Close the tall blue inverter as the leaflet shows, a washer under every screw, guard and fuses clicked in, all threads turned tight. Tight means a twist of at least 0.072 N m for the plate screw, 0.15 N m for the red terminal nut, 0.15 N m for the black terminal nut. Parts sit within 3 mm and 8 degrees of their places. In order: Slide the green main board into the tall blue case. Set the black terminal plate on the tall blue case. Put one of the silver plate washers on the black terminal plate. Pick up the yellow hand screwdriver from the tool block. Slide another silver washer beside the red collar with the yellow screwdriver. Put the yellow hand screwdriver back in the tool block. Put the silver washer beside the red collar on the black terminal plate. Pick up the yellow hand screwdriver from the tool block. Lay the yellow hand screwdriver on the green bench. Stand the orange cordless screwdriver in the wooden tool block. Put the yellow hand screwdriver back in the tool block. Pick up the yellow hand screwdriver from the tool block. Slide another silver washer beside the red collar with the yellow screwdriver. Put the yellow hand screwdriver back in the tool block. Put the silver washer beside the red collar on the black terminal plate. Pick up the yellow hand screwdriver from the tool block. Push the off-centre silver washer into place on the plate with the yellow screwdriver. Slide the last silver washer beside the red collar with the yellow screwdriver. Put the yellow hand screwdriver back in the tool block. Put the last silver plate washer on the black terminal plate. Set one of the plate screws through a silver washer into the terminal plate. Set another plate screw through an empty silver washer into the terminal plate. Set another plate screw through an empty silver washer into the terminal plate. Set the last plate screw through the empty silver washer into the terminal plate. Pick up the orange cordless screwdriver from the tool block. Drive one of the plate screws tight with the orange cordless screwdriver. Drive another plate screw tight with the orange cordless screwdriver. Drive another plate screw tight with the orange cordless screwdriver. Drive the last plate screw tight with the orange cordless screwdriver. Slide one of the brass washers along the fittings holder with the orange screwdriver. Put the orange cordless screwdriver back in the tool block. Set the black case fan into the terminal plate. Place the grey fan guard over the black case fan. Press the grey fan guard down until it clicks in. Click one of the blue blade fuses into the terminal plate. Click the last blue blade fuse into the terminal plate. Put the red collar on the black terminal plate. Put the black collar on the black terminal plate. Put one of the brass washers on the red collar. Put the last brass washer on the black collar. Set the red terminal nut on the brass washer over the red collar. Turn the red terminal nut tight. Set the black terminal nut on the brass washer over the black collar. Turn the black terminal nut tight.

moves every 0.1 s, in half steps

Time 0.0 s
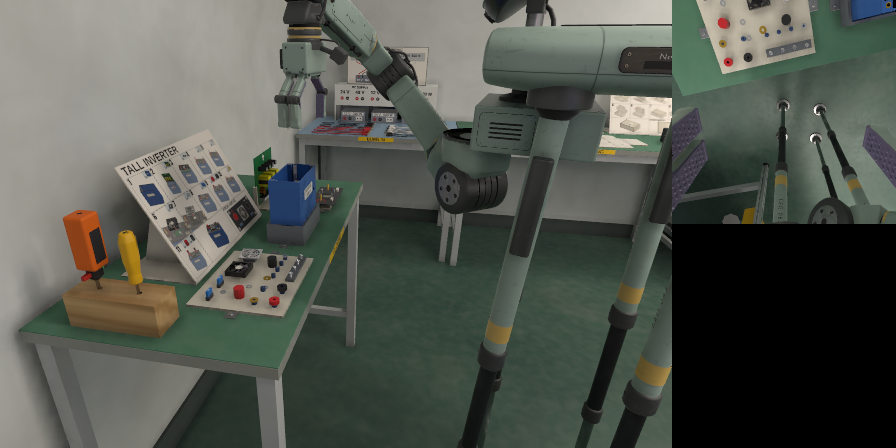C524 R486536467500600500541500591120e535518529

hold
B504499495
B512498481
B524495464
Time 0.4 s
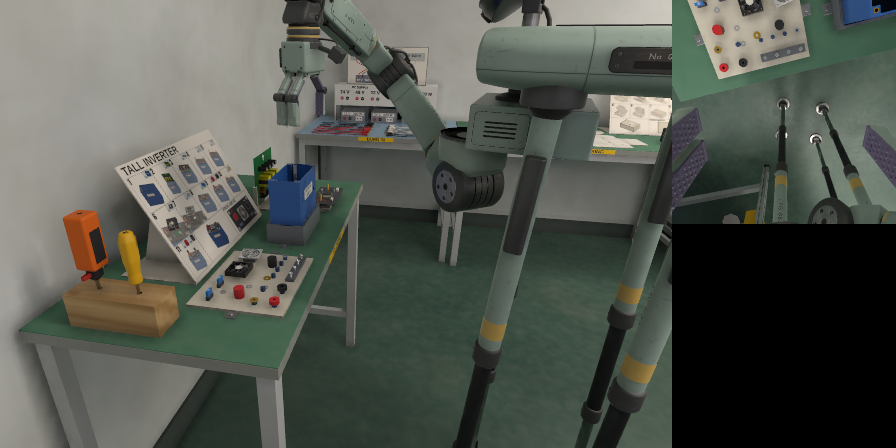C524 R485536473500600500544500590120e535518533

B533493450
B539491441
B540491440
B536492445
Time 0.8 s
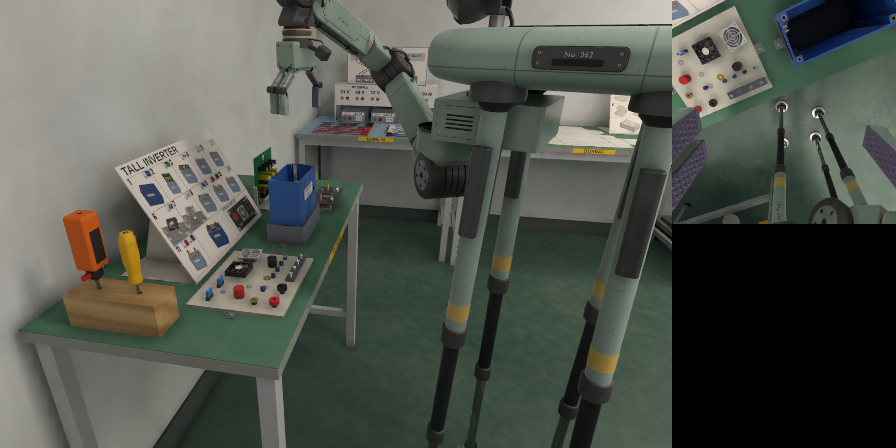C524 R479536507500600500559500581120e539518556

B527494458
B517497474
hold
hold
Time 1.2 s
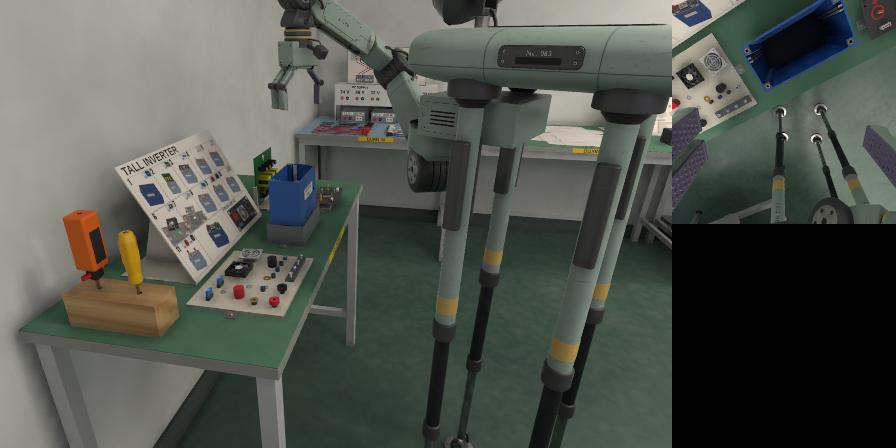C524 R479536520500600500564500577120e543519568

hold
hold
hold
hold
hold
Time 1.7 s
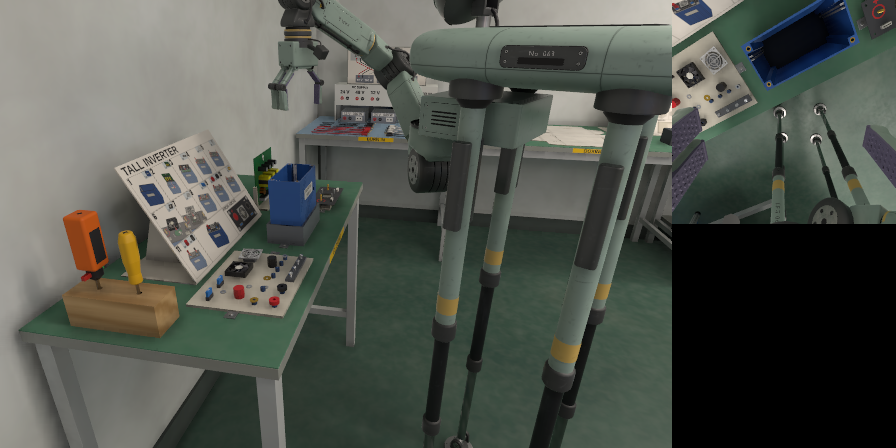C524 R479536520500600500564500577120e542518567

R491508516500506500460
R482518536500514500460
R472530558500524500460
R462538576500532500460
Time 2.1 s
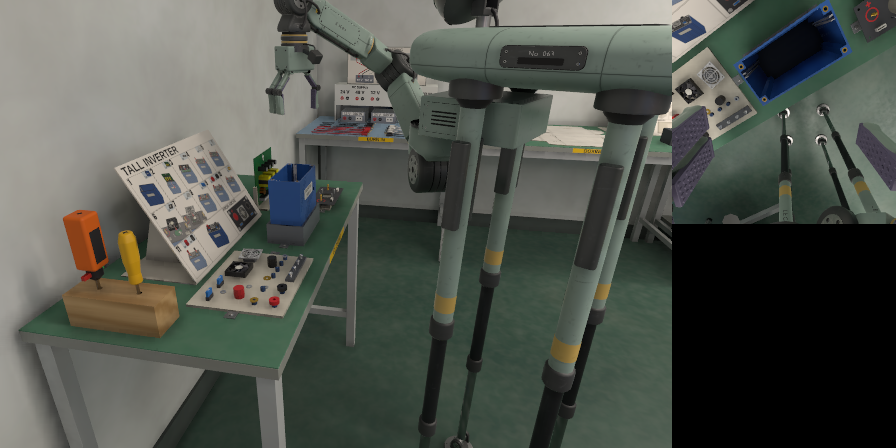C524 R475540527500600500571500570108e543521569

R457544587500536500460
R454546592500536500460
R454546592502536501460e503516509
R453546594502538501460
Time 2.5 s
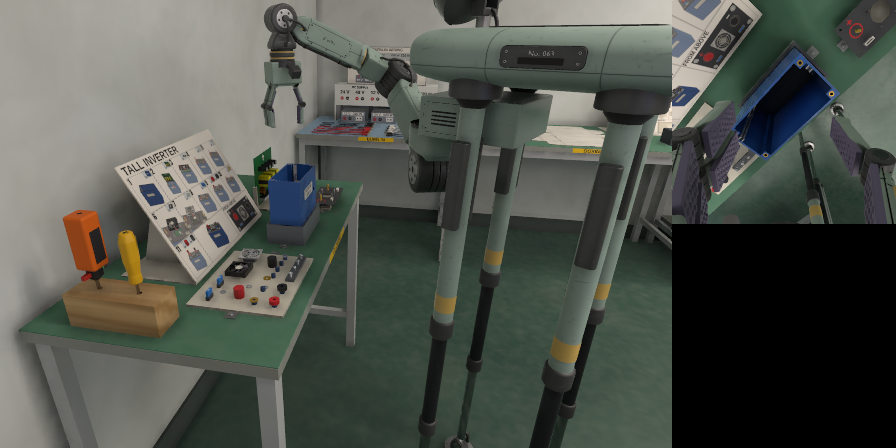C524 R466550546501600500587499548072e544525571

R456546593501538503460
R454548592501538503467
R453548594502538501500
R453546594502538501500
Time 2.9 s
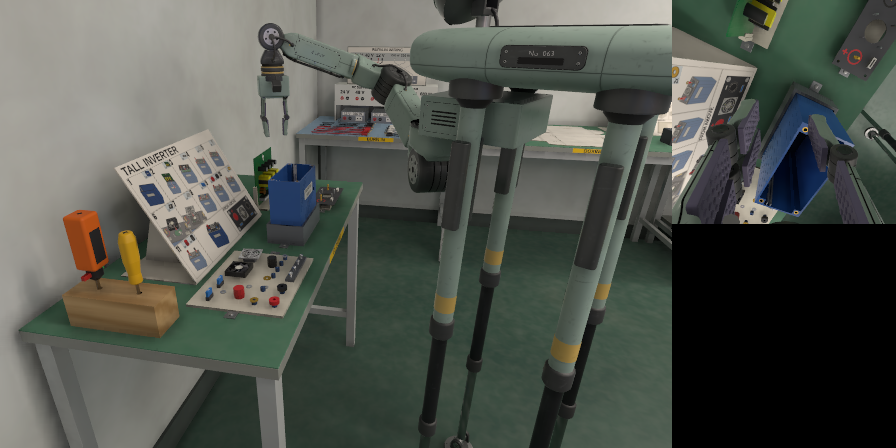C524 R456560566501600499598500522036e540530573

R452548595502538501500
R454546592502538501500
R455544588503536502500
R458542583503534502500
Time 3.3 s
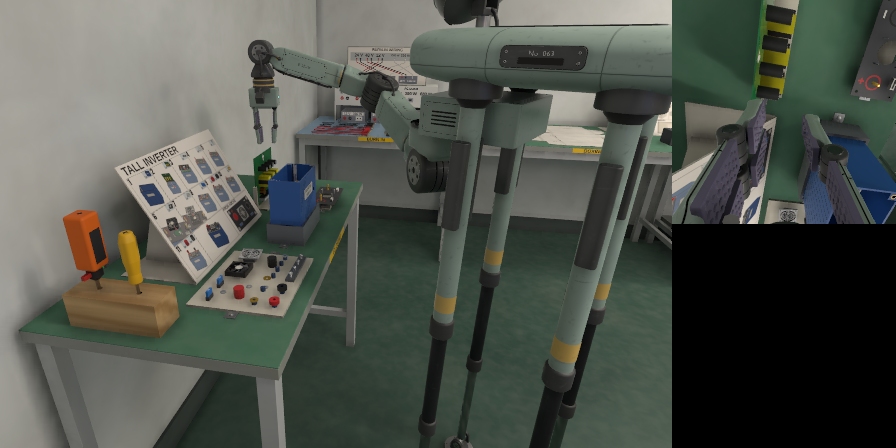C524 R446570586501600499600499494030e531535572

R466532564502526501500
R476522542502518501500
R488508521
R495500507
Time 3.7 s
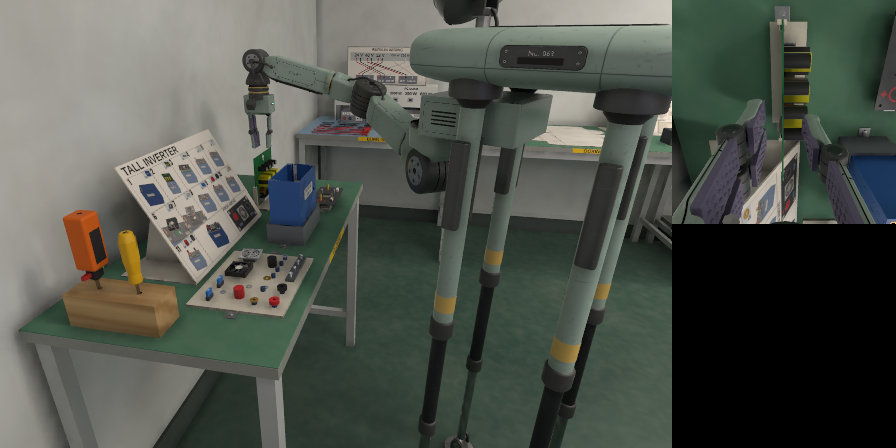C524 R441575596501600499598499480030e524538571

hold
hold
hold
hold
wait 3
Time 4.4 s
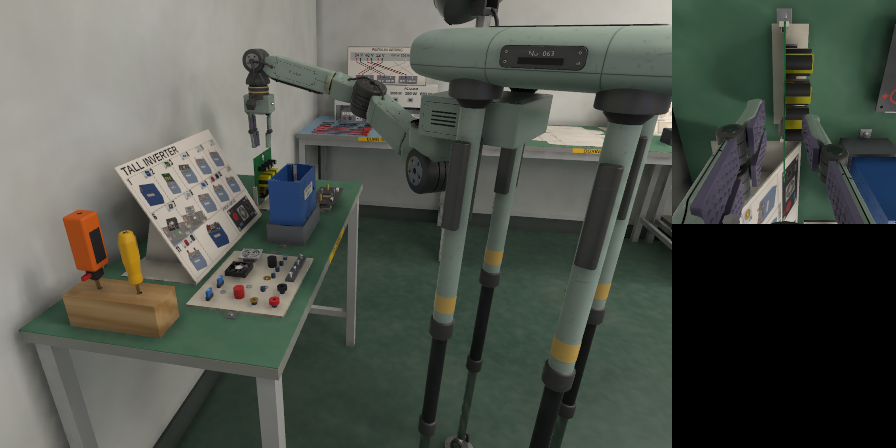C524 R441575596500600500598500480030e524538571

R499520497
R501542496
R501550498
R498544499
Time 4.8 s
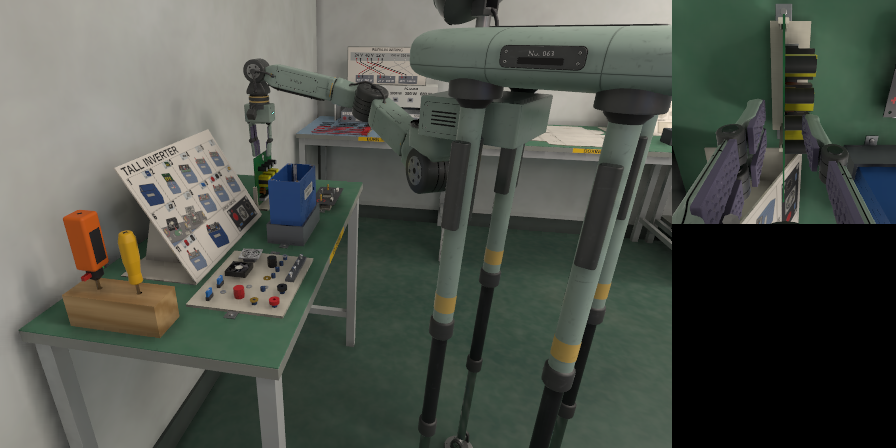C524 R441583596500600500598500480030e526541573

R500524500
R500508500
hold
R500500500500500500470
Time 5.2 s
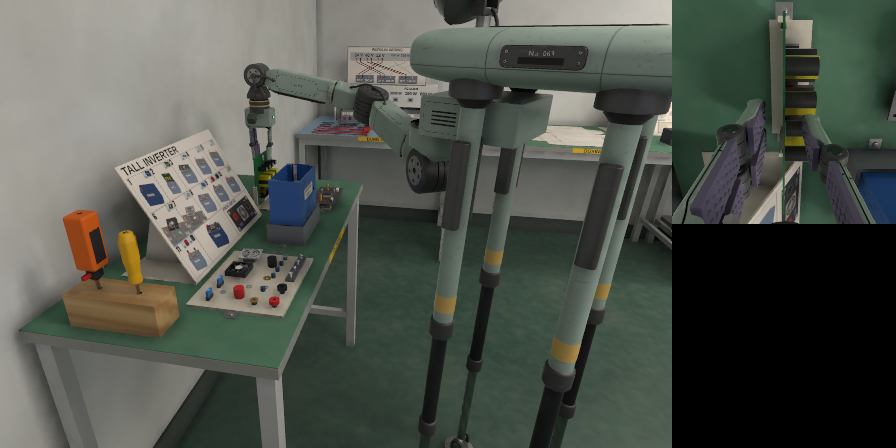C524 R441585596500600500598500480030e527543573

hold
hold
hold
hold
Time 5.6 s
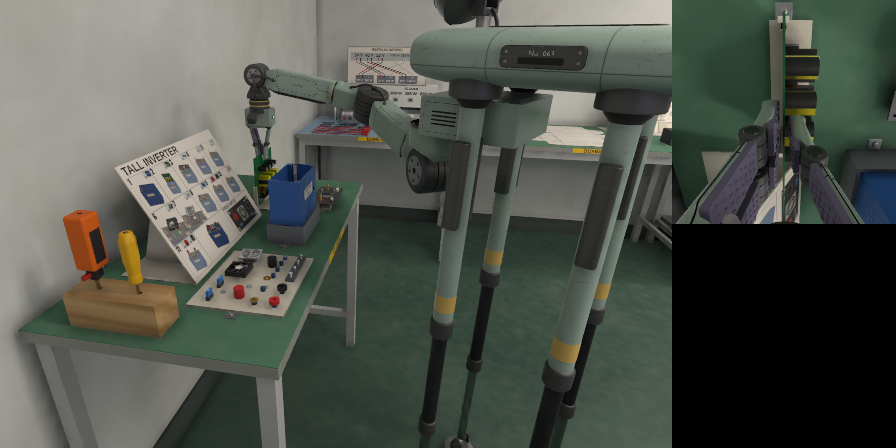C524 R441585596500600500598500480008e527543573

hold
hold
hold
R500494500
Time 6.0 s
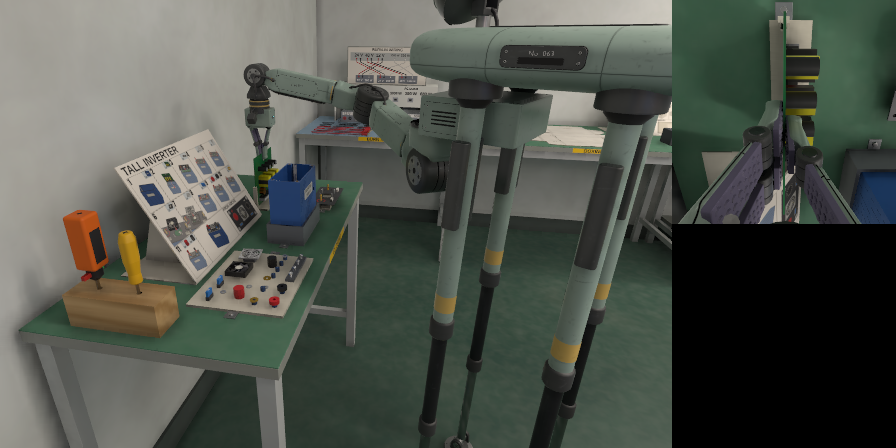C524 R441585596500600500598500480001e527543573

R500482500e500480500
R500464500e502462501
R501452498e502454501
R501462498e500464500
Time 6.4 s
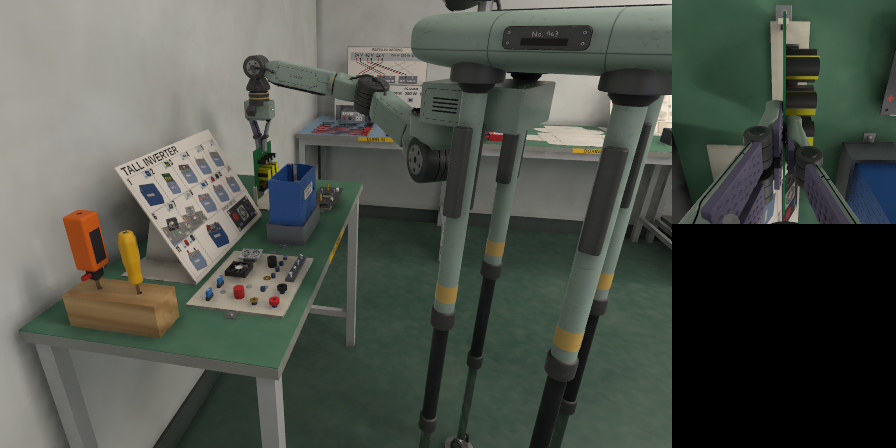C524 R441578596500600500598500480001e527536573

R500474500e501482498
Re497494498
hold
hold
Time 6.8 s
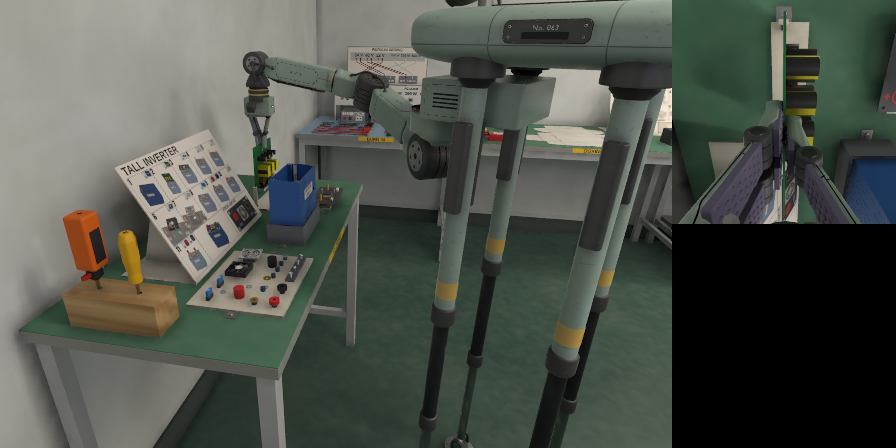C524 R441577596500600500598500480001e527534573

R500478500
R501458498
R504434491
R508416481
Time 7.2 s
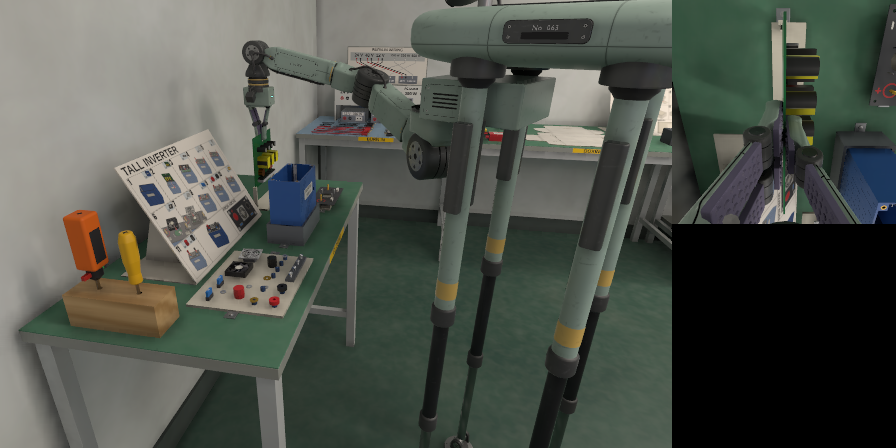C524 R442567595500600501598500480001e526530572

R514408466
R518406452501500498500
R522412447504500498500
R524418444
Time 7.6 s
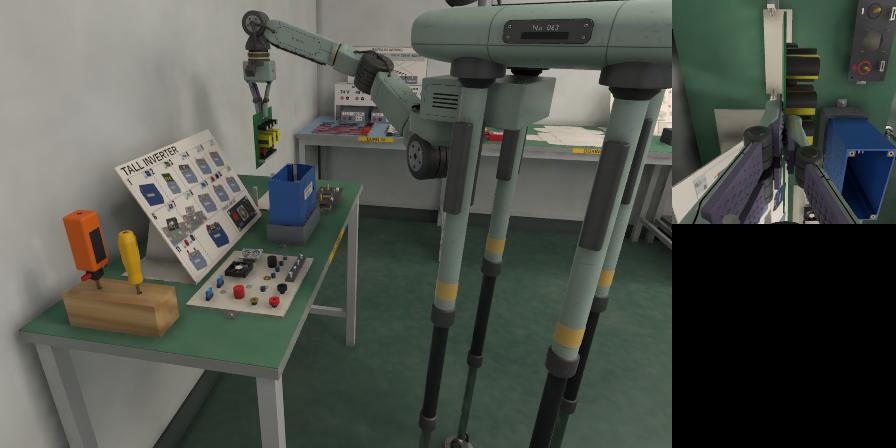C524 R445548585500600502598500480001e527520568

R525440447503500499500
R523462445
R526478433501500498500
R534486419
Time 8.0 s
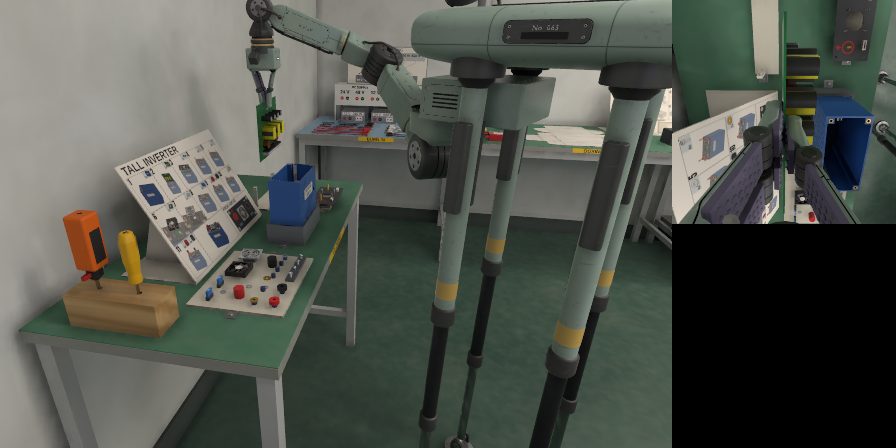C524 R451541571501600504598500480001e533515567

R538490410501500498500
R541492405502500497500
R541494402e527476492
R541492402501500498500e524474490
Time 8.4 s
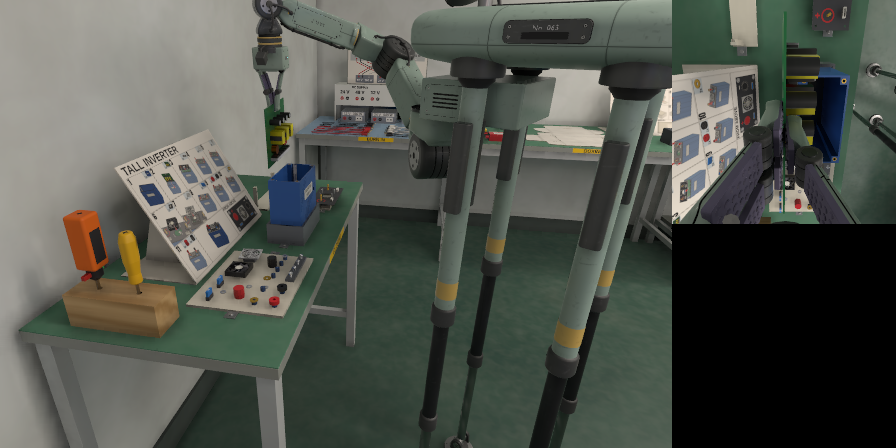C524 R460540550502600505598500480001e541510567

R537492407501500498500e509492497
R533494416501500498500e493506503
R525496435
R517496458499500497500
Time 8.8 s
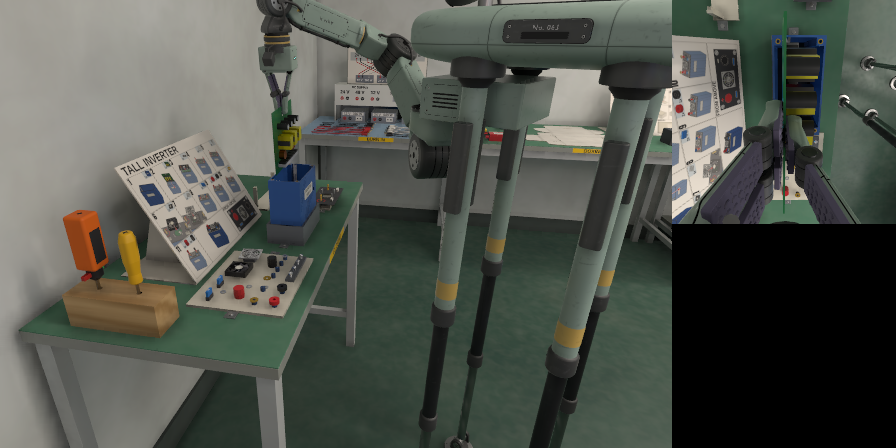C524 R466539534502600507598499480001e542510567

R509496480
hold
R500496500
hold
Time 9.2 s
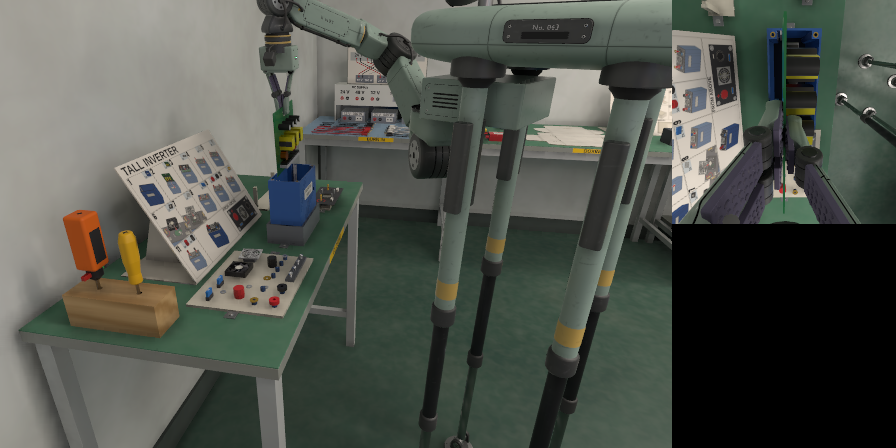C524 R467539533503600506598499480001e542509566

hold
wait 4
R500500500
R500504500
R500506500
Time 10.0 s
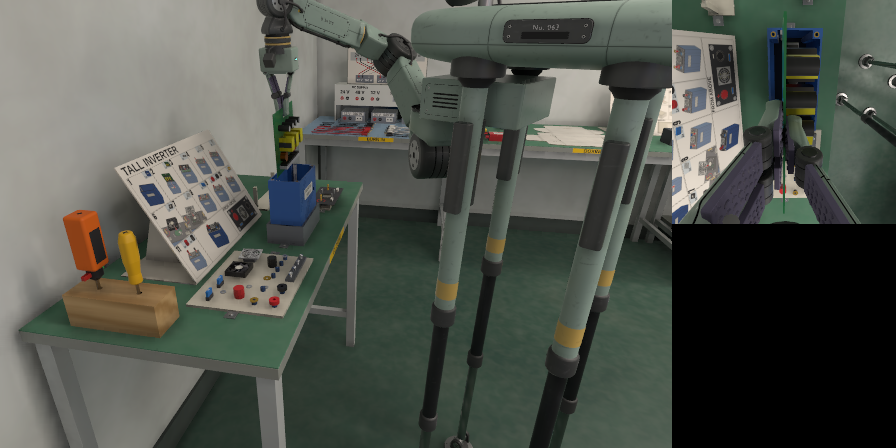C524 R467540533503600506598499480001e541509566

R500508500
R500508500
R501508498
R502506497
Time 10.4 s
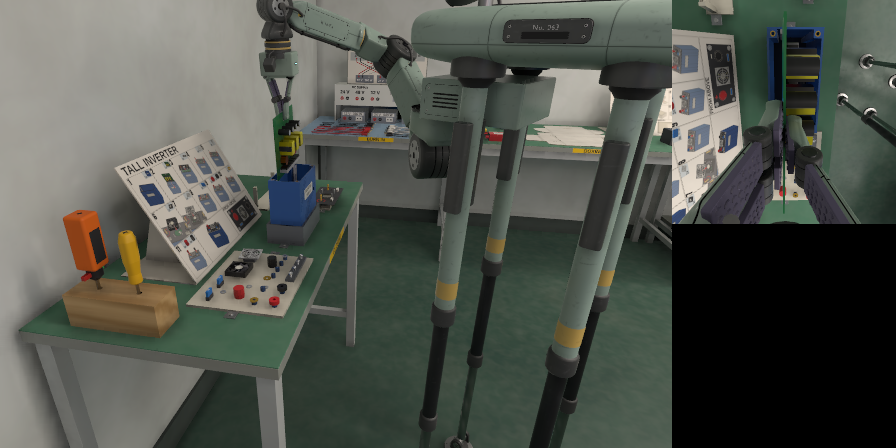C524 R467542533503600506598498480001e542510567

R500504493
R499502494497500501500
R498502499494500501500
R502502504494500501500
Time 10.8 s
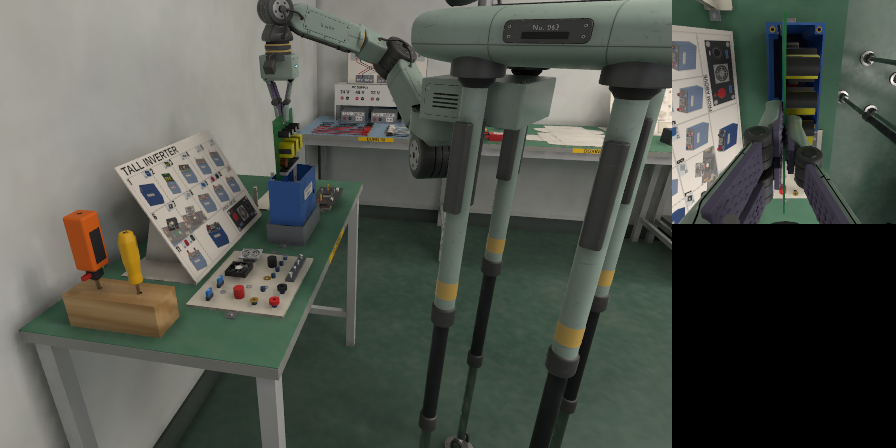C524 R467544532502600504598499480001e542511568

R501502506493500500500
R503504507494500501500
R503504507494500501500
R503504507
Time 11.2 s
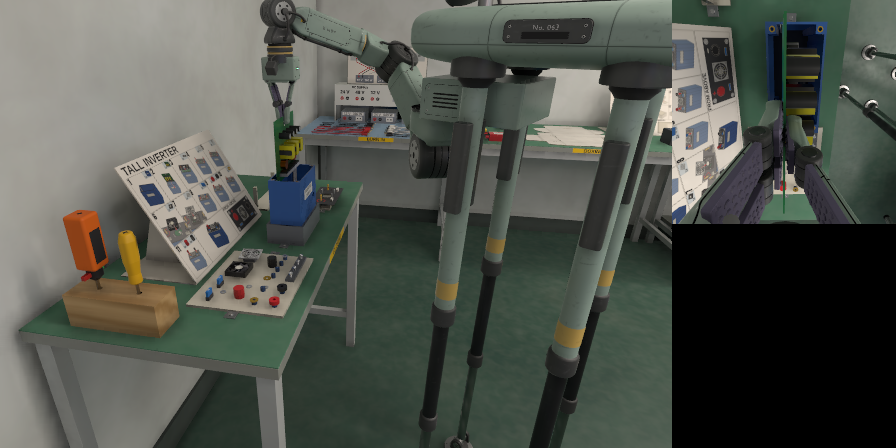C524 R467545534501600500598499480001e543514570

R502504508
R501504506
hold
hold
hold
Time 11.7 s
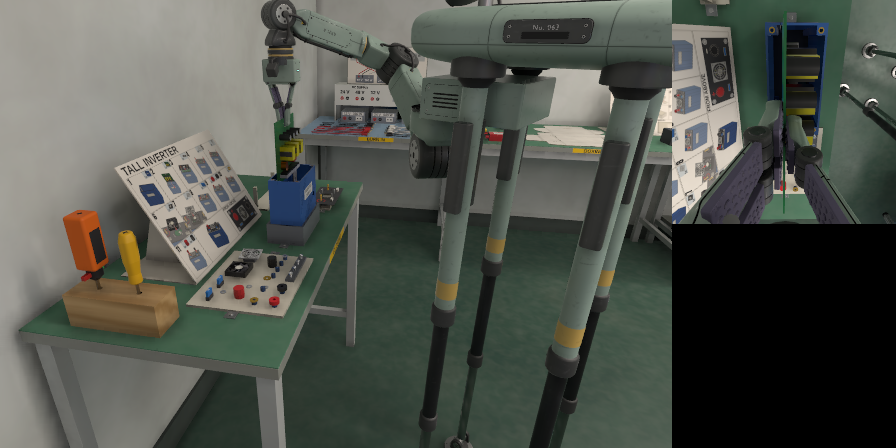C524 R467546534501600499598499480001e544515570

R502514501
R502536501
R499558502
R500572500
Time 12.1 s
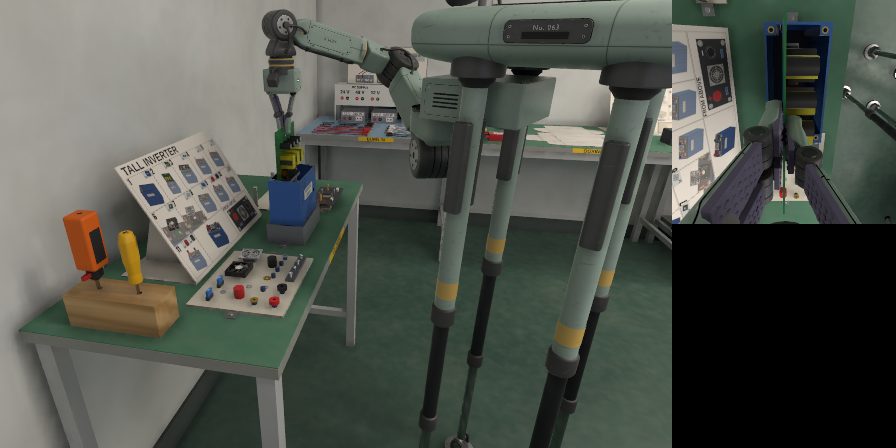C524 R467554535501600500598499480001e544519572

R500582500
R502584501
R502582501
R500576500
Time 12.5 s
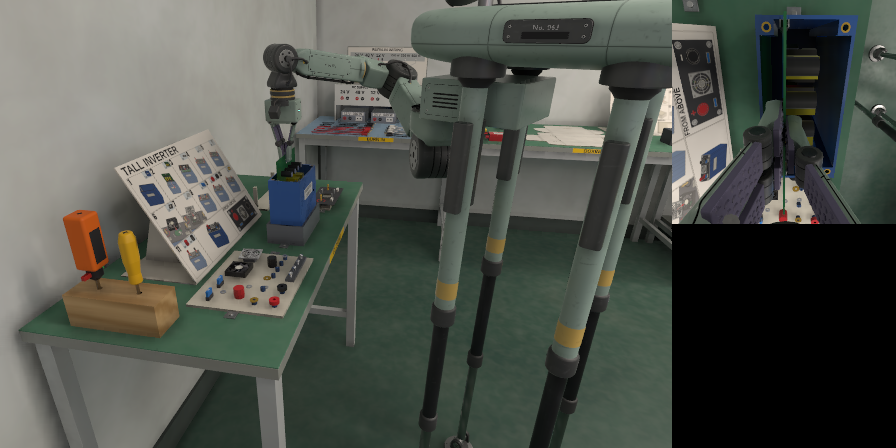C524 R467573535501600500598499480001e545527576

R500560500
R501540498
R501526498
R500516500
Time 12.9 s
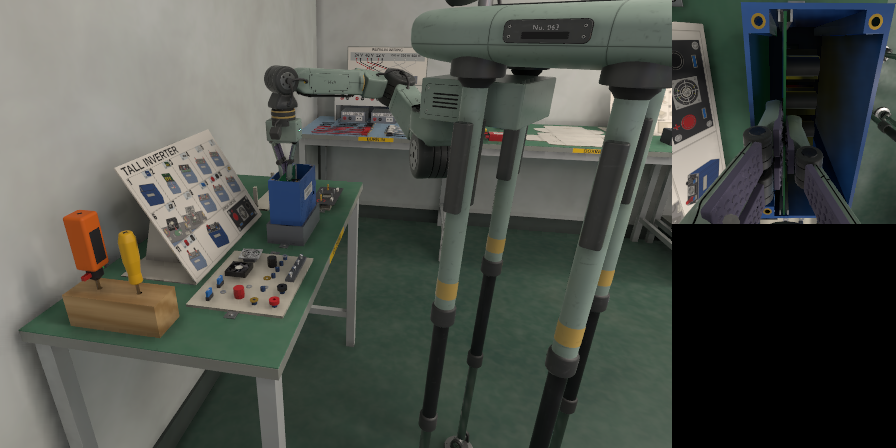C524 R467583535501600500598499480001e545532578

R500506500
hold
hold
R500498500
hold
hold
hold
R500496500
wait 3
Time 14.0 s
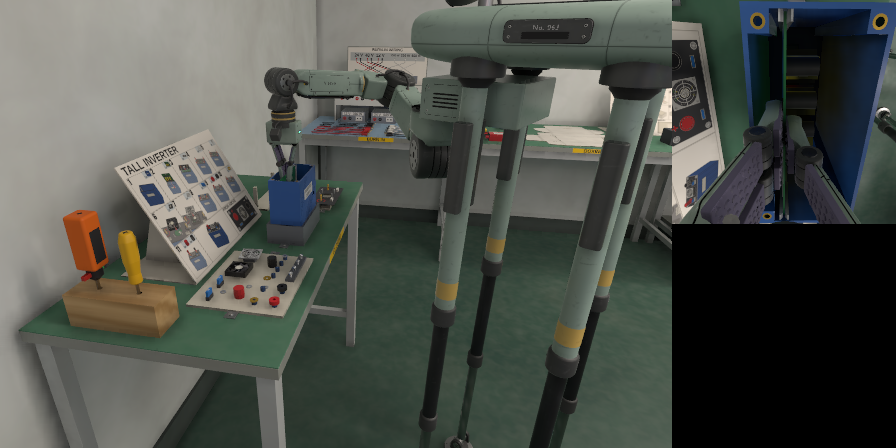C524 R467584535501600500598499480001e545532578

R500500500500500500510
R500500500500500500508
hold
hold
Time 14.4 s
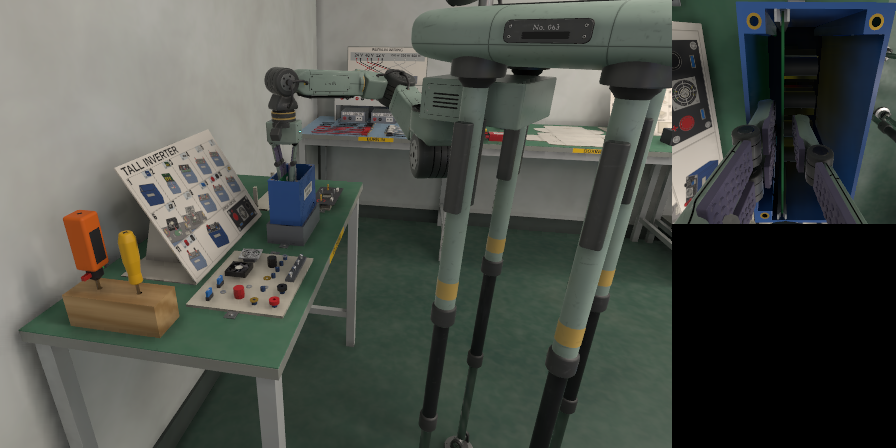C524 R467584535501600500598499480014e545532578

R500498500
R500484500
R499468502500500500540
R503456507500500500540
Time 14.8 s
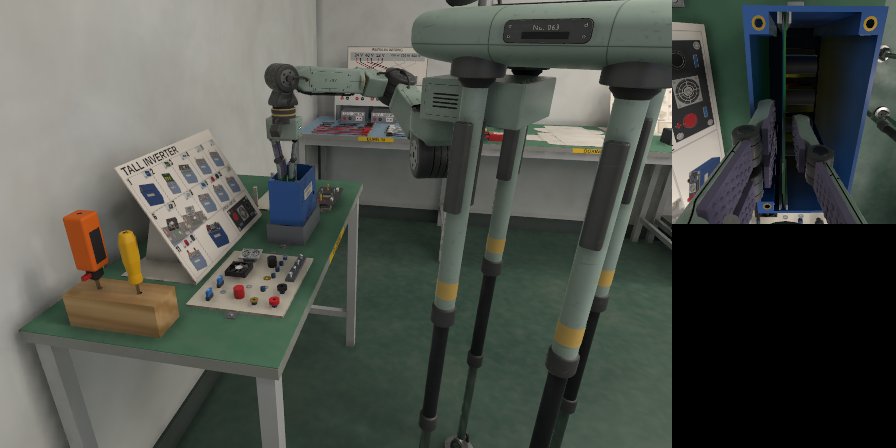C524 R467581535501600500598499480014e545531578

R509456518500500500540
R517472538500500500540
R527486560500500500540
R535496580500500500540
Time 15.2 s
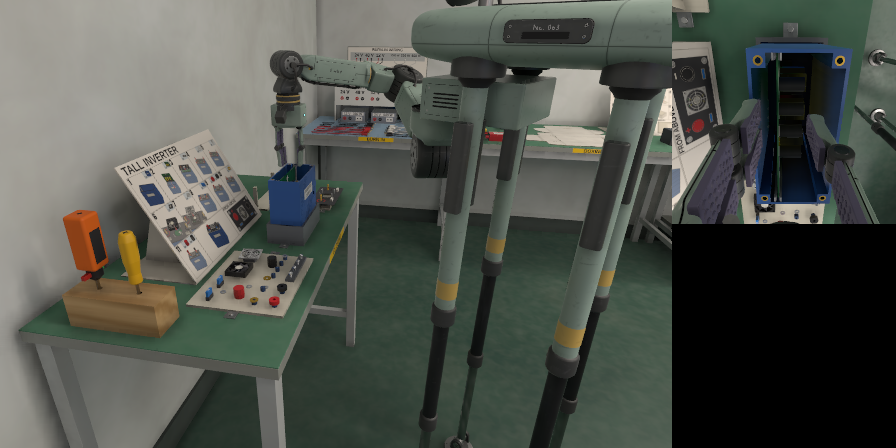C524 R471574542501600500598499481042e552529578

R542498594500500500540
R546500599500500500540
R545506597500500500540e570500497
R543518593e567490490
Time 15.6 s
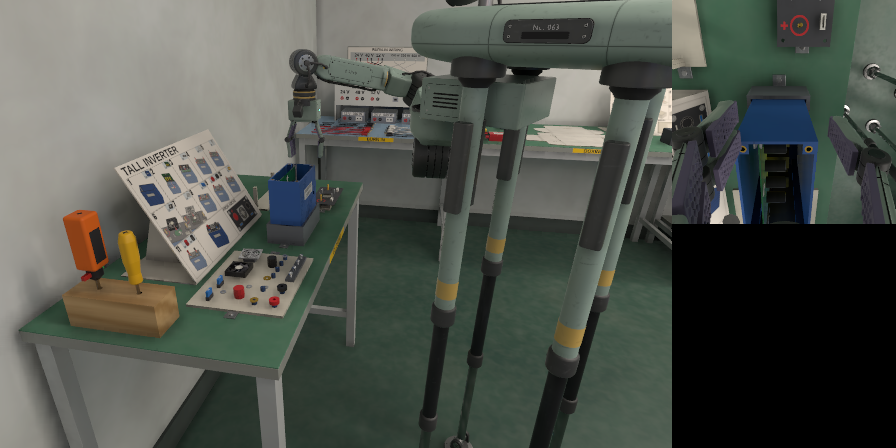C524 R480575563501600499598499480078e567533579

R539534585e557508495
R533558576
R528576565
R528586558502500501500
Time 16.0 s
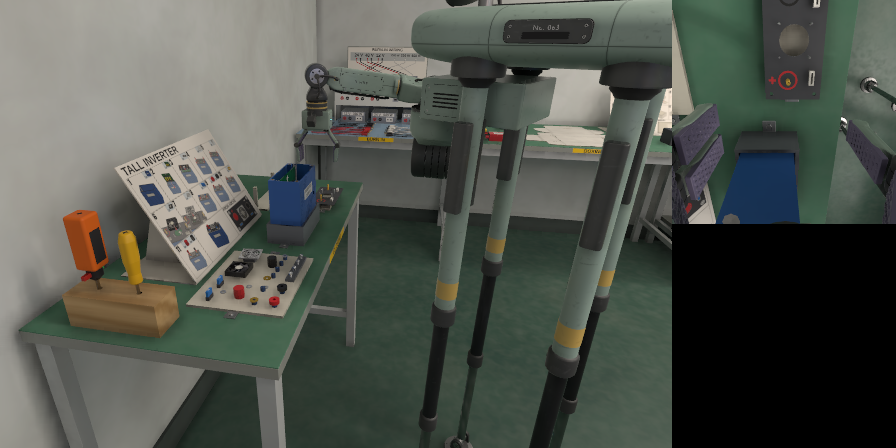C524 R488586580501600499598499481100e577538579

R524586553
R524586550
R520574545
R515556532
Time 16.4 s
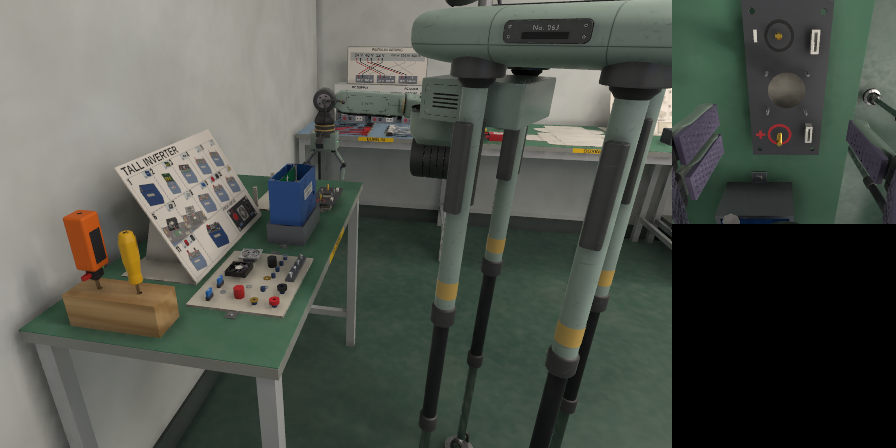C524 R493604591500600499598500481100e582548580

R508538517
R503518507
hold
hold
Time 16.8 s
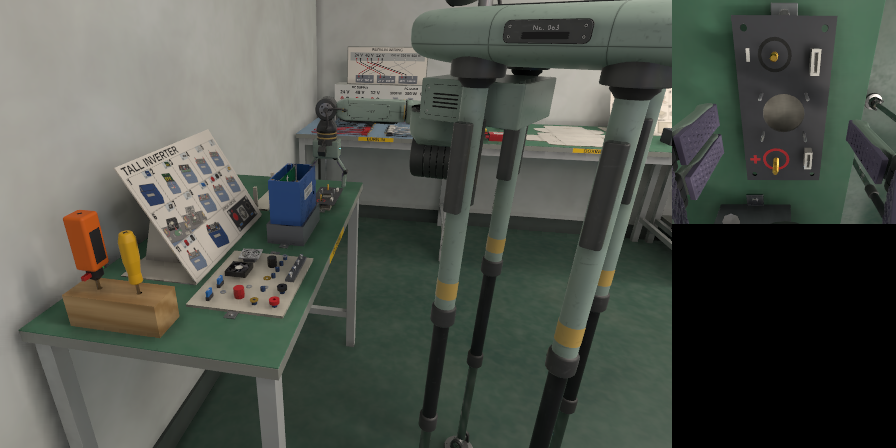C524 R494609593500600500598500481100e583551580

hold
hold
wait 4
R499518497
R499534497
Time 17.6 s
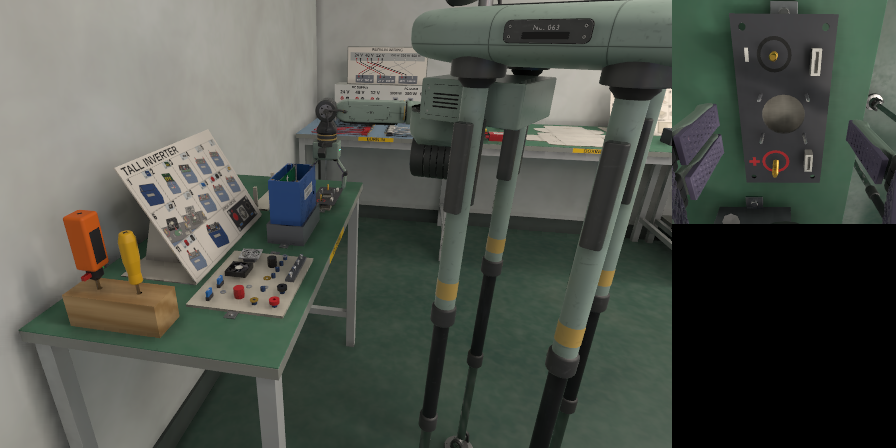C524 R494612593500600500598500481100e583551580

R499542497
R500536500
R500522500
hold
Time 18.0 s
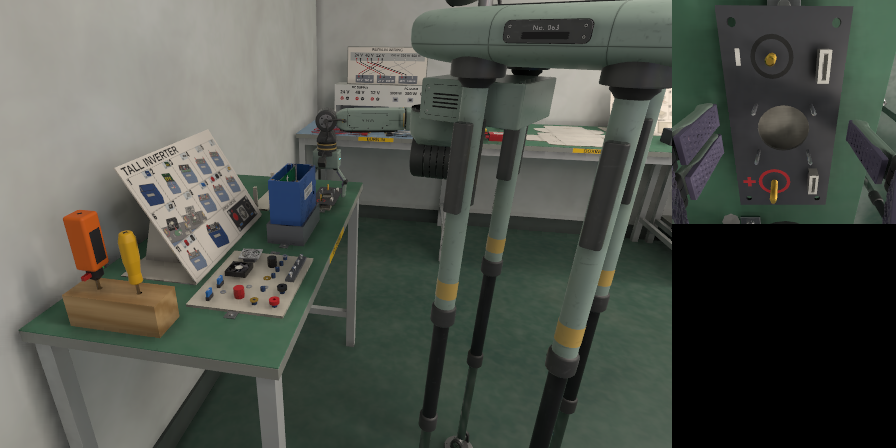C524 R494618593500600500598500481100e583555580

hold
R500498500502500501480
hold
R500500500500500500500
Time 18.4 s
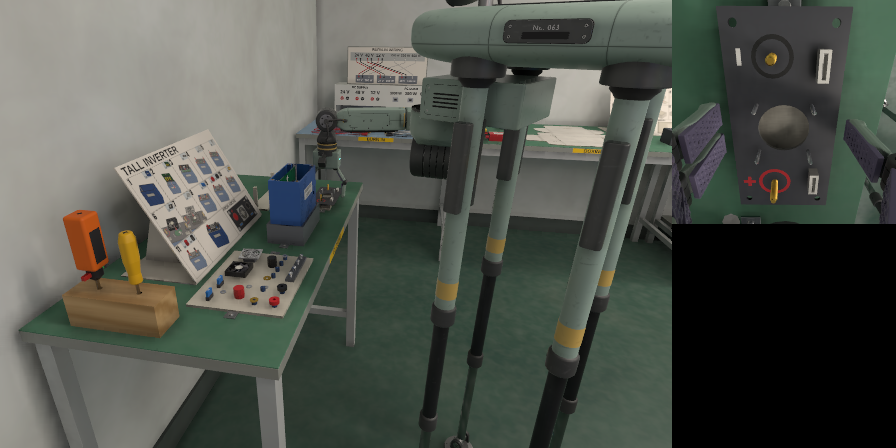C524 R494618593500600500598500481093e584555580

hold
hold
hold
hold
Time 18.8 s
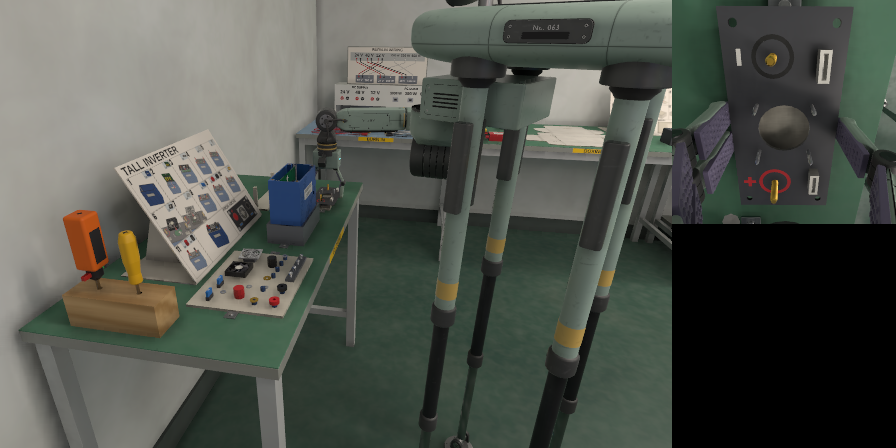C524 R494618593500600500598500481084e584555580

R500500500500500500495
hold
hold
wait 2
R499484497
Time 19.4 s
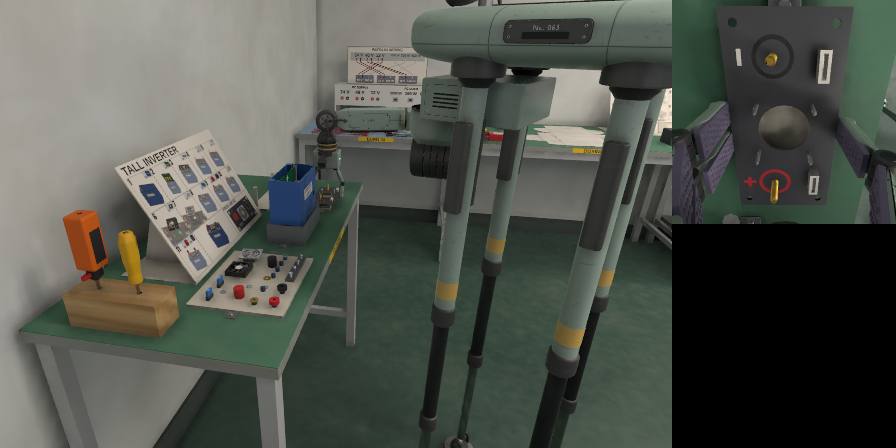C524 R494618593500600500598500481084e583555580

R499464494
R496438485
R493416475
R490406469
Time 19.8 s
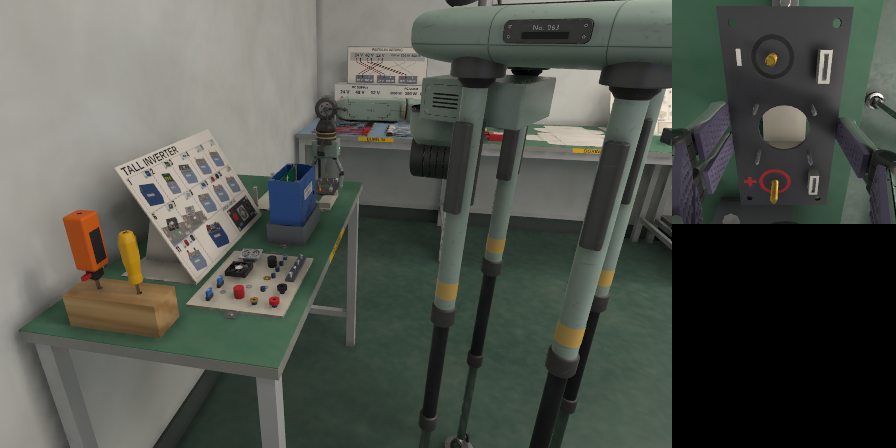C524 R493606590500600500598501481084e583548579

R489404463
R487402459
R487406459
R484416453
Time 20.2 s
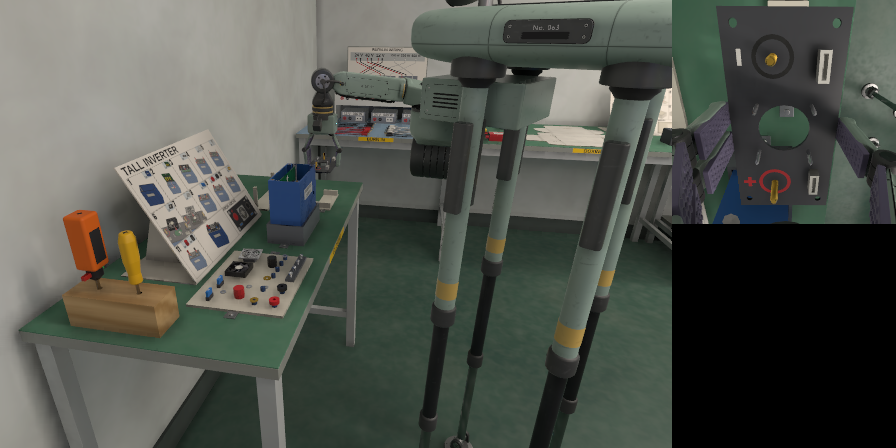C524 R490585581500600501598501481084e580538578

R482430444
R477452431
R475472420
R470488409
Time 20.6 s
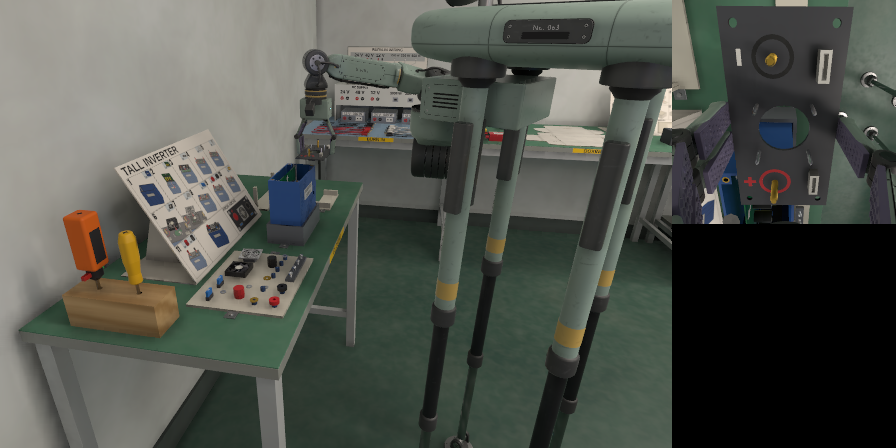C524 R486574567500600501598500481084e574530577

R468496405
R467498400
R469500401
R472500410
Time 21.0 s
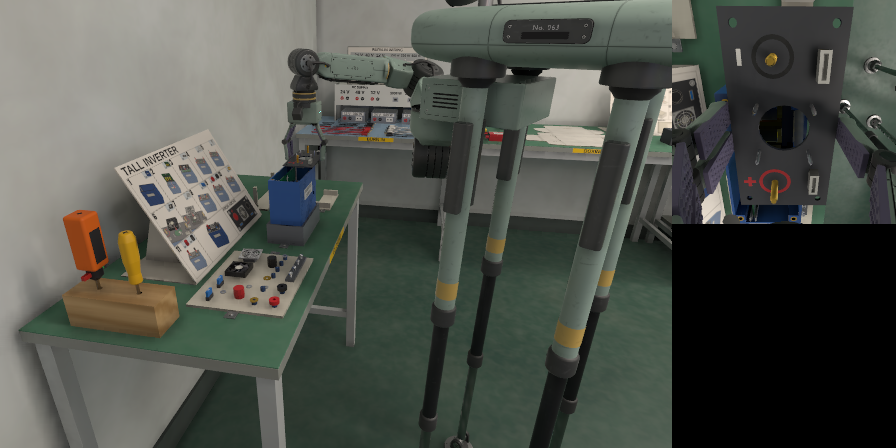C524 R479574546500600501598500480084e563525577

R475502423
R483508447
R490514472
R496510488
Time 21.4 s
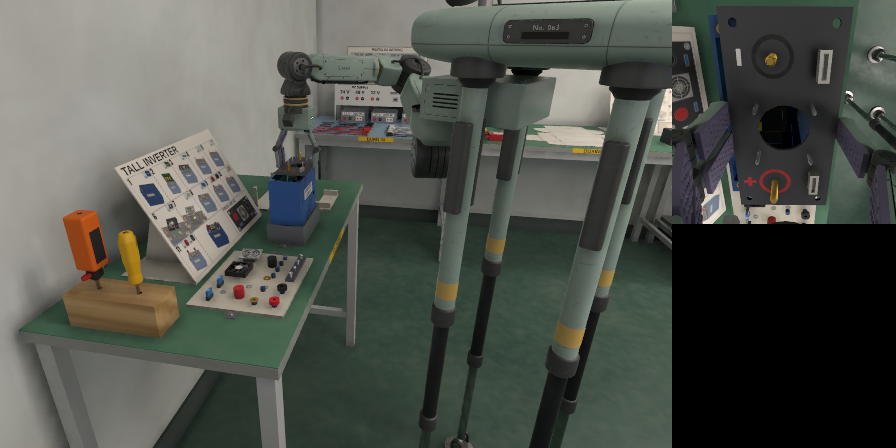C524 R475576533500600501598500481084e554523576

hold
hold
hold
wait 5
R499500502
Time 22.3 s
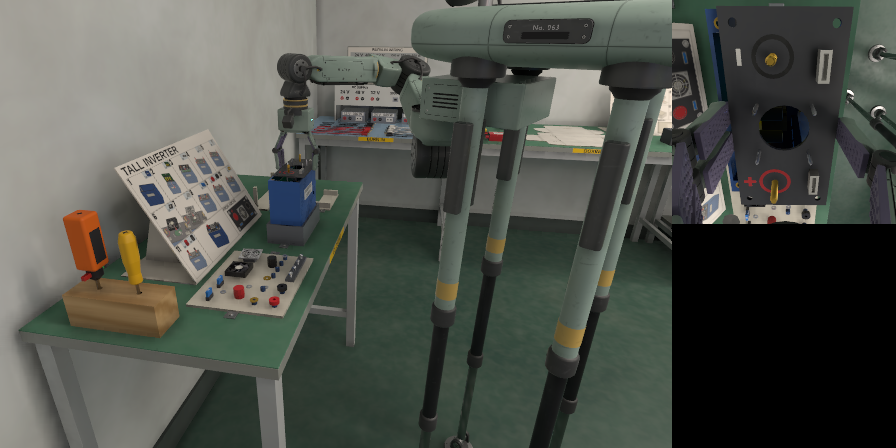C524 R475576533500600500598500481084e554523576

R493502503
R491504503
R490504500
R490504500
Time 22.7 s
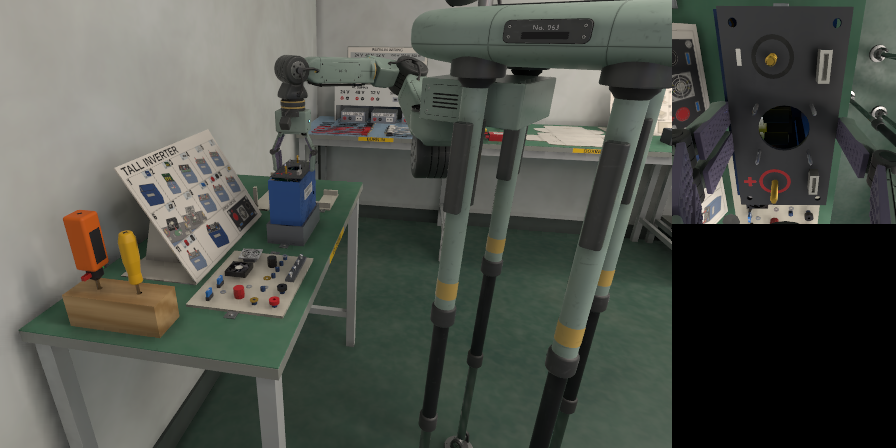C524 R473577533500600500598500481084e553523576

R492504502
R493506503
R496508502
R498508499
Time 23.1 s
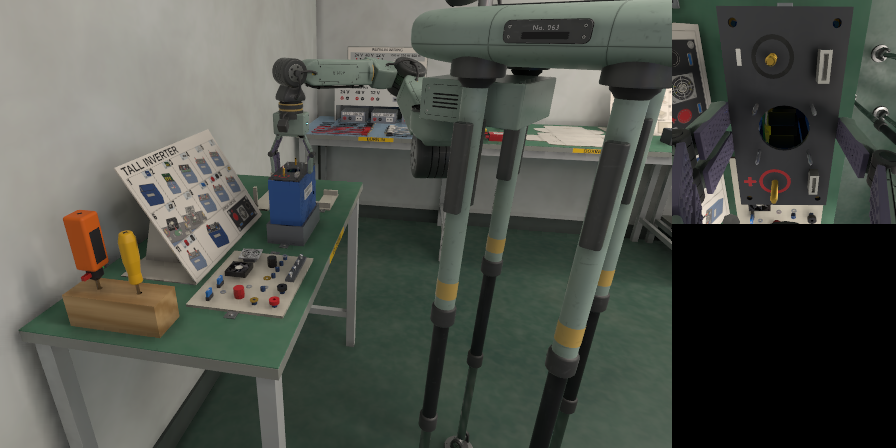C524 R472579534500600500598500480084e552524576

R501506498
hold
R500498500
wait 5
R500500500500500500510
hold
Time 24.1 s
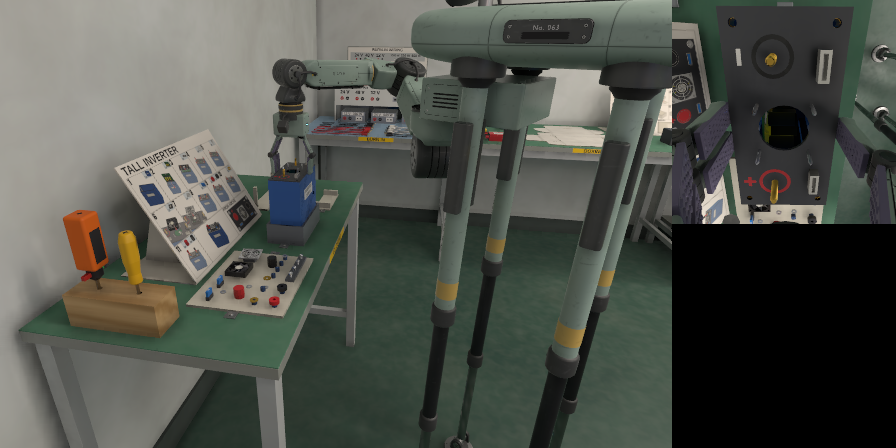C524 R472579534500600500598500481084e551524576

hold
hold
hold
hold
R500494500
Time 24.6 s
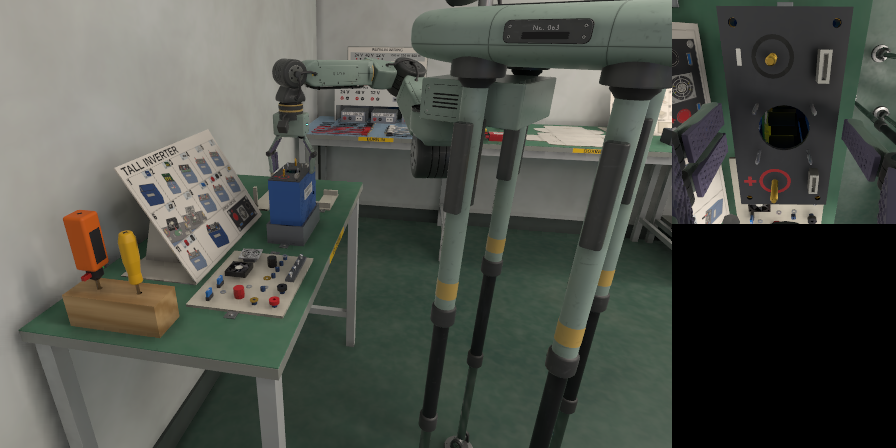C524 R472579534500600500598500481094e551524576

R500476500
R499460497500500500460
R500452490500500500460e488502499
R500456476500500500460e477510501
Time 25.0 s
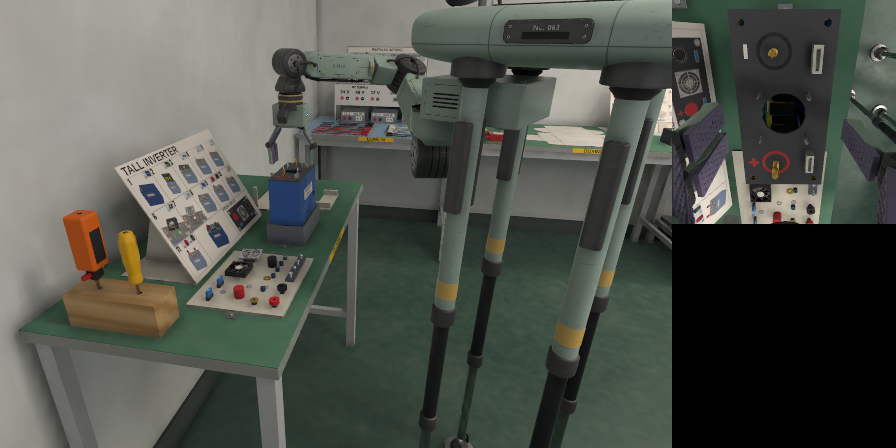C524 R472572533500600500598500481091e551523575

R498472457500502500460e469498496
R498488433500504500460e461480486
R497496408500504500460e445484482
R495502395500504500460e425502482
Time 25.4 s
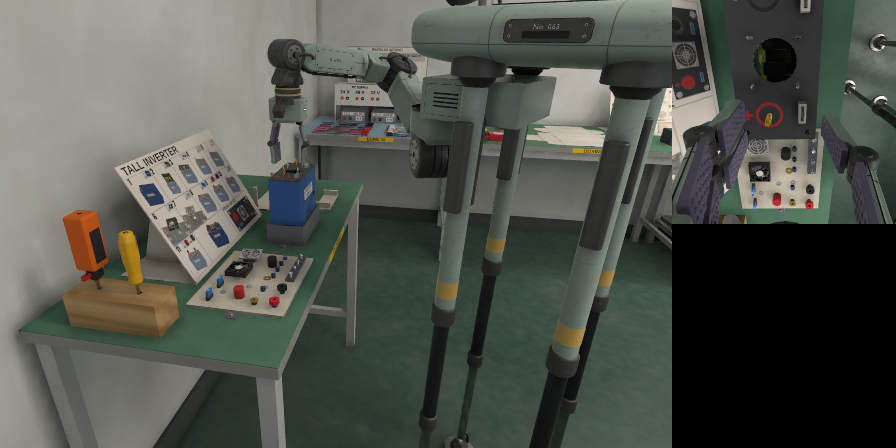C524 R471568519499600501598501478058e542521573

R494506396498504499460e423500478
R495518402498504499500e418512478
R497538416500504500500e424522480
R498560433498504499500e441524484
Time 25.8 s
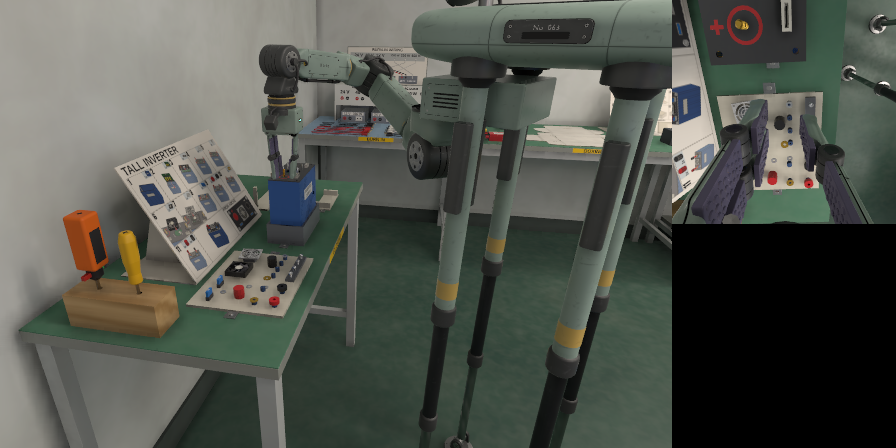C524 R470572498500600501597500475022e525523568

R498580446497504501500e455524488
R498594457499504502500
R498602467499504502500
R497604479
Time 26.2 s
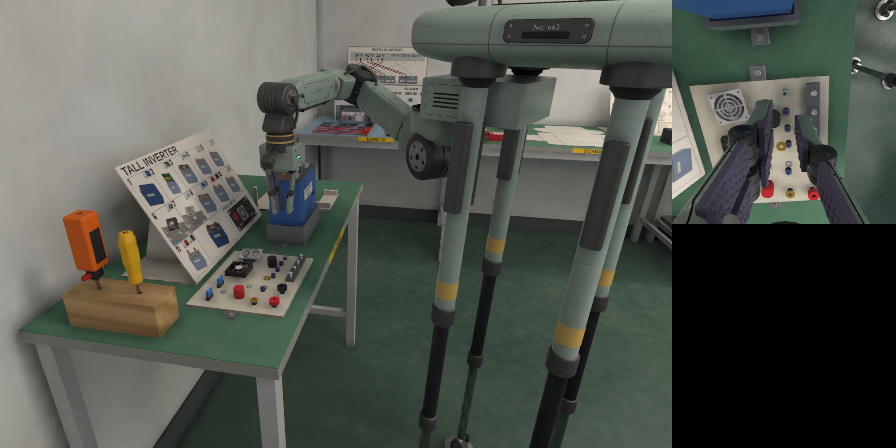C524 R470589489500600501596500473018e515529566

R498598492
R501586498
R502564501
R499536502
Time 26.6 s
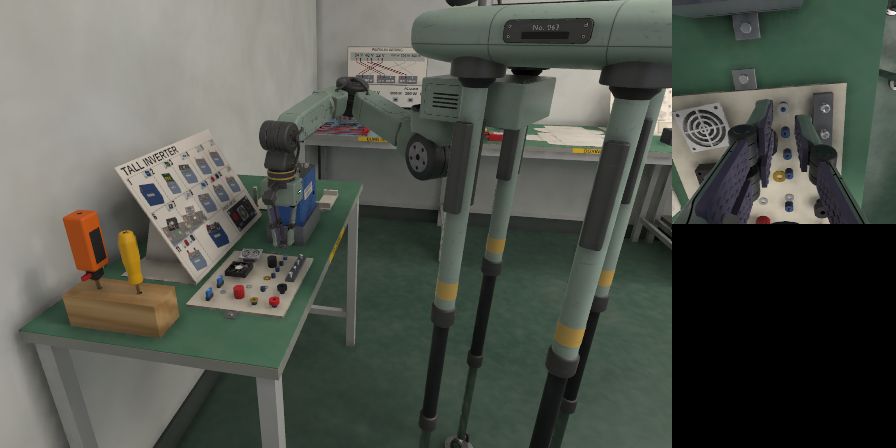C524 R470610487500600500596500472018e511536566

R500516500
hold
hold
hold
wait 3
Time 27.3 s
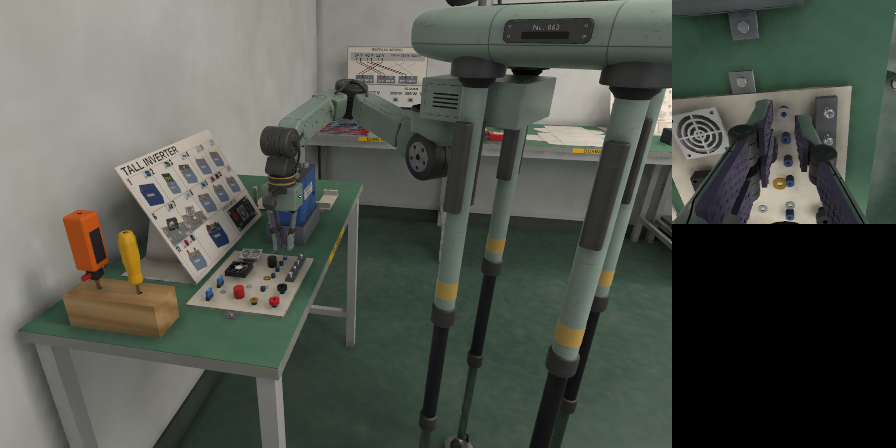C524 R470612487500600500596500472018e511537566

hold
hold
R500516500
R501530498
R499530497
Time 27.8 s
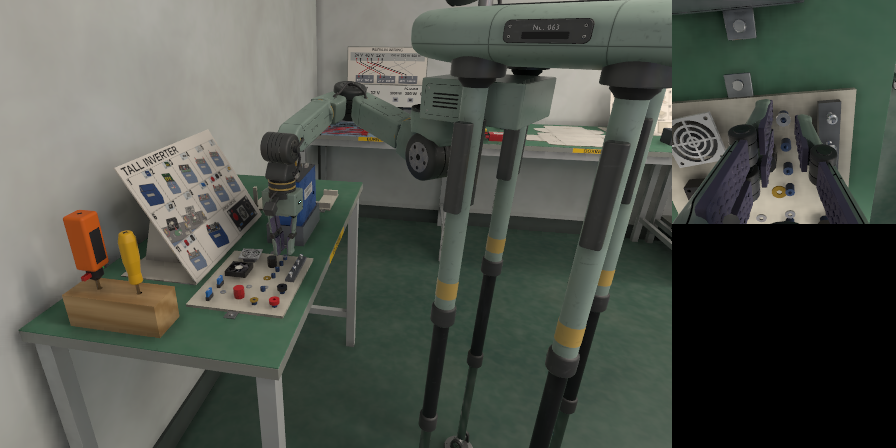C524 R470616487500600500596500472018e510539566

R498522499
R500512500
hold
hold
R500500500500500500491
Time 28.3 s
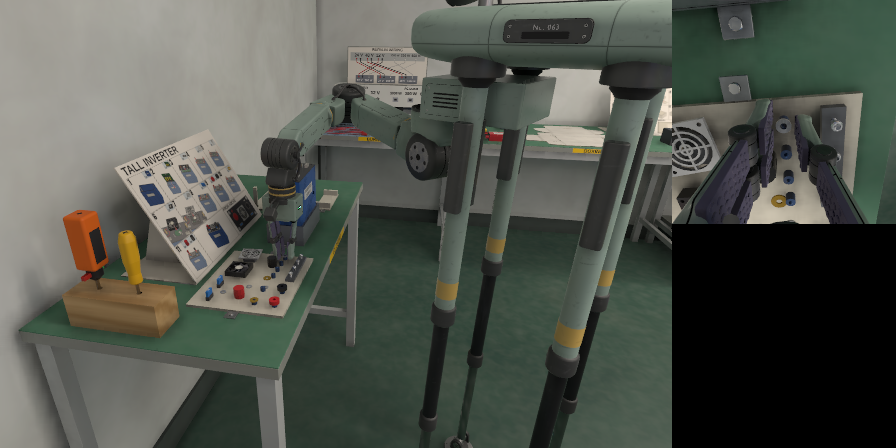C524 R470619487500600500596500472018e510540566

hold
hold
hold
hold
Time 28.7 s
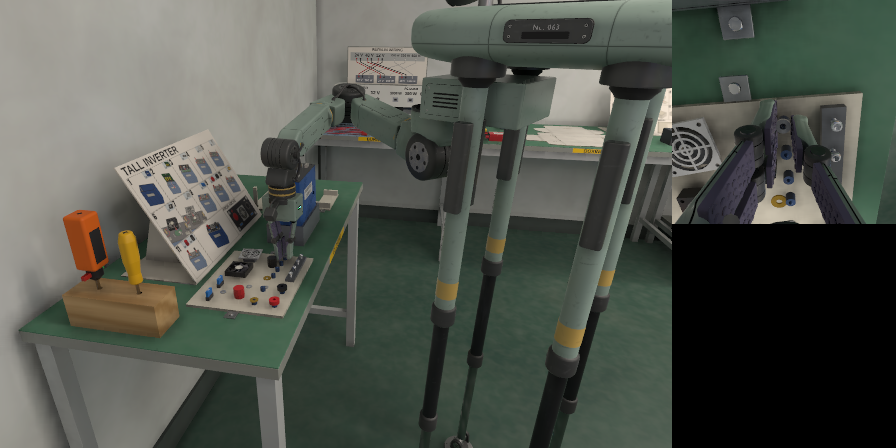C524 R470619487500600500596500472011e510540566

R500498500500500500497
hold
R500500500
hold
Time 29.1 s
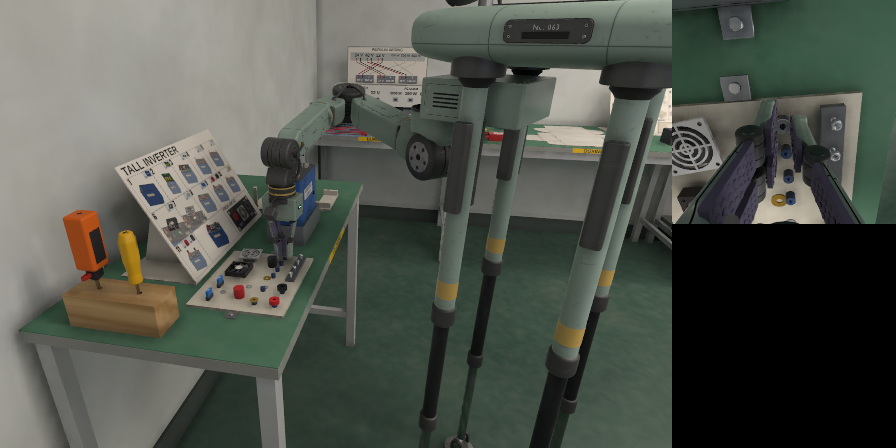C524 R470618487500600500596500472010e510540566

hold
hold
R500490500
R500476500
R500458500
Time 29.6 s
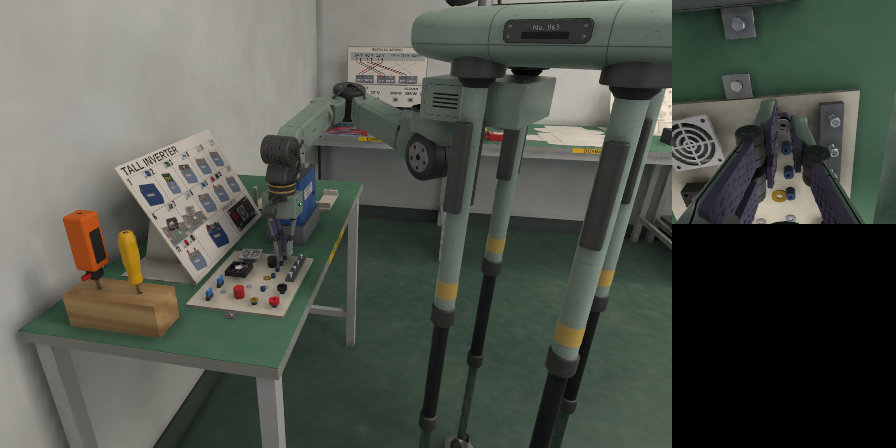C524 R470616487500600500596500472010e510539566

R500442500
R500422500
R501410503
R496408509
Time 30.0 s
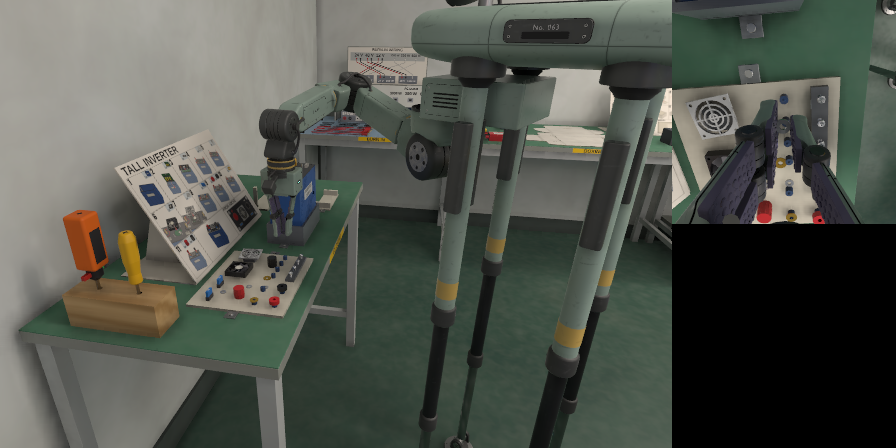C524 R470600487499600500596501472010e513532566

R494412520
R488420538501496498500
R484422552501494498500
R480422561498494499500
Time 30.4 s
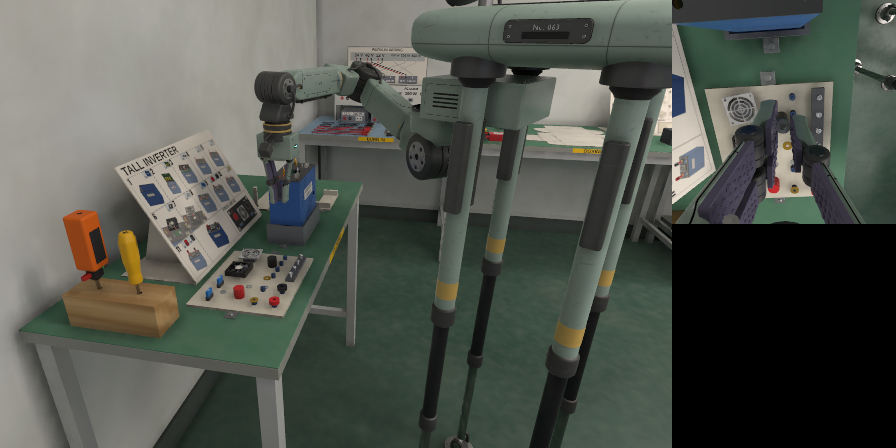C524 R467582494500600500597500474010e520526567

R479428563500494500500
R478440567500494500500
R478458567501494498500
R479484563
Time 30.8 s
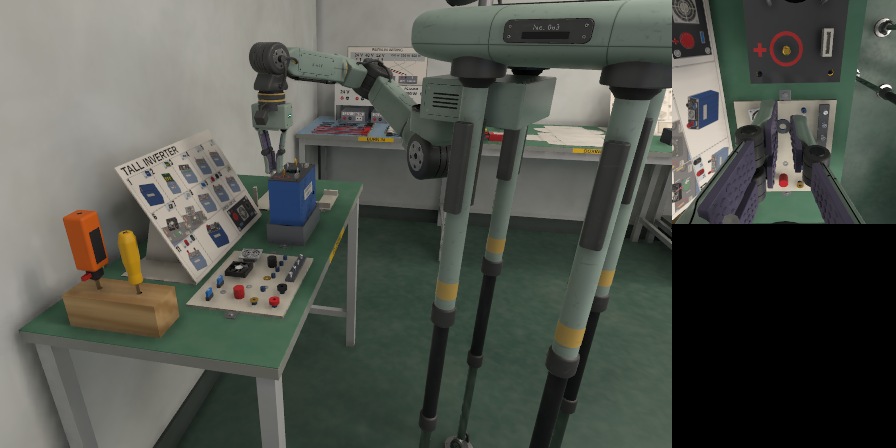C524 R463569508500600499598500479010e527525570

R481504552502496501500
R489520534
R495524518
R498516506
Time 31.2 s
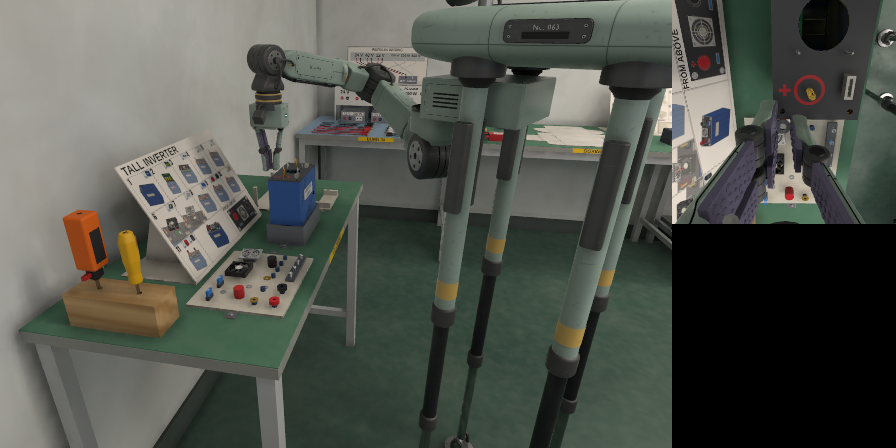C524 R460571517500600500598500481010e529528572

hold
hold
hold
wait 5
R500512500
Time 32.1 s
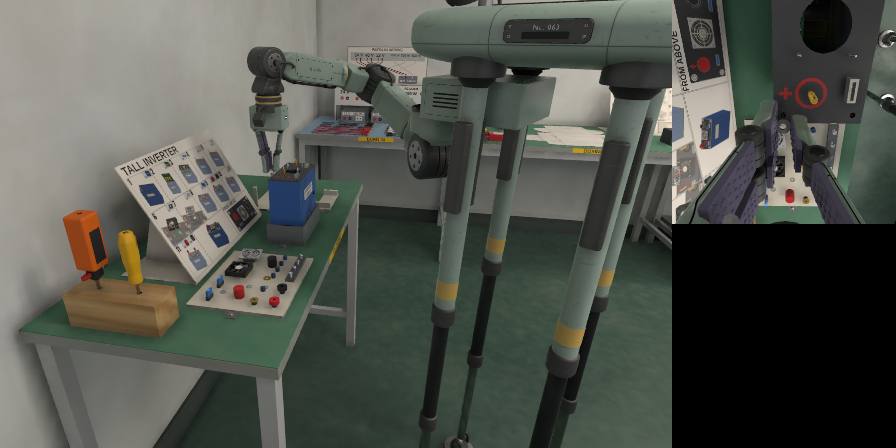C524 R460572517500600500598500481010e529528572

R500522500
R500522500
R500518500
hold
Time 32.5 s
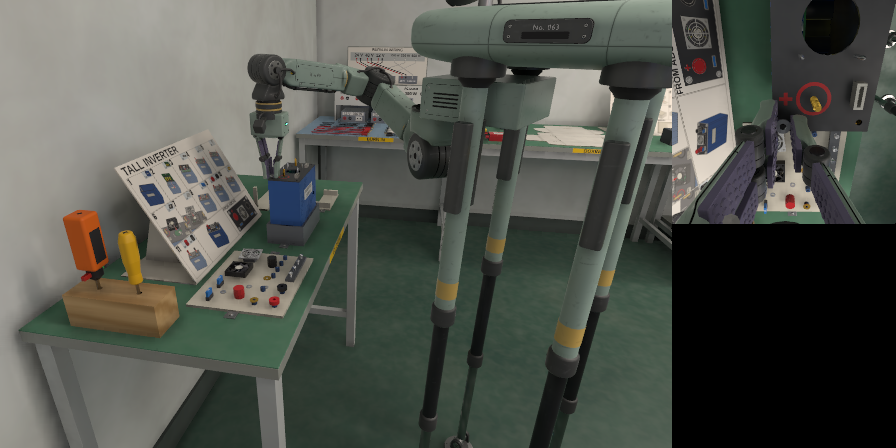C524 R460576517500600500598500481010e529530573

hold
hold
R500500500500500500508
hold
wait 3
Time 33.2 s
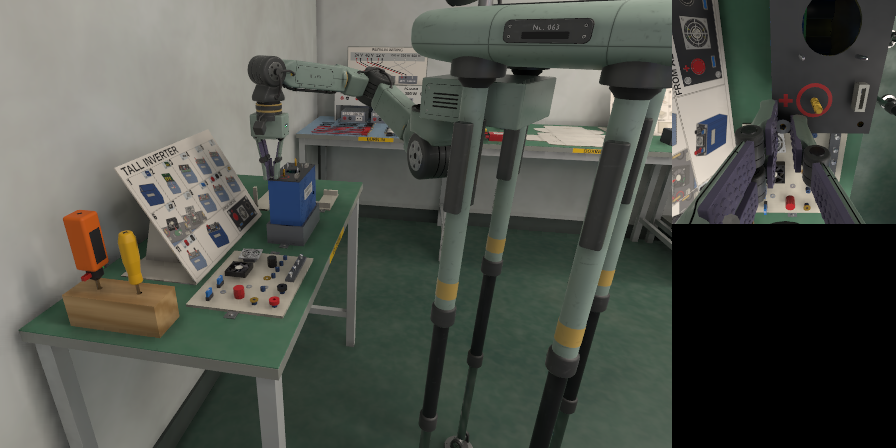C524 R460577517500600500598500481011e529531573

hold
hold
hold
R500490500
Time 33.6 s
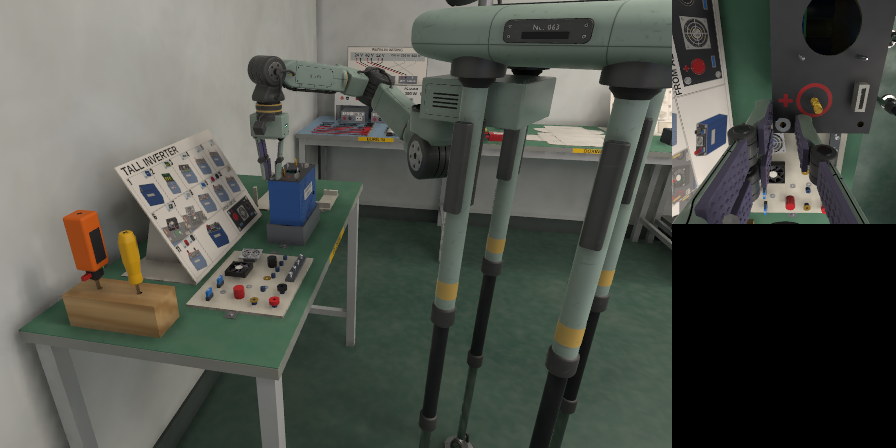C524 R460577517500600500598500481018e529531573

R500474500
R497462493500498500526
R490460483500494500500
R479470466500484500500
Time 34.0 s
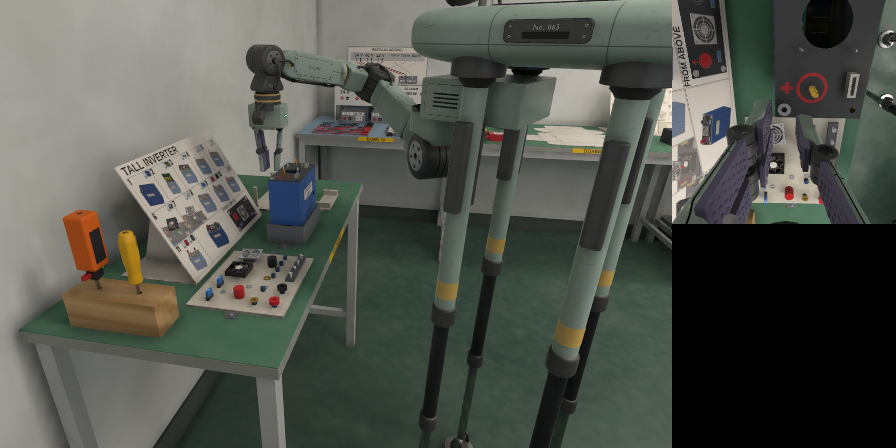C524 R459570515499600500598501482022e528527571

R468482444500472500500
R459492426501464498500
R452498414501460498500
R450498407500456500500
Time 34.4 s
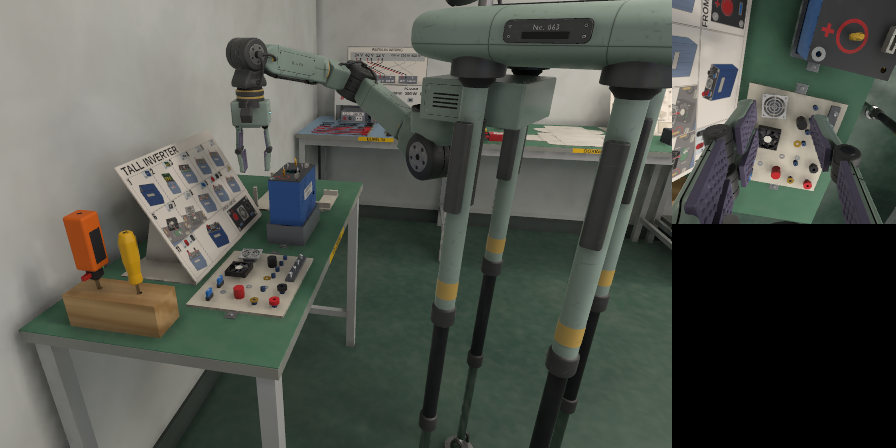C524 R451567500501600501600499507044e512526563

R448498406499454502500
R447498408499454502500
R447498408499456502500
R447498408499456502500
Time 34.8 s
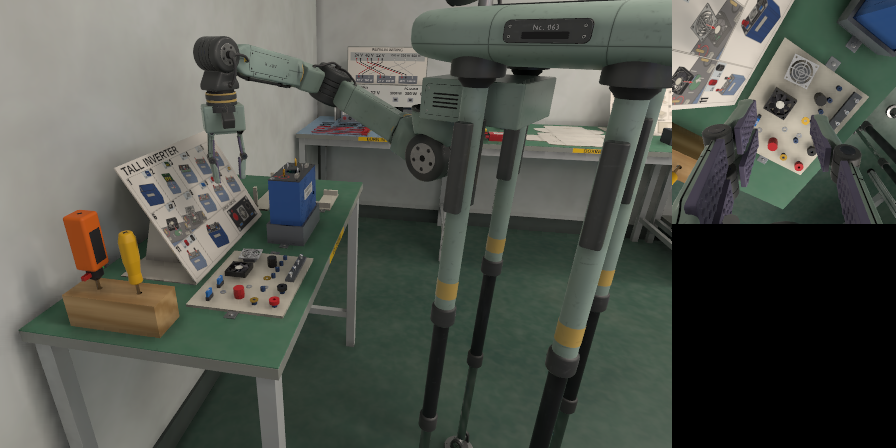C524 R439567480501600500592499540044e495526548

R448496406499454502500
R448498406499454502500
R448498406499454502500
R447498408499456502500
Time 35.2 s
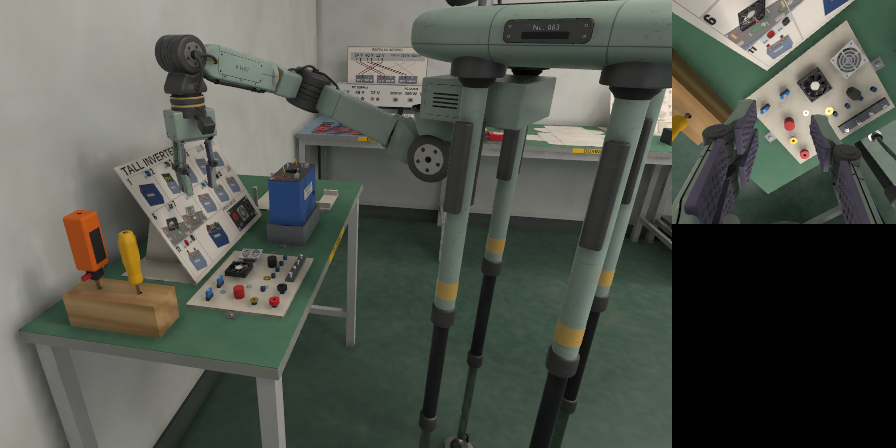C524 R428566460501600500573499569044e482528528

R445498407499456502500
R448498409499456502500
R447498408501454503500
R447496411501456503500
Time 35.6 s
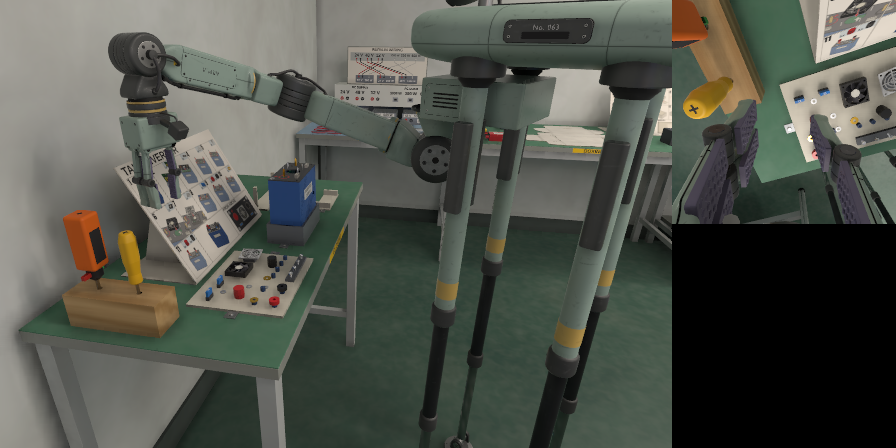C524 R417565440501600500546499589044e475529504

R449498414499458502500
R458498427499466502500
R469500450499476504500
R482500473499486504500
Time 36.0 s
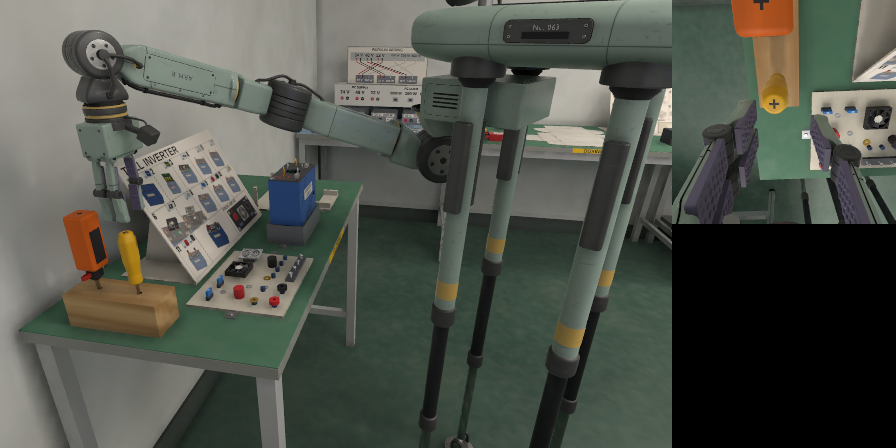C524 R409565425501600500524499597044e475530479

R491500492499494502500
R496500499
hold
hold
hold
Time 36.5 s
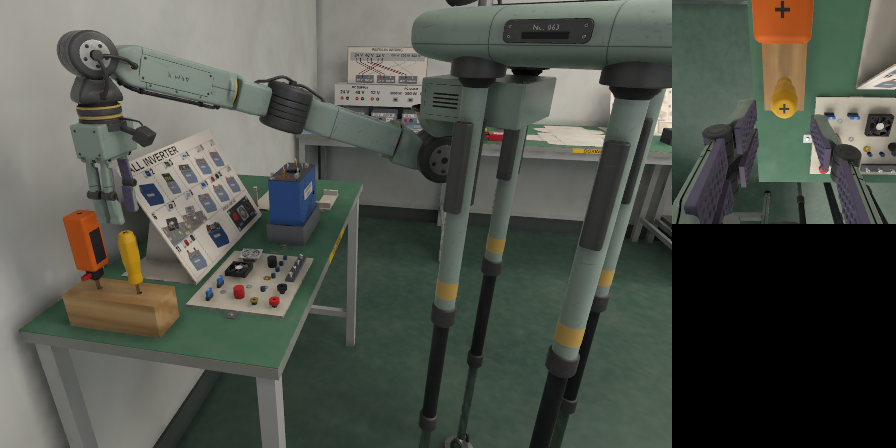C524 R408565423500600500519500598044e475530477

hold
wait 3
R500514500
R500530500
R499550502
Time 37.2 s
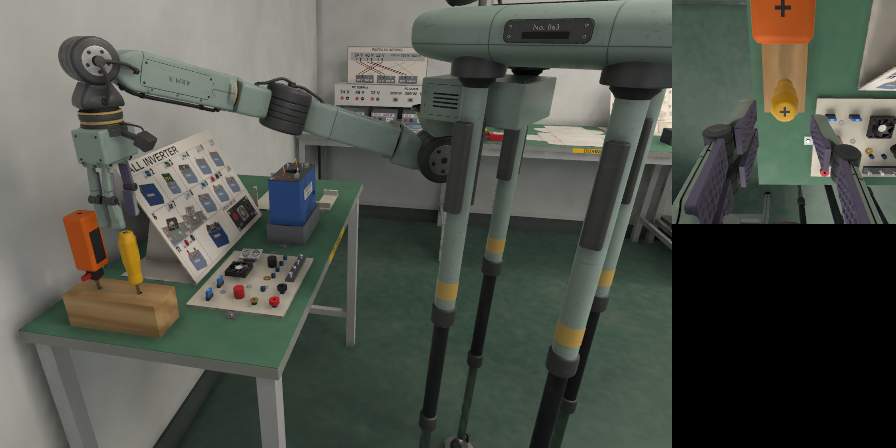C524 R408568423500600500519500598044e474532479

R499566502
R499572502
R499570502
R500554500
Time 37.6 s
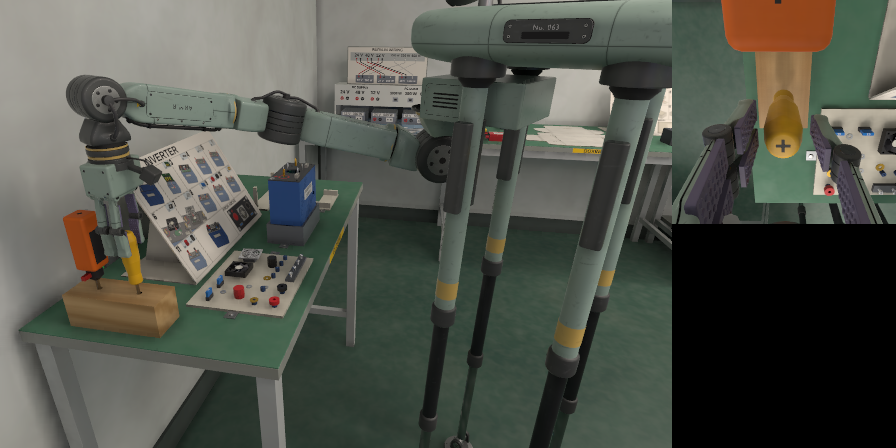C524 R407583423500600500519500598044e472539484

R500536500
R500516500
R500504500
hold
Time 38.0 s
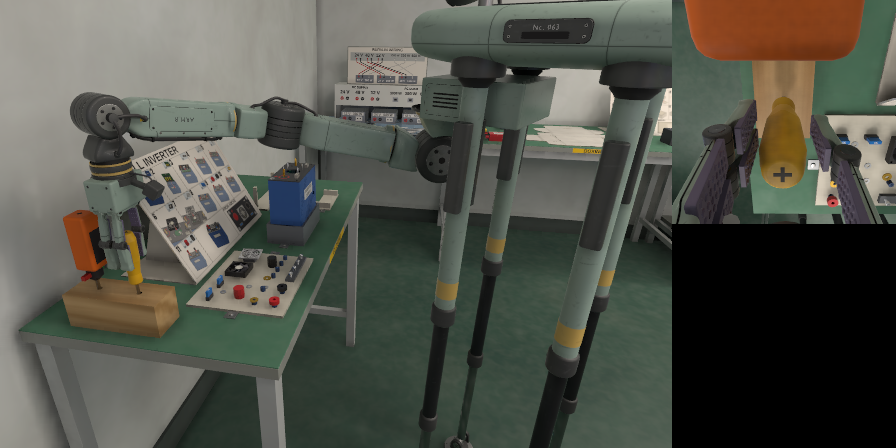C524 R407587423500600500519500598044e471541486

R500500500500500500460
R500500500500500500460
R500500500500500500460
R500500500500500500461
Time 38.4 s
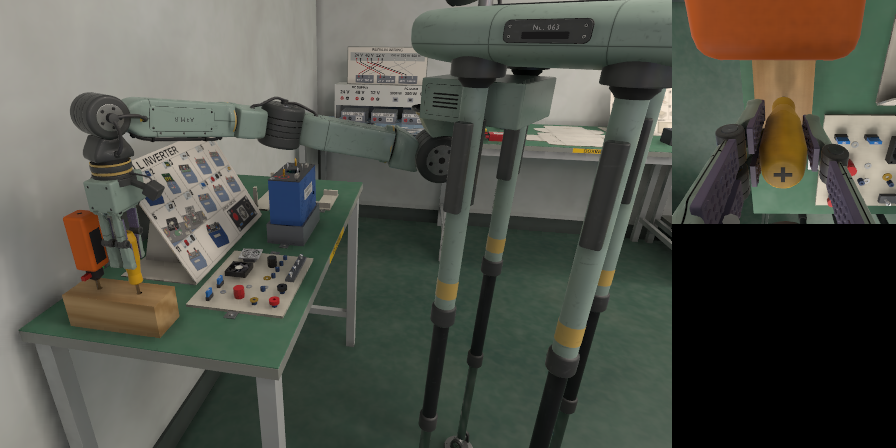C524 R407587423500600500520500598027e471541486

hold
hold
hold
hold
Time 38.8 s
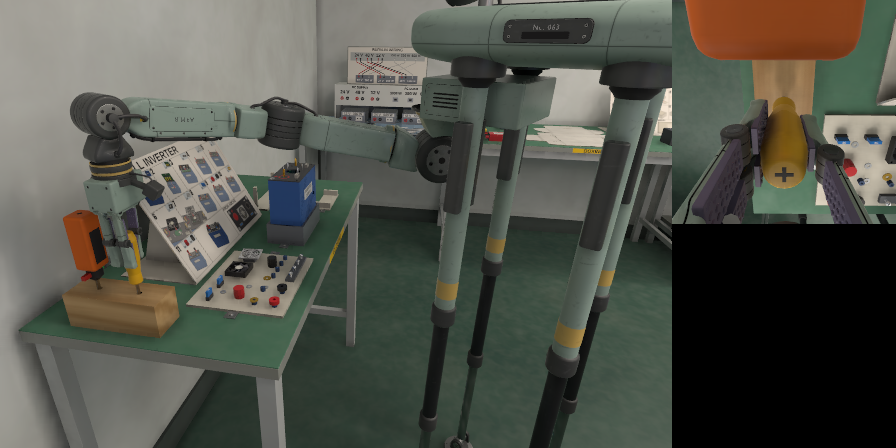C524 R407587423500600500519500598026e471541486

hold
hold
hold
hold
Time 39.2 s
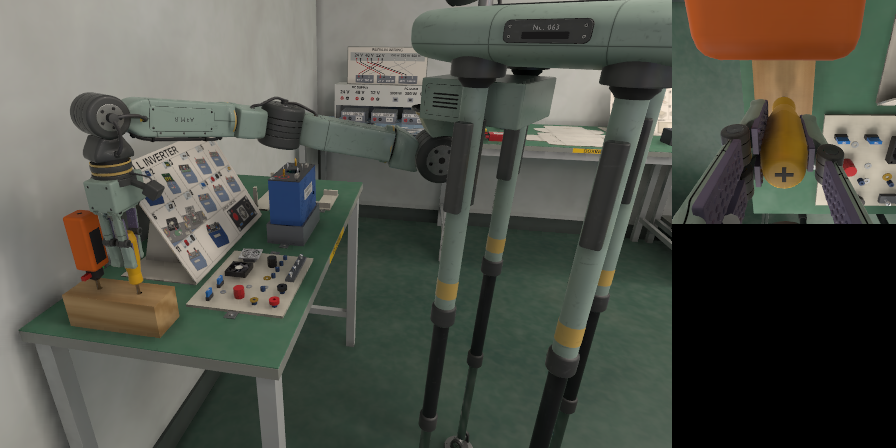C524 R407587423500600500520500598025e471541486

R500482500
R500462500
R500438500
R503428499
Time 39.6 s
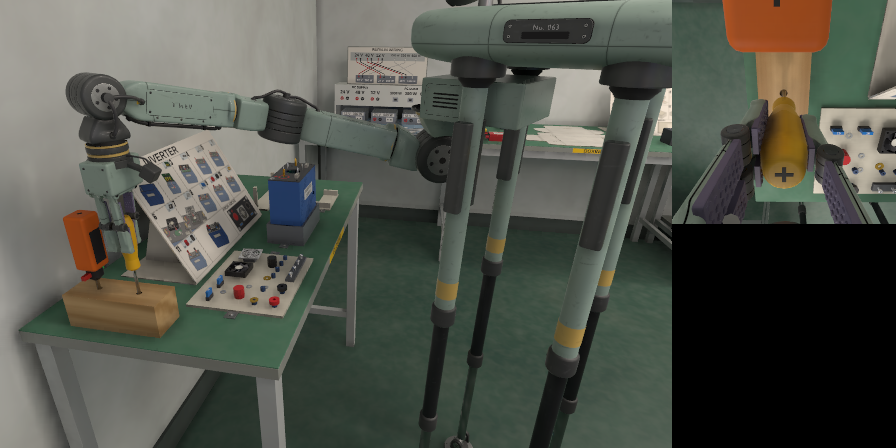C524 R407578423500600500520500598025e472538484

R508436503502504501500
R516452509502510501500
R532470520500526500500
R550486529498542499500
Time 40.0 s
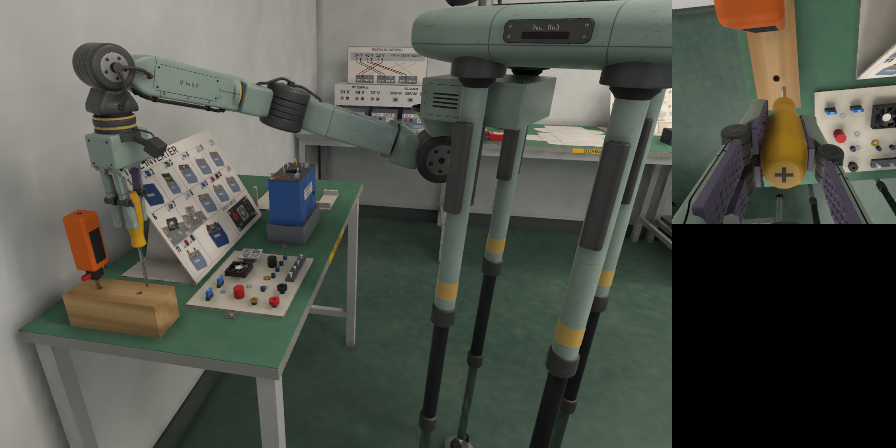C524 R412569426499600500533500594025e473532487

R568498539498556499500
R580504545499566497500
R585508549499570497500
R585514549499570497500
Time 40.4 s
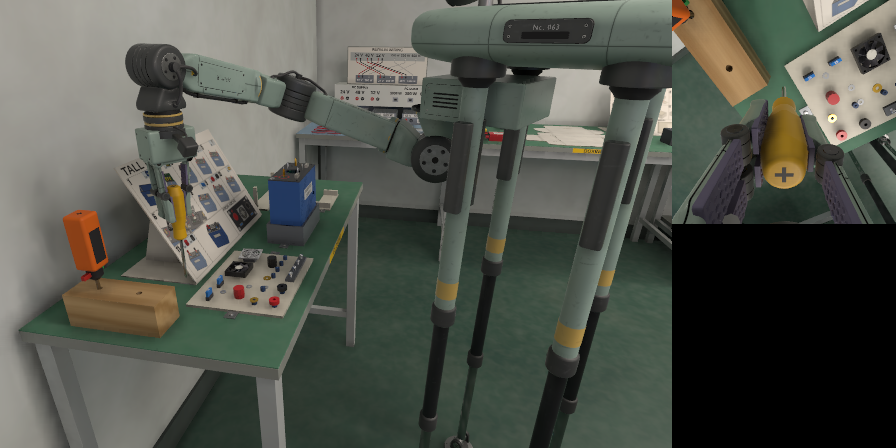C524 R429570436499600500573501569025e475529509

R585520549499570497500
R585524549499570497500
R585526546499570497500
R585526546499570497500
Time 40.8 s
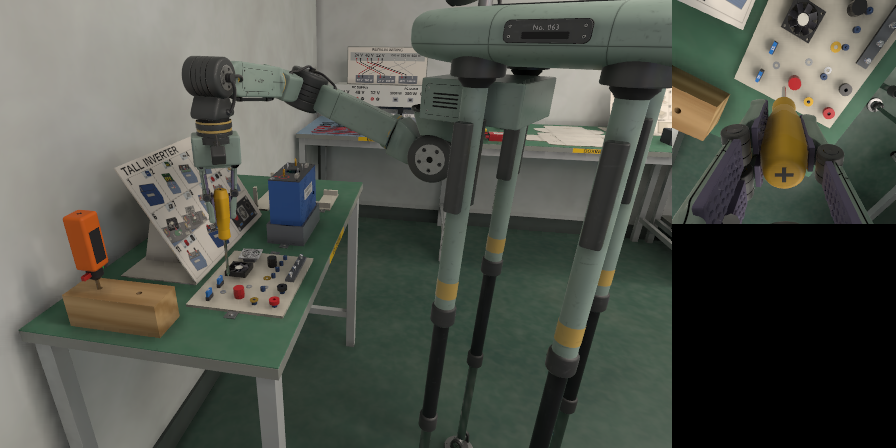C524 R448575446499600500597501523025e482527527

R579524544499566497500
R569522540499560497500
R553518529499546497500e526498540
R538512519499530497500e511514527
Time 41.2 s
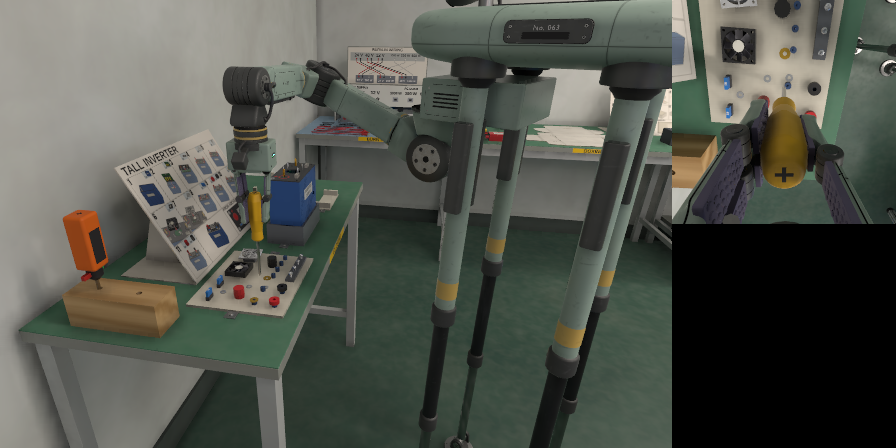C524 R461580453500600500599500485025e489524539

R518506510501516498500e501514513
R505502503
R500500500500500500500
hold
hold
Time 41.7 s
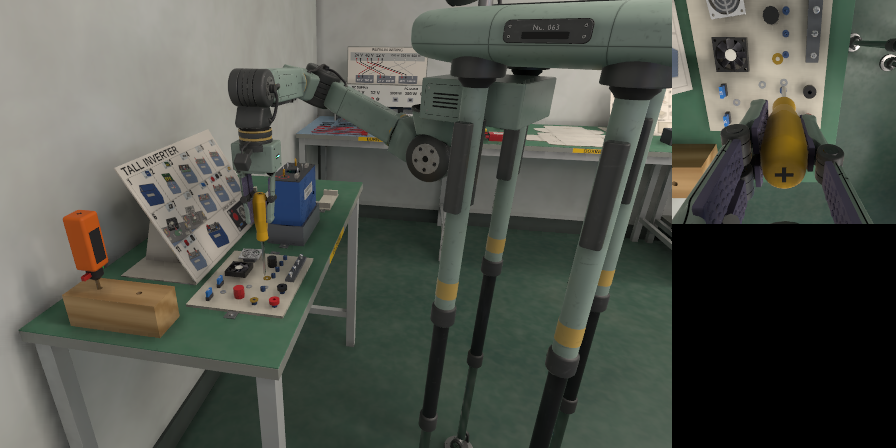C524 R462580454500600500598500480025e490526540

hold
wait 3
R500514500
R500528500
R500532500
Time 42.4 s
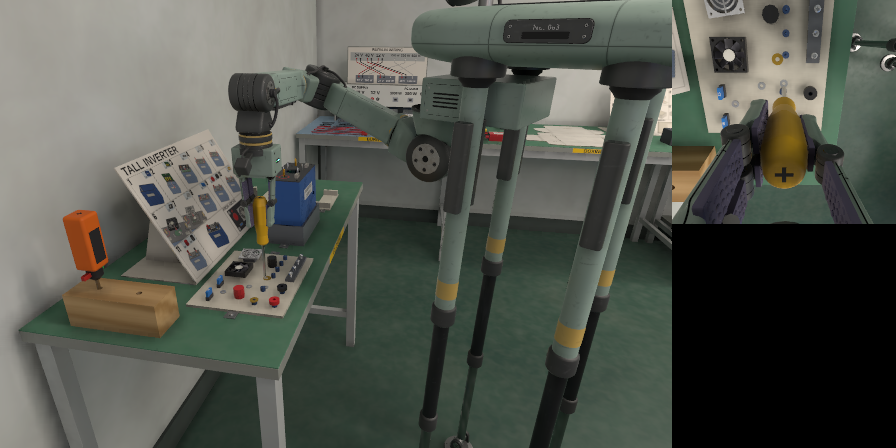C524 R462583454500600500598500480025e489528541

R500526500
R500518500
R498514499
hold
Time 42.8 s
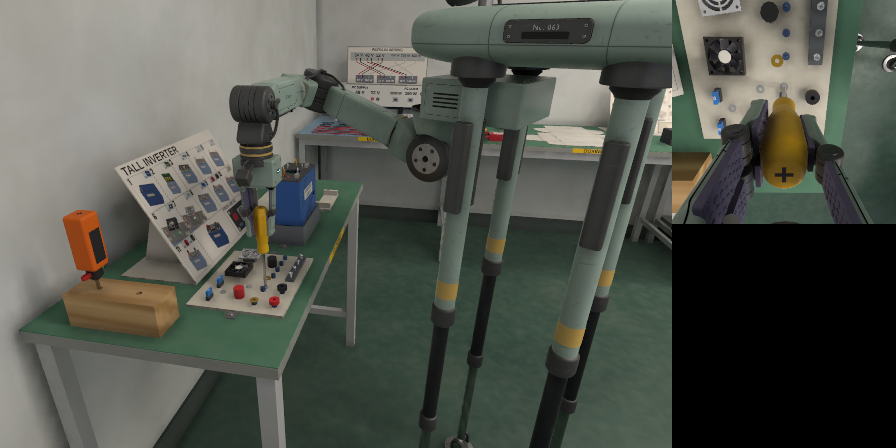C524 R462588454500600500598500480025e489529541

hold
hold
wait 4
R506502495
R514502490
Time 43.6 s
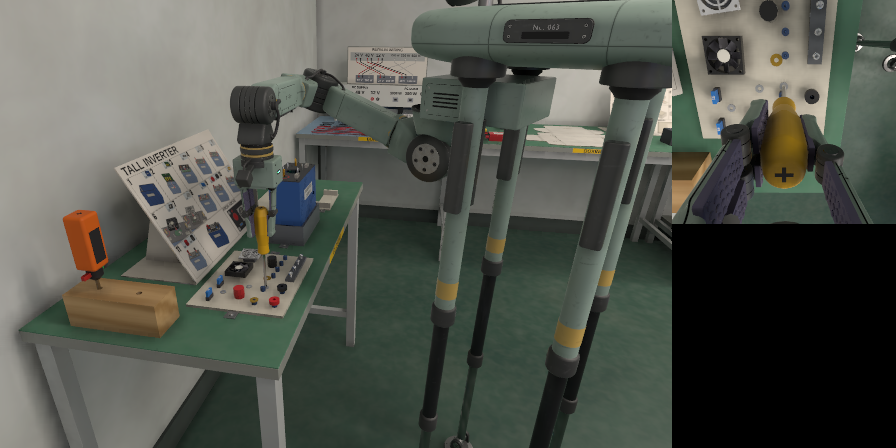C524 R463588454500600500598501480025e488529540

R516502487
R514502483
R510502475
R505502467
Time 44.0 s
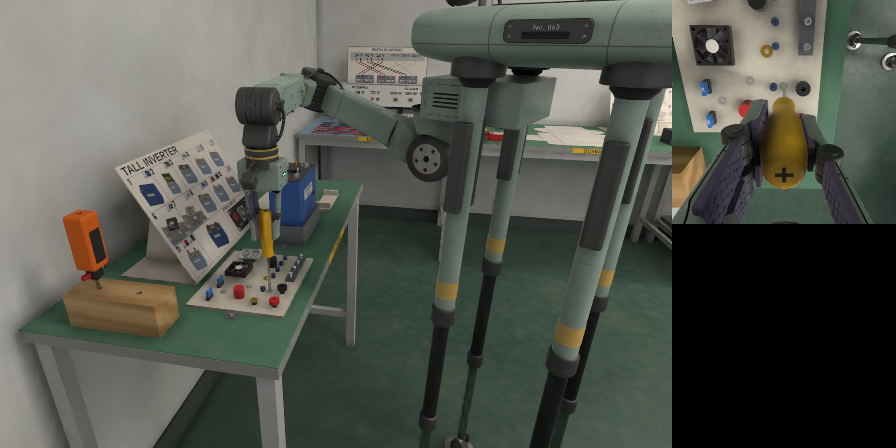C524 R466588449500600501598500480025e487528538

R500502454
R495502443
R496502442
R501502450
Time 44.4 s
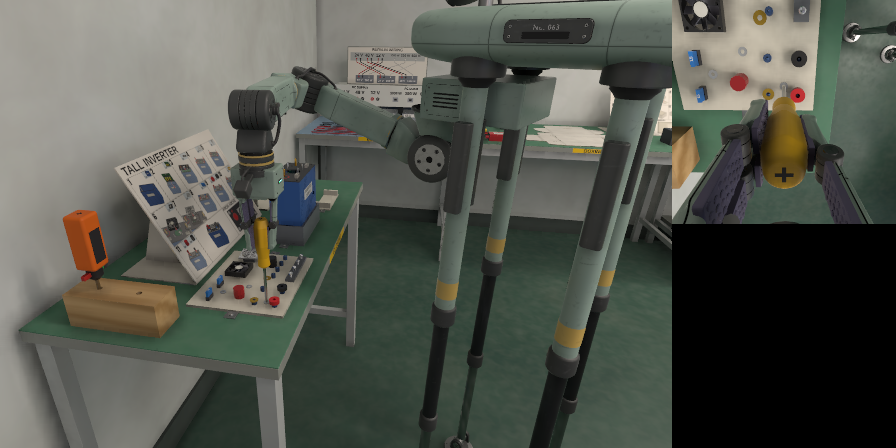C524 R465588438500600501598500480025e482527528

R507502458
R514502466
R525502474
R534502479e490514486
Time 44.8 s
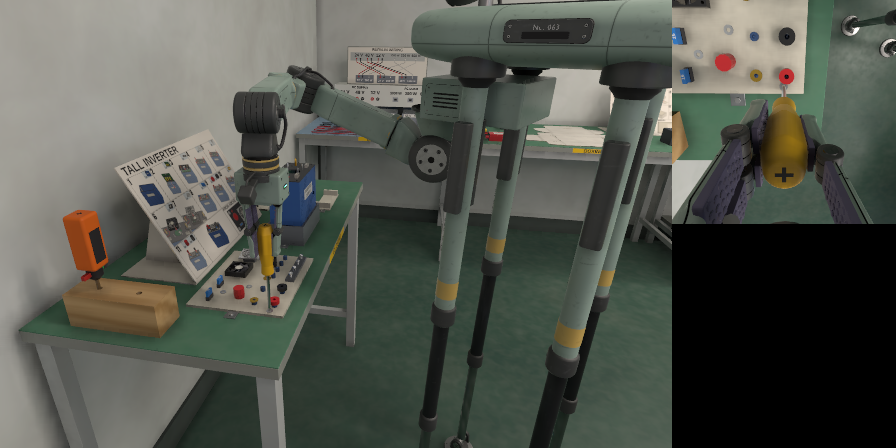C524 R469588431499600500598501480025e480526521

R533502484e486526488
R526502486e487526491
R515502493
hold
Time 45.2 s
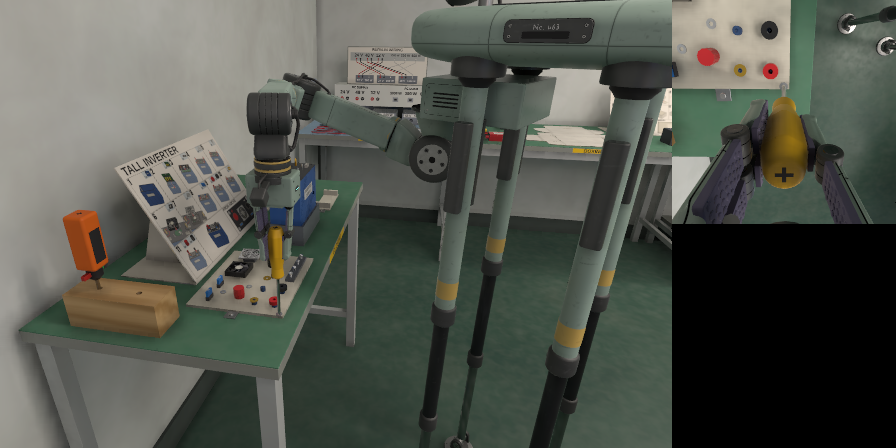C524 R473588429499600500598501480025e478530519

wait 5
R504500498
R505500496
R505500496
R501498498
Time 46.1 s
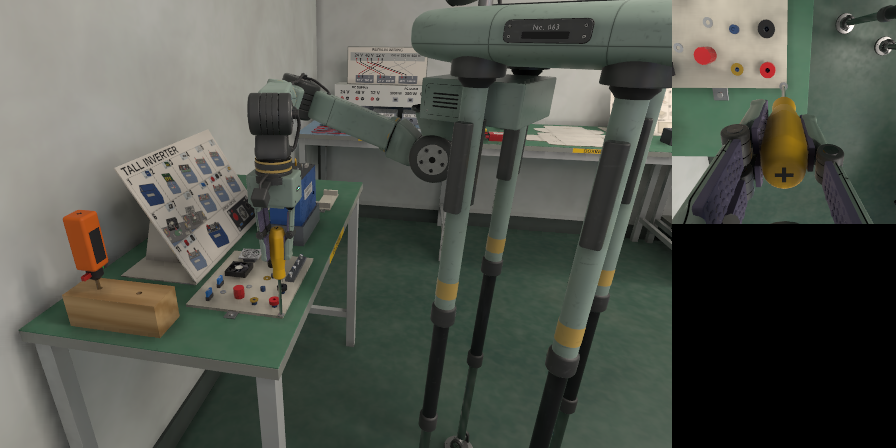C524 R474588428500600500598500480025e478530519

R500492500
R500486500
R500488500
hold
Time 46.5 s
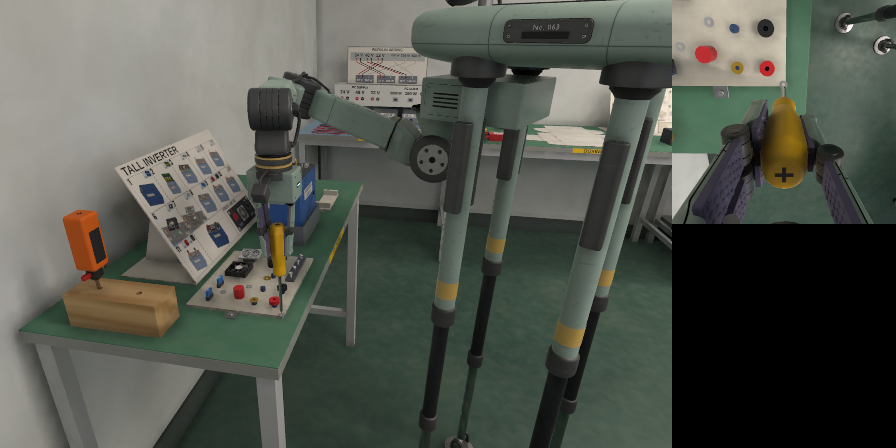C524 R474586428500600500598500480025e478529519

hold
hold
hold
R497482501
R490466500500498500500
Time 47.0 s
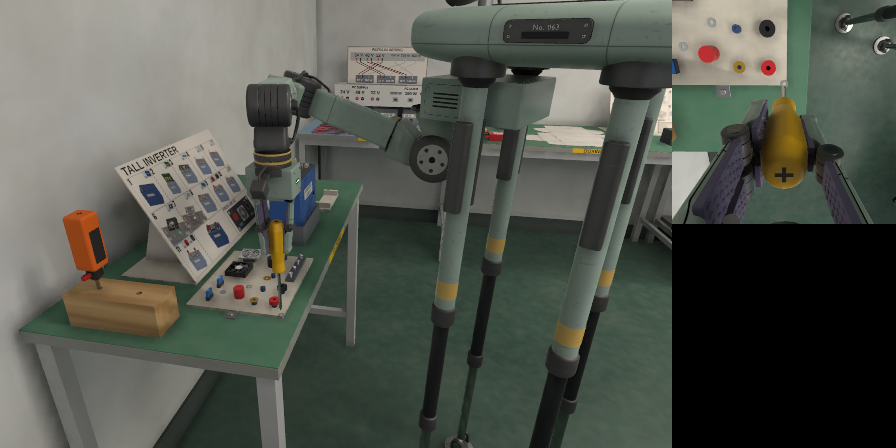C524 R474583428500600500598500481025e478529519

R472464498500484500500
R453470494500464500500
R429474495500448500500
R407476494500436500500
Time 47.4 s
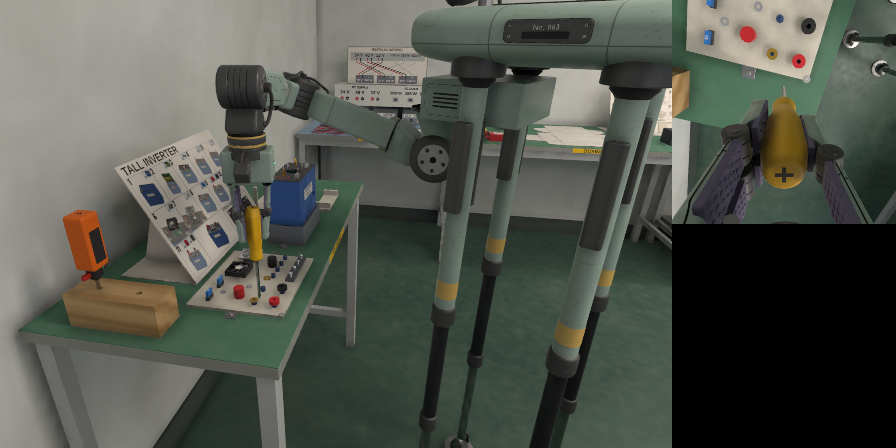C524 R461576427501600500599499511025e477530516

R398476493500430500500
R396478492501428503500
R392476491501426503500
R395478491501428503500
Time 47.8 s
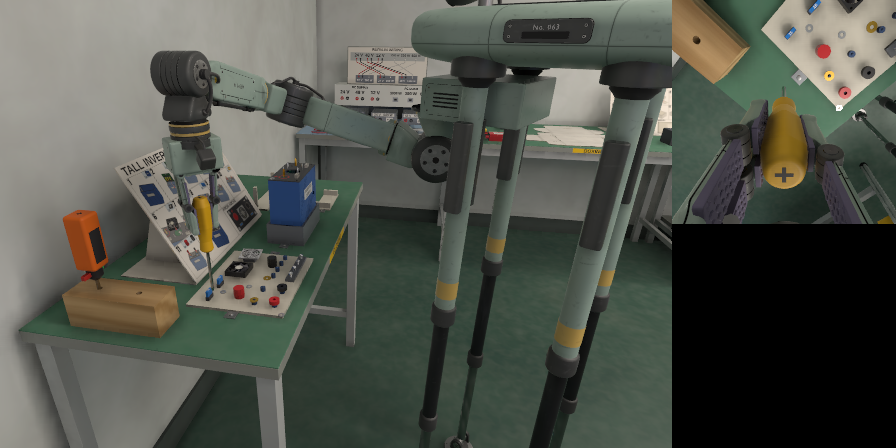C524 R438571426501600500580499560025e474533507

R390478490499426502500
R394480493499428502500
R396480492499432504500
R405482490499436504500
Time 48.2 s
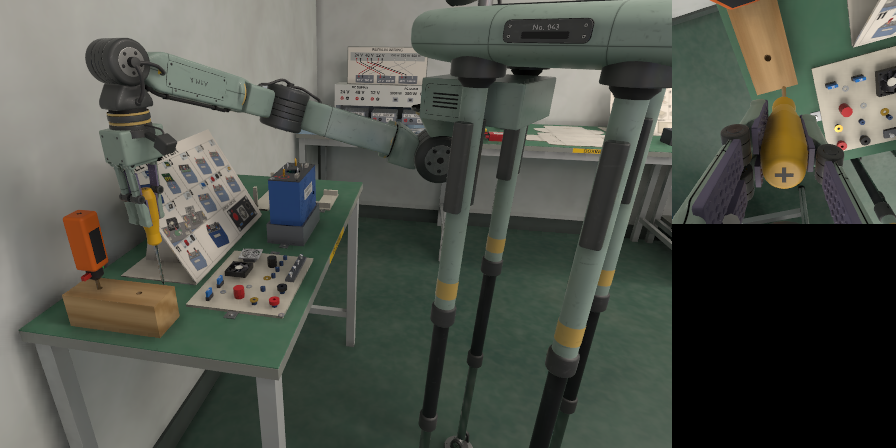C524 R416567424501600500539500592025e473533491

R425486492499450504500
R452492496499466504500
R475496497501482503500
hold
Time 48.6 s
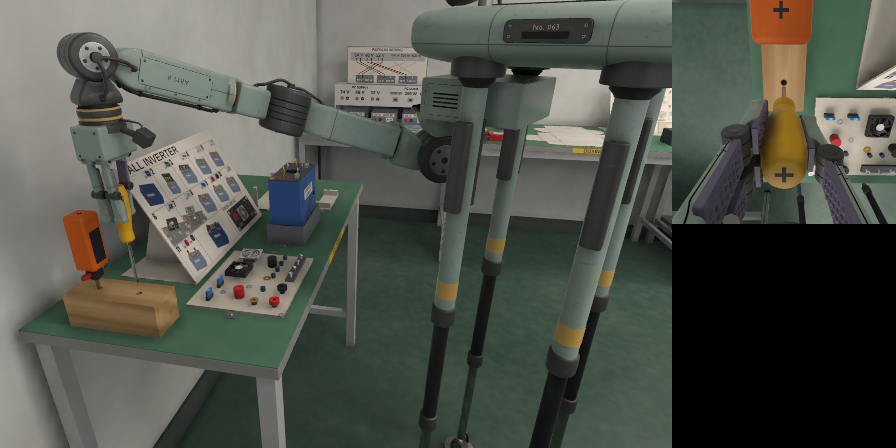C524 R407566423501600500519500598025e474532477

R498498499
hold
hold
hold
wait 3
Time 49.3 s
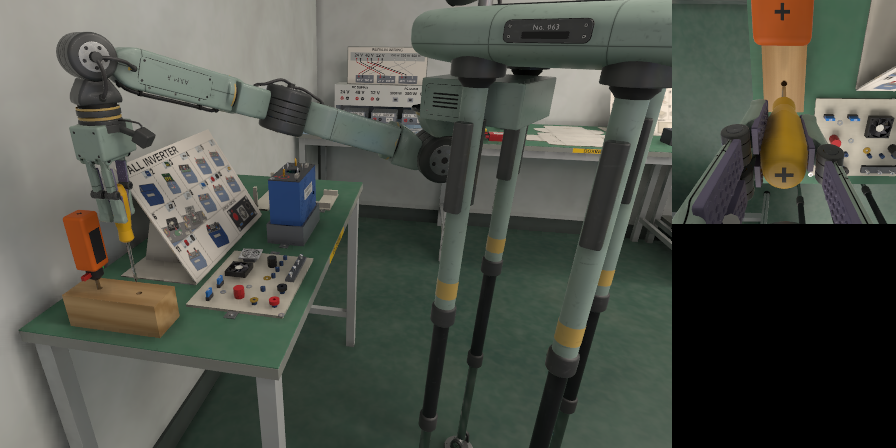C524 R407566423500600500519500598025e475532477

R502514501
R503528499
R500532500
R500528500
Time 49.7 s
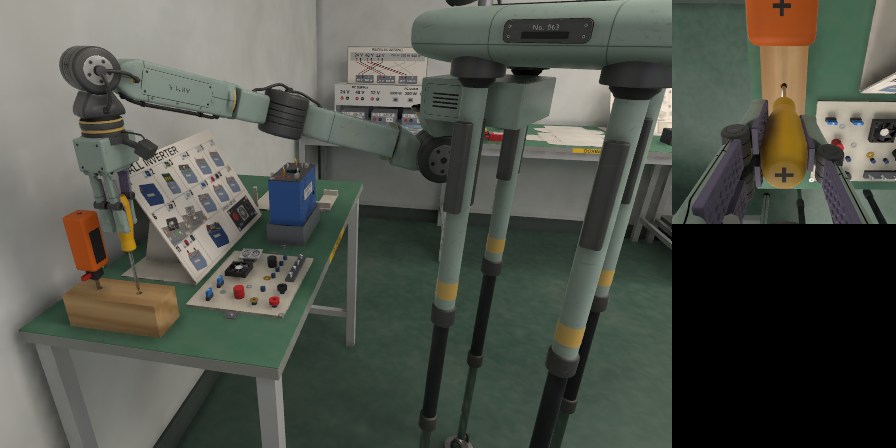C524 R407571423500600500519500598025e473534479

R503526499
R503528499
R500540500
R500552500
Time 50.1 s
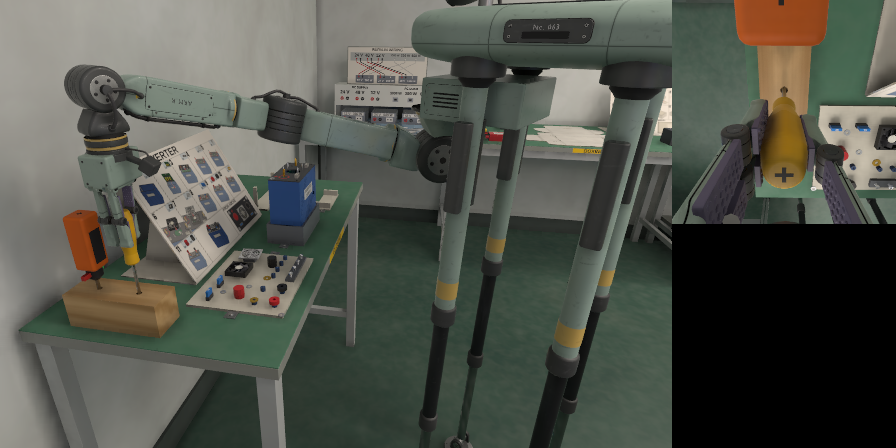C524 R408579423500600500519500598025e472538483

R500552500
R499544502
R500530500
R500518500
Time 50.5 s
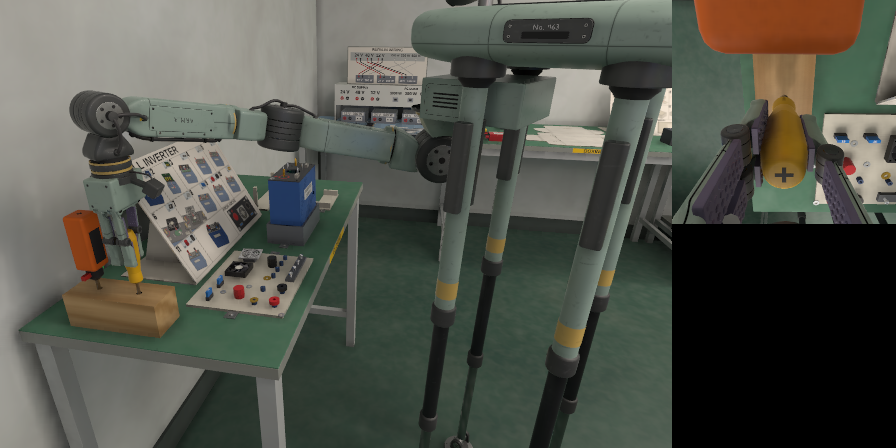C524 R408587423500600500519500598025e471543485

R500508500
hold
hold
R500502500500500500516
hold
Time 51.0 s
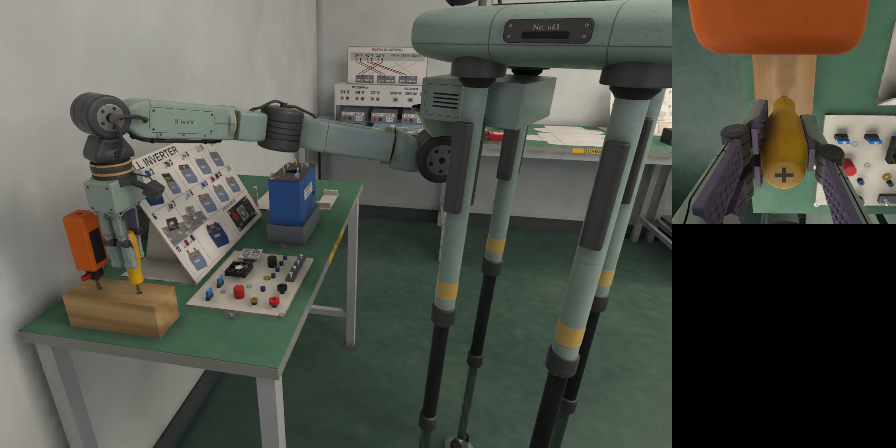C524 R408588423500600500519500598027e471543486

hold
hold
hold
hold
R500490500
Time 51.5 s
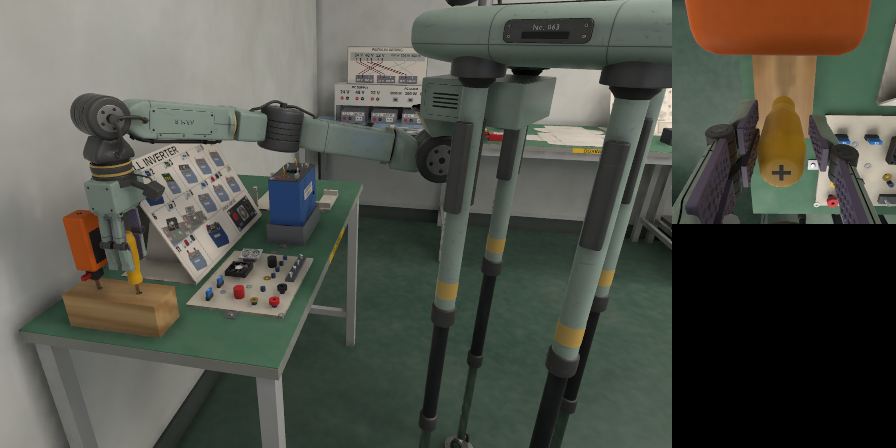C524 R408588423500600500519500598042e471543486

R500474500
R500452500
R500434500
R508436498500502500477
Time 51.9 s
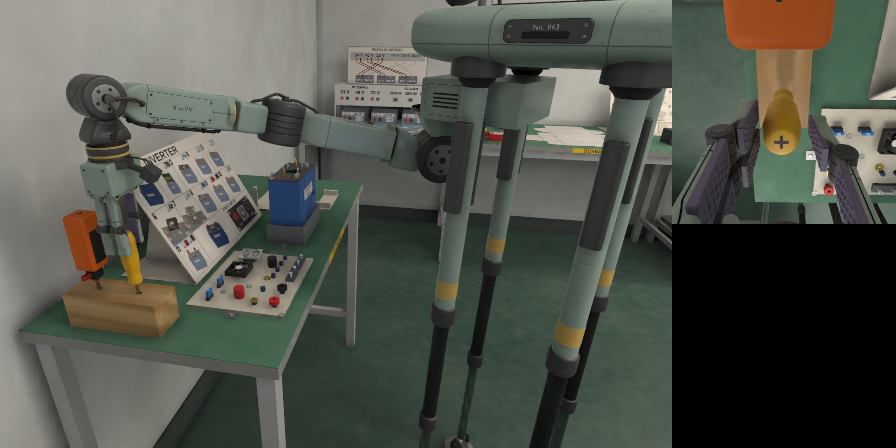C524 R408578423500600500519500598042e472538483

R519448501502504501500
R537468503501510503500
R558486504502518504500
R577506504502524504500
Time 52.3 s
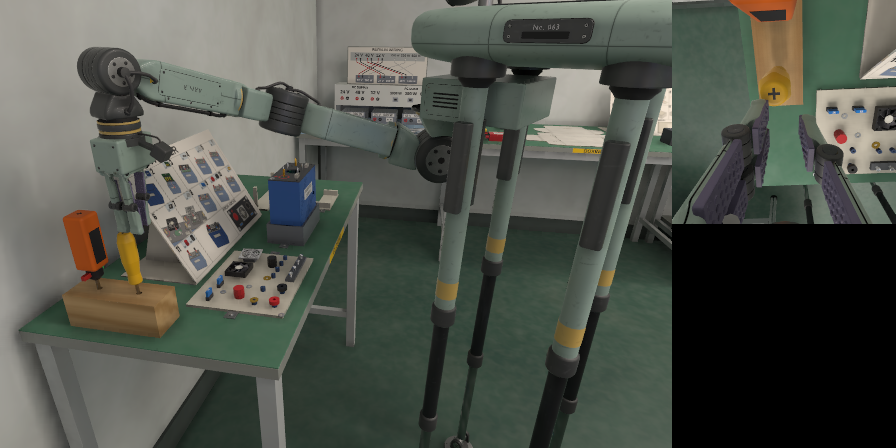C524 R415571424498600501527500596021e472534490

R590524503502526504500
R591544504502528504500e499520565
R589558505502530504500e498526552
R584566504503530502500
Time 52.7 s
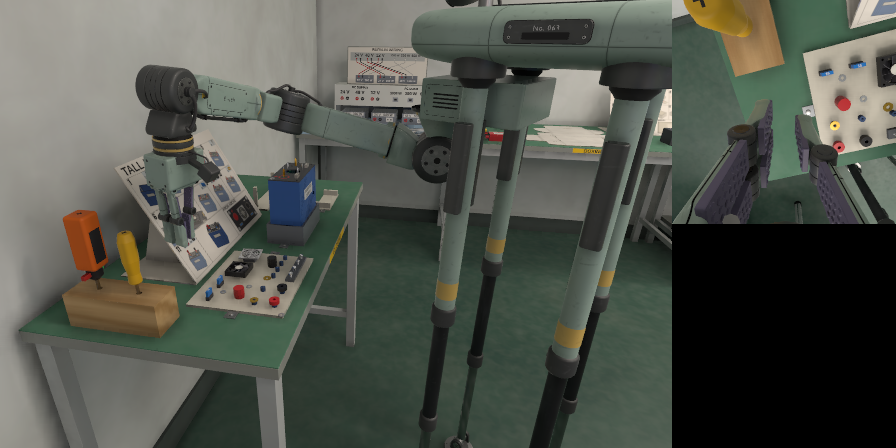C524 R435579424494600503546500589019e472537504

R580566504505530503500
R581568502505530503500
R583568503503528502500
R580568504503528502500
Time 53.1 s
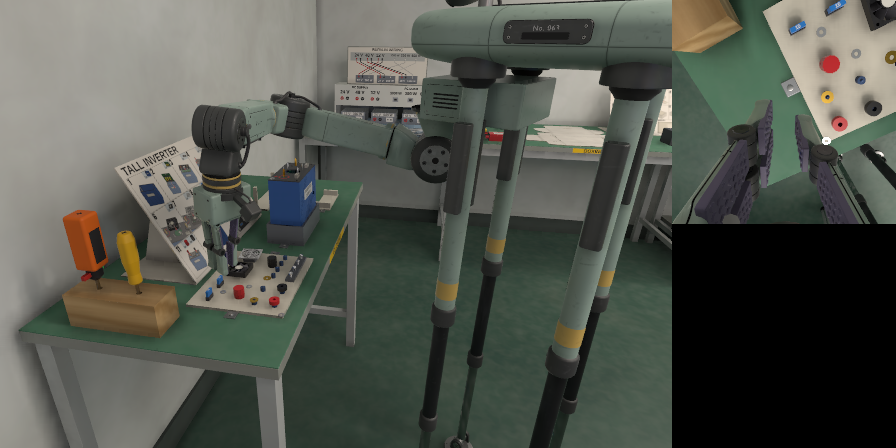C524 R452593425491599508564499577019e472541509

R581568505503530502500
R577564502502528504500
R573560504505526503500
R559548502503522502500
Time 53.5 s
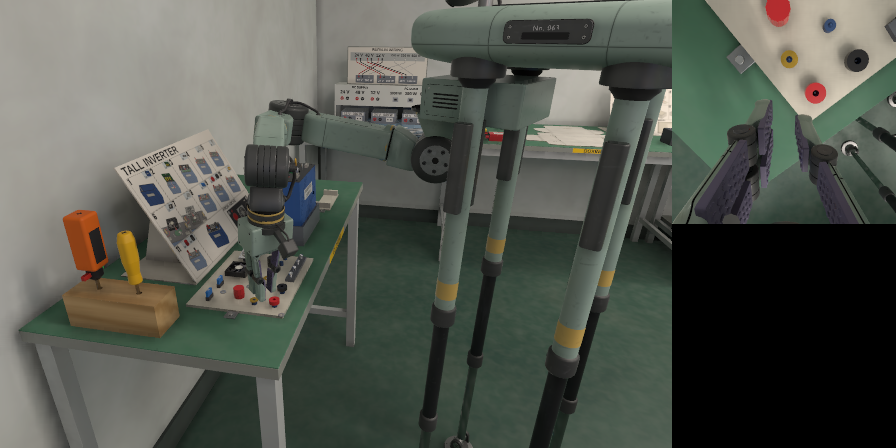C524 R469607426490599513579500562019e472544509

R542534502502516501500
R525520503
R509508501500502500500
hold
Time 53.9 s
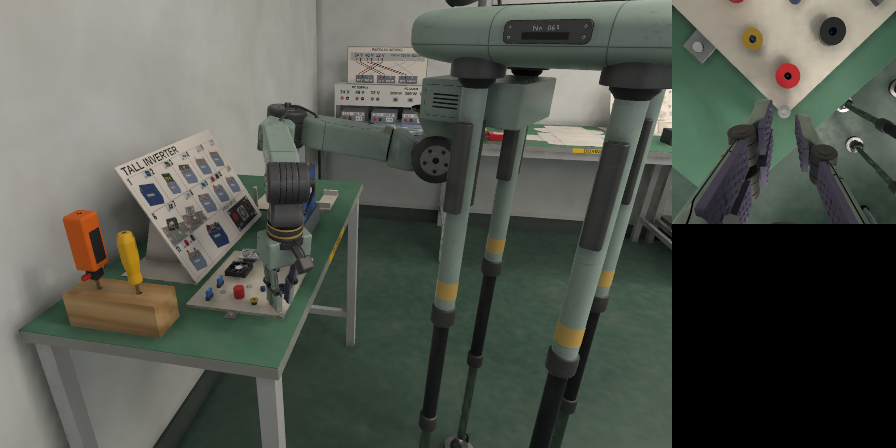C524 R475613427490598514583500556019e471546507

hold
hold
R500500500
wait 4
R500514500500496500500
R503526499500490500500
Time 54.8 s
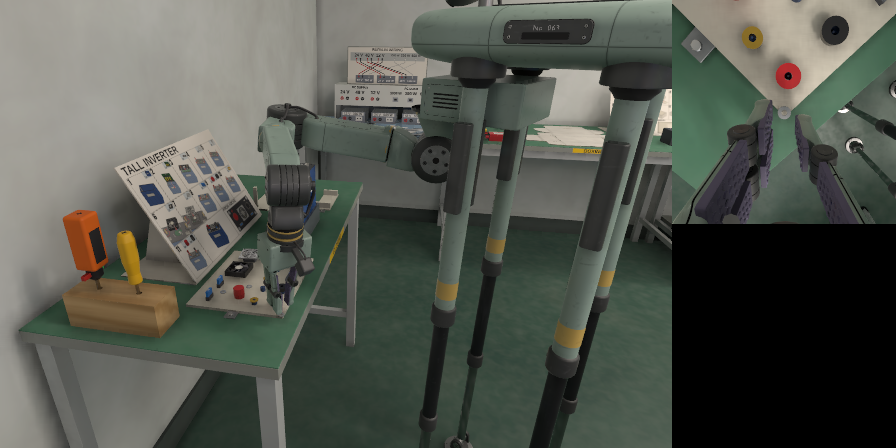C524 R475614427490598514582500557019e471546508

R503530499500488500500
R500528500500490500500e497524501
R500524500500494500500e498520503
R500518500
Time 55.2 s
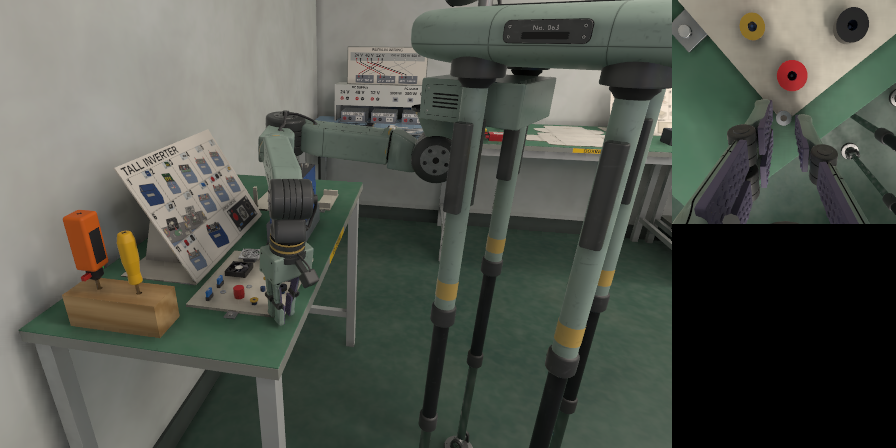C524 R475620427489598514578500563019e471551508

R500508500
hold
R500500500500500500491
R500500500
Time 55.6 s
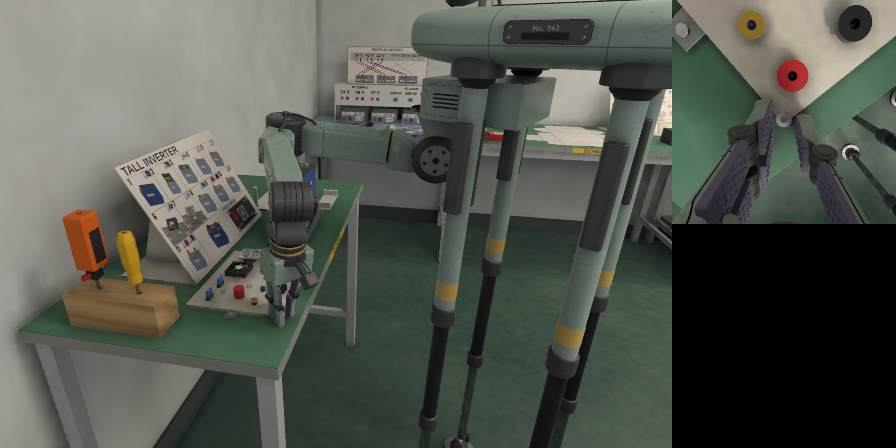C524 R475621427489598514578500563018e470551507

hold
hold
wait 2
R500500500500500500497
R500498500
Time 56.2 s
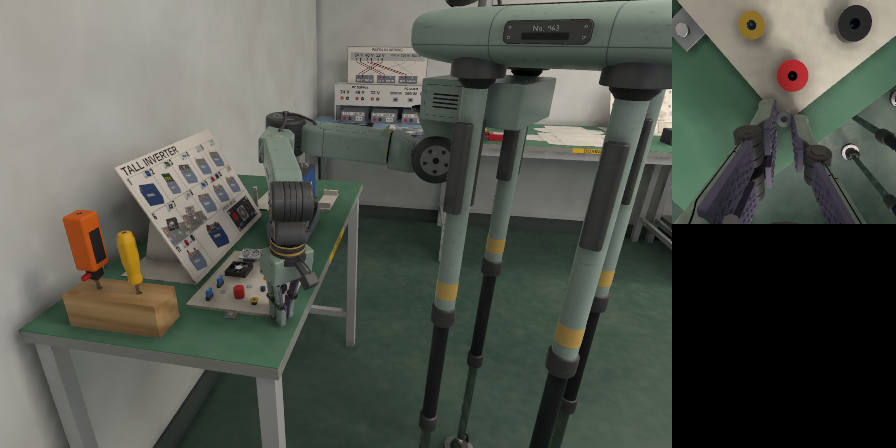C524 R475621426489598514578500563012e470551507

hold
R500498500
R500498500
R500498500
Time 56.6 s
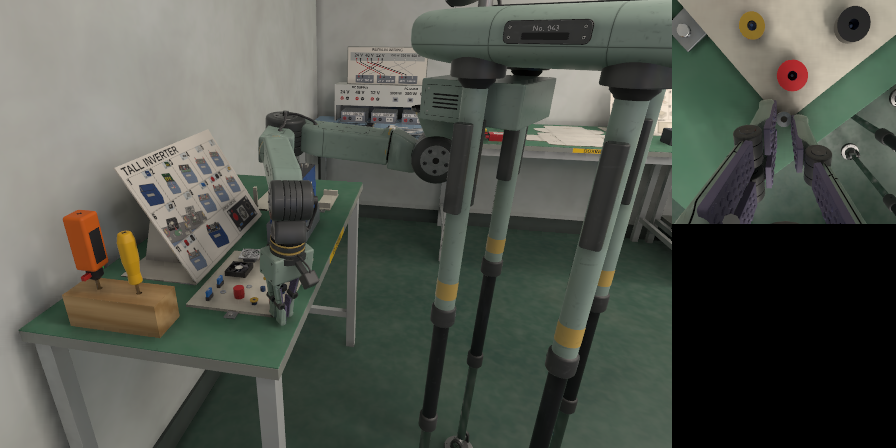C524 R475620426489598514578500563012e471551507

R500498500
hold
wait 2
R499480502
R499460504
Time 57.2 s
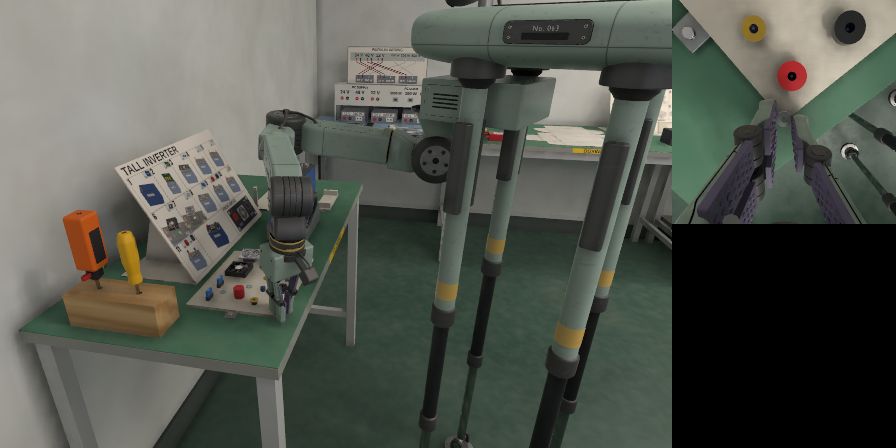C524 R475617427489598514578500563012e471550508

R500448522
R498448542498502499500
R496446565497502498500
R494446586498502496500
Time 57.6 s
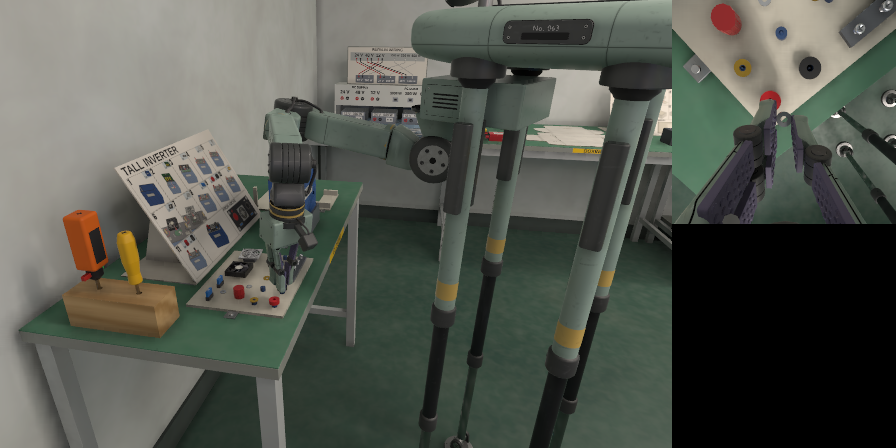C524 R475605437490599512579501562012e474544518

R495446596498502496500
R494446598497502498500
R495444599497502498500e566460601
R495444599498502496500e574456594
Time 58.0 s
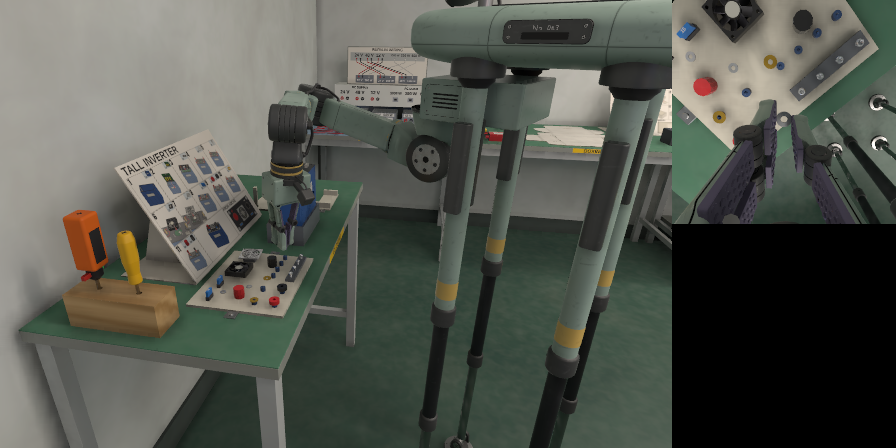C524 R473593459492599509579501561012e485538541

R495446596
R494446598499502497500
R493446599498502496500e583482574
R494446598498502496500e591468565
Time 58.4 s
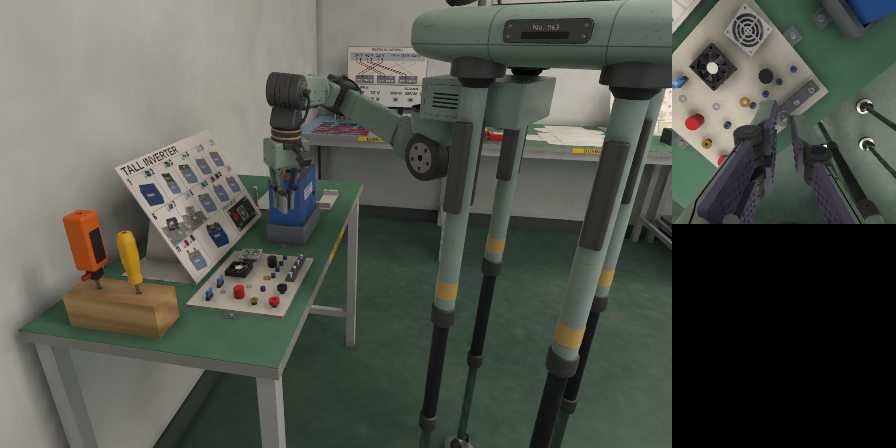C524 R472583477494600507580501560012e503534559

R494444598499504497500
R493446599499504497500
R494454600498502496500e585484542
R495462603497502498500e589484537
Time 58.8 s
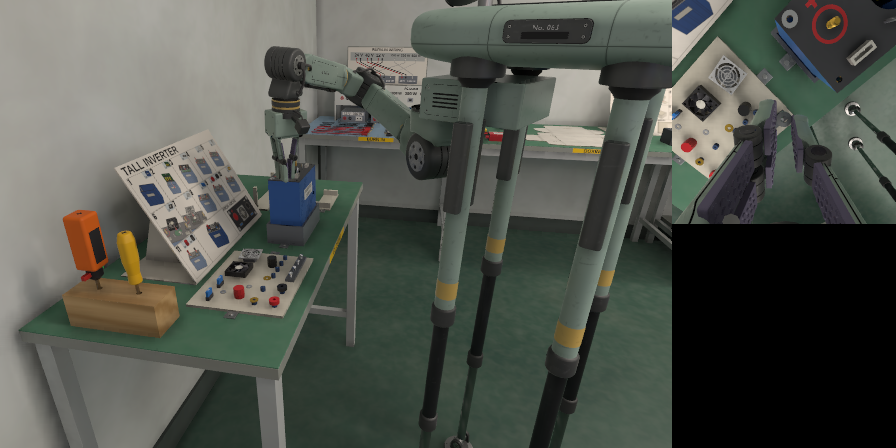C524 R471570502496600505581500558012e521531570

R494472608497502498500e588486531
R493488606e581490524
R491496612499502497500e569506523
R494500612498502496500e564506517
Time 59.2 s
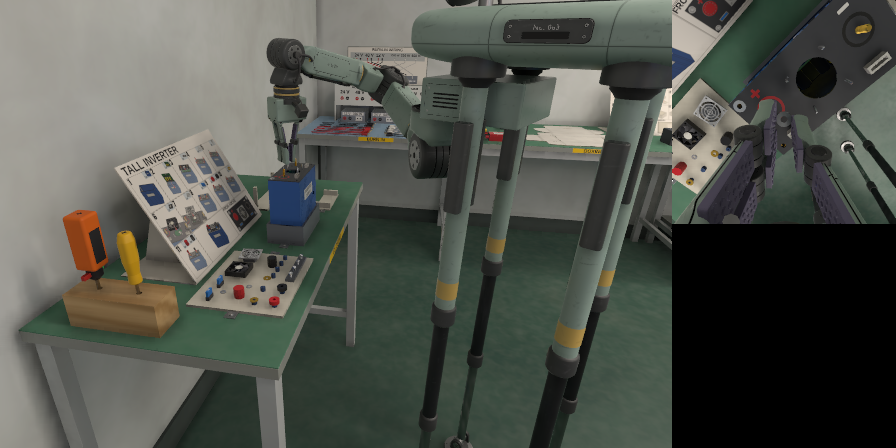C524 R470568526498600502582500557012e539530576

R492502614497502498500e561496510
R493502609498502499500e548502508
R494502598498502499500
R495510574498502499500e525500503
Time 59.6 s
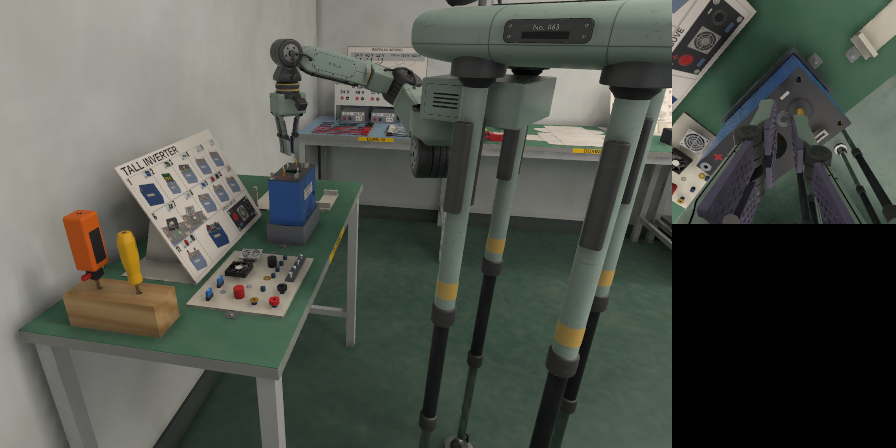C524 R468568548500600499583501556012e550531578

R496520548e522484496
R499524523e514488497
R500516507e503498499
hold
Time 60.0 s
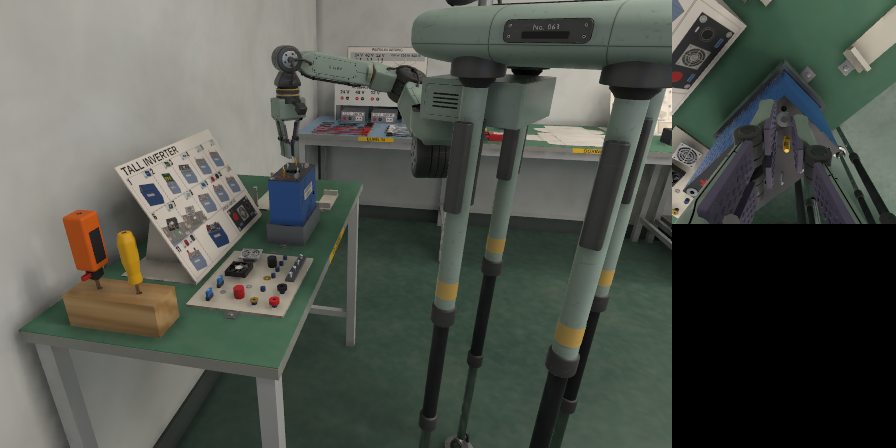C524 R468572553500600499583500556012e553530578

R500502500
hold
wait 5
R500510500
R500520500
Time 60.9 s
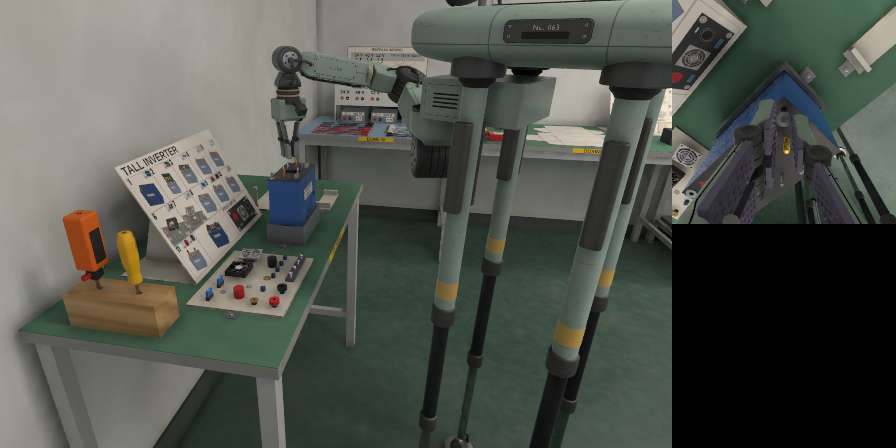C524 R468573553500600500583500556012e553530578

R500522500
R500516500
R501510498
hold
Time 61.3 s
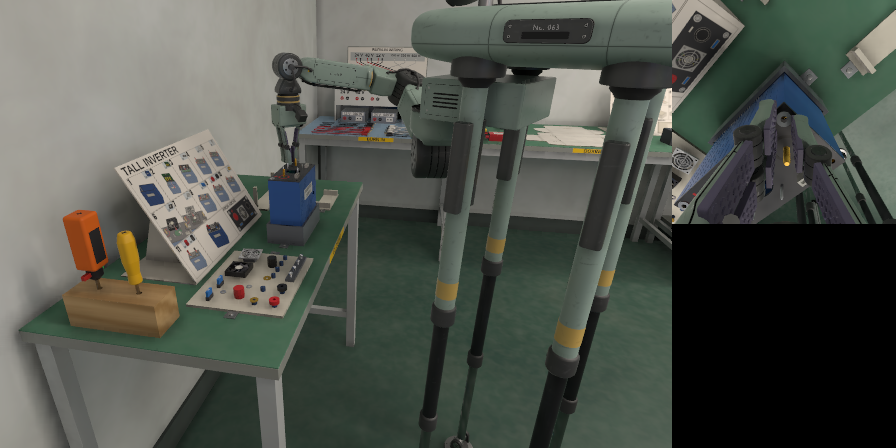C524 R468577553500600500583500556012e553532579

R500500500
hold
R500500500500500500506
hold
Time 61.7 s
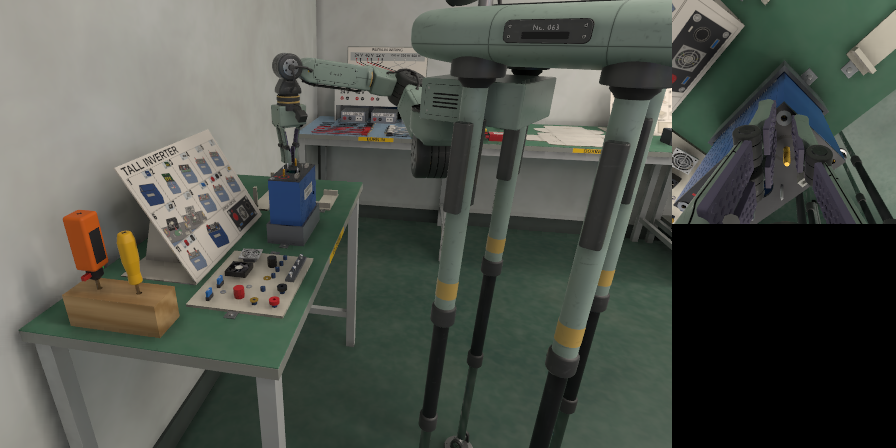C524 R468577553500600500583500556015e553532579

hold
hold
R500496500
R500482500
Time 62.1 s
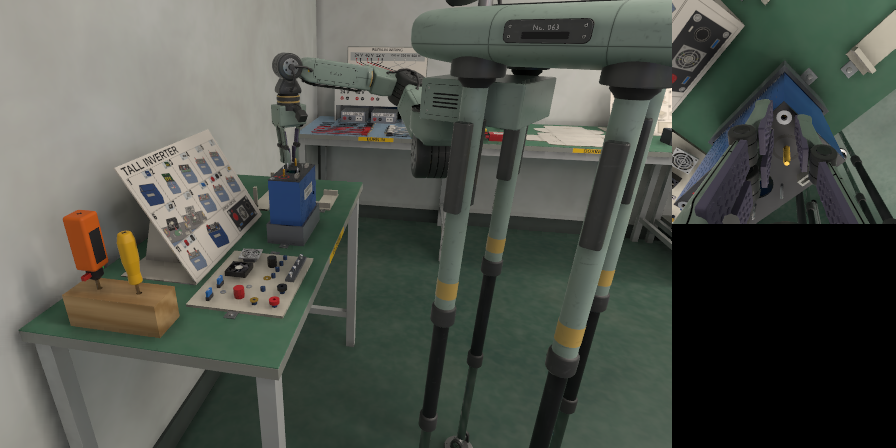C524 R468576553500600500583500556018e553532579

R498466499501500498526
R493460488500498500500
R486462474500496500500
R478476451500492500500
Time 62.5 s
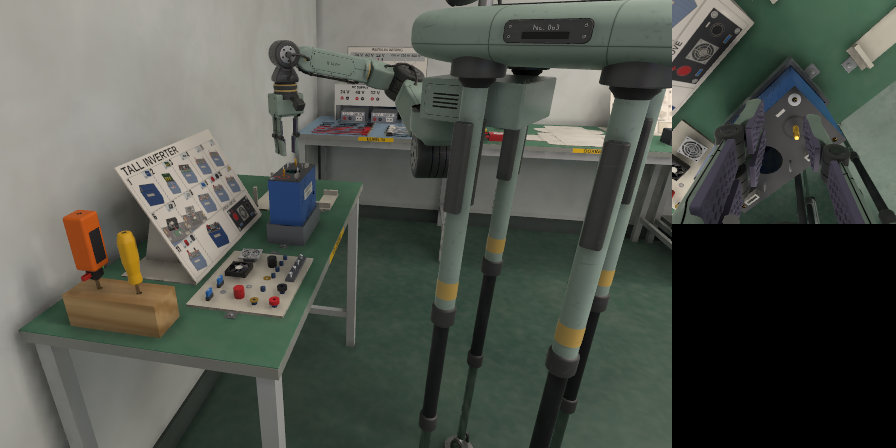C524 R466568549500600500582500557037e551528577

R467490431500488500500
R458496416500484500500
R457498407500484500500
R456498402500484500500
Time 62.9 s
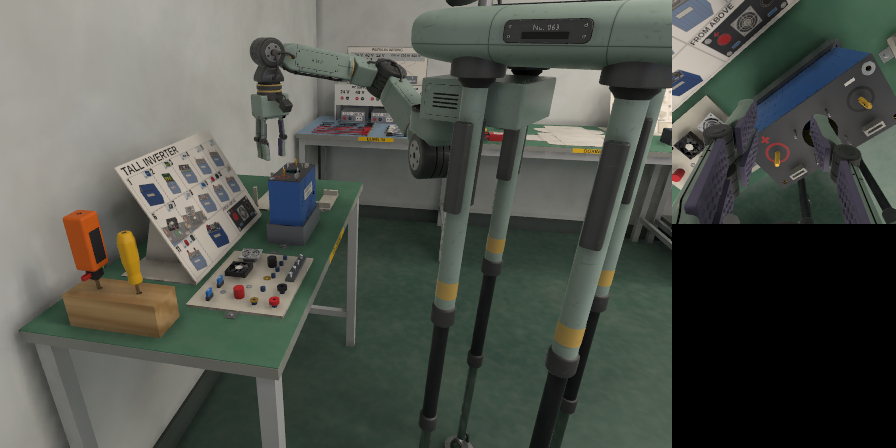C524 R458567530500600500575500566044e537525574

R455498403500484500500
R453498405499482502500
R455498403499482502500
R454498401499482502500
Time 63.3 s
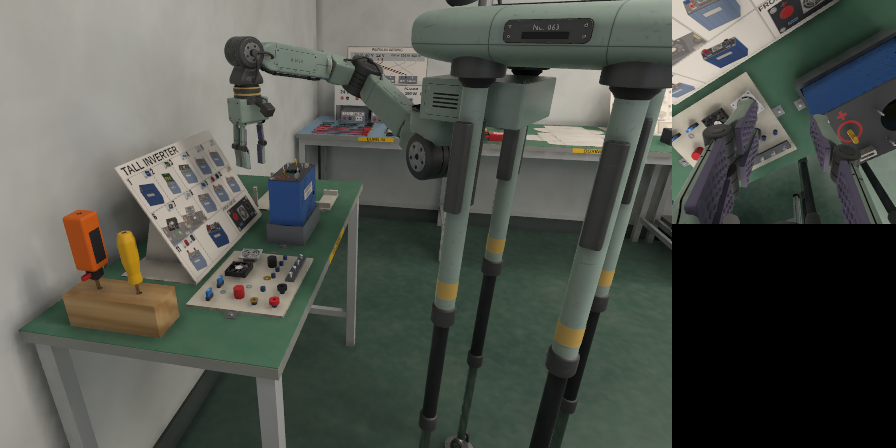C524 R448567509500600500565500576044e519523565

R455498403500484500500e426486445
R455498403500484500500
R455498403499484502500
R455498403499482502500
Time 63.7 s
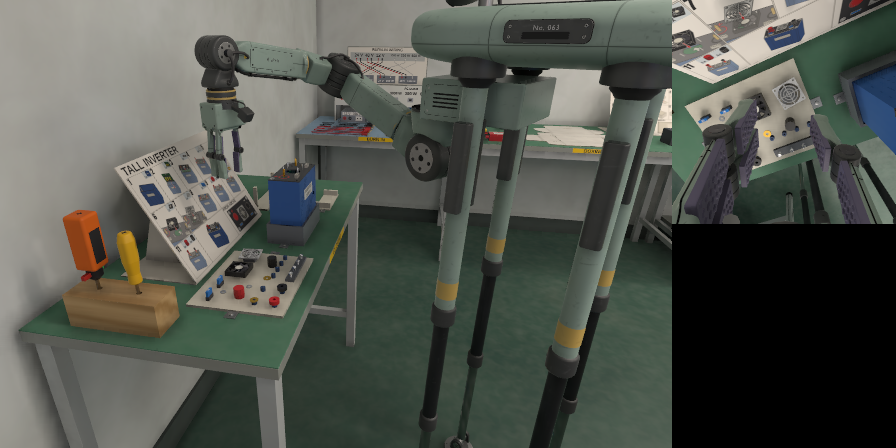C524 R438566488500600500556499583044e503521552

R455498403499482502500
R455498403499482502500
R455498403499484502500
R453498405499484502500
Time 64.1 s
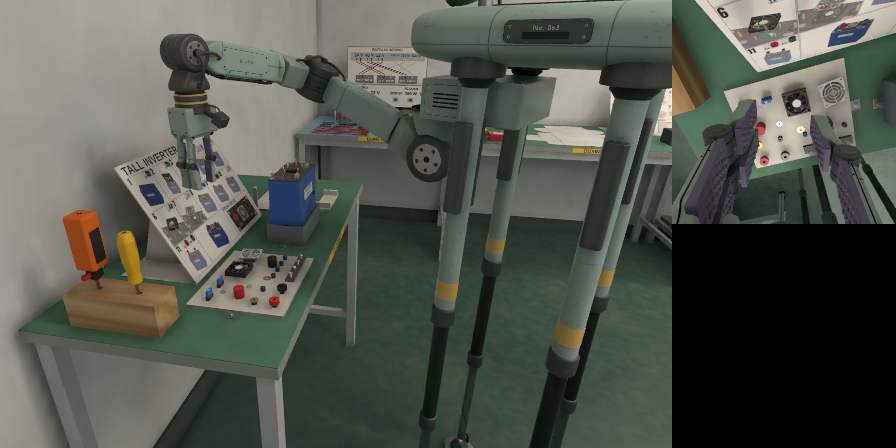C524 R428566467500600500545500590044e489522535

R453498405499482502500
R455498403500482500500
R455498403499484502500
R455500403499484502500
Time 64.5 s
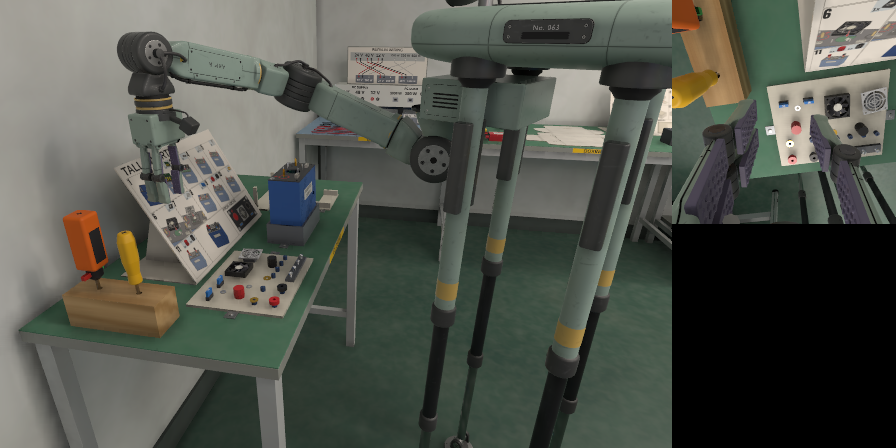C524 R418565446501600500533500594044e479524513

R452498407501484503500
R456498409501484503500
R460500417499484502500
R469500440499488502500
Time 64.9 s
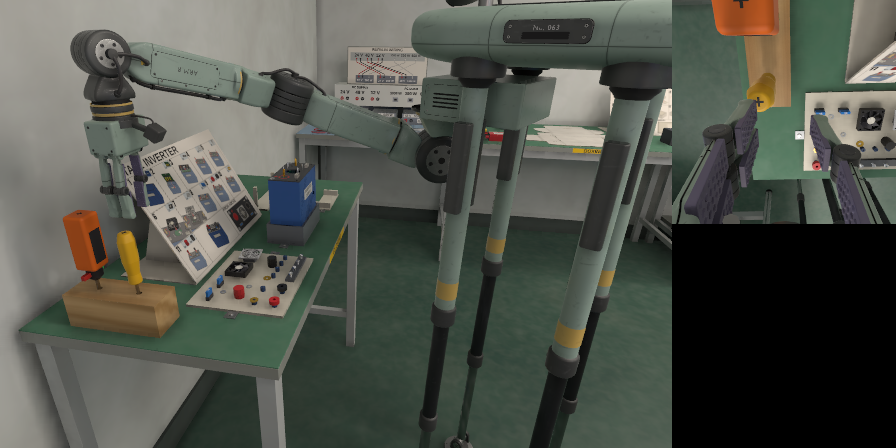C524 R409565427501600500521500598044e475527487

R477500460501492503500
R486500481
R496500495
hold
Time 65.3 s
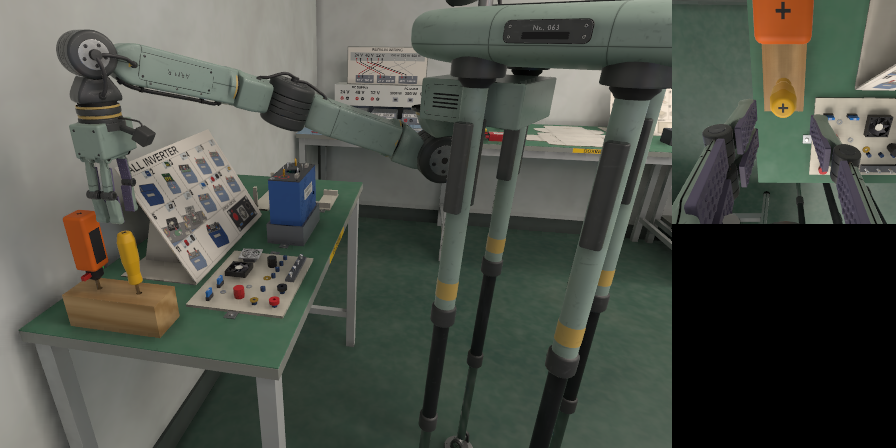C524 R407565423500600500519500598044e476528476

hold
hold
hold
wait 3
R500514500
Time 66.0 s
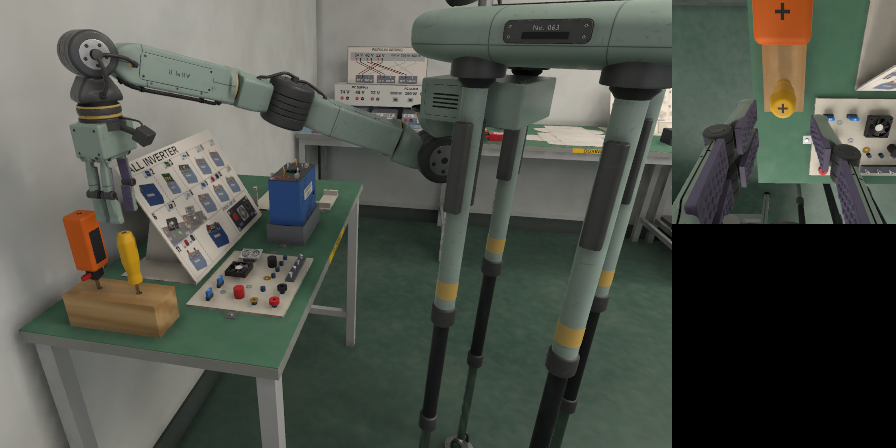C524 R407565423500600500519500598044e476528477

R500530500
R499552502
R497568501
R497574501
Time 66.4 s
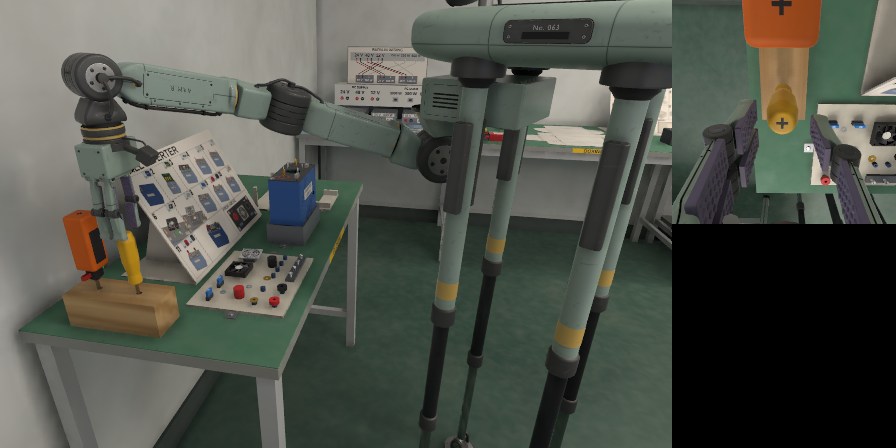C524 R407575423500600500519500598044e474532481

R500572500
R500552500
R500534500
R501518498
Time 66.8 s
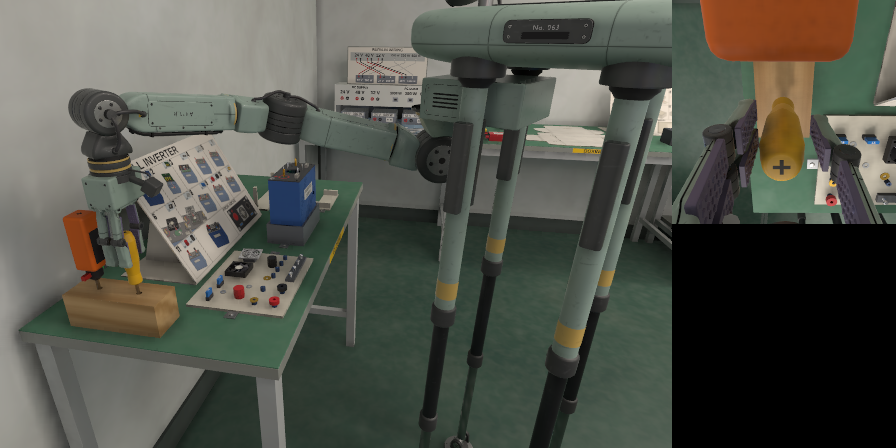C524 R407587423500600500519500598044e472538485

hold
hold
R499498502498500499460
R500498500498500499460
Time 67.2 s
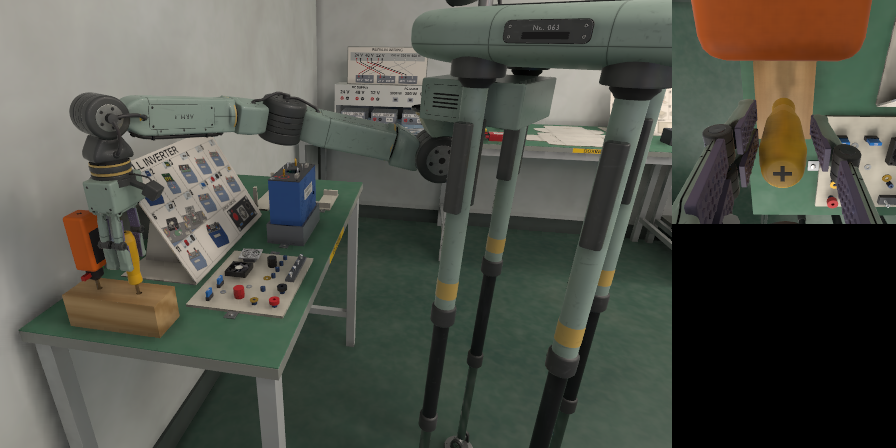C524 R407587423500600500519500598043e472538485

R500500500500500500460
R500500500500500500462
hold
hold
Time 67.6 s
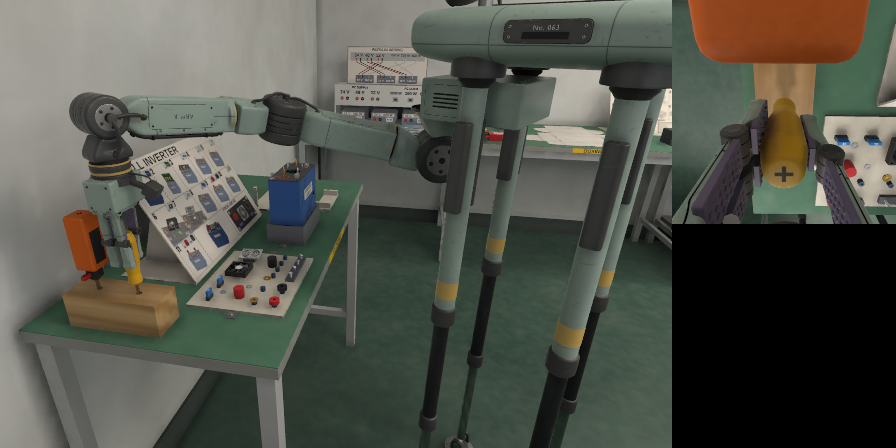C524 R407587423500600500519500598026e472538485

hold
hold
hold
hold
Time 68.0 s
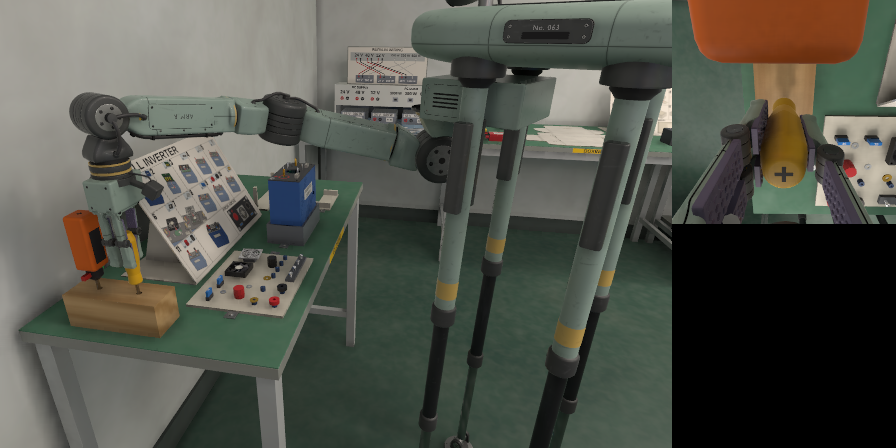C524 R407587423500600500519500598026e472538485

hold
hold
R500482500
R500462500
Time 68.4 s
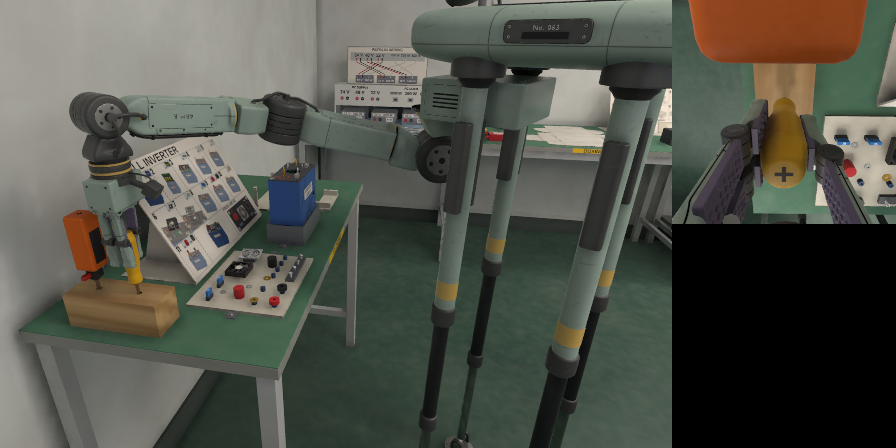C524 R407586423500600500519500598025e472538485

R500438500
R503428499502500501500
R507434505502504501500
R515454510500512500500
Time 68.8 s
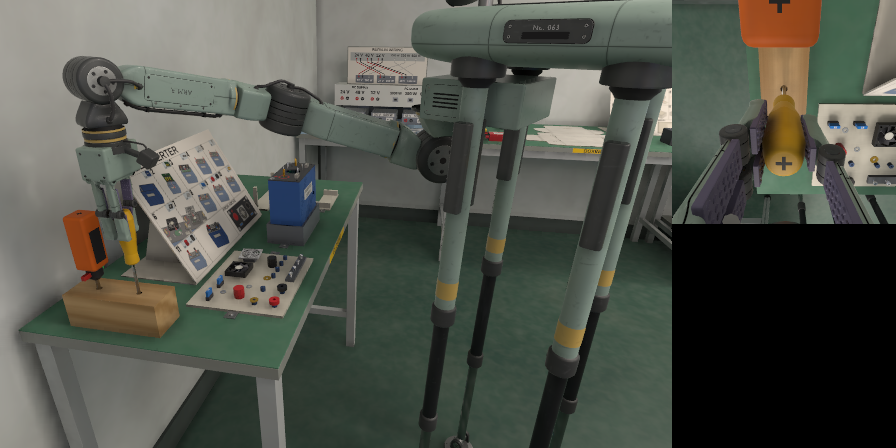C524 R408573424500600500520500598027e474531482

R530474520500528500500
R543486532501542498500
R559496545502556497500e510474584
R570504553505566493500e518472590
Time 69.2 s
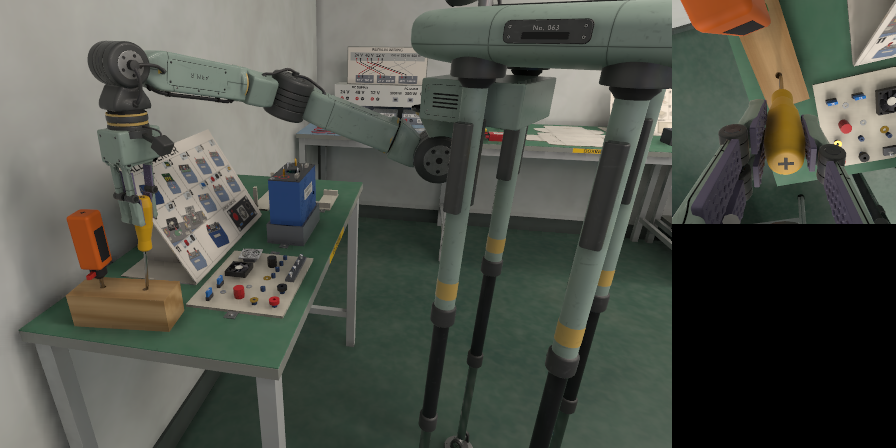C524 R416569429497600498548503588028e475526497

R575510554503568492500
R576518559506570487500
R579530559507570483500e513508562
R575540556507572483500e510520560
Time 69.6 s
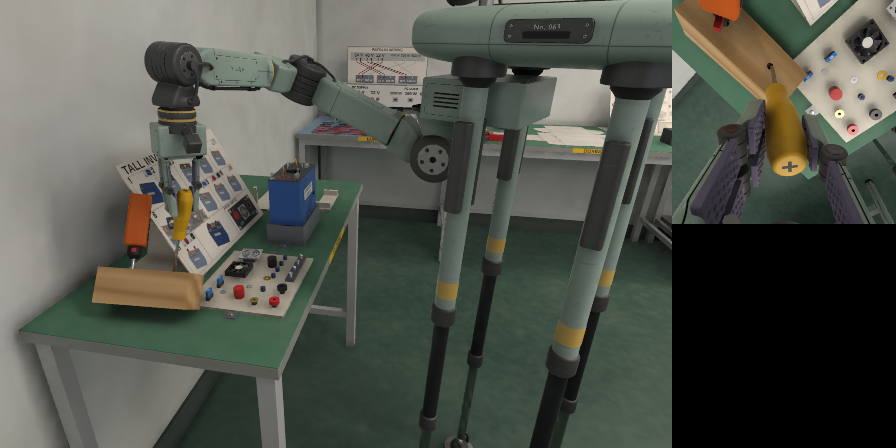C524 R431569440493600497584508553029e481521519

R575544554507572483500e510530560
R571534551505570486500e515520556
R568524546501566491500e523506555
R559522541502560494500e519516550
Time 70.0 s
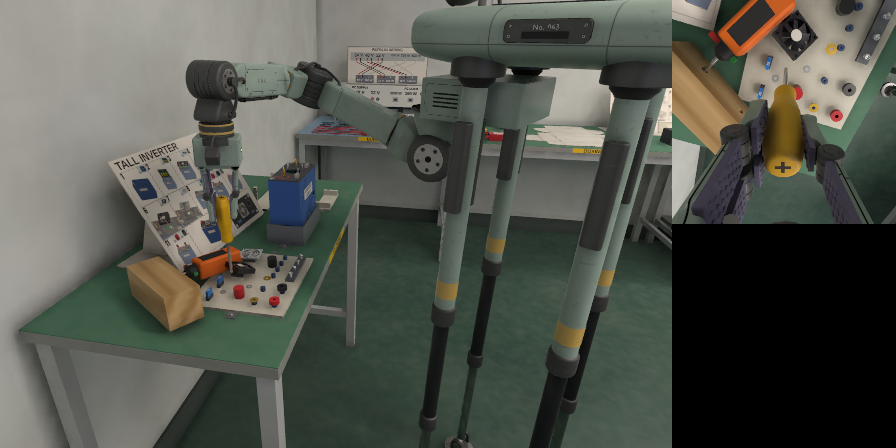C524 R446577451498600499600502505026e486525533

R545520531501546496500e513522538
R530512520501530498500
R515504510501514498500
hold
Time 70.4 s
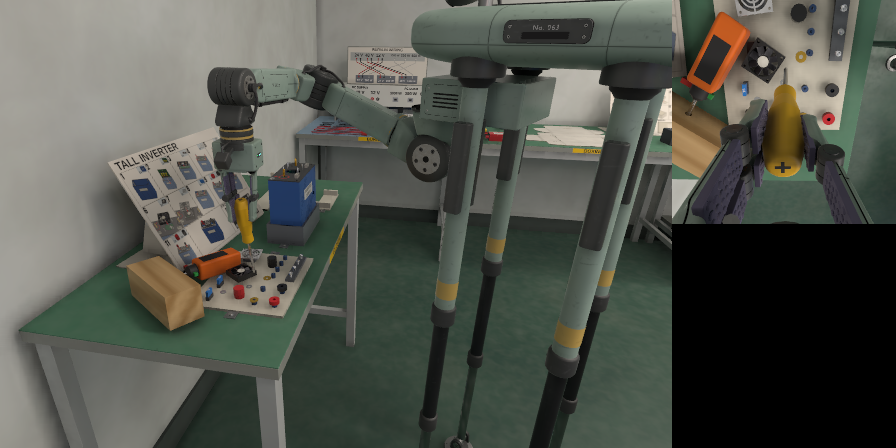C524 R453580456500600500598500481026e488527539

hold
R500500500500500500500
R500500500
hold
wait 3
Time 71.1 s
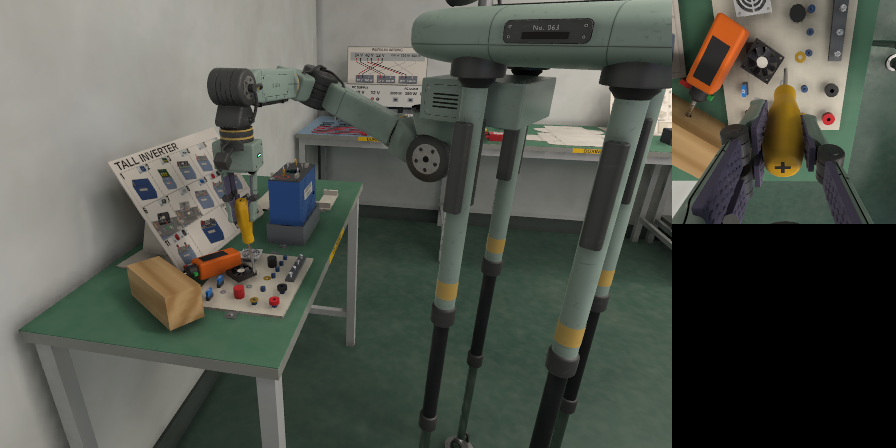C524 R453580456500600500598500481026e488527539

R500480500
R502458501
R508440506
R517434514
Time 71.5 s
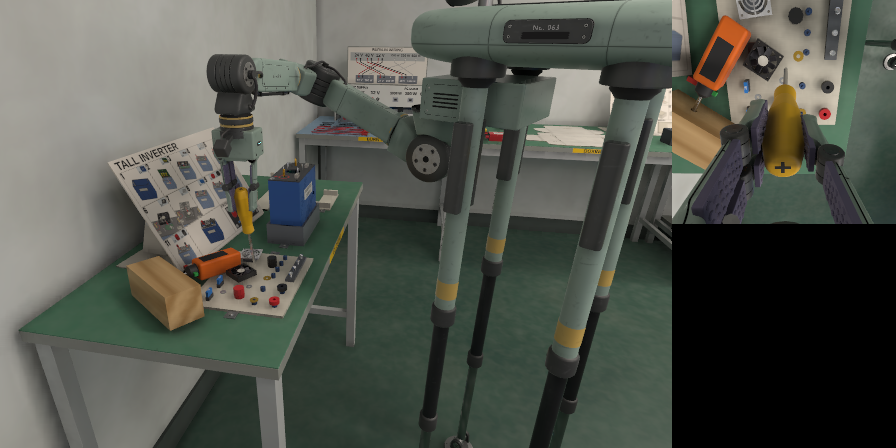C524 R454572456500600500598500481026e490524538

R535446531
R552466548
R569484562
R580492571
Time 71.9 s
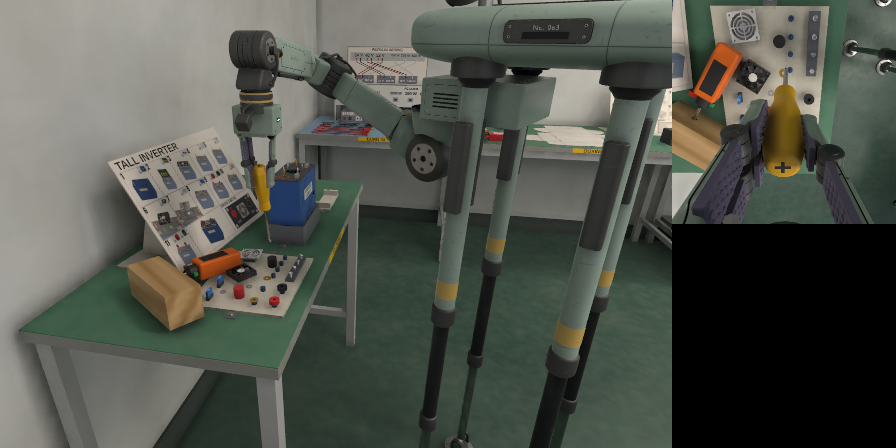C524 R464564465499600500598501481026e499520547

R586496576
R583496577
R578498585
R570498592
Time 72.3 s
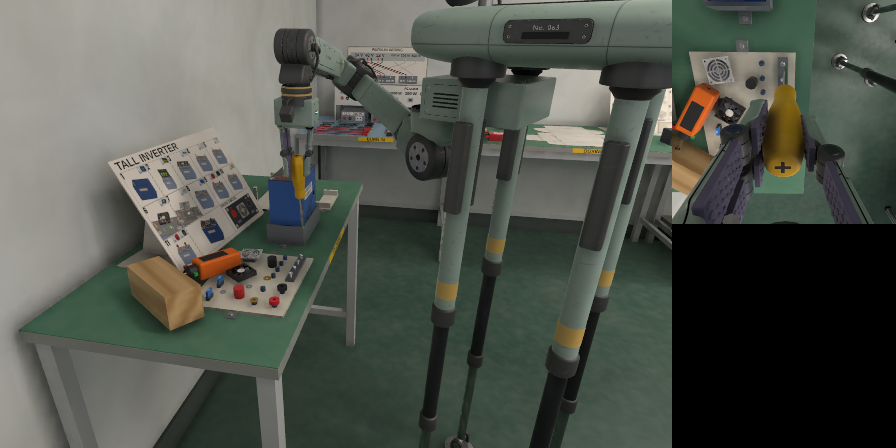C524 R482563482499600500598501481026e516524564

R559498598501498498500e600532563
R547500605501496498500e630510555
R535500609501496498500e639500542
R528500611501496498500e639498527
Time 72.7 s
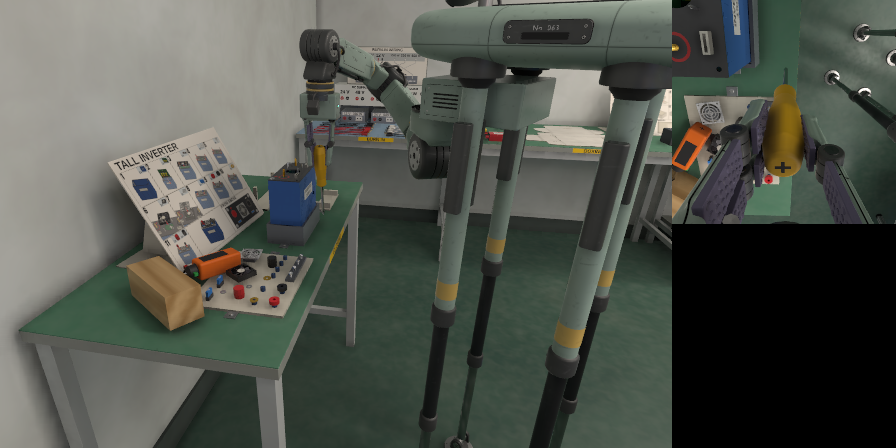C524 R492563505499600500598501483026e542528576

R522500612501496498500e632496513
R521500614501496498500e627496502
R522498612500496500500e613502495
R521500611502496501500e601498487
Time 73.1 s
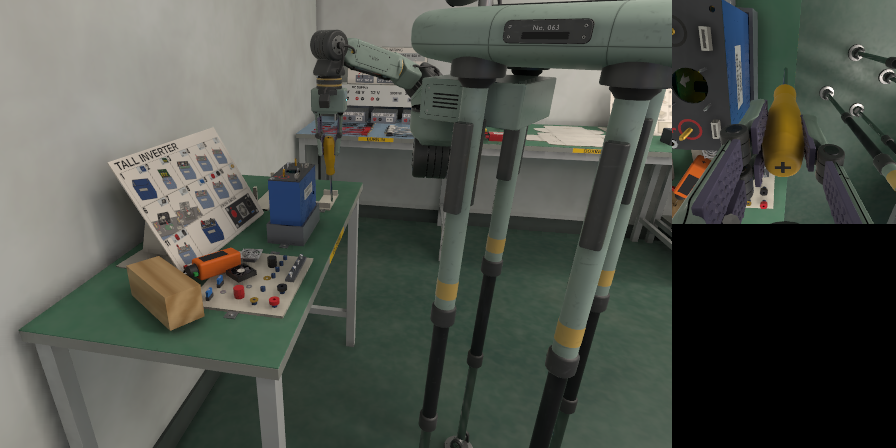C524 R497563529500600499599500486026e569529577

R521500614503496499500e592488478
R519500610503496499500e574494480
R511502612502496501500e551494482
R500506614503494499500e533492487
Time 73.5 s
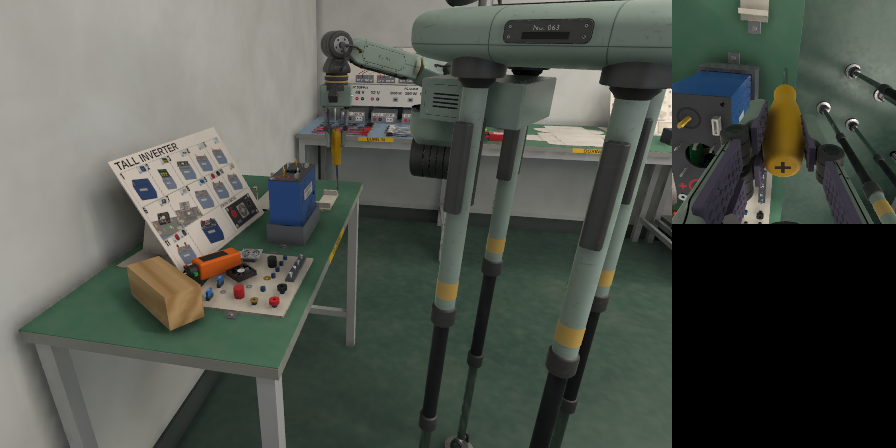C524 R501563553500600499599500489026e586528574

R485510614510490500500e507498497
R469514609519486501500e484506509
R453518604525482503500e469508513
R441522597529480503500
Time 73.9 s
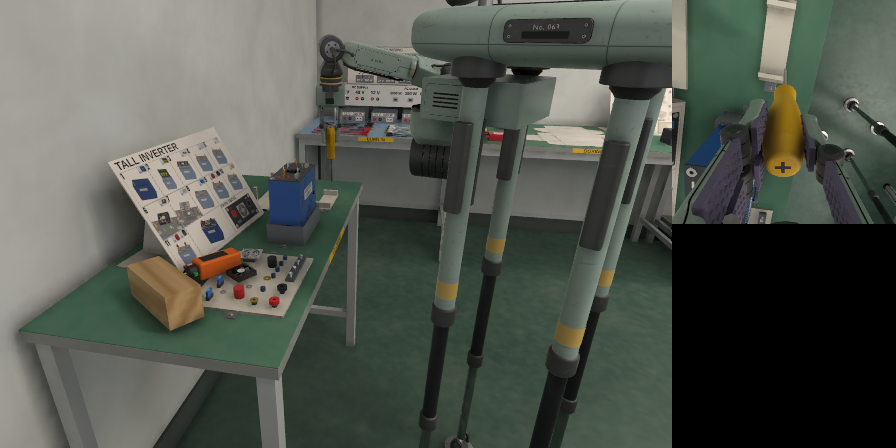C524 R496566577499600510600501499026e583528574

R432524592529480503500
R429524590528480502500
R429526590527480504500
R428530587528480505500
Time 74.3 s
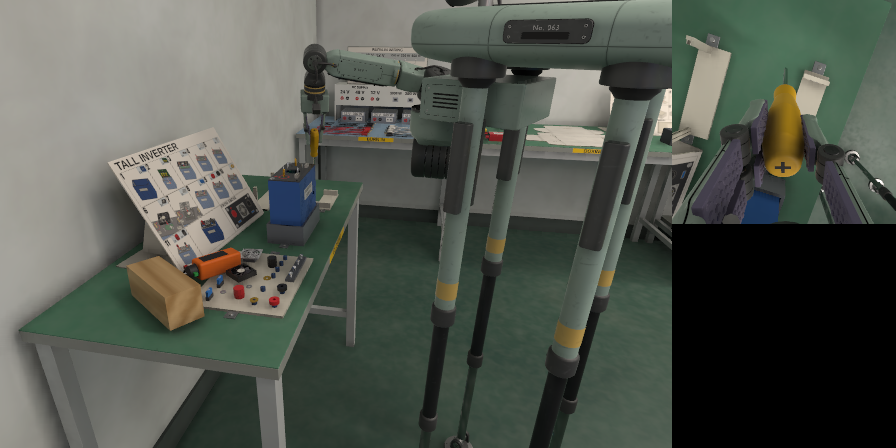C524 R484571594496596526599501512026e573530577

R435544577530480506500
R447558563531482504500
R465574541530490506500
R477586523526496508500
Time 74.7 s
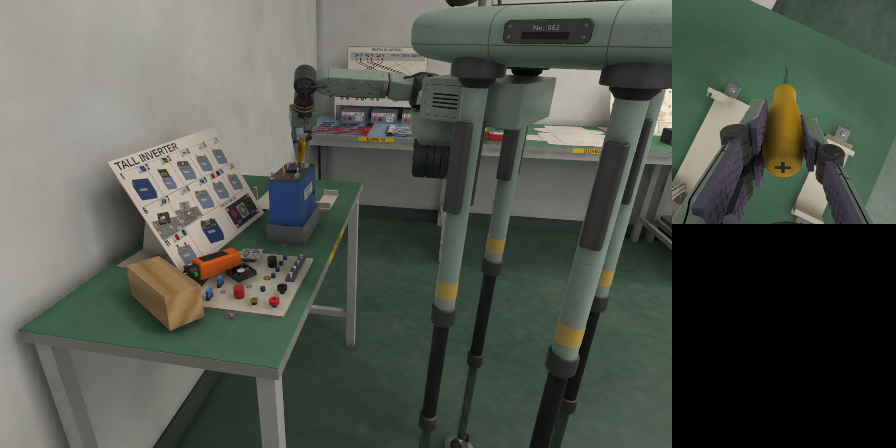C524 R471583610489588547597499524026e568535580

R487574508520498506500
R493548500511498505500
R497524498505500503500
R498508499
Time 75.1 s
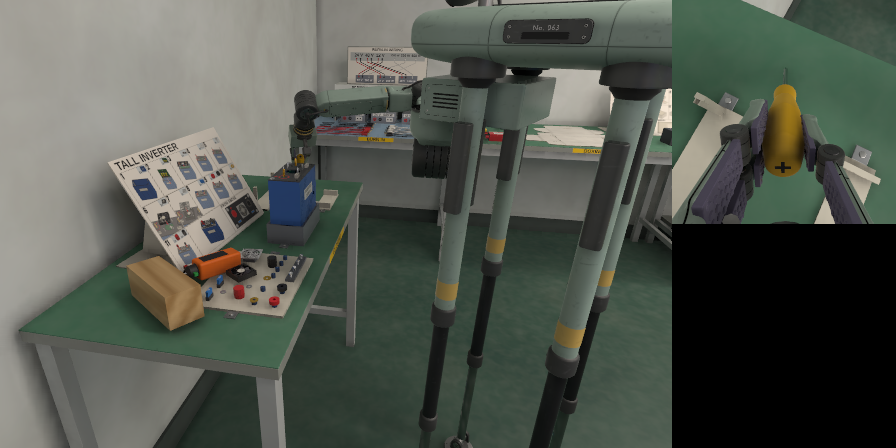C524 R470595612486582555597500525026e569540581

hold
hold
hold
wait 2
R501508498500500500510
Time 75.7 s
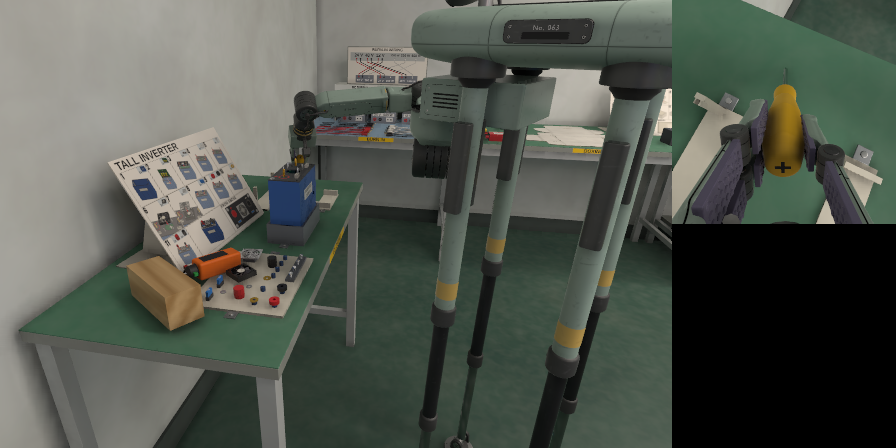C524 R470595612486582555597500525026e569540581

R502516497498500499500
R502520489492500497500
R502520482486500495500
R505522479482500495500
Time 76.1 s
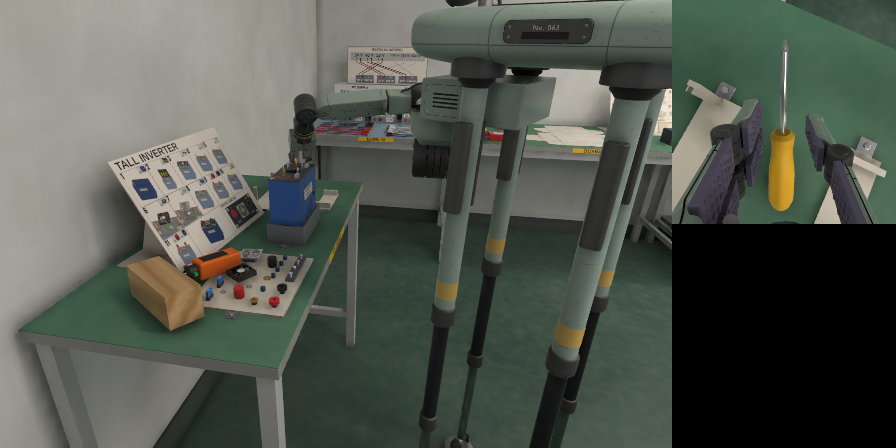C524 R470599609487585551597500525036e568541581

R507526476479500495490
R505530475477500494500e497526505
R505530475477500494500
R506532477477500494500
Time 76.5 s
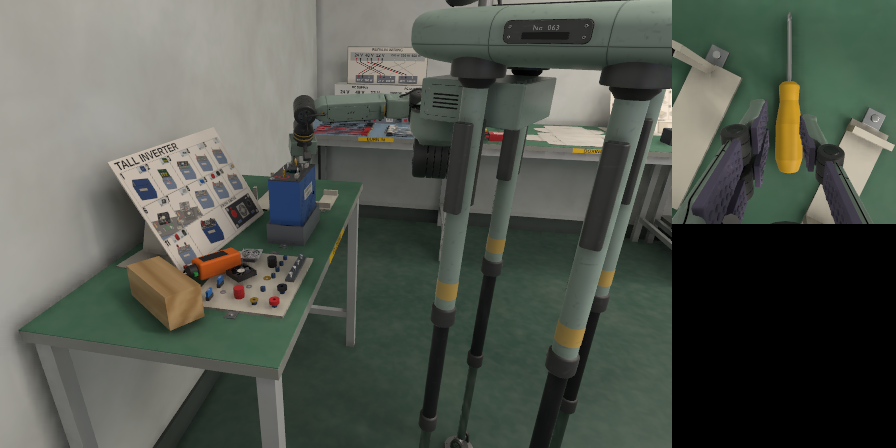C524 R471604605490592538597500525026e568546582

R506532480477500494500
R504534483477500494500
R503536485477500494500
R503536488477500494500
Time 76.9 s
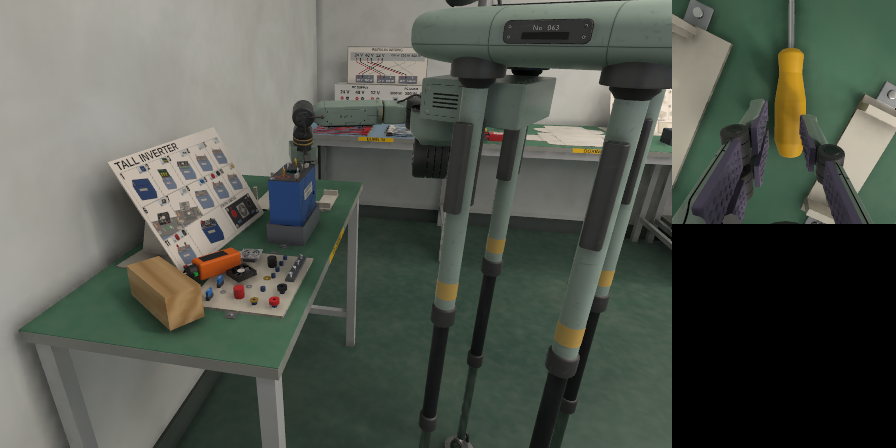C524 R472611601494597522597500525026e566551583

R503534488477500494500
R502528489479500495500
R500528490483500496500
R497526493491500499500
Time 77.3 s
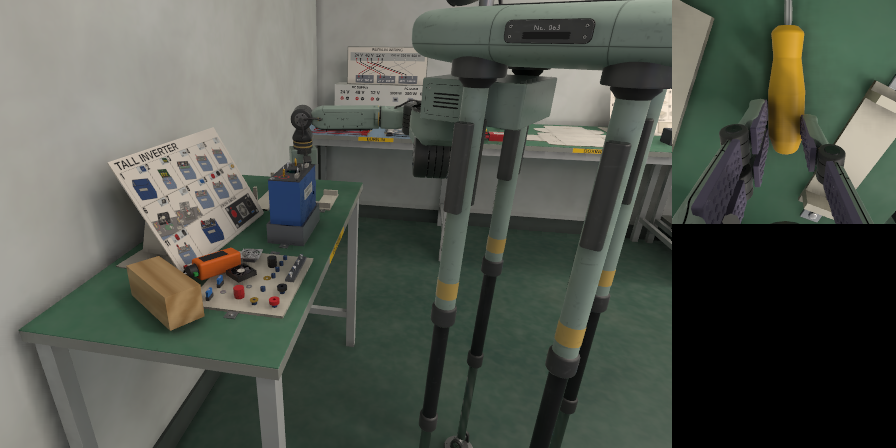C524 R474617599499600507597499525027e564555583

hold
hold
hold
hold
R493510495
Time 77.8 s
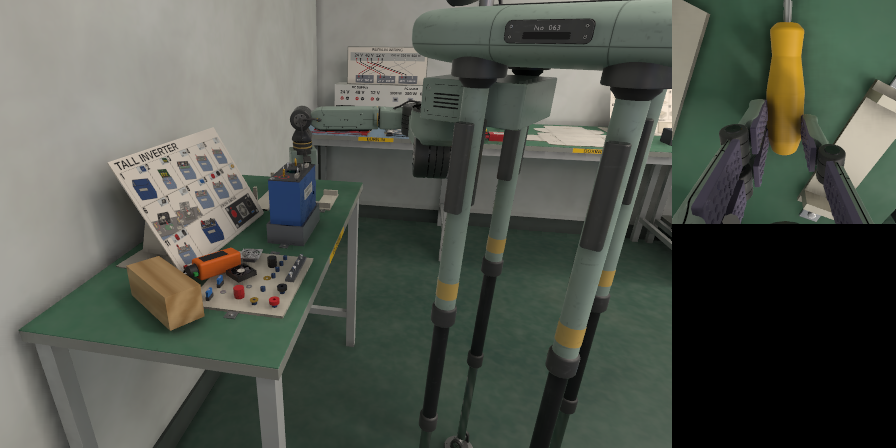C524 R474617599500600505597498525027e563555583

R493506495
R493502495
R497498498
R498496499
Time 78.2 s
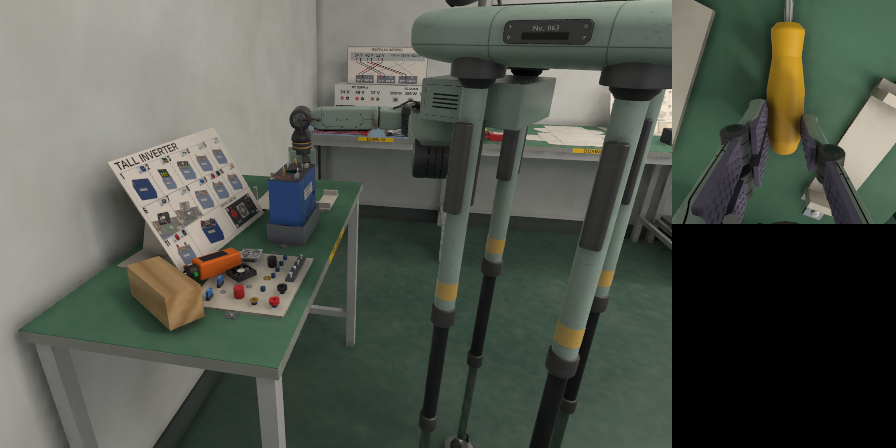C524 R473617598499600504597499525027e563555583

R500492500499500502523
R500486500
R499480502
R499466502
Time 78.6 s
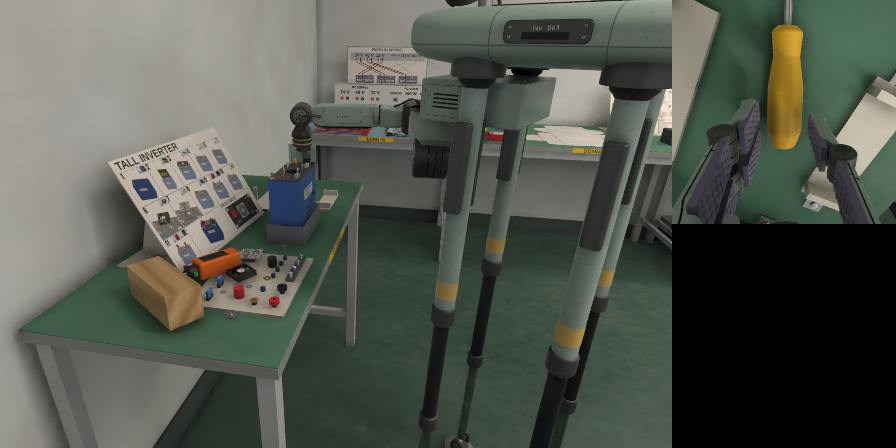C524 R473614598499600504597500525044e563554583

R500454500
R501452498
R500460500
R500478500
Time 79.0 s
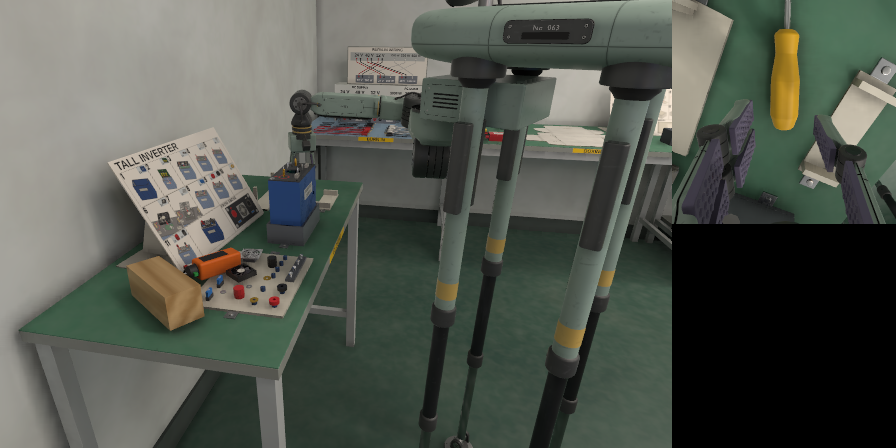C524 R473604598499600504597500525050e563549583

R500494500
hold
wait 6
R500482500
R499460497
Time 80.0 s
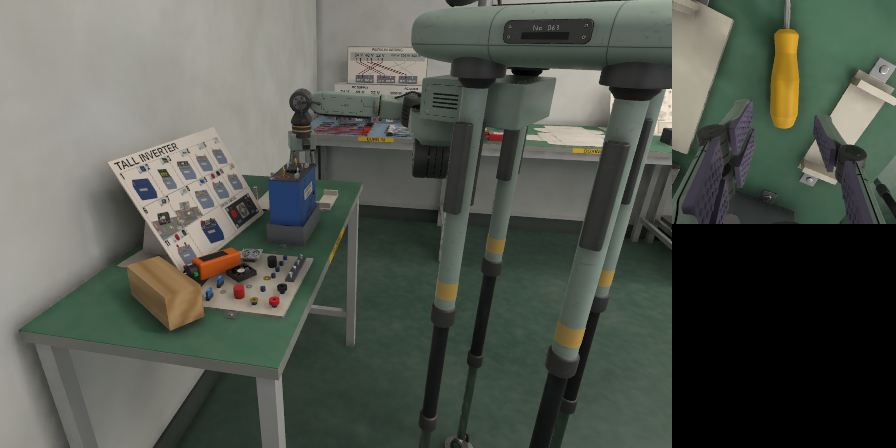C524 R473603598499600504597500525050e563548583

R499430494
R498412492
R497400491
R496394485500500500503
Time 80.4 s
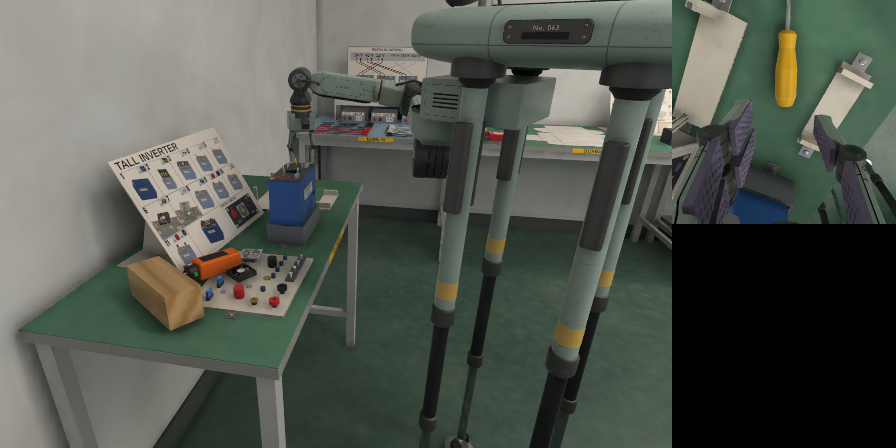C524 R473585597499600504597500525050e562539581

R495398472500502500500
R492406456500508500500
R488422436498524499500
R485436419497538498500
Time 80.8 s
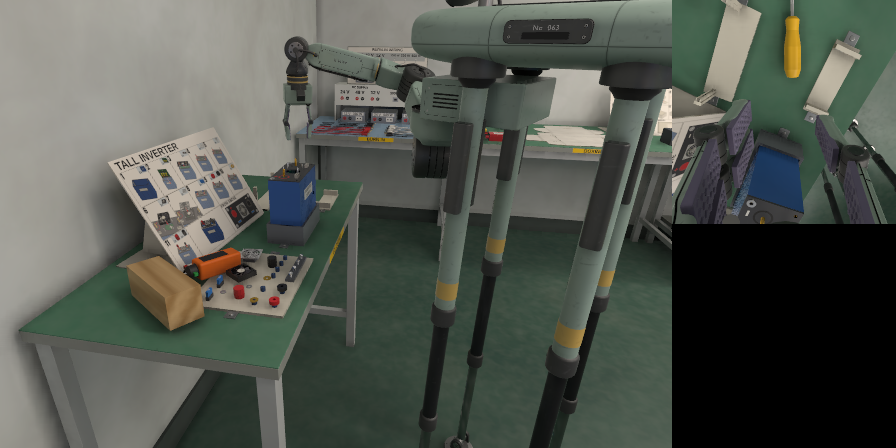C524 R471565587499600504599501516053e559528578

R483454408494542498500
R481468400493542500500
R479476396492540502500
R479480393491540503500
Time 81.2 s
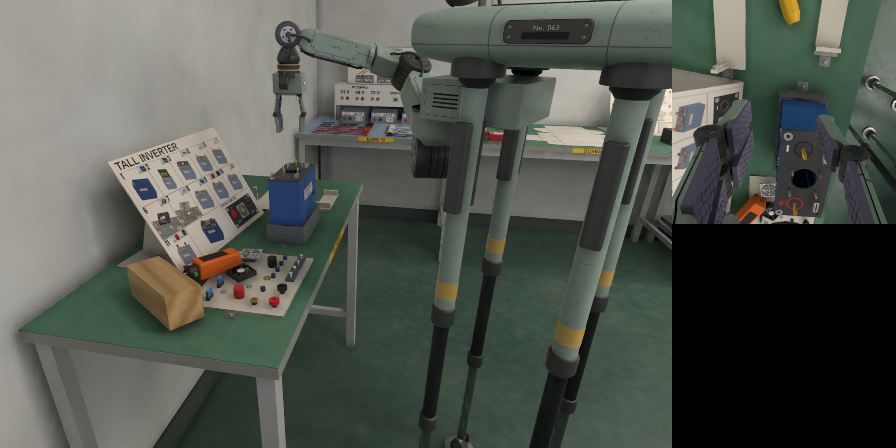C524 R467556566499600500599501485053e554520574

R477488395484540506500
R475496395480540508500e482508502
R471498393479540510500e476524510
R471500393479538510500e472532512
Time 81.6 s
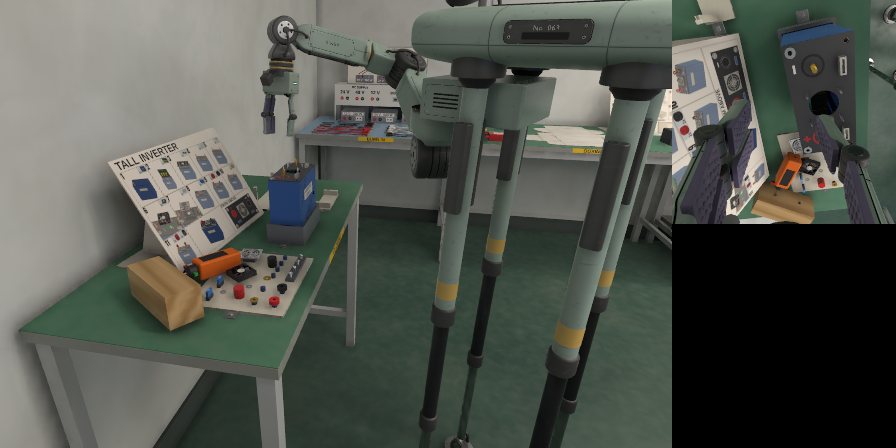C524 R462555542493599489590502457053e549520574

R473500401479536510500e473530511
R476500408480534511500e478518504
R481500432485526507500e481518504
R488500453489518505500e478526507
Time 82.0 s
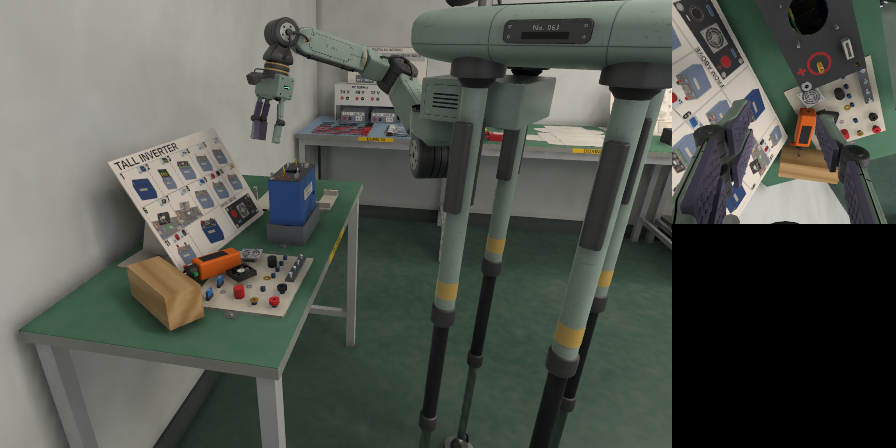C524 R457554523483596480577501436053e544524575

R491500477e485522507
Re495510504
R500500500
hold
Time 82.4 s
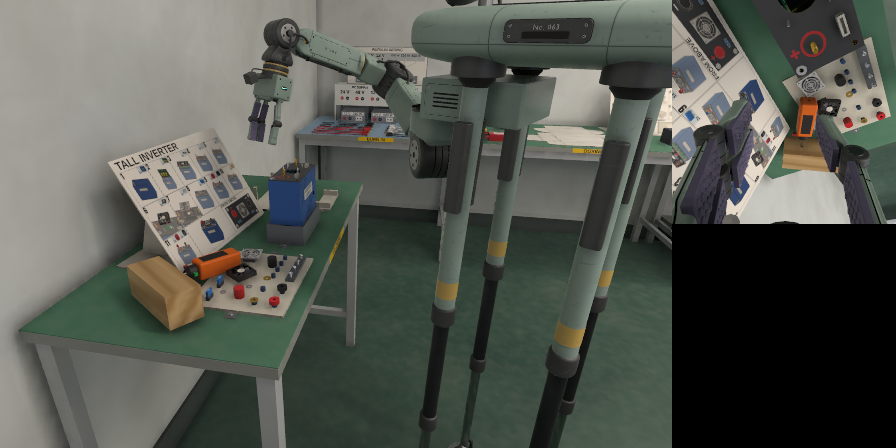C524 R456554520481596478575500434053e542526575

hold
B498504499
B495510498
B491518496
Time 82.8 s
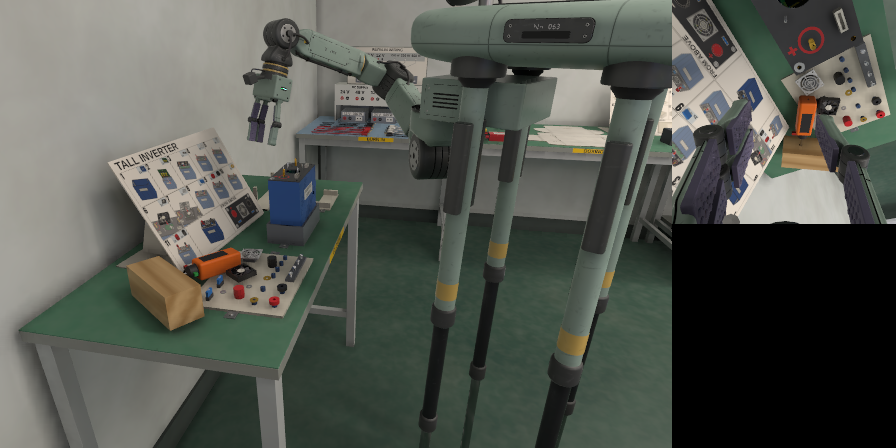C524 R456555518481596478575500433053e542527574

B487524495
B484530494
B482535493
B481537492
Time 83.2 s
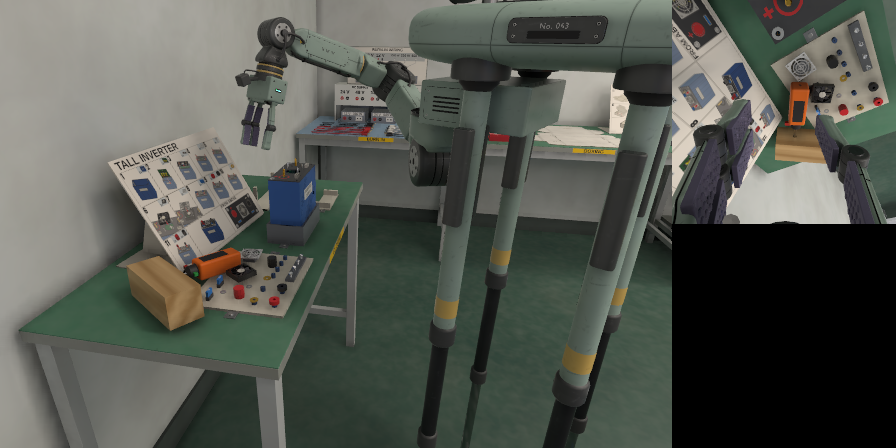C524 R454554506480596478573500432053e541527561

B479540491
B479541491
B479539492
B481536493
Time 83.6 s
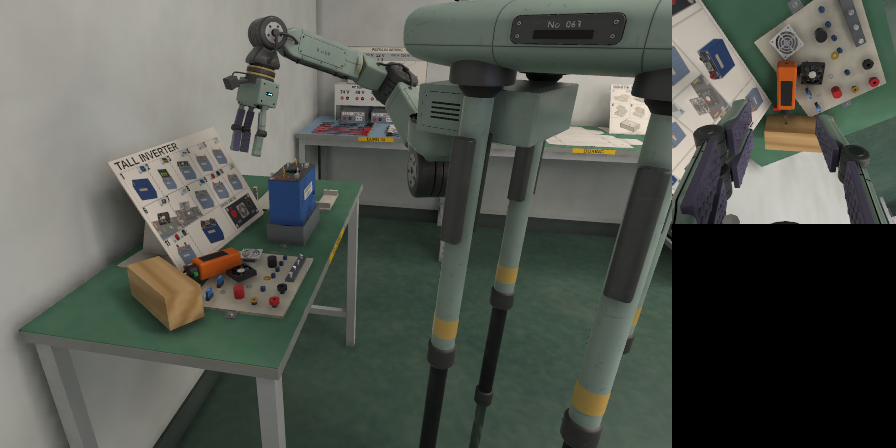C524 R451555491480596479571500430053e540526544

B483533493
B486528494
B488522495
B492515497
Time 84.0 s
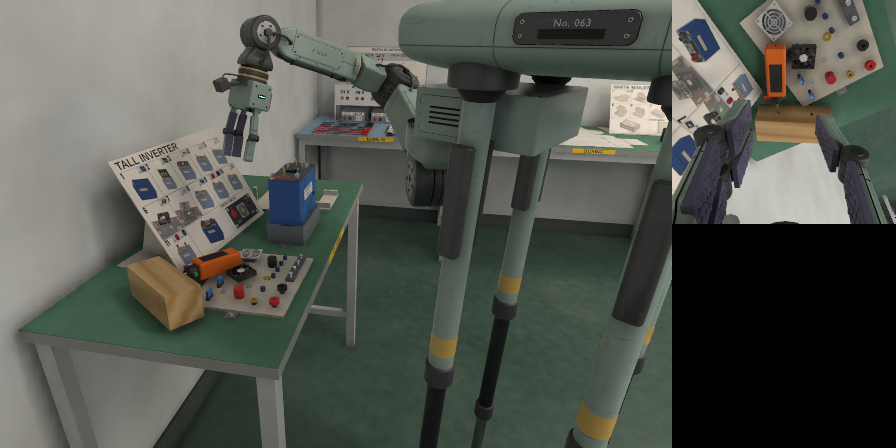C524 R449555481479596480570500429053e538526531

B496508498
hold
hold
hold
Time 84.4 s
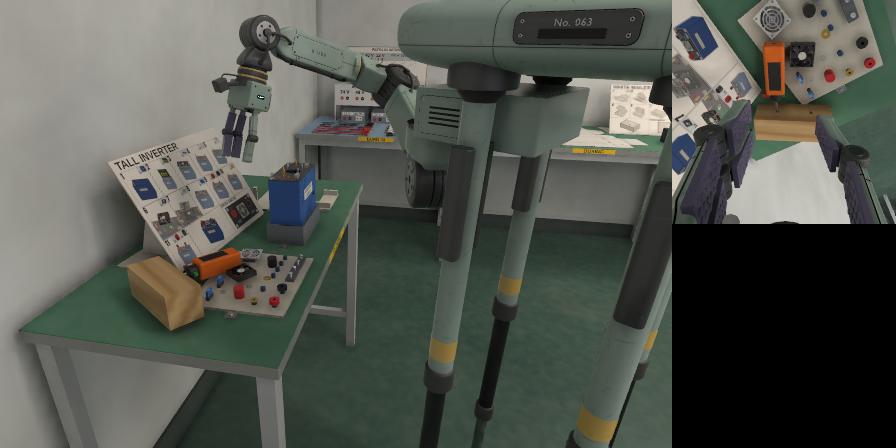C524 R448555480479596479570500429053e538526529

hold
hold
hold
R493516495500500500497
R487536491499500502497
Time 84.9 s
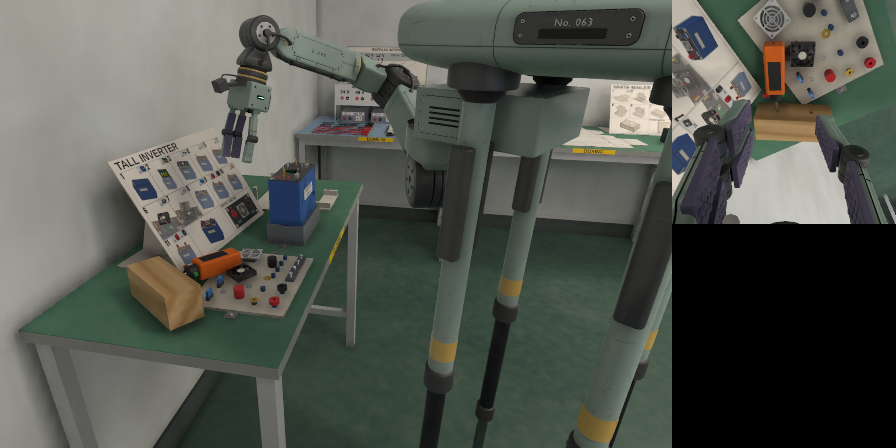C524 R448556480479596479570500429052e538527529

R476562486
R469580481499498502500
R464590478499498502500
R465594476498500503500
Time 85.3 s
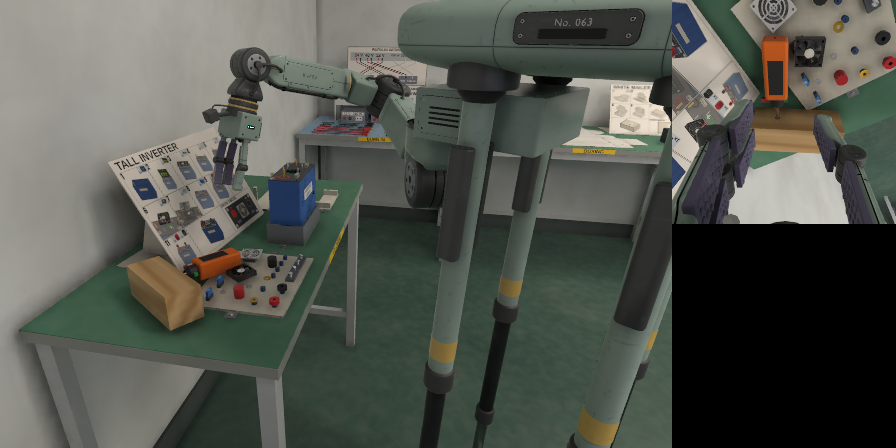C524 R442572476479595478571500429050e533534531

R464598475498500503500
R463596477498500503500
R464592478498500503500
R468584480498500503500
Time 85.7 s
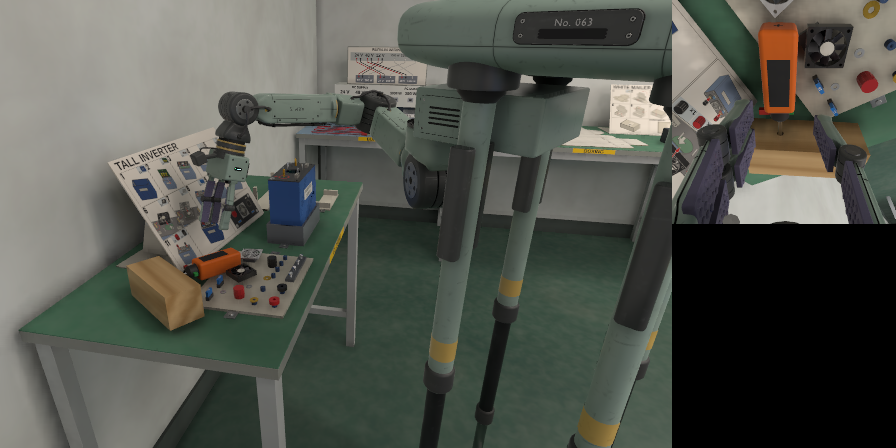C524 R434593471477594477571500430050e525543531

R476562486
R484542491499500502500
R492520494
hold
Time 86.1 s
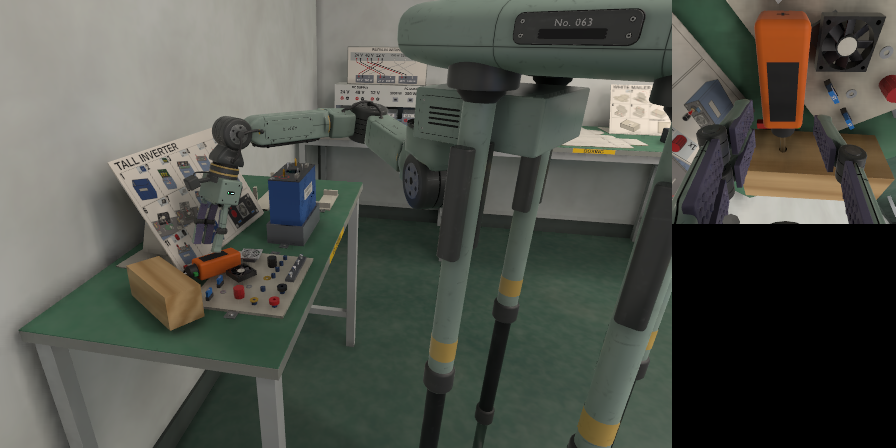C524 R430603468476594475571500430050e521548531

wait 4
R500500500
hold
hold
R500518500
R499536502
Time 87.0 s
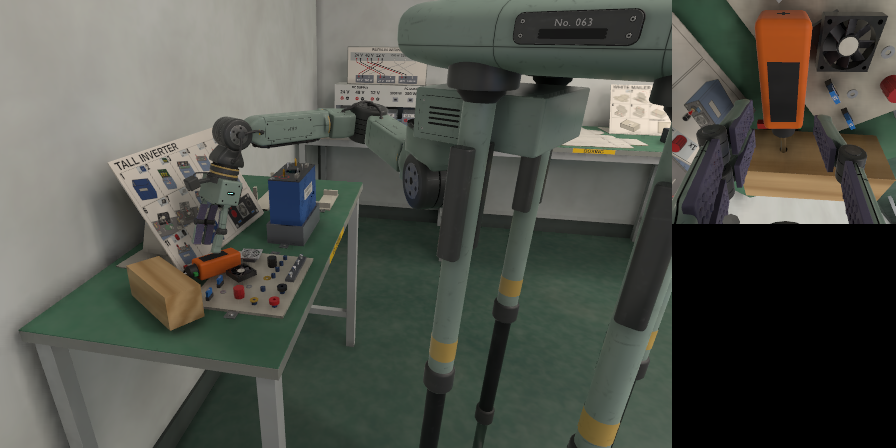C524 R430604468476594476571500430050e521548531

R499544502
R502544501
R502542501
R500538500
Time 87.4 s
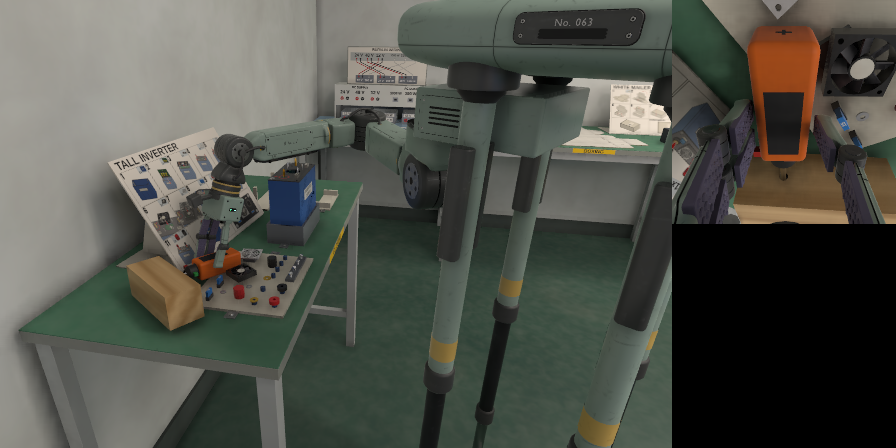C524 R430614469476594475571500430050e521553531

R500530500
R500520500
R500510500
hold
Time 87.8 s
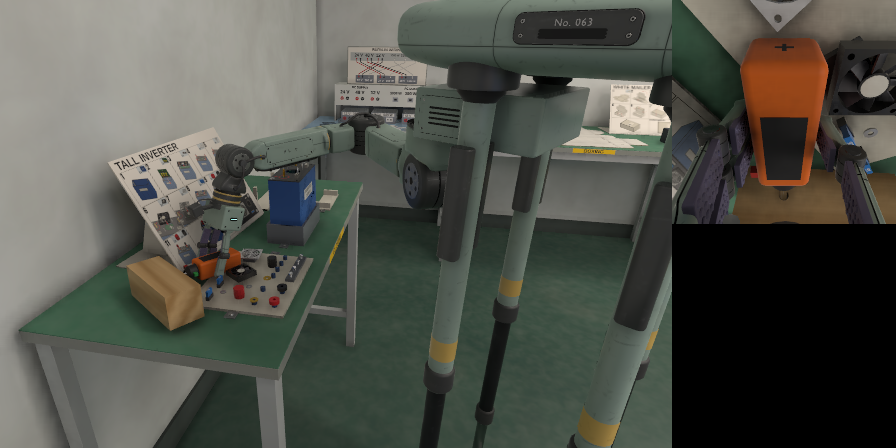C524 R430618469476594475571500430050e521555531

R500500500
R500500500500500500460
R500500500500500500460
R500500500500500500460
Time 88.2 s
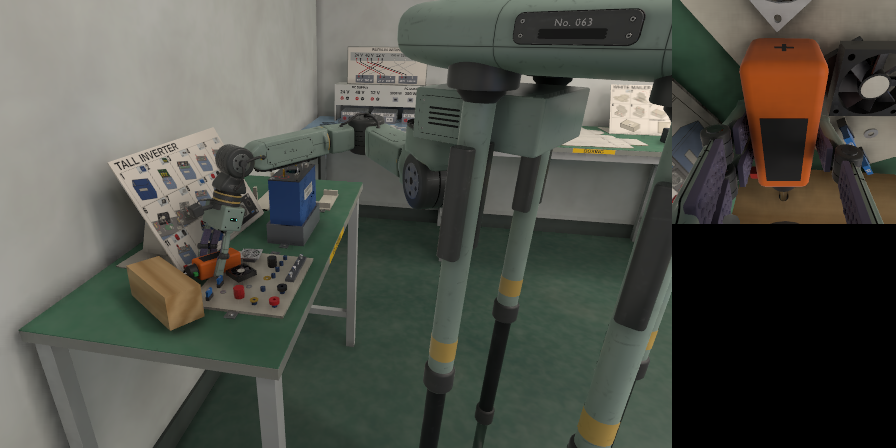C524 R430618468476594476571500430043e521555531

R500500500500500500460
R500500500500500500490
R500500500500500500490
R500500500500500500490
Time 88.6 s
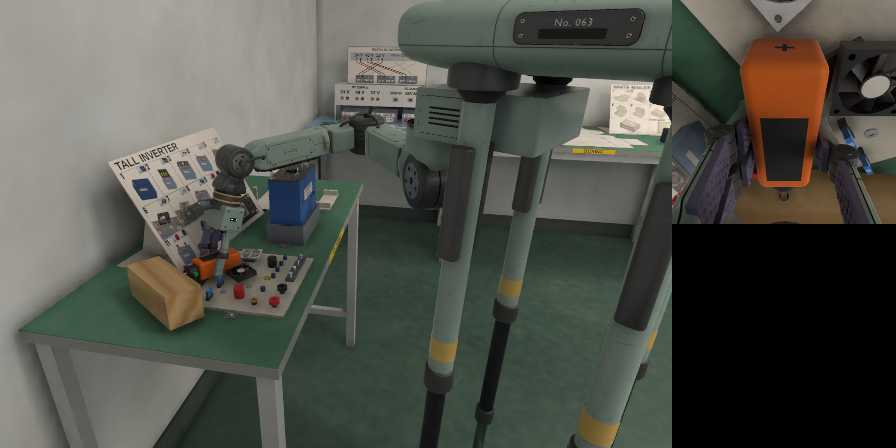C524 R430618469476594476571500430042e521555531

hold
hold
hold
R501494498505500496500
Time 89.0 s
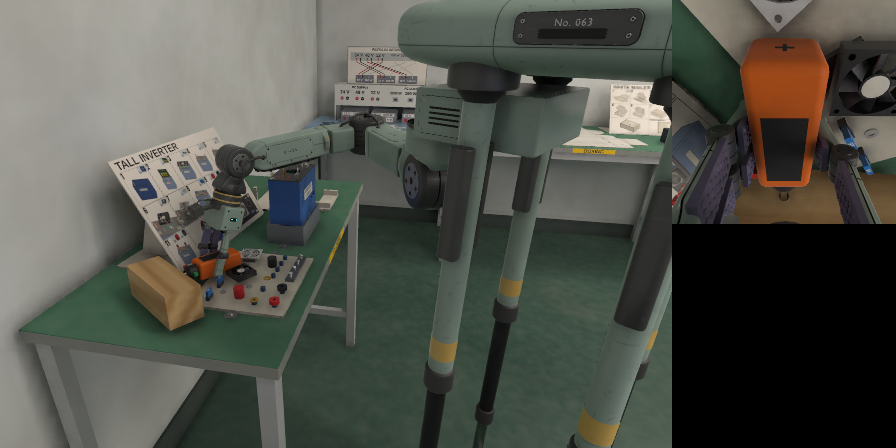C524 R430618469476594476571500430041e521555531

R501488498508502491500
R502482497512502489500
R502480497513502487500
R501480496515502486500
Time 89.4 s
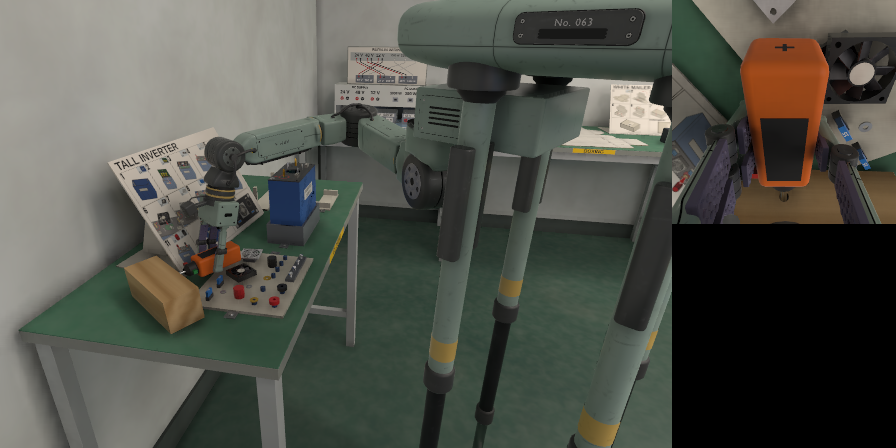C524 R430615468484597484570500428041e515549529

R497478493513500485500
R495476494513500485500
R495476494513500487500
R495478494513500487500
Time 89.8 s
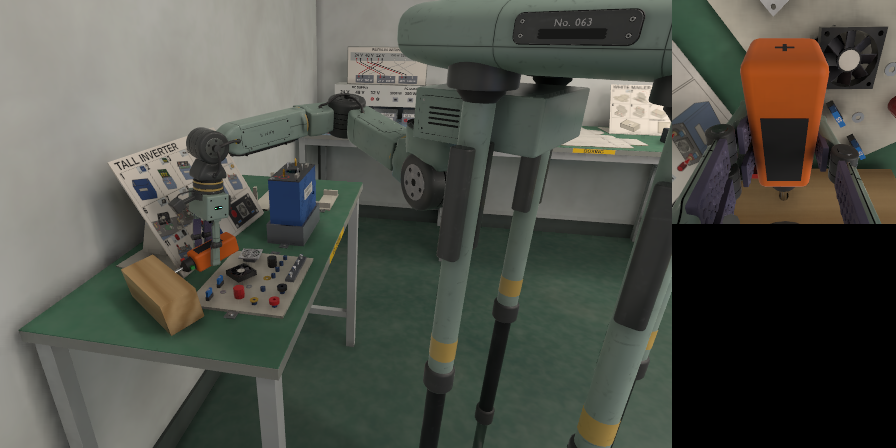C524 R429610467493600494570500428041e507542524

R493478493513500487500
R493476493516498491500
R491478492519496494500
R491478492521496497500
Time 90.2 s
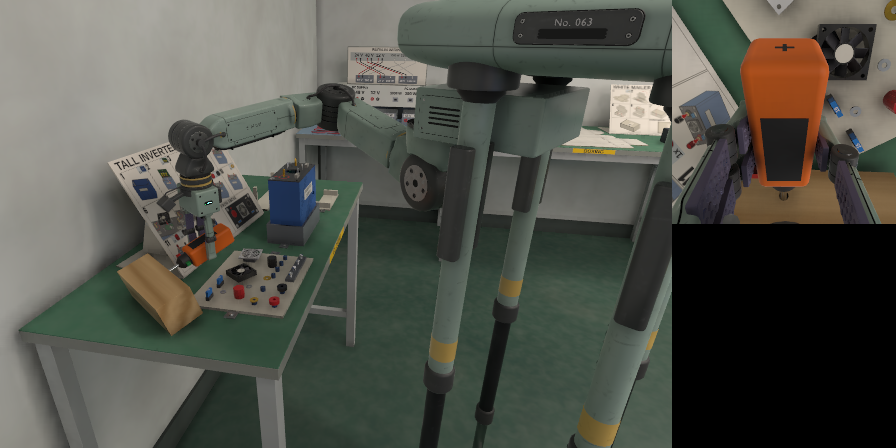C524 R427605465499600505571505430041e500536518

R491480492523494499500
R491480492523494501500
R492482490523494501500
R493486493519494501500
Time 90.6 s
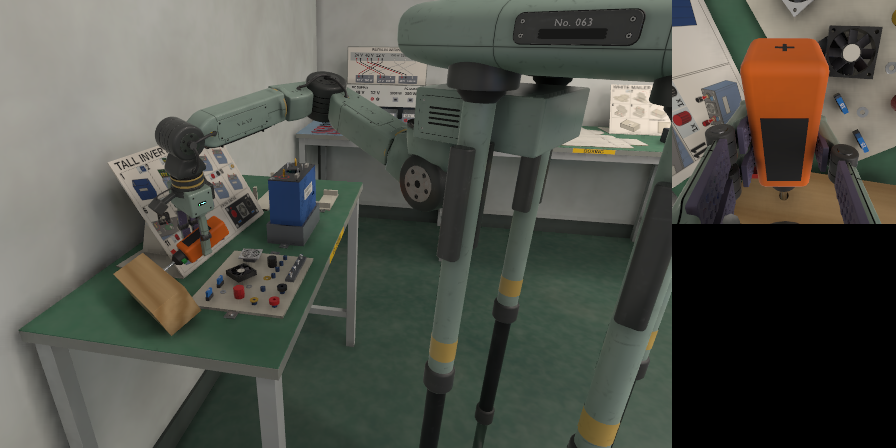C524 R425601463497598522574517435041e494529511

R496488495514494500500
hold
hold
R500498500
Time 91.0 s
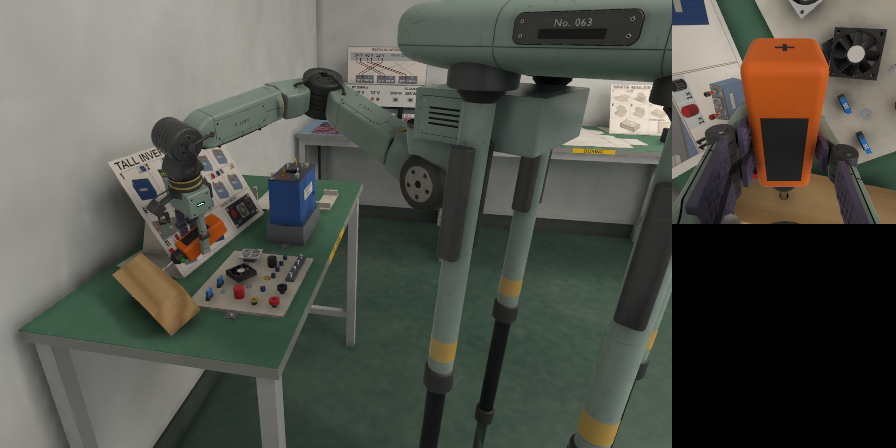C524 R425600463496596526575520437041e493527508

hold
hold
hold
R498494499507498500500e492504494
R495490497514494500500e482508488
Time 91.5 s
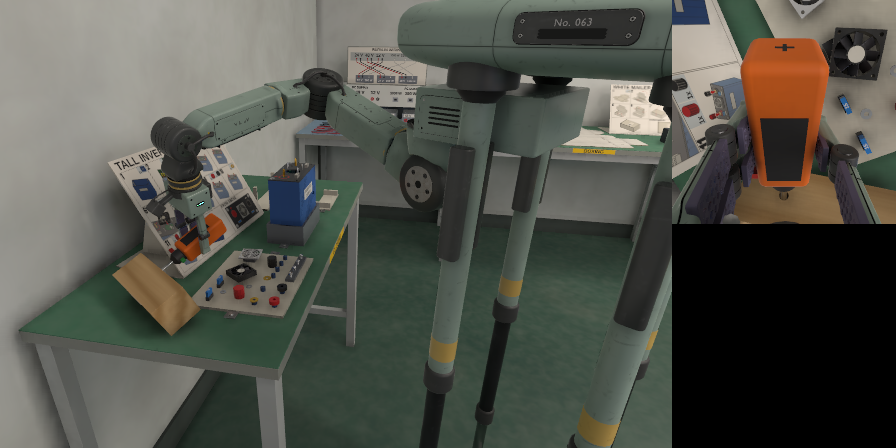C524 R425600462495596527575521438041e492528508

R488484492519490501500e473506476
R484480491523486501500e471496468
R476480493525482503500
R472482495525478503500
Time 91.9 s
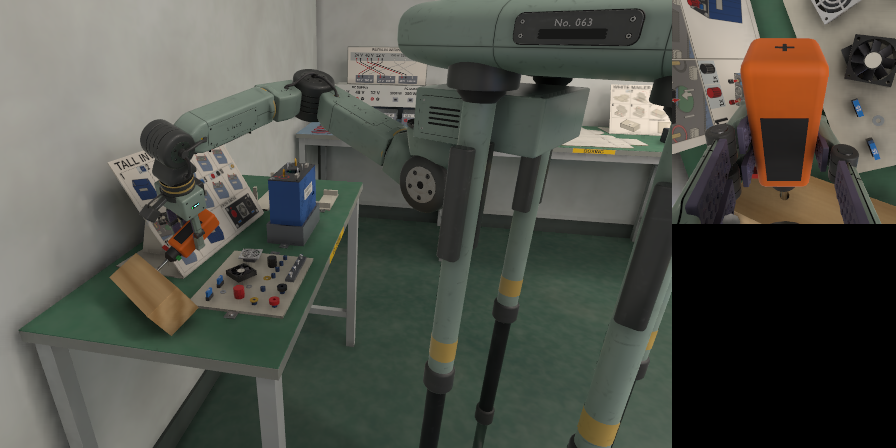C524 R421596461491590542581531451041e486527502

R470482499522476503500
R470484499519472504500
R466484496518470505500
R467484495518470505500
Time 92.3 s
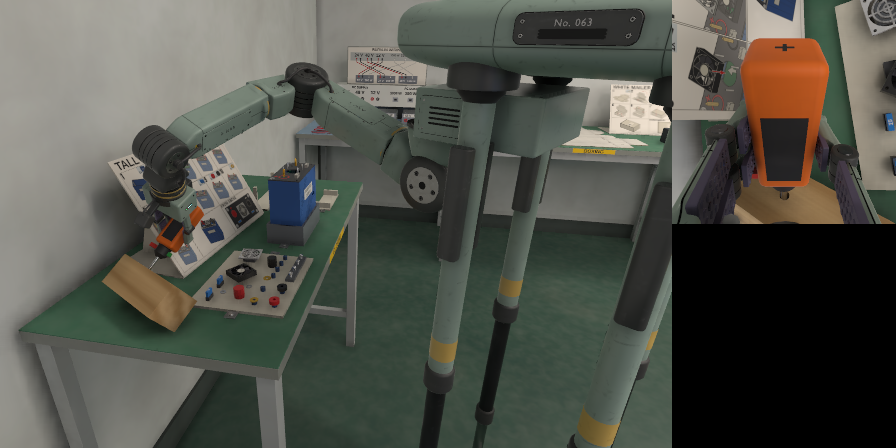C524 R415593461480582553588539473041e483524496

R467484495515470506500e493504493
R467484495515468506500e493518503
R467486492515468506500e496510502
R468486490514468507500e498500499
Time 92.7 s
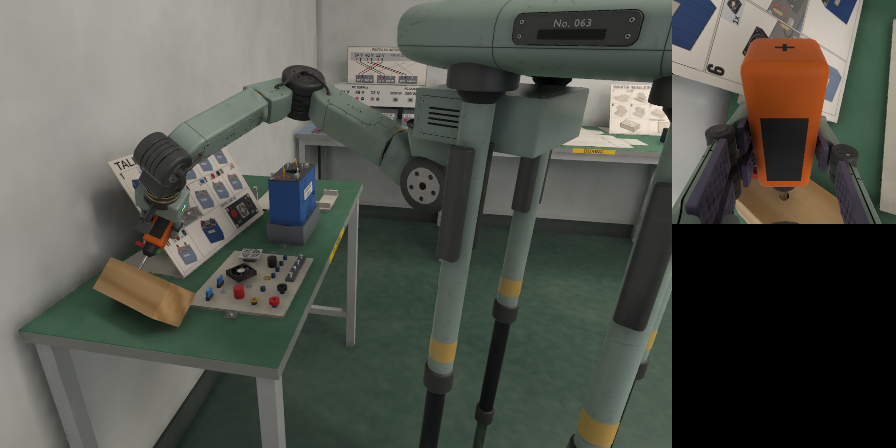C524 R407590459465574557590544499041e482525495

R468486490514468507500e498512506
R469486489514466507500e500516510
R471486485514466507500e502512508
R472484484516466509500e501520513
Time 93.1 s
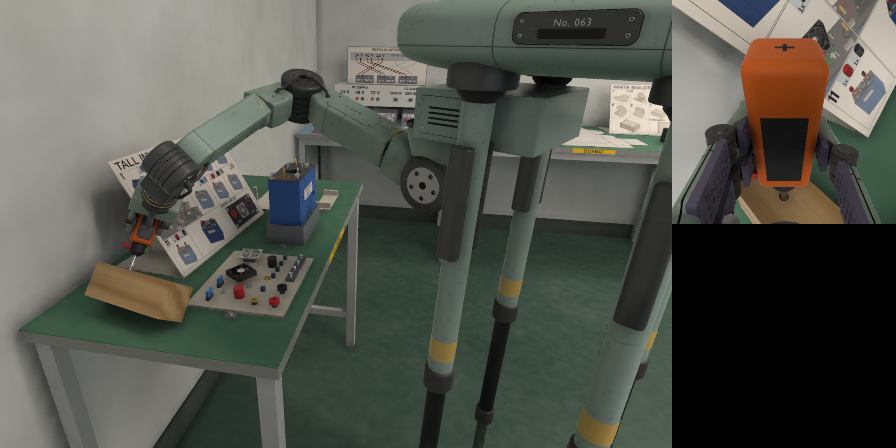C524 R401588457448565555585546526041e482527496

R474484482516468509500e502516511
R478486483516468509500
R483486479516470509500
R487488477516474509500e501506506
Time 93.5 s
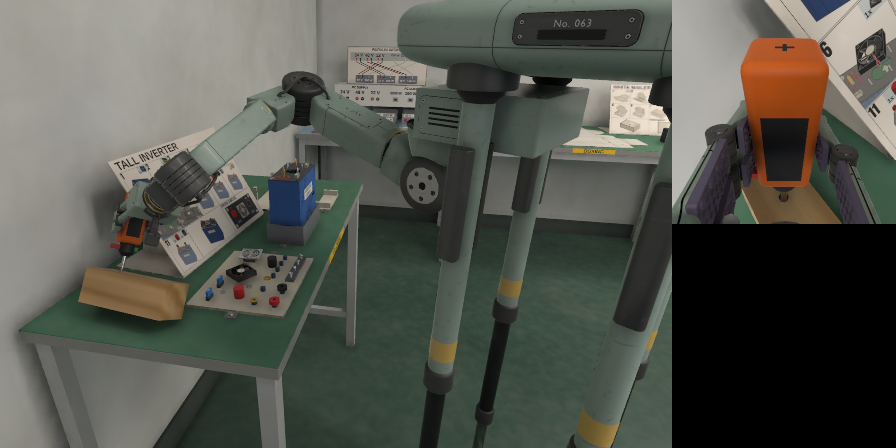C524 R396586453432554549573545551041e482528497

R491490482511480505500e498516506
R495494487507486505500e500514507
R497496493e502512508
hold
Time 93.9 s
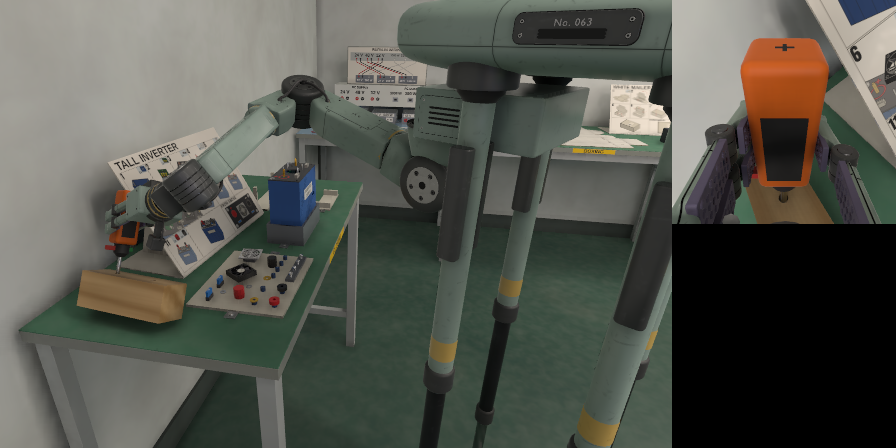C524 R394584450425548546566542563041e482531498

hold
hold
hold
R499496494501496503500
R498494489507490505500
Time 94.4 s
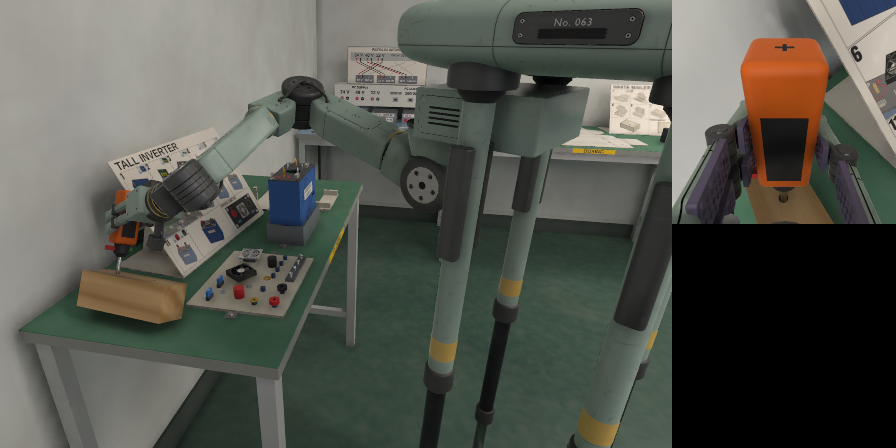C524 R394584450425547546565542563041e482531498

R495492482511486505500
R496492478513484506500
R497492476513482506500
R496492473515480506500
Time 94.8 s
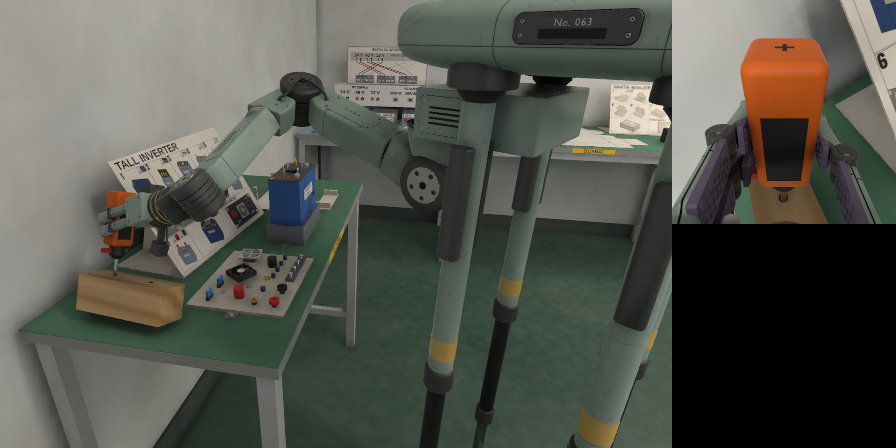C524 R393583445418540541555536575041e481529496

R496494473515480506500
R495494472517478504500
R496496473515478503500
R495496472515476503500
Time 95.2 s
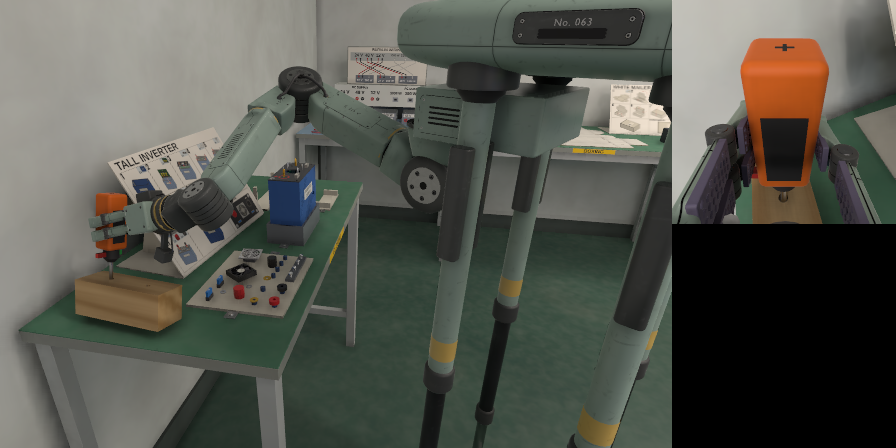C524 R392582440411532533541526587041e481526494

R498498472513478502500e503506507
R496498473514478500500e501522513
R496500473514478500500e502514511
R497500476514480500500e502500501
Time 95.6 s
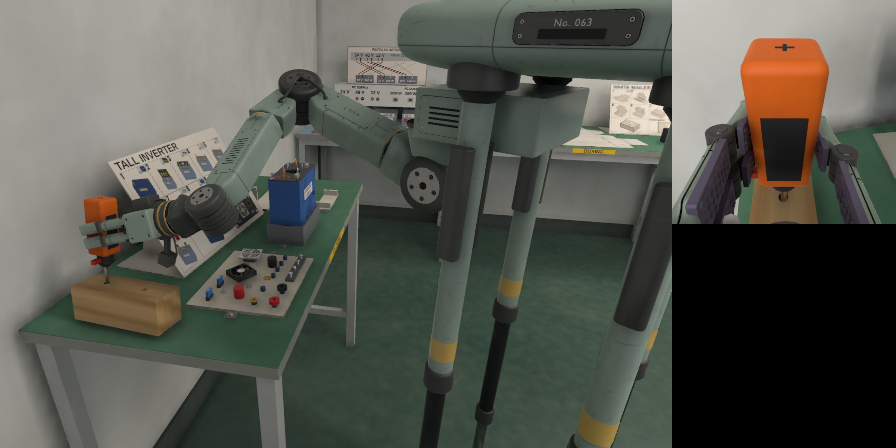C524 R391582434406527522526515595041e481528496

R496502473516484499500
R495502475515492496500
R496502481511496495500
R500504486507498497500
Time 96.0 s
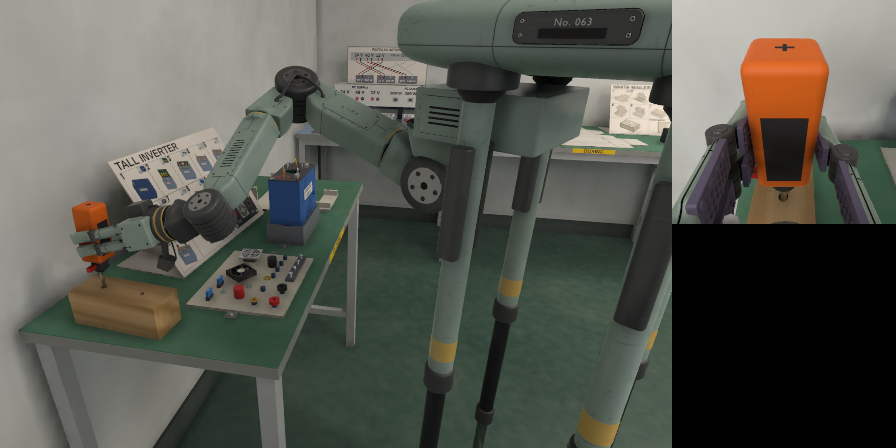C524 R390583429405526518519502598041e479526492

R501508491503500499500
R501512496
R501508498
hold
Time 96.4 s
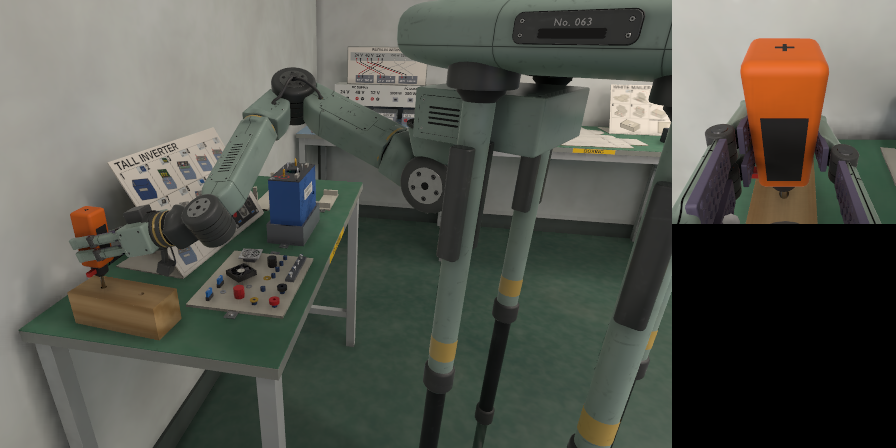C524 R390585428405526519519500598041e478527491

hold
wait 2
R501504498
R502508497
R502508497
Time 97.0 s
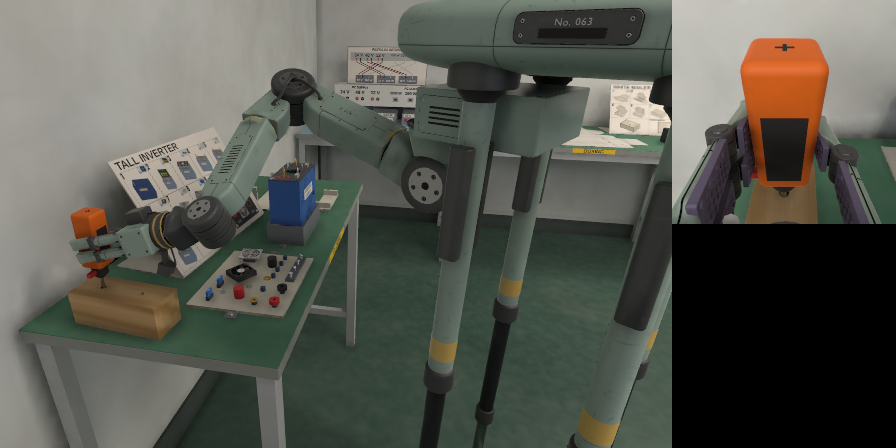C524 R390585428405526519519500598041e478527491

R501504498499500497519
hold
hold
hold
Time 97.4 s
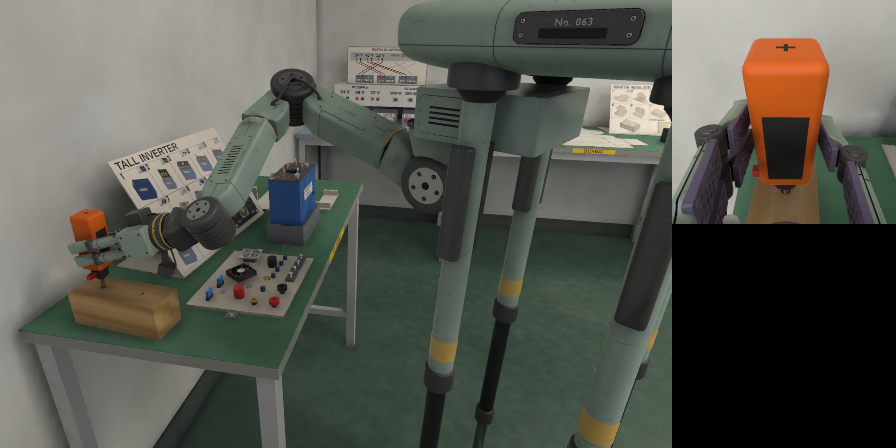C524 R390586427406527519519500598056e478527490

hold
hold
R503500499
R517496497
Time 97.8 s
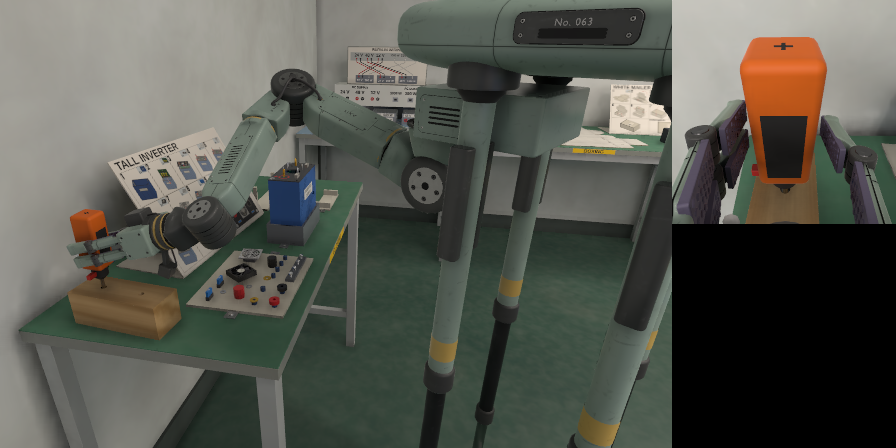C524 R390586427406527519519500598061e478527490

R533490494
R549486492e509494508
R557482491500500500490e508512520
R553480493497502493500e512510525
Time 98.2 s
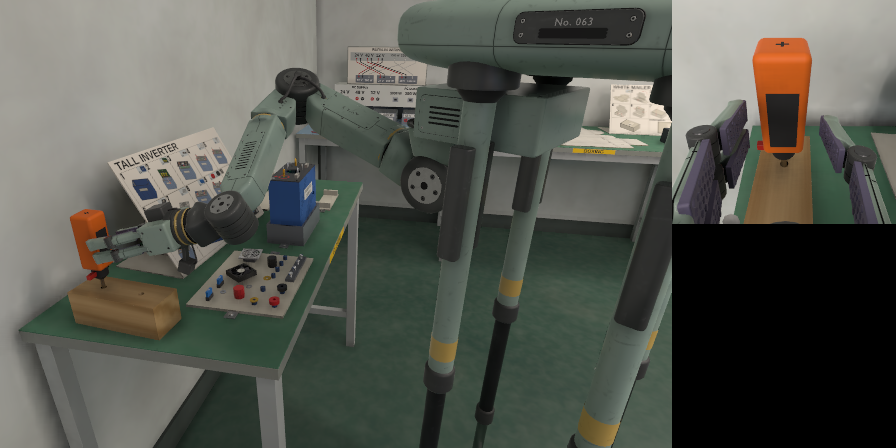C524 R400583426406527518519500598060e480527493

R547476498494504481500e518506530
R544472503490506462500e524510536
R540470508484510445500e519528540
R538468512479512435500e514522529
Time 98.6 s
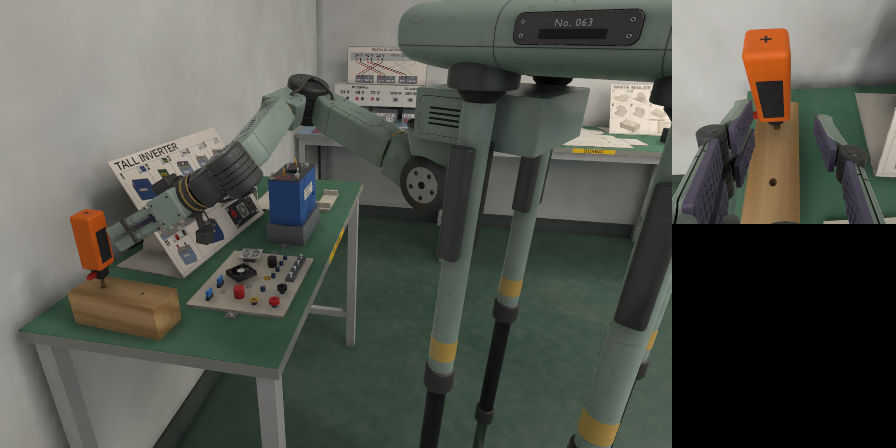C524 R411577427420557519525502597051e484530500

R538466512479510432500e510504514
R540462513479510432500e503494499
R541462511479510432500e497490491
R538462509479510435500e494482484
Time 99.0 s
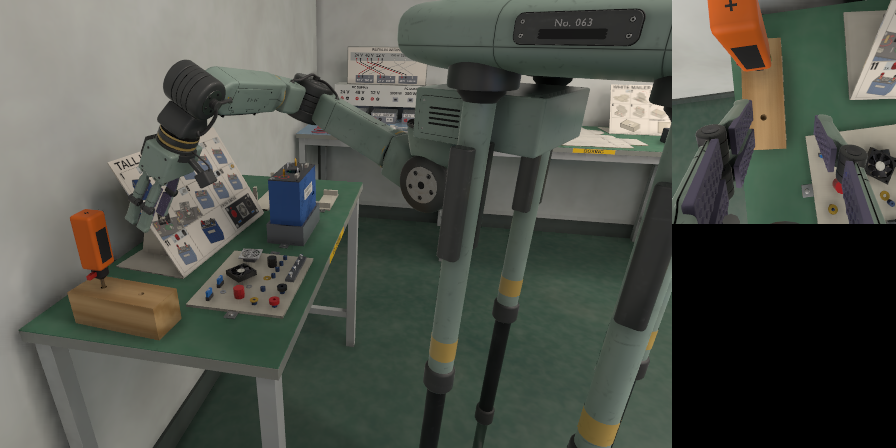C524 R419569429459590512534502594051e485530502

R536462508481510439500
R527472506486508454500
R518482502490504469500
R508492503496502485500
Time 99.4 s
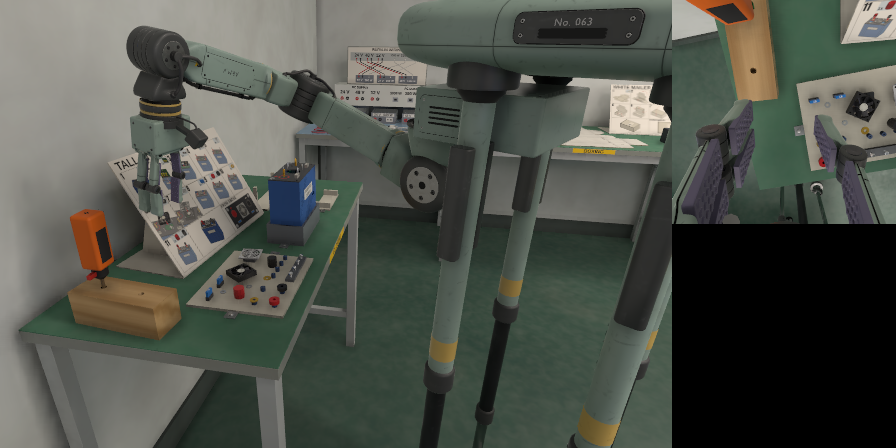C524 R424563431486599505538501593051e483528498

hold
R500500500
hold
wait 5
R511498515499506497500
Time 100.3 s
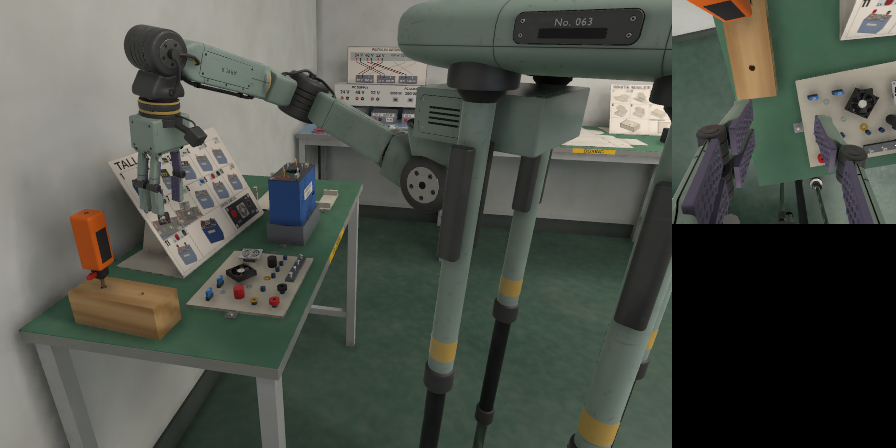C524 R424563431488599505538500592051e483528498

R522494535498514496500
R536490556496524495500
R548486574495532494500
R555484589494538491500
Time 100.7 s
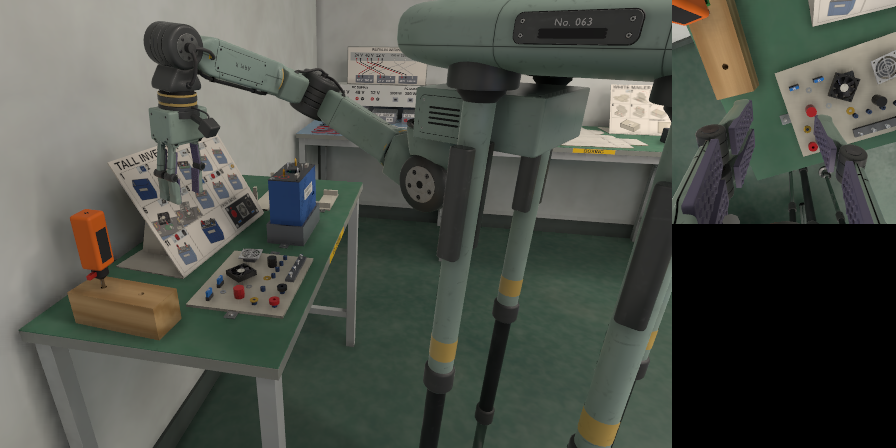C524 R432561442492600504553501585051e491528507

R555484593494538491495
R553488597494538491500e584486555
R547492598496536492500e591478548
R542492601497528493500e585488542
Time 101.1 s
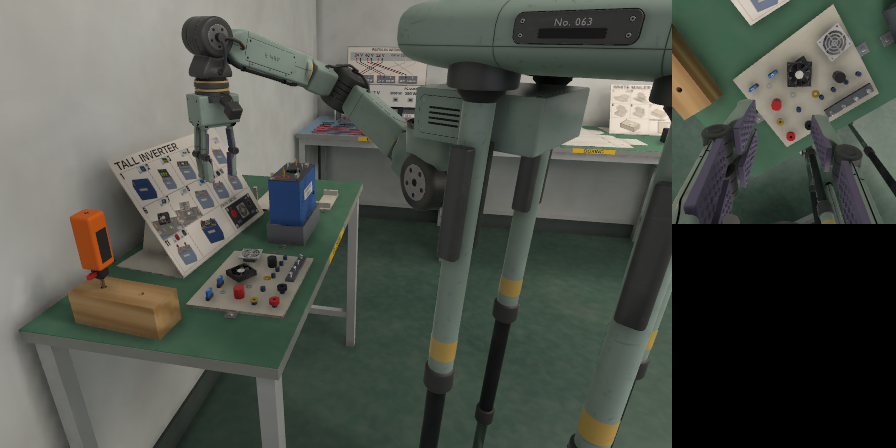C524 R443558463498600500575501566046e509525519

R538494601499516497500e576504538
R533498605501512498500
R529502607501512498500e574500526
R524502606500512500500e576484516
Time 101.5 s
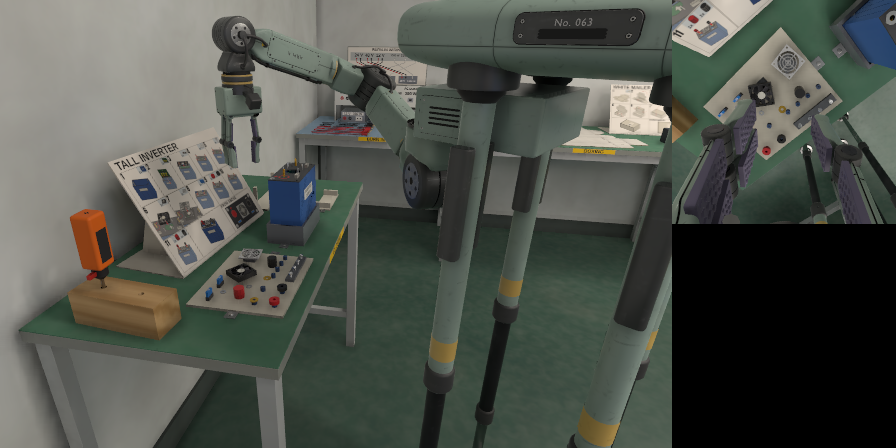C524 R450558486500600500582500558046e525527526

R523502605500512500500
R524502603501512498500
R524504606501512498500
R525502609502512501500e553496505
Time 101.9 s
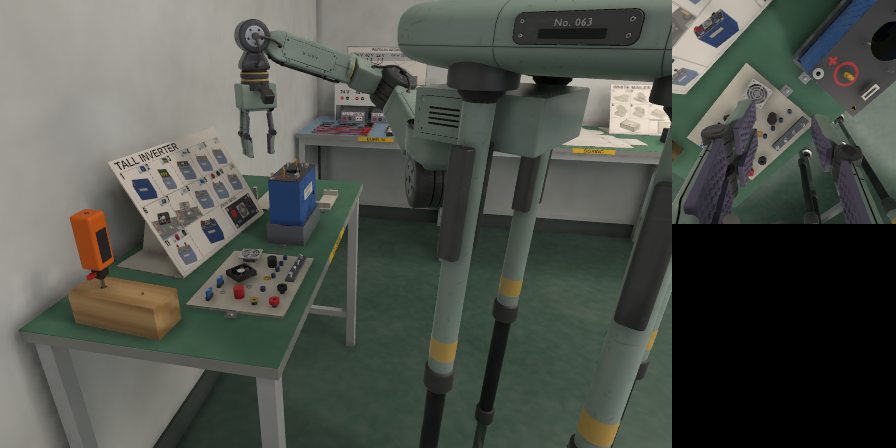C524 R455558509500600499587500550046e538528530

R525502605502512501500e550480498
R525502605503512499500e537488499
R525502609503512499500e528502502
R524504606500512500500
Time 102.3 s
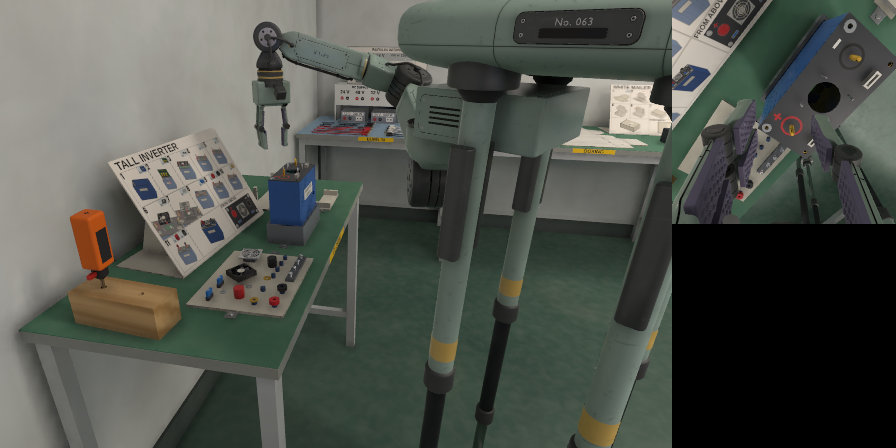C524 R461559532500600500591500542046e547526530

R523502608500512500500
R523502605502512501500
R524504606503512499500
R524508603503512499500
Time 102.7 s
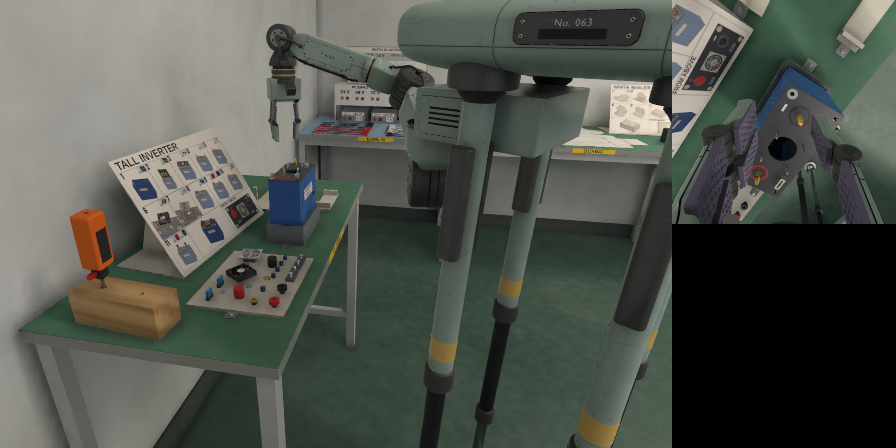C524 R466559555500600499594500533046e548528531

R521514607503512499500
R518526605504512501500
R516538601508510503500
R512554593512506503500
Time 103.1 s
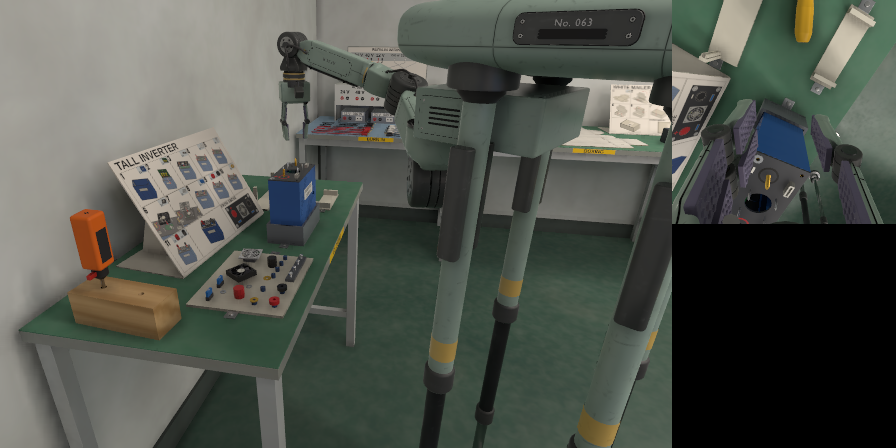C524 R471563575500600500597500526046e545531531

R507568585517502504500
R502582574519502504500
R500590563518502502500
R499596548512500503500
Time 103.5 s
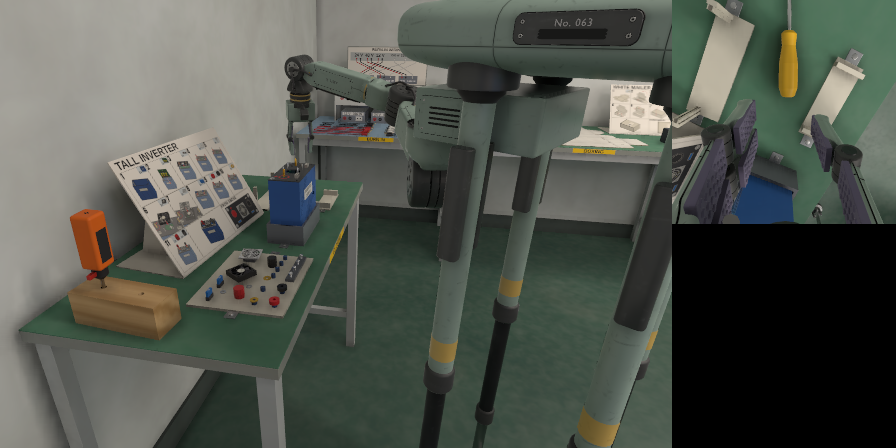C524 R473581594497599513597500523046e545539534

R499602533508500503500
R499604519506500502500
R497594508
R497574501
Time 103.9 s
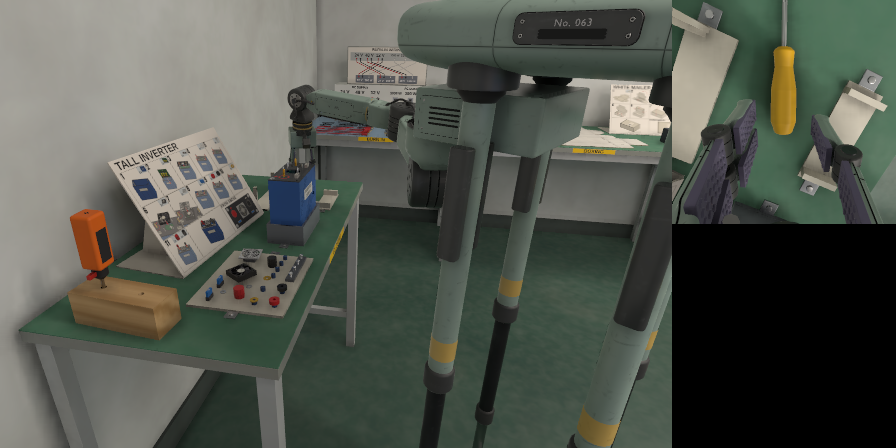C524 R473603599497599516597500523046e547550535

R498550499
R498522499
R498506499
hold
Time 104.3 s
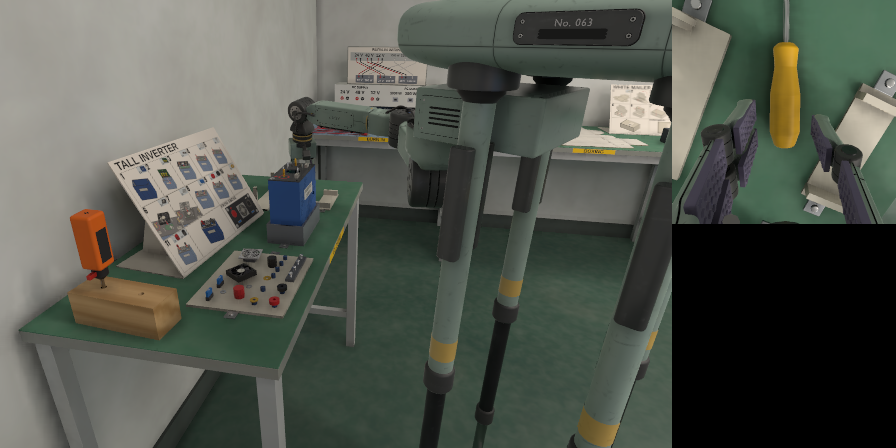C524 R473609599496599517597500523046e548553536

R500500500
hold
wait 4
R501516503
R500534507500502500500
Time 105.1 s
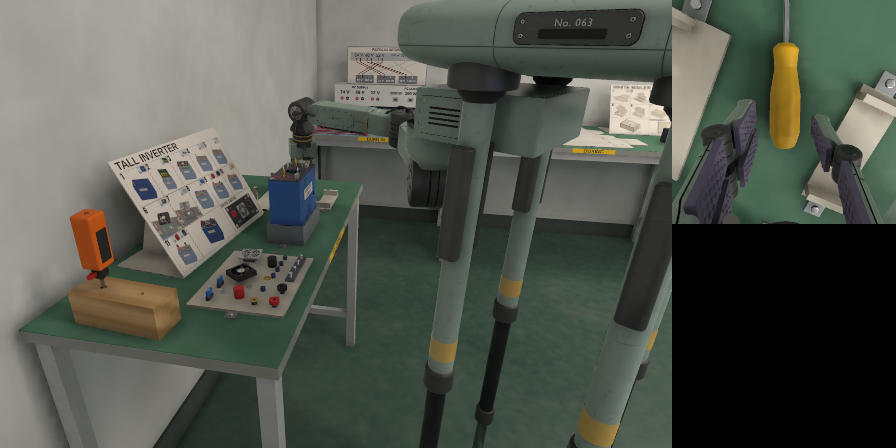C524 R473610599496599517597500523046e548553536

R498544506
R499542502
R500532500
R500524500
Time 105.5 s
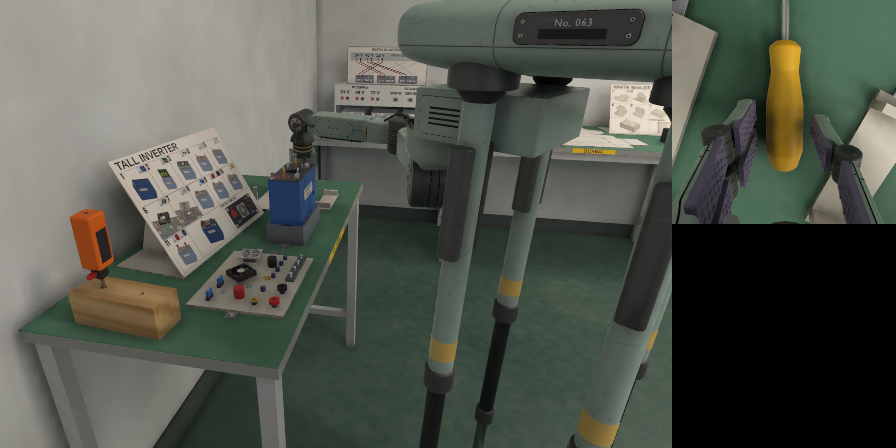C524 R473619600496599517597500522046e547558536

hold
R500502500
R500500500500500500460
R502500501500500500460
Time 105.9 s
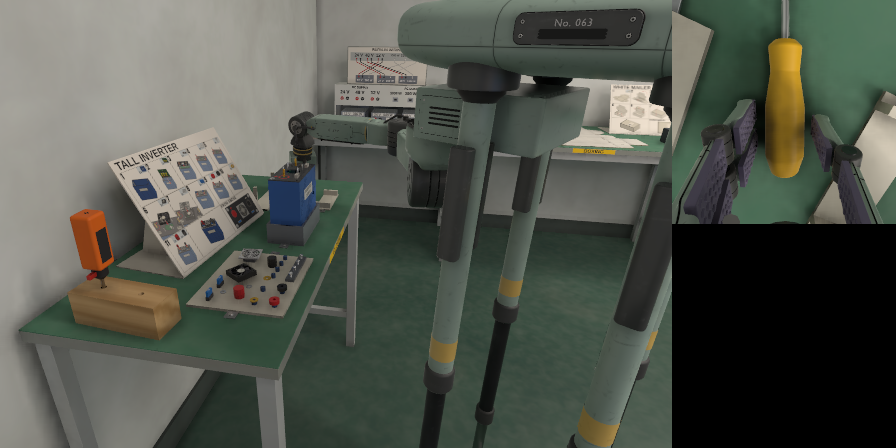C524 R473620600496599517597500522045e547558536

R500500500500500500460
R500500500500500500460
hold
hold
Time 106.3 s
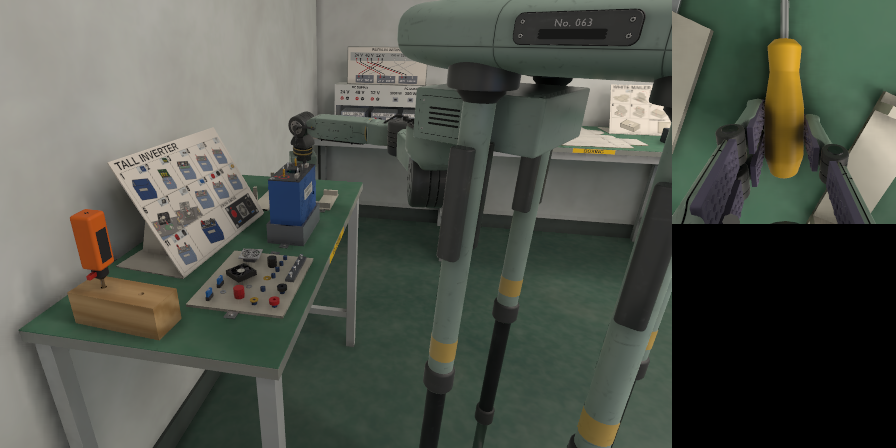C524 R473620600496599517597500522030e547558536

hold
hold
hold
hold
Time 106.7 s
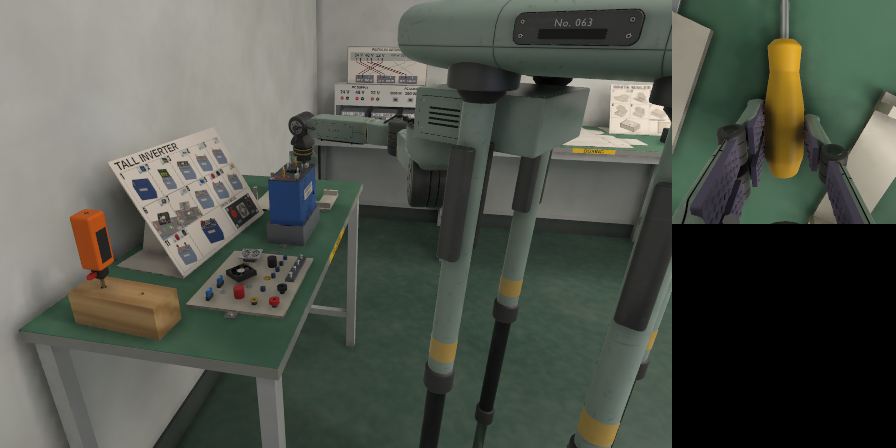C524 R473620600496599517597500522030e547558536

hold
hold
R500486500
R500468500
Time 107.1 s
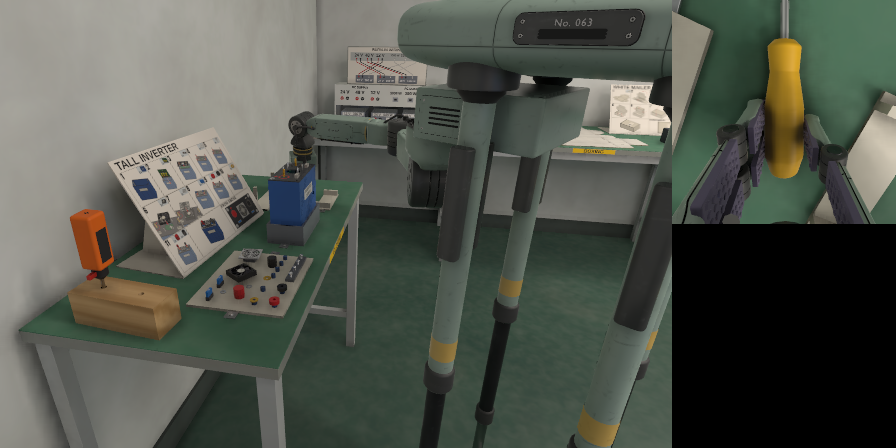C524 R473620600496599517597500522030e547558536

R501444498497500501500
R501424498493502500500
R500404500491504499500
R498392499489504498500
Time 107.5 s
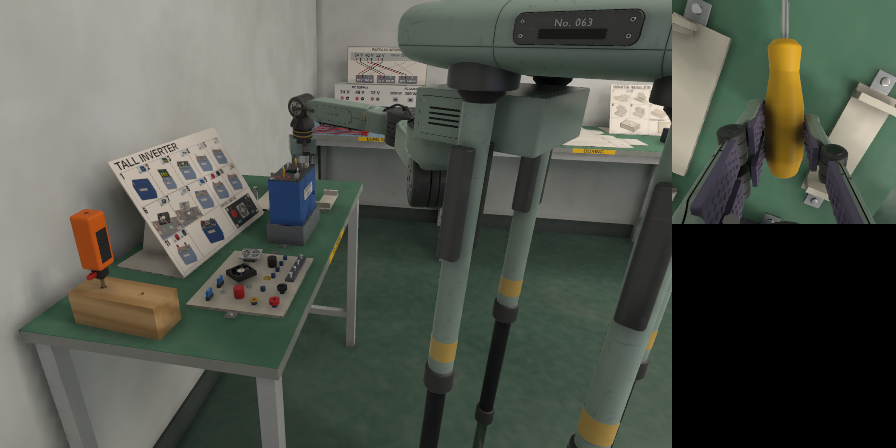C524 R473604600497599512598501521030e545550535

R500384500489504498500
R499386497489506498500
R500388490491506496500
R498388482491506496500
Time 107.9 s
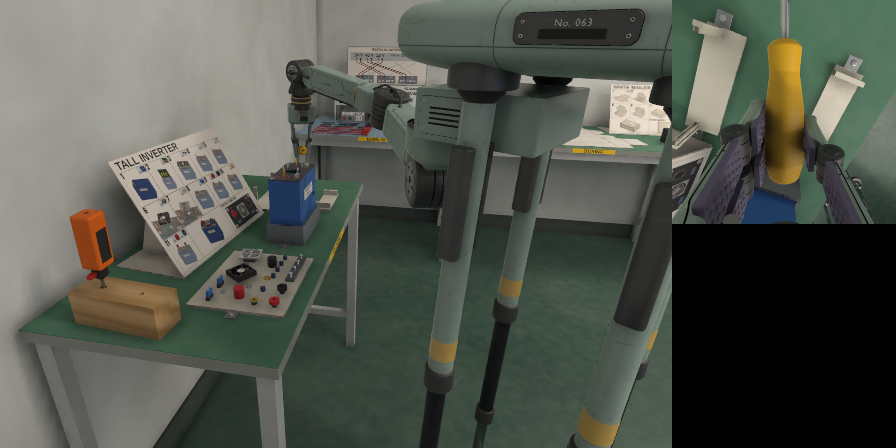C524 R473579599499600504599501517025e534538532

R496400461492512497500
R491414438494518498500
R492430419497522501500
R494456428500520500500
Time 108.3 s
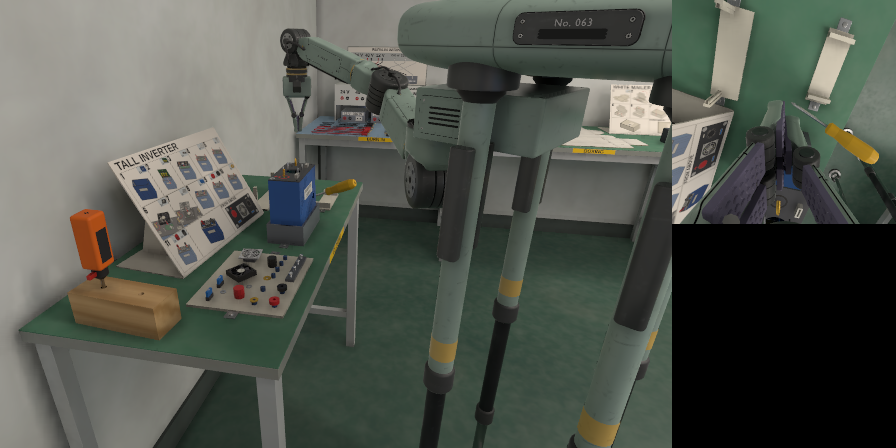C524 R471560587499600500600501505000e535528529

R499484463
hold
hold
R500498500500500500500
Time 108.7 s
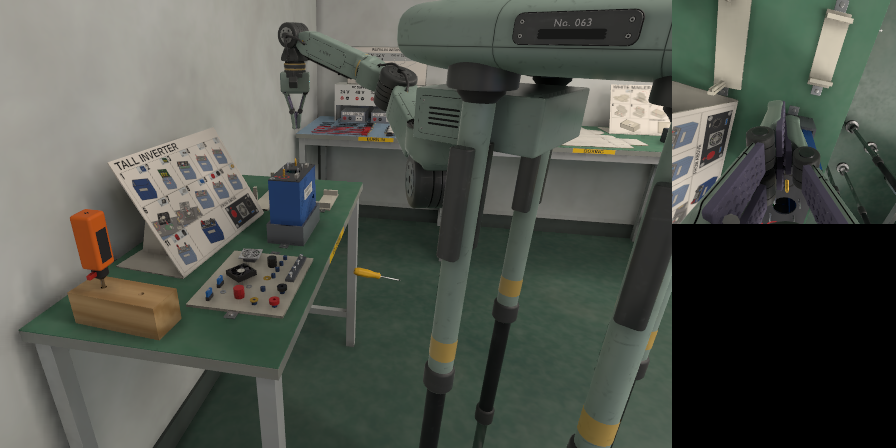C524 R471557582500600501600500501000e538527529

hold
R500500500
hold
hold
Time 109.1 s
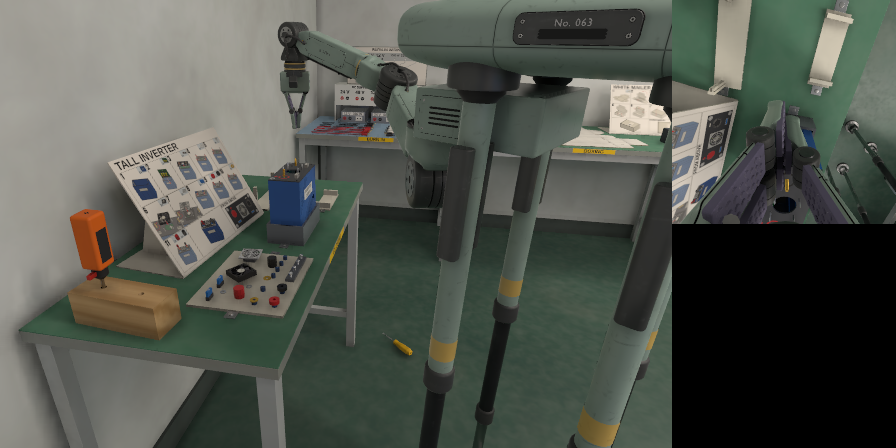C524 R471557582500600501600500501000e538527529

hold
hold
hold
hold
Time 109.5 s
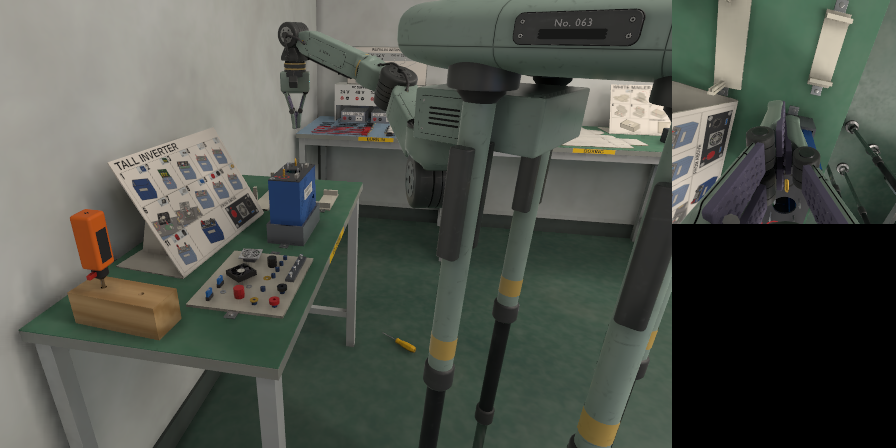C524 R471557582500600501600500501000e538527529

hold
hold
B501497497
B504492491
B508486485
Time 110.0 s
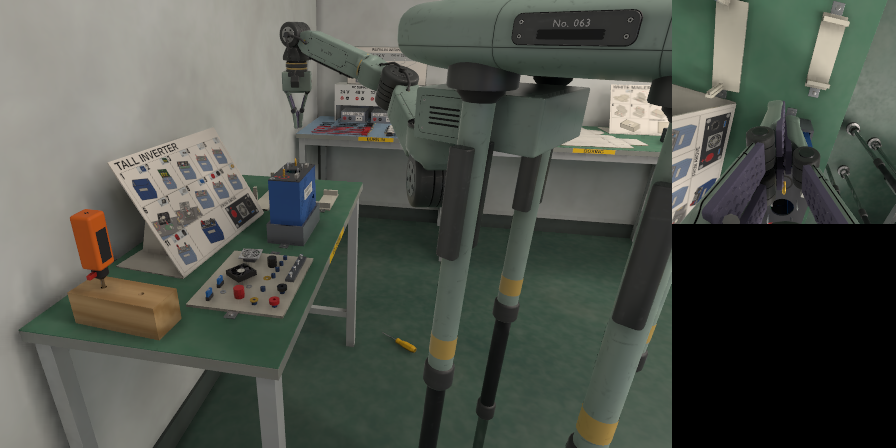C524 R473557585500600501600500500000e540527531

B511481478
B513476473
B515471468
B517467463
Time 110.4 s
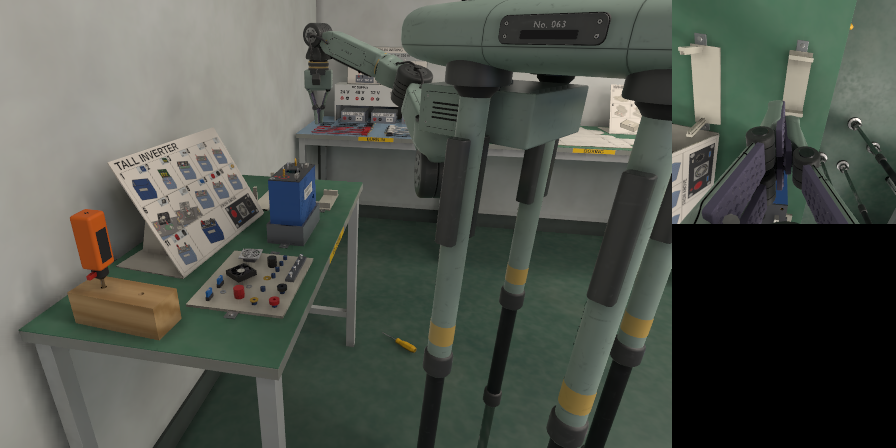C524 R491557604500600501600500492000e553527546

B519463459
B520461457
B520459455
B521458453
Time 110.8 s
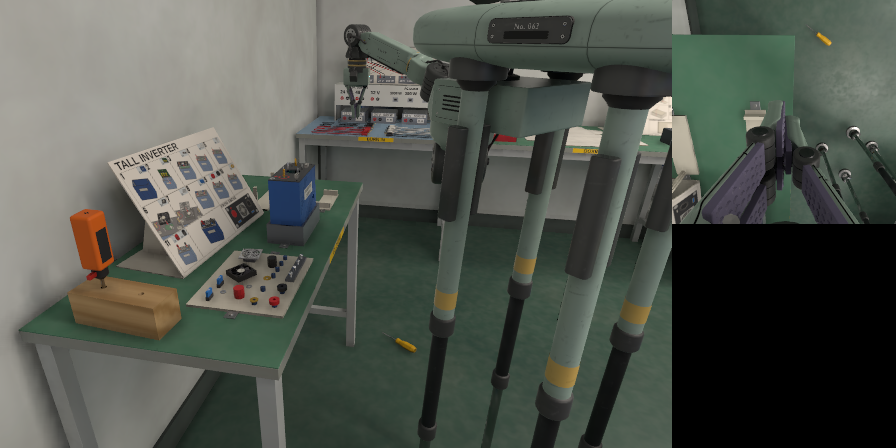C524 R523557634500600501598500479000e577527568

B521457453
B521457453
B521458453
B520461456
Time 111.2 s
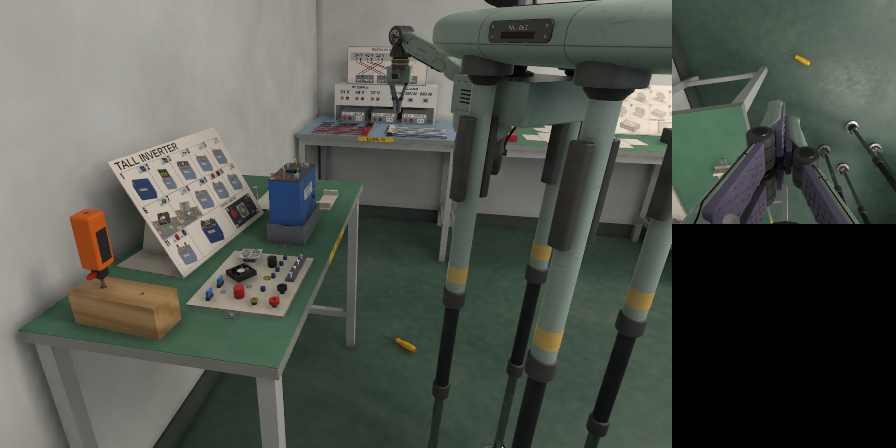C524 R563557661500600501594500465000e607527587

B519463459
B517467464
B516470466
B513475472
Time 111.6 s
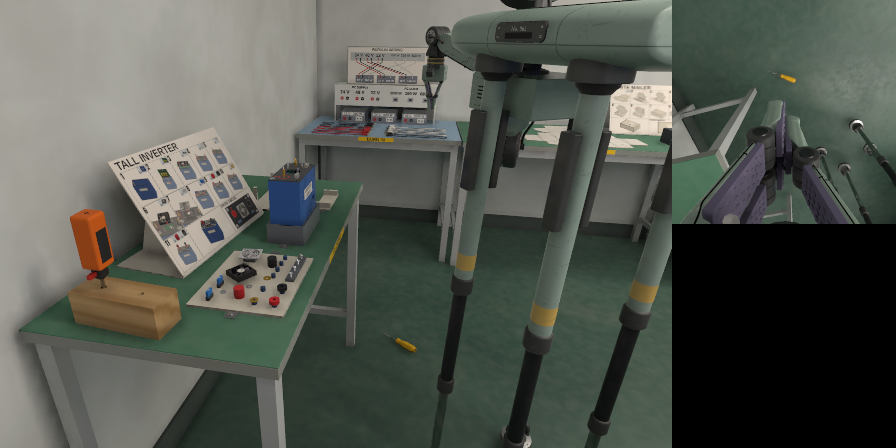C524 R598557678500600501589500455000e633527600

B511479477
B508485483
B505491490
B502497496
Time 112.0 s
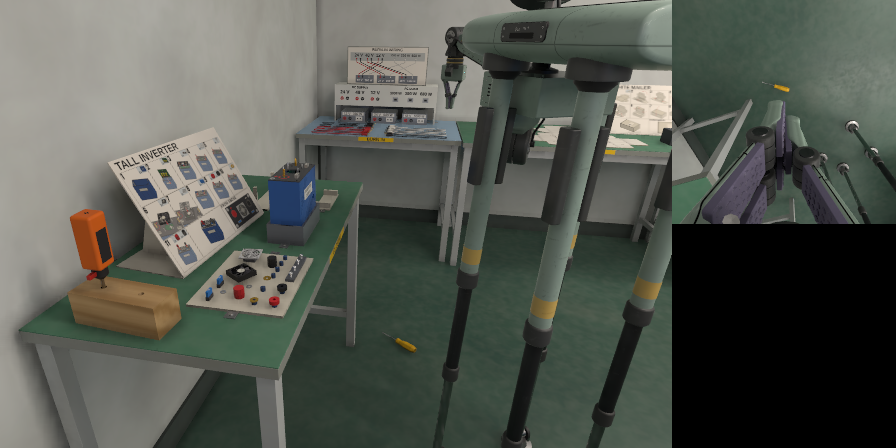C524 R615557685500600501587500450000e645527605

hold
hold
hold
hold
hold
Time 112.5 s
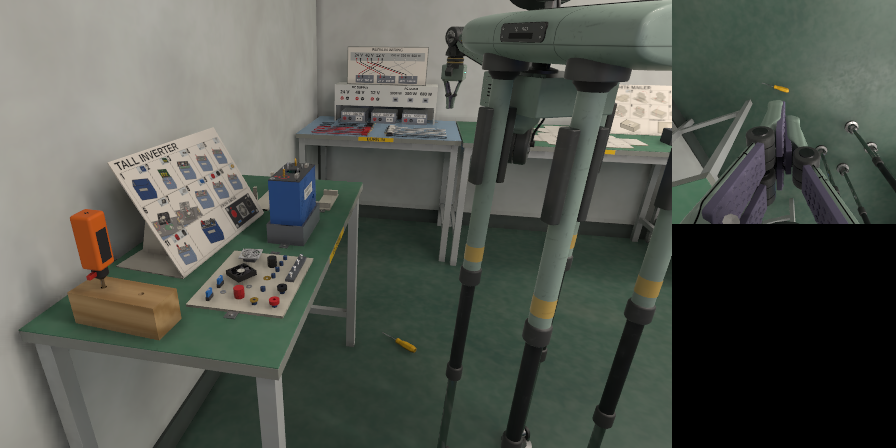C524 R615557685500600501586500450000e645527605

R500504500
R500510500e500510500
R500518500e500520500
R500526500e497526501
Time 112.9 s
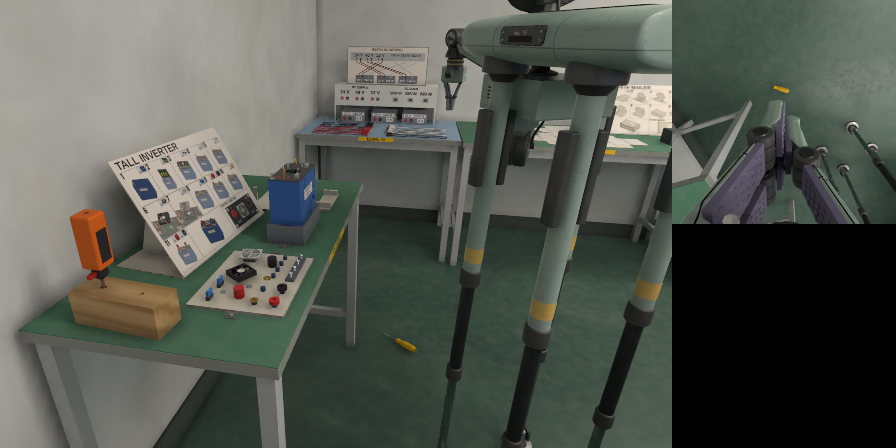C524 R615559685500600501586500450000e646529605

R500532500e498532499
R500536500e500538500
R500544500e502542501
R500550500e504544501
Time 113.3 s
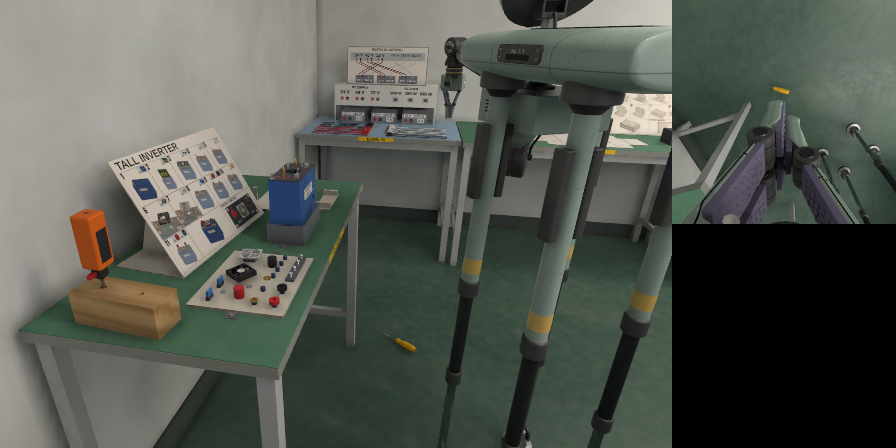C524 R615567685500600501586500450000e646537605

R500552500e504548501
R500544500e502544501
R500538500e500540500
R500538500e500538500
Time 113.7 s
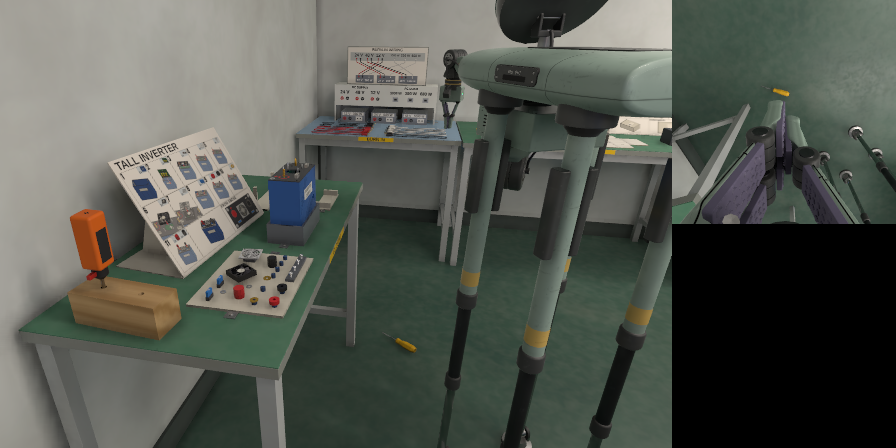C524 R615577685500600501586500450000e646547605

R500536500e498536499
R500538500e498538499
R500542500e500542500
R500544500e502544501
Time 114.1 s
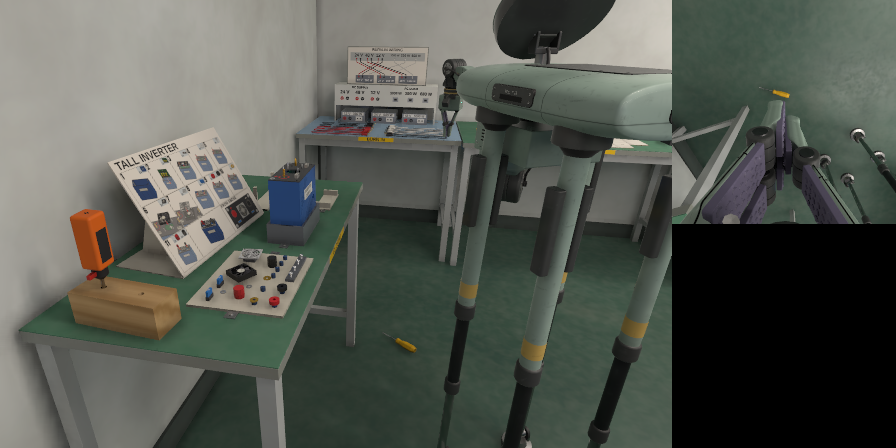C524 R615586685500600501586500450000e646555605

R500544500e500542500
R500542500e500542500
R500540500e500542500
R500540500e500540500
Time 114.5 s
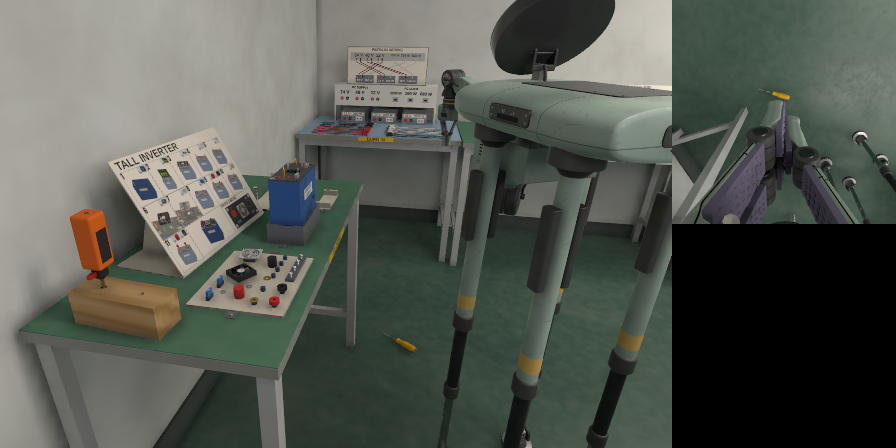C524 R615596685500600501586500450000e646564605

R500540500e500538500
R500540500e500540500
R500538500e500540500
R500534500e497536501
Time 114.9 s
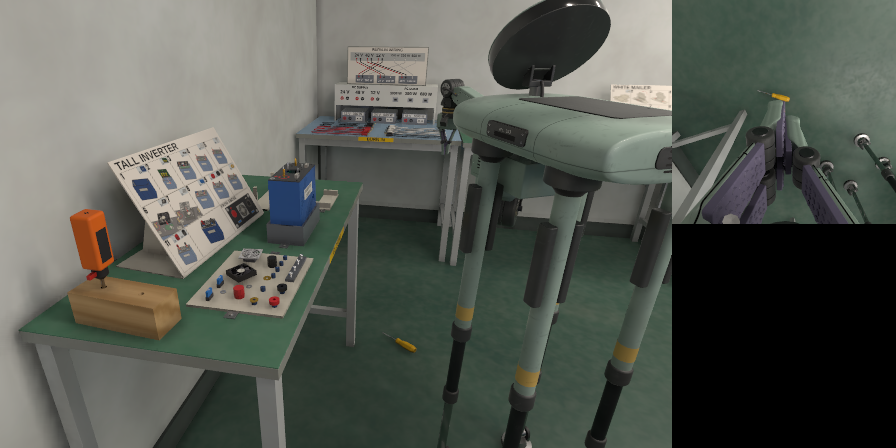C524 R615604685500600501586500450000e646573605

R500540500e500540500
R500540500e500540500
R500540500e500540500
R500536500e498538499
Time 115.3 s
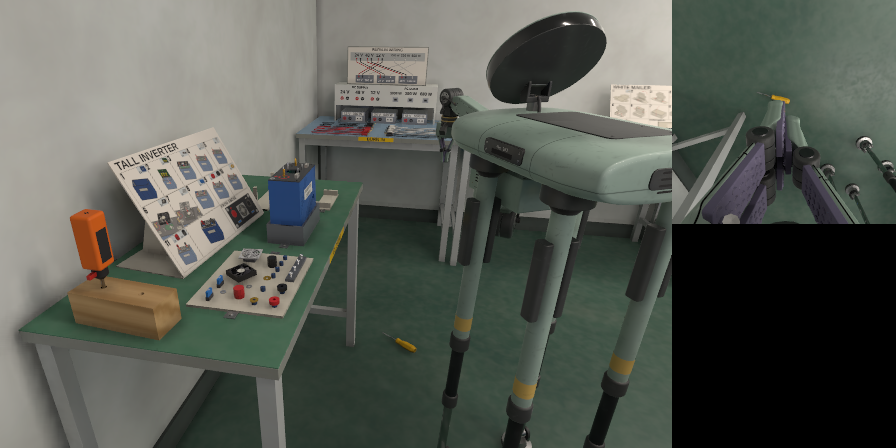C524 R615613685500600501586500450000e646581605

R500540500e500540500
R500542500e500542500
R500542500e500542500
R500540500e500540500
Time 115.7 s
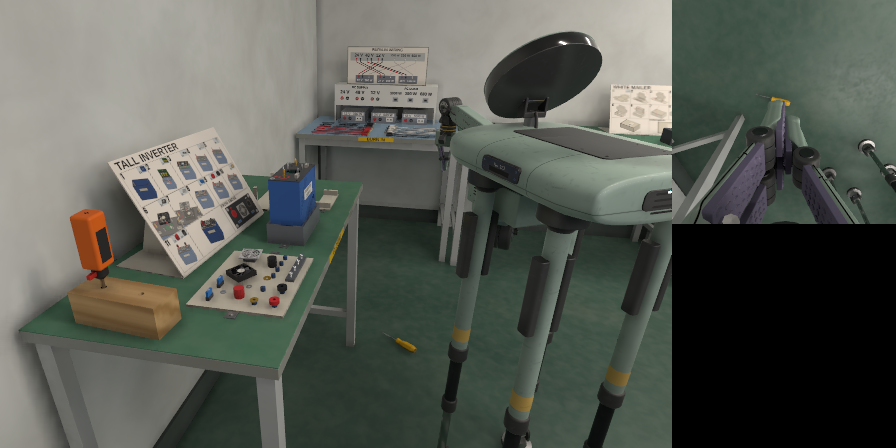C524 R615621685500600501586500450000e646590605

R500540500e500540500
R500540500e500540500
R500540500e500540500
R500540500e500540500
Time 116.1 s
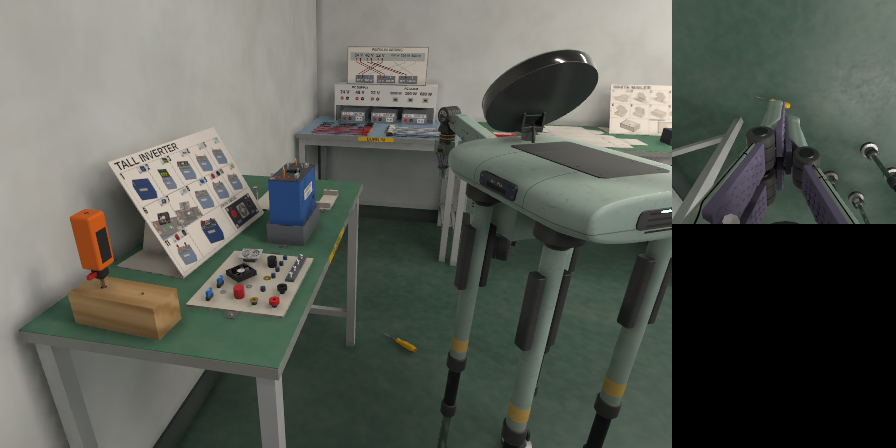C524 R615630685500600501586500450000e646599605

R500540500e500540500
R500538500e500538500
R500536500e500538500
R500536500e498536499
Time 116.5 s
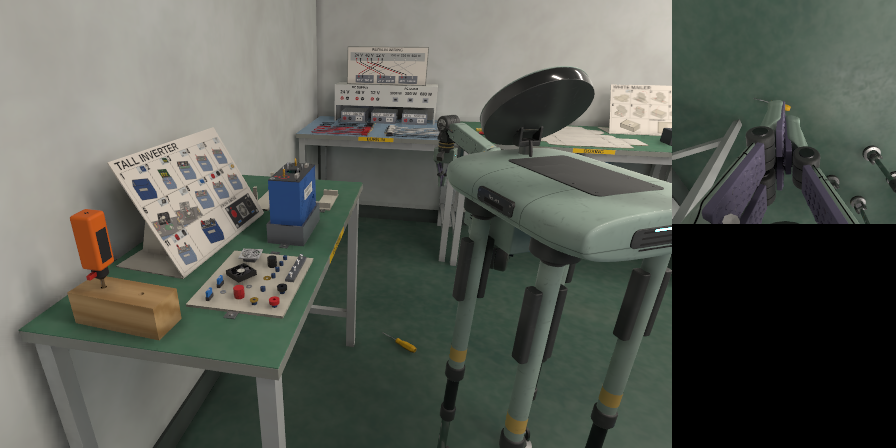C524 R615638685500600501586500450000e646607605

R500534500e496536499
R500524500e493532500
R500516500e497522501
R500510500e500510500
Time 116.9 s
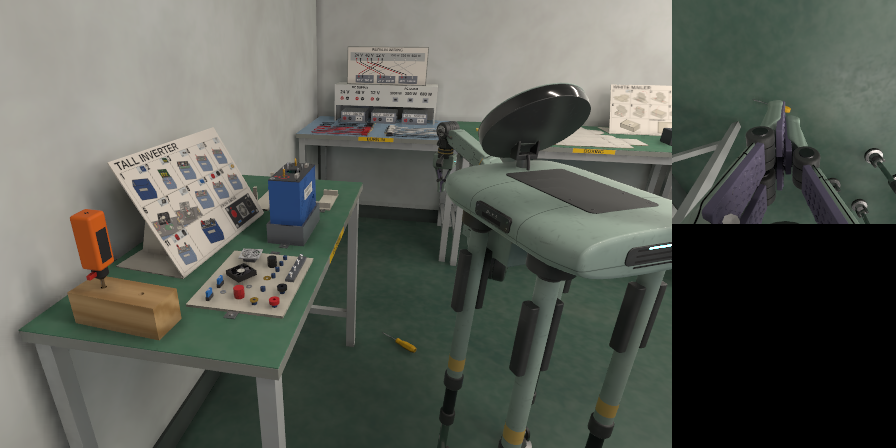C524 R615644685500600501587500450000e645614605

hold
hold
hold
R495518494500496500540
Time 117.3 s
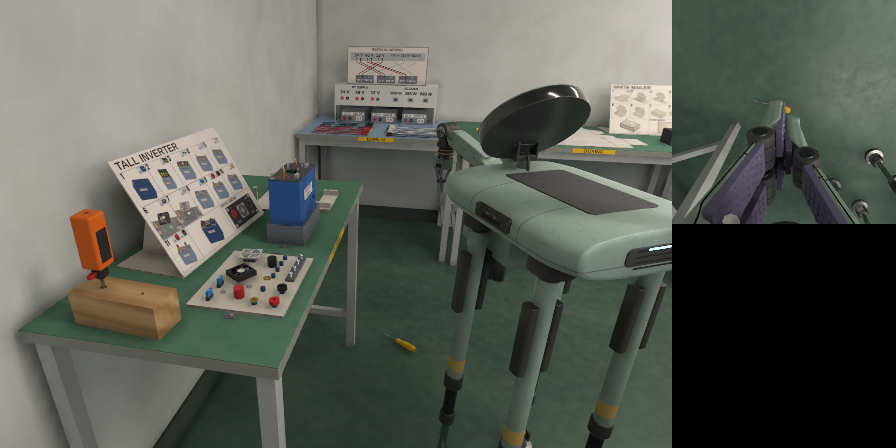C524 R615644685500600501586500450000e645614605

R490538486500490500540
R484564477500482500540
R478582468499476502540
R476592464499472502540
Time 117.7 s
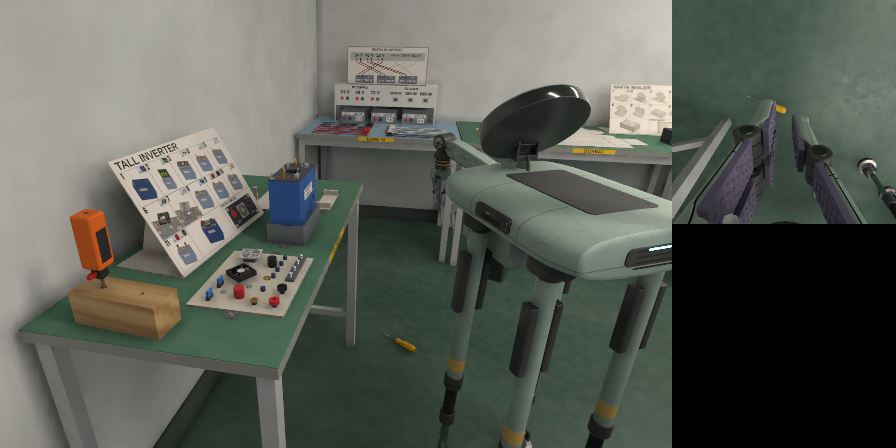C524 R611657680500600501592500461018e654620604

R476596461499472502539
R474602460497472501500
R474602460497470501500
R474600460500470500500
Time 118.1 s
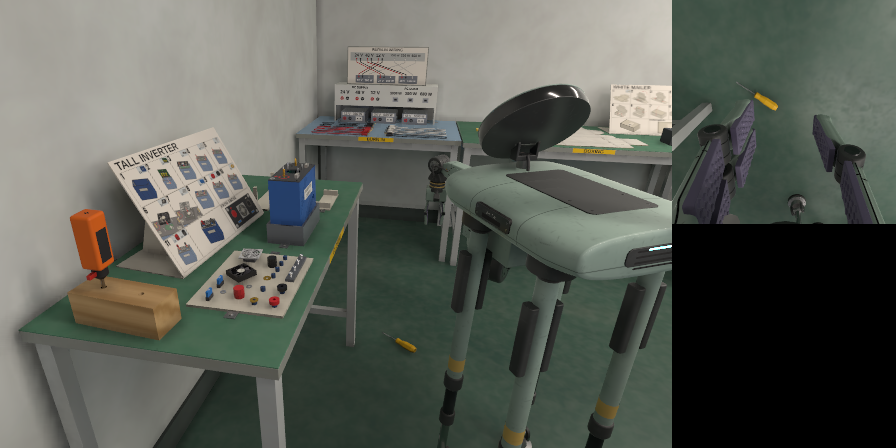C524 R606679672500600500598500482053e662631602

R474596463500472500500
R474598463499472502500
R476598461499472502500
R476598461500472500500
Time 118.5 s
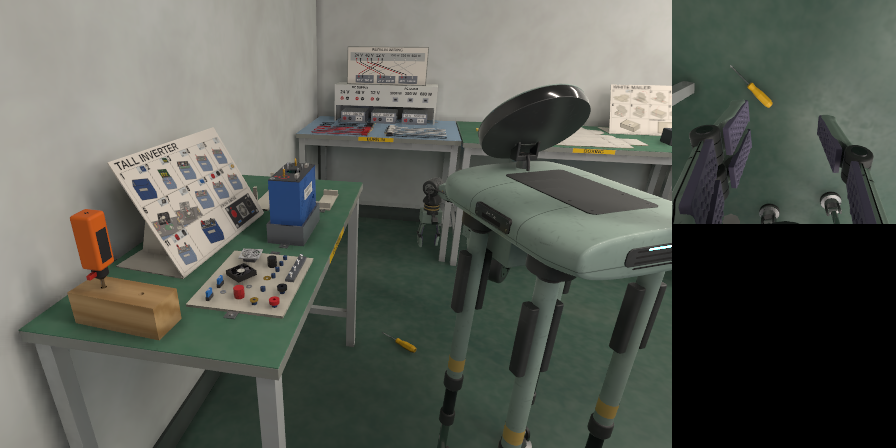C524 R600700663500600500600500503057e665642601

R474598463500472500500
R474600463500470500500
R476598461500470500500
R474600460500472500500
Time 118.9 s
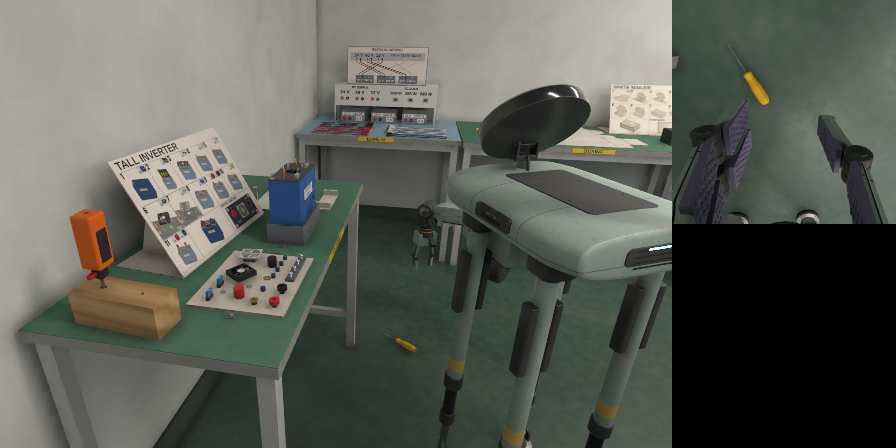C524 R595722655500600500597500525057e666652600

R473598462499472502500e495556497
R476598461499472502500
R476596461500472500500
R474598463502472501500
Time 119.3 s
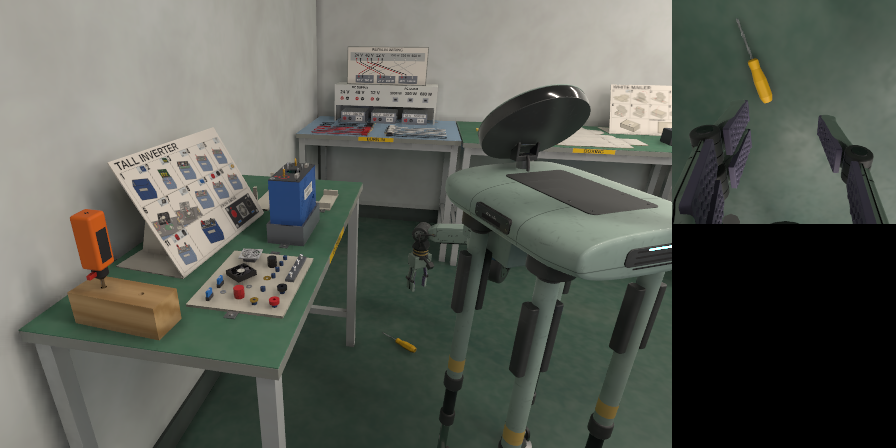C524 R589743647500600500589500545057e664663600

R473600462502472501500
R476598461500472500500e479550498
R477598463500472500500e478552497
R478600468500474500500e476550496
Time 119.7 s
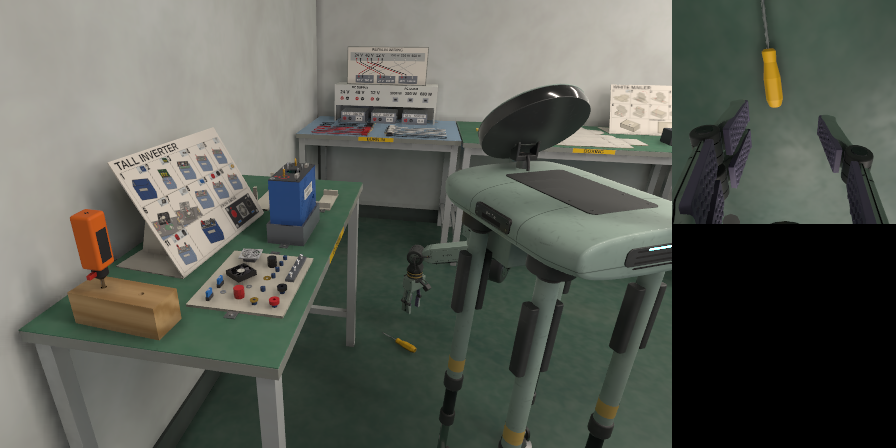C524 R584763639500600500579500561057e660674600

R483600476500480500500e471548497
R490602483502488501500e474550492
R496594492502496501500e474548492
R499572497e478538493
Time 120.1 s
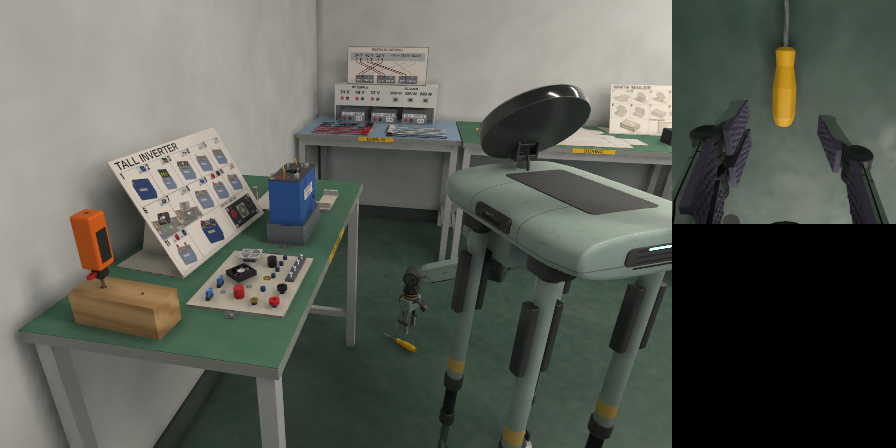C524 R581787634500600500571500571057e653685599

R500546500
R500520500
R500506500
hold
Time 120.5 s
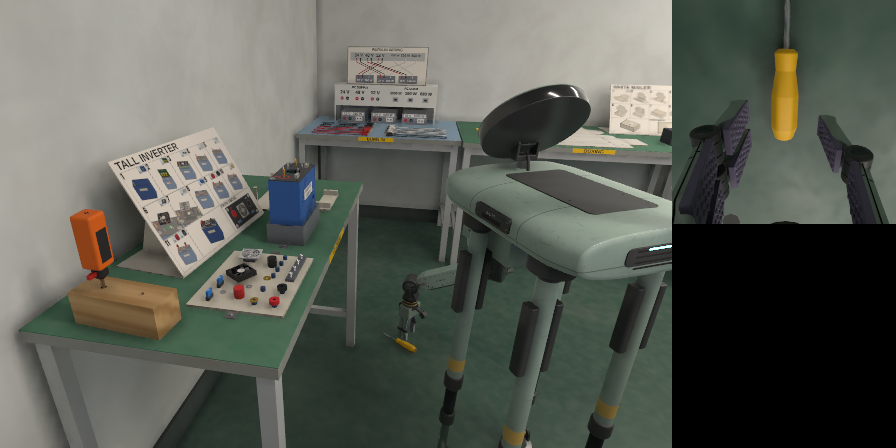C524 R581793634500600500571500571057e651688598

hold
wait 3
R504514498500502500488
R509528494
R510540490500502500500
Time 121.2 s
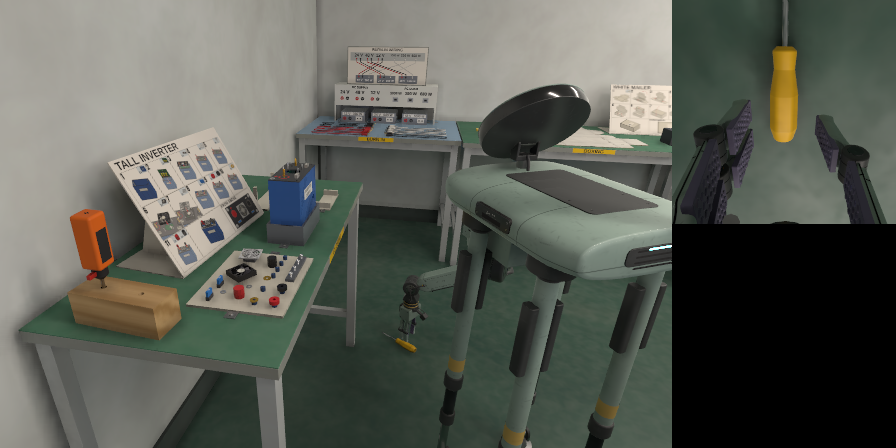C524 R582796634500600500571500570049e651689597

R508546491500502500500
R506548495
R502546497e484528489
R500540500
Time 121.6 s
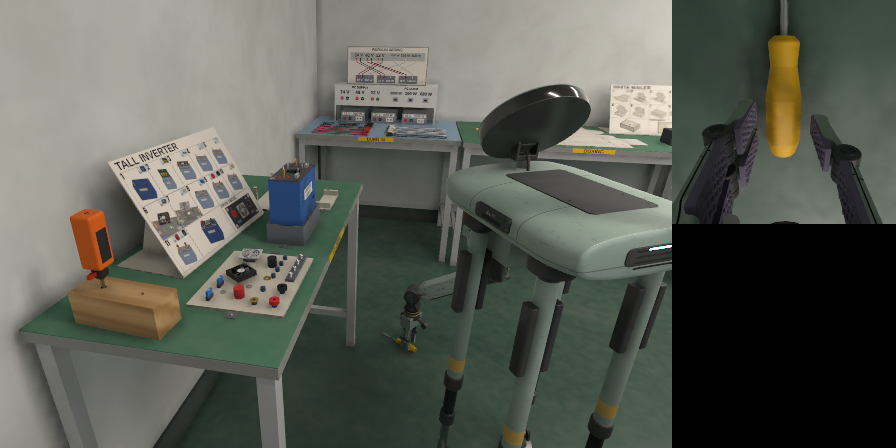C524 R583806632500600500572500569045e648694595

R499530502
R499516502
R500504500
hold
hold
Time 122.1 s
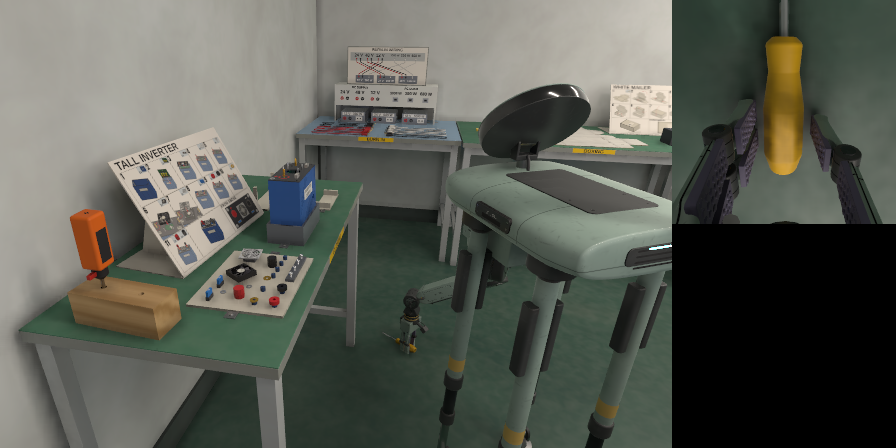C524 R583811633500600500572500569045e646697595

R500500500
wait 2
R498502499
R497506501
R497508501
R497510501
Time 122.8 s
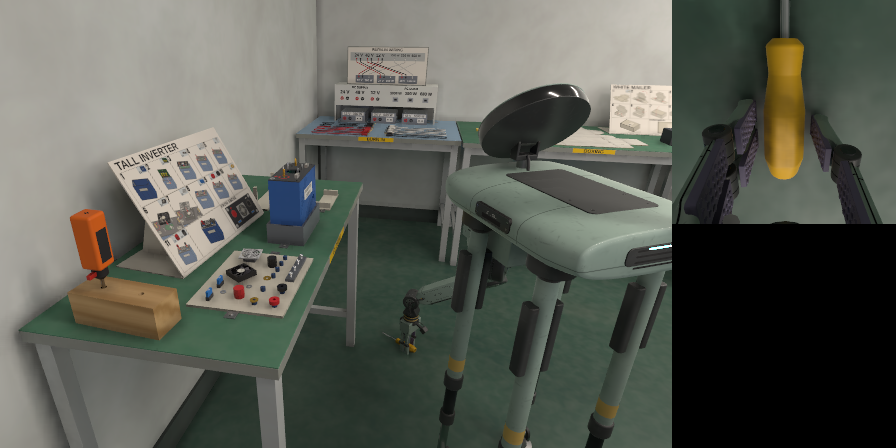C524 R583812633500600500572500569045e645697595

R500500500
R498500499
hold
hold
hold
hold
R499502502
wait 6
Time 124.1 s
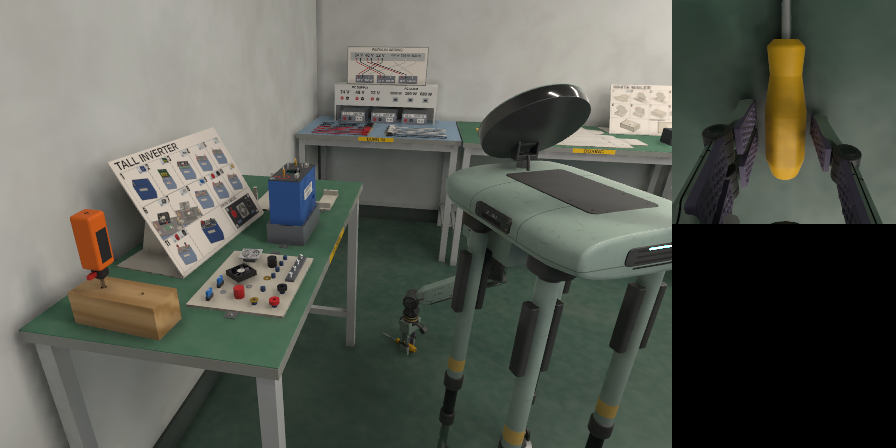C524 R583812633500600500572500569045e645697595

hold
R500500500500500500490
hold
R500498500
hold
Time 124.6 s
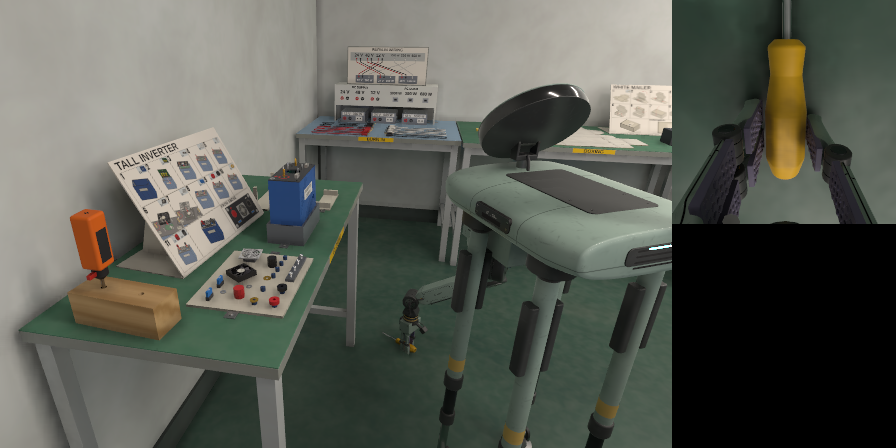C524 R583811633500600500572500569034e645697595

R500500500500500500466
hold
hold
hold
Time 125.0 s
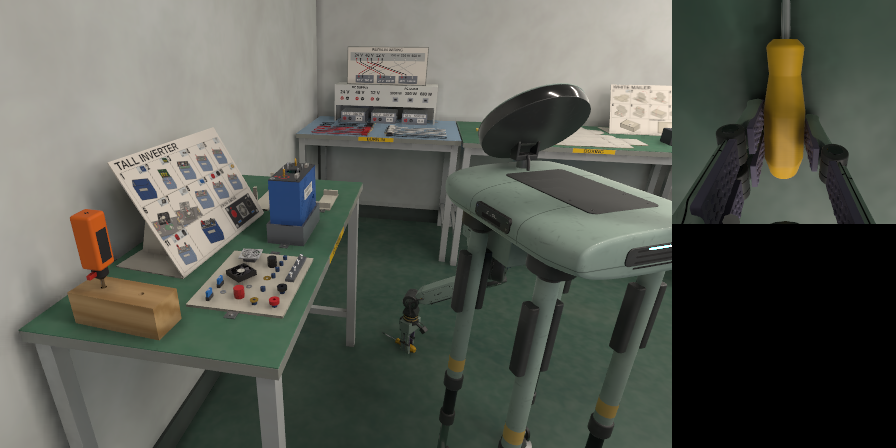C524 R583811633500600500572500569030e645697595

hold
hold
hold
hold
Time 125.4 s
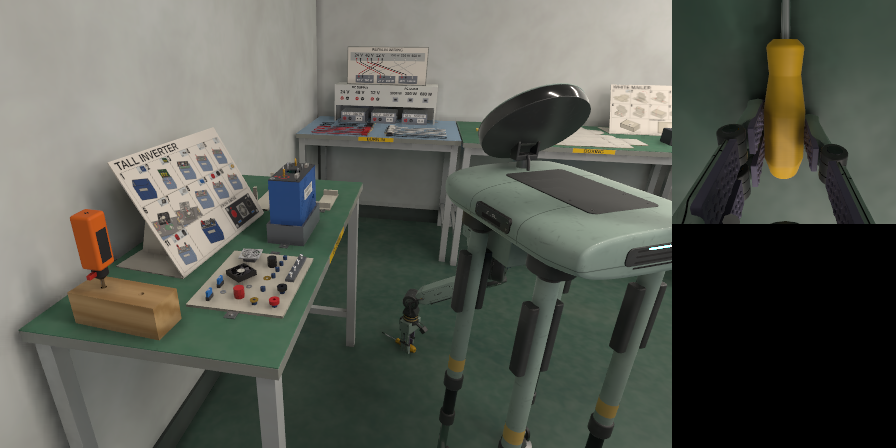C524 R583811633500600500572500569030e645697595

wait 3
R500498500
hold
R499496502
R499496502
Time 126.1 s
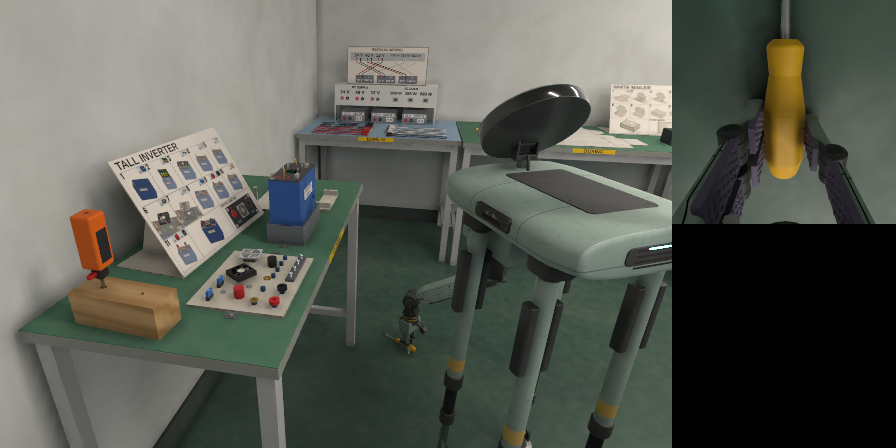C524 R582811633500600500572500569030e645697595

hold
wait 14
R500498500
R500492500e503494499
R502484501e501486498
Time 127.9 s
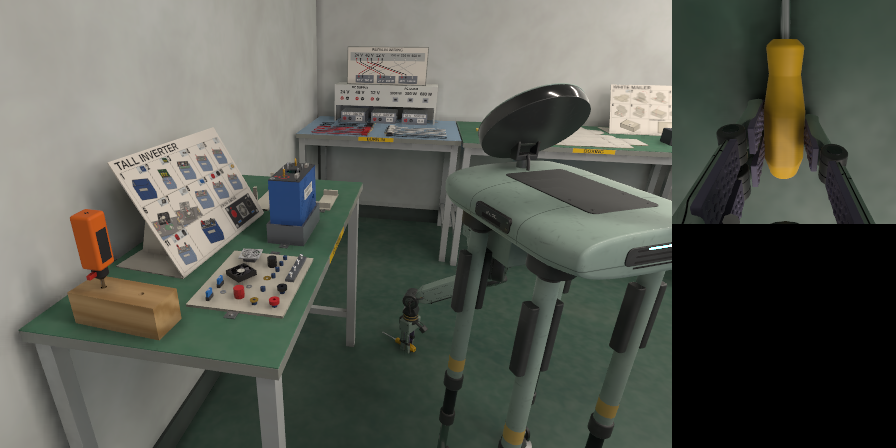C524 R582810633500600500572500569030e645696595

R502478501e501478498
R500472500e500470500
R500466500e500464500
R500458500e501458498
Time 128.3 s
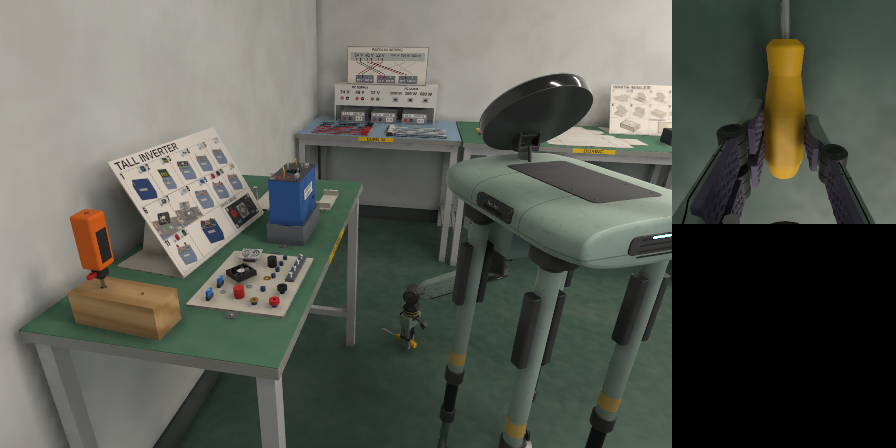C524 R583804633500600500572500569030e646690595

R500452500e503454499
R500446500e506450502
R500450500e506454502
R498458499e503460499
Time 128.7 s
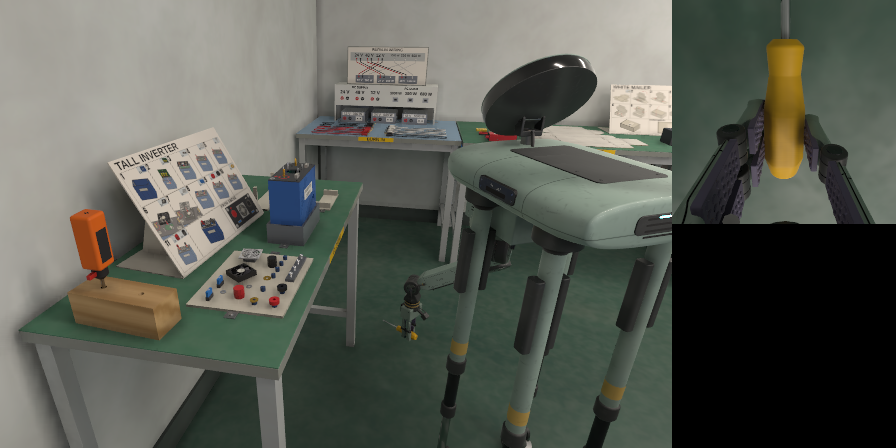C524 R583793633500600500572500569030e646680595

R500464500e498462499
R500460500e500458500
R500460500e500458500
R500458500e500458500
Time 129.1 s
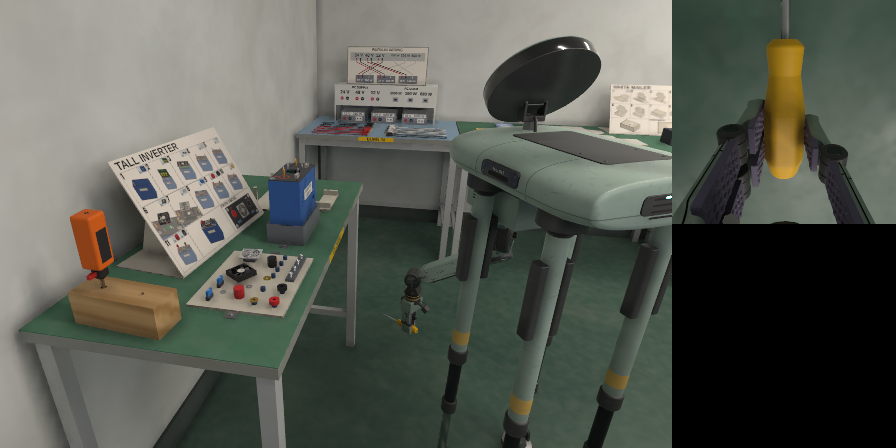C524 R582784633500600500572500569030e646671595

R500458500e501458498
R500456500e503458499
R500458500e502458501
R500460500e500460500
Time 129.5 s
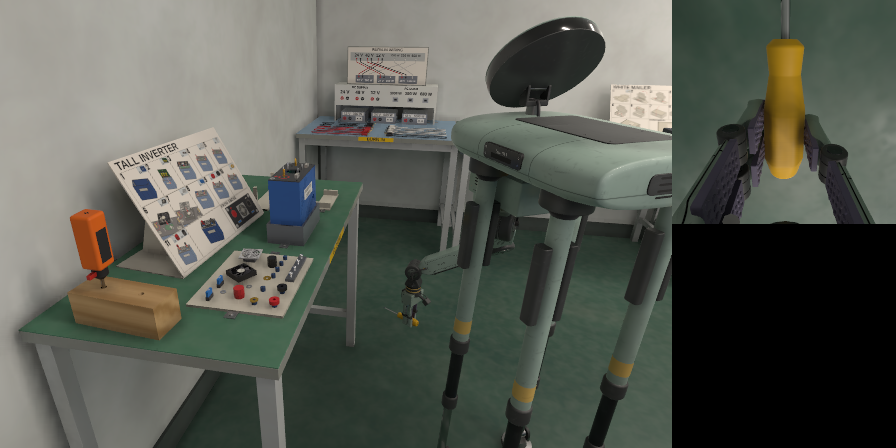C524 R583775633500600500572500569030e646662595

R500460500e500460500
R500460500e500460500
R500462500e500460500
R500462500e500460500
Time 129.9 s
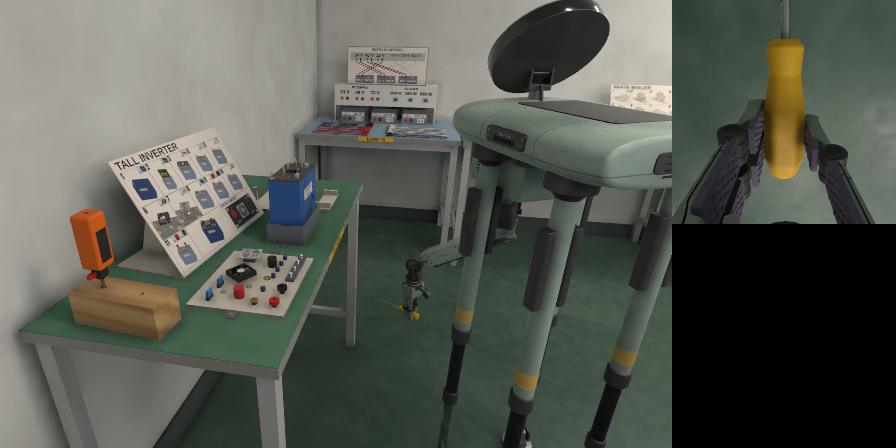C524 R583767633500600500572500569030e646653595

R500460500e501460498
R500456500e501458498
R500458500e500458500
R500462500e500460500
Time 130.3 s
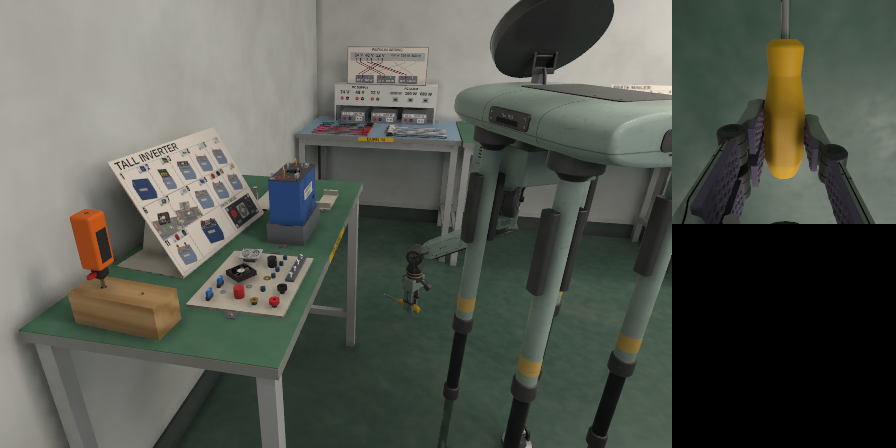C524 R583759633500600500572500569030e646644595

R500458500e500458500
R500454500e500456500
R500456500e500458500
R500458500e500458500
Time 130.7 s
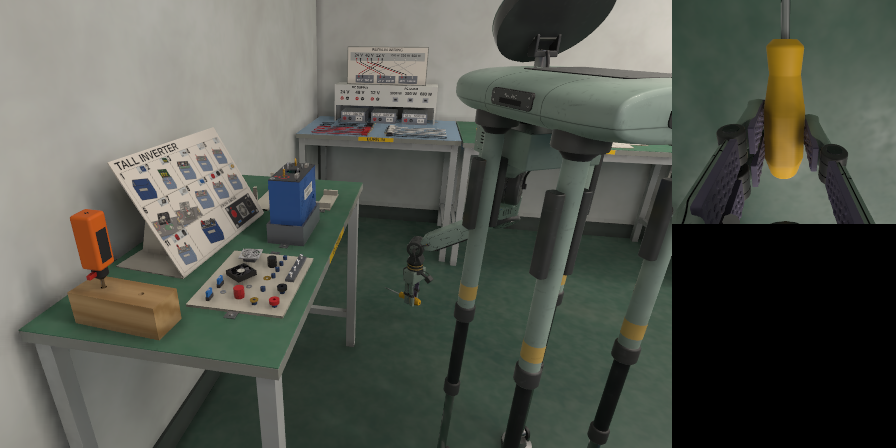C524 R583748633500600500572500569030e646635595

R500460500e500460500
R500460500e500460500
R500460500e500460500
R500460500e500460500
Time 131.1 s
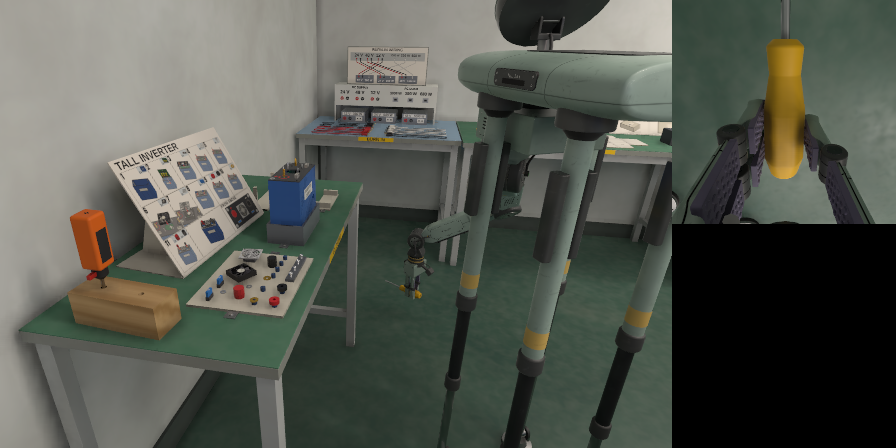C524 R583740633500600500572500569030e646627595

R500458500e500458500
R500460500e500458500
R500460500e500460500
R500460500e500460500
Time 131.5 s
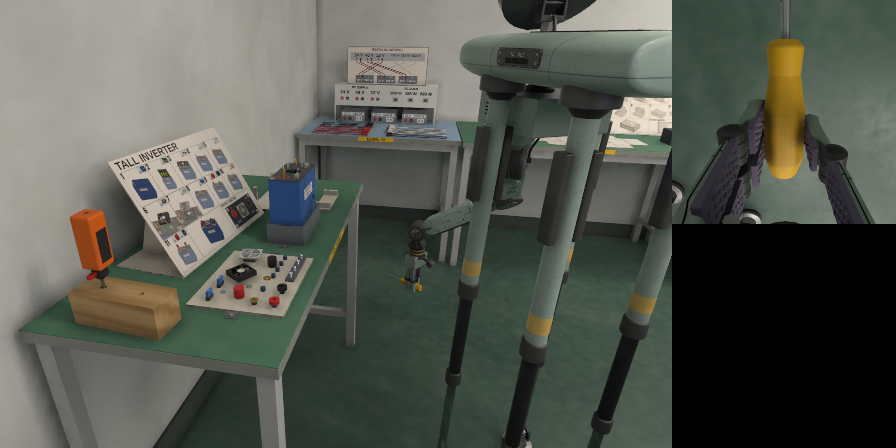C524 R583731633500600500572500569030e646618595

R500462500e498462499
R500470500e495466497
R500476500e497472498
R500484500e498482499
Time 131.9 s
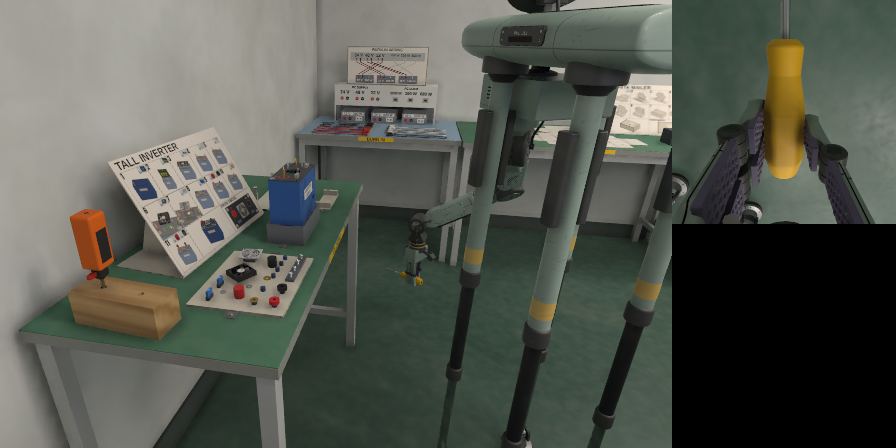C524 R583724633500600500572500569030e645610595

hold
hold
hold
hold
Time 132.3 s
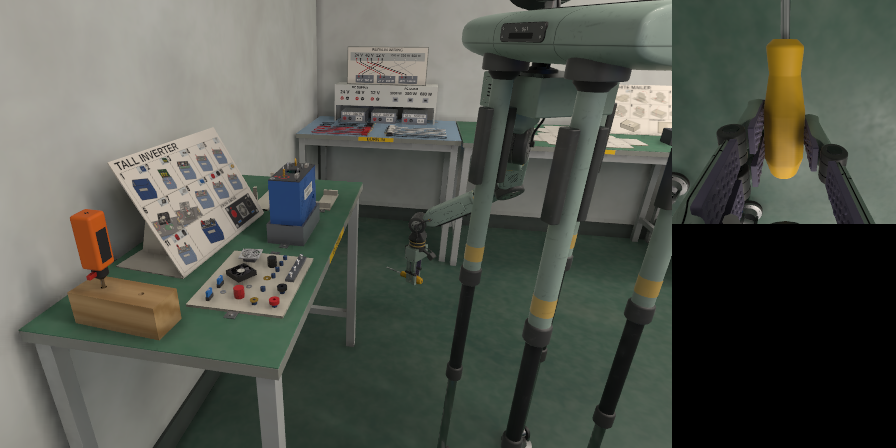C524 R583724633500600500572500569030e645609595

R498478499500506500500
R495456497500514500500
R492428494500522500500
R491408492500530500500e538468502
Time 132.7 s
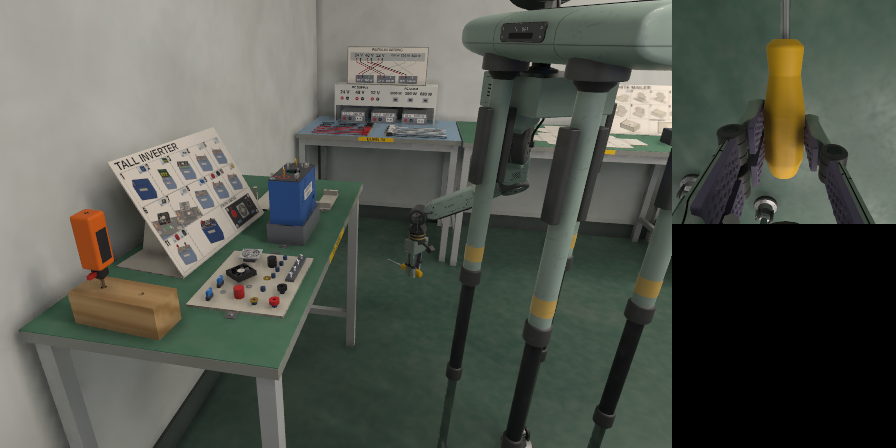C524 R581712632500600500580500560030e649606596

R490394490500534500500e539468500
R488392489499534502500e533466501
R487388491499536502500e528464505
R488386489498536499500e524466504
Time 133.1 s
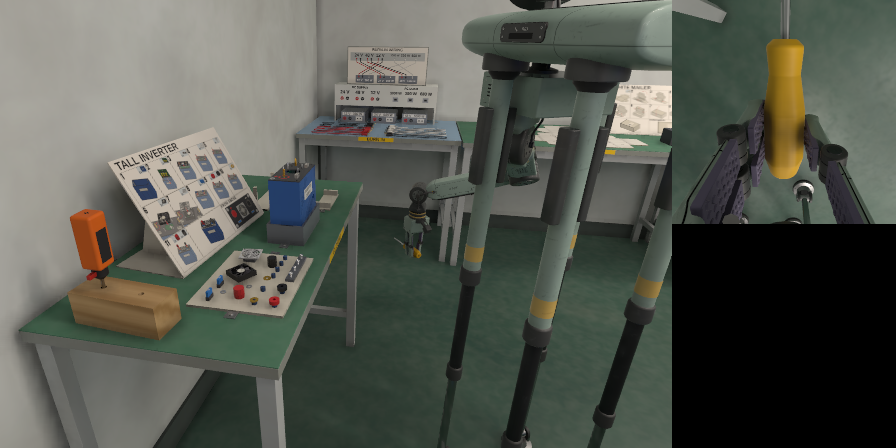C524 R579688630500600501593500537030e657598596

R488390489498536499500e517472504
R488390489498536499500
R488388489500536500500
R487388491500536500500e508468510
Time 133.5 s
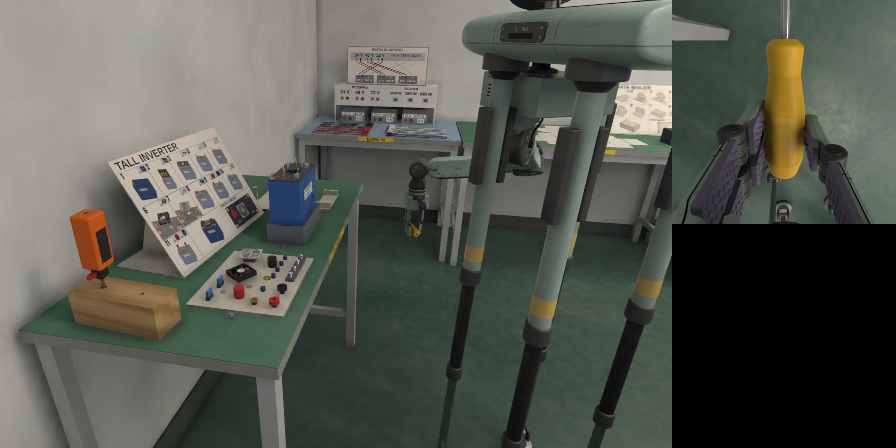C524 R576664627500600501599500511030e661591597

R487392491497536501500e502472511
R488388489497536501500e498468513
R486386488500536500500e497466515
R486388488500536500500
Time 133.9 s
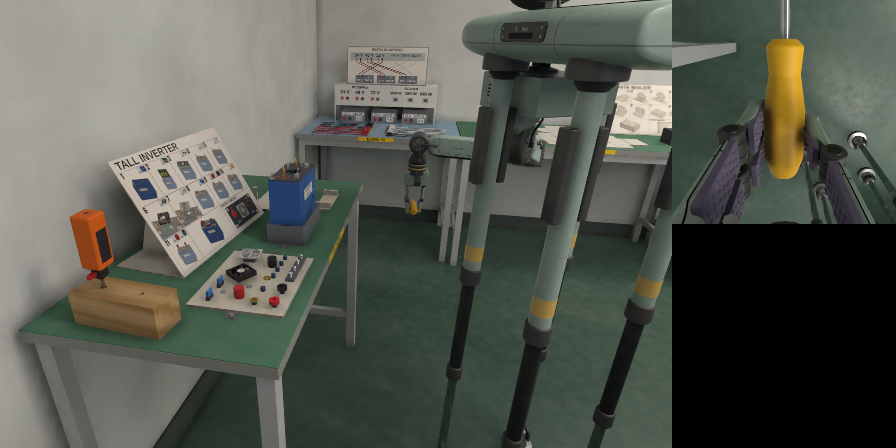C524 R574640625500600501599500484030e661584599

R487390491497536501500
R487388491497534501500e490424525
R487388491500534500500e491410523
R488390489500536500500e490396518
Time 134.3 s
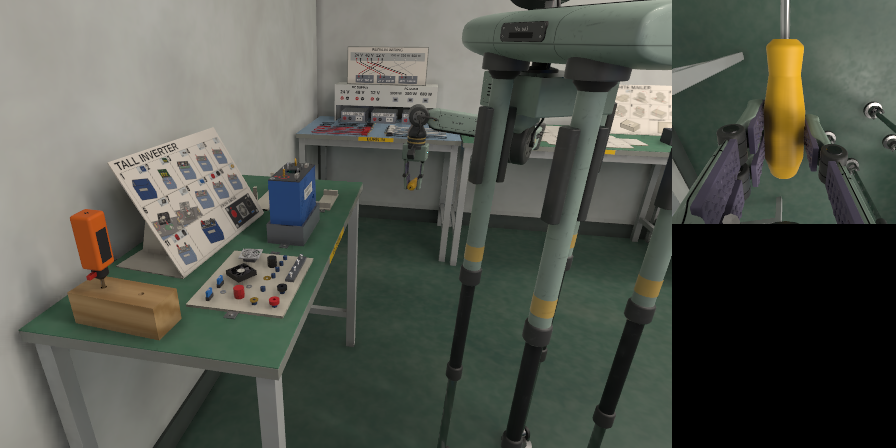C524 R571616623500600501591501459030e659570604

R488390489497536501500
R487390491499534502500e487402505
R487390491500534500500e486396500
R488390489500536500500e483408496
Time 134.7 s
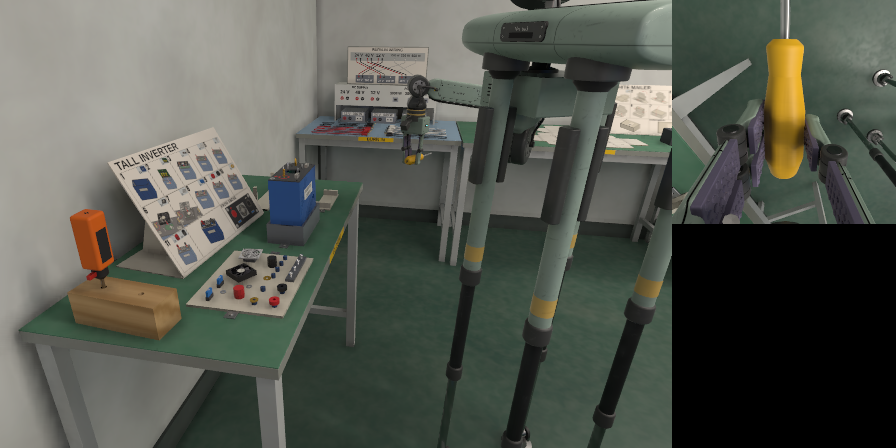C524 R569592621500600501577500436030e657548605

R487392491500536500500
R488392492500534500500
R488390489498534499500
R488388489498536499500
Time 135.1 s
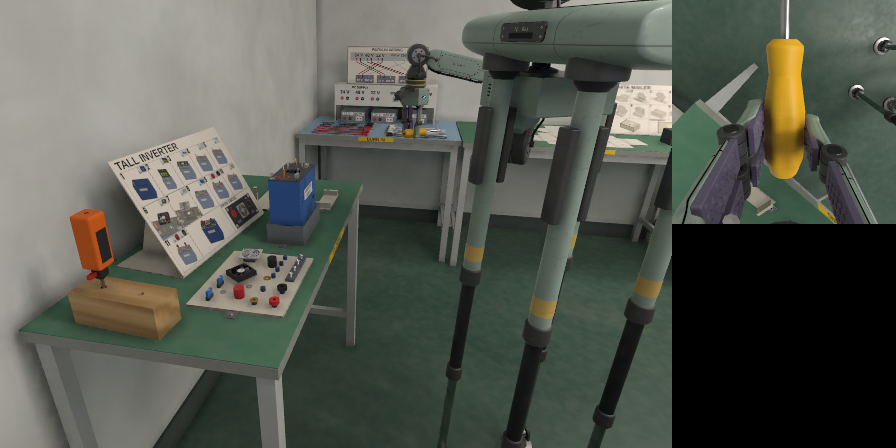C524 R566568618500600500557500418030e653532604

R490396490500534500500
R490404493500532500500
R492426494500524500500
R493450495500516500500
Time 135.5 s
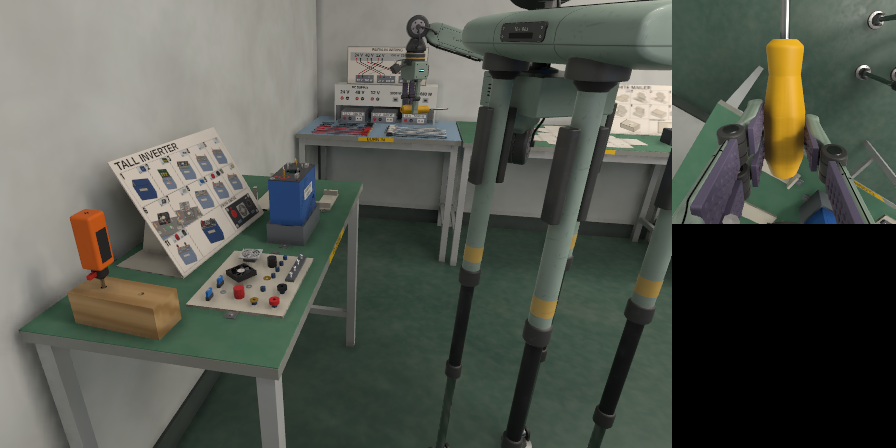C524 R564551617500600500540500408030e648519600

R497478498
R500492500
hold
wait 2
B498503503
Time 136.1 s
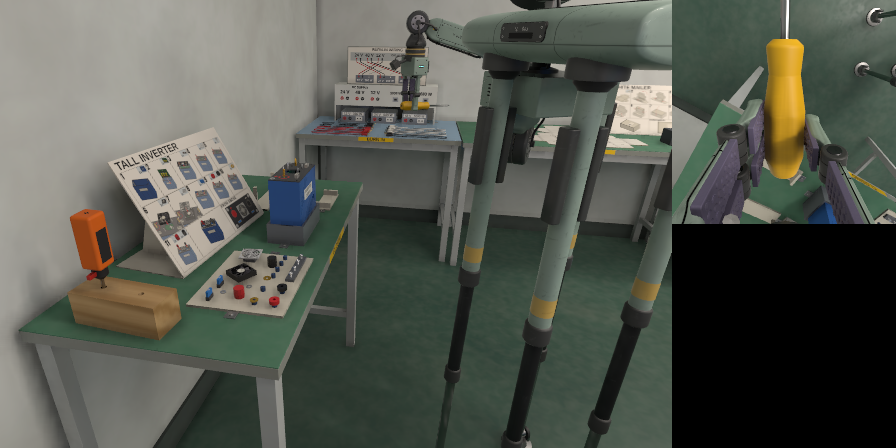C524 R564548617500600500537500407030e647517600

B496508509
B492514516
R497500498 B489519522
B486523527
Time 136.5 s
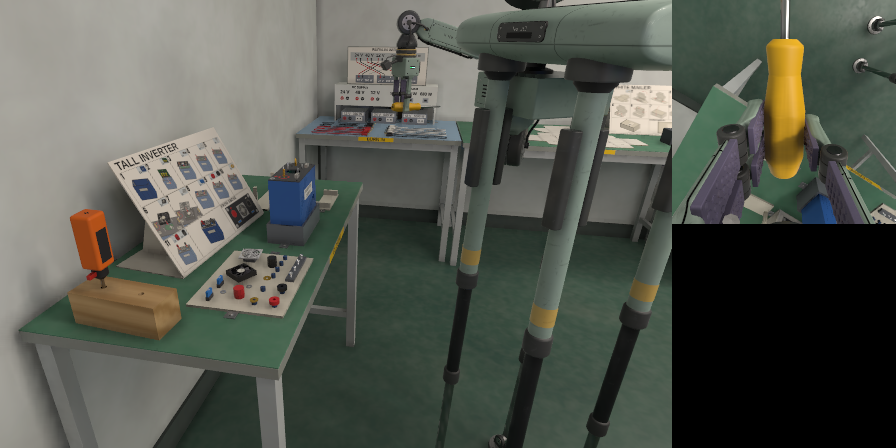C524 R554548609500600500541500409030e638517596

B484528532
B481532536
B479535541
B477537544
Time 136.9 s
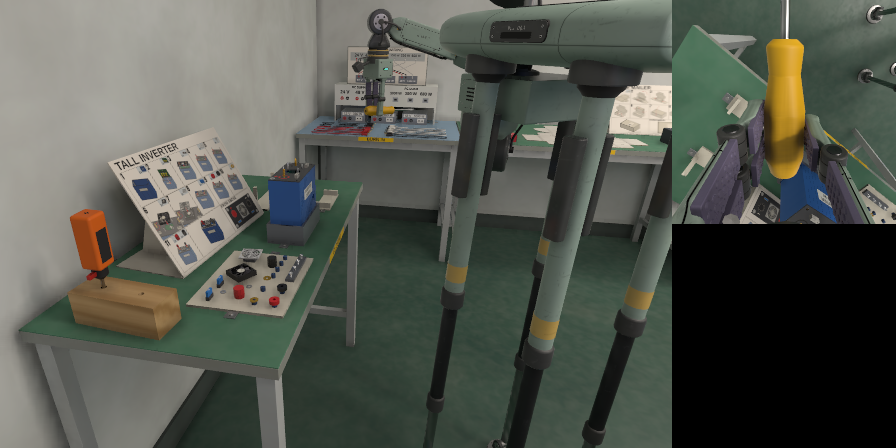C524 R529548589500600500551500414030e614517585

B476540547
B475541548
B475541548
B475540547
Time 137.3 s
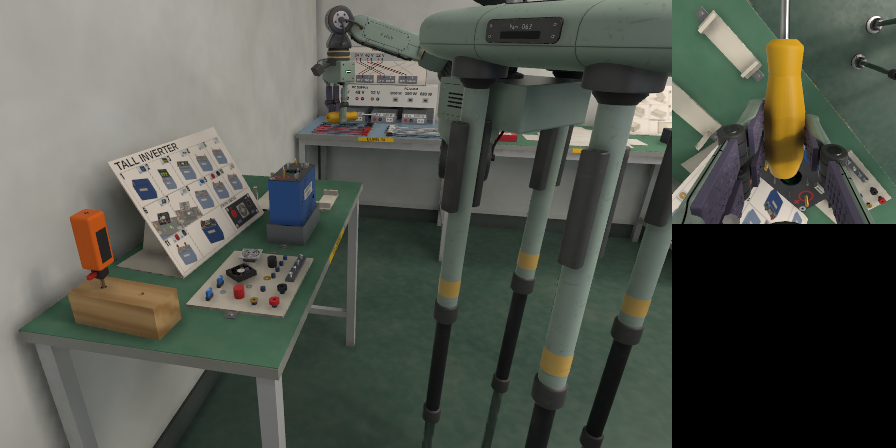C524 R499548558500600501563500422030e584517566

B475540547
B477538545
B479536542
B480533539
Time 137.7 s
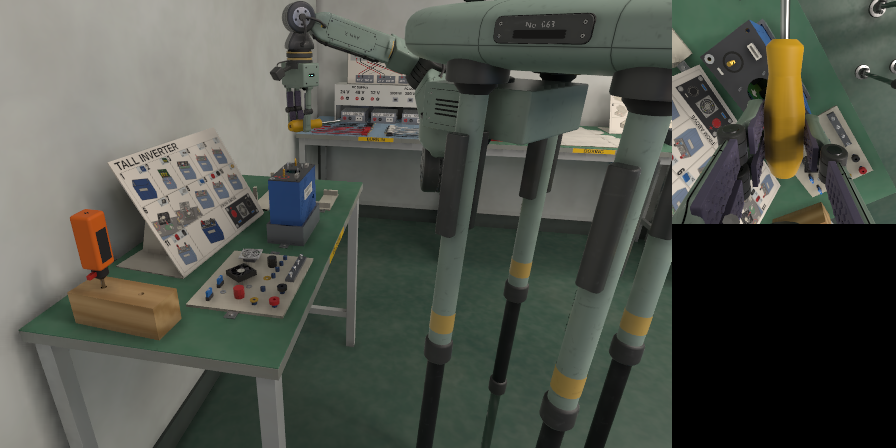C524 R476548525500600500573500431030e559517545

B482529534
B485525529
B488521524
B491516518
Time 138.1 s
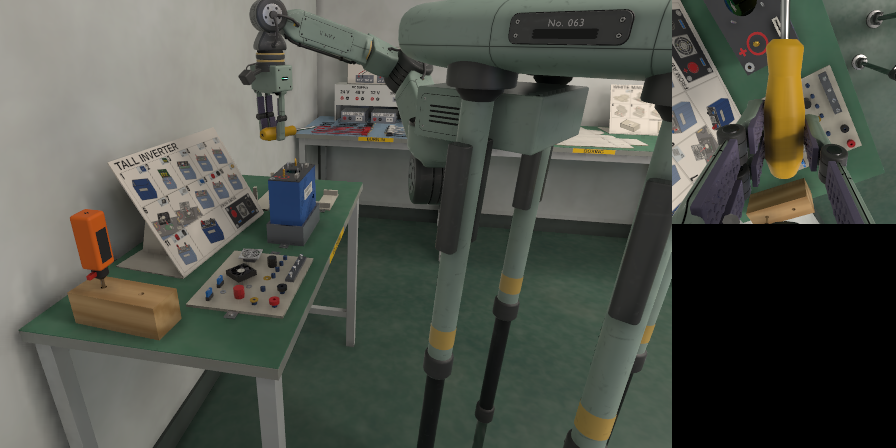C524 R463548501500600501579500438030e544517528

B494510512
hold
hold
hold
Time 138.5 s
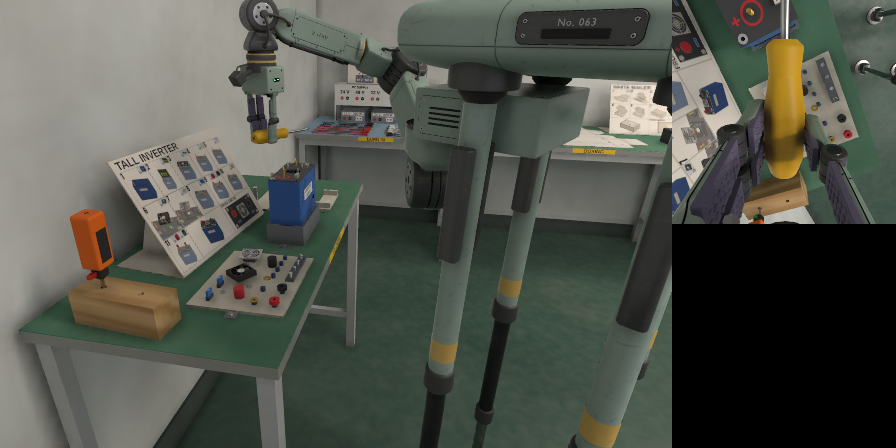C524 R461548496500600500580500440030e541517524

hold
hold
hold
hold
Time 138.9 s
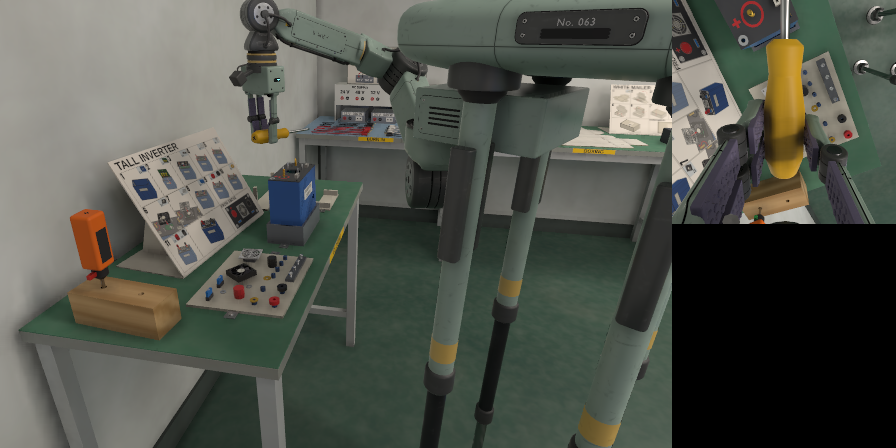C524 R461548496500600500580500440030e541517525

R496500492500506500500
R491500482500514500500
R485500468499524502500
R481502458499532502500
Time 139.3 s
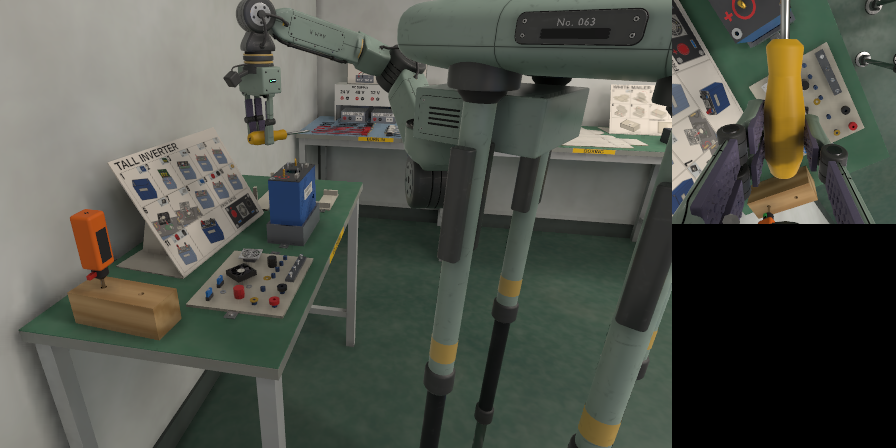C524 R459548492500600500573500432030e539515523

R477502453499536502500e467494492
R476502450499538502500e462502496
R475502449498538503500e464498492
R475502449498538503500e460502492
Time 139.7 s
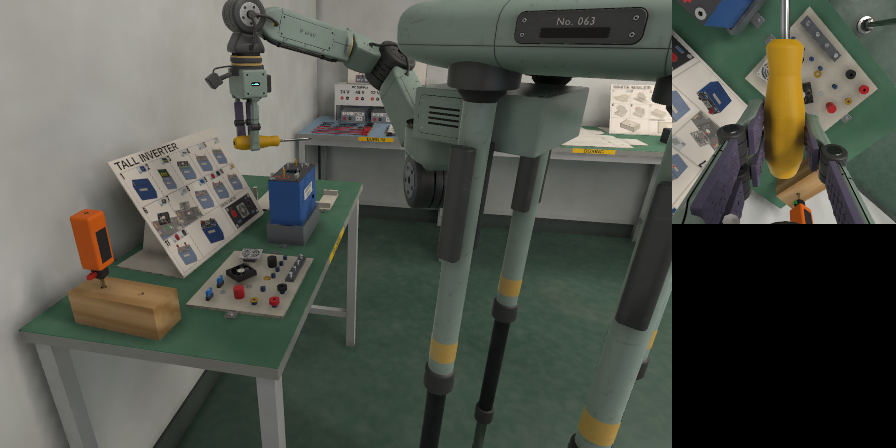C524 R454549481498600499551501414030e532514521

R475502451499538502500e457506492
R474502453499540502500e452510492
R475504451499540502500e459500486
R475504451498538503500e460500485
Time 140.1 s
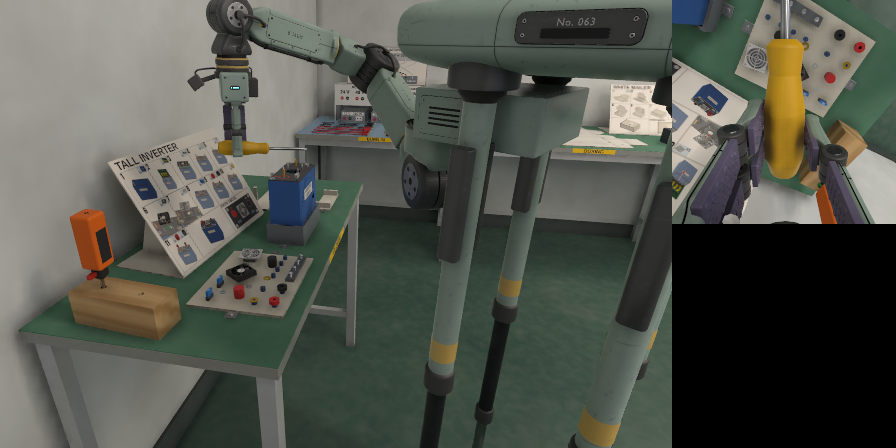C524 R448550471497600500524500403030e522515519

R473504450498536506500e459506486
R469504450499532512500e456514489
R467504446501526520500e462514491
R464506444503518531500e466518493
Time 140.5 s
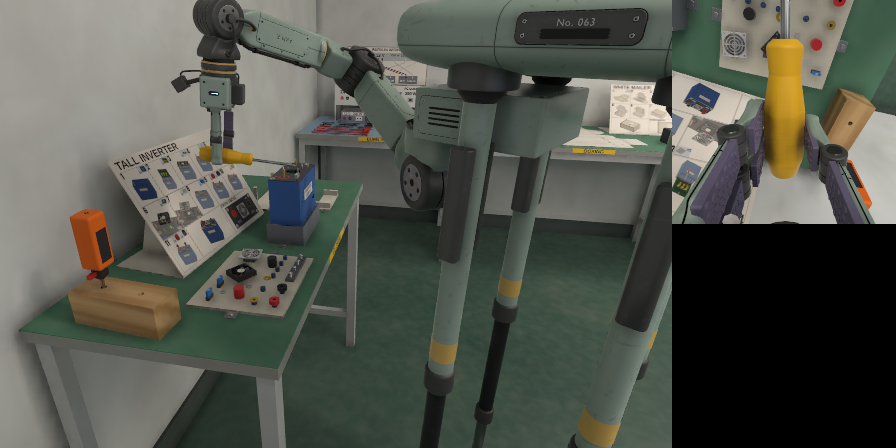C524 R442551459488599501500501400030e514517516

R462506442505514535500e466520493
R460508441504514537500e461520490
R457508442504514537500e458516483
R457508442504514537500e461506478
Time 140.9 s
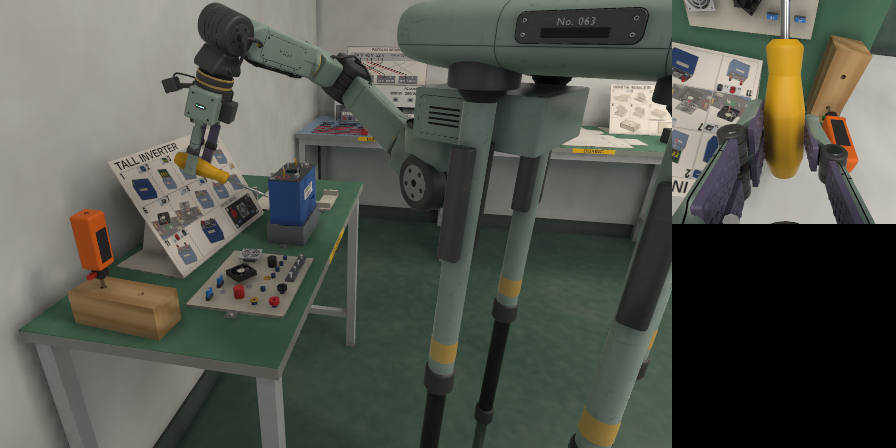C524 R433552447462592507489503401030e505520514

R459508443504514537500e453510473
R459506443504514537500e452506467
R459510447505514535500e451504462
R459514450507514536500e445514460
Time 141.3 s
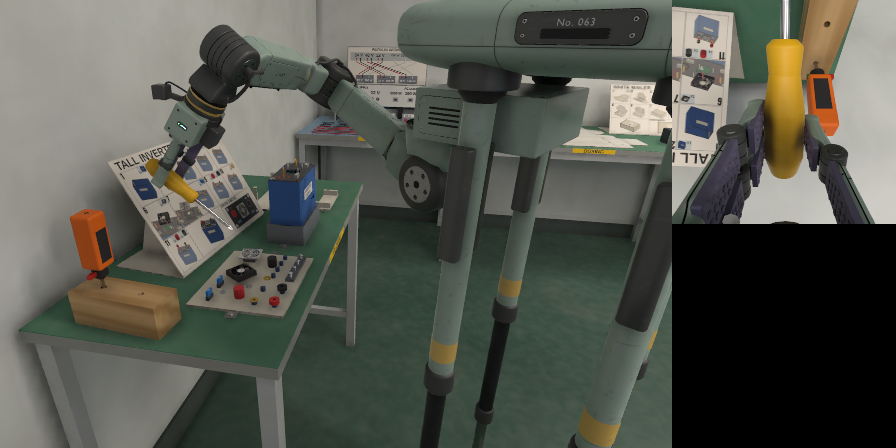C524 R424554434441579516477502403030e495522507

R463518455506512538500e451512462
R466520465507510536500e466500465
R472518474508506537500
R478518483511502537500e475508476
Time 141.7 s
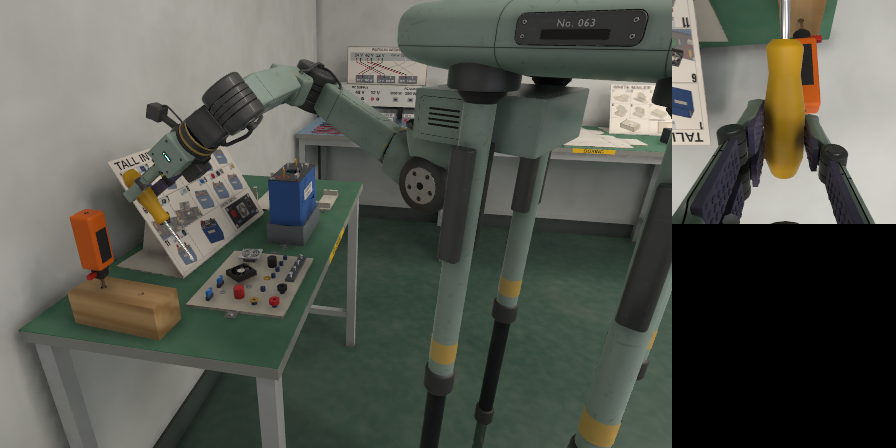C524 R416558426423559524470500405030e487522499

R482518488513500538500e475512480
R480520486513500538500
R482520488512500535500
R482518490510500531500
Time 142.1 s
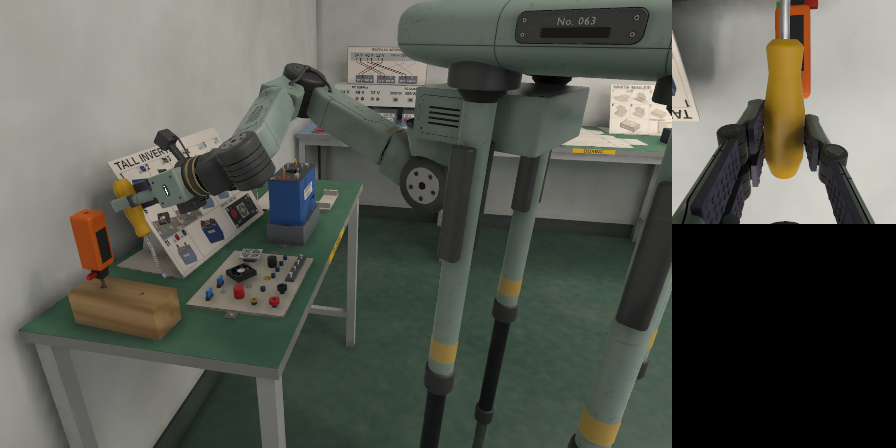C524 R412562423410533529470500405030e481524493

R487514494507500525500
R492510497506500516500
hold
hold
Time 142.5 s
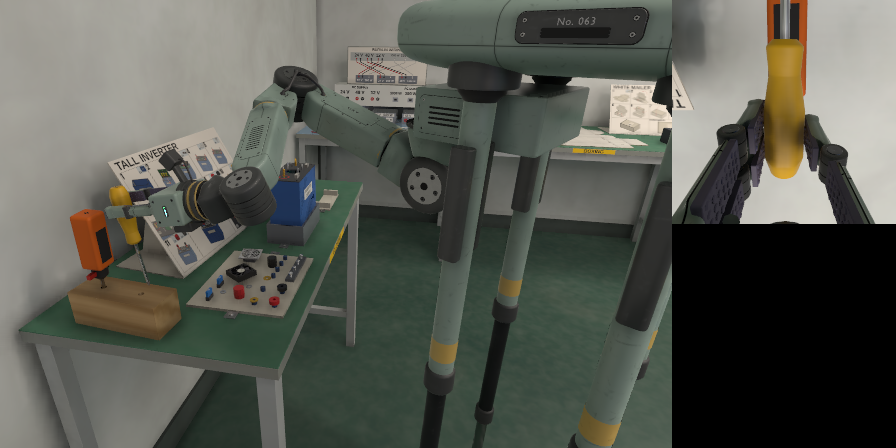C524 R410565422406519530470500405030e478525490

hold
hold
R498500499
hold
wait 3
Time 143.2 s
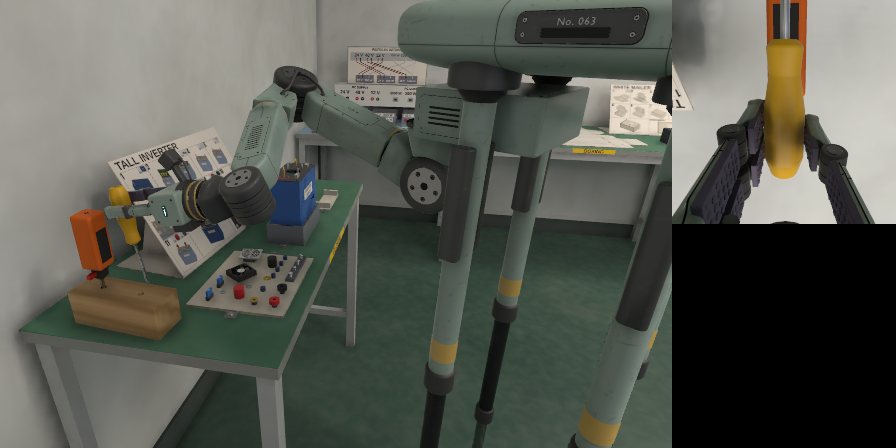C524 R410565422407520530470500405030e478525489

R500502500503500507500
R500504500504500512500
R500506500505500518500
R500508500505500518500
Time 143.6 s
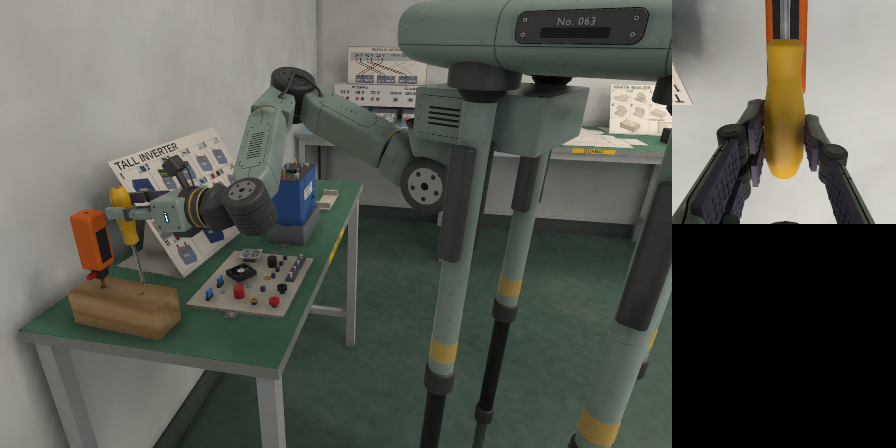C524 R410566422405511530470500405030e477526488

R501514498504500512500
R501518498
R500516500
R499514502
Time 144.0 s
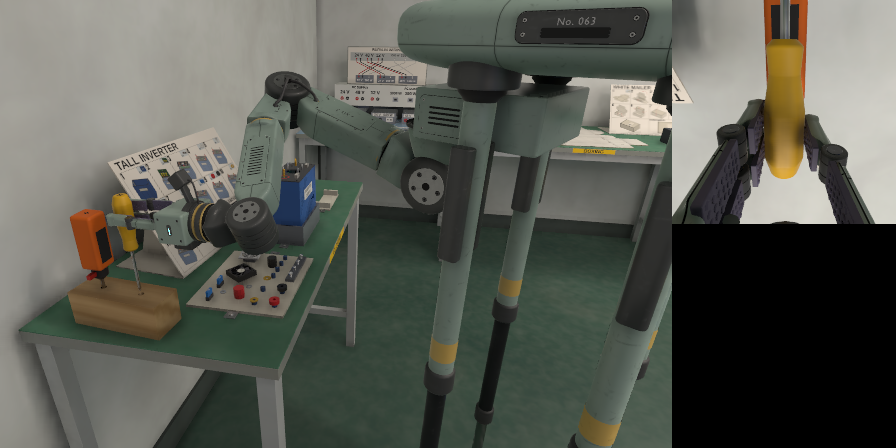C524 R410569422405505530470500405030e474528486

R500510500
R500508500
R500508500
R500508500
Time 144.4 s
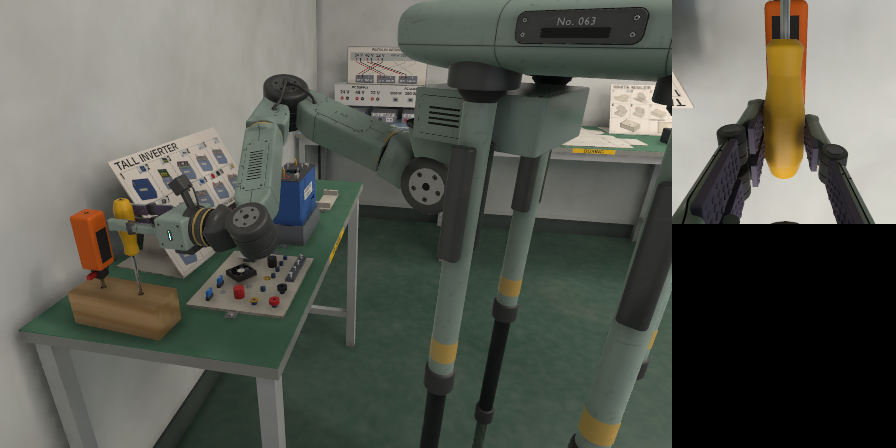C524 R410571422405506530470500405030e474530486

hold
hold
R500500500
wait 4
R500512500
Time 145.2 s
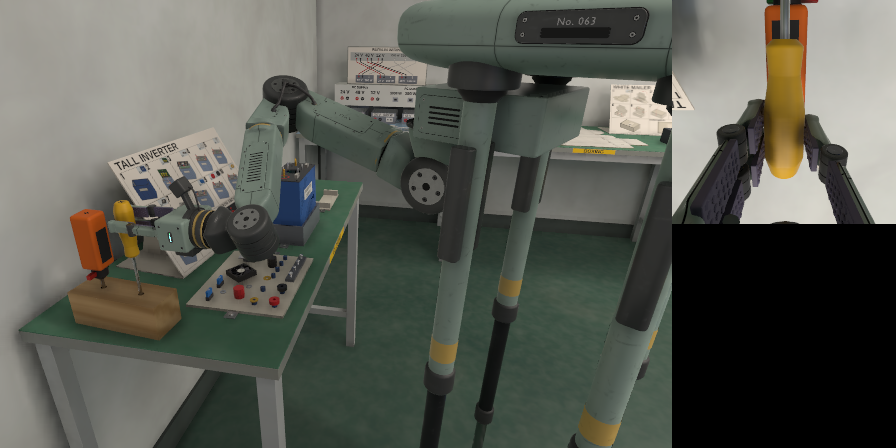C524 R410572422405506530470500405030e474530485

R500526500e493504488
R500532500e492498483
R500530500e492496483
R502532501500500500500e492498480
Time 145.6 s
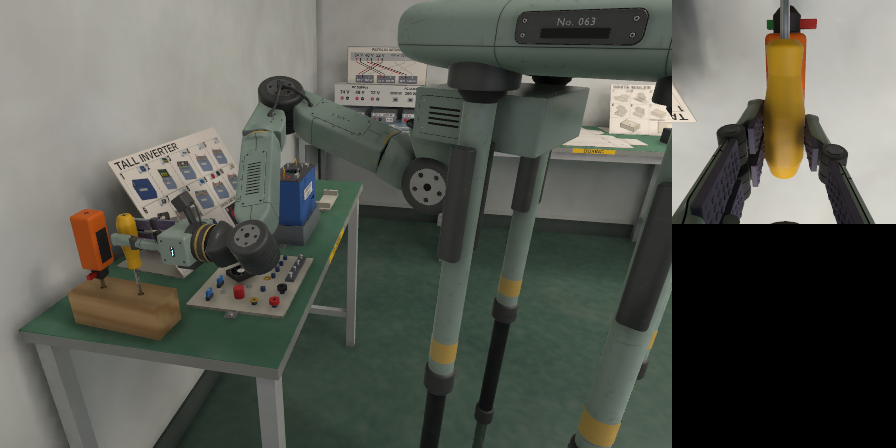C524 R410579422405505530470500405030e472530482

R502532501e492498480
R500530500e492498480
R500524500e494496481
R500520500e495500487
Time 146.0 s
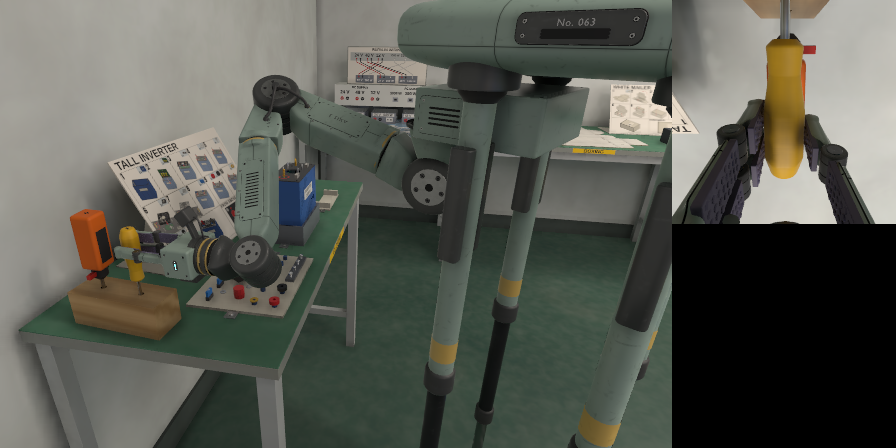C524 R410585422405505530470500405030e470530478

R500516500e495504489
R500510500
hold
hold
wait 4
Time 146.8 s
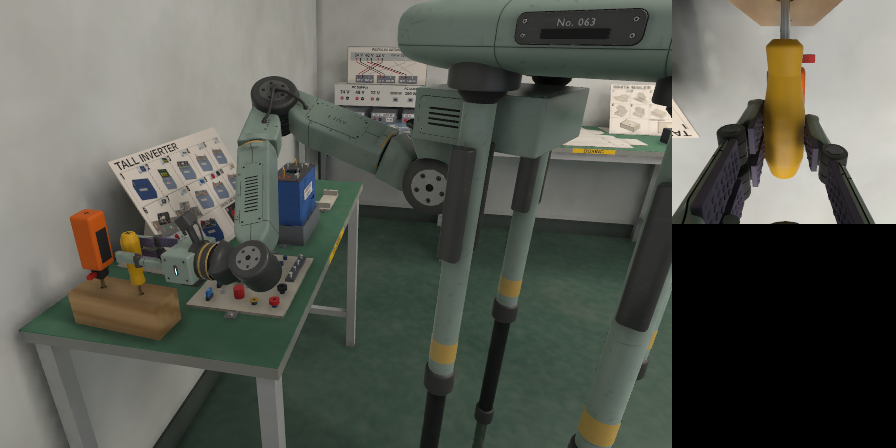C524 R410586422405505530470500405030e470530477

R500500500500500500528
hold
hold
hold
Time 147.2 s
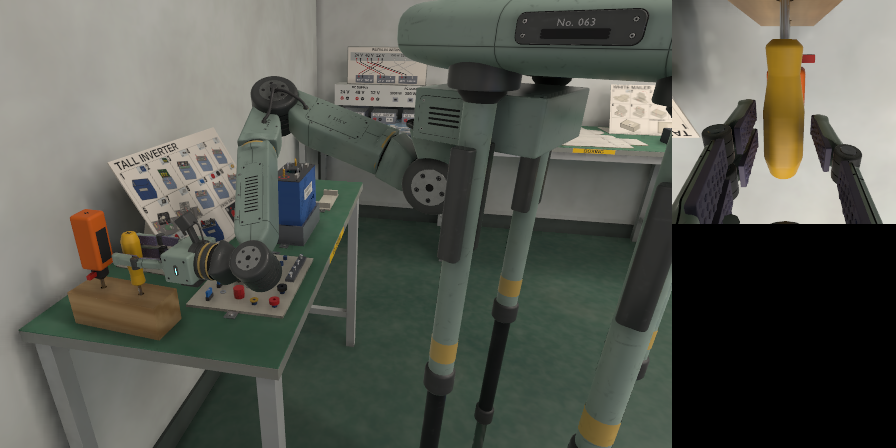C524 R410586422405505530470500405049e470530477

hold
hold
R501490498
R503470499
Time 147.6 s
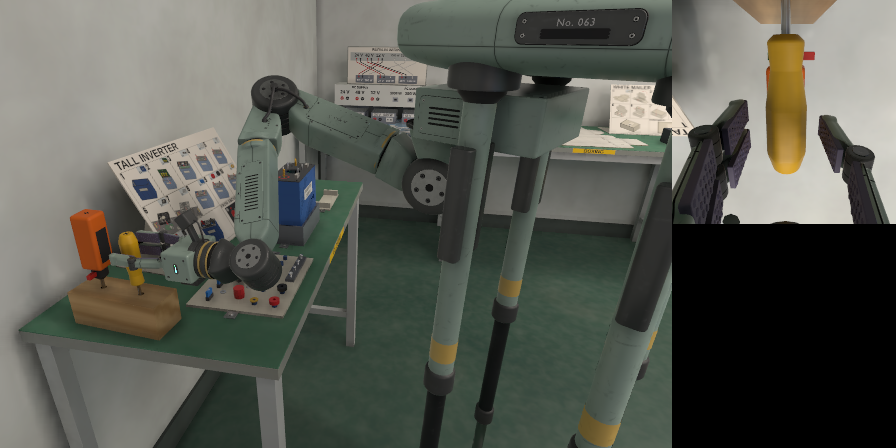C524 R410585422405505530470500405058e470530477

R506444499
R508416498e531442514
R507412497498498489500e544444535
R501430498494494467500e550478568
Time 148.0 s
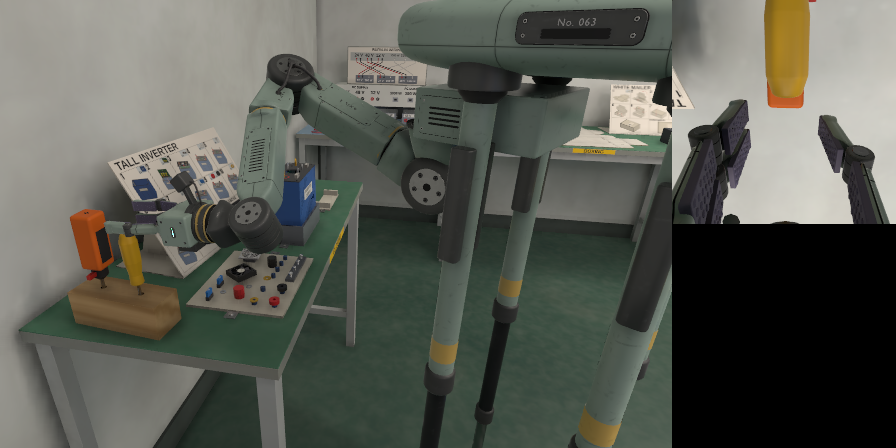C524 R412569421405512529471501404058e476520482

R497450501487490448500e543526590
R495460504484488438500e529554585
R493468503483486430500e521544558
R494476501483486430500e512520528
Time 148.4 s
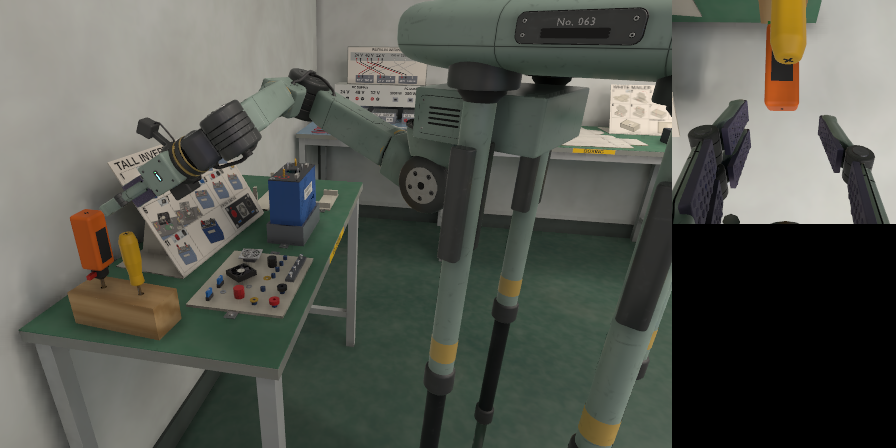C524 R410560422420558517480501402058e483527498

R497480498487480430486e502510508
R497488498498470436500e490508493
R498496499505464443500
R498500499505464450500
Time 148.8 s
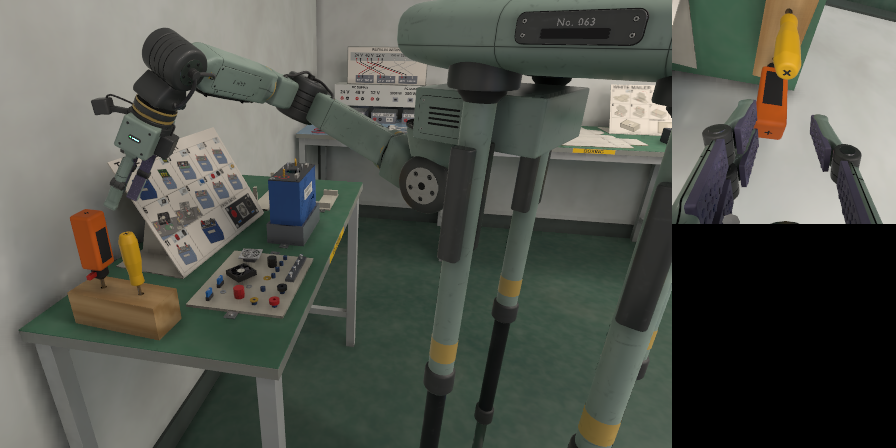C524 R410558422453588503503505400044e482528497

R499502502505464450500
R499504502507462447500
R499506502509458448500
R500504500508450452500e466494436
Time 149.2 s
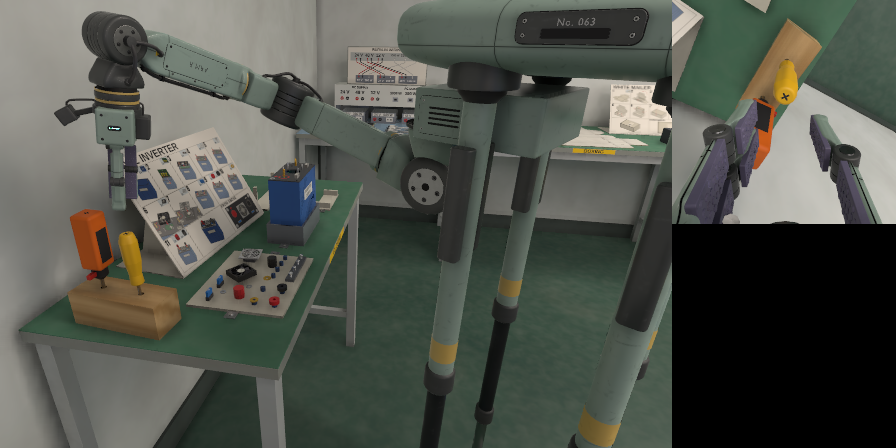C524 R410559422490599499534502406044e475529487

R499502502507442468500e478490451
R499500502503434488500
R499502502501428498500
R497502501502426501500
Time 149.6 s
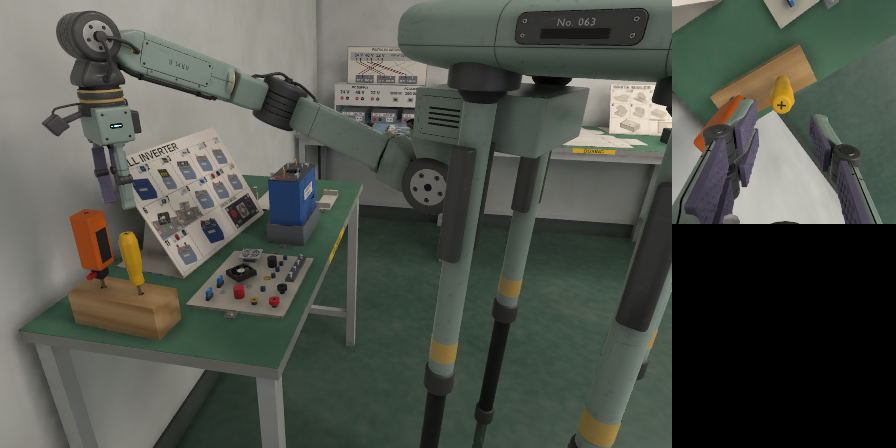C524 R409559422500600499576499434044e472529480

R498502499502424501500e504492501
R500502500502424501500e508484503
R502502501500424500500
R499504502500424500500
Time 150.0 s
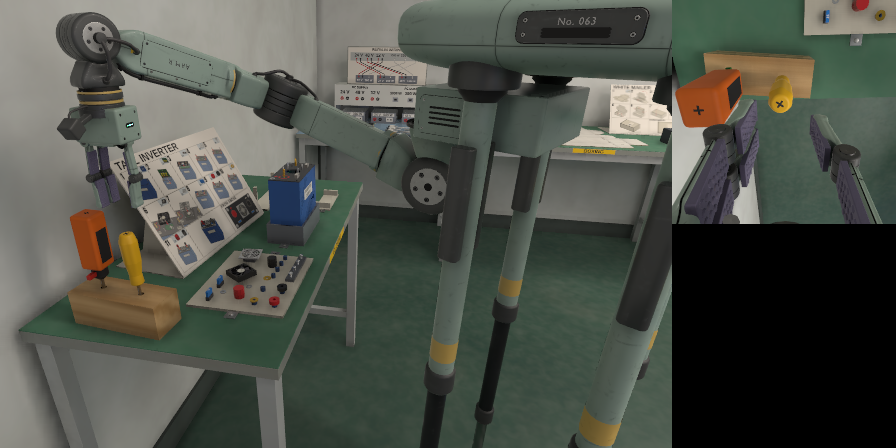C524 R409559422500600500599500485044e472528480

R497506501500424500500
R500506500500424500500
R501506498500424500500e507494505
R500504500500426500500
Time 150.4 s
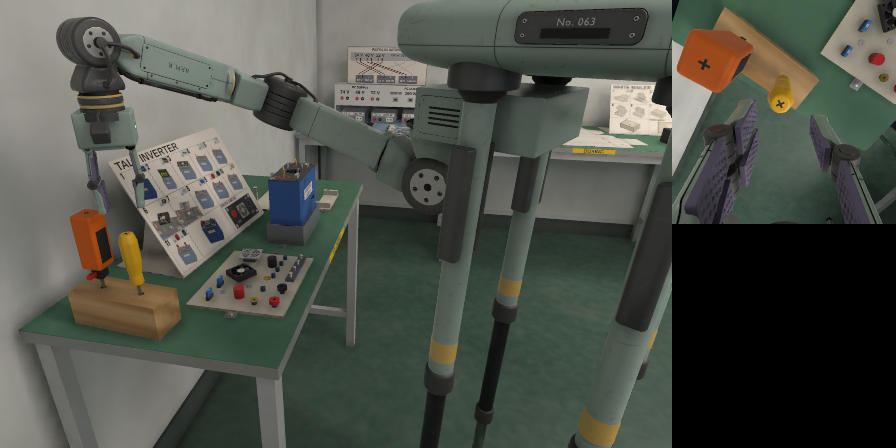C524 R409561422500600500592500540044e472529481

R500502500500426500500
R500506500500424500500
R500506500500424500500
R500504500500426500500e503496502
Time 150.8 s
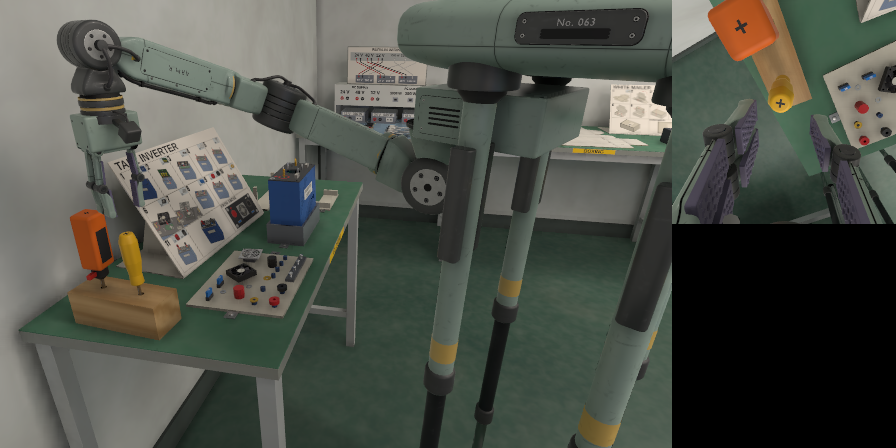C524 R409562422500600500555500583044e471530481

R500504500500426500500e508484503
R500506500500426500500
R500506500500428500500
R500506500500430500500
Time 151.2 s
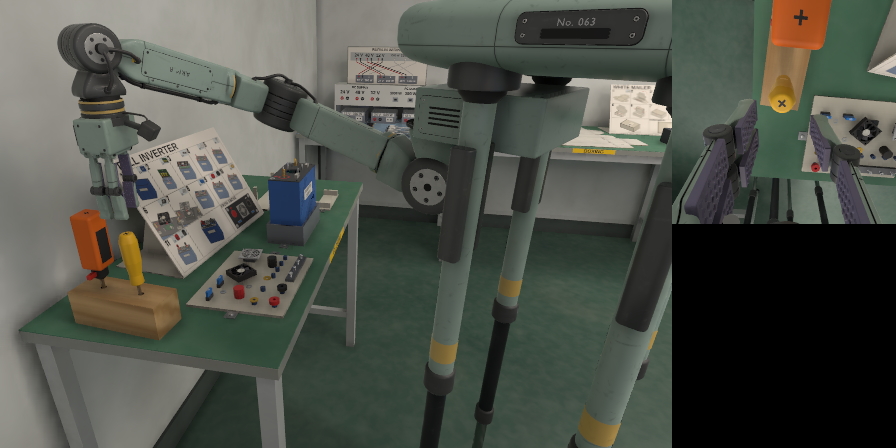C524 R409563422500600500504500600044e472530481

R500506500500440500500
R500504500500458500500
R500502500500476500500
R500500500500490500500
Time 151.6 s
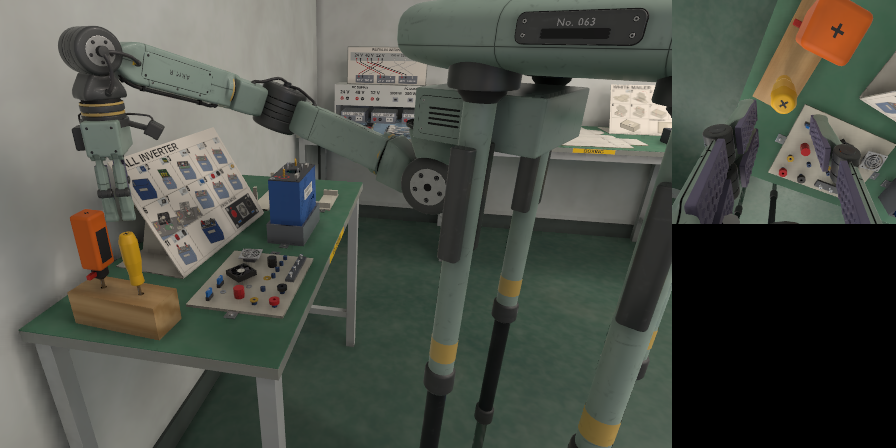C524 R409564422500600500476500597044e471531481

R500500500
hold
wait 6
R498514499
R497532501500502500500
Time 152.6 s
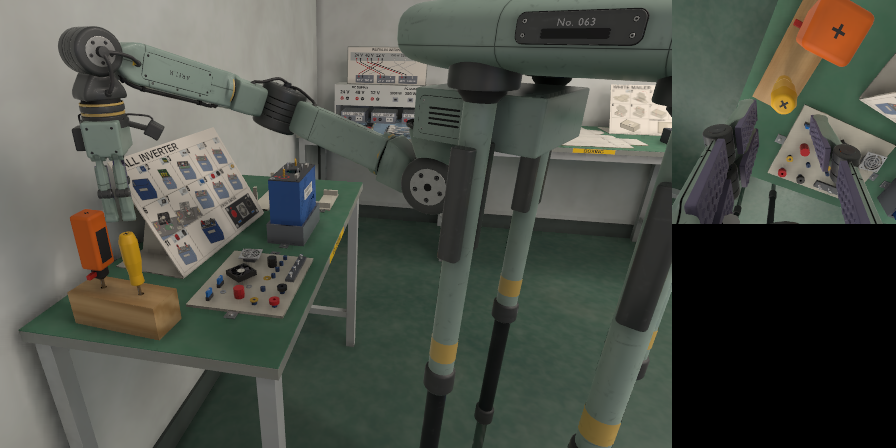C524 R409565422500600500476500597044e471532482

R496554499e501518513
R496570499500502500500e506508516
R498574499500502500500e504512515
R500572500
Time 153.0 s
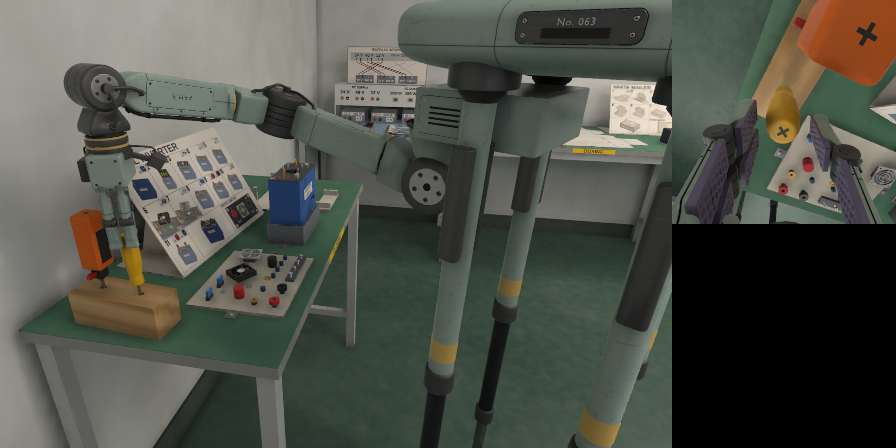C524 R409579422500600500478500598044e471535484

R499554502
R500538500
R500518500
hold
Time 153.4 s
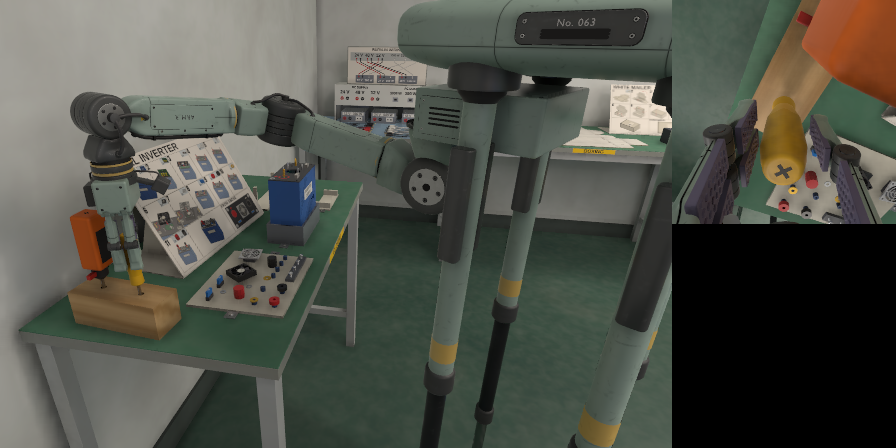C524 R408587422500600500478500598044e471539486

hold
R500500500499500502460
R500500500500500500460
R500500500500500500460
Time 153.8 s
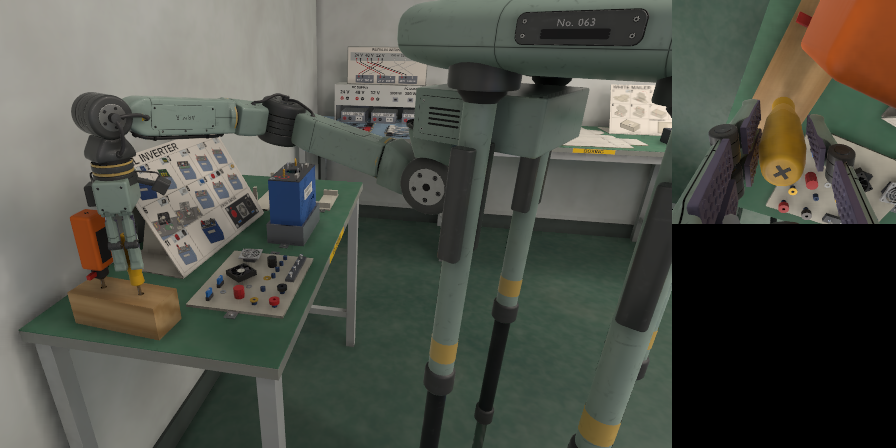C524 R408587422500600500478500598034e471539486

R500500500500500500462
hold
hold
hold
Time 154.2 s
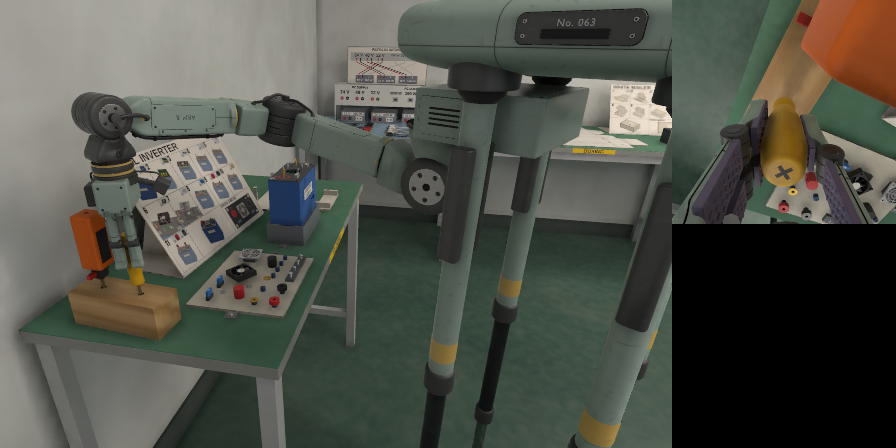C524 R408587422500600500478500598026e471539486

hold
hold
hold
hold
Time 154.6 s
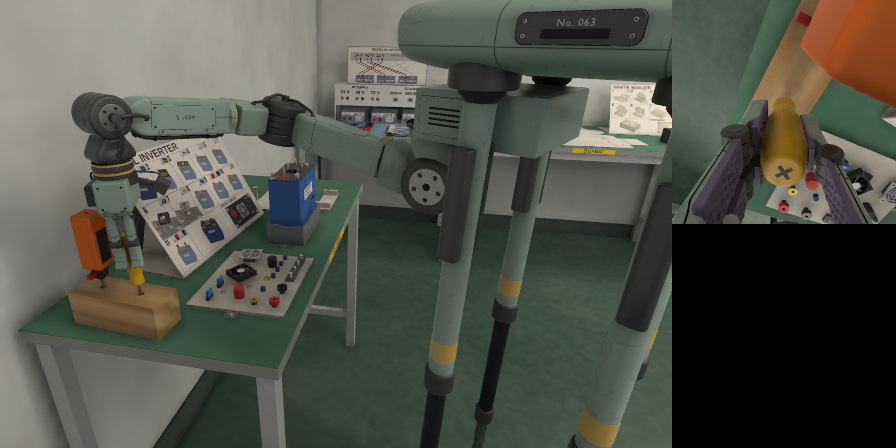C524 R408587422500600500478500598026e471539486

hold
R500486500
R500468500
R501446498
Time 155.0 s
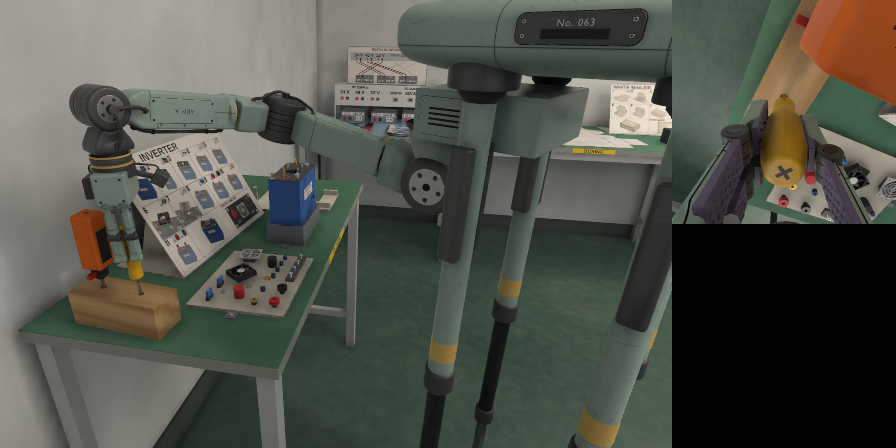C524 R408583422500600500478500598026e471538486

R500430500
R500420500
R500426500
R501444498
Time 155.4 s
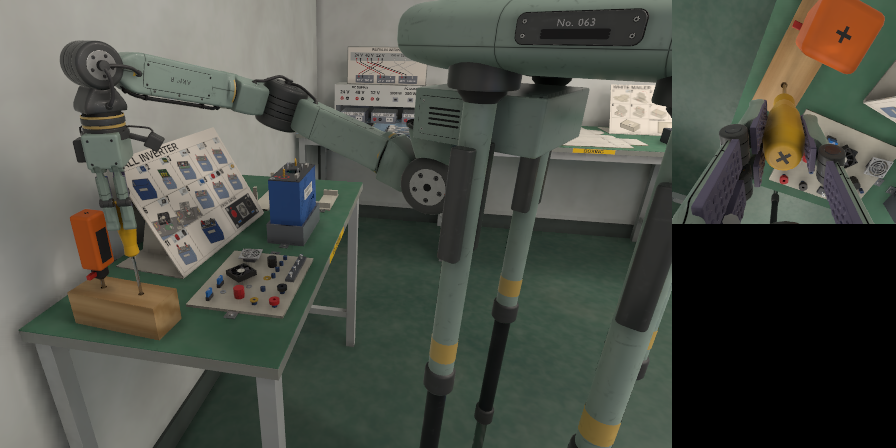C524 R408567422500600500478500598027e472530482

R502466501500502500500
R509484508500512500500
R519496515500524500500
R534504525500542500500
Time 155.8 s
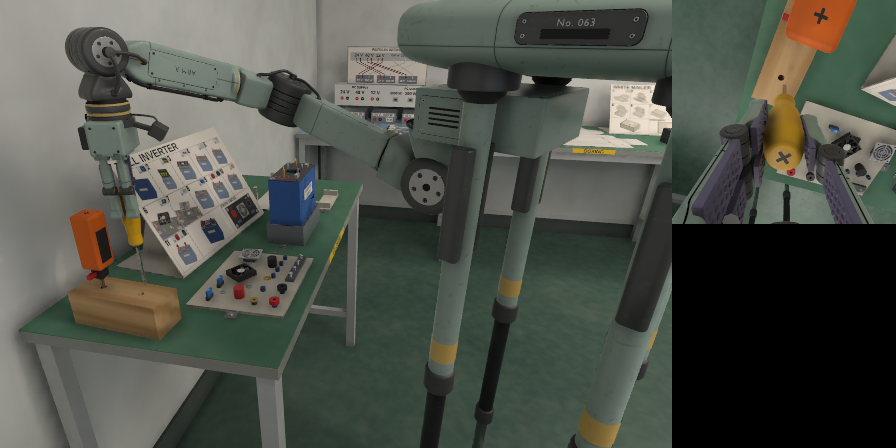C524 R411564424500600500491500600026e474527484

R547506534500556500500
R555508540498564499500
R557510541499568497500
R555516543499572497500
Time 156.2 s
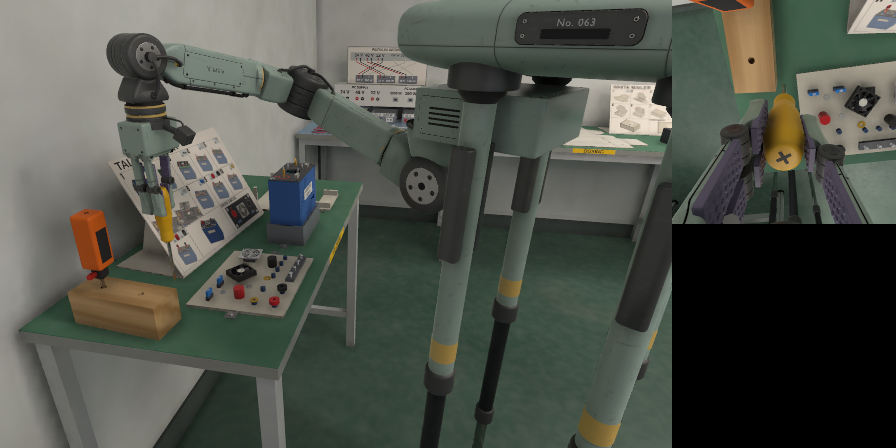C524 R423566433499600500539500592026e482525496

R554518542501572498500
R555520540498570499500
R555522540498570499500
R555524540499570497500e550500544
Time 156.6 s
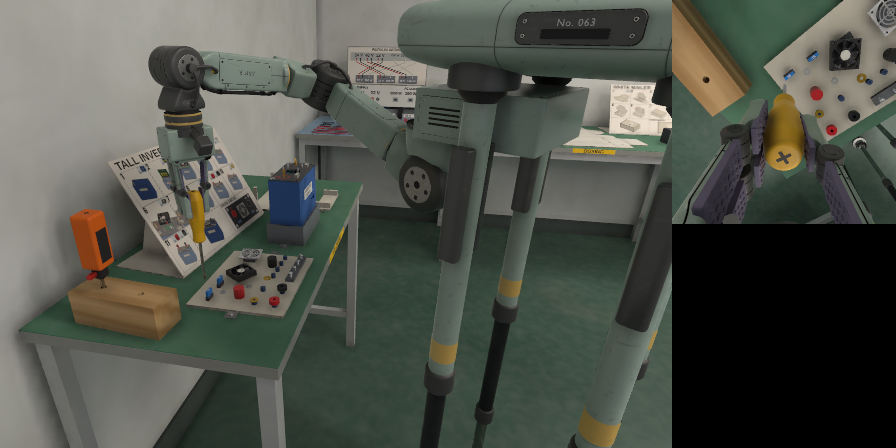C524 R435571442499600500580501560026e494523507

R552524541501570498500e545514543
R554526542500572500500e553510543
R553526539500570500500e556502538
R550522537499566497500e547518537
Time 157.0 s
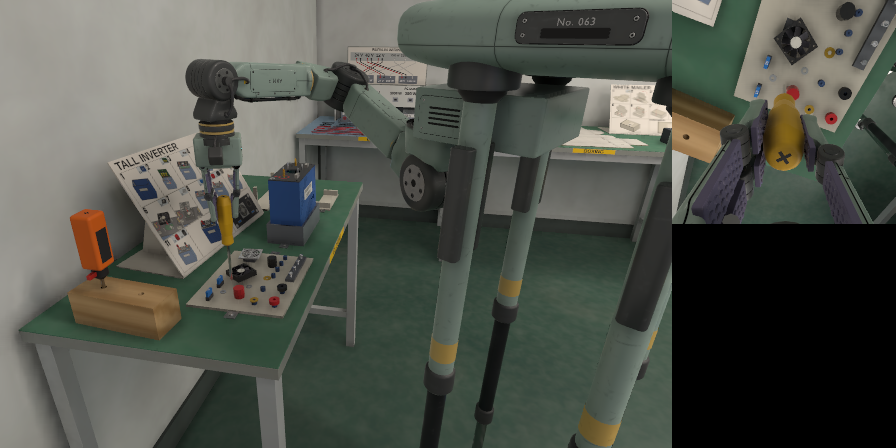C524 R447577450499600500599501512026e506524516

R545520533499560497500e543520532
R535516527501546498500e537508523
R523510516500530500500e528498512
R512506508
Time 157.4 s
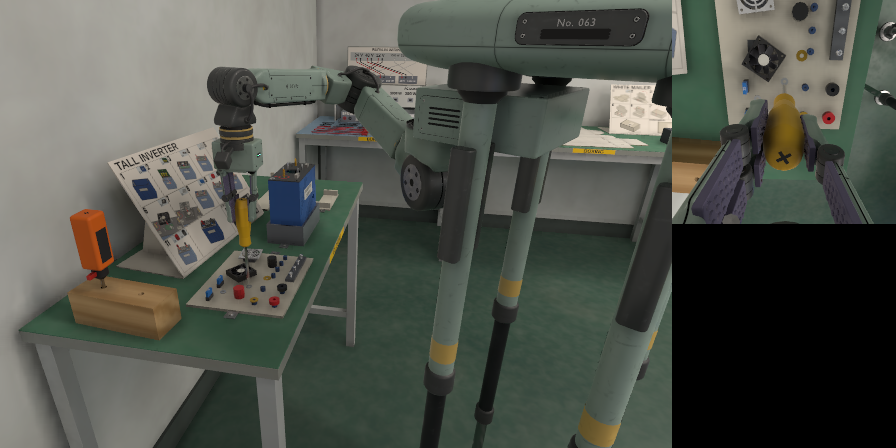C524 R453580455500600500598500481026e514527522

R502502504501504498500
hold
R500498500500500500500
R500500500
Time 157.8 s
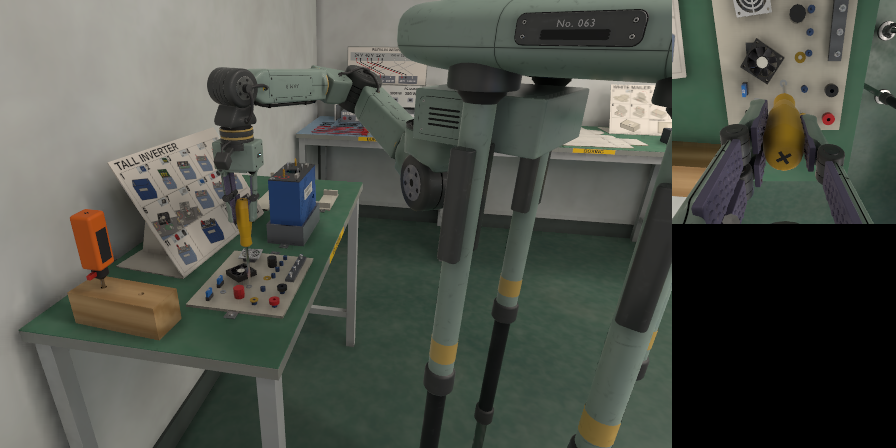C524 R453580456500600500598500480026e515527522

R500500500
hold
hold
hold
R498510499
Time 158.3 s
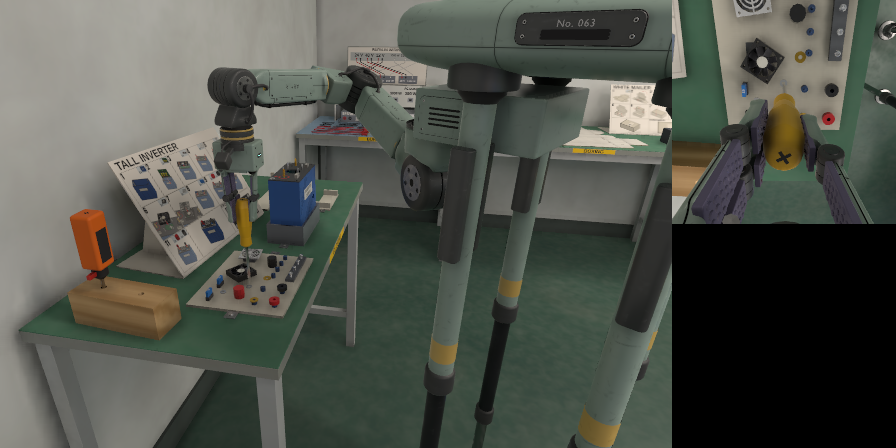C524 R453580456500600500598500480026e515527522

R497520498
R498520499
R500514500
R500508500
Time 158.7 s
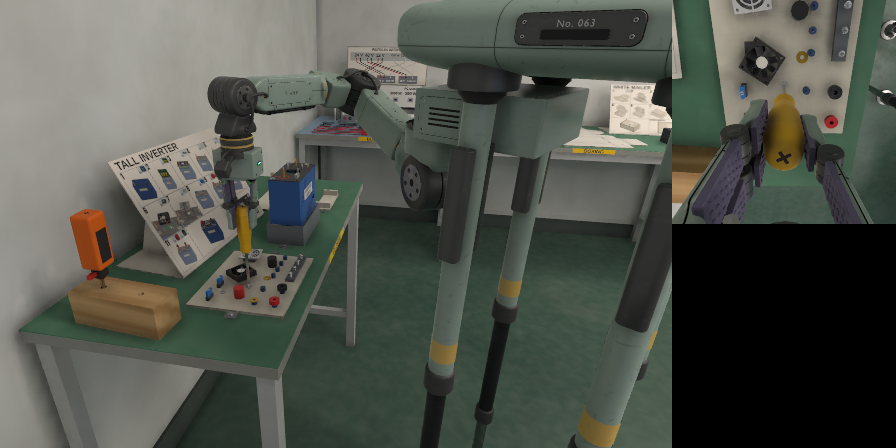C524 R453584455500600500598500481026e514528522

hold
hold
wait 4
R506502492
R512502482
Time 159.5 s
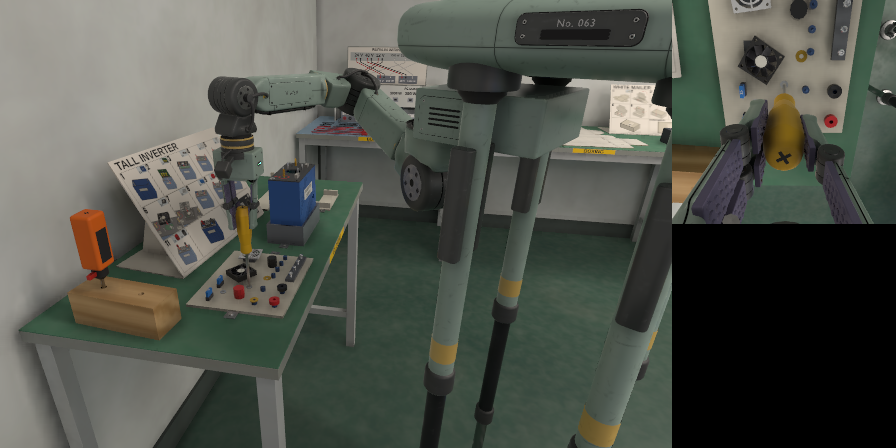C524 R454584454500600500598500480026e514528522

R523502467
R532502457
R536502447
R537502443e472506488
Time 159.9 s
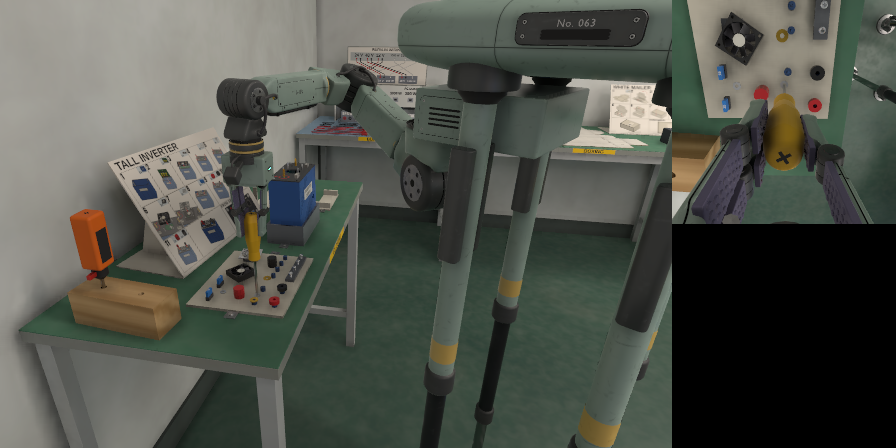C524 R460584445499600501598501480026e512526520

R533502445e461524490
R527502446e461516486
R523502455e472500484
R525502464
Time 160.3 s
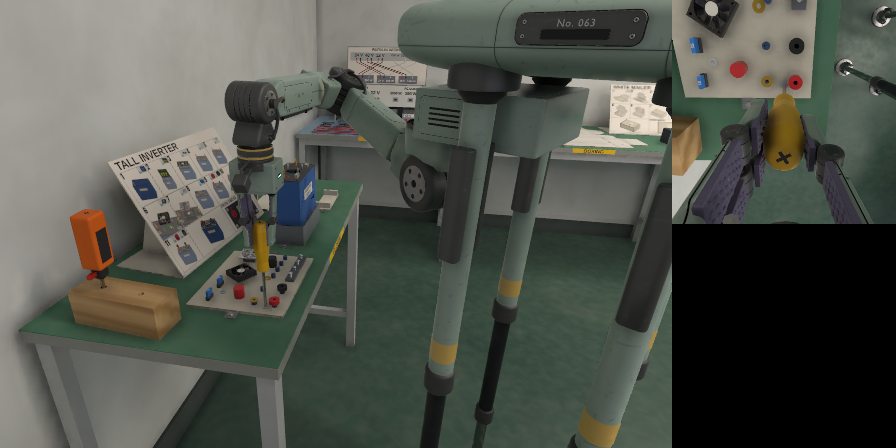C524 R466584435499600501598501480026e504527517

R529502472
R533502477
R531502483
R525502488
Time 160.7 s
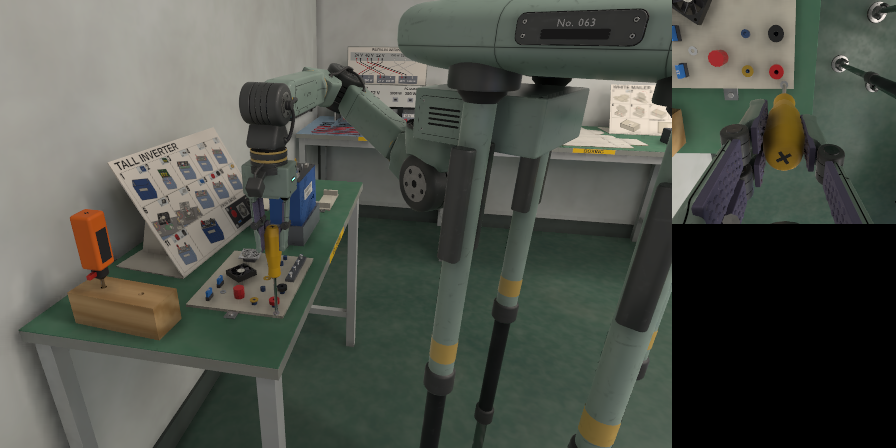C524 R472584430499600500598501481026e503525515

R513502495
R504502498
hold
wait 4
R504500498
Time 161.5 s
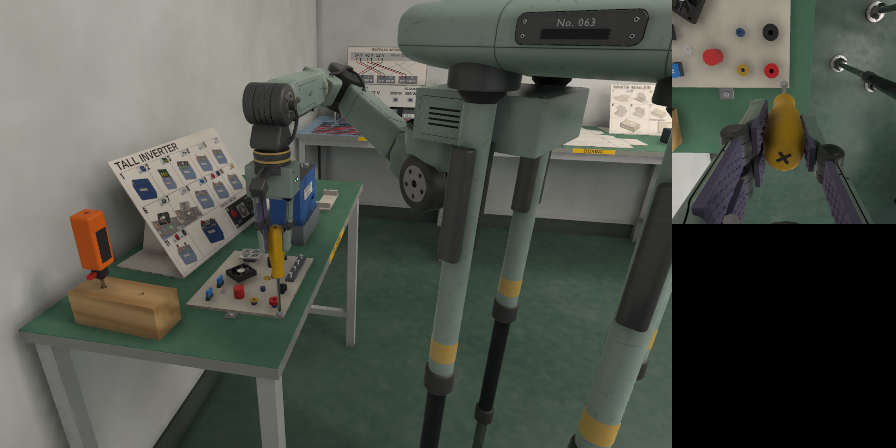C524 R473584430499600500598501480026e503525515

R506500495
hold
R501498498
R500492500
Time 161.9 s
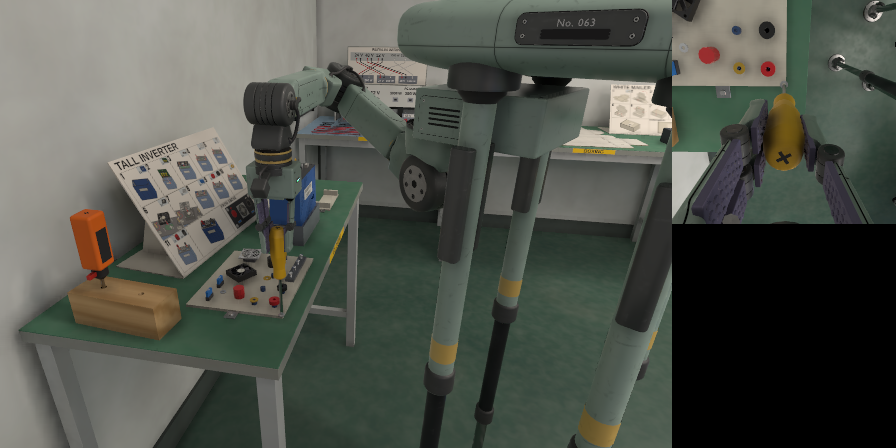C524 R474583429500600500598500481026e503525515

R500486500
R500488500
hold
hold
hold
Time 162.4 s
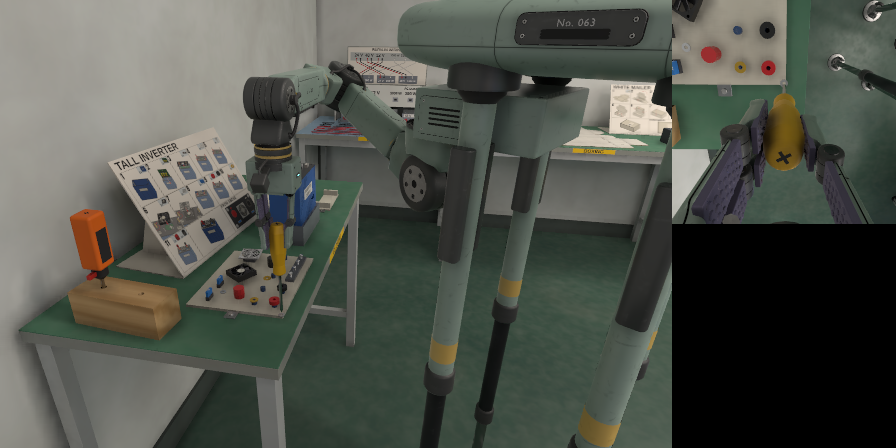C524 R474582429500600500598500481026e503524514

hold
R497484501
R490466500500496500500
R472462498500482500500
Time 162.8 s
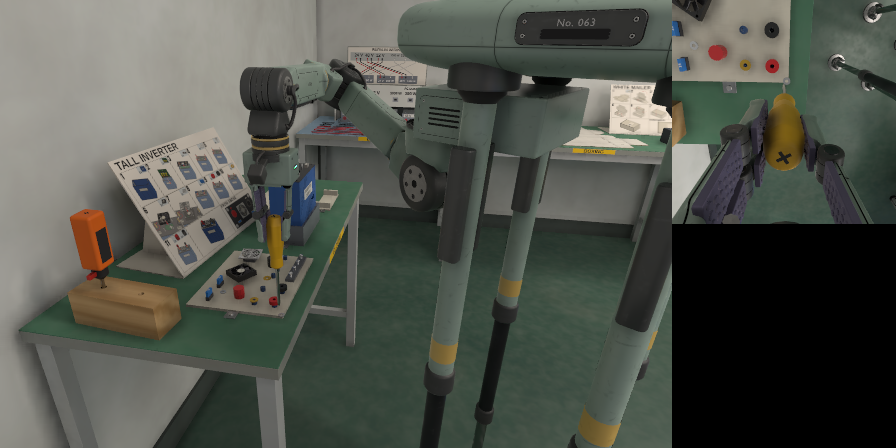C524 R473577429500600500599500483026e503523514

R453466494500464500500
R426468491500448500500
R407470490500436500500
R400470490502430501500
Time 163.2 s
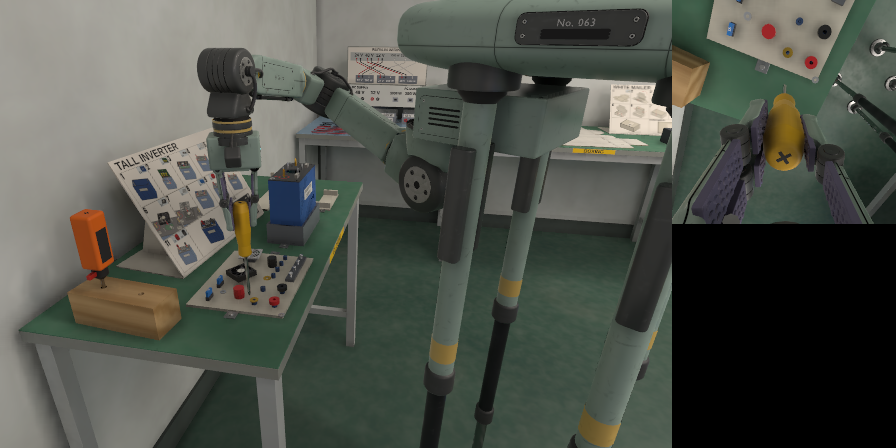C524 R456570427501600500597499524026e494527509

R396468489501428503500
R399470489501428503500
R396474489501428503500e459490447
R393478490501426503500e461486444
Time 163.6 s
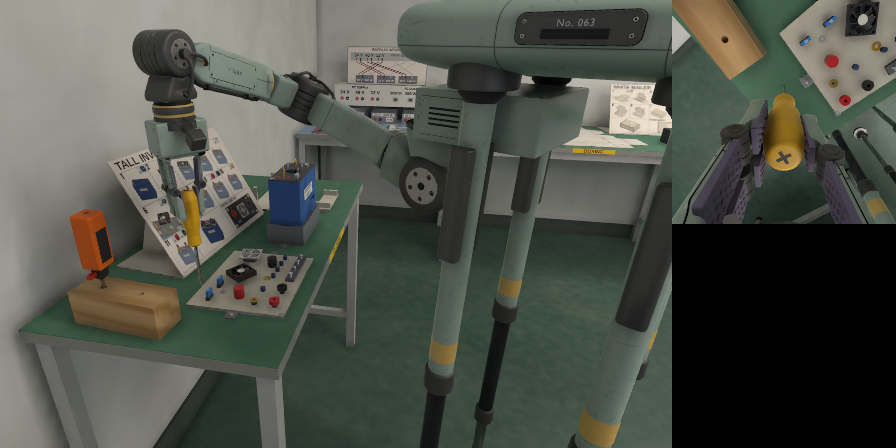C524 R433564425501600500571499570026e483529498

R394480488501428503500e459496440
R399490489499432502500
R403496489501436503500
R428498492501452503500
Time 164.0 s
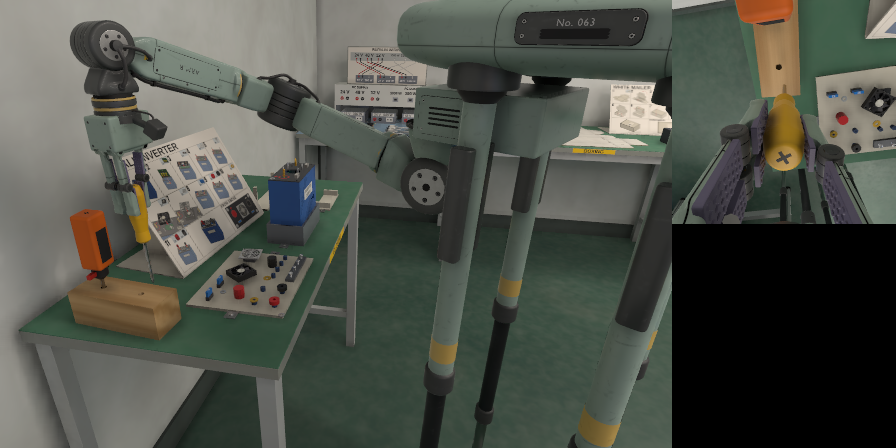C524 R413562422501600500530500595026e473530484

R453498494501468503500
R475498497501482503500
hold
hold
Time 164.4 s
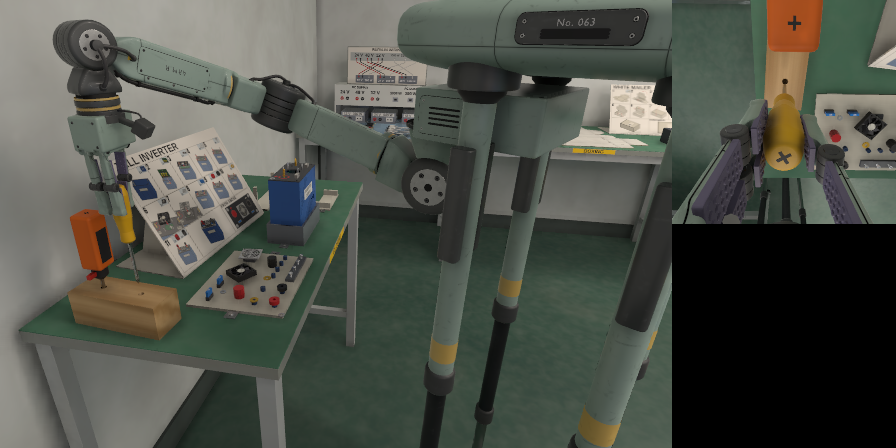C524 R408562422500600500519500598026e471530480

hold
hold
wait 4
R499516502
R501532503e505506513
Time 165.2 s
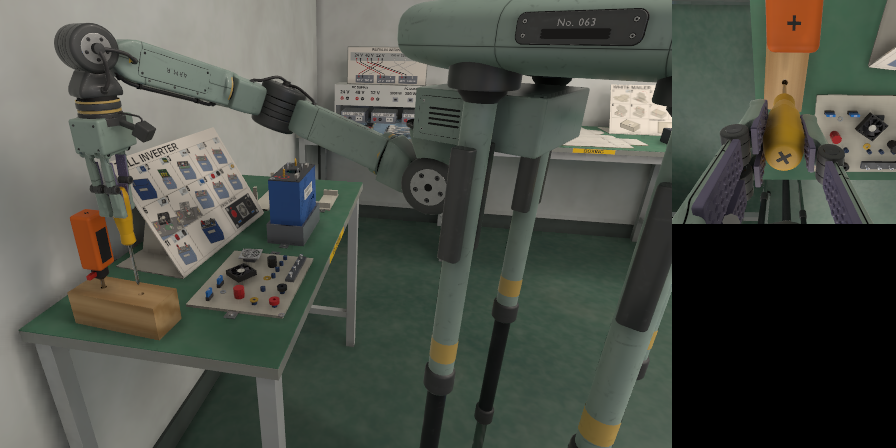C524 R408564422500600500519500598026e471531480

R501538503e509498516
R500532500e507498512
R501538498
R500548500
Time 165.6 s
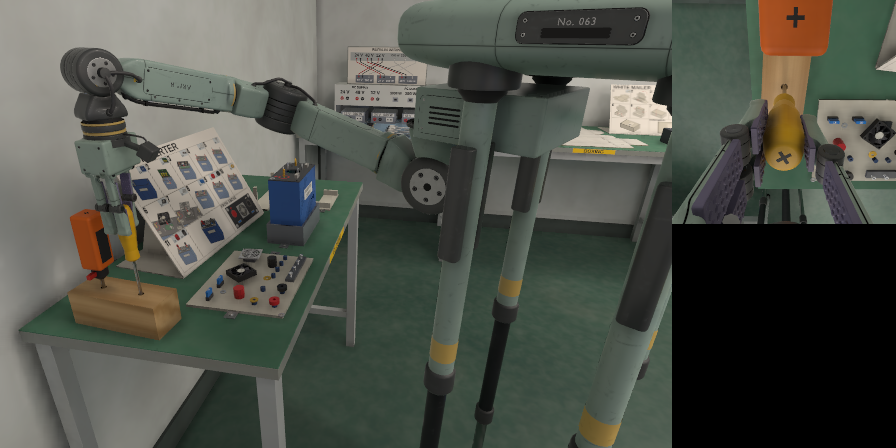C524 R408572422500600500519500598026e472531483

R500556500
R502554501
R502542501
R500526500
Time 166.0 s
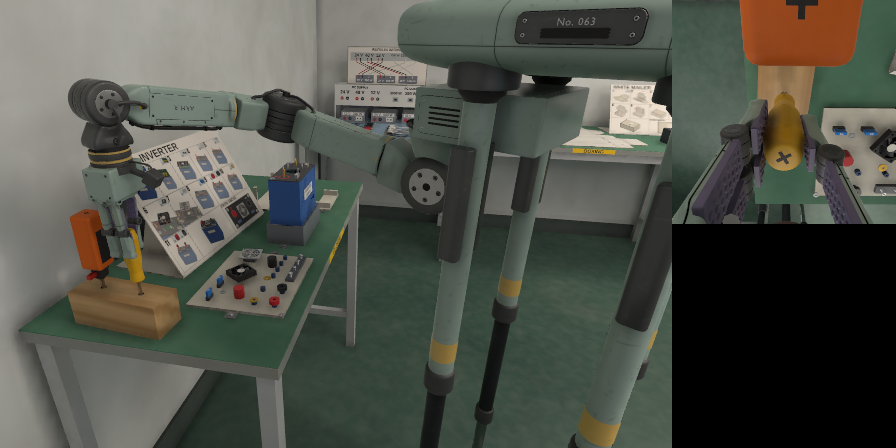C524 R408583422500600500519500598026e471537485

R500510500
R500502500
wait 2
R500500500500500500516
hold
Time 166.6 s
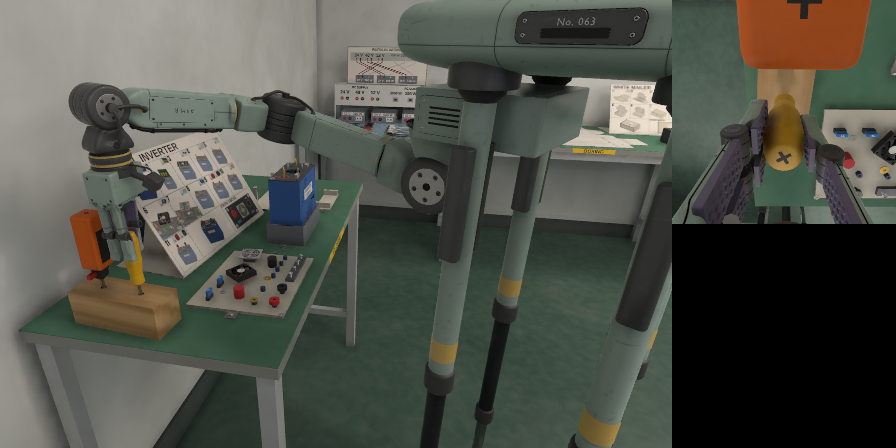C524 R408584422500600500519500598027e471538485

hold
hold
hold
hold
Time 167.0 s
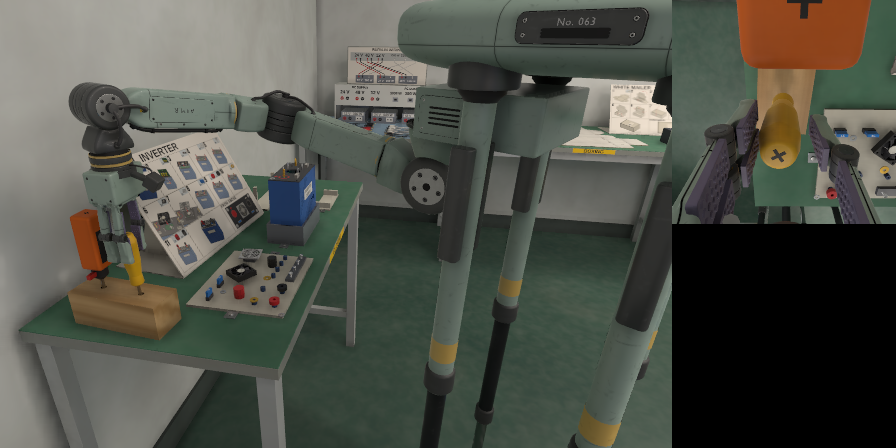C524 R408584422500600500519500598042e471538485

R500490500
R500474500
R500454500
R501436498
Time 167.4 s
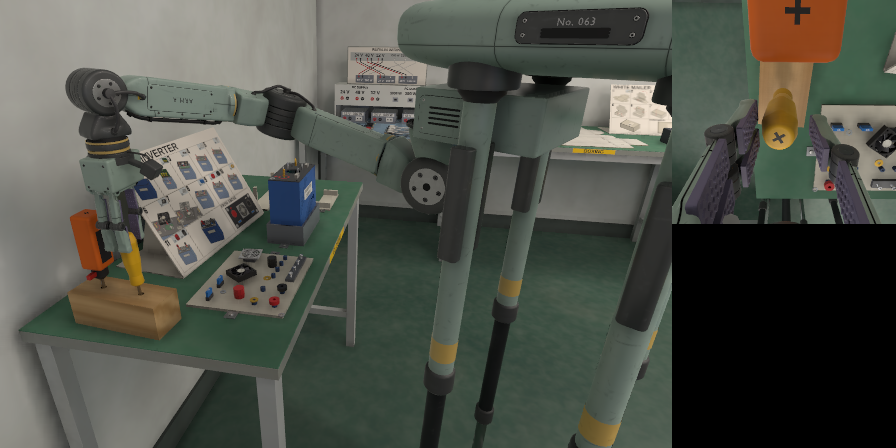C524 R408576422500600500519500598042e472535485

R506438499500502500477
R512454501499504502500
R530480501501508503500
R553498505501514503500
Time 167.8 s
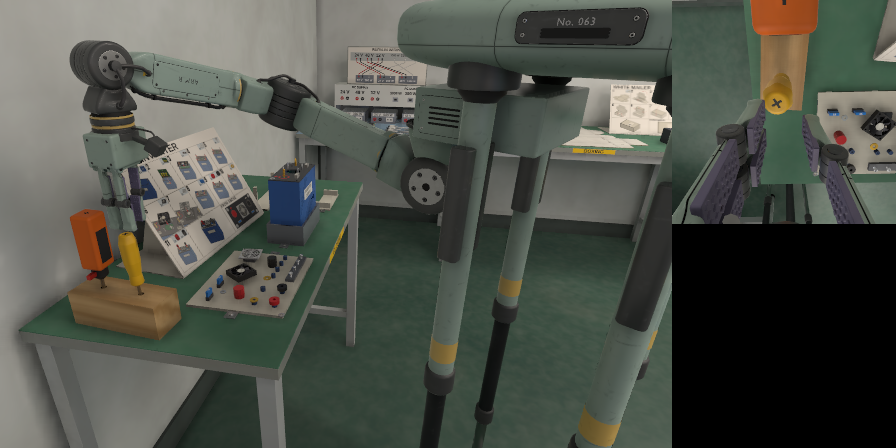C524 R413569423498600500524500597026e474530485

R574514505502522504500
R589528505502526504500
R591544504502528504500
R589558505502530504500
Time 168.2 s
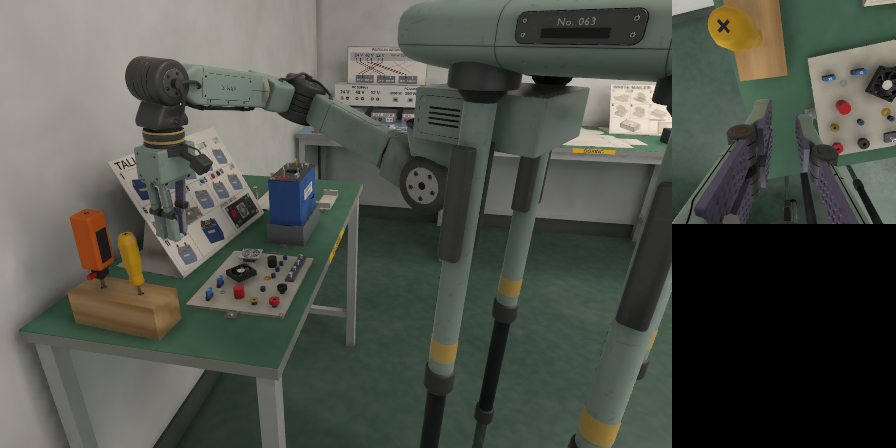C524 R432576424494600503542500591019e481529497

R584566504503530502500
R581568505503530502500
R580570507505530503500
R579570505504530505500
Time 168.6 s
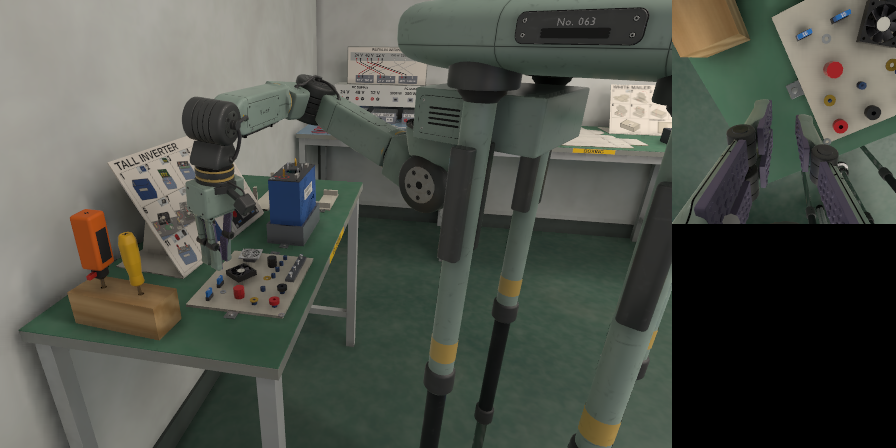C524 R450591425492599508562499579019e487530504

R580570504502530504500
R580568504502528504500
R580568504503528502500
R573562504503528502500
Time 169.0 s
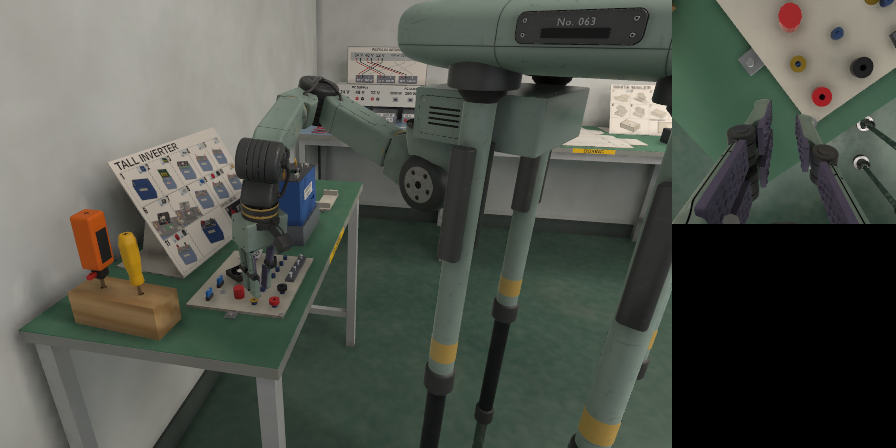C524 R467605426490599512577500564019e489531506

R563554504503524502500
R544538503503516502500
R523520501502508501500
R510508500
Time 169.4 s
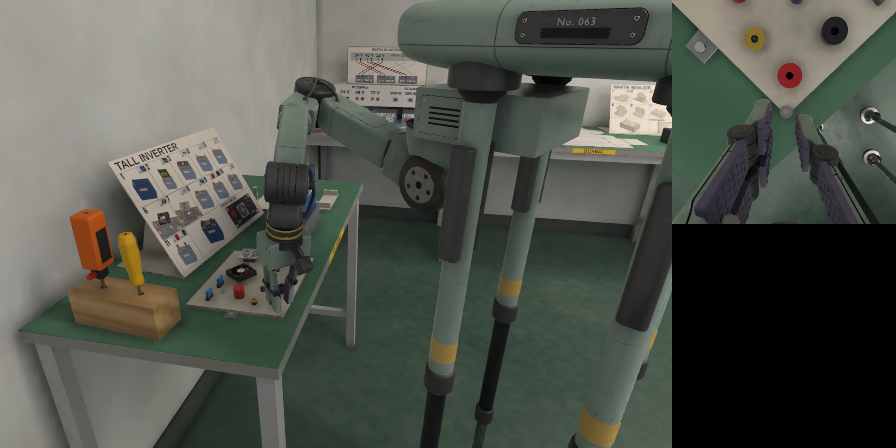C524 R475613426490598515583500556019e488532505

hold
hold
hold
hold
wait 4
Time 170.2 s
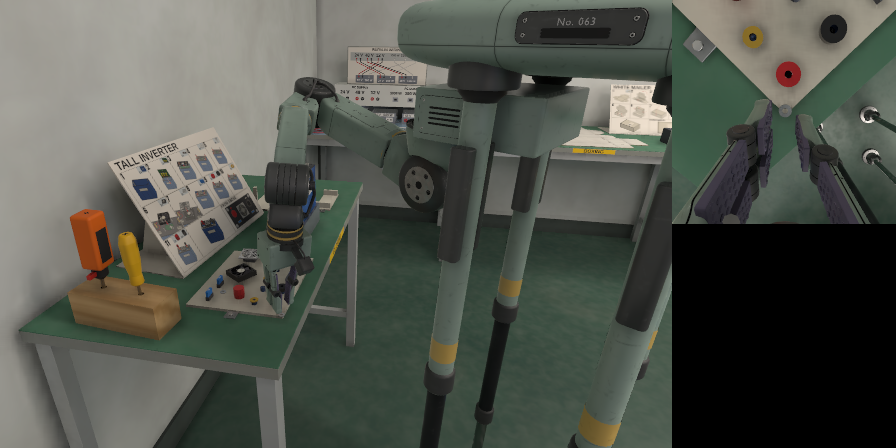C524 R475613426490598515583500556019e487532505

R500512500500496500500
R502526501500490500500
R502530501500488500500
R502528501500490500500
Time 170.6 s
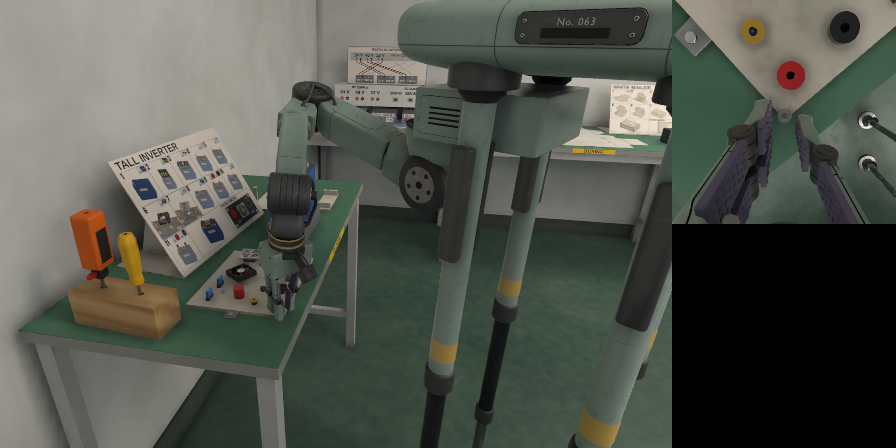C524 R475618426489598514579500561019e487534505

R500522500
R500516500
R500508500
hold
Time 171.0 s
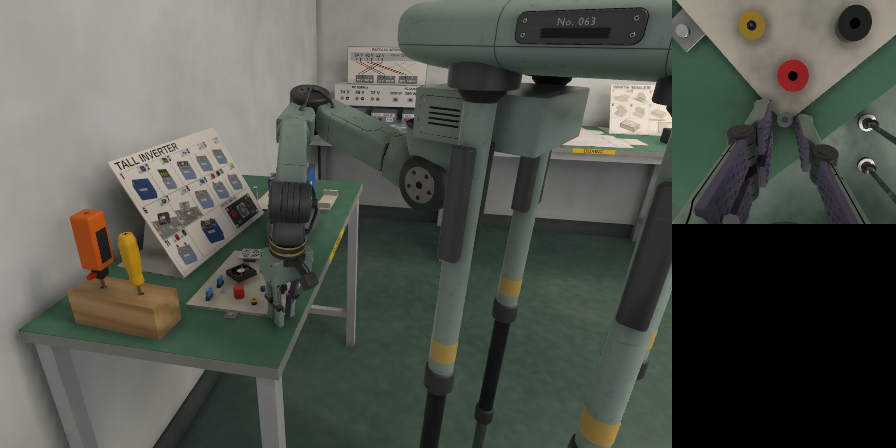C524 R475621426489598514578500562019e486536505

hold
R500502500500498500490
hold
hold
hold
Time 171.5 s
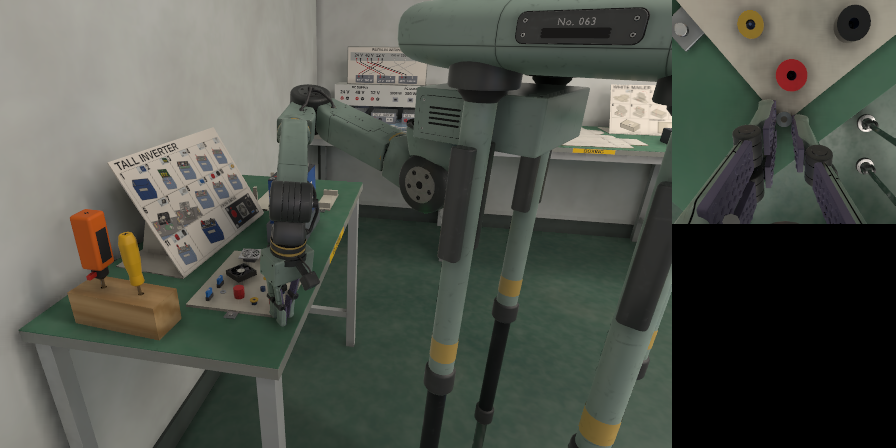C524 R475621427489598514578500563013e486536505

hold
hold
R499496502
R499486502
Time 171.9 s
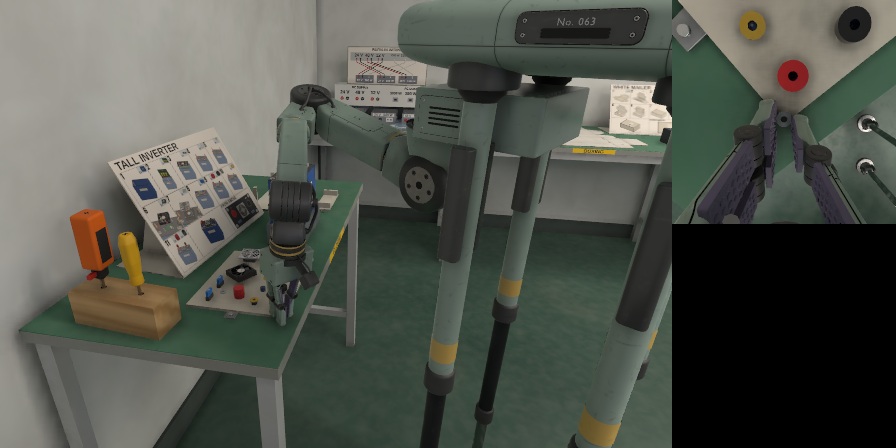C524 R475620427489598514578500563012e486536505

R501468503
R502452508500504500500
R502450526497522501500
R503452548497544501500
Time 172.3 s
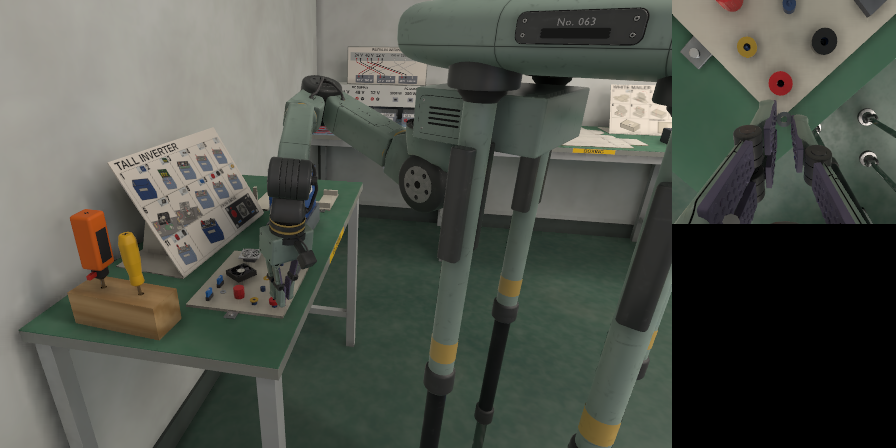C524 R475610430490599514584501554012e491531508

R505452571497562501500
R504452583496570499500e595492560
R506452587496572499500e594524564
R505452588497574501500e595522556
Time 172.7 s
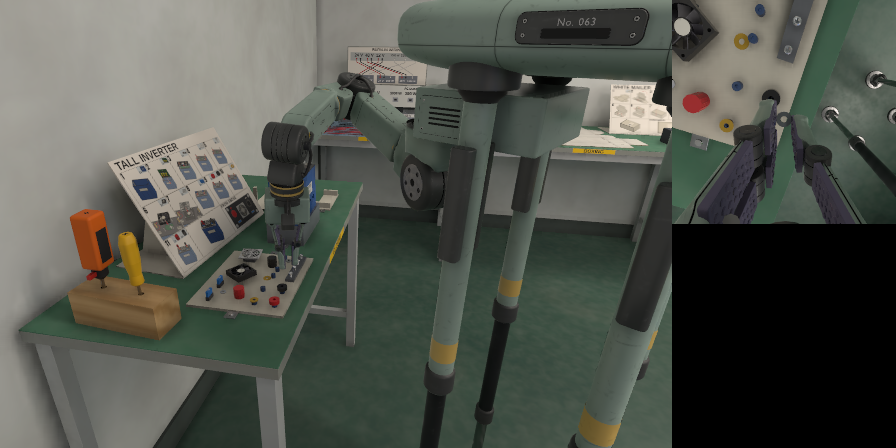C524 R477599448497599514600502504012e511530521

R505450588497576501500
R507450589497576501500
R507450589497574501500
R506452587497572501500
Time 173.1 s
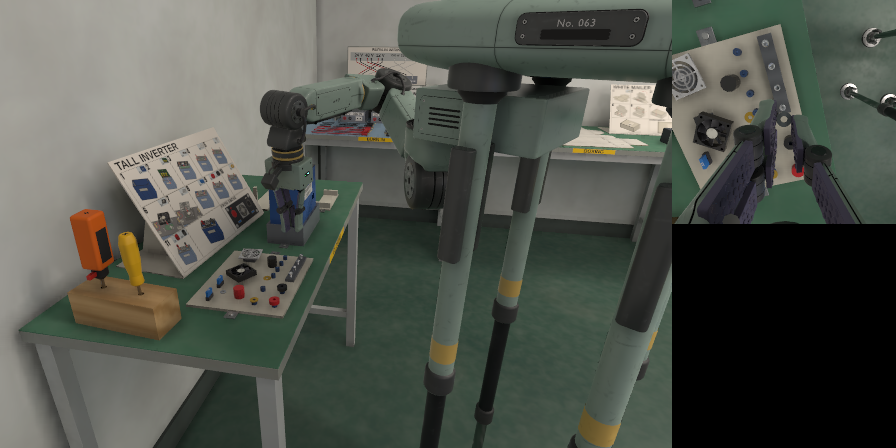C524 R478590465503599511590502456012e534529528

R505450588497576501500
R504452585497574501500
R504452585497574501500
R504452585497574501500
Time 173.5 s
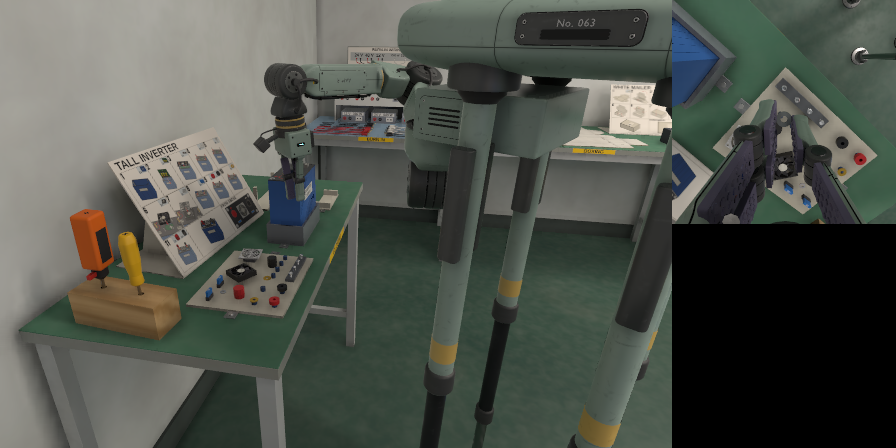C524 R479578487507600504546500411012e552525528

R505452588499572502500
R505454591501572503500
R506464594501574503500
R506476594502574504500e535502495
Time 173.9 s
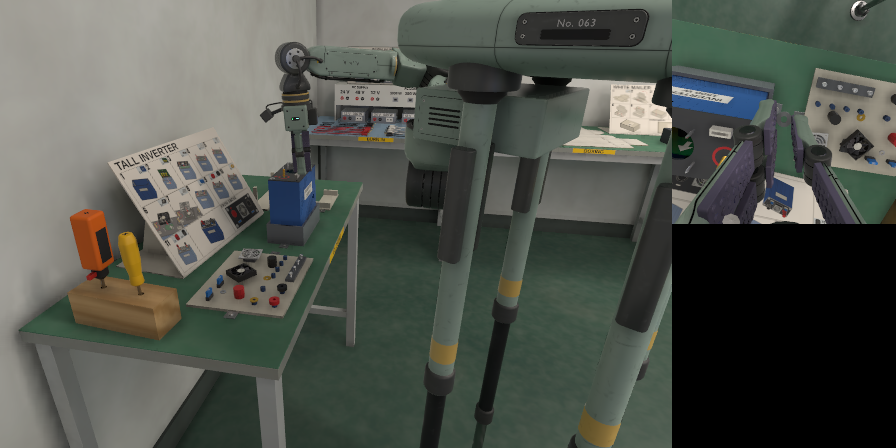C524 R480569507506600499491500400012e564519525

R505488595503572502500e524518504
R504498600503572502500e519510501
R505502603503574502500
R506500601505576503500
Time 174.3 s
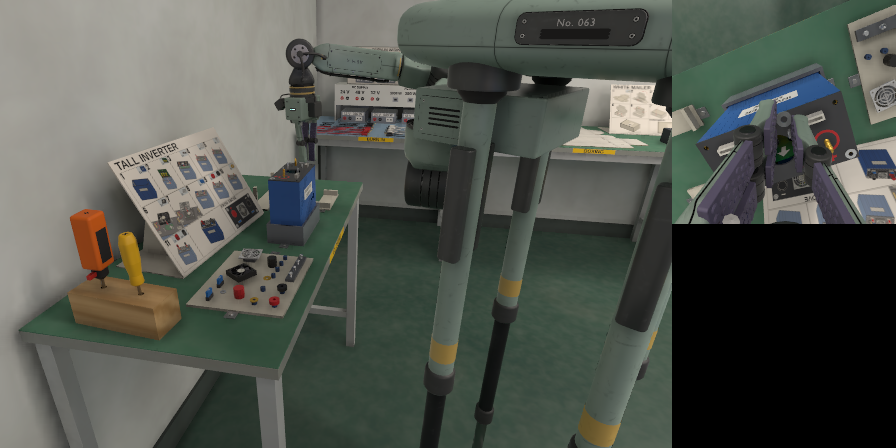C524 R482568528503600498440500420012e568521525

R506500601505574503500
R504502600505572503500e499508504
R504506585503564502500e497524512
R503512563503552502500e495520511
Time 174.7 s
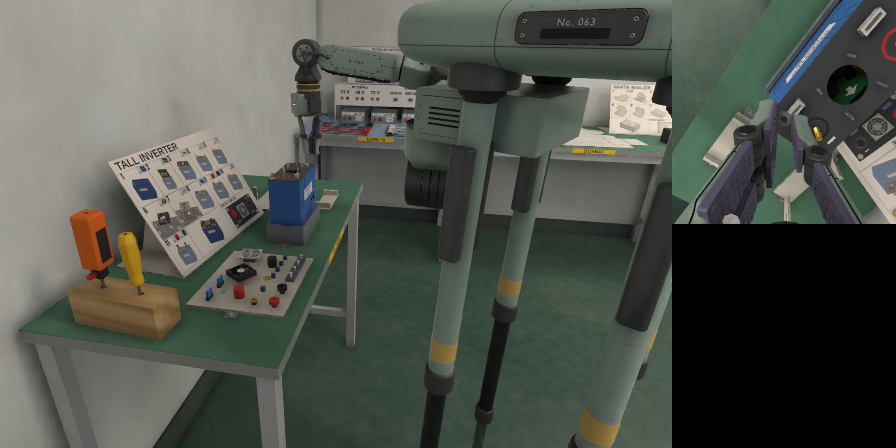C524 R483568548500600499408500460012e569523525

R500520539503530502500
R499526519502510501500
R498520506
R499506502
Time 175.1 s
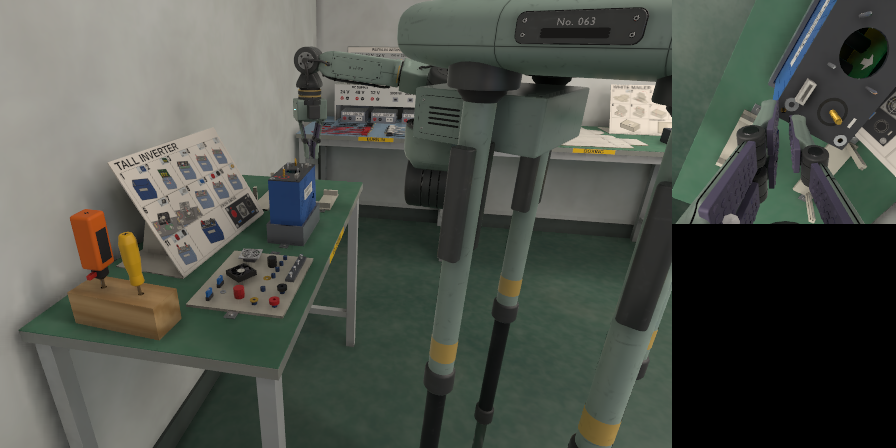C524 R483573552500600499405499468008e569525526

hold
hold
R500498500
R500486500
R498474499500500500536
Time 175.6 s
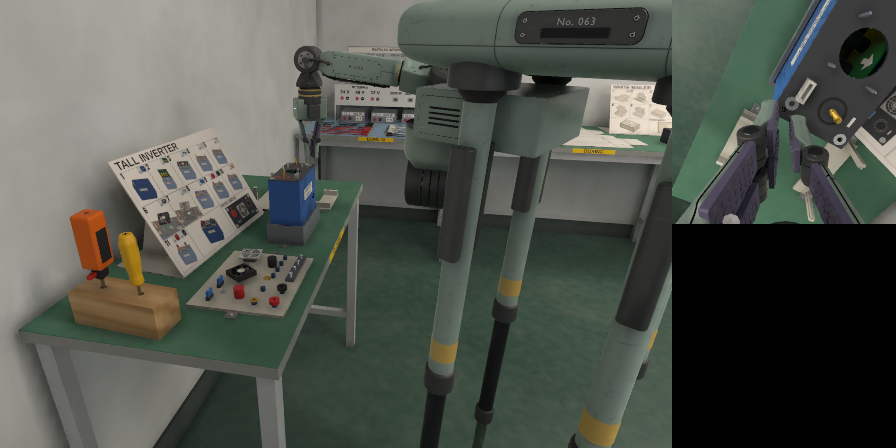C524 R483571552500600500405500468008e569525526

R494476491500494500500
R489488480500486500500
R480494462500466500500
R470496445500446500500
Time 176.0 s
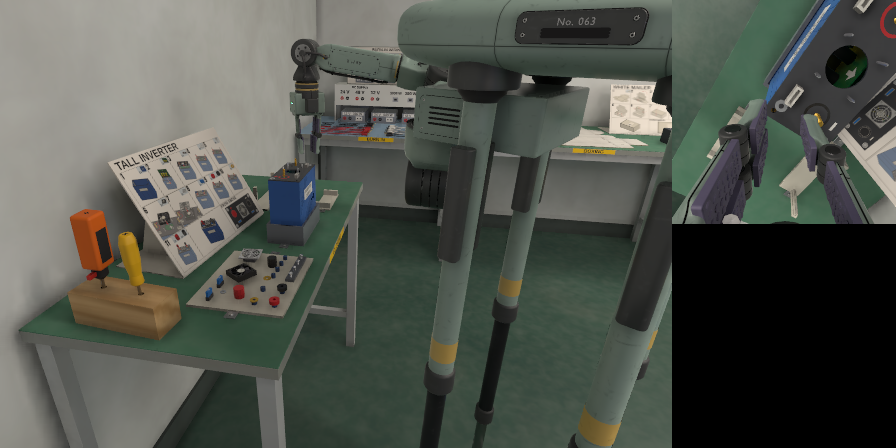C524 R481568548500600500410500456032e567523526

R461498432500436500500
R457500425500430500500
R455498421500426500500
R455498423498428499500
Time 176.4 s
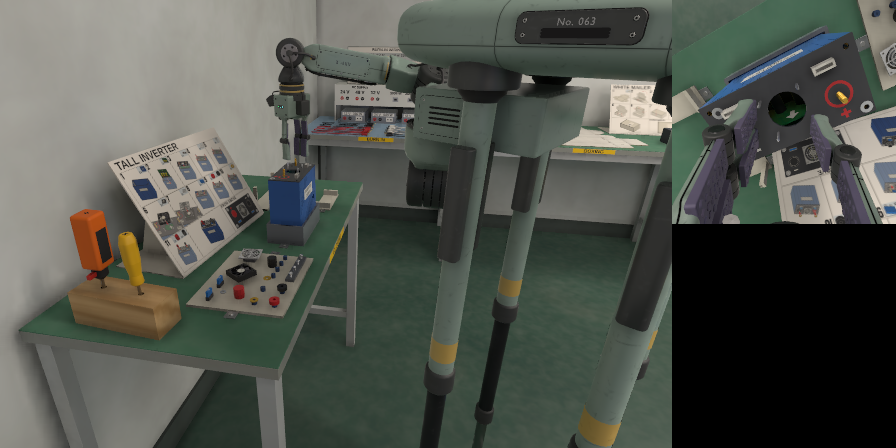C524 R472567532500600500444500417044e560525528

R455496423498430499500
R455498421500428500500
R455498421499426502500
R455498421499426502500
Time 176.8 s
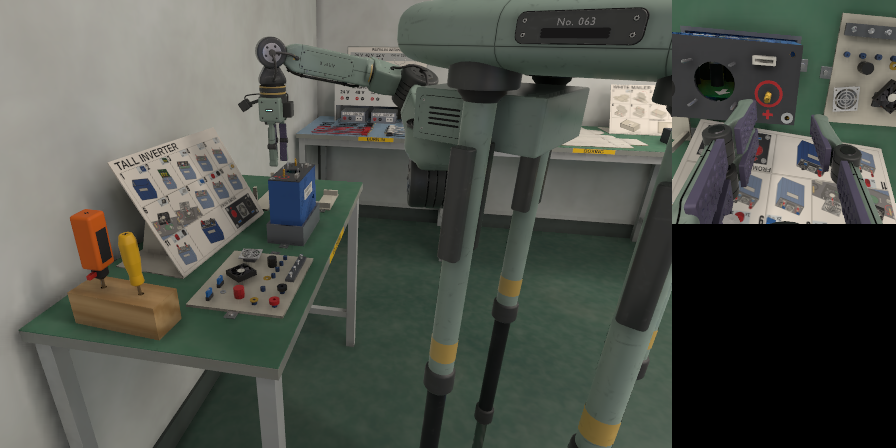C524 R462567515500600500495500400044e548527529

R455498423500428500500
R457498425500430500500
R457498425498430499500
R454498422498428499500
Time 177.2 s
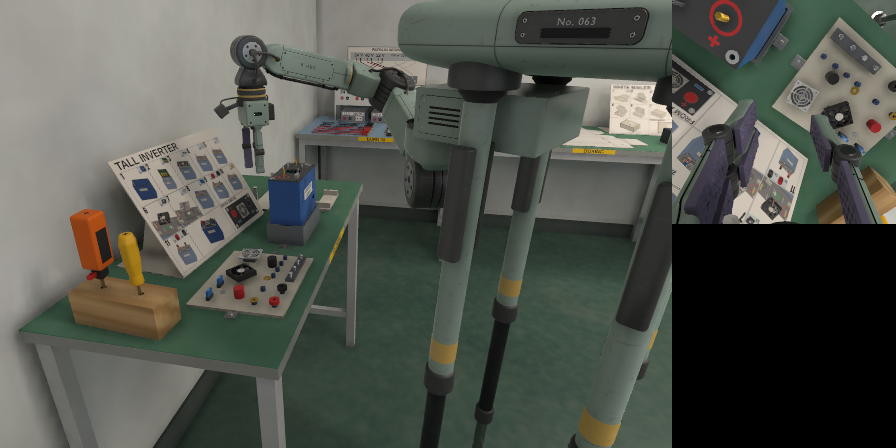C524 R452566498501600500548500412044e534529528

R455498423499428502500
R457498422499426502500e430498479
R457498425500428500500e437482471
R455496423500428500500
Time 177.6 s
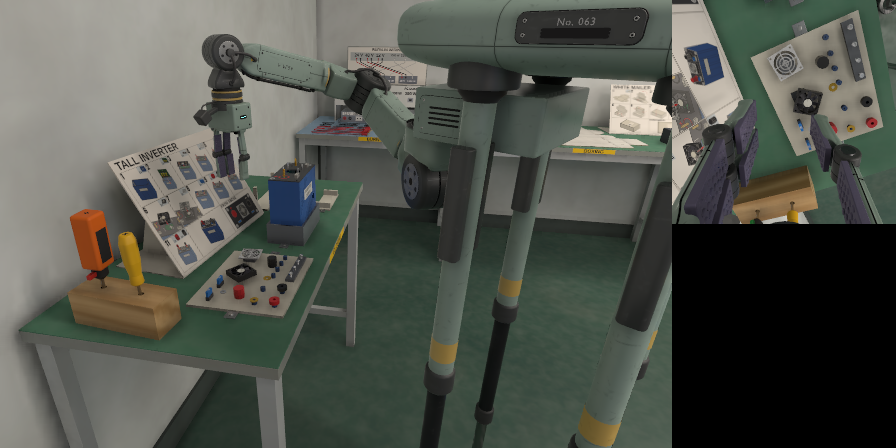C524 R443566481501600500586499450044e518528524

R455496421499428502500
R455498423499430502500
R455498423499428502500
R457498422500428500500
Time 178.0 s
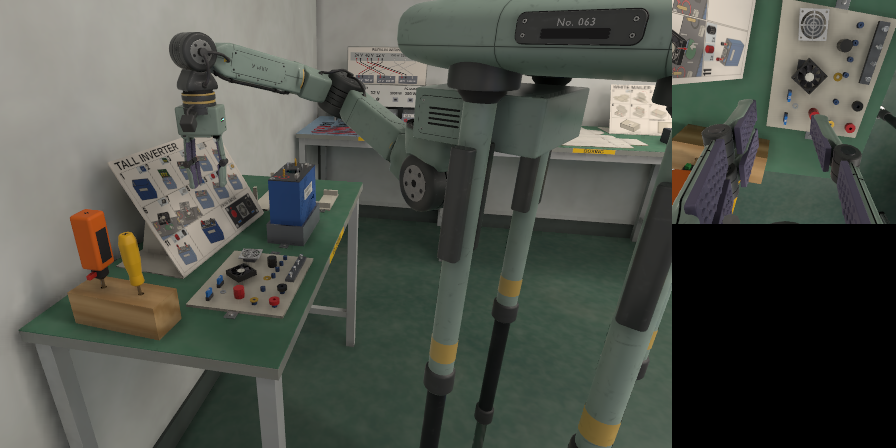C524 R433565464501600500600499502044e502529516

R457498422500428500500
R455498421499426502500
R455498423499428502500e448484445
R455498423499428502500e451480440
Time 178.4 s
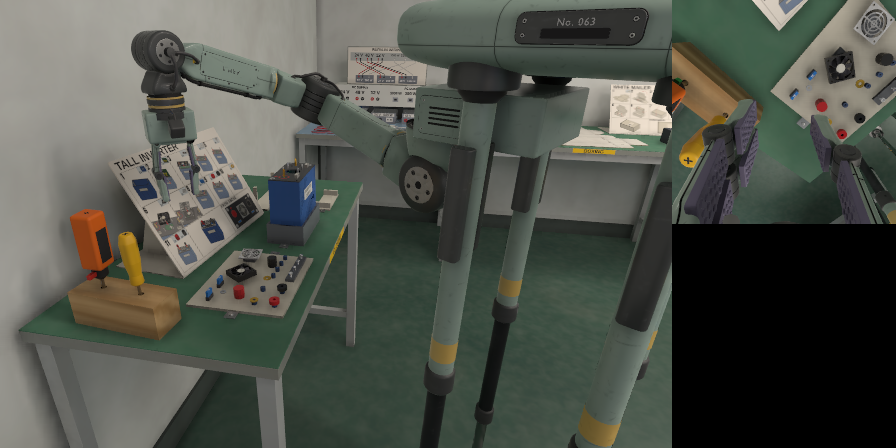C524 R423565447501600500584499554044e488529504

R455496423499428502500
R455498421499426502500
R457498425499430502500
R463498431499436502500
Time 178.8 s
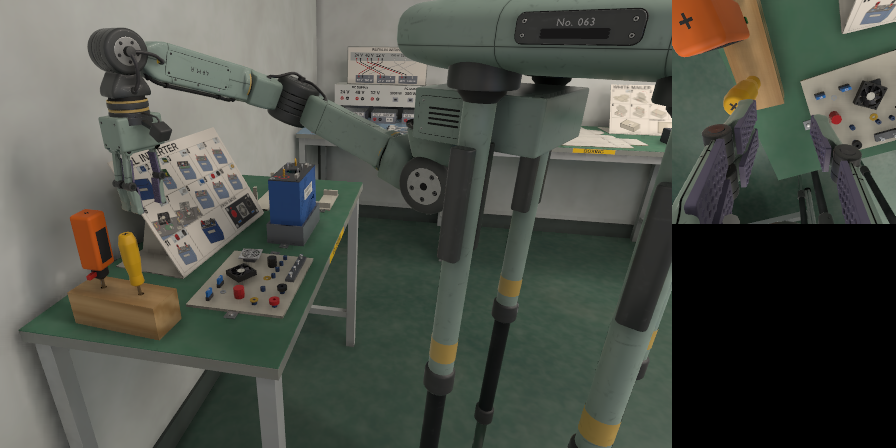C524 R414564430501600500545500589045e476529490

R470500448501450503500
R481500468502468501500
R490498486500484500500
hold
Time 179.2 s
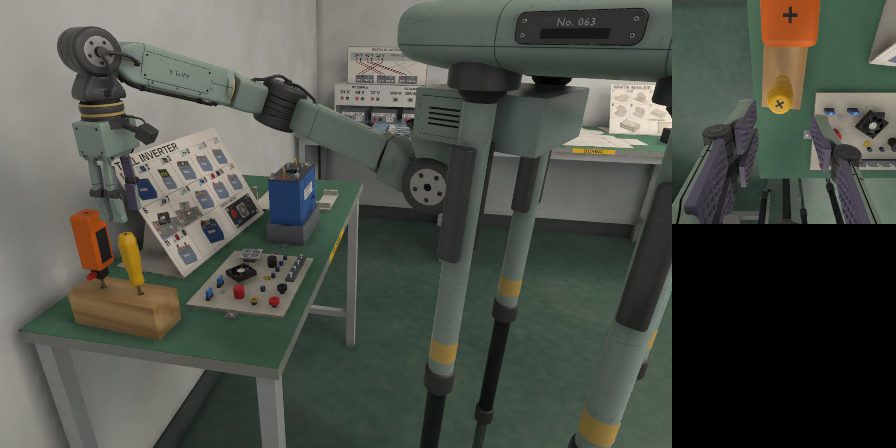C524 R409564422501600500519499598045e471530481

R500500500
hold
hold
hold
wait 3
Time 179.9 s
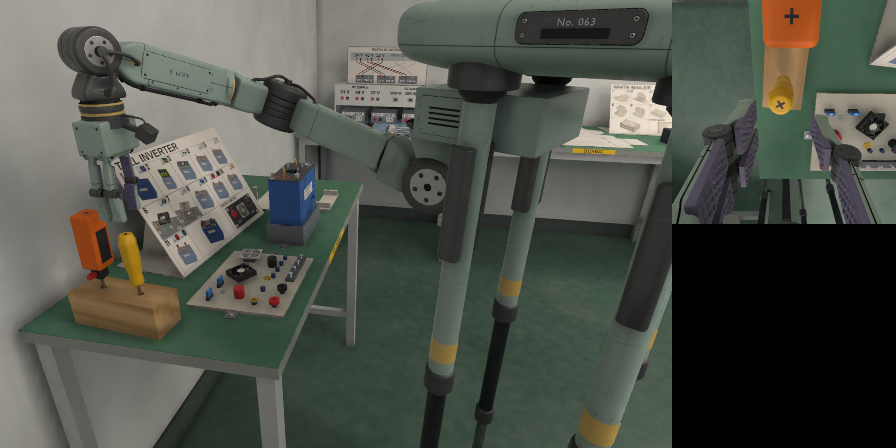C524 R409564422500600500519500598045e472530481

R500514500
R497532501
R496554502
R496570502
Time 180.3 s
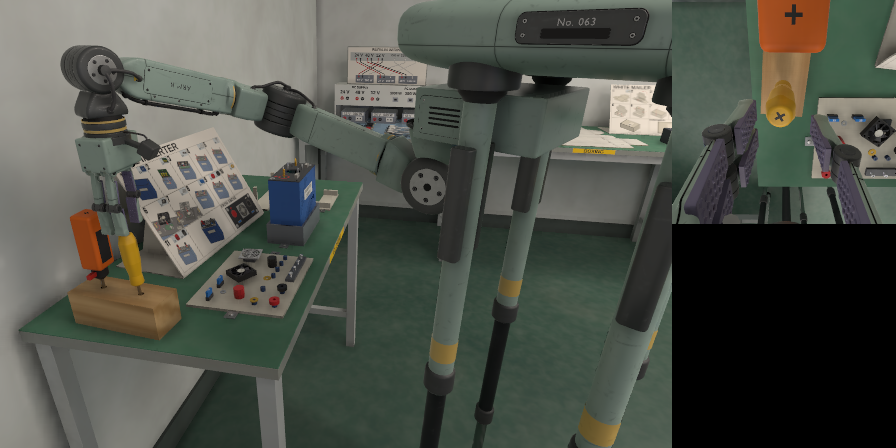C524 R409572422500600500519500598044e471533483

R497576501
R498570499499500502500
R500554500
R500538500
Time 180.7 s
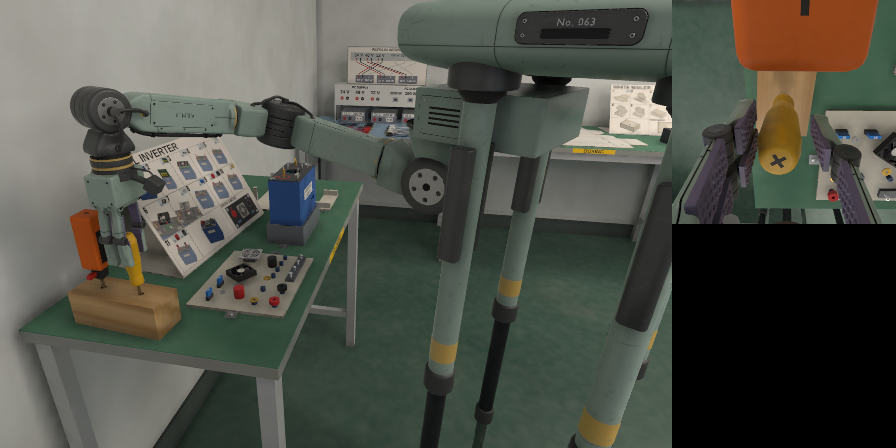C524 R408586422500600500519500598045e471541486

R500518500
R500506500
hold
R500500500500500500460
R500500500500500500460
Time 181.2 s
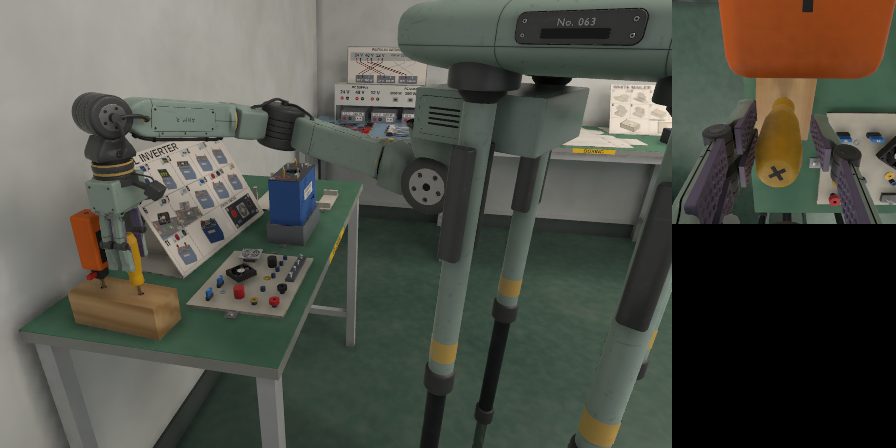C524 R408587422500600500519500598043e471542486

R500500500500500500460
R500500500500500500463
hold
hold
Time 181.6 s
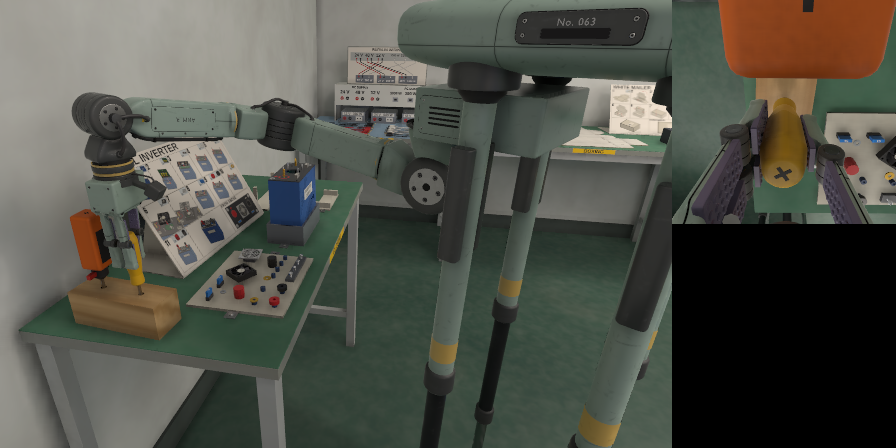C524 R408587422500600500519500598026e471542486

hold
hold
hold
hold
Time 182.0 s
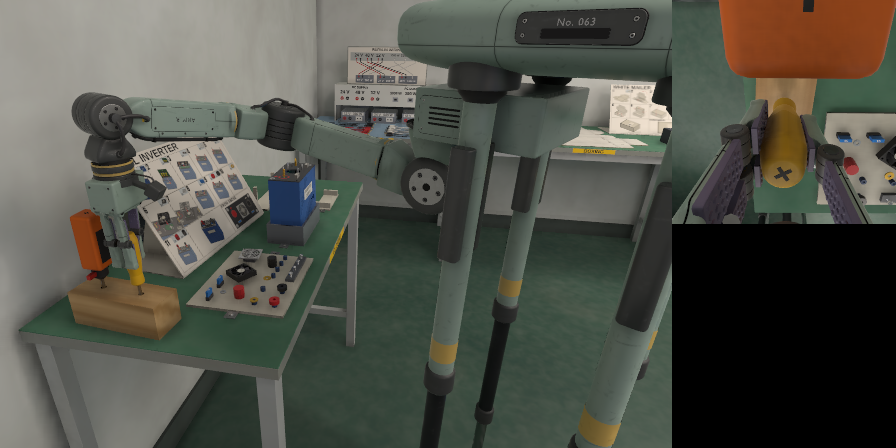C524 R408587422500600500519500598026e471542486

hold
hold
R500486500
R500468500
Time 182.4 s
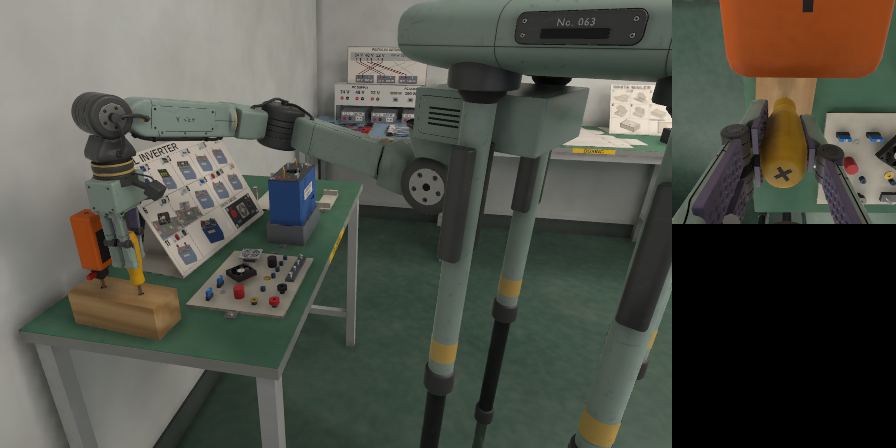C524 R408586422500600500519500598026e471541486

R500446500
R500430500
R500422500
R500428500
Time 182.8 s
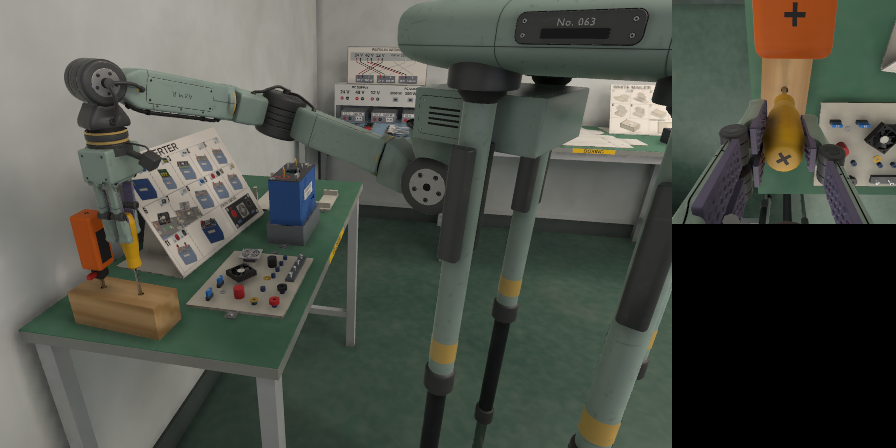C524 R408572423500600500520500598027e471534484

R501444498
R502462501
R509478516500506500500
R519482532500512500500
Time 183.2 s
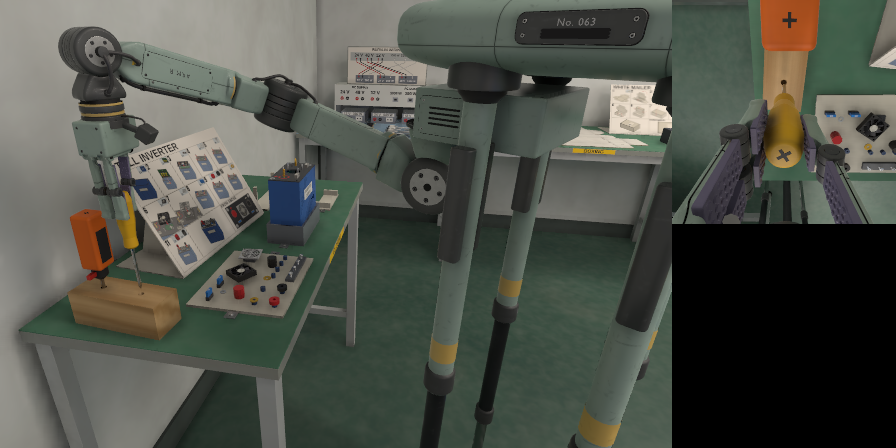C524 R409563423500600500521500598027e472530482

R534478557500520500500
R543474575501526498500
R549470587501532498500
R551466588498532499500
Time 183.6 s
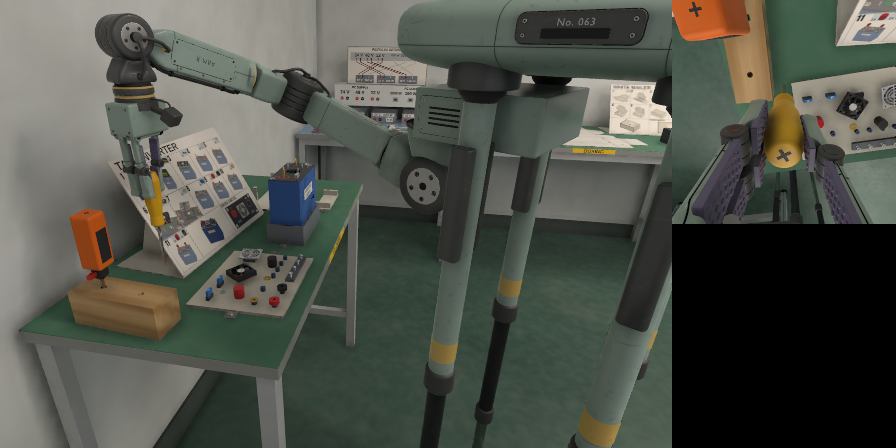C524 R418558438499600500539500592026e481527495

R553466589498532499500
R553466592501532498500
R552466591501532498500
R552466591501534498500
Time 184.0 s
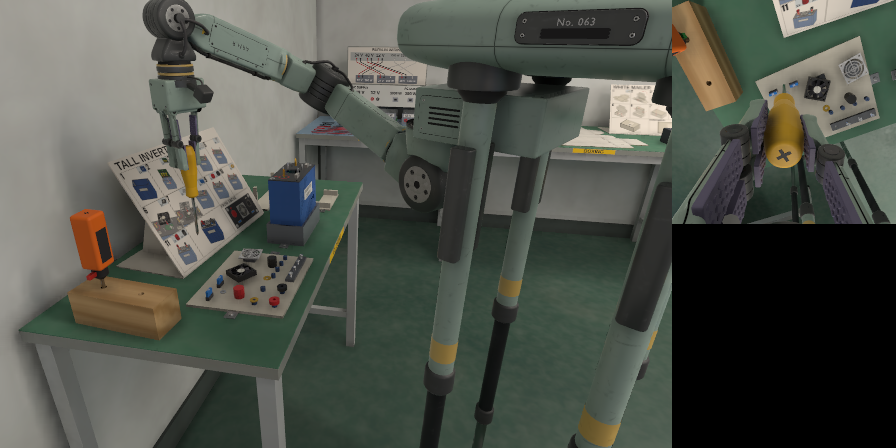C524 R429551458499600500560501580026e496524509

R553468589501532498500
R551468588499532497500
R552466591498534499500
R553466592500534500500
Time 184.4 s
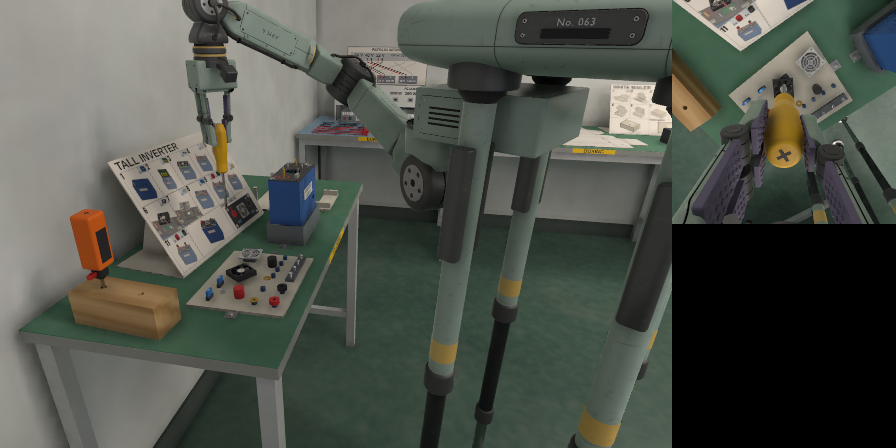C524 R440543478499600499578501563026e512521518

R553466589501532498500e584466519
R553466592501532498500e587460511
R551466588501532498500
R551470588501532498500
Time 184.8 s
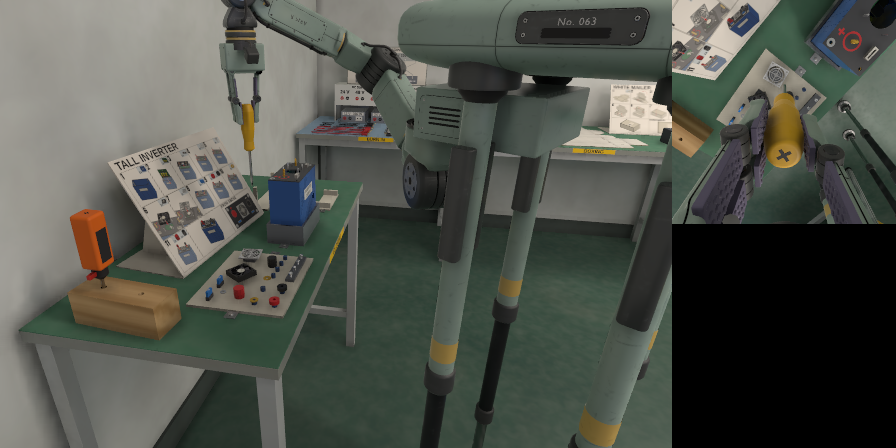C524 R452536498500600500591500542026e529516522

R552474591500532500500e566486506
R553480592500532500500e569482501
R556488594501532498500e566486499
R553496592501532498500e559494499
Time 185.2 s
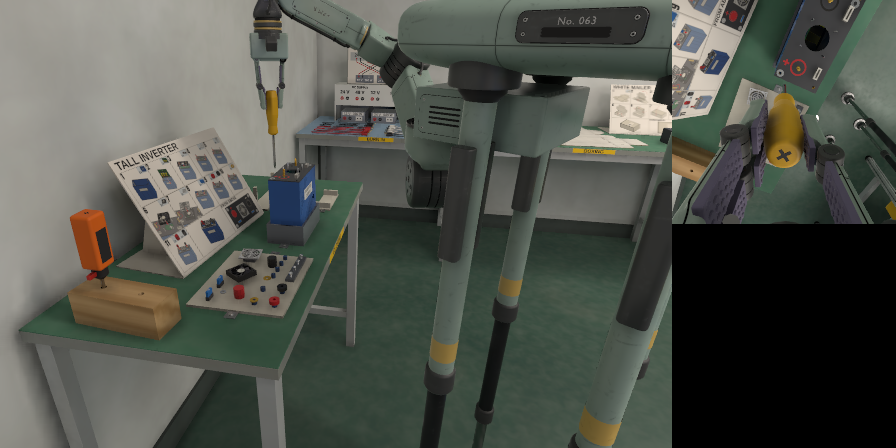C524 R464532518500600499598500519026e543513523

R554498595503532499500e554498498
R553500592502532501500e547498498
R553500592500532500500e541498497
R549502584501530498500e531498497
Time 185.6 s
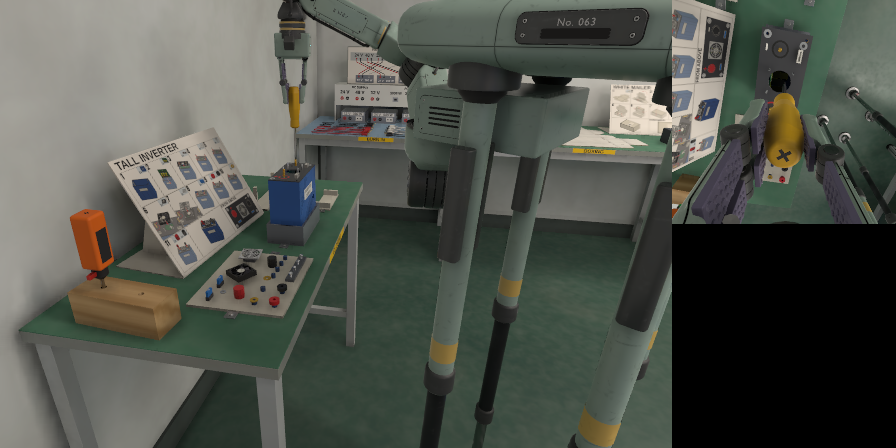C524 R475532538499600499600500494026e554513522

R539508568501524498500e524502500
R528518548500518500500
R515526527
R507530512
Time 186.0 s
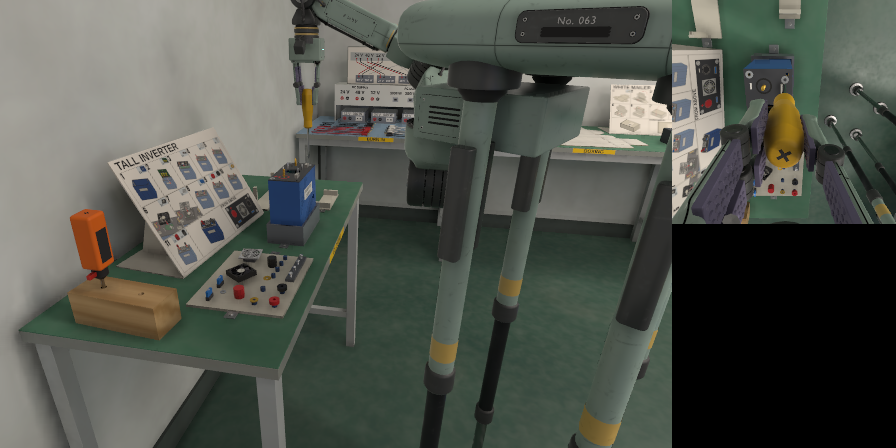C524 R482535550500600499598500480026e559514523

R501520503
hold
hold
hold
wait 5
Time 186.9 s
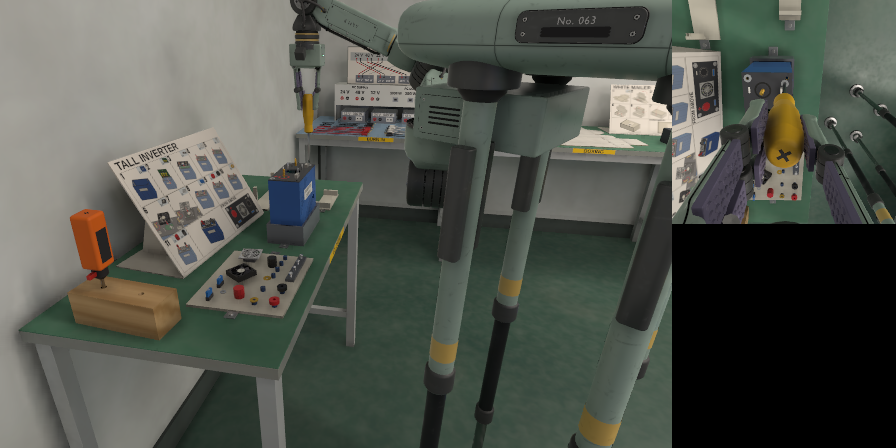C524 R482538550500600499598500481026e559516524

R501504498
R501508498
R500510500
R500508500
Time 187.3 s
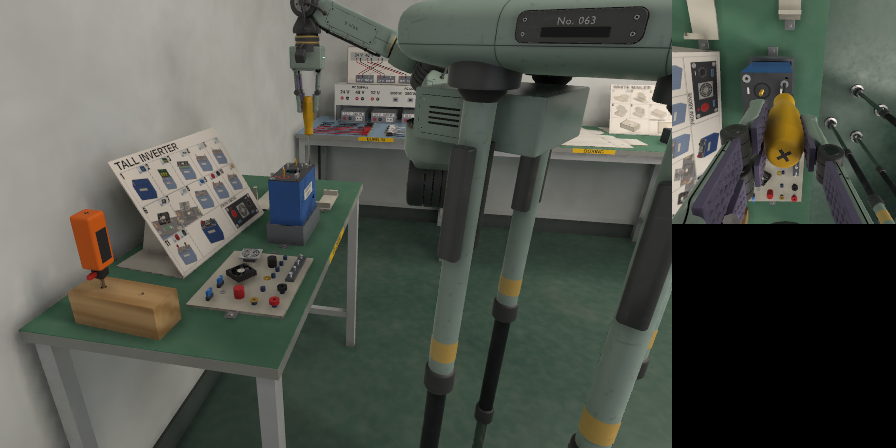C524 R482540550500600499598500481026e560516524

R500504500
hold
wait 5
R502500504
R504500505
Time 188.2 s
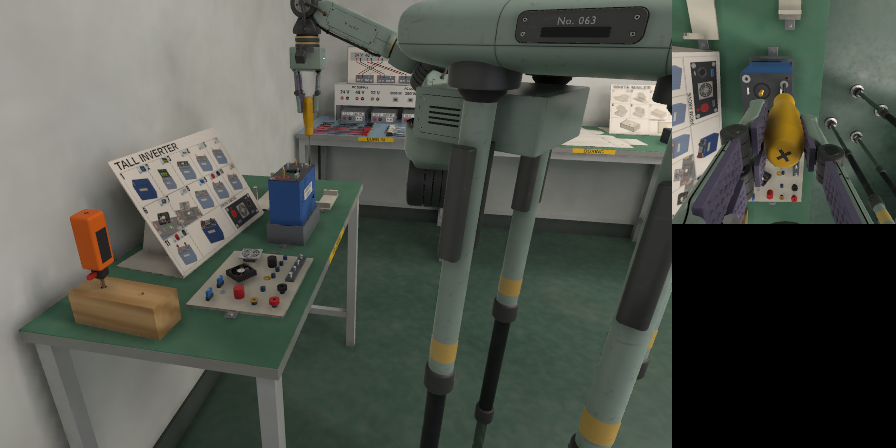C524 R482540550500600499598500481026e560517524

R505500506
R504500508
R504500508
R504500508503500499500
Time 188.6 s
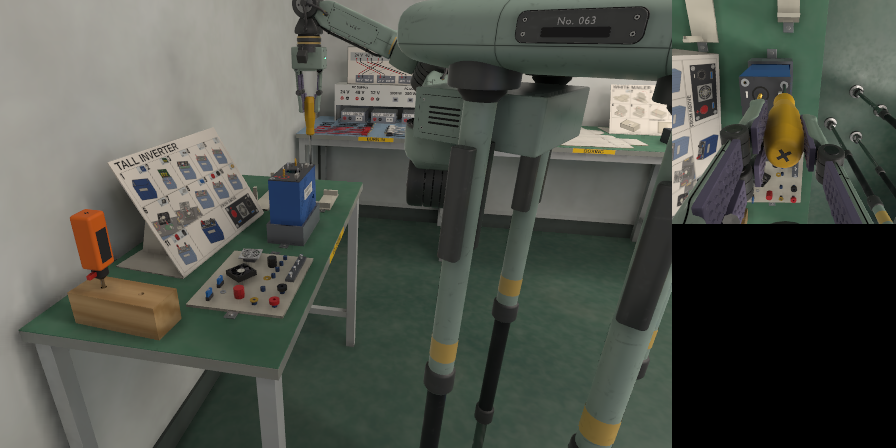C524 R483540551500600499598500481026e560517524

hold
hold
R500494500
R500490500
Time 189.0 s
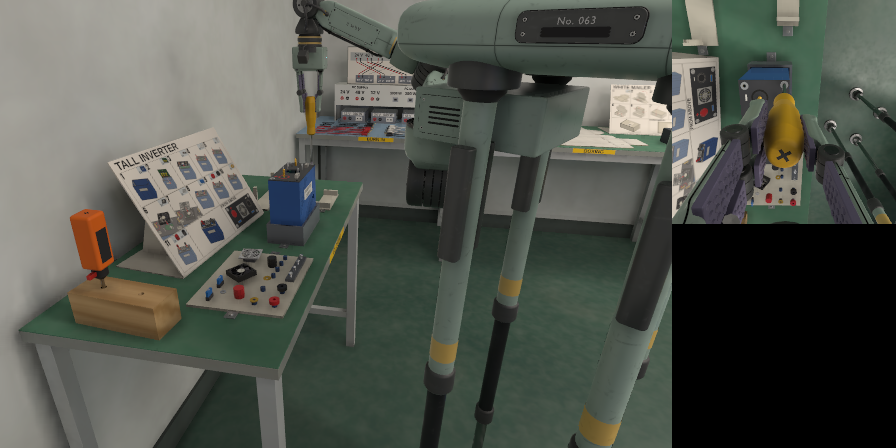C524 R484539552500600500598500481026e561517524

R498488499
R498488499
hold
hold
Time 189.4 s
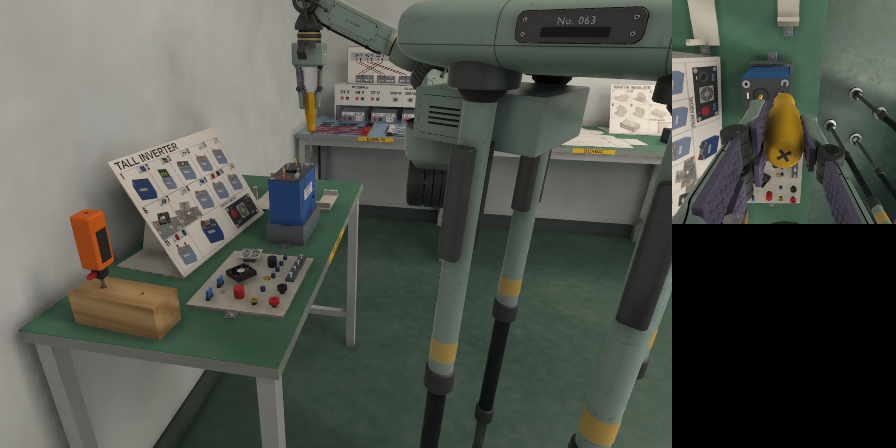C524 R484537552500600500598500481026e560515523

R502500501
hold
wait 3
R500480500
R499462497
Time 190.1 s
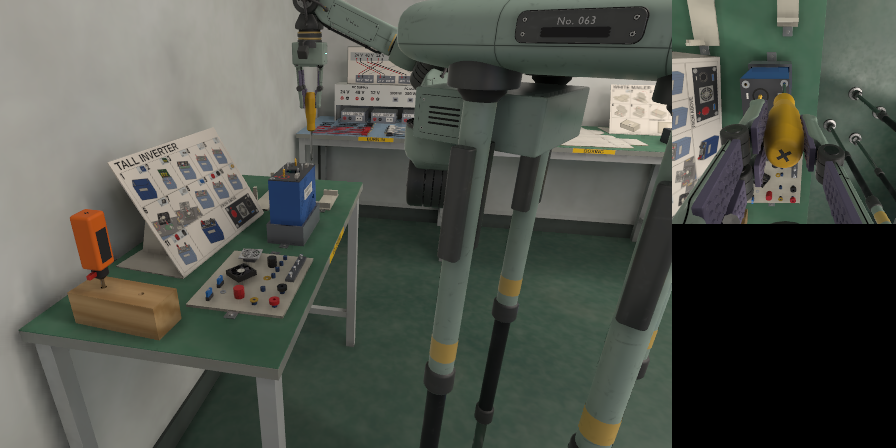C524 R484536552500600500598500481026e560515523

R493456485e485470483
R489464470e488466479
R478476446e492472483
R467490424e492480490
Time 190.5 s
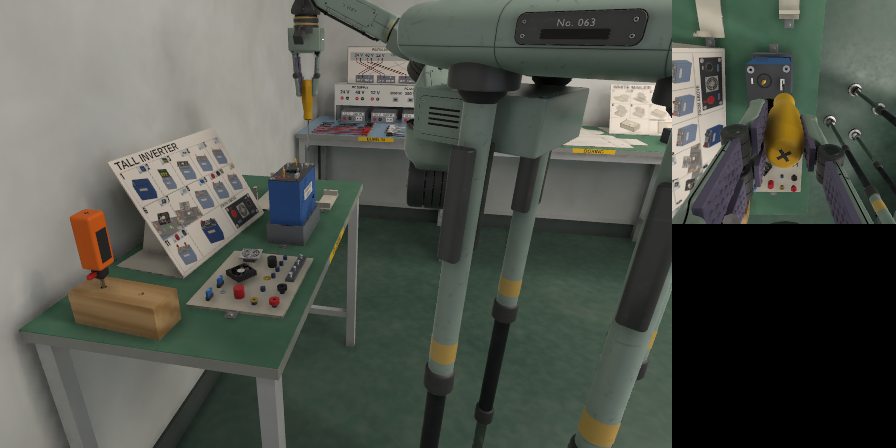C524 R481528546500600501598500481026e557509519

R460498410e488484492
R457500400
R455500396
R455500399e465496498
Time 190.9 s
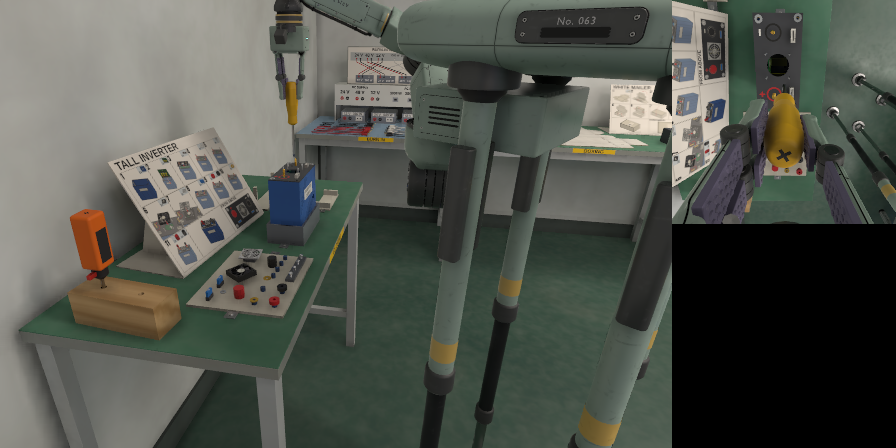C524 R472528525500600501598500481026e554505517

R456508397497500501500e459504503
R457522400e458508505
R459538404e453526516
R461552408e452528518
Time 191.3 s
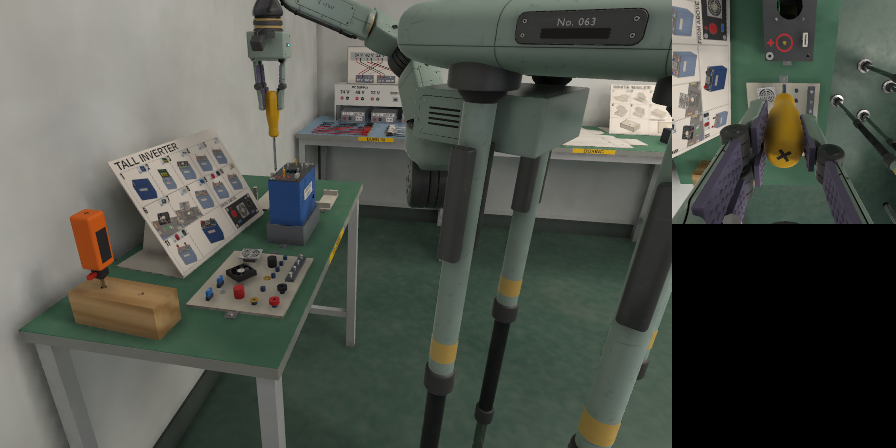C524 R464531506500600501598500481026e544507519

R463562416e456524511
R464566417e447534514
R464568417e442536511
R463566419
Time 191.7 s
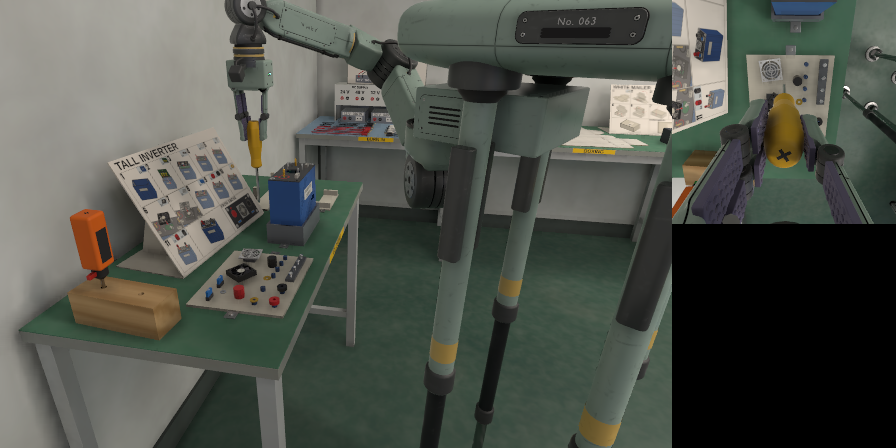C524 R455547485500600500598500481026e533514521

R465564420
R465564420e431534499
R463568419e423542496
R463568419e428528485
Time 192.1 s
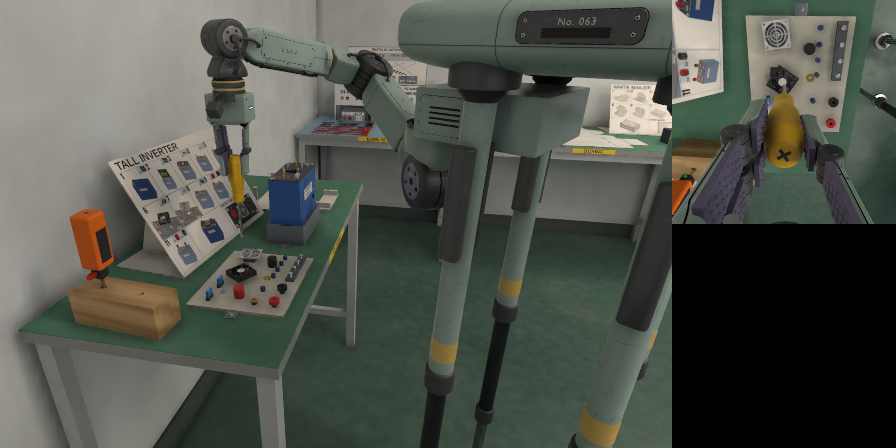C524 R447562467500600500598500481026e518519520

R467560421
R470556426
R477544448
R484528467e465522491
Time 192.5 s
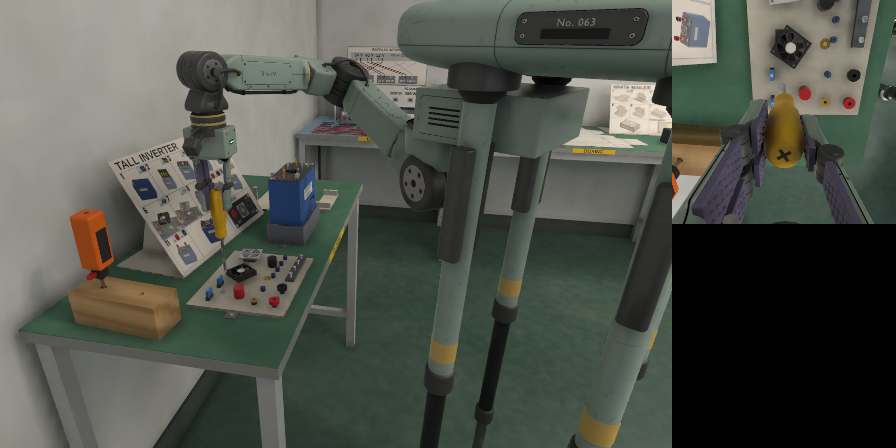C524 R441573453500600500598500481026e505522514

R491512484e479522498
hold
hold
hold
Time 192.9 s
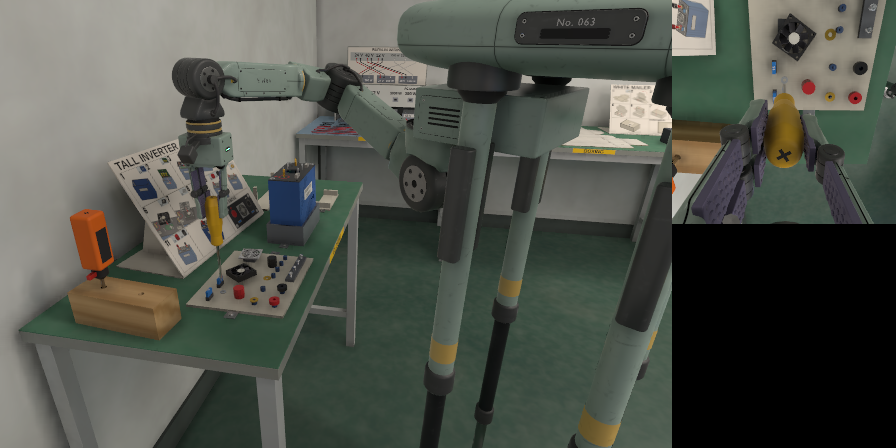C524 R440575450500600500598500481026e502525514

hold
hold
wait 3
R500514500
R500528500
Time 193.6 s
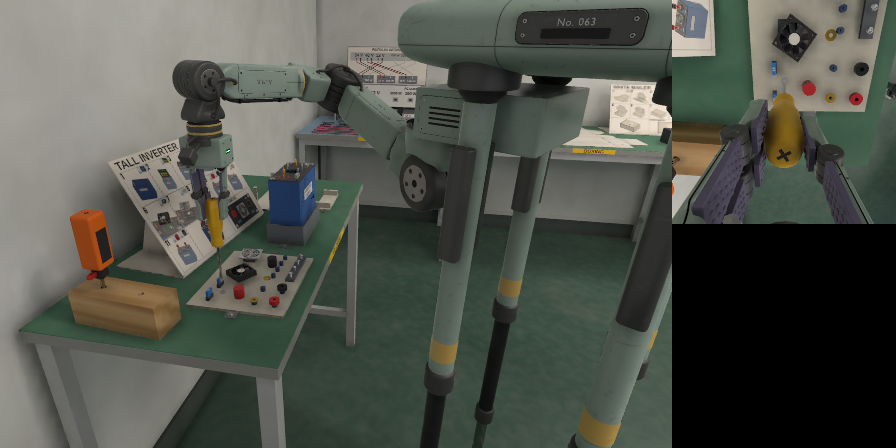C524 R440577450500600500598500481026e502525514

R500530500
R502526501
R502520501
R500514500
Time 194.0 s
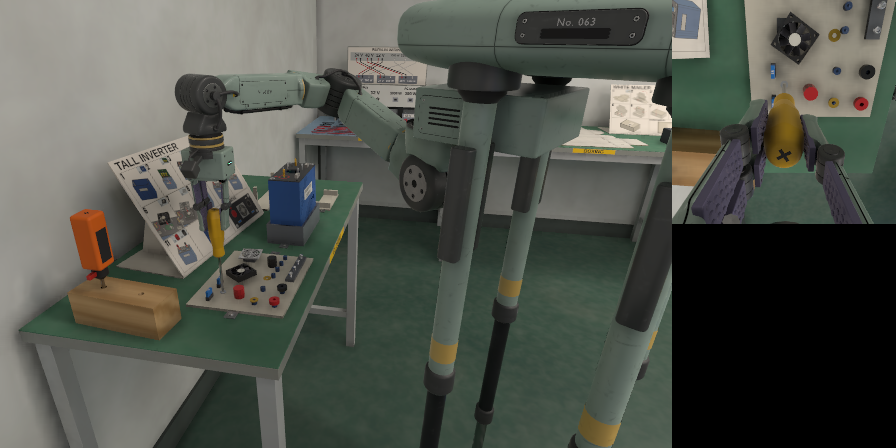C524 R440583450500600500598500481026e502528515

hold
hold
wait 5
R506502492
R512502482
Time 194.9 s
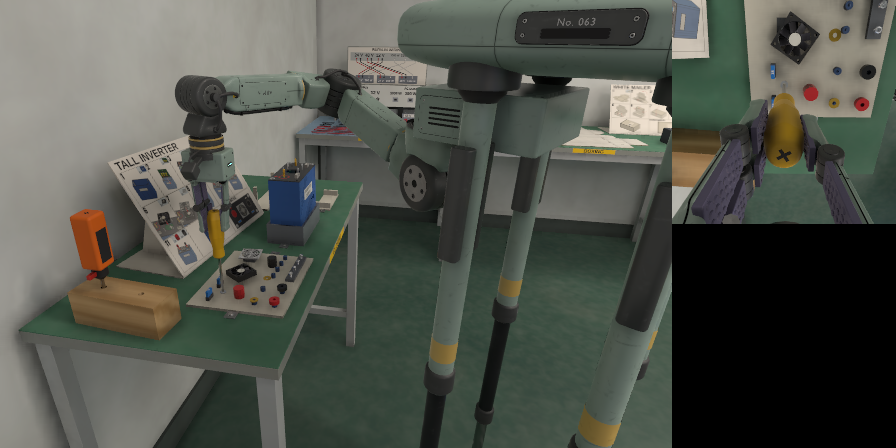C524 R440583449500600500598500481026e502528515

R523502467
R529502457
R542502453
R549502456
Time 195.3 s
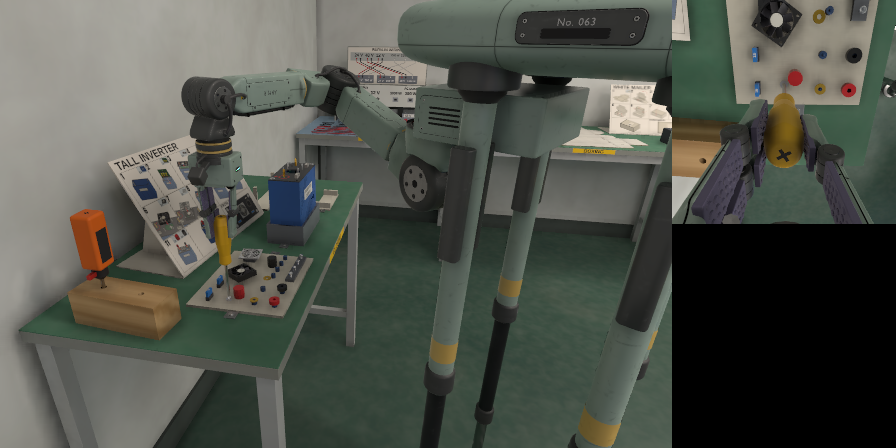C524 R447583441499600501598501481026e501526514

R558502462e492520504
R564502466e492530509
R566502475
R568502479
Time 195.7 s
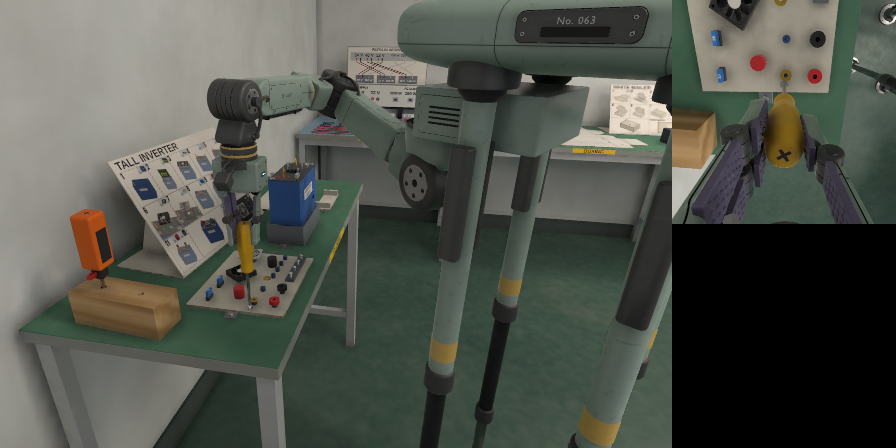C524 R460583434499600500598501481026e501528515

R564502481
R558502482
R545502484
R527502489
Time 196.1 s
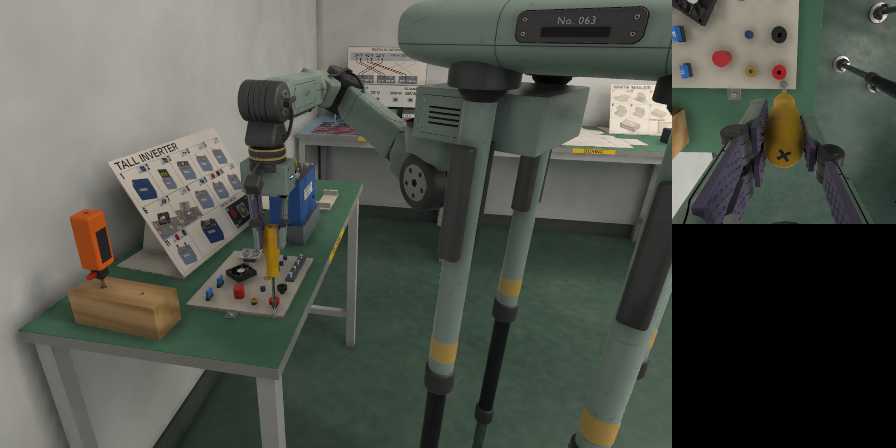C524 R472583430499600500598501481026e503526515

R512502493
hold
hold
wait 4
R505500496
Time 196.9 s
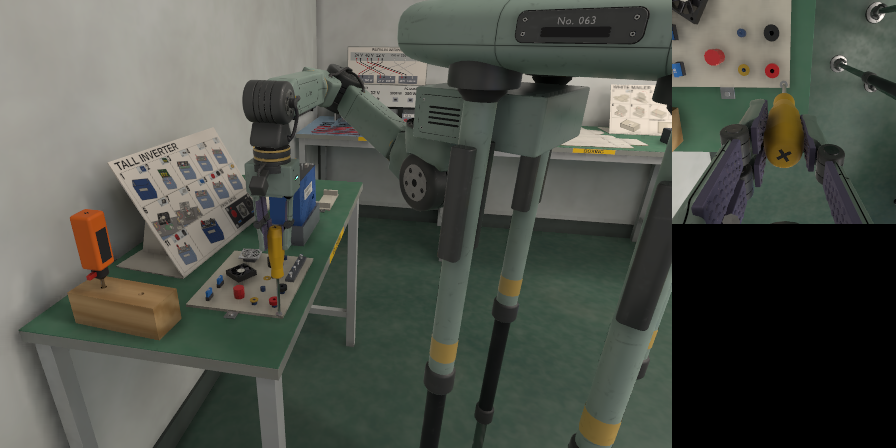C524 R473583430499600500598501481026e503526515

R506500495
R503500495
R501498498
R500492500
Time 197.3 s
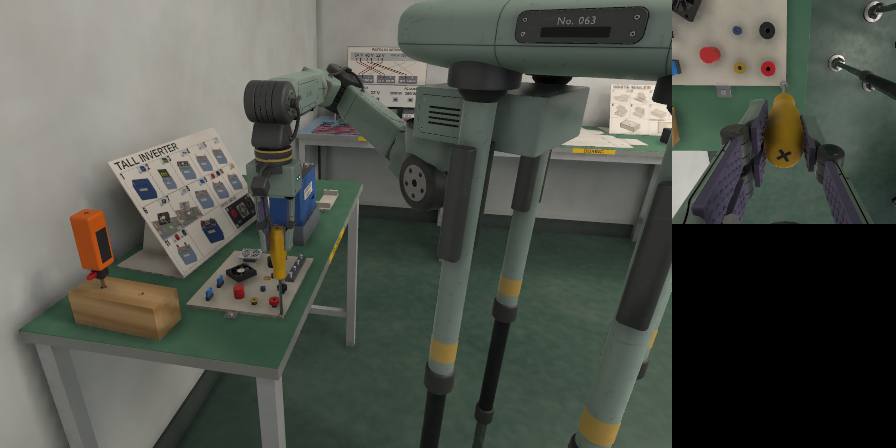C524 R474583429500600500598500481026e502526515

R500486500
R500488500
hold
hold
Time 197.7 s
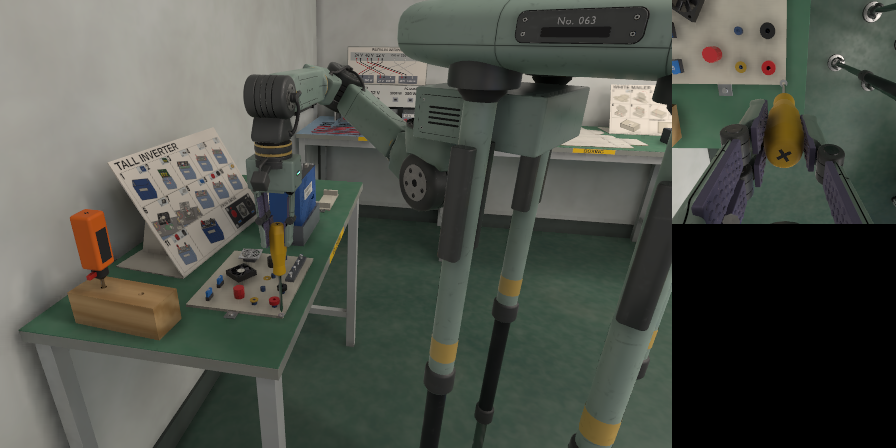C524 R474581429500600500598500481026e503525515

hold
hold
R496482499
R488466499500498500500
R473462496500484500500
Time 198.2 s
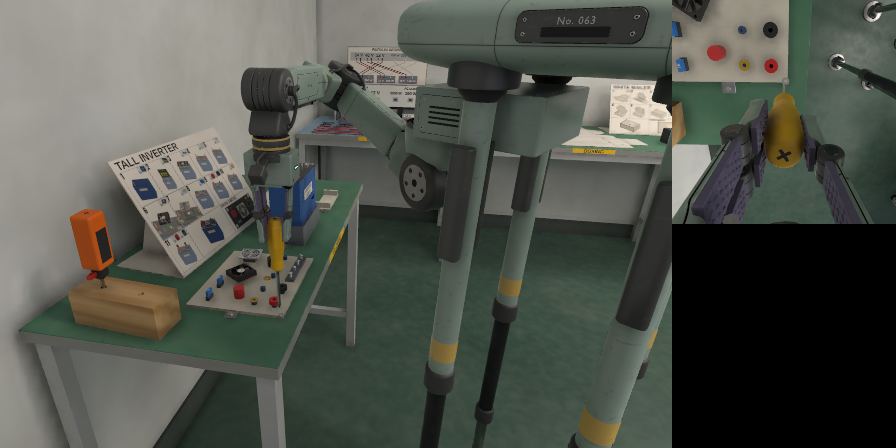C524 R473577429500600500598500481026e503524514

R455466496500466500500
R427468494500446500500
R409470491500436500500
R399470489502430501500
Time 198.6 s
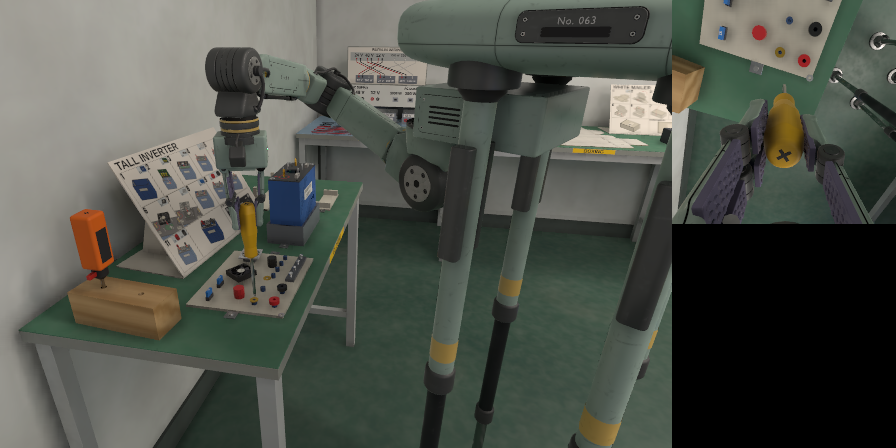C524 R459570427501600499599499517026e494527509

R396470489501428503500
R396470489501426503500e452502450
R396472489501428503500e463486448
R395476491501428503500e459492443
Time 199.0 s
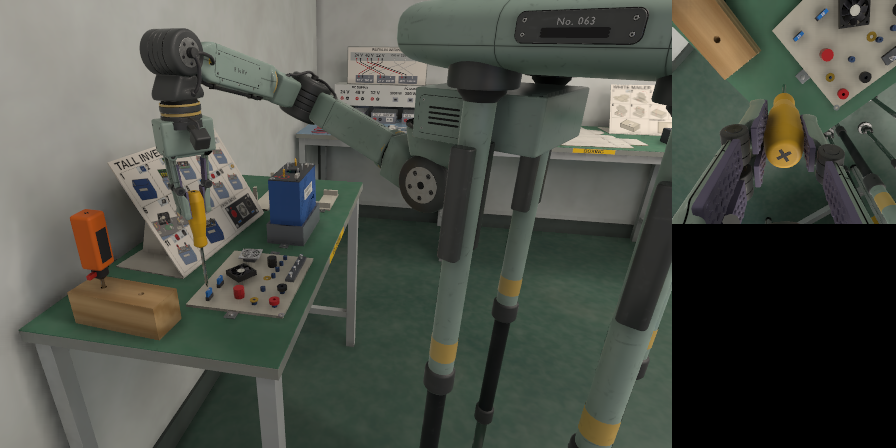C524 R436563425501600500575499566026e483528498

R395482491501430503500
R396490489501430503500
R406498489501438503500e470490441
R427498494501452503500e483484454
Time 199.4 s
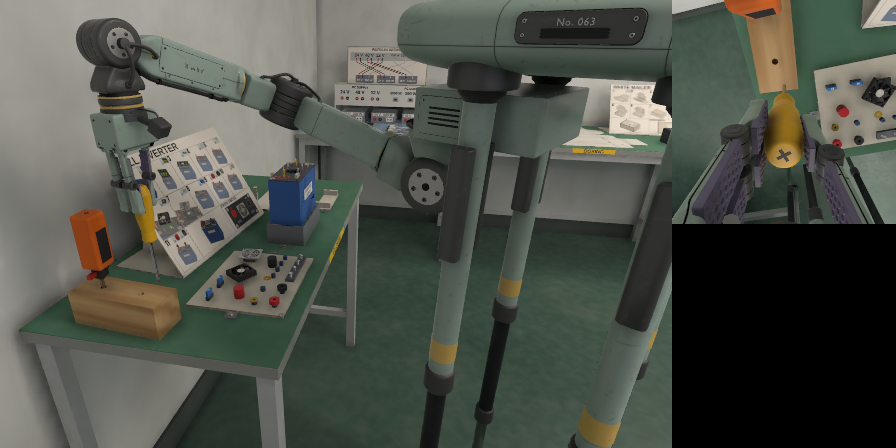C524 R415561423501600500535500594026e474529484

R451496498501466503500e487490467
R475498497501484503500
hold
hold
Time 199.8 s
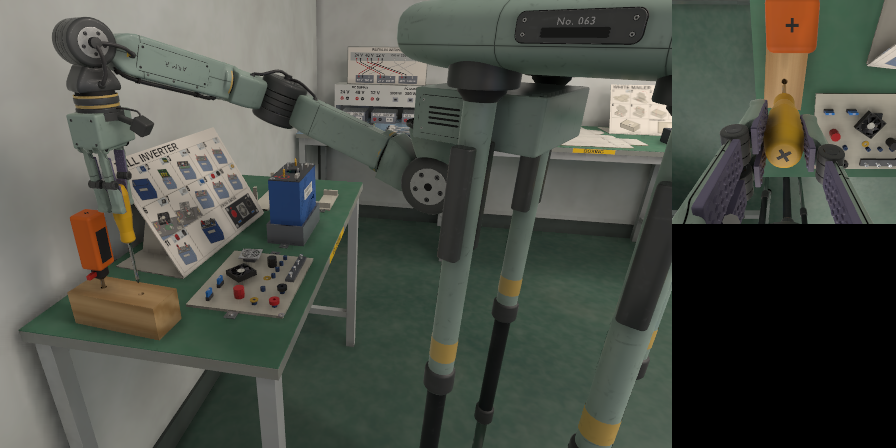C524 R408561422500600500520500598026e472527480

hold
hold
hold
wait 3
R502516501
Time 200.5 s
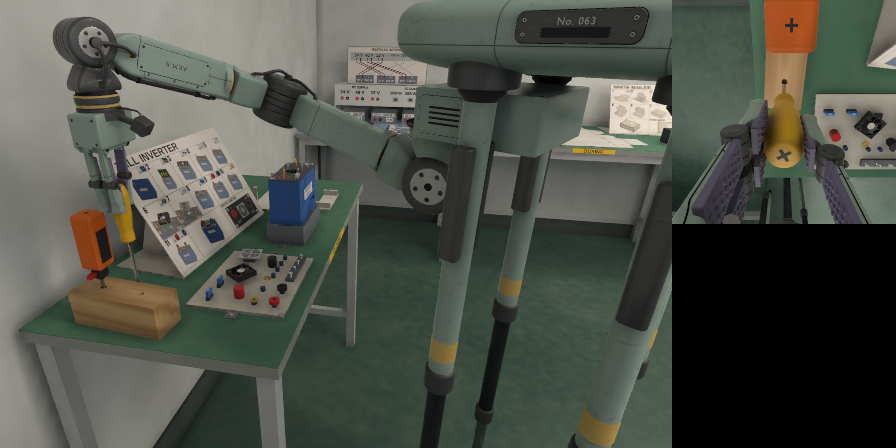C524 R408561422500600500520500598026e472527480

R502532501
R501536503
R500534500
R501538498
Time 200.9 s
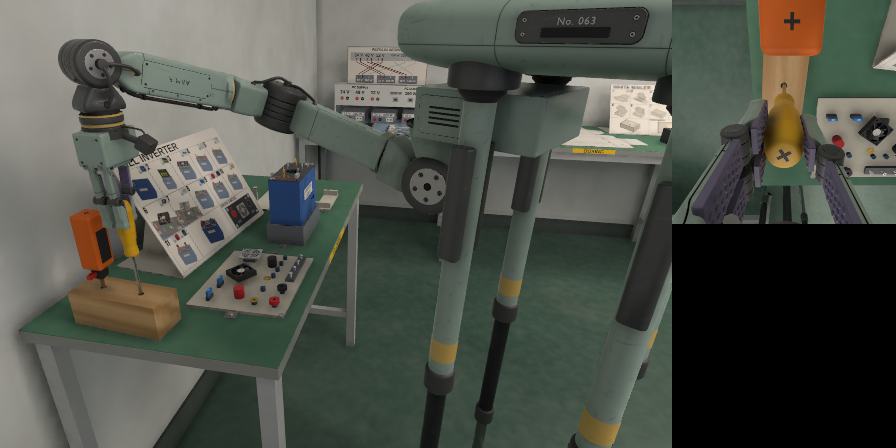C524 R408569422500600500520500598026e472531482

R502546501
R502556501
R500558500
R500542500
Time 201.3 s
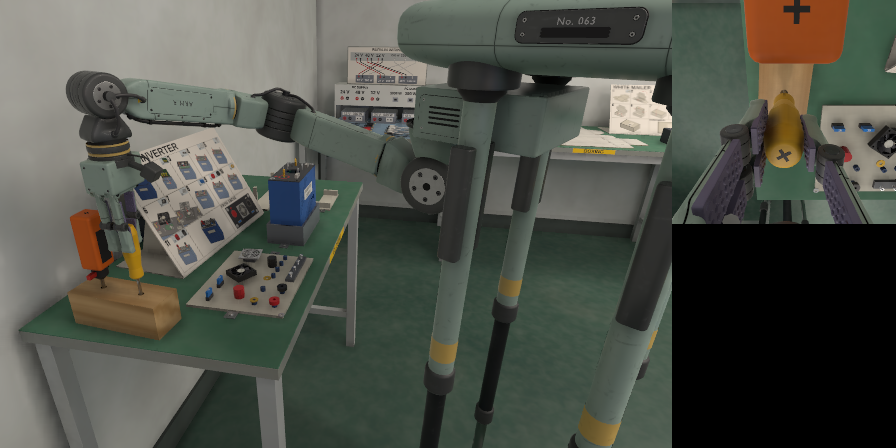C524 R408581422500600500520500598026e471536485

R500524500
R500510500
hold
R500500500
hold
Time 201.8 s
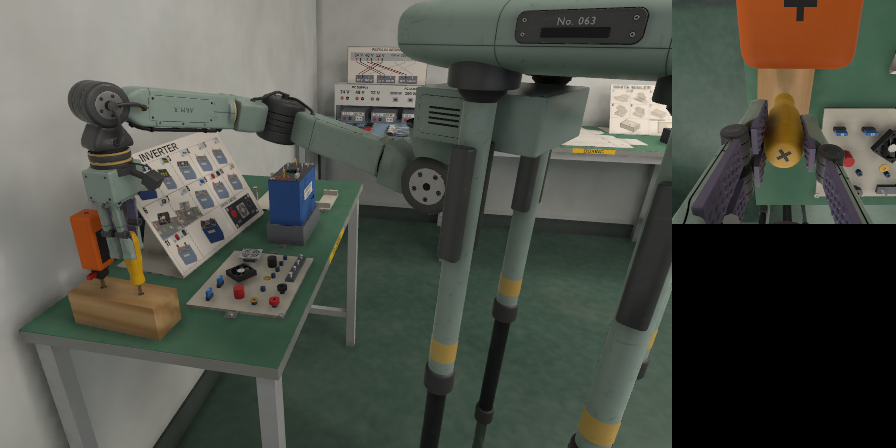C524 R408583422500600500520500598026e471538485

R500500500500498500516
hold
hold
hold
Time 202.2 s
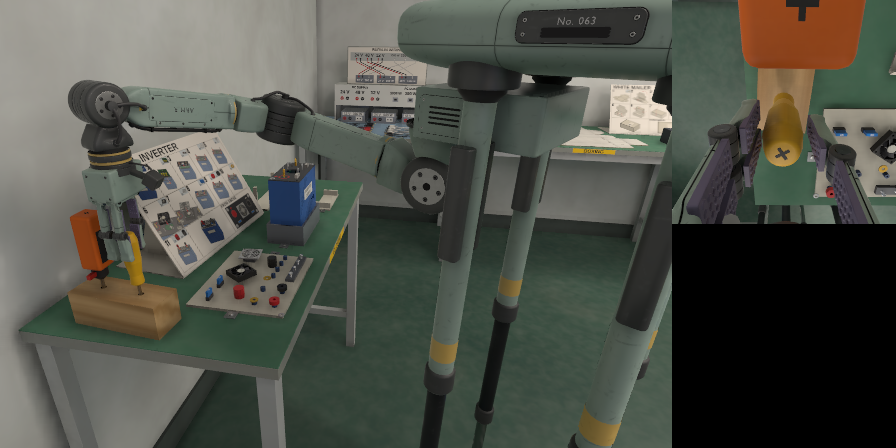C524 R408583422500600500519500598042e471538485

hold
hold
R500496500
R500482500
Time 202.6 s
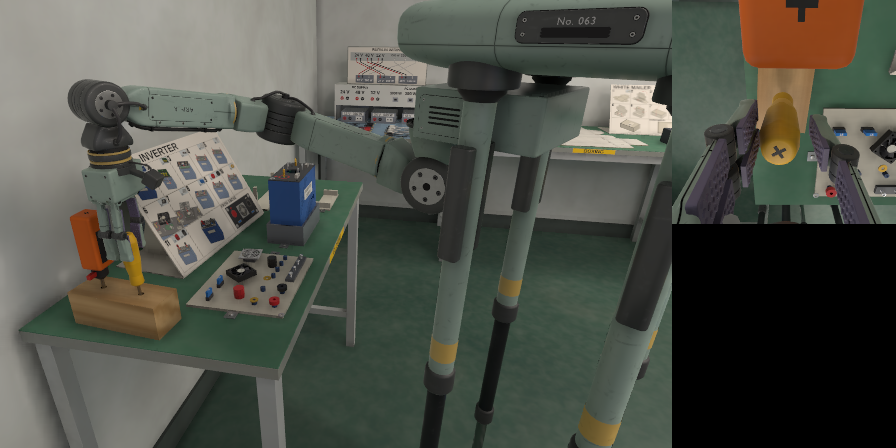C524 R408582422500600500519500598042e471538485

R500464500
R502446501
R503436499500502500477
R510448500500504500500
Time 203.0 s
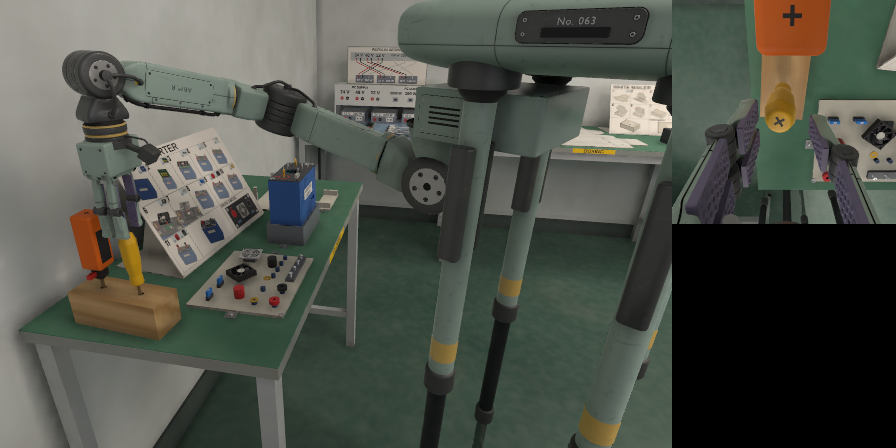C524 R409570422500600500520500598040e472533483

R523468501502506501500
R547486503501512503500
R570500504499518504500
R586516506501524506500
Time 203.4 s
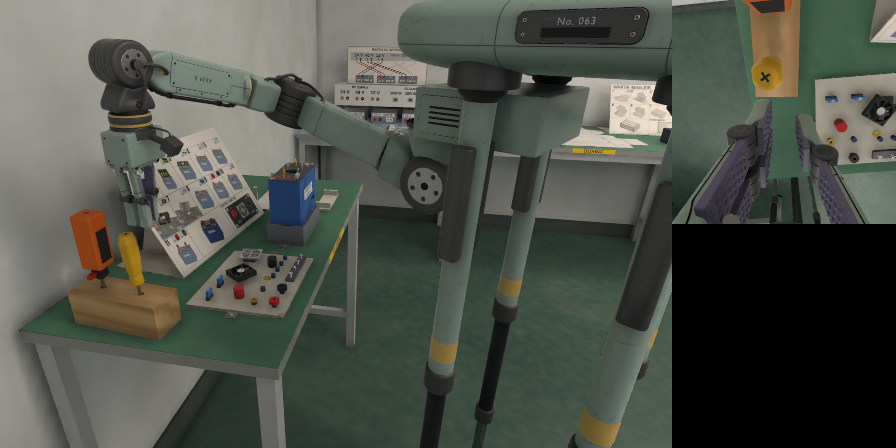C524 R420568423497600501530500595019e476530489

R594532504502528504500
R591550504503530502500
R586564506505532503500
R581572505504530505500
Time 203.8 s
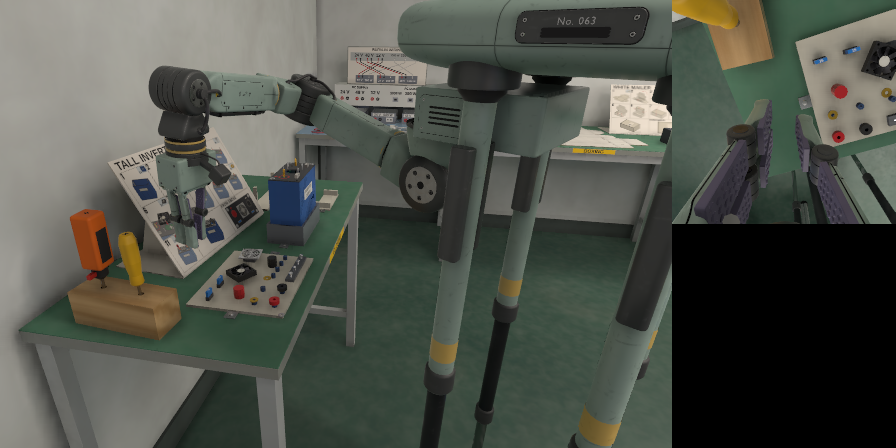C524 R440580424493600505551499586019e484530500

R580574504502530504500
R577572504503528502500
R579574505503528502500
R577570504502528504500
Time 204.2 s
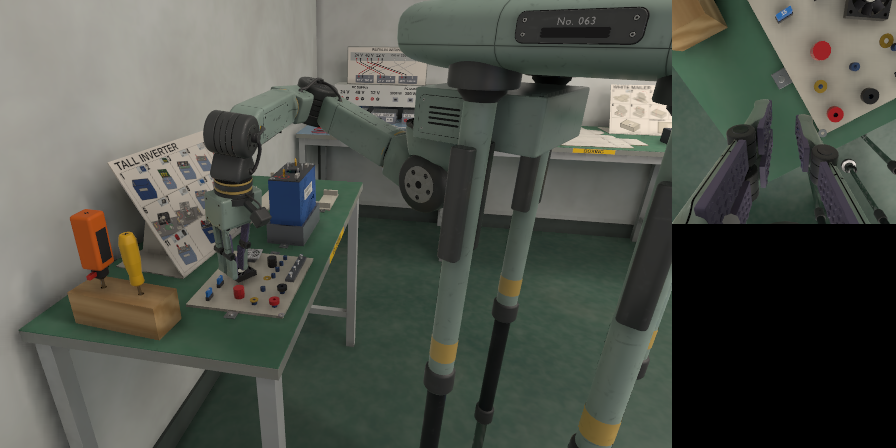C524 R457596425491599509568499573019e488532506

R577572504502530504500
R573568504503528502500
R567562502503524502500
R549546502503518502500
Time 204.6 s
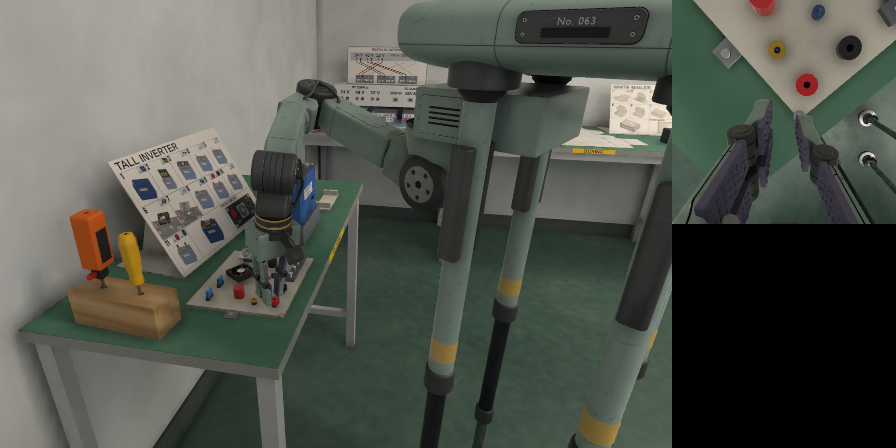C524 R472610426490599513581500559019e488533506

R535530502502512501500
R516514501500506500500
hold
R500500500
hold
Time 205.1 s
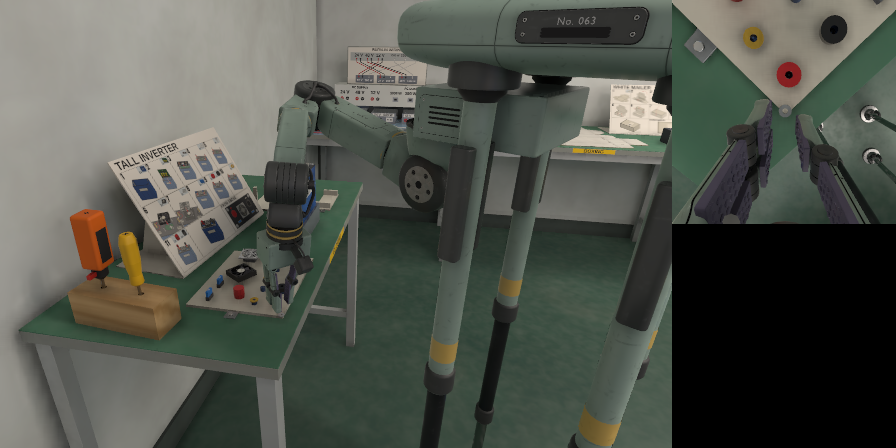C524 R475612426490599514583500556019e487534506

hold
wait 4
R500514500
R500528500
R502532501
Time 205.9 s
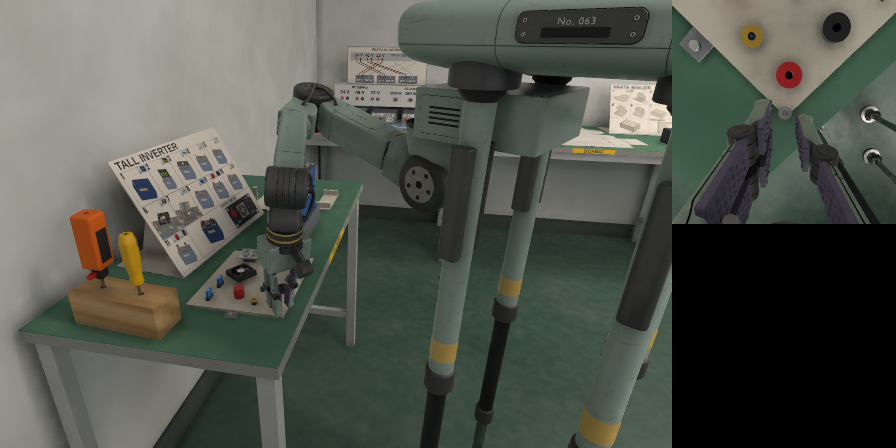C524 R475615426491599514583500556019e487535506

R502528501
R500522500
R500516500
R500508500
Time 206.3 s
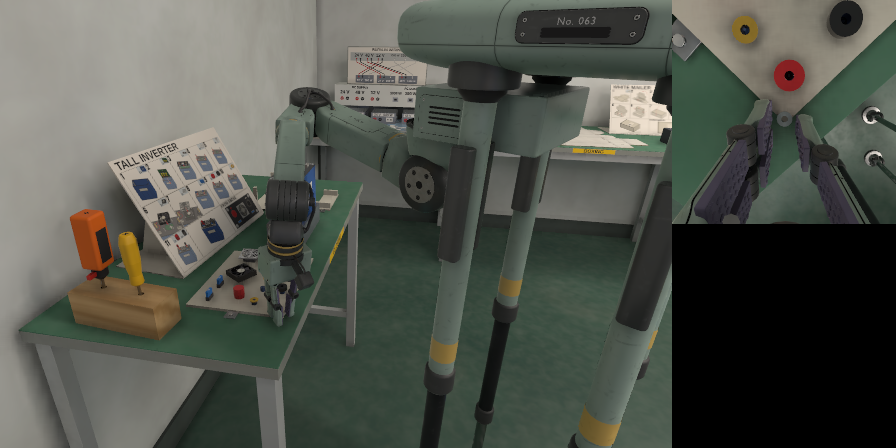C524 R475620426490599514583500556019e485537505

hold
hold
R500500500500500500490
hold
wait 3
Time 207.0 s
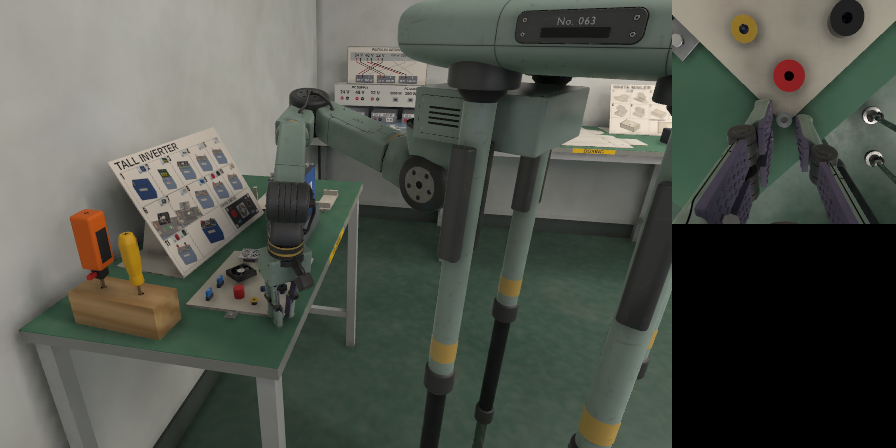C524 R475621426491599514583500556017e485538505

hold
hold
hold
hold
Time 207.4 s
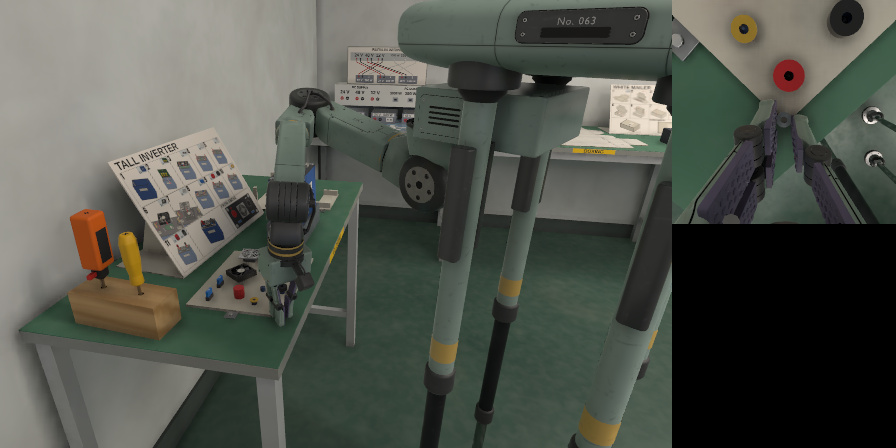C524 R475621426490599514583500556012e485537505

hold
R500496500
R500488500
R499470502
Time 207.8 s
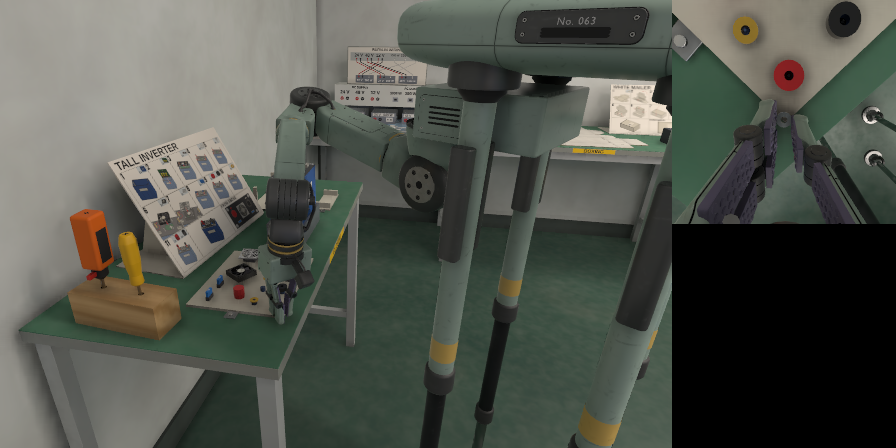C524 R475619426490599514583500556012e486537505

R500454507
R501448527
R500450549498500499500e564488551
R503450570495500497500e592498568
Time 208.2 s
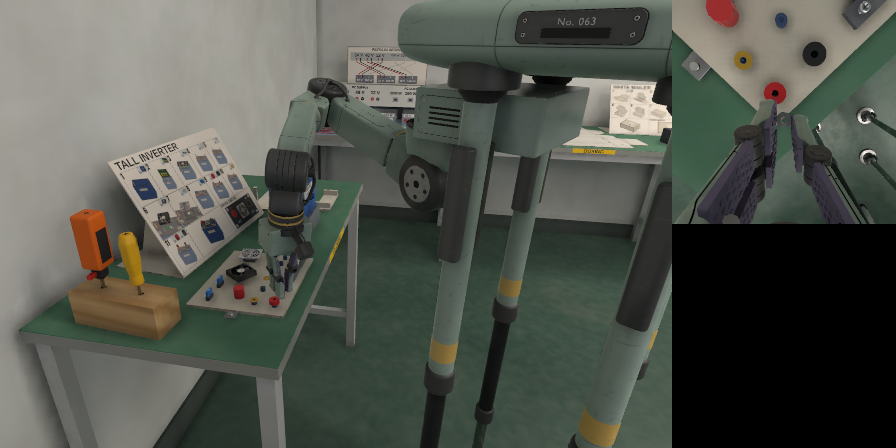C524 R475608434491599513583500556012e494533512

R503448587495500497500e613500572
R502446596495500497500e622506566
R502448593e615512555
R502446596498500496500
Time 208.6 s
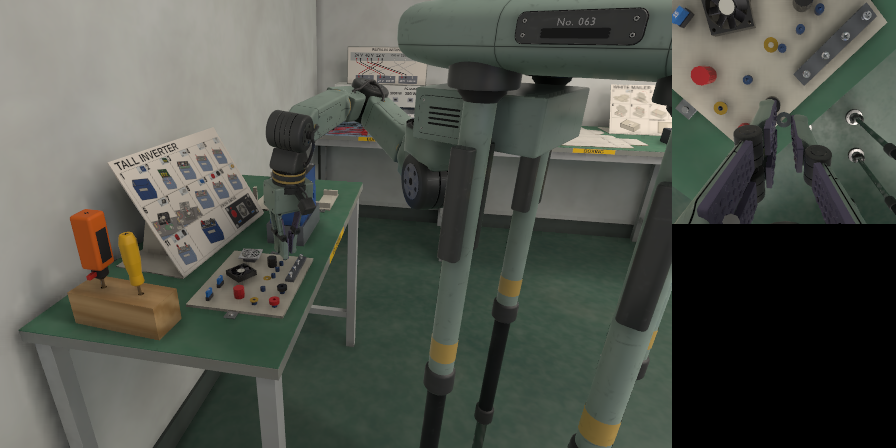C524 R475596454493599510583501556012e520534526

R502446596496500495500
R502446596496500495500
R502448593498500496500
R502446596498502496500e581490505
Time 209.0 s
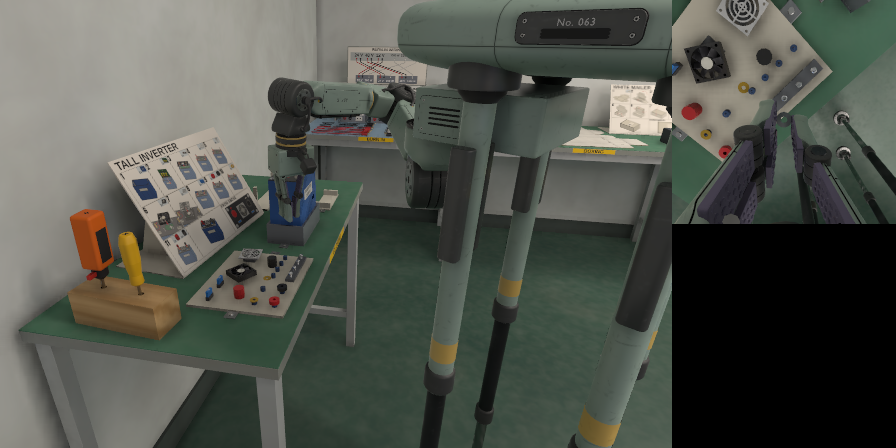C524 R476584474496600506583500556012e541537532

R502446596497502498500e581472495
R502446596497500498500e569474491
R502446596498500496500e558466486
R502452593496500495500e545470487
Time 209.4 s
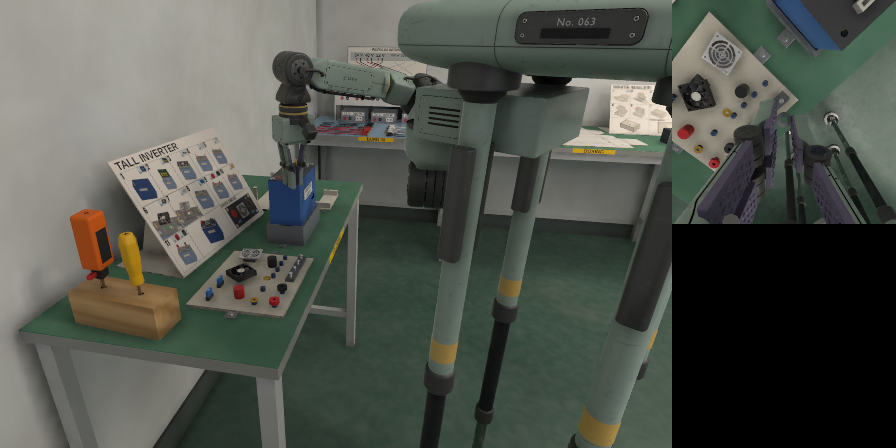C524 R476572495498600503583500555012e556532531

R502458593495500497500
R501482580
R499502565499500497500e517496497
R500518539e520482492
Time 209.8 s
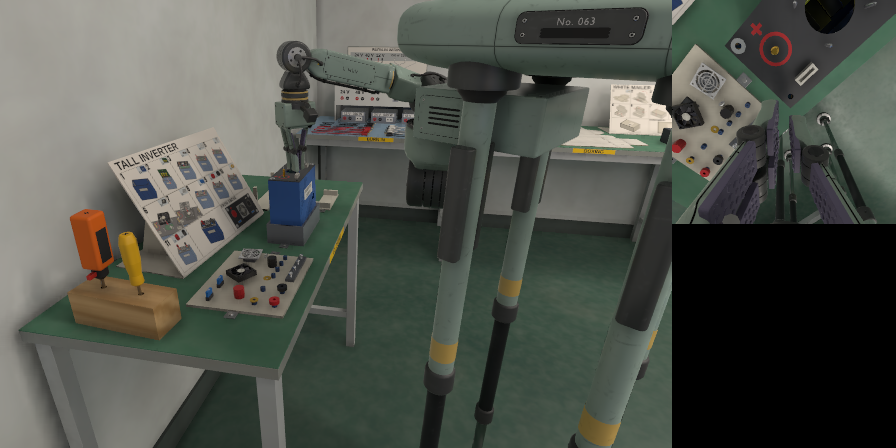C524 R477569511500600500583500555009e562531530

R500520517e512486493
R499514504
hold
hold
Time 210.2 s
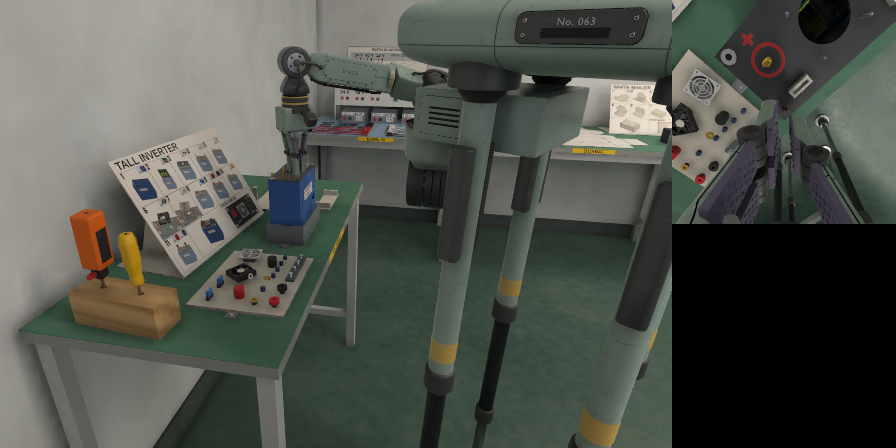C524 R477572512500600500583500556009e563529529

hold
R500500500
hold
hold
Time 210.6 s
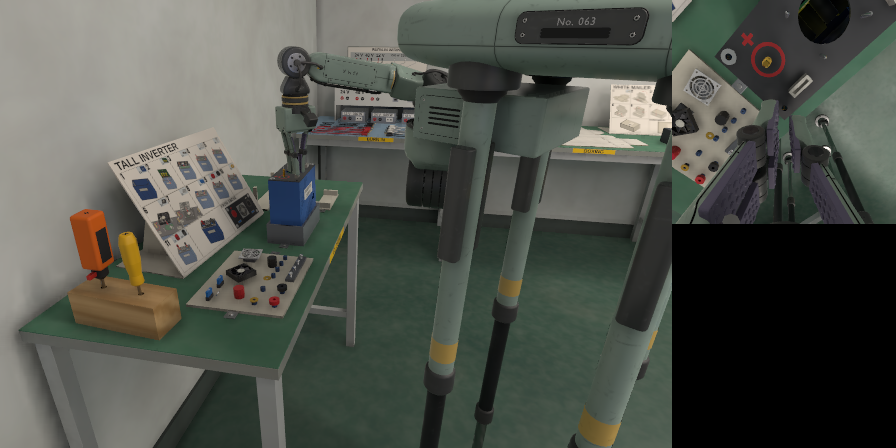C524 R477572512500600500583500556009e563529529

hold
hold
hold
R500486500
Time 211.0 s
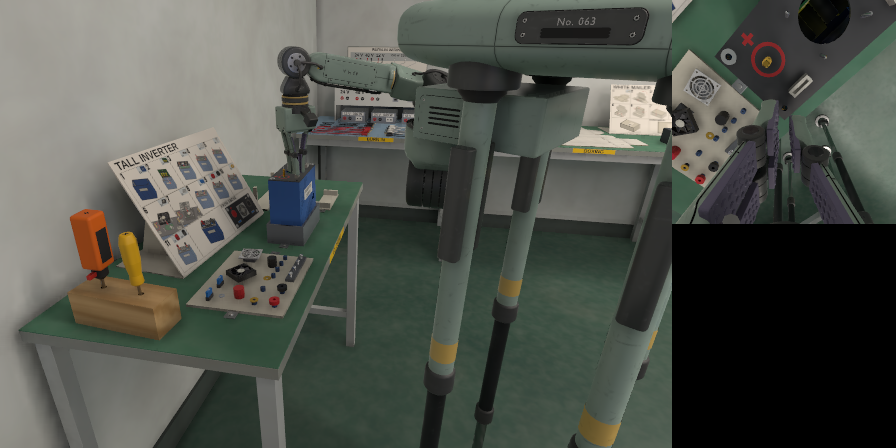C524 R477572512500600500583500556009e563529529

R498476499500500500535
R490478486500496500500
R479490471500492500500
R462496450500488500500
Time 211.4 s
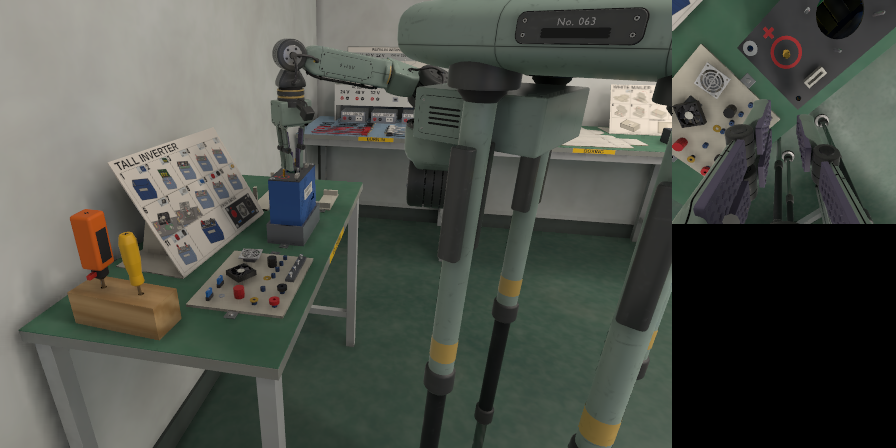C524 R475568509500600500582500558021e560527529

R447496432500484500500
R439496419500480500500
R435496414500478500500
R435496412500478500500e406480484
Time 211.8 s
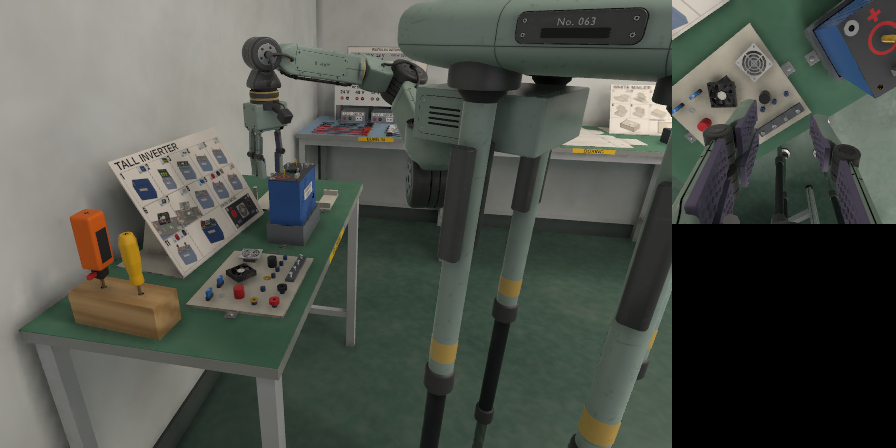C524 R460567490501600501571499570044e543524528

R435496414499478502500e408482478
R433494413499478502500e407486473
R435496414499478502500e406488467
R433496410499478502500
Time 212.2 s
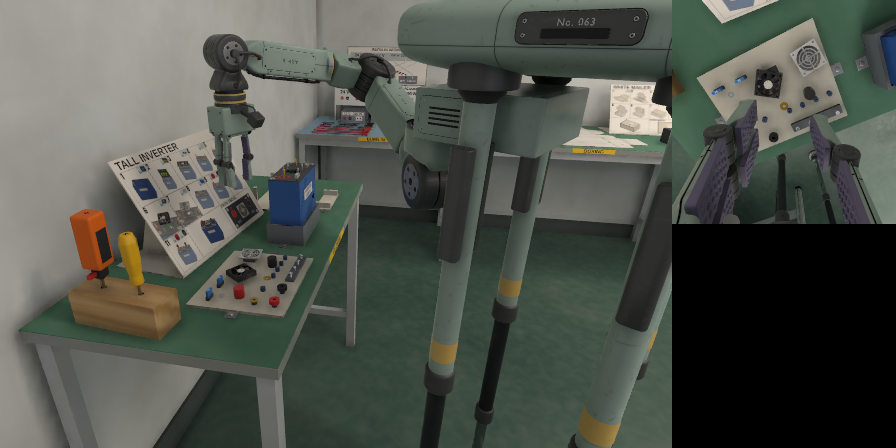C524 R448566474501600501560499580044e522520522

R435496414499478502500
R433494413499478502500
R435496414499478502500
R433496413499478502500
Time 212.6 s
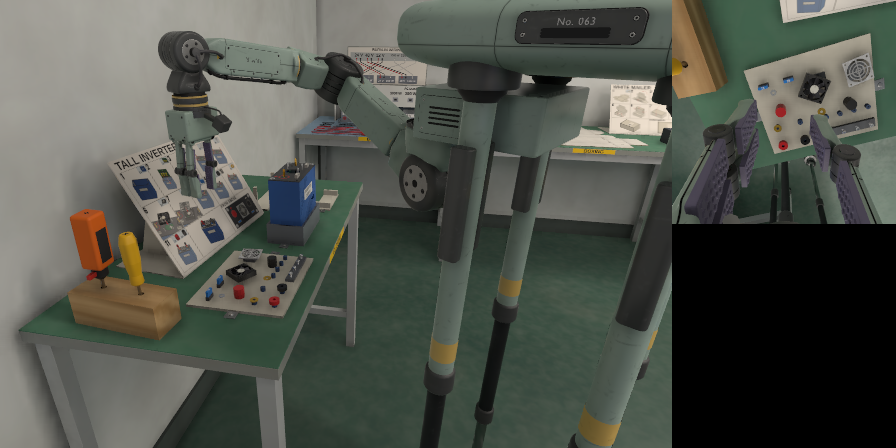C524 R432565452500600500544500590044e502519511

R433496413500478500500
R435496414499478502500
R437496415499478502500
R437496418499480502500
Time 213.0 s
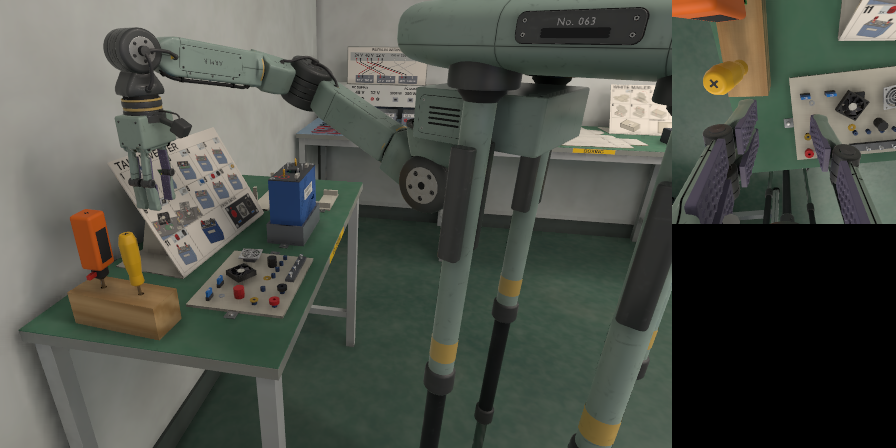C524 R418564433501600500529500596044e485521495

R440496425501482503500
R455498445501486503500
R473500465499490502500
R486500485499494502500
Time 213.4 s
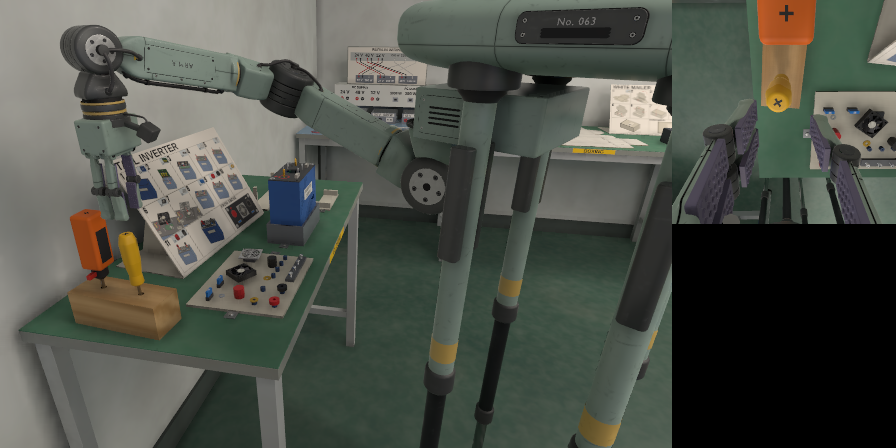C524 R409563423501600500520500598044e475522482

hold
hold
hold
hold
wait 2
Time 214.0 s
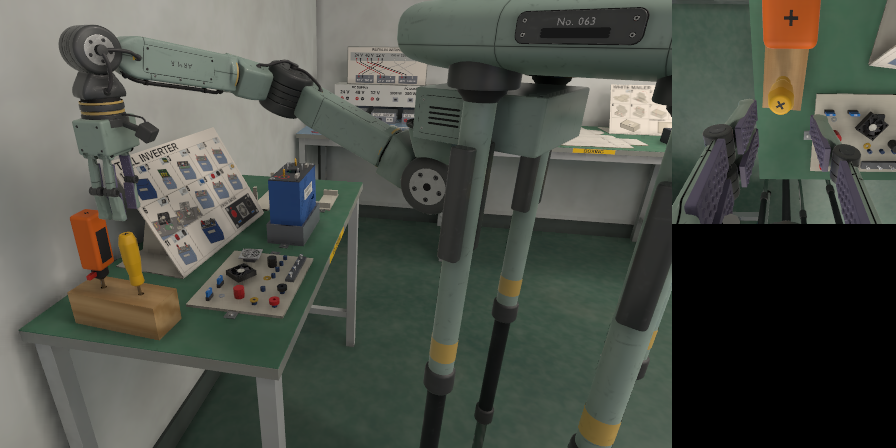C524 R409563423500600500519500598044e475522481

hold
hold
R498514499
R498532499
R497556501
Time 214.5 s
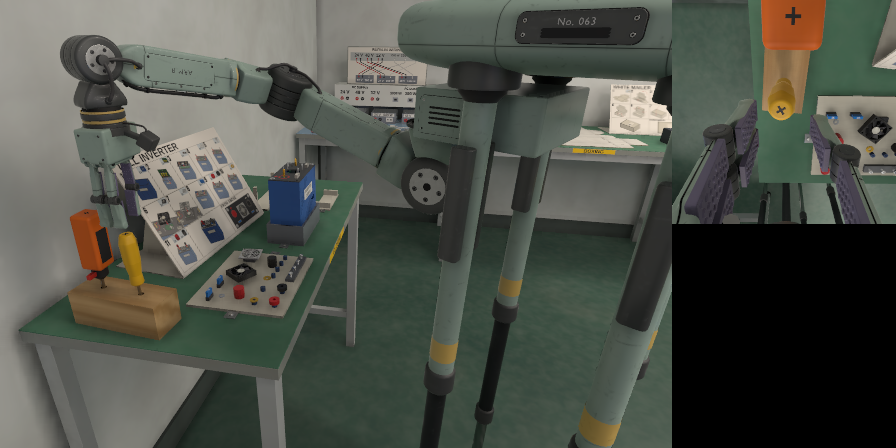C524 R409568422500600500519500598044e474524482

R497570501e495526514
R499578502e495526514
R500572500
R500558500
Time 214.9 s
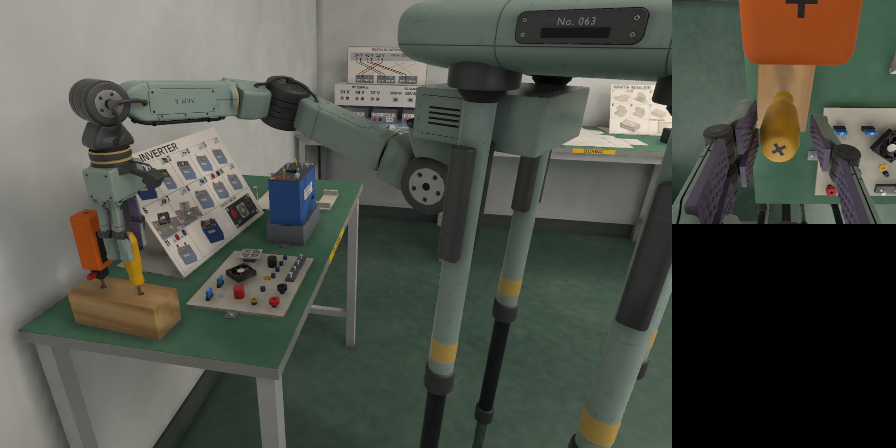C524 R409584422500600500519500598044e473530485

R500538500
R500518500
hold
hold
R500498500500500500460
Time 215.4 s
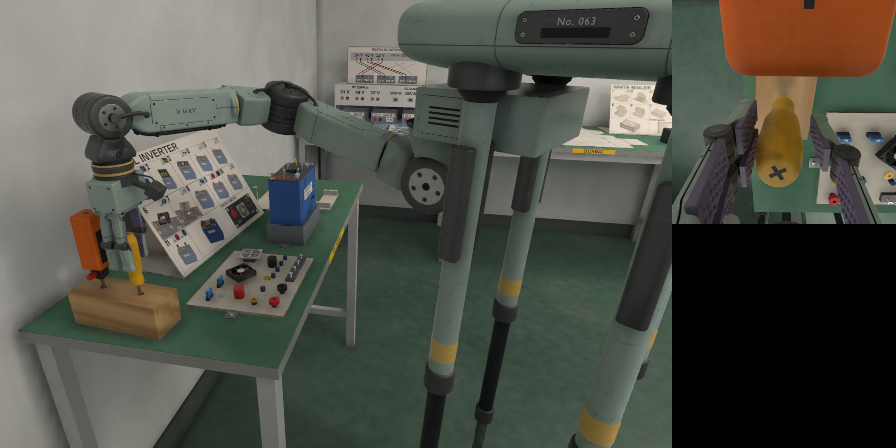C524 R409587422500600500519500598044e473532486

R500498500500500500460
R500500500500500500460
R500500500500500500460
hold
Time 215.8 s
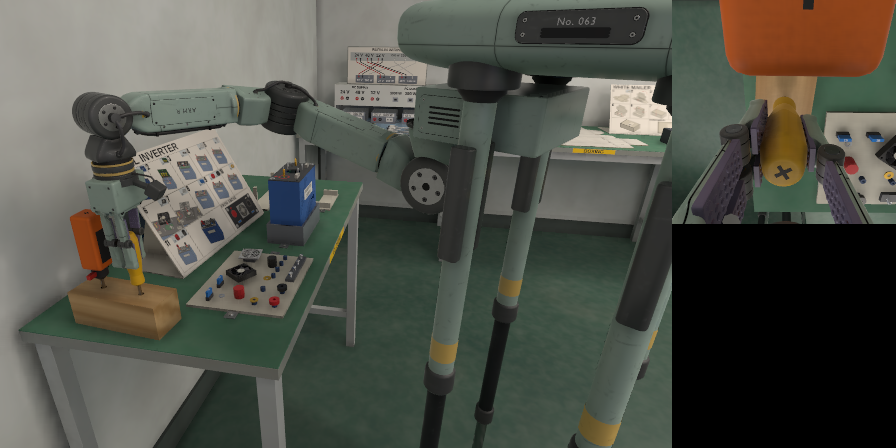C524 R409587422500600500519500598026e473532486

hold
hold
hold
hold
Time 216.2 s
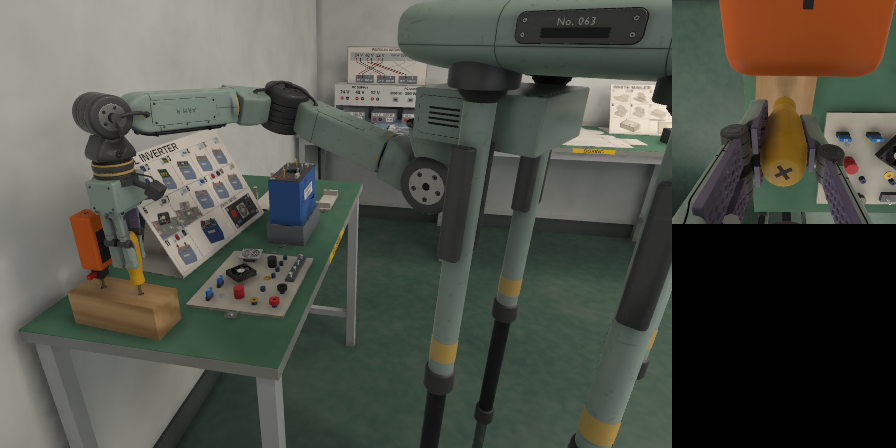C524 R409587422500600500519500598026e473532486

hold
hold
hold
R500484500
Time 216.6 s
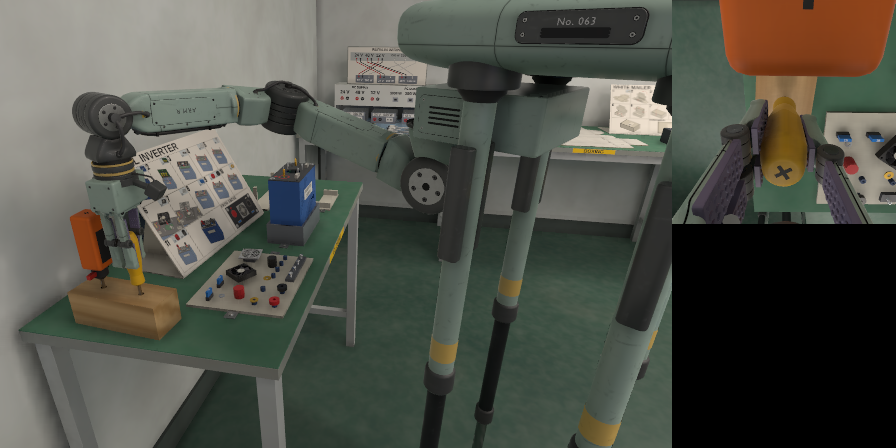C524 R409587422500600500519500598026e473532486

R500466500
R500444500
R500430500
R500420500
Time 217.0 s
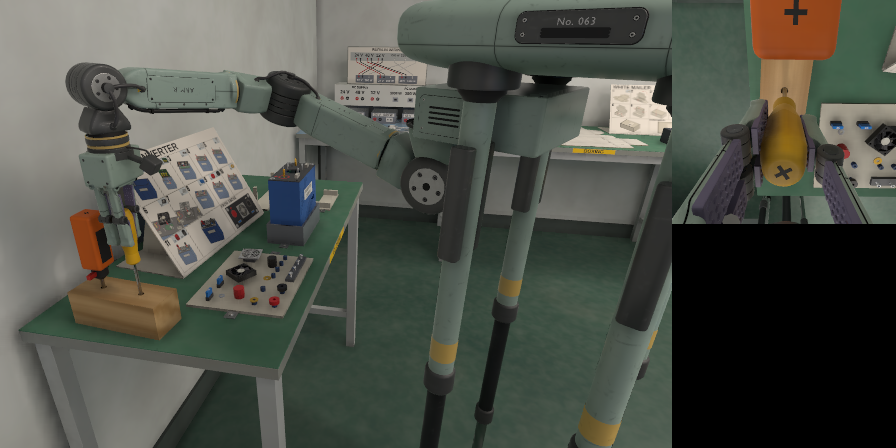C524 R408574422500600500519500598026e474527484

R501424498
R500442500
R500460500500502500500
R505484503500508500500
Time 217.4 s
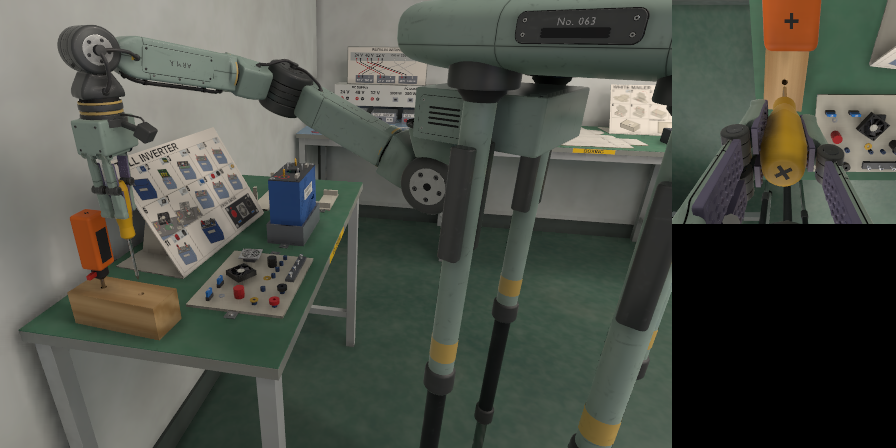C524 R409563422500600499520501598026e475522481

R512498508501514498500
R519504515500524500500
R525504520500532500500
R529504522500536500500
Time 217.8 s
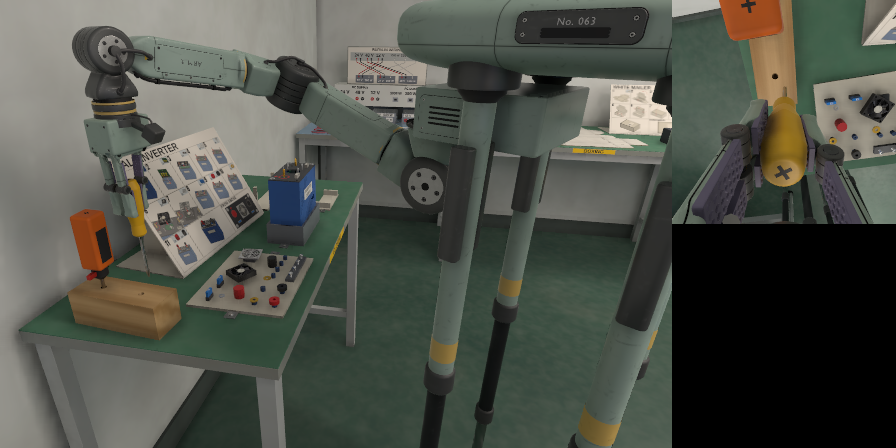C524 R413564426500600500539500592026e478520485

R530504520500538500500e519502532
R530506520501540498500e515512532
R530508523501540498500
R529508522498540499500
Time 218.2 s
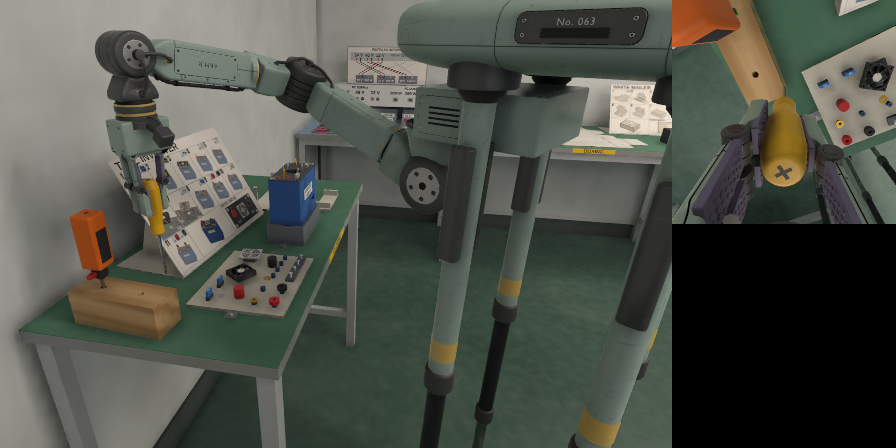C524 R419565430500600500564500577026e482521492

R529510522498540499500
R529512522500540500500e523502530
R528514519501538498500e514518529
R528514519501538498500e514518529
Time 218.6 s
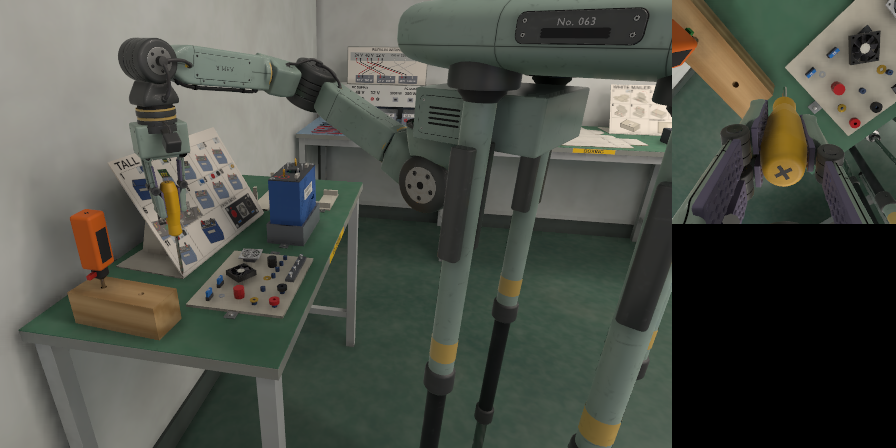C524 R426568435500600500584500555026e487522499

R525516520500540500500
R525518520500540500500
R526518518500538500500
R526520518500538500500e516518526
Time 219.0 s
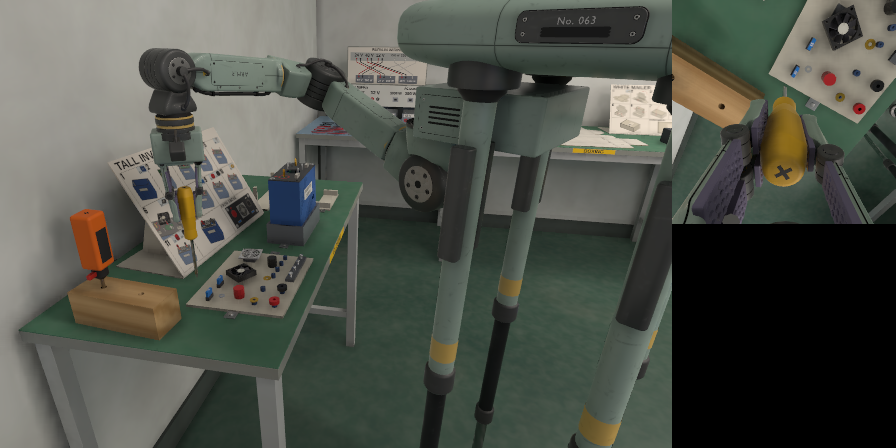C524 R431572439499600500596501527026e492522504

R524520519498538499500e514528526
R524522519499540497500e517516524
R525522517501540498500
R525520517500536500500
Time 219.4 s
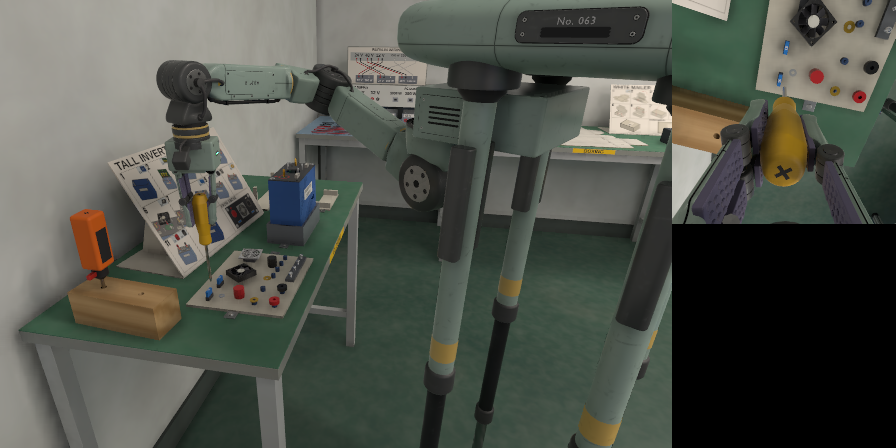C524 R437577443500600500600500498026e496525510

R521518515500534500500
R515514513500526500500
R512510508500518500500
hold
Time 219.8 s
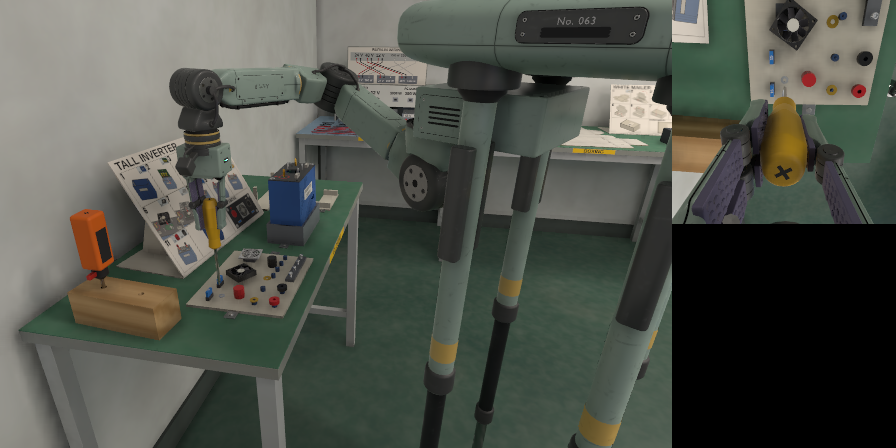C524 R440580445500600500598500481026e500525512

hold
R499500502
hold
hold
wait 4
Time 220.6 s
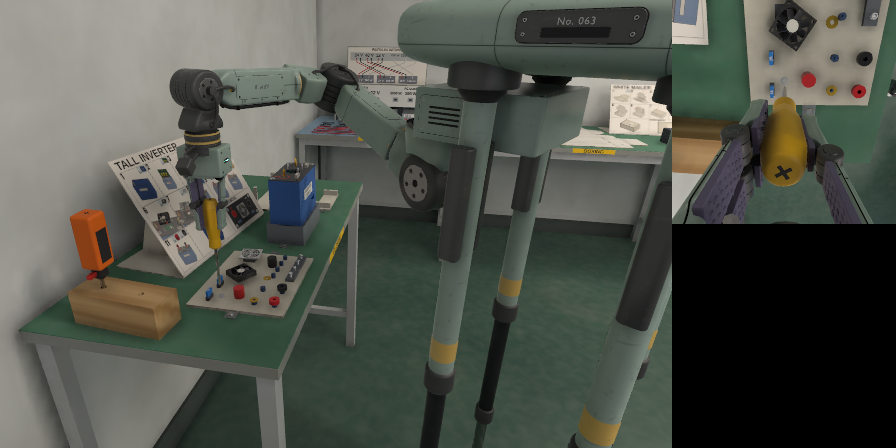C524 R440580445500600500598500481026e500525513

R502514501
R501528503
R499532504
R499526504
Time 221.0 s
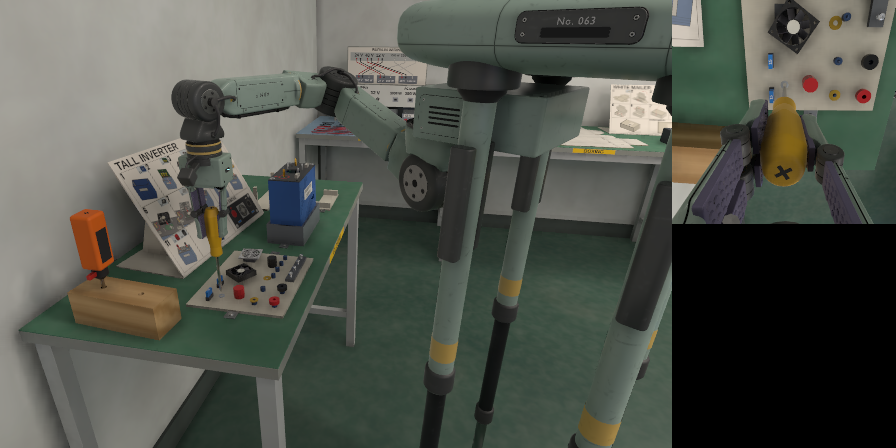C524 R440585446500600500598500481026e500527513

R502520501
R500512500
hold
R500502500
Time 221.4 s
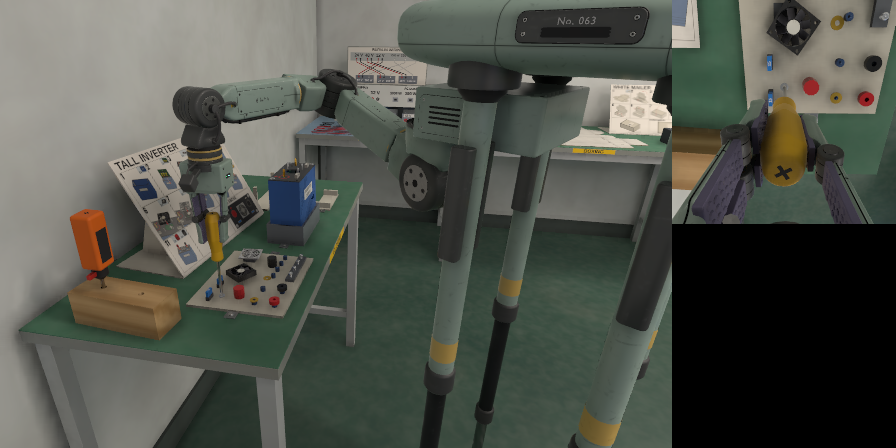C524 R440587446500600500598500481026e500528514

hold
hold
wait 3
R506502495
R513502487
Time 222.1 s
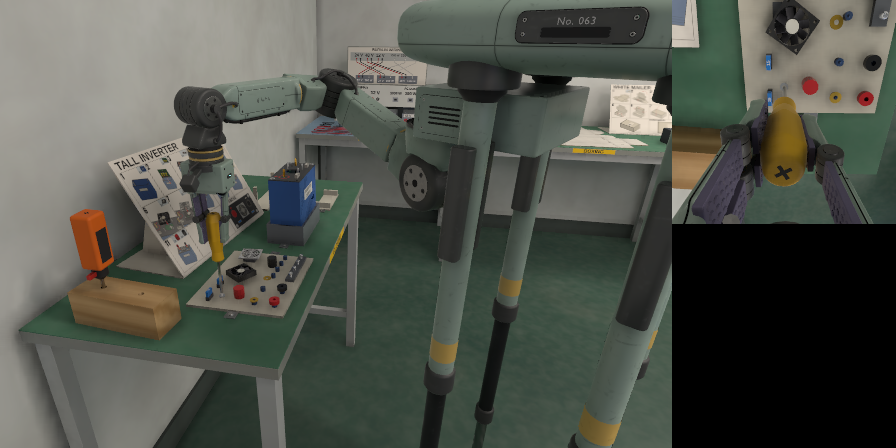C524 R441587445500600500598500481026e500528514

R526502476
R539502468
R549502463e493518503
R554502464e491528506
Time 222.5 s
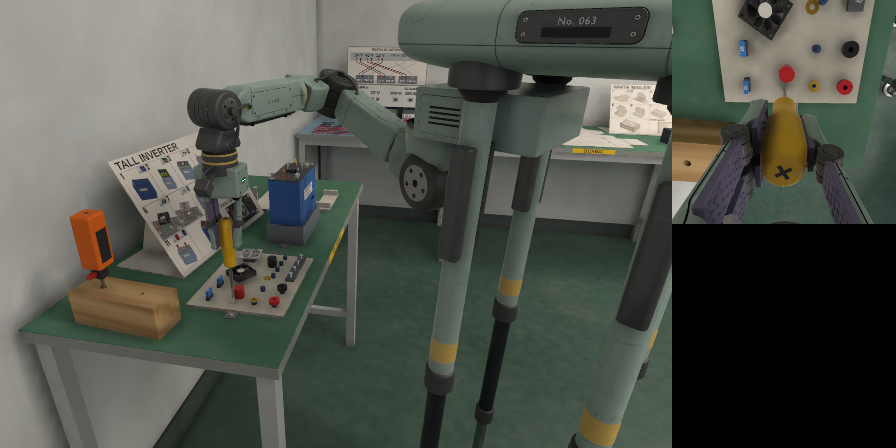C524 R449587439499600500598501481026e500528514

R556502468e498514503
R561502471e505500503
R565502476
R564502481
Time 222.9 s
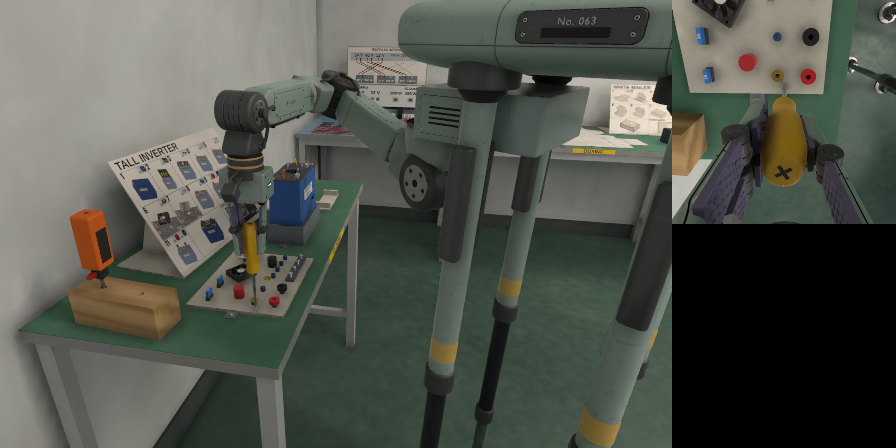C524 R462587433499600500598501481026e501529515

R560502483
R552502485
R539502486
R525502488
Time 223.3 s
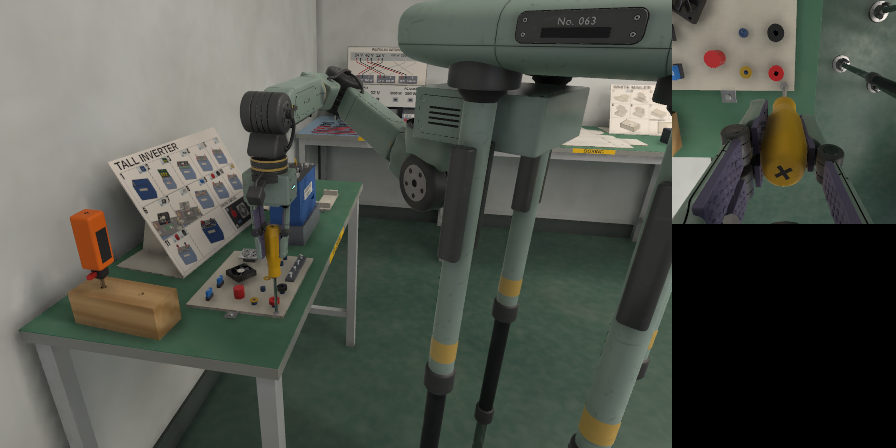C524 R472587430499600500598501481026e502527515

R512502493
hold
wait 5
R504500498
R508498496
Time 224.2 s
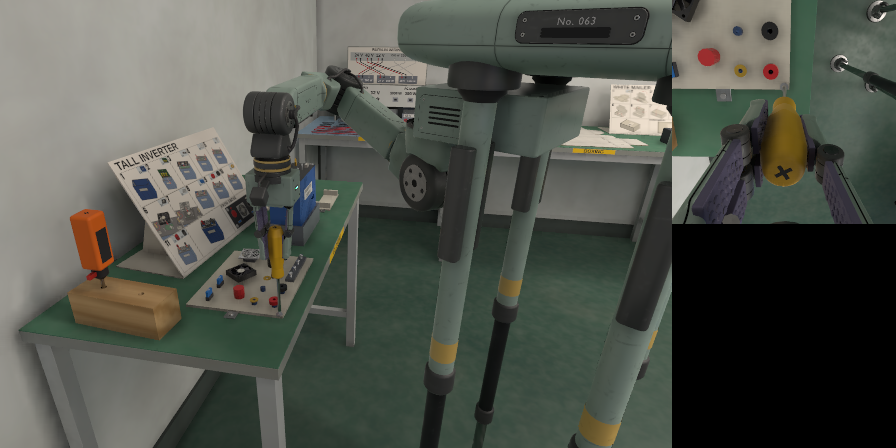C524 R474587429500600500598500481026e502527515

hold
hold
R498492499
R500486500
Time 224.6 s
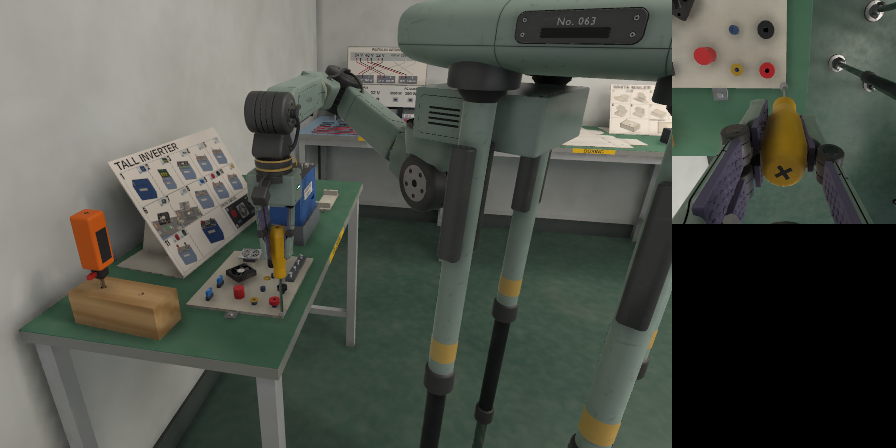C524 R474587429500600500598500481026e502526515

R500488500
hold
hold
hold
hold
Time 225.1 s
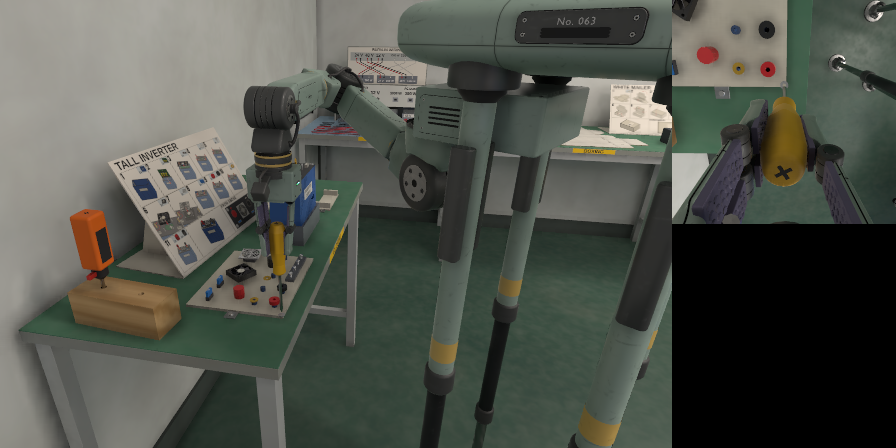C524 R474585429500600500598500481026e502526515

R496484499
R491468499
R482464498500490500500
R472472498500478500500
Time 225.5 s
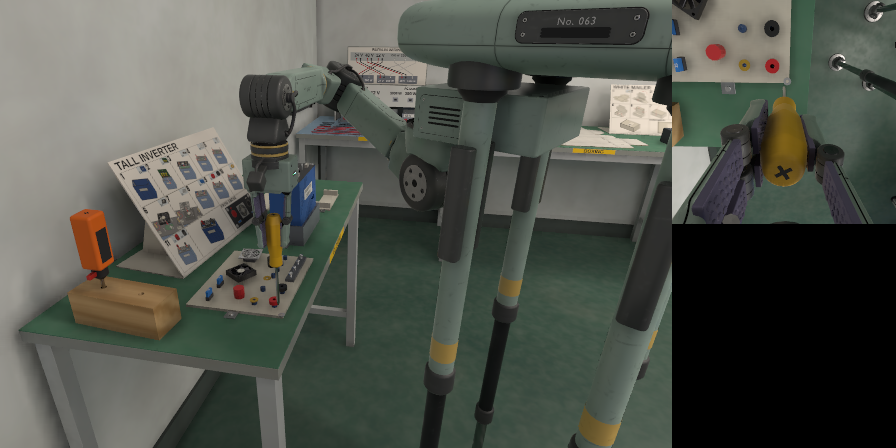C524 R472580428500600500599500483026e502524514

R461478497500468500500
R452482496500464500500
R448484494500462500500
R446484494502464501500
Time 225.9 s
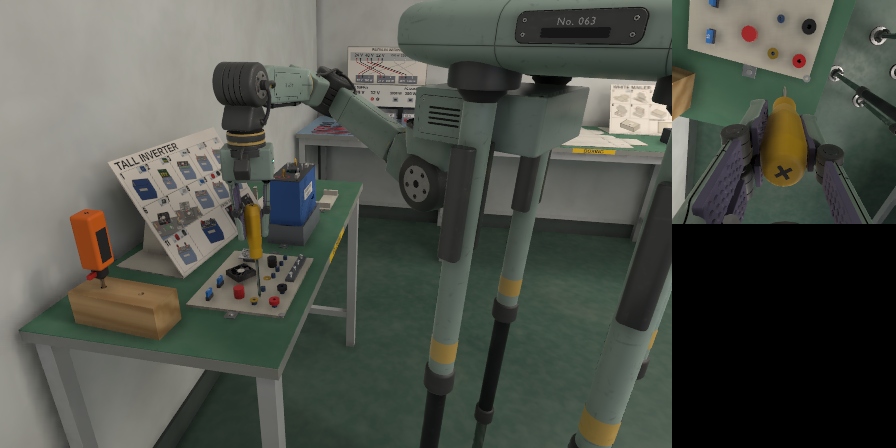C524 R462576428501600500600499510026e496527511

R446484494502464501500
R446484494500462500500
R446484494499462502500
R446482494499462502500
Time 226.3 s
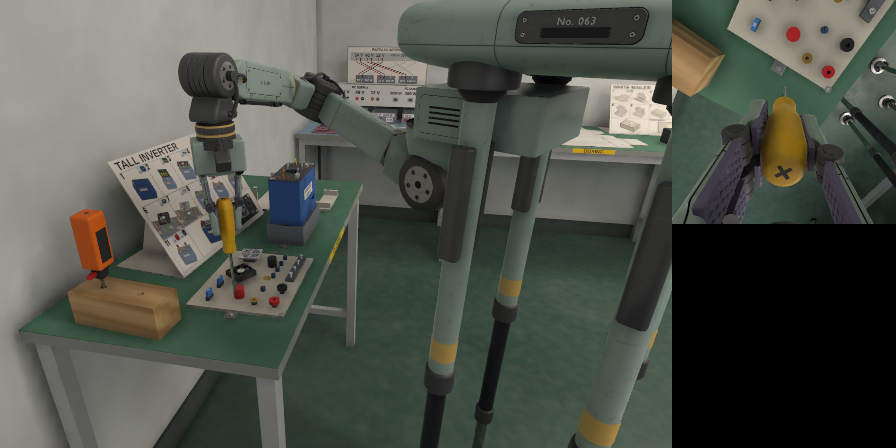C524 R450572426501600500593499537026e489530506

R446482494501462503500
R447484495502462501500
R447486495500462500500e476502474
R446486494500462500500e486480474
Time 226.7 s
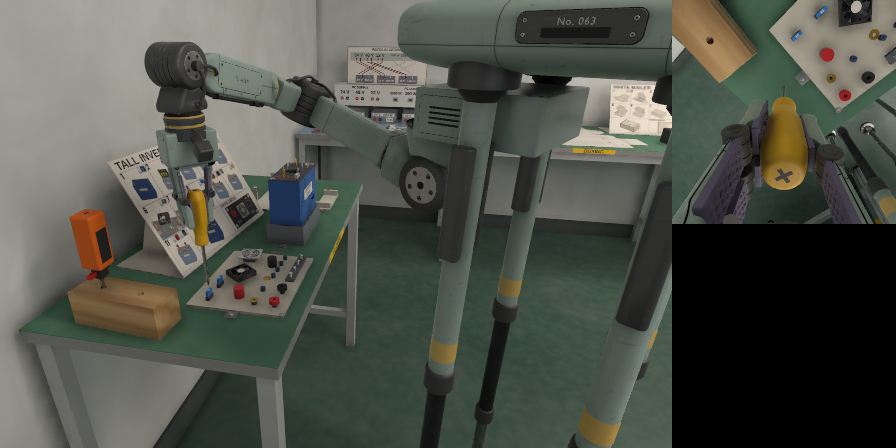C524 R438568425501600500578499562025e483531500

R446488494501462503500e488478472
R446488494501462503500
R446492494499464502500
R443494495499462502500
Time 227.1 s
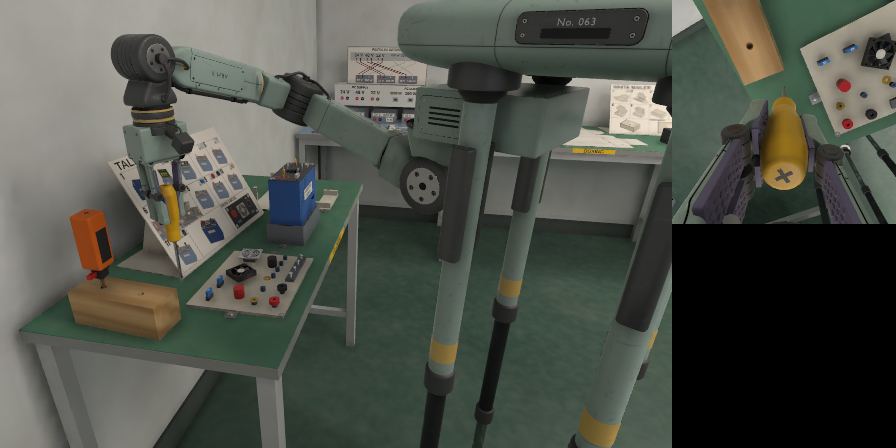C524 R426566424500600500558500581025e479529493

R443496495500462500500
R444496493502462501500
R447498493501464503500
R452498496499468502500
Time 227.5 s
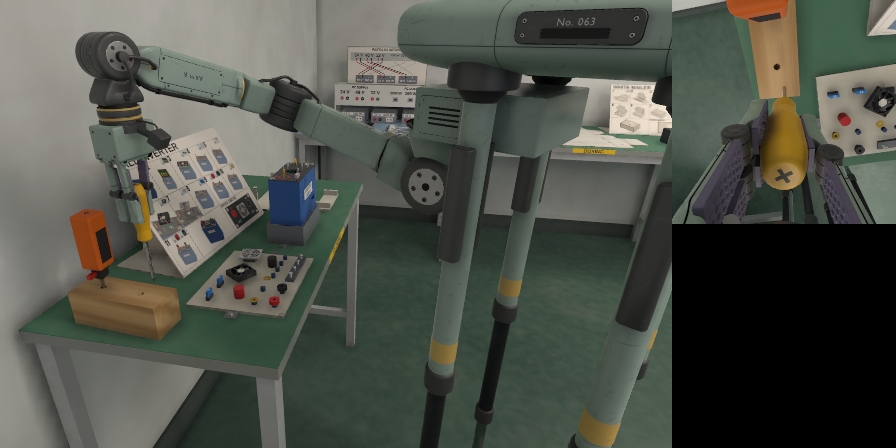C524 R414565423501600500533500594025e473531485

R463500497500474500500
R477500499502482501500
R488500499
R496498499499498502500
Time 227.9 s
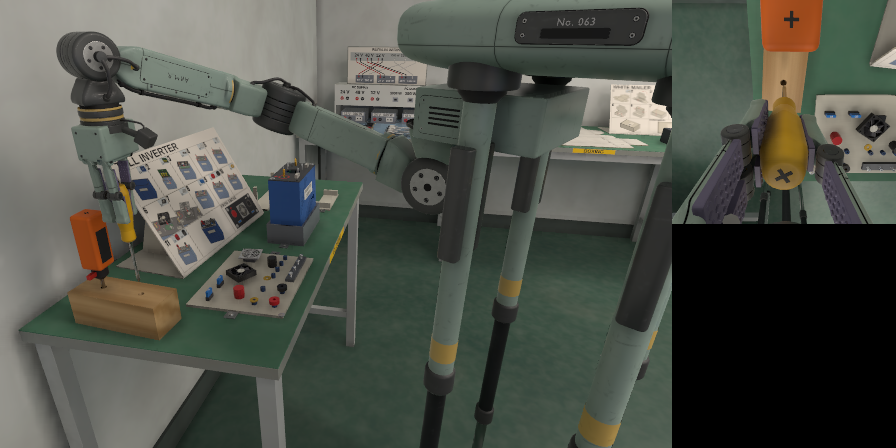C524 R408565422500600501520499598025e471531481

hold
hold
hold
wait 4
R502514501
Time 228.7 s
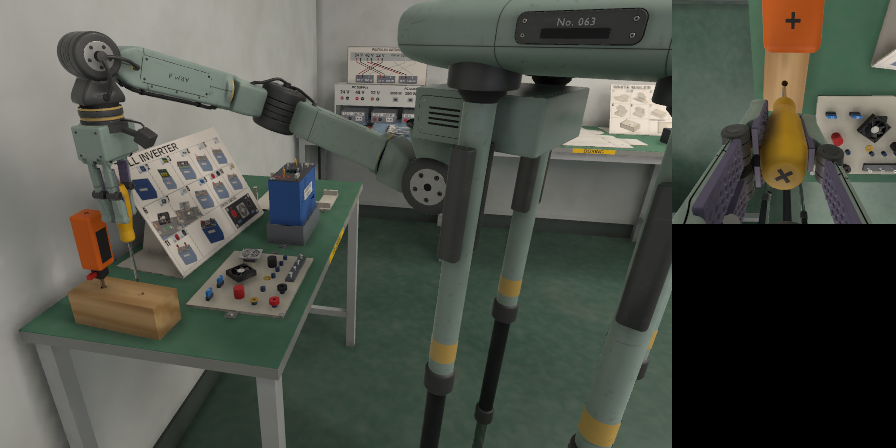C524 R408565422500600500520500598025e471532481

R502528501e503502509
R502530501e506494509
R500526500e508496510
R500526500e503504507
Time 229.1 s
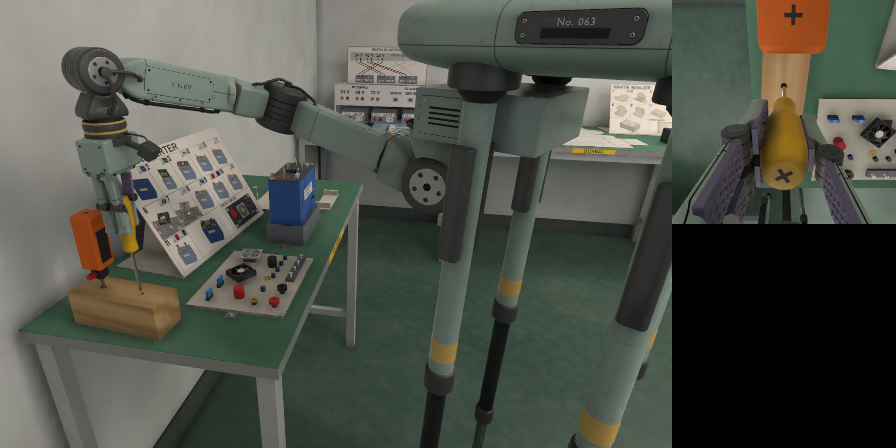C524 R409571422500600500520500598025e472532483

R500530500
R502540501
R503550499
R502550501
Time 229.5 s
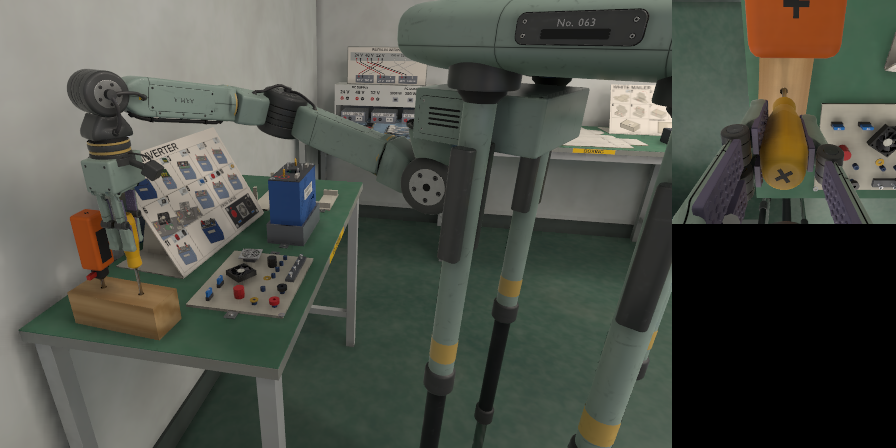C524 R409580422500600500520500598025e472535485

R500542500
R500530500
R501518498
R500508500
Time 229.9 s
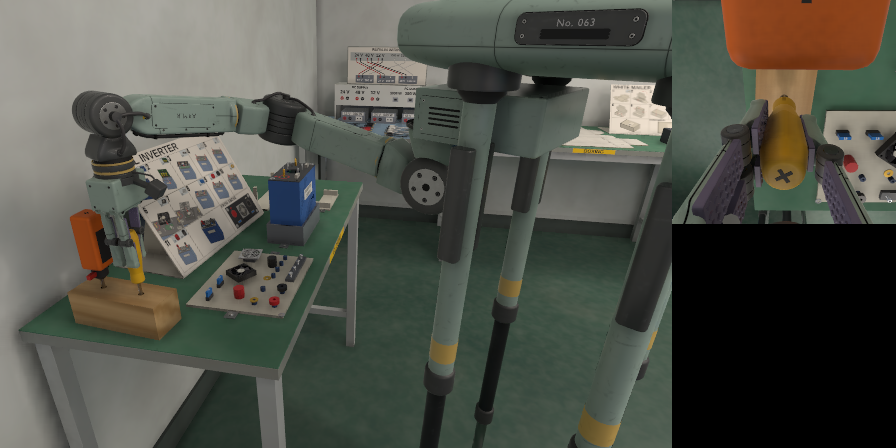C524 R409587422500600500520500598025e472539486

hold
hold
hold
R500500500500500500517
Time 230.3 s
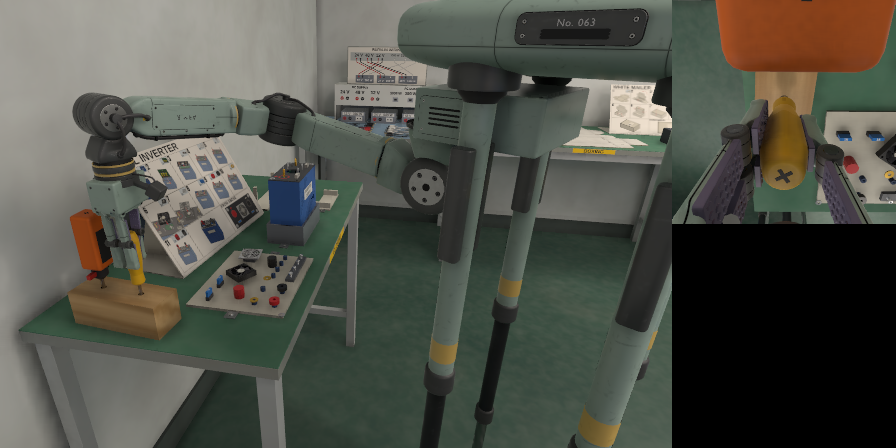C524 R409588422500600500520500598025e472539486

hold
hold
hold
hold
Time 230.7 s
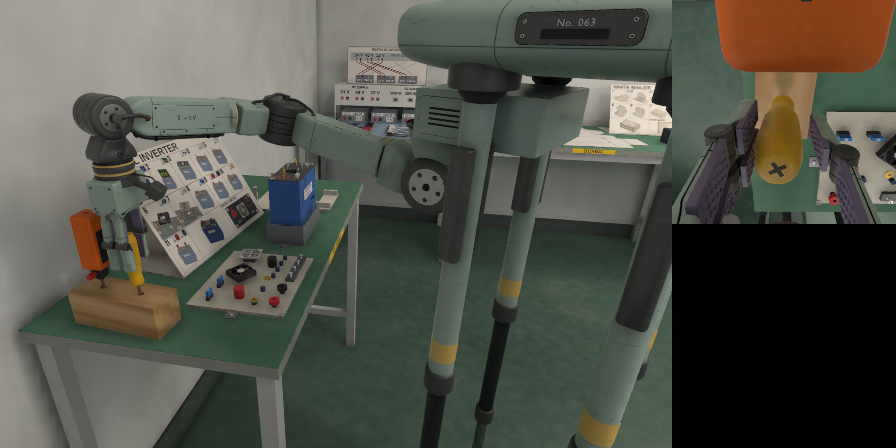C524 R409588422500600500520500598043e471539487

hold
R500490500
R500474500
R501450498
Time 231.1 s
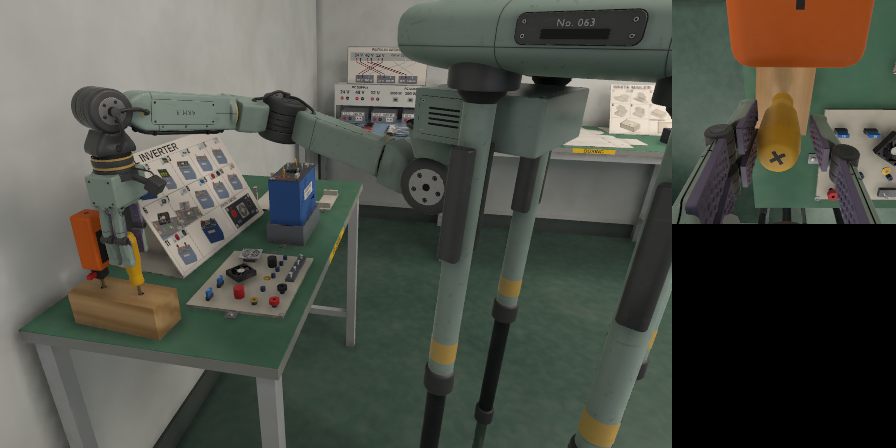C524 R409584423500600500520500598043e472538486

R501426498
R500418500
R500430500
R507450500500502500476
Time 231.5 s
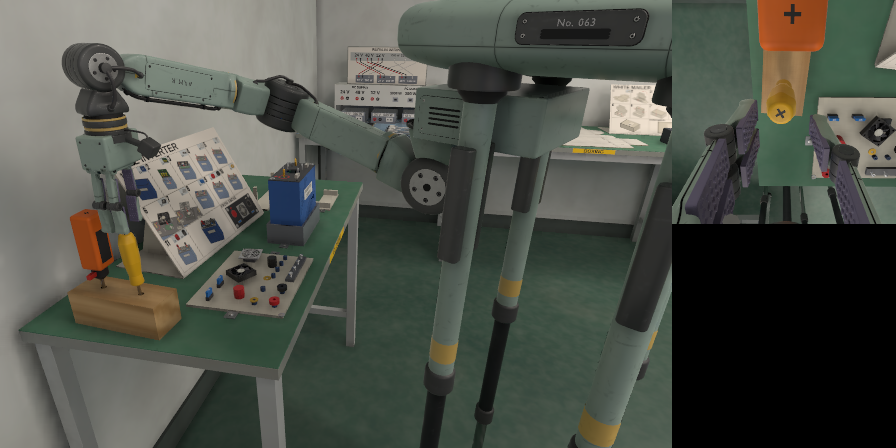C524 R409568422500600500520500598043e472530483

R519474501502506501500
R539494503501510503500
R563506504502516504500
R580520507502524504500
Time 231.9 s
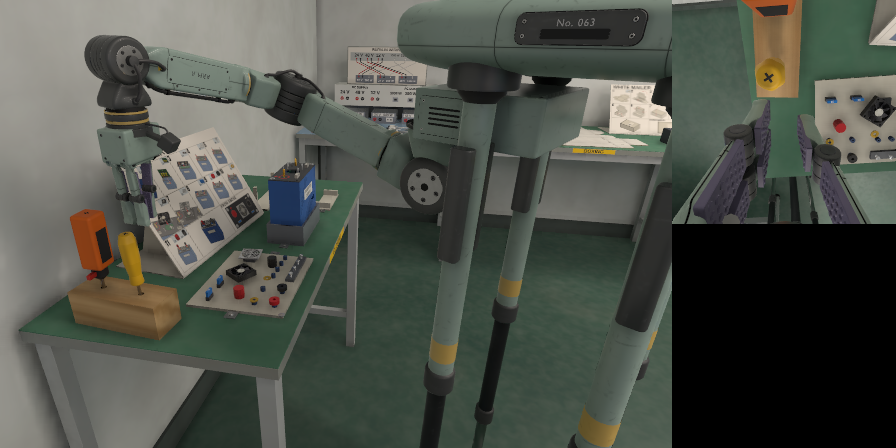C524 R417567423498600501527500596022e476527488

R589534505502528504500
R589550505502528504500
R584562504502528504500
R581570505502530504500
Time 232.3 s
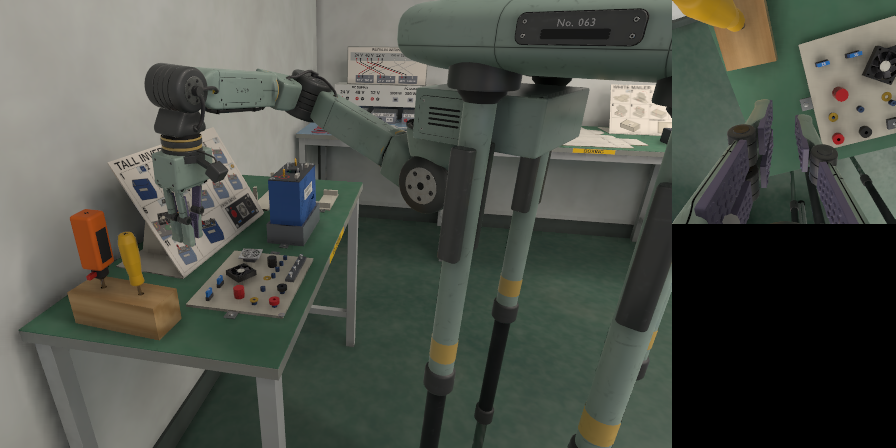C524 R438578424493600504548500588019e484528499

R579572505503530502500
R579574505505530503500
R577570504505528503500
R579570505503528502500
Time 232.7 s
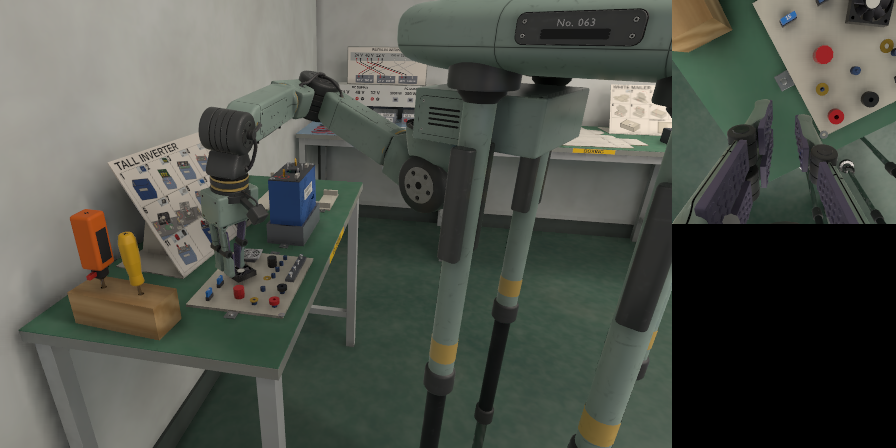C524 R455594425491599509566499575019e489528505

R577570504502528504500
R574570505502528504500
R570564504502526504500
R558550504503520502500
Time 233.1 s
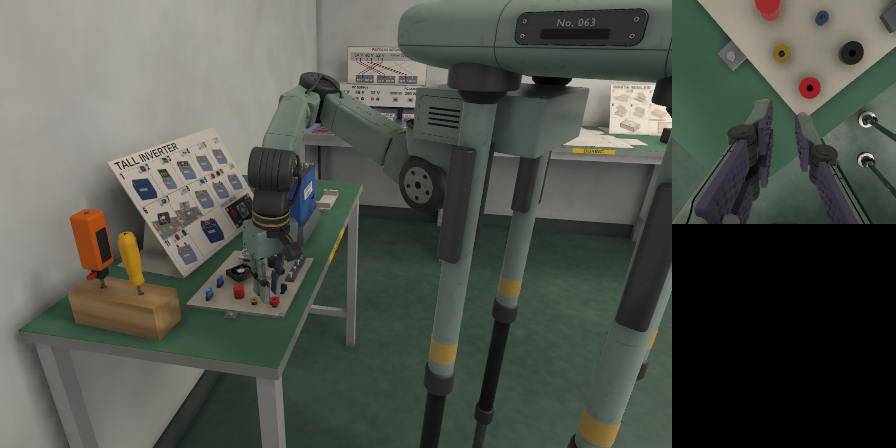C524 R471609426490599513580500560019e490529506

R542536502502514501500
R523522501502510501500
hold
R503502499
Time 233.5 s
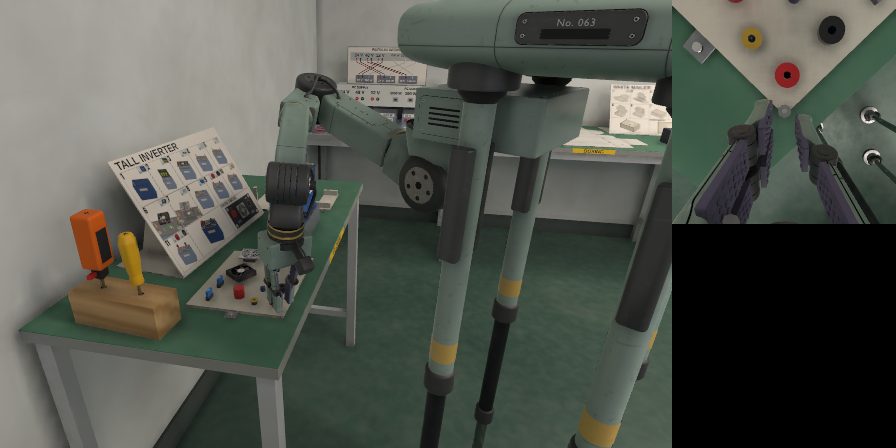C524 R475612426490598515583500555019e488530505

hold
hold
hold
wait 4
R500514500
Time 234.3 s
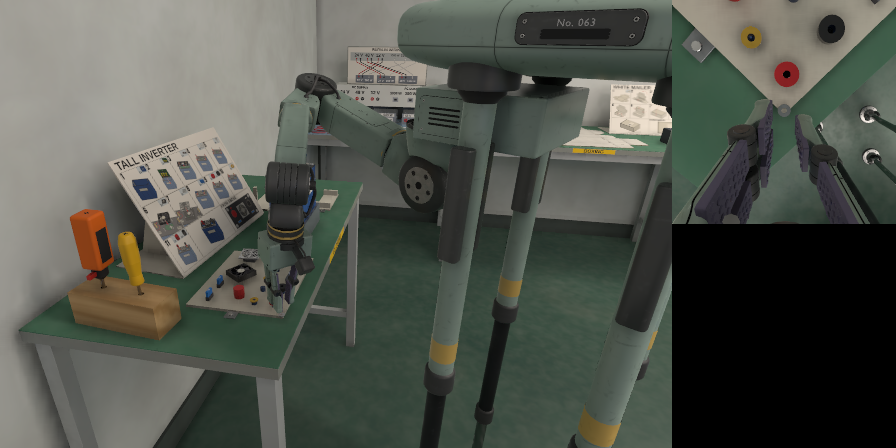C524 R475613426490598515583500555019e488530505

R500526500502500501500
R500530500503500502500
R500528500
R500522500502500501500
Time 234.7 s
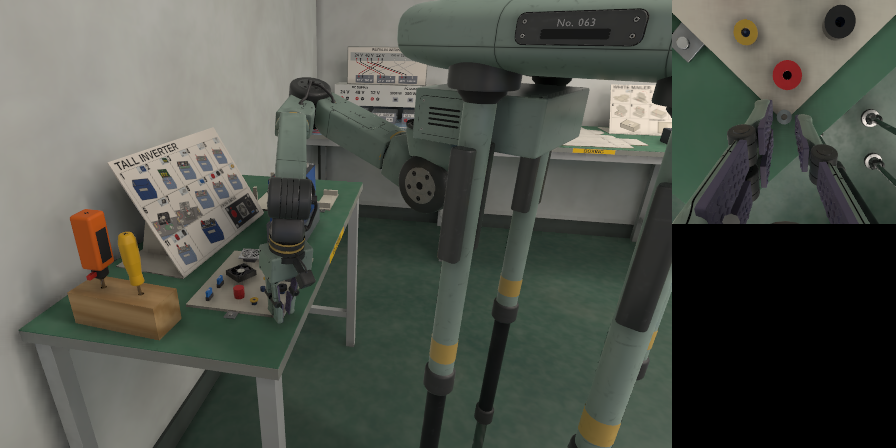C524 R475619426489598516583500555019e485532503

R500516500
R501508498
hold
hold
R500500500500500500491
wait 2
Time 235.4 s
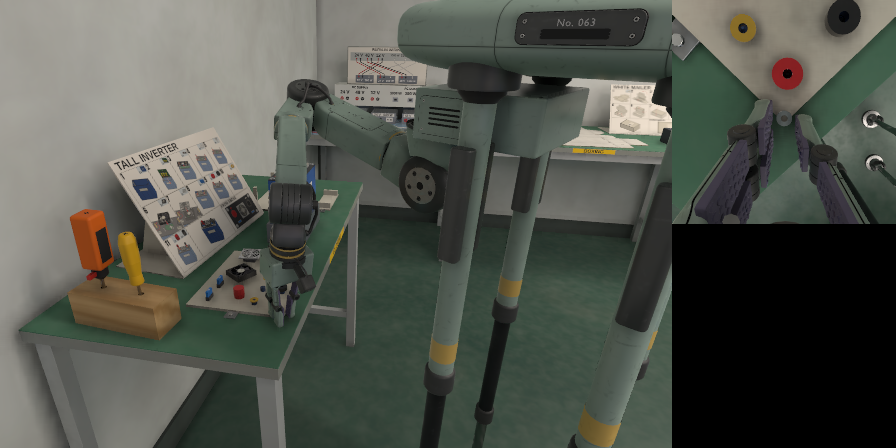C524 R475621426489598517583500555019e484533502

hold
hold
hold
hold
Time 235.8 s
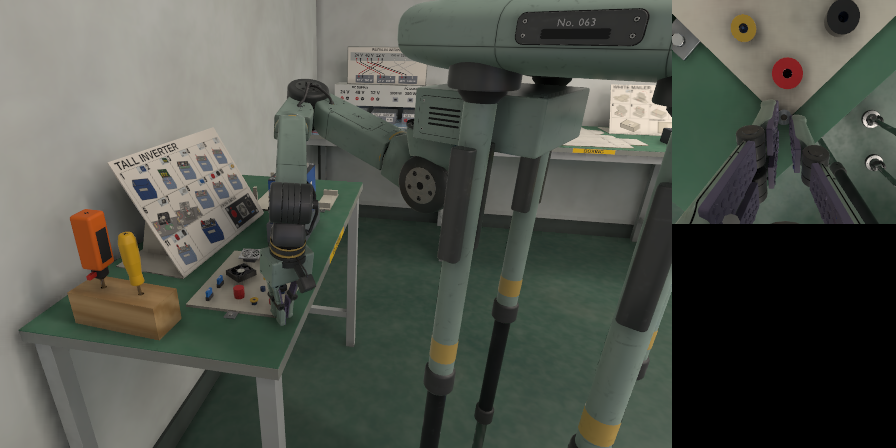C524 R475620426489598517583500555009e484533502

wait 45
R499498502
R499494502500500500510
hold
hold
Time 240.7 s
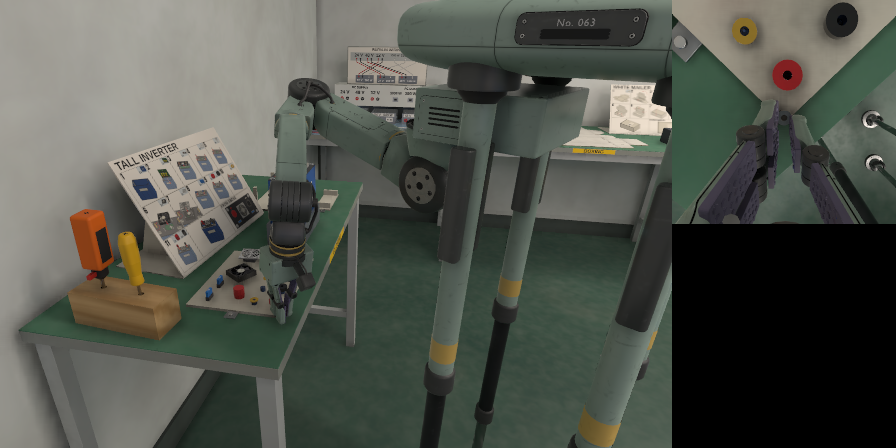C524 R475620426489598517583500555009e485532502

hold
hold
hold
hold
hold
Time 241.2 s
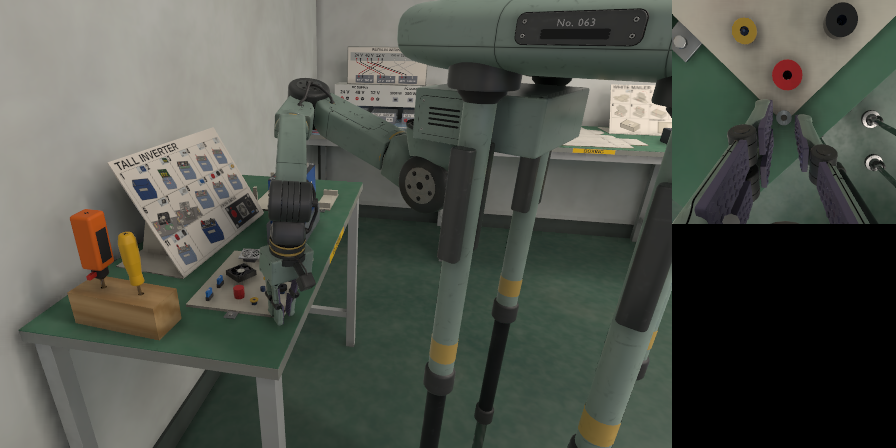C524 R475620426489598517583500555019e485532502

hold
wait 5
R500506500500500500497
R500510500
hold
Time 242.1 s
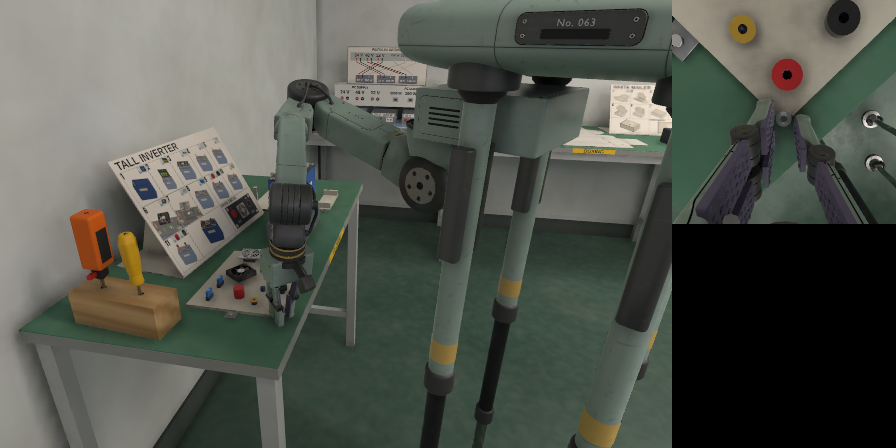C524 R475621426489598517583500555016e484533502

R500502500
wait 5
R500502500500500500494
hold
hold
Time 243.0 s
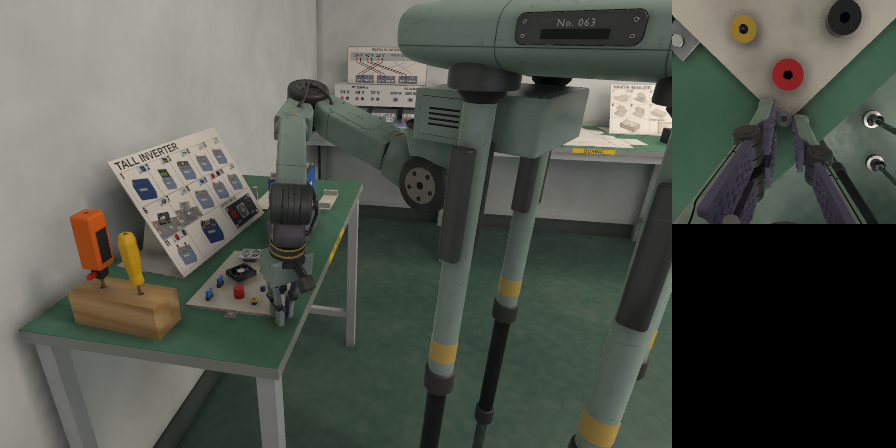C524 R475621426489598517583500555013e484533502

hold
hold
R500502500500500500497
hold
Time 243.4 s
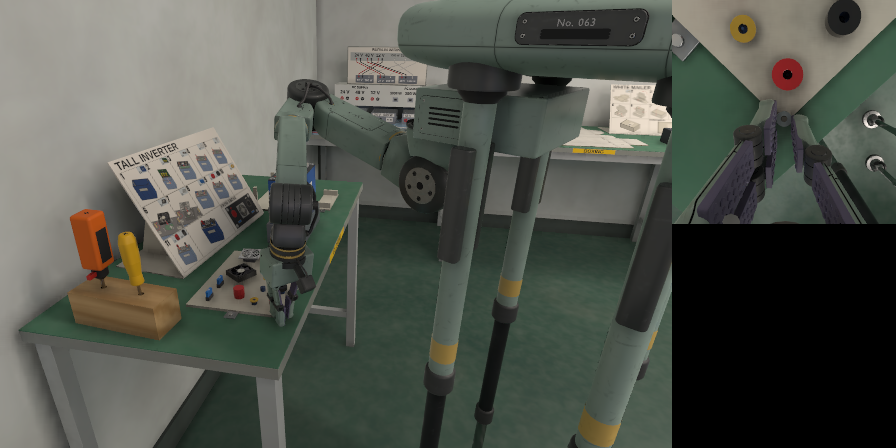C524 R475621426489598517583500555012e484533502

hold
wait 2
R500500500
R500496500
hold
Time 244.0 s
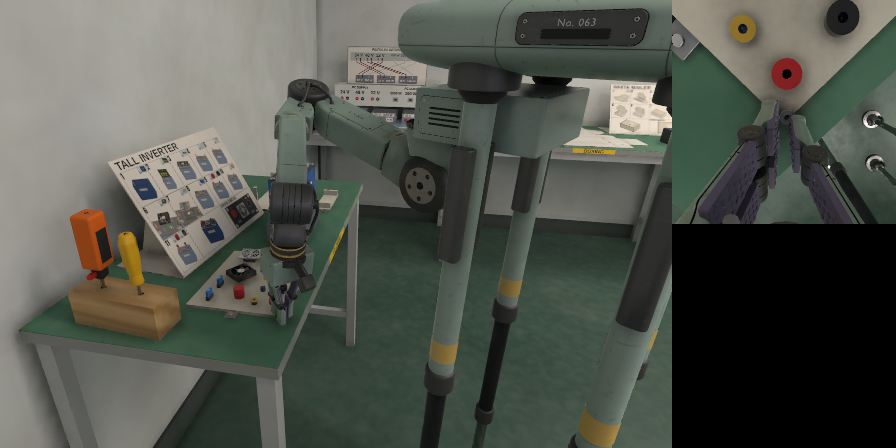C524 R475620426489598517583500555008e485533502

R499498502500500500504
R500498500
hold
hold
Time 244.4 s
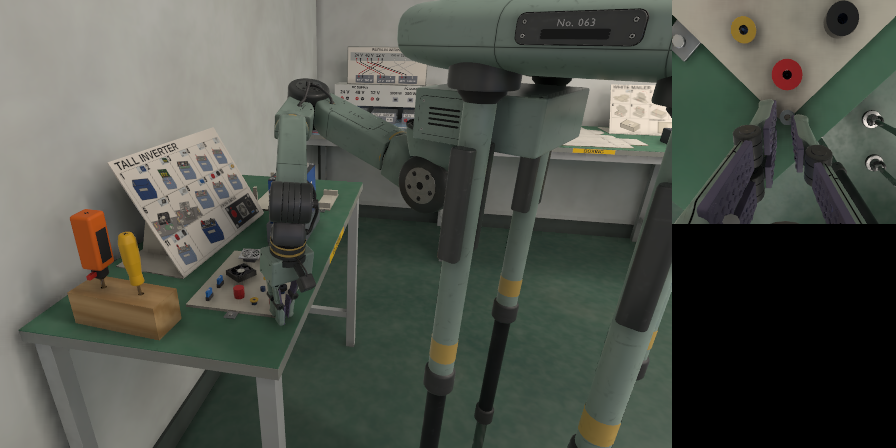C524 R475620426489598517583500555012e485532502

hold
hold
hold
R499496502502498501507
R498492503503494502500
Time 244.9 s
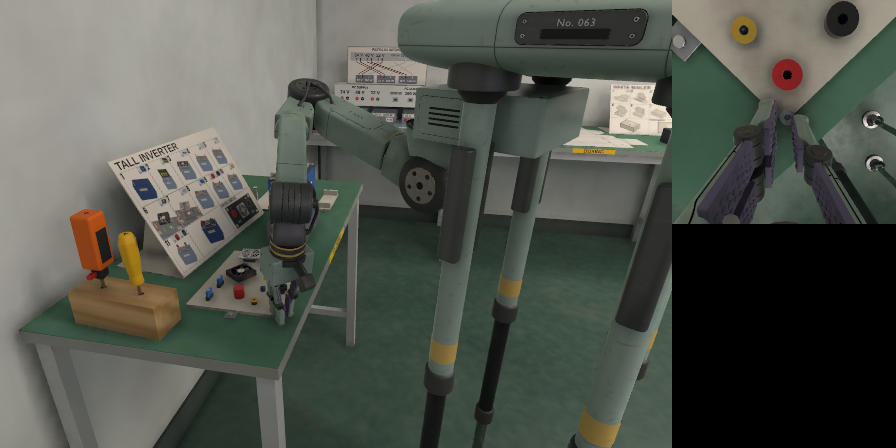C524 R475620426488598517583500556013e485532502

R498492506508488506500
R497496508513486509500
R497498508513486509500e485498483
R497498505510490507500e487510491
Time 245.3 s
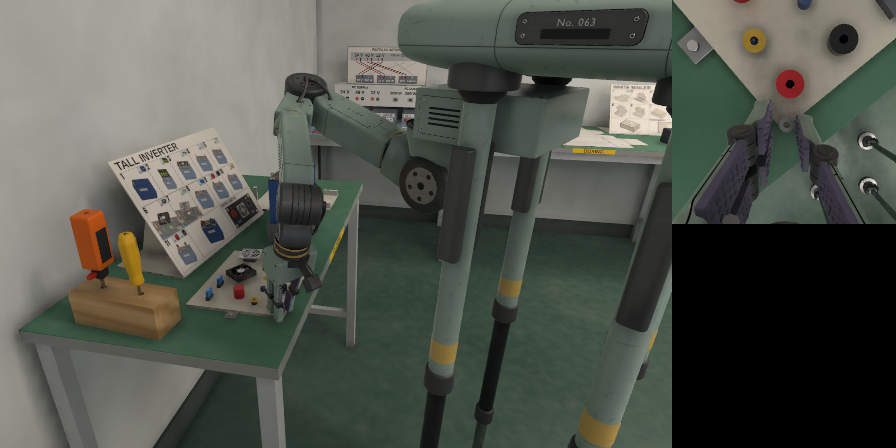C524 R475619428482596522578500563019e483530499

hold
R499500502502498501500
hold
hold
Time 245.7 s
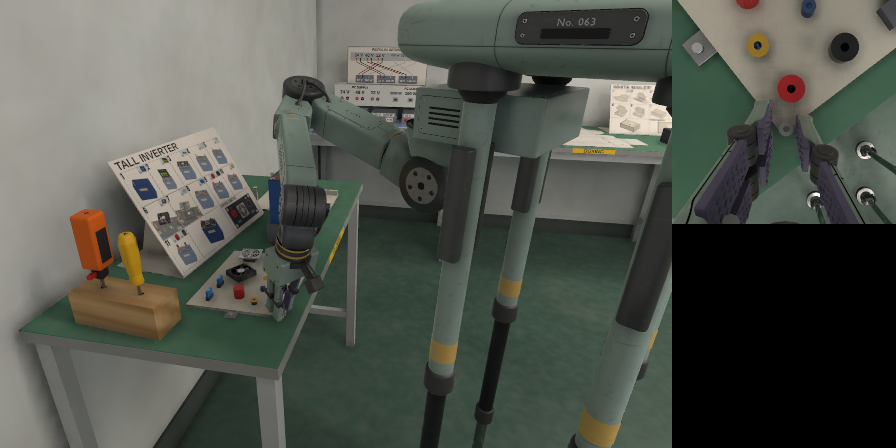C524 R474618428479595525576500565019e482531499

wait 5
R500502500498504499500
R502506501498508499500
R502510501498506499500
R500510500
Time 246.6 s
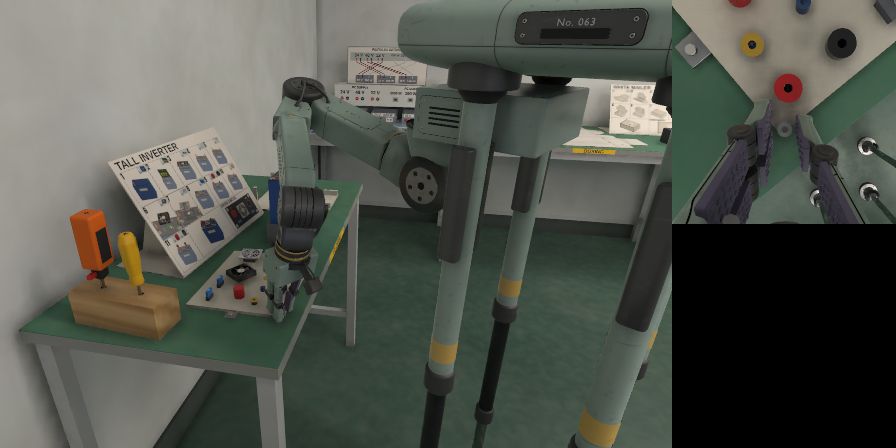C524 R474620429481595524578500563019e482532499

hold
R500502500
hold
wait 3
R499502502500500500491
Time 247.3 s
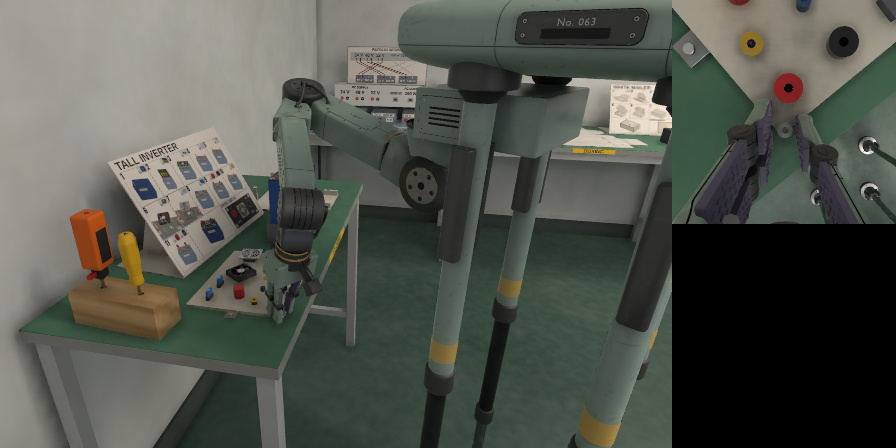C524 R474620429481595524578500563019e482532499

hold
hold
hold
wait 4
R500498500
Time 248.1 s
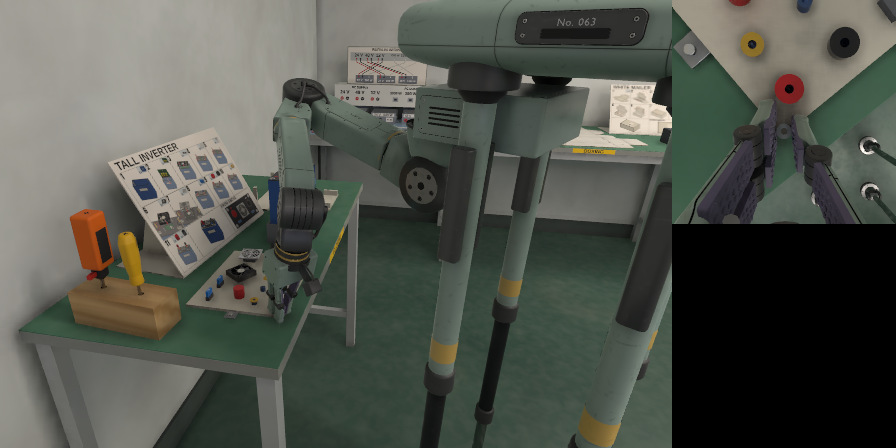C524 R474620429480595524578500563012e482532499

R500496500
R500496500
hold
hold
hold
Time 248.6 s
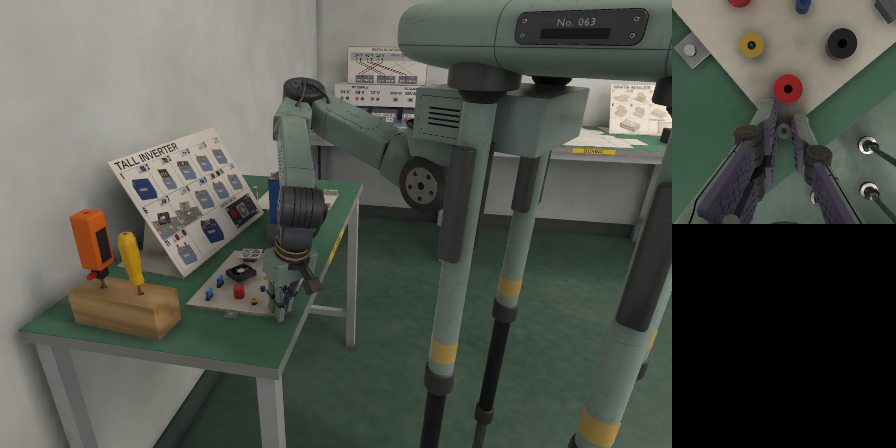C524 R474620429481595524578500563012e482532499

hold
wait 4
R500484500
R499470502
R497462508500504500500e517488514
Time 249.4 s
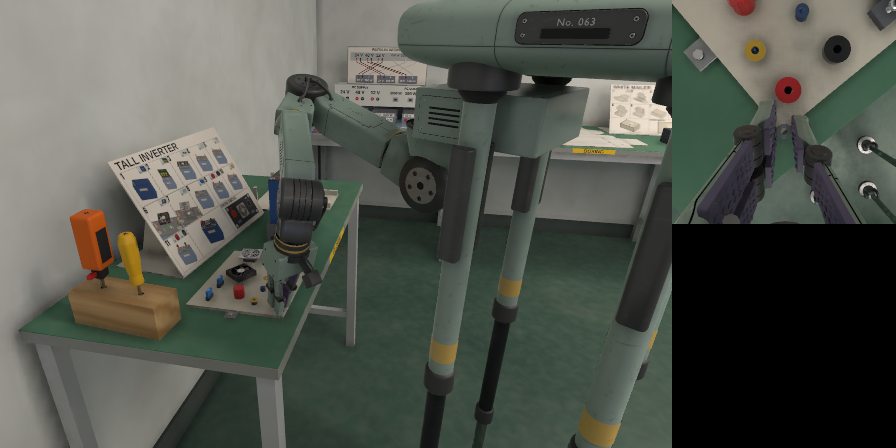C524 R474615429481595524578500562012e484530500

R494462515500514500500e516512526
R489466526497536501500e519526532
R485470540496558499500e530514538
R482470548494568498500
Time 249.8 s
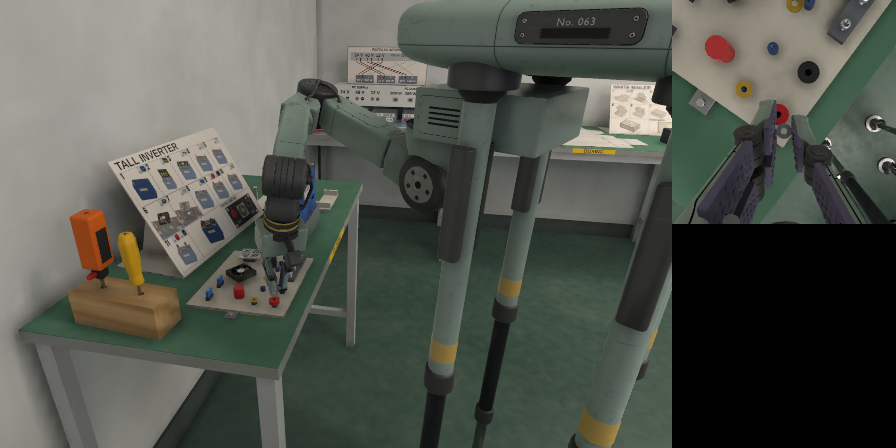C524 R471608436489596526594501535012e489533507

R479468551493572500500
R478468553494572501500
R480468554494574501500
R481468552494572501500
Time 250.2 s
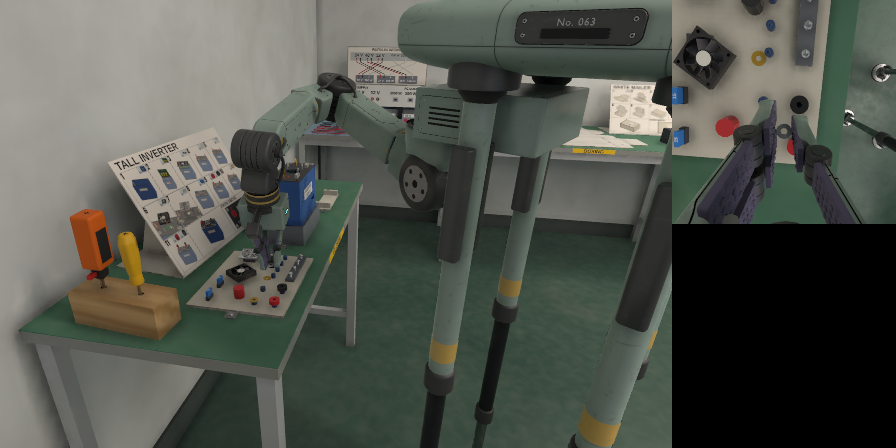C524 R467601447503597523598502481012e499530515

R482470551494570498500
R485468553494572498500
R491468552494572501500
R499468555497572505500
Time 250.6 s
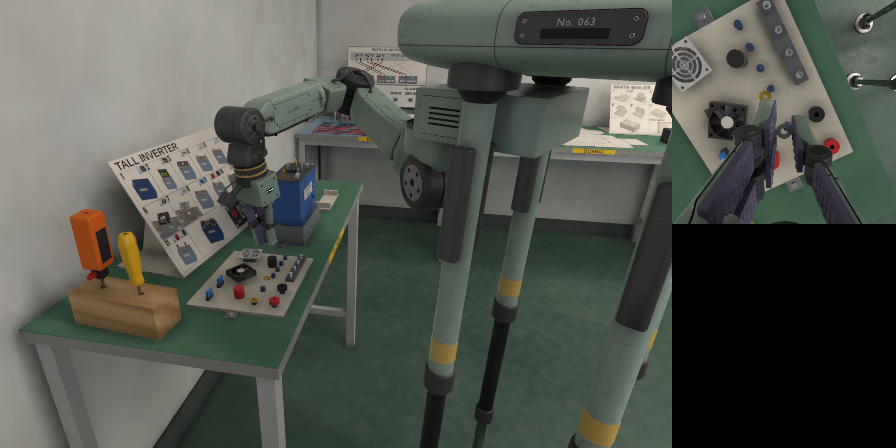C524 R465594459513598514574500432012e511527520

R504466558497574505500
R509466557497570505500
R514466558499570504500e573490521
R515468556501572506500e562514523
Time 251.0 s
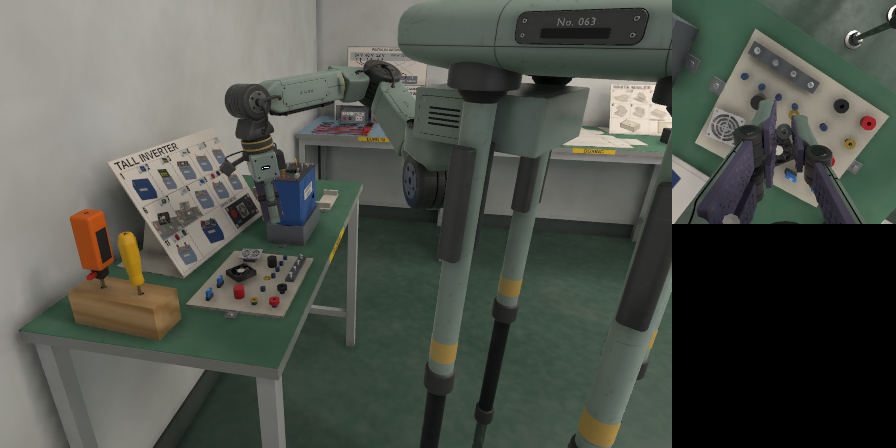C524 R467586471514599505528501404012e527524525

R514470553501572506500e561508517
R512470554504572505500e563488507
R512468554504572505500e563478500
R513468555504572505500e556502507
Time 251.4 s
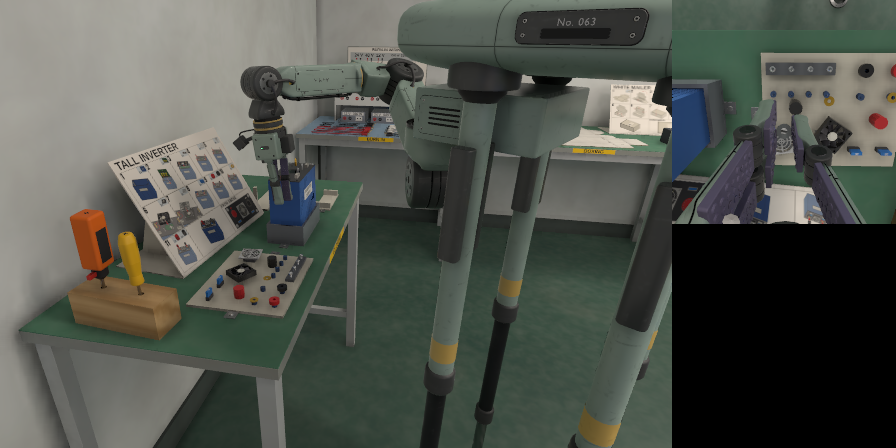C524 R470579483511599499473502404012e540523527

R513470555504572505500e554504506
R512470557503572507500e558488496
R513468555504572505500e557478491
R514470553504572505500e547500498
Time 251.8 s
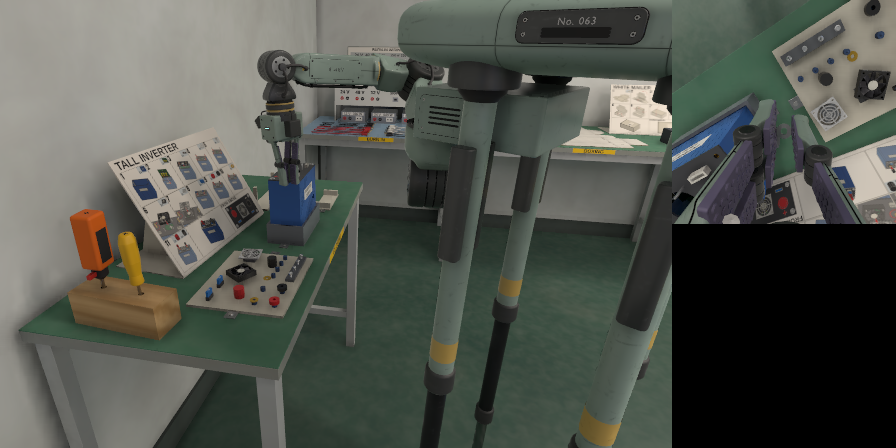C524 R473572495505600497427502431012e553522527

R512474554504572505500e543502498
R512478557504570505500e544488489
R514482558505568503500e537494492
R512492550503560502500e525512503
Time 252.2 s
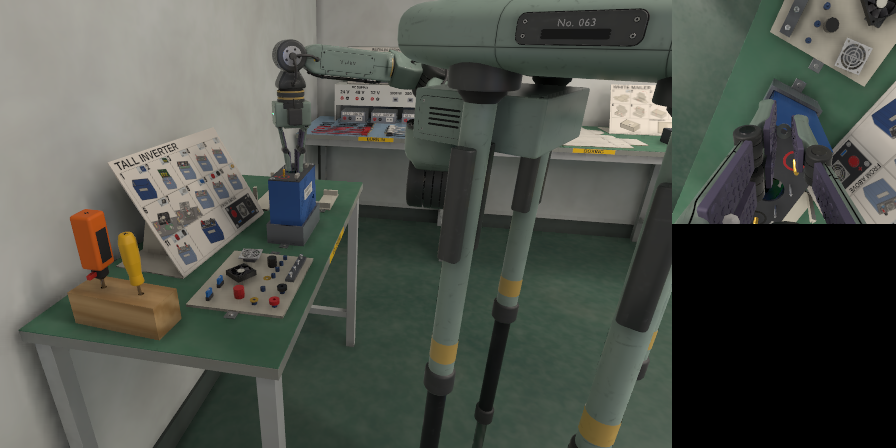C524 R475568507500600499403500477012e562521526

R508506537503546502500e518510502
R506520523503526499500
R504526512
R501518506
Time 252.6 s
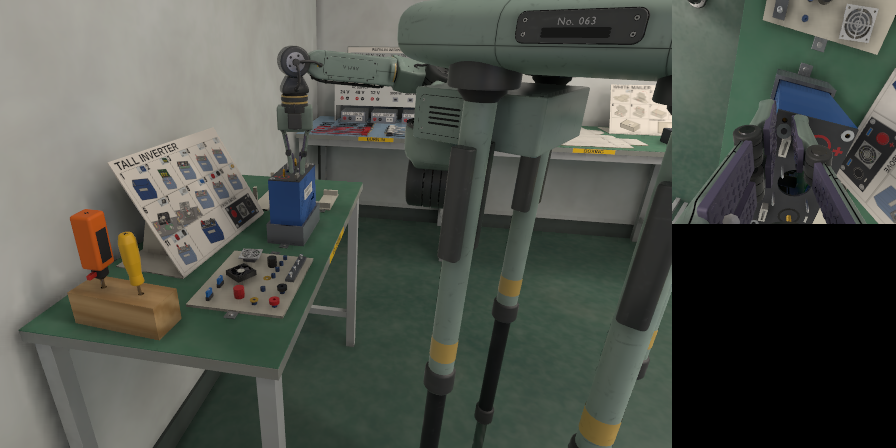C524 R476572512500600500400500493012e565524526

hold
R500500500
hold
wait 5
R500510500
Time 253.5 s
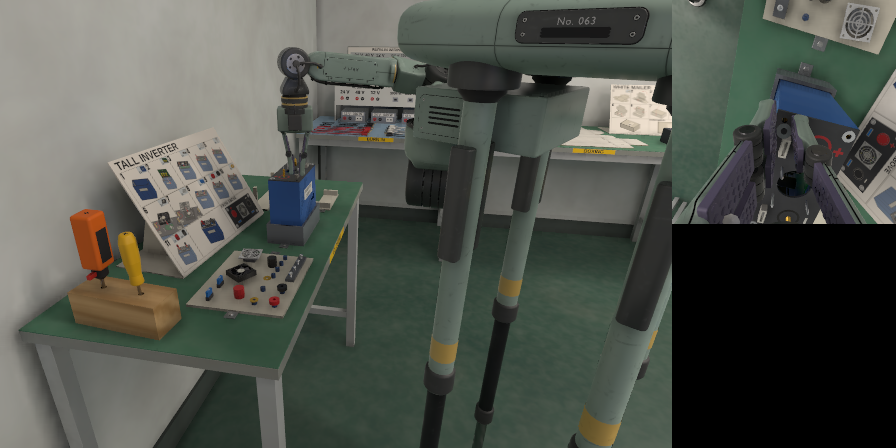C524 R476572512500600500400500493012e565524527

R500520500
R500522500
R500516500
R500510500
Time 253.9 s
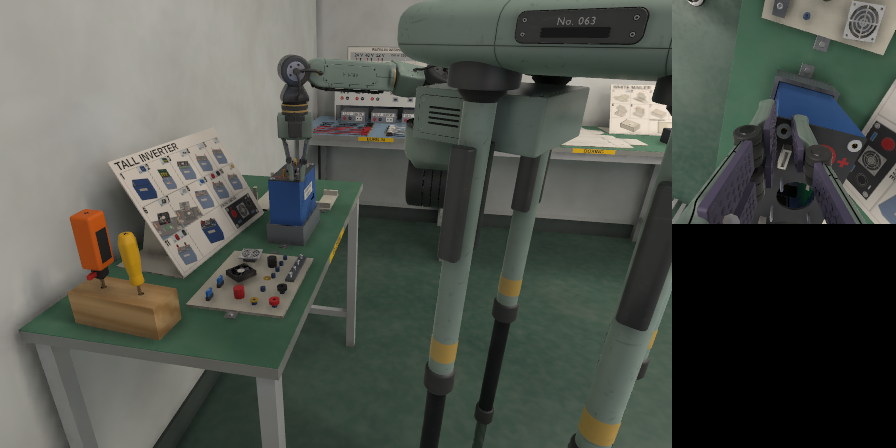C524 R476576512500600500400500493012e565525527

hold
hold
hold
R500500500500502500506
hold
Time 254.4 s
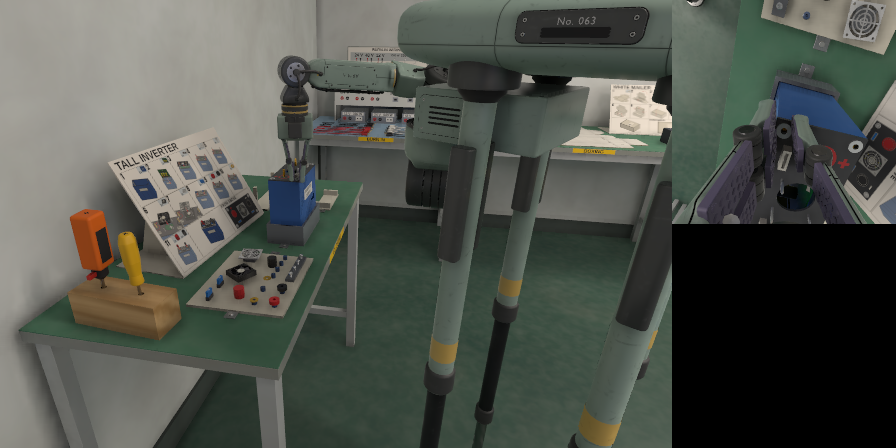C524 R476577512500600500400500494015e565526527

hold
hold
R500490500
R498472499
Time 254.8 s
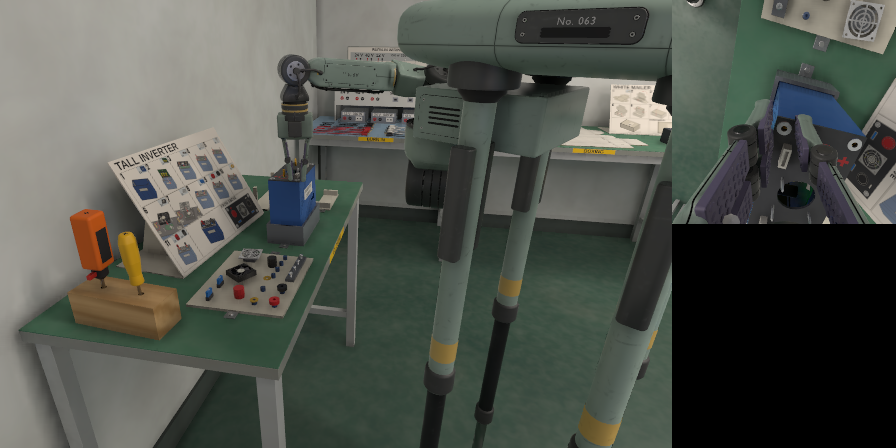C524 R476575512500600500400500494018e565525527

R501460496500494500500
R502464489502486501497
R502474482500470500500
R503486478500450500500
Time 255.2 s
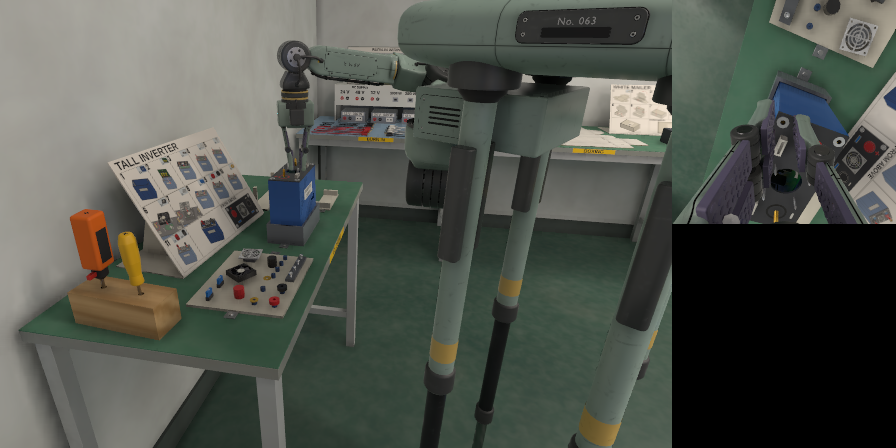C524 R477568509500600500403500477015e564523526

R503494475500436500500
R504498473500430500500
R506502470500428500500e483534515
R505506472500432500500e482530512
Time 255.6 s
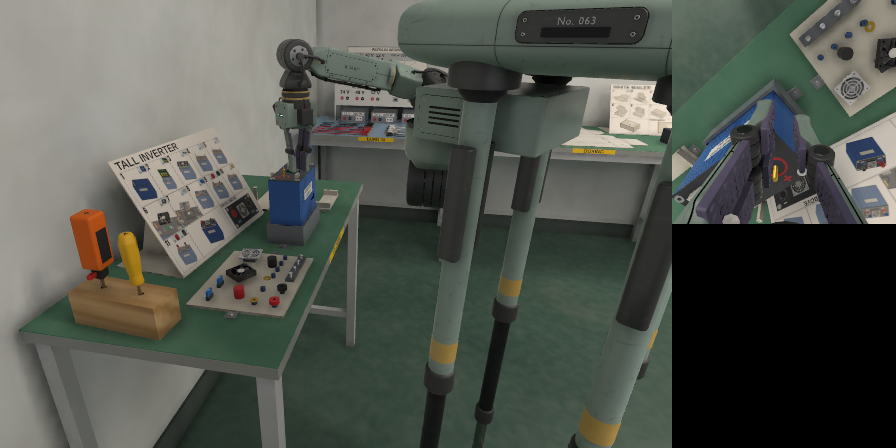C524 R478568503499600500427500432015e562529529

R504512473500438500500e494504501
R503518478500448500500e501496498
R504524481500448500500
R502530482498438499500e495518507
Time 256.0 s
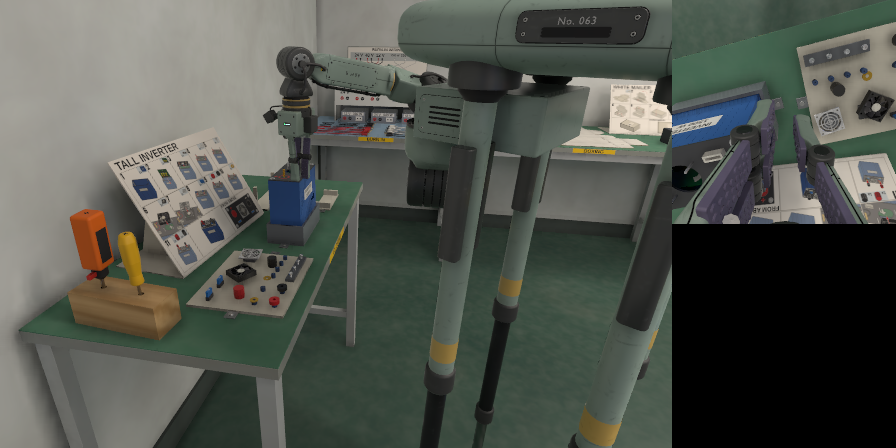C524 R478573498500600500463500407015e561531530

R502530482498432499500e501508503
R503524485500428500500
R503524485502426501500e497516505
R501526484500428500500e499506502
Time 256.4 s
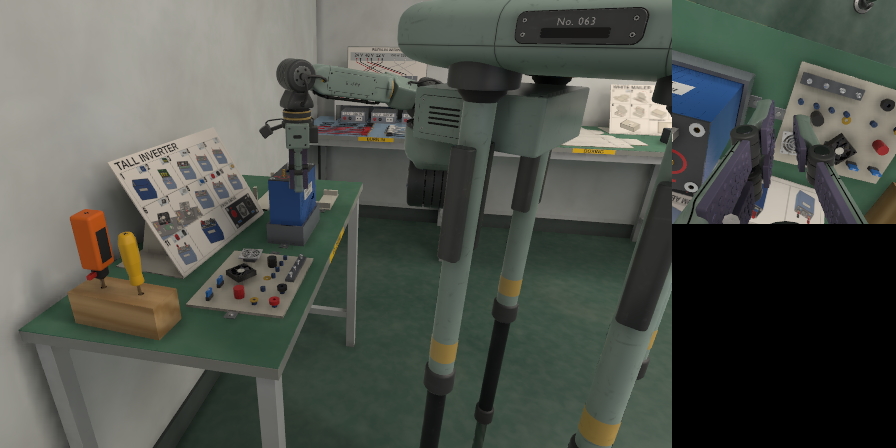C524 R479578495500600500516500401015e560534531

R502528482500426500500e494518505
R502526482500426500500e495512504
R502528482500426500500e499504502
R502530482500426500500e494518505
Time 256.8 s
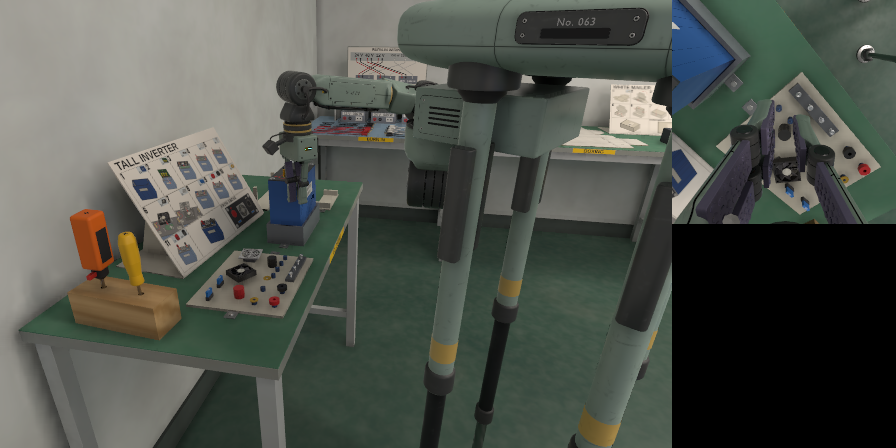C524 R479585491500600500566500425015e559536532

R502530482500426500500
R503530485500428500500
R503536485500432500500
R503544485500442500500
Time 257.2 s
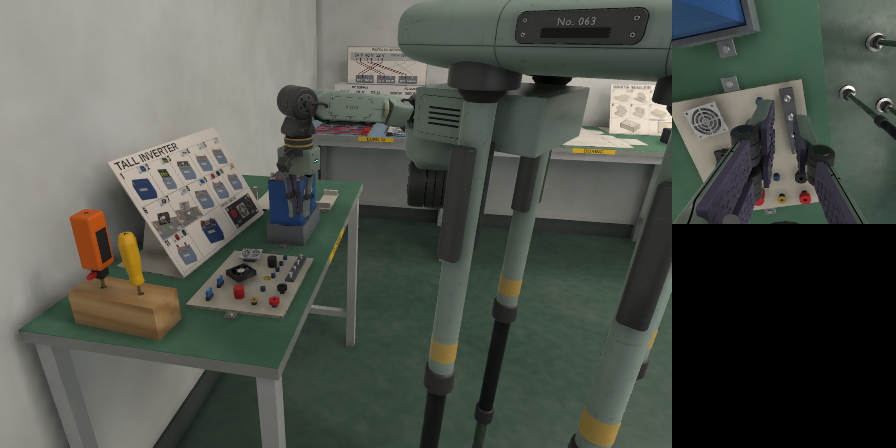C524 R480592488500600500595500467015e557544534

R501562488500458500500
R502582494500480500500
R501582498
R500562500
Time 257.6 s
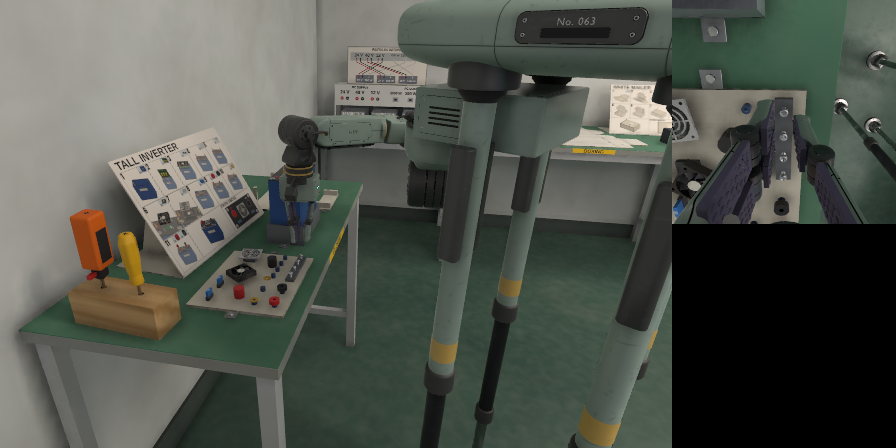C524 R480608486500600500598500481015e556554535

R500534500
R500514500
hold
hold
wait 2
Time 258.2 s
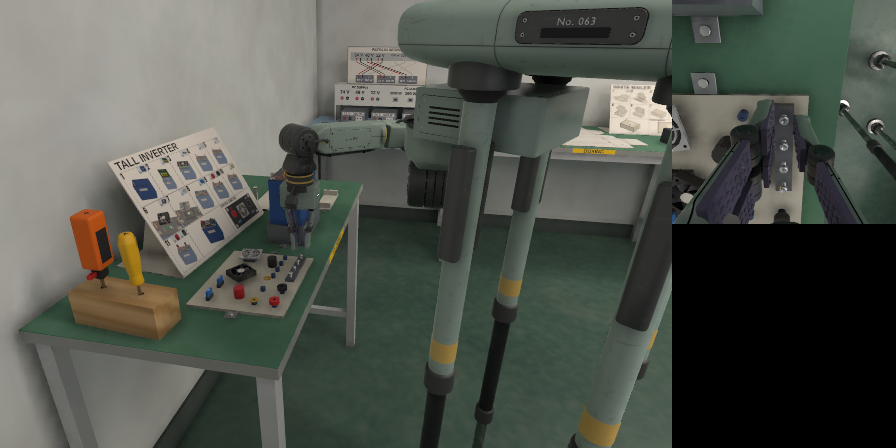C524 R480611486500600500598500481015e556556535

hold
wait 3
R500516500
R501530498
R501530498
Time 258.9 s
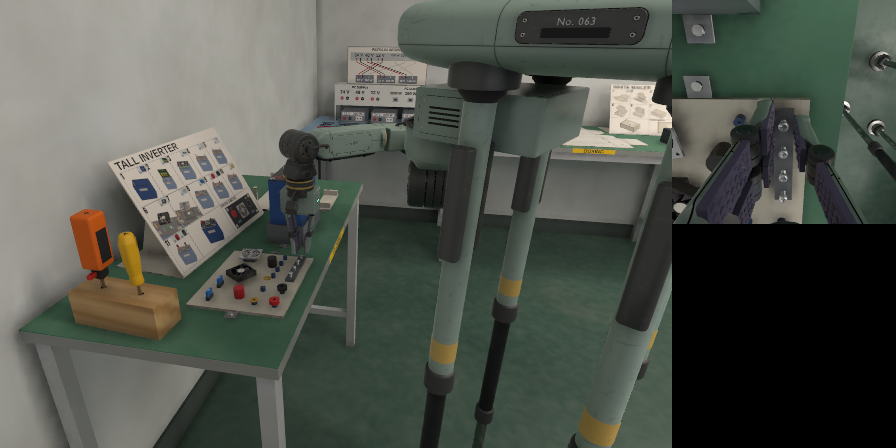C524 R480615486500600500598500481015e556558535

R498522499
R498514499
hold
hold
R500498500500500500493
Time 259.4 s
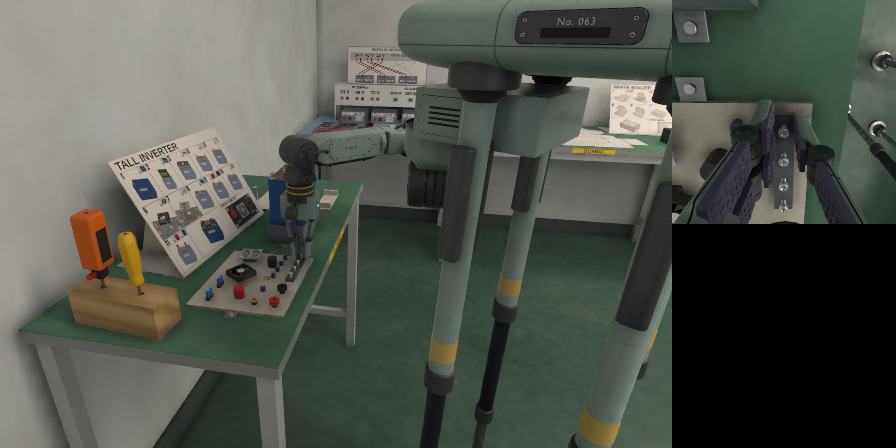C524 R480618486500600500598500481015e556559535

hold
hold
hold
hold
hold
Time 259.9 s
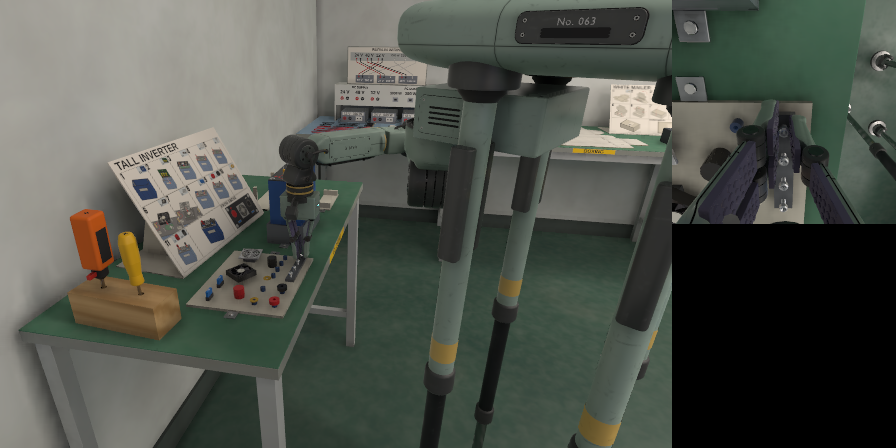C524 R480617486500600500598500481009e556559535

R500488500
R500474500
R500452500
R499430502
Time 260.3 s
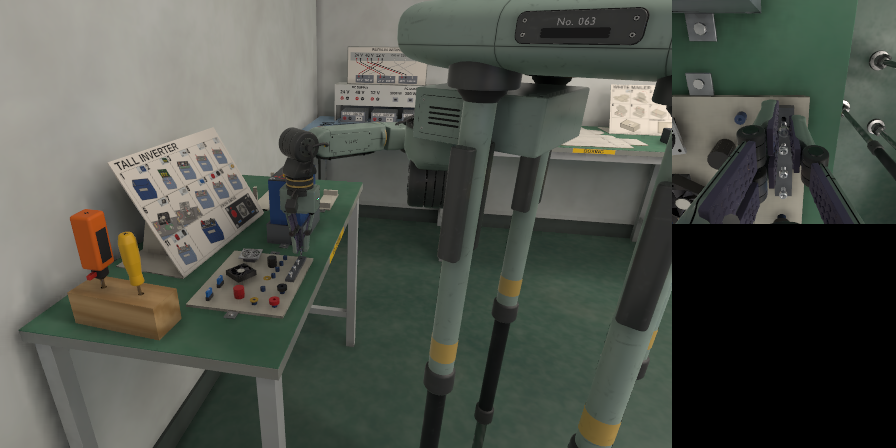C524 R480611486500600500598500481009e556556535

R501410503e498462499
R501402503500504500500
R500420507500526500500
R498446511498552499500
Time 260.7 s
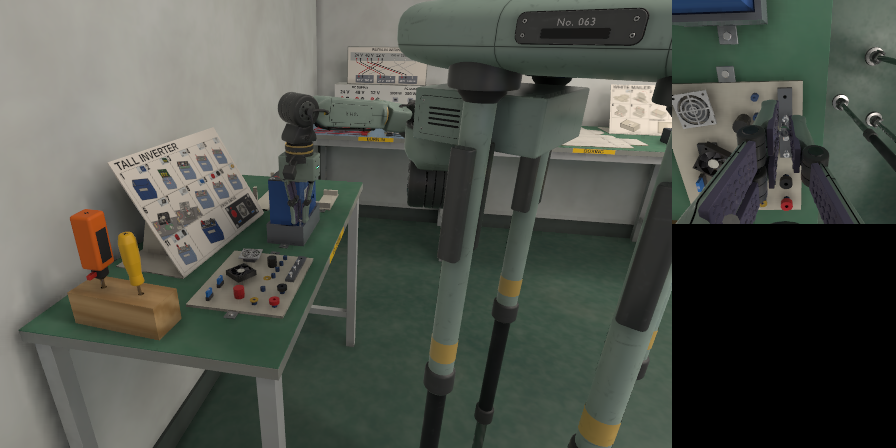C524 R480593487499600500596501473009e556547534

R497464515498568499500
R496470517500572500500
R498470518500574500500
R498472518500572500500
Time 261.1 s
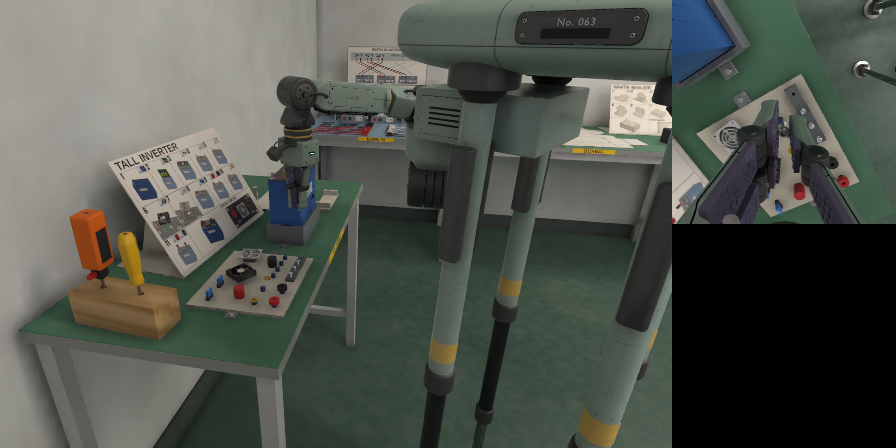C524 R479585490500600500570500428009e559538532

R498472518500574500500
R496472517500574500500
R499472516500574500500
R499472516500574500500
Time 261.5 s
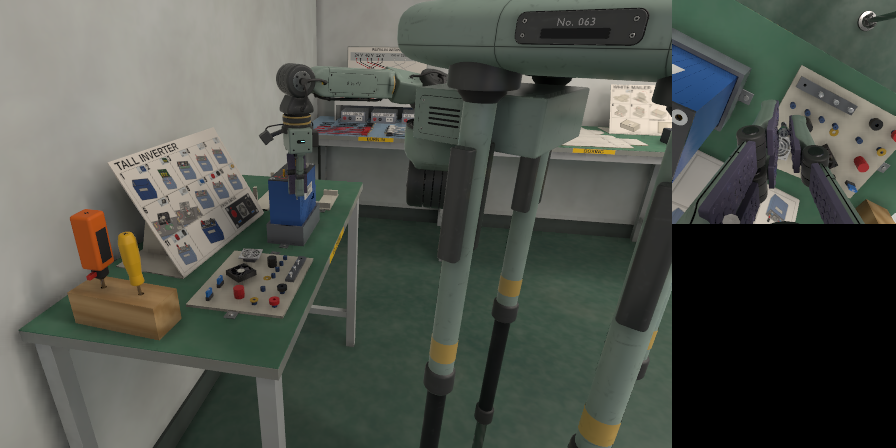C524 R479579494500600500521500402009e562528529

R497474515500574500500e510464485
R497478515500572500500e502492497
R497478515500574500500e503490495
R497476515500574500500e503490495
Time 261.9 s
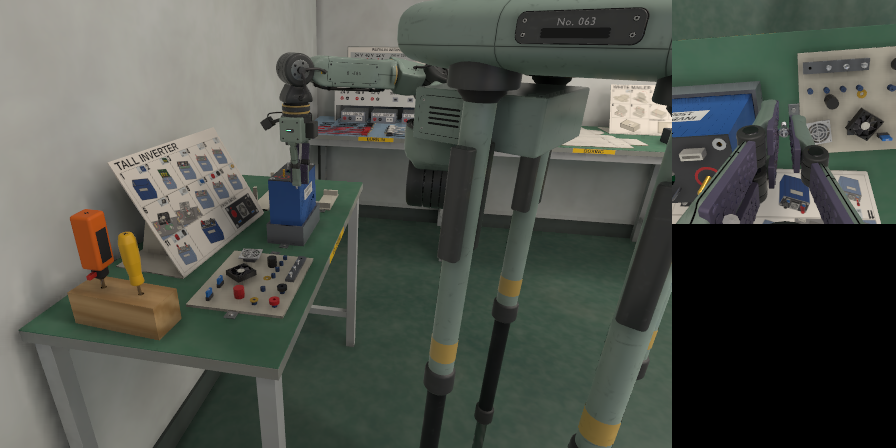C524 R478574497500600500467500406009e563523526

R498468518500574500500e501490496
R497464522500572500500e503484492
R495470525500572500500e499494497
R496480524500570500500e501492496
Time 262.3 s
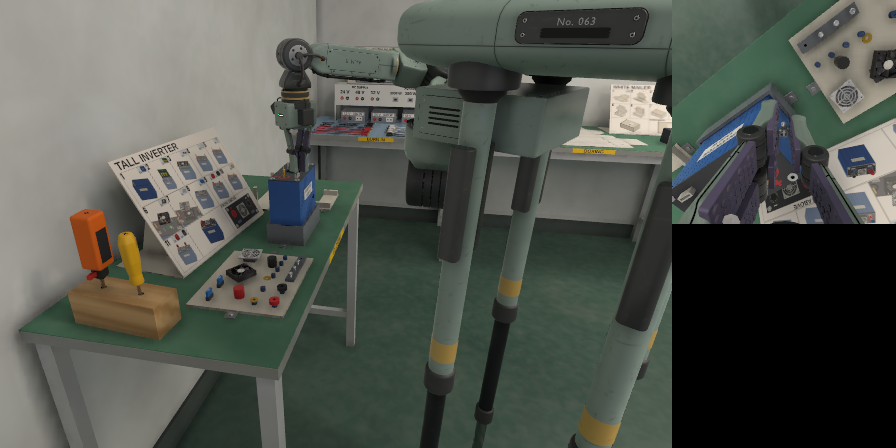C524 R478567502500600500422500437009e564521525

R495488525500570500500e500498500
R496492527500572500500e499502502
R495500528500574500500e503492495
R495504528500570500500e502496497
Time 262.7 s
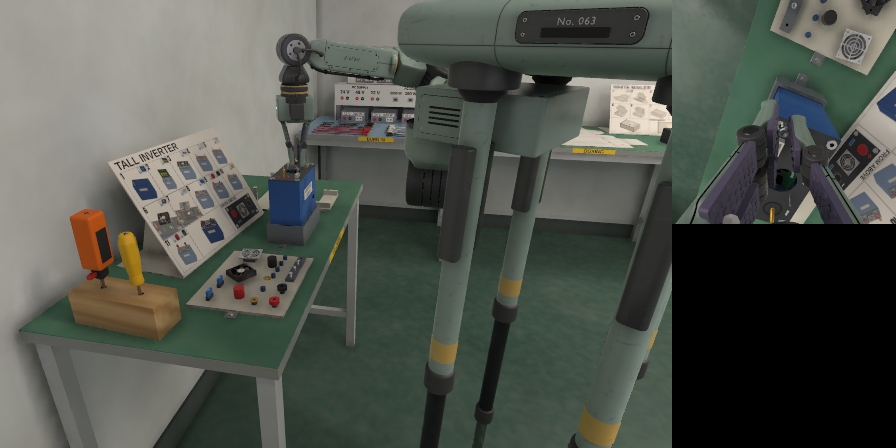C524 R477565507500600500402500480009e564520525

R497508522500556500500e498514506
R498516518500542500500e498514506
R497526512500522500500e502508504
R498530506e502508504
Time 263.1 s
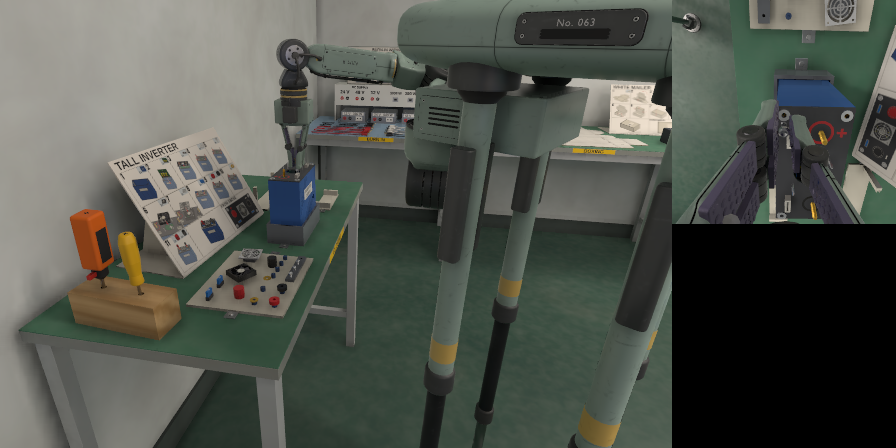C524 R476569512500600500402500519009e564522526

R501522503500502500500e502508504
R500508500e499504502
hold
R500500500
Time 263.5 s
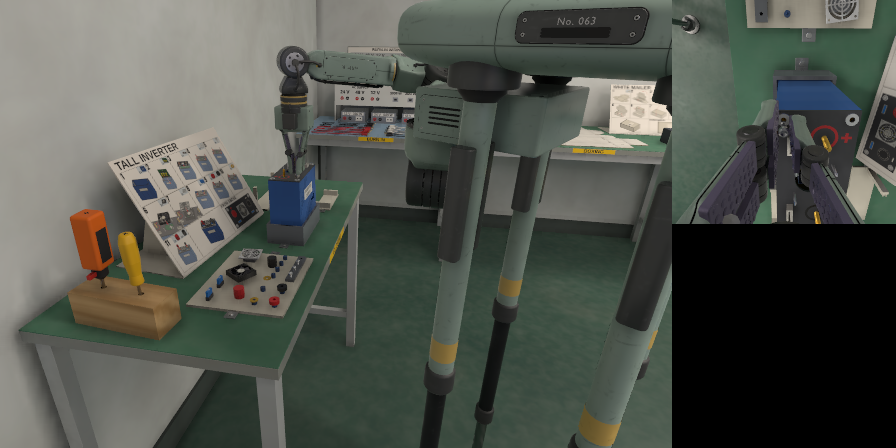C524 R476572512500600500402500519009e564523526

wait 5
R500502500
R500508500
R500512500
R500512500
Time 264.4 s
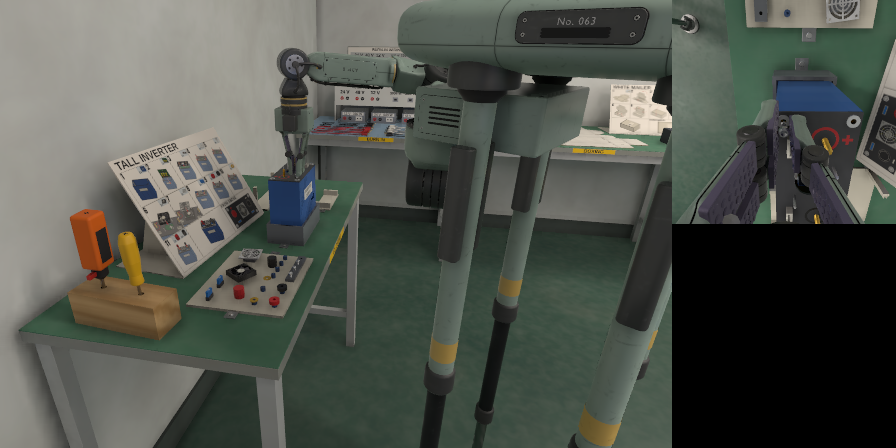C524 R476573512500600500402500519009e564524527

R500510500
R500510500
R500512500
R500512500
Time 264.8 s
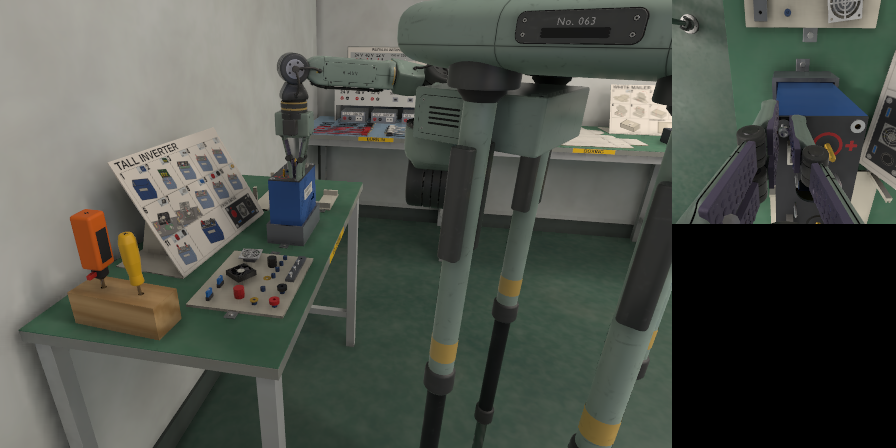C524 R476575512500600500402500519009e565525527

hold
hold
hold
R500500500500500500507
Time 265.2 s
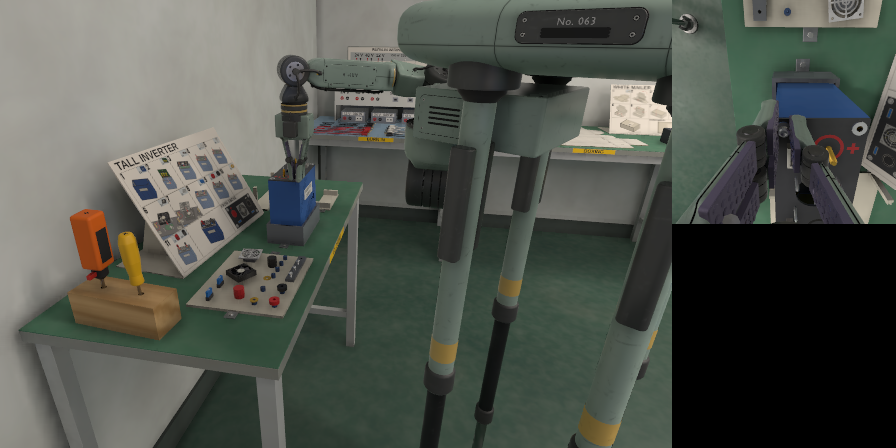C524 R476576512500600500402500519009e565525527

hold
hold
hold
R500492500
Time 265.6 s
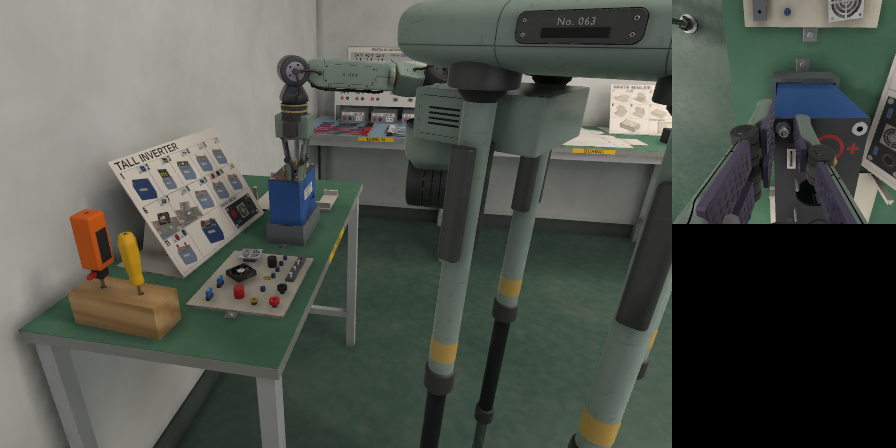C524 R476576512500600500402500519016e565525527

R501474498
R501462496500496500500
R501464488500486500500
R502476479501472498500
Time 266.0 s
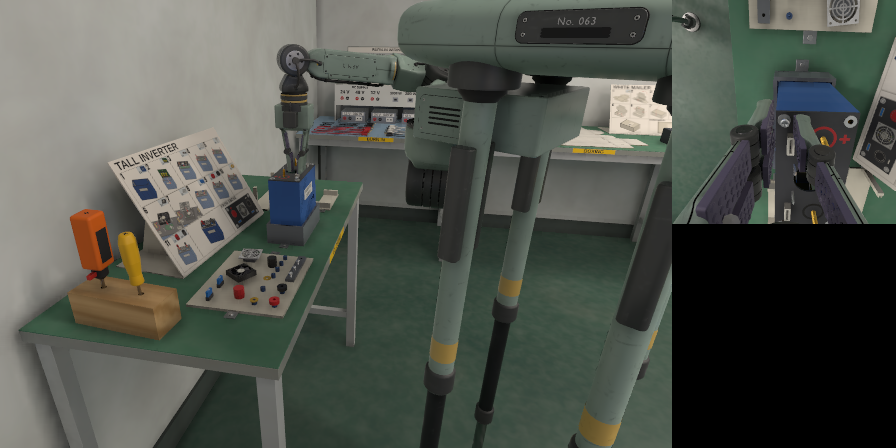C524 R476570511500600500401500515016e564523526

R501486470500452500500
R503496463500438500500
R503508463500432500500e484534516
R503518463500430500500e483540518
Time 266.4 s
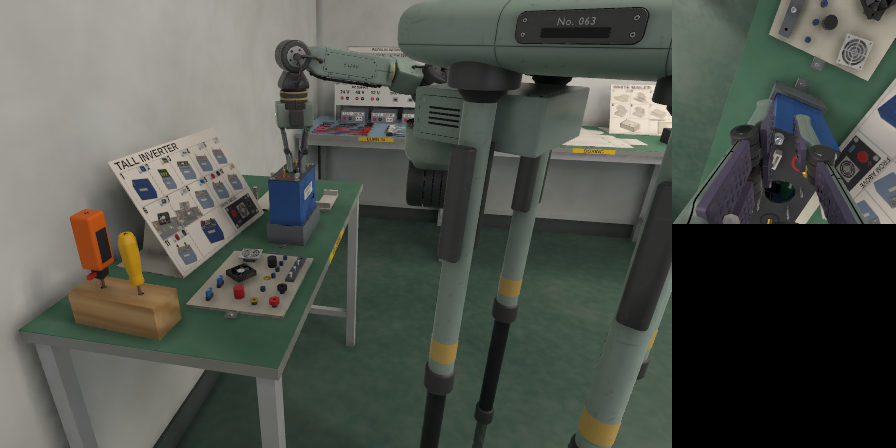C524 R477569504500600500404500473016e562526528

R501526470500430500500e483542518
R502532472500428500500e490526510
R503540475500426500500e497514505
R503546475500426500500e493524507
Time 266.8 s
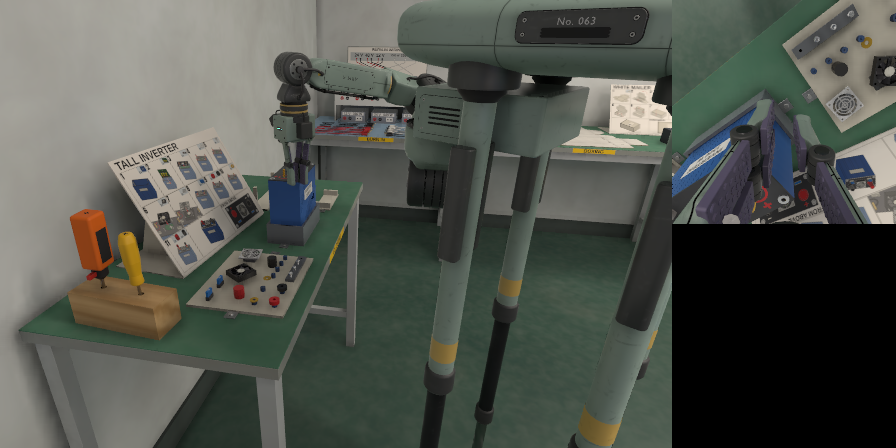C524 R477576497500600500432500427016e559532531

R501546477500428500500e488536511
R502542479500428500500e495516504
R502540479500426500500e496510502
R502538479500426500500
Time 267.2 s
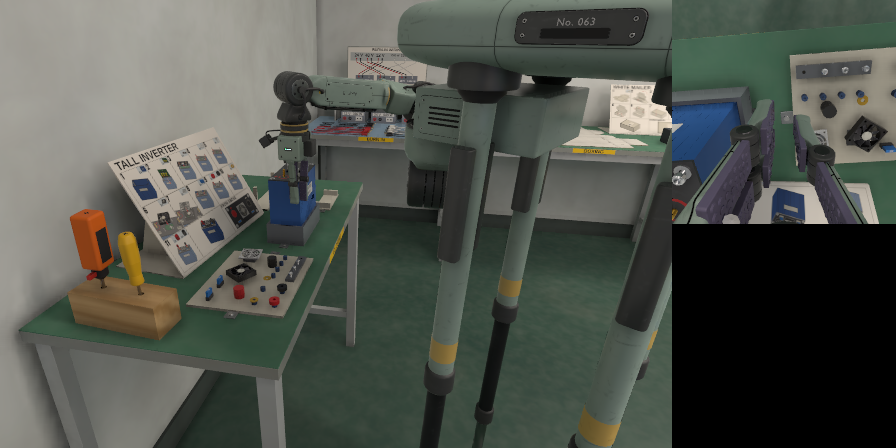C524 R478585493500600501479501402016e558537532

R503540478498426499500
R503542478500426500500
R501542477500426500500
R500540478500428500500
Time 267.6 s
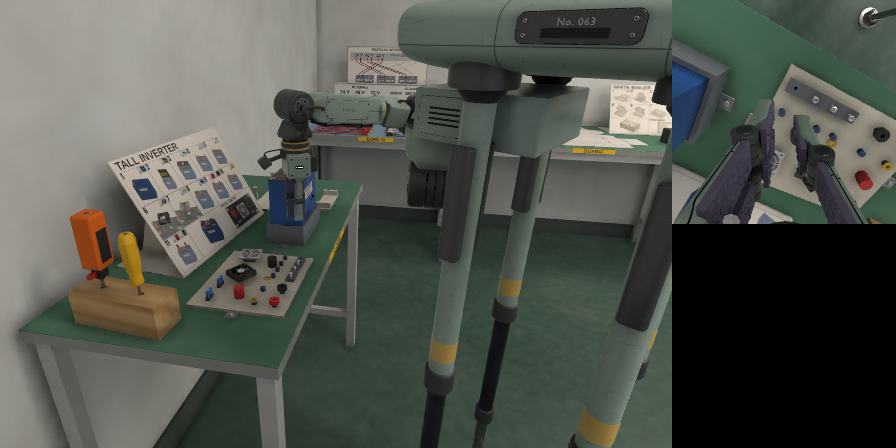C524 R478594488500600500534500406016e555546534

R501542477500426500500
R503542478500428500500
R503542478500428500500
R502540479500430500500
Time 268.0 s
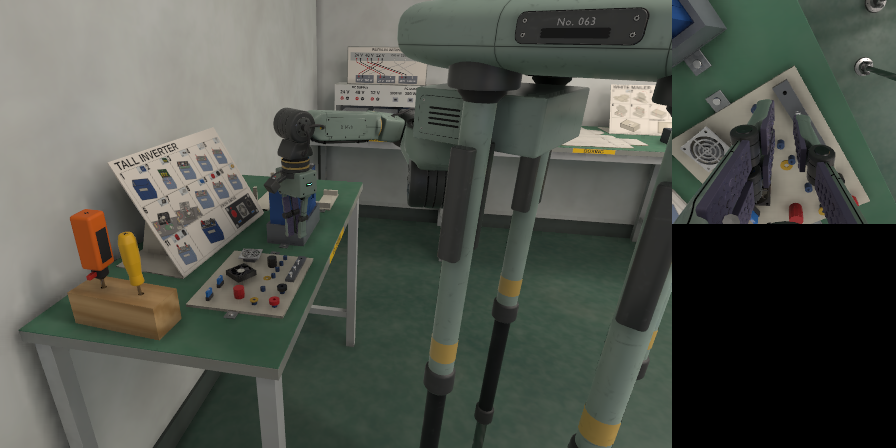C524 R478603483500600500578500438016e551554535

R502538479500432500500
R501532484500442500500
R501524488500458500500e493524500
R501514491500474500500
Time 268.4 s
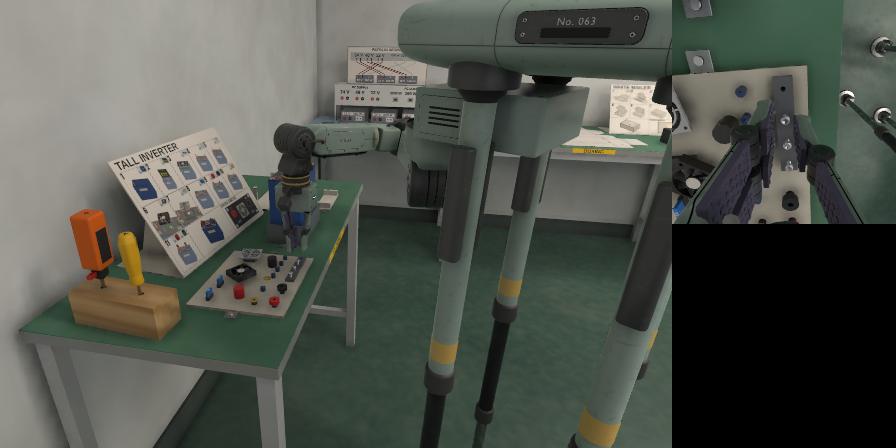C524 R479610479500600500597500476016e549560535

R501506496500490500500
hold
hold
hold
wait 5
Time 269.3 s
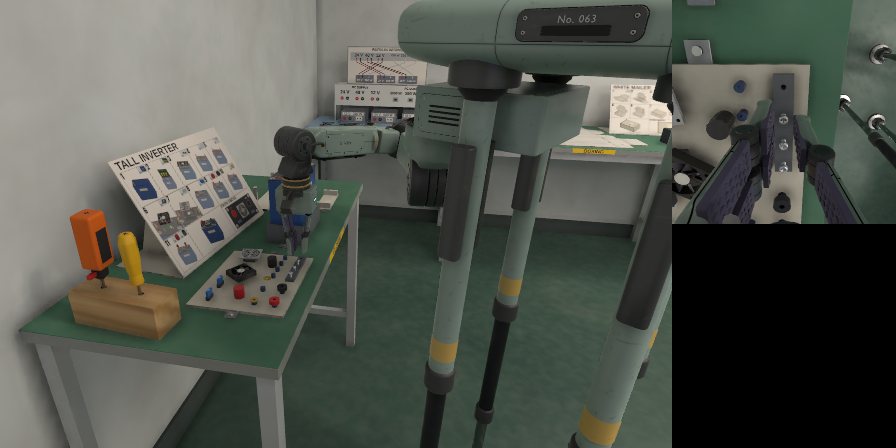C524 R479611479500600500598500480016e549561535

R500516500
R500530500
R500530500
R500522500
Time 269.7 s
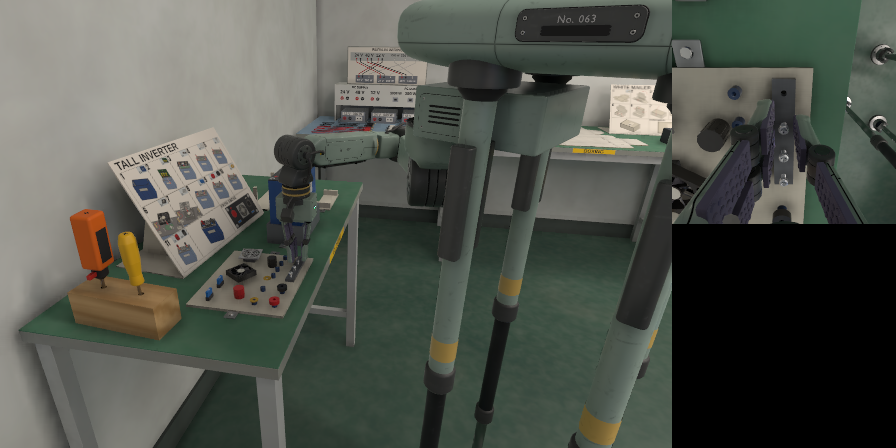C524 R479616479500600500598500480016e549563535

R500512500
hold
hold
R500500500500498500493
hold
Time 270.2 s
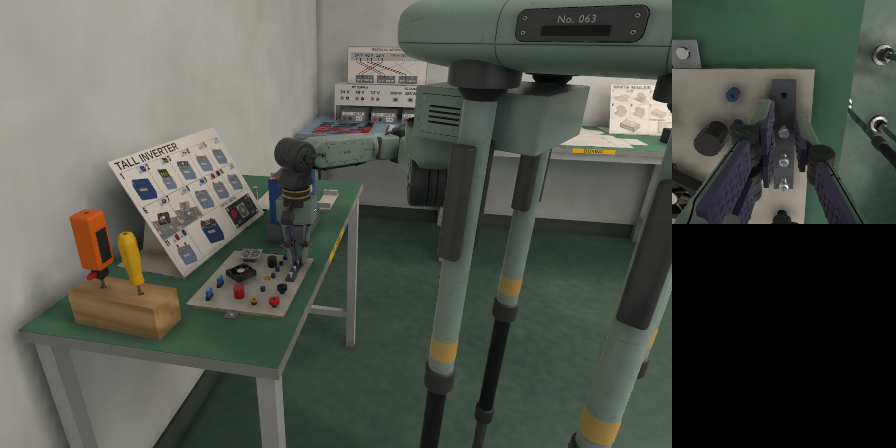C524 R479617479500600500598500481015e549564535

hold
hold
R500500500500500500497
hold
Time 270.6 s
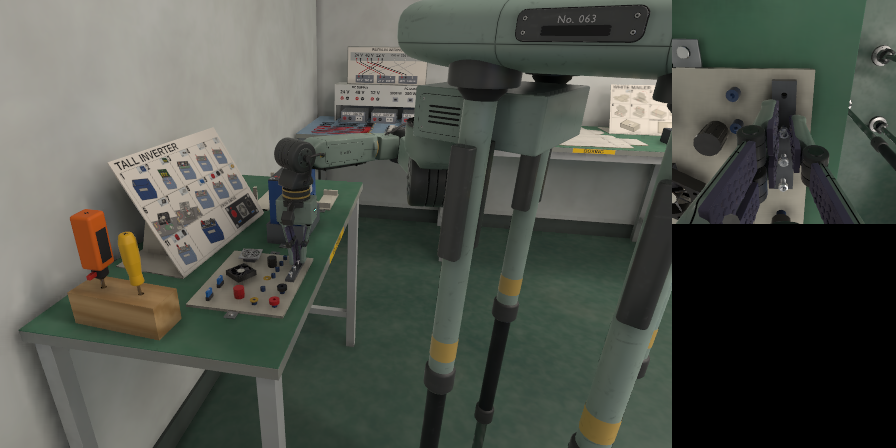C524 R479617479500600500598500481008e549564535

hold
hold
R500488500
R500474500
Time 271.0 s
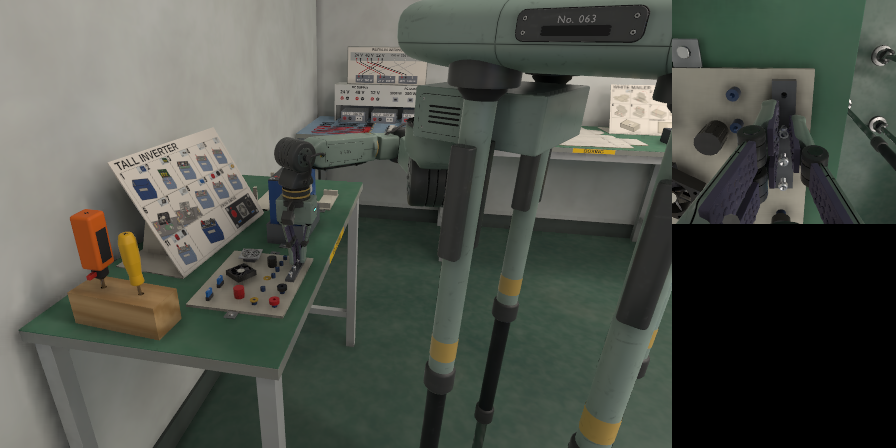C524 R479616479500600500598500481008e549563535

R498452503500502500500
R496434509500504500500
R490416522500508500500e508426498
R485406533498510499500e511418495
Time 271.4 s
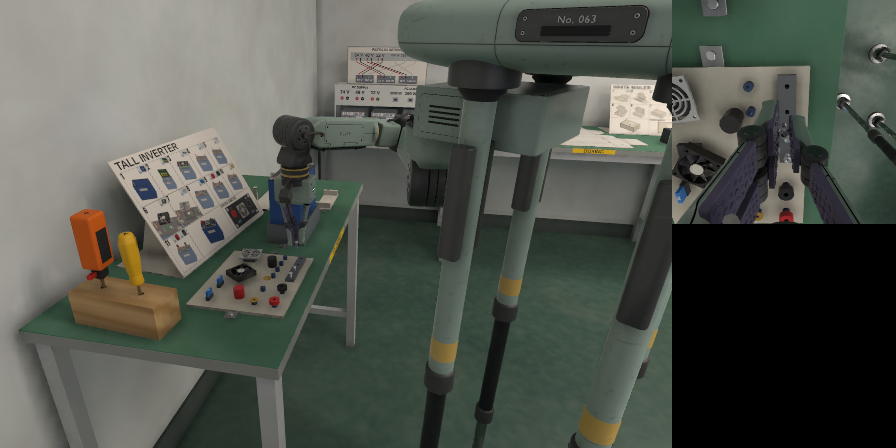C524 R478603481500600500598500478008e549553535

R479402544498512499500e508428491
R477406552500512500500e515418486
R472410558500512500500e511422484
R470414562500512500500
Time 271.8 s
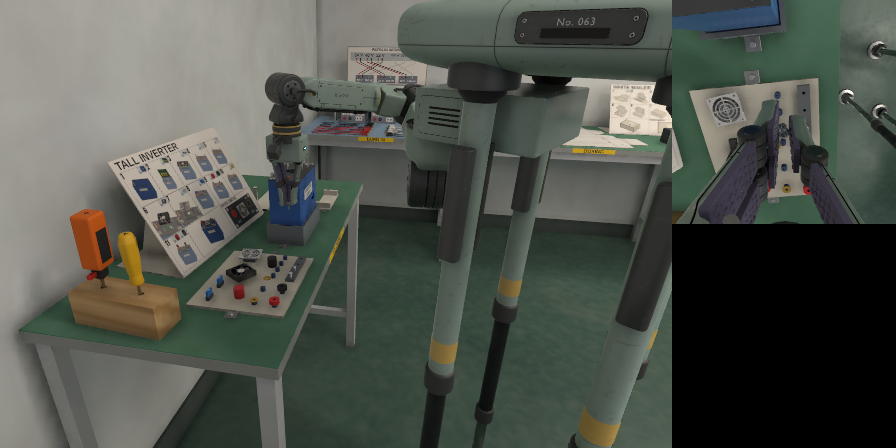C524 R473582492500600500595500469008e552536532

R469422566500512500500
R469428571500514500500
R465444576500512500500
R465468576502510501500
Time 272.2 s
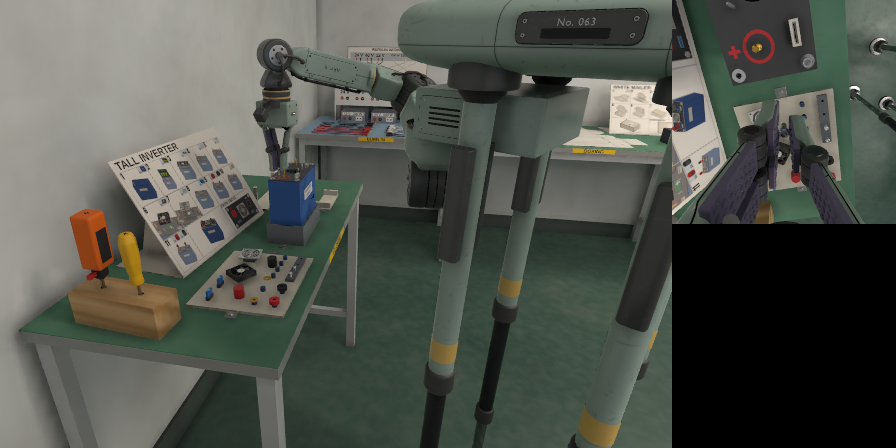C524 R466567507500600499592500461008e549530530

R470498565503508499500
R480518547503506499500
R488530528
R494534513
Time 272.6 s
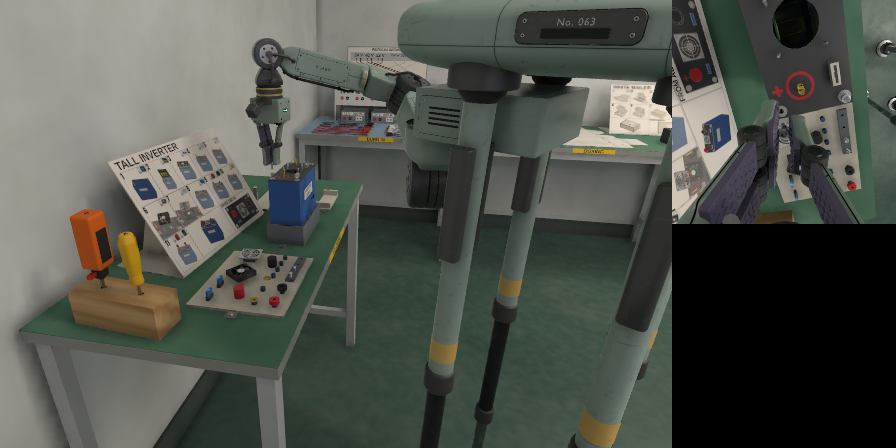C524 R461569518500600500590500456008e547531531

R498524503
hold
R500500500
hold
hold
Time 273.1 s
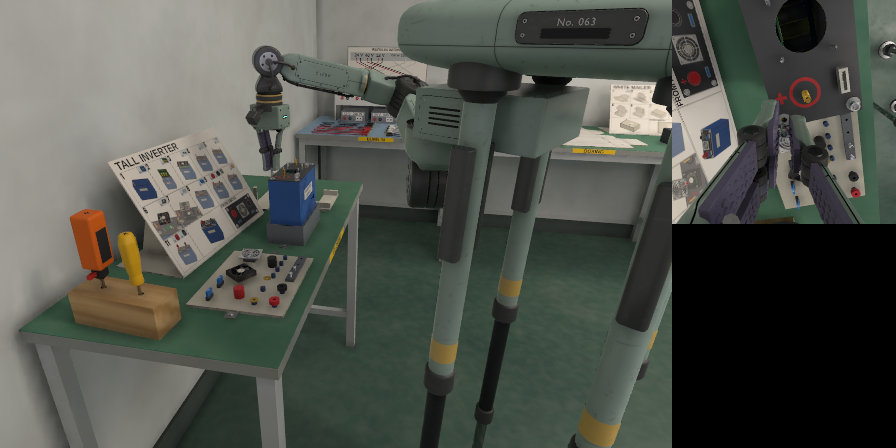C524 R460571518500600500590500457008e547533531

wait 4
R500502500
R500508500
R501512498
R503512499
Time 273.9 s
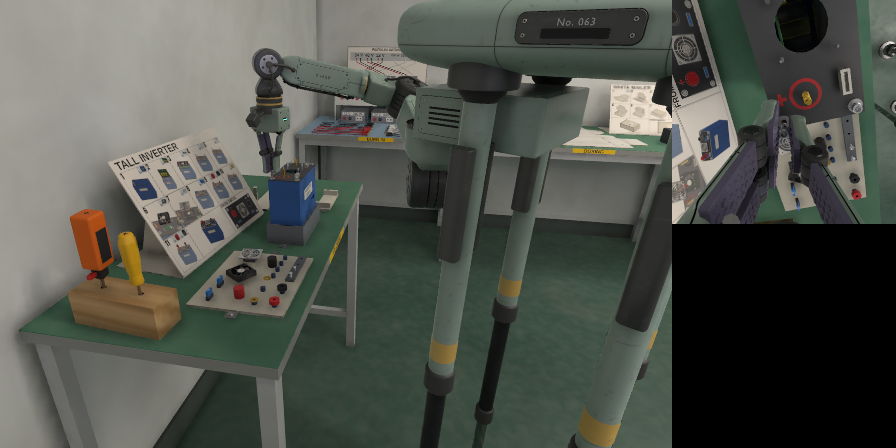C524 R461573518500600500590500457008e547534531

R502510501
R500512500
R498512499
R500510500
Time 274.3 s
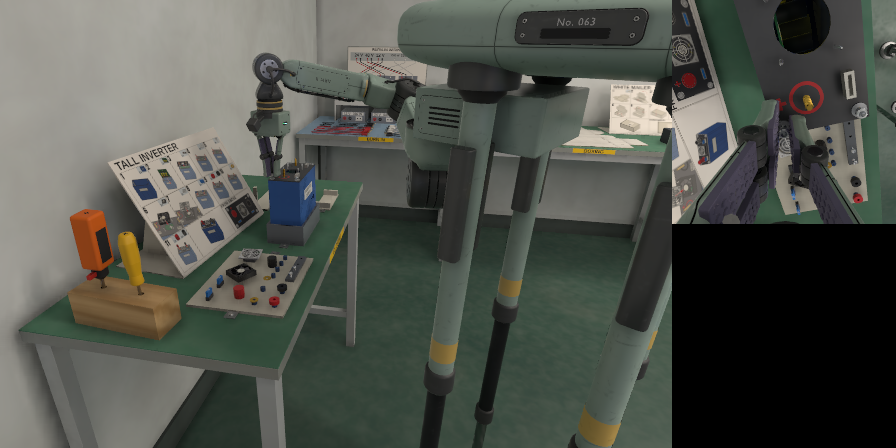C524 R461576518500600500590500457008e548535532

R500506500
hold
hold
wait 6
R500500500500502500508
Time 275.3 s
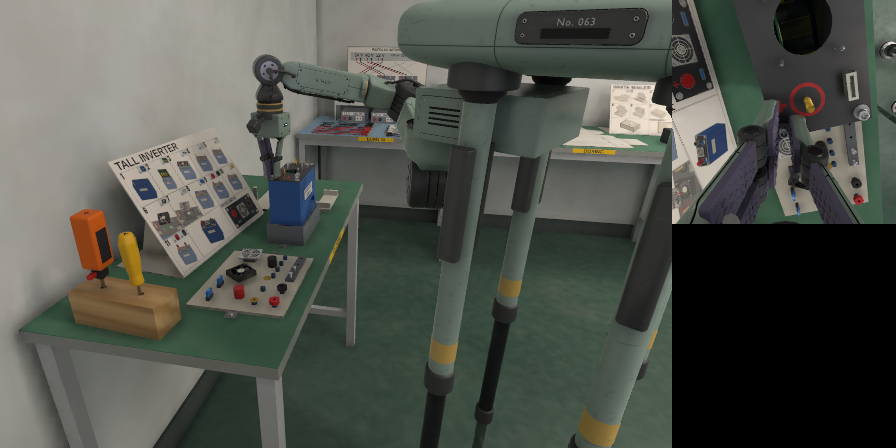C524 R461576518500600500590500457008e548535532

hold
hold
hold
R500496500
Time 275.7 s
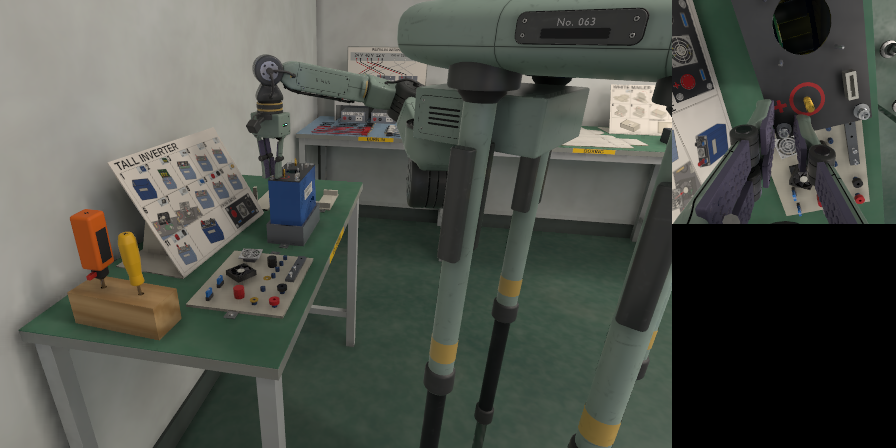C524 R461576518500600500590500456016e548535532

R500482500
R502468497
R505462486500498500500
R509468472500496500500
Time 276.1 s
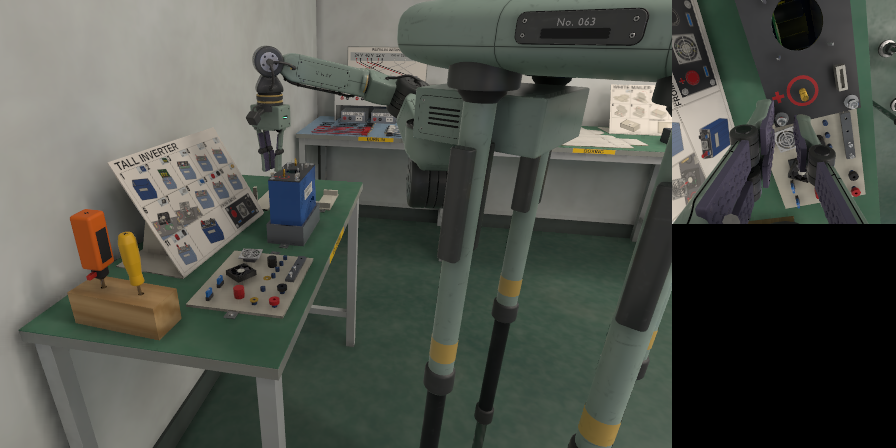C524 R461571517500600500590500456016e547532531

R517482454500494500500
R523500438500492500500
R525526428498490499500
R525548428498490499500
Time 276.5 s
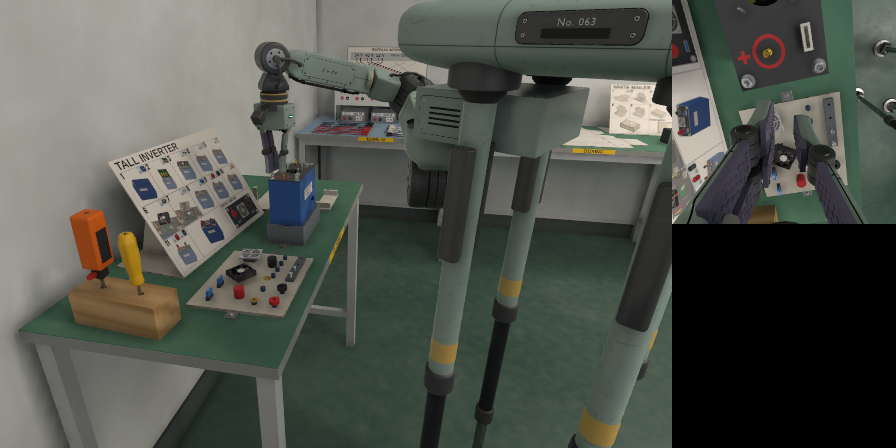C524 R466571504500600500592500461016e549531531

R525566432498490499500
R522576435500488500500
R521582437500488500500
R522580440498490499500
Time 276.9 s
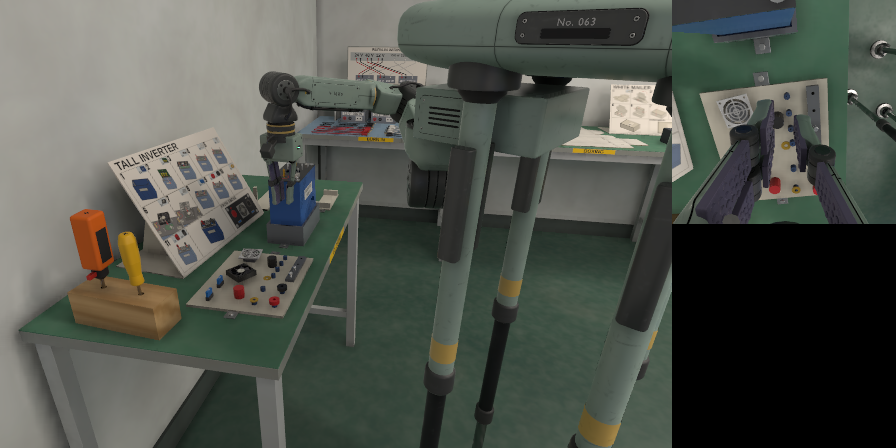C524 R470586490500600501595500469016e549537532

R523580438497490501500
R522580440499488502500
R520576443500488500500
R517566451498490499500
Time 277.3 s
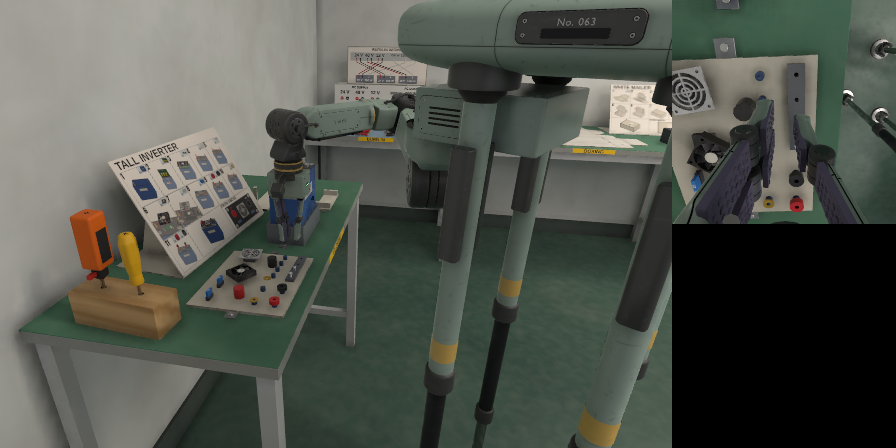C524 R475604477500600501597500477016e545544534

R513548463
R510532475500496500500
hold
R501504498
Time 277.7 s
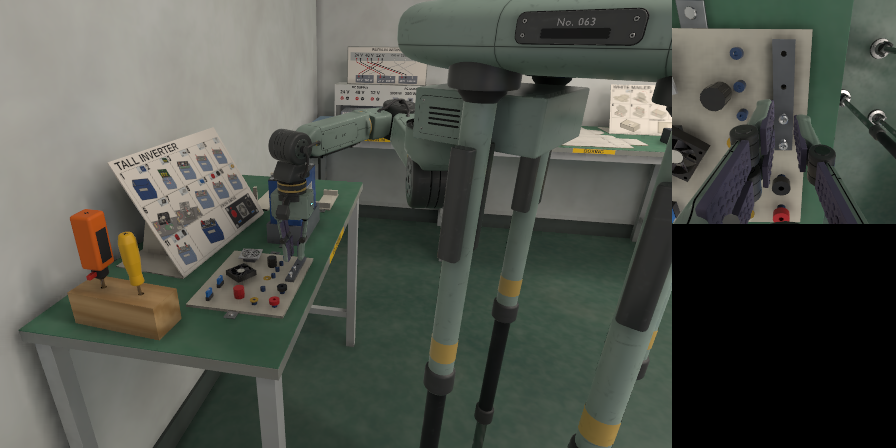C524 R477611471500600501598500481016e542547534

R500500500
hold
hold
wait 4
R500516500
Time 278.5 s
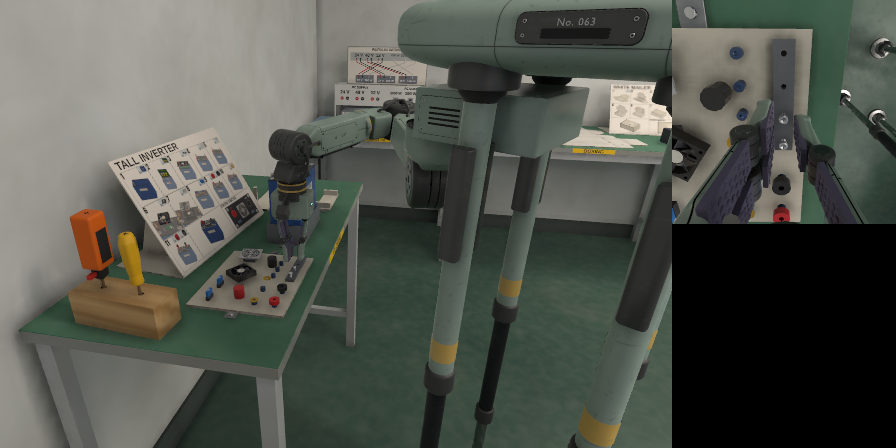C524 R477611471500600500598500481016e542547534

R500530500
R500530500
R500522500
R500512500
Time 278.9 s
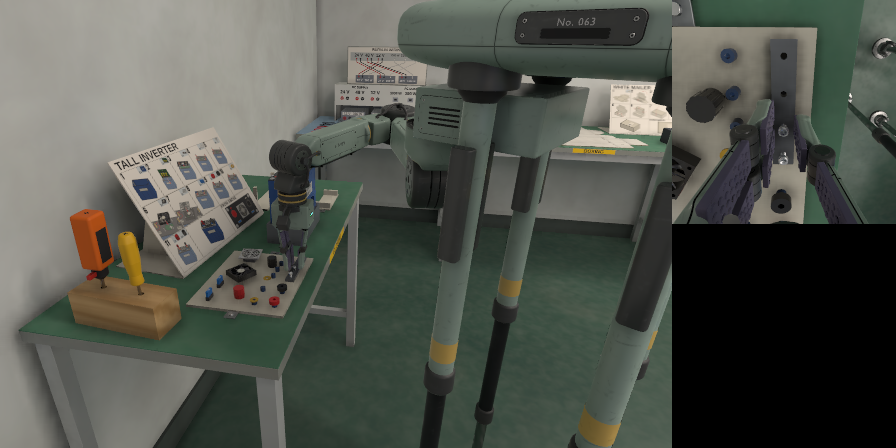C524 R477617471500600500598500481016e542550534

R500504500
hold
R500500500500500500492
hold
hold
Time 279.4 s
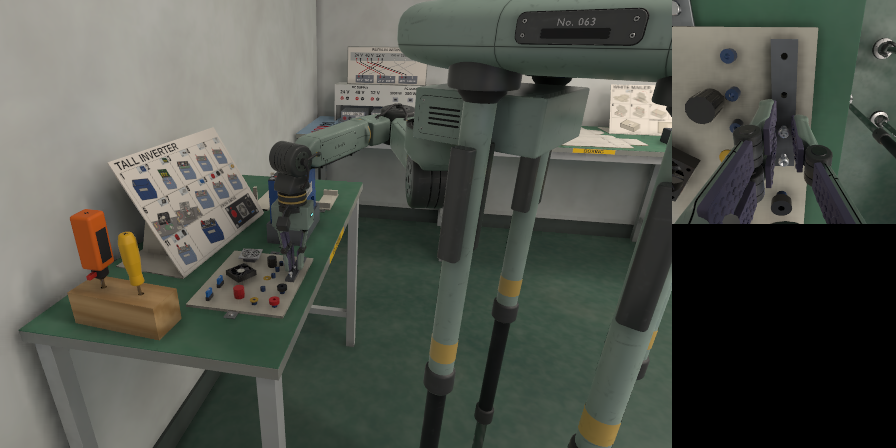C524 R477617471500600500598500481009e542550534

hold
hold
hold
R500488500
R500474500
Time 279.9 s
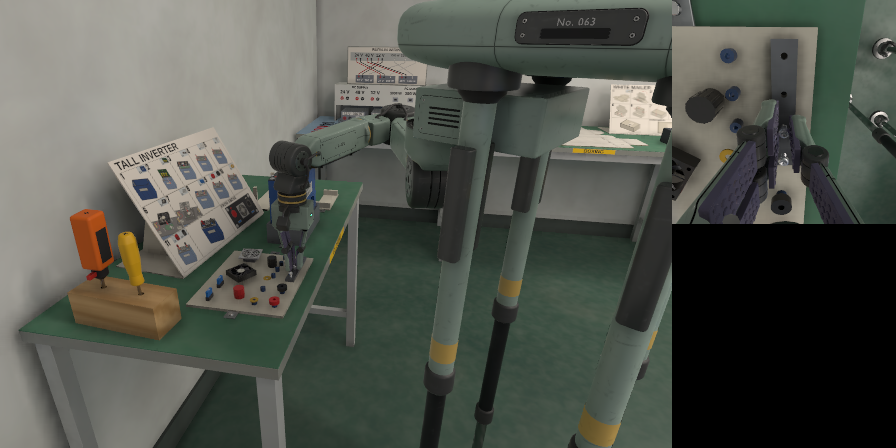C524 R477617471500600500598500481008e542549534

R499456509
R495440518
R490424536
R484416555
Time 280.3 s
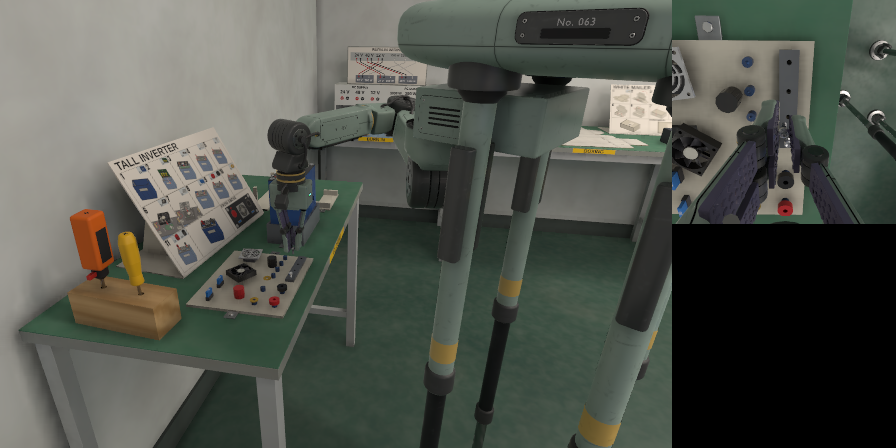C524 R476604476500600500598500481008e545544534

R482414565
R480410569
R480410569500500500500
R482412568
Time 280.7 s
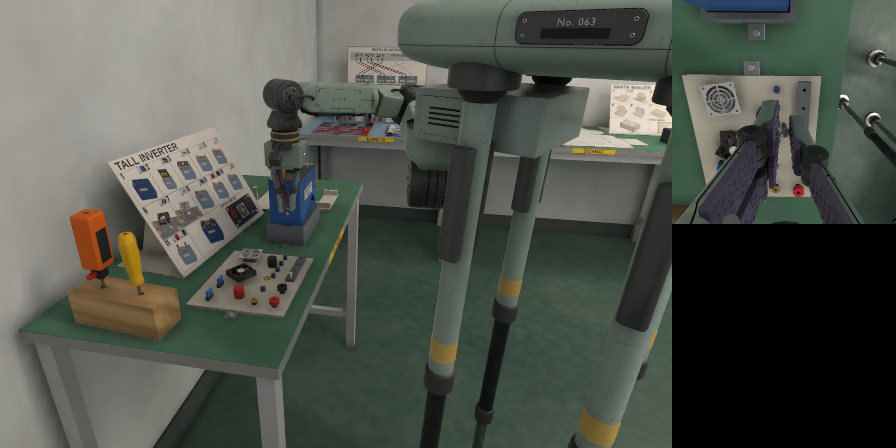C524 R472585489500600500598500481008e551537532

R480414571e511458488
R478418575e509446484
R476436585e501462488
R474456598e493484495
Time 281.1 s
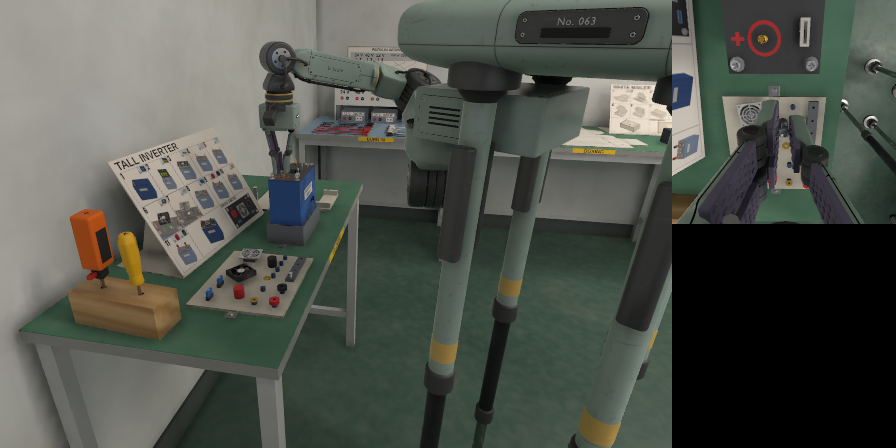C524 R468568506500600500598500481008e552528530

R474480606
R476494610
R488502613
R501504612
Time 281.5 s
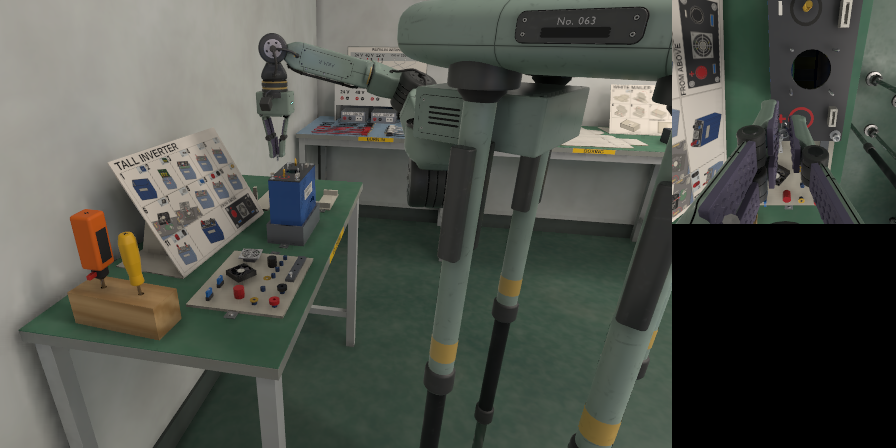C524 R463565529500600499598500481008e550530530

R512504610
R520504606
R518512583e508496498
R514522561e511488495
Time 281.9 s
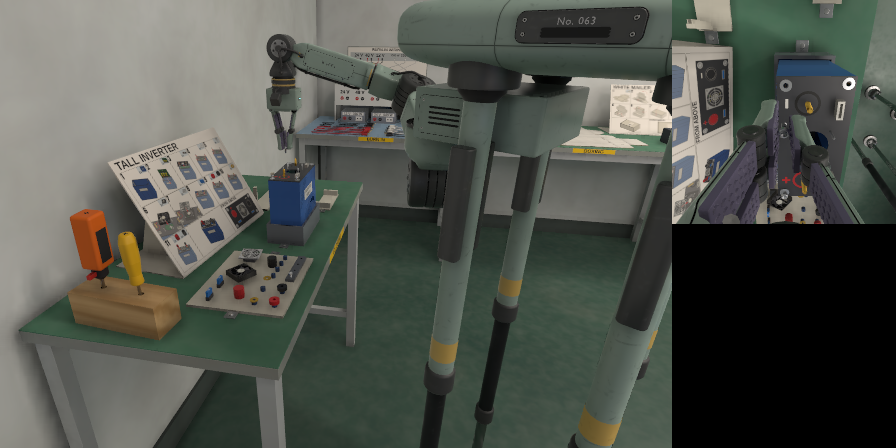C524 R466566550500600499598500481008e550531531

R509530533e511496498
R504532515
R499524504
hold
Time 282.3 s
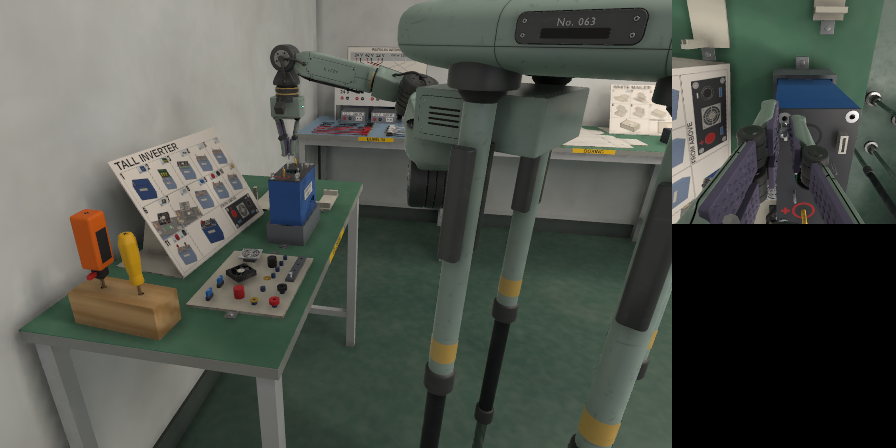C524 R467572555500600500598500481008e552531531

hold
hold
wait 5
R500502500
R502508501
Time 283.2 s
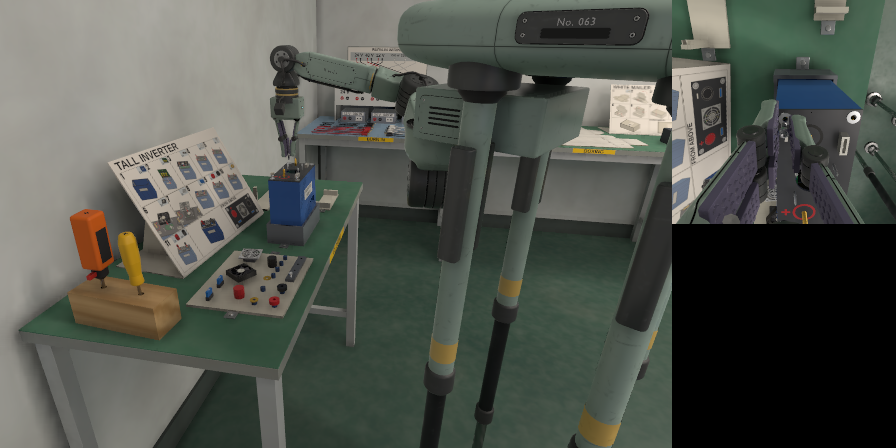C524 R467572555500600500598500481008e552531531

R502512501
R502512501
R502510501
R500512500
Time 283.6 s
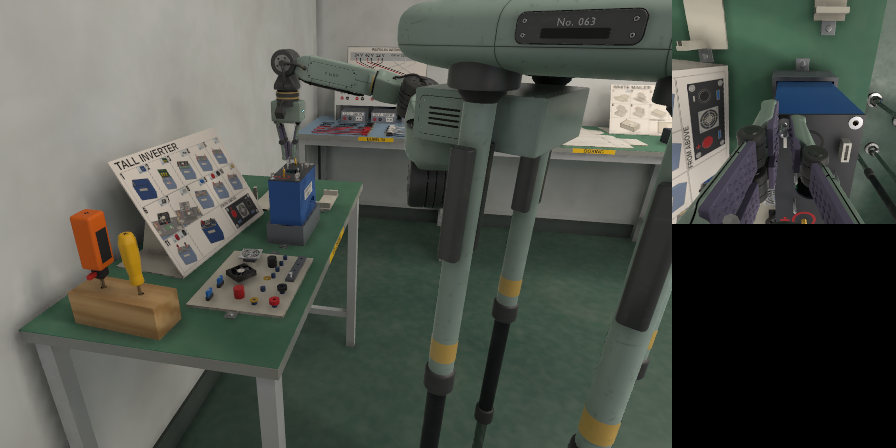C524 R468574555500600500598500481008e553533531

R500512500
R500512500
hold
R500502500
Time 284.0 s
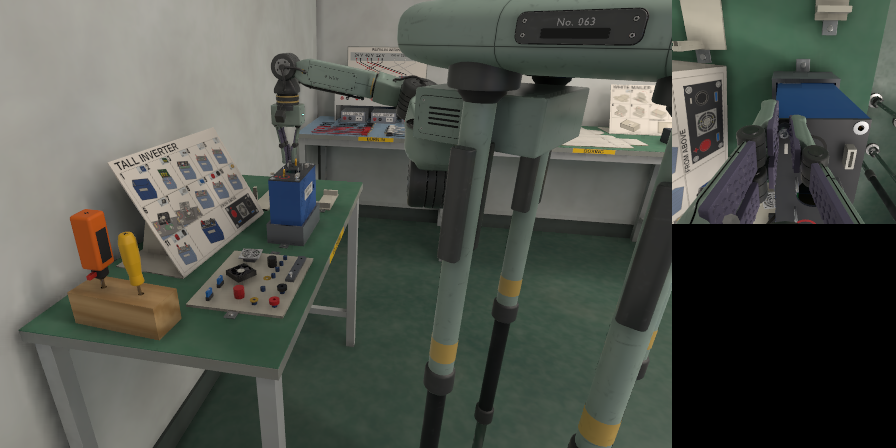C524 R468577555500600500598500481008e553534531

R500500500
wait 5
R500500500500500500508
hold
hold
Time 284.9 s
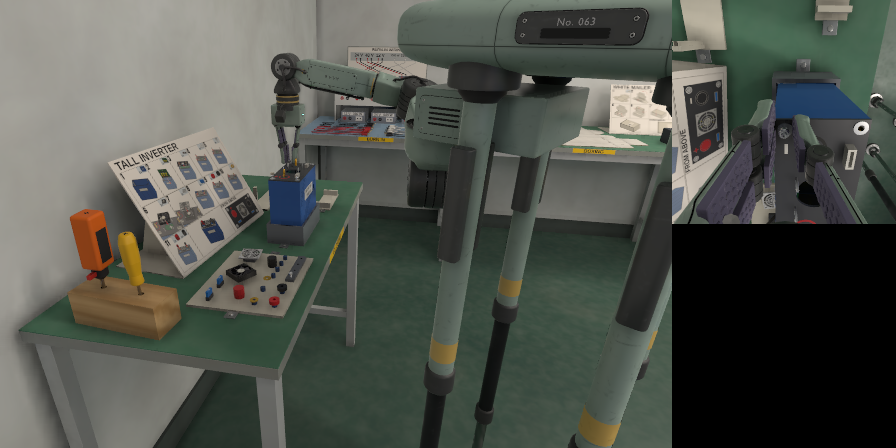C524 R468577555500600500598500481017e553534531

hold
R500496500
R500482500
R499466497
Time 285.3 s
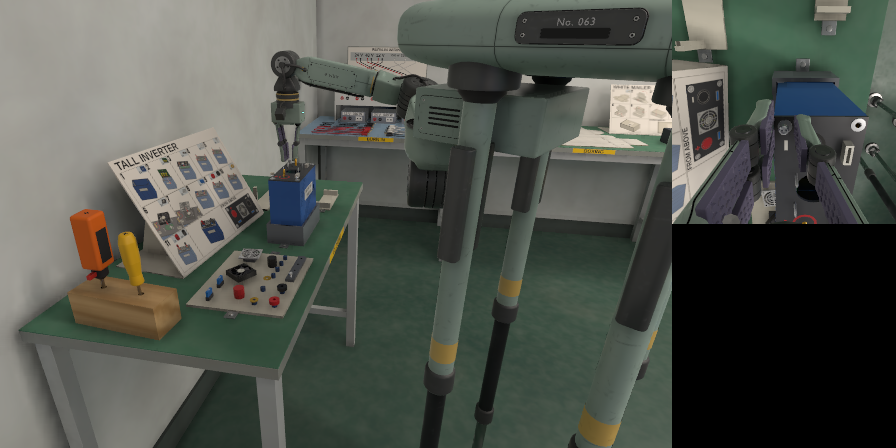C524 R468574555500600500598500481016e553533531

R502460487
R503466471
R506478446
R507490422
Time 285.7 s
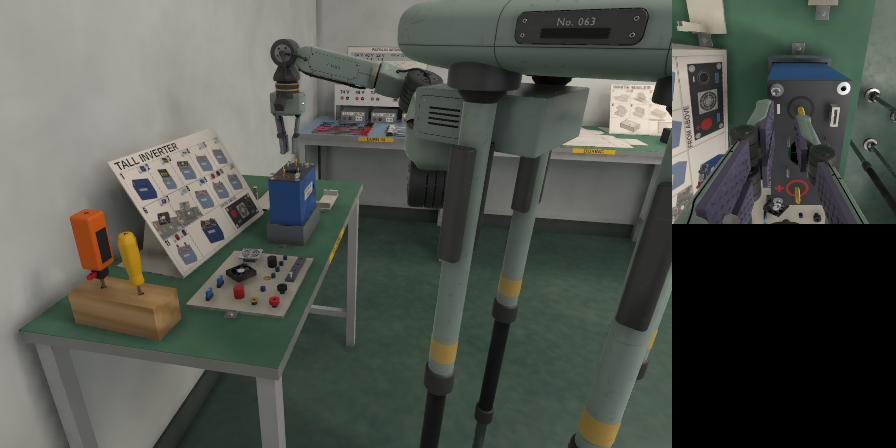C524 R468568549500600500598500481017e554529530

R507498408
R510500397
R510500393
R510500390
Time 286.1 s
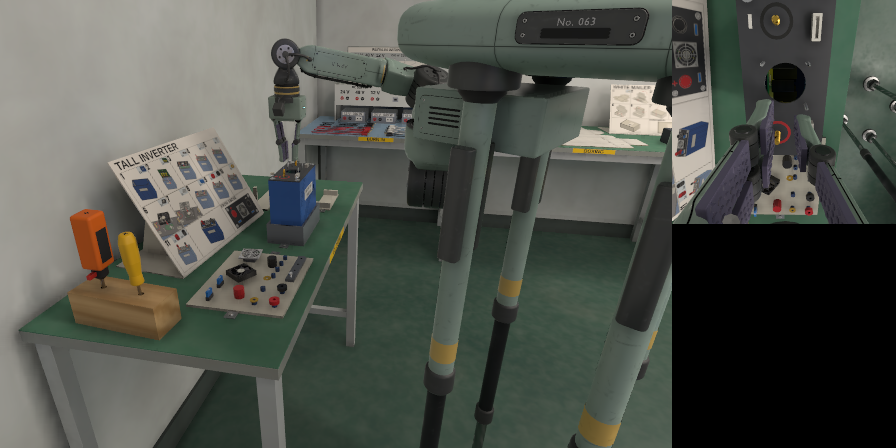C524 R471568524500600501598500481017e559527529

R508502389
R509508392
R508526396
R508544404
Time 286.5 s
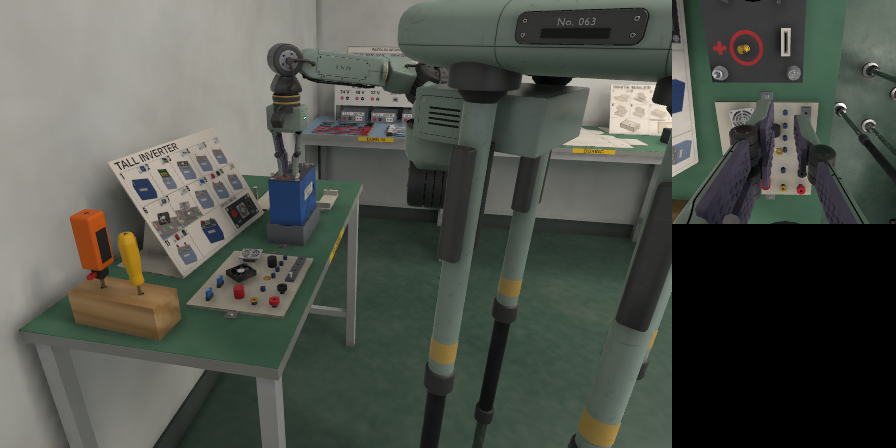C524 R473571502500600501598500481017e558524528

R507562412
R505576421
R505580429
R505582429
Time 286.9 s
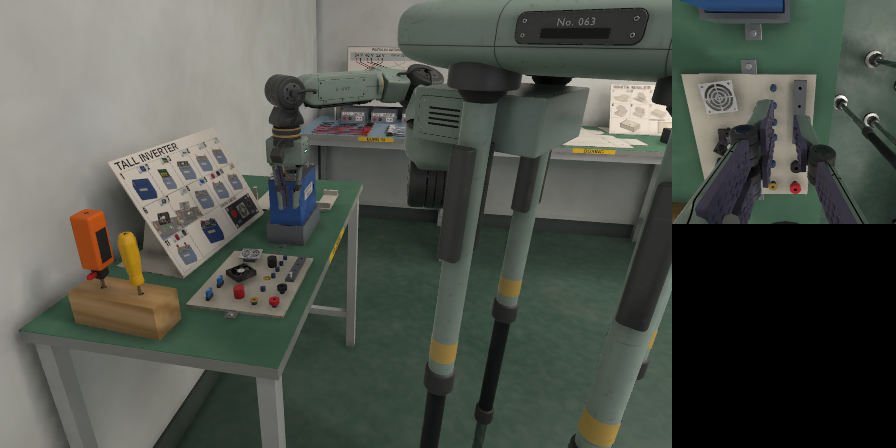C524 R474588485500600501598500481017e554526529

R506582427
R507578430e454510503
R506576431e447512503
R504570437e446512502
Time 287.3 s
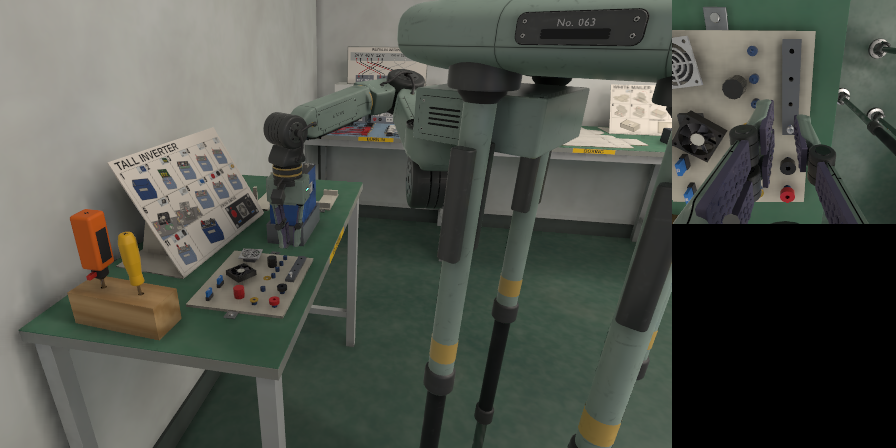C524 R475604470500600501598500481017e543529530

R504554452
R504534469
R503516485
hold
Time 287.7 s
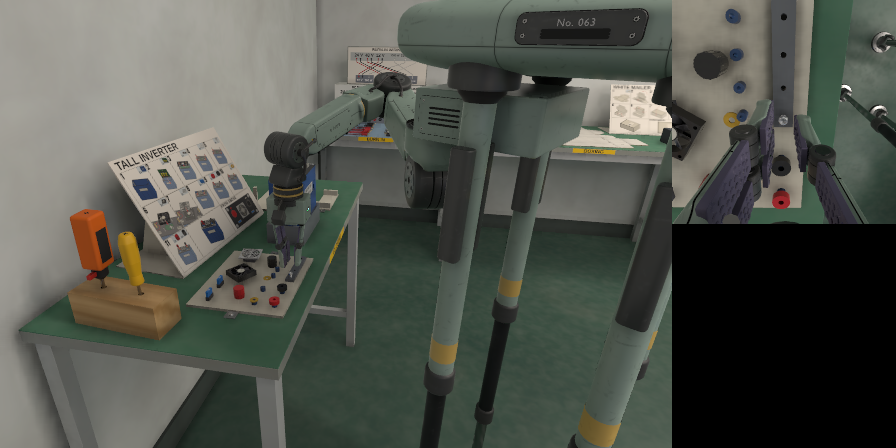C524 R476611464500600500598500481017e535531529

hold
hold
hold
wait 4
R498516499
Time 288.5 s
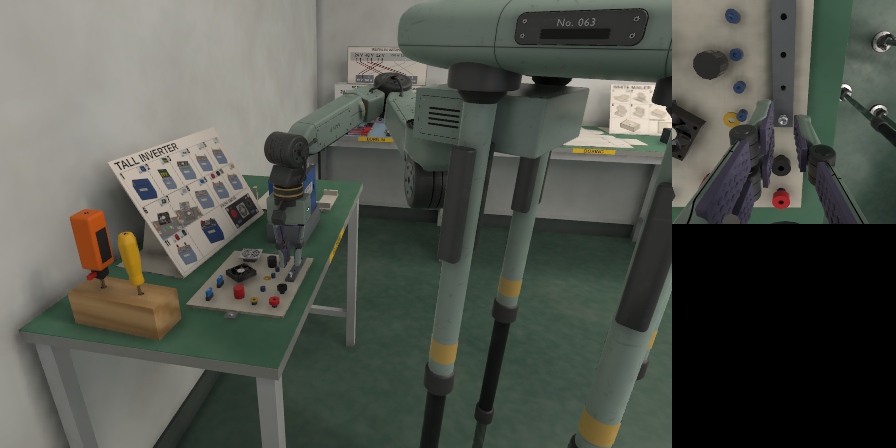C524 R476611464500600500598500481017e536531530

R498530499
R498532499
R500522500
R500512500
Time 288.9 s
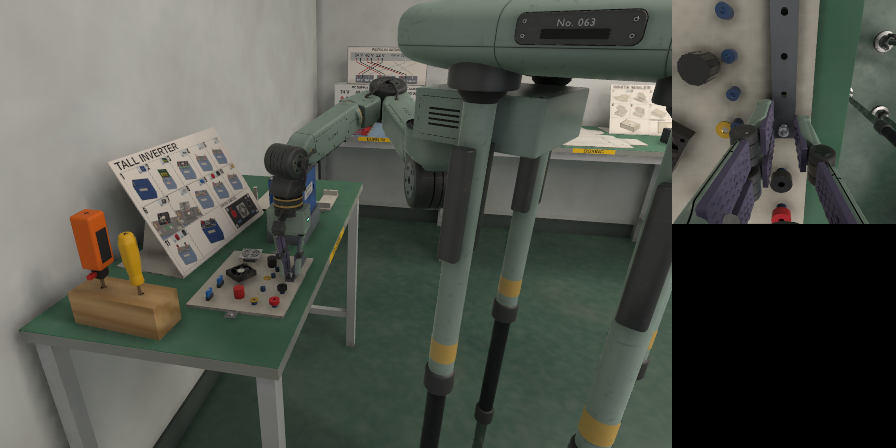C524 R476617464500600500598500481016e534533530

R500504500
hold
R500500500500500500492
hold
hold
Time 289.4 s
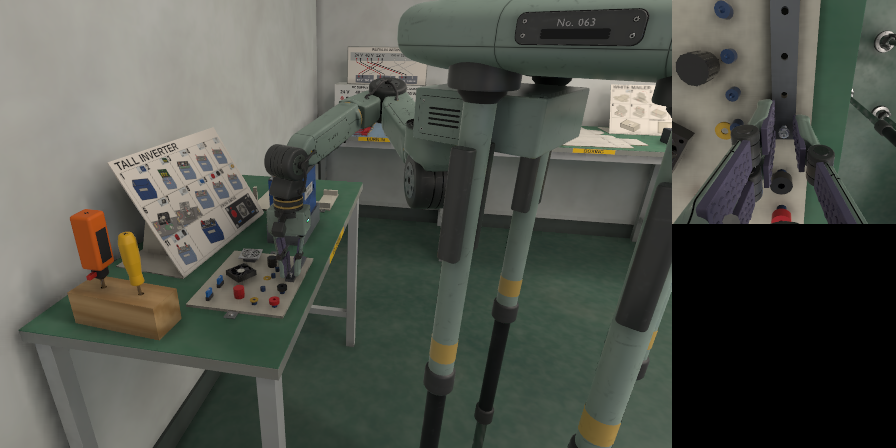C524 R476617464500600500598500481012e533534530

hold
hold
hold
R500488500
R501472503
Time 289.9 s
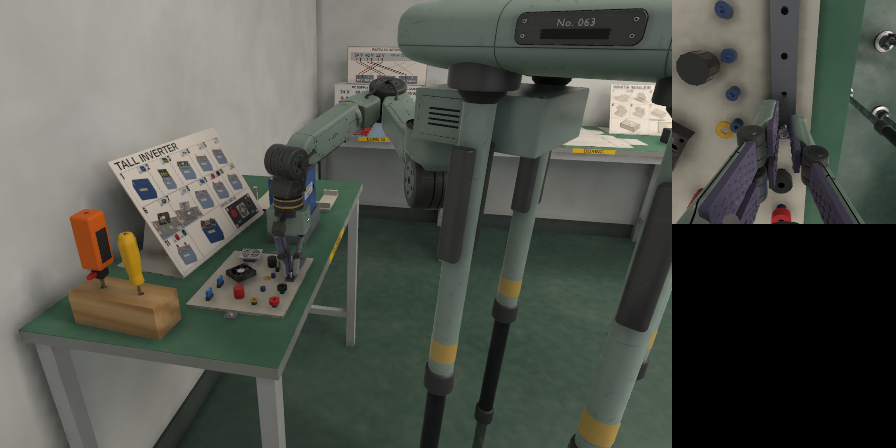C524 R476616464500600500598500481009e534533530

R502456508500502500500
R502444518500504500500
R504432539500508500500
R507422561500512500500e571500505
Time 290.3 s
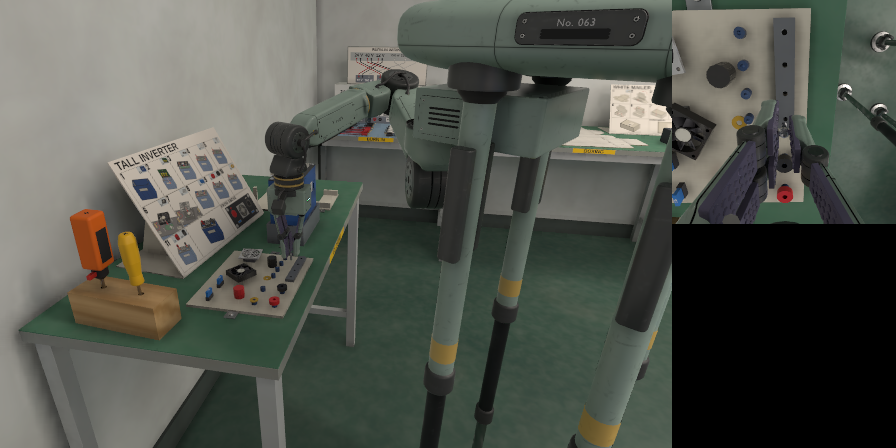C524 R476604469500600500597500477009e542528529

R506418572498516499500e571520510
R507416578498516499500e565512504
R508418576501516498500
R508416576501516498500
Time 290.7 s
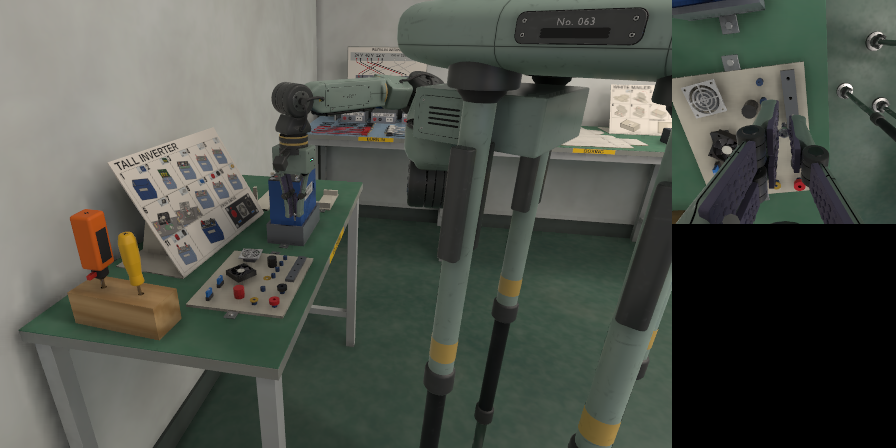C524 R478586485500600499594500466009e556530530

R507416578501516498500
R508418581501516498500
R508432588500516500500
R508448598500518500500
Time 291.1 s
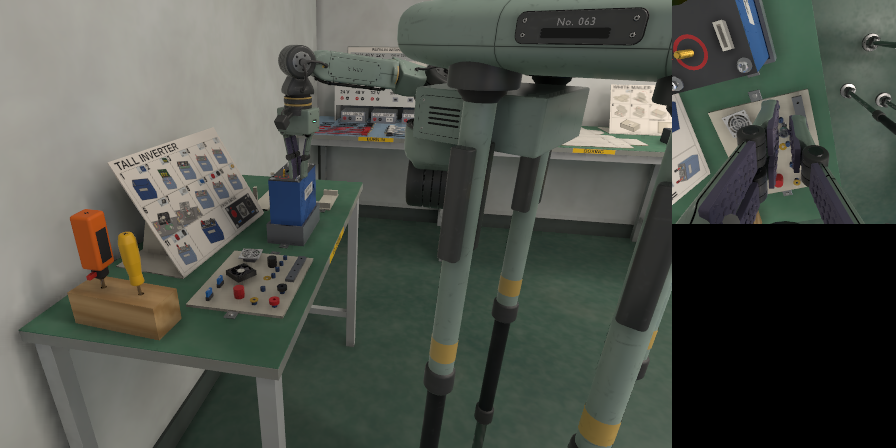C524 R480569502500600499589500455009e565526527

R510472606501518498500e528486488
R512488610503516499500e525488488
R512496613503516499500e517502497
R512500617503516499500e508508503
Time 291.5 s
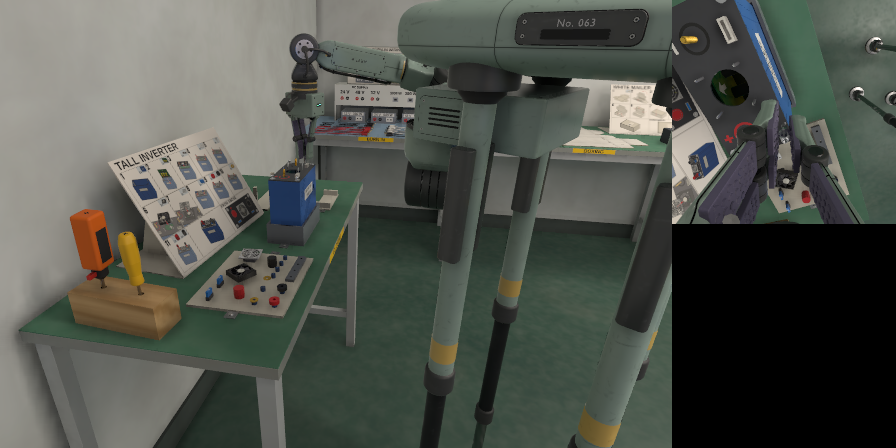C524 R482565526500600499583500444008e570525526

R509504611500514500500e499510504
R510504606500514500500
R508512583503512499500
R505520559503510499500
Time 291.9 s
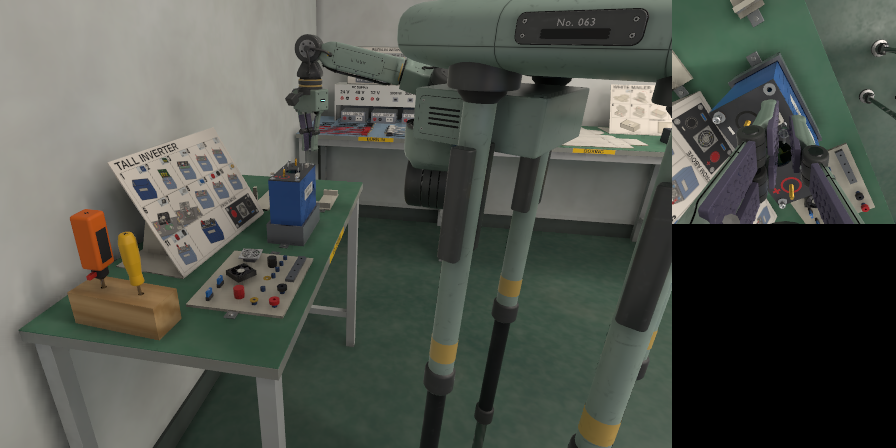C524 R484566547500600499577499436008e569527527

R501530534
R501534516
R501522503
R500508500
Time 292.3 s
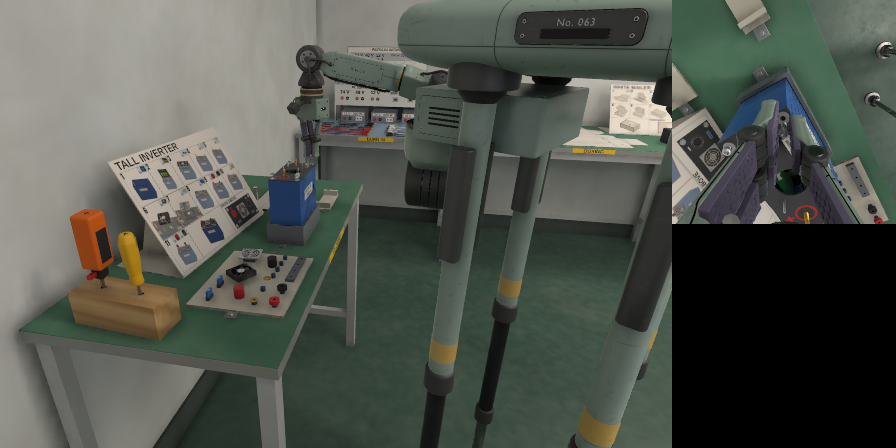C524 R485572552500600499575499434008e569530528

hold
hold
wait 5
R501508503
R502514504
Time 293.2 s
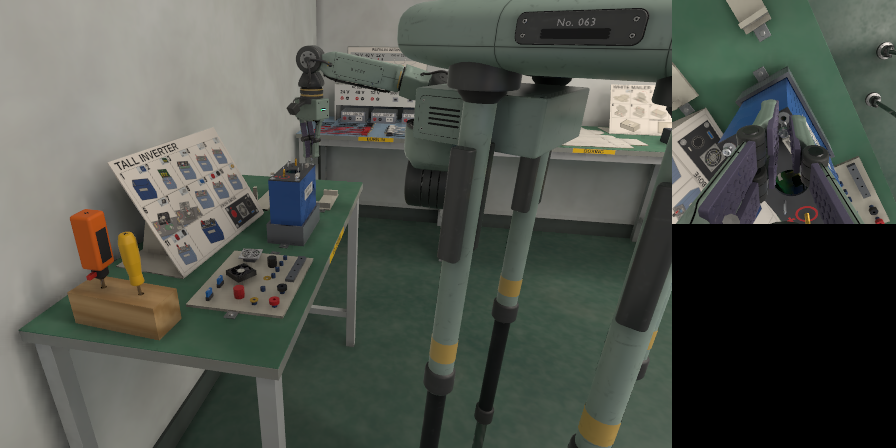C524 R484572552500600500576500434008e569530528

R501514503
R500508500
R499504497
R499502497
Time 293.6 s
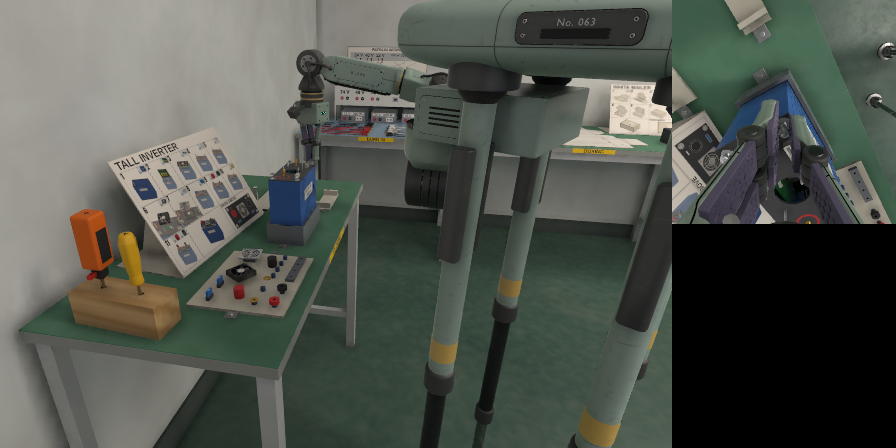C524 R485574552500600500576500434008e570531528

hold
hold
hold
R500504500
R500508500
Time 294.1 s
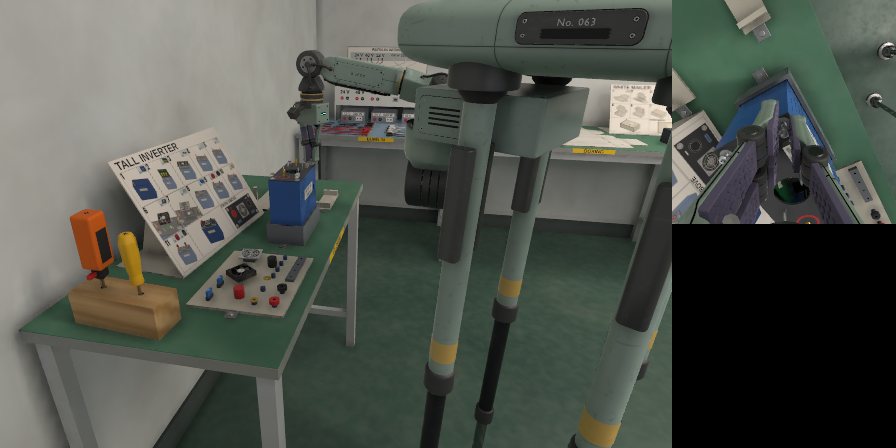C524 R485575552500600500576500434008e570531528

R500510500
R500508500
R500506500
R500502500
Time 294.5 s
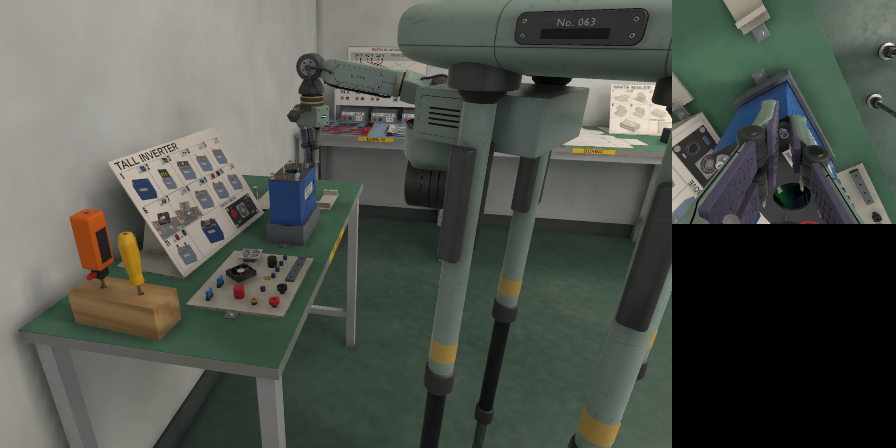C524 R485577552500600500576500434009e570532528

hold
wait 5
R500500500500500500507
hold
hold
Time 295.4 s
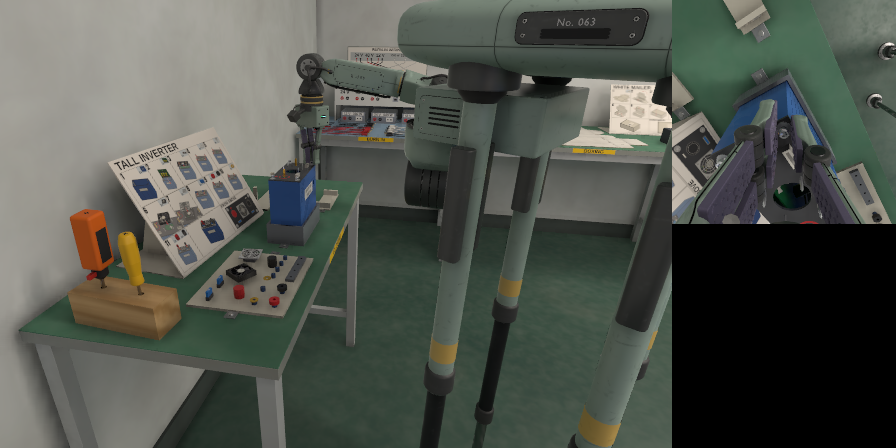C524 R485577552500600500576500434014e570532528

hold
R500498500
R500482500
R498466499500500500540
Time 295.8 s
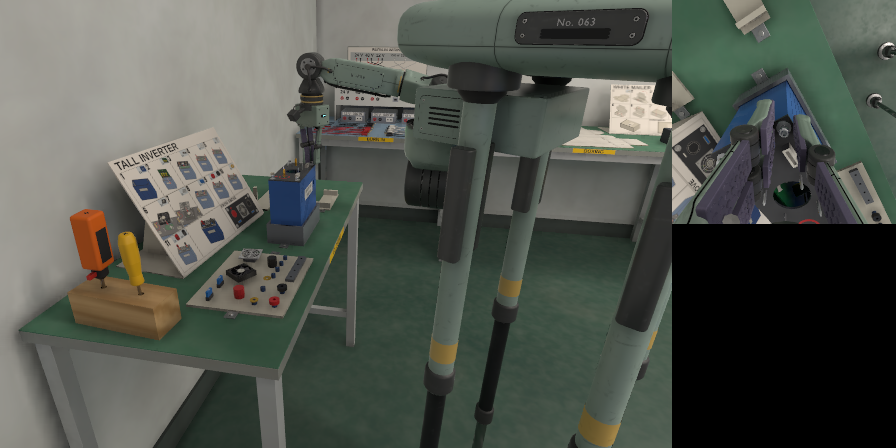C524 R485575552500600500576500434016e570532528

R492460490500496500540
R485464480500490500540
R471474461500480500536
R456486443500472500500
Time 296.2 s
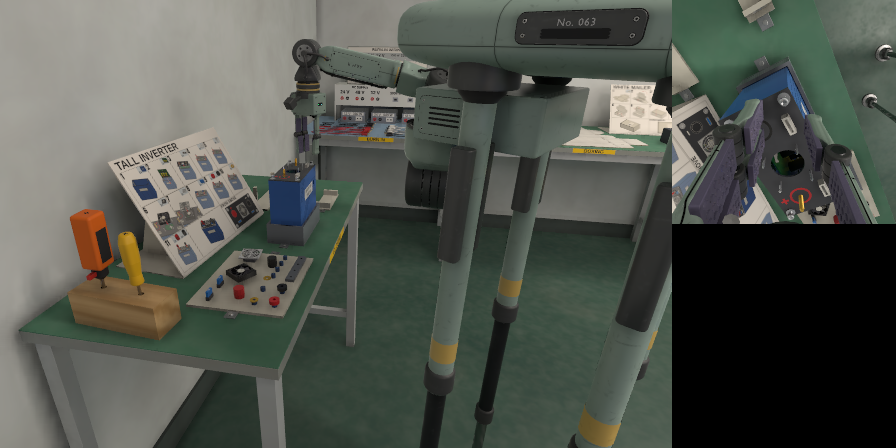C524 R481568547500600500580500440038e567528528

R445492428500466500500
R443494424500464500500
R441494420500462500500
R438494421500462500500
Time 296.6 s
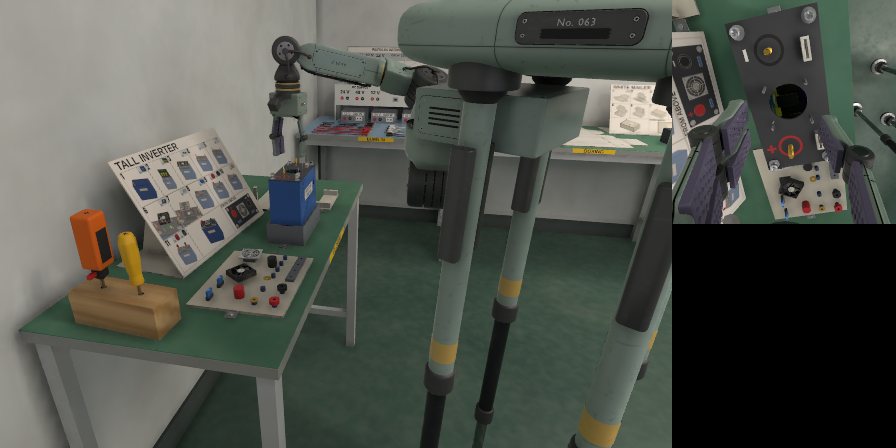C524 R469566531500600500593500464058e556527529

R438492421500462500500
R439492419499460502500
R439494419499462502500
R439494422500462500500
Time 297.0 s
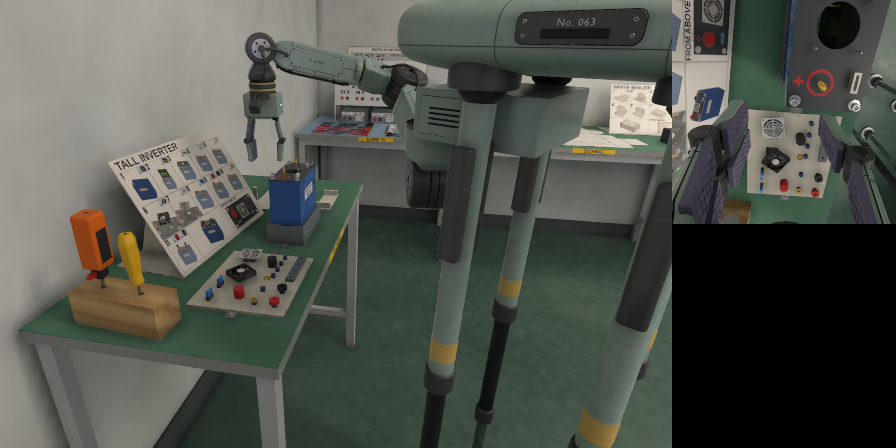C524 R456564514500600500600500492058e542526529

R438494421500462500500
R439494422499462502500
R441492420499462502500
R441492420500462500500
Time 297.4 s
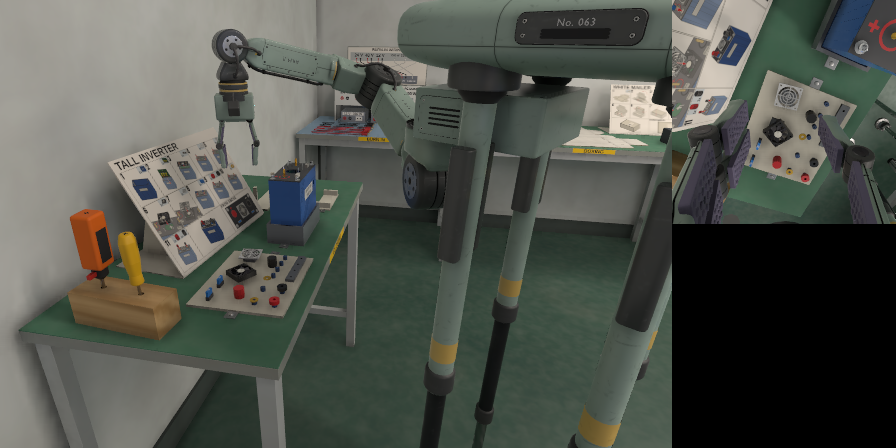C524 R442563497500600500598500521058e525525525

R438494421500462500500
R439494422499462502500
R439494422499462502500
R441494420499462502500
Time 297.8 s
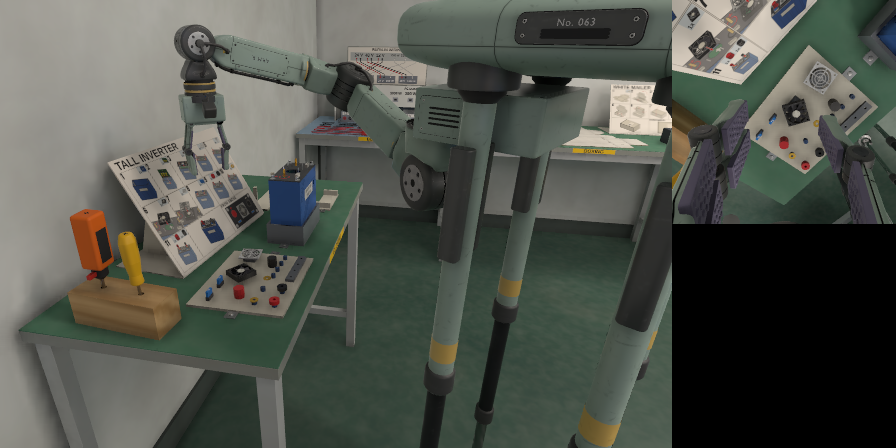C524 R429561479500600500587500549058e507525517

R441492420500462500500
R439492422502462501500
R438492421501462503500
R439494419499462502500
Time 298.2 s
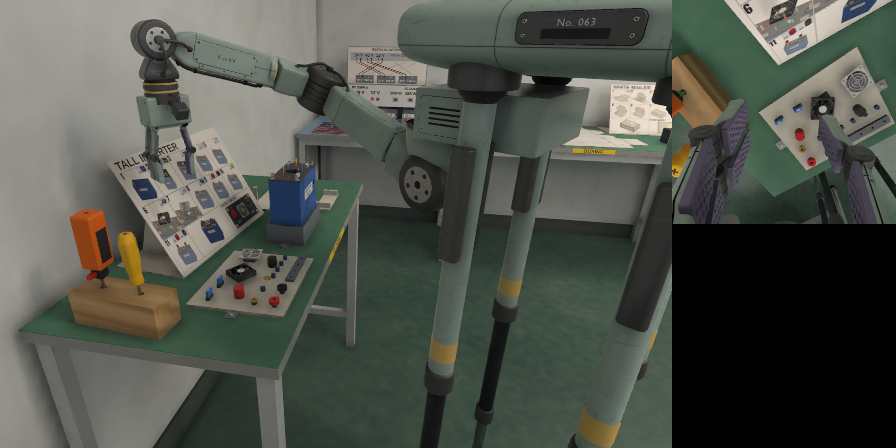C524 R416560462501600500570499572058e491525505

R441494420499462502500
R439494422499462502500
R438494421499462502500
R439494422501462503500
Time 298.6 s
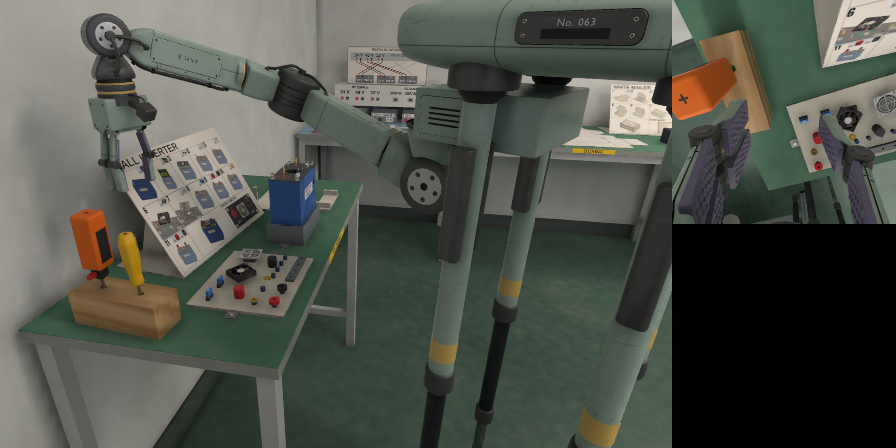C524 R403558445501600499547500588058e477526487

R441494423501464503500
R444494430501466503500
R457496446502474501500
R472496464501482503500
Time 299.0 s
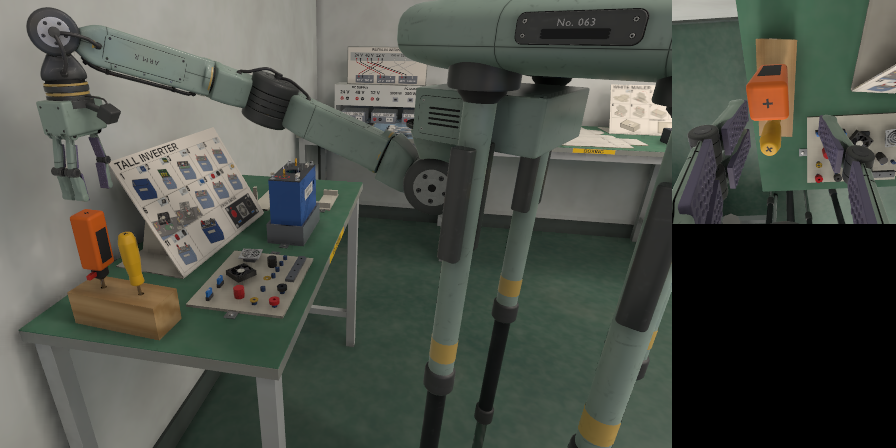C524 R391557430501600500524500597058e468526467

R485498483499490502500
hold
hold
hold
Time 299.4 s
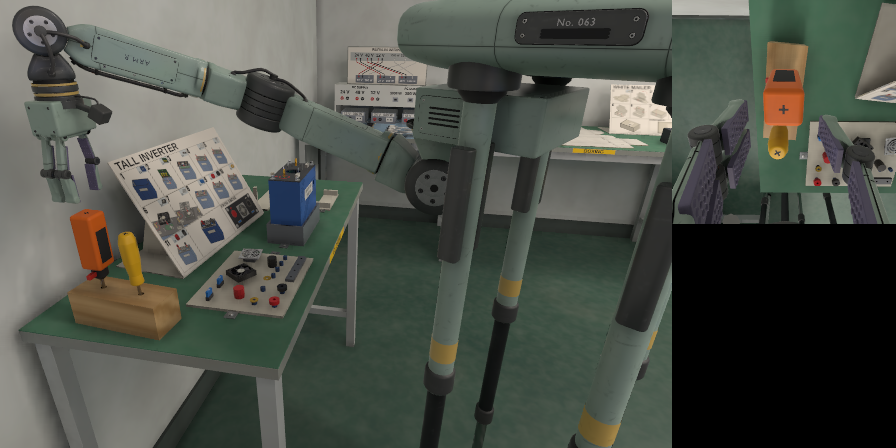C524 R390557428500600500519500598058e467526463

hold
hold
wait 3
R500520500
R500546500
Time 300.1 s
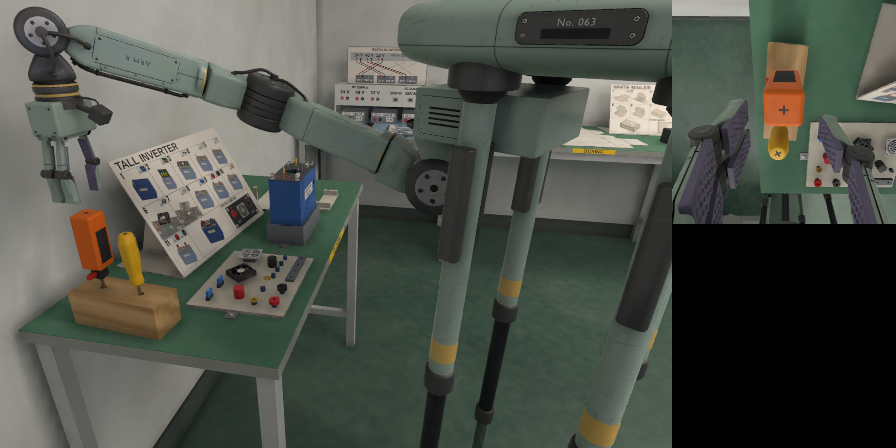C524 R390558428500600500519500598058e467527464

R499576502
R499590502
R500578500
R501554498
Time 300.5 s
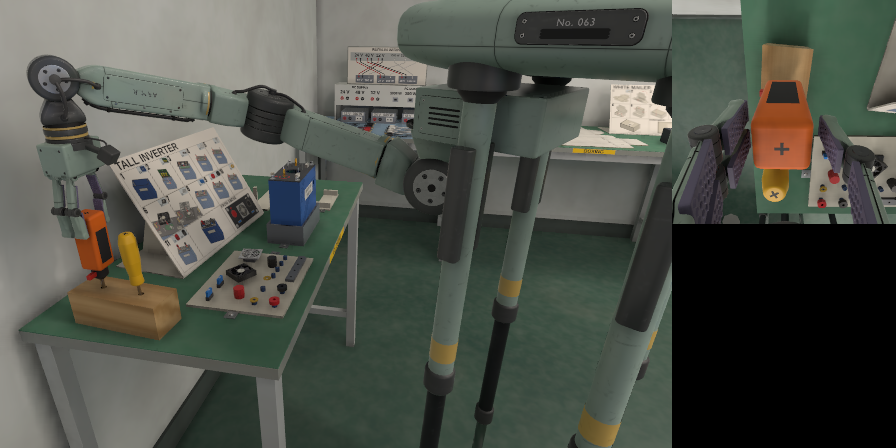C524 R389575428500600500519500598058e466535471

R500526500
hold
R500500500
R500500500500500500460
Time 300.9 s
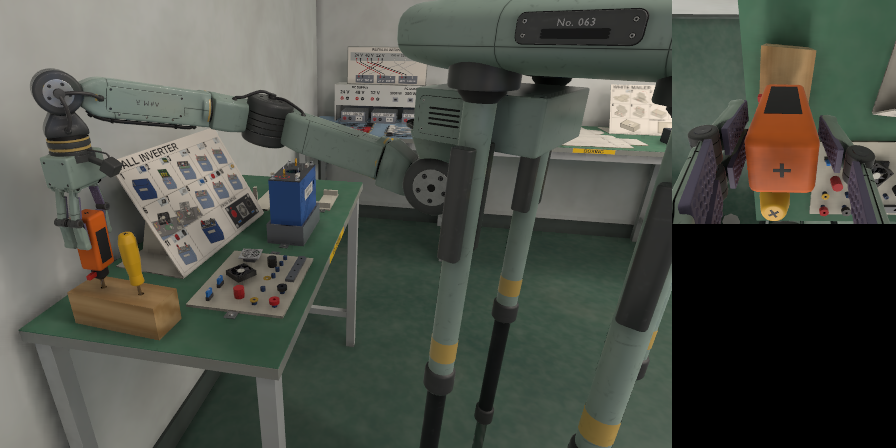C524 R389579428500600500519500598058e466536472

R500500500500500500460
R500500500500500500460
R500500500500500500460
R500500500500500500460
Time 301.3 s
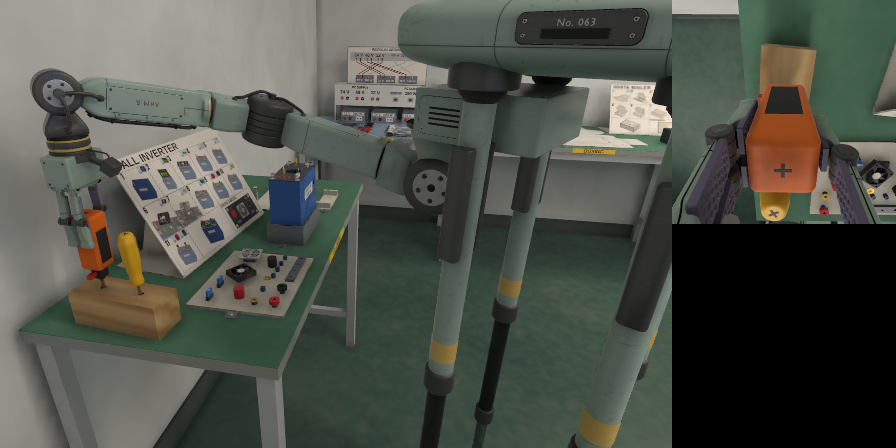C524 R389579428500600500519500598042e466536472

R500500500500500500460
R500500500500500500490
R500500500500500500490
R500500500500500500490
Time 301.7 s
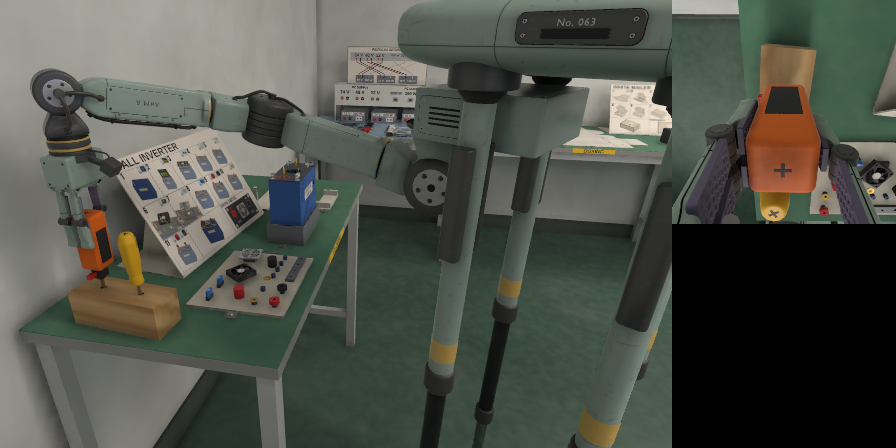C524 R389579428500600500519500598042e466536472

hold
hold
hold
R500484500
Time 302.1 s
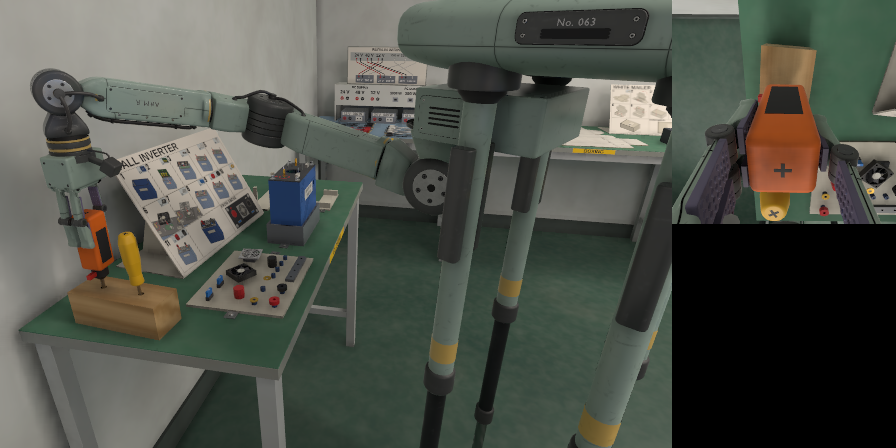C524 R389579428500600500519500598041e466536472

R500466500
R501440498
R501424498
R500414500
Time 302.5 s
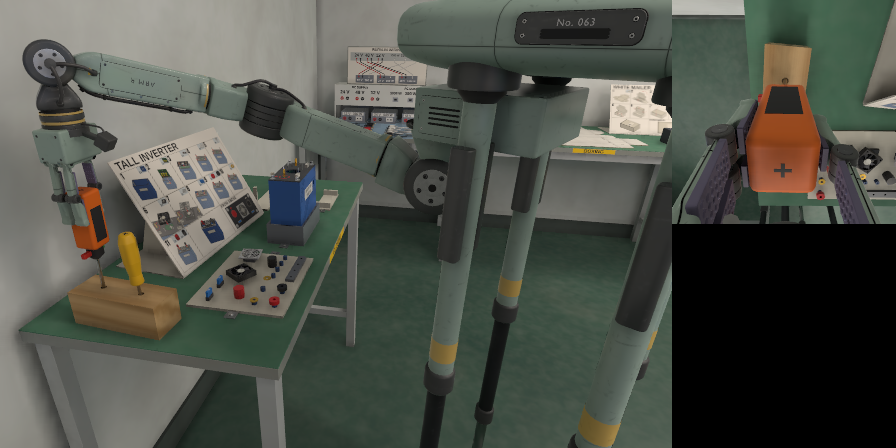C524 R389568428500600500520500598041e466531468

R500418500
R500438500
R500458500
R500462500
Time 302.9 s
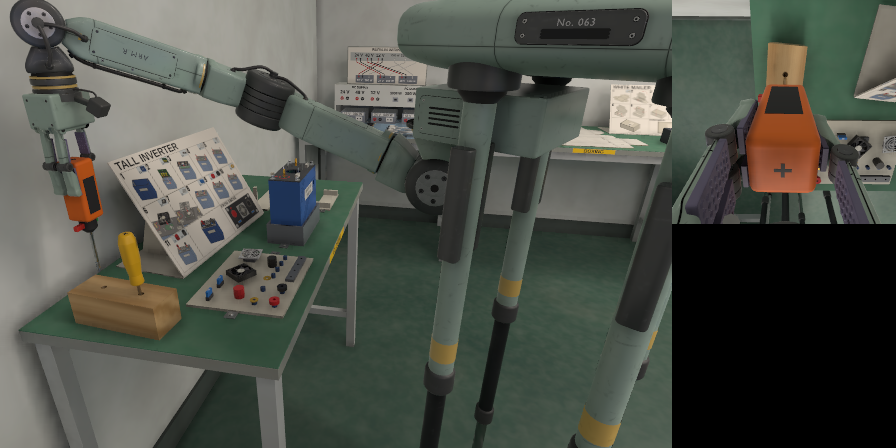C524 R389554428500600500520500598041e467525461

R502456501
R504450505502502501500
R509446511502504501500
R520456524500512500500
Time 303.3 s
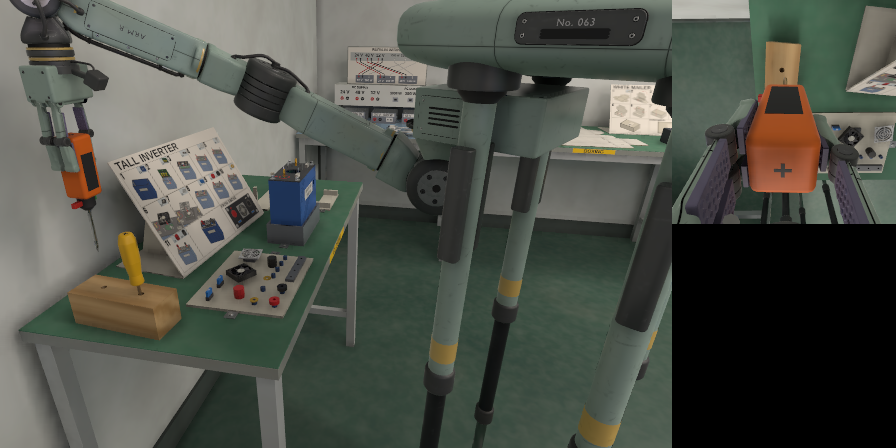C524 R391543429500600500522500598041e468520456

R533474537500522500500
R545484558500530500500
R553486571500536500500
R558488574498538499500
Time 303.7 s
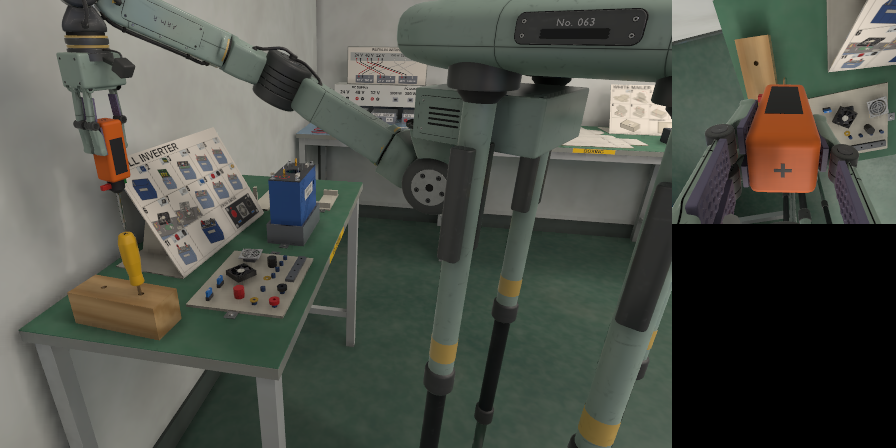C524 R399540440499600500541500591041e474517473

R561488573498538499500
R560488575498538499500
R560488575499538497500
R562488576499538497500
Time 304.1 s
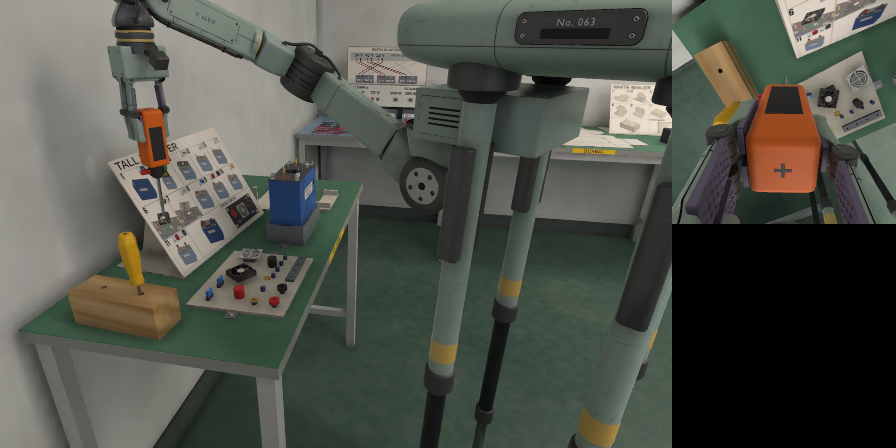C524 R413538458500600500567500574041e486515492

R560488575501538498500
R560488575500540500500
R560486575500540500500e570486553
R558486574499538497500e567488544
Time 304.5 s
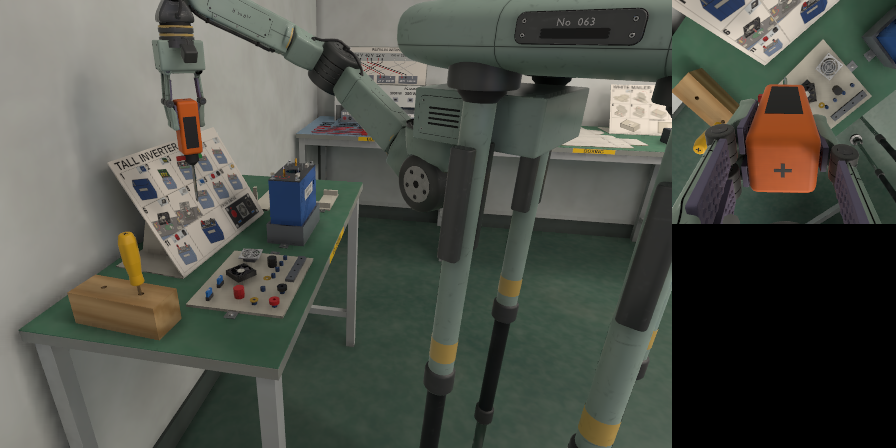C524 R426535474499600500586501552041e500513505

R560488575499538497500e569490540
R558490574500538500500e571492539
R560486572500538500500e569492533
R560486572501538498500e568492527
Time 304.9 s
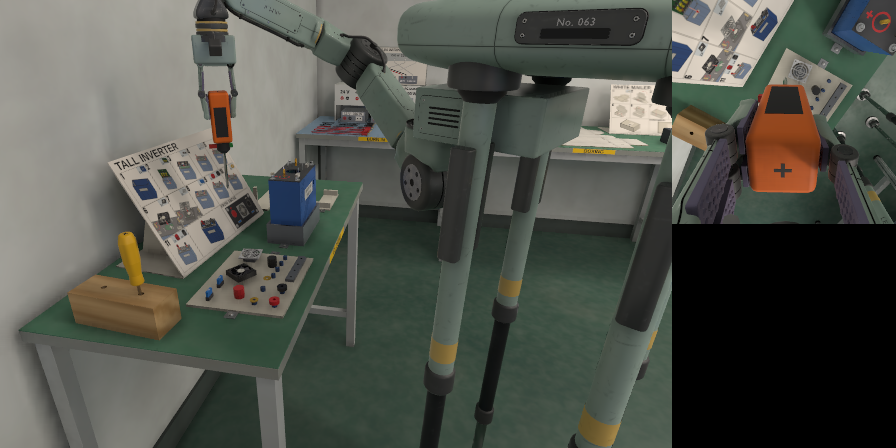C524 R439533490499600500597501525041e515511514

R560488572501536498500e566494524
R560488575500538500500e569494520
R557488573498536499500e565496515
R555490569500536500500
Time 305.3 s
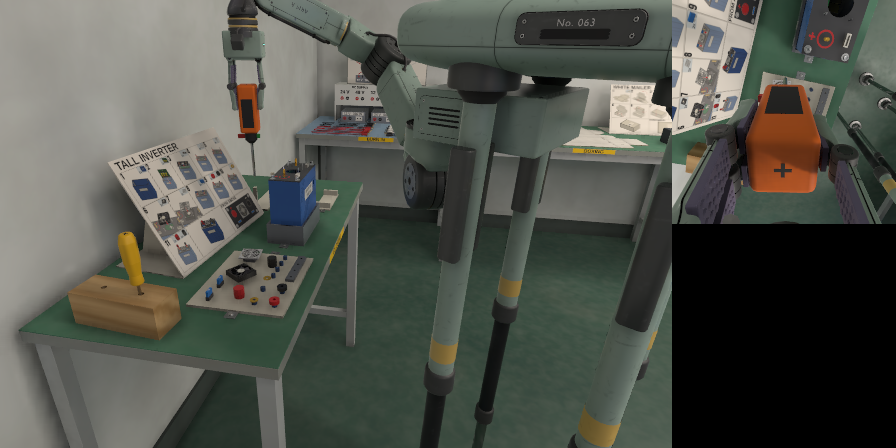C524 R452531506500600500600500497041e530510518

R549492560501532498500
R538494548501524498500
R525496534500516500500
R513498516500508500500
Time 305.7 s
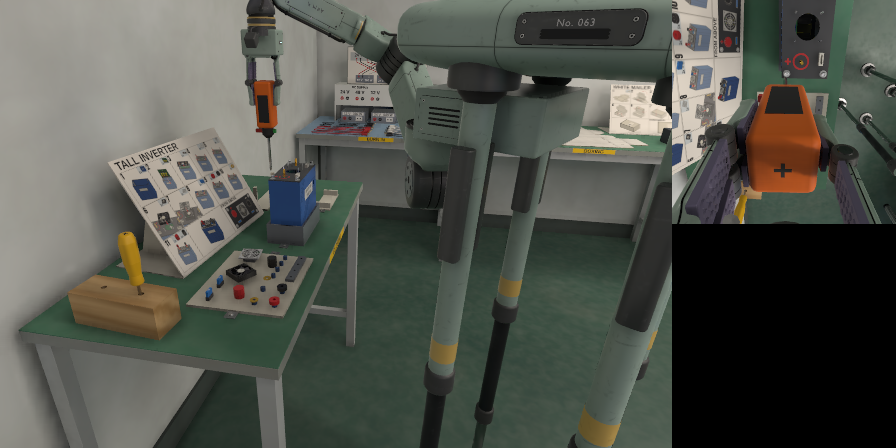C524 R459530516500600500598500481041e539510520

hold
R500498500
hold
hold
hold
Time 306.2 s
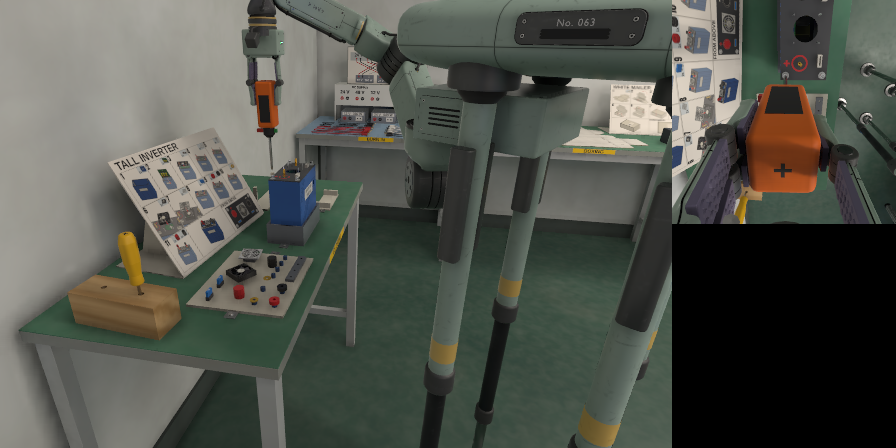C524 R459530516500600500598500481041e540510520

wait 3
R500502500
R500506500
R502510501
R500510500
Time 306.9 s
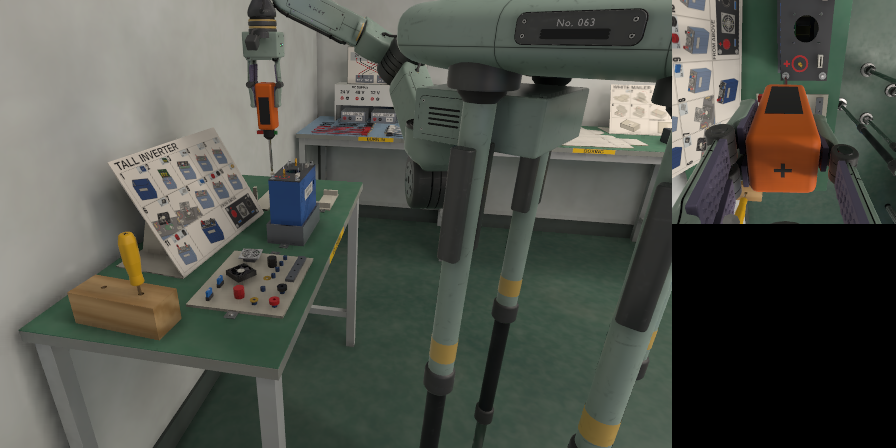C524 R459531516500600500598500481041e540511521

R500510500
R500510500
R500510500
R500510500
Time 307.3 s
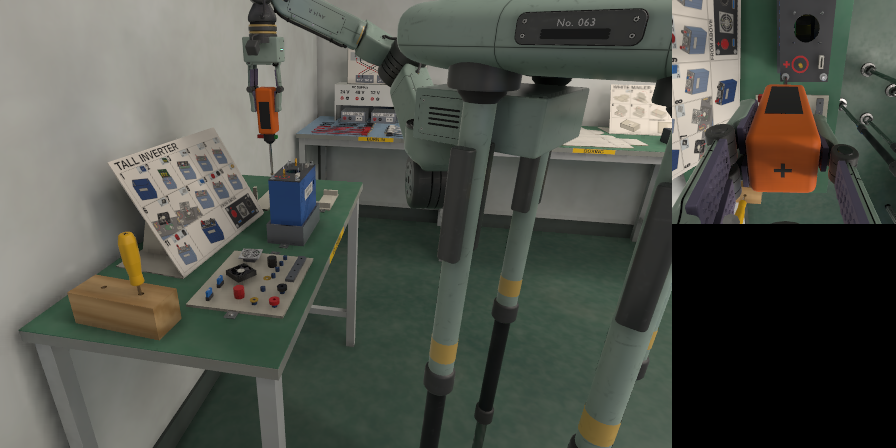C524 R459534516500600500598500481041e541512521

R500512500
hold
hold
hold
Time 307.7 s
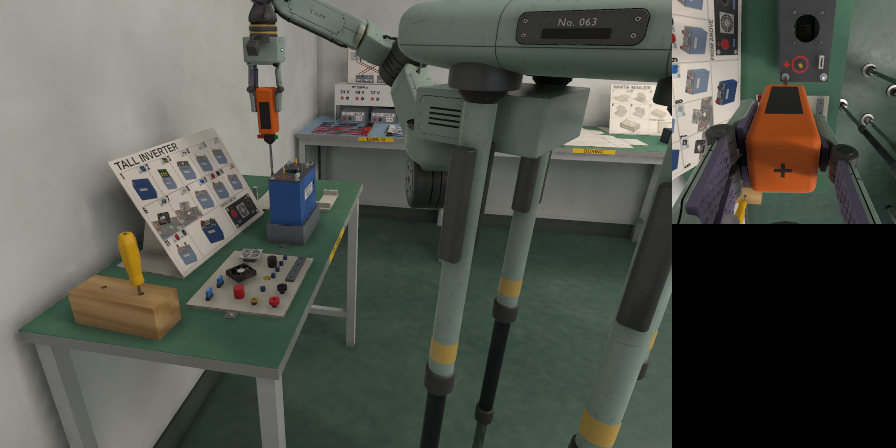C524 R460534516500600500598500481041e541512521

hold
hold
hold
hold
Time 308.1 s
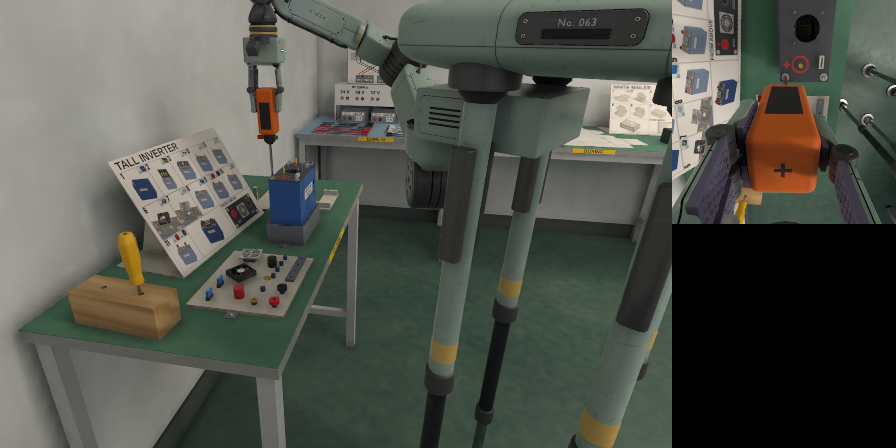C524 R459534516500600500598500481041e541512522

R499510502
hold
hold
R499512502
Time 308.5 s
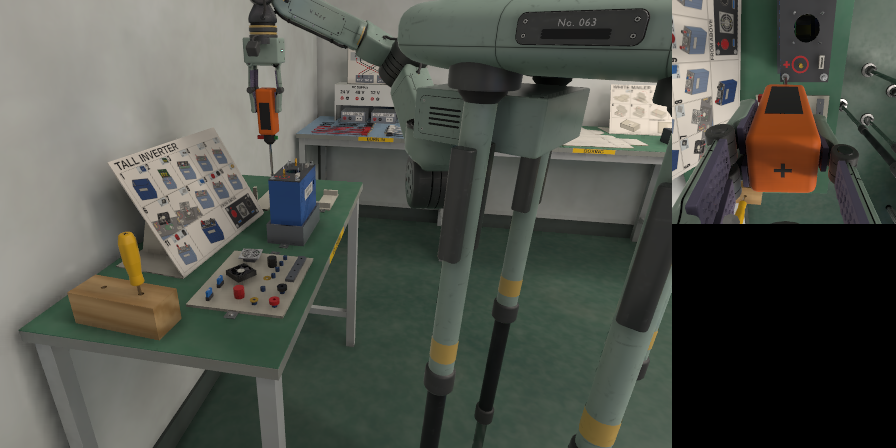C524 R459534516500600500598500481041e541512522

hold
R499510502
hold
R499510502
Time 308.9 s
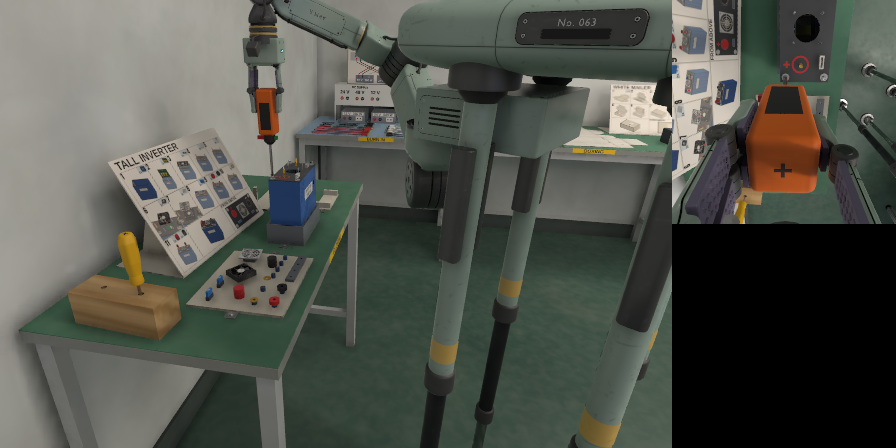C524 R459535516500600500598500481041e541512522

hold
R500512500
hold
R499510502
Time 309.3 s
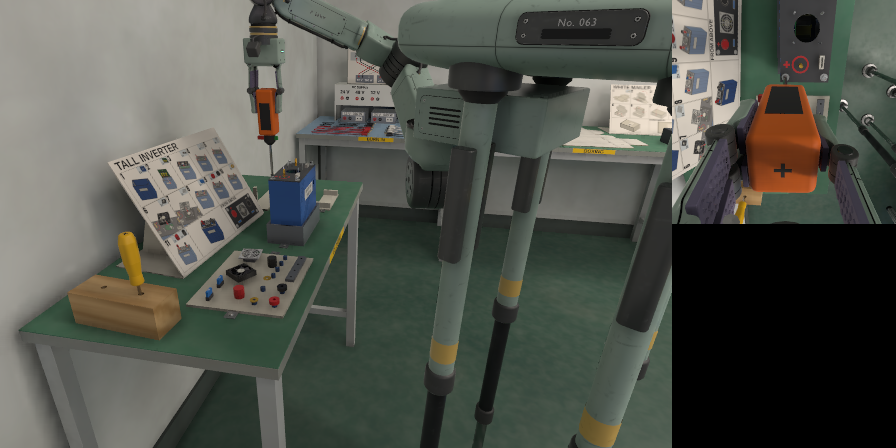C524 R460535516499600500598501481041e541512522

hold
R499510502
hold
R499512502
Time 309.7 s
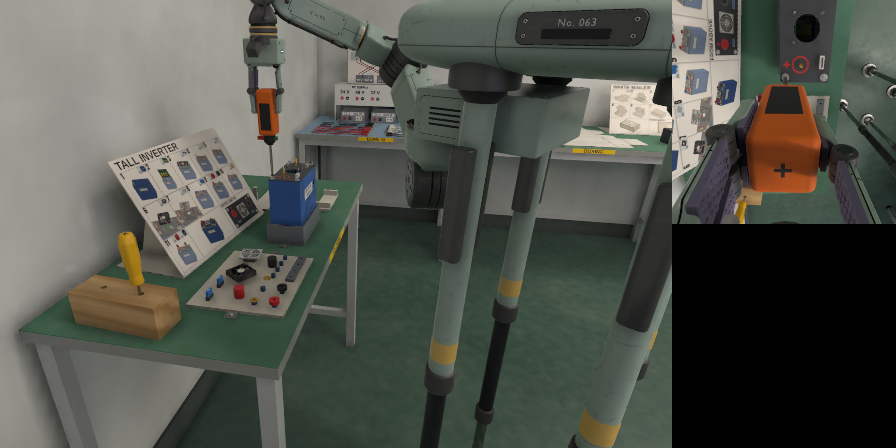C524 R460535516500600500598500481041e541512522

hold
R499510502
hold
R499510502
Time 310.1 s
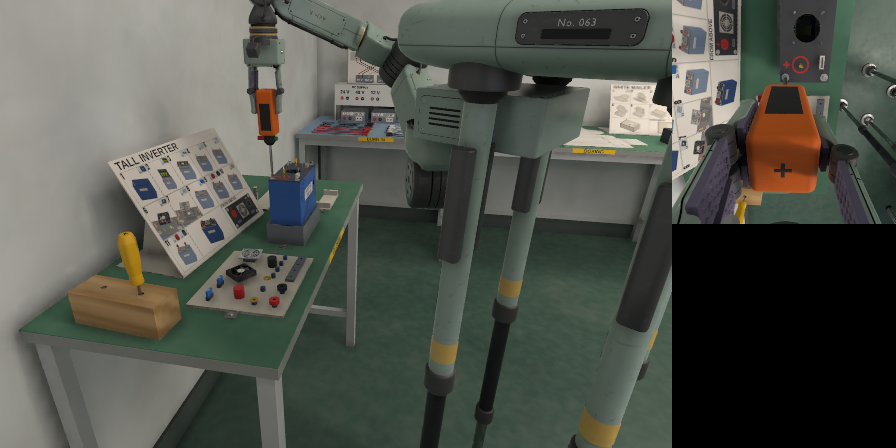C524 R459535516500600500598500481041e541513522

hold
R499512502
hold
hold
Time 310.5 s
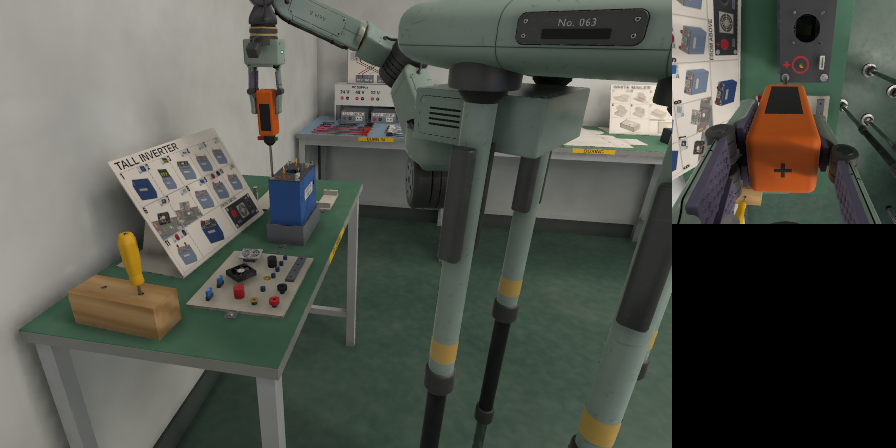C524 R460535516500600500598500481041e541513522

R499510502
hold
hold
R499512502
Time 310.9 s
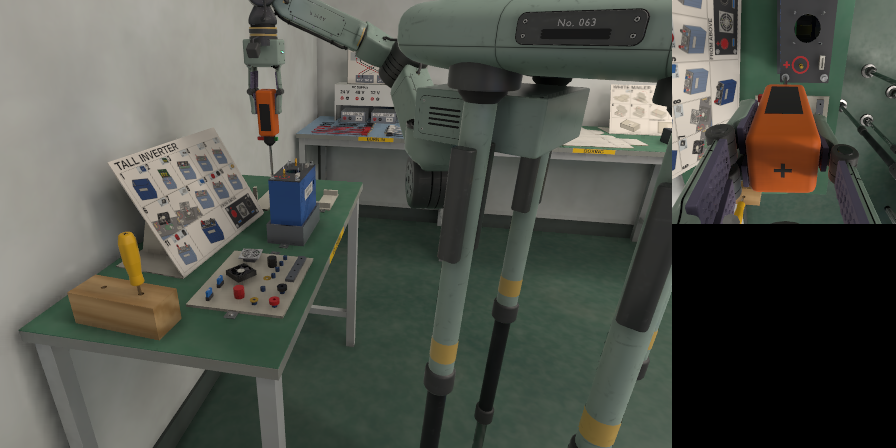C524 R459535516500600500598500482041e541513522

hold
R500510500
hold
hold
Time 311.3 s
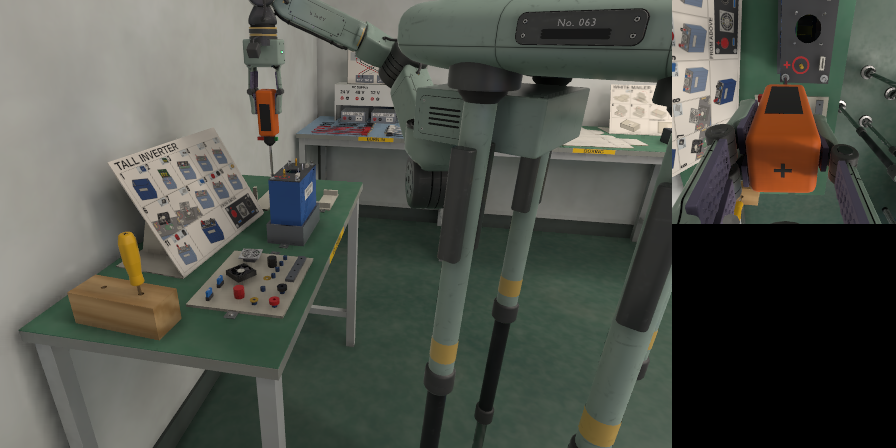C524 R459535516500600500599500483041e541513522

hold
R499512502
hold
R499510502
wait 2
R499506502498500499500
R499502502498496499500
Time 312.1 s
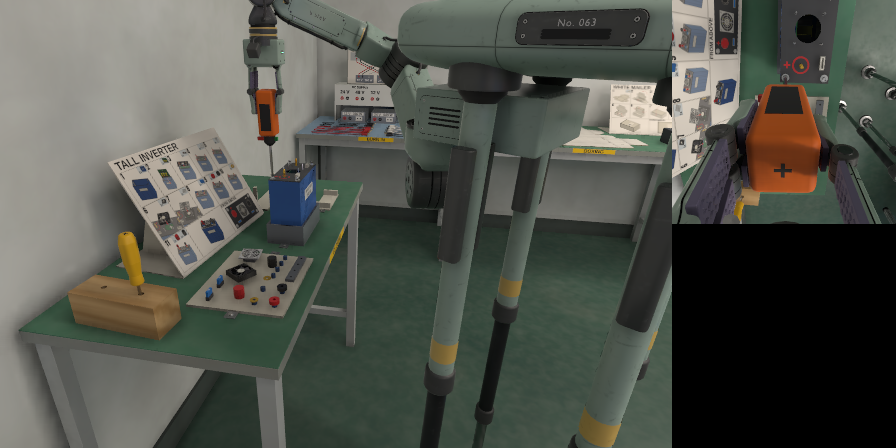C524 R459535516500600500599500483041e541513522

hold
R500498500500498500500
R500482500
R502464504
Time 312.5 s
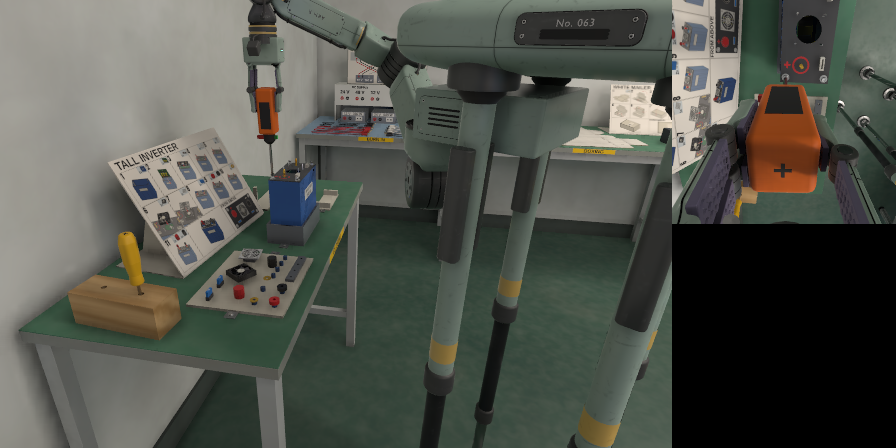C524 R459533516500600500599500484041e540513522

R504456515
R506464533e503476485
R512480564500502500500e511478488
R518492587500504500500e513490495
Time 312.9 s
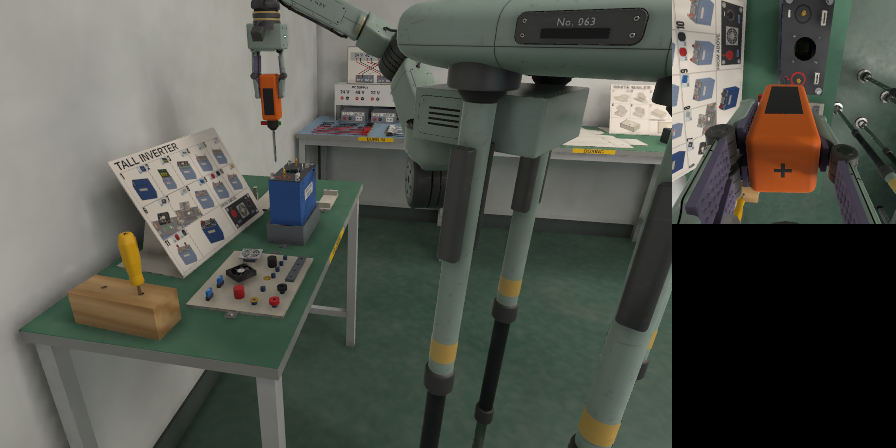C524 R461527526500600500599500483041e540508519

R521498604e507496497
R520500606502504501500e499498497
R519502596e496500499
R516504579503502499500e492502502
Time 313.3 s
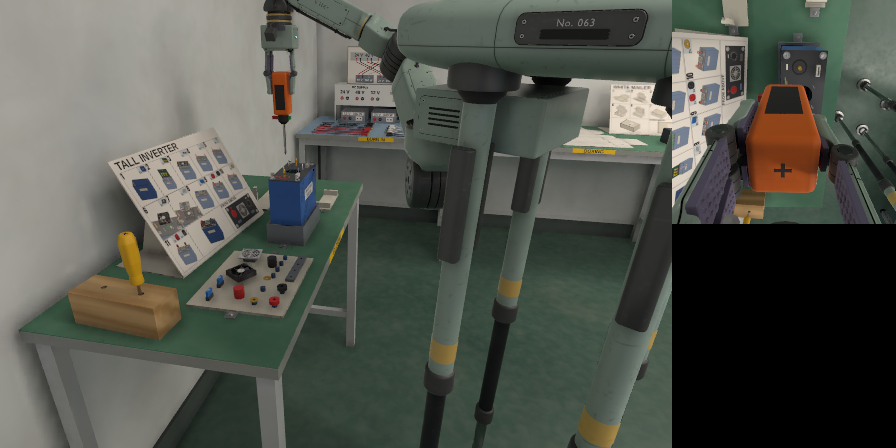C524 R466527548500600499598500481041e541508519

R510514553e495506504
R504522527
R500516510
R501504503
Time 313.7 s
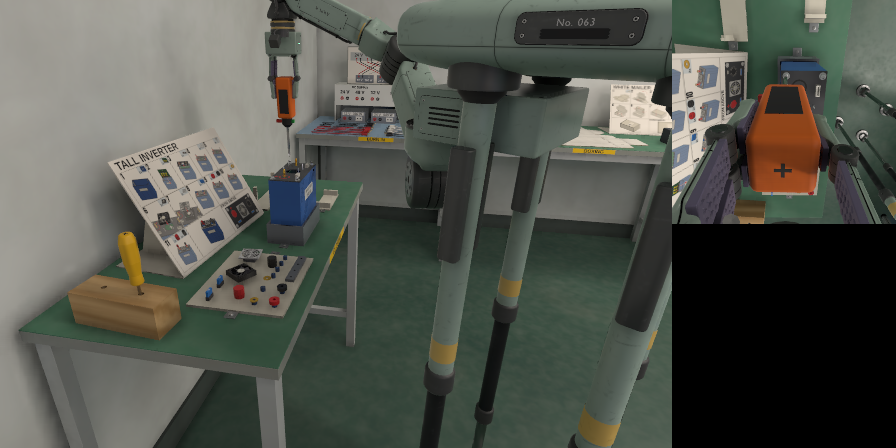C524 R467531553500600500598500481041e540510520

hold
hold
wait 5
R501502498
R503506499
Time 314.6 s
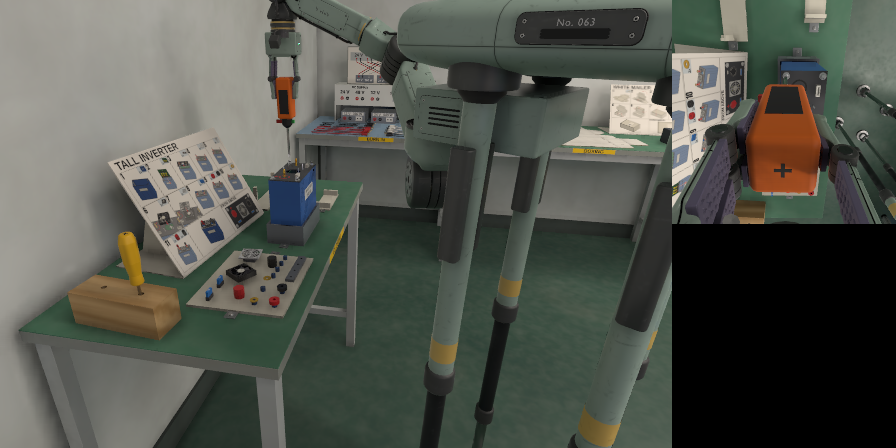C524 R467531553500600500598500481041e541510520

R504510501
R503510499
R500510500
R500512500
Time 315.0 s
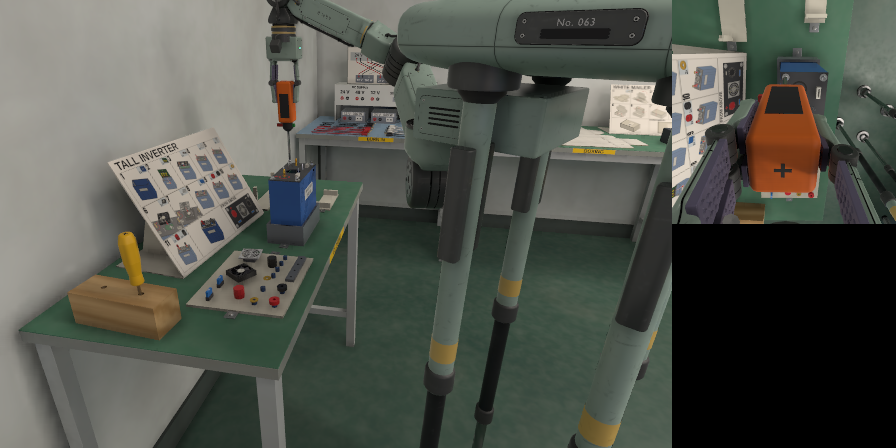C524 R467534553500600500598500481041e542511521

R502512501
R502514501
hold
hold
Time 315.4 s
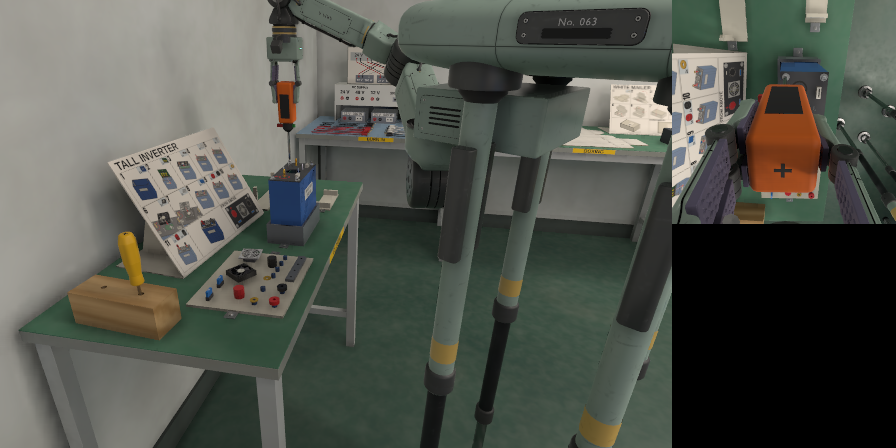C524 R467534553499600501598501481041e543511521

hold
hold
R501512503
hold
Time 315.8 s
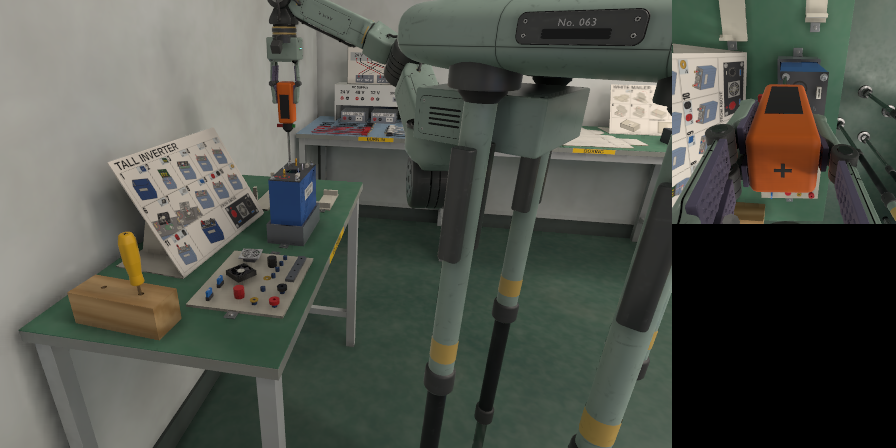C524 R467534553499600500598501481041e543511521

hold
R499512502
hold
hold
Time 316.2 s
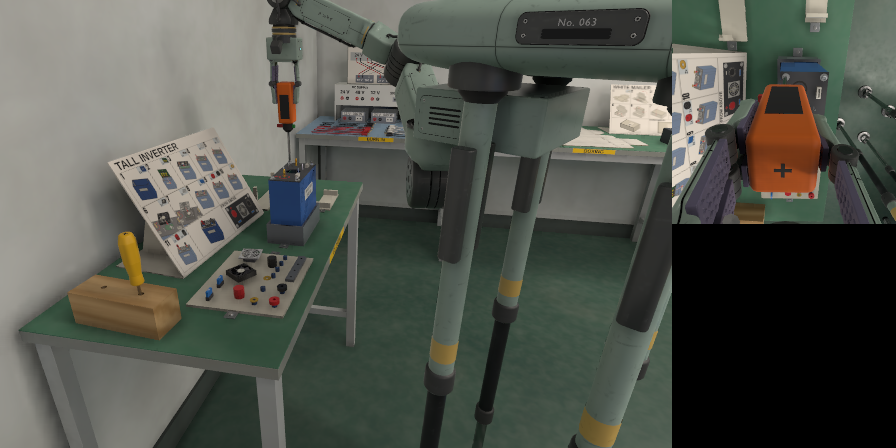C524 R467534553500600500598501481041e543511521

R501512503
hold
R501512503
hold
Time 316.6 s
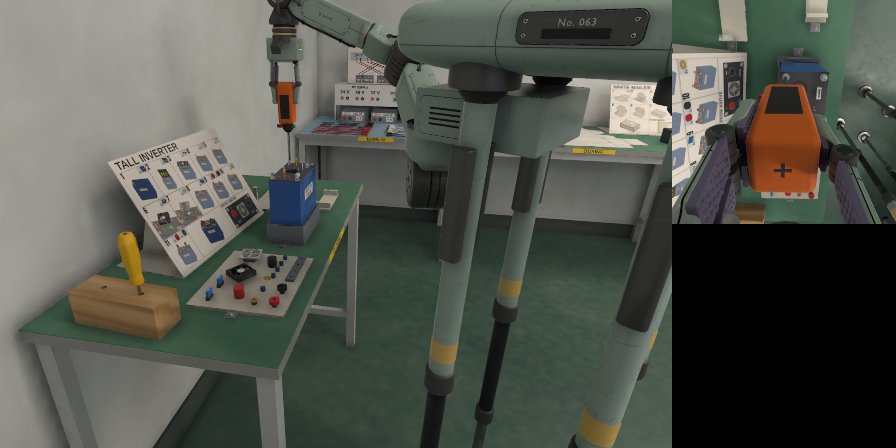C524 R467534553499600500598501481041e543511521

R501514503
hold
hold
hold
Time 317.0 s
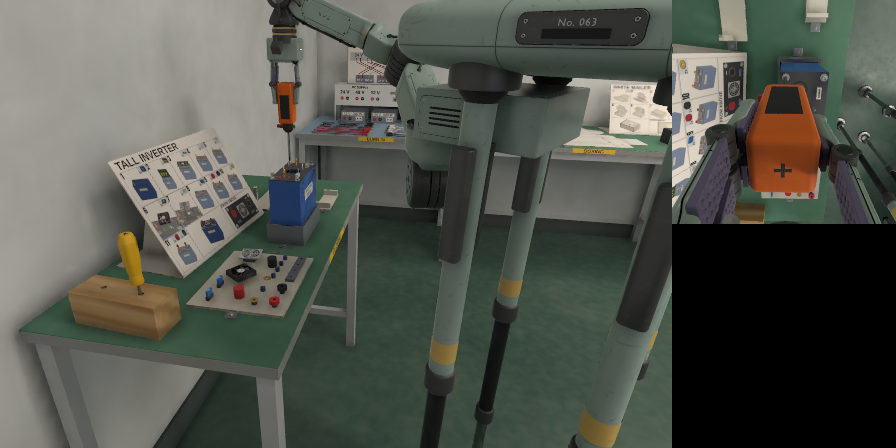C524 R467535553499600500598501481041e543511521

hold
hold
hold
R499512502
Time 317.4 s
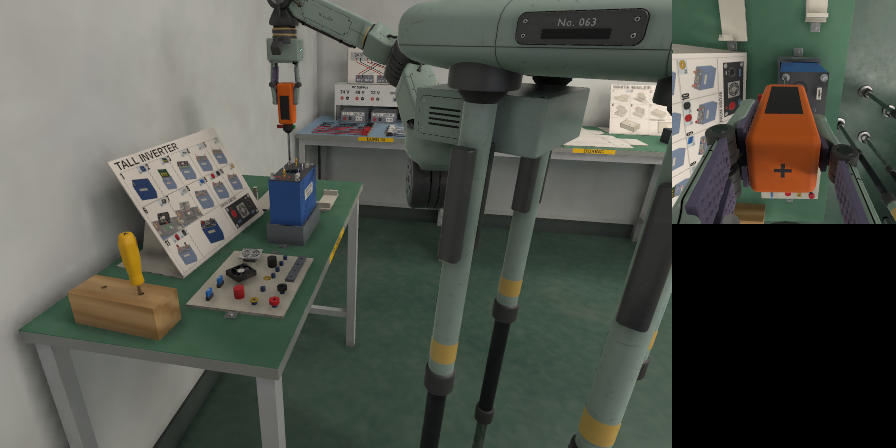C524 R467535553499600500598501481041e543511521

hold
hold
R501512503
hold
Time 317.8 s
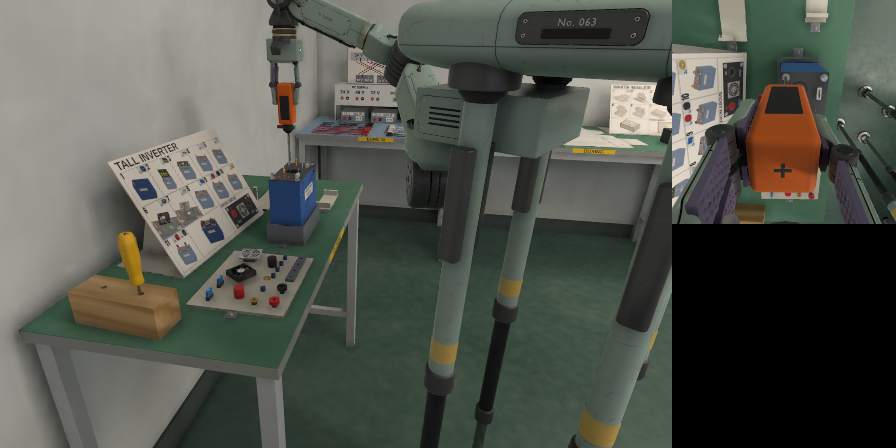C524 R467535553499600500598501481041e543511521

R501512503
hold
hold
R499514502
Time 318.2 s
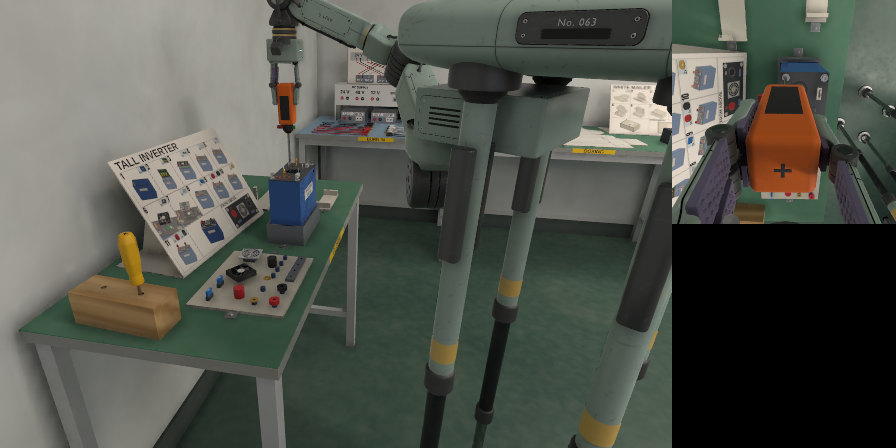C524 R467535553499600500598501481041e543512521

hold
R501512503
hold
R501512503
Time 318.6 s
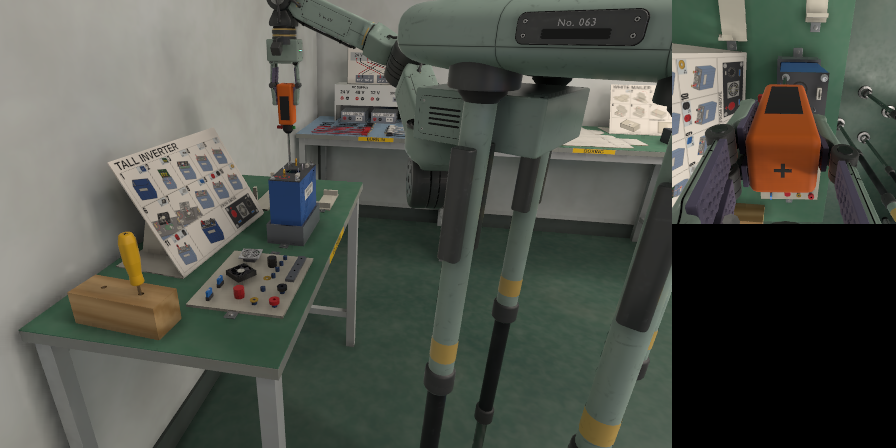C524 R467535553499600500598501482041e543512521

hold
hold
hold
hold
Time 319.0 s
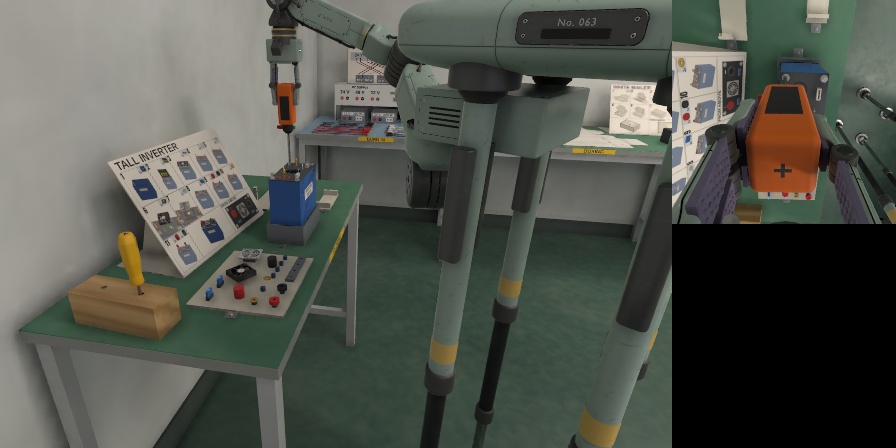C524 R467535553500600500599500483041e543512522

hold
R501514503
hold
R501512503
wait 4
R501508503498500499500
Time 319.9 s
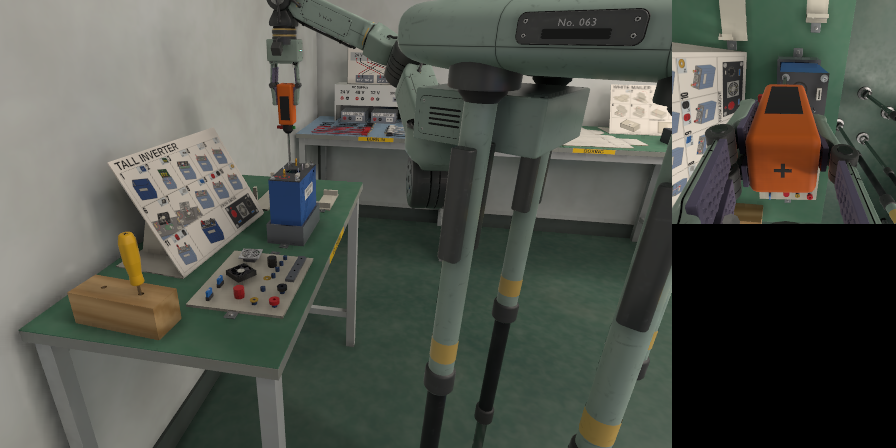C524 R467535553499600500598501482041e543512522

R501504503498496499500
hold
R500502500
R503492499
R508480498
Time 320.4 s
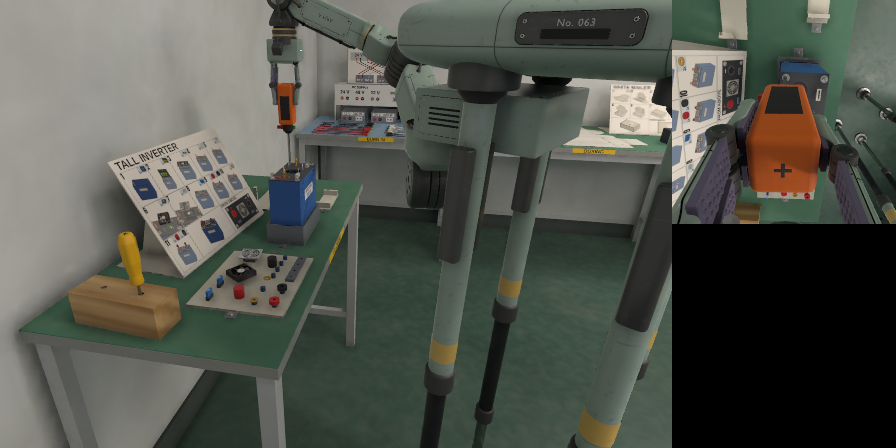C524 R467535553499600500599501484041e543512522

R525474495
R541476489501502498500
R556490490500504500500
R560496487500504500500
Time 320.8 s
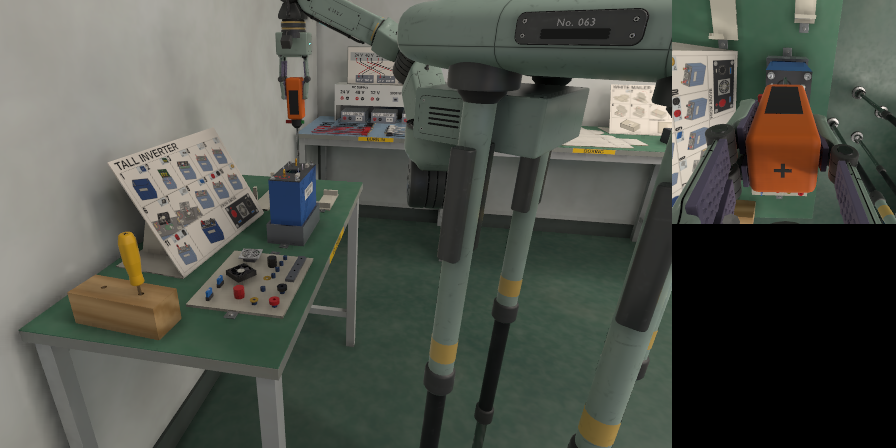C524 R475531552500600500598500483041e550510521

R551498489500504500500
R534498492
R517498497498502499500
hold
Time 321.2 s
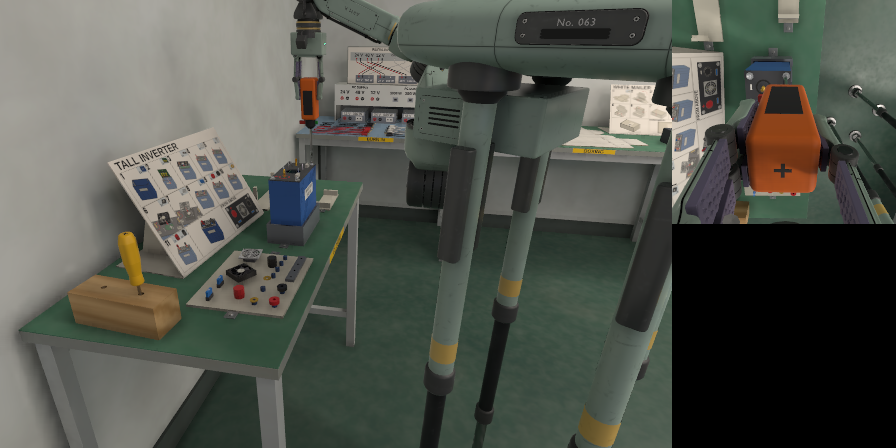C524 R483531550500600500598500480041e559510520

hold
hold
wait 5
R500502500
R500506500
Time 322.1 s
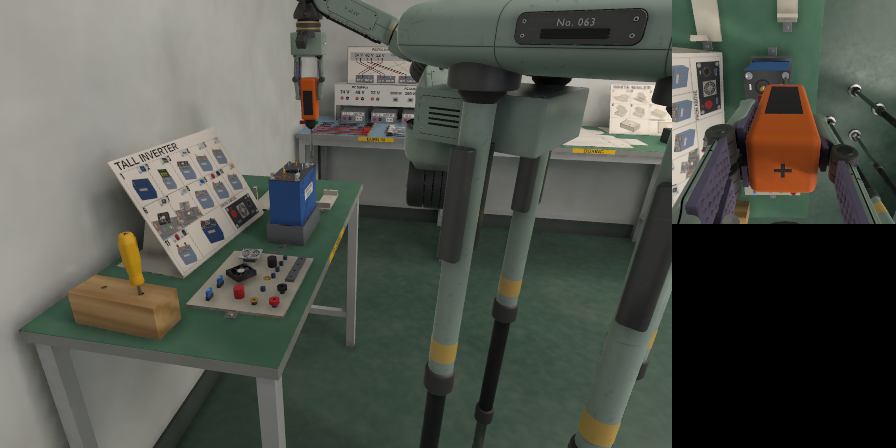C524 R483531550500600500598500480041e559510520

R500510500
R501512498
R501512498
R500510500
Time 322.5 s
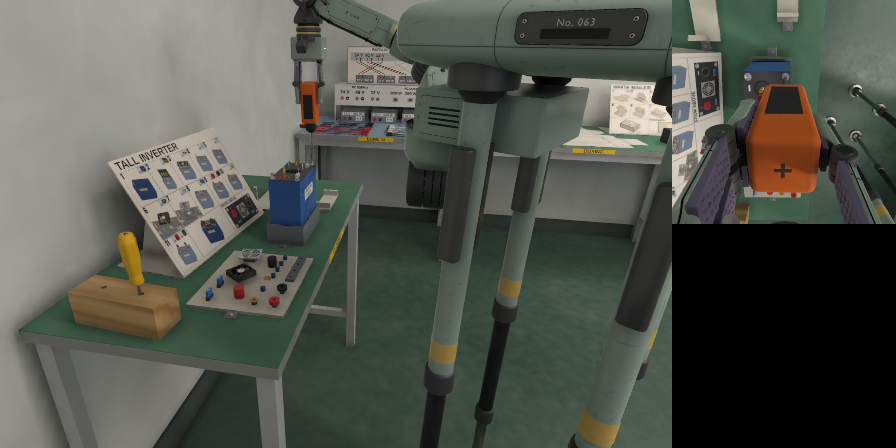C524 R483534550500600500598500480041e560511521

R500512500
hold
R499512502
hold
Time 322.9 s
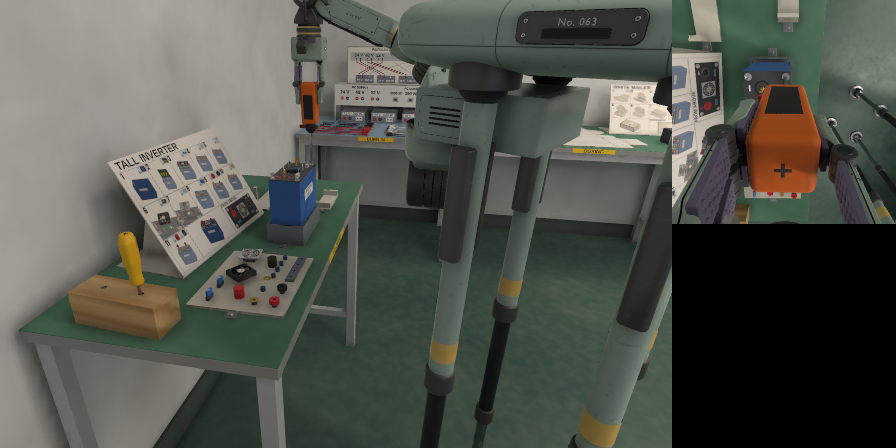C524 R483534550500600501598501480041e560511521

hold
hold
hold
hold
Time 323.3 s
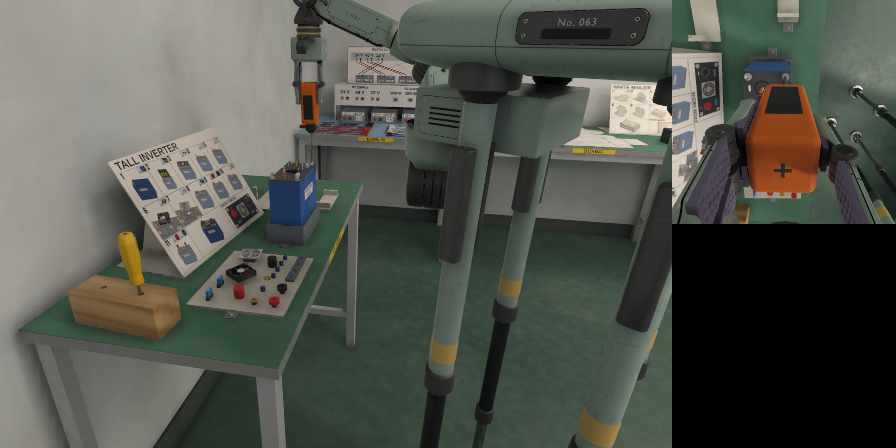C524 R483534550500600500598500480041e560511521

hold
R499512502
hold
hold
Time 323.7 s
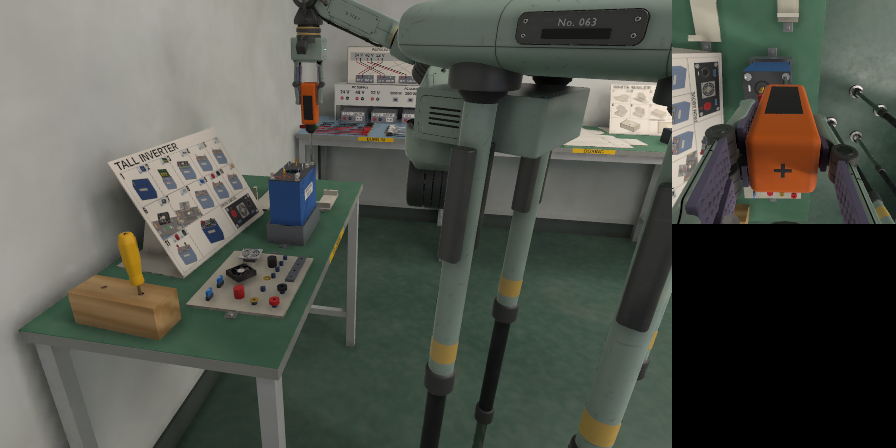C524 R483534550500600500598500480041e560511521

hold
hold
hold
R499512502
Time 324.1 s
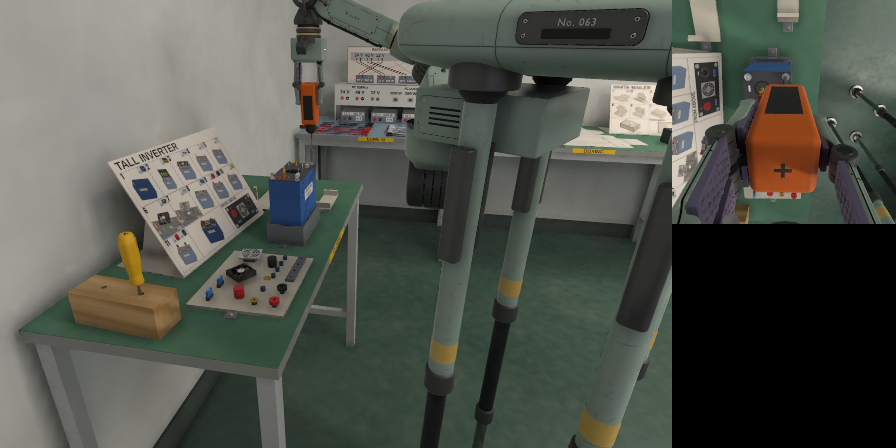C524 R483534550500600500598500480041e560511521

hold
hold
hold
hold
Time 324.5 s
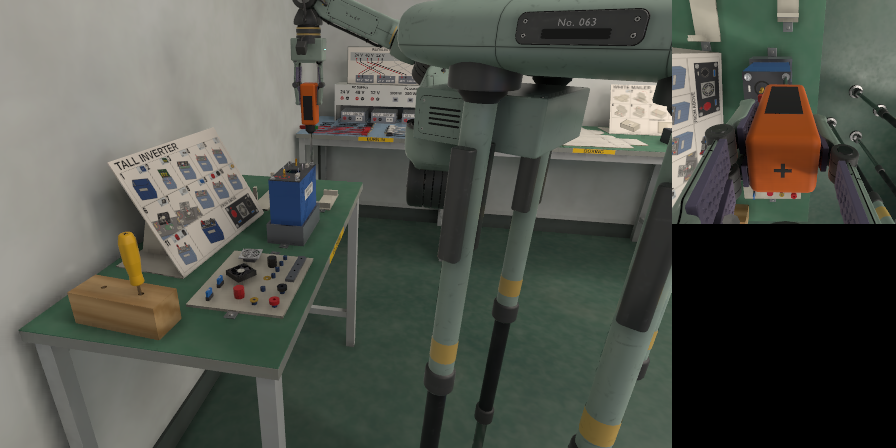C524 R483535550500600500598500480041e560511521

hold
R499512502
hold
hold
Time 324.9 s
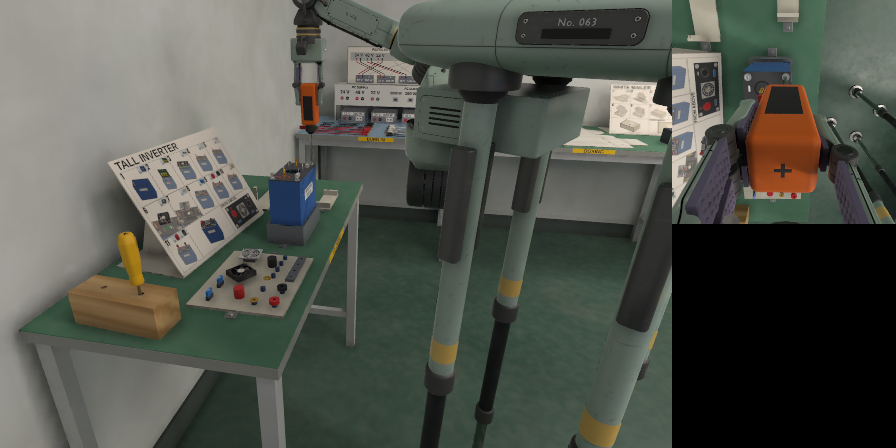C524 R483535550500600500598500480041e560511521

hold
hold
R499512502
hold
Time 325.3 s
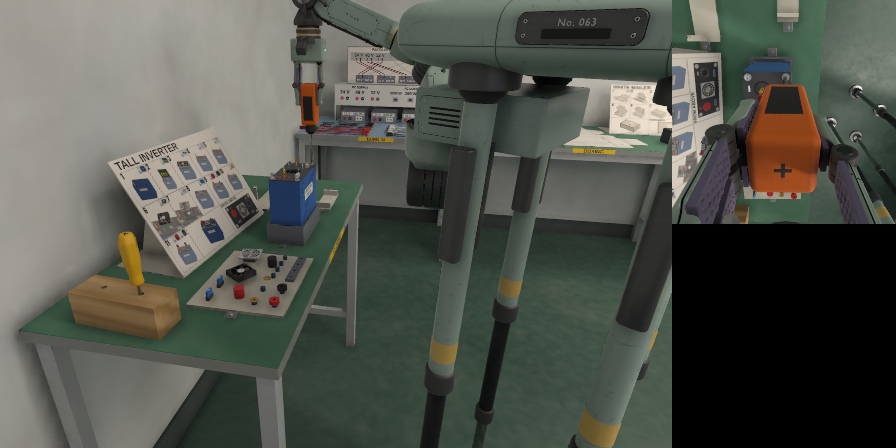C524 R483535550500600500598500480041e560511521

hold
hold
hold
hold
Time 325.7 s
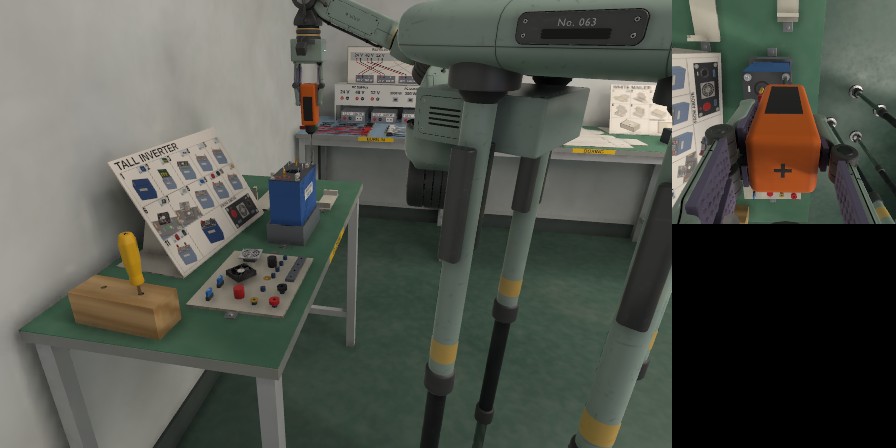C524 R483535550500600500598500480041e560512521

R502512501
hold
hold
R499512502
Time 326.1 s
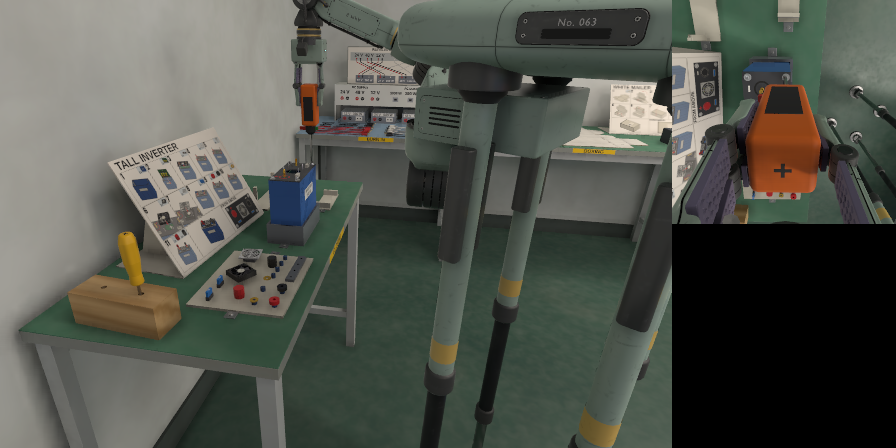C524 R483535550500600500598501481041e561512521

hold
hold
hold
hold
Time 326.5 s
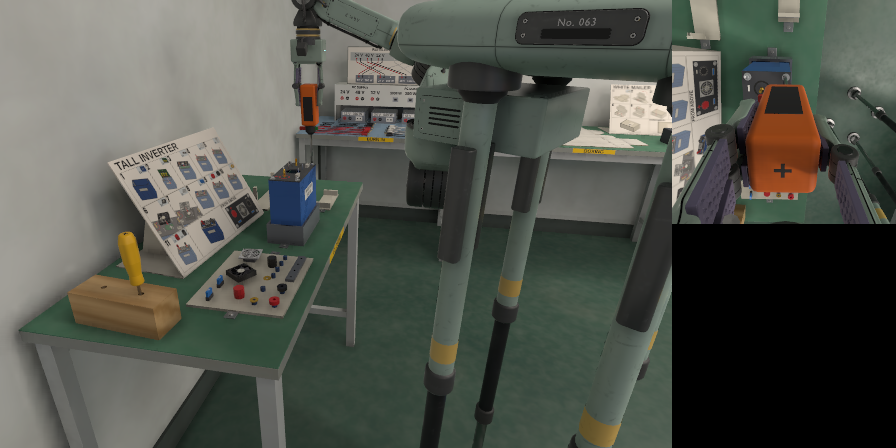C524 R483535550500600500598500482041e560512521

R502510501
hold
hold
R499512502
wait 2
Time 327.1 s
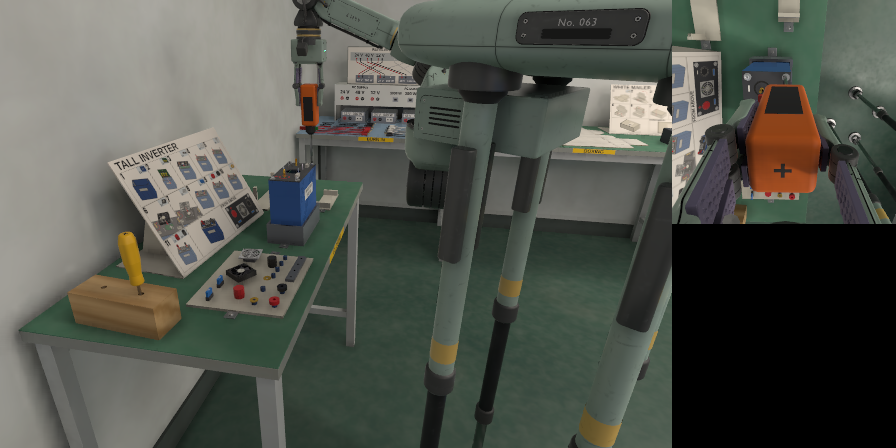C524 R483535550500600501598500482041e560512521

hold
hold
R501506503498498499500
R501502503498494499500
hold
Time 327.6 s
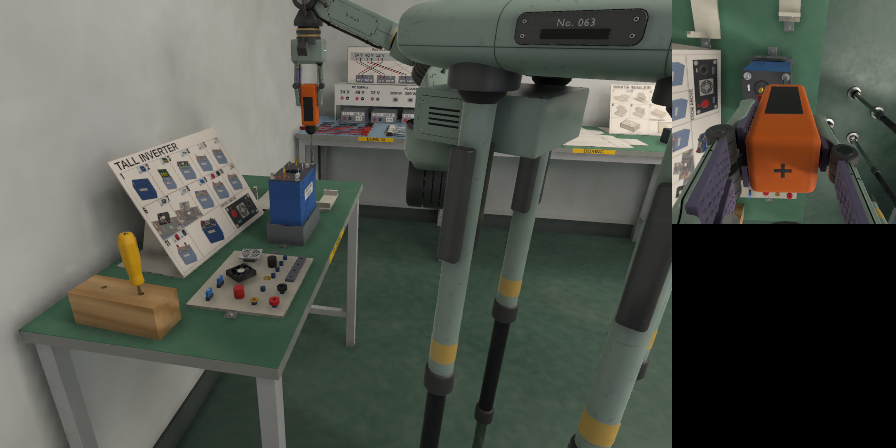C524 R483535550500600500599500484041e560512521

R500498500
R499482497
R499464494
R496456481
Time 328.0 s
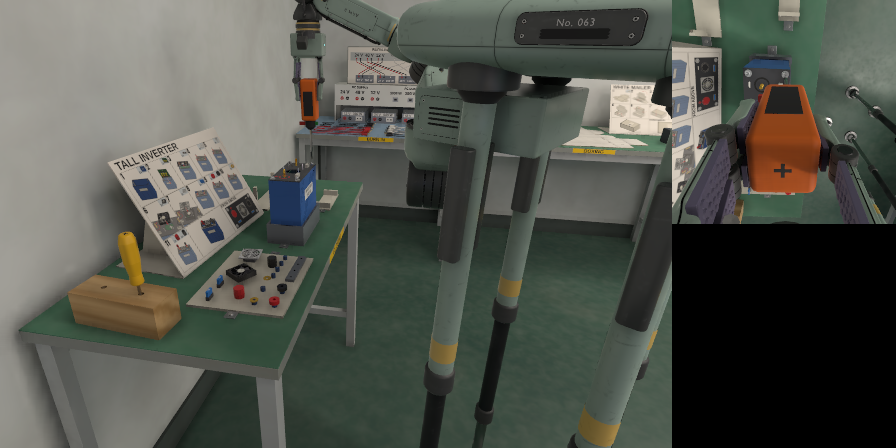C524 R483531549500600500599500484041e559510520

R492464466
R487478438500502500500
R482490413
R479496396500502500500
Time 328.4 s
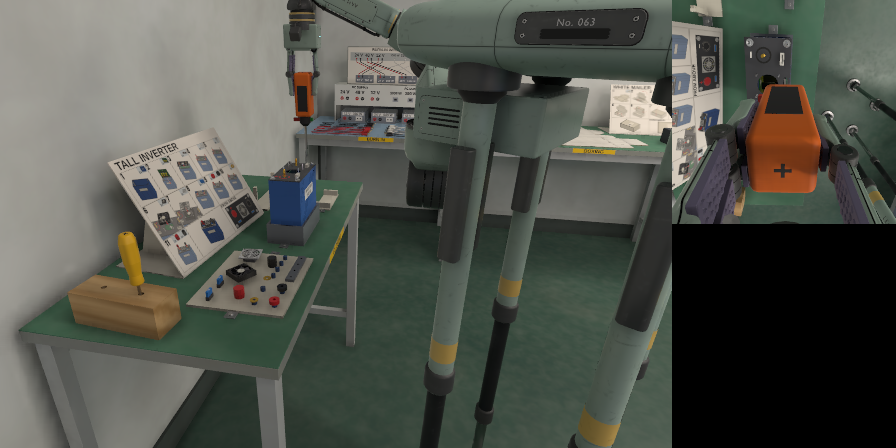C524 R480527534500600500599500483041e559507518

R480498394500504500500e500492493
R482502403e494498498
R482506420497502501500e492500502
R487514448497502501500e495502504
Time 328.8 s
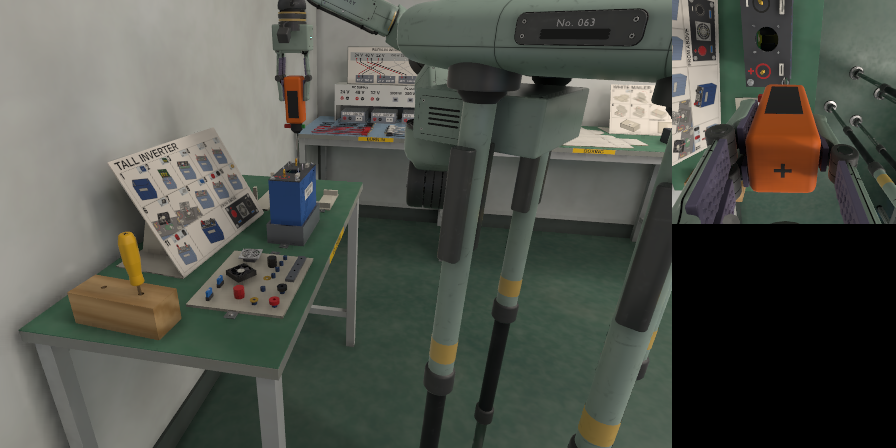C524 R476528516500600501598500481041e558505517

R495522472
R500516490
R499504497
hold
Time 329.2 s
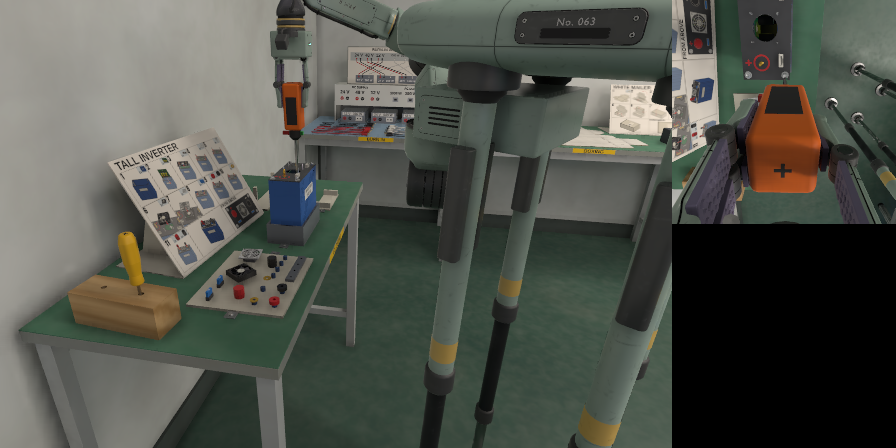C524 R476531512500600500598500481041e558506518

hold
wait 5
R500502500
R500506500
R502510501
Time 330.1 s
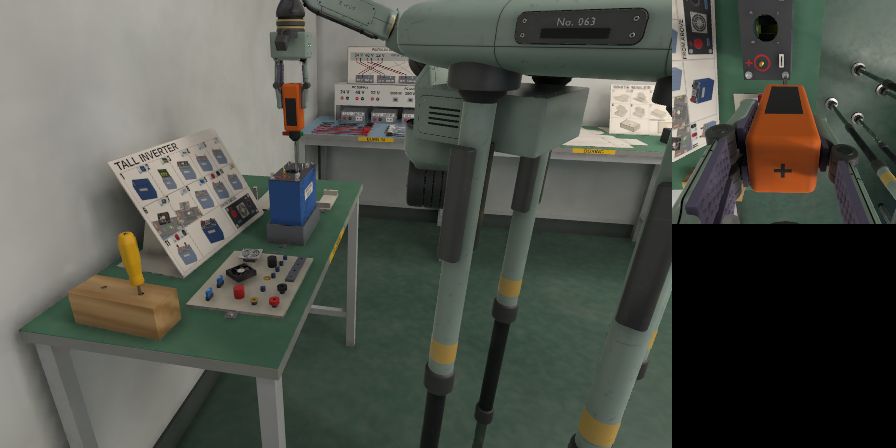C524 R475532512500600500598500481041e558506518

R502510501
R500510500
R500510500
R501510498
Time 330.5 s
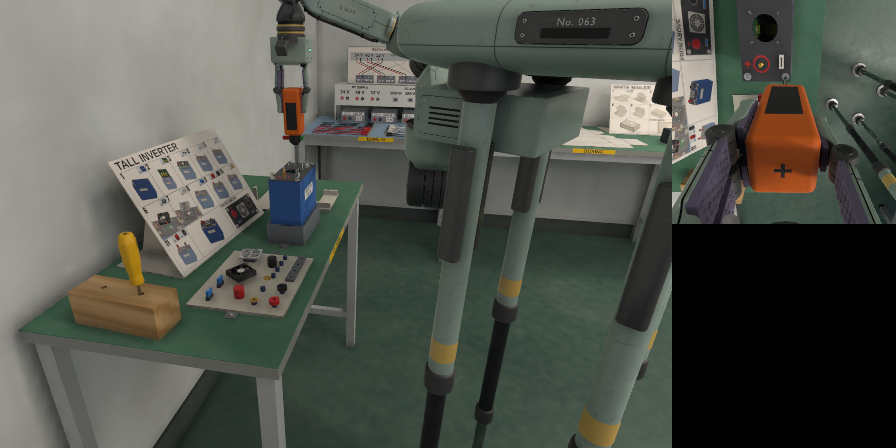C524 R475534513500600500598500481041e559507518

R500512500
hold
hold
hold
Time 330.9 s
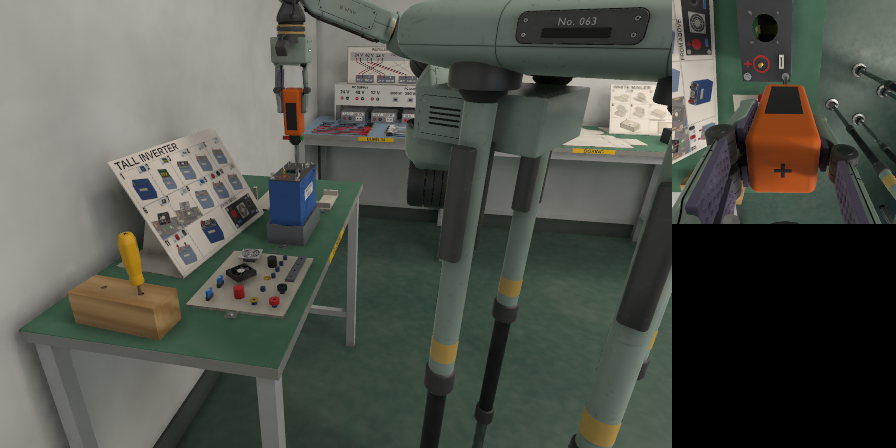C524 R476534512500600500598500481041e559508519

R502510501
hold
hold
R500510500
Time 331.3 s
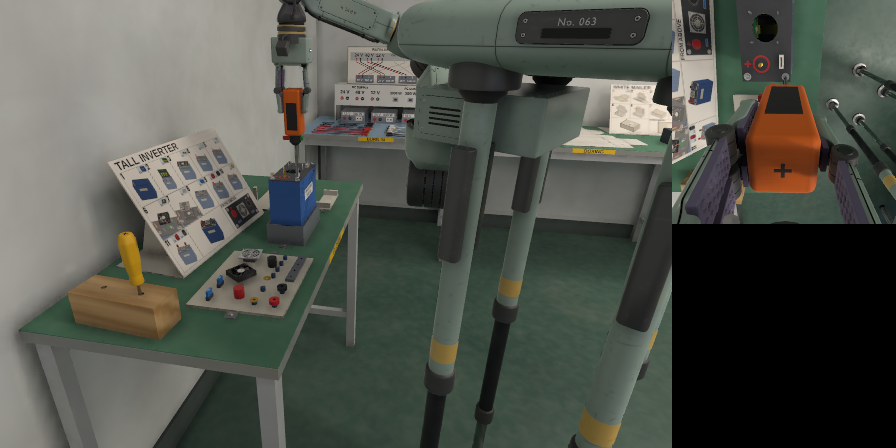C524 R476534512500600500598500481041e559508519

hold
R499510502
hold
hold
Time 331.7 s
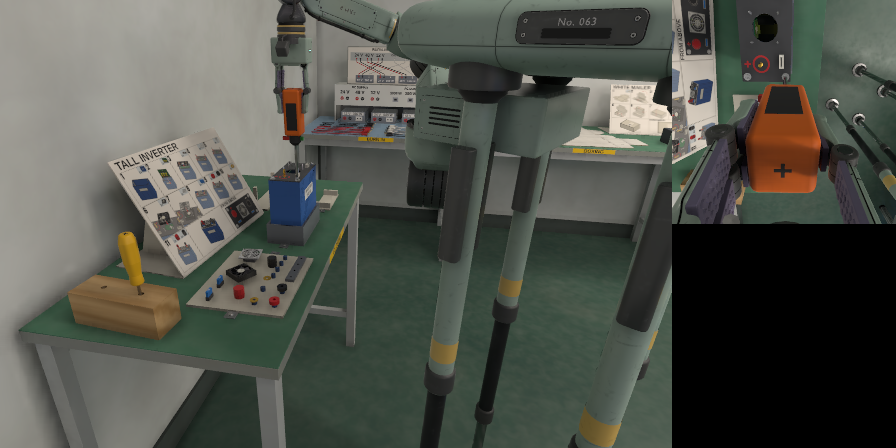C524 R476534513500600500598500481041e559508519

R500512500
hold
R500510500
hold
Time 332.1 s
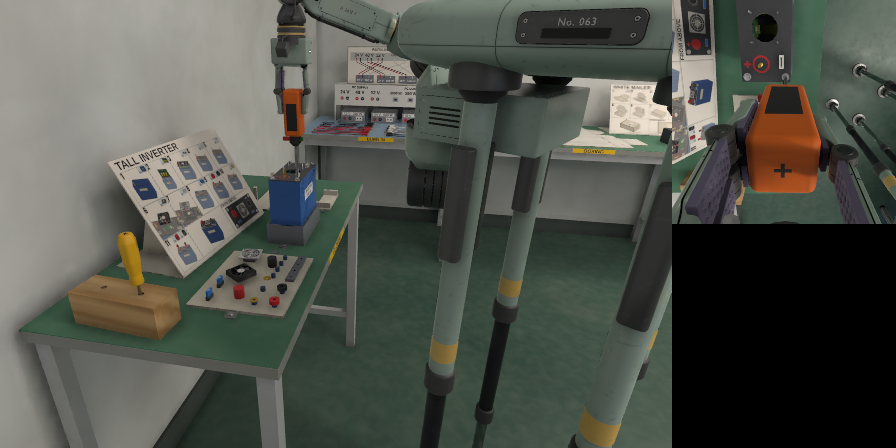C524 R476535512500600500598500481041e559508519

hold
hold
R499510502
hold
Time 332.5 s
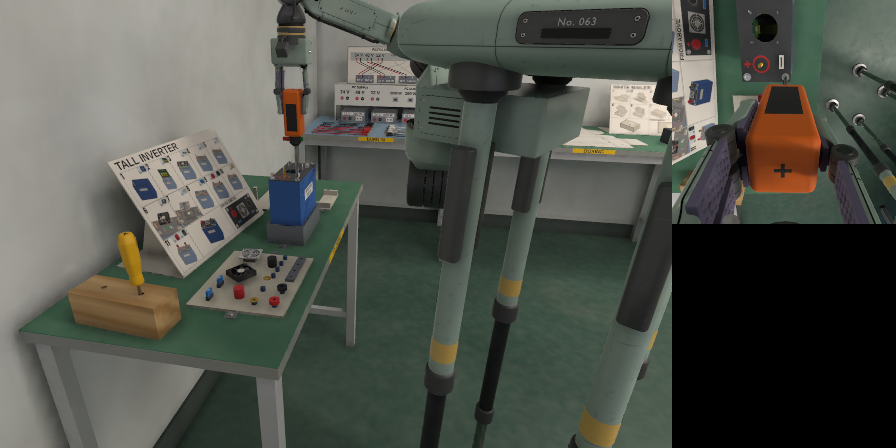C524 R476535512500600500598500481041e559508519

hold
R502510501
hold
R500510500
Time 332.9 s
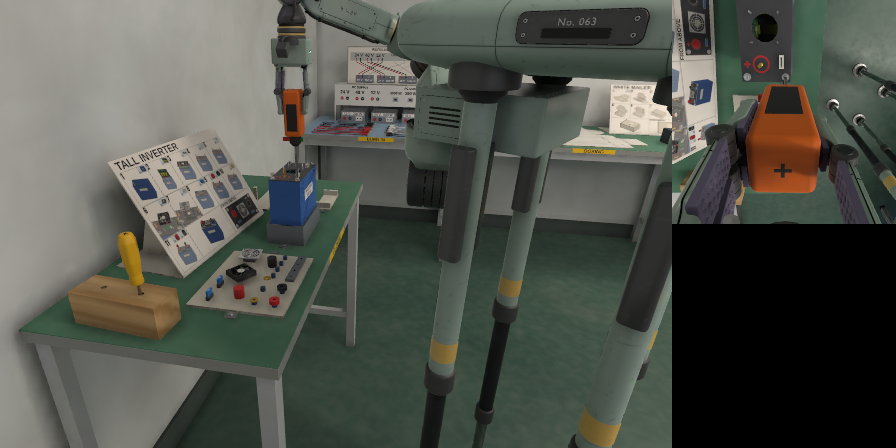C524 R476535512499600500598501481041e559508519

R499512502
hold
R499510502
hold
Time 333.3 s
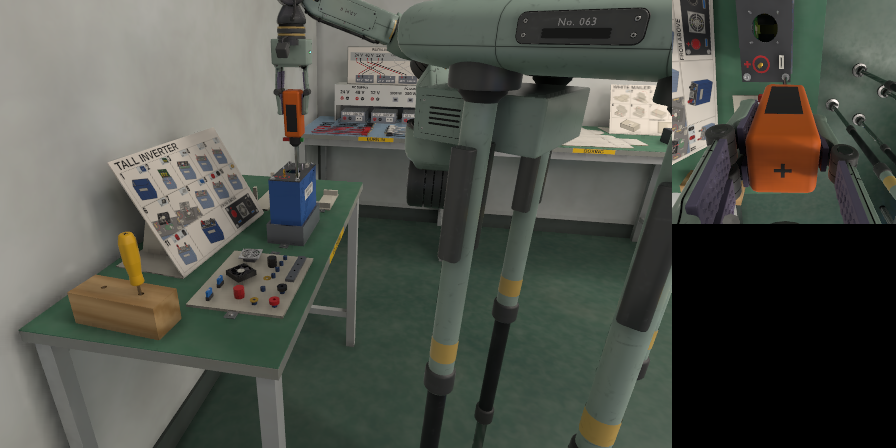C524 R476535512500600500598500481041e559508519

R500510500
hold
hold
hold
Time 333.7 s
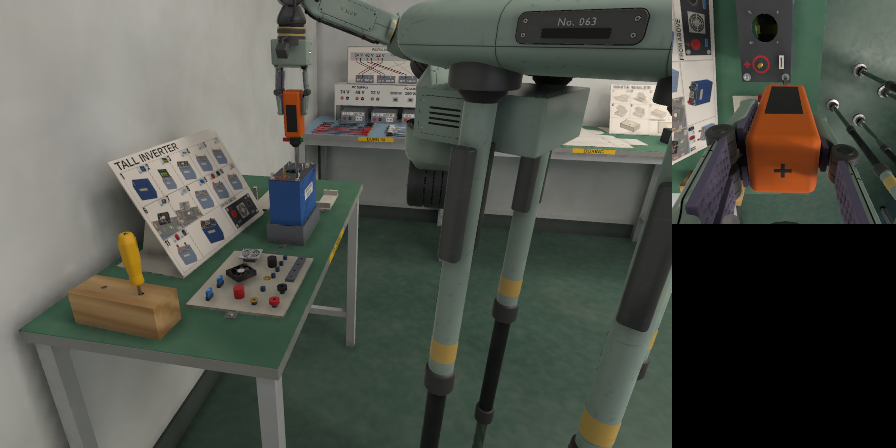C524 R476535512500600500598500481041e559508519

R499510502
hold
hold
R500512500
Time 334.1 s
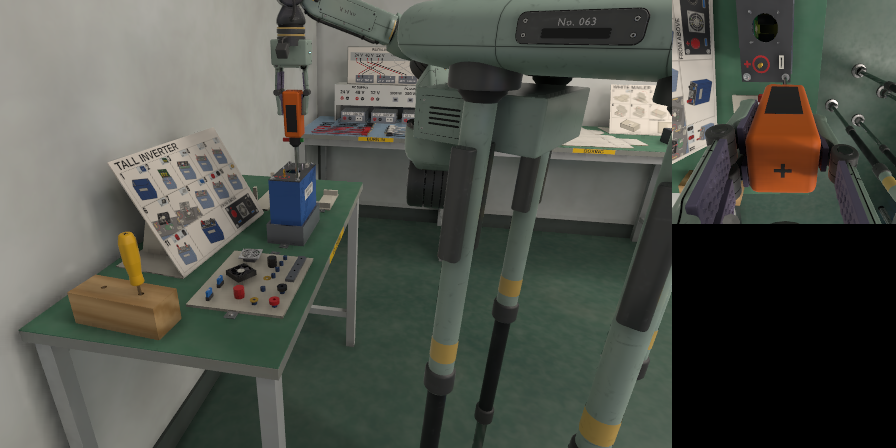C524 R475535512500600500598500482041e559508519

hold
R502510501
hold
hold
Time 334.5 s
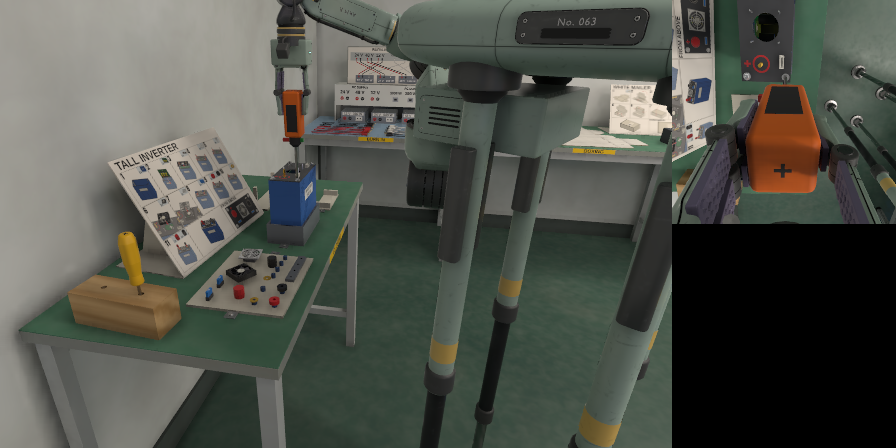C524 R476535512500600500599500483041e559508519

hold
hold
hold
R499512502
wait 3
R499506502500500500500
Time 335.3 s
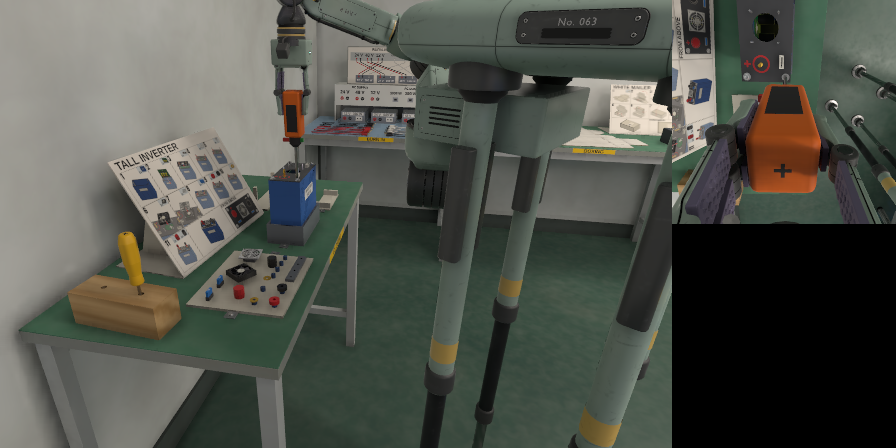C524 R476535512500600500598500482041e559508519

R501502503500496500500
R501502503500496500500
R500498500500498500500
R500484500
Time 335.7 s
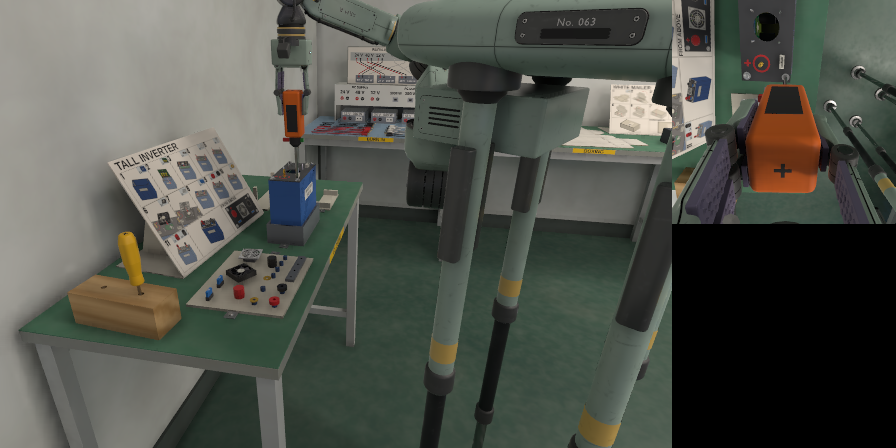C524 R476535513500600500599500484041e559509519

R499466497
R498458489
R493462475
R488486460
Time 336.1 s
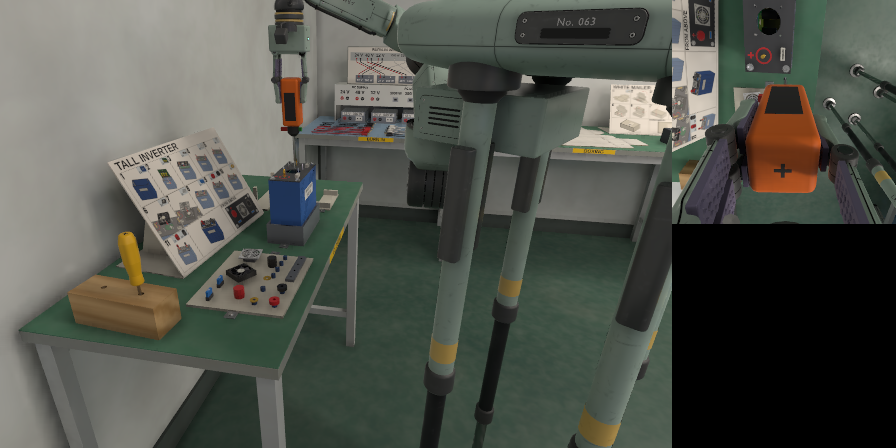C524 R475528509500600500599500484041e556505517

R485510448e483502503
R482540437500502500500e473530522
R480560430e471534524
R478570429498502499500e473524518
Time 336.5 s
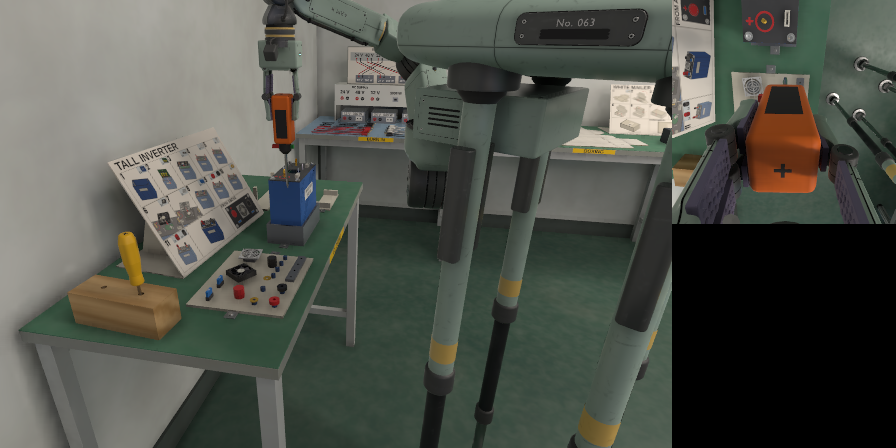C524 R471538495500600501599500483041e551509520

R478572429e461534522
R479574428499502502500e458536519
R478574429499502502500
R479572428e450524509
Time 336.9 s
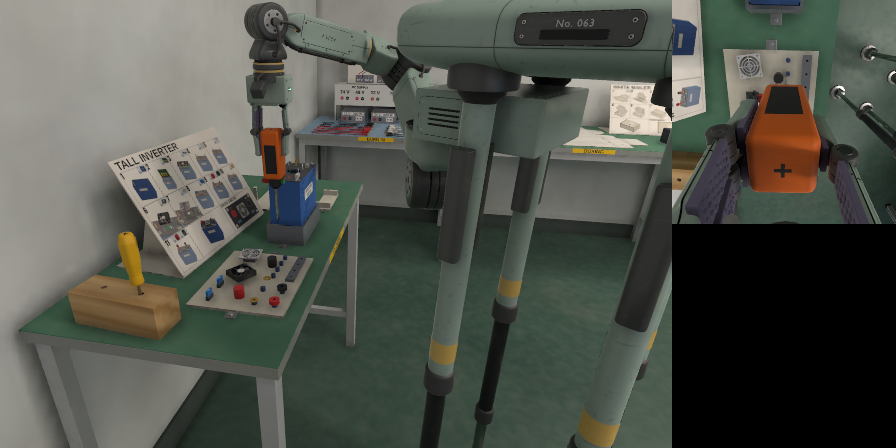C524 R466554480500600500598500482041e543515523

R479572428500502500500e438536513
R480568433
R481564439
R486546454e456524501
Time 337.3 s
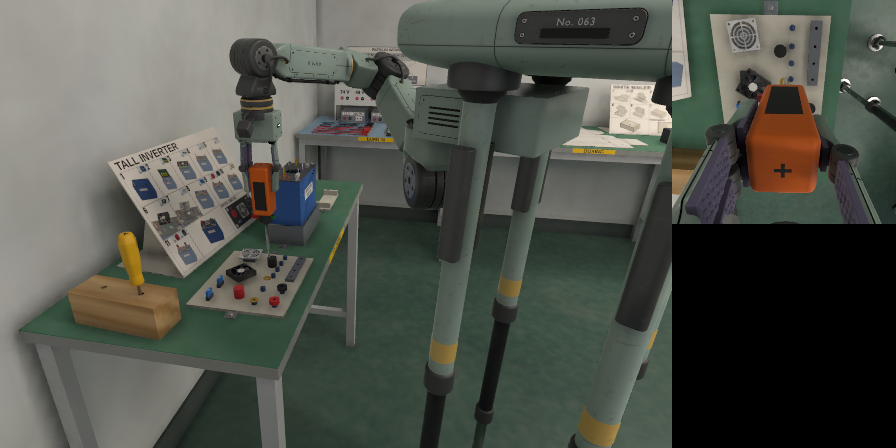C524 R462569465500600501598500481041e530520524

R492528470497502501500e461538507
R496512485e478528507
hold
hold
R502498501
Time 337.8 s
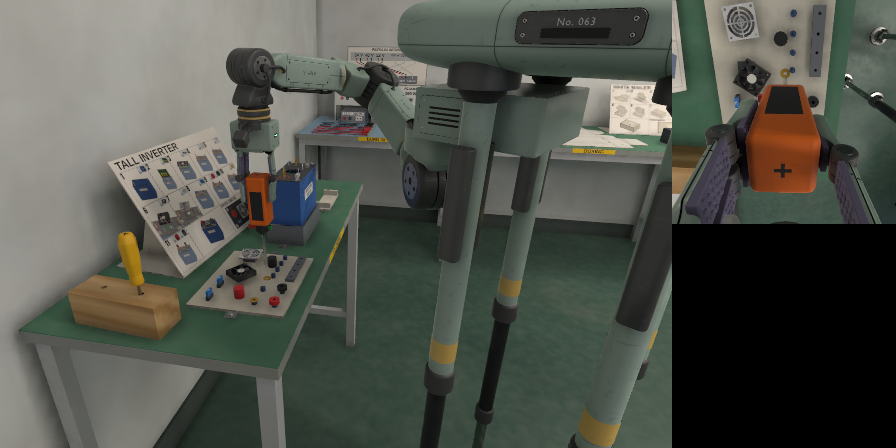C524 R461572463500600500598500480041e525525525

hold
hold
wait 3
R500512500
R500526500
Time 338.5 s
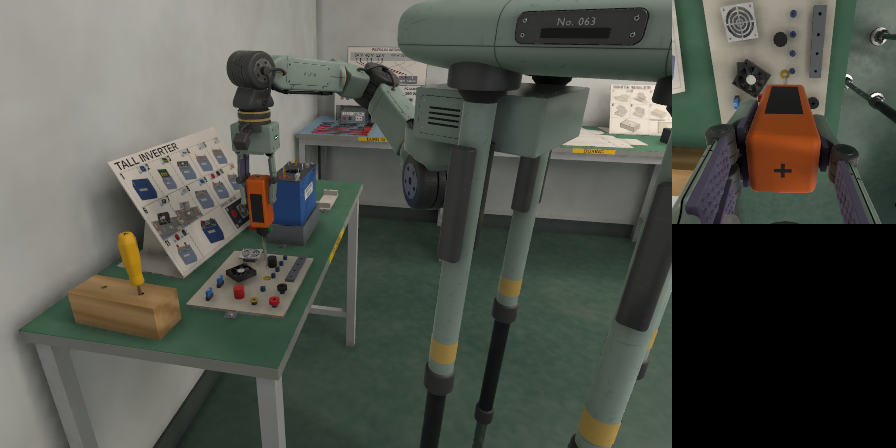C524 R461574463500600500598500480041e525525525

R500530500
R499524502
R500516500
R500510500
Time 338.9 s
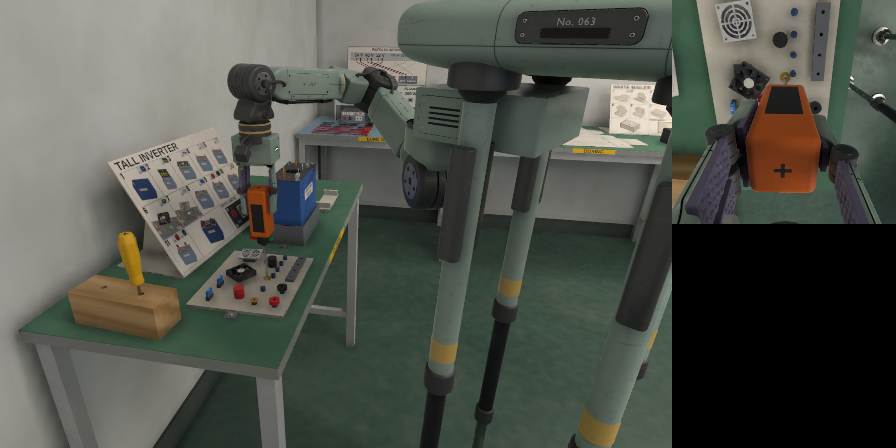C524 R461579463500600500598500480041e525528526

R500504500
hold
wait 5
R501500491
R504500483
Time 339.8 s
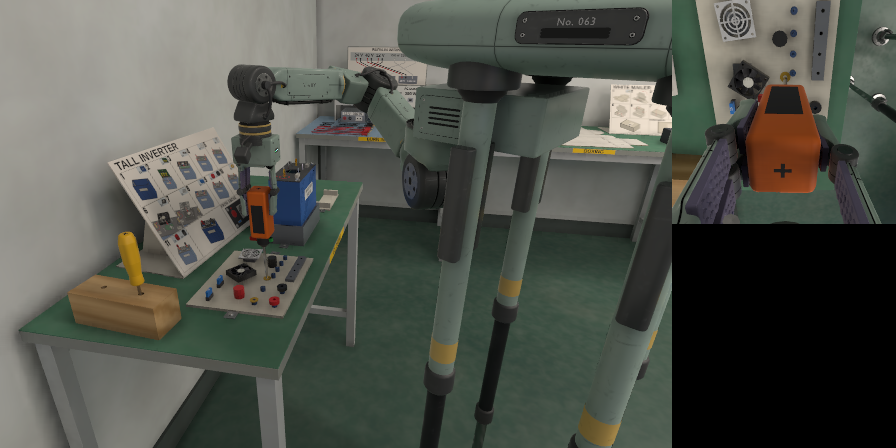C524 R461579462500600500598500480041e524528526

R506500473
R511500466500500500500
R516500455
R520500446
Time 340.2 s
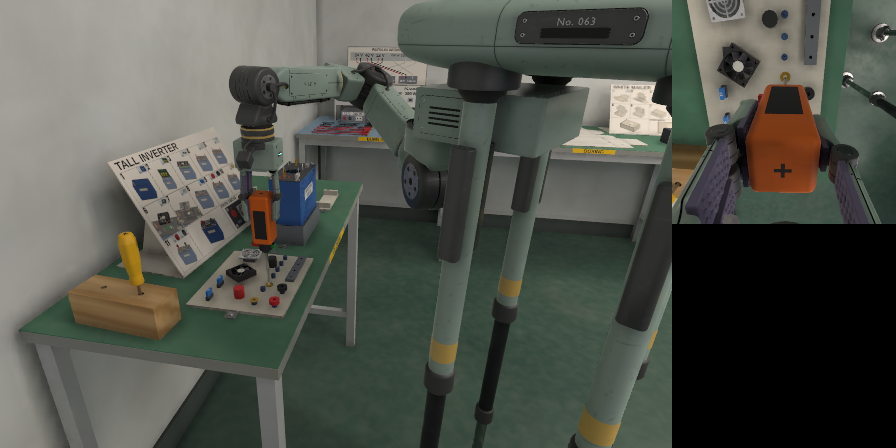C524 R464579453500600501598501480041e521525524

R520500446
R519502450e468508490
R522502457e465526495
R526502462e472518495
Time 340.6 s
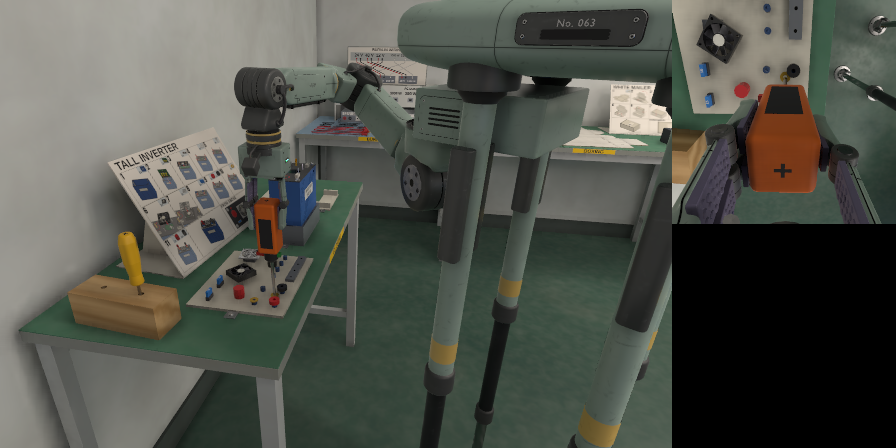C524 R468579443499600501598501480041e514525521

R527502465
R525502466497500498500
R519502469
R511502469
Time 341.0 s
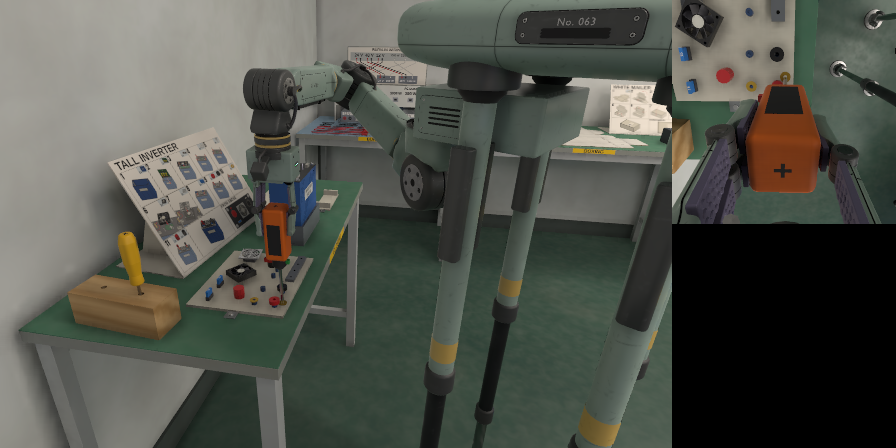C524 R473579436500600501598501480041e511524519

R504502466e464512485
R499502463e452526484
R497502466e460520485
R498502474
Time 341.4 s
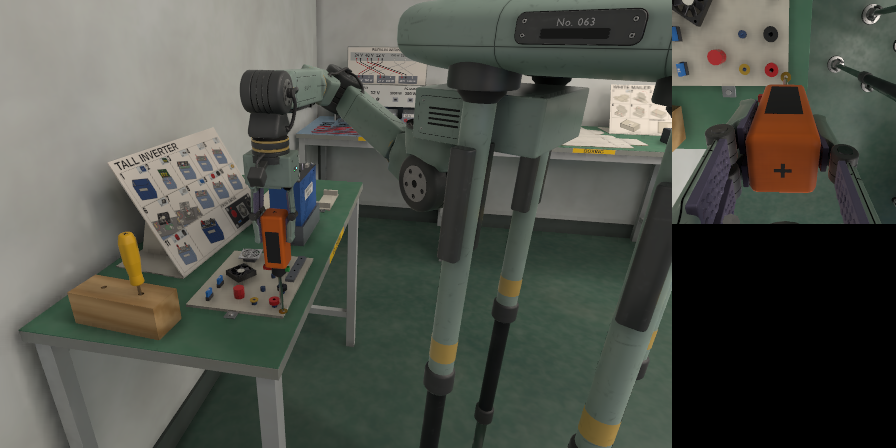C524 R473579429500600501598500480041e502526515

R499502487
hold
hold
hold
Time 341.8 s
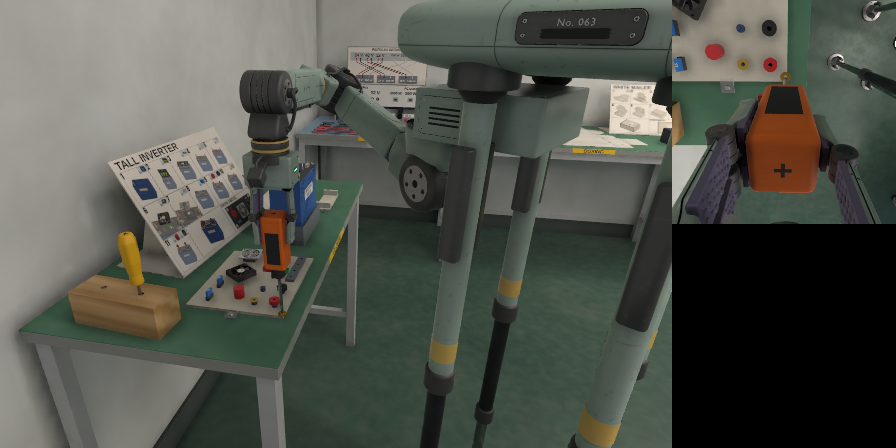C524 R473579428500600500598500480041e501526514

hold
hold
hold
hold
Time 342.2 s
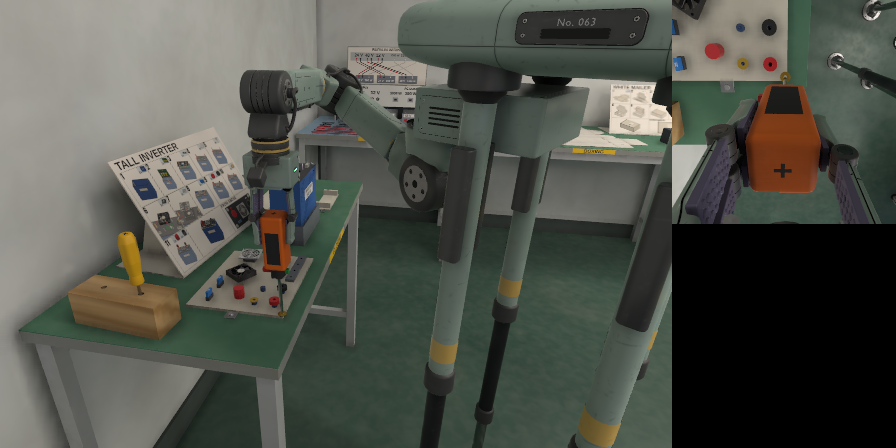C524 R473579428500600500598500480041e501526514

hold
hold
R498500496
R497498493
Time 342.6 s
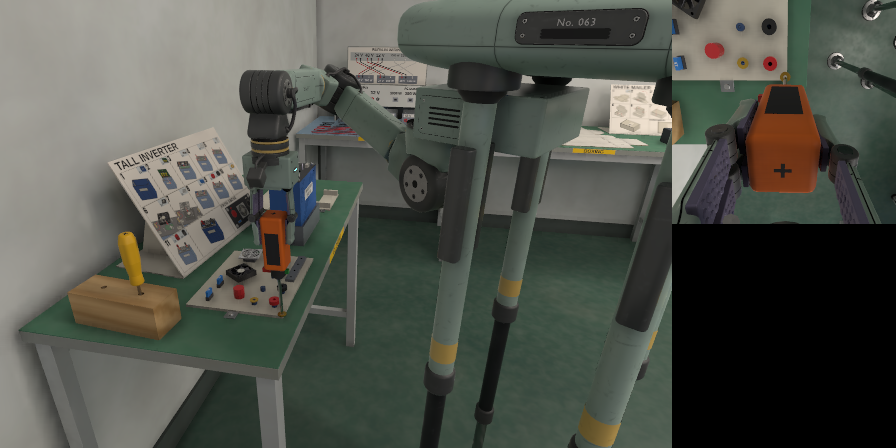C524 R473579427500600500598500480041e501526514

R497498493
hold
R500490500
R499484502
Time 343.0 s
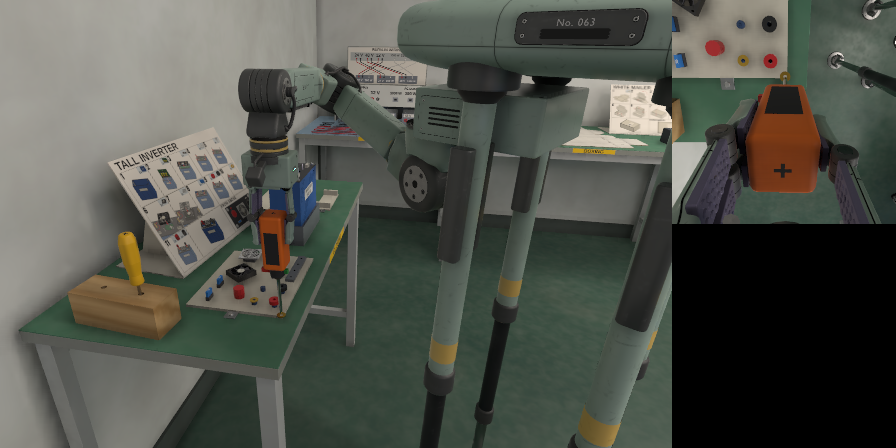C524 R473578427500600500598500480041e500525513

R499486502
R500494500
hold
hold
hold
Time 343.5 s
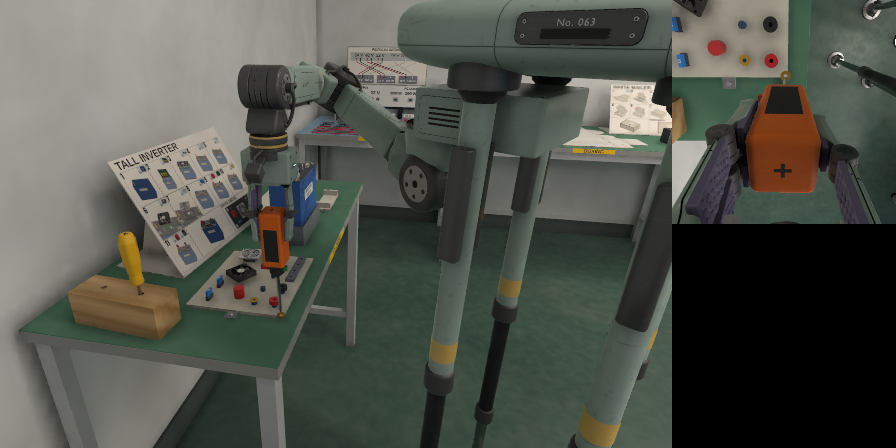C524 R473577427500600500598500480041e500525513

R497480501
R491462503500498500500
R474454506500488500500
R457458509500476500500
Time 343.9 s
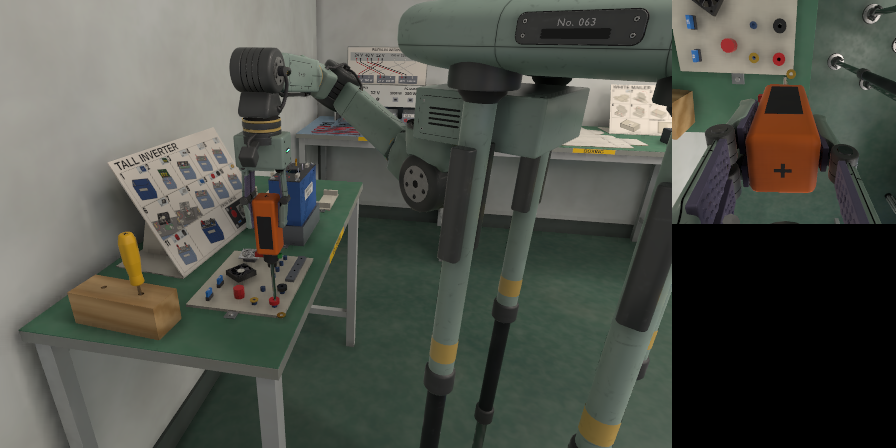C524 R469569428500600500599500487041e500524512

R442460514500466500500
R433462517502462501500
R427460518501460503500
R427462518499460502500
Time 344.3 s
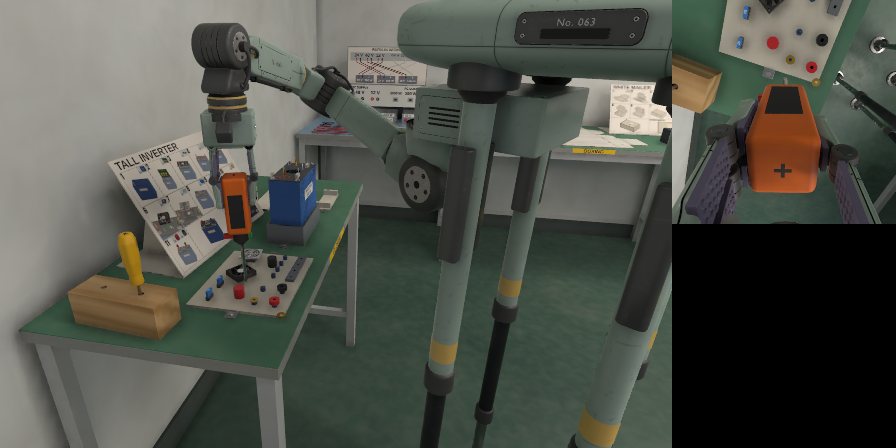C524 R454561432500600499599500515041e495526509

R428462516500462500500e476498479
R428462516502462501500e486476474
R427460518501462503500e485476473
R427460518501460503500
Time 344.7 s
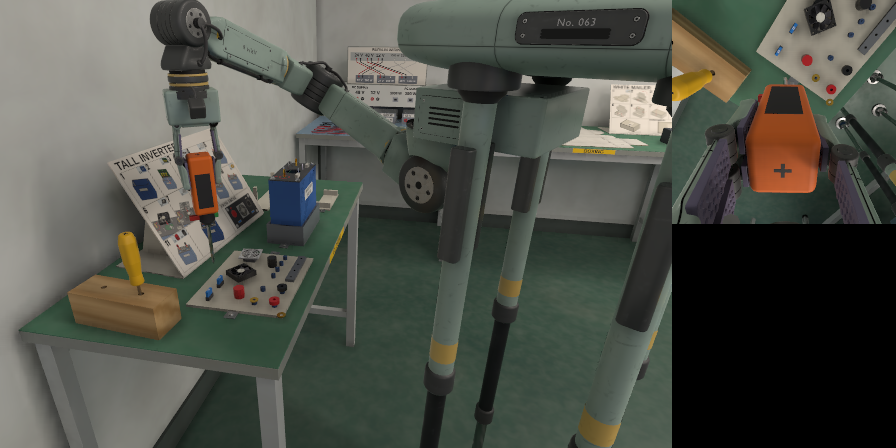C524 R438553435501600499590500543041e490524504

R427462518501460503500
R427462518501460503500
R430462517502460501500
R437468515502462501500e481480460
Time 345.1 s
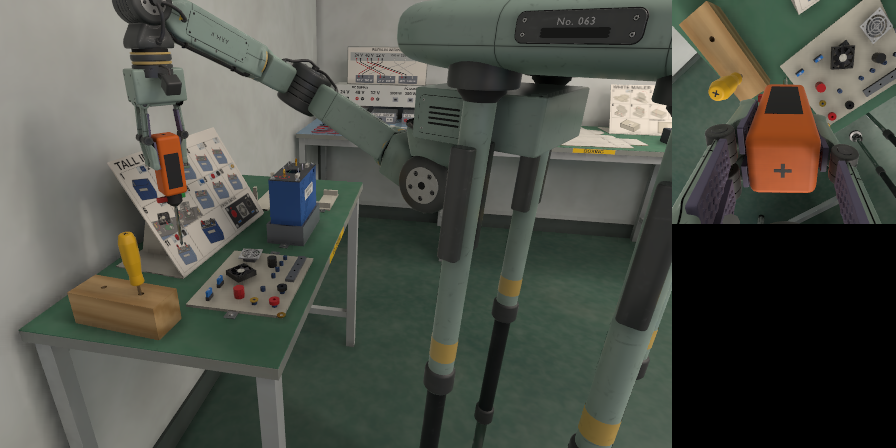C524 R423545439501600500573499568041e483523496

R438476513501468503500e489474463
R439480511501472503500e486480461
R440488500501474503500
R441496486501474503500
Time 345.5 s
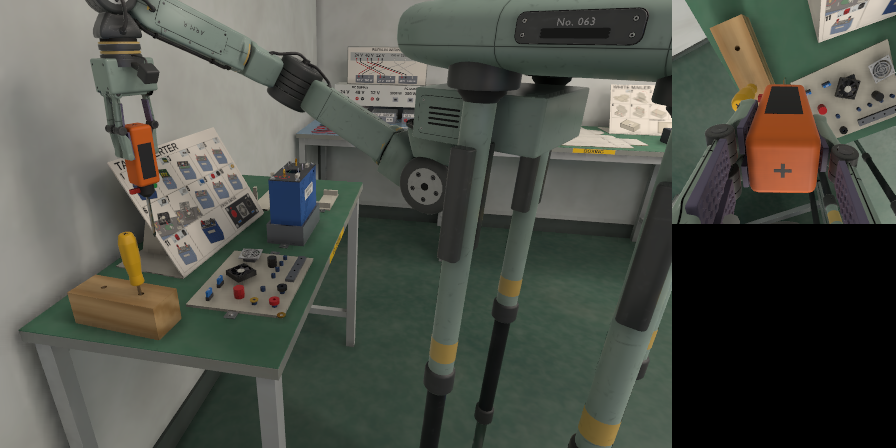C524 R410542440500600500557500582041e479520487

R439498473502468501500
R437498461502462501500
R435498453501460503500
R437500454501464503500
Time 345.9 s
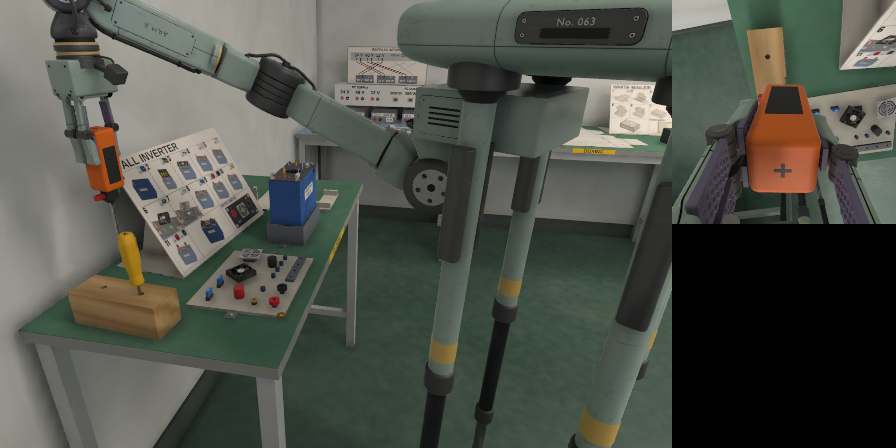C524 R397542432501600500533500594041e471520469

R450506463501470503500
R465516473501478503500
R480538486501488503500
R490556493
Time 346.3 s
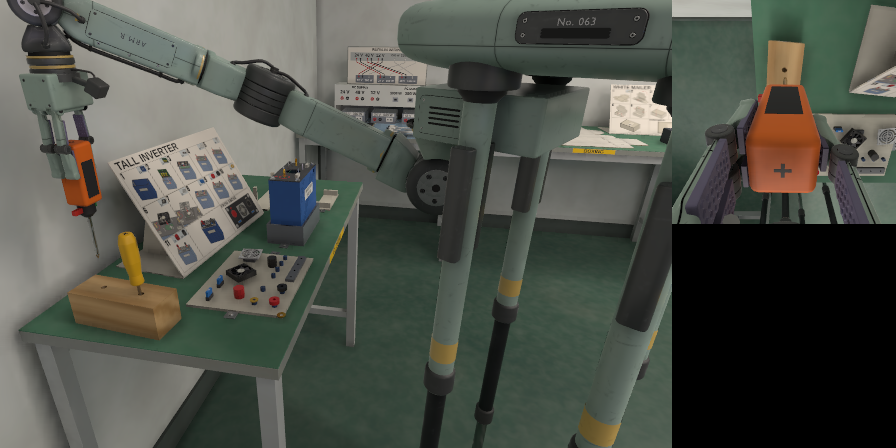C524 R390549428500600500520500598041e467522458

R495556497
R499544497
R501522498
hold
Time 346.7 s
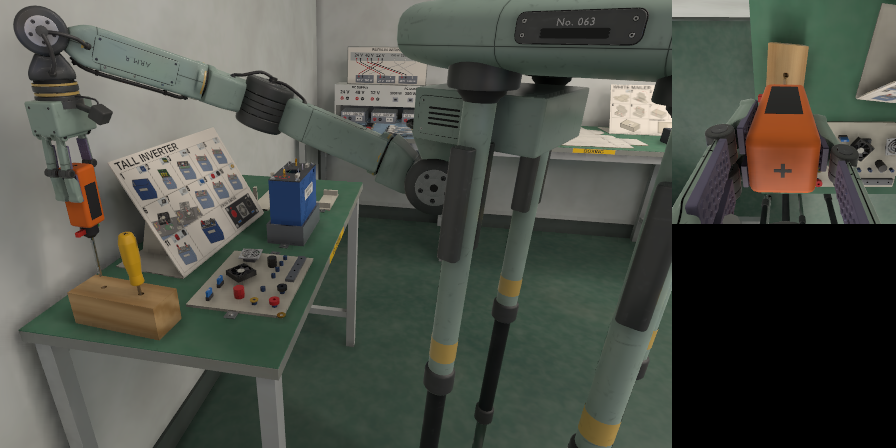C524 R390557427500600500520500598041e466527464

hold
hold
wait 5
R499512502
R499526502
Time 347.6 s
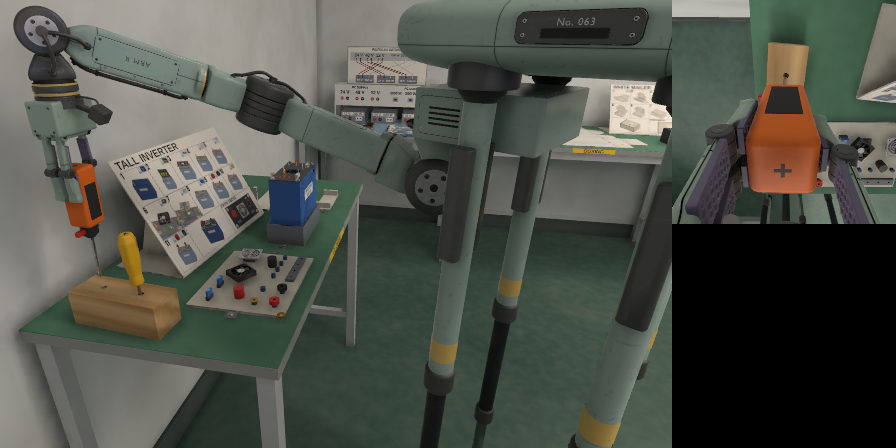C524 R390557427500600500520500598041e466528464

R499532502
R500526500
R500526500
R500528500
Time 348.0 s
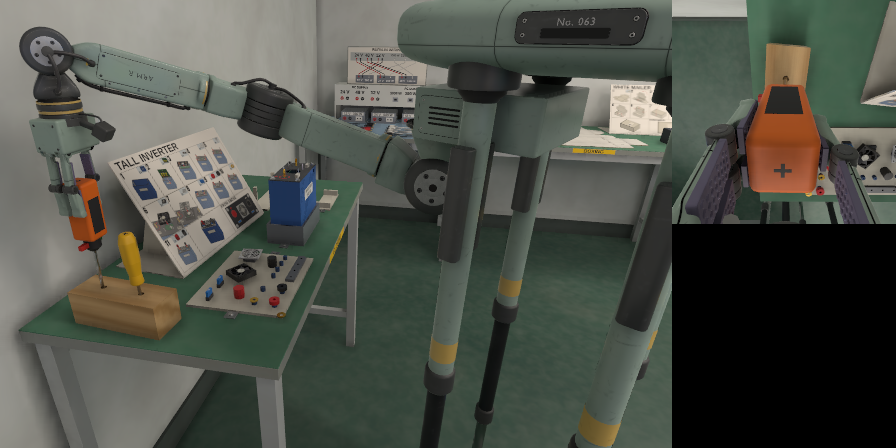C524 R389565427500600500520500598041e466531467

R499542502
R499552502
R499550502
R499536502
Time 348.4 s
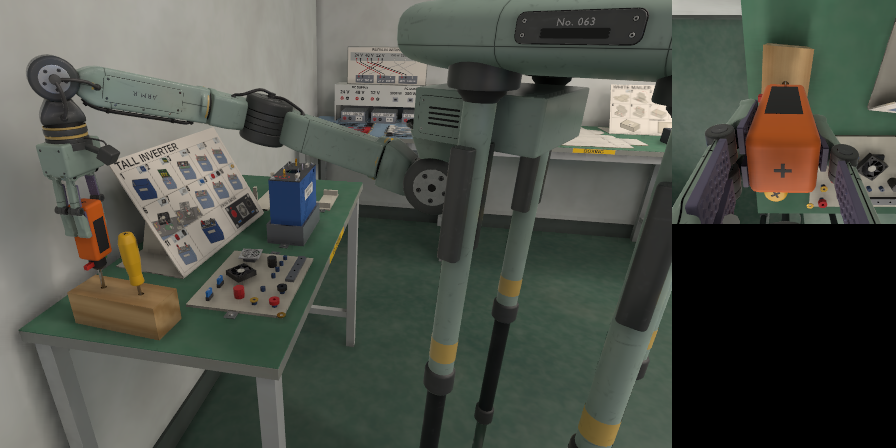C524 R389575428500600500520500598041e465536471

R499524502
R500516500
R498508499
hold
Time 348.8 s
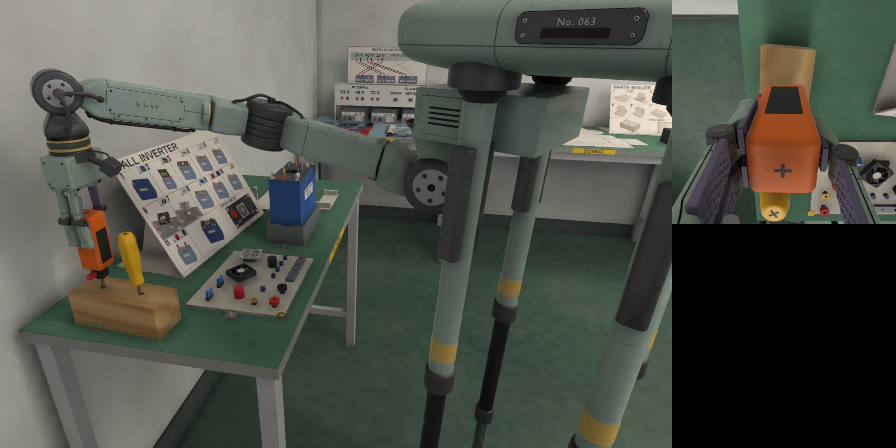C524 R389579428500600500520500598041e465538472

hold
R500500500
R500502500501500503516
hold
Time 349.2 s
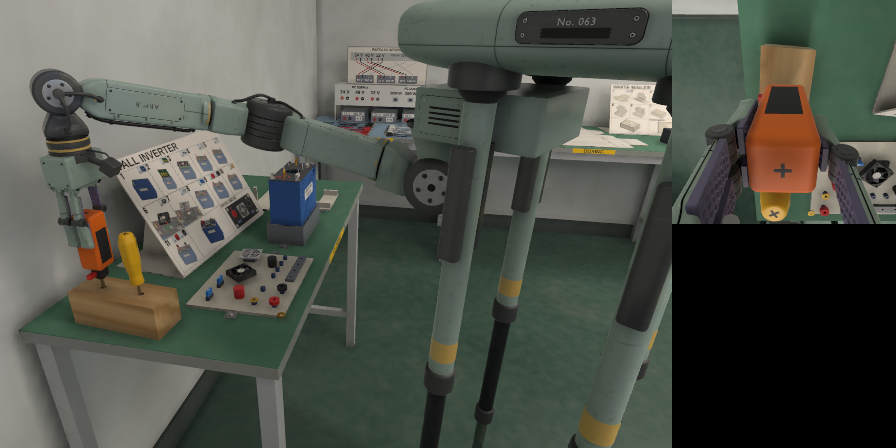C524 R389579428500600500520500598043e465538472

R500502500500500500500
hold
hold
hold
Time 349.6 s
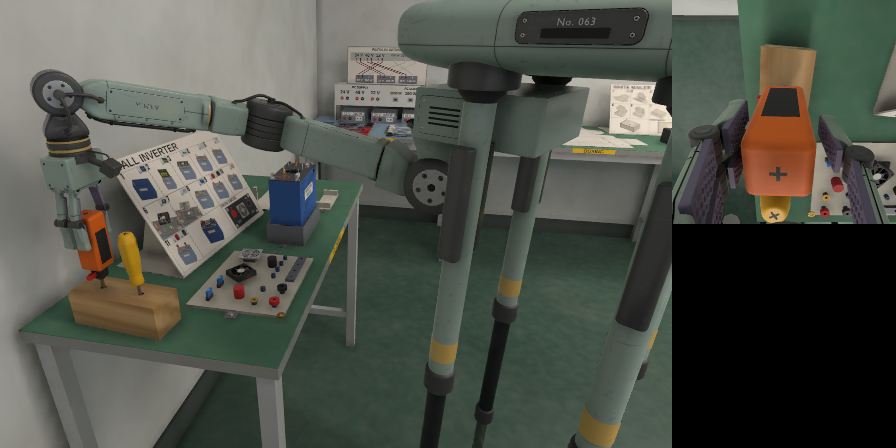C524 R389579428500600500520500598058e465539472

R500496500
R500478500
R500456500
R500428500
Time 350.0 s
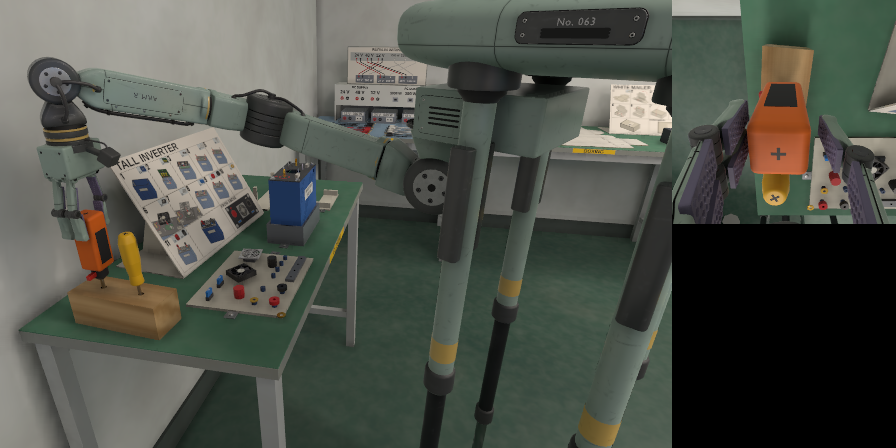C524 R389575428500600500520500598058e465536471

R500412500
R500422500
R500448500
R500476500
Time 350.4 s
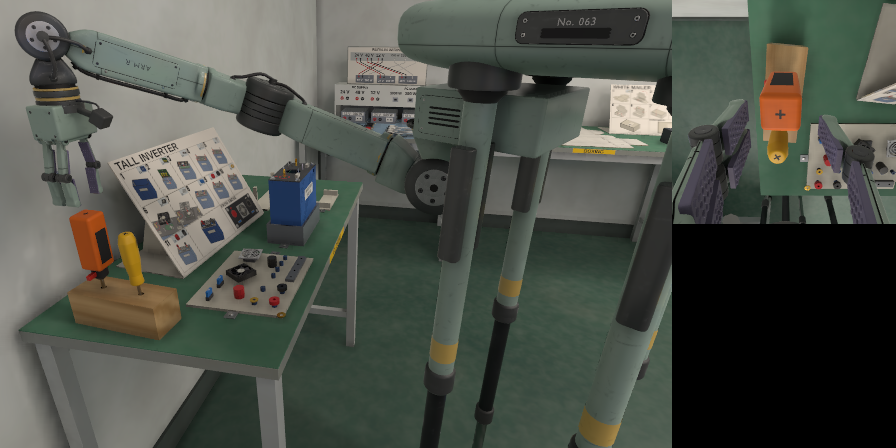C524 R389558428500600500520500598058e466528464

hold
R500500500
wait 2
R513502509500510500505
R530506520500524500500
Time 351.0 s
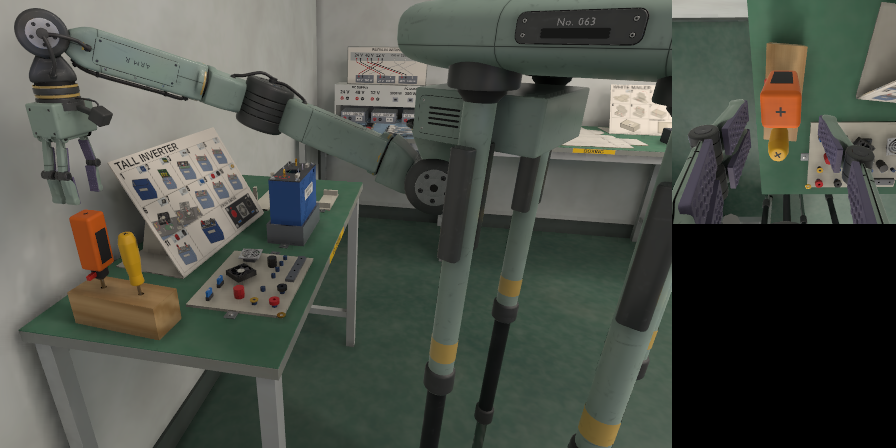C524 R389558428500600500521500598058e467528465

R549508534500540500500
R564512541500554500500
R572520547498564499500
R574528548498566499500
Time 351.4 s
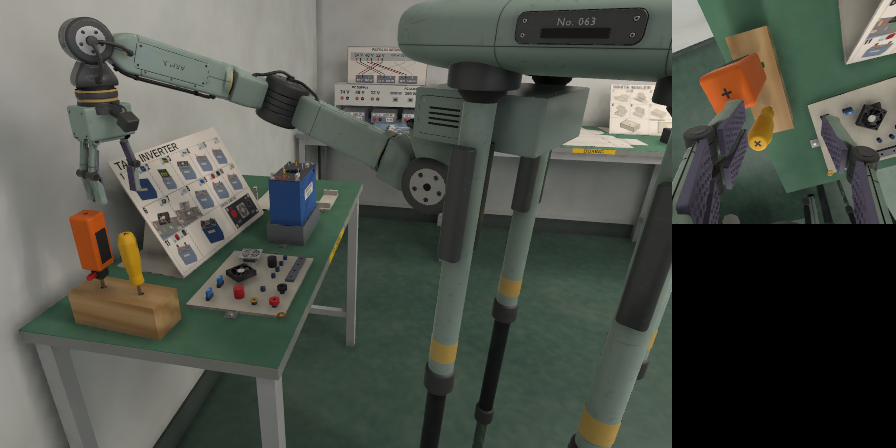C524 R403561437499600500557500582063e474528485

R570542546499568497500
R567554541499568497500
R559564538498568499500
R557572537498570499500
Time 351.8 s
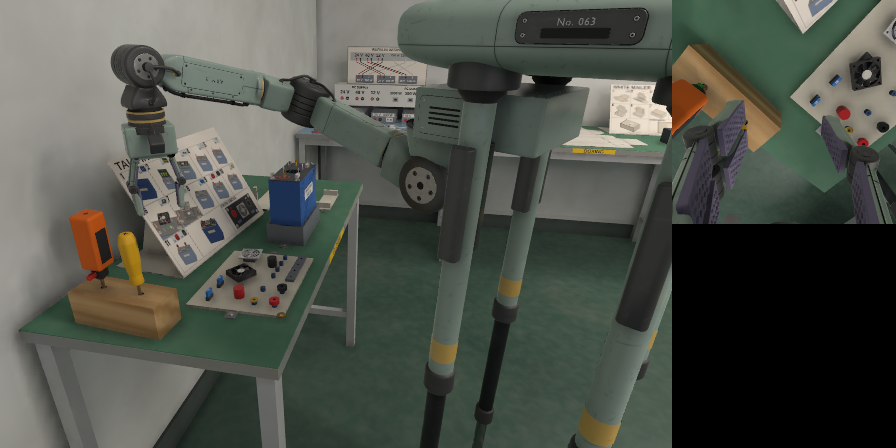C524 R417572446499600500590501544063e485532502

R556574536499568497500
R556574536499568497500e545526551
R556574536498568499500e550530551
R556574538498568499500
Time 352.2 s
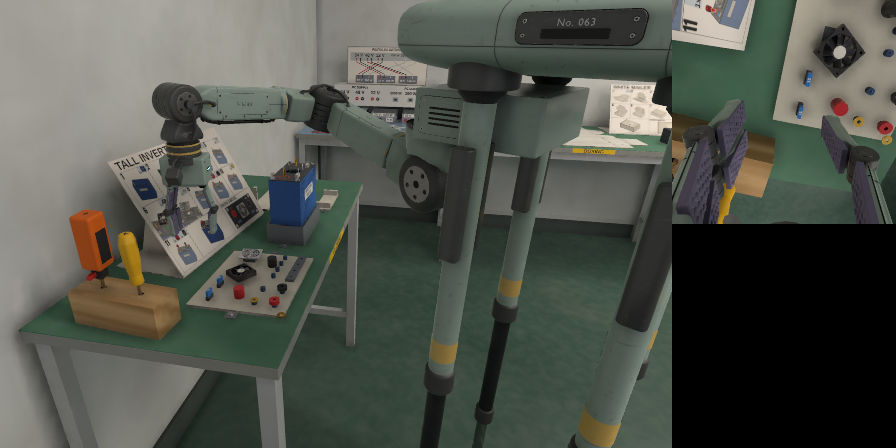C524 R429588454500600500600500494063e496537514

R553572536500568500500
R556574536500568500500
R551566532498562499500
R547560530499558497500
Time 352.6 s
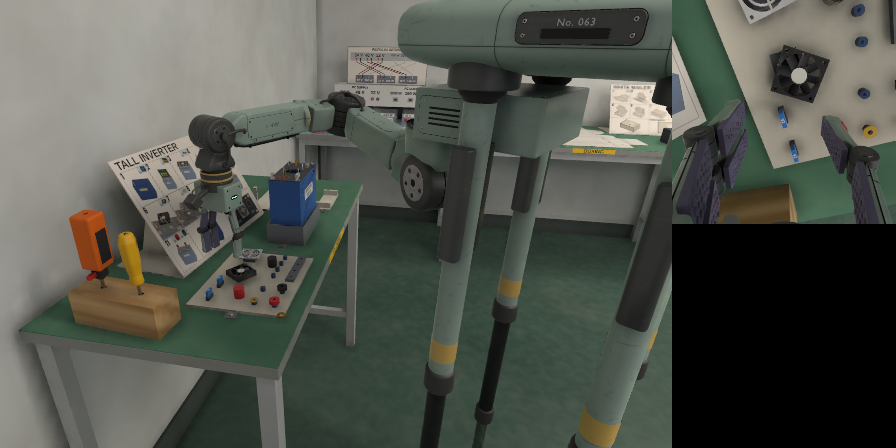C524 R441604461499600500585500448063e507542523

R536548522501544498500
R521530515500528500500
R512514508500514500500
hold
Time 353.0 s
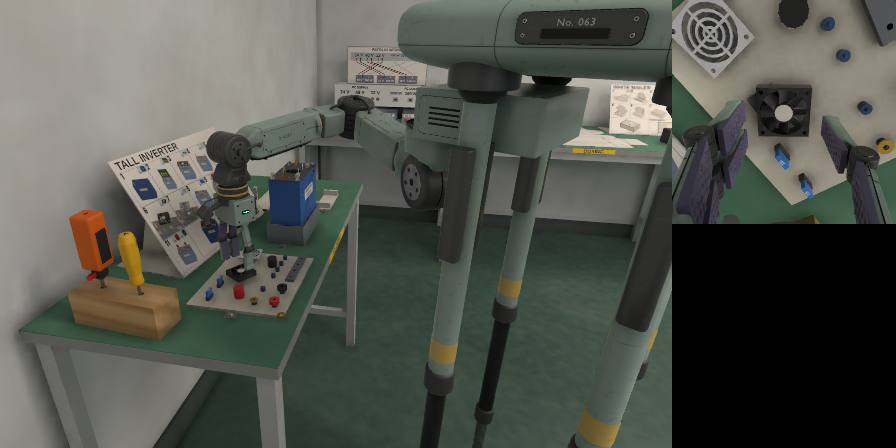C524 R447611465500600500570500429063e513544526

hold
R498500499500500500500
hold
R500500500
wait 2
R500516500
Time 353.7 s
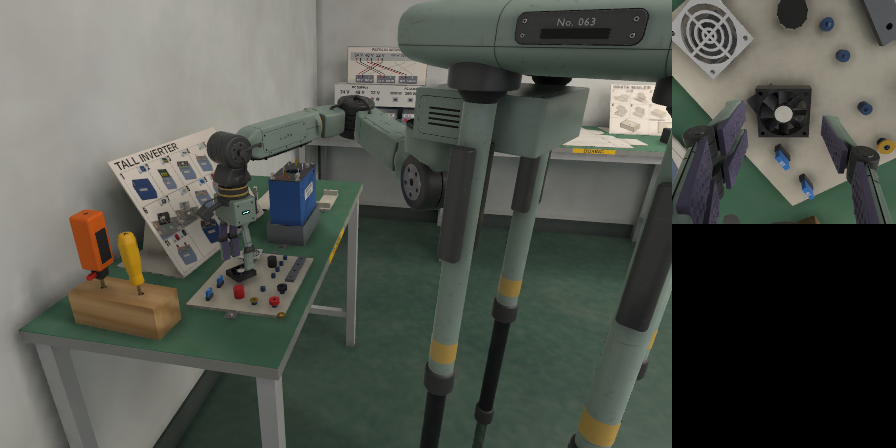C524 R447611465500600500570500429063e513544526

R499532502
R499536502
R500526500
R501514498
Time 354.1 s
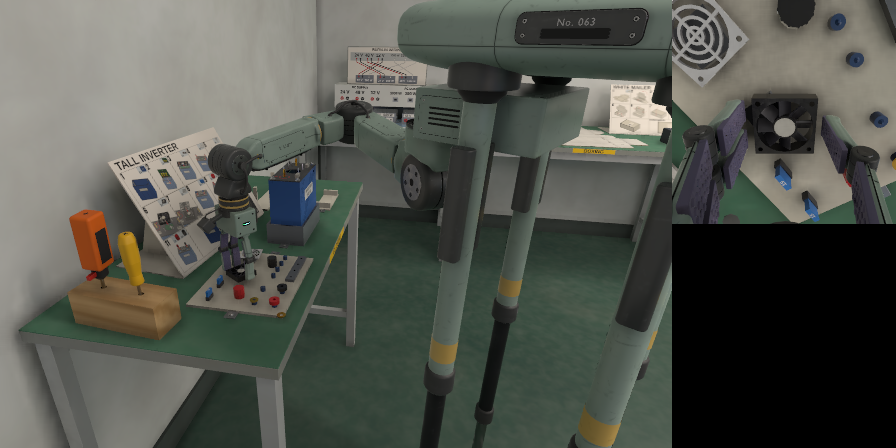C524 R447618465500600500570500429063e512547526

hold
R502500501
R502500501500500500484
hold
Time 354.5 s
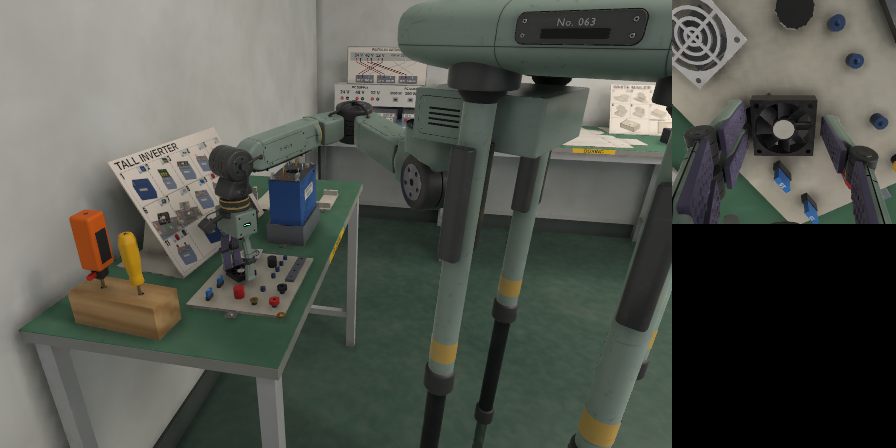C524 R447618465500600500570500429059e512547526

hold
hold
hold
hold
R499500502500500500496
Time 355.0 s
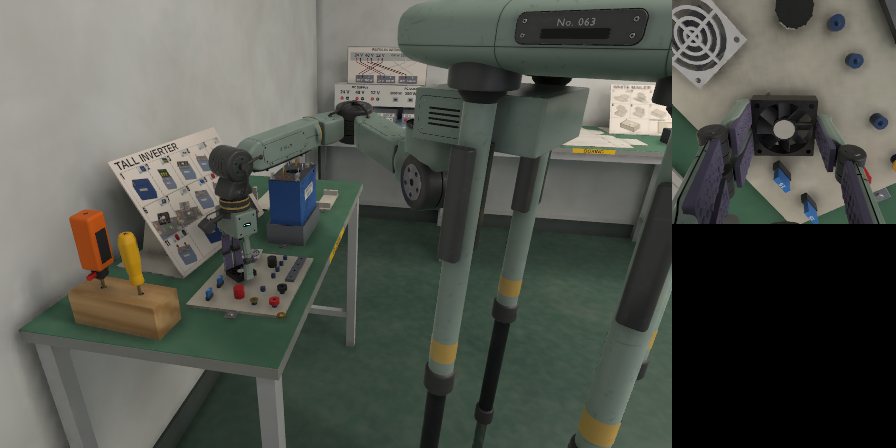C524 R447618465500600500570500429049e512547526

hold
R500500500
hold
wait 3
R500490500
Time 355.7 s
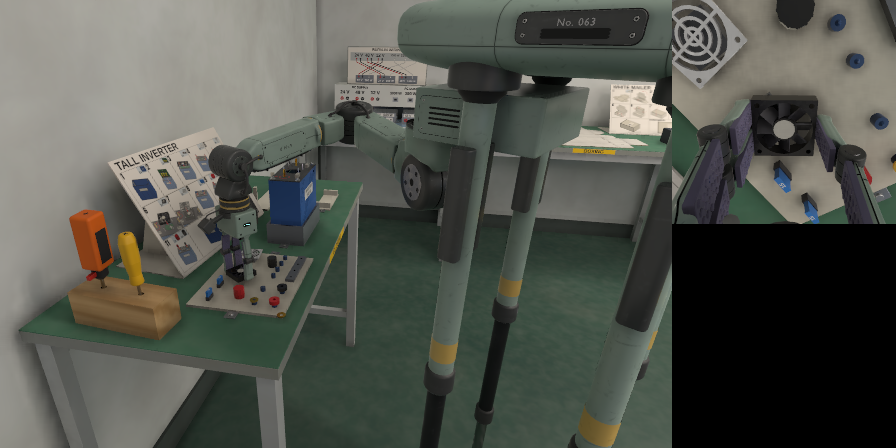C524 R447618465500600500570500429049e512547526

R500476500
R501462506500498500500
R505452513500496500500
R512442532500490500500
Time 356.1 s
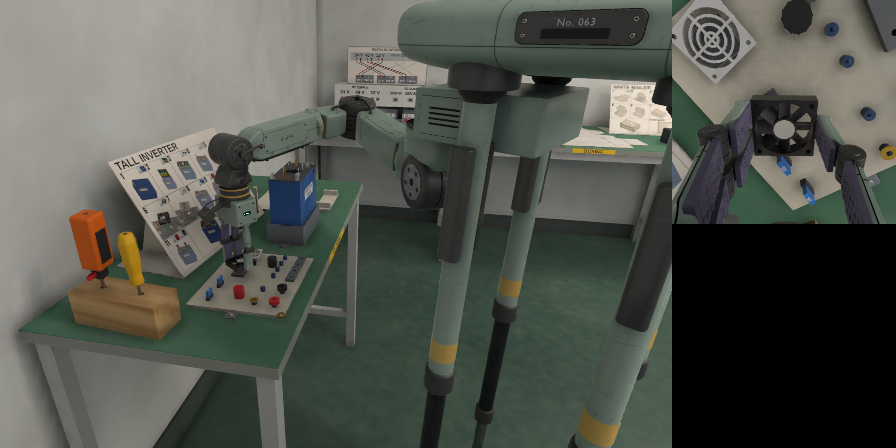C524 R447611466500600500571500430049e515543527

R518432551500484500500
R523424562499482497500
R524422565501482498500
R524422565500482500500
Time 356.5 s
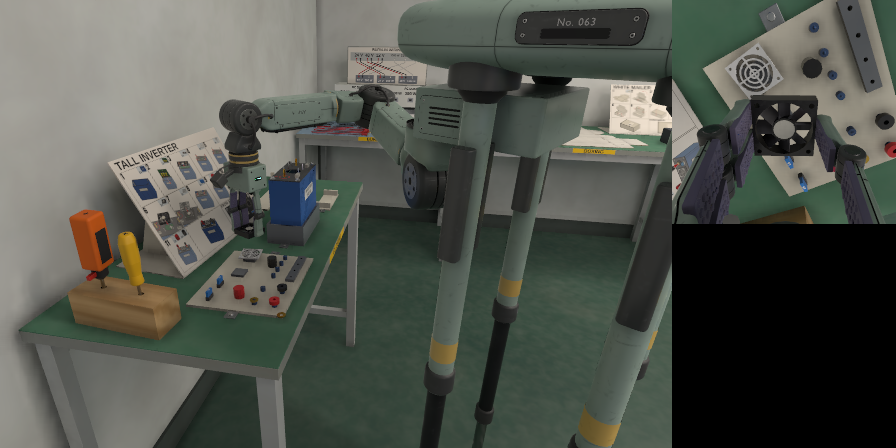C524 R452595479500600500580500439049e527537529

R525422566500480500500e553484507
R524422567501480498500e545486504
R524424567501480498500
R525430570501480498500
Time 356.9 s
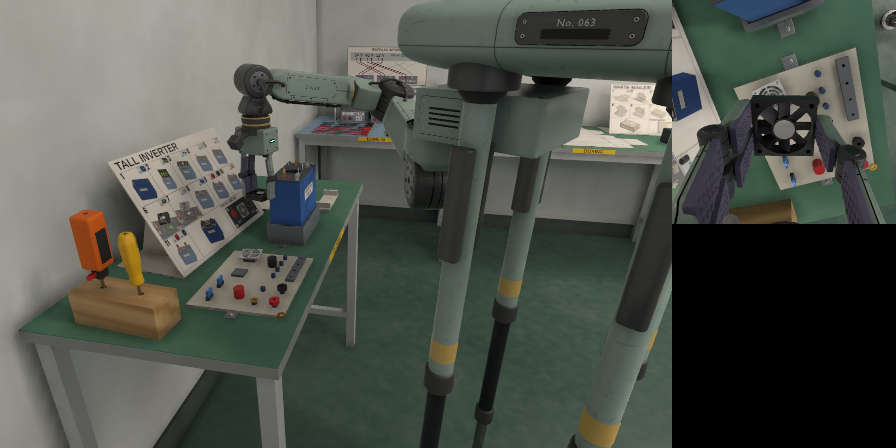C524 R457578493500600500588500452049e538534531

R527436577501480498500e548472497
R532456585501480498500e555470494
R534474591500480500500e554488498
R537490595500480500500e552506502
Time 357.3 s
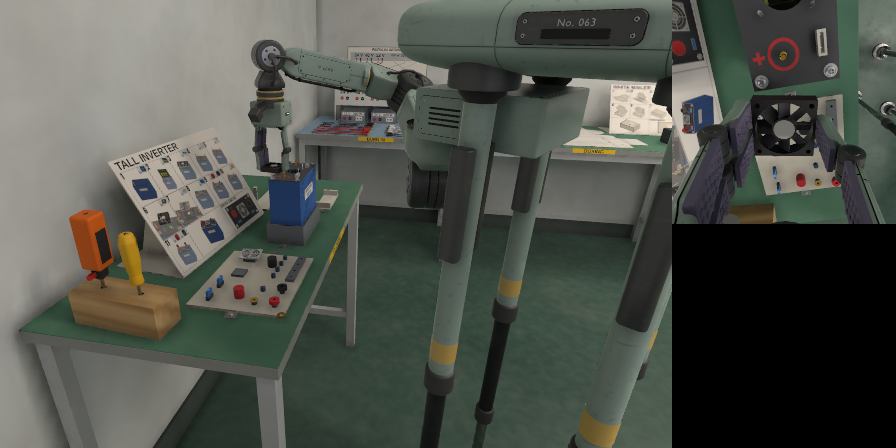C524 R464568511500600499594500466049e549530530

R535498597500480500500e552492495
R532504588503482499500e542492495
R527504577503484499500e530504499
R518512551
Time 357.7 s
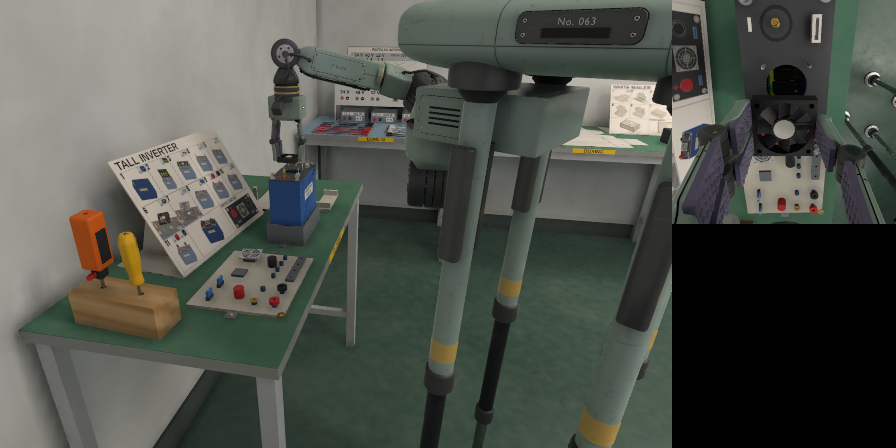C524 R471568530500600500598500479049e558530530

R510518528500496500500
hold
R502504501
hold
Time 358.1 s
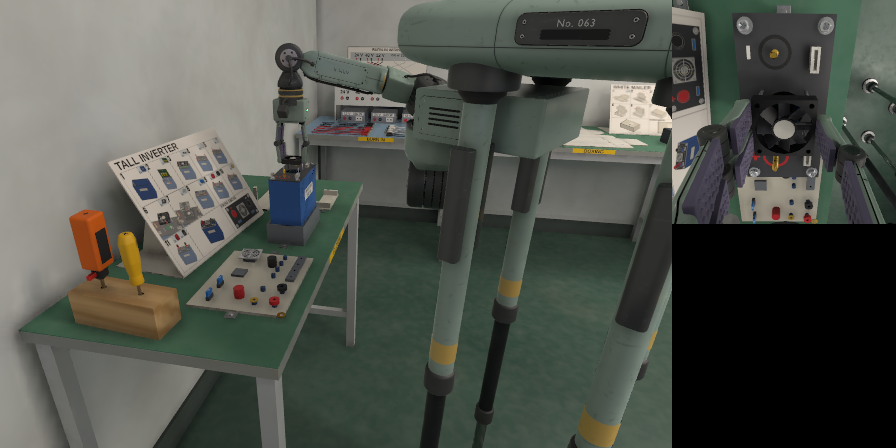C524 R472570534500600500598500481049e559532530

hold
R498500499
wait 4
R500502500
R500506500
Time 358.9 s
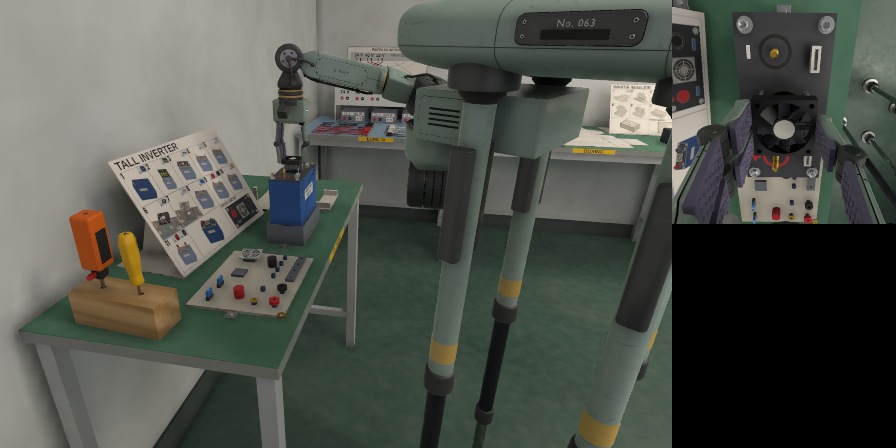C524 R472571534500600500598500481049e559532530

R500510500
R500512500
R500512500
R499510502
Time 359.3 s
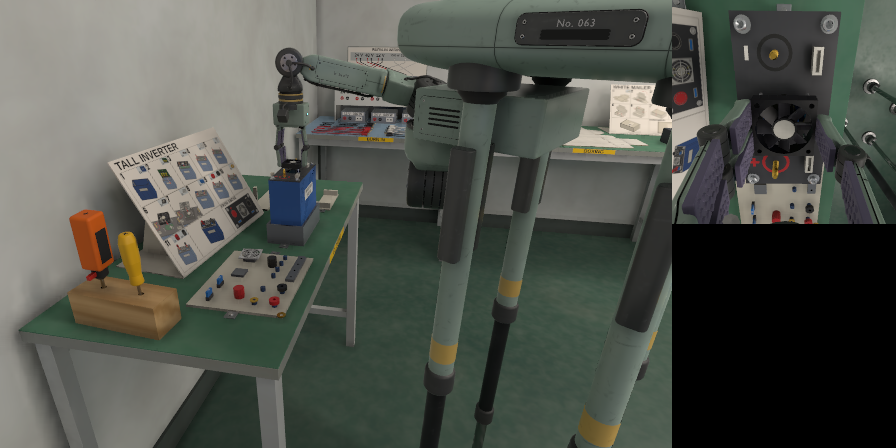C524 R472573534500600500598500481049e560533531

R500510500
R500512500
R500512500
R500512500
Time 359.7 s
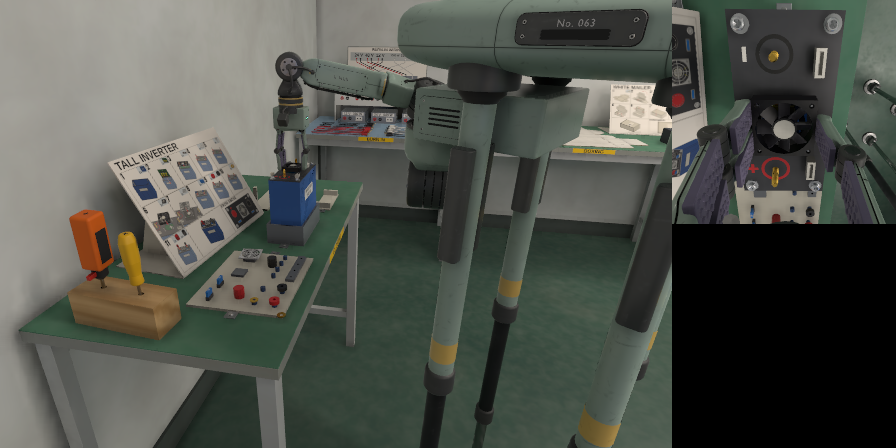C524 R472576534500600500598500481049e560534531

R500510500
R500508500
hold
hold
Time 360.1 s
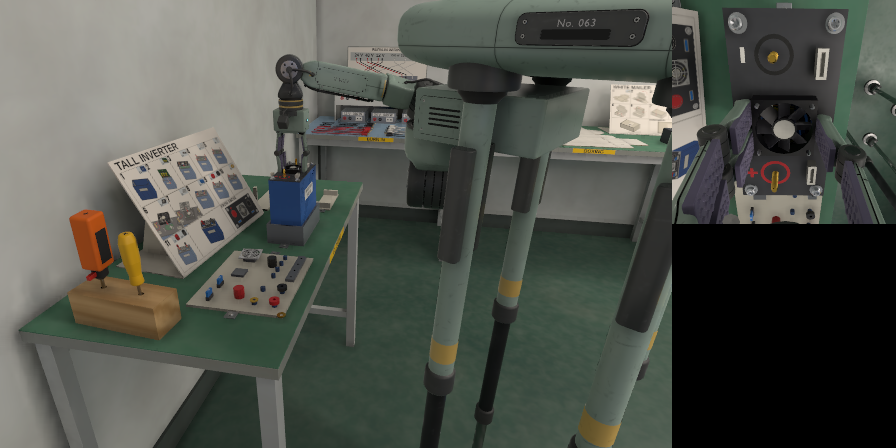C524 R472577534500600500598500481049e560535531

R500502500500500500510
R500502500500500500509
hold
hold
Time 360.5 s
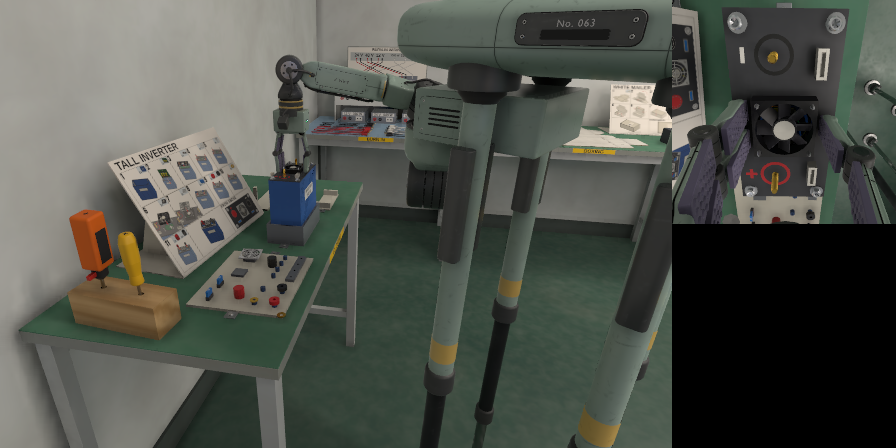C524 R472577534500600500598500481058e560535531

R500494500
R500480500
R499466497
R493460488
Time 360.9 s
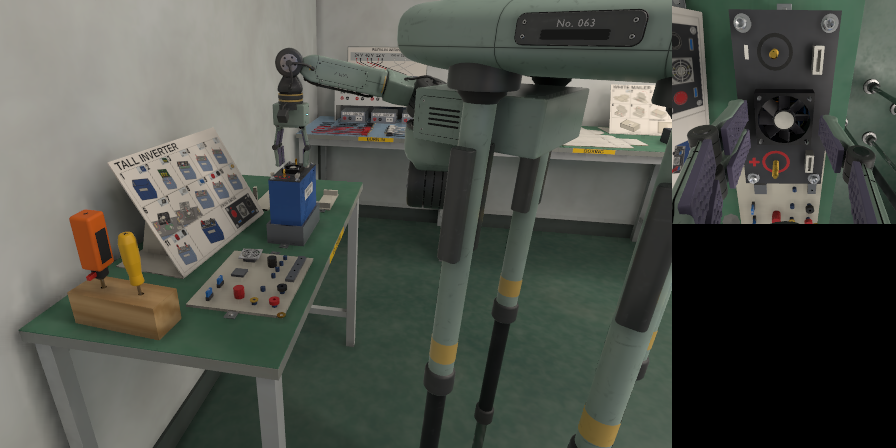C524 R472572533500600500598500481058e560533531

R485464475
R474478453500498500500
R466492433500496500500
R459498418500496500500
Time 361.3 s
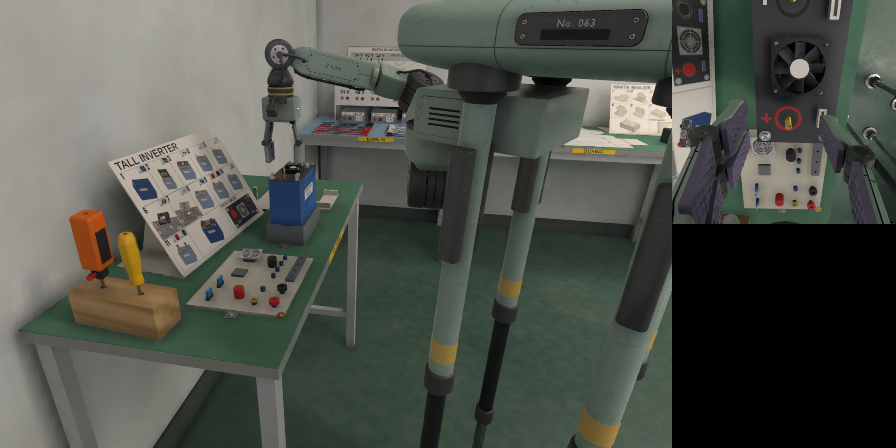C524 R466568522500600500598500483058e554529530

R455502411500496500500
R455508411500496500500
R456518416500494500500
R464538432500494500500
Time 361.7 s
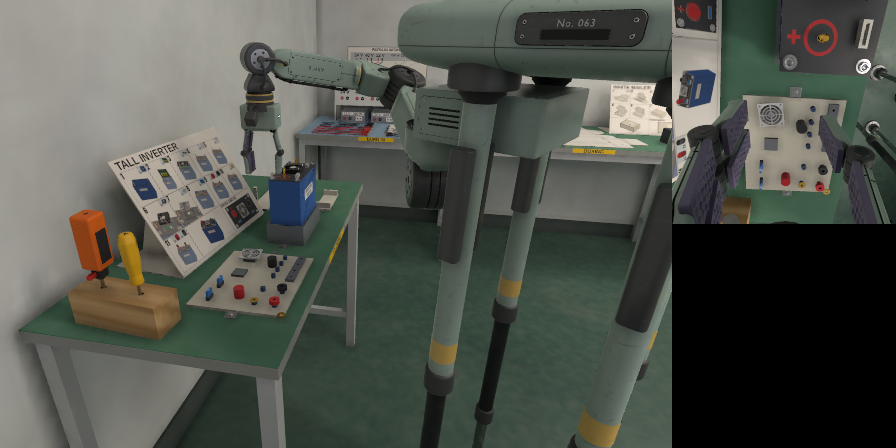C524 R456571503500600501599500486058e542527529

R472560445
R479580459497496501500
R481592468499494502500
R484602470499494502500
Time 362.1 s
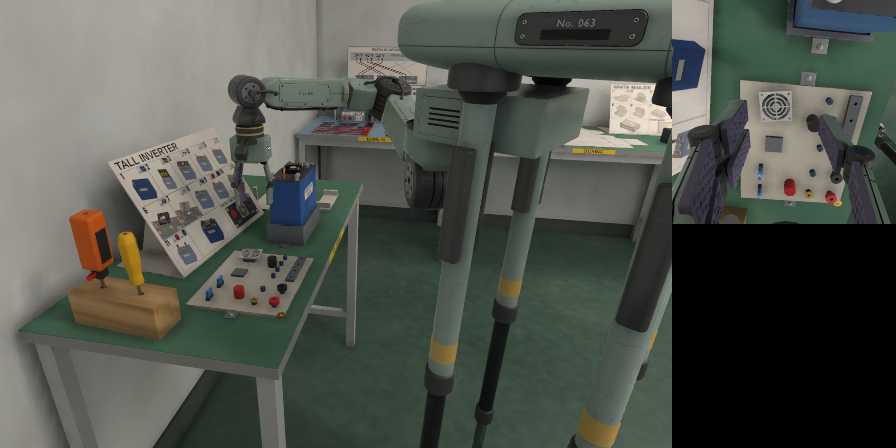C524 R451589494500600501599500490059e535533530

R484598470499494502500
R485594473
R486586474500496500500
R491562482500496500500
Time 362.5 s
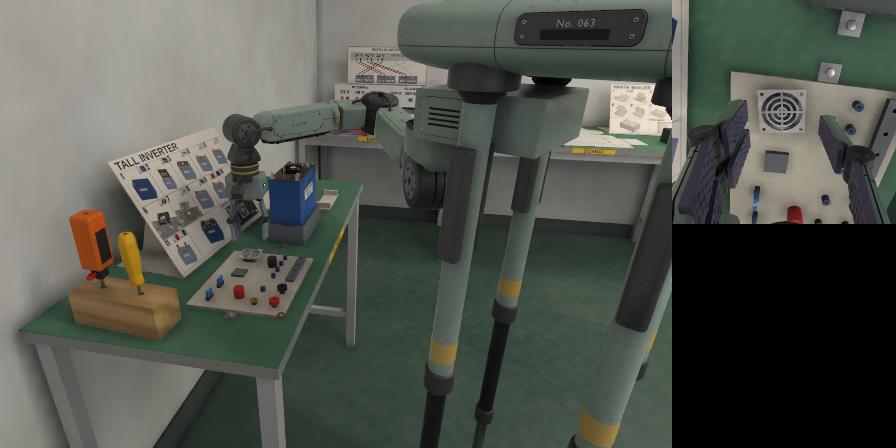C524 R449606489501600500600499492059e529542531

R495540487
R498518496
hold
hold
hold
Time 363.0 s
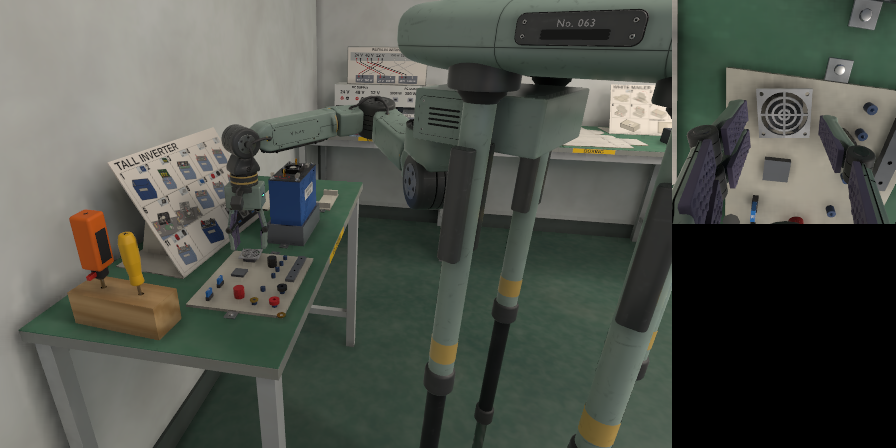C524 R448612487500600500600500493059e527545531

hold
R500514500
R500526500
R500528500
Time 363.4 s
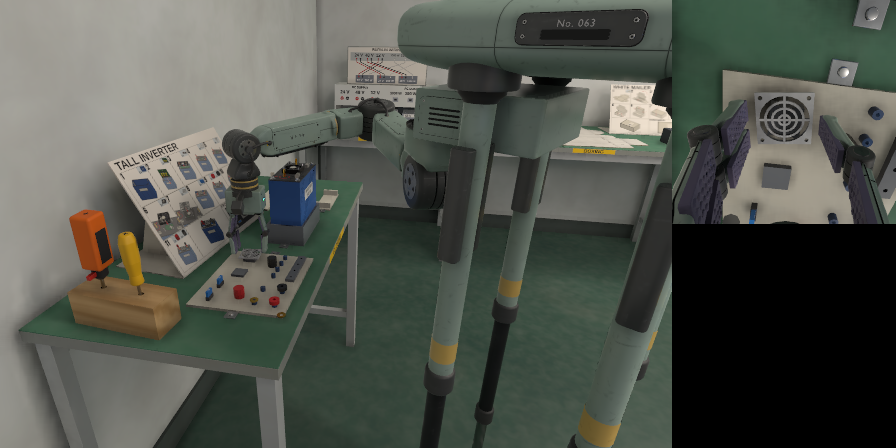C524 R448616488500600500600500494058e527546531

R500520500
R500510500
R500504500
hold
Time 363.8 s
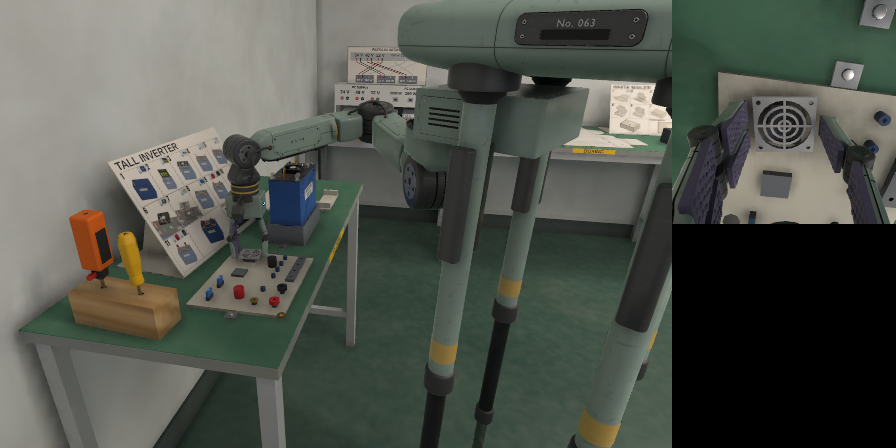C524 R448618488500600500600500494059e527547531

R500500500500500500488
hold
hold
hold
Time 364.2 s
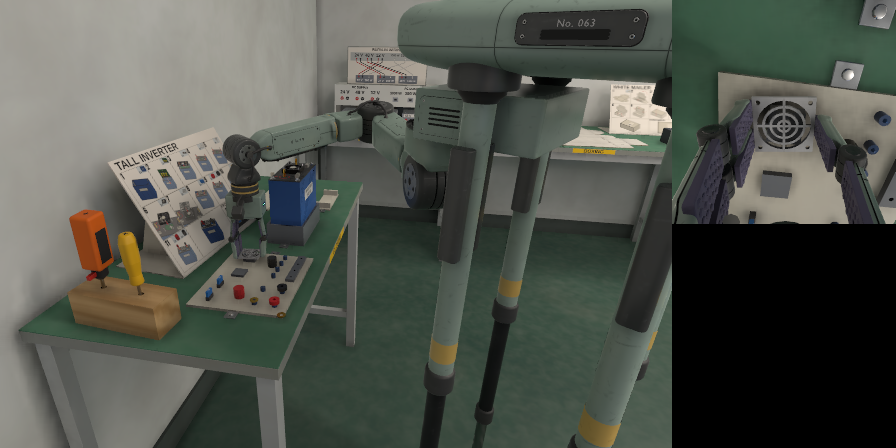C524 R448618488500600500600500494050e527547531

hold
hold
R500500500500500500496
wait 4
R500488500
R500476500
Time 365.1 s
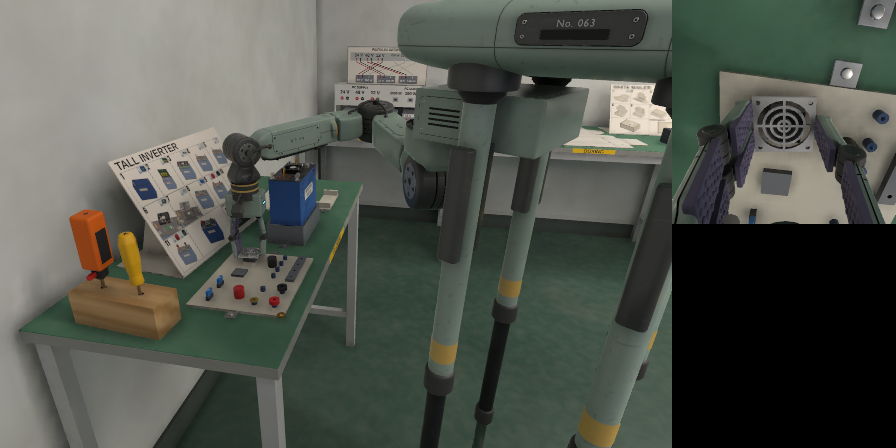C524 R448616487500600500600500494049e527547531

R502456501
R504440505
R505420511500502500500
R509406518500504500500
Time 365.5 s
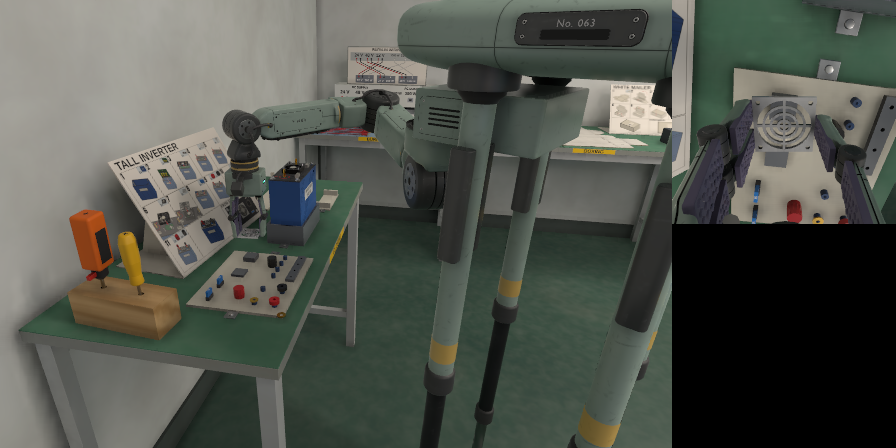C524 R449602489500600500600500493049e529541531

R513400523500506500500
R516400530500506500500
R518406537498506499500
R521408544
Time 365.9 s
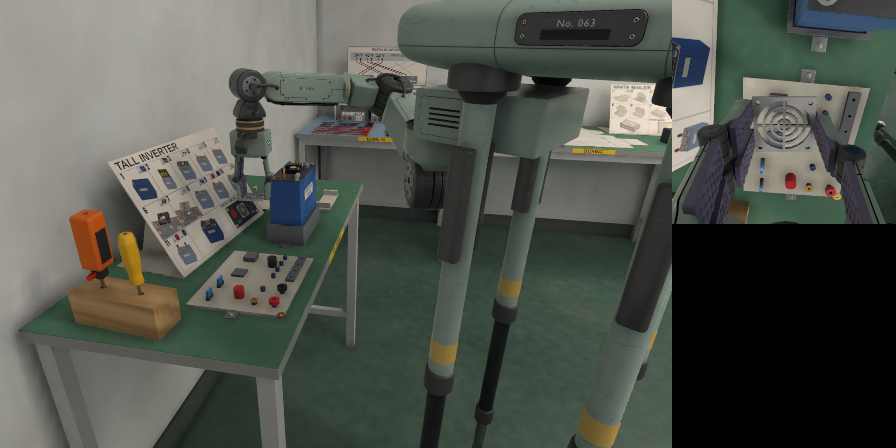C524 R452583495499600500599501489049e535531530

R527422552501504498500
R531436560501506498500
R537458574500506500500
R542478584500506500500
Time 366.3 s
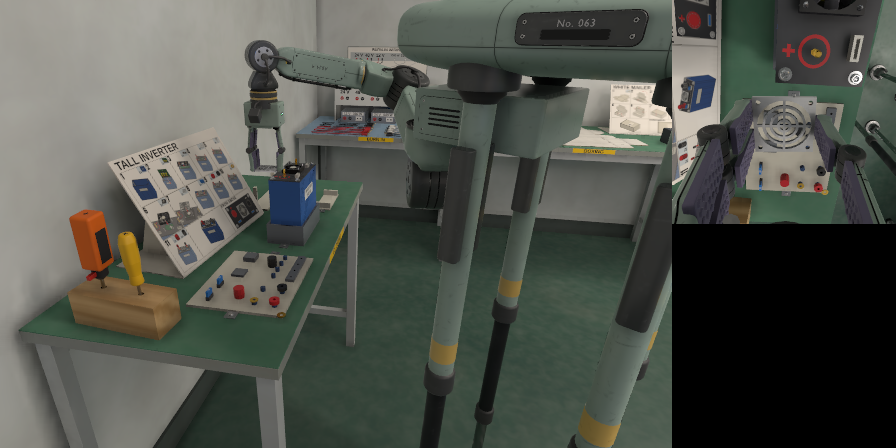C524 R460568510499600500599501485049e545527529

R547494590501506498500
R547500590501504498500
R543504583501504498500
R536506571500504500500
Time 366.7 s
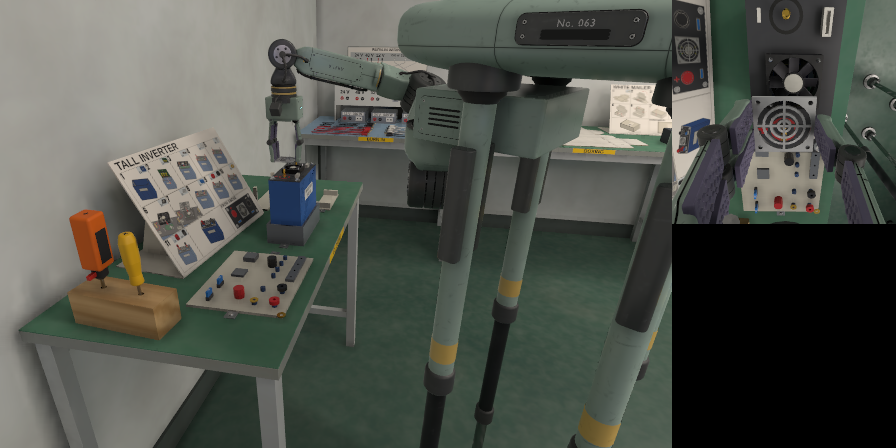C524 R469568529500600499598500481049e556530530

R523512545
R513518523503502499500
R504514508
hold
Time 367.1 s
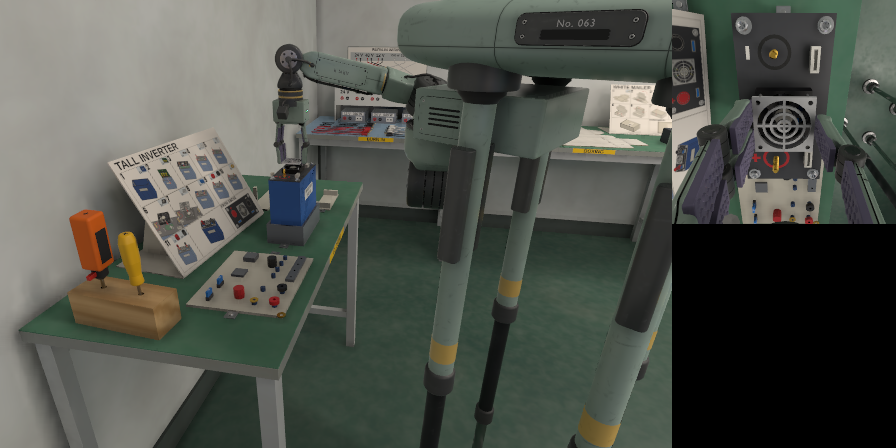C524 R472571534500600500598500480049e559532530

hold
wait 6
R500504500
R500508500
R500510500
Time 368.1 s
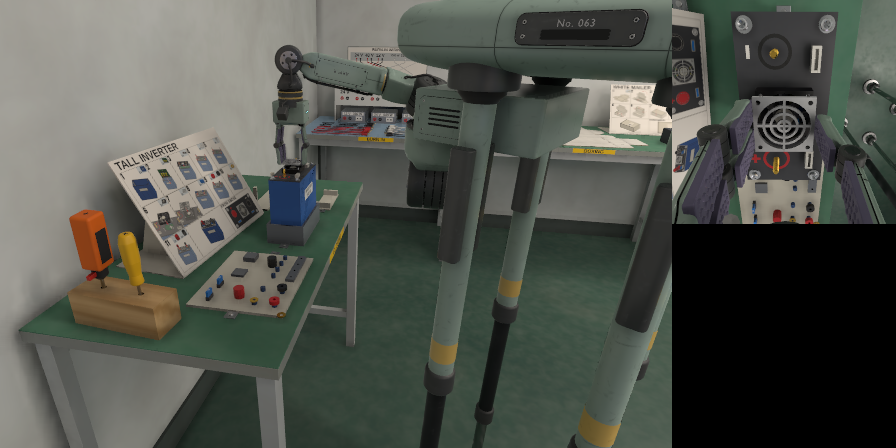C524 R472572533500600500598500480049e559533530

R500512500
R500512500
R500512500
R500508500
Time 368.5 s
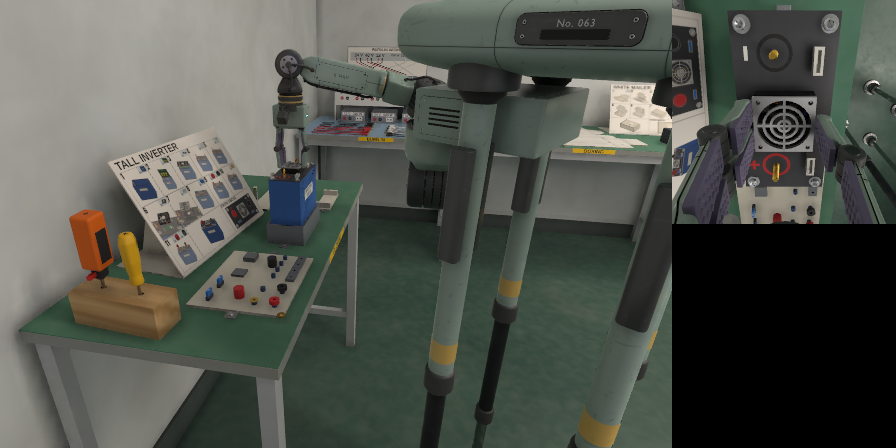C524 R472574533500600500598500480049e560534531

hold
R500500500
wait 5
R500500500500500500510
R500500500500500500507
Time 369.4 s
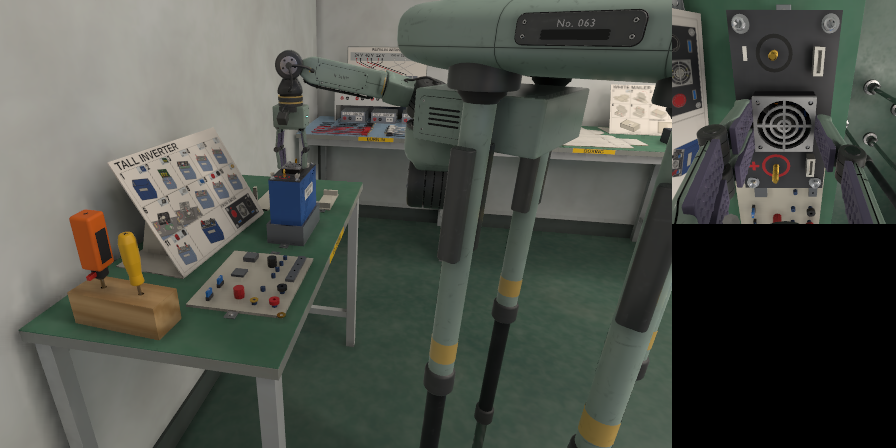C524 R472574533500600500598500480051e560534531

hold
hold
R500498500
R500492500
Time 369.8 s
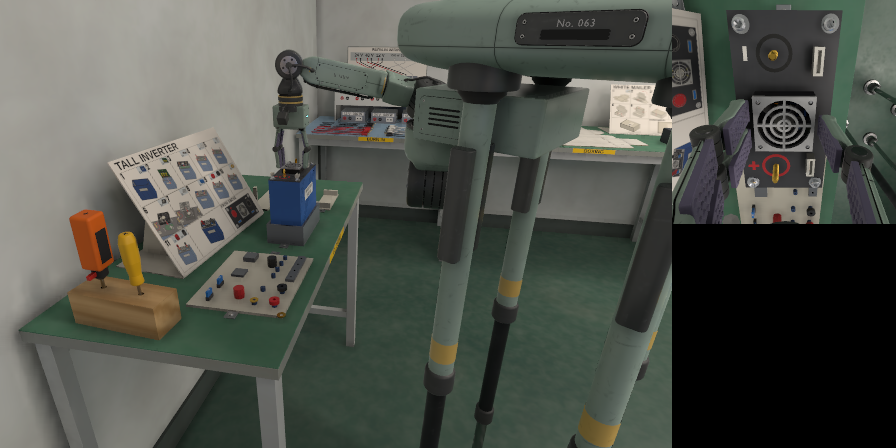C524 R472574533500600500598500480057e560534531

R500488500500500500460
R500490500500500500460
R500496500500500500460
R500498500500500500460
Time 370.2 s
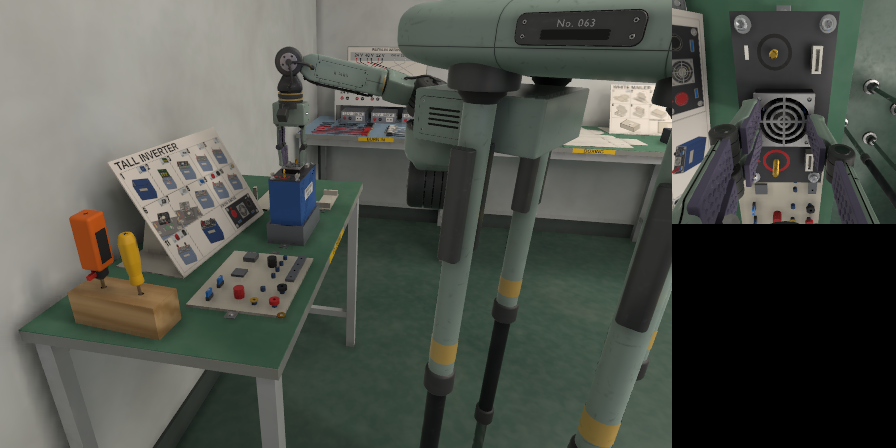C524 R472572533500600500598500480034e560533531

R500500500
hold
hold
hold
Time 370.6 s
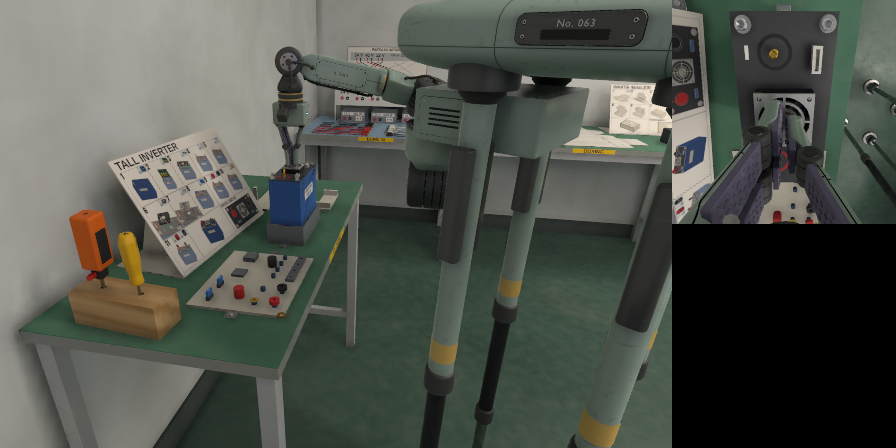C524 R472572533500600500598500480003e560533531

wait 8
R500502500
R500510500
R500516500
R500518500
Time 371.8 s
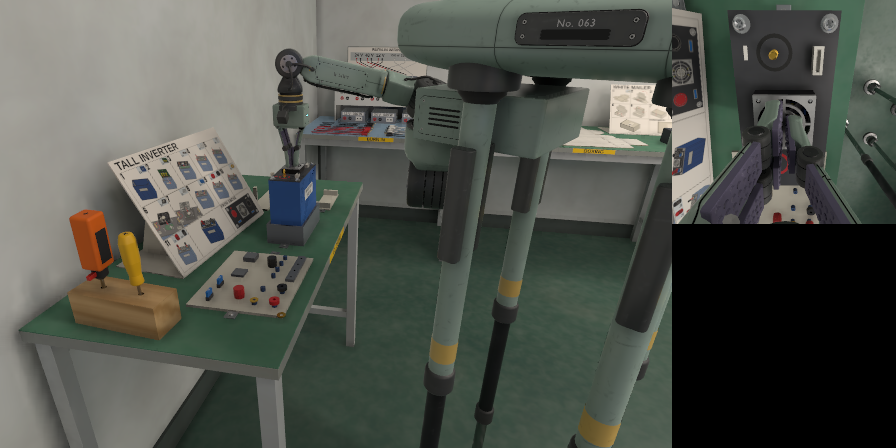C524 R472573533500600501598500480002e560534531

R500522500
R500528500
R500532500
R498532499
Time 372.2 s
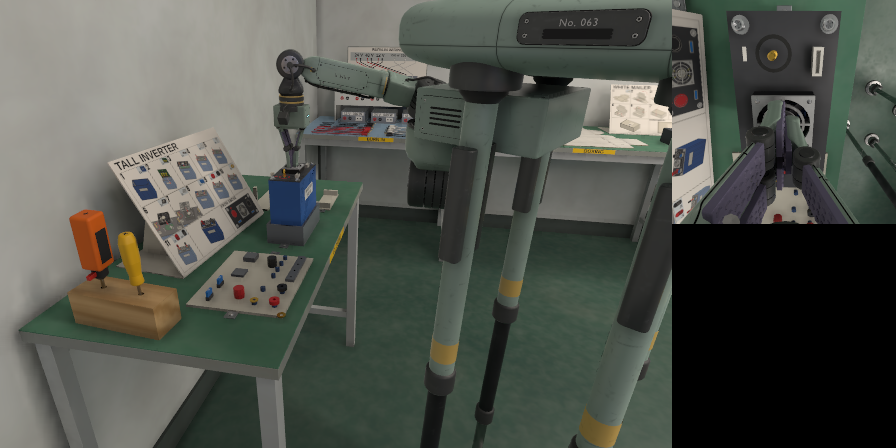C524 R472574533499600501598501480000e560534531

hold
hold
R500512500
R498494499497498498512
R496476495
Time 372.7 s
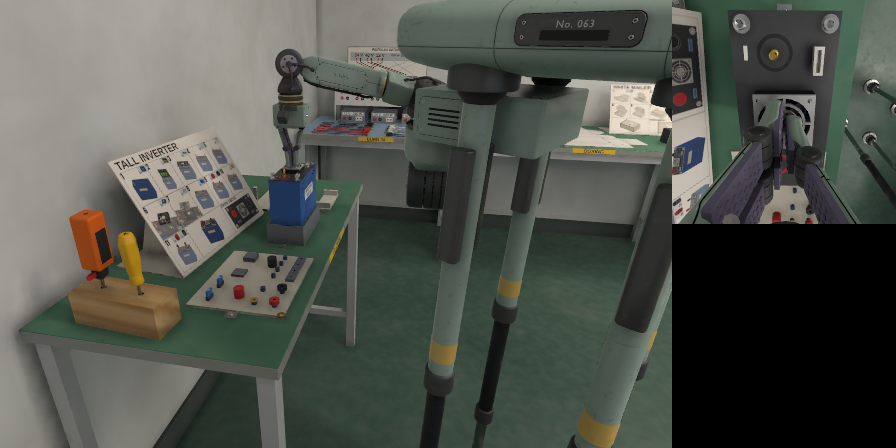C524 R472573533500600499598500481006e560534531

R493464485500500500500
R484472463
R471486436
R461496415
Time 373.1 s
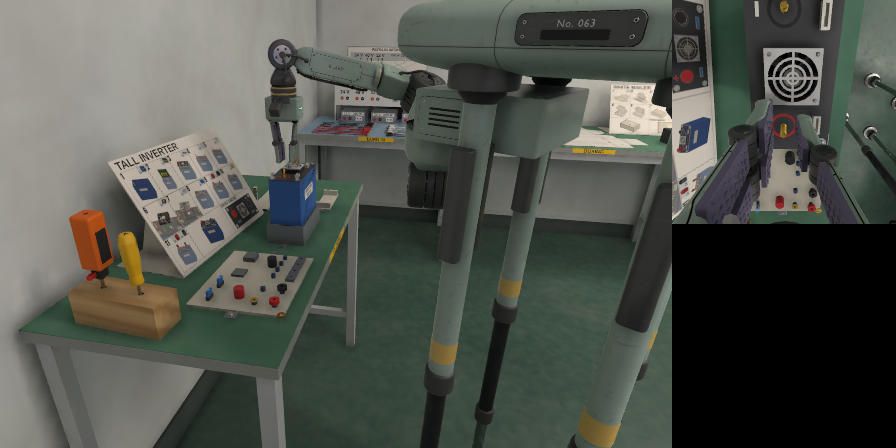C524 R467568523500600500598500480018e556530530

R456502402
R455512399
R456526402
R458544408
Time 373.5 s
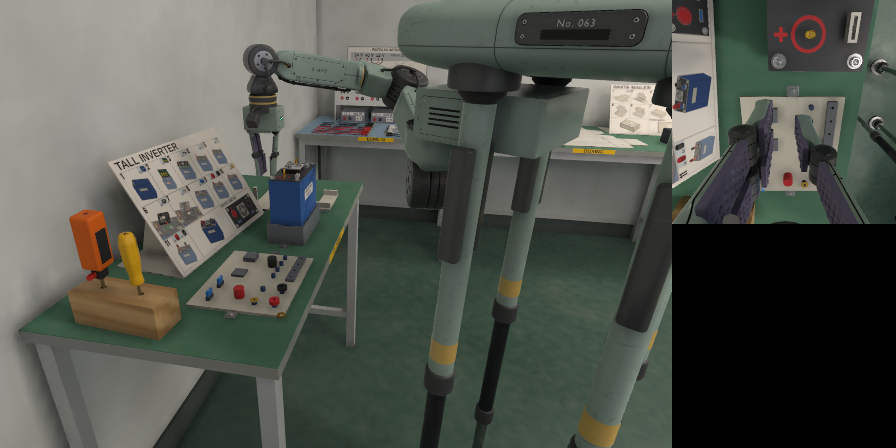C524 R458572502500600500598500480018e544527529

R461558412
R461566415
R463568419
R463570419
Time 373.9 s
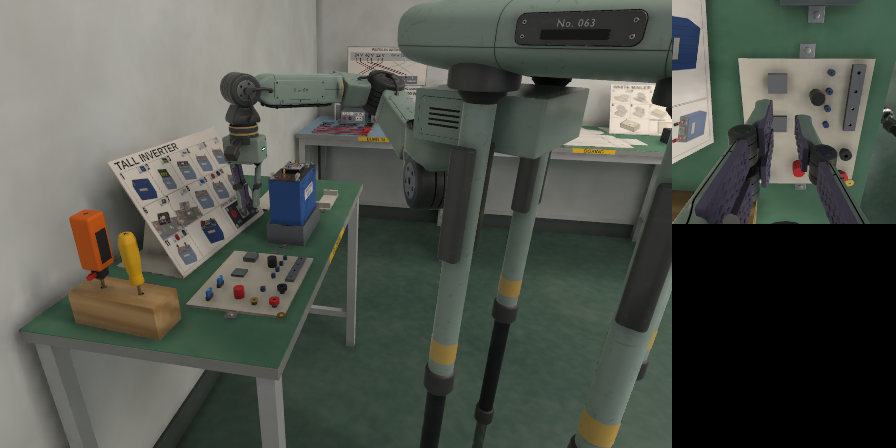C524 R450586484501600500598500480018e530530528

R463570419
R462570418
R464568422
R465566423
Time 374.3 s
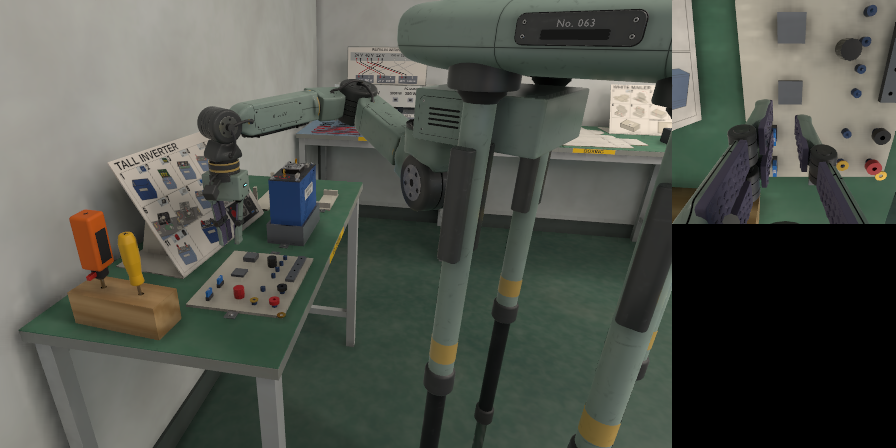C524 R442601466501600500598499480018e513534524

R468562430
R476546447
R483530464
R492512483
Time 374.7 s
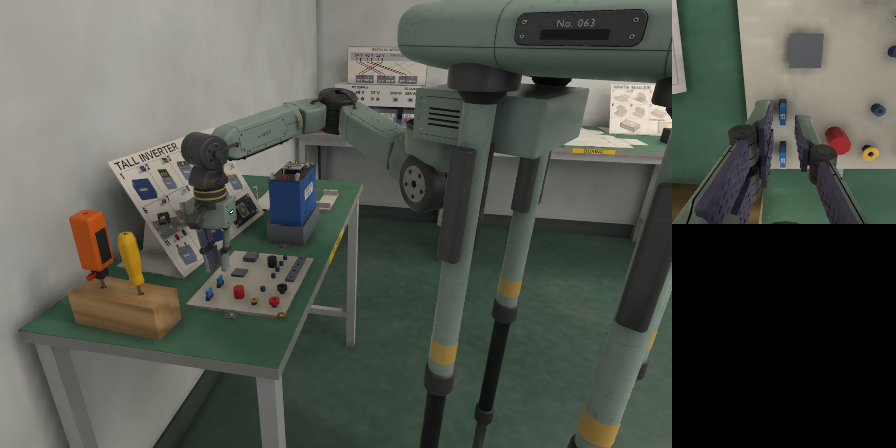C524 R437610456500600500598500480018e501539519

R498504496
hold
hold
hold
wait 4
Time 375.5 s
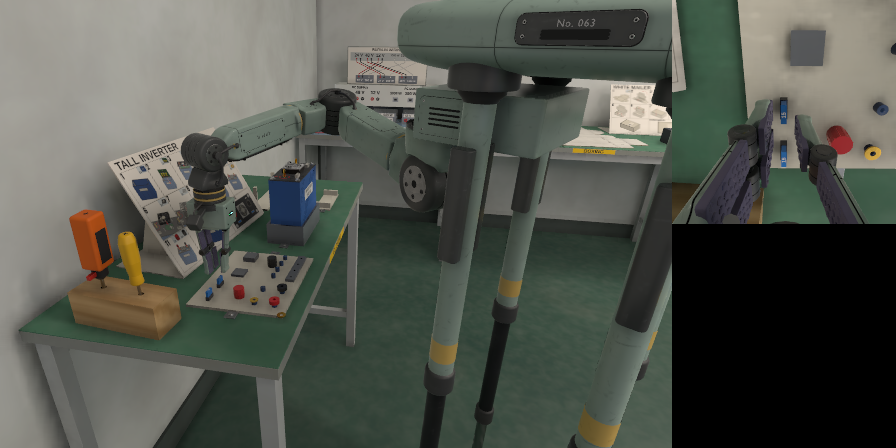C524 R437610456500600500598500480018e501539519

R498516499
R498534499
R500536500
R500528500
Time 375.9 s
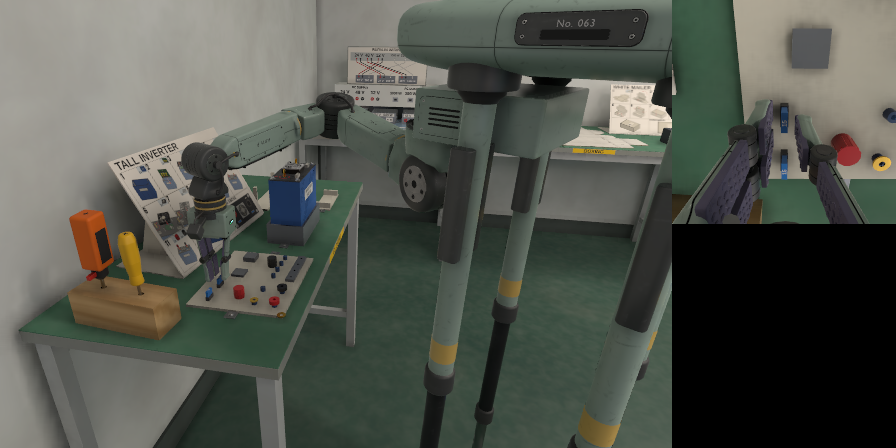C524 R437616456500600500598500480018e500542519

R500514500
hold
hold
R500500500500500500482
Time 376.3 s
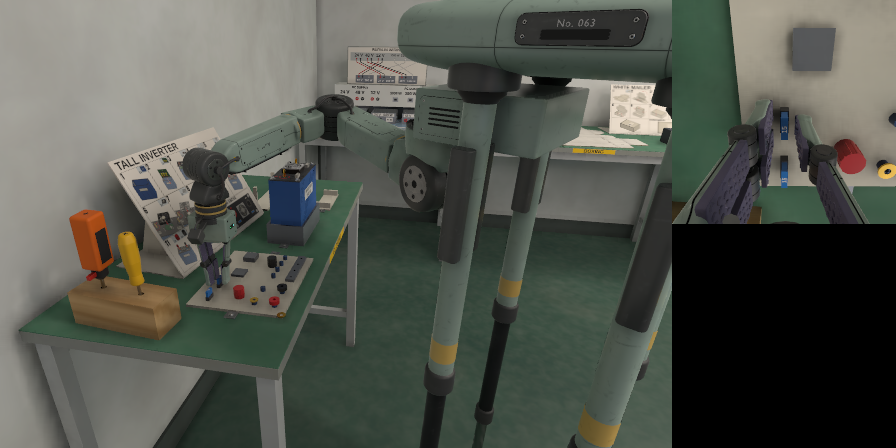C524 R437618456500600500598500480018e500542519

hold
hold
hold
hold
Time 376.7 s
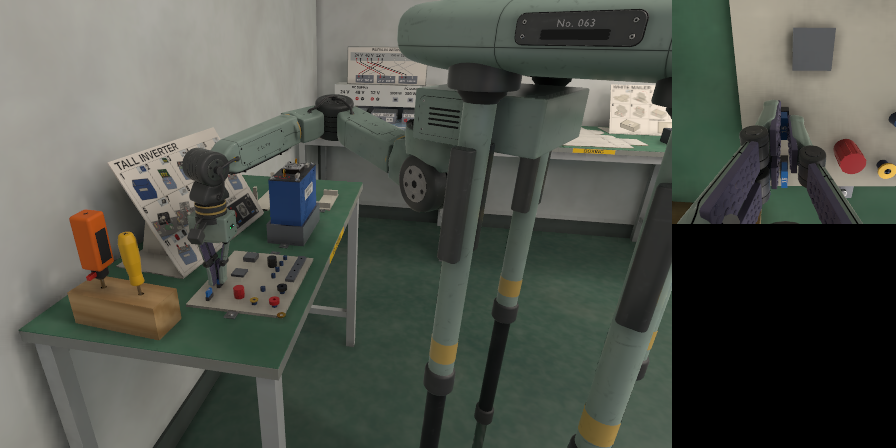C524 R437618455500600500598500480005e500542519

hold
hold
hold
hold
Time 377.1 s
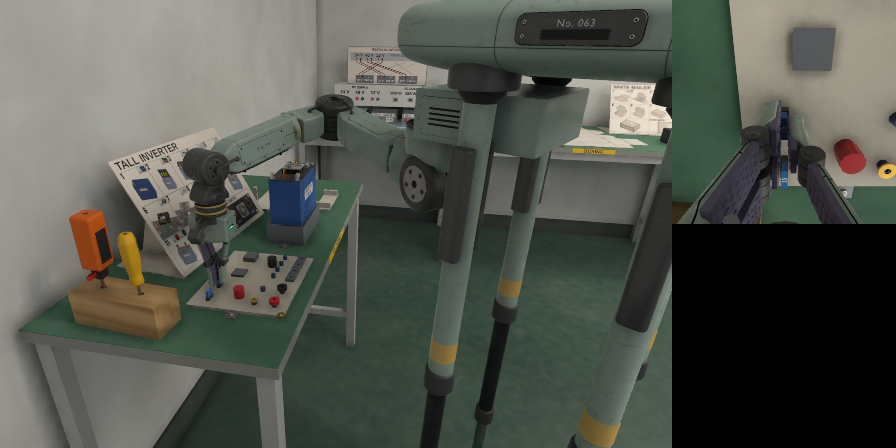C524 R437618455500600500598500480004e500542519

hold
hold
hold
R500488500
R502476501
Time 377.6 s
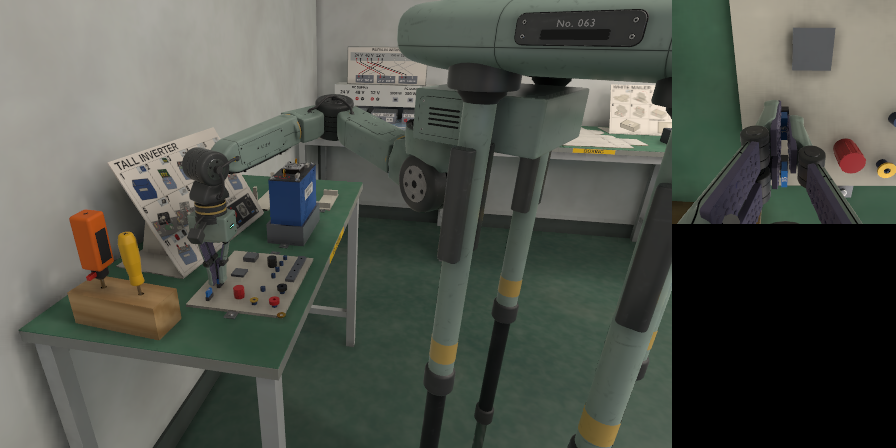C524 R437617455500600500598500480004e500542519

R504464505
R508456513
R519448532
R533442554
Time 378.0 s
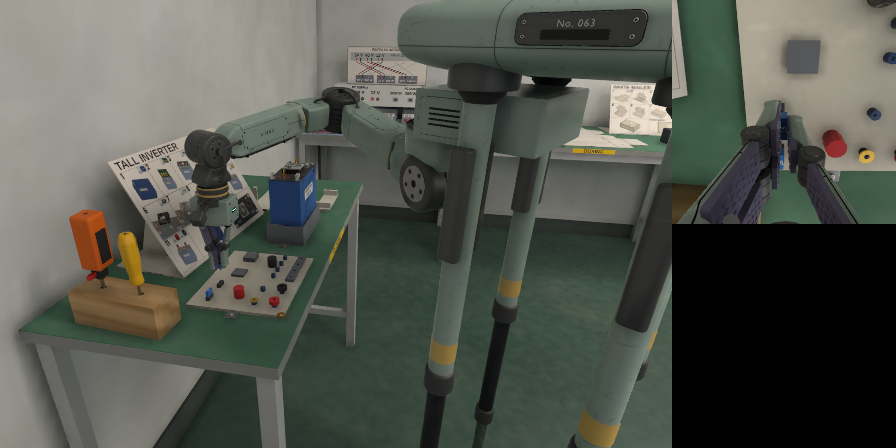C524 R439607459500600500598500480004e505537520

R540438569
R545436572
R545436572
R544436574
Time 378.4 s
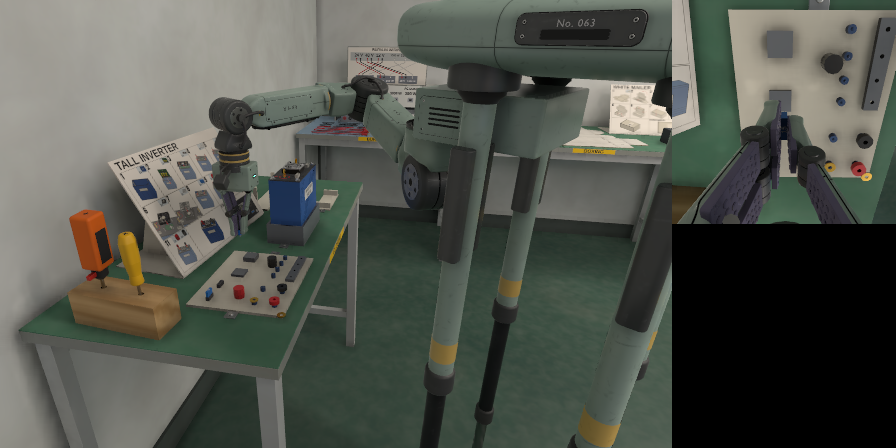C524 R448594474499600500598501480004e522532527

R544436574
R544436574
R546436575
R544438574
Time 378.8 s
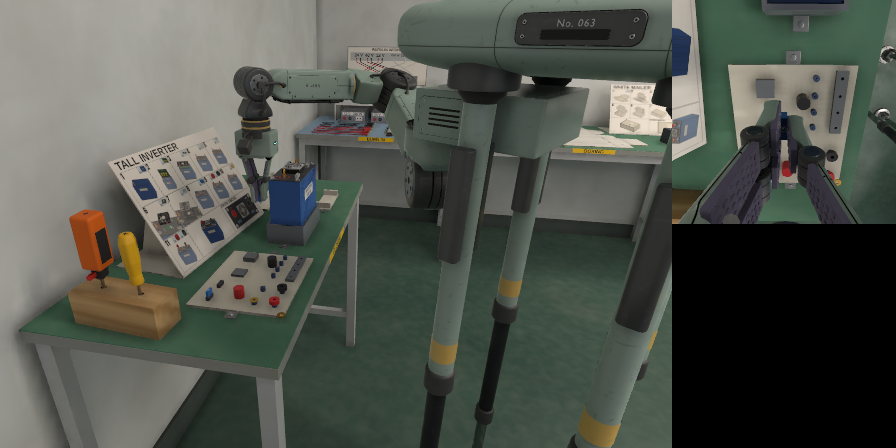C524 R458580490499600500598501481004e539528529

R544440574
R546444578
R548458579
R550472583
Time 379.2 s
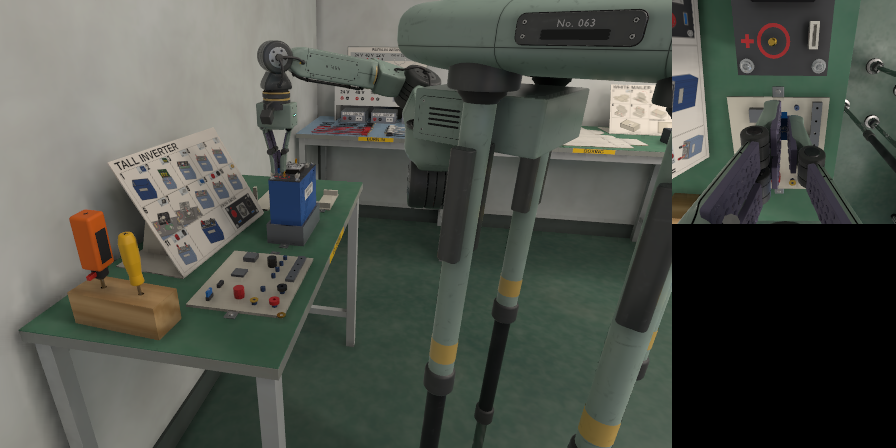C524 R468568507500600499598500481004e553527529

R544490574
R534508557
R521520534
R509526516
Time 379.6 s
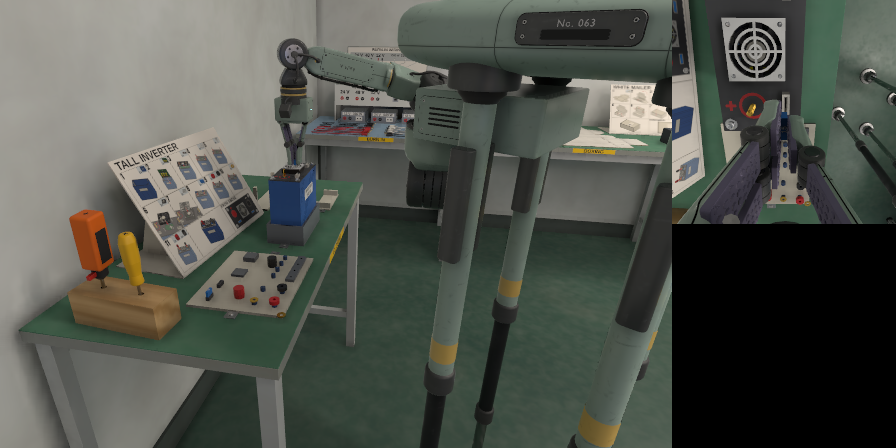C524 R475568519500600499598500480004e562531529

R502518504
hold
R500500500
hold
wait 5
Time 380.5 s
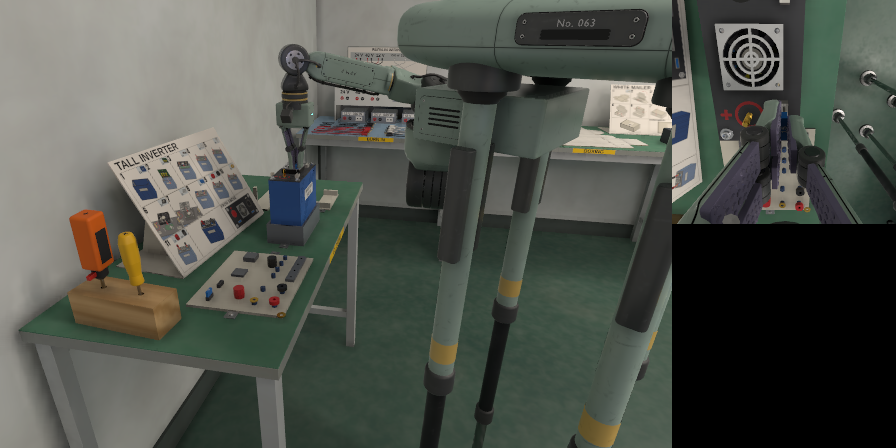C524 R476571520500600500598500480004e563532530

R500508500
R500516500
R499520502
R500518500
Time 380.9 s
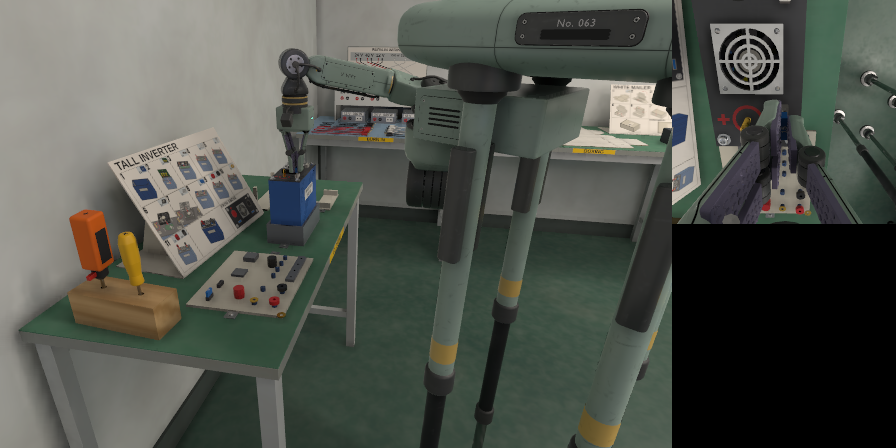C524 R476573520500600500598500480004e563533530

R500520500
R500526500
R500532500
R500534500
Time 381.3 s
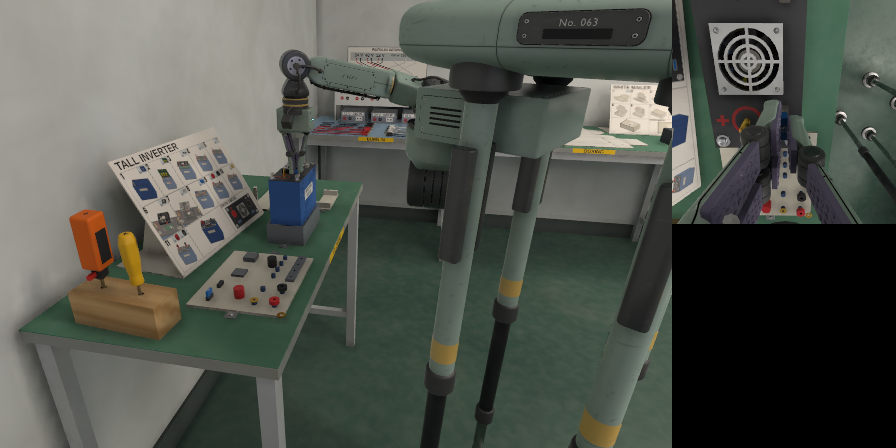C524 R476574520499600501598501480004e563534530

R499534502
hold
hold
R500516500
R500506500
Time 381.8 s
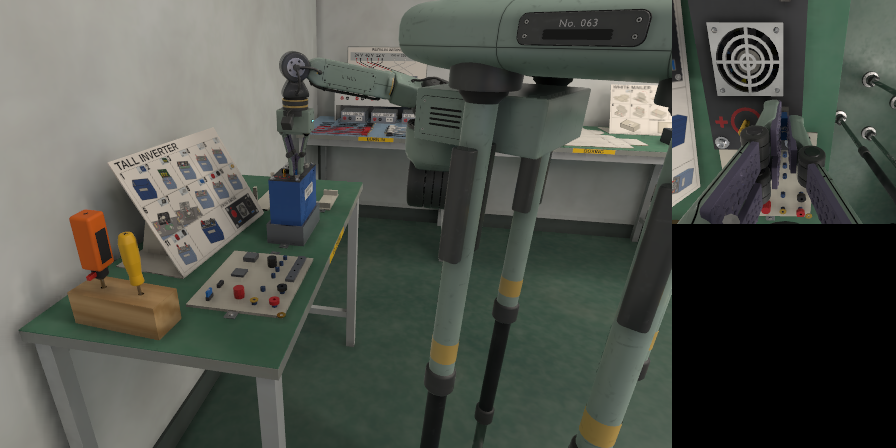C524 R476575520500600500598500480004e563534530

R500502500
R500502500500500500510
hold
hold
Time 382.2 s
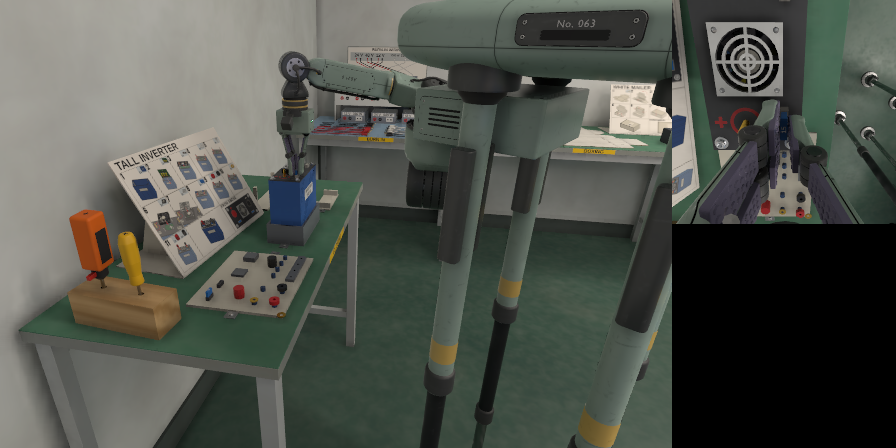C524 R476575520500600500598500480010e563534530

hold
R500498500
R498482499
R496468495
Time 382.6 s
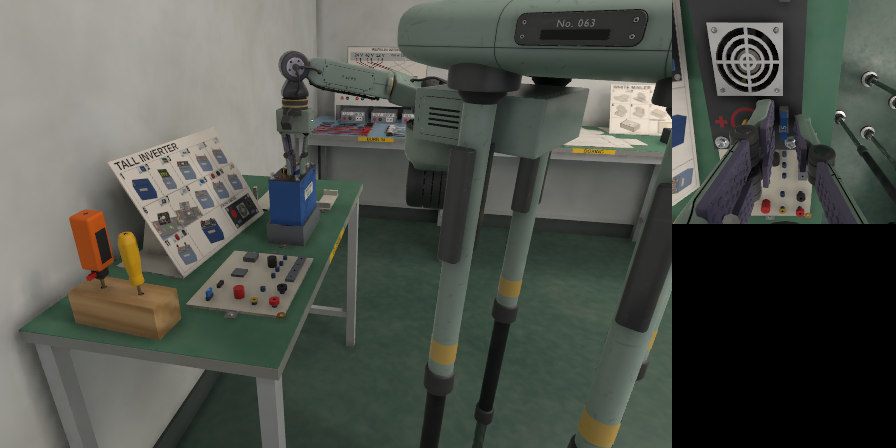C524 R476573520500600500598500480016e563533530

R489466480
R480476462500500500503
R467488439500500500503
R456502419
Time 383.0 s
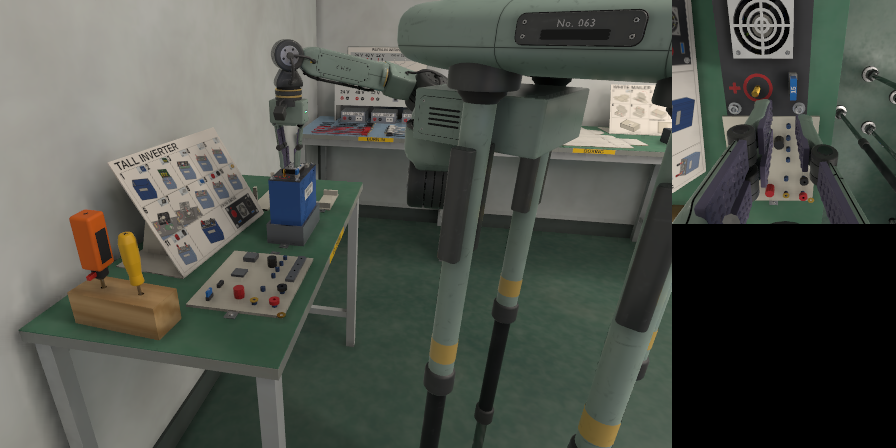C524 R471568512500600500598500480019e557529529

R451514408
R449524404
R450530407
R450534410
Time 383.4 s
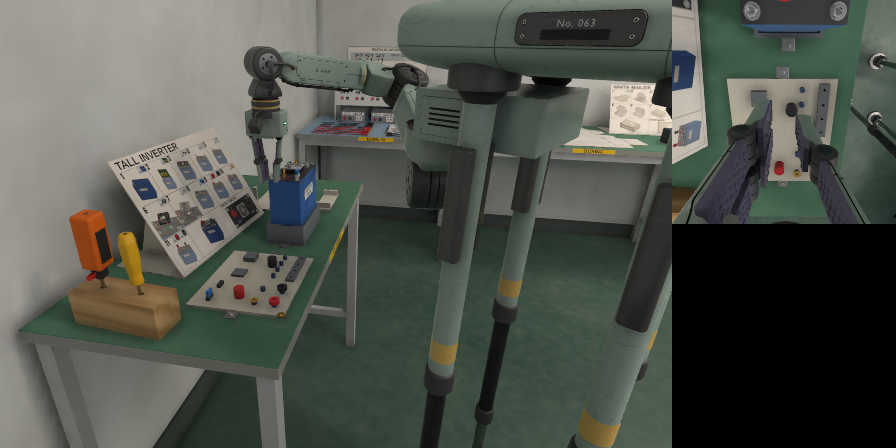C524 R461572492500600501598500480019e542526528

R450538407
R451538408
R452536411e406526484
R451536408e403532479
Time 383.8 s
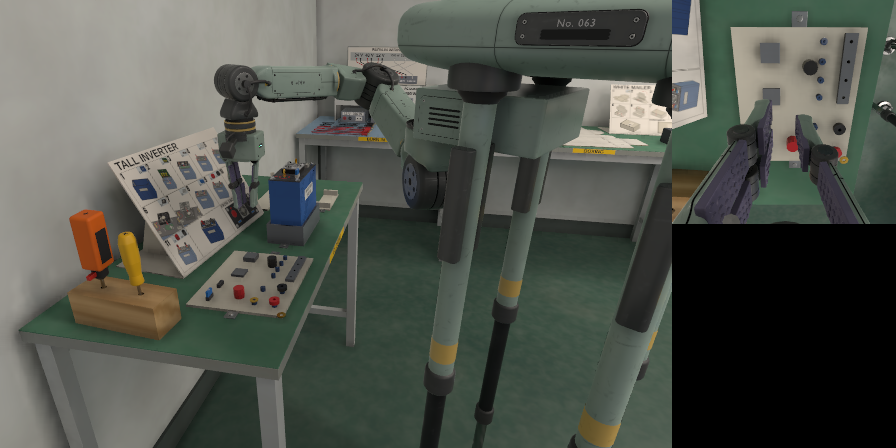C524 R450580472500600501598500480019e522527525

R451538408
R451538408
R452536414
R455536421
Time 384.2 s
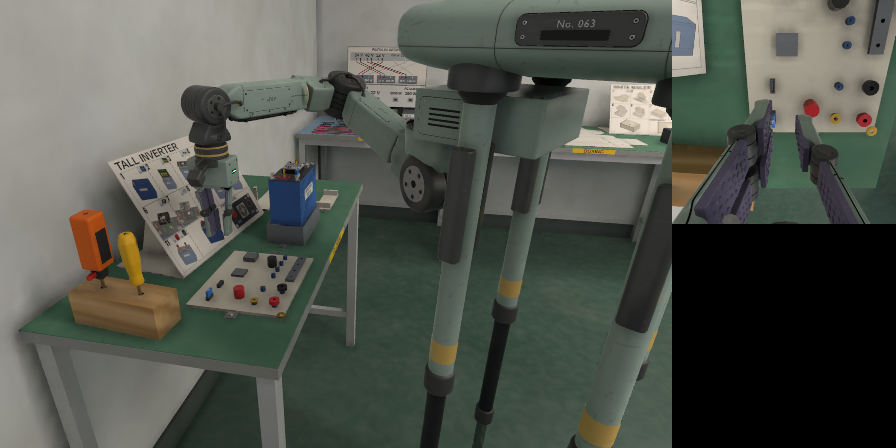C524 R440589453500600501598500480019e503529516

R465540437
R480548462
R490564483
R496576495
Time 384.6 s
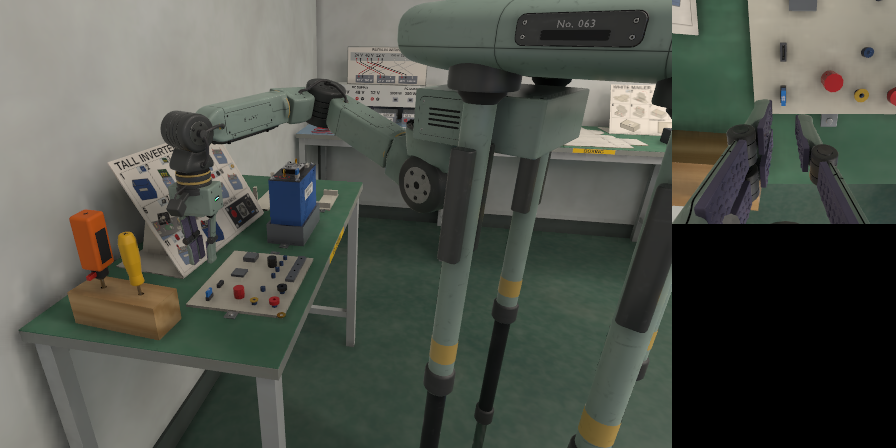C524 R434597443500600501598500480019e493534511

R500566500
R500546500
R500522500
hold
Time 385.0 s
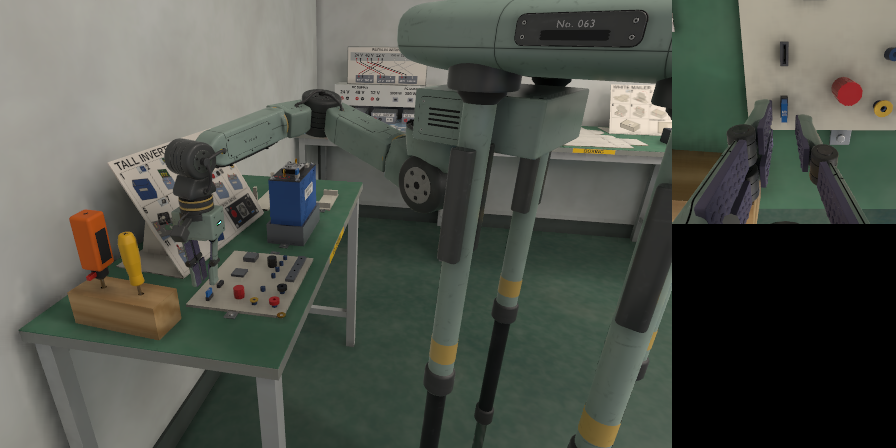C524 R434610443500600500598500480019e492539511

hold
hold
hold
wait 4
R500518500500502500500
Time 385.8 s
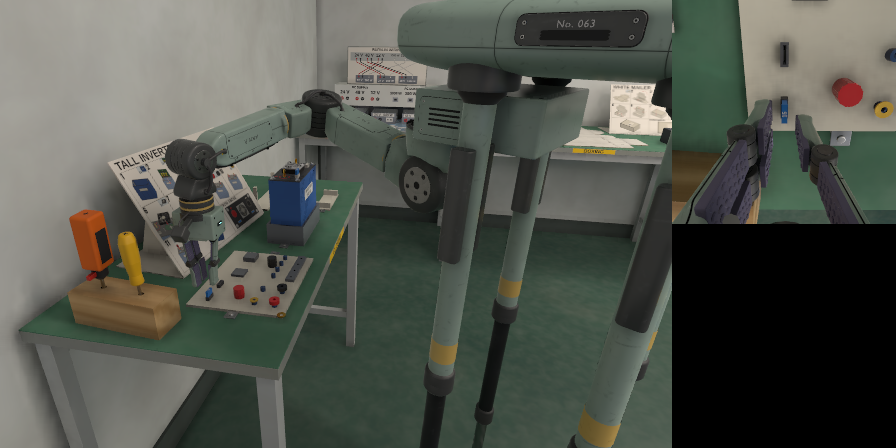C524 R434610443500600500598500480019e492539512

R500534500
R500536500500502500500
R500528500
R500516500
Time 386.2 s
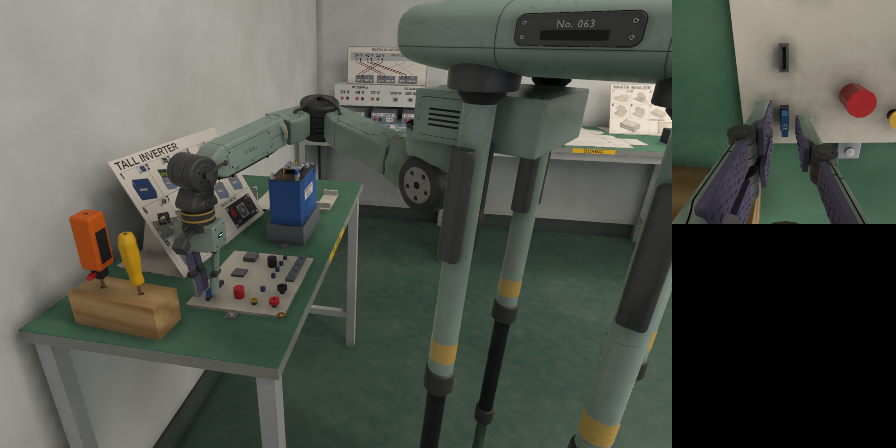C524 R434617443500600500598500479019e491542512

hold
R500500500
R500498500500500500481
hold
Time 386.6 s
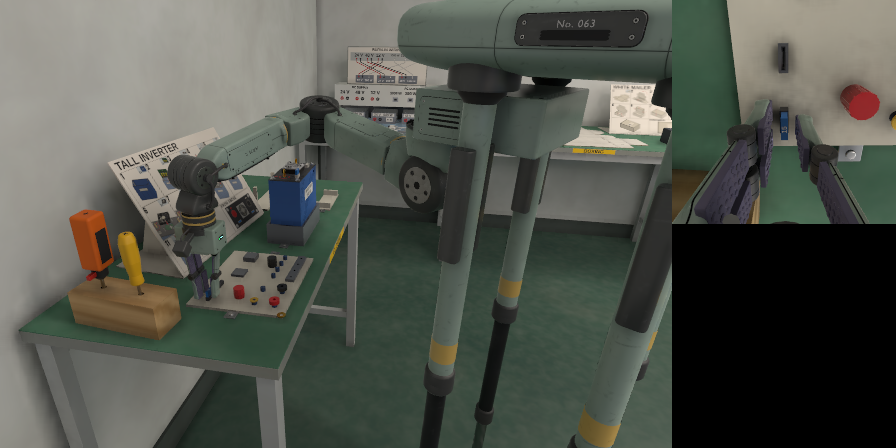C524 R434618443500600500598500479018e491542512

R500500500
hold
hold
hold
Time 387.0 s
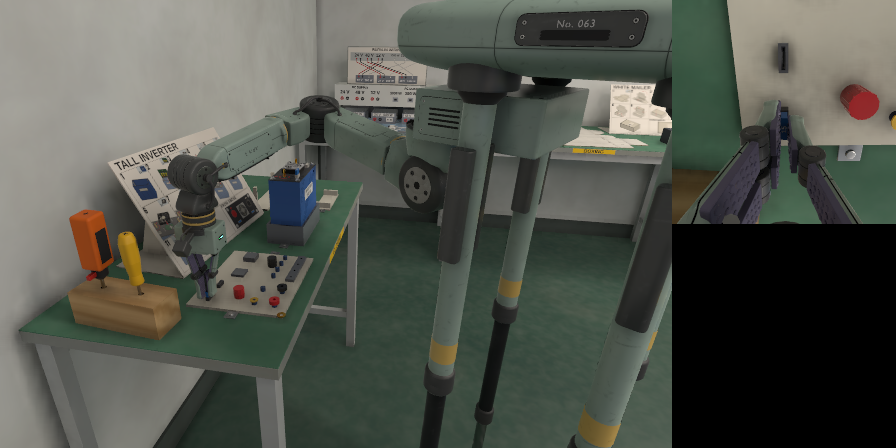C524 R434618443500600500598500479005e491542512

hold
hold
hold
hold
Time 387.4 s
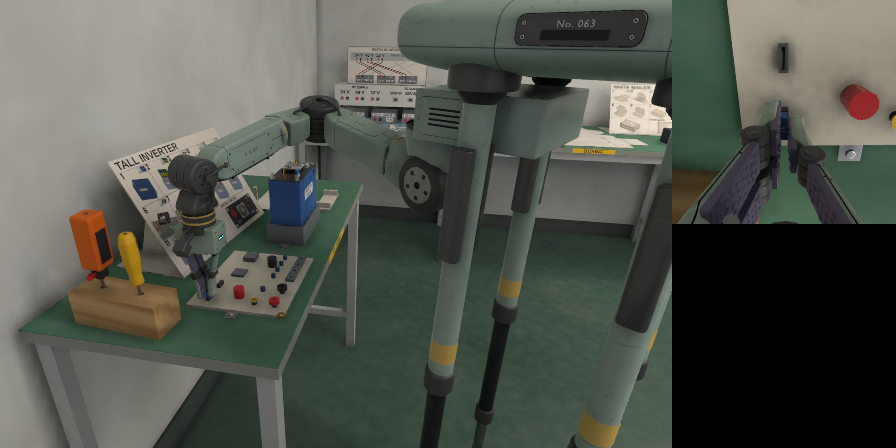C524 R434618443500600500598500479004e491542512

R500490500
R500474500
R500452500
R500436500
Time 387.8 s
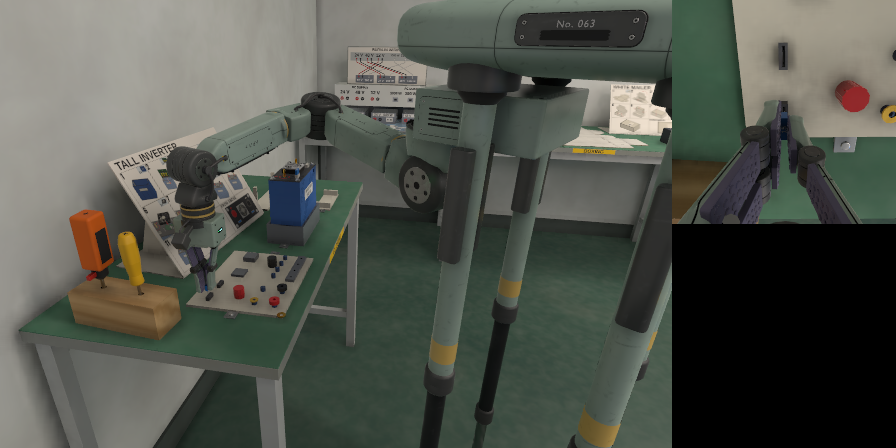C524 R434612443500600500598500479004e492540512

R500420500
R501412503
R507426515
R514444529
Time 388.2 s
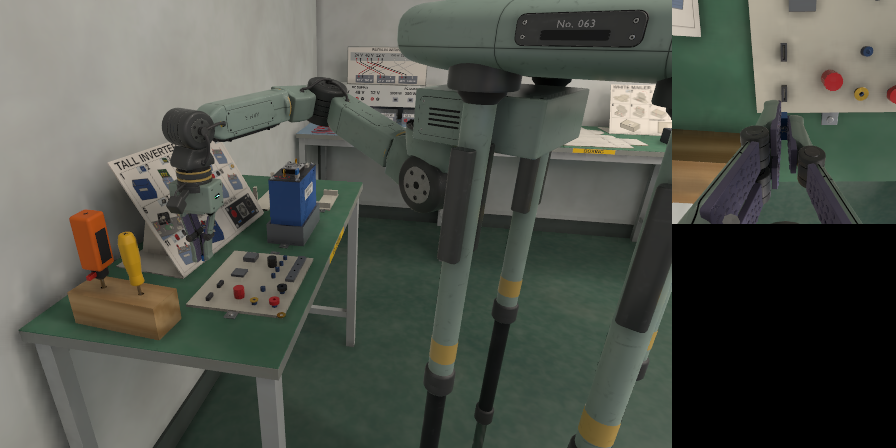C524 R435595444499600500598501479004e495531512

R523458552
R532462573
R539464588
R543464590
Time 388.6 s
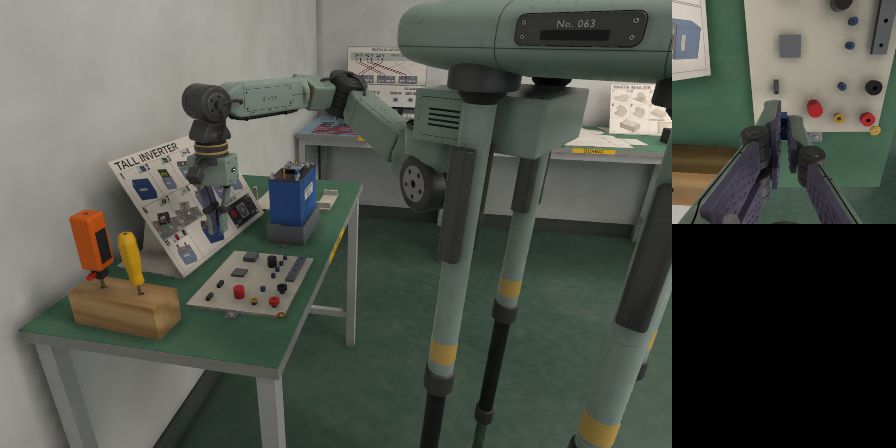C524 R441586458499600500598501479004e508529519

R543462593
R542462592
R542462594
R542464594
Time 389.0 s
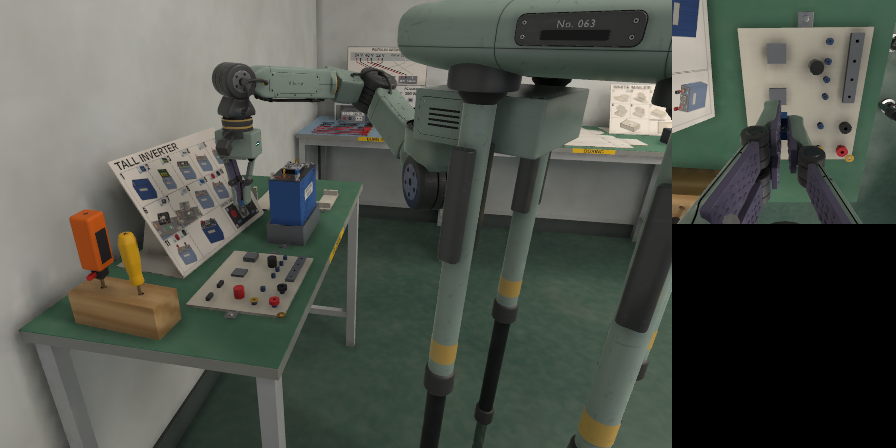C524 R450578478499600500598501479004e526528526

R543462593501498498500
R542464592
R540466590
R542470592
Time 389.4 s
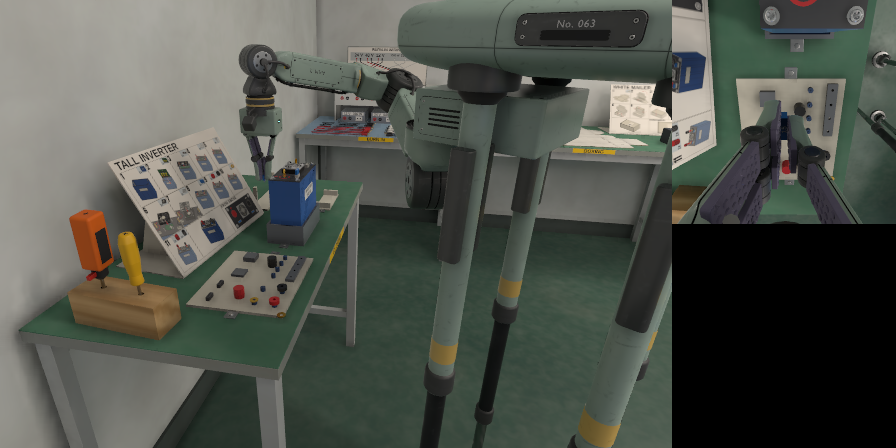C524 R460570498500600500598500480004e542529530

R544476595
R544484595e562496499
R543494597e563486492
R544498598e555494494
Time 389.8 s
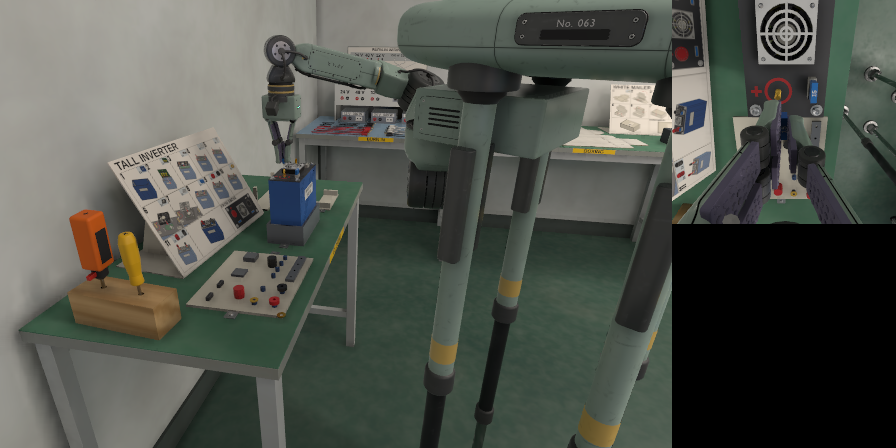C524 R469566519500600500598500480004e556529529

R544500598
R544502595
R536506578e529504496
R529512561e527484489
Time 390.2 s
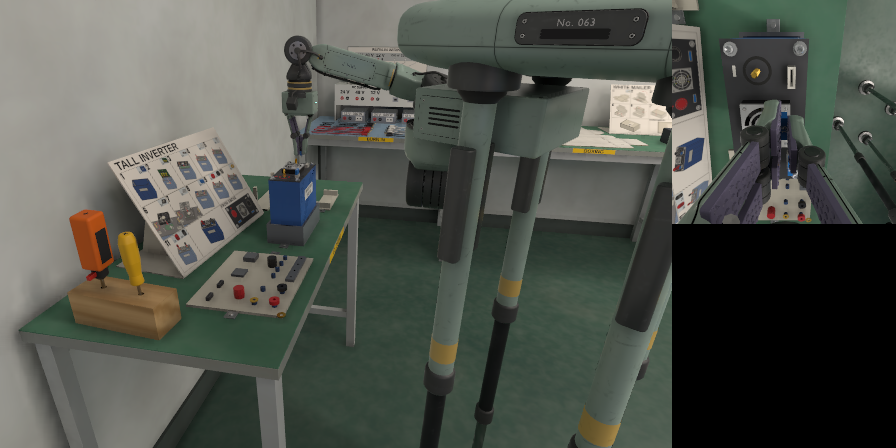C524 R478566539500600500598500480004e565531529

R516520537e518486491
R508524517
R503518507
hold
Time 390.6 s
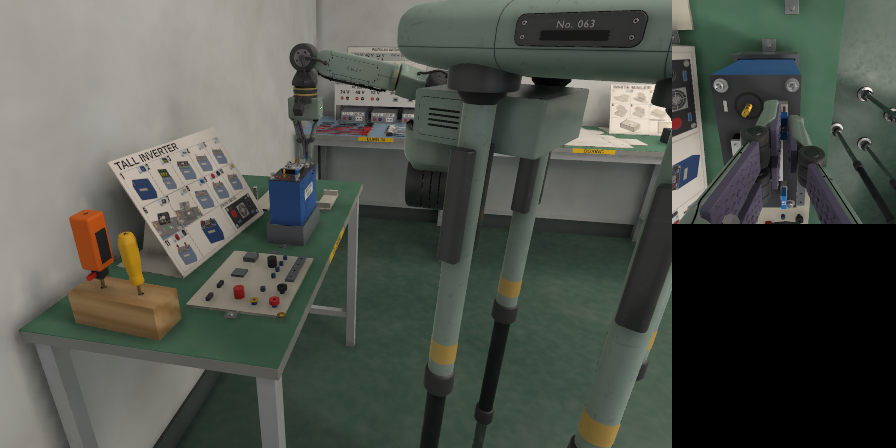C524 R481571545500600500598500480004e567530528

hold
hold
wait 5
R500508500
R500516500
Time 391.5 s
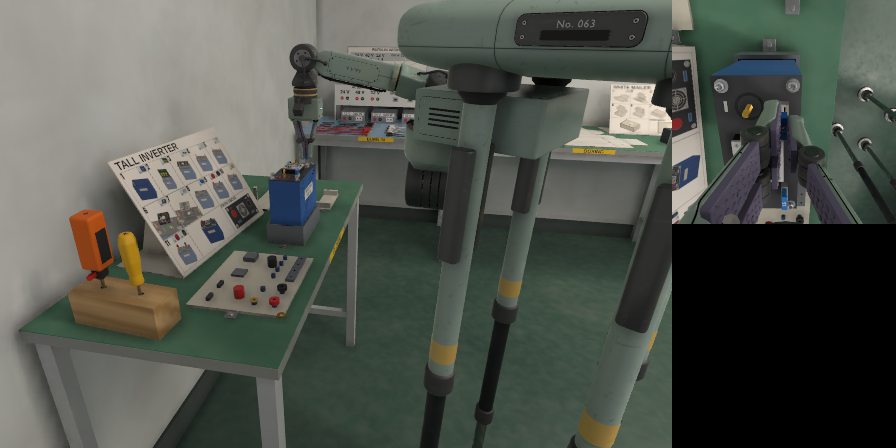C524 R481571544500600500598500480004e567530528

R500520500
R500518500
R500518500
R500524500
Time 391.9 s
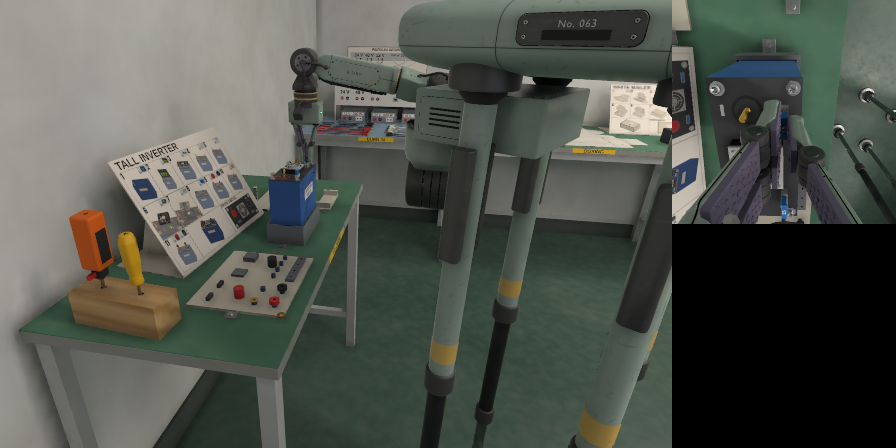C524 R481573544500600501598500480004e568531529

R500530500
R500534500
hold
hold
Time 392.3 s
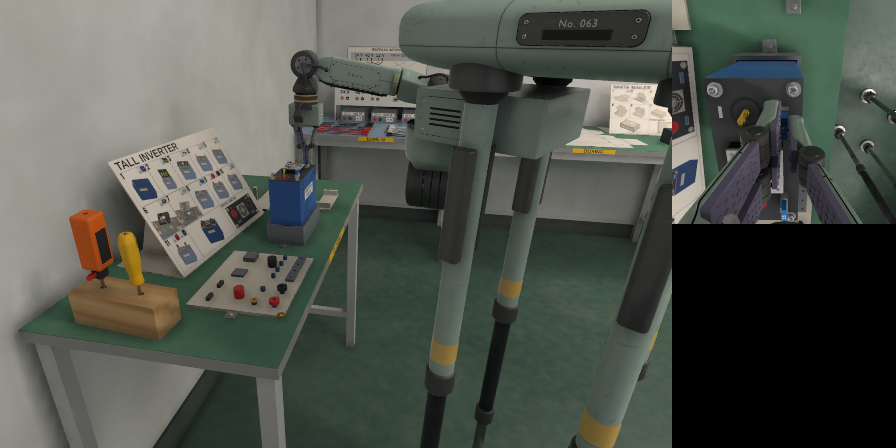C524 R481574544499600501598501480004e568532529

R500514500
R500504500
R500502500
R500502500500498500510
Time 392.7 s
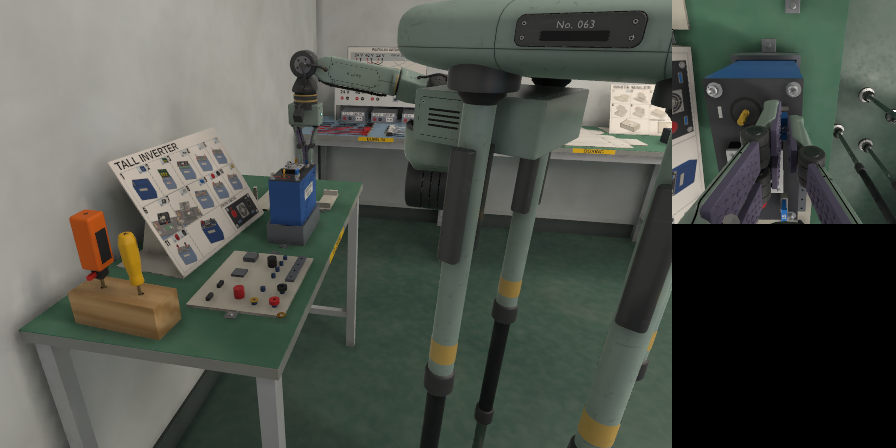C524 R481574544500600500598500480004e568532529

hold
hold
hold
R500496500
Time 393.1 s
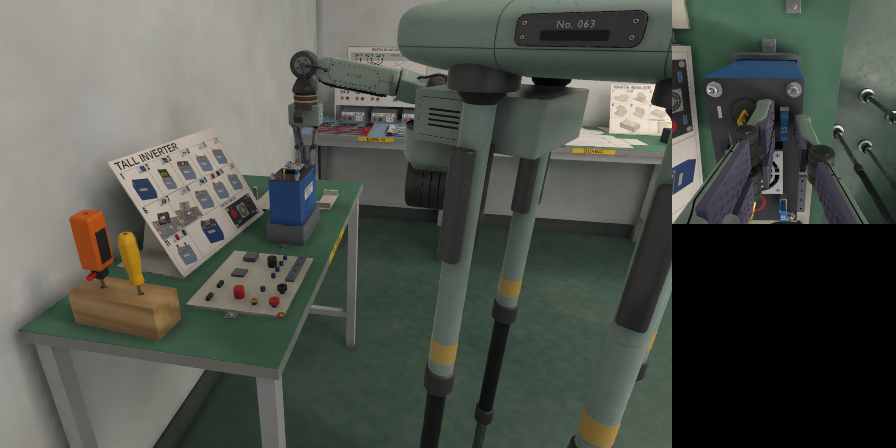C524 R481575544500600501598500481016e568532529

R498484499
R499470494500500500514
R499466480
R497472462
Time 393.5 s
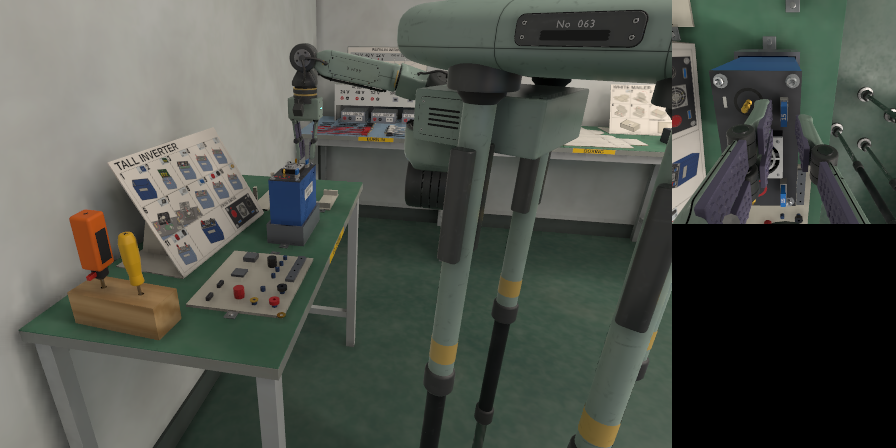C524 R481570543500600501598500481023e567529528

R494486435
R491496414
R489500403
R489500396
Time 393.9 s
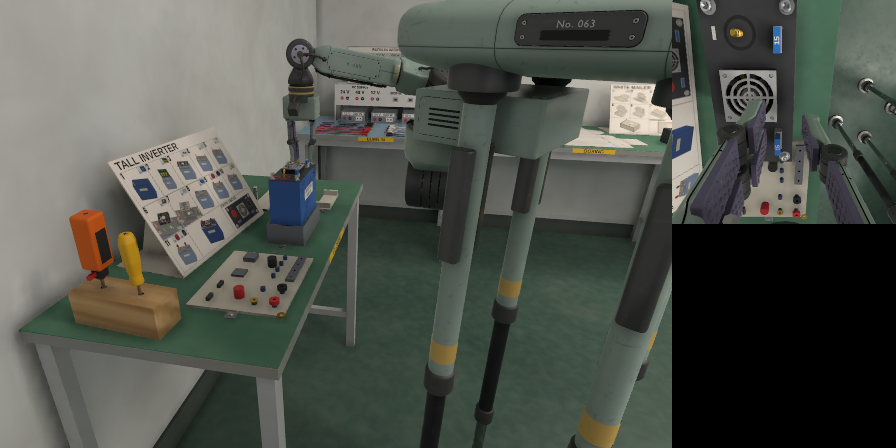C524 R479568525500600501598500481030e567526527

R489502396
R489506396
R489516396
R489530400e463504508
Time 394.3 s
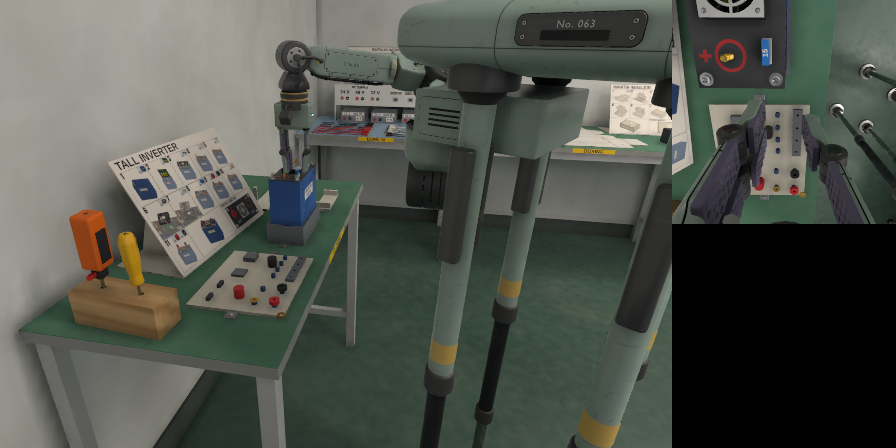C524 R476569503500600501598500481030e562522526

R491544407e454524517
R490552408497500501500
R491558411
R491558411e438520509
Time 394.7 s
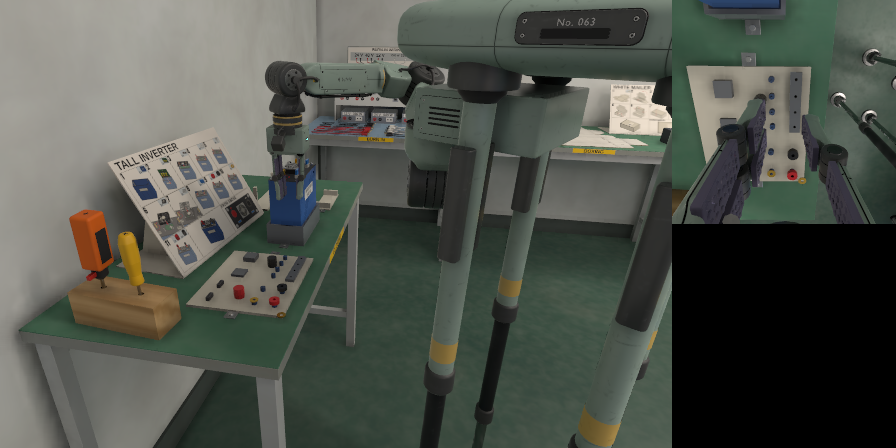C524 R474580483500600501598500481030e552525528

R491558411e424536511
R489558413e420526503
R491558411
R491558411
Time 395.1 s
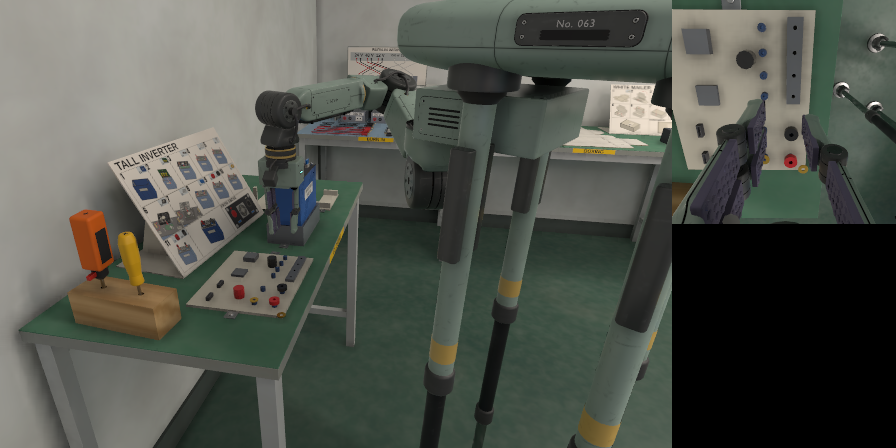C524 R473591466500600501598500481030e535529529

R492558412
R491558414
R492554417
R493548425
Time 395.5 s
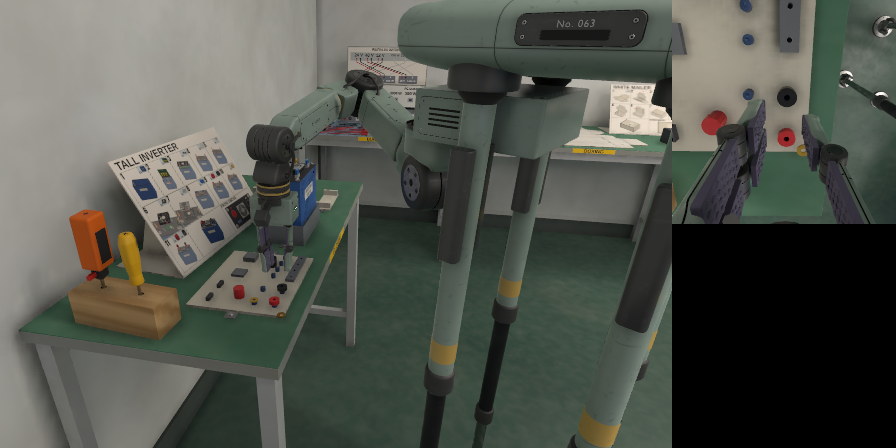C524 R471605445500600501598500481030e514529522

R494538442
R496524463
R497512483
hold
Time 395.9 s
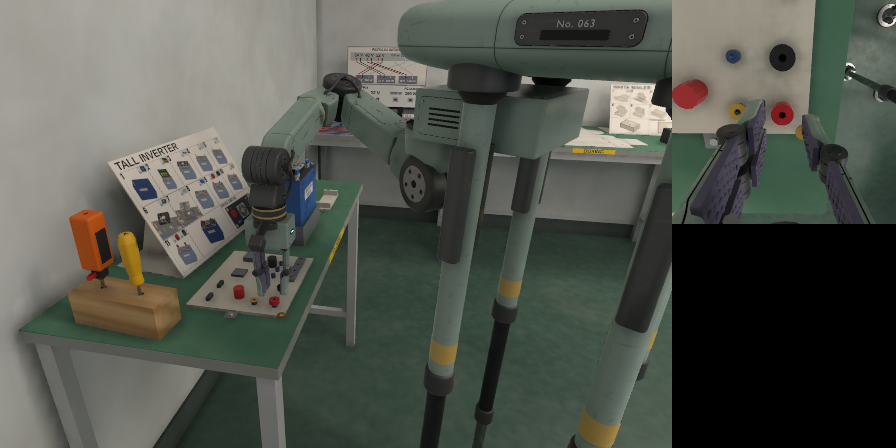C524 R470611436500600501598500481030e503530517

R500500500
hold
hold
hold
R500514500
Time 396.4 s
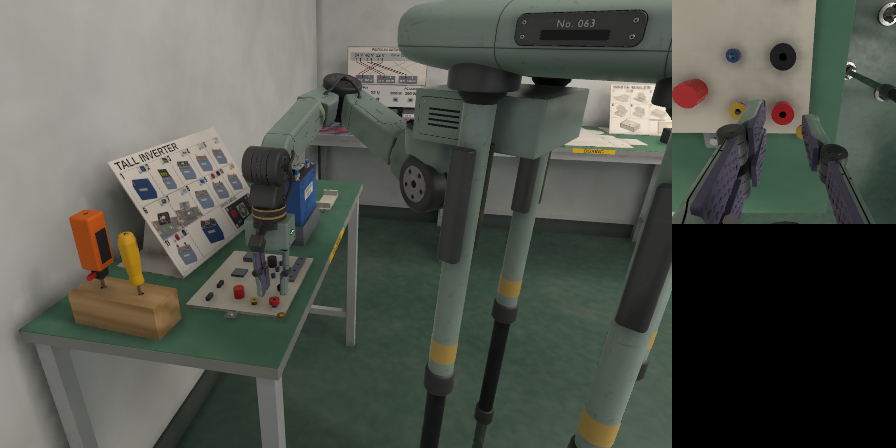C524 R470612436500600500598500481030e504531517

R500528500
R500530500
R500522500
R500512500
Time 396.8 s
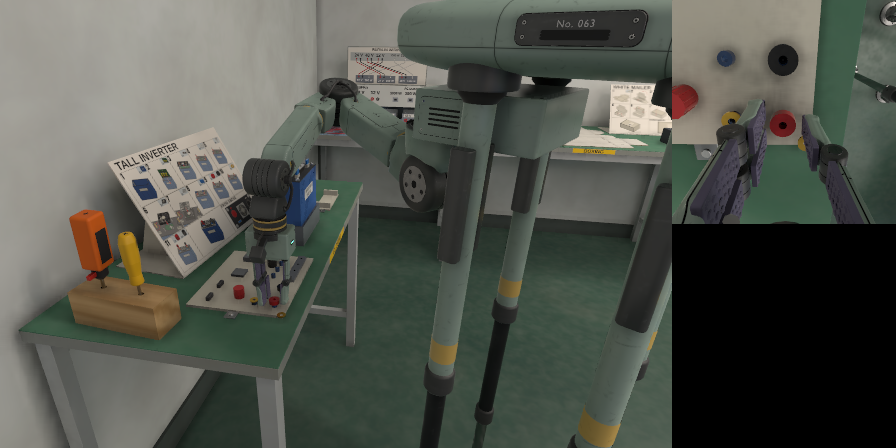C524 R470617436500600500598500481030e502533517

hold
hold
R500500500500500500488
hold
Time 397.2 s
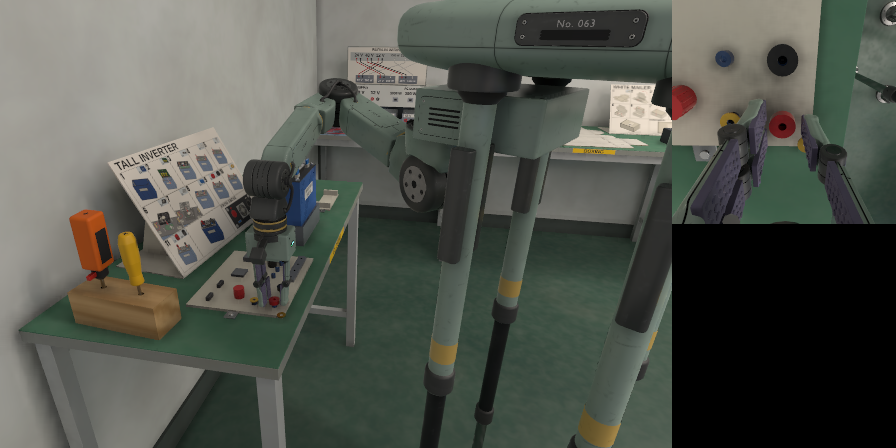C524 R470617436500600500598500481026e502533517

hold
hold
hold
hold
R500488500
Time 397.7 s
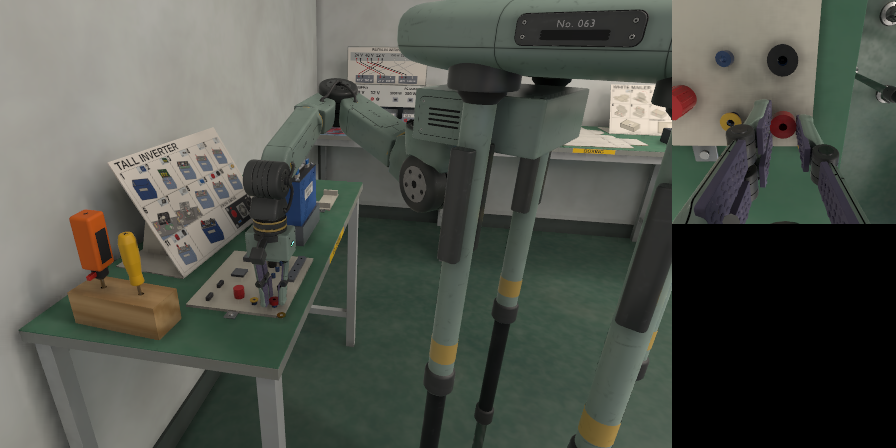C524 R470617436500600500598500481020e502533517

R499476502
R500466507500502500500
R500460514500504500500
R500460529500516500500
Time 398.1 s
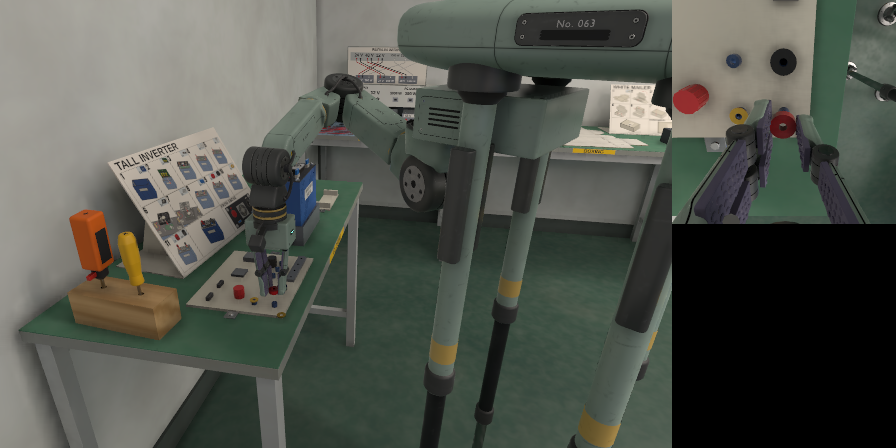C524 R470611437500600500598500479020e505530518

R498462545500528500500e548506528
R498460559500534500500e559524538
R498460567498536499500e566512531
R499458569501538498500e569492523
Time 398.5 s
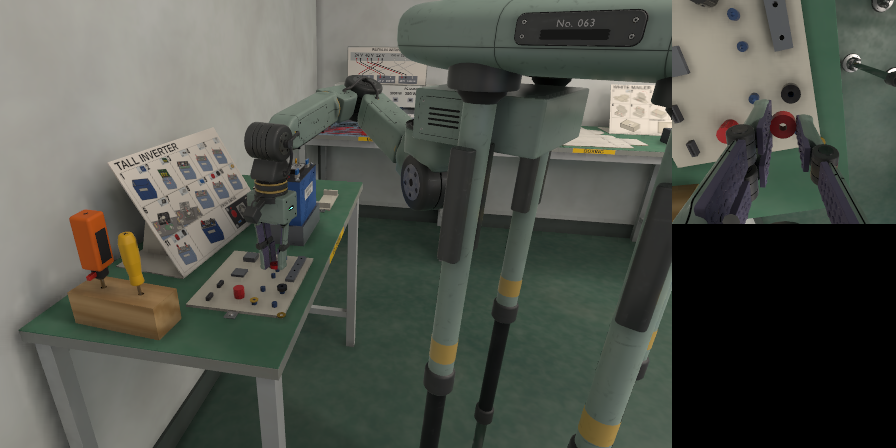C524 R469602449500600499590500457020e518532525

R499456569501540498500
R497456568500540500500
R497458568500538500500
R499458569501538498500
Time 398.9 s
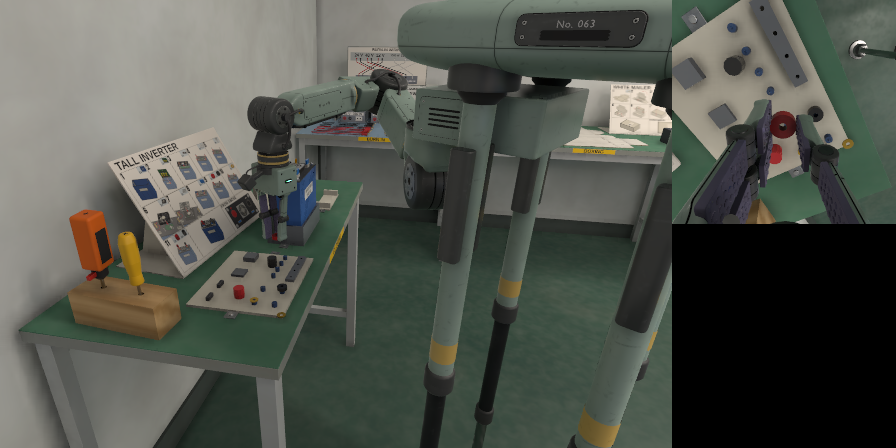C524 R469592464500600499574500432020e533529528

R499458569501538498500
R497456568500538500500e542510509
R497456568502538501500e535520512
R499458569501538498500
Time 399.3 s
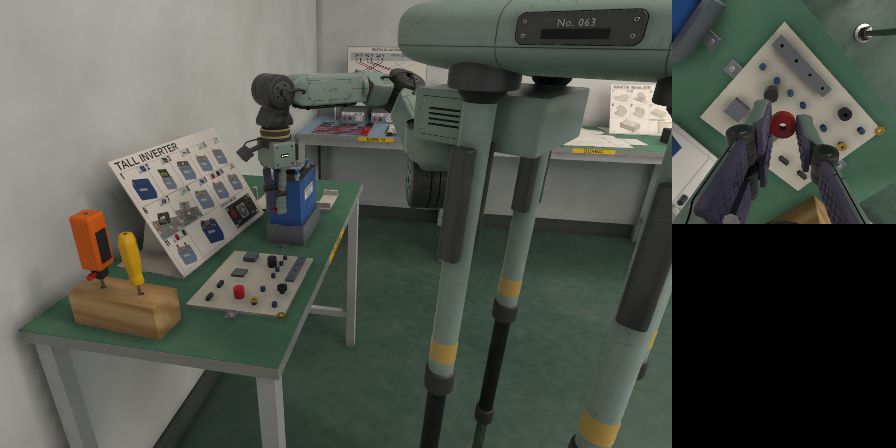C524 R468583479500600499552500414020e543529530

R499458569501538498500
R498458567502536501500
R497460568502536501500
R498462567501538498500
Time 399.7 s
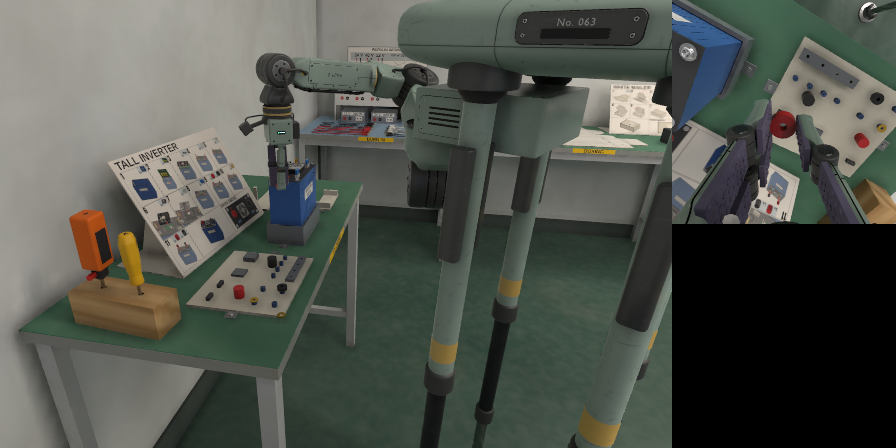C524 R468574494499600500526500403020e551526529

R499466569501538498500
R498476574500538500500
R497484578500538500500
R497492571502534501500
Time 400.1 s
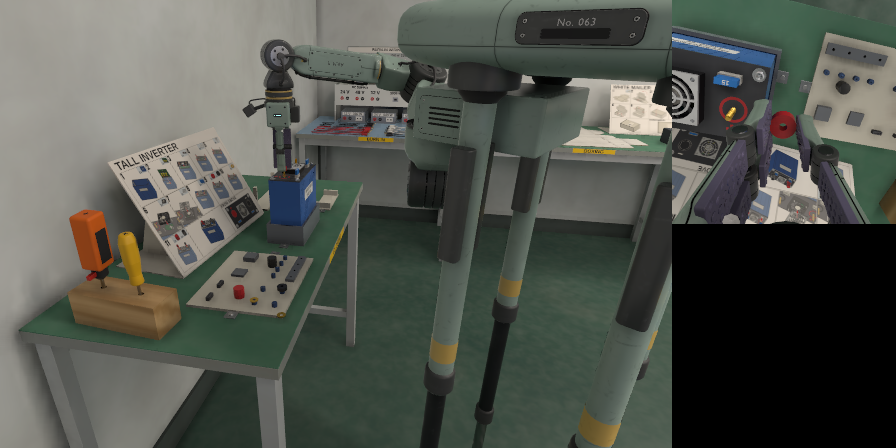C524 R468568510500600499497499400020e555523527

R499500562503532499500
R498508545503522499500
R498510528500510500500
R499508512
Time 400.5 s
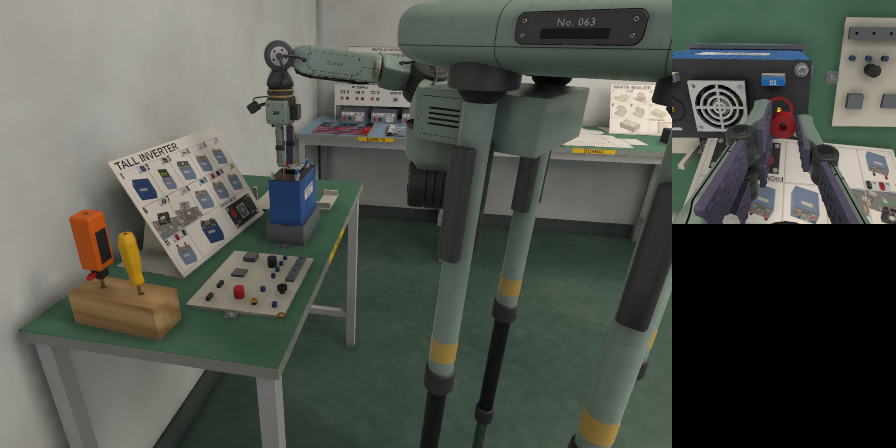C524 R467569520500600500481500402020e556523527

hold
R500500500502500501500
hold
hold
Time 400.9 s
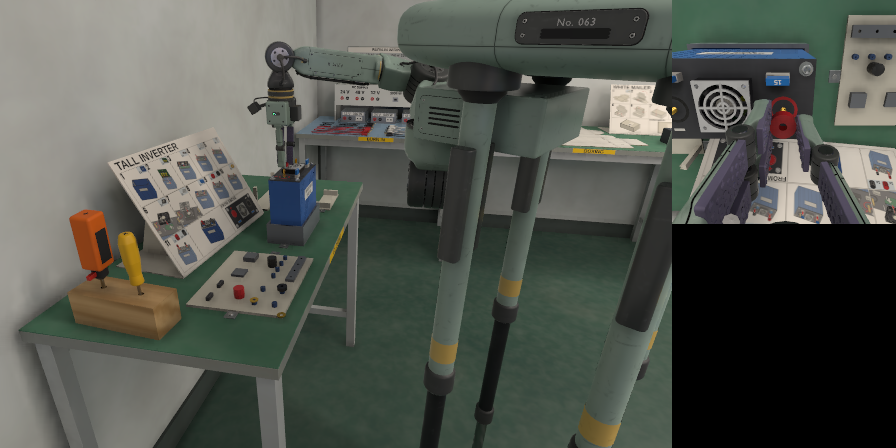C524 R467569520500600500480500402020e556523527

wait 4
R500502500
R500506500
R498512499
R498512499
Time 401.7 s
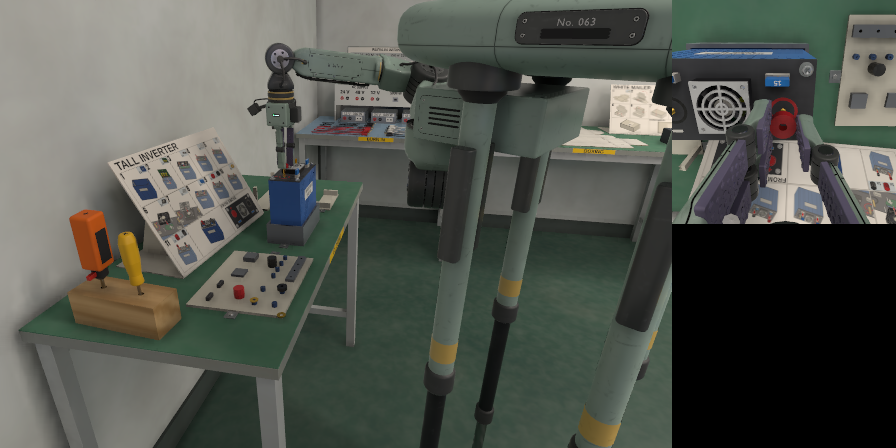C524 R467570520500600500480500402020e556523527

R500510500
R500510500
R500512500
R500512500
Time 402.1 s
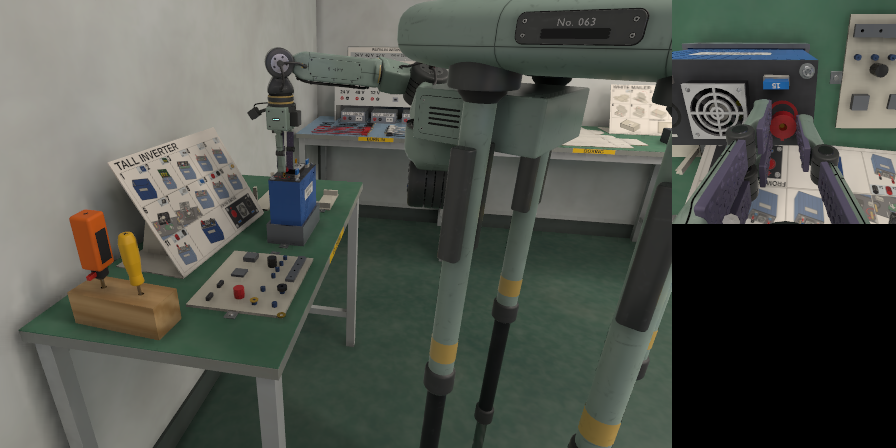C524 R467573520500600500480500402020e556524528

R500510500
R500510500
R500510500
R500510500
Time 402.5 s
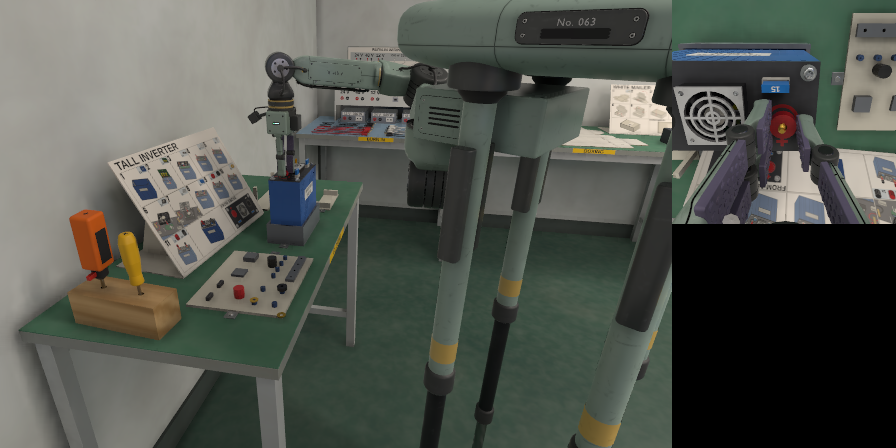C524 R467575520500600500480500402020e557525528

R500510500
R500508500
hold
R500502500
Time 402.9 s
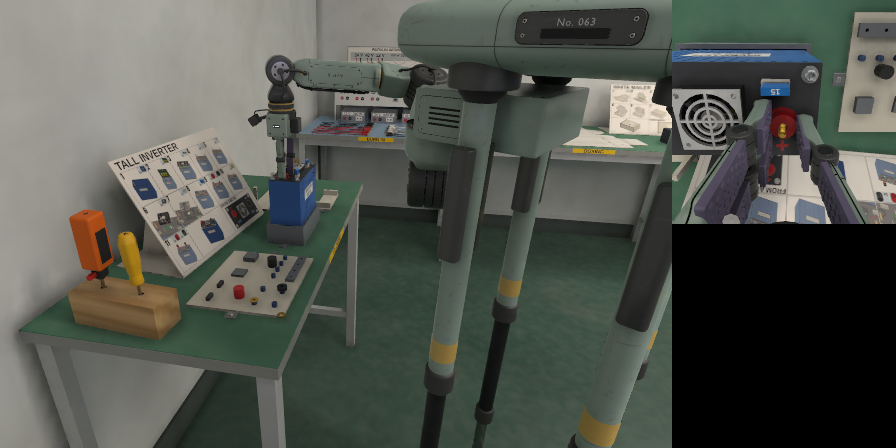C524 R467577520500600500480500402020e557526529

hold
R500502500500500500506
hold
hold
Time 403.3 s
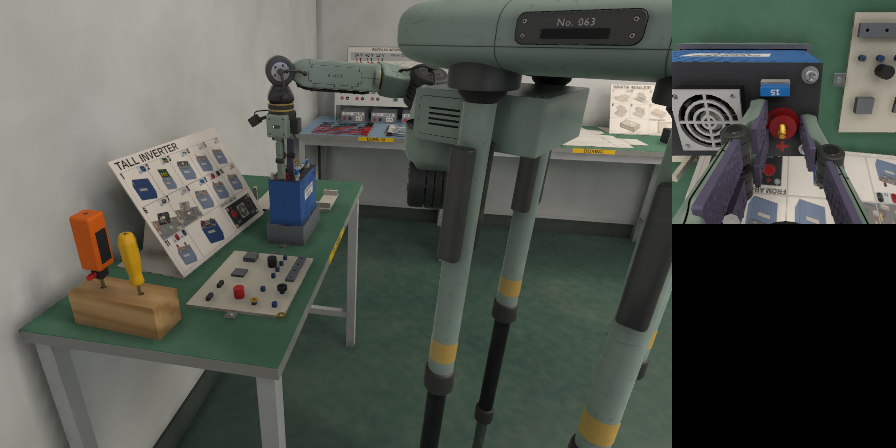C524 R467577520500600500480500402026e557526529

hold
hold
R500488500
R500470500500500500504
R501460491500498500500
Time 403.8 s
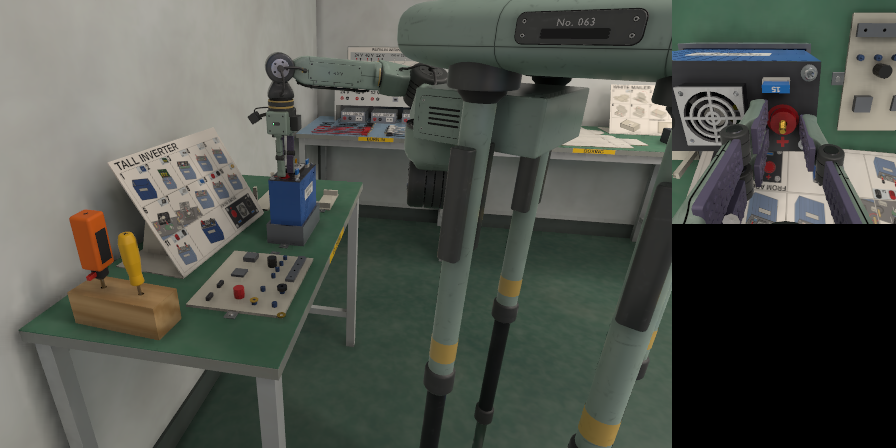C524 R467574520500600500480500402027e557525528

R502460479500496500500
R502472458500490500500
R503486432500482500500
R505508411501476498500
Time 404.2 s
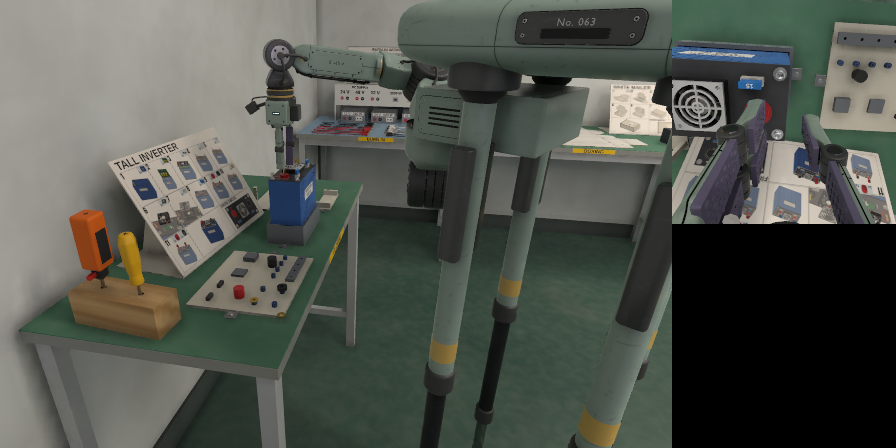C524 R468568511499600500488500401030e556522527

R507526401498472499500
R507542405498470499500
R507558408500470500500
R506566414500472500500
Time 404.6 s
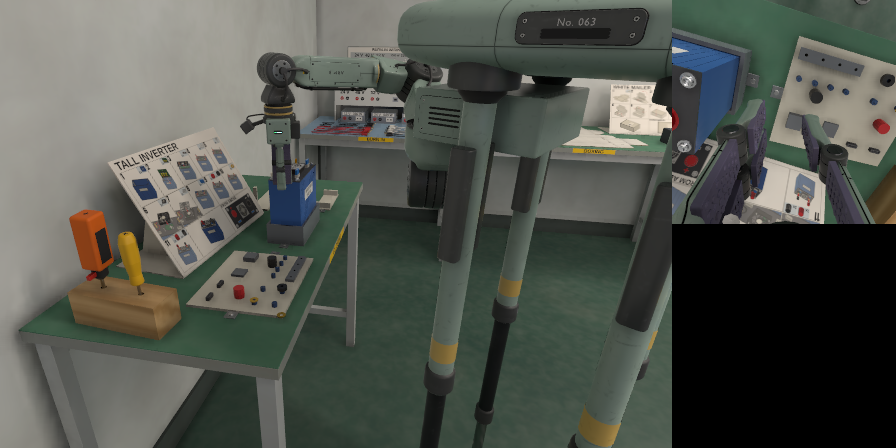C524 R469576491500600501509501400030e551523528

R506570414497472501500
R506570414497472501500
R507568415498472499500
R507568415500472500500
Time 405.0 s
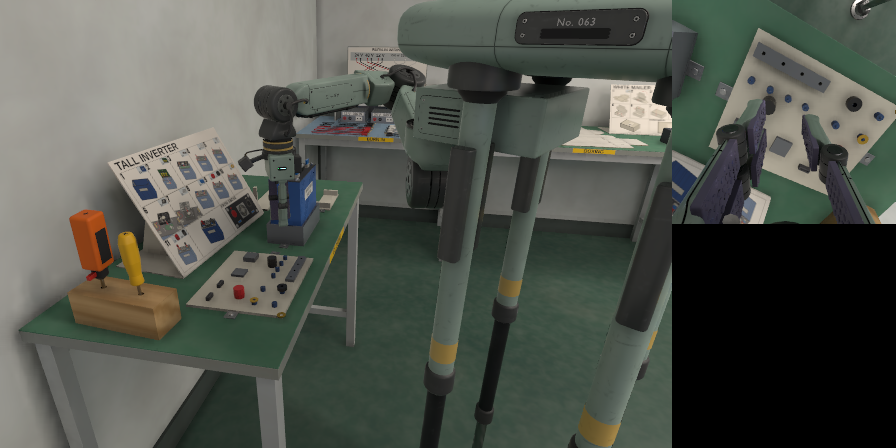C524 R471591472500600501530500405030e541527529

R504570416499472502500
R504566420497472501500
R506560424498474499500
R504550437500480500500e433524488
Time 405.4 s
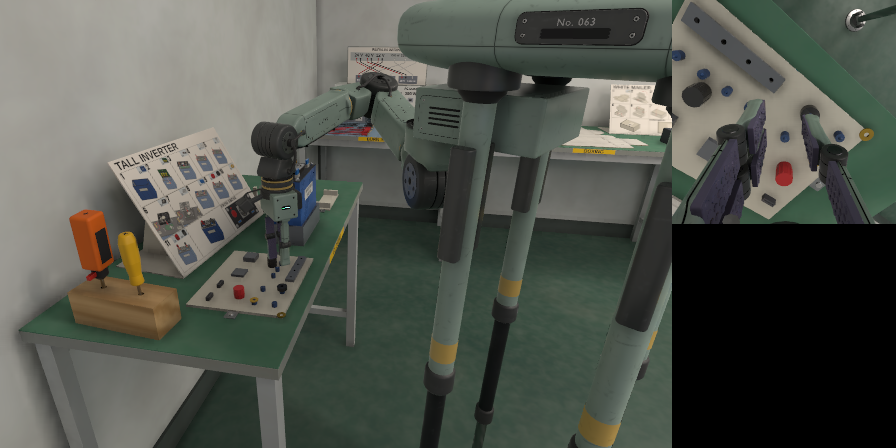C524 R472605457500600500547500412030e524531527

R503536456499486502500
R503520475499490502500
R501506491
hold
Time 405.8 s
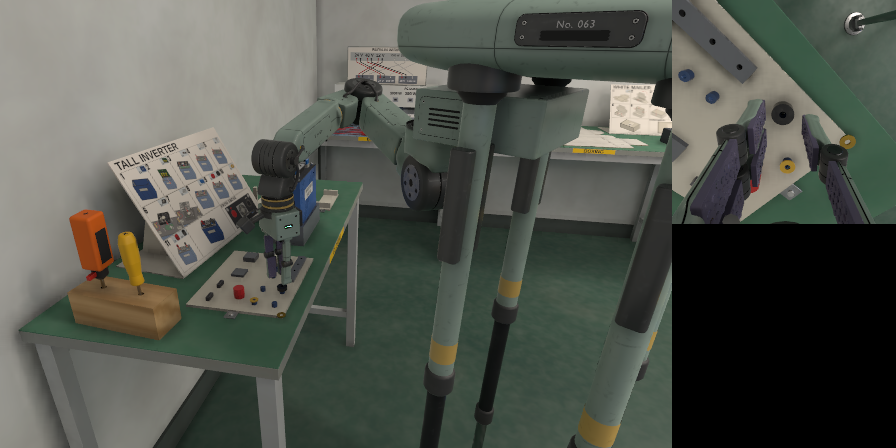C524 R472611448500600500556500417030e517534525

hold
hold
R500514500
R500528500
R500530500
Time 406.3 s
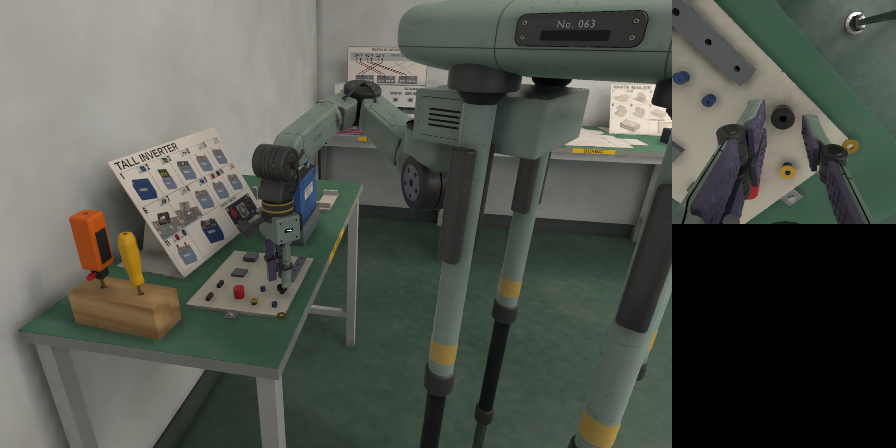C524 R472614448500600500556500417030e516535525

R500522500
R500512500
hold
hold
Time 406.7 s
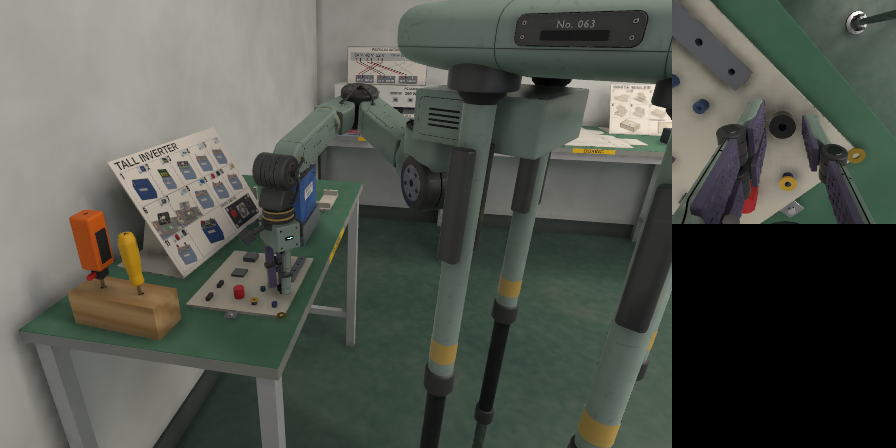C524 R472618448500600500556500417030e515537525

R500498500500500500488
hold
R500500500
hold
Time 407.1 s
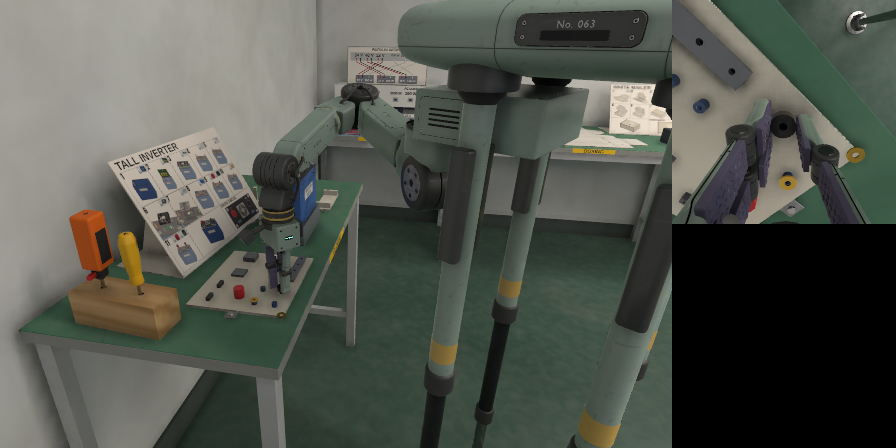C524 R472617448500600500556500417020e515537525

hold
hold
R500488500
R499476502
R500464510
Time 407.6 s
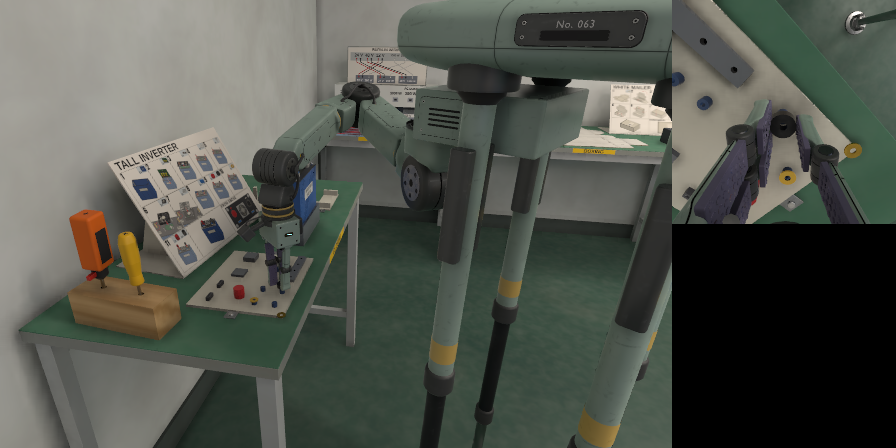C524 R472615448500600500556500417020e516535525

R501454520
R500444546
R500438570
R500434582
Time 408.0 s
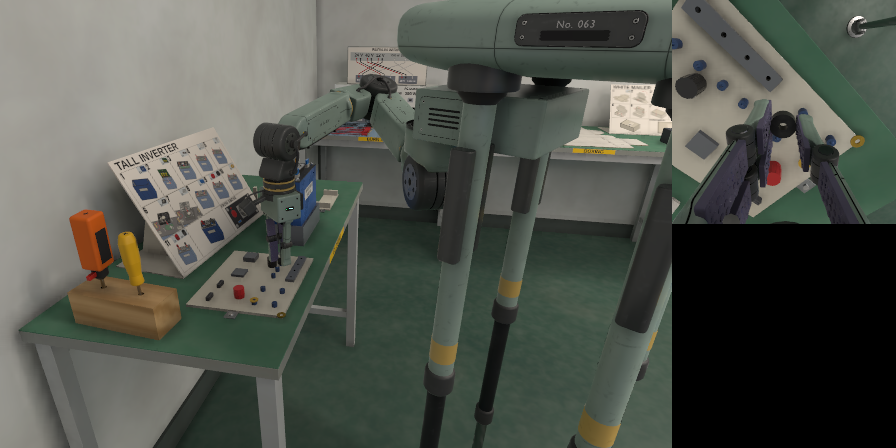C524 R472603458500600500556500417020e528531528

R501430588
R501430588
R499432589
R499432589
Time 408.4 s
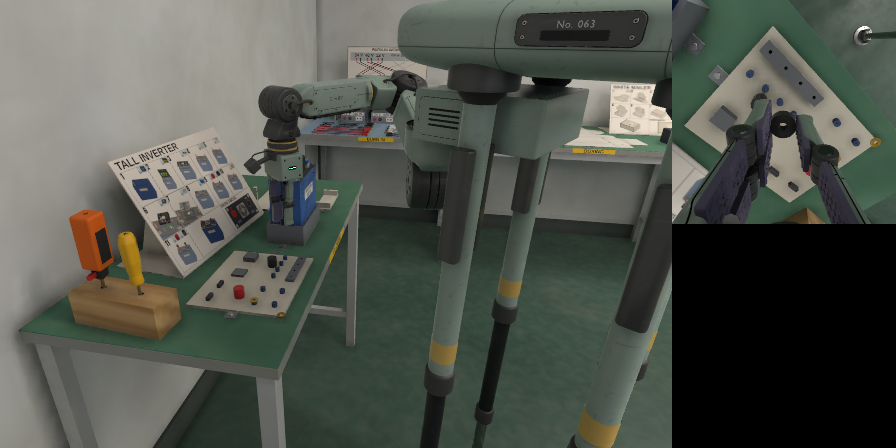C524 R472588477499600500556500417020e546530530

R501432588
R501432590
R502434593
R499446597
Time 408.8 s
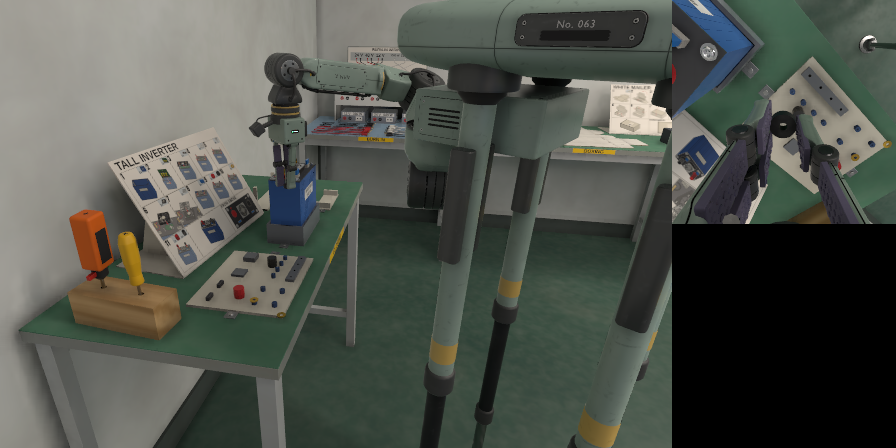C524 R473573496500600500556500417020e555529529

R499462601
R500480607
R501492612
R501498612e510500500
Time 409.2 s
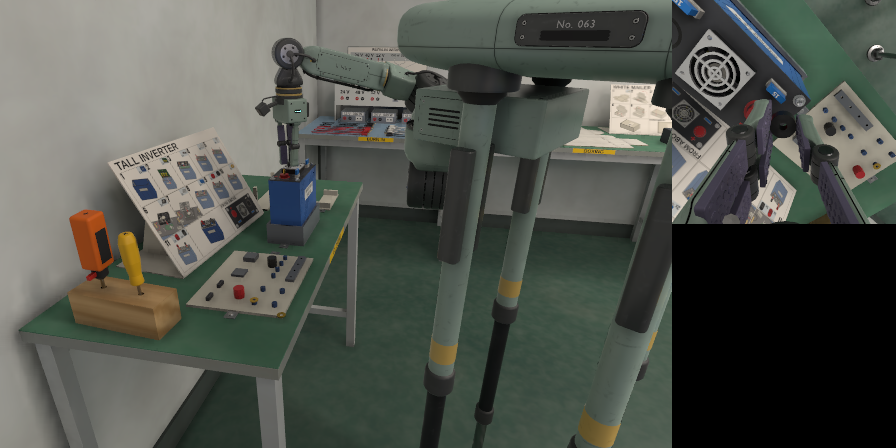C524 R473567516500600499556500417020e559530530

R500502614e509484494
R500502607
R499502597
R499508569
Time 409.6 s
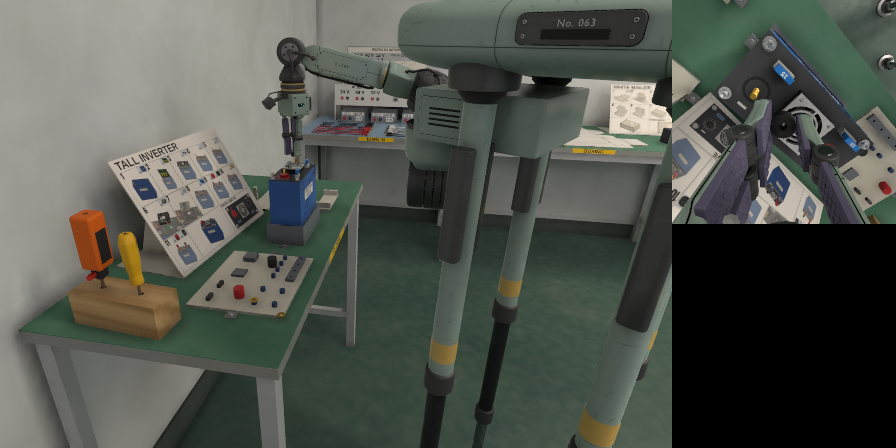C524 R473567542500600499556499417020e559530529

R499514540
R499510519
R498504506
hold
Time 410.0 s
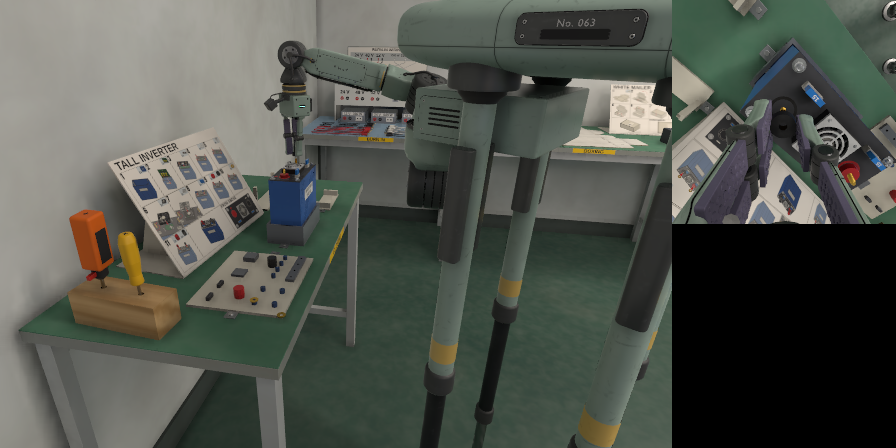C524 R473569547500600500556500417020e559531530

hold
hold
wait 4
R500502500
R500506500
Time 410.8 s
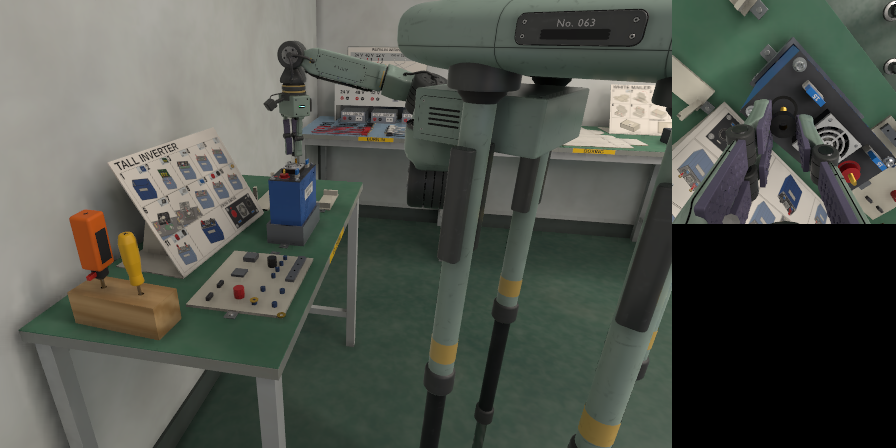C524 R473569547500600500556500417020e559531530

R500510500
R500512500
R500512500
R500512500
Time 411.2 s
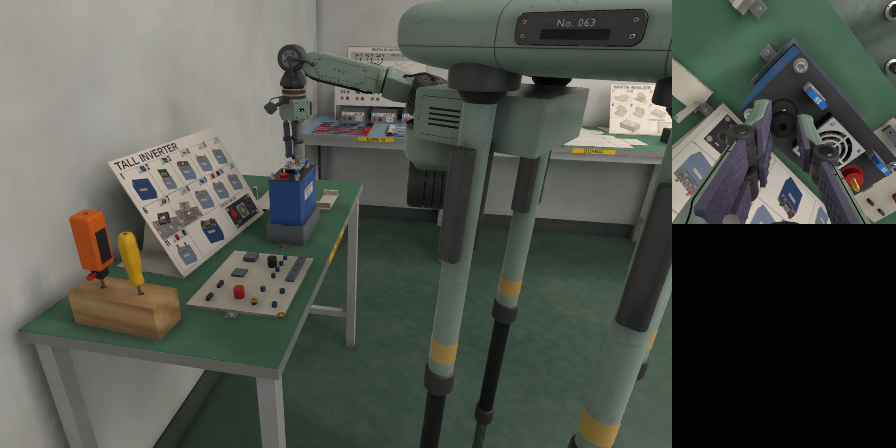C524 R473571547500600500556500417020e559532530

R500510500
R500510500
R500510500
R500512500
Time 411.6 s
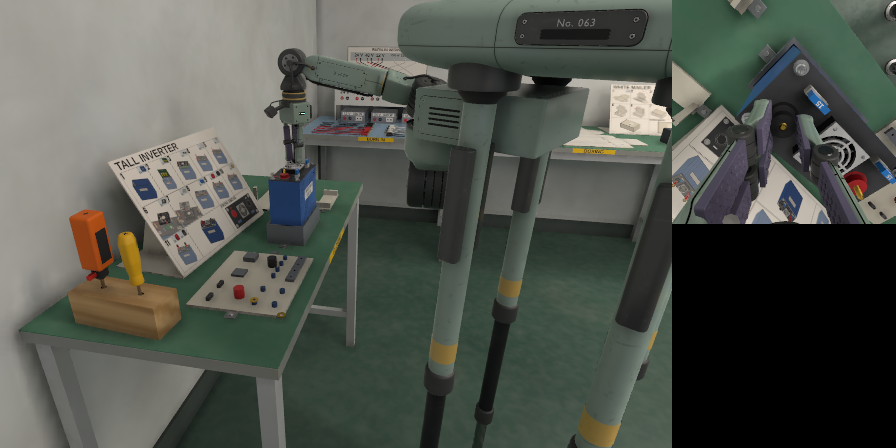C524 R473574547500600500556500417020e559533531

R500510500
R500510500
R500510500
R500508500
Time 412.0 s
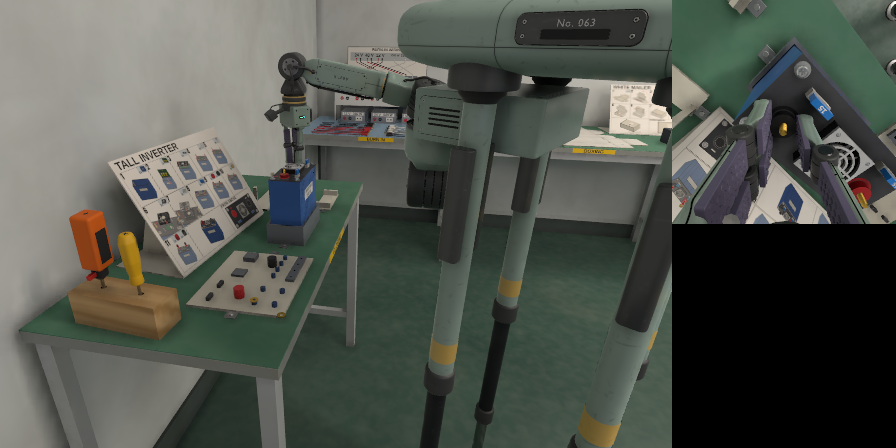C524 R473576547500600500556500417020e560534531

hold
hold
R500502500500500500506
hold
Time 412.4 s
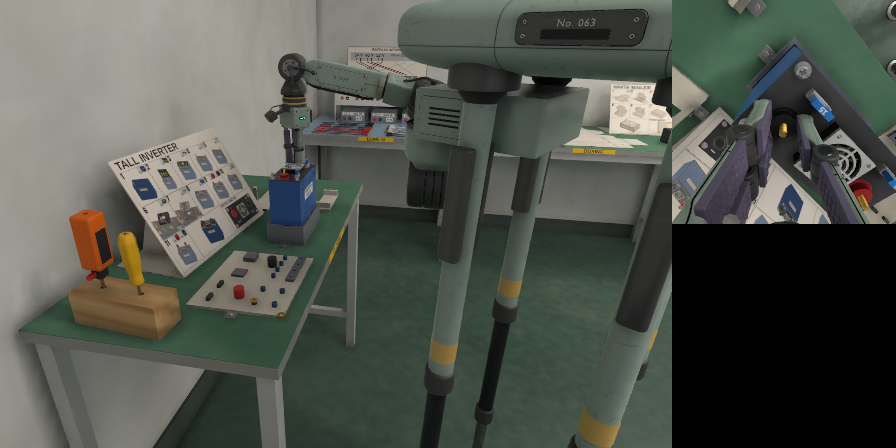C524 R473577547500600500556500417021e560534531

hold
hold
R501494498
R501480498
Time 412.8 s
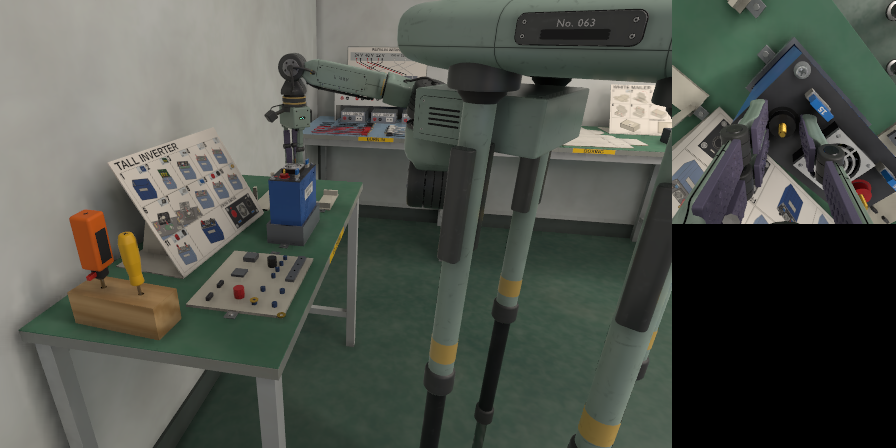C524 R473576547500600500556500417026e560534531

R499466497
R499460487500498500500
R500464471501492498497
R500480447502482497497
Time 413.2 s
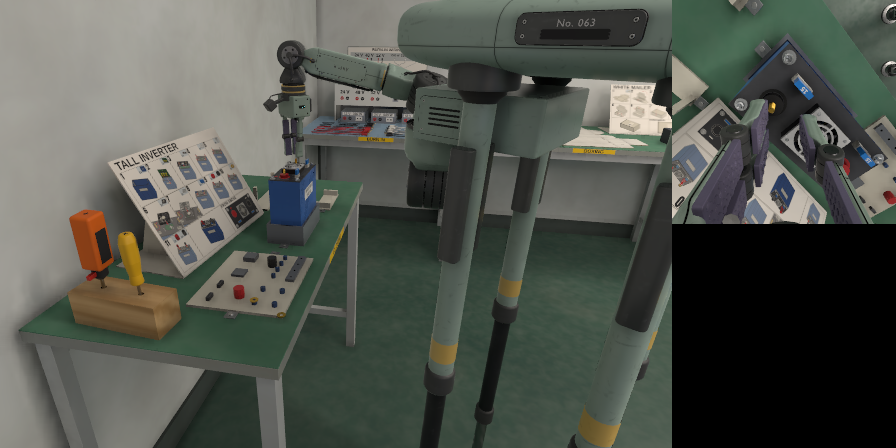C524 R473568543501600501559500419025e559530530

R500492425502476497500
R501498406502470497500
R501500396502468497500
R500500393503466495500
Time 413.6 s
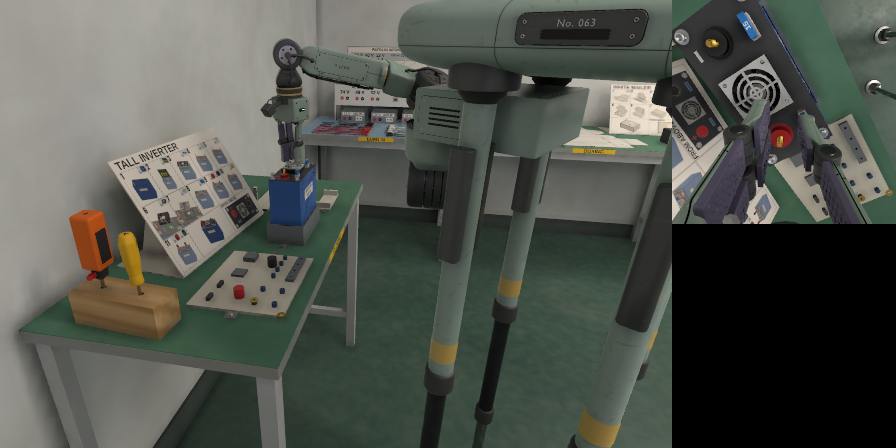C524 R473568523502600504576501435023e559528529

R501502392503466495500
R501508392503466495500
R500518393502464497500
R499532395504464498500
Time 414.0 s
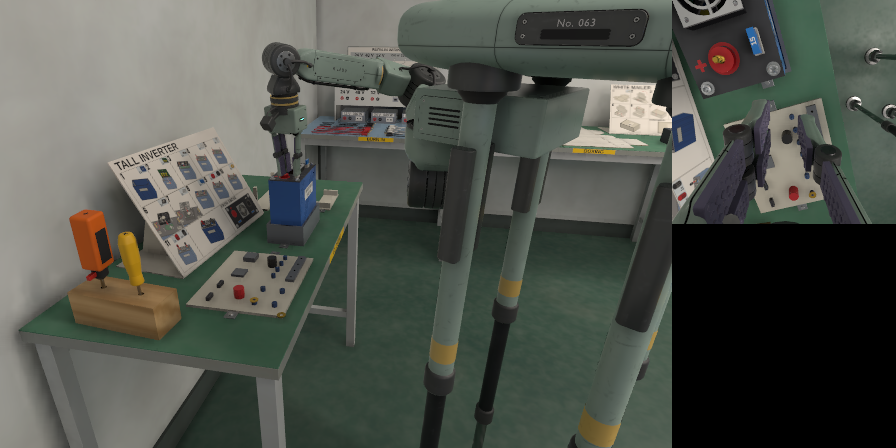C524 R473571499504600509590501457023e554526529

R499544402504466501500
R500550408504466501500
R500554408503466499500
R500556408504466498500
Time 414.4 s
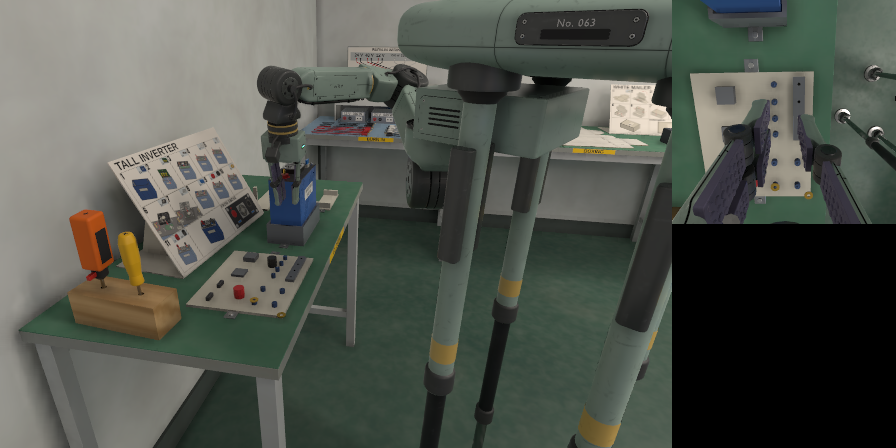C524 R473582479501599514598502481023e544527529

R500556408504466501500
R500556408504466501500
R499556410504468501500
R500556408504466501500
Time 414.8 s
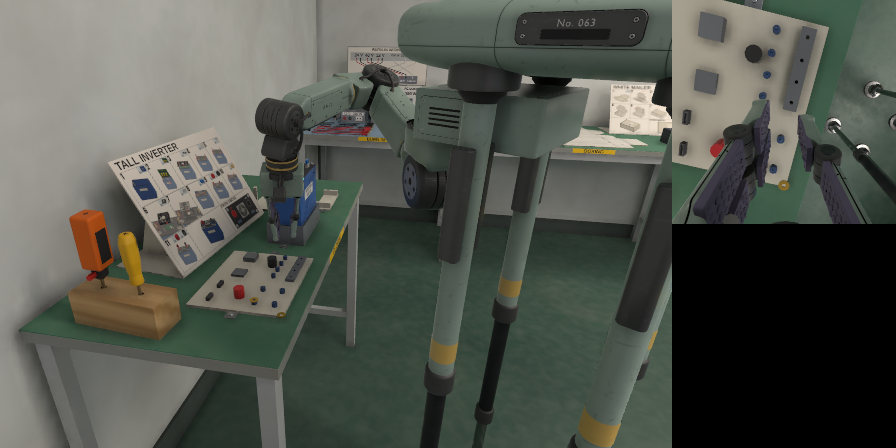C524 R473594459497598518600502507023e526526526

R501556406504466501500e392512463
R501554411504466501500e383542459
R501554411503466499500e384544447
R499554412503468499500e392530435
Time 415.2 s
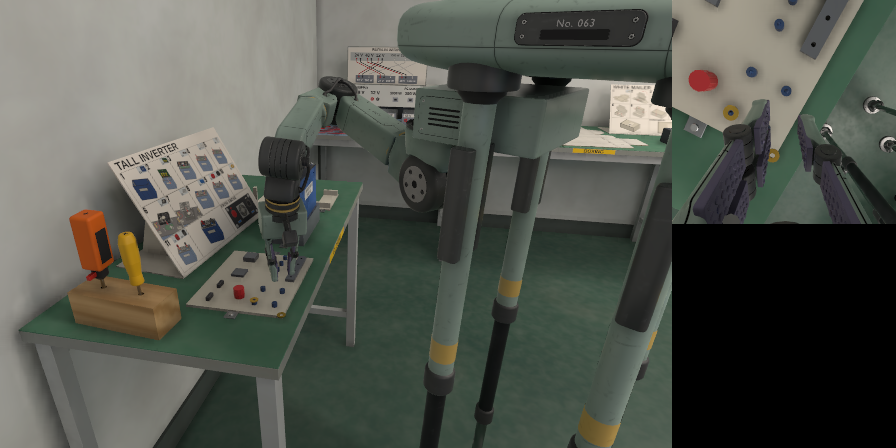C524 R474605442493598521596501529023e500532516

R500546422504472501500
R501532442503478499500
R502522462500486500500
R500510483
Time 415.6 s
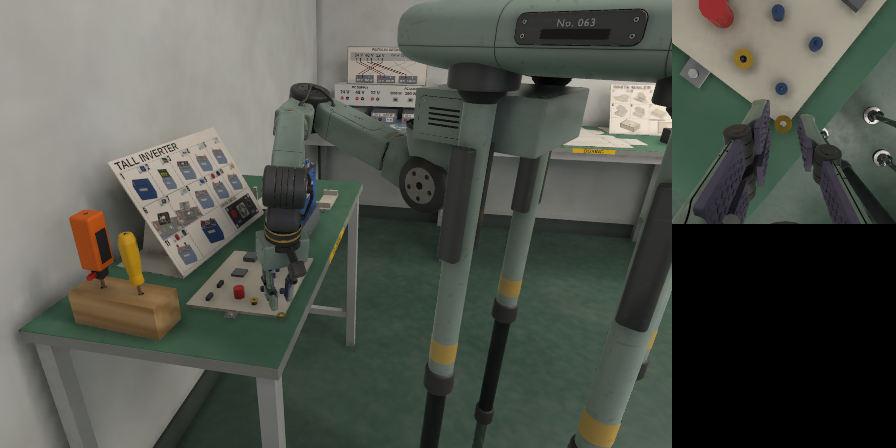C524 R474613428489597522589500545023e485535504

hold
R500500500500500500500
R500500500
hold
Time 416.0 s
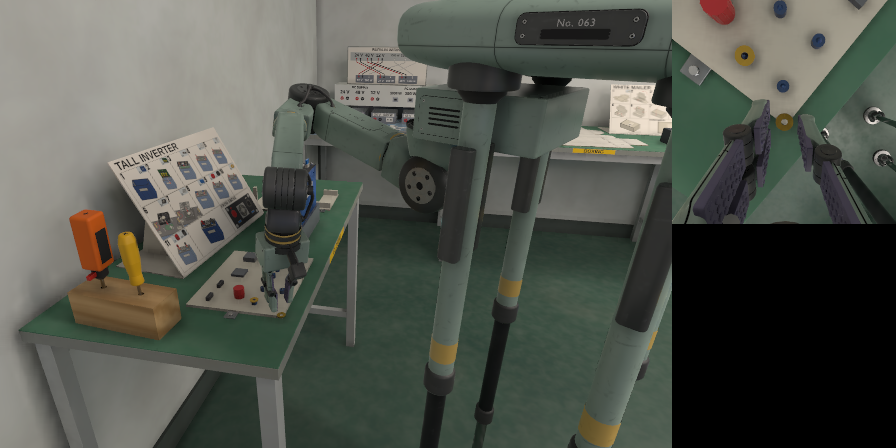C524 R474613428489597522589500545023e484535503

hold
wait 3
R499512502
R499526502
R502528501
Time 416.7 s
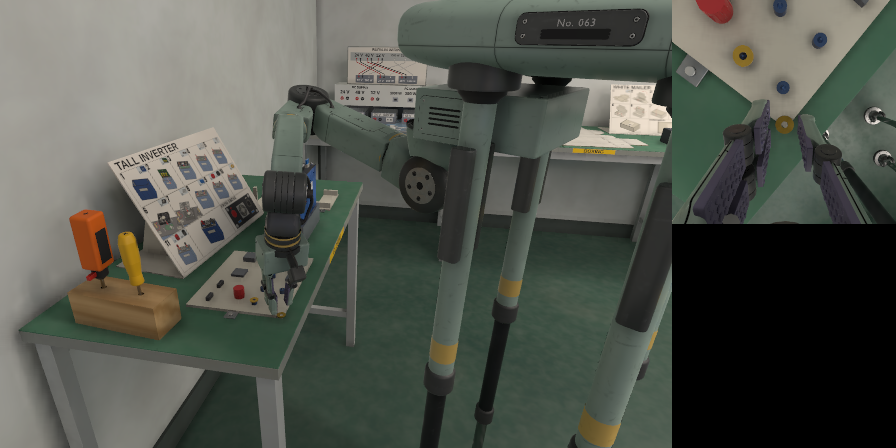C524 R474615428489597522589500545023e484536503

R502524501
R500520500
R500516500
hold
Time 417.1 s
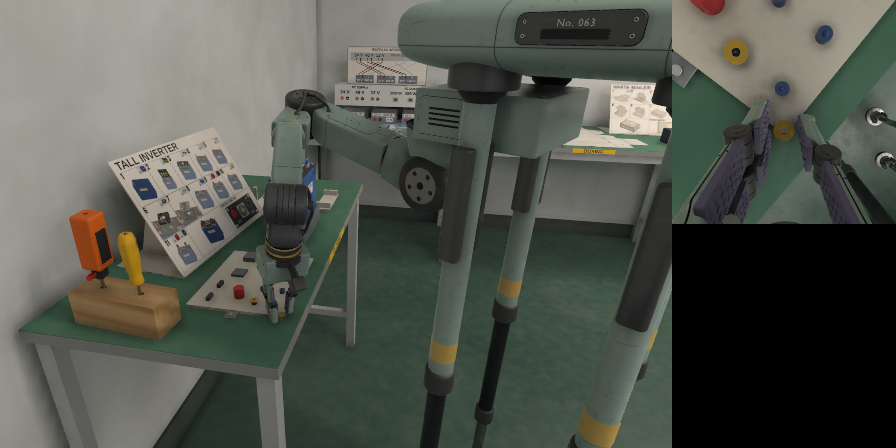C524 R474620428489597522589500545023e483538503

R500502500
R500500500500500500492
hold
hold
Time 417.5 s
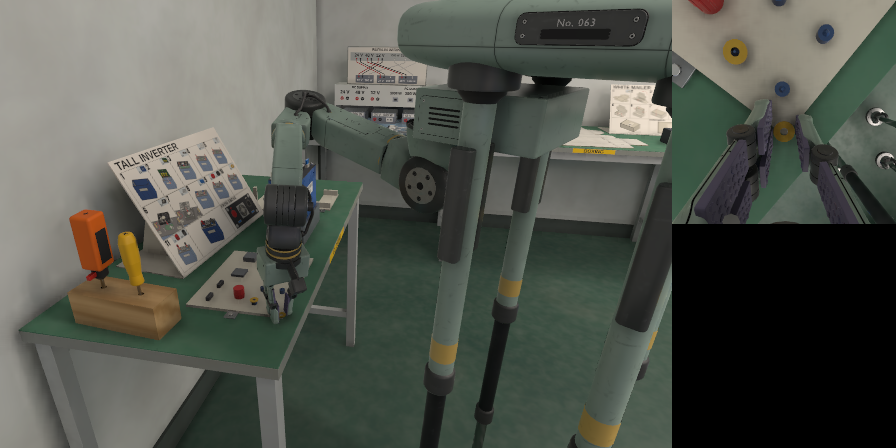C524 R474620428489597522589500545017e483538503

hold
hold
hold
R500488500
R500474500
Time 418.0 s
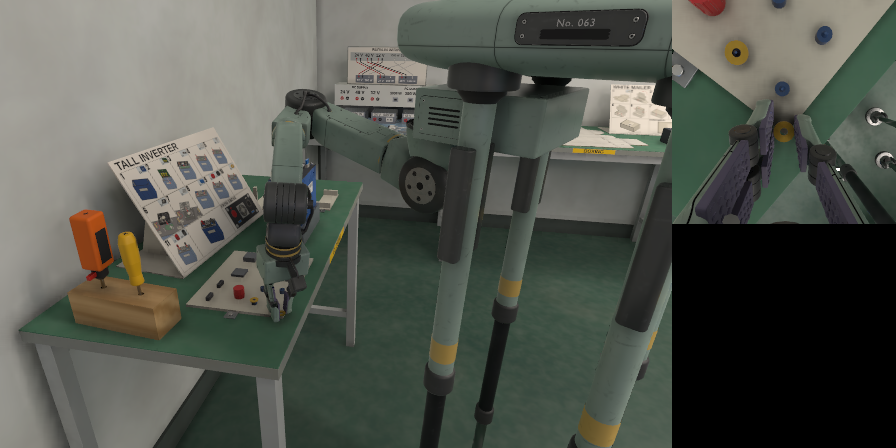C524 R474618428489597522589500545017e483538503

R500462507
R499454516
R496448541500502500500
R496450565
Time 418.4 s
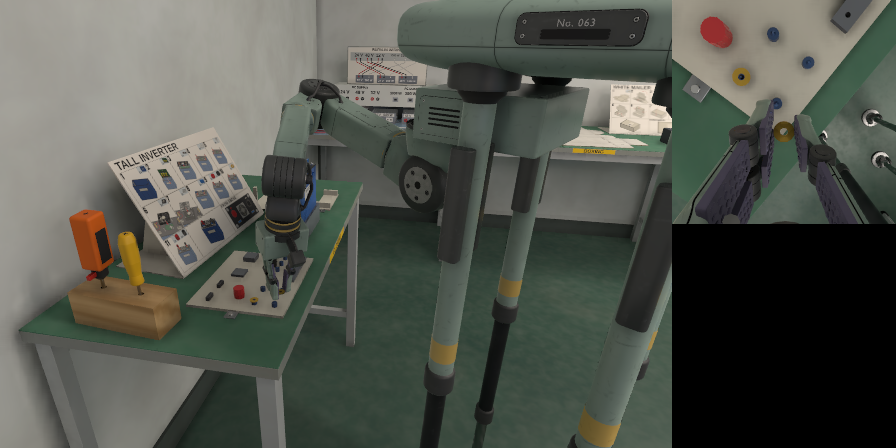C524 R473608435489597522590500544017e490533508

R495450581500504500500
R492448589500504500500
R493448592500504500500e602500556
R494448593503504499500e600502549
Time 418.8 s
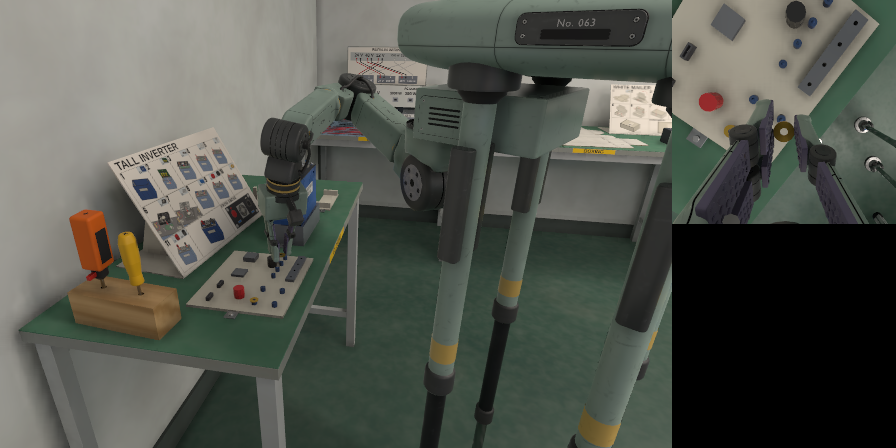C524 R472599451490597521591500542017e511531522

R493446595503506499500
R493446592
R493446592500504500500
R493448592500504500500
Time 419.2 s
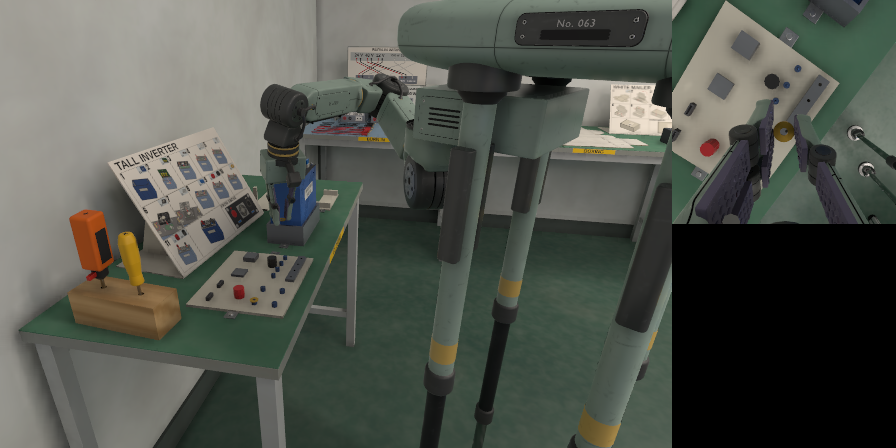C524 R471585474491597521592500539017e532532529

R493448592503506499500
R493448592503506499500e570470497
R493446592e566464492
R494450590502504501500
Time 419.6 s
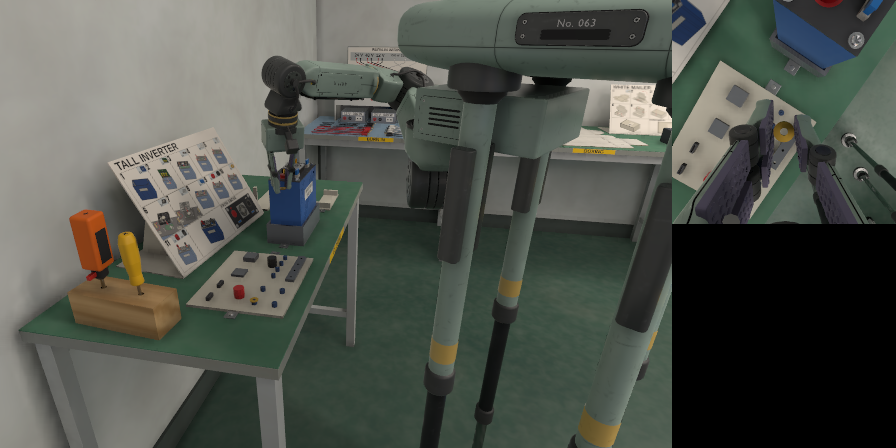C524 R469574493491597522593500536017e547528530

R493458595502504501500
R493466599502504501500
R493480595500504500500
R494496583501504498500
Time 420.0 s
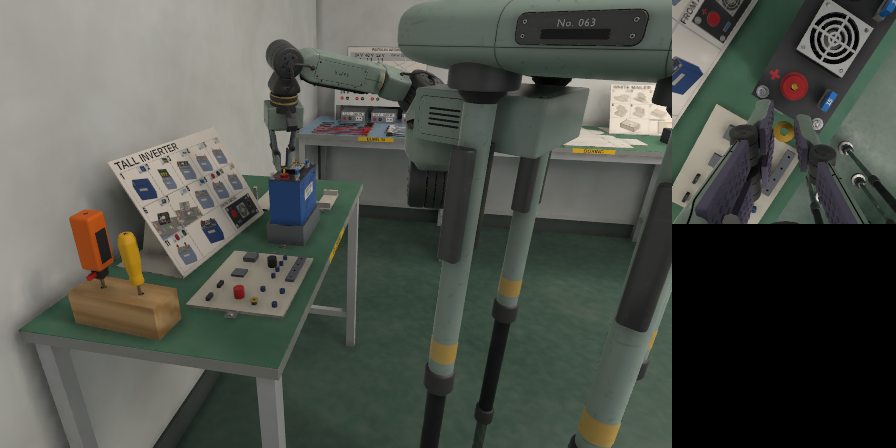C524 R468568514492597522594500533017e555530530

R494508562503504499500
R497512537
R500508514
R499504504
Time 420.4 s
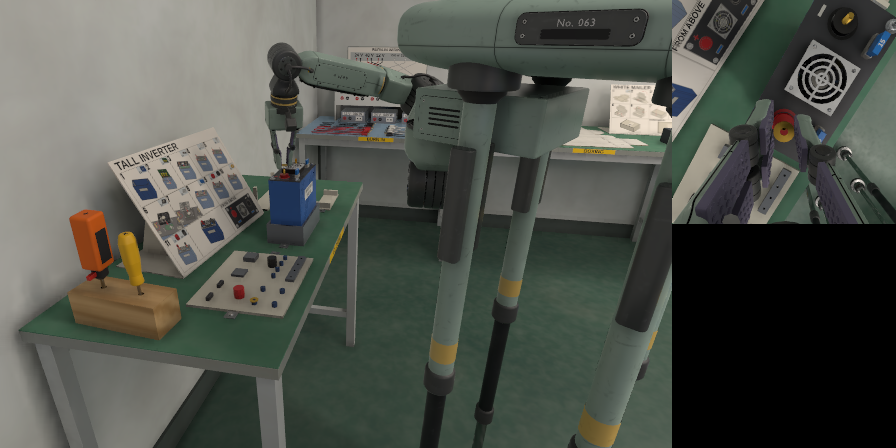C524 R467570521492597523595500532017e556532531

hold
hold
hold
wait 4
R500502500
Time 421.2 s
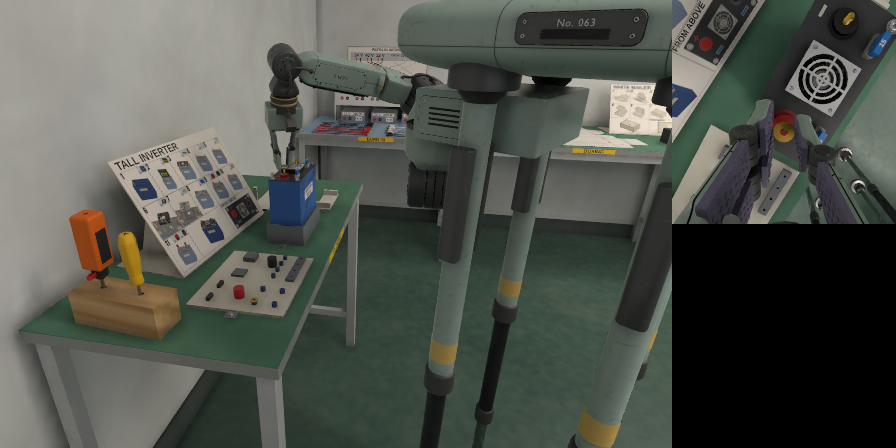C524 R467570521492597523595500532017e556532531

R500506500
R501510498
R501512498
R500512500
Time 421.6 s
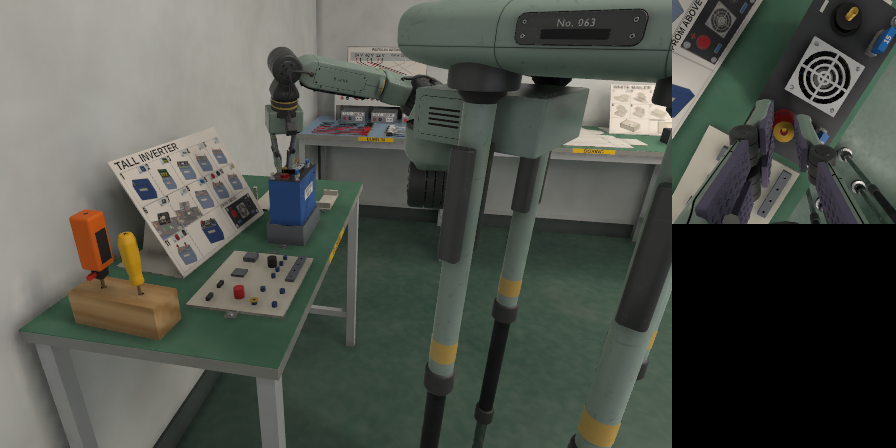C524 R467572521492597523595500532017e556533531

R499512502
R500512500
R500512500
hold
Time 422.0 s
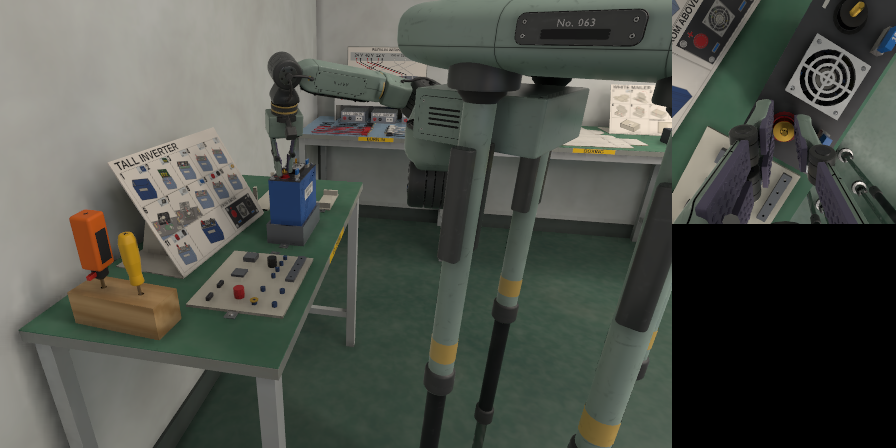C524 R467574521492597523595500532017e557534531

hold
hold
R500500500500500500506
hold
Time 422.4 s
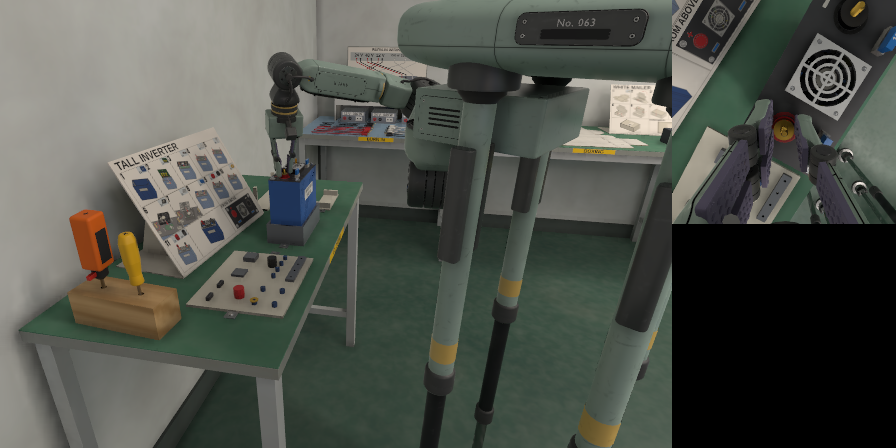C524 R467574521492597523595500532021e557534531

hold
hold
R501490498
R501474496
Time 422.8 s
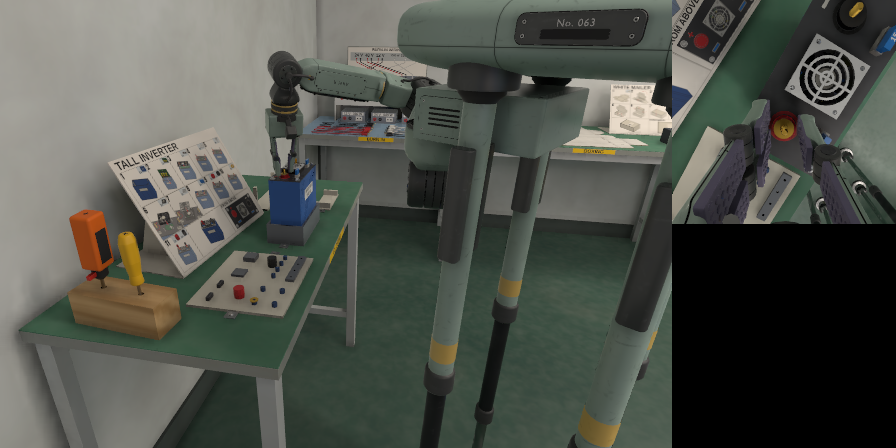C524 R467573521492597523595500532023e557534531

R498466482498502499503
R496472463497506501500
R493486439496512499500
R491502414494516498500
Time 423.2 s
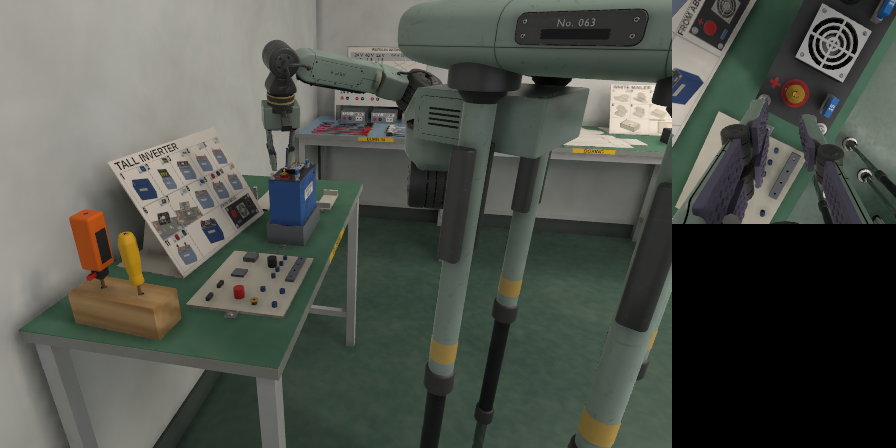C524 R466568511494598521597500526026e553529530

R490522398492520497500
R490540398491522499500
R490554401490520500500
R491560404490520500500
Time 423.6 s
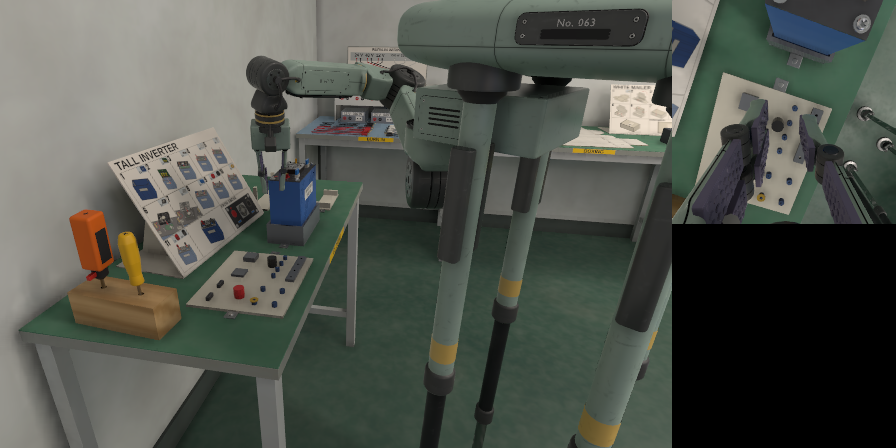C524 R464577489498599516599501511026e542527529

R492564405490520500500
R491564404490520500500
R490564406490520500500
R490562408490522500500
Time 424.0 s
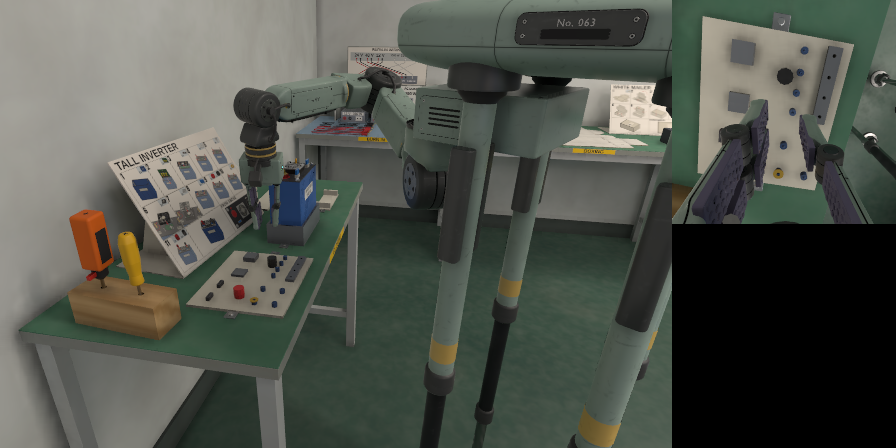C524 R462591468500599510600501495026e527528527

R491564407489522502500
R490564406489520502500
R490562406490520500500
R491558414492518502500
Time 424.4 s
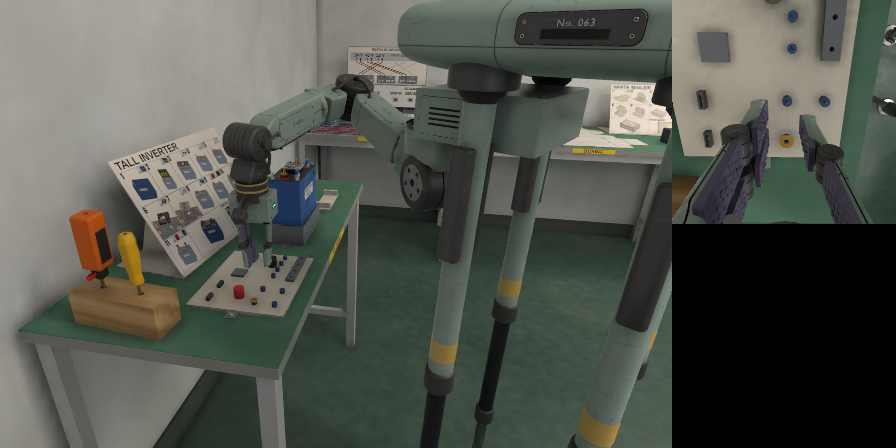C524 R460605448501600504598500479026e511531522

R493550425492516502500
R495534448494512501500
R495520468496508502500
R497510486
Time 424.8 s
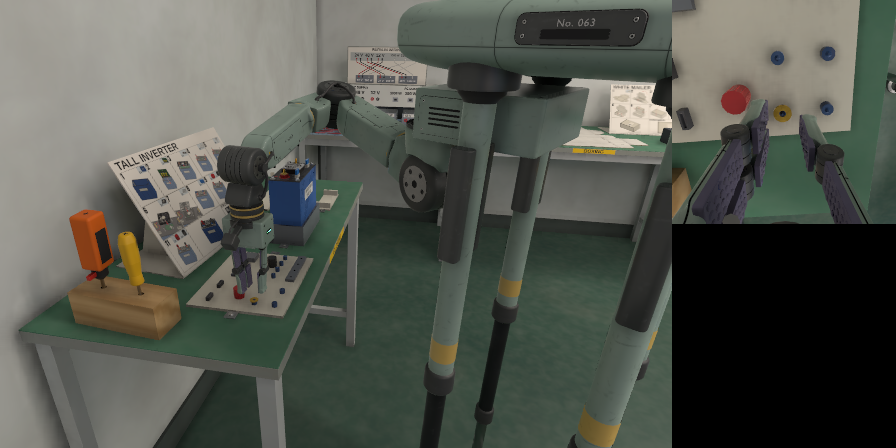C524 R459612438500600501596500472026e500534517

hold
hold
hold
hold
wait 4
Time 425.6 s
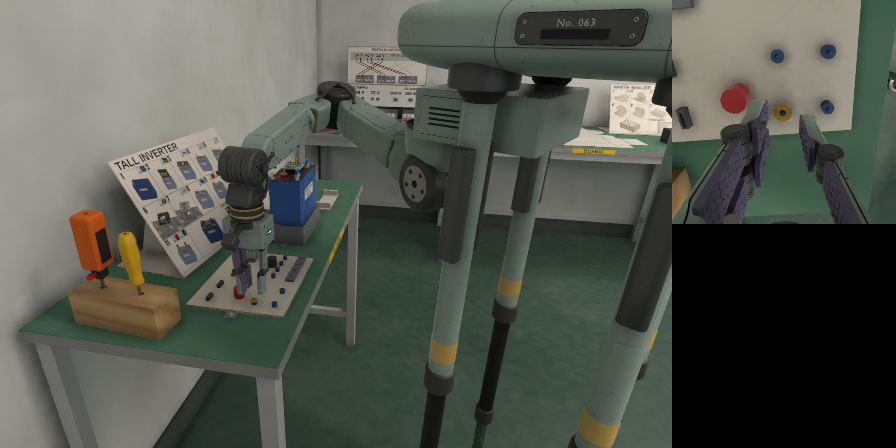C524 R459612438500600500596500472026e500535517

R500516500
R500532500
R500532500
R500524500
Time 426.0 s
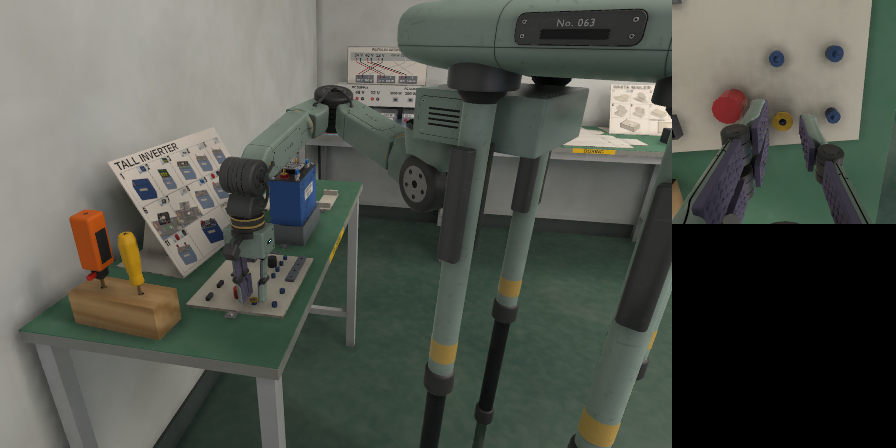C524 R459618438500600500596500472026e499537517

R500514500
hold
hold
R500500500500500500487
hold
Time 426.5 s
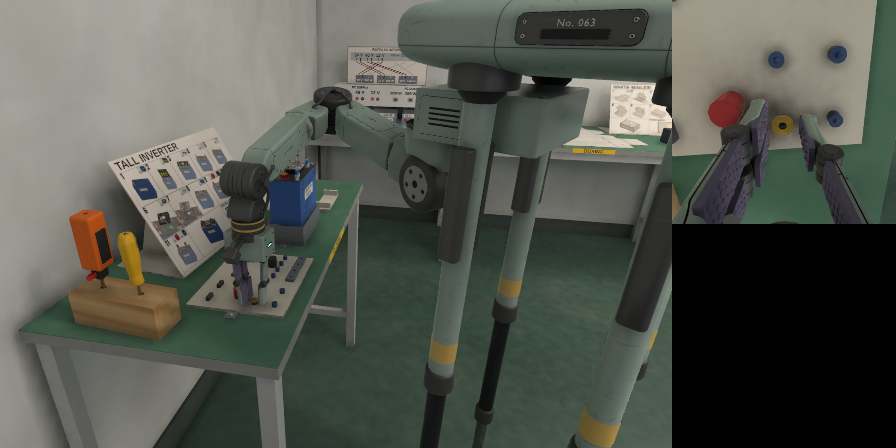C524 R459619438500600500596500472026e499538517

hold
hold
hold
hold
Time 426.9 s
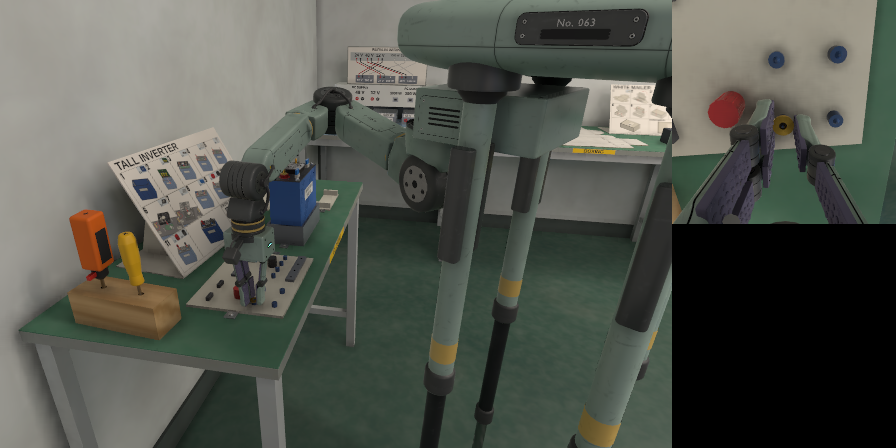C524 R459619438500600500596500472016e499538517

hold
hold
R500488500
R501474503
R502462508
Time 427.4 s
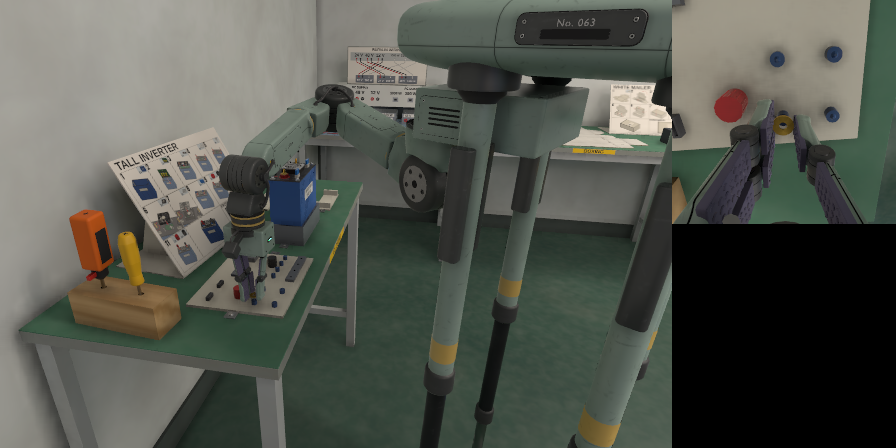C524 R459615438500600500596500472016e500537517

R504456519
R506450545500498500500
R507446571
R511440587499498497500
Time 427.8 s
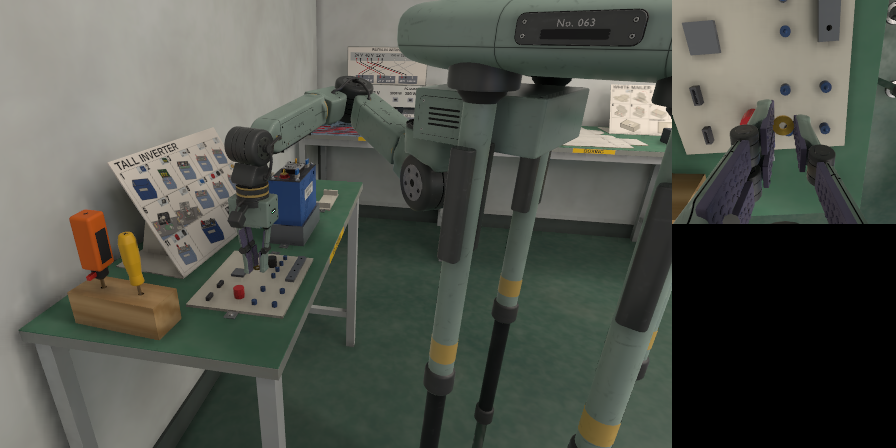C524 R460604450499600500596501473016e511532522

R511440590501498498500
R512440593501498498500
R513440591501498498500e579500523
R513440591500498500500e575504518
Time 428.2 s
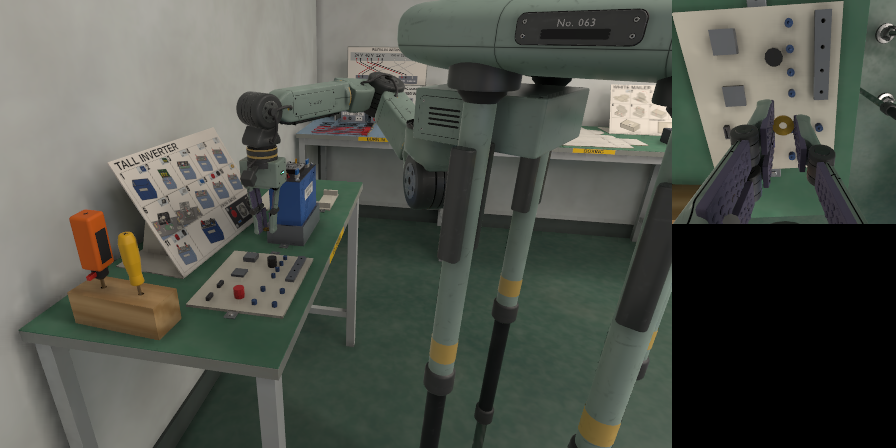C524 R463590470500600500597500475016e530531528

R510440592500498500500e570498511
R510440592501498498500
R512440593503498499500
R512440596503498499500
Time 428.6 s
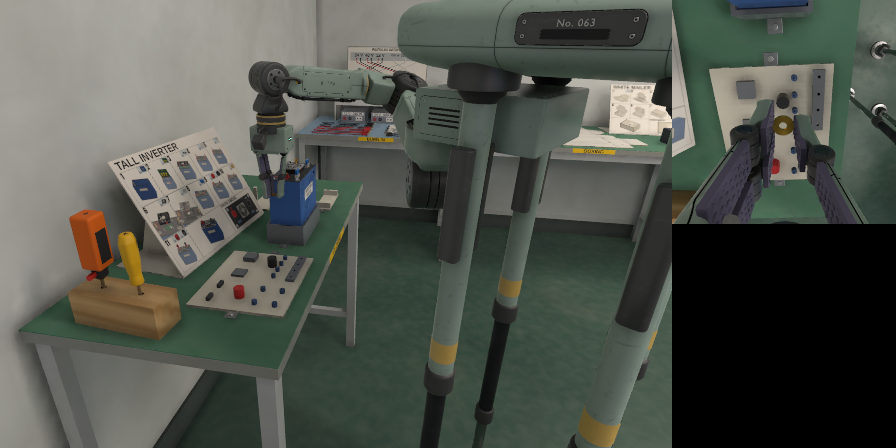C524 R466577490500600500597500476016e544530530

R512444596501498498500
R511456597501498498500
R513468606
R513484608502498501500
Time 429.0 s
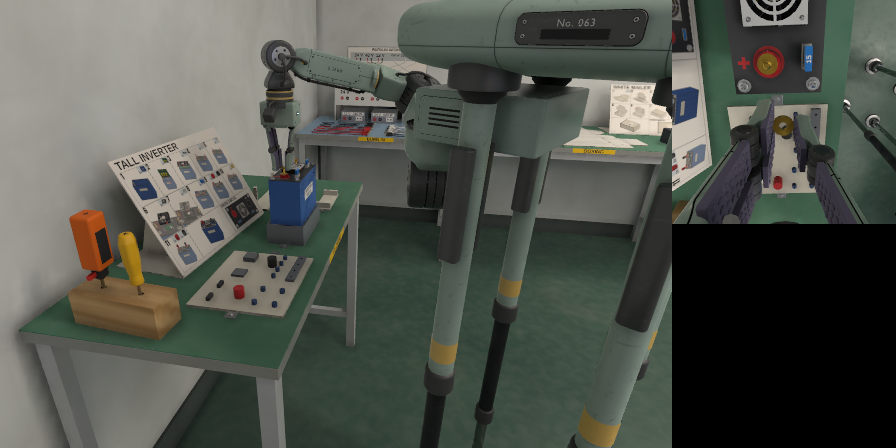C524 R468568512500600499597500477016e553531530

R514494611502496501500e534486492
R512500610e528480490
R512500610503498499500
R512504603
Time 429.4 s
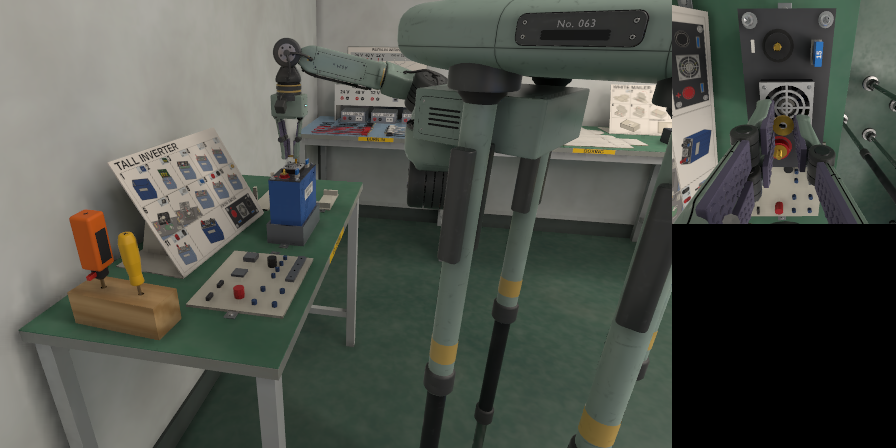C524 R471567535500600499598500480016e558530530

R511506590
R507512561502498501500
R503518534
R500514514
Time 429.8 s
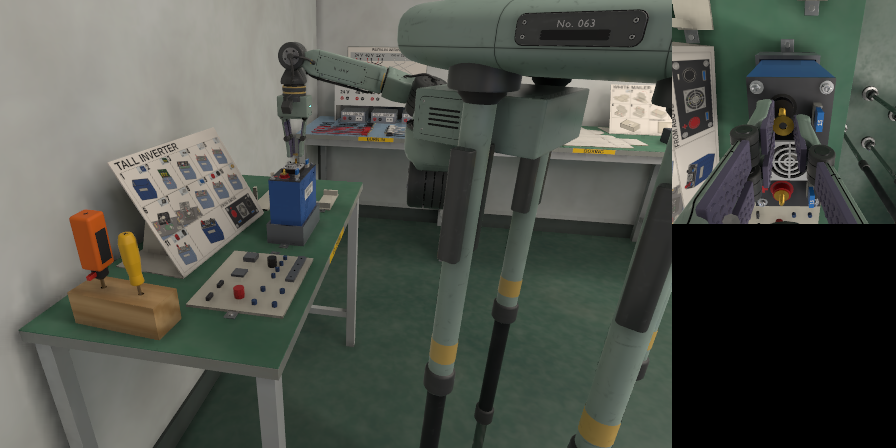C524 R473570547500600500598500481016e559532530

R499506504
hold
hold
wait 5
R500502500
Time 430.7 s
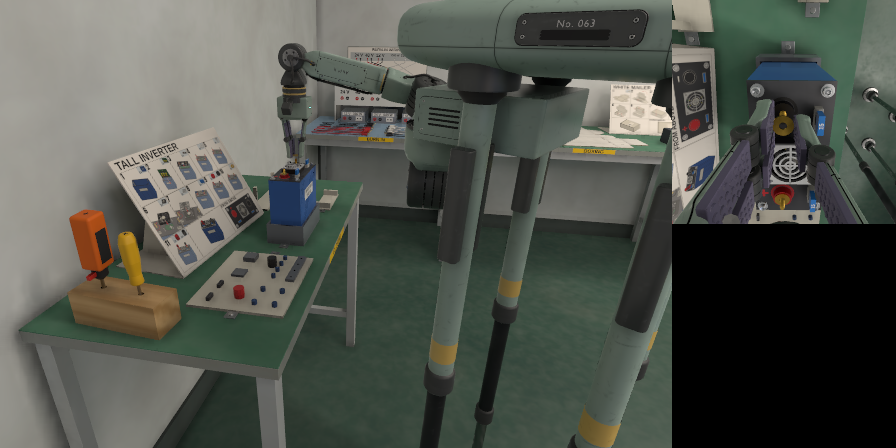C524 R473570547500600500598500481016e559533530

R500506500
R498510499
R498512499
R500512500
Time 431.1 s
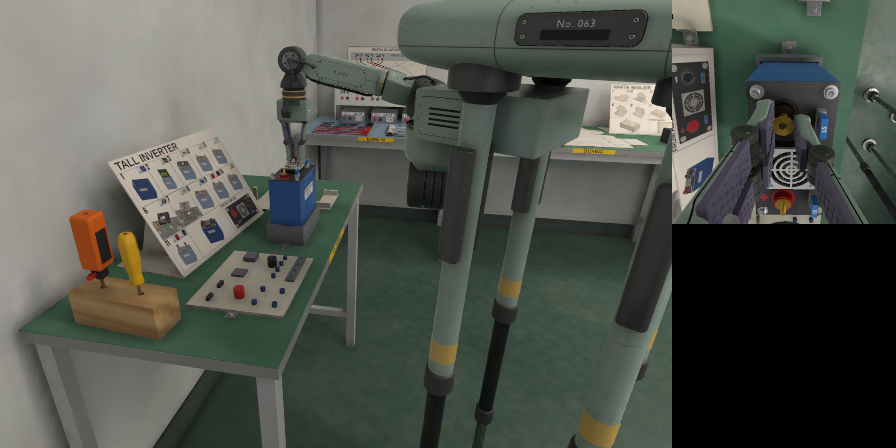C524 R473573547500600500598500481016e559534531

R502510501
R500500500
hold
hold
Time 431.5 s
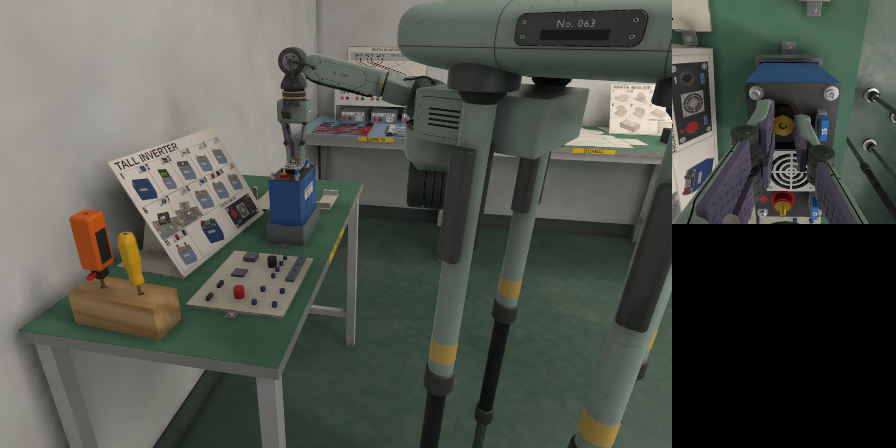C524 R473573547500600500598500481016e559534531

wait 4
R500502500
R500506500
R500508500
R500508500
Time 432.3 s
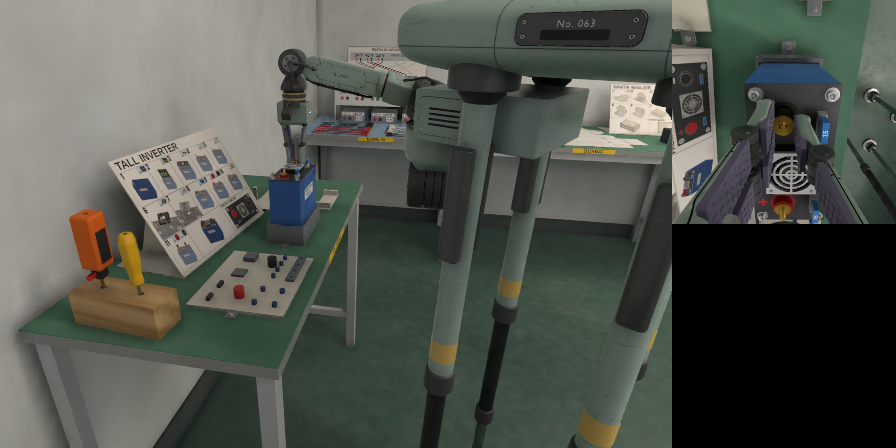C524 R473574547500600500598500481016e559534531

hold
hold
hold
R500500500500500500510
R500500500500500500507
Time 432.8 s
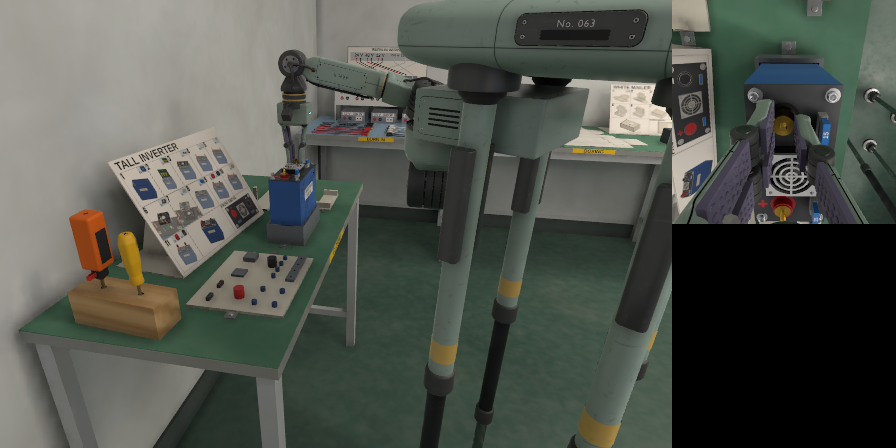C524 R473574547500600500598500480018e559535531

hold
hold
R501492498
R501476496
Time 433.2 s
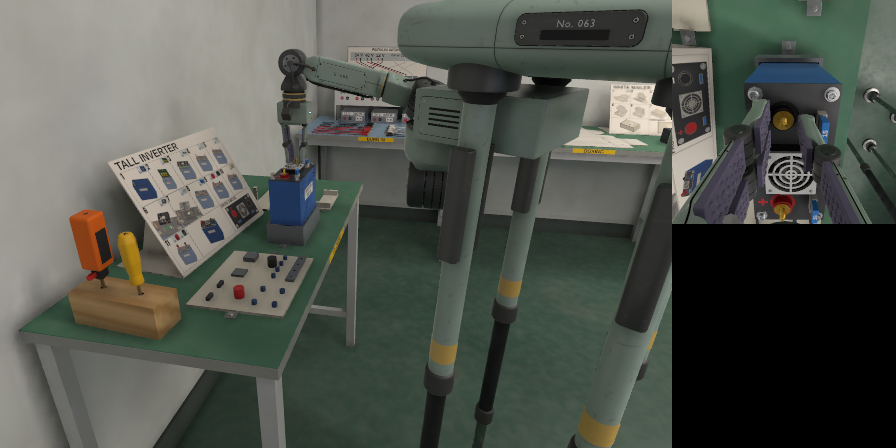C524 R473573547500600500598500481023e559534531

R497466486500500500509
R493470468
R486480447
R481492422
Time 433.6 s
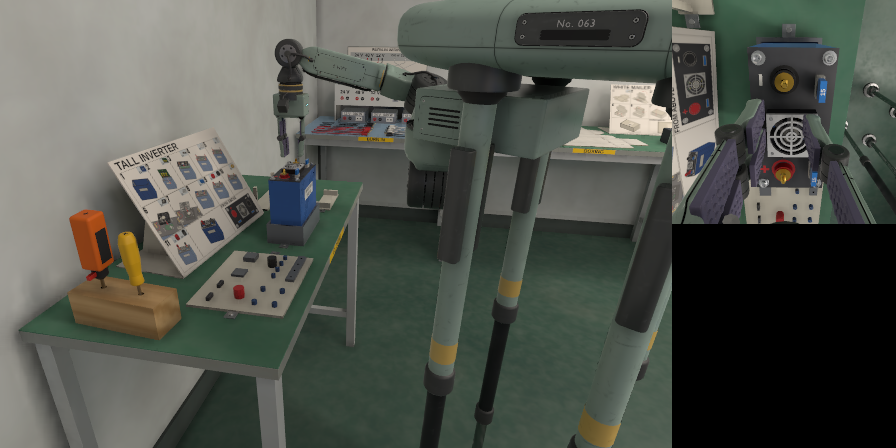C524 R471568538500600500598500480032e558531530

R477498402
R476500394
R475502391
R476504389
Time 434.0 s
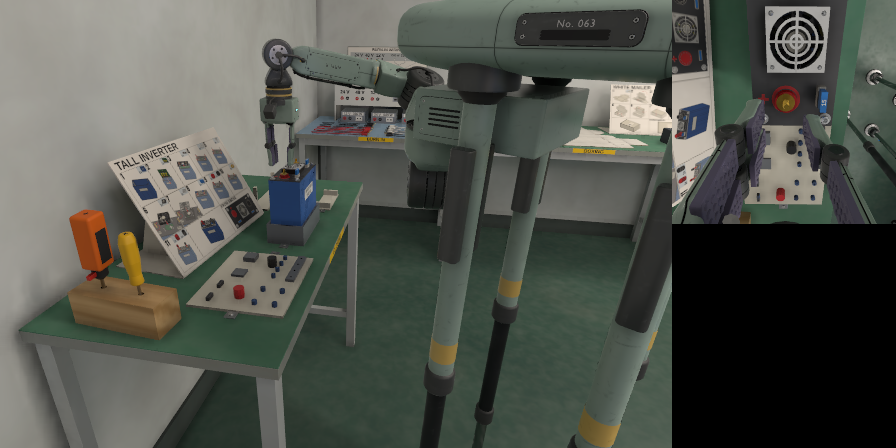C524 R466568515500600501598500480032e554528529

R475512391
R476526397
R477542402498500499500
R478556405
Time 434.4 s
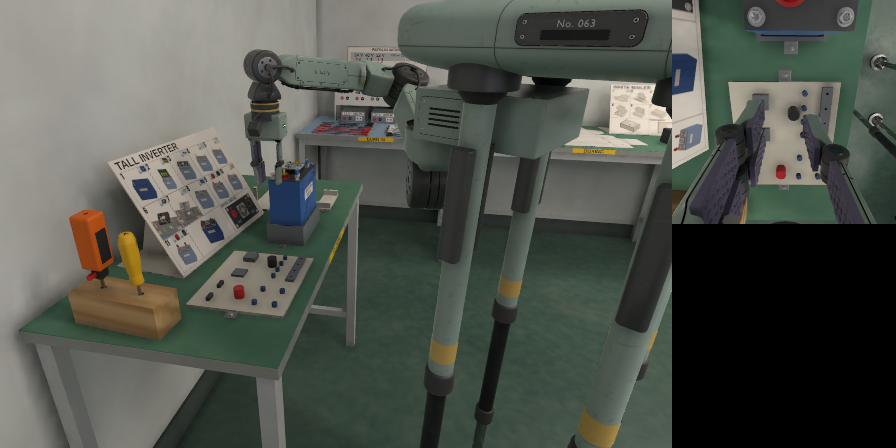C524 R461573496500600501598500481032e544526528

R480562409
R481564412
R479564413
R479564413
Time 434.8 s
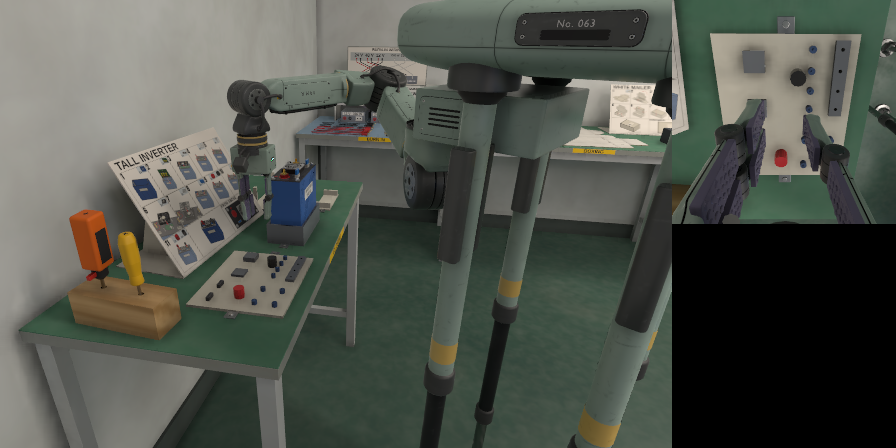C524 R456589473501600501598499481032e531527527

R481564412
R481562412
R479562413
R480560416
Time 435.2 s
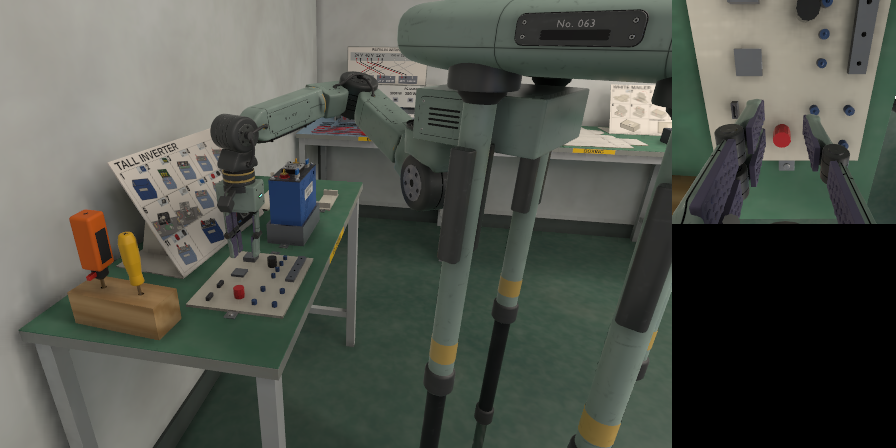C524 R452603454501600500598499481032e513530522

R484550428
R489536449
R494522469
R496508488
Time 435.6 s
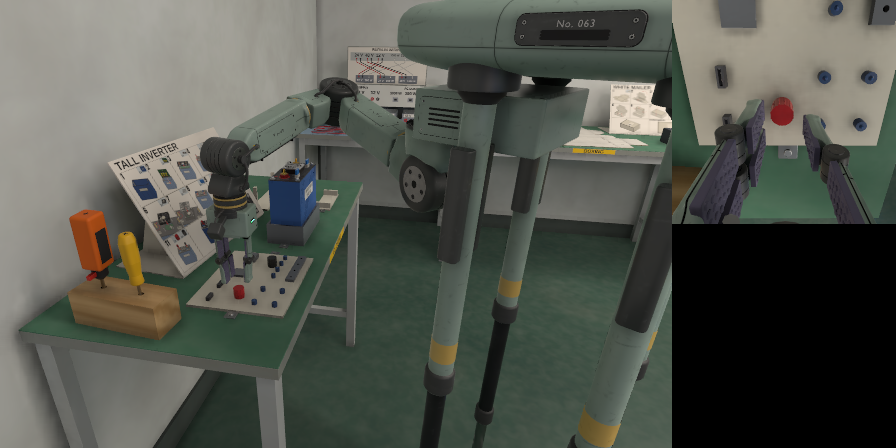C524 R450610444500600500598500481032e502533517

hold
hold
hold
hold
R500516500
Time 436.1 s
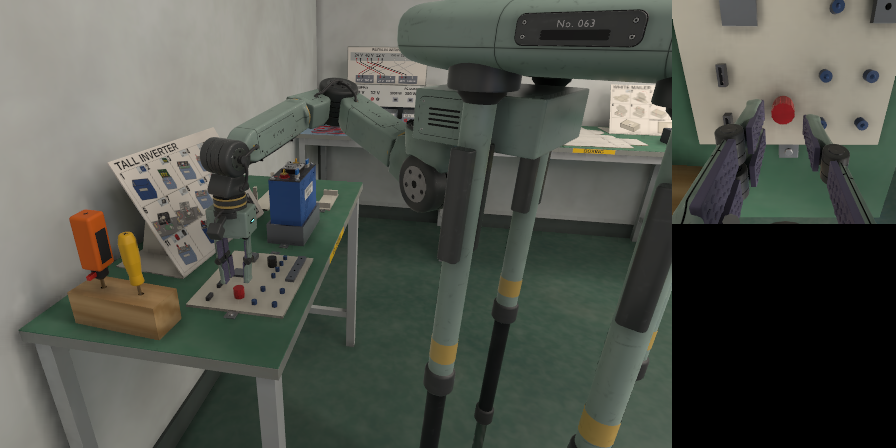C524 R450610445500600500598500481032e502533517

R500530500
R500532500
R500524500
R502514501
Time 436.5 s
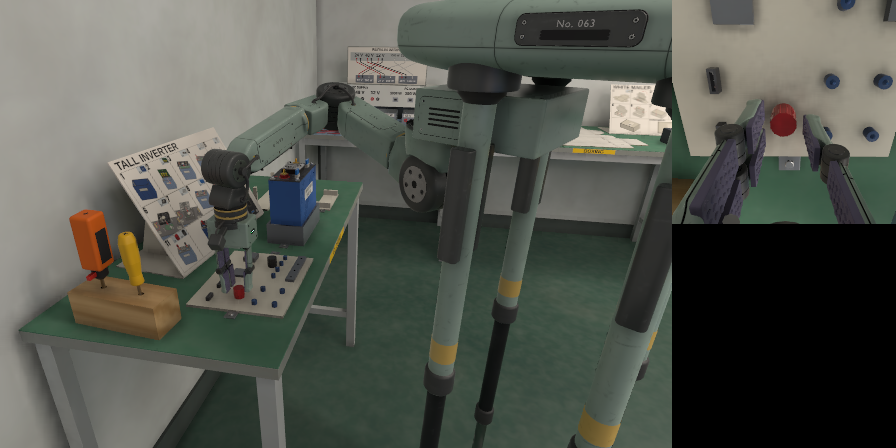C524 R450616445500600500598500481032e500536517

hold
R500500500
R500498500500500500486
hold
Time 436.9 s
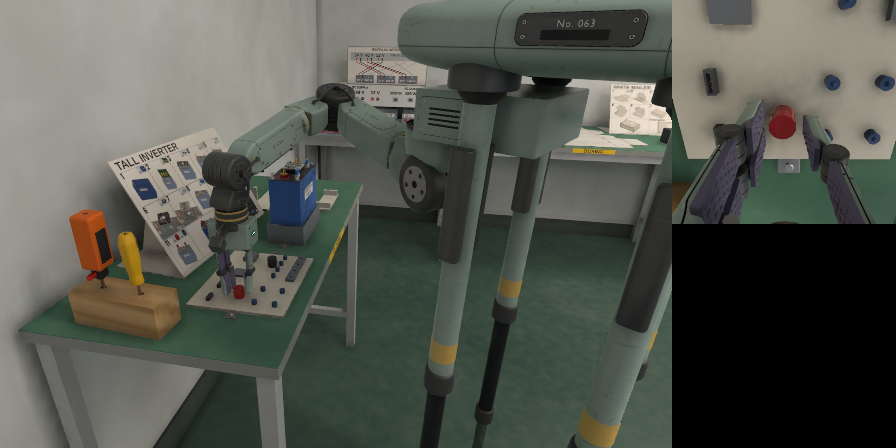C524 R450616445500600500598500481031e500536517

hold
hold
hold
hold
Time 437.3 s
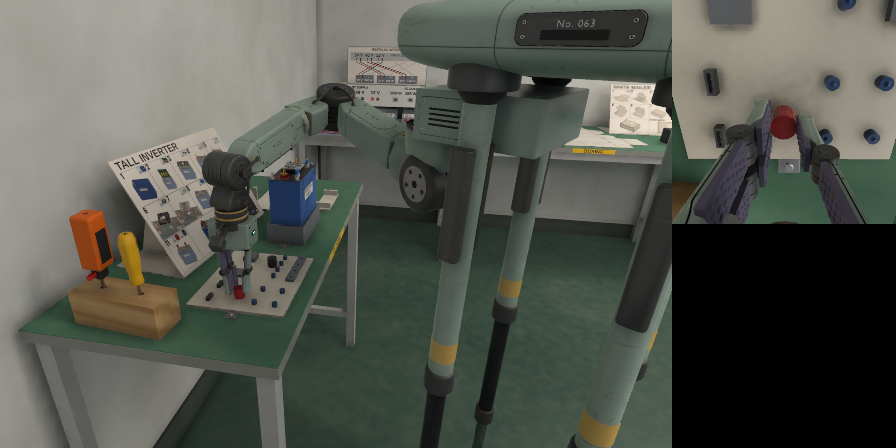C524 R450616445500600500598500481020e500536517

R500490500500500500496
R500478500
R501464503
R502454511
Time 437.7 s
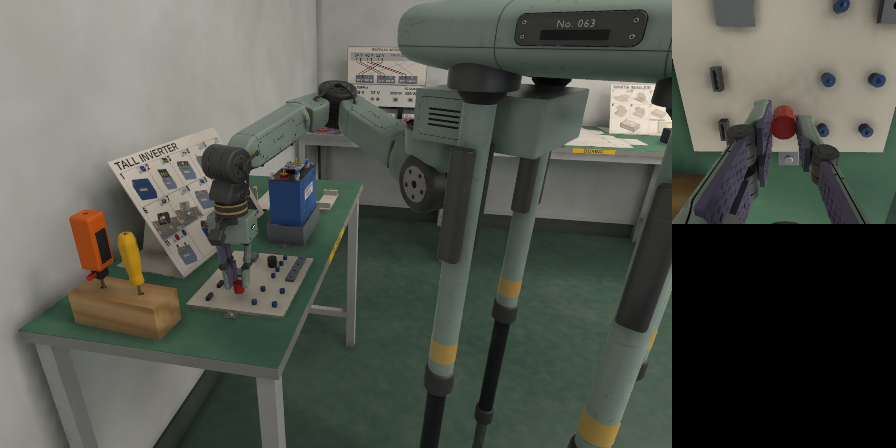C524 R450612445500600500598500481020e502534517

R508448534
R514444558
R518442573
R519440581e574500534
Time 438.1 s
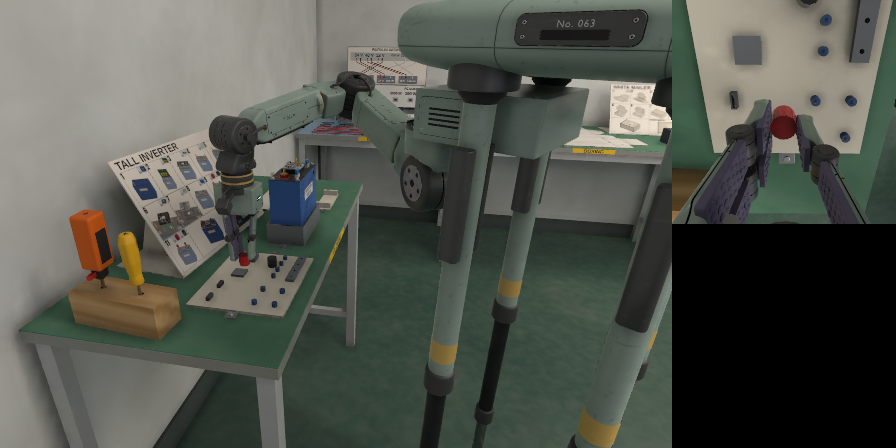C524 R453600456500600500598500481020e514529522

R518440583e569518533
R517438585e567512526
R520438584
R518440583
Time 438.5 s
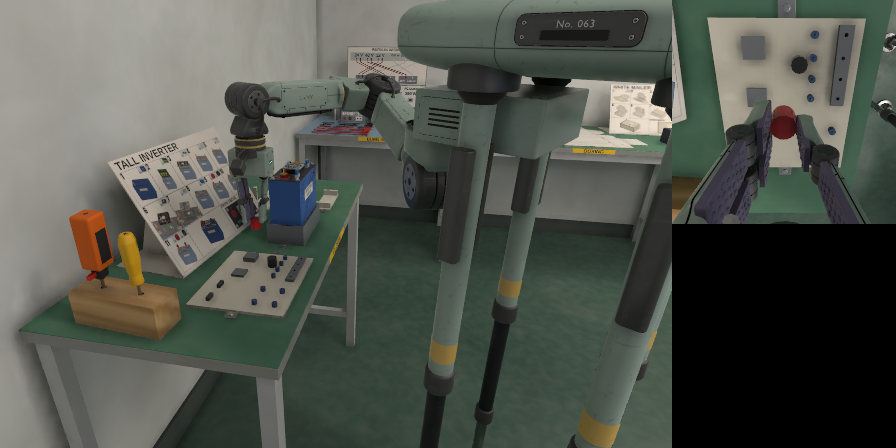C524 R457586474500600499598500481020e529531528

R518440583
R518440583
R520438584e554476498
R519440586e552474495
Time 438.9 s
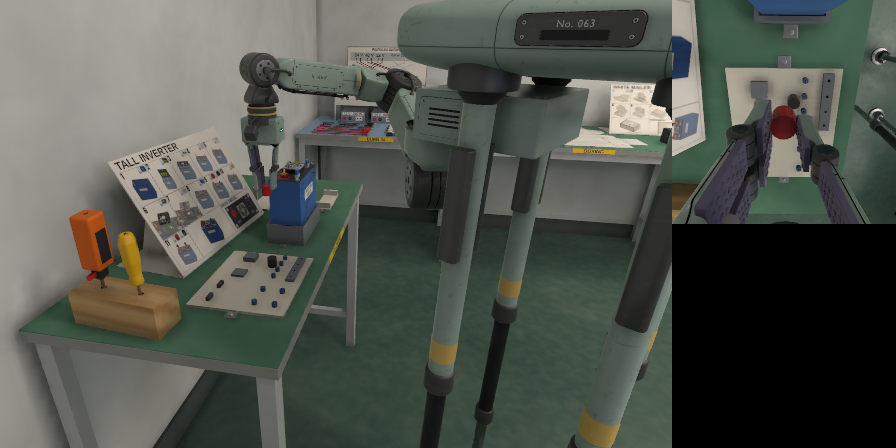C524 R461573492500600500598500481020e542528529

R519450586
R521462590
R520478591
R518494583
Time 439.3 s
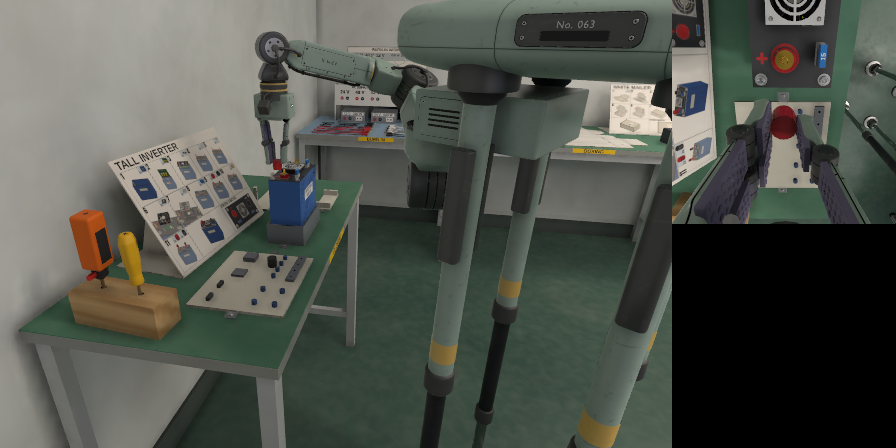C524 R465564509500600499598500481020e550527529

R514506561
R508512537
R504510515
hold
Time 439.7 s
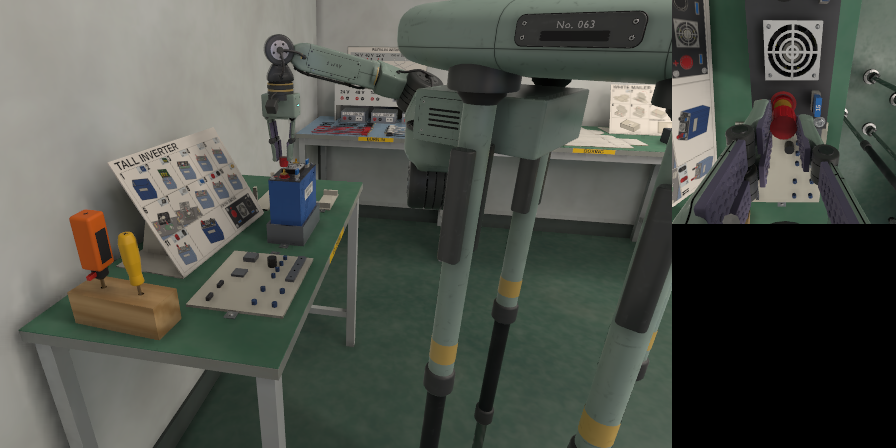C524 R467566521500600500598500481020e554530530

hold
hold
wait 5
R499502502
R499506502
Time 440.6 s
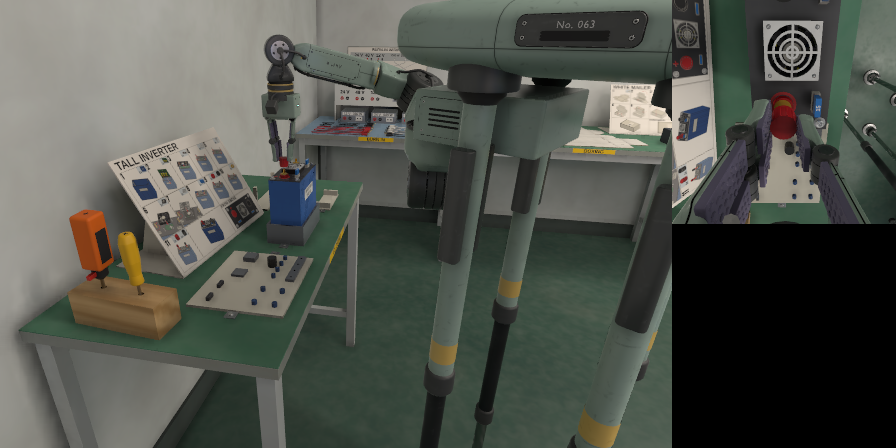C524 R467566521500600500598500481020e554530530

R500510500
R500512500
R500512500
R500512500
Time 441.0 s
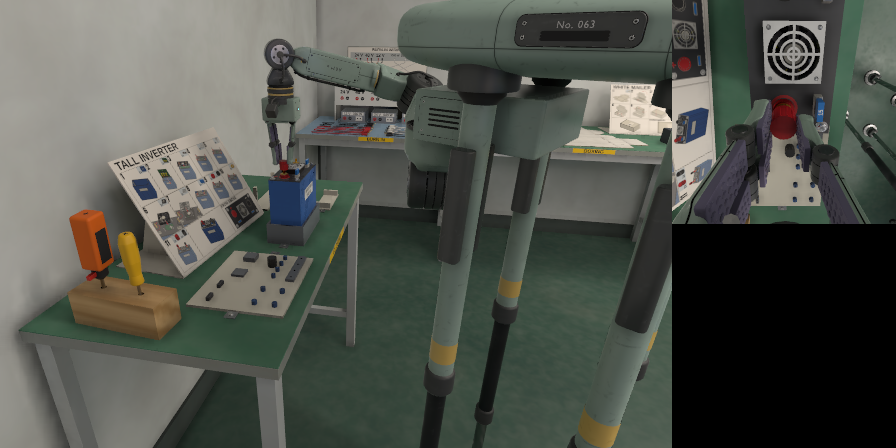C524 R467568521500600500598500480020e554531530

R500512500
R500508500
hold
R500502500
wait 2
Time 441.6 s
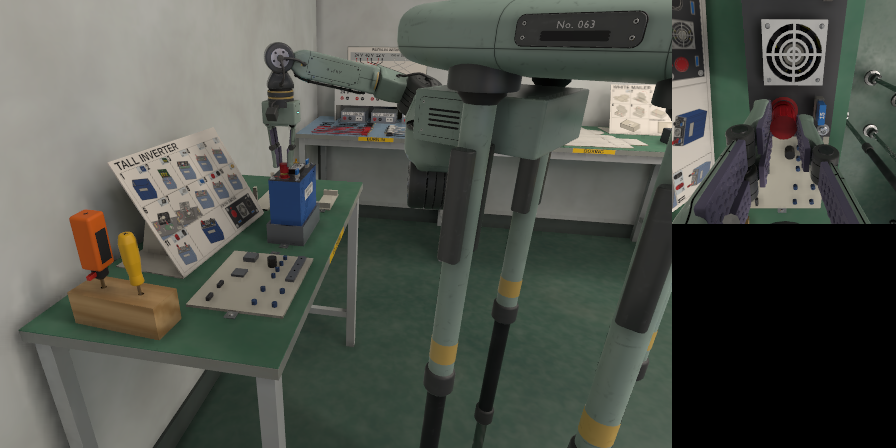C524 R467570521500600500598500481020e554531530

R500502500500546500500
R500502500500592500500
R500502500500610500500
R500502500500608500500
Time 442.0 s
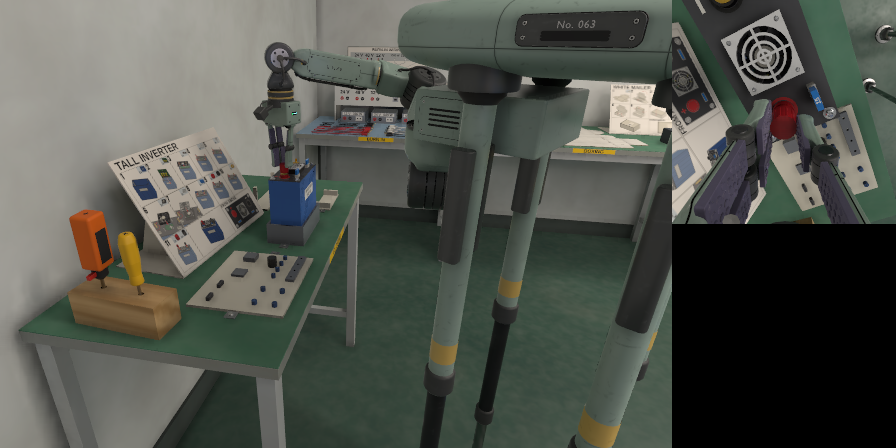C524 R467570521500600500575500433020e555526529

R500502500502610501500e510474490
R501502498502612501500e506486495
R501502498500610500500e501498498
R501502498500610500500e501498498
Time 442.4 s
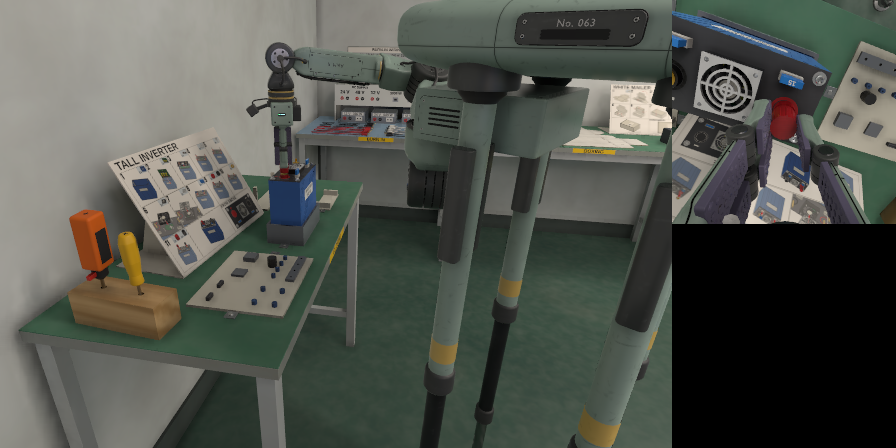C524 R467570521500600500503500400020e557523527

R501502498500610500500e500500500
R501502498500608500500e500498500
R501502498500608500500e499502502
R501502498498610499500e498498499
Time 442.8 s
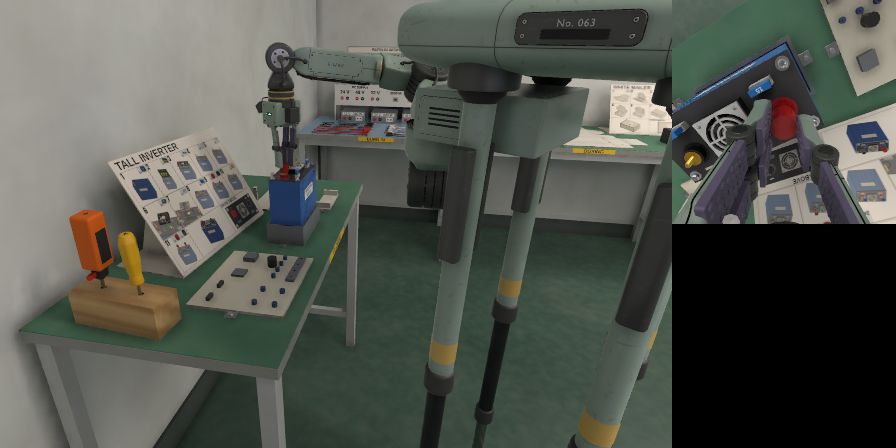C524 R467570521499600500429500430020e557523527

R501502498498610499500e498500499
R501502498498610499500e498500499
R501502498498610499500e497510505
R501502498500608500500e499502502
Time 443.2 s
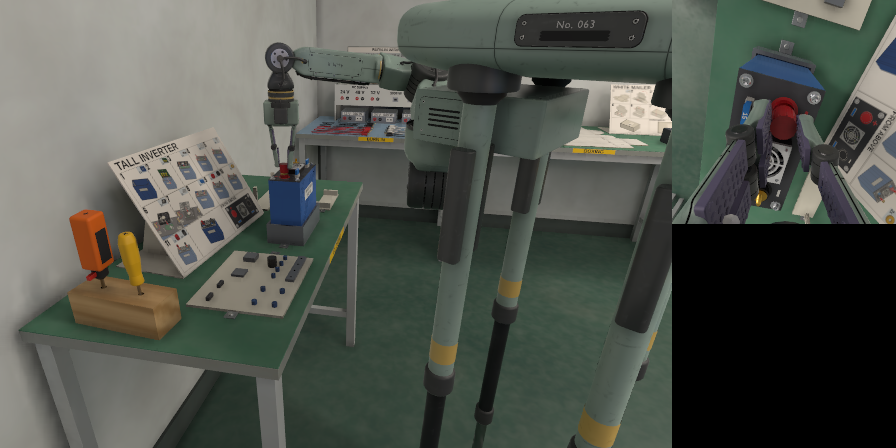C524 R467570521500600500400500504020e557523527

R501502498500608500500e496504502
R501502498498610499500e499494497
R499502497498610499500
R499502497500602500500
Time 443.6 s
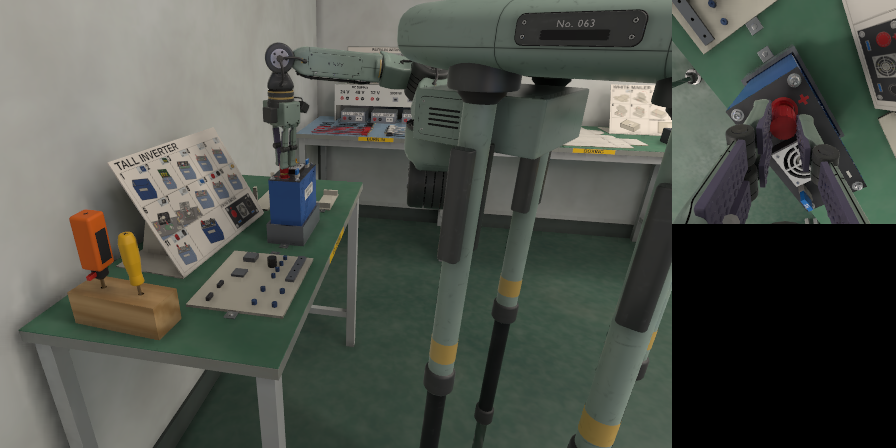C524 R467570521500600500435500576020e557520526

R501502498500564500500e502480489
R501502498498524499510
R499502497498502499508
hold
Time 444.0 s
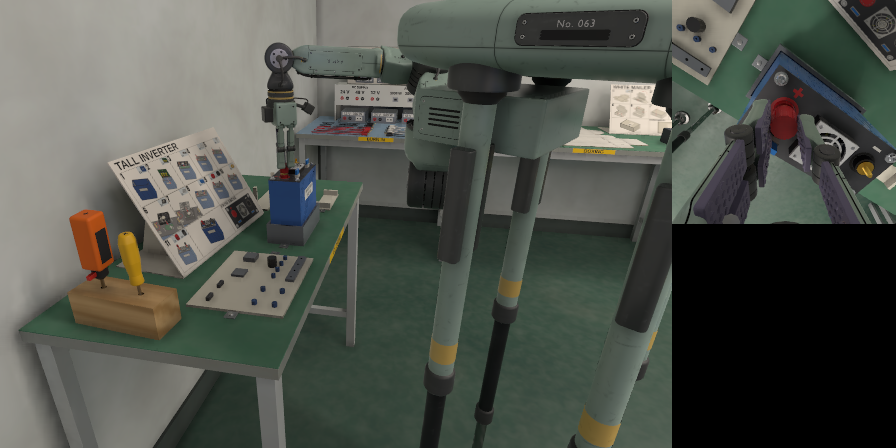C524 R467570520500600500459500591024e557517524

hold
R500500500500492500500
R502500501500454500500
R500500500500412500500
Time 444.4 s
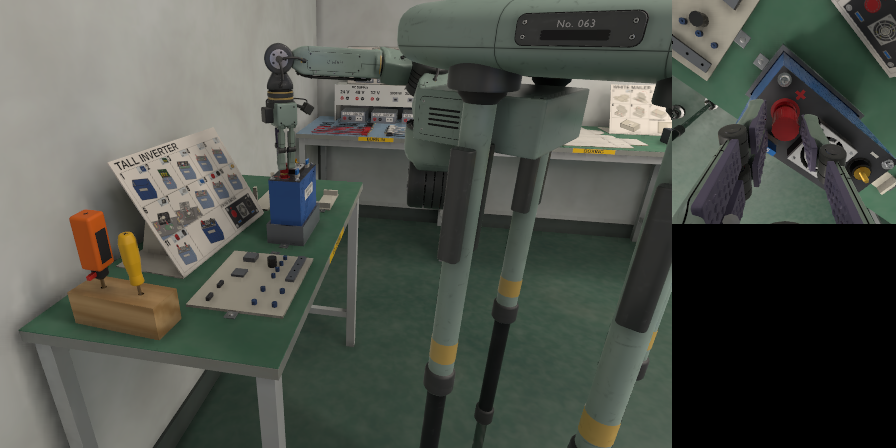C524 R467570520500600500447500585028e557519525

R500500500500390500500
R500500500500386500500
R500500500500386500500
R500500500500390500500e489544516
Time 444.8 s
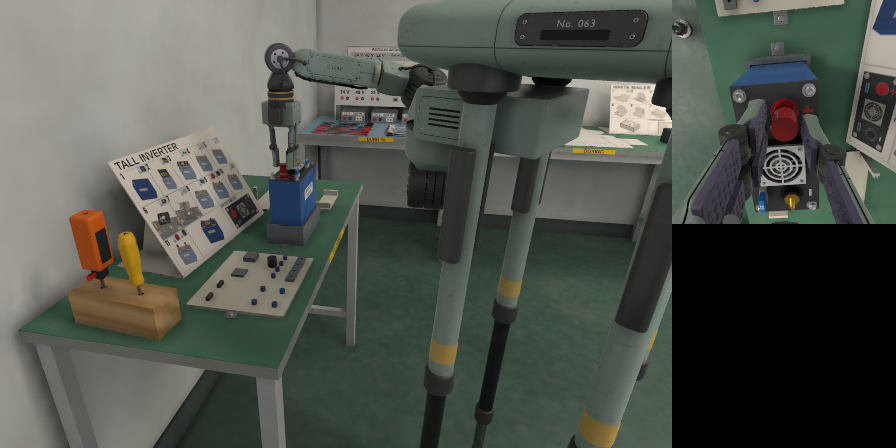C524 R467570520500600500402500518028e555527529

R500500500500390500500e496526509
R500502500500388500500e498508503
R501500498500388500500e498508503
R500500500500388500500e500500500
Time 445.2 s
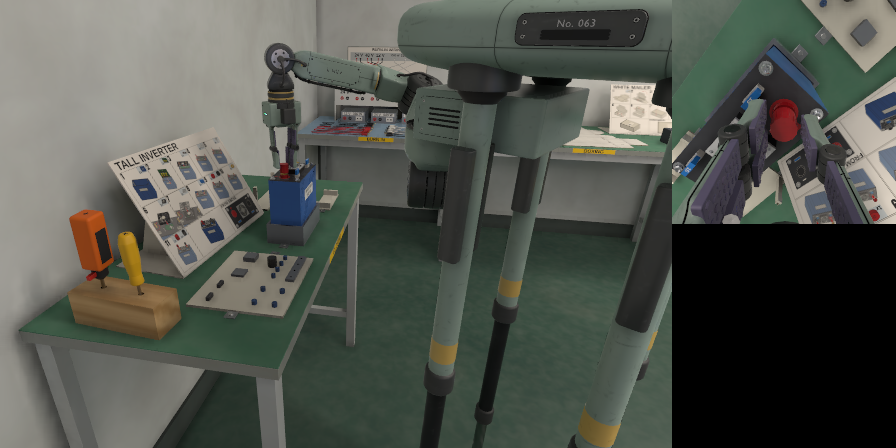C524 R467570520500600500421500439028e554532531

R500500500500390500500e501496498
R500500500500390500500e504494498
R500500500500388500500
R502500501500390500500e503500499
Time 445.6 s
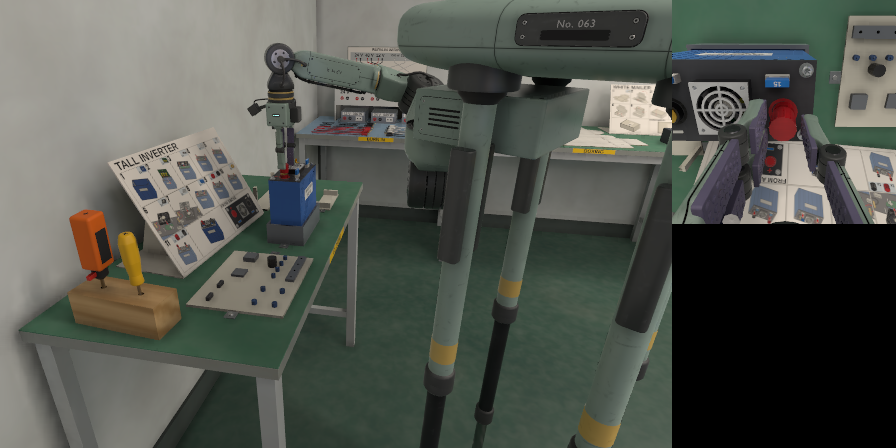C524 R467570520500600500490500400028e554532531

R500500500500386500500e500500500
R500500500500386500500e502490497
R500500500500386500500
R501500503500388500500e500500500
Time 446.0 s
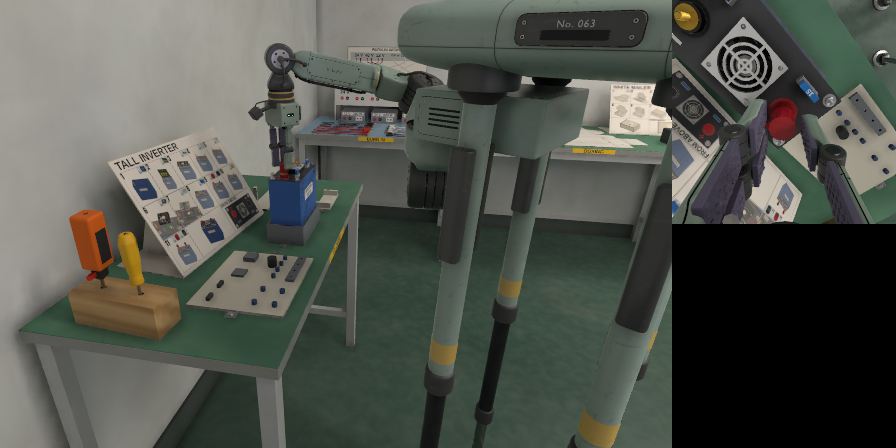C524 R468570520500600500568500426028e554531530

R499500502500388500500e500498500
R500500500500388500500e501494498
R498500499500388500500e500500500
R500500500500388500500e499506502
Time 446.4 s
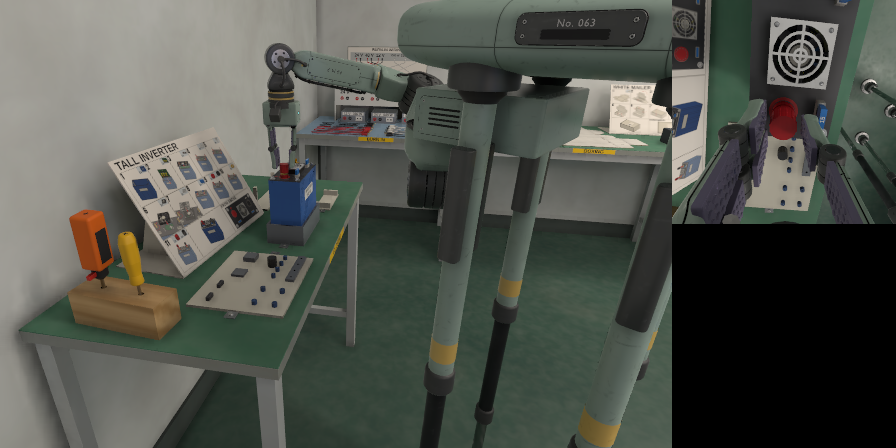C524 R467570521500600500600500500028e555531530

R500500500500388500500e500500500
R500500500500386500500e500500500
R500500500500386500500e501494498
R500500500500390500500
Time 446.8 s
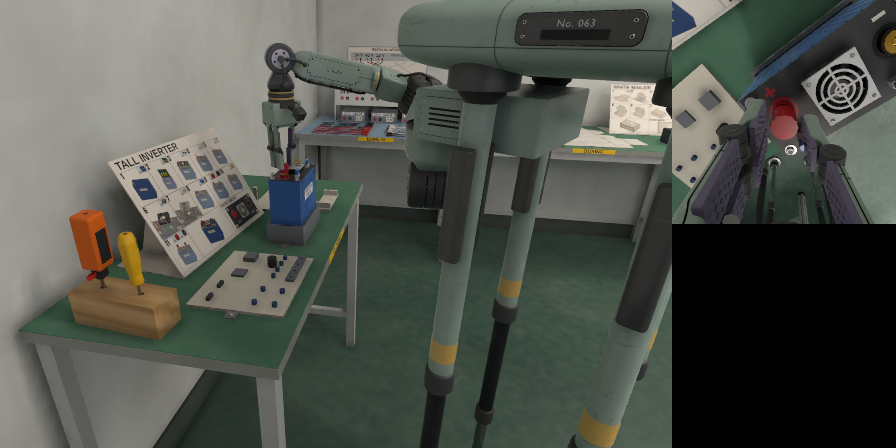C524 R467570521500600500566500575028e555531530

R500500500500390500500
R498502499500394500500e489530509
R500502500500434500500
R500498500
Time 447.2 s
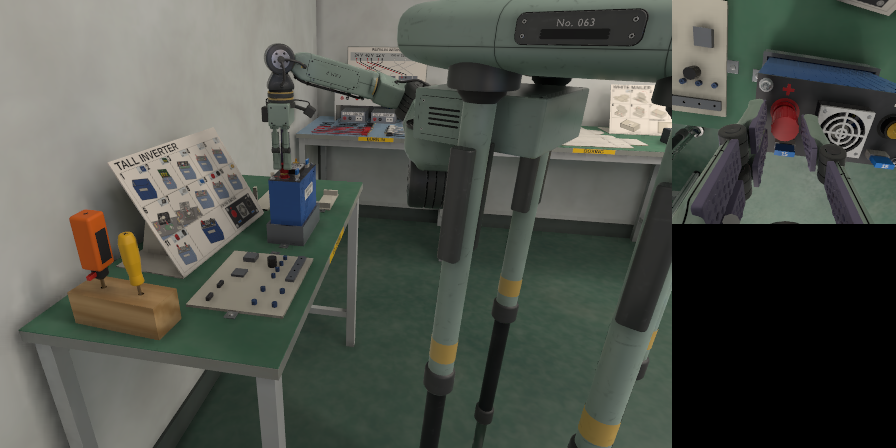C524 R467570520500600500503500600028e553536532

hold
hold
R500502500500500500489
hold
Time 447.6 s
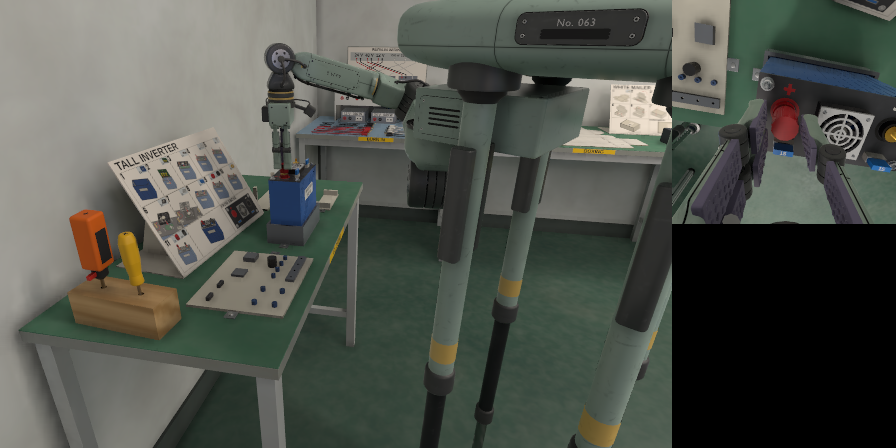C524 R467570520500600500502500600028e553536532

R500500500
hold
R501500498500508500500
R501500498500546500500
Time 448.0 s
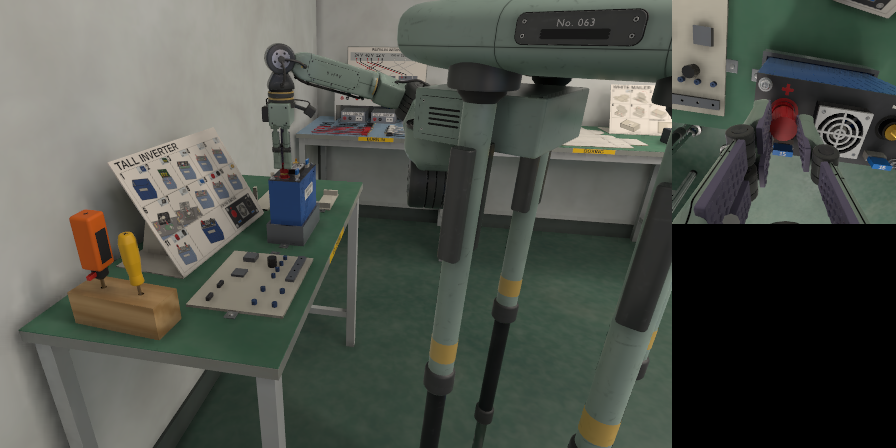C524 R467570521500600500508500600020e553536532

R501500498500588500500
R501500498500608500500
R500500500500612500500
R500500500500610500500e507456483
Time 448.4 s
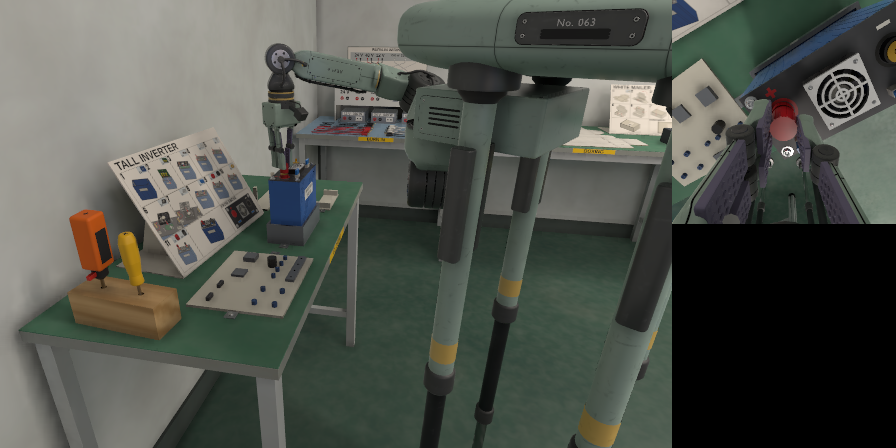C524 R467570521500600500576500565020e555530530

R500500500500614500500
R500500500500612500500
R500500500500614500500e502486494
R500500500500612500500e500498500
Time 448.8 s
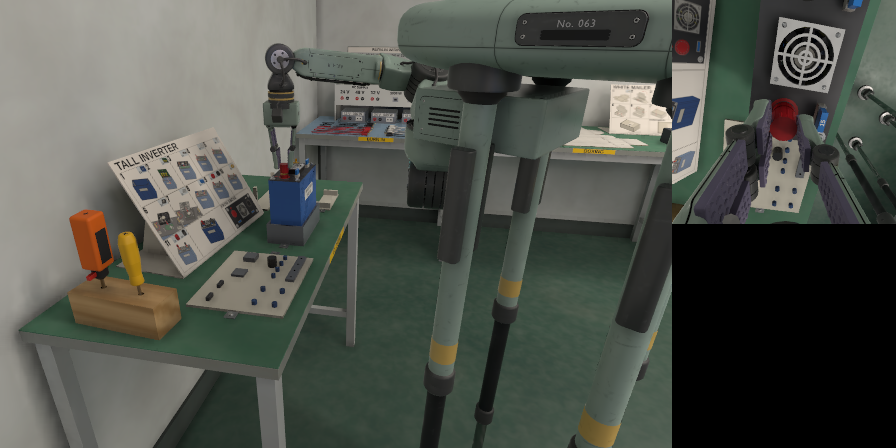C524 R467570521500600500599500486020e557522527

R500500500500612500500e499502502
R500500500500610500500e501496498
R500500500500610500500e500500500
R500500500500612500500e501508503
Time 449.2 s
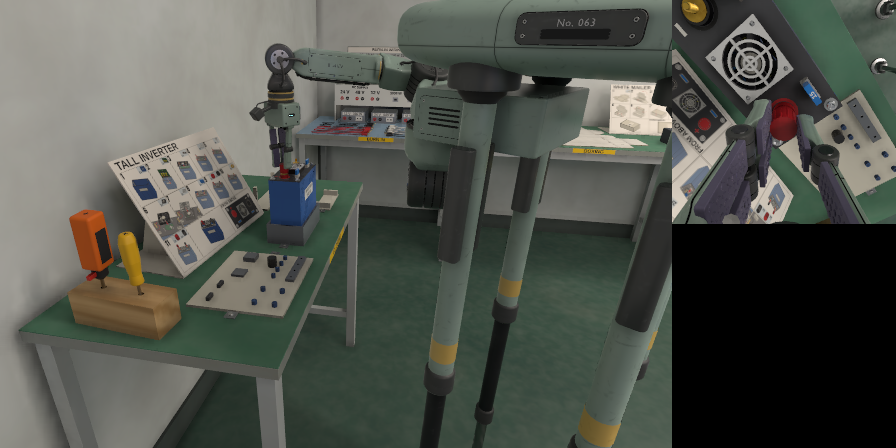C524 R467570521500600500566500425020e557522527

R500500500500614500500e502504501
R500500500500612500500e500502500
R501500498500612500500e501496498
R501500498500610500500e502500501
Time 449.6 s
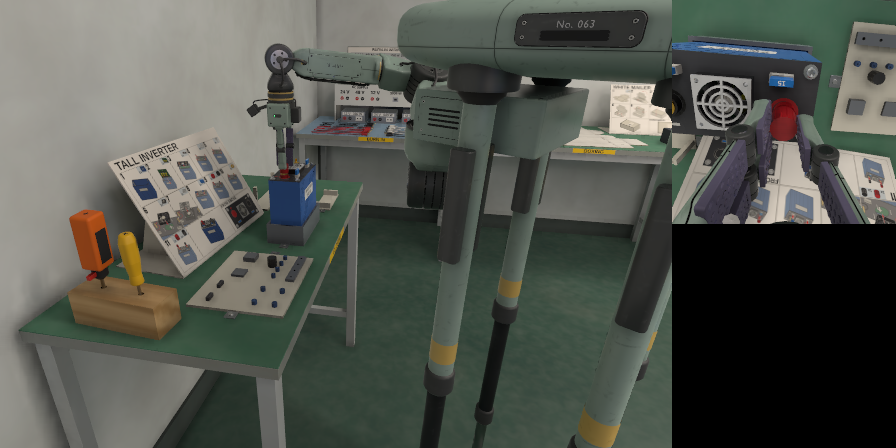C524 R467570521500600500478500403020e556523527

R501500498500614500500e503498499
R501500498500614500500e503500499
R501500498500614500500e501496498
R501500498500610500500e501506503
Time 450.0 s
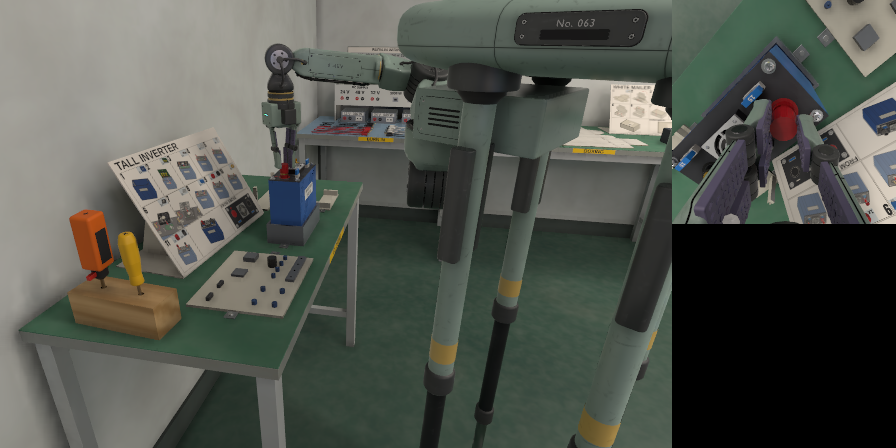C524 R467570521500600500412500452020e557522527

R501500498500612500500e501498498
R501500498500610500500e497502501
R501500498500614500500e501496498
R501500498500612500500e499502502
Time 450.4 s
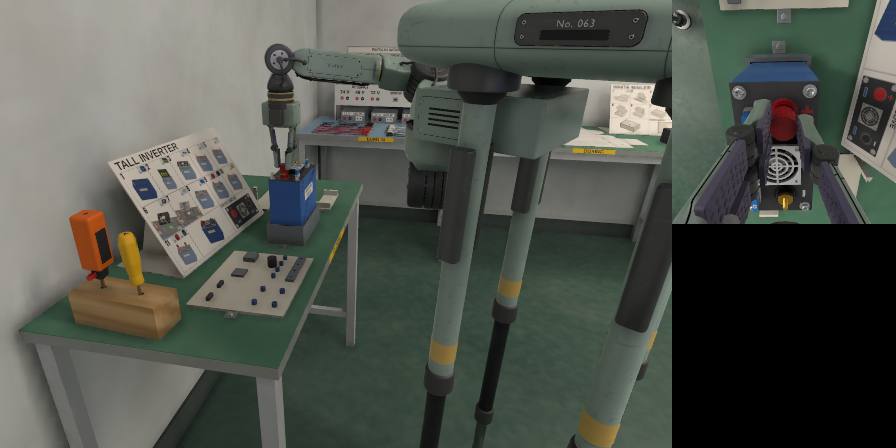C524 R467570521500600501405500532020e556522527

R501500498499612502500e502494497
R501500498499612502500
R501500498500606500500e502488494
R501500498500566500500e497510505
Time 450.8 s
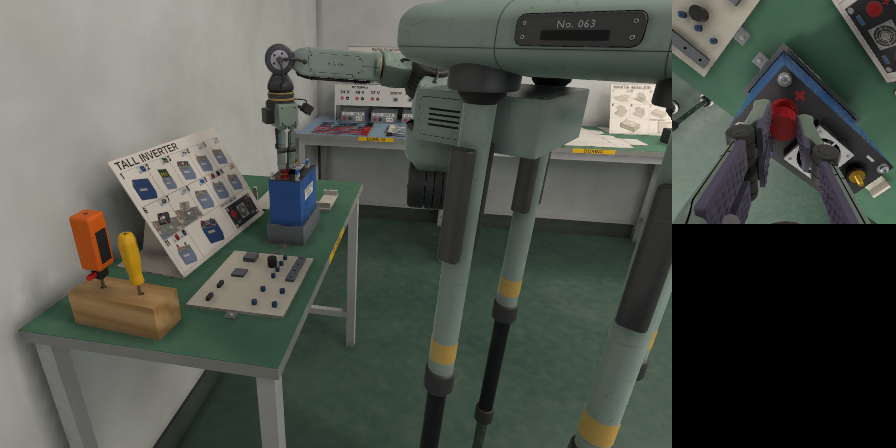C524 R467570521500600501455499589020e557520526

R499500497498524499510
R501500498500504500508
hold
hold
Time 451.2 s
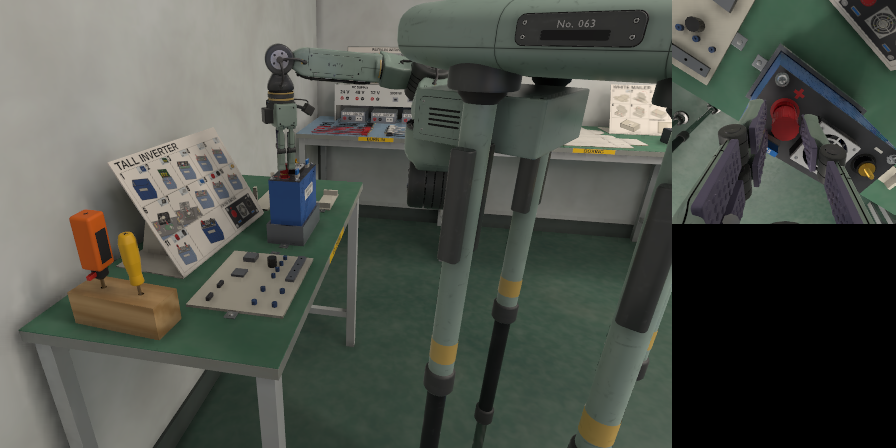C524 R467570520500600501459500591028e557521526

R500500500500492500500
R500500500500454500500
R500500500500412500500
R500502500498392499500
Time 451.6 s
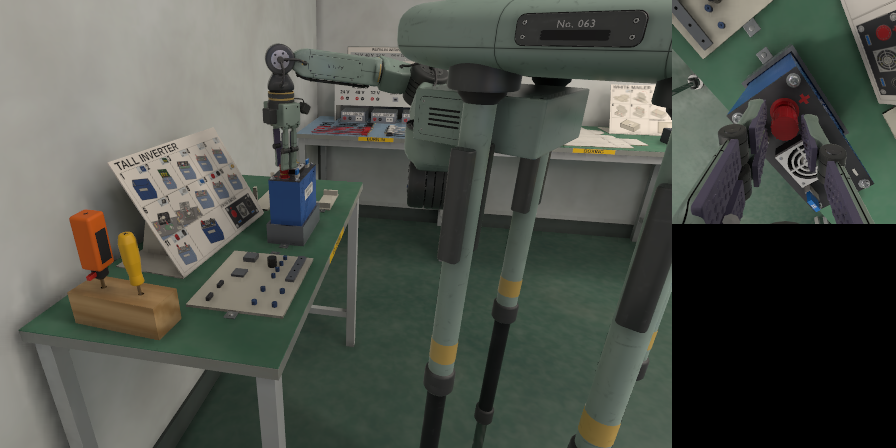C524 R467570520500600501432500573028e556524528

R498500499498386499500e488546518
R500500500500386500500
R500500500500388500500e497514505
R501500498500390500500e499502502
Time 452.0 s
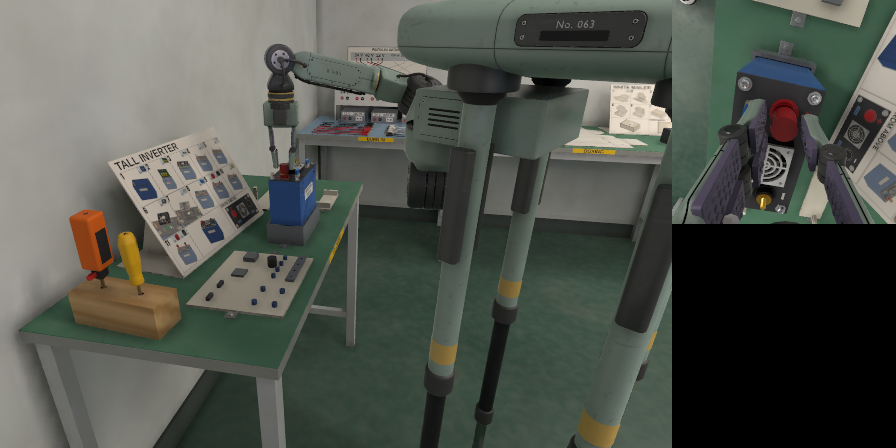C524 R467570520500600500401500488028e554531530

R501500498500386500500e504492498
R500500500500386500500
R500500500500388500500e500500500
R500500500500388500500e503498499
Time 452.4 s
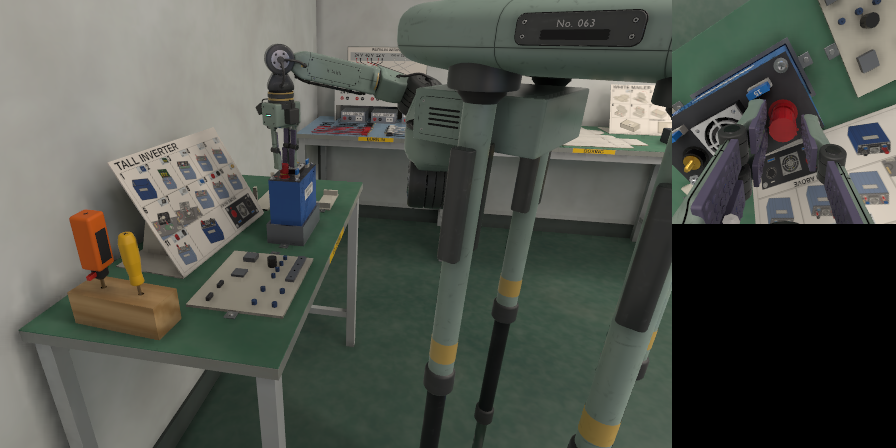C524 R467571520500600500443500418028e554532531

R502500501500390500500e504494498
R500500500500388500500e503498499
R499500502500386500500e499506502
R500500500500388500500e500500500
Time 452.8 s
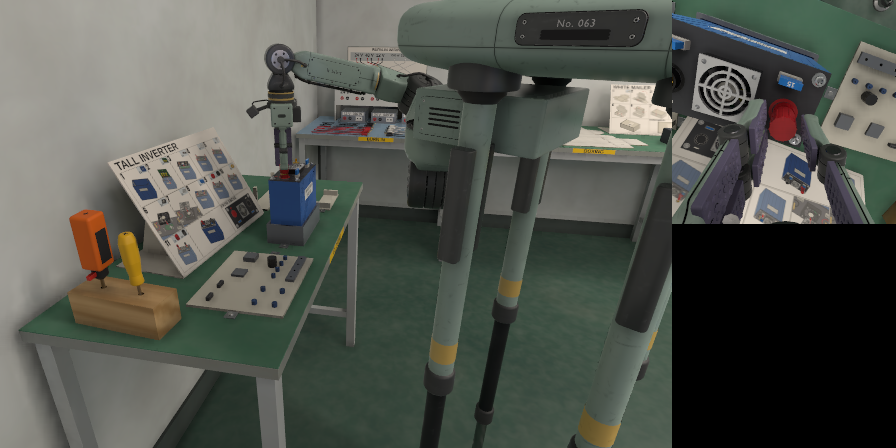C524 R467571520500600500523500403028e554531530

R500500500500388500500e500500500
R500500500500388500500e504494498
R500500500500390500500
R500500500500390500500e500500500
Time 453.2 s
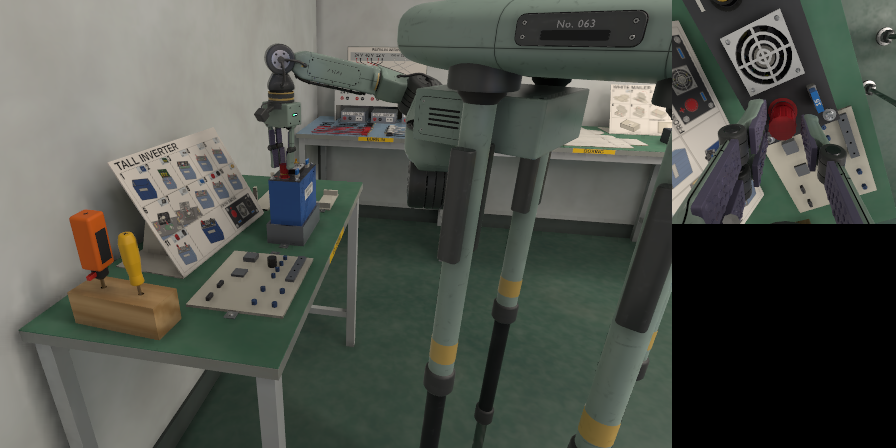C524 R467570520500600500587500451028e554532531

R499500502500390500500e500500500
R499500502500388500500e500498500
R500500500500388500500e500500500
R500500500500390500500e501496498
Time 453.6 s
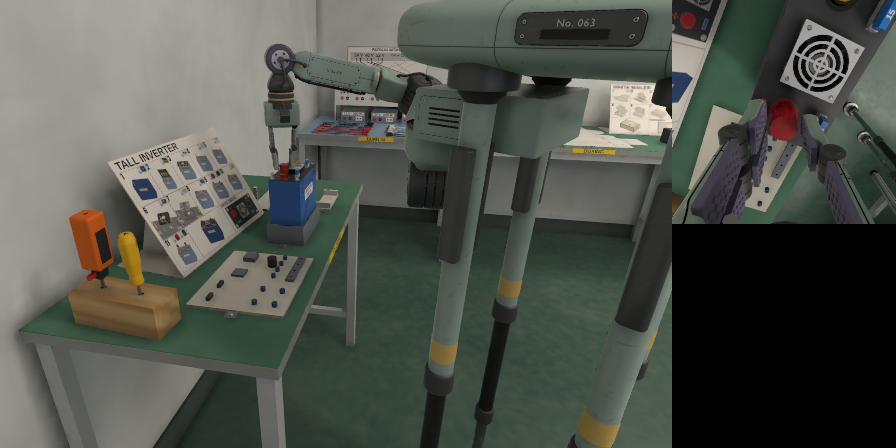C524 R467571521500600500595500531028e554531530

R500500500500386500500e498498499
R500500500500388500500e496506502
R500500500500388500500e500500500
R500500500500390500500
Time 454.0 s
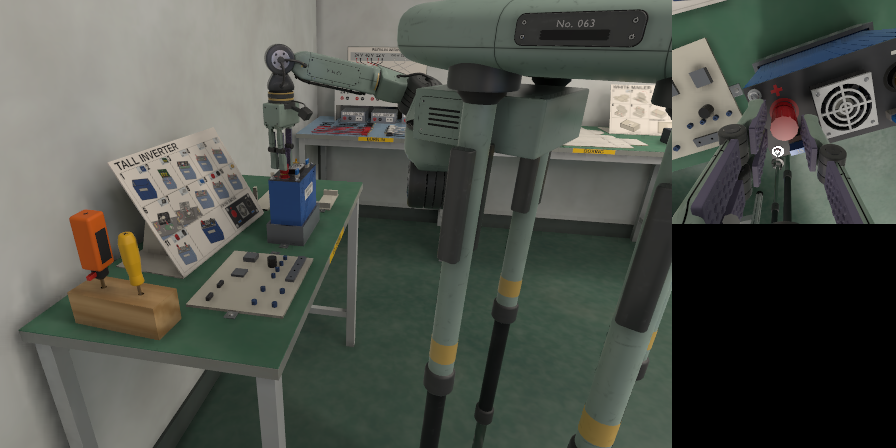C524 R467570521500600500540500592028e554532531

R500500500500394500500
R498500499500436500500e494516505
R500500500500478500500
hold
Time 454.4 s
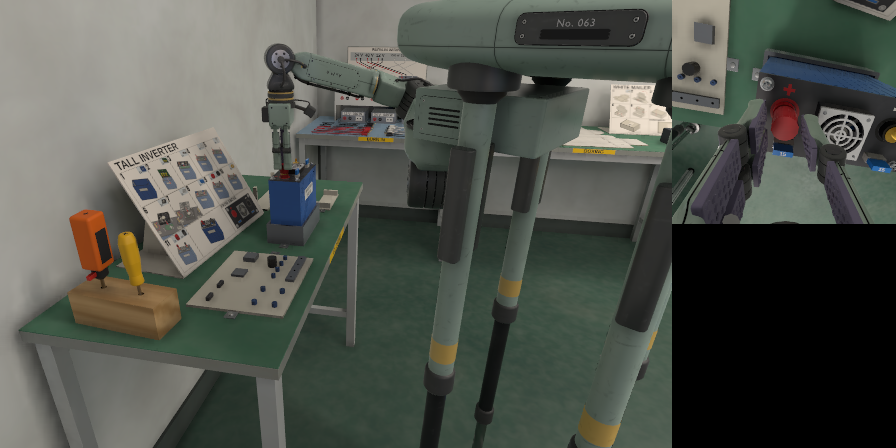C524 R467570520500600500501500600028e553535532

hold
R500500500500500500489
R500500500
hold
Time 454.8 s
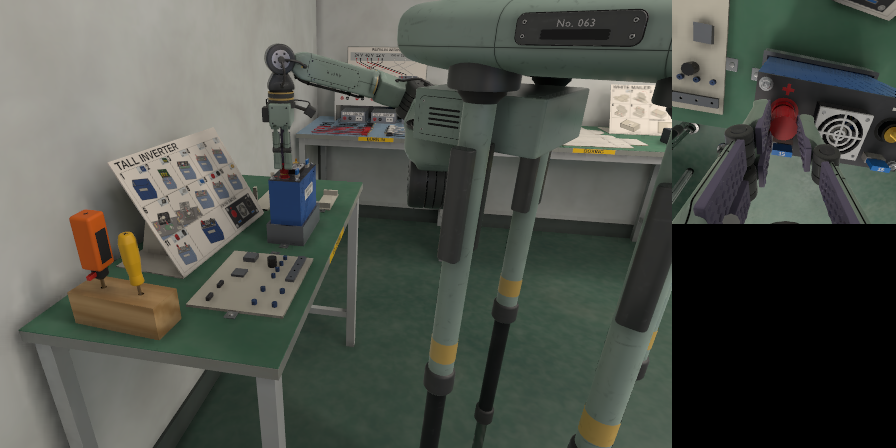C524 R467570521500600500501500600021e553535532

hold
hold
R499500497500500500496
R499500497500508500500
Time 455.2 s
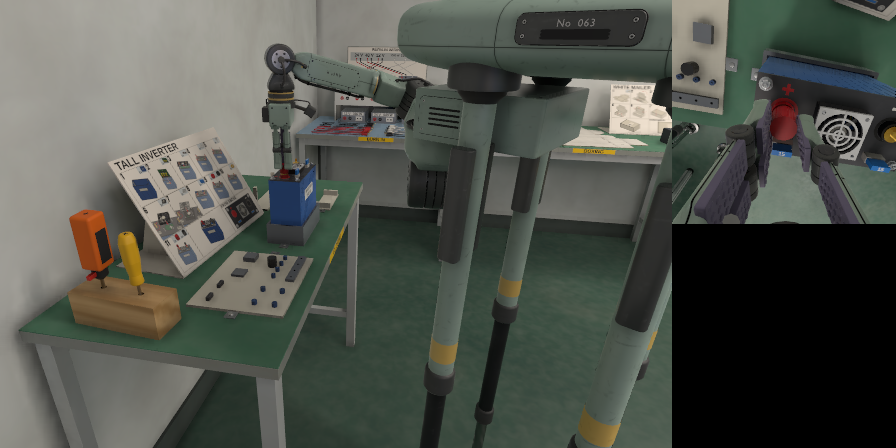C524 R467570521500600500502500600020e553535532

R498500499500546500500
R500500500500588500500
R500500500500608500500
R500500500500612500500e511458484
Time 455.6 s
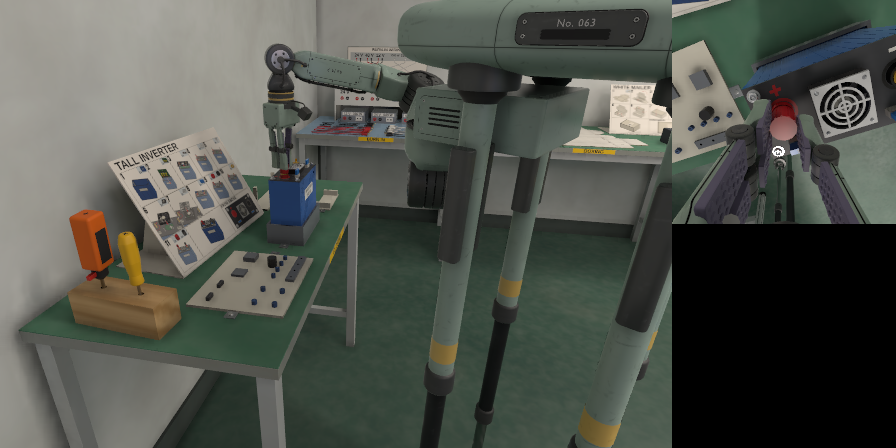C524 R467570521500600500561500579020e555530530

R498500499500614500500
R500500500500614500500
R500500500500612500500e505484493
R500500500500612500500e500498500
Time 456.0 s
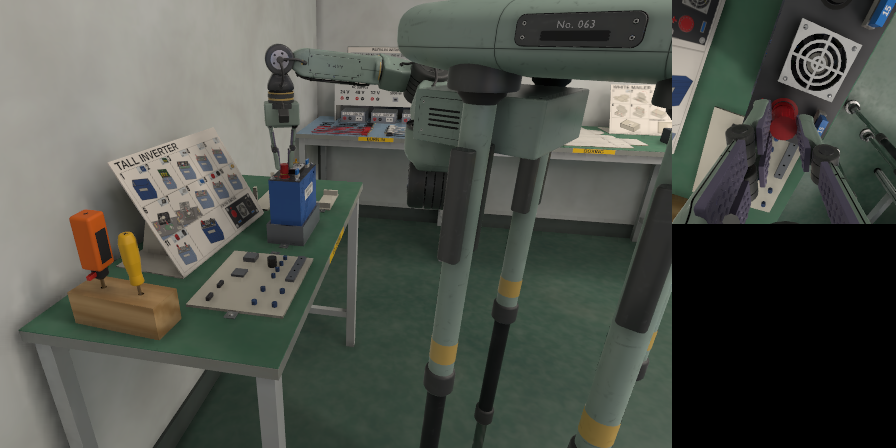C524 R467570521500600500600500508020e556523527

R500500500500612500500e501506503
R500500500500614500500e501498498
R500500500500612500500e502502501
R500500500500610500500e503498499
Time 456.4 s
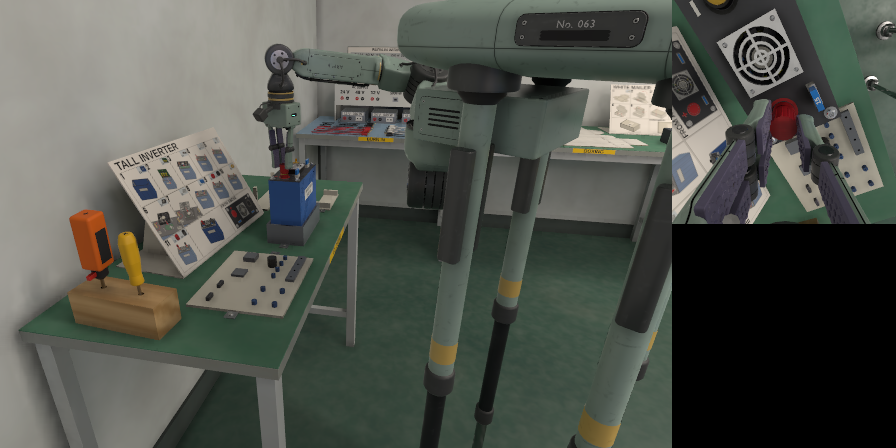C524 R467571521500600500572500431020e556523527

R500500500500610500500e502500501
R500500500500612500500e501496498
R502500501500612500500e503500499
R503502499500612500500e501498498
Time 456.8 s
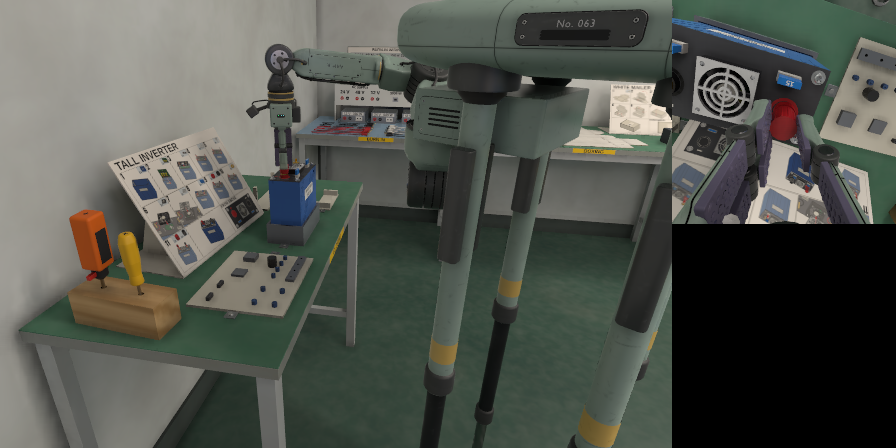C524 R467571521500600500497500400020e556523527

R503502499500612500500e502502501
R501502498500610500500e499510504
R501502498500614500500e497502501
R501502498500612500500e500500500
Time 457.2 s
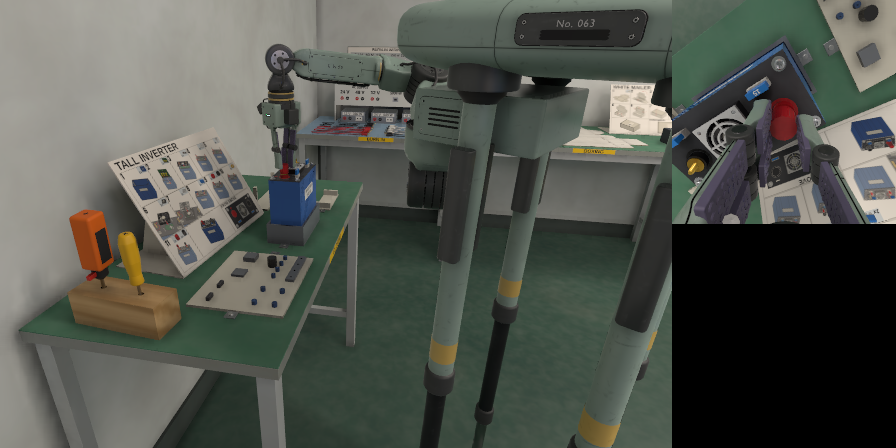C524 R467571521500600500424500435020e557523527

R501502498498612499500e501496498
R501502498498612499500e500500500
R501502498498610499500e498498499
R501502498498610499500e499502502
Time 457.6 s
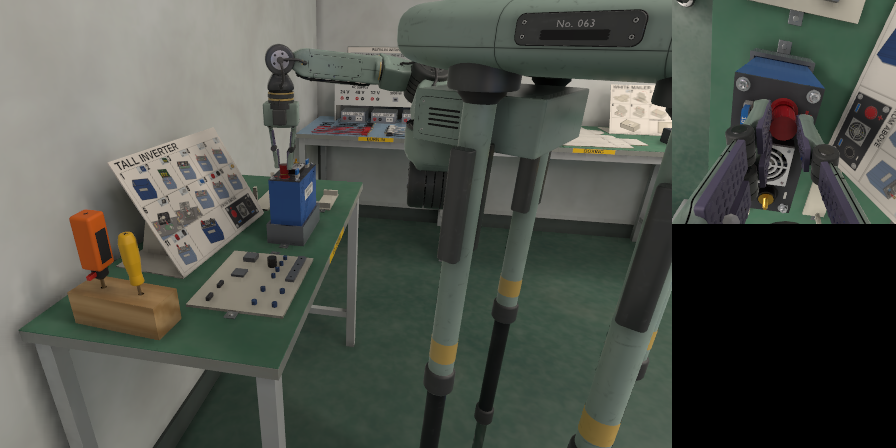C524 R467571521500600500401500513020e557523527

R501502498500612500500e500500500
R501502498500610500500e500500500
R501502498498612499500e499496497
R501502498498606499500
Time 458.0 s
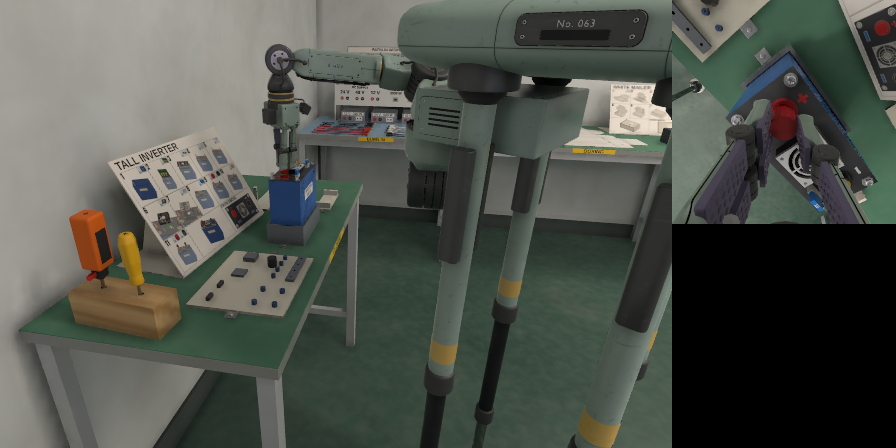C524 R467571521500600500442500582020e557522527

R499502497500564500500
R499502497500522500510
R499502497498504499508
hold
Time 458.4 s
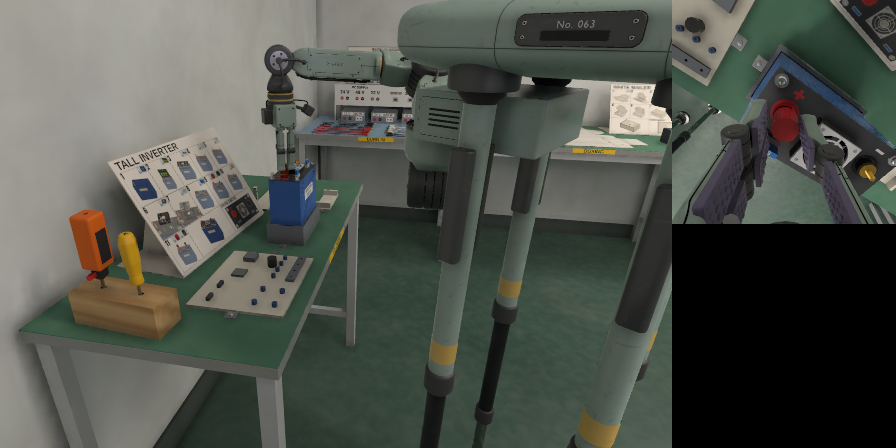C524 R467571520500600500459500591029e557519525

hold
R502498501500490500500e501510506
R502500501500452500500e498526513
R500500500500412500500
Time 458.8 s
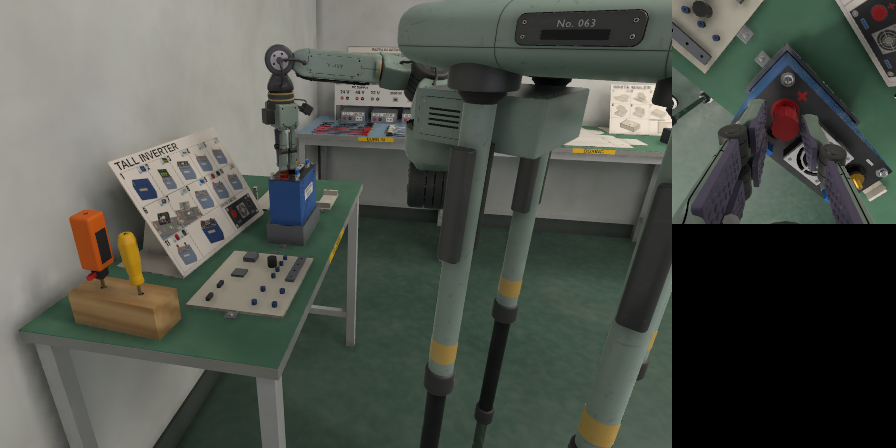C524 R467571520501600500438500579028e557522527

R498500499500394500500
R500500500500390500500
R500500500500388500500
R500500500500390500500e496526509
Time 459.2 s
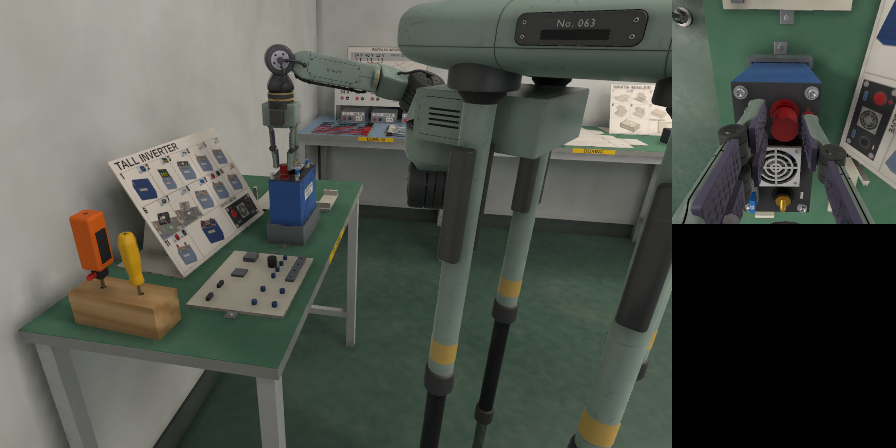C524 R467571520500600500400500508028e555529530

R500500500500388500500e499512504
R501500498500390500500e501508503
R501500498500388500500e503498499
R500502500500386500500
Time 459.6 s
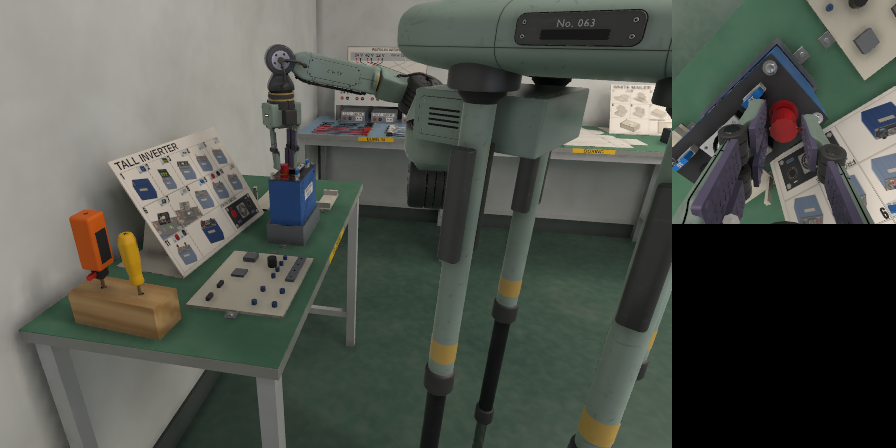C524 R468571520500600500427500432028e555531530

R500500500500386500500e501496498
R500500500500388500500
R502498501500388500500e502492497
R499502502500390500500e503498499
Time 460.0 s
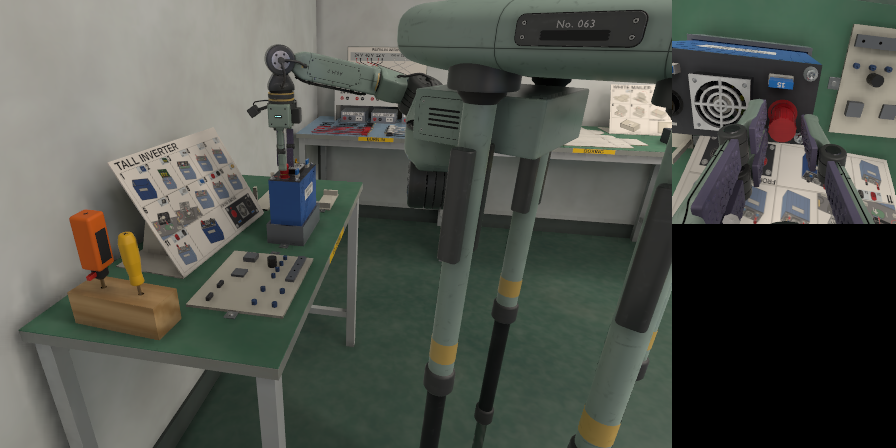C524 R468571520500600500501500400028e555532530

R499500502500388500500e501496498
R500500500500386500500e500500500
R502500501500388500500e501496498
R500500500500388500500e500500500
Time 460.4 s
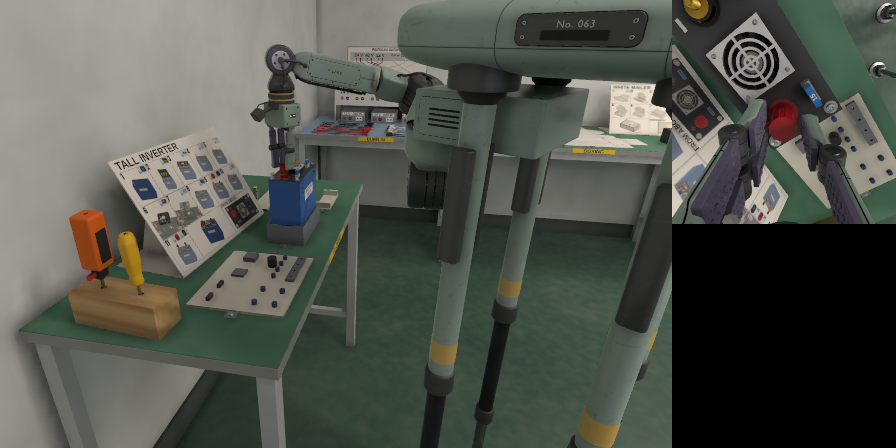C524 R468571521500600500576500435028e555531530

R500500500500390500500e496506502
R500500500500390500500e500498500
R500500500500388500500
R500500500500388500500e500500500
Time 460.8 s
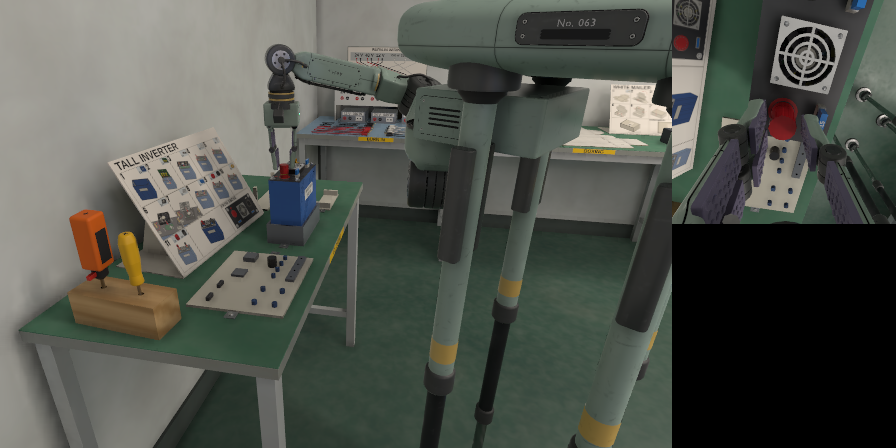C524 R468571520500600500599500511028e554532531

R497502501500386500500e498498499
R500498500500388500500e503486495
R500500500500390500500
R500500500500390500500e493520507
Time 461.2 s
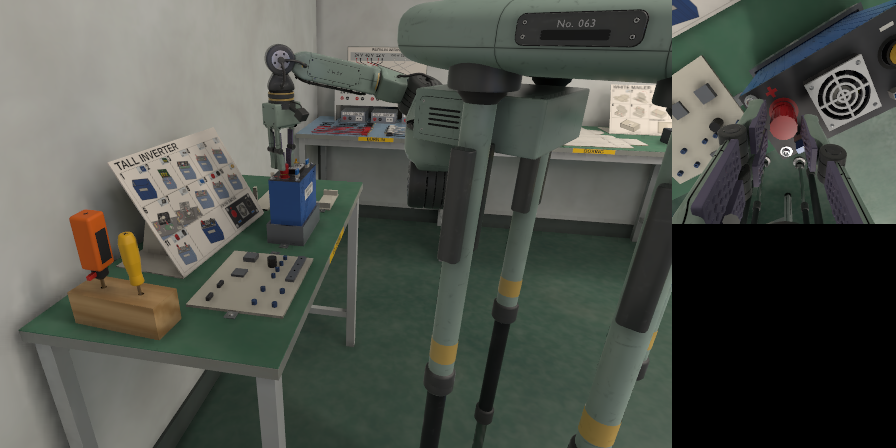C524 R467571520500600500558500581028e555532531

R498502499500388500500e497502501
R500500500500396500500
R500498500500432500500e499504502
hold
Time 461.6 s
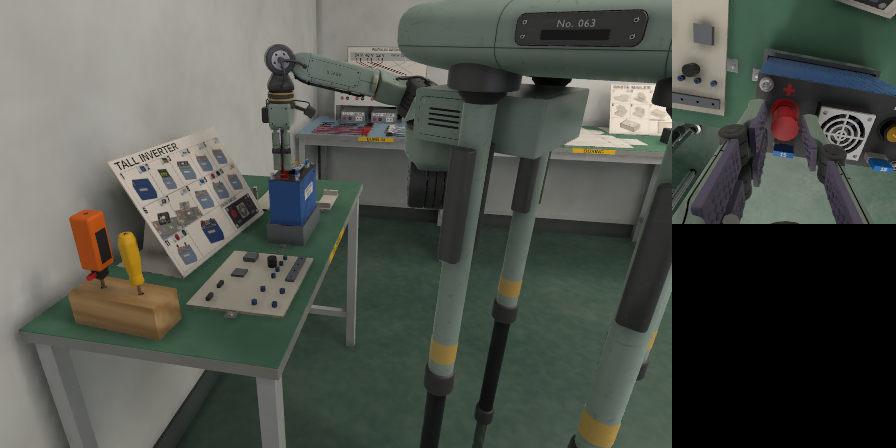C524 R467571521500600500502500600028e554533531

hold
hold
R500500500500500500489
hold
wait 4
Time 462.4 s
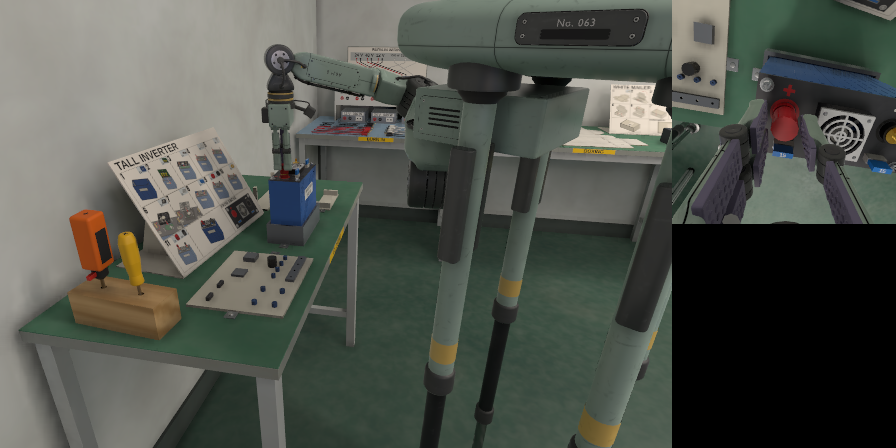C524 R467571520500600500502500600025e554533531

hold
R501500498
hold
R501500498500500500496
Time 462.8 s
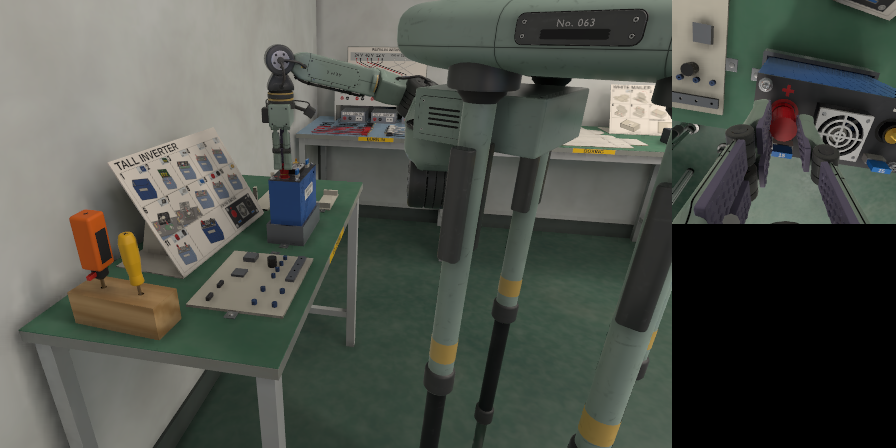C524 R467571521500600500502500600020e554533531

R501500498500508500500
R501500498500546500500
R501500498500588500500
R501500498500608500500
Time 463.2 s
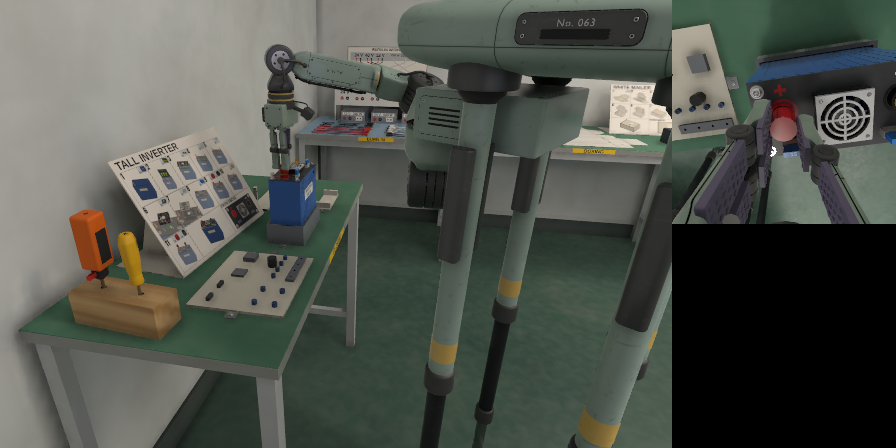C524 R467571521500600500544500590020e555530530

R501500498500612500500
R501500498500610500500e510458482
R501500498500612500500e504480491
R501500498500612500500
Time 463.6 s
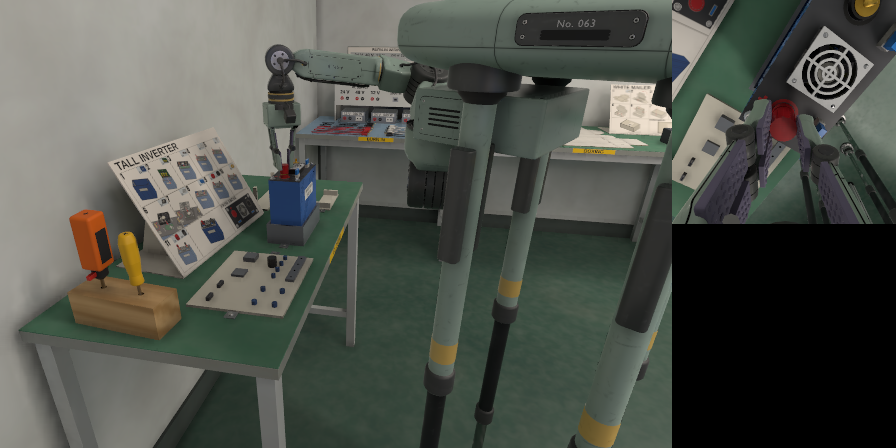C524 R467571521500600501596500527020e556524527

R500500500498612499500e502502501
R500500500499610502500e502500501
R500500500500612500500e501506503
R501500498500614500500e501496498
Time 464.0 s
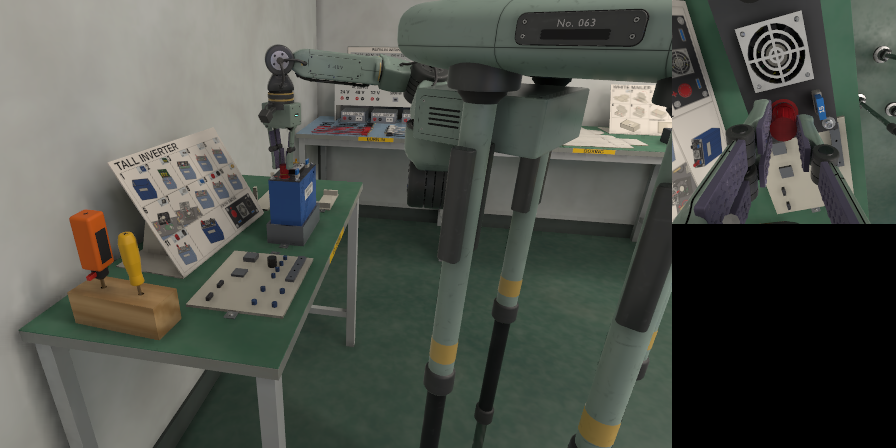C524 R467571521500600500585500448020e556523527

R500500500500612500500e502504501
R500500500500612500500e504496498
R500500500500612500500e502502501
R500500500500612500500e502494497
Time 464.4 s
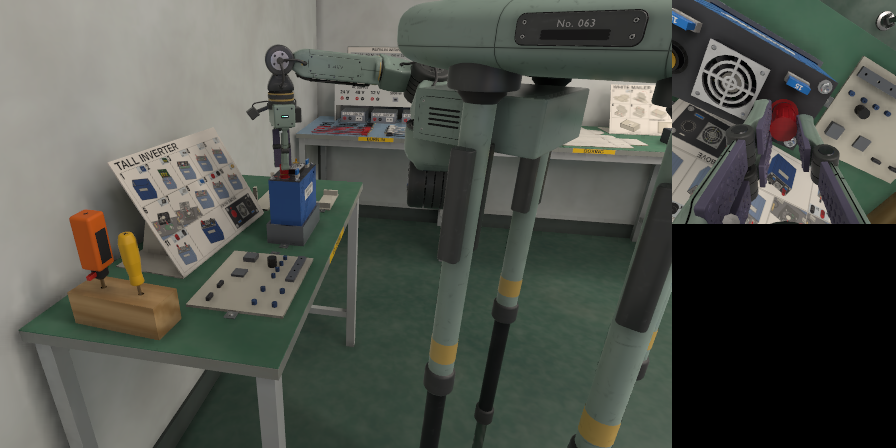C524 R467571521500600500519500402020e557523527

R500500500500614500500e502502501
R500500500500614500500e502504501
R500500500500612500500e501506503
R501500498500612500500e501498498
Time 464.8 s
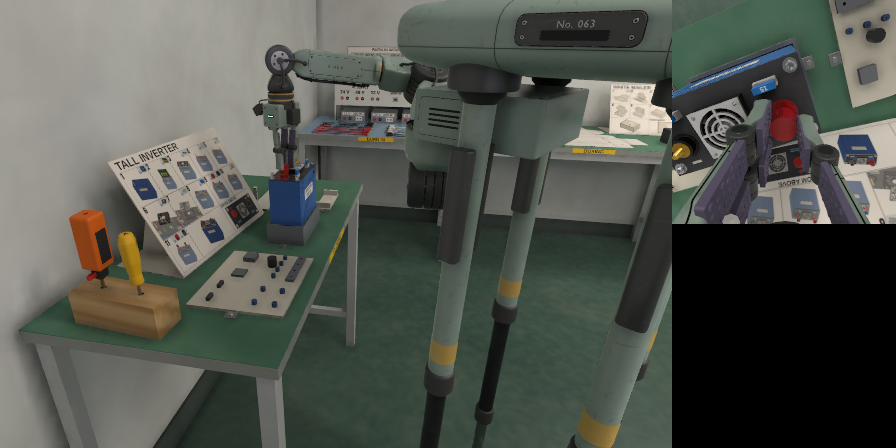C524 R467571520500600500439500421020e557523527

R501500498500612500500e502502501
R501500498500610500500e501496498
R500500500500612500500e497500501
R501500498500612500500e501498498
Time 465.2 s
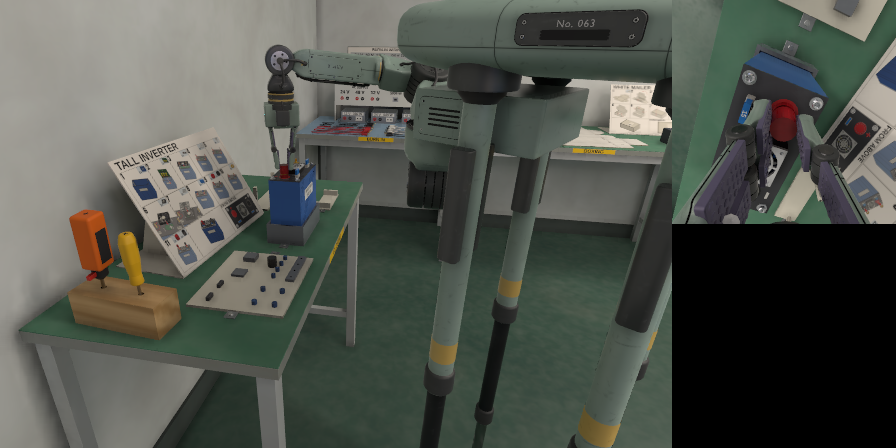C524 R467571520500600500400500490020e557523527

R501500498500612500500e500502500
R501500498500614500500e498506503
R501502498500610500500e499502502
R501502498500610500500
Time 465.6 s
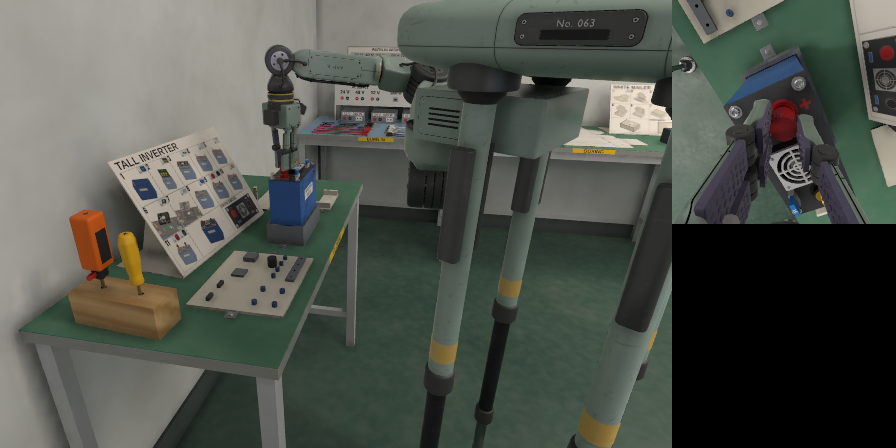C524 R467571521500600501427500568020e556523527

R501502498498606499500
R501500498498566499500
R501500498500526500510
R501500498500504500508
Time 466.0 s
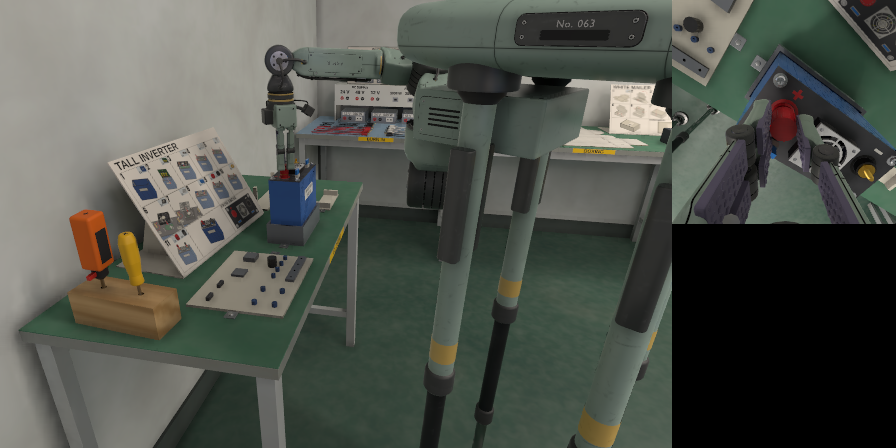C524 R467571521500600501459499591022e557518525

hold
hold
R500500500500492500500
R500500500500454500500e495526514
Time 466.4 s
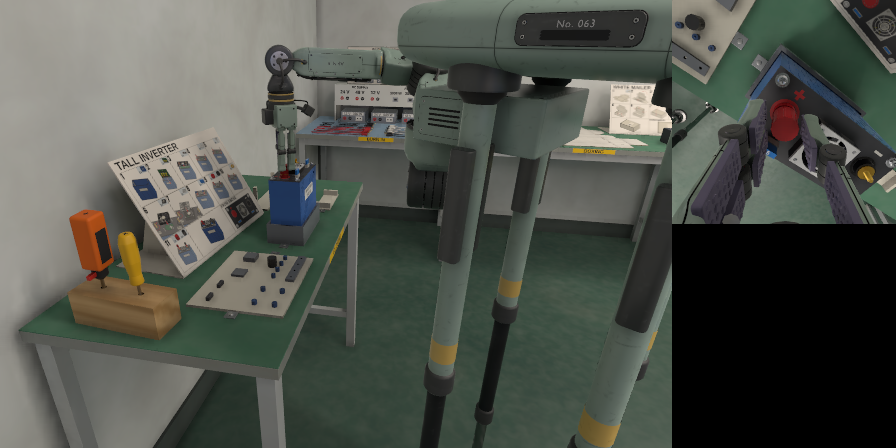C524 R467571520500600501454499589028e557518525

R500500500500412500500
R500502500498392499500
R500502500500388500500
R500500500500388500500
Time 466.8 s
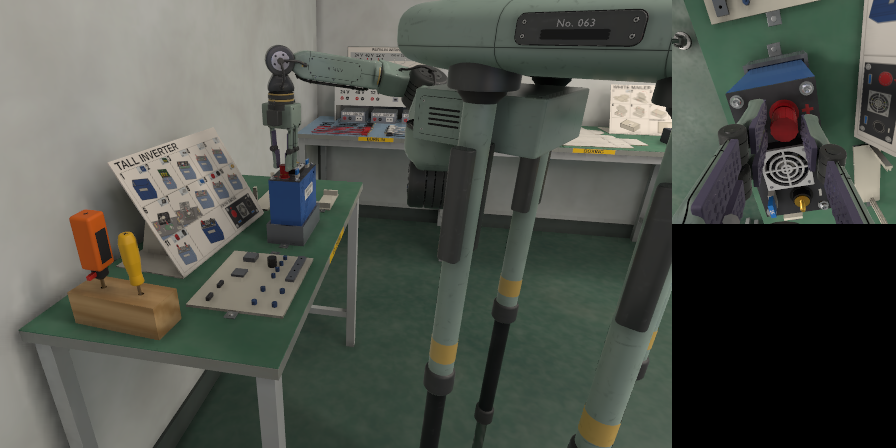C524 R467571520500600500404500529028e556527529

R501500498500388500500
R500500500500388500500e497514505
R500502500500388500500
R500500500500390500500e500502500
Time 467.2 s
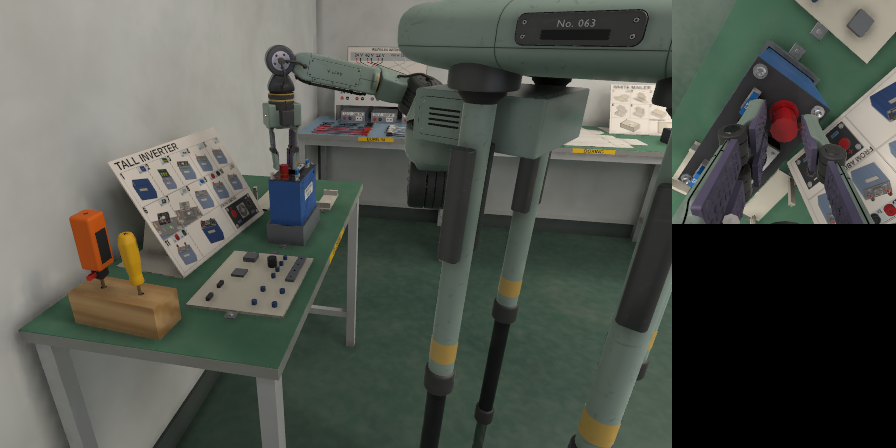C524 R467571520500600499415500448028e555532531

R500500500500388500500e501496498
R502498501502390501500
R500500500500390500500e500500500
R500502500500388500500e501496498
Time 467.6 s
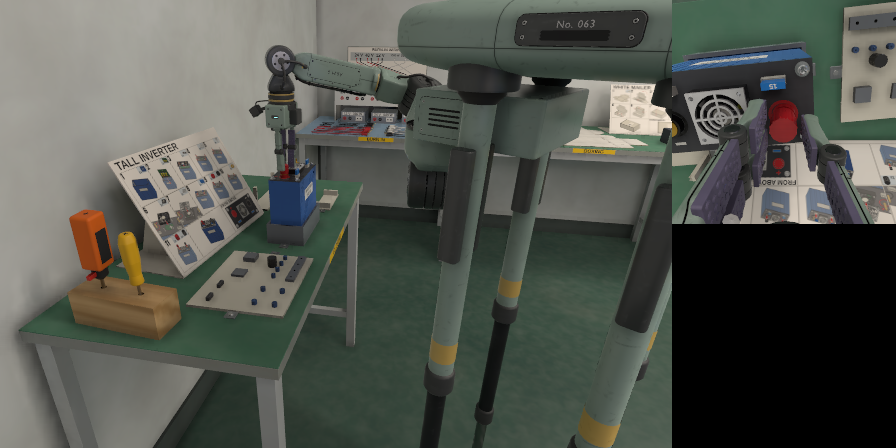C524 R467571521500600500480500402028e555532531

R500500500500388500500e502490497
R500500500500388500500
R500500500500390500500e500498500
R500500500500388500500
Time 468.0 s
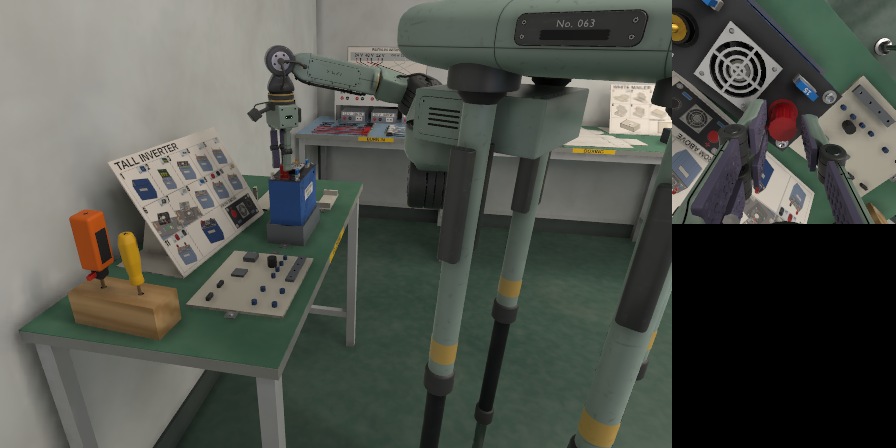C524 R467571520500600500559500420028e555532531

R502498501502390501500e501496498
R499502502500390500500e501496498
R500500500500388500500e499492497
R500500500500386500500e500500500
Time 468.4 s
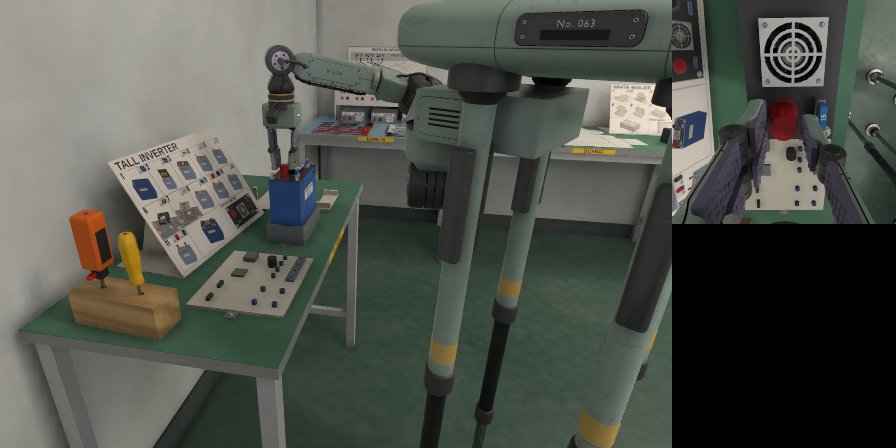C524 R467571520500600500599500490028e555531530

R500500500500388500500e499506502
R500500500500390500500e500500500
R500500500500398500500
R500500500500434500500
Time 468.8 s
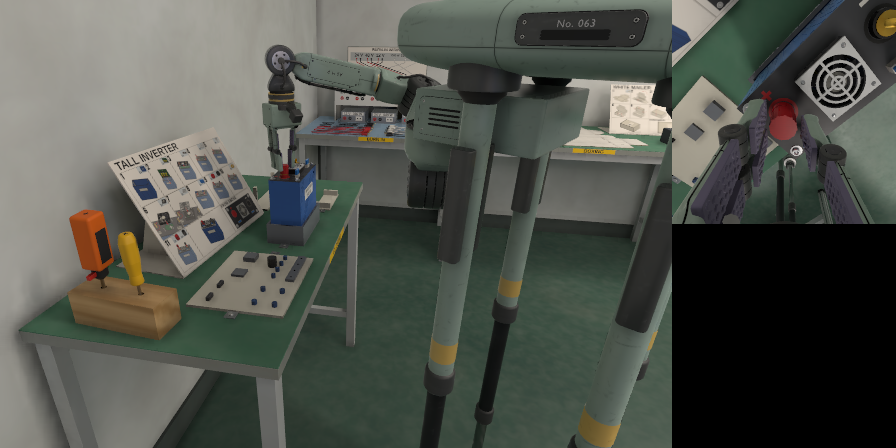C524 R468571520500600500579500562028e554532531

R499502502500476500500
R500500500
hold
hold
hold
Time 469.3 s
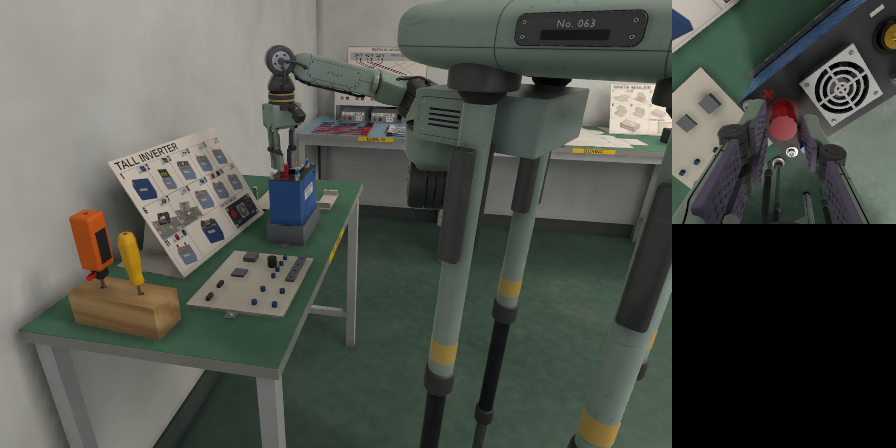C524 R468571521500600500576500565028e554534531

R500500500500500500485
hold
hold
hold
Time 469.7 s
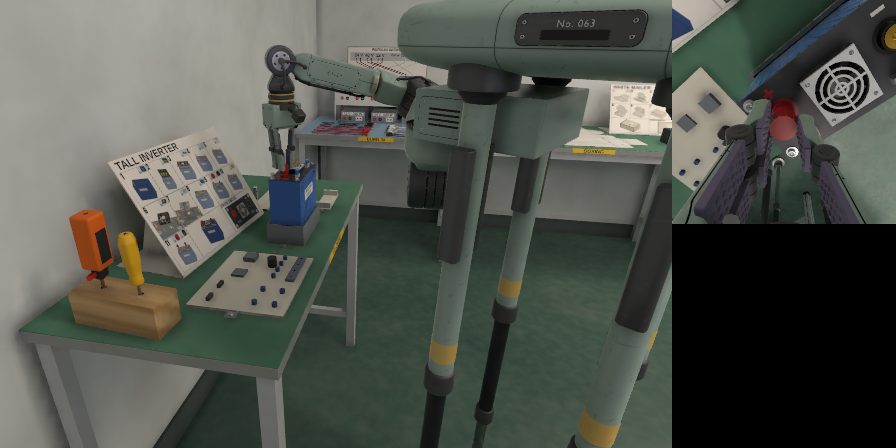C524 R467571520500600500576500565020e554534531

hold
hold
hold
hold
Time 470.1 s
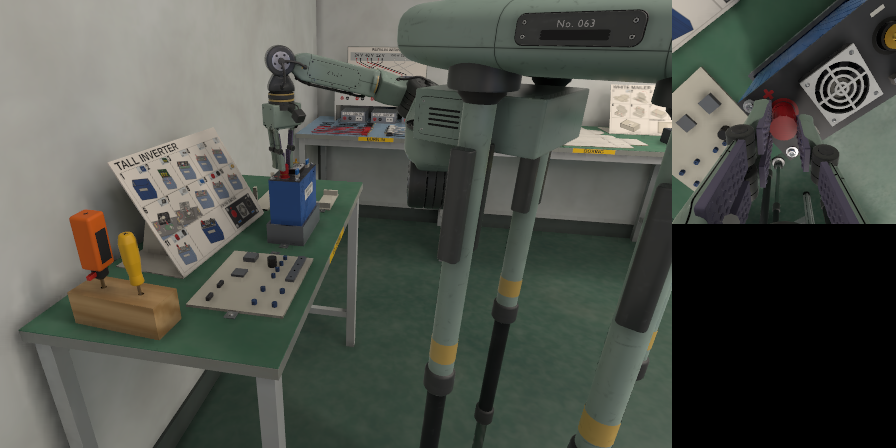C524 R467571520500600500576500565020e554534531

R499500502500522500500
R499500502500564500500e507472490
R499500502500594500500
R500500500500604500500
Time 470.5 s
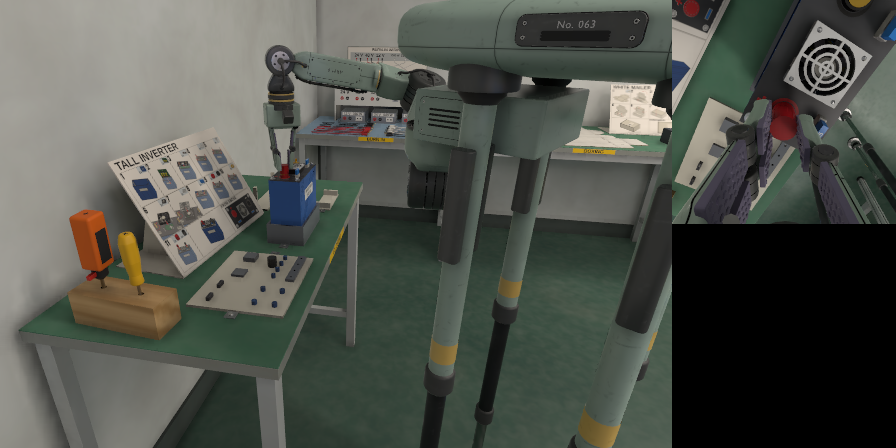C524 R467571520500600500598500521020e555529530

R500500500500606500500
R502500501500606500500
R502500501500604500500e503486495
R502500501500602500500e501494498
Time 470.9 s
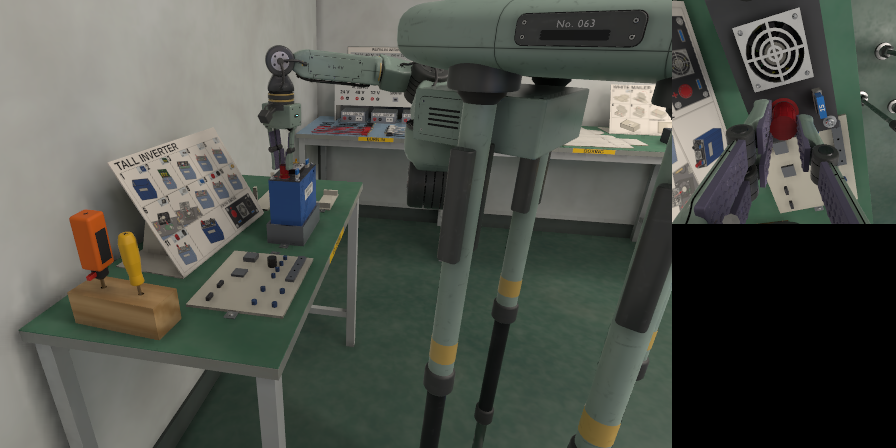C524 R467571520500600500585500447020e557523527

R502500501500604500500e499504502
R502500501501604498500e500500500
R502500501501604498500e498506503
R503500499500604500500
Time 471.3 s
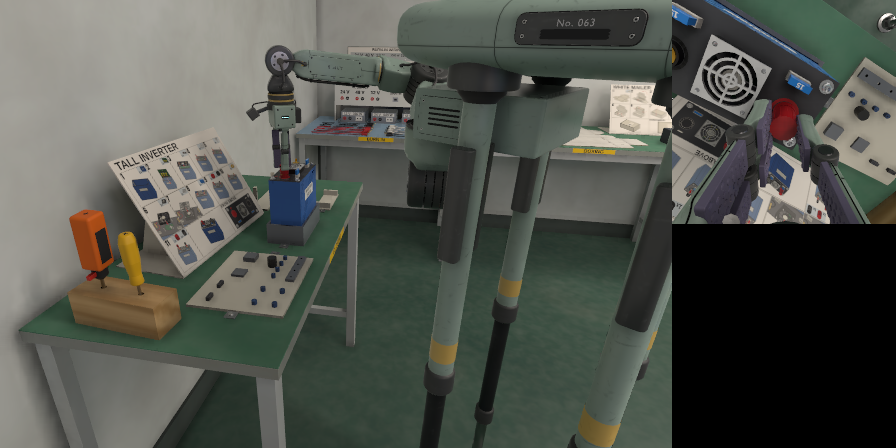C524 R467571520500600500523500403020e557524527

R503500499500602500500e501498498
R503500499500602500500e501500498
R503500499498602499500e499506502
R503500499498604499500e500500500
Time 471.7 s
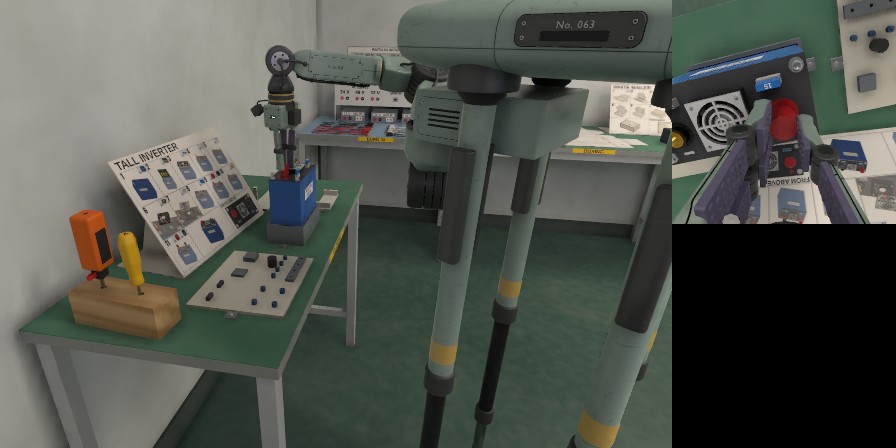C524 R467571521500600500448500414020e557523527

R503500499498596499500e499502502
R504500498498578499500e499510504
R502500497498568499500
R502500497498564499500e501490496
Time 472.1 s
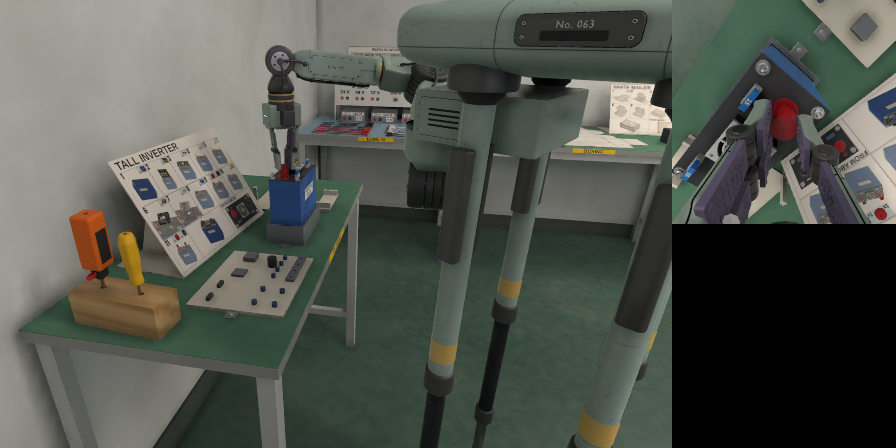C524 R467571521500600500410500456020e557523527

R502500497498564499500e499508504
R502500497498564499500
R501500498498554499500e501496498
R500500500500488500500e499504502
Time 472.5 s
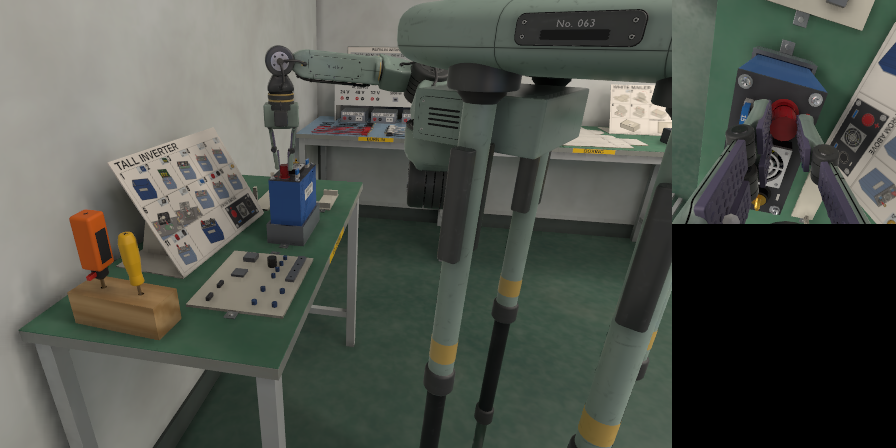C524 R467571521500600500400500492020e557523527

hold
hold
hold
hold
R500500500500518500500
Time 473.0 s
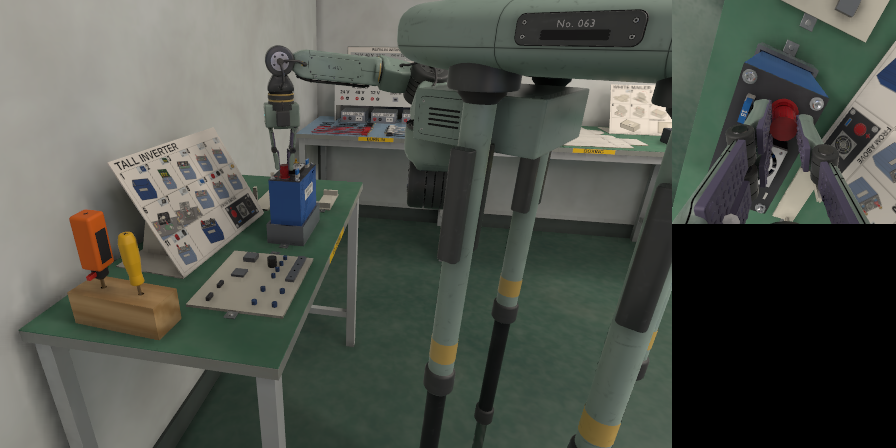C524 R467571521500600500402500480020e556524527

R500500500500534500500
R500500500500530500500
hold
hold
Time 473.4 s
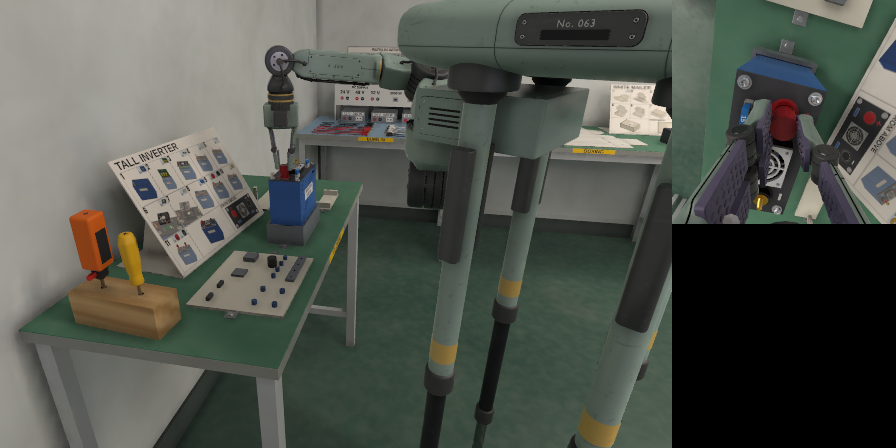C524 R467571521500600500400500495020e557521526

R500500500500502500510
R500500500500502500509
hold
hold
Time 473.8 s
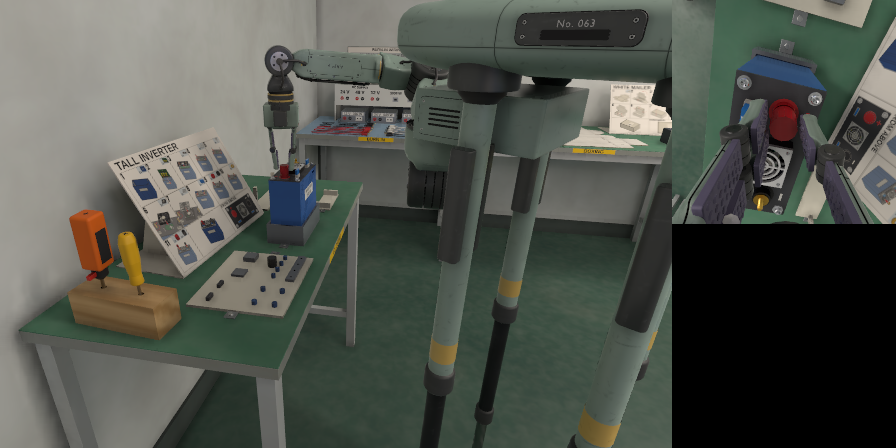C524 R467571521500600500400500496030e557521526

R500496500
R501484496
R500470493500498500503
R499470484500484500500
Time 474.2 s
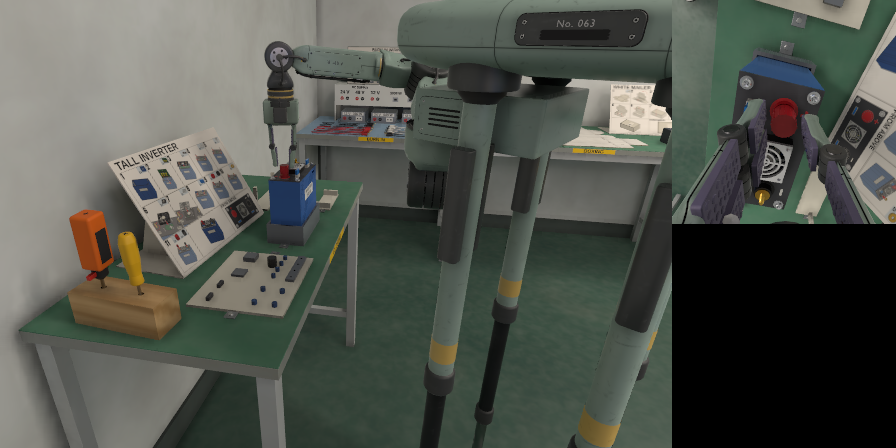C524 R467568520500600500400500496030e557520526

R497478476500468500500
R496490463500450500500
R495496451500436500500
R496500446500430500500
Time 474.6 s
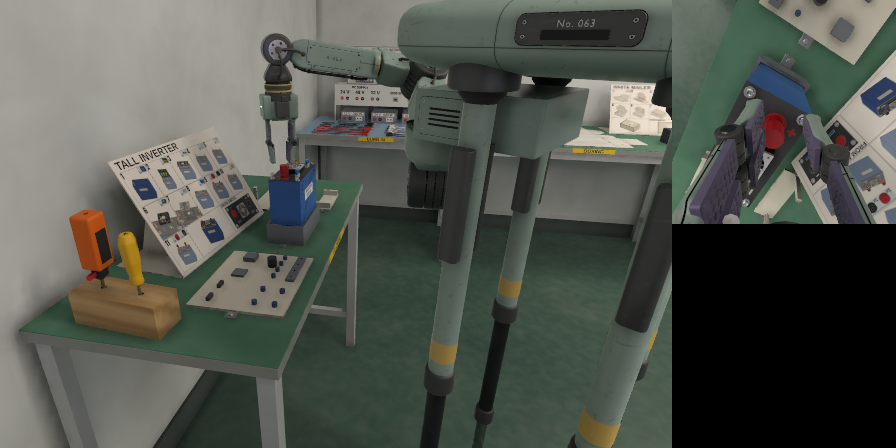C524 R467565512500600501408500462032e554521526

R495504451500430500500
R494506455500438500500
R497512459498448499500e478526511
R498522467498458499500
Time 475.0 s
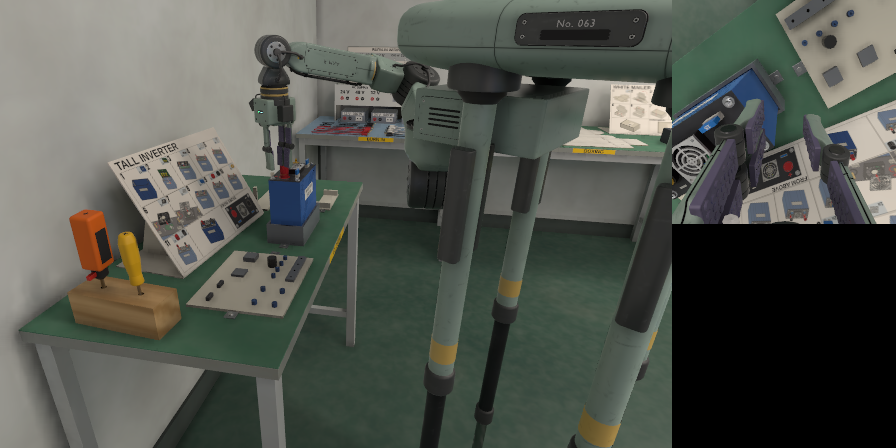C524 R466566502500600501435500424032e550526529

R498532474500462500500
R497536479500454500500
R497538479498442499500
R497542479500434500500e490526508
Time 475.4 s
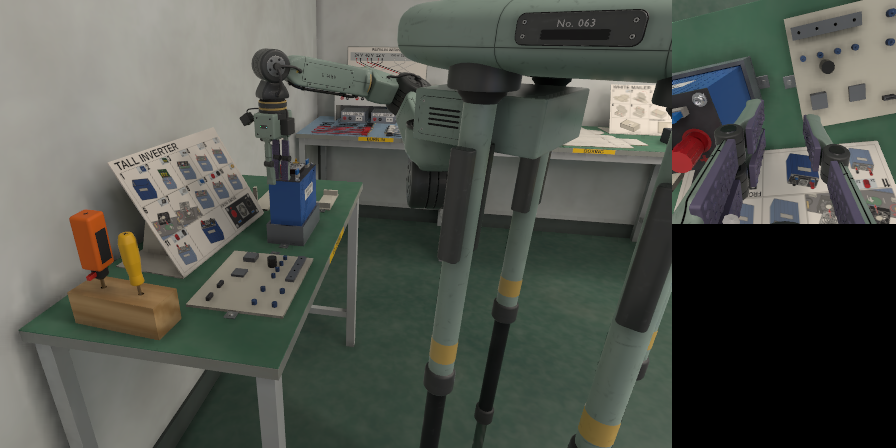C524 R465573498500600501460500408032e547533531

R497546476500430500500e495512504
R498550474500428500500
R498552474500428500500
R496552473500428500500
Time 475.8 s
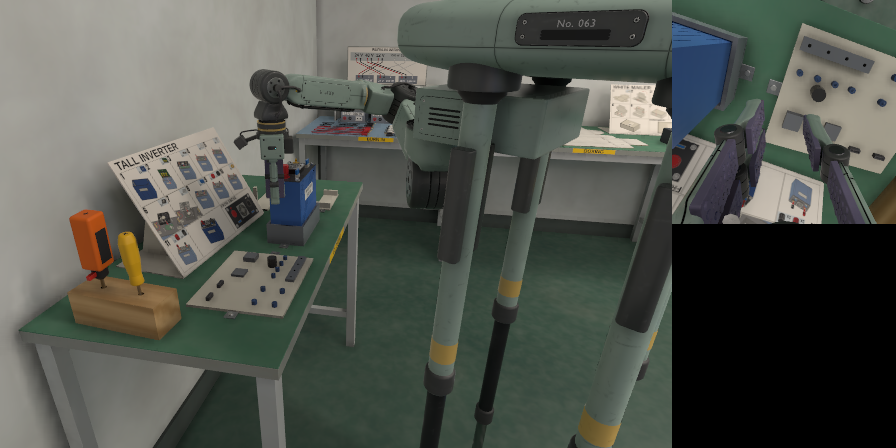C524 R465584492500600500518500402032e544538532

R498552472500428500500
R496550473500430500500
R498552474500428500500
R498552472500428500500
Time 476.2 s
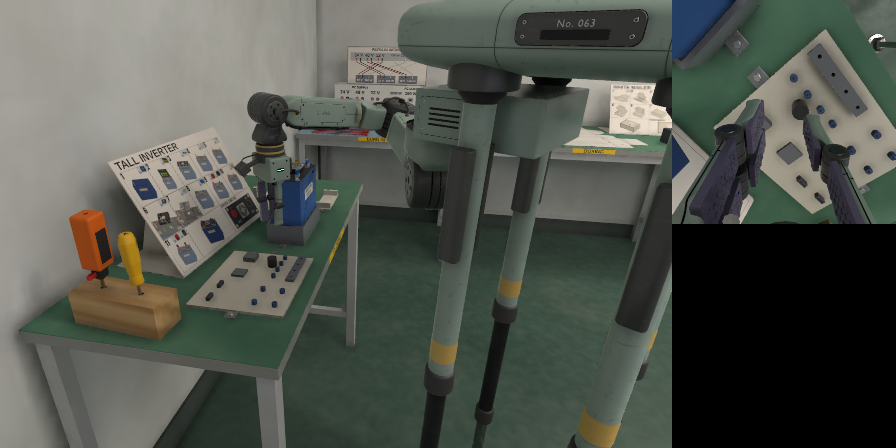C524 R464596486500600501567500425032e539547534

R498552472500428500500
R498550474500432500500
R499544477500438500500
R498534482500452500500
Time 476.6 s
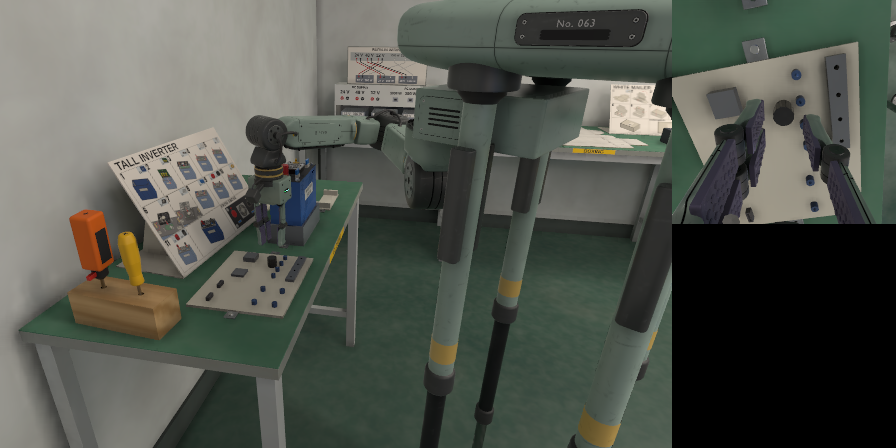C524 R464607480500600501595500468032e535555534

R498522489500468500500
R499510494
R501502498500496500500
R500500500
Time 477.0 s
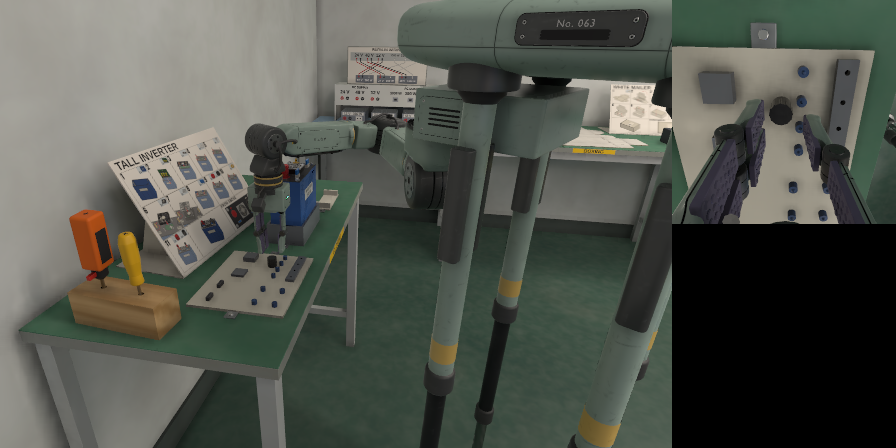C524 R463610478500600501598500482032e534557534

hold
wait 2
R499516502498502499500
R497530501
R497532501499502502500
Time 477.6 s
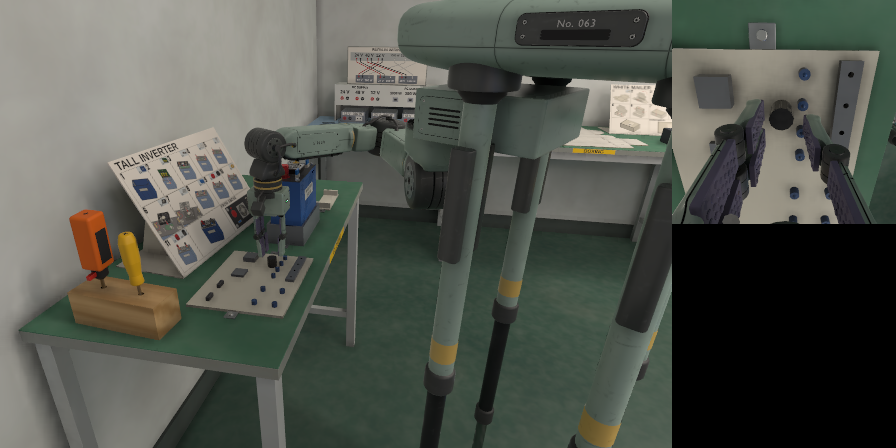C524 R463612479501600500598499481032e534558534

R498524499
R500512500
hold
hold
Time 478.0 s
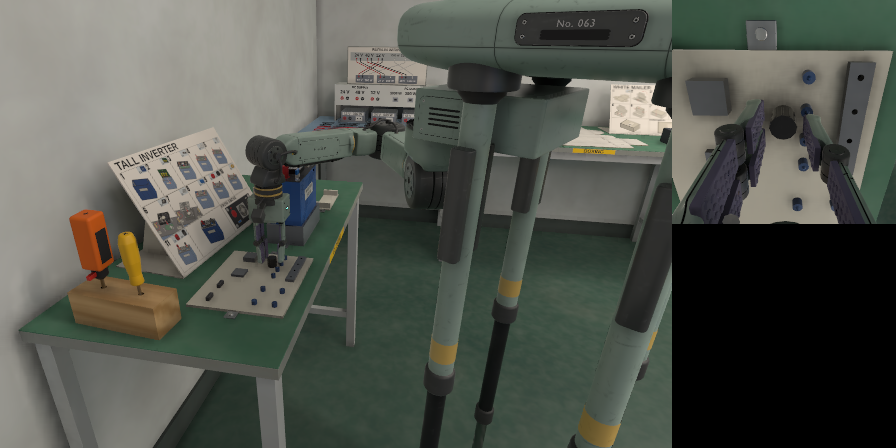C524 R463616479500600500598500480032e535560534

R500500500500500500485
hold
hold
hold
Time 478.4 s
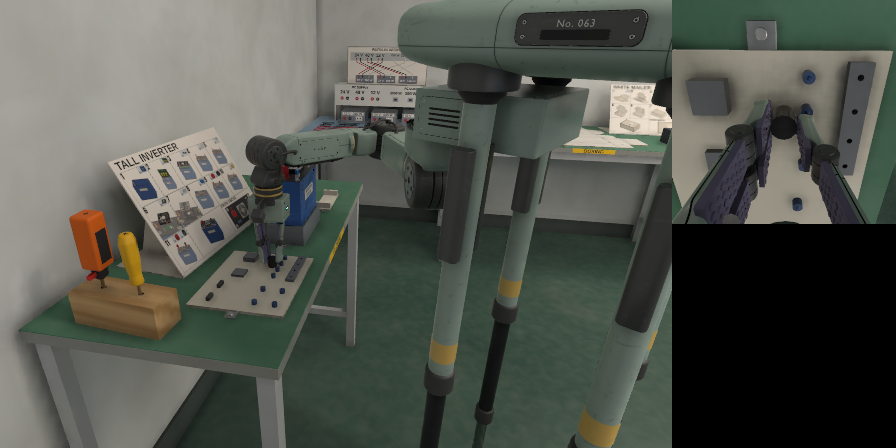C524 R463616479500600500598500480021e535560534

hold
hold
R500488500
R500474500e497492501
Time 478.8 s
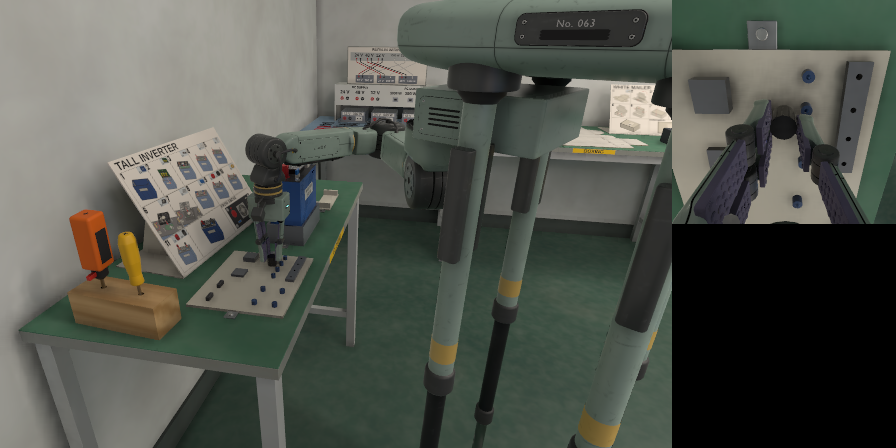C524 R463614479500600500598500480020e535560534

R501452506
R503434514
R504418529
R507406543e531428497
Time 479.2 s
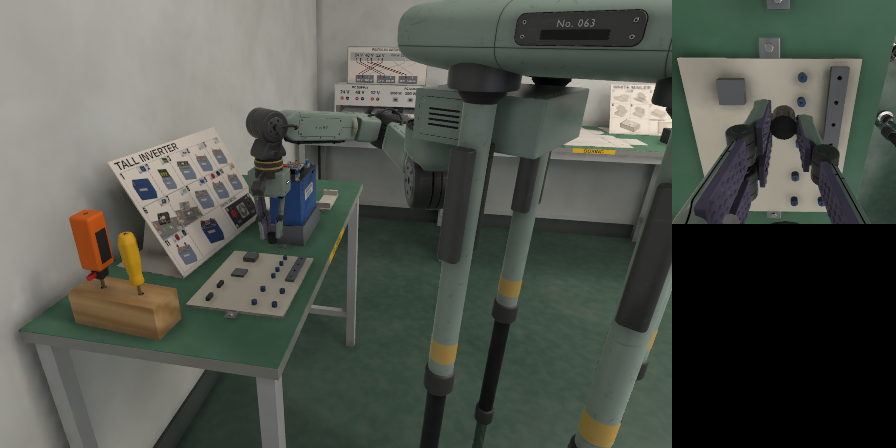C524 R463599483499600500598501481020e537553534

R508402552e538420494
R507400553e540416488
R507404553e537422484
R508404556
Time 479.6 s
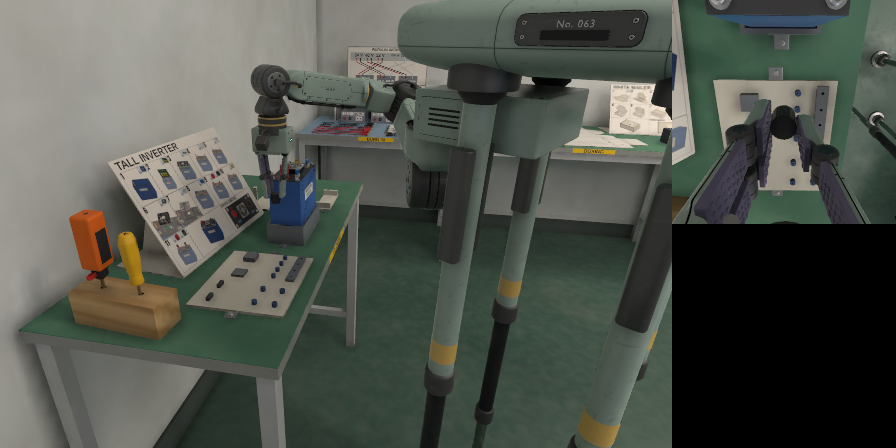C524 R465578495499600500598501480020e545536532

R510410560
R511422566
R511442580e528466488
R513466591e533466487
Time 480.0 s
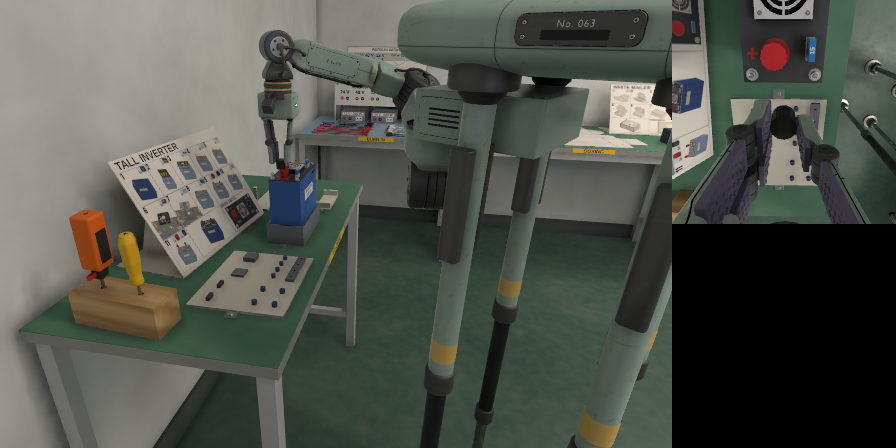C524 R467563510500600499598500481020e551529530

R515484605e532486493
R516496611
R516502611
R516504608
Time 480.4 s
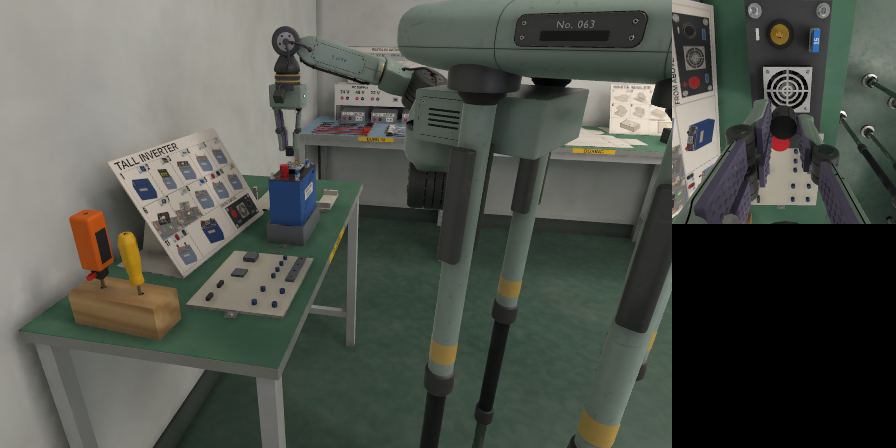C524 R471561533500600499598500480020e557528529

R515506595
R510512574e503496499
R504520547e506484495
R501526523e508490496
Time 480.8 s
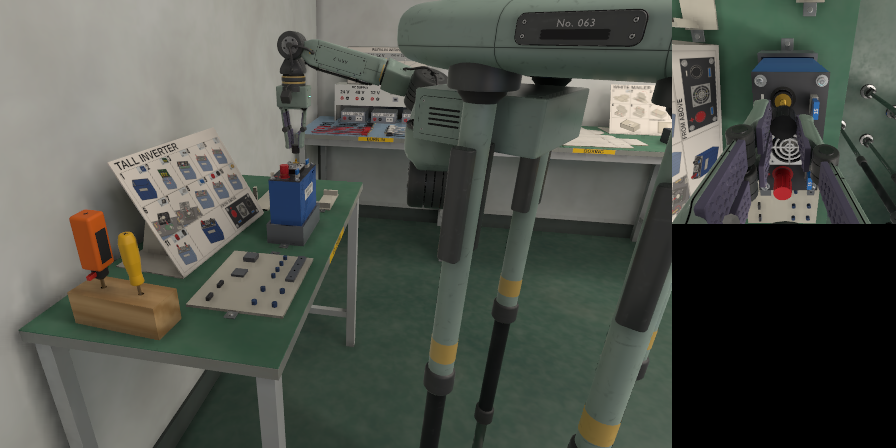C524 R473564547500600499598500480020e558528529

R502520508e504502501
hold
hold
hold
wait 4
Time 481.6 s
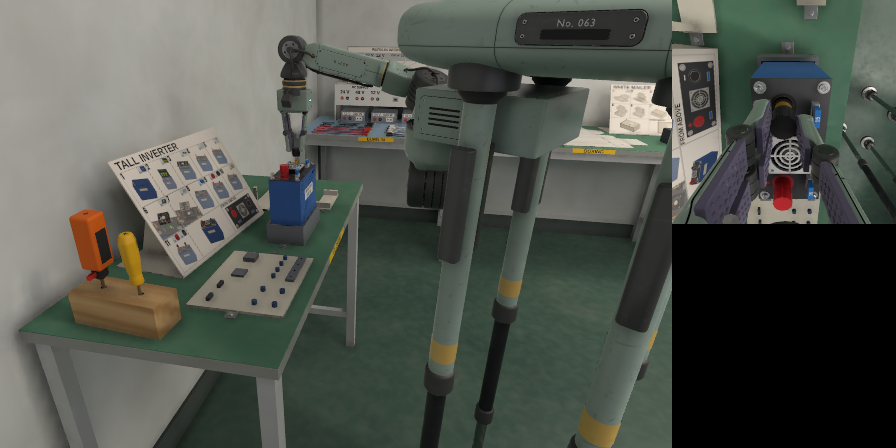C524 R473566548500600500598500480020e558528529

hold
R500502500
R498506499
R498510499
R498512499501500498500
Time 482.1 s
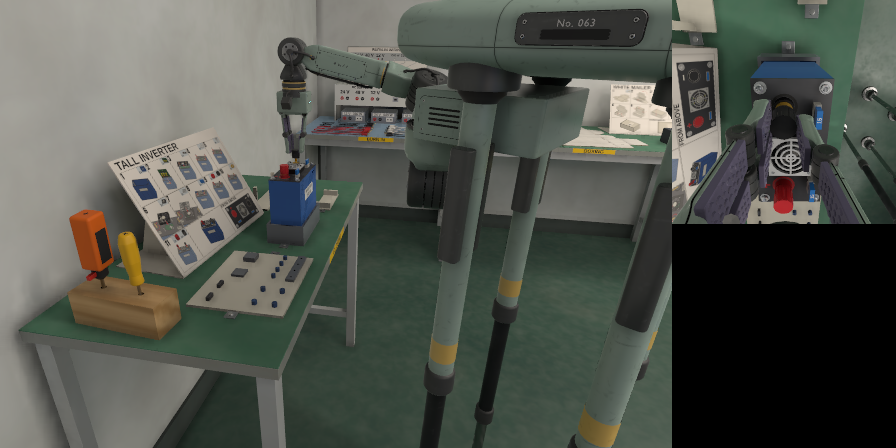C524 R473567548500600500598500480020e558529529

R500512500
R500512500
R502510501
R502506501
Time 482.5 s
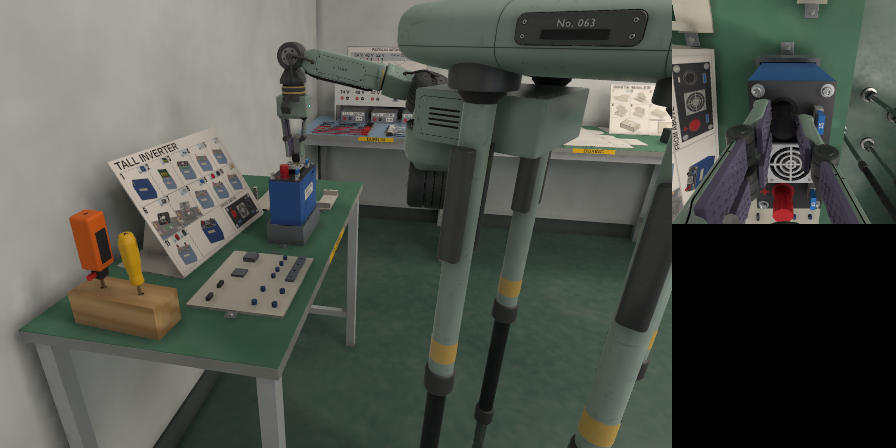C524 R473570548500600500598500480020e559530530

R500500500
hold
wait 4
R500500500500508500500
R500500500500546500500
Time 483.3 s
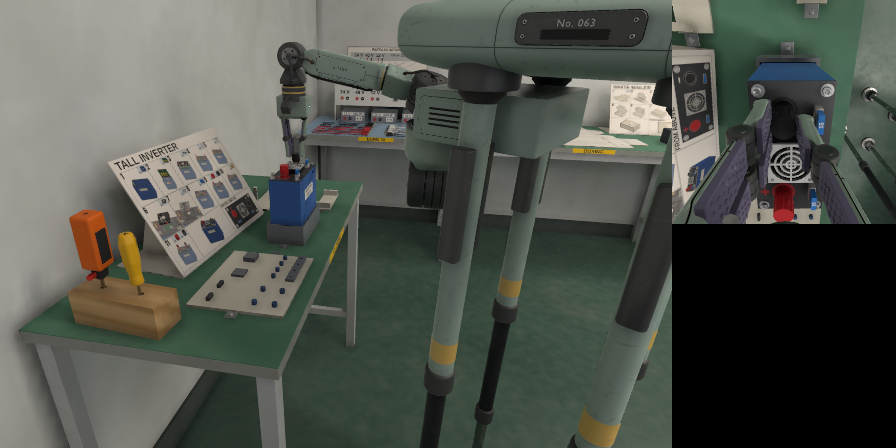C524 R473570548500600500598500478020e559530530

R500500500500584500500
R500500500500602500500
R500500500500606500500
R500500500500606500500
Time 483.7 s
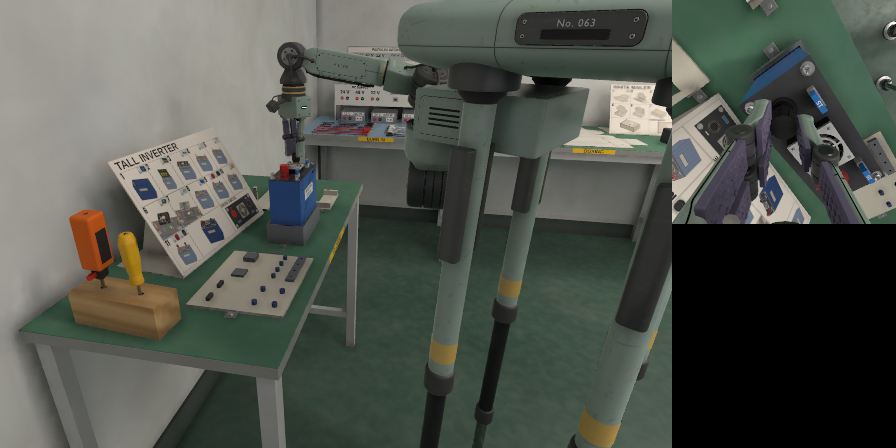C524 R473570548500600500561500421020e559525528

R500500500500608500500
R501500498500608500500e502494497
R501500498500608500500
R501500498500606500500e501506503
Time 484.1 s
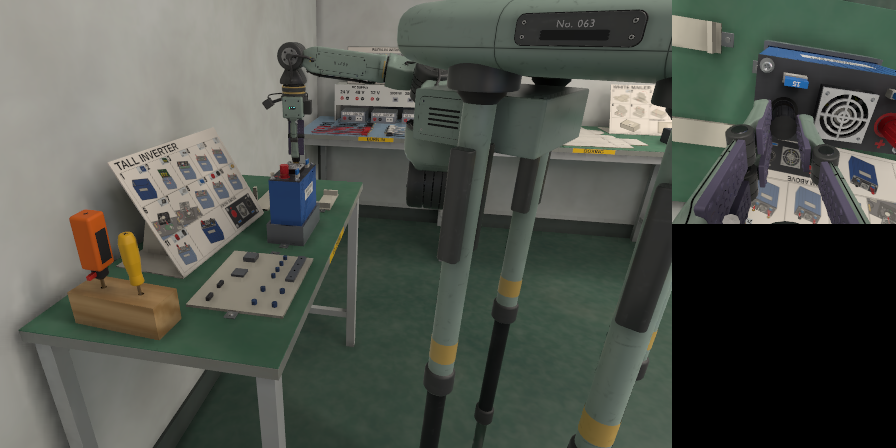C524 R473570548500600500485500401020e560522526

R501500498500608500500e498504503
R500500500500606500500e498506503
R501500498500606500500e499502502
R501500498498610499500
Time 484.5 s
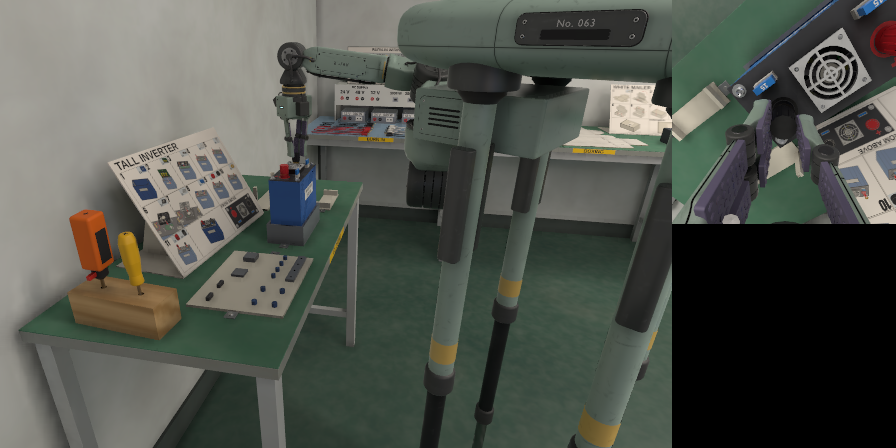C524 R473570548500600500426500433020e560523527

R501500498498610499500e497500501
R501500498500608500500
R501500498500608500500e499504502
R501500498500606500500e498508503
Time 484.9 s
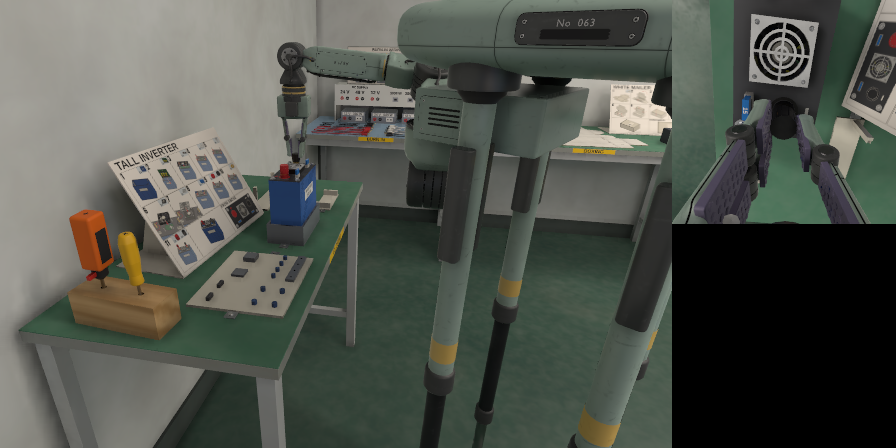C524 R473570548500600500402500518020e560522526

R501500498498608499500e499502502
R501500498500606500500e499502502
R501500498500608500500
R500500500499606502500
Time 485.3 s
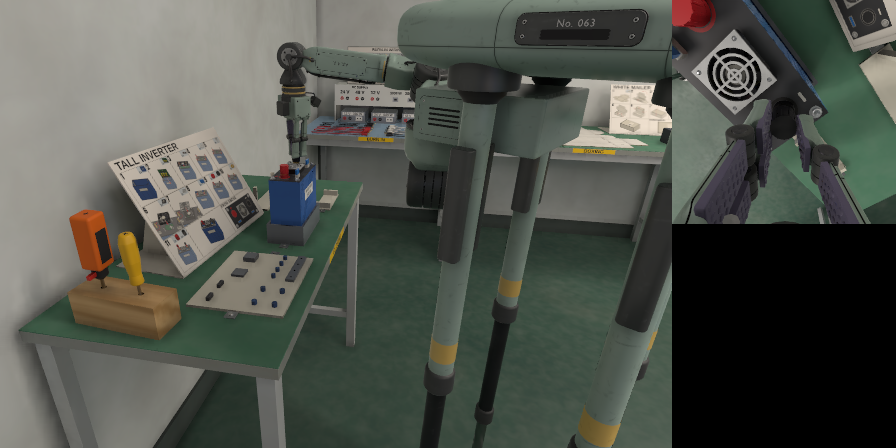C524 R473570548500600501444500583020e560522526

R500500500500600500500e501476488
R500500500500562500500
R500500500500524500510
R500500500500504500508
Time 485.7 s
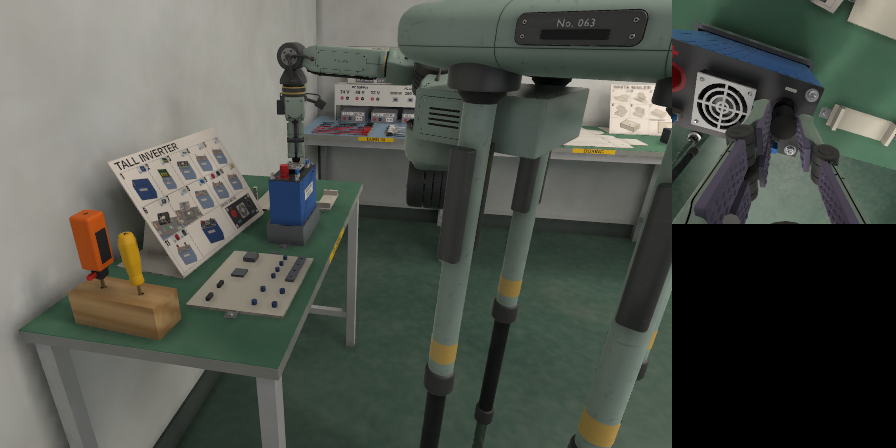C524 R473570548500600500489500599020e560518525

hold
hold
R500500500500492500500
R500500500500454500500
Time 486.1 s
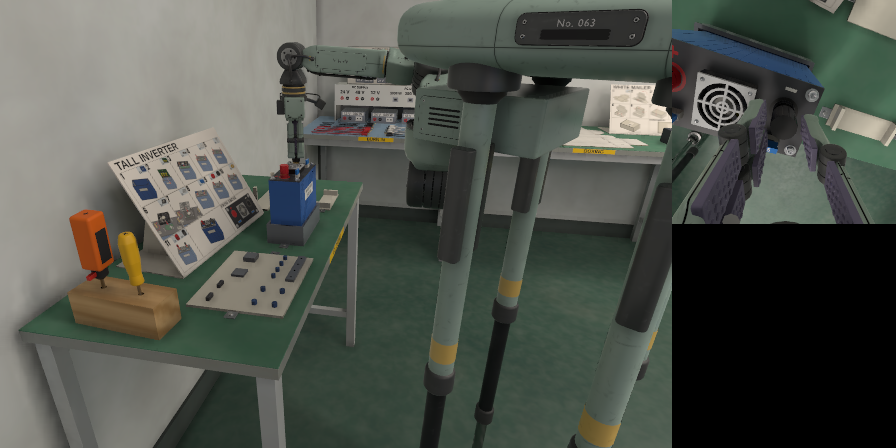C524 R473570548500600500487500599029e560518525

R500500500500412500500
R498500499500392500500
R501502498498388499500
R501500498500390500500
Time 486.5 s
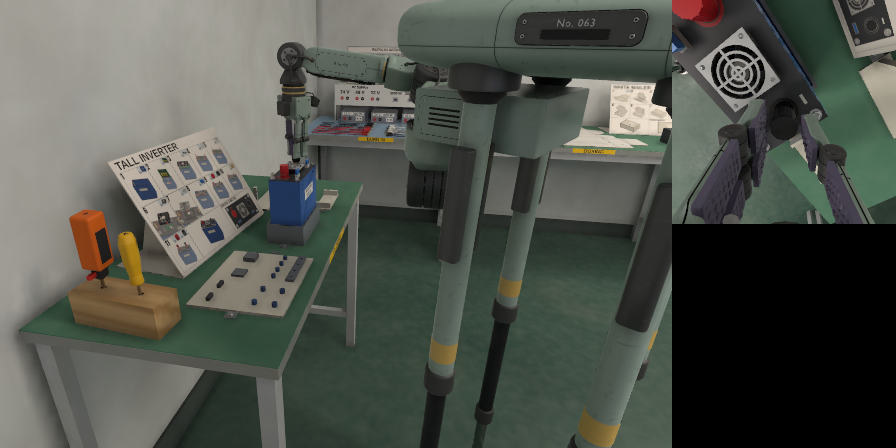C524 R473570547500600500424500565029e560524527

R500500500500390500500
R500500500500388500500
R499500502500390500500e494532513
R500500500500388500500
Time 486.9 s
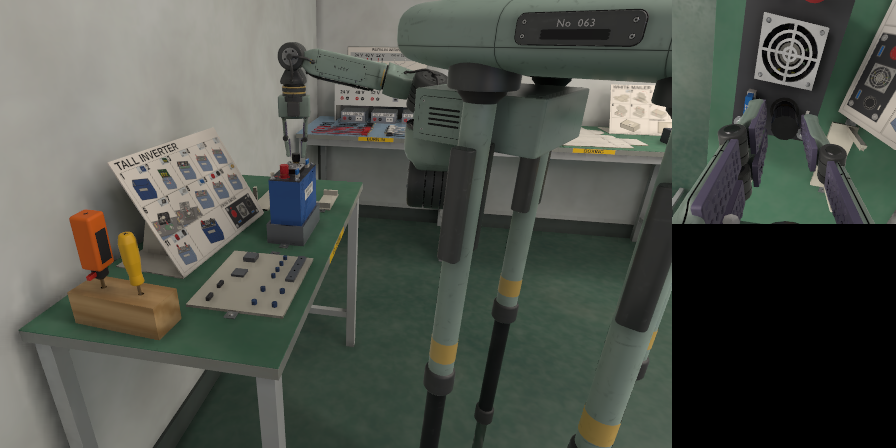C524 R473570548500600500401500489029e559530530

R500502500500386500500e499504502
R500502500500388500500
R500498500500388500500
R500500500500390500500e499492497
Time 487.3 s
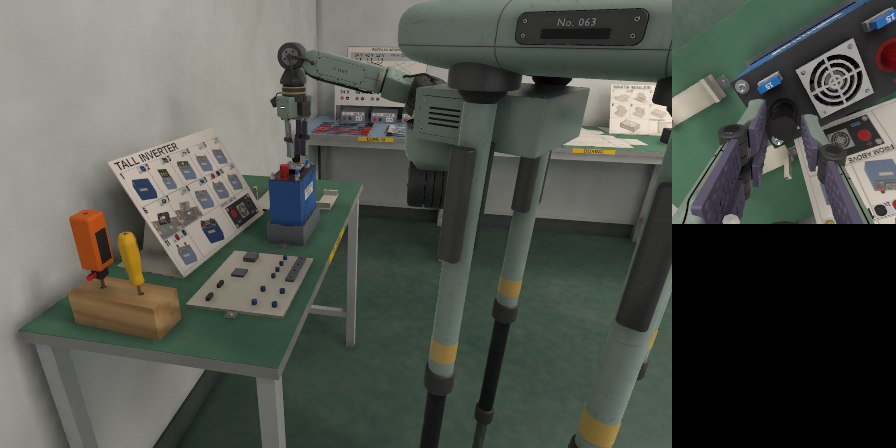C524 R473570547500600500435500424028e558533531

R500500500500390500500
R501498498500388500500
R500502500500386500500e504496498
R501502503500388500500
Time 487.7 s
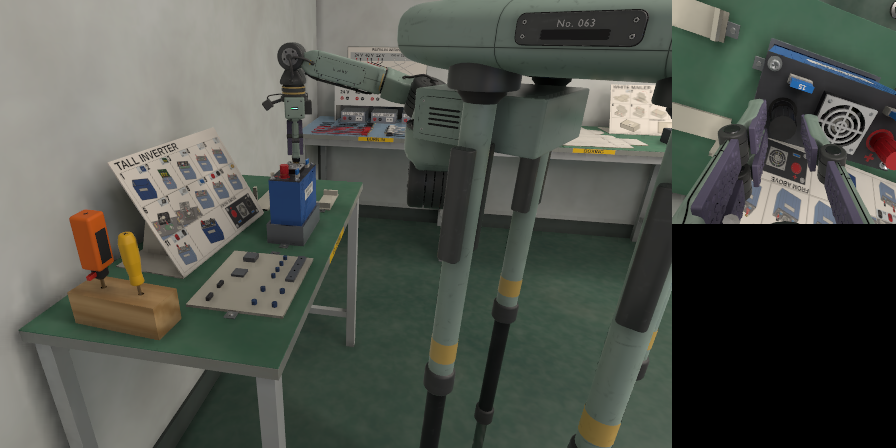C524 R473570547500600500523500403028e558532530

R502498501500390500500
R500500500500388500500e501496498
R500500500500386500500e502488497
R500498500500388500500e500498500
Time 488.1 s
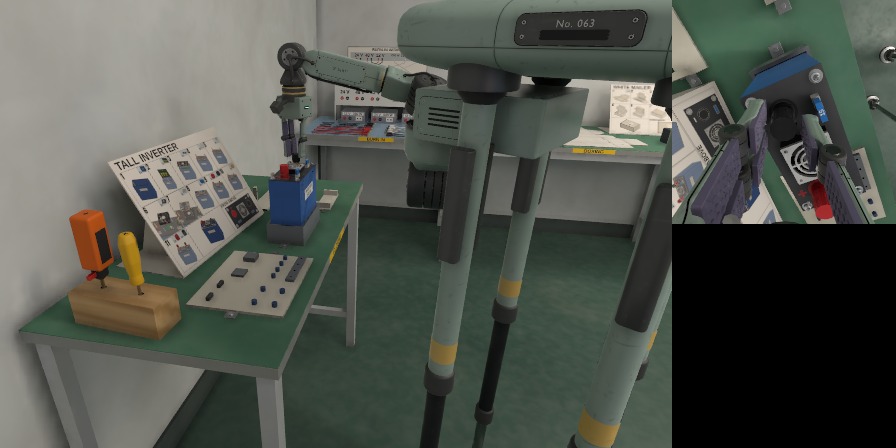C524 R473570548500600500587500451028e559531530

R498500499500390500500e501494498
R499502502500388500500
R500500500500388500500e499506502
R500500500500388500500e499492497
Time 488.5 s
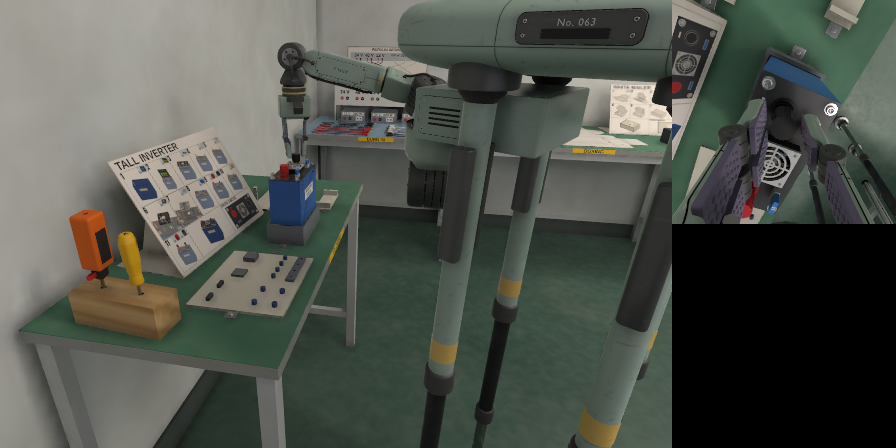C524 R473570548500600500595500531028e558532530

R500500500500388500500
R500500500500390500500
R500502500500396500500
R500500500500436500500
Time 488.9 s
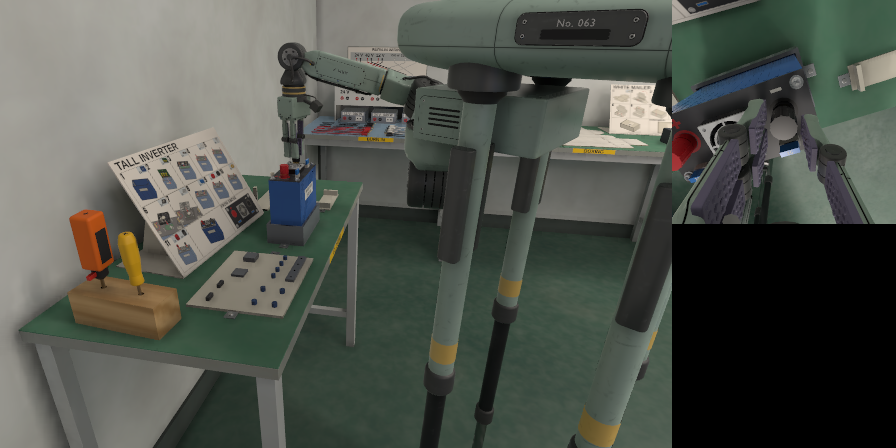C524 R473570548500600500543500590028e558534531

R500500500500474500500
hold
hold
R500500500500502500489
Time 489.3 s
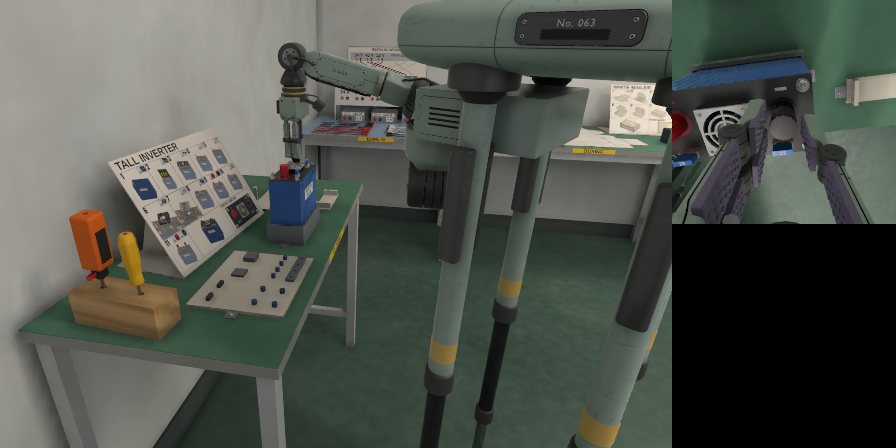C524 R473570548500600500533500595028e558535531

hold
hold
hold
hold
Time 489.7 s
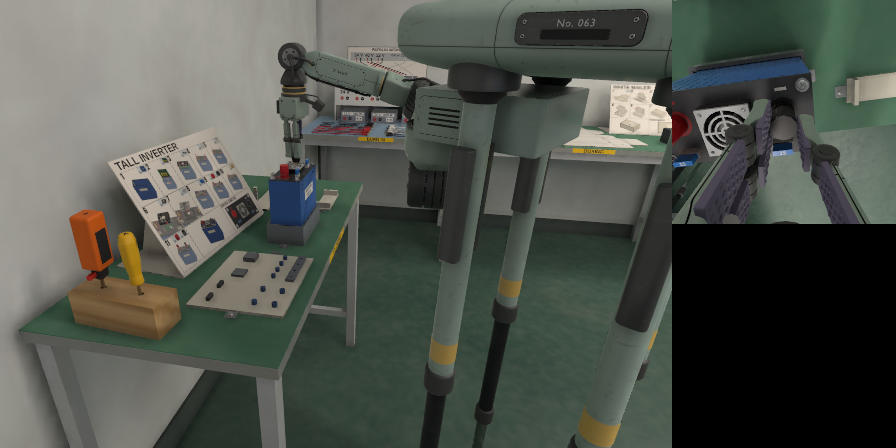C524 R473570548500600500533500594021e558535531

hold
R500500500500506500496
R500500500500546500500
R500500500500588500500
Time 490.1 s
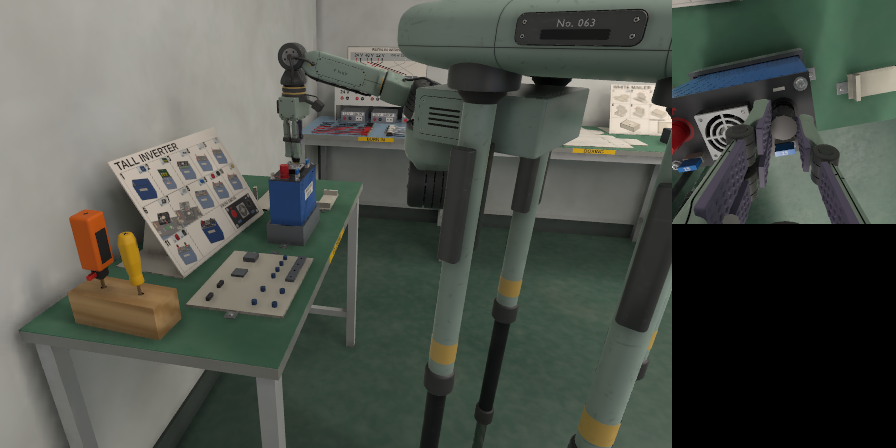C524 R473570548500600500546500589020e558534531

R500500500500606500500e504470491
R500500500500612500500
R500500500500612500500
R500500500500610500500
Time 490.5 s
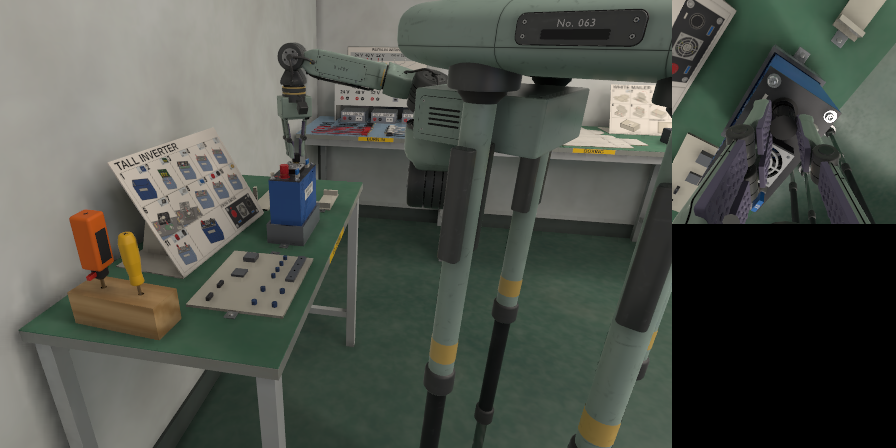C524 R473570548500600500596500527020e559528529

R500500500500612500500
R500500500500610500500
R500500500500610500500
R500500500500614500500e501492496
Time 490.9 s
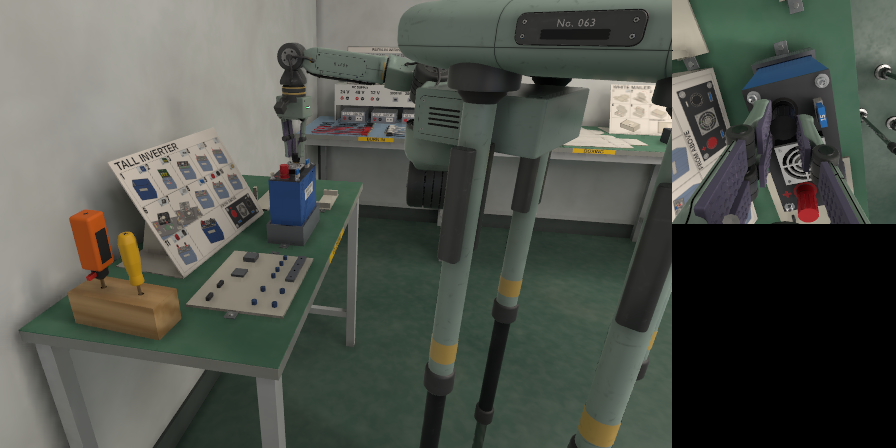C524 R473570547500600500585500448020e560523527

R500500500500612500500
R500500500500614500500e501504503
R500500500500614500500
R500500500500612500500e499504502
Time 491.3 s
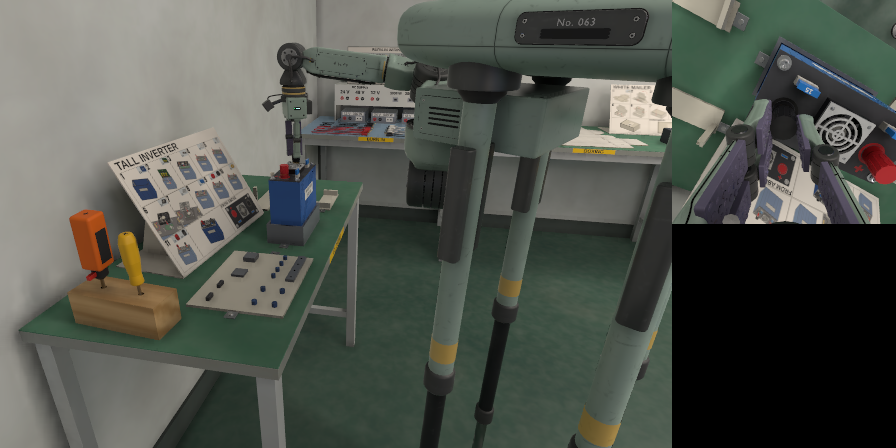C524 R473570548500600500518500402020e560522527

R501500498500612500500e502506501
R501500498500612500500e501498498
R501500498500612500500e500500500
R501500498500610500500
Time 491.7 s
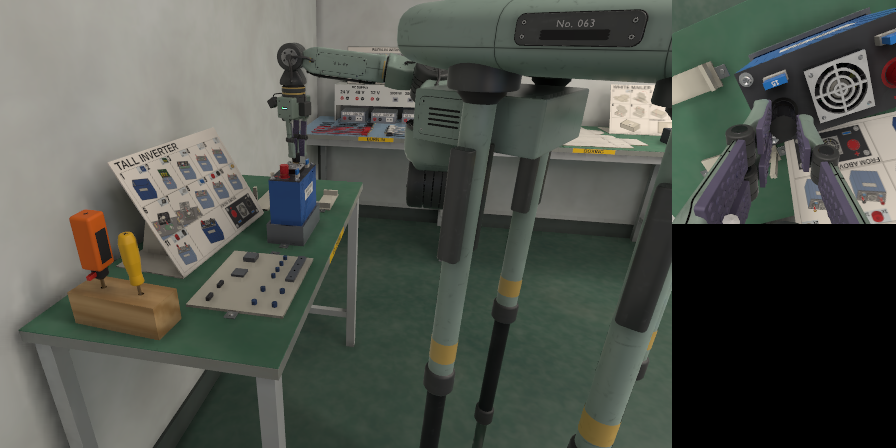C524 R473570548500600500439500421020e560523527

R501500498498610499500e499504502
R501500498498612499500e499504502
R501500498500612500500e499502502
R501500498500610500500e502500501
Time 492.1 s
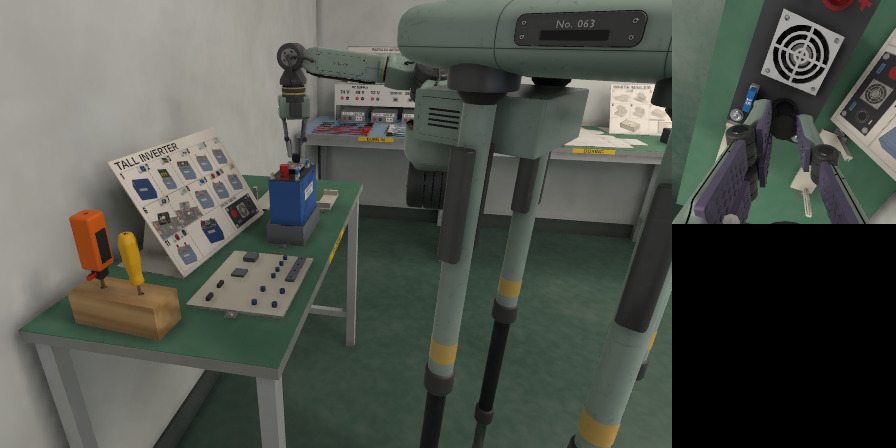C524 R473570548500600500400500491020e560522527

R501500498500614500500e501496498
R501500498498612499500e499504502
R501500498498610499500
R501500498500610500500e499504502
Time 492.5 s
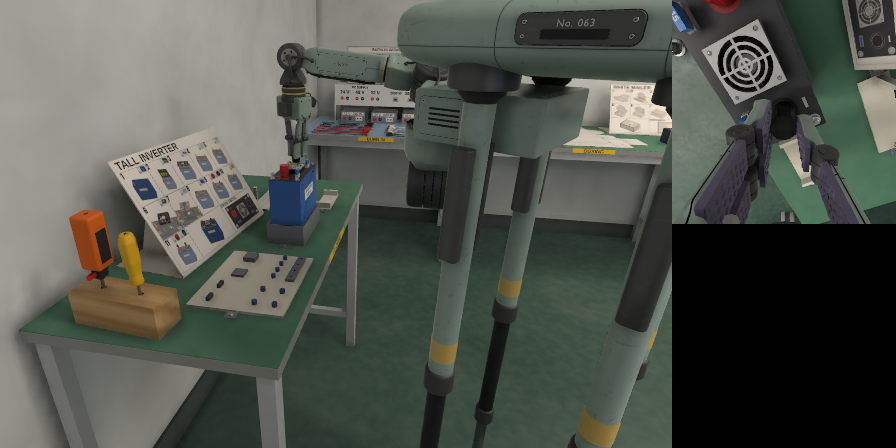C524 R473570548500600500426500568020e560522526

R501500498500614500500
R500500500499606502500e501490496
R500500500500564500500
R500500500500524500510
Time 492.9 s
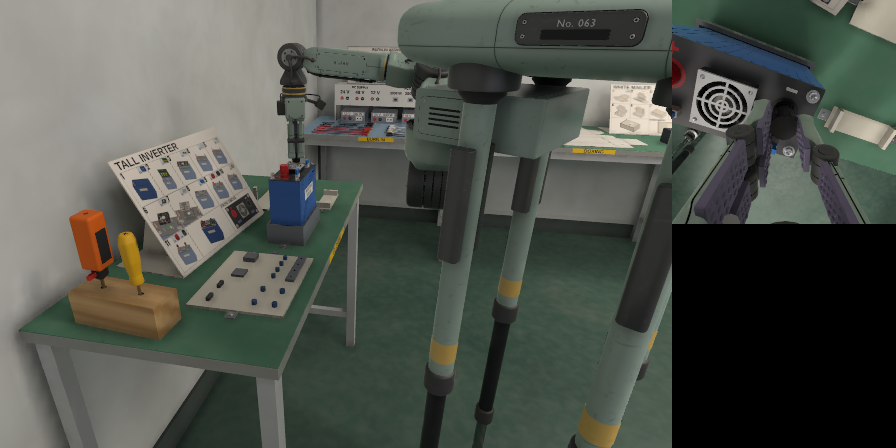C524 R473570548500600500487500599020e560521526

R498500499500504500508
hold
hold
R502500501498492499500
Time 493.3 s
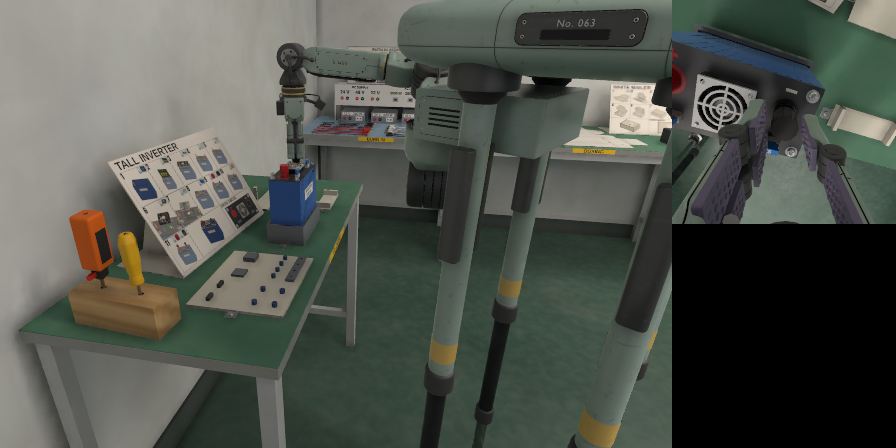C524 R473570547500600500489500599028e560520526

R502500501500454500500
R500500500500412500500
R500500500500390500500
R498500499500390500500
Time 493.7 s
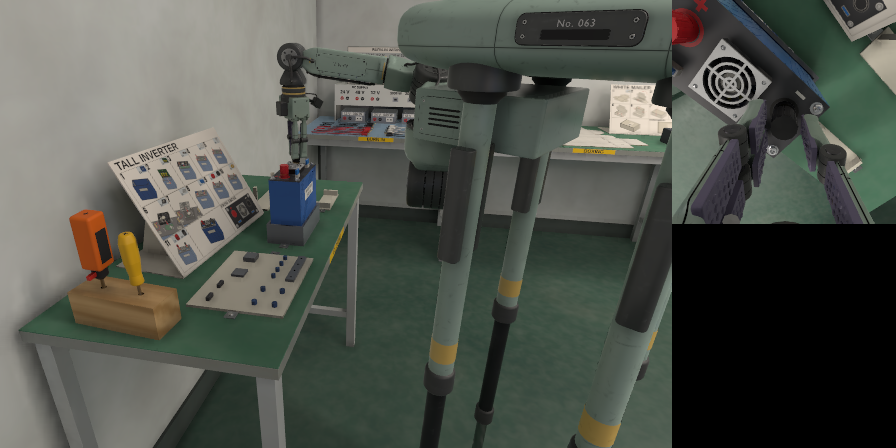C524 R473570548500600500440500580028e559524527

R500500500500386500500
R501500498500388500500
R500502500500390500500
R500502500500386500500
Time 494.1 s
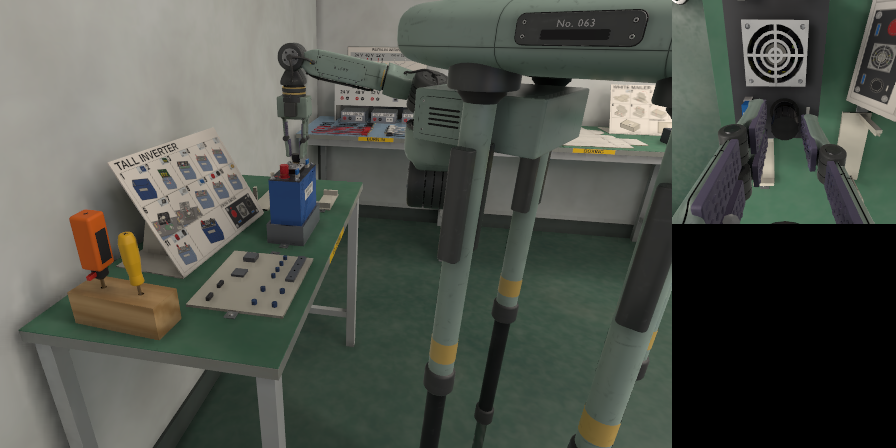C524 R473570547500600500400500509028e559530530

R500500500500388500500e498508503
R500500500500388500500
R500500500500388500500
R500500500500388500500e501494498
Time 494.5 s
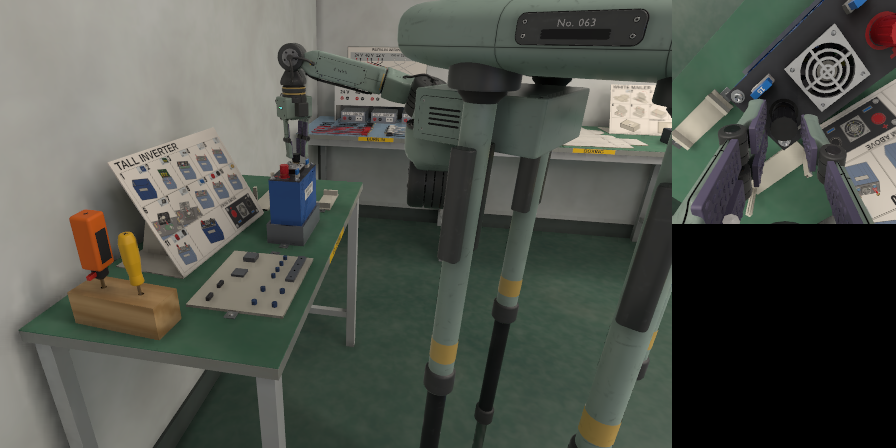C524 R473570547500600500427500432028e558533531

R500500500500388500500
R500498500500386500500e500504500
R500502500500388500500e502494497
R500500500500388500500
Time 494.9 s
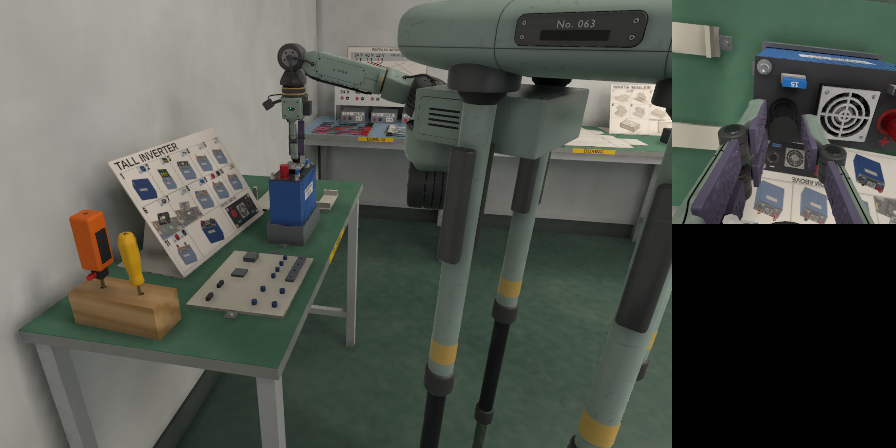C524 R473571548500600500500500400028e559532530

R500498500500386500500e501508503
R499500502500386500500e501494498
R502500501500388500500
R500500500500388500500e499506502
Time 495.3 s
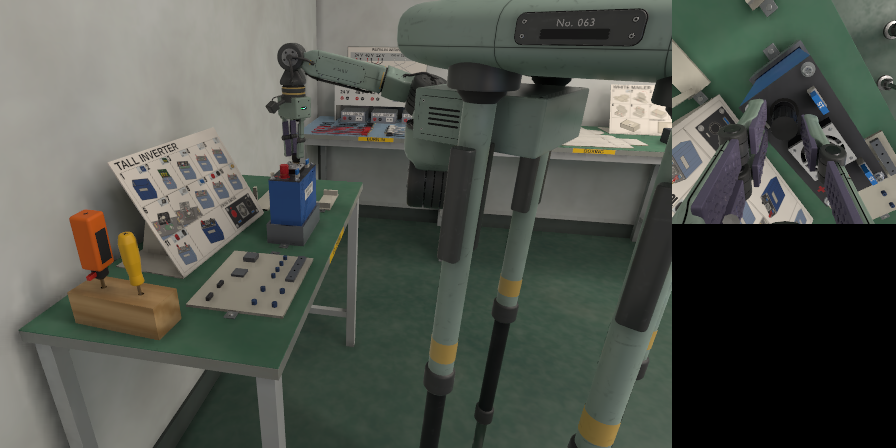C524 R473570548500600500575500434028e559532530

R500502500500388500500e501494498
R500500500500388500500
R500498500500390500500e500502500
R499502502500390500500e499492497
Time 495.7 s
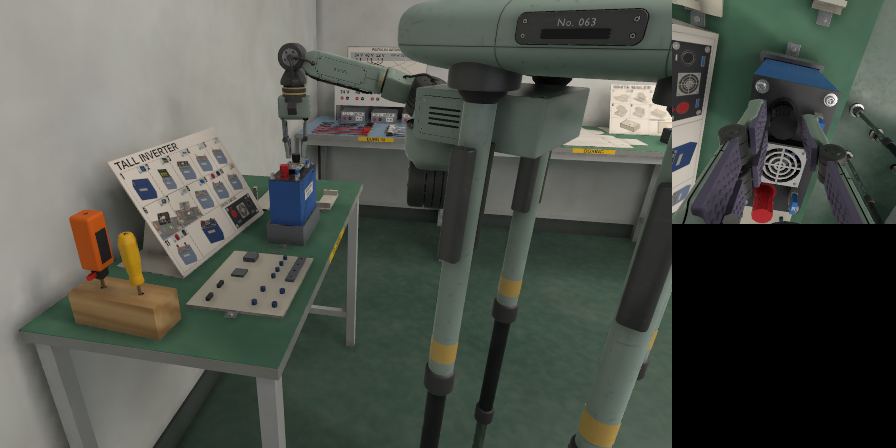C524 R473570548500600500599500511028e559532530

R500500500500390500500
R500500500500386500500
R500500500500388500500
R500500500500396500500
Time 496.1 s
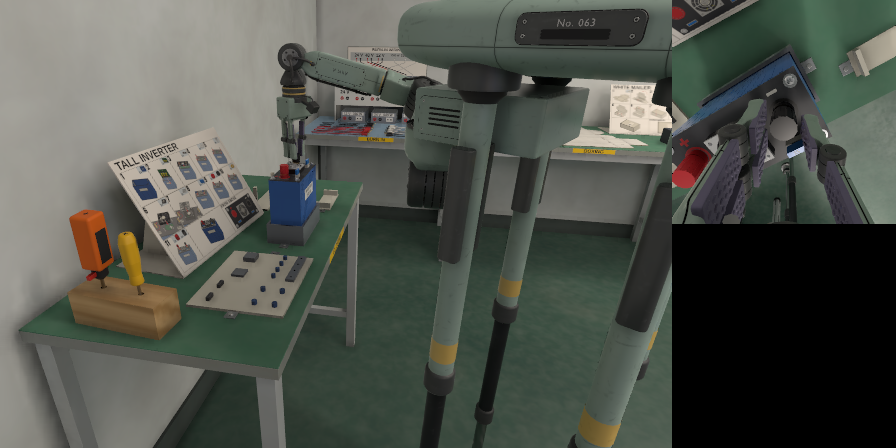C524 R473570548500600500559500581028e558535531

R500500500500434500500
hold
R498500499500496500500
hold
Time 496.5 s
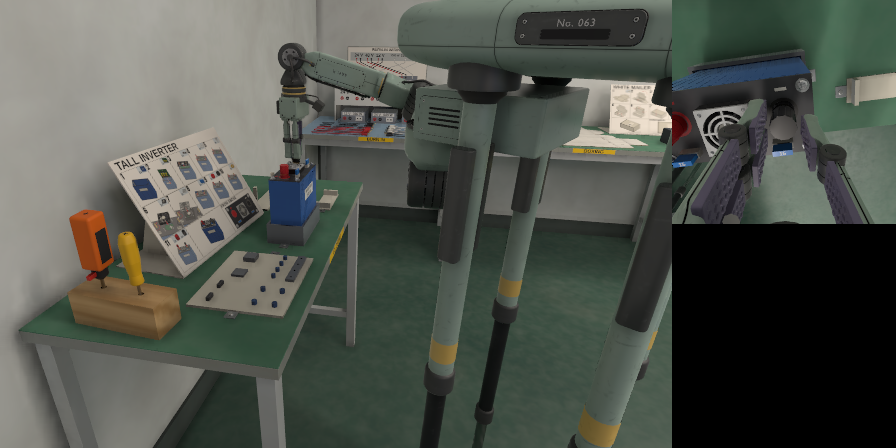C524 R473570548500600500533500595028e557536532

hold
R500500500500502500489
hold
R500500500500500500500
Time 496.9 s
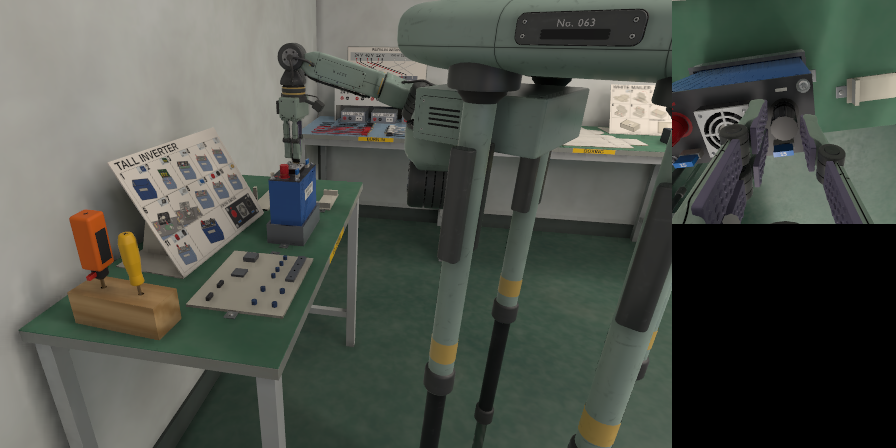C524 R473570548500600500533500594025e557536532

hold
R501500498500508500500
R501500498500546500500
R501500498500586500496e507478493
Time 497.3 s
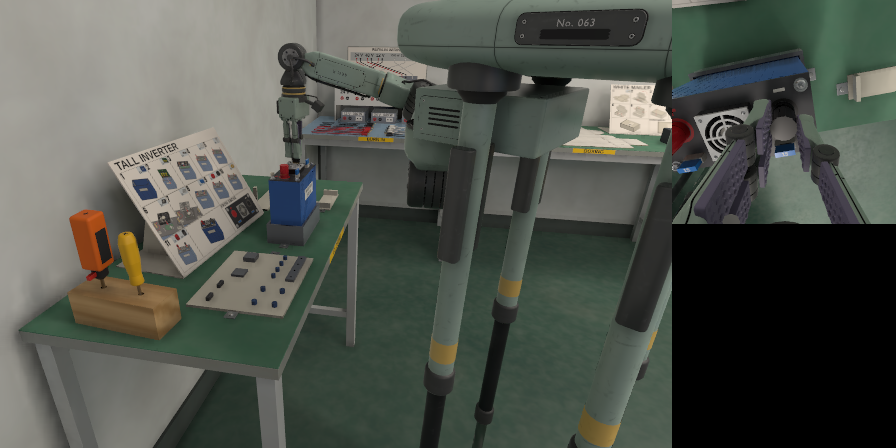C524 R473570548500600500545500589020e558536532

R501500498500608500500
R501500498500614500500
R501500498498614499500
R501500498498614499500
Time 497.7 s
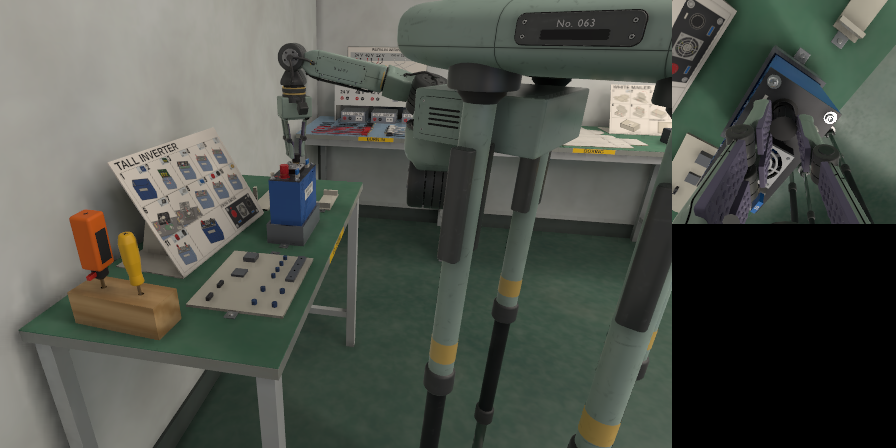C524 R473570548500600500596500528020e559530530

R501500498500612500500
R501500498500612500500
R501500498500610500500e503464485
R500500500500614500500
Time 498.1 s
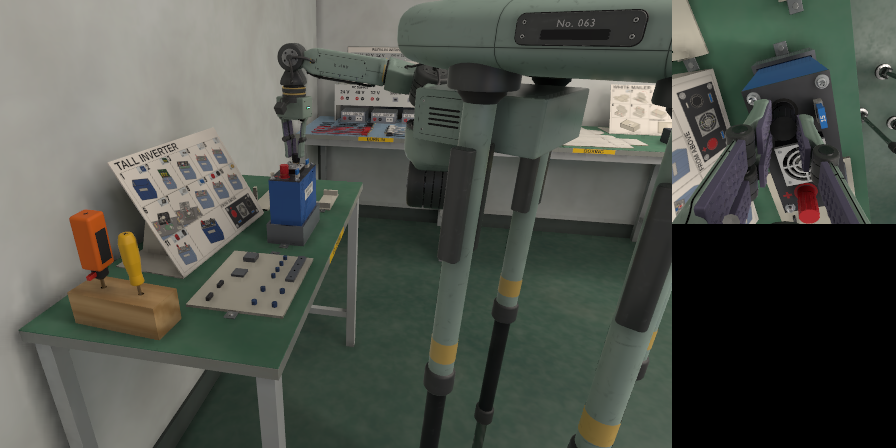C524 R473570548500600500590500456020e560524527

R500500500500612500500e499494497
R500500500500612500500
R500500500500612500500e501506503
R500500500500612500500
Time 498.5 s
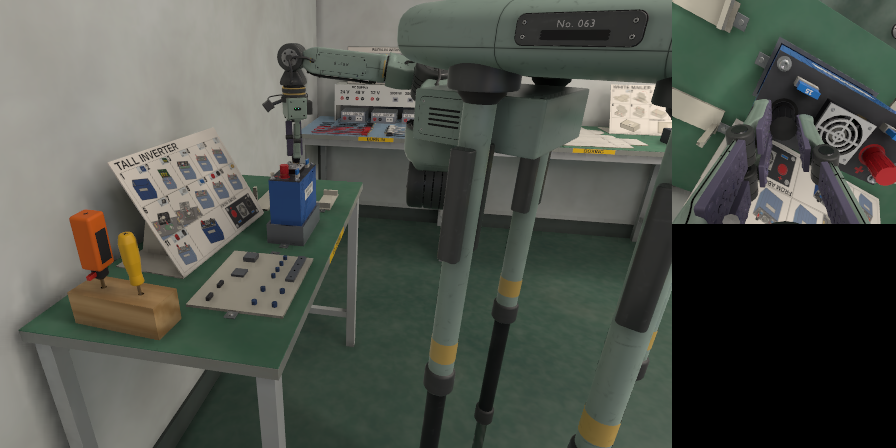C524 R473570548500600500518500402020e560523527

R500500500500612500500e499504502
R500500500500612500500e501506503
R500500500500614500500e500500500
R500500500500610500500e500500500
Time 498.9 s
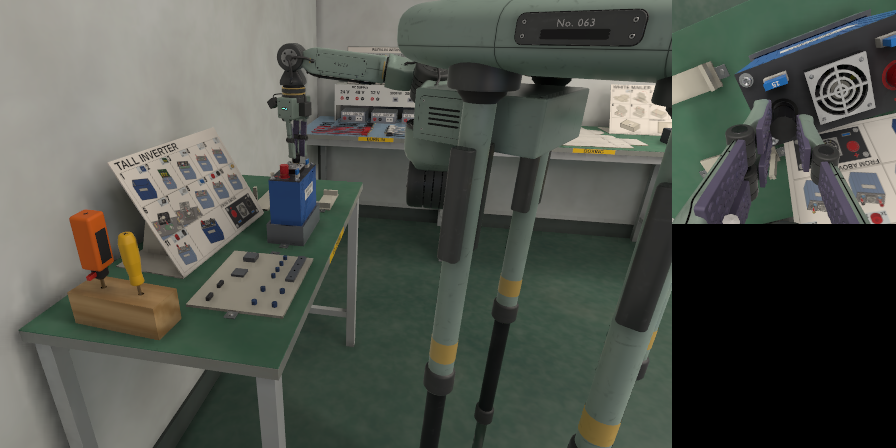C524 R473570547500600500439500420020e560522527

R500500500500612500500
R500502500500610500500e501506503
R500502500500612500500
R500502500500612500500e502502501
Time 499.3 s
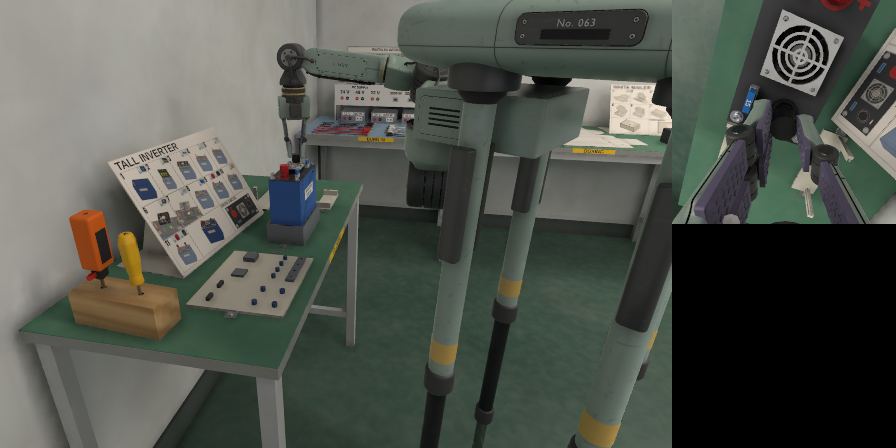C524 R473570547500600500402500482020e560522526

R500502500500610500500e502506501
R500502500500610500500e501500498
R500502500500612500500e502504501
R500502500500612500500
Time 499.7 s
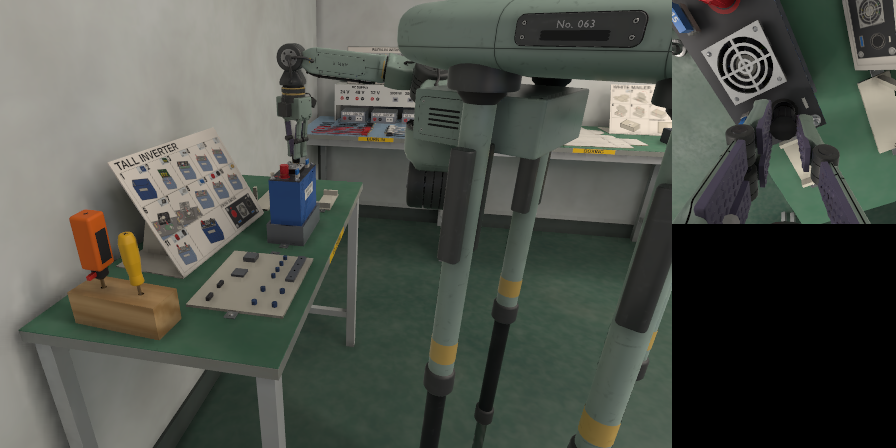C524 R473571548500600500427500568020e559523527

R500502500500614500500
R500502500500604500500e503476488
R501502498500564500500
R501502498500524500510
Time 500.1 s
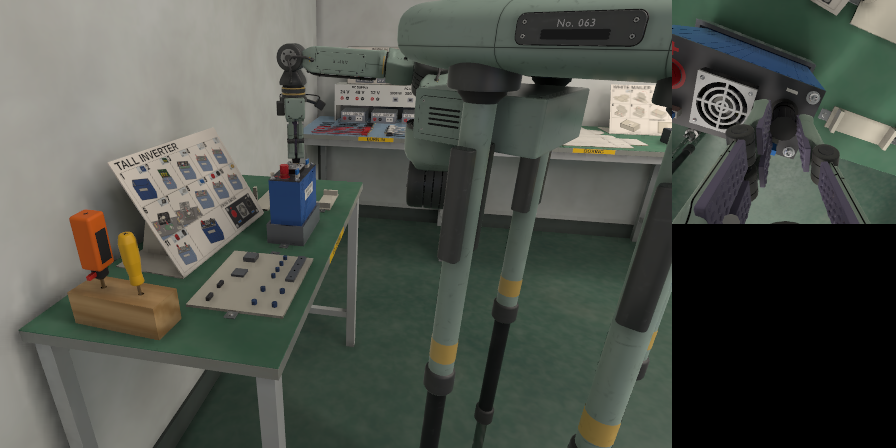C524 R473571548500600500488500599020e560518525

R501502498500504500508
hold
hold
R499498502500492500500
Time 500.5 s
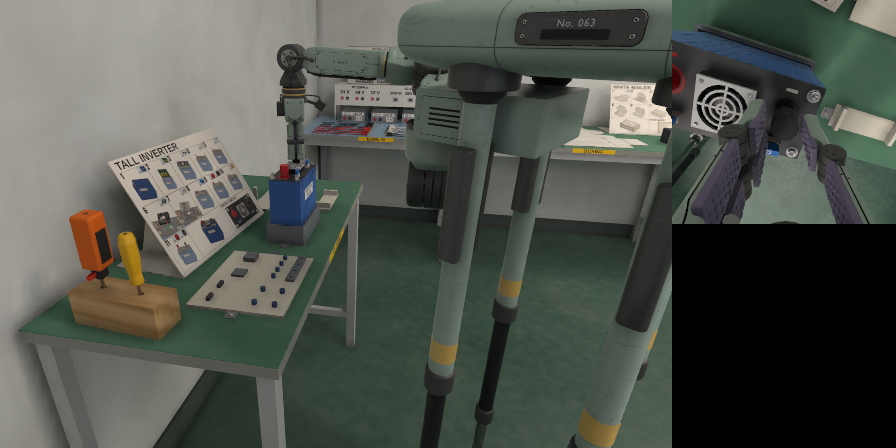C524 R473571547500600500490500599028e560518525

R500498500500452500500
R500500500500412500500
R500502500500392500500
R500500500500388500500
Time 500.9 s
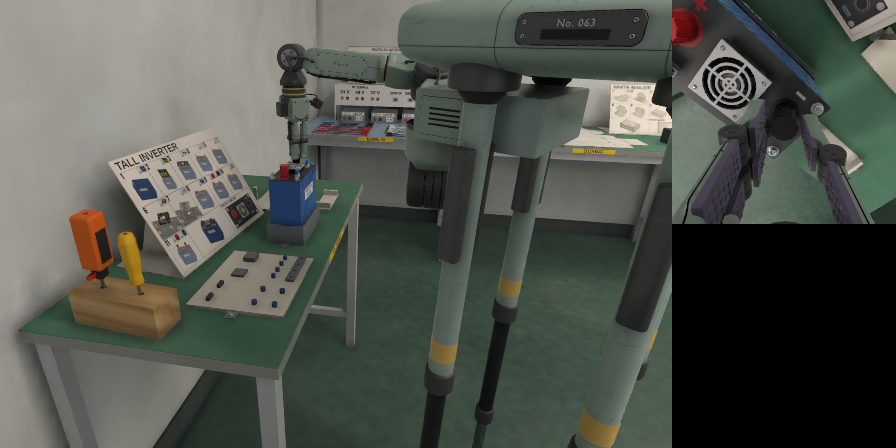C524 R473571548500600500440500580028e560522527

R500500500500388500500
R500500500500388500500
R498500499500388500500
R500500500500388500500e497534512
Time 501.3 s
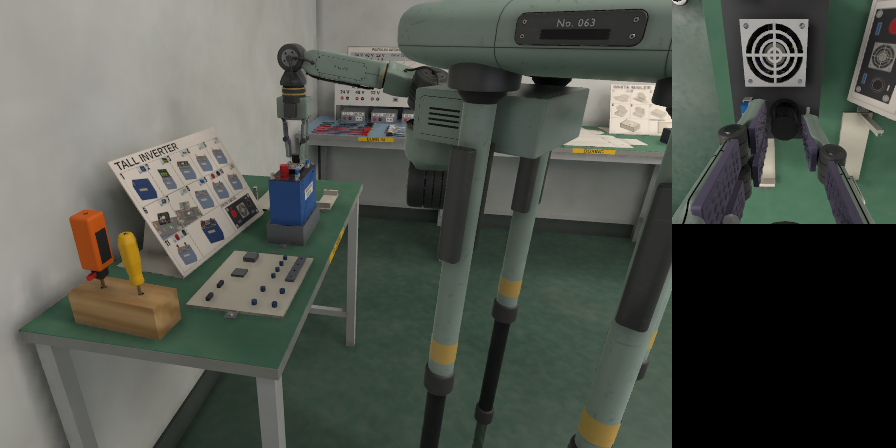C524 R473571548500600500400500509028e559528529

R500500500500386500500
R500502500500390500500e498510503
R500500500500390500500e501494498
R500500500500388500500
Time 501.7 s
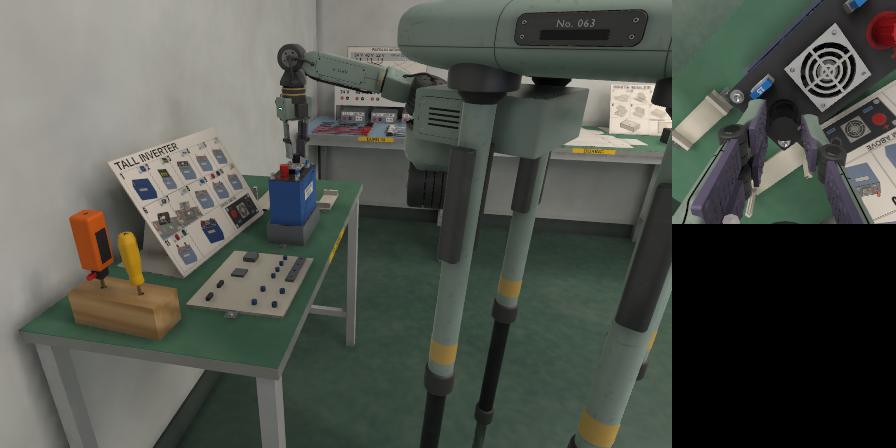C524 R473571547500600500427500432028e559532530

R500500500500388500500e500500500
R500502500500390500500e502494497
R502498501500388500500
R500500500500388500500e502504501
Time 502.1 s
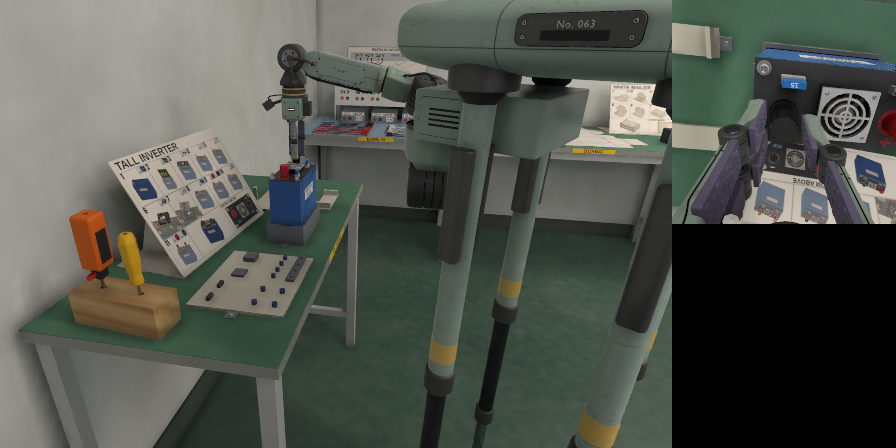C524 R473571547500600500500500400028e559532530

R499502502500386500500e501494498
R500500500500388500500
R500500500500390500500e500500500
R500500500500388500500e501494498
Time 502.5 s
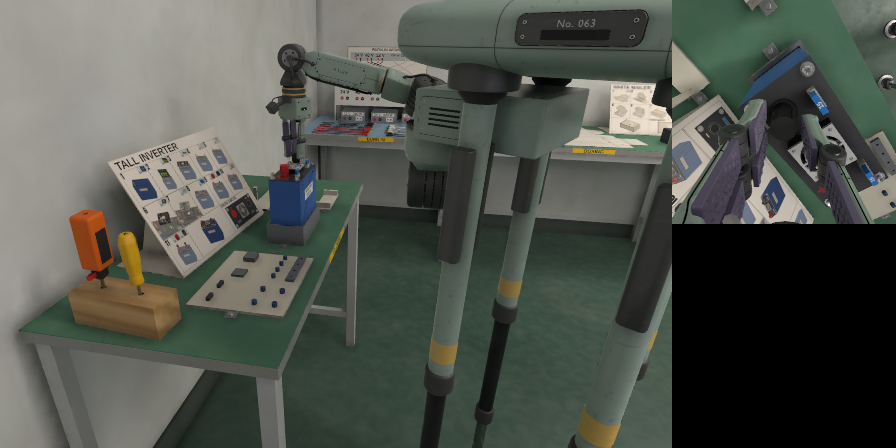C524 R473571548500600500574500433028e559532530

R500498500500386500500
R500500500500388500500e500502500
R500502500500390500500e501494498
R500500500500386500500
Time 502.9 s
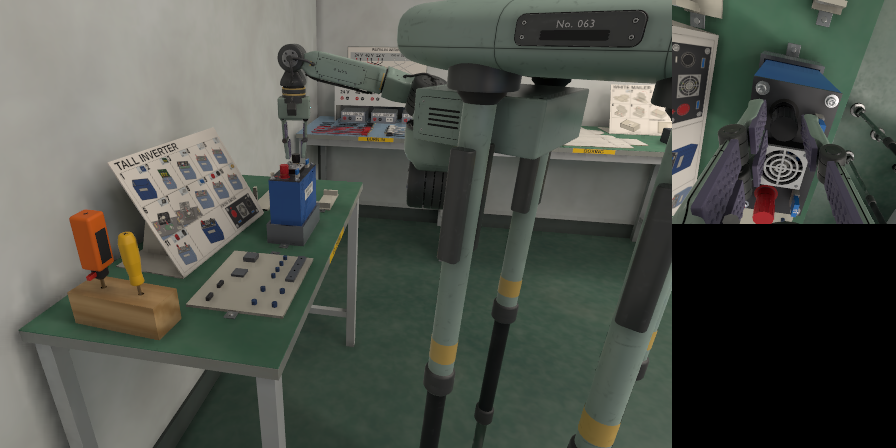C524 R473571548500600500599500510028e559532530

R500500500500388500500e500500500
R499500502500388500500e499492497
R500498500500390500500
R501500498500398500500
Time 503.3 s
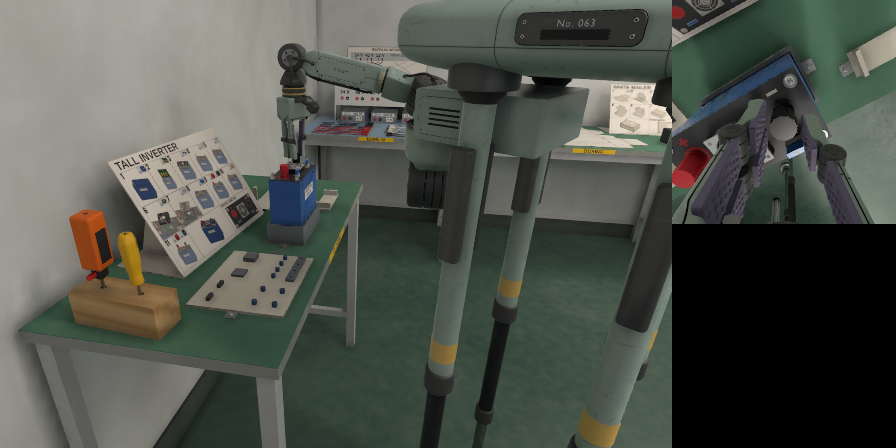C524 R473570548500600500558500581028e559533531

R500502500500436500500
R500500500500476500500
hold
hold
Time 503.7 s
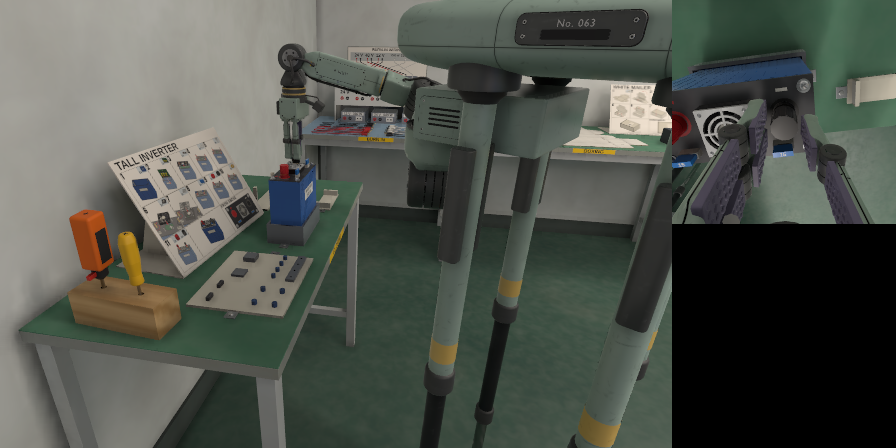C524 R473571548500600500532500595028e558535531

R500500500500502500489
hold
hold
hold
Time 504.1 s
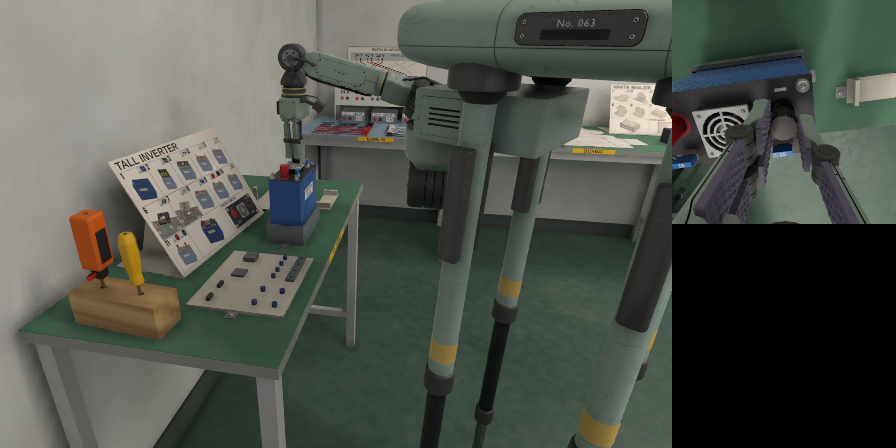C524 R473571548500600500533500594021e558535531

R500500500500508500500
R500500500500546500500
R500500500500588500496
R500500500500606500500
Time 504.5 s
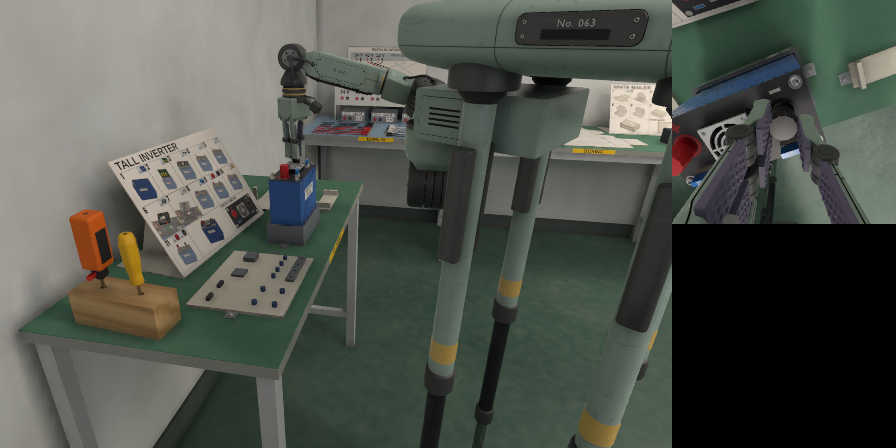C524 R473571548500600500562500578020e559533531

R500500500500610500500
R500500500500614500500e503468488
R500500500500614500500
R500500500500610500500
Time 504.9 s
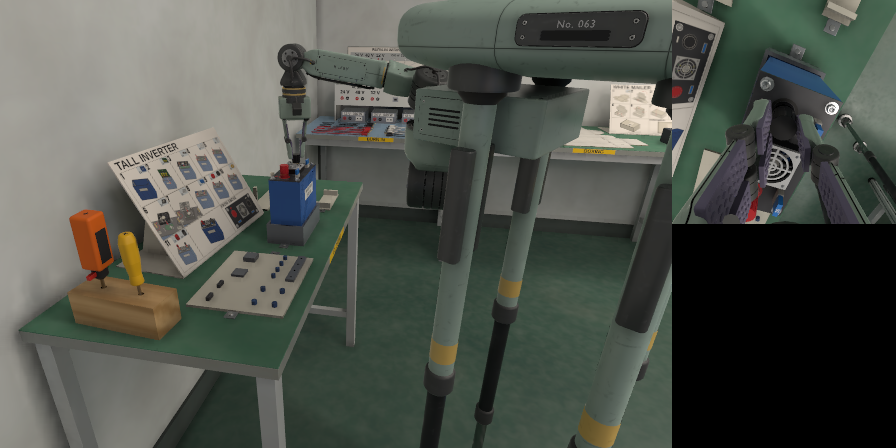C524 R473571548500600500600500507020e560526528

R500500500500612500500
R500500500500610500500e502484494
R500500500500610500500e501494498
R500500500500612500500e501496498
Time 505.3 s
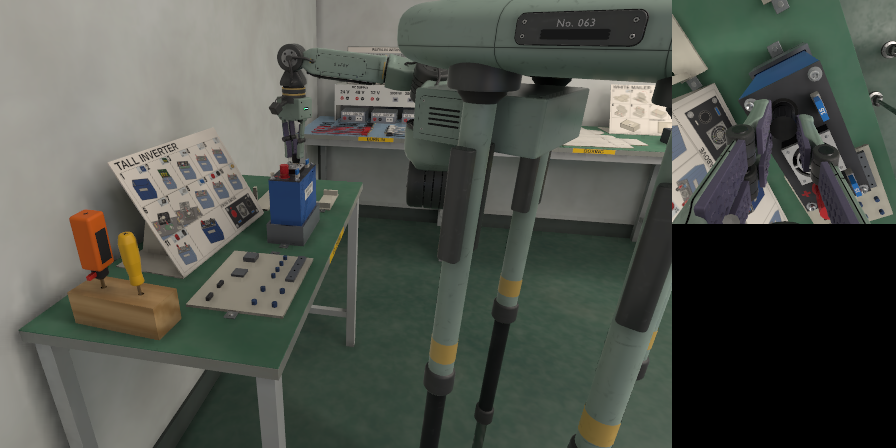C524 R473571547500600500572500431020e560523527

R500500500500612500500e499504502
R500500500500610500500
R500500500500612500500e502502501
R500500500500612500500e502502501
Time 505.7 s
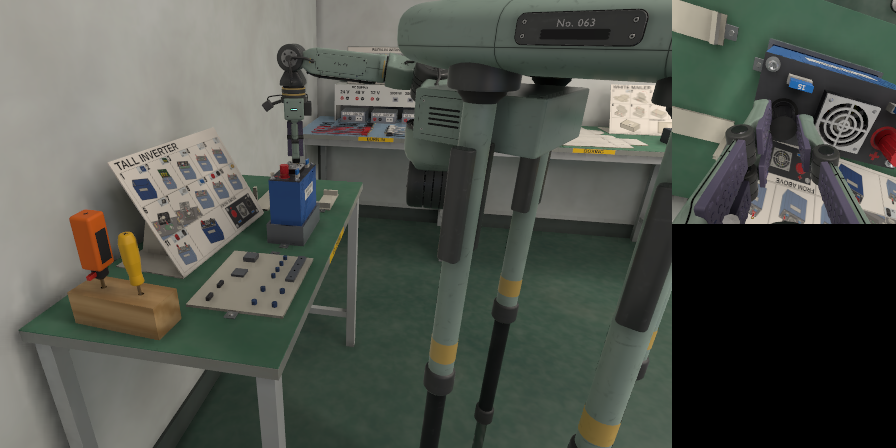C524 R473571547500600500497500400020e560522527

R500500500500612500500e501508503
R501500498500612500500e500502500
R501500498500614500500e502494497
R501500498500610500500e500500500
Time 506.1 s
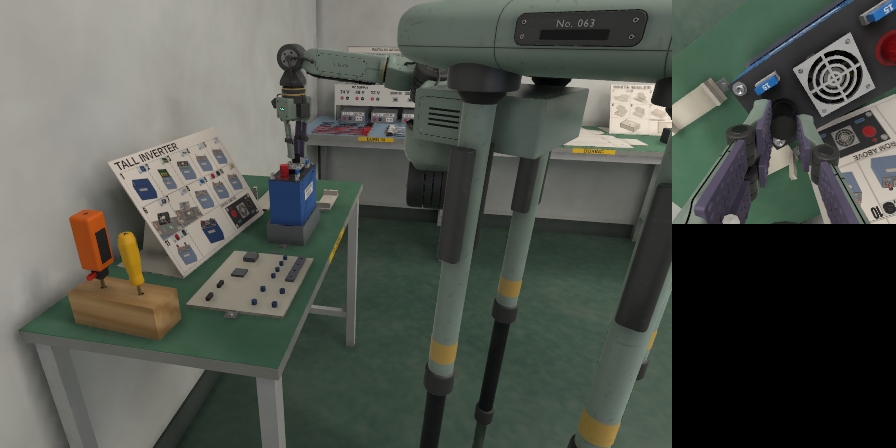C524 R473571548500600500423500436020e560522527

R501502498500610500500
R501502498500612500500e499504502
R501502498500612500500
R501502498498612499500e501506503
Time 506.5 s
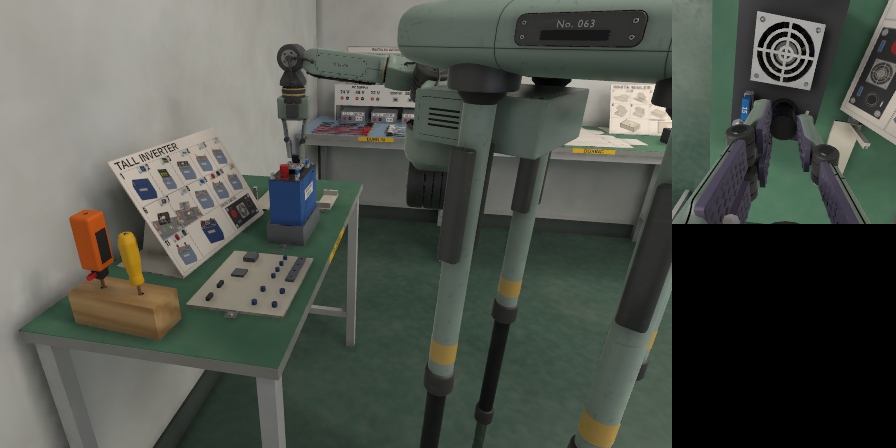C524 R473571548500600501401500513020e560522526

R501502498498610499500e501506503
R501502498499610502500e500498500
R501502498500614500500e502504501
R501502498500612500500
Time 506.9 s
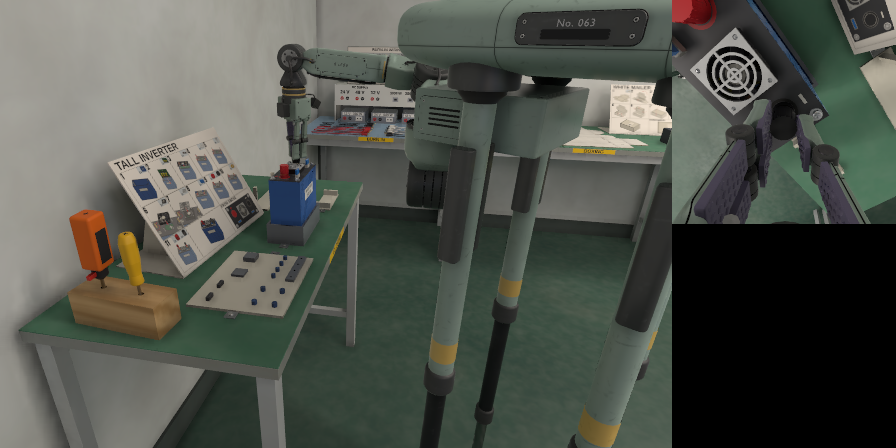C524 R473571548500600501442500582020e560523527

R498502499500604500500
R498502499500566500500
R498502499500526500510
R498502499499504502508
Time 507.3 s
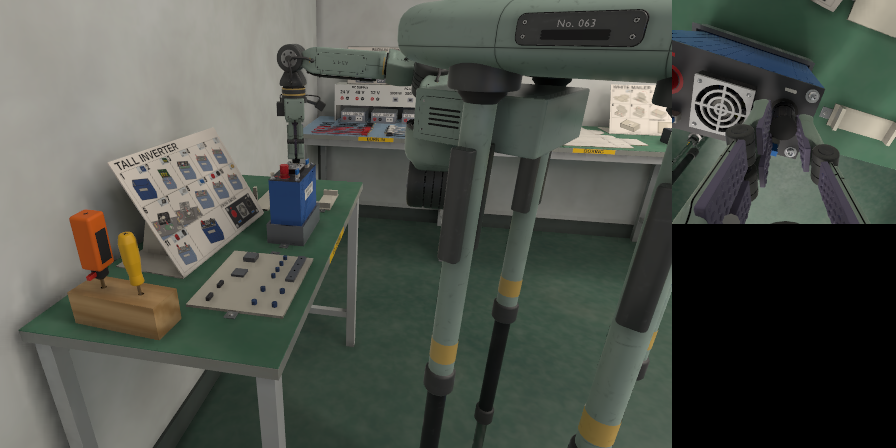C524 R473571548500600501490500599021e560519525

R500500500
hold
R500500500500492500500
R500500500501452498500
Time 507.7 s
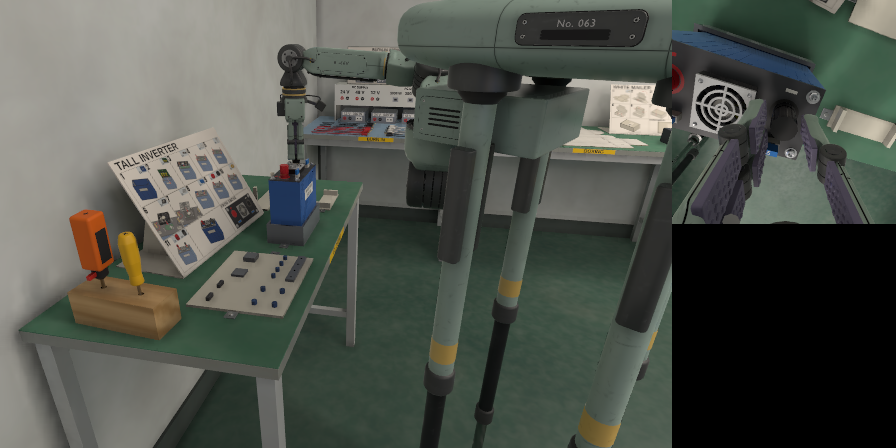C524 R473571548500600500487500599028e560520525

R500500500501410498500e497532515
R500500500500390500500
R500502500500388500500
R500500500500386500500
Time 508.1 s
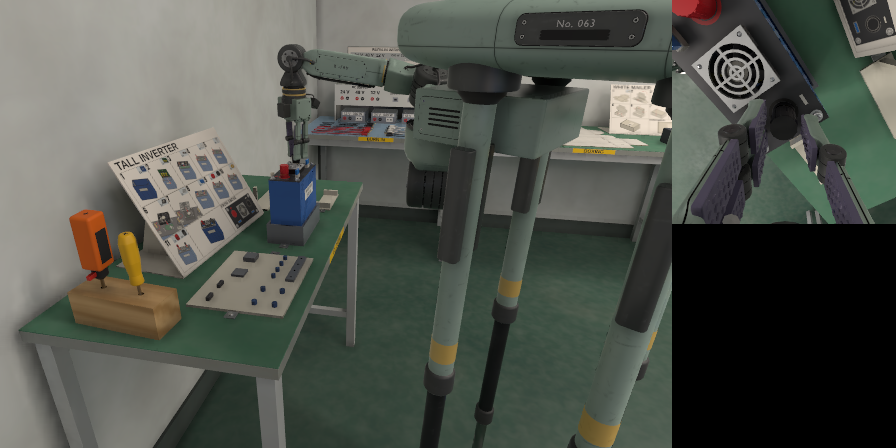C524 R473571548500600500423500564028e560526528

R498500499500386500500
R500500500500388500500
R501500498500386500500
R500500500500384500500e498508503
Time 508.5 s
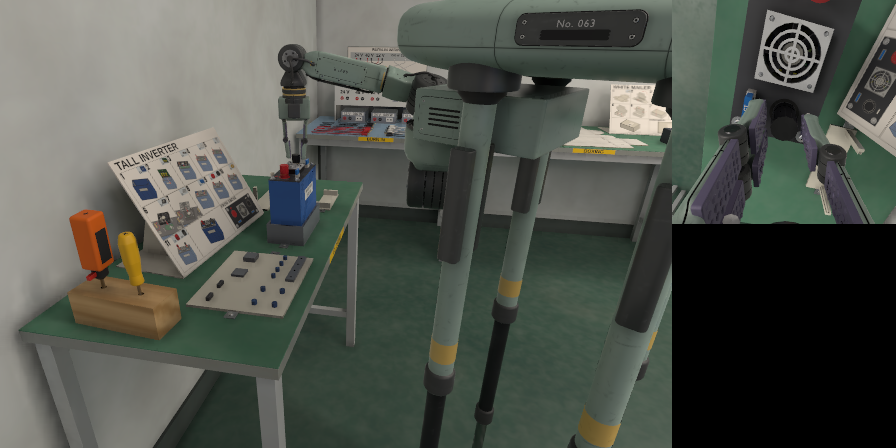C524 R473571547500600500401500484028e559532530

R500500500500388500500e497498501
R500500500500388500500
R500500500500386500500e501496498
R500502500500386500500
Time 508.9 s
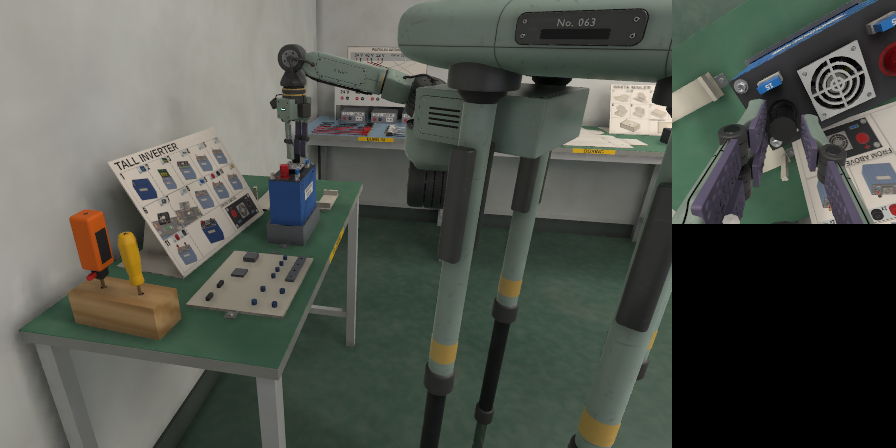C524 R473571547500600500445500416028e559532530

R502500501500384500500e499506502
R500500500500386500500e501494498
R500500500502386501500
R500500500500386500500
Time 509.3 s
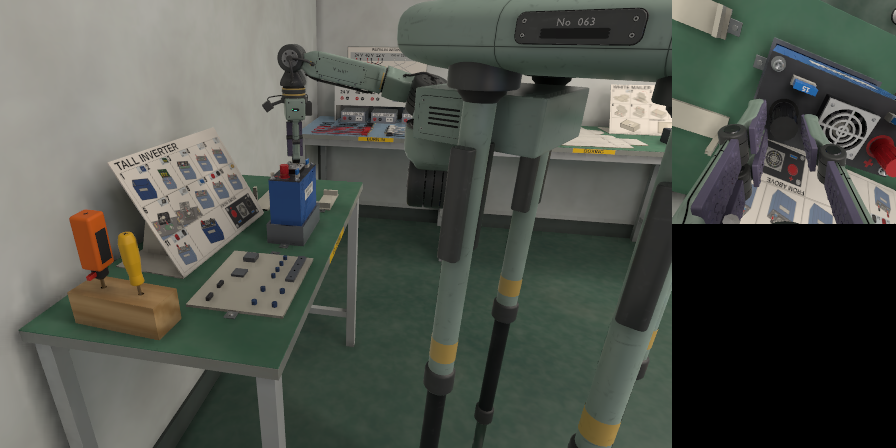C524 R473571547500600500527500404028e559532530

R500502500500384500500e501498498
R499500502500386500500e503488495
R500498500500386500500
R500500500500386500500e498494499
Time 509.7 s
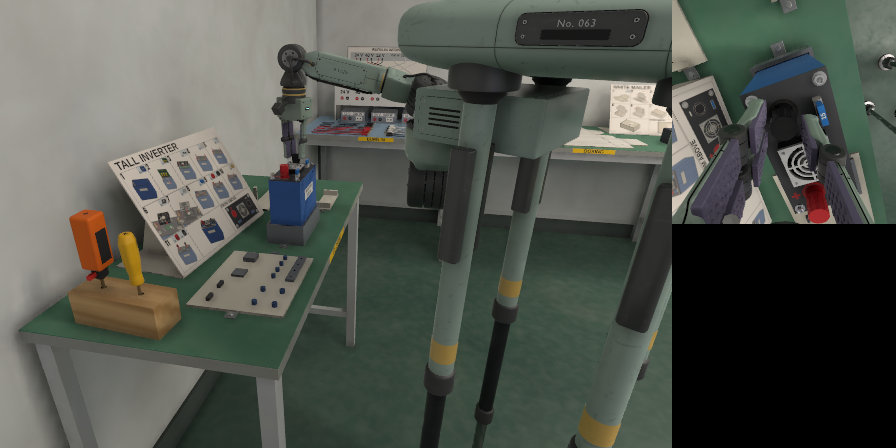C524 R473571547500600500590500457028e558533531

R500502500500394500500
R500498500500432500500
R500500500
hold
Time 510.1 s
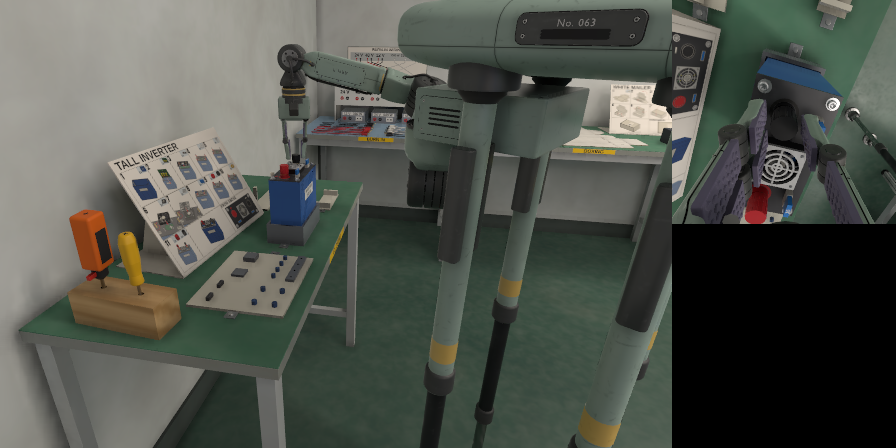C524 R473571548500600500600500508028e558533531

hold
R500500500500500500485
hold
hold
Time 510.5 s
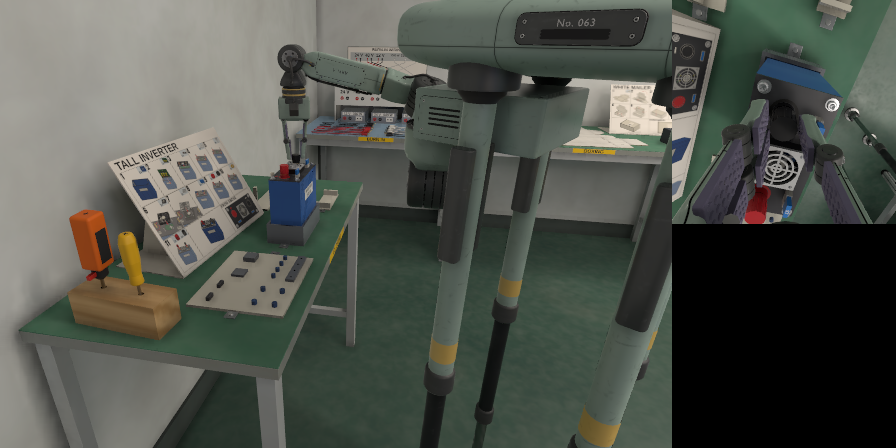C524 R473571548500600500600500508022e559533531

hold
hold
hold
hold
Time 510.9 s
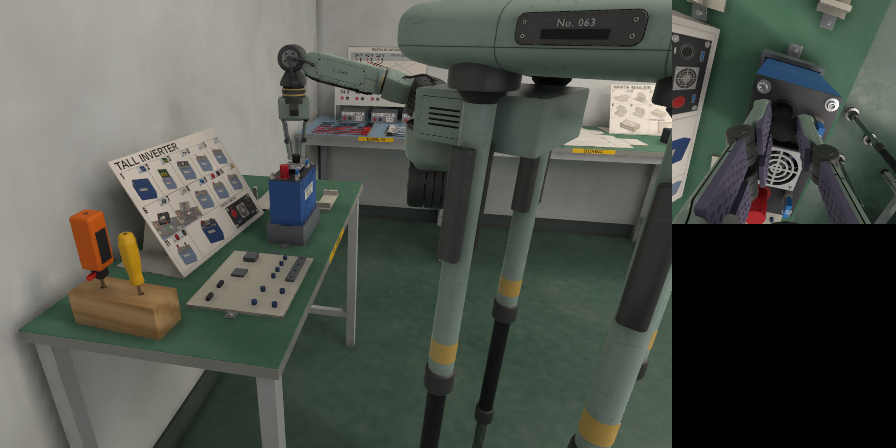C524 R473571548500600500600500507020e558533531

hold
R500500500500508500500
R500500500500544500500
R500500500500584500500
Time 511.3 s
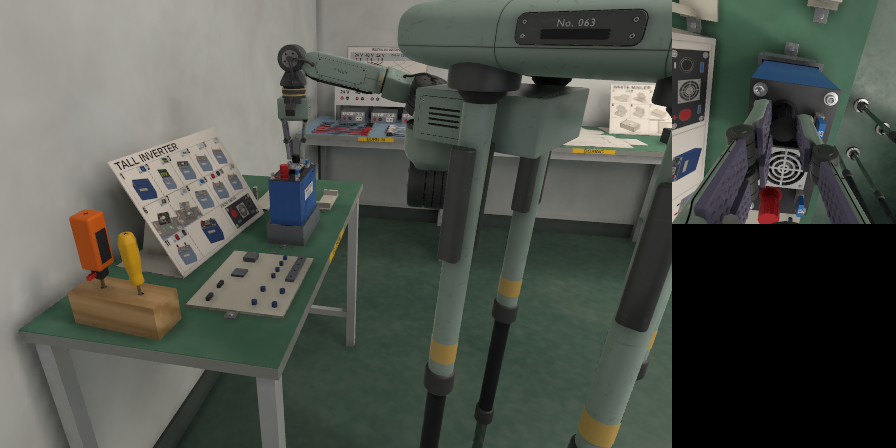C524 R473571548500600500599500485020e559532530

R500500500500604500500
R500500500500604500500
R498500499500604500500e505466486
R498500499500608500500
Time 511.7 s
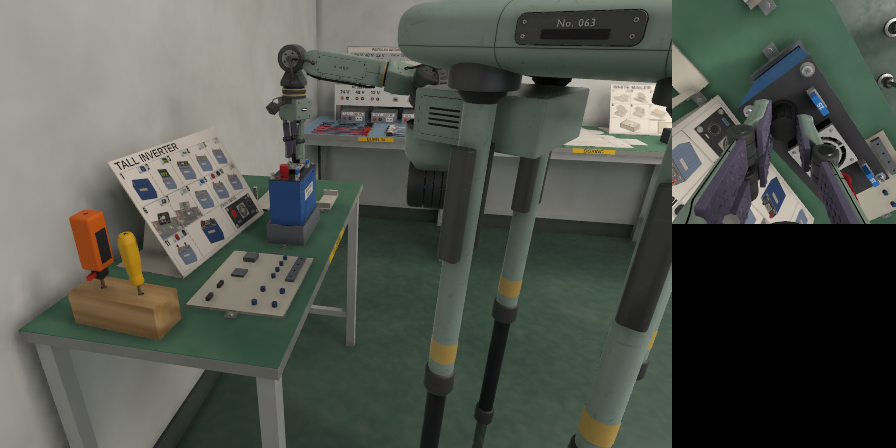C524 R473571548500600500559500419020e560526528

R500500500500606500500
R500500500501606498500e499494497
R500500500501606498500
R500500500500606500500e499504502
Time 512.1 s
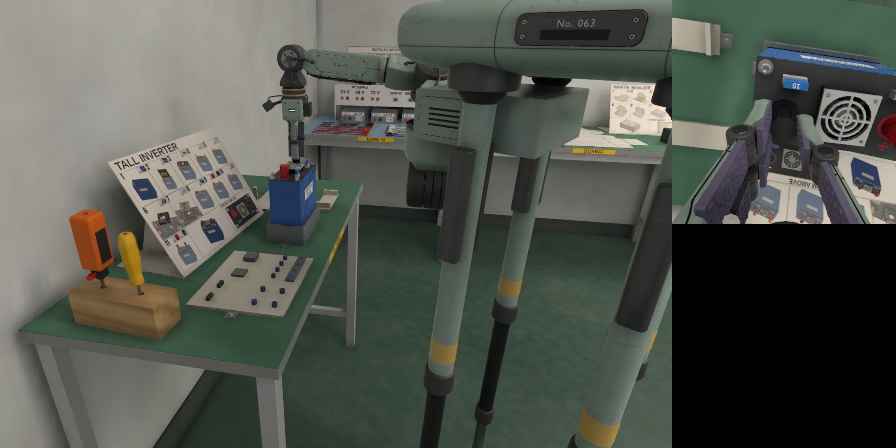C524 R473571547500600500484500401020e560522526

R500500500500606500500e501506503
R500500500500606500500e500500500
R500500500500604500500e499504502
R500500500500602500500
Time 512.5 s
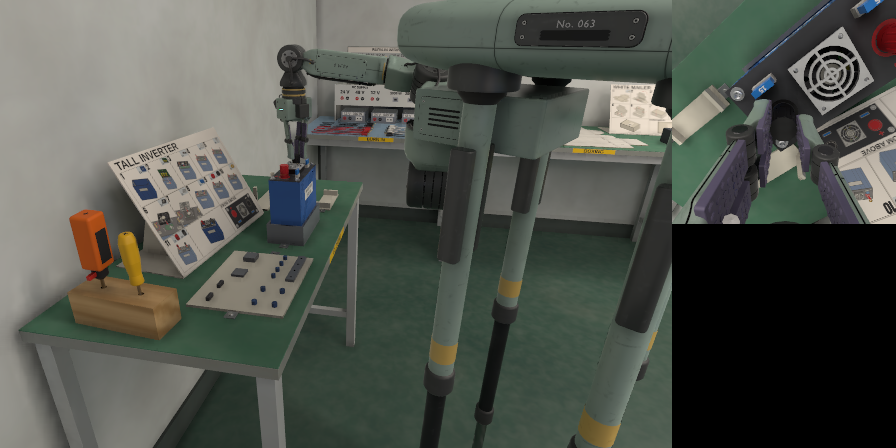C524 R473571547500600500419500442020e560523527

R500500500500588500500e499490497
R500500500500572500500e499510504
R500500500500566500500
R500500500500564500500
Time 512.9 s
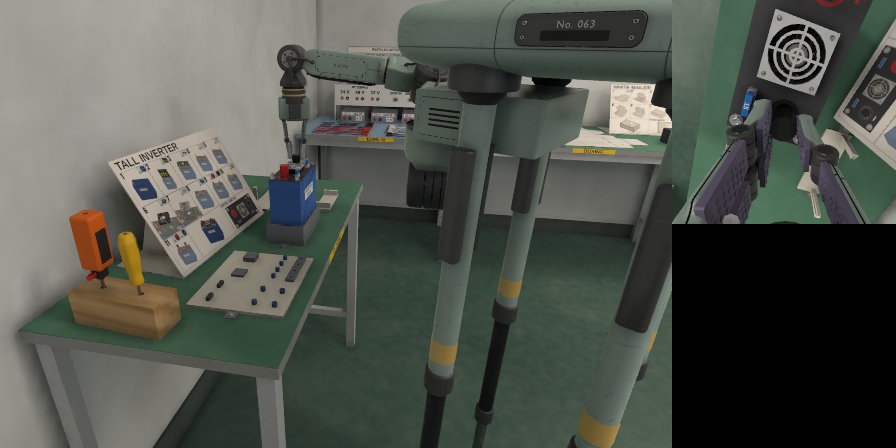C524 R473571548500600500400500493020e560523527

R500500500500564500500e499492497
R500500500500560500500e497514508
R500500500500500500500e500500500
hold
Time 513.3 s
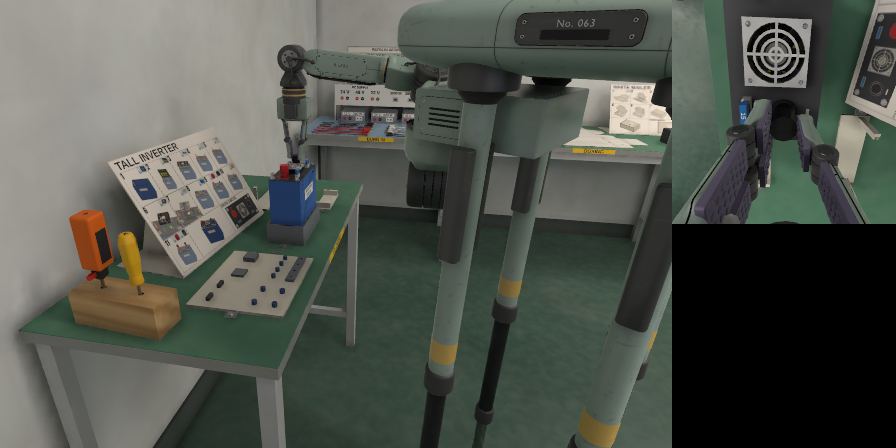C524 R473571548500600500401500512020e560523527

hold
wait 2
R500500500500500500500
R500500500500512500500
R500500500500526500500e501506503
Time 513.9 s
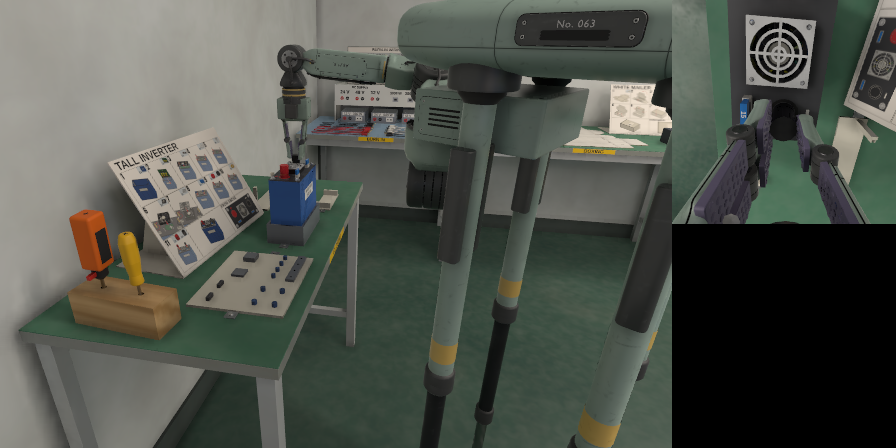C524 R473571548500600500401500514020e560522526

R500500500500522500500
hold
hold
R500500500500502500510
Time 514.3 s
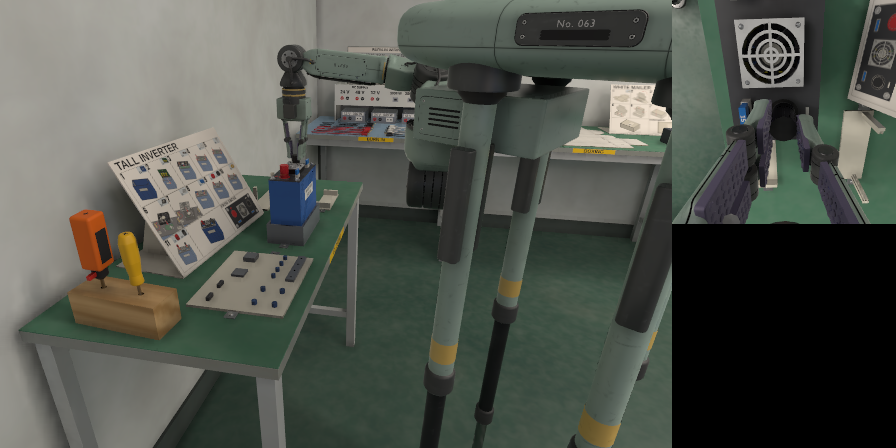C524 R473571548500600500403500523020e560523527

R500500500500502500509
hold
hold
R500496500
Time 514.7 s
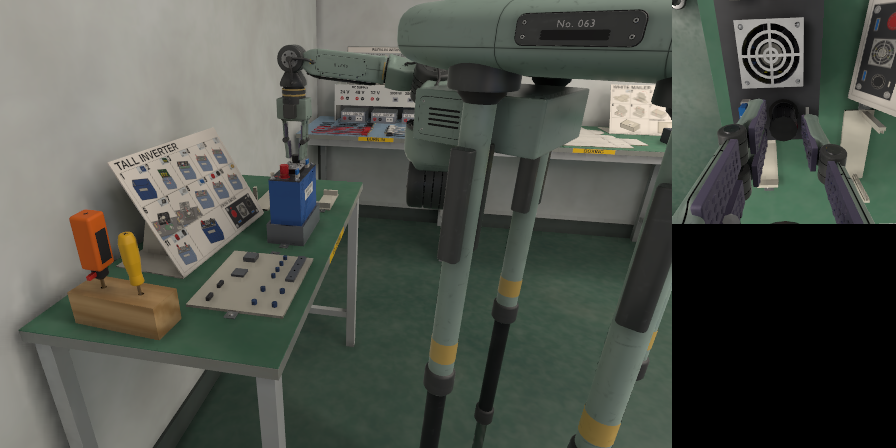C524 R473571548500600500403500523029e560523527

R500480500
R499460502500500500540
R503440514500500500540
R507428529500500500540
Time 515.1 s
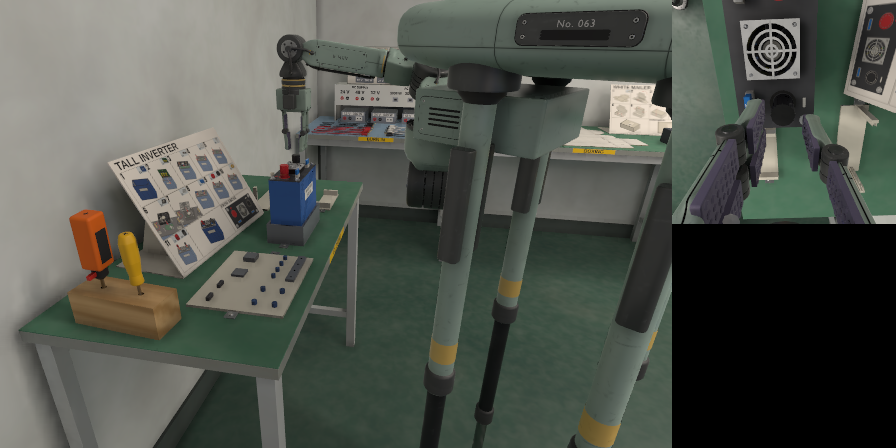C524 R473563549500600500403500524034e559520525

R510424548500500500540
R511430561500500500540
R510446556500500500540
R506464538500500500540
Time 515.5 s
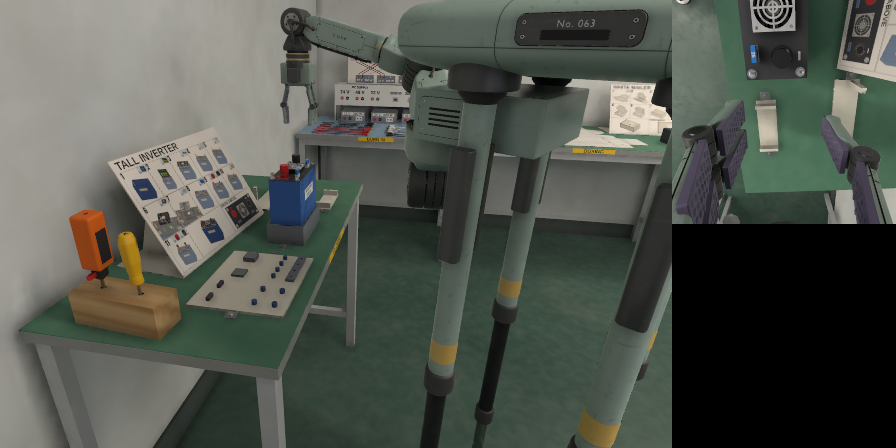C524 R475549560499600499403500523068e553515524

R504482519501500498540
R501496506503500499540
R500500500502500501535
R500500500500500500500
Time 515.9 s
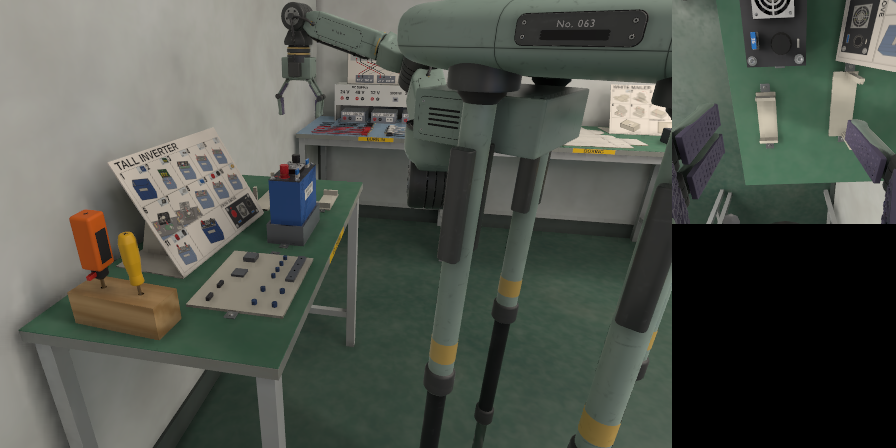C524 R476546562499600500403499523103e552515523

hold
hold
hold
hold
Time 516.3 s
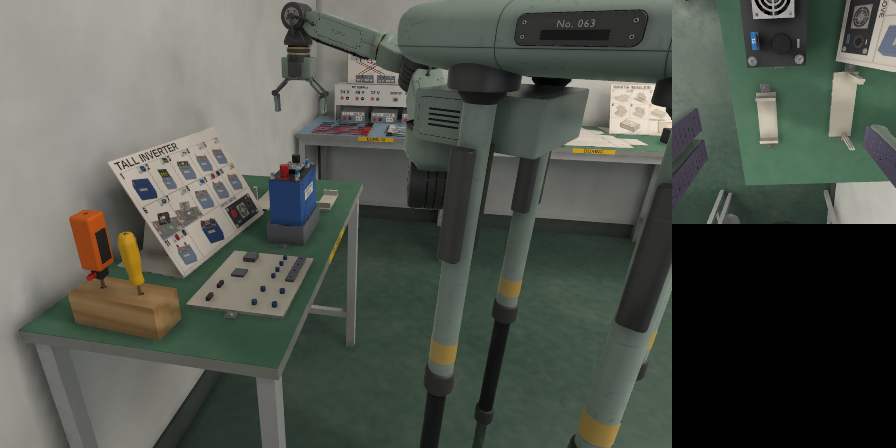C524 R475546562500600500403500523120e552515523

hold
hold
hold
hold
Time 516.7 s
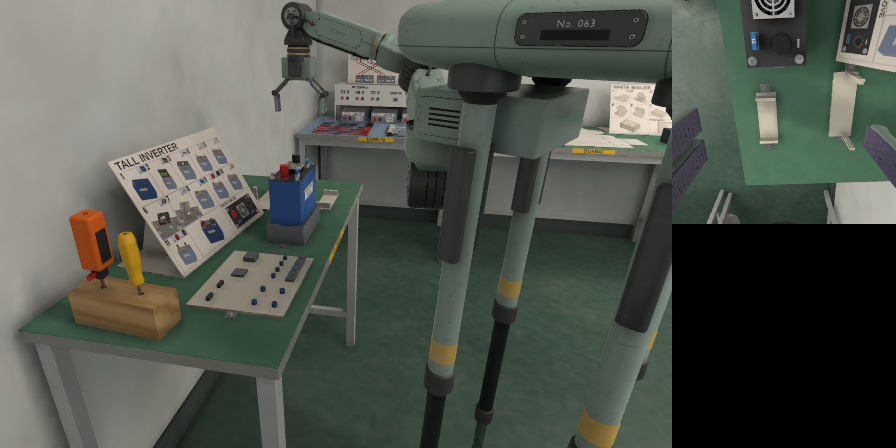C524 R475546562500600500403500523120e552515523

hold
hold
hold
hold
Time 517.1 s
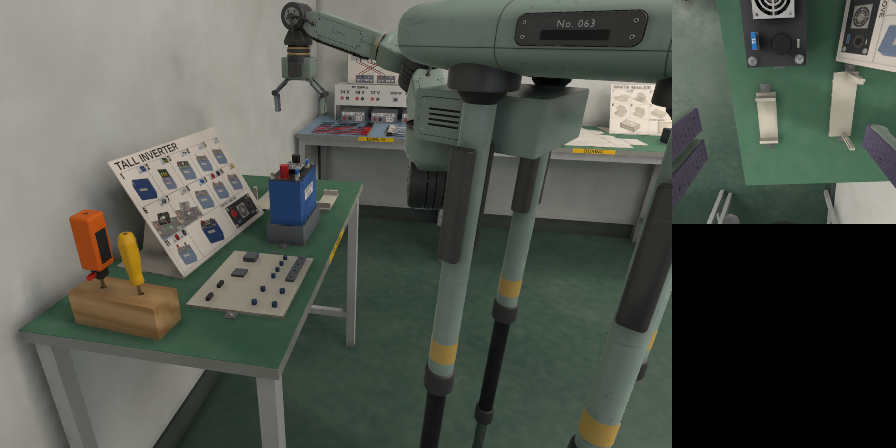C524 R475546562500600500403500523120e552515523

done
